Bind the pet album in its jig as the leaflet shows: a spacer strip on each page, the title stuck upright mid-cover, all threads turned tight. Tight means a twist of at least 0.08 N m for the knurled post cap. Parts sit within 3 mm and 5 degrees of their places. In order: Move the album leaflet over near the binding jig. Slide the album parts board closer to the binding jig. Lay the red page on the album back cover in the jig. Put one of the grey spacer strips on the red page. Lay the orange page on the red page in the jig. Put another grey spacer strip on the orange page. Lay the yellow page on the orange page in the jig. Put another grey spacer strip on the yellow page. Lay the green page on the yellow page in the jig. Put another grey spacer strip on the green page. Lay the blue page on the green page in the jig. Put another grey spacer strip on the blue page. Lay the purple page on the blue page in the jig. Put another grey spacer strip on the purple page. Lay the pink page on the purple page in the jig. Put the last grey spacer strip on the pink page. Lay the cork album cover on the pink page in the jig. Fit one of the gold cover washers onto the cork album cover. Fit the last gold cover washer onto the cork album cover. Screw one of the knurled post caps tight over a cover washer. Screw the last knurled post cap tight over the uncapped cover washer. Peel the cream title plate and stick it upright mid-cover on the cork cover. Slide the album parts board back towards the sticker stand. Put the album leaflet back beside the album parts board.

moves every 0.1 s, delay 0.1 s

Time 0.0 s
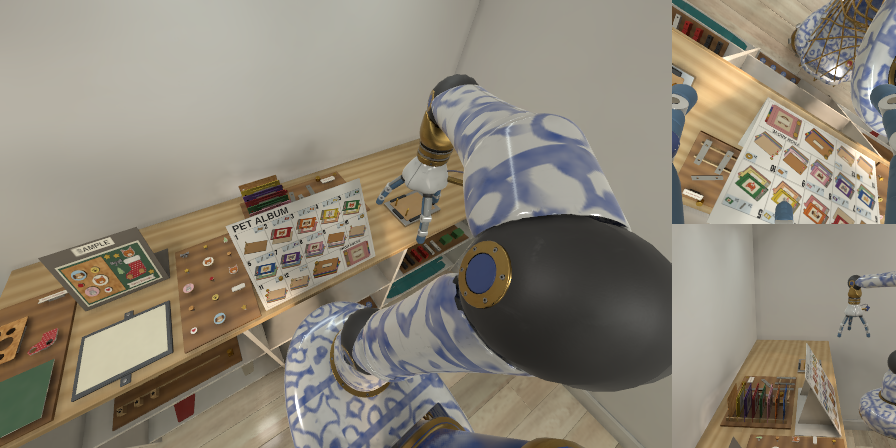C550 R549597346500600501414500448142t500418647i571541647m429541647e533530266

hold
R492500503500502500500t500506500i495497500m505497500
R480500507499504499500t500512500i490494500m510494500
R466500512499507499500t500511500i490494500m510494500
R455500516499510499500t500509499i491495499m509495499
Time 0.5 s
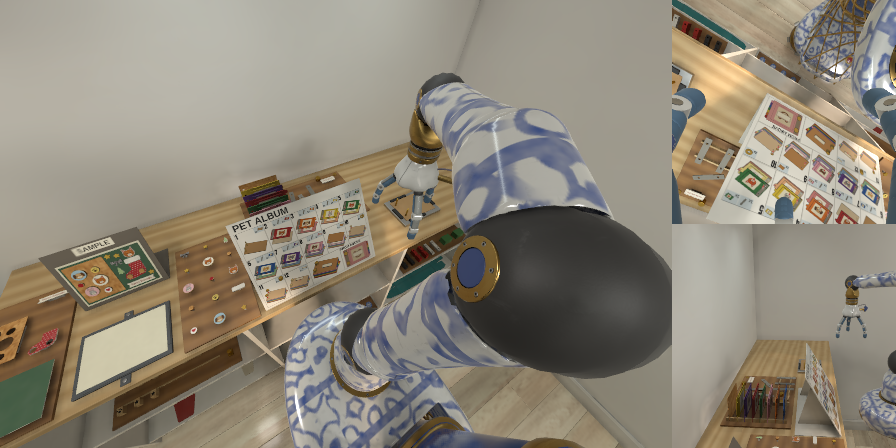C550 R543597348501600500412501452130t500427647i563536647m437536647e532529268

R451500518499511499500t500506500i491495500m509495500
R450500519498511499500t500505500i490495500m510495500
R449500519498511499500t500506500i490494500m510494500
R449500519499511499500t500507500i490494500m510494500
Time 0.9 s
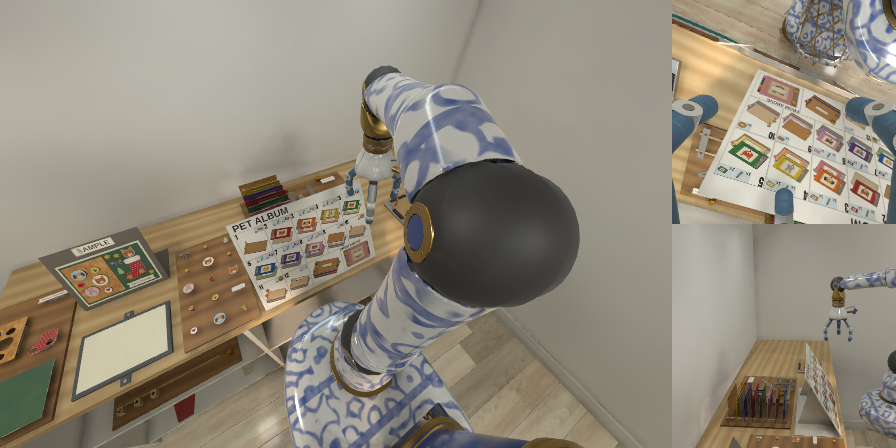C550 R522596356503600497406502467108t500435647i552530647m448530647e526528276

R449500518499511500500t500508500i490494500m510494500
R449500518499511500500t500508500i490494500m510494500
R449501519499511499500t500508500i490494500m510494500
R449501519499511499500t500508500i490494500m510494500
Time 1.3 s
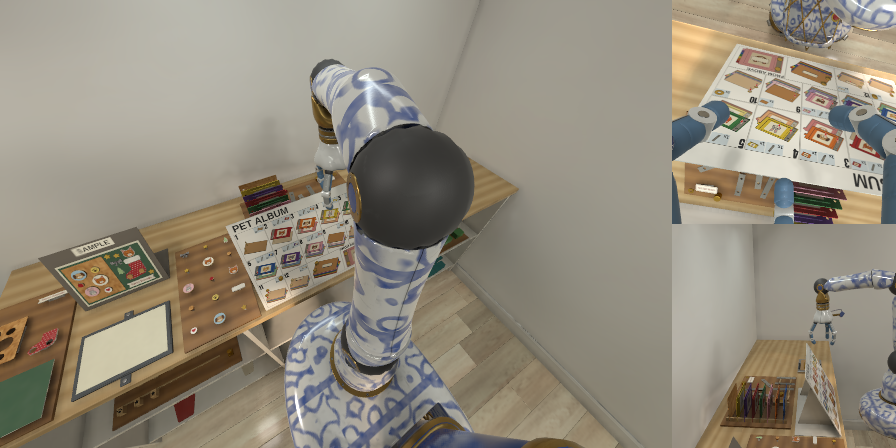C550 R500596364504600494401503484083t500445647i540523647m460523647e515528288

R451500518499511500500t500509500i489494500m511494500
R452500518499511500500t500510500i490494500m510494500
R461507514500508500500t500512500i495497500m505497500
R475516509500505500500t500512500i496498500m504498500
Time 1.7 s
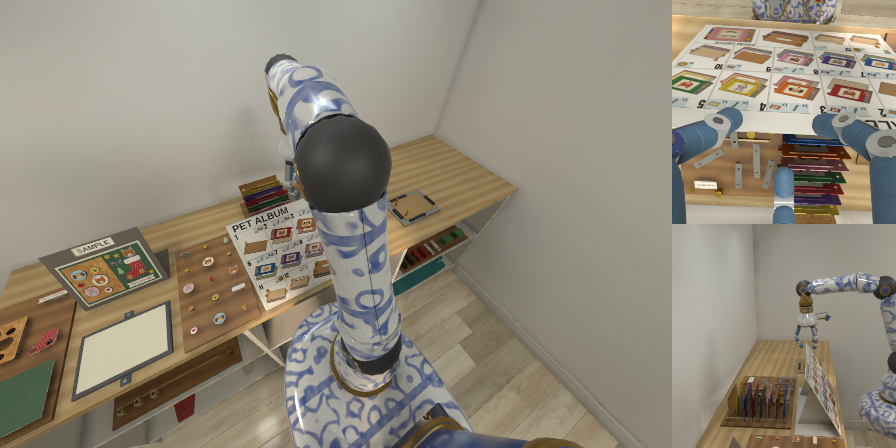C550 R479597372505600492400505500057t500456647i529516647m471516647e503531300

R489515504t500512500
R497507502500501501500t500507498i489493496m511493496
Rt500502500i499499500m501499500
R501499500t500502500
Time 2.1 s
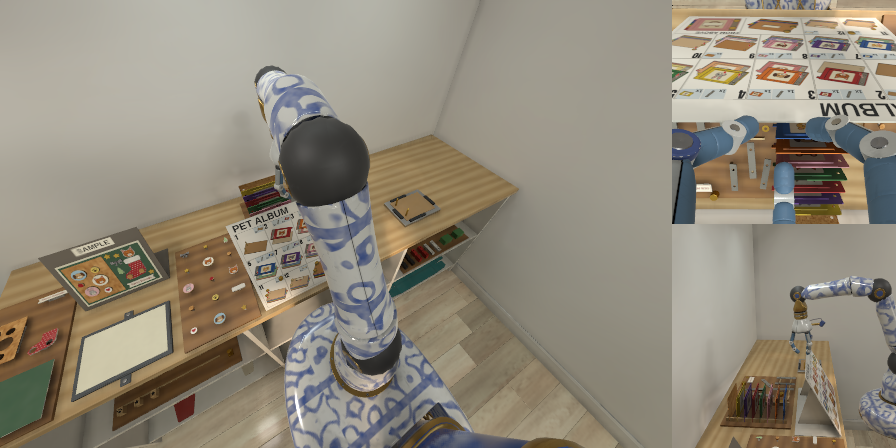C550 R474602374505599491400505503039t500469646i522513645m478513645e498533304

Rt500501501
hold
R501501500499500499500i501501500m499501500
R503507498495500496500
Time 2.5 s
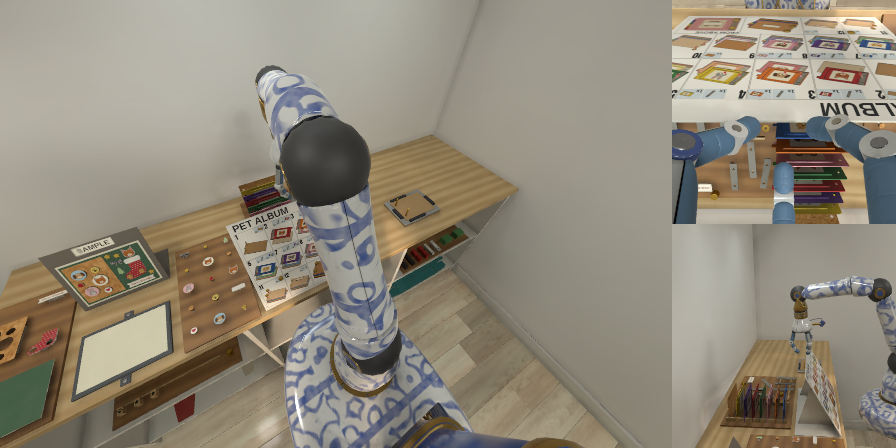C550 R474602374505599491400505503043t500470647i525514647m475514647e498534304

R506512497490500494500
R506515497488500494500
R506516496490500494500
R506515496493500495500
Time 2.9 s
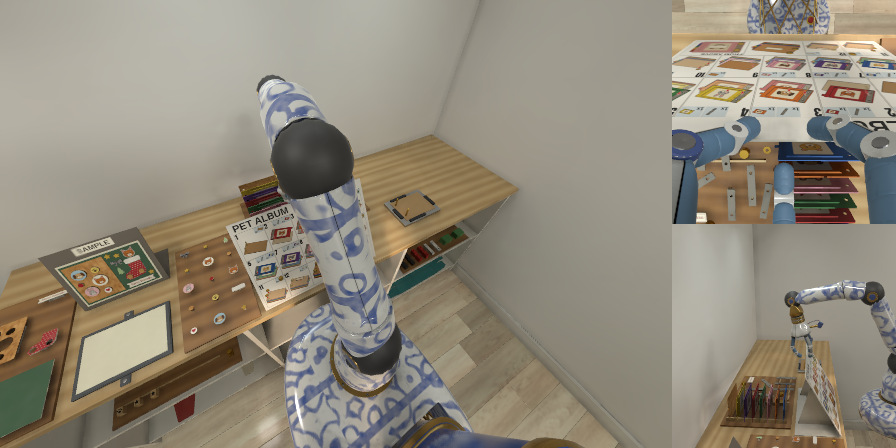C550 R477608372513596476401514502044t500470647i526515647m474515647e493537311

R505514495496500497500
R503514496
R502512496
R501507497
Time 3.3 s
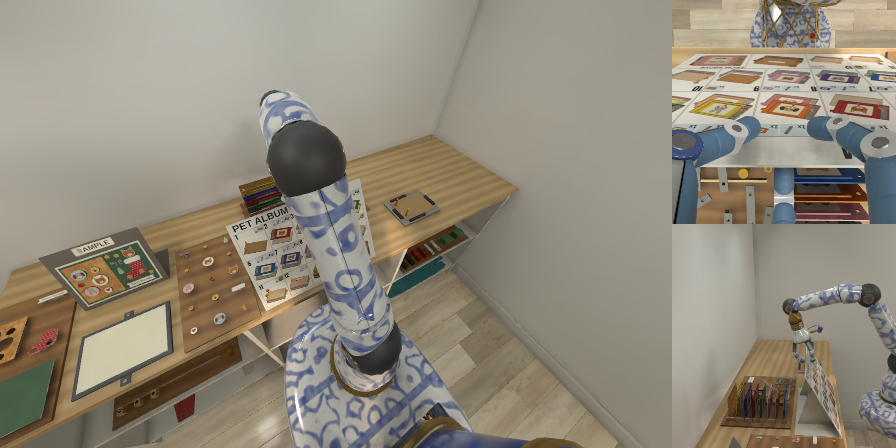C550 R478613371516595472401517501044t500470647i526515647m474515647e492538312

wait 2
Rt500501500i499500500m501500500
Rt500505500i496497500m504497500
Rt500505500
Rt500505500i496497500m504497500
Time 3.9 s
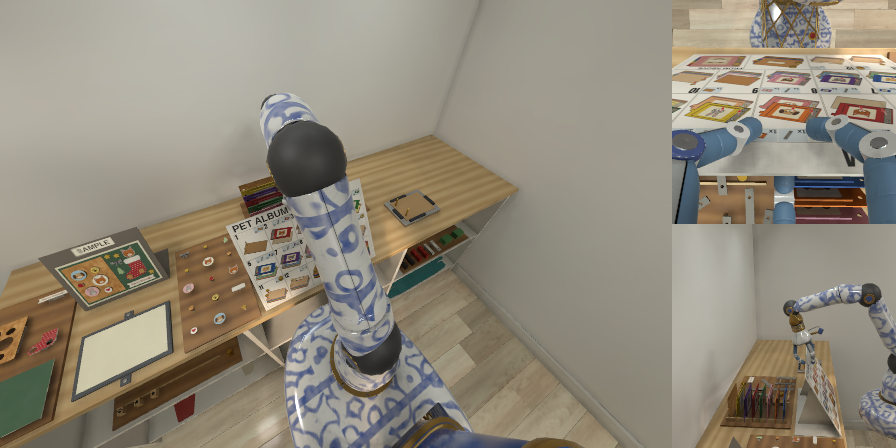C550 R479614370516595473401517501039t500473647i524514647m476514647e493538312

Rt500505500i495498500m505498500
Rt500505500i495498500m505498500
Rt500505500i495498500m505498500
Rt500505500i495497500m505497500
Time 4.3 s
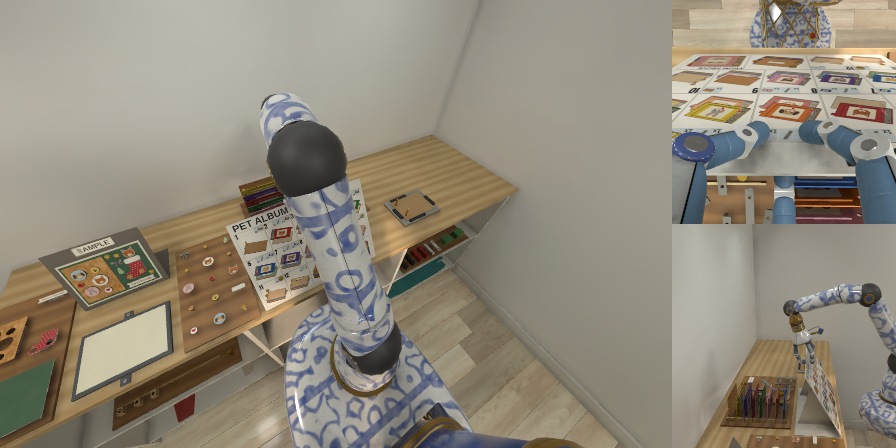C550 R479614370516595473401517501026t500480647i518511647m482511647e493538312

Rt500505500i495497500m505497500
Rt500505500i495497500m505497500
Rt500505500i495497500m505497500
Rt500505500i495497500m505497500
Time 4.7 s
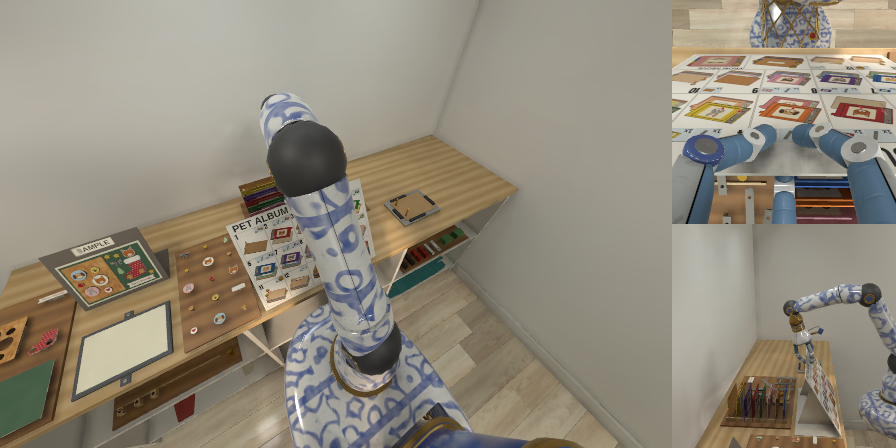C550 R479614370516595473401517501015t500485647i513508647m487508647e493538312

Rt500505500i495497500m501499500
Rt500505500i495497500m500500499
Rt500505500i495497500
Rt500505500i495497499
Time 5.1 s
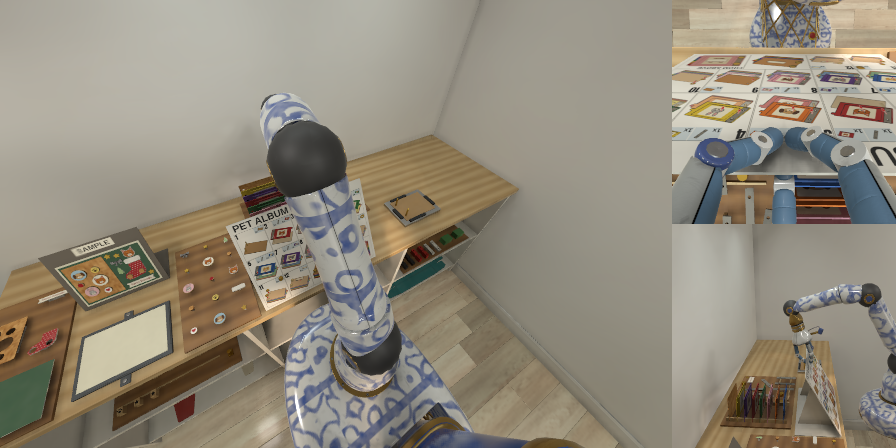C550 R479614370516595473401517501006t500491647i508505647m488507647e493538312

Rt500502499i497498498m505497498
R502497497t500506496i491494494m511493495
R505494491501500501500t500509493i487491490m516491491
R508492487502500502500t500508495i489493492m512493493
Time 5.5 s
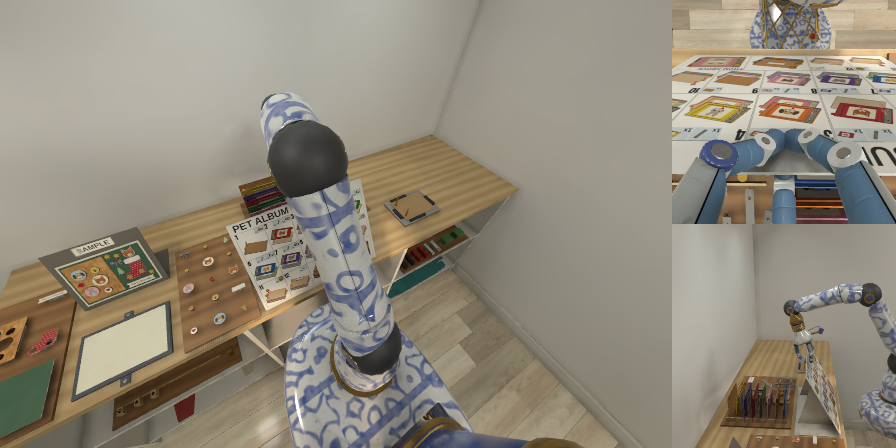C550 R479614369516595473401517501001t500493646i506504647m489506646e493538311

R509491485502500501500t500509495i487493491m513493492
R508491486502500501500t500510495i487492491m514492492
R508491485502500501500
R509491484502500501500t500511493i485491489m515491490
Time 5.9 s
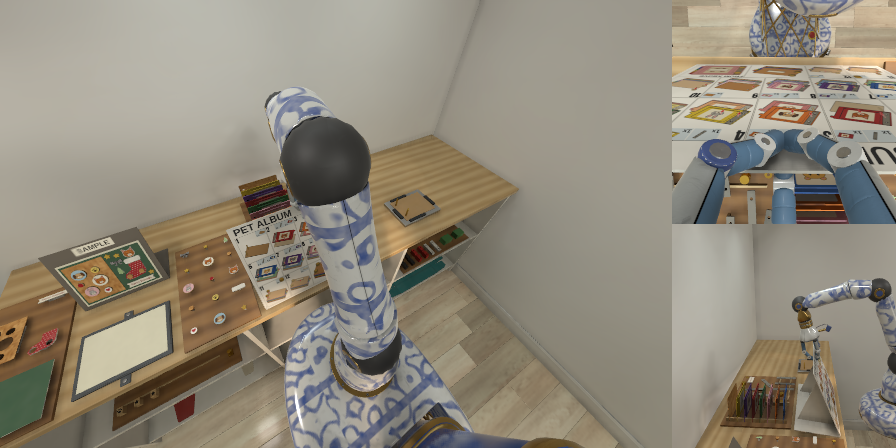C550 R483610363513596476401514502000t500493646i506503646m490505646e499533304

R509490483502500501500t500512493i483490488m517490489
R510489482502500501500t500513492i482490487m518490488
R510489482502500501500
R509486485502500501500
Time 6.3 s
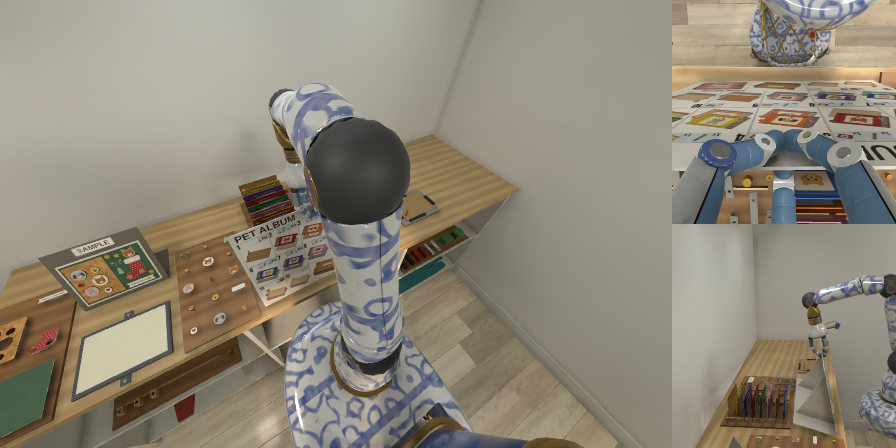C550 R487606355512597480401512502000t500493646i505503646m491505646e506530295

R505481490
R502478495
R500476499500500500500
R500476500
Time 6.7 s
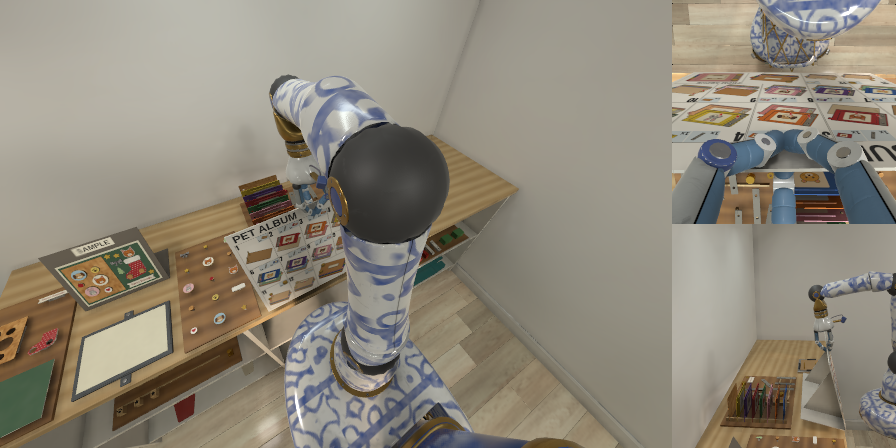C550 R488599352511598481401511502000t500494645i505503646m491505646e512528289

R500477500
R500483500
R500492500
hold
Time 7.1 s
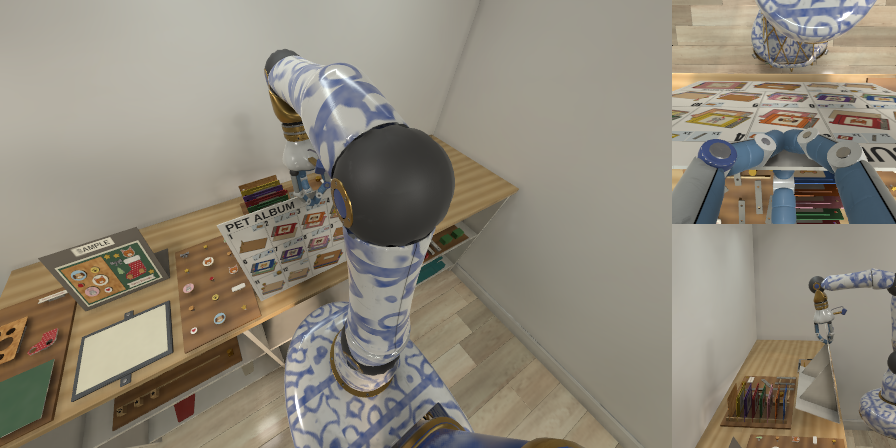C550 R488590352511598481401511502000t500494646i505503646m491505646e512528288

hold
hold
R500499500 B500498500
B500494500
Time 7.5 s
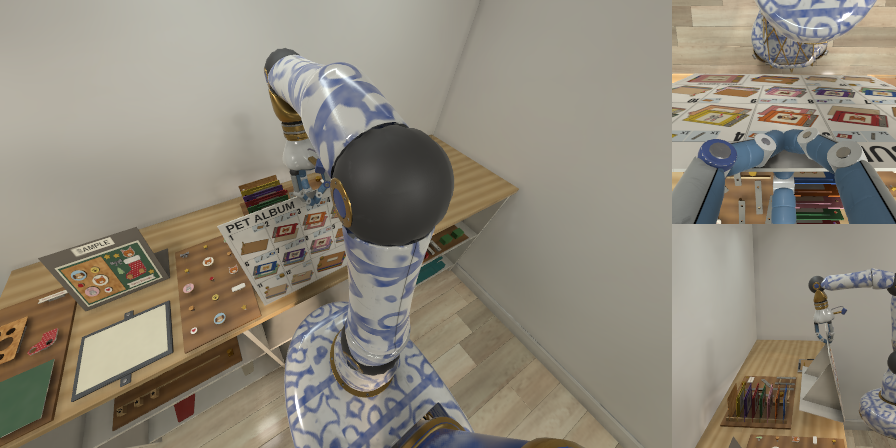C550 R488590352511598481401511502000t500494645i505503646m491505646e512528288

B499489500
B499485499
B499481499
B499477499
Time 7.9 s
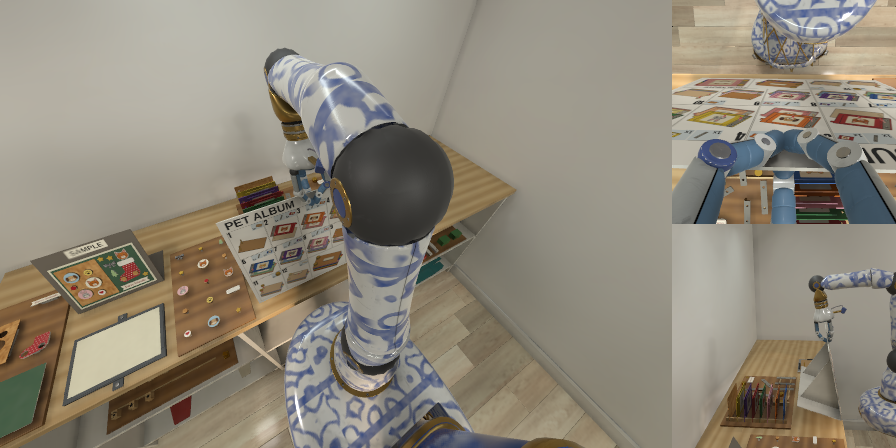C550 R488590352511598481401511502000t500494645i505503646m491505646e512528289

B499473499
B498469499
B498466499
B498463499
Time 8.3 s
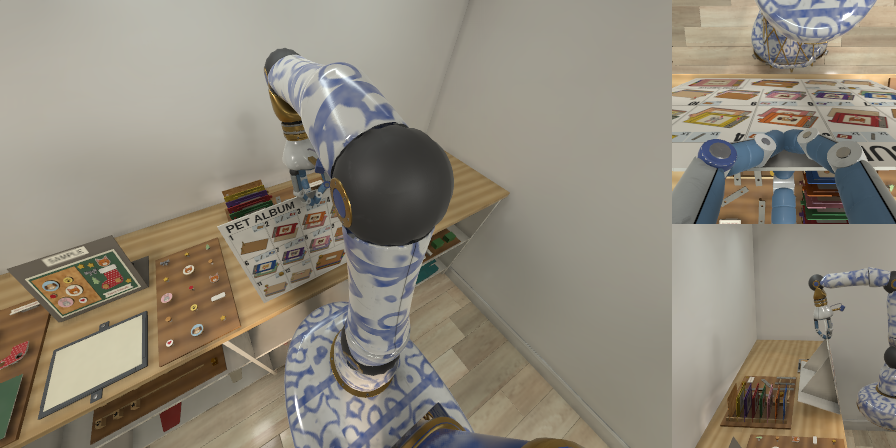C550 R488590352511598481401512502000t500494645i505503646m491505646e511528288

B498459499
B498456499
B498453498
B498451498
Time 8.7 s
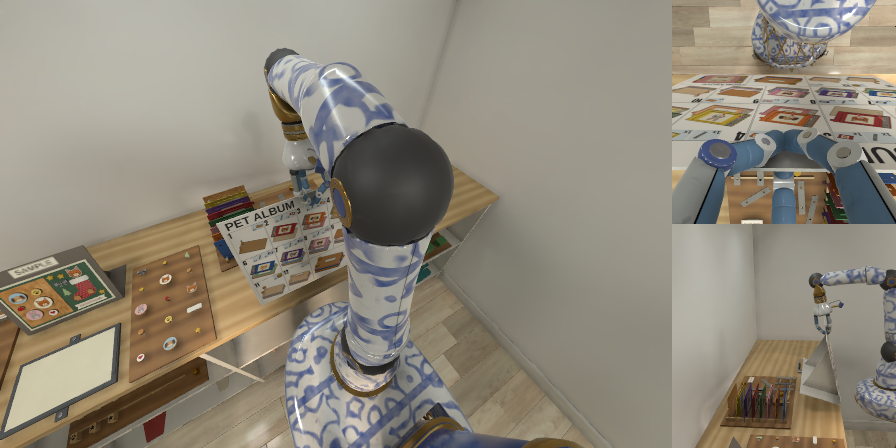C550 R489590352511598481401511502000t500494645i505503646m491505646e512528289

B497449498
B497446498
B497444498
B497443498
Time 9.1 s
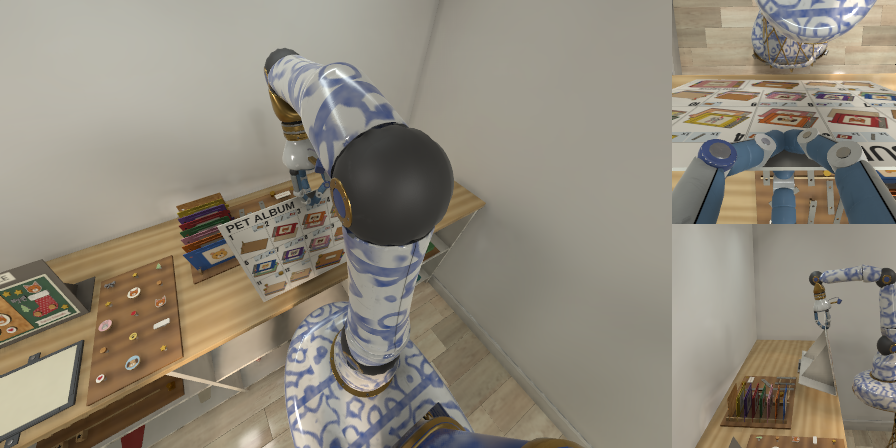C550 R488590352511598481401511502000t500494645i505503646m491505646e510528287

B497442498
B497441498
B497441498
B497441498
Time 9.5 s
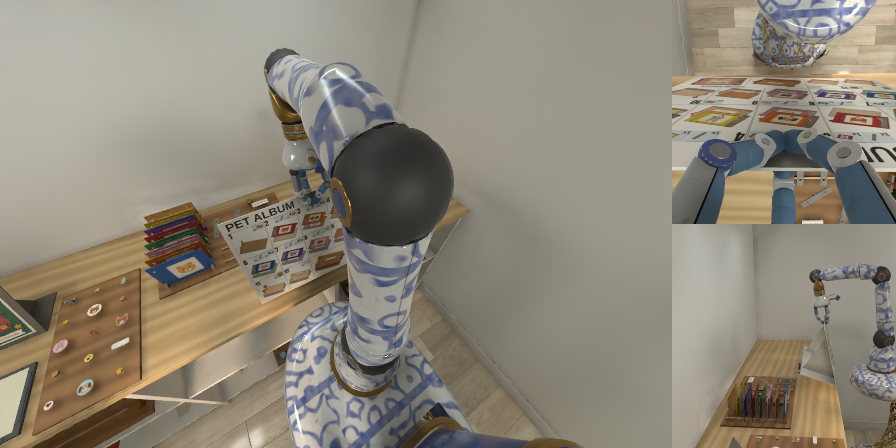C550 R488590352511598481401511502000t500494645i505503646m491505646e509528287

B497440498
B497440498
B497441498
B497443498
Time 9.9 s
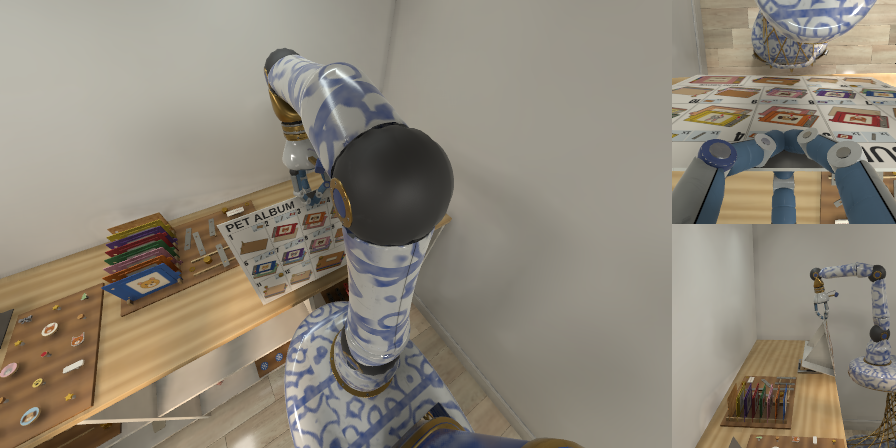C550 R488590352511598481401511502000t500494645i505503646m491505646e509528287

B497443498
B497445498
B497447498
B498449498
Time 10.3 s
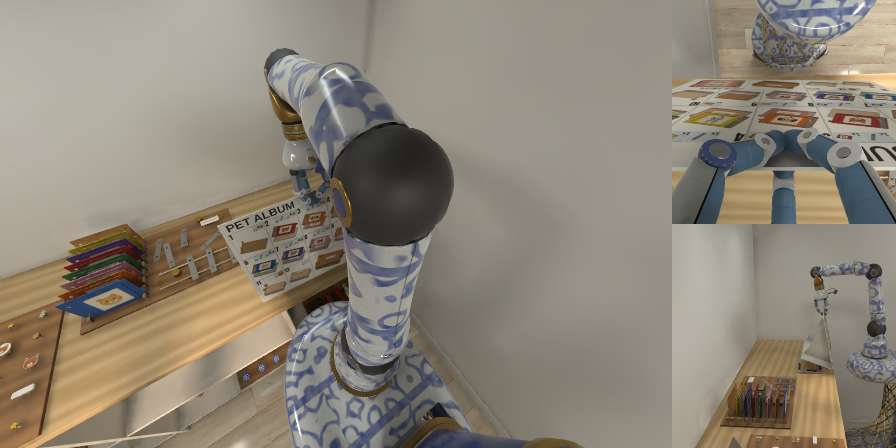C550 R488590352511598481401511502000t500494645i505503646m491505646e509528287

B498451499
B498454499
B497457499
B498460498
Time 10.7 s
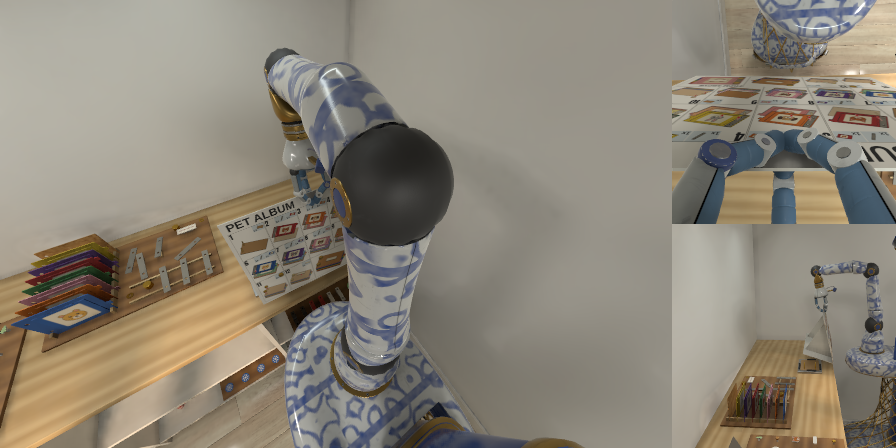C550 R488590352511598481401511502000t500494645i505503646m491505646e510528287

B498463498
B498466499
B498470499
B499474499
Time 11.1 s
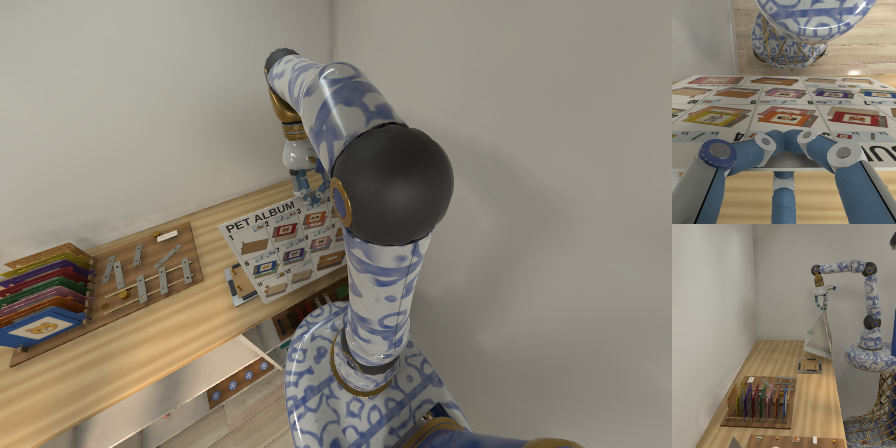C550 R488590352511598481401511502000t500494645i505503646m491505646e511528288

B499478499
B499482500
B499486500
B500490500
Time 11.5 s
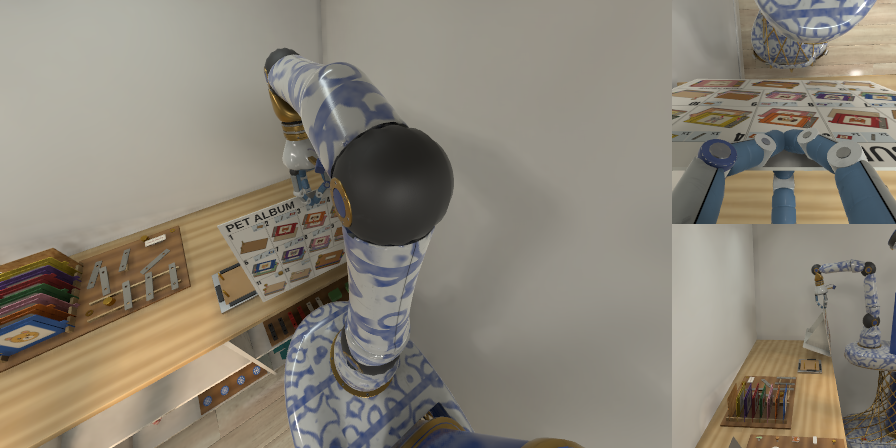C550 R488590352511598481401511502000t500494645i505503646m491505646e511528288

B500494500
hold
hold
hold
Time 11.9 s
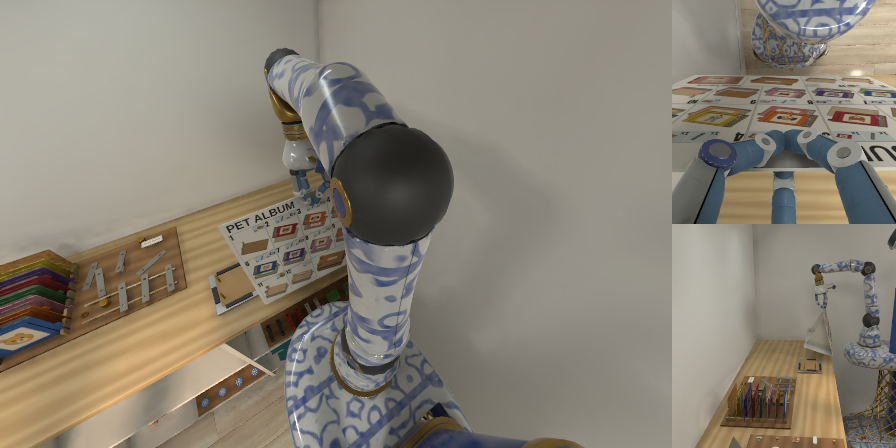C550 R488590352511598481401511502000t500494645i505503646m491505646e512528289

hold
hold
hold
R497500513500502500500
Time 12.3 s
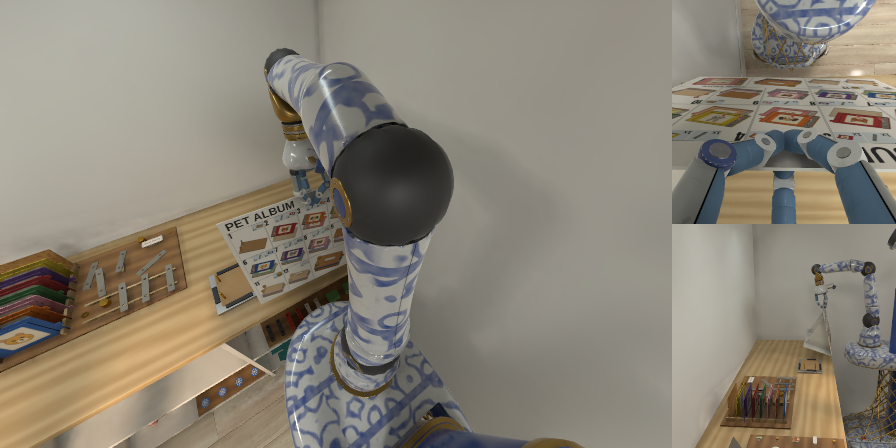C550 R488590352511598481401511502000t500494645i505503646m491505646e512528289

R493502526500504500500
R489504536500506500500
R489504540500507500500
R489503542500507501500
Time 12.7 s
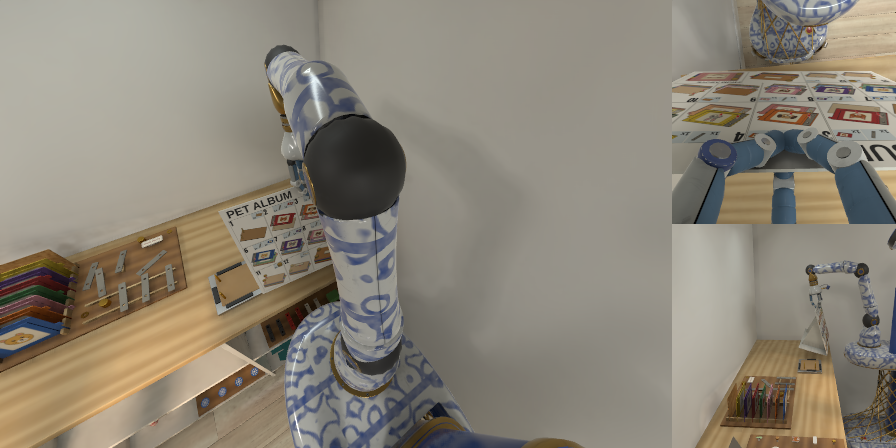C550 R485591363510598480401512509000t500494645i505503646m491505646e505530297

R489504542501507501500
R489504542501508500500
R489504541501508500500
R489506540500507501500
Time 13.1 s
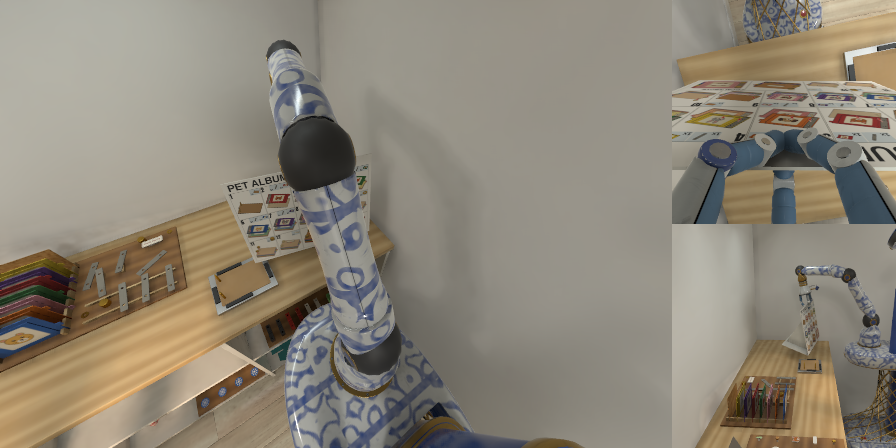C550 R481593381507597479403512520000t500494645i505503646m491505646e496538314

R491509536500506501500
R494515524501504501500
R497519511501502500500
R499512503
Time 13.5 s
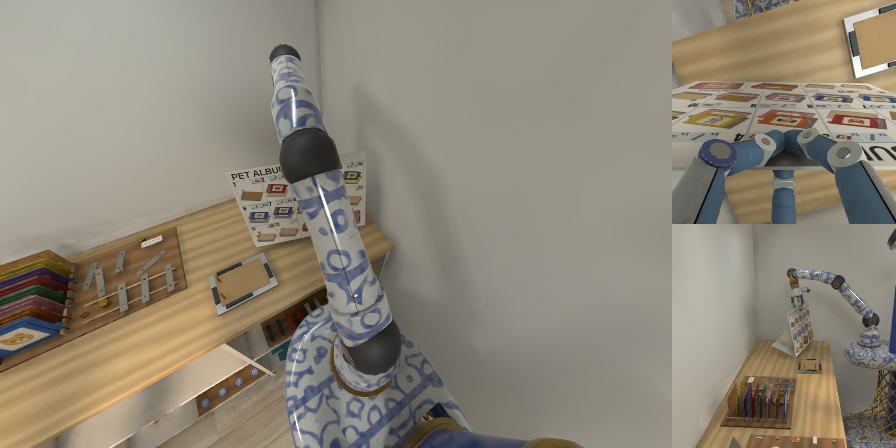C550 R477599394505598478404511527000t500494645i505503646m491505646e491549329

R499504501
R500500500
hold
R500500500
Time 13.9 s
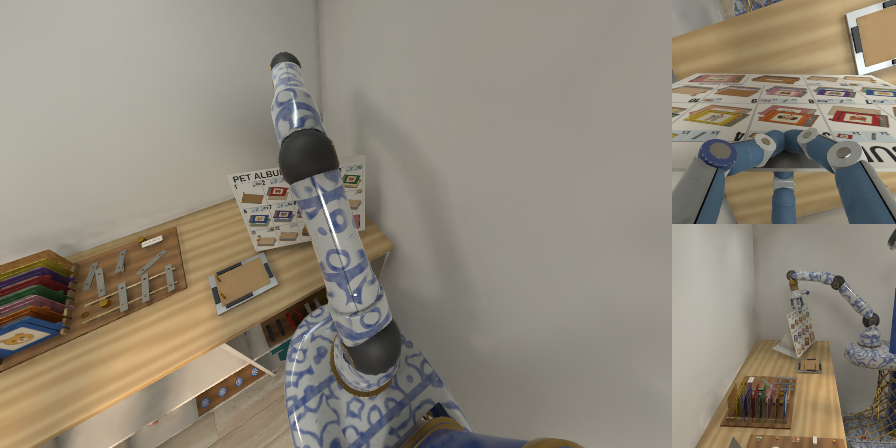C550 R477601395505598479404511527000t500494645i505503646m491505646e491550330

R497505504
R495511508
R496513509501500501500
R497512508
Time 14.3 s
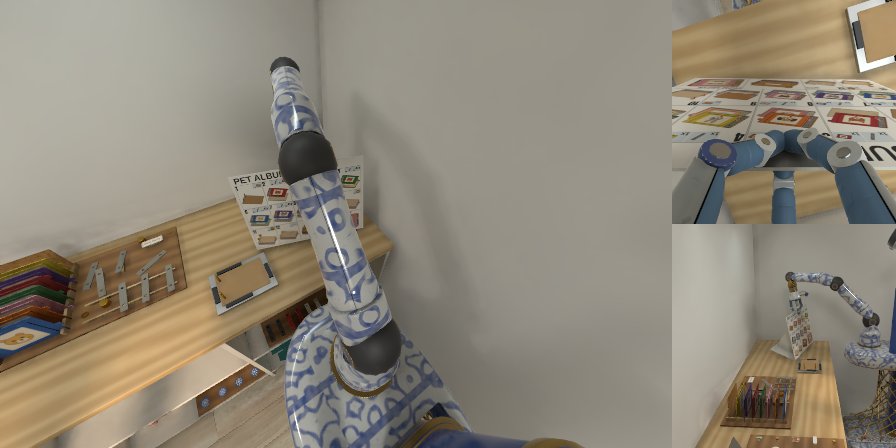C550 R476605397505598479404511527000t500494645i505503646m491505646e490552331

R497508511502500501500
R496507516504500501500
R496507518504500501500
R496507517503500501500
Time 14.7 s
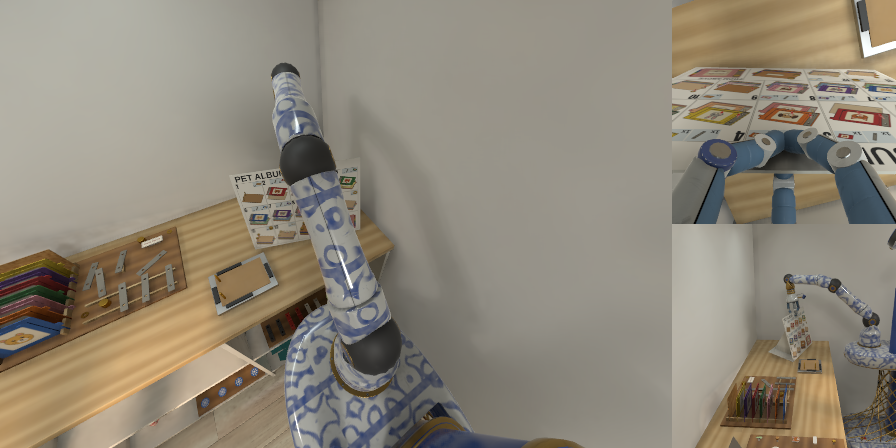C550 R474608404504599484404508528000t500494645i505503646m491505646e489556336

R497508515503500501500
R497508513503500501500
R497508511503501501500
R497508512503501500500
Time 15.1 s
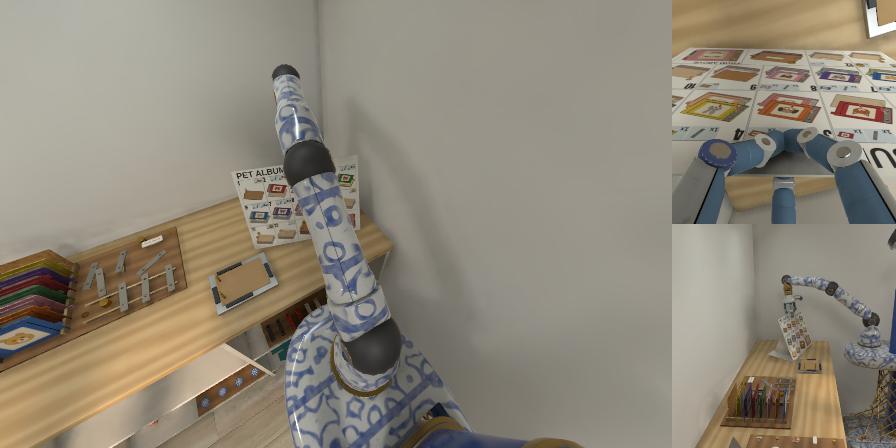C550 R472610410503599487404506528000t500494645i506502646m490505646e489560340

R497508512503500500500
R497509511503500501500
R498509511
R498508510502500500500
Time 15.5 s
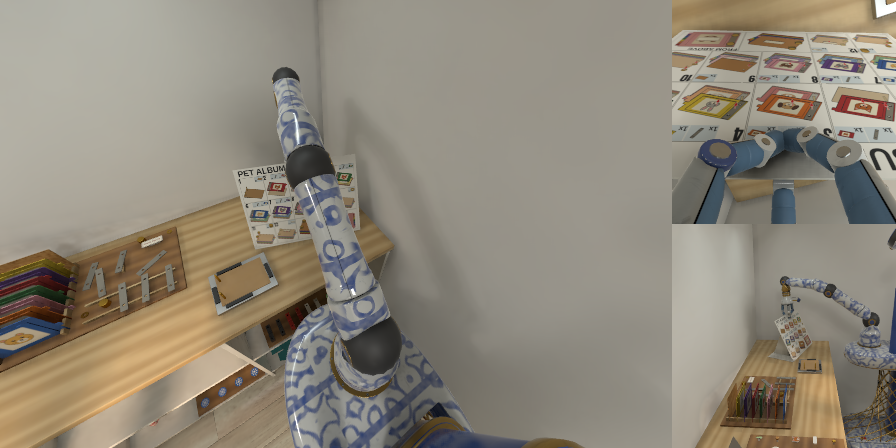C550 R471613415502600491404504528001t500494645i506502646m489506646e489564342

R498506507502500500500
R499503502
hold
hold
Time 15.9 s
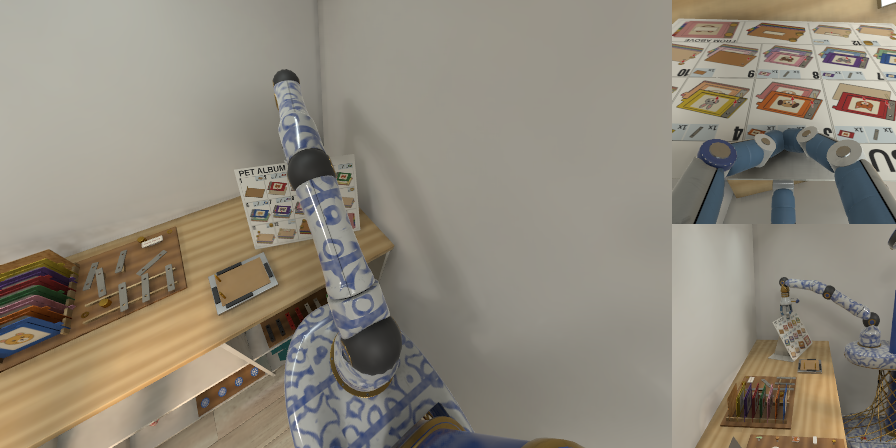C550 R471614417502600493404504528001t500494645i506502646m488506647e489567345

Rt500509494i485493490m517491489
Rt500495499i500501497m504499496
Rt500480501i516511500m489507499
R500502500t500475501i522515501m483511500
Ri523516502m482511501
Ri513508501m489506501
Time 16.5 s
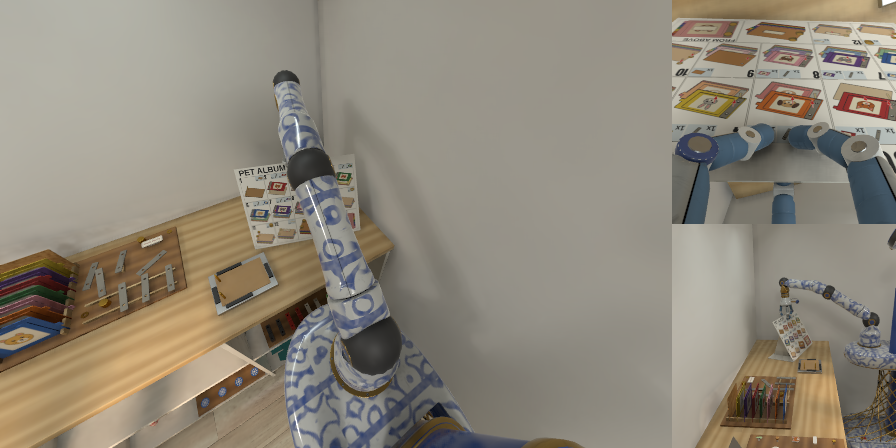C550 R471615417502600493404504529026t500477646i517509645m481510646e489567344

Ri505503501m496502501
hold
R500495500501500500500
R500488500504500501500t500500501i499499500
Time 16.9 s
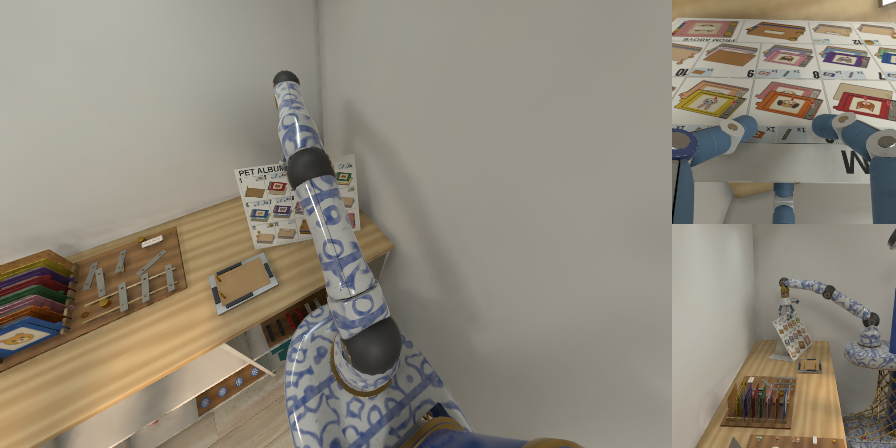C550 R471615417502600493404504529051t500467646i529517647m471517647e489567344

R500481500507500502500
R500477499509500502500
R500477499510500502500
R500479499510500503500
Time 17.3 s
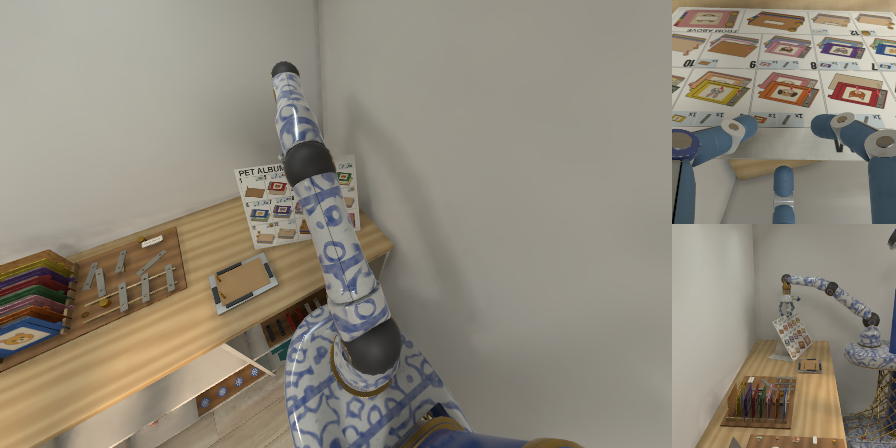C550 R471608418500600502404499529050t500467647i529517647m471516647e490559339

R501484499508500502500e499483481
Re497493490
hold
R500500501
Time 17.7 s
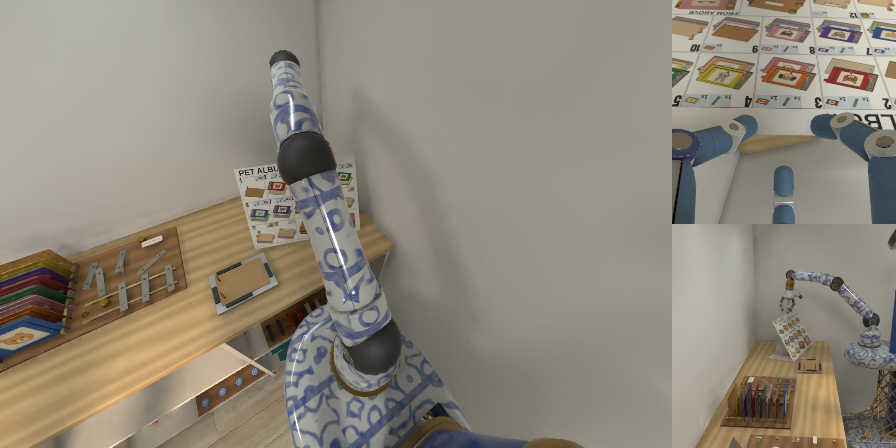C550 R471601418497599513404493528050t500467647i529516647m471516647e490552331

hold
hold
B500502500
B500509500
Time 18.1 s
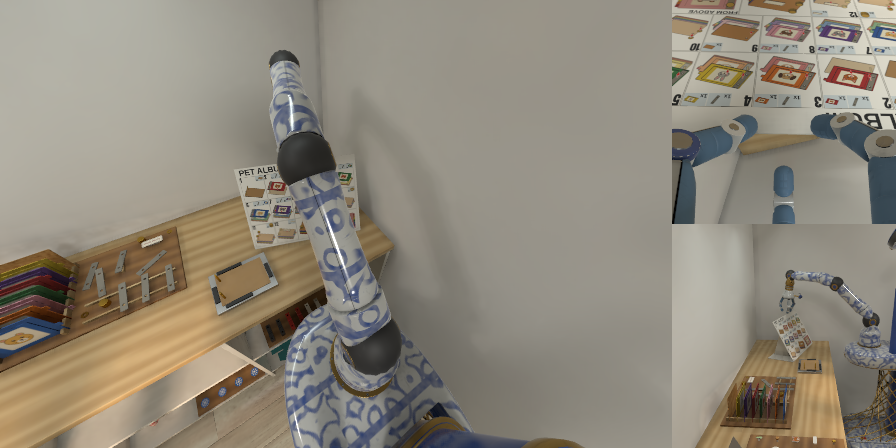C550 R471601418497599513404494528050t500467647i529516647m471516647e489552331

B500518500
B500527500
B500535499
B500542499
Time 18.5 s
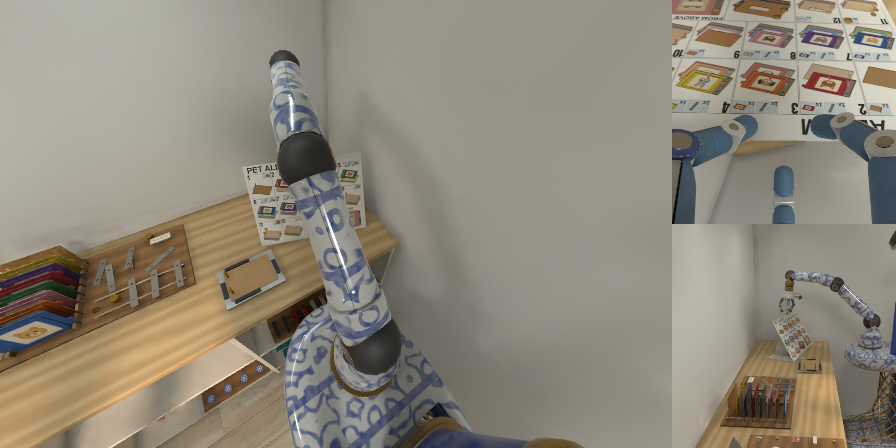C550 R471601418497599513404493528050t500467647i529516647m471516647e489552331

B501547499
B501550499
B500552499
B500552500
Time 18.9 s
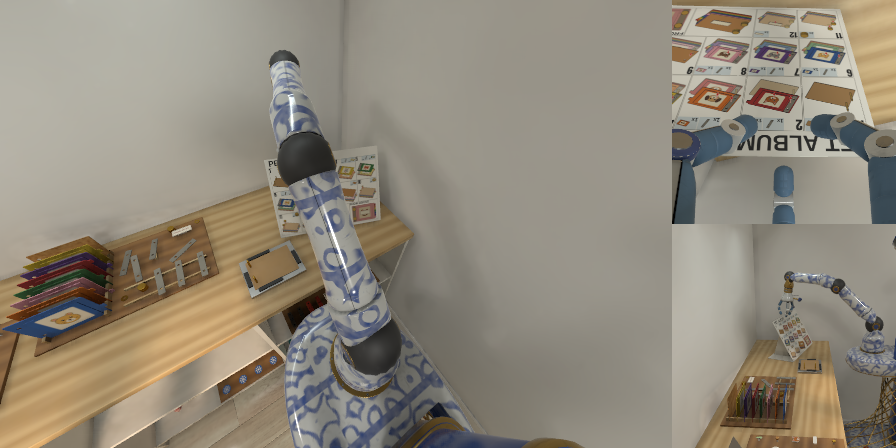C550 R471601418497599513404494528050t500467647i529516647m471516647e492552333

B500549500
B500545499
B500540499
B501533500
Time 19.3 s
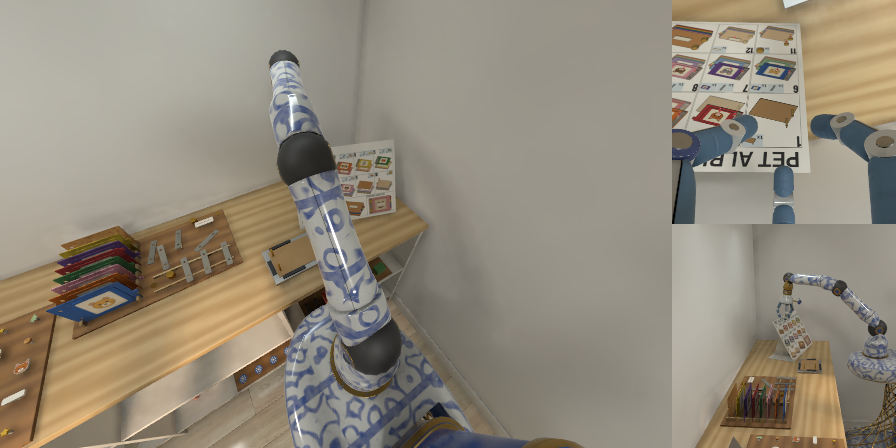C550 R471601418497599513404494528050t500467647i529516647m471516647e492552333

B501525500
B500515500
B500506500
hold
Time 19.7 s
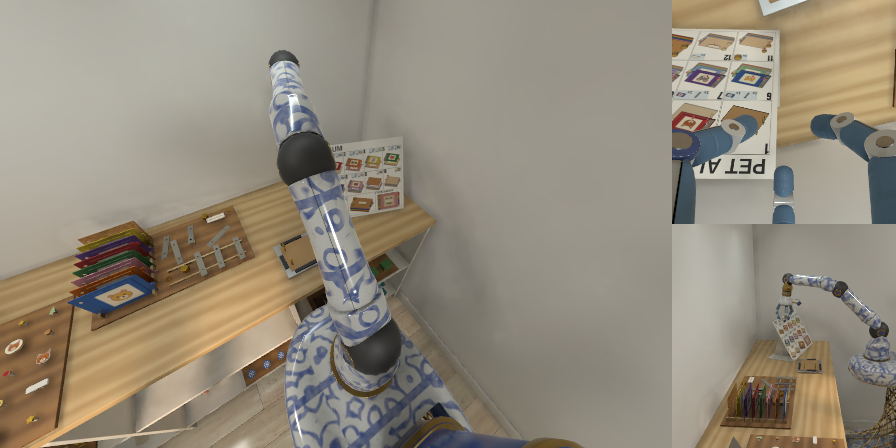C550 R471601418497599513404494528050t500467647i529516647m471516647e490552332

hold
hold
hold
R490505491502499500500t500495500i504502500m496502500
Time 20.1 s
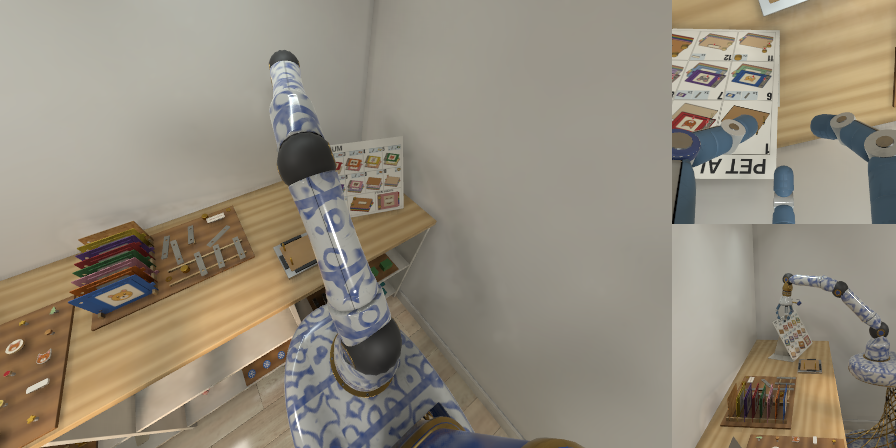C550 R471601418497599513404494528050t500467647i529516647m471516647e490552332

R480510481504498499500t500491500i508505500m493505500
R470513471505498499500
R465517467506498499500i505503500
R462519465506497499500
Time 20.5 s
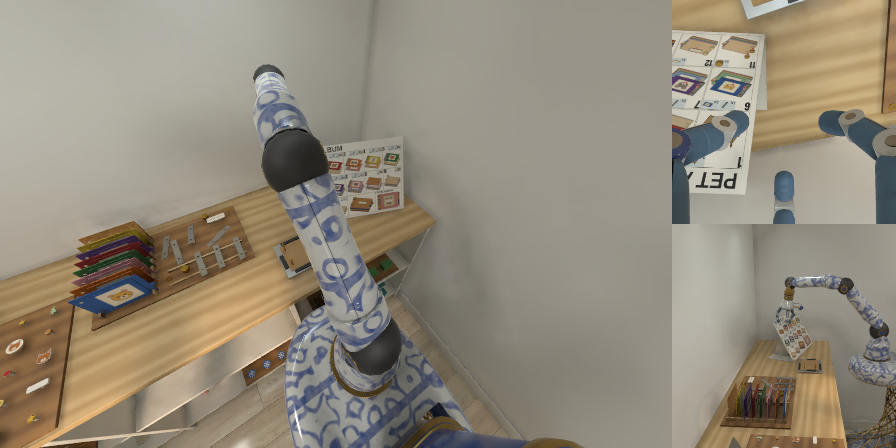C550 R461606409497598519404493525065t500459647i535521647m465521647e487546322

R462518464506497498500
R462519464506497498500
R462519464506497499500
R462519464505497499500
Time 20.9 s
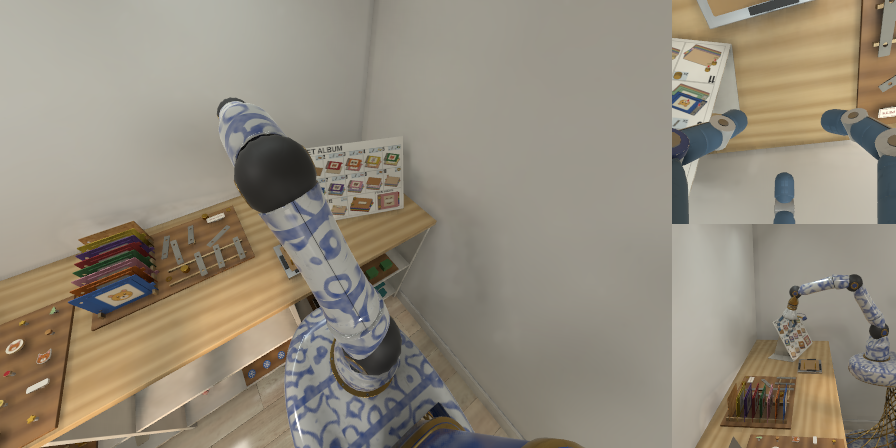C550 R444615394499596528402493520067t500458647i536521647m464521647e483540308

R462519465504496499500
R462519465503496500500
R463519465502497500500e483504483
R463519465500497500500
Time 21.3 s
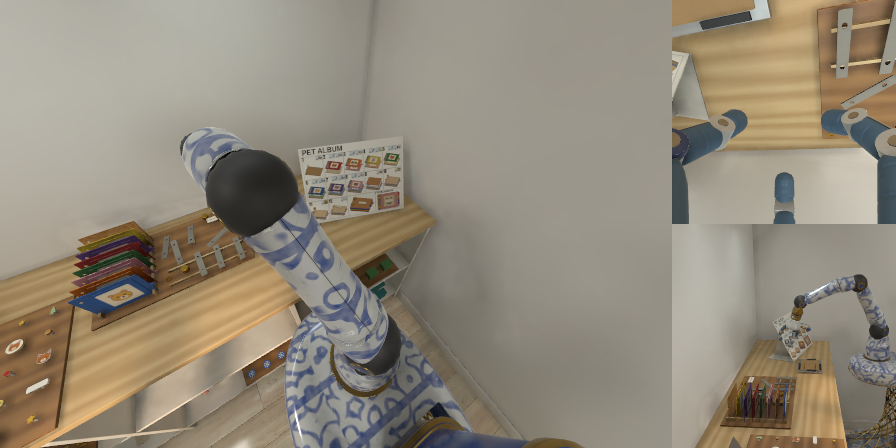C550 R427623379498594533401493514068t500458647i536521647m464521647e479540300

R462519466499496500500
R462519466498496500500
R462518466497496500500
R463519465496496500500
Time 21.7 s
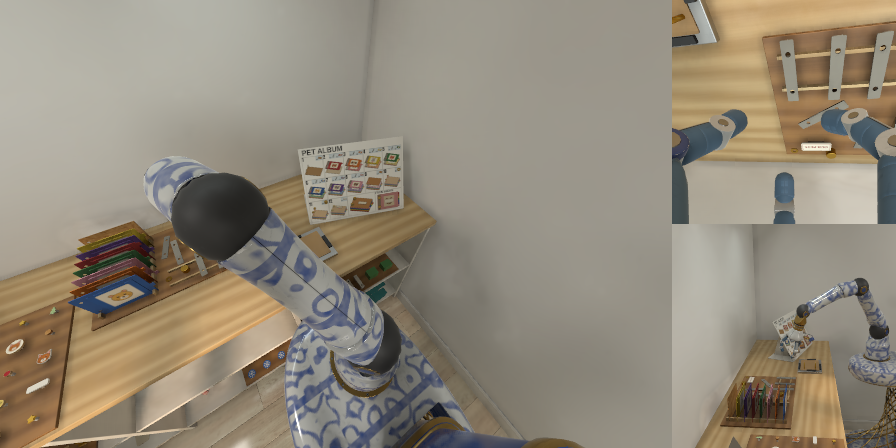C550 R410632365497595532401493509068t500458647i536521647m464521647e470543295

R463519466495496501500
R462519466494496501500
R462519466494496501500
R463519467494496501500
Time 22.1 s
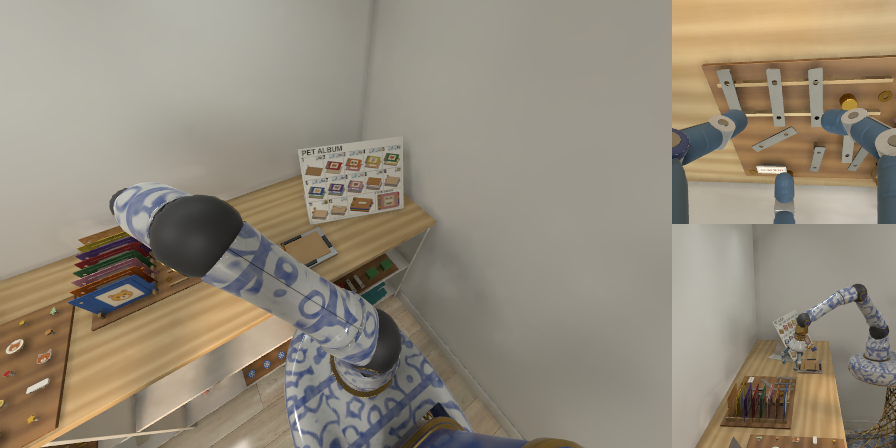C550 R393640350495597525400494504068t500458647i536521647m464521647e461550293

R464519467494496501500
R466522469494496501500e479524497
R471524473494496501500
R481526484
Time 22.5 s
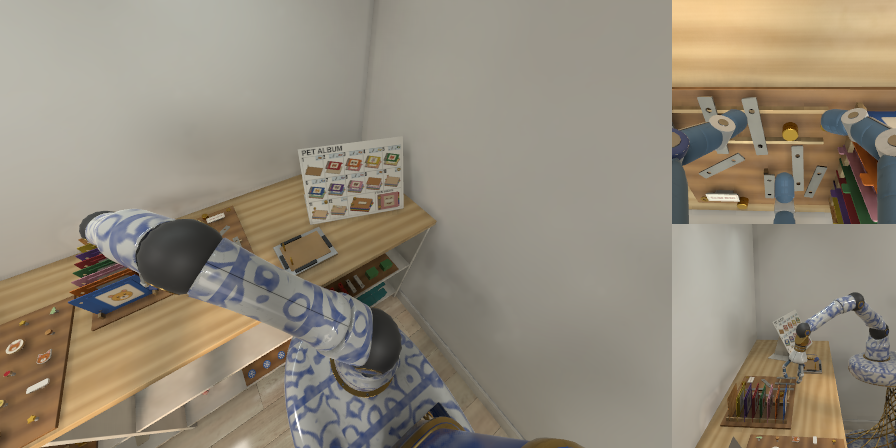C550 R378649336493598516400493499068t500458647i536521647m464521647e452560292

R492526494
R499517498
hold
hold
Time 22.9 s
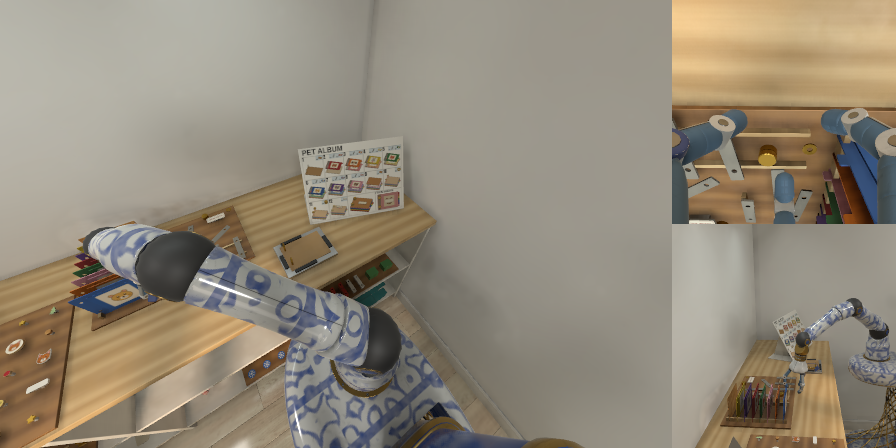C550 R374658333492599514400493498068t500458647i536521647m464521647e448566292

hold
R498510502
R496520504
R496522504499500500500
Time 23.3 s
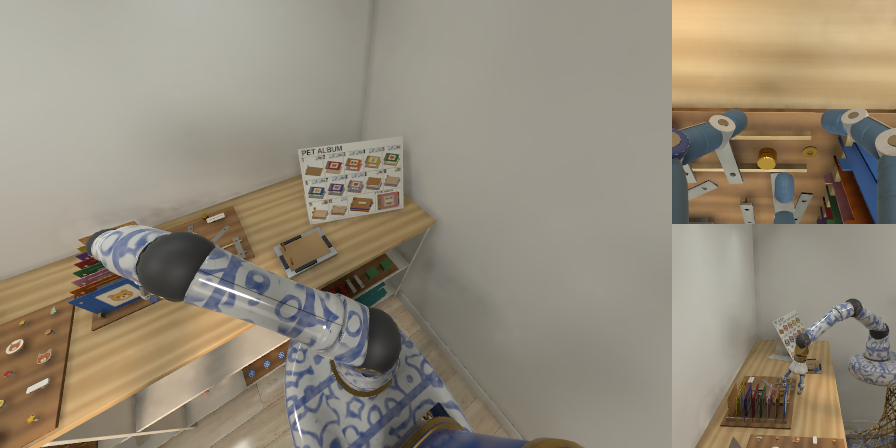C550 R374661333492599514400493497068t500458647i536521647m464521647e447567293

R498518503
R499515502
R500513501
R500510500
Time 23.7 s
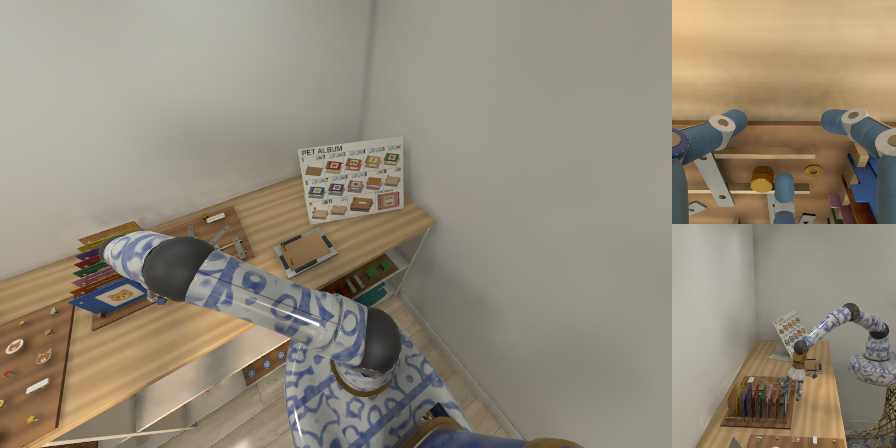C550 R373668334492599513400493498068t500458647i536521647m464521647e444572295

R501508500
R500508500
R500507500
R500504500
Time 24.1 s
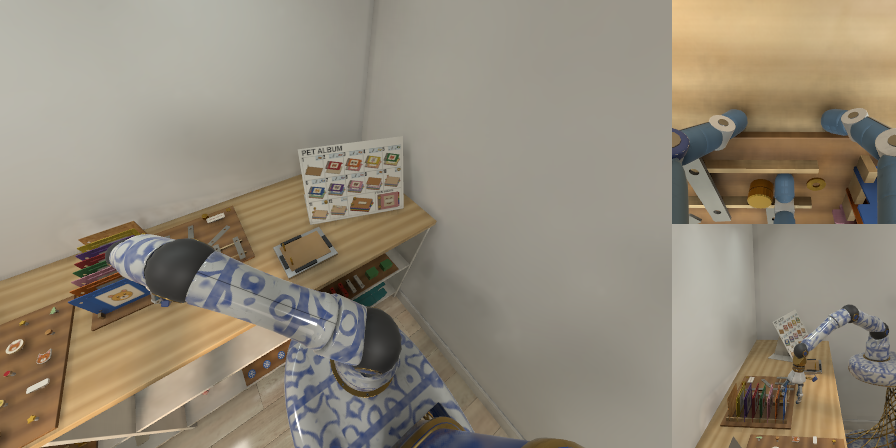C550 R372672334492599513400492497067t500458647i536521647m464521647e443574295

R501504500500501500500
Rm499500499
Rt500499500
hold
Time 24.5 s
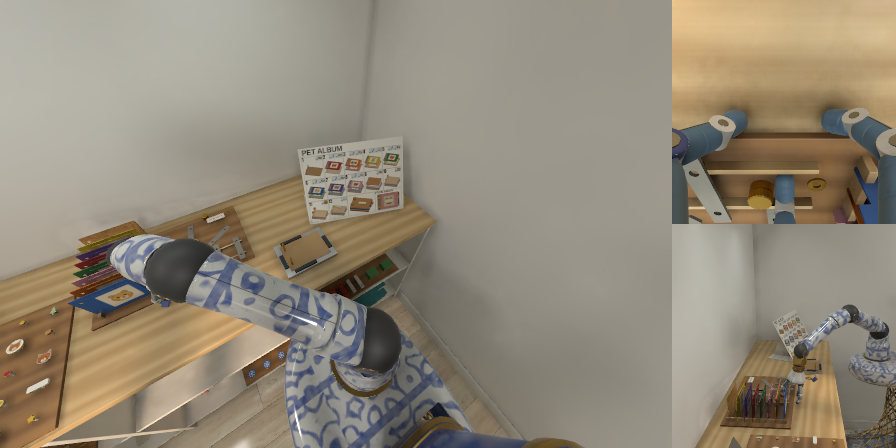C550 R372672334492599513400492498068t500459647i536521646m464521647e443574295

hold
R500501500
R500499500t500502500i498499500m502499500
Rt500505500i496497500m504498500
hold
Rt500505500i496498500m504498500
Rt500505500i496498500m504498500
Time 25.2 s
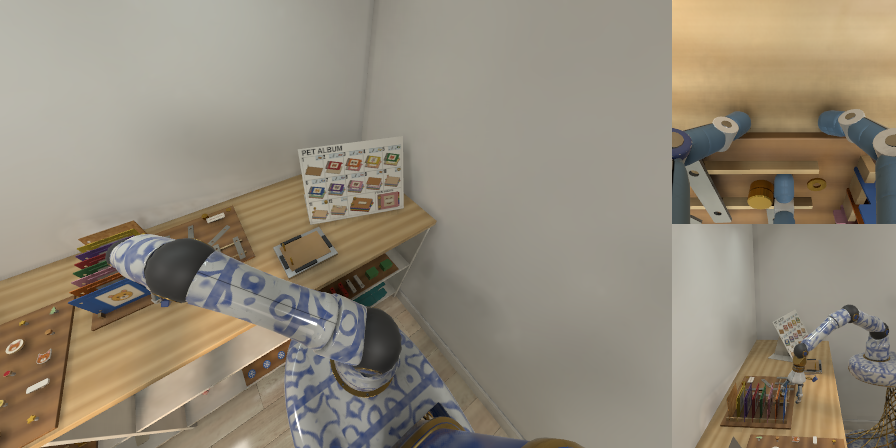C550 R373672334492599513400492498061t500462647i534519647m466520646e443574295

Rt500505500i496498500m504498500
Rt500505500i496498500m504498500
Rt500505500i496498500m499500500
Rt500505500i496498500
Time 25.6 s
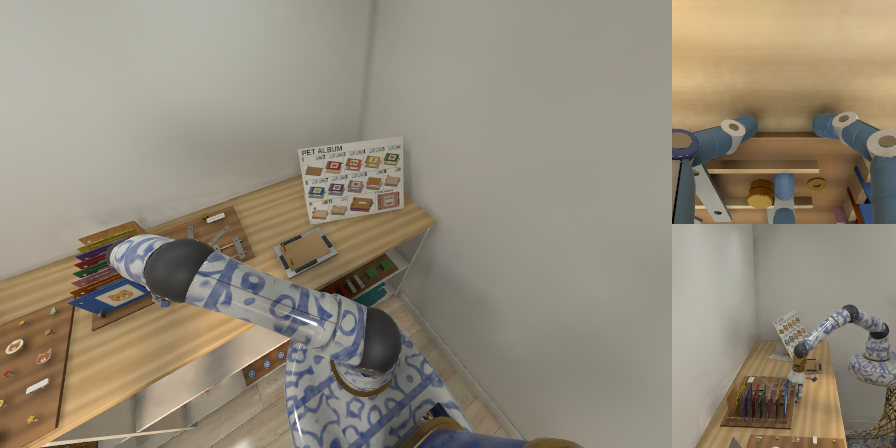C550 R373672334492599513400492498052t500468647i529517646m469518646e443574295

Rt500505500i496498500
Rt500505500i496498500
Rt500505500i496498500
Rt500505500i496498500
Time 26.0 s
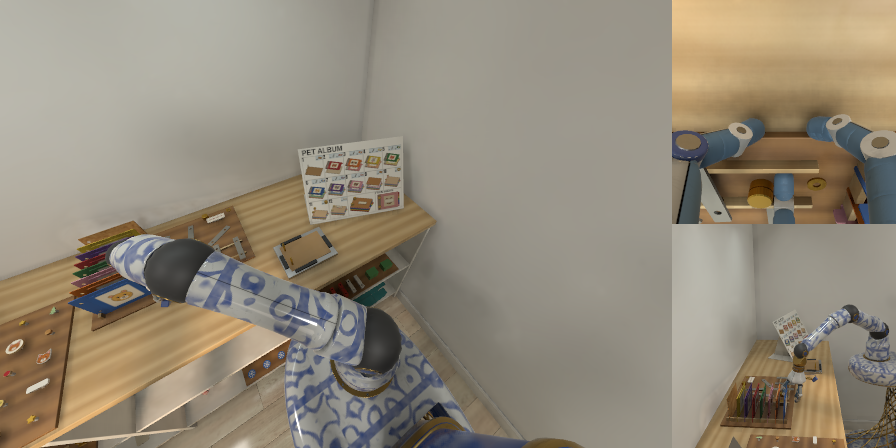C550 R373672334492599513400492498045t500474647i525515646m467519646e443574295

Rt500505500i496497500
Rt500505500i496497500
Rt500505500i496497500
Rt500505500i496498500
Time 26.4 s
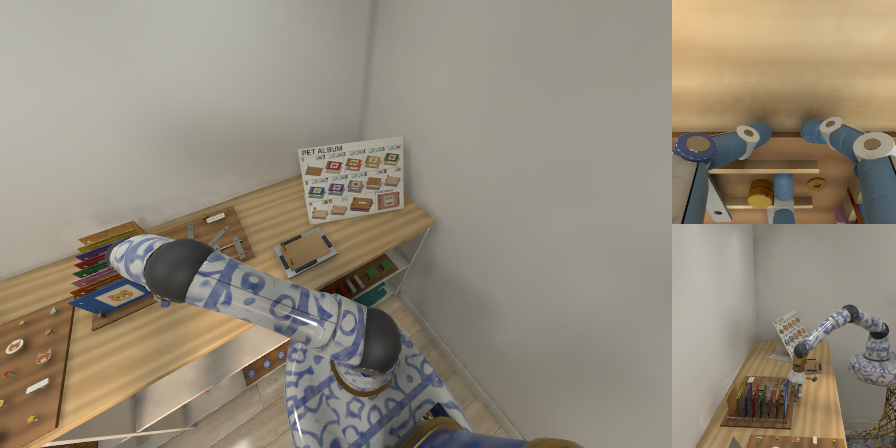C550 R373672334492599513400492498038t500480647i520512647m467519646e443574295

Rt500506499i496498500
Rt500507499i496498500
Rt500507499i496498500
Ri496498500
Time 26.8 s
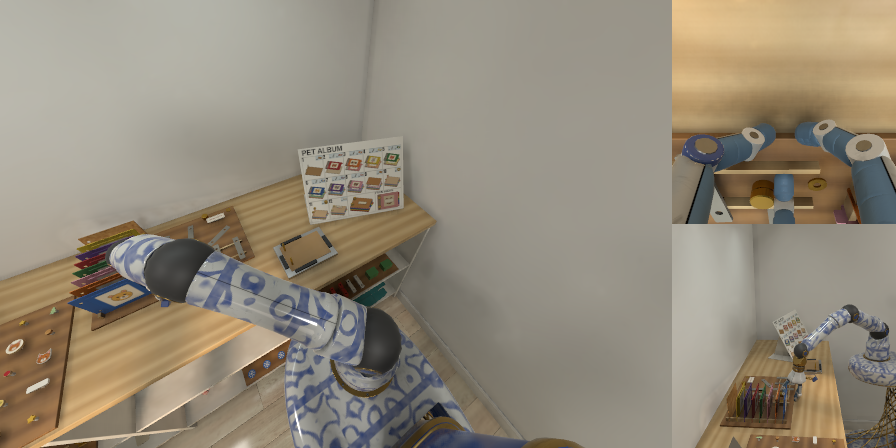C550 R373672334492599513400492498033t500484647i516509647m467519646e443574295

Rt500507499i495497500
Rt500507499i495497500
Rt500507499i495497500m500499500
Rt500508499i495497500m500499500
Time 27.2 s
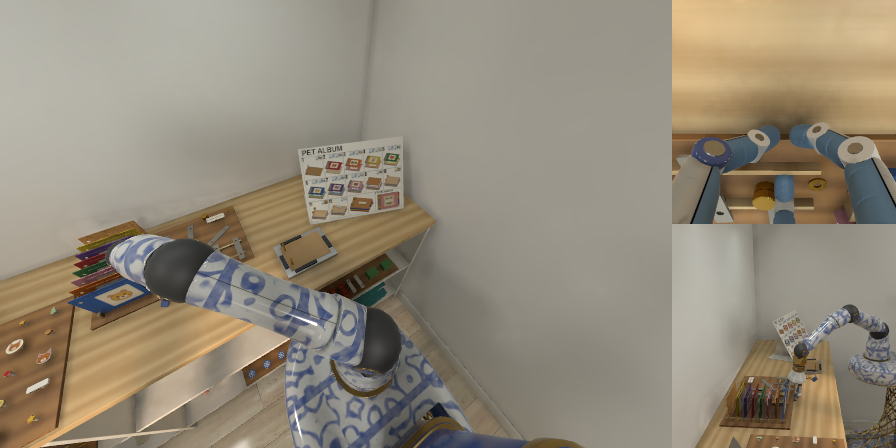C550 R373672334492599513400492498028t500488648i512506647m466520647e443574295

Ri494497500m500499500
Ri494497499
Rt500513493i487493491m514491496
Rt500522485i476486479m528483489
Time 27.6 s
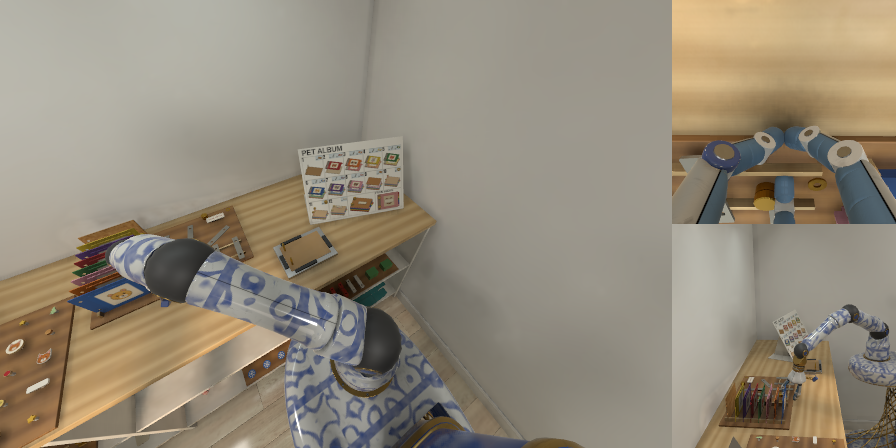C550 R373672334492599513400492498023t500492648i507504648m464521647e443574295

Rt500529478i468482468m538477480
Rt500522484i474485477m531482486
Rt500519487i477487481m528484489
hold
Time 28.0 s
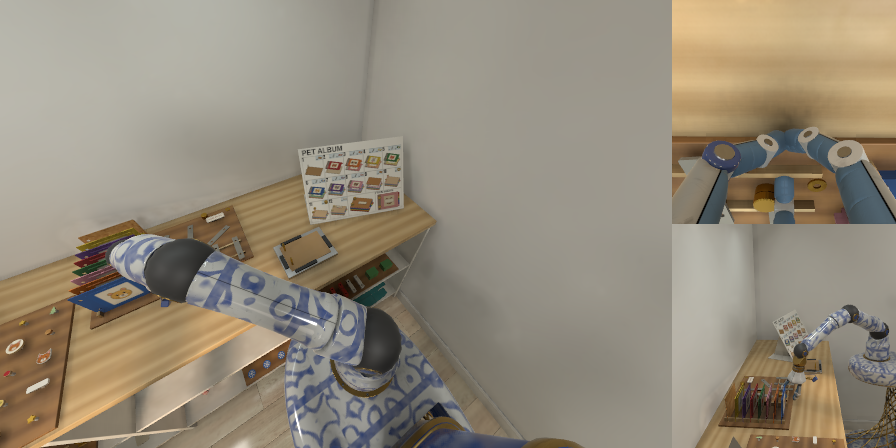C550 R373672334492599513400493498019t500495646i506503646m465520646e443575295

Rt500519488
hold
R503499497
R518499483501499500500
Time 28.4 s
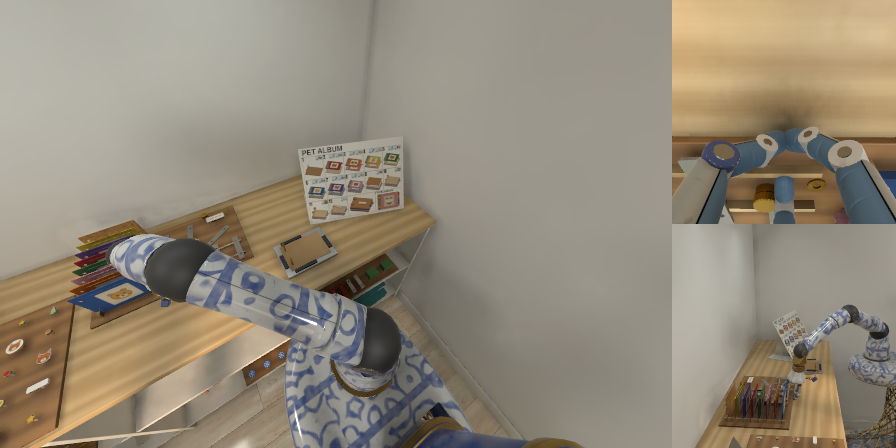C550 R373672334492599513400492498019t500495646i506503646m465520646e443574295

R534499467501498500500t500520487i475486480m530482488
R545499456t500520486i474482476m534478485
R546499456500499499500t500522483i471481472m536476482
R545500457500499499500t500523482i469481470m538475480e522470472
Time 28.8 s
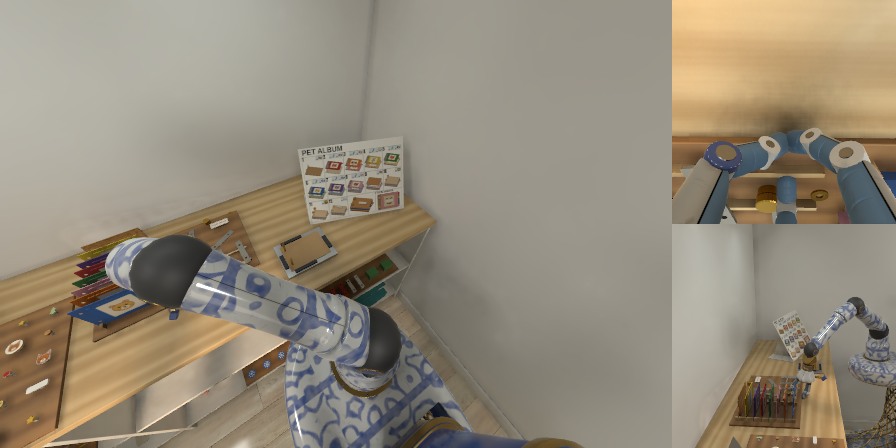C550 R383672324491599514400491496019t500497645i506505646m465523647e449563288

R543499460500498499500e521475474
R528499473
R512500489
hold
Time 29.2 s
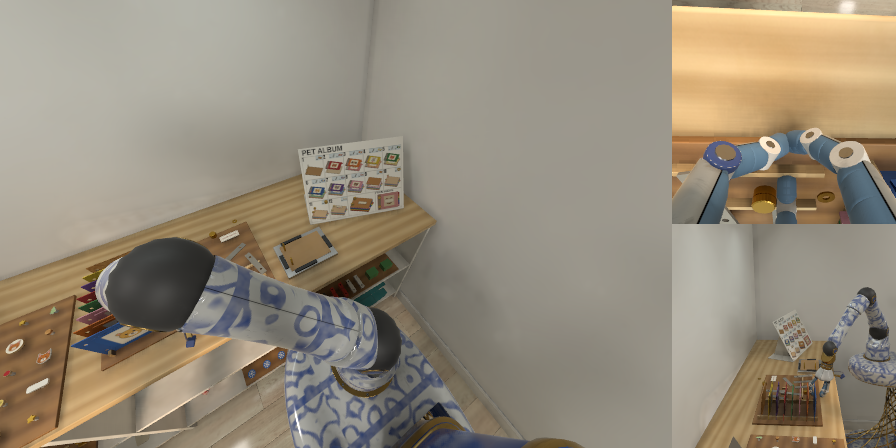C550 R399672309491599513401492494018t500498644i506505646m465523647e457553279

hold
R501499500t500522484i470481471m537476481
R500499501t500514490i478486481m534478486
Rt500494499i498498495m522484495
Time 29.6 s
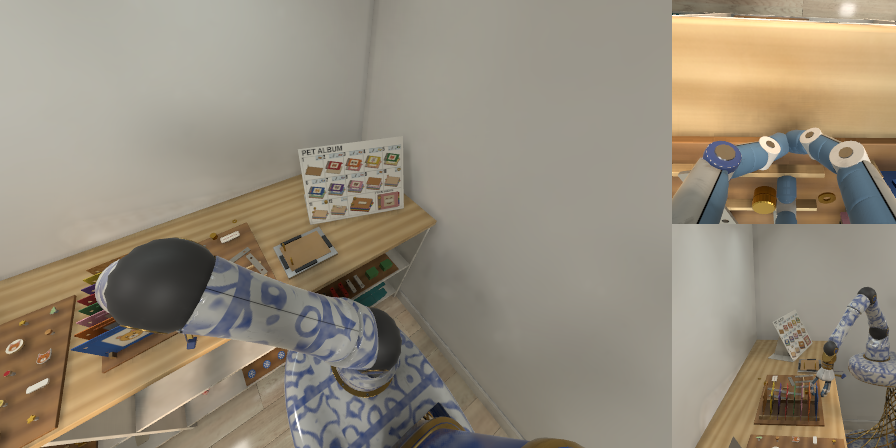C550 R399672308492599513400493494018t500498644i506505646m465523647e457552279

Rt500475502i518509500m510492499
Rt500470502i524514501m504496499
Rt500470502i527517503m500499499
Ri517510501
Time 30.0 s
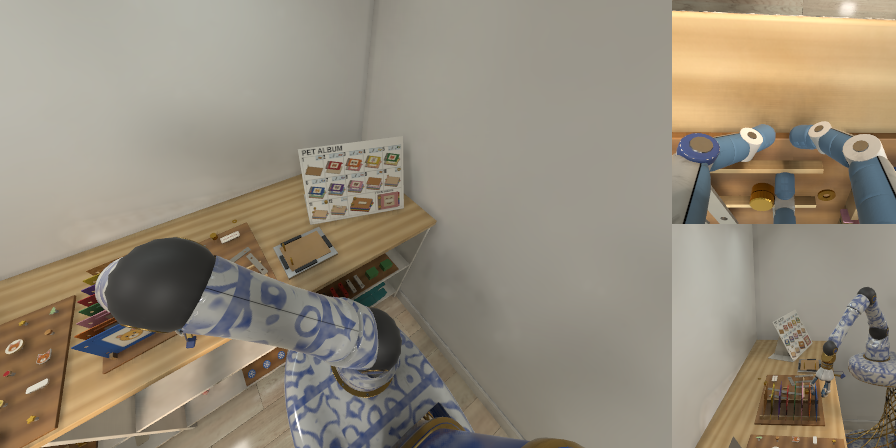C550 R399672309492599513400492494038t500477646i518510645m468520648e457552279

Rt500493500i508505500m500499499
Ri502501500
R500499500m501498499
R500494500
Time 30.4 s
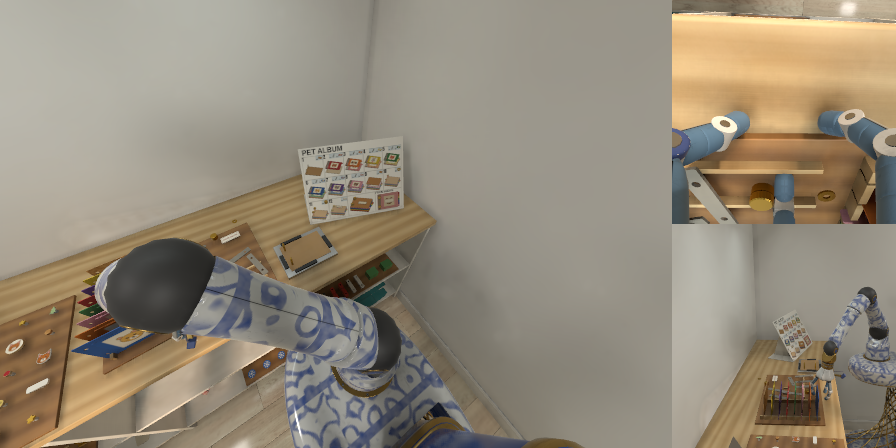C550 R399672309492599513400492494063t500461646i534519646m466520647e457552279

R500488500
R500482500m501500500
R500477500m500501500
R500472500
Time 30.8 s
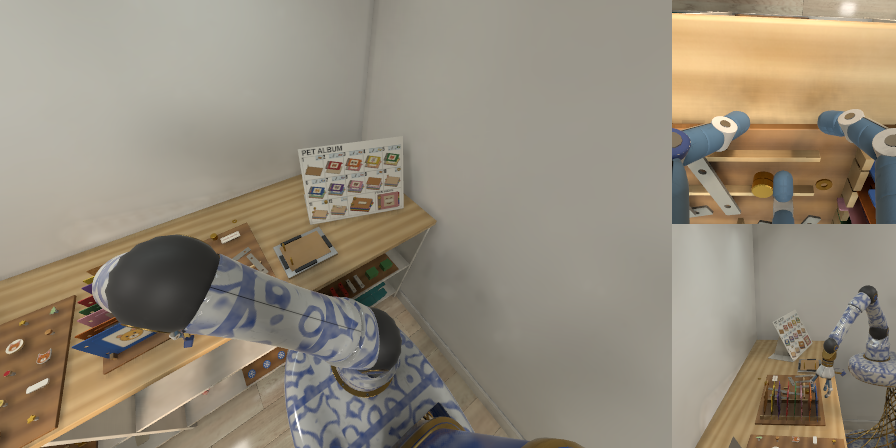C550 R399667309492599513400492494062t500461646i534519647m466519646e460550279

R499467501499500499500
R498461504497500498500m500500501
R496455506496500498500
R495452506496500497500
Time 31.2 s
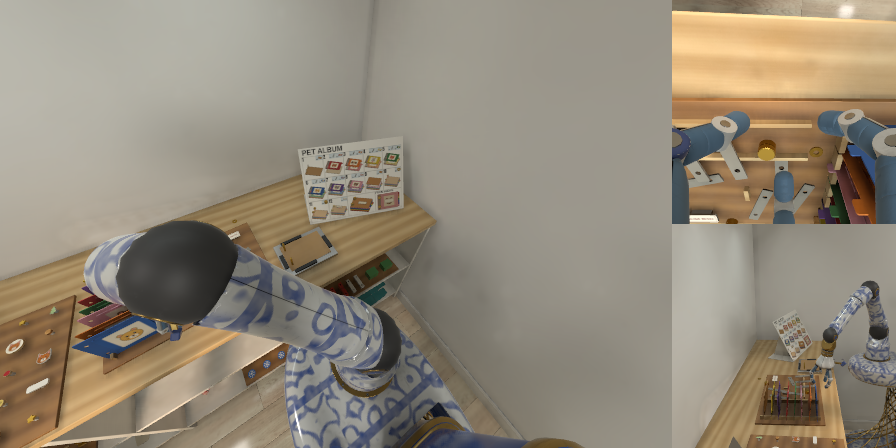C550 R399653309493599511400493495062t500461646i534519647m466519646e466545280

R495451507496500497500
R495451508495500496500
R495452508495500496500
R495459506496500497500
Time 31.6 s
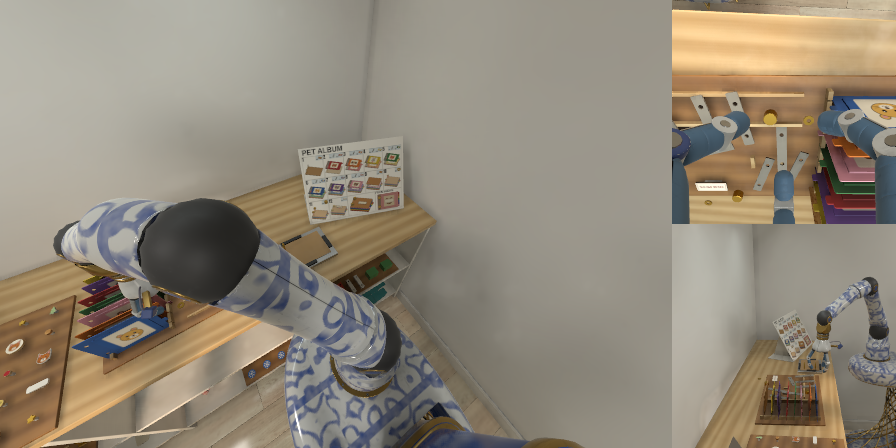C550 R397632312497600505400497495062t500461646i534519647m466519647e471542283

R496469504497500498500
R498484503498500499500
R499496501
R500500500e498501497
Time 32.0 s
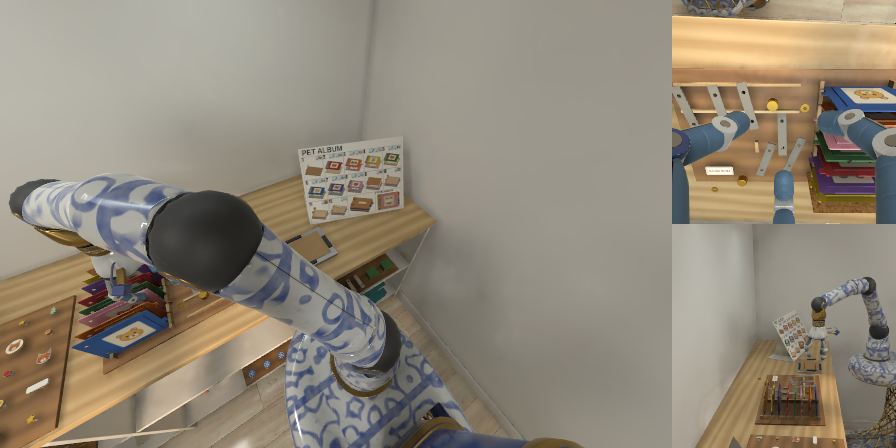C550 R396618314500600500400500495062t500461646i534519647m466519647e471542285

hold
hold
R495508510494500497500t500502500i497499500m503498500
R489516521487499495500t500508500i492496500m508495500
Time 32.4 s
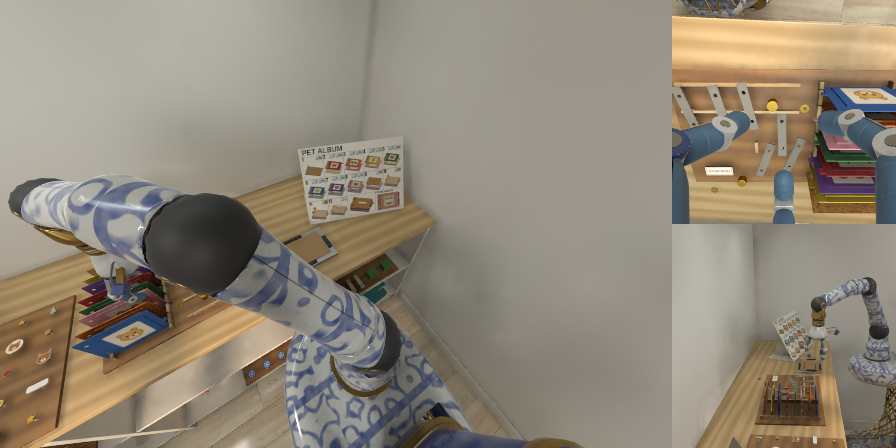C550 R396618314500600500400500495062t500461646i534519647m466519647e470542285

R484525533480498499500t500512500i489494500m511494500
R484528538476499505500t500512500i489494500m511494500
R486527536475501515500t500512500i489494500m511494500
R488524531477503524500t500510500i494496500m505497500
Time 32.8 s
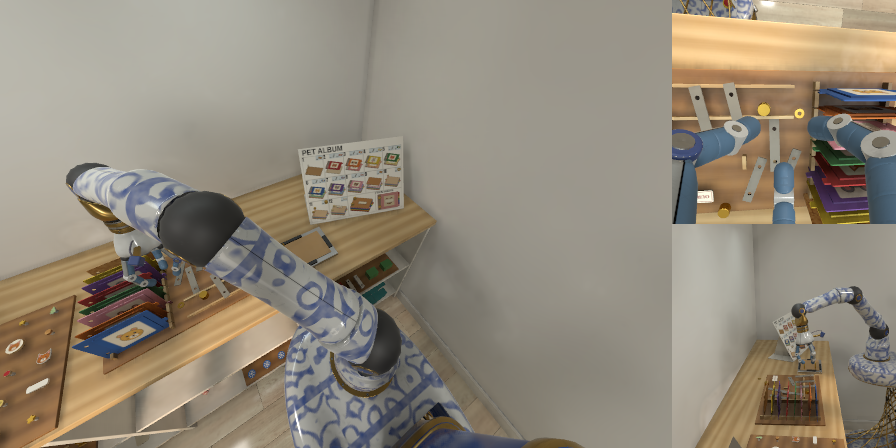C550 R390627325502597474400500493040t500472646i525514647m476514647e459555301

R492517524481505530500t500505500i495497500m505497499
R495513519484506532500t500501500i498499499
R496511515486507533500t500504498i492496497m509495497e525498530
R496511513487507533500t500502500i498499500m502499500
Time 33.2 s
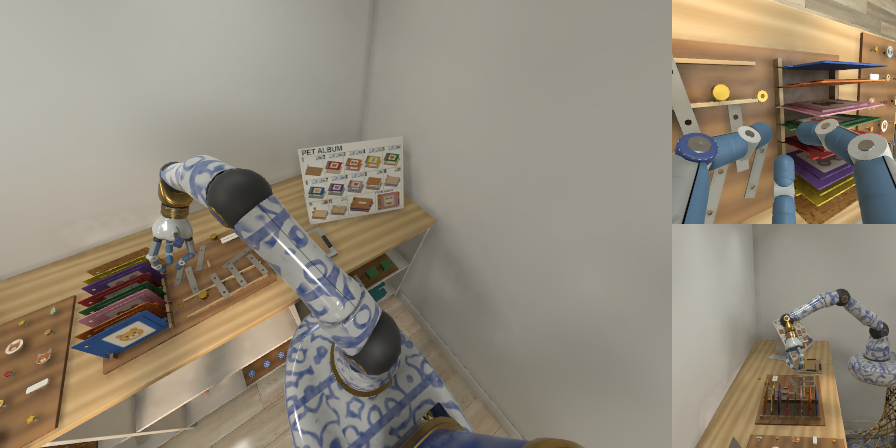C550 R385636335465578449408460503024t500480647i518510647m483510647e466558319

R497512513487508533500t500504499i496497498m504498498
R497512513487508532500t500500501i502501501m497501501
R496512512487507532500t500499501m498501501
R493514509488507530500
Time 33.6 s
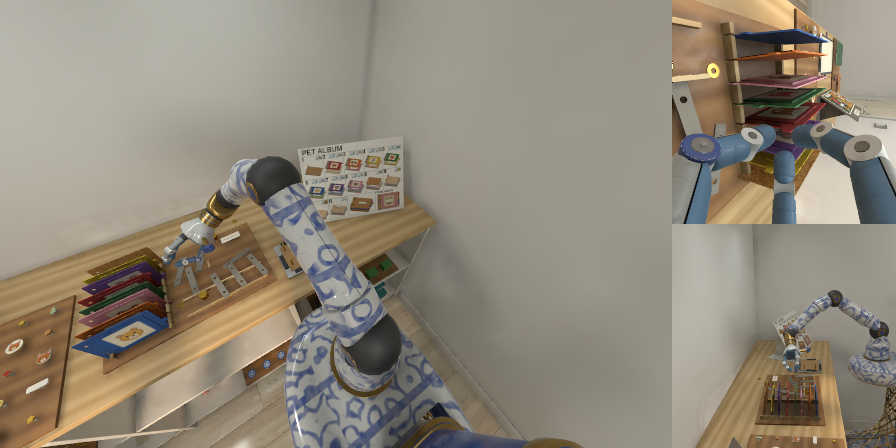C550 R382640341430542442438425522016t500483646i514508645m487508645e475564334

R489517505490506525500
R486519499492505518500
R484520493495503511500e489535508
R485518490498502505500
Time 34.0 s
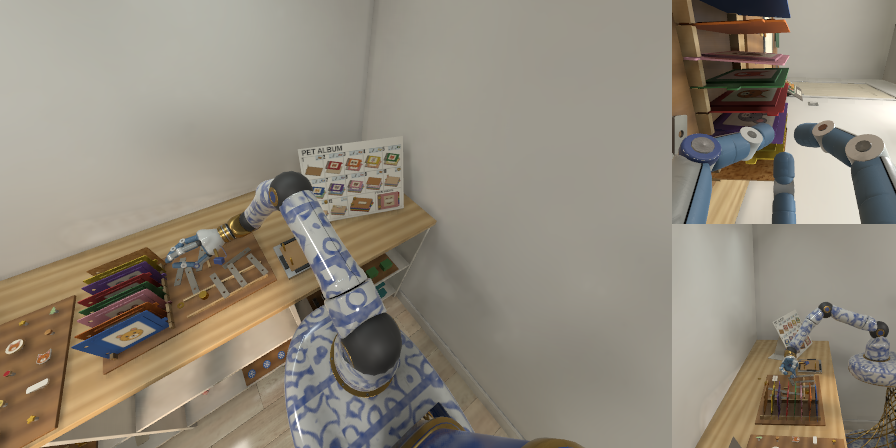C550 R378646343417505445470412537020t500482647i516509646m485509646e477584347

R490511492
hold
hold
hold
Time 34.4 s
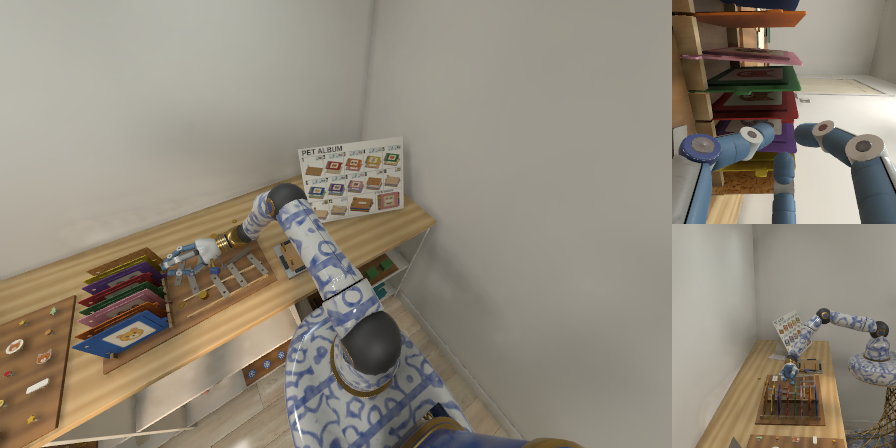C550 R373651340416500446475412539020t500482647i516509646m485509646e473591347

R492504495501499500500
R485508490
R482509488
R484508489
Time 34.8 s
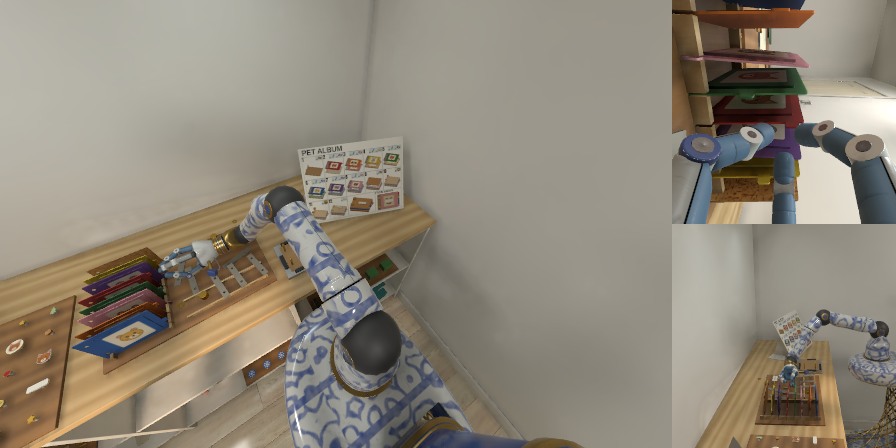C550 R370653338416500445474411538020t500482647i516509646m485509646e471593347

R485505489500500499500
R487503491499500498500
R488501493498500498500
R489499496
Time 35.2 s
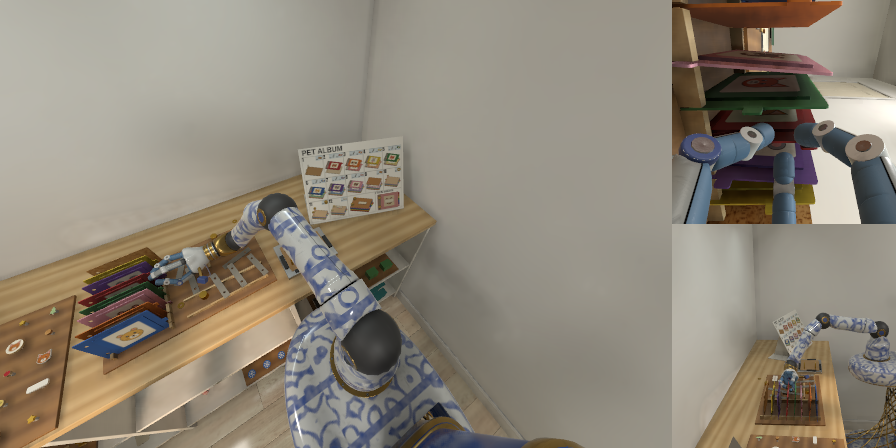C550 R363655334416501445473412539020t500482647i516509646m485509647e467596344

R494499498
hold
Rm497502501
hold
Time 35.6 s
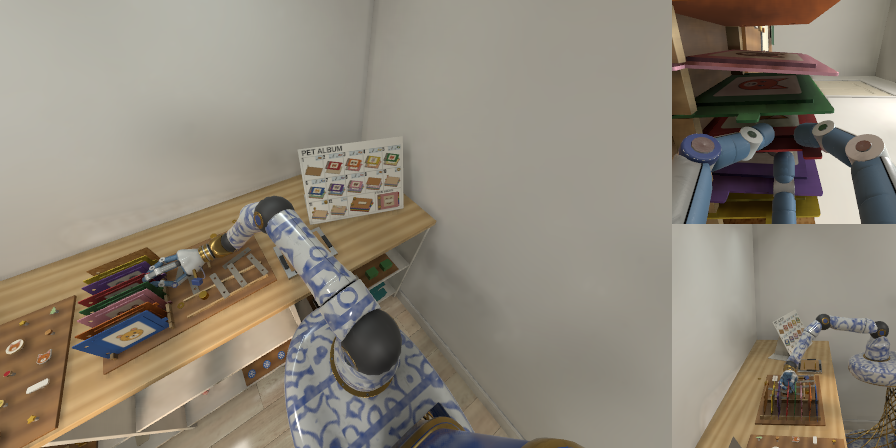C550 R360655333416501445473412540019t500482647i516509646m487508646e465597344

Rt500503500i499499501m500500501
Rt500506500i497498501m503498501
Ri496498500
Rt500506500i495497500m504498500
Rt500506500i495497500m505497500
R500500500t500505500i495497500m505497500
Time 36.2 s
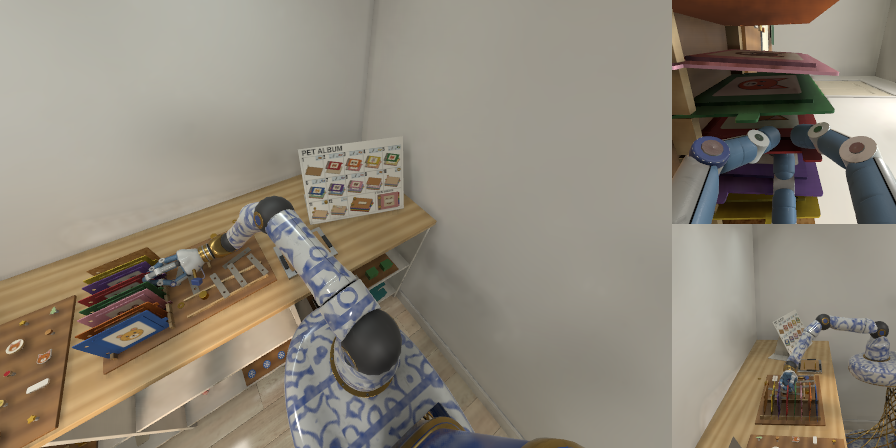C550 R360655333416501445473412540010t500488647i512507647m489506647e465597343

Rt500501500i495497500m501499500
Rt500500499i494497499
Rt500504498i496498498m505497497
Rt500510496i491495494m512493494
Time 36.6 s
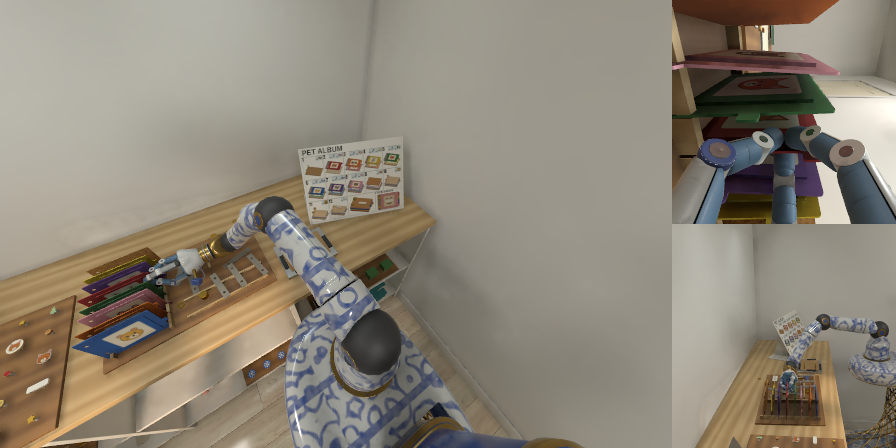C550 R360655333416501445473412540004t500490647i508504648m490506648e465597343

Rt500514493i486492490m518490489
Rt500514493i484491489m519489488
R500498500
R500490500t500513493
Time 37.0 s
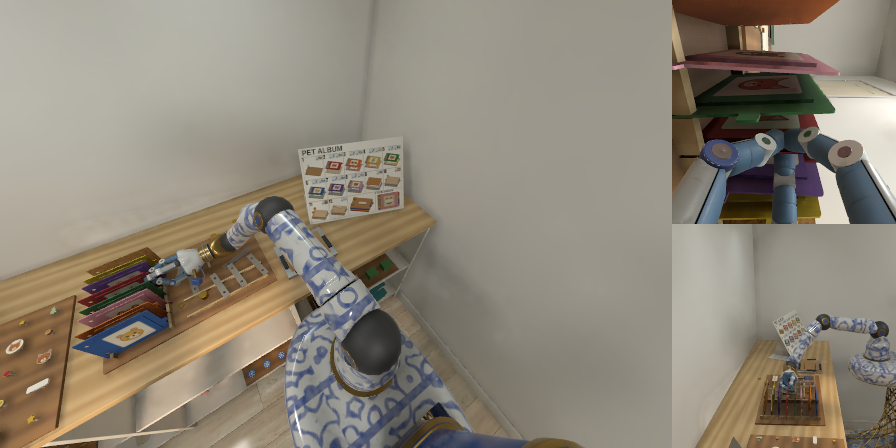C550 R360655333416501445473413540000t500493646i506503646m492505647e465597343

R501482501
R508479505
R517481511
R528483519
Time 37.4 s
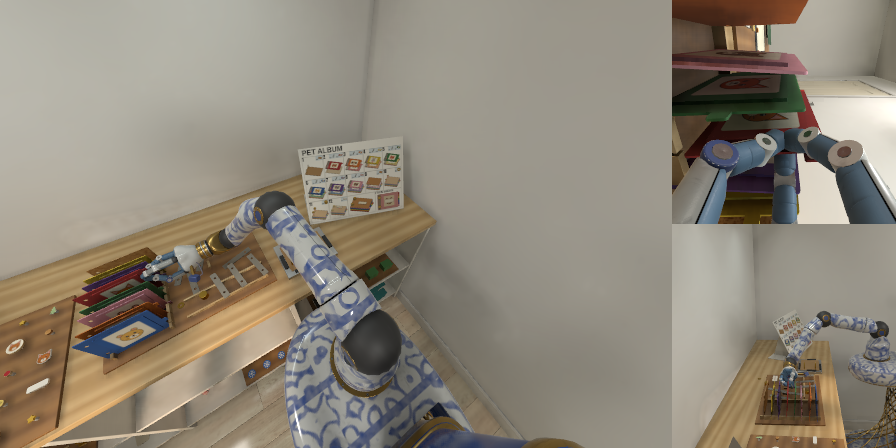C550 R362649334416501445473413540000t500494646i506503646m492505647e467592344

R536486525
R540487527e522484508
R541487528
R541487527
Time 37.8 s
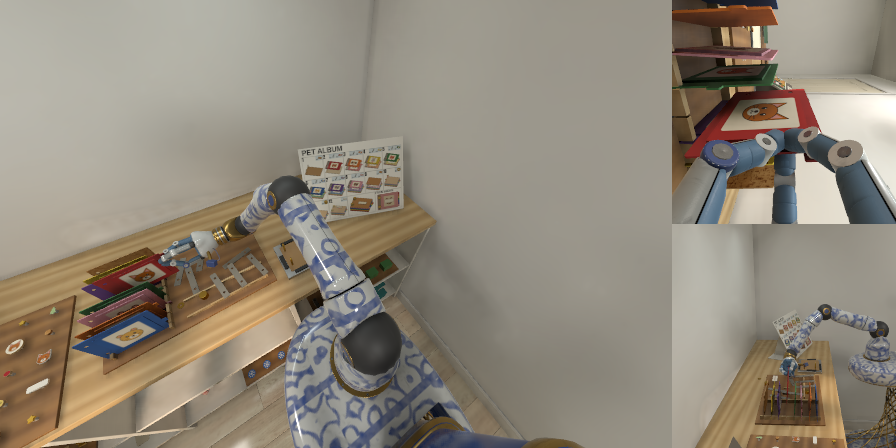C550 R376643343416502446473413540000t500494646i506503646m492505647e476584347

R540488527
R533490523
R525492517
R514495509
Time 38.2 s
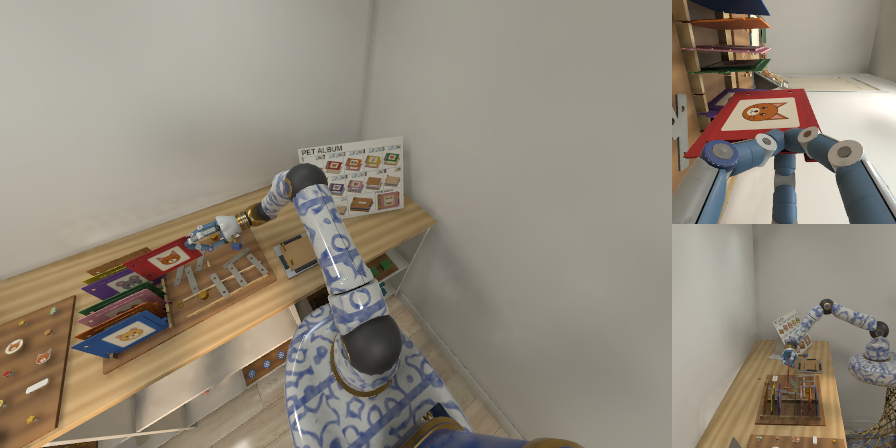C550 R392637354416502446472413540000t500494646i506503646m492505647e486578350

R505499503
hold
hold
R508497503495502498500m518488488
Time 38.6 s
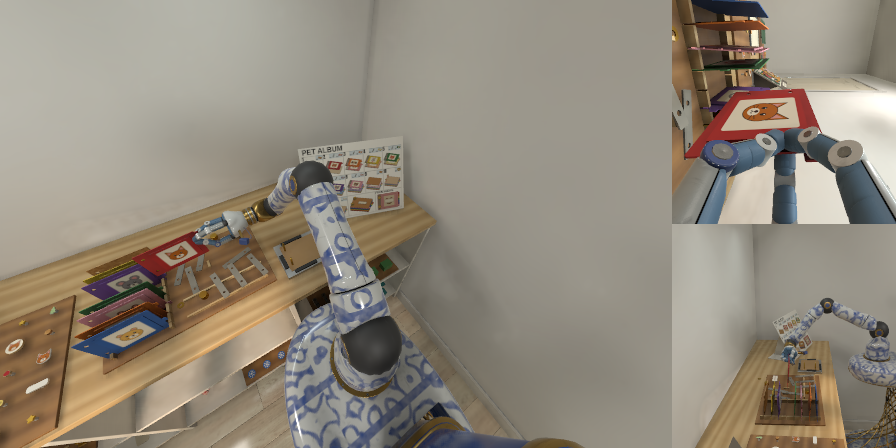C550 R396636357416502445472413540000t500494646i506503646m492505647e488578350

R516494505490505494500
R522492507487506492500
R523492508485507491500
R524493509485507491500
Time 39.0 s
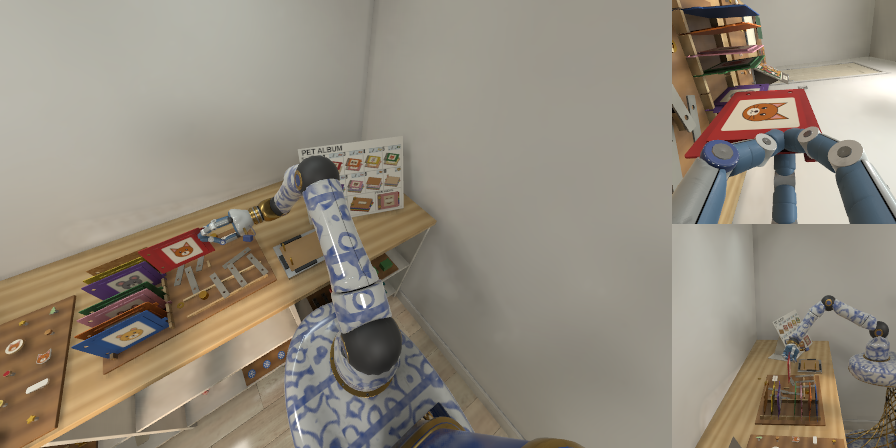C550 R402634358413501450469420552000t500494646i506503646m492505647e492573350

R526493508485507491500e513483494
R526493509485506491500
R526494509485506491500
R528495510485506491500
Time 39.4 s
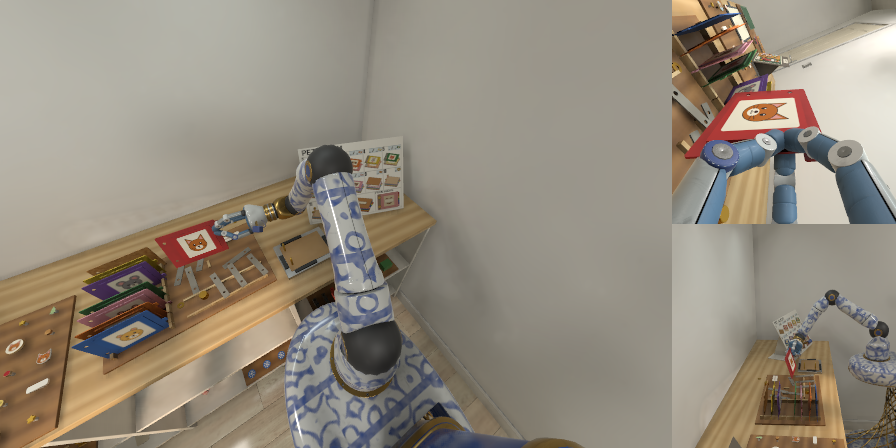C550 R413631362408503460466439572000t500494646i506503646m492505647e499566347

R529494510485506490500
R530495510485505490500
R532496511485504490500
R533497512485504490500
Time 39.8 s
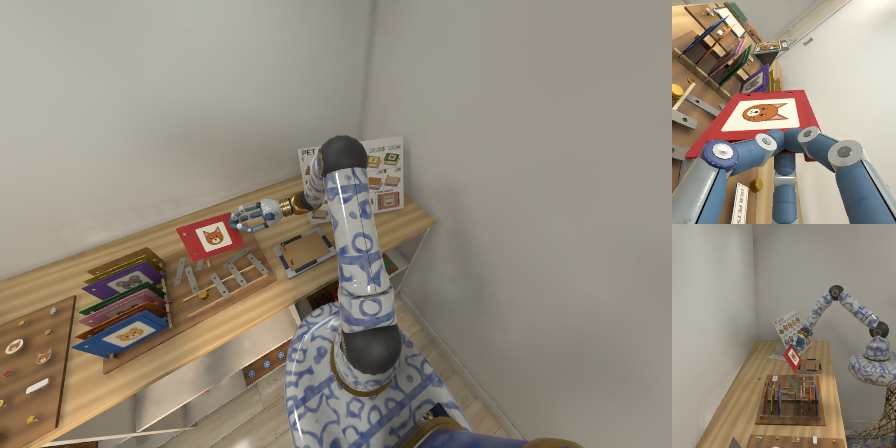C550 R425629367406508468467463587000t500494646i506503646m492505647e505559344

R535497513485504490500
R537499513485503490500
R539500514485502490500
R542502516485501489500
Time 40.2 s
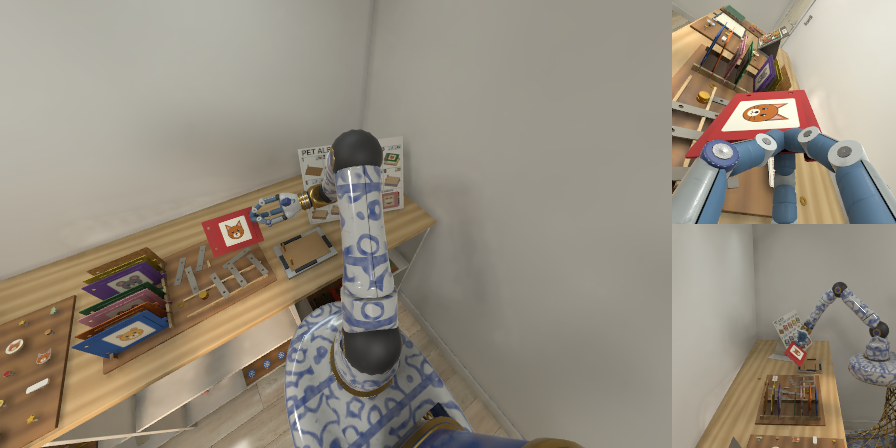C550 R441629372406516471469488594000t500494646i506503646m492505647e511556341

R545504518485500489500
R548507519485499490500m517487488
R549509519486498490500e511517514
R550510519486497491500e511521516
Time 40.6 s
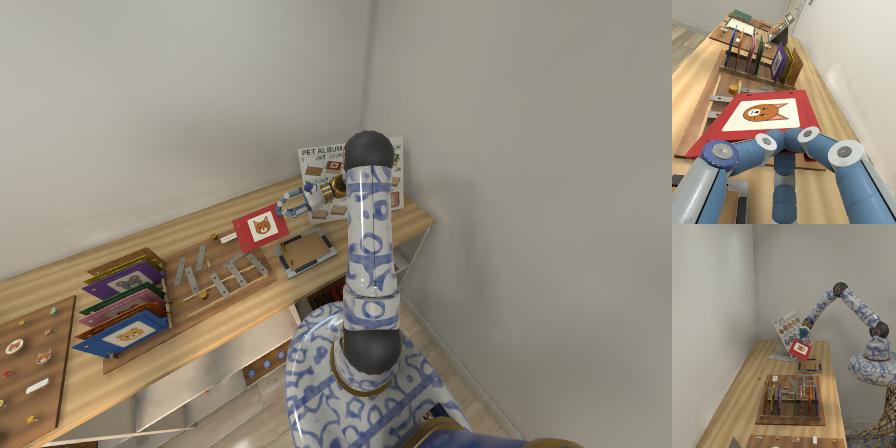C550 R463631380409524467470518594000t500494646i506503646m492505647e518560345

R550510519486496491500
R550511519487496491500e521529518
R548512519488496492500e530532516
R541516516489497493500e532534514
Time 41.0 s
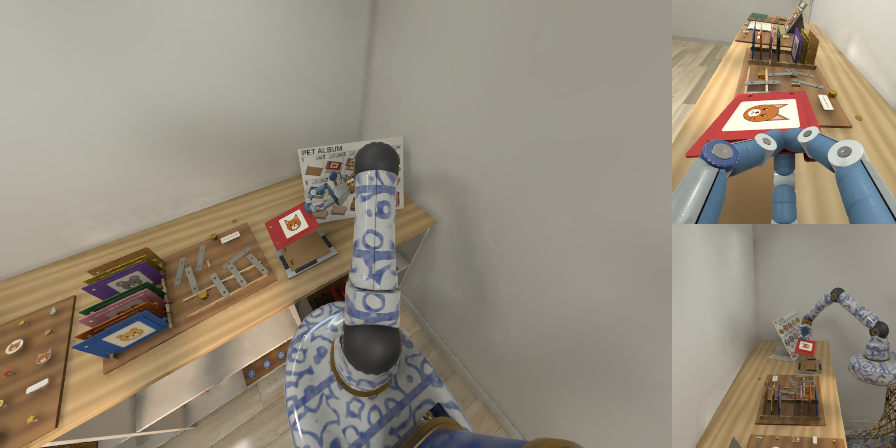C550 R483635387414528458470539587000t500494646i506503646m492505647e524568350

R531521512492498495500e528533511
R518524507495499497500e517529509
R508525503
R501516501
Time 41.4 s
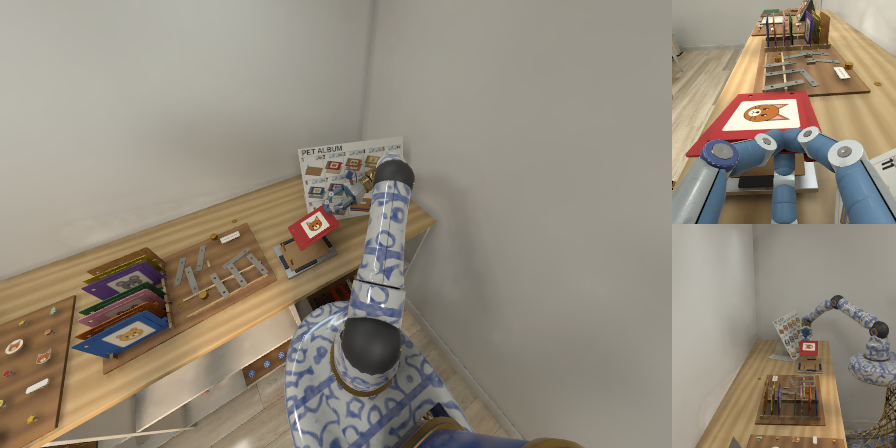C550 R497643392418529451471552580000t500494646i506503646m492505647e535582356

hold
R500500499
hold
R499499499
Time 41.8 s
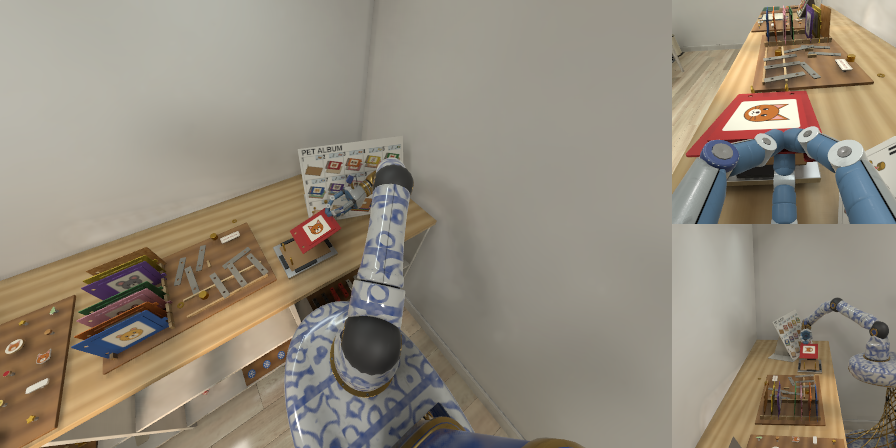C550 R497648392418529451471552580000t500494646i506503646m492505647e536585357

R493497494500499499500
R486495488500499498500
R483495486500499498500
R483496487500499498500
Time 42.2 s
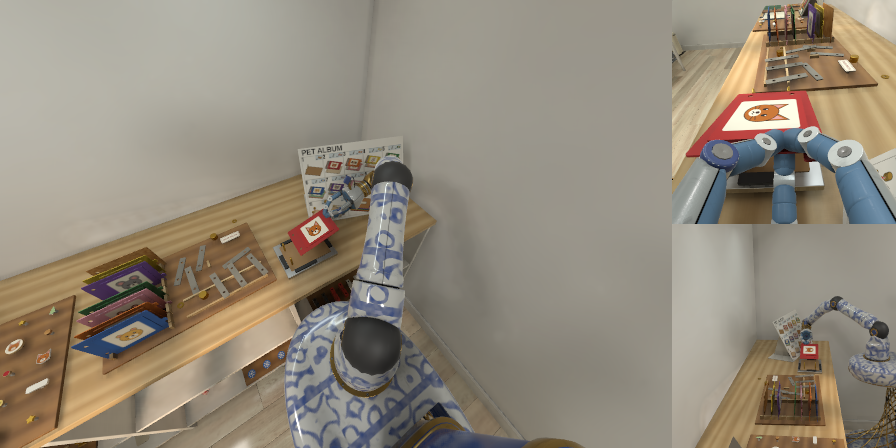C550 R494647390419530451471553580000t500494646i506503646m492505647e534581355

R485500489
R488504492
R492507495
R495509497
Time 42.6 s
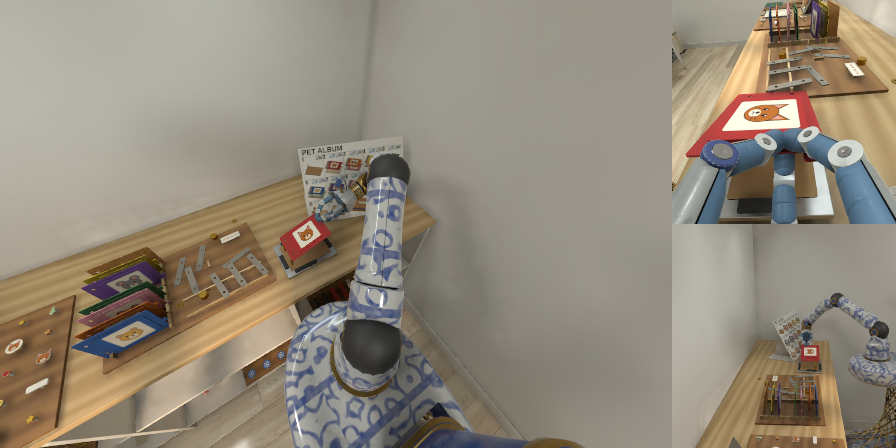C550 R488647385419532450471553580000t500494646i506503646m492505647e531576354

R498509498
R499508500
R500508500
R500510500
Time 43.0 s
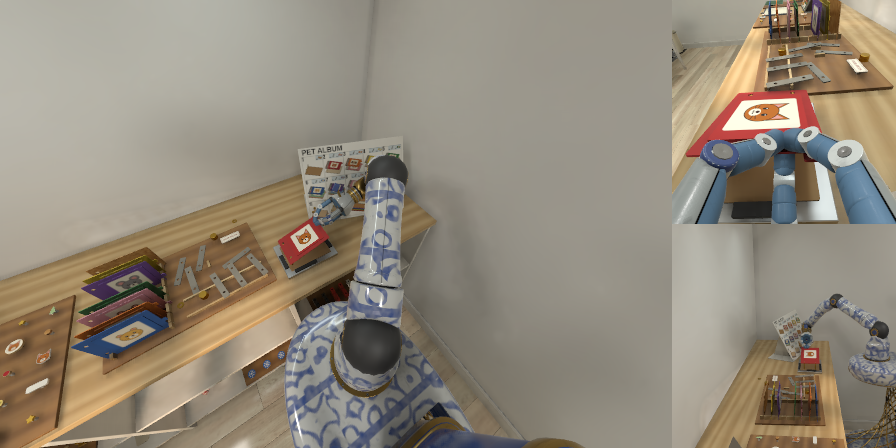C550 R486650384419532450471553580000t500494646i506503646m492505647e530578355

R500511500
R500510500
R500506500
hold
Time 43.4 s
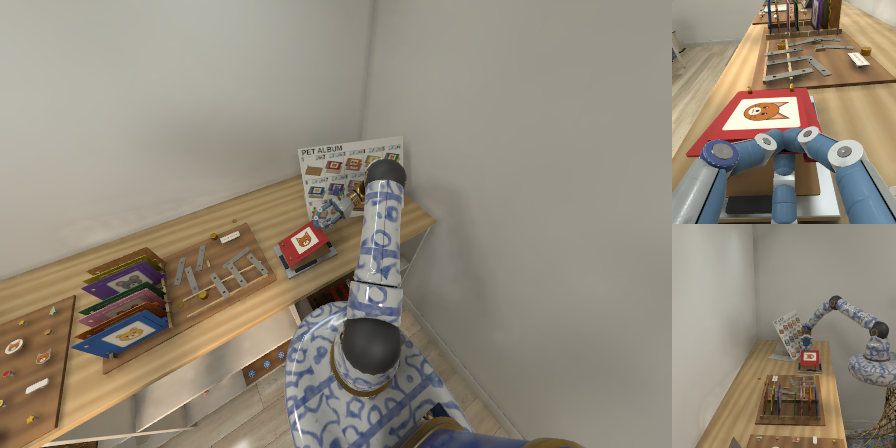C550 R486655384419532450471553580000t500494646i506503646m492505647e530581356

hold
hold
R500506500
R500512500
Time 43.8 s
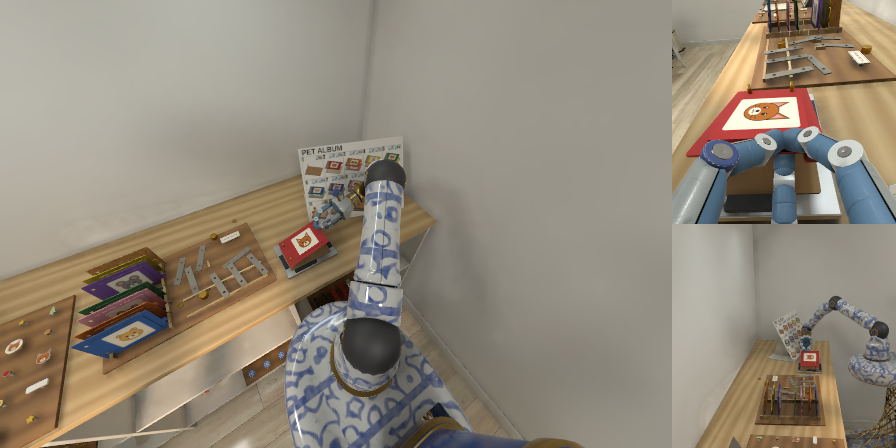C550 R486656384419532450471553580000t500494646i506503646m492505647e530581356

R500511499
R499507499t500510494i488494492m513490491
R498505499501500499500t500503499i496498498m505496498
R498504499502500498500t500499500i501500500m499500500
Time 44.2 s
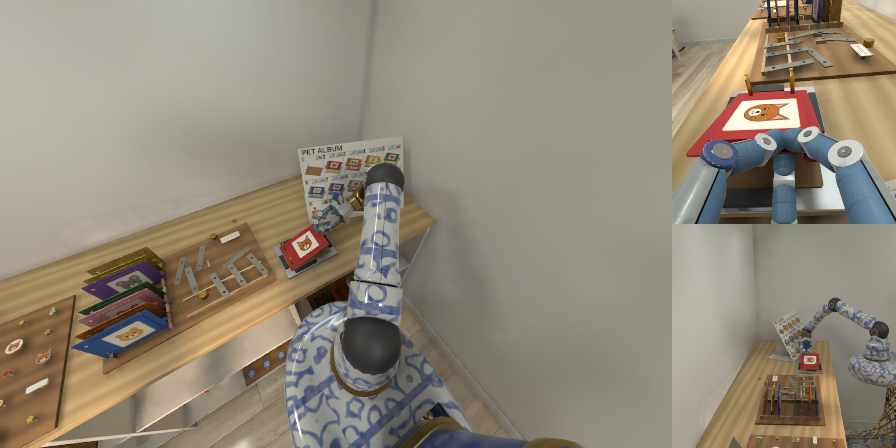C550 R486660384420532450471553580000t500493646i506503646m492505647e530584357

R500503499503500496500t500499500i501501500m499501500
R500504500503500495500t500498500i501501500m499501500
R500505500504500494500t500498499i502501499m499501499
R501505500504500493500t500494500i505503500m496502499
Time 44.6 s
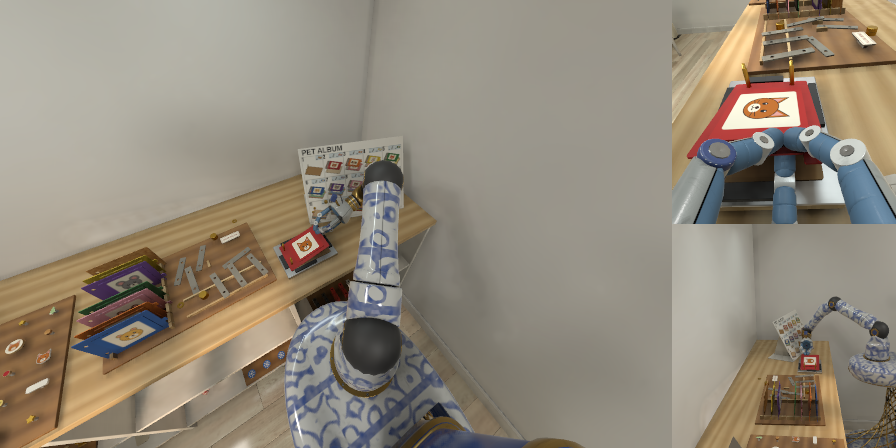C550 R486662384422539451474551582004t500491647i508504646m490507648e529582357

R504503502504500493500t500493500i508505500m495502498
R507501505504500494500i507505501
R510498507503500494500i503503501m498500500
R511495506503500495500i500501501
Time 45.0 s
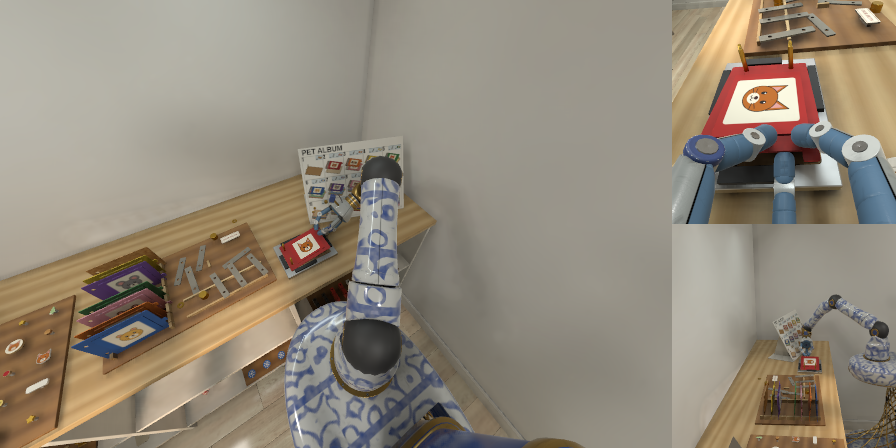C550 R488664386426549454479549585017t500484647i515508646m485509646e527578356

R507484503504499494500m501499500
R502472499506499493500i499499500
R493465491509499491500
R488463485510498489500
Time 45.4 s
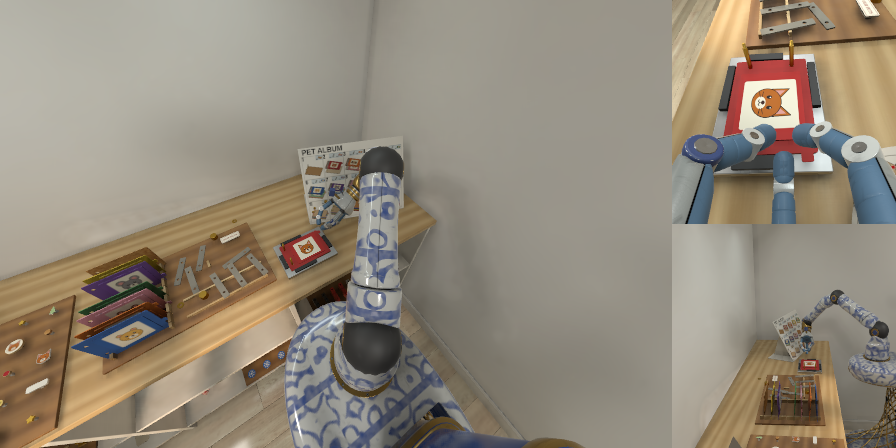C550 R491656386431559458483544588017t500484647i514508647m486508646e526570352

R487466484510498489500
R489473486508498490500
R494485492504499494500
hold
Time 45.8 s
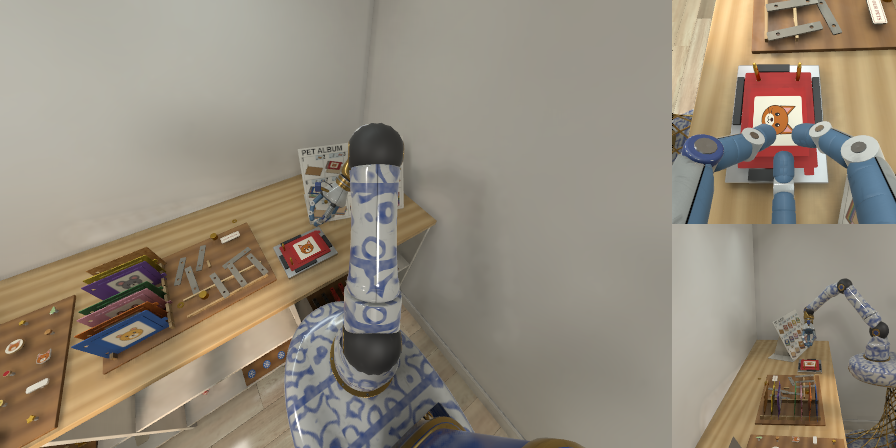C550 R486643380442574465487534593016t500484647i514508647m486508646e518551337

R500500500
hold
hold
Rt500491503i508505503m492505503
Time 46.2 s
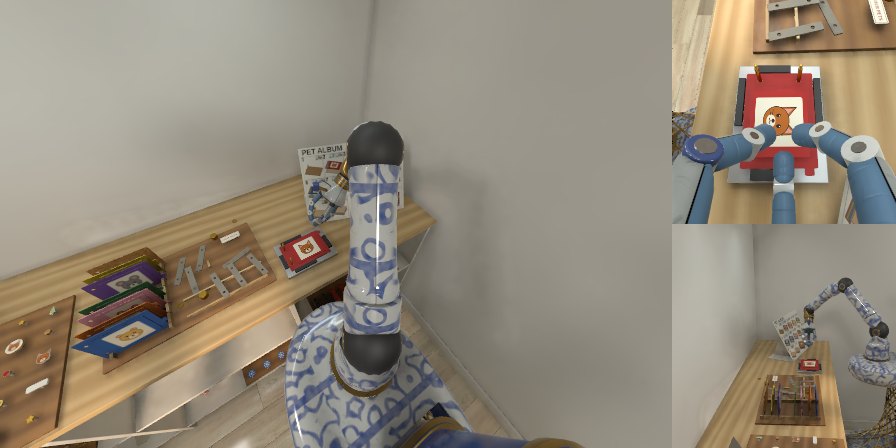C550 R486643380443574465487534593016t500484647i514508647m486508646e517549336

Rt500471506i526515506m474515506
Rt500448503i545526503m455526503
Rt500448498i548528497m452528498
Rt500465495i535520494m465520494
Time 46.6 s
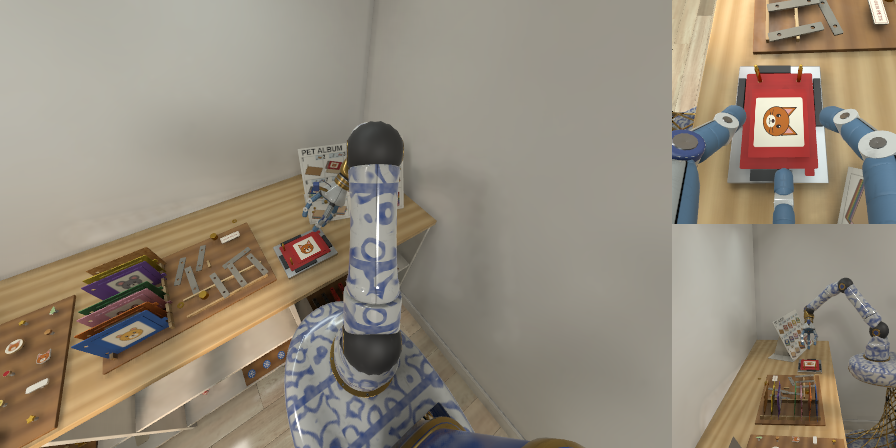C550 R486643380443574465487534593090t500445653i545526653m455526653e517550336

Rt500480494
Rt500491497
hold
Rt500499500
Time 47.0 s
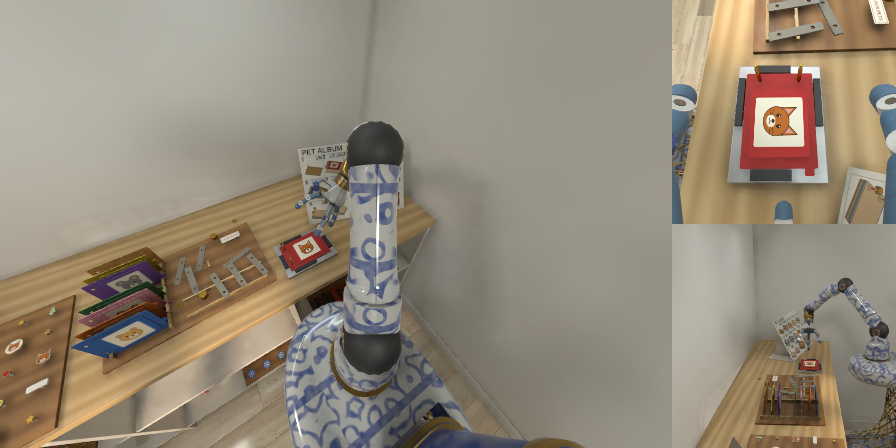C550 R486643380443574465487534593142t500417646i571541647m429541647e517550336

R498499499501499500500t500507500i498499499m502499500
R488497494504494499500t500514500i493496499m507496500
R476495488507488497500i490495500m510494500
R464492482511482495500t500510500i490495500m510495500
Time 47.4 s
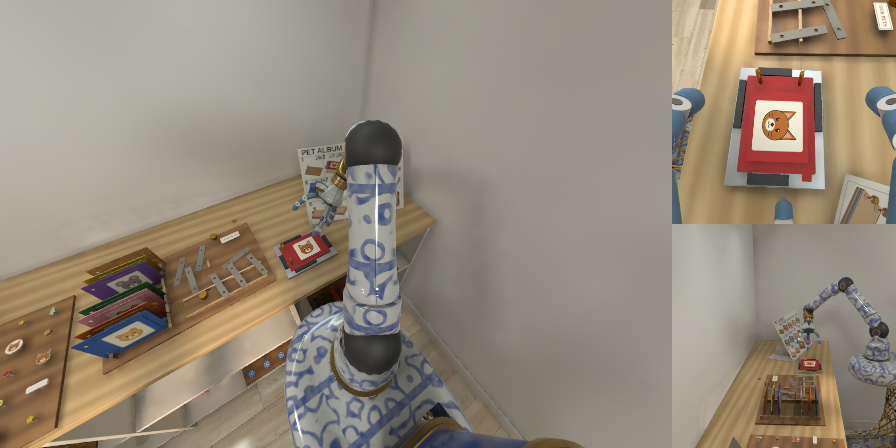C550 R482642378446576465482530594134t500427647i566538647m434538647e516549334

R456491477514478494500t500506500i490494500m510495500
R451492474515476494500t500505500i491494500m510495500
R450495474515475494500t500504500i491494500m509494500
R451499474515475494500t500505500i490494500m509494500
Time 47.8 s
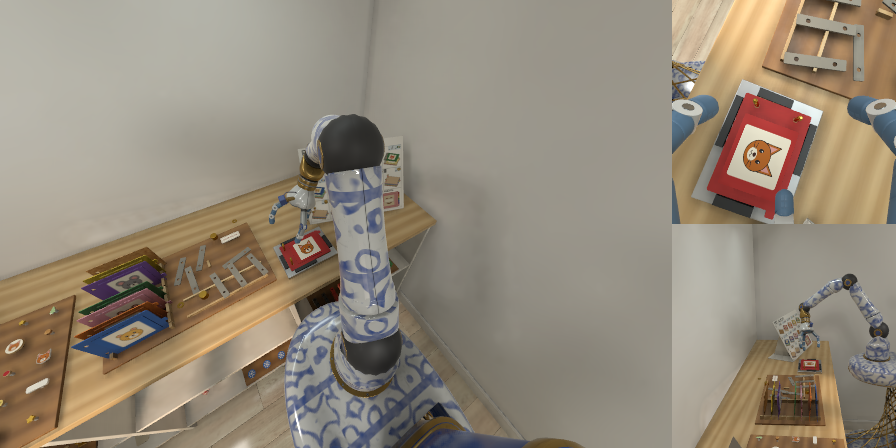C550 R461639368467589467450513585108t500436647i553530647m448531647e504541323

R451504473515475494500t500507500i490495500m510494500
R452509474514476494500t500508500i490495500m510494500
R453514475514477495500t500508500i490494498m510494499
R454519475514477495500t500508500i490494494m510494494
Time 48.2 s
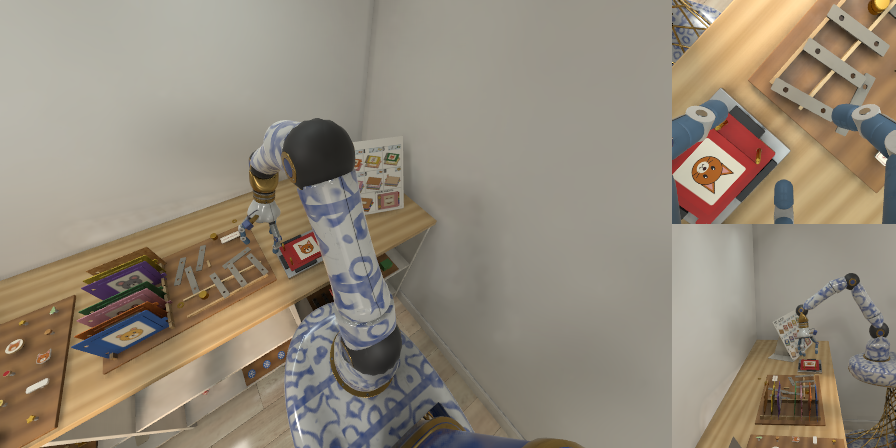C550 R443642358484596477425504566087t500444647i543525647m457524647e496540318

R456522475514478495500t500508500i490494490m511494490
R458523476513478495500t500508500i489494488m511494487
R462524478512480495500t500511495i490494491m510495491
R474526485509487497500t500512490i491495495m509495495
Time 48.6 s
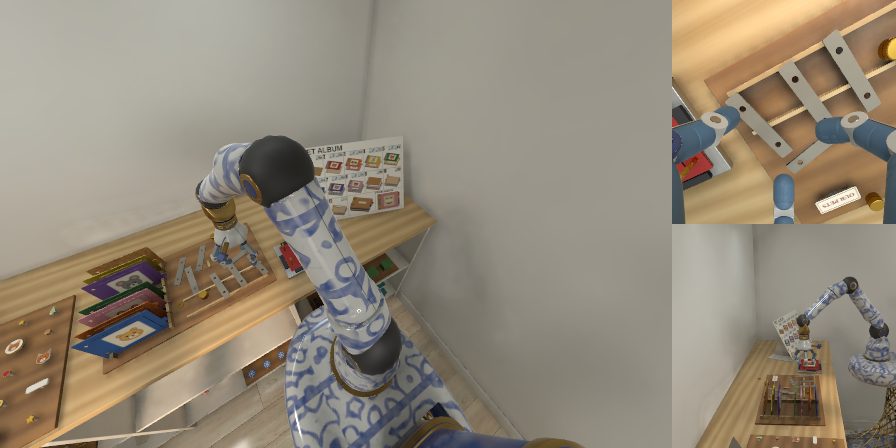C550 R422653348499600496406500535056t500455646i527516634m473516634e478545313

R487525492505493499500t500512488i497498498m502499498
R496515497t500512491i496498500m504498500
Rt500509495
R501500500t500507498
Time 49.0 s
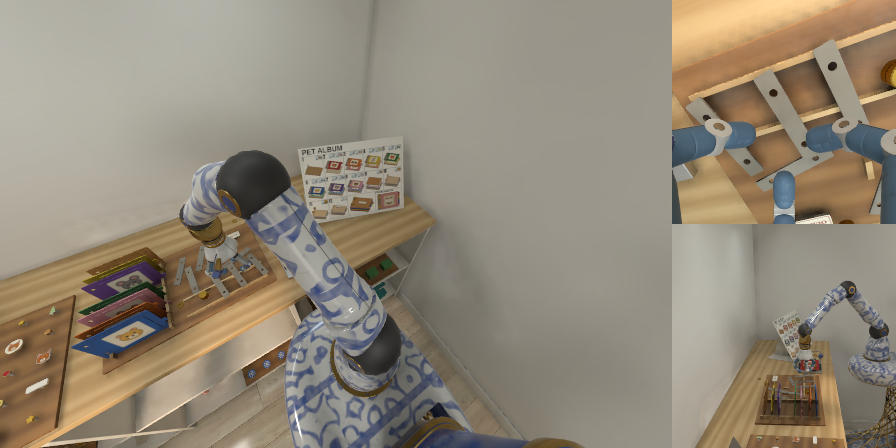C550 R418660346500600500404500529039t500470634i523513633m477513633e474548313

Rt500499502i498499499m501499499
Rt500497501i495497497m505497497
Rt500498499i500500499m500499500
R500506500t500504498i501500501
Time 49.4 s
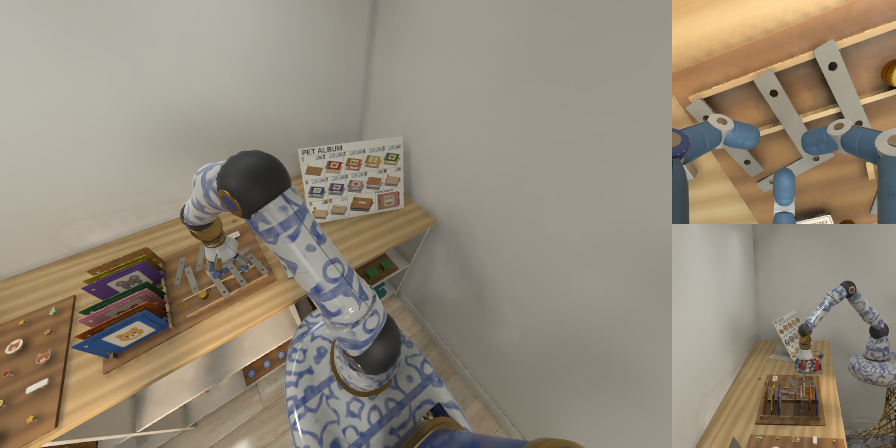C550 R418660346500600500404500529033t500471634i519511631m481511631e474548313

R501517499m498501501
R501523499
R501521499t500502500
R501517499
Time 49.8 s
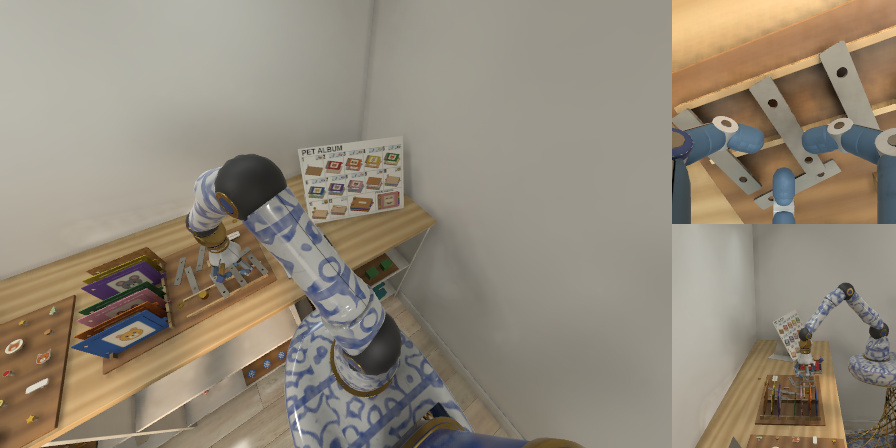C550 R419667345500600500404500529033t500475633i521512633m479512632e471551315

R501512500
R501507500
hold
hold
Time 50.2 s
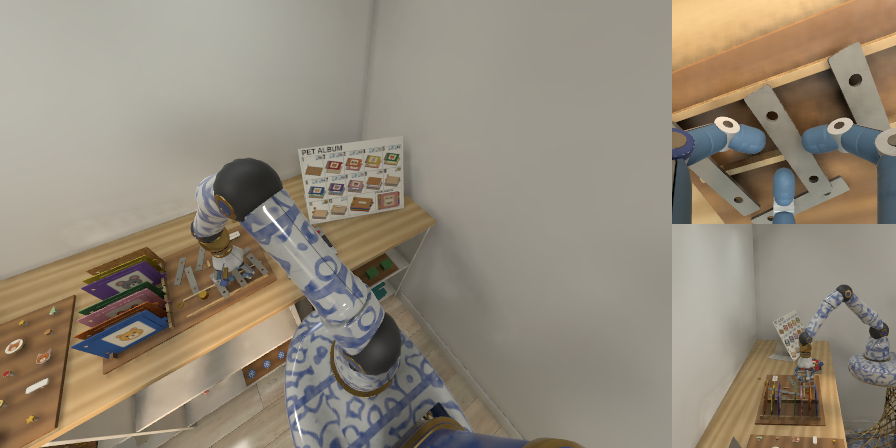C550 R419672345500600500404500529032t500476633i521512633m479512632e469553316

hold
R500500500t500505500i495498500m504498500
hold
Ri495497500m504498500
Rt500499500i500499500m504498500
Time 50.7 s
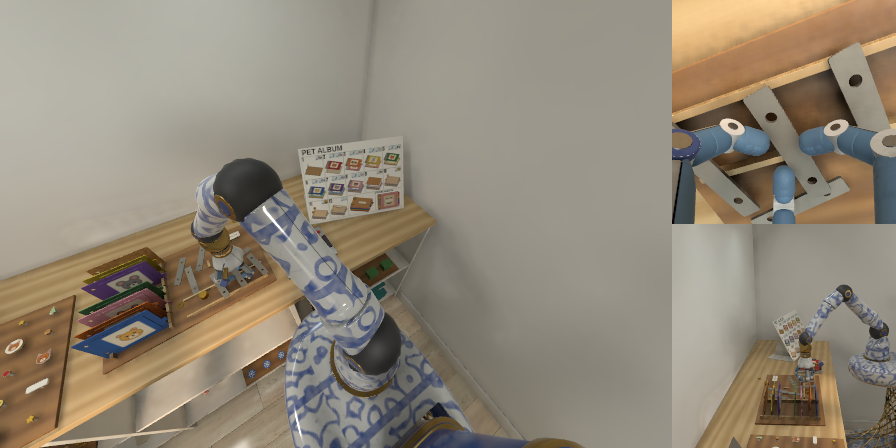C550 R419672345500600500404500529026t500479633i518511633m481510633e469553316

Rm505498499
Ri500500499m505498499
Rt500501499i498499499m501500499
Rt500503498i494498497m503499498
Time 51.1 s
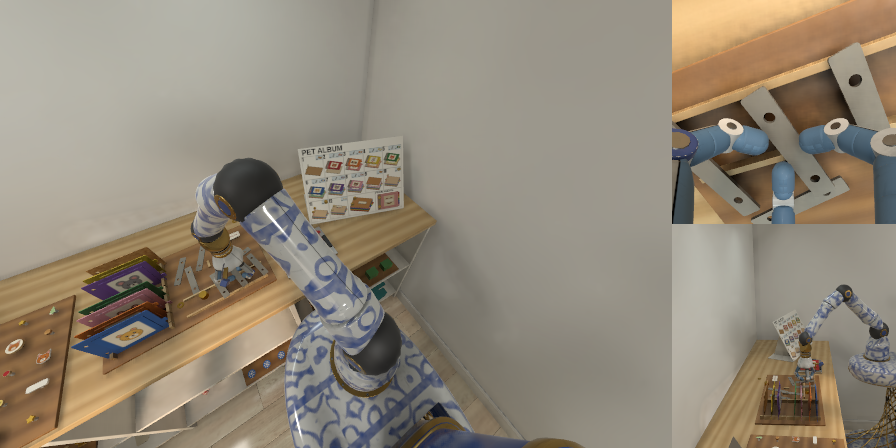C550 R419672345500600500404500529025t500478633i519510633m485508633e469553316

Rt500504498i494497497
Rt500503499
R500498500
R500495500i495497498
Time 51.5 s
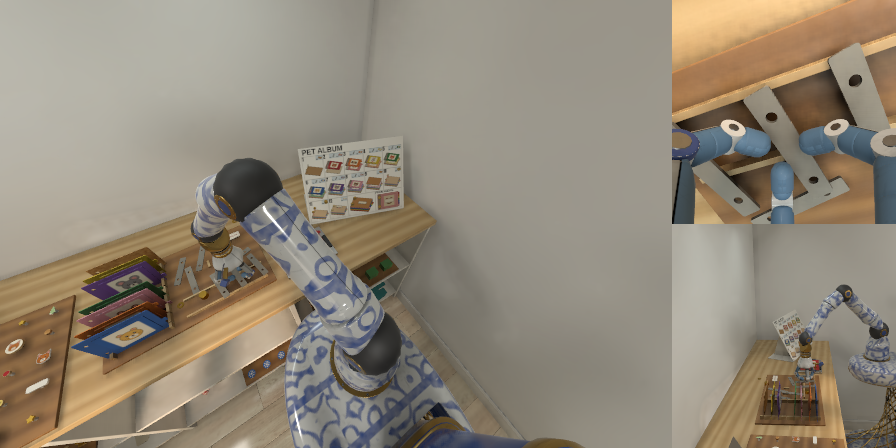C550 R419672345500600500404500529023t500480632i519511633m484507632e469553316

R500491500
R500488500
R500484500
R500481500i494497497
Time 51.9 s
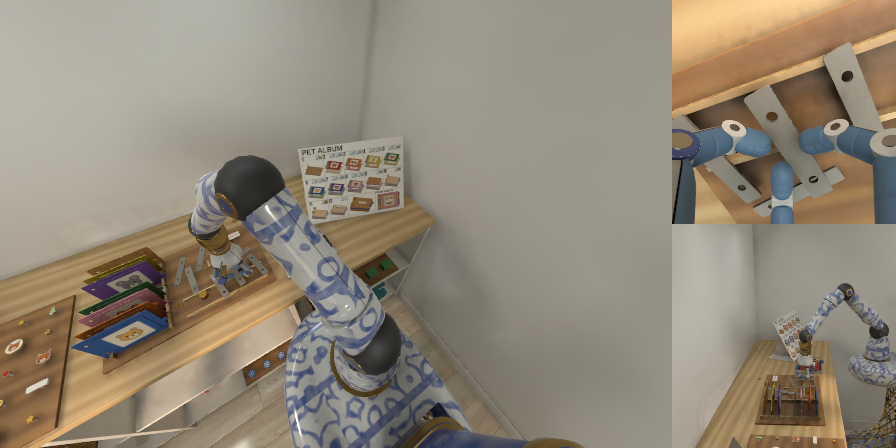C550 R419668345500600500404500529023t500480632i519511633m485507632e471551315

R500484500
R500492500
hold
Ri494497496
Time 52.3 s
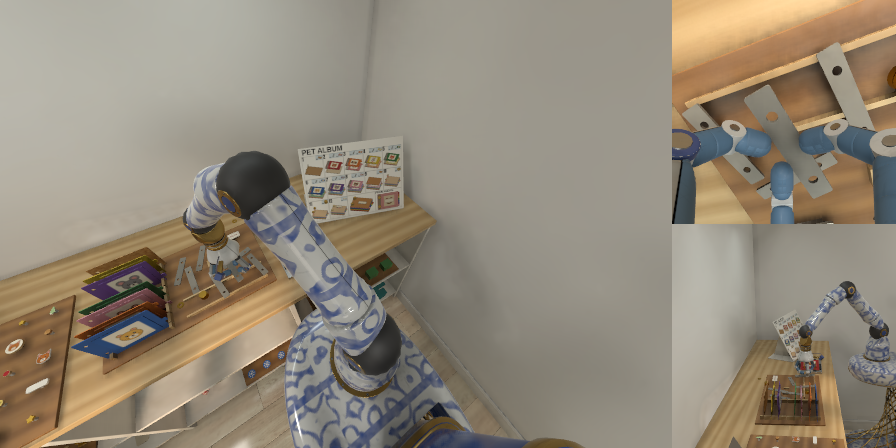C550 R419662345500600500404500529023t500480632i519511633m484507632e473549313

hold
R507498503500502500500m504500498
R519494507499504501500
R532489513498507502500
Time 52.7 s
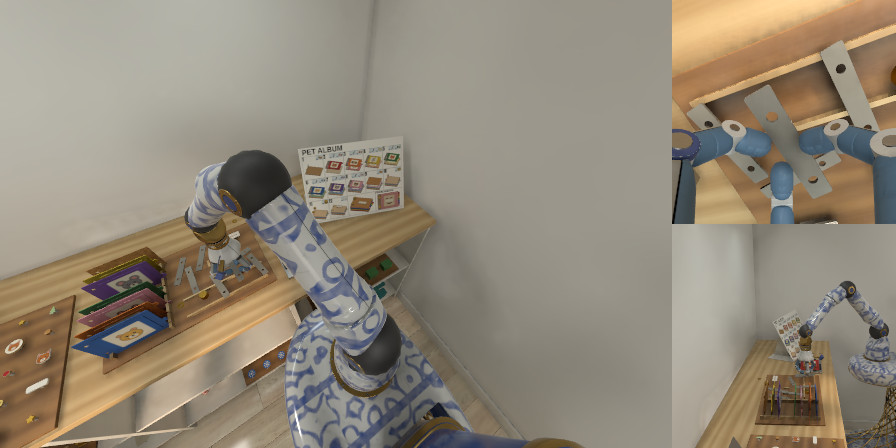C550 R421662346500600500405500531023t500480632i519511633m484507632e474548313

R542486518497510503500t500502499
R546486519497510504500
R547488519497509503500
R541495518498507502500
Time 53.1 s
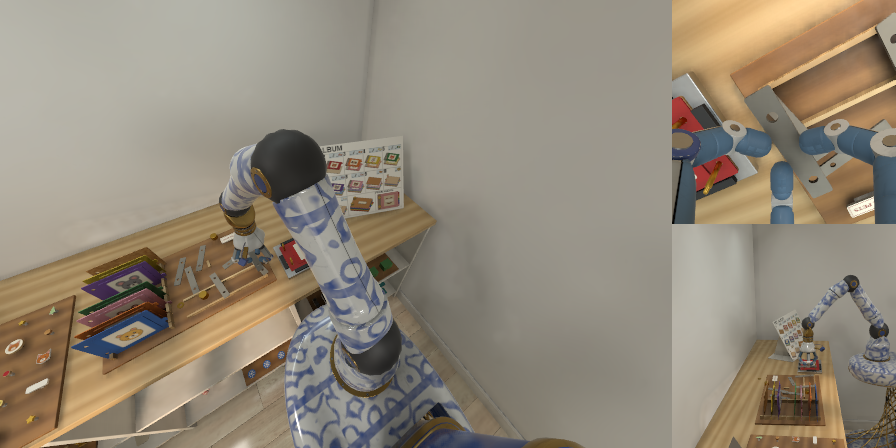C550 R439656353494600497410496543022t500481632i519511633m485507631e486542314

R532503516499504501500
R520506511500502500500
R508504505i493496496m503502500
hold
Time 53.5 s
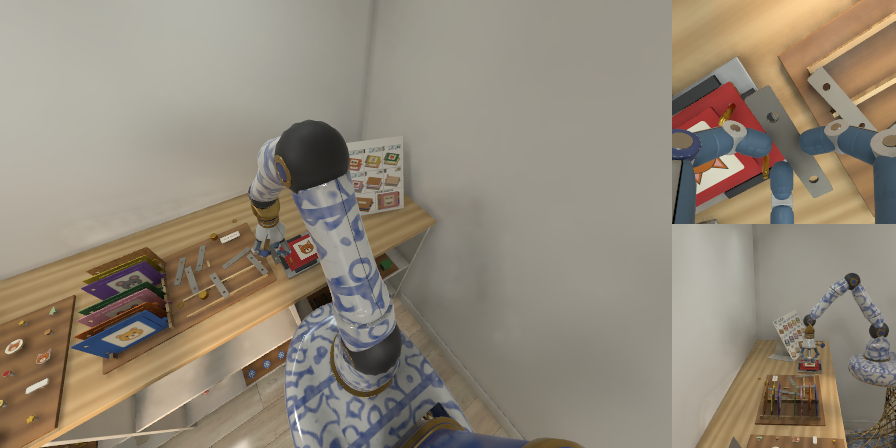C550 R451657358492600496413495548022t500481632i519511633m485507631e494540316

hold
hold
R511500503
R521501506501500500500
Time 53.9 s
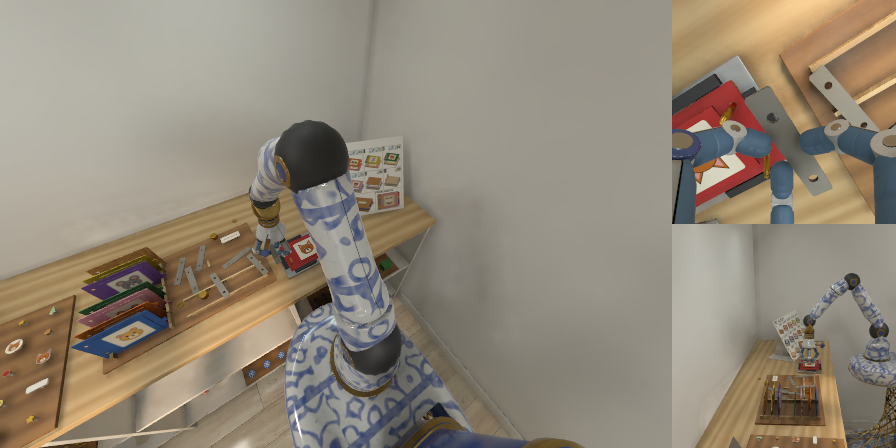C550 R451657359493600496413496548022t500481632i519511633m485507632e494540316

R523502507502500501500
R520504506
R513506504501500500500
R506508502
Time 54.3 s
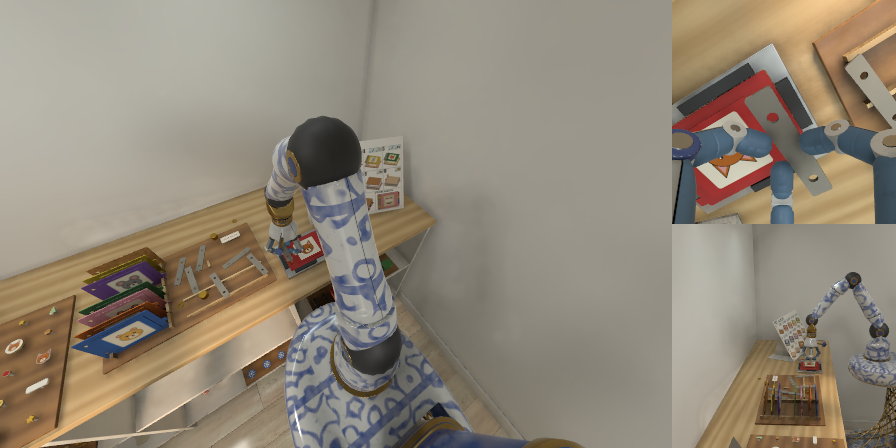C550 R461659362492600498413494548022t500481632i519511633m485507632e498539316

R501508500
R500507500
R500504500
hold
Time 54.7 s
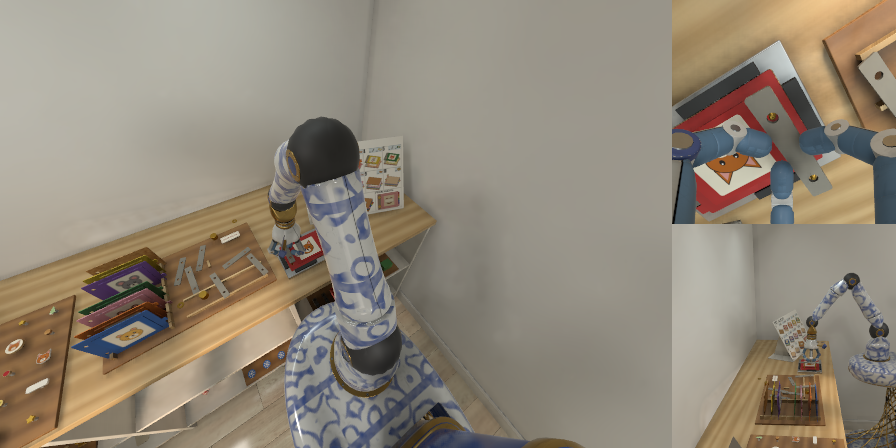C550 R461662362492600498413494548022t500481632i519511633m485507632e497540318

hold
R501502500501500500500
R501505500502500499500
R501509499502500498500t500501499i493495495m503503499
R500513499502500497500
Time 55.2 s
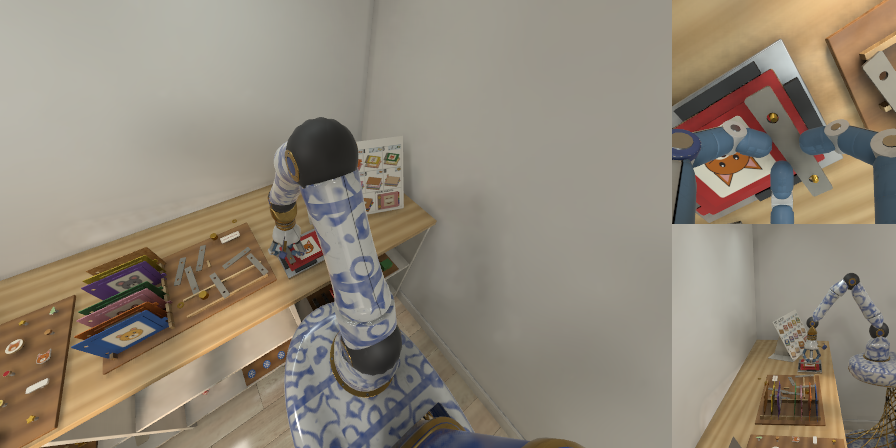C550 R461663362492600499413494548022t500481632i519511633m485507632e496540318

R500516500502500496500
R500517500502500496500i494496496m503500498
R500511500502500497500
R500503500
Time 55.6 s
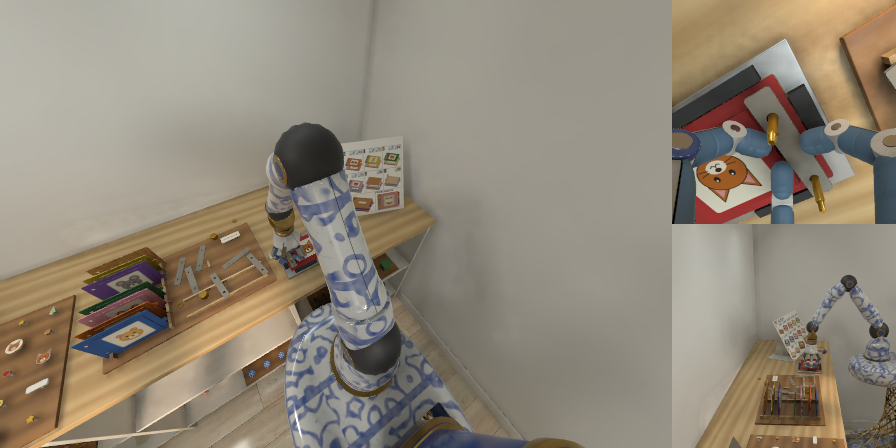C550 R462670362498600502412497548022t500481632i519511633m485507632e491543320

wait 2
Ri495497497m502500499
Rt500501500i498499499m501500500
Rt500499500i501500500m499500500
Rt500498500i501501500m499501500
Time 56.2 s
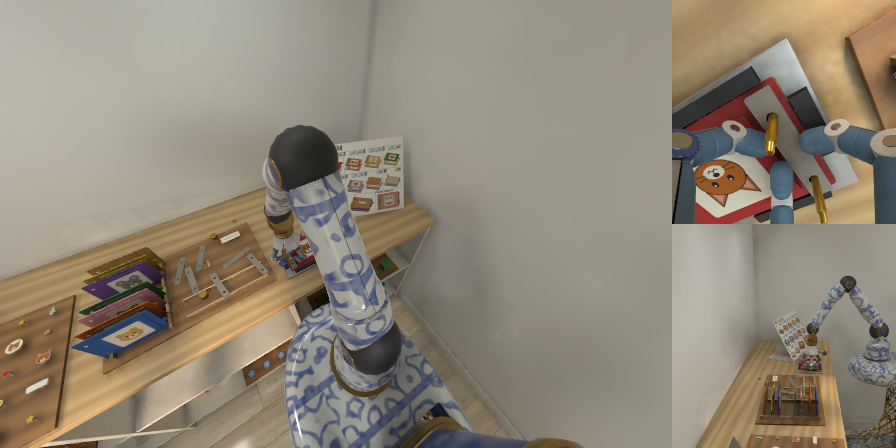C550 R462671362499600503412497548022t500481632i519511633m485506631e490543320

Rt500497500i502501500m498501500
Rt500495501i504502500m494504501
Ri502501500m494505501
hold
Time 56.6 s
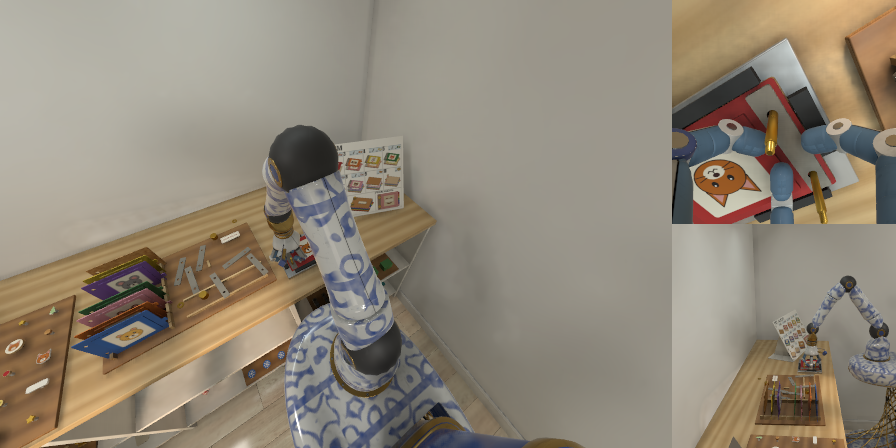C550 R462671362499600503412497548027t500478632i521512633m483508632e490543320

Ri500500499
hold
R500498500
R500490500m500501500
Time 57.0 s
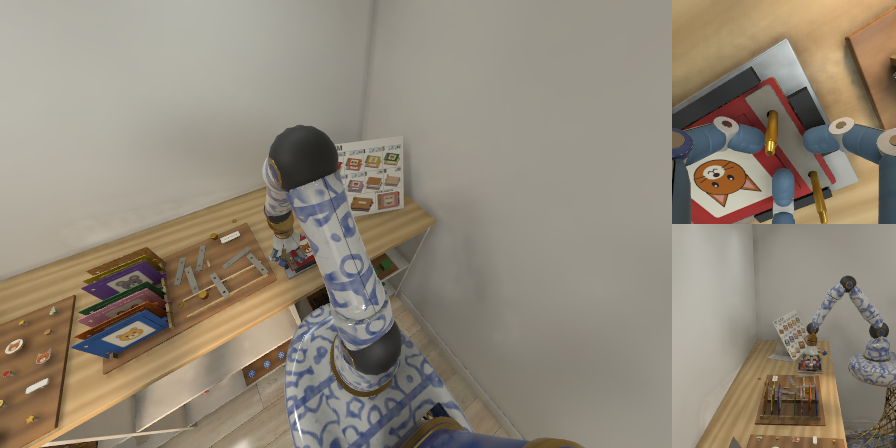C550 R462670362499600503412497548034t500475633i522512632m478512632e490543320

R500480500
R500472500
R500469500
R500471500
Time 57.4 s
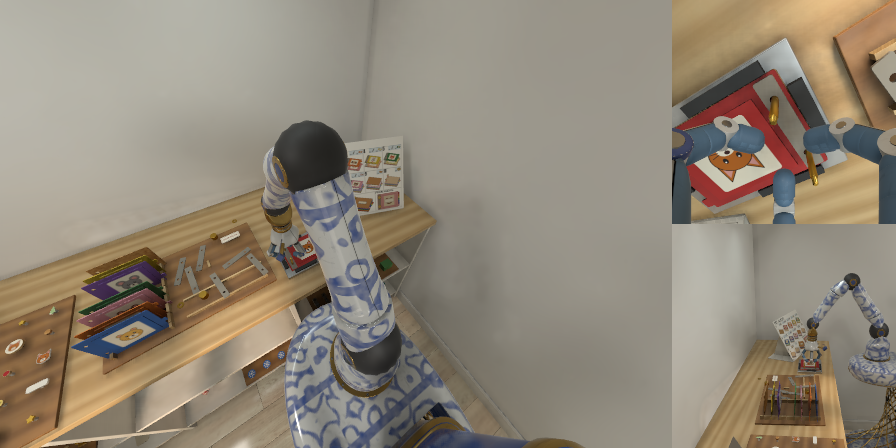C550 R462661362499600503412497548034t500475633i522512632m479513632e493540316

R500476500
R500486500
R500495500
hold
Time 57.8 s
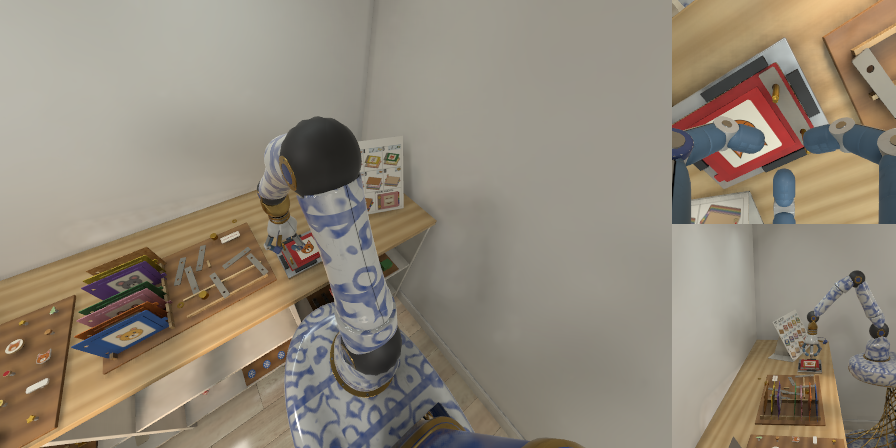C550 R462653362499600503412497548034t500475633i522512632m479513632e497536310

hold
Rt500498502i502501502m498501502
Rt500486510i512507511m487507511
Rt500465516i530518516m470517516
Rt500452512i540523512m460523512
Ri536521504m464521504
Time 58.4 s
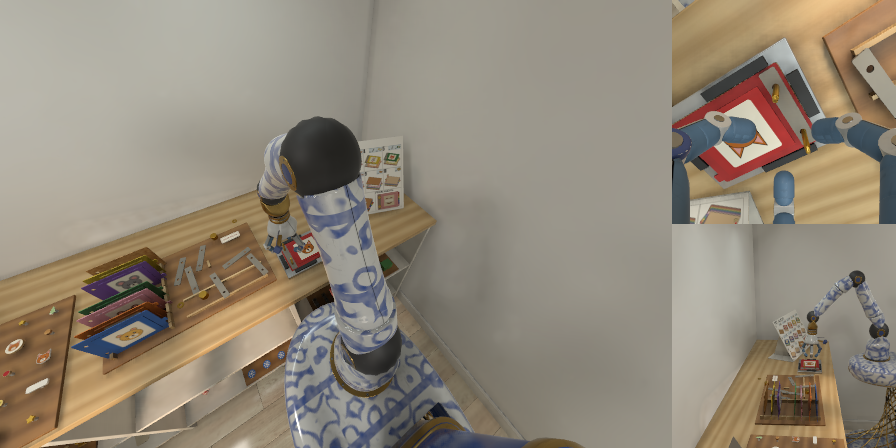C550 R462653362499600503412497548079t500452647i541524647m459523647e497536310

Rt500476498i523513498m477513498
Rt500489498
hold
Rt500498499
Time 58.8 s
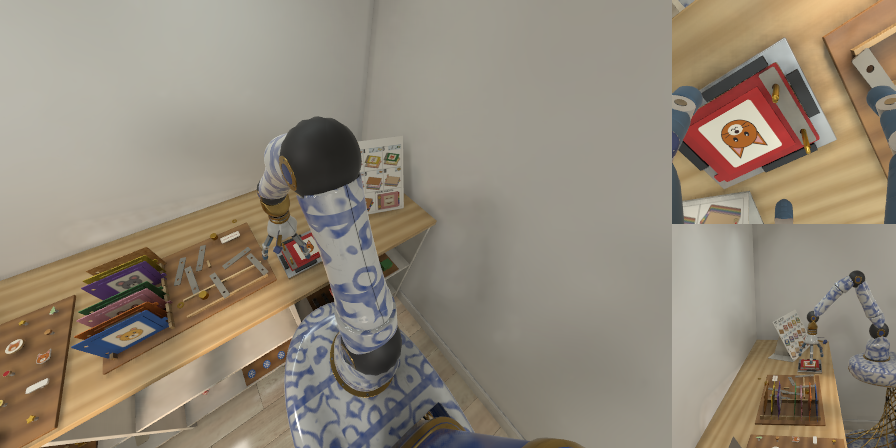C550 R462653362499600503412497548142t500420647i569540647m431540647e497536310

R496495498499499503500t500508500i495497500m505497500
R489486494497497508500t500512500i490494500m510495500
R483476490496496513500t500512500i490494500m510494500
R476468486495495517500t500509499i491495499m509495499
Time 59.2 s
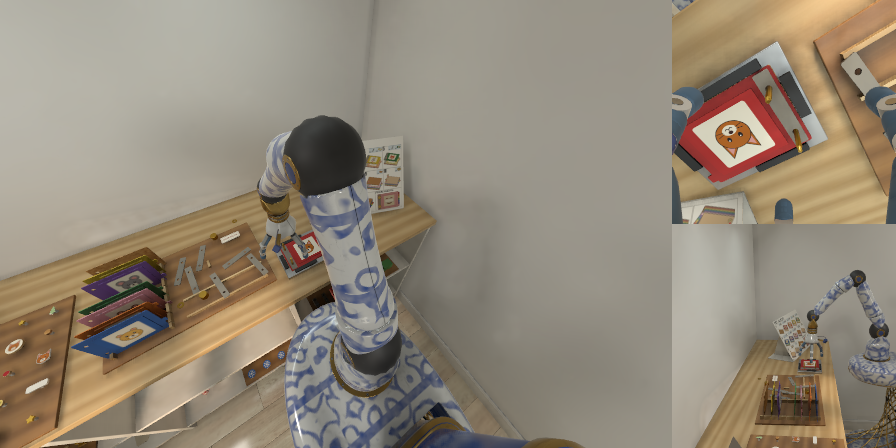C550 R459650360493600501412494546134t500425647i565538647m435538647e499535309

R472463484494494519500i491495500m509495500
R471462484493493520500t500504500i490494500m510494500
R470463484493493522500t500505500i490494500m511494500
R470465483492493523500t500507500i490494500m510494500
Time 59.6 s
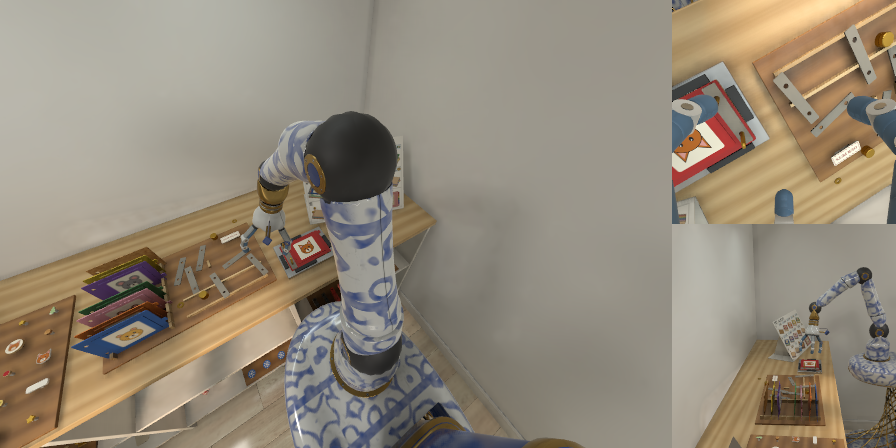C550 R446634353465593491413471539107t500435647i552530647m448530647e507531302

R467470480492492524500t500508500i490494500m510494500
R463477479491492526500t500508500i490494500m510494500
R460489478490491528500t500508500i490494500m510494500e494506520
R459502477490491529500t500509500i489494500m510494500
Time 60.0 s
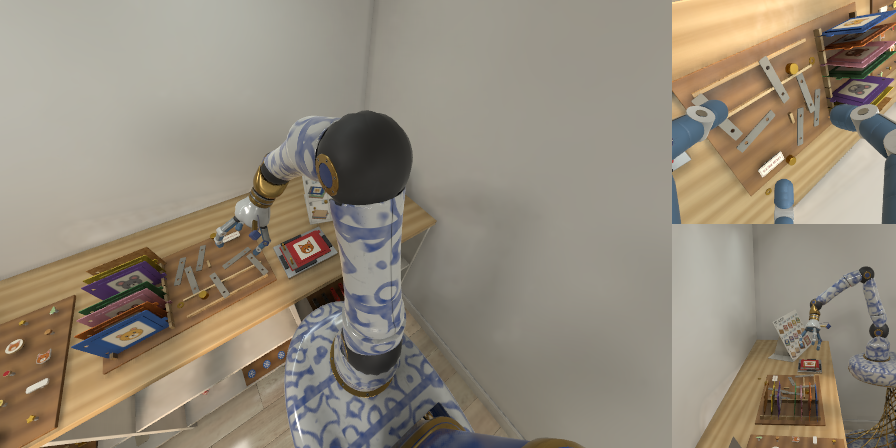C550 R432622345440577478421449535085t500443647i542524647m459524647e508531303

R460514478491491529500t500509500i489494500m510494500
R463523479491492527500t500510500i489494500m511494500
R464530480492493526500t500512500i489494500m511494500
R465534481492493524500t500512500i489494500m511494500
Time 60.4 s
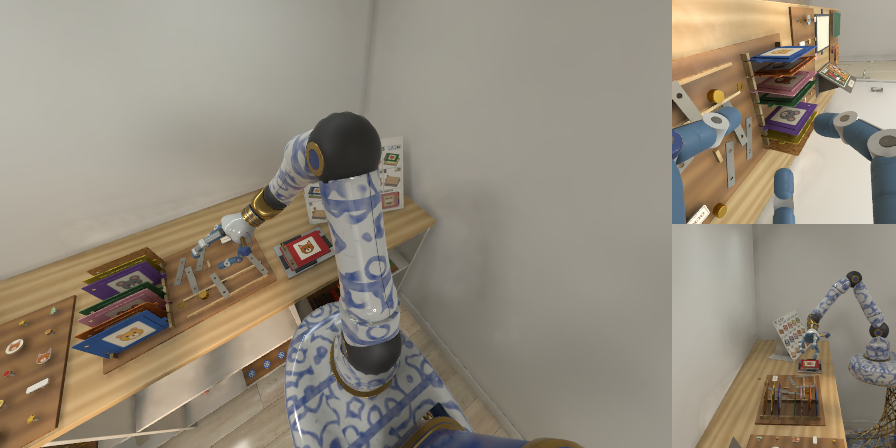C550 R414626335420544460442425533059t500455647i529517647m470517647e503540321

R467535481493494523500t500512500i489494500m511494500
R468534481493495521500t500512500i495497500m505497500
R471532481495496516500t500512500i496497500m505497500
R475528483497497510500t500512500
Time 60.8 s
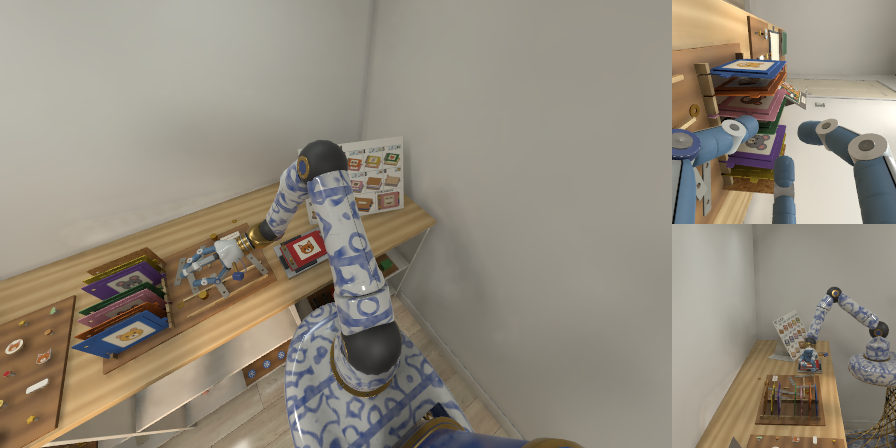C550 R399640327415511448466413537032t500470647i518510647m482511647e494565345

R479523485498498506500t500502499i494496498m506496498
R481520487t500502500i499500500m501499500
R487515491t500502499i499500499m501499499
R494507495t500506499i496498498m504498498
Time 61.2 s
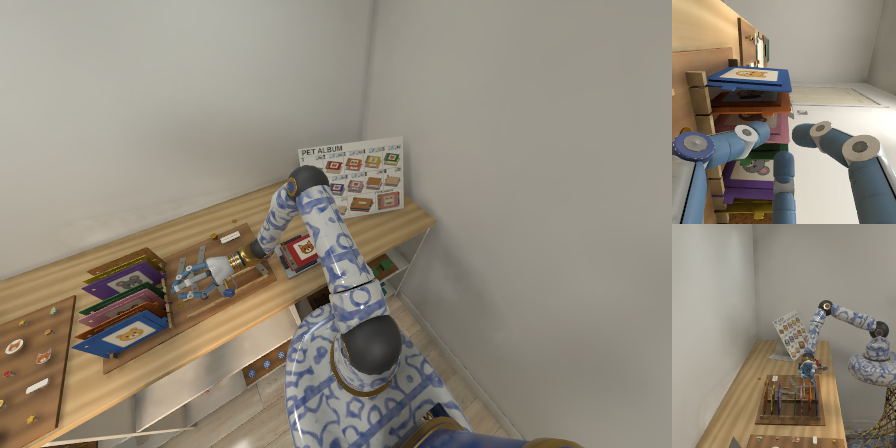C550 R389650321416500445475411539020t500478646i514508646m486508646e485582351

Rt500502500i501501500m499501500
Ri499500500m501500500
Rt500500501i503502501m497502501
R496501497i502501501
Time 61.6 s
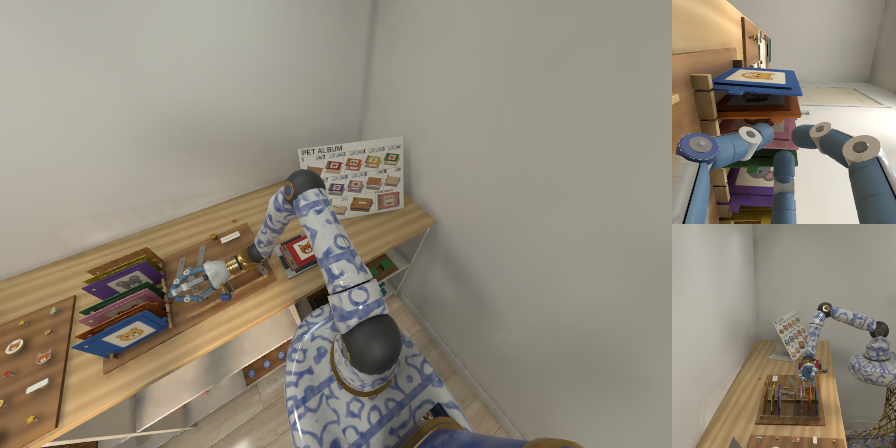C550 R388652319416500445474411539017t500481646i514508646m487508646e484584351

R489504492
R484507488501500500500
R482507487
R483505488500500499500
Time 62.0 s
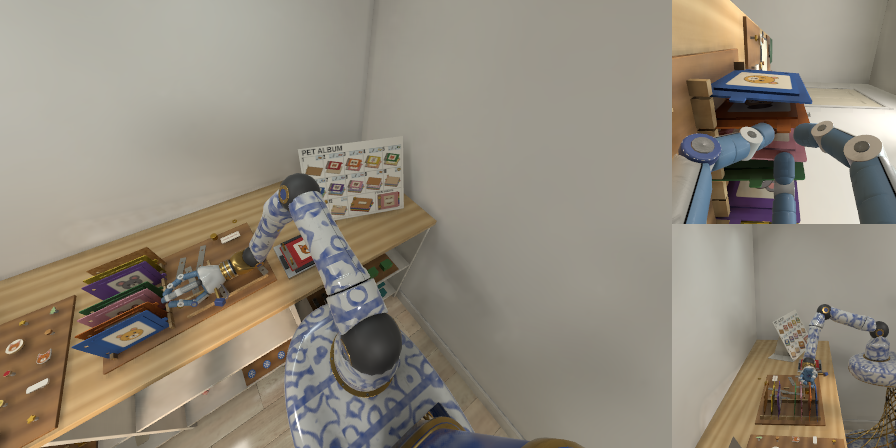C550 R382654316416501445474411538019t500482647i515509647m485509646e481586350

R486503490498500498500
R487501493
R488500495499500499500
R491500496
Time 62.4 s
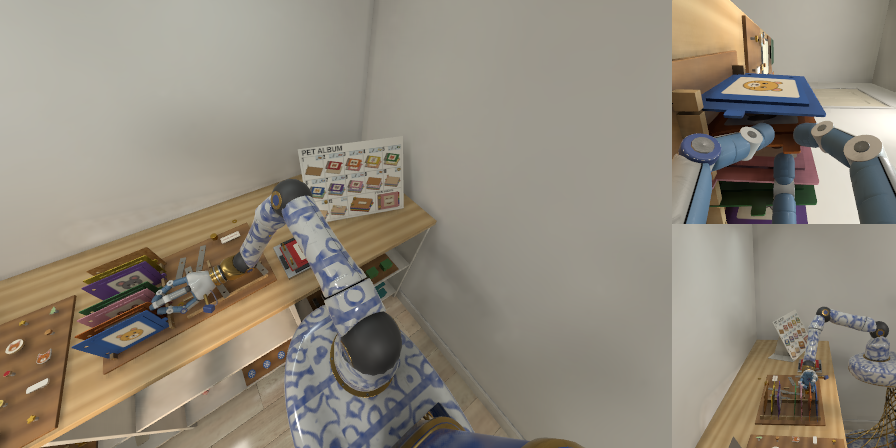C550 R376655312417501445473412540019t500482647i515509647m485509646e476589349

hold
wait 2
Rt500503500i498498500m501499501
Rt500505500i496497500m503498501
Rt500505500m504498500
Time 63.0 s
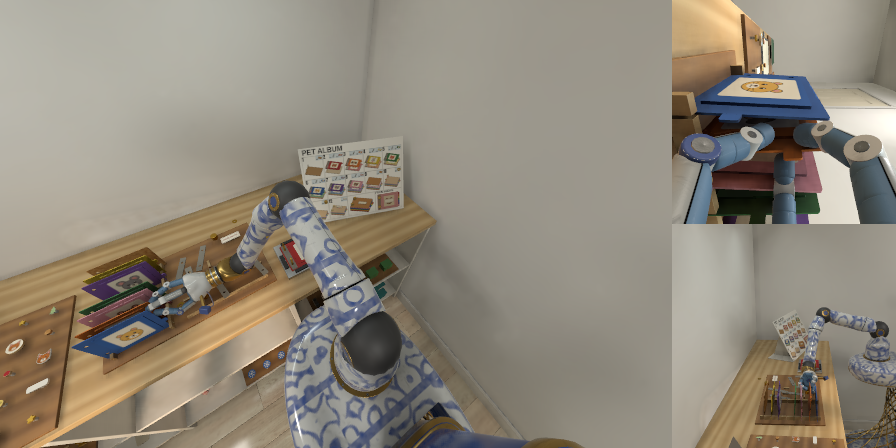C550 R374655311417501445473412540019t500483647i515509647m485509646e475589348

Rt500505500i495498500m505497500
Rt500505500i495498500m505497500
Rt500505500i495497500m505497500
Rt500505500i495497500m505497500
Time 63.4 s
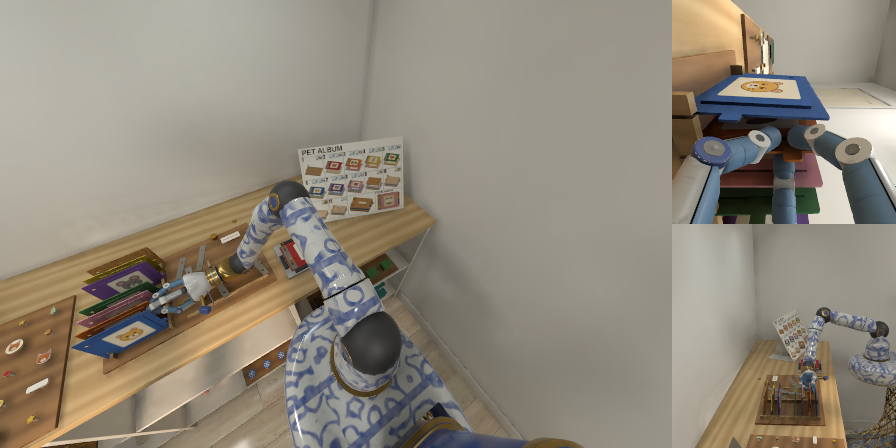C550 R374655311417501445473412540007t500489647i510506647m490506647e475589348

Rt500501499i495497499m501499499
Rt500505497i494497496m508495495
Rt500510494i488494492m514492491
R500498500t500514492i484492488m519489487
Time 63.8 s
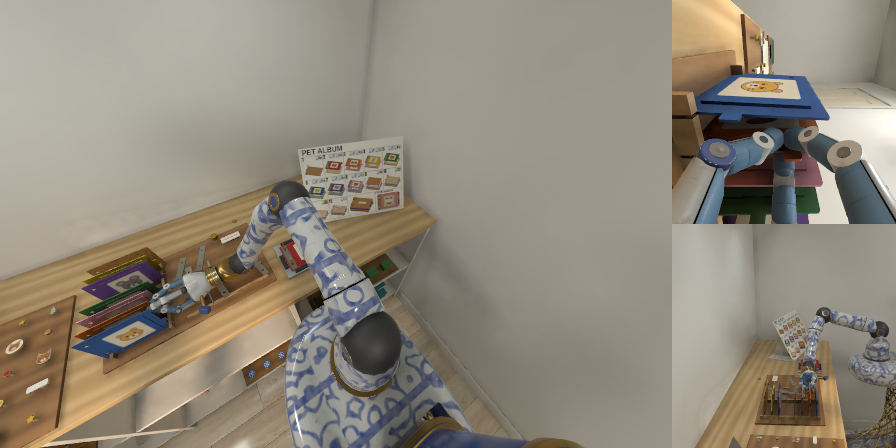C550 R374655311417501445473412540002t500491647i507503647m491505648e475589348

R500490500i485493490
R501482501
R508479506t500512494m517490489
R517481511
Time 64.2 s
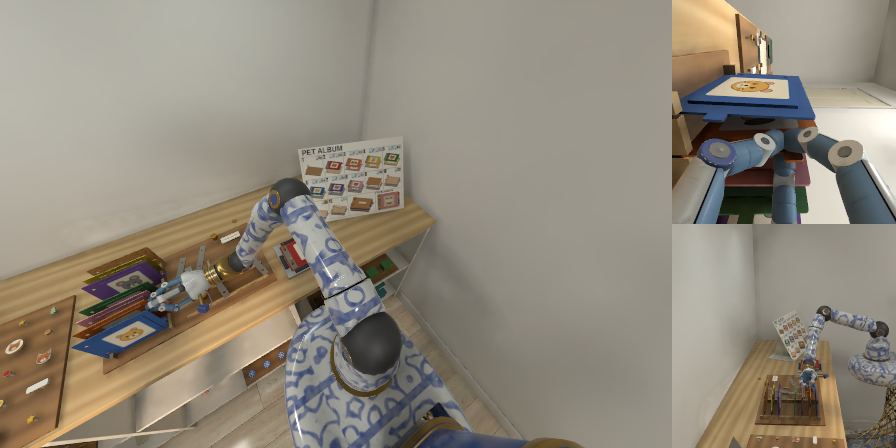C550 R374651312416501445473413540000t500493646i506503646m492505647e476586348

R528484519
R536486525
R540487527
R540487527
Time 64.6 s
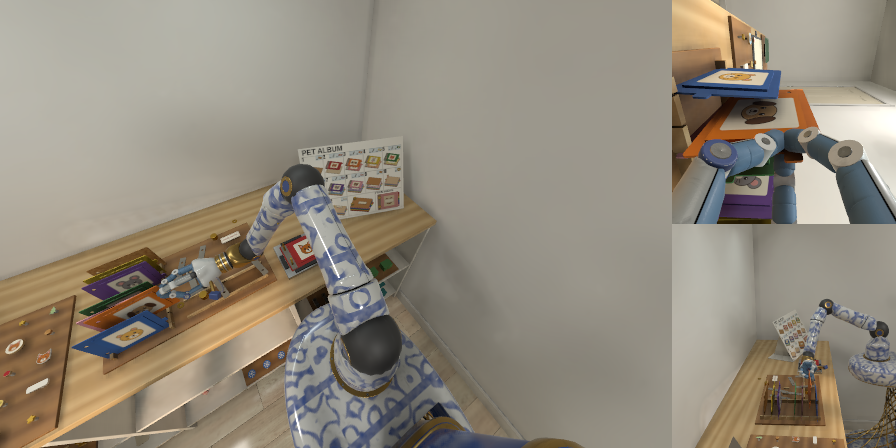C550 R386644319416501445472413540000t500493646i506503646m492505647e485577349

R540487528
R540488527
R534490523e519489499
R525492517
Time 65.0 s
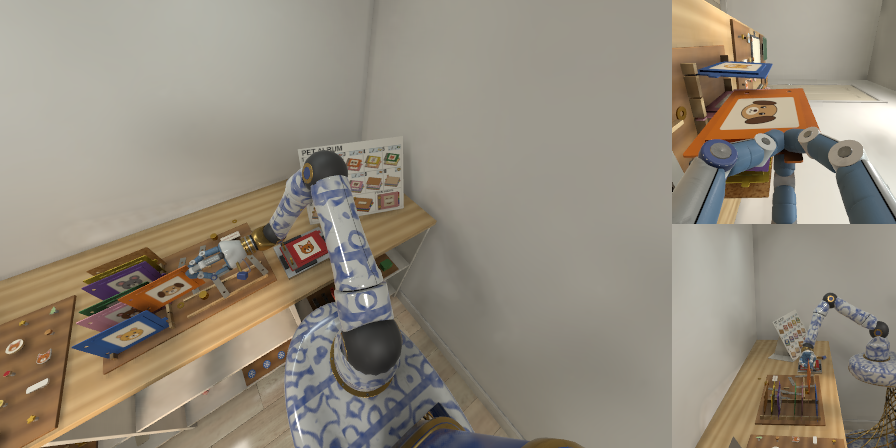C550 R405638332416502446472413540000t500493646i506503646m492505647e499569349

R513496509i485494490m517489488
R505499503
R500500501
hold
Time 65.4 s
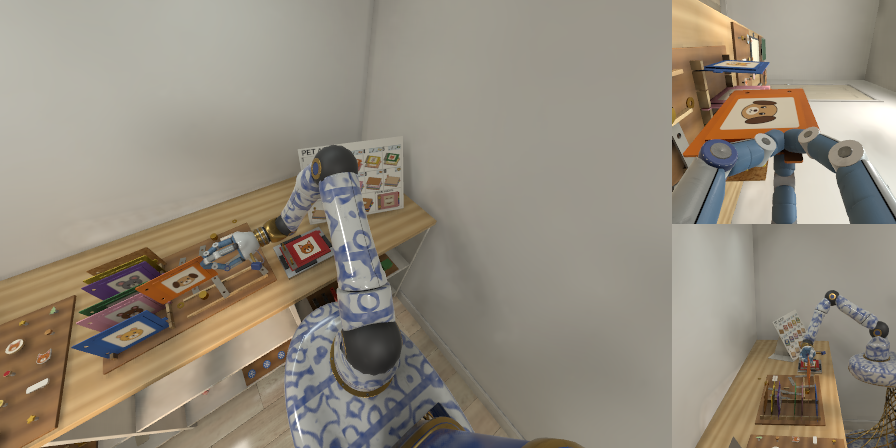C550 R410637335416501445472413540000t500493646i506503646m492505647e501568349

R502499501499500500500
R511497507495501497500
R521494513491502493500
R529492518488502490500
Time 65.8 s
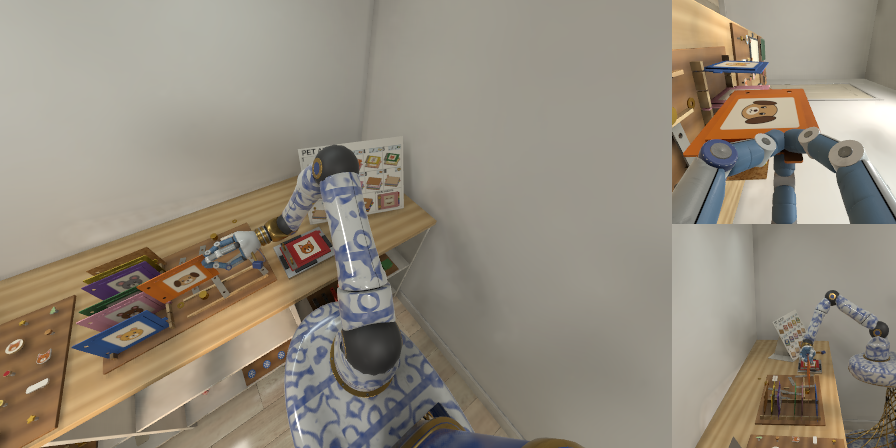C550 R412636336416501446471415543000t500493646i506503646m492505647e503567349

R533491521487503489500
R534491522486503488500
R534491522485503488500
R533491522486503489500
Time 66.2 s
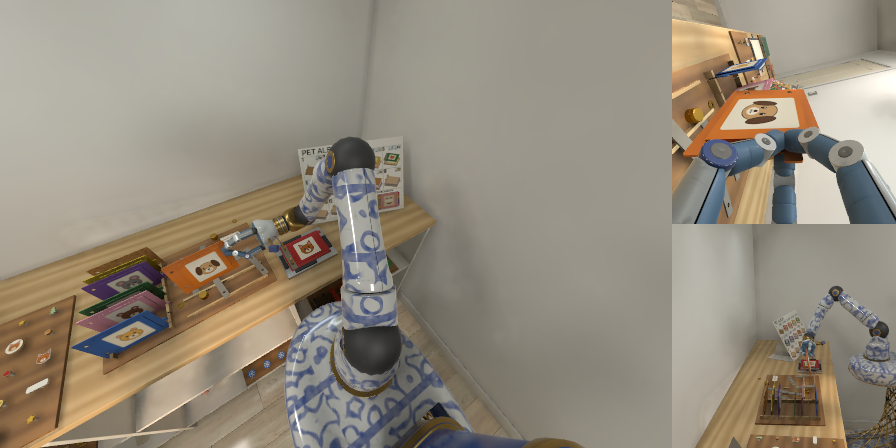C550 R426633345414505449461430560000t500493646i506503646m492505647e510561346

R533492522486503489500
R533494521486503488500
R533496521486503488500t499511494i485495491m517488488
R533497522486503489500
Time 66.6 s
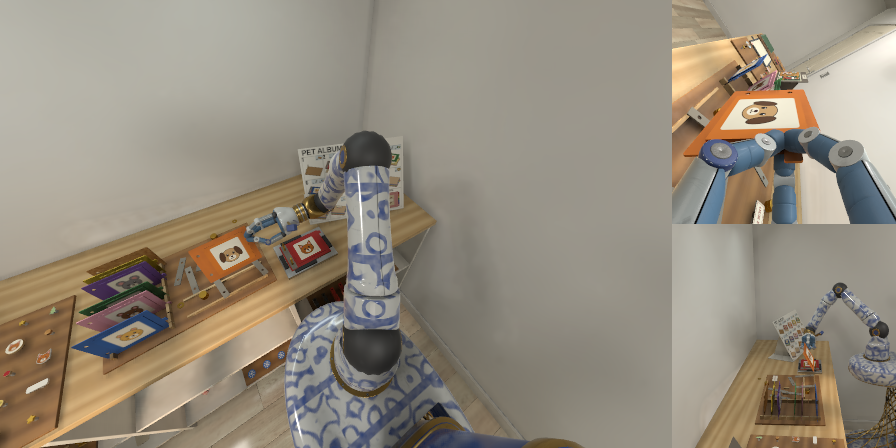C550 R440629354413510452454453575000t500493646i506503646m492505647e516557343

R533499522485503489500
R534501522485503488500
R533502522486503488500
R533504522486503489500e505506505
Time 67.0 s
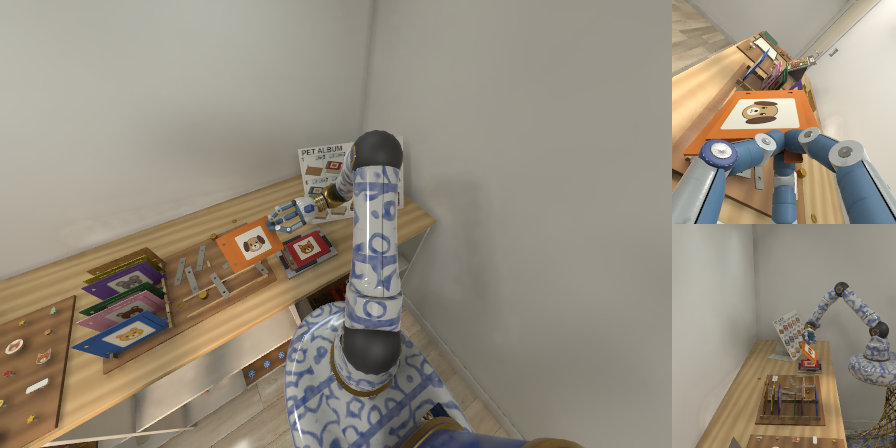C550 R455629364412515454452479585000t500493646i506503646m492505647e521557343

R533506521486503489500
R533508521486503488500
R533509522486503488500
R533510522486503488500
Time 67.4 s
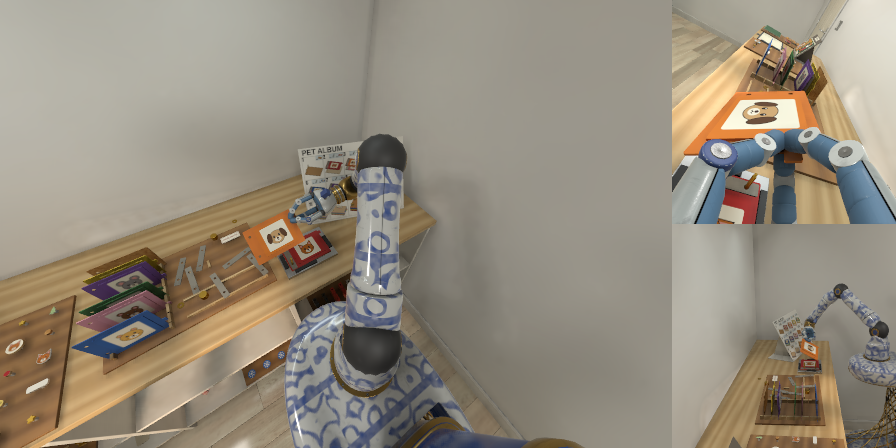C550 R470632373413521455455506589000t500493646i506503646m492505647e523560345

R533511522486504488500
R533511522486504488500
R532512521486503489500
R528517518488503490500e514525512
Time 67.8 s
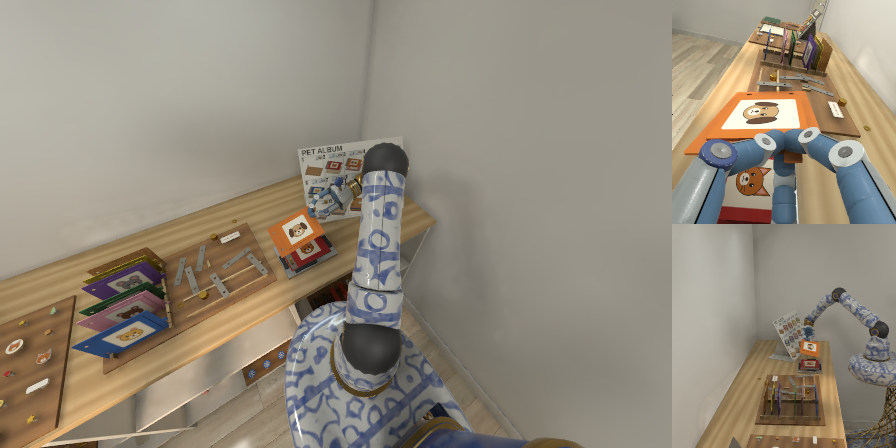C550 R485636383415526454463532587000t500493646i506503646m492505647e527568350

R523521515491503492500e515525511
R514525509494502495500
R506525504
R501516501
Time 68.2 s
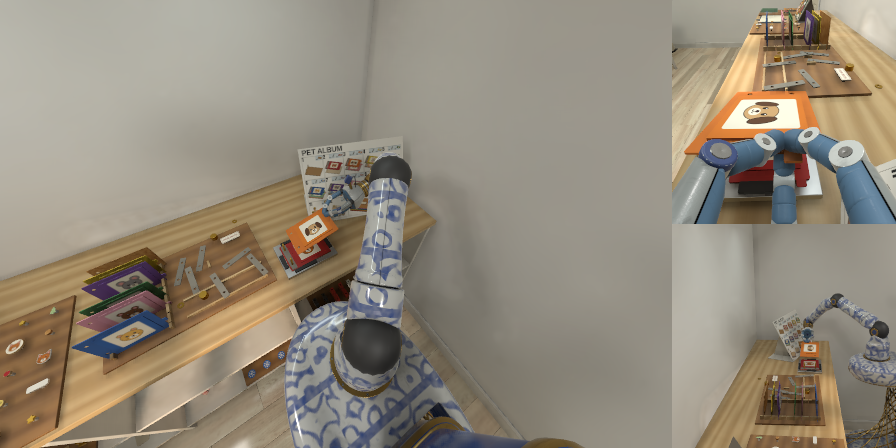C550 R495645389417529453471549582000t500493646i506503646m492505647e532579355

R500505500500500500500
Rt499511494i485496492m517487488
hold
R499499499
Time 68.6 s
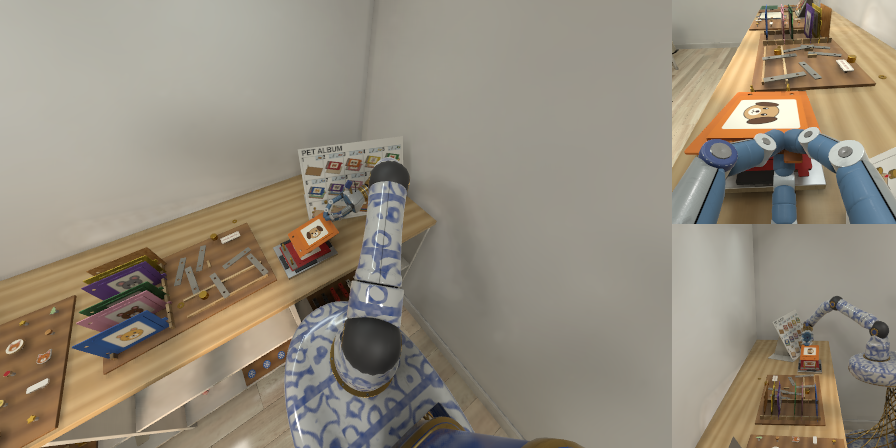C550 R495649389417529453471550582000t500493646i506504646m492505647e533582356

R494494497501499499500
R488489494501497497500
R484491491
R484495491501498499500
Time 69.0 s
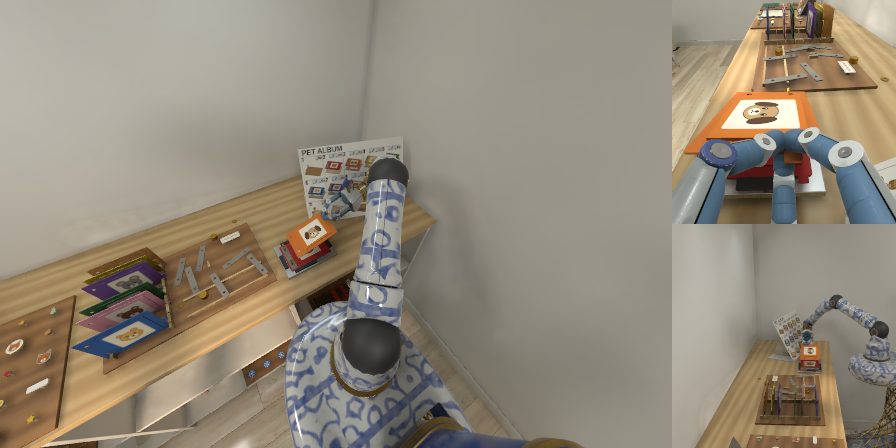C550 R493647388418532452471550582000t500493646i506504646m492505647e531579355

R487501493
R491505494
R495507496
R497508498
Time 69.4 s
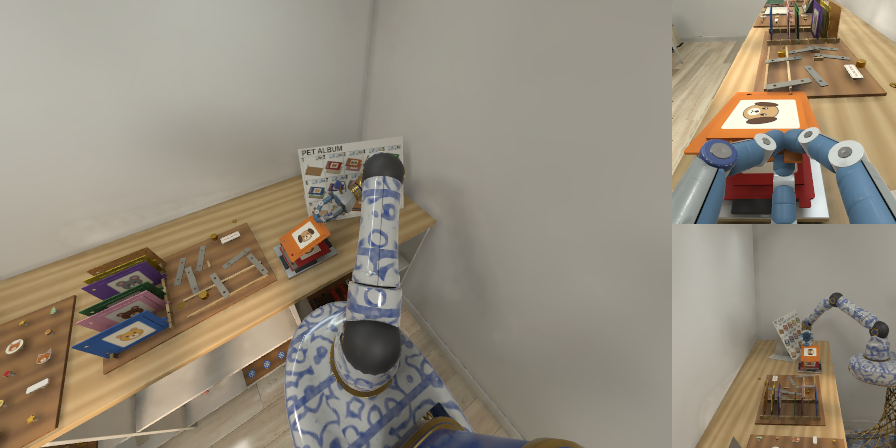C550 R487647385419533451470549582000t500493646i506504646m492505647e528575354

R498508499
R499508500
R500508500
R500509500
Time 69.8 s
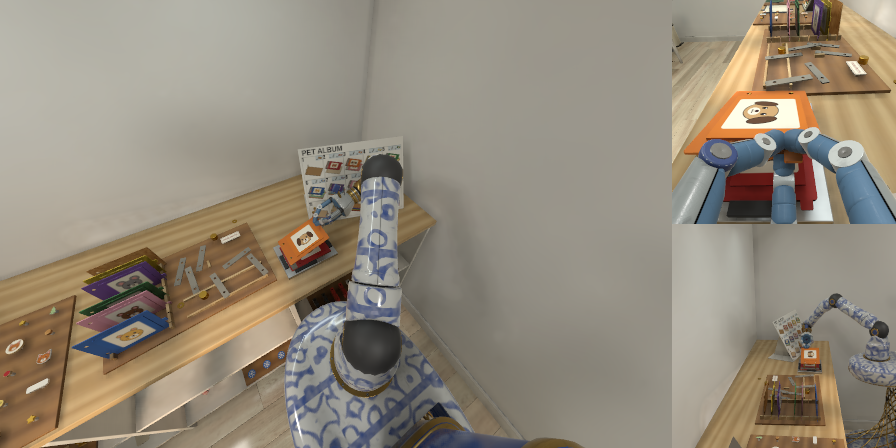C550 R486651384419533451470549582000t500493646i506504646m492505647e527577355

R500510500
R500510500t499511494m518487487
R501506500t499511494i486497492
Rt499511494
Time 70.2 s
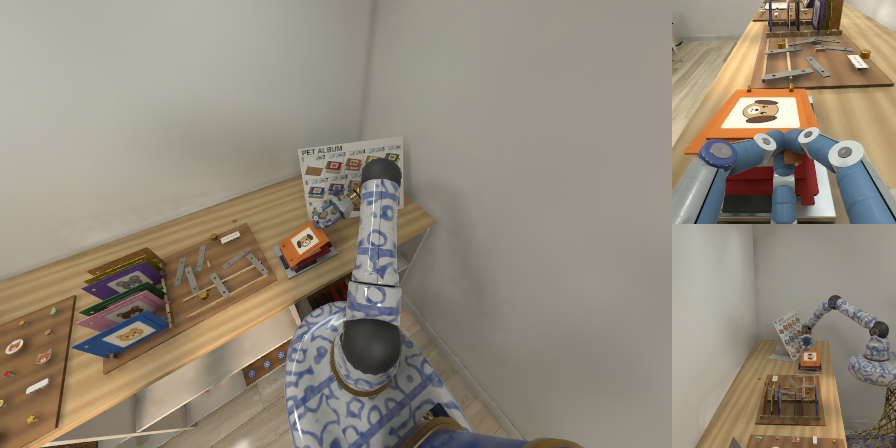C550 R486655384419533451470549582000t500493646i506504646m492505647e528580356

Rt499511494
Rt499511494
R500501500t499508495i489497494m514490490
R500507500t500503498i496499498m505496497
R500513500500500499500t500499500i501500500m499500500
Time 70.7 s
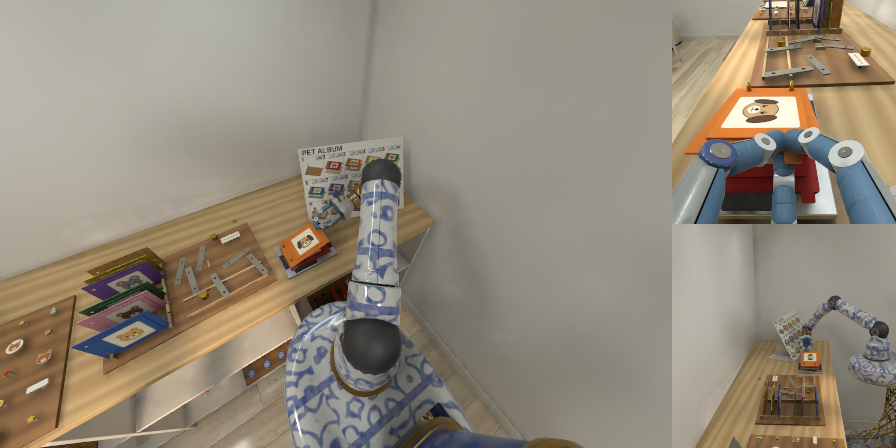C550 R486656384419533451470549582000t500493646i506504646m492505647e528581356

R500513500501500497500t500499500i501501500m499501500
R501509500503500495500t500498500i501501500m499501500
R501507500504500493500t500498500i502502500m499501500
R501507501505500492500t500495500i505503500m496502499
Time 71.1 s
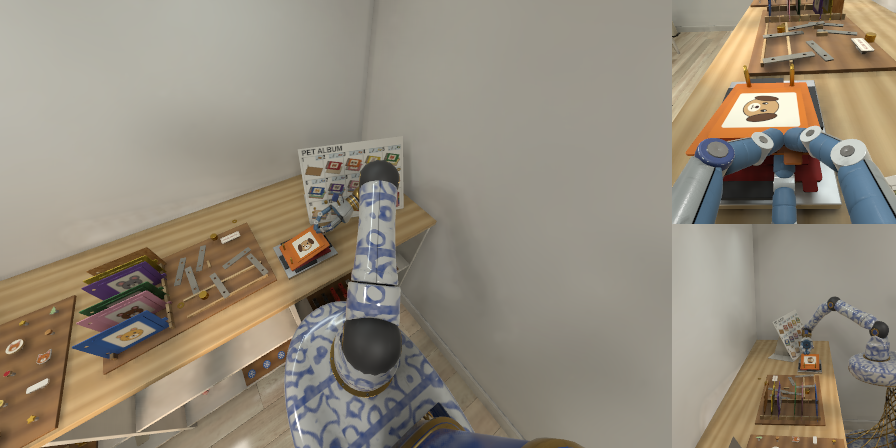C550 R487661384421538451472549583004t500491646i508504646m489507648e527582357

R503505503505500493500t500494500i506504500m495502499
R507503504504500494500m497501499
R510500506503500494500
R511496506503500495500
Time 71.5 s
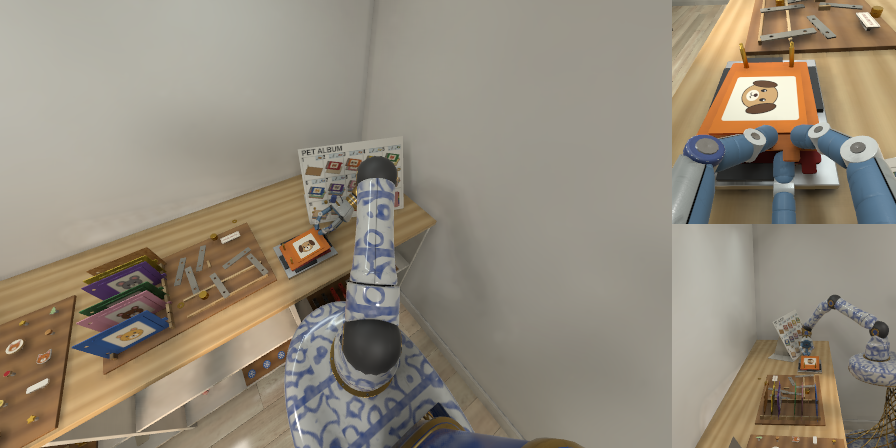C550 R489664386426549454477546586015t500485646i513508646m485508647e525579356

R508486504504500494500
R503475501505500493500
R493465492507500490500m501500500
R486461484509499487500
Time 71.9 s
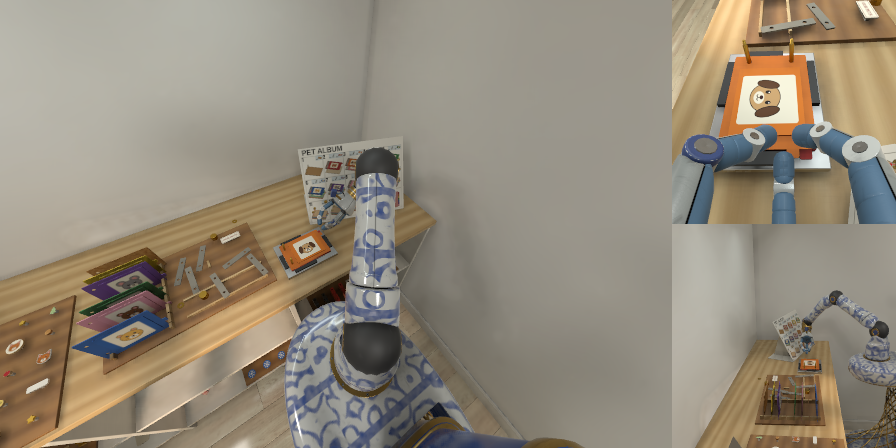C550 R491656387431559458482542589016t500485646i514508646m486508647e523571352

R485464481509499487500
R487472485507499490500
R493485492504499494500
R497495497
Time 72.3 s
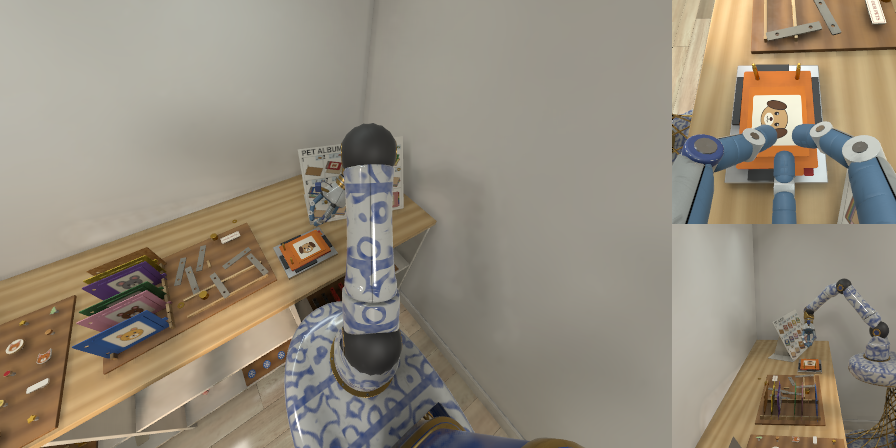C550 R486643380442574466487533593016t500485646i514508646m486508646e515551337

hold
hold
Rt500496502i503501502m497501502
Rt500480506i516509505m483509505
Rt500462506i537521505m463521505
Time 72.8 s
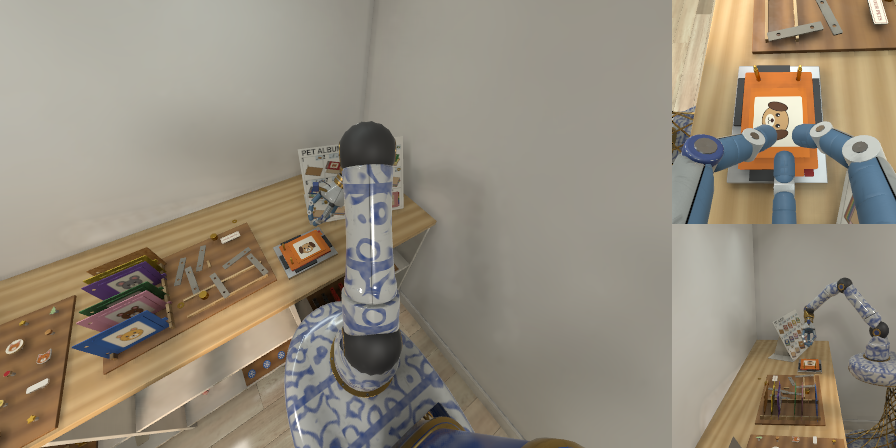C550 R486643380443575466488533593017t500484647i514509647m486508647e514550336

Rt500444500i549528500m451528500
Rt500453495i542525495m458525495
hold
Rt500488496
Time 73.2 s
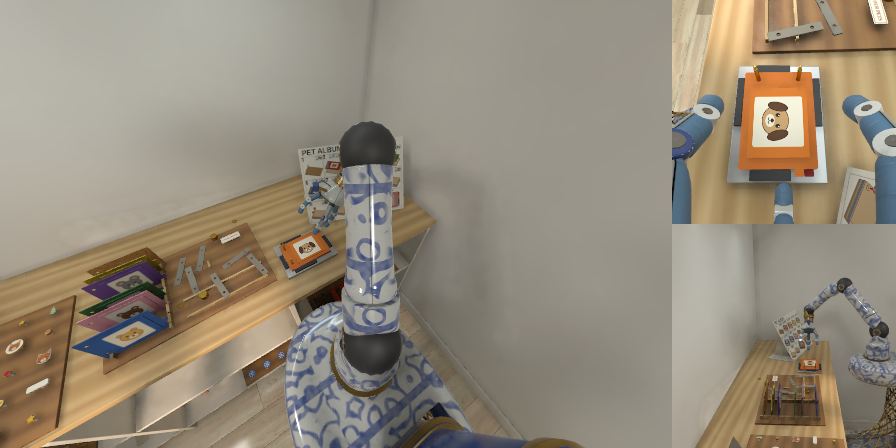C550 R486643380443575466487533593133t500424649i564537649m436537650e514550336

Ri504502498m496502498
hold
hold
R491501496503495499500t500511500i495497500m504497500
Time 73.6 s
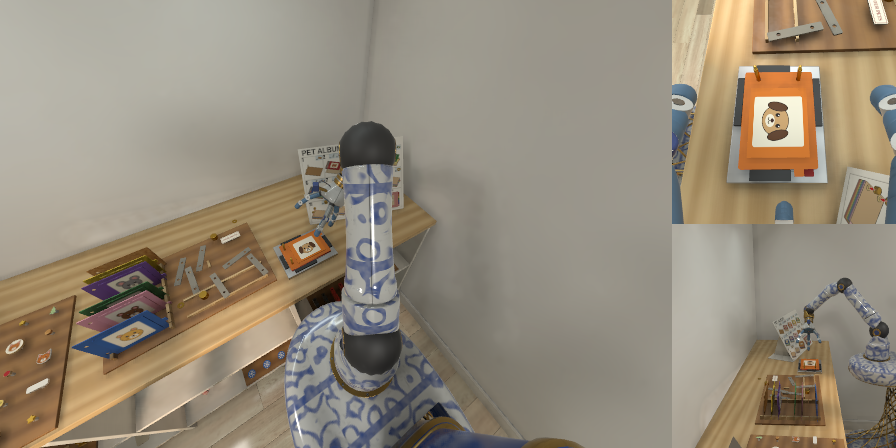C550 R486643380443575466487533593142t500418647i570541647m430541647e514550336

R481503491507488497500t500513500i490494500m509494500
R470506486512480496500t500511500i490494500m510494500
R462508481515474495500t500508500i490494500m510495500
R457508479517471493500t500506500i490494500m510495500
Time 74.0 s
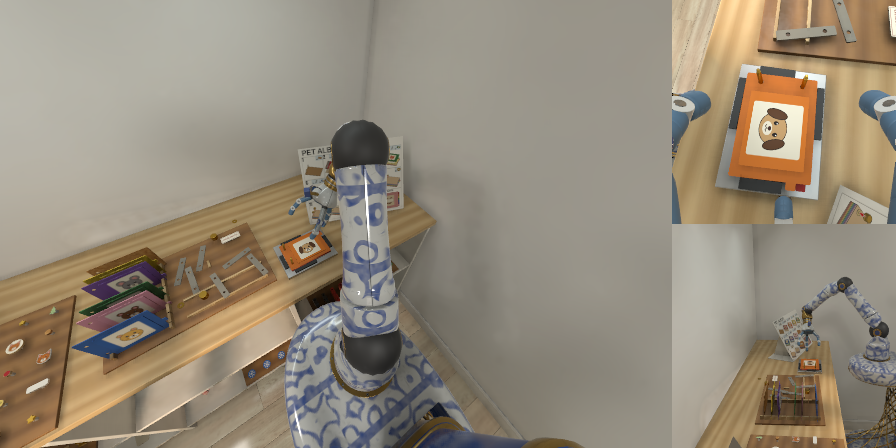C550 R478644377452580464473525593126t500430647i561536647m438536647e510548333

R455508478518470493500t500505500i490494500m510495500
R455508477518470493500t500505500i490494500m510494500
R455509477518470493500t500506500i490494500m510494500
R455509477518470494500t500507500i490494500m510494500
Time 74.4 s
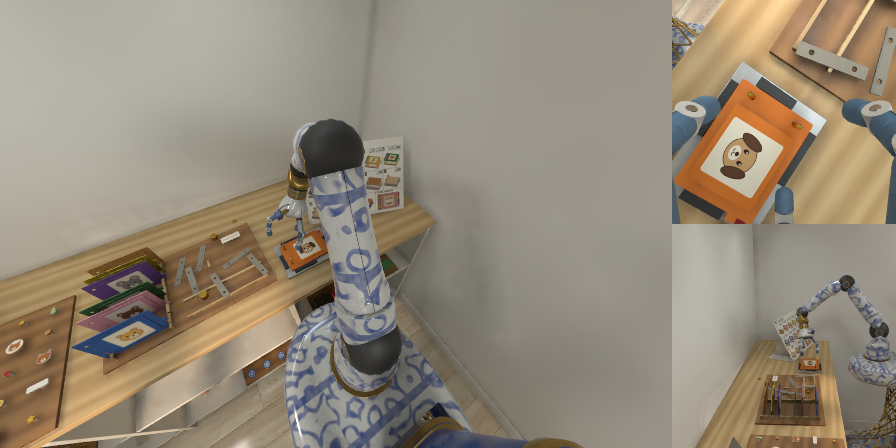C550 R460649368476592470435507576104t500437647i550529647m449530647e498544325

R456509477518470494500t500508499i490494498m510494499
R459509478517472494500t500509499i490494494m510494495
R463511480515475494500t500509500i490494490m510494491
R474517486510482496500t500509500i489494488m511494487
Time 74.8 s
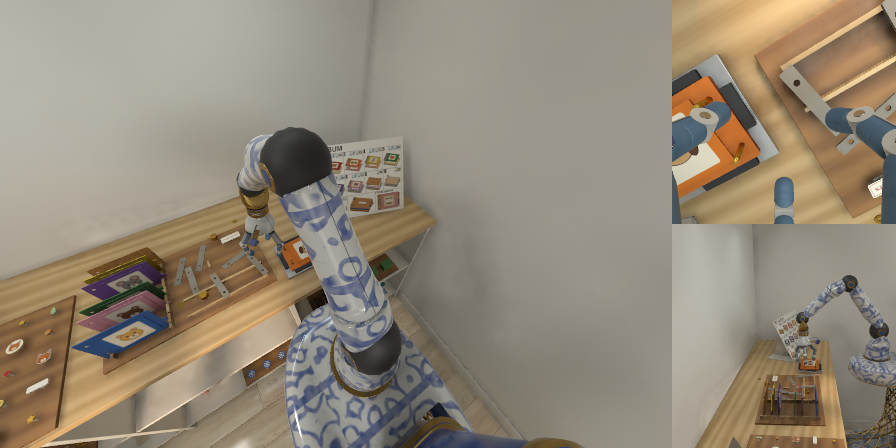C550 R441653359495599489409499541078t500446646i538522645m461522645e487543316

R486520492506490498500t500511495i490494491m510494490
R495514497503496499500t500512491i491495495m510494494
R499505499501499500500t500512488i497498498m503498498
Rt500512491i496498500m504498500
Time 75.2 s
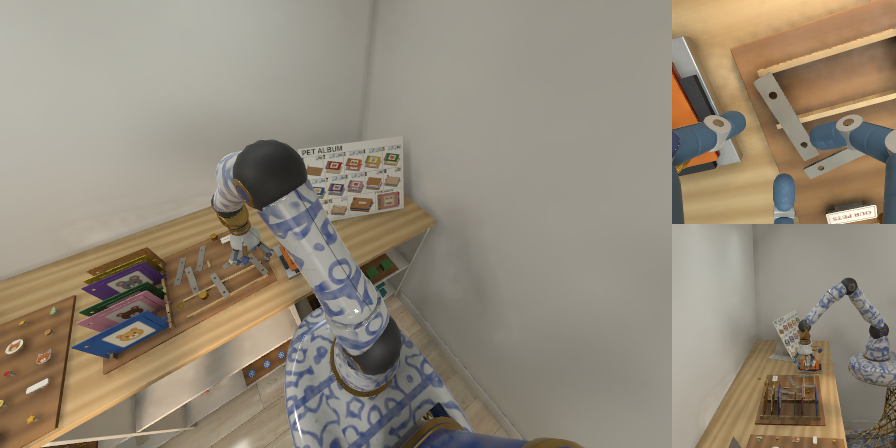C550 R434660355500600500403500524049t500460642i525514633m474515633e479545314

Rt500509494
Rt500507498
Rt500501501i499499499m501499499
Rt500497502i495497497m505497497
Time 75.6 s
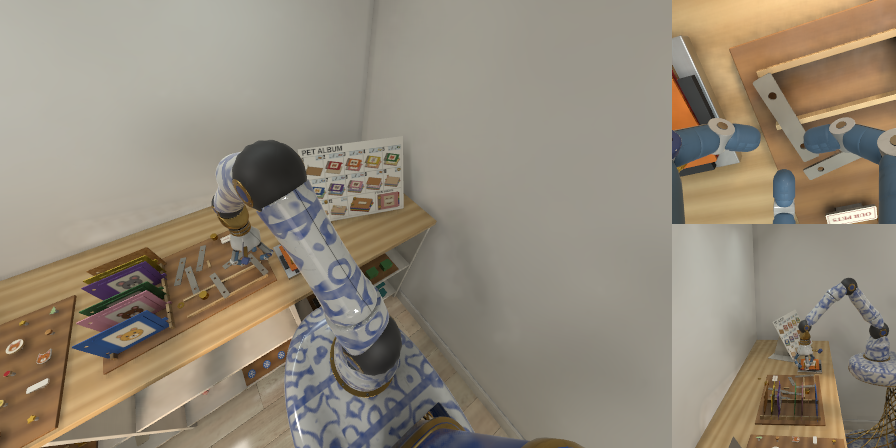C550 R433660355500600500403500524036t500473633i521512633m478513633e479545314

Rt500498500i500500499m501499500
Rt500503499i501500501m499500501
Rt500505498m498501501
Rt500504499i501501501
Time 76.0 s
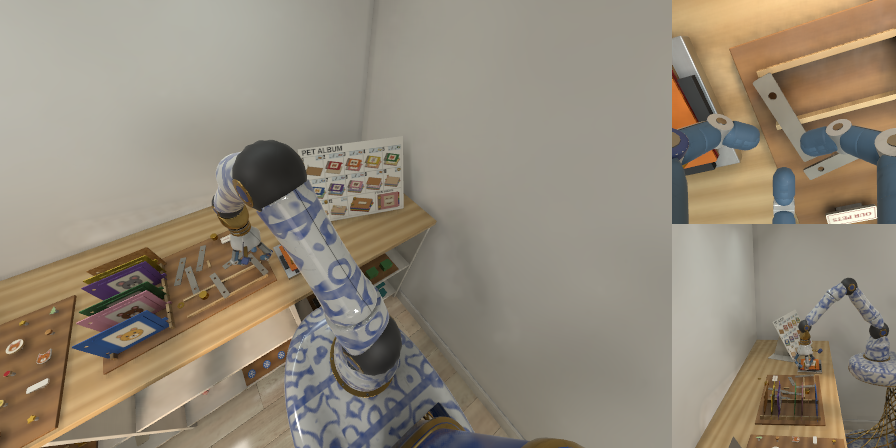C550 R434660355500600500403500524034t500472633i520511632m480512632e479545314

hold
hold
R501511500
R501523501
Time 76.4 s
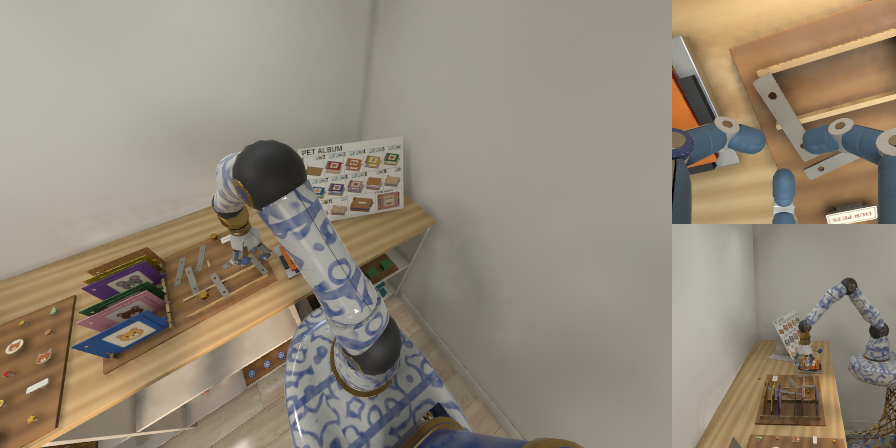C550 R434662355500600500403500524033t500476632i521512633m479512632e479546315

R501525501
R501520500
R501514500
R500510500e494504500
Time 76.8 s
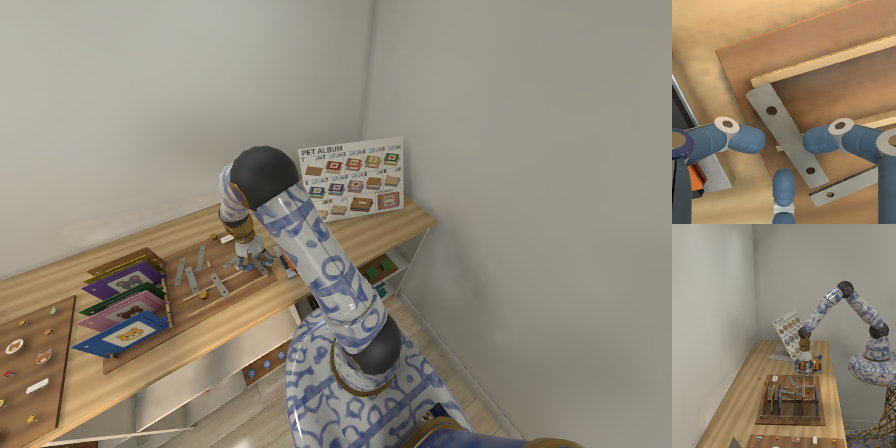C550 R434670355500600500403500524033t500476632i521512633m479512632e476549318

hold
R500501499
hold
hold
Rt500502500i498498500m502499500
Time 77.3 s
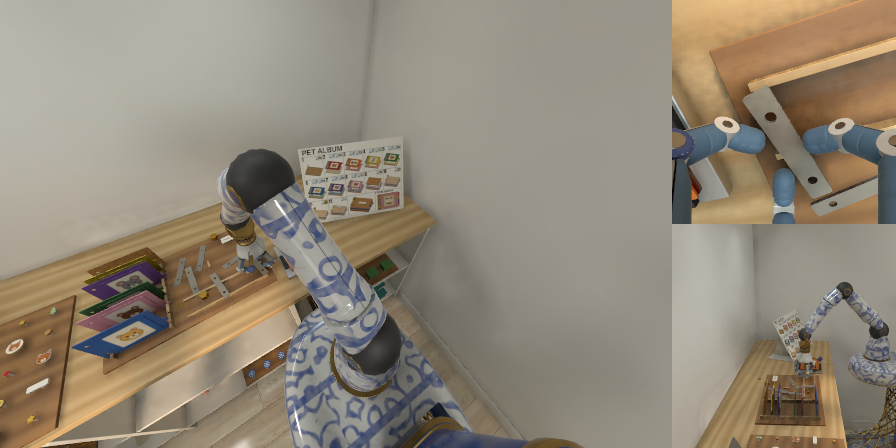C550 R434672355500600500403500524033t500476632i521512633m479512632e474551318

Rt500505500i496497500m504498500
hold
Rt500504500i496498500m504498500
Rt500498500i499500500m504498500
Rm505498500
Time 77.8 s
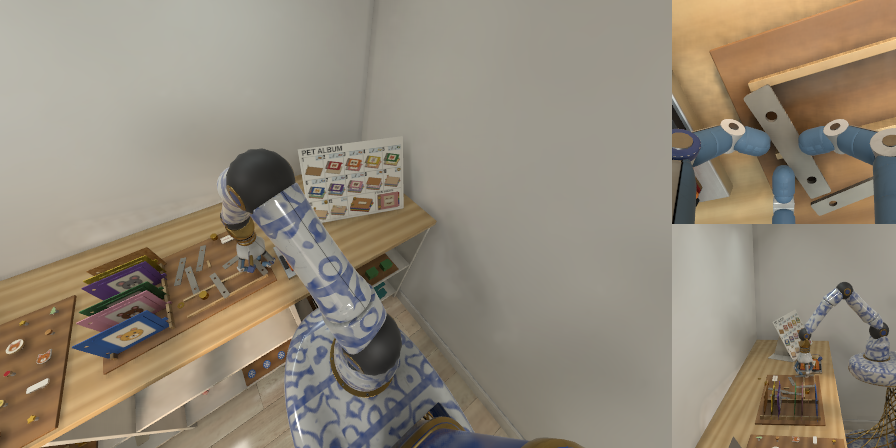C550 R434672356500600500403500524026t500480633i519510633m482510633e474551318

Rm505498500
Rt500501500i498499499m502500499
Rt500504498i495497497m504499497
Rt500505498i494497497m504499496
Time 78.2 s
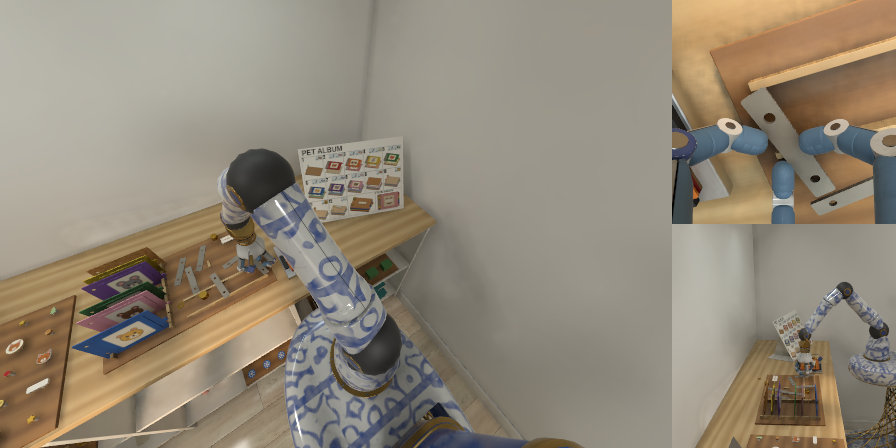C550 R434672356500600500403500524025t500478633i519511633m484508633e474551318

hold
R500497500
R500494500t500502499m504500498
R500489500m503500499
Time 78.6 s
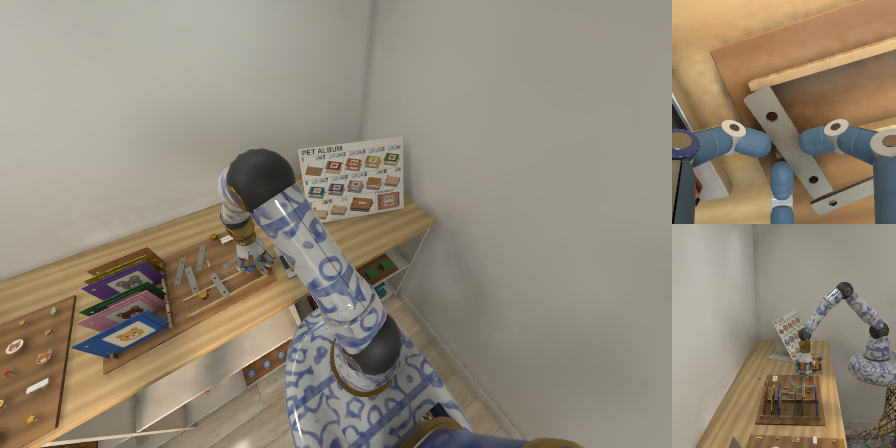C550 R434672355500600500403500524022t500481632i519511633m485507631e474550318

R500486500t500501500i495497497m502501500
R500482501t500501500
R500481500t500500499
R500487500
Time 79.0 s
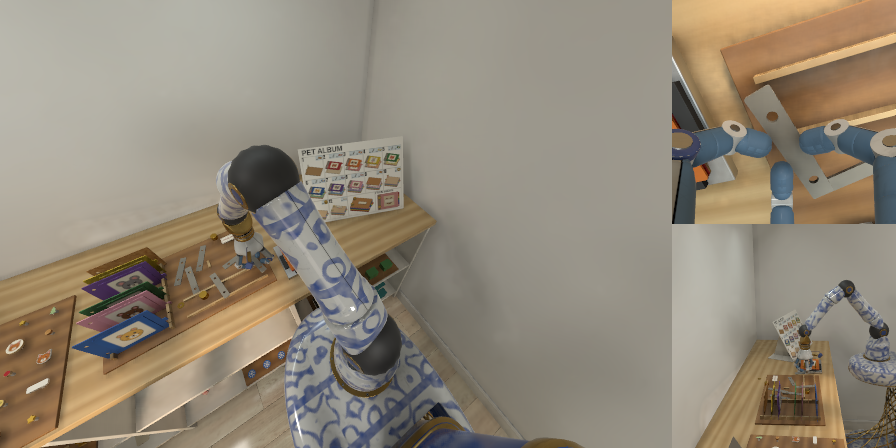C550 R434666356500600500403500524022t500481632i519511633m485507631e477548316

hold
hold
Rt500501500
R501499500500501500500
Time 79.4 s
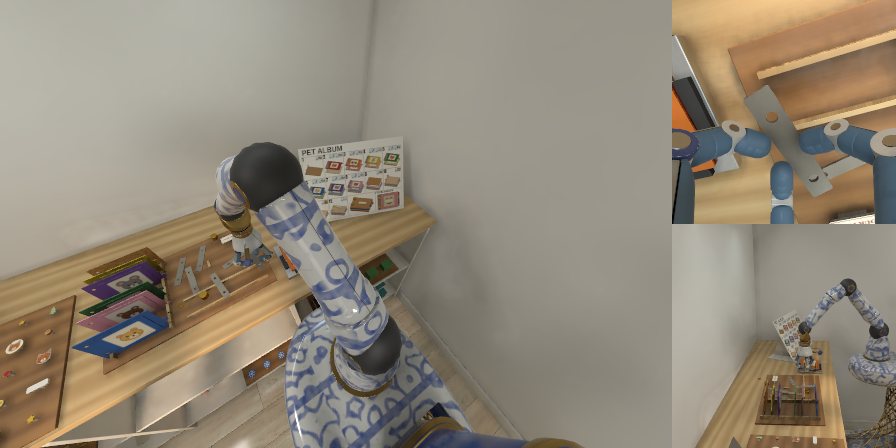C550 R434663355500600500403500524022t500480631i519511633m485507631e478546314

R506495501499505502500
R513490501499509503500
R518486501498511504500
R520485501497512505500
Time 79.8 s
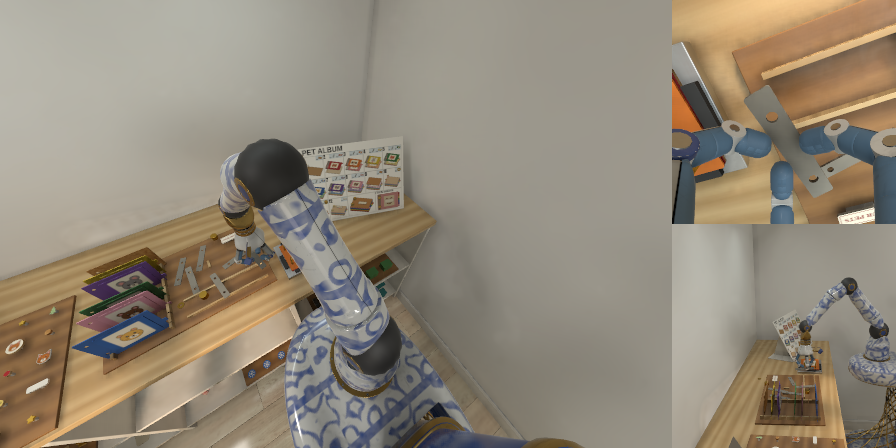C550 R437661356498600499405498531022t500481631i519511633m485507631e481544314

R522487503497513505500
R524491505498511504500
R522500508499507503500
R518506509
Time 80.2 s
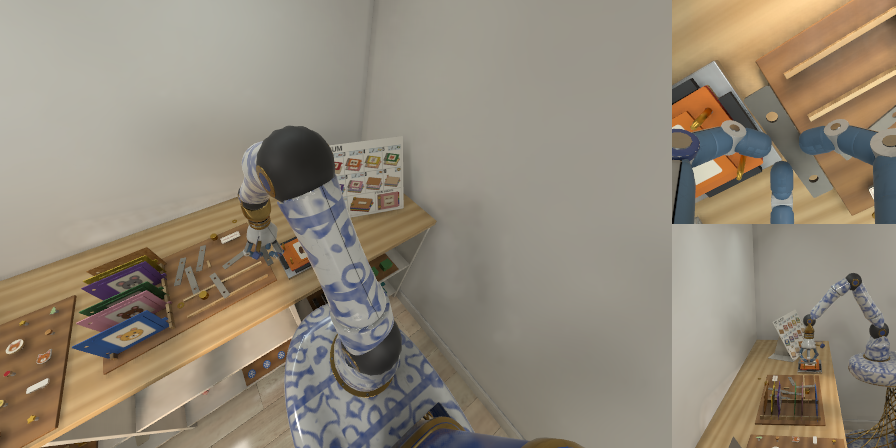C550 R446655357490599497412492547022t500481631i519511633m485507631e490539312

R510506506
hold
hold
hold
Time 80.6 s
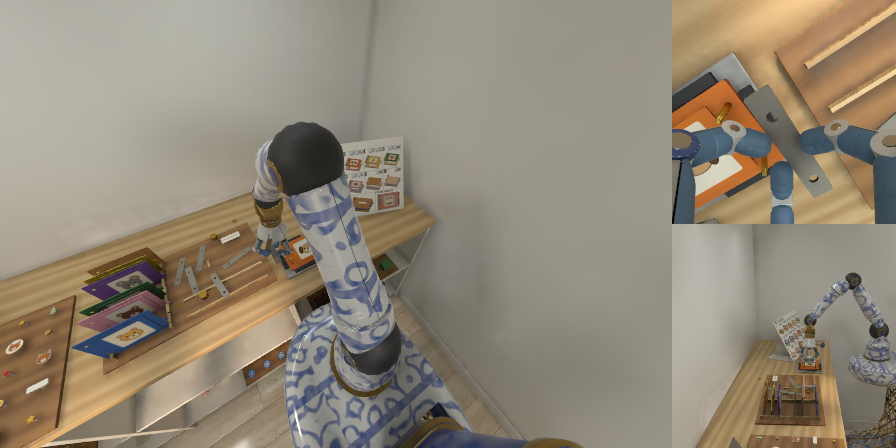C550 R451657359488599497413492549022t500481631i519511633m485507631e492539314

R511501502
R521502505
R524503506499500500500
R521505505
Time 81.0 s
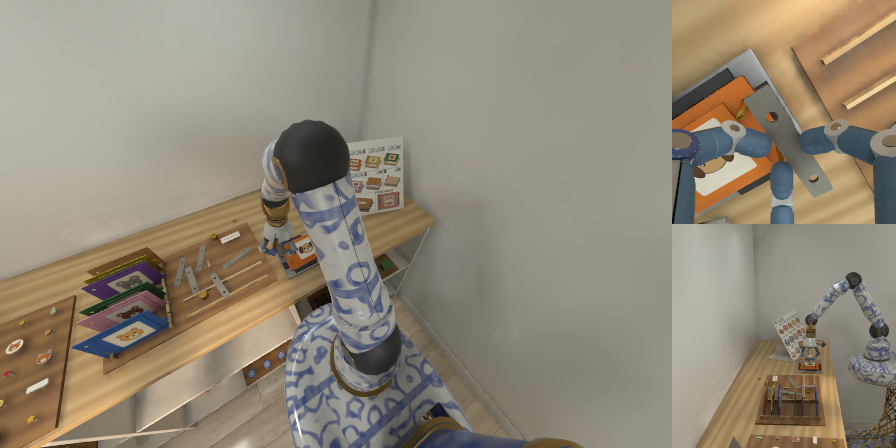C550 R456658360488599497413492549022t500481631i519511633m485507631e494539314

R513507504
R506508502500500499500
R502509501
R500508500
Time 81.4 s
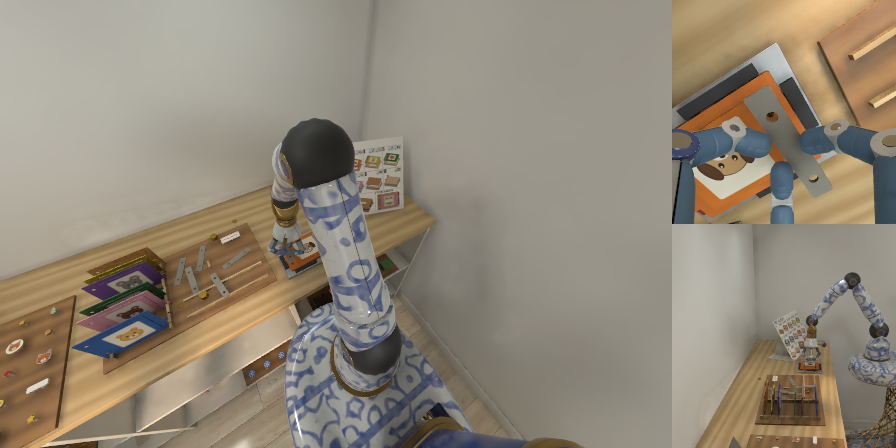C550 R461661362489599496413493549022t500481631i519511633m485507631e495539316

R500504500
hold
R500500500
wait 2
R501502500
R502504500500500499500
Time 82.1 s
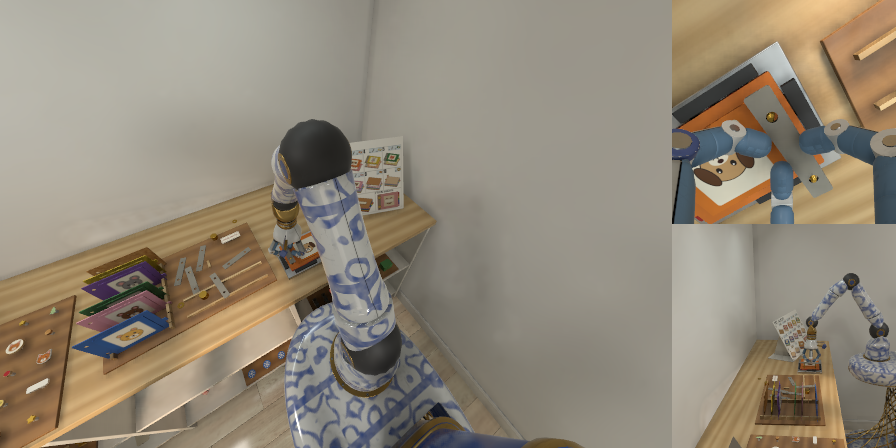C550 R461663362489599496413493549022t500481631i519511633m485507631e495540317

R501507500501500498500
R500510500502500496500
R500513500503500494500
R500514500504500493500
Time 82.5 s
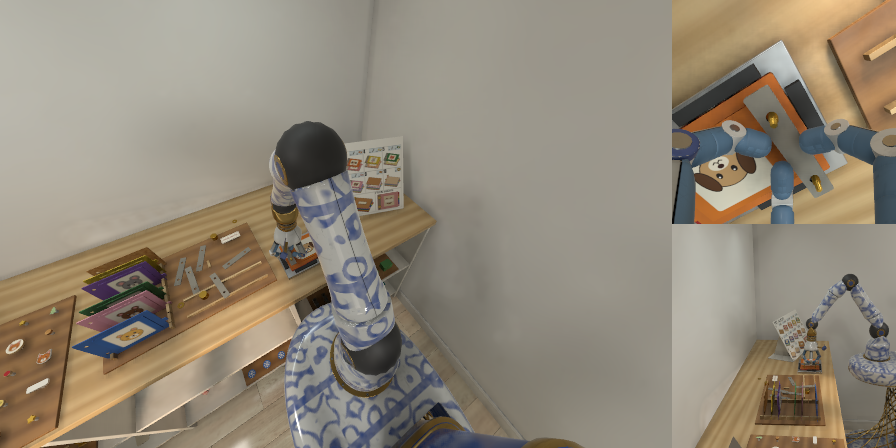C550 R462666362493600497413495549022t500481631i519511633m485507631e492542318

R500509500504500495500
R500503499
hold
R500500500
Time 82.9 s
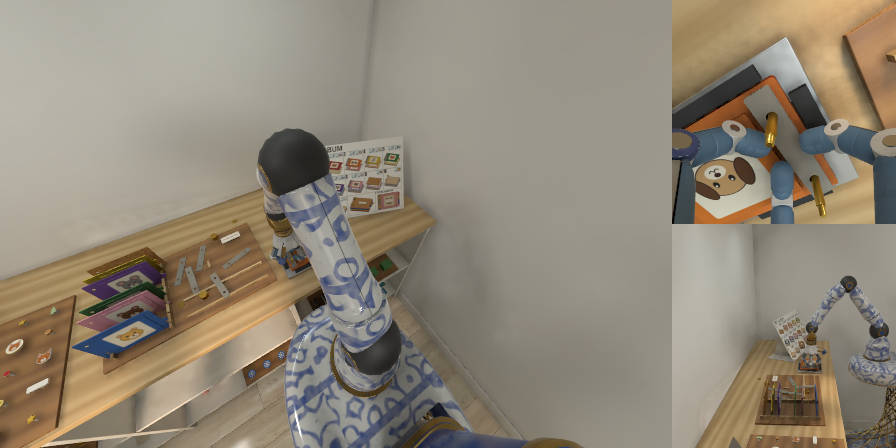C550 R462670362499600502413499549022t500481631i519511633m485507632e487543318

Ri495497497
Rt500499501i497498498m500502500
Rt500496501i500500499m496504501
Rt500495501i503502499m493505501
Rt500495501m494505501
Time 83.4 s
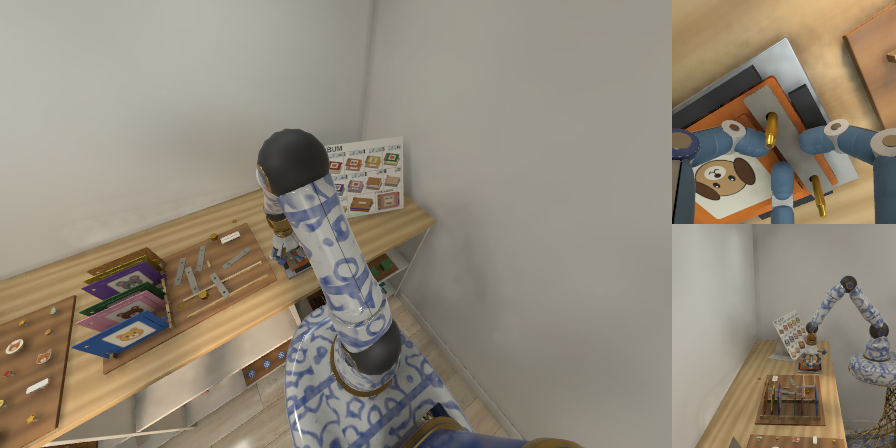C550 R462670362499600502413499549024t500480632i519511633m484508632e487543318

hold
Rt500499500
hold
R500498500
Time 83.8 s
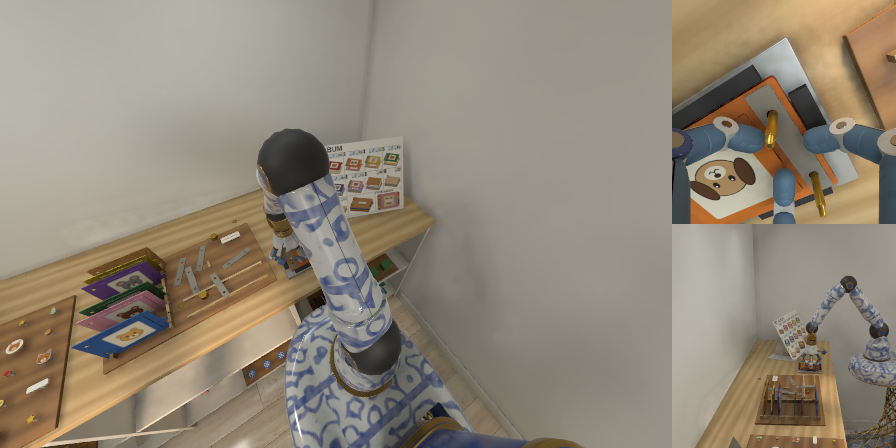C550 R462670362499600502413499549034t500475633i522513632m478513633e487543318

R500491500
R500481500
R500474500
R500471500
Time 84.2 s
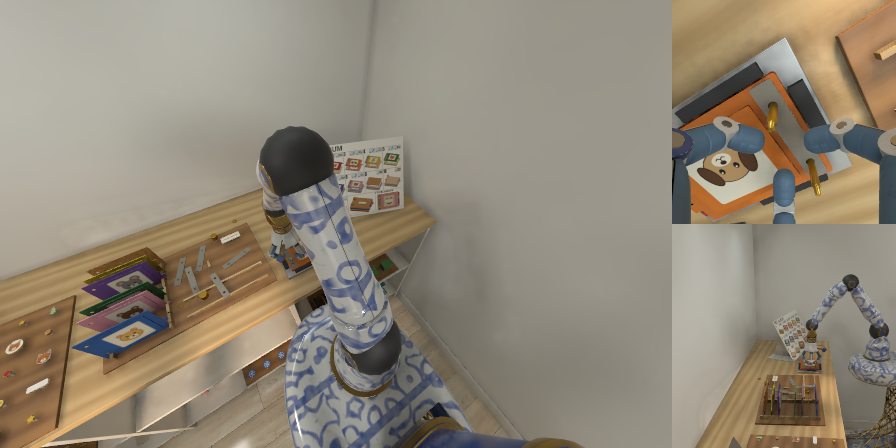C550 R462664362499600502413498549034t500475633i522513633m478513633e489541316

R500473500
R500477500
R500487501
R500496501
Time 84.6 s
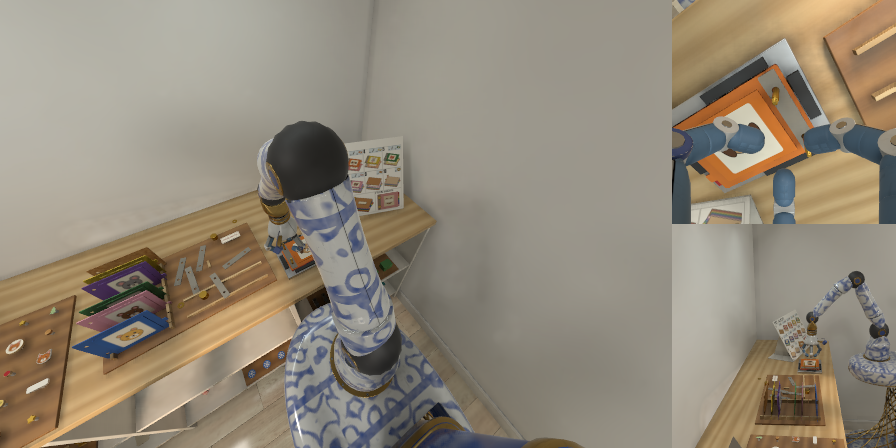C550 R462654362499600502413498549034t500475633i522513633m478513633e493537310

R500500500
hold
hold
Rt500493506i506503506m494503506
Rt500477514i521512514m479512514
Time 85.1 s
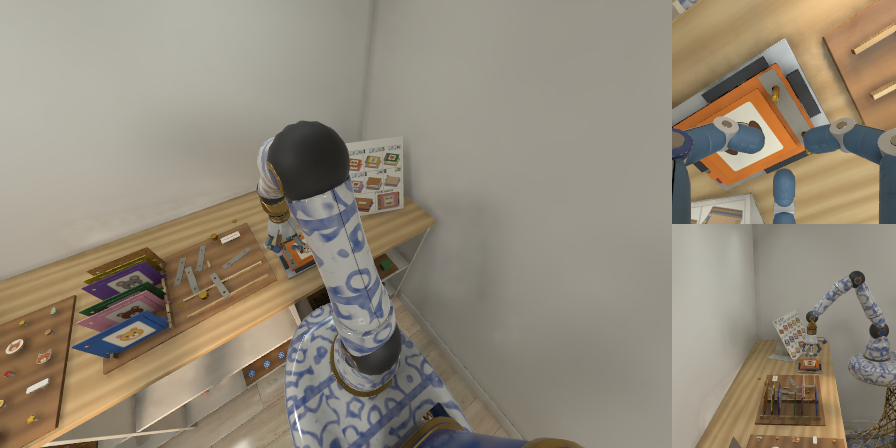C550 R462653362499600502413499549034t500475633i522513633m478513633e493537309

Rt500460515i533519515m466519515
Rt500453507i538522508m462522508
Ri527516502
Rt500481498i519511498m482511498
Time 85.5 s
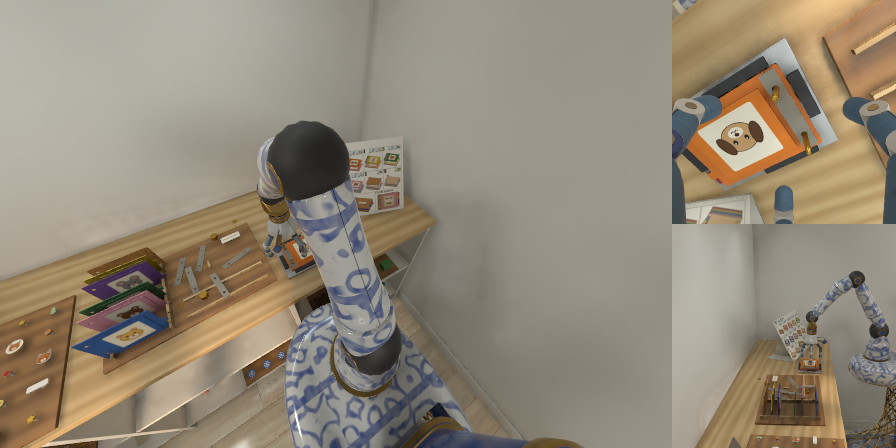C550 R462653362499600502413499549120t500430648i558534649m442534649e493537309

Rt500493499i509505498m491505498
hold
R499498500499500501500t500505500i498499499m502499499
R491489500498498506500t500514500i493496500m507496500
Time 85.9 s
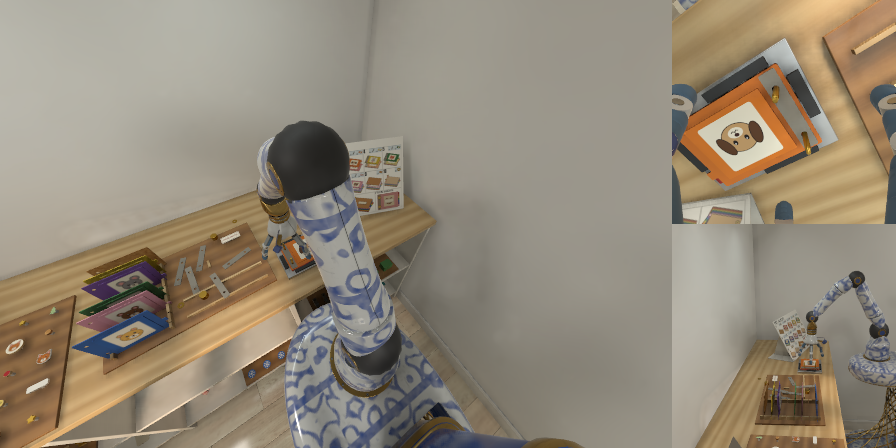C550 R462653362499600501413499549142t500418647i571541647m430541647e493537309

R483478500496496512500t500513500i490494500m510494500
R476467500494494518500t500510500i490494500m510494500
R470461501493493522500t500506500i490494500m509495500
R465460501493492525500i490494500m509495500
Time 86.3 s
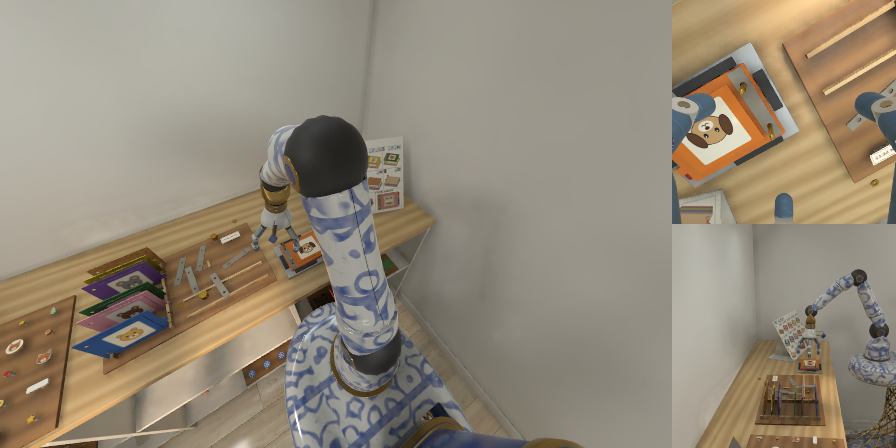C550 R453643362480598495412484544119t500433647i559534647m441534647e498535308

R462461501492492527500t500504500i490494500m509495500
R459467500491492527500t500505500i490494500m509495500
R455475500491492528500t500507500i490494500m509494500
R450484501492491529500t500508500i490494500m510494500e494516531
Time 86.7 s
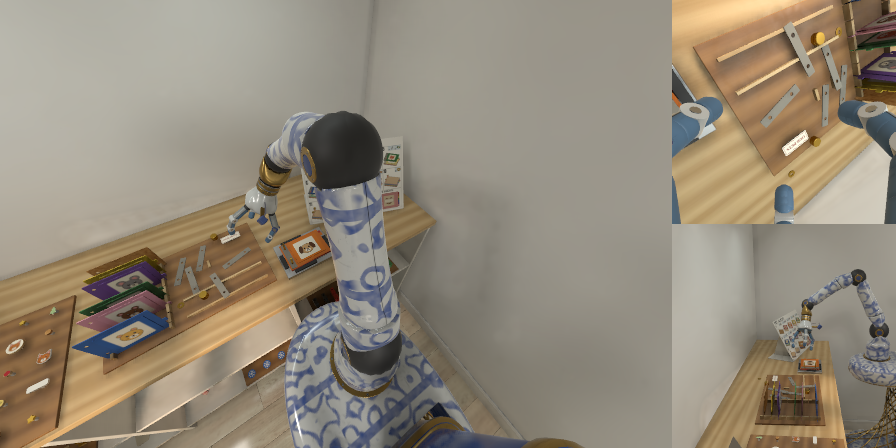C550 R435627361447582480418456537098t500439647i547527647m451528647e503535311

R448493501492491529500t500508500i490494500m510494500
R447504500492492527500t500508500i490494500m510494500
R448512500492493525500t500508500i489494500m511494500
R449520500493494523500t500508500i489494500m511494500
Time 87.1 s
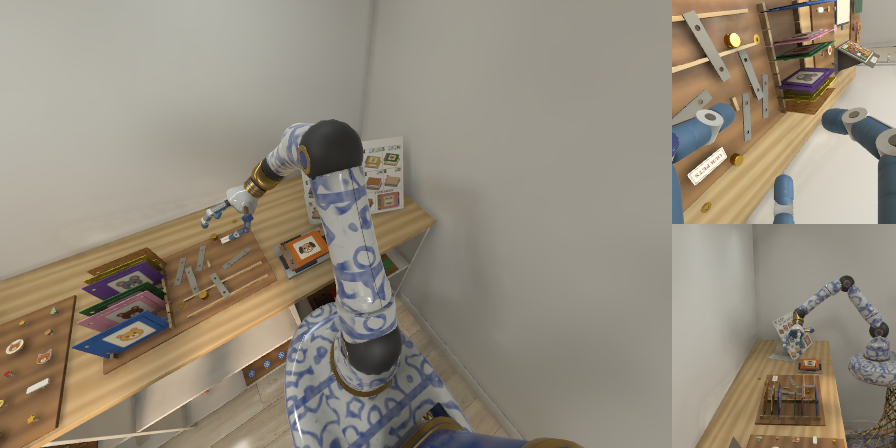C550 R412625361424554463436431533074t500449647i536520647m463521647e500545327

R451525500493495522500t500511500i489494500m511494500
R451528499494495521500t500512500i489494500m511493500
R452529499494495520500t500513500i489494500m511493500
R452530498494495519500t500513499i495497499m510494499
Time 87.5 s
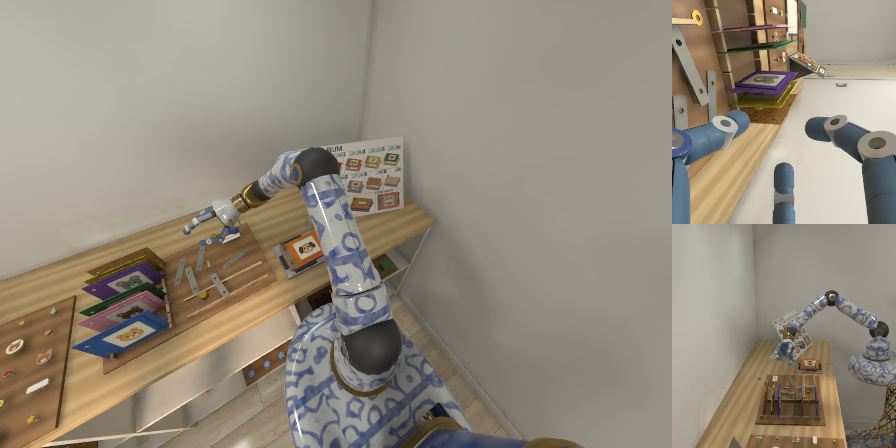C550 R391635361416525452456417535046t500462647i523513647m476514647e492567345

R454529497495496517500t500514499i495497499m506497499
R461528494496498513500t500513500i497498500m504498500
R469526491497499508500t500502499i496498499m504498499
R475523489t500503498i491495497m508495497
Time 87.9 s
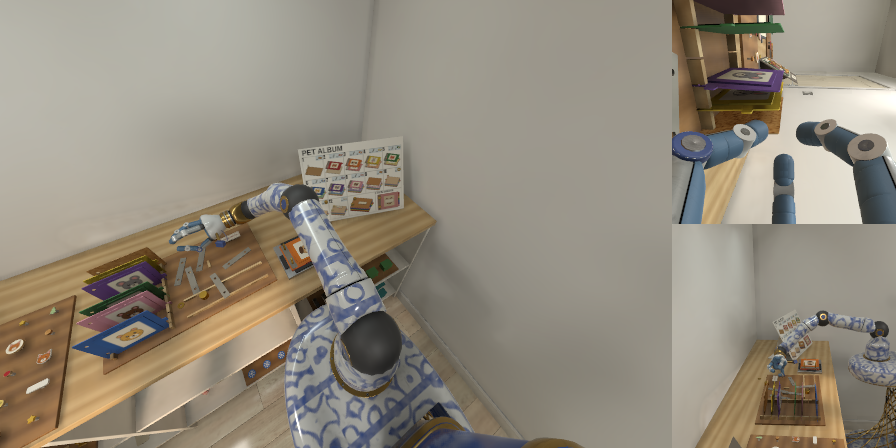C550 R371647359417502445473412539023t500478647i516510646m484509647e477601352

R480520488499500502500t500504500i499499500m501500500
R488512492t500505499i498499499m502499499
R496505497500501500500t500505499i497498498m503498498
Rt500501501i502501501m497502501
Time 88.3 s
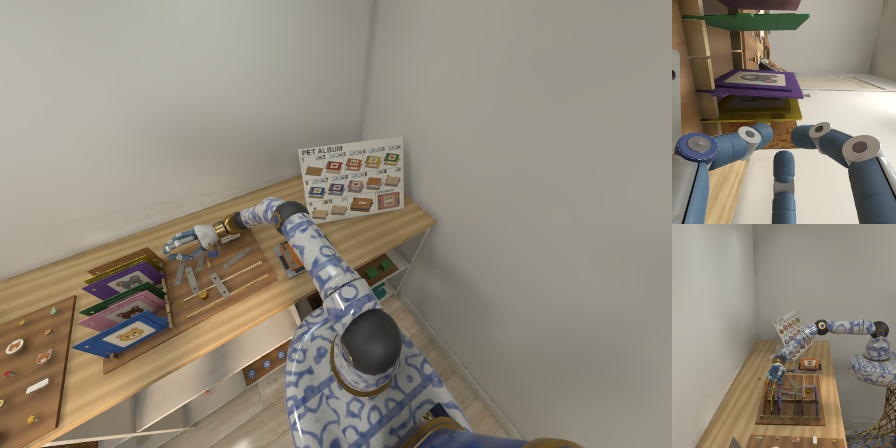C550 R365652356417500445474412539016t500482646i513507645m487507645e473608350

Ri503502502
R499500500
R493503496501500500500m498501501
R486505491
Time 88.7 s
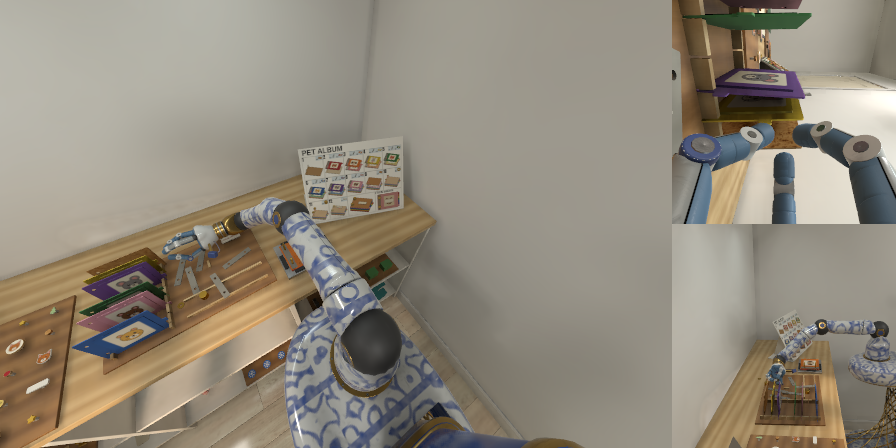C550 R365652355416500445474412539019t500482647i515509646m485509646e473608350

R483506488501500500500
R483505489501500499500
R485504490499500498500
R487502492498500498500
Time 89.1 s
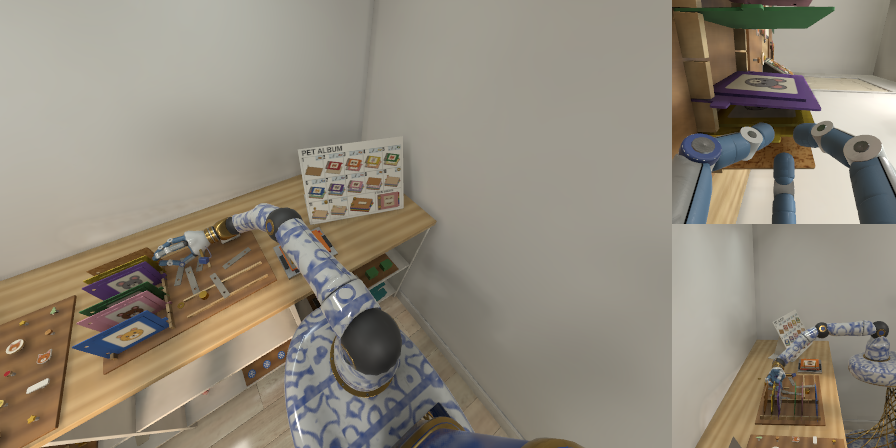C550 R358655351417502445473411538020t500482647i515509647m484509647e468611347

R488500494
R490499496499500500500
R494500497
R498500499
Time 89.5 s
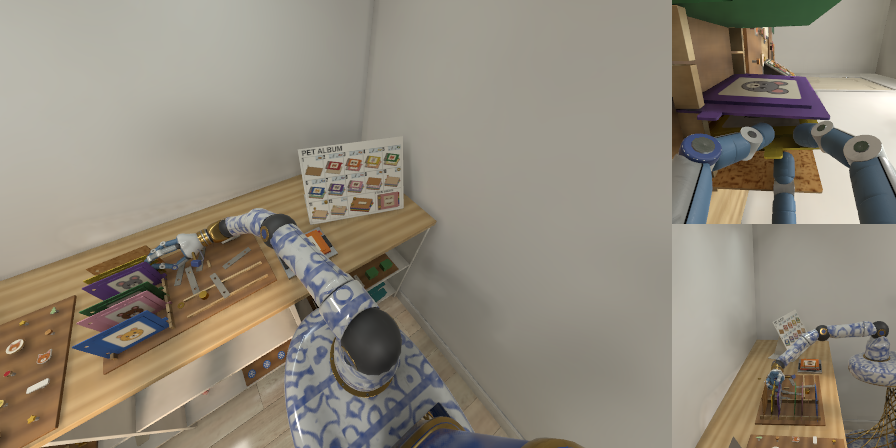C550 R353655348417501445472413540018t500482647i515509647m486508646e464614345

hold
hold
Rt500504500i498499500m501499501
Rt500506500i496497500m503498501
Rt500506500
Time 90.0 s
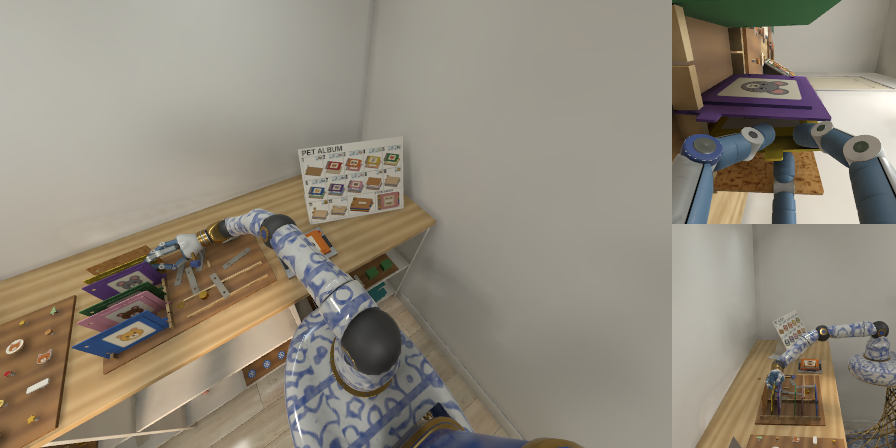C550 R353655348417501445472413540016t500484647i514508647m487508646e464614344

Rt500506500i495497500m505497500
Rt500506500i495498500m505497500
Rt500506500i495498500m505497500
Rt500501499i495497499m501499499
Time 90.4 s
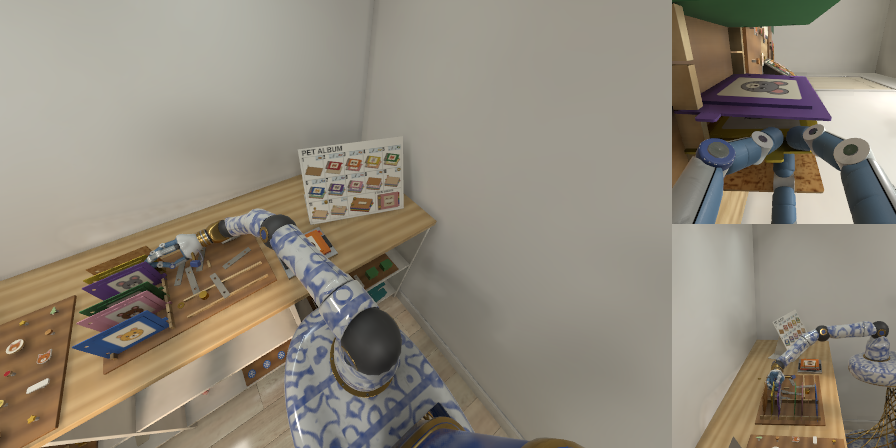C550 R353655348417501445472413540004t500491648i509505647m491506648e464614344

Ri495497500
Rt500507496i494497496m509495495
Rt500513494i490495493m516491491
R500498500t500516492i484491488m520489487
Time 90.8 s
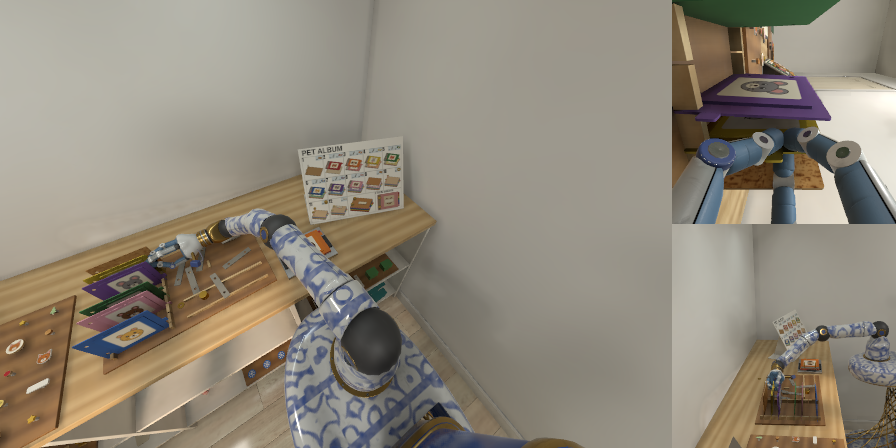C550 R353655348417501445472413540001t500492646i507503647m491505647e464614344

R500490500m519489488
R501482501t500513493
R508479506
R517480512
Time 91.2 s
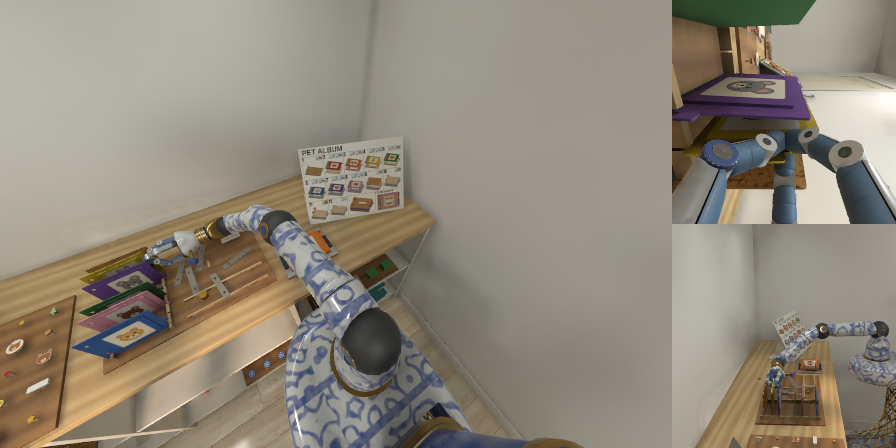C550 R353650349417501445472413540000t500494646i506504646m492505647e465611345

R528483519e517477510
R536486525
R540487527
R541487527
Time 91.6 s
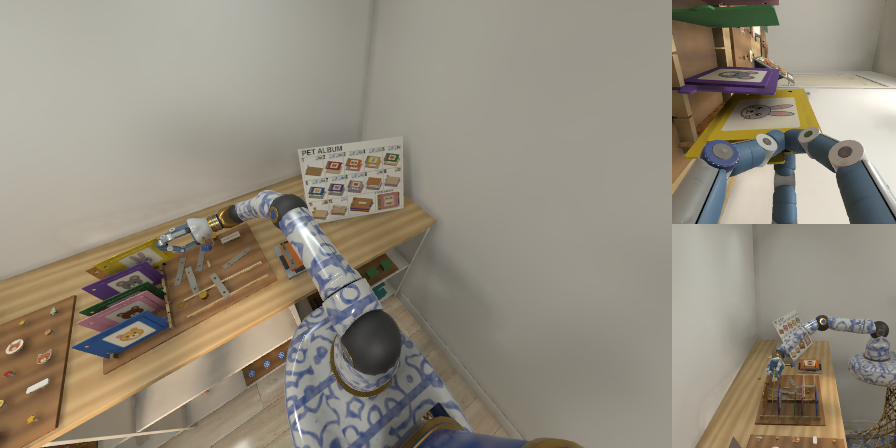C550 R366643358416501445472413540000t500494646i506503646m492505647e472601349

R541487527
R539487526
R533489523
R525492517
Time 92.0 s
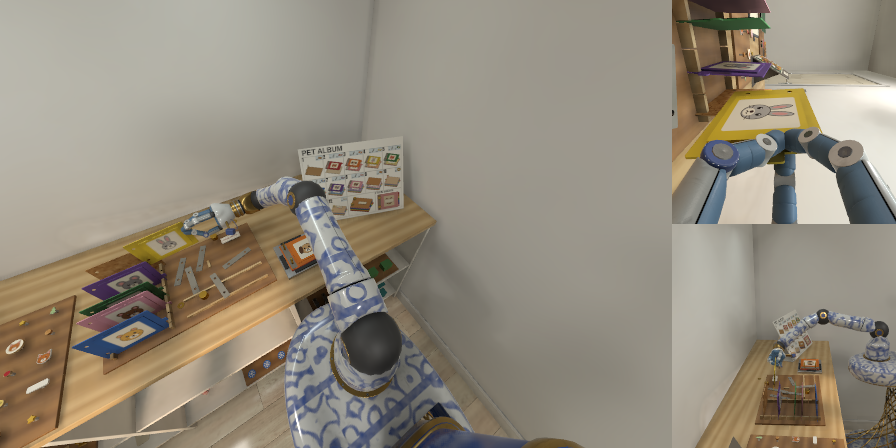C550 R383638369416502445472413540000t500494646i506503646m492505647e484595354

R513496509
hold
R500500500
hold
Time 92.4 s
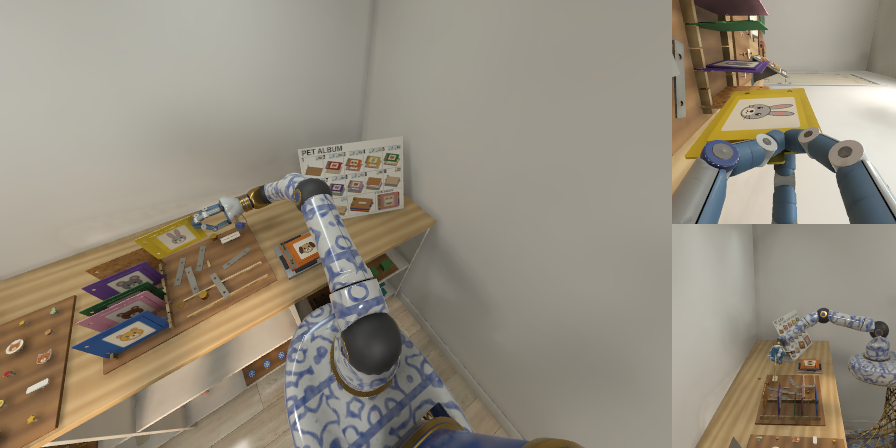C550 R389637372417502445472413540000t500494646i506503646m492505647e488594356

R502499500499500499500
R513497502496501496500
R526494504491502493500
R537491506488503490500
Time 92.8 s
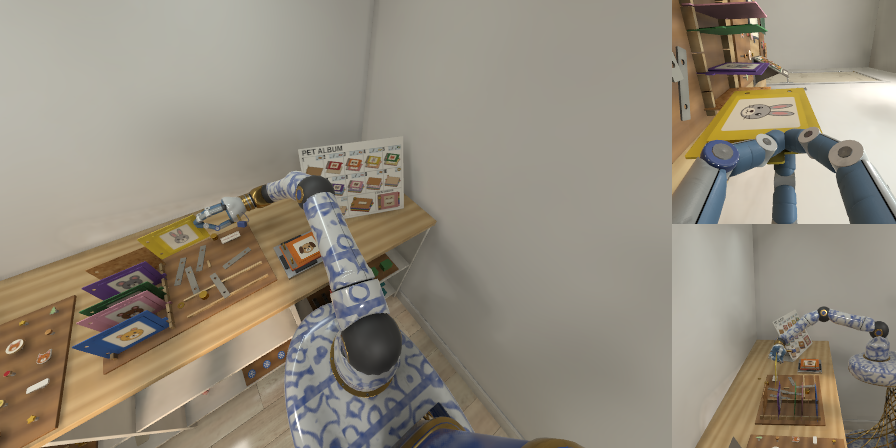C550 R392636373416502446469416544000t500494646i506503646m492505647e489592356

R541491507487503489500
R543491507486503488500
R543491507485503488500e521475494
R543491507485502488500
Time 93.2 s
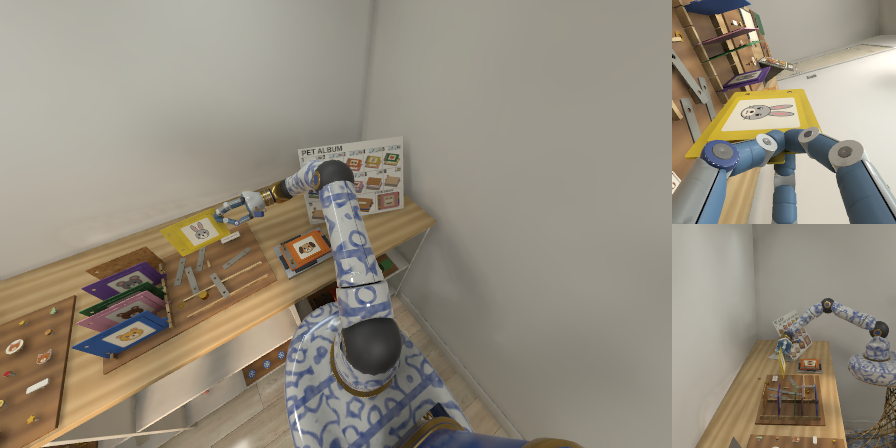C550 R410632376413506450460433562000t500494646i506503646m492505647e500580355

R542491507486502488500
R543493507486503488500
R543495507485503488500
R543497507485503488500
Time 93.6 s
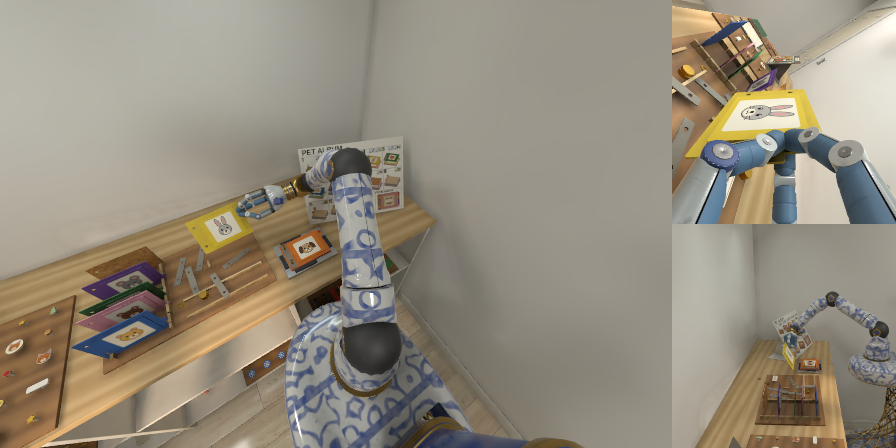C550 R429629379412511453454456577000t500494646i506503646m492505647e509571352

R543498507485502488500
R543500507486502488500
R542502508486503488500
R542504508485503488500
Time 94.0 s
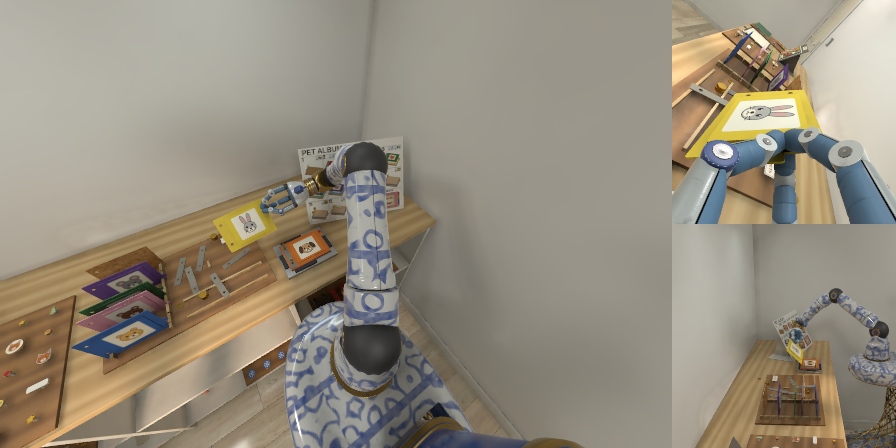C550 R447629381412516455452482586000t500494646i506503646m492505647e516567350

R542506507485503488500
R542508507486503488500
R542509507486503488500
R542510507486503488500
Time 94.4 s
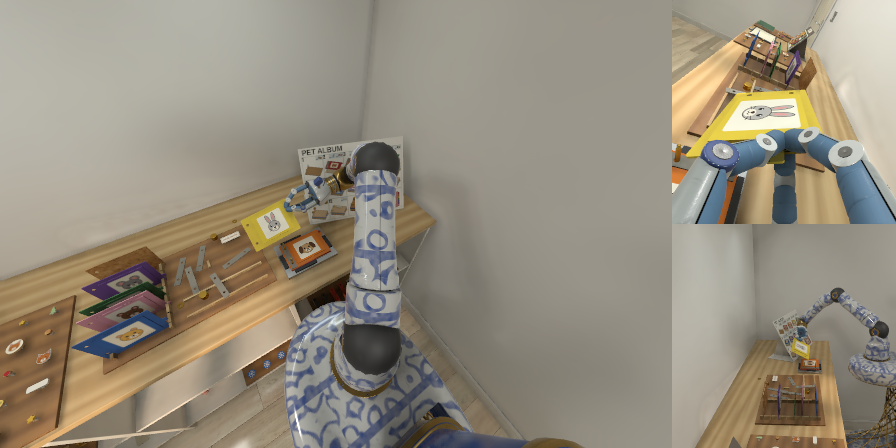C550 R466632384413522455457510589000t500494646i506503646m492505647e522566350

R542511507486503488500
R542511507486503488500e508511506
R541512507486503488500
R536516507487502490500
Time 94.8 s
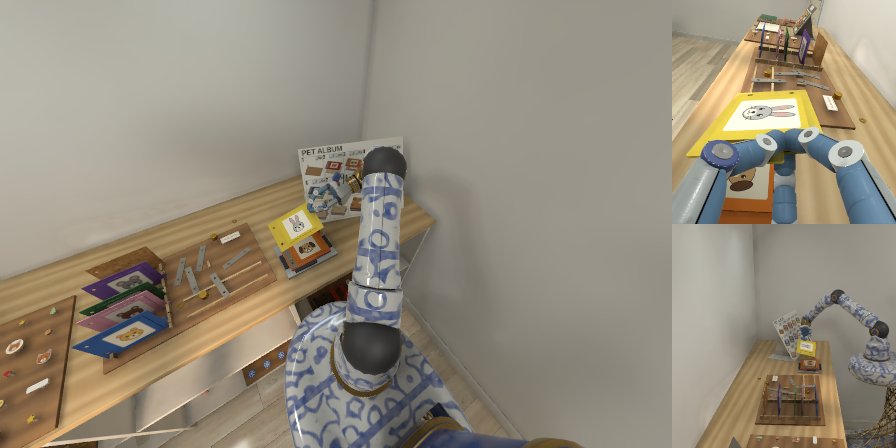C550 R485637387415528455466537586000t500494646i506503646m492505647e527570351

R529521505490502492500e514520508
R518525503494501495500e514519506
R508525501497501498500e509518506
R502516500m517488488e504510503
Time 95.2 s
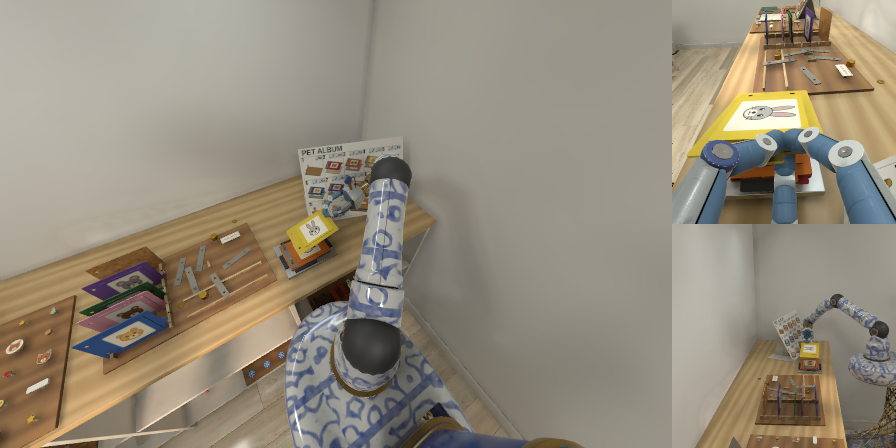C550 R495646389417530453472551581000t500494646i506503646m492505647e532578355

hold
hold
R499500500
hold
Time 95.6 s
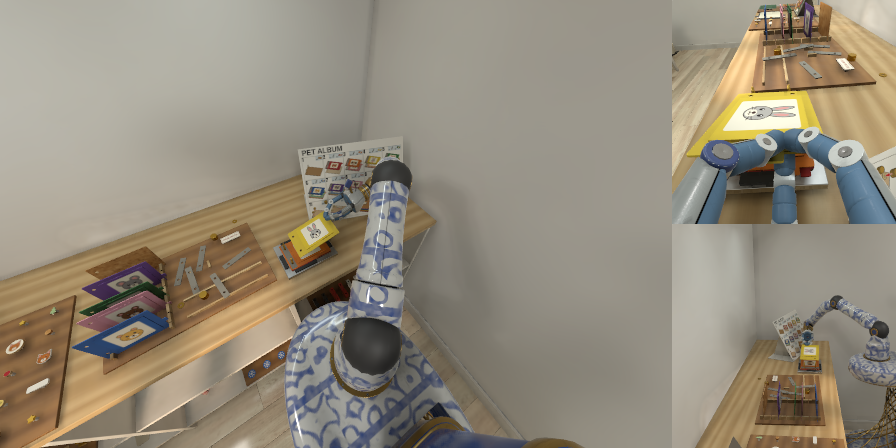C550 R496649389417530453473551581000t500494646i506503646m492505647e534581356

hold
R494494497500498498500
R487490494500497497500
R483493491500498498500
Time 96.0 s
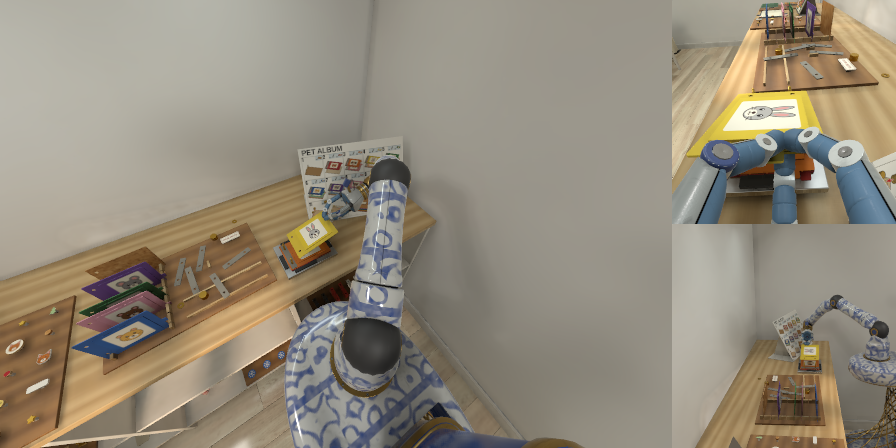C550 R494648388418531452472552581000t500494646i506503646m492505647e532580355

R484497491
R488502493500499500500
R492506494
R495508496
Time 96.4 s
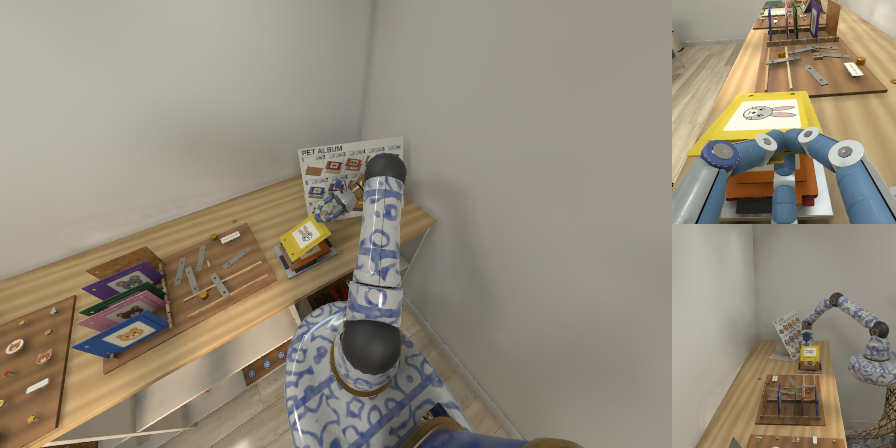C550 R488647385419532450471552580000t500494646i506503646m492505647e529576354

R497507498
R498507499
R499508500
R500509500
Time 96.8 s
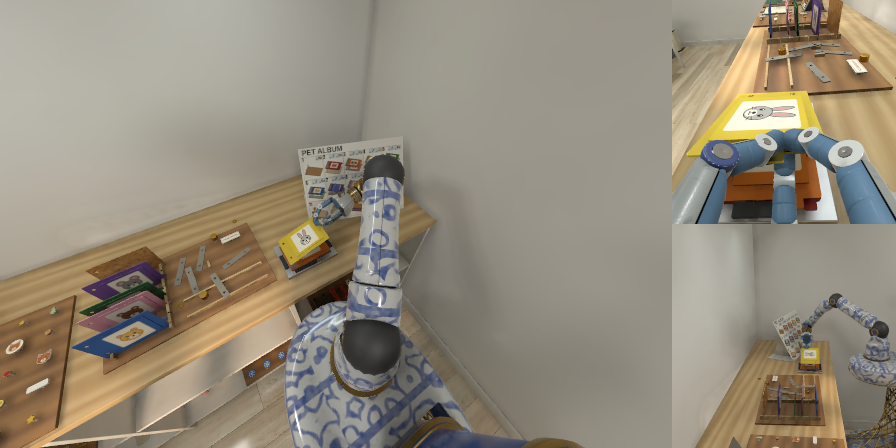C550 R486651384419532450471552580000t500494646i506503646m492505647e528577355

R500509500
R500510500
R500509500
R500505500
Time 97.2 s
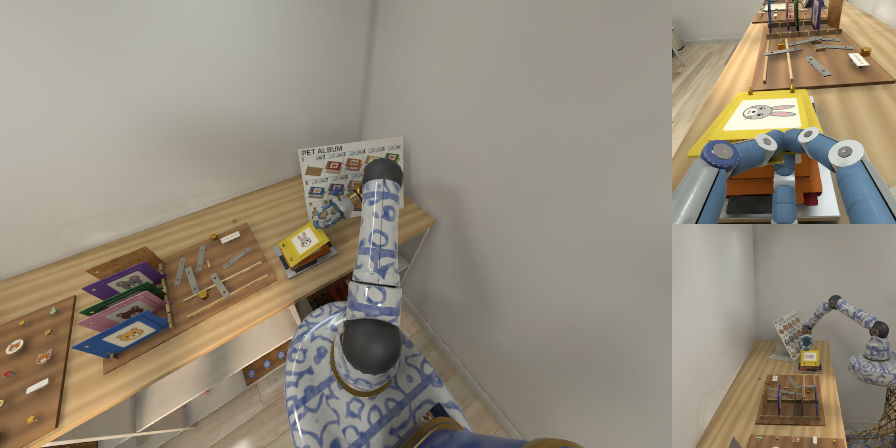C550 R486655384419532450471552580000t500494646i506503646m492505647e528580356

hold
hold
R500506500500500499500t500510495i488493493m513491492
R501512500501500498500t500503499i496498498m505497498
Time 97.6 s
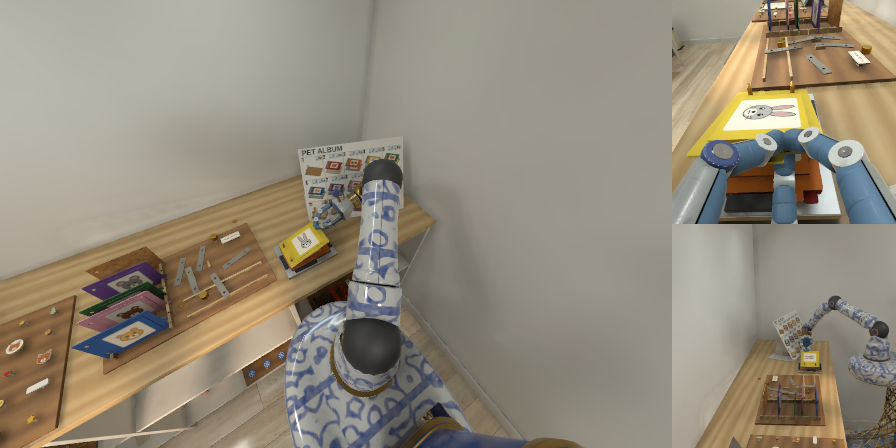C550 R486656384419532450471552580000t500494646i506503646m492505647e529581356

R501512500502500497500t500499500i501500500m499500500
R501509501503501495500i501501500m499500500
R501508500504501493500t500498499i501501499m499501499
R501509500505500493500t500498499i502501499m499501499
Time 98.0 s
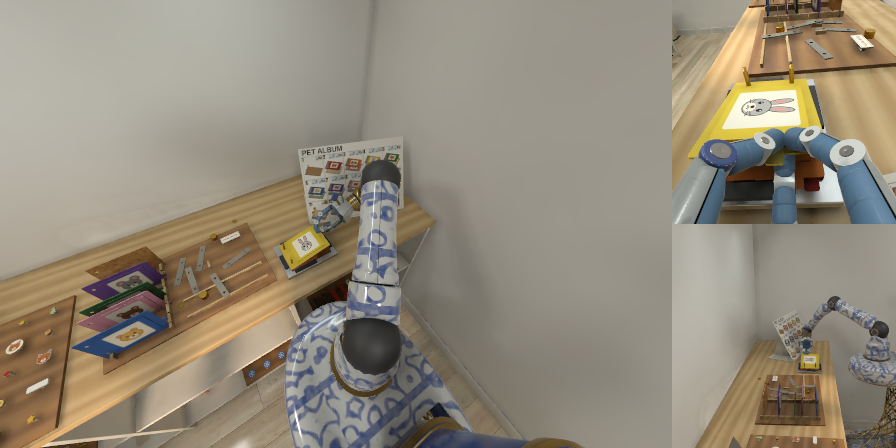C550 R487661384421539452475551582003t500492647i508504647m490506648e528582357

R503507502504499493500t500494500i505503500m496502499
R506504504504500494500t500492501i506504501m495502499
R510500506503500495500i504503501m496501500
R512496507503500495500t500497500m499500499
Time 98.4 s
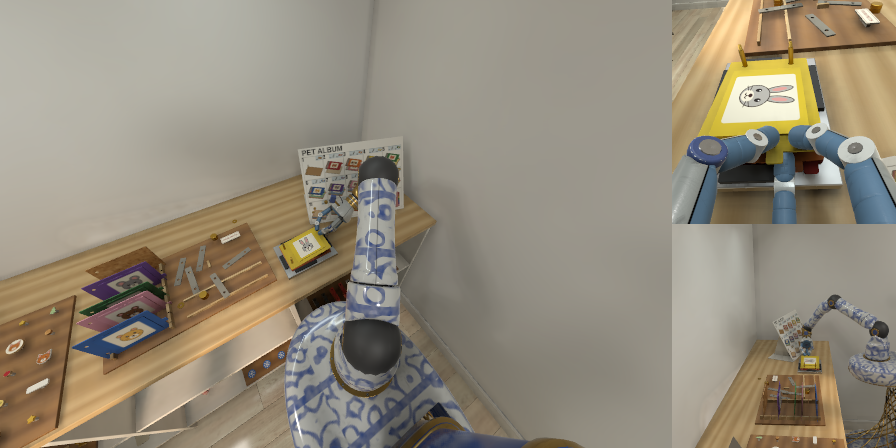C550 R489664385425548454479548585014t500485647i513507646m486508647e526579356

R508486505504500494500
R502474500506499493500m501500500
R493465491508498490500
R486462485510498488500
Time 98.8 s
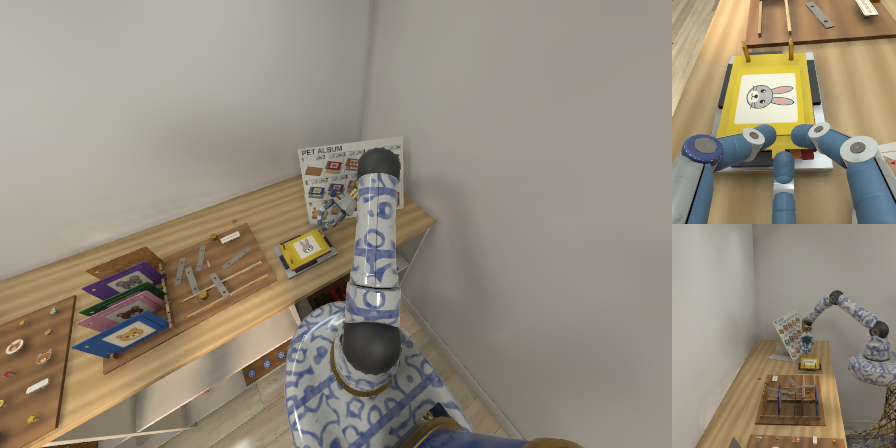C550 R491655386433561459484543589016t500484646i513508647m486508647e522566349

R484465483510498488500
R487472485509498490500
R493484491505499494500
hold
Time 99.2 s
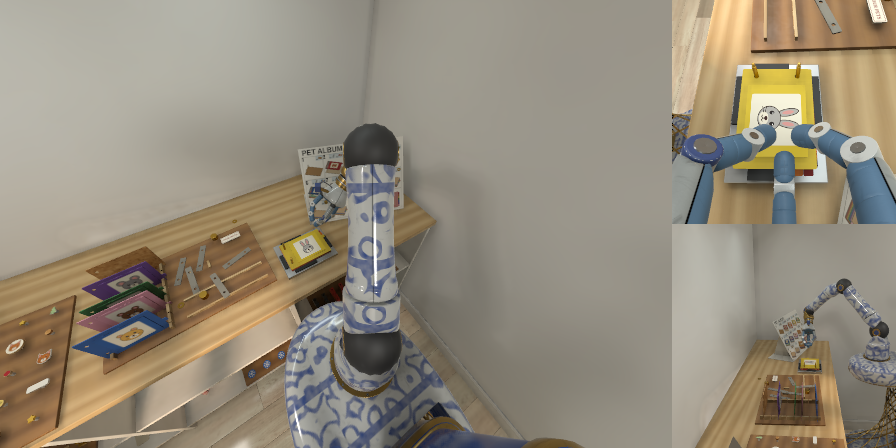C550 R486643380442574466487533594016t500484646i513508647m486508647e516551338

hold
R500500501
Ri501500500
Rt500491504i509505503m492504503
Rt500469507i527516506m474515506
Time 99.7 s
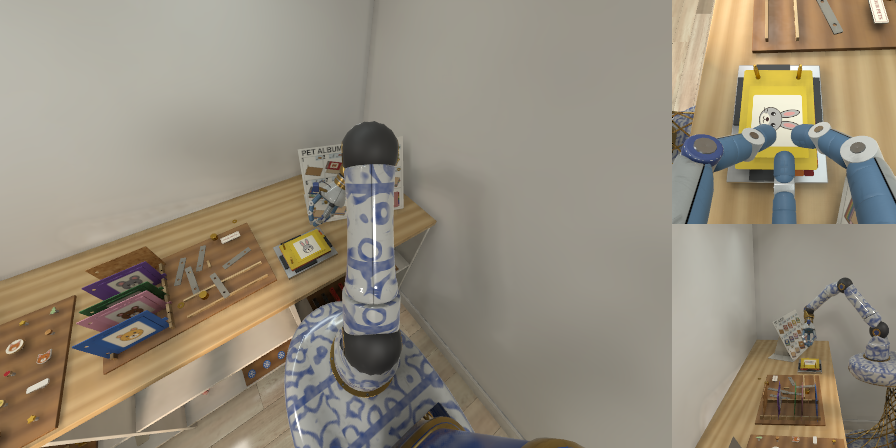C550 R486643380443575466488533593016t500484646i513508647m486508647e515550336

Rt500451504i545526503m455526503
Rt500446497i548528497m452528497
Rt500464494i534520494m465520494
Rt500480494
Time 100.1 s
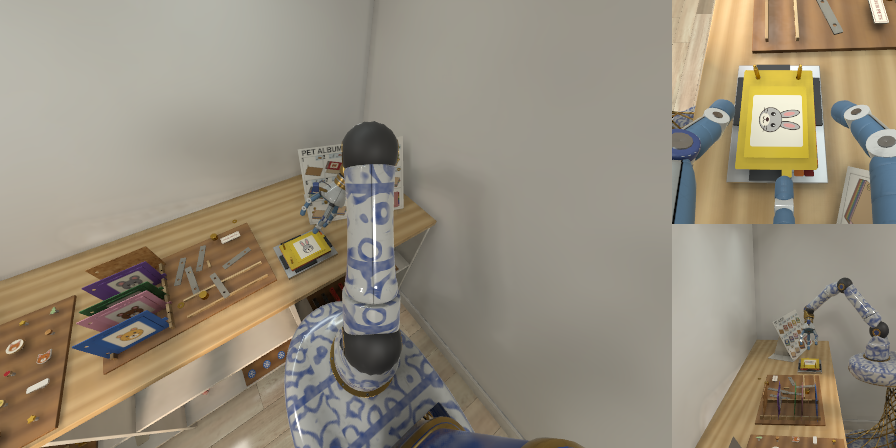C550 R486643380443575466487533593108t500437652i553531652m447531652e515550336

Rt500492497i507504497
hold
hold
R487502497503496498500t500507500i498499500m502499499
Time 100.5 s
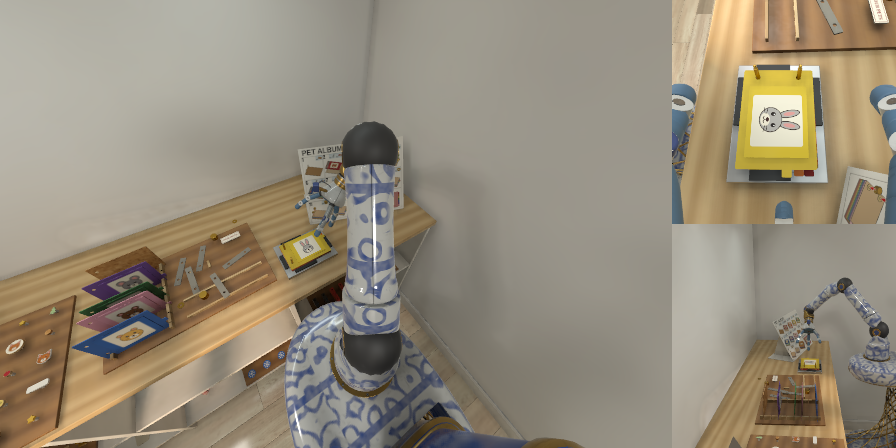C550 R486643380443575466487533593142t500417647i571541647m429541647e515550336

R472505493506492496500t500513500i493496500m507496499
R458507490509488494500t500512500i490494500m510494500
R451508489512486492500t500510500i490494500m510494500
R447509487513485491500t500507500i491494500m510494500
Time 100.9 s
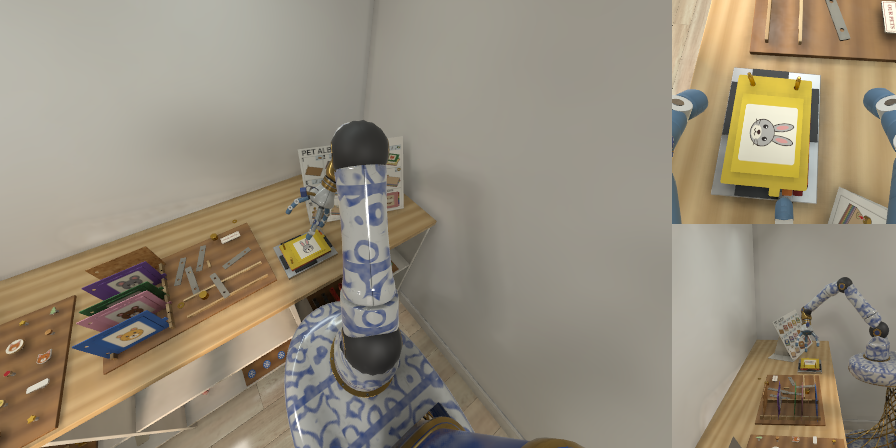C550 R475645378451580466479527594131t500428647i564537647m436537647e509548333

R447509487512484492500t500505500i491494500m509494500
R447509487512484492500t500504500i491494500m509495500
R447509487513485492500t500505500i490495500m510495500
R447509487513485492500t500507500i490495500m510495500
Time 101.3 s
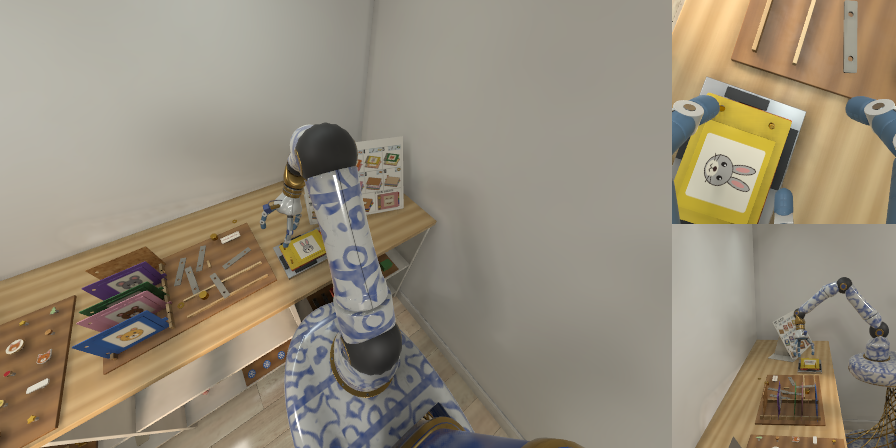C550 R450650372472592473457513589106t500436647i552529647m448530647e492547327

R447510487512484492500t500508500i490495500m510494500
R448510487512484492500t500508500i490494499m510494499
R448510486513485492500t500508499i490494494m510494494
R449511486512485492500t500508500i490494490m510494490
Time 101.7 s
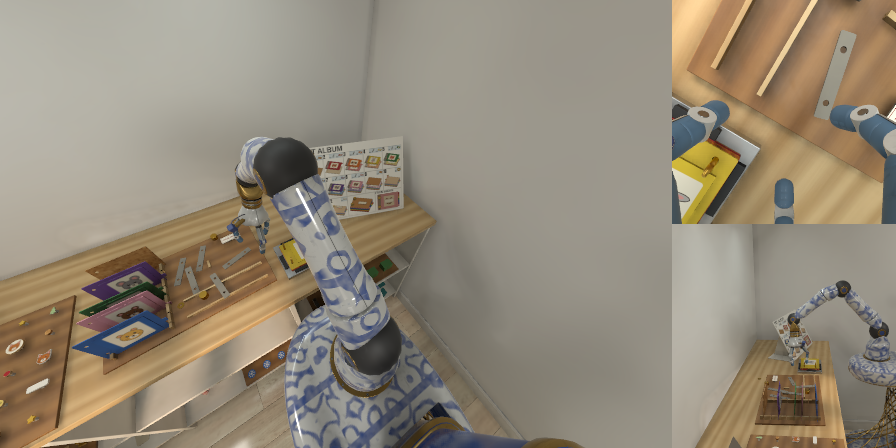C550 R430654368487598484440505580084t500445647i541524647m459524647e480551323

R453512488511486493500t500508500i489494487m511494487
R468518492508490495500t500511495i490494491m510494491
R483521495505495497500t500512491i491494495m509495495
R493514498502498499500t500511489i497498499m503498499
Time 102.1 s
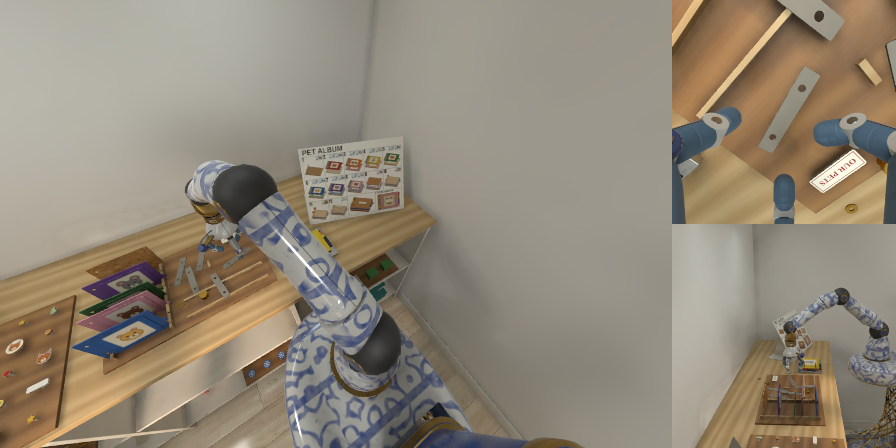C550 R411661364500600498425501566052t500458644i526515633m474515633e463560318

Rt500512491i496498500m504498500
R501500500t500510494
Rt500508497i498499500
Rt500500501i498499499m502499499
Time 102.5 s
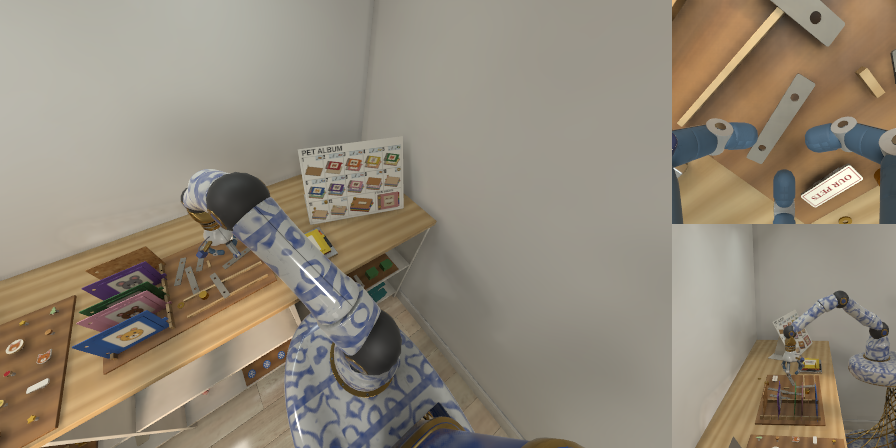C550 R409664364501600500425501566038t500471634i522513633m478513633e463561318

Rt500496502i495497497m505497497
Rt500497500i500500499m500500499
R500499501t500504498i501500500m499500500
hold
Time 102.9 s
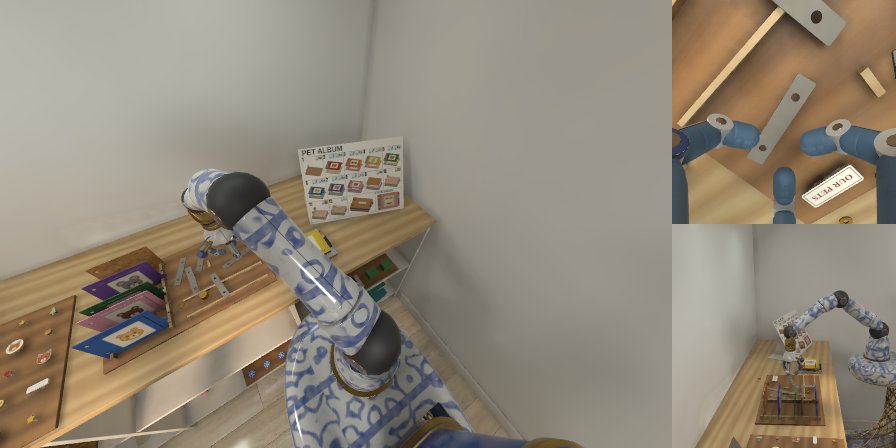C550 R410664364500600500425501566033t500470634i519511631m481511631e463561318

Rt500504499i501501501
hold
hold
R501511501
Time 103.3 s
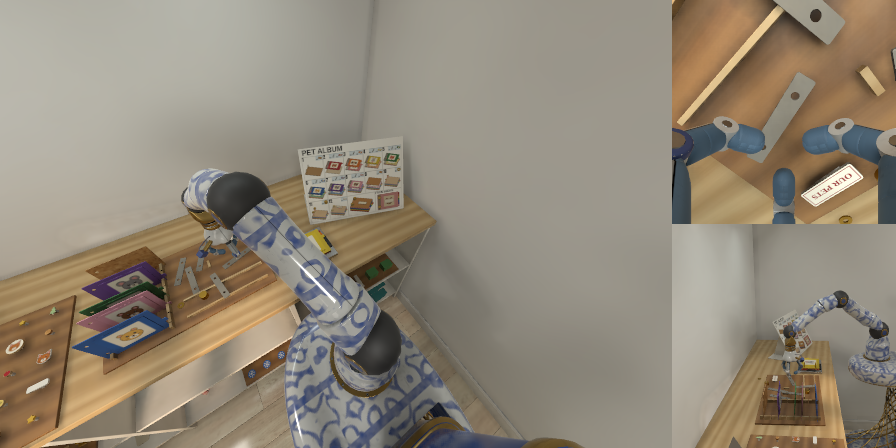C550 R409664364500600500425501566033t500475632i521512632m479512632e463561318

R501521501
R501523501e492510501
R500519501501500501500e493509500
R500514500
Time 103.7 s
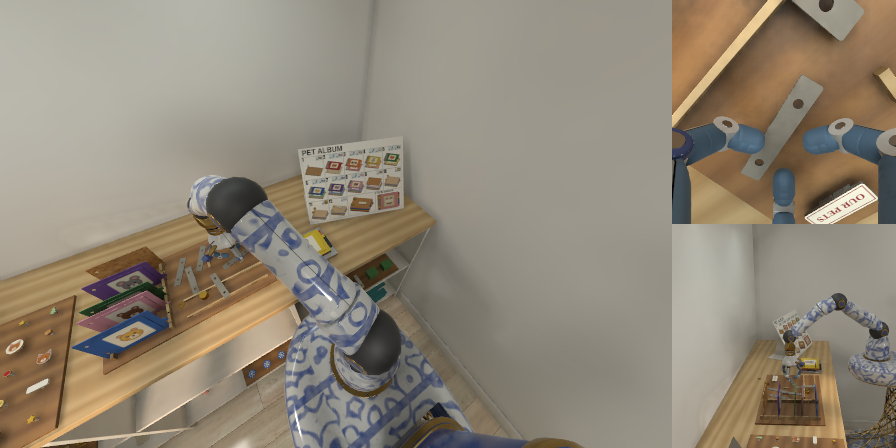C550 R410672364500600500425501566033t500475632i521512632m479512632e461564319

R501509501
R501504500
R500501500
hold
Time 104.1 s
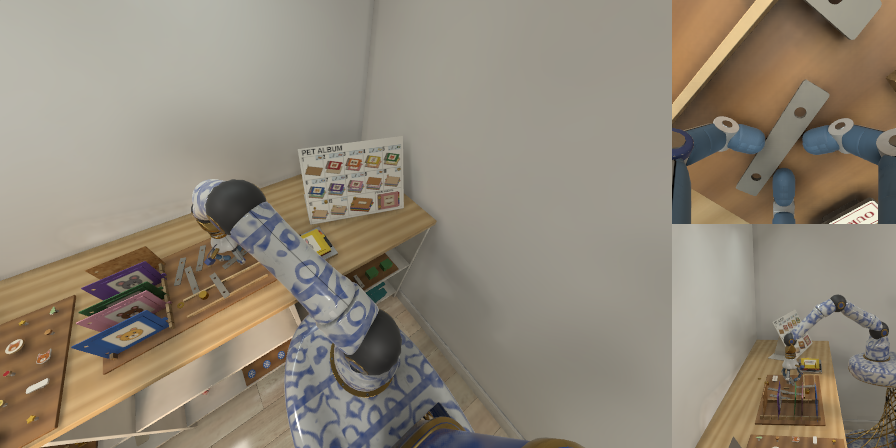C550 R410675364500600500425500566032t500475632i521512632m479512632e460566320

hold
hold
hold
R500501500
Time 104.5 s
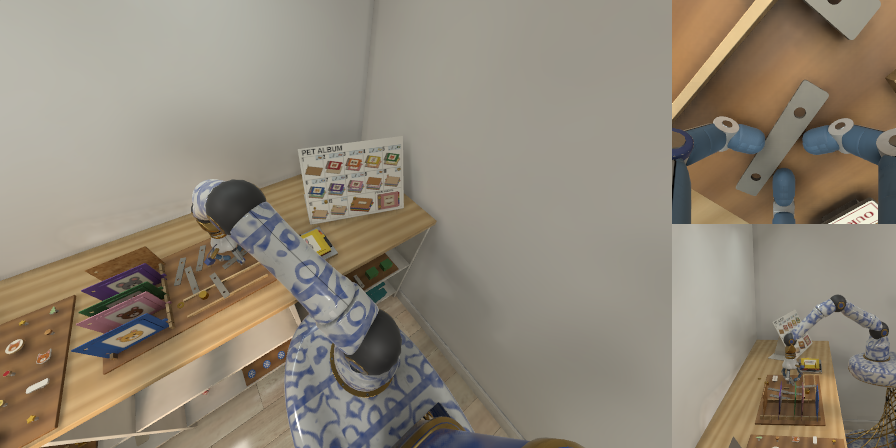C550 R410675365500600500425500566032t500475632i521512632m479512632e460566320

Rt500502500i498498500m502499500
Rt500505500i496497500m504498500
hold
Rt500504500i496498500m504498500
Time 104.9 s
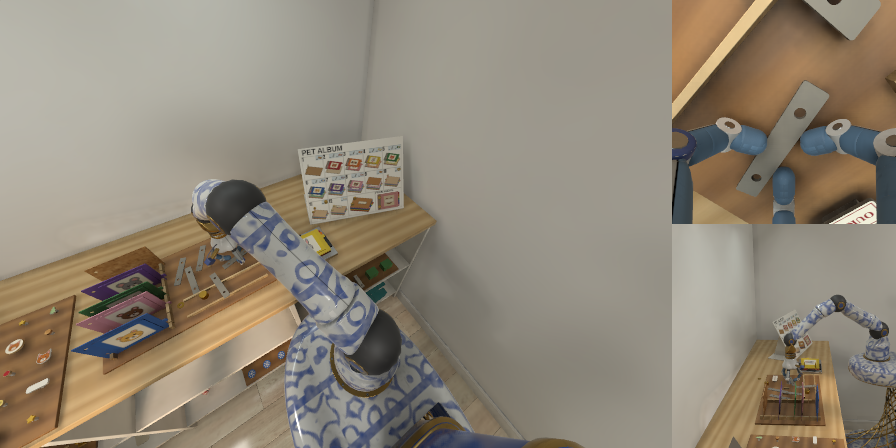C550 R410675365500600500425500566027t500478632i519511632m481511632e459566320

Rt500499500i496498500m499500500
R500502500i499499500m500499500
Rt500502499i497497498m503497498
Rt500503499
R501501500t500504499i497497498m504497498
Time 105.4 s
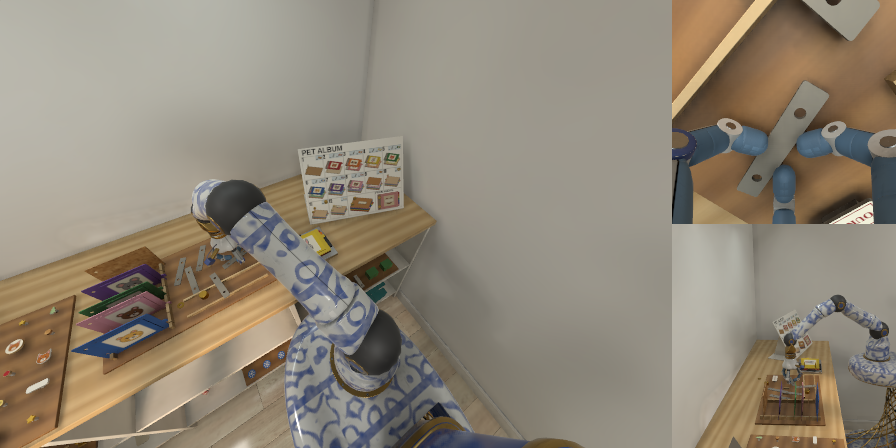C550 R410675365500600500425499566025t500478632i516510632m483510632e459566320

R501498500
R500494500
R500489500t500504498
R500485500
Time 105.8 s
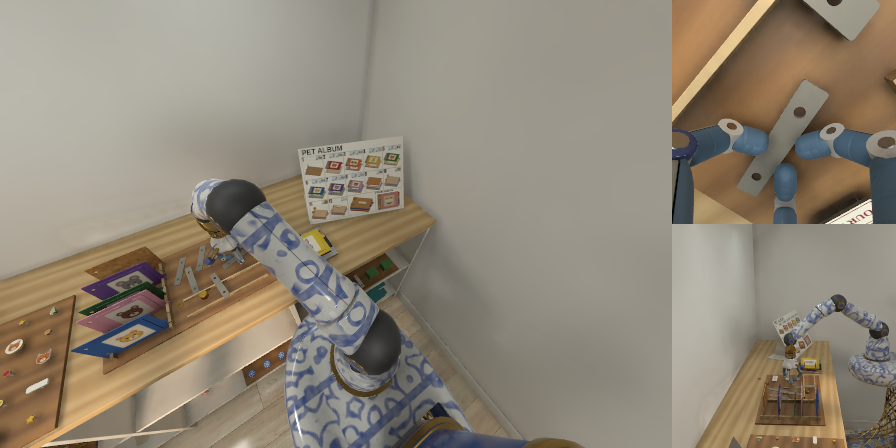C550 R410673364500600500425500566022t500478633i514510631m485510631e460565319

R500482500
R500481500
R500486500
hold
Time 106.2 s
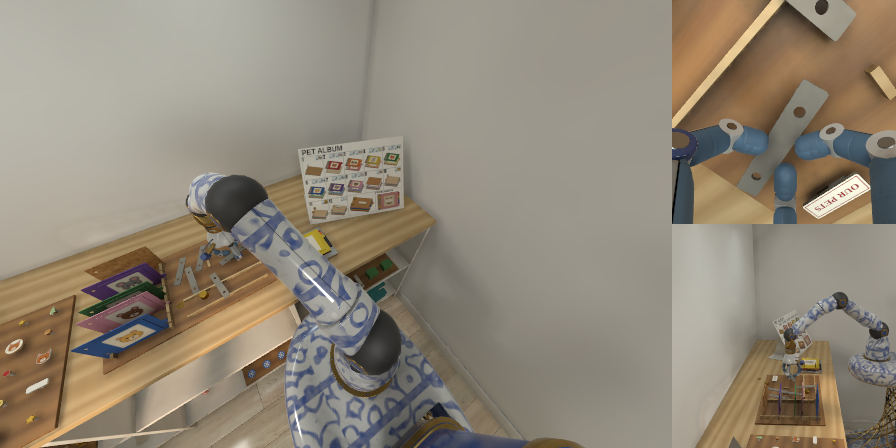C550 R410666364500600500425499566022t500478633i514510631m485510631e462562318

hold
hold
hold
R505498499500494499500
R511496497500488499500
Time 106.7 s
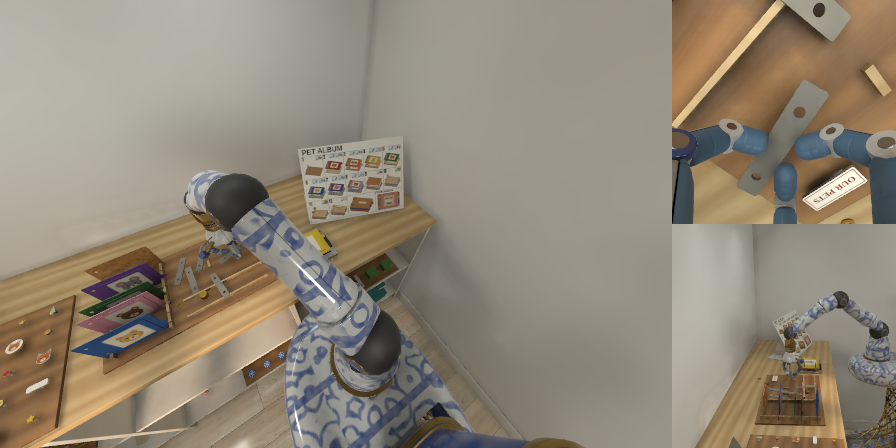C550 R410665364500600500425500566022t500478633i514510631m485510631e462561318

R515494496499485499500
R515493495499483498500
R515493496500482498500
R516494495500481499500
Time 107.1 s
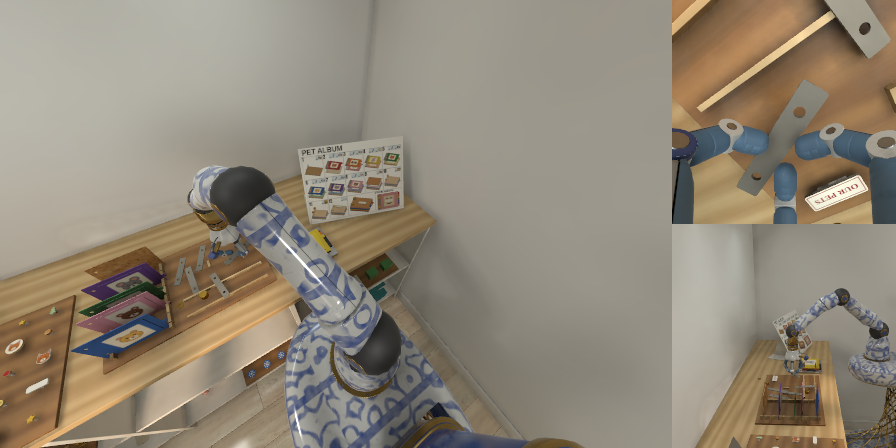C550 R415663363502600500412502548022t500478633i514510631m485510631e466557318

R517494495499482499500
R517494496499482498500
R516494496500482498500
R516493496500482498500
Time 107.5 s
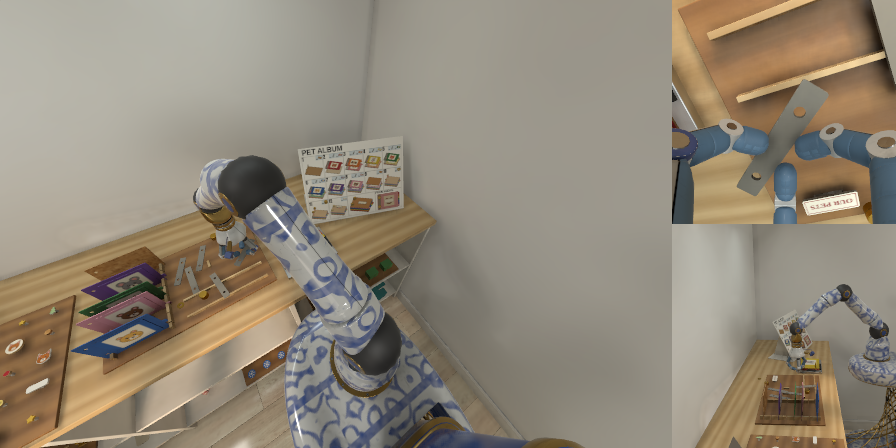C550 R423660361504600501402504519022t500478633i514510631m485510631e472551317

R516494495499482498500
R516494495499482498500
R516494496499482499500
R516493495499482499500
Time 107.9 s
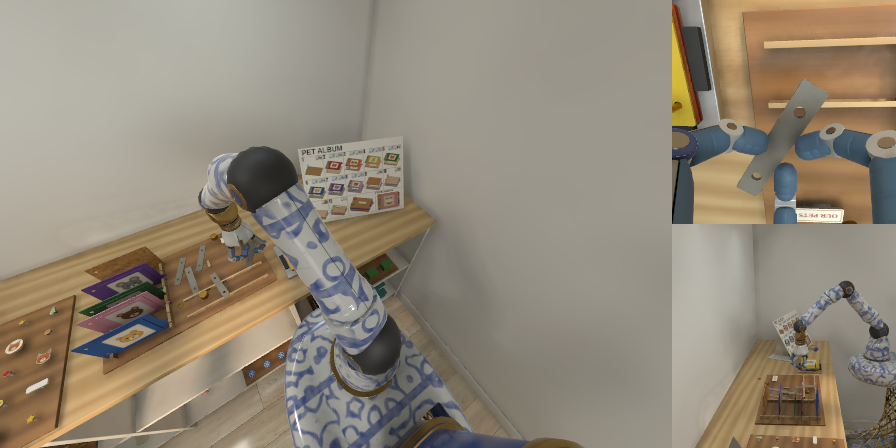C550 R429658359506600501400506495022t500478633i514510631m485510631e476548316

R516493496500482498500
R516494496500482498500
R519496497500482498500
R521498499499483499500
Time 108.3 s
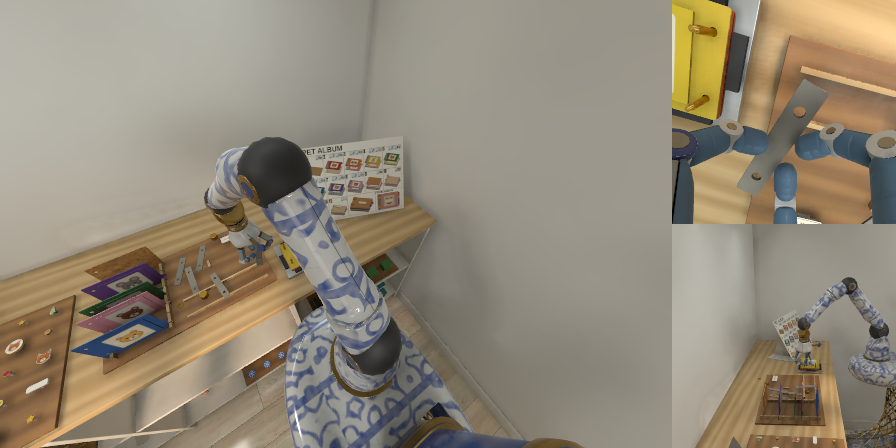C550 R437655357508600503406508468022t500478633i514510631m485510631e482544315

R523502503499487499500
R522506507500492499500
R514506505
R505502502
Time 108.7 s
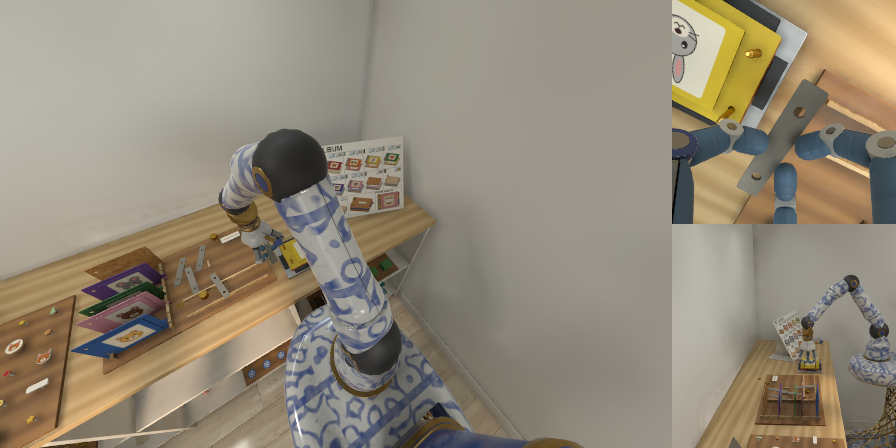C550 R446656358508600504414509450022t500478633i514510631m485510631e487542314

R500500500500500500500
hold
R502500500
R511501503
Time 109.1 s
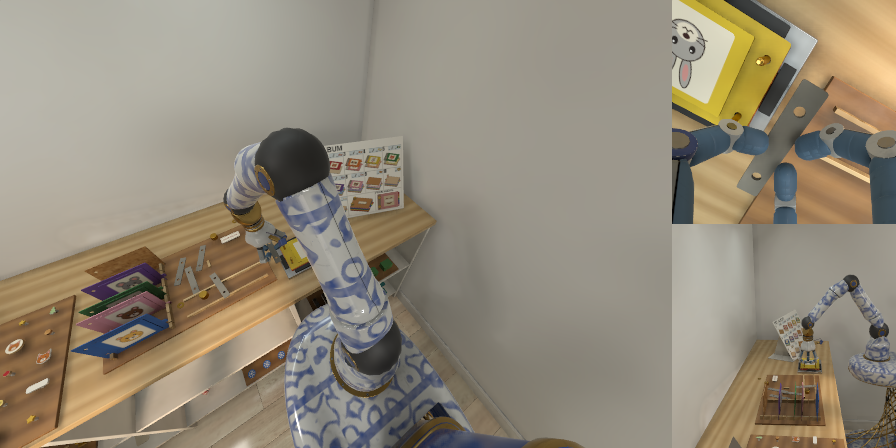C550 R447657358508600504414509449022t500478633i514510631m485510631e487542315

R520503506501500500500
R523504507
R521505505
R513507504
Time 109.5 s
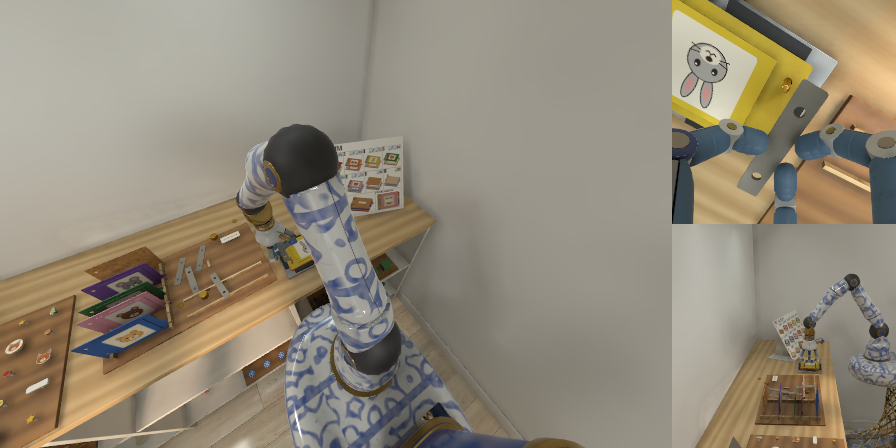C550 R455658360508600505414510449022t500478633i514510631m485510631e490540315

R506508502
R502509501
R501507500
R500504500
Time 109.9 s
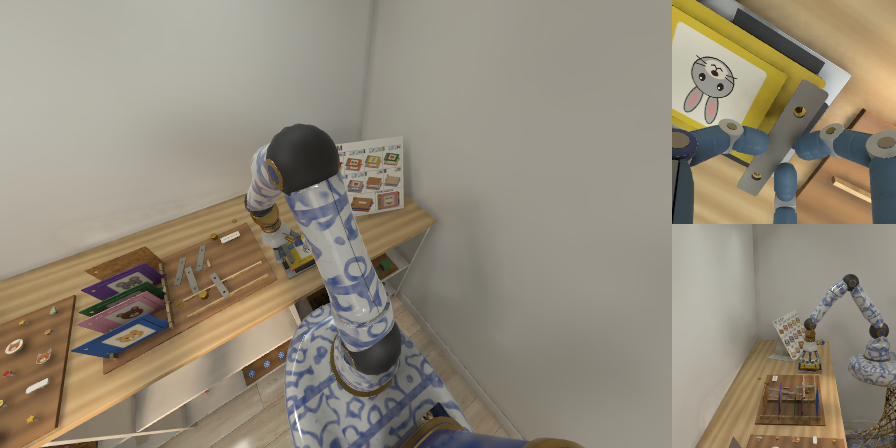C550 R458662361509600505414510449022t500478633i514510631m485510631e490541317

hold
hold
hold
R501501500500500499500
R501503501499500499500
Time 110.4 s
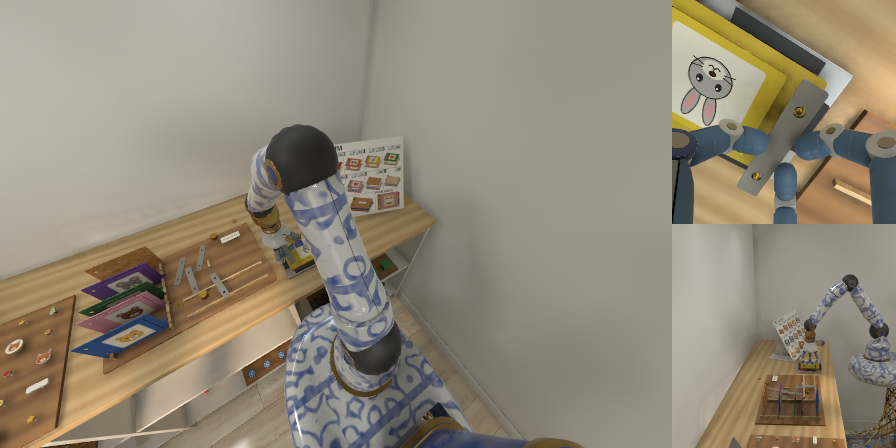C550 R458663361509599505414510450022t500478633i514510631m485510631e490542317

R501506501498500501500
R501508500498500503500
R501510500497500505500
R500511500496500507500
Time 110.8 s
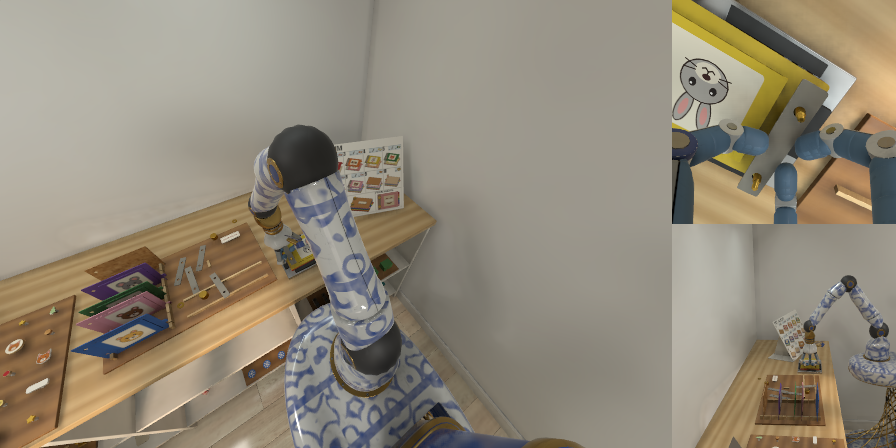C550 R458666361507600502414507449022t500478633i514510631m486510631e490543319

R500508501497500505500
hold
hold
hold
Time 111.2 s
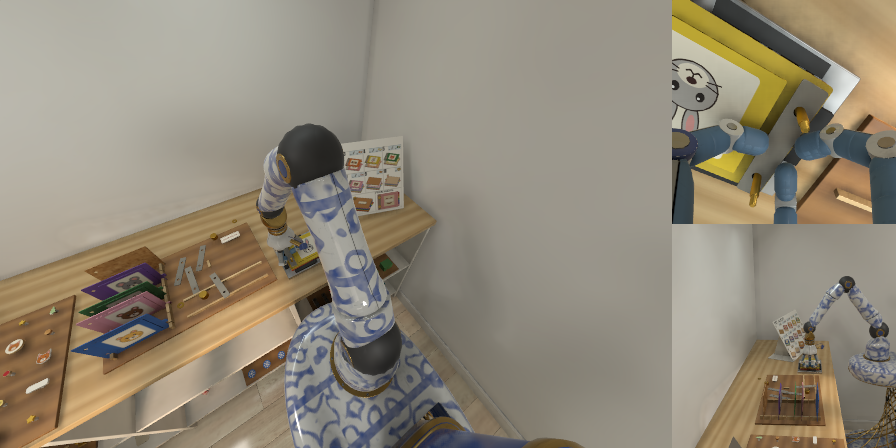C550 R458668361501600499414500449022t500478633i514510631m486510631e492544323

Rt500503499i499498499m501498499
Rt500501500i500499500m500499500
Rt500499500i501500500m499500500
Rt500498500i501501500m499501500
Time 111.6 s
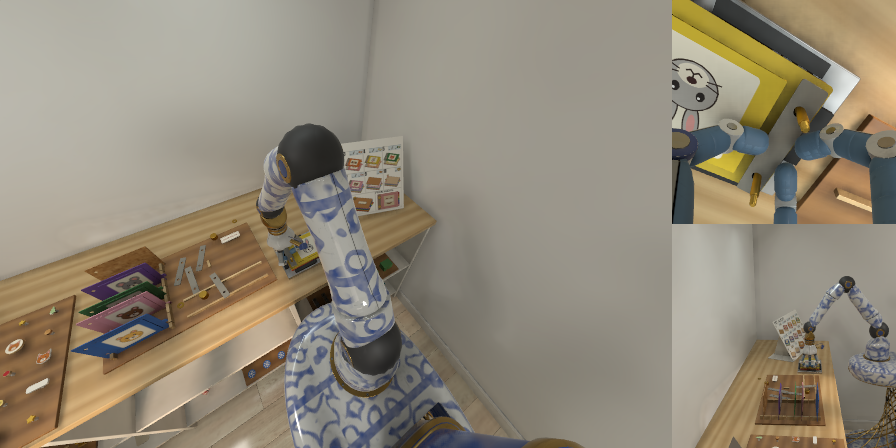C550 R458668361501600499414500449022t500478633i514510631m486510631e492544323

Rt500497500i502501500m498501500
Rt500497500i504503500m496502500
Ri505502501m495502501
Ri505502501m495502501
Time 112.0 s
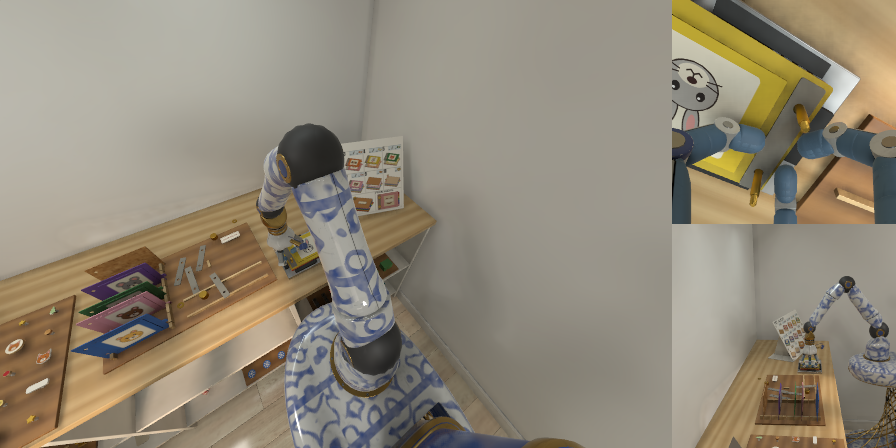C550 R458668361501600499414500449028t500475633i517511631m483511631e492544323

hold
hold
R500498500m499500501
R500491499
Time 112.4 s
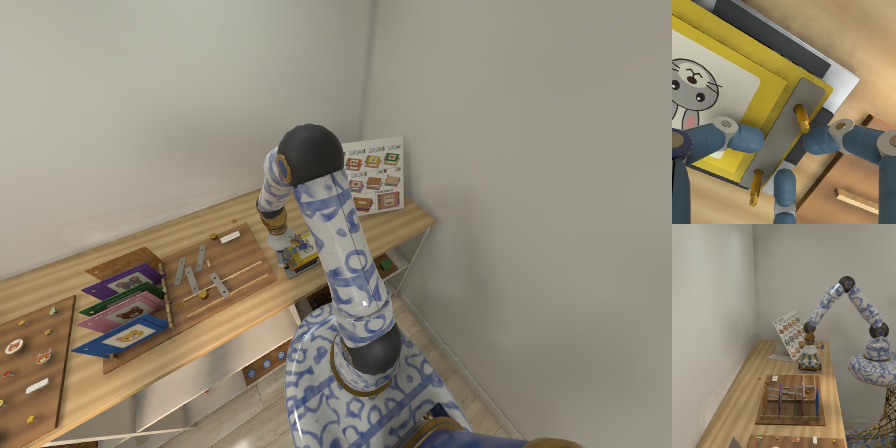C550 R458668361501600499414500449034t500474633i521513632m479513632e492544323

R500483499
R501476500
R500473501
R500475500
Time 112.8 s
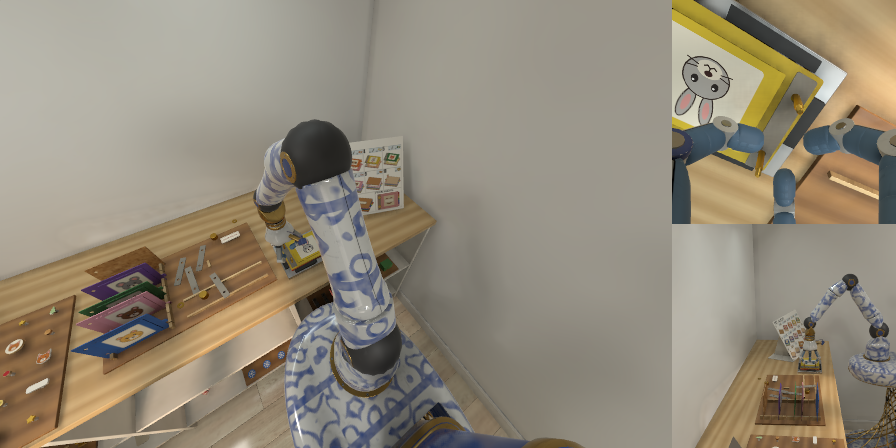C550 R458660361501600499414501449034t500474633i521513632m479513633e495541319

R500480500
R500488500
hold
hold
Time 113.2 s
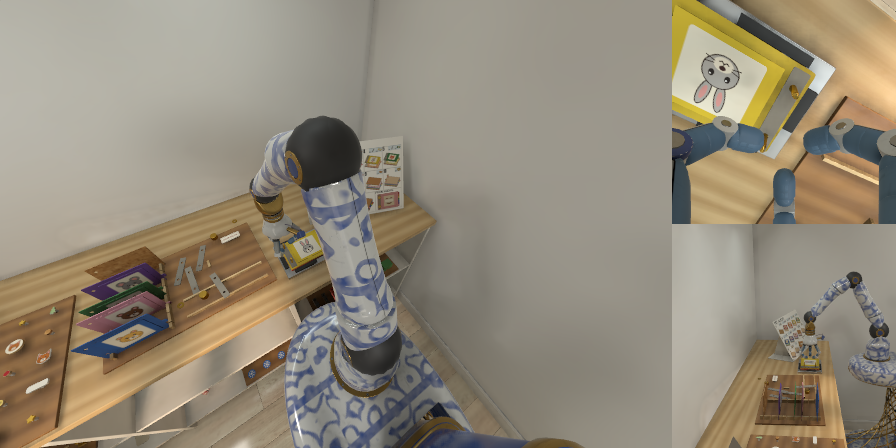C550 R458653361501600499414500449034t500474633i521513632m479513633e497538315

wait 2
R500499500i501500501
Rt500494505i506503506m494503505
Rt500481512i521512514m479512514
Rt500462515i534519515m466519515
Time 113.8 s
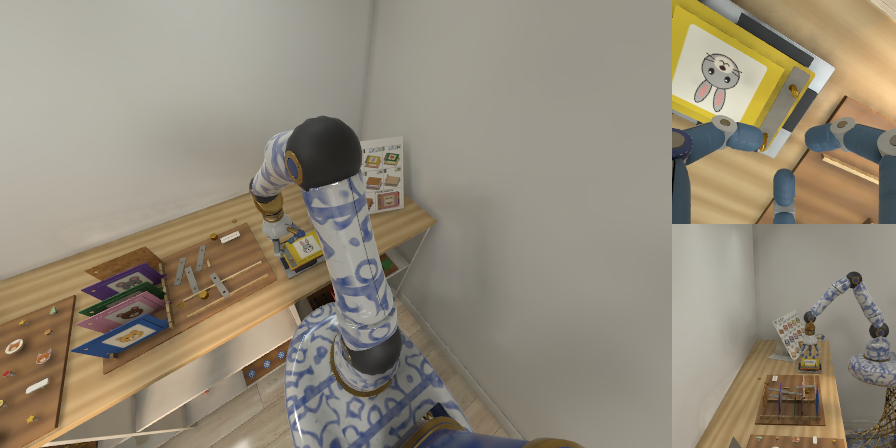C550 R458653361501600499414500449041t500471636i524514636m476514636e498538315

Rt500456509i539522509m461522509
Rt500464502i527516502
Rt500479498i518510498m482511498
Rt500491498i509505498
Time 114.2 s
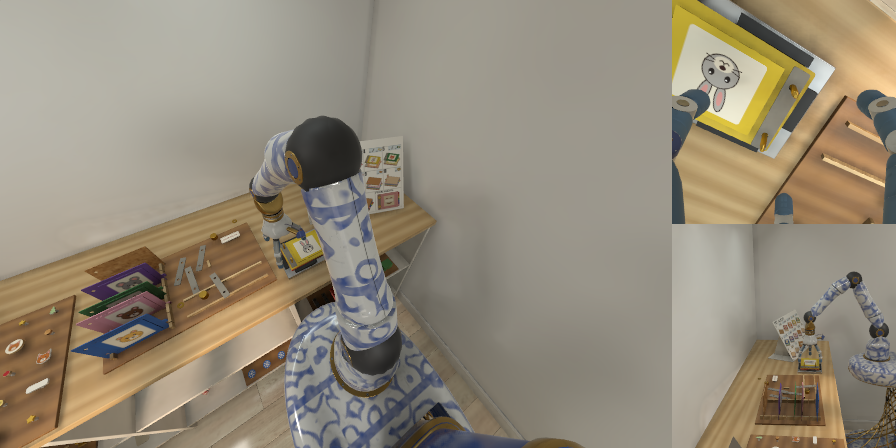C550 R458653361501600499414500449134t500424648i564537649m435537649e498538315

hold
R499498500499500501500t500505499i499499499m501499499
R493488498495502505500t500511500i493496500m507496500
R486477496490503509500t500513500i490494500m510494500
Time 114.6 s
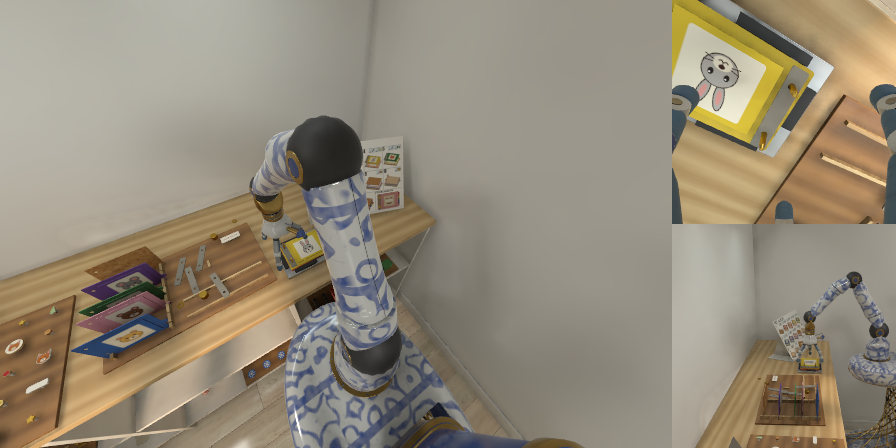C550 R458652361500600498414499449142t500422647i569540647m431540647e498538315

R479466495485504514500t500510500i491495500m509495500
R473458493482506517500t500507500i491495499m509495499
R470457492480507520500i491495499m509495499
R467460491479507521500t500504500i491495500m509495500
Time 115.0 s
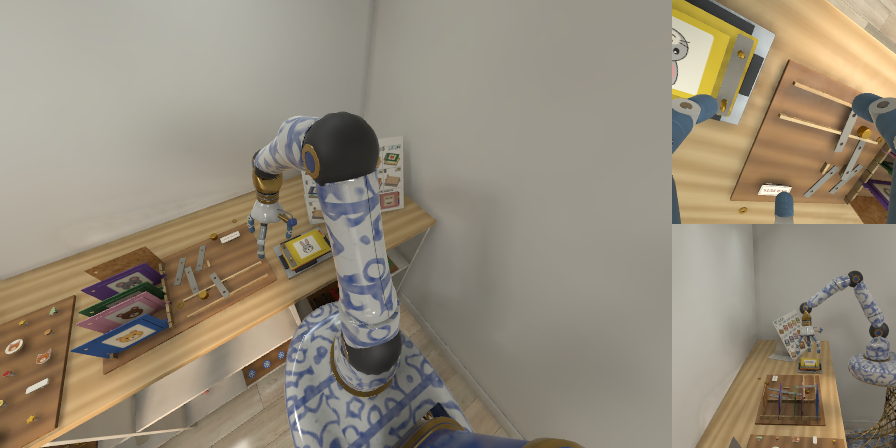C550 R447637358478595477414470459115t500435647i557533647m443533647e503537316

R462467489477507522500t500505500i490494500m510494500
R456477487476507523500t500507500i490494500m510494500e501514525
R452490486475507524500t500508500i490494500m510494500e498520531
R451502485476507523500t500508500i490494500m510494500
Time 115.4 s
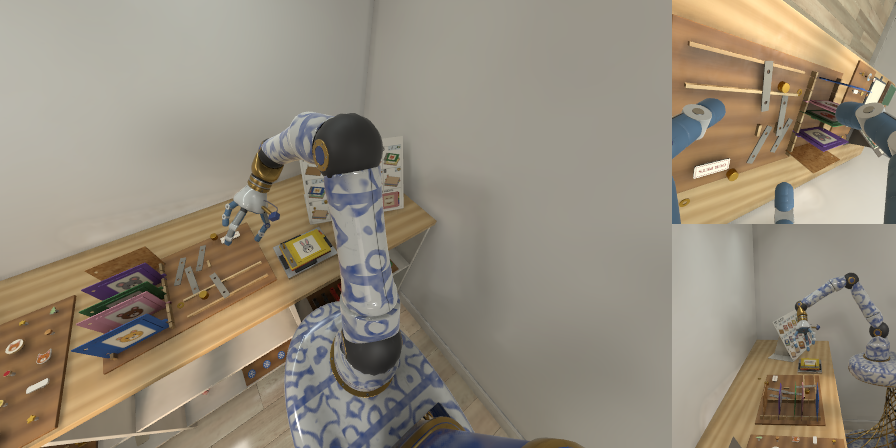C550 R429624352447571454426434483093t500441647i546526647m455526647e505541323

R452515486479507521500t500508500i490494500m510494500
R454524485481507519500t500508500i489494500m510494500
R455529485482507518500t500508500i489494500m511494500
R456532485483507517500t500511500i489494500m511494500
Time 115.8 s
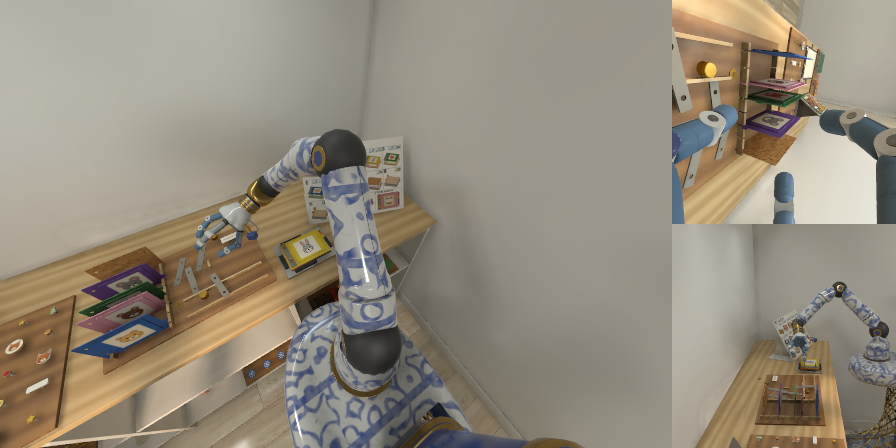C550 R408630345426536443449415512068t500451647i534519647m466520647e503554339

R457533485484506515500t500512500i489494500m511494500
R458532485485505514500t500512500i489494500m511494500
R464529485489505510500t500513500i490494500m510494500
R471526485494504506500t500513500i495497500m505497500
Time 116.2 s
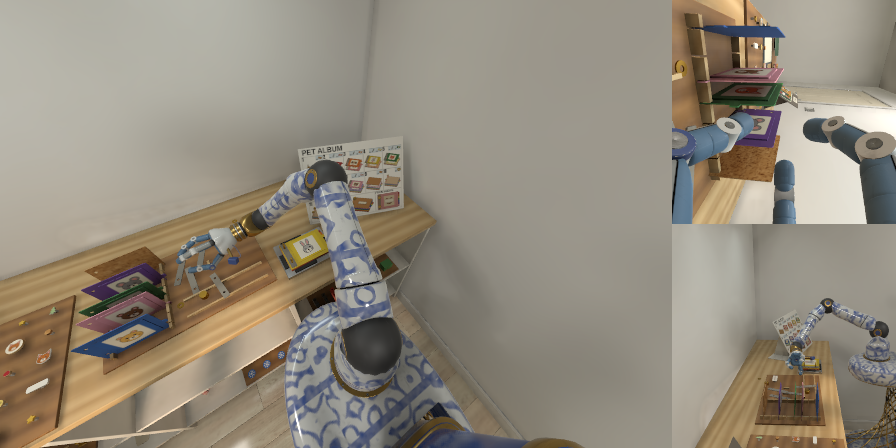C550 R387644339417504444471411536036t500467647i520512647m480512647e494585355

R477523486497502503500t500513500i496497500m504497500
R481520487t500503499i496497499m504497499
R489513492t500504497i491495496m509495496
R496505497t500504500i499500500m501500500
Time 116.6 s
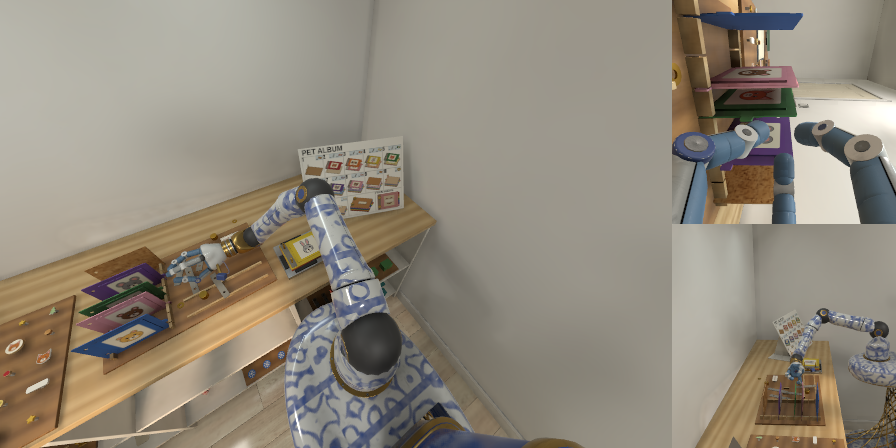C550 R379651334416500445475411539023t500477647i515509647m485509647e489594356

R500500499t500505500i497499499m502499499
Rt500505499i497498498m503498498
R499500499t500501500i503501501m497501501
R493503495
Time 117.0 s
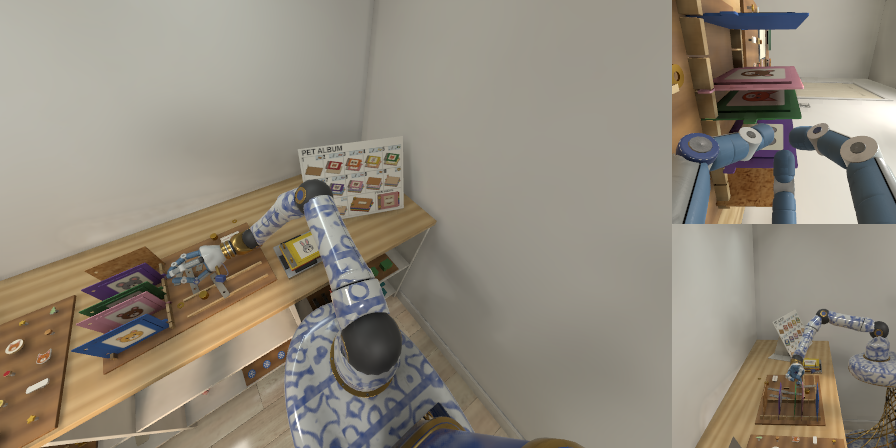C550 R379652334416500445474411539012t500483645i511506644m489507644e488595356

R486506490
R483507488501500500500
R483507488i501501500
R485504490499500499500
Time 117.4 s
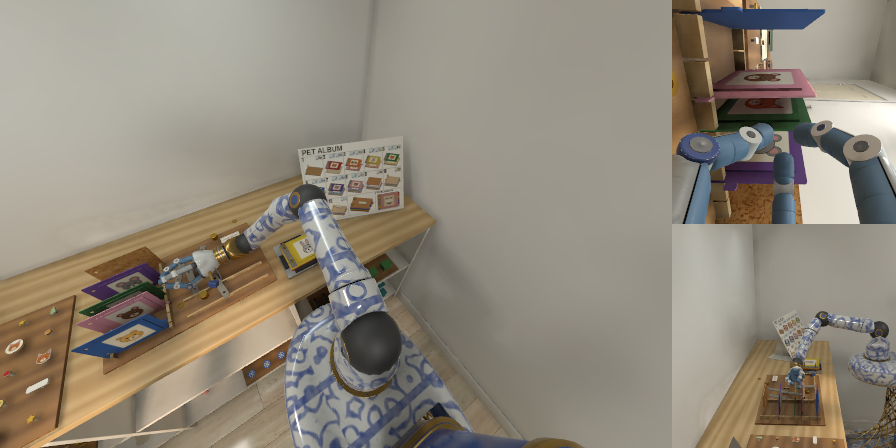C550 R373654330416501445474411538019t500482646i515508647m485509646e484598355

R487502491498500498500
R488500494498500499500
R489500495
R494500498
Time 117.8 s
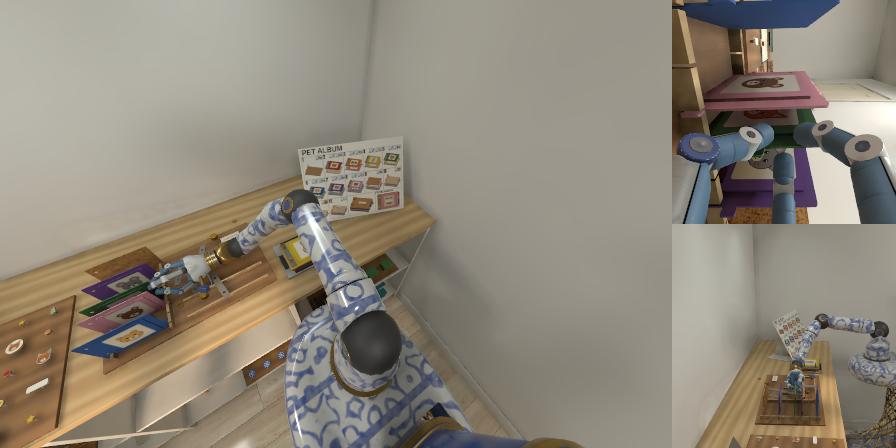C550 R367655327417500445473412540020t500482646i516509646m484509647e479601353

hold
R500499500
hold
hold
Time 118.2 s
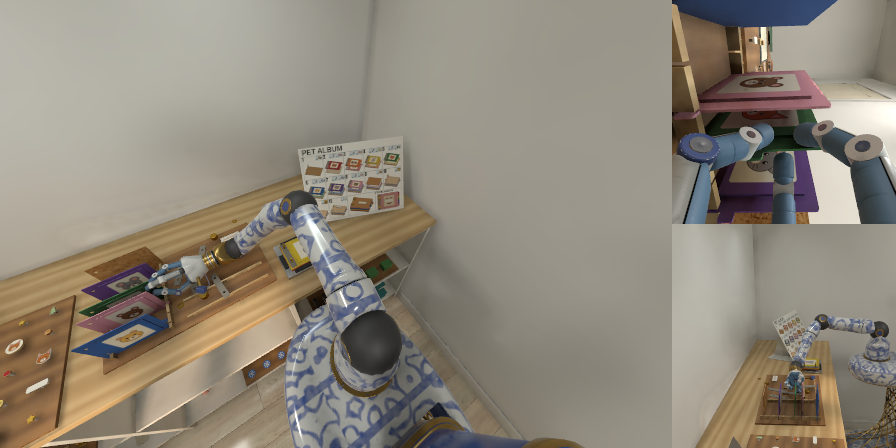C550 R366655326417500445473412540020t500482646i516509646m484509647e478601353

hold
Rt500504500i496498500m504498500
hold
Rt500504500i496498500m505498500
Rt500504500i496498500m505498500
Rt500504500i496498500m504497500
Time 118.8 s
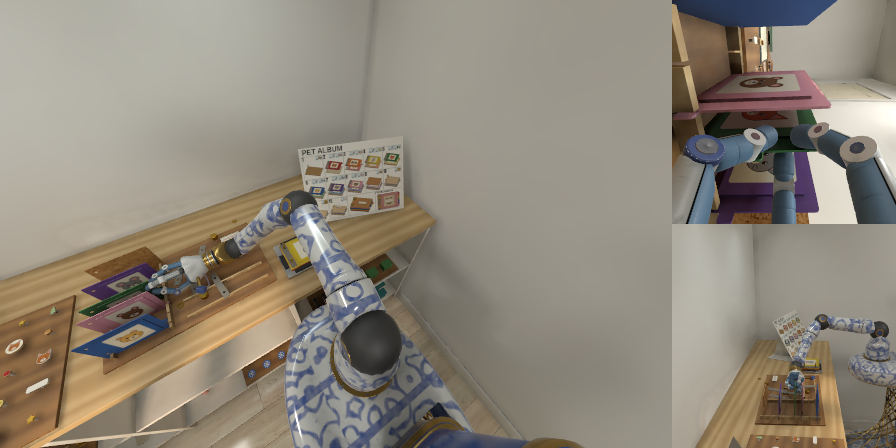C550 R366655326417500445473412540012t500486646i512507647m488507647e478601353

Rt500504500i496497500m505497500
Rt500504500i496497500m505497500
Rt500501500i495497499m500500499
Rt500499500i494497500m500500499
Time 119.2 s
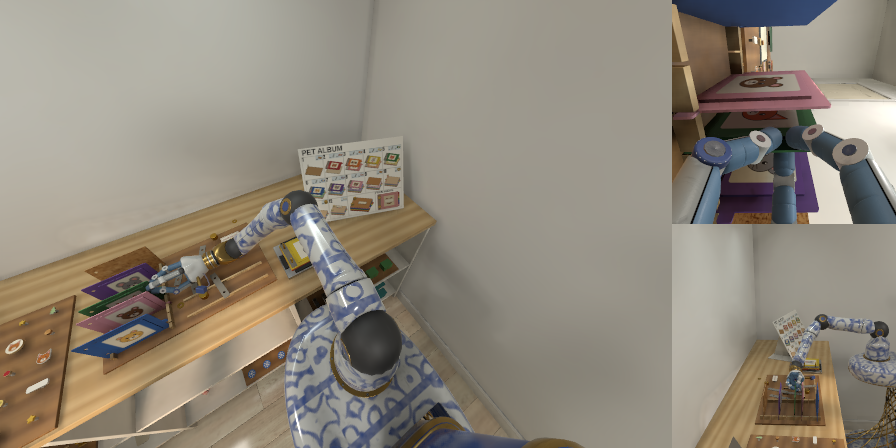C550 R366655326417500445473412540005t500489647i509505647m491505648e478601353

Rt500505497i494497496m509495495
Rt500510495i489494492m515491492
Rt500514493i484492488m520488488
R501495500t500512494m518489488
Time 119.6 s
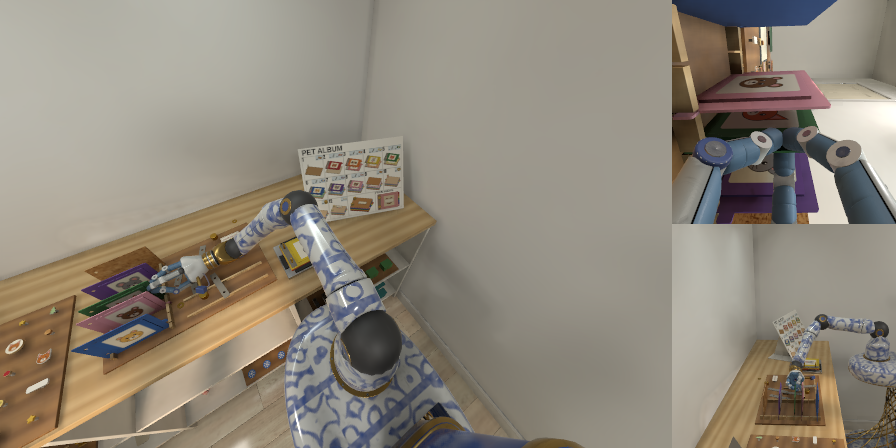C550 R366655326417500445473412540001t500491646i507502646m492505647e478601353

R501486500
R504480503e504482499
R512480509
R522482516
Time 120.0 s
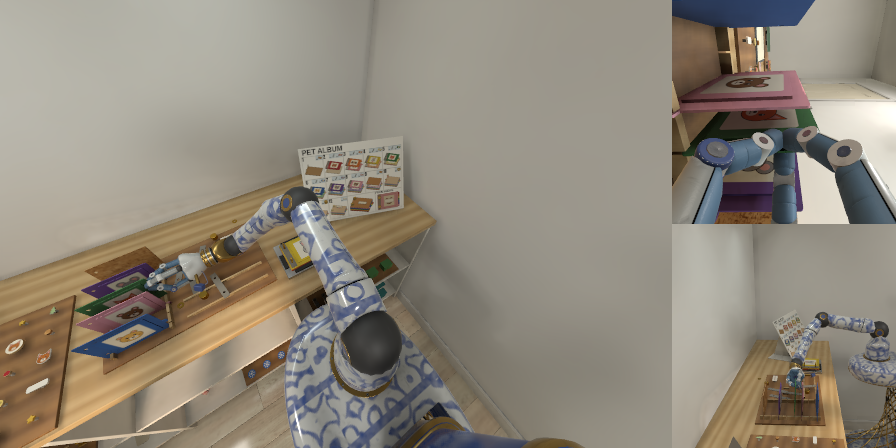C550 R367650327416500445473412540000t500492646i506502646m493504647e480597353

R532485522
R539487526
R541487527
R540487528
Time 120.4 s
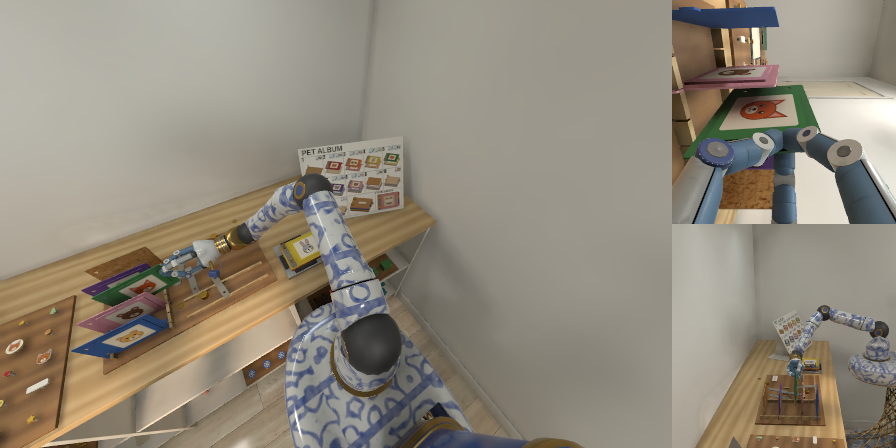C550 R380644335416501445473413540000t500492646i506502646m493504647e490588355

R540488527i485494490m518490488
R537489525
R529491520
R519494513
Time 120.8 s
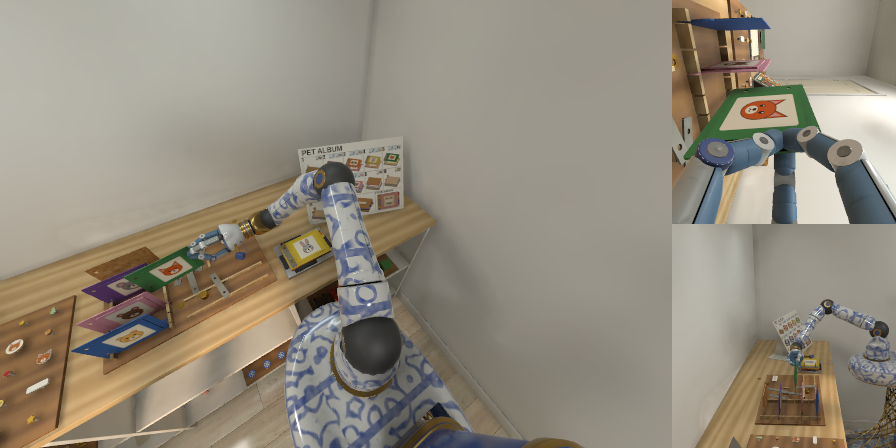C550 R397639347416501446473413540000t500492646i506502646m493505647e502582356

R508497506
hold
R500500500
hold
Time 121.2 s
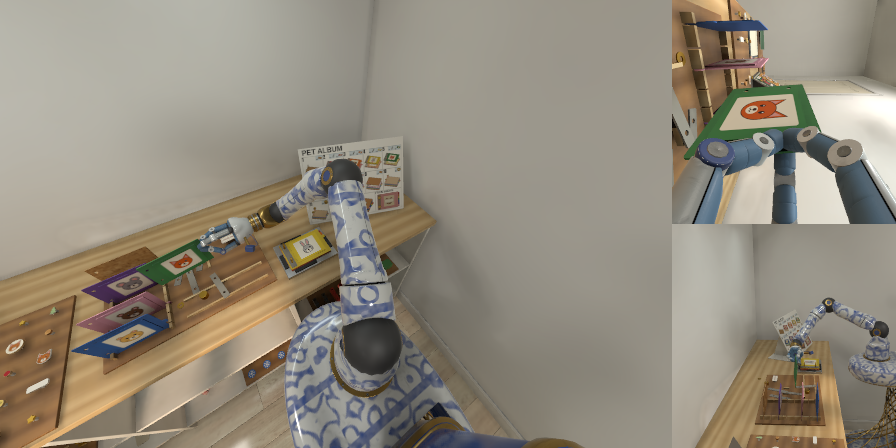C550 R402637350416501445473413540000t500492646i506502646m493505647e505581356

hold
R512497505495501496500
R525493510490502492500i485495491e512484495
R533491514488503490500
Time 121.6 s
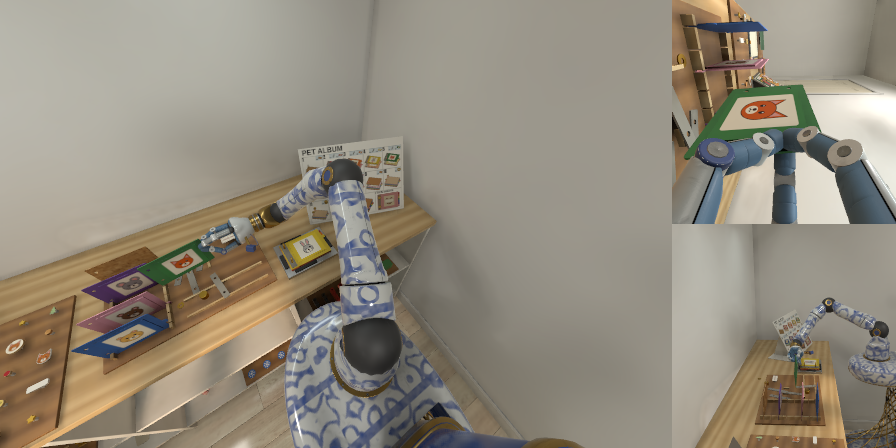C550 R404637351416501446471415543000t500492646i506502646m493505647e507580356

R535491515487503488500
R537491516486503488500
R537490516485503488500t501511494m519489487
R537491516485503488500
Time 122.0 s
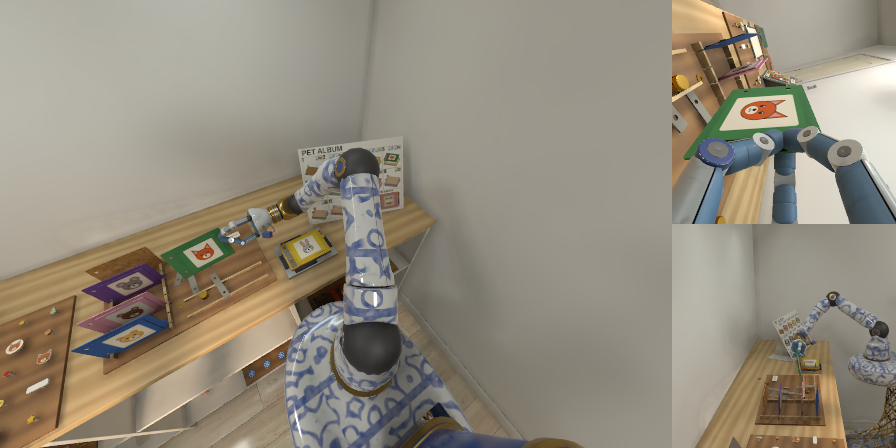C550 R421633358413506450460433563000t500492645i506502646m493505647e516569351

R537492515486503488500
R537494515486503488500
R536495516486503488500
R536497517486503488500t501511494i485496492
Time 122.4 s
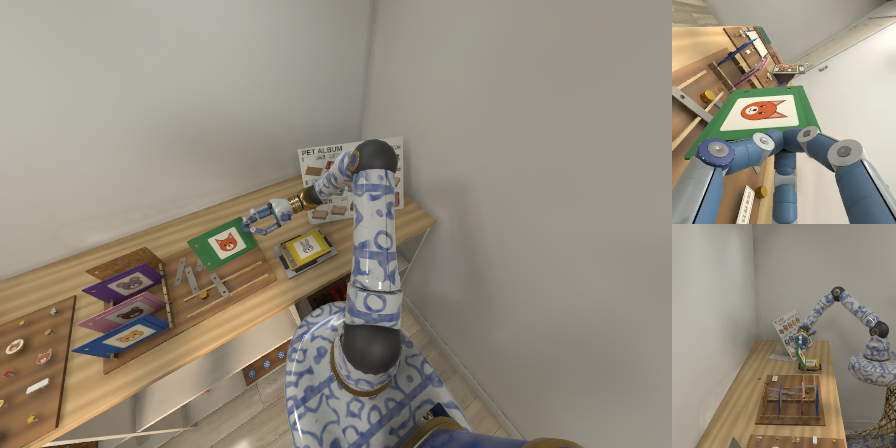C550 R435630364412510453454454576000t500492645i506502646m493505647e521564348

R537498516486503488500
R537500516486503488500
R536502516486503488500
R536504516485504488500
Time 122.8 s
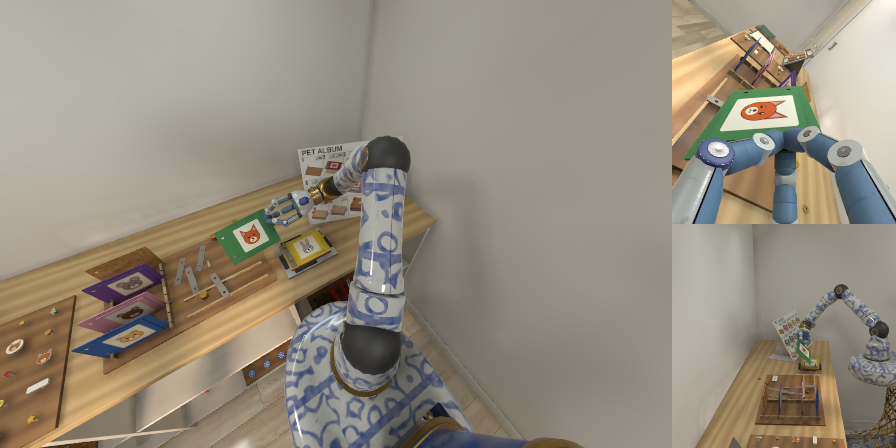C550 R452629371412517455452480586000t500493645i507503646m493505647e526561346

R537506516485504487500
R537507516486503487500
R536509516486503488500t501510495i484496491
R536510516486503488500t501510495
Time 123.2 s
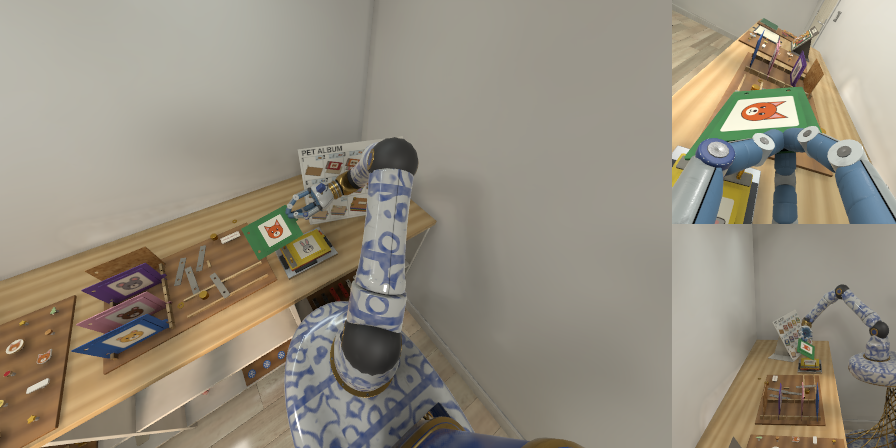C550 R468632378413523456457508590000t500493645i507503646m493505647e530563346

R536510516486503488500t501510494i485496491
R537511516486504488500
R536512516486504488500t501510494
R532516514488503489500t501510494m519488486
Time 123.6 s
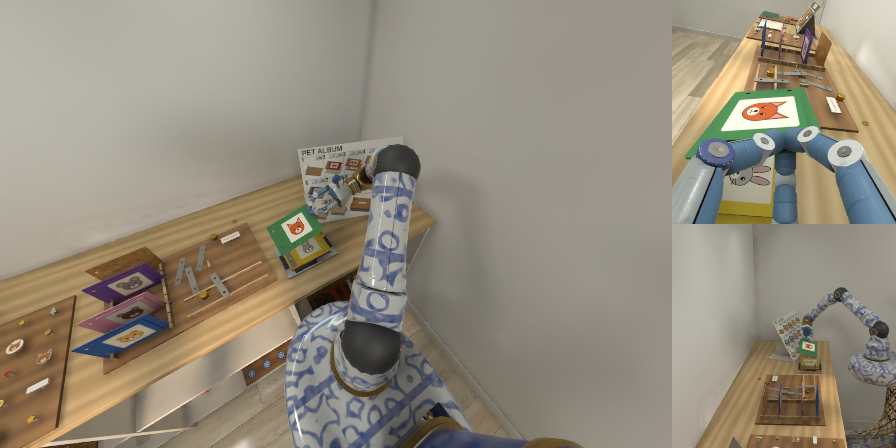C550 R484636385416529455465534587000t500493645i506503646m493505647e533568349

R525521512490502491500t501510495i485497492
R516526507494502494500t501510494
R507526503497501498500t501510494
R501516500t501510494
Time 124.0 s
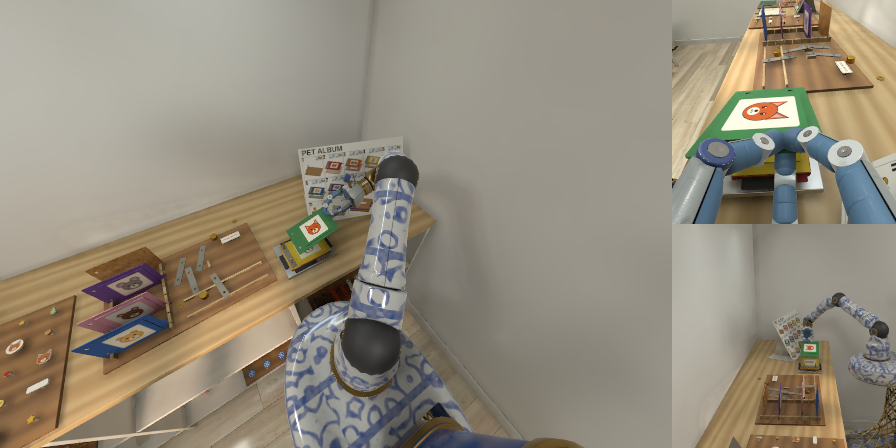C550 R496645389418533454475551582000t500493645i506503646m493505647e536577353

Rt502510494
Rt502510494
R500499500t502510494
R499499500500500499500t502510495m520488486
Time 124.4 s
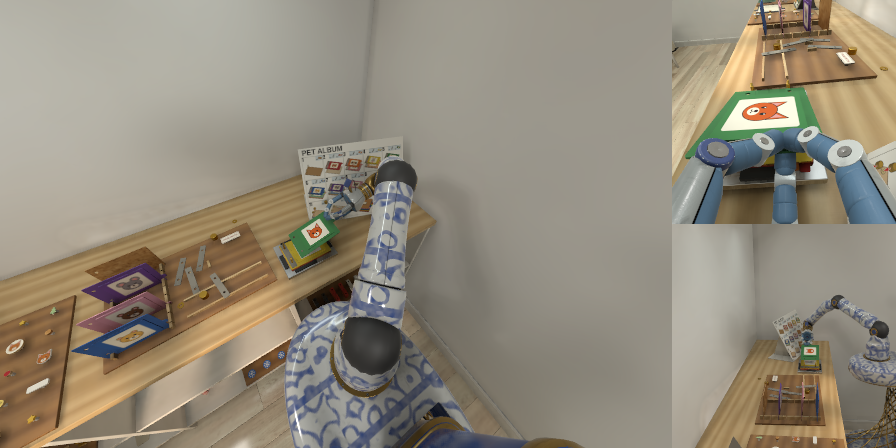C550 R496649390418533453475552582000t500493645i506503646m493505647e536581355

R494494496501500499500t502510495
R488490493501499498500t502510495
R484491491t502510494
R483496490t502510494
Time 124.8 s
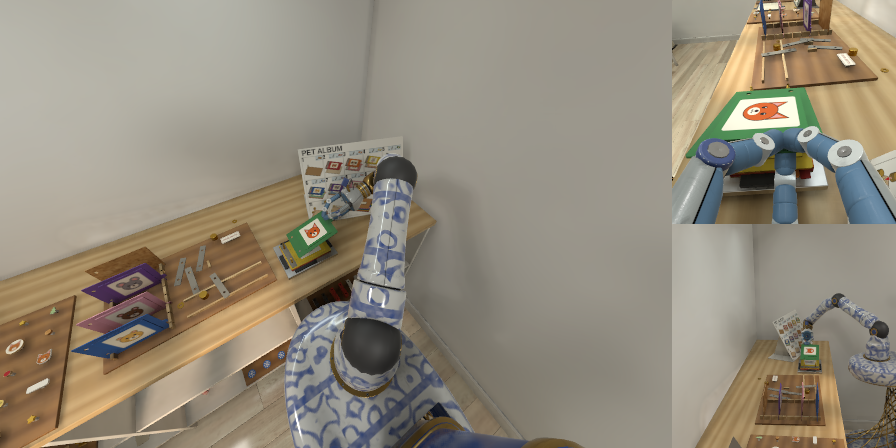C550 R492647388419535453475552582000t500493646i506503646m493505647e533575353

R487502492t502510494
R491505494t502510494
R494507496t502510495
R497507498t502510495
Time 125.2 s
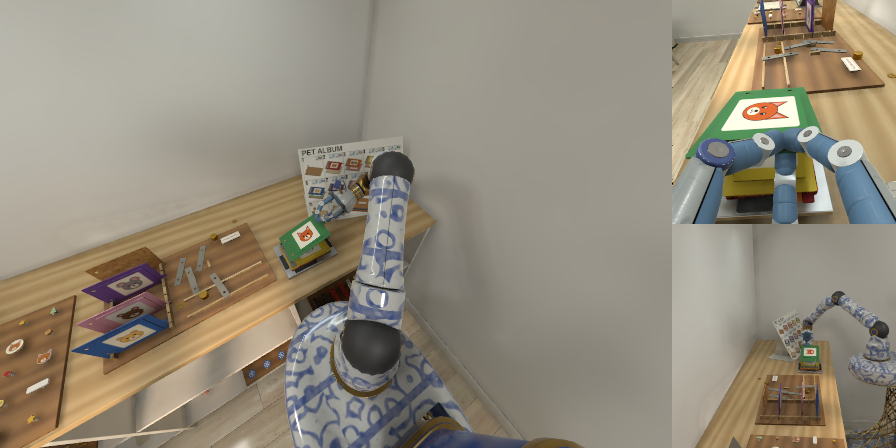C550 R487648385419535453475552582000t500493645i506503646m493505647e532574353

R499508499t502510495i485498492
R499508500t502510494
R500508500t502510494
R500509500t502510494
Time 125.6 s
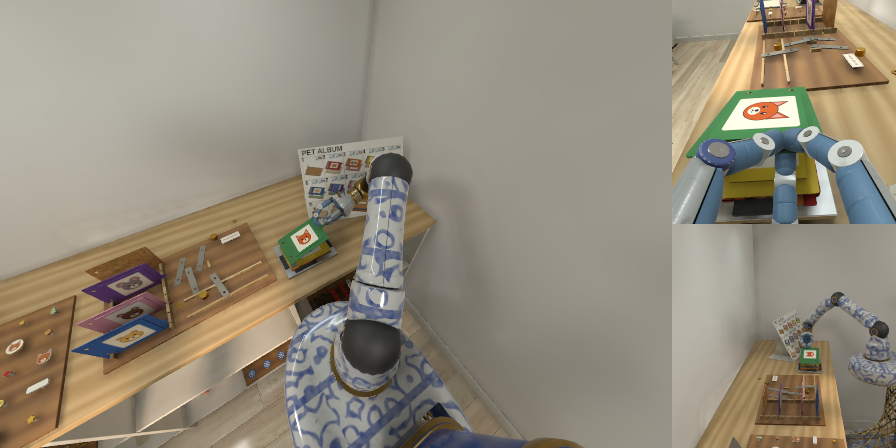C550 R486651384419535453475552582000t500493645i506503646m493505647e532576354

R500510500t502509494
R500510500t502509494e496505502
R500506500501500499500t502509495
Rt502509495
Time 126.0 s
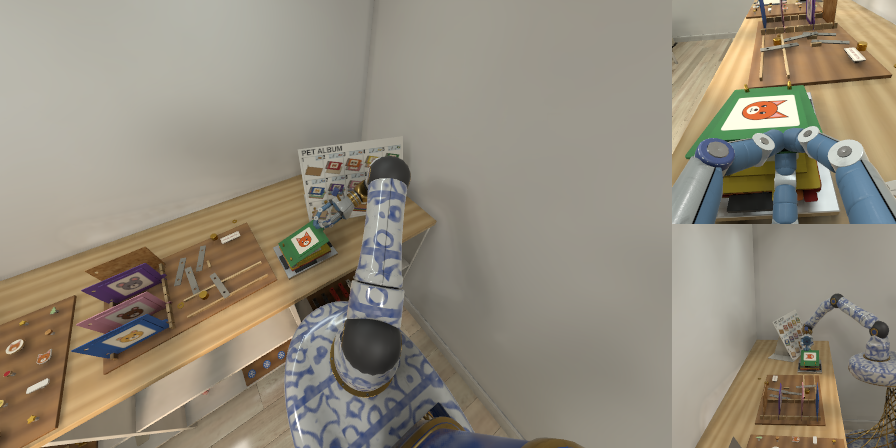C550 R486655384419535453475552582000t500493645i507503646m493505647e531578355

Rt502509495
Rt502510495
R501501500t502507497i489498495m515491490
R501504500500500499500t501502499i496500498m505497497
R501508500501500498500t500499500i501500500m499500500
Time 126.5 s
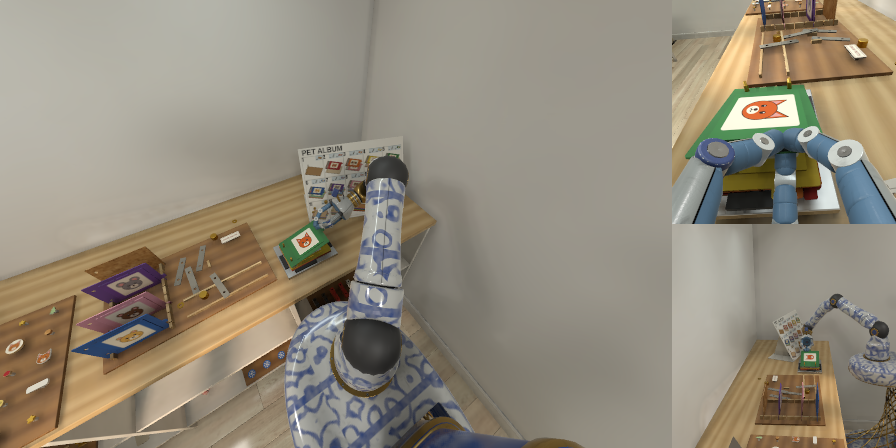C550 R487656384419536453476552582000t500492646i507503646m493506647e531578355

R500509500503500496500t500499500i501501500m499500500
R501509501503500495500t500498500i501501500m499500500
R501508501504500494500t500498499i502502499m499501499
R501508501504500493500t500495500i506504500m495503499
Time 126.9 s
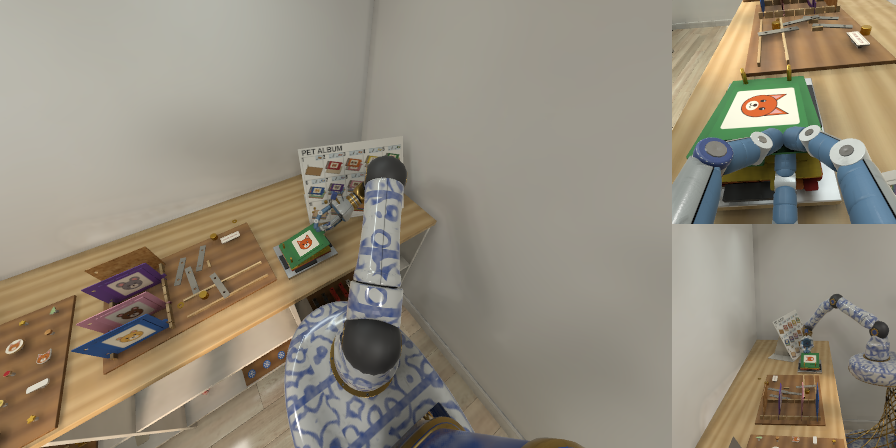C550 R487660384421541454478550584004t500491646i508503646m491507648e530578355

R503506502504500493500i506505500m495502498
R507503504503500494500t500496501m496501499
R510500506503500495500
R510497506503500496500
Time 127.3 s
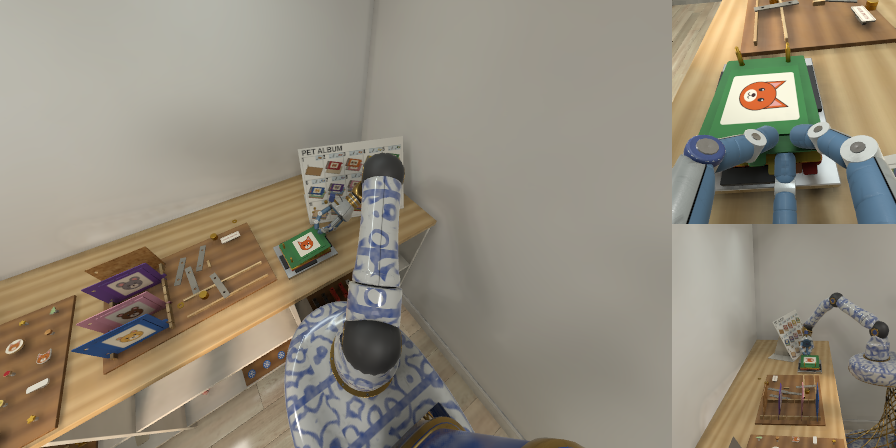C550 R489663385426551457483548586015t500486646i513508646m486509646e528575354

R507487504504499495500
R503476501505499494500t500499500
R494466492507498491500
R486462484509497489500i499500500
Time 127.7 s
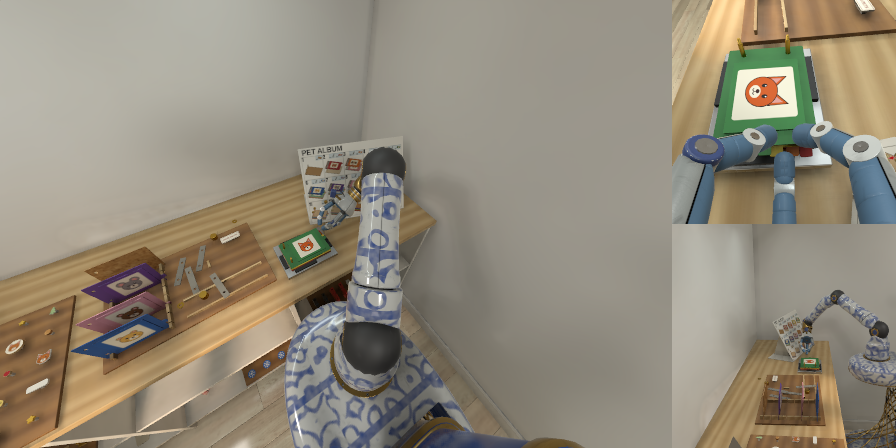C550 R492657387430559460486544589016t500485646i514508646m486509646e526569351

R484466481509496489500
R487474484507497491500
R492486492504498495500
R497495497
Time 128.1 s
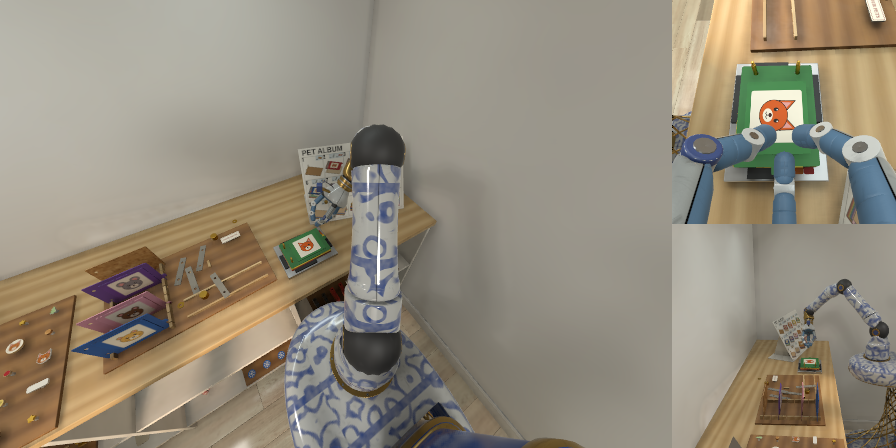C550 R486644381442574466488534593016t500484646i514508646m486509646e519551337

hold
hold
Rt500497502i503501502m498501502
Rt500481506i517509506m484509506
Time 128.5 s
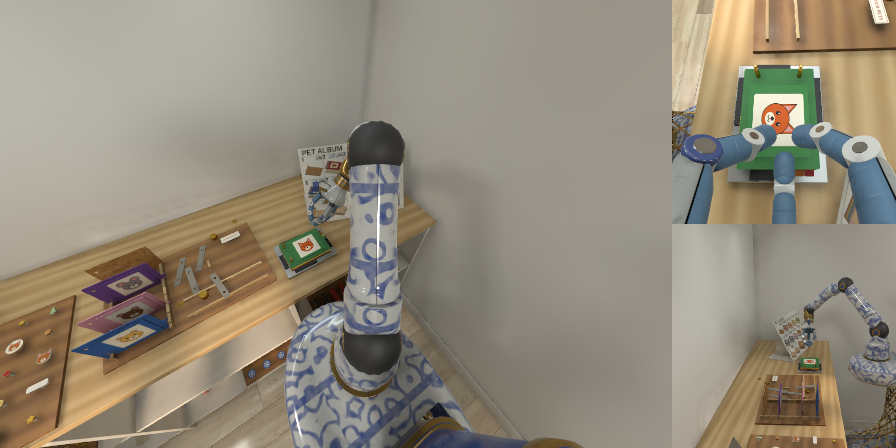C550 R486643380443575466487533593017t500484647i514508647m485509646e518549335

Rt500457506i537521506m464521506
Rt500444500i549528500m451528500
Rt500454495i542524495m458524495
Ri526515493
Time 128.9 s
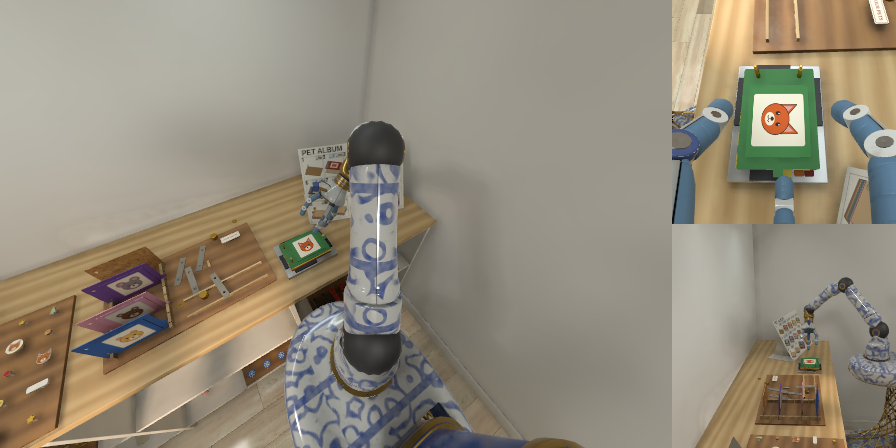C550 R486643380443575466487533593123t500428650i560534651m440535651e518549335

Rt500489496
hold
hold
hold
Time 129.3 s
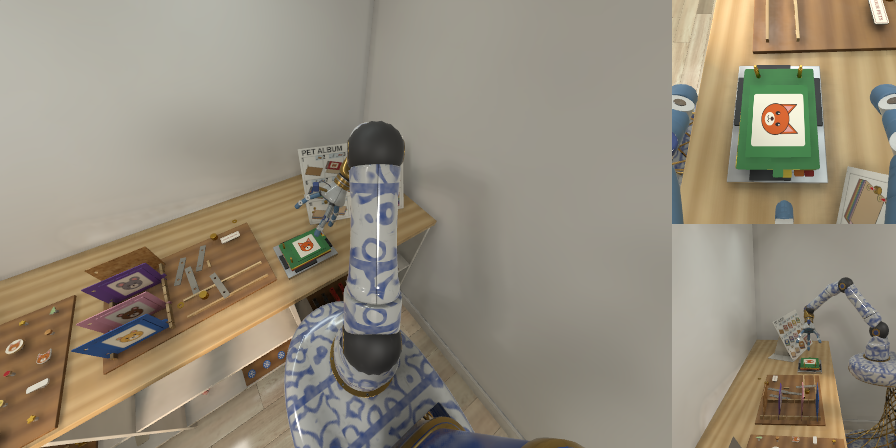C550 R486643380443575466487533593142t500418647i571541647m430541647e518549335

R491501495503494499500t500511500i495497500m504497499
R479502489508487498500t500513500i490494500m509495499
R466504482513480497500t500512500i490494500m509494500
R457505477515474496500t500508500i490495500m509494500
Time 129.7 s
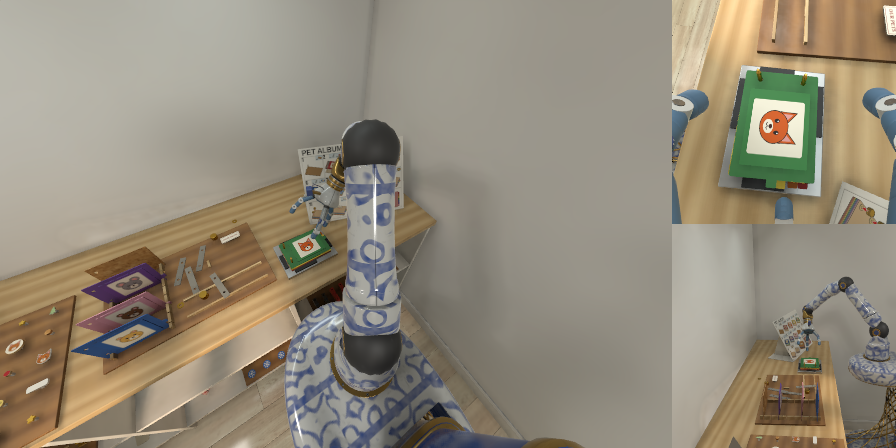C550 R480644377449579465476526593129t500429647i564537647m436537647e515548334

R453505474517470495500t500506500i490495500m510494500
R451506473518470495500t500505500i490494500m510495500
R451506472517472495500t500505500i491494500m510495500
R451506472516474495500t500506500i490494500m510494500
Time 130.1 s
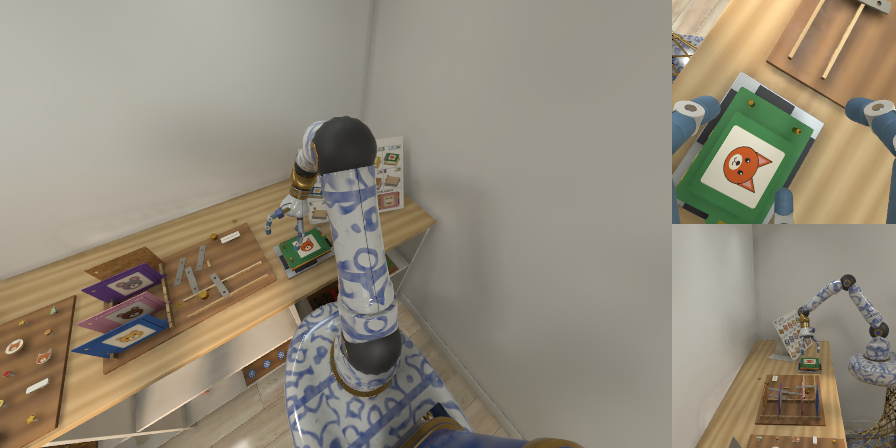C550 R460647366470590469439507579107t500437647i552530647m448530647e504543326

R451506472514477496500t500507500i490494500m510494500
R451507472512480497500t500508500i490494500m510494500
R452507472511482497500t500508499i490494495m510494495
R452507472509484498500t500508499i490494491m510494491
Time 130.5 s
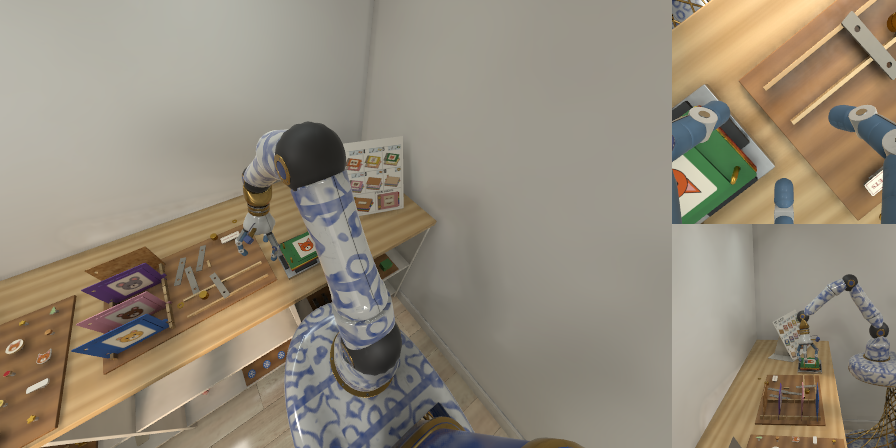C550 R439650355485597480416498554083t500445647i541523647m459523647e493542319

R452507472508487498500t500508500i489494488m510494488
R452507473507489498500t500510497i490494490m510494490
R453508473506490499500t500512492i490495494m510494494
R456509475506491499500t500512489i495498497m503498497
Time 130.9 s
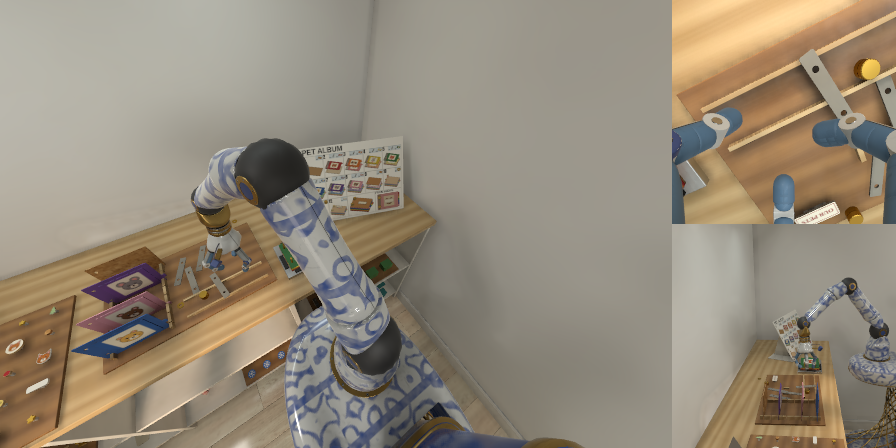C550 R418653344492599489407497536055t500457645i527515634m473516634e480545315

R469515482504493499500t500512489i497498499m503498499
R482520489502496500500t500510494i498498500m503499500
R493514496t500508497
Rt500504501i499500500m501500500
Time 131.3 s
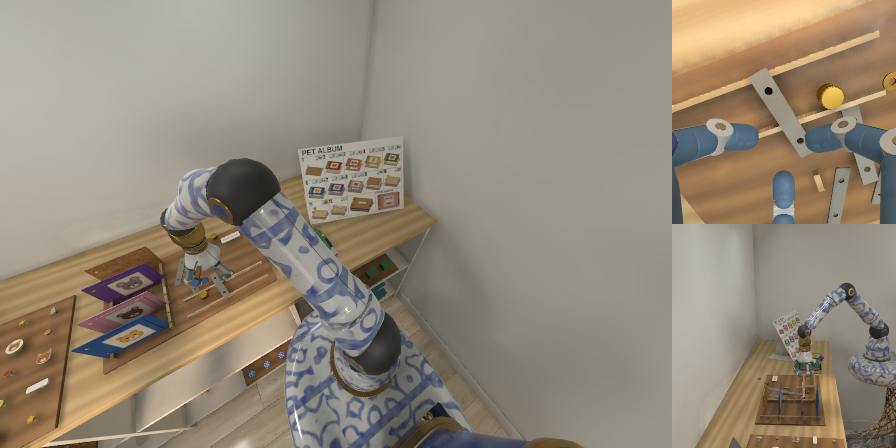C550 R406660337494600493404497528038t500471633i523513633m477513633e470551312

Rt500496502i496498498m504498498
Rt500494501i499500500m501499500
R501502501t500501498
R502511501t500506498
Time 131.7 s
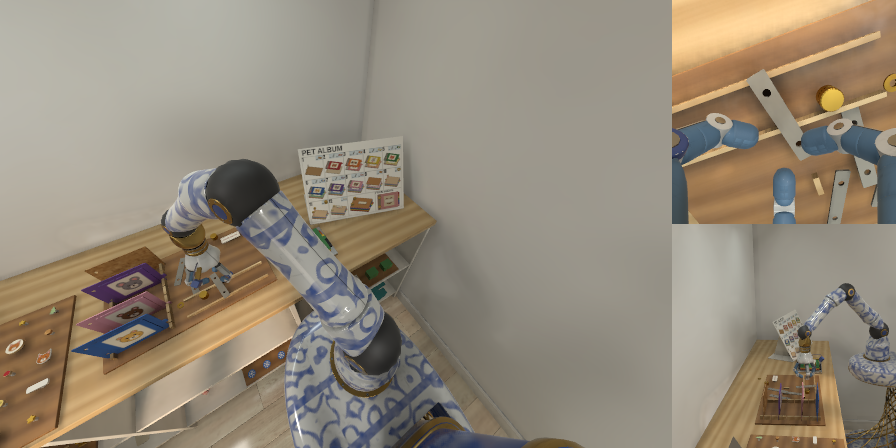C550 R406660337494600493404496528036t500469634i520512632m480512632e469551312

R502521500
R502523500
R501520500501500500500
R501515500
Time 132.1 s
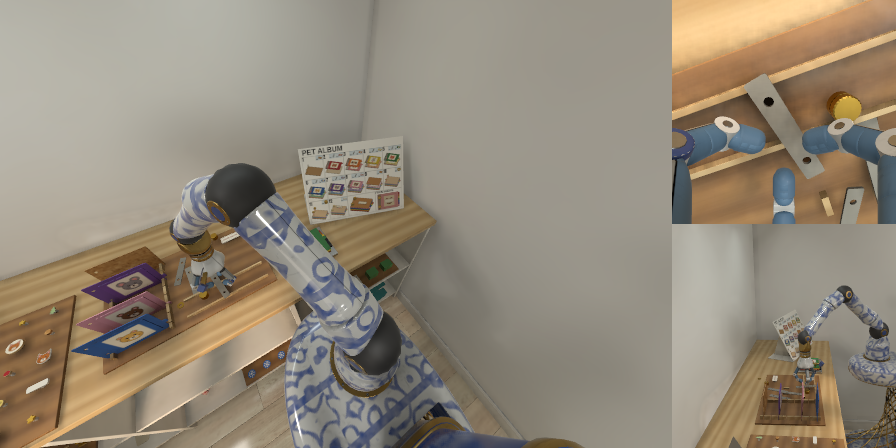C550 R406669337494600493404496528032t500476633i521512633m479512633e467554314

R500510499
hold
hold
hold
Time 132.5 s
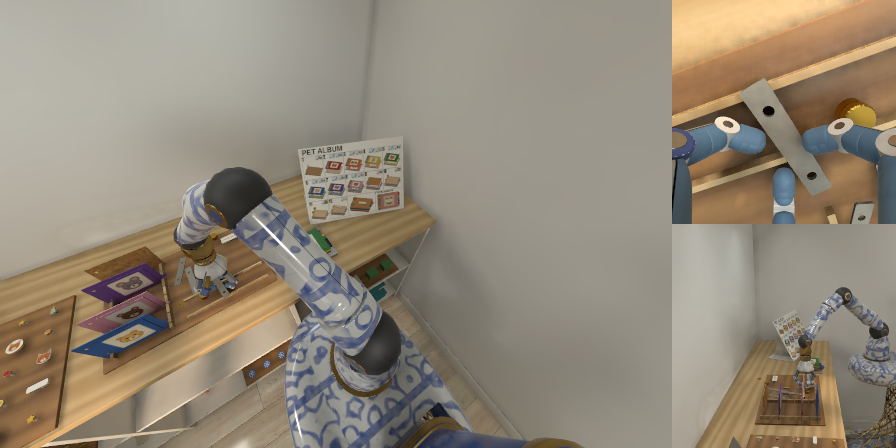C550 R406672337494600494404496528032t500476633i521512633m479512633e465556315

R500500500t500504500i496497500m504497500
hold
Rt500504500i496497500m505497500
Rt500504500i495498500m505498500
Rt500500499i497499498m502499498
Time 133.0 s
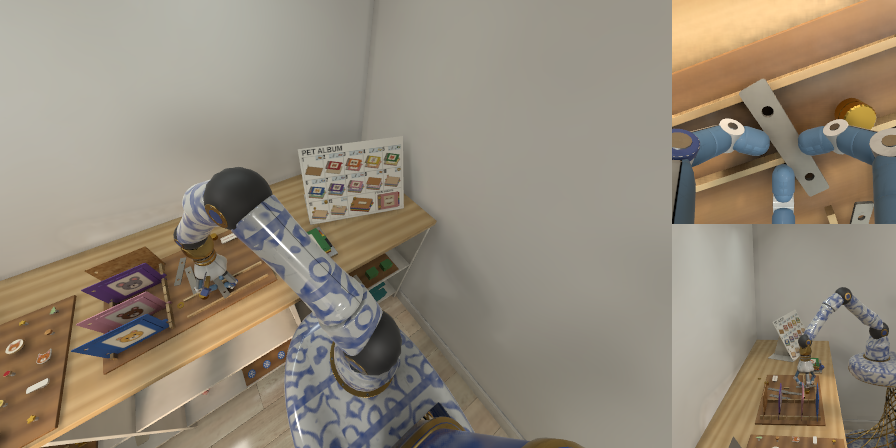C550 R406672337494600494404496528025t500479633i518510633m482510633e465556315

Rt500501498i494497496m505498496
R501499500
R501495500
R500491500m504499498
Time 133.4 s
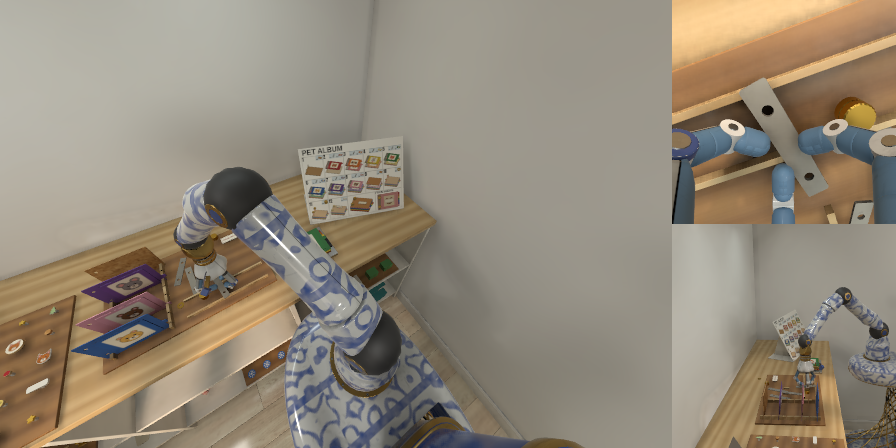C550 R406672337494600494404496528024t500479632i518510633m483509632e465556315

R500487500
R500484500
R500481500
R500484500
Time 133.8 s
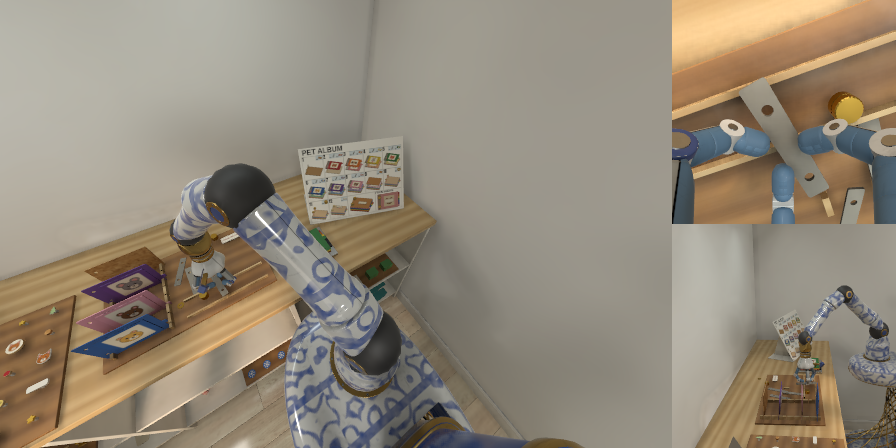C550 R406667337494600494404496528024t500479632i518510633m483509632e467554314

hold
R500498500
hold
hold
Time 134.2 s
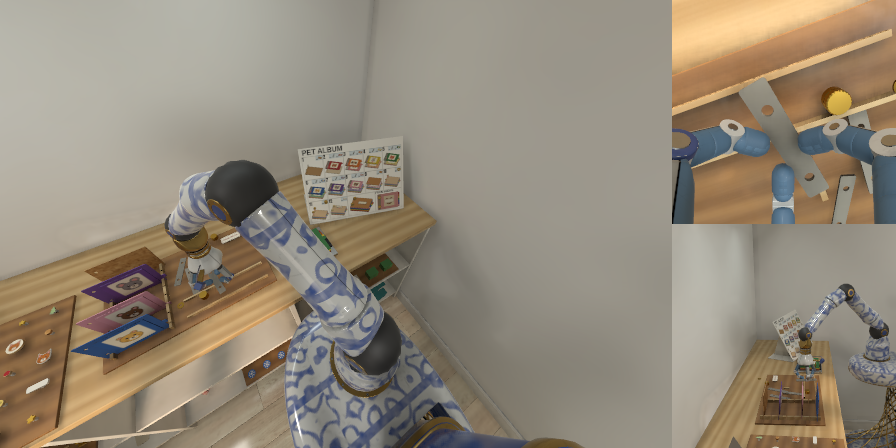C550 R406663337494600494404496528024t500479632i518510633m483509632e469552313

R510498505499501500500
R520495511499503501500
R530492517499505501500
R537491520499506501500
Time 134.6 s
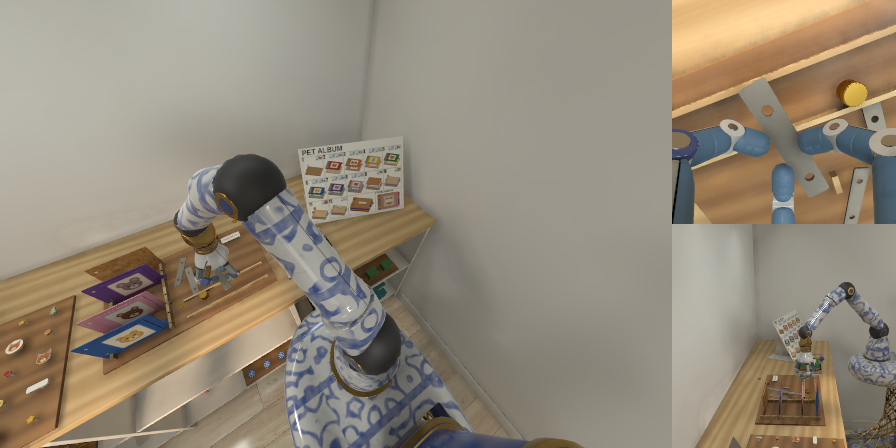C550 R412661340493600494405495531024t500479632i518510633m483509632e472550314

R540490522499506501500
R541489523498506500500
R541489523498506500500
R540491522499506500500i494497495m503500499
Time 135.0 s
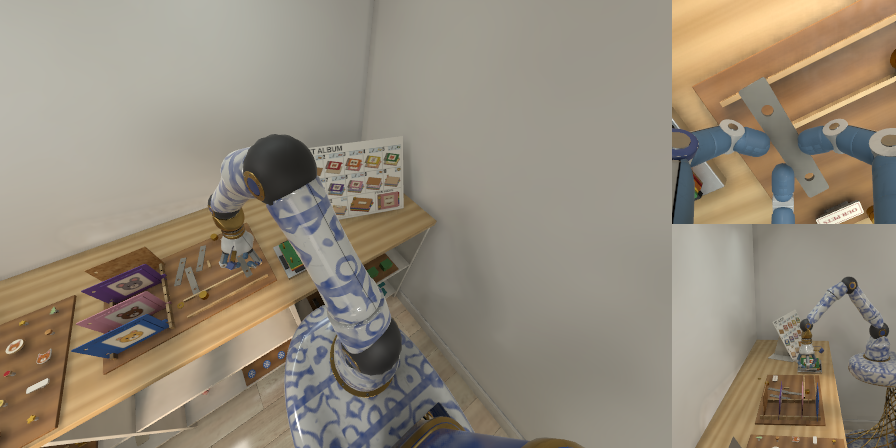C550 R429657349491599492408495540024t500479632i518510633m483509632e483544315

R538494521499506500500
R534498519499505500500
R528504516
R521507513500501500500
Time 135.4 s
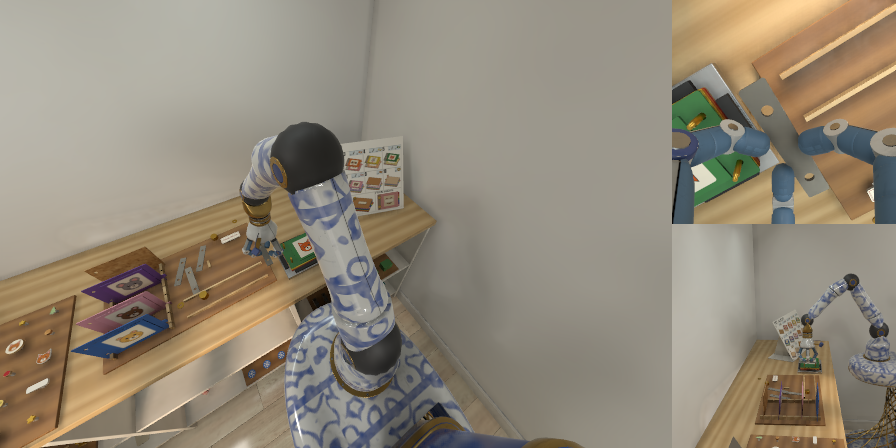C550 R445655358489599492412494547024t500479632i519510632m483509632e492541317

R512505507
R504502502
hold
hold
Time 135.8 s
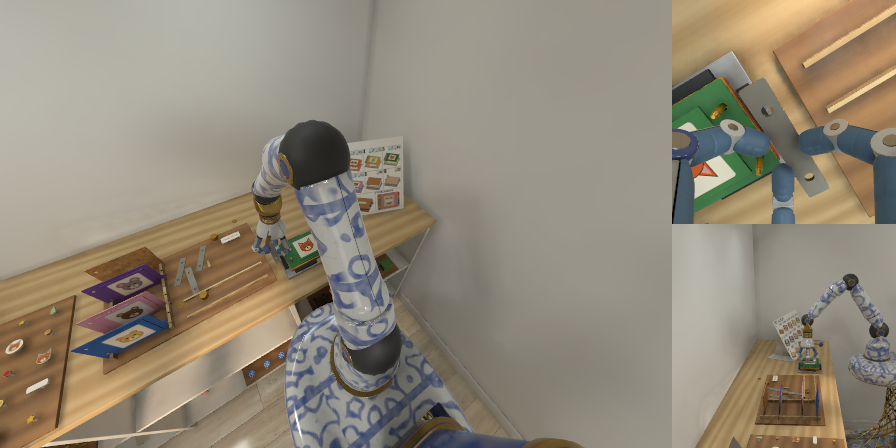C550 R450657360489599492412494547024t500479632i519510632m483509632e494541319

R510501503
R521502506501500499500
R524504507501500498500
R521505506501500498500
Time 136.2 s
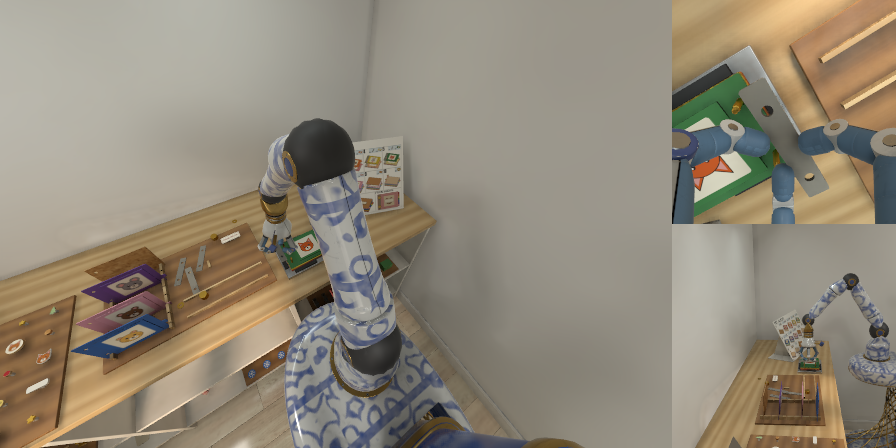C550 R455658362490599493412495547024t500479632i519510632m483509632e496541319

R514507504
R506508502
R502509501
R500508500
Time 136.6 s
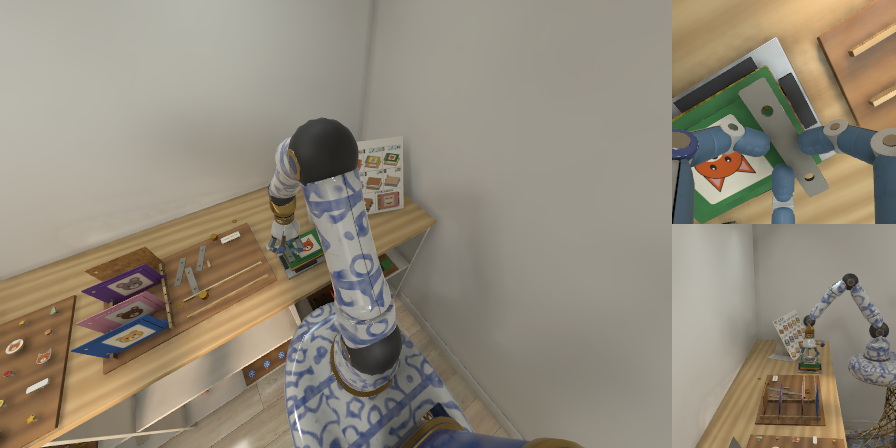C550 R460661363491599493412496547024t500479632i519510632m483509632e497541320

hold
R500501500
hold
hold
R500502500
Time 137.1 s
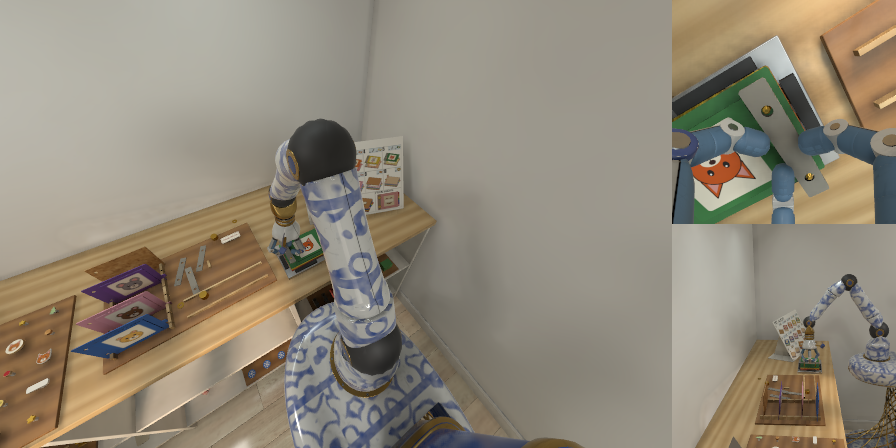C550 R460663363492599493412496547024t500479632i519510632m483509632e497542321

R501504500501500499500
R501506500502500498500
R500507500502500497500
R500508500503500495500t500500501i495497497m502501500
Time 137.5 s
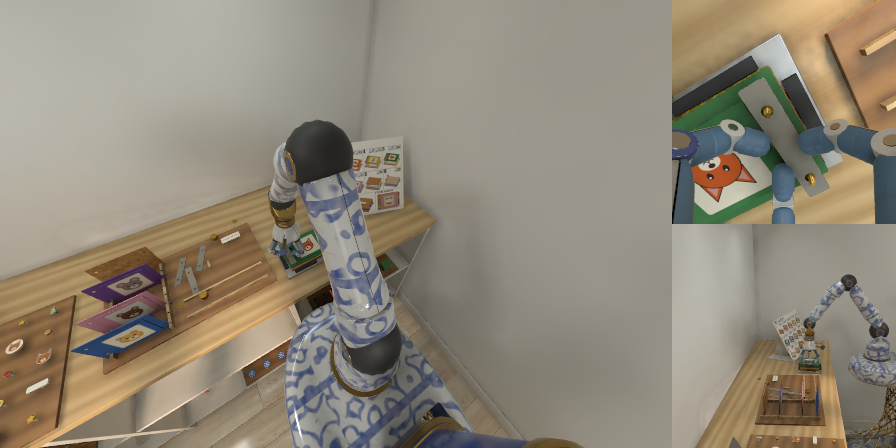C550 R461665363494600495412497547024t500479632i519510632m483509632e495542322

R500508500504500493500
R500505500503500495500
Rt500500499i496499499m502499499
Rt500501499i496498499
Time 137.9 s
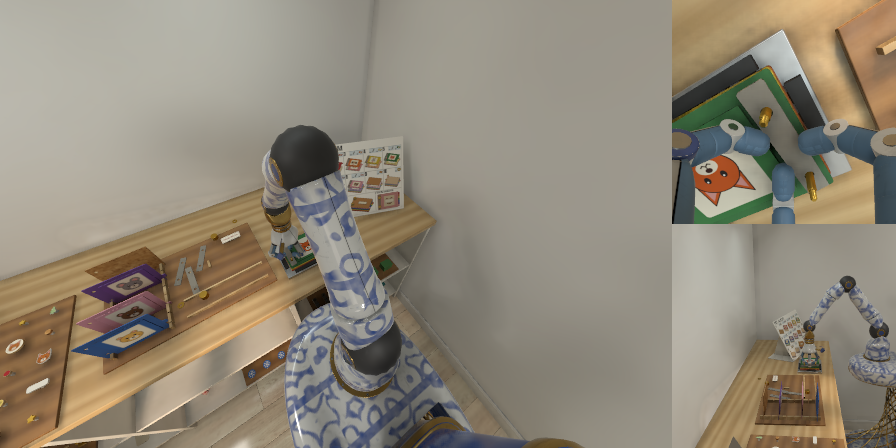C550 R461668363501600499412501547024t500479633i519510632m483509632e491544321

Ri495498498m503499498
Rt500501499
Rm503499498
Rt500499500i496499498m501500499
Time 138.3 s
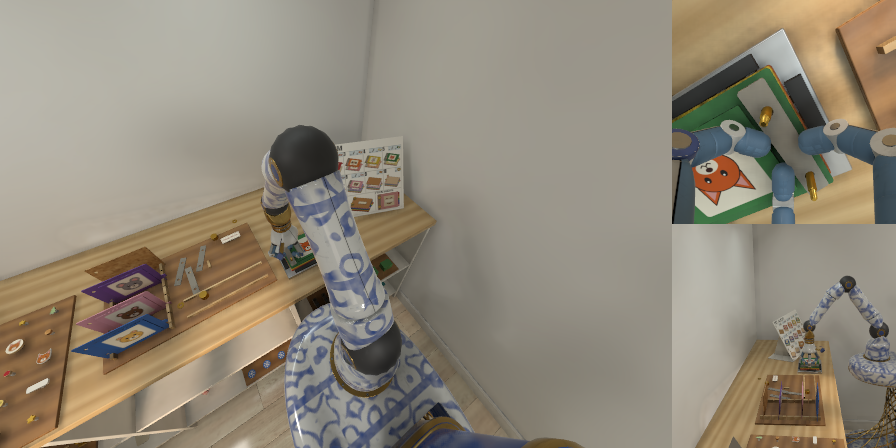C550 R461668363501600499412501547023t500480631i519510633m484509632e490544321

Rt500497501i500501499m497502500
Rt500495502i503502500m495504501
Ri503502500m494504501
Ri503502500m496503501
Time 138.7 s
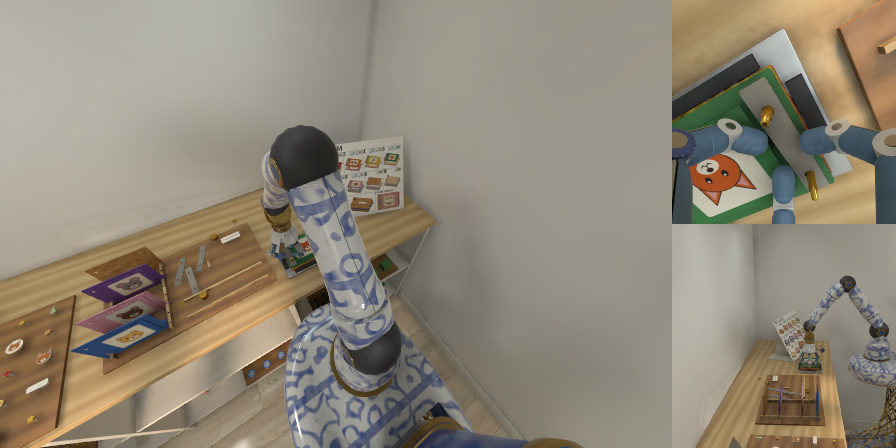C550 R461668364501600499412501547029t500477632i520511632m481511632e490544321

Rt500499500
hold
R500499500
R500492500
R500484500
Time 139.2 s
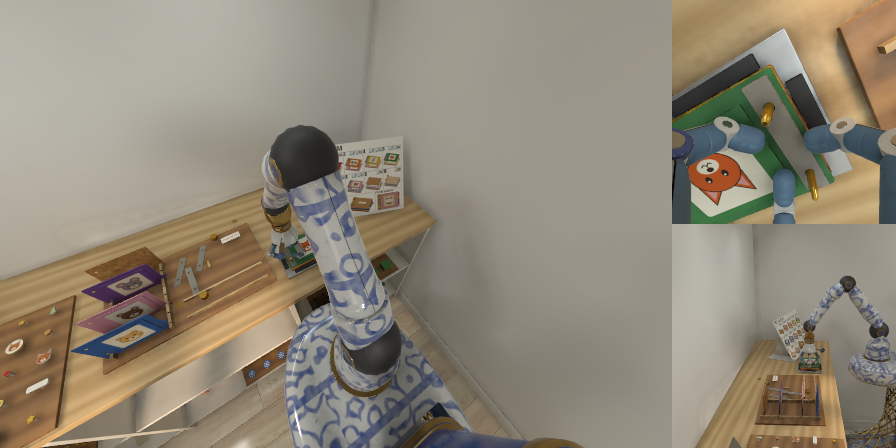C550 R461668364501600499412501547034t500475633i522513632m478513632e490544321

R500478499
R500475500
R500477500
R500481500
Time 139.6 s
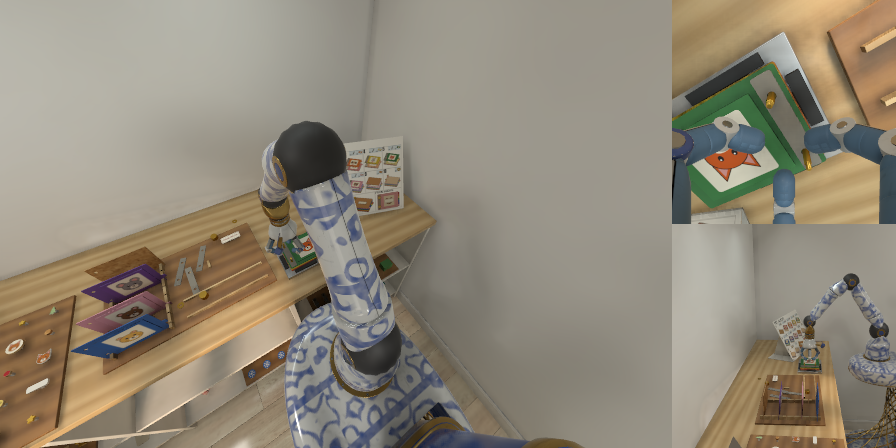C550 R461659363500600499412501547034t500475633i522513632m478513633e493540316

R500489500
hold
hold
hold
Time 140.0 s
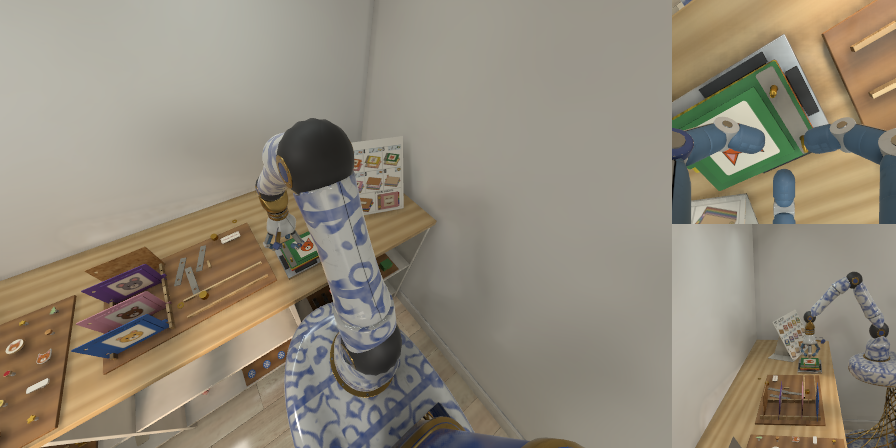C550 R461654363501600499412501547034t500475633i522513632m478513633e495538313

hold
Rt500499500
Rt500493506i505503506m494503506
Rt500478513i521512514m479512514
Rt500458515i533519515m467519515
Rt500457509i539522509m462522509
Rt500465501i527516502m473516502
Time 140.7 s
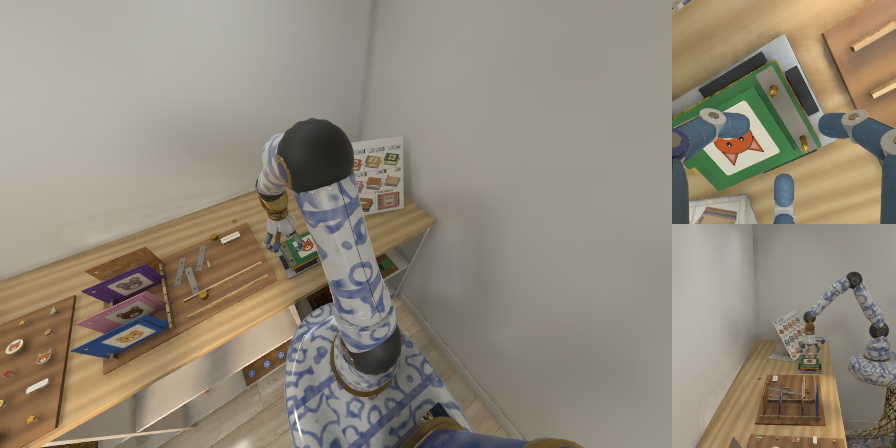C550 R461654363501600499412501547077t500453646i540523646m460523646e495538314

Ri518510498m482511498
hold
hold
R493490495498498505500t500505499i499500499m501499499
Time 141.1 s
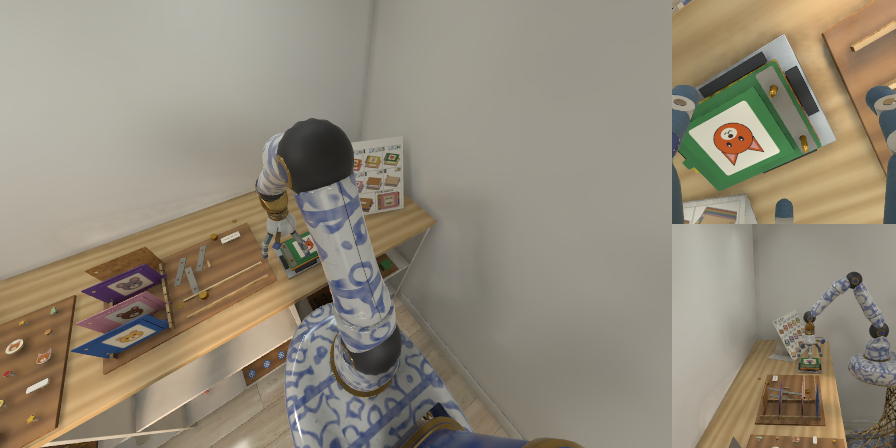C550 R461654363501600499412501547142t500419647i569540647m431541647e495538314

R486480489496497510500t500511499i493496499m507496499
R480471484495496515500t500513499i491495499m509494499
R476465481494495518500t500510500i491495500m509494500
R474462480493495520500t500507500i490494500m510494500
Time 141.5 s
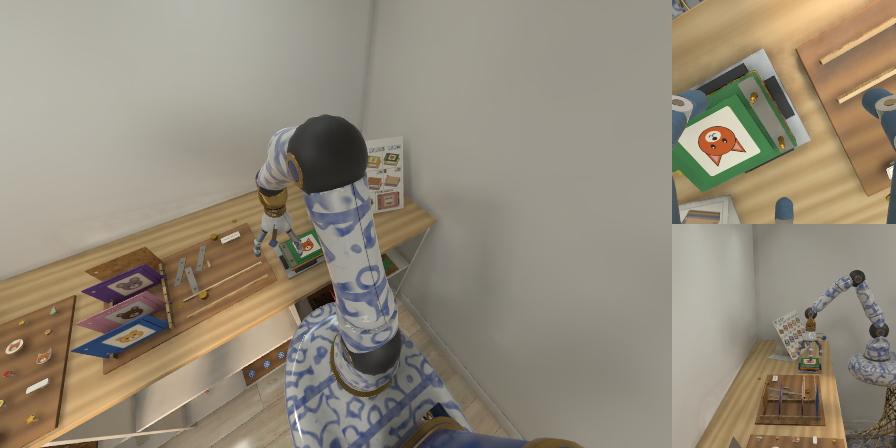C550 R455646359488599494410491544129t500429646i564537647m436537647e500535310

R473462479492495521500i490494500m510494500
R472464478491495522500t500504500i490494500m510494500
R471467477491494522500t500505500i490494500m510494500
R468474475491493525500t500507500i490494500m510494500
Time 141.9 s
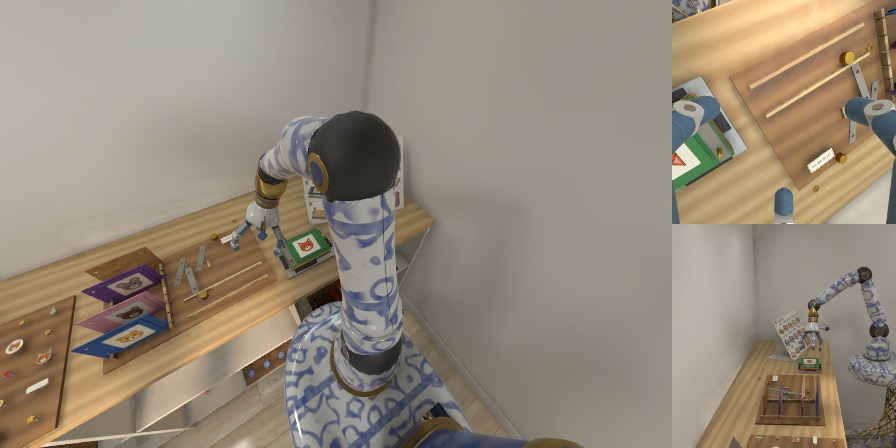C550 R443630350460590483413469539106t500436647i552530647m448530647e507532303

R465482473490493527500t500508500i490494500m510494500
R463494472489493528500t500508500i490494500m510494500e495507519
R462506472489493529500t500508500i490494500m511494500
R463519473490494528500t500508500i489494500m511494500
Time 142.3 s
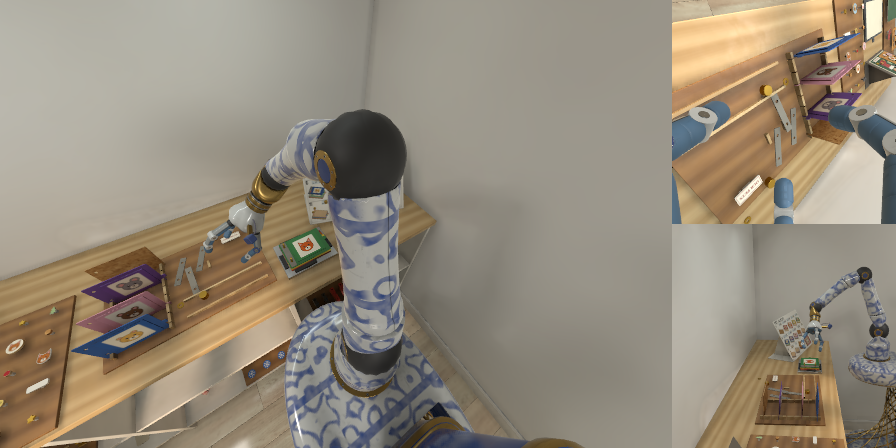C550 R425622336430562464428441536080t500446647i539522647m461522647e506534310

R466527475491495526500t500509500i489494500m511494500
R468532475491495525500t500512500i489494500m511494500
R469535476491495524500t500512500i489494500m511494500
R470535477492495522500t500512500i489494500m511494500
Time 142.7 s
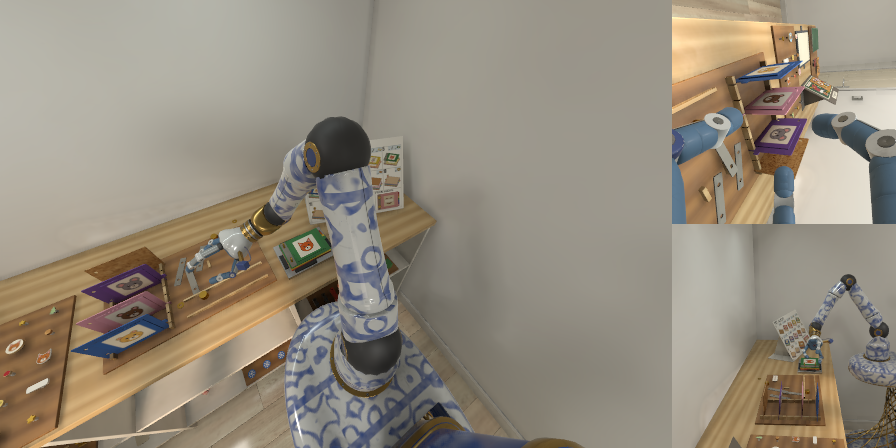C550 R409633325417527451451422540052t500459647i527515647m474515647e499552335

R471534477493496519500t500512500i491495500m507496500
R474530479495497513500t500512500i495497500m505497500
R477526482497498508500t500512500i497498500m503498500
R480522485t500501500i496498499m504498499
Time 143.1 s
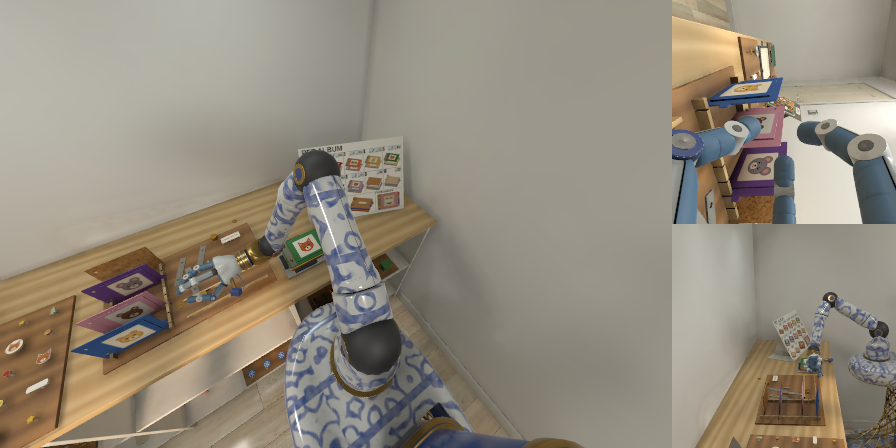C550 R398644317417504445467416544030t500472647i517510647m482511647e491572348

R484518487t500503498i492495496m508495496
R491511493500501500500t500505500i499500500m501499500
Rt500504499i498499499m502499499
R500500500500500500500t500505498i496498498m504498498
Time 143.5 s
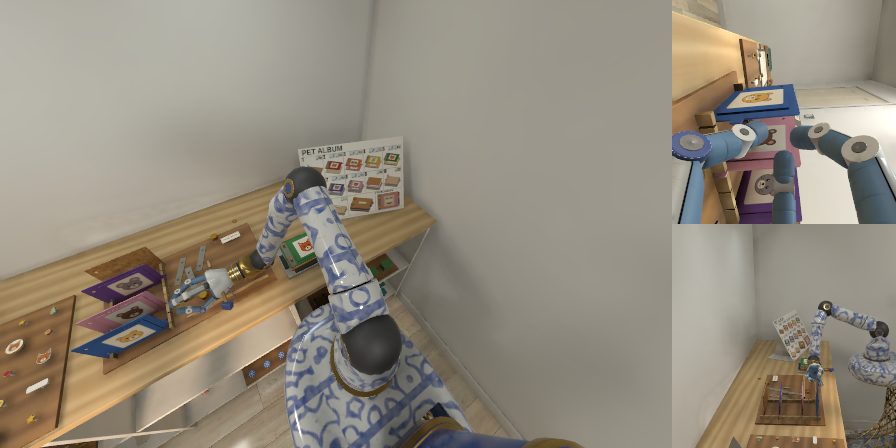C550 R391652312417500445470416545017t500480646i513507645m487507645e484582351

Rt500502500i503501501m498501501
R499501499t500501500i500499500m501500500
R493503494502501501500t500503500i498498499m503498499
R487506488504501502500t500498501i502501501m498501501
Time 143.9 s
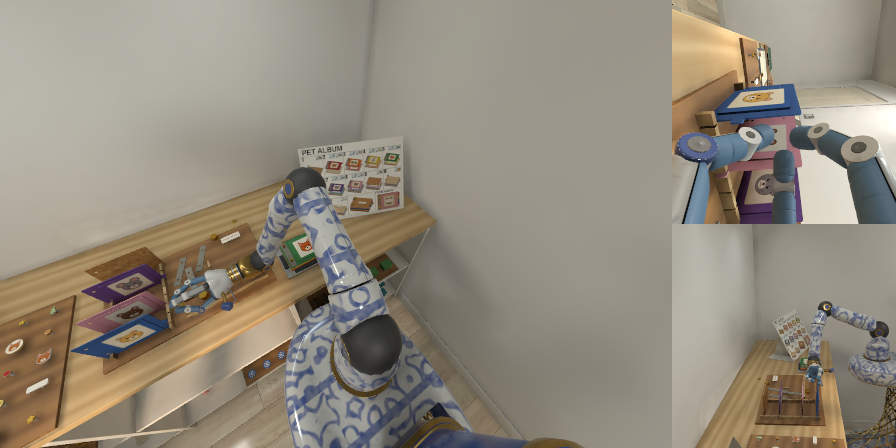C550 R391652312417500444470416544015t500482646i513507645m487507645e484582350

R483507485505501503500t500500501i504502501m496502501
R483507486505502502500t500499501m495503502
R485504488502501500500
R487502491499500499500i501501501
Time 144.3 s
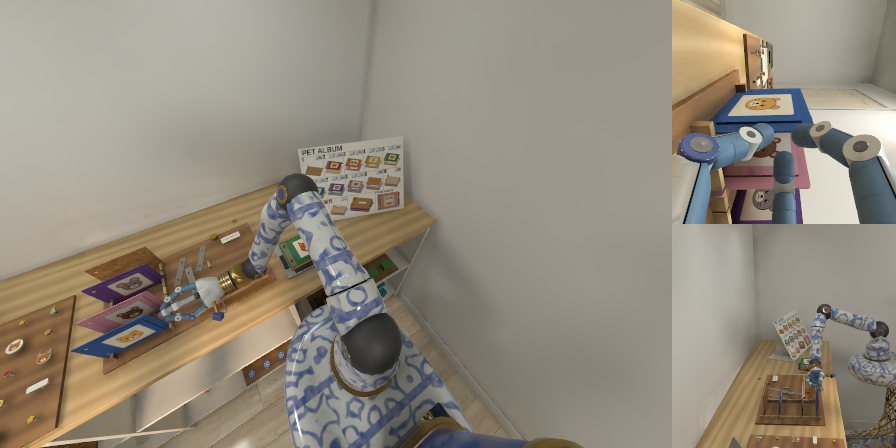C550 R384655306416501446474412539018t500482646i515508646m486508646e479586349

R488500493
R489500495499501499500
R493500497
hold
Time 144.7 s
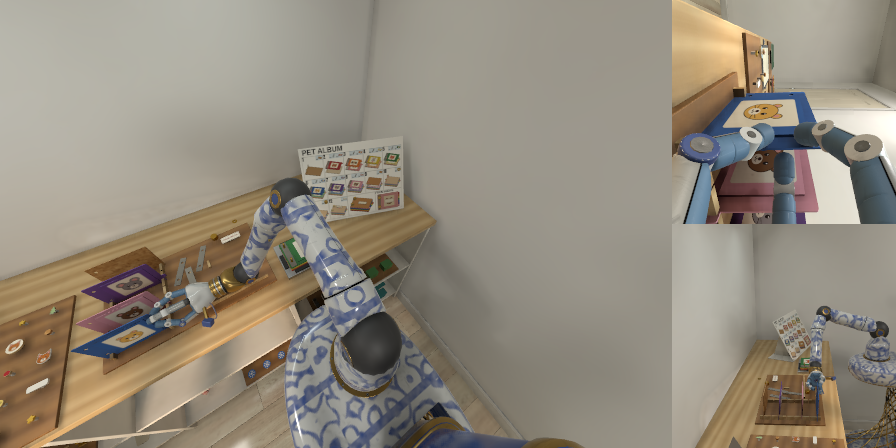C550 R379655303416501446473413541020t500482646i516509647m485509647e475587348

hold
hold
Rt500505500i495497500m504497500
hold
Rt500505500i495497500m504497500
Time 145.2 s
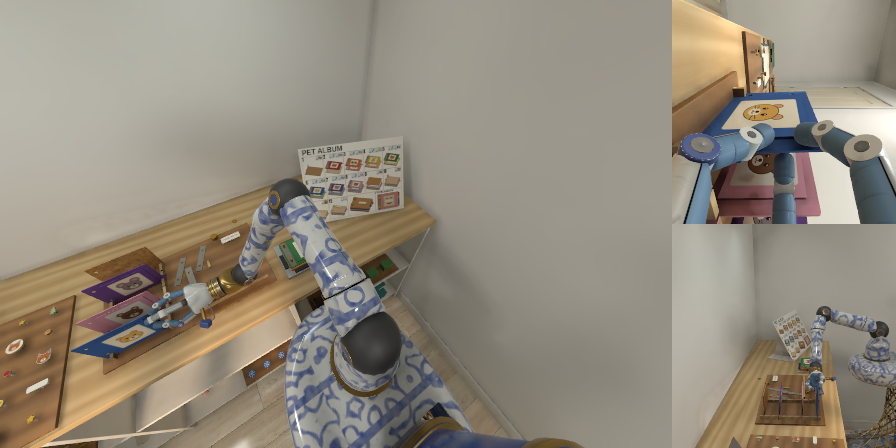C550 R378655303415501447473413541018t500483646i515509647m485509647e475588348

Rt500505500i494497499m505498500
Rt500505500i495497500m505498500
Rt500505500i495497500m505498500
Rt500505500i495497500m501500500
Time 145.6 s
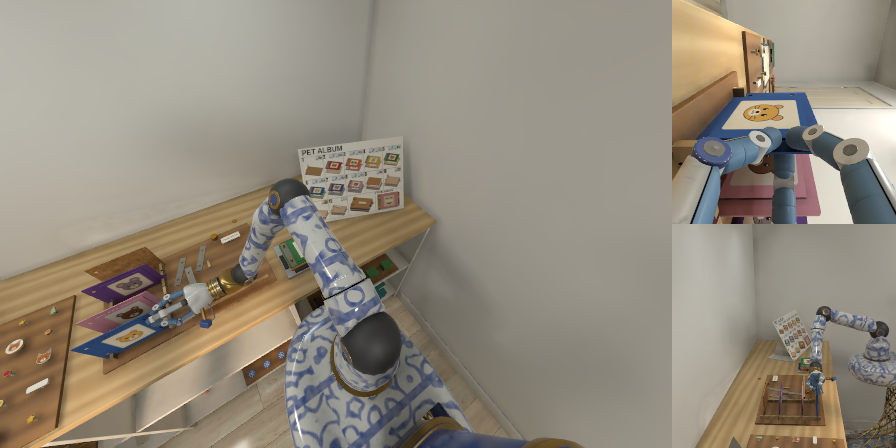C550 R378655303415501447473413541005t500490647i509505647m490506647e475588348

Rt500503498i495498497m505497497
Rt500507496i490495493m511493493
Rt500511493i485492489m517489489
R500494500t500511493i484492489m517490489
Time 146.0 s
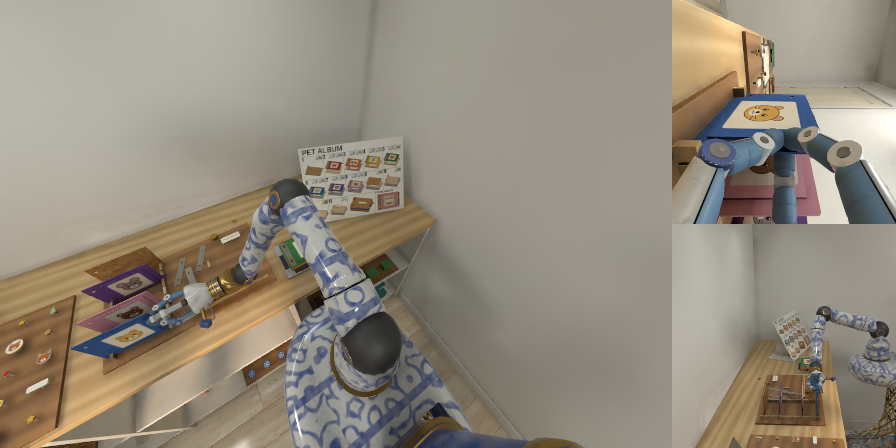C550 R378655303415501447473413541001t500492646i507503647m491505647e475588348

R500485500t500512493m517490489
R505480503
R513480508
R523482515i484492489
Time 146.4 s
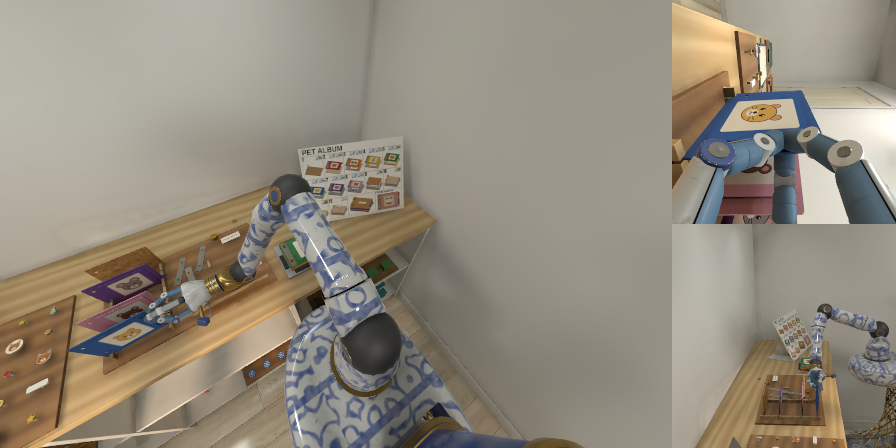C550 R379650304415502447473413541000t500493645i506503646m492505647e477583347

R533485521
R539487526500499501500
R540487527
R540487527e527481500
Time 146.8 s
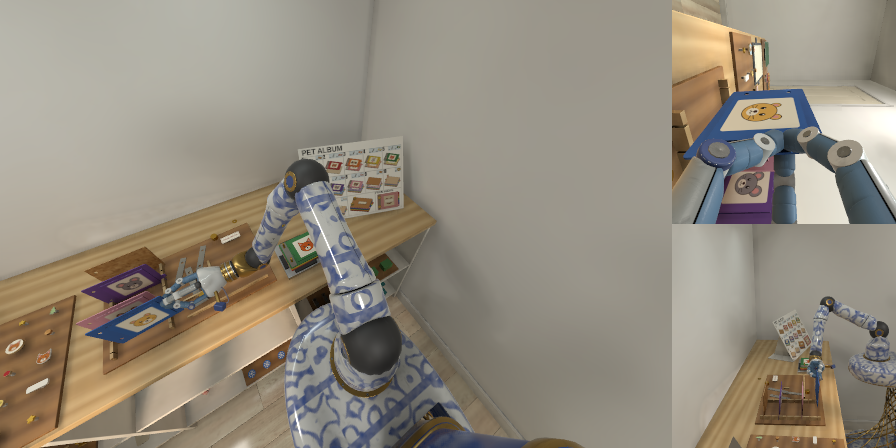C550 R392644312415502447473413540000t500493645i506503646m492505647e488574348

R541488527e526482498
R537489524
R530491520
R520494513
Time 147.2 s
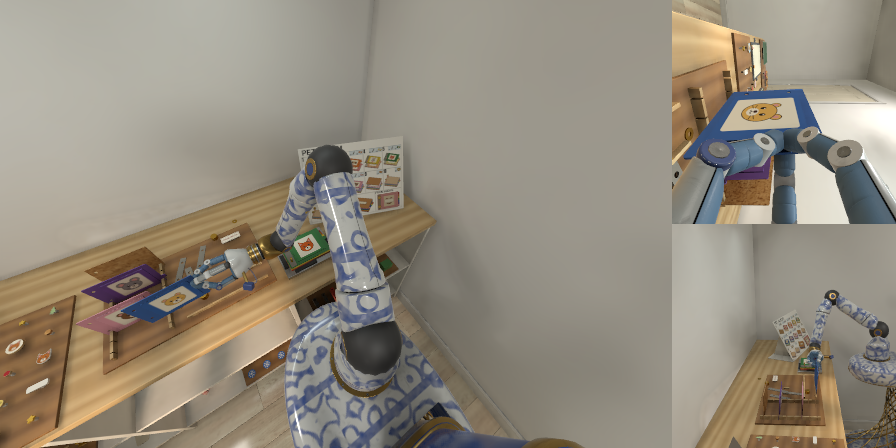C550 R409638323415501447473413541000t500493645i506503646m492505647e499566347

R509497506
hold
hold
hold
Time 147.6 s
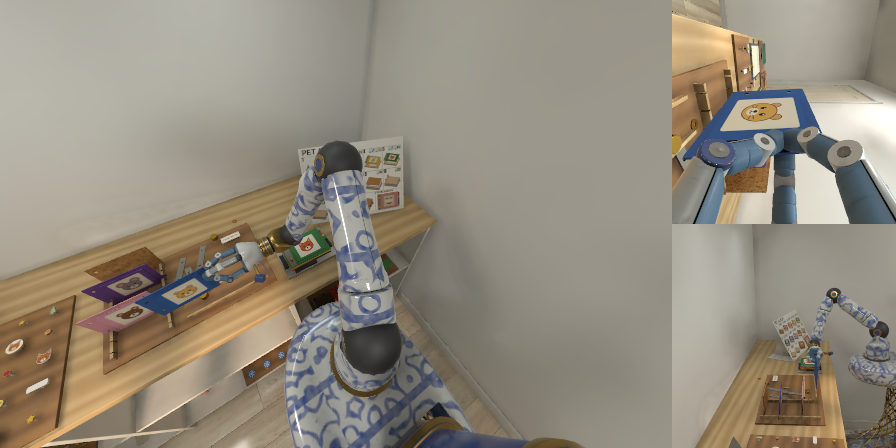C550 R415637326416501446473413541000t500493645i506503646m492505647e503564347

R510497508495501497500
R521494517490502493500
R528492522488503490500
R530491524487503489500
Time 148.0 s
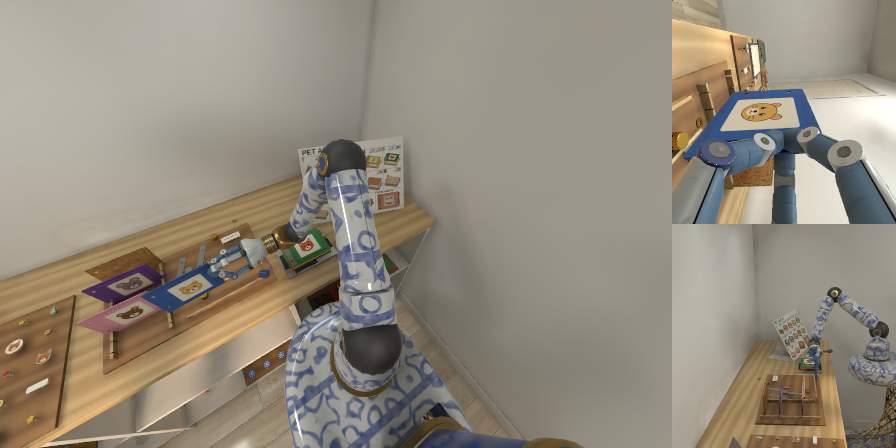C550 R419636330415502448469417547000t500493645i506503646m492505647e506563346

R532491525485503488500
R532491525485503488500
R531491525486503489500
R531492525486503489500
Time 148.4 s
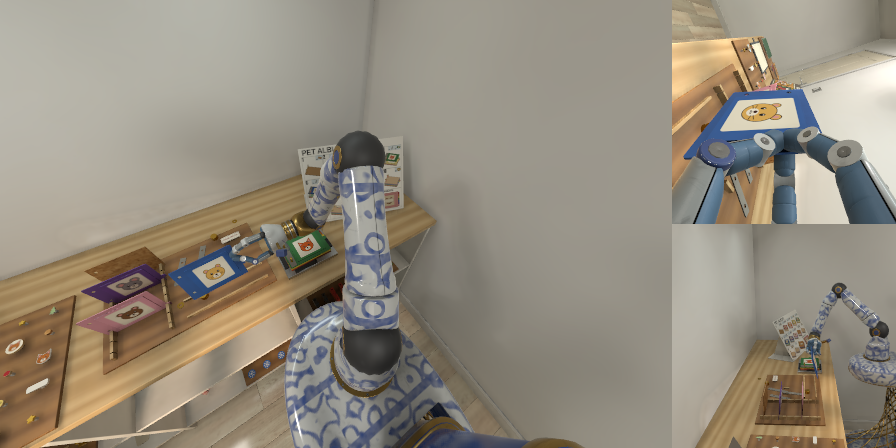C550 R433632340413506451459436565000t500493645i506503646m492505647e513557342

R532494526485503489500
R532496526485503489500
R531497525485503488500
R531498525486503488500
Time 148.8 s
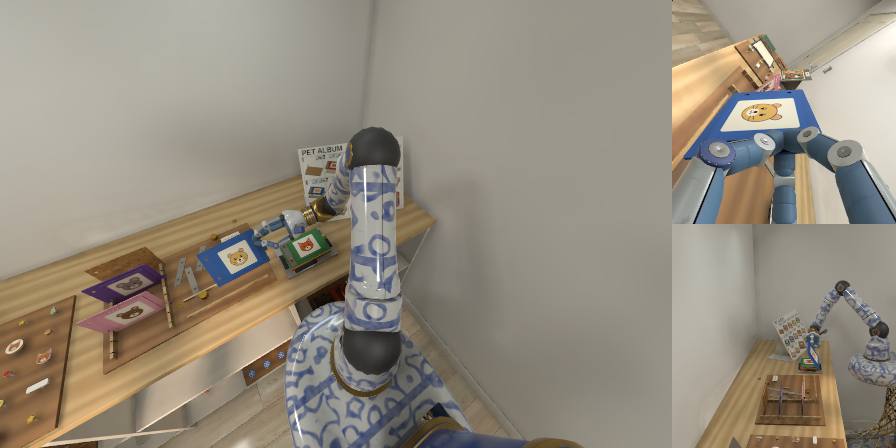C550 R447629351412511454454459579000t500493645i506503646m492505647e519554340

R531500525486503489500
R531503526485503489500
R531505526485503488500
R532506525486503488500
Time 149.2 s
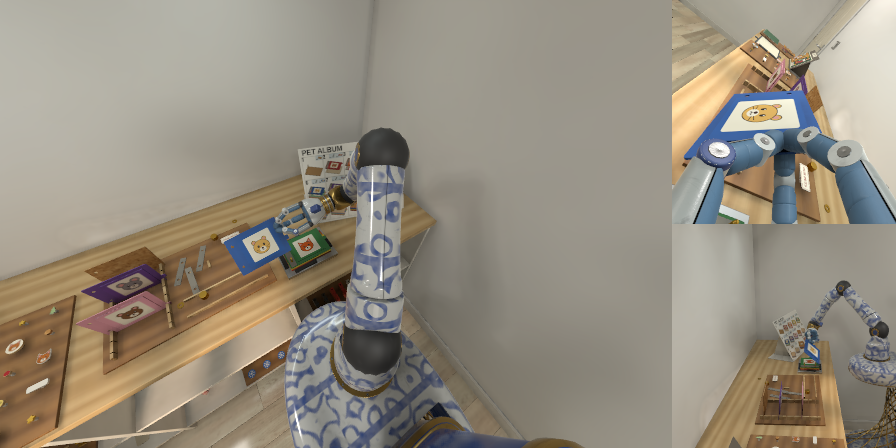C550 R461629362412516455453486587000t500493645i506503646m492505647e522555341

R532507525486503489500
R531508525486503489500
R531510525486503488500
R531511525485503488500e503519513
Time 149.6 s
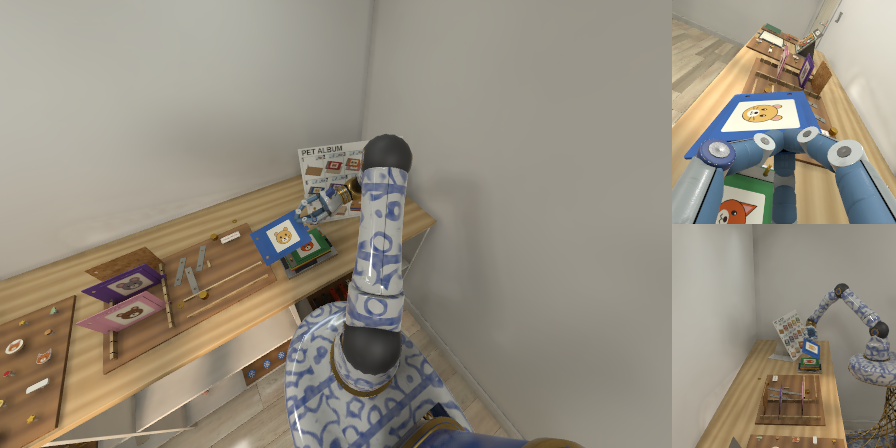C550 R475633373413522455457513589000t500493645i506503646m492505647e526561345

R531511525485504489500
R530512525486504489500
R527517522488503490500
R521522518490502492500e514528512
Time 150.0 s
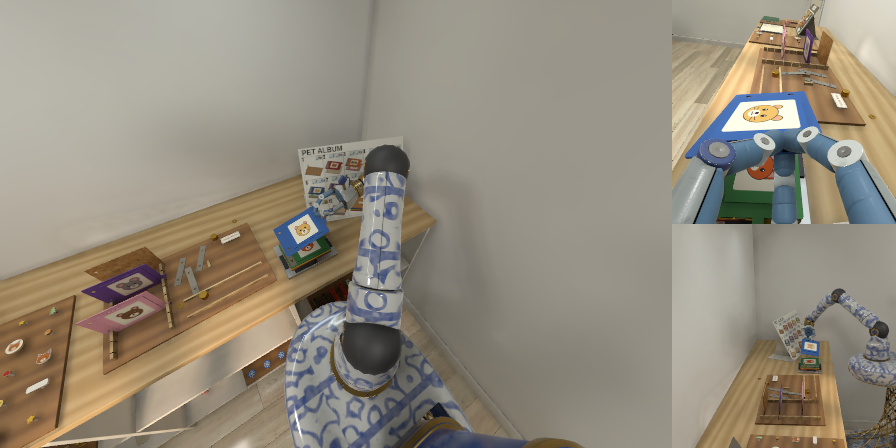C550 R489637384415527454467539586000t500493645i506503646m492505647e528570351

R512525511494502495500e513524509
R506525504498501498500
R501516500
hold
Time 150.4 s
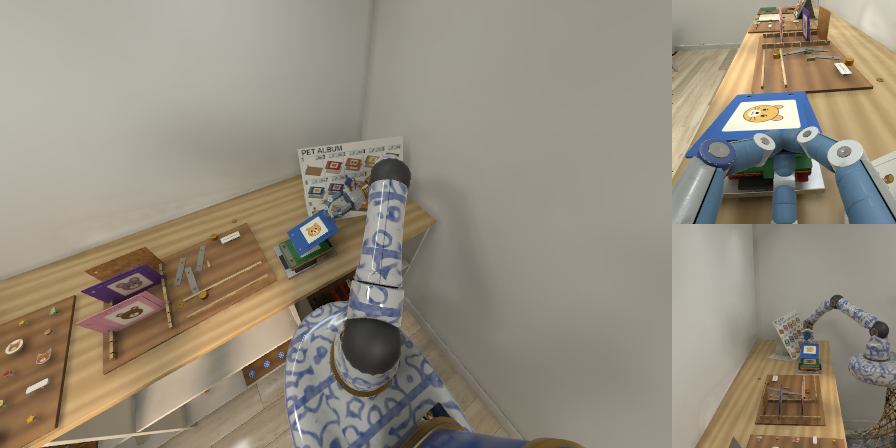C550 R495648389417529453472551582000t500493645i506503646m492505647e533581356

R500500500
hold
R499499500
R494494497500500499500
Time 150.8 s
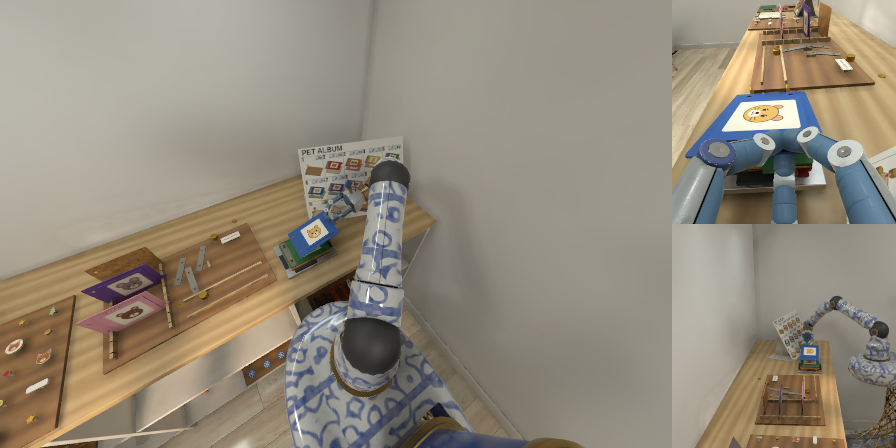C550 R495649389417530453472550582000t500493645i506503646m492505647e533581356

R488490493499499497500
R484492491
R484496490500499499500
R488501492
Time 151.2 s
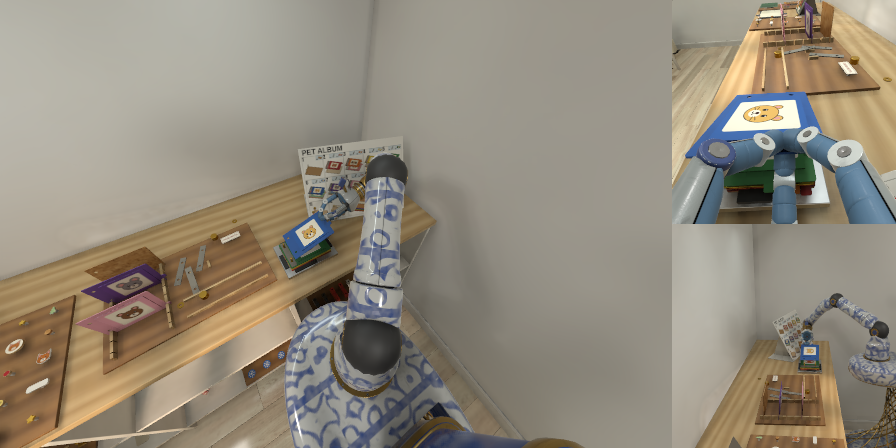C550 R490646386418532453473552581000t500493645i506503646m492505647e530577354

R491506494
R495508497
R497507498
R499507499
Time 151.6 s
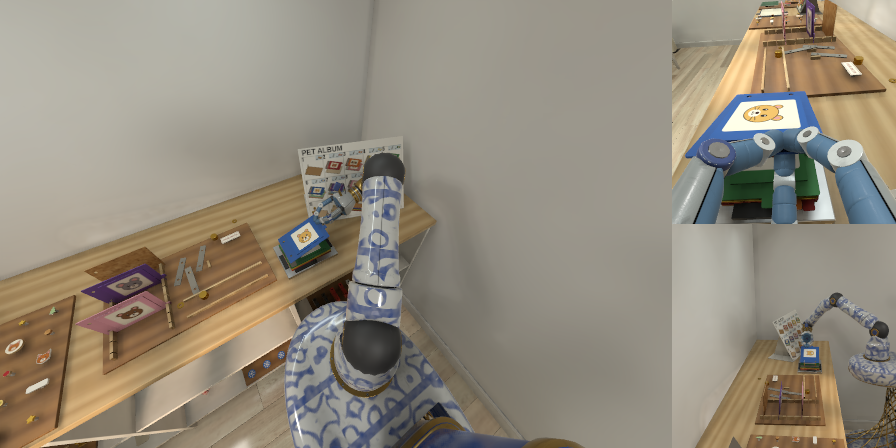C550 R487649384418532452473551581000t500493645i506503646m492505647e528575354

R499508500
R500509500
R500509500
R500510500
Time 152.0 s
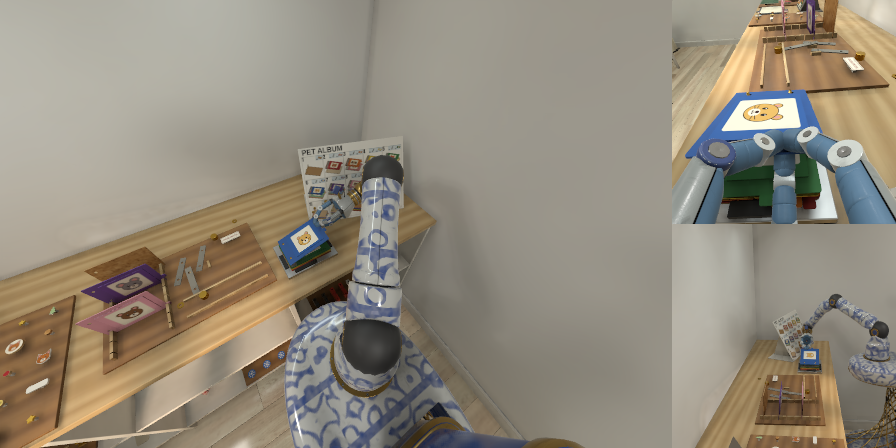C550 R486652384418532452473551581000t500493645i506503646m492505647e528578355

R500510500
R500506500
hold
hold
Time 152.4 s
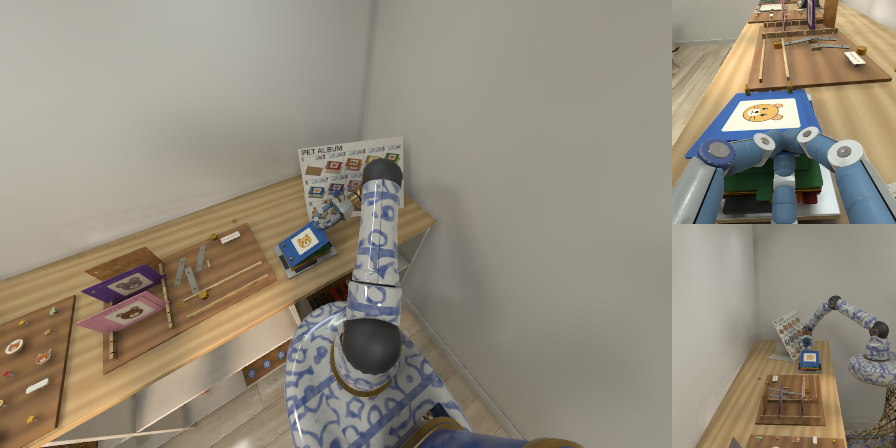C550 R486656384418532452472552581000t500493645i506503646m492505647e528580356

R501503500501500497500t500509495i488494492m513492492
R502507500503500494500t500503499i496498498m504497498
R501509500504500493500t500499500i501500500m499500500
R500509501504500494500t500499500i501501500m499501500
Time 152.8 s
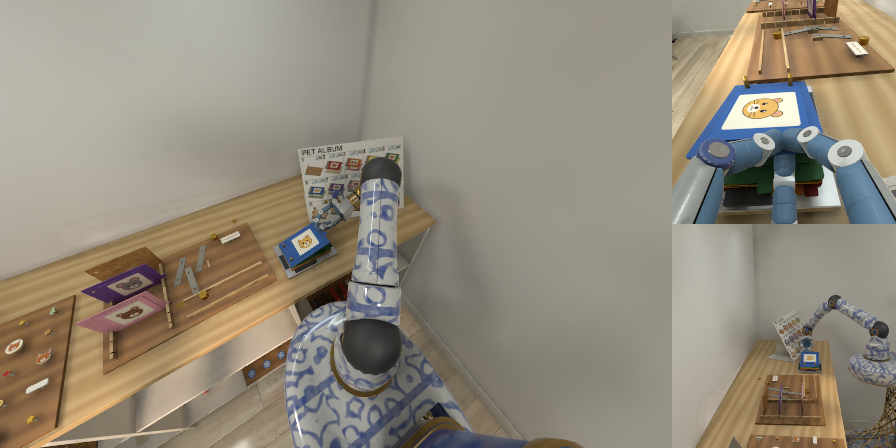C550 R487658384420537453475551583001t500492646i507503646m491505647e527579356

R502508502504500494500t500498500i502501500m499501500
R505507503504500493500t500497500i502501500m499501499
R509503505504500494500t500495500i505503500m496502499
R511497506503500495500t500495500i505504500
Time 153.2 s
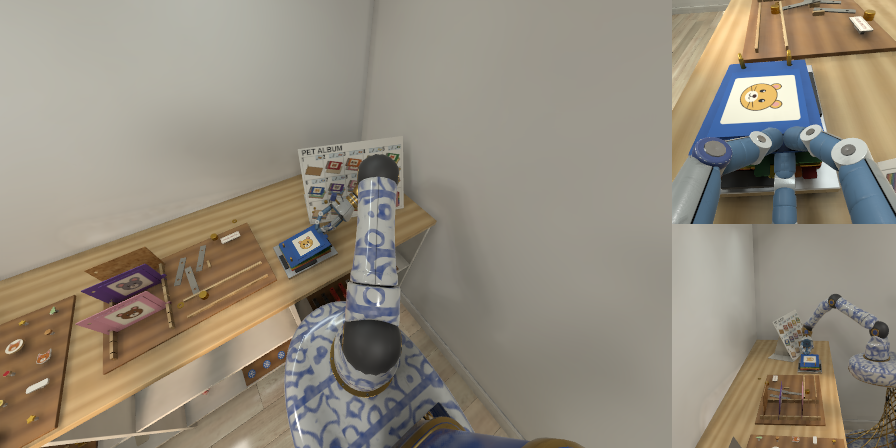C550 R488662385424547456480548585006t500490646i509504646m489507647e526577355

R509488505504499494500
R505478502505499493500t500497501m499500500
R496469494507498490500
R488465486510498487500
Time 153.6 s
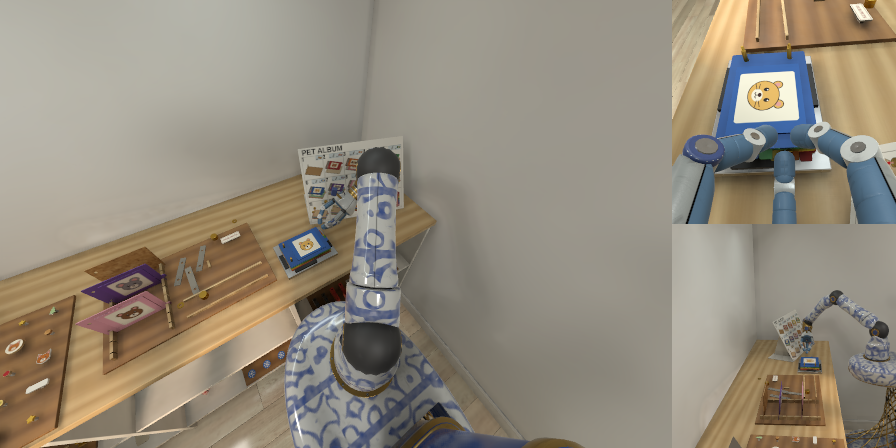C550 R492655387429557459484544588015t500485646i513507646m486509647e524571352

R484467483511498487500
R485473484509497489500
R491485490504498493500
hold
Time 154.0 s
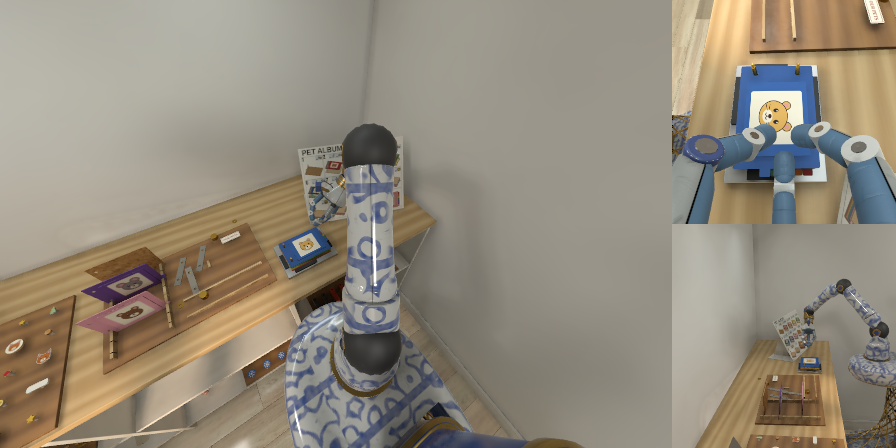C550 R486643381442574466488533593016t500484647i513507646m486508647e516551338

R500500500500500500500
hold
hold
B500501500
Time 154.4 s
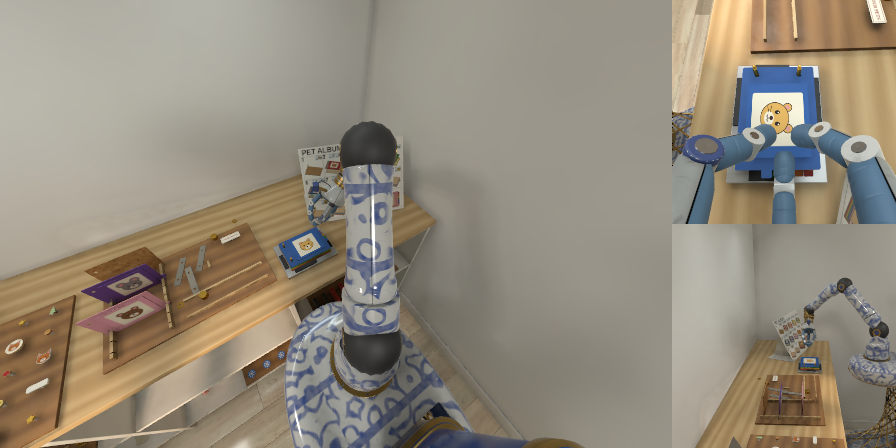C550 R486643380443575466488533594016t500484647i513507646m486508647e515550336

B504508501
B509520501
R498500500 B512527502
B511523502
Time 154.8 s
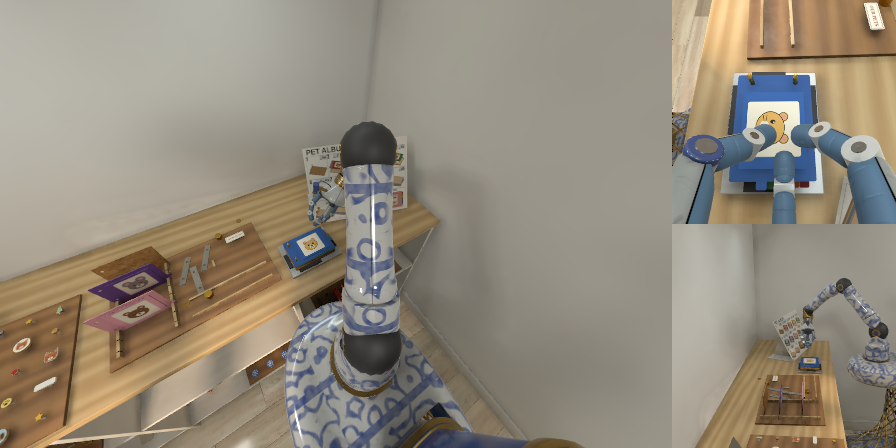C550 R486643380443575466488533594016t500484647i513507646m486508647e515550336

B505511501
hold
hold
hold
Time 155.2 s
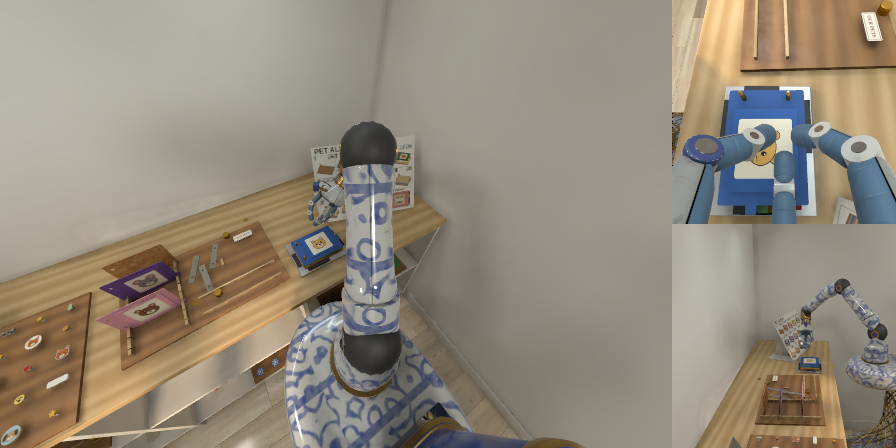C550 R486643380443574466488533594016t500484647i513507646m486508647e514550336

hold
hold
hold
Rt500496502i504503502m496502502
Rt500479506i519511506m482510506
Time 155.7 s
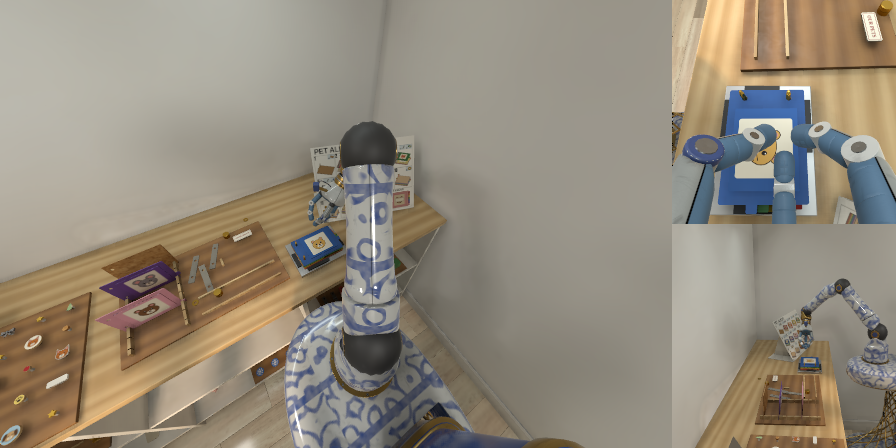C550 R486643380443575466488533594016t500484647i513507646m486508647e515550336

Rt500460505i539523505m461522505
Rt500448500i549528499m451528499
Rt500456495i541524495m459524494
Rt500472494i524514494
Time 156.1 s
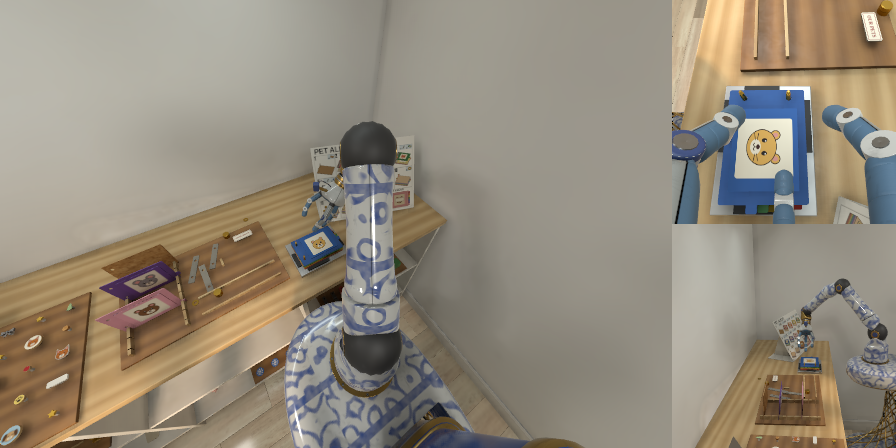C550 R486643380443575466488533594092t500446653i547527653m453527653e515550336

Rt500486496
Rt500494498
hold
Rt500501500m500499500
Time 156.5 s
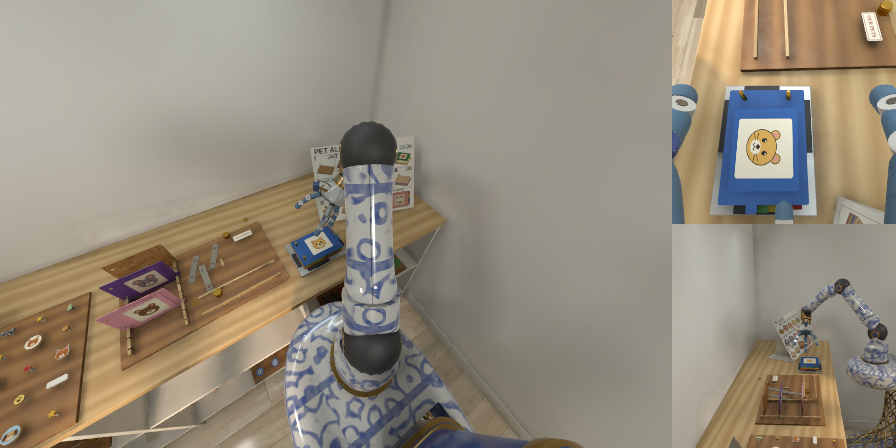C550 R486643380443575466488533594142t500418647i570541647m430541647e515550336

R492501499502496500500t500508500i495497500m505497500
R480502498505490499500t500513500i490494500m510494500
R466504496508484499500t500511500i490494500m510494500
R454506494511479499500t500509499i491495499m509495499
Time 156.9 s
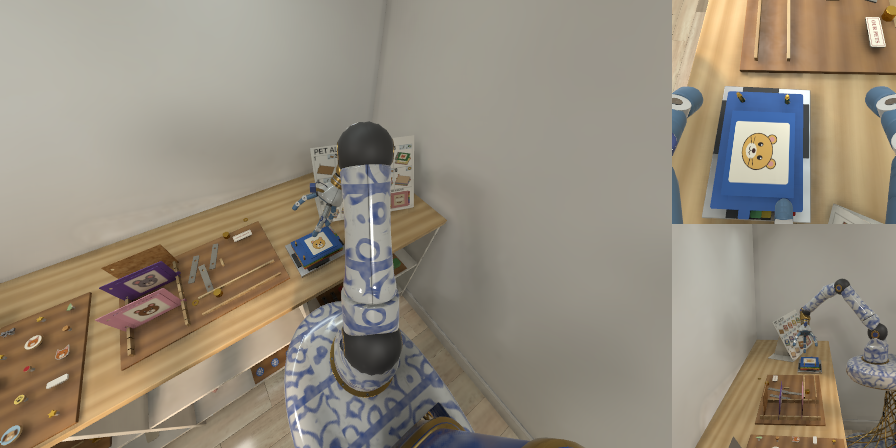C550 R482643380445576465482530593135t500425647i565538647m434538647e513550336

R448507493512475498500t500506500i491495500m510495500
R446507493512474498500t500505500i491495500m510494500
R447507494513475499500t500505500i490494500m511494500
R447506493513475499500t500507500i490494500m510494500
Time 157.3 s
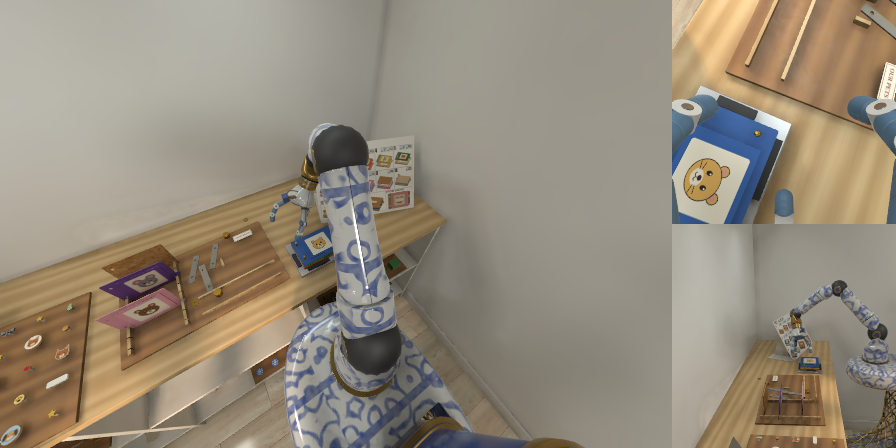C550 R461647377461583461450516585110t500435647i554531647m447531647e502551335

R447506492513475499500t500508500i490494500m510494500
R446507493513474499500t500508500i490494499m510494498
R447507493513474499500t500508500i490494496m510494495
R446507493513475499500t500508499i490494491m510494490
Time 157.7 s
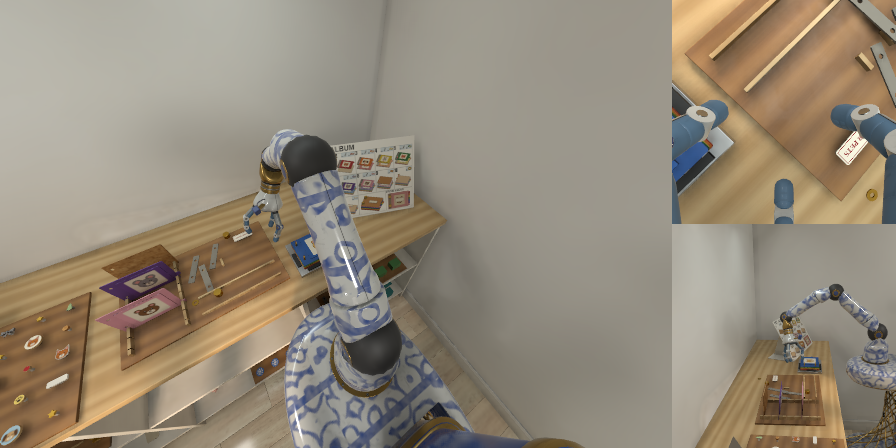C550 R438650375477591466421504561086t500444647i542524647m459524646e488555334

R447507492513475499500t500509500i489494487m511493488
R447508492513474499500t500510497i490494490m510494491
R447508492513475499500t500512492i490495494m509495495
R447508492513475499500t500512488i497498498m503499498
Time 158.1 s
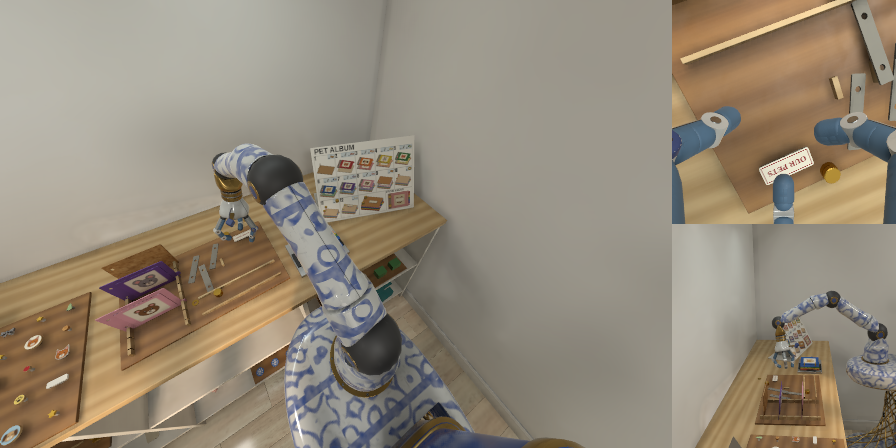C550 R415653373491597477404497526057t500455646i528516635m472515634e473564332

R449508493513475499500t500512489i497498499m504498499
R451509493513476499500t500510494i497498500
R462513495510481499500t500508497
R477520497506488500500t500503501i499500500
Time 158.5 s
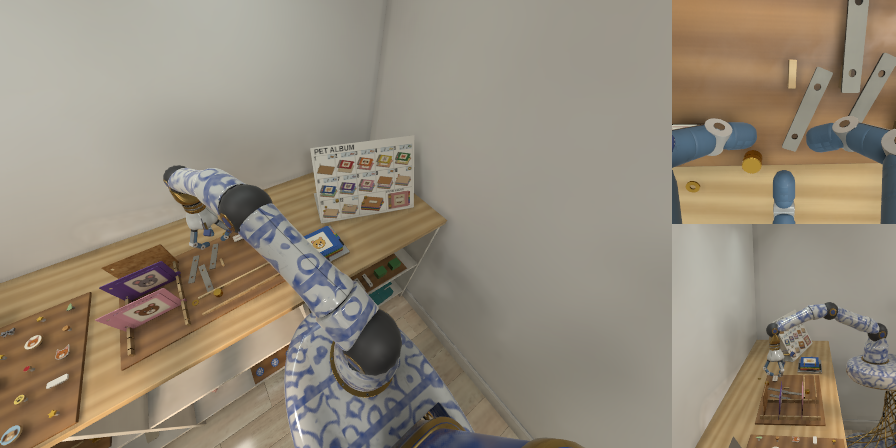C550 R393656370499600494401499488039t500470633i523513633m478513632e457577327

R490517500503495501500t500496502i496498498m504498499
R497508500t500494501i499500500m500500501
Rt500502498
R501500500500500500500t500506498i501501501
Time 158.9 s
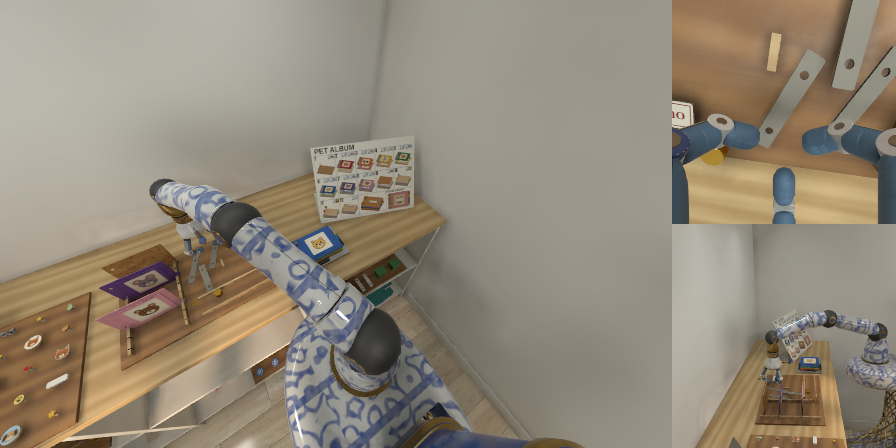C550 R386663369500600500403500477035t500470635i520512632m480511632e452584325

hold
Ri501500500
R500506501
R501518502
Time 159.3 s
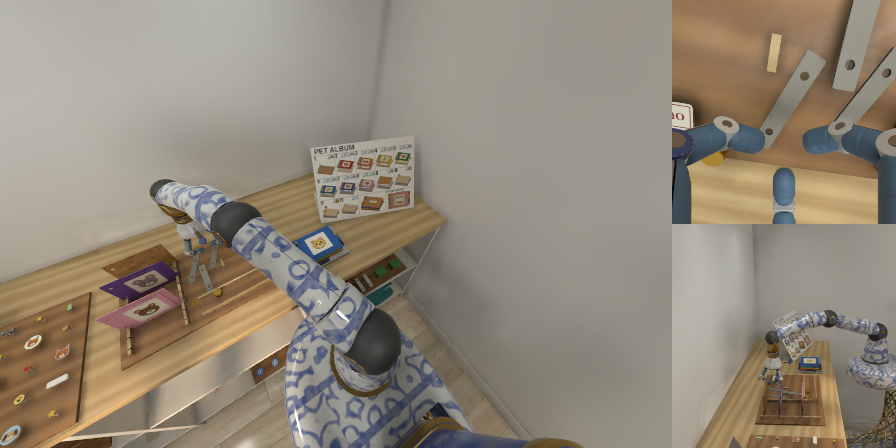C550 R386663369500600500403500477033t500475633i521512633m479512633e452584325

R501523502
R501522501
R501516500501501500500
R501512500
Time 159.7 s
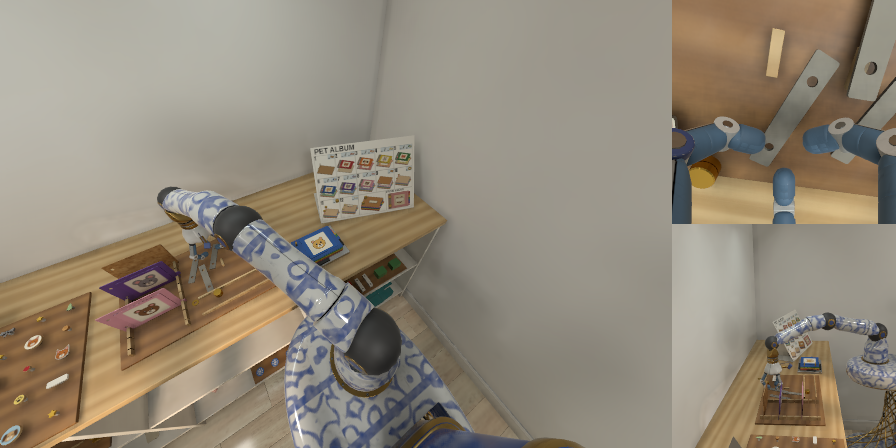C550 R387672370500600500403500477033t500476633i521512633m479512633e451589326

R500507500
hold
hold
hold
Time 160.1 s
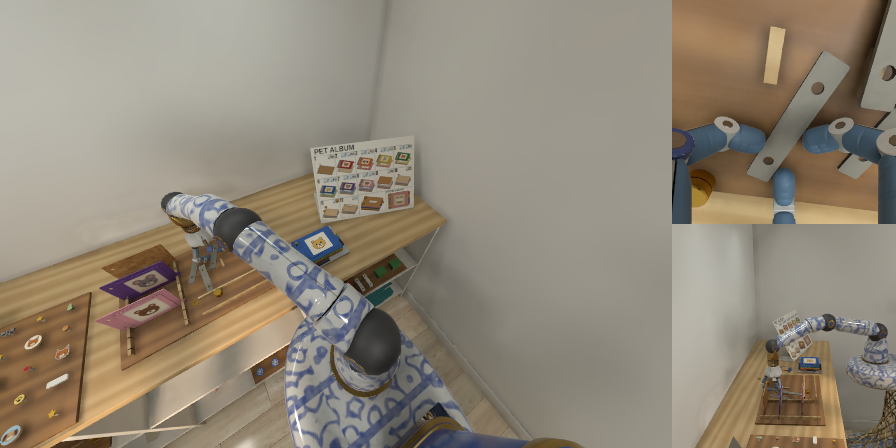C550 R387674370500600501402500478033t500476633i521512632m479512632e451589326

hold
R500501500
Rt500502500i498499500m502499500
Rt500505500i496498500m504498500
hold
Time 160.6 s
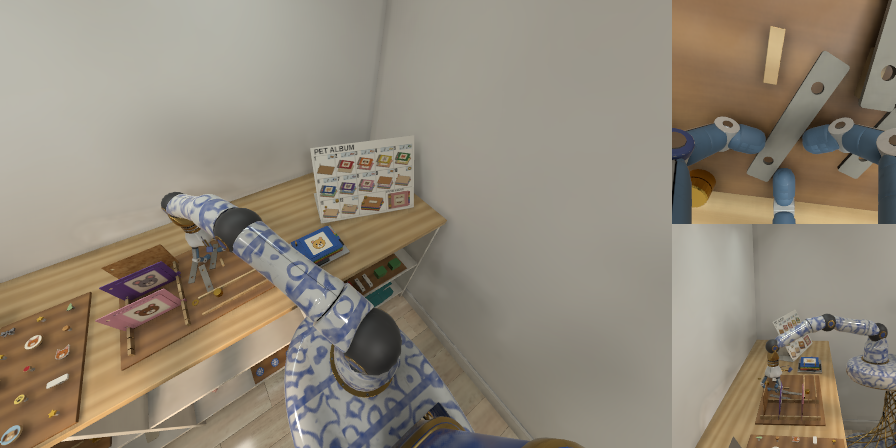C550 R387675370500600501402500478032t500476633i521512632m479512632e451589326

Rt500504500i496498500m504498500
Rt500498500i501500500m504497500
R500502500i501500500m504497500
Rm502498500
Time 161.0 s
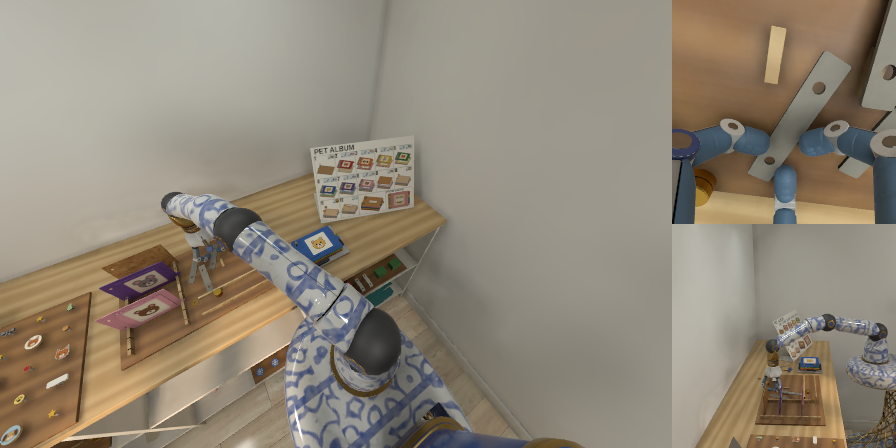C550 R387674370500600501402500478026t500479633i518511633m483511633e451589326

Rt500503499i497498499m501499499
R500501499t500504498i494497497m503498497
R500498499
R500494500t500504499i497497498m503497498
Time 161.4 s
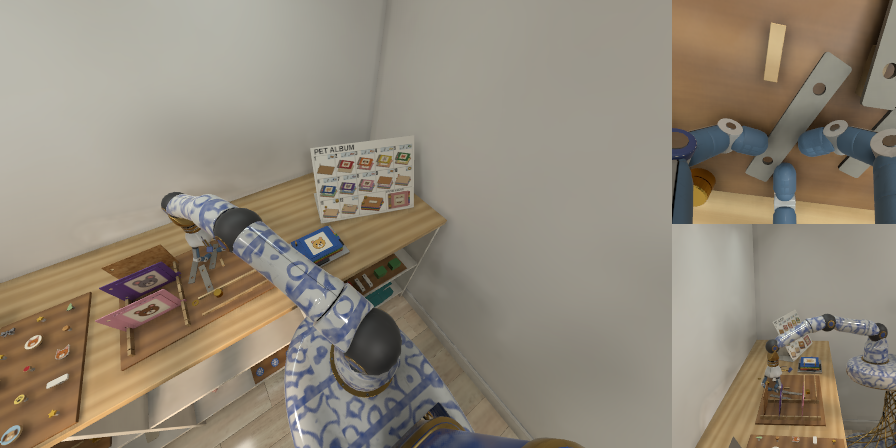C550 R387675370500600501402500478023t500478632i516510631m485510631e451589326

R500489500i499497500m501497499
R500485500i499498499
R500482500
R500480500
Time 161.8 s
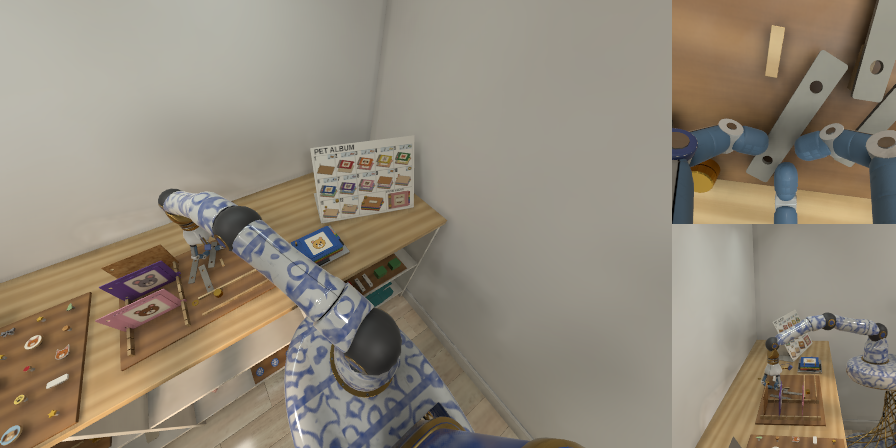C550 R387671370500600501402500478021t500478633i514510631m486510631e452587326

R500486500
R501495500
hold
hold
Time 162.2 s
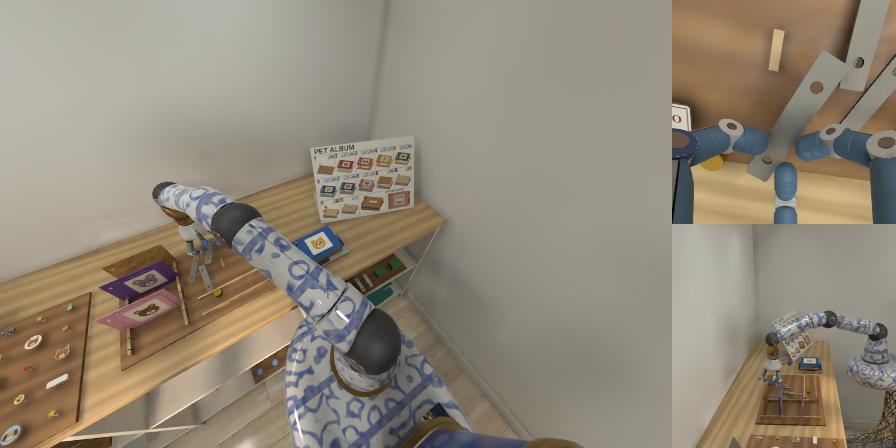C550 R387665370500600501402500478021t500478633i514510631m486510631e452585325

R513497498500498499500
R528495496500496499500
R541491495500494498500
R549490494500493497500
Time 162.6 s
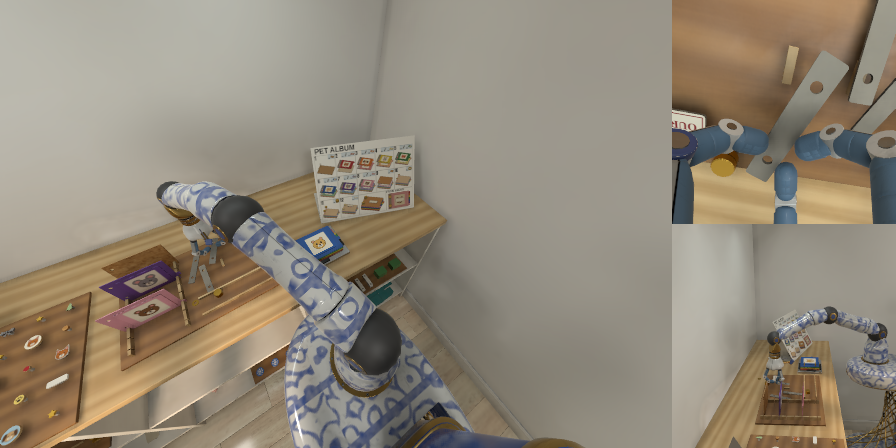C550 R393664369501600501403501475021t500478633i514510631m486510631e456577325

R553489493501492497500e527456490
R553489493501492497500
R553489493500492496500
R554490494500493496500
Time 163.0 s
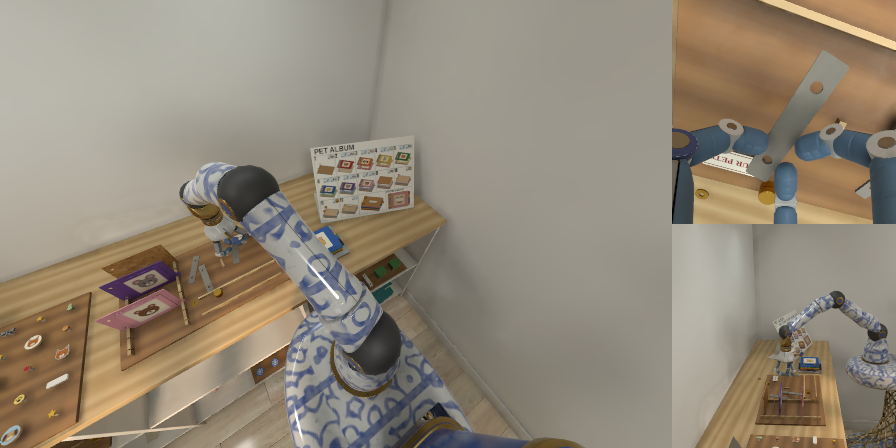C550 R414660366504600502407505465021t500478633i514510631m486510631e468558321

R554490494500493496500
R553489494500492496500
R551491495500493497500
R548495498500494497500
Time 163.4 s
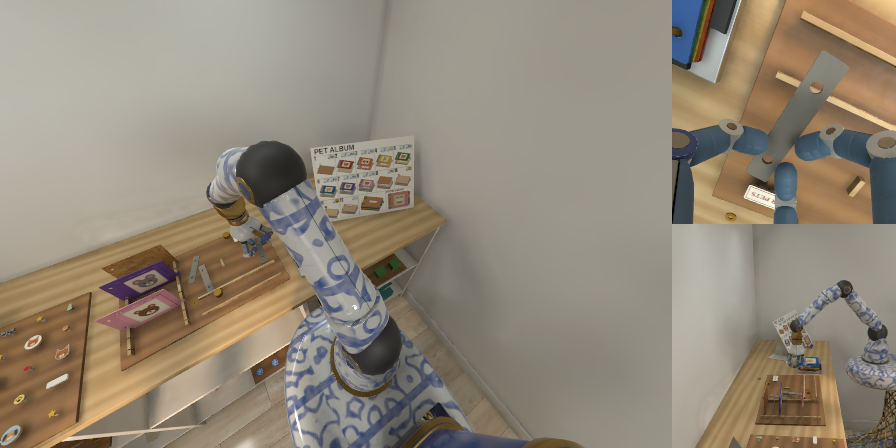C550 R437656363508600504411509454021t500478633i514510631m486510631e481546317

R539502504500496498500
R528507508500498498500
R515506507
hold
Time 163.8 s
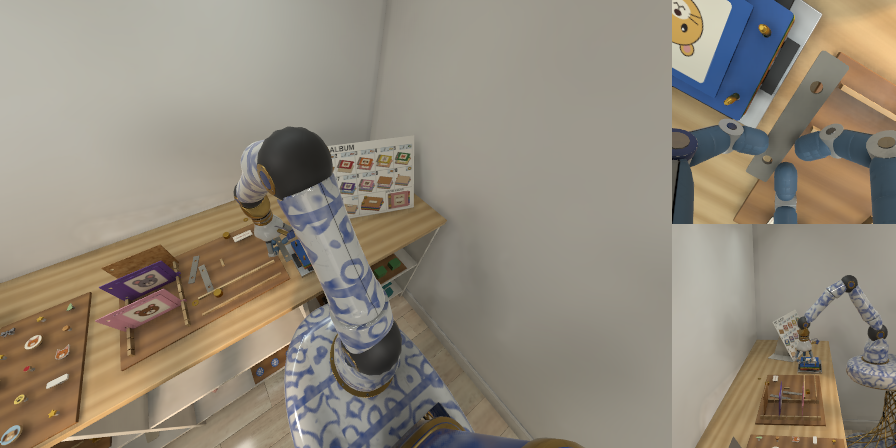C550 R454656364510599505415511449021t500478633i514510631m486510631e488541315

hold
hold
R511502503501500500500
R521503505
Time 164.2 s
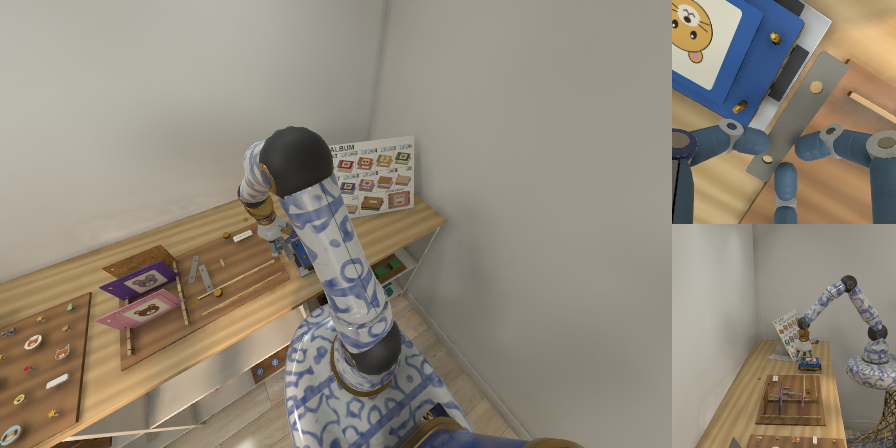C550 R456657364511599505415512449021t500478633i514510631m486510631e488541315

R524504506501500500500
R521505506501500499500
R514507504501500499500
R507508502
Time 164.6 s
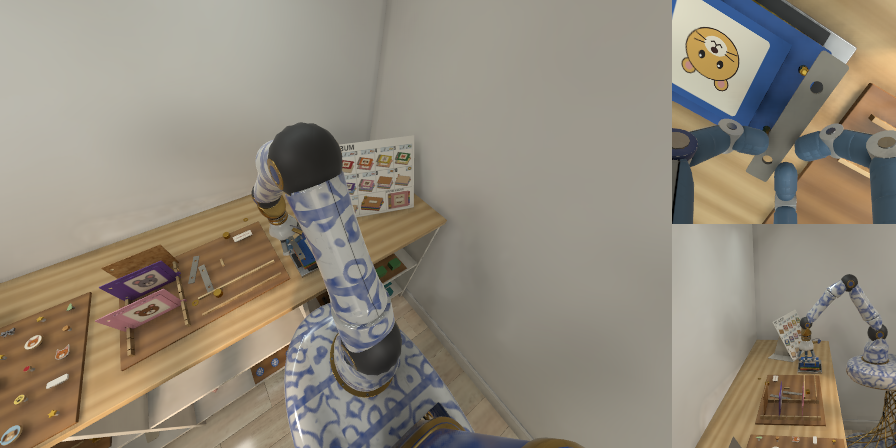C550 R465659367511599506415513449021t500478633i514510631m486510631e492540316

R502509501
R500508500
hold
hold
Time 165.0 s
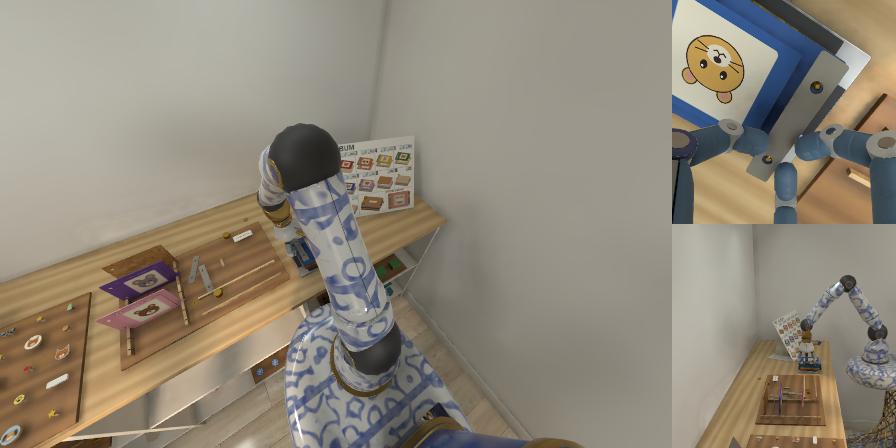C550 R467662367512599507415513449021t500478633i514510631m486510631e491542317

R500500500
hold
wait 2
R500502500
R500505500499500501500
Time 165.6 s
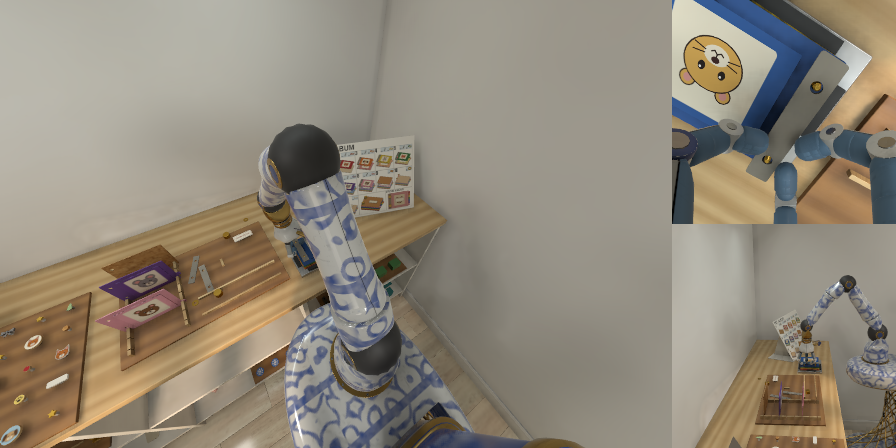C550 R466663367512599507415513449021t500478633i514510631m486510631e491542318

R501506500498500503500
R501504500497500505500
R501503500496500507500
R500503501496500508500
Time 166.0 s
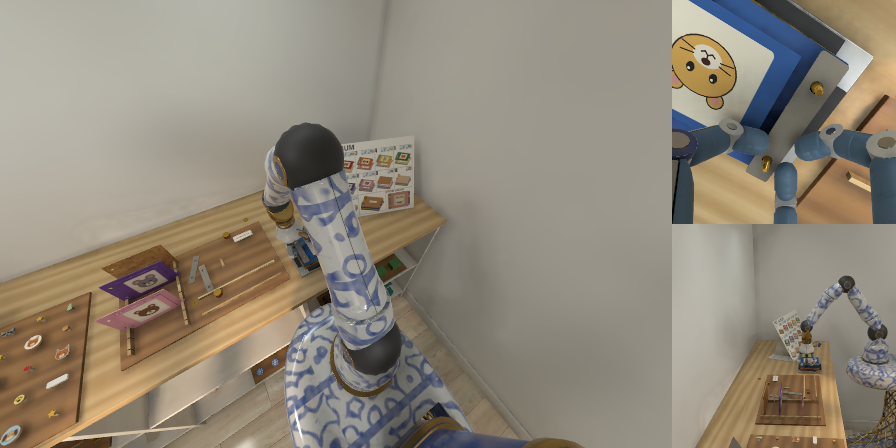C550 R466665367507600503414507449021t500478633i514510631m486510631e492542320

R500502501497500505500
hold
hold
hold
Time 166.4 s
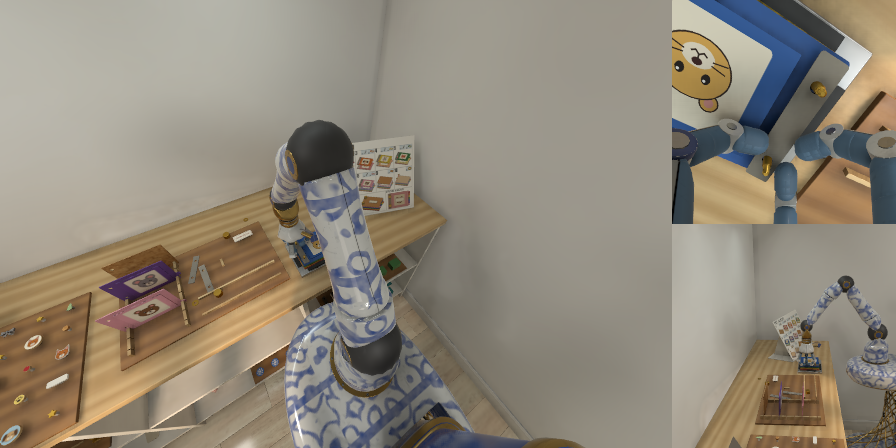C550 R466666367501600500414501449021t500478633i514510631m486510631e496543323

Rt500503498m501498499
Rt500501500i500499500m500499500
Rt500499500i501500500m499500500
Rt500498500i501501500m499501500
Rt500497500i502502500m498501500
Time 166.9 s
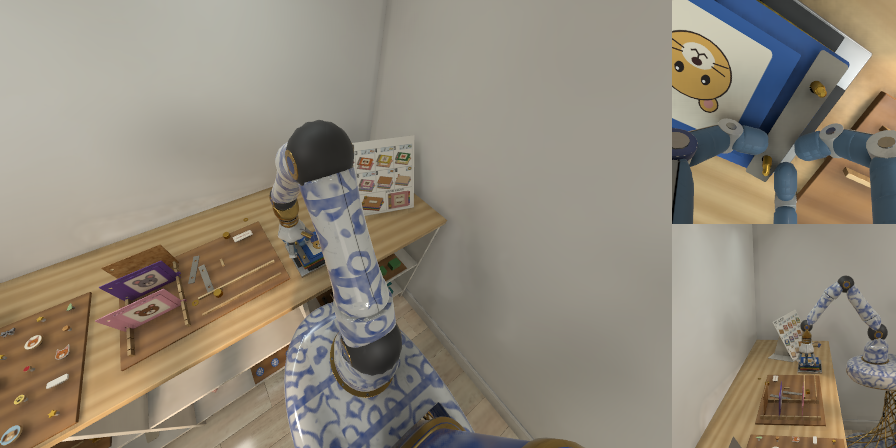C550 R466666367501600500414501449022t500478633i514510631m486509631e496543322

Rt500497500i505503501m494503501
Ri506502501
Ri505501501m495502501
Rm497501501
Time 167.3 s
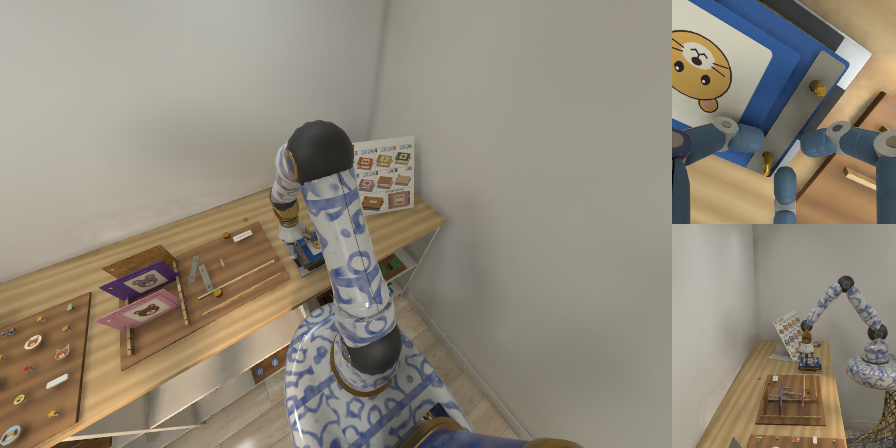C550 R466666367501600500414501449032t500475633i520512632m480512632e496543322

hold
R500498500
R500488500i501500501
R500476500t500501499
R500471500
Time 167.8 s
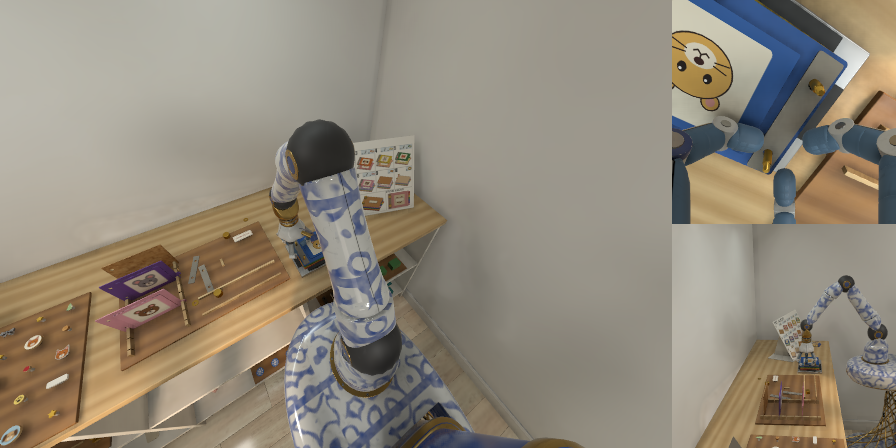C550 R466664367501600500414501449034t500474633i521512632m479513632e497542321

R500473500
R500483500
hold
hold
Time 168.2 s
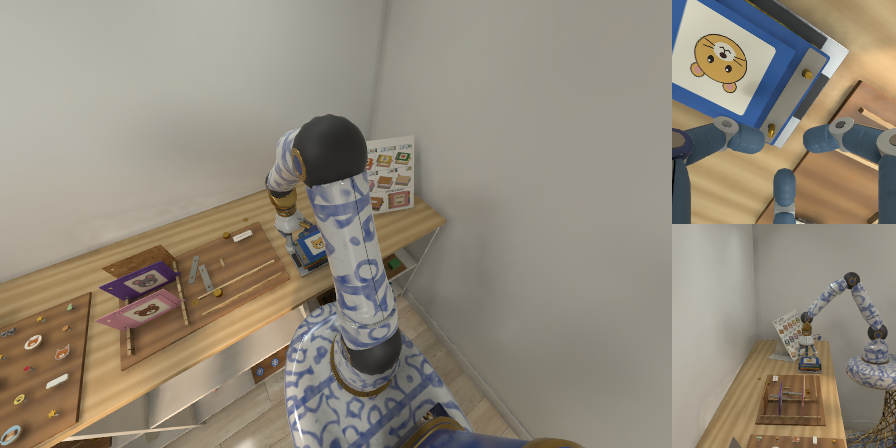C550 R466653367501600500414501449034t500475632i522512633m479513632e499538316

hold
hold
Rt500500501m499500501
Rt500493506i506504506m494503506
Rt500479513i521512514m479512514
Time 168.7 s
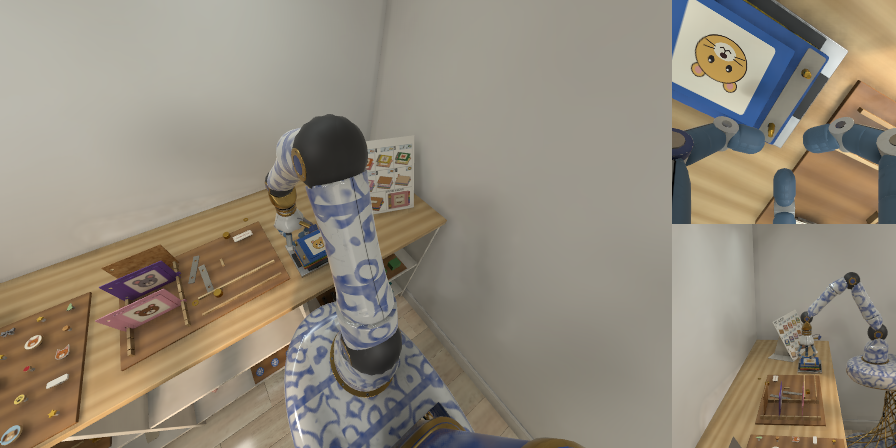C550 R466653367501600500414501449034t500475633i522512633m478513633e499538316

Rt500460515i533520515m466519515
Rt500453508i538522508m461522508
Ri527516501
Rt500481498i518511498m482511498
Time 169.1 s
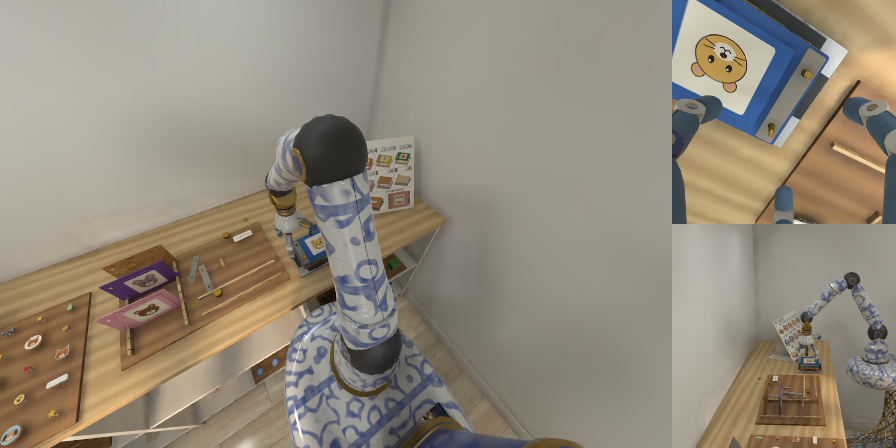C550 R466653367501600500414501449129t500425648i562536649m438536648e499538316

Ri509505498
Rt500497499
R498499500499500501500t500505500i498499500m502499500
R488494499495502505500t500513500i493496500m508495500
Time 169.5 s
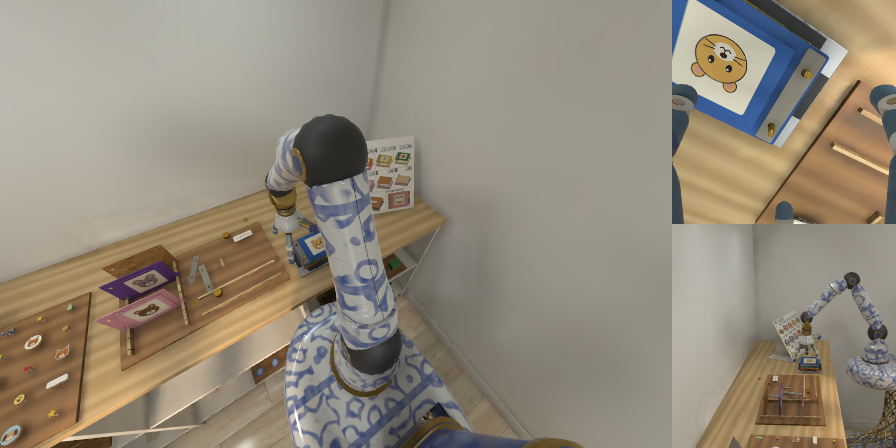C550 R466653367501600500414500449142t500418647i570541647m429541647e499538316

R477489498489504510500t500513500i490494500m510494500
R465484496484506514500t500510499i491495499m508495499
R456480495480507518500t500506499i491495499m508495499
R451479495477507520500t500504500i491495500m509495500e501516526
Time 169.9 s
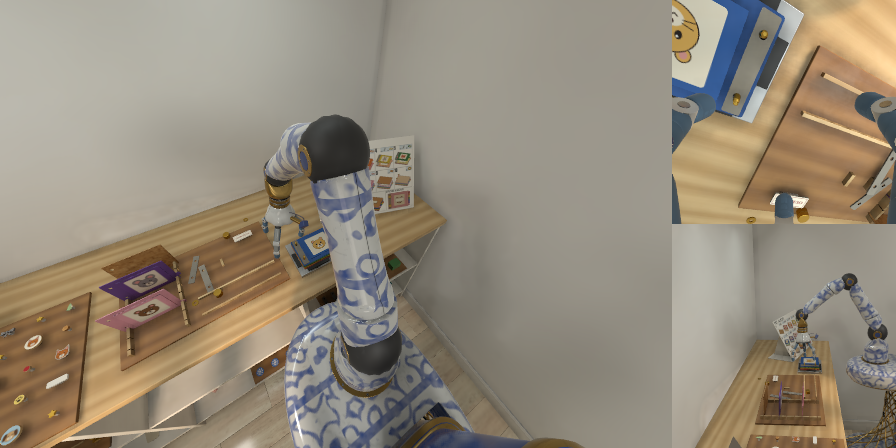C550 R454648365484597483413478456120t500433647i559534647m440535647e501540320

R450480495477507521500t500504500i490494500m510494500
R449484494476508522500t500505500i490494500m510494500
R449489494476509522500t500507500i490494500m510494500
R448494494475509522500t500508500i490494500m510494500
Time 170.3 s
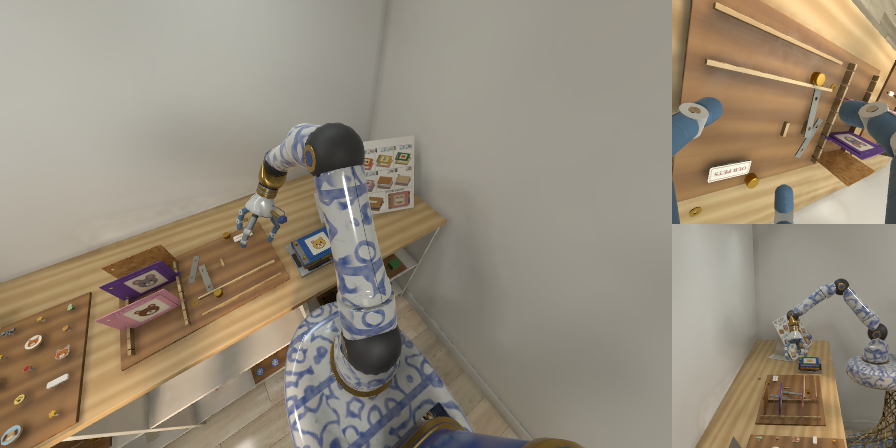C550 R432640362454578456421442479098t500439647i548528647m452528647e501548332

R447499494475509522500t500508500i490494500m510494500
R447505494475509522500t500508500i490494500m510494500
R447510493476509522500t500508500i490494500m510494500
R448513492477509522500t500508500i490494500m511494500
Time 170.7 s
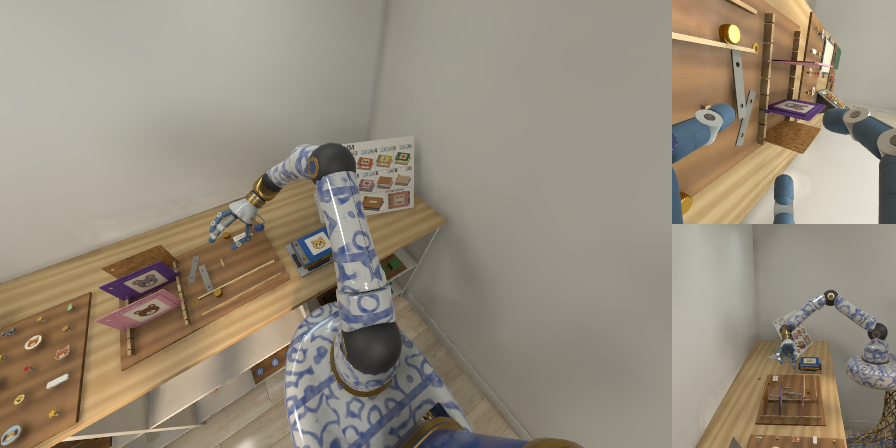C550 R408640359429540442443419513074t500449647i536521647m463521647e500565347

R450515491478509520500t500511500i489494500m511494500
R457517490483507515500t500512500i489494500m511494500
R465519488489505510500t500512500i489494500m511494500
R473519487494504505500t500512500i490494500m510494500
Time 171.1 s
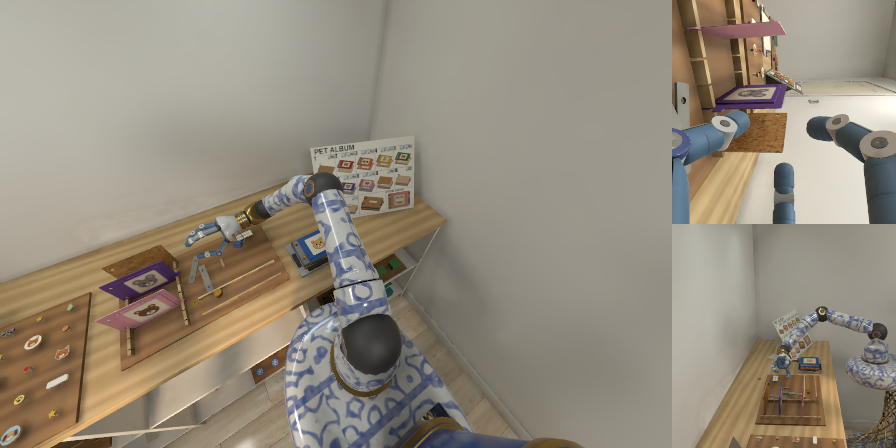C550 R388645355418505443467415540046t500462647i524514647m476514647e494590357

R479518488497502502500t500512500i495497500m505497500
R488512492t500512500i496498500m504498500
Rt500502500i497498499m503498499
Rt500503498i493496497m508495497
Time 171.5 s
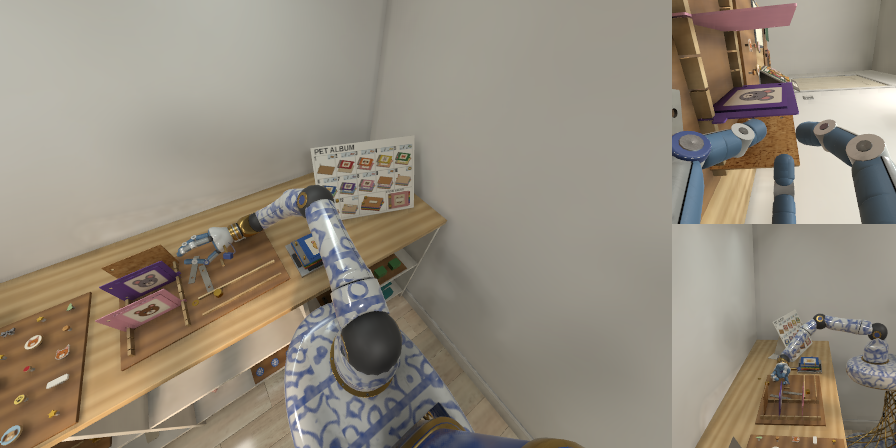C550 R380651352417500445470416545025t500477647i517510647m483510647e489601357

Rt500505500i499500500m501499500
Rt500504499i498499499m502499499
Rt500505499i496497498m504498498
Rt500502501i502501501m498501501
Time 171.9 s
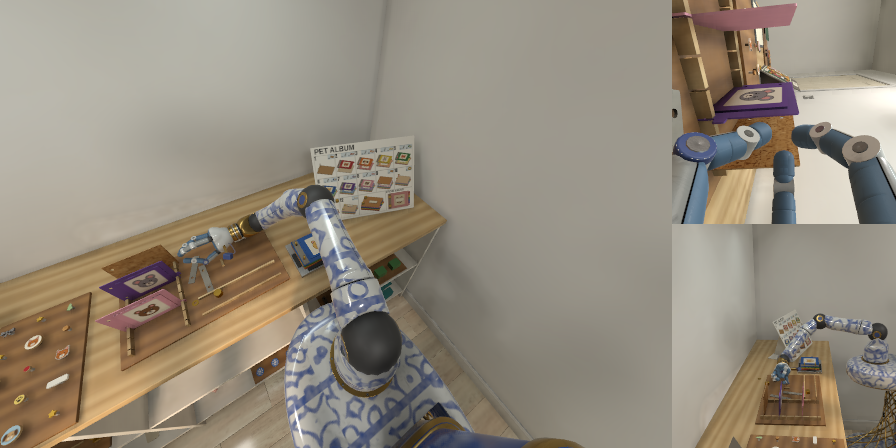C550 R380651352417500445470416545017t500480646i513508646m487507646e489601357

Rt500502500i499499500m501500500
Rt500499501i504502502m496502502
Rt500500501m497502501
Rt500500501i503502501
R499501499t500501500
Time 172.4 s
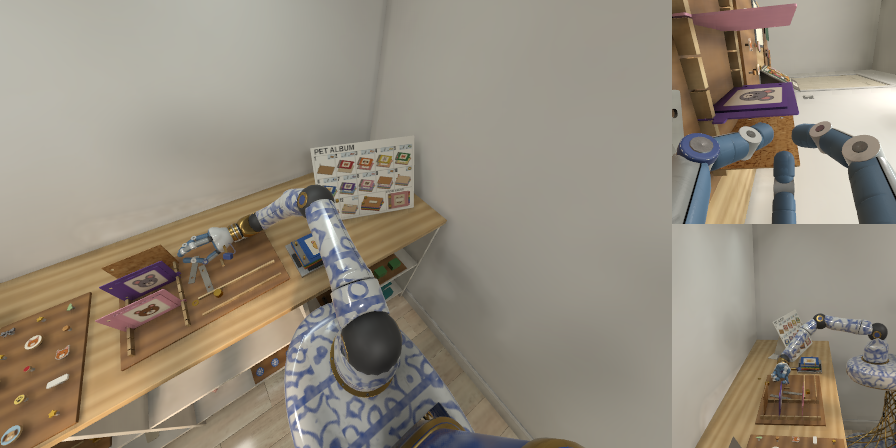C550 R380651352417500445470416545019t500481647i515508646m485508647e489600357

R494504494502500501500
R488507489504501502500
R485508486504501502500
R485508486503501501500
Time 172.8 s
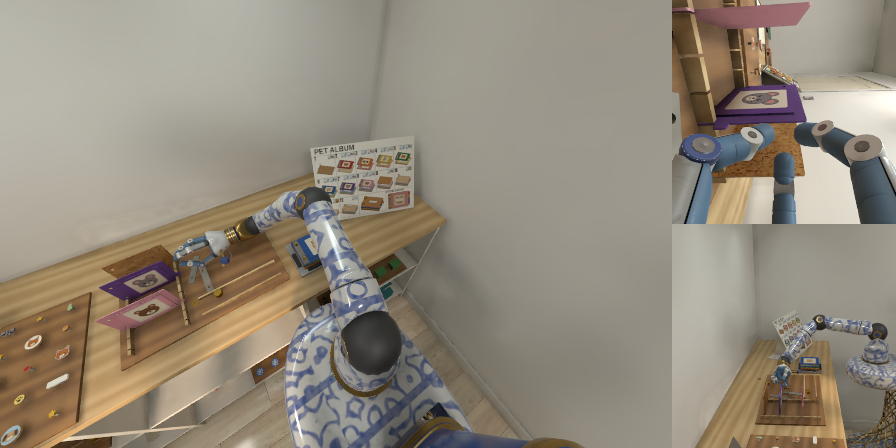C550 R377653348416500445472413542020t500482647i516509647m484509647e487602357

R486505489
R487502491
R489501493499500499500
R490500494
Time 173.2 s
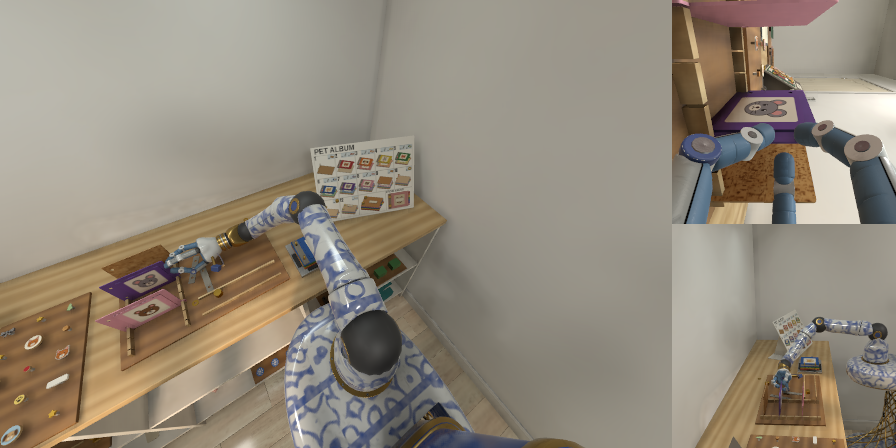C550 R370655344416501446473413540020t500482647i516509647m484509647e483604356

R494499496
R498500499
hold
hold
Rt500503500i497498500m503498500
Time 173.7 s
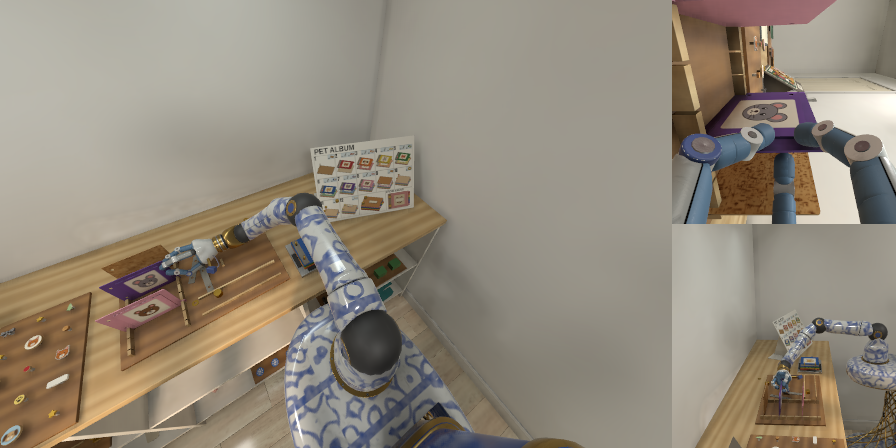C550 R368655343416501446472413541020t500482647i516509647m484509647e481605355

Rt500505500i495497500m505497500
Rt500505500
Rt500505500i495497500m505497500
Rt500505500i495497500m505497500
Rt500505500i495497500m505497500
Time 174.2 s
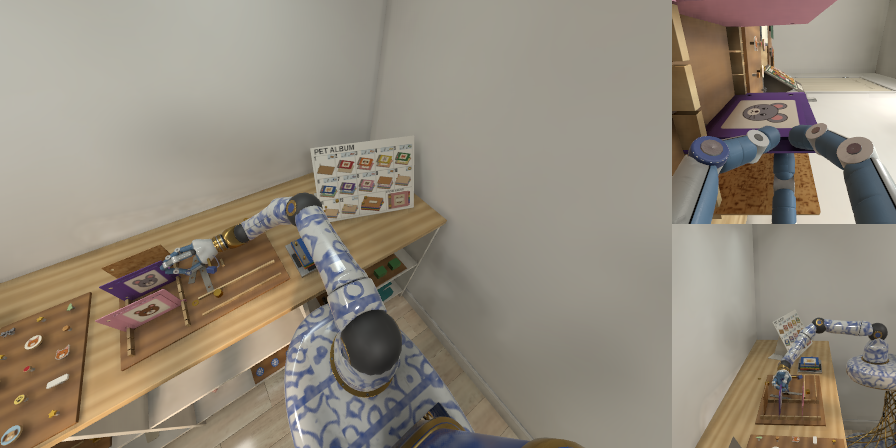C550 R368655343416501446472413541009t500488647i511506647m489506647e481605355

Rt500505500i495497500m501499500
Rt500502499i497499498m503498498
Rt500506496i492496495m510494494
Rt500510494i487493491m516490490
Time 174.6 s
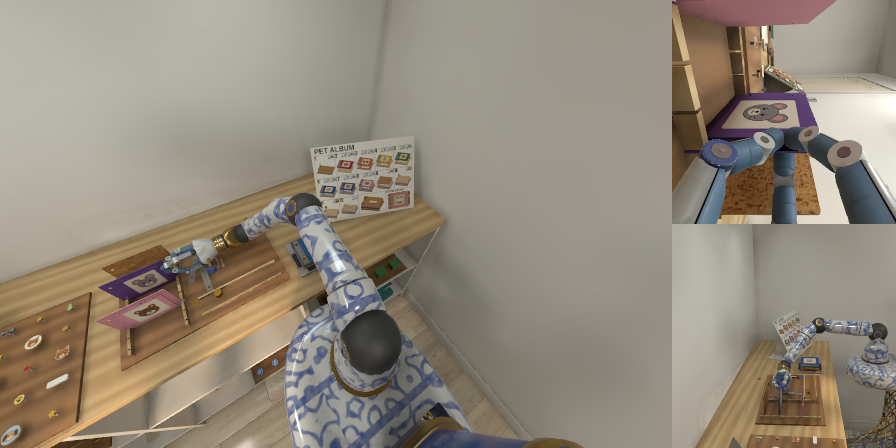C550 R368655343416501446472413541003t500492647i507504648m490506648e481605355

R500498500t500512493i484491489m519489488
R500490500e500489498
R502482501t500512493i485493490
R508479505
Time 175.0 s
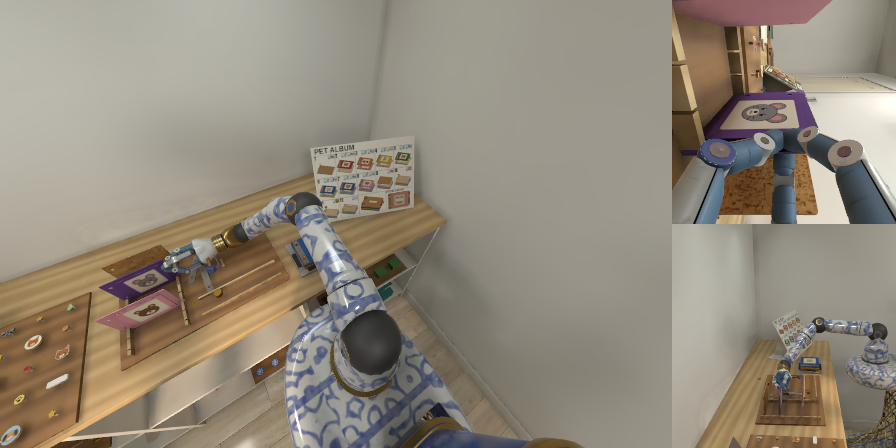C550 R368653343416501446472413541000t500493646i506503646m492504647e481603354

R517480511
R528483519
R537486524
R541487527
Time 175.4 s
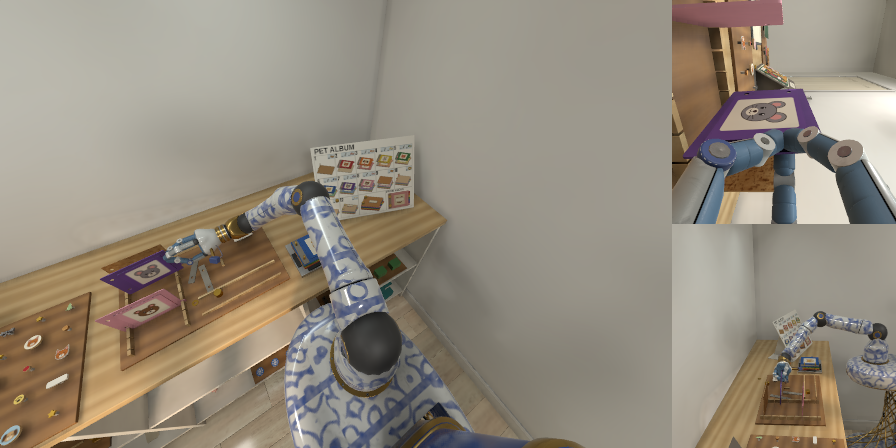C550 R376645347416502446472413541000t500493646i506503646m492505647e487595356

R541487527
R540487527
R539488526500499501500
R534490522
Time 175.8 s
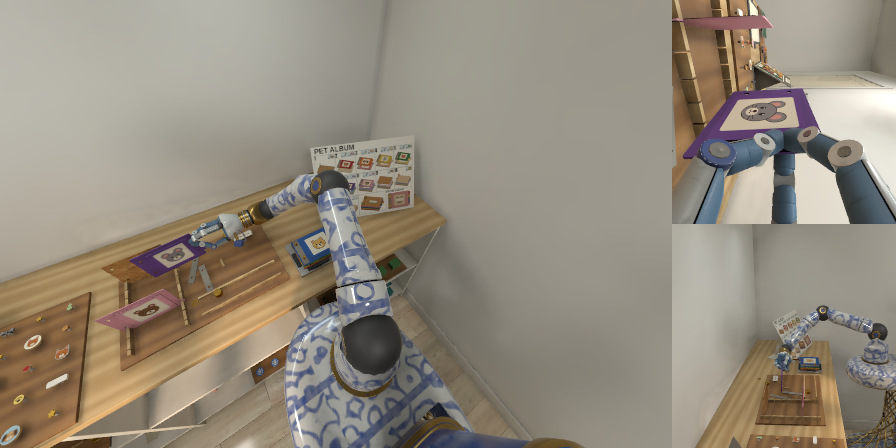C550 R393640359416502446472413541000t500493646i506503646m492505647e500589358

R526492517
R514495509
Ri485494491m518489488
hold
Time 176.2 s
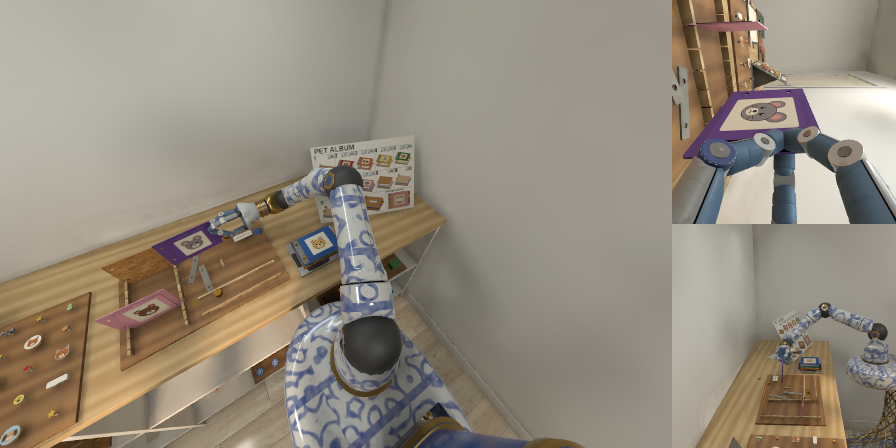C550 R405636366416501446472413541000t500493646i506503646m492505647e506586358

hold
R500500500
hold
R507498502498501498500
R519496505493502495500
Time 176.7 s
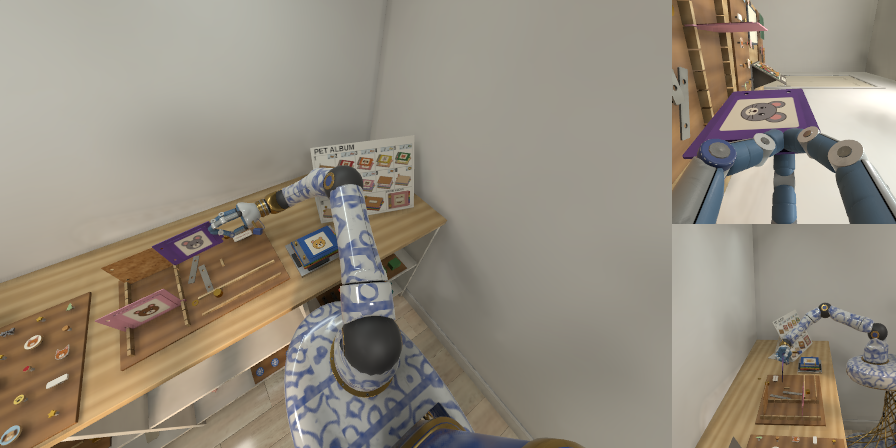C550 R405636366416501446472413541000t500493646i506503646m492505647e506587359

R531493507489502492500
R537491509487503489500e519477493
R540491510486503488500
R541491511486503489500i485495491m518489487
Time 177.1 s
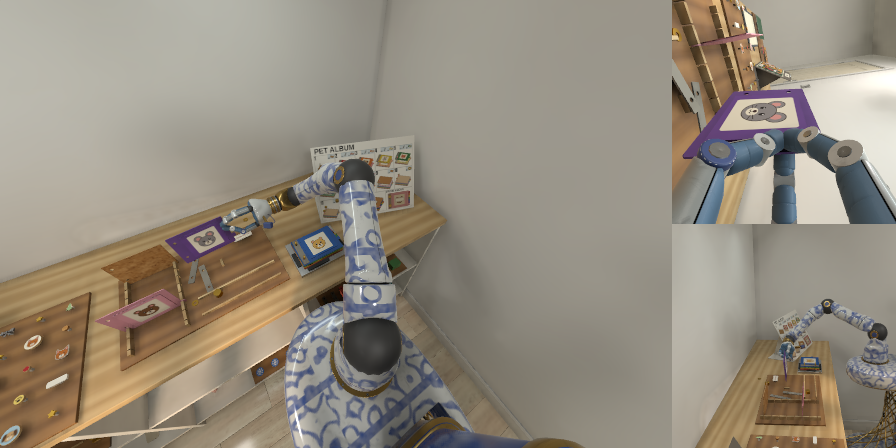C550 R416634369414503449465423554000t500493646i506503646m492505647e513580357

R541491511486503489500
R541491510485502488500
R541492510485502488500
R540494511486503489500
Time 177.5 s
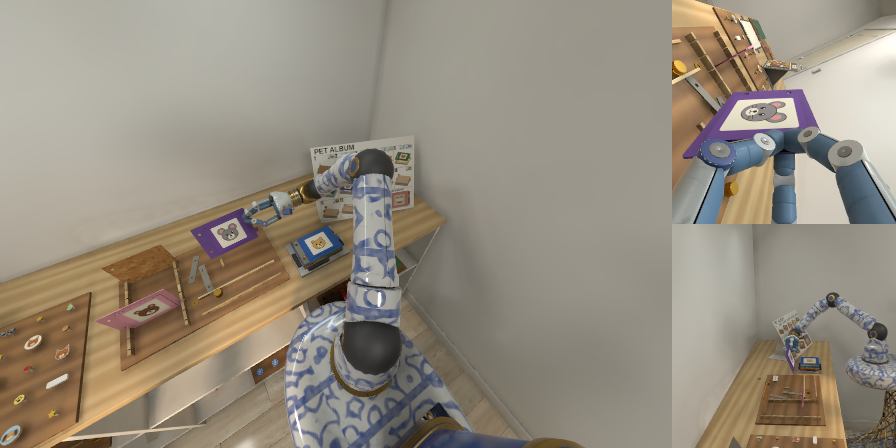C550 R434630373412508452457444571000t500493646i506503646m492505647e522572353

R540497511486503489500
R541498510485503488500
R540500510485502488500
R540501510486502489500
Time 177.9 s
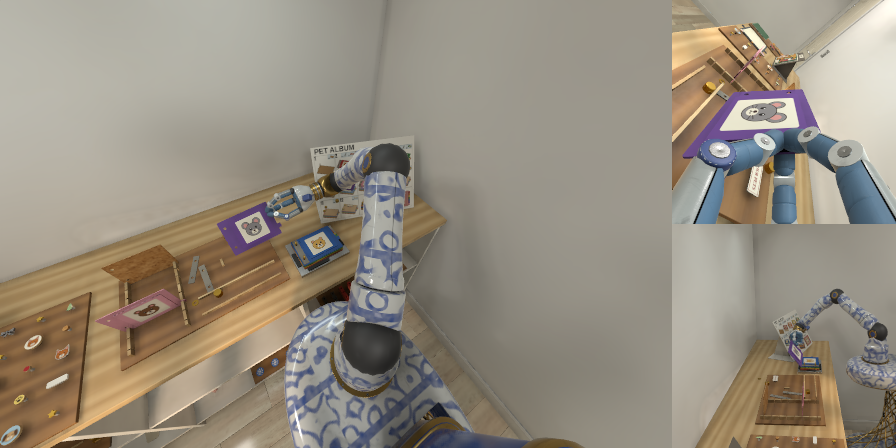C550 R452629378412513455453469583000t500493646i506503646m492505647e528567349

R541503511486503489500i485496492
R541505511485503488500
R540507510485503488500
R540508510486503488500
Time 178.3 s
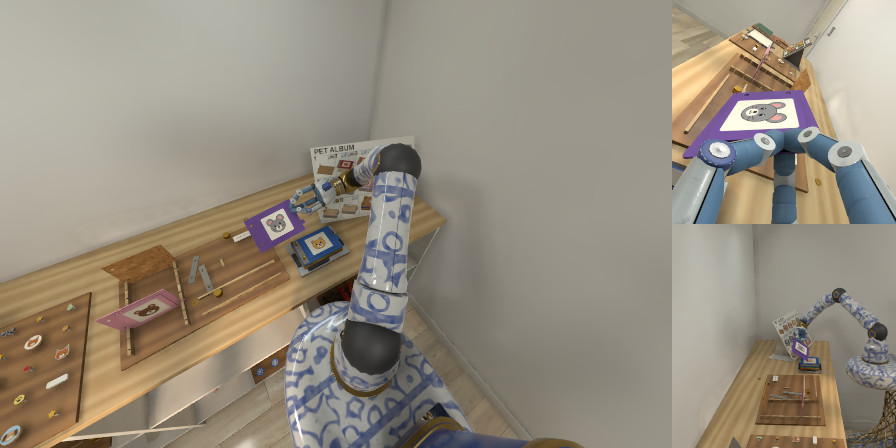C550 R470630382412518456455496589000t500493646i506503646m492505647e533567348

R540509510486503489500
R540511510486503489500
R540512511486503488500
R540511511486503488500
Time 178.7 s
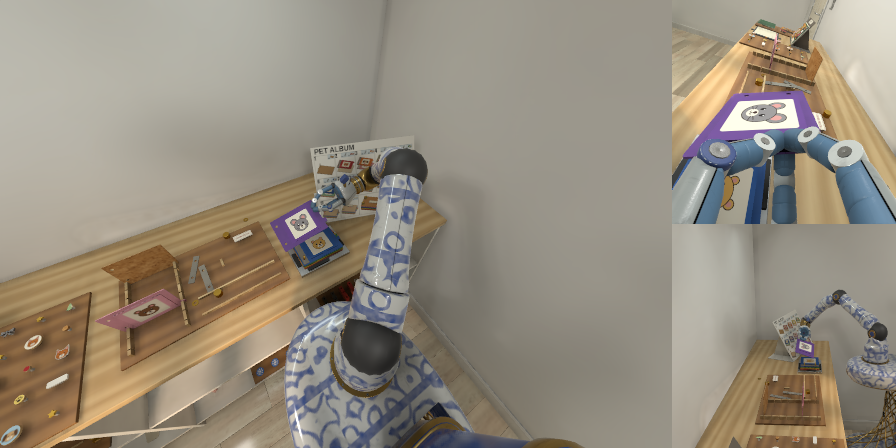C550 R488634386413524456461523589000t500493646i506503646m492505647e538571349

R537514510487503489500
R532519508488502491500
R522524505491502494500
R511527503496501497500
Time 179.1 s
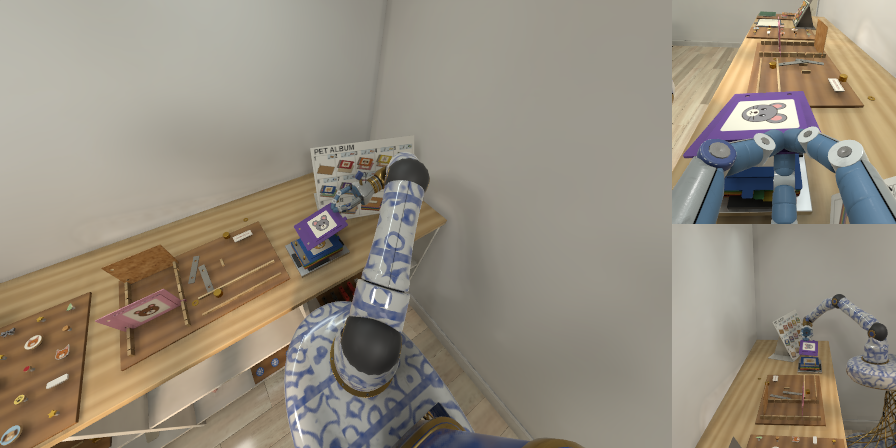C550 R504641390416529455471546584000t500493646i506503646m492505647e542579353

R503521501
R500510500500500499500i485497492m519488487
hold
hold
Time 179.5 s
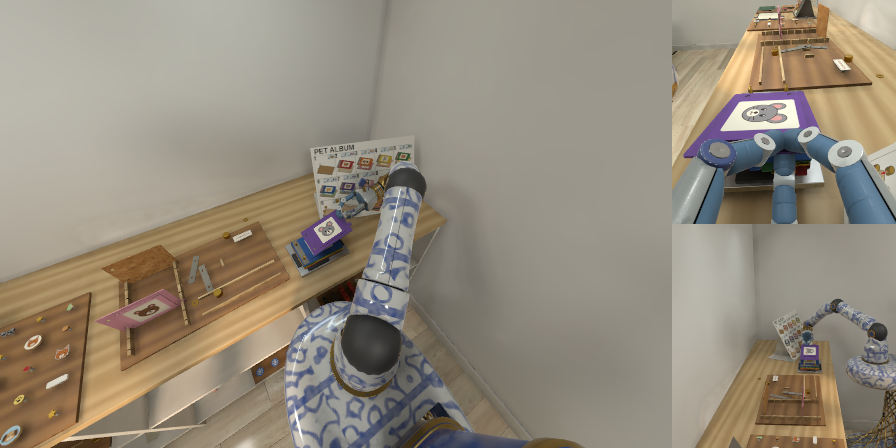C550 R507649391416529454473551582000t500493646i506503646m492505647e543586355

hold
R494494496501499499500
R488490492501499498500
R484491489
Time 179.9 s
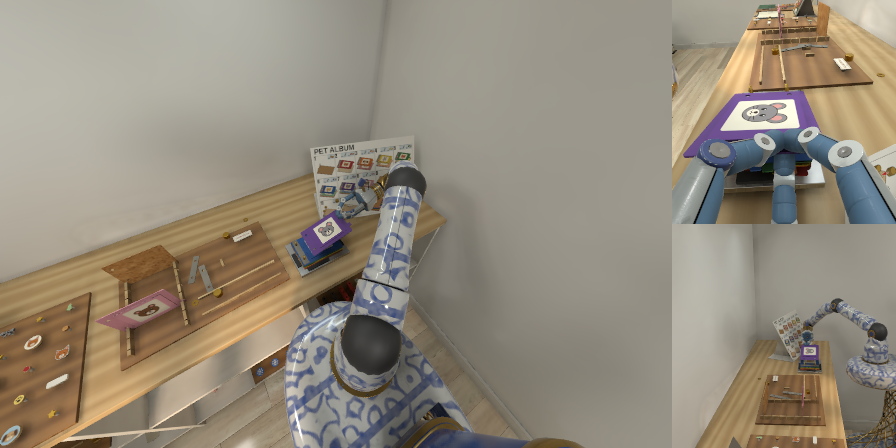C550 R506649390417530454473550582000t500493646i506503646m492505647e542584354

R484495490501500499500
R487501492
R490505494e493498502
R494507497
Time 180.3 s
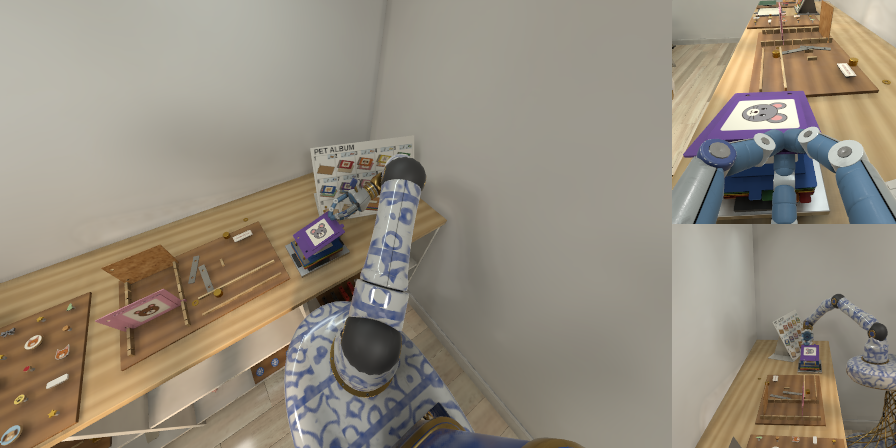C550 R500647387417533454474550583000t500493646i506503646m492505647e539577352

R497508498
R498507499
R499507500
R499509500
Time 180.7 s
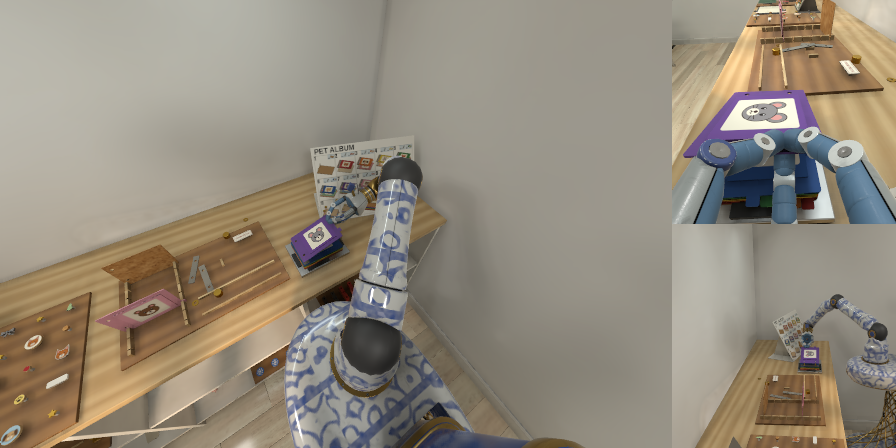C550 R498650385417532454474550583000t500493646i506503646m492505647e538578353

R500510500t500511494m520488486
R500510500
R500510500
hold
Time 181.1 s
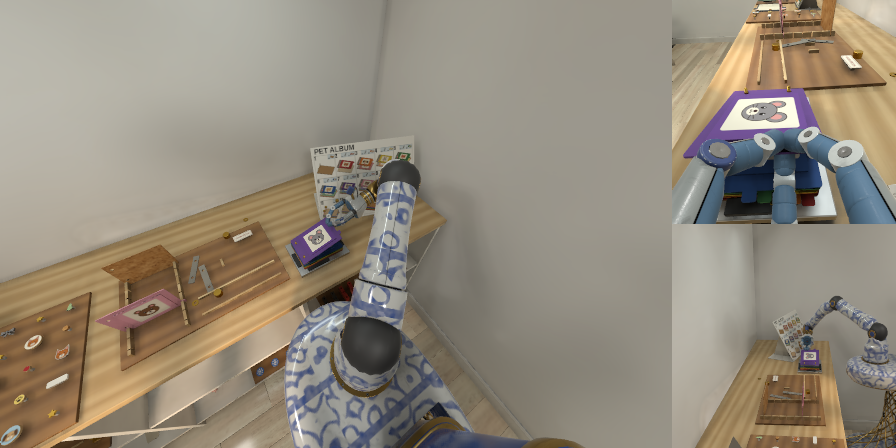C550 R498654386417532454474550583000t500493646i506503646m493505647e538581354

Ri485498493
R500500499
hold
hold
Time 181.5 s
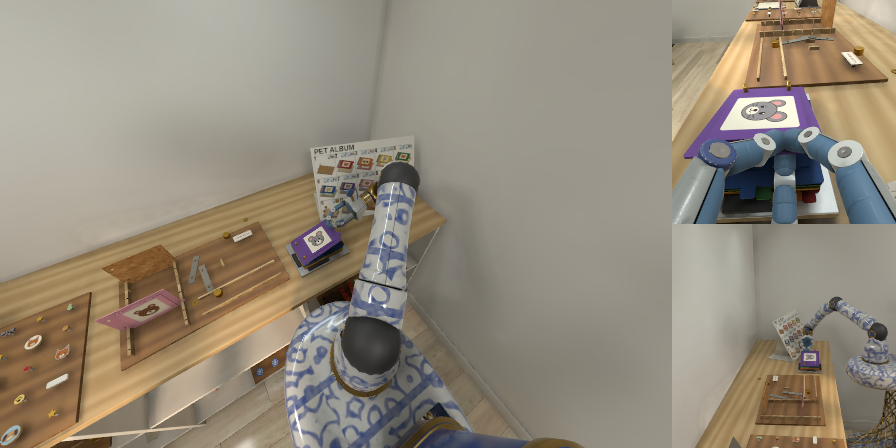C550 R498656385417532454474550583000t500493646i506503646m493505647e538582355

R500503500501500497500t500508496i489497495m515490490
R500506500503500494500t500503499i496499499m505497497
R500508500504499493500t500499500i500501500m499500500
R501508500505499493500t500499500i501501500m499500500
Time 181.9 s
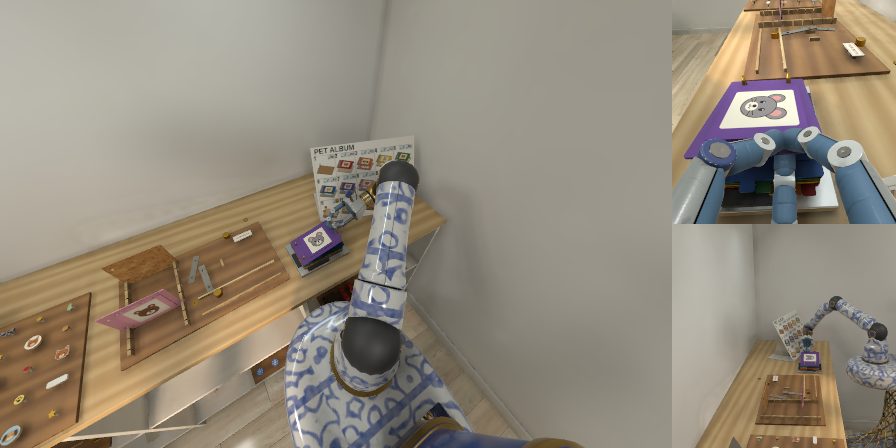C550 R498658386419538455476549584001t500493646i507503647m491506648e537580354

R504506502505500493500t500498499i502501499m500500499
R507503504504500493500t500498500i503502500m499500499
R510501506503500494500t500494500i505504500m496502499
R511497507503500495500i506504501m496502499
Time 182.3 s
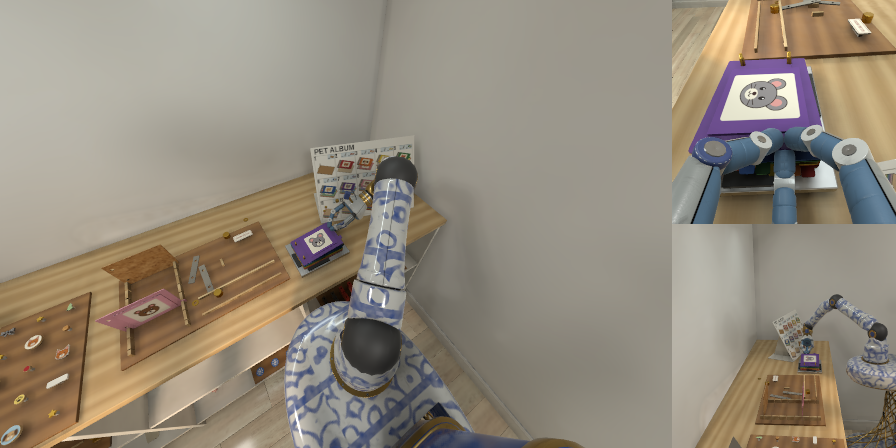C550 R500660387424548457480546587006t500490646i509505646m489507647e535578354

R508486505503500494500t500495500i504503500
R503476501504499493500m499500500
R494470492507498490500
R487469485509498487500t500499501
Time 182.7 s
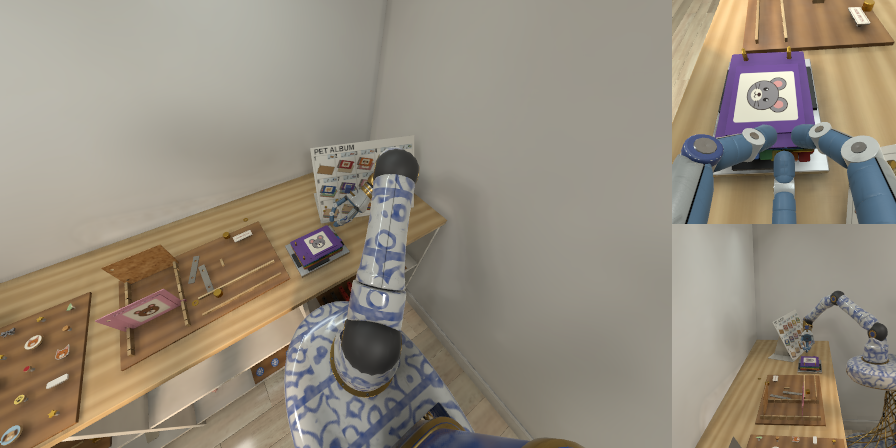C550 R503654388429558460484542589016t500485646i513508646m486508647e534571351

R484472482509498487500
R486477484507498489500
R492487491504498494500
R498496497501499498500
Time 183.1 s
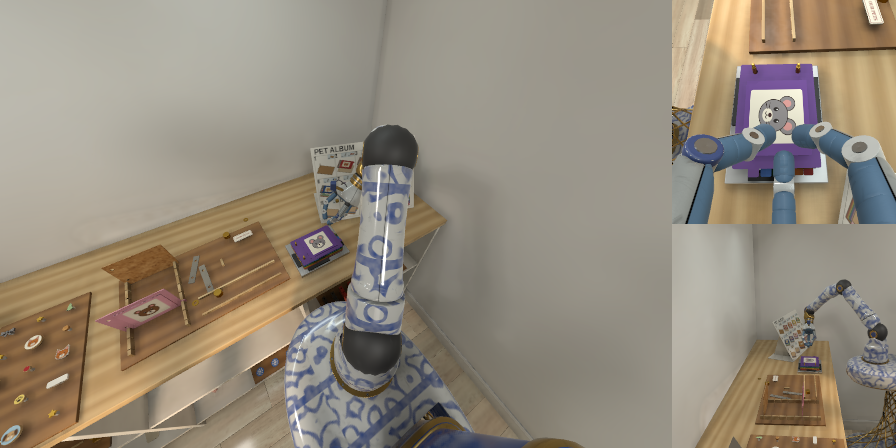C550 R497643382442574466489533594016t500484647i514508646m486508647e524552338

hold
R500500500
hold
hold
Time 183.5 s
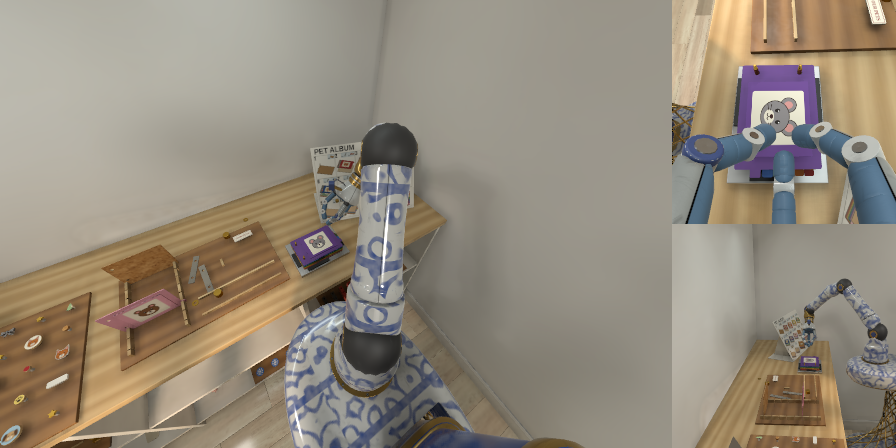C550 R497643381442574466488533594016t500484647i514508646m486508647e524551337

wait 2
R499500500
hold
R500500500
hold
Rt500497501i503501502m497502501
Rt500481505i517509505m484510505
Rt500458506i537521506m463521506
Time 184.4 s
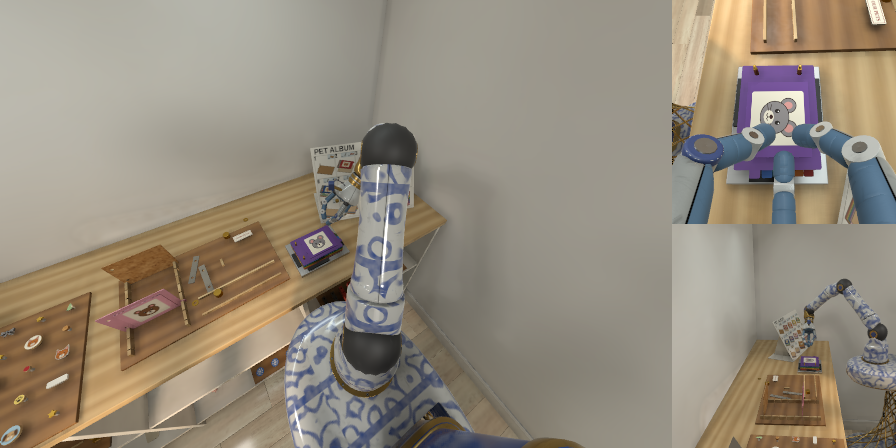C550 R497643381442574466488533593019t500482648i515509647m485509647e523551337

Rt500444500i549528500m451528500
Rt500454495i542525495m458524495
Rt500473493m474515493
hold
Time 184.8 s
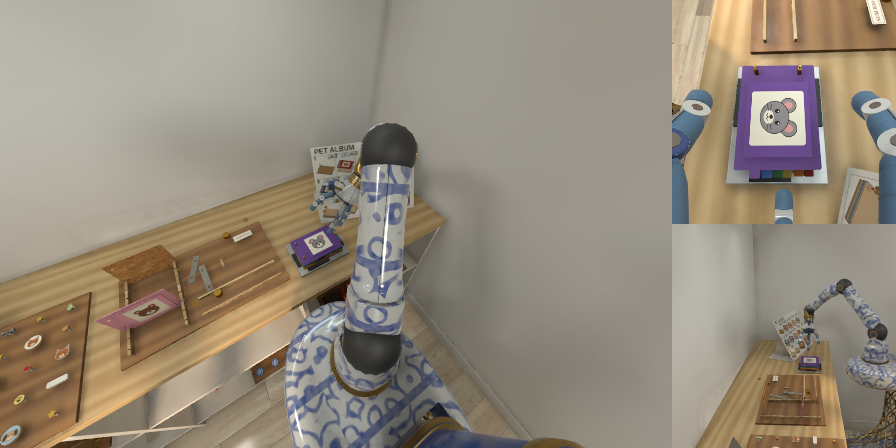C550 R497643381442574466488533593133t500424649i564537650m436537650e523551337

Ri504502498
hold
hold
hold
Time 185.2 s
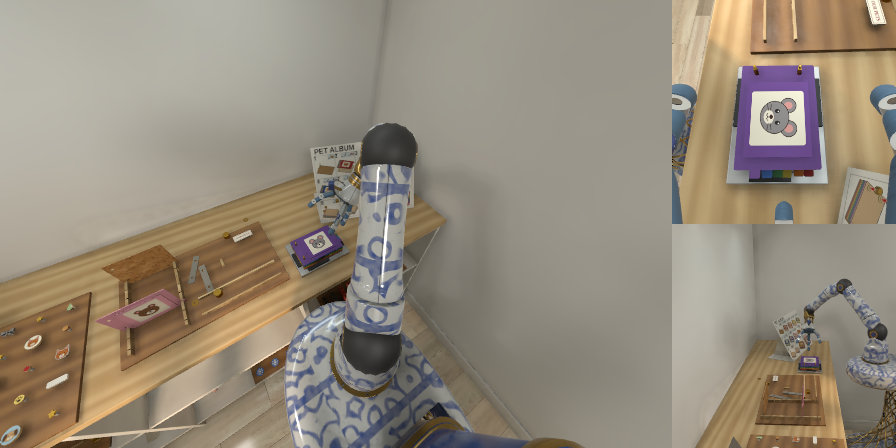C550 R497643381442574466488533593142t500418646i570541647m429541647e523551337

R488501495503497499500t500509500i495497500m505497500
R474503490506493497500t500513500i490494500m510494500
R461504485508489496500t500512500i490494500m510494500
R454505482510487495500t500509500i491495500m509495500
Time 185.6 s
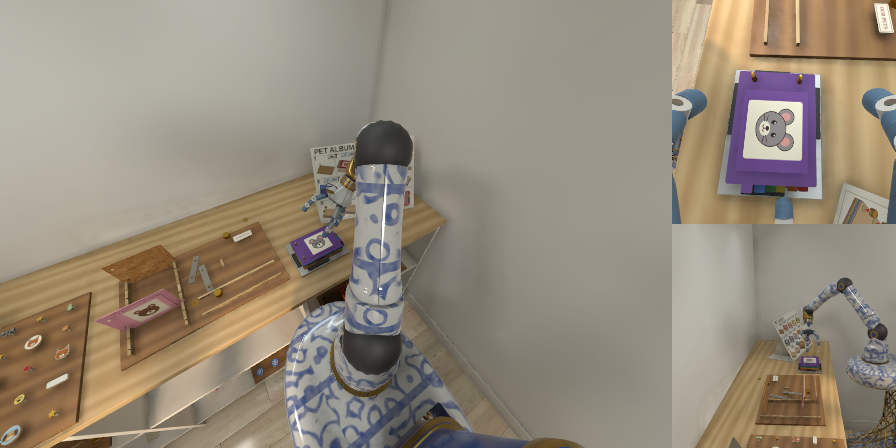C550 R489644379447578467482528594130t500428647i563537647m437537647e521549335

R451505481511486495500t500506500i490494500m509495500
R451505480511486495500t500505500i490494500m510494500
R451506480511487495500t500505500i490494500m509495500
R451506480511487495500t500506500i490494500m510495500
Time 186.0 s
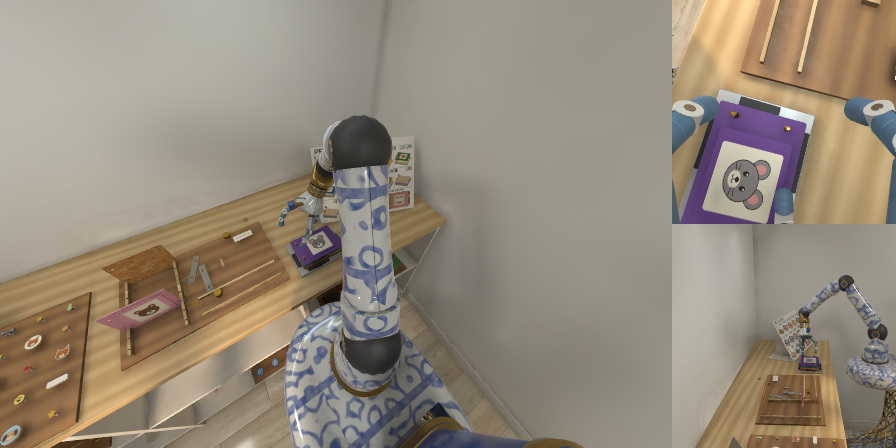C550 R469647371460586470464516592107t500436647i552530647m448530647e510544328

R450505480511486496500t500507500i490494500m510494500
R451505480511486496500t500508500i490494499m510494500
R451506480511486495500t500508500i490494494m510494496
R451506480511486495500t500509500i490494490m510494492
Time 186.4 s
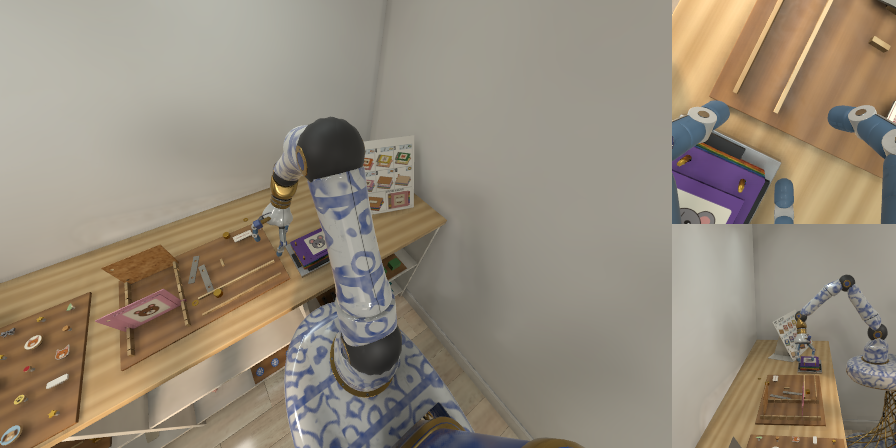C550 R447650363472593477447504584083t500445647i540523646m459524647e500542323

R451506480511486496500t500508500i489494487m510494488
R452506480511487496500t500510497i490494491m510494489
R452507479511487495500t500511492i490495495m510494493
R451507479511486495500t500512489i497498499m508495497
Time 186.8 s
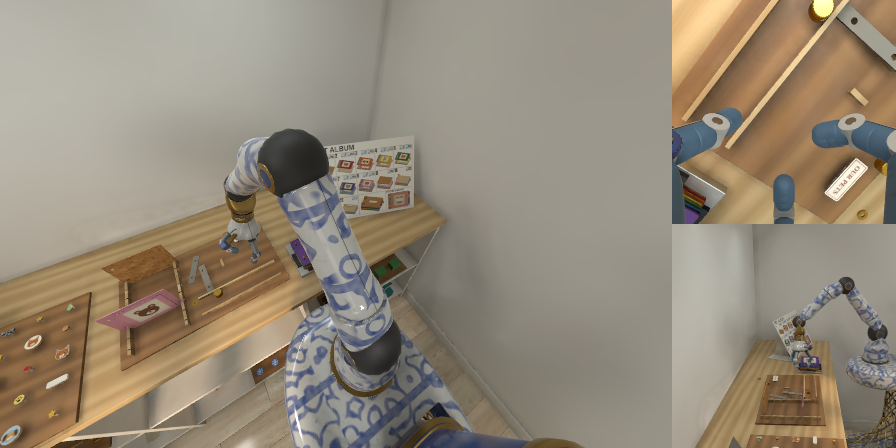C550 R426653355483598488430496572055t500456645i526515633m472516634e487544318

R451506480511486496500t500512489i496498499m503498499
R452506481511486496500t500510493i498499500m503499500
R453508480511487496500t500508497
R457510482510488496500t500504500m501500500
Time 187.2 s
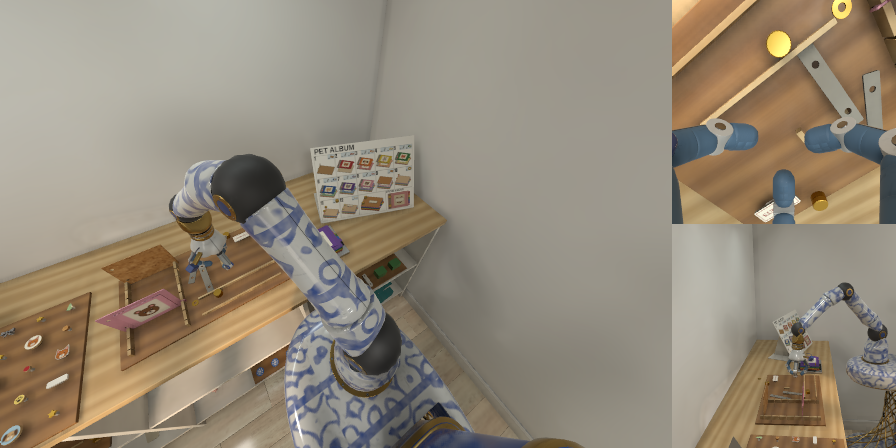C550 R405655347491600501416492554037t500471633i522513633m478513633e472549312

R469515487507491498500t500496503i496498498m504497498
R484519493504495499500t500494501i499500500m500499500
R495513498t500501499
R499505500t500506498
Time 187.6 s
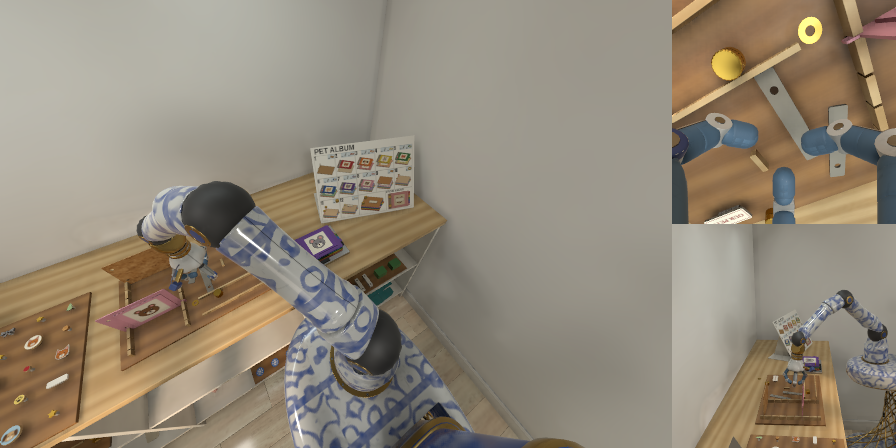C550 R393662342495599509410491544035t500469635i520512632m480511632e460557308

Ri501500500m499501500
Rt500503499i501500500
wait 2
R501499500
hold
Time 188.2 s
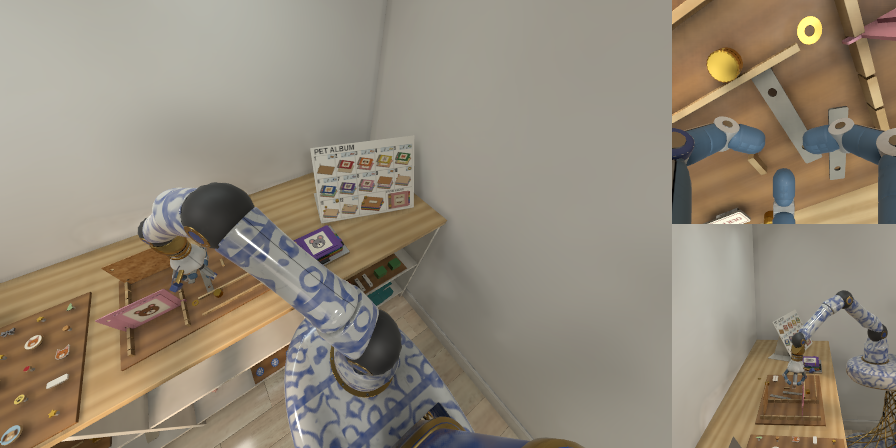C550 R393663342494599509411491544033t500475633i521512633m479512632e459558308

hold
hold
R500510501
R499519501501500500500
R498521501
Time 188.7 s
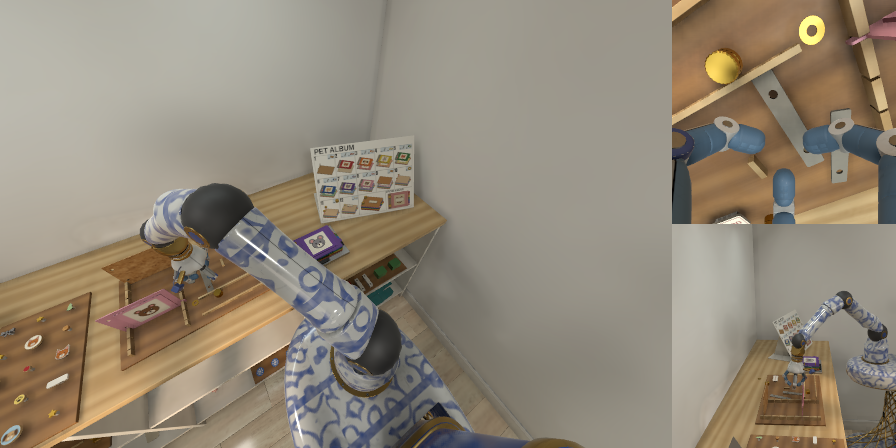C550 R393665343495599509411491544033t500475633i521512633m479512632e459558308

R498517501
R499513501
R500509501
hold
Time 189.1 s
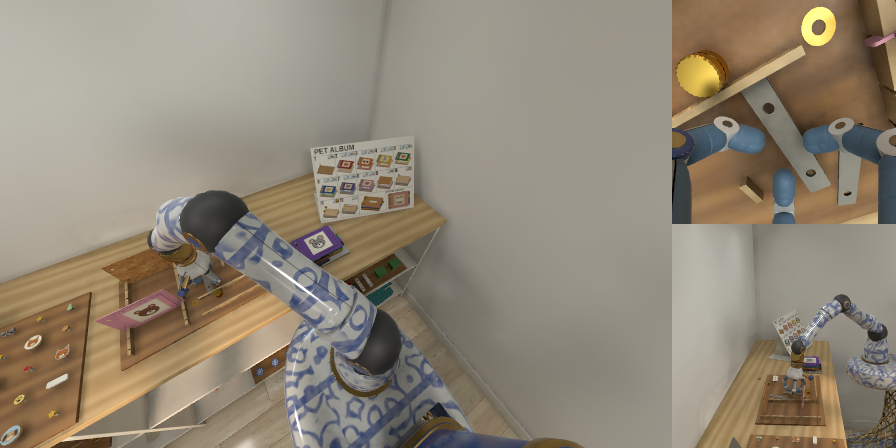C550 R393672343495599510411491544033t500475633i521512633m479512632e456563309

hold
hold
hold
Rt500502500i498499500m502499500
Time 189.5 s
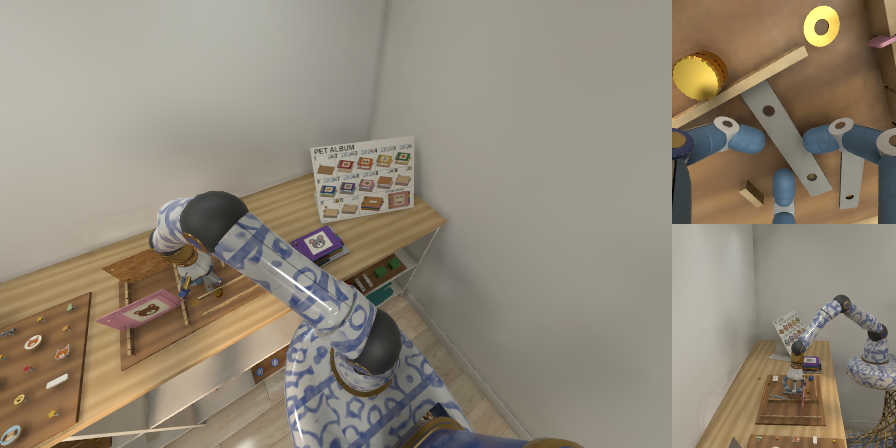C550 R393673343494599510411490544033t500475633i521512633m479512632e456563309

Rt500505500i496497500m504498500
hold
R500500500t500504500i496497500m504498500
Rt500498500i500500499m504498500
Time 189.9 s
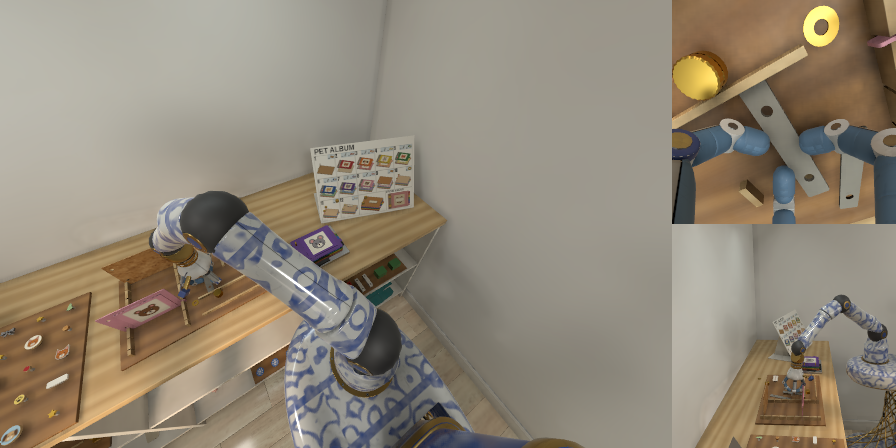C550 R393673343494599510411490544026t500479633i519511633m481511633e456563309

Rm504498500
Rm505498500
Ri499500500m505498500
Ri500501500m505498499
Rm506498499
Rm506498499
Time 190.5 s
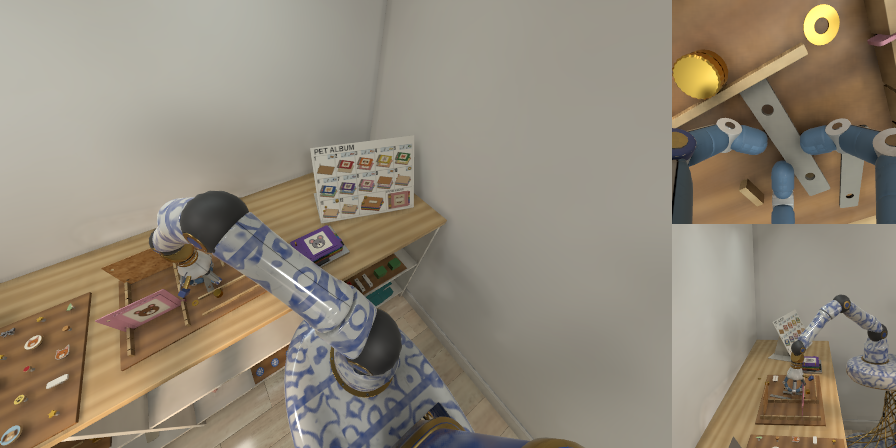C550 R393673343494599510411490544026t500477633i520511633m485508633e456563309

hold
Rm506498499
hold
Rm506498499
Ri499500500m506498499
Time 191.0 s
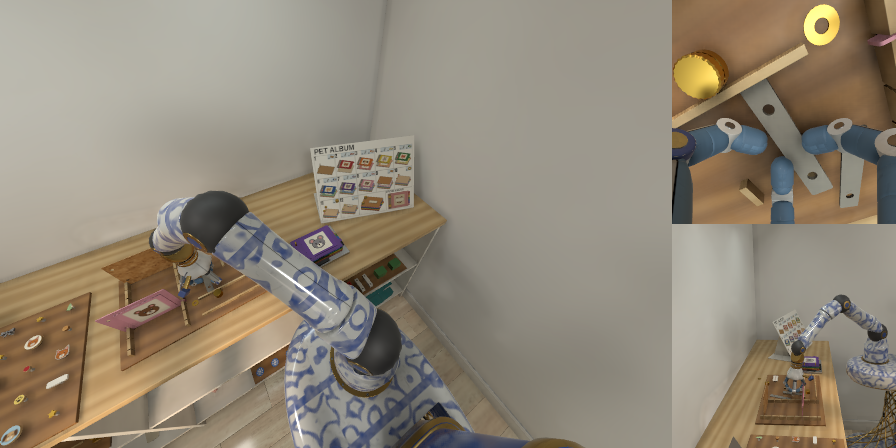C550 R393673343494599510411490544023t500477633i521512633m489505633e456563309

Rm506498499
Rm507498499
Rt500502500m503501499
Rt500504499i496498498m505500497
Rt500505498i495497497m506499495
Rt500503498i495497497
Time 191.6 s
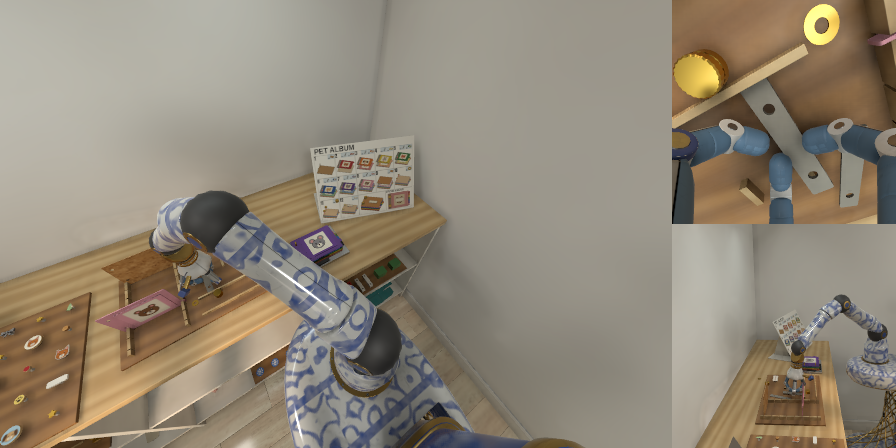C550 R393673343494599510411490544020t500480632i521512633m490503633e456563309

Rt500502499i494497498m508499496
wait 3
R500501499
hold
hold
R500498499
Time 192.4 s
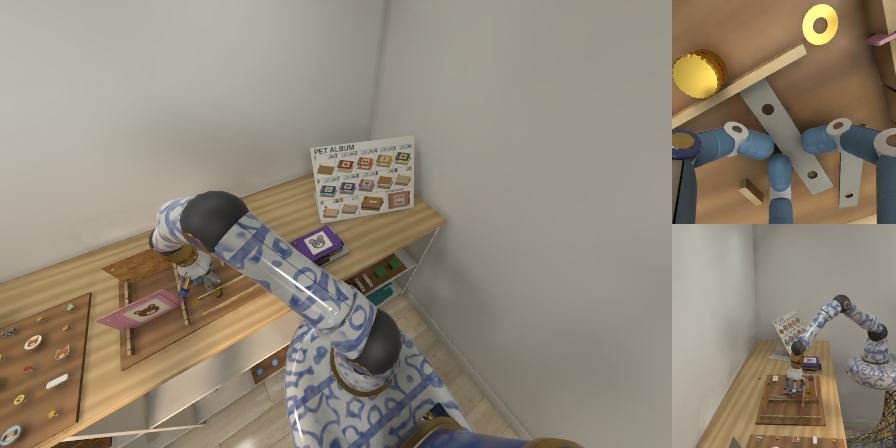C550 R393673343494599510411490544018t500482631i520511633m490502633e456563309

R500495499
R500490499m507499496
R500486499
R500482500
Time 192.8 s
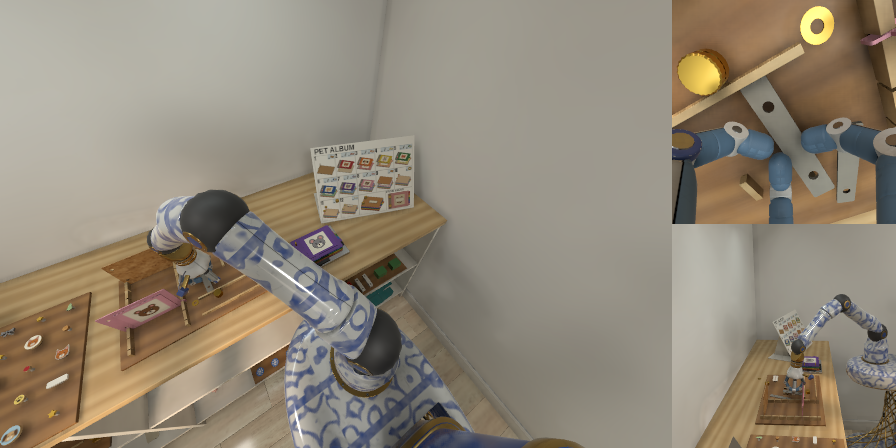C550 R393670343494599510411490544017t500482631i521511633m491502633e456562309

R500480500
R501487500
Ri494497496
hold
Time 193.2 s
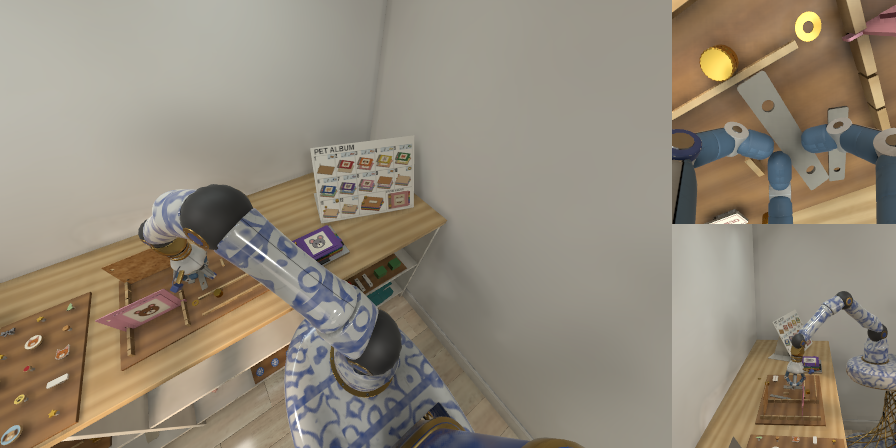C550 R393664343494599510411490544016t500483631i521511634m493500631e459559308

hold
R500499500
hold
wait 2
R513498504499501501500
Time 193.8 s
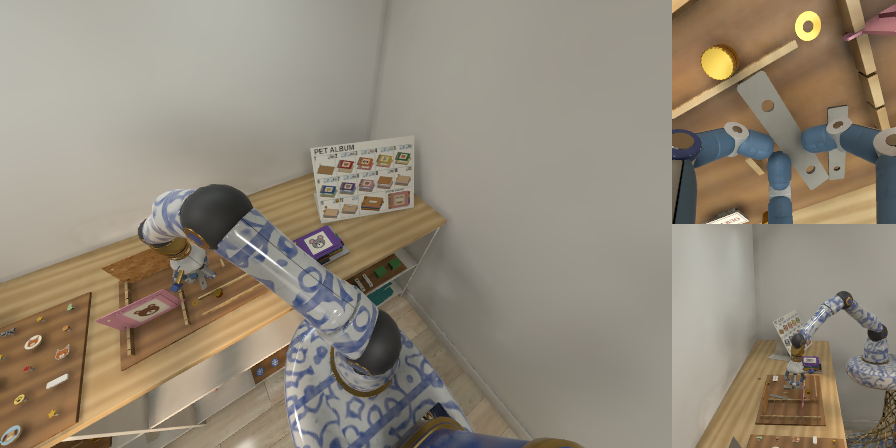C550 R393663343494599510411490544016t500483631i521511634m493500631e459558308

R528495508499501502500
R542493513498501502500
R549492515498500502500
R552491515497501502500
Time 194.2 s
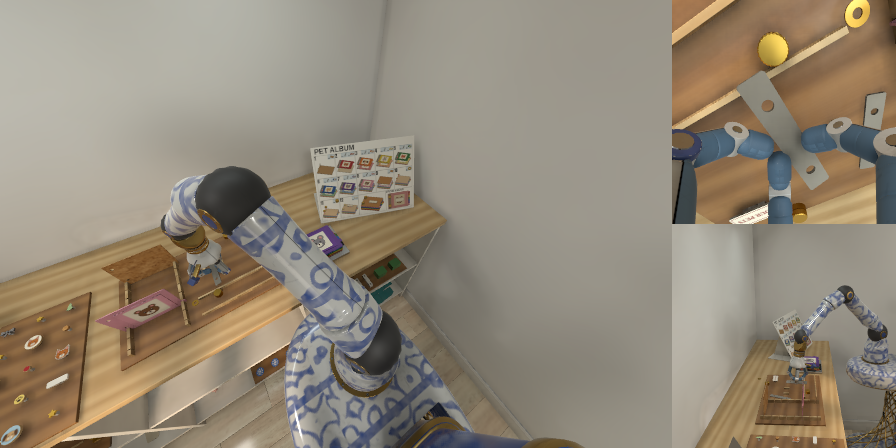C550 R406661347492599508411489545016t500483631i521511634m493500631e466552310

R553491515497501502500
R553492516497501502500
R552492515497501502500
R553491515497501502500
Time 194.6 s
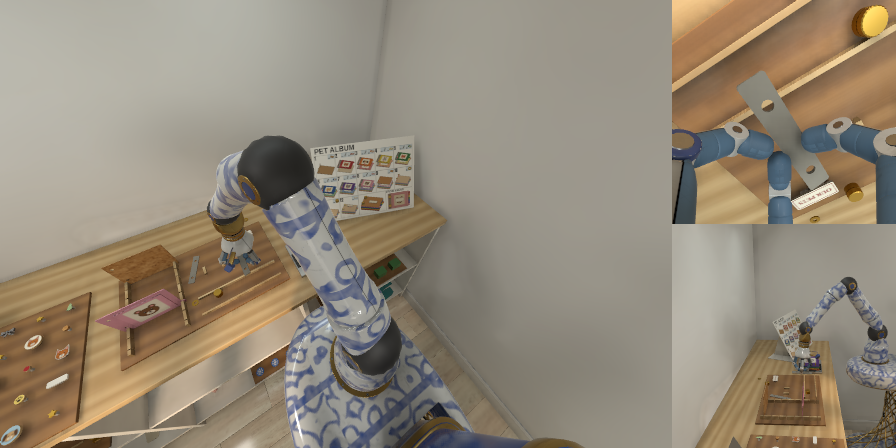C550 R429658353488599505412487546016t500483631i521511633m493500631e482543312

R552492515497501502500
R550494516498501502500
R546497516498501502500
R538503515
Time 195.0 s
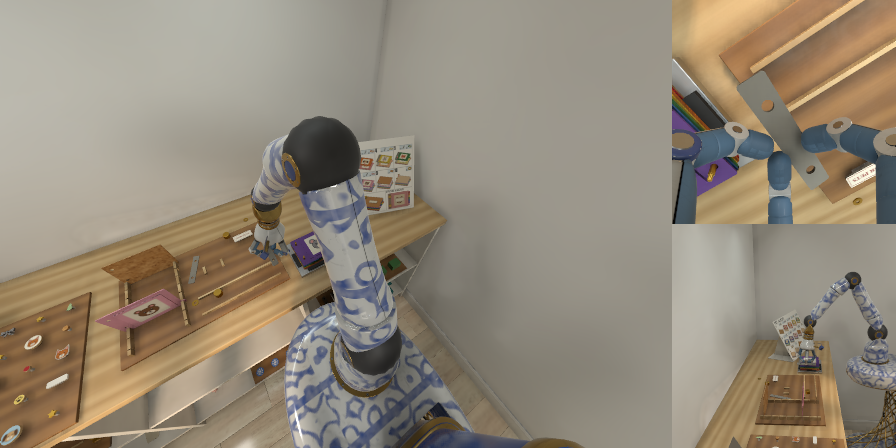C550 R453655360483599501414485548016t500483631i521511633m493500631e500537313

R527508513
R514507508
hold
hold
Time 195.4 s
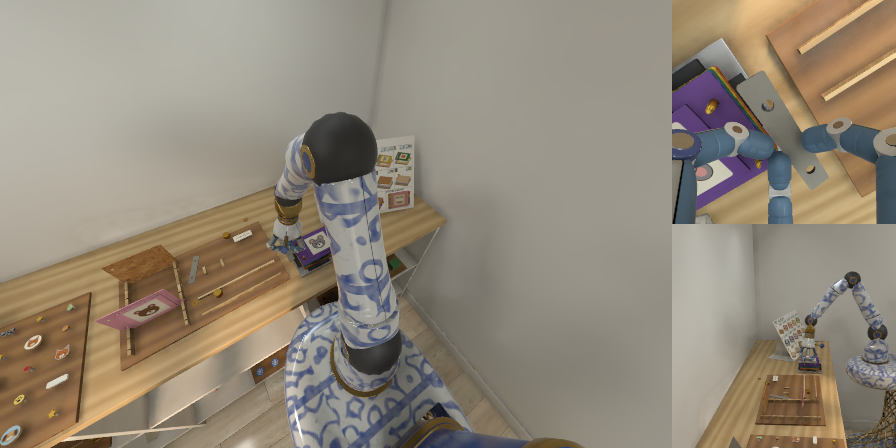C550 R461657363483599501414485548016t500483631i521511633m493500631e502537316

hold
hold
hold
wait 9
R511501502
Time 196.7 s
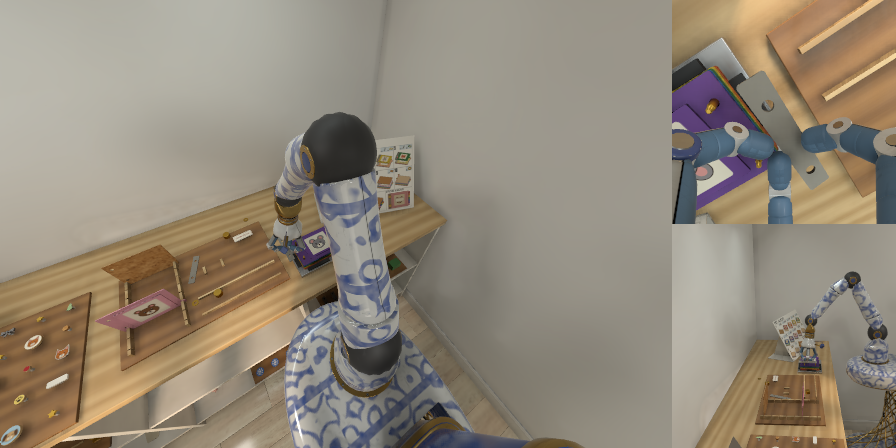C550 R461657363484599501414485549016t500483631i521511633m493500631e502538316

R521502504500499500500
R524503505
R520505505
R512507503
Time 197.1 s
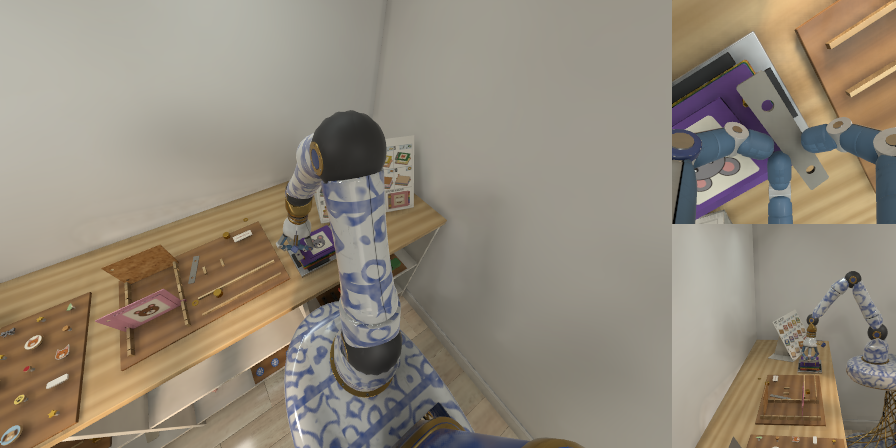C550 R469659365483599501413485548016t500483631i521511633m493500631e505537316

R506508502
R502508501
R500508500
hold
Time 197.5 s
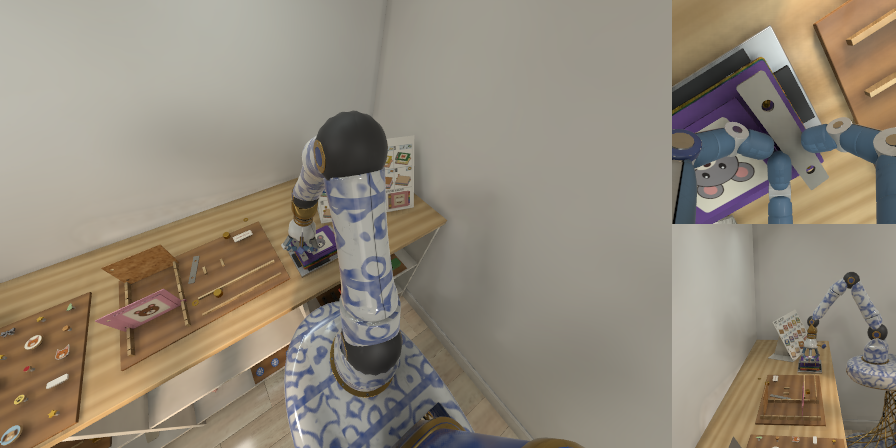C550 R471662366484599501413485548016t500483631i521511633m493500631e506538319

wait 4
R500500500
hold
hold
R501501500499500500500
R501503501
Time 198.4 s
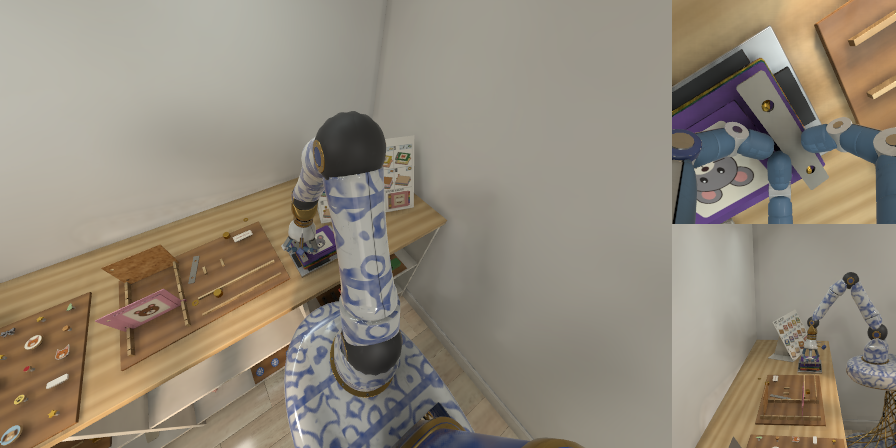C550 R471663366484599501413485548016t500483631i521511633m493500631e506539320

R501504501500500499500
R500504500501500498500
R500503499503500496500
R500502500504500494500
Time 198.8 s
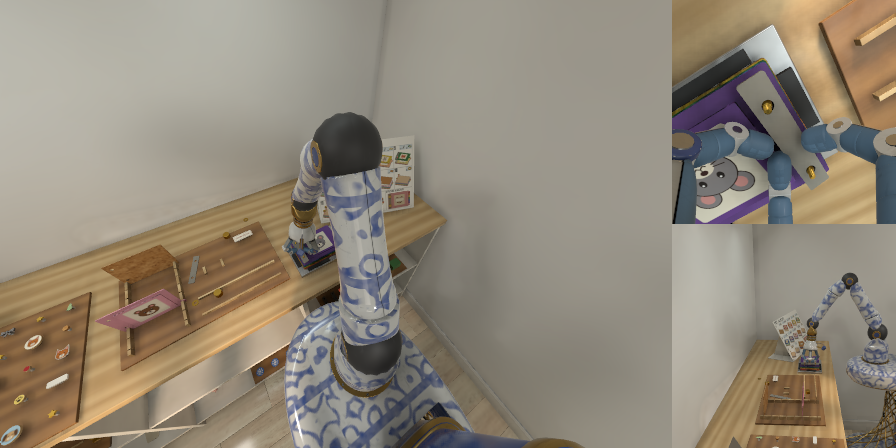C550 R472665366487599502413488548016t500483631i521511633m493500631e504540320

R500500499504500493500
R500500500504500493500
R499500500503500496500
hold
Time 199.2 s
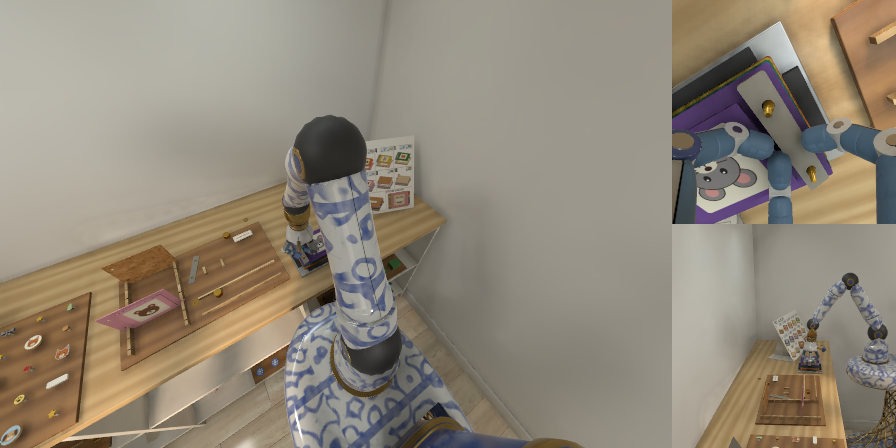C550 R472665366495600507412492547016t500483631i521511633m493500631e499539318

hold
hold
hold
Rm503502499
Rt500497501i496499498m497505501
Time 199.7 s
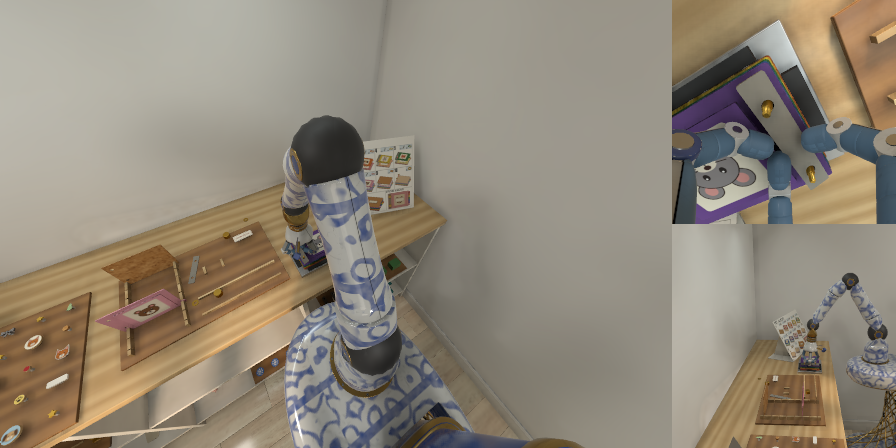C550 R472665366495600507412492547016t500483631i521511633m493500631e499539317

Rt500494502i499501499m489510502
Rt500493502i501501500m485512502
Rt500495501i502501499m486511501
Ri502501500m492506500
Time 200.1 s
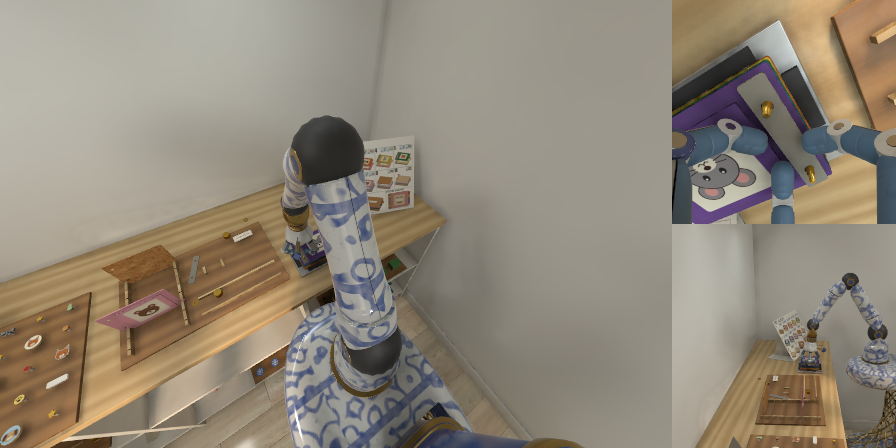C550 R472665366495600507412492547028t500477633i520512633m483509632e499539317

Ri501500500m498502500
hold
R501495500
R501485500
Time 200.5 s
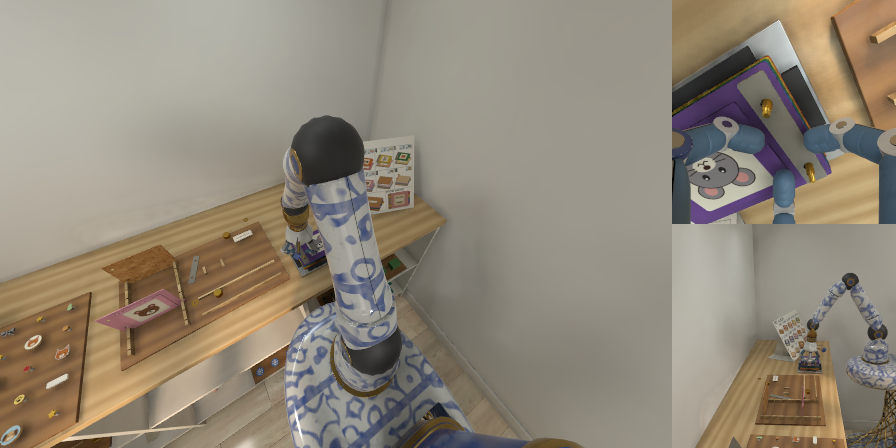C550 R472665366495600507412492547034t500475633i522512633m478513632e499539317

R500477500
R500473500
R500477500
R500488500
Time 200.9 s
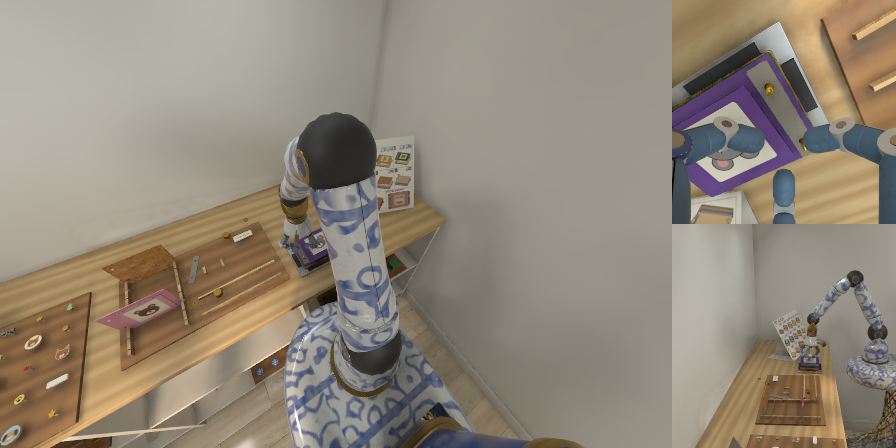C550 R472655366495600507412492547034t500475633i522512633m478513632e501536312

hold
hold
hold
Rt500499501i501501501m499501501
Rt500489509i509506509m491505509
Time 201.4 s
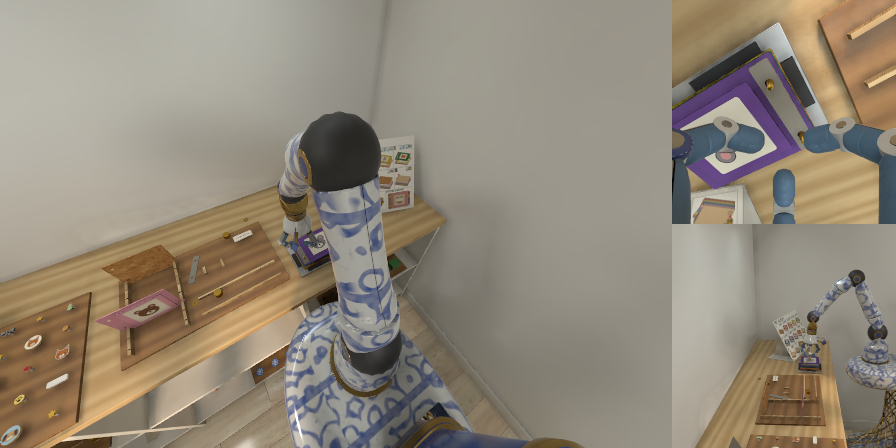C550 R472653366495600507412492547034t500475633i522512633m478513632e502535310

Rt500475514i526515515m473515516
Rt500456513i541524513m459524513
Rt500458506i539522505m461522505
Rt500471500i526515499m474515499
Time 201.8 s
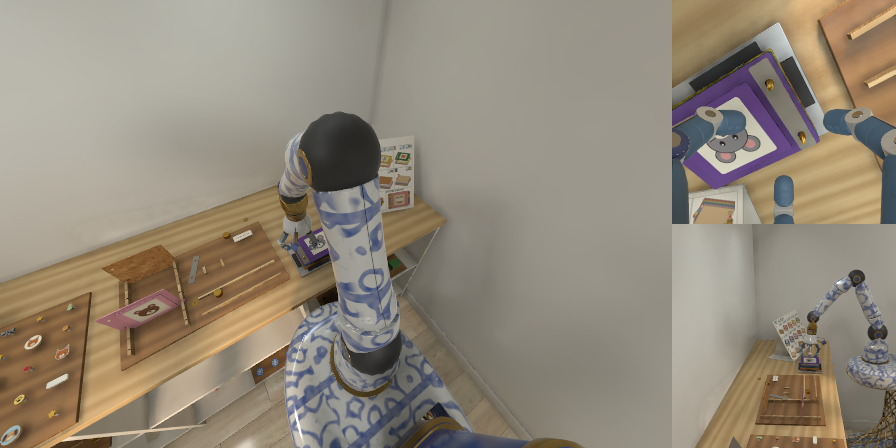C550 R472653366495600507412492547087t500450647i545526648m455526648e502535310

Rt500485498
hold
hold
R491490496498498505500t500508500i496498500m504498500
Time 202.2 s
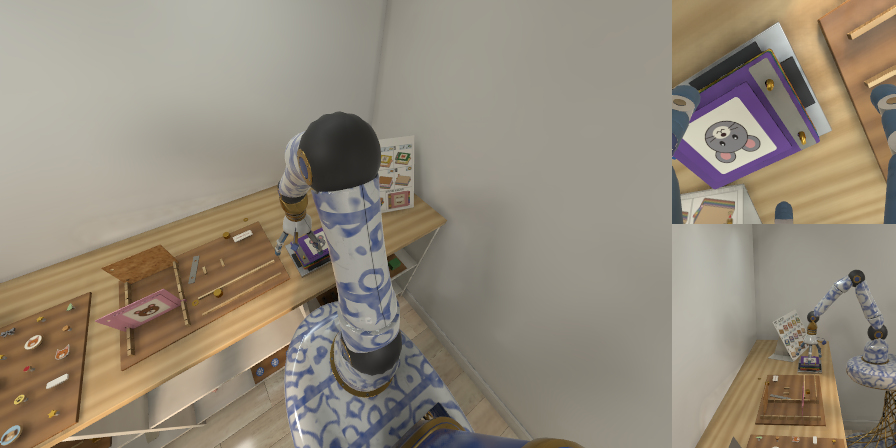C550 R472653366495600507412492547142t500419647i571541647m429541647e502535310

R481479492495496511500t500513500i491495500m509495500
R474470488493495517500i490494499m510494499
R468465486492494520500t500508499i491495499m509495499
R466463484491493522500t500505499i491495499m509495499
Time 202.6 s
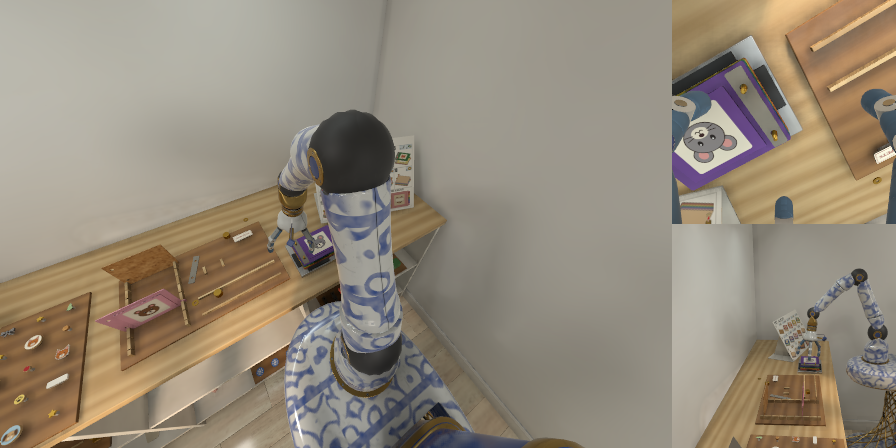C550 R464646363481598501412482544127t500430647i563536647m437536647e506533307

R464463484491492523500t500504500i490494500m510494500
R462466484490492524500t500505500i489494500m511494500
R460471482489492526500t500506500i489493500m511494500e500503508
R456482481489491529500t500507500i489494500m510494500
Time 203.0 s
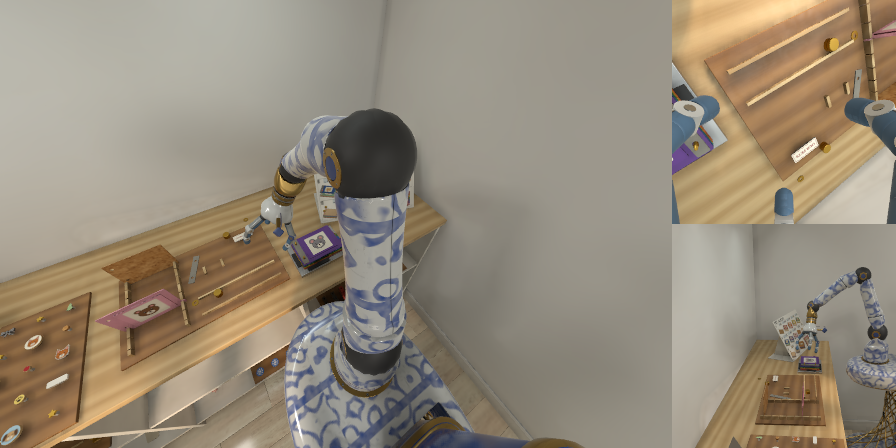C550 R448630355452587486417460538106t500436647i551530646m448530647e510532305

R454493480488491530500t500508500i489494500m510494500
R454506480488491530500t500508500i489494500m510494500
R455517480488492529500t500509500i490494500m510494500
R457527481489492528500t500509500i490494500m510494500
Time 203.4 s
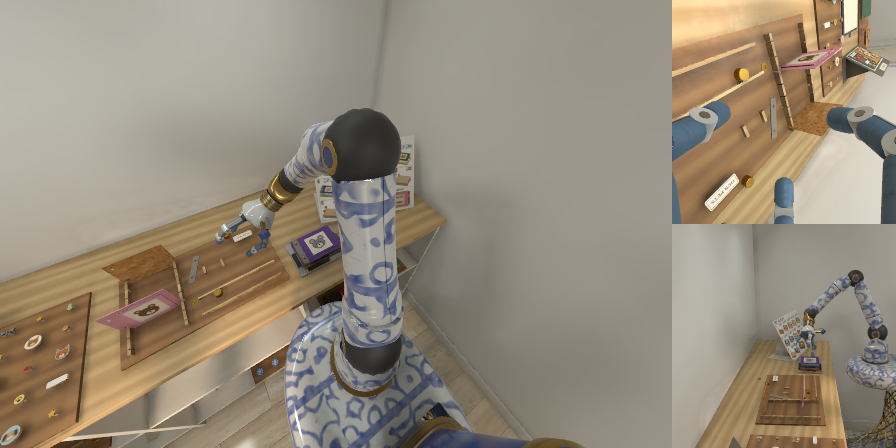C550 R428626346425556465434434536080t500446647i539523646m460523647e509537317

R459532482490492526500t500510500i490494500m510494500
R460534482490493525500t500512500i490494500m510494500
R461534481491494522500t500512500i490494500m510494500
R466530482493496516500t500512500i490494500m510494500
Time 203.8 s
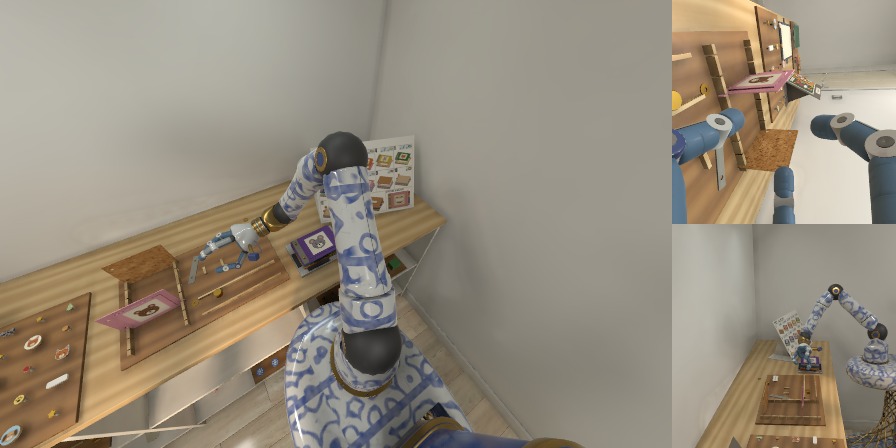C550 R410638338416519449458419540054t500458647i527516647m472516647e503561344

R472526483496498510500t500512500i494496500m510495500
R478523485498499505500t500512500i496497500m505497500
R482520487499500502500t500512500i497498500m504498500
R489512492t500502499i495497498m504497498
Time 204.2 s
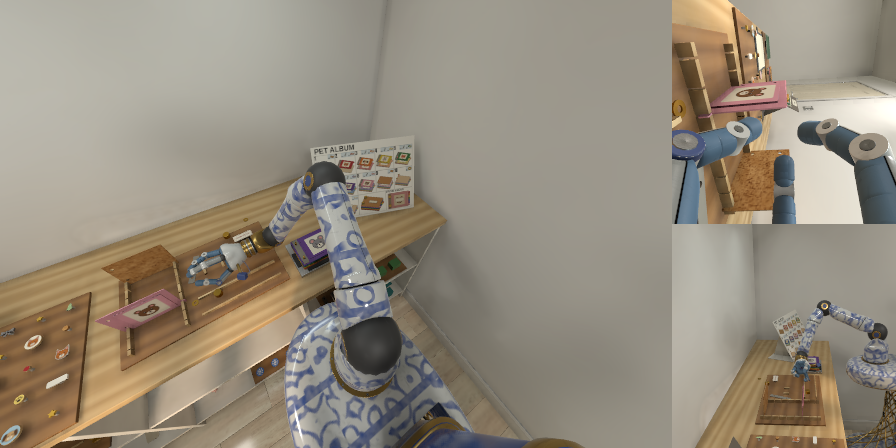C550 R397648331417501444470416544029t500473647i518510647m483510647e494582354

Rt500504498i491495497m508495497
Rt500501500i500501500m501500500
R500500500t500505499i498499499m502499499
Rt500505499i498499499m503498499
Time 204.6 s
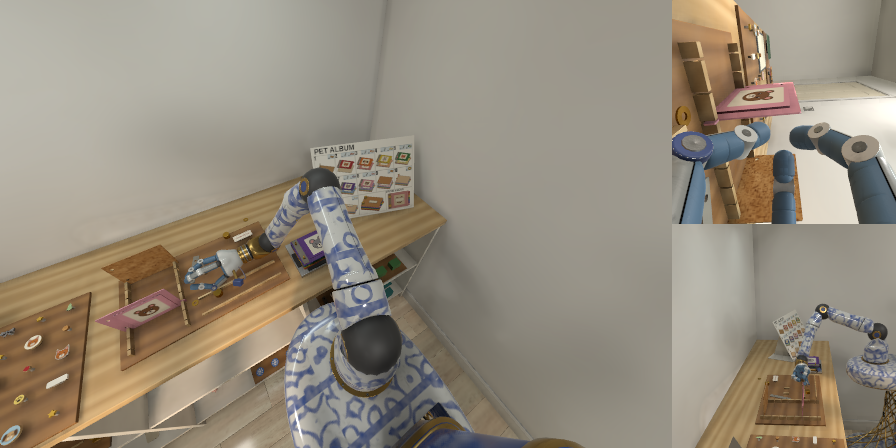C550 R394652329417500445470416545016t500479646i512507645m488507645e492586355

Rt500502501i502501501m497502501
R496501497501500501500t500500501i499500500m500500501
R490505491503500502500i504502502m496503502
R484507486505501502500
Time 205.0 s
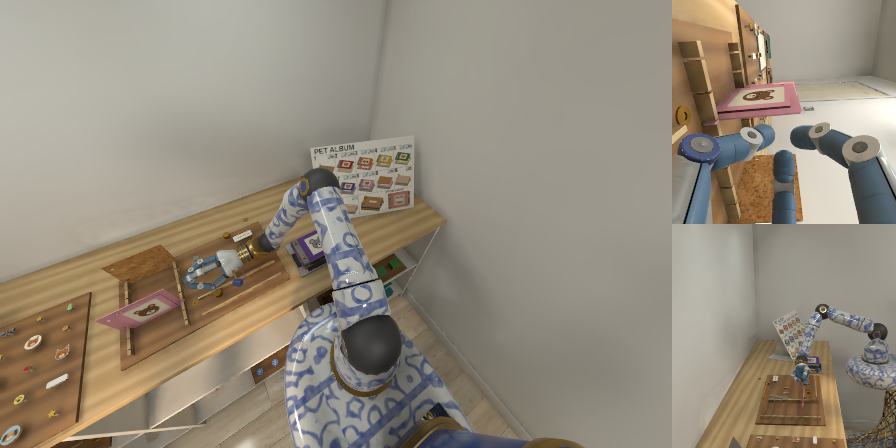C550 R393652328417500445471415544016t500482646i513508645m487508646e491587355

R483508485505501502500
R484506486503501501500
R486503489m499500500
R487501491499500499500
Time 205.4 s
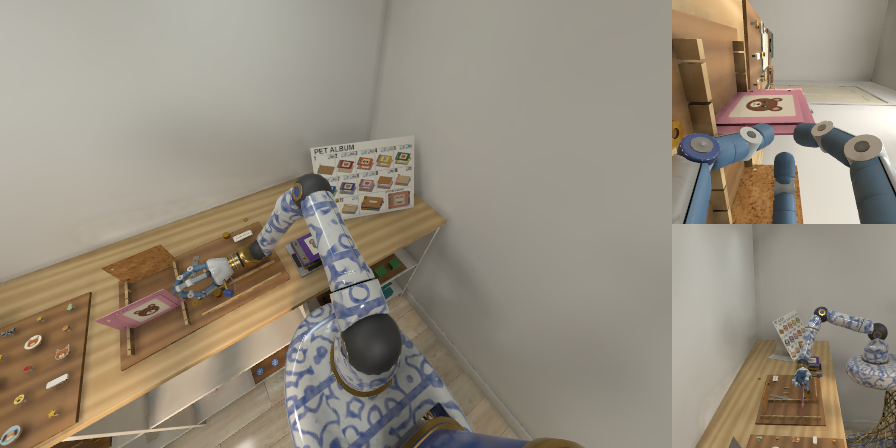C550 R386655323416501446474412539019t500482646i515509646m485509647e487589354

R488500494
R491500497499500499500
R496499498
hold
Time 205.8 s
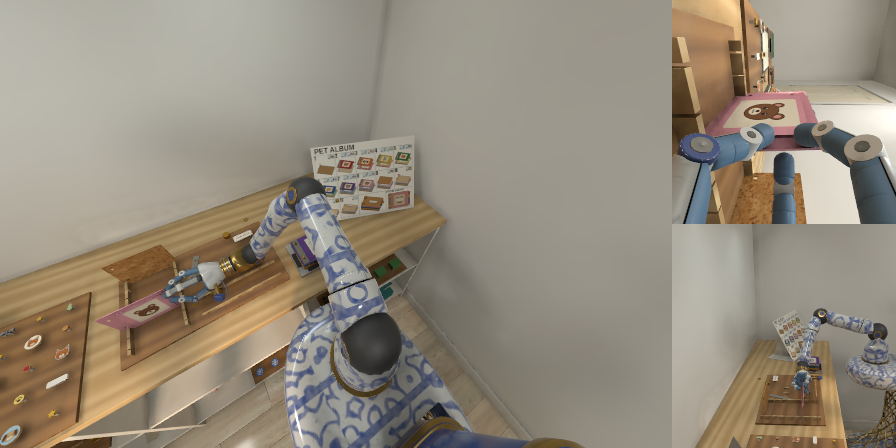C550 R381655320416501445473413540020t500482646i515509646m485509647e484591353

hold
R500500501
Rt500504500i496498500m504497500
hold
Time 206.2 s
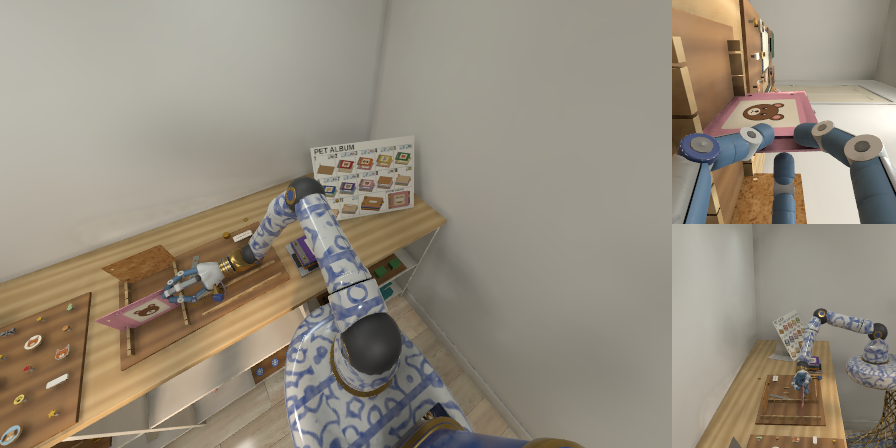C550 R381655320416501446473413540019t500483646i515509647m485509647e483591353

Rt500504500i496498500m504498500
Rt500504500i496497500m505498500
Rt500504500i496497500m505498500
Rt500504500i496497500m505497500
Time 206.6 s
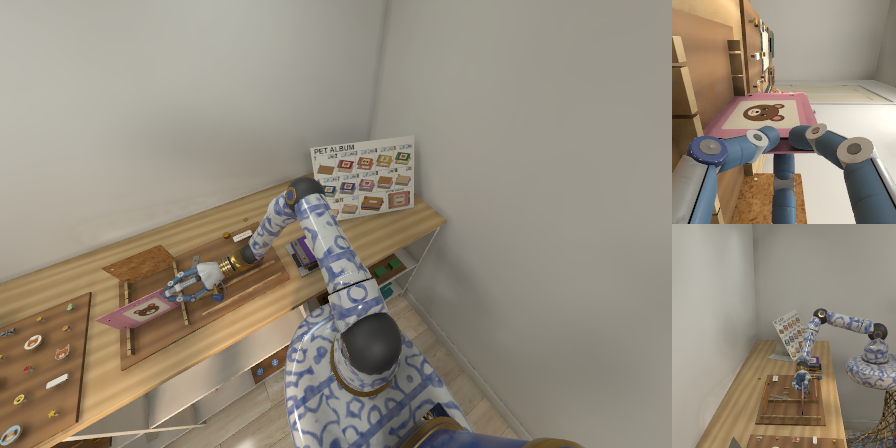C550 R381655320416501446473413540009t500488646i511506647m490506647e483591353

Rt500504501i495497500m505497500
Rt500499500i494498499m500500499
Rt500502499i496499498m505497497
Rt500507496i491496494m511493493
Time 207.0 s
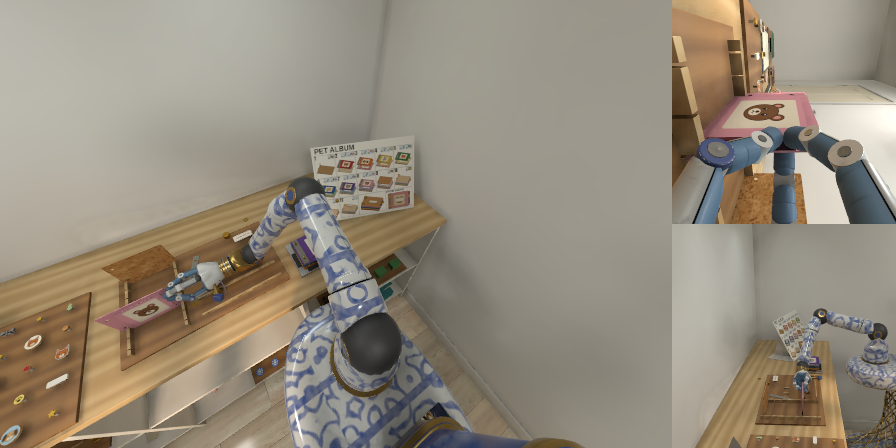C550 R381655320416501446473413540004t500489647i508503647m491506648e483591353

Rt500512494i486493490m517490490
Rt500512493i484492489m518489488
R500495500m518490488
R500486500t500511494
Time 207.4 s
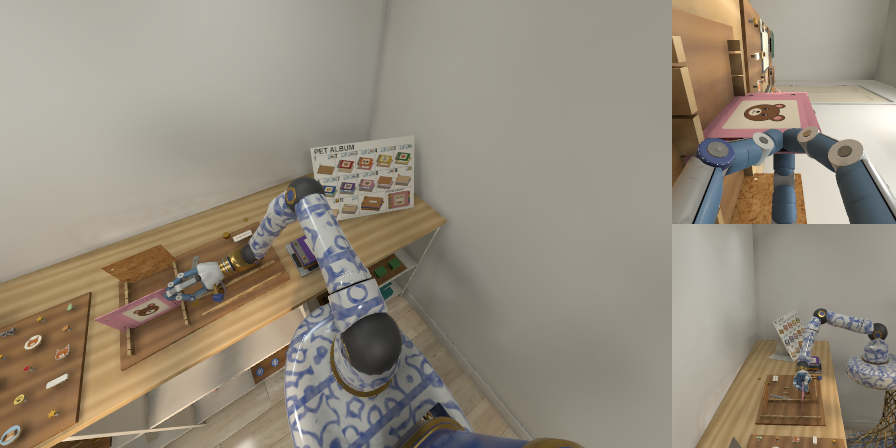C550 R381655320416501446472413540000t500492646i506502646m492504647e483591353

R505480503
R513480508
R522482515
R532485522
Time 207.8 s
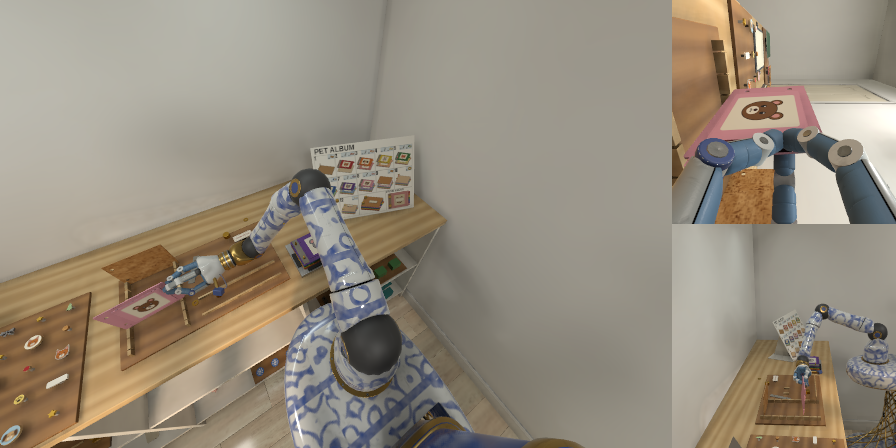C550 R385647323416501446472413540000t500492645i506502646m493505647e487584353

R539486526e526481501
R541487527e526482500
R540488527e526484499
R540488527
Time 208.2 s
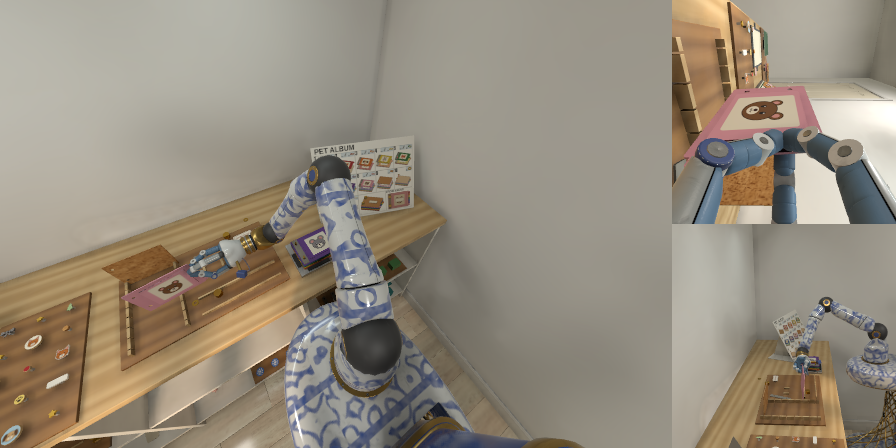C550 R401642333416502446472413541000t500492645i506502646m493505647e498576353

R537488525
R530490520i484494490
R520494513
hold
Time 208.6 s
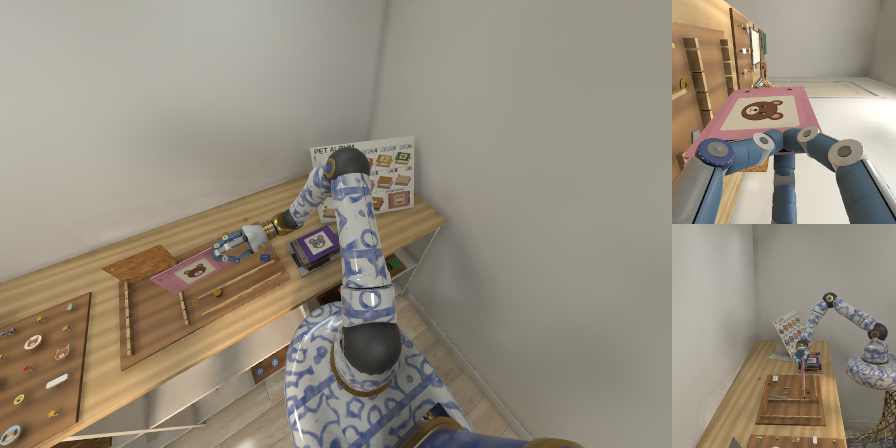C550 R416637343416502446472413541000t500492645i506502646m493505647e508570352

hold
R500500500
R500500500500500501500
hold
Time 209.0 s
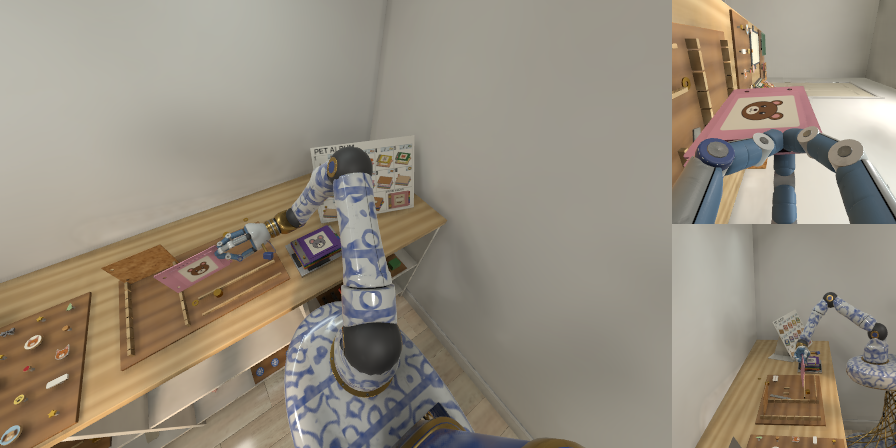C550 R417637344416501446472413541000t500492645i506502646m493505647e509570352

hold
R512496506496501496500
R524493513491502492500
R531492516488503490500
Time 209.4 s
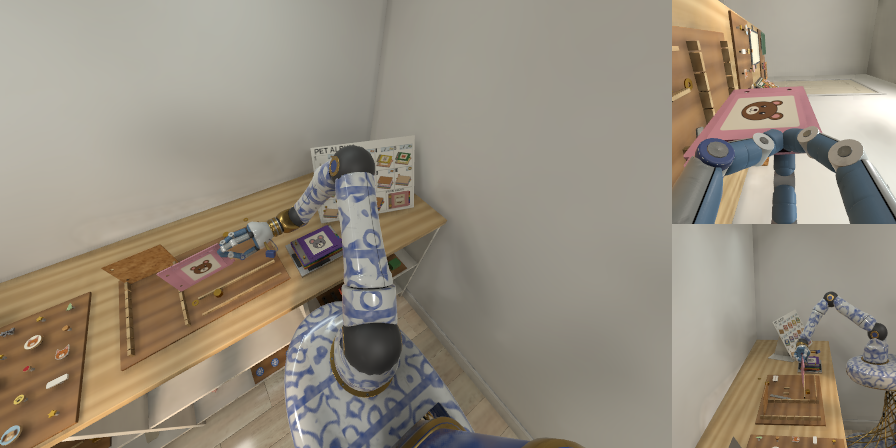C550 R420636345415502447470416545000t500492645i506502646m493505647e511569351

R534492518486503489500i484495491m518489488
R536491519485503488500
R535490519485503488500
R535491519486503488500
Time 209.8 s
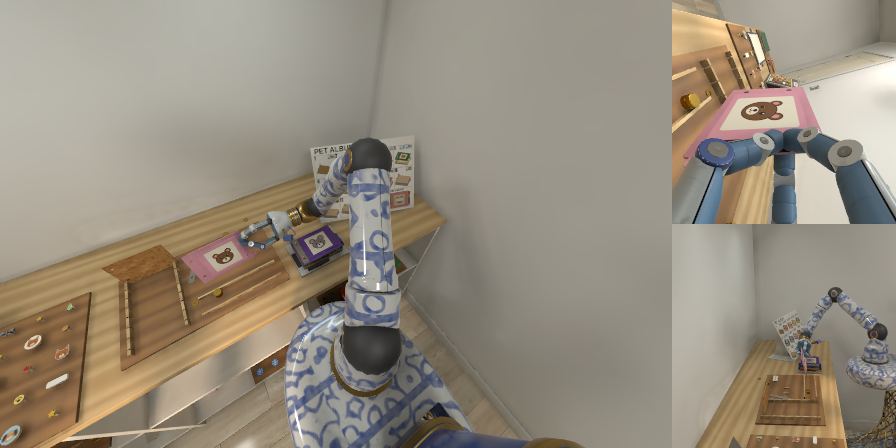C550 R435632353413506451460433563000t500492645i506503646m493505647e517563348

R535492519486503488500
R535494519486503488500
R535495519486503488500
R535497519486503488500
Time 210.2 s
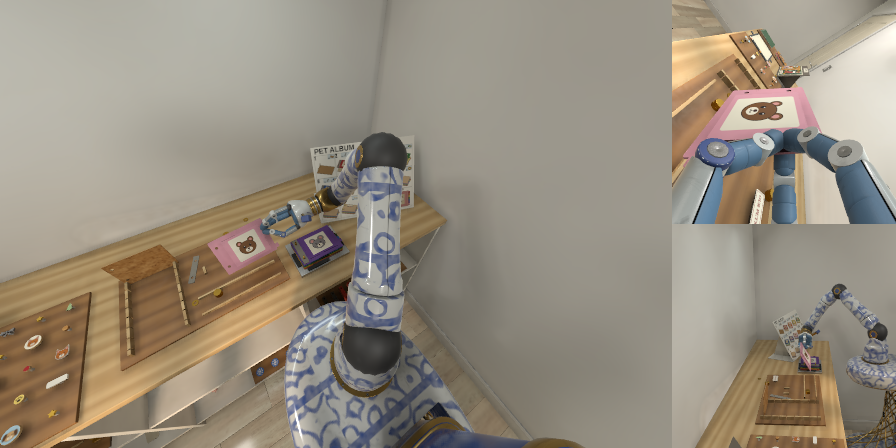C550 R453629362412513454453459578000t500492645i506502646m493505647e524558343

R535499519485503489500
R535500519486504489500
R535502519486504488500e505503502
R535504518486503488500
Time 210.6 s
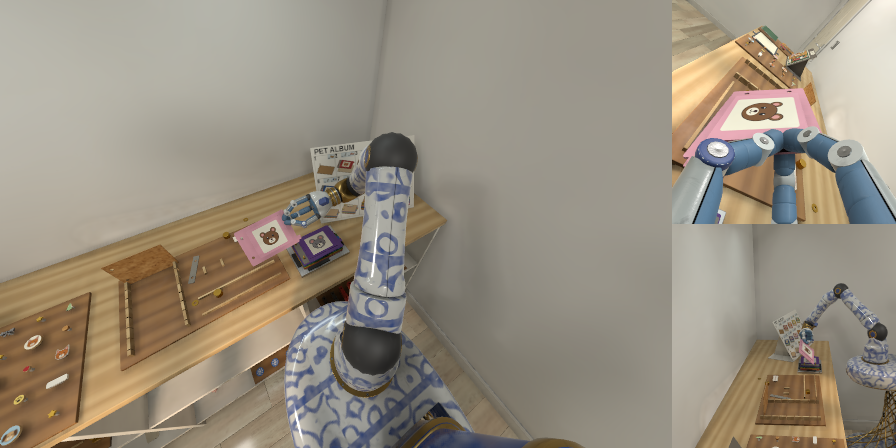C550 R466629370412518456453482586000t500492645i506502646m493505647e527558343

R534506519486503488500
R535507520486503488500i484496491m519489487
R535509519486503488500
R535510519486504488500
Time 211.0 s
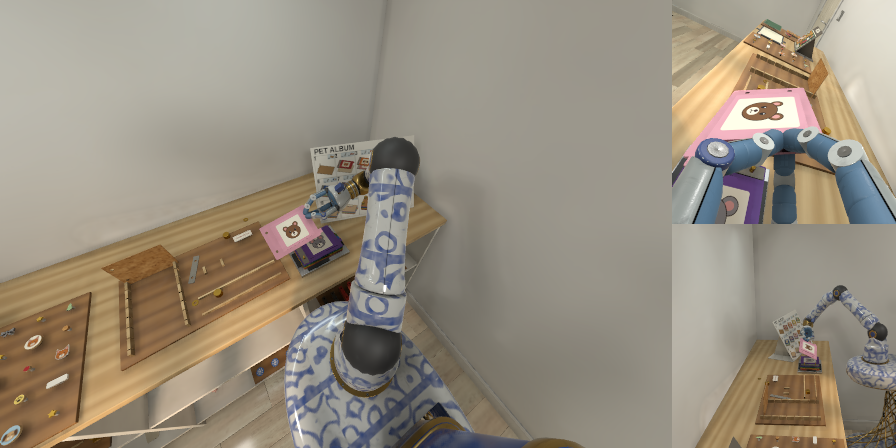C550 R482632378414524455457510590000t500492645i506503646m493505647e530562346

R535510519486504488500
R534511519486504488500
R533512518486503489500
R530516516487503490500e516527511
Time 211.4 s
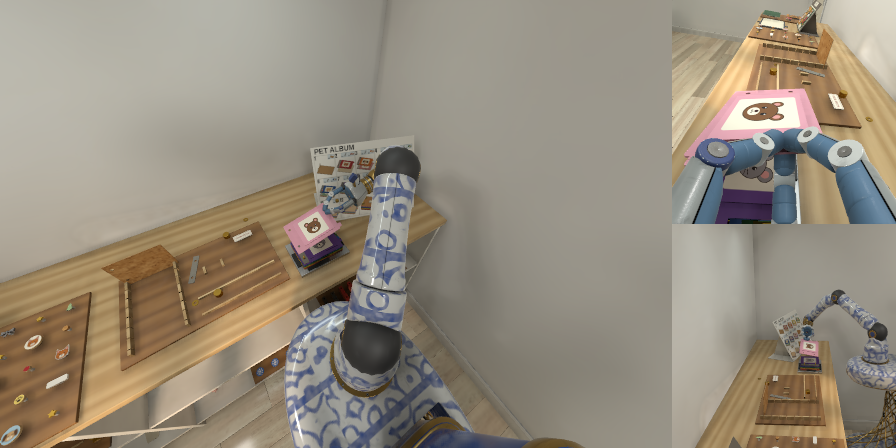C550 R497637386416530455466536587000t500492645i506503646m493505647e534569350

R525522514490503491500
R515525509494502495500
R506526503
R501516500
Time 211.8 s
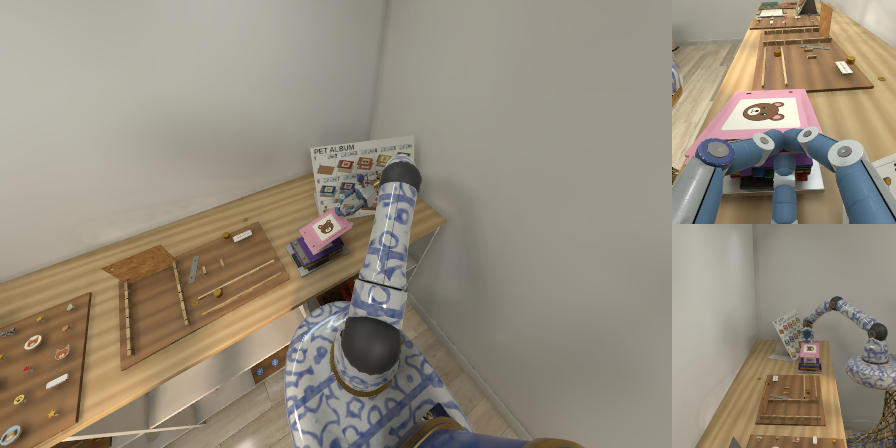C550 R506646391418532453473551582000t500492645i506503646m493505647e539581354

R500505500500500499500
hold
hold
R493494496501500499500
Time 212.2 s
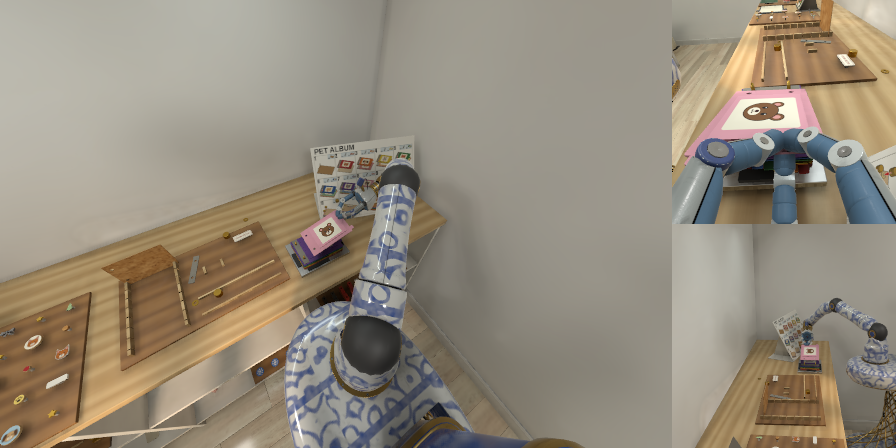C550 R507649391418532453474551582000t500492645i506503646m493505647e539584355

R487489492502499499500
R483491490501498499500
R484497491
R487503493
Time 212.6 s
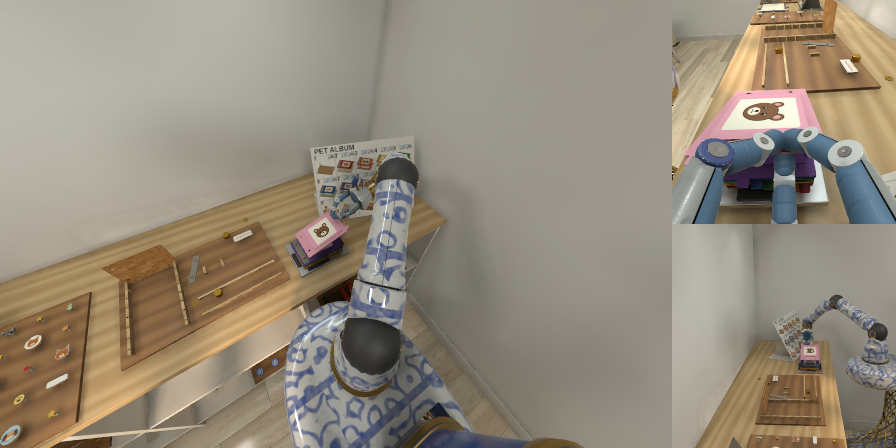C550 R501646388419534453473550582000t500492645i506503646m493505647e536578354

R492507495
R496508497
R498508498t501510495i484497491m520489486
R498508499
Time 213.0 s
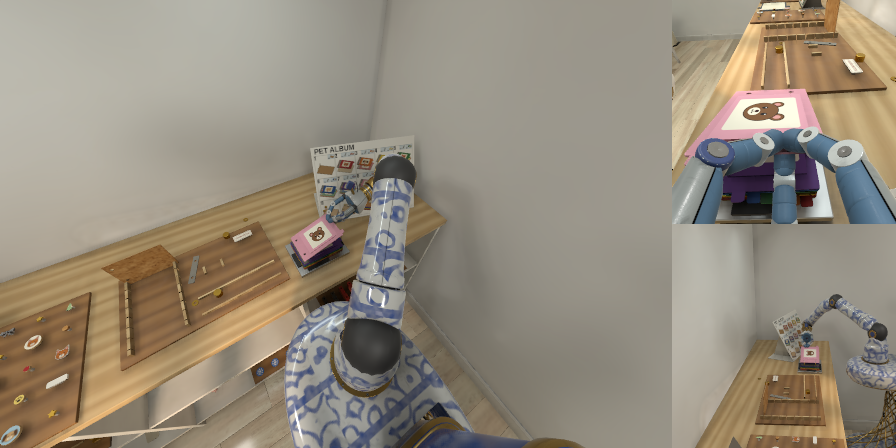C550 R498649386419534452473550582000t500492645i506503646m493505647e534577354

R499509500
R500510500
R500510500
R500506500
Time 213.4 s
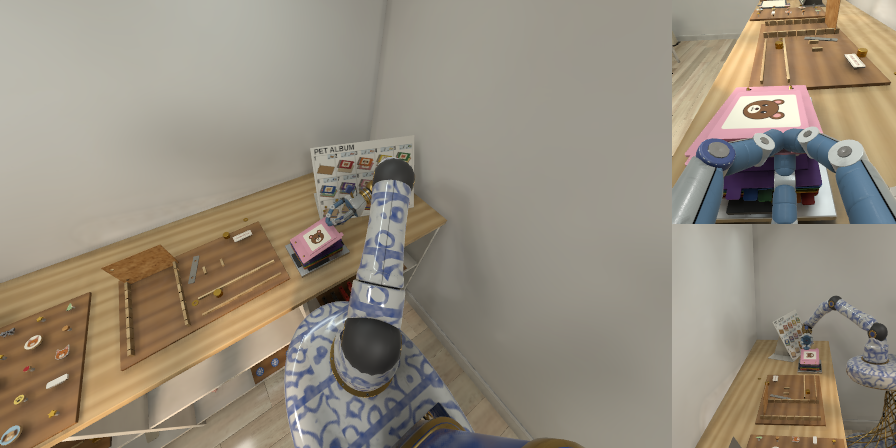C550 R498653385419534452473550582000t500493646i506503646m493505647e535580355

hold
hold
R501503500502500497500t501507496i488497494m515491490
R501506500504500494500t500502499i496499498m505497497
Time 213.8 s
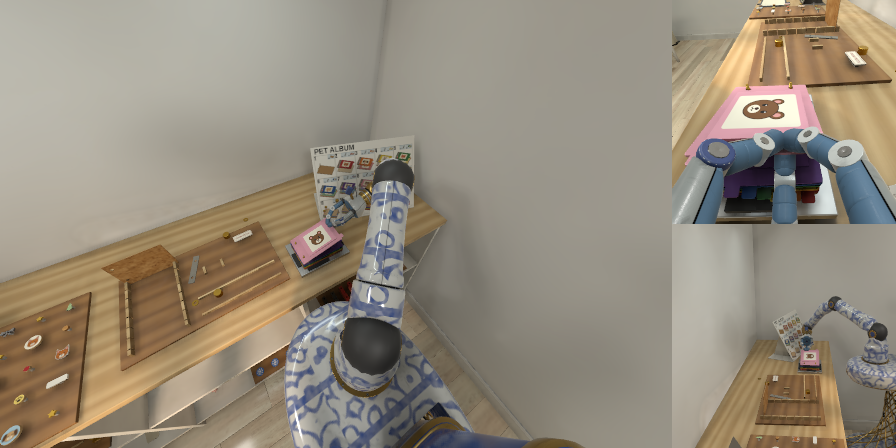C550 R498654386419535452473550582000t500493646i506503646m493505647e535581355

R501507500505500493500t500499500i500501500m499500500
R501507501504500492500t500499500i501501500m499500500
R504506503504500493500t500498500i502501500m499500499
R506504504504500494500t500498500i502502500m499501499
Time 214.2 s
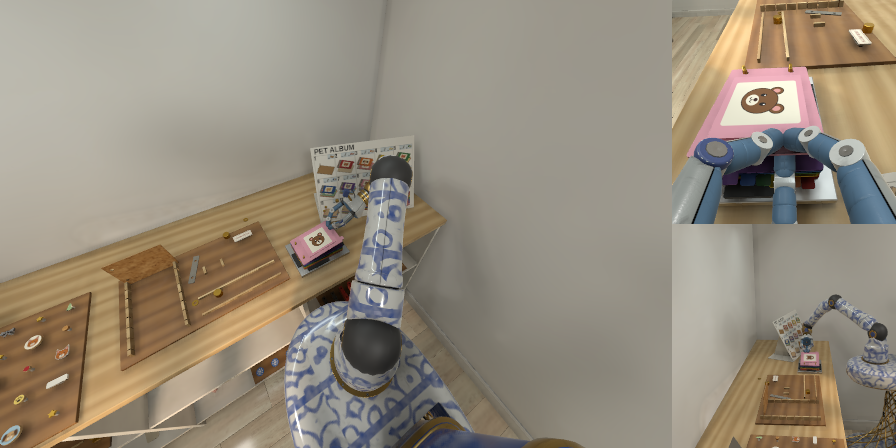C550 R499658386424547455479547586004t500490646i508503646m490506648e532577354

R509501505504500494500t500495500i505504500m496503499
R511497506503500495500t500495500i505504500m496502499
R509489505503500495500
R504480502504500494500m499500500
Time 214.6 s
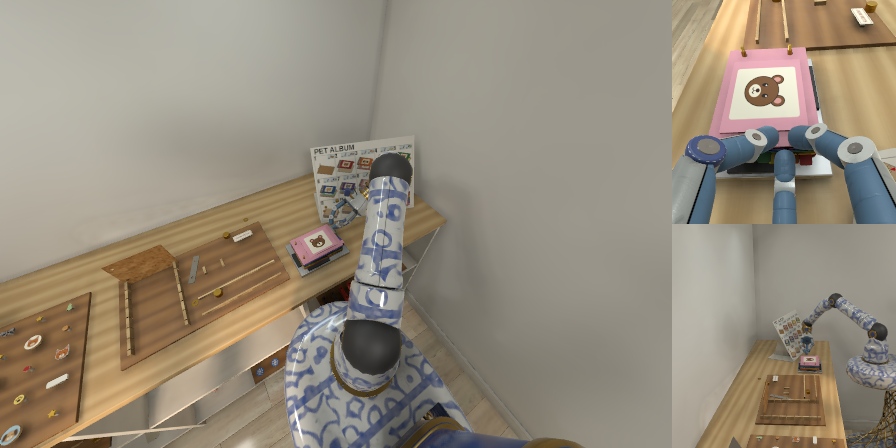C550 R503657388428555458482544588014t500485646i513507646m486508646e532574352

R495472493506499491500
R487469486509498489500
R484472483509498488500t500499500
R486479483508498489500
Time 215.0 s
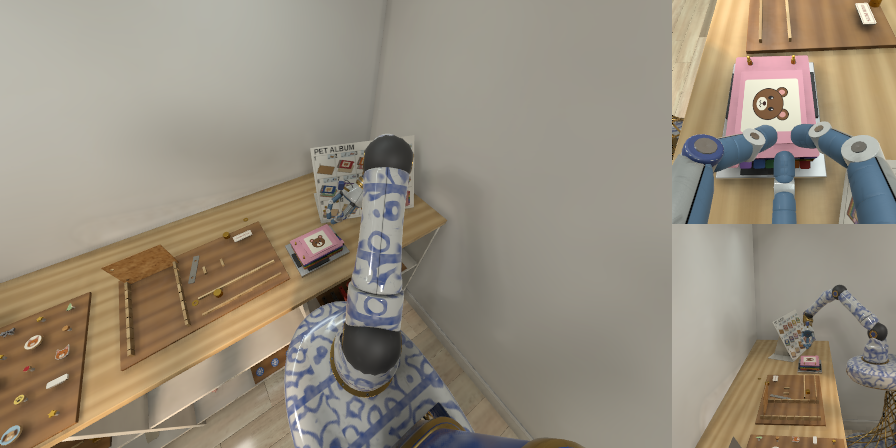C550 R499645384438570464487536592015t500485646i514507646m486508647e524556342

R492489490
R498496497501499498500
hold
R500500500
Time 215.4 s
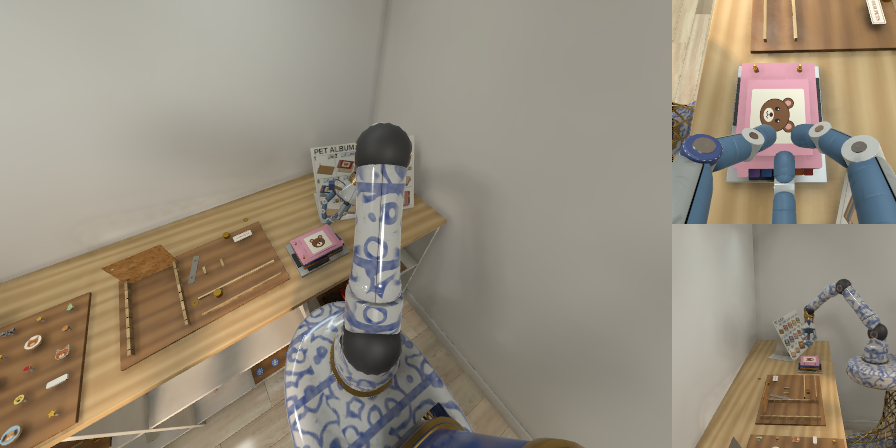C550 R497643381443575466488533594016t500484646i514507646m486508647e521551337

hold
hold
Rt500497502i503502502m497501501
Rt500481506i517510505m483509505
Rt500461507i537522506m463521506
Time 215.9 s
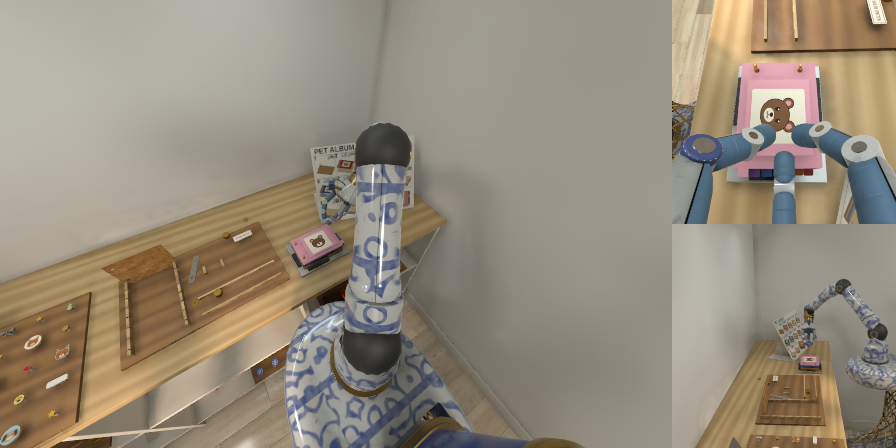C550 R497643381443575466488533594019t500482647i515508647m485509647e521551337

Rt500448501i549529500m451528500
Rt500455495i542525495m458524495
Rt500470493
Rt500485496
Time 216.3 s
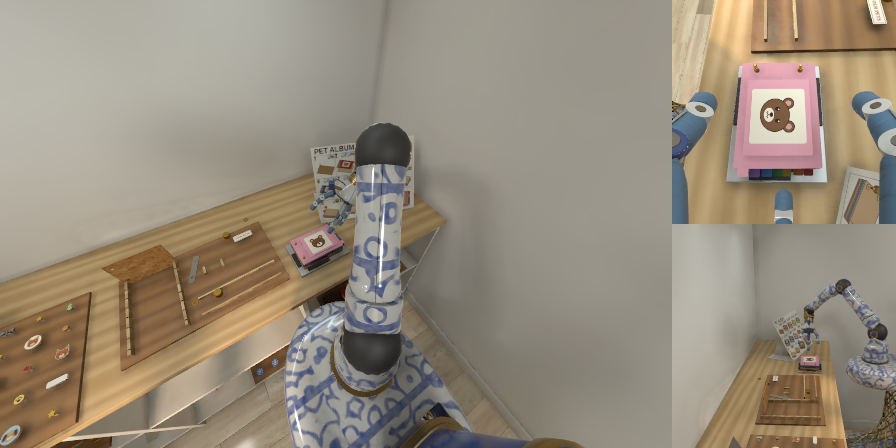C550 R497643381443574466488533594131t500427649i564537649m436537649e521551337

Rt500493498
hold
Rt500500499i501500500
R493500498501499499500t500508500i495497500m504498500
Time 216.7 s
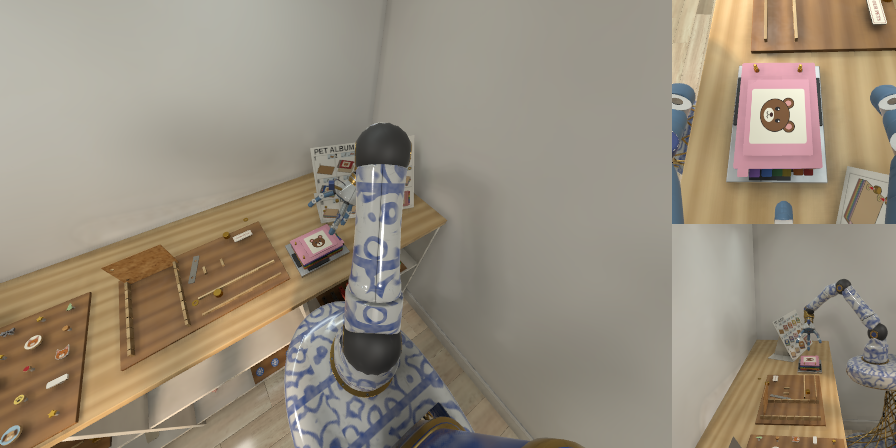C550 R497643382443574466488533594142t500417646i570541647m430540647e521551337

R480501495503497498500t500513500i490494500m509495500
R466503492504495497500t500513501i490494500m510495500
R456505490506493496500t500510500i491495499m509495499
R450506488507492495500t500506500i491494500m509495500
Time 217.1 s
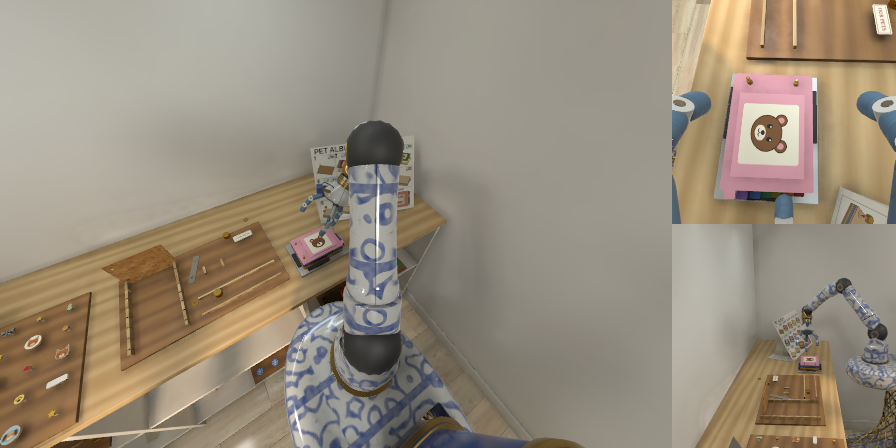C550 R487644379447578466484529594124t500430647i561535647m439535647e517549335

R448506486508491495500t500505500i490494500m509494500
R448505487508492495500t500505500i490494500m510494500
R449505487507492495500t500506500i490494500m510494500
R449505487507491495500t500507500i490494500m510495500
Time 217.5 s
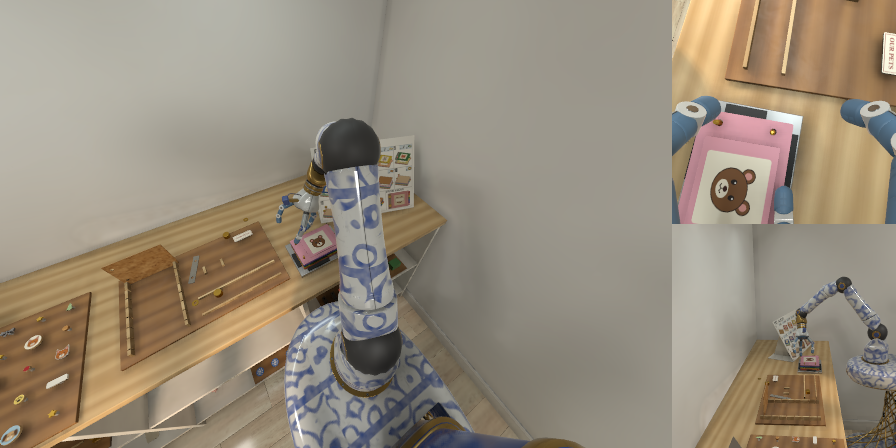C550 R465647374458585469473521594102t500437647i549528647m450529647e506546330

R448506487508491495500t500508500i490494499m510494500
R448506487508492496500t500508500i490494495m510494496
R449506487508492496500t500509500i490494491m510494492
R449506487507492495500t500509499i489494487m510494488
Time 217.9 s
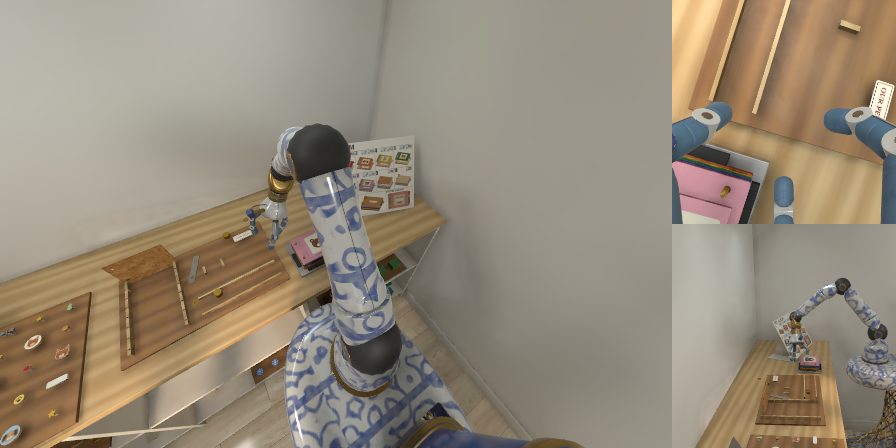C550 R442650369468591474462513592076t500447647i536521644m463521645e495546327

R448506486507492495500t500510497i490494490m510494489
R448506487508492496500t500511492i490495494m510494493
R449506487508492496500t500512489i497498498m505497497
R449507487508492495500t500512489i496498500m503498499
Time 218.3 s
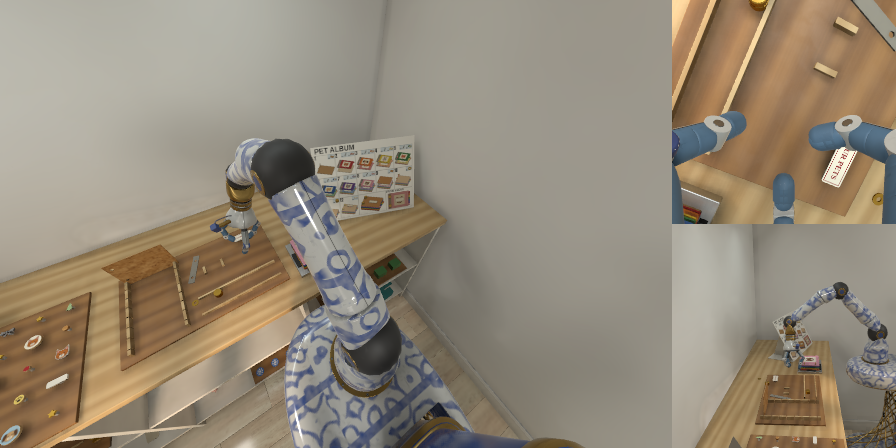C550 R420652364478596481452506587048t500460642i524514633m475514633e481550324

R449507486508491495500t500511493m503498500
R449507486508491496500t500508497
R449506487507492496500m501500500
R450507487507492496500t500496502i496498498m504498498
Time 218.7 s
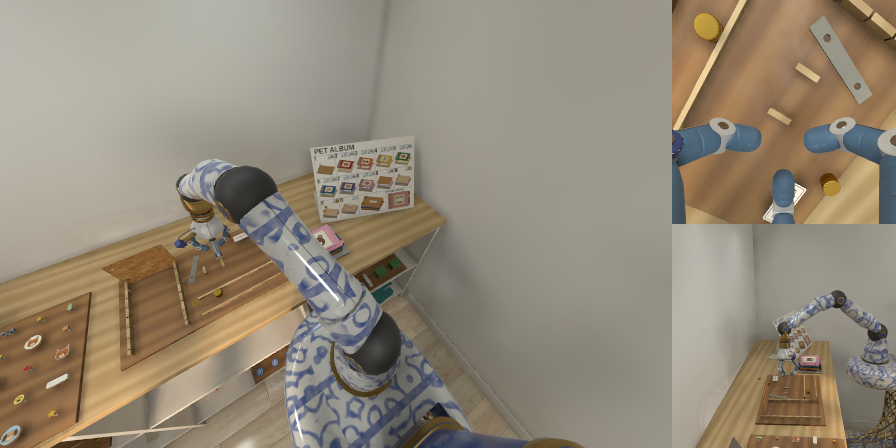C550 R398655359488599489441501581035t500473633i522513633m478512633e466559320

R451508488508492496500t500494501i499500500m501500500
R460512490507493497500t500501499
R475519493504496498500t500506499
R489518498t500506499i501500500
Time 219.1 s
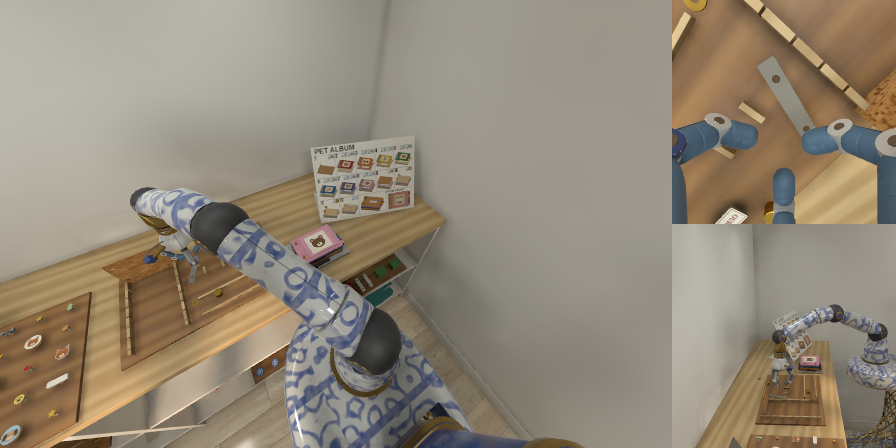C550 R379660355495600498432498574035t500471633i520512632m479512632e451575316

R496509499
hold
hold
hold
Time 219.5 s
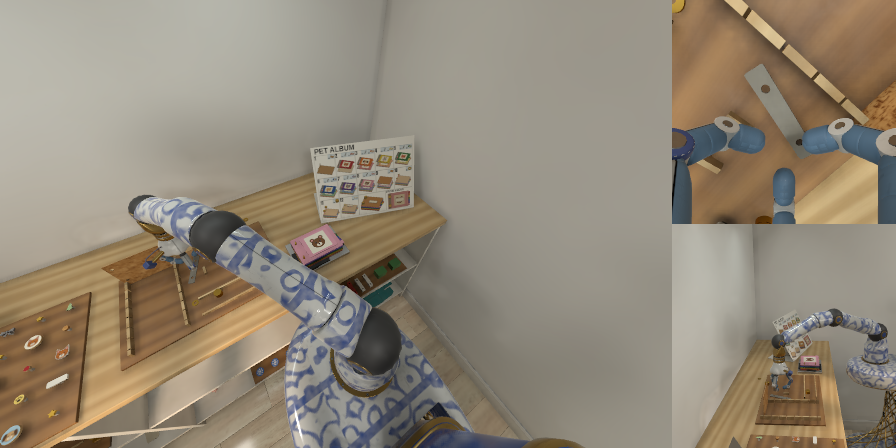C550 R377663354495600499432498573032t500475633i521512632m479512633e448580316

R501510501
R501521501
R501523500
R501518500
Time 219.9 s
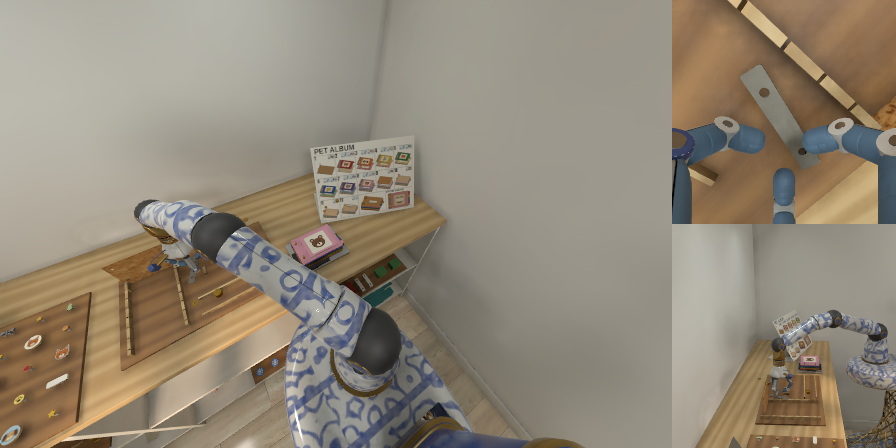C550 R377669354495600499432498573032t500475633i521512632m479512633e448582316

R500513500
R500509500
R500504500
hold
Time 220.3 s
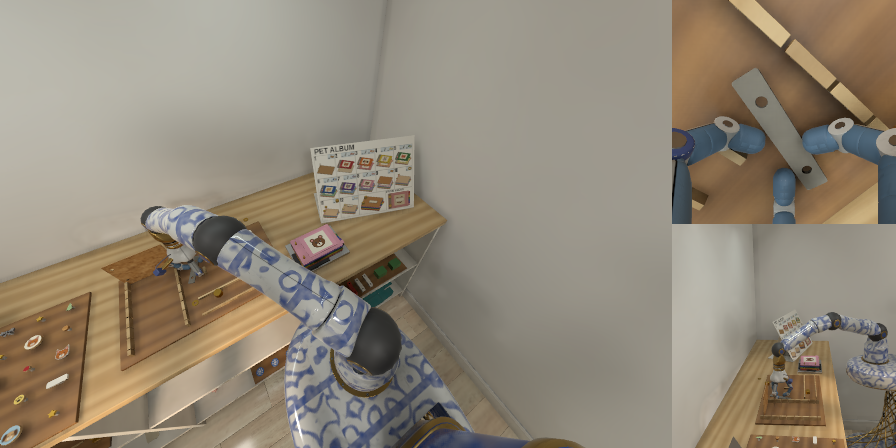C550 R377674354495600499432498573032t500476633i521512632m479512632e447585317

R500501500
hold
Rt500502500i498499500m502499501
Rt500504500i496498500m504497500
Rt500504500
Rt500504500i496498500m504497500
Rt500504500i500500501m504498500
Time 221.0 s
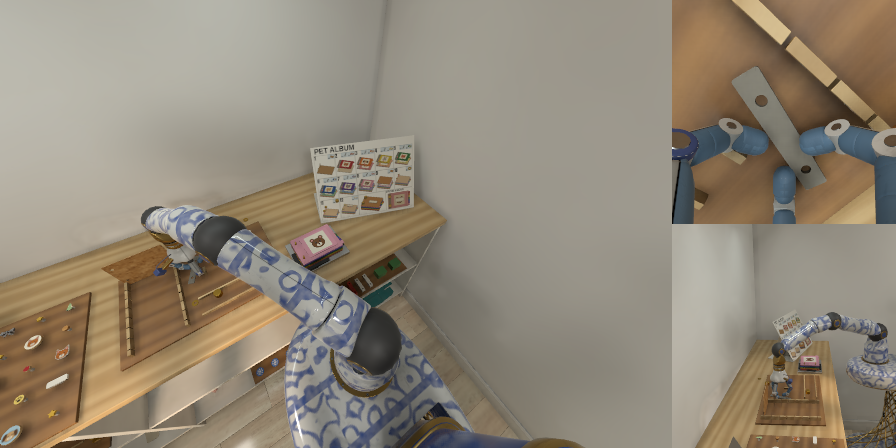C550 R377674355495600499432497573026t500479633i518511633m482511632e447585317

Rt500499500m504498500
Rm504498500
Rm505498500
Ri500500499m505498500
Rt500501500i498499499m502500499
Rt500504498i494497497m504499497
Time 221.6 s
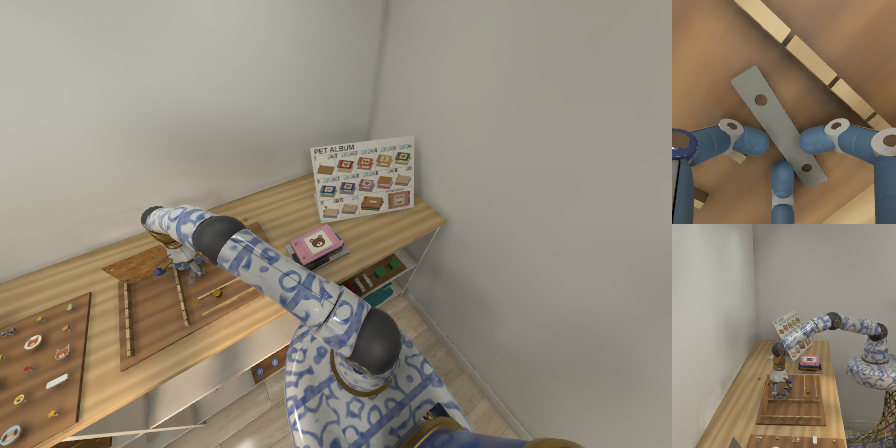C550 R377674355495600499432497573024t500478633i520511633m486507633e447585317

Ri493497497m504499497
hold
hold
hold
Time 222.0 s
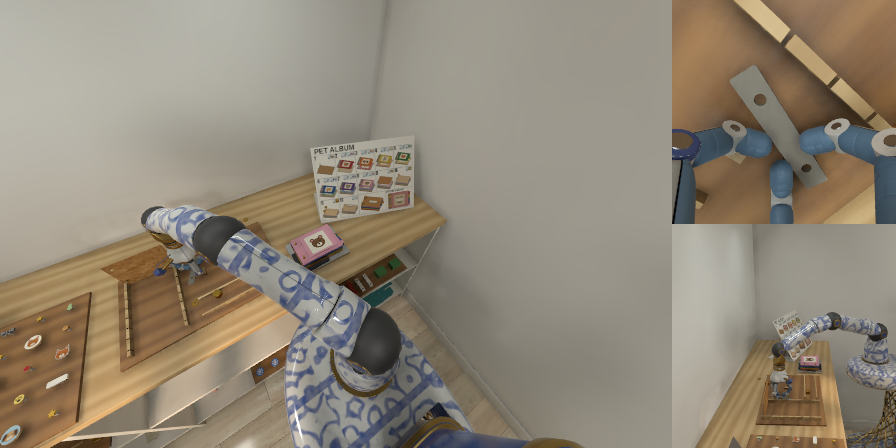C550 R377674354495600499432497573022t500481632i519511633m486506632e447585317

R500498500
R500494500
R500489500
R500485500
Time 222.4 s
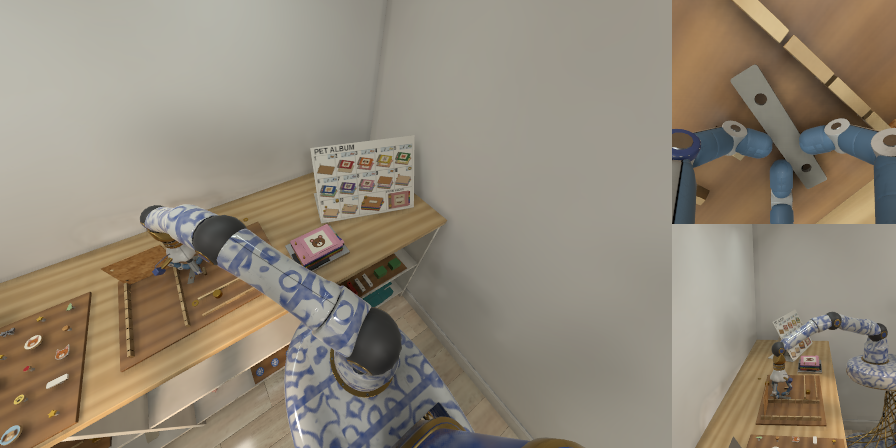C550 R377673354495600499432497573021t500481631i519511633m486506632e447585317

R500482500
R500481500
R501487500
hold
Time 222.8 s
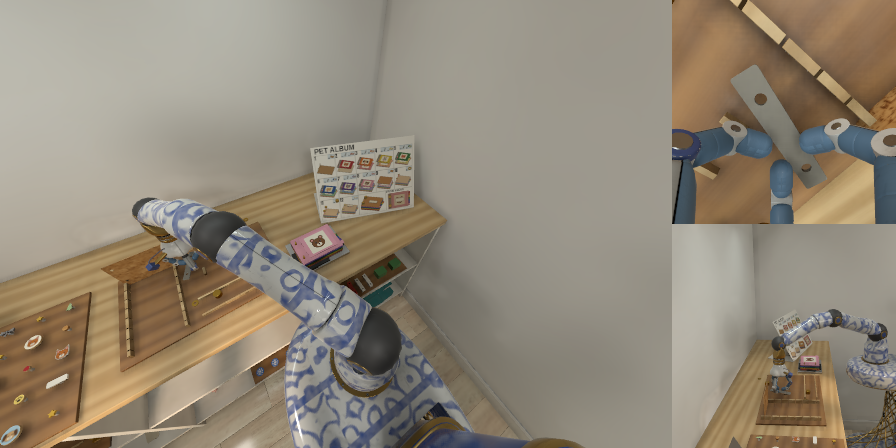C550 R377665354495600499432497574021t500481631i519511633m486506632e448581316

R500500500
hold
hold
hold
R514498501500498500500
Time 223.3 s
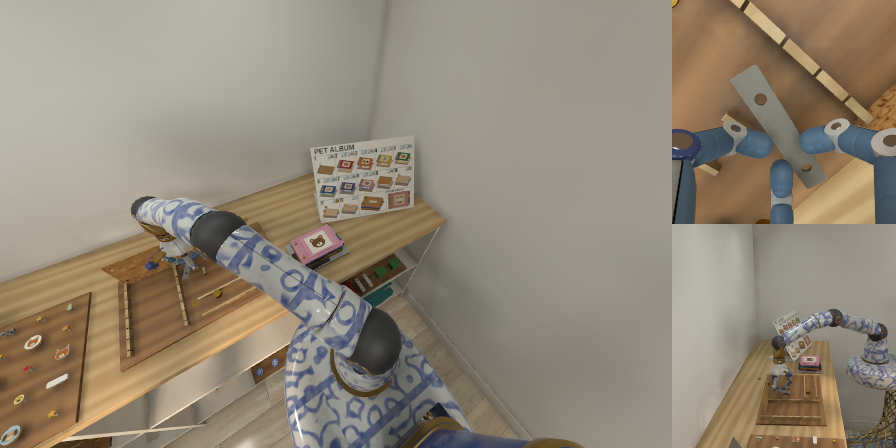C550 R377665354495600499432497574021t500481631i519511633m486506632e448581316

R529495503500496500500
R543491504500495500500e523460498
R550491505499495500500e528459499
R554491505499494500500e531461501
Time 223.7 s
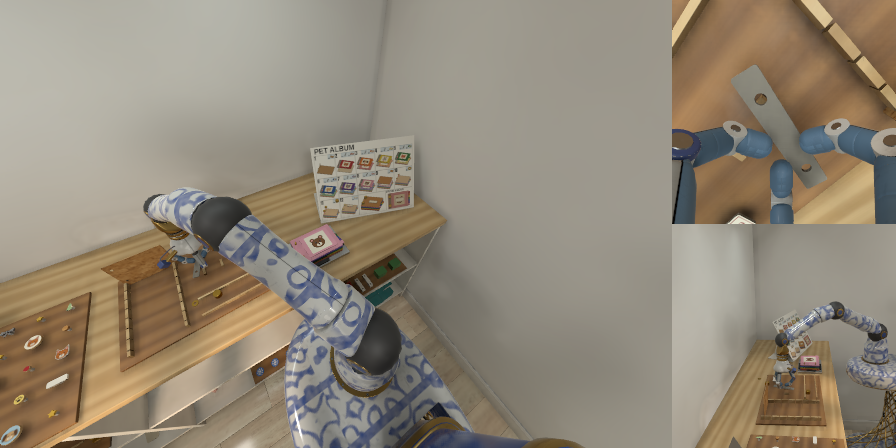C550 R388663355495600499429497570021t500481631i519511633m486506632e454569316

R555491506499494500500e532465502
R555491506499494500500e532470501
R555490506499494500500
R555490506499494499500
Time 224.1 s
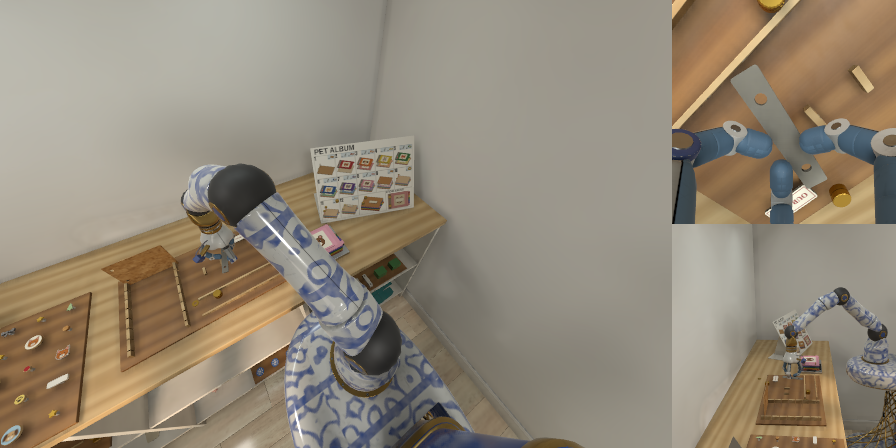C550 R412660357493600497423497564021t500481631i519511633m486506632e468554316

R554491506499494499500
R554491506499493499500
R554491506499493500500
R552493507499494500500
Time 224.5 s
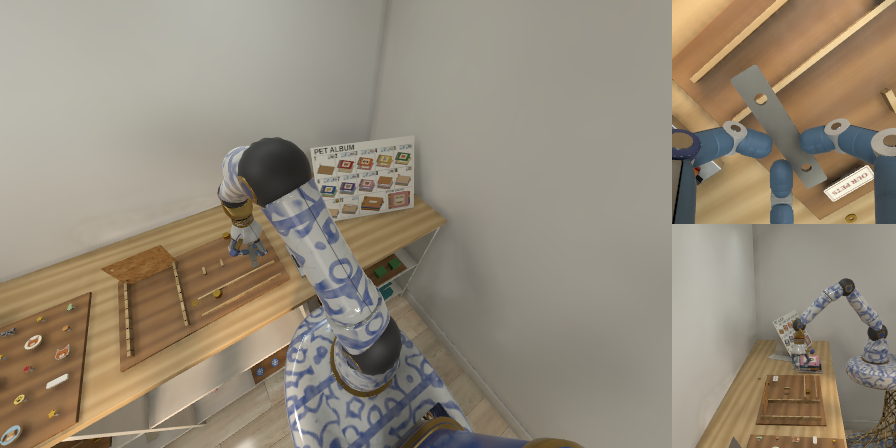C550 R435656359494600496417497556021t500481631i519511633m486506632e483544315

R549496509499496499500
R539503511499497499500
R528508511
R515506507
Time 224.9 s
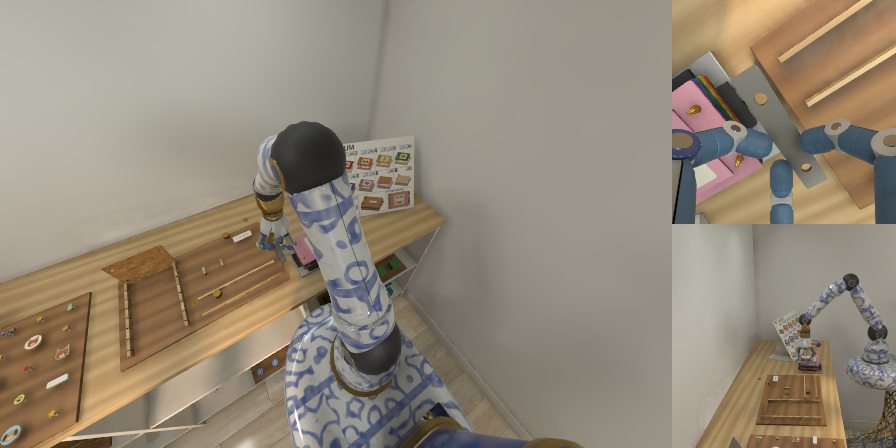C550 R456655362494600494413497550021t500481631i519511633m486506632e493540315

hold
hold
hold
R511502503500500501500
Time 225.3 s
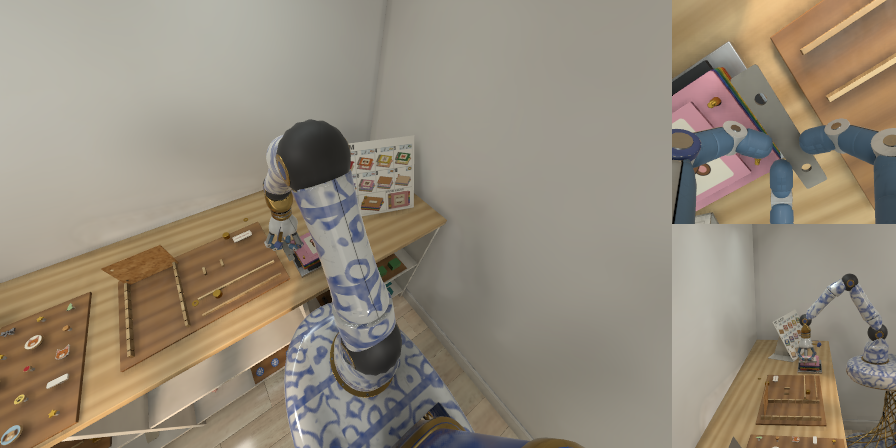C550 R460657364494600494413498550021t500481631i519511633m486506632e494540316

R521504506501499502500
R524504507501499502500
R521505506
R514507504500500501500
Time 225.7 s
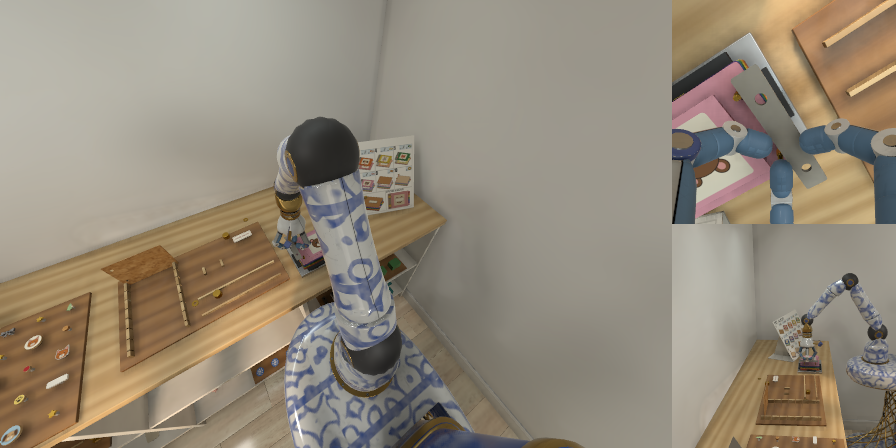C550 R467658366492600495413496549021t500481631i519511633m486506632e497539317

R506509502
R502509501
R500507500
R500504500
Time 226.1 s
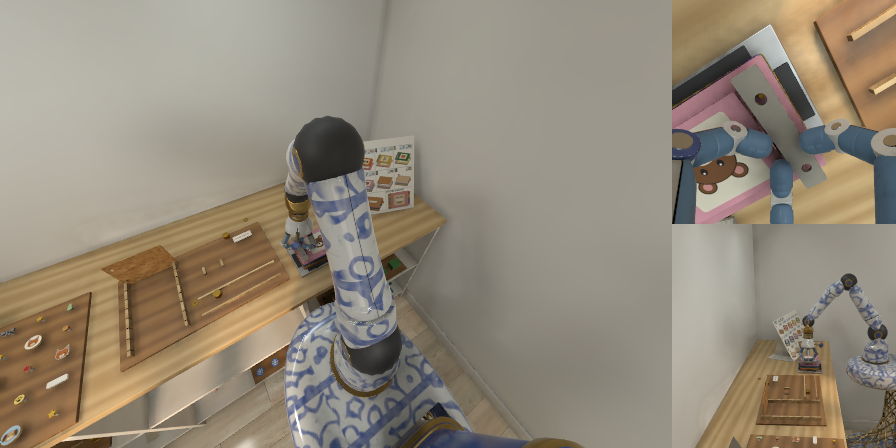C550 R471662367491599495413495549021t500481631i519511633m486506632e499540320

hold
hold
hold
R500501500501500499500
R500502500501500497500
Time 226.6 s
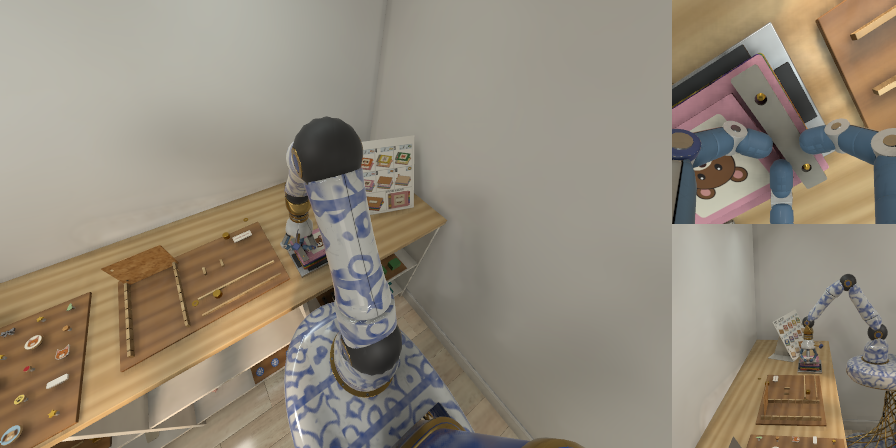C550 R471663367492600495413495549021t500481631i519511633m486505632e498541320

R499503499502500496500
R499502500503500496500
R500502500502500497500
hold
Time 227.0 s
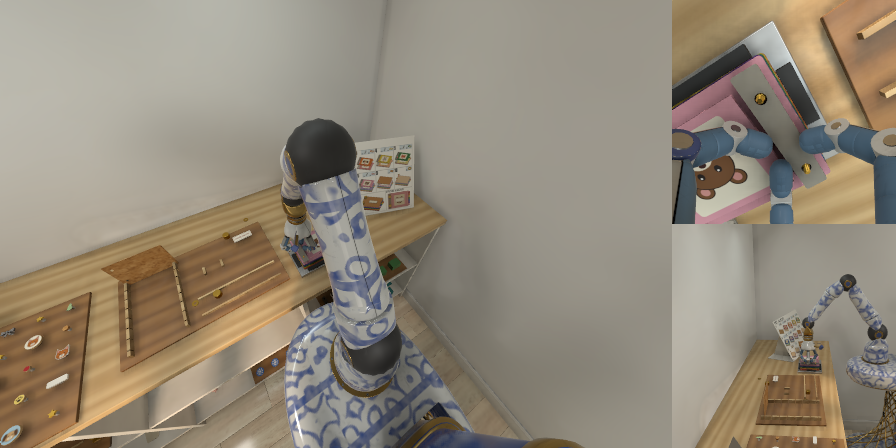C550 R471664367496600497413498549021t500481631i519511633m486505631e496541319

hold
hold
Ri497498498m502500499
Rt500500499i499500500m501500500
Rt500499500i501501500m499501500
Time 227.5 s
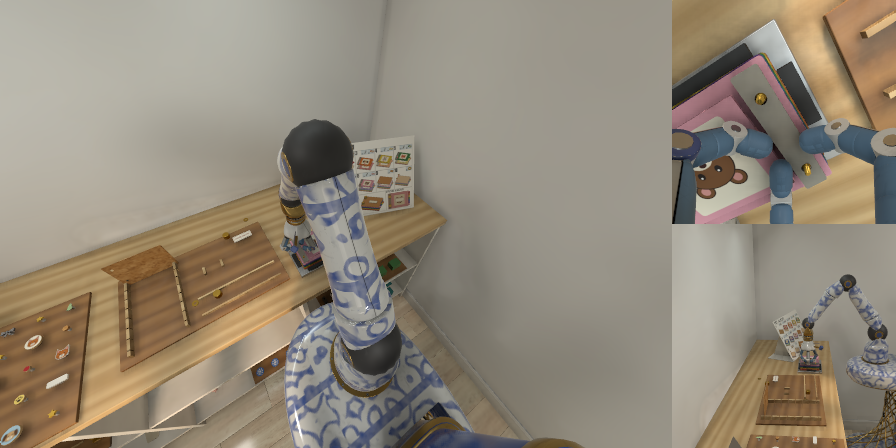C550 R471664367497600498413499549021t500482631i519511633m486505631e495541319

Rt500498500i502501500m498501500
Rt500497501i503501500m497502500
Rt500495501i503502500m493505501
Ri501501499m493505501
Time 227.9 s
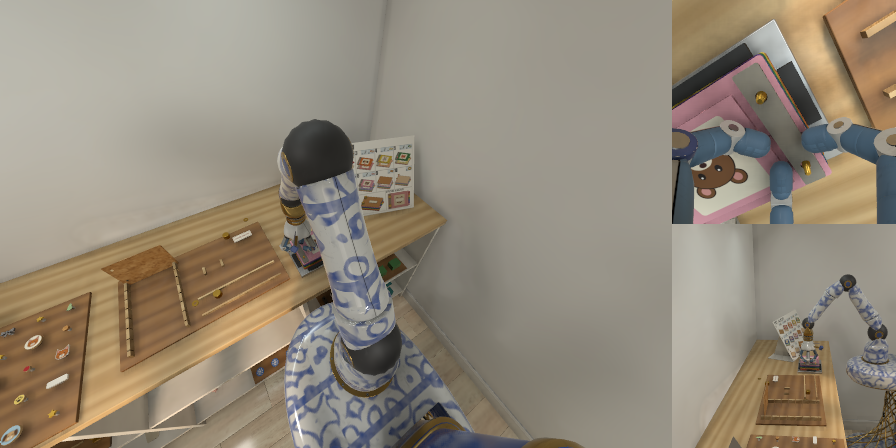C550 R471664367497600498413499549025t500479631i521512633m484507631e495541319

Rt500497501m495505501
hold
hold
R500494500
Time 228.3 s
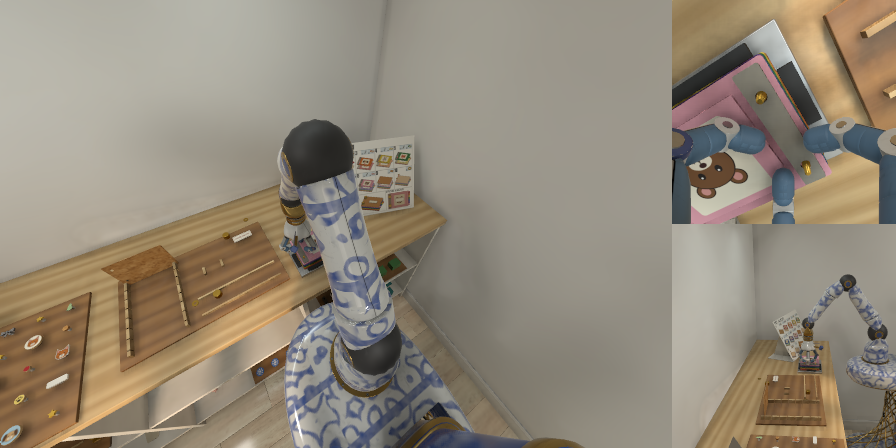C550 R471664367497600498413499549033t500476632i522512632m479512633e495541319

R500484500501500499500
R500478500501500498500
R500476499501500497500
R500481500
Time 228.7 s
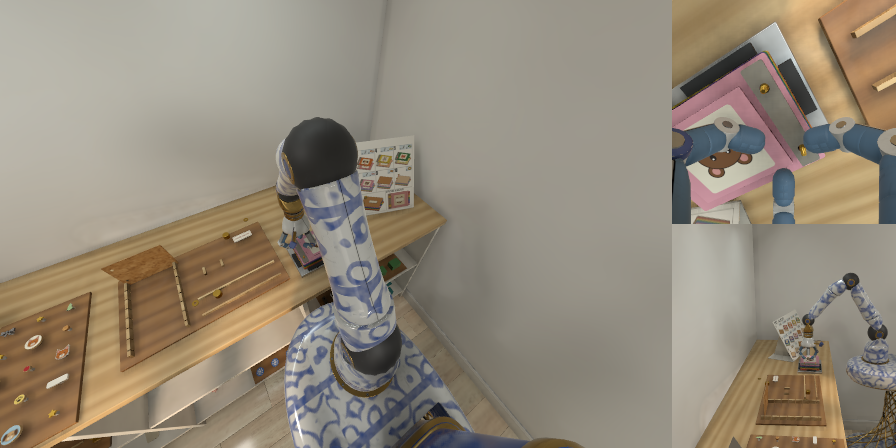C550 R471657367499600499413500549033t500475632i522512632m479512633e496539316

hold
hold
hold
hold
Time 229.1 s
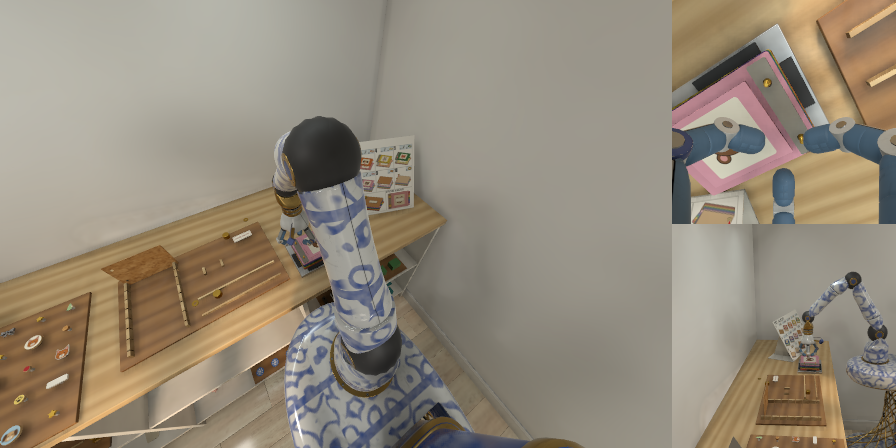C550 R471653367500600500413501549033t500475632i522512632m479512633e497537313

Rt500499500
Rt500493506i506504506m494504506
Rt500479513i521512514m479513514
R500499500t500458515i533520515m466520515
Rt500457509i538522509m461522509
Rt500468502i527516502m473515502
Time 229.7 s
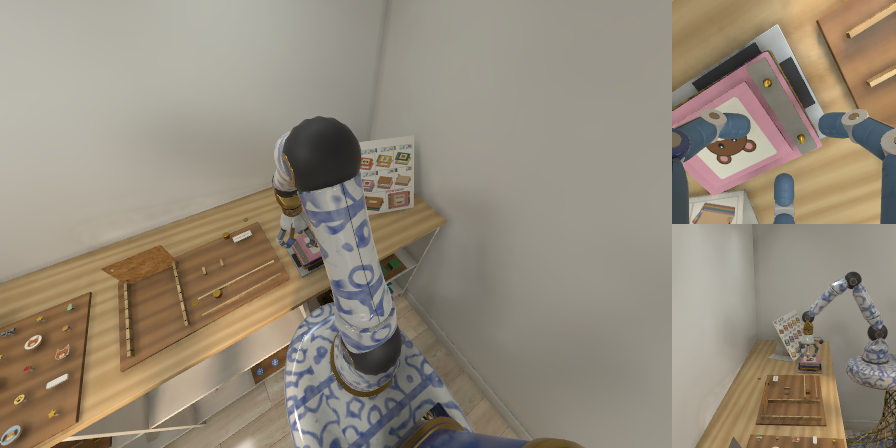C550 R471653367500600500413501549076t500454646i540523646m460523646e497537313

Rt500481498i518510498m482510498
hold
hold
R491489500498498506500t500504499i499499499m501500499
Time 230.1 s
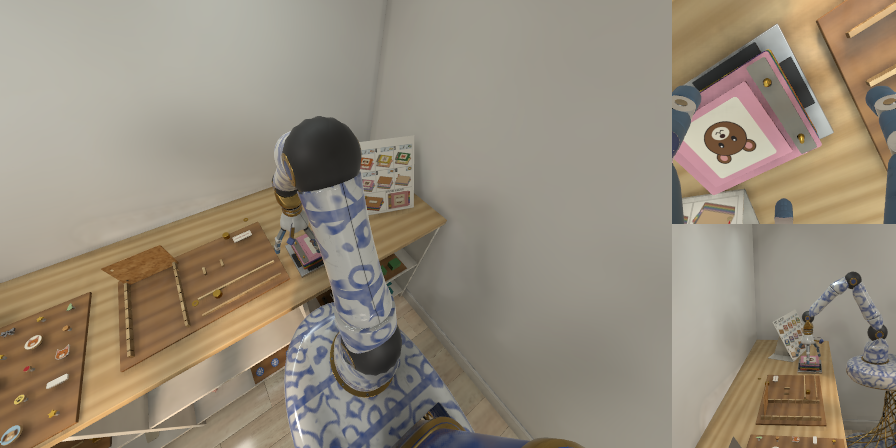C550 R471653367500600500413501549142t500419647i569540647m430540648e497537313

R482477501496496513500t500513499i493496499m507496499
R475467502495494519500t500513499i491495499m510495499
R469461502494493523500t500510500i490495500m509495500
R465460502493492525500t500506500i490494500m510494500
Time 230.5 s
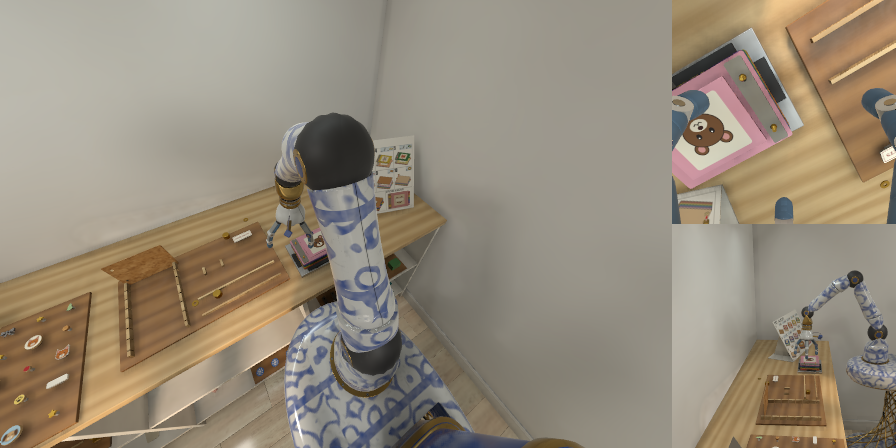C550 R464645367484599495411488545129t500430647i564536647m436537647e502536312

R463462502492492526500t500504500i490494500m510494500
R459468503491492527500t500504500i490494500m510494500
R454474503491492528500t500505500i490494500m510494500
R450484503491492529500t500507500i490494500m510494500
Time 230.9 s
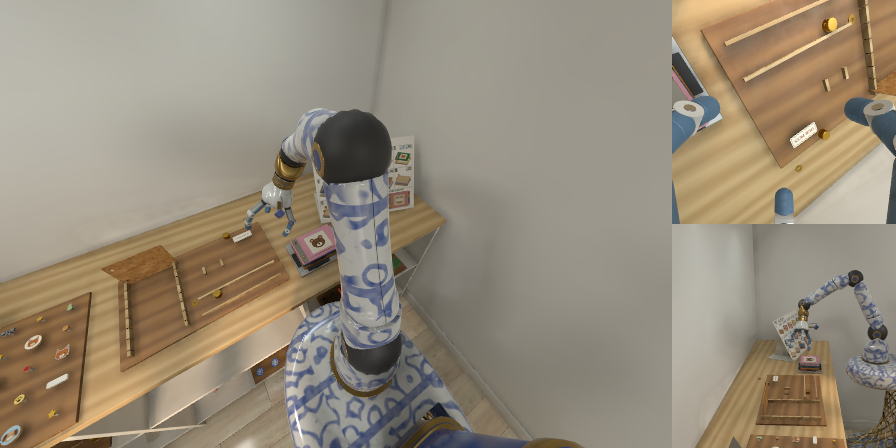C550 R447629368452585481416461537106t500436647i552530647m448530647e506536315

R448493502492492529500t500508500i490494500m510494500
R447503503492492527500t500508500i490494500m510494500e492532542
R447512503492493526500t500508500i490494500m510494500e488540545
R448520502493494524500t500508500i489494500m510494500
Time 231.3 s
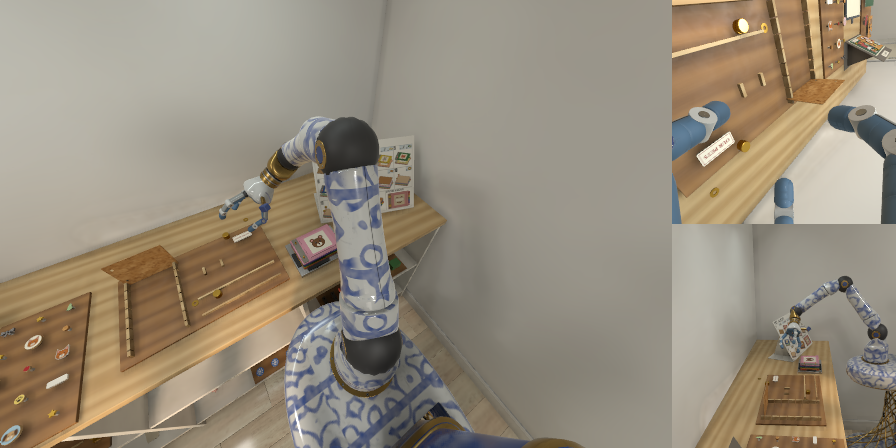C550 R424624369426558465432434533082t500445647i540523647m459523647e505547331

R450525502494495522500t500509500i489494500m511494500
R450527501494495520500t500512500i489494500m511494500
R451529501494495520500t500512500i489494500m511494500
R452529501494496519500t500512500i489494500m511494500
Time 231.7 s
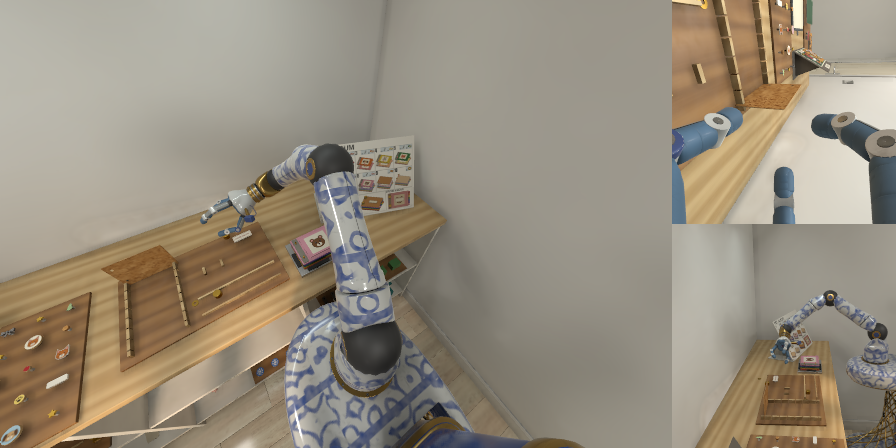C550 R399634369416525451455418535052t500459647i526515647m473516647e495577352

R453530500495496517500t500512500i493496500m510494500
R460528496496497513500t500512500i495497500m505497500
R468526492497499509500t500512500i497498500m504498500
R475523489t500501500i496498499m504498499
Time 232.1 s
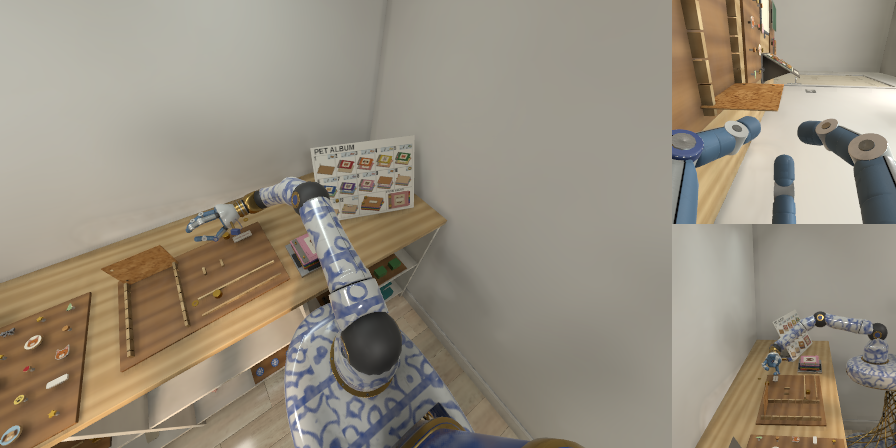C550 R382644369417505445470412537030t500472647i518510647m483510647e485599355

R480520488t500503498i492495496m508495496
R489512492t500505500i499500500m500500499
Rt500504499i498499499m501499499
R500501500500500500500t500505499i496498499m503498499
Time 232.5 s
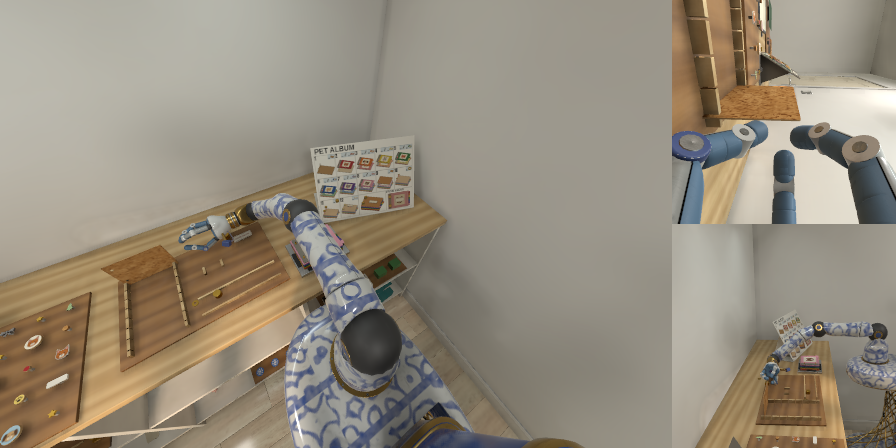C550 R374651365417501445474411538017t500478646i512507645m488507645e478610354

Rt500502500i502501501m498501501
Rt500501500i500499500m501500500
R499500499t500500501i505502502m496502502
R491502495499500500500i503502501
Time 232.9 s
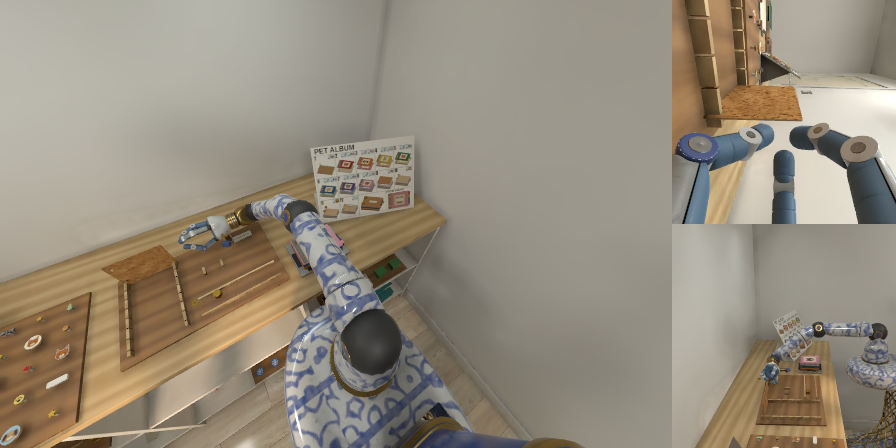C550 R374652365417501445474411538015t500482646i513507646m487507645e478610353

R483505491498501499500
R479506489498501498500
R480505489498500498500
R482504489
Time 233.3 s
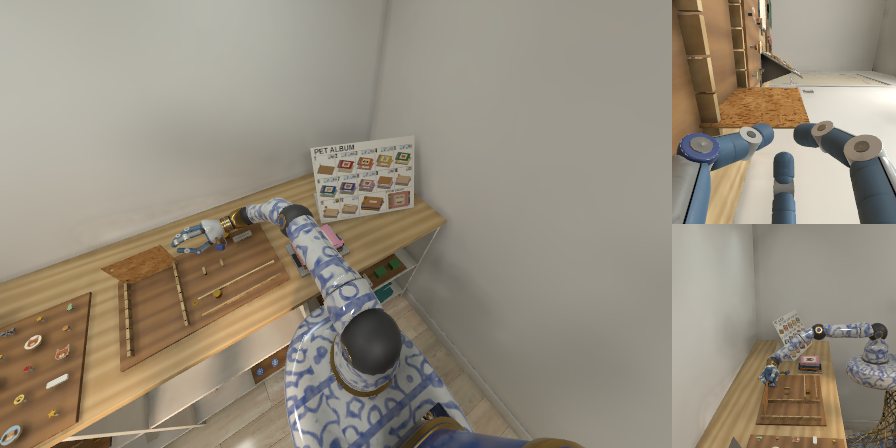C550 R366654362417501445472413541019t500482646i515509647m485508647e472614350

R485502491
R488500492
R490500493
R494500496
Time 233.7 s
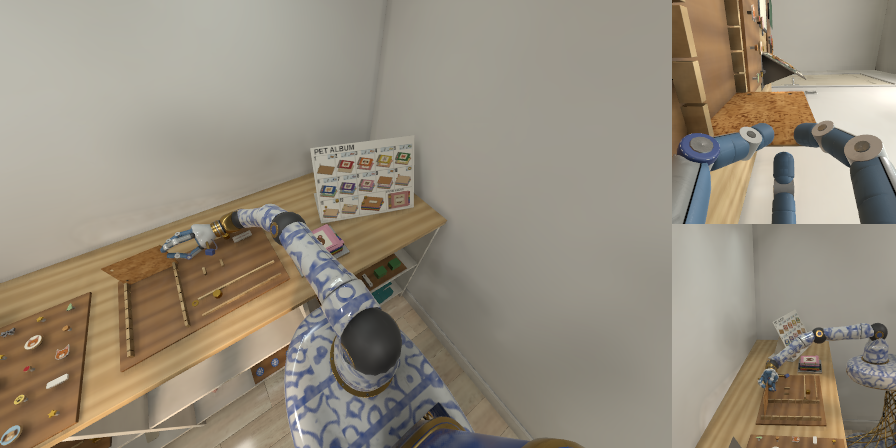C550 R361655358417501445472413541019t500482646i515509647m485508647e469616348

R498500499
hold
R500499500
Rt500502500i498498500m502499500
Rt500504500i496497500m504498500
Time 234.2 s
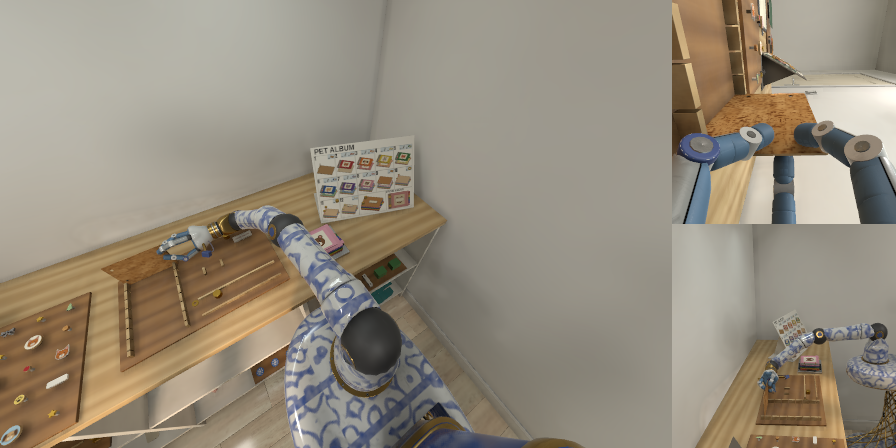C550 R359655357417501445472413541019t500482646i515509647m485508647e468617347

Rt500504500
Rt500504500i495498500m505498500
Rt500504500i495498500m505497500
Rt500504500i495498500
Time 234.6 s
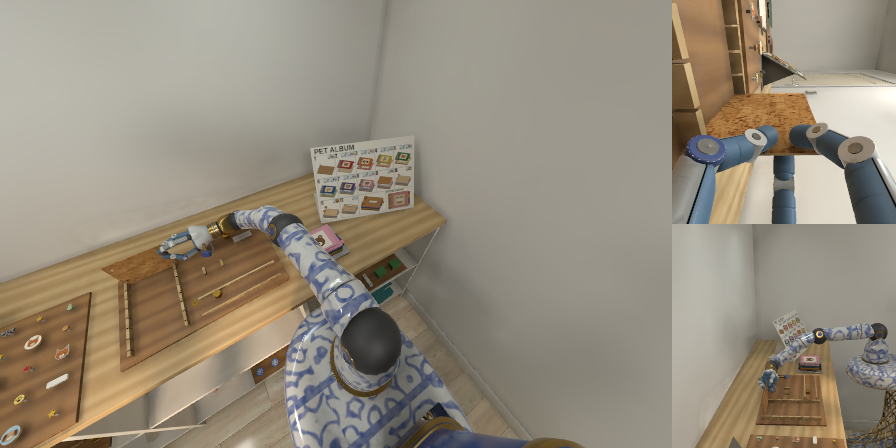C550 R359655357417501445472413541011t500486646i512506647m489507647e468617347

Rt500504500i495497500m505497500
Rt500505500i499500499m501500499
Rt500505500i500500499
Rt500506500
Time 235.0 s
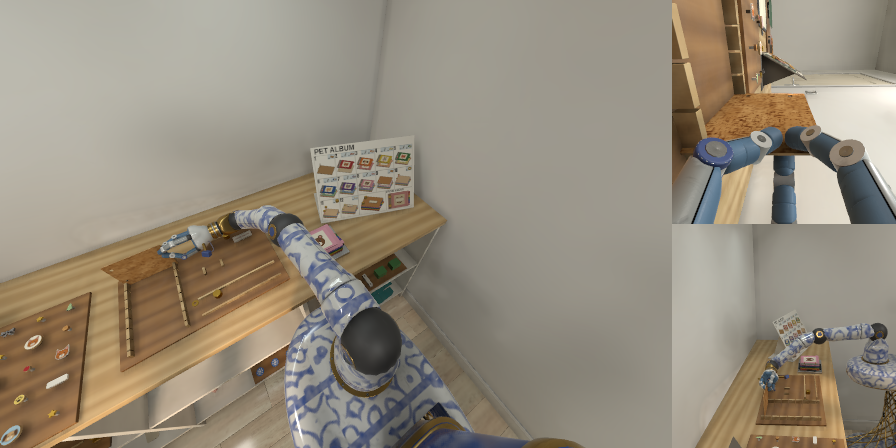C550 R359655357417501445472413541004t500490647i509505648m491505648e468617347

Rt500503498i494497498m507495497
Rt500507495i488493494m513491493
Rt500511492i483490489m519488488
Ri483491489m519489488
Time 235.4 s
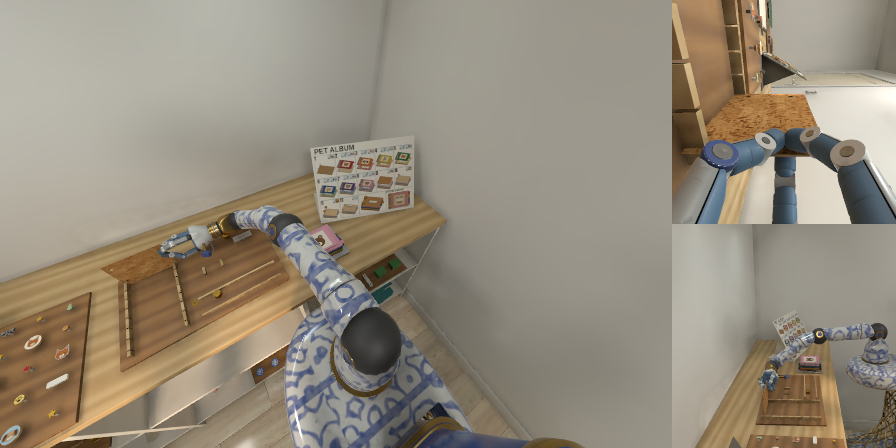C550 R359655357417501445472413541001t500492647i507504646m492506647e468617347

R500498500m518489488
R500490500i484492490
R502482501
R509480505
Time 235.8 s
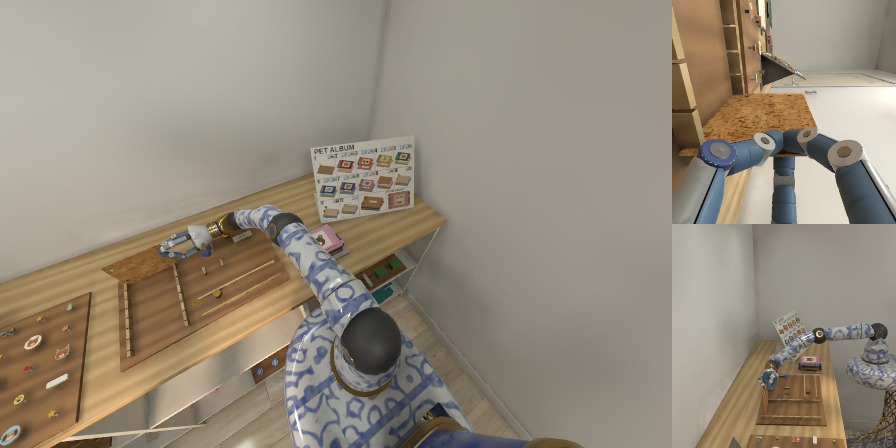C550 R359653357416501445472413541000t500493646i506502646m492505647e469615348

R517481512
R528483519
R536485524
R540487527e524483510
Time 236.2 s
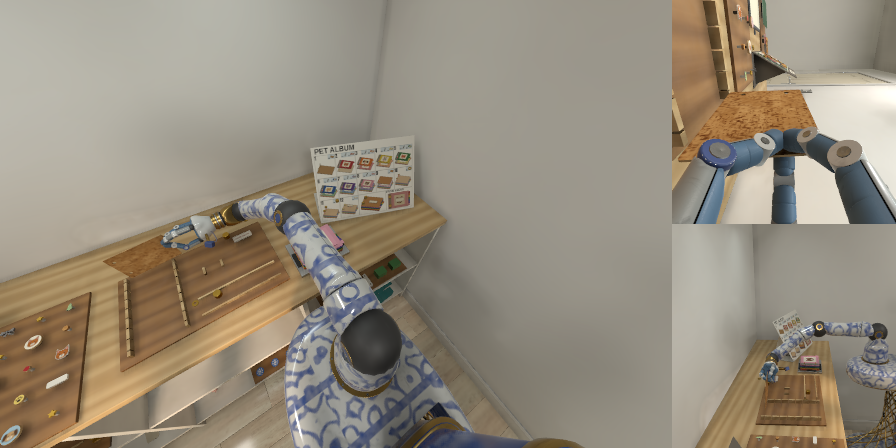C550 R366645362416501445472413541000t500493646i506502646m492505647e475606352

R541488527
R540487526
R539487526
R533489522
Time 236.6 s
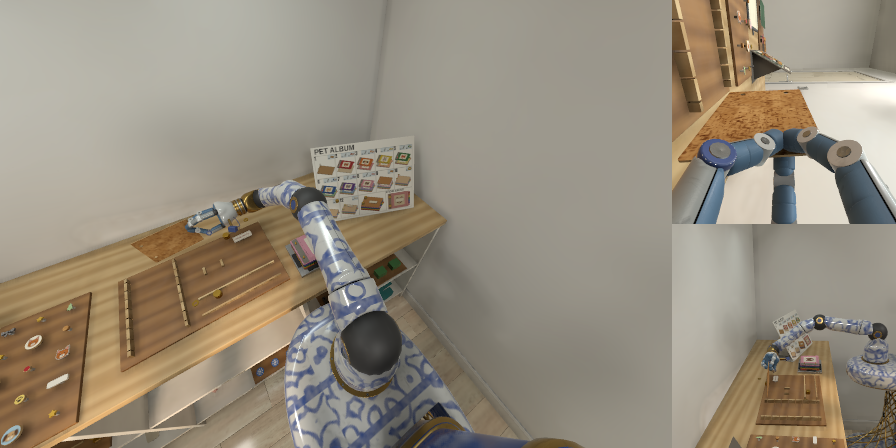C550 R384640373416501446472414542000t500493646i506502646m492505647e486600356

R525492517
R514495509
hold
hold
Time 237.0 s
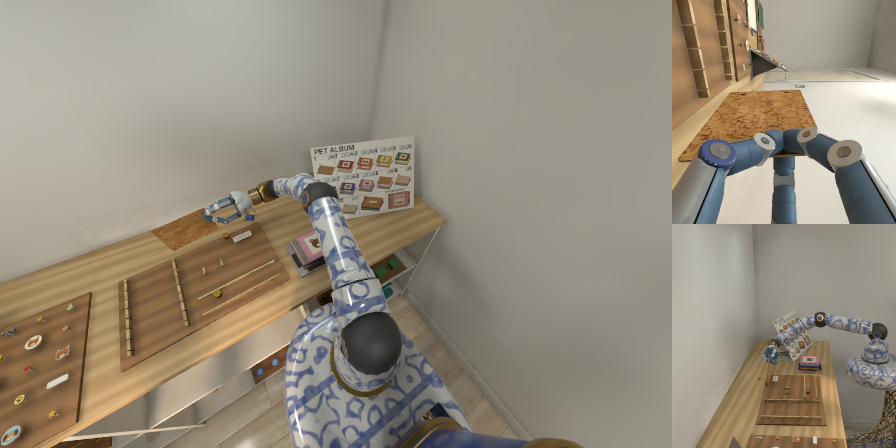C550 R395636381416501445472414541000t500493646i506502646m492505647e492599358

hold
hold
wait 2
R499500499
hold
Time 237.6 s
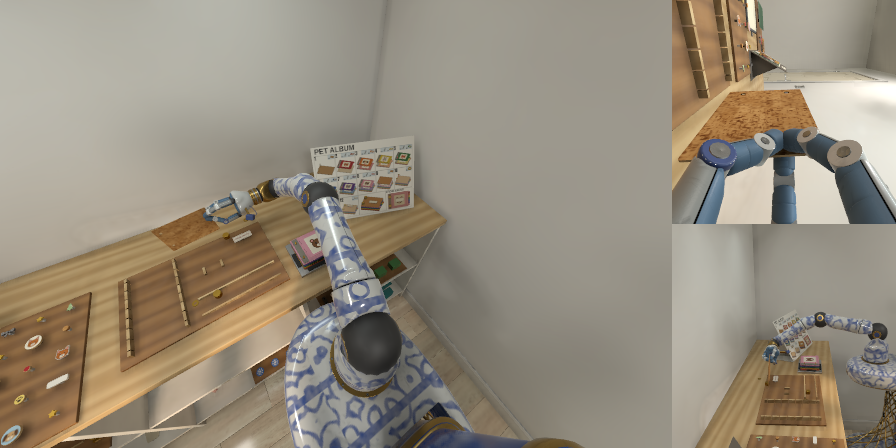C550 R395636381416501445472414541000t500493646i506502646m492505647e492599358

R500500500
hold
hold
R513494501496501497500
R526487503492502493500
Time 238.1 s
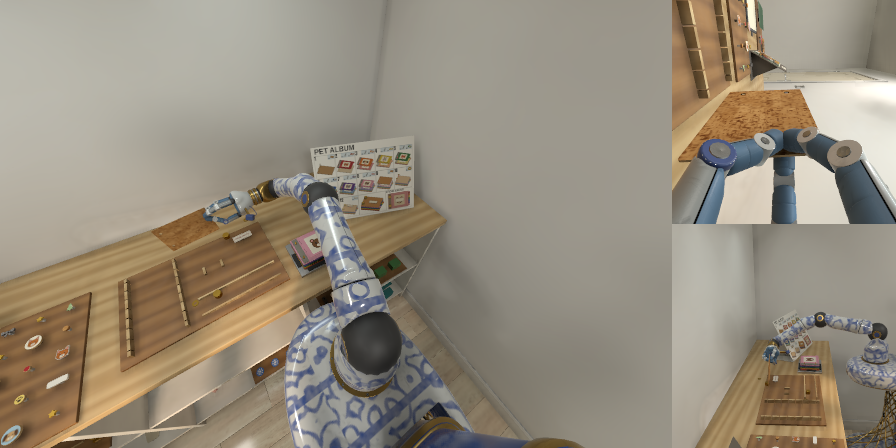C550 R395636381416501445472414541000t500493646i506502646m492505647e492599358

R538481504489503490500
R543479504487503489500
R546478505486503489500
R546478505485503488500
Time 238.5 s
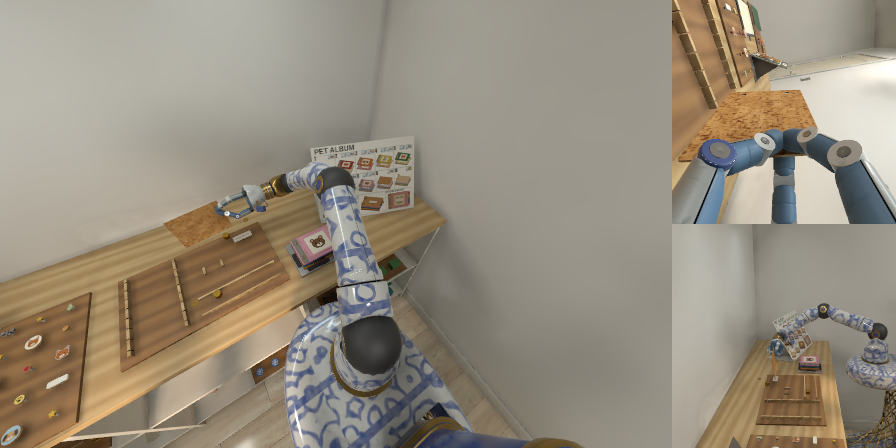C550 R410630382414504449464425556000t500493646i506502646m492505647e503585357

R546478505485503488500e522469488
R546480505485503488500
R546484505485502488500
R547487506486502488500
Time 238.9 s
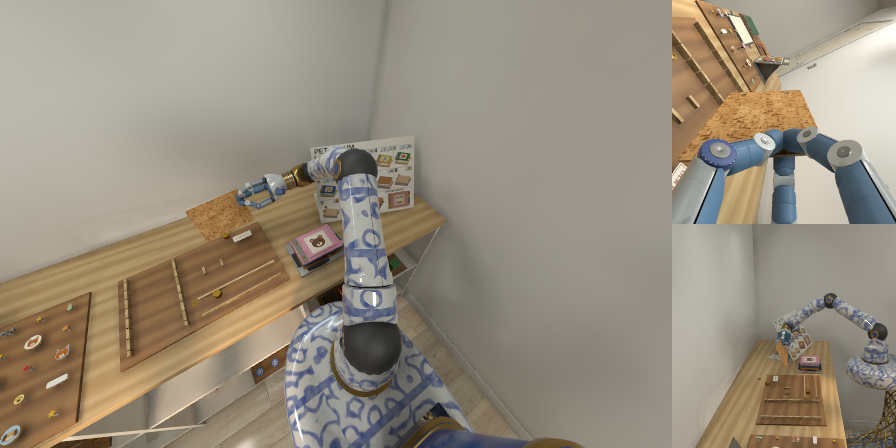C550 R429621384412508453456447573000t500493646i506502646m492505647e514571353

R546491506486503489500
R546495505485503489500
R546500505485503488500
R546504506485503488500
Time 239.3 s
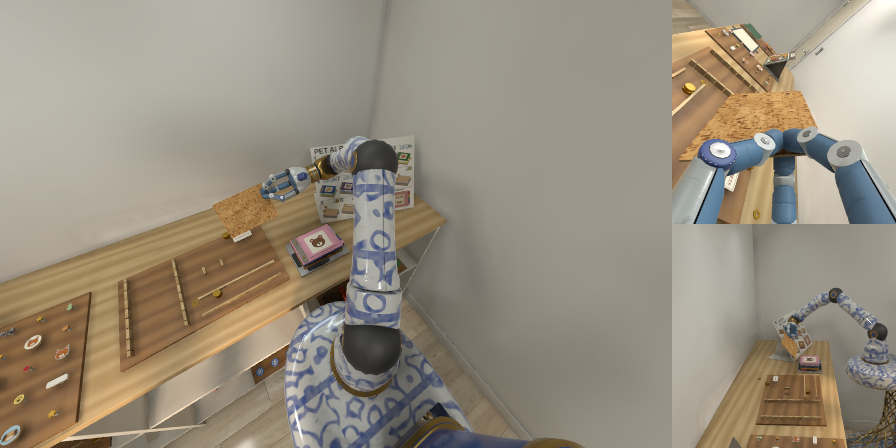C550 R449617386411513455454472584000t500493646i506502646m492505647e522564348

R545508505486502488500
R546512505486502488500
R546516505485503488500
R545520505485503488500
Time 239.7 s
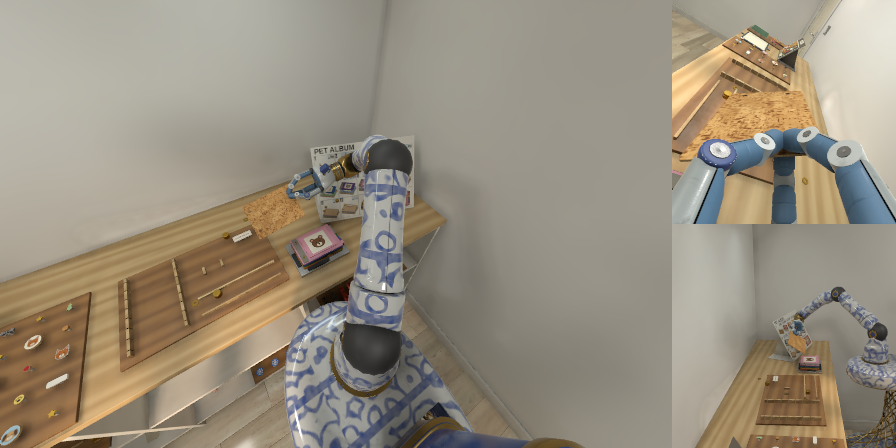C550 R470620388412520456455499589000t500493646i506502646m492505647e528564347

R545522506486503488500
R545523505486503489500
R546523505486503488500
R544523505486503488500e518521507
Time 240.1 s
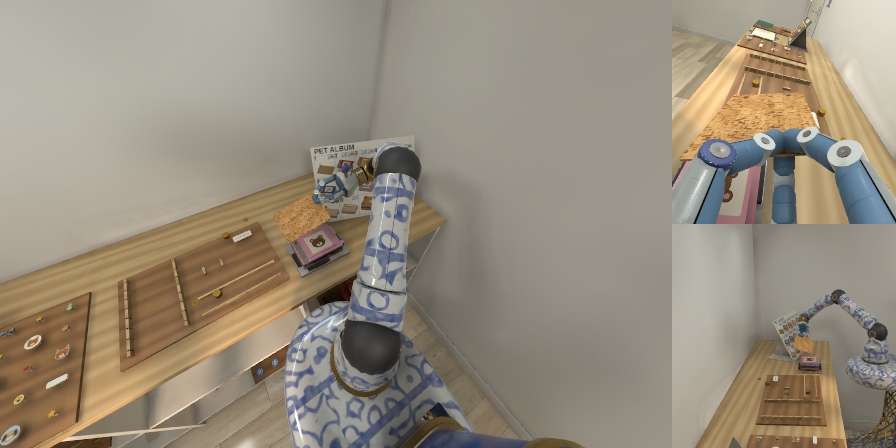C550 R490629390414525456463527589000t500493646i506502646m492505647e535570350

R536525504488503490500e518523507
R526528503492502493500
R515529502496501496500
R506526501498501498500
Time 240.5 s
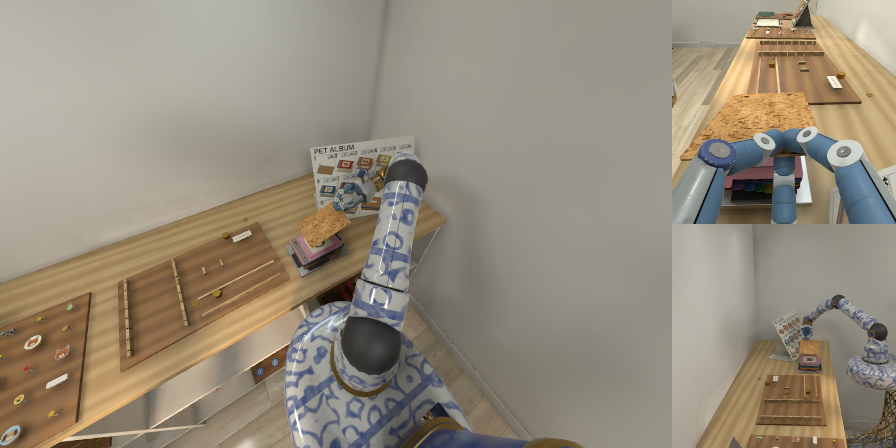C550 R506642392416529455472548583000t500493646i506502646m492505647e542582354

R502516500
hold
hold
hold
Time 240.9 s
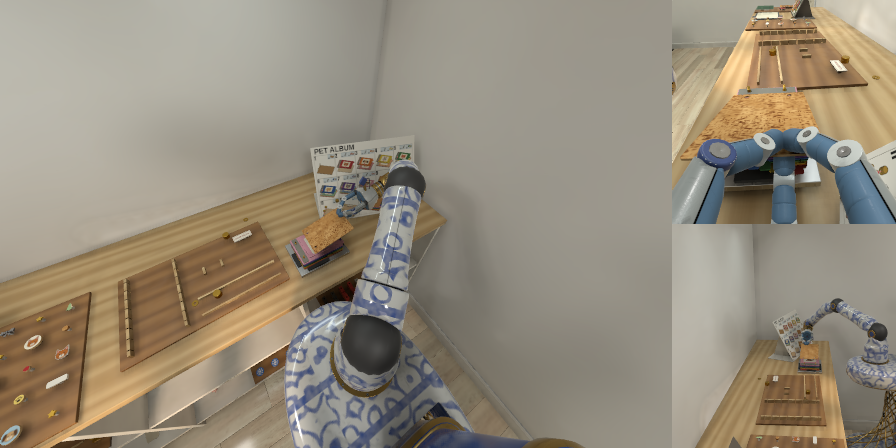C550 R507648392416530455473549583000t500493646i506502646m492505647e542585355

R492497495500499499500
R485494490499498498500
R482494488499498498500
R483497489
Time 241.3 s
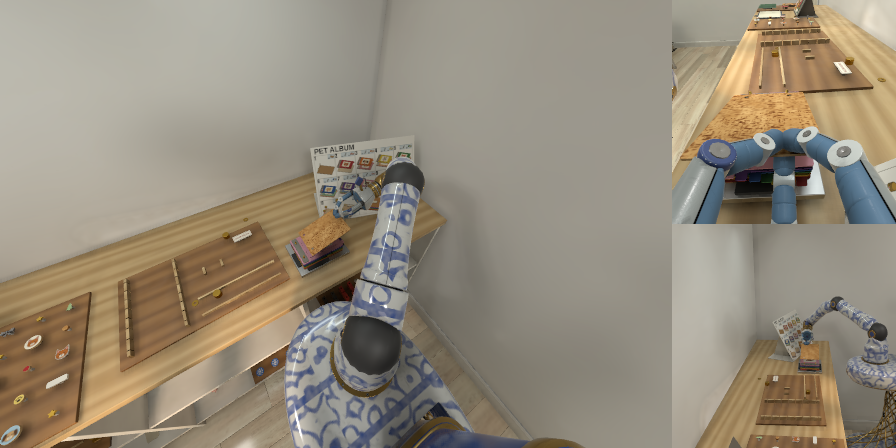C550 R503646389417531454473550582000t500493646i506502646m492505647e540581354

R485501491
R488504493
R492507495
R496508497
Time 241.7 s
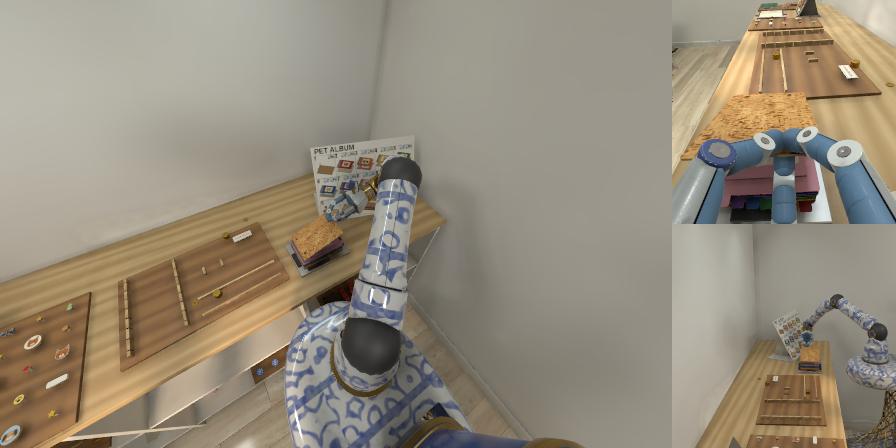C550 R497648386417531453473550582000t500493646i506502646m492505647e537577353

R498508499
R499508499
R500508499
R500509500
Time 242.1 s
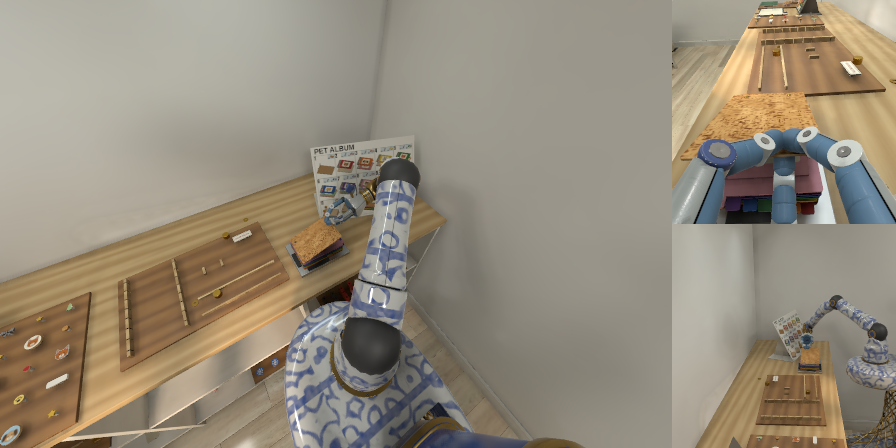C550 R496651385417531453472550582000t500493646i506502646m492505647e537579354

hold
R500502500
hold
hold
R500503500501500497500t500509495i487495492m513491492
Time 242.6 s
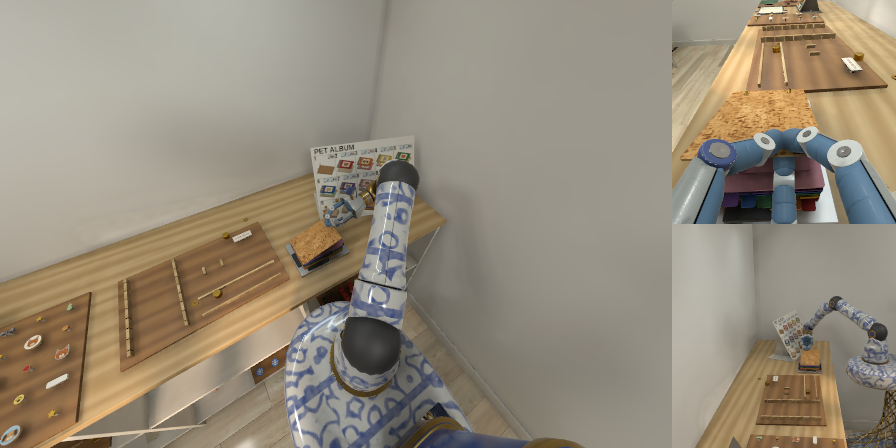C550 R496653385417531453472550582000t500493646i506502646m492505647e537581355

R500505501503500494500t500503499i496498498m505497498
R501507501504500492500t500499500i501500500m499500500
R501507500505500492500t500499500i501501500m499501500
R503505501505500493500t500498499i501501499m499501499
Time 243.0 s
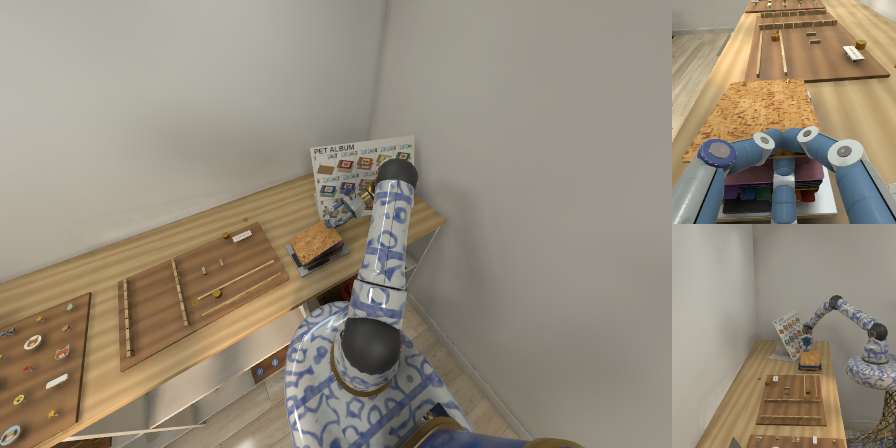C550 R497655385420539454476549584001t500492647i507503646m491505648e536578354

R506503504504500494500t500498500i502501500m499501499
R510501506503500495500t500495500i505503500m496502499
R512497507503500495500t500495500i506504500m495502499
R509486505504499494500i505504500m497501499
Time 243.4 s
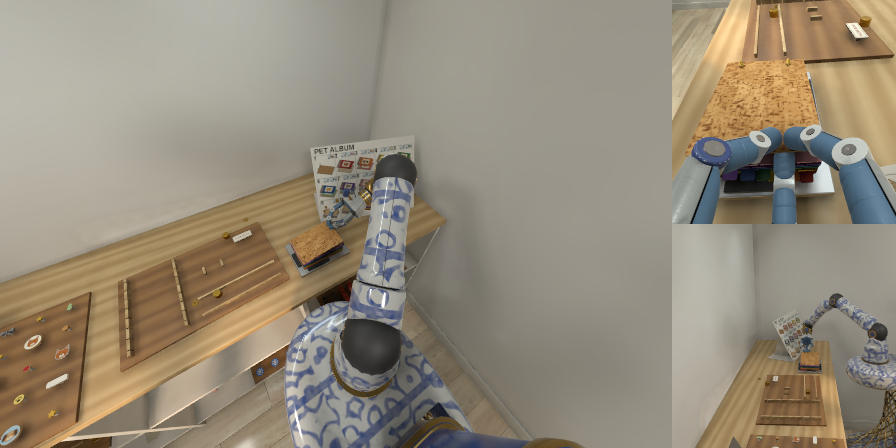C550 R500657387424548457481546587007t500489646i509504646m489507647e534575353

R503476500505499493500t500498500i503503501
R495473492507498490500
R489474486509498487500m500500501
R487478484509498487500
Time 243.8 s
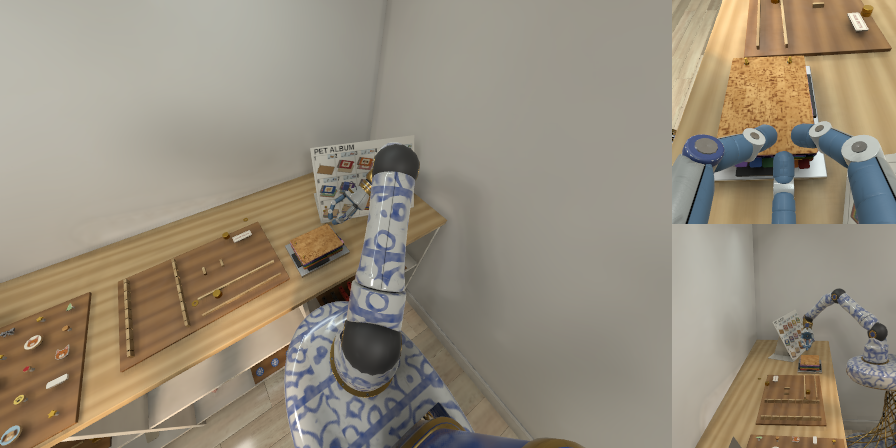C550 R501649387430560460484541590016t500485646i514508646m486508646e531565347

R488482485508498488500
R493490491505498493500
hold
R500500500
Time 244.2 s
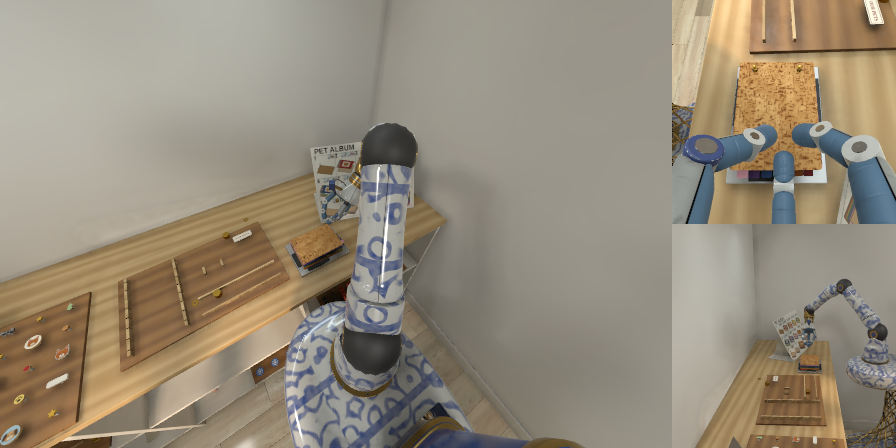C550 R497642381442574467488533594016t500485646i514508647m486508647e523550337

hold
hold
hold
R487502504503498498500t500505500i495498500m505497500
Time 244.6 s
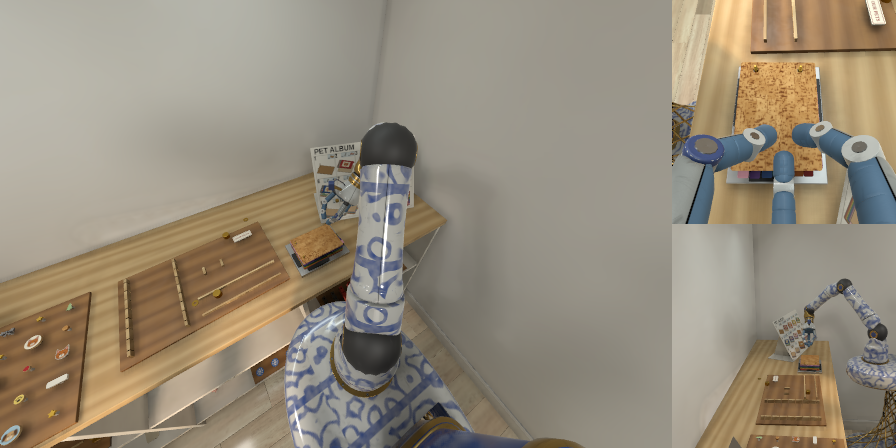C550 R497642381442574466488533594016t500485646i514508647m486508647e523550336

R471505509507495496500
R458508513511493495500i495497500m506497499
R451509515513492495500t500505500i495497499m506497499
R448509515514491494500i495497499m505497499
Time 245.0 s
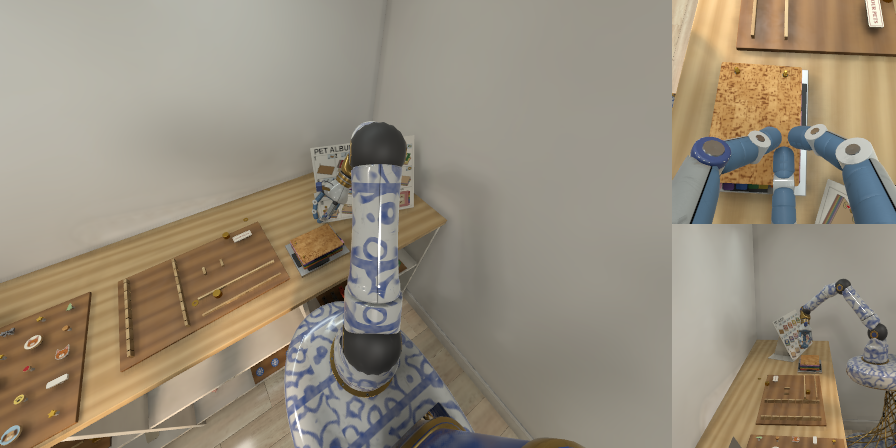C550 R486645385448580470483525595007t500489646i510506647m490505647e518550336

R446510515514491494500t500505500i495497500m504497500
R447510516514491495500t500504500m504498500
R448510516514492495500t500504499i496498498m505497498
R453509514514493495500t500506497i494496496m507496496
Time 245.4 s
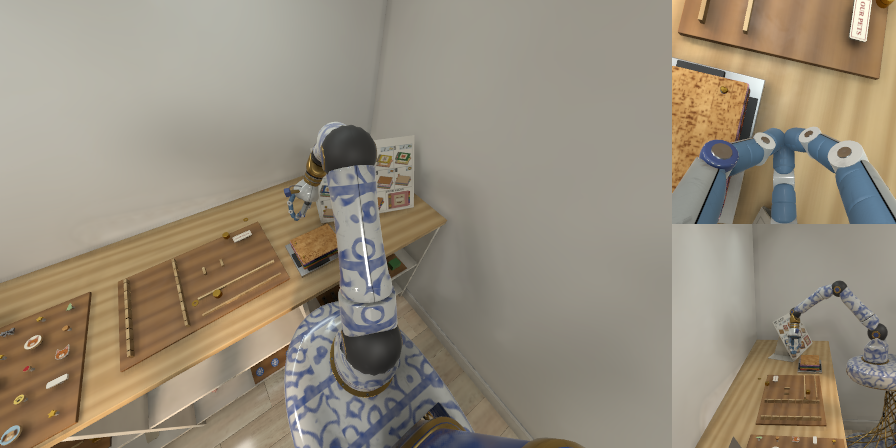C550 R464649392459589480471508595000t500492648i507504648m493504648e505552337

R458508512512493495500t500506497m507496496
R462507511511494496500
R464507511510494497500
R466507510510494497500
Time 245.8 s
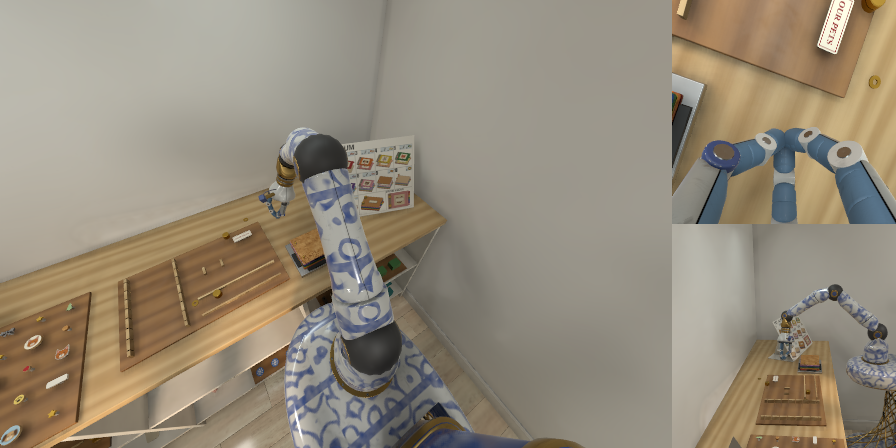C550 R446653398468594492461495592000t500493647i507504647m494504648e493556338

R467507511510494496500
R466506510510495496500
R466507510509495496500
R466507510509494497500t500505498
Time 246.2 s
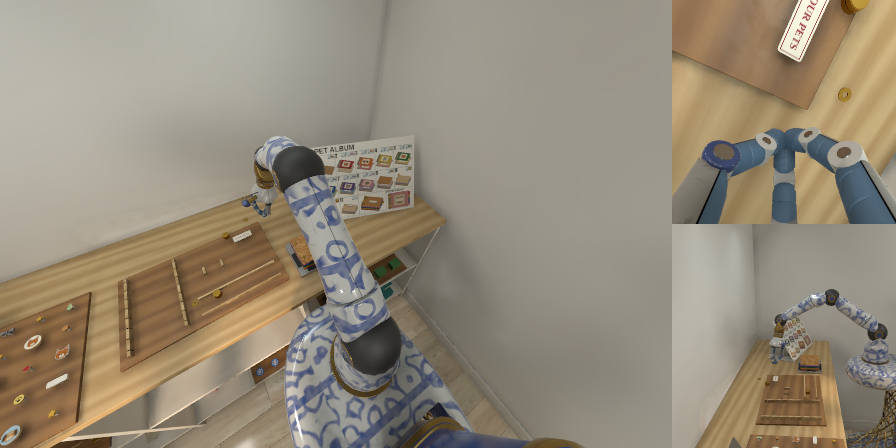C550 R431656404473596502452485586000t500493647i507504647m494504648e483562338

R466507510510494497500
R466507510510494496500
R467507510510494496500
R469507510509495497500t500504497m506497496
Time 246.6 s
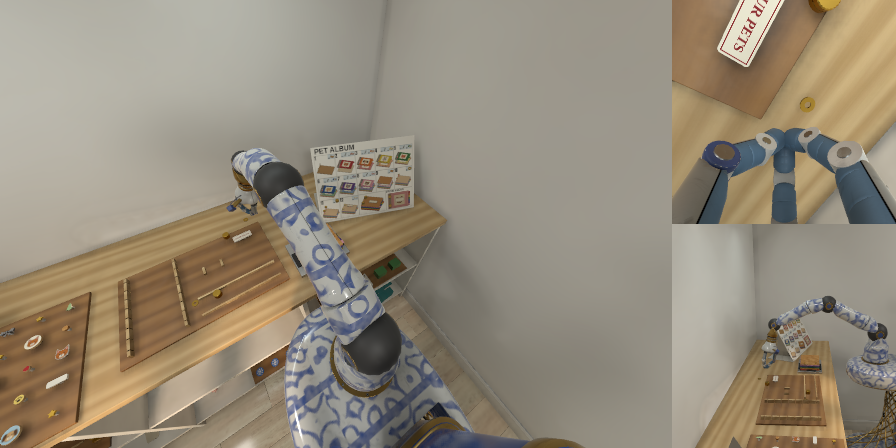C550 R414660409479597514442476578000t500493648i507504647m494504648e470574337

R473506508508496498500
R484503504505497499500
R495501501m506497497
hold
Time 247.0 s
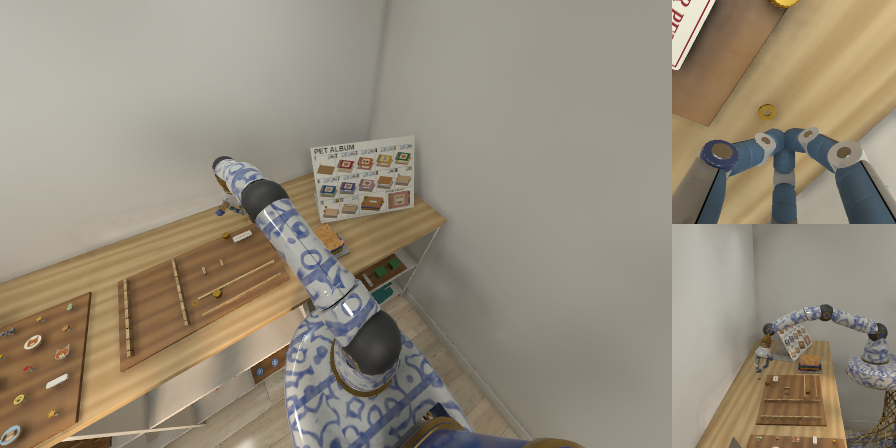C550 R405662412481596522437471572000t500493647i507504647m494504647e465580337

hold
R500511502
R501522503
R502524503
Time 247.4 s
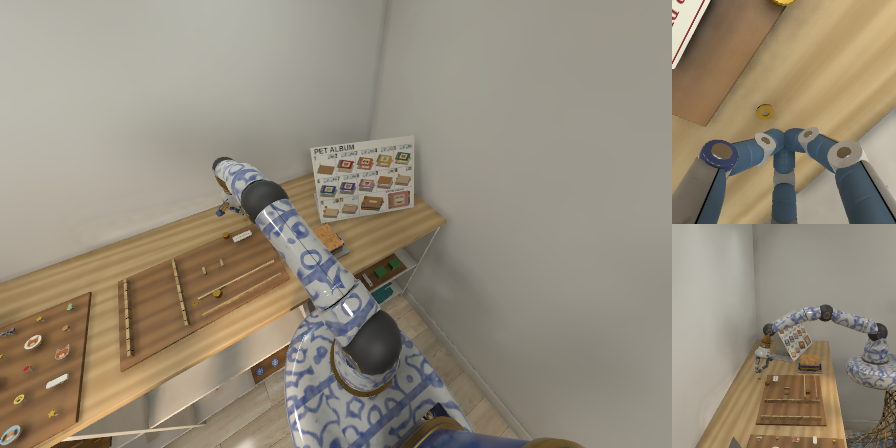C550 R405663413481596522437471572000t500493647i507504647m494504647e465581337

R501518501
R501512500
R500508500
R500504500i495497497
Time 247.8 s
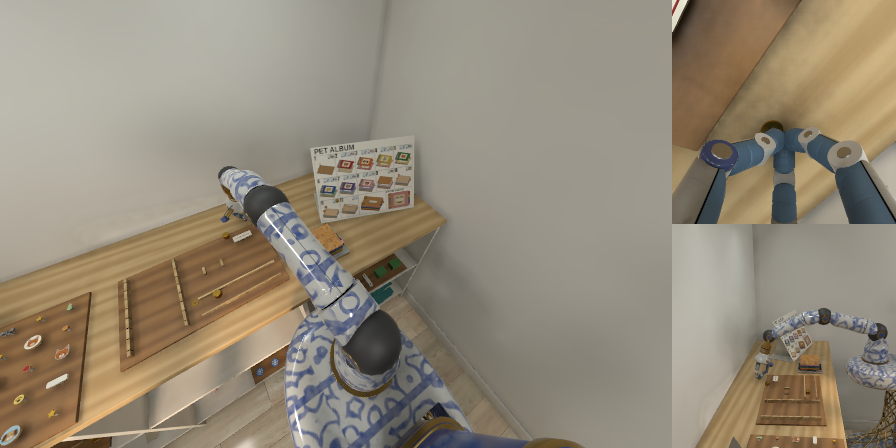C550 R406672413481596522437471572000t500493647i507504647m494504647e464585339

Rm505497497
R500503500
hold
Rt500503499
R500504500
R500505500m505497497
Rt500504497i493495495m508495495
Rm508495495
hold
Rt500501500i496497498m504497498
R501504501t500501500m504498498
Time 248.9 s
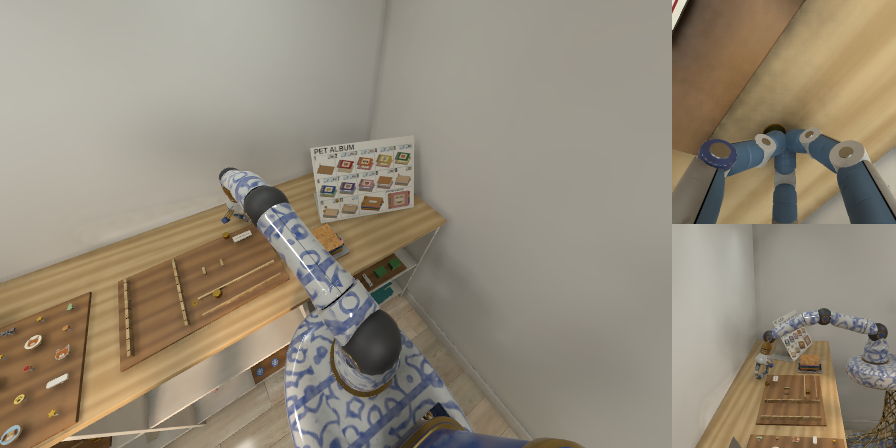C550 R405672413481596522437471572000t500494645i507505646m494505647e464586339

R505504501
R511504502t500503498i493495495m507496495
R514504503t500503498i492494495m508495495
R514504503t500504498i491494495m509495495
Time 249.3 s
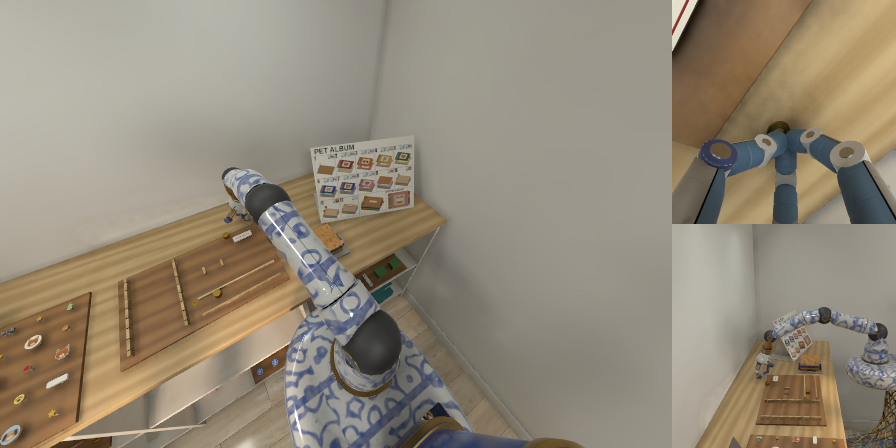C550 R408672414481596522437471572000t500495645i506505646m494505647e465584339

R514503503t500505498i490493494m510494494
R514503503t500507497i489492493m512492493
R514503503t500505498i491493495m510493495
R514503502
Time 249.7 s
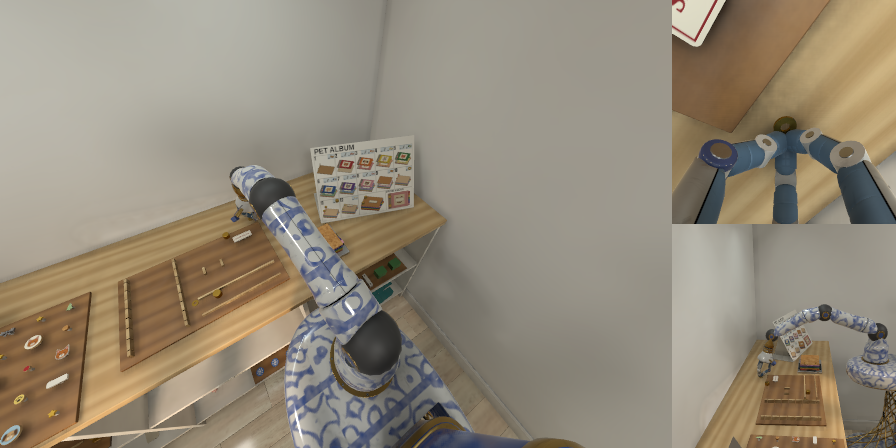C550 R414672415481596522437470572000t500495645i506505646m494505647e468581340

R514503501t500506498i489492494m511492494
R514503500t500508496i488492493m512492492
R514503498t500510495i487491492m514491491
R514503497t500511495i486491492m515491491
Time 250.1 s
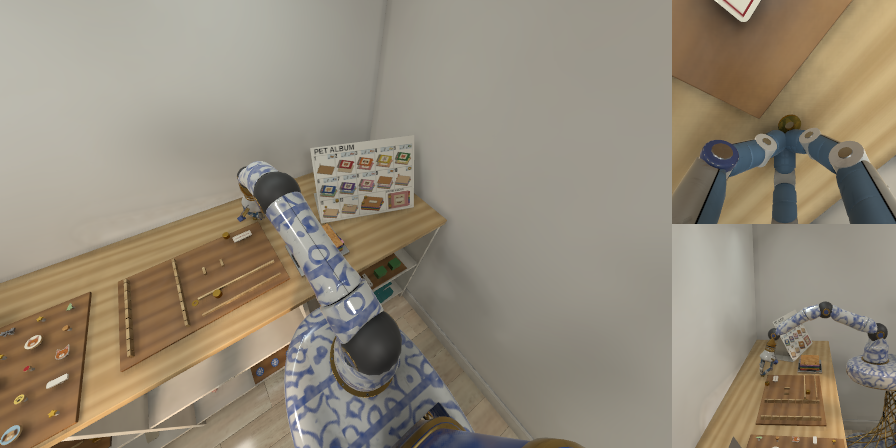C550 R420672415481596522437470572000t500494646i506505646m494504647e471577341

R514503496t500512494i485490490m516490489
R514503496t500513494i484489490m517489489
R514503496t500513493i483488488m518488487
R514503496t500514492i482488487m519488486
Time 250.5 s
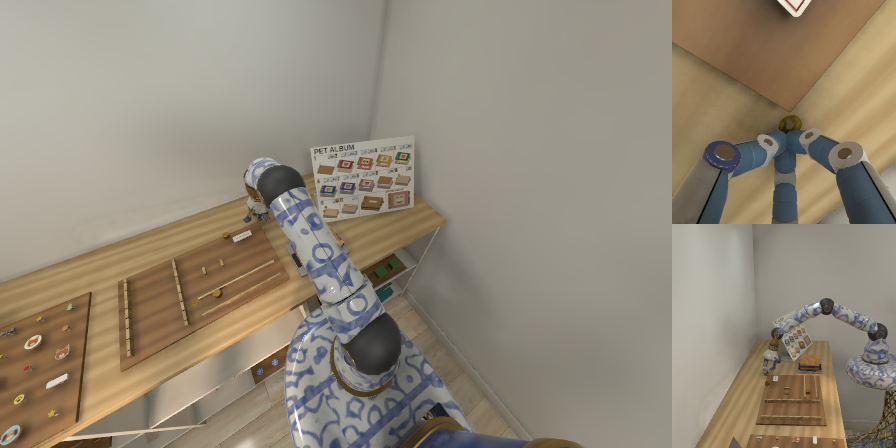C550 R425672414480595522437470572000t500495646i506505647m494505647e474573340

R514503496i481487487m520487486
R513503496t500515491i480487486m521486485
R513503496t500516491i479486485m522486484
R513501497
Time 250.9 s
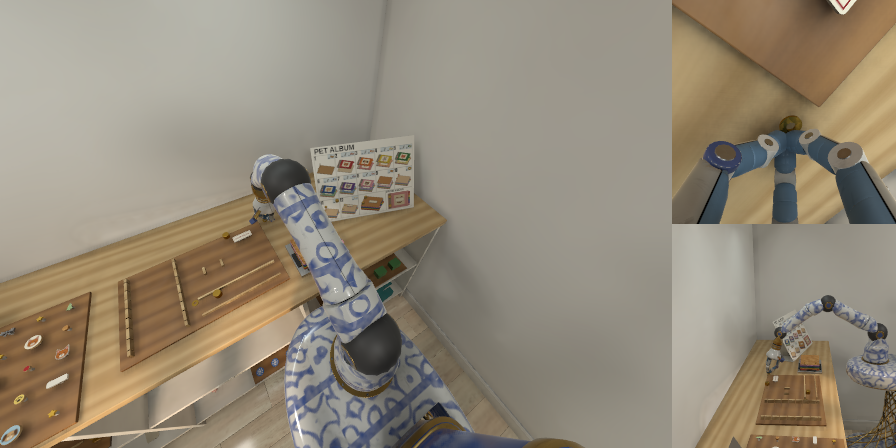C550 R432672412481595522437470572000t500495646i505505647m494505647e478568340

R509494498m522486483
R504485499t500516490e500490493
R501477499
R500477499
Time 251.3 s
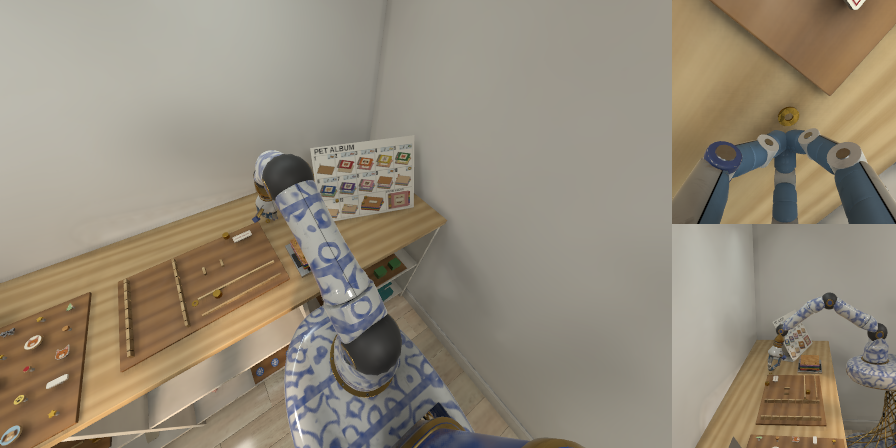C550 R434669411481596522437471572000t500495646i505505647m494504647e479566338

R501486501
hold
R500499500t500513492i482488487m519488486
Rt500506496i491493494m511493493
Rt500502498i496497497m506496496
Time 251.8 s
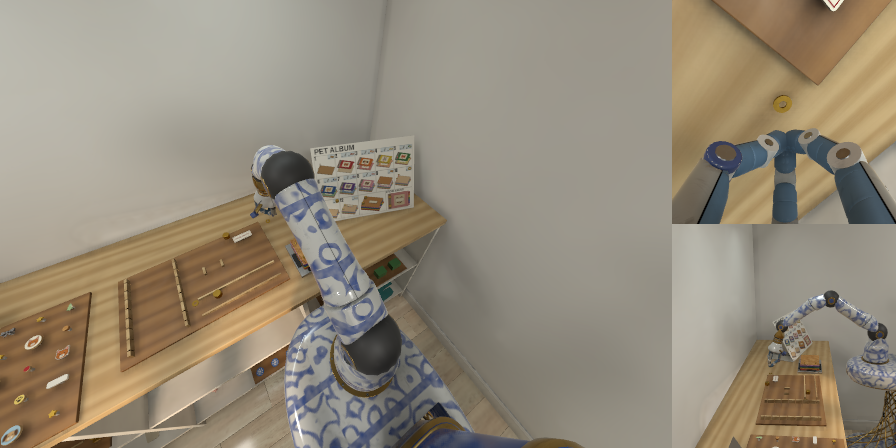C550 R434664411481596522437471572000t500495646i505505647m494504647e479563336

Rt500491503i505503502m496502502
Rt500470508i521512507m479512507
Rt500441505i546527505m454527505
Rt500437498i558533498m442534498
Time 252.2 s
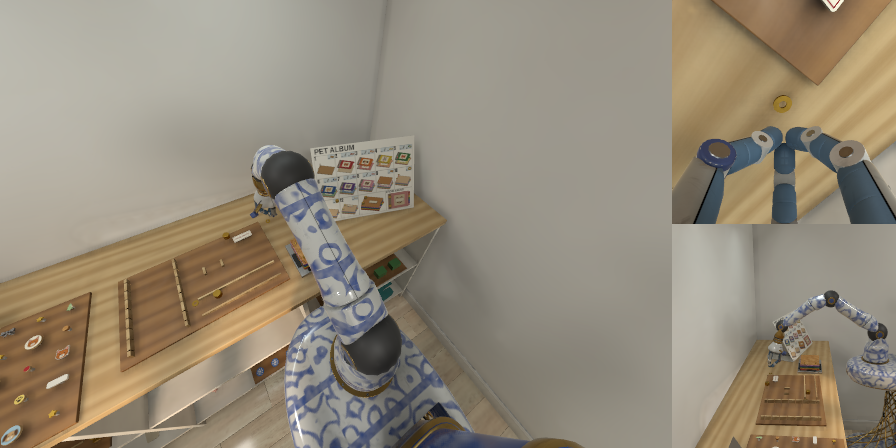C550 R434664411481596522437471572012t500484650i512508650m489507650e479563336

Rt500460495m455526494
Rt500479494i527515493m473515492
Rt500490496
Ri504502498
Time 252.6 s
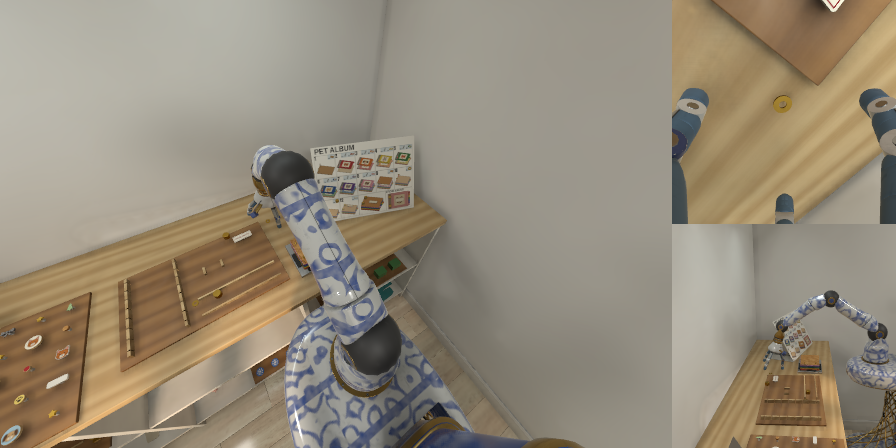C550 R434664411481596522437471572138t500424649i567539649m433539649e479563336

hold
hold
R498501500498504499500t500506500i498498499m502498500
R497502499495509497500t500512500i493496499m507495500
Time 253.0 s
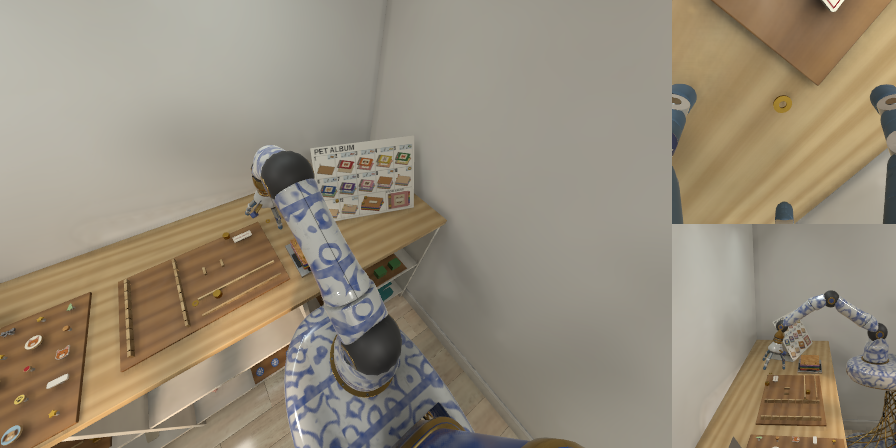C550 R434664411481596522437471572142t500417646i571541647m429541647e479563336

R495503499492514495500t500512500i491494500m510494500
R494505499490517494500t500510500i490494500m509495500
R493506499489519493500t500507500i490494500m509495500
R494505499489519493500t500505500i490495500m509495500
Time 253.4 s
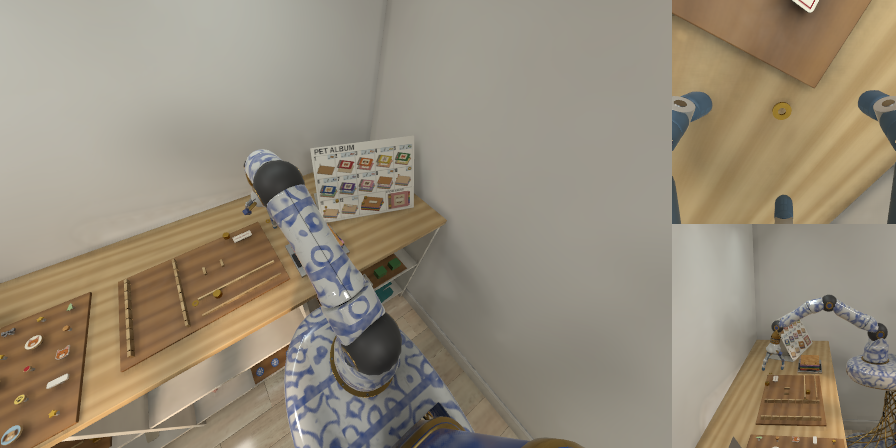C550 R433665411490599514451483586124t500431647i561535647m439535647e473570337

R495504499491515495500t500504500i490495500m509495500
R497503499493510497500t500505500i490494500m509495500
R499502499496506498500t500507500i490494500m509495500
Rt500508500i490494500m509495500
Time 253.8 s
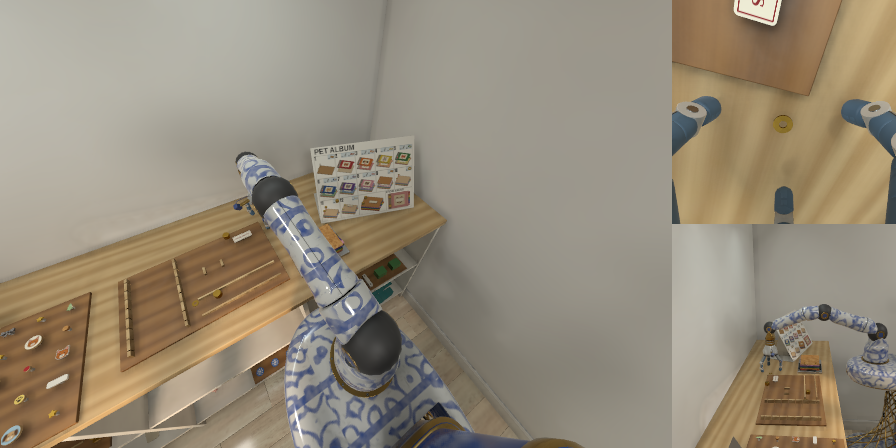C550 R431667410500600501471499596103t500437647i549529647m449529647e469582341

Rt500508500i490494497m510495500
Rt500508500i490494493m510494496
Rt500508500i490494489m510494492
Rt500508500i489494489m510494489
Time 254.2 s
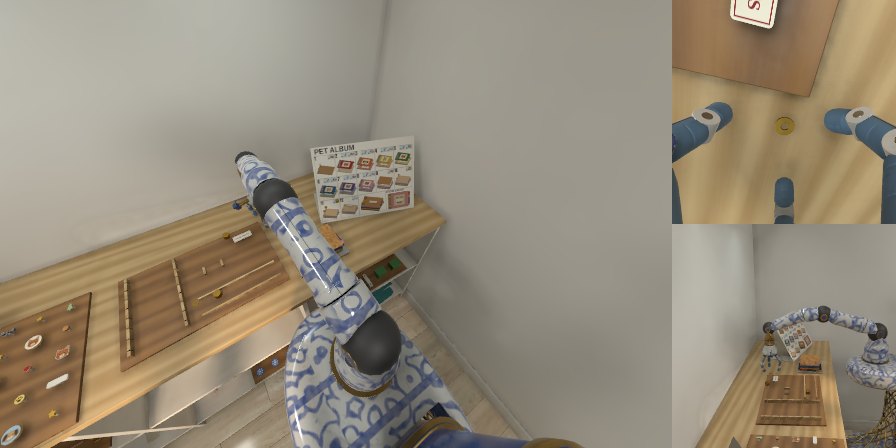C550 R431667410501600500473500596078t500447647i536521644m460523646e469583342

Rt500510495i490494492m510494489
Rt500512491i490494496m510494493
Rt500512488m509495497
Rt500512490m506497499
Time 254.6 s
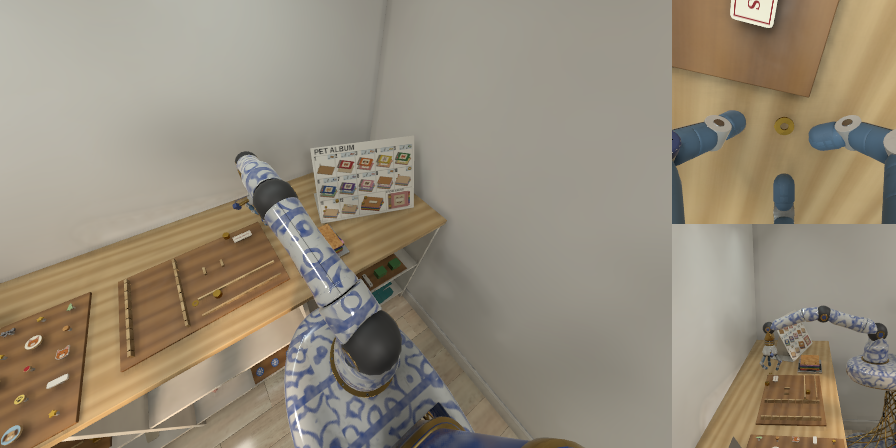C550 R431667410500600500473500596050t500460642i524514633m474515634e469583342

Rt500509494m504498499
Rt500507497
Rt500505499
Rt500500502
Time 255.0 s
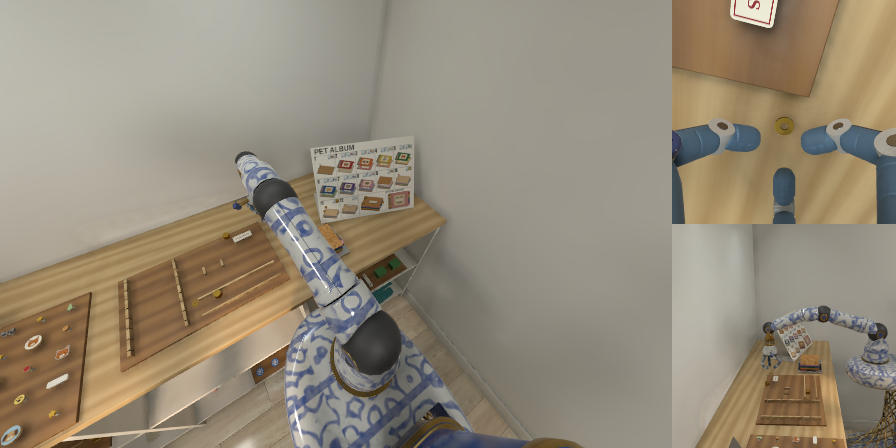C550 R431667410500600500473500596033t500473633i520511632m480512633e469583342

Rt500495502i496498498m504497498
Rt500502500i500500501m500499500
Ri501500501m500500501
Ri502501501
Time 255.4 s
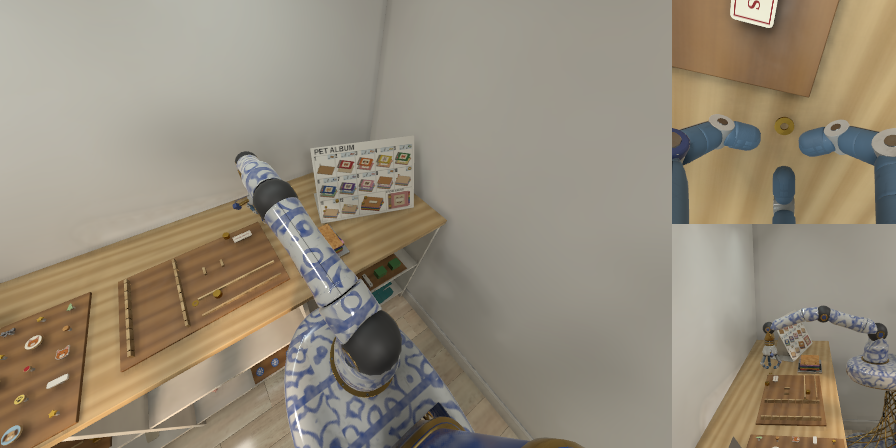C550 R431667410500600500473500596031t500472634i518510632m482510632e469583342

hold
hold
R500510501
R500519501
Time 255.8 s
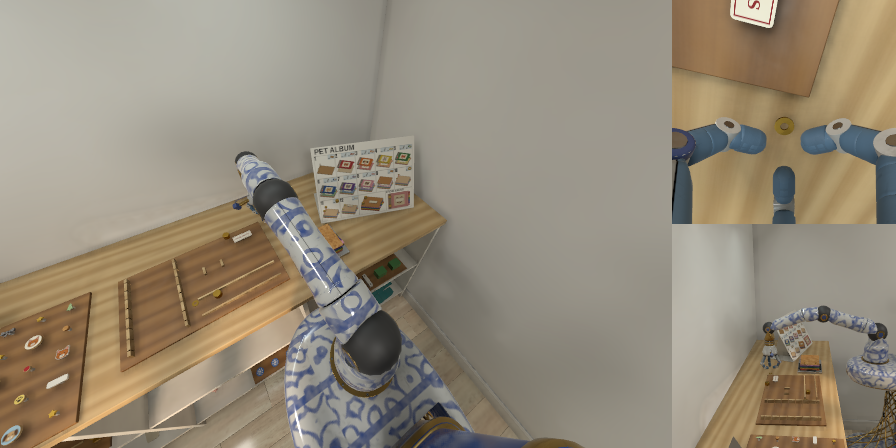C550 R430667410500600500473500596030t500476633i520511633m481511633e469583342

R500521501
R501517500
R501512500
R500509500
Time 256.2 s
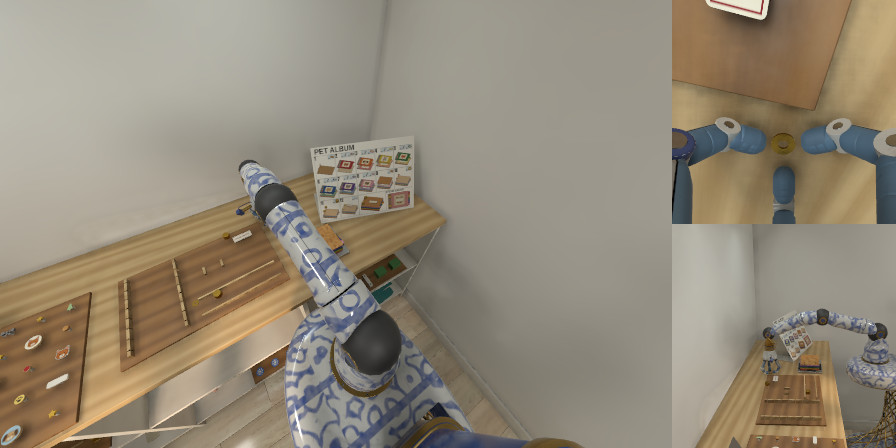C550 R431676410501600500473500596030t500476633i520511633m481511633e468588343

hold
Rm499501500
hold
Rt500501500
Ri500501501m499501501
hold
R500501500t500502500i498499501m502500501
Rt500505501i496498501m504498501
Rt500504500
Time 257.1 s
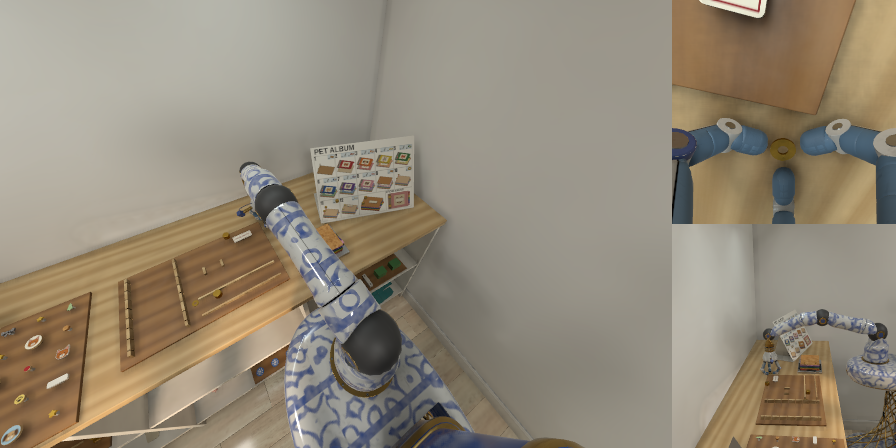C550 R430677410500600500473500596029t500478632i519511632m480511632e468588343

Rt500504500i496498500m504498500
Rt500504500i496498500m504498500
Ri496498500m504498500
Rt500503500i496498500m504498500
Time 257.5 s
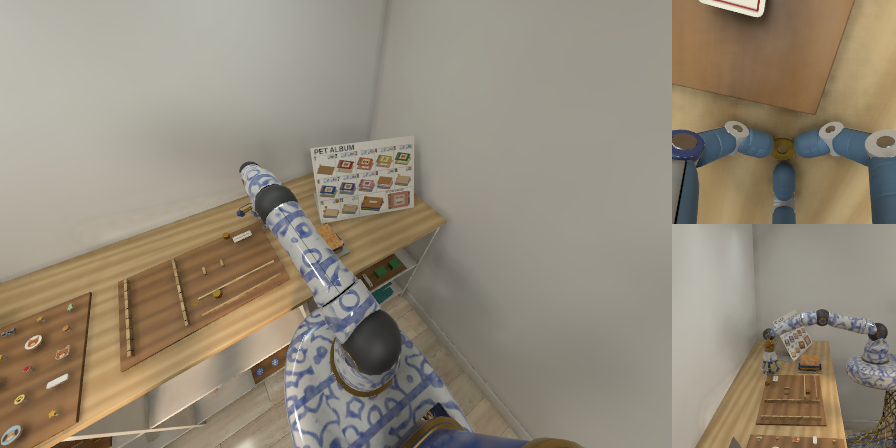C550 R430677410500600500473500596018t500483632i515509632m485509632e468589343

Rt500504500i496498500m504498500
Rt500499500i500499500m500499500
Rt500501498i497498497m503498497
R500501500t500502497i496497496m504497496
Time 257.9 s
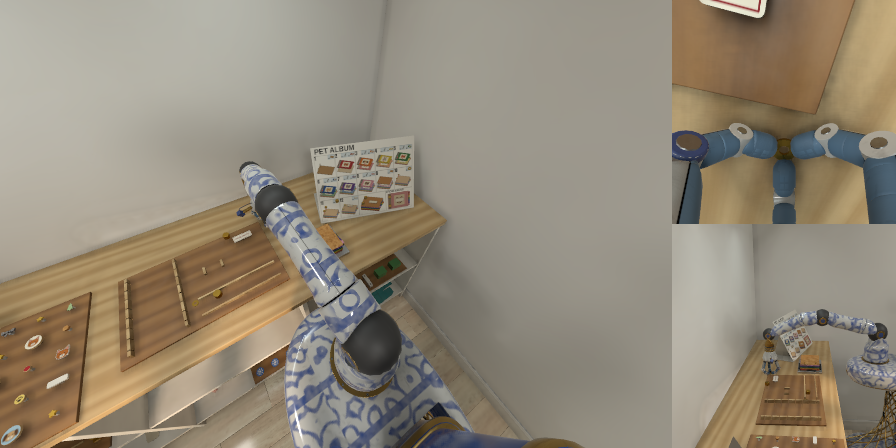C550 R430677410500600500473500596014t500485633i513507633m487508633e468588343

R500498499t500503498i496498497m504498497
R500494500m504498498
R500489500
R501485500
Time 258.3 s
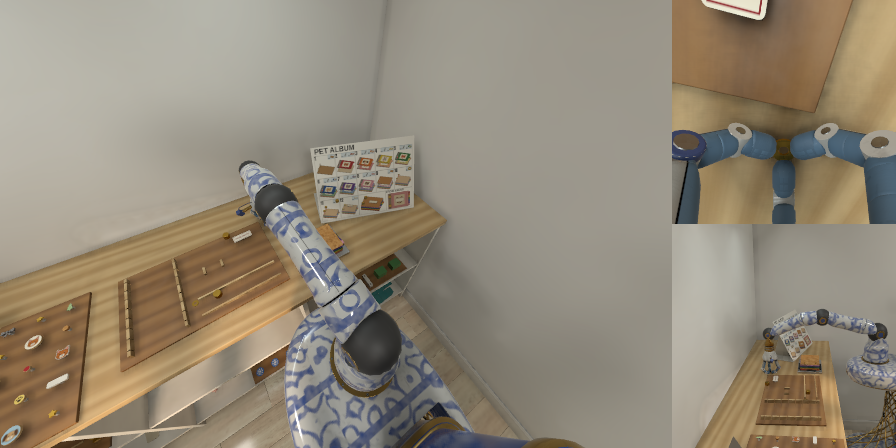C550 R430675410500600500473500596014t500485632i513507632m487507632e468588343

R500482500
R500482500
R500489500
hold
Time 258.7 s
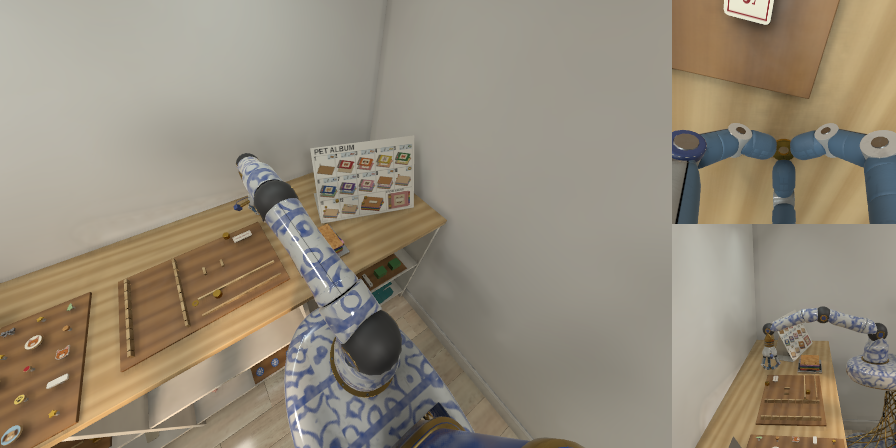C550 R431668410500600500473500596014t500485632i513507632m487507632e469584342

hold
hold
R507493491500493501500
R513486482500486501500
R517481476500483500500
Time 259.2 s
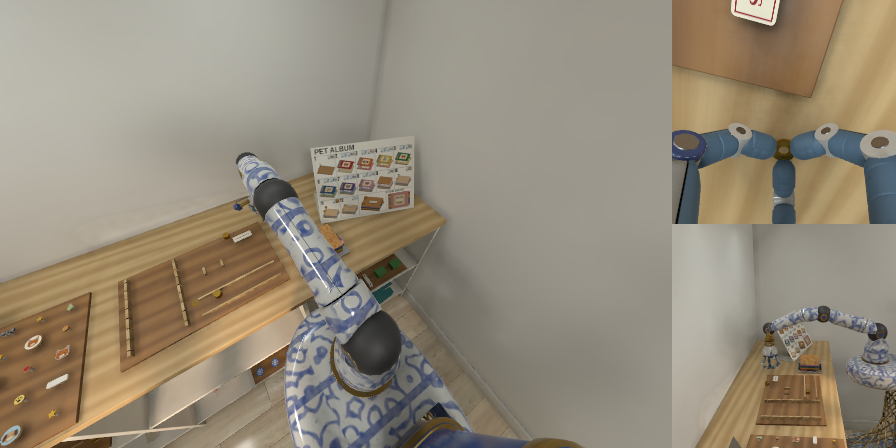C550 R432667409500600500469500595014t500485632i513507632m487507632e470581341

R518480475500482499500
R519480474500481500500
R519480473499481500500
R519482474499481500500
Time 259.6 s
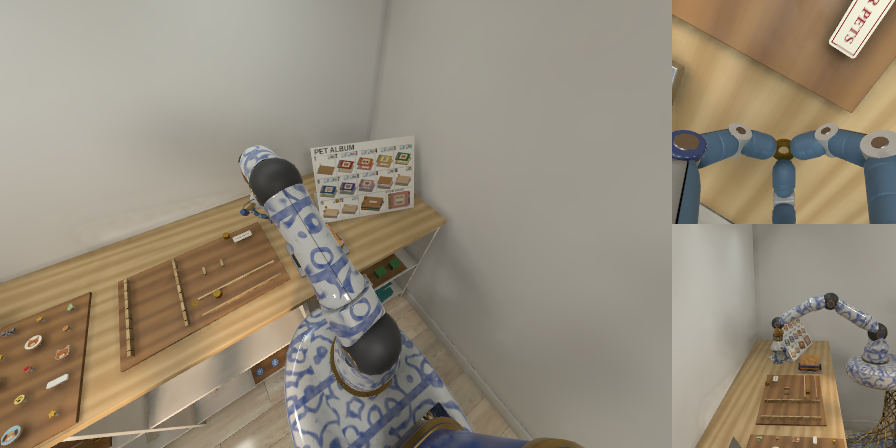C550 R439659398500600501445499583014t500485632i513507632m487507632e475563333

R519484474499481499500
R519487474500481499500
R519490474500481499500
R519493474499481500500
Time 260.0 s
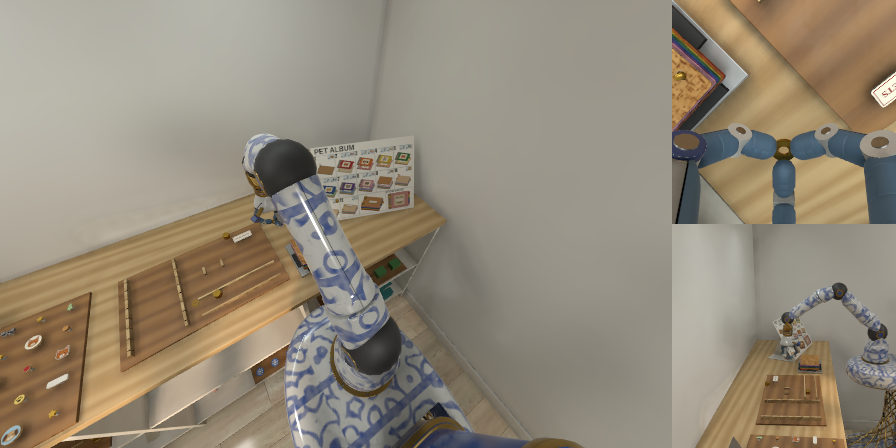C550 R447652387500600501424499565014t500485632i513507632m487507632e483550325

R519496474499481500500
R519499474499481500500
R519502474499482499500
R519503474499482499500
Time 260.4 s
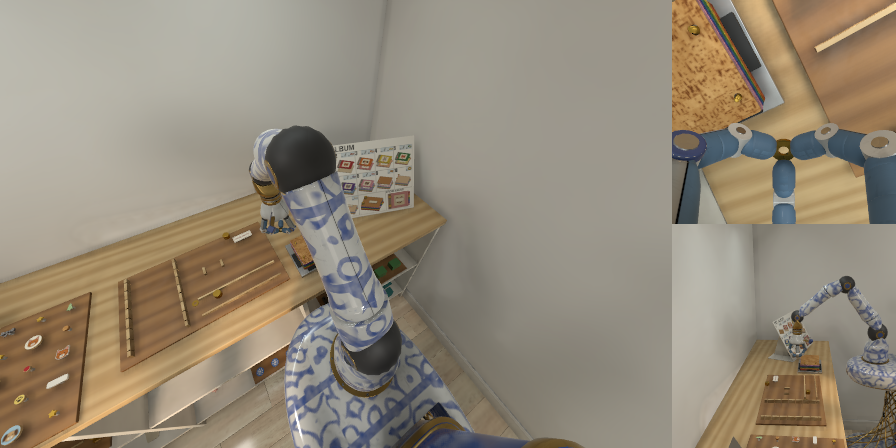C550 R455651375499600501408499540014t500485632i513507632m487507632e490542318

R519504475500481500500
R520505475500481500500
R521507477499482500500
R523510487499487500500
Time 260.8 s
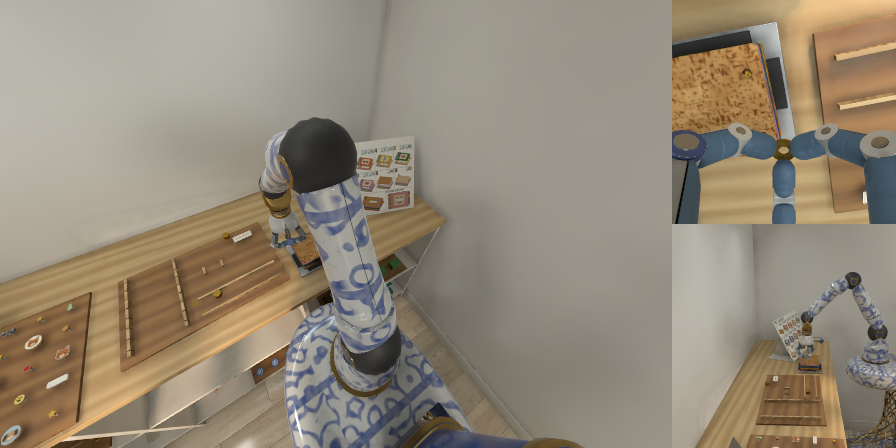C550 R464653364500600501401500513014t500485632i513507632m487507632e496537312

R523511498500492500500
R514507502
hold
R500500500
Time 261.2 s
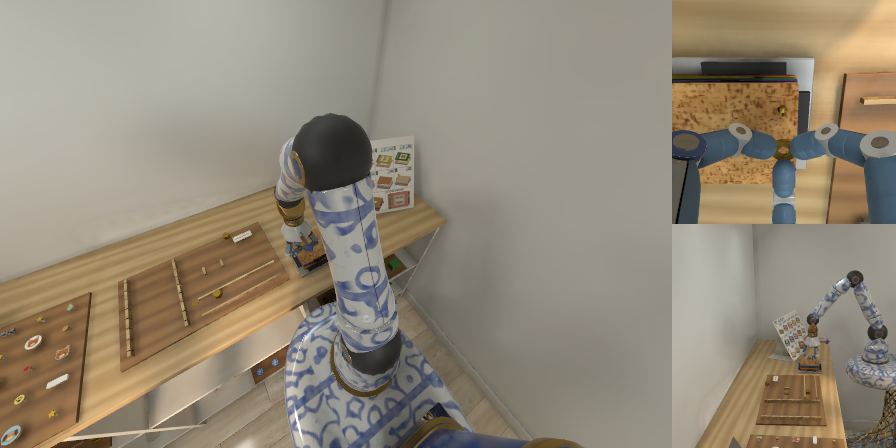C550 R472657361499600500400499499014t500485632i513507632m487507632e500536311

R500500500
R501501499
R505503493
R508506488499500499500
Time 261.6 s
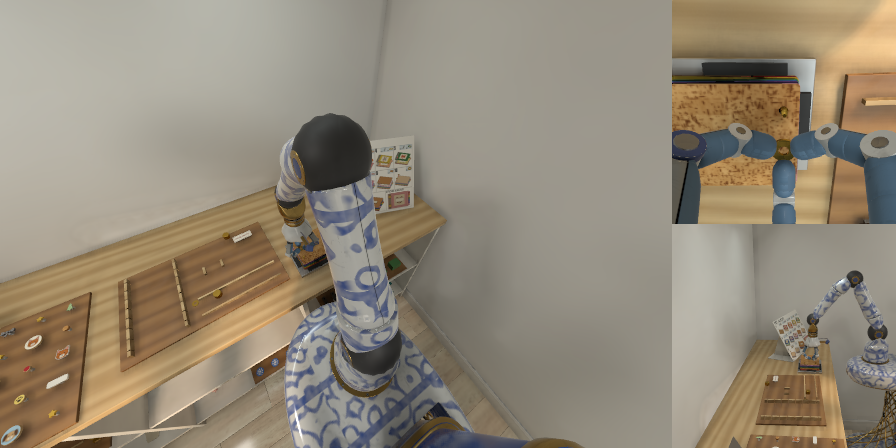C550 R472657360500600500400500499014t500485632i513507632m487507632e500536312

R507507490
R504509494
R502509497
R501507499
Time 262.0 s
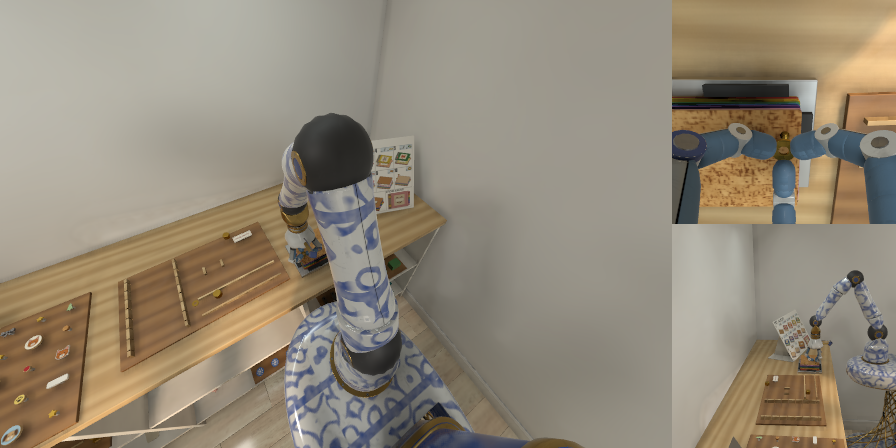C550 R475660356500600499400500499014t500485632i513507632m487507632e500536311

R500506500
R500506500
R500506500
R500505500
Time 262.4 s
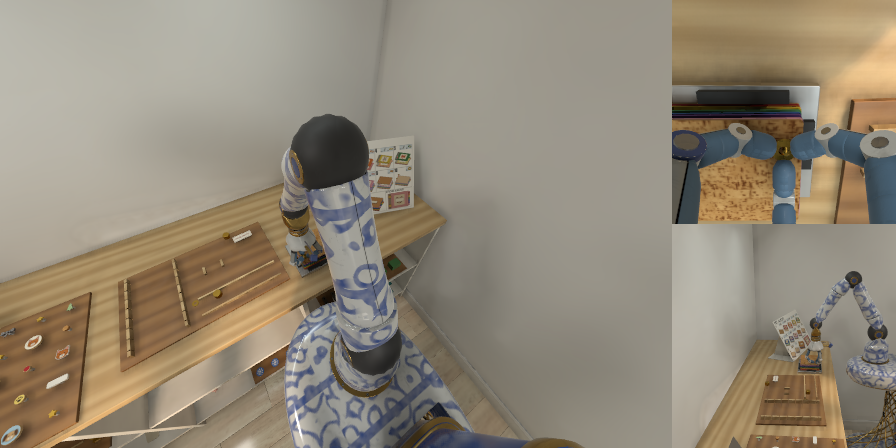C550 R475663356500600499400500499014t500485632i513507632m487507632e499537313

R500504500
R500504500
hold
hold
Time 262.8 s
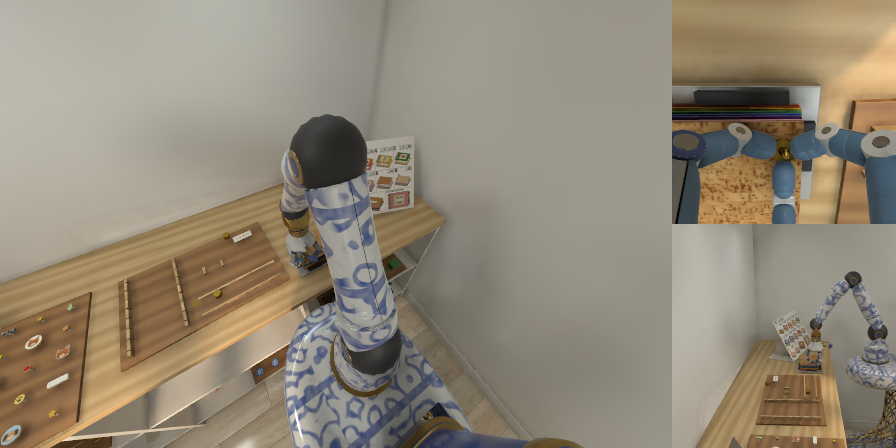C550 R475664356500600500400500499014t500485632i513507631m487507631e499537314

R500502500t500501500i498499500m502499500
R500500500t500500499i500500501m501500500
Rt500499500i501501500m499501500
R501498500t500498500i502501500
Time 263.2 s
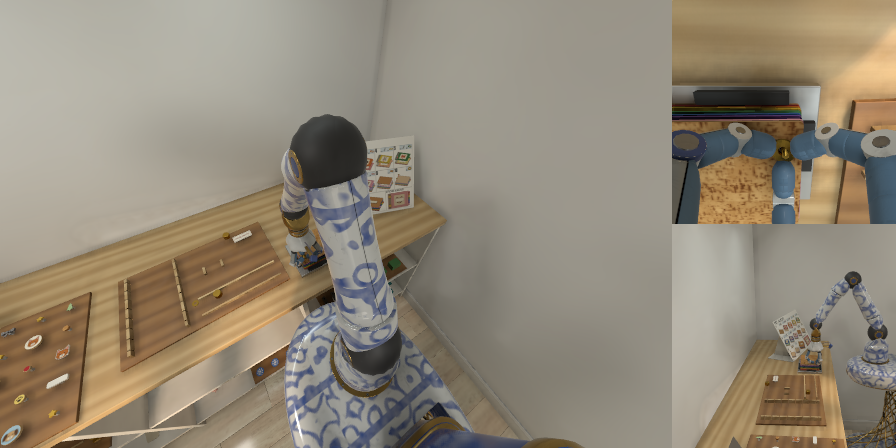C550 R475664356500600500400500499014t500484632i513507631m487507631e499537314

R500490500t500497500i502502500m498502500
R500482500t500495500i504503500m495503500
R500478500i504503501m496502501
R500478500t500497500m496502501
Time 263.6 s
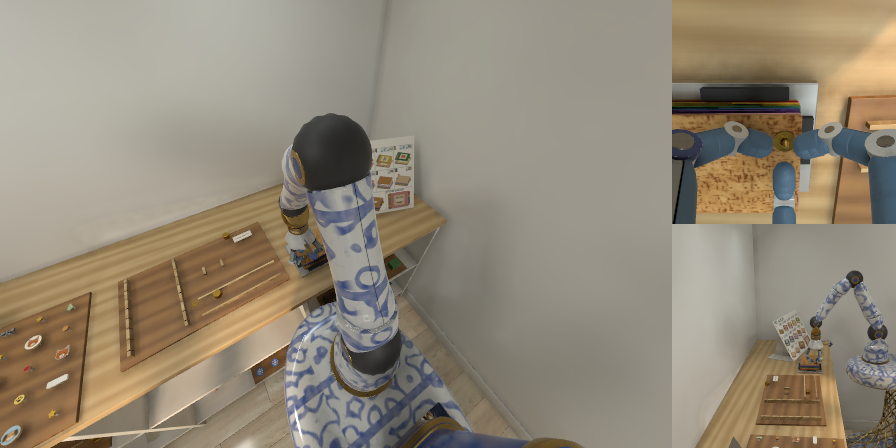C550 R475660356500600500400500499020t500481632i515509631m485509631e501536311

R500486500m498501501
Ri501501501
hold
hold
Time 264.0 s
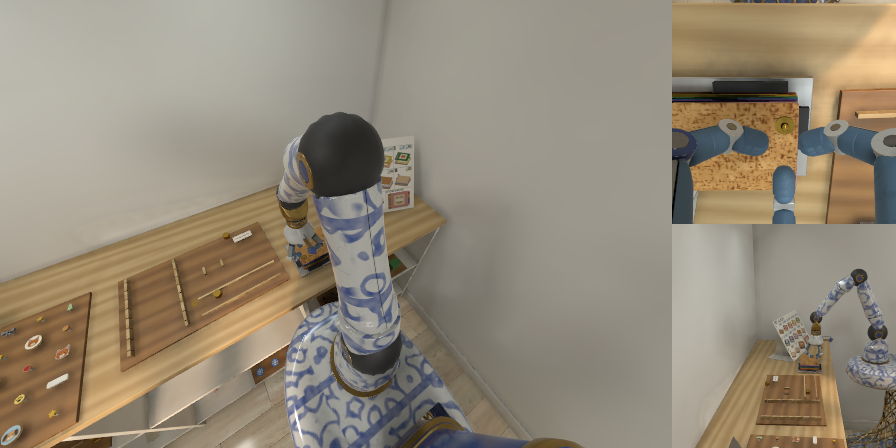C550 R475654356500600500400500499027t500478632i518511632m482511632e503534307

Rt500500501m499501501
Rt500493506i507504506m493504506
Rt500478514i522513515m478513515
Rt500456515i537521515m463521515
Rt500454509i543525508m457525508
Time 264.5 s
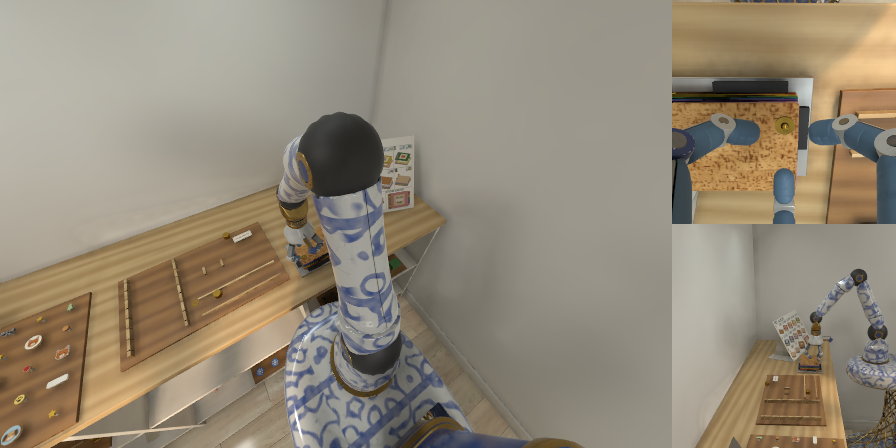C550 R475654356500600499400500499056t500464643i531518644m469518643e503534307

Rt500467501i530517501m470517501
Rt500480497i518510497m482510497
hold
Rm496502499
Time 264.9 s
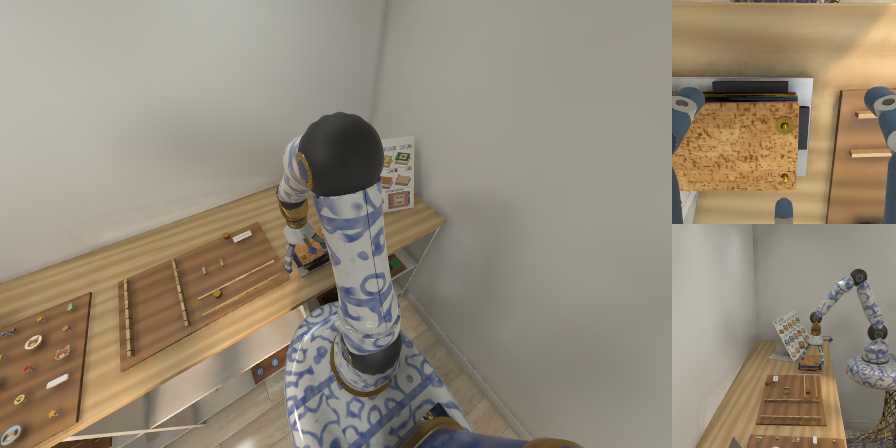C550 R475654356500600499400500499142t500421647i568539648m432539647e503534307

hold
Ri501501500
R498499499t500506500i498499500m503498500
R488497495501503501500i496498500m505498500
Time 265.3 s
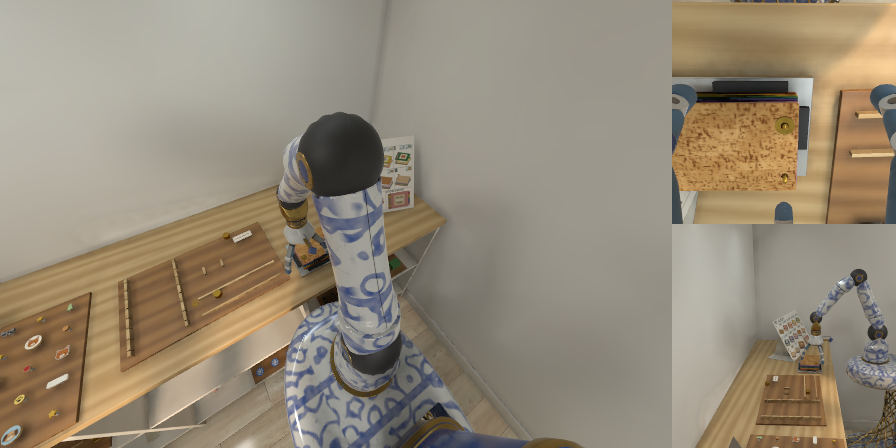C550 R475654356500600499400500499142t500419647i570541647m430540647e502534307

R476494490502507502500t500505500m504498500
R464492485502511504500t500504500i496498500m504498500
R455491482502513505500i496498500m504498500
R451492480502514505500i496498500m504498500
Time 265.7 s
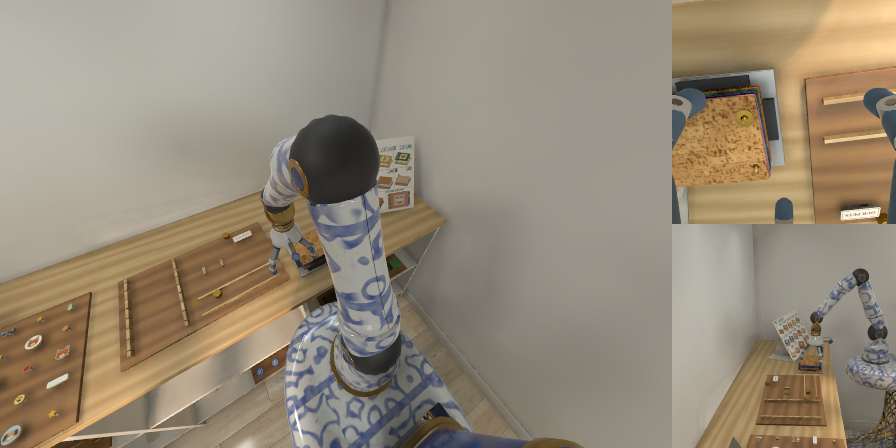C550 R463651352496600502401496511134t500426647i565538647m435538647e501533304

R451493479501514505500t500502500i497498500m504498500
R451496479501514505500t500502500i497498500m504498500
R452498480502514505500t500503500i497498500m503498500
R457500482502513504500t500503500i497498500m503498500
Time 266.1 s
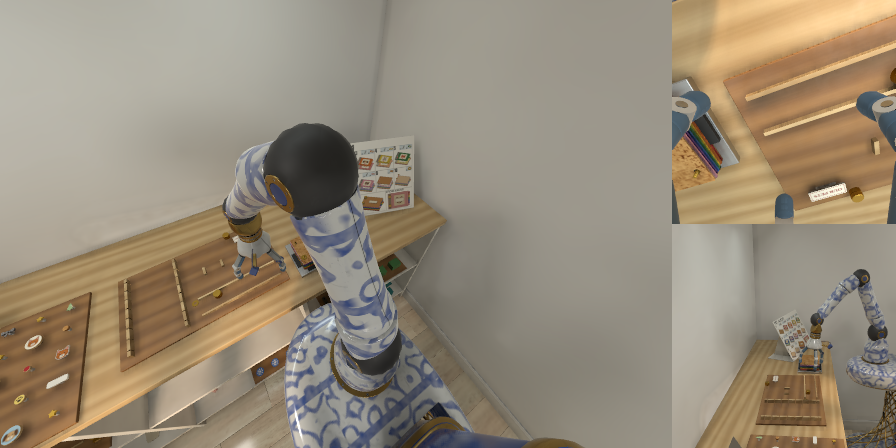C550 R441649343491599506406489531125t500429647i561535647m440535647e495533301

R462501485502511504500t500503500i497498500m504498500
R466503486501510504500t500503500i497498500m504498500
R468504487501509504500t500503500i497498500m504498500
R469505487502509504500t500503500i497498500m504498500
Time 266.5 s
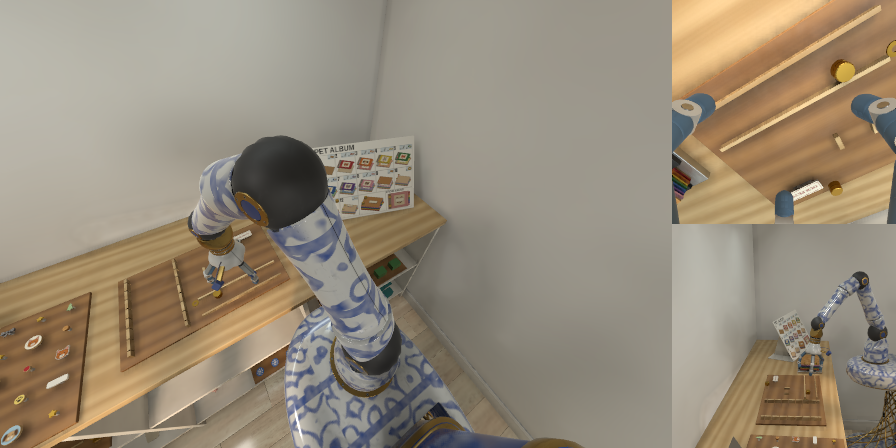C550 R424650337487599511413483546116t500433647i557533647m444533647e487536299

R469505487502509503500t500503500i496498500m504497500
R469506487501509503500t500503500m504497500
R469508487501509504500t500503500i496498500m504497500
R469509487502509504500t500504500i496498500m504498500
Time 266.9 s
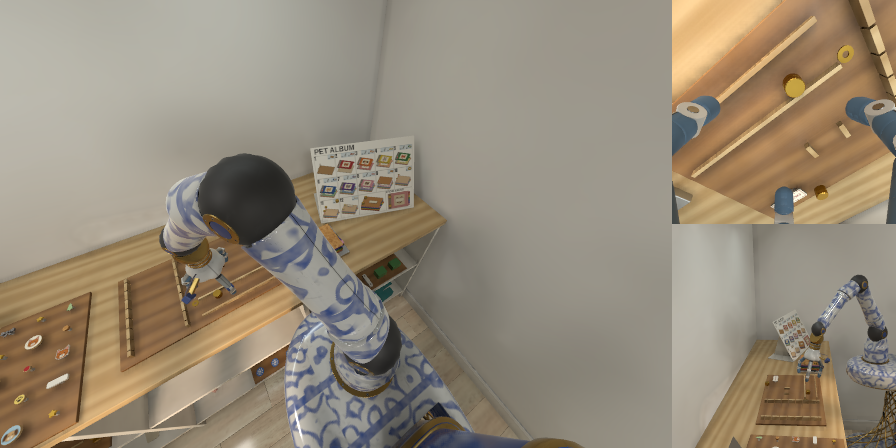C550 R410652331484598515421479558107t500436647i554531647m449530647e478539297

R469509487502509503500t500504500i496498500m504498500
R470509488502509503500t500504500i496498500m504498500
R470510488501508503500t500504500i496498500m504498500
R472510488501508503500i496498500m504498500
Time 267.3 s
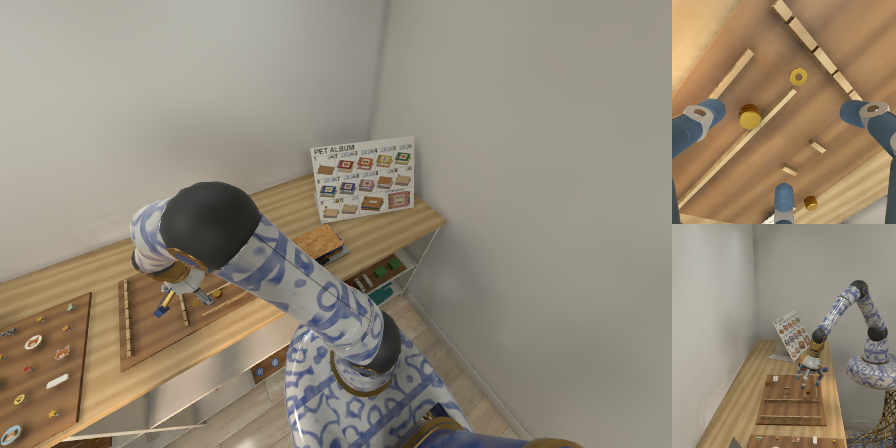C550 R397656326483596520431474567097t500441647i549529647m453527647e468545292

R476509490501507503500t500504500i496497500m504497500
R486505494501504503500t500504500i496497500m504497500
R496501498t500504500i496497500m504497500
Rt500503500i496498500m504498500
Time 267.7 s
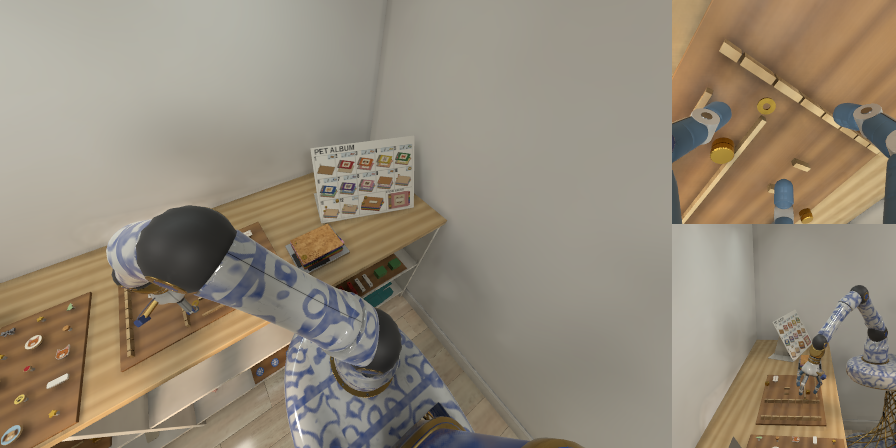C550 R388659323481596522438471572087t500446647i545526647m457524647e461550289

Rt500504500i496498500m504498500
Rt500505500i496498500m504498500
R500500500t500505500i496498500m504498500
Rt500505500i496497500m504498500
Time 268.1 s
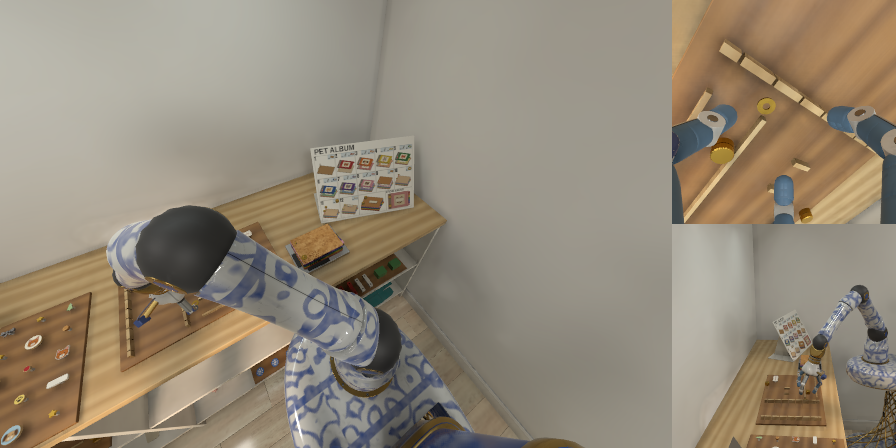C550 R388659323481596522438471572077t500451647i540523647m462522647e461550288

Rt500505500i496497500m505498500
Rt500505500i496497500m504497500
Rt500505500i495498500m505497500
Rt500505500i495498500m505497500
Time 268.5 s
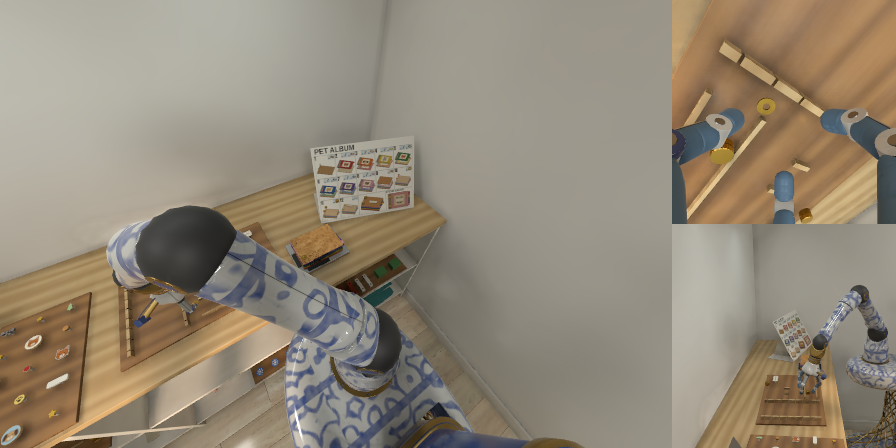C550 R388659323481596522437471572066t500457647i536520647m466519647e461550288

Rt500505500i495498500m505497500
Rt500505500i495497500m505497500
Rt500505500i495497500m505497500
Rt500505500i495497500m505497500
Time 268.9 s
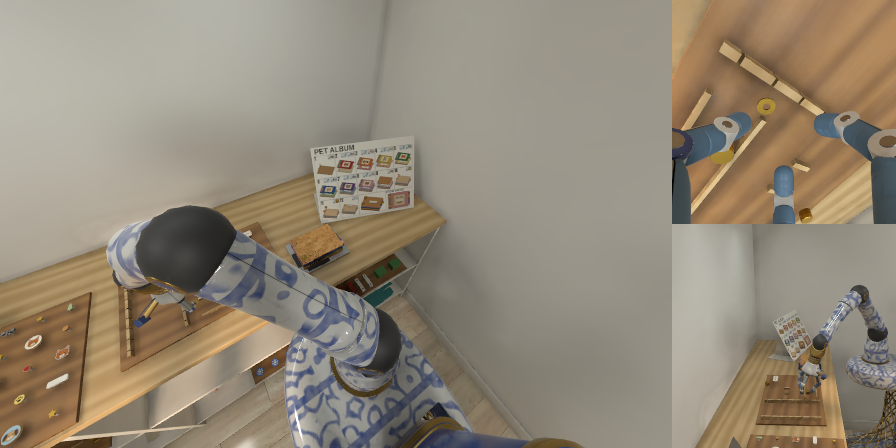C550 R388659323481596522437471572053t500463647i530518647m472516647e461550288

Rt500505500i495497500m505497500
Rt500505500i495497500m505497500
Rt500505500i495497500m505497500
Rt500505500i495497500m505497500
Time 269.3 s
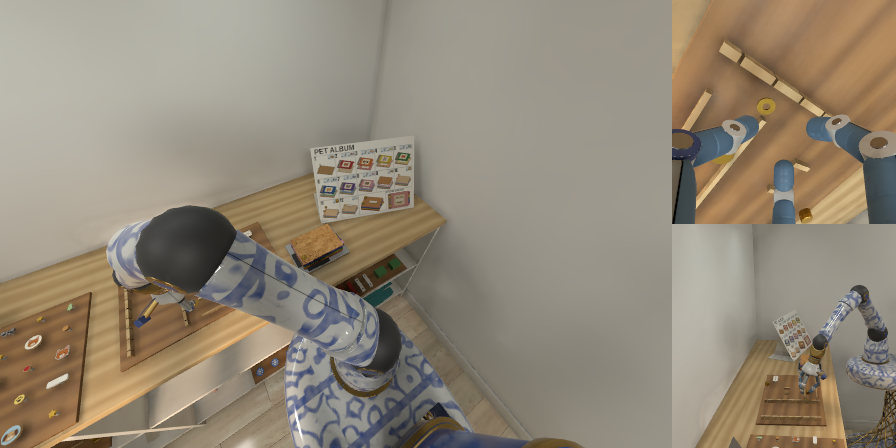C550 R388659323481596522437471572039t500470647i524514647m479512647e461550288

Rt500505500i495497500m505497500
Rt500505500i495497500m505497500
Rt500505500i495497500m505497500
Rt500505500i495497500m505497500
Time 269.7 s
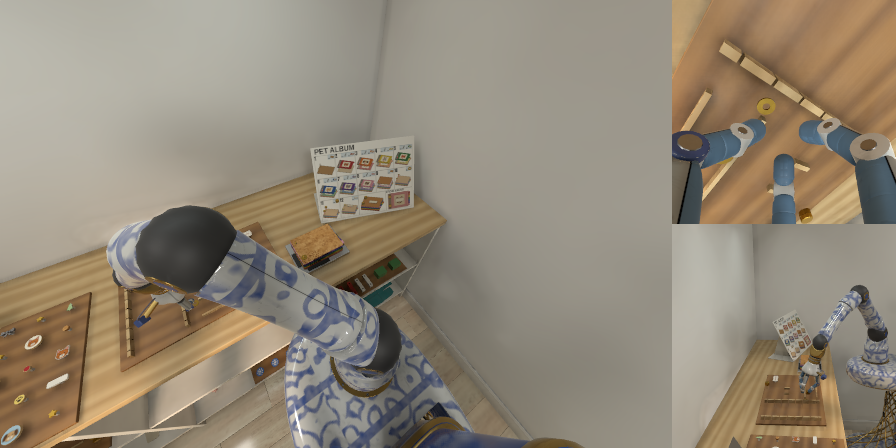C550 R388659323481596522437471572028t500475647i519511647m484509647e461550288

Rt500505500i495497500m505497500
Rt500505500i495497500m505497500
Rt500505500i495497500m505497500
Rt500505500i495497500m505497500
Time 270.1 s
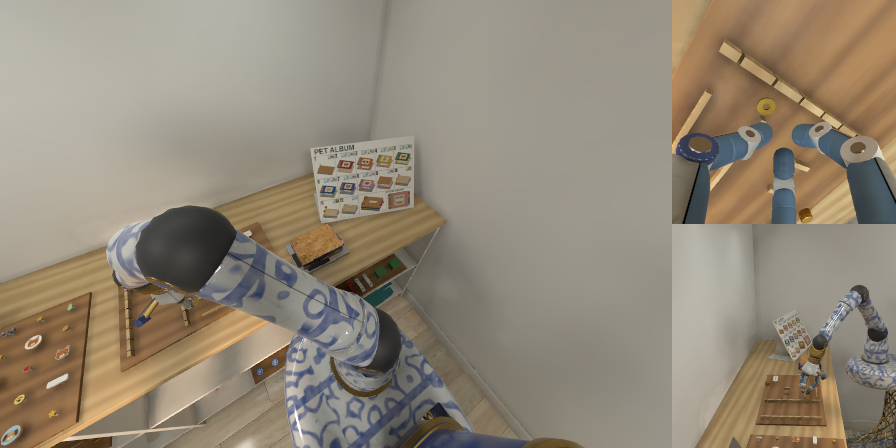C550 R388659323481596522437471572015t500481647i513508647m489506647e461550288

Rt500505500i495497500m506497500
Rt500505500i494497499m505497499
Rt500505500i494496499
R500503500t500505500
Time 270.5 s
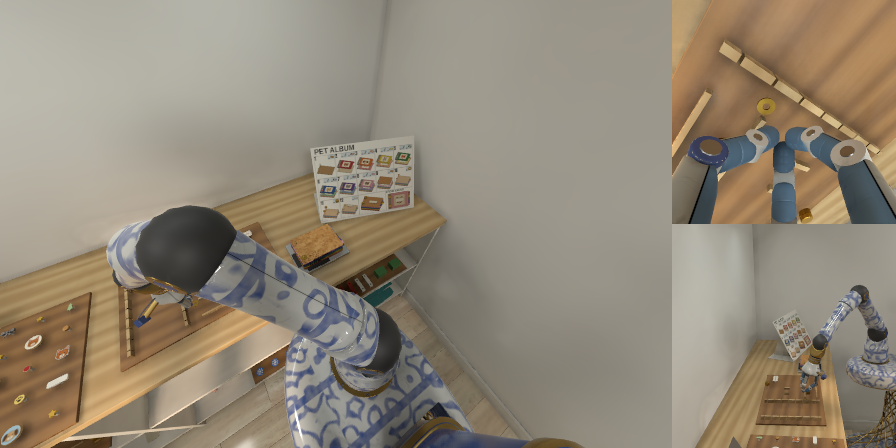C550 R388659323481596522437471572003t500488647i508505647m494503647e461550288

R499511500t500505500
R499518499500500499500t500506500
R499520499t500503499i495498498m505498498
R500517499t500505497i492496496m507496496
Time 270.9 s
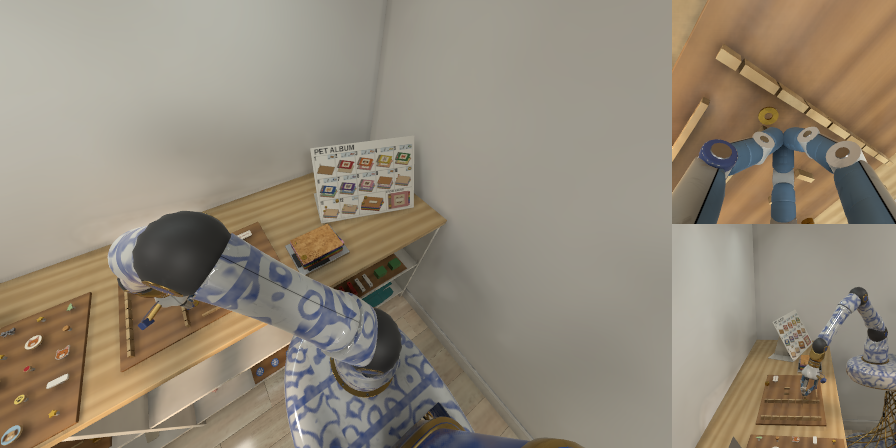C550 R388665323481596522437471572000t500492648i507504648m494503648e459552288

R500512500
R500508500
R500506500
R500504500
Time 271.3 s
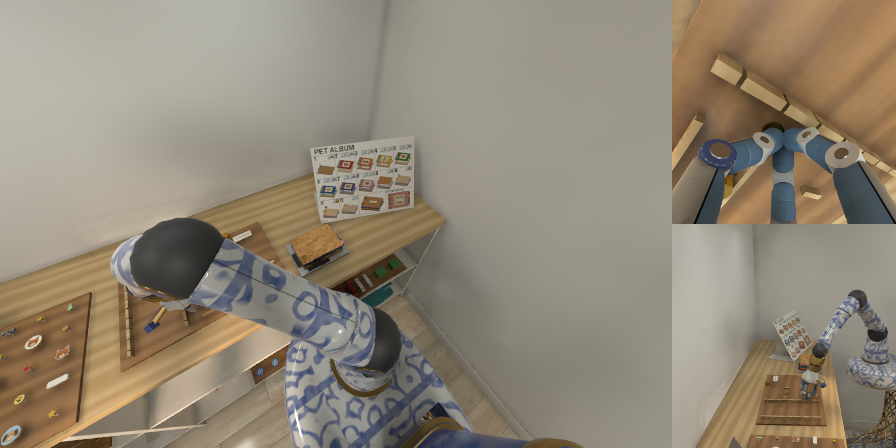C550 R388670323482596522437471572000t500492647i506503648m494503647e456555289

Rm508496496
R500503501
Ri493495496m507496496
hold
hold
R500505501i494495496
hold
Rt500502499
Rm506496496
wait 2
R497505506i494495496m506496497
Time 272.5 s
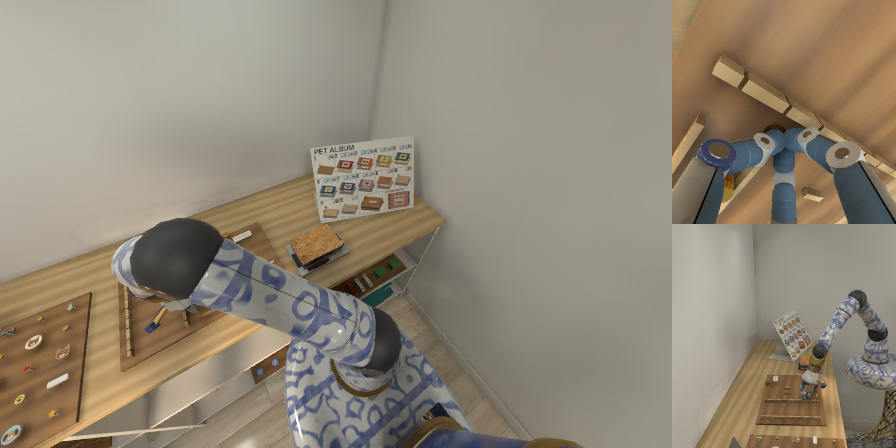C550 R388670323481596522437471572000t500493646i506504648m494504647e455555289

R495505511
R494505514t500504498i492494495m508495495
R495505514t500501499i495496497m505497497
R496503515t500507497i489493493m511494493
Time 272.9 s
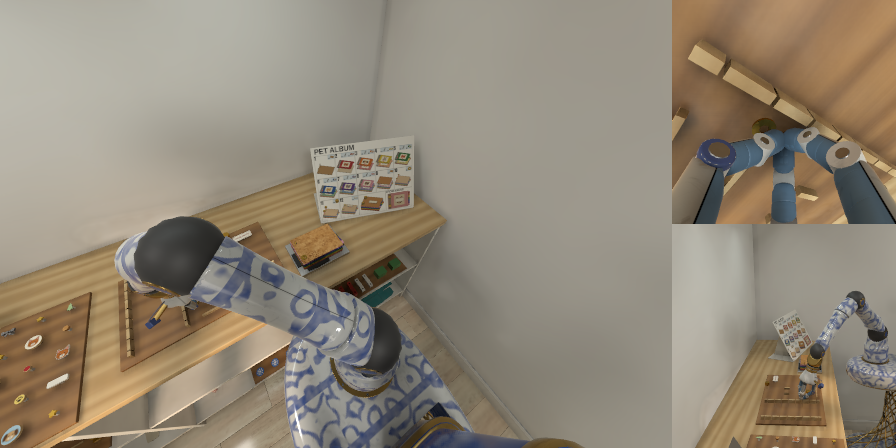C550 R386671326481596522437471572000t500493646i506503647m494503647e454557291

R497503515t500508496i488492492m512493492
R497503515t500509496i486492491m514493492
R497503515t500510496i485491491m515492491
R497503515t500511495i484491490m516492490
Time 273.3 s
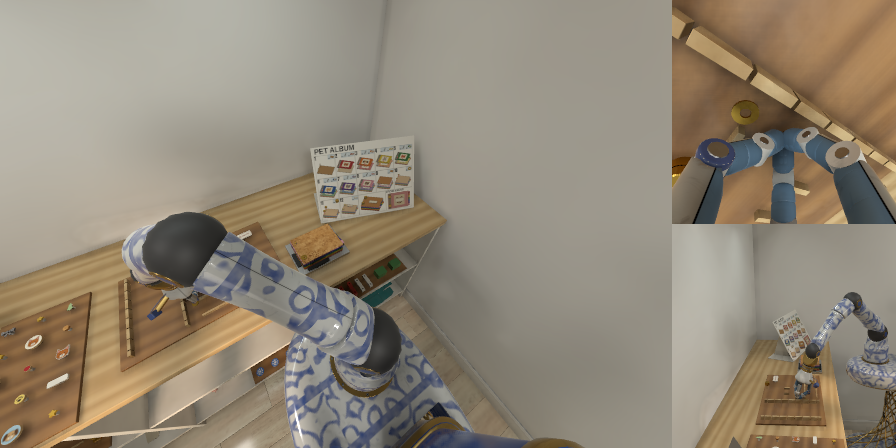C550 R385671331481596522437471572000t500493645i506503647m494503647e453558294

R497503515t500512494i483490489m517491489
R497503516i482489488m518490488
R498501515t500506497i490494494m510494494
R498494510t500505498i491495495m509495495
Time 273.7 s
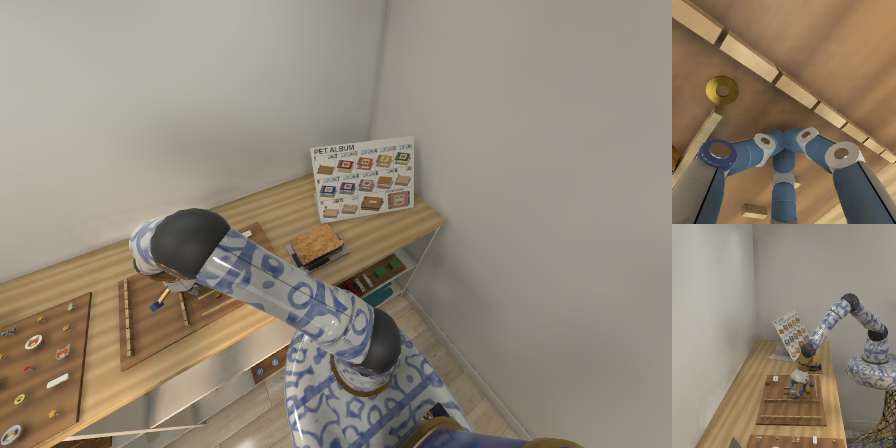C550 R383671337481596522437471572000t500493646i506503647m494503647e453560298

R499484505t500511494i484490489m516491489
R500477501t500516490i478487483m522488483
R500477500
R500486500t500516491i478487484m522488484
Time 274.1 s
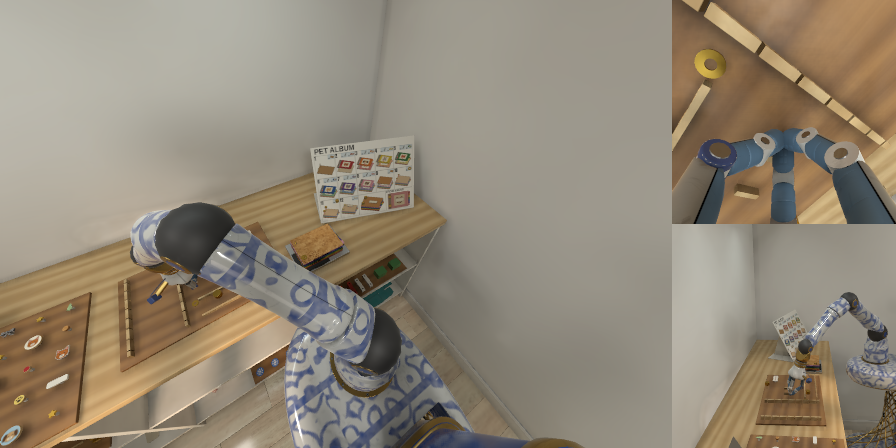C550 R383665339481596522437471572000t500493646i506503647m494503647e455558299

hold
hold
Rt500510495i485491490m515492491
R500498499500501501500t500503498i494496496m506496496
R502492493502504502500t500502499i495497497m505497497
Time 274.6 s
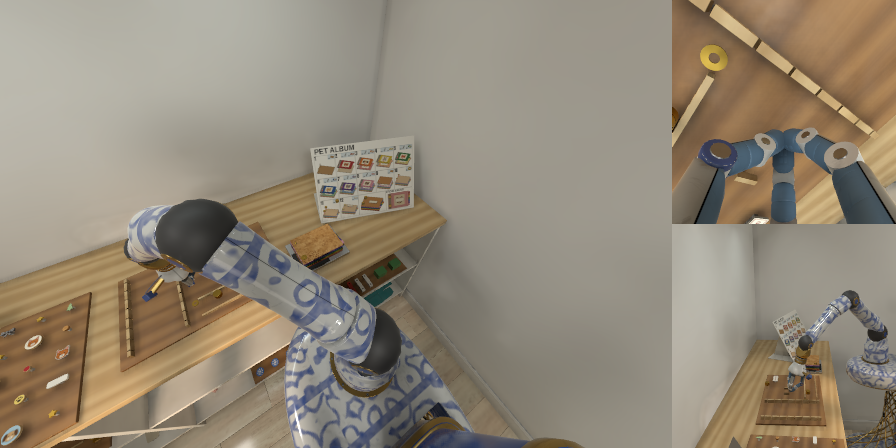C550 R383661339481596522437471572000t500493646i505503647m494503647e456557298

R505484486505508503500
R507476478508513504500
R509473472510517505500t500503498i495496496
R510482466511518505500
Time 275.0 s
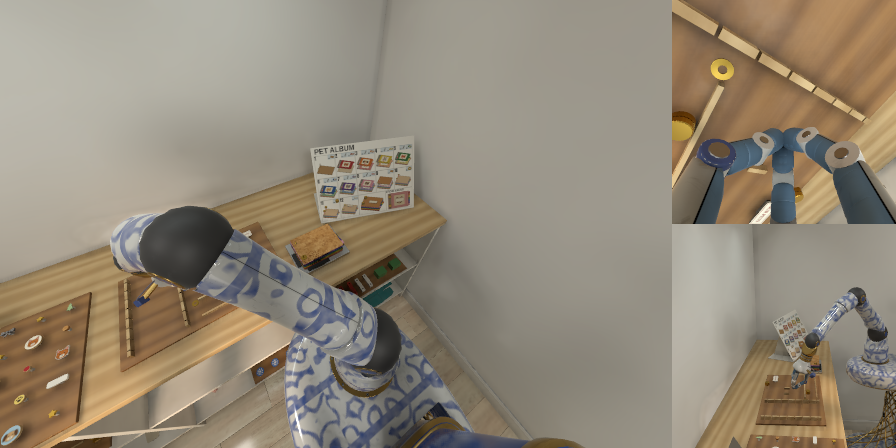C550 R385653332480592533450462578000t500492647i506503648m494503647e460550283

R512495462511517505500
R511509464509514504500m505497497
R509520470507511503500
R506524482504507501500
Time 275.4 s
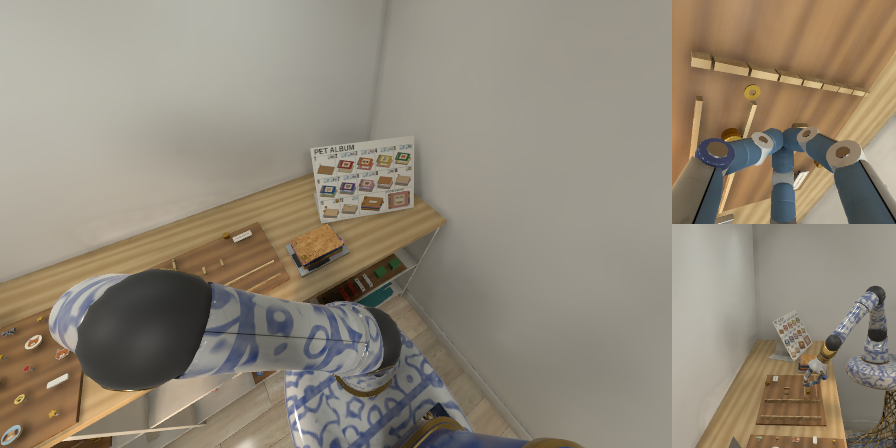C550 R390653318483586549472448581000t500491646i507503647m494502647e460552262

R504522491502503500500
R502514497501501500500
hold
R500500500i495497497
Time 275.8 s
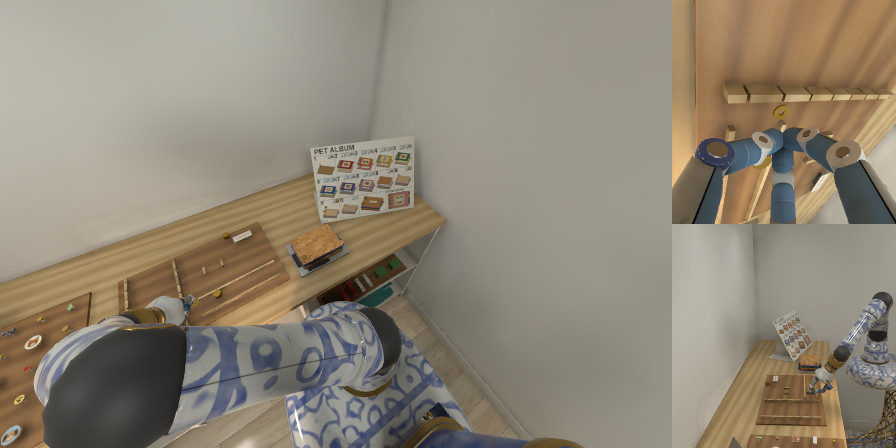C550 R391661314485584552476446580000t500491646i507503647m494502647e458556258

hold
hold
hold
R498510506
R497520511
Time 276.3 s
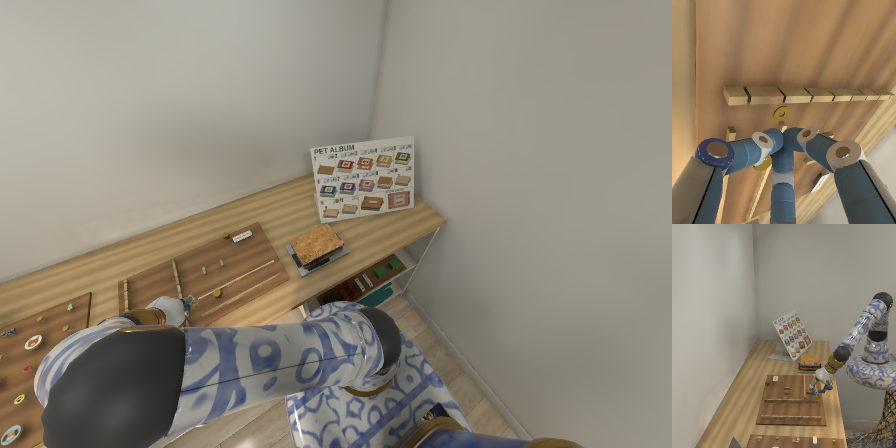C550 R391661314485584552476446580000t500491646i507503647m494502647e458556258

R497522510
R498516505
R500511502
R500509501
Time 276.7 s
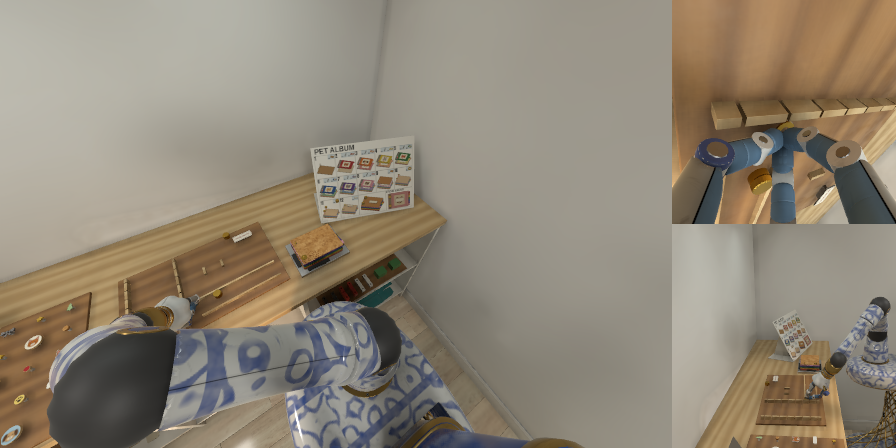C550 R390669317485584552476446580000t500491646i507503647m494502647e453561258

hold
R500502500t500504498i492495495m508495495
Rt500505497i491494494m509495494
Rt500504498
Rt500501499i495497497m504497497
R500501501
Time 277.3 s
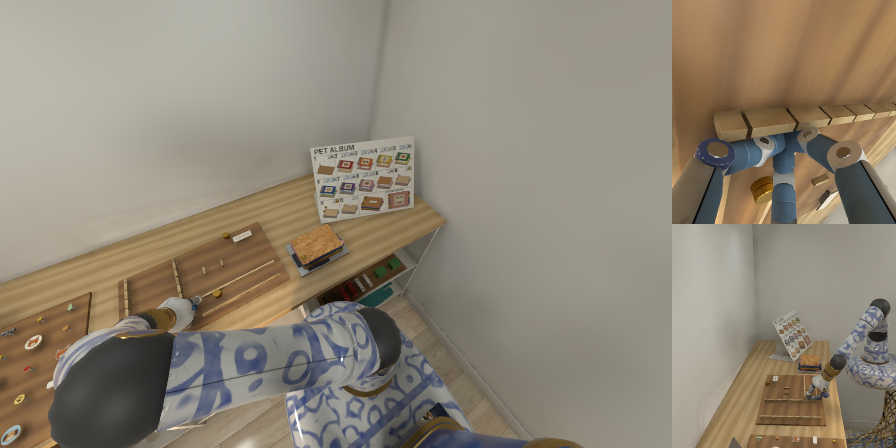C550 R390671318485584552476445580000t500493645i506503647m494503647e452562258

R498501506t500500499m504497498
R497501511
R496501514t500506497i489493493m511494493
R496501514t500505498i490494494m510495494
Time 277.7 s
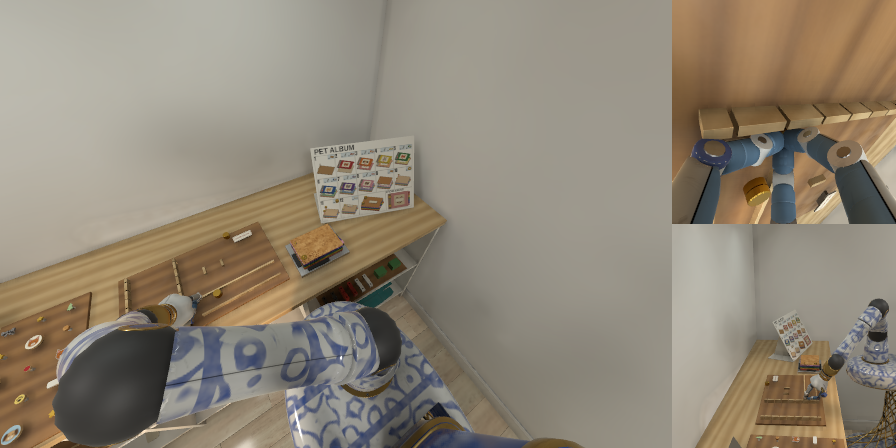C550 R389671320484584552476446580000t500492644i506503647m494503646e451563260

R496502515t500506498m509496495
R496502516t500507498i489494494m510495495
R497501516t500497502i499500500m500501501
R496501515t500500502i498499500m501499500
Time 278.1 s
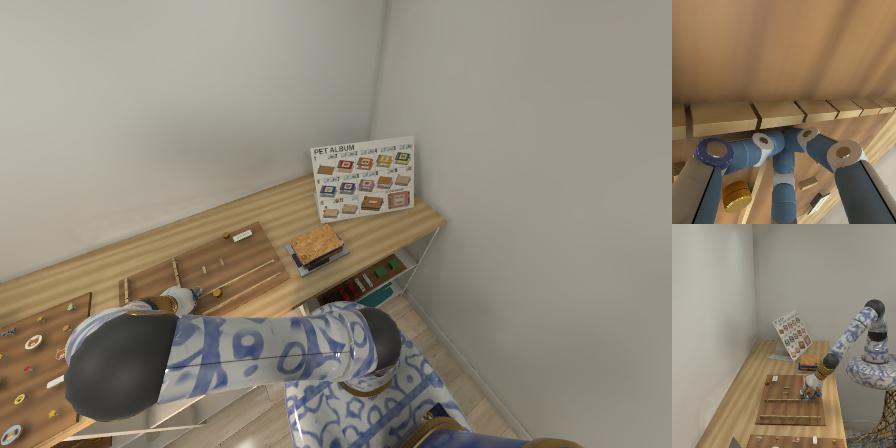C550 R387671326485584552476446580000t500493645i506503647m494503647e449564264

R496502515t500501502
R496501514t500502501
R497495511t500499500i495497497m504497498
R498488507t500507496i486492492m513492492
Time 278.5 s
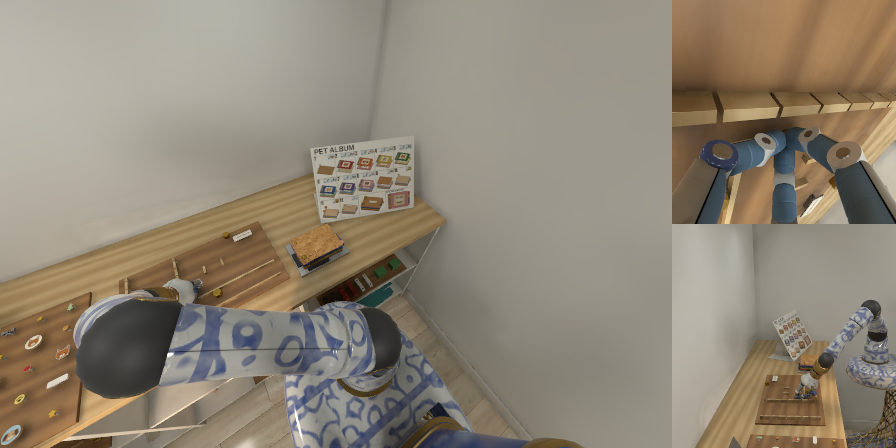C550 R385670331485584552476446580000t500493647i507504648m493504648e448564268

R499481503t500513492i479488486m520488486
R500478501t500516490i477487483m523487483
R500485500t500515491m522488484
R500495500t500509495i486491490m514492490
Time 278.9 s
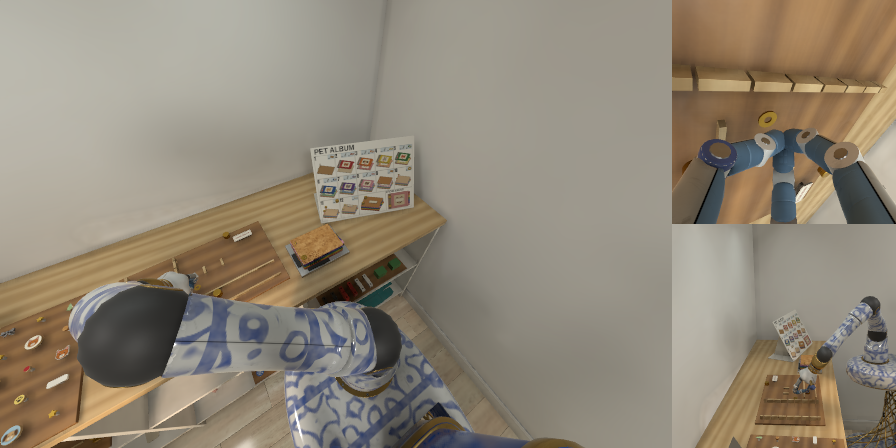C550 R385662333484584552476445580000t500493646i505503647m494503647e451561270

Rt500502499i495496497m505497497
Rt500501499i496497497m504497497
R500499500500499500500t500501499
R500493501499493498500t500497499i500500498m500500498
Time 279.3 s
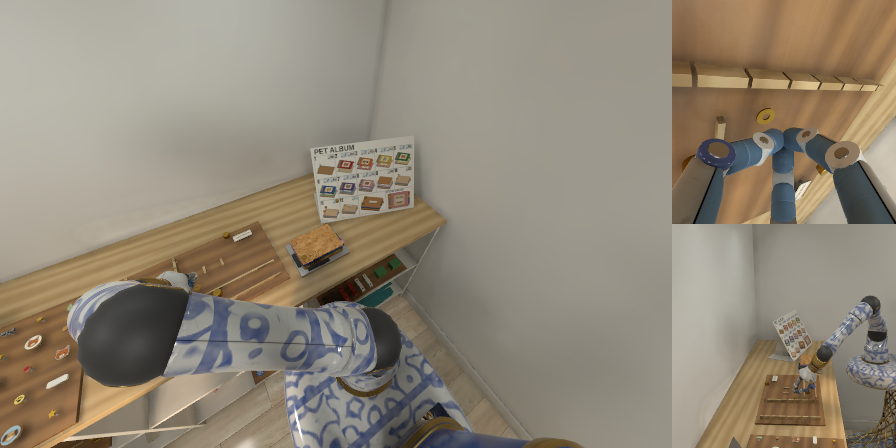C550 R385662333485584552476445580000t500492646i506503647m493503647e451560270

R501487502498486495500t500490500i509505499m491505499
R502480503496478492500t500485501i514509500m486508500
R500476503495471490500i514508501m486508501
R500482504495467489500t500493500i509505500m491505500
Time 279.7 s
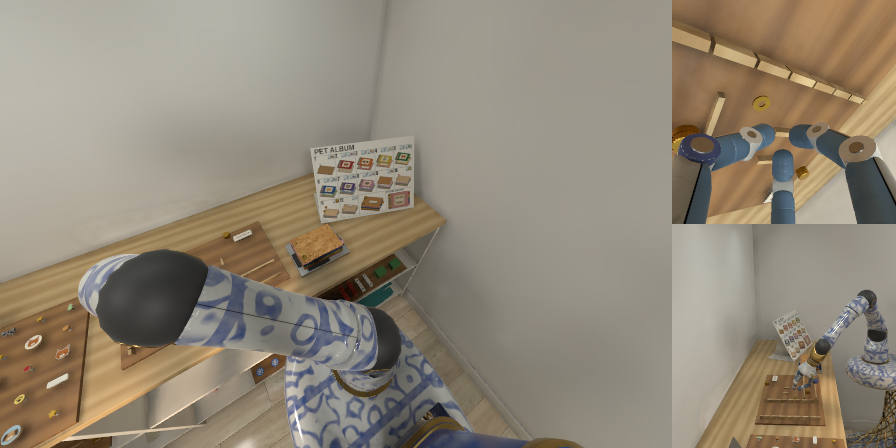C550 R385656333480587545451452573020t500480647i515508646m485508646e456554277

R500492504495466489500m497503500
R500502503495466488500i501501500
R500508503494465488500t500501500
R500511502494465488500i499500500
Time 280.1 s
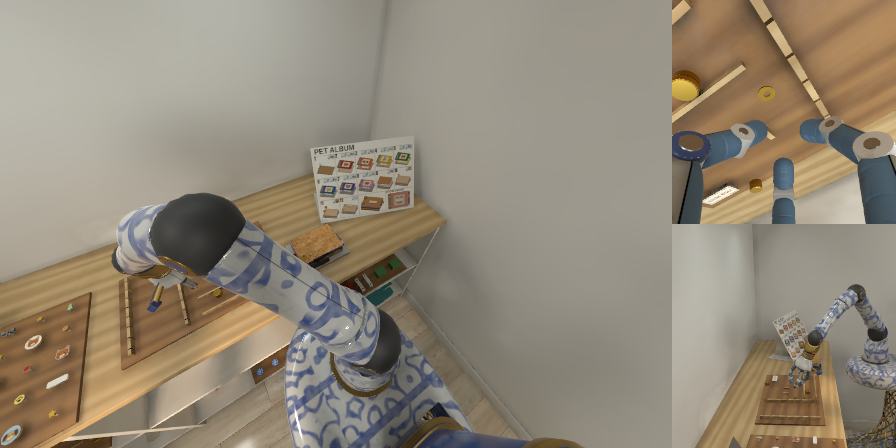C550 R385654334478594528415468541032t500476646i521511646m479512646e462549293

R499511502495465488500m501500500
R499511502495465489500i499500500
R500512502494466489500
R500512503495467489500
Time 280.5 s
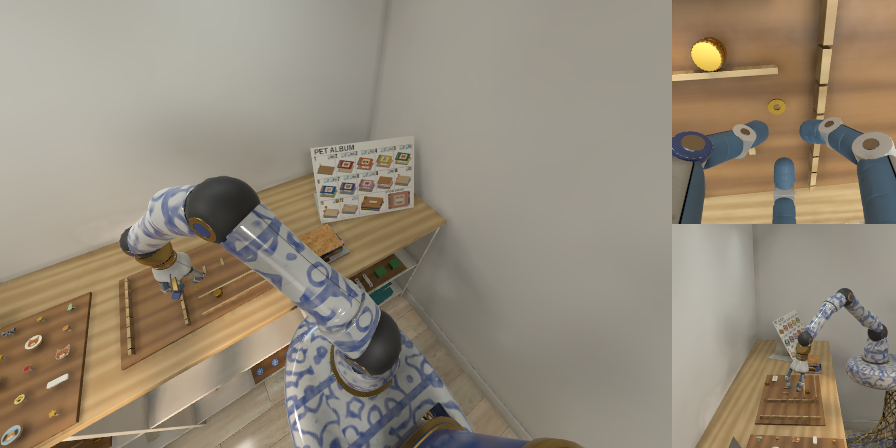C550 R385660335487599508401488488030t500477646i520511647m480512646e461558311

R499511502496468489500
R499509501496474491500
R500507501497481494500
R500503500499490497500
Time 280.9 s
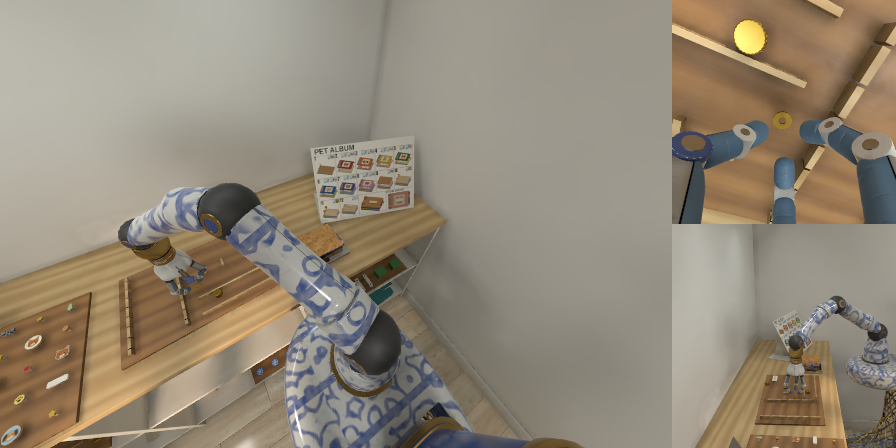C550 R385663335498600500411499454030t500477646i520512647m480512646e458565317

hold
hold
hold
Rt500497501i502501501m497501501
R500500500t500483505i514508505m485508505
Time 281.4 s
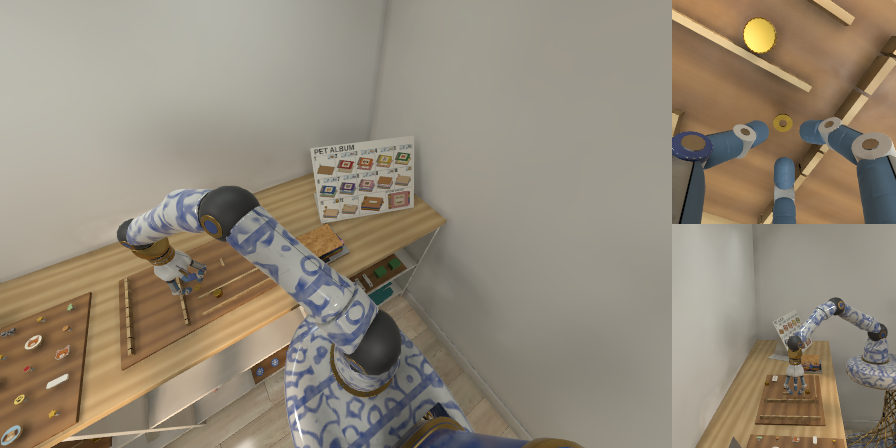C550 R385664335500600500414500449031t500477647i520512647m480512647e457568318

Rt500466505i533519505m467519505
Rt500452500i543525500m456525500
Rt500458496i538522495m462522495
hold
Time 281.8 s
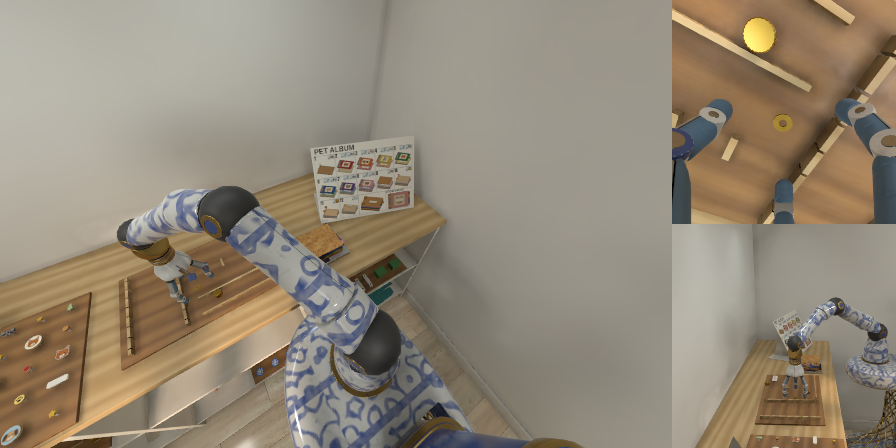C550 R385664335500600500414500449112t500436651i555532652m445532651e457568318

Rt500489497
hold
Rt500498499
hold
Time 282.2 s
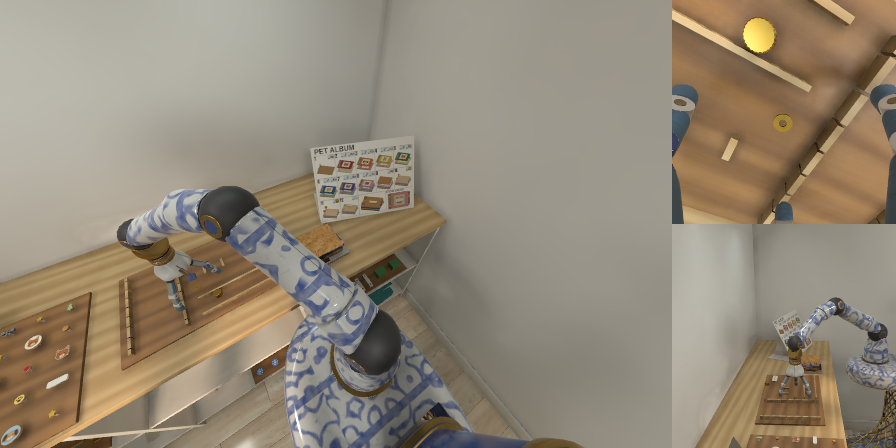C550 R385664335500600500414500449142t500418647i571541647m429541646e457568318

Rt500510500i495497500m505497500
Rt500513500i490495500m510494500
Rt500512500i490494500m511494500
Rt500508500i491495500m510494500
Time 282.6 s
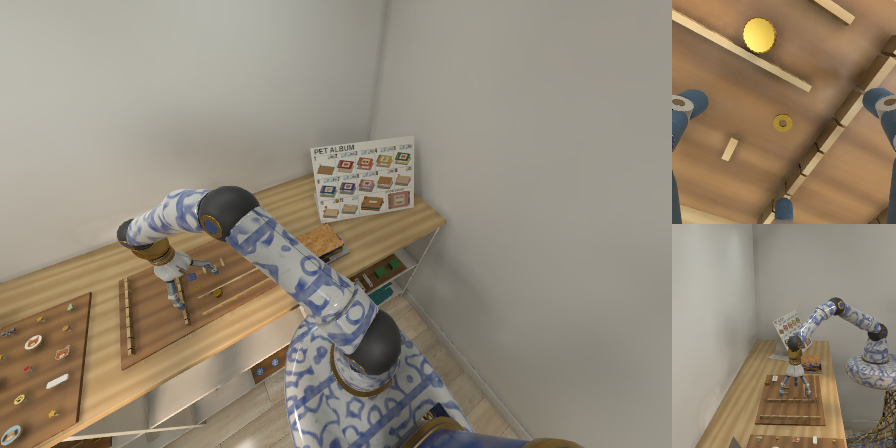C550 R385664335500600500414500449130t500429647i564537647m436537647e457568318

Rt500506500i491494500m510494500
Rt500505500i491495500m510494500
Rt500505500i491495500m510494500
Rt500506500i491495500m510494500
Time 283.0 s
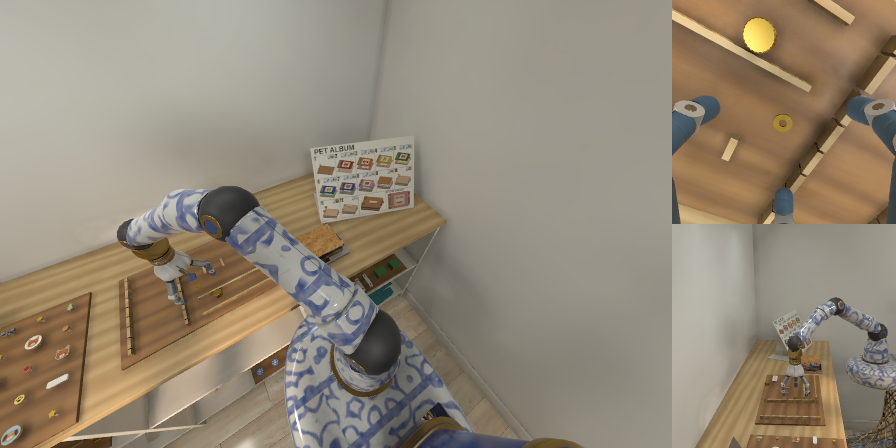C550 R385664335500600500414500449104t500437647i552530647m450529647e457568318

Rt500507500i490495500m510494500
Rt500508500i490494500m510494499
Rt500508499i490494497m510494494
Rt500508500i490494493m511494491
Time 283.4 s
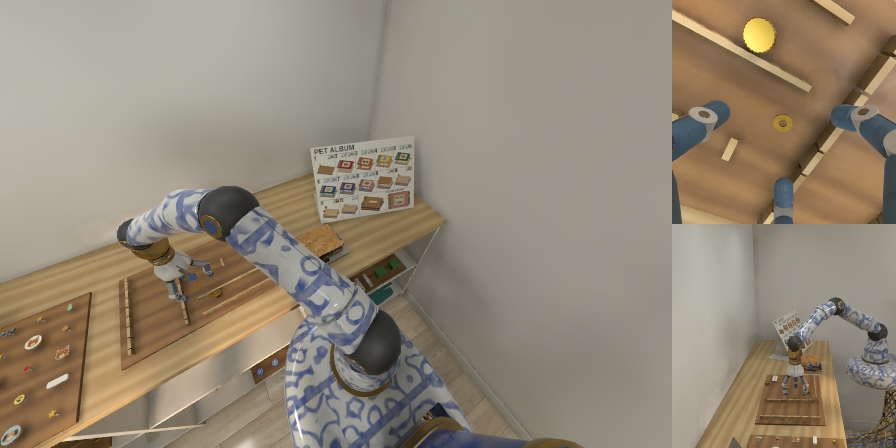C550 R385664335500600500414500449083t500445647i542524647m460523646e457568318

Rt500508500i490494489m511494488
Rt500510497i489494489m510495491
Rt500512492i490494492m509495495
Rt500512489i491495496m507496498
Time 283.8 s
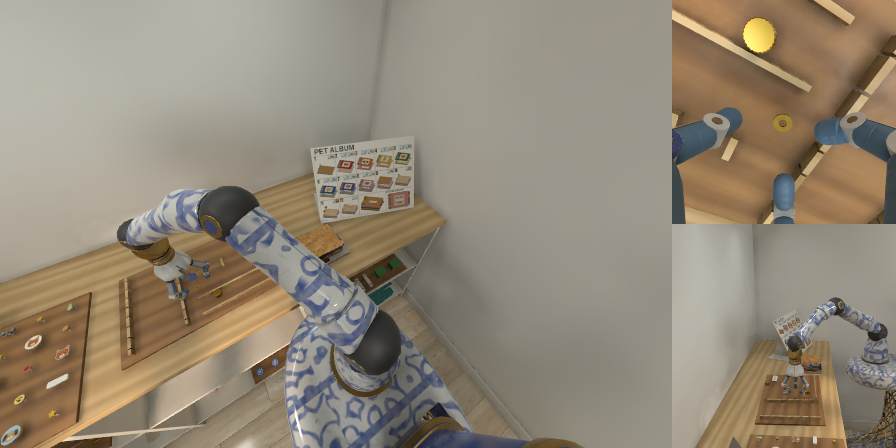C550 R385664335500600500414500449055t500456645i528516635m474515634e457568318

Rt500512489i493496498m505497499
Rt500510493
Rt500508497i498499500
Rt500506499
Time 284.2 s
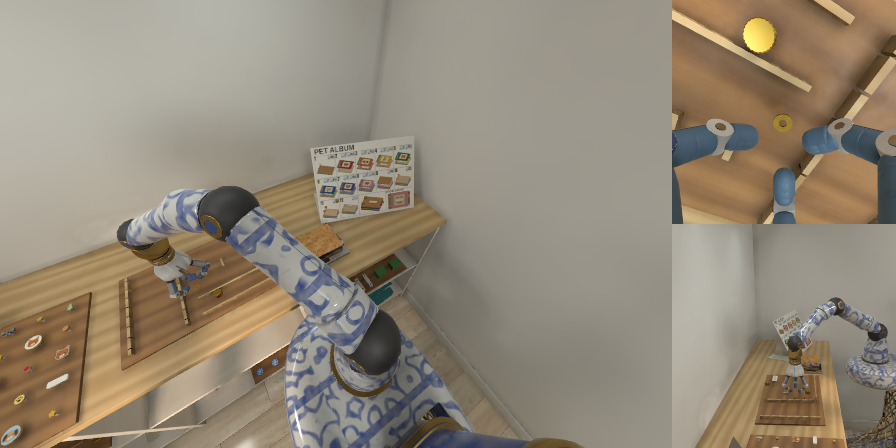C550 R385664335500600500414500449034t500472633i520512632m480512633e457568318

Rt500505500
Rt500495501i496498498m504498498
Rt500501500i500499500m501500500
Ri501500500
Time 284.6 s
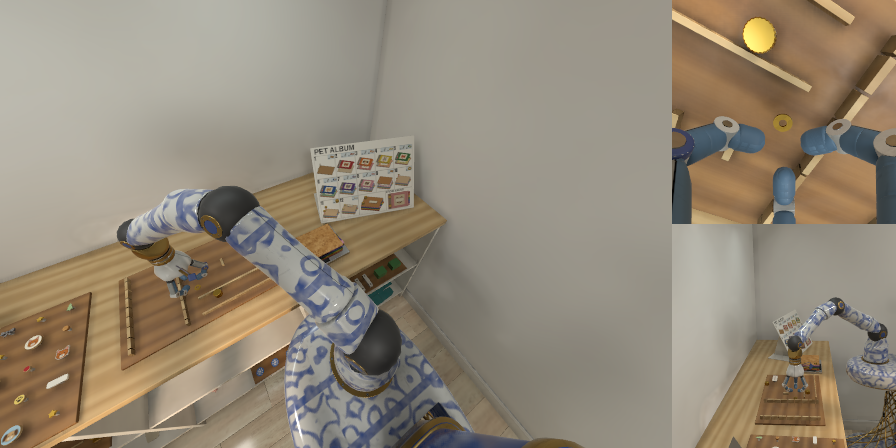C550 R385664335500600500414500449031t500473633i519511632m481511632e457568318

Rt500504499i502501501m498501501
hold
hold
R501511500
R501522500
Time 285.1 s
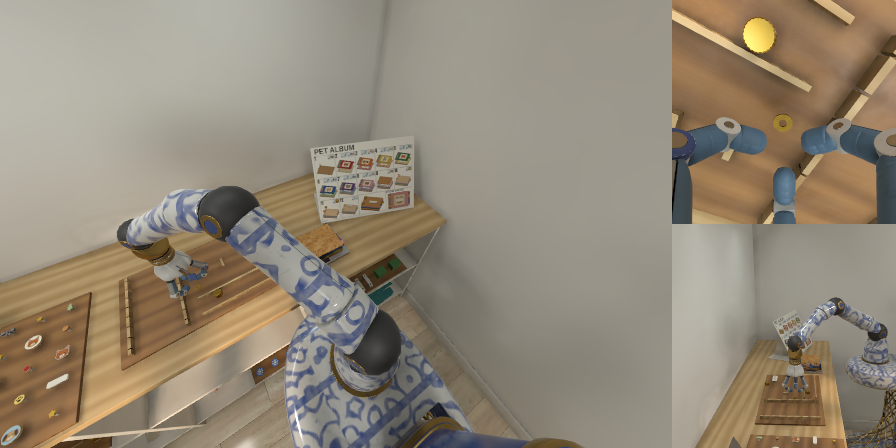C550 R385664335500600500414500449030t500477633i520511633m480512632e457568318

R500523500
R500518500
R501513500
R501509501
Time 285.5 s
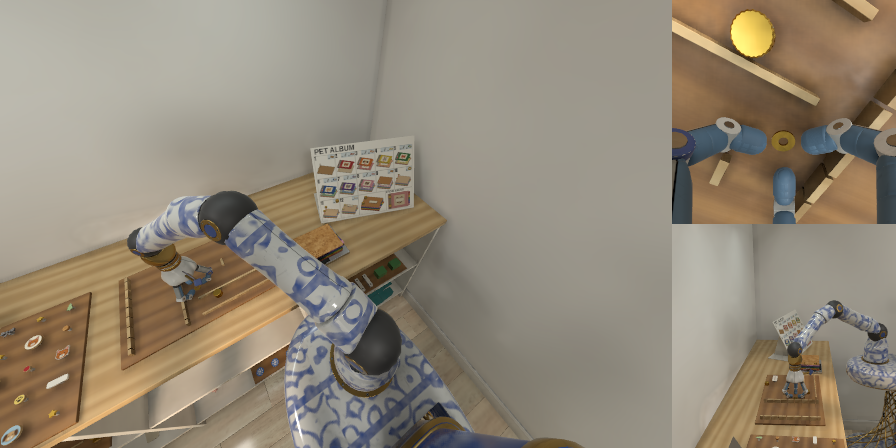C550 R385673335500600500414500449031t500477632i520511633m480512632e455572319

R500505500
R500502500
hold
hold
Rt500505500i496498500m504498500
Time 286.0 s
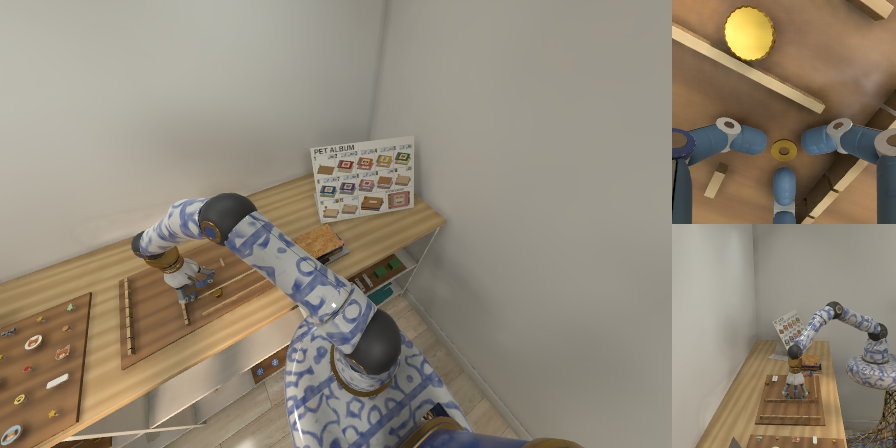C550 R385675335500600500414500449030t500477632i520511632m480512632e454573319

hold
Ri496498500
Rt500503500i496498500m504498500
Rt500503501i496498501m503498501
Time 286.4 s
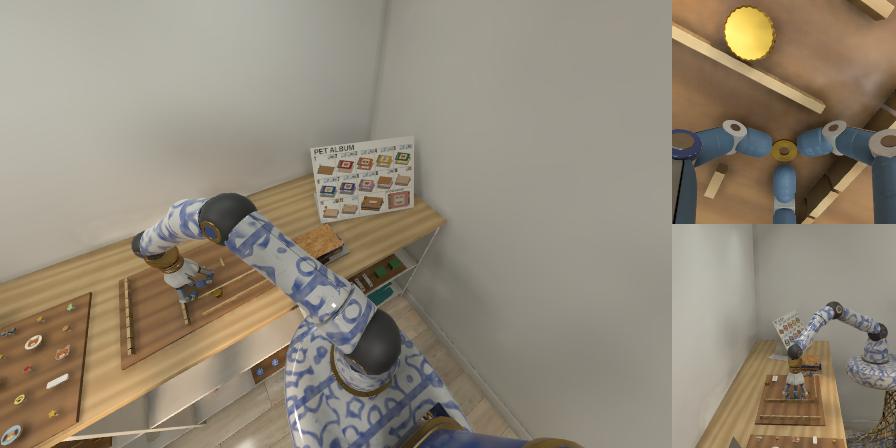C550 R385675335500600500414500449023t500481632i517510632m483510632e454573319

Rm503498501
Rt500503500i496498500m504497500
Rt500504500i496497500m504497500
Rt500504500i496497500m504497500
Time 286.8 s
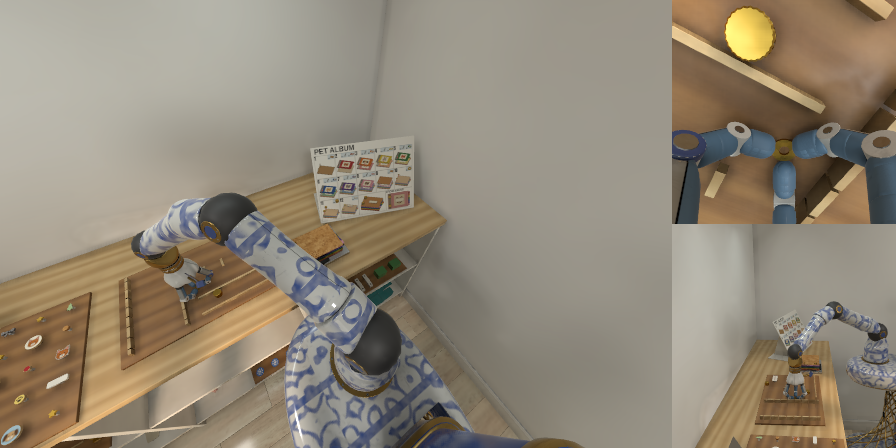C550 R385675335500600500414500449015t500484632i513508633m487508632e454573319

Rt500499500i500499500m500499500
Rt500501498i497498497m503498497
Rt500503497i495497496m505497496
R500500500t500503498i495498497
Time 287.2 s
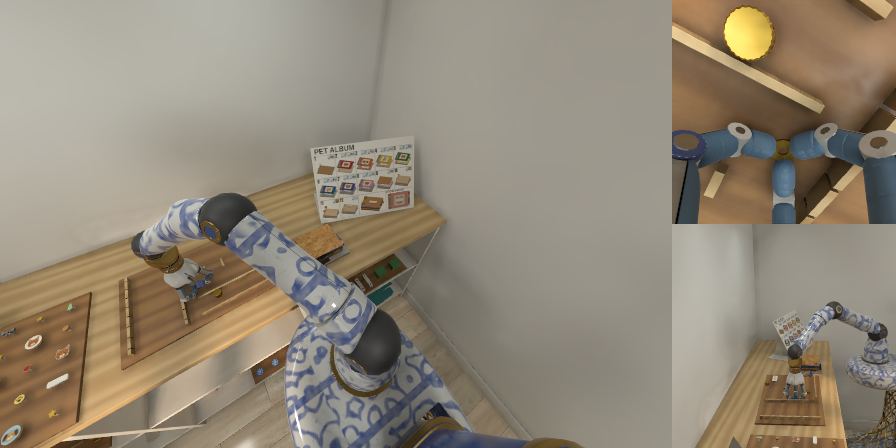C550 R385675335500600500414500449014t500484632i513507632m487507632e454573319

R500497500
R500492500
R501487500
R500483500
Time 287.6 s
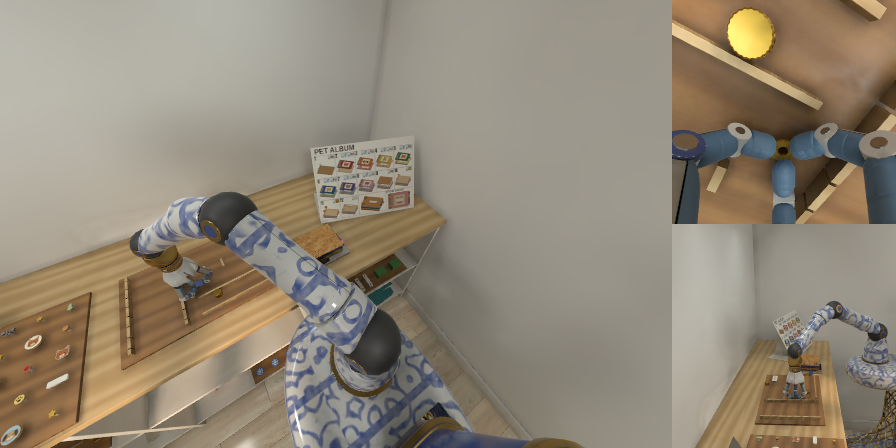C550 R386673335500600500414500449014t500484632i512507632m487507632e455572319

R500481500
R500484500
R500491500
hold
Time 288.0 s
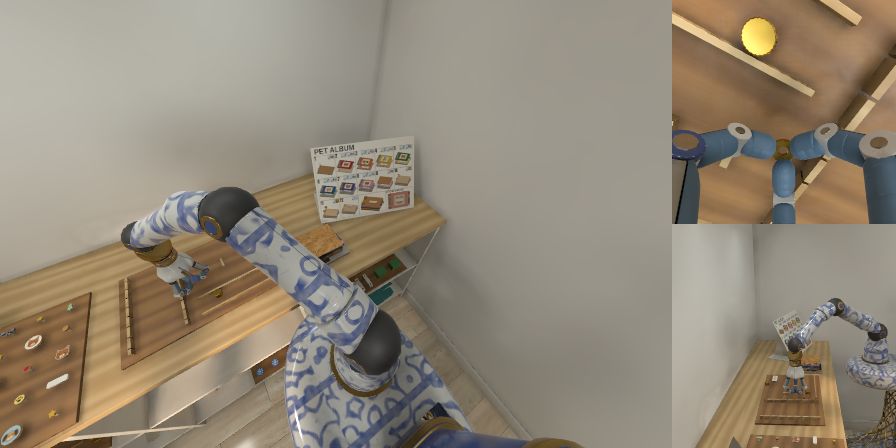C550 R386666335500600500414500449014t500484632i512507632m487507632e456568318

hold
hold
R511498506500502500500
R523496512500505500500
R535493518500507500500
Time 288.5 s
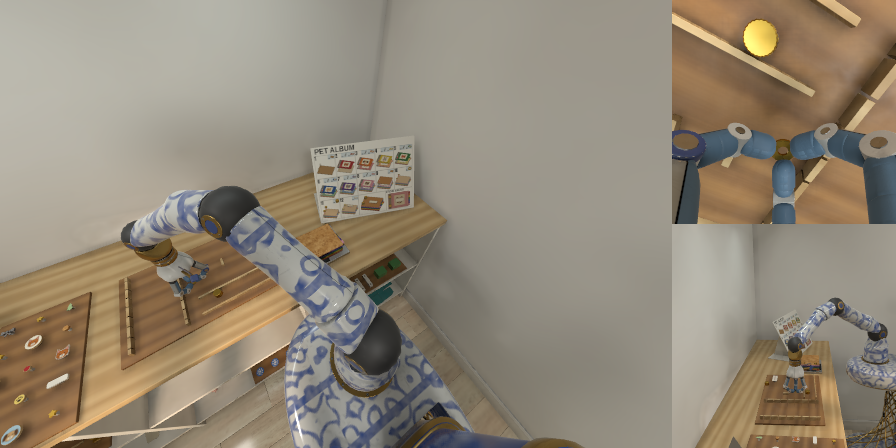C550 R387666336500600500414500450014t500484632i512507632m487507632e458567319

R541493521500508500500
R544492523500509499500
R545492524499510499500
R545492524499510499500
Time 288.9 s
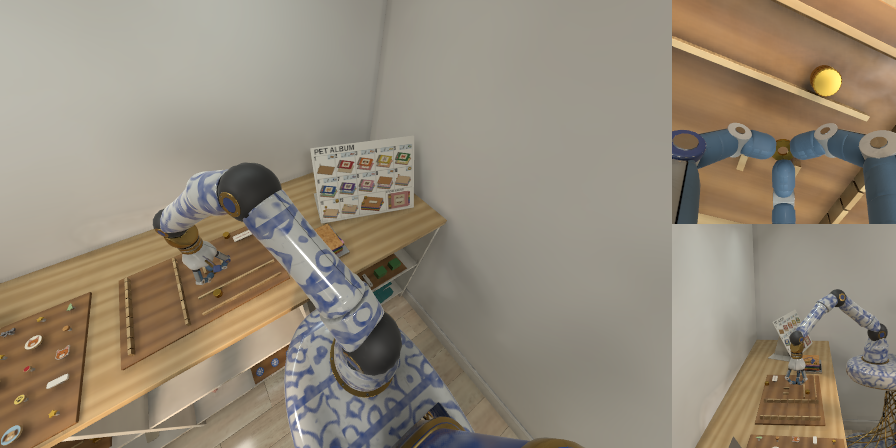C550 R404663344500600500408500460014t500484632i512507632m487507632e469557321

R545492524500509500500
R544492524500509500500
R544492524500509499500
R544492524500509499500
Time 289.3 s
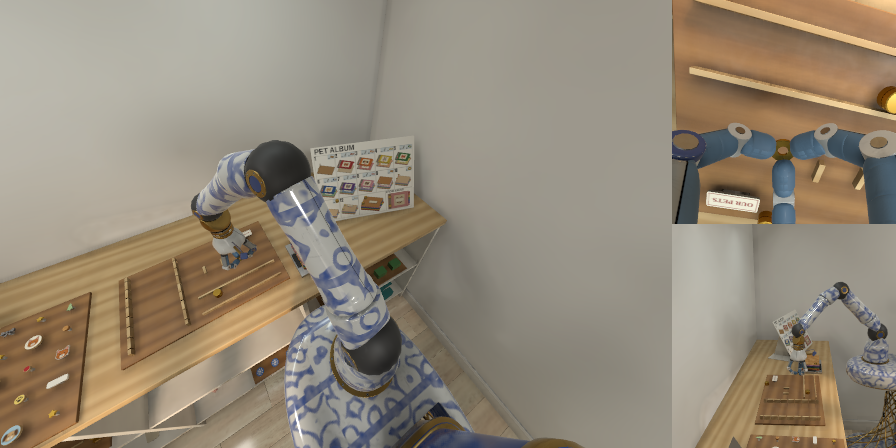C550 R424659355499600500403499474014t500484632i512507632m487507632e481549323

R545492523500509499500
R545492524500509499500
R544493524500509499500
R542495522500509500500
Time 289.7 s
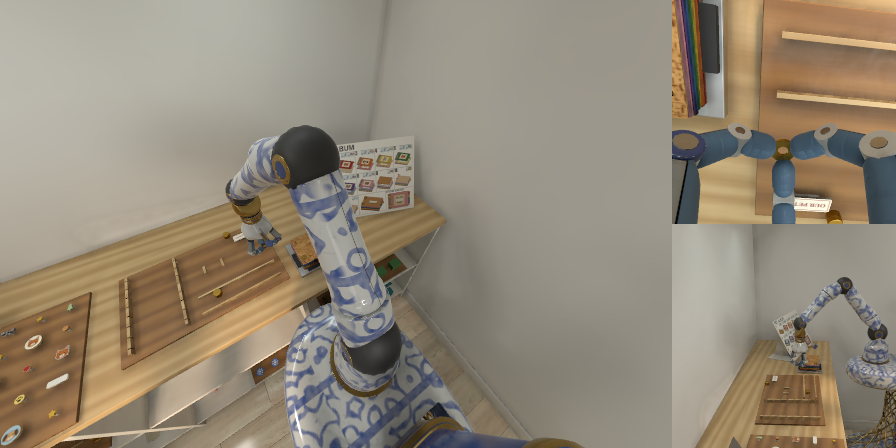C550 R443656365500600500401500487014t500484632i512507632m487507632e492544323

R539497521500507500500
R532502518500504499500
R523506514500502499500
R512506508
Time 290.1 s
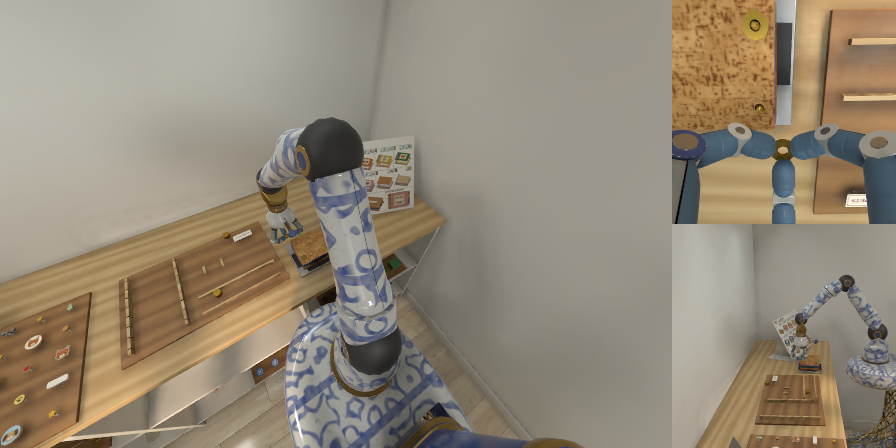C550 R461656374500600500400500498014t500484632i512507632m487507632e500543324

hold
R501500500
hold
R501500499
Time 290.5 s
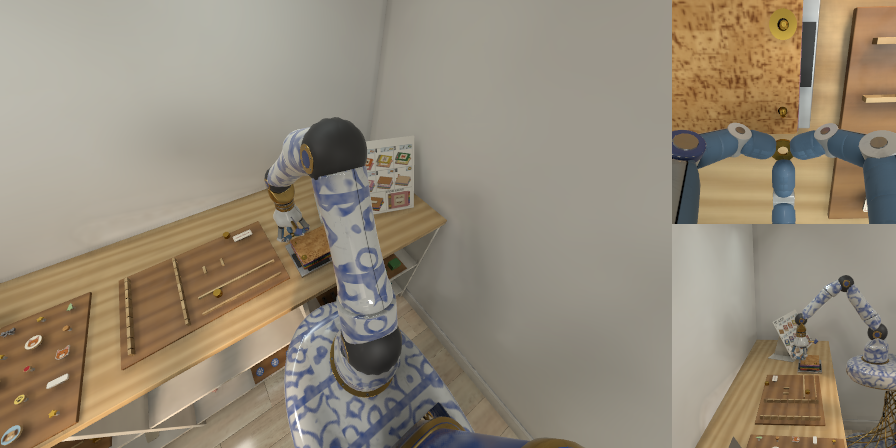C550 R464657375500600500400500498014t500484632i512507632m487507632e501543325

R504503493
R507506488
R507507490500501500500
R504508494
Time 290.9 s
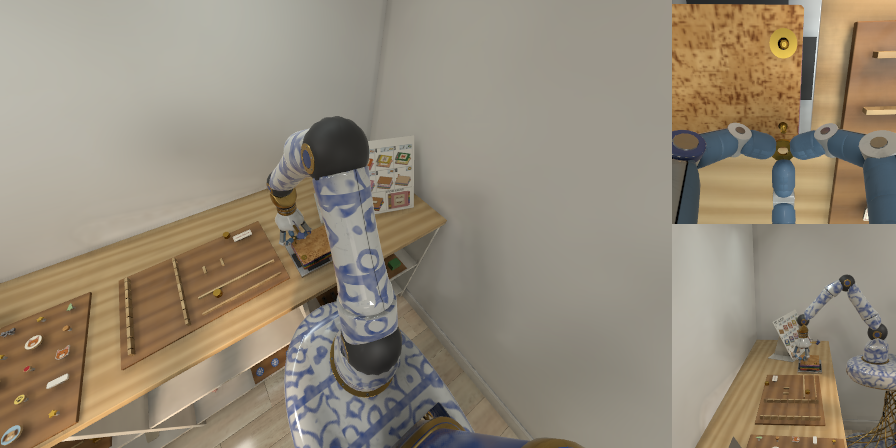C550 R465659372500600500400500498014t500484632i512507632m487507632e501542324

R502508497
R501507499
R500506500
R499506500
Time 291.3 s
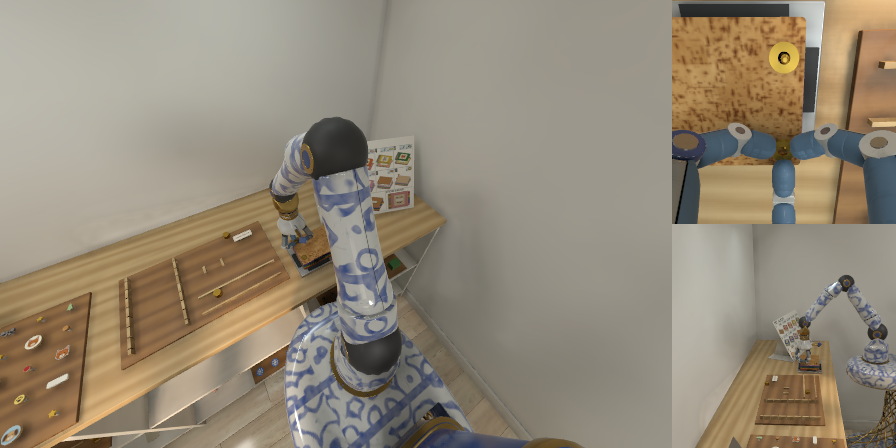C550 R466662371500600500400500499014t500484632i512507632m487507632e501543324

R500506500
R500505500
R500503500
hold
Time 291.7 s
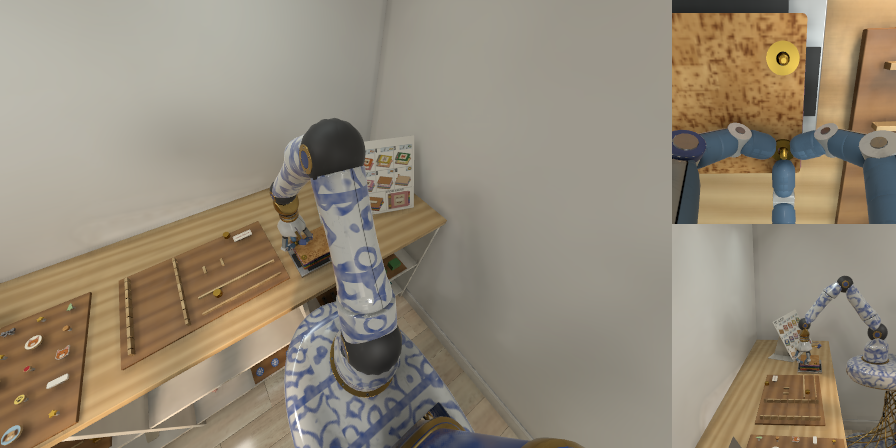C550 R466664371500600500400500499014t500484632i512507632m487507632e500544326

hold
R500500500t500501500i498499499m502499499
Rt500500501i499500500m501500500
R500499500t500499500i501501500m499501500
R500498500t500498500i502501500m498501500
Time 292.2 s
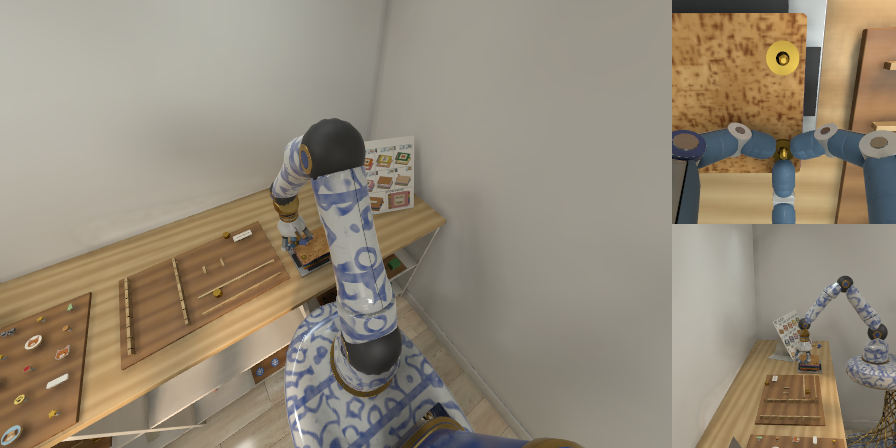C550 R466664371500600500400500499014t500484632i512507632m487507632e500544326

R500490500t500497500i503501500m497501500
R500481500t500495500i506503500m495503500
R500477500i505503500m495503500
R500479500t500497500
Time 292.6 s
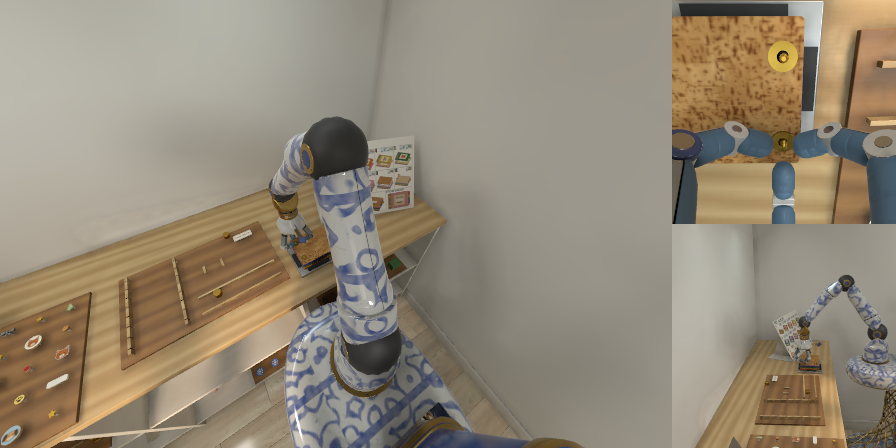C550 R466660371500600500400500499020t500481633i515508632m485508632e501542323

R500487500
hold
hold
hold
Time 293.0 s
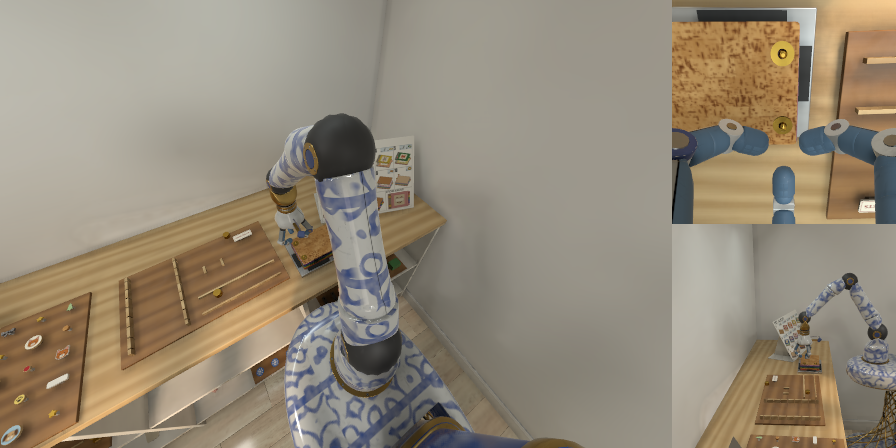C550 R466654371500600500400500499028t500478632i519511632m481511632e503540320

Rt500498502i502502502m498501502
Rt500485511i513508511m487508511
Rt500466516i532519517m468519517
Rt500454512i545526512m456526512
Rt500458503i539522503m461523503
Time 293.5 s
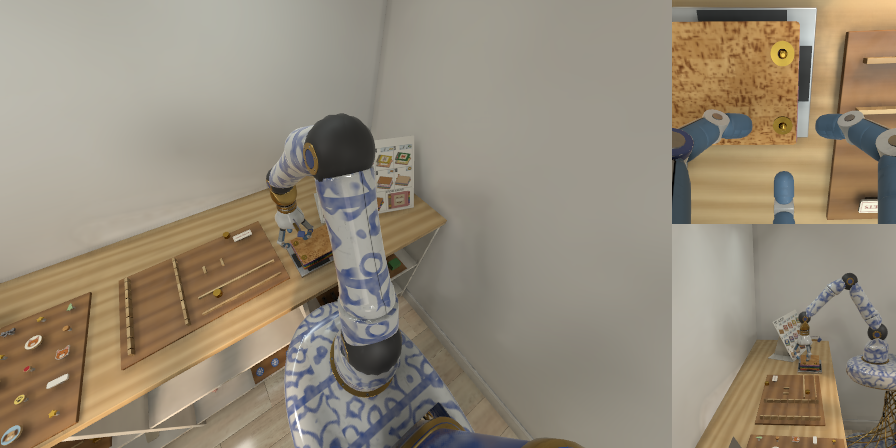C550 R466654371500600500400500499074t500455647i539523647m461523647e503540320

Rt500471498
hold
hold
Rt500499500
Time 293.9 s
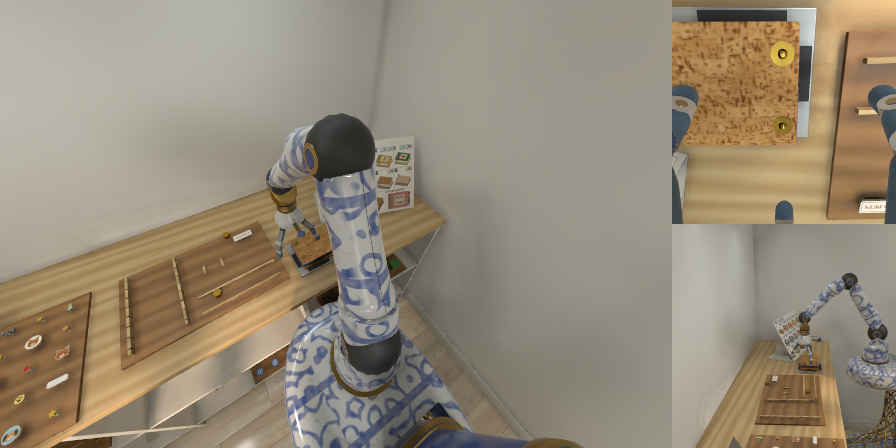C550 R466654371500600500400500499142t500418647i570540647m430541647e503540320

Ri501501500
R500496500t500504500i498499500m502498500
R500489500t500507501i495497502m505497502
R500488500t500502500i499499500m502499500
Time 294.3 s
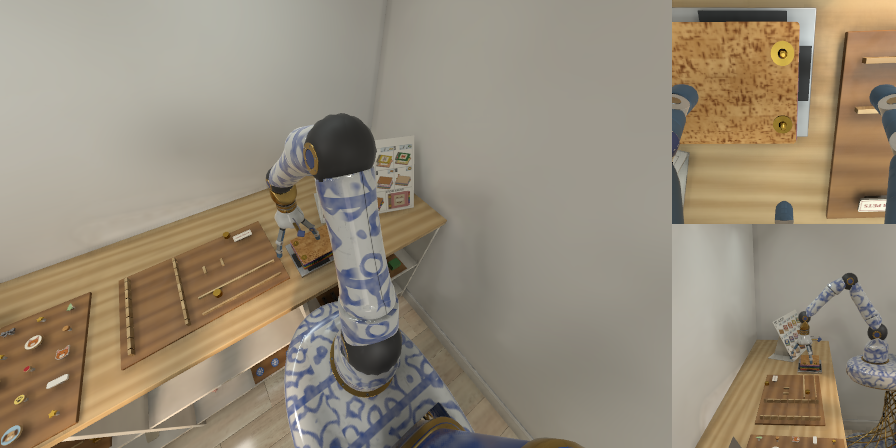C550 R466653371500600500400500499142t500420647i569540647m431540647e503540320

R500493500t500500501i499500500m501499500
Rt500503501i495497502m505497502
Rt500500499i501501500m499500500
Rt500503500i497498501m504498501
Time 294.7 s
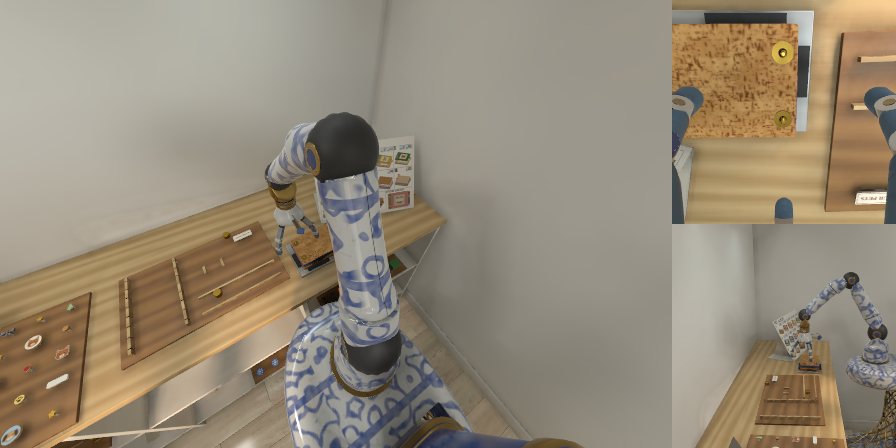C550 R466650371500600500400500499136t500424648i566538648m434538648e503539318

Rt500504501i495497501m506497501 B500503500
Rt500499500i503501499m498501499 B499512500
Rt500503500i499499500m501499500 B499524500
Rt500497499i503502498m495503498 B499534500
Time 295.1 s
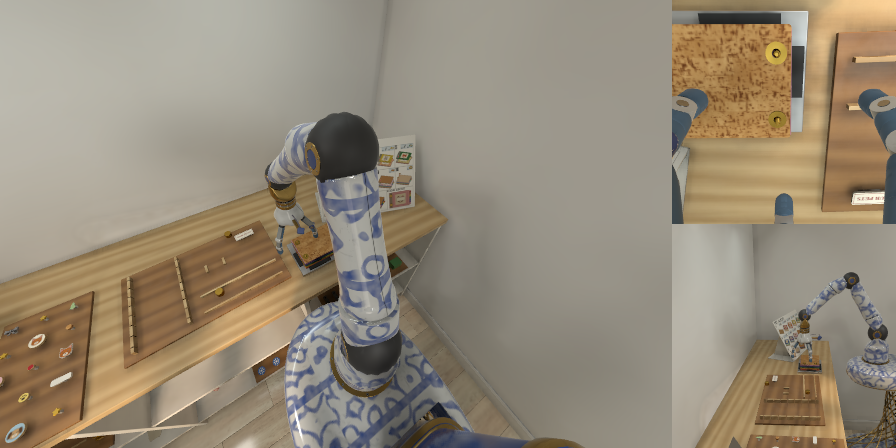C550 R466650371500600500400500499133t500425648i565537649m436537648e504539319

Rt500498499 B499539501
B498538501
B498532500
B499522500
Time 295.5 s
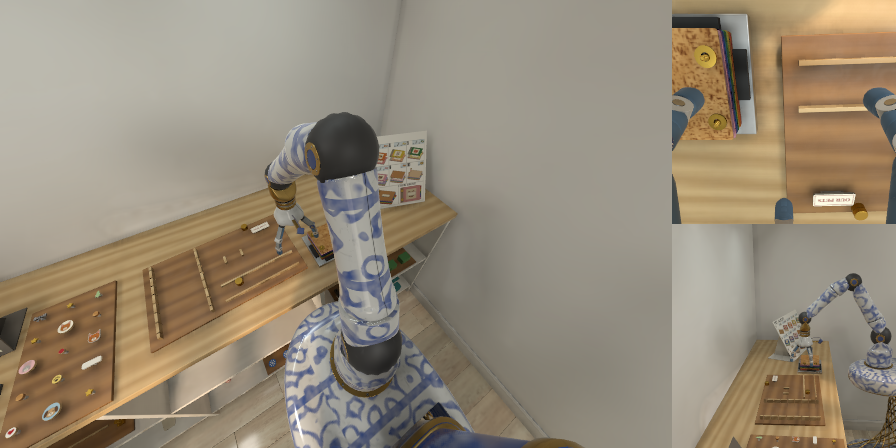C550 R466650371500600500400500499138t500423647i566538647m433539647e505539320

hold
hold
hold
hold
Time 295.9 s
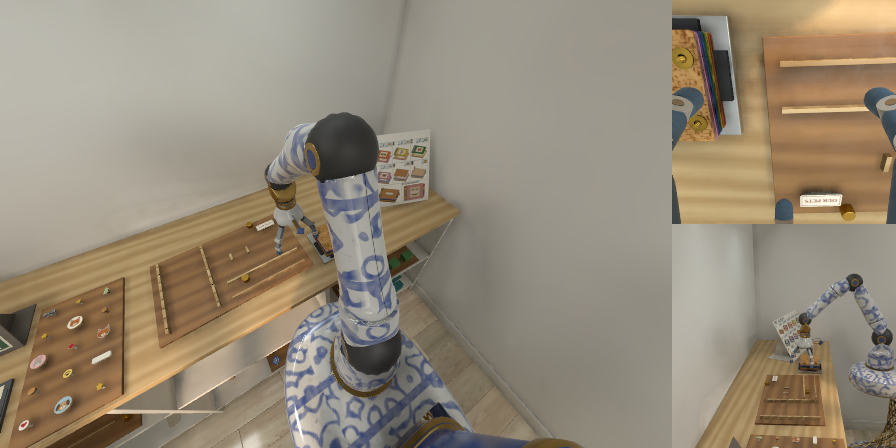C550 R466650371500600500400500499138t500423647i567538647m433539647e503539318

hold
hold
hold
R491491504500499500500t500506500i496498500m505497500
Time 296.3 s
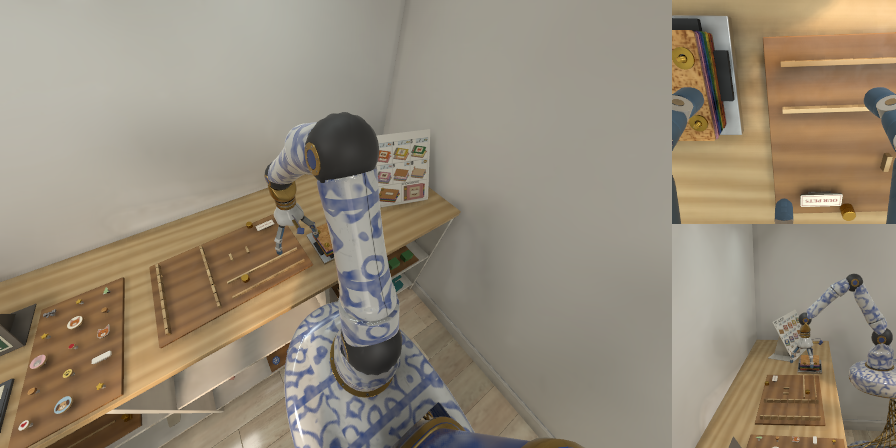C550 R466650371500600500400500499138t500423647i567538647m433539647e503539318

R482481510500497500500t500512500i491495500m509495500
R474474515500496500500t500512500i491494500m510494500
R469469518500496500500t500508500i491495500m510494500
R465467519500495500500t500505500i491495500m510494500
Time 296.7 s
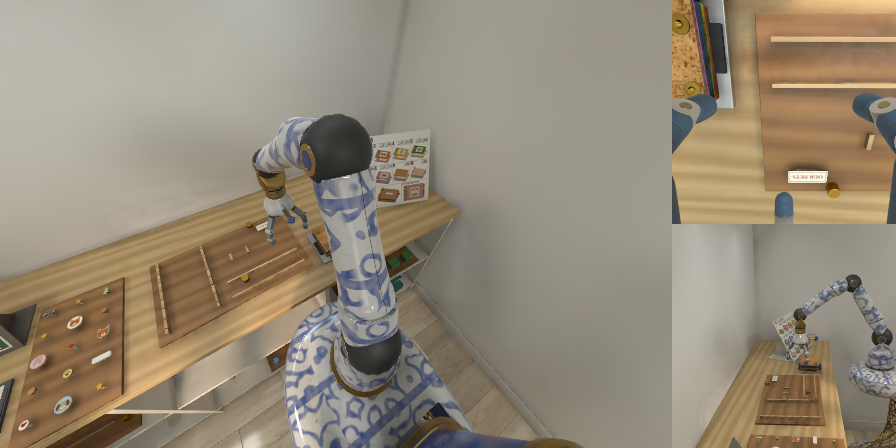C550 R458641376501600500400501495116t500435647i558533647m442533647e501540319

R463471520500494500500t500504500i491495500m510494500
R460480523500494501500t500505500i491495500m510494500
R457491525500494501500t500506500i491495500m510494500
R457506524501494501500t500508500i491494500m510494500
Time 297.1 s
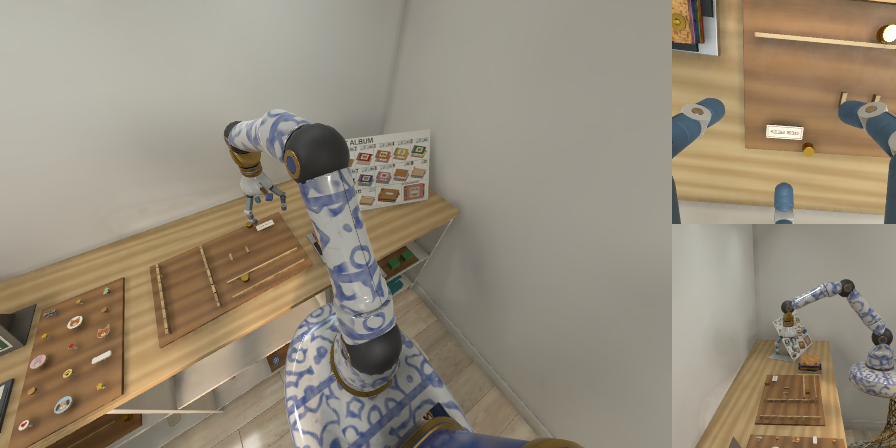C550 R441631385500600499401500487095t500441647i548528647m454526647e494546326

R458519523501494500500t500508500i490494500m510494500
R462528521501494500500t500508500i490494500m511494500
R465534520500495501500t500508500i489494500m511494500
R468536518501496501500t500510500i489494500m510494500
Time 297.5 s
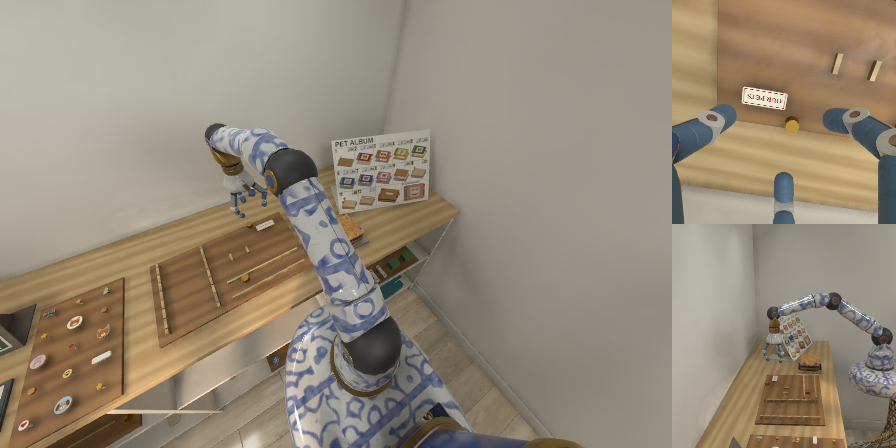C550 R424639395501600499402501478071t500450647i536521647m466519647e481562337

R471536516501496501500t500512500i493496500m505497500
R480533511501497501500t500512500i495497500m504498500
R490528506t500513500i496498500
R497516503t500503499i493496498m506496498
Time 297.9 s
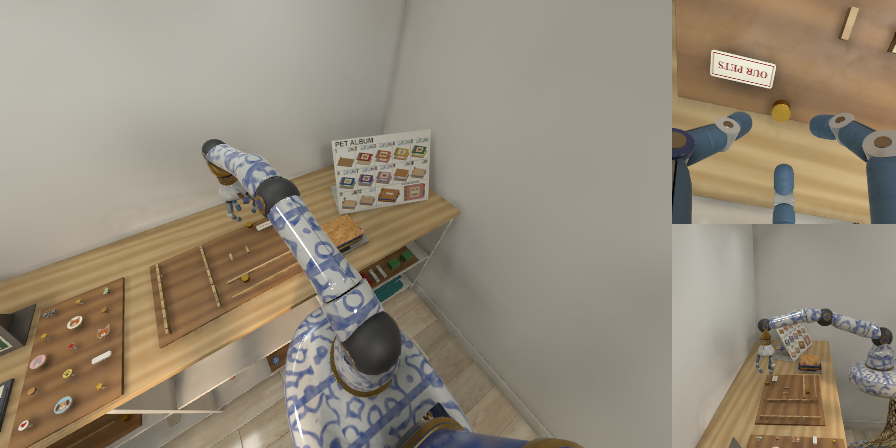C550 R414653400500600499404500473049t500464647i527516647m473515647e470583342

R499506501t500502500i498499500m501499500
Rt500502500
Rt500504500i502501500
R500501500m499501500
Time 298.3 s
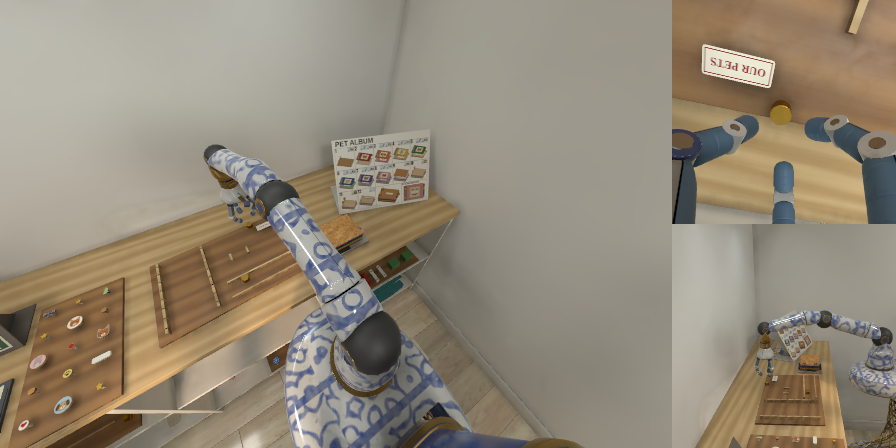C550 R413656401500600500404500473042t500469647i524514647m476514647e469585343

R501510500
R502519500
R503521500
R502520500
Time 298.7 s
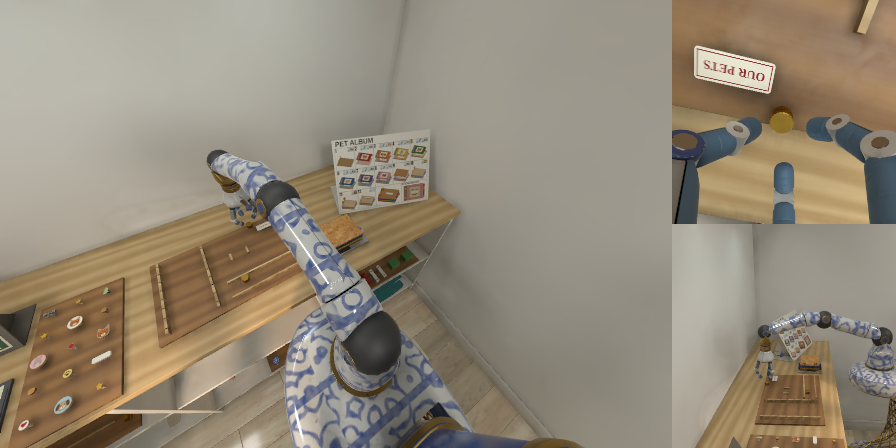C550 R414662401500600500404500473042t500471647i525515646m475514647e470586343

R501517501
R501515500
R501511500
R500508500
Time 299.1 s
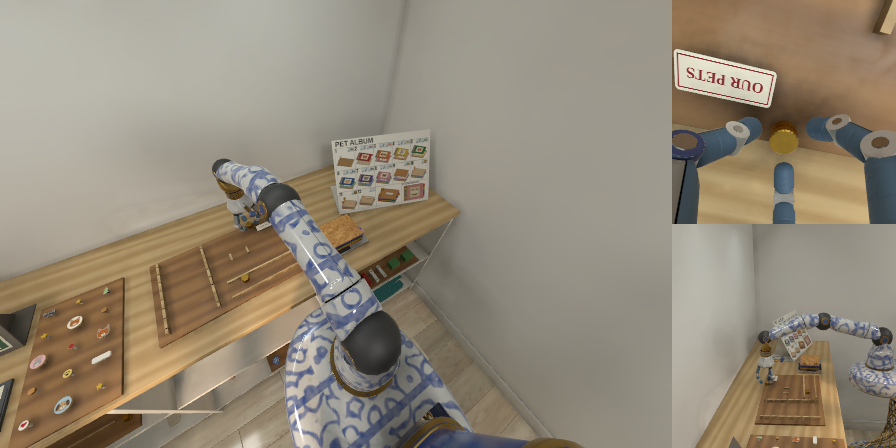C550 R414669401500600500404500473042t500471647i525515646m475514647e470588344

hold
hold
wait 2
Rt500503500i498499500m502499500
Rt500505500i496498500m504498500
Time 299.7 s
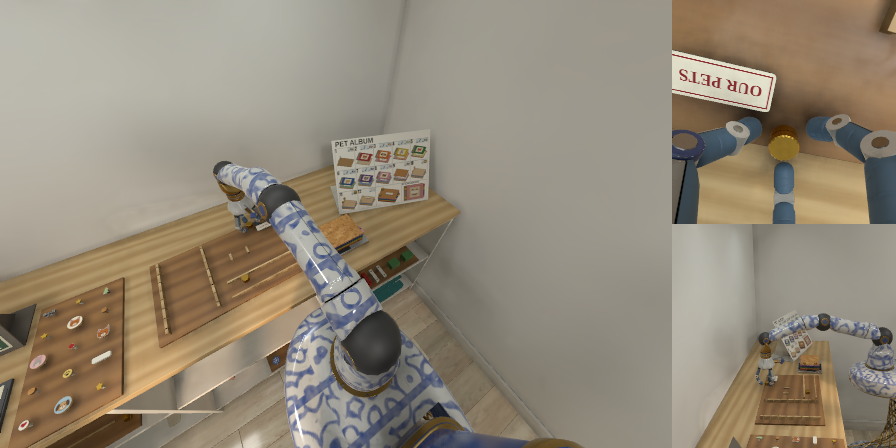C550 R414670401500600500404500473042t500471647i525515646m475514647e469589345

Rt500505500
Rt500505500i496498500m504497500
Rt500505500i496498500m504497500
Rt500505500i496498500m504497500
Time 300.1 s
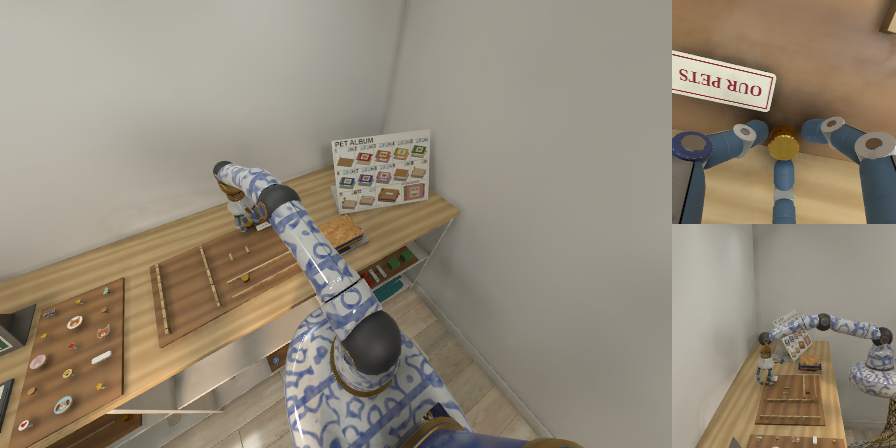C550 R414670401500600500404500473031t500477647i521512646m479512647e469589345

Rt500505500i496498500m504498500
Rt500505500i496498500m505498500
Rt500500499i496498500m505498500
Rt500499500i496497500m501500500
Rt500505498i496497498m505497497
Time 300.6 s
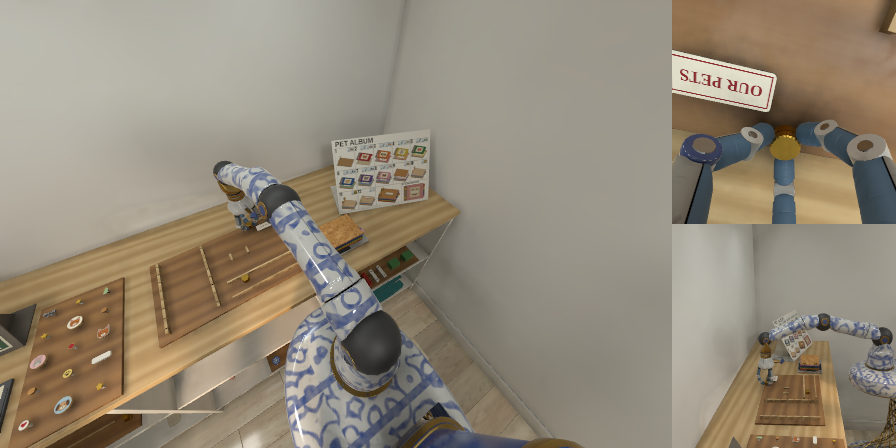C550 R414670401500600500404500473022t500482647i517510647m483510647e469589345

Rt500512495i488493493m513492492
Rt500514494i486492491m516491491
R500497500t500512495i486492492m515492492
R500493500
R500488500
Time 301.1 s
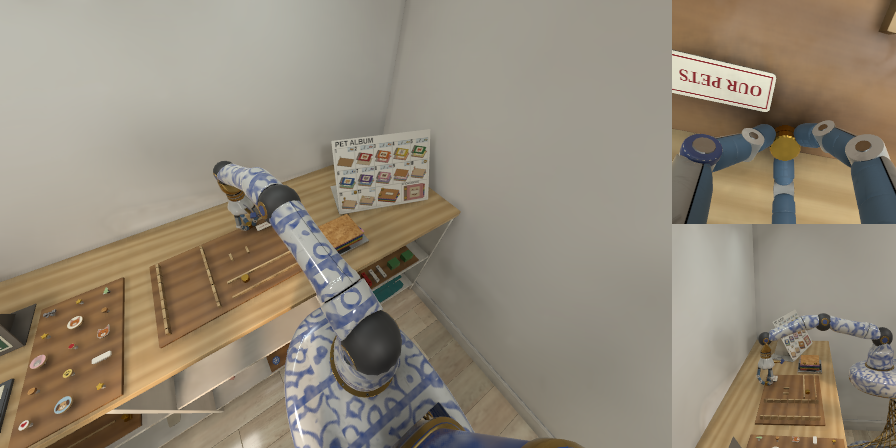C550 R414670401500600500404500473019t500484646i515509646m484509646e469589344

R500485500
R501482500t500512494i486492492m515492492
R500481500t500514494i484491491m517491491
R500487500t500515492i482490489m519489489
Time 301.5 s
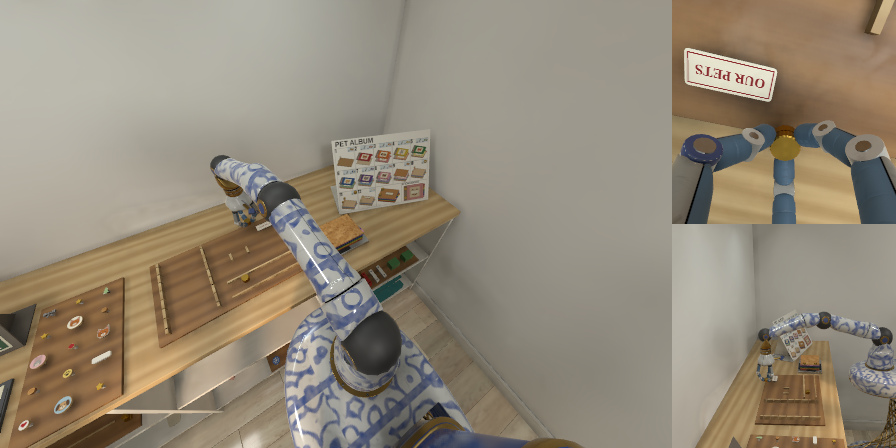C550 R414664401500600500404500473019t500484646i515509646m484509646e470587344

Rt500516492i481489489m520489488
hold
hold
hold
R507499497498495504500
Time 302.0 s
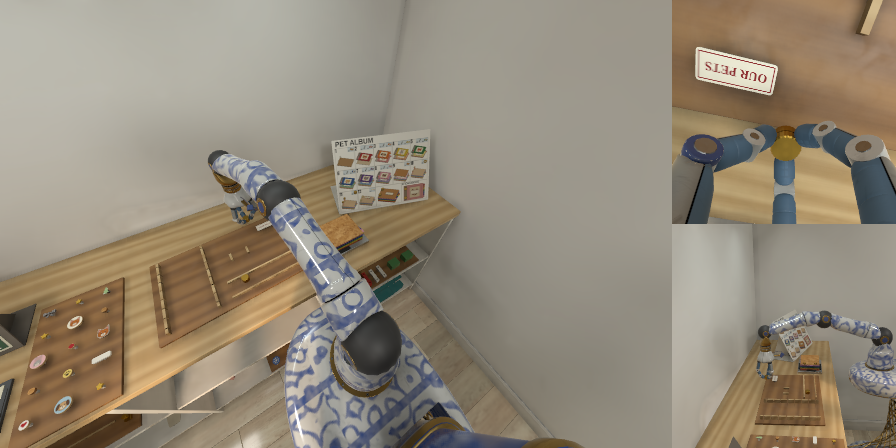C550 R414661401500600500404500473018t500484646i515510646m485509646e470586344

R515497494496489509500
R525495490493484515500
R531494486490479519500
R535493485489476521500
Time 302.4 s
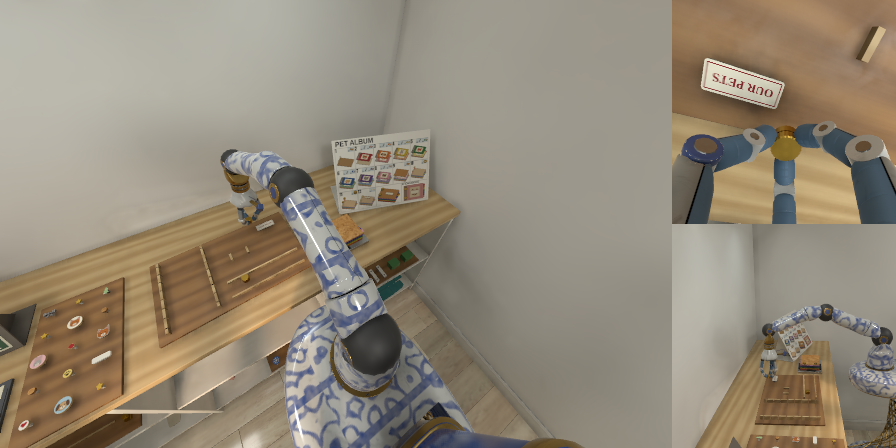C550 R420660399488599494409487460018t500484646i515510646m485509646e481576346

R536493485489475523500
R537494484489474523500
R539494483490473521500
R542493482493471518500m521490489
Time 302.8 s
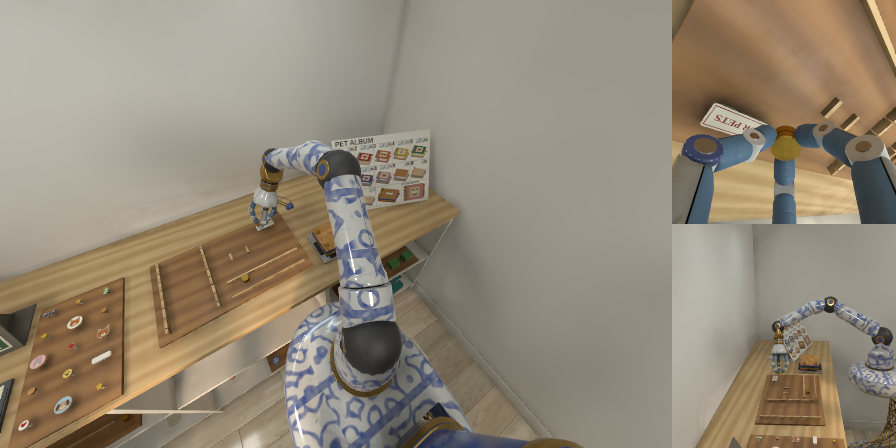C550 R434658391465589470439454436018t500484646i515510646m485509646e506573353

R545493479497469515500
R546492478503470510500
R546492476509471505500
R545491475516472499500
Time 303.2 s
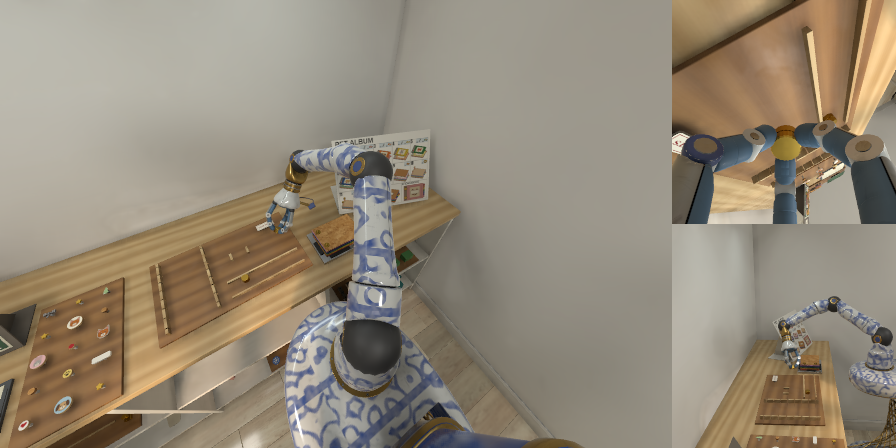C550 R453655381464580452482443420018t500484646i516509646m485510646e523574354

R544491476522475495500
R542492476525477493500
R541493477526479491500
R538494480525481492500e504455446
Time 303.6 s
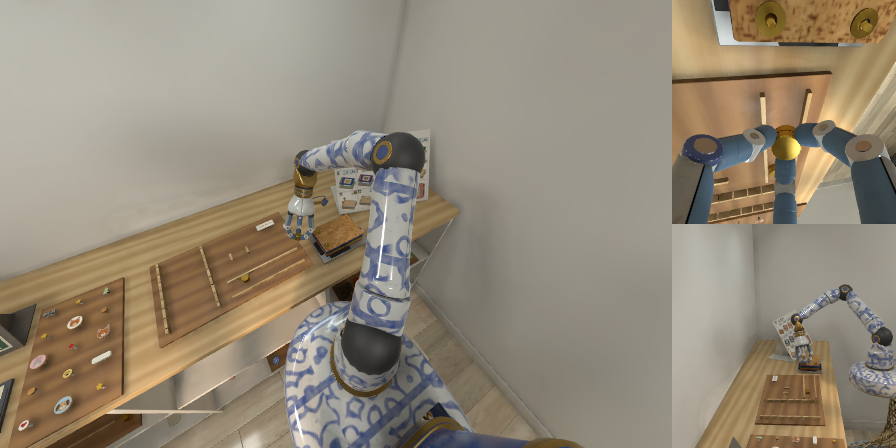C550 R472652371485594468513470405018t500484646i516509646m485510646e531555339

R535496484522484493500e501464450
R532502493515489495500
R526506502508494497500i480490488
R515505505
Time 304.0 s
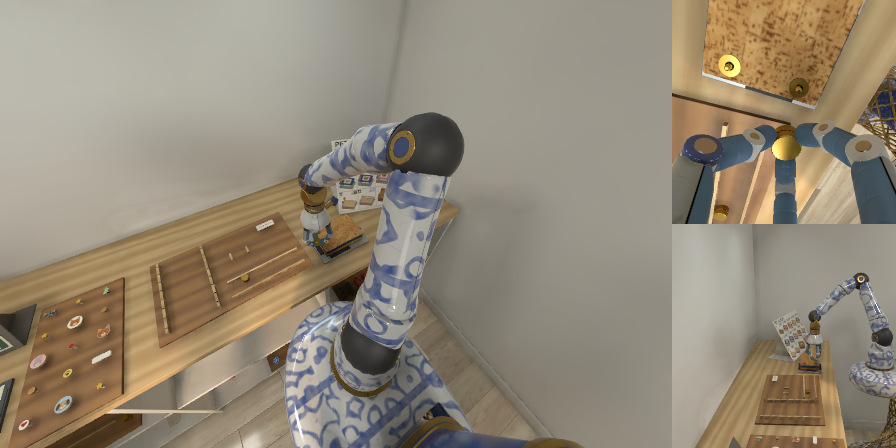C550 R488651366499600498533498406018t500485646i516509646m485510646e532539320

Rt500513493i483492490m517491490
R500500500t500511495i486493493m514493493
hold
Rm515493492
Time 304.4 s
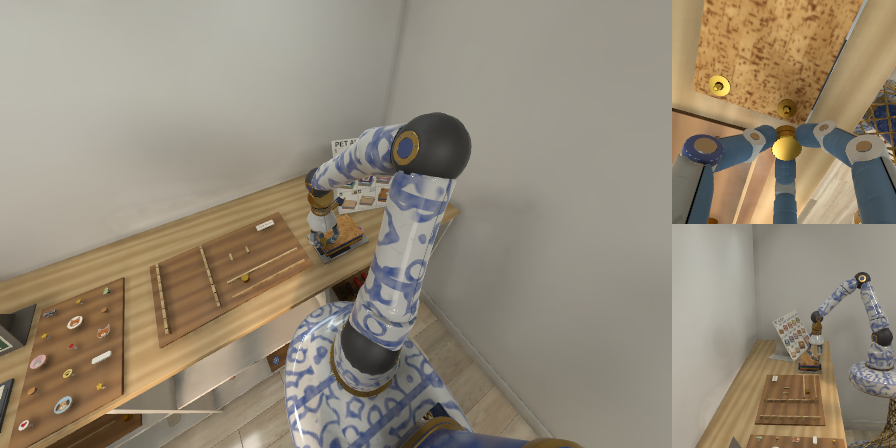C550 R492653366500600500535500406019t500485646i516510646m485510647e532539318

hold
R502501502500497500500
R505503506500493500500
R507505508500492500500
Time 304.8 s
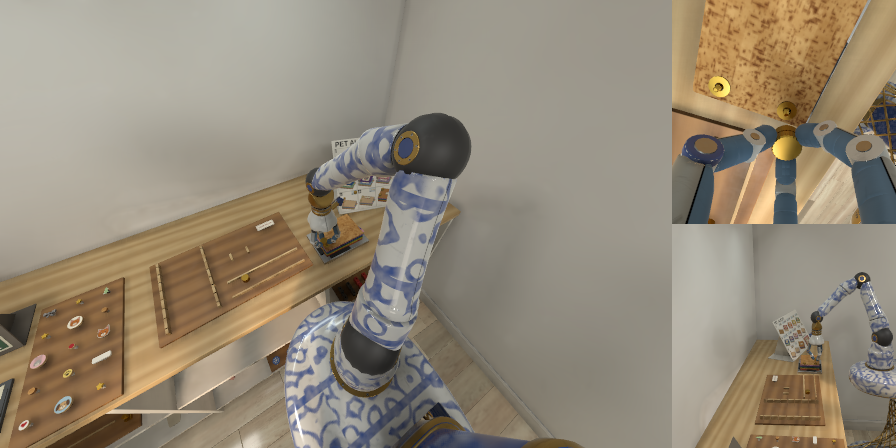C550 R492653367500600500538500408019t500485646i516510646m485510647e533539319

R506507507500493500500
R503507504500495500500
R501506502
R500506500i485493492
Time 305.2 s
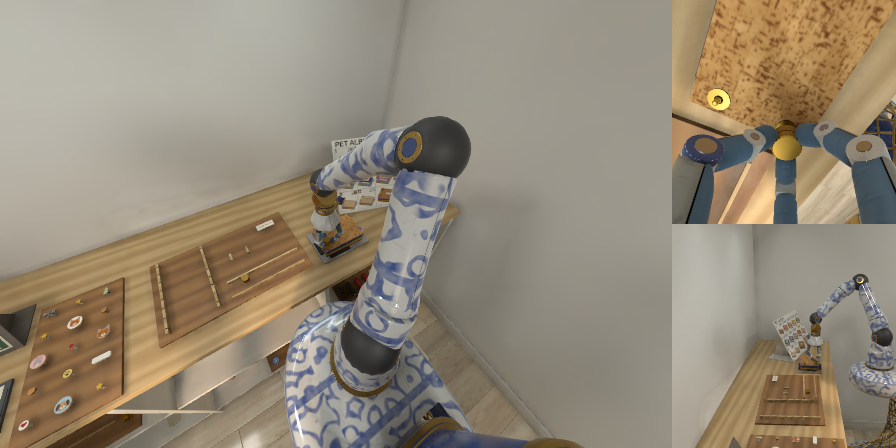C550 R494656370500600500547500412019t500485646i516510646m485510647e535542323

R500505499
R501504500
R501502500
Rt501510495m515492492
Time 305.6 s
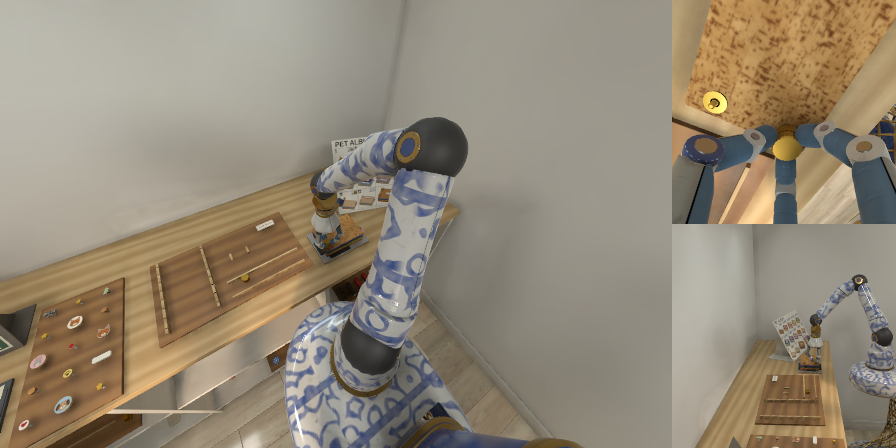C550 R494658370500600500547500412019t500485646i516510646m485511647e535543324

Rt501511494i484493492m516491491
R500499500t501513494i482492491m518490490
Rt501515492i480490488m521489487
R500500500t501515492
R500501500t501515492
Rt501515492
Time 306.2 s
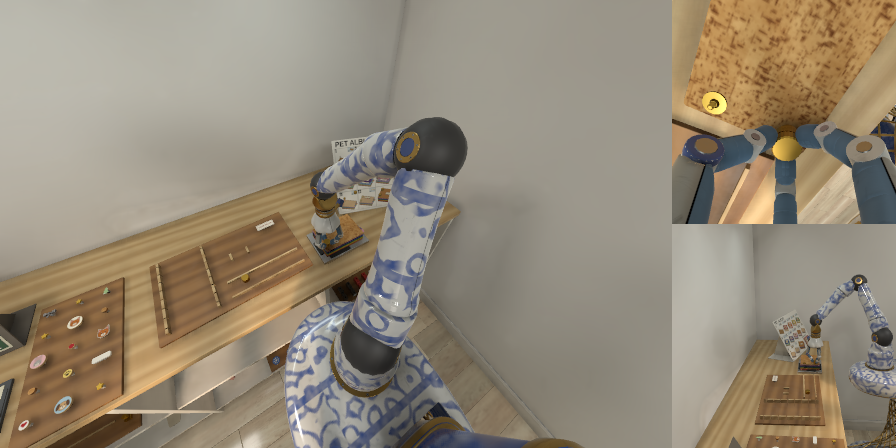C550 R494658370500600500547500412019t500485646i515511646m485511647e535543324

Rt501510495i486494494m515493493
Rt501511494i485492492m517492491
Rm516492491
R501500500500511500500t501513493i481491490m519490489
R501501500500532500500t501515492i480490488m521489487
R501501500500546500500t501515492
R501501500500550499500t501515493
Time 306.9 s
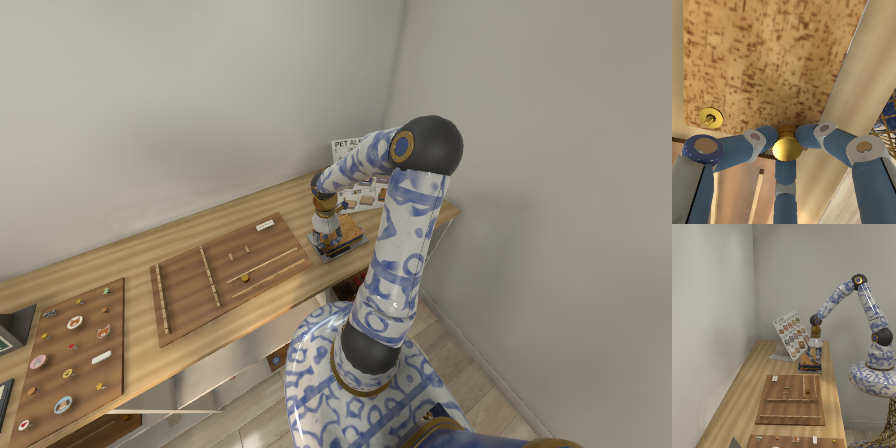C550 R495659370500600500508500400018t500485646i515510646m485510646e531541323

R501501500500551499500t501515492i481491489m520490488
R501501500500551500500
R501501500500551500500
R501501500499551500500
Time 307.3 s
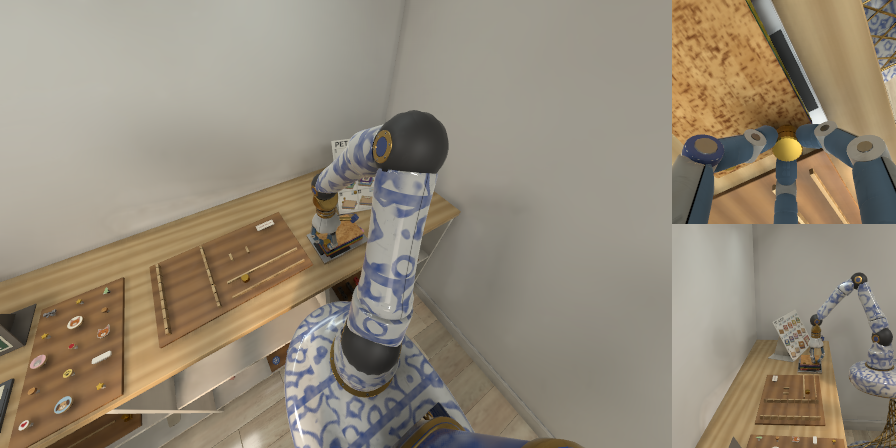C550 R495658370500600501445500416018t500486645i516511646m485511646e526539321

R501501499499551499500
R501501499500551499500
R501501499500552499500
R501501499500551500500
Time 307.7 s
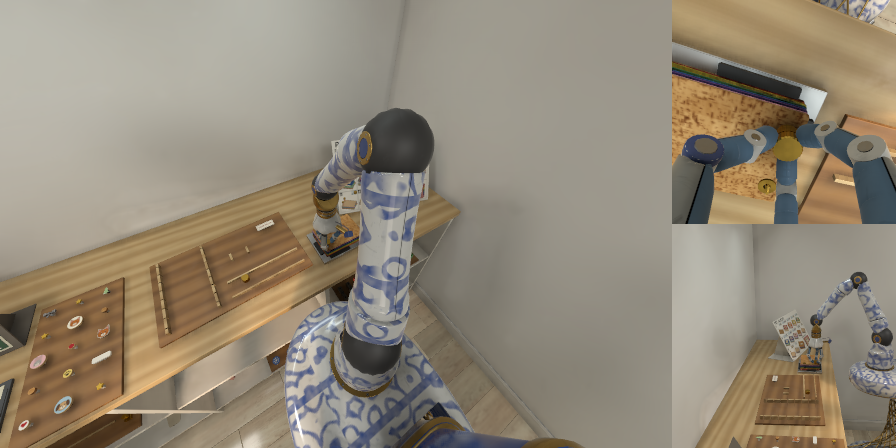C550 R495658369500600501403500478018t500486645i516511646m486511646e521538319

R500501499500551500500
R500501499500551499500t501514493i480491490
R500501500499552499500
R500501500499551500500
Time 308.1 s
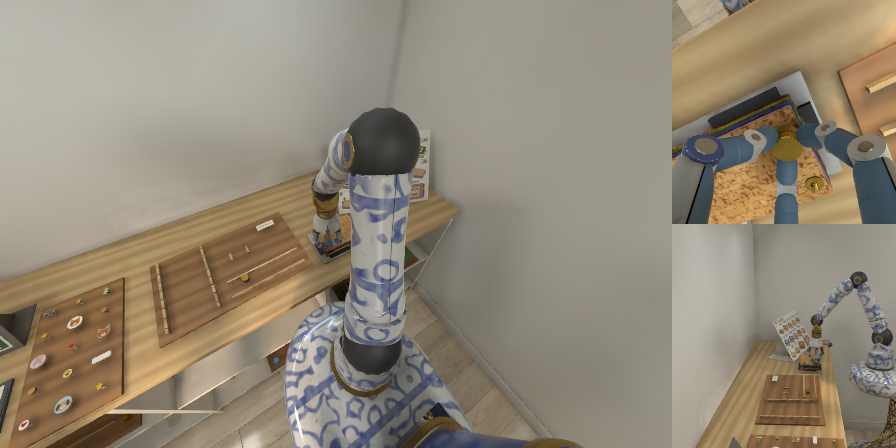C550 R495658369500600501414500551018t500486645i516511646m486511646e516537317

R500502500500551500500
R499502500500551499500
R499501500500551499500
R500502500500551499500
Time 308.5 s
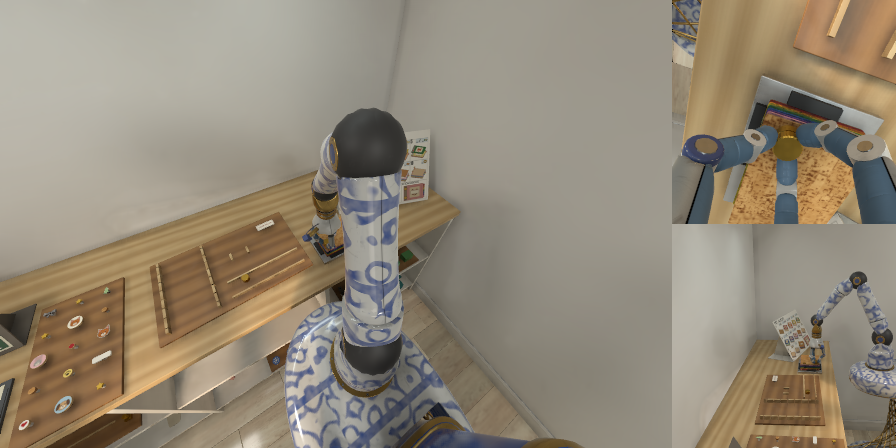C550 R495658369500600500474500596018t500486646i516511646m486511646e511536316

R500502500500551500500
R500502501500551500500e494501500
R500502501500551499500
R500502501500551499500t501514492i478492489m519489489
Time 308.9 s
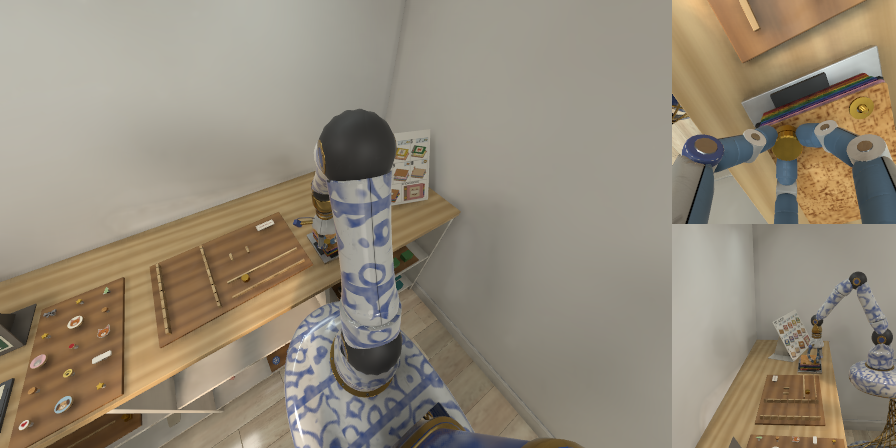C550 R495658369500600501548500588018t500485646i516510646m486511646e508536315

R500502501500551500500t501515492
R500502501500552500500t501515492
R501502501499551499500t501515492i479492489
R501502502499551499500t501515493
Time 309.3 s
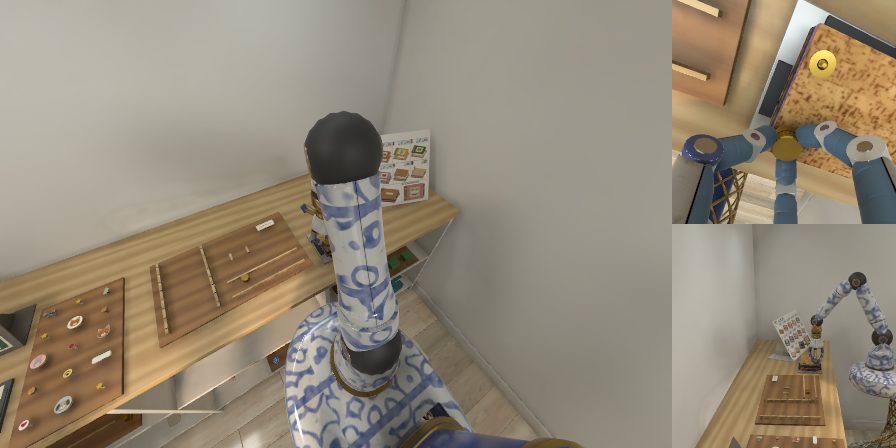C550 R494658369500600501595500531018t500485646i516510646m486510646e504536314

R501502502500551499500t501515492
R501502501500551500500t501515492i478491488
R501502501500551500500t501515492
R502502501500552499500t501515493i479491489
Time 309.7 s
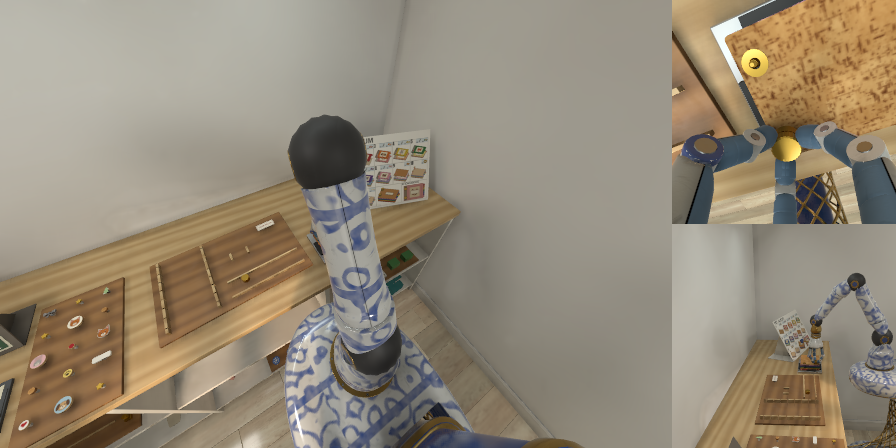C550 R494658369500600500590501456018t500485646i515511646m485510646e499537313

R502502501500551499500t501515493
R502502501500551500500t501515493
R502502501500540500500t501514493e493503501
R501502500500520499500t501514492i480490489
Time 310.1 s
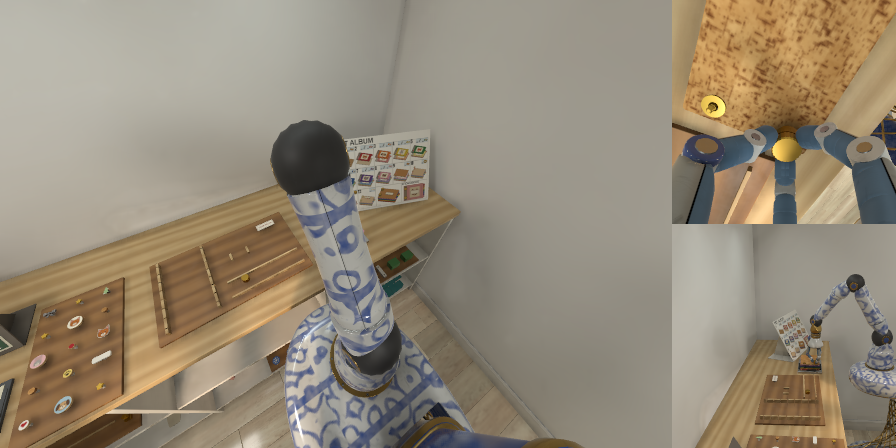C550 R494658370499600501536501407018t500486646i514511646m484510646e494538312

R501502500t501514492i481490489
Rt501514493m521490489
Rt501514493i481490490
Rt501507497i490495496m511495495
Rt500500499i499500500m501500500
Rt500499500i501500500m499500500
Rt500499500i501501500m499501500
Rt500498500i502501500m499501500
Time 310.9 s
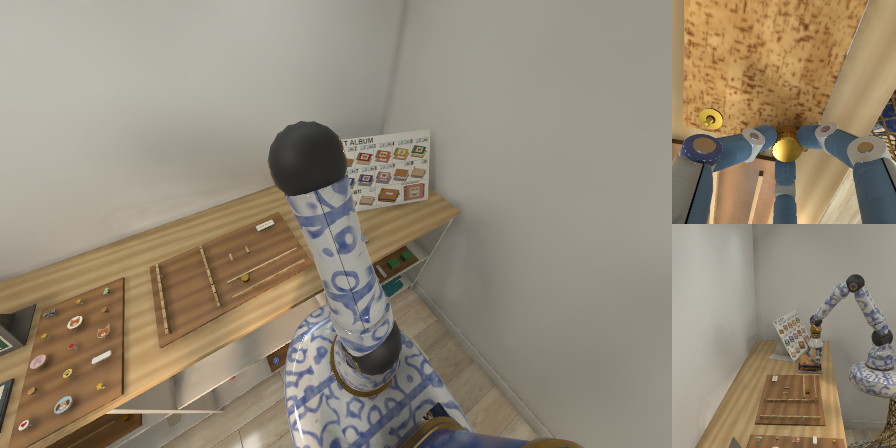C550 R494658370500600501527500404021t500484646i516512646m483511647e493538312

Rt500497500i502501500m498501500
Rt500496500i503502500m498501500
Rt500498500i501501500
Rt500498500i500499500
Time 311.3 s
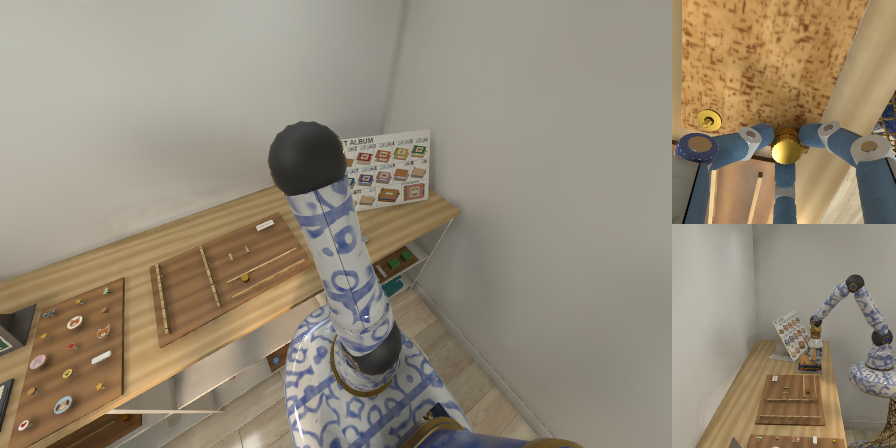C550 R494659370500600501527500404027t500481646i518513646m481512647e493538312

Rt500498500i501499500
R500500500500488500500t500497500i501498500m500499499
R500500499500468501500t500498501m500499500
R499500499499454501500i501499500
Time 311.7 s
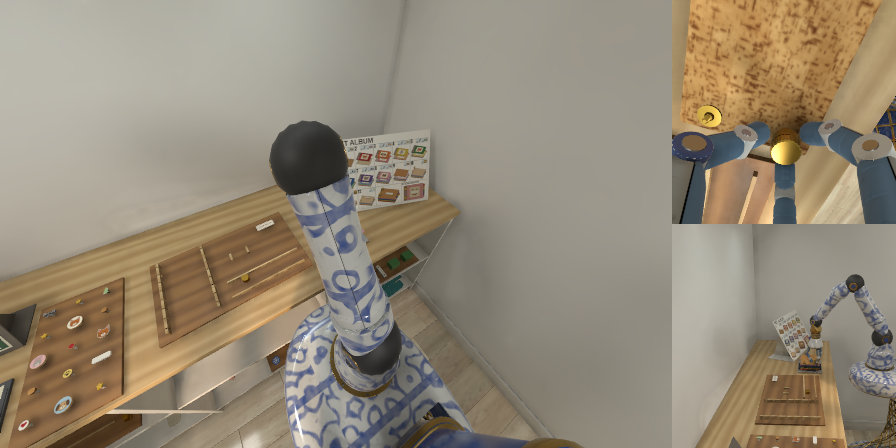C550 R495659370500600501540500408029t500478646i519512646m480512647e493538313

R499500499500450500500
R499500499500450500500t500499500
R500499499500449500500
R501499500500449501500
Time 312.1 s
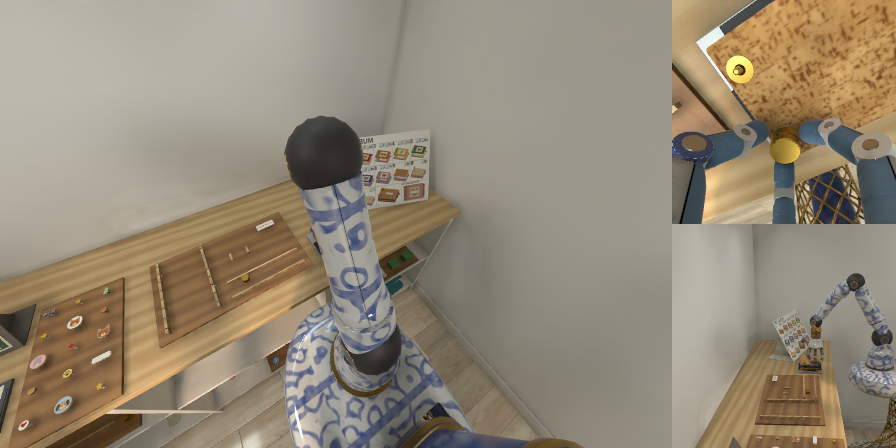C550 R494659369500600500592500460030t500477647i520512646m480512647e498537314

R501500499500450501500
R500500499500449500500
R500499500500449500500
R501499500499450501500
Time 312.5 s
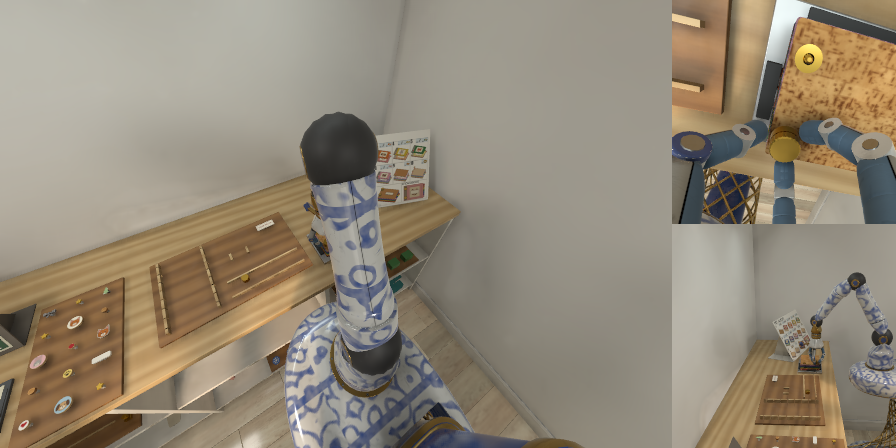C550 R494659369501600501594499535031t500476647i520512646m480512647e502537314

R501500500499449501500
R500500500500449500500
R500500500500449500500
R501500500500449501500
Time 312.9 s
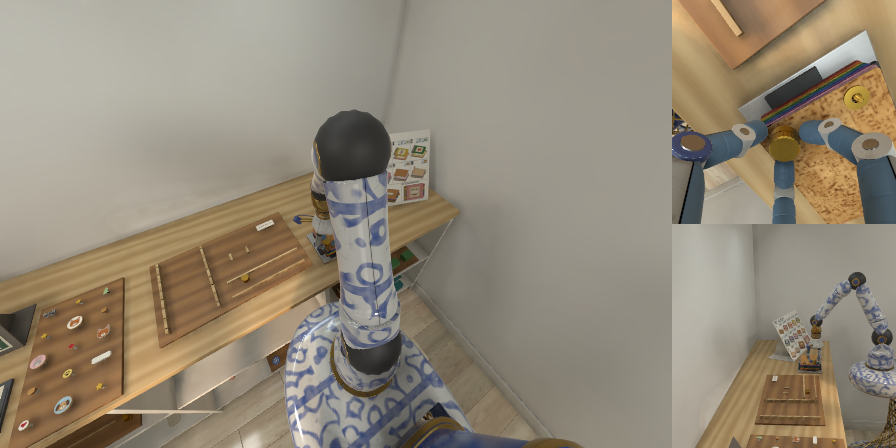C550 R495659369501600500544500590031t500476647i520512646m480512647e506537315

R501500500500450501500
R501499500500449501500
R500499500500449500500
R500500501500449500500
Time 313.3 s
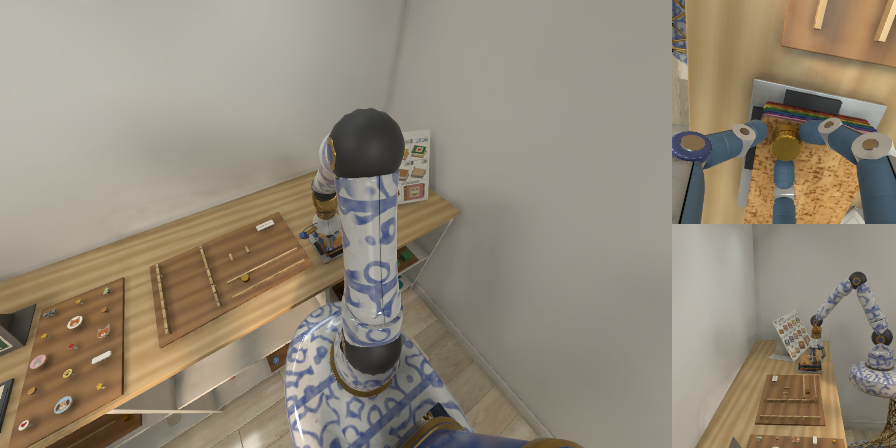C550 R495659369500600500469500595031t500476647i520512646m480512647e511536316

R500500501500450500500
R500500500500449501500
R500500500500449501500e514501504
R500499500500449500500
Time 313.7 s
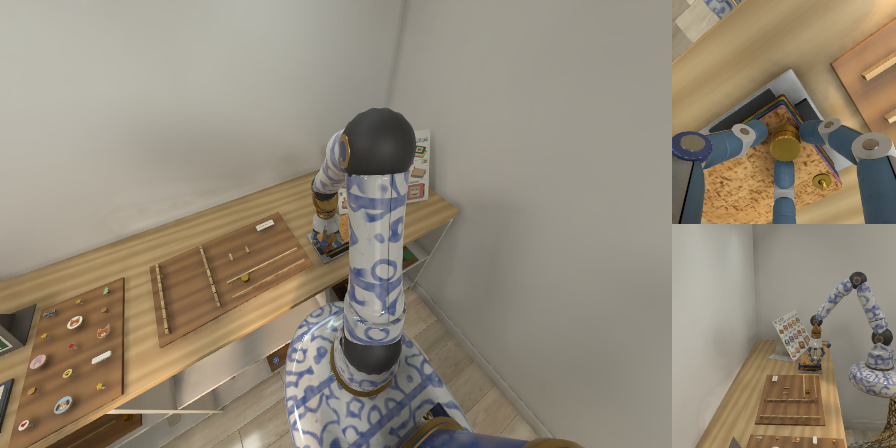C550 R495659369500600500412500548031t500476647i520512646m480512647e515537317

R500499501500450500500
R500500500500450501500
R500500500500449501500
R500500500500449500500
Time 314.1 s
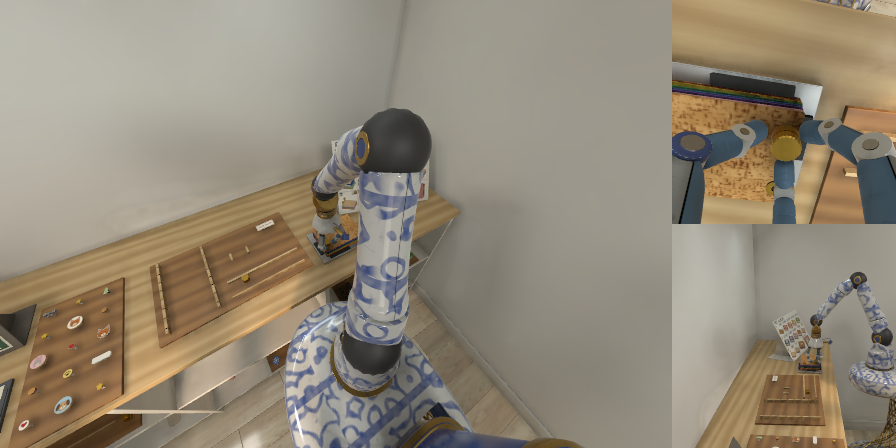C550 R495659369500600500403500474031t500476647i520512646m480512647e520538319

R499499500501449500500
R499499500501450501500
R500500499500450501500
R500500500500449500500
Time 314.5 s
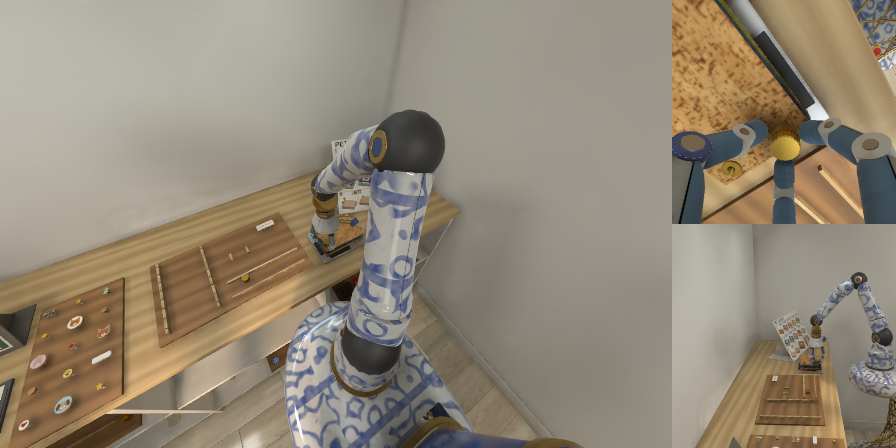C550 R495659369500600500448500415031t500476647i520512646m480512647e525539320

R500500500500449500500
R500499500500449501500
R500499500500449501500
R500500500501461500500
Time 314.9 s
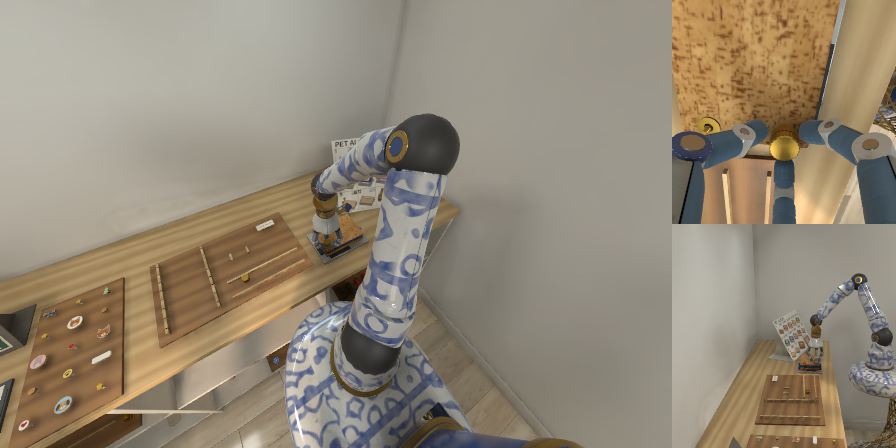C550 R495659369500600500532500405031t500476647i520512646m480512647e533542323

R500500500501481500500
hold
hold
hold
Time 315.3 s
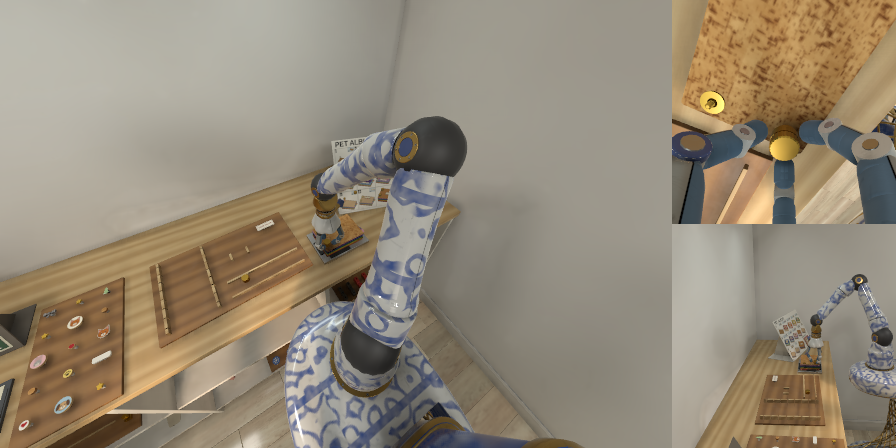C550 R495659369500600501547500412031t500476647i520512646m480512647e534542323

hold
Rt500503500i498499500m503498500
Rt500505500i496498500m505497500
Rt500505500
Rt500505500i496498500m505497499
Rt500505500i496498500m501499499
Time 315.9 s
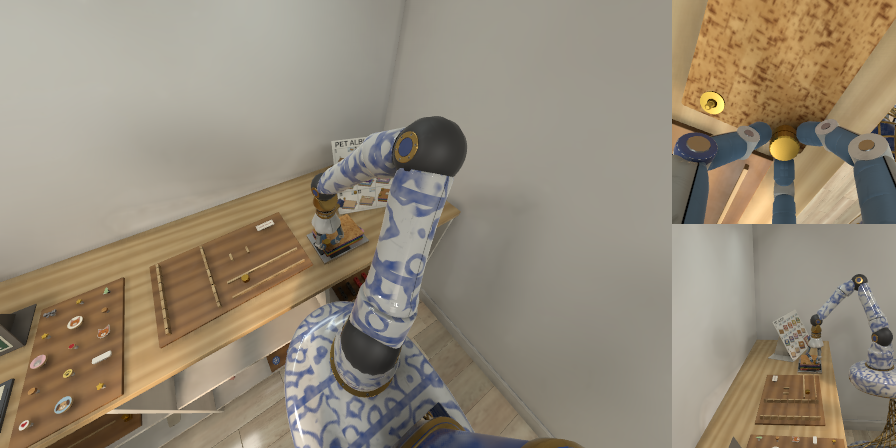C550 R495659369500600501547500412023t500480647i517510646m483510647e534542323

Rt500501500i499499500m503498499
Rt500506497i492495496m511494495
Rt500511494i486491492m517490491
R500501500500504500500i486492492
R500501500499523500500
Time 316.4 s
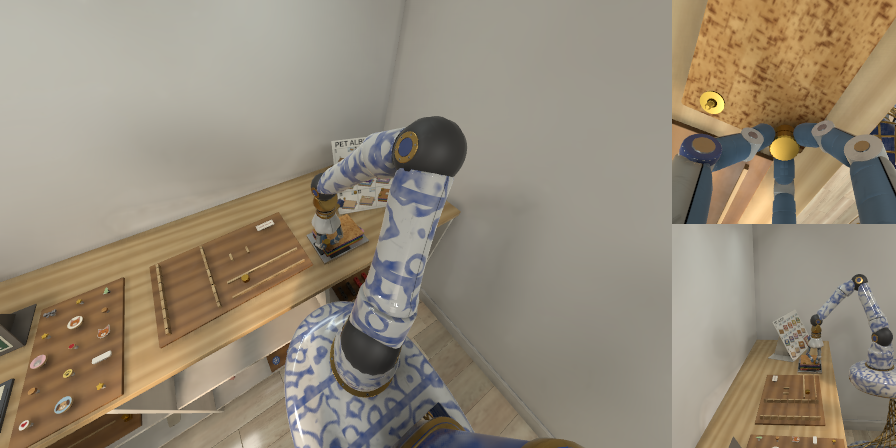C550 R495659369500600501546500411019t500483646i515509646m484509647e534542323

R501501500499543500500
R500501500500552500500t500511495i486493492m516490491
R500501500500554499500t500512494i484492491m518489490
R500502500499554499500t500514493i482491489m520488488
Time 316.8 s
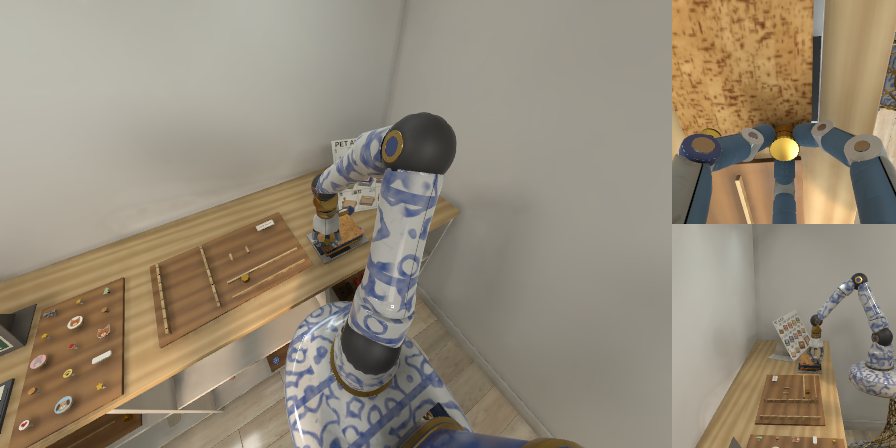C550 R495659369500600500476500403019t500483646i515508646m485509647e528540321

R500502500499554499500t500515492i481491488m521487487
R500502500500554499500
R500502500500554499500t500514493i481491489m520487488
R500502500500554500500
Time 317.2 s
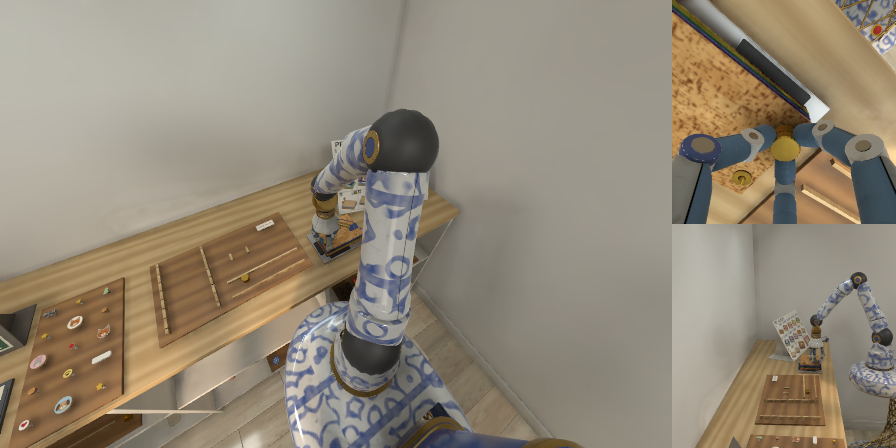C550 R495659369500600500418500442018t500484646i515508645m485510646e523538320

R500502500500554500500
R500502500499554499500
R500502500499554499500
R500502500500554500500e492500499
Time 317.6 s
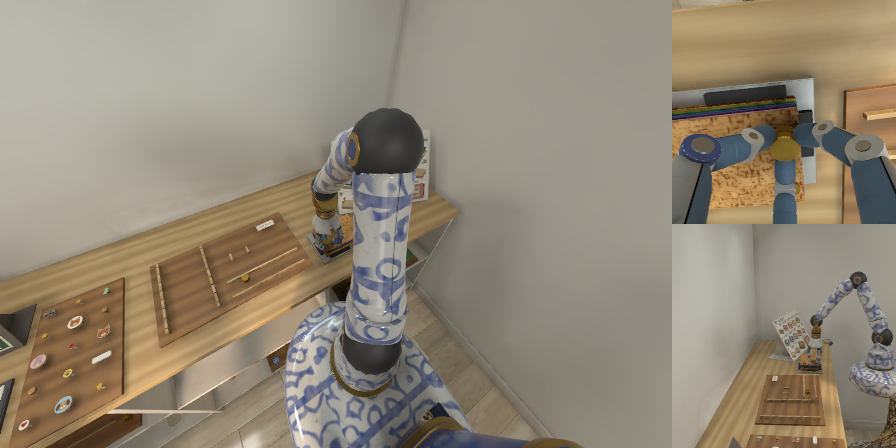C550 R495659369500600500402500520018t500484646i515508645m485510646e517537318

R500502500500554500500
R500503501499554500500
R500503501499554499500i480492489m519486488
R500502501500554499500
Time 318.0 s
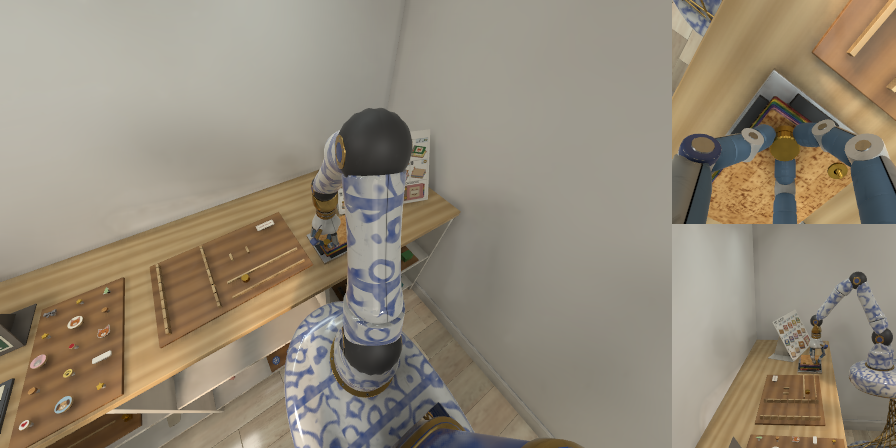C550 R495659369500600500446500584018t500483646i516508645m485509646e513537317

R501503501500554499500
R501503500500554500500
R501503501500555500500
R501503501500555500500
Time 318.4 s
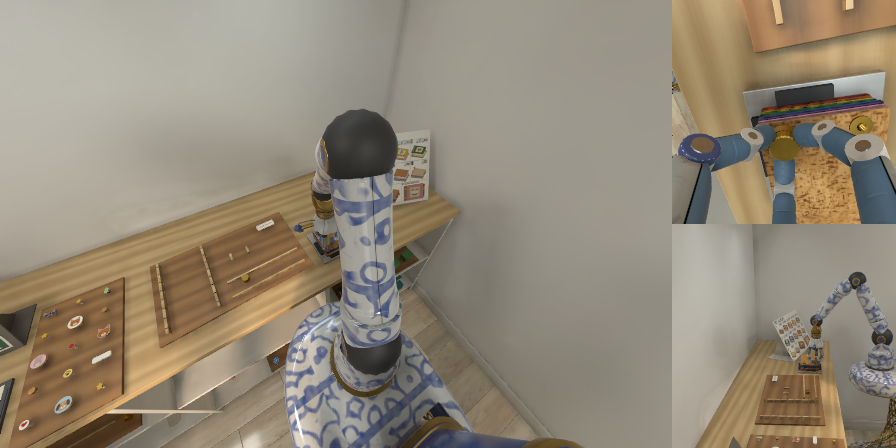C550 R495659369500600500524500597018t500483646i515508645m485509646e508537316

R501503500500554499500
R501503500500554499500
R501503500500554499500
R501503500500554500500
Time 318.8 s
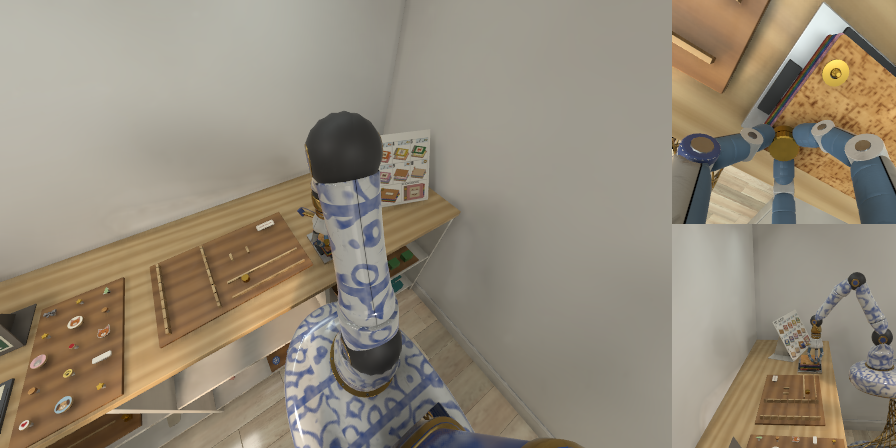C550 R495659369500600500587500549018t500483646i515508645m485508646e504537315

R501503500500554500500e492502500
R501503500500555499500
R501503500500555499500
R501503500500554499500
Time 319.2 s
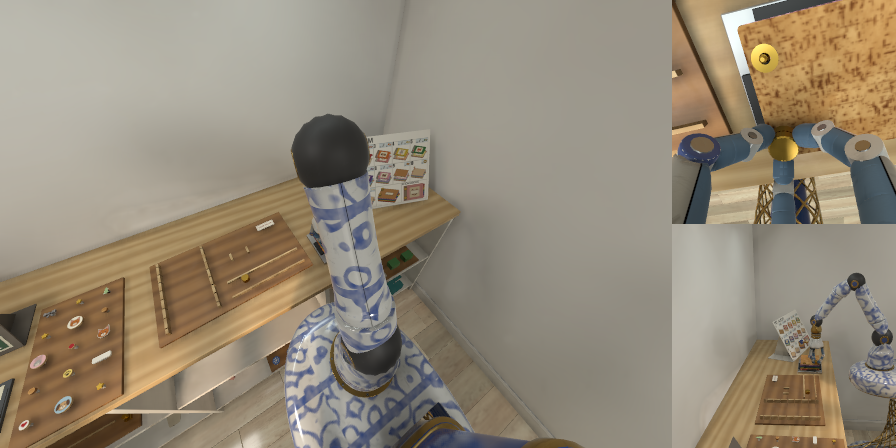C550 R494659369500600500595500470018t500483646i515508645m485508646e500537314

R501503500500554499500
R501503500500554499500
R501503500500550500500
R501503500500531500500
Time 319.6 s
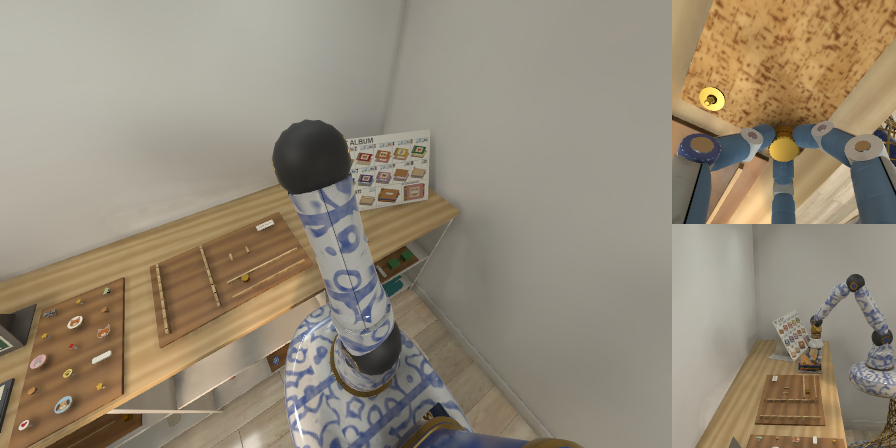C550 R495659369500600500545500411018t500483646i515508645m484508646e494538313

R501503500500512499500
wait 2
Rt500512495i485494493m515491492
Rt500504498i495498498m506497498
Rt500499500i501500500m499500500
Rt500498500i501500500m499500500
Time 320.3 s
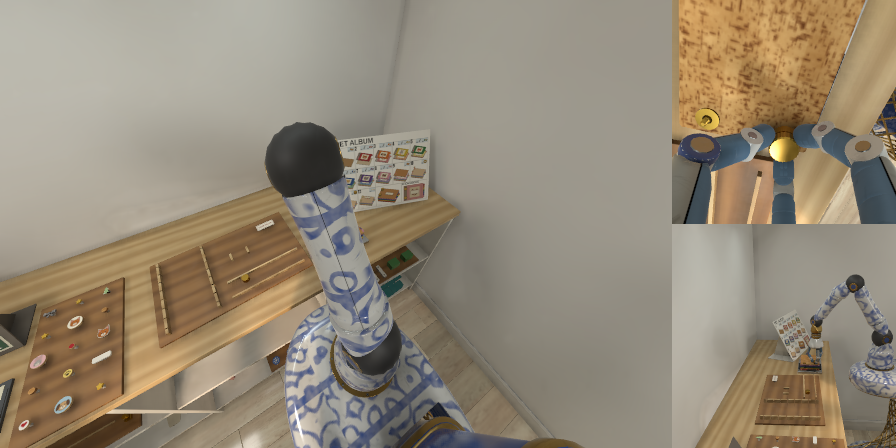C550 R495659369500600501526501404020t500483646i515509646m484509647e492539312

Rt500498500i501501500m499500500
Rt500498500i502501500m499501500
Rt500498500i502502500m499501500
Ri502501500m499501499
Ri501500500
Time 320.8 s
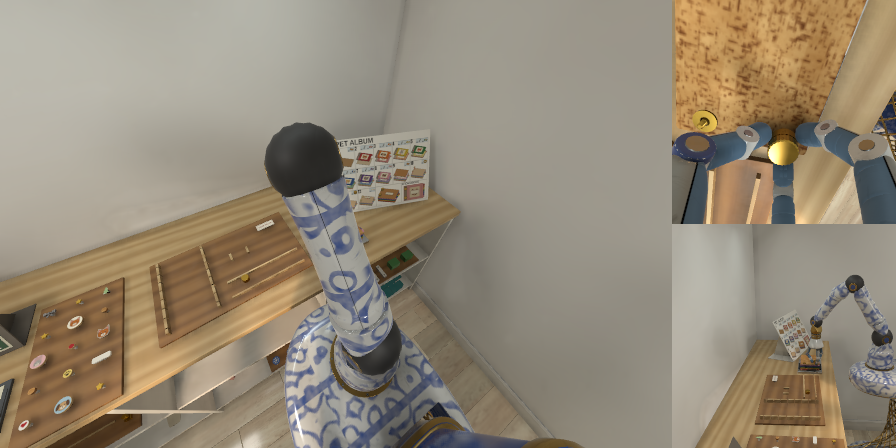C550 R495660369500600500527500404026t500479646i518510646m481510647e492539312

Rt500499500i501500500m499501500
R500500500500496500500t500498500i501501500
R500500500500477500500i502501501
R500499500500457501500m499501500
R500499500499448501500
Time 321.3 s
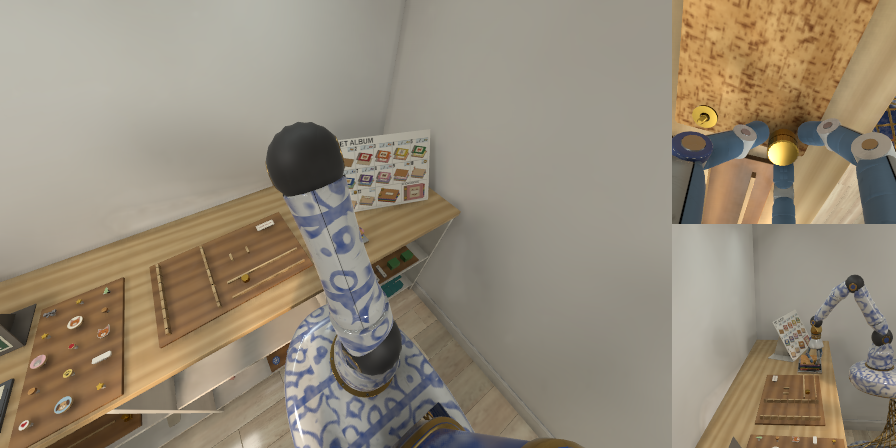C550 R495660369500600501541500409029t500477646i519511646m480511647e493539313

R500500500500446500500
R500500500500446500500
R500500500500446501500
R500500500500446501500
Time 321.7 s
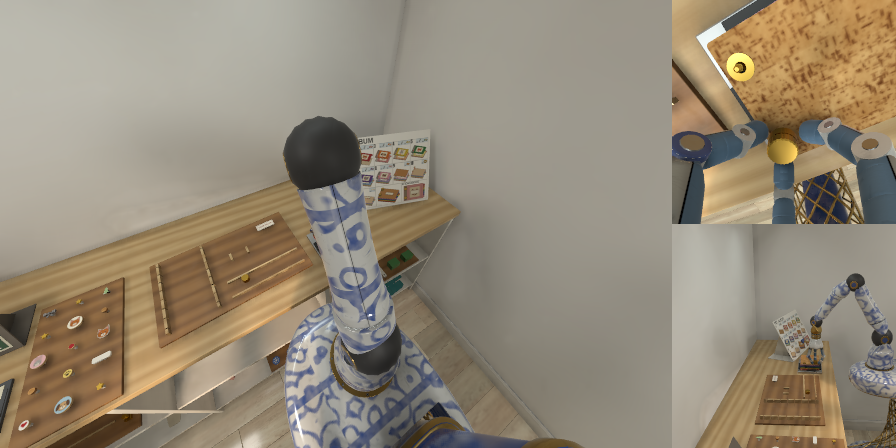C550 R495660369500600500594500465030t500477646i520511647m480512647e498538314

R500500500500446500500
R500499500500446500500
R500499500500446501500
R500500500499446501500
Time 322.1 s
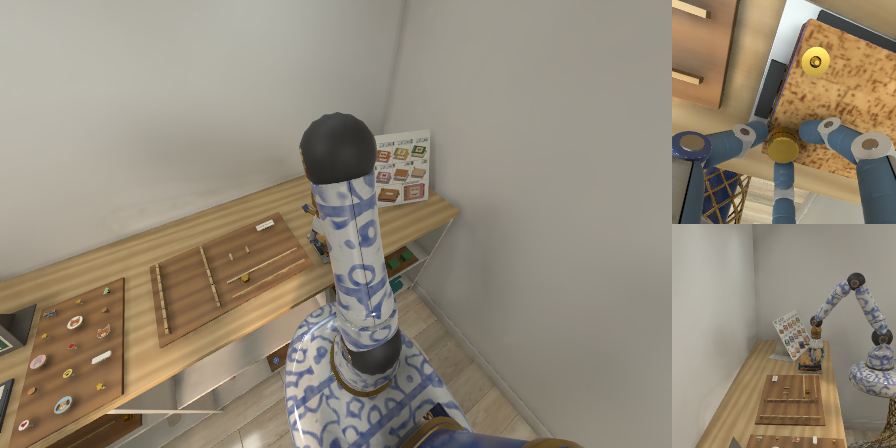C550 R495659369500600501585499553030t500477646i520511647m480512647e504537315

R500500500500446500500
R500500500500446500500
R500499499500446501500
R500500500500447501500
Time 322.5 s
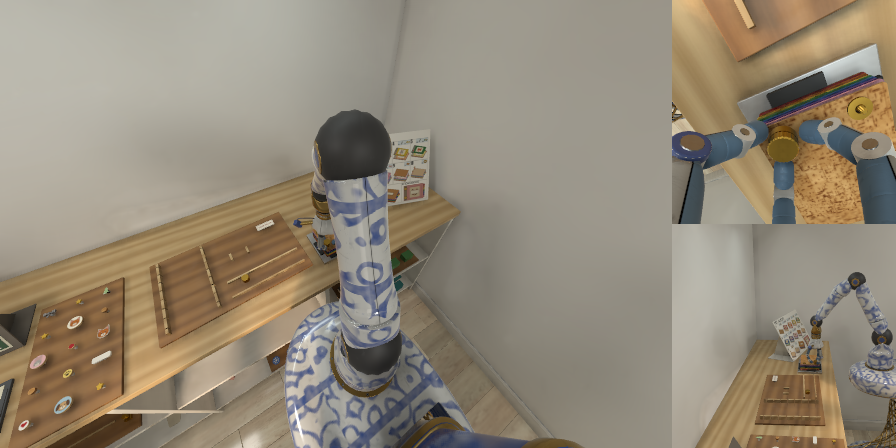C550 R495659369500600500530499596030t500477646i520511647m480512647e507537316

R500500500500447500500e514501504
R500500500500446500500
R500499500500446500500
R500499500500446501500
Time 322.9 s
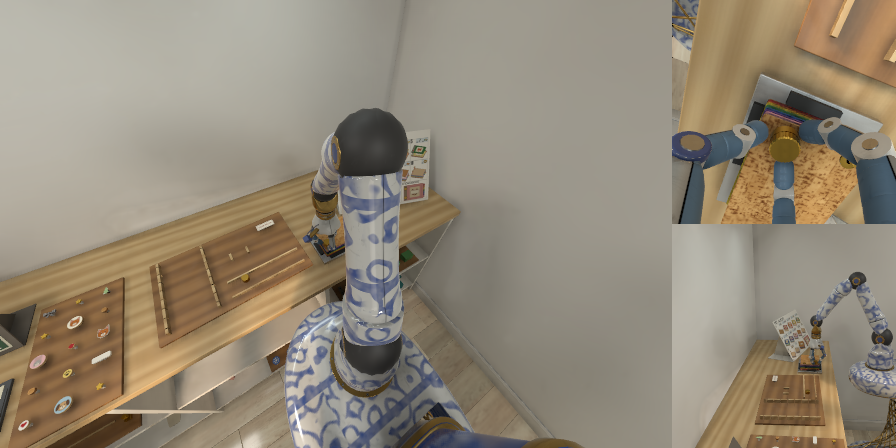C550 R495659369500600500452500588030t500477646i520511647m480512647e512537317

R500500500500446501500
R500500500500446500500
R500500500500446500500
R500500500500446500500
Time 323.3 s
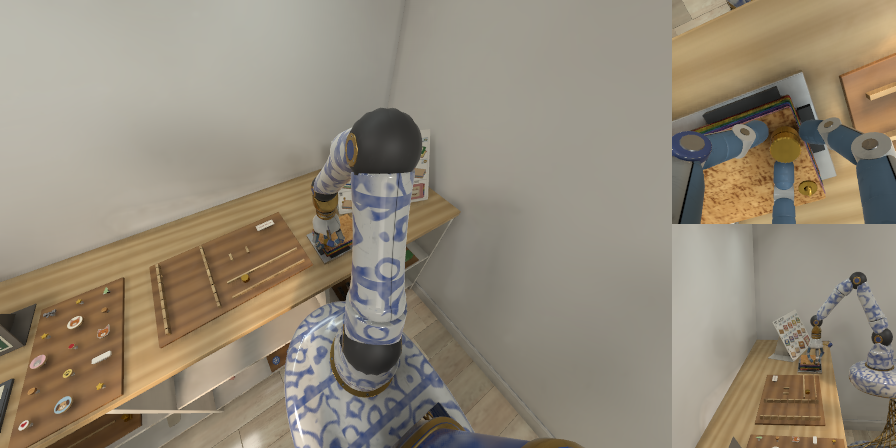C550 R495659369500600500403500525030t500477646i520511647m480512647e517537318

R500500500500446501500
R500499500500446501500
R500499500500446500500
R500500500501446500500
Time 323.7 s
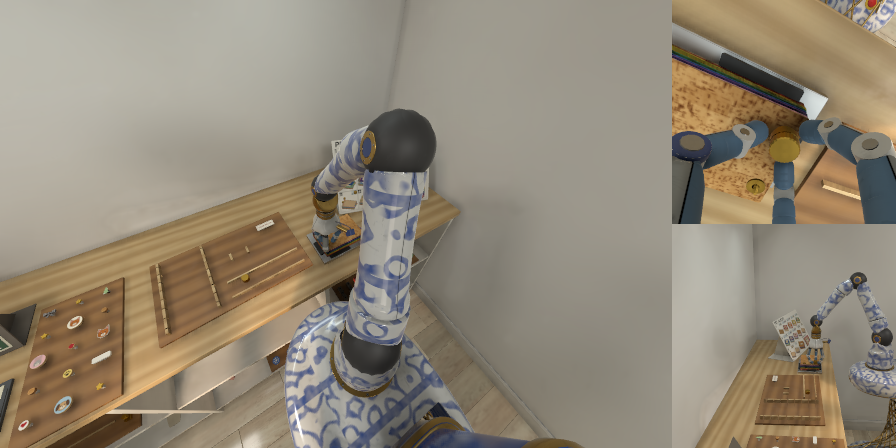C550 R495659369500600500415500447030t500477646i520511647m480512647e522538320

R500500500500446501500
R500499500500447501500
R500499500500446501500
R500500500501446500500
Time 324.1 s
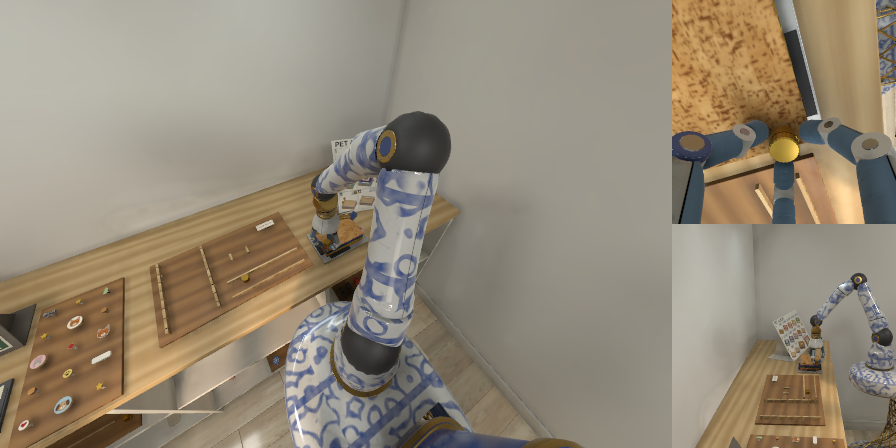C550 R495659369500600500480500402030t500477646i520511647m480512647e528540322

R500500500501450500500
R500500500500469500500
R500500500500489500500
hold
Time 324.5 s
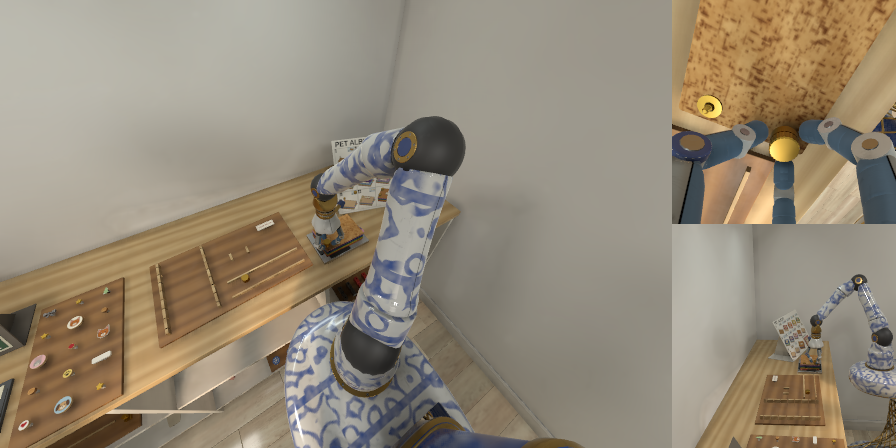C550 R495659369500600500545500411030t500477646i520511647m480512647e534542324

hold
R501499500
R501498499t500502500i498499500m502499500
R500498499t500504500i496498500m504498500
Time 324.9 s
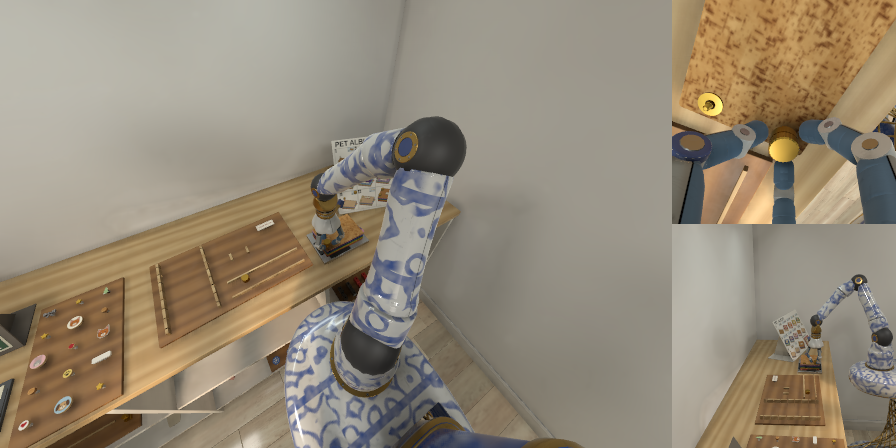C550 R495659369500600500547500412030t500477646i520511647m480512647e534542323

Ri496498500
Rt500504500i496498500m504498500
Rt500504500i496498500m504497500
Rt500499500i495497500m502499500
Rt500503499i495497498m505497498
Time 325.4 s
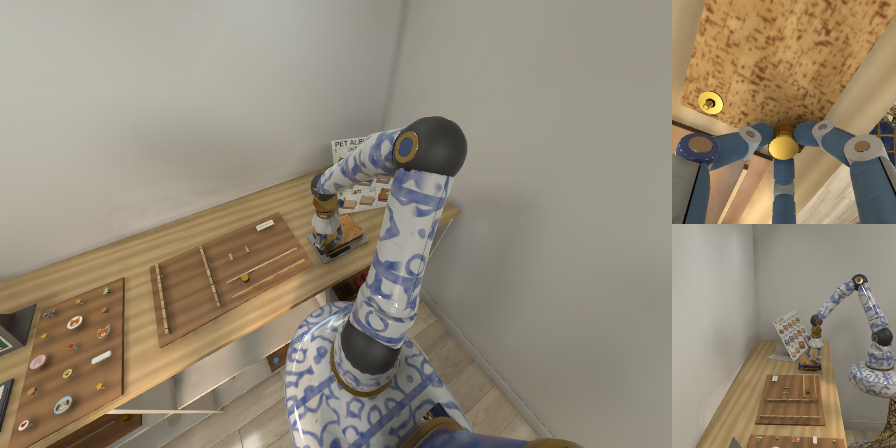C550 R495659369501600500546500411021t500481647i516509647m484510647e534542323

Rt500509496i488493493m512493493
Rt500514493i483490489m518490489
Rt500511495i487492492m514492492
R500500500500503500500
R500500500500522500500i487492492
R500501500500543500500i486492492m514491492
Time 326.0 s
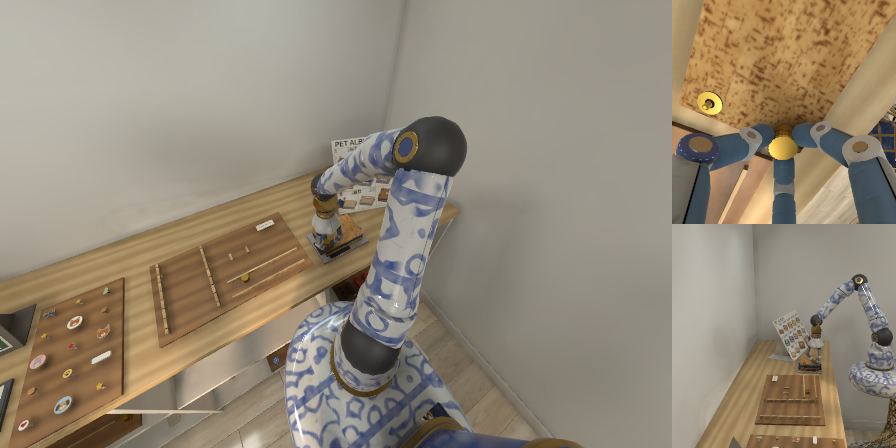C550 R495659369500600500545500411019t500482646i514508646m485509646e534542323

R500501500500553500500t500512494i485492491m515490491
R500501500499554500500t500513494i483490490m516489490
R500501501499554500500t500515493i481489488m518488489
R500502501500554499500
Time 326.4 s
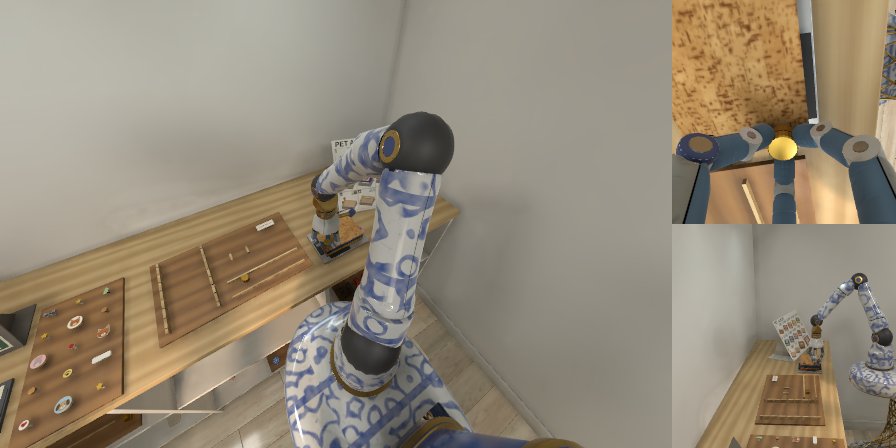C550 R495659369500600500476500403018t500482646i514508646m485509646e528540321

R500502500500554499500t500514493
R501502500500554500500
R501502501499554500500
R501502501499554499500
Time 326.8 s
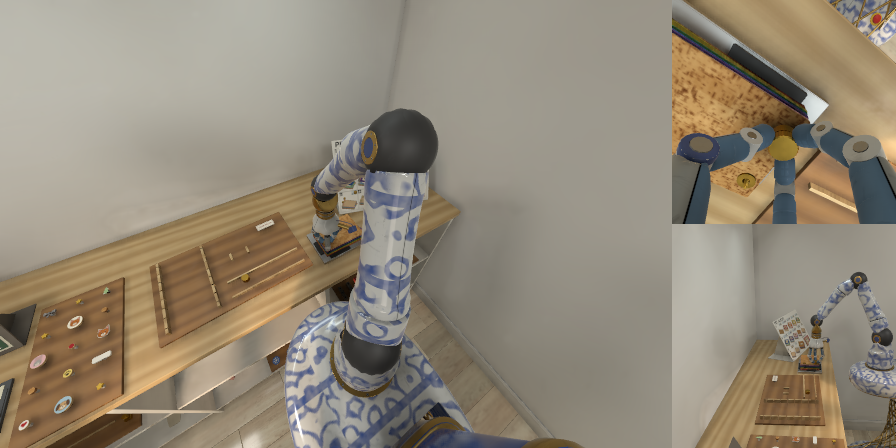C550 R495659369500600501413500451018t500483646i514508646m485509646e522538319

R501502500499554499500
R501502500500555499500
R501503500500555499500
R501502500500554500500
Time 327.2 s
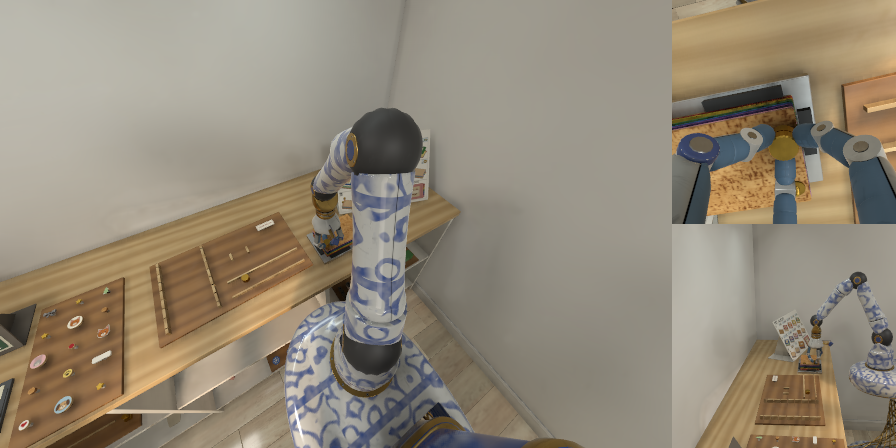C550 R495659369500600500404500530018t500483645i515508646m486510646e516537318

R501502500500554500500
R501503500499554499500
R501503500499554499500e493501501
R502503500500554500500
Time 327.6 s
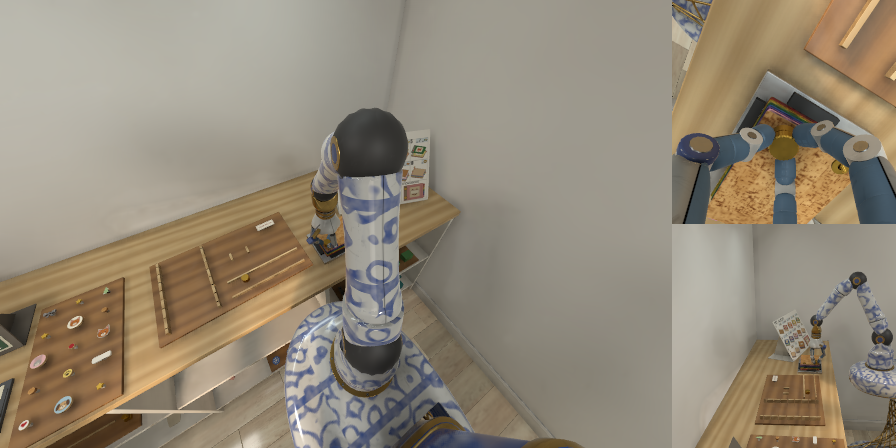C550 R495659369500600500456500590018t500483645i515508646m486510646e511537317

R502503500500554500500m516487489
R501503499499554499500
R501503499499554499500
R501503499500554499500
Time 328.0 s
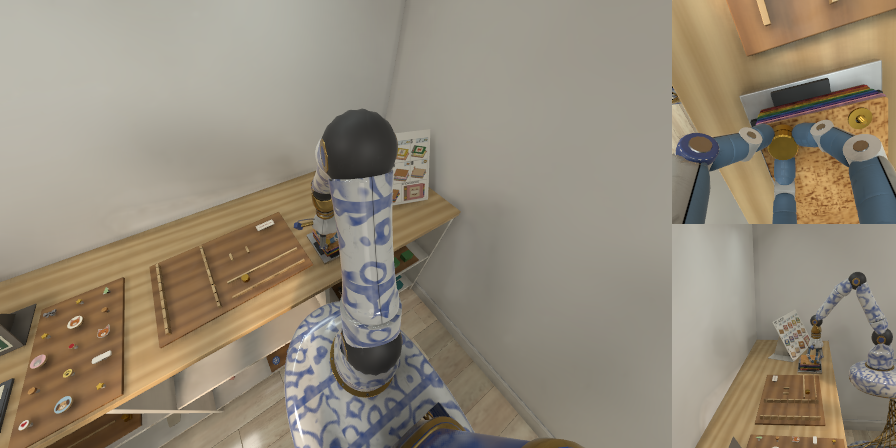C550 R495659369500600500534500594018t500482646i515508646m486509645e508537316

R501503499500554499500
R501503499500554500500
R501503499500554500500
R501503499500554499500
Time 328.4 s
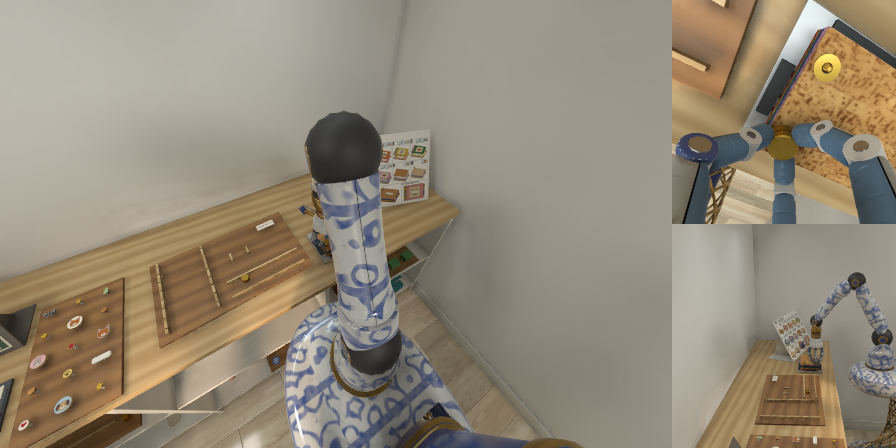C550 R495659369500600500592500540018t500482646i515507646m486508645e503537315

R501503500499554499500
R501503500499554499500
R500503500500554499500
R500503500500554499500
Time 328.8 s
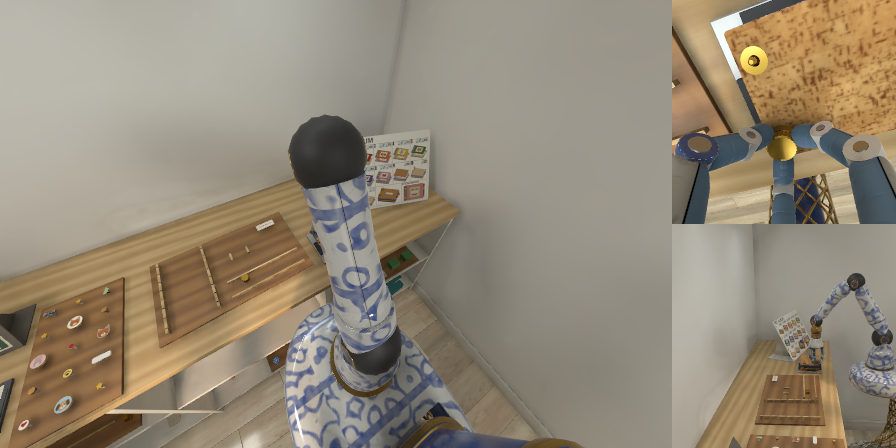C550 R495659369500600500592500461018t500482646i514508645m485508645e498537314

R500503500500554499500
R500503500500551499500e490503499
R501503500500532500500
R501503501500511500500
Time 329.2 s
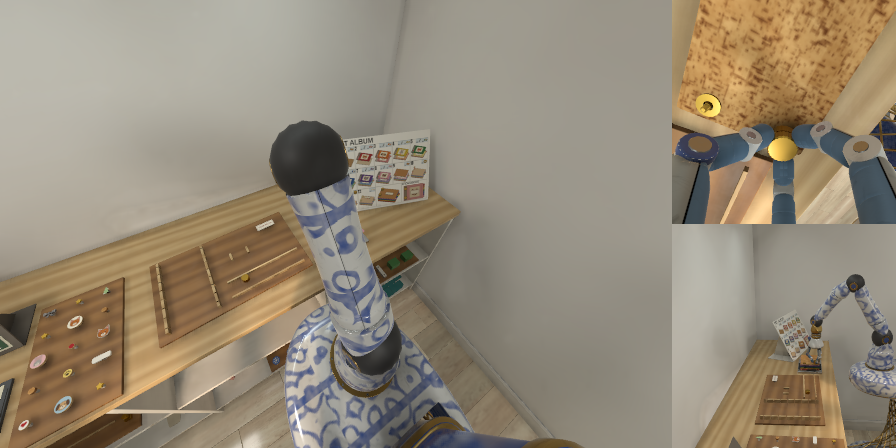C550 R495659369500600500537500407018t500482645i514508645m485508645e493538312

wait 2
Rt500511495i487492493m513490493
Rt500504499i495497498m505497498
Rt500499500i501500500m499500500
Ri501500500m499500500
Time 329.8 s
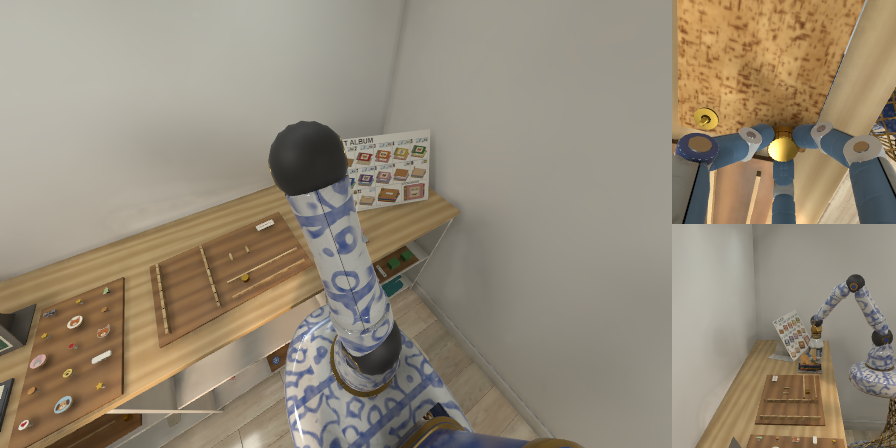C550 R495659369500600501527501404019t500482646i514509646m484509646e493538312

Rt500498500i501501500m499500500
R500502500t500498500i502501500m499500500
Rt500498500
hold
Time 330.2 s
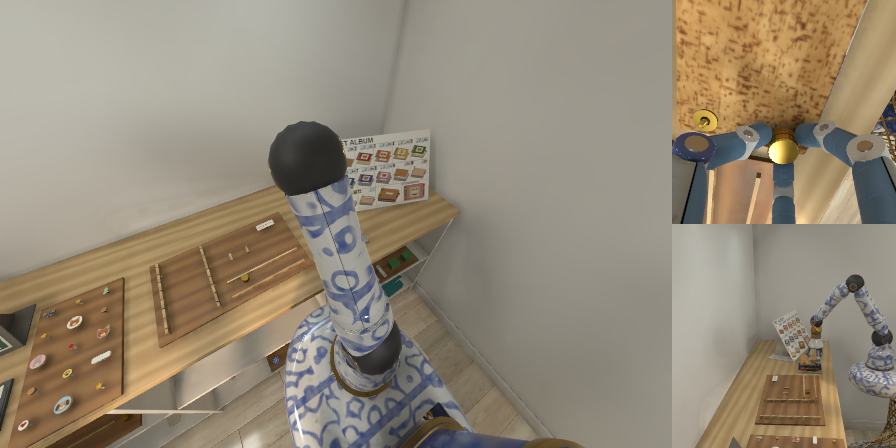C550 R495659369500600500527500404024t500480646i516510646m482510646e493538313

R501500500500496500500
R501500500500477500500m500500499
R500500500500457500500t500501500
R500500500500448500500
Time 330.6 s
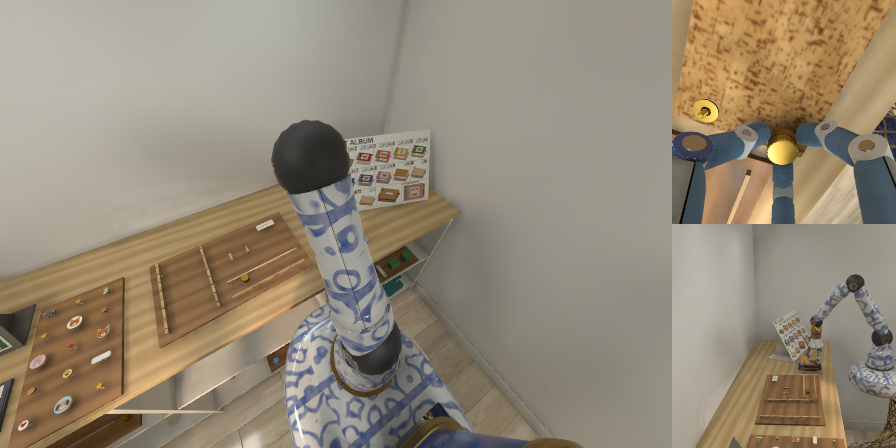C550 R495660369500600500549500413026t500479646i517510646m481510646e494538313

R500499500500446500500
R500499500500446500500
R500500500500446501500
R500500499499446501500
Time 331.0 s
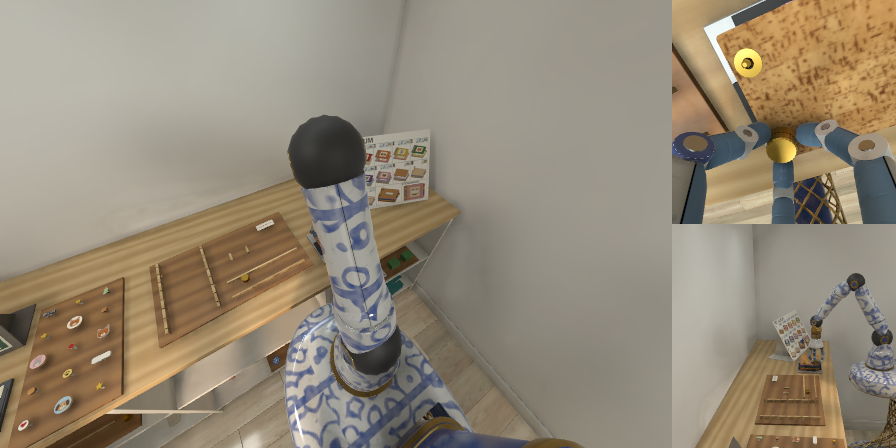C550 R495659369500600501597500475025t500479646i517510646m481510645e499537314

R500500499499447500500
R500500500500446500500
R500500500500446501500
R501499500500446501500
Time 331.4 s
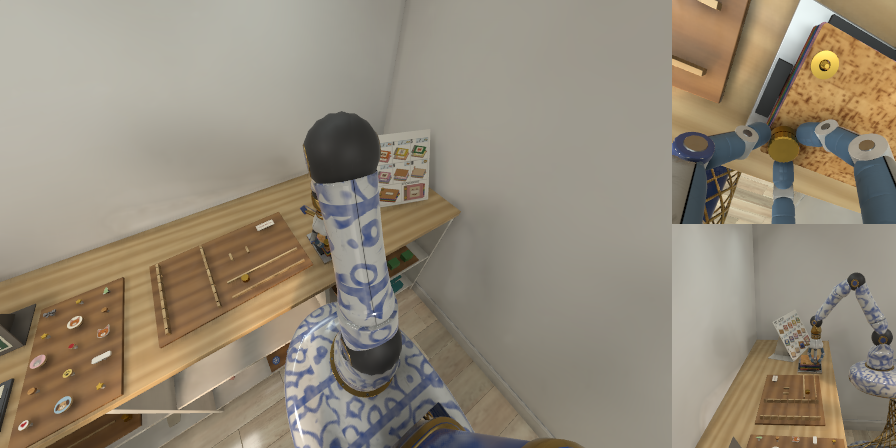C550 R495659369500600500585499553025t500479646i517510646m481510645e503537315

R500499500500446501500
R500500500500446500500
R500500500500446500500
R500500500500446501500i499499499
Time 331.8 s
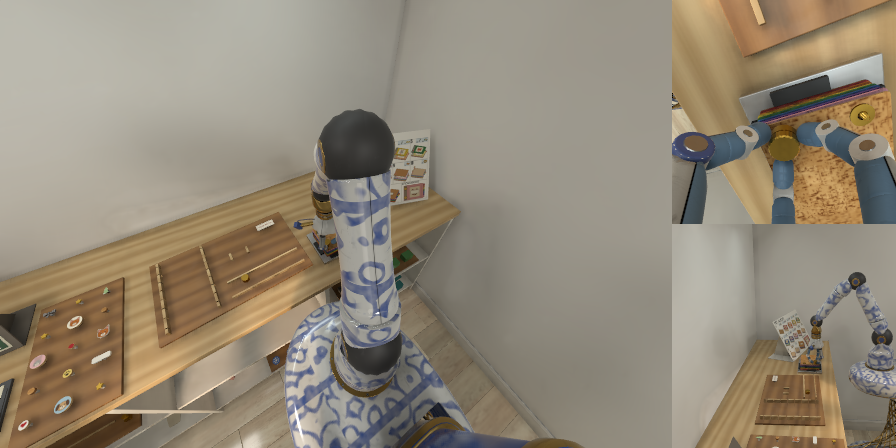C550 R495659369500600501520499598025t500479646i517511646m481510645e508537316

R500500500500446501500
R500500500500446500500
R500499499500446500500
R500499499500446500500i499498500
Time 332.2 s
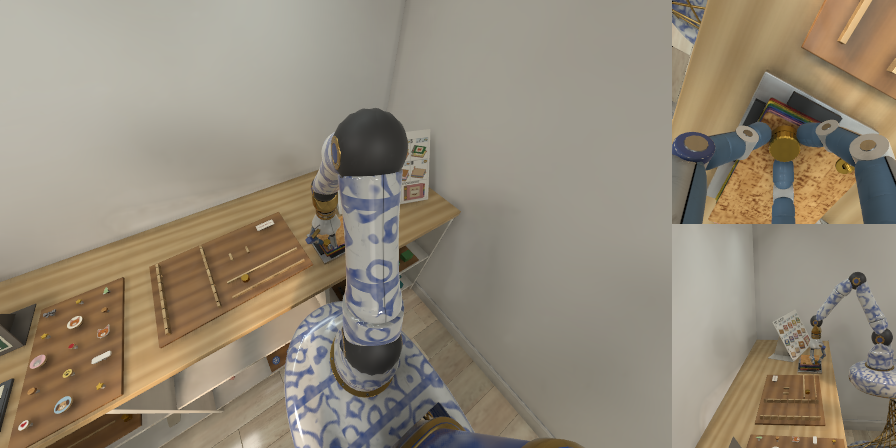C550 R495659369500600501443500582025t500479646i517511646m481510645e512537317

R500500500500447500500
R500500501500446500500
R500499500500446501500
R501499500500446501500i499499499
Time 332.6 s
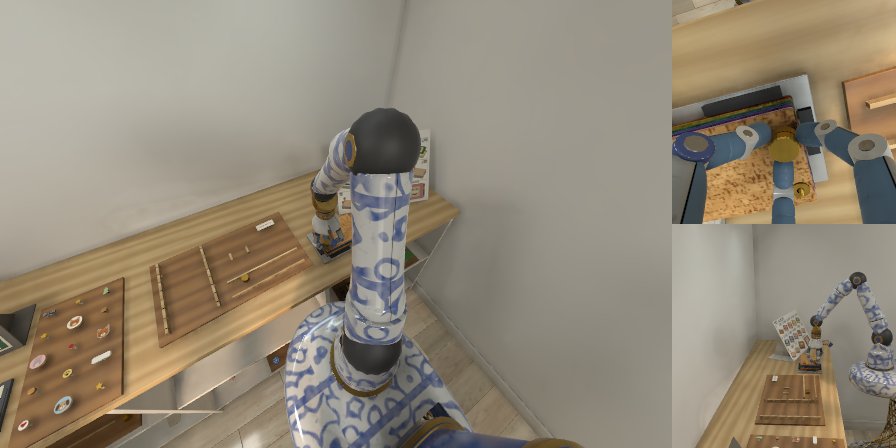C550 R495659369500600500401500515025t500479646i517510646m481510645e516537318

R500500500500446500500e515503505
R500500500500446500500
R500500500500446501500
R500500500500446501500
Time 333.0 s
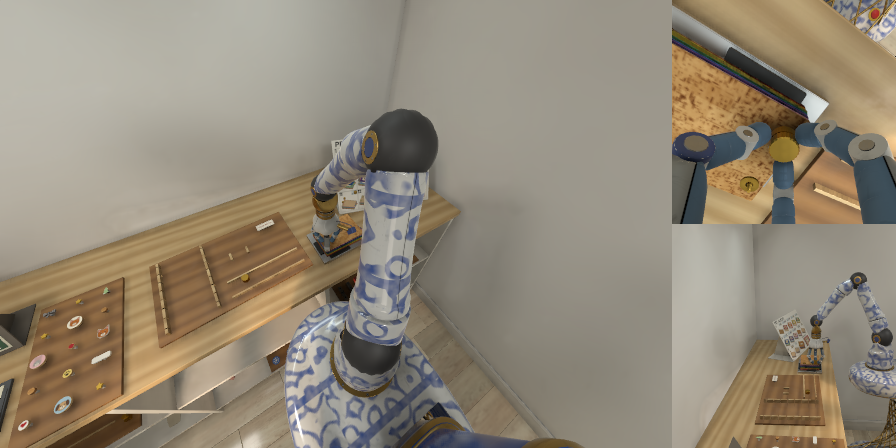C550 R495659369500600500421500439024t500480646i517510645m481510645e522538320

R500500500501446500500
R500499500501446500500i500500501
R500499500500446501500
R500500501500447501500
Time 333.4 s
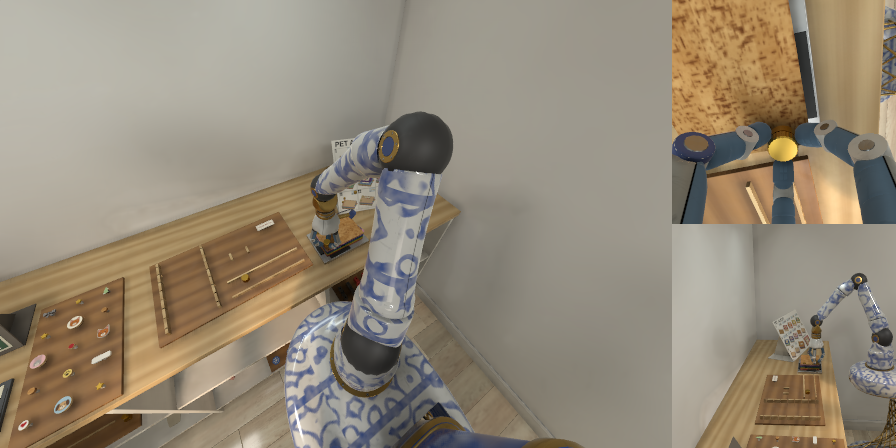C550 R495659369500600500491500400024t500480646i517510646m481510645e528540322

R500500500500450500500
R500499500500469500500
R500500500500489500500
Ri501501500
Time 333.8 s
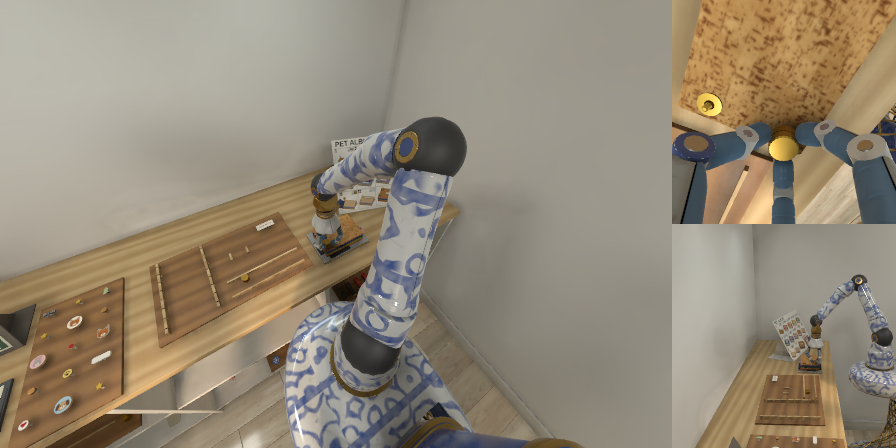C550 R495659369500600500546500411025t500480646i517510646m481510645e535542324

Rt500499500i502501500m499501501
Rt500498500
R500499500i502501500
Rt500501501i498499501m501500501
Rt500503501i496498501m503498501
Ri496498500m504498500
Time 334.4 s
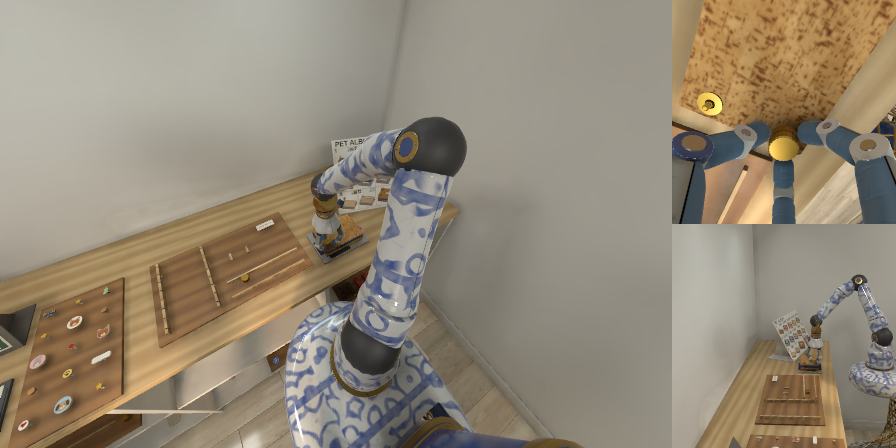C550 R495659369500600500547500411027t500479646i518511647m481511647e535543324

Rt500505500i495497500m505497500
Rt500505500i499499500m501500500
Rt500505498i493496497m507496497
Rt500513493i481489488m518490489
Rt500521487i472483479m528484480
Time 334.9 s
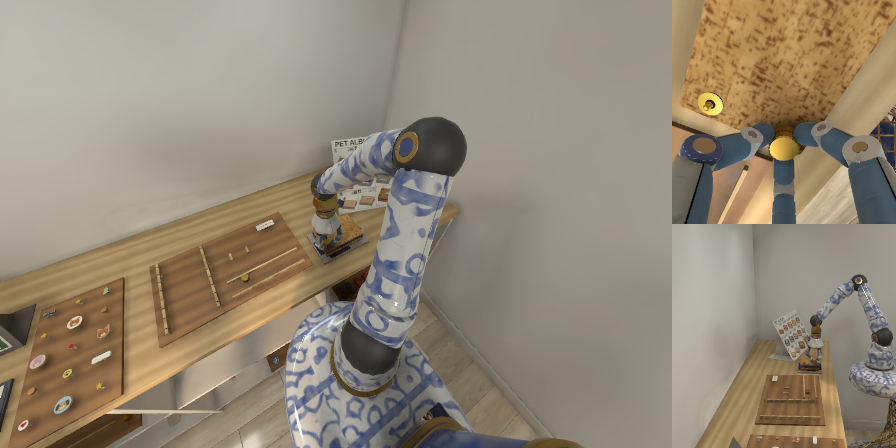C550 R495659369500600500546500411021t500482647i515509647m483510647e535542324

R500499500500503500500t500523486i470483477m530483478
R500499500500522500500
R500500500500542500500m529484479
R500500500500551500500i471483478
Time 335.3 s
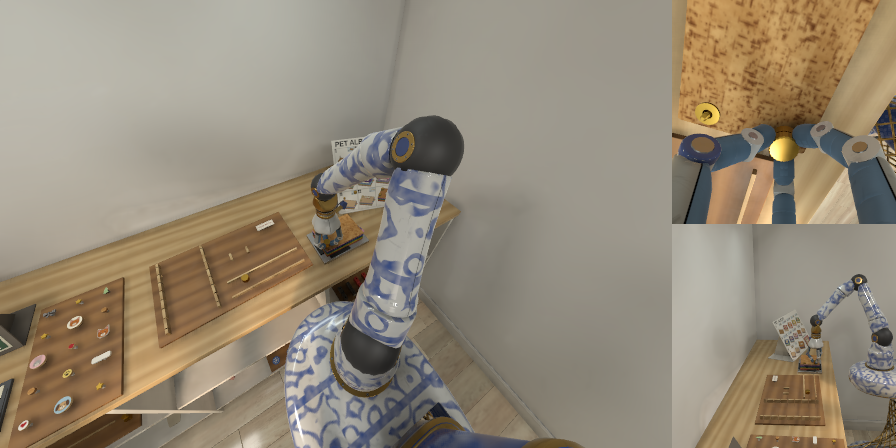C550 R495659369500600500517500401018t500483646i514509646m485509646e532541323

R500500500500554500500
R500501500500554499500
R500501500500553499500
R500501500499553500500
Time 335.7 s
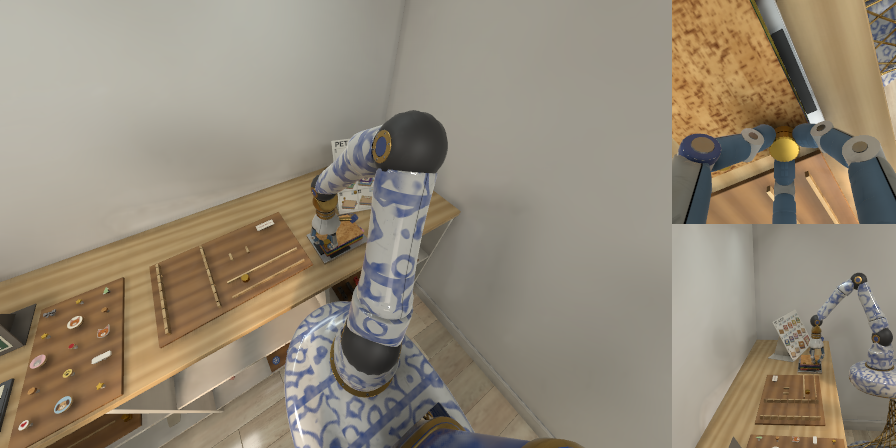C550 R495659369500600500449501414018t500484646i514508646m485509646e526539321

R500502500499554500500
R500502500500553499500
R500501500500553499500t500521488i470484478m527482480
R500501500500553500500
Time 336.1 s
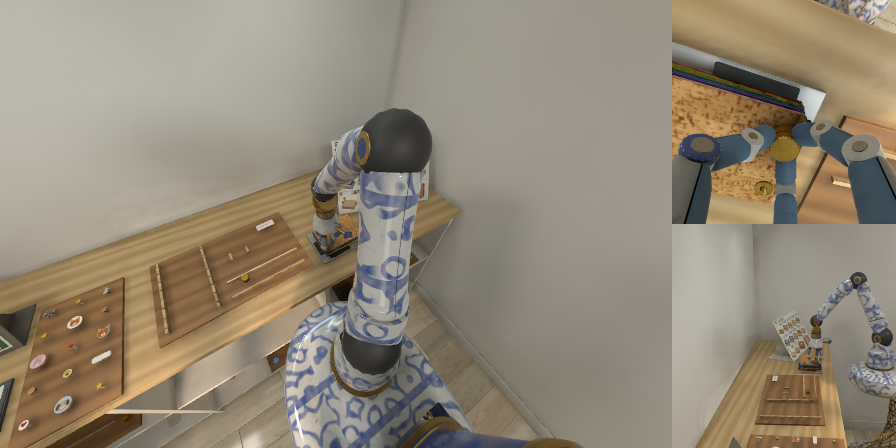C550 R495659369500600500403500477018t500484645i515507646m486510646e520538319

R500502500500553500500
R500502501499553499500i469486478
R500502501499553499500
R500502501500553499500
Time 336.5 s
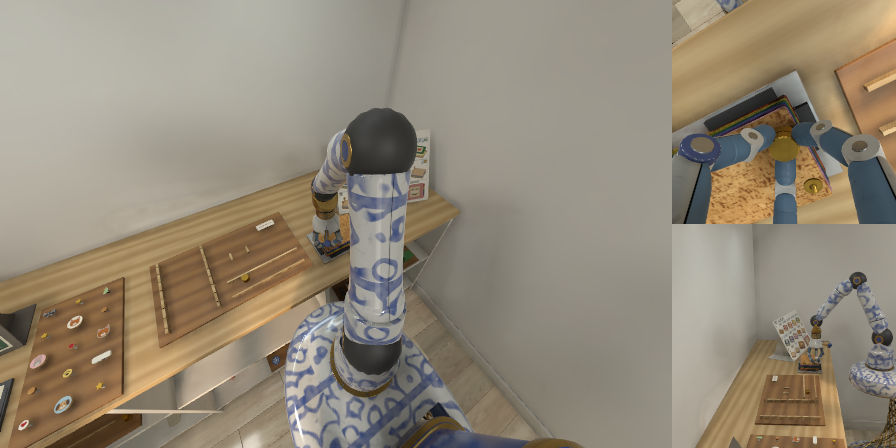C550 R495659369500600500416500554018t500483646i515507646m486510646e515537318

R501502500500553499500
R501502500500554500500
R501502500500554500500
R501502500500553499500e493501500
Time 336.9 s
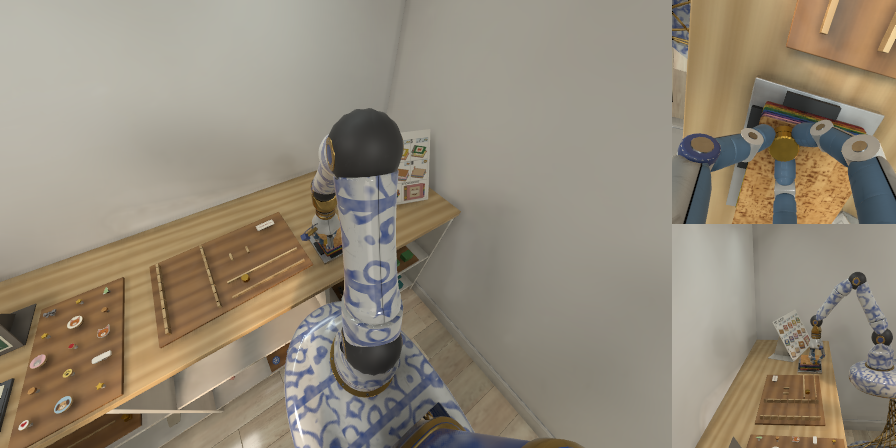C550 R495659369500600501490499599018t500483646i515508646m486509646e509537316

R501502500499553499500
R501502500499553500500
R501502500500553500500
R501502500500553499500i468487478m526481481
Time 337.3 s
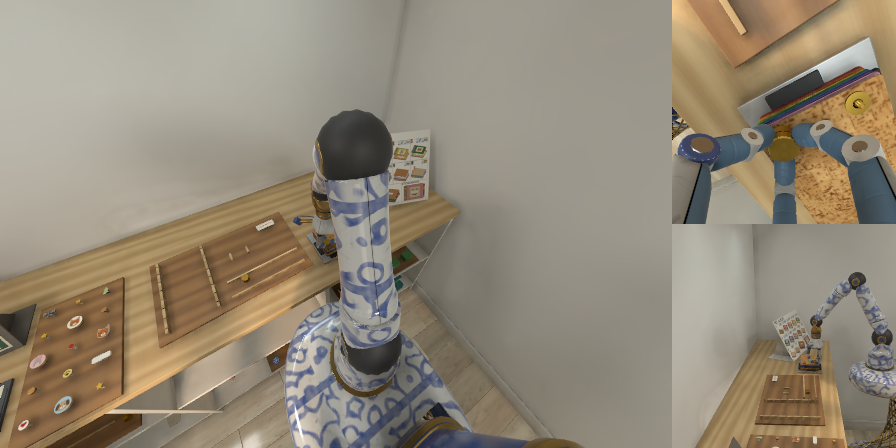C550 R494659369500600500556500583018t500483646i515507646m485509646e507537316

R501502500499554499500
R501502500499554499500
R501502500500553499500
R501502499500553499500i471484479m529485480
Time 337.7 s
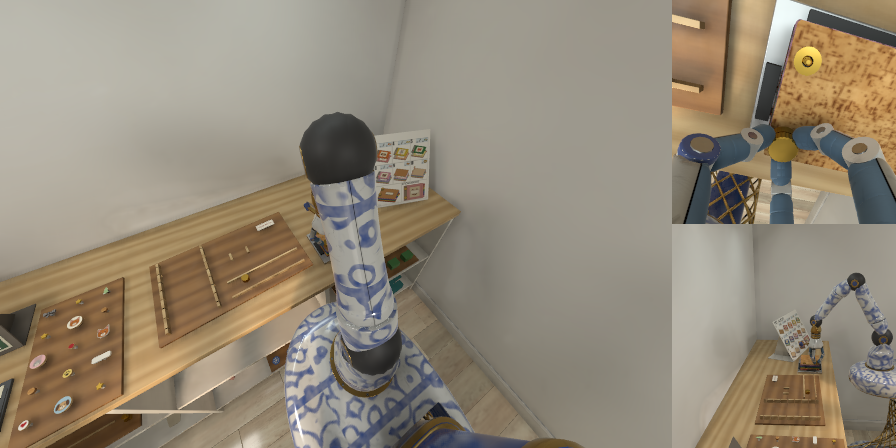C550 R494659369500600500599500517018t500483646i512510646m483506646e502537315

R501502499500553500500
R501502499500553500500
R501502499500550499500
R501502500500531499500
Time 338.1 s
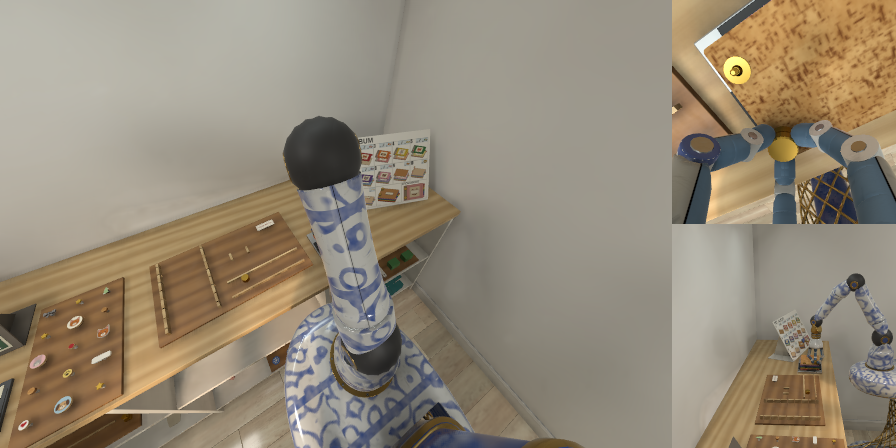C550 R495659369500600500576501435017t500483646i515505646m486511646e496538313

R501502500500511500500i468490478m525479480
hold
Ri467492478m524477480
Rt500517491i476490485m520484486
Rt500506497i491498496m507493496
Rt500499500i500501500m499500500
Rt500499500i501501500m499500500
Rt500498500i501501500m499501500
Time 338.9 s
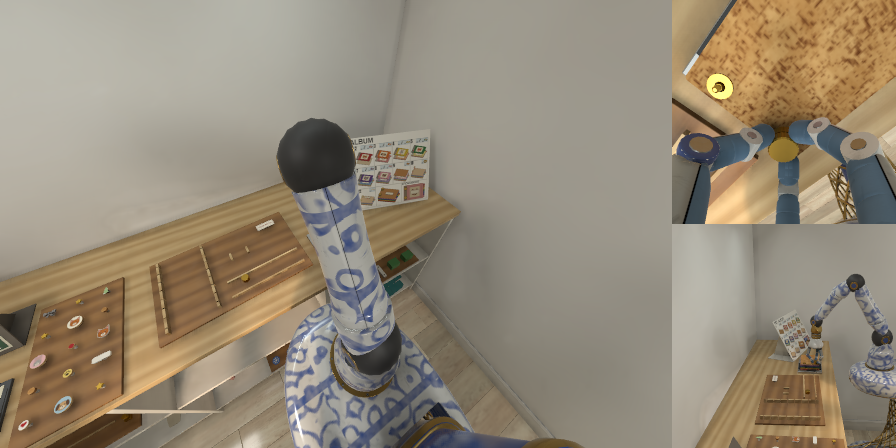C550 R495659369500600501569501428021t500482646i517505646m486513646e495538313

Rt500498500i501501500m499501500
R500501499t500494500i506505500m495502500
Rt500493500i506507500m493501500
Rt500495500m494499500
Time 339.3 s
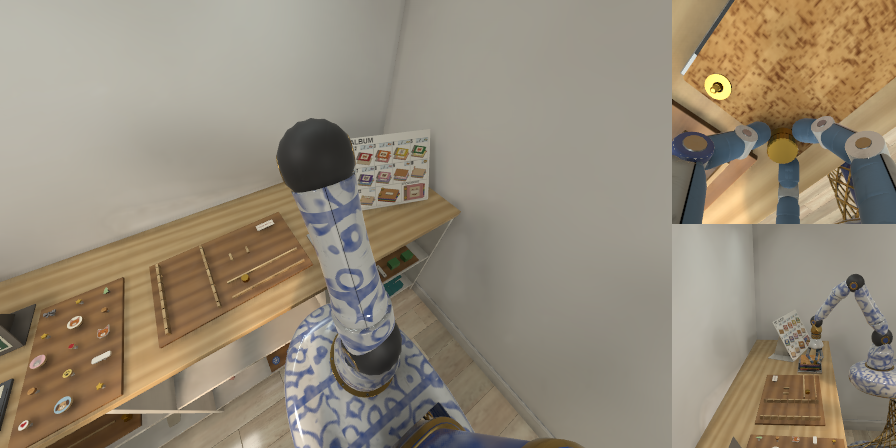C550 R495659369500600501569501428028t500477646i520507646m483515646e495538313

Ri502504501
R500499500t500500501
R500492500
R500484500500498500500
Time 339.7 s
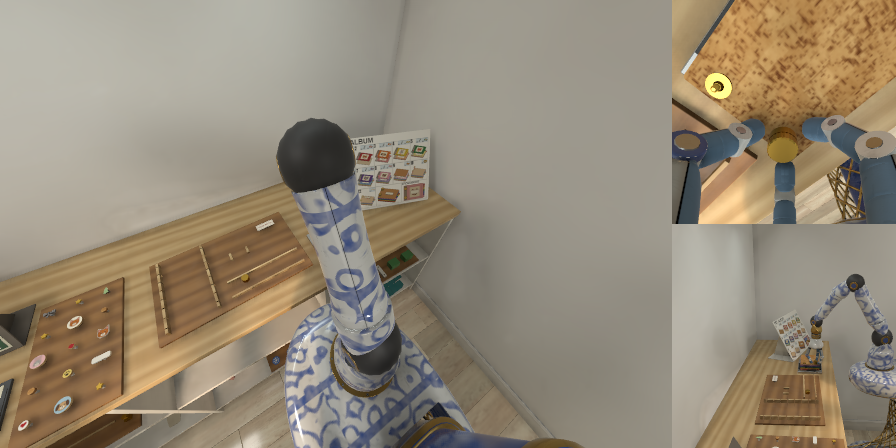C550 R495659369500600500570501428036t500474646i523512647m478514646e495538313

R500484500500492500500
R500488500500486499500
R500491500499484499500
R500492500499484500500
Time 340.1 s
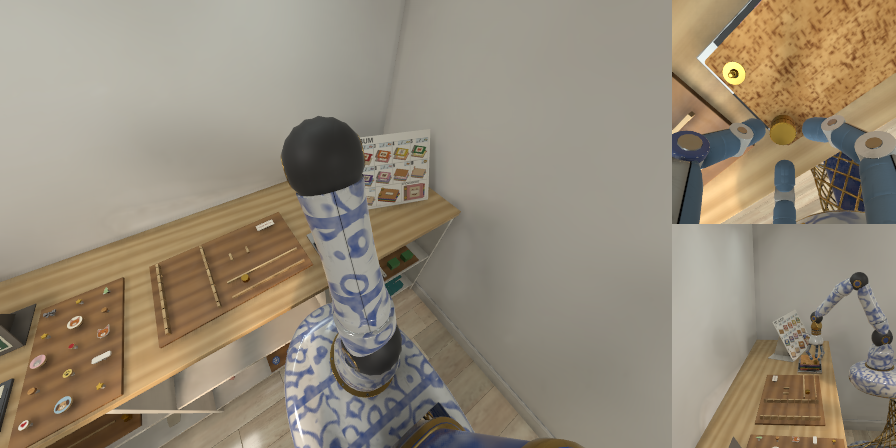C550 R495653369500600501579500439036t500474647i523512647m478513646e498536309

R500492500500483501500
R500492500500483500500
R500493500500485500500
R500494500500487500500
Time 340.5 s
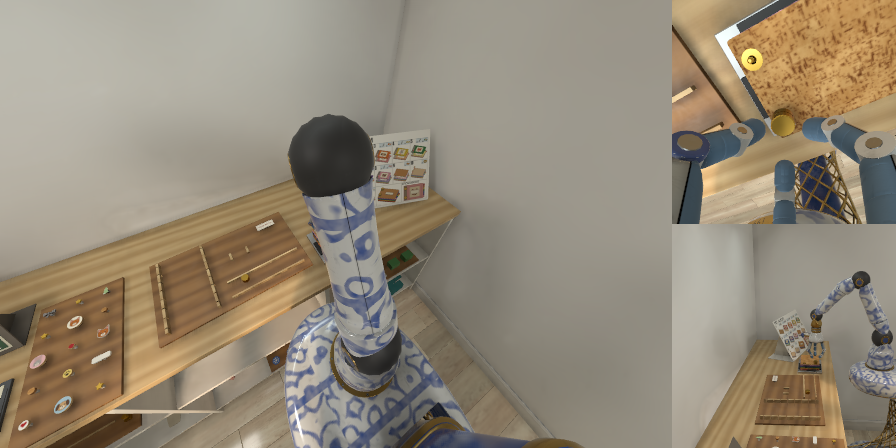C550 R495649369500600500592500460036t500474647i523512647m478513646e500534308

R500496500500492500500
hold
hold
hold
R496500498500493500500t500506500i494498500m503498501
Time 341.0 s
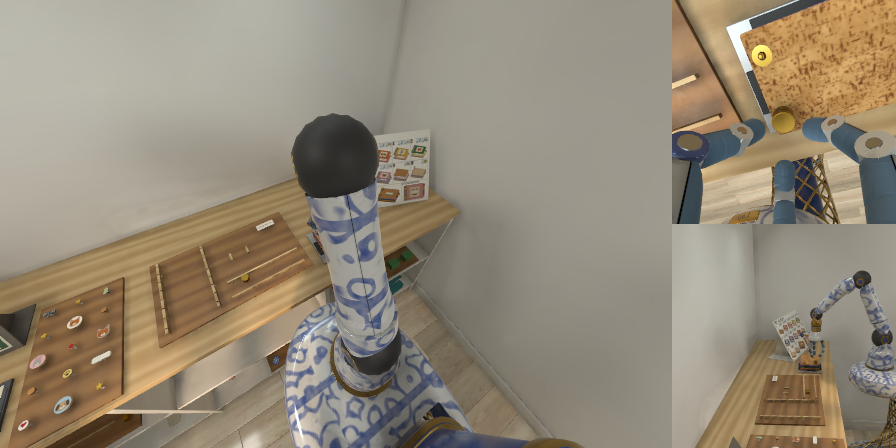C550 R495648369500600500595500469036t500474647i523512647m478513646e501534307

R491501497500485500500
R485501495500476500500t500506500i494497500m503497501
R481501493500469500500t500506500i495497500m505497500
R479501491500465501500t500506500i495497500m505497500
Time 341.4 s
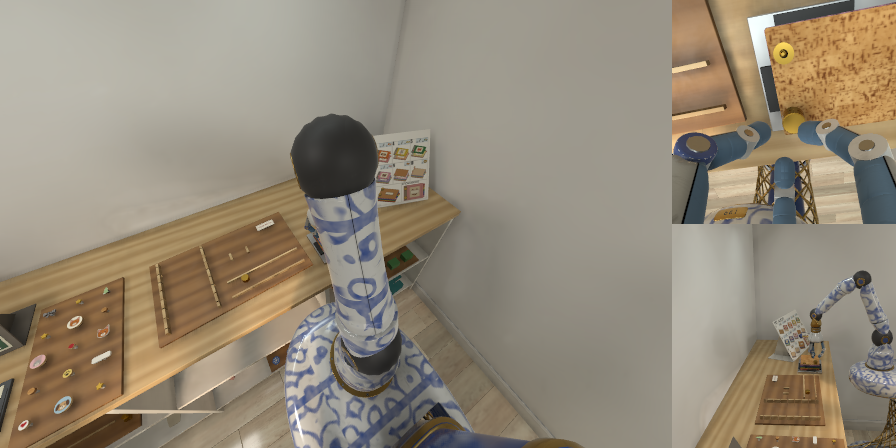C550 R491649368501600500599500490026t500480647i518511647m480512647e501534306

R478501491500464501500t500506500i495497500m506497500
R478501492499464500500t500506499i494497499m505497499
R477501492499463500500t500506499i494497499m505497499
R477501491500463501500t500505500i495497500m505497500
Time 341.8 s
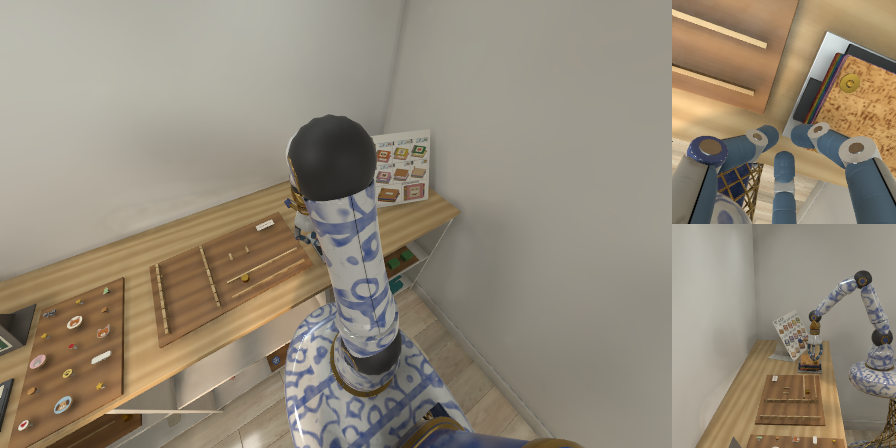C550 R481649364501600500591499542013t500487647i512507647m486508647e500534306

R478501491500464501500t500504500i496497500m504497500
R478501491500464501500t500504500i496497500m504497500
R478501492500463501500t500504500i495497500m505497500
R478501492499463500500m505497500
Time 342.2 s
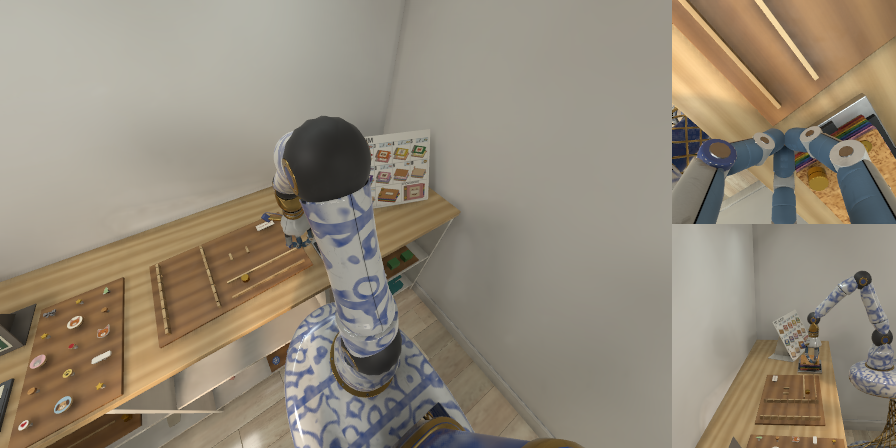C550 R472650361500600501555499583002t500492647i507504647m491505647e499534306

R478501491499463500500t500503499i496497498m503498498
R477501491500464501500t500506497i493495495m507496496
R478501492500464501500i493495495m506497496
R478501492500463501500m506496497
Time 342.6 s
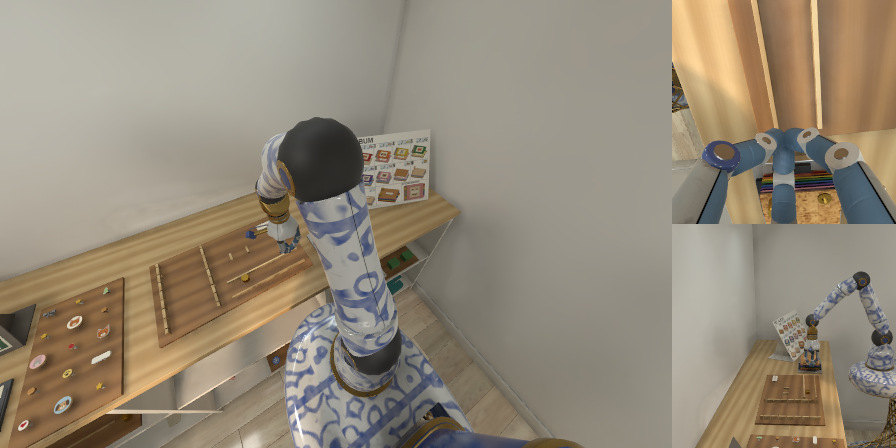C550 R462650357500600500503500600000t500493647i506504648m493504647e497535307

R478501492500463501500
R478501491500464500500
R478501491499464500500
R477501492499464501500
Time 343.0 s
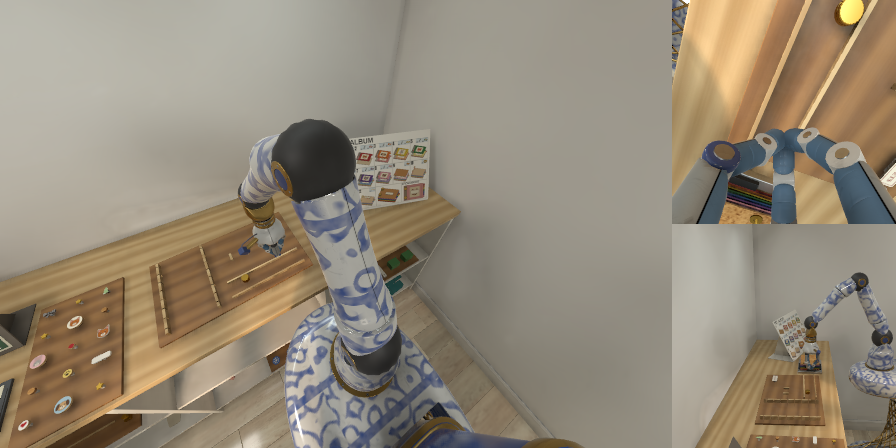C550 R452651354500600500450500586000t500493647i506504648m493504647e494536308

R478501492500463501500i493496497
R478501492500463501500
R478501491500464500500m506497497
R478501492500464500500t500505498
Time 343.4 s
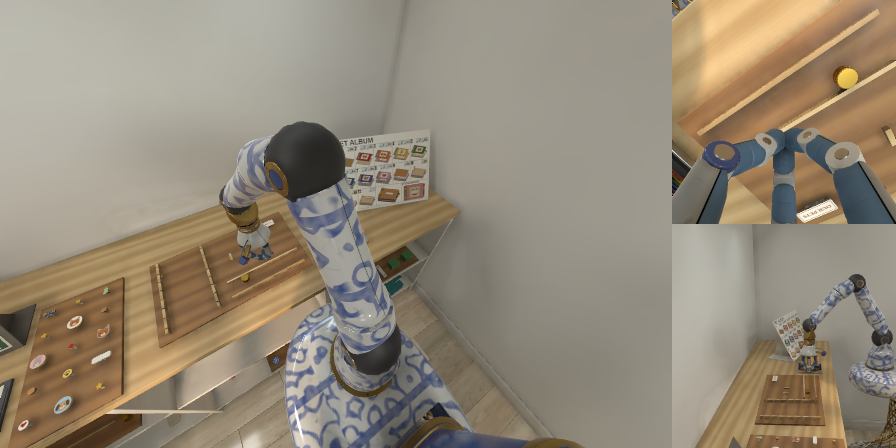C550 R441651350500600500409500541000t500493647i506504648m493504647e491539312

R478501491500463501500i494496496
R478501491500463501500
R478501491500464501500t500504497i494497496
R479502492500466501500
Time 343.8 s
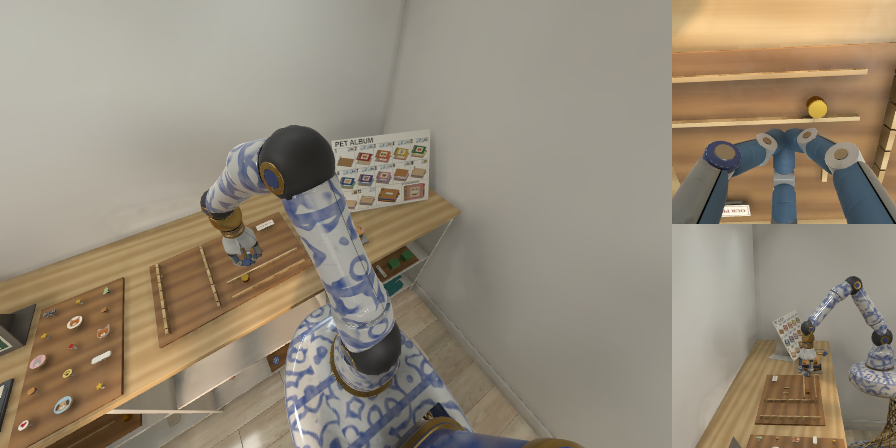C550 R433652347500600500400500493000t500493648i506504648m493504647e489541314

R482504493500470500500
R487510495500477500500
R491516497500485501500
R496512498
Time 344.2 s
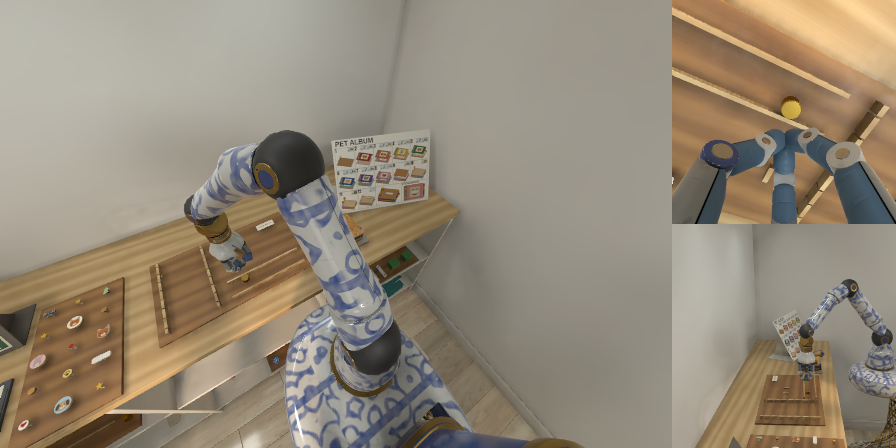C550 R425654344501600500413501451000t500493647i506504648m493504647e485544318

R499504499500499500500
R501500500500500500500
hold
R502501501
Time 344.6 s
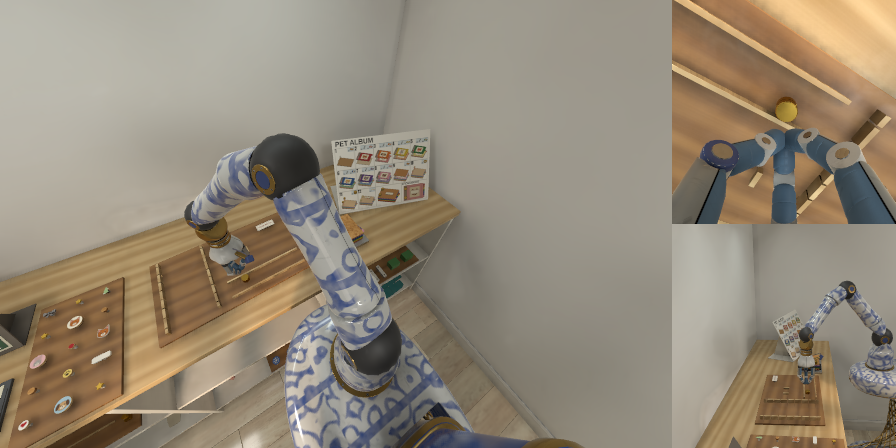C550 R424657344500600500416500446000t500493647i506504648m493504647e484546319

R509507501t500504498
R516514502
R519517503
R517519503e504503509
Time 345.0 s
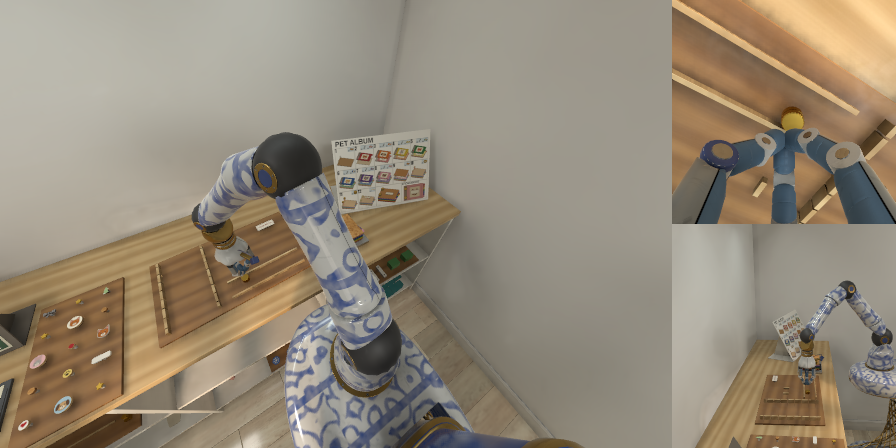C550 R427660344500600500416500446000t500493647i506504648m493504647e485546320

R510520501
R504519500i494498497
R500513500
R500508500
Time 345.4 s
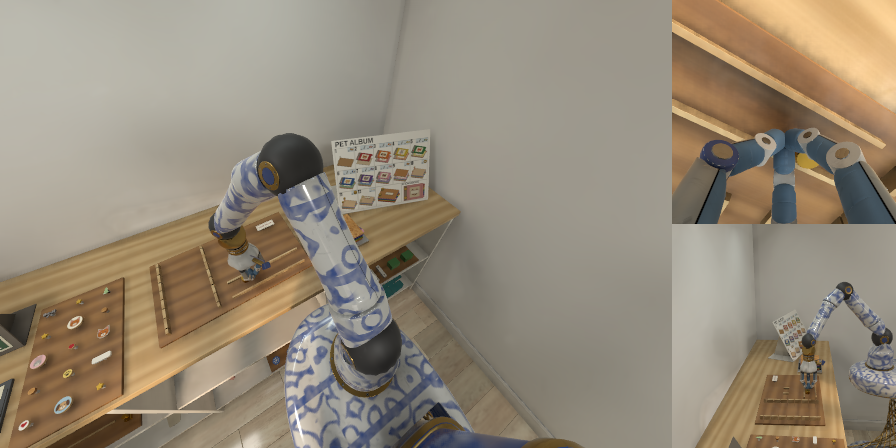C550 R432669345500600500416500446000t500493647i506504648m493504647e484548324

R500504500
hold
Rt500503498i495498497
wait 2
R496501497m505497497
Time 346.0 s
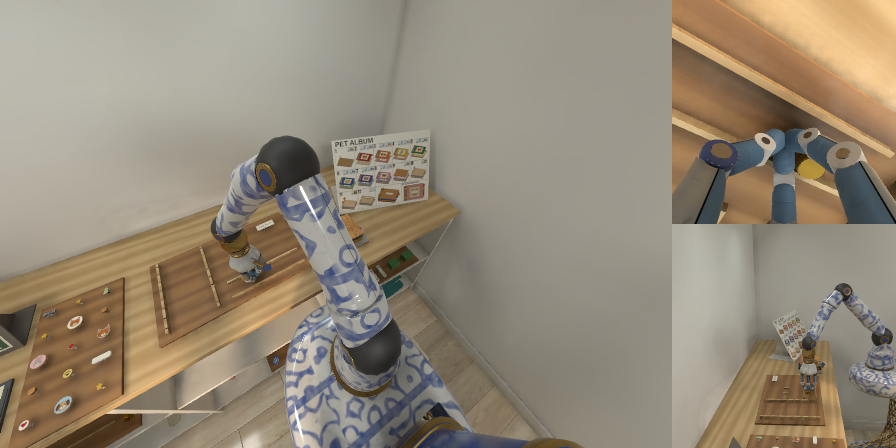C550 R432671345500600500416500446000t500493647i506504647m493504647e483549324

R491500494
R489500492
R489500492
R489500493
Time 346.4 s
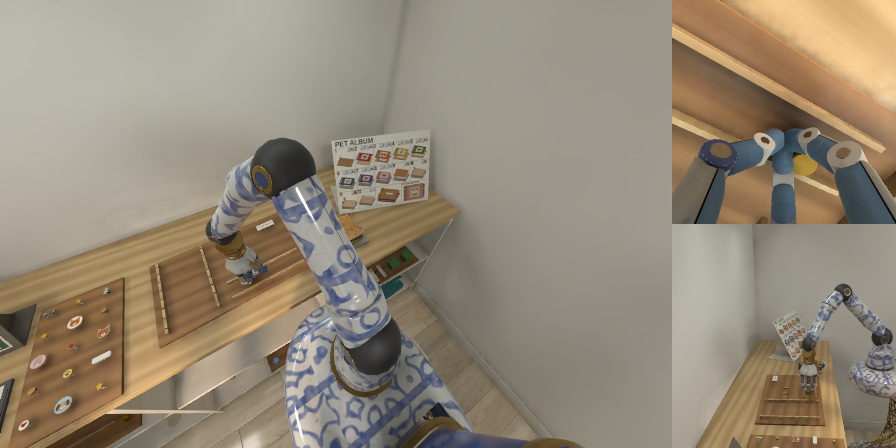C550 R429671343500600500416500446000t500492647i506504647m493503647e481550324

R489500493
R489500493
R489500493i496498498
R489500493i497498498m503497498
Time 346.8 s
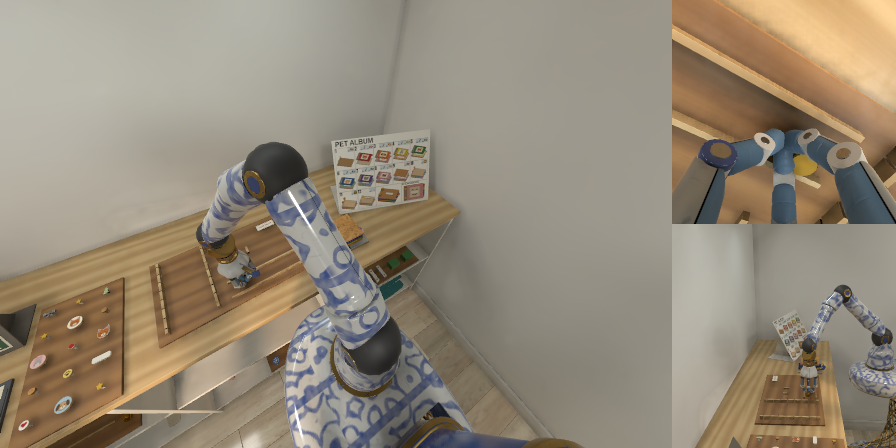C550 R423671339500600500416500446000t500493647i505504647m494503647e478551322

R490499493
R493494494
R495488496i498498498
R498482499m503498498
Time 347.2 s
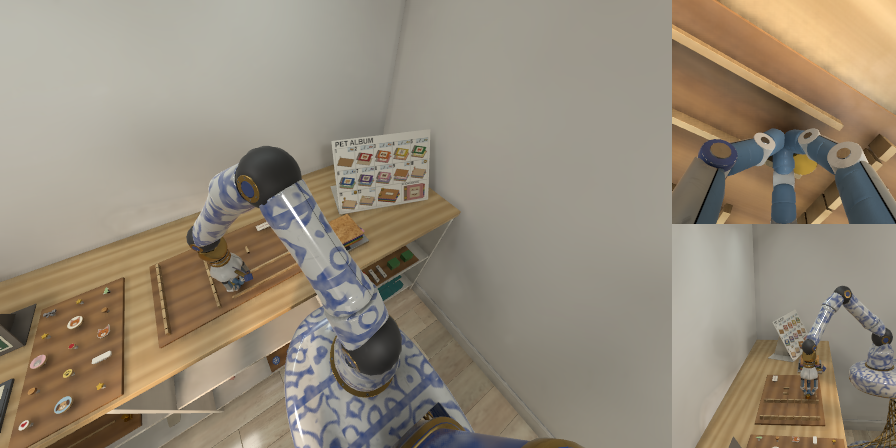C550 R420670337500600500416500446000t500493647i505504647m494503647e476552321

R499480500t500503498
R500486500
Rm503497497
hold
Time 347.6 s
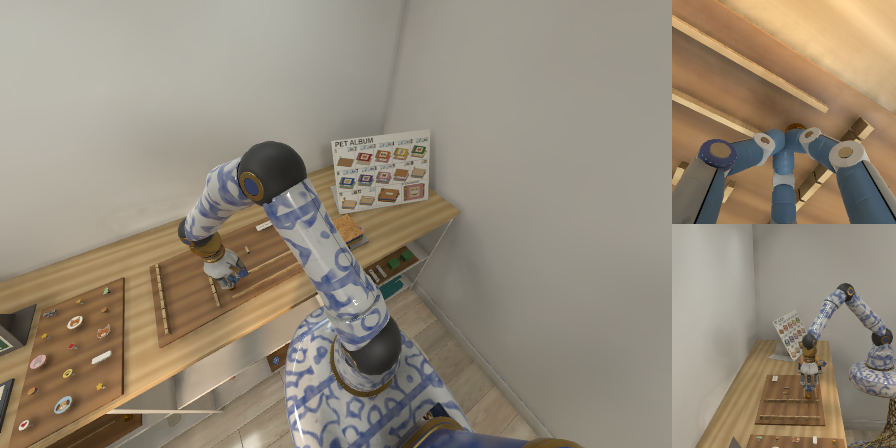C550 R419663336500600500416500446000t500493646i506505647m493504647e479548319

hold
hold
R503506504
R505513507
R504516506
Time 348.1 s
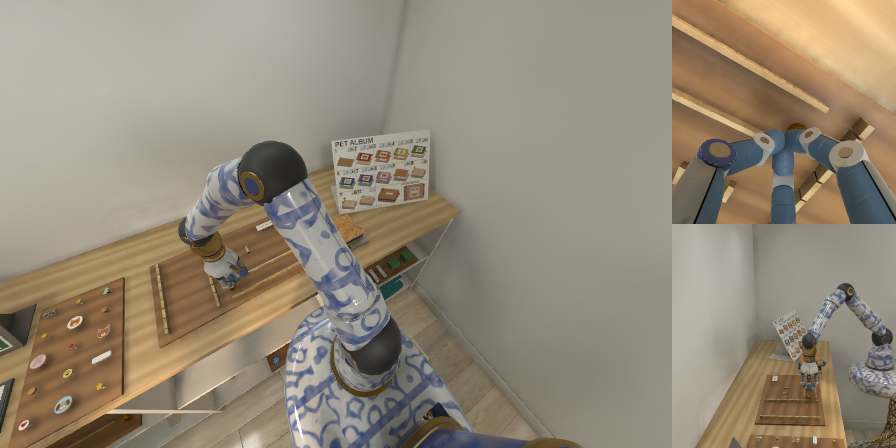C550 R420664337500600500416500446000t500493646i506504646m493503646e479549320

R502515502
R499511499i496497498
R497507497
R495503496
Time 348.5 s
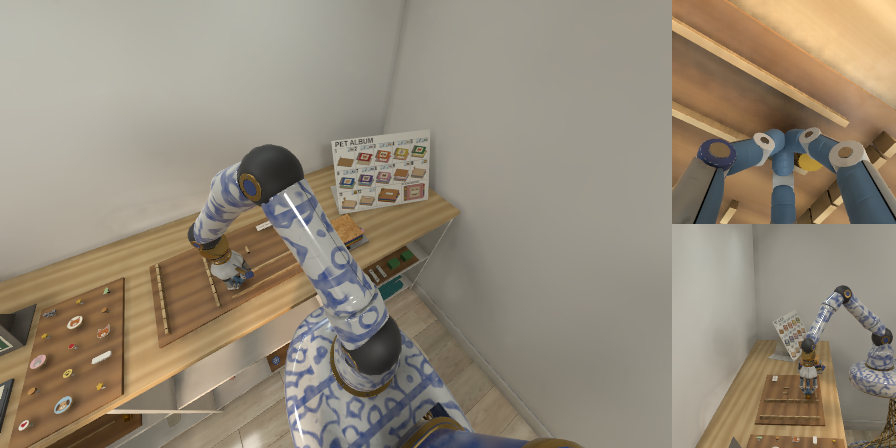C550 R420671338500600500416500446000t500493646i506504646m493503646e476552322

R494500496
R493500496
R493500496
R495500497
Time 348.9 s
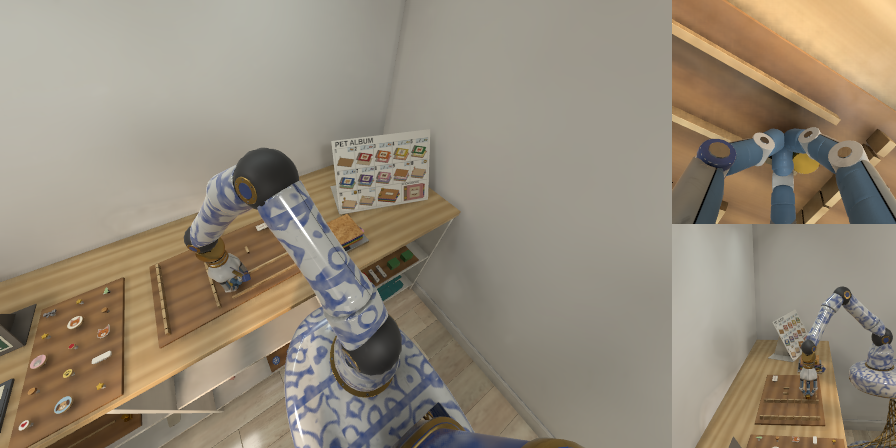C550 R418671337500600500416500446000t500492646i506504647m493503646e474553321

hold
hold
hold
hold
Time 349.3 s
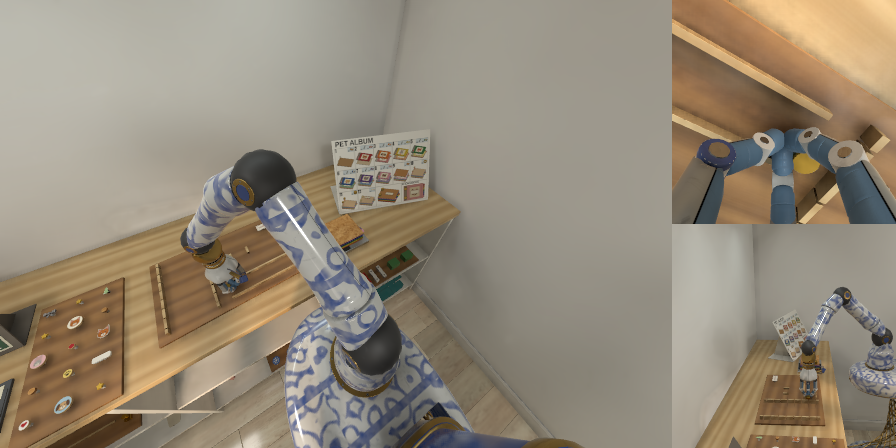C550 R417671336500600500416500446000t500492646i506504647m493503646e474553321

R501490500
R501479500m503498499
R497474498500501500500t500496500i503501500m497502500
R492475495t500484501i514507501m487507501
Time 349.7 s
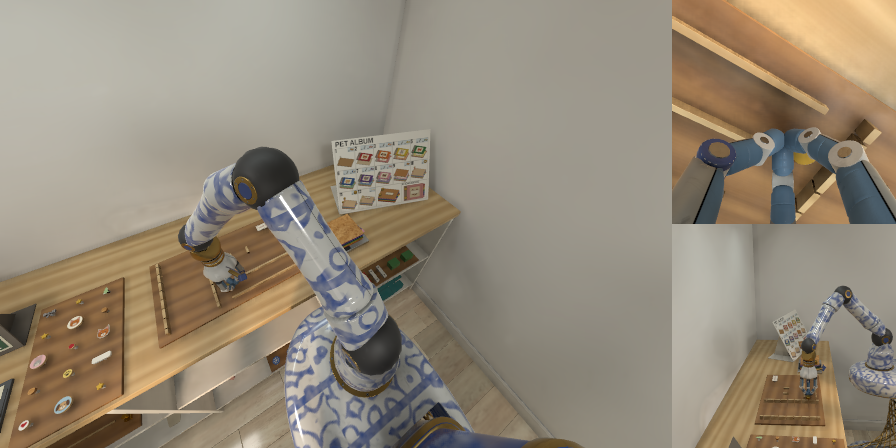C550 R417667336500600500416500446000t500492646i506504647m492503646e476551320

R489478493499502499500t500477500i521511500m481511500
R489481493500503499500m483510501
R493488496500502500500
R497496498t500497500i504503500m496503500
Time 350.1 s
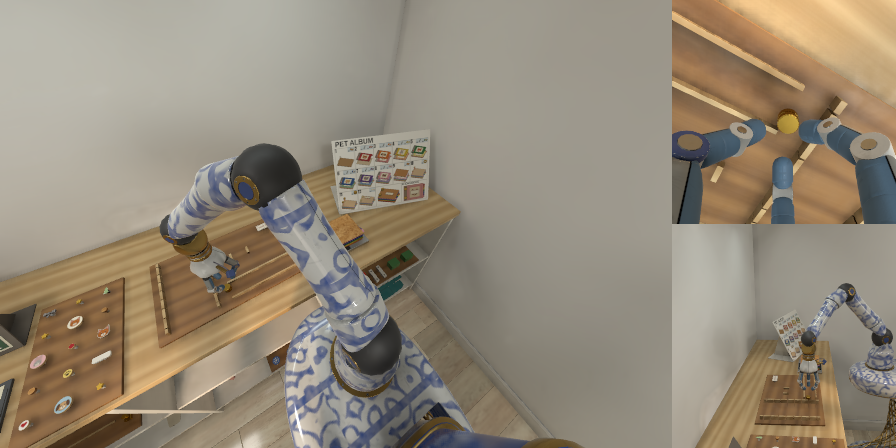C550 R413657333500600500414500449037t500472646i523513647m477512646e477548317

Rt500500501i501501500
Rt500501500m501500500
Ri499500500
Rm501500500
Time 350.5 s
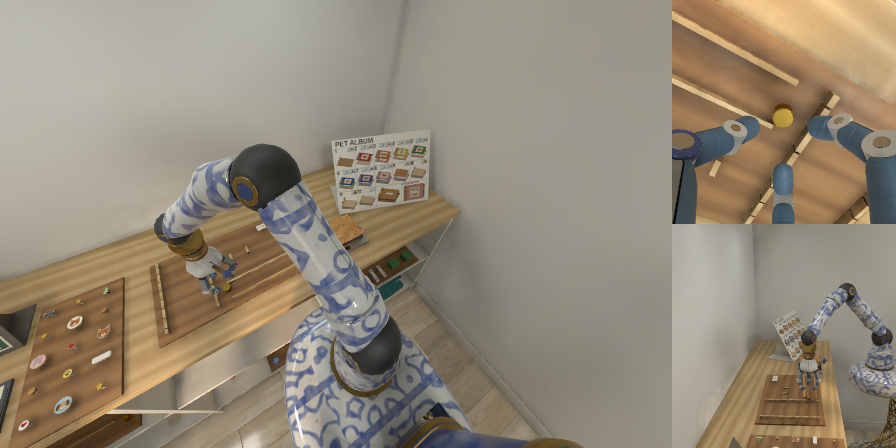C550 R412656333500600500414500449045t500470647i527515647m474514647e477548317

Rt500501500
Ri499499500m501500500
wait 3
R500510500
R500520501
R499522501
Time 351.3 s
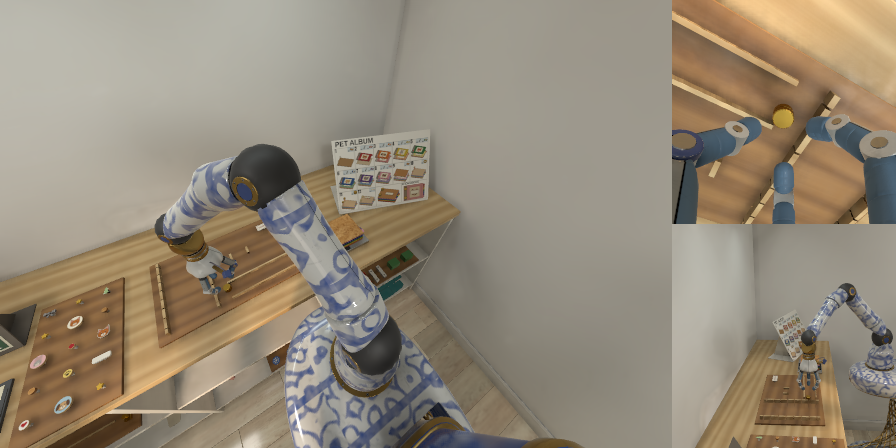C550 R412658333500600500414500449042t500471646i525514647m475514647e476549317

R500520501
R500517500
R500515500
R500511500
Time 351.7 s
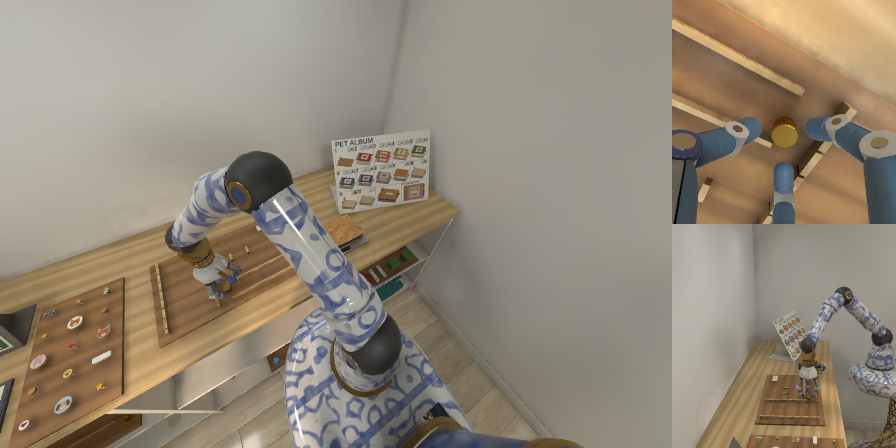C550 R412667333500600500414500449042t500471646i525514647m475514647e473553319

R501508500
hold
R500501500
hold
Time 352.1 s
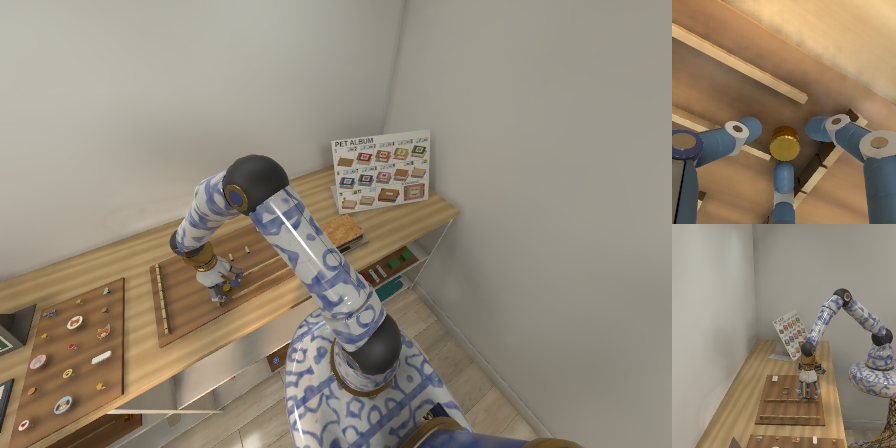C550 R412671333500600500414500449042t500471646i525514647m475514647e471554320

hold
Rt500502500i498499500m503499500
Rt500504500i496498500m505498500
Rt500504500i496498500m505497500
Rt500504500i496498500m505497500
Rt500504500i496498500m505497500
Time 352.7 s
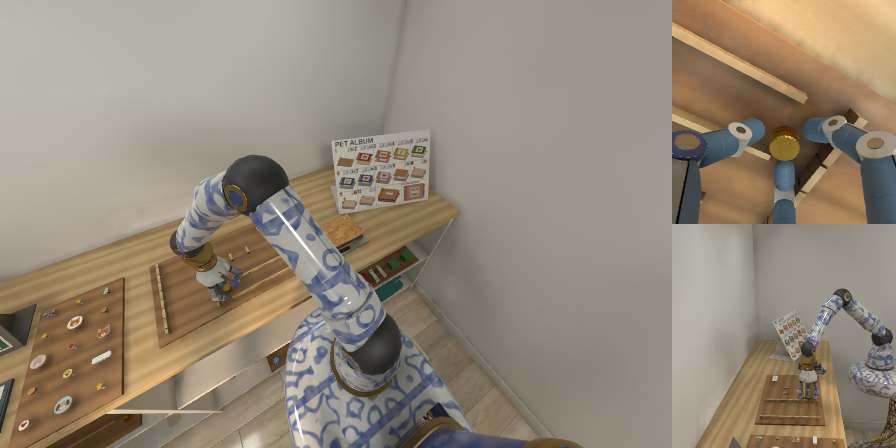C550 R412671333500600500414500449035t500474646i522513647m479513647e471554320

Rt500504500i496498500m505497500
Rt500504500i496497500m505497500
Rt500504500i496497500m501499500
Rt500504500i496497500
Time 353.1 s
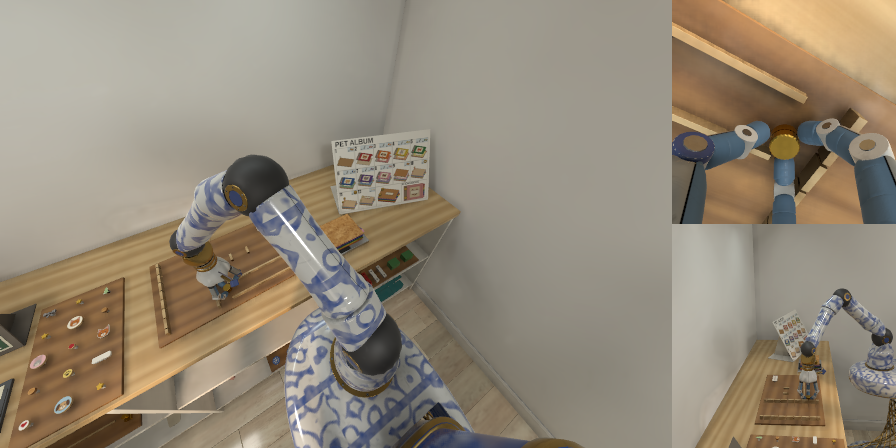C550 R412671333500600500414500449024t500479646i518510647m484509647e471554320

Rt500504500i500500499
Rt500503499i495497498m506497498
Rt500508496i487493493m514492493
Rt500513493i481489489m519489489
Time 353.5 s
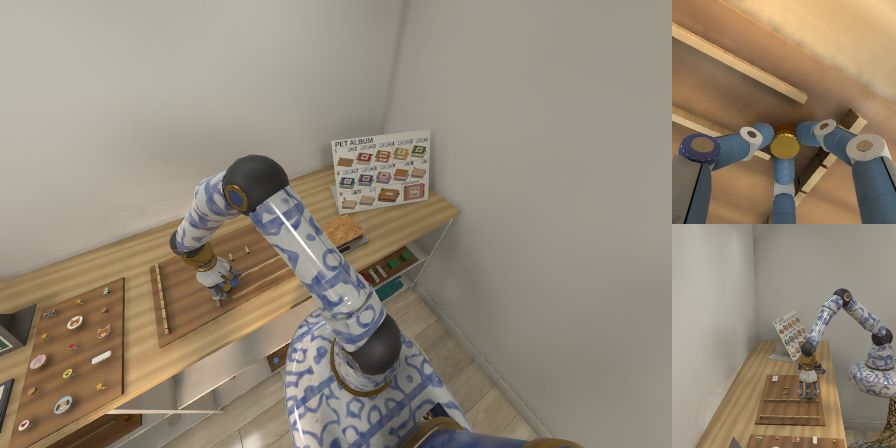C550 R412671333500600500414500449021t500482647i517510647m485509647e471554320

Rt500510495i485491492m515492492
R500499500
R500496500
R500493500
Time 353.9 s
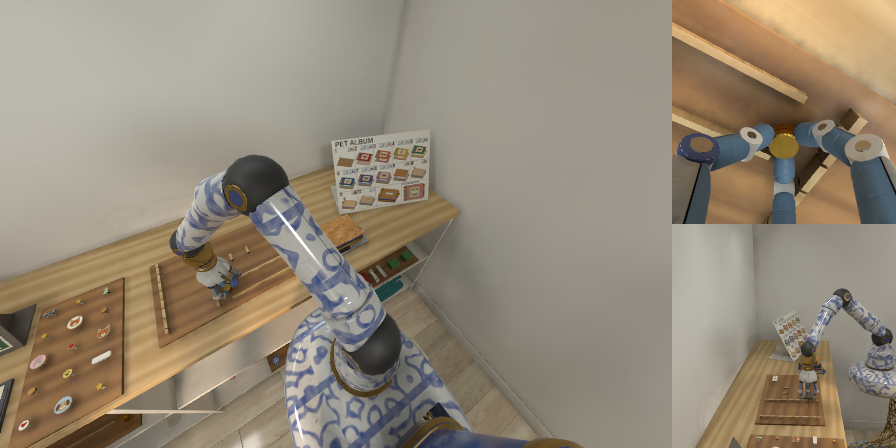C550 R412670333500600500414500449019t500482646i516509646m486508646e471554320

R501489500
R500486500
R500482500t500511495i484491492m515492492
R500481500t500512494i483490490m517491490
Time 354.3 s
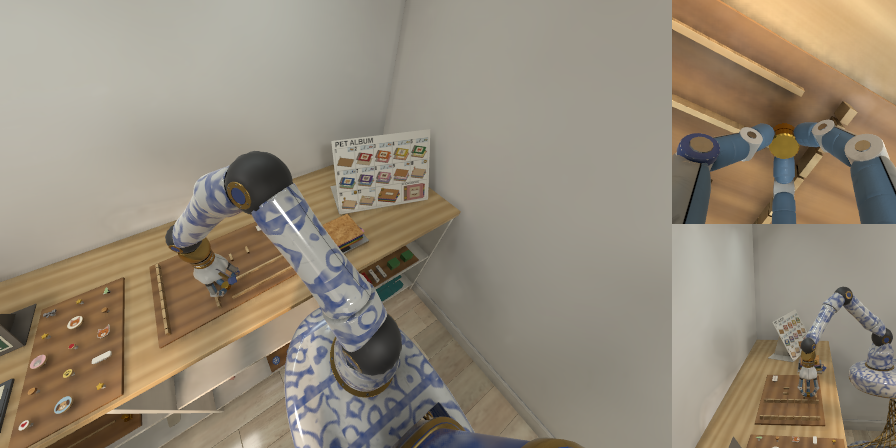C550 R412664333500600500414500449019t500482646i516509646m486508646e474551319

R500487500t500514493i481489489m518489489
Ri480488488m519489488
hold
hold
R512498508500494502500
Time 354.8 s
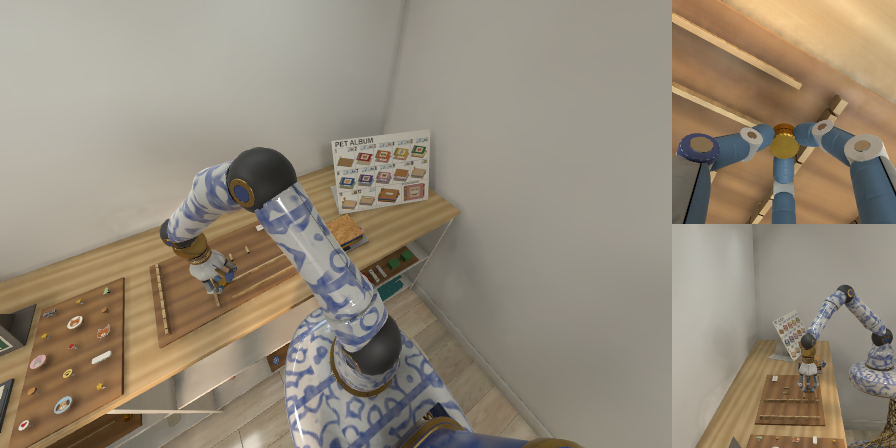C550 R412661333500600500414500449018t500482646i516508646m486508646e475550318

R525495517500486504500
R538493525499480506500
R544492530499477507500
R547491532499475507500
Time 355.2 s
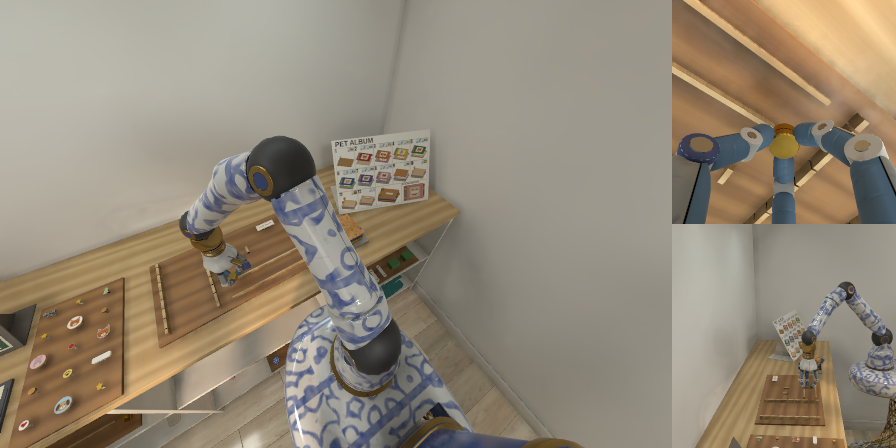C550 R421659340495600499425496434018t500482646i516508646m486508646e485546321

R547491532499475507500
R546492531500474505500
R546492532501472503500
R545492532502471501500
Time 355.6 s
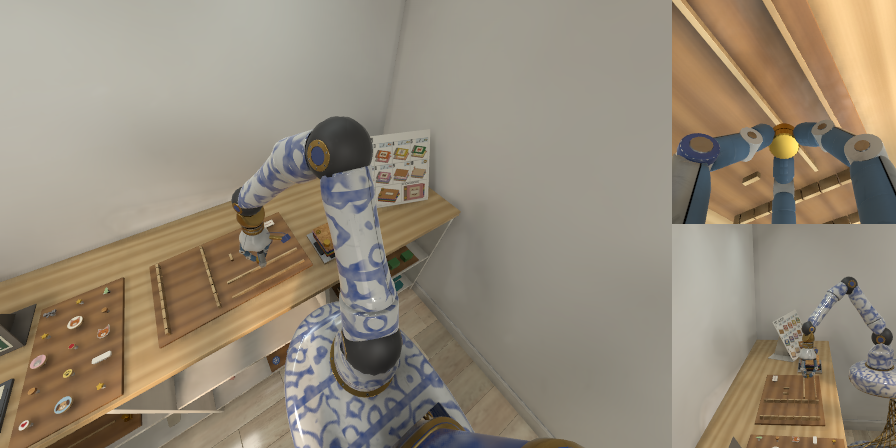C550 R442656353487599495455490411018t500482646i516508646m486508646e505543326

R546492532503470499500
R546492532504469497500
R545492531506468495500
R543494530507469494500
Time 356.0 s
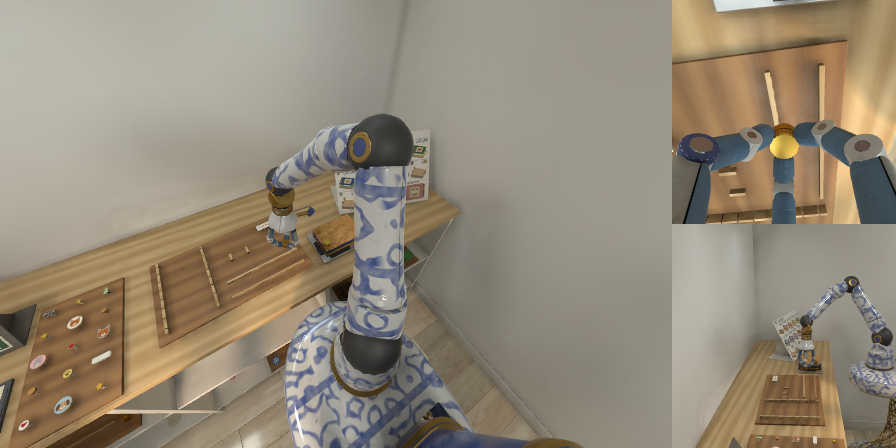C550 R462653366490599494498493400018t500482646i516508646m486508646e519544329

R539496527506473494500
R533502522504482496500
R526507517502491498500
R515506509501497499500
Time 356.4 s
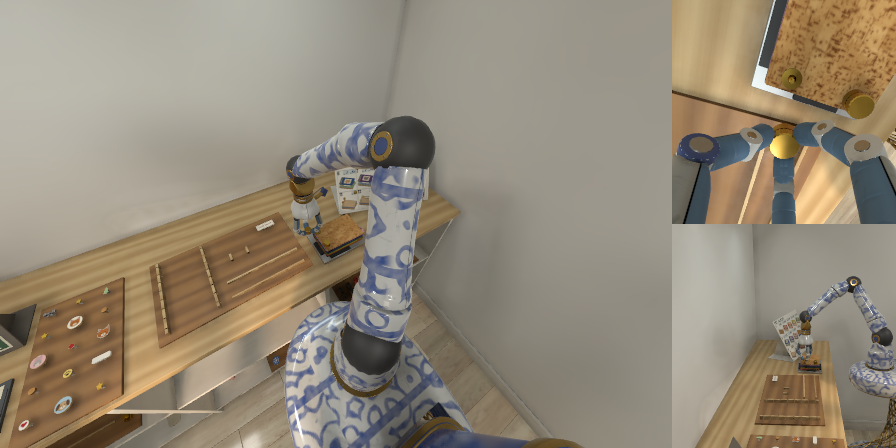C550 R479651378499600499535500406018t500482646i516508646m486508646e527545329

Rt501515492m519490489
Rt501510495i486491492m513493493
hold
R500500501500499500500
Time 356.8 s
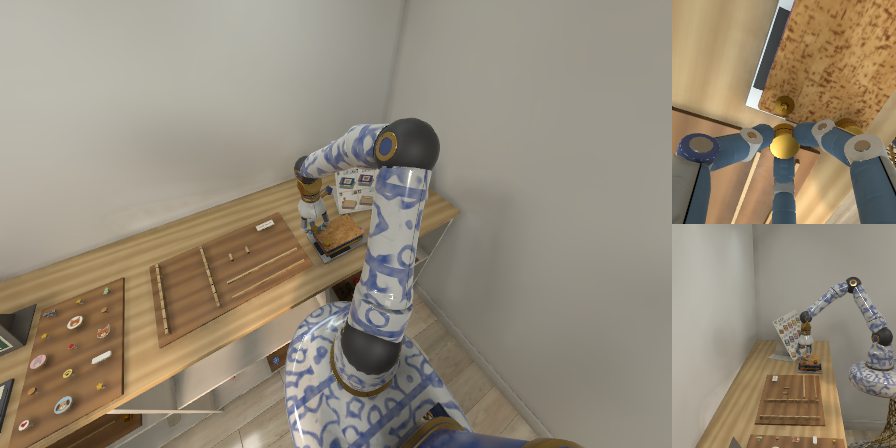C550 R483653380500600500538500407018t500482646i516508646m486508646e529546330

R503501505500495500500
R507503508500491500500
R508506508500491500500
R505507506500493500500
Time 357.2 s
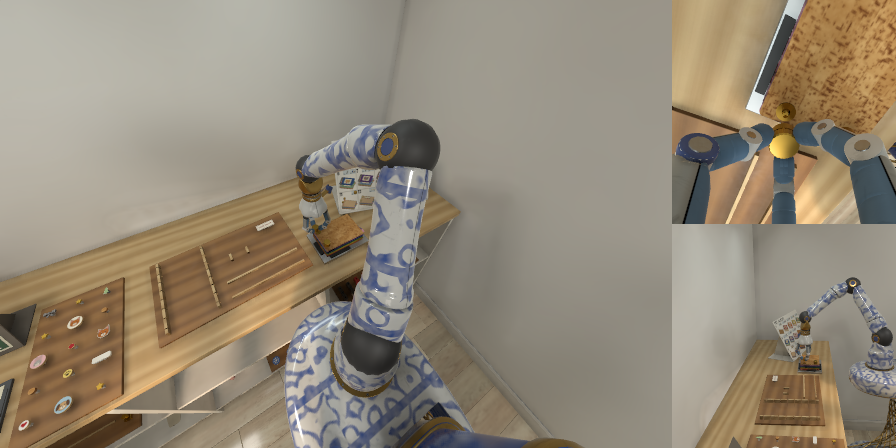C550 R485654382500600500544500410019t500482646i516508646m486508646e530547331

R502507504501496500500
R501507501
R500506500
R500504500
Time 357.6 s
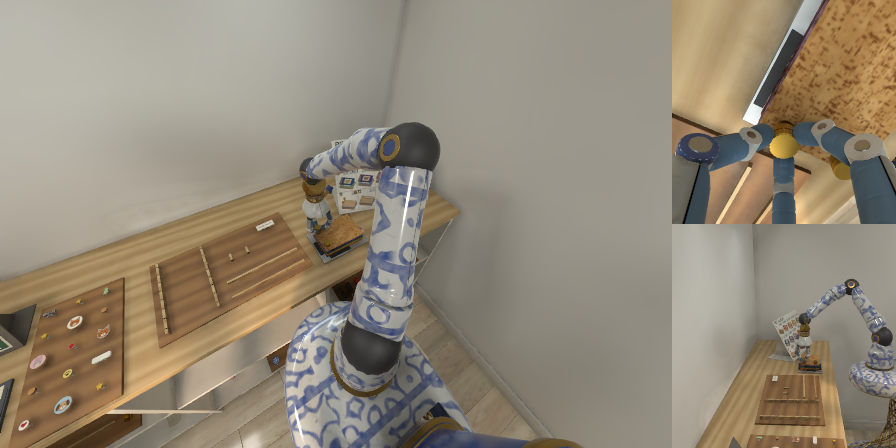C550 R486657384500600501550500413019t500482646i516508646m486508646e531549333

R500502500
Rt501511495i486492493m513493494
Rt501511495
Rt501511495
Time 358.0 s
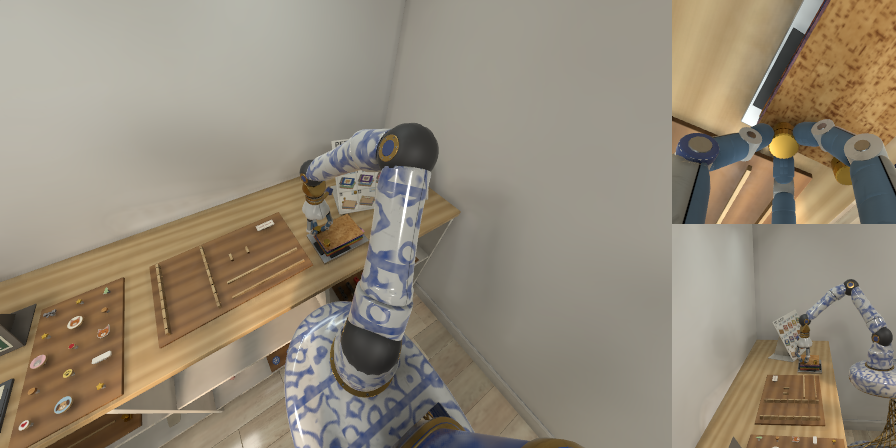C550 R486658384500600501550501413019t500482646i516508646m486508646e531550334

Rt501511495m513493493
R500500500t501511495
R500501500t501511495
Rt501511495
R501501500t501511495
Rt501512494i484491491m515492492
Rt501514493i482490490m517490490
R500501500500504500500t501516492i480489488m519489489
R500501500499522500500t501516492
R500501500499542500500t501515492
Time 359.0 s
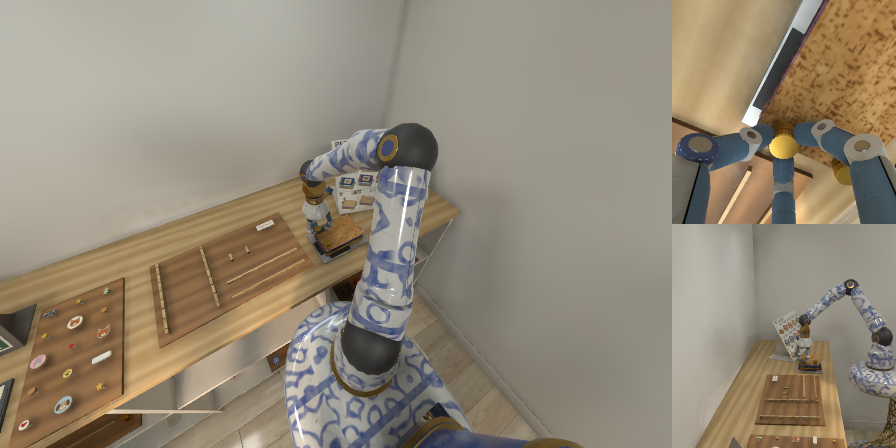C550 R486658384500600501548501412018t500482646i516508646m486508646e531550334

R500501501500552500500t501515492i481489489
R501501501500555499500
R501501501500555499500
R501501501500554500500
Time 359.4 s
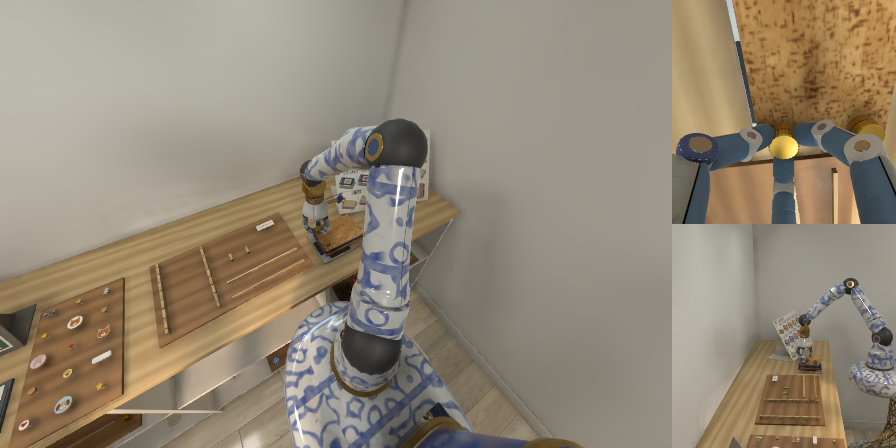C550 R486658384500600501480501402018t500483645i516508646m486508646e524547332

R501501500500555500500
R501502501499555500500
R501502501499555499500
R502502500500555499500
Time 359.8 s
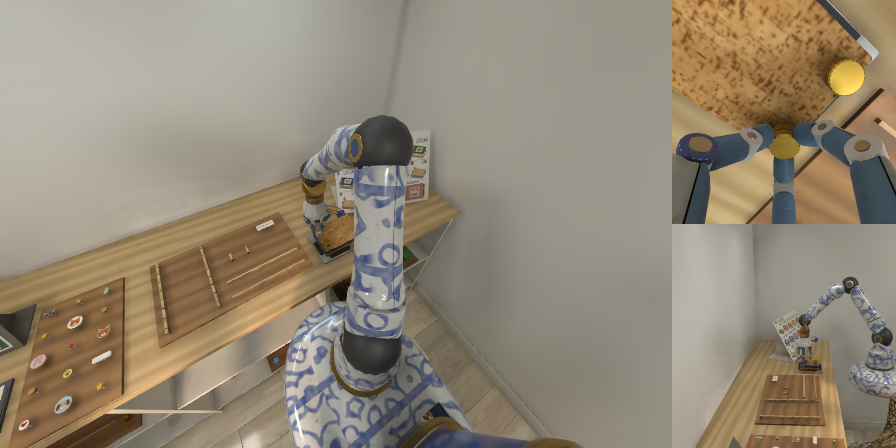C550 R486658384500600501415500447018t500483645i516508646m486508646e518545330

R502502500500555499500
R502502500500554500500t501514493
R502502500499555500500
R502502500499555499500
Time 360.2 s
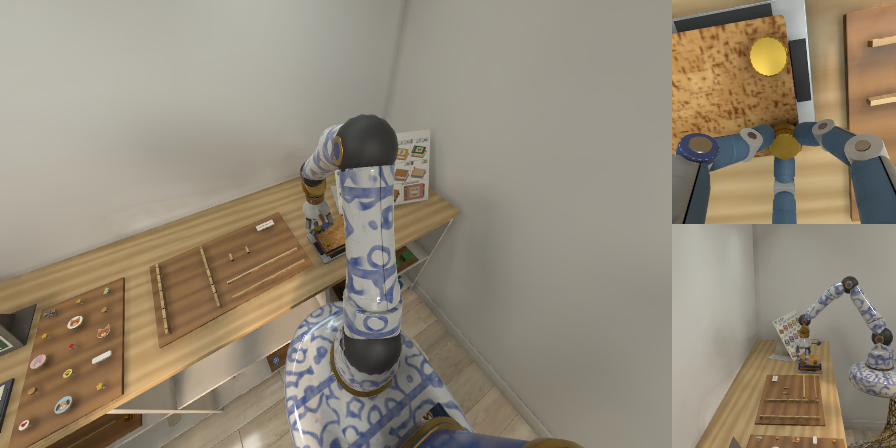C550 R486658384500600501406499535018t500483645i516508646m486508646e510543327

R502502500499554499500
R501502499500554499500t501514493m517488489
R501502499500555499500t501514493e490500497
R501502499500555500500t501514493i479490488
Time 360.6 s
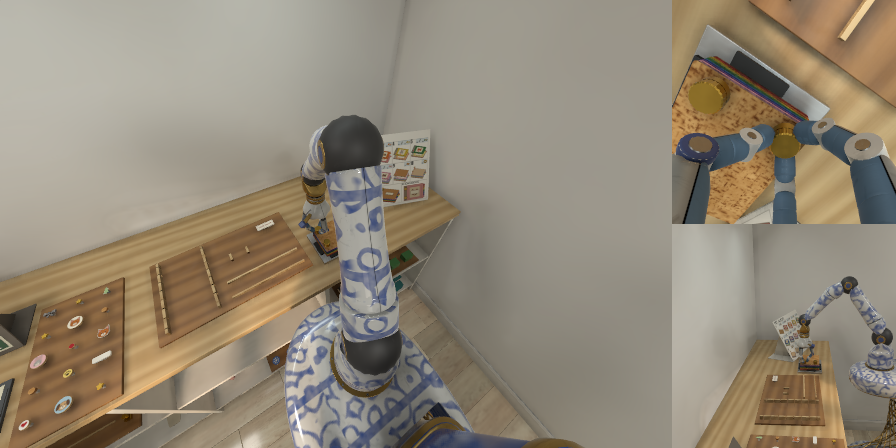C550 R486658384500600501452500587018t500483645i517508646m487508646e506543326

R501502499500554500500t501514493
R501502499499554499500t501515493
R501502499499554499500t502515493
R501502499500555500500t502515493m516489490
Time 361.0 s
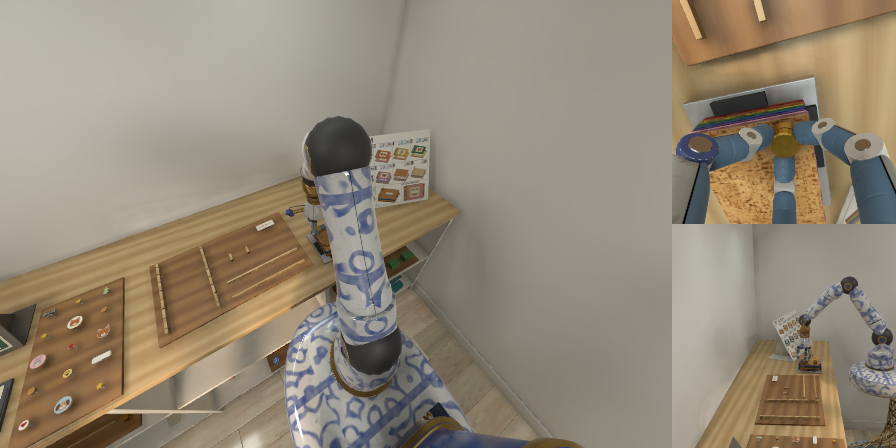C550 R486658384500600500530500595018t500482645i517507646m487508646e501543325

R501502499500555500500t502515493
R500502499500555499500t502515493
R500503499500554499500t502515492i478491488
R500503500500555500500t502515492
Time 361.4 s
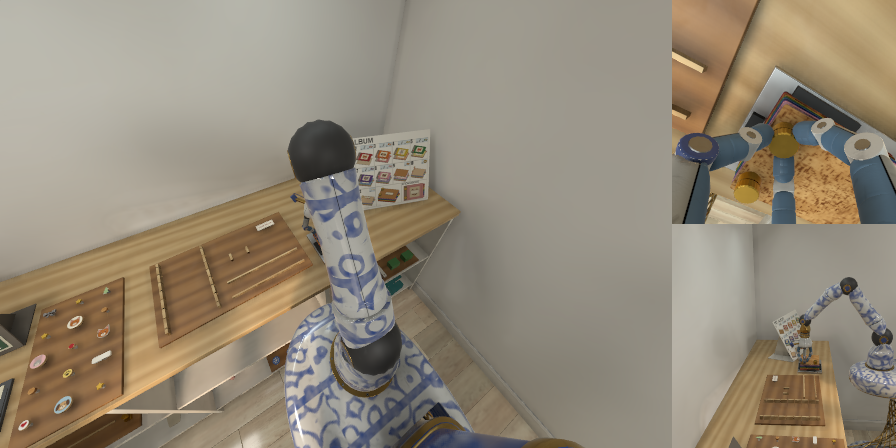C550 R486658384500600501590500544018t500482646i517507646m487507646e496543323

R500503500500555500500t502515492
R500502500499554499500t502515493
R500502500499554499500t502515493
R500503500500555499500t502515493
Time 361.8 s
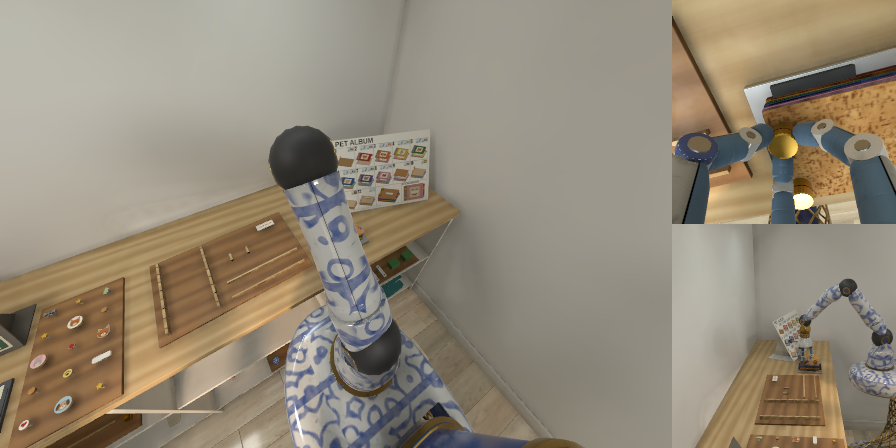C550 R486658384500600500594500465018t500482646i516508646m486507646e489544321

R500503501500555500500t502515493i479490488
R500502501500551500500t502515493
R501502501500532499500t502515493
Rt502515492i480489488
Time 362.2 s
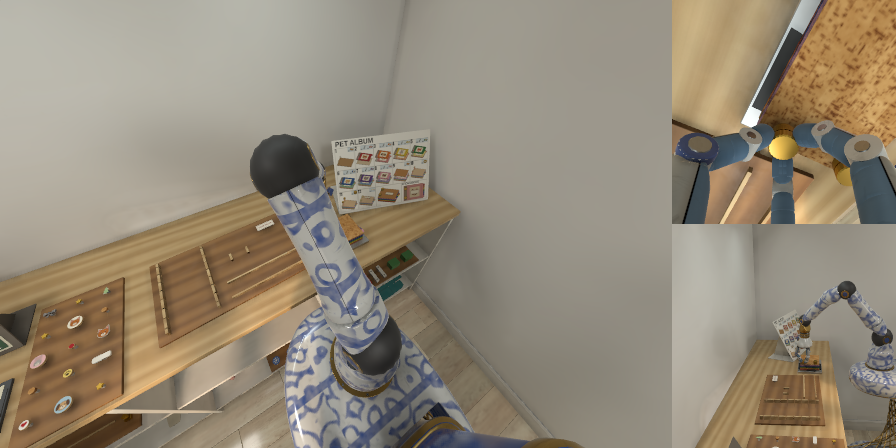C550 R486658384499600500541500409018t500482645i515509646m485507646e482546319

R501503500500502500500t502515492i480488488
Rt502515492
Rt502515493
Rt501511495i485491492m514493493
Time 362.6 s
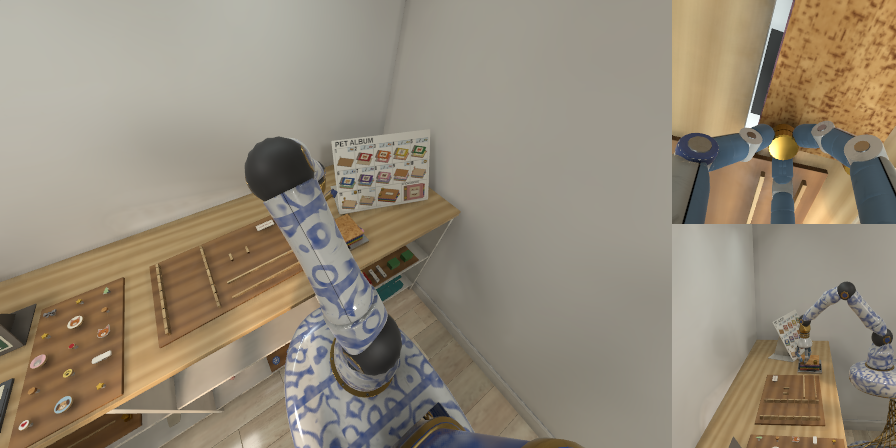C550 R486658384500600500531501405020t500482646i515509646m484508647e481547319

Rt500504499i495497498m505497498
Rt500499500i501500500m499500500
Rt500499500i501501500m499500500
Rt500498500i501501500m499501500
Rt500498500i502501500m499501500
hold
R500500500t500499499m499501499
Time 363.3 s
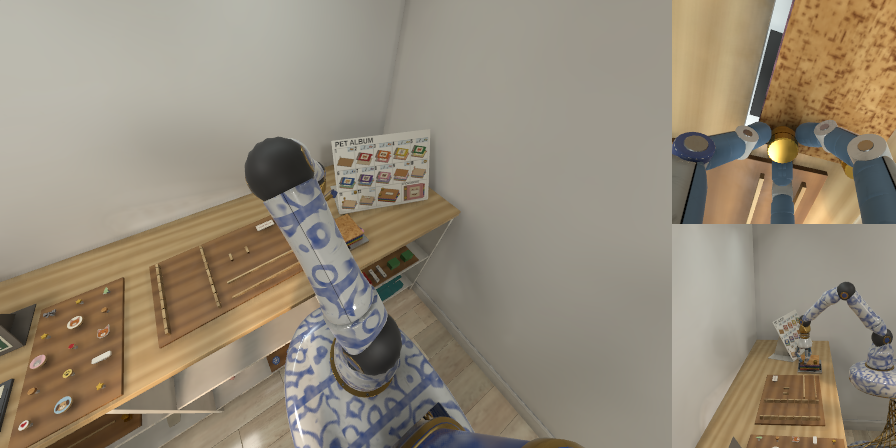C550 R486659384500600500531500405025t500479646i517510646m482509647e481547319

Rt500500499
Rt500501500
R500500500500496500500i501501500m499501500
R500500500500477500500t500499501i502501500m498502500
R500500499500457500500
R501499499500448500500
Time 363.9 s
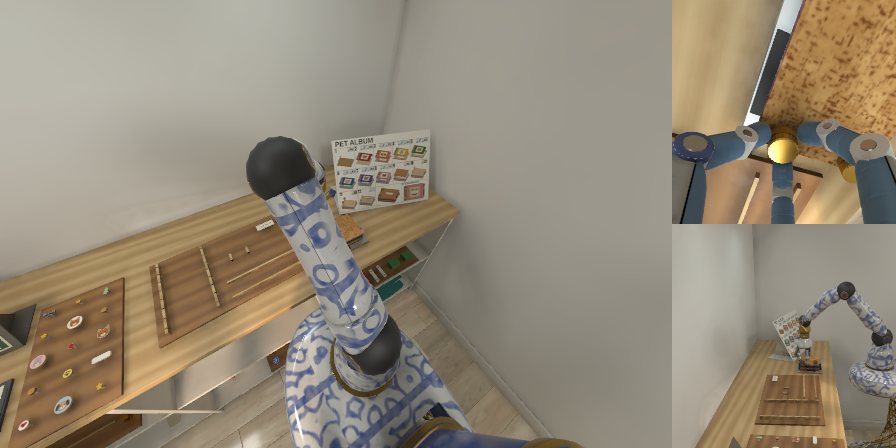C550 R486659384500600500544500410027t500479646i518511646m480510646e482547320

R501499500500446500500t500499500
R501500500500446501500
R500500500500446501500t500499500
R501499500500446500500
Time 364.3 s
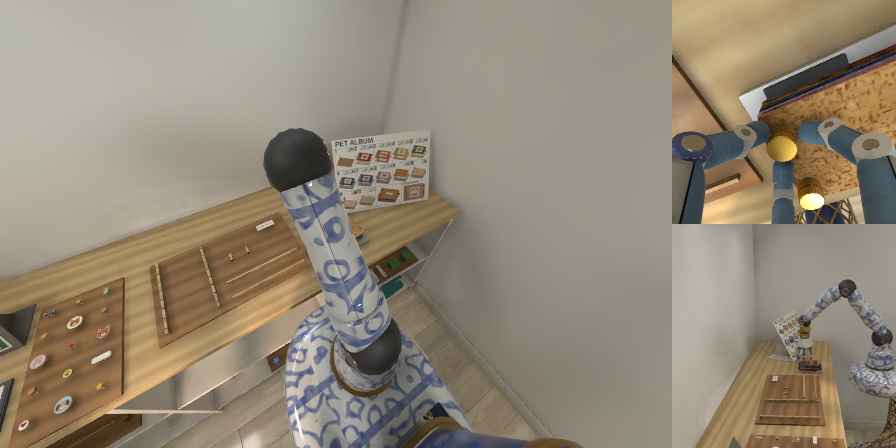C550 R486659384500600500595500469030t500478646i520511646m479511646e489545321

R500499501500446500500
R500500501500446501500
R501500500500446501500
R501500500500446500500
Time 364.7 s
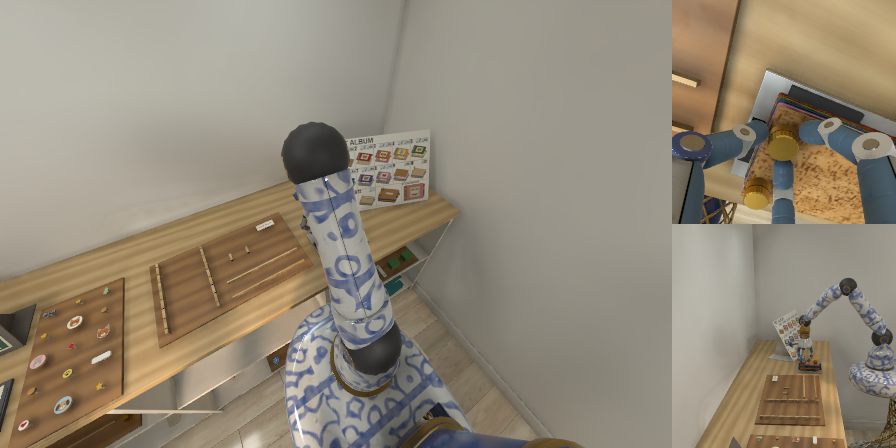C550 R486659384500600501588500548030t500477646i520511646m479511646e495543323

R500500500500446500500
R500499501500446500500
R500499501500446501500
R500500500499446501500
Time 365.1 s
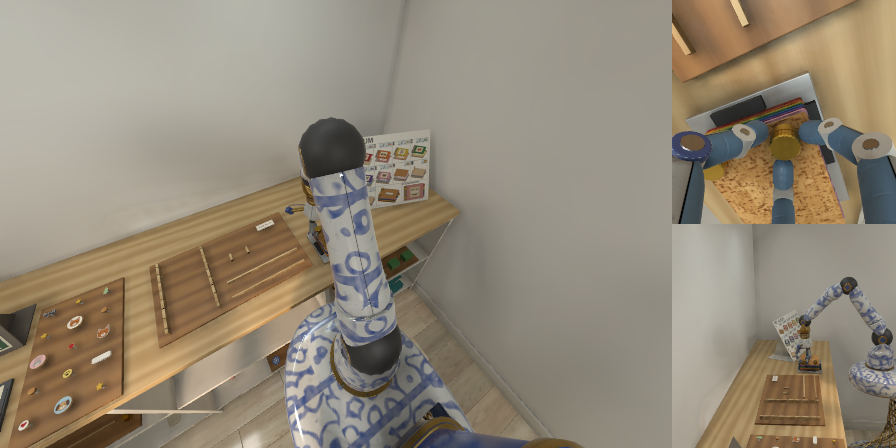C550 R487659384500600501526499597030t500477646i520511646m479511646e501543324

R500500500500446500500
R499499500500446500500
R499499500500446500500
R500500500500447501500
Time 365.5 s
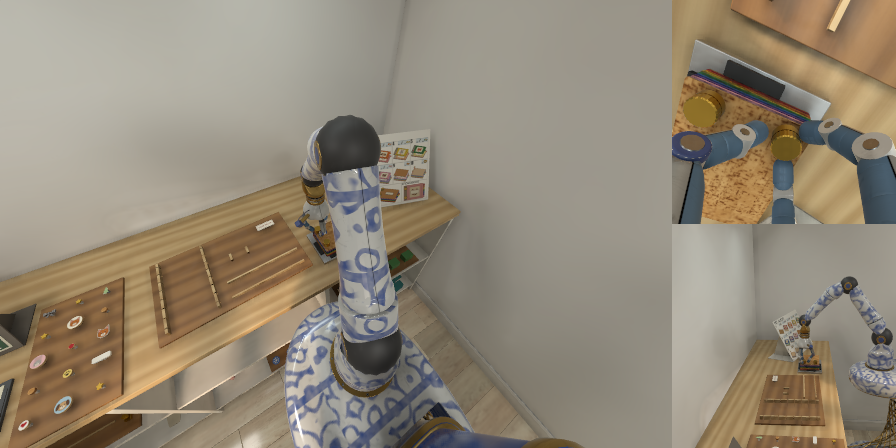C550 R486659384500600500448500585030t500477646i520511646m479511646e506543326

R500500500500446501500e517502506
R500500500500446500500
R500500500500446500500
R500500499500446500500
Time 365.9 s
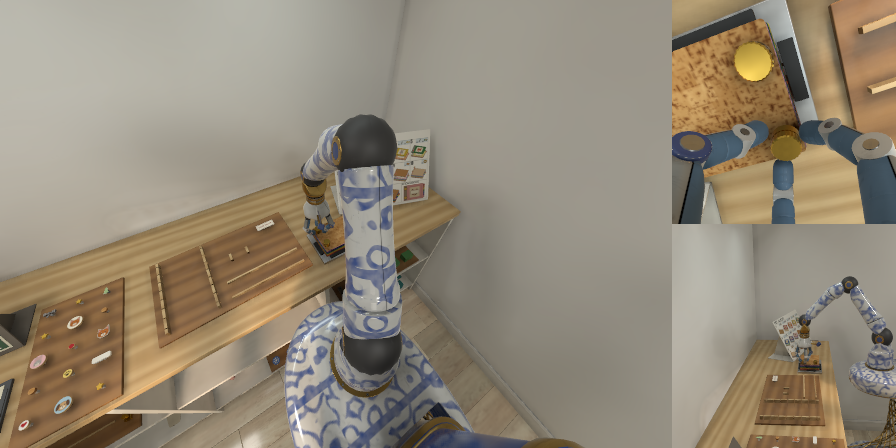C550 R486659384500600500402500521030t500477646i520511646m479511646e512544328

R500499499500446501500
R500499500500447501500
R500500500500446500500
R500500500501446500500
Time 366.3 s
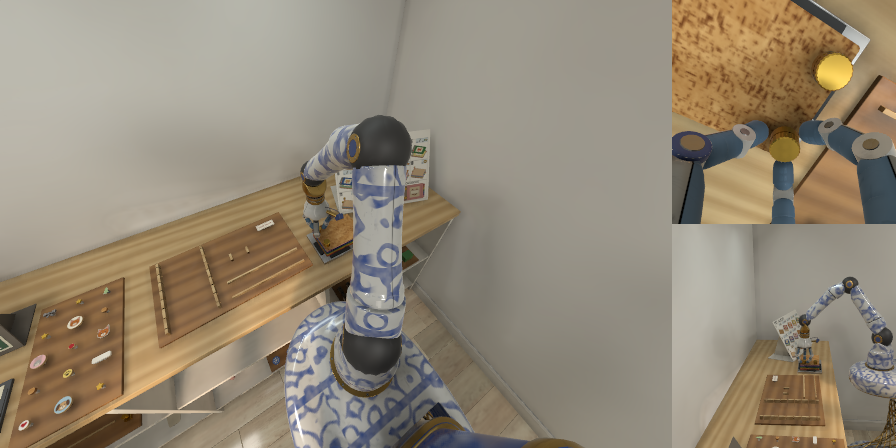C550 R486659384500600500424500436030t500477646i520511646m479511646e520545331

R500499500501446501500
R500500500500446501500
R500500500500446500500
R500500500500447500500
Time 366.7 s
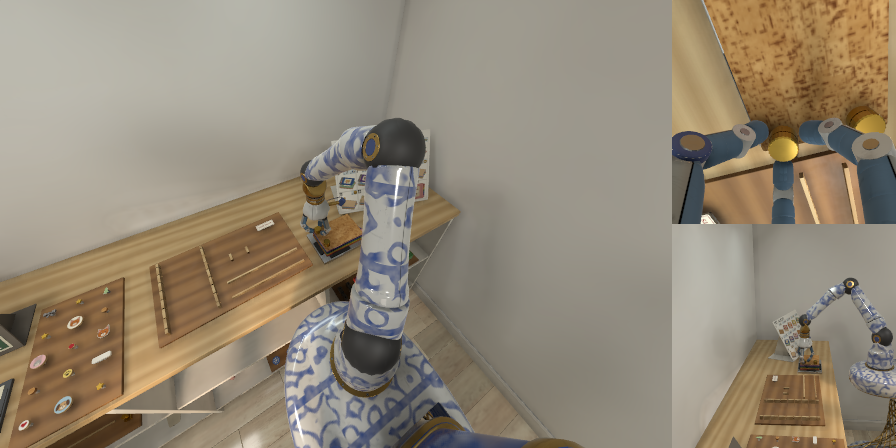C550 R486659384500600500485500401030t500477646i520511646m479511646e525547332

R500499500500450501500
R500499500500468501500
hold
hold
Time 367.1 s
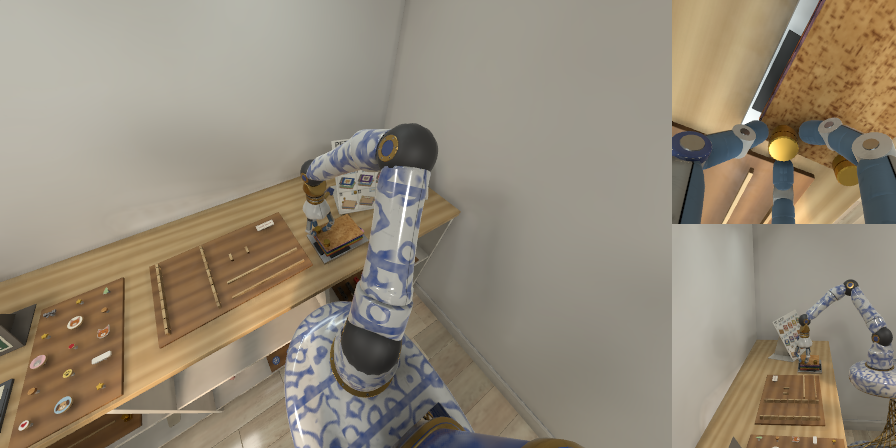C550 R486658384500600500549500413030t500477646i520511646m479511646e531550334

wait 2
Rt500502500i499499500m502500500
Rt500504500i497498500m504499500
hold
Rt500504500i497498500m503498500
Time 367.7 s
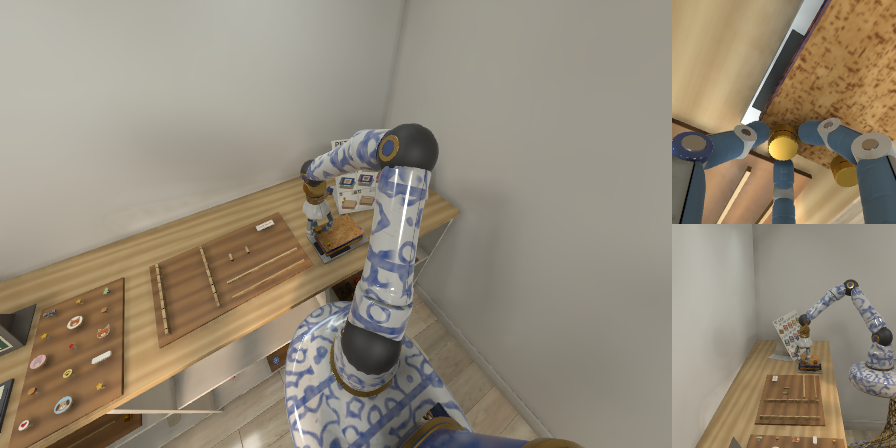C550 R486659384500600500550500413028t500479646i519511646m481511646e531550334

Rt500504500i497498500m503498500
Rt500499500i497498500m503498500
Ri496498500m499500500
Rt500506498i494497497m507496497
Rt500513495i487493492m514492492
Ri487493492m515492492
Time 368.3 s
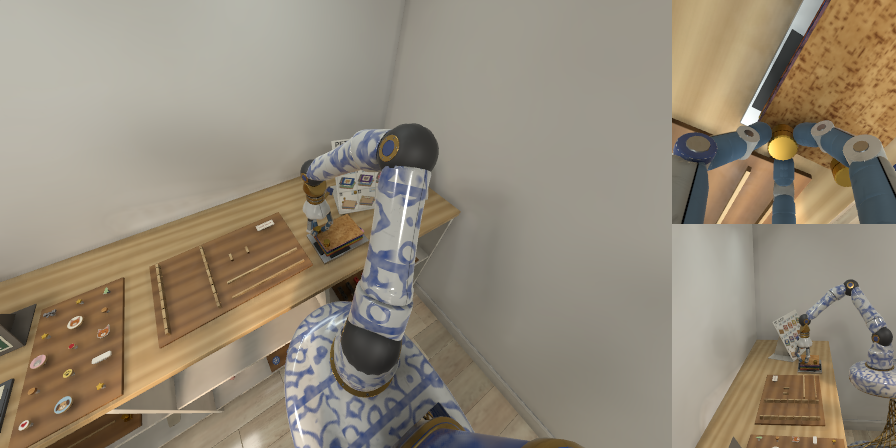C550 R486658384500600500550500413022t500480646i515508647m483510646e531550334

R500500500500503500500
R500501500500522500500
R500501500500543499500m513492493
R500501500500552499500t500511495i486493493m514491493
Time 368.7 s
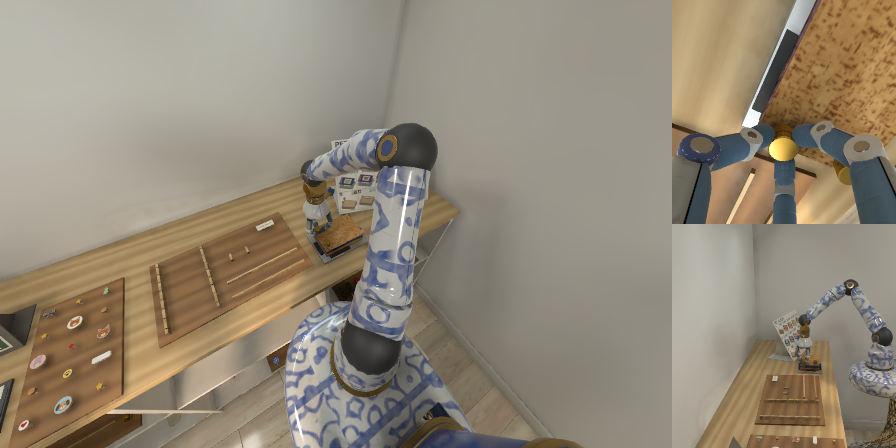C550 R486659384500600500538500407019t500483646i514508646m485510646e530549334

R500502500500554500500t500513494i484492491m516490491
R500502500499554500500t500514493i482491490m517488490
R500502500499555499500t500515493i481490489m518488489
R500502500499554499500i481491489
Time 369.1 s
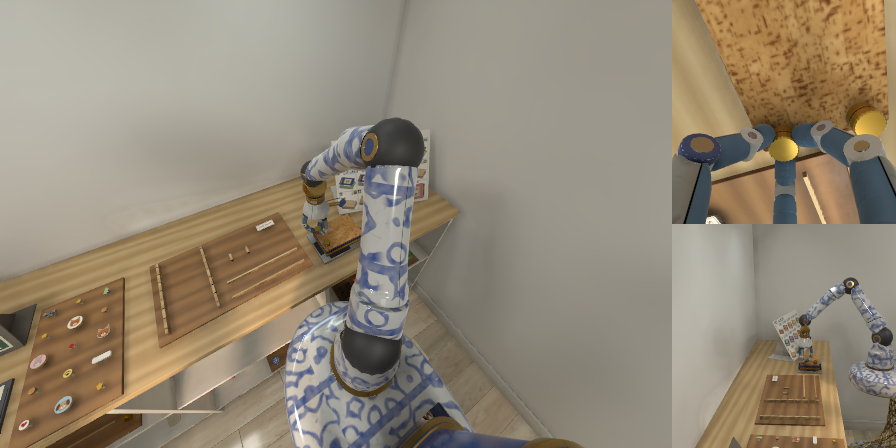C550 R486659384500600500461500408018t500483646i515508646m485510646e523546332

R500502500500554499500
R501502500500555499500
R500503500500554500500
R500503500500554500500
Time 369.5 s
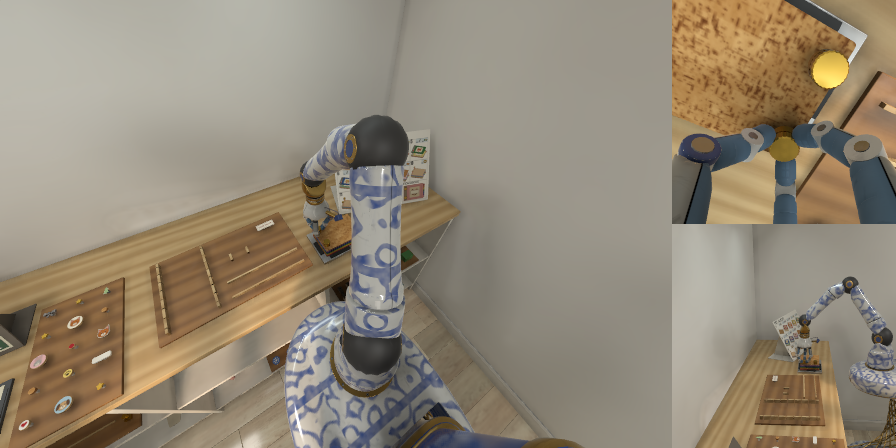C550 R486659384500600501403500475018t500484646i515508646m485510646e515544329

R501502501499554500500
R501503501499555499500
R501503501499555499500
R501503501500554500500e490500498
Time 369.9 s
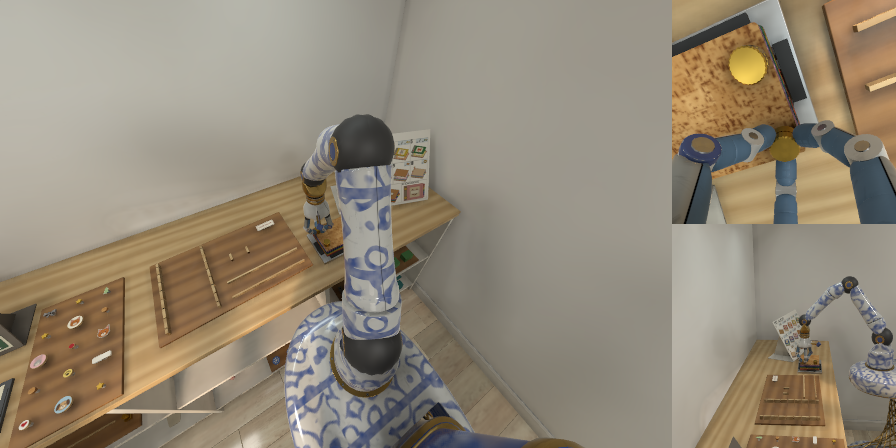C550 R486659384500600500410500544018t500484646i515508646m486511645e510543328

R501503501500554500500i481492489m517486489
R501503500500554499500
R501503501499554499500
R501503501500555500500
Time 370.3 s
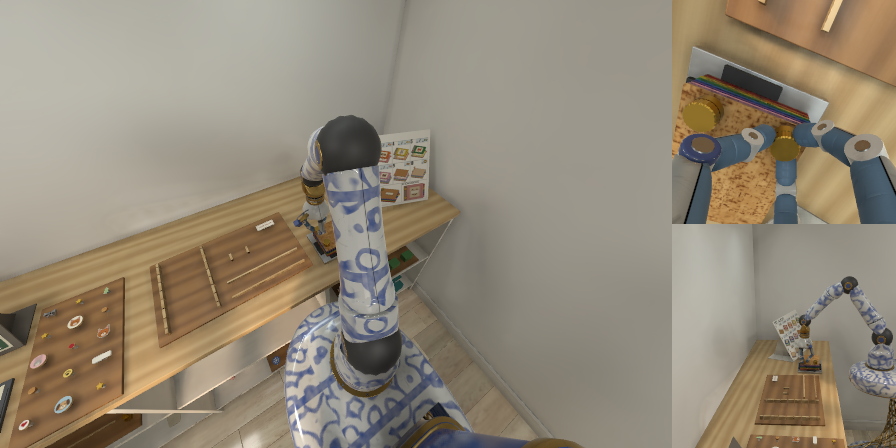C550 R486659384500600501470499595018t500484646i515508645m486510645e505543326

R502503500500555500500i480493489m516487490
R502503500500555499500
R502503500499554499500
R502503500500554499500
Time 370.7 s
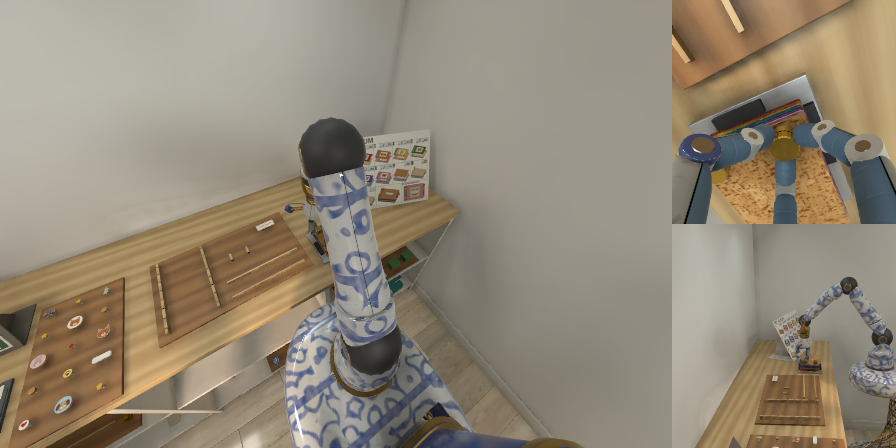C550 R486659384500600501549500587018t500483646i515508645m485510645e499543324

R502503500500554499500
R502503500500555499500
R502503500500555500500
R502503500500554500500
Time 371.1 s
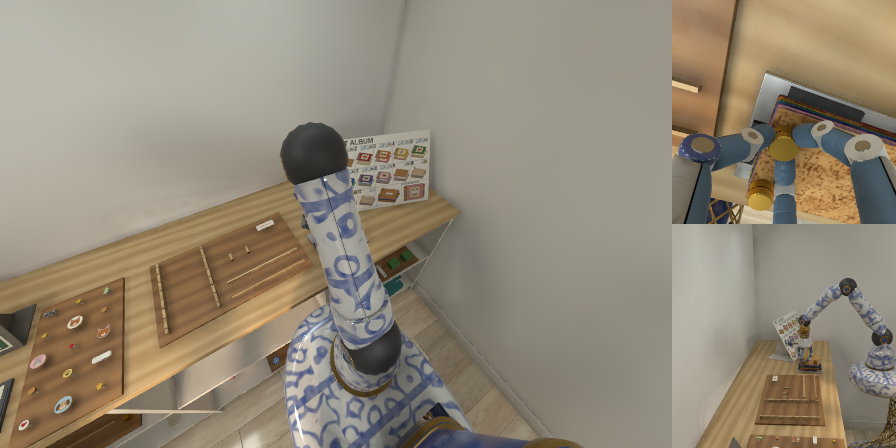C550 R486659384500600500597500524018t500483646i515508645m485510645e493544323

R502503500500554499500
R502503500499554499500
R502503499500554499500
R501503499500554499500e486505497
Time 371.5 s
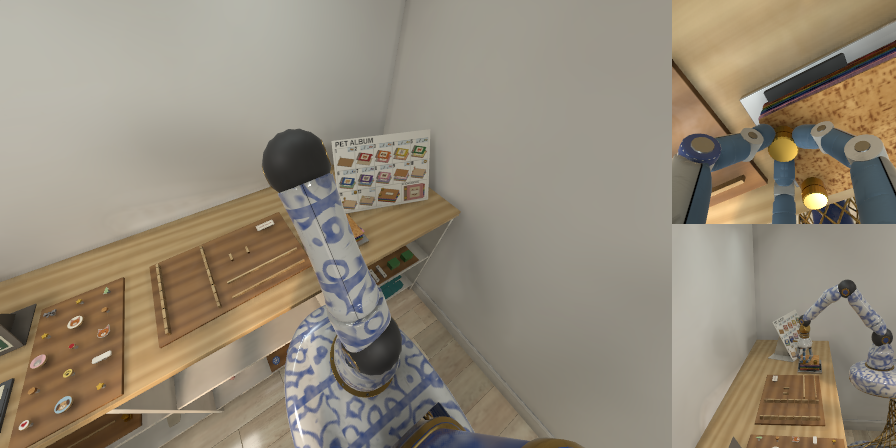C550 R486659384499600500585501447018t500483646i514508645m484509645e487545321

R501503500500551499500t501515492i482493491m518489490
R501503500499532500500
R501503500500511500500
R501503500500502499500
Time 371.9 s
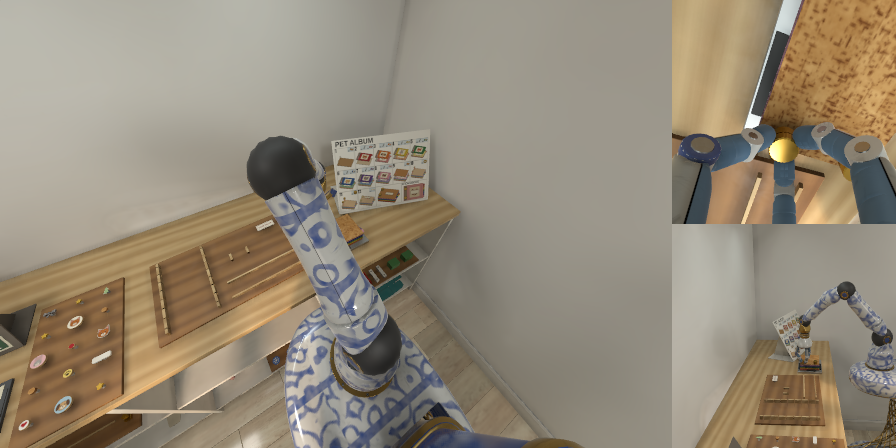C550 R486659384499600501533501406018t500484646i514509645m484510646e482547320

hold
hold
Rt500511495i486494493m514491493
Rt500504498i495498498m505497498
Rt500499500i501500500m499500500
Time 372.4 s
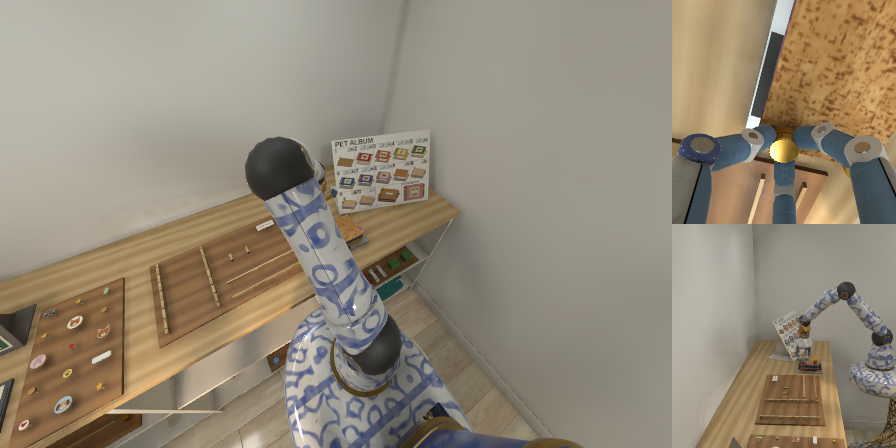C550 R486659384500600501531501405020t500483646i514510645m483510646e481547320

Rt500499500i501501500m499500500
Rt500498500i502501500m499501500
Rt500498500i502501500m499501500
Rt500498500i502501500
hold
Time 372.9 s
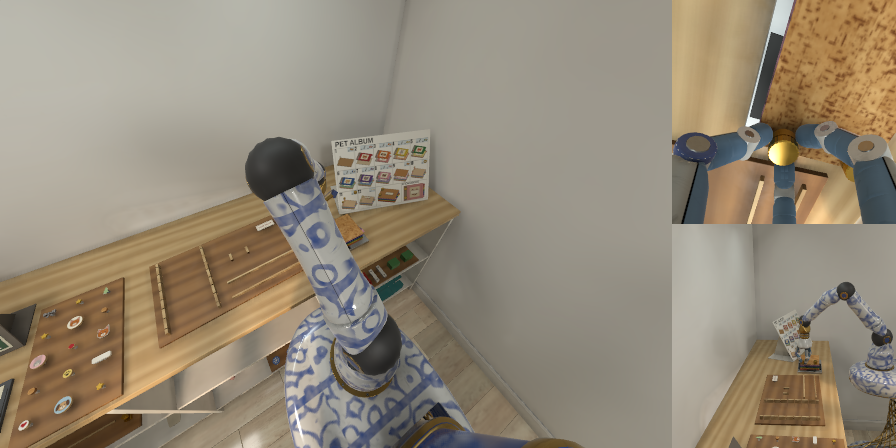C550 R486659384500600501531500405025t500480646i516511646m481511646e481547320

R500500499500496500500
R500500499500477500500
R500500500500457500500t500499500i501500500
R500500501500448501500
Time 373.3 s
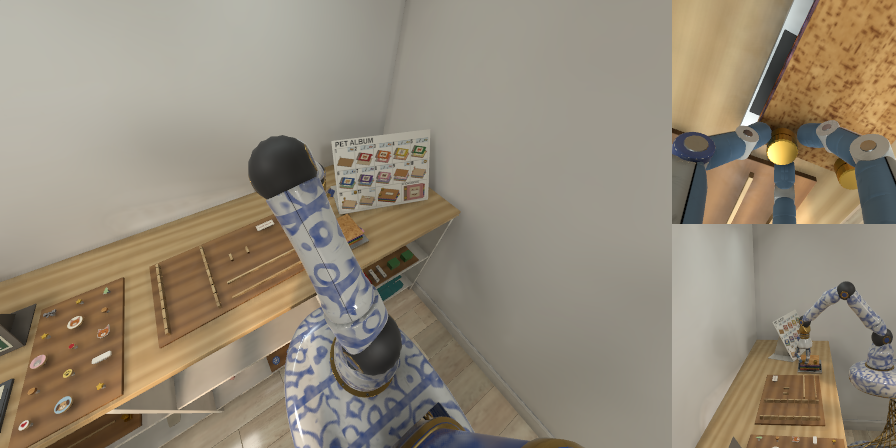C550 R486660384500600500552500415026t500479646i517511646m481512646e483547320

R500500500500446501500t500499500
R501500500500446500500t500499500i502500500
R500499500500446500500t500498501i502500501m499500501
R500499500500446500500
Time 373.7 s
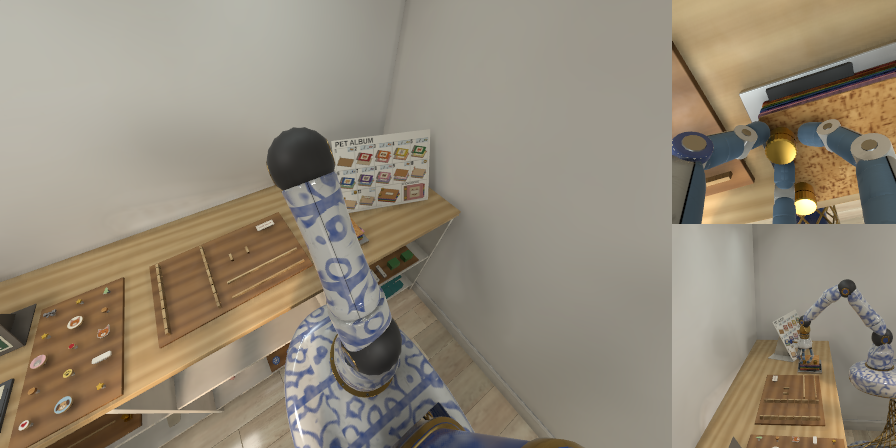C550 R486660384500600500598500479028t500478646i518511646m481512646e489545322

R500500500500446501500m499500500
R500500500500446501500
R500499500500446500500
R500499500500446500500i501500500
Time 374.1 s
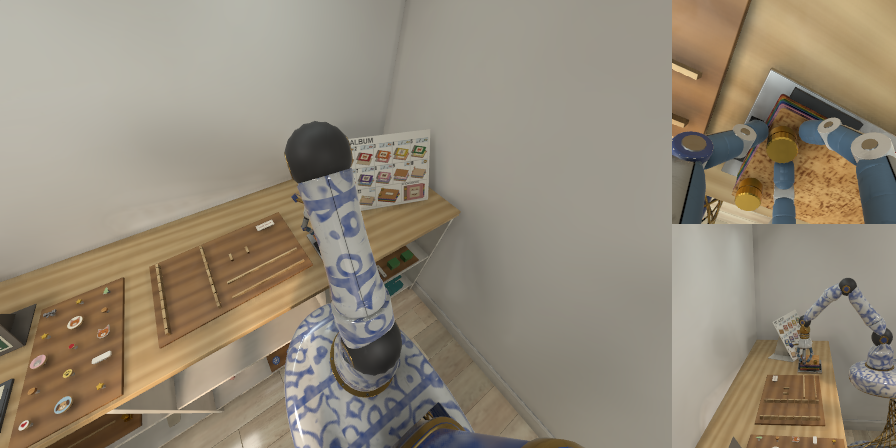C550 R486660384500600501583500556030t500477647i520511647m480512646e495544323

R500500500500446500500
R500500500500446500500
R500500500499446501500
R500500500499447501500
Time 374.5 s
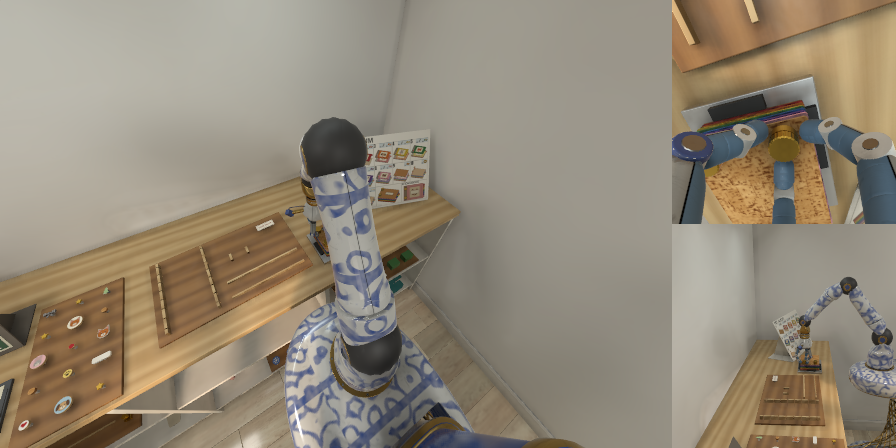C550 R486659384500600501516499599031t500477647i520511647m480512646e501543325

R500500500500446500500
R500499499500446500500
R500499500500446501500
R500500500500446501500
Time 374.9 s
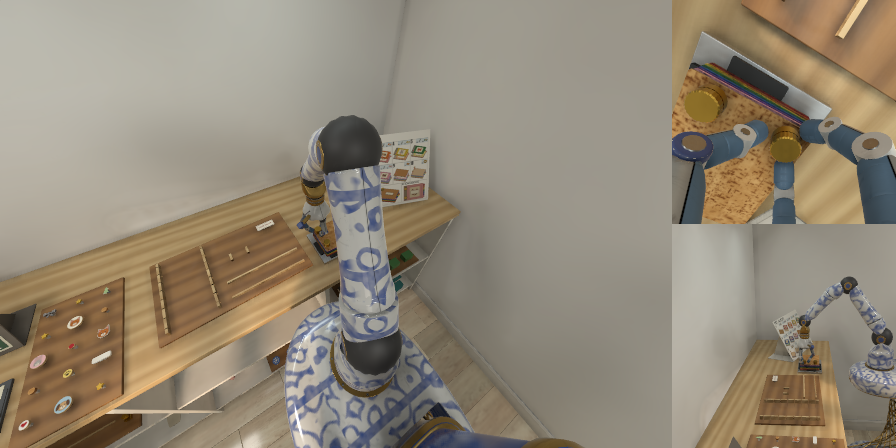C550 R486659384500600500440500580031t500477647i521511647m480512646e506543327

R500500500500446500500
R500500500500446500500
R500500500500446501500
R500499500500446501500
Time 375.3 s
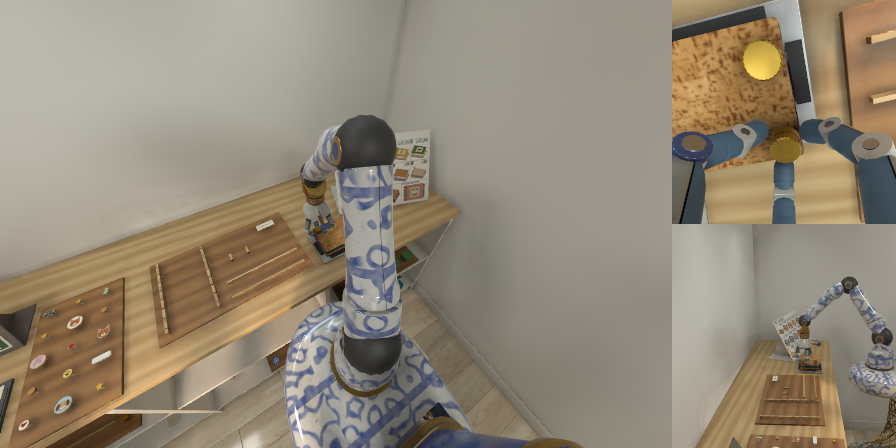C550 R486659384500600500400500501031t500477647i521511647m480512646e514544329

R500499500500446500500
R500500500501446500500
R500500500500447501500
R500499499500446501500
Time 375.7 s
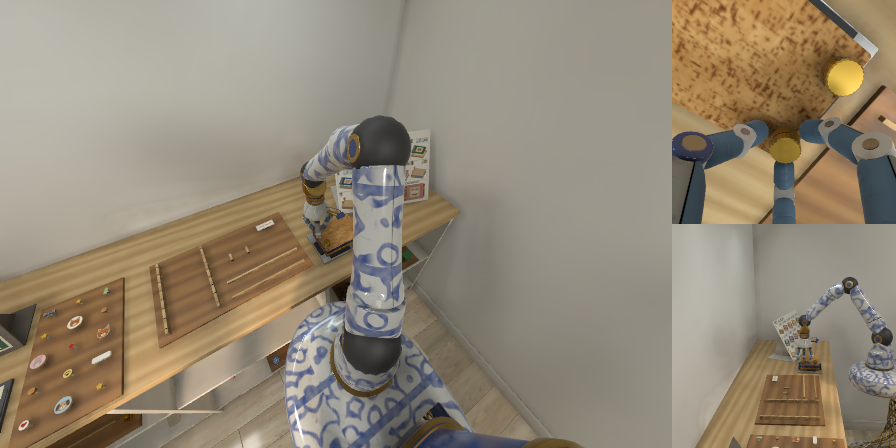C550 R486659384500600500431500428031t500477647i521511647m480512646e520546331

R500499500500446500500
R500500500501446500500e519507506
R500500500501447501500
R501500500500446501500
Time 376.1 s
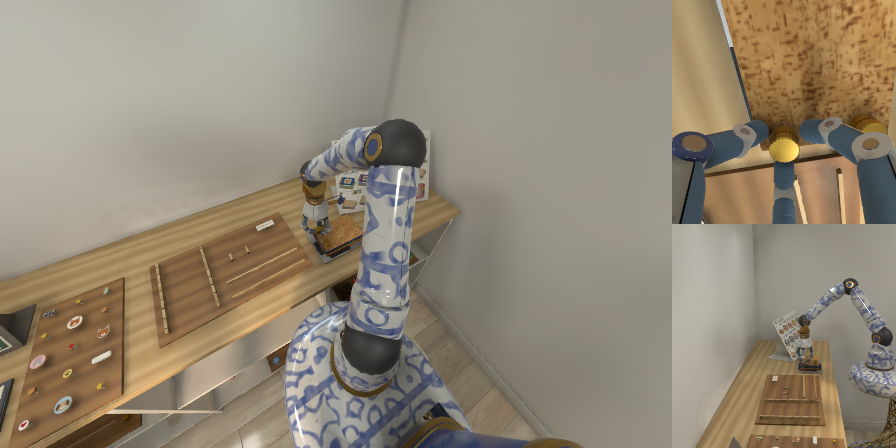C550 R486659384500600501504501400031t500477647i521511647m480512646e527548333

R500499500500450500500
R500500500500469500500
R500500500500489500500
hold
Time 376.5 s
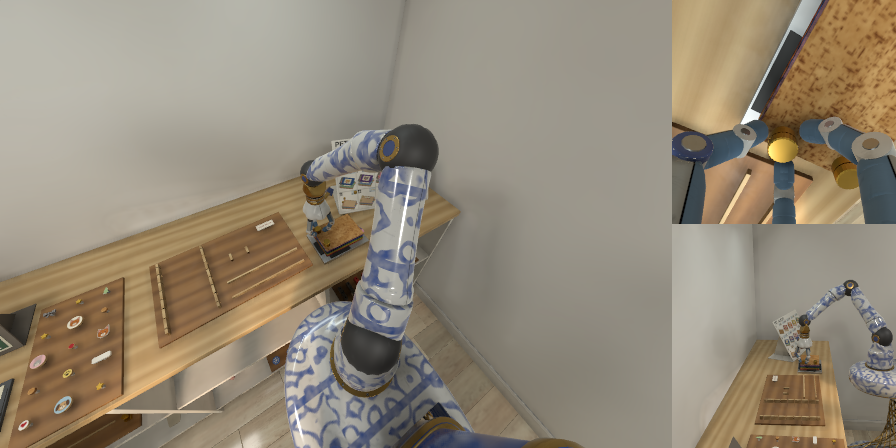C550 R486659384500600500550500413031t500477647i521511647m480512646e531550335

hold
R500499499
R500498499t500503500i497499500m502499500
Rt500505500i495498500m504498500
Rt500505500
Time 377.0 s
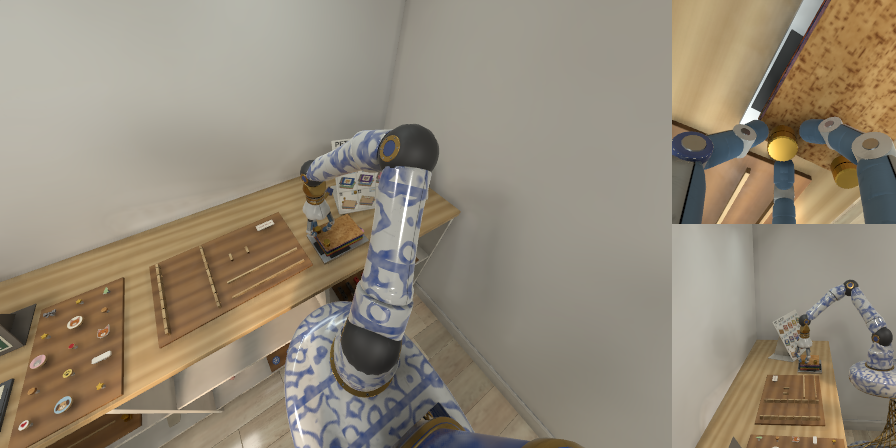C550 R486659384500600500550500413030t500477647i520511647m480512646e531550335

Rt500505500i495497500m504498500
Rt500500499i496497500m504498500
Rt500500499i498499500m500499500
Rt500508497i493496496m507495496
Rt500515494i485492491m514492492
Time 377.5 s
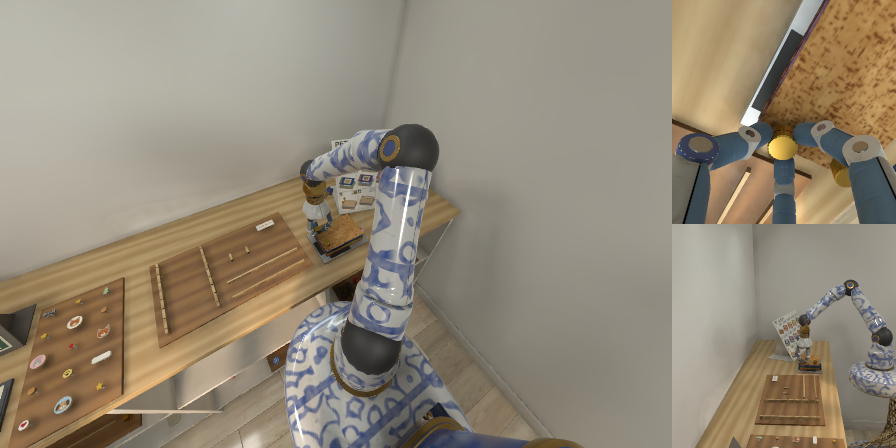C550 R486659384500600500550500413022t500480647i515509647m483510647e531550335

R499500500500503500500t500519491i480489487m520489487
R500500499500522500500m520489488
R500501499500542500500t500516492
R500501499500552500500m518488489
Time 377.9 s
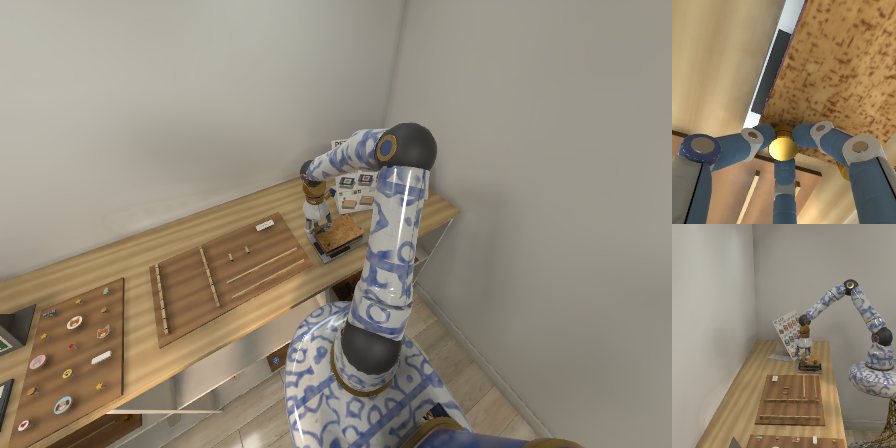C550 R486659384500600500530500404018t500483646i514508646m485509646e530550334

R500501500499555500500
R500501500499555500500
R500502500500554499500
R500502500500554499500
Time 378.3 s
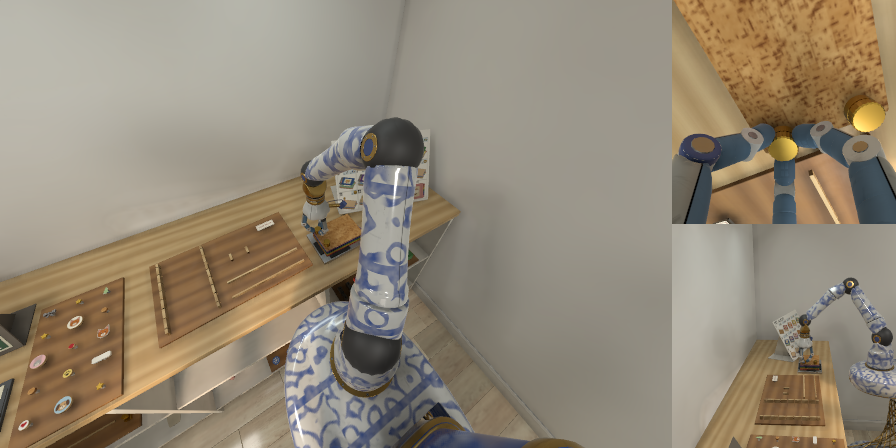C550 R486659384500600501443500418018t500483646i514508646m485509646e521546331

R500502500499554500500
R500502500499555500500
R500502500499555499500
R500502500500554499500
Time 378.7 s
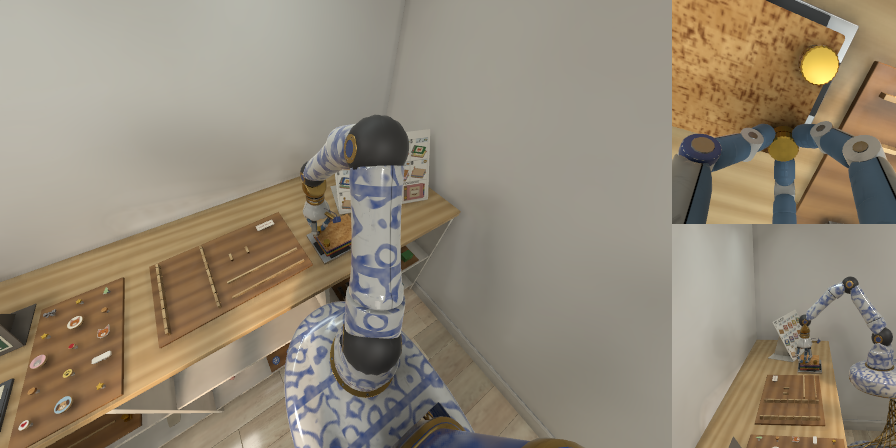C550 R486659384500600500403500475018t500483646i514508646m485509646e517544329

R500503501500554499500
R501503501500554500500
R501503501499555500500
R501503500499555500500
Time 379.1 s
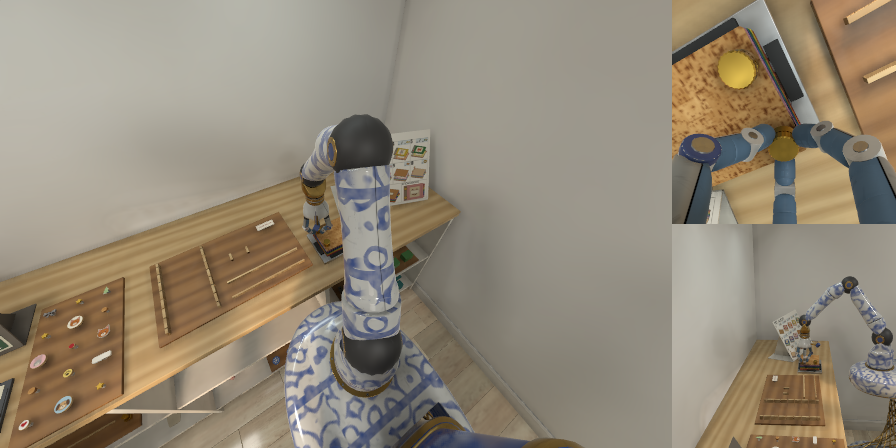C550 R486659384500600501415499553018t500483646i514508646m485510646e510543328

R501503500500555499500
R501503500500554499500
R501503500500554500500
R502503500500554500500
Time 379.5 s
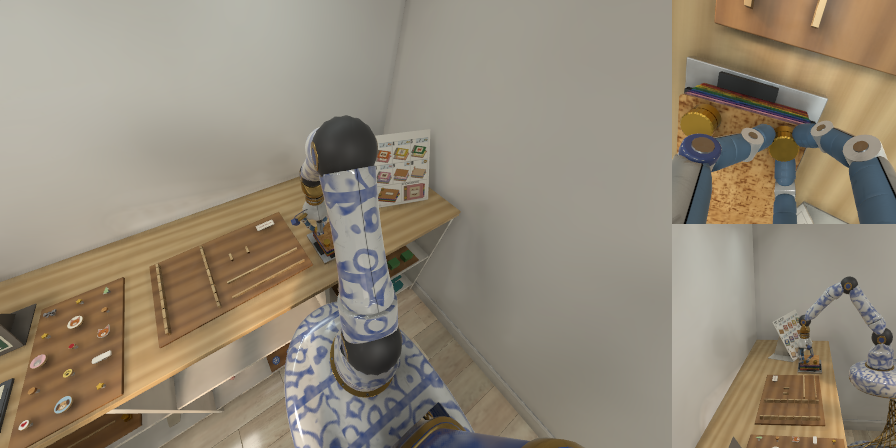C550 R486659384500600501480499598018t500483646i515508646m485510646e504543326

R502503500499554499500i480490488m517487489
R501503500499555499500
R502503500500555499500
R502503499500555500500
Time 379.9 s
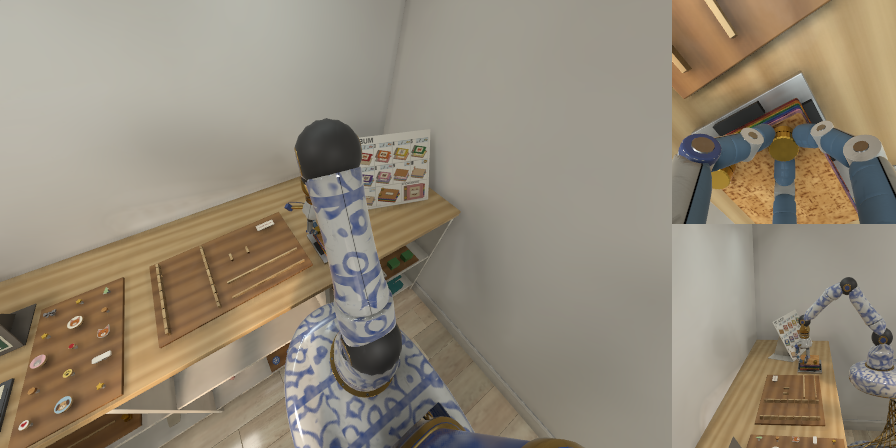C550 R486659384500600500557500582018t500483646i514508646m485509645e499543324

R502503499500554500500
R501503499499554499500e488503498
R501503499499555499500
R501503499500555499500
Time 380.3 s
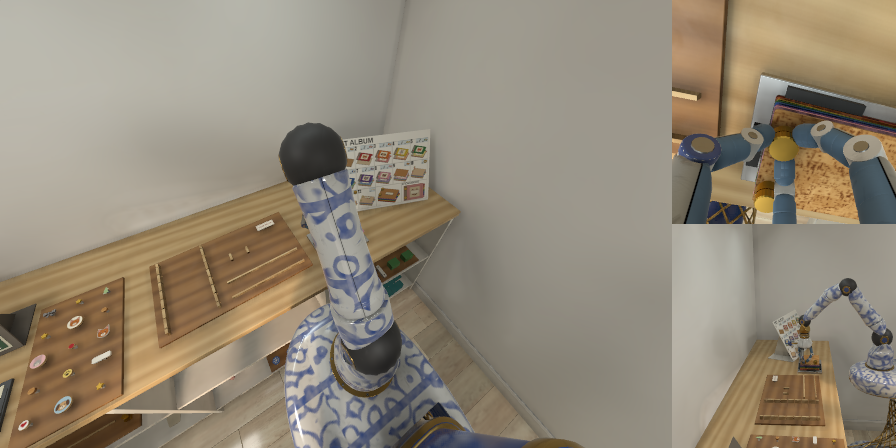C550 R486659384500600500599500515018t500483646i514508646m485509645e493544323

R501503499500554499500
R501503499500555499500
R501503499500555500500
R501503500500554500500
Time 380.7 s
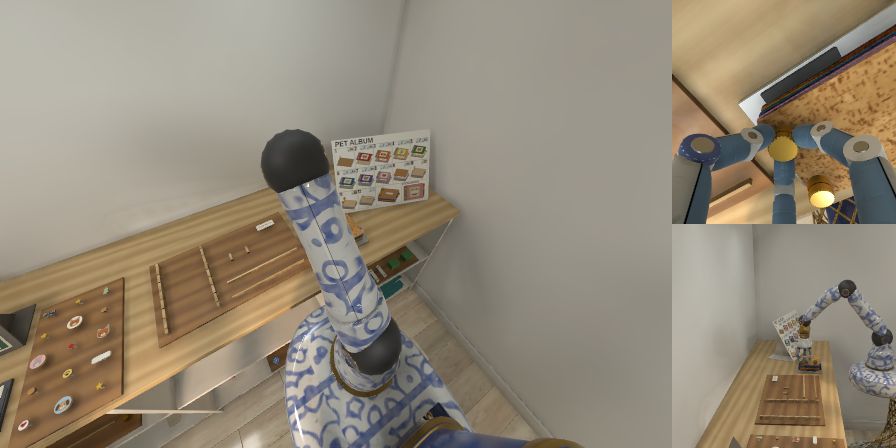C550 R486659384500600501579501438018t500483646i514508646m485509645e487545321

R501503500499551499500
R500503500499532499500
hold
R500503500500502500500
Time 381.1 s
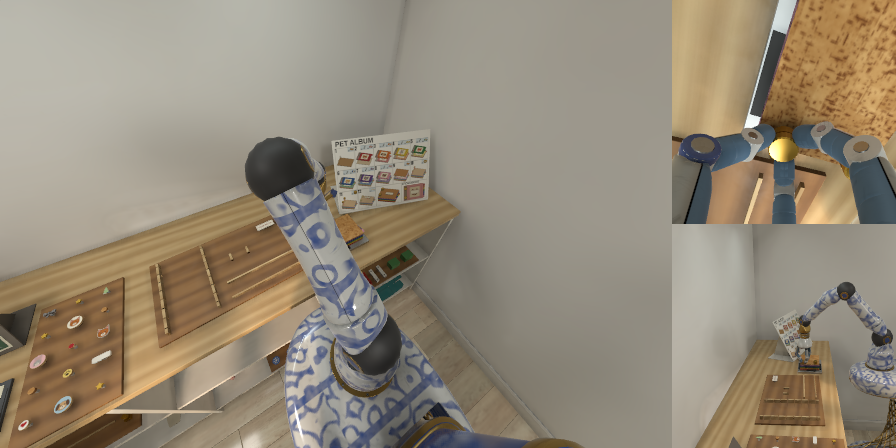C550 R486659384500600500532500405018t500483646i514509646m484509646e481547320

hold
Rt500512495i485492492m514490492
Rt500504499i495497498m505496498
Rt500499500i501500500m499500500
Rt500499500i501501500m499501500
Rt500498500i501501500m499501500
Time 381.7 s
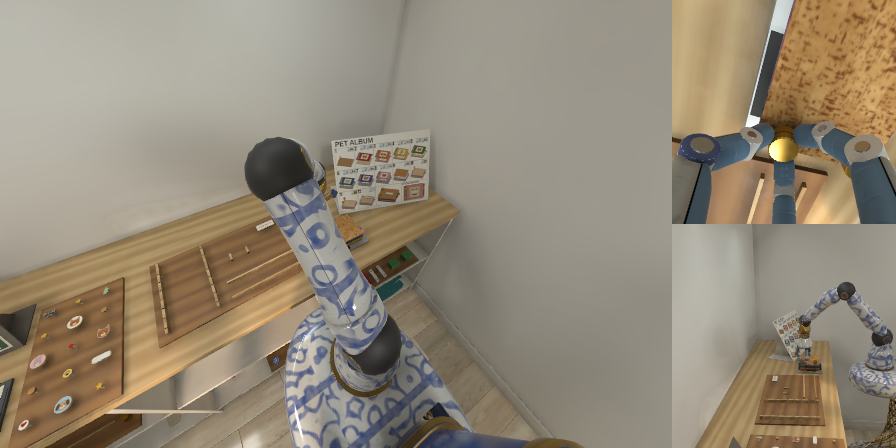C550 R486659384500600501531501405021t500482647i515509646m483510646e481547319

Rt500498500i501501500m498501500
Rt500497500i502501500
Rm498501500
Ri502501500m499500500
Rt500499500i502501500
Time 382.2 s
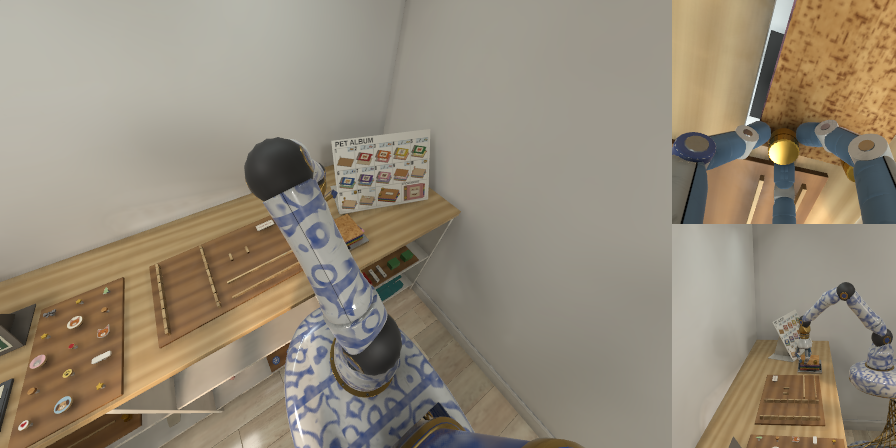C550 R486659384500600500531500405027t500478647i518511646m481511646e481547320

R500500500500496500500t500499500i502501500
R500500500500477500500t500499500
R500500499500457500500
R501499500500448500500
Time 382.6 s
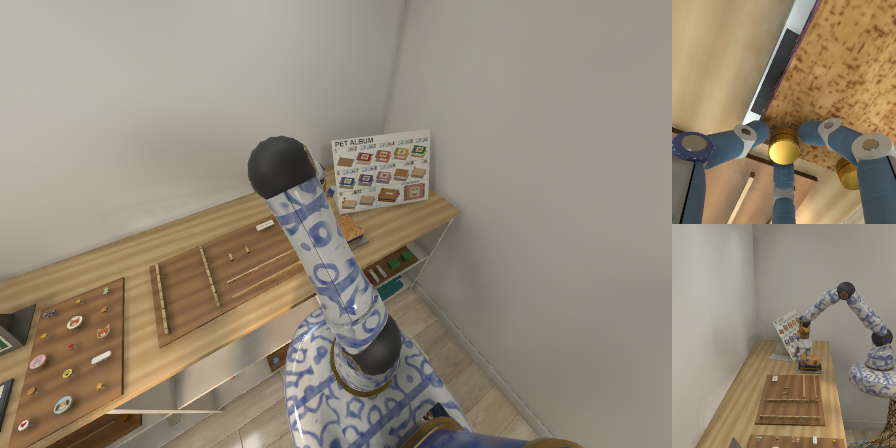C550 R486660384500600500552500415029t500477647i519512646m480511646e482547320

R500499500500446500500m499501501
R500500500500446500500
R500500500500446501500
R501499500500446501500
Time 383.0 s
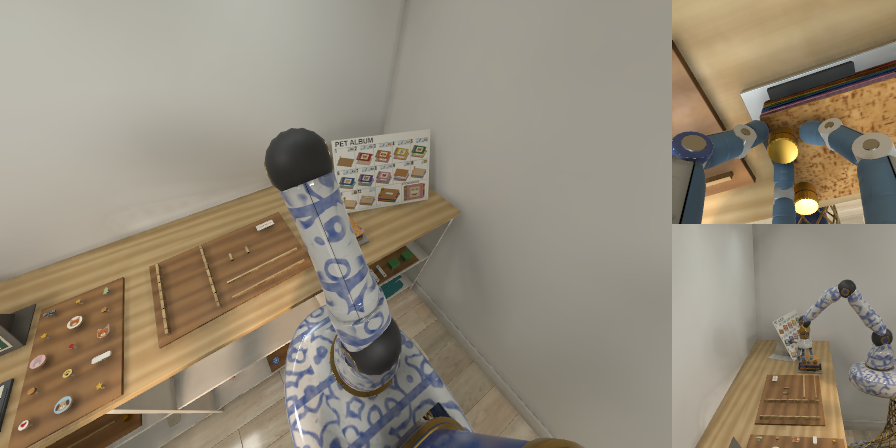C550 R486660384501600500598500479030t500477647i520512646m479512647e488545321

R501499500500446500500
R500500500500446500500
R499500500500447501500
R500500500500446501500
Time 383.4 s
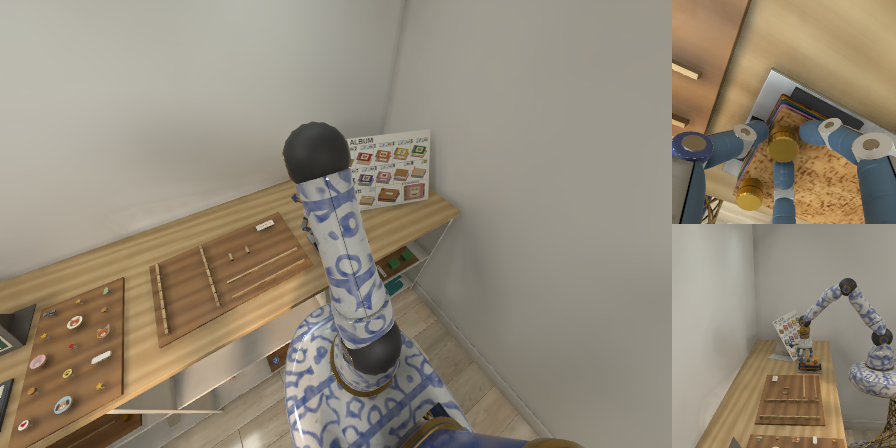C550 R486659384500600501583499556031t500477647i520512646m479512647e495544323

R500500500500446500500
R500500500500446500500
R500499500500446500500
R501499500499446500500
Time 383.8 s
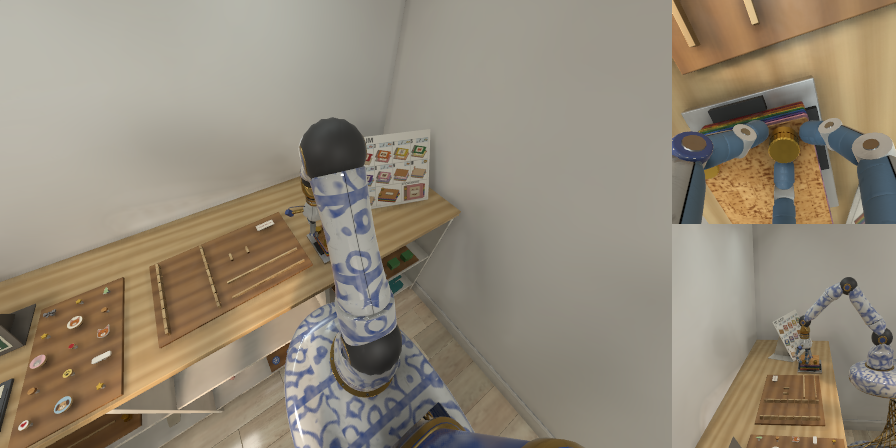C550 R486659384500600501516499599031t500477647i520512646m479512647e500543325

R500500500499446501500
R500500500500447501500
R500500500500447501500
R500499500500446500500
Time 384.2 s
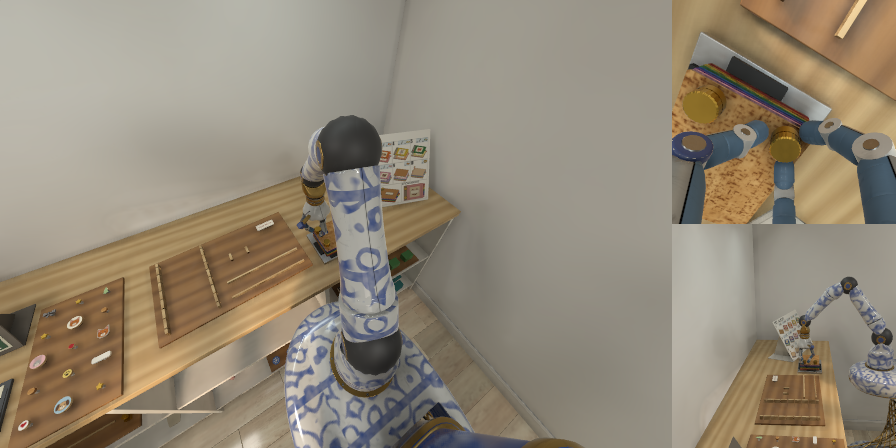C550 R486659384500600500440500580031t500477647i520512646m479512647e506543326

R500500500500446500500
R500500499500446500500
R500500499500446501500e517502506
R500499500500446501500
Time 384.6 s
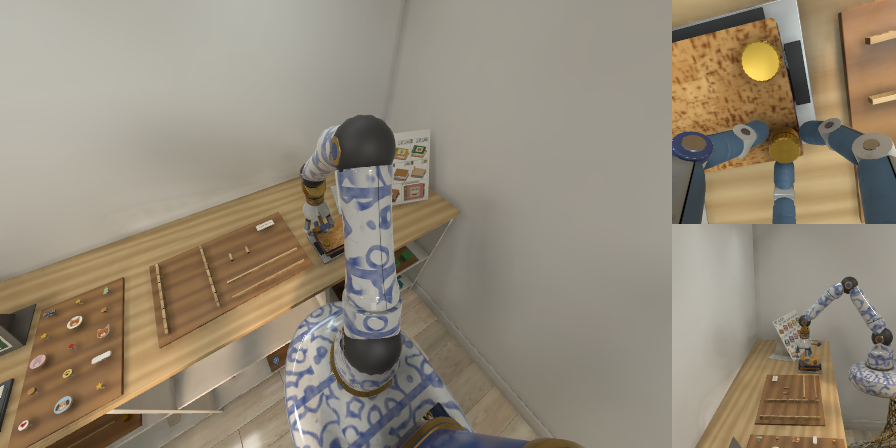C550 R486659384500600500401500511031t500477647i520512646m479512647e512544328

R500499501500446501500
R500500500501446500500
R500500500501446500500
R500499500500447500500
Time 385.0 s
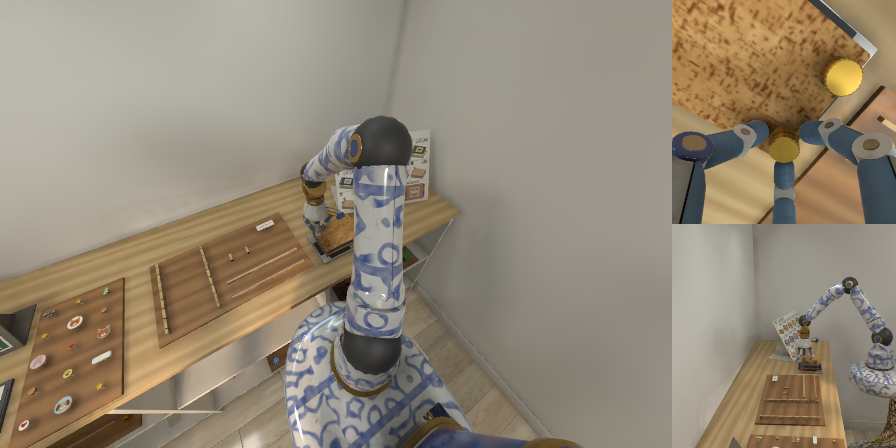C550 R486660384500600501424501435031t500477647i520512646m479512647e519545330

R500499500500446501500
R500500500500446501500
R500500500500446500500
R500500500500446500500
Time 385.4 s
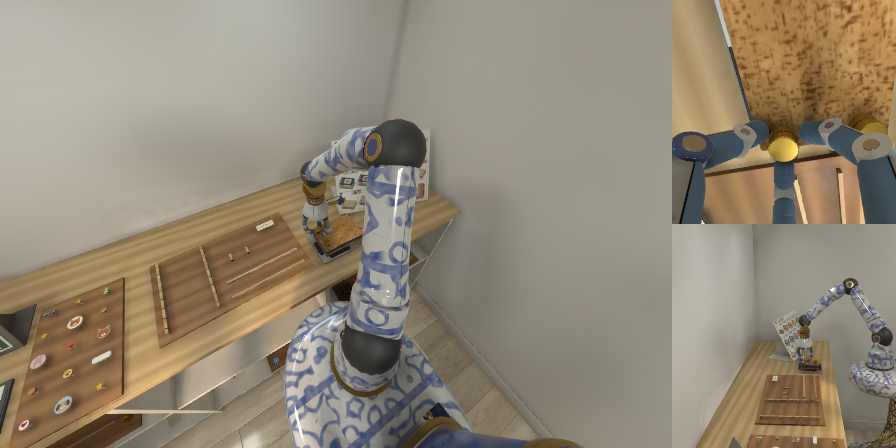C550 R486659384500600500494500400031t500477647i520512646m479512647e525547333

R500499500501450501500
R501499499500469501500
R500500500500488500500
hold
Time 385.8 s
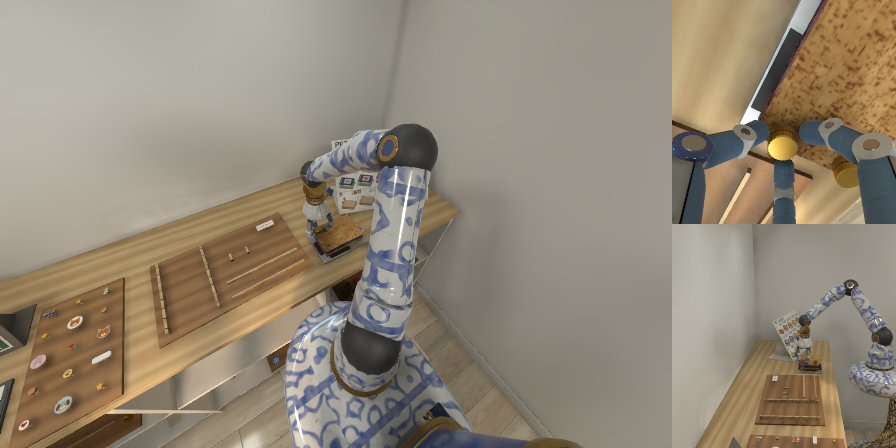C550 R486659384500600500550500413031t500477647i520512646m479512647e531550335

hold
R501499499
Rt500503500i499499501m503498500
R500499500t500505500i497498501m505497500
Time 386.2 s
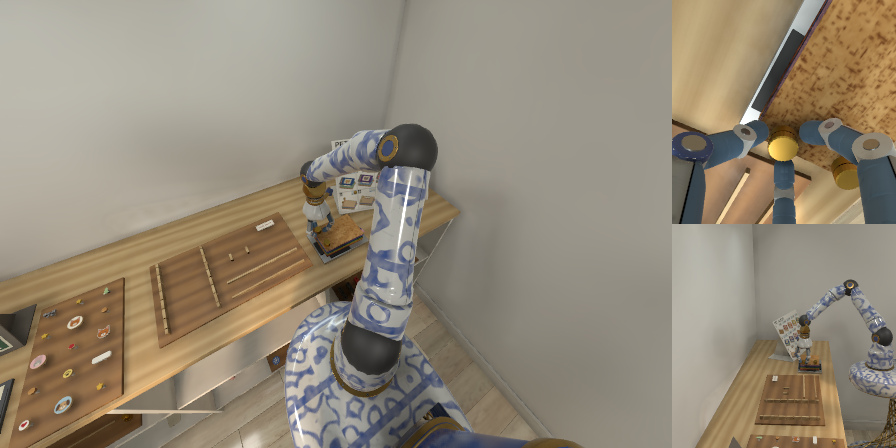C550 R486659384500600500551500414030t500477647i520512646m479512647e531550335

Rt500505500
Rt500505500i495497500m505497500
Rt500500499i495497500m501499500
Rt500499499i495497499m501499499
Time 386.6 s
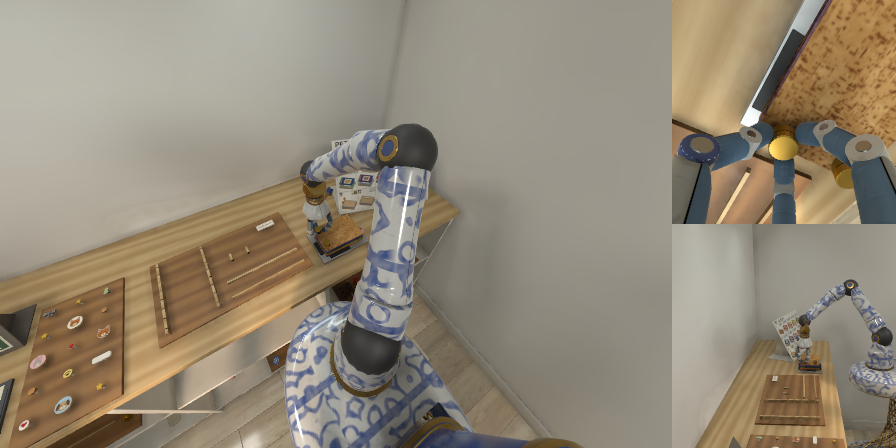C550 R486659384500600500550500414022t500481647i516510647m483510648e531550335

Rt500507497i493496496m509495496
Rt500516493i483490489m519489489
R500500500500504500500t500520491i479488486m524486485
R500500500500522500500
R500500500500542500500m522486486
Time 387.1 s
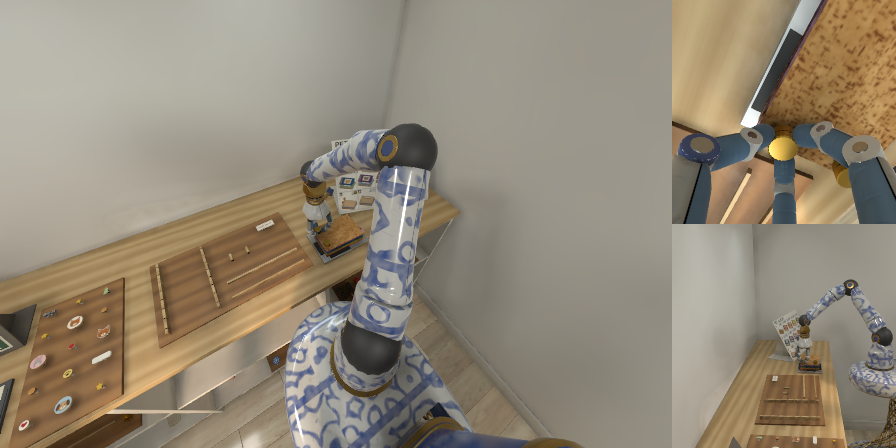C550 R486659384500600500545500411018t500483646i514508646m485509647e531550335

R500501500500552500500t500519491i478487486m523485485
R500501500499553500500t500521489i475485483m526483482
R500501500499553499500t500523487i473484480m528482479
R500502500499553499500t500524487i472483479m529481478
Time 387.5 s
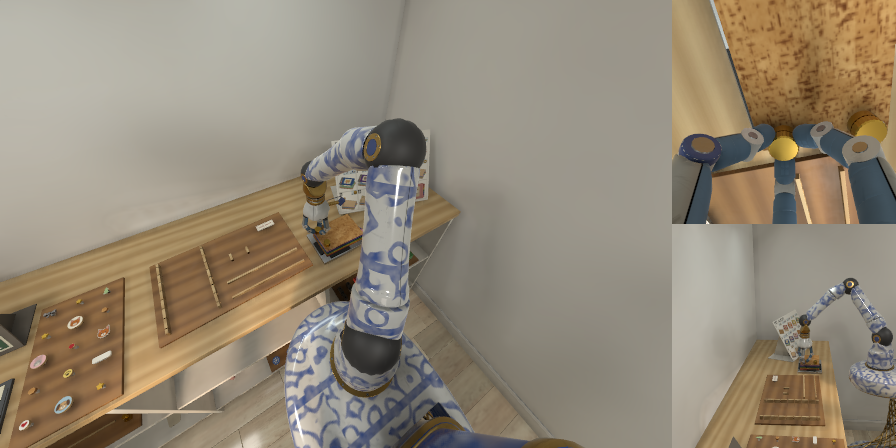C550 R486659384500600500471500404018t500483646i514509646m485509647e525547332

R500502500500554499500
R501502500500553499500
R501502500500553500500
R501502500499553500500
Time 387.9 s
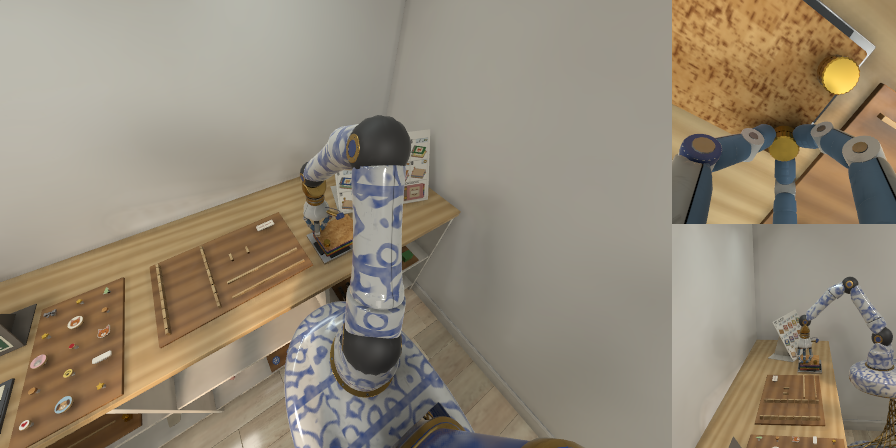C550 R486659384500600501411500454018t500484646i514509646m485510646e518545330

R500502500499554500500
R500502500499554499500
R501502500500553499500
R501502500500553499500
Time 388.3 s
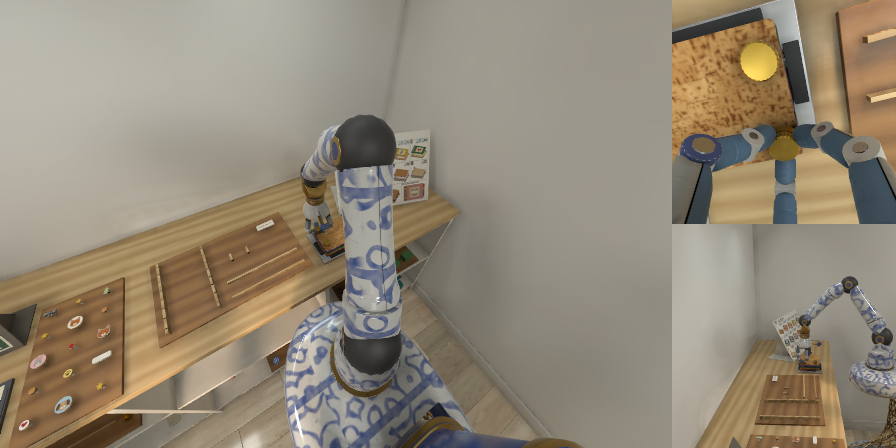C550 R486659384500600500405500532018t500484646i514509646m486510646e512544328

R501502500499553500500
R501502500499553500500e491501499
R501502500500554499500
R501502500500553499500t500523487i471483478m528479478
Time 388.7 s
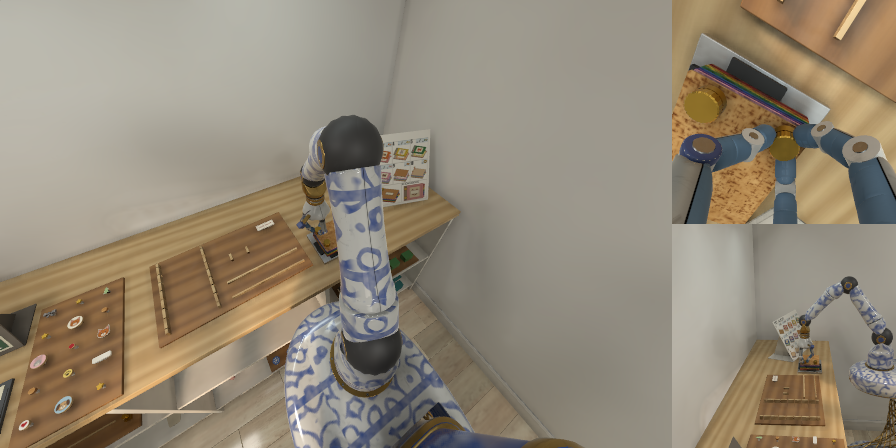C550 R486659384500600500457500590018t500484646i514509646m486510646e507543326

R501502500500553500500
R502503500500554500500
R502502500500554499500
R502502500499553499500
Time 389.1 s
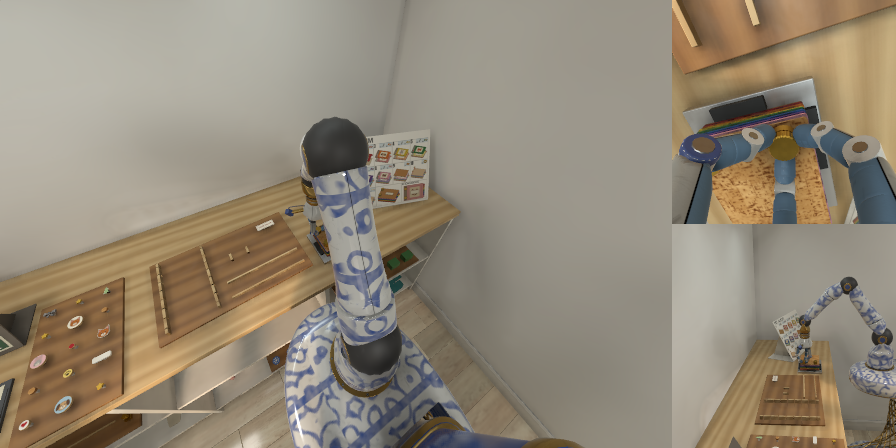C550 R486659384500600501535499594017t500483646i514509646m486509646e501543325

R501503500500553500500
R501503500500553500500
R501502500500553499500
R502502500499553499500
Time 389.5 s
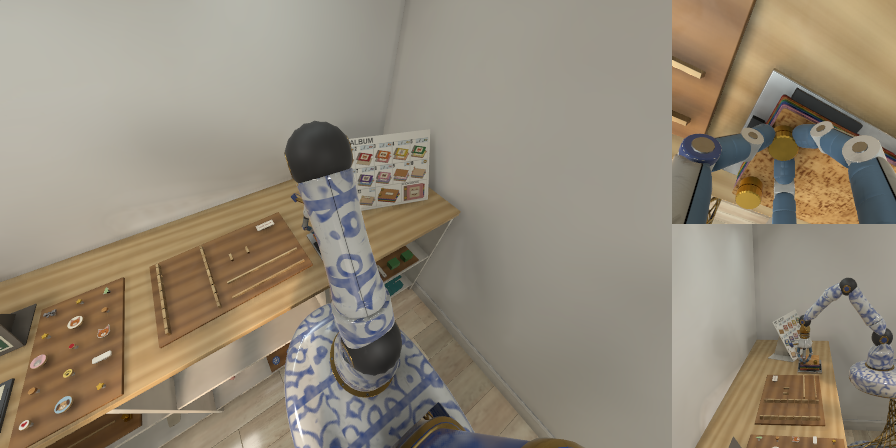C550 R486659384500600500595500531017t500483646i514508646m485509646e494544323

R501502499500553499500
R501502500500554499500
R501502500500554499500
R501502500500550499500
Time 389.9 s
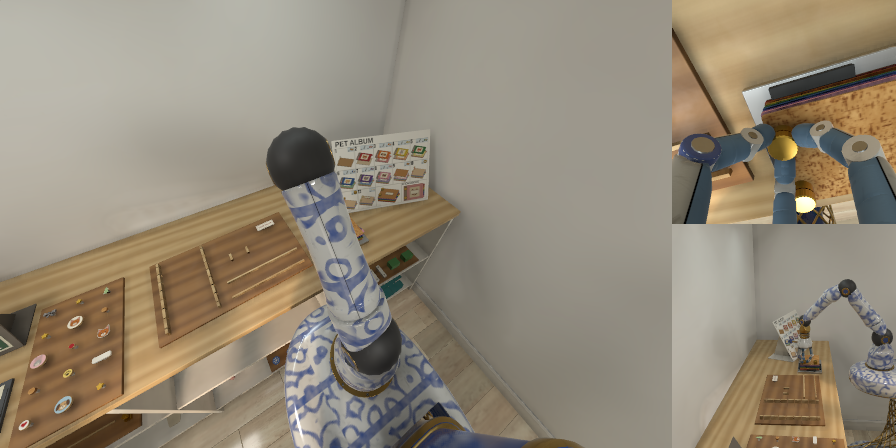C550 R486659384500600500593500463018t500483646i514508646m486510646e489545322

R501502500500531500500i471485479m526478478
R501502500500511500500
Ri468490479m523475479
hold
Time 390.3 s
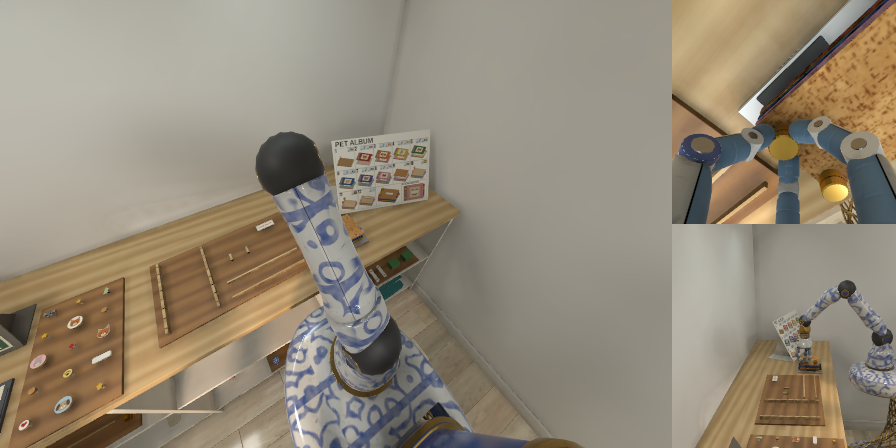C550 R486659384499600501572501431018t500483646i517504646m488512646e485546320

Rt500518491i474493486m520482485
Rt500506497i491497496m506493496
Rt500499500i501500500m499500500
Rt500499500m499500500
Rt500499500i501501500m499500500
R501502500t500498500i502501500m499500500
Rt500495500i505504500m495502500
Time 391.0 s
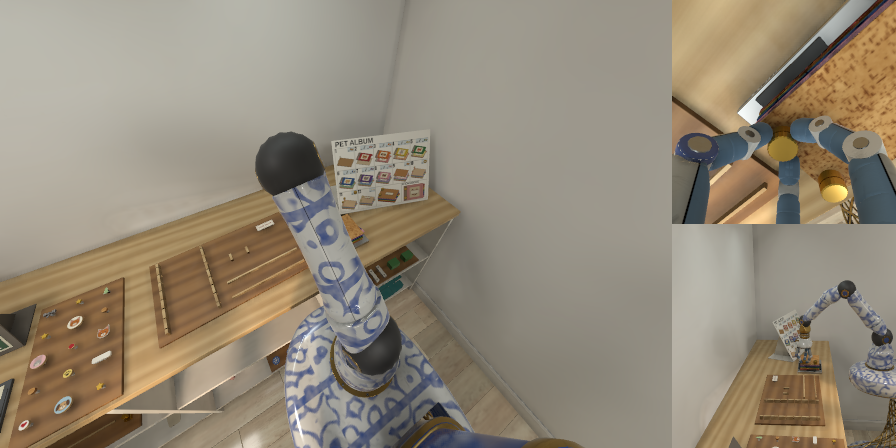C550 R486659384500600501572501431022t500480647i518504646m486513646e485546320

Rt500493499i505506500m492501499
Rt500495500i503506501m492500500
Rt500498500i501505500m495499500
R500498500i500503500
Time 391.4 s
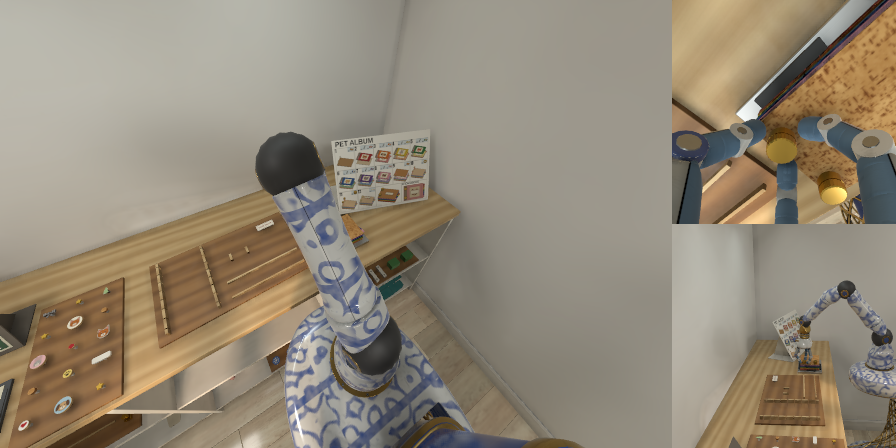C550 R486660384500600500572501431034t500474646i522510646m480514646e485546321

R500492500
R500485500500497500500
R500485500500492500500
R500488500500487500500
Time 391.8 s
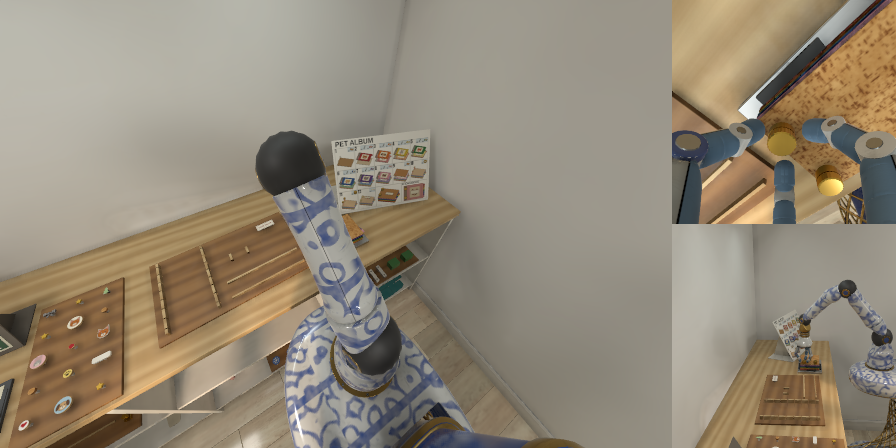C550 R486656384500600501574501432036t500474646i522513646m478513646e486545319

R500491500500484500500
R500492500500483500500
R500492500500483500500
R500492500500484500500
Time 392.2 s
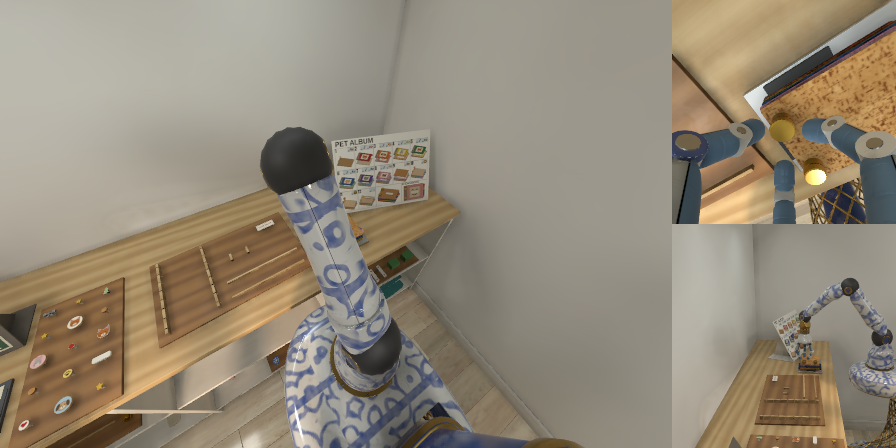C550 R486652384500600501587501450036t500474646i522513646m478513646e489542317

R500493500500485500500
R500494500500487500500
R500496500500493500500
hold
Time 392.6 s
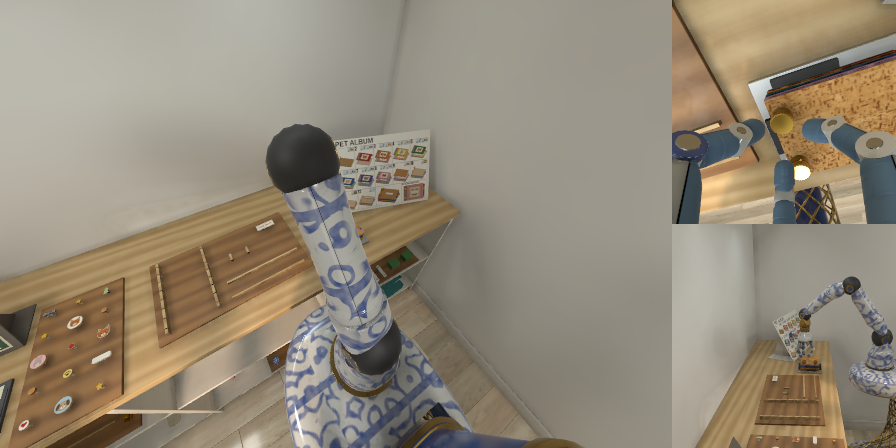C550 R486649384500600501596500471036t500474646i522513646m478513646e491541316

R500500500
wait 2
Rt500492503i507504503m493504503
Rt500478505i523513505m477513505
Rt500460503i538522503m463521503
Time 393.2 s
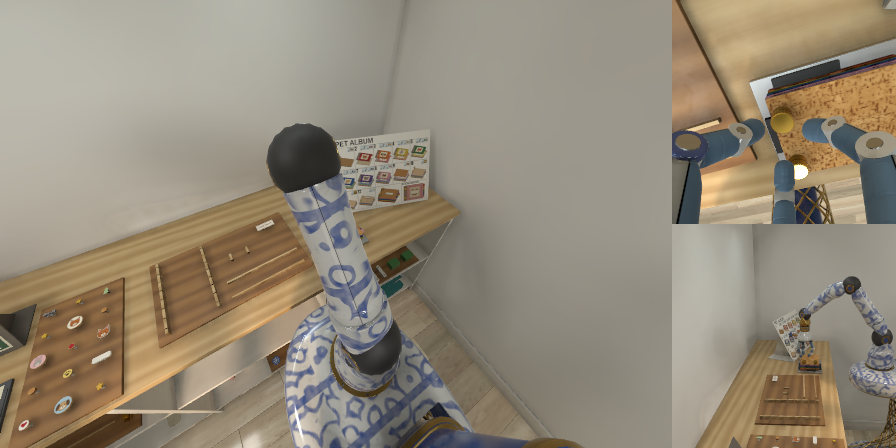C550 R486649384500600501596500472039t500472647i523513647m477514647e491541316

Rt500455498i540523498m460522498
Ri529517495m471516495
Rt500482496
Rt500492498
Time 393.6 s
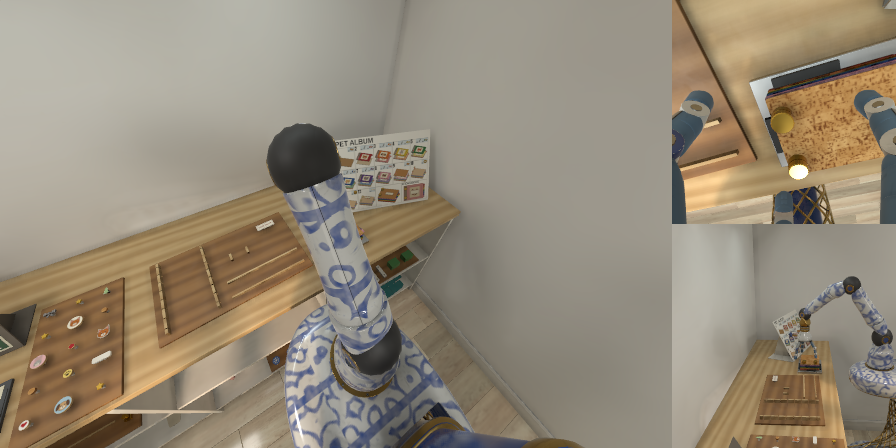C550 R486649384500600501596500472139t500423648i568539648m433539648e491541316

hold
hold
R497500501500492500500t500504500i498499500m502499500
R493501502500484500500t500510500i493496500m507496500
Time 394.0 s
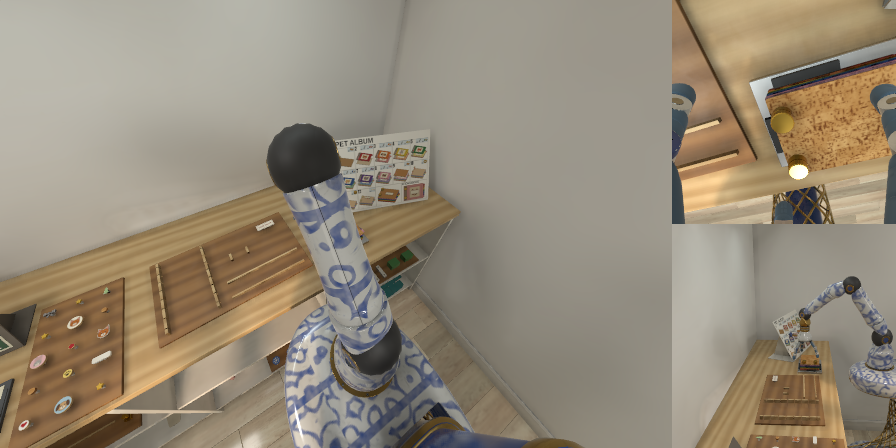C550 R486649384500600501596500472142t500417647i571541647m430540647e491541316

R488501504500476500500t500512500i490495500m510494500
R485502505500469500500t500510499i491495499m510495499
R484502505500466500500t500508499i491495499m509495499
R483502505500464500500t500506500i491495500m510495500
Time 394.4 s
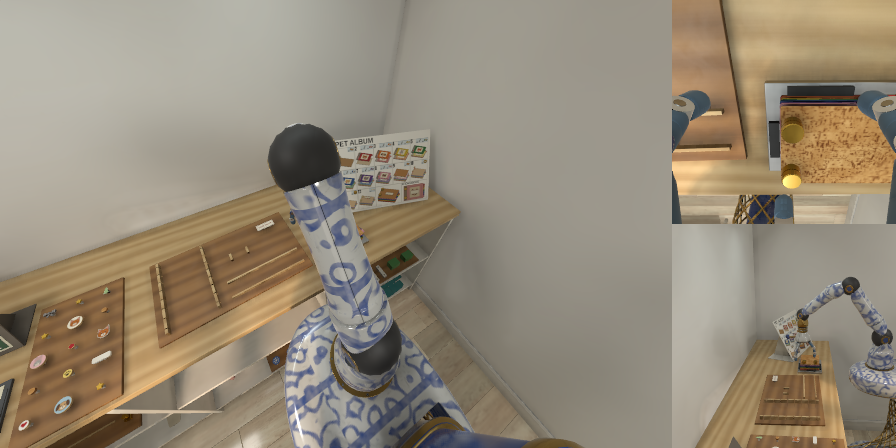C550 R482649386500600501600500506124t500429647i561535647m440535647e491542318

R482501506500464501500t500505500i490494500m511494500
R483502506500464501500t500506500i490494500m511493500
R483502506500464501500t500507500i490494500m510494500
R483502506500463500500t500508500i490494500m511494500
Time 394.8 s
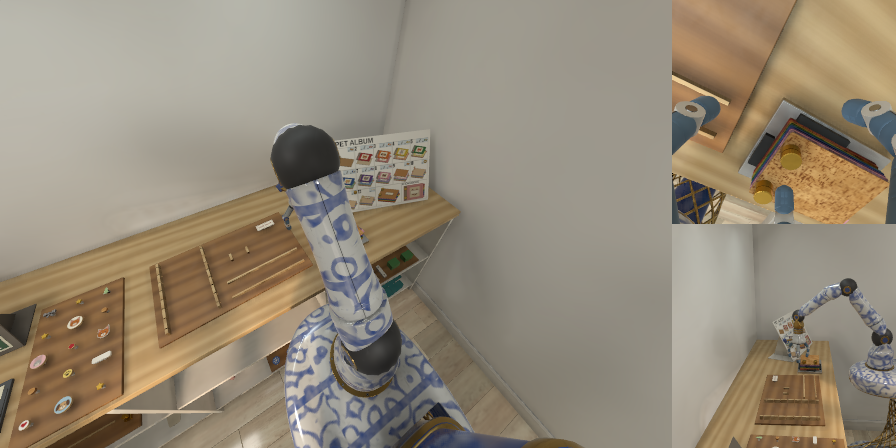C550 R474650388500600500582500557101t500437647i550529647m452528646e491544321

R483502506500463500500t500508500i490494498m511494496
R482502505500464501500t500509500i490494494m510494492
R483502505500464501500t500509500i490494490m510494488
R483502506500464501500t500509500i489494488m510494490
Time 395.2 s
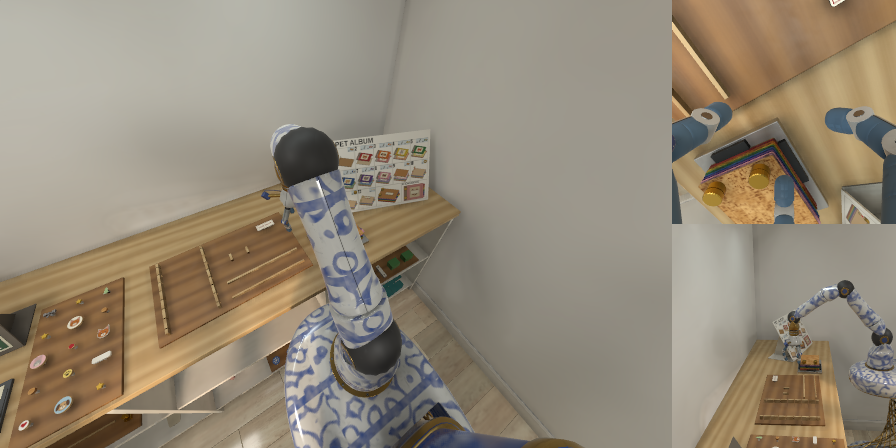C550 R467651391500600500540500592075t500447647i537521645m465520643e491547325

R482502506500464501500t500511494i491495491m504498494
R483502506500464500500t500512490i496498495m503498497
R483502506500464500500t500511488i498499499m502499499
R483502506500464501500t500510492m501499499
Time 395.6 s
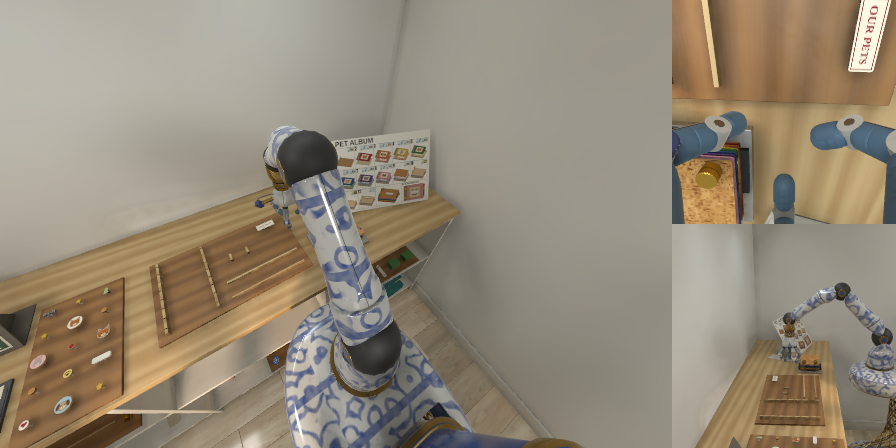C550 R459652393500600500486500599051t500461642i526515633m473516633e490550330

R483501506500464501500t500507499i493496497m506496497
R483502506501464501500t500496504i499500500m501500500
R483502506501464501500t500499500
R483502505500464501500t500502496
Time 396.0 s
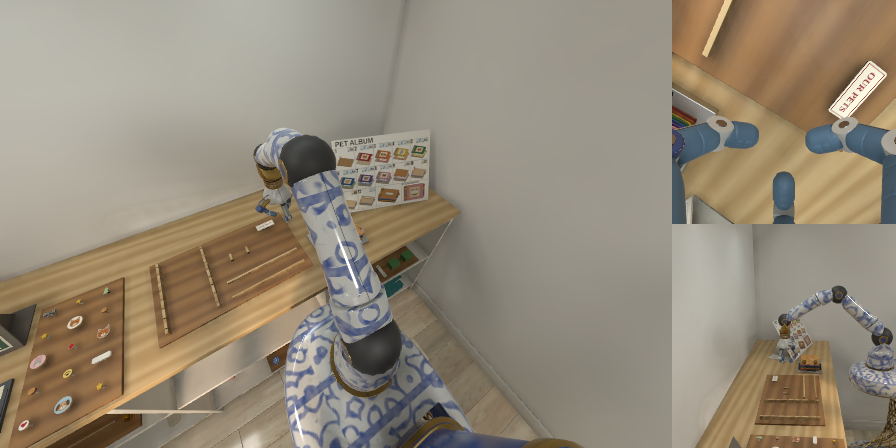C550 R452653396500600500436500577039t500469636i522513631m477513631e490555334

R483502505500463500500i495497498m505497498
R483502506500464500500t500501498i501500500m499500500
R483502506500464501500t500501499
R483502506501464501500
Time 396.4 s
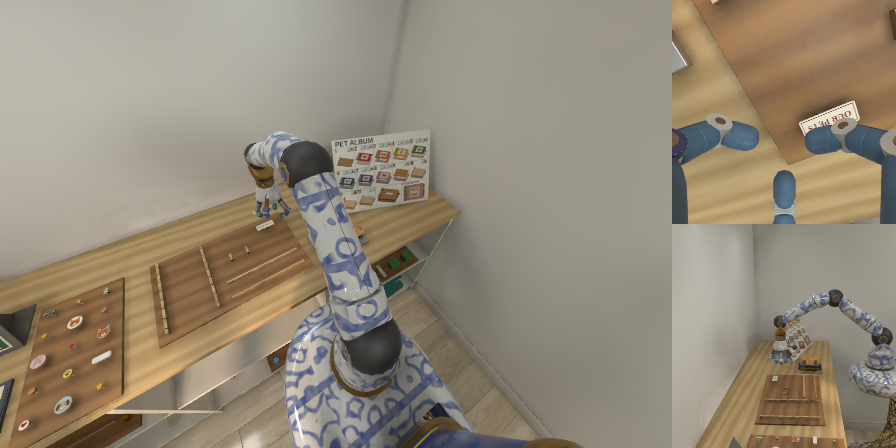C550 R444653399500600499405500533037t500471633i522513631m478513631e488560339

R483501506501464501500
R483502505500464501500
R484503505500466500500
R485505505501469500500
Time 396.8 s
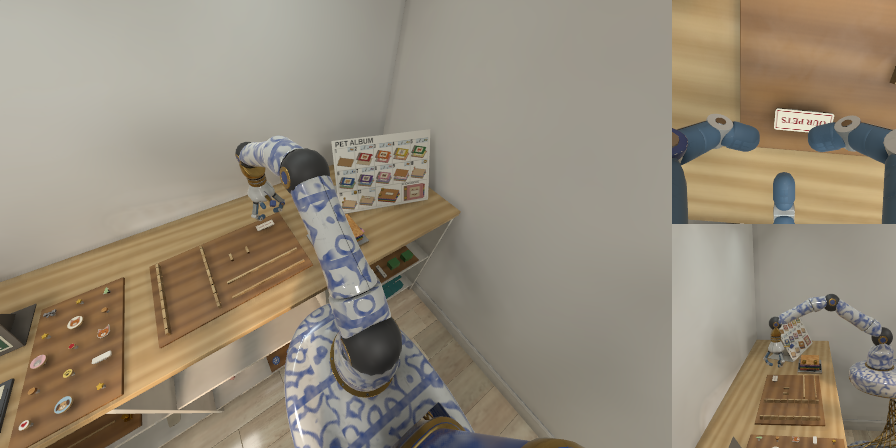C550 R437654401500600500402500478041t500471632i525514632m475514632e486566343

R489512504501477501500
R494518502500486501500
R497513501500493500500
hold
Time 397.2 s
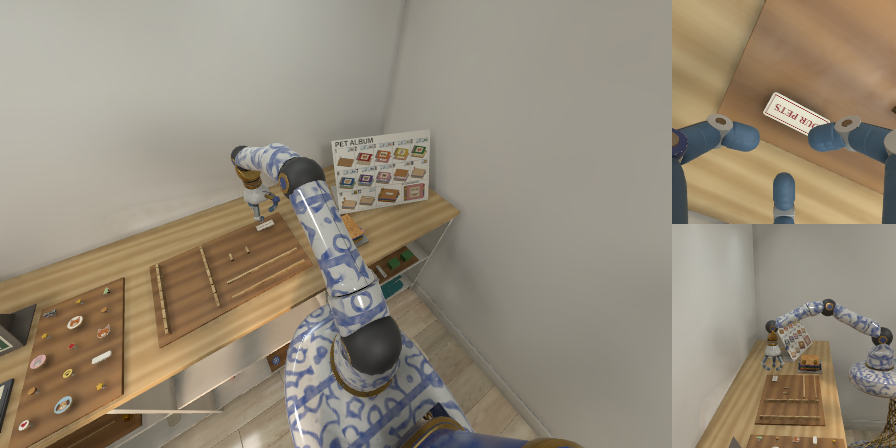C550 R432659403500600500416500446042t500471632i525514632m475514632e484573346

hold
hold
R505511498500501500500
R509521496500502500500
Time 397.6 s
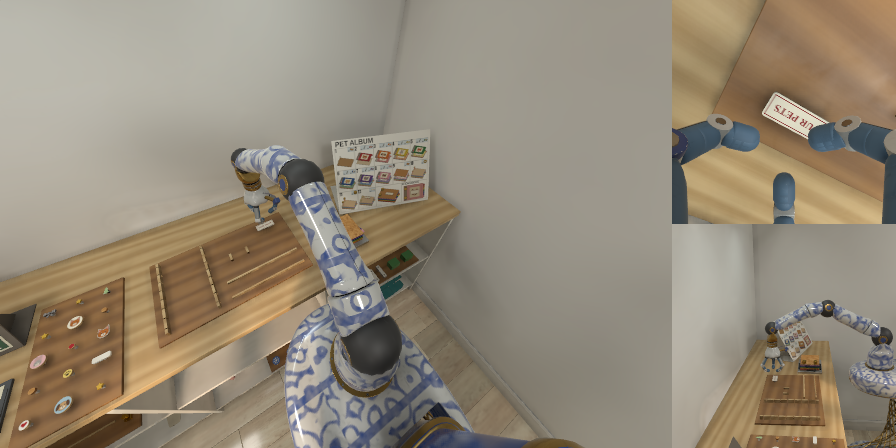C550 R431660403500600500417500444042t500471632i525514632m475514632e484574346

R508522497
R505518498
R503514499500501500500
R502510499
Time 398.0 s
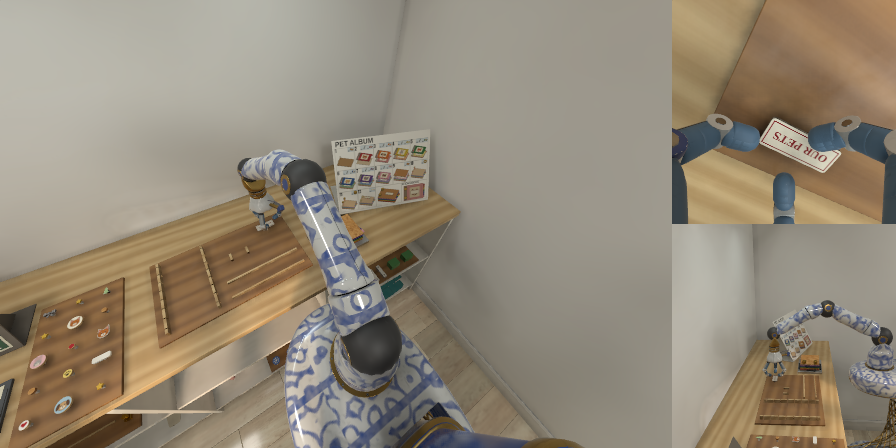C550 R434669402500600500416500446042t500471632i525514632m475514632e485575347

R500505500
hold
R500500500
hold
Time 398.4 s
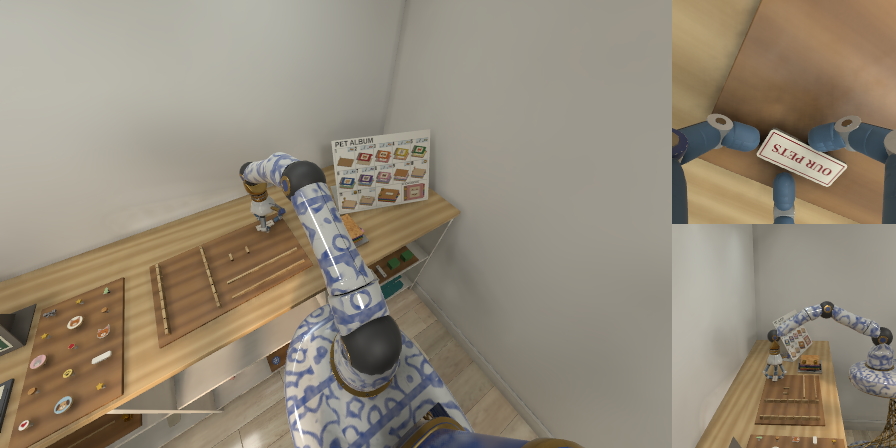C550 R435672402500600500416500446042t500471632i525514632m475514632e484576348

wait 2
R500499500t500503500i498499500m502499500
Rt500506500i496498500m504498500
R500499500
Ri496498500m504498500
Rt500502500i496498500m504498500
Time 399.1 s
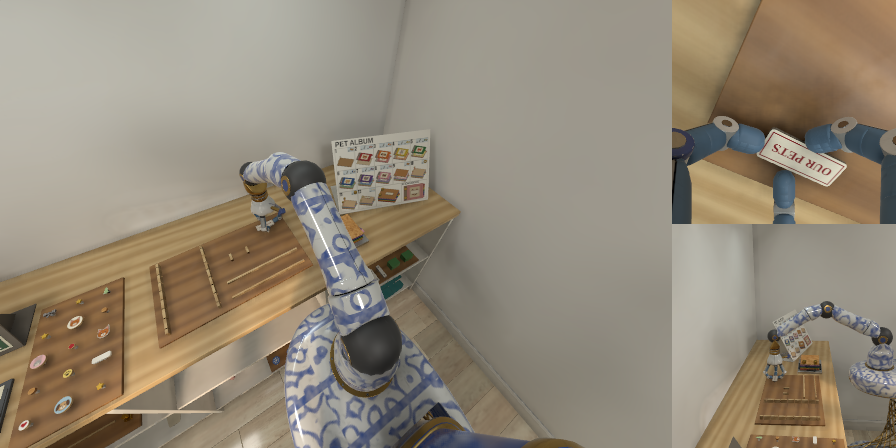C550 R435672402500600500416500446034t500476632i522513632m478513632e484576348

Rt500502500i496498500m504498500
Rt500503500i500499500m499500500
Rt500500499i498499498m502499498
Rt500501498i495497497m505497497
hold
R500499500i495498498
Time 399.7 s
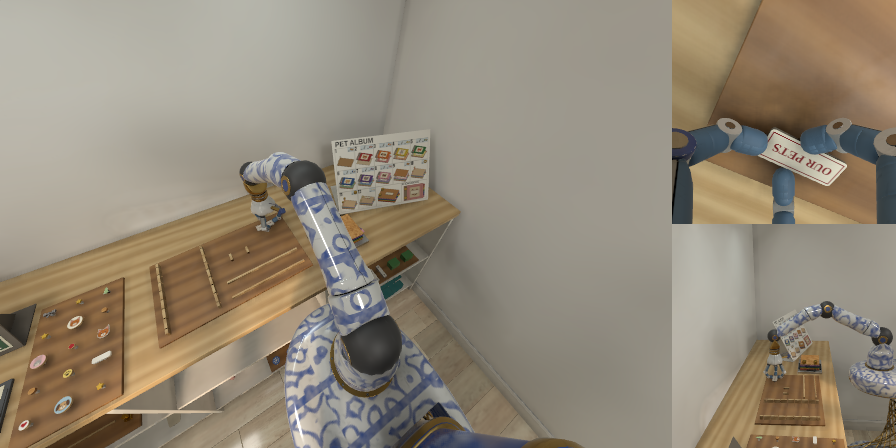C550 R435672402500600500416500446030t500477632i520511632m479511632e485576348

R501497500t500502499i495499498
R500493500
R500489500
R500486500m505499498
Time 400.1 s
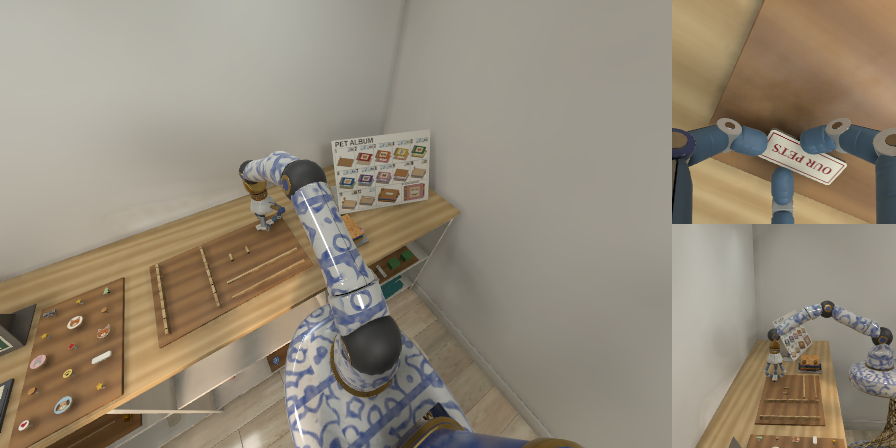C550 R435670402500600500416500446029t500477632i520511633m480510632e485575347

R500482500
R500482500
R500489500
R500496500i495498497
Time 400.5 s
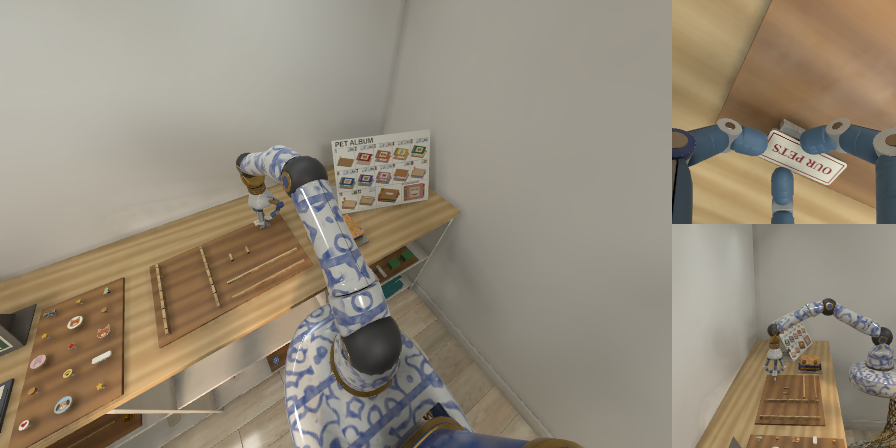C550 R435663402500600500416500446029t500478632i520511633m480510632e485572346

R500499500m505500498
hold
R502499499t500501500
R511494496
R523487492e521478495
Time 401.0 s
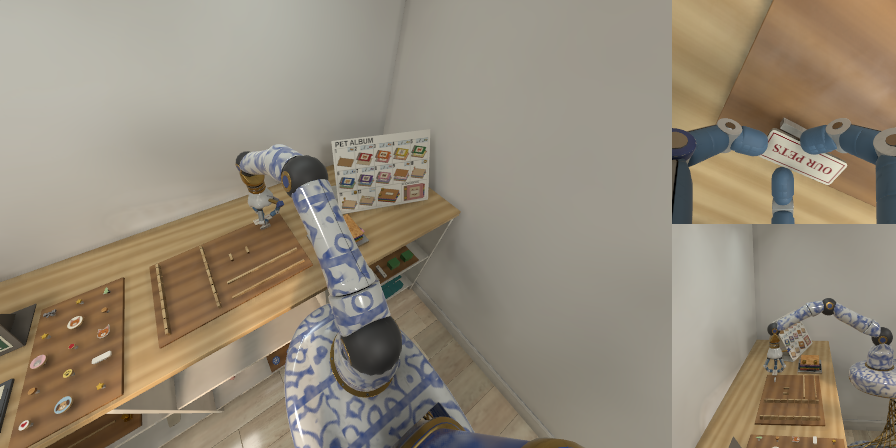C550 R435662402500600500416500446029t500478632i520511632m480511632e486571346

R535480488500501500500
R542476487
R545476485500501500500
R547477485
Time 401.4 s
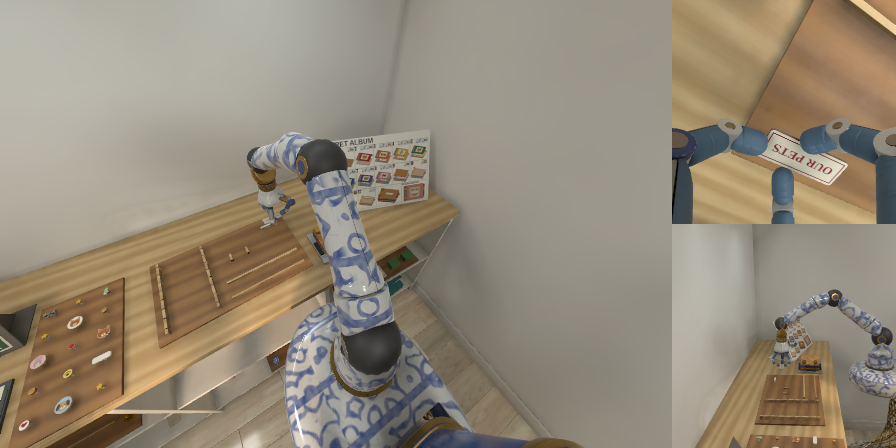C550 R448655397500600501415500447029t500478632i520511632m480511632e497559341

R549481484499501500500
R550486484
R551492484
R552497484499501499500
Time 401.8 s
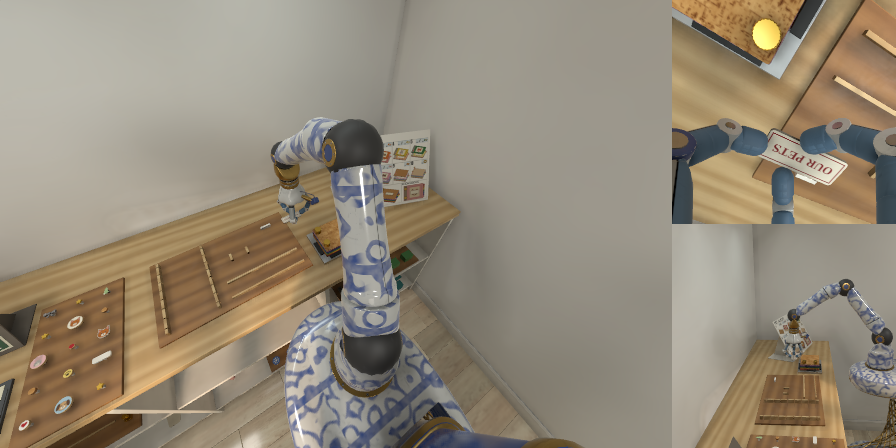C550 R469647390499600501414500448029t500478632i520511632m480511632e510546331

R551503483
R551507484500501500500i494498497
R549509487500501500500
R545510491
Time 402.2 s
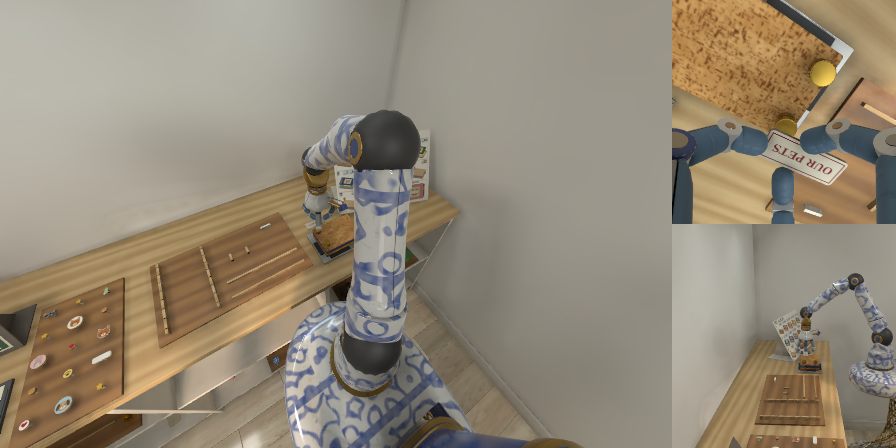C550 R491648382499600501414500449029t500478632i520511632m480511632e519539321

R537512499
R527511505
R514507505
R505503502
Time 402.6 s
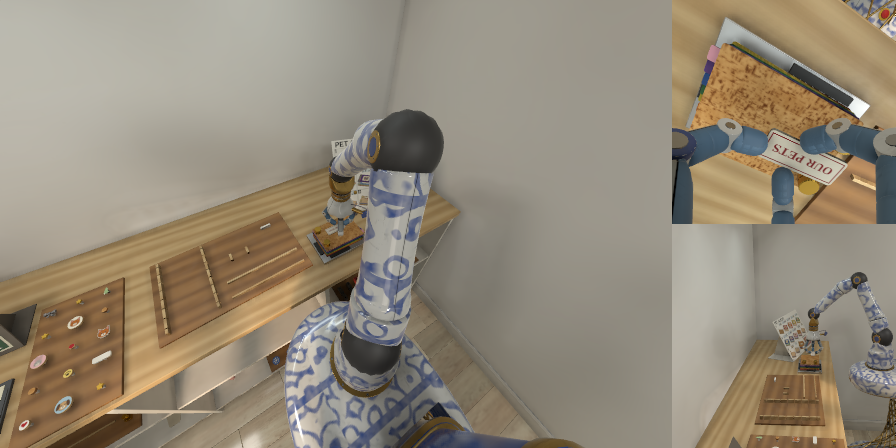C550 R507653381499600500414500450029t500478632i520511632m480511632e525539320

hold
R500499500500501500500
hold
R500501501
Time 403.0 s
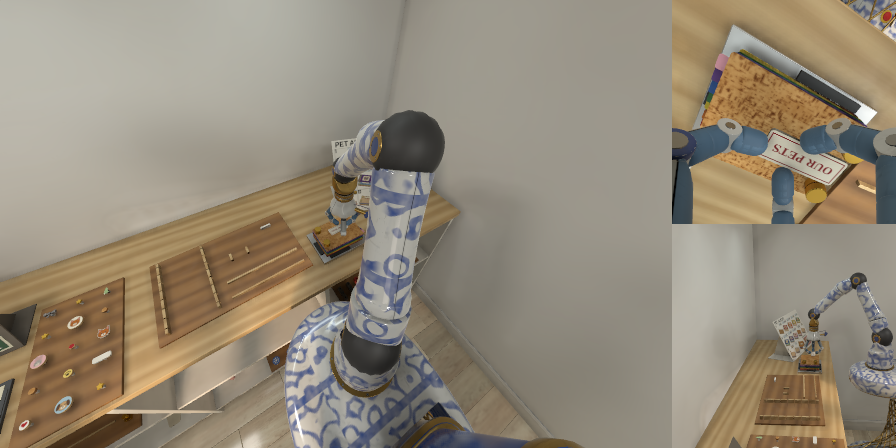C550 R509654381500600500413500450029t500478632i520511632m480511632e525539321

R501506506
R503511512500501500500m506500498
R505514514500502500500
R504514513
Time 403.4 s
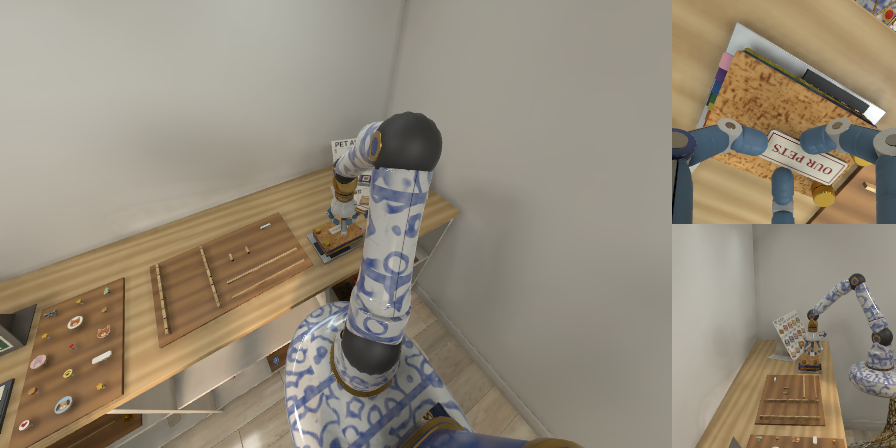C550 R510657385500600500413500451029t500478632i520511632m480511633e526543326

R503513509
R502511504
R501508501
R500506501
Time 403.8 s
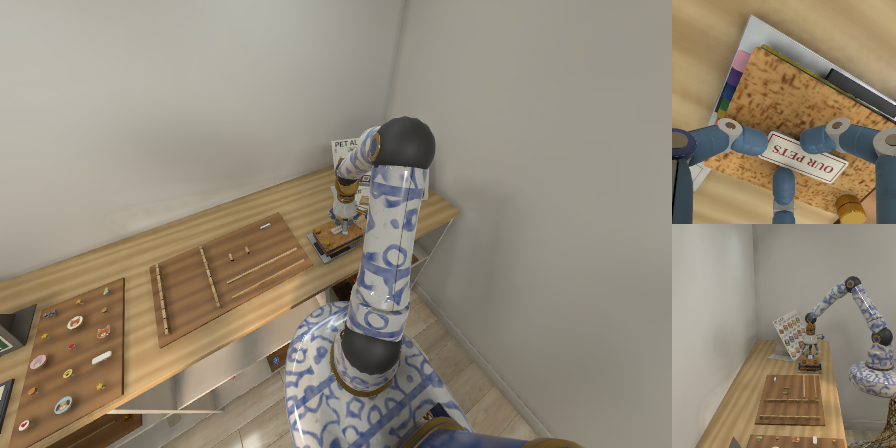C550 R511662388500600500412500452029t500478632i520511632m480511633e527546330

hold
hold
hold
Rt500500499i495499497m504499498
Rt500500499i498500499m501500499
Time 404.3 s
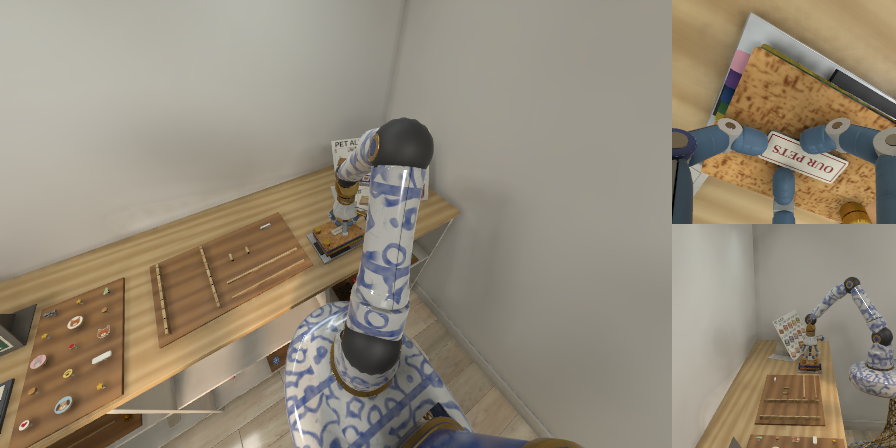C550 R511663388500600500412500452029t500478632i520511632m480511633e527546331

Rt500499500i501500500m499500500
Ri502501500m499501500
Rt500498501m498501500
Rt500494501i505503500m495503500
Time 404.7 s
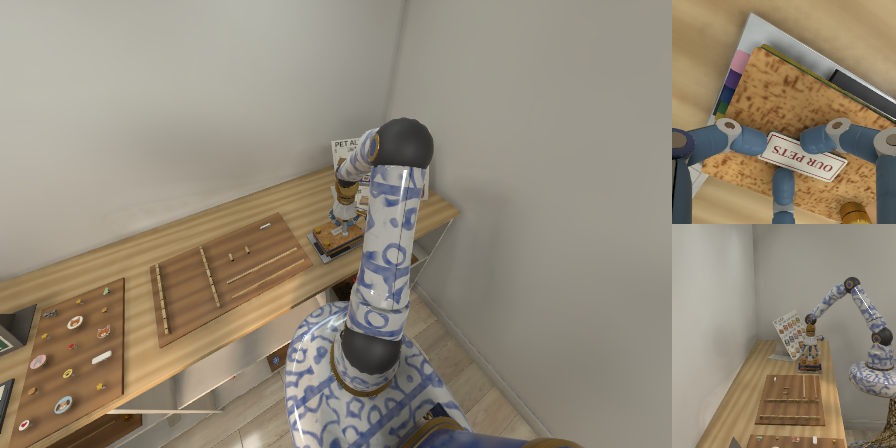C550 R511663388500600500412500452031t500477632i521511632m479512633e527546331

Rt500494501i505504501
Ri504503500
Rt500498500i502502500
Rt500499500
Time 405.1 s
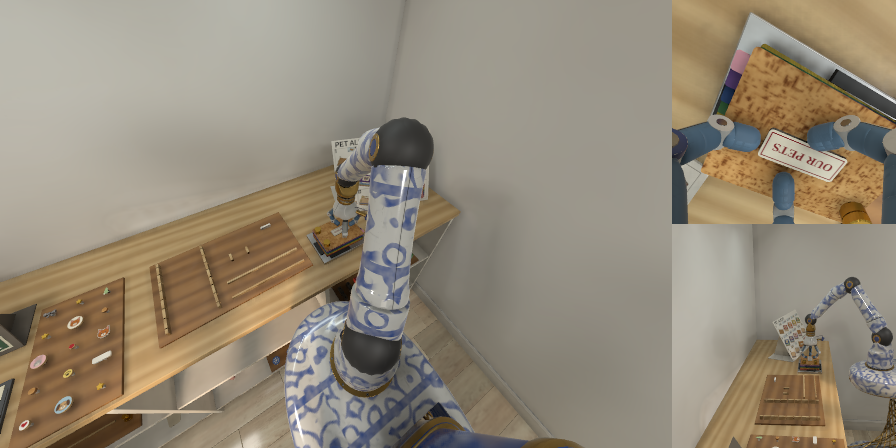C550 R511663388500600500412500452042t500471633i526514633m474514633e527546331

hold
R500496500
R500492500
R500493500
hold
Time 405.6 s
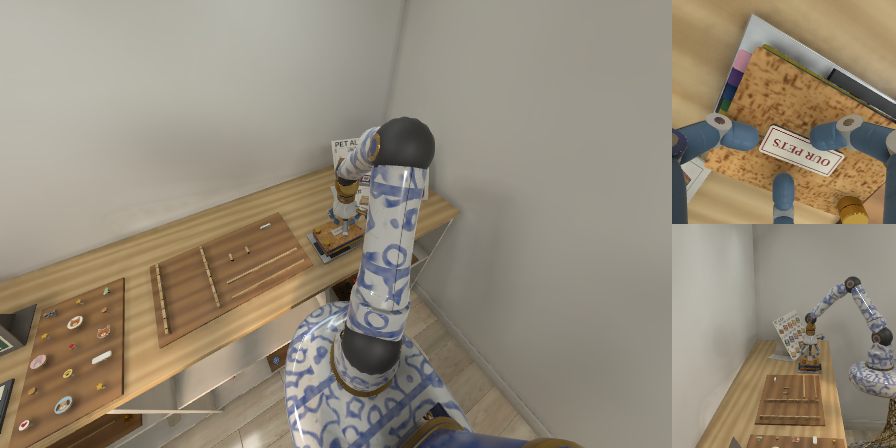C550 R511661388500600500412500452044t500470633i526515632m474514633e527545330

hold
hold
hold
R497500500501507500500t500498500i501501500m498501500
R495500500502514501500
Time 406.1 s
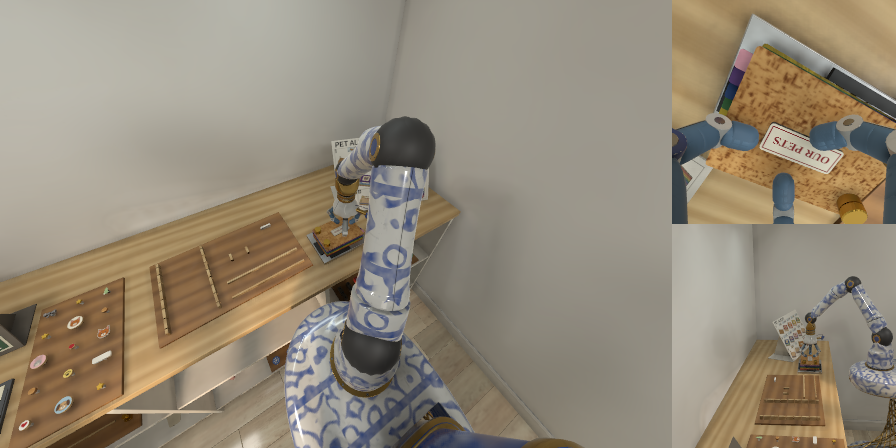C550 R511661388500600500412500453044t500470633i526515632m474514633e527545329

R492500500502520502500
R491501500503525503500
R490501501503524503500
R492501501502520503500
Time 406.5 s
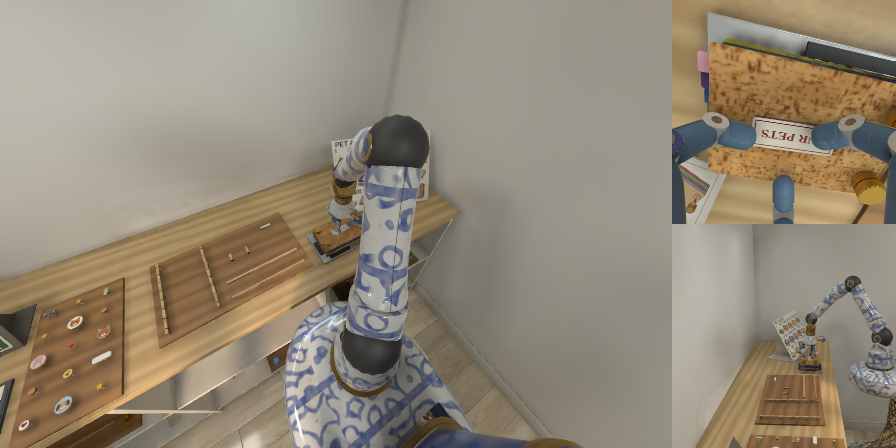C550 R507661389497600505401498483047t500468633i527516633m472515633e524544328

R496504500501513502500
R498506500501506501500
R499507500
R500507500
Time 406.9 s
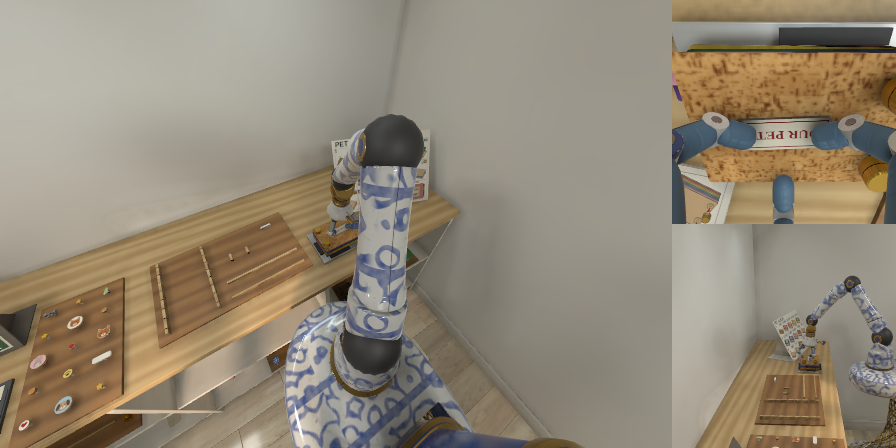C550 R505663389496600508400496499047t500468632i527516632m472515633e522544328

R500506500500500500500
Ri501500502
R500505500500500500500t500499502i502500503
hold
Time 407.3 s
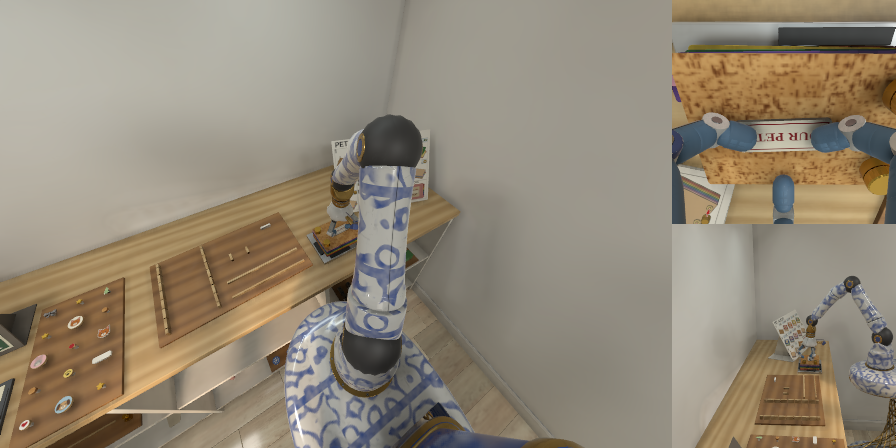C550 R505664389496600508400496500046t500469631i526516631m472515633e521544329

Rt500499503
hold
Ri503501504
Rt500498503
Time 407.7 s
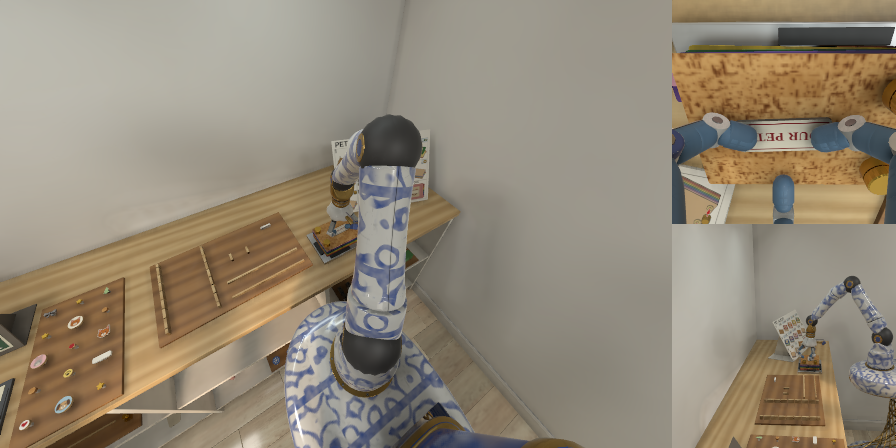C550 R505663389496600508400496500046t500469632i526516631m472515633e521544329

hold
Rt500498503i504501504
R500502500
R500496500
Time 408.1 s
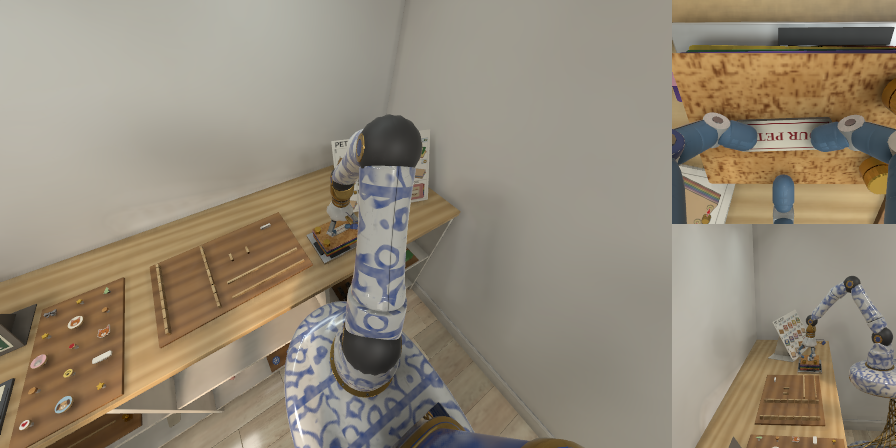C550 R505663389496600507400496500046t500469632i526515632m472515633e521544329

R501490498t500497503i504502504
R502485495499500500500t500499501
R503483488498500499500t500501499i499500499
R505484482497500498500t500501498i498499497
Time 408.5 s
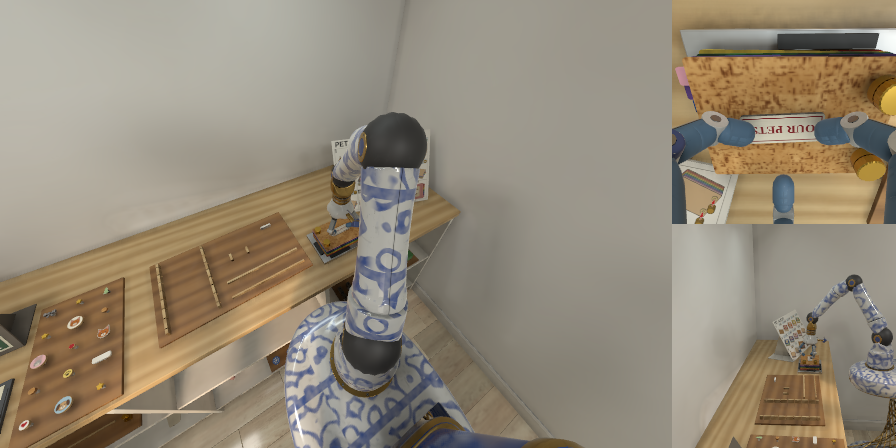C550 R506658387496600507400496500050t500467635i530517636m472515633e522542326

R506486478496500497500t500501498i498499497
R505488480495499497500
R504492486
R502496494498500499500
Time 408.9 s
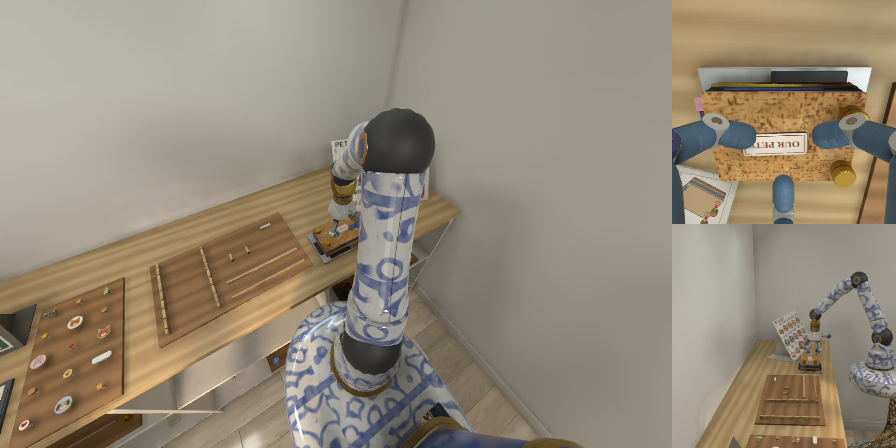C550 R508653378500600501400500499048t500468633i528516633m472515633e521537319

hold
hold
hold
hold
Rt500498502i501501502m499501502
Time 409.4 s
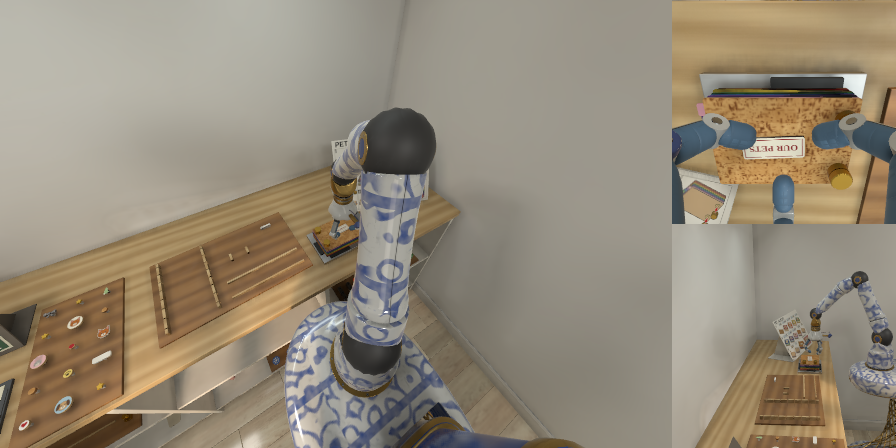C550 R508652378501600500400501500047t500468633i528516633m472515633e521537318

Rt500488509i511506509m489507509
Rt500470515i526516515m474516515
Rt500458512i535520512m465521512
Ri531518505m469518505
R500500499t500479499i520511499m480511499
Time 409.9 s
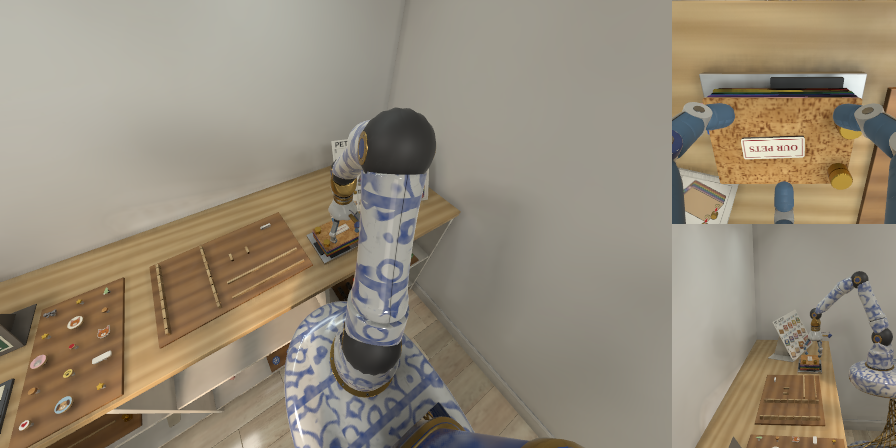C550 R508652378501600500400501500103t500440648i551530648m449530648e521537318

Rt500490498
R500500500i503502499
Rt500498499
R494500496t500510500i495498500m505497500
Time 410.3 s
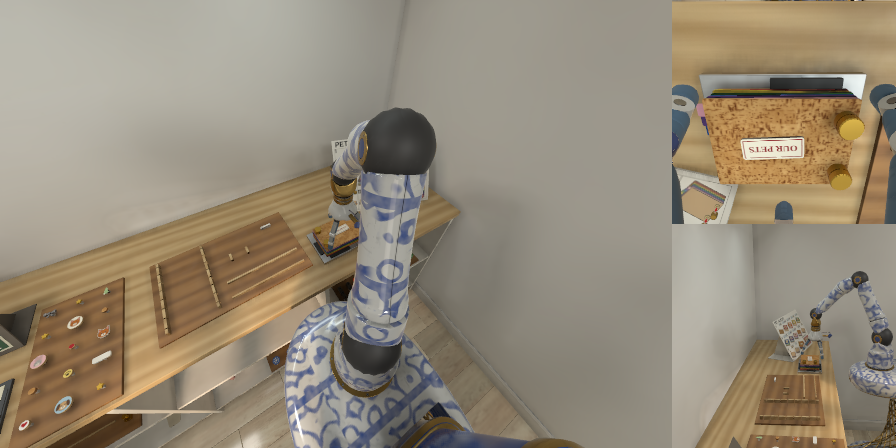C550 R508652377501600500400501500142t500418647i571541647m429541647e521537317

R483499488501500501500t500513500i490494500m510495500
R470498479502499501500t500511500i490494500m510495500
R461498472502499501500t500507499i491495499m509495499
R456498469502499502500t500505500i491495500m509495500
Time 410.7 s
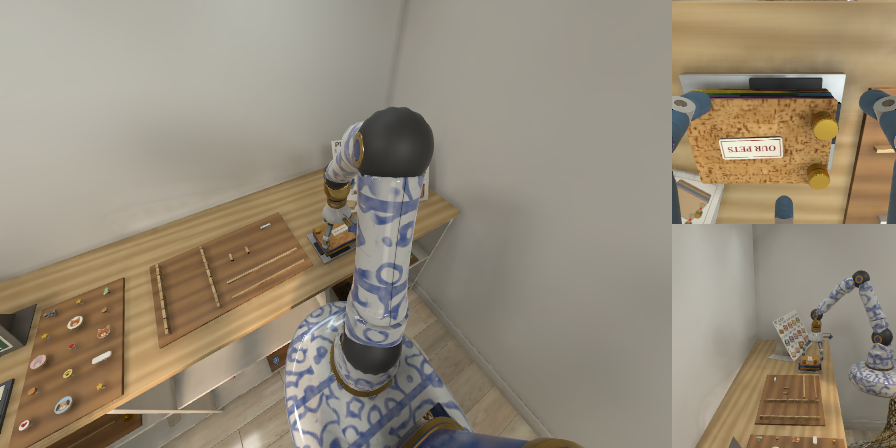C550 R501652373500600502400500499126t500430647i562536647m438536647e518535314

R455498468502499502500t500505500i490494500m509494500
R455498468502500502500t500506500i490494500m510494500
R455498468502500502500t500507500i490494500m510494500
R455498468501499502500t500507500i490494500m510494500
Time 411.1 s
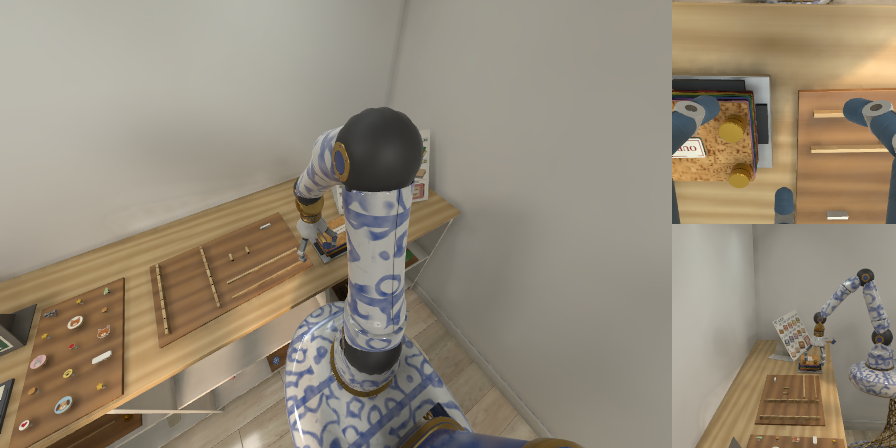C550 R481651359498600506400498498105t500437647i551529647m449530647e512532306

R454498468501499502500t500508500i490494500m510494500
R454498469502499502500t500508500i491495500m509495500
R455498468502499502500t500508500i496498500m504498500
R455498468502499502500t500508500i497498500m503498500
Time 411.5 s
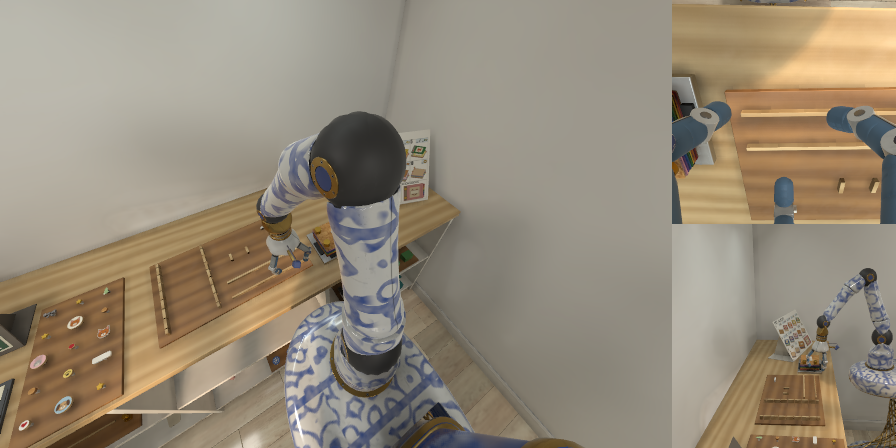C550 R461651346495600509400496497080t500446647i539523647m460523647e506531301

R455498469502499502500t500509500
R456500469502499502500t500502499i494497499m506496499
R458503471t500501500i499500500m501500500
R468511478501499501500t500502500i499499500m502499500
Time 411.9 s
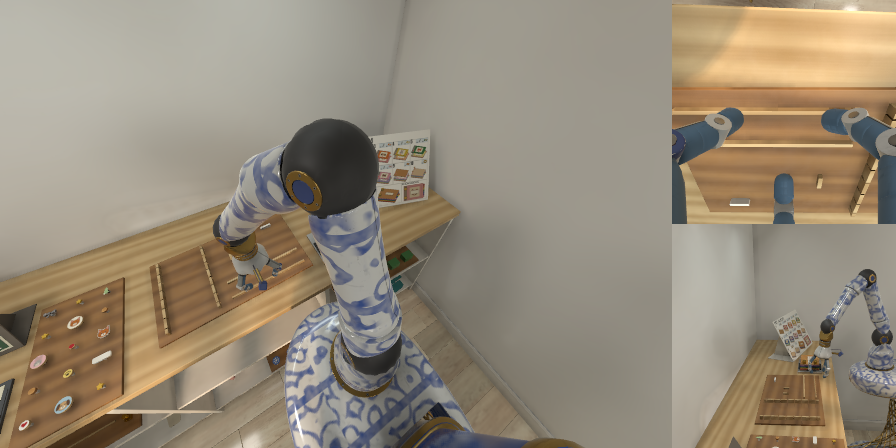C550 R441650333493599512400494496069t500456647i536521647m464521647e499532300

R483521488i502501500m498501500
R494521495t500503500
R499511499
hold
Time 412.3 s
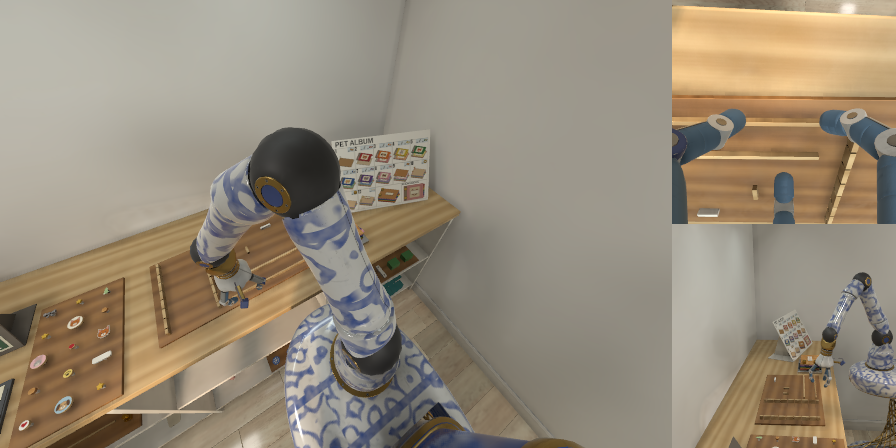C550 R432657326492599513400493495067t500457647i536521646m464521647e490536303

hold
hold
hold
R500510500
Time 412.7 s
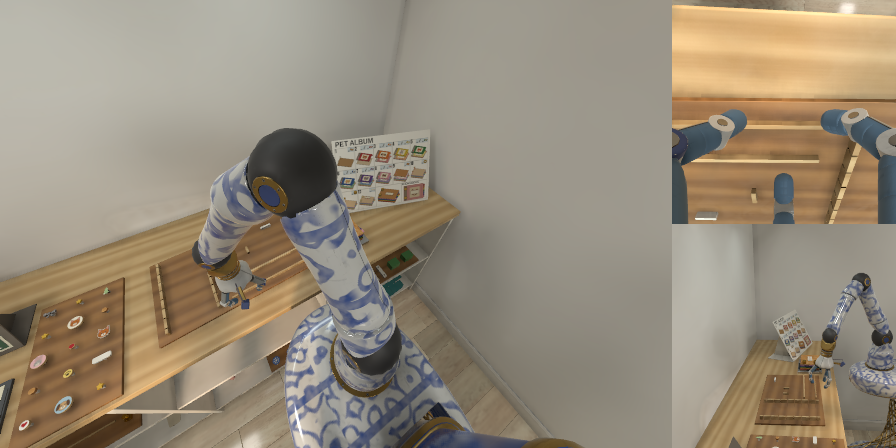C550 R432658326492599513400493495068t500458647i536521646m464521647e490536303

R500521499500501500500
R500524499
R501520499e488509508
R501516499
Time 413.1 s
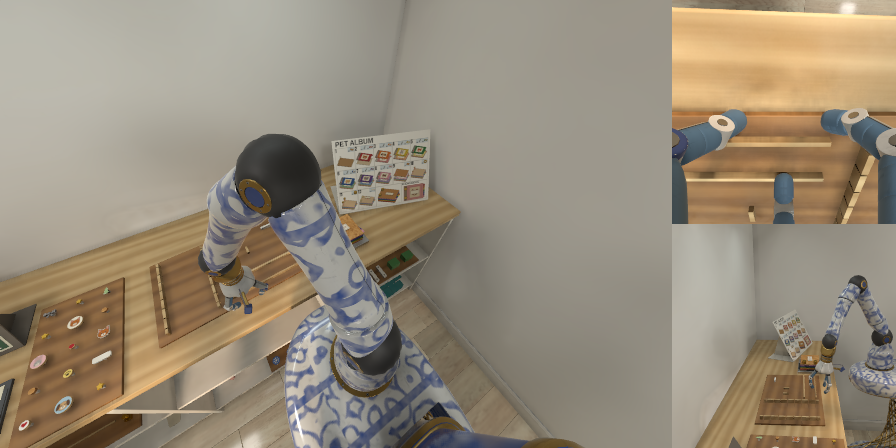C550 R432666326492599513400493495068t500458647i536521646m464521647e485539306

R500513500
R500511500
R500509500
R500508500
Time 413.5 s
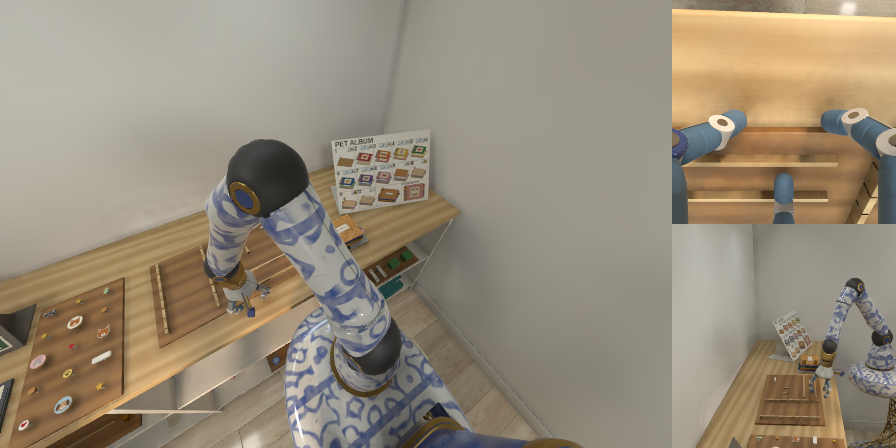C550 R432671326492599513400493495068t500458647i536521646m464521647e481541308

R500507500
hold
hold
R500501500
R500500500t500503500i498499501m502499500
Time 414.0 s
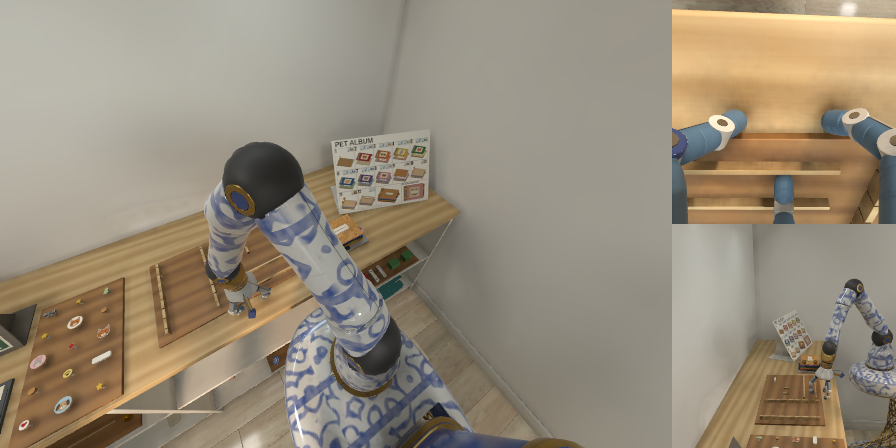C550 R432673326492599513400493495068t500458646i536521646m463521646e479542308

Rt500505500i496498501m504498500
R500500501
Rt500505500i496497500m504498500
Rt500505500i496497500m504498500
R501500500t500505500i496497500m504497500
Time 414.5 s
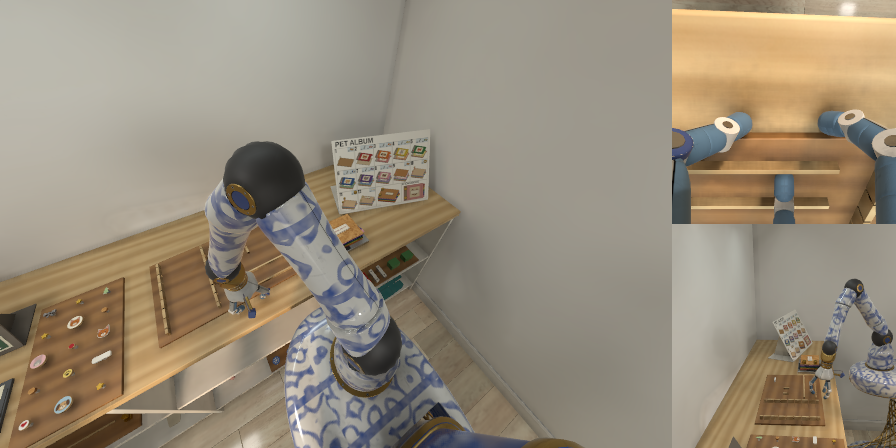C550 R432673326492599513400492495060t500463647i533520647m467520646e479542308

Rt500505500i496497500m504497500
Rt500505500i496498500m504497500
R500500500500500500500t500505500i495498500m504497500
Rt500505500i495498500m505497500
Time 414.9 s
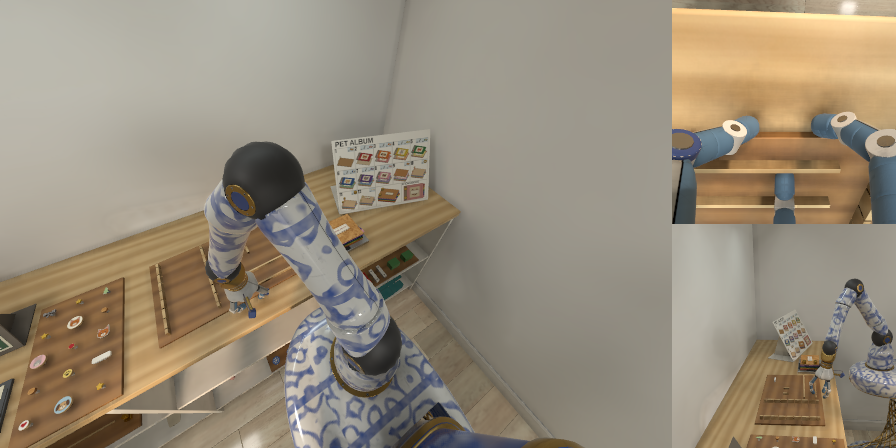C550 R432673326492599513400492495051t500470647i529516647m468519647e479542308

Rt500505500i496498500m505497500
Rt500505500i496497500m505496499
Rt500505500i496497500m506496499
Rt500505500i496497500m502499499
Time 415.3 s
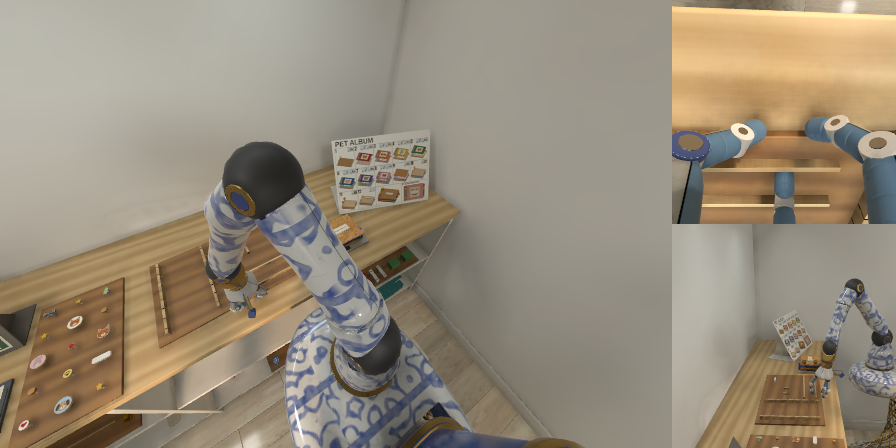C550 R432672326491599513400492495042t500476646i524514647m469518647e479542308

Rt500505500i496498500
Rt500505500i495498500
Rt500506500i495498500m501499500
Rt500506500i495497500
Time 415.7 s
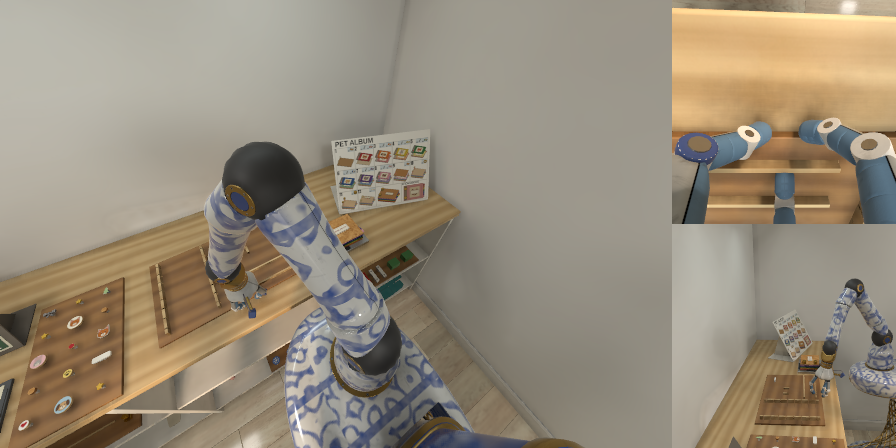C550 R432672326492599513400492495036t500480647i519511647m469519647e479542308

Rt500507499i495497499
Rt500508499i495497500
Rt500508498i495497499m501498499
Rt500509498i495498499
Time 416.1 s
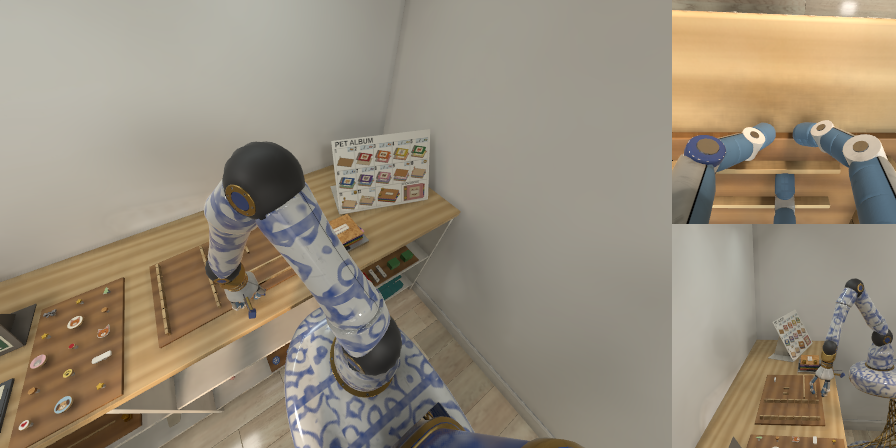C550 R432672326492599513400492495031t500483648i515508647m468520647e479542308

R499501501t500509498i494497499m501498499
hold
Rt500509498i495498500m501499500
Rt500509498i494498500m501499500
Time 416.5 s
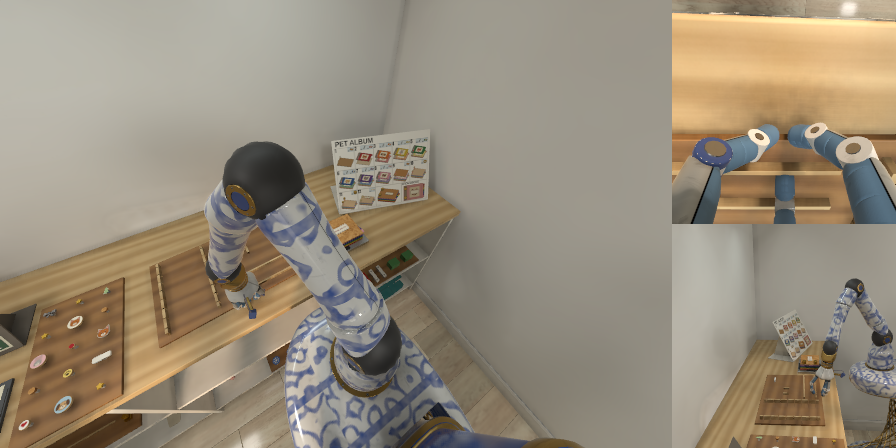C550 R432673326492599513400493495027t500487649i511505647m467520647e479542308

hold
Rt500507497m501498499
Rt500516491i485492490m515490495
Rt500526483i473486478m529482487
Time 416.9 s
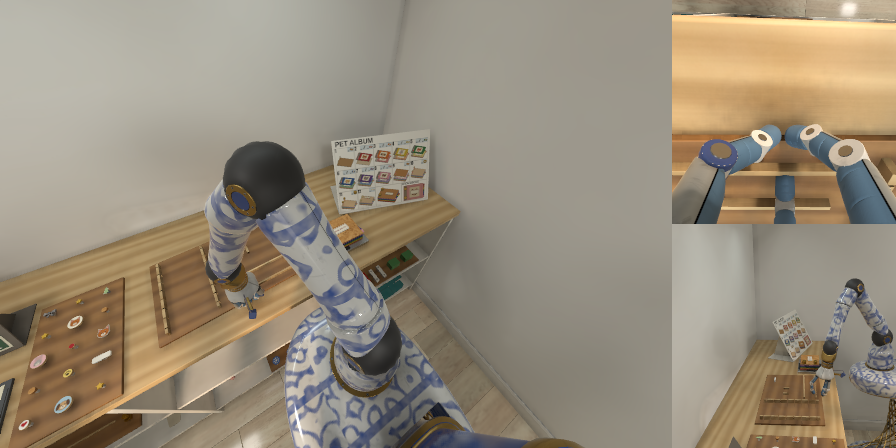C550 R433672326492599513400493495025t500489649i509504648m466521647e479542308

Rt500532477i466483468m538477480
Rt500529479i469484471
Ri469485471
Rt500528480
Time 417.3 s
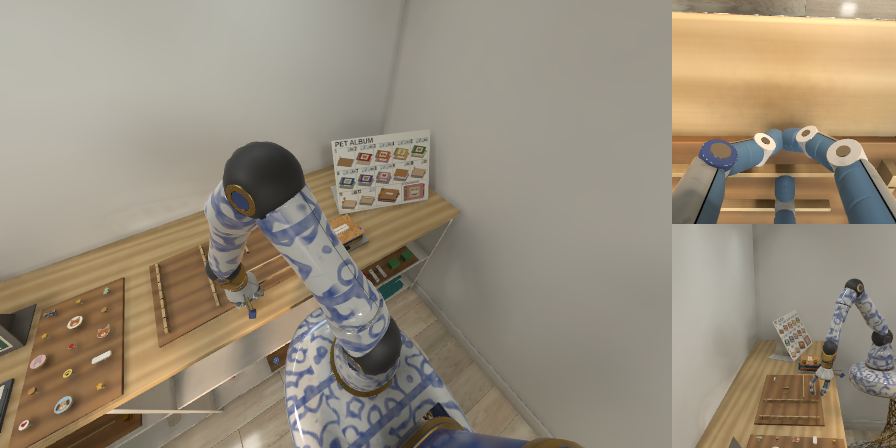C550 R432673326492599513400493495019t500493646i506501645m467520646e479542308

hold
R498500502
R491500508
R482500516500501501500
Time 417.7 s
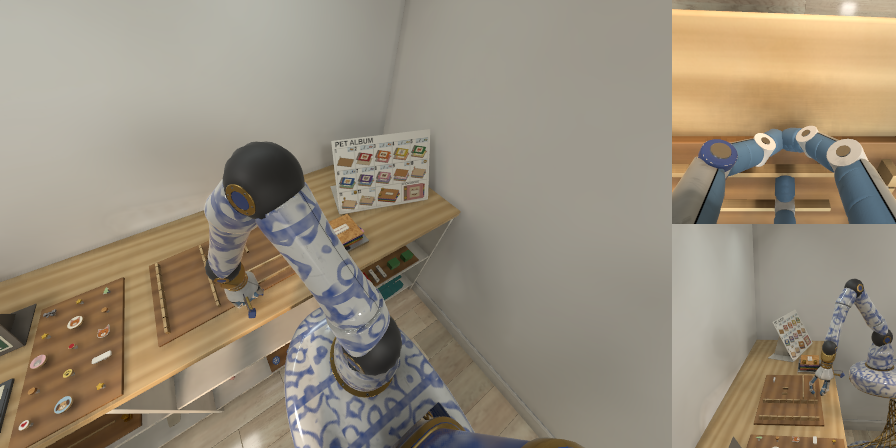C550 R432673326492599513400493496019t500493646i506501645m467520646e479542308

R472500526501502501500
R467500531501502501500
R467500533i469486472
R469501533
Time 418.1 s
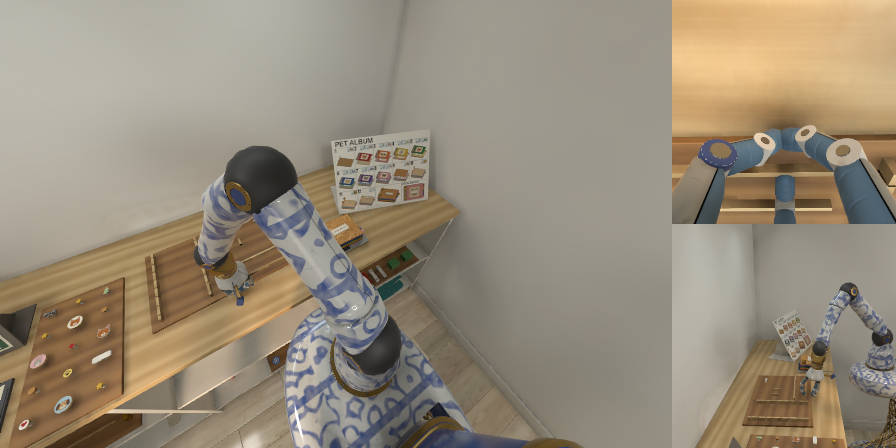C550 R422673336493599513400494499019t500492647i506500645m467520646e476547314

R472501531501500502500
R476501527
R480501523
R483501518
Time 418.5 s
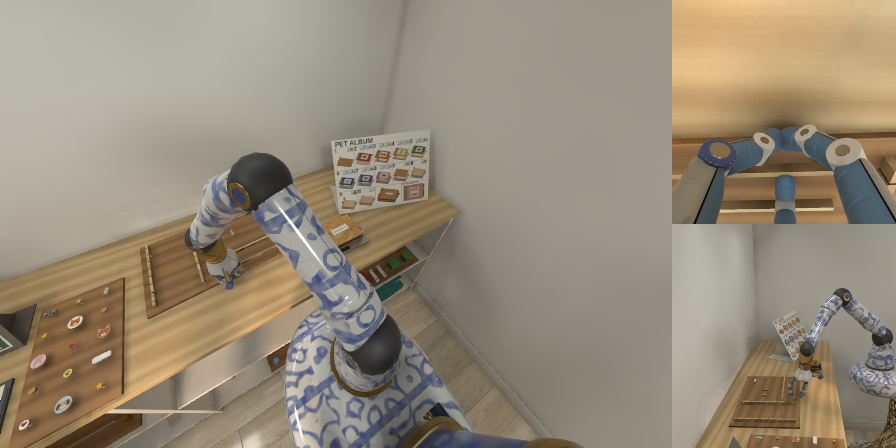C550 R412672347494599512400494499019t500492647i506499645m468520646e472554322

R488501513
R493501507501500502500
hold
hold
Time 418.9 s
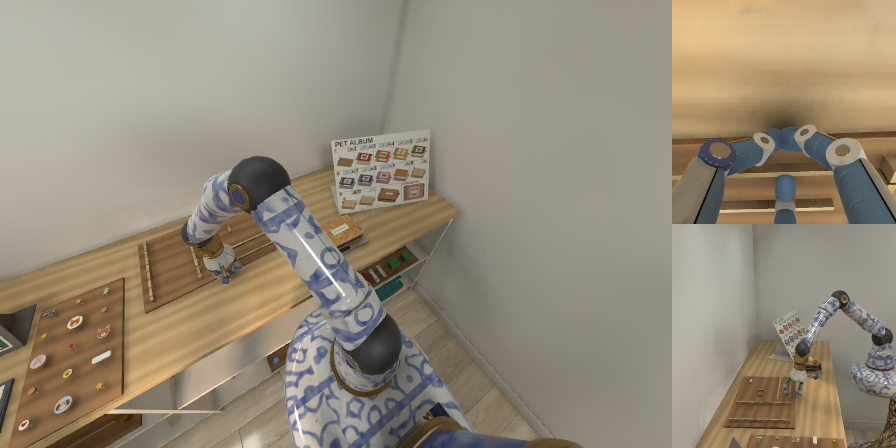C550 R409672350493599513400493500019t500492647i506499645m468520646e471557324

R499501501t500523486i475489481m528482488
R501501500t500508496i491496494m510493497
Rt500499500i501500500m500500501
Rt500498500i501500500m499500500
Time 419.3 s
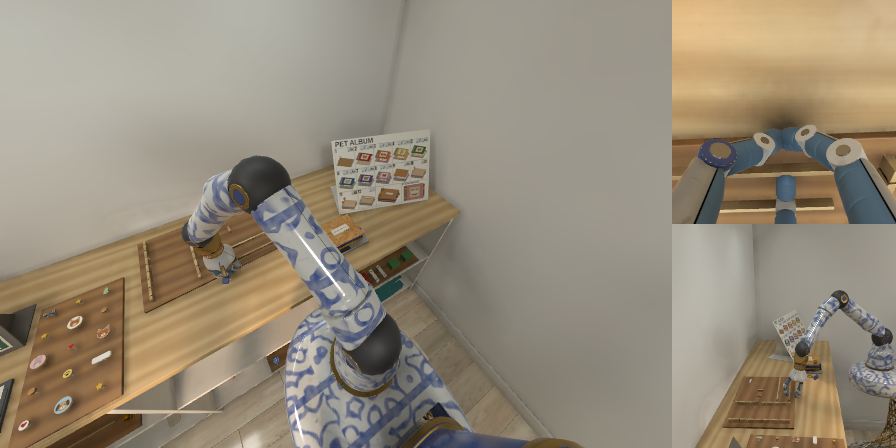C550 R409672351492599513400492500020t500492647i506500645m467521647e471557323

Rt500498500i502500500m499500500
Rt500497500m499500500
Rt500493500i506503500m496502500
Rt500480500i515511501m490505500
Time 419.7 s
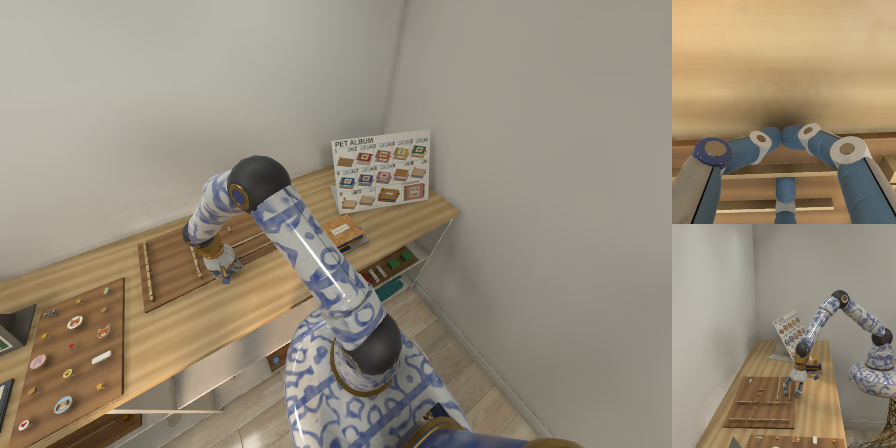C550 R409673351492599513400492499025t500489647i509501645m465522647e471557323

Rt500476499i520515501m483508499
Rt500478499i520515501m481509499
Rt500485500m490504500
Rt500490500m499501500
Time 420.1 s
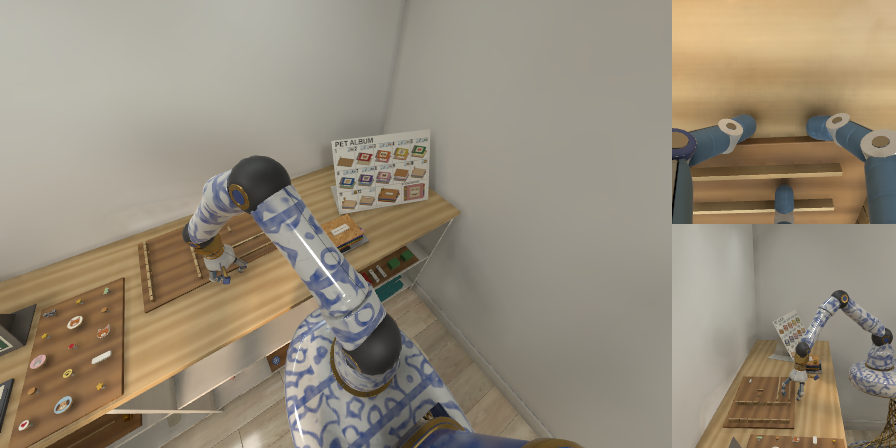C550 R409673351492599513400492499070t500464646i528516646m448530646e471557323

Rt500498500i504503500m507496500
Rm511494500
Rt500502500m511494500
Rm511494500
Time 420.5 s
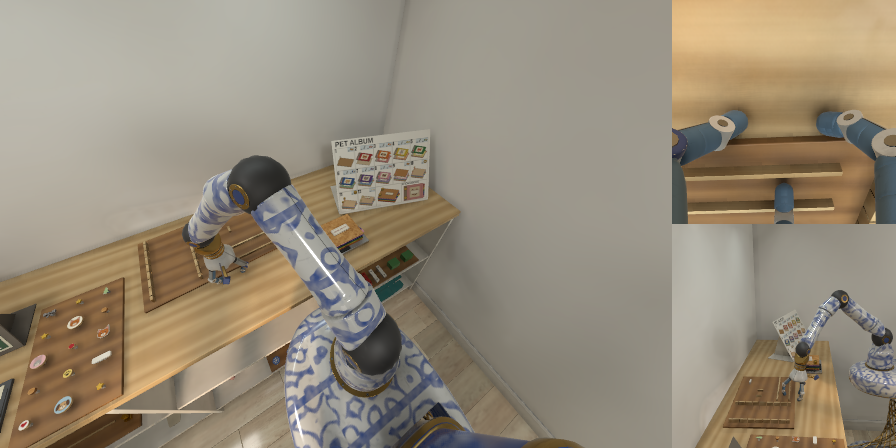C550 R409673351492599513400492499070t500459646i533519646m456526646e471557323

Rm510494500
Rt500506499i492495498m507496499
Rt500515497i483490495m514492497
R500499500t500518496i477487492m518490495
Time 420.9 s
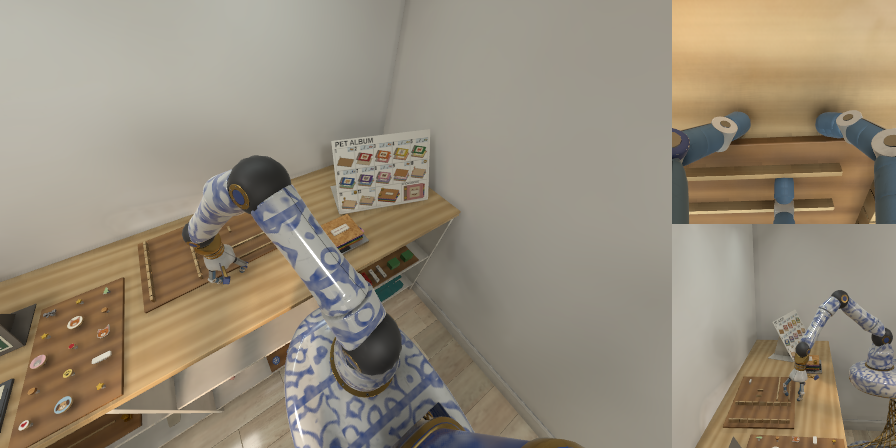C550 R409673351492599513400492499059t500463646i530517645m464521646e471557323

R501494500t500495502i507504502m502499501
R501487499t500488503
R501480498
R500477500m499500500
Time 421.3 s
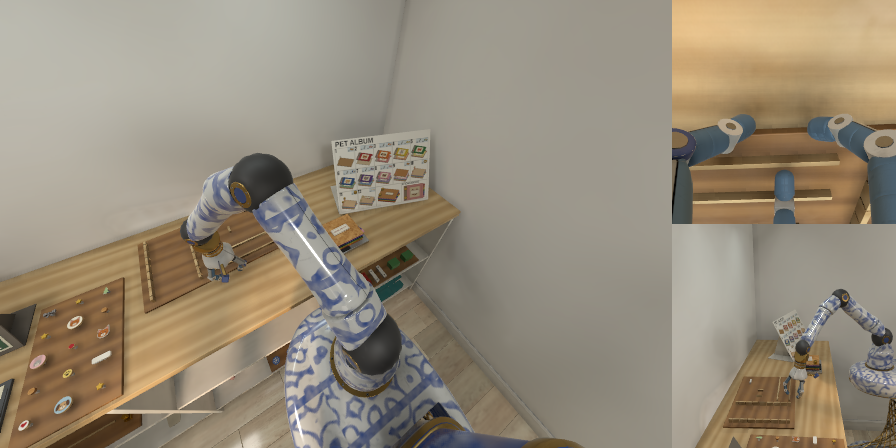C550 R409669351492599513400492499056t500463646i529517646m467519647e472555323

R499472501
R499467501
R498461503498500498500
R497455506496500497500
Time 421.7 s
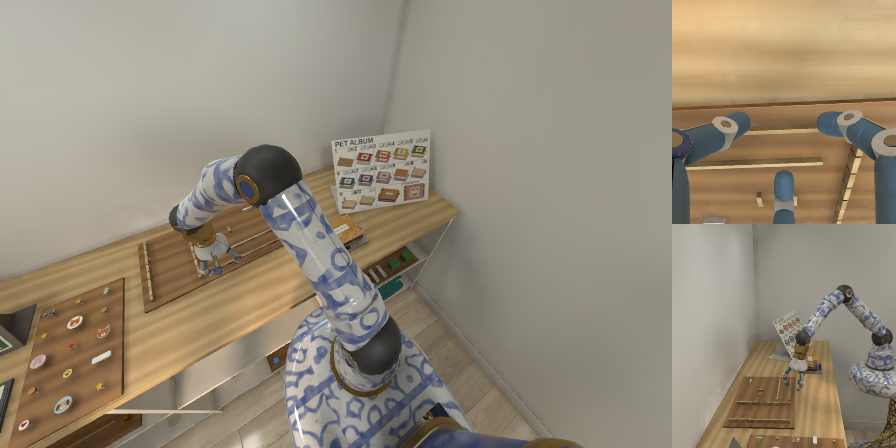C550 R409656351492599513400492499061t500461647i533519646m467519647e477550320

R496452507495500497500
R495451507495500497500
R495450507495500497500
R495452508495500497500
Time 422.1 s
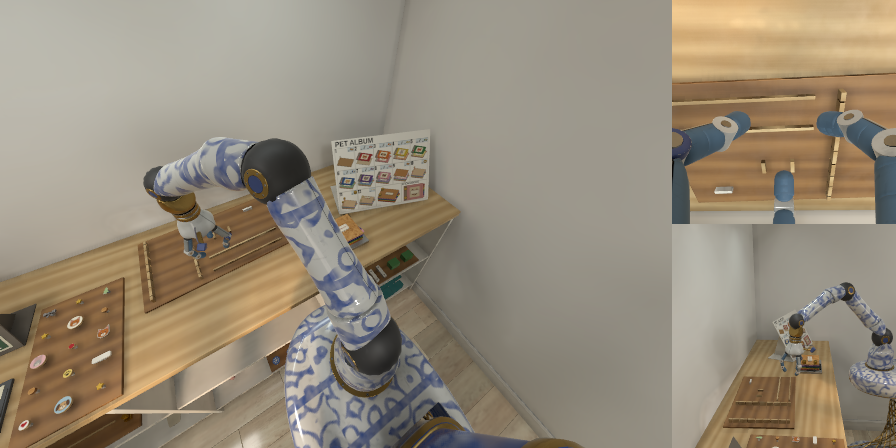C550 R407635353496600506400496500061t500461647i533519646m467519647e480548319

R496459507495500497500
R497470505496500498500
R498484503
R500495501
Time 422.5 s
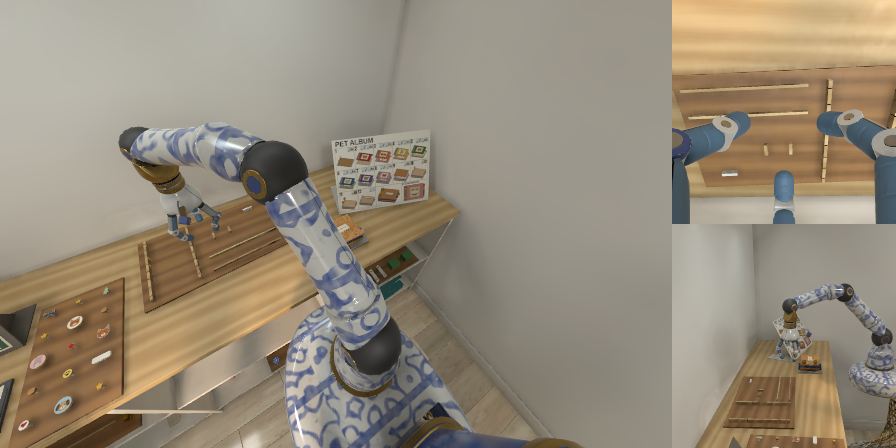C550 R406619356499600500400499500061t500461647i533519646m466519647e479549320

hold
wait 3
B500496500
B500488500
B500479500
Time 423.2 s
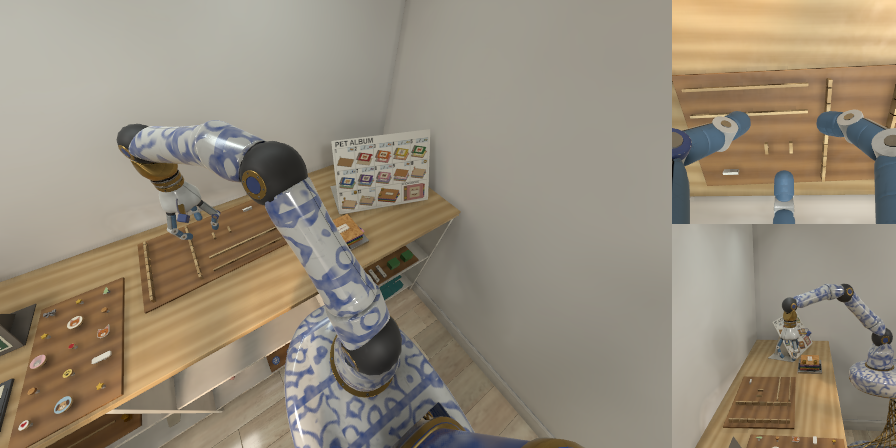C550 R406619356500600500400500500061t500461647i533519646m466519647e479549321

B500470500
B500463500
B500457500
B500451500
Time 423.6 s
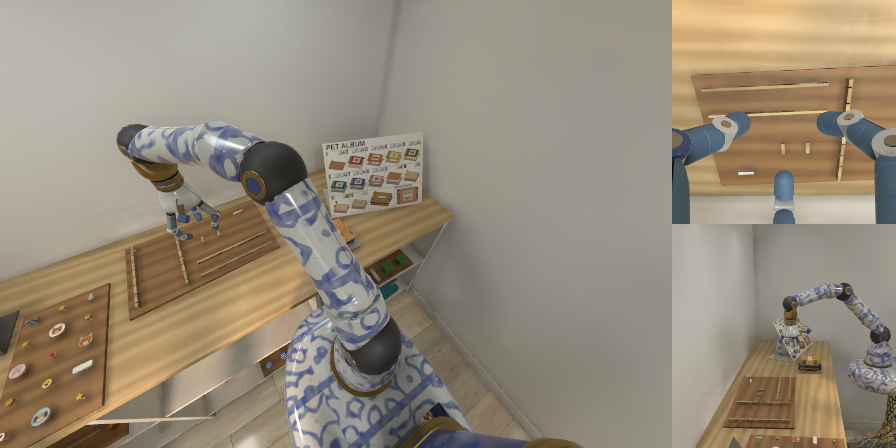C550 R406619356500600500400500500061t500461647i533519646m466519647e479549321

B501445500
B501442500
B500440500
B500438500
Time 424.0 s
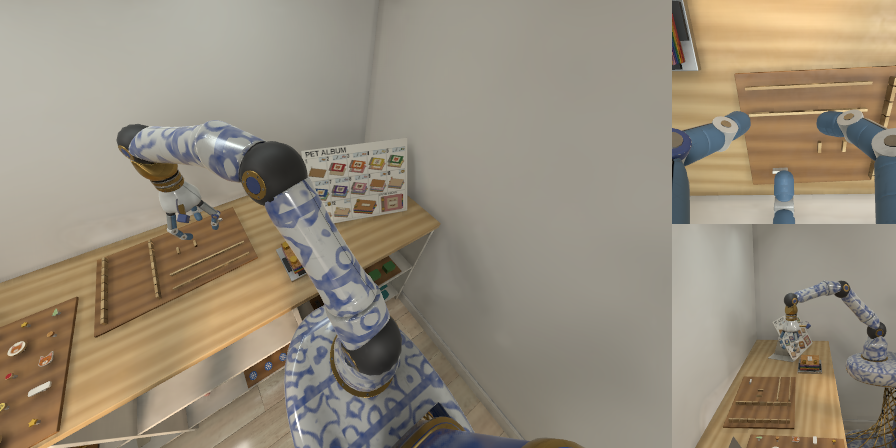C550 R406619356500600500400500500061t500461647i533519646m466519647e479549320

B500439500
B500440500
B500443500
B500446500
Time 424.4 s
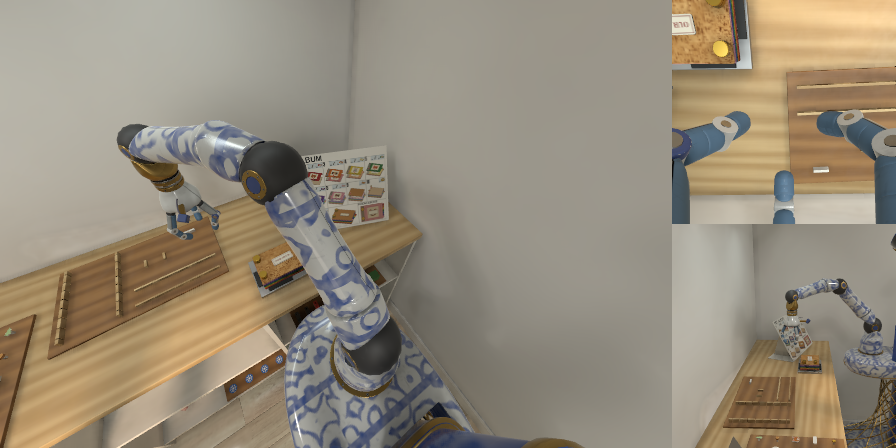C550 R406619356500600500400500500061t500461647i533519646m466519647e479549320

B500451500
B500457500
B500464500
B500472500
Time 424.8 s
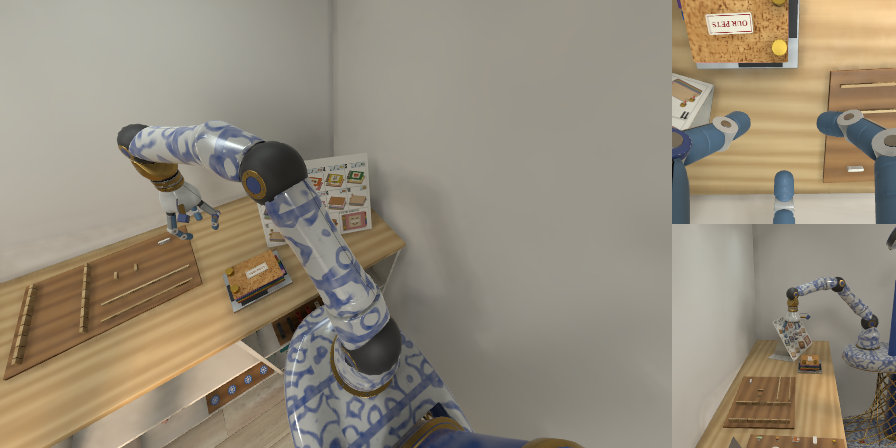C550 R406619356499600500400499500061t500461647i533519646m466519647e479549320

B501480500
B501488500
hold
hold
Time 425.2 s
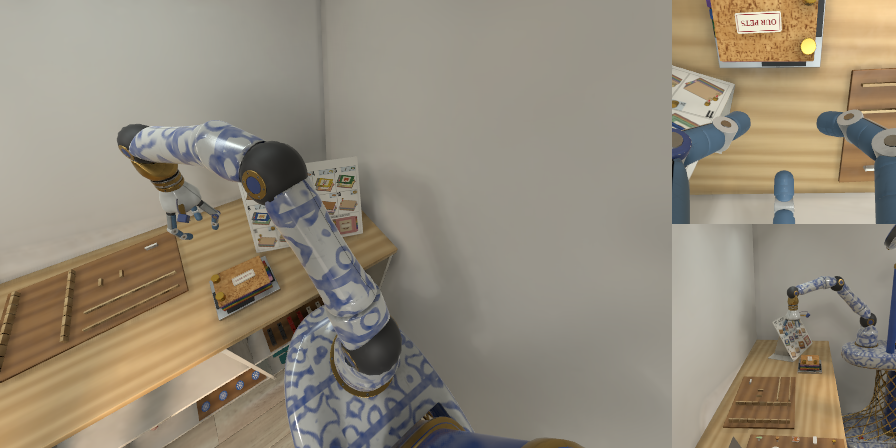C550 R406619356499600500400499500061t500461647i533519646m466519647e479549320

hold
hold
hold
hold
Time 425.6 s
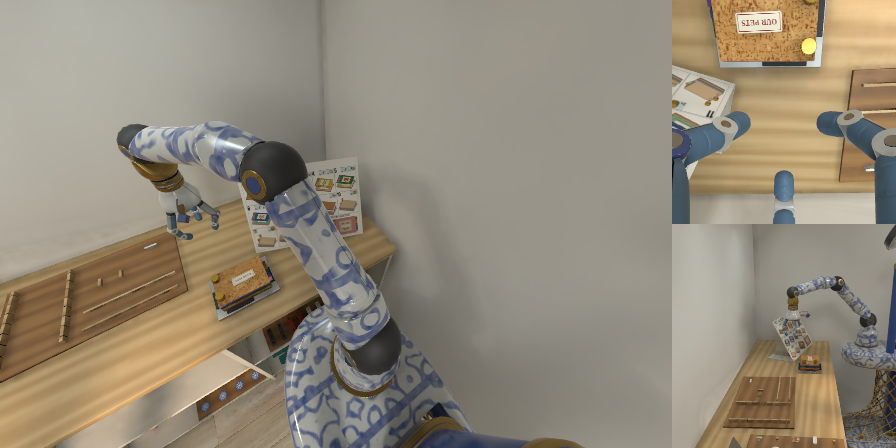C550 R406619356500600500400500500061t500461647i533519646m466519647e479549320

R510496508501501500500t500502500i499499500m501499500
R521492518501503500500t500505500i496498500m504497500
R530488526501504501500
R535487530502504501500t500501500i499499500m501499500
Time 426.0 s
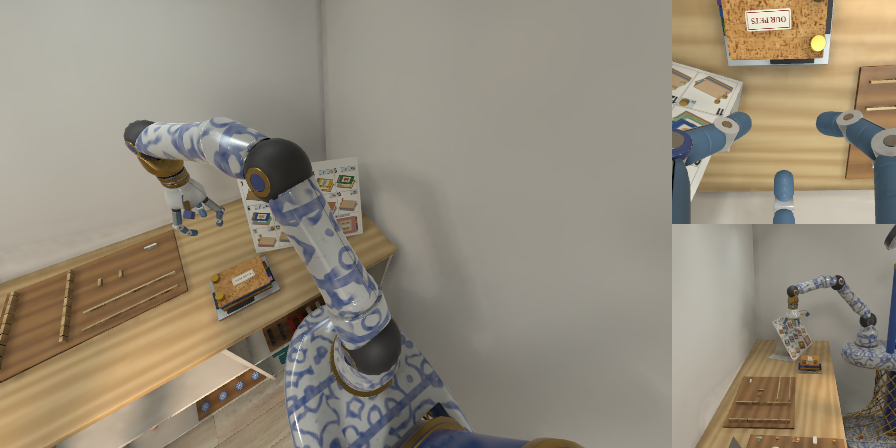C550 R410617360500600501400500502058t500463647i532518646m467519647e482548321

R538486533502505501500t500506499i492495498m508496498
R540486534502505501500t500502500i499499500m502499500
R539486534502505500500t500505499i495497499m506497499
R539486533502505500500t500499501i502501501m498501501
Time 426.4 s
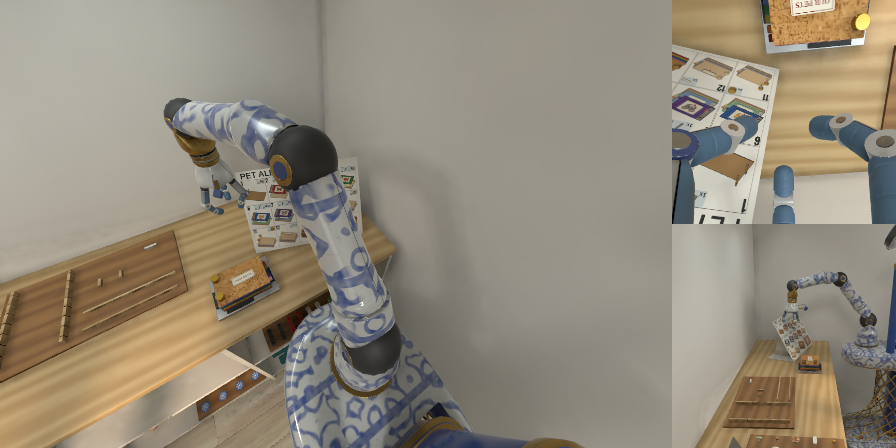C550 R429611375498600504401497510046t500468646i527515646m473515646e493543321

R539486533502505501500
R539486533503505501500
R538486533503505500500t500499500
R538486533502506500500
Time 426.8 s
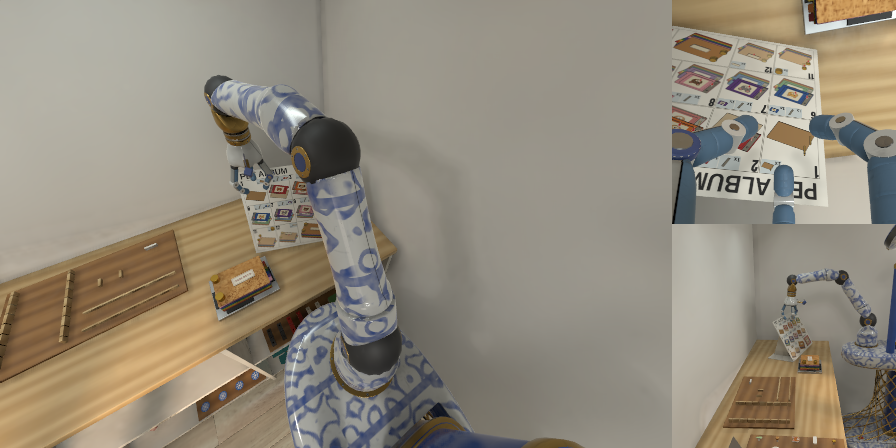C550 R444605387497600507401496516049t500468647i528516646m472516647e499542322

R539487534502506500500
R539487533502505501500
R538487532502505501500
R535489532502505500500
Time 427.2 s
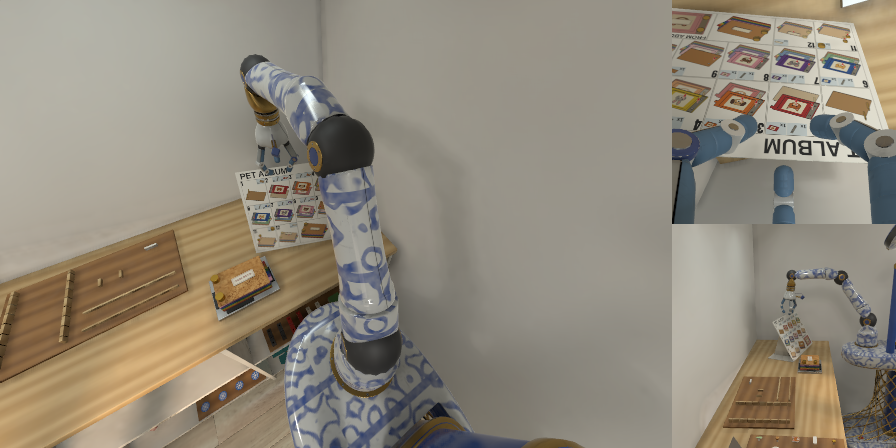C550 R463599403496599511403494525049t500467647i528516647m472516647e505544327

R523499528502503500500
R510509522
R502508512
R500503504
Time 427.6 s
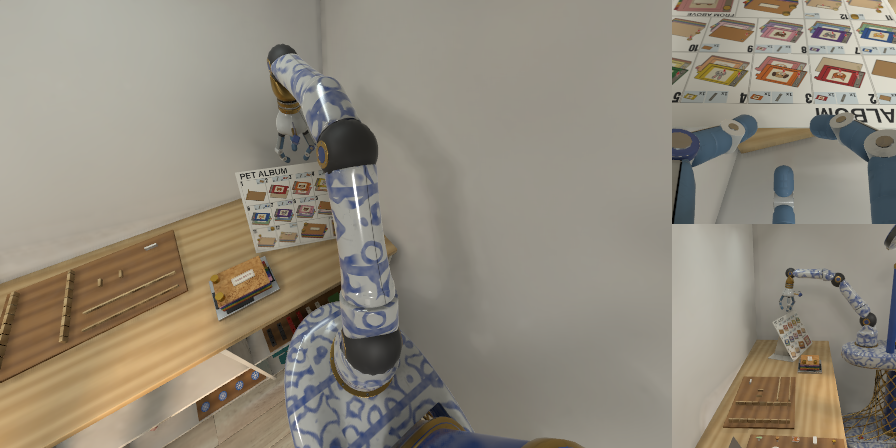C550 R471599413496599512404493528049t500467647i528516647m472516647e506548332

hold
hold
R500508500496501499500
R500517500492501498500
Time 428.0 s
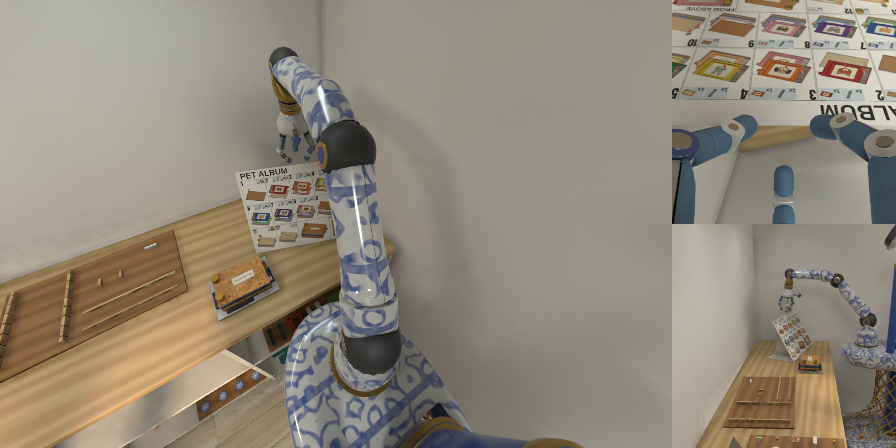C550 R471599414497599513404493528049t500467647i528516647m472516647e506548333

R499520501491501497500
R500519500492500498500
R500516499493500498500
R501514500494500499500
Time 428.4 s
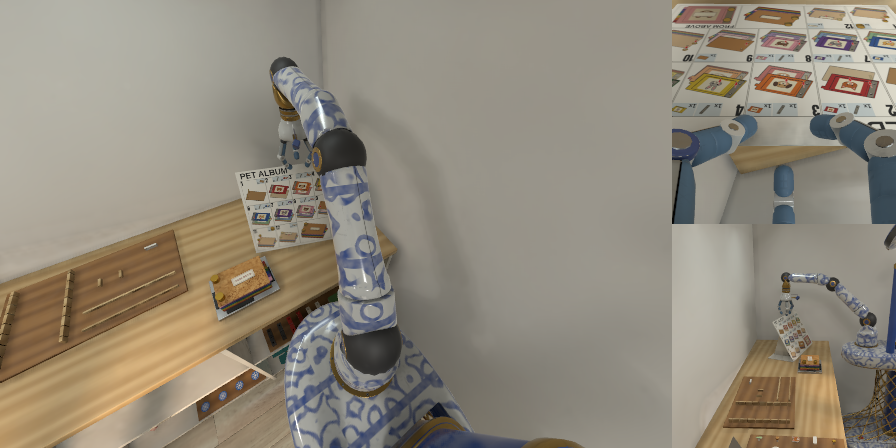C550 R471608414500600499405500530049t500467647i528516647m472516647e502557341

R500513500496500499500
R501511499496500499500
R500507499
hold
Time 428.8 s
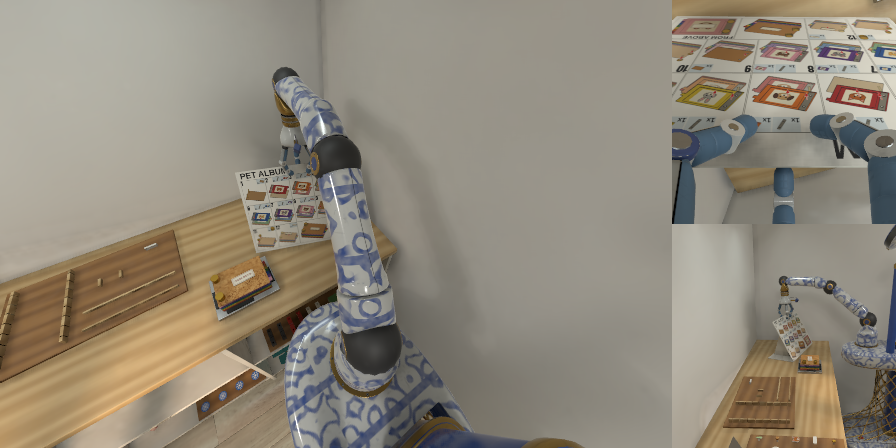C550 R472613414502600493405504530049t500467647i528516647m472516647e501560344

hold
hold
Rt500503500i498499500m503499500
Rt500505500i496498500m504498500
Rt500505500i496498500m505498500
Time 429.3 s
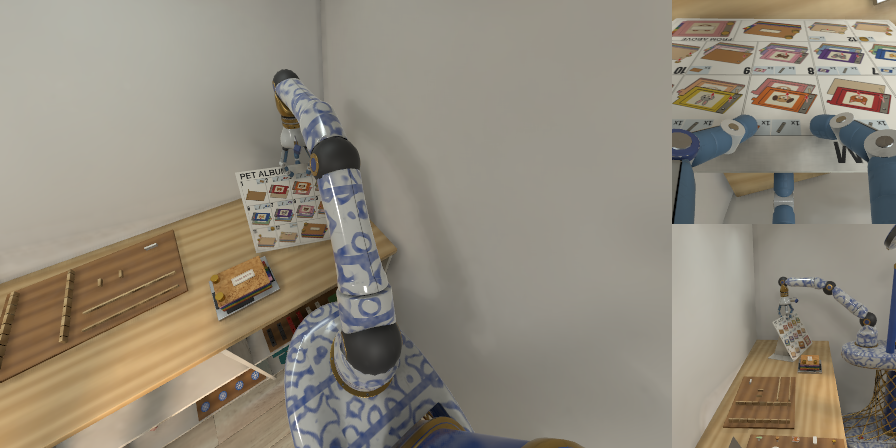C550 R471614414502600492405504530049t500468647i528516647m472516647e501561344

Rt500505500i496498500m504497500
Rt500505500i496498500m504497500
Rt500505500i496498500m504497500
Rt500505500i496498500m505498500
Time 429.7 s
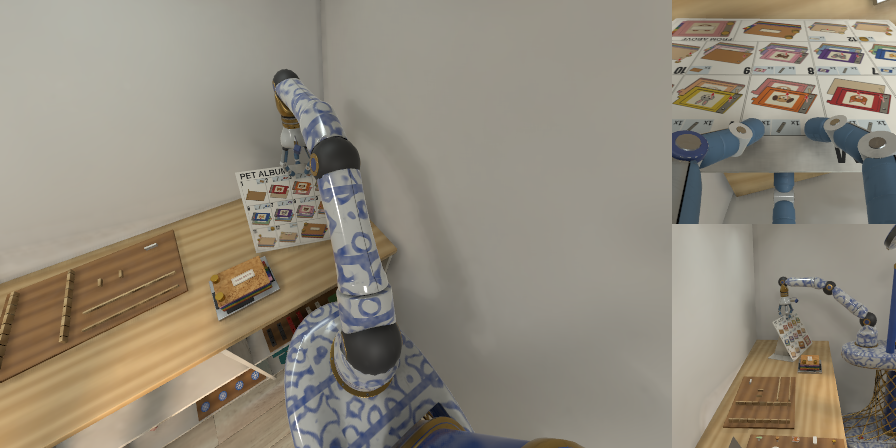C550 R471614414502600492405504530037t500474647i523513647m477513647e501561344

Rt500505500i496498500m505498500
Rt500505500i496498500m505498500
Rt500505500i496497500m504497500
Rt500505500i496497500m504497500
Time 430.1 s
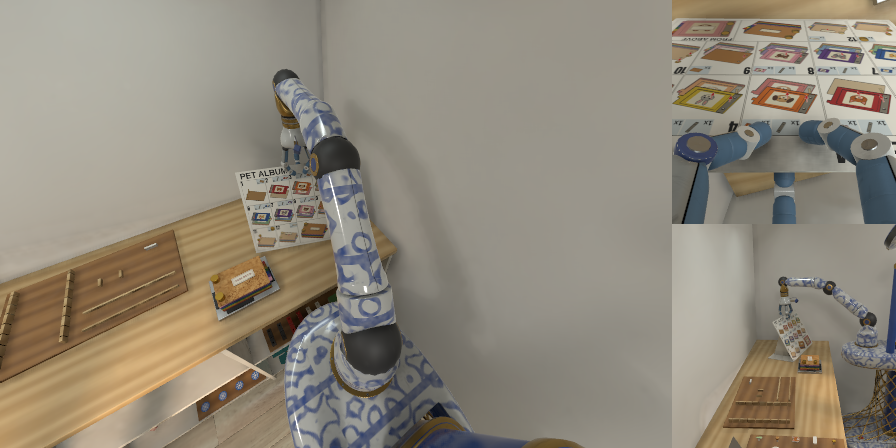C550 R471614414502600492405504530025t500480647i519511647m482511647e501561344

Rt500505500i496497500m505497500
Rt500505500i495498500m505497500
Rt500505500i495498500m505497500
Rt500505500i495498500m505497500
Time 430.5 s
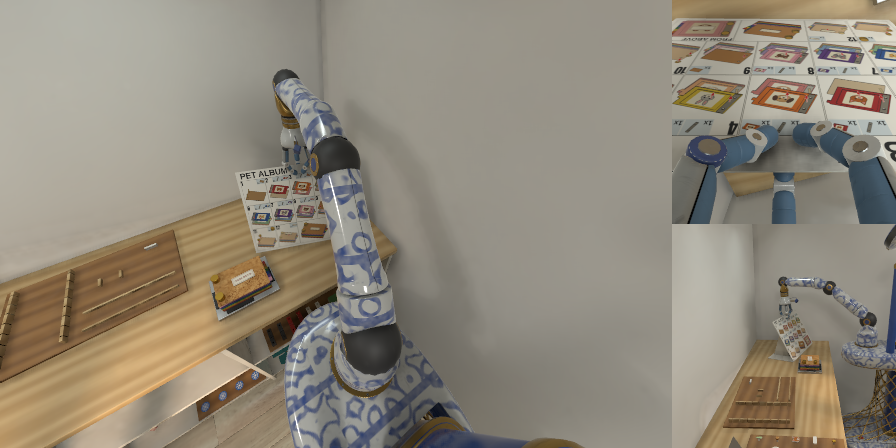C550 R471614414502600492405504530014t500487647i514508647m487507647e501561344

Rt500506500i495497500m503498500
Rt500506499i495497499m501500499
Rt500507499i494497500
Ri494497499
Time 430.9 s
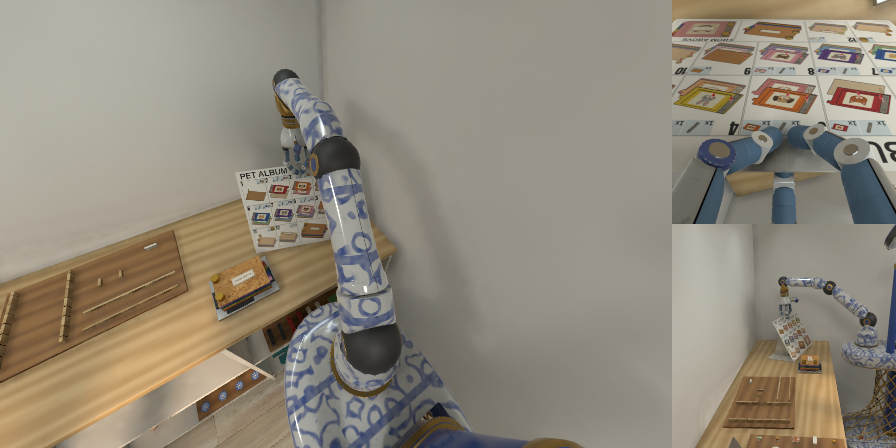C550 R471613414502600492405504530006t500491648i509505647m488507648e501561344

Rt500503499i496498500m503498499
Rt500507496i492496495m510493495
Rt500513492i486492489m517489489
R501500500t500517489i481490485m522487485
R502497495499500500500t500511493i487493491m516490490
R503493488498500499500
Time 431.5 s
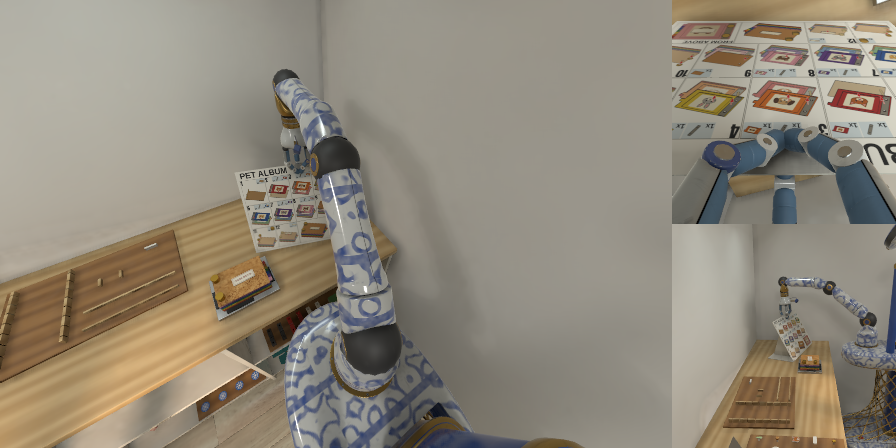C550 R472614414502600492405504530001t500494646i506503646m489507647e501561344

R503491485497500499500
R503491485497500499500
R504492485497500499500
R504491484497500499500t500511494i487493491m515490490
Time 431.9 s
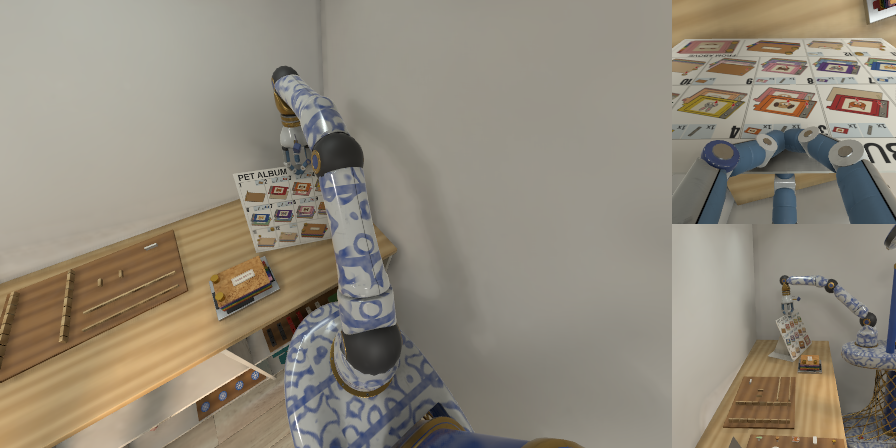C550 R473610407503599488405507530000t500494646i506503646m490507647e503556340

R505491482497500500500t500513493i485492490m517489489
R505490481496500500500t500514492i483491488m519488488
R505490481496500499500t500515491i483490487m519488487
R503489482496500499500
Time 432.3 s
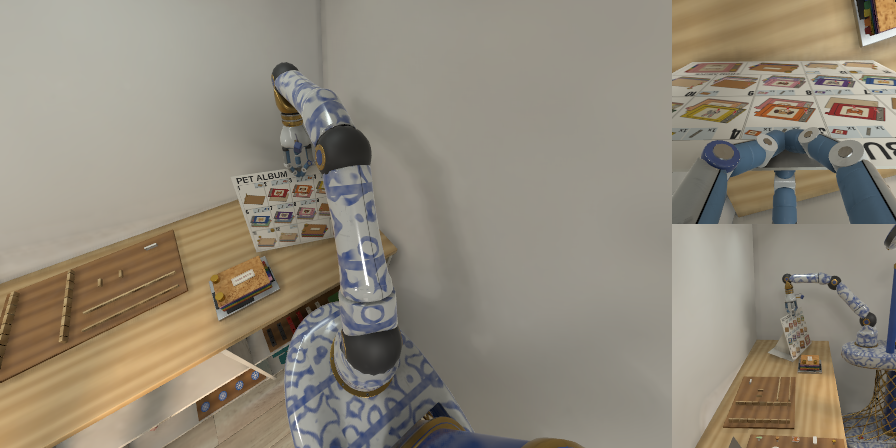C550 R475607400503599484405508530000t500495646i506504646m491506646e505551336

R502484486497500499500
R502480491i483490488
R501478496499500500500
R501479499
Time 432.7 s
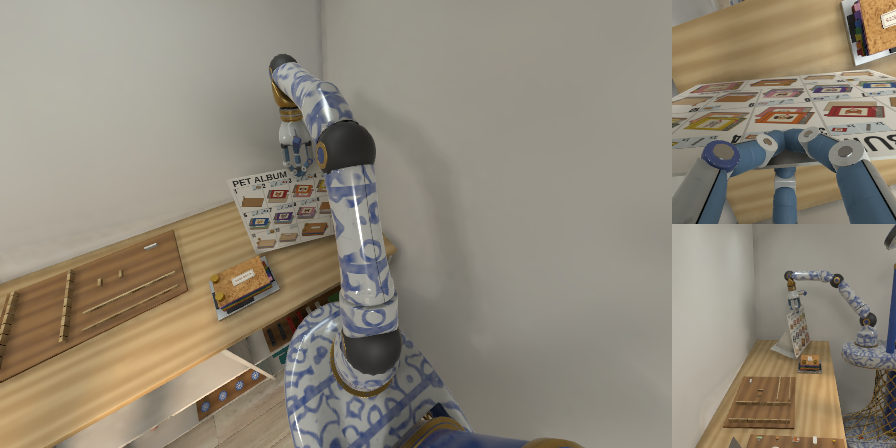C550 R476601394505598480405511529000t500494646i506503646m491506646e506548333

R500487500
R500495500
hold
hold
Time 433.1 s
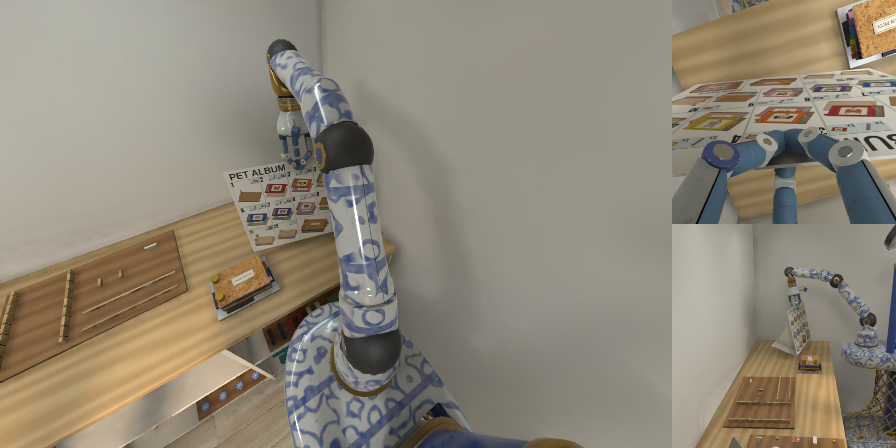C550 R476595393505598479405511529000t500494646i506503646m491506646e505549334

R502488498
R504477495
R505472491
R504472487
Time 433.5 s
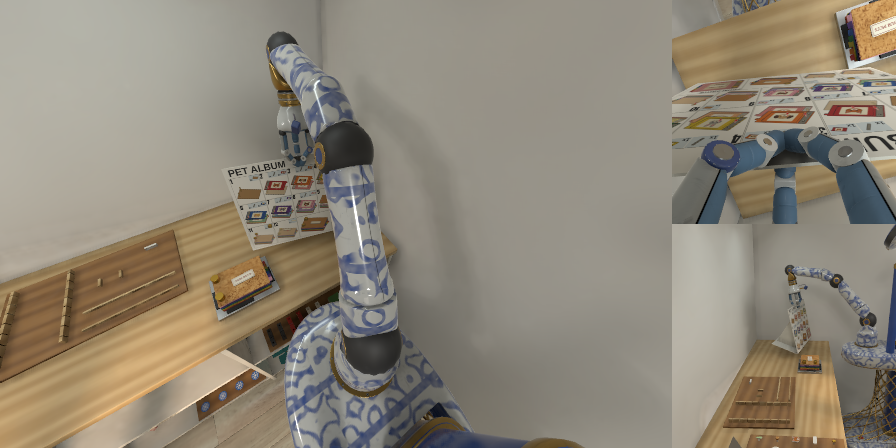C550 R477591393505598479405511529000t500494646i506503646m491506646e505549333

R500479475499498500500
R496487460499496500500
R492491451500495500500
R490494449500495500500
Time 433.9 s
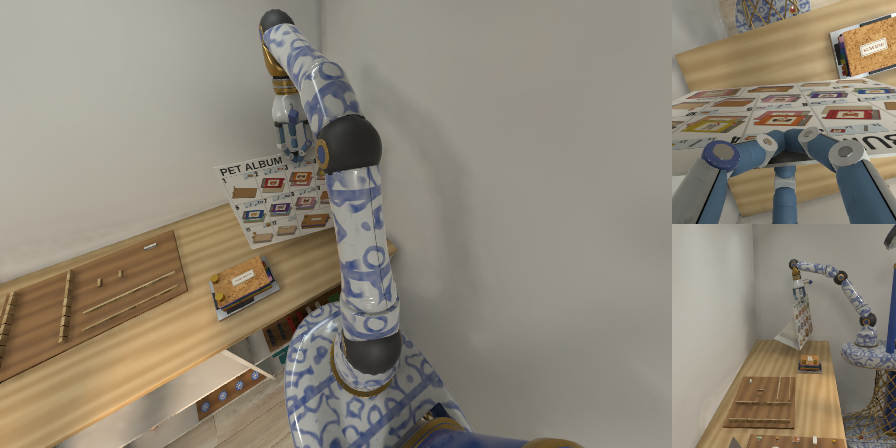C550 R477582382505598479404511526000t500494646i506503646m491506646e507541324

R485496450499495500500
R481496452499495500500
R475496455500495500500
R470497458500496500500
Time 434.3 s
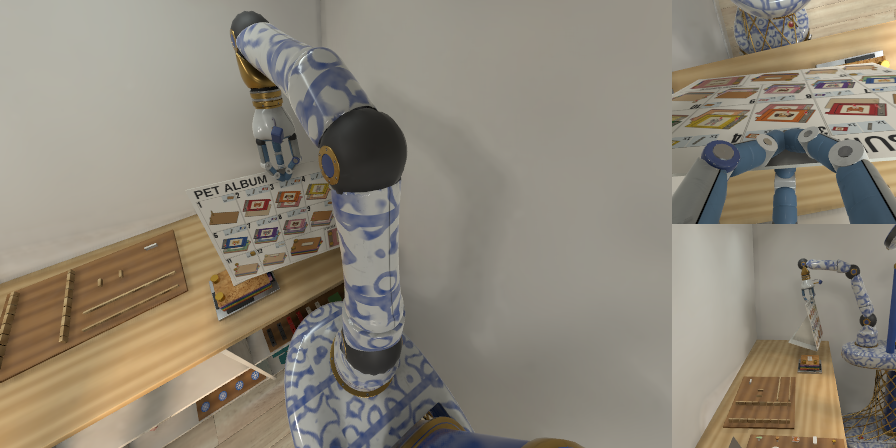C550 R470581360507598480402511519000t500494646i506503646m491506646e509532306

R466498460499497500500
R464498463499497500500
R463499464499497500500
R462499464499497500500
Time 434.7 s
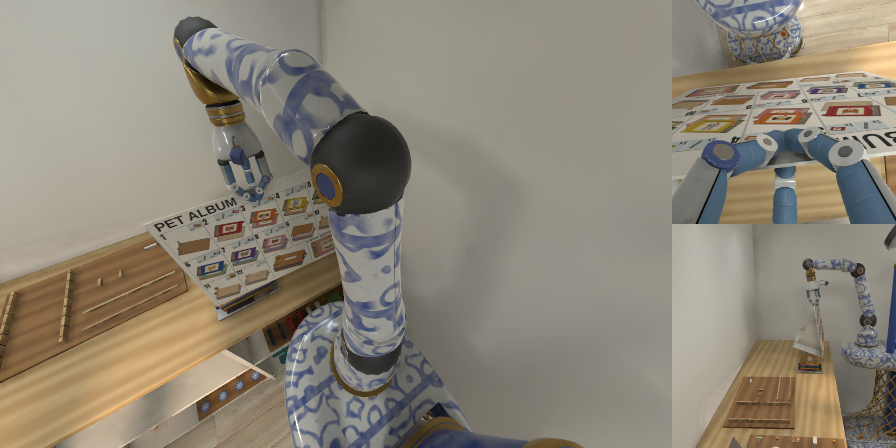C550 R456580343509598480402511514000t500494646i506503646m491506646e507530298

R462499464500497501500
R463499464500497501500
R464499463e487504507
R464499465499498500500
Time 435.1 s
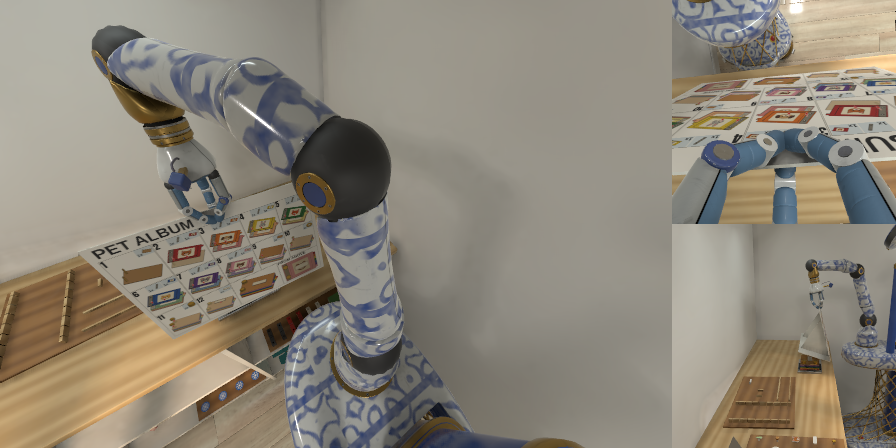C550 R439580327509598481401511509000t500494646i506503646m492506646e502531298

R469499471499498501500
R477499477499498501500
R488499488
R496499497
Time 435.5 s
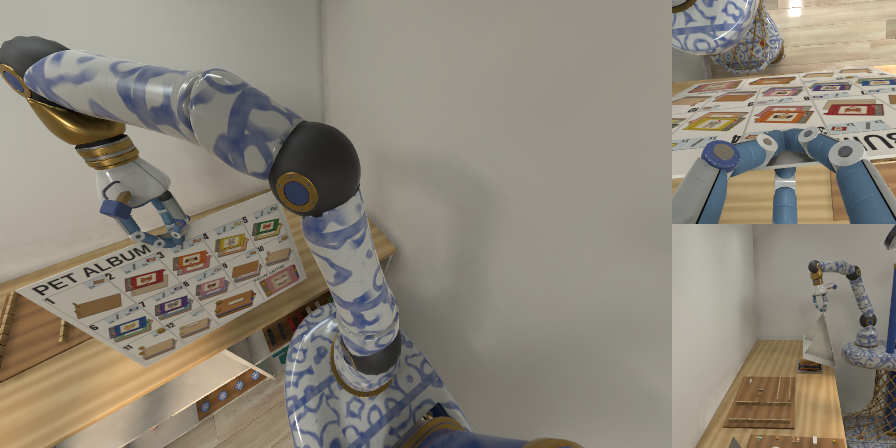C550 R426580315510598481401511506000t500495646i506503646m492506646e495534301

hold
hold
hold
hold
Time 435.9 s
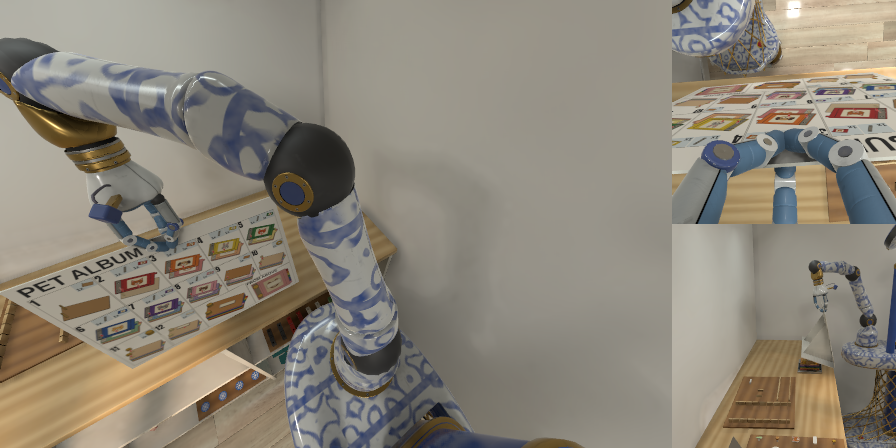C550 R425580314510598480401511506000t500495646i506503646m492506646e494534301

hold
R501499501
hold
hold
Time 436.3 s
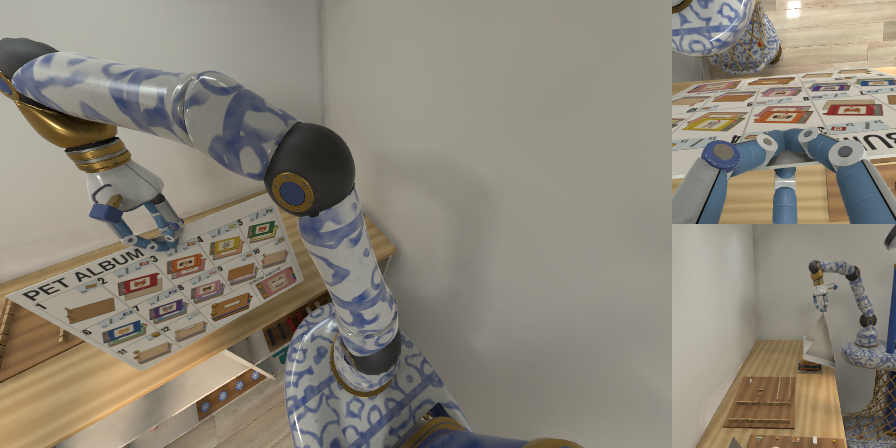C550 R425580314510598480401511506000t500495646i506503646m491506646e494534301

hold
B500501500
B500505500
B500510500
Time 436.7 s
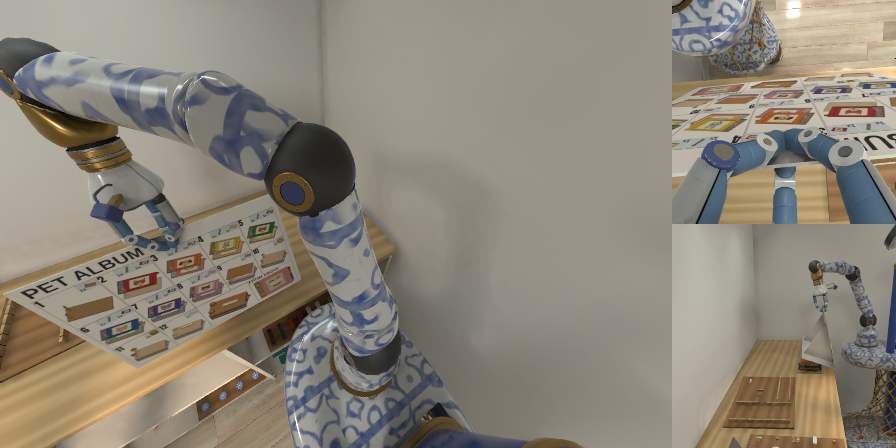C550 R425580314509598480401511506000t500495646i506503646m491506646e494534301

B500516500
B500521500
B500526500
B500530500
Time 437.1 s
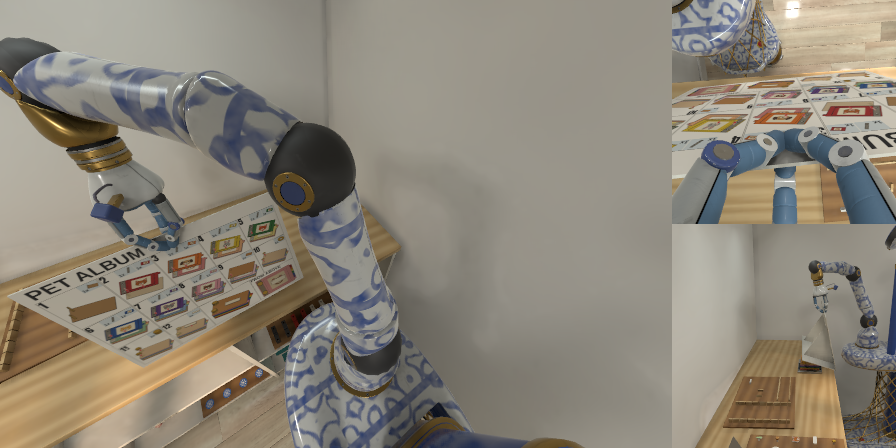C550 R425580314510598480401511506000t500494646i506503646m491506646e494534301

B501534501
B501538501
B500541500
B500544500
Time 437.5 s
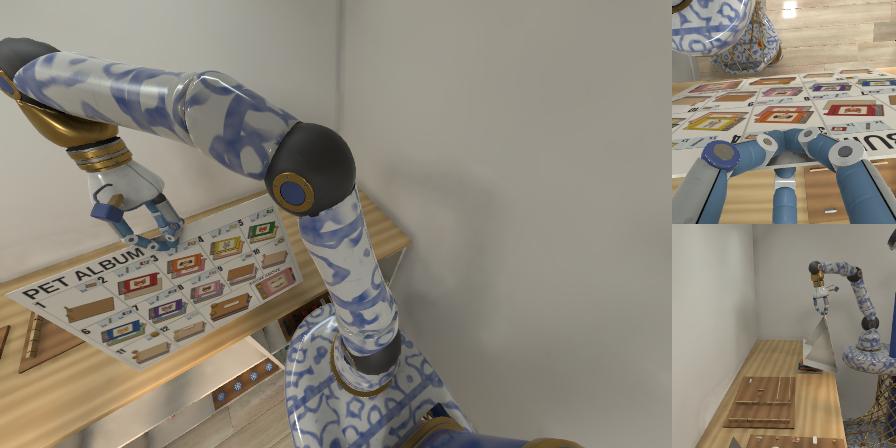C550 R425580314510598480401511506000t500495646i506503646m491506646e493534300

B500547501
B500549501
B500551500
B501552500
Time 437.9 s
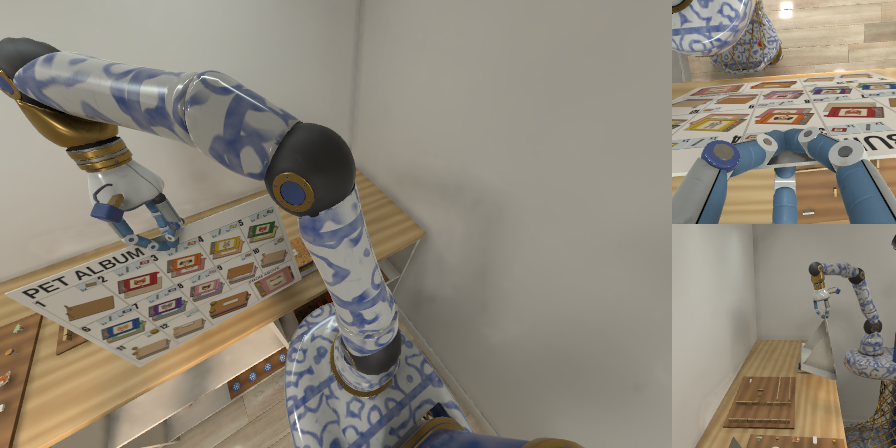C550 R425580314510598480401511506000t500494646i506503646m491506646e495534301

B501552500
B500552501
B500551501
B500550500
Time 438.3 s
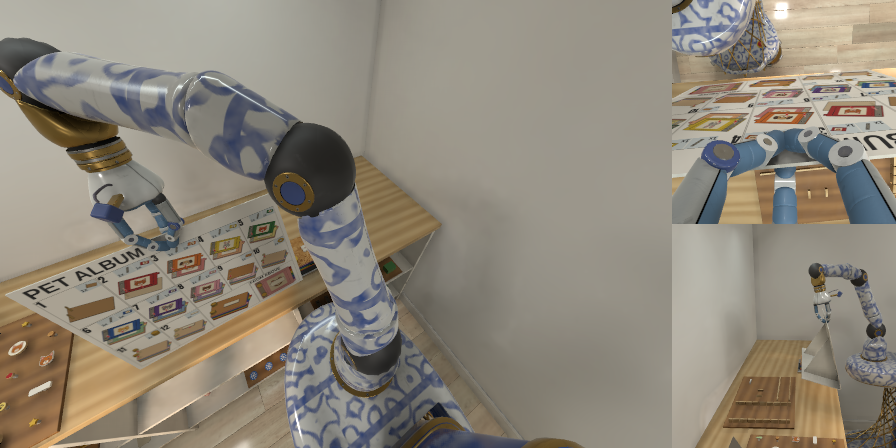C550 R425580314510598480401511506000t500495646i506503646m491506646e492534300

B500548500
B500545500
B501542501
B501539501
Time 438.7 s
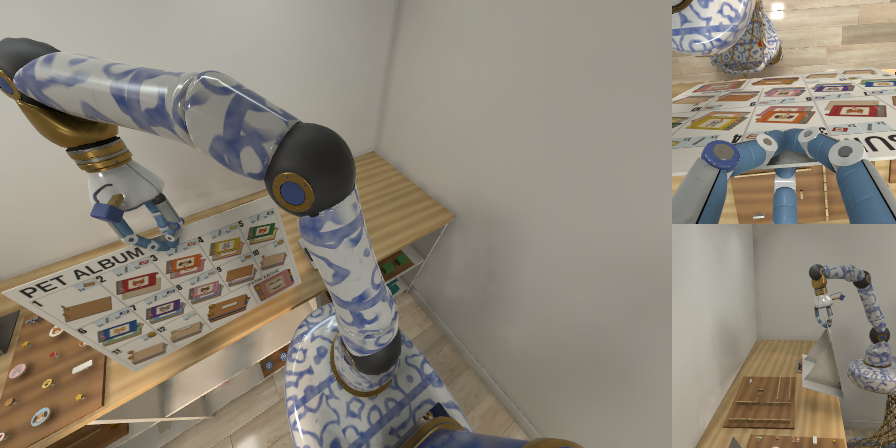C550 R425580314510598480401511506000t500494646i506503646m492506646e493534301

B500536500
B500532500
B500527500
B500522500
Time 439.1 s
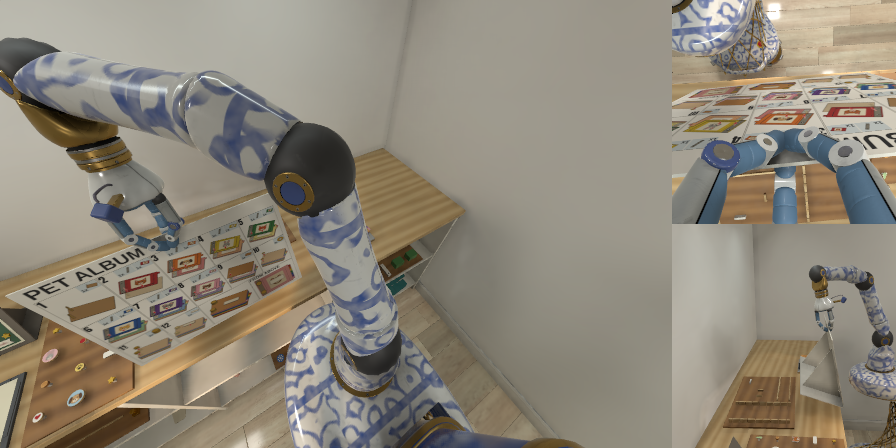C550 R425580314510598480401511506000t500495646i506503646m491506646e493534301

B500517500
B500512500
B500506500
hold
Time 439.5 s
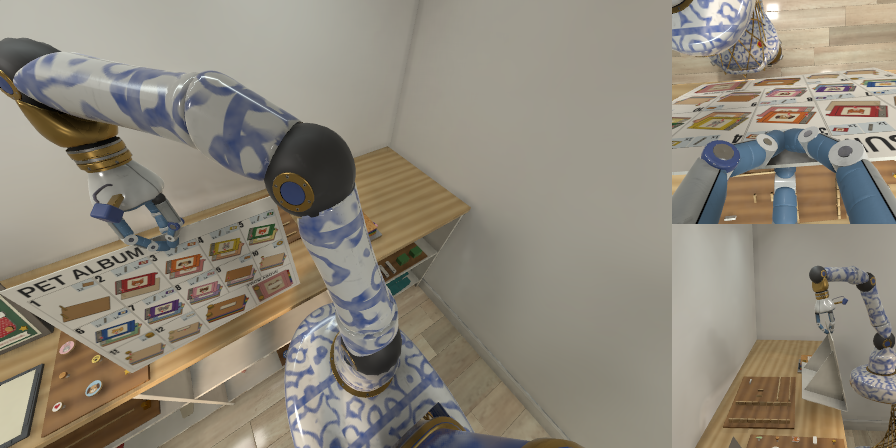C550 R425580314510598480401511506000t500494646i506503646m492506646e495534302

hold
hold
hold
R498512500
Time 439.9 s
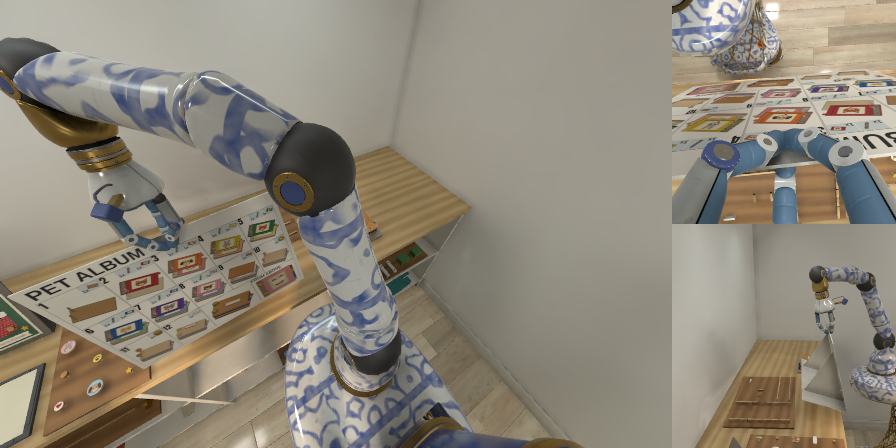C550 R425580314510598480401511506000t500495646i506503646m491506646e494534301

R496526500500501500500
R495534499500502500500
R495535499
R497530499
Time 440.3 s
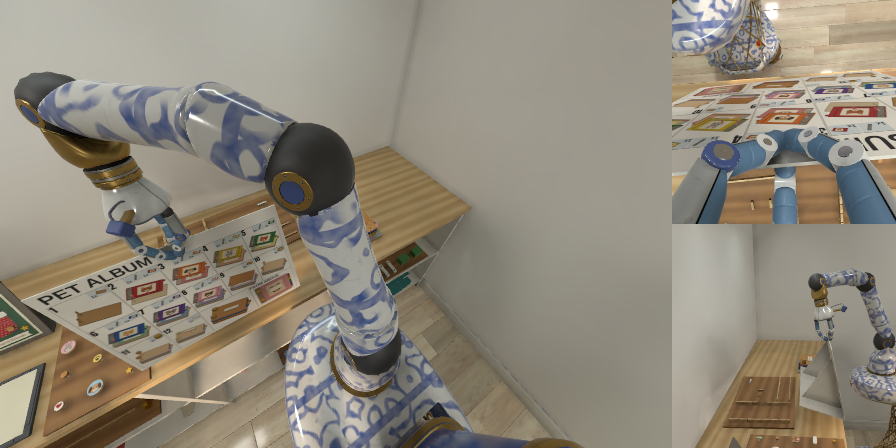C550 R423590314510597480401511507000t500494646i506503646m492506646e494534302

R499525500
R500521500501501500500
R500518501
R497513505499500500500
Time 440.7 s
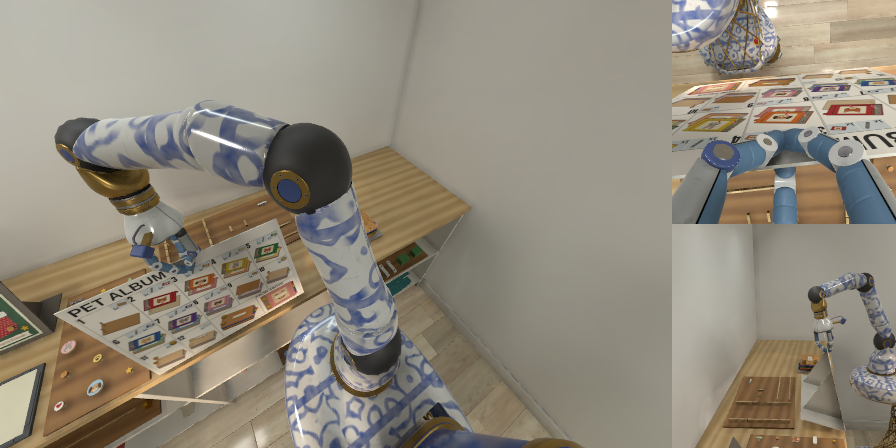C550 R422602314510598480401511508000t500495646i506503646m492506646e493535303

R494509510
R492507514498500500500
R491505515498500499500
R491505515498500499500
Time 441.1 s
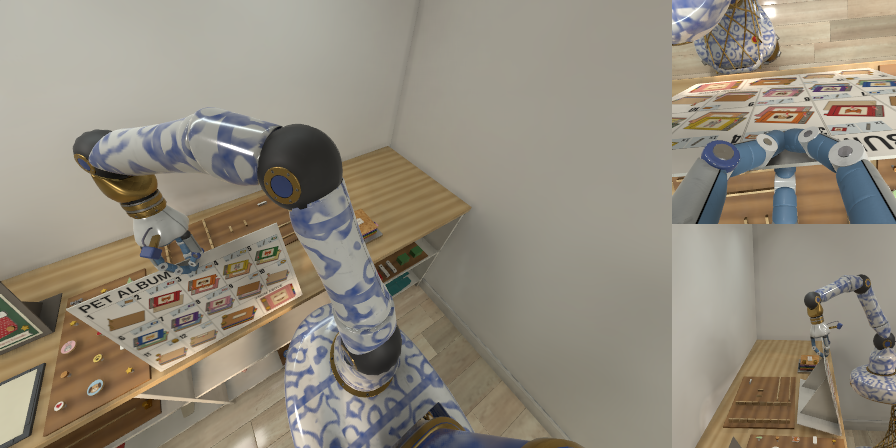C550 R420607317510597478401512508000t500495646i506503646m491506646e491537307

R491506514498500499500
R493505513498500499500
R493506512
R494506510499500500500
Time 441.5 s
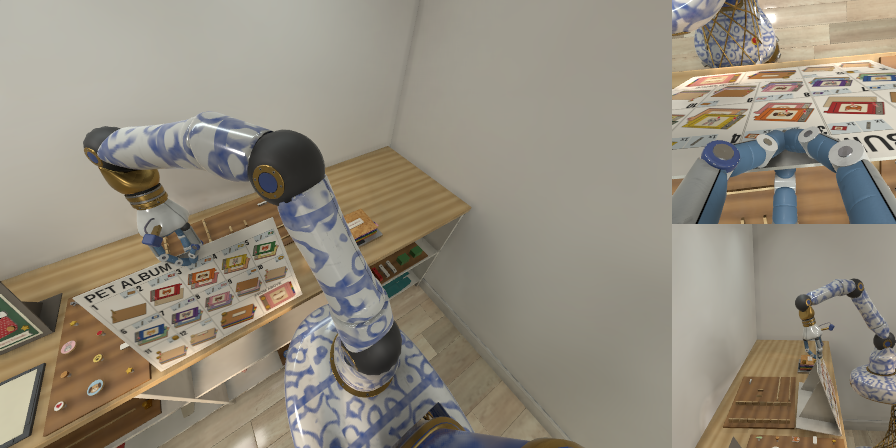C550 R416609324512596475401514507000t500495646i506503646m491506646e485542313

R495506509498500500500
R494506510498500499500
R494507510
R494506510499500500500
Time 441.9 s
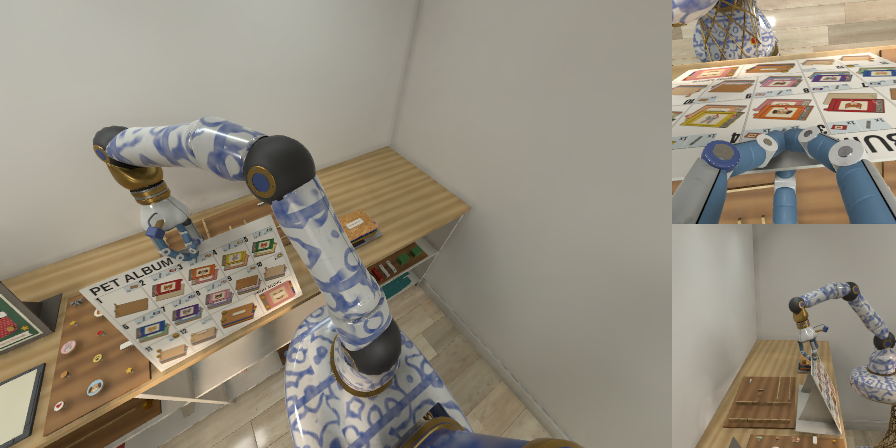C550 R414612328513595473401515507000t500495646i506503646m491506646e481546317

R495505509499500500500
R497504506
hold
hold
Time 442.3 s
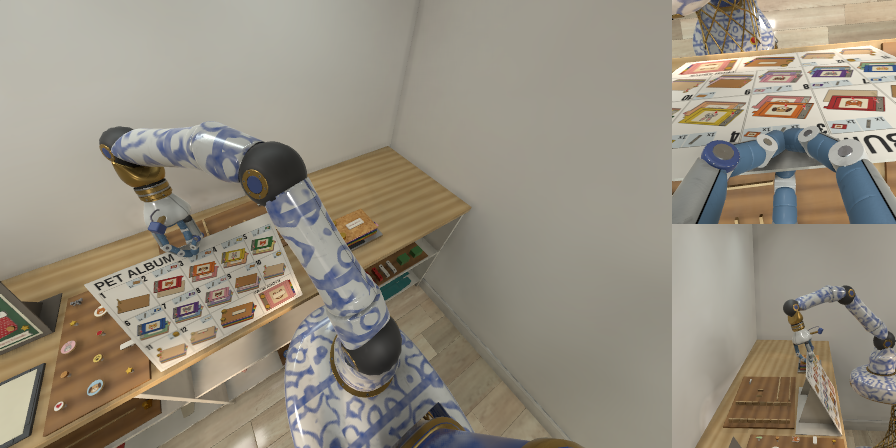C550 R412614332513595471401516507000t500495646i507502646m491506646e479549320

Rt500507496i491495494m510494494
Rt500499500i499500500m501500500
Ri501500500m499500500
Rt500499500i501501500m499501500
Rt500499500i502501500m498501500
Rt500498500i502501500m498501500
Rt500489500i507505500m493504500
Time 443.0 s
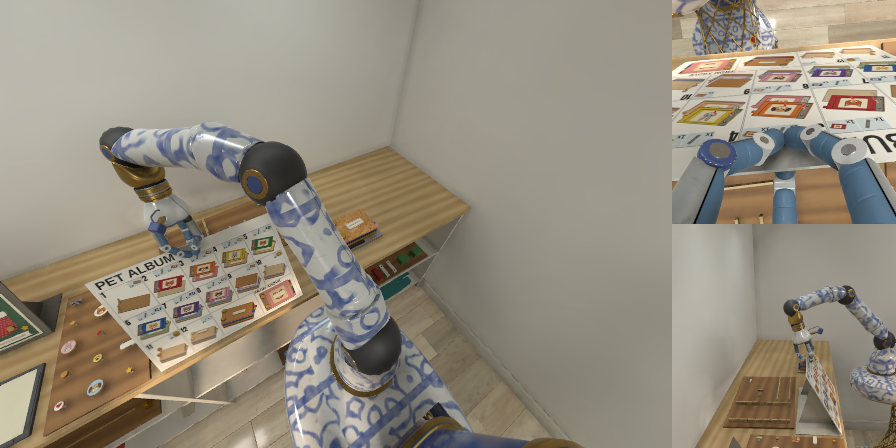C550 R412614332513595472401516507005t500492647i509504646m489507647e478549320

Rt500481499i513509500m488506500
Rt500476499i515511501m485508500
R500500500t500483500i514509501m486508500
Rt500492500i509506500m492505500
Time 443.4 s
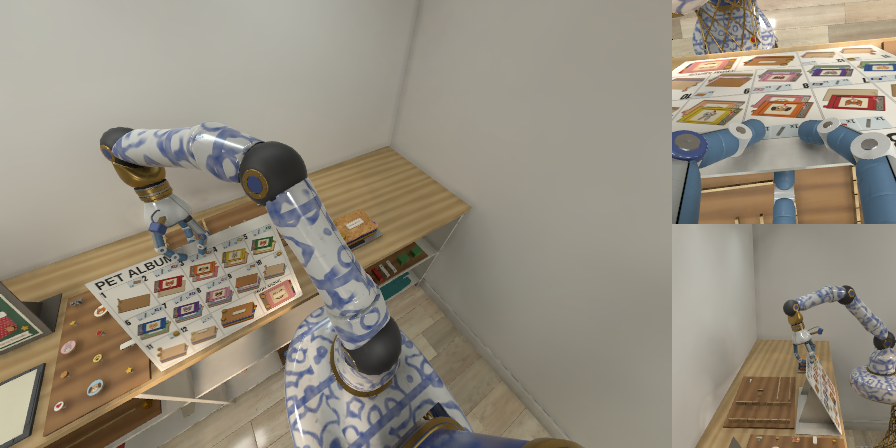C550 R412614332513595472401516507038t500471646i522512647m477514647e479549320

Rt500499501m497502500
Rm499500500
hold
R500494500501500501500
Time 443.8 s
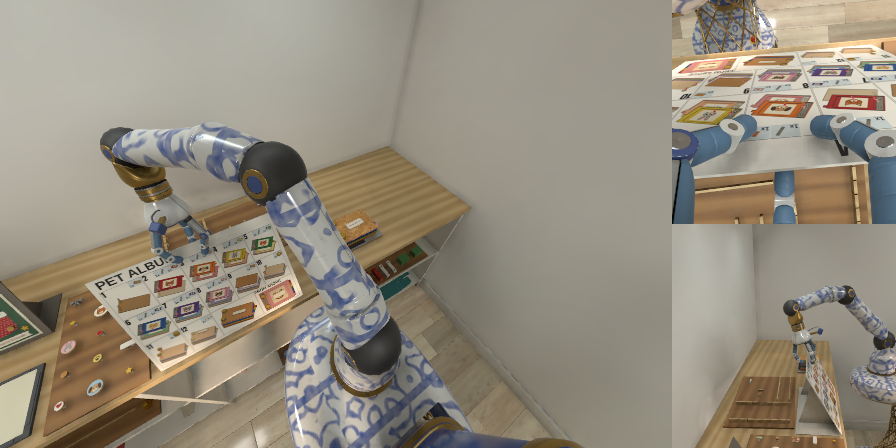C550 R412614332513595472401516507050t500467647i528516646m472517647e479549320

R499483500505500503500
R500473500508500505500
R501467499511500506500
R504466494510500506500t500495500i505503500m495503500
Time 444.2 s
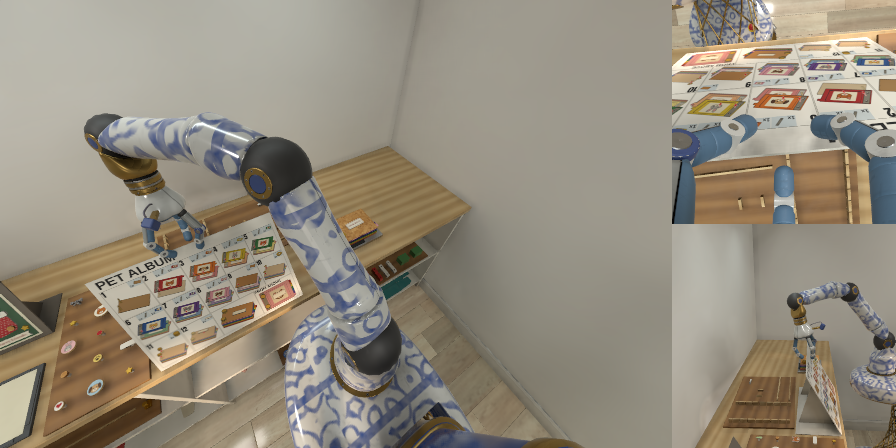C550 R411606332508598480401510508050t500467647i528517646m471517647e481546317

R509466485507500504500t500490500i509505500m491505500
R513467478
R516469474501500500500
R516472474m498501500
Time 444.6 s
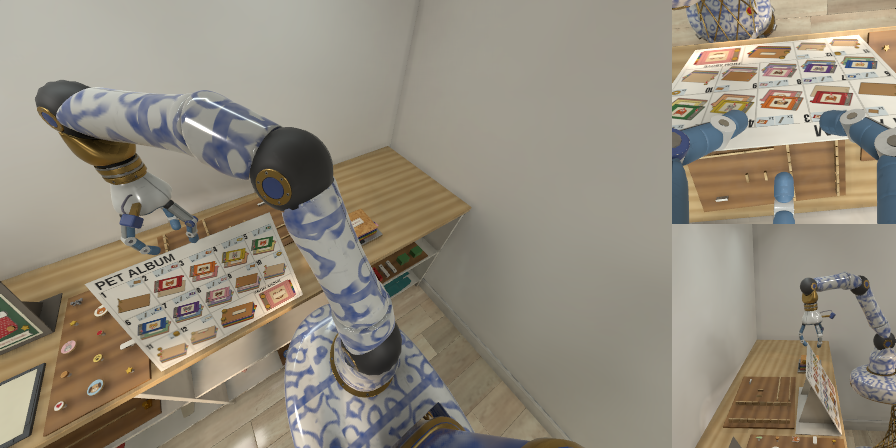C550 R415592325503599489400504509067t500458647i536521646m464521647e489538307

R514477477
R509485485
R504493494
hold
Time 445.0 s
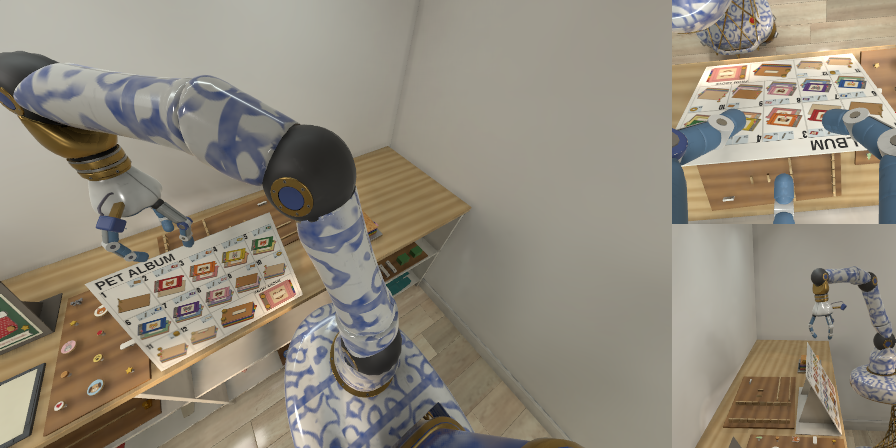C550 R420583317503599489400504509070t500457647i537521646m463521647e494533300

hold
hold
hold
hold
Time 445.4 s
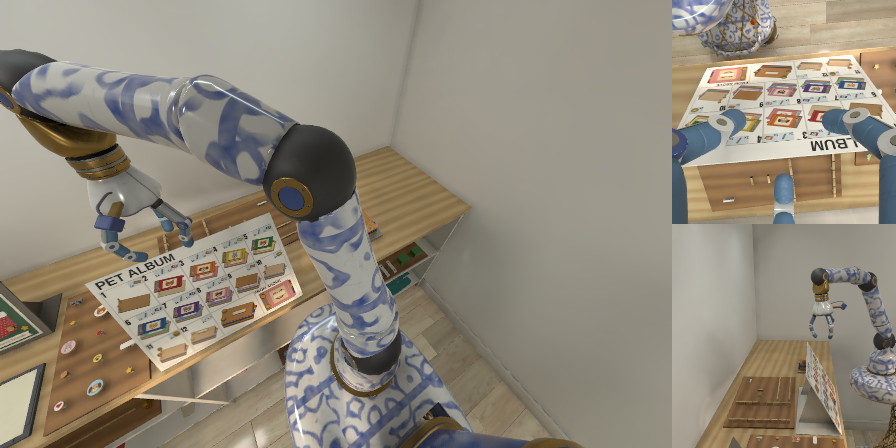C550 R420583317503599489400504509070t500457647i537521646m463521647e494533300

hold
hold
hold
hold
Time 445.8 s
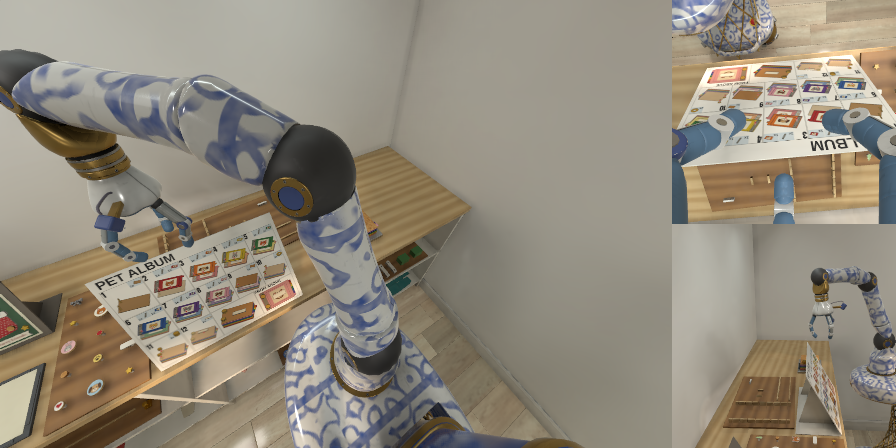C550 R420583317503599489400504509070t500457647i537521646m463521647e494533300

done
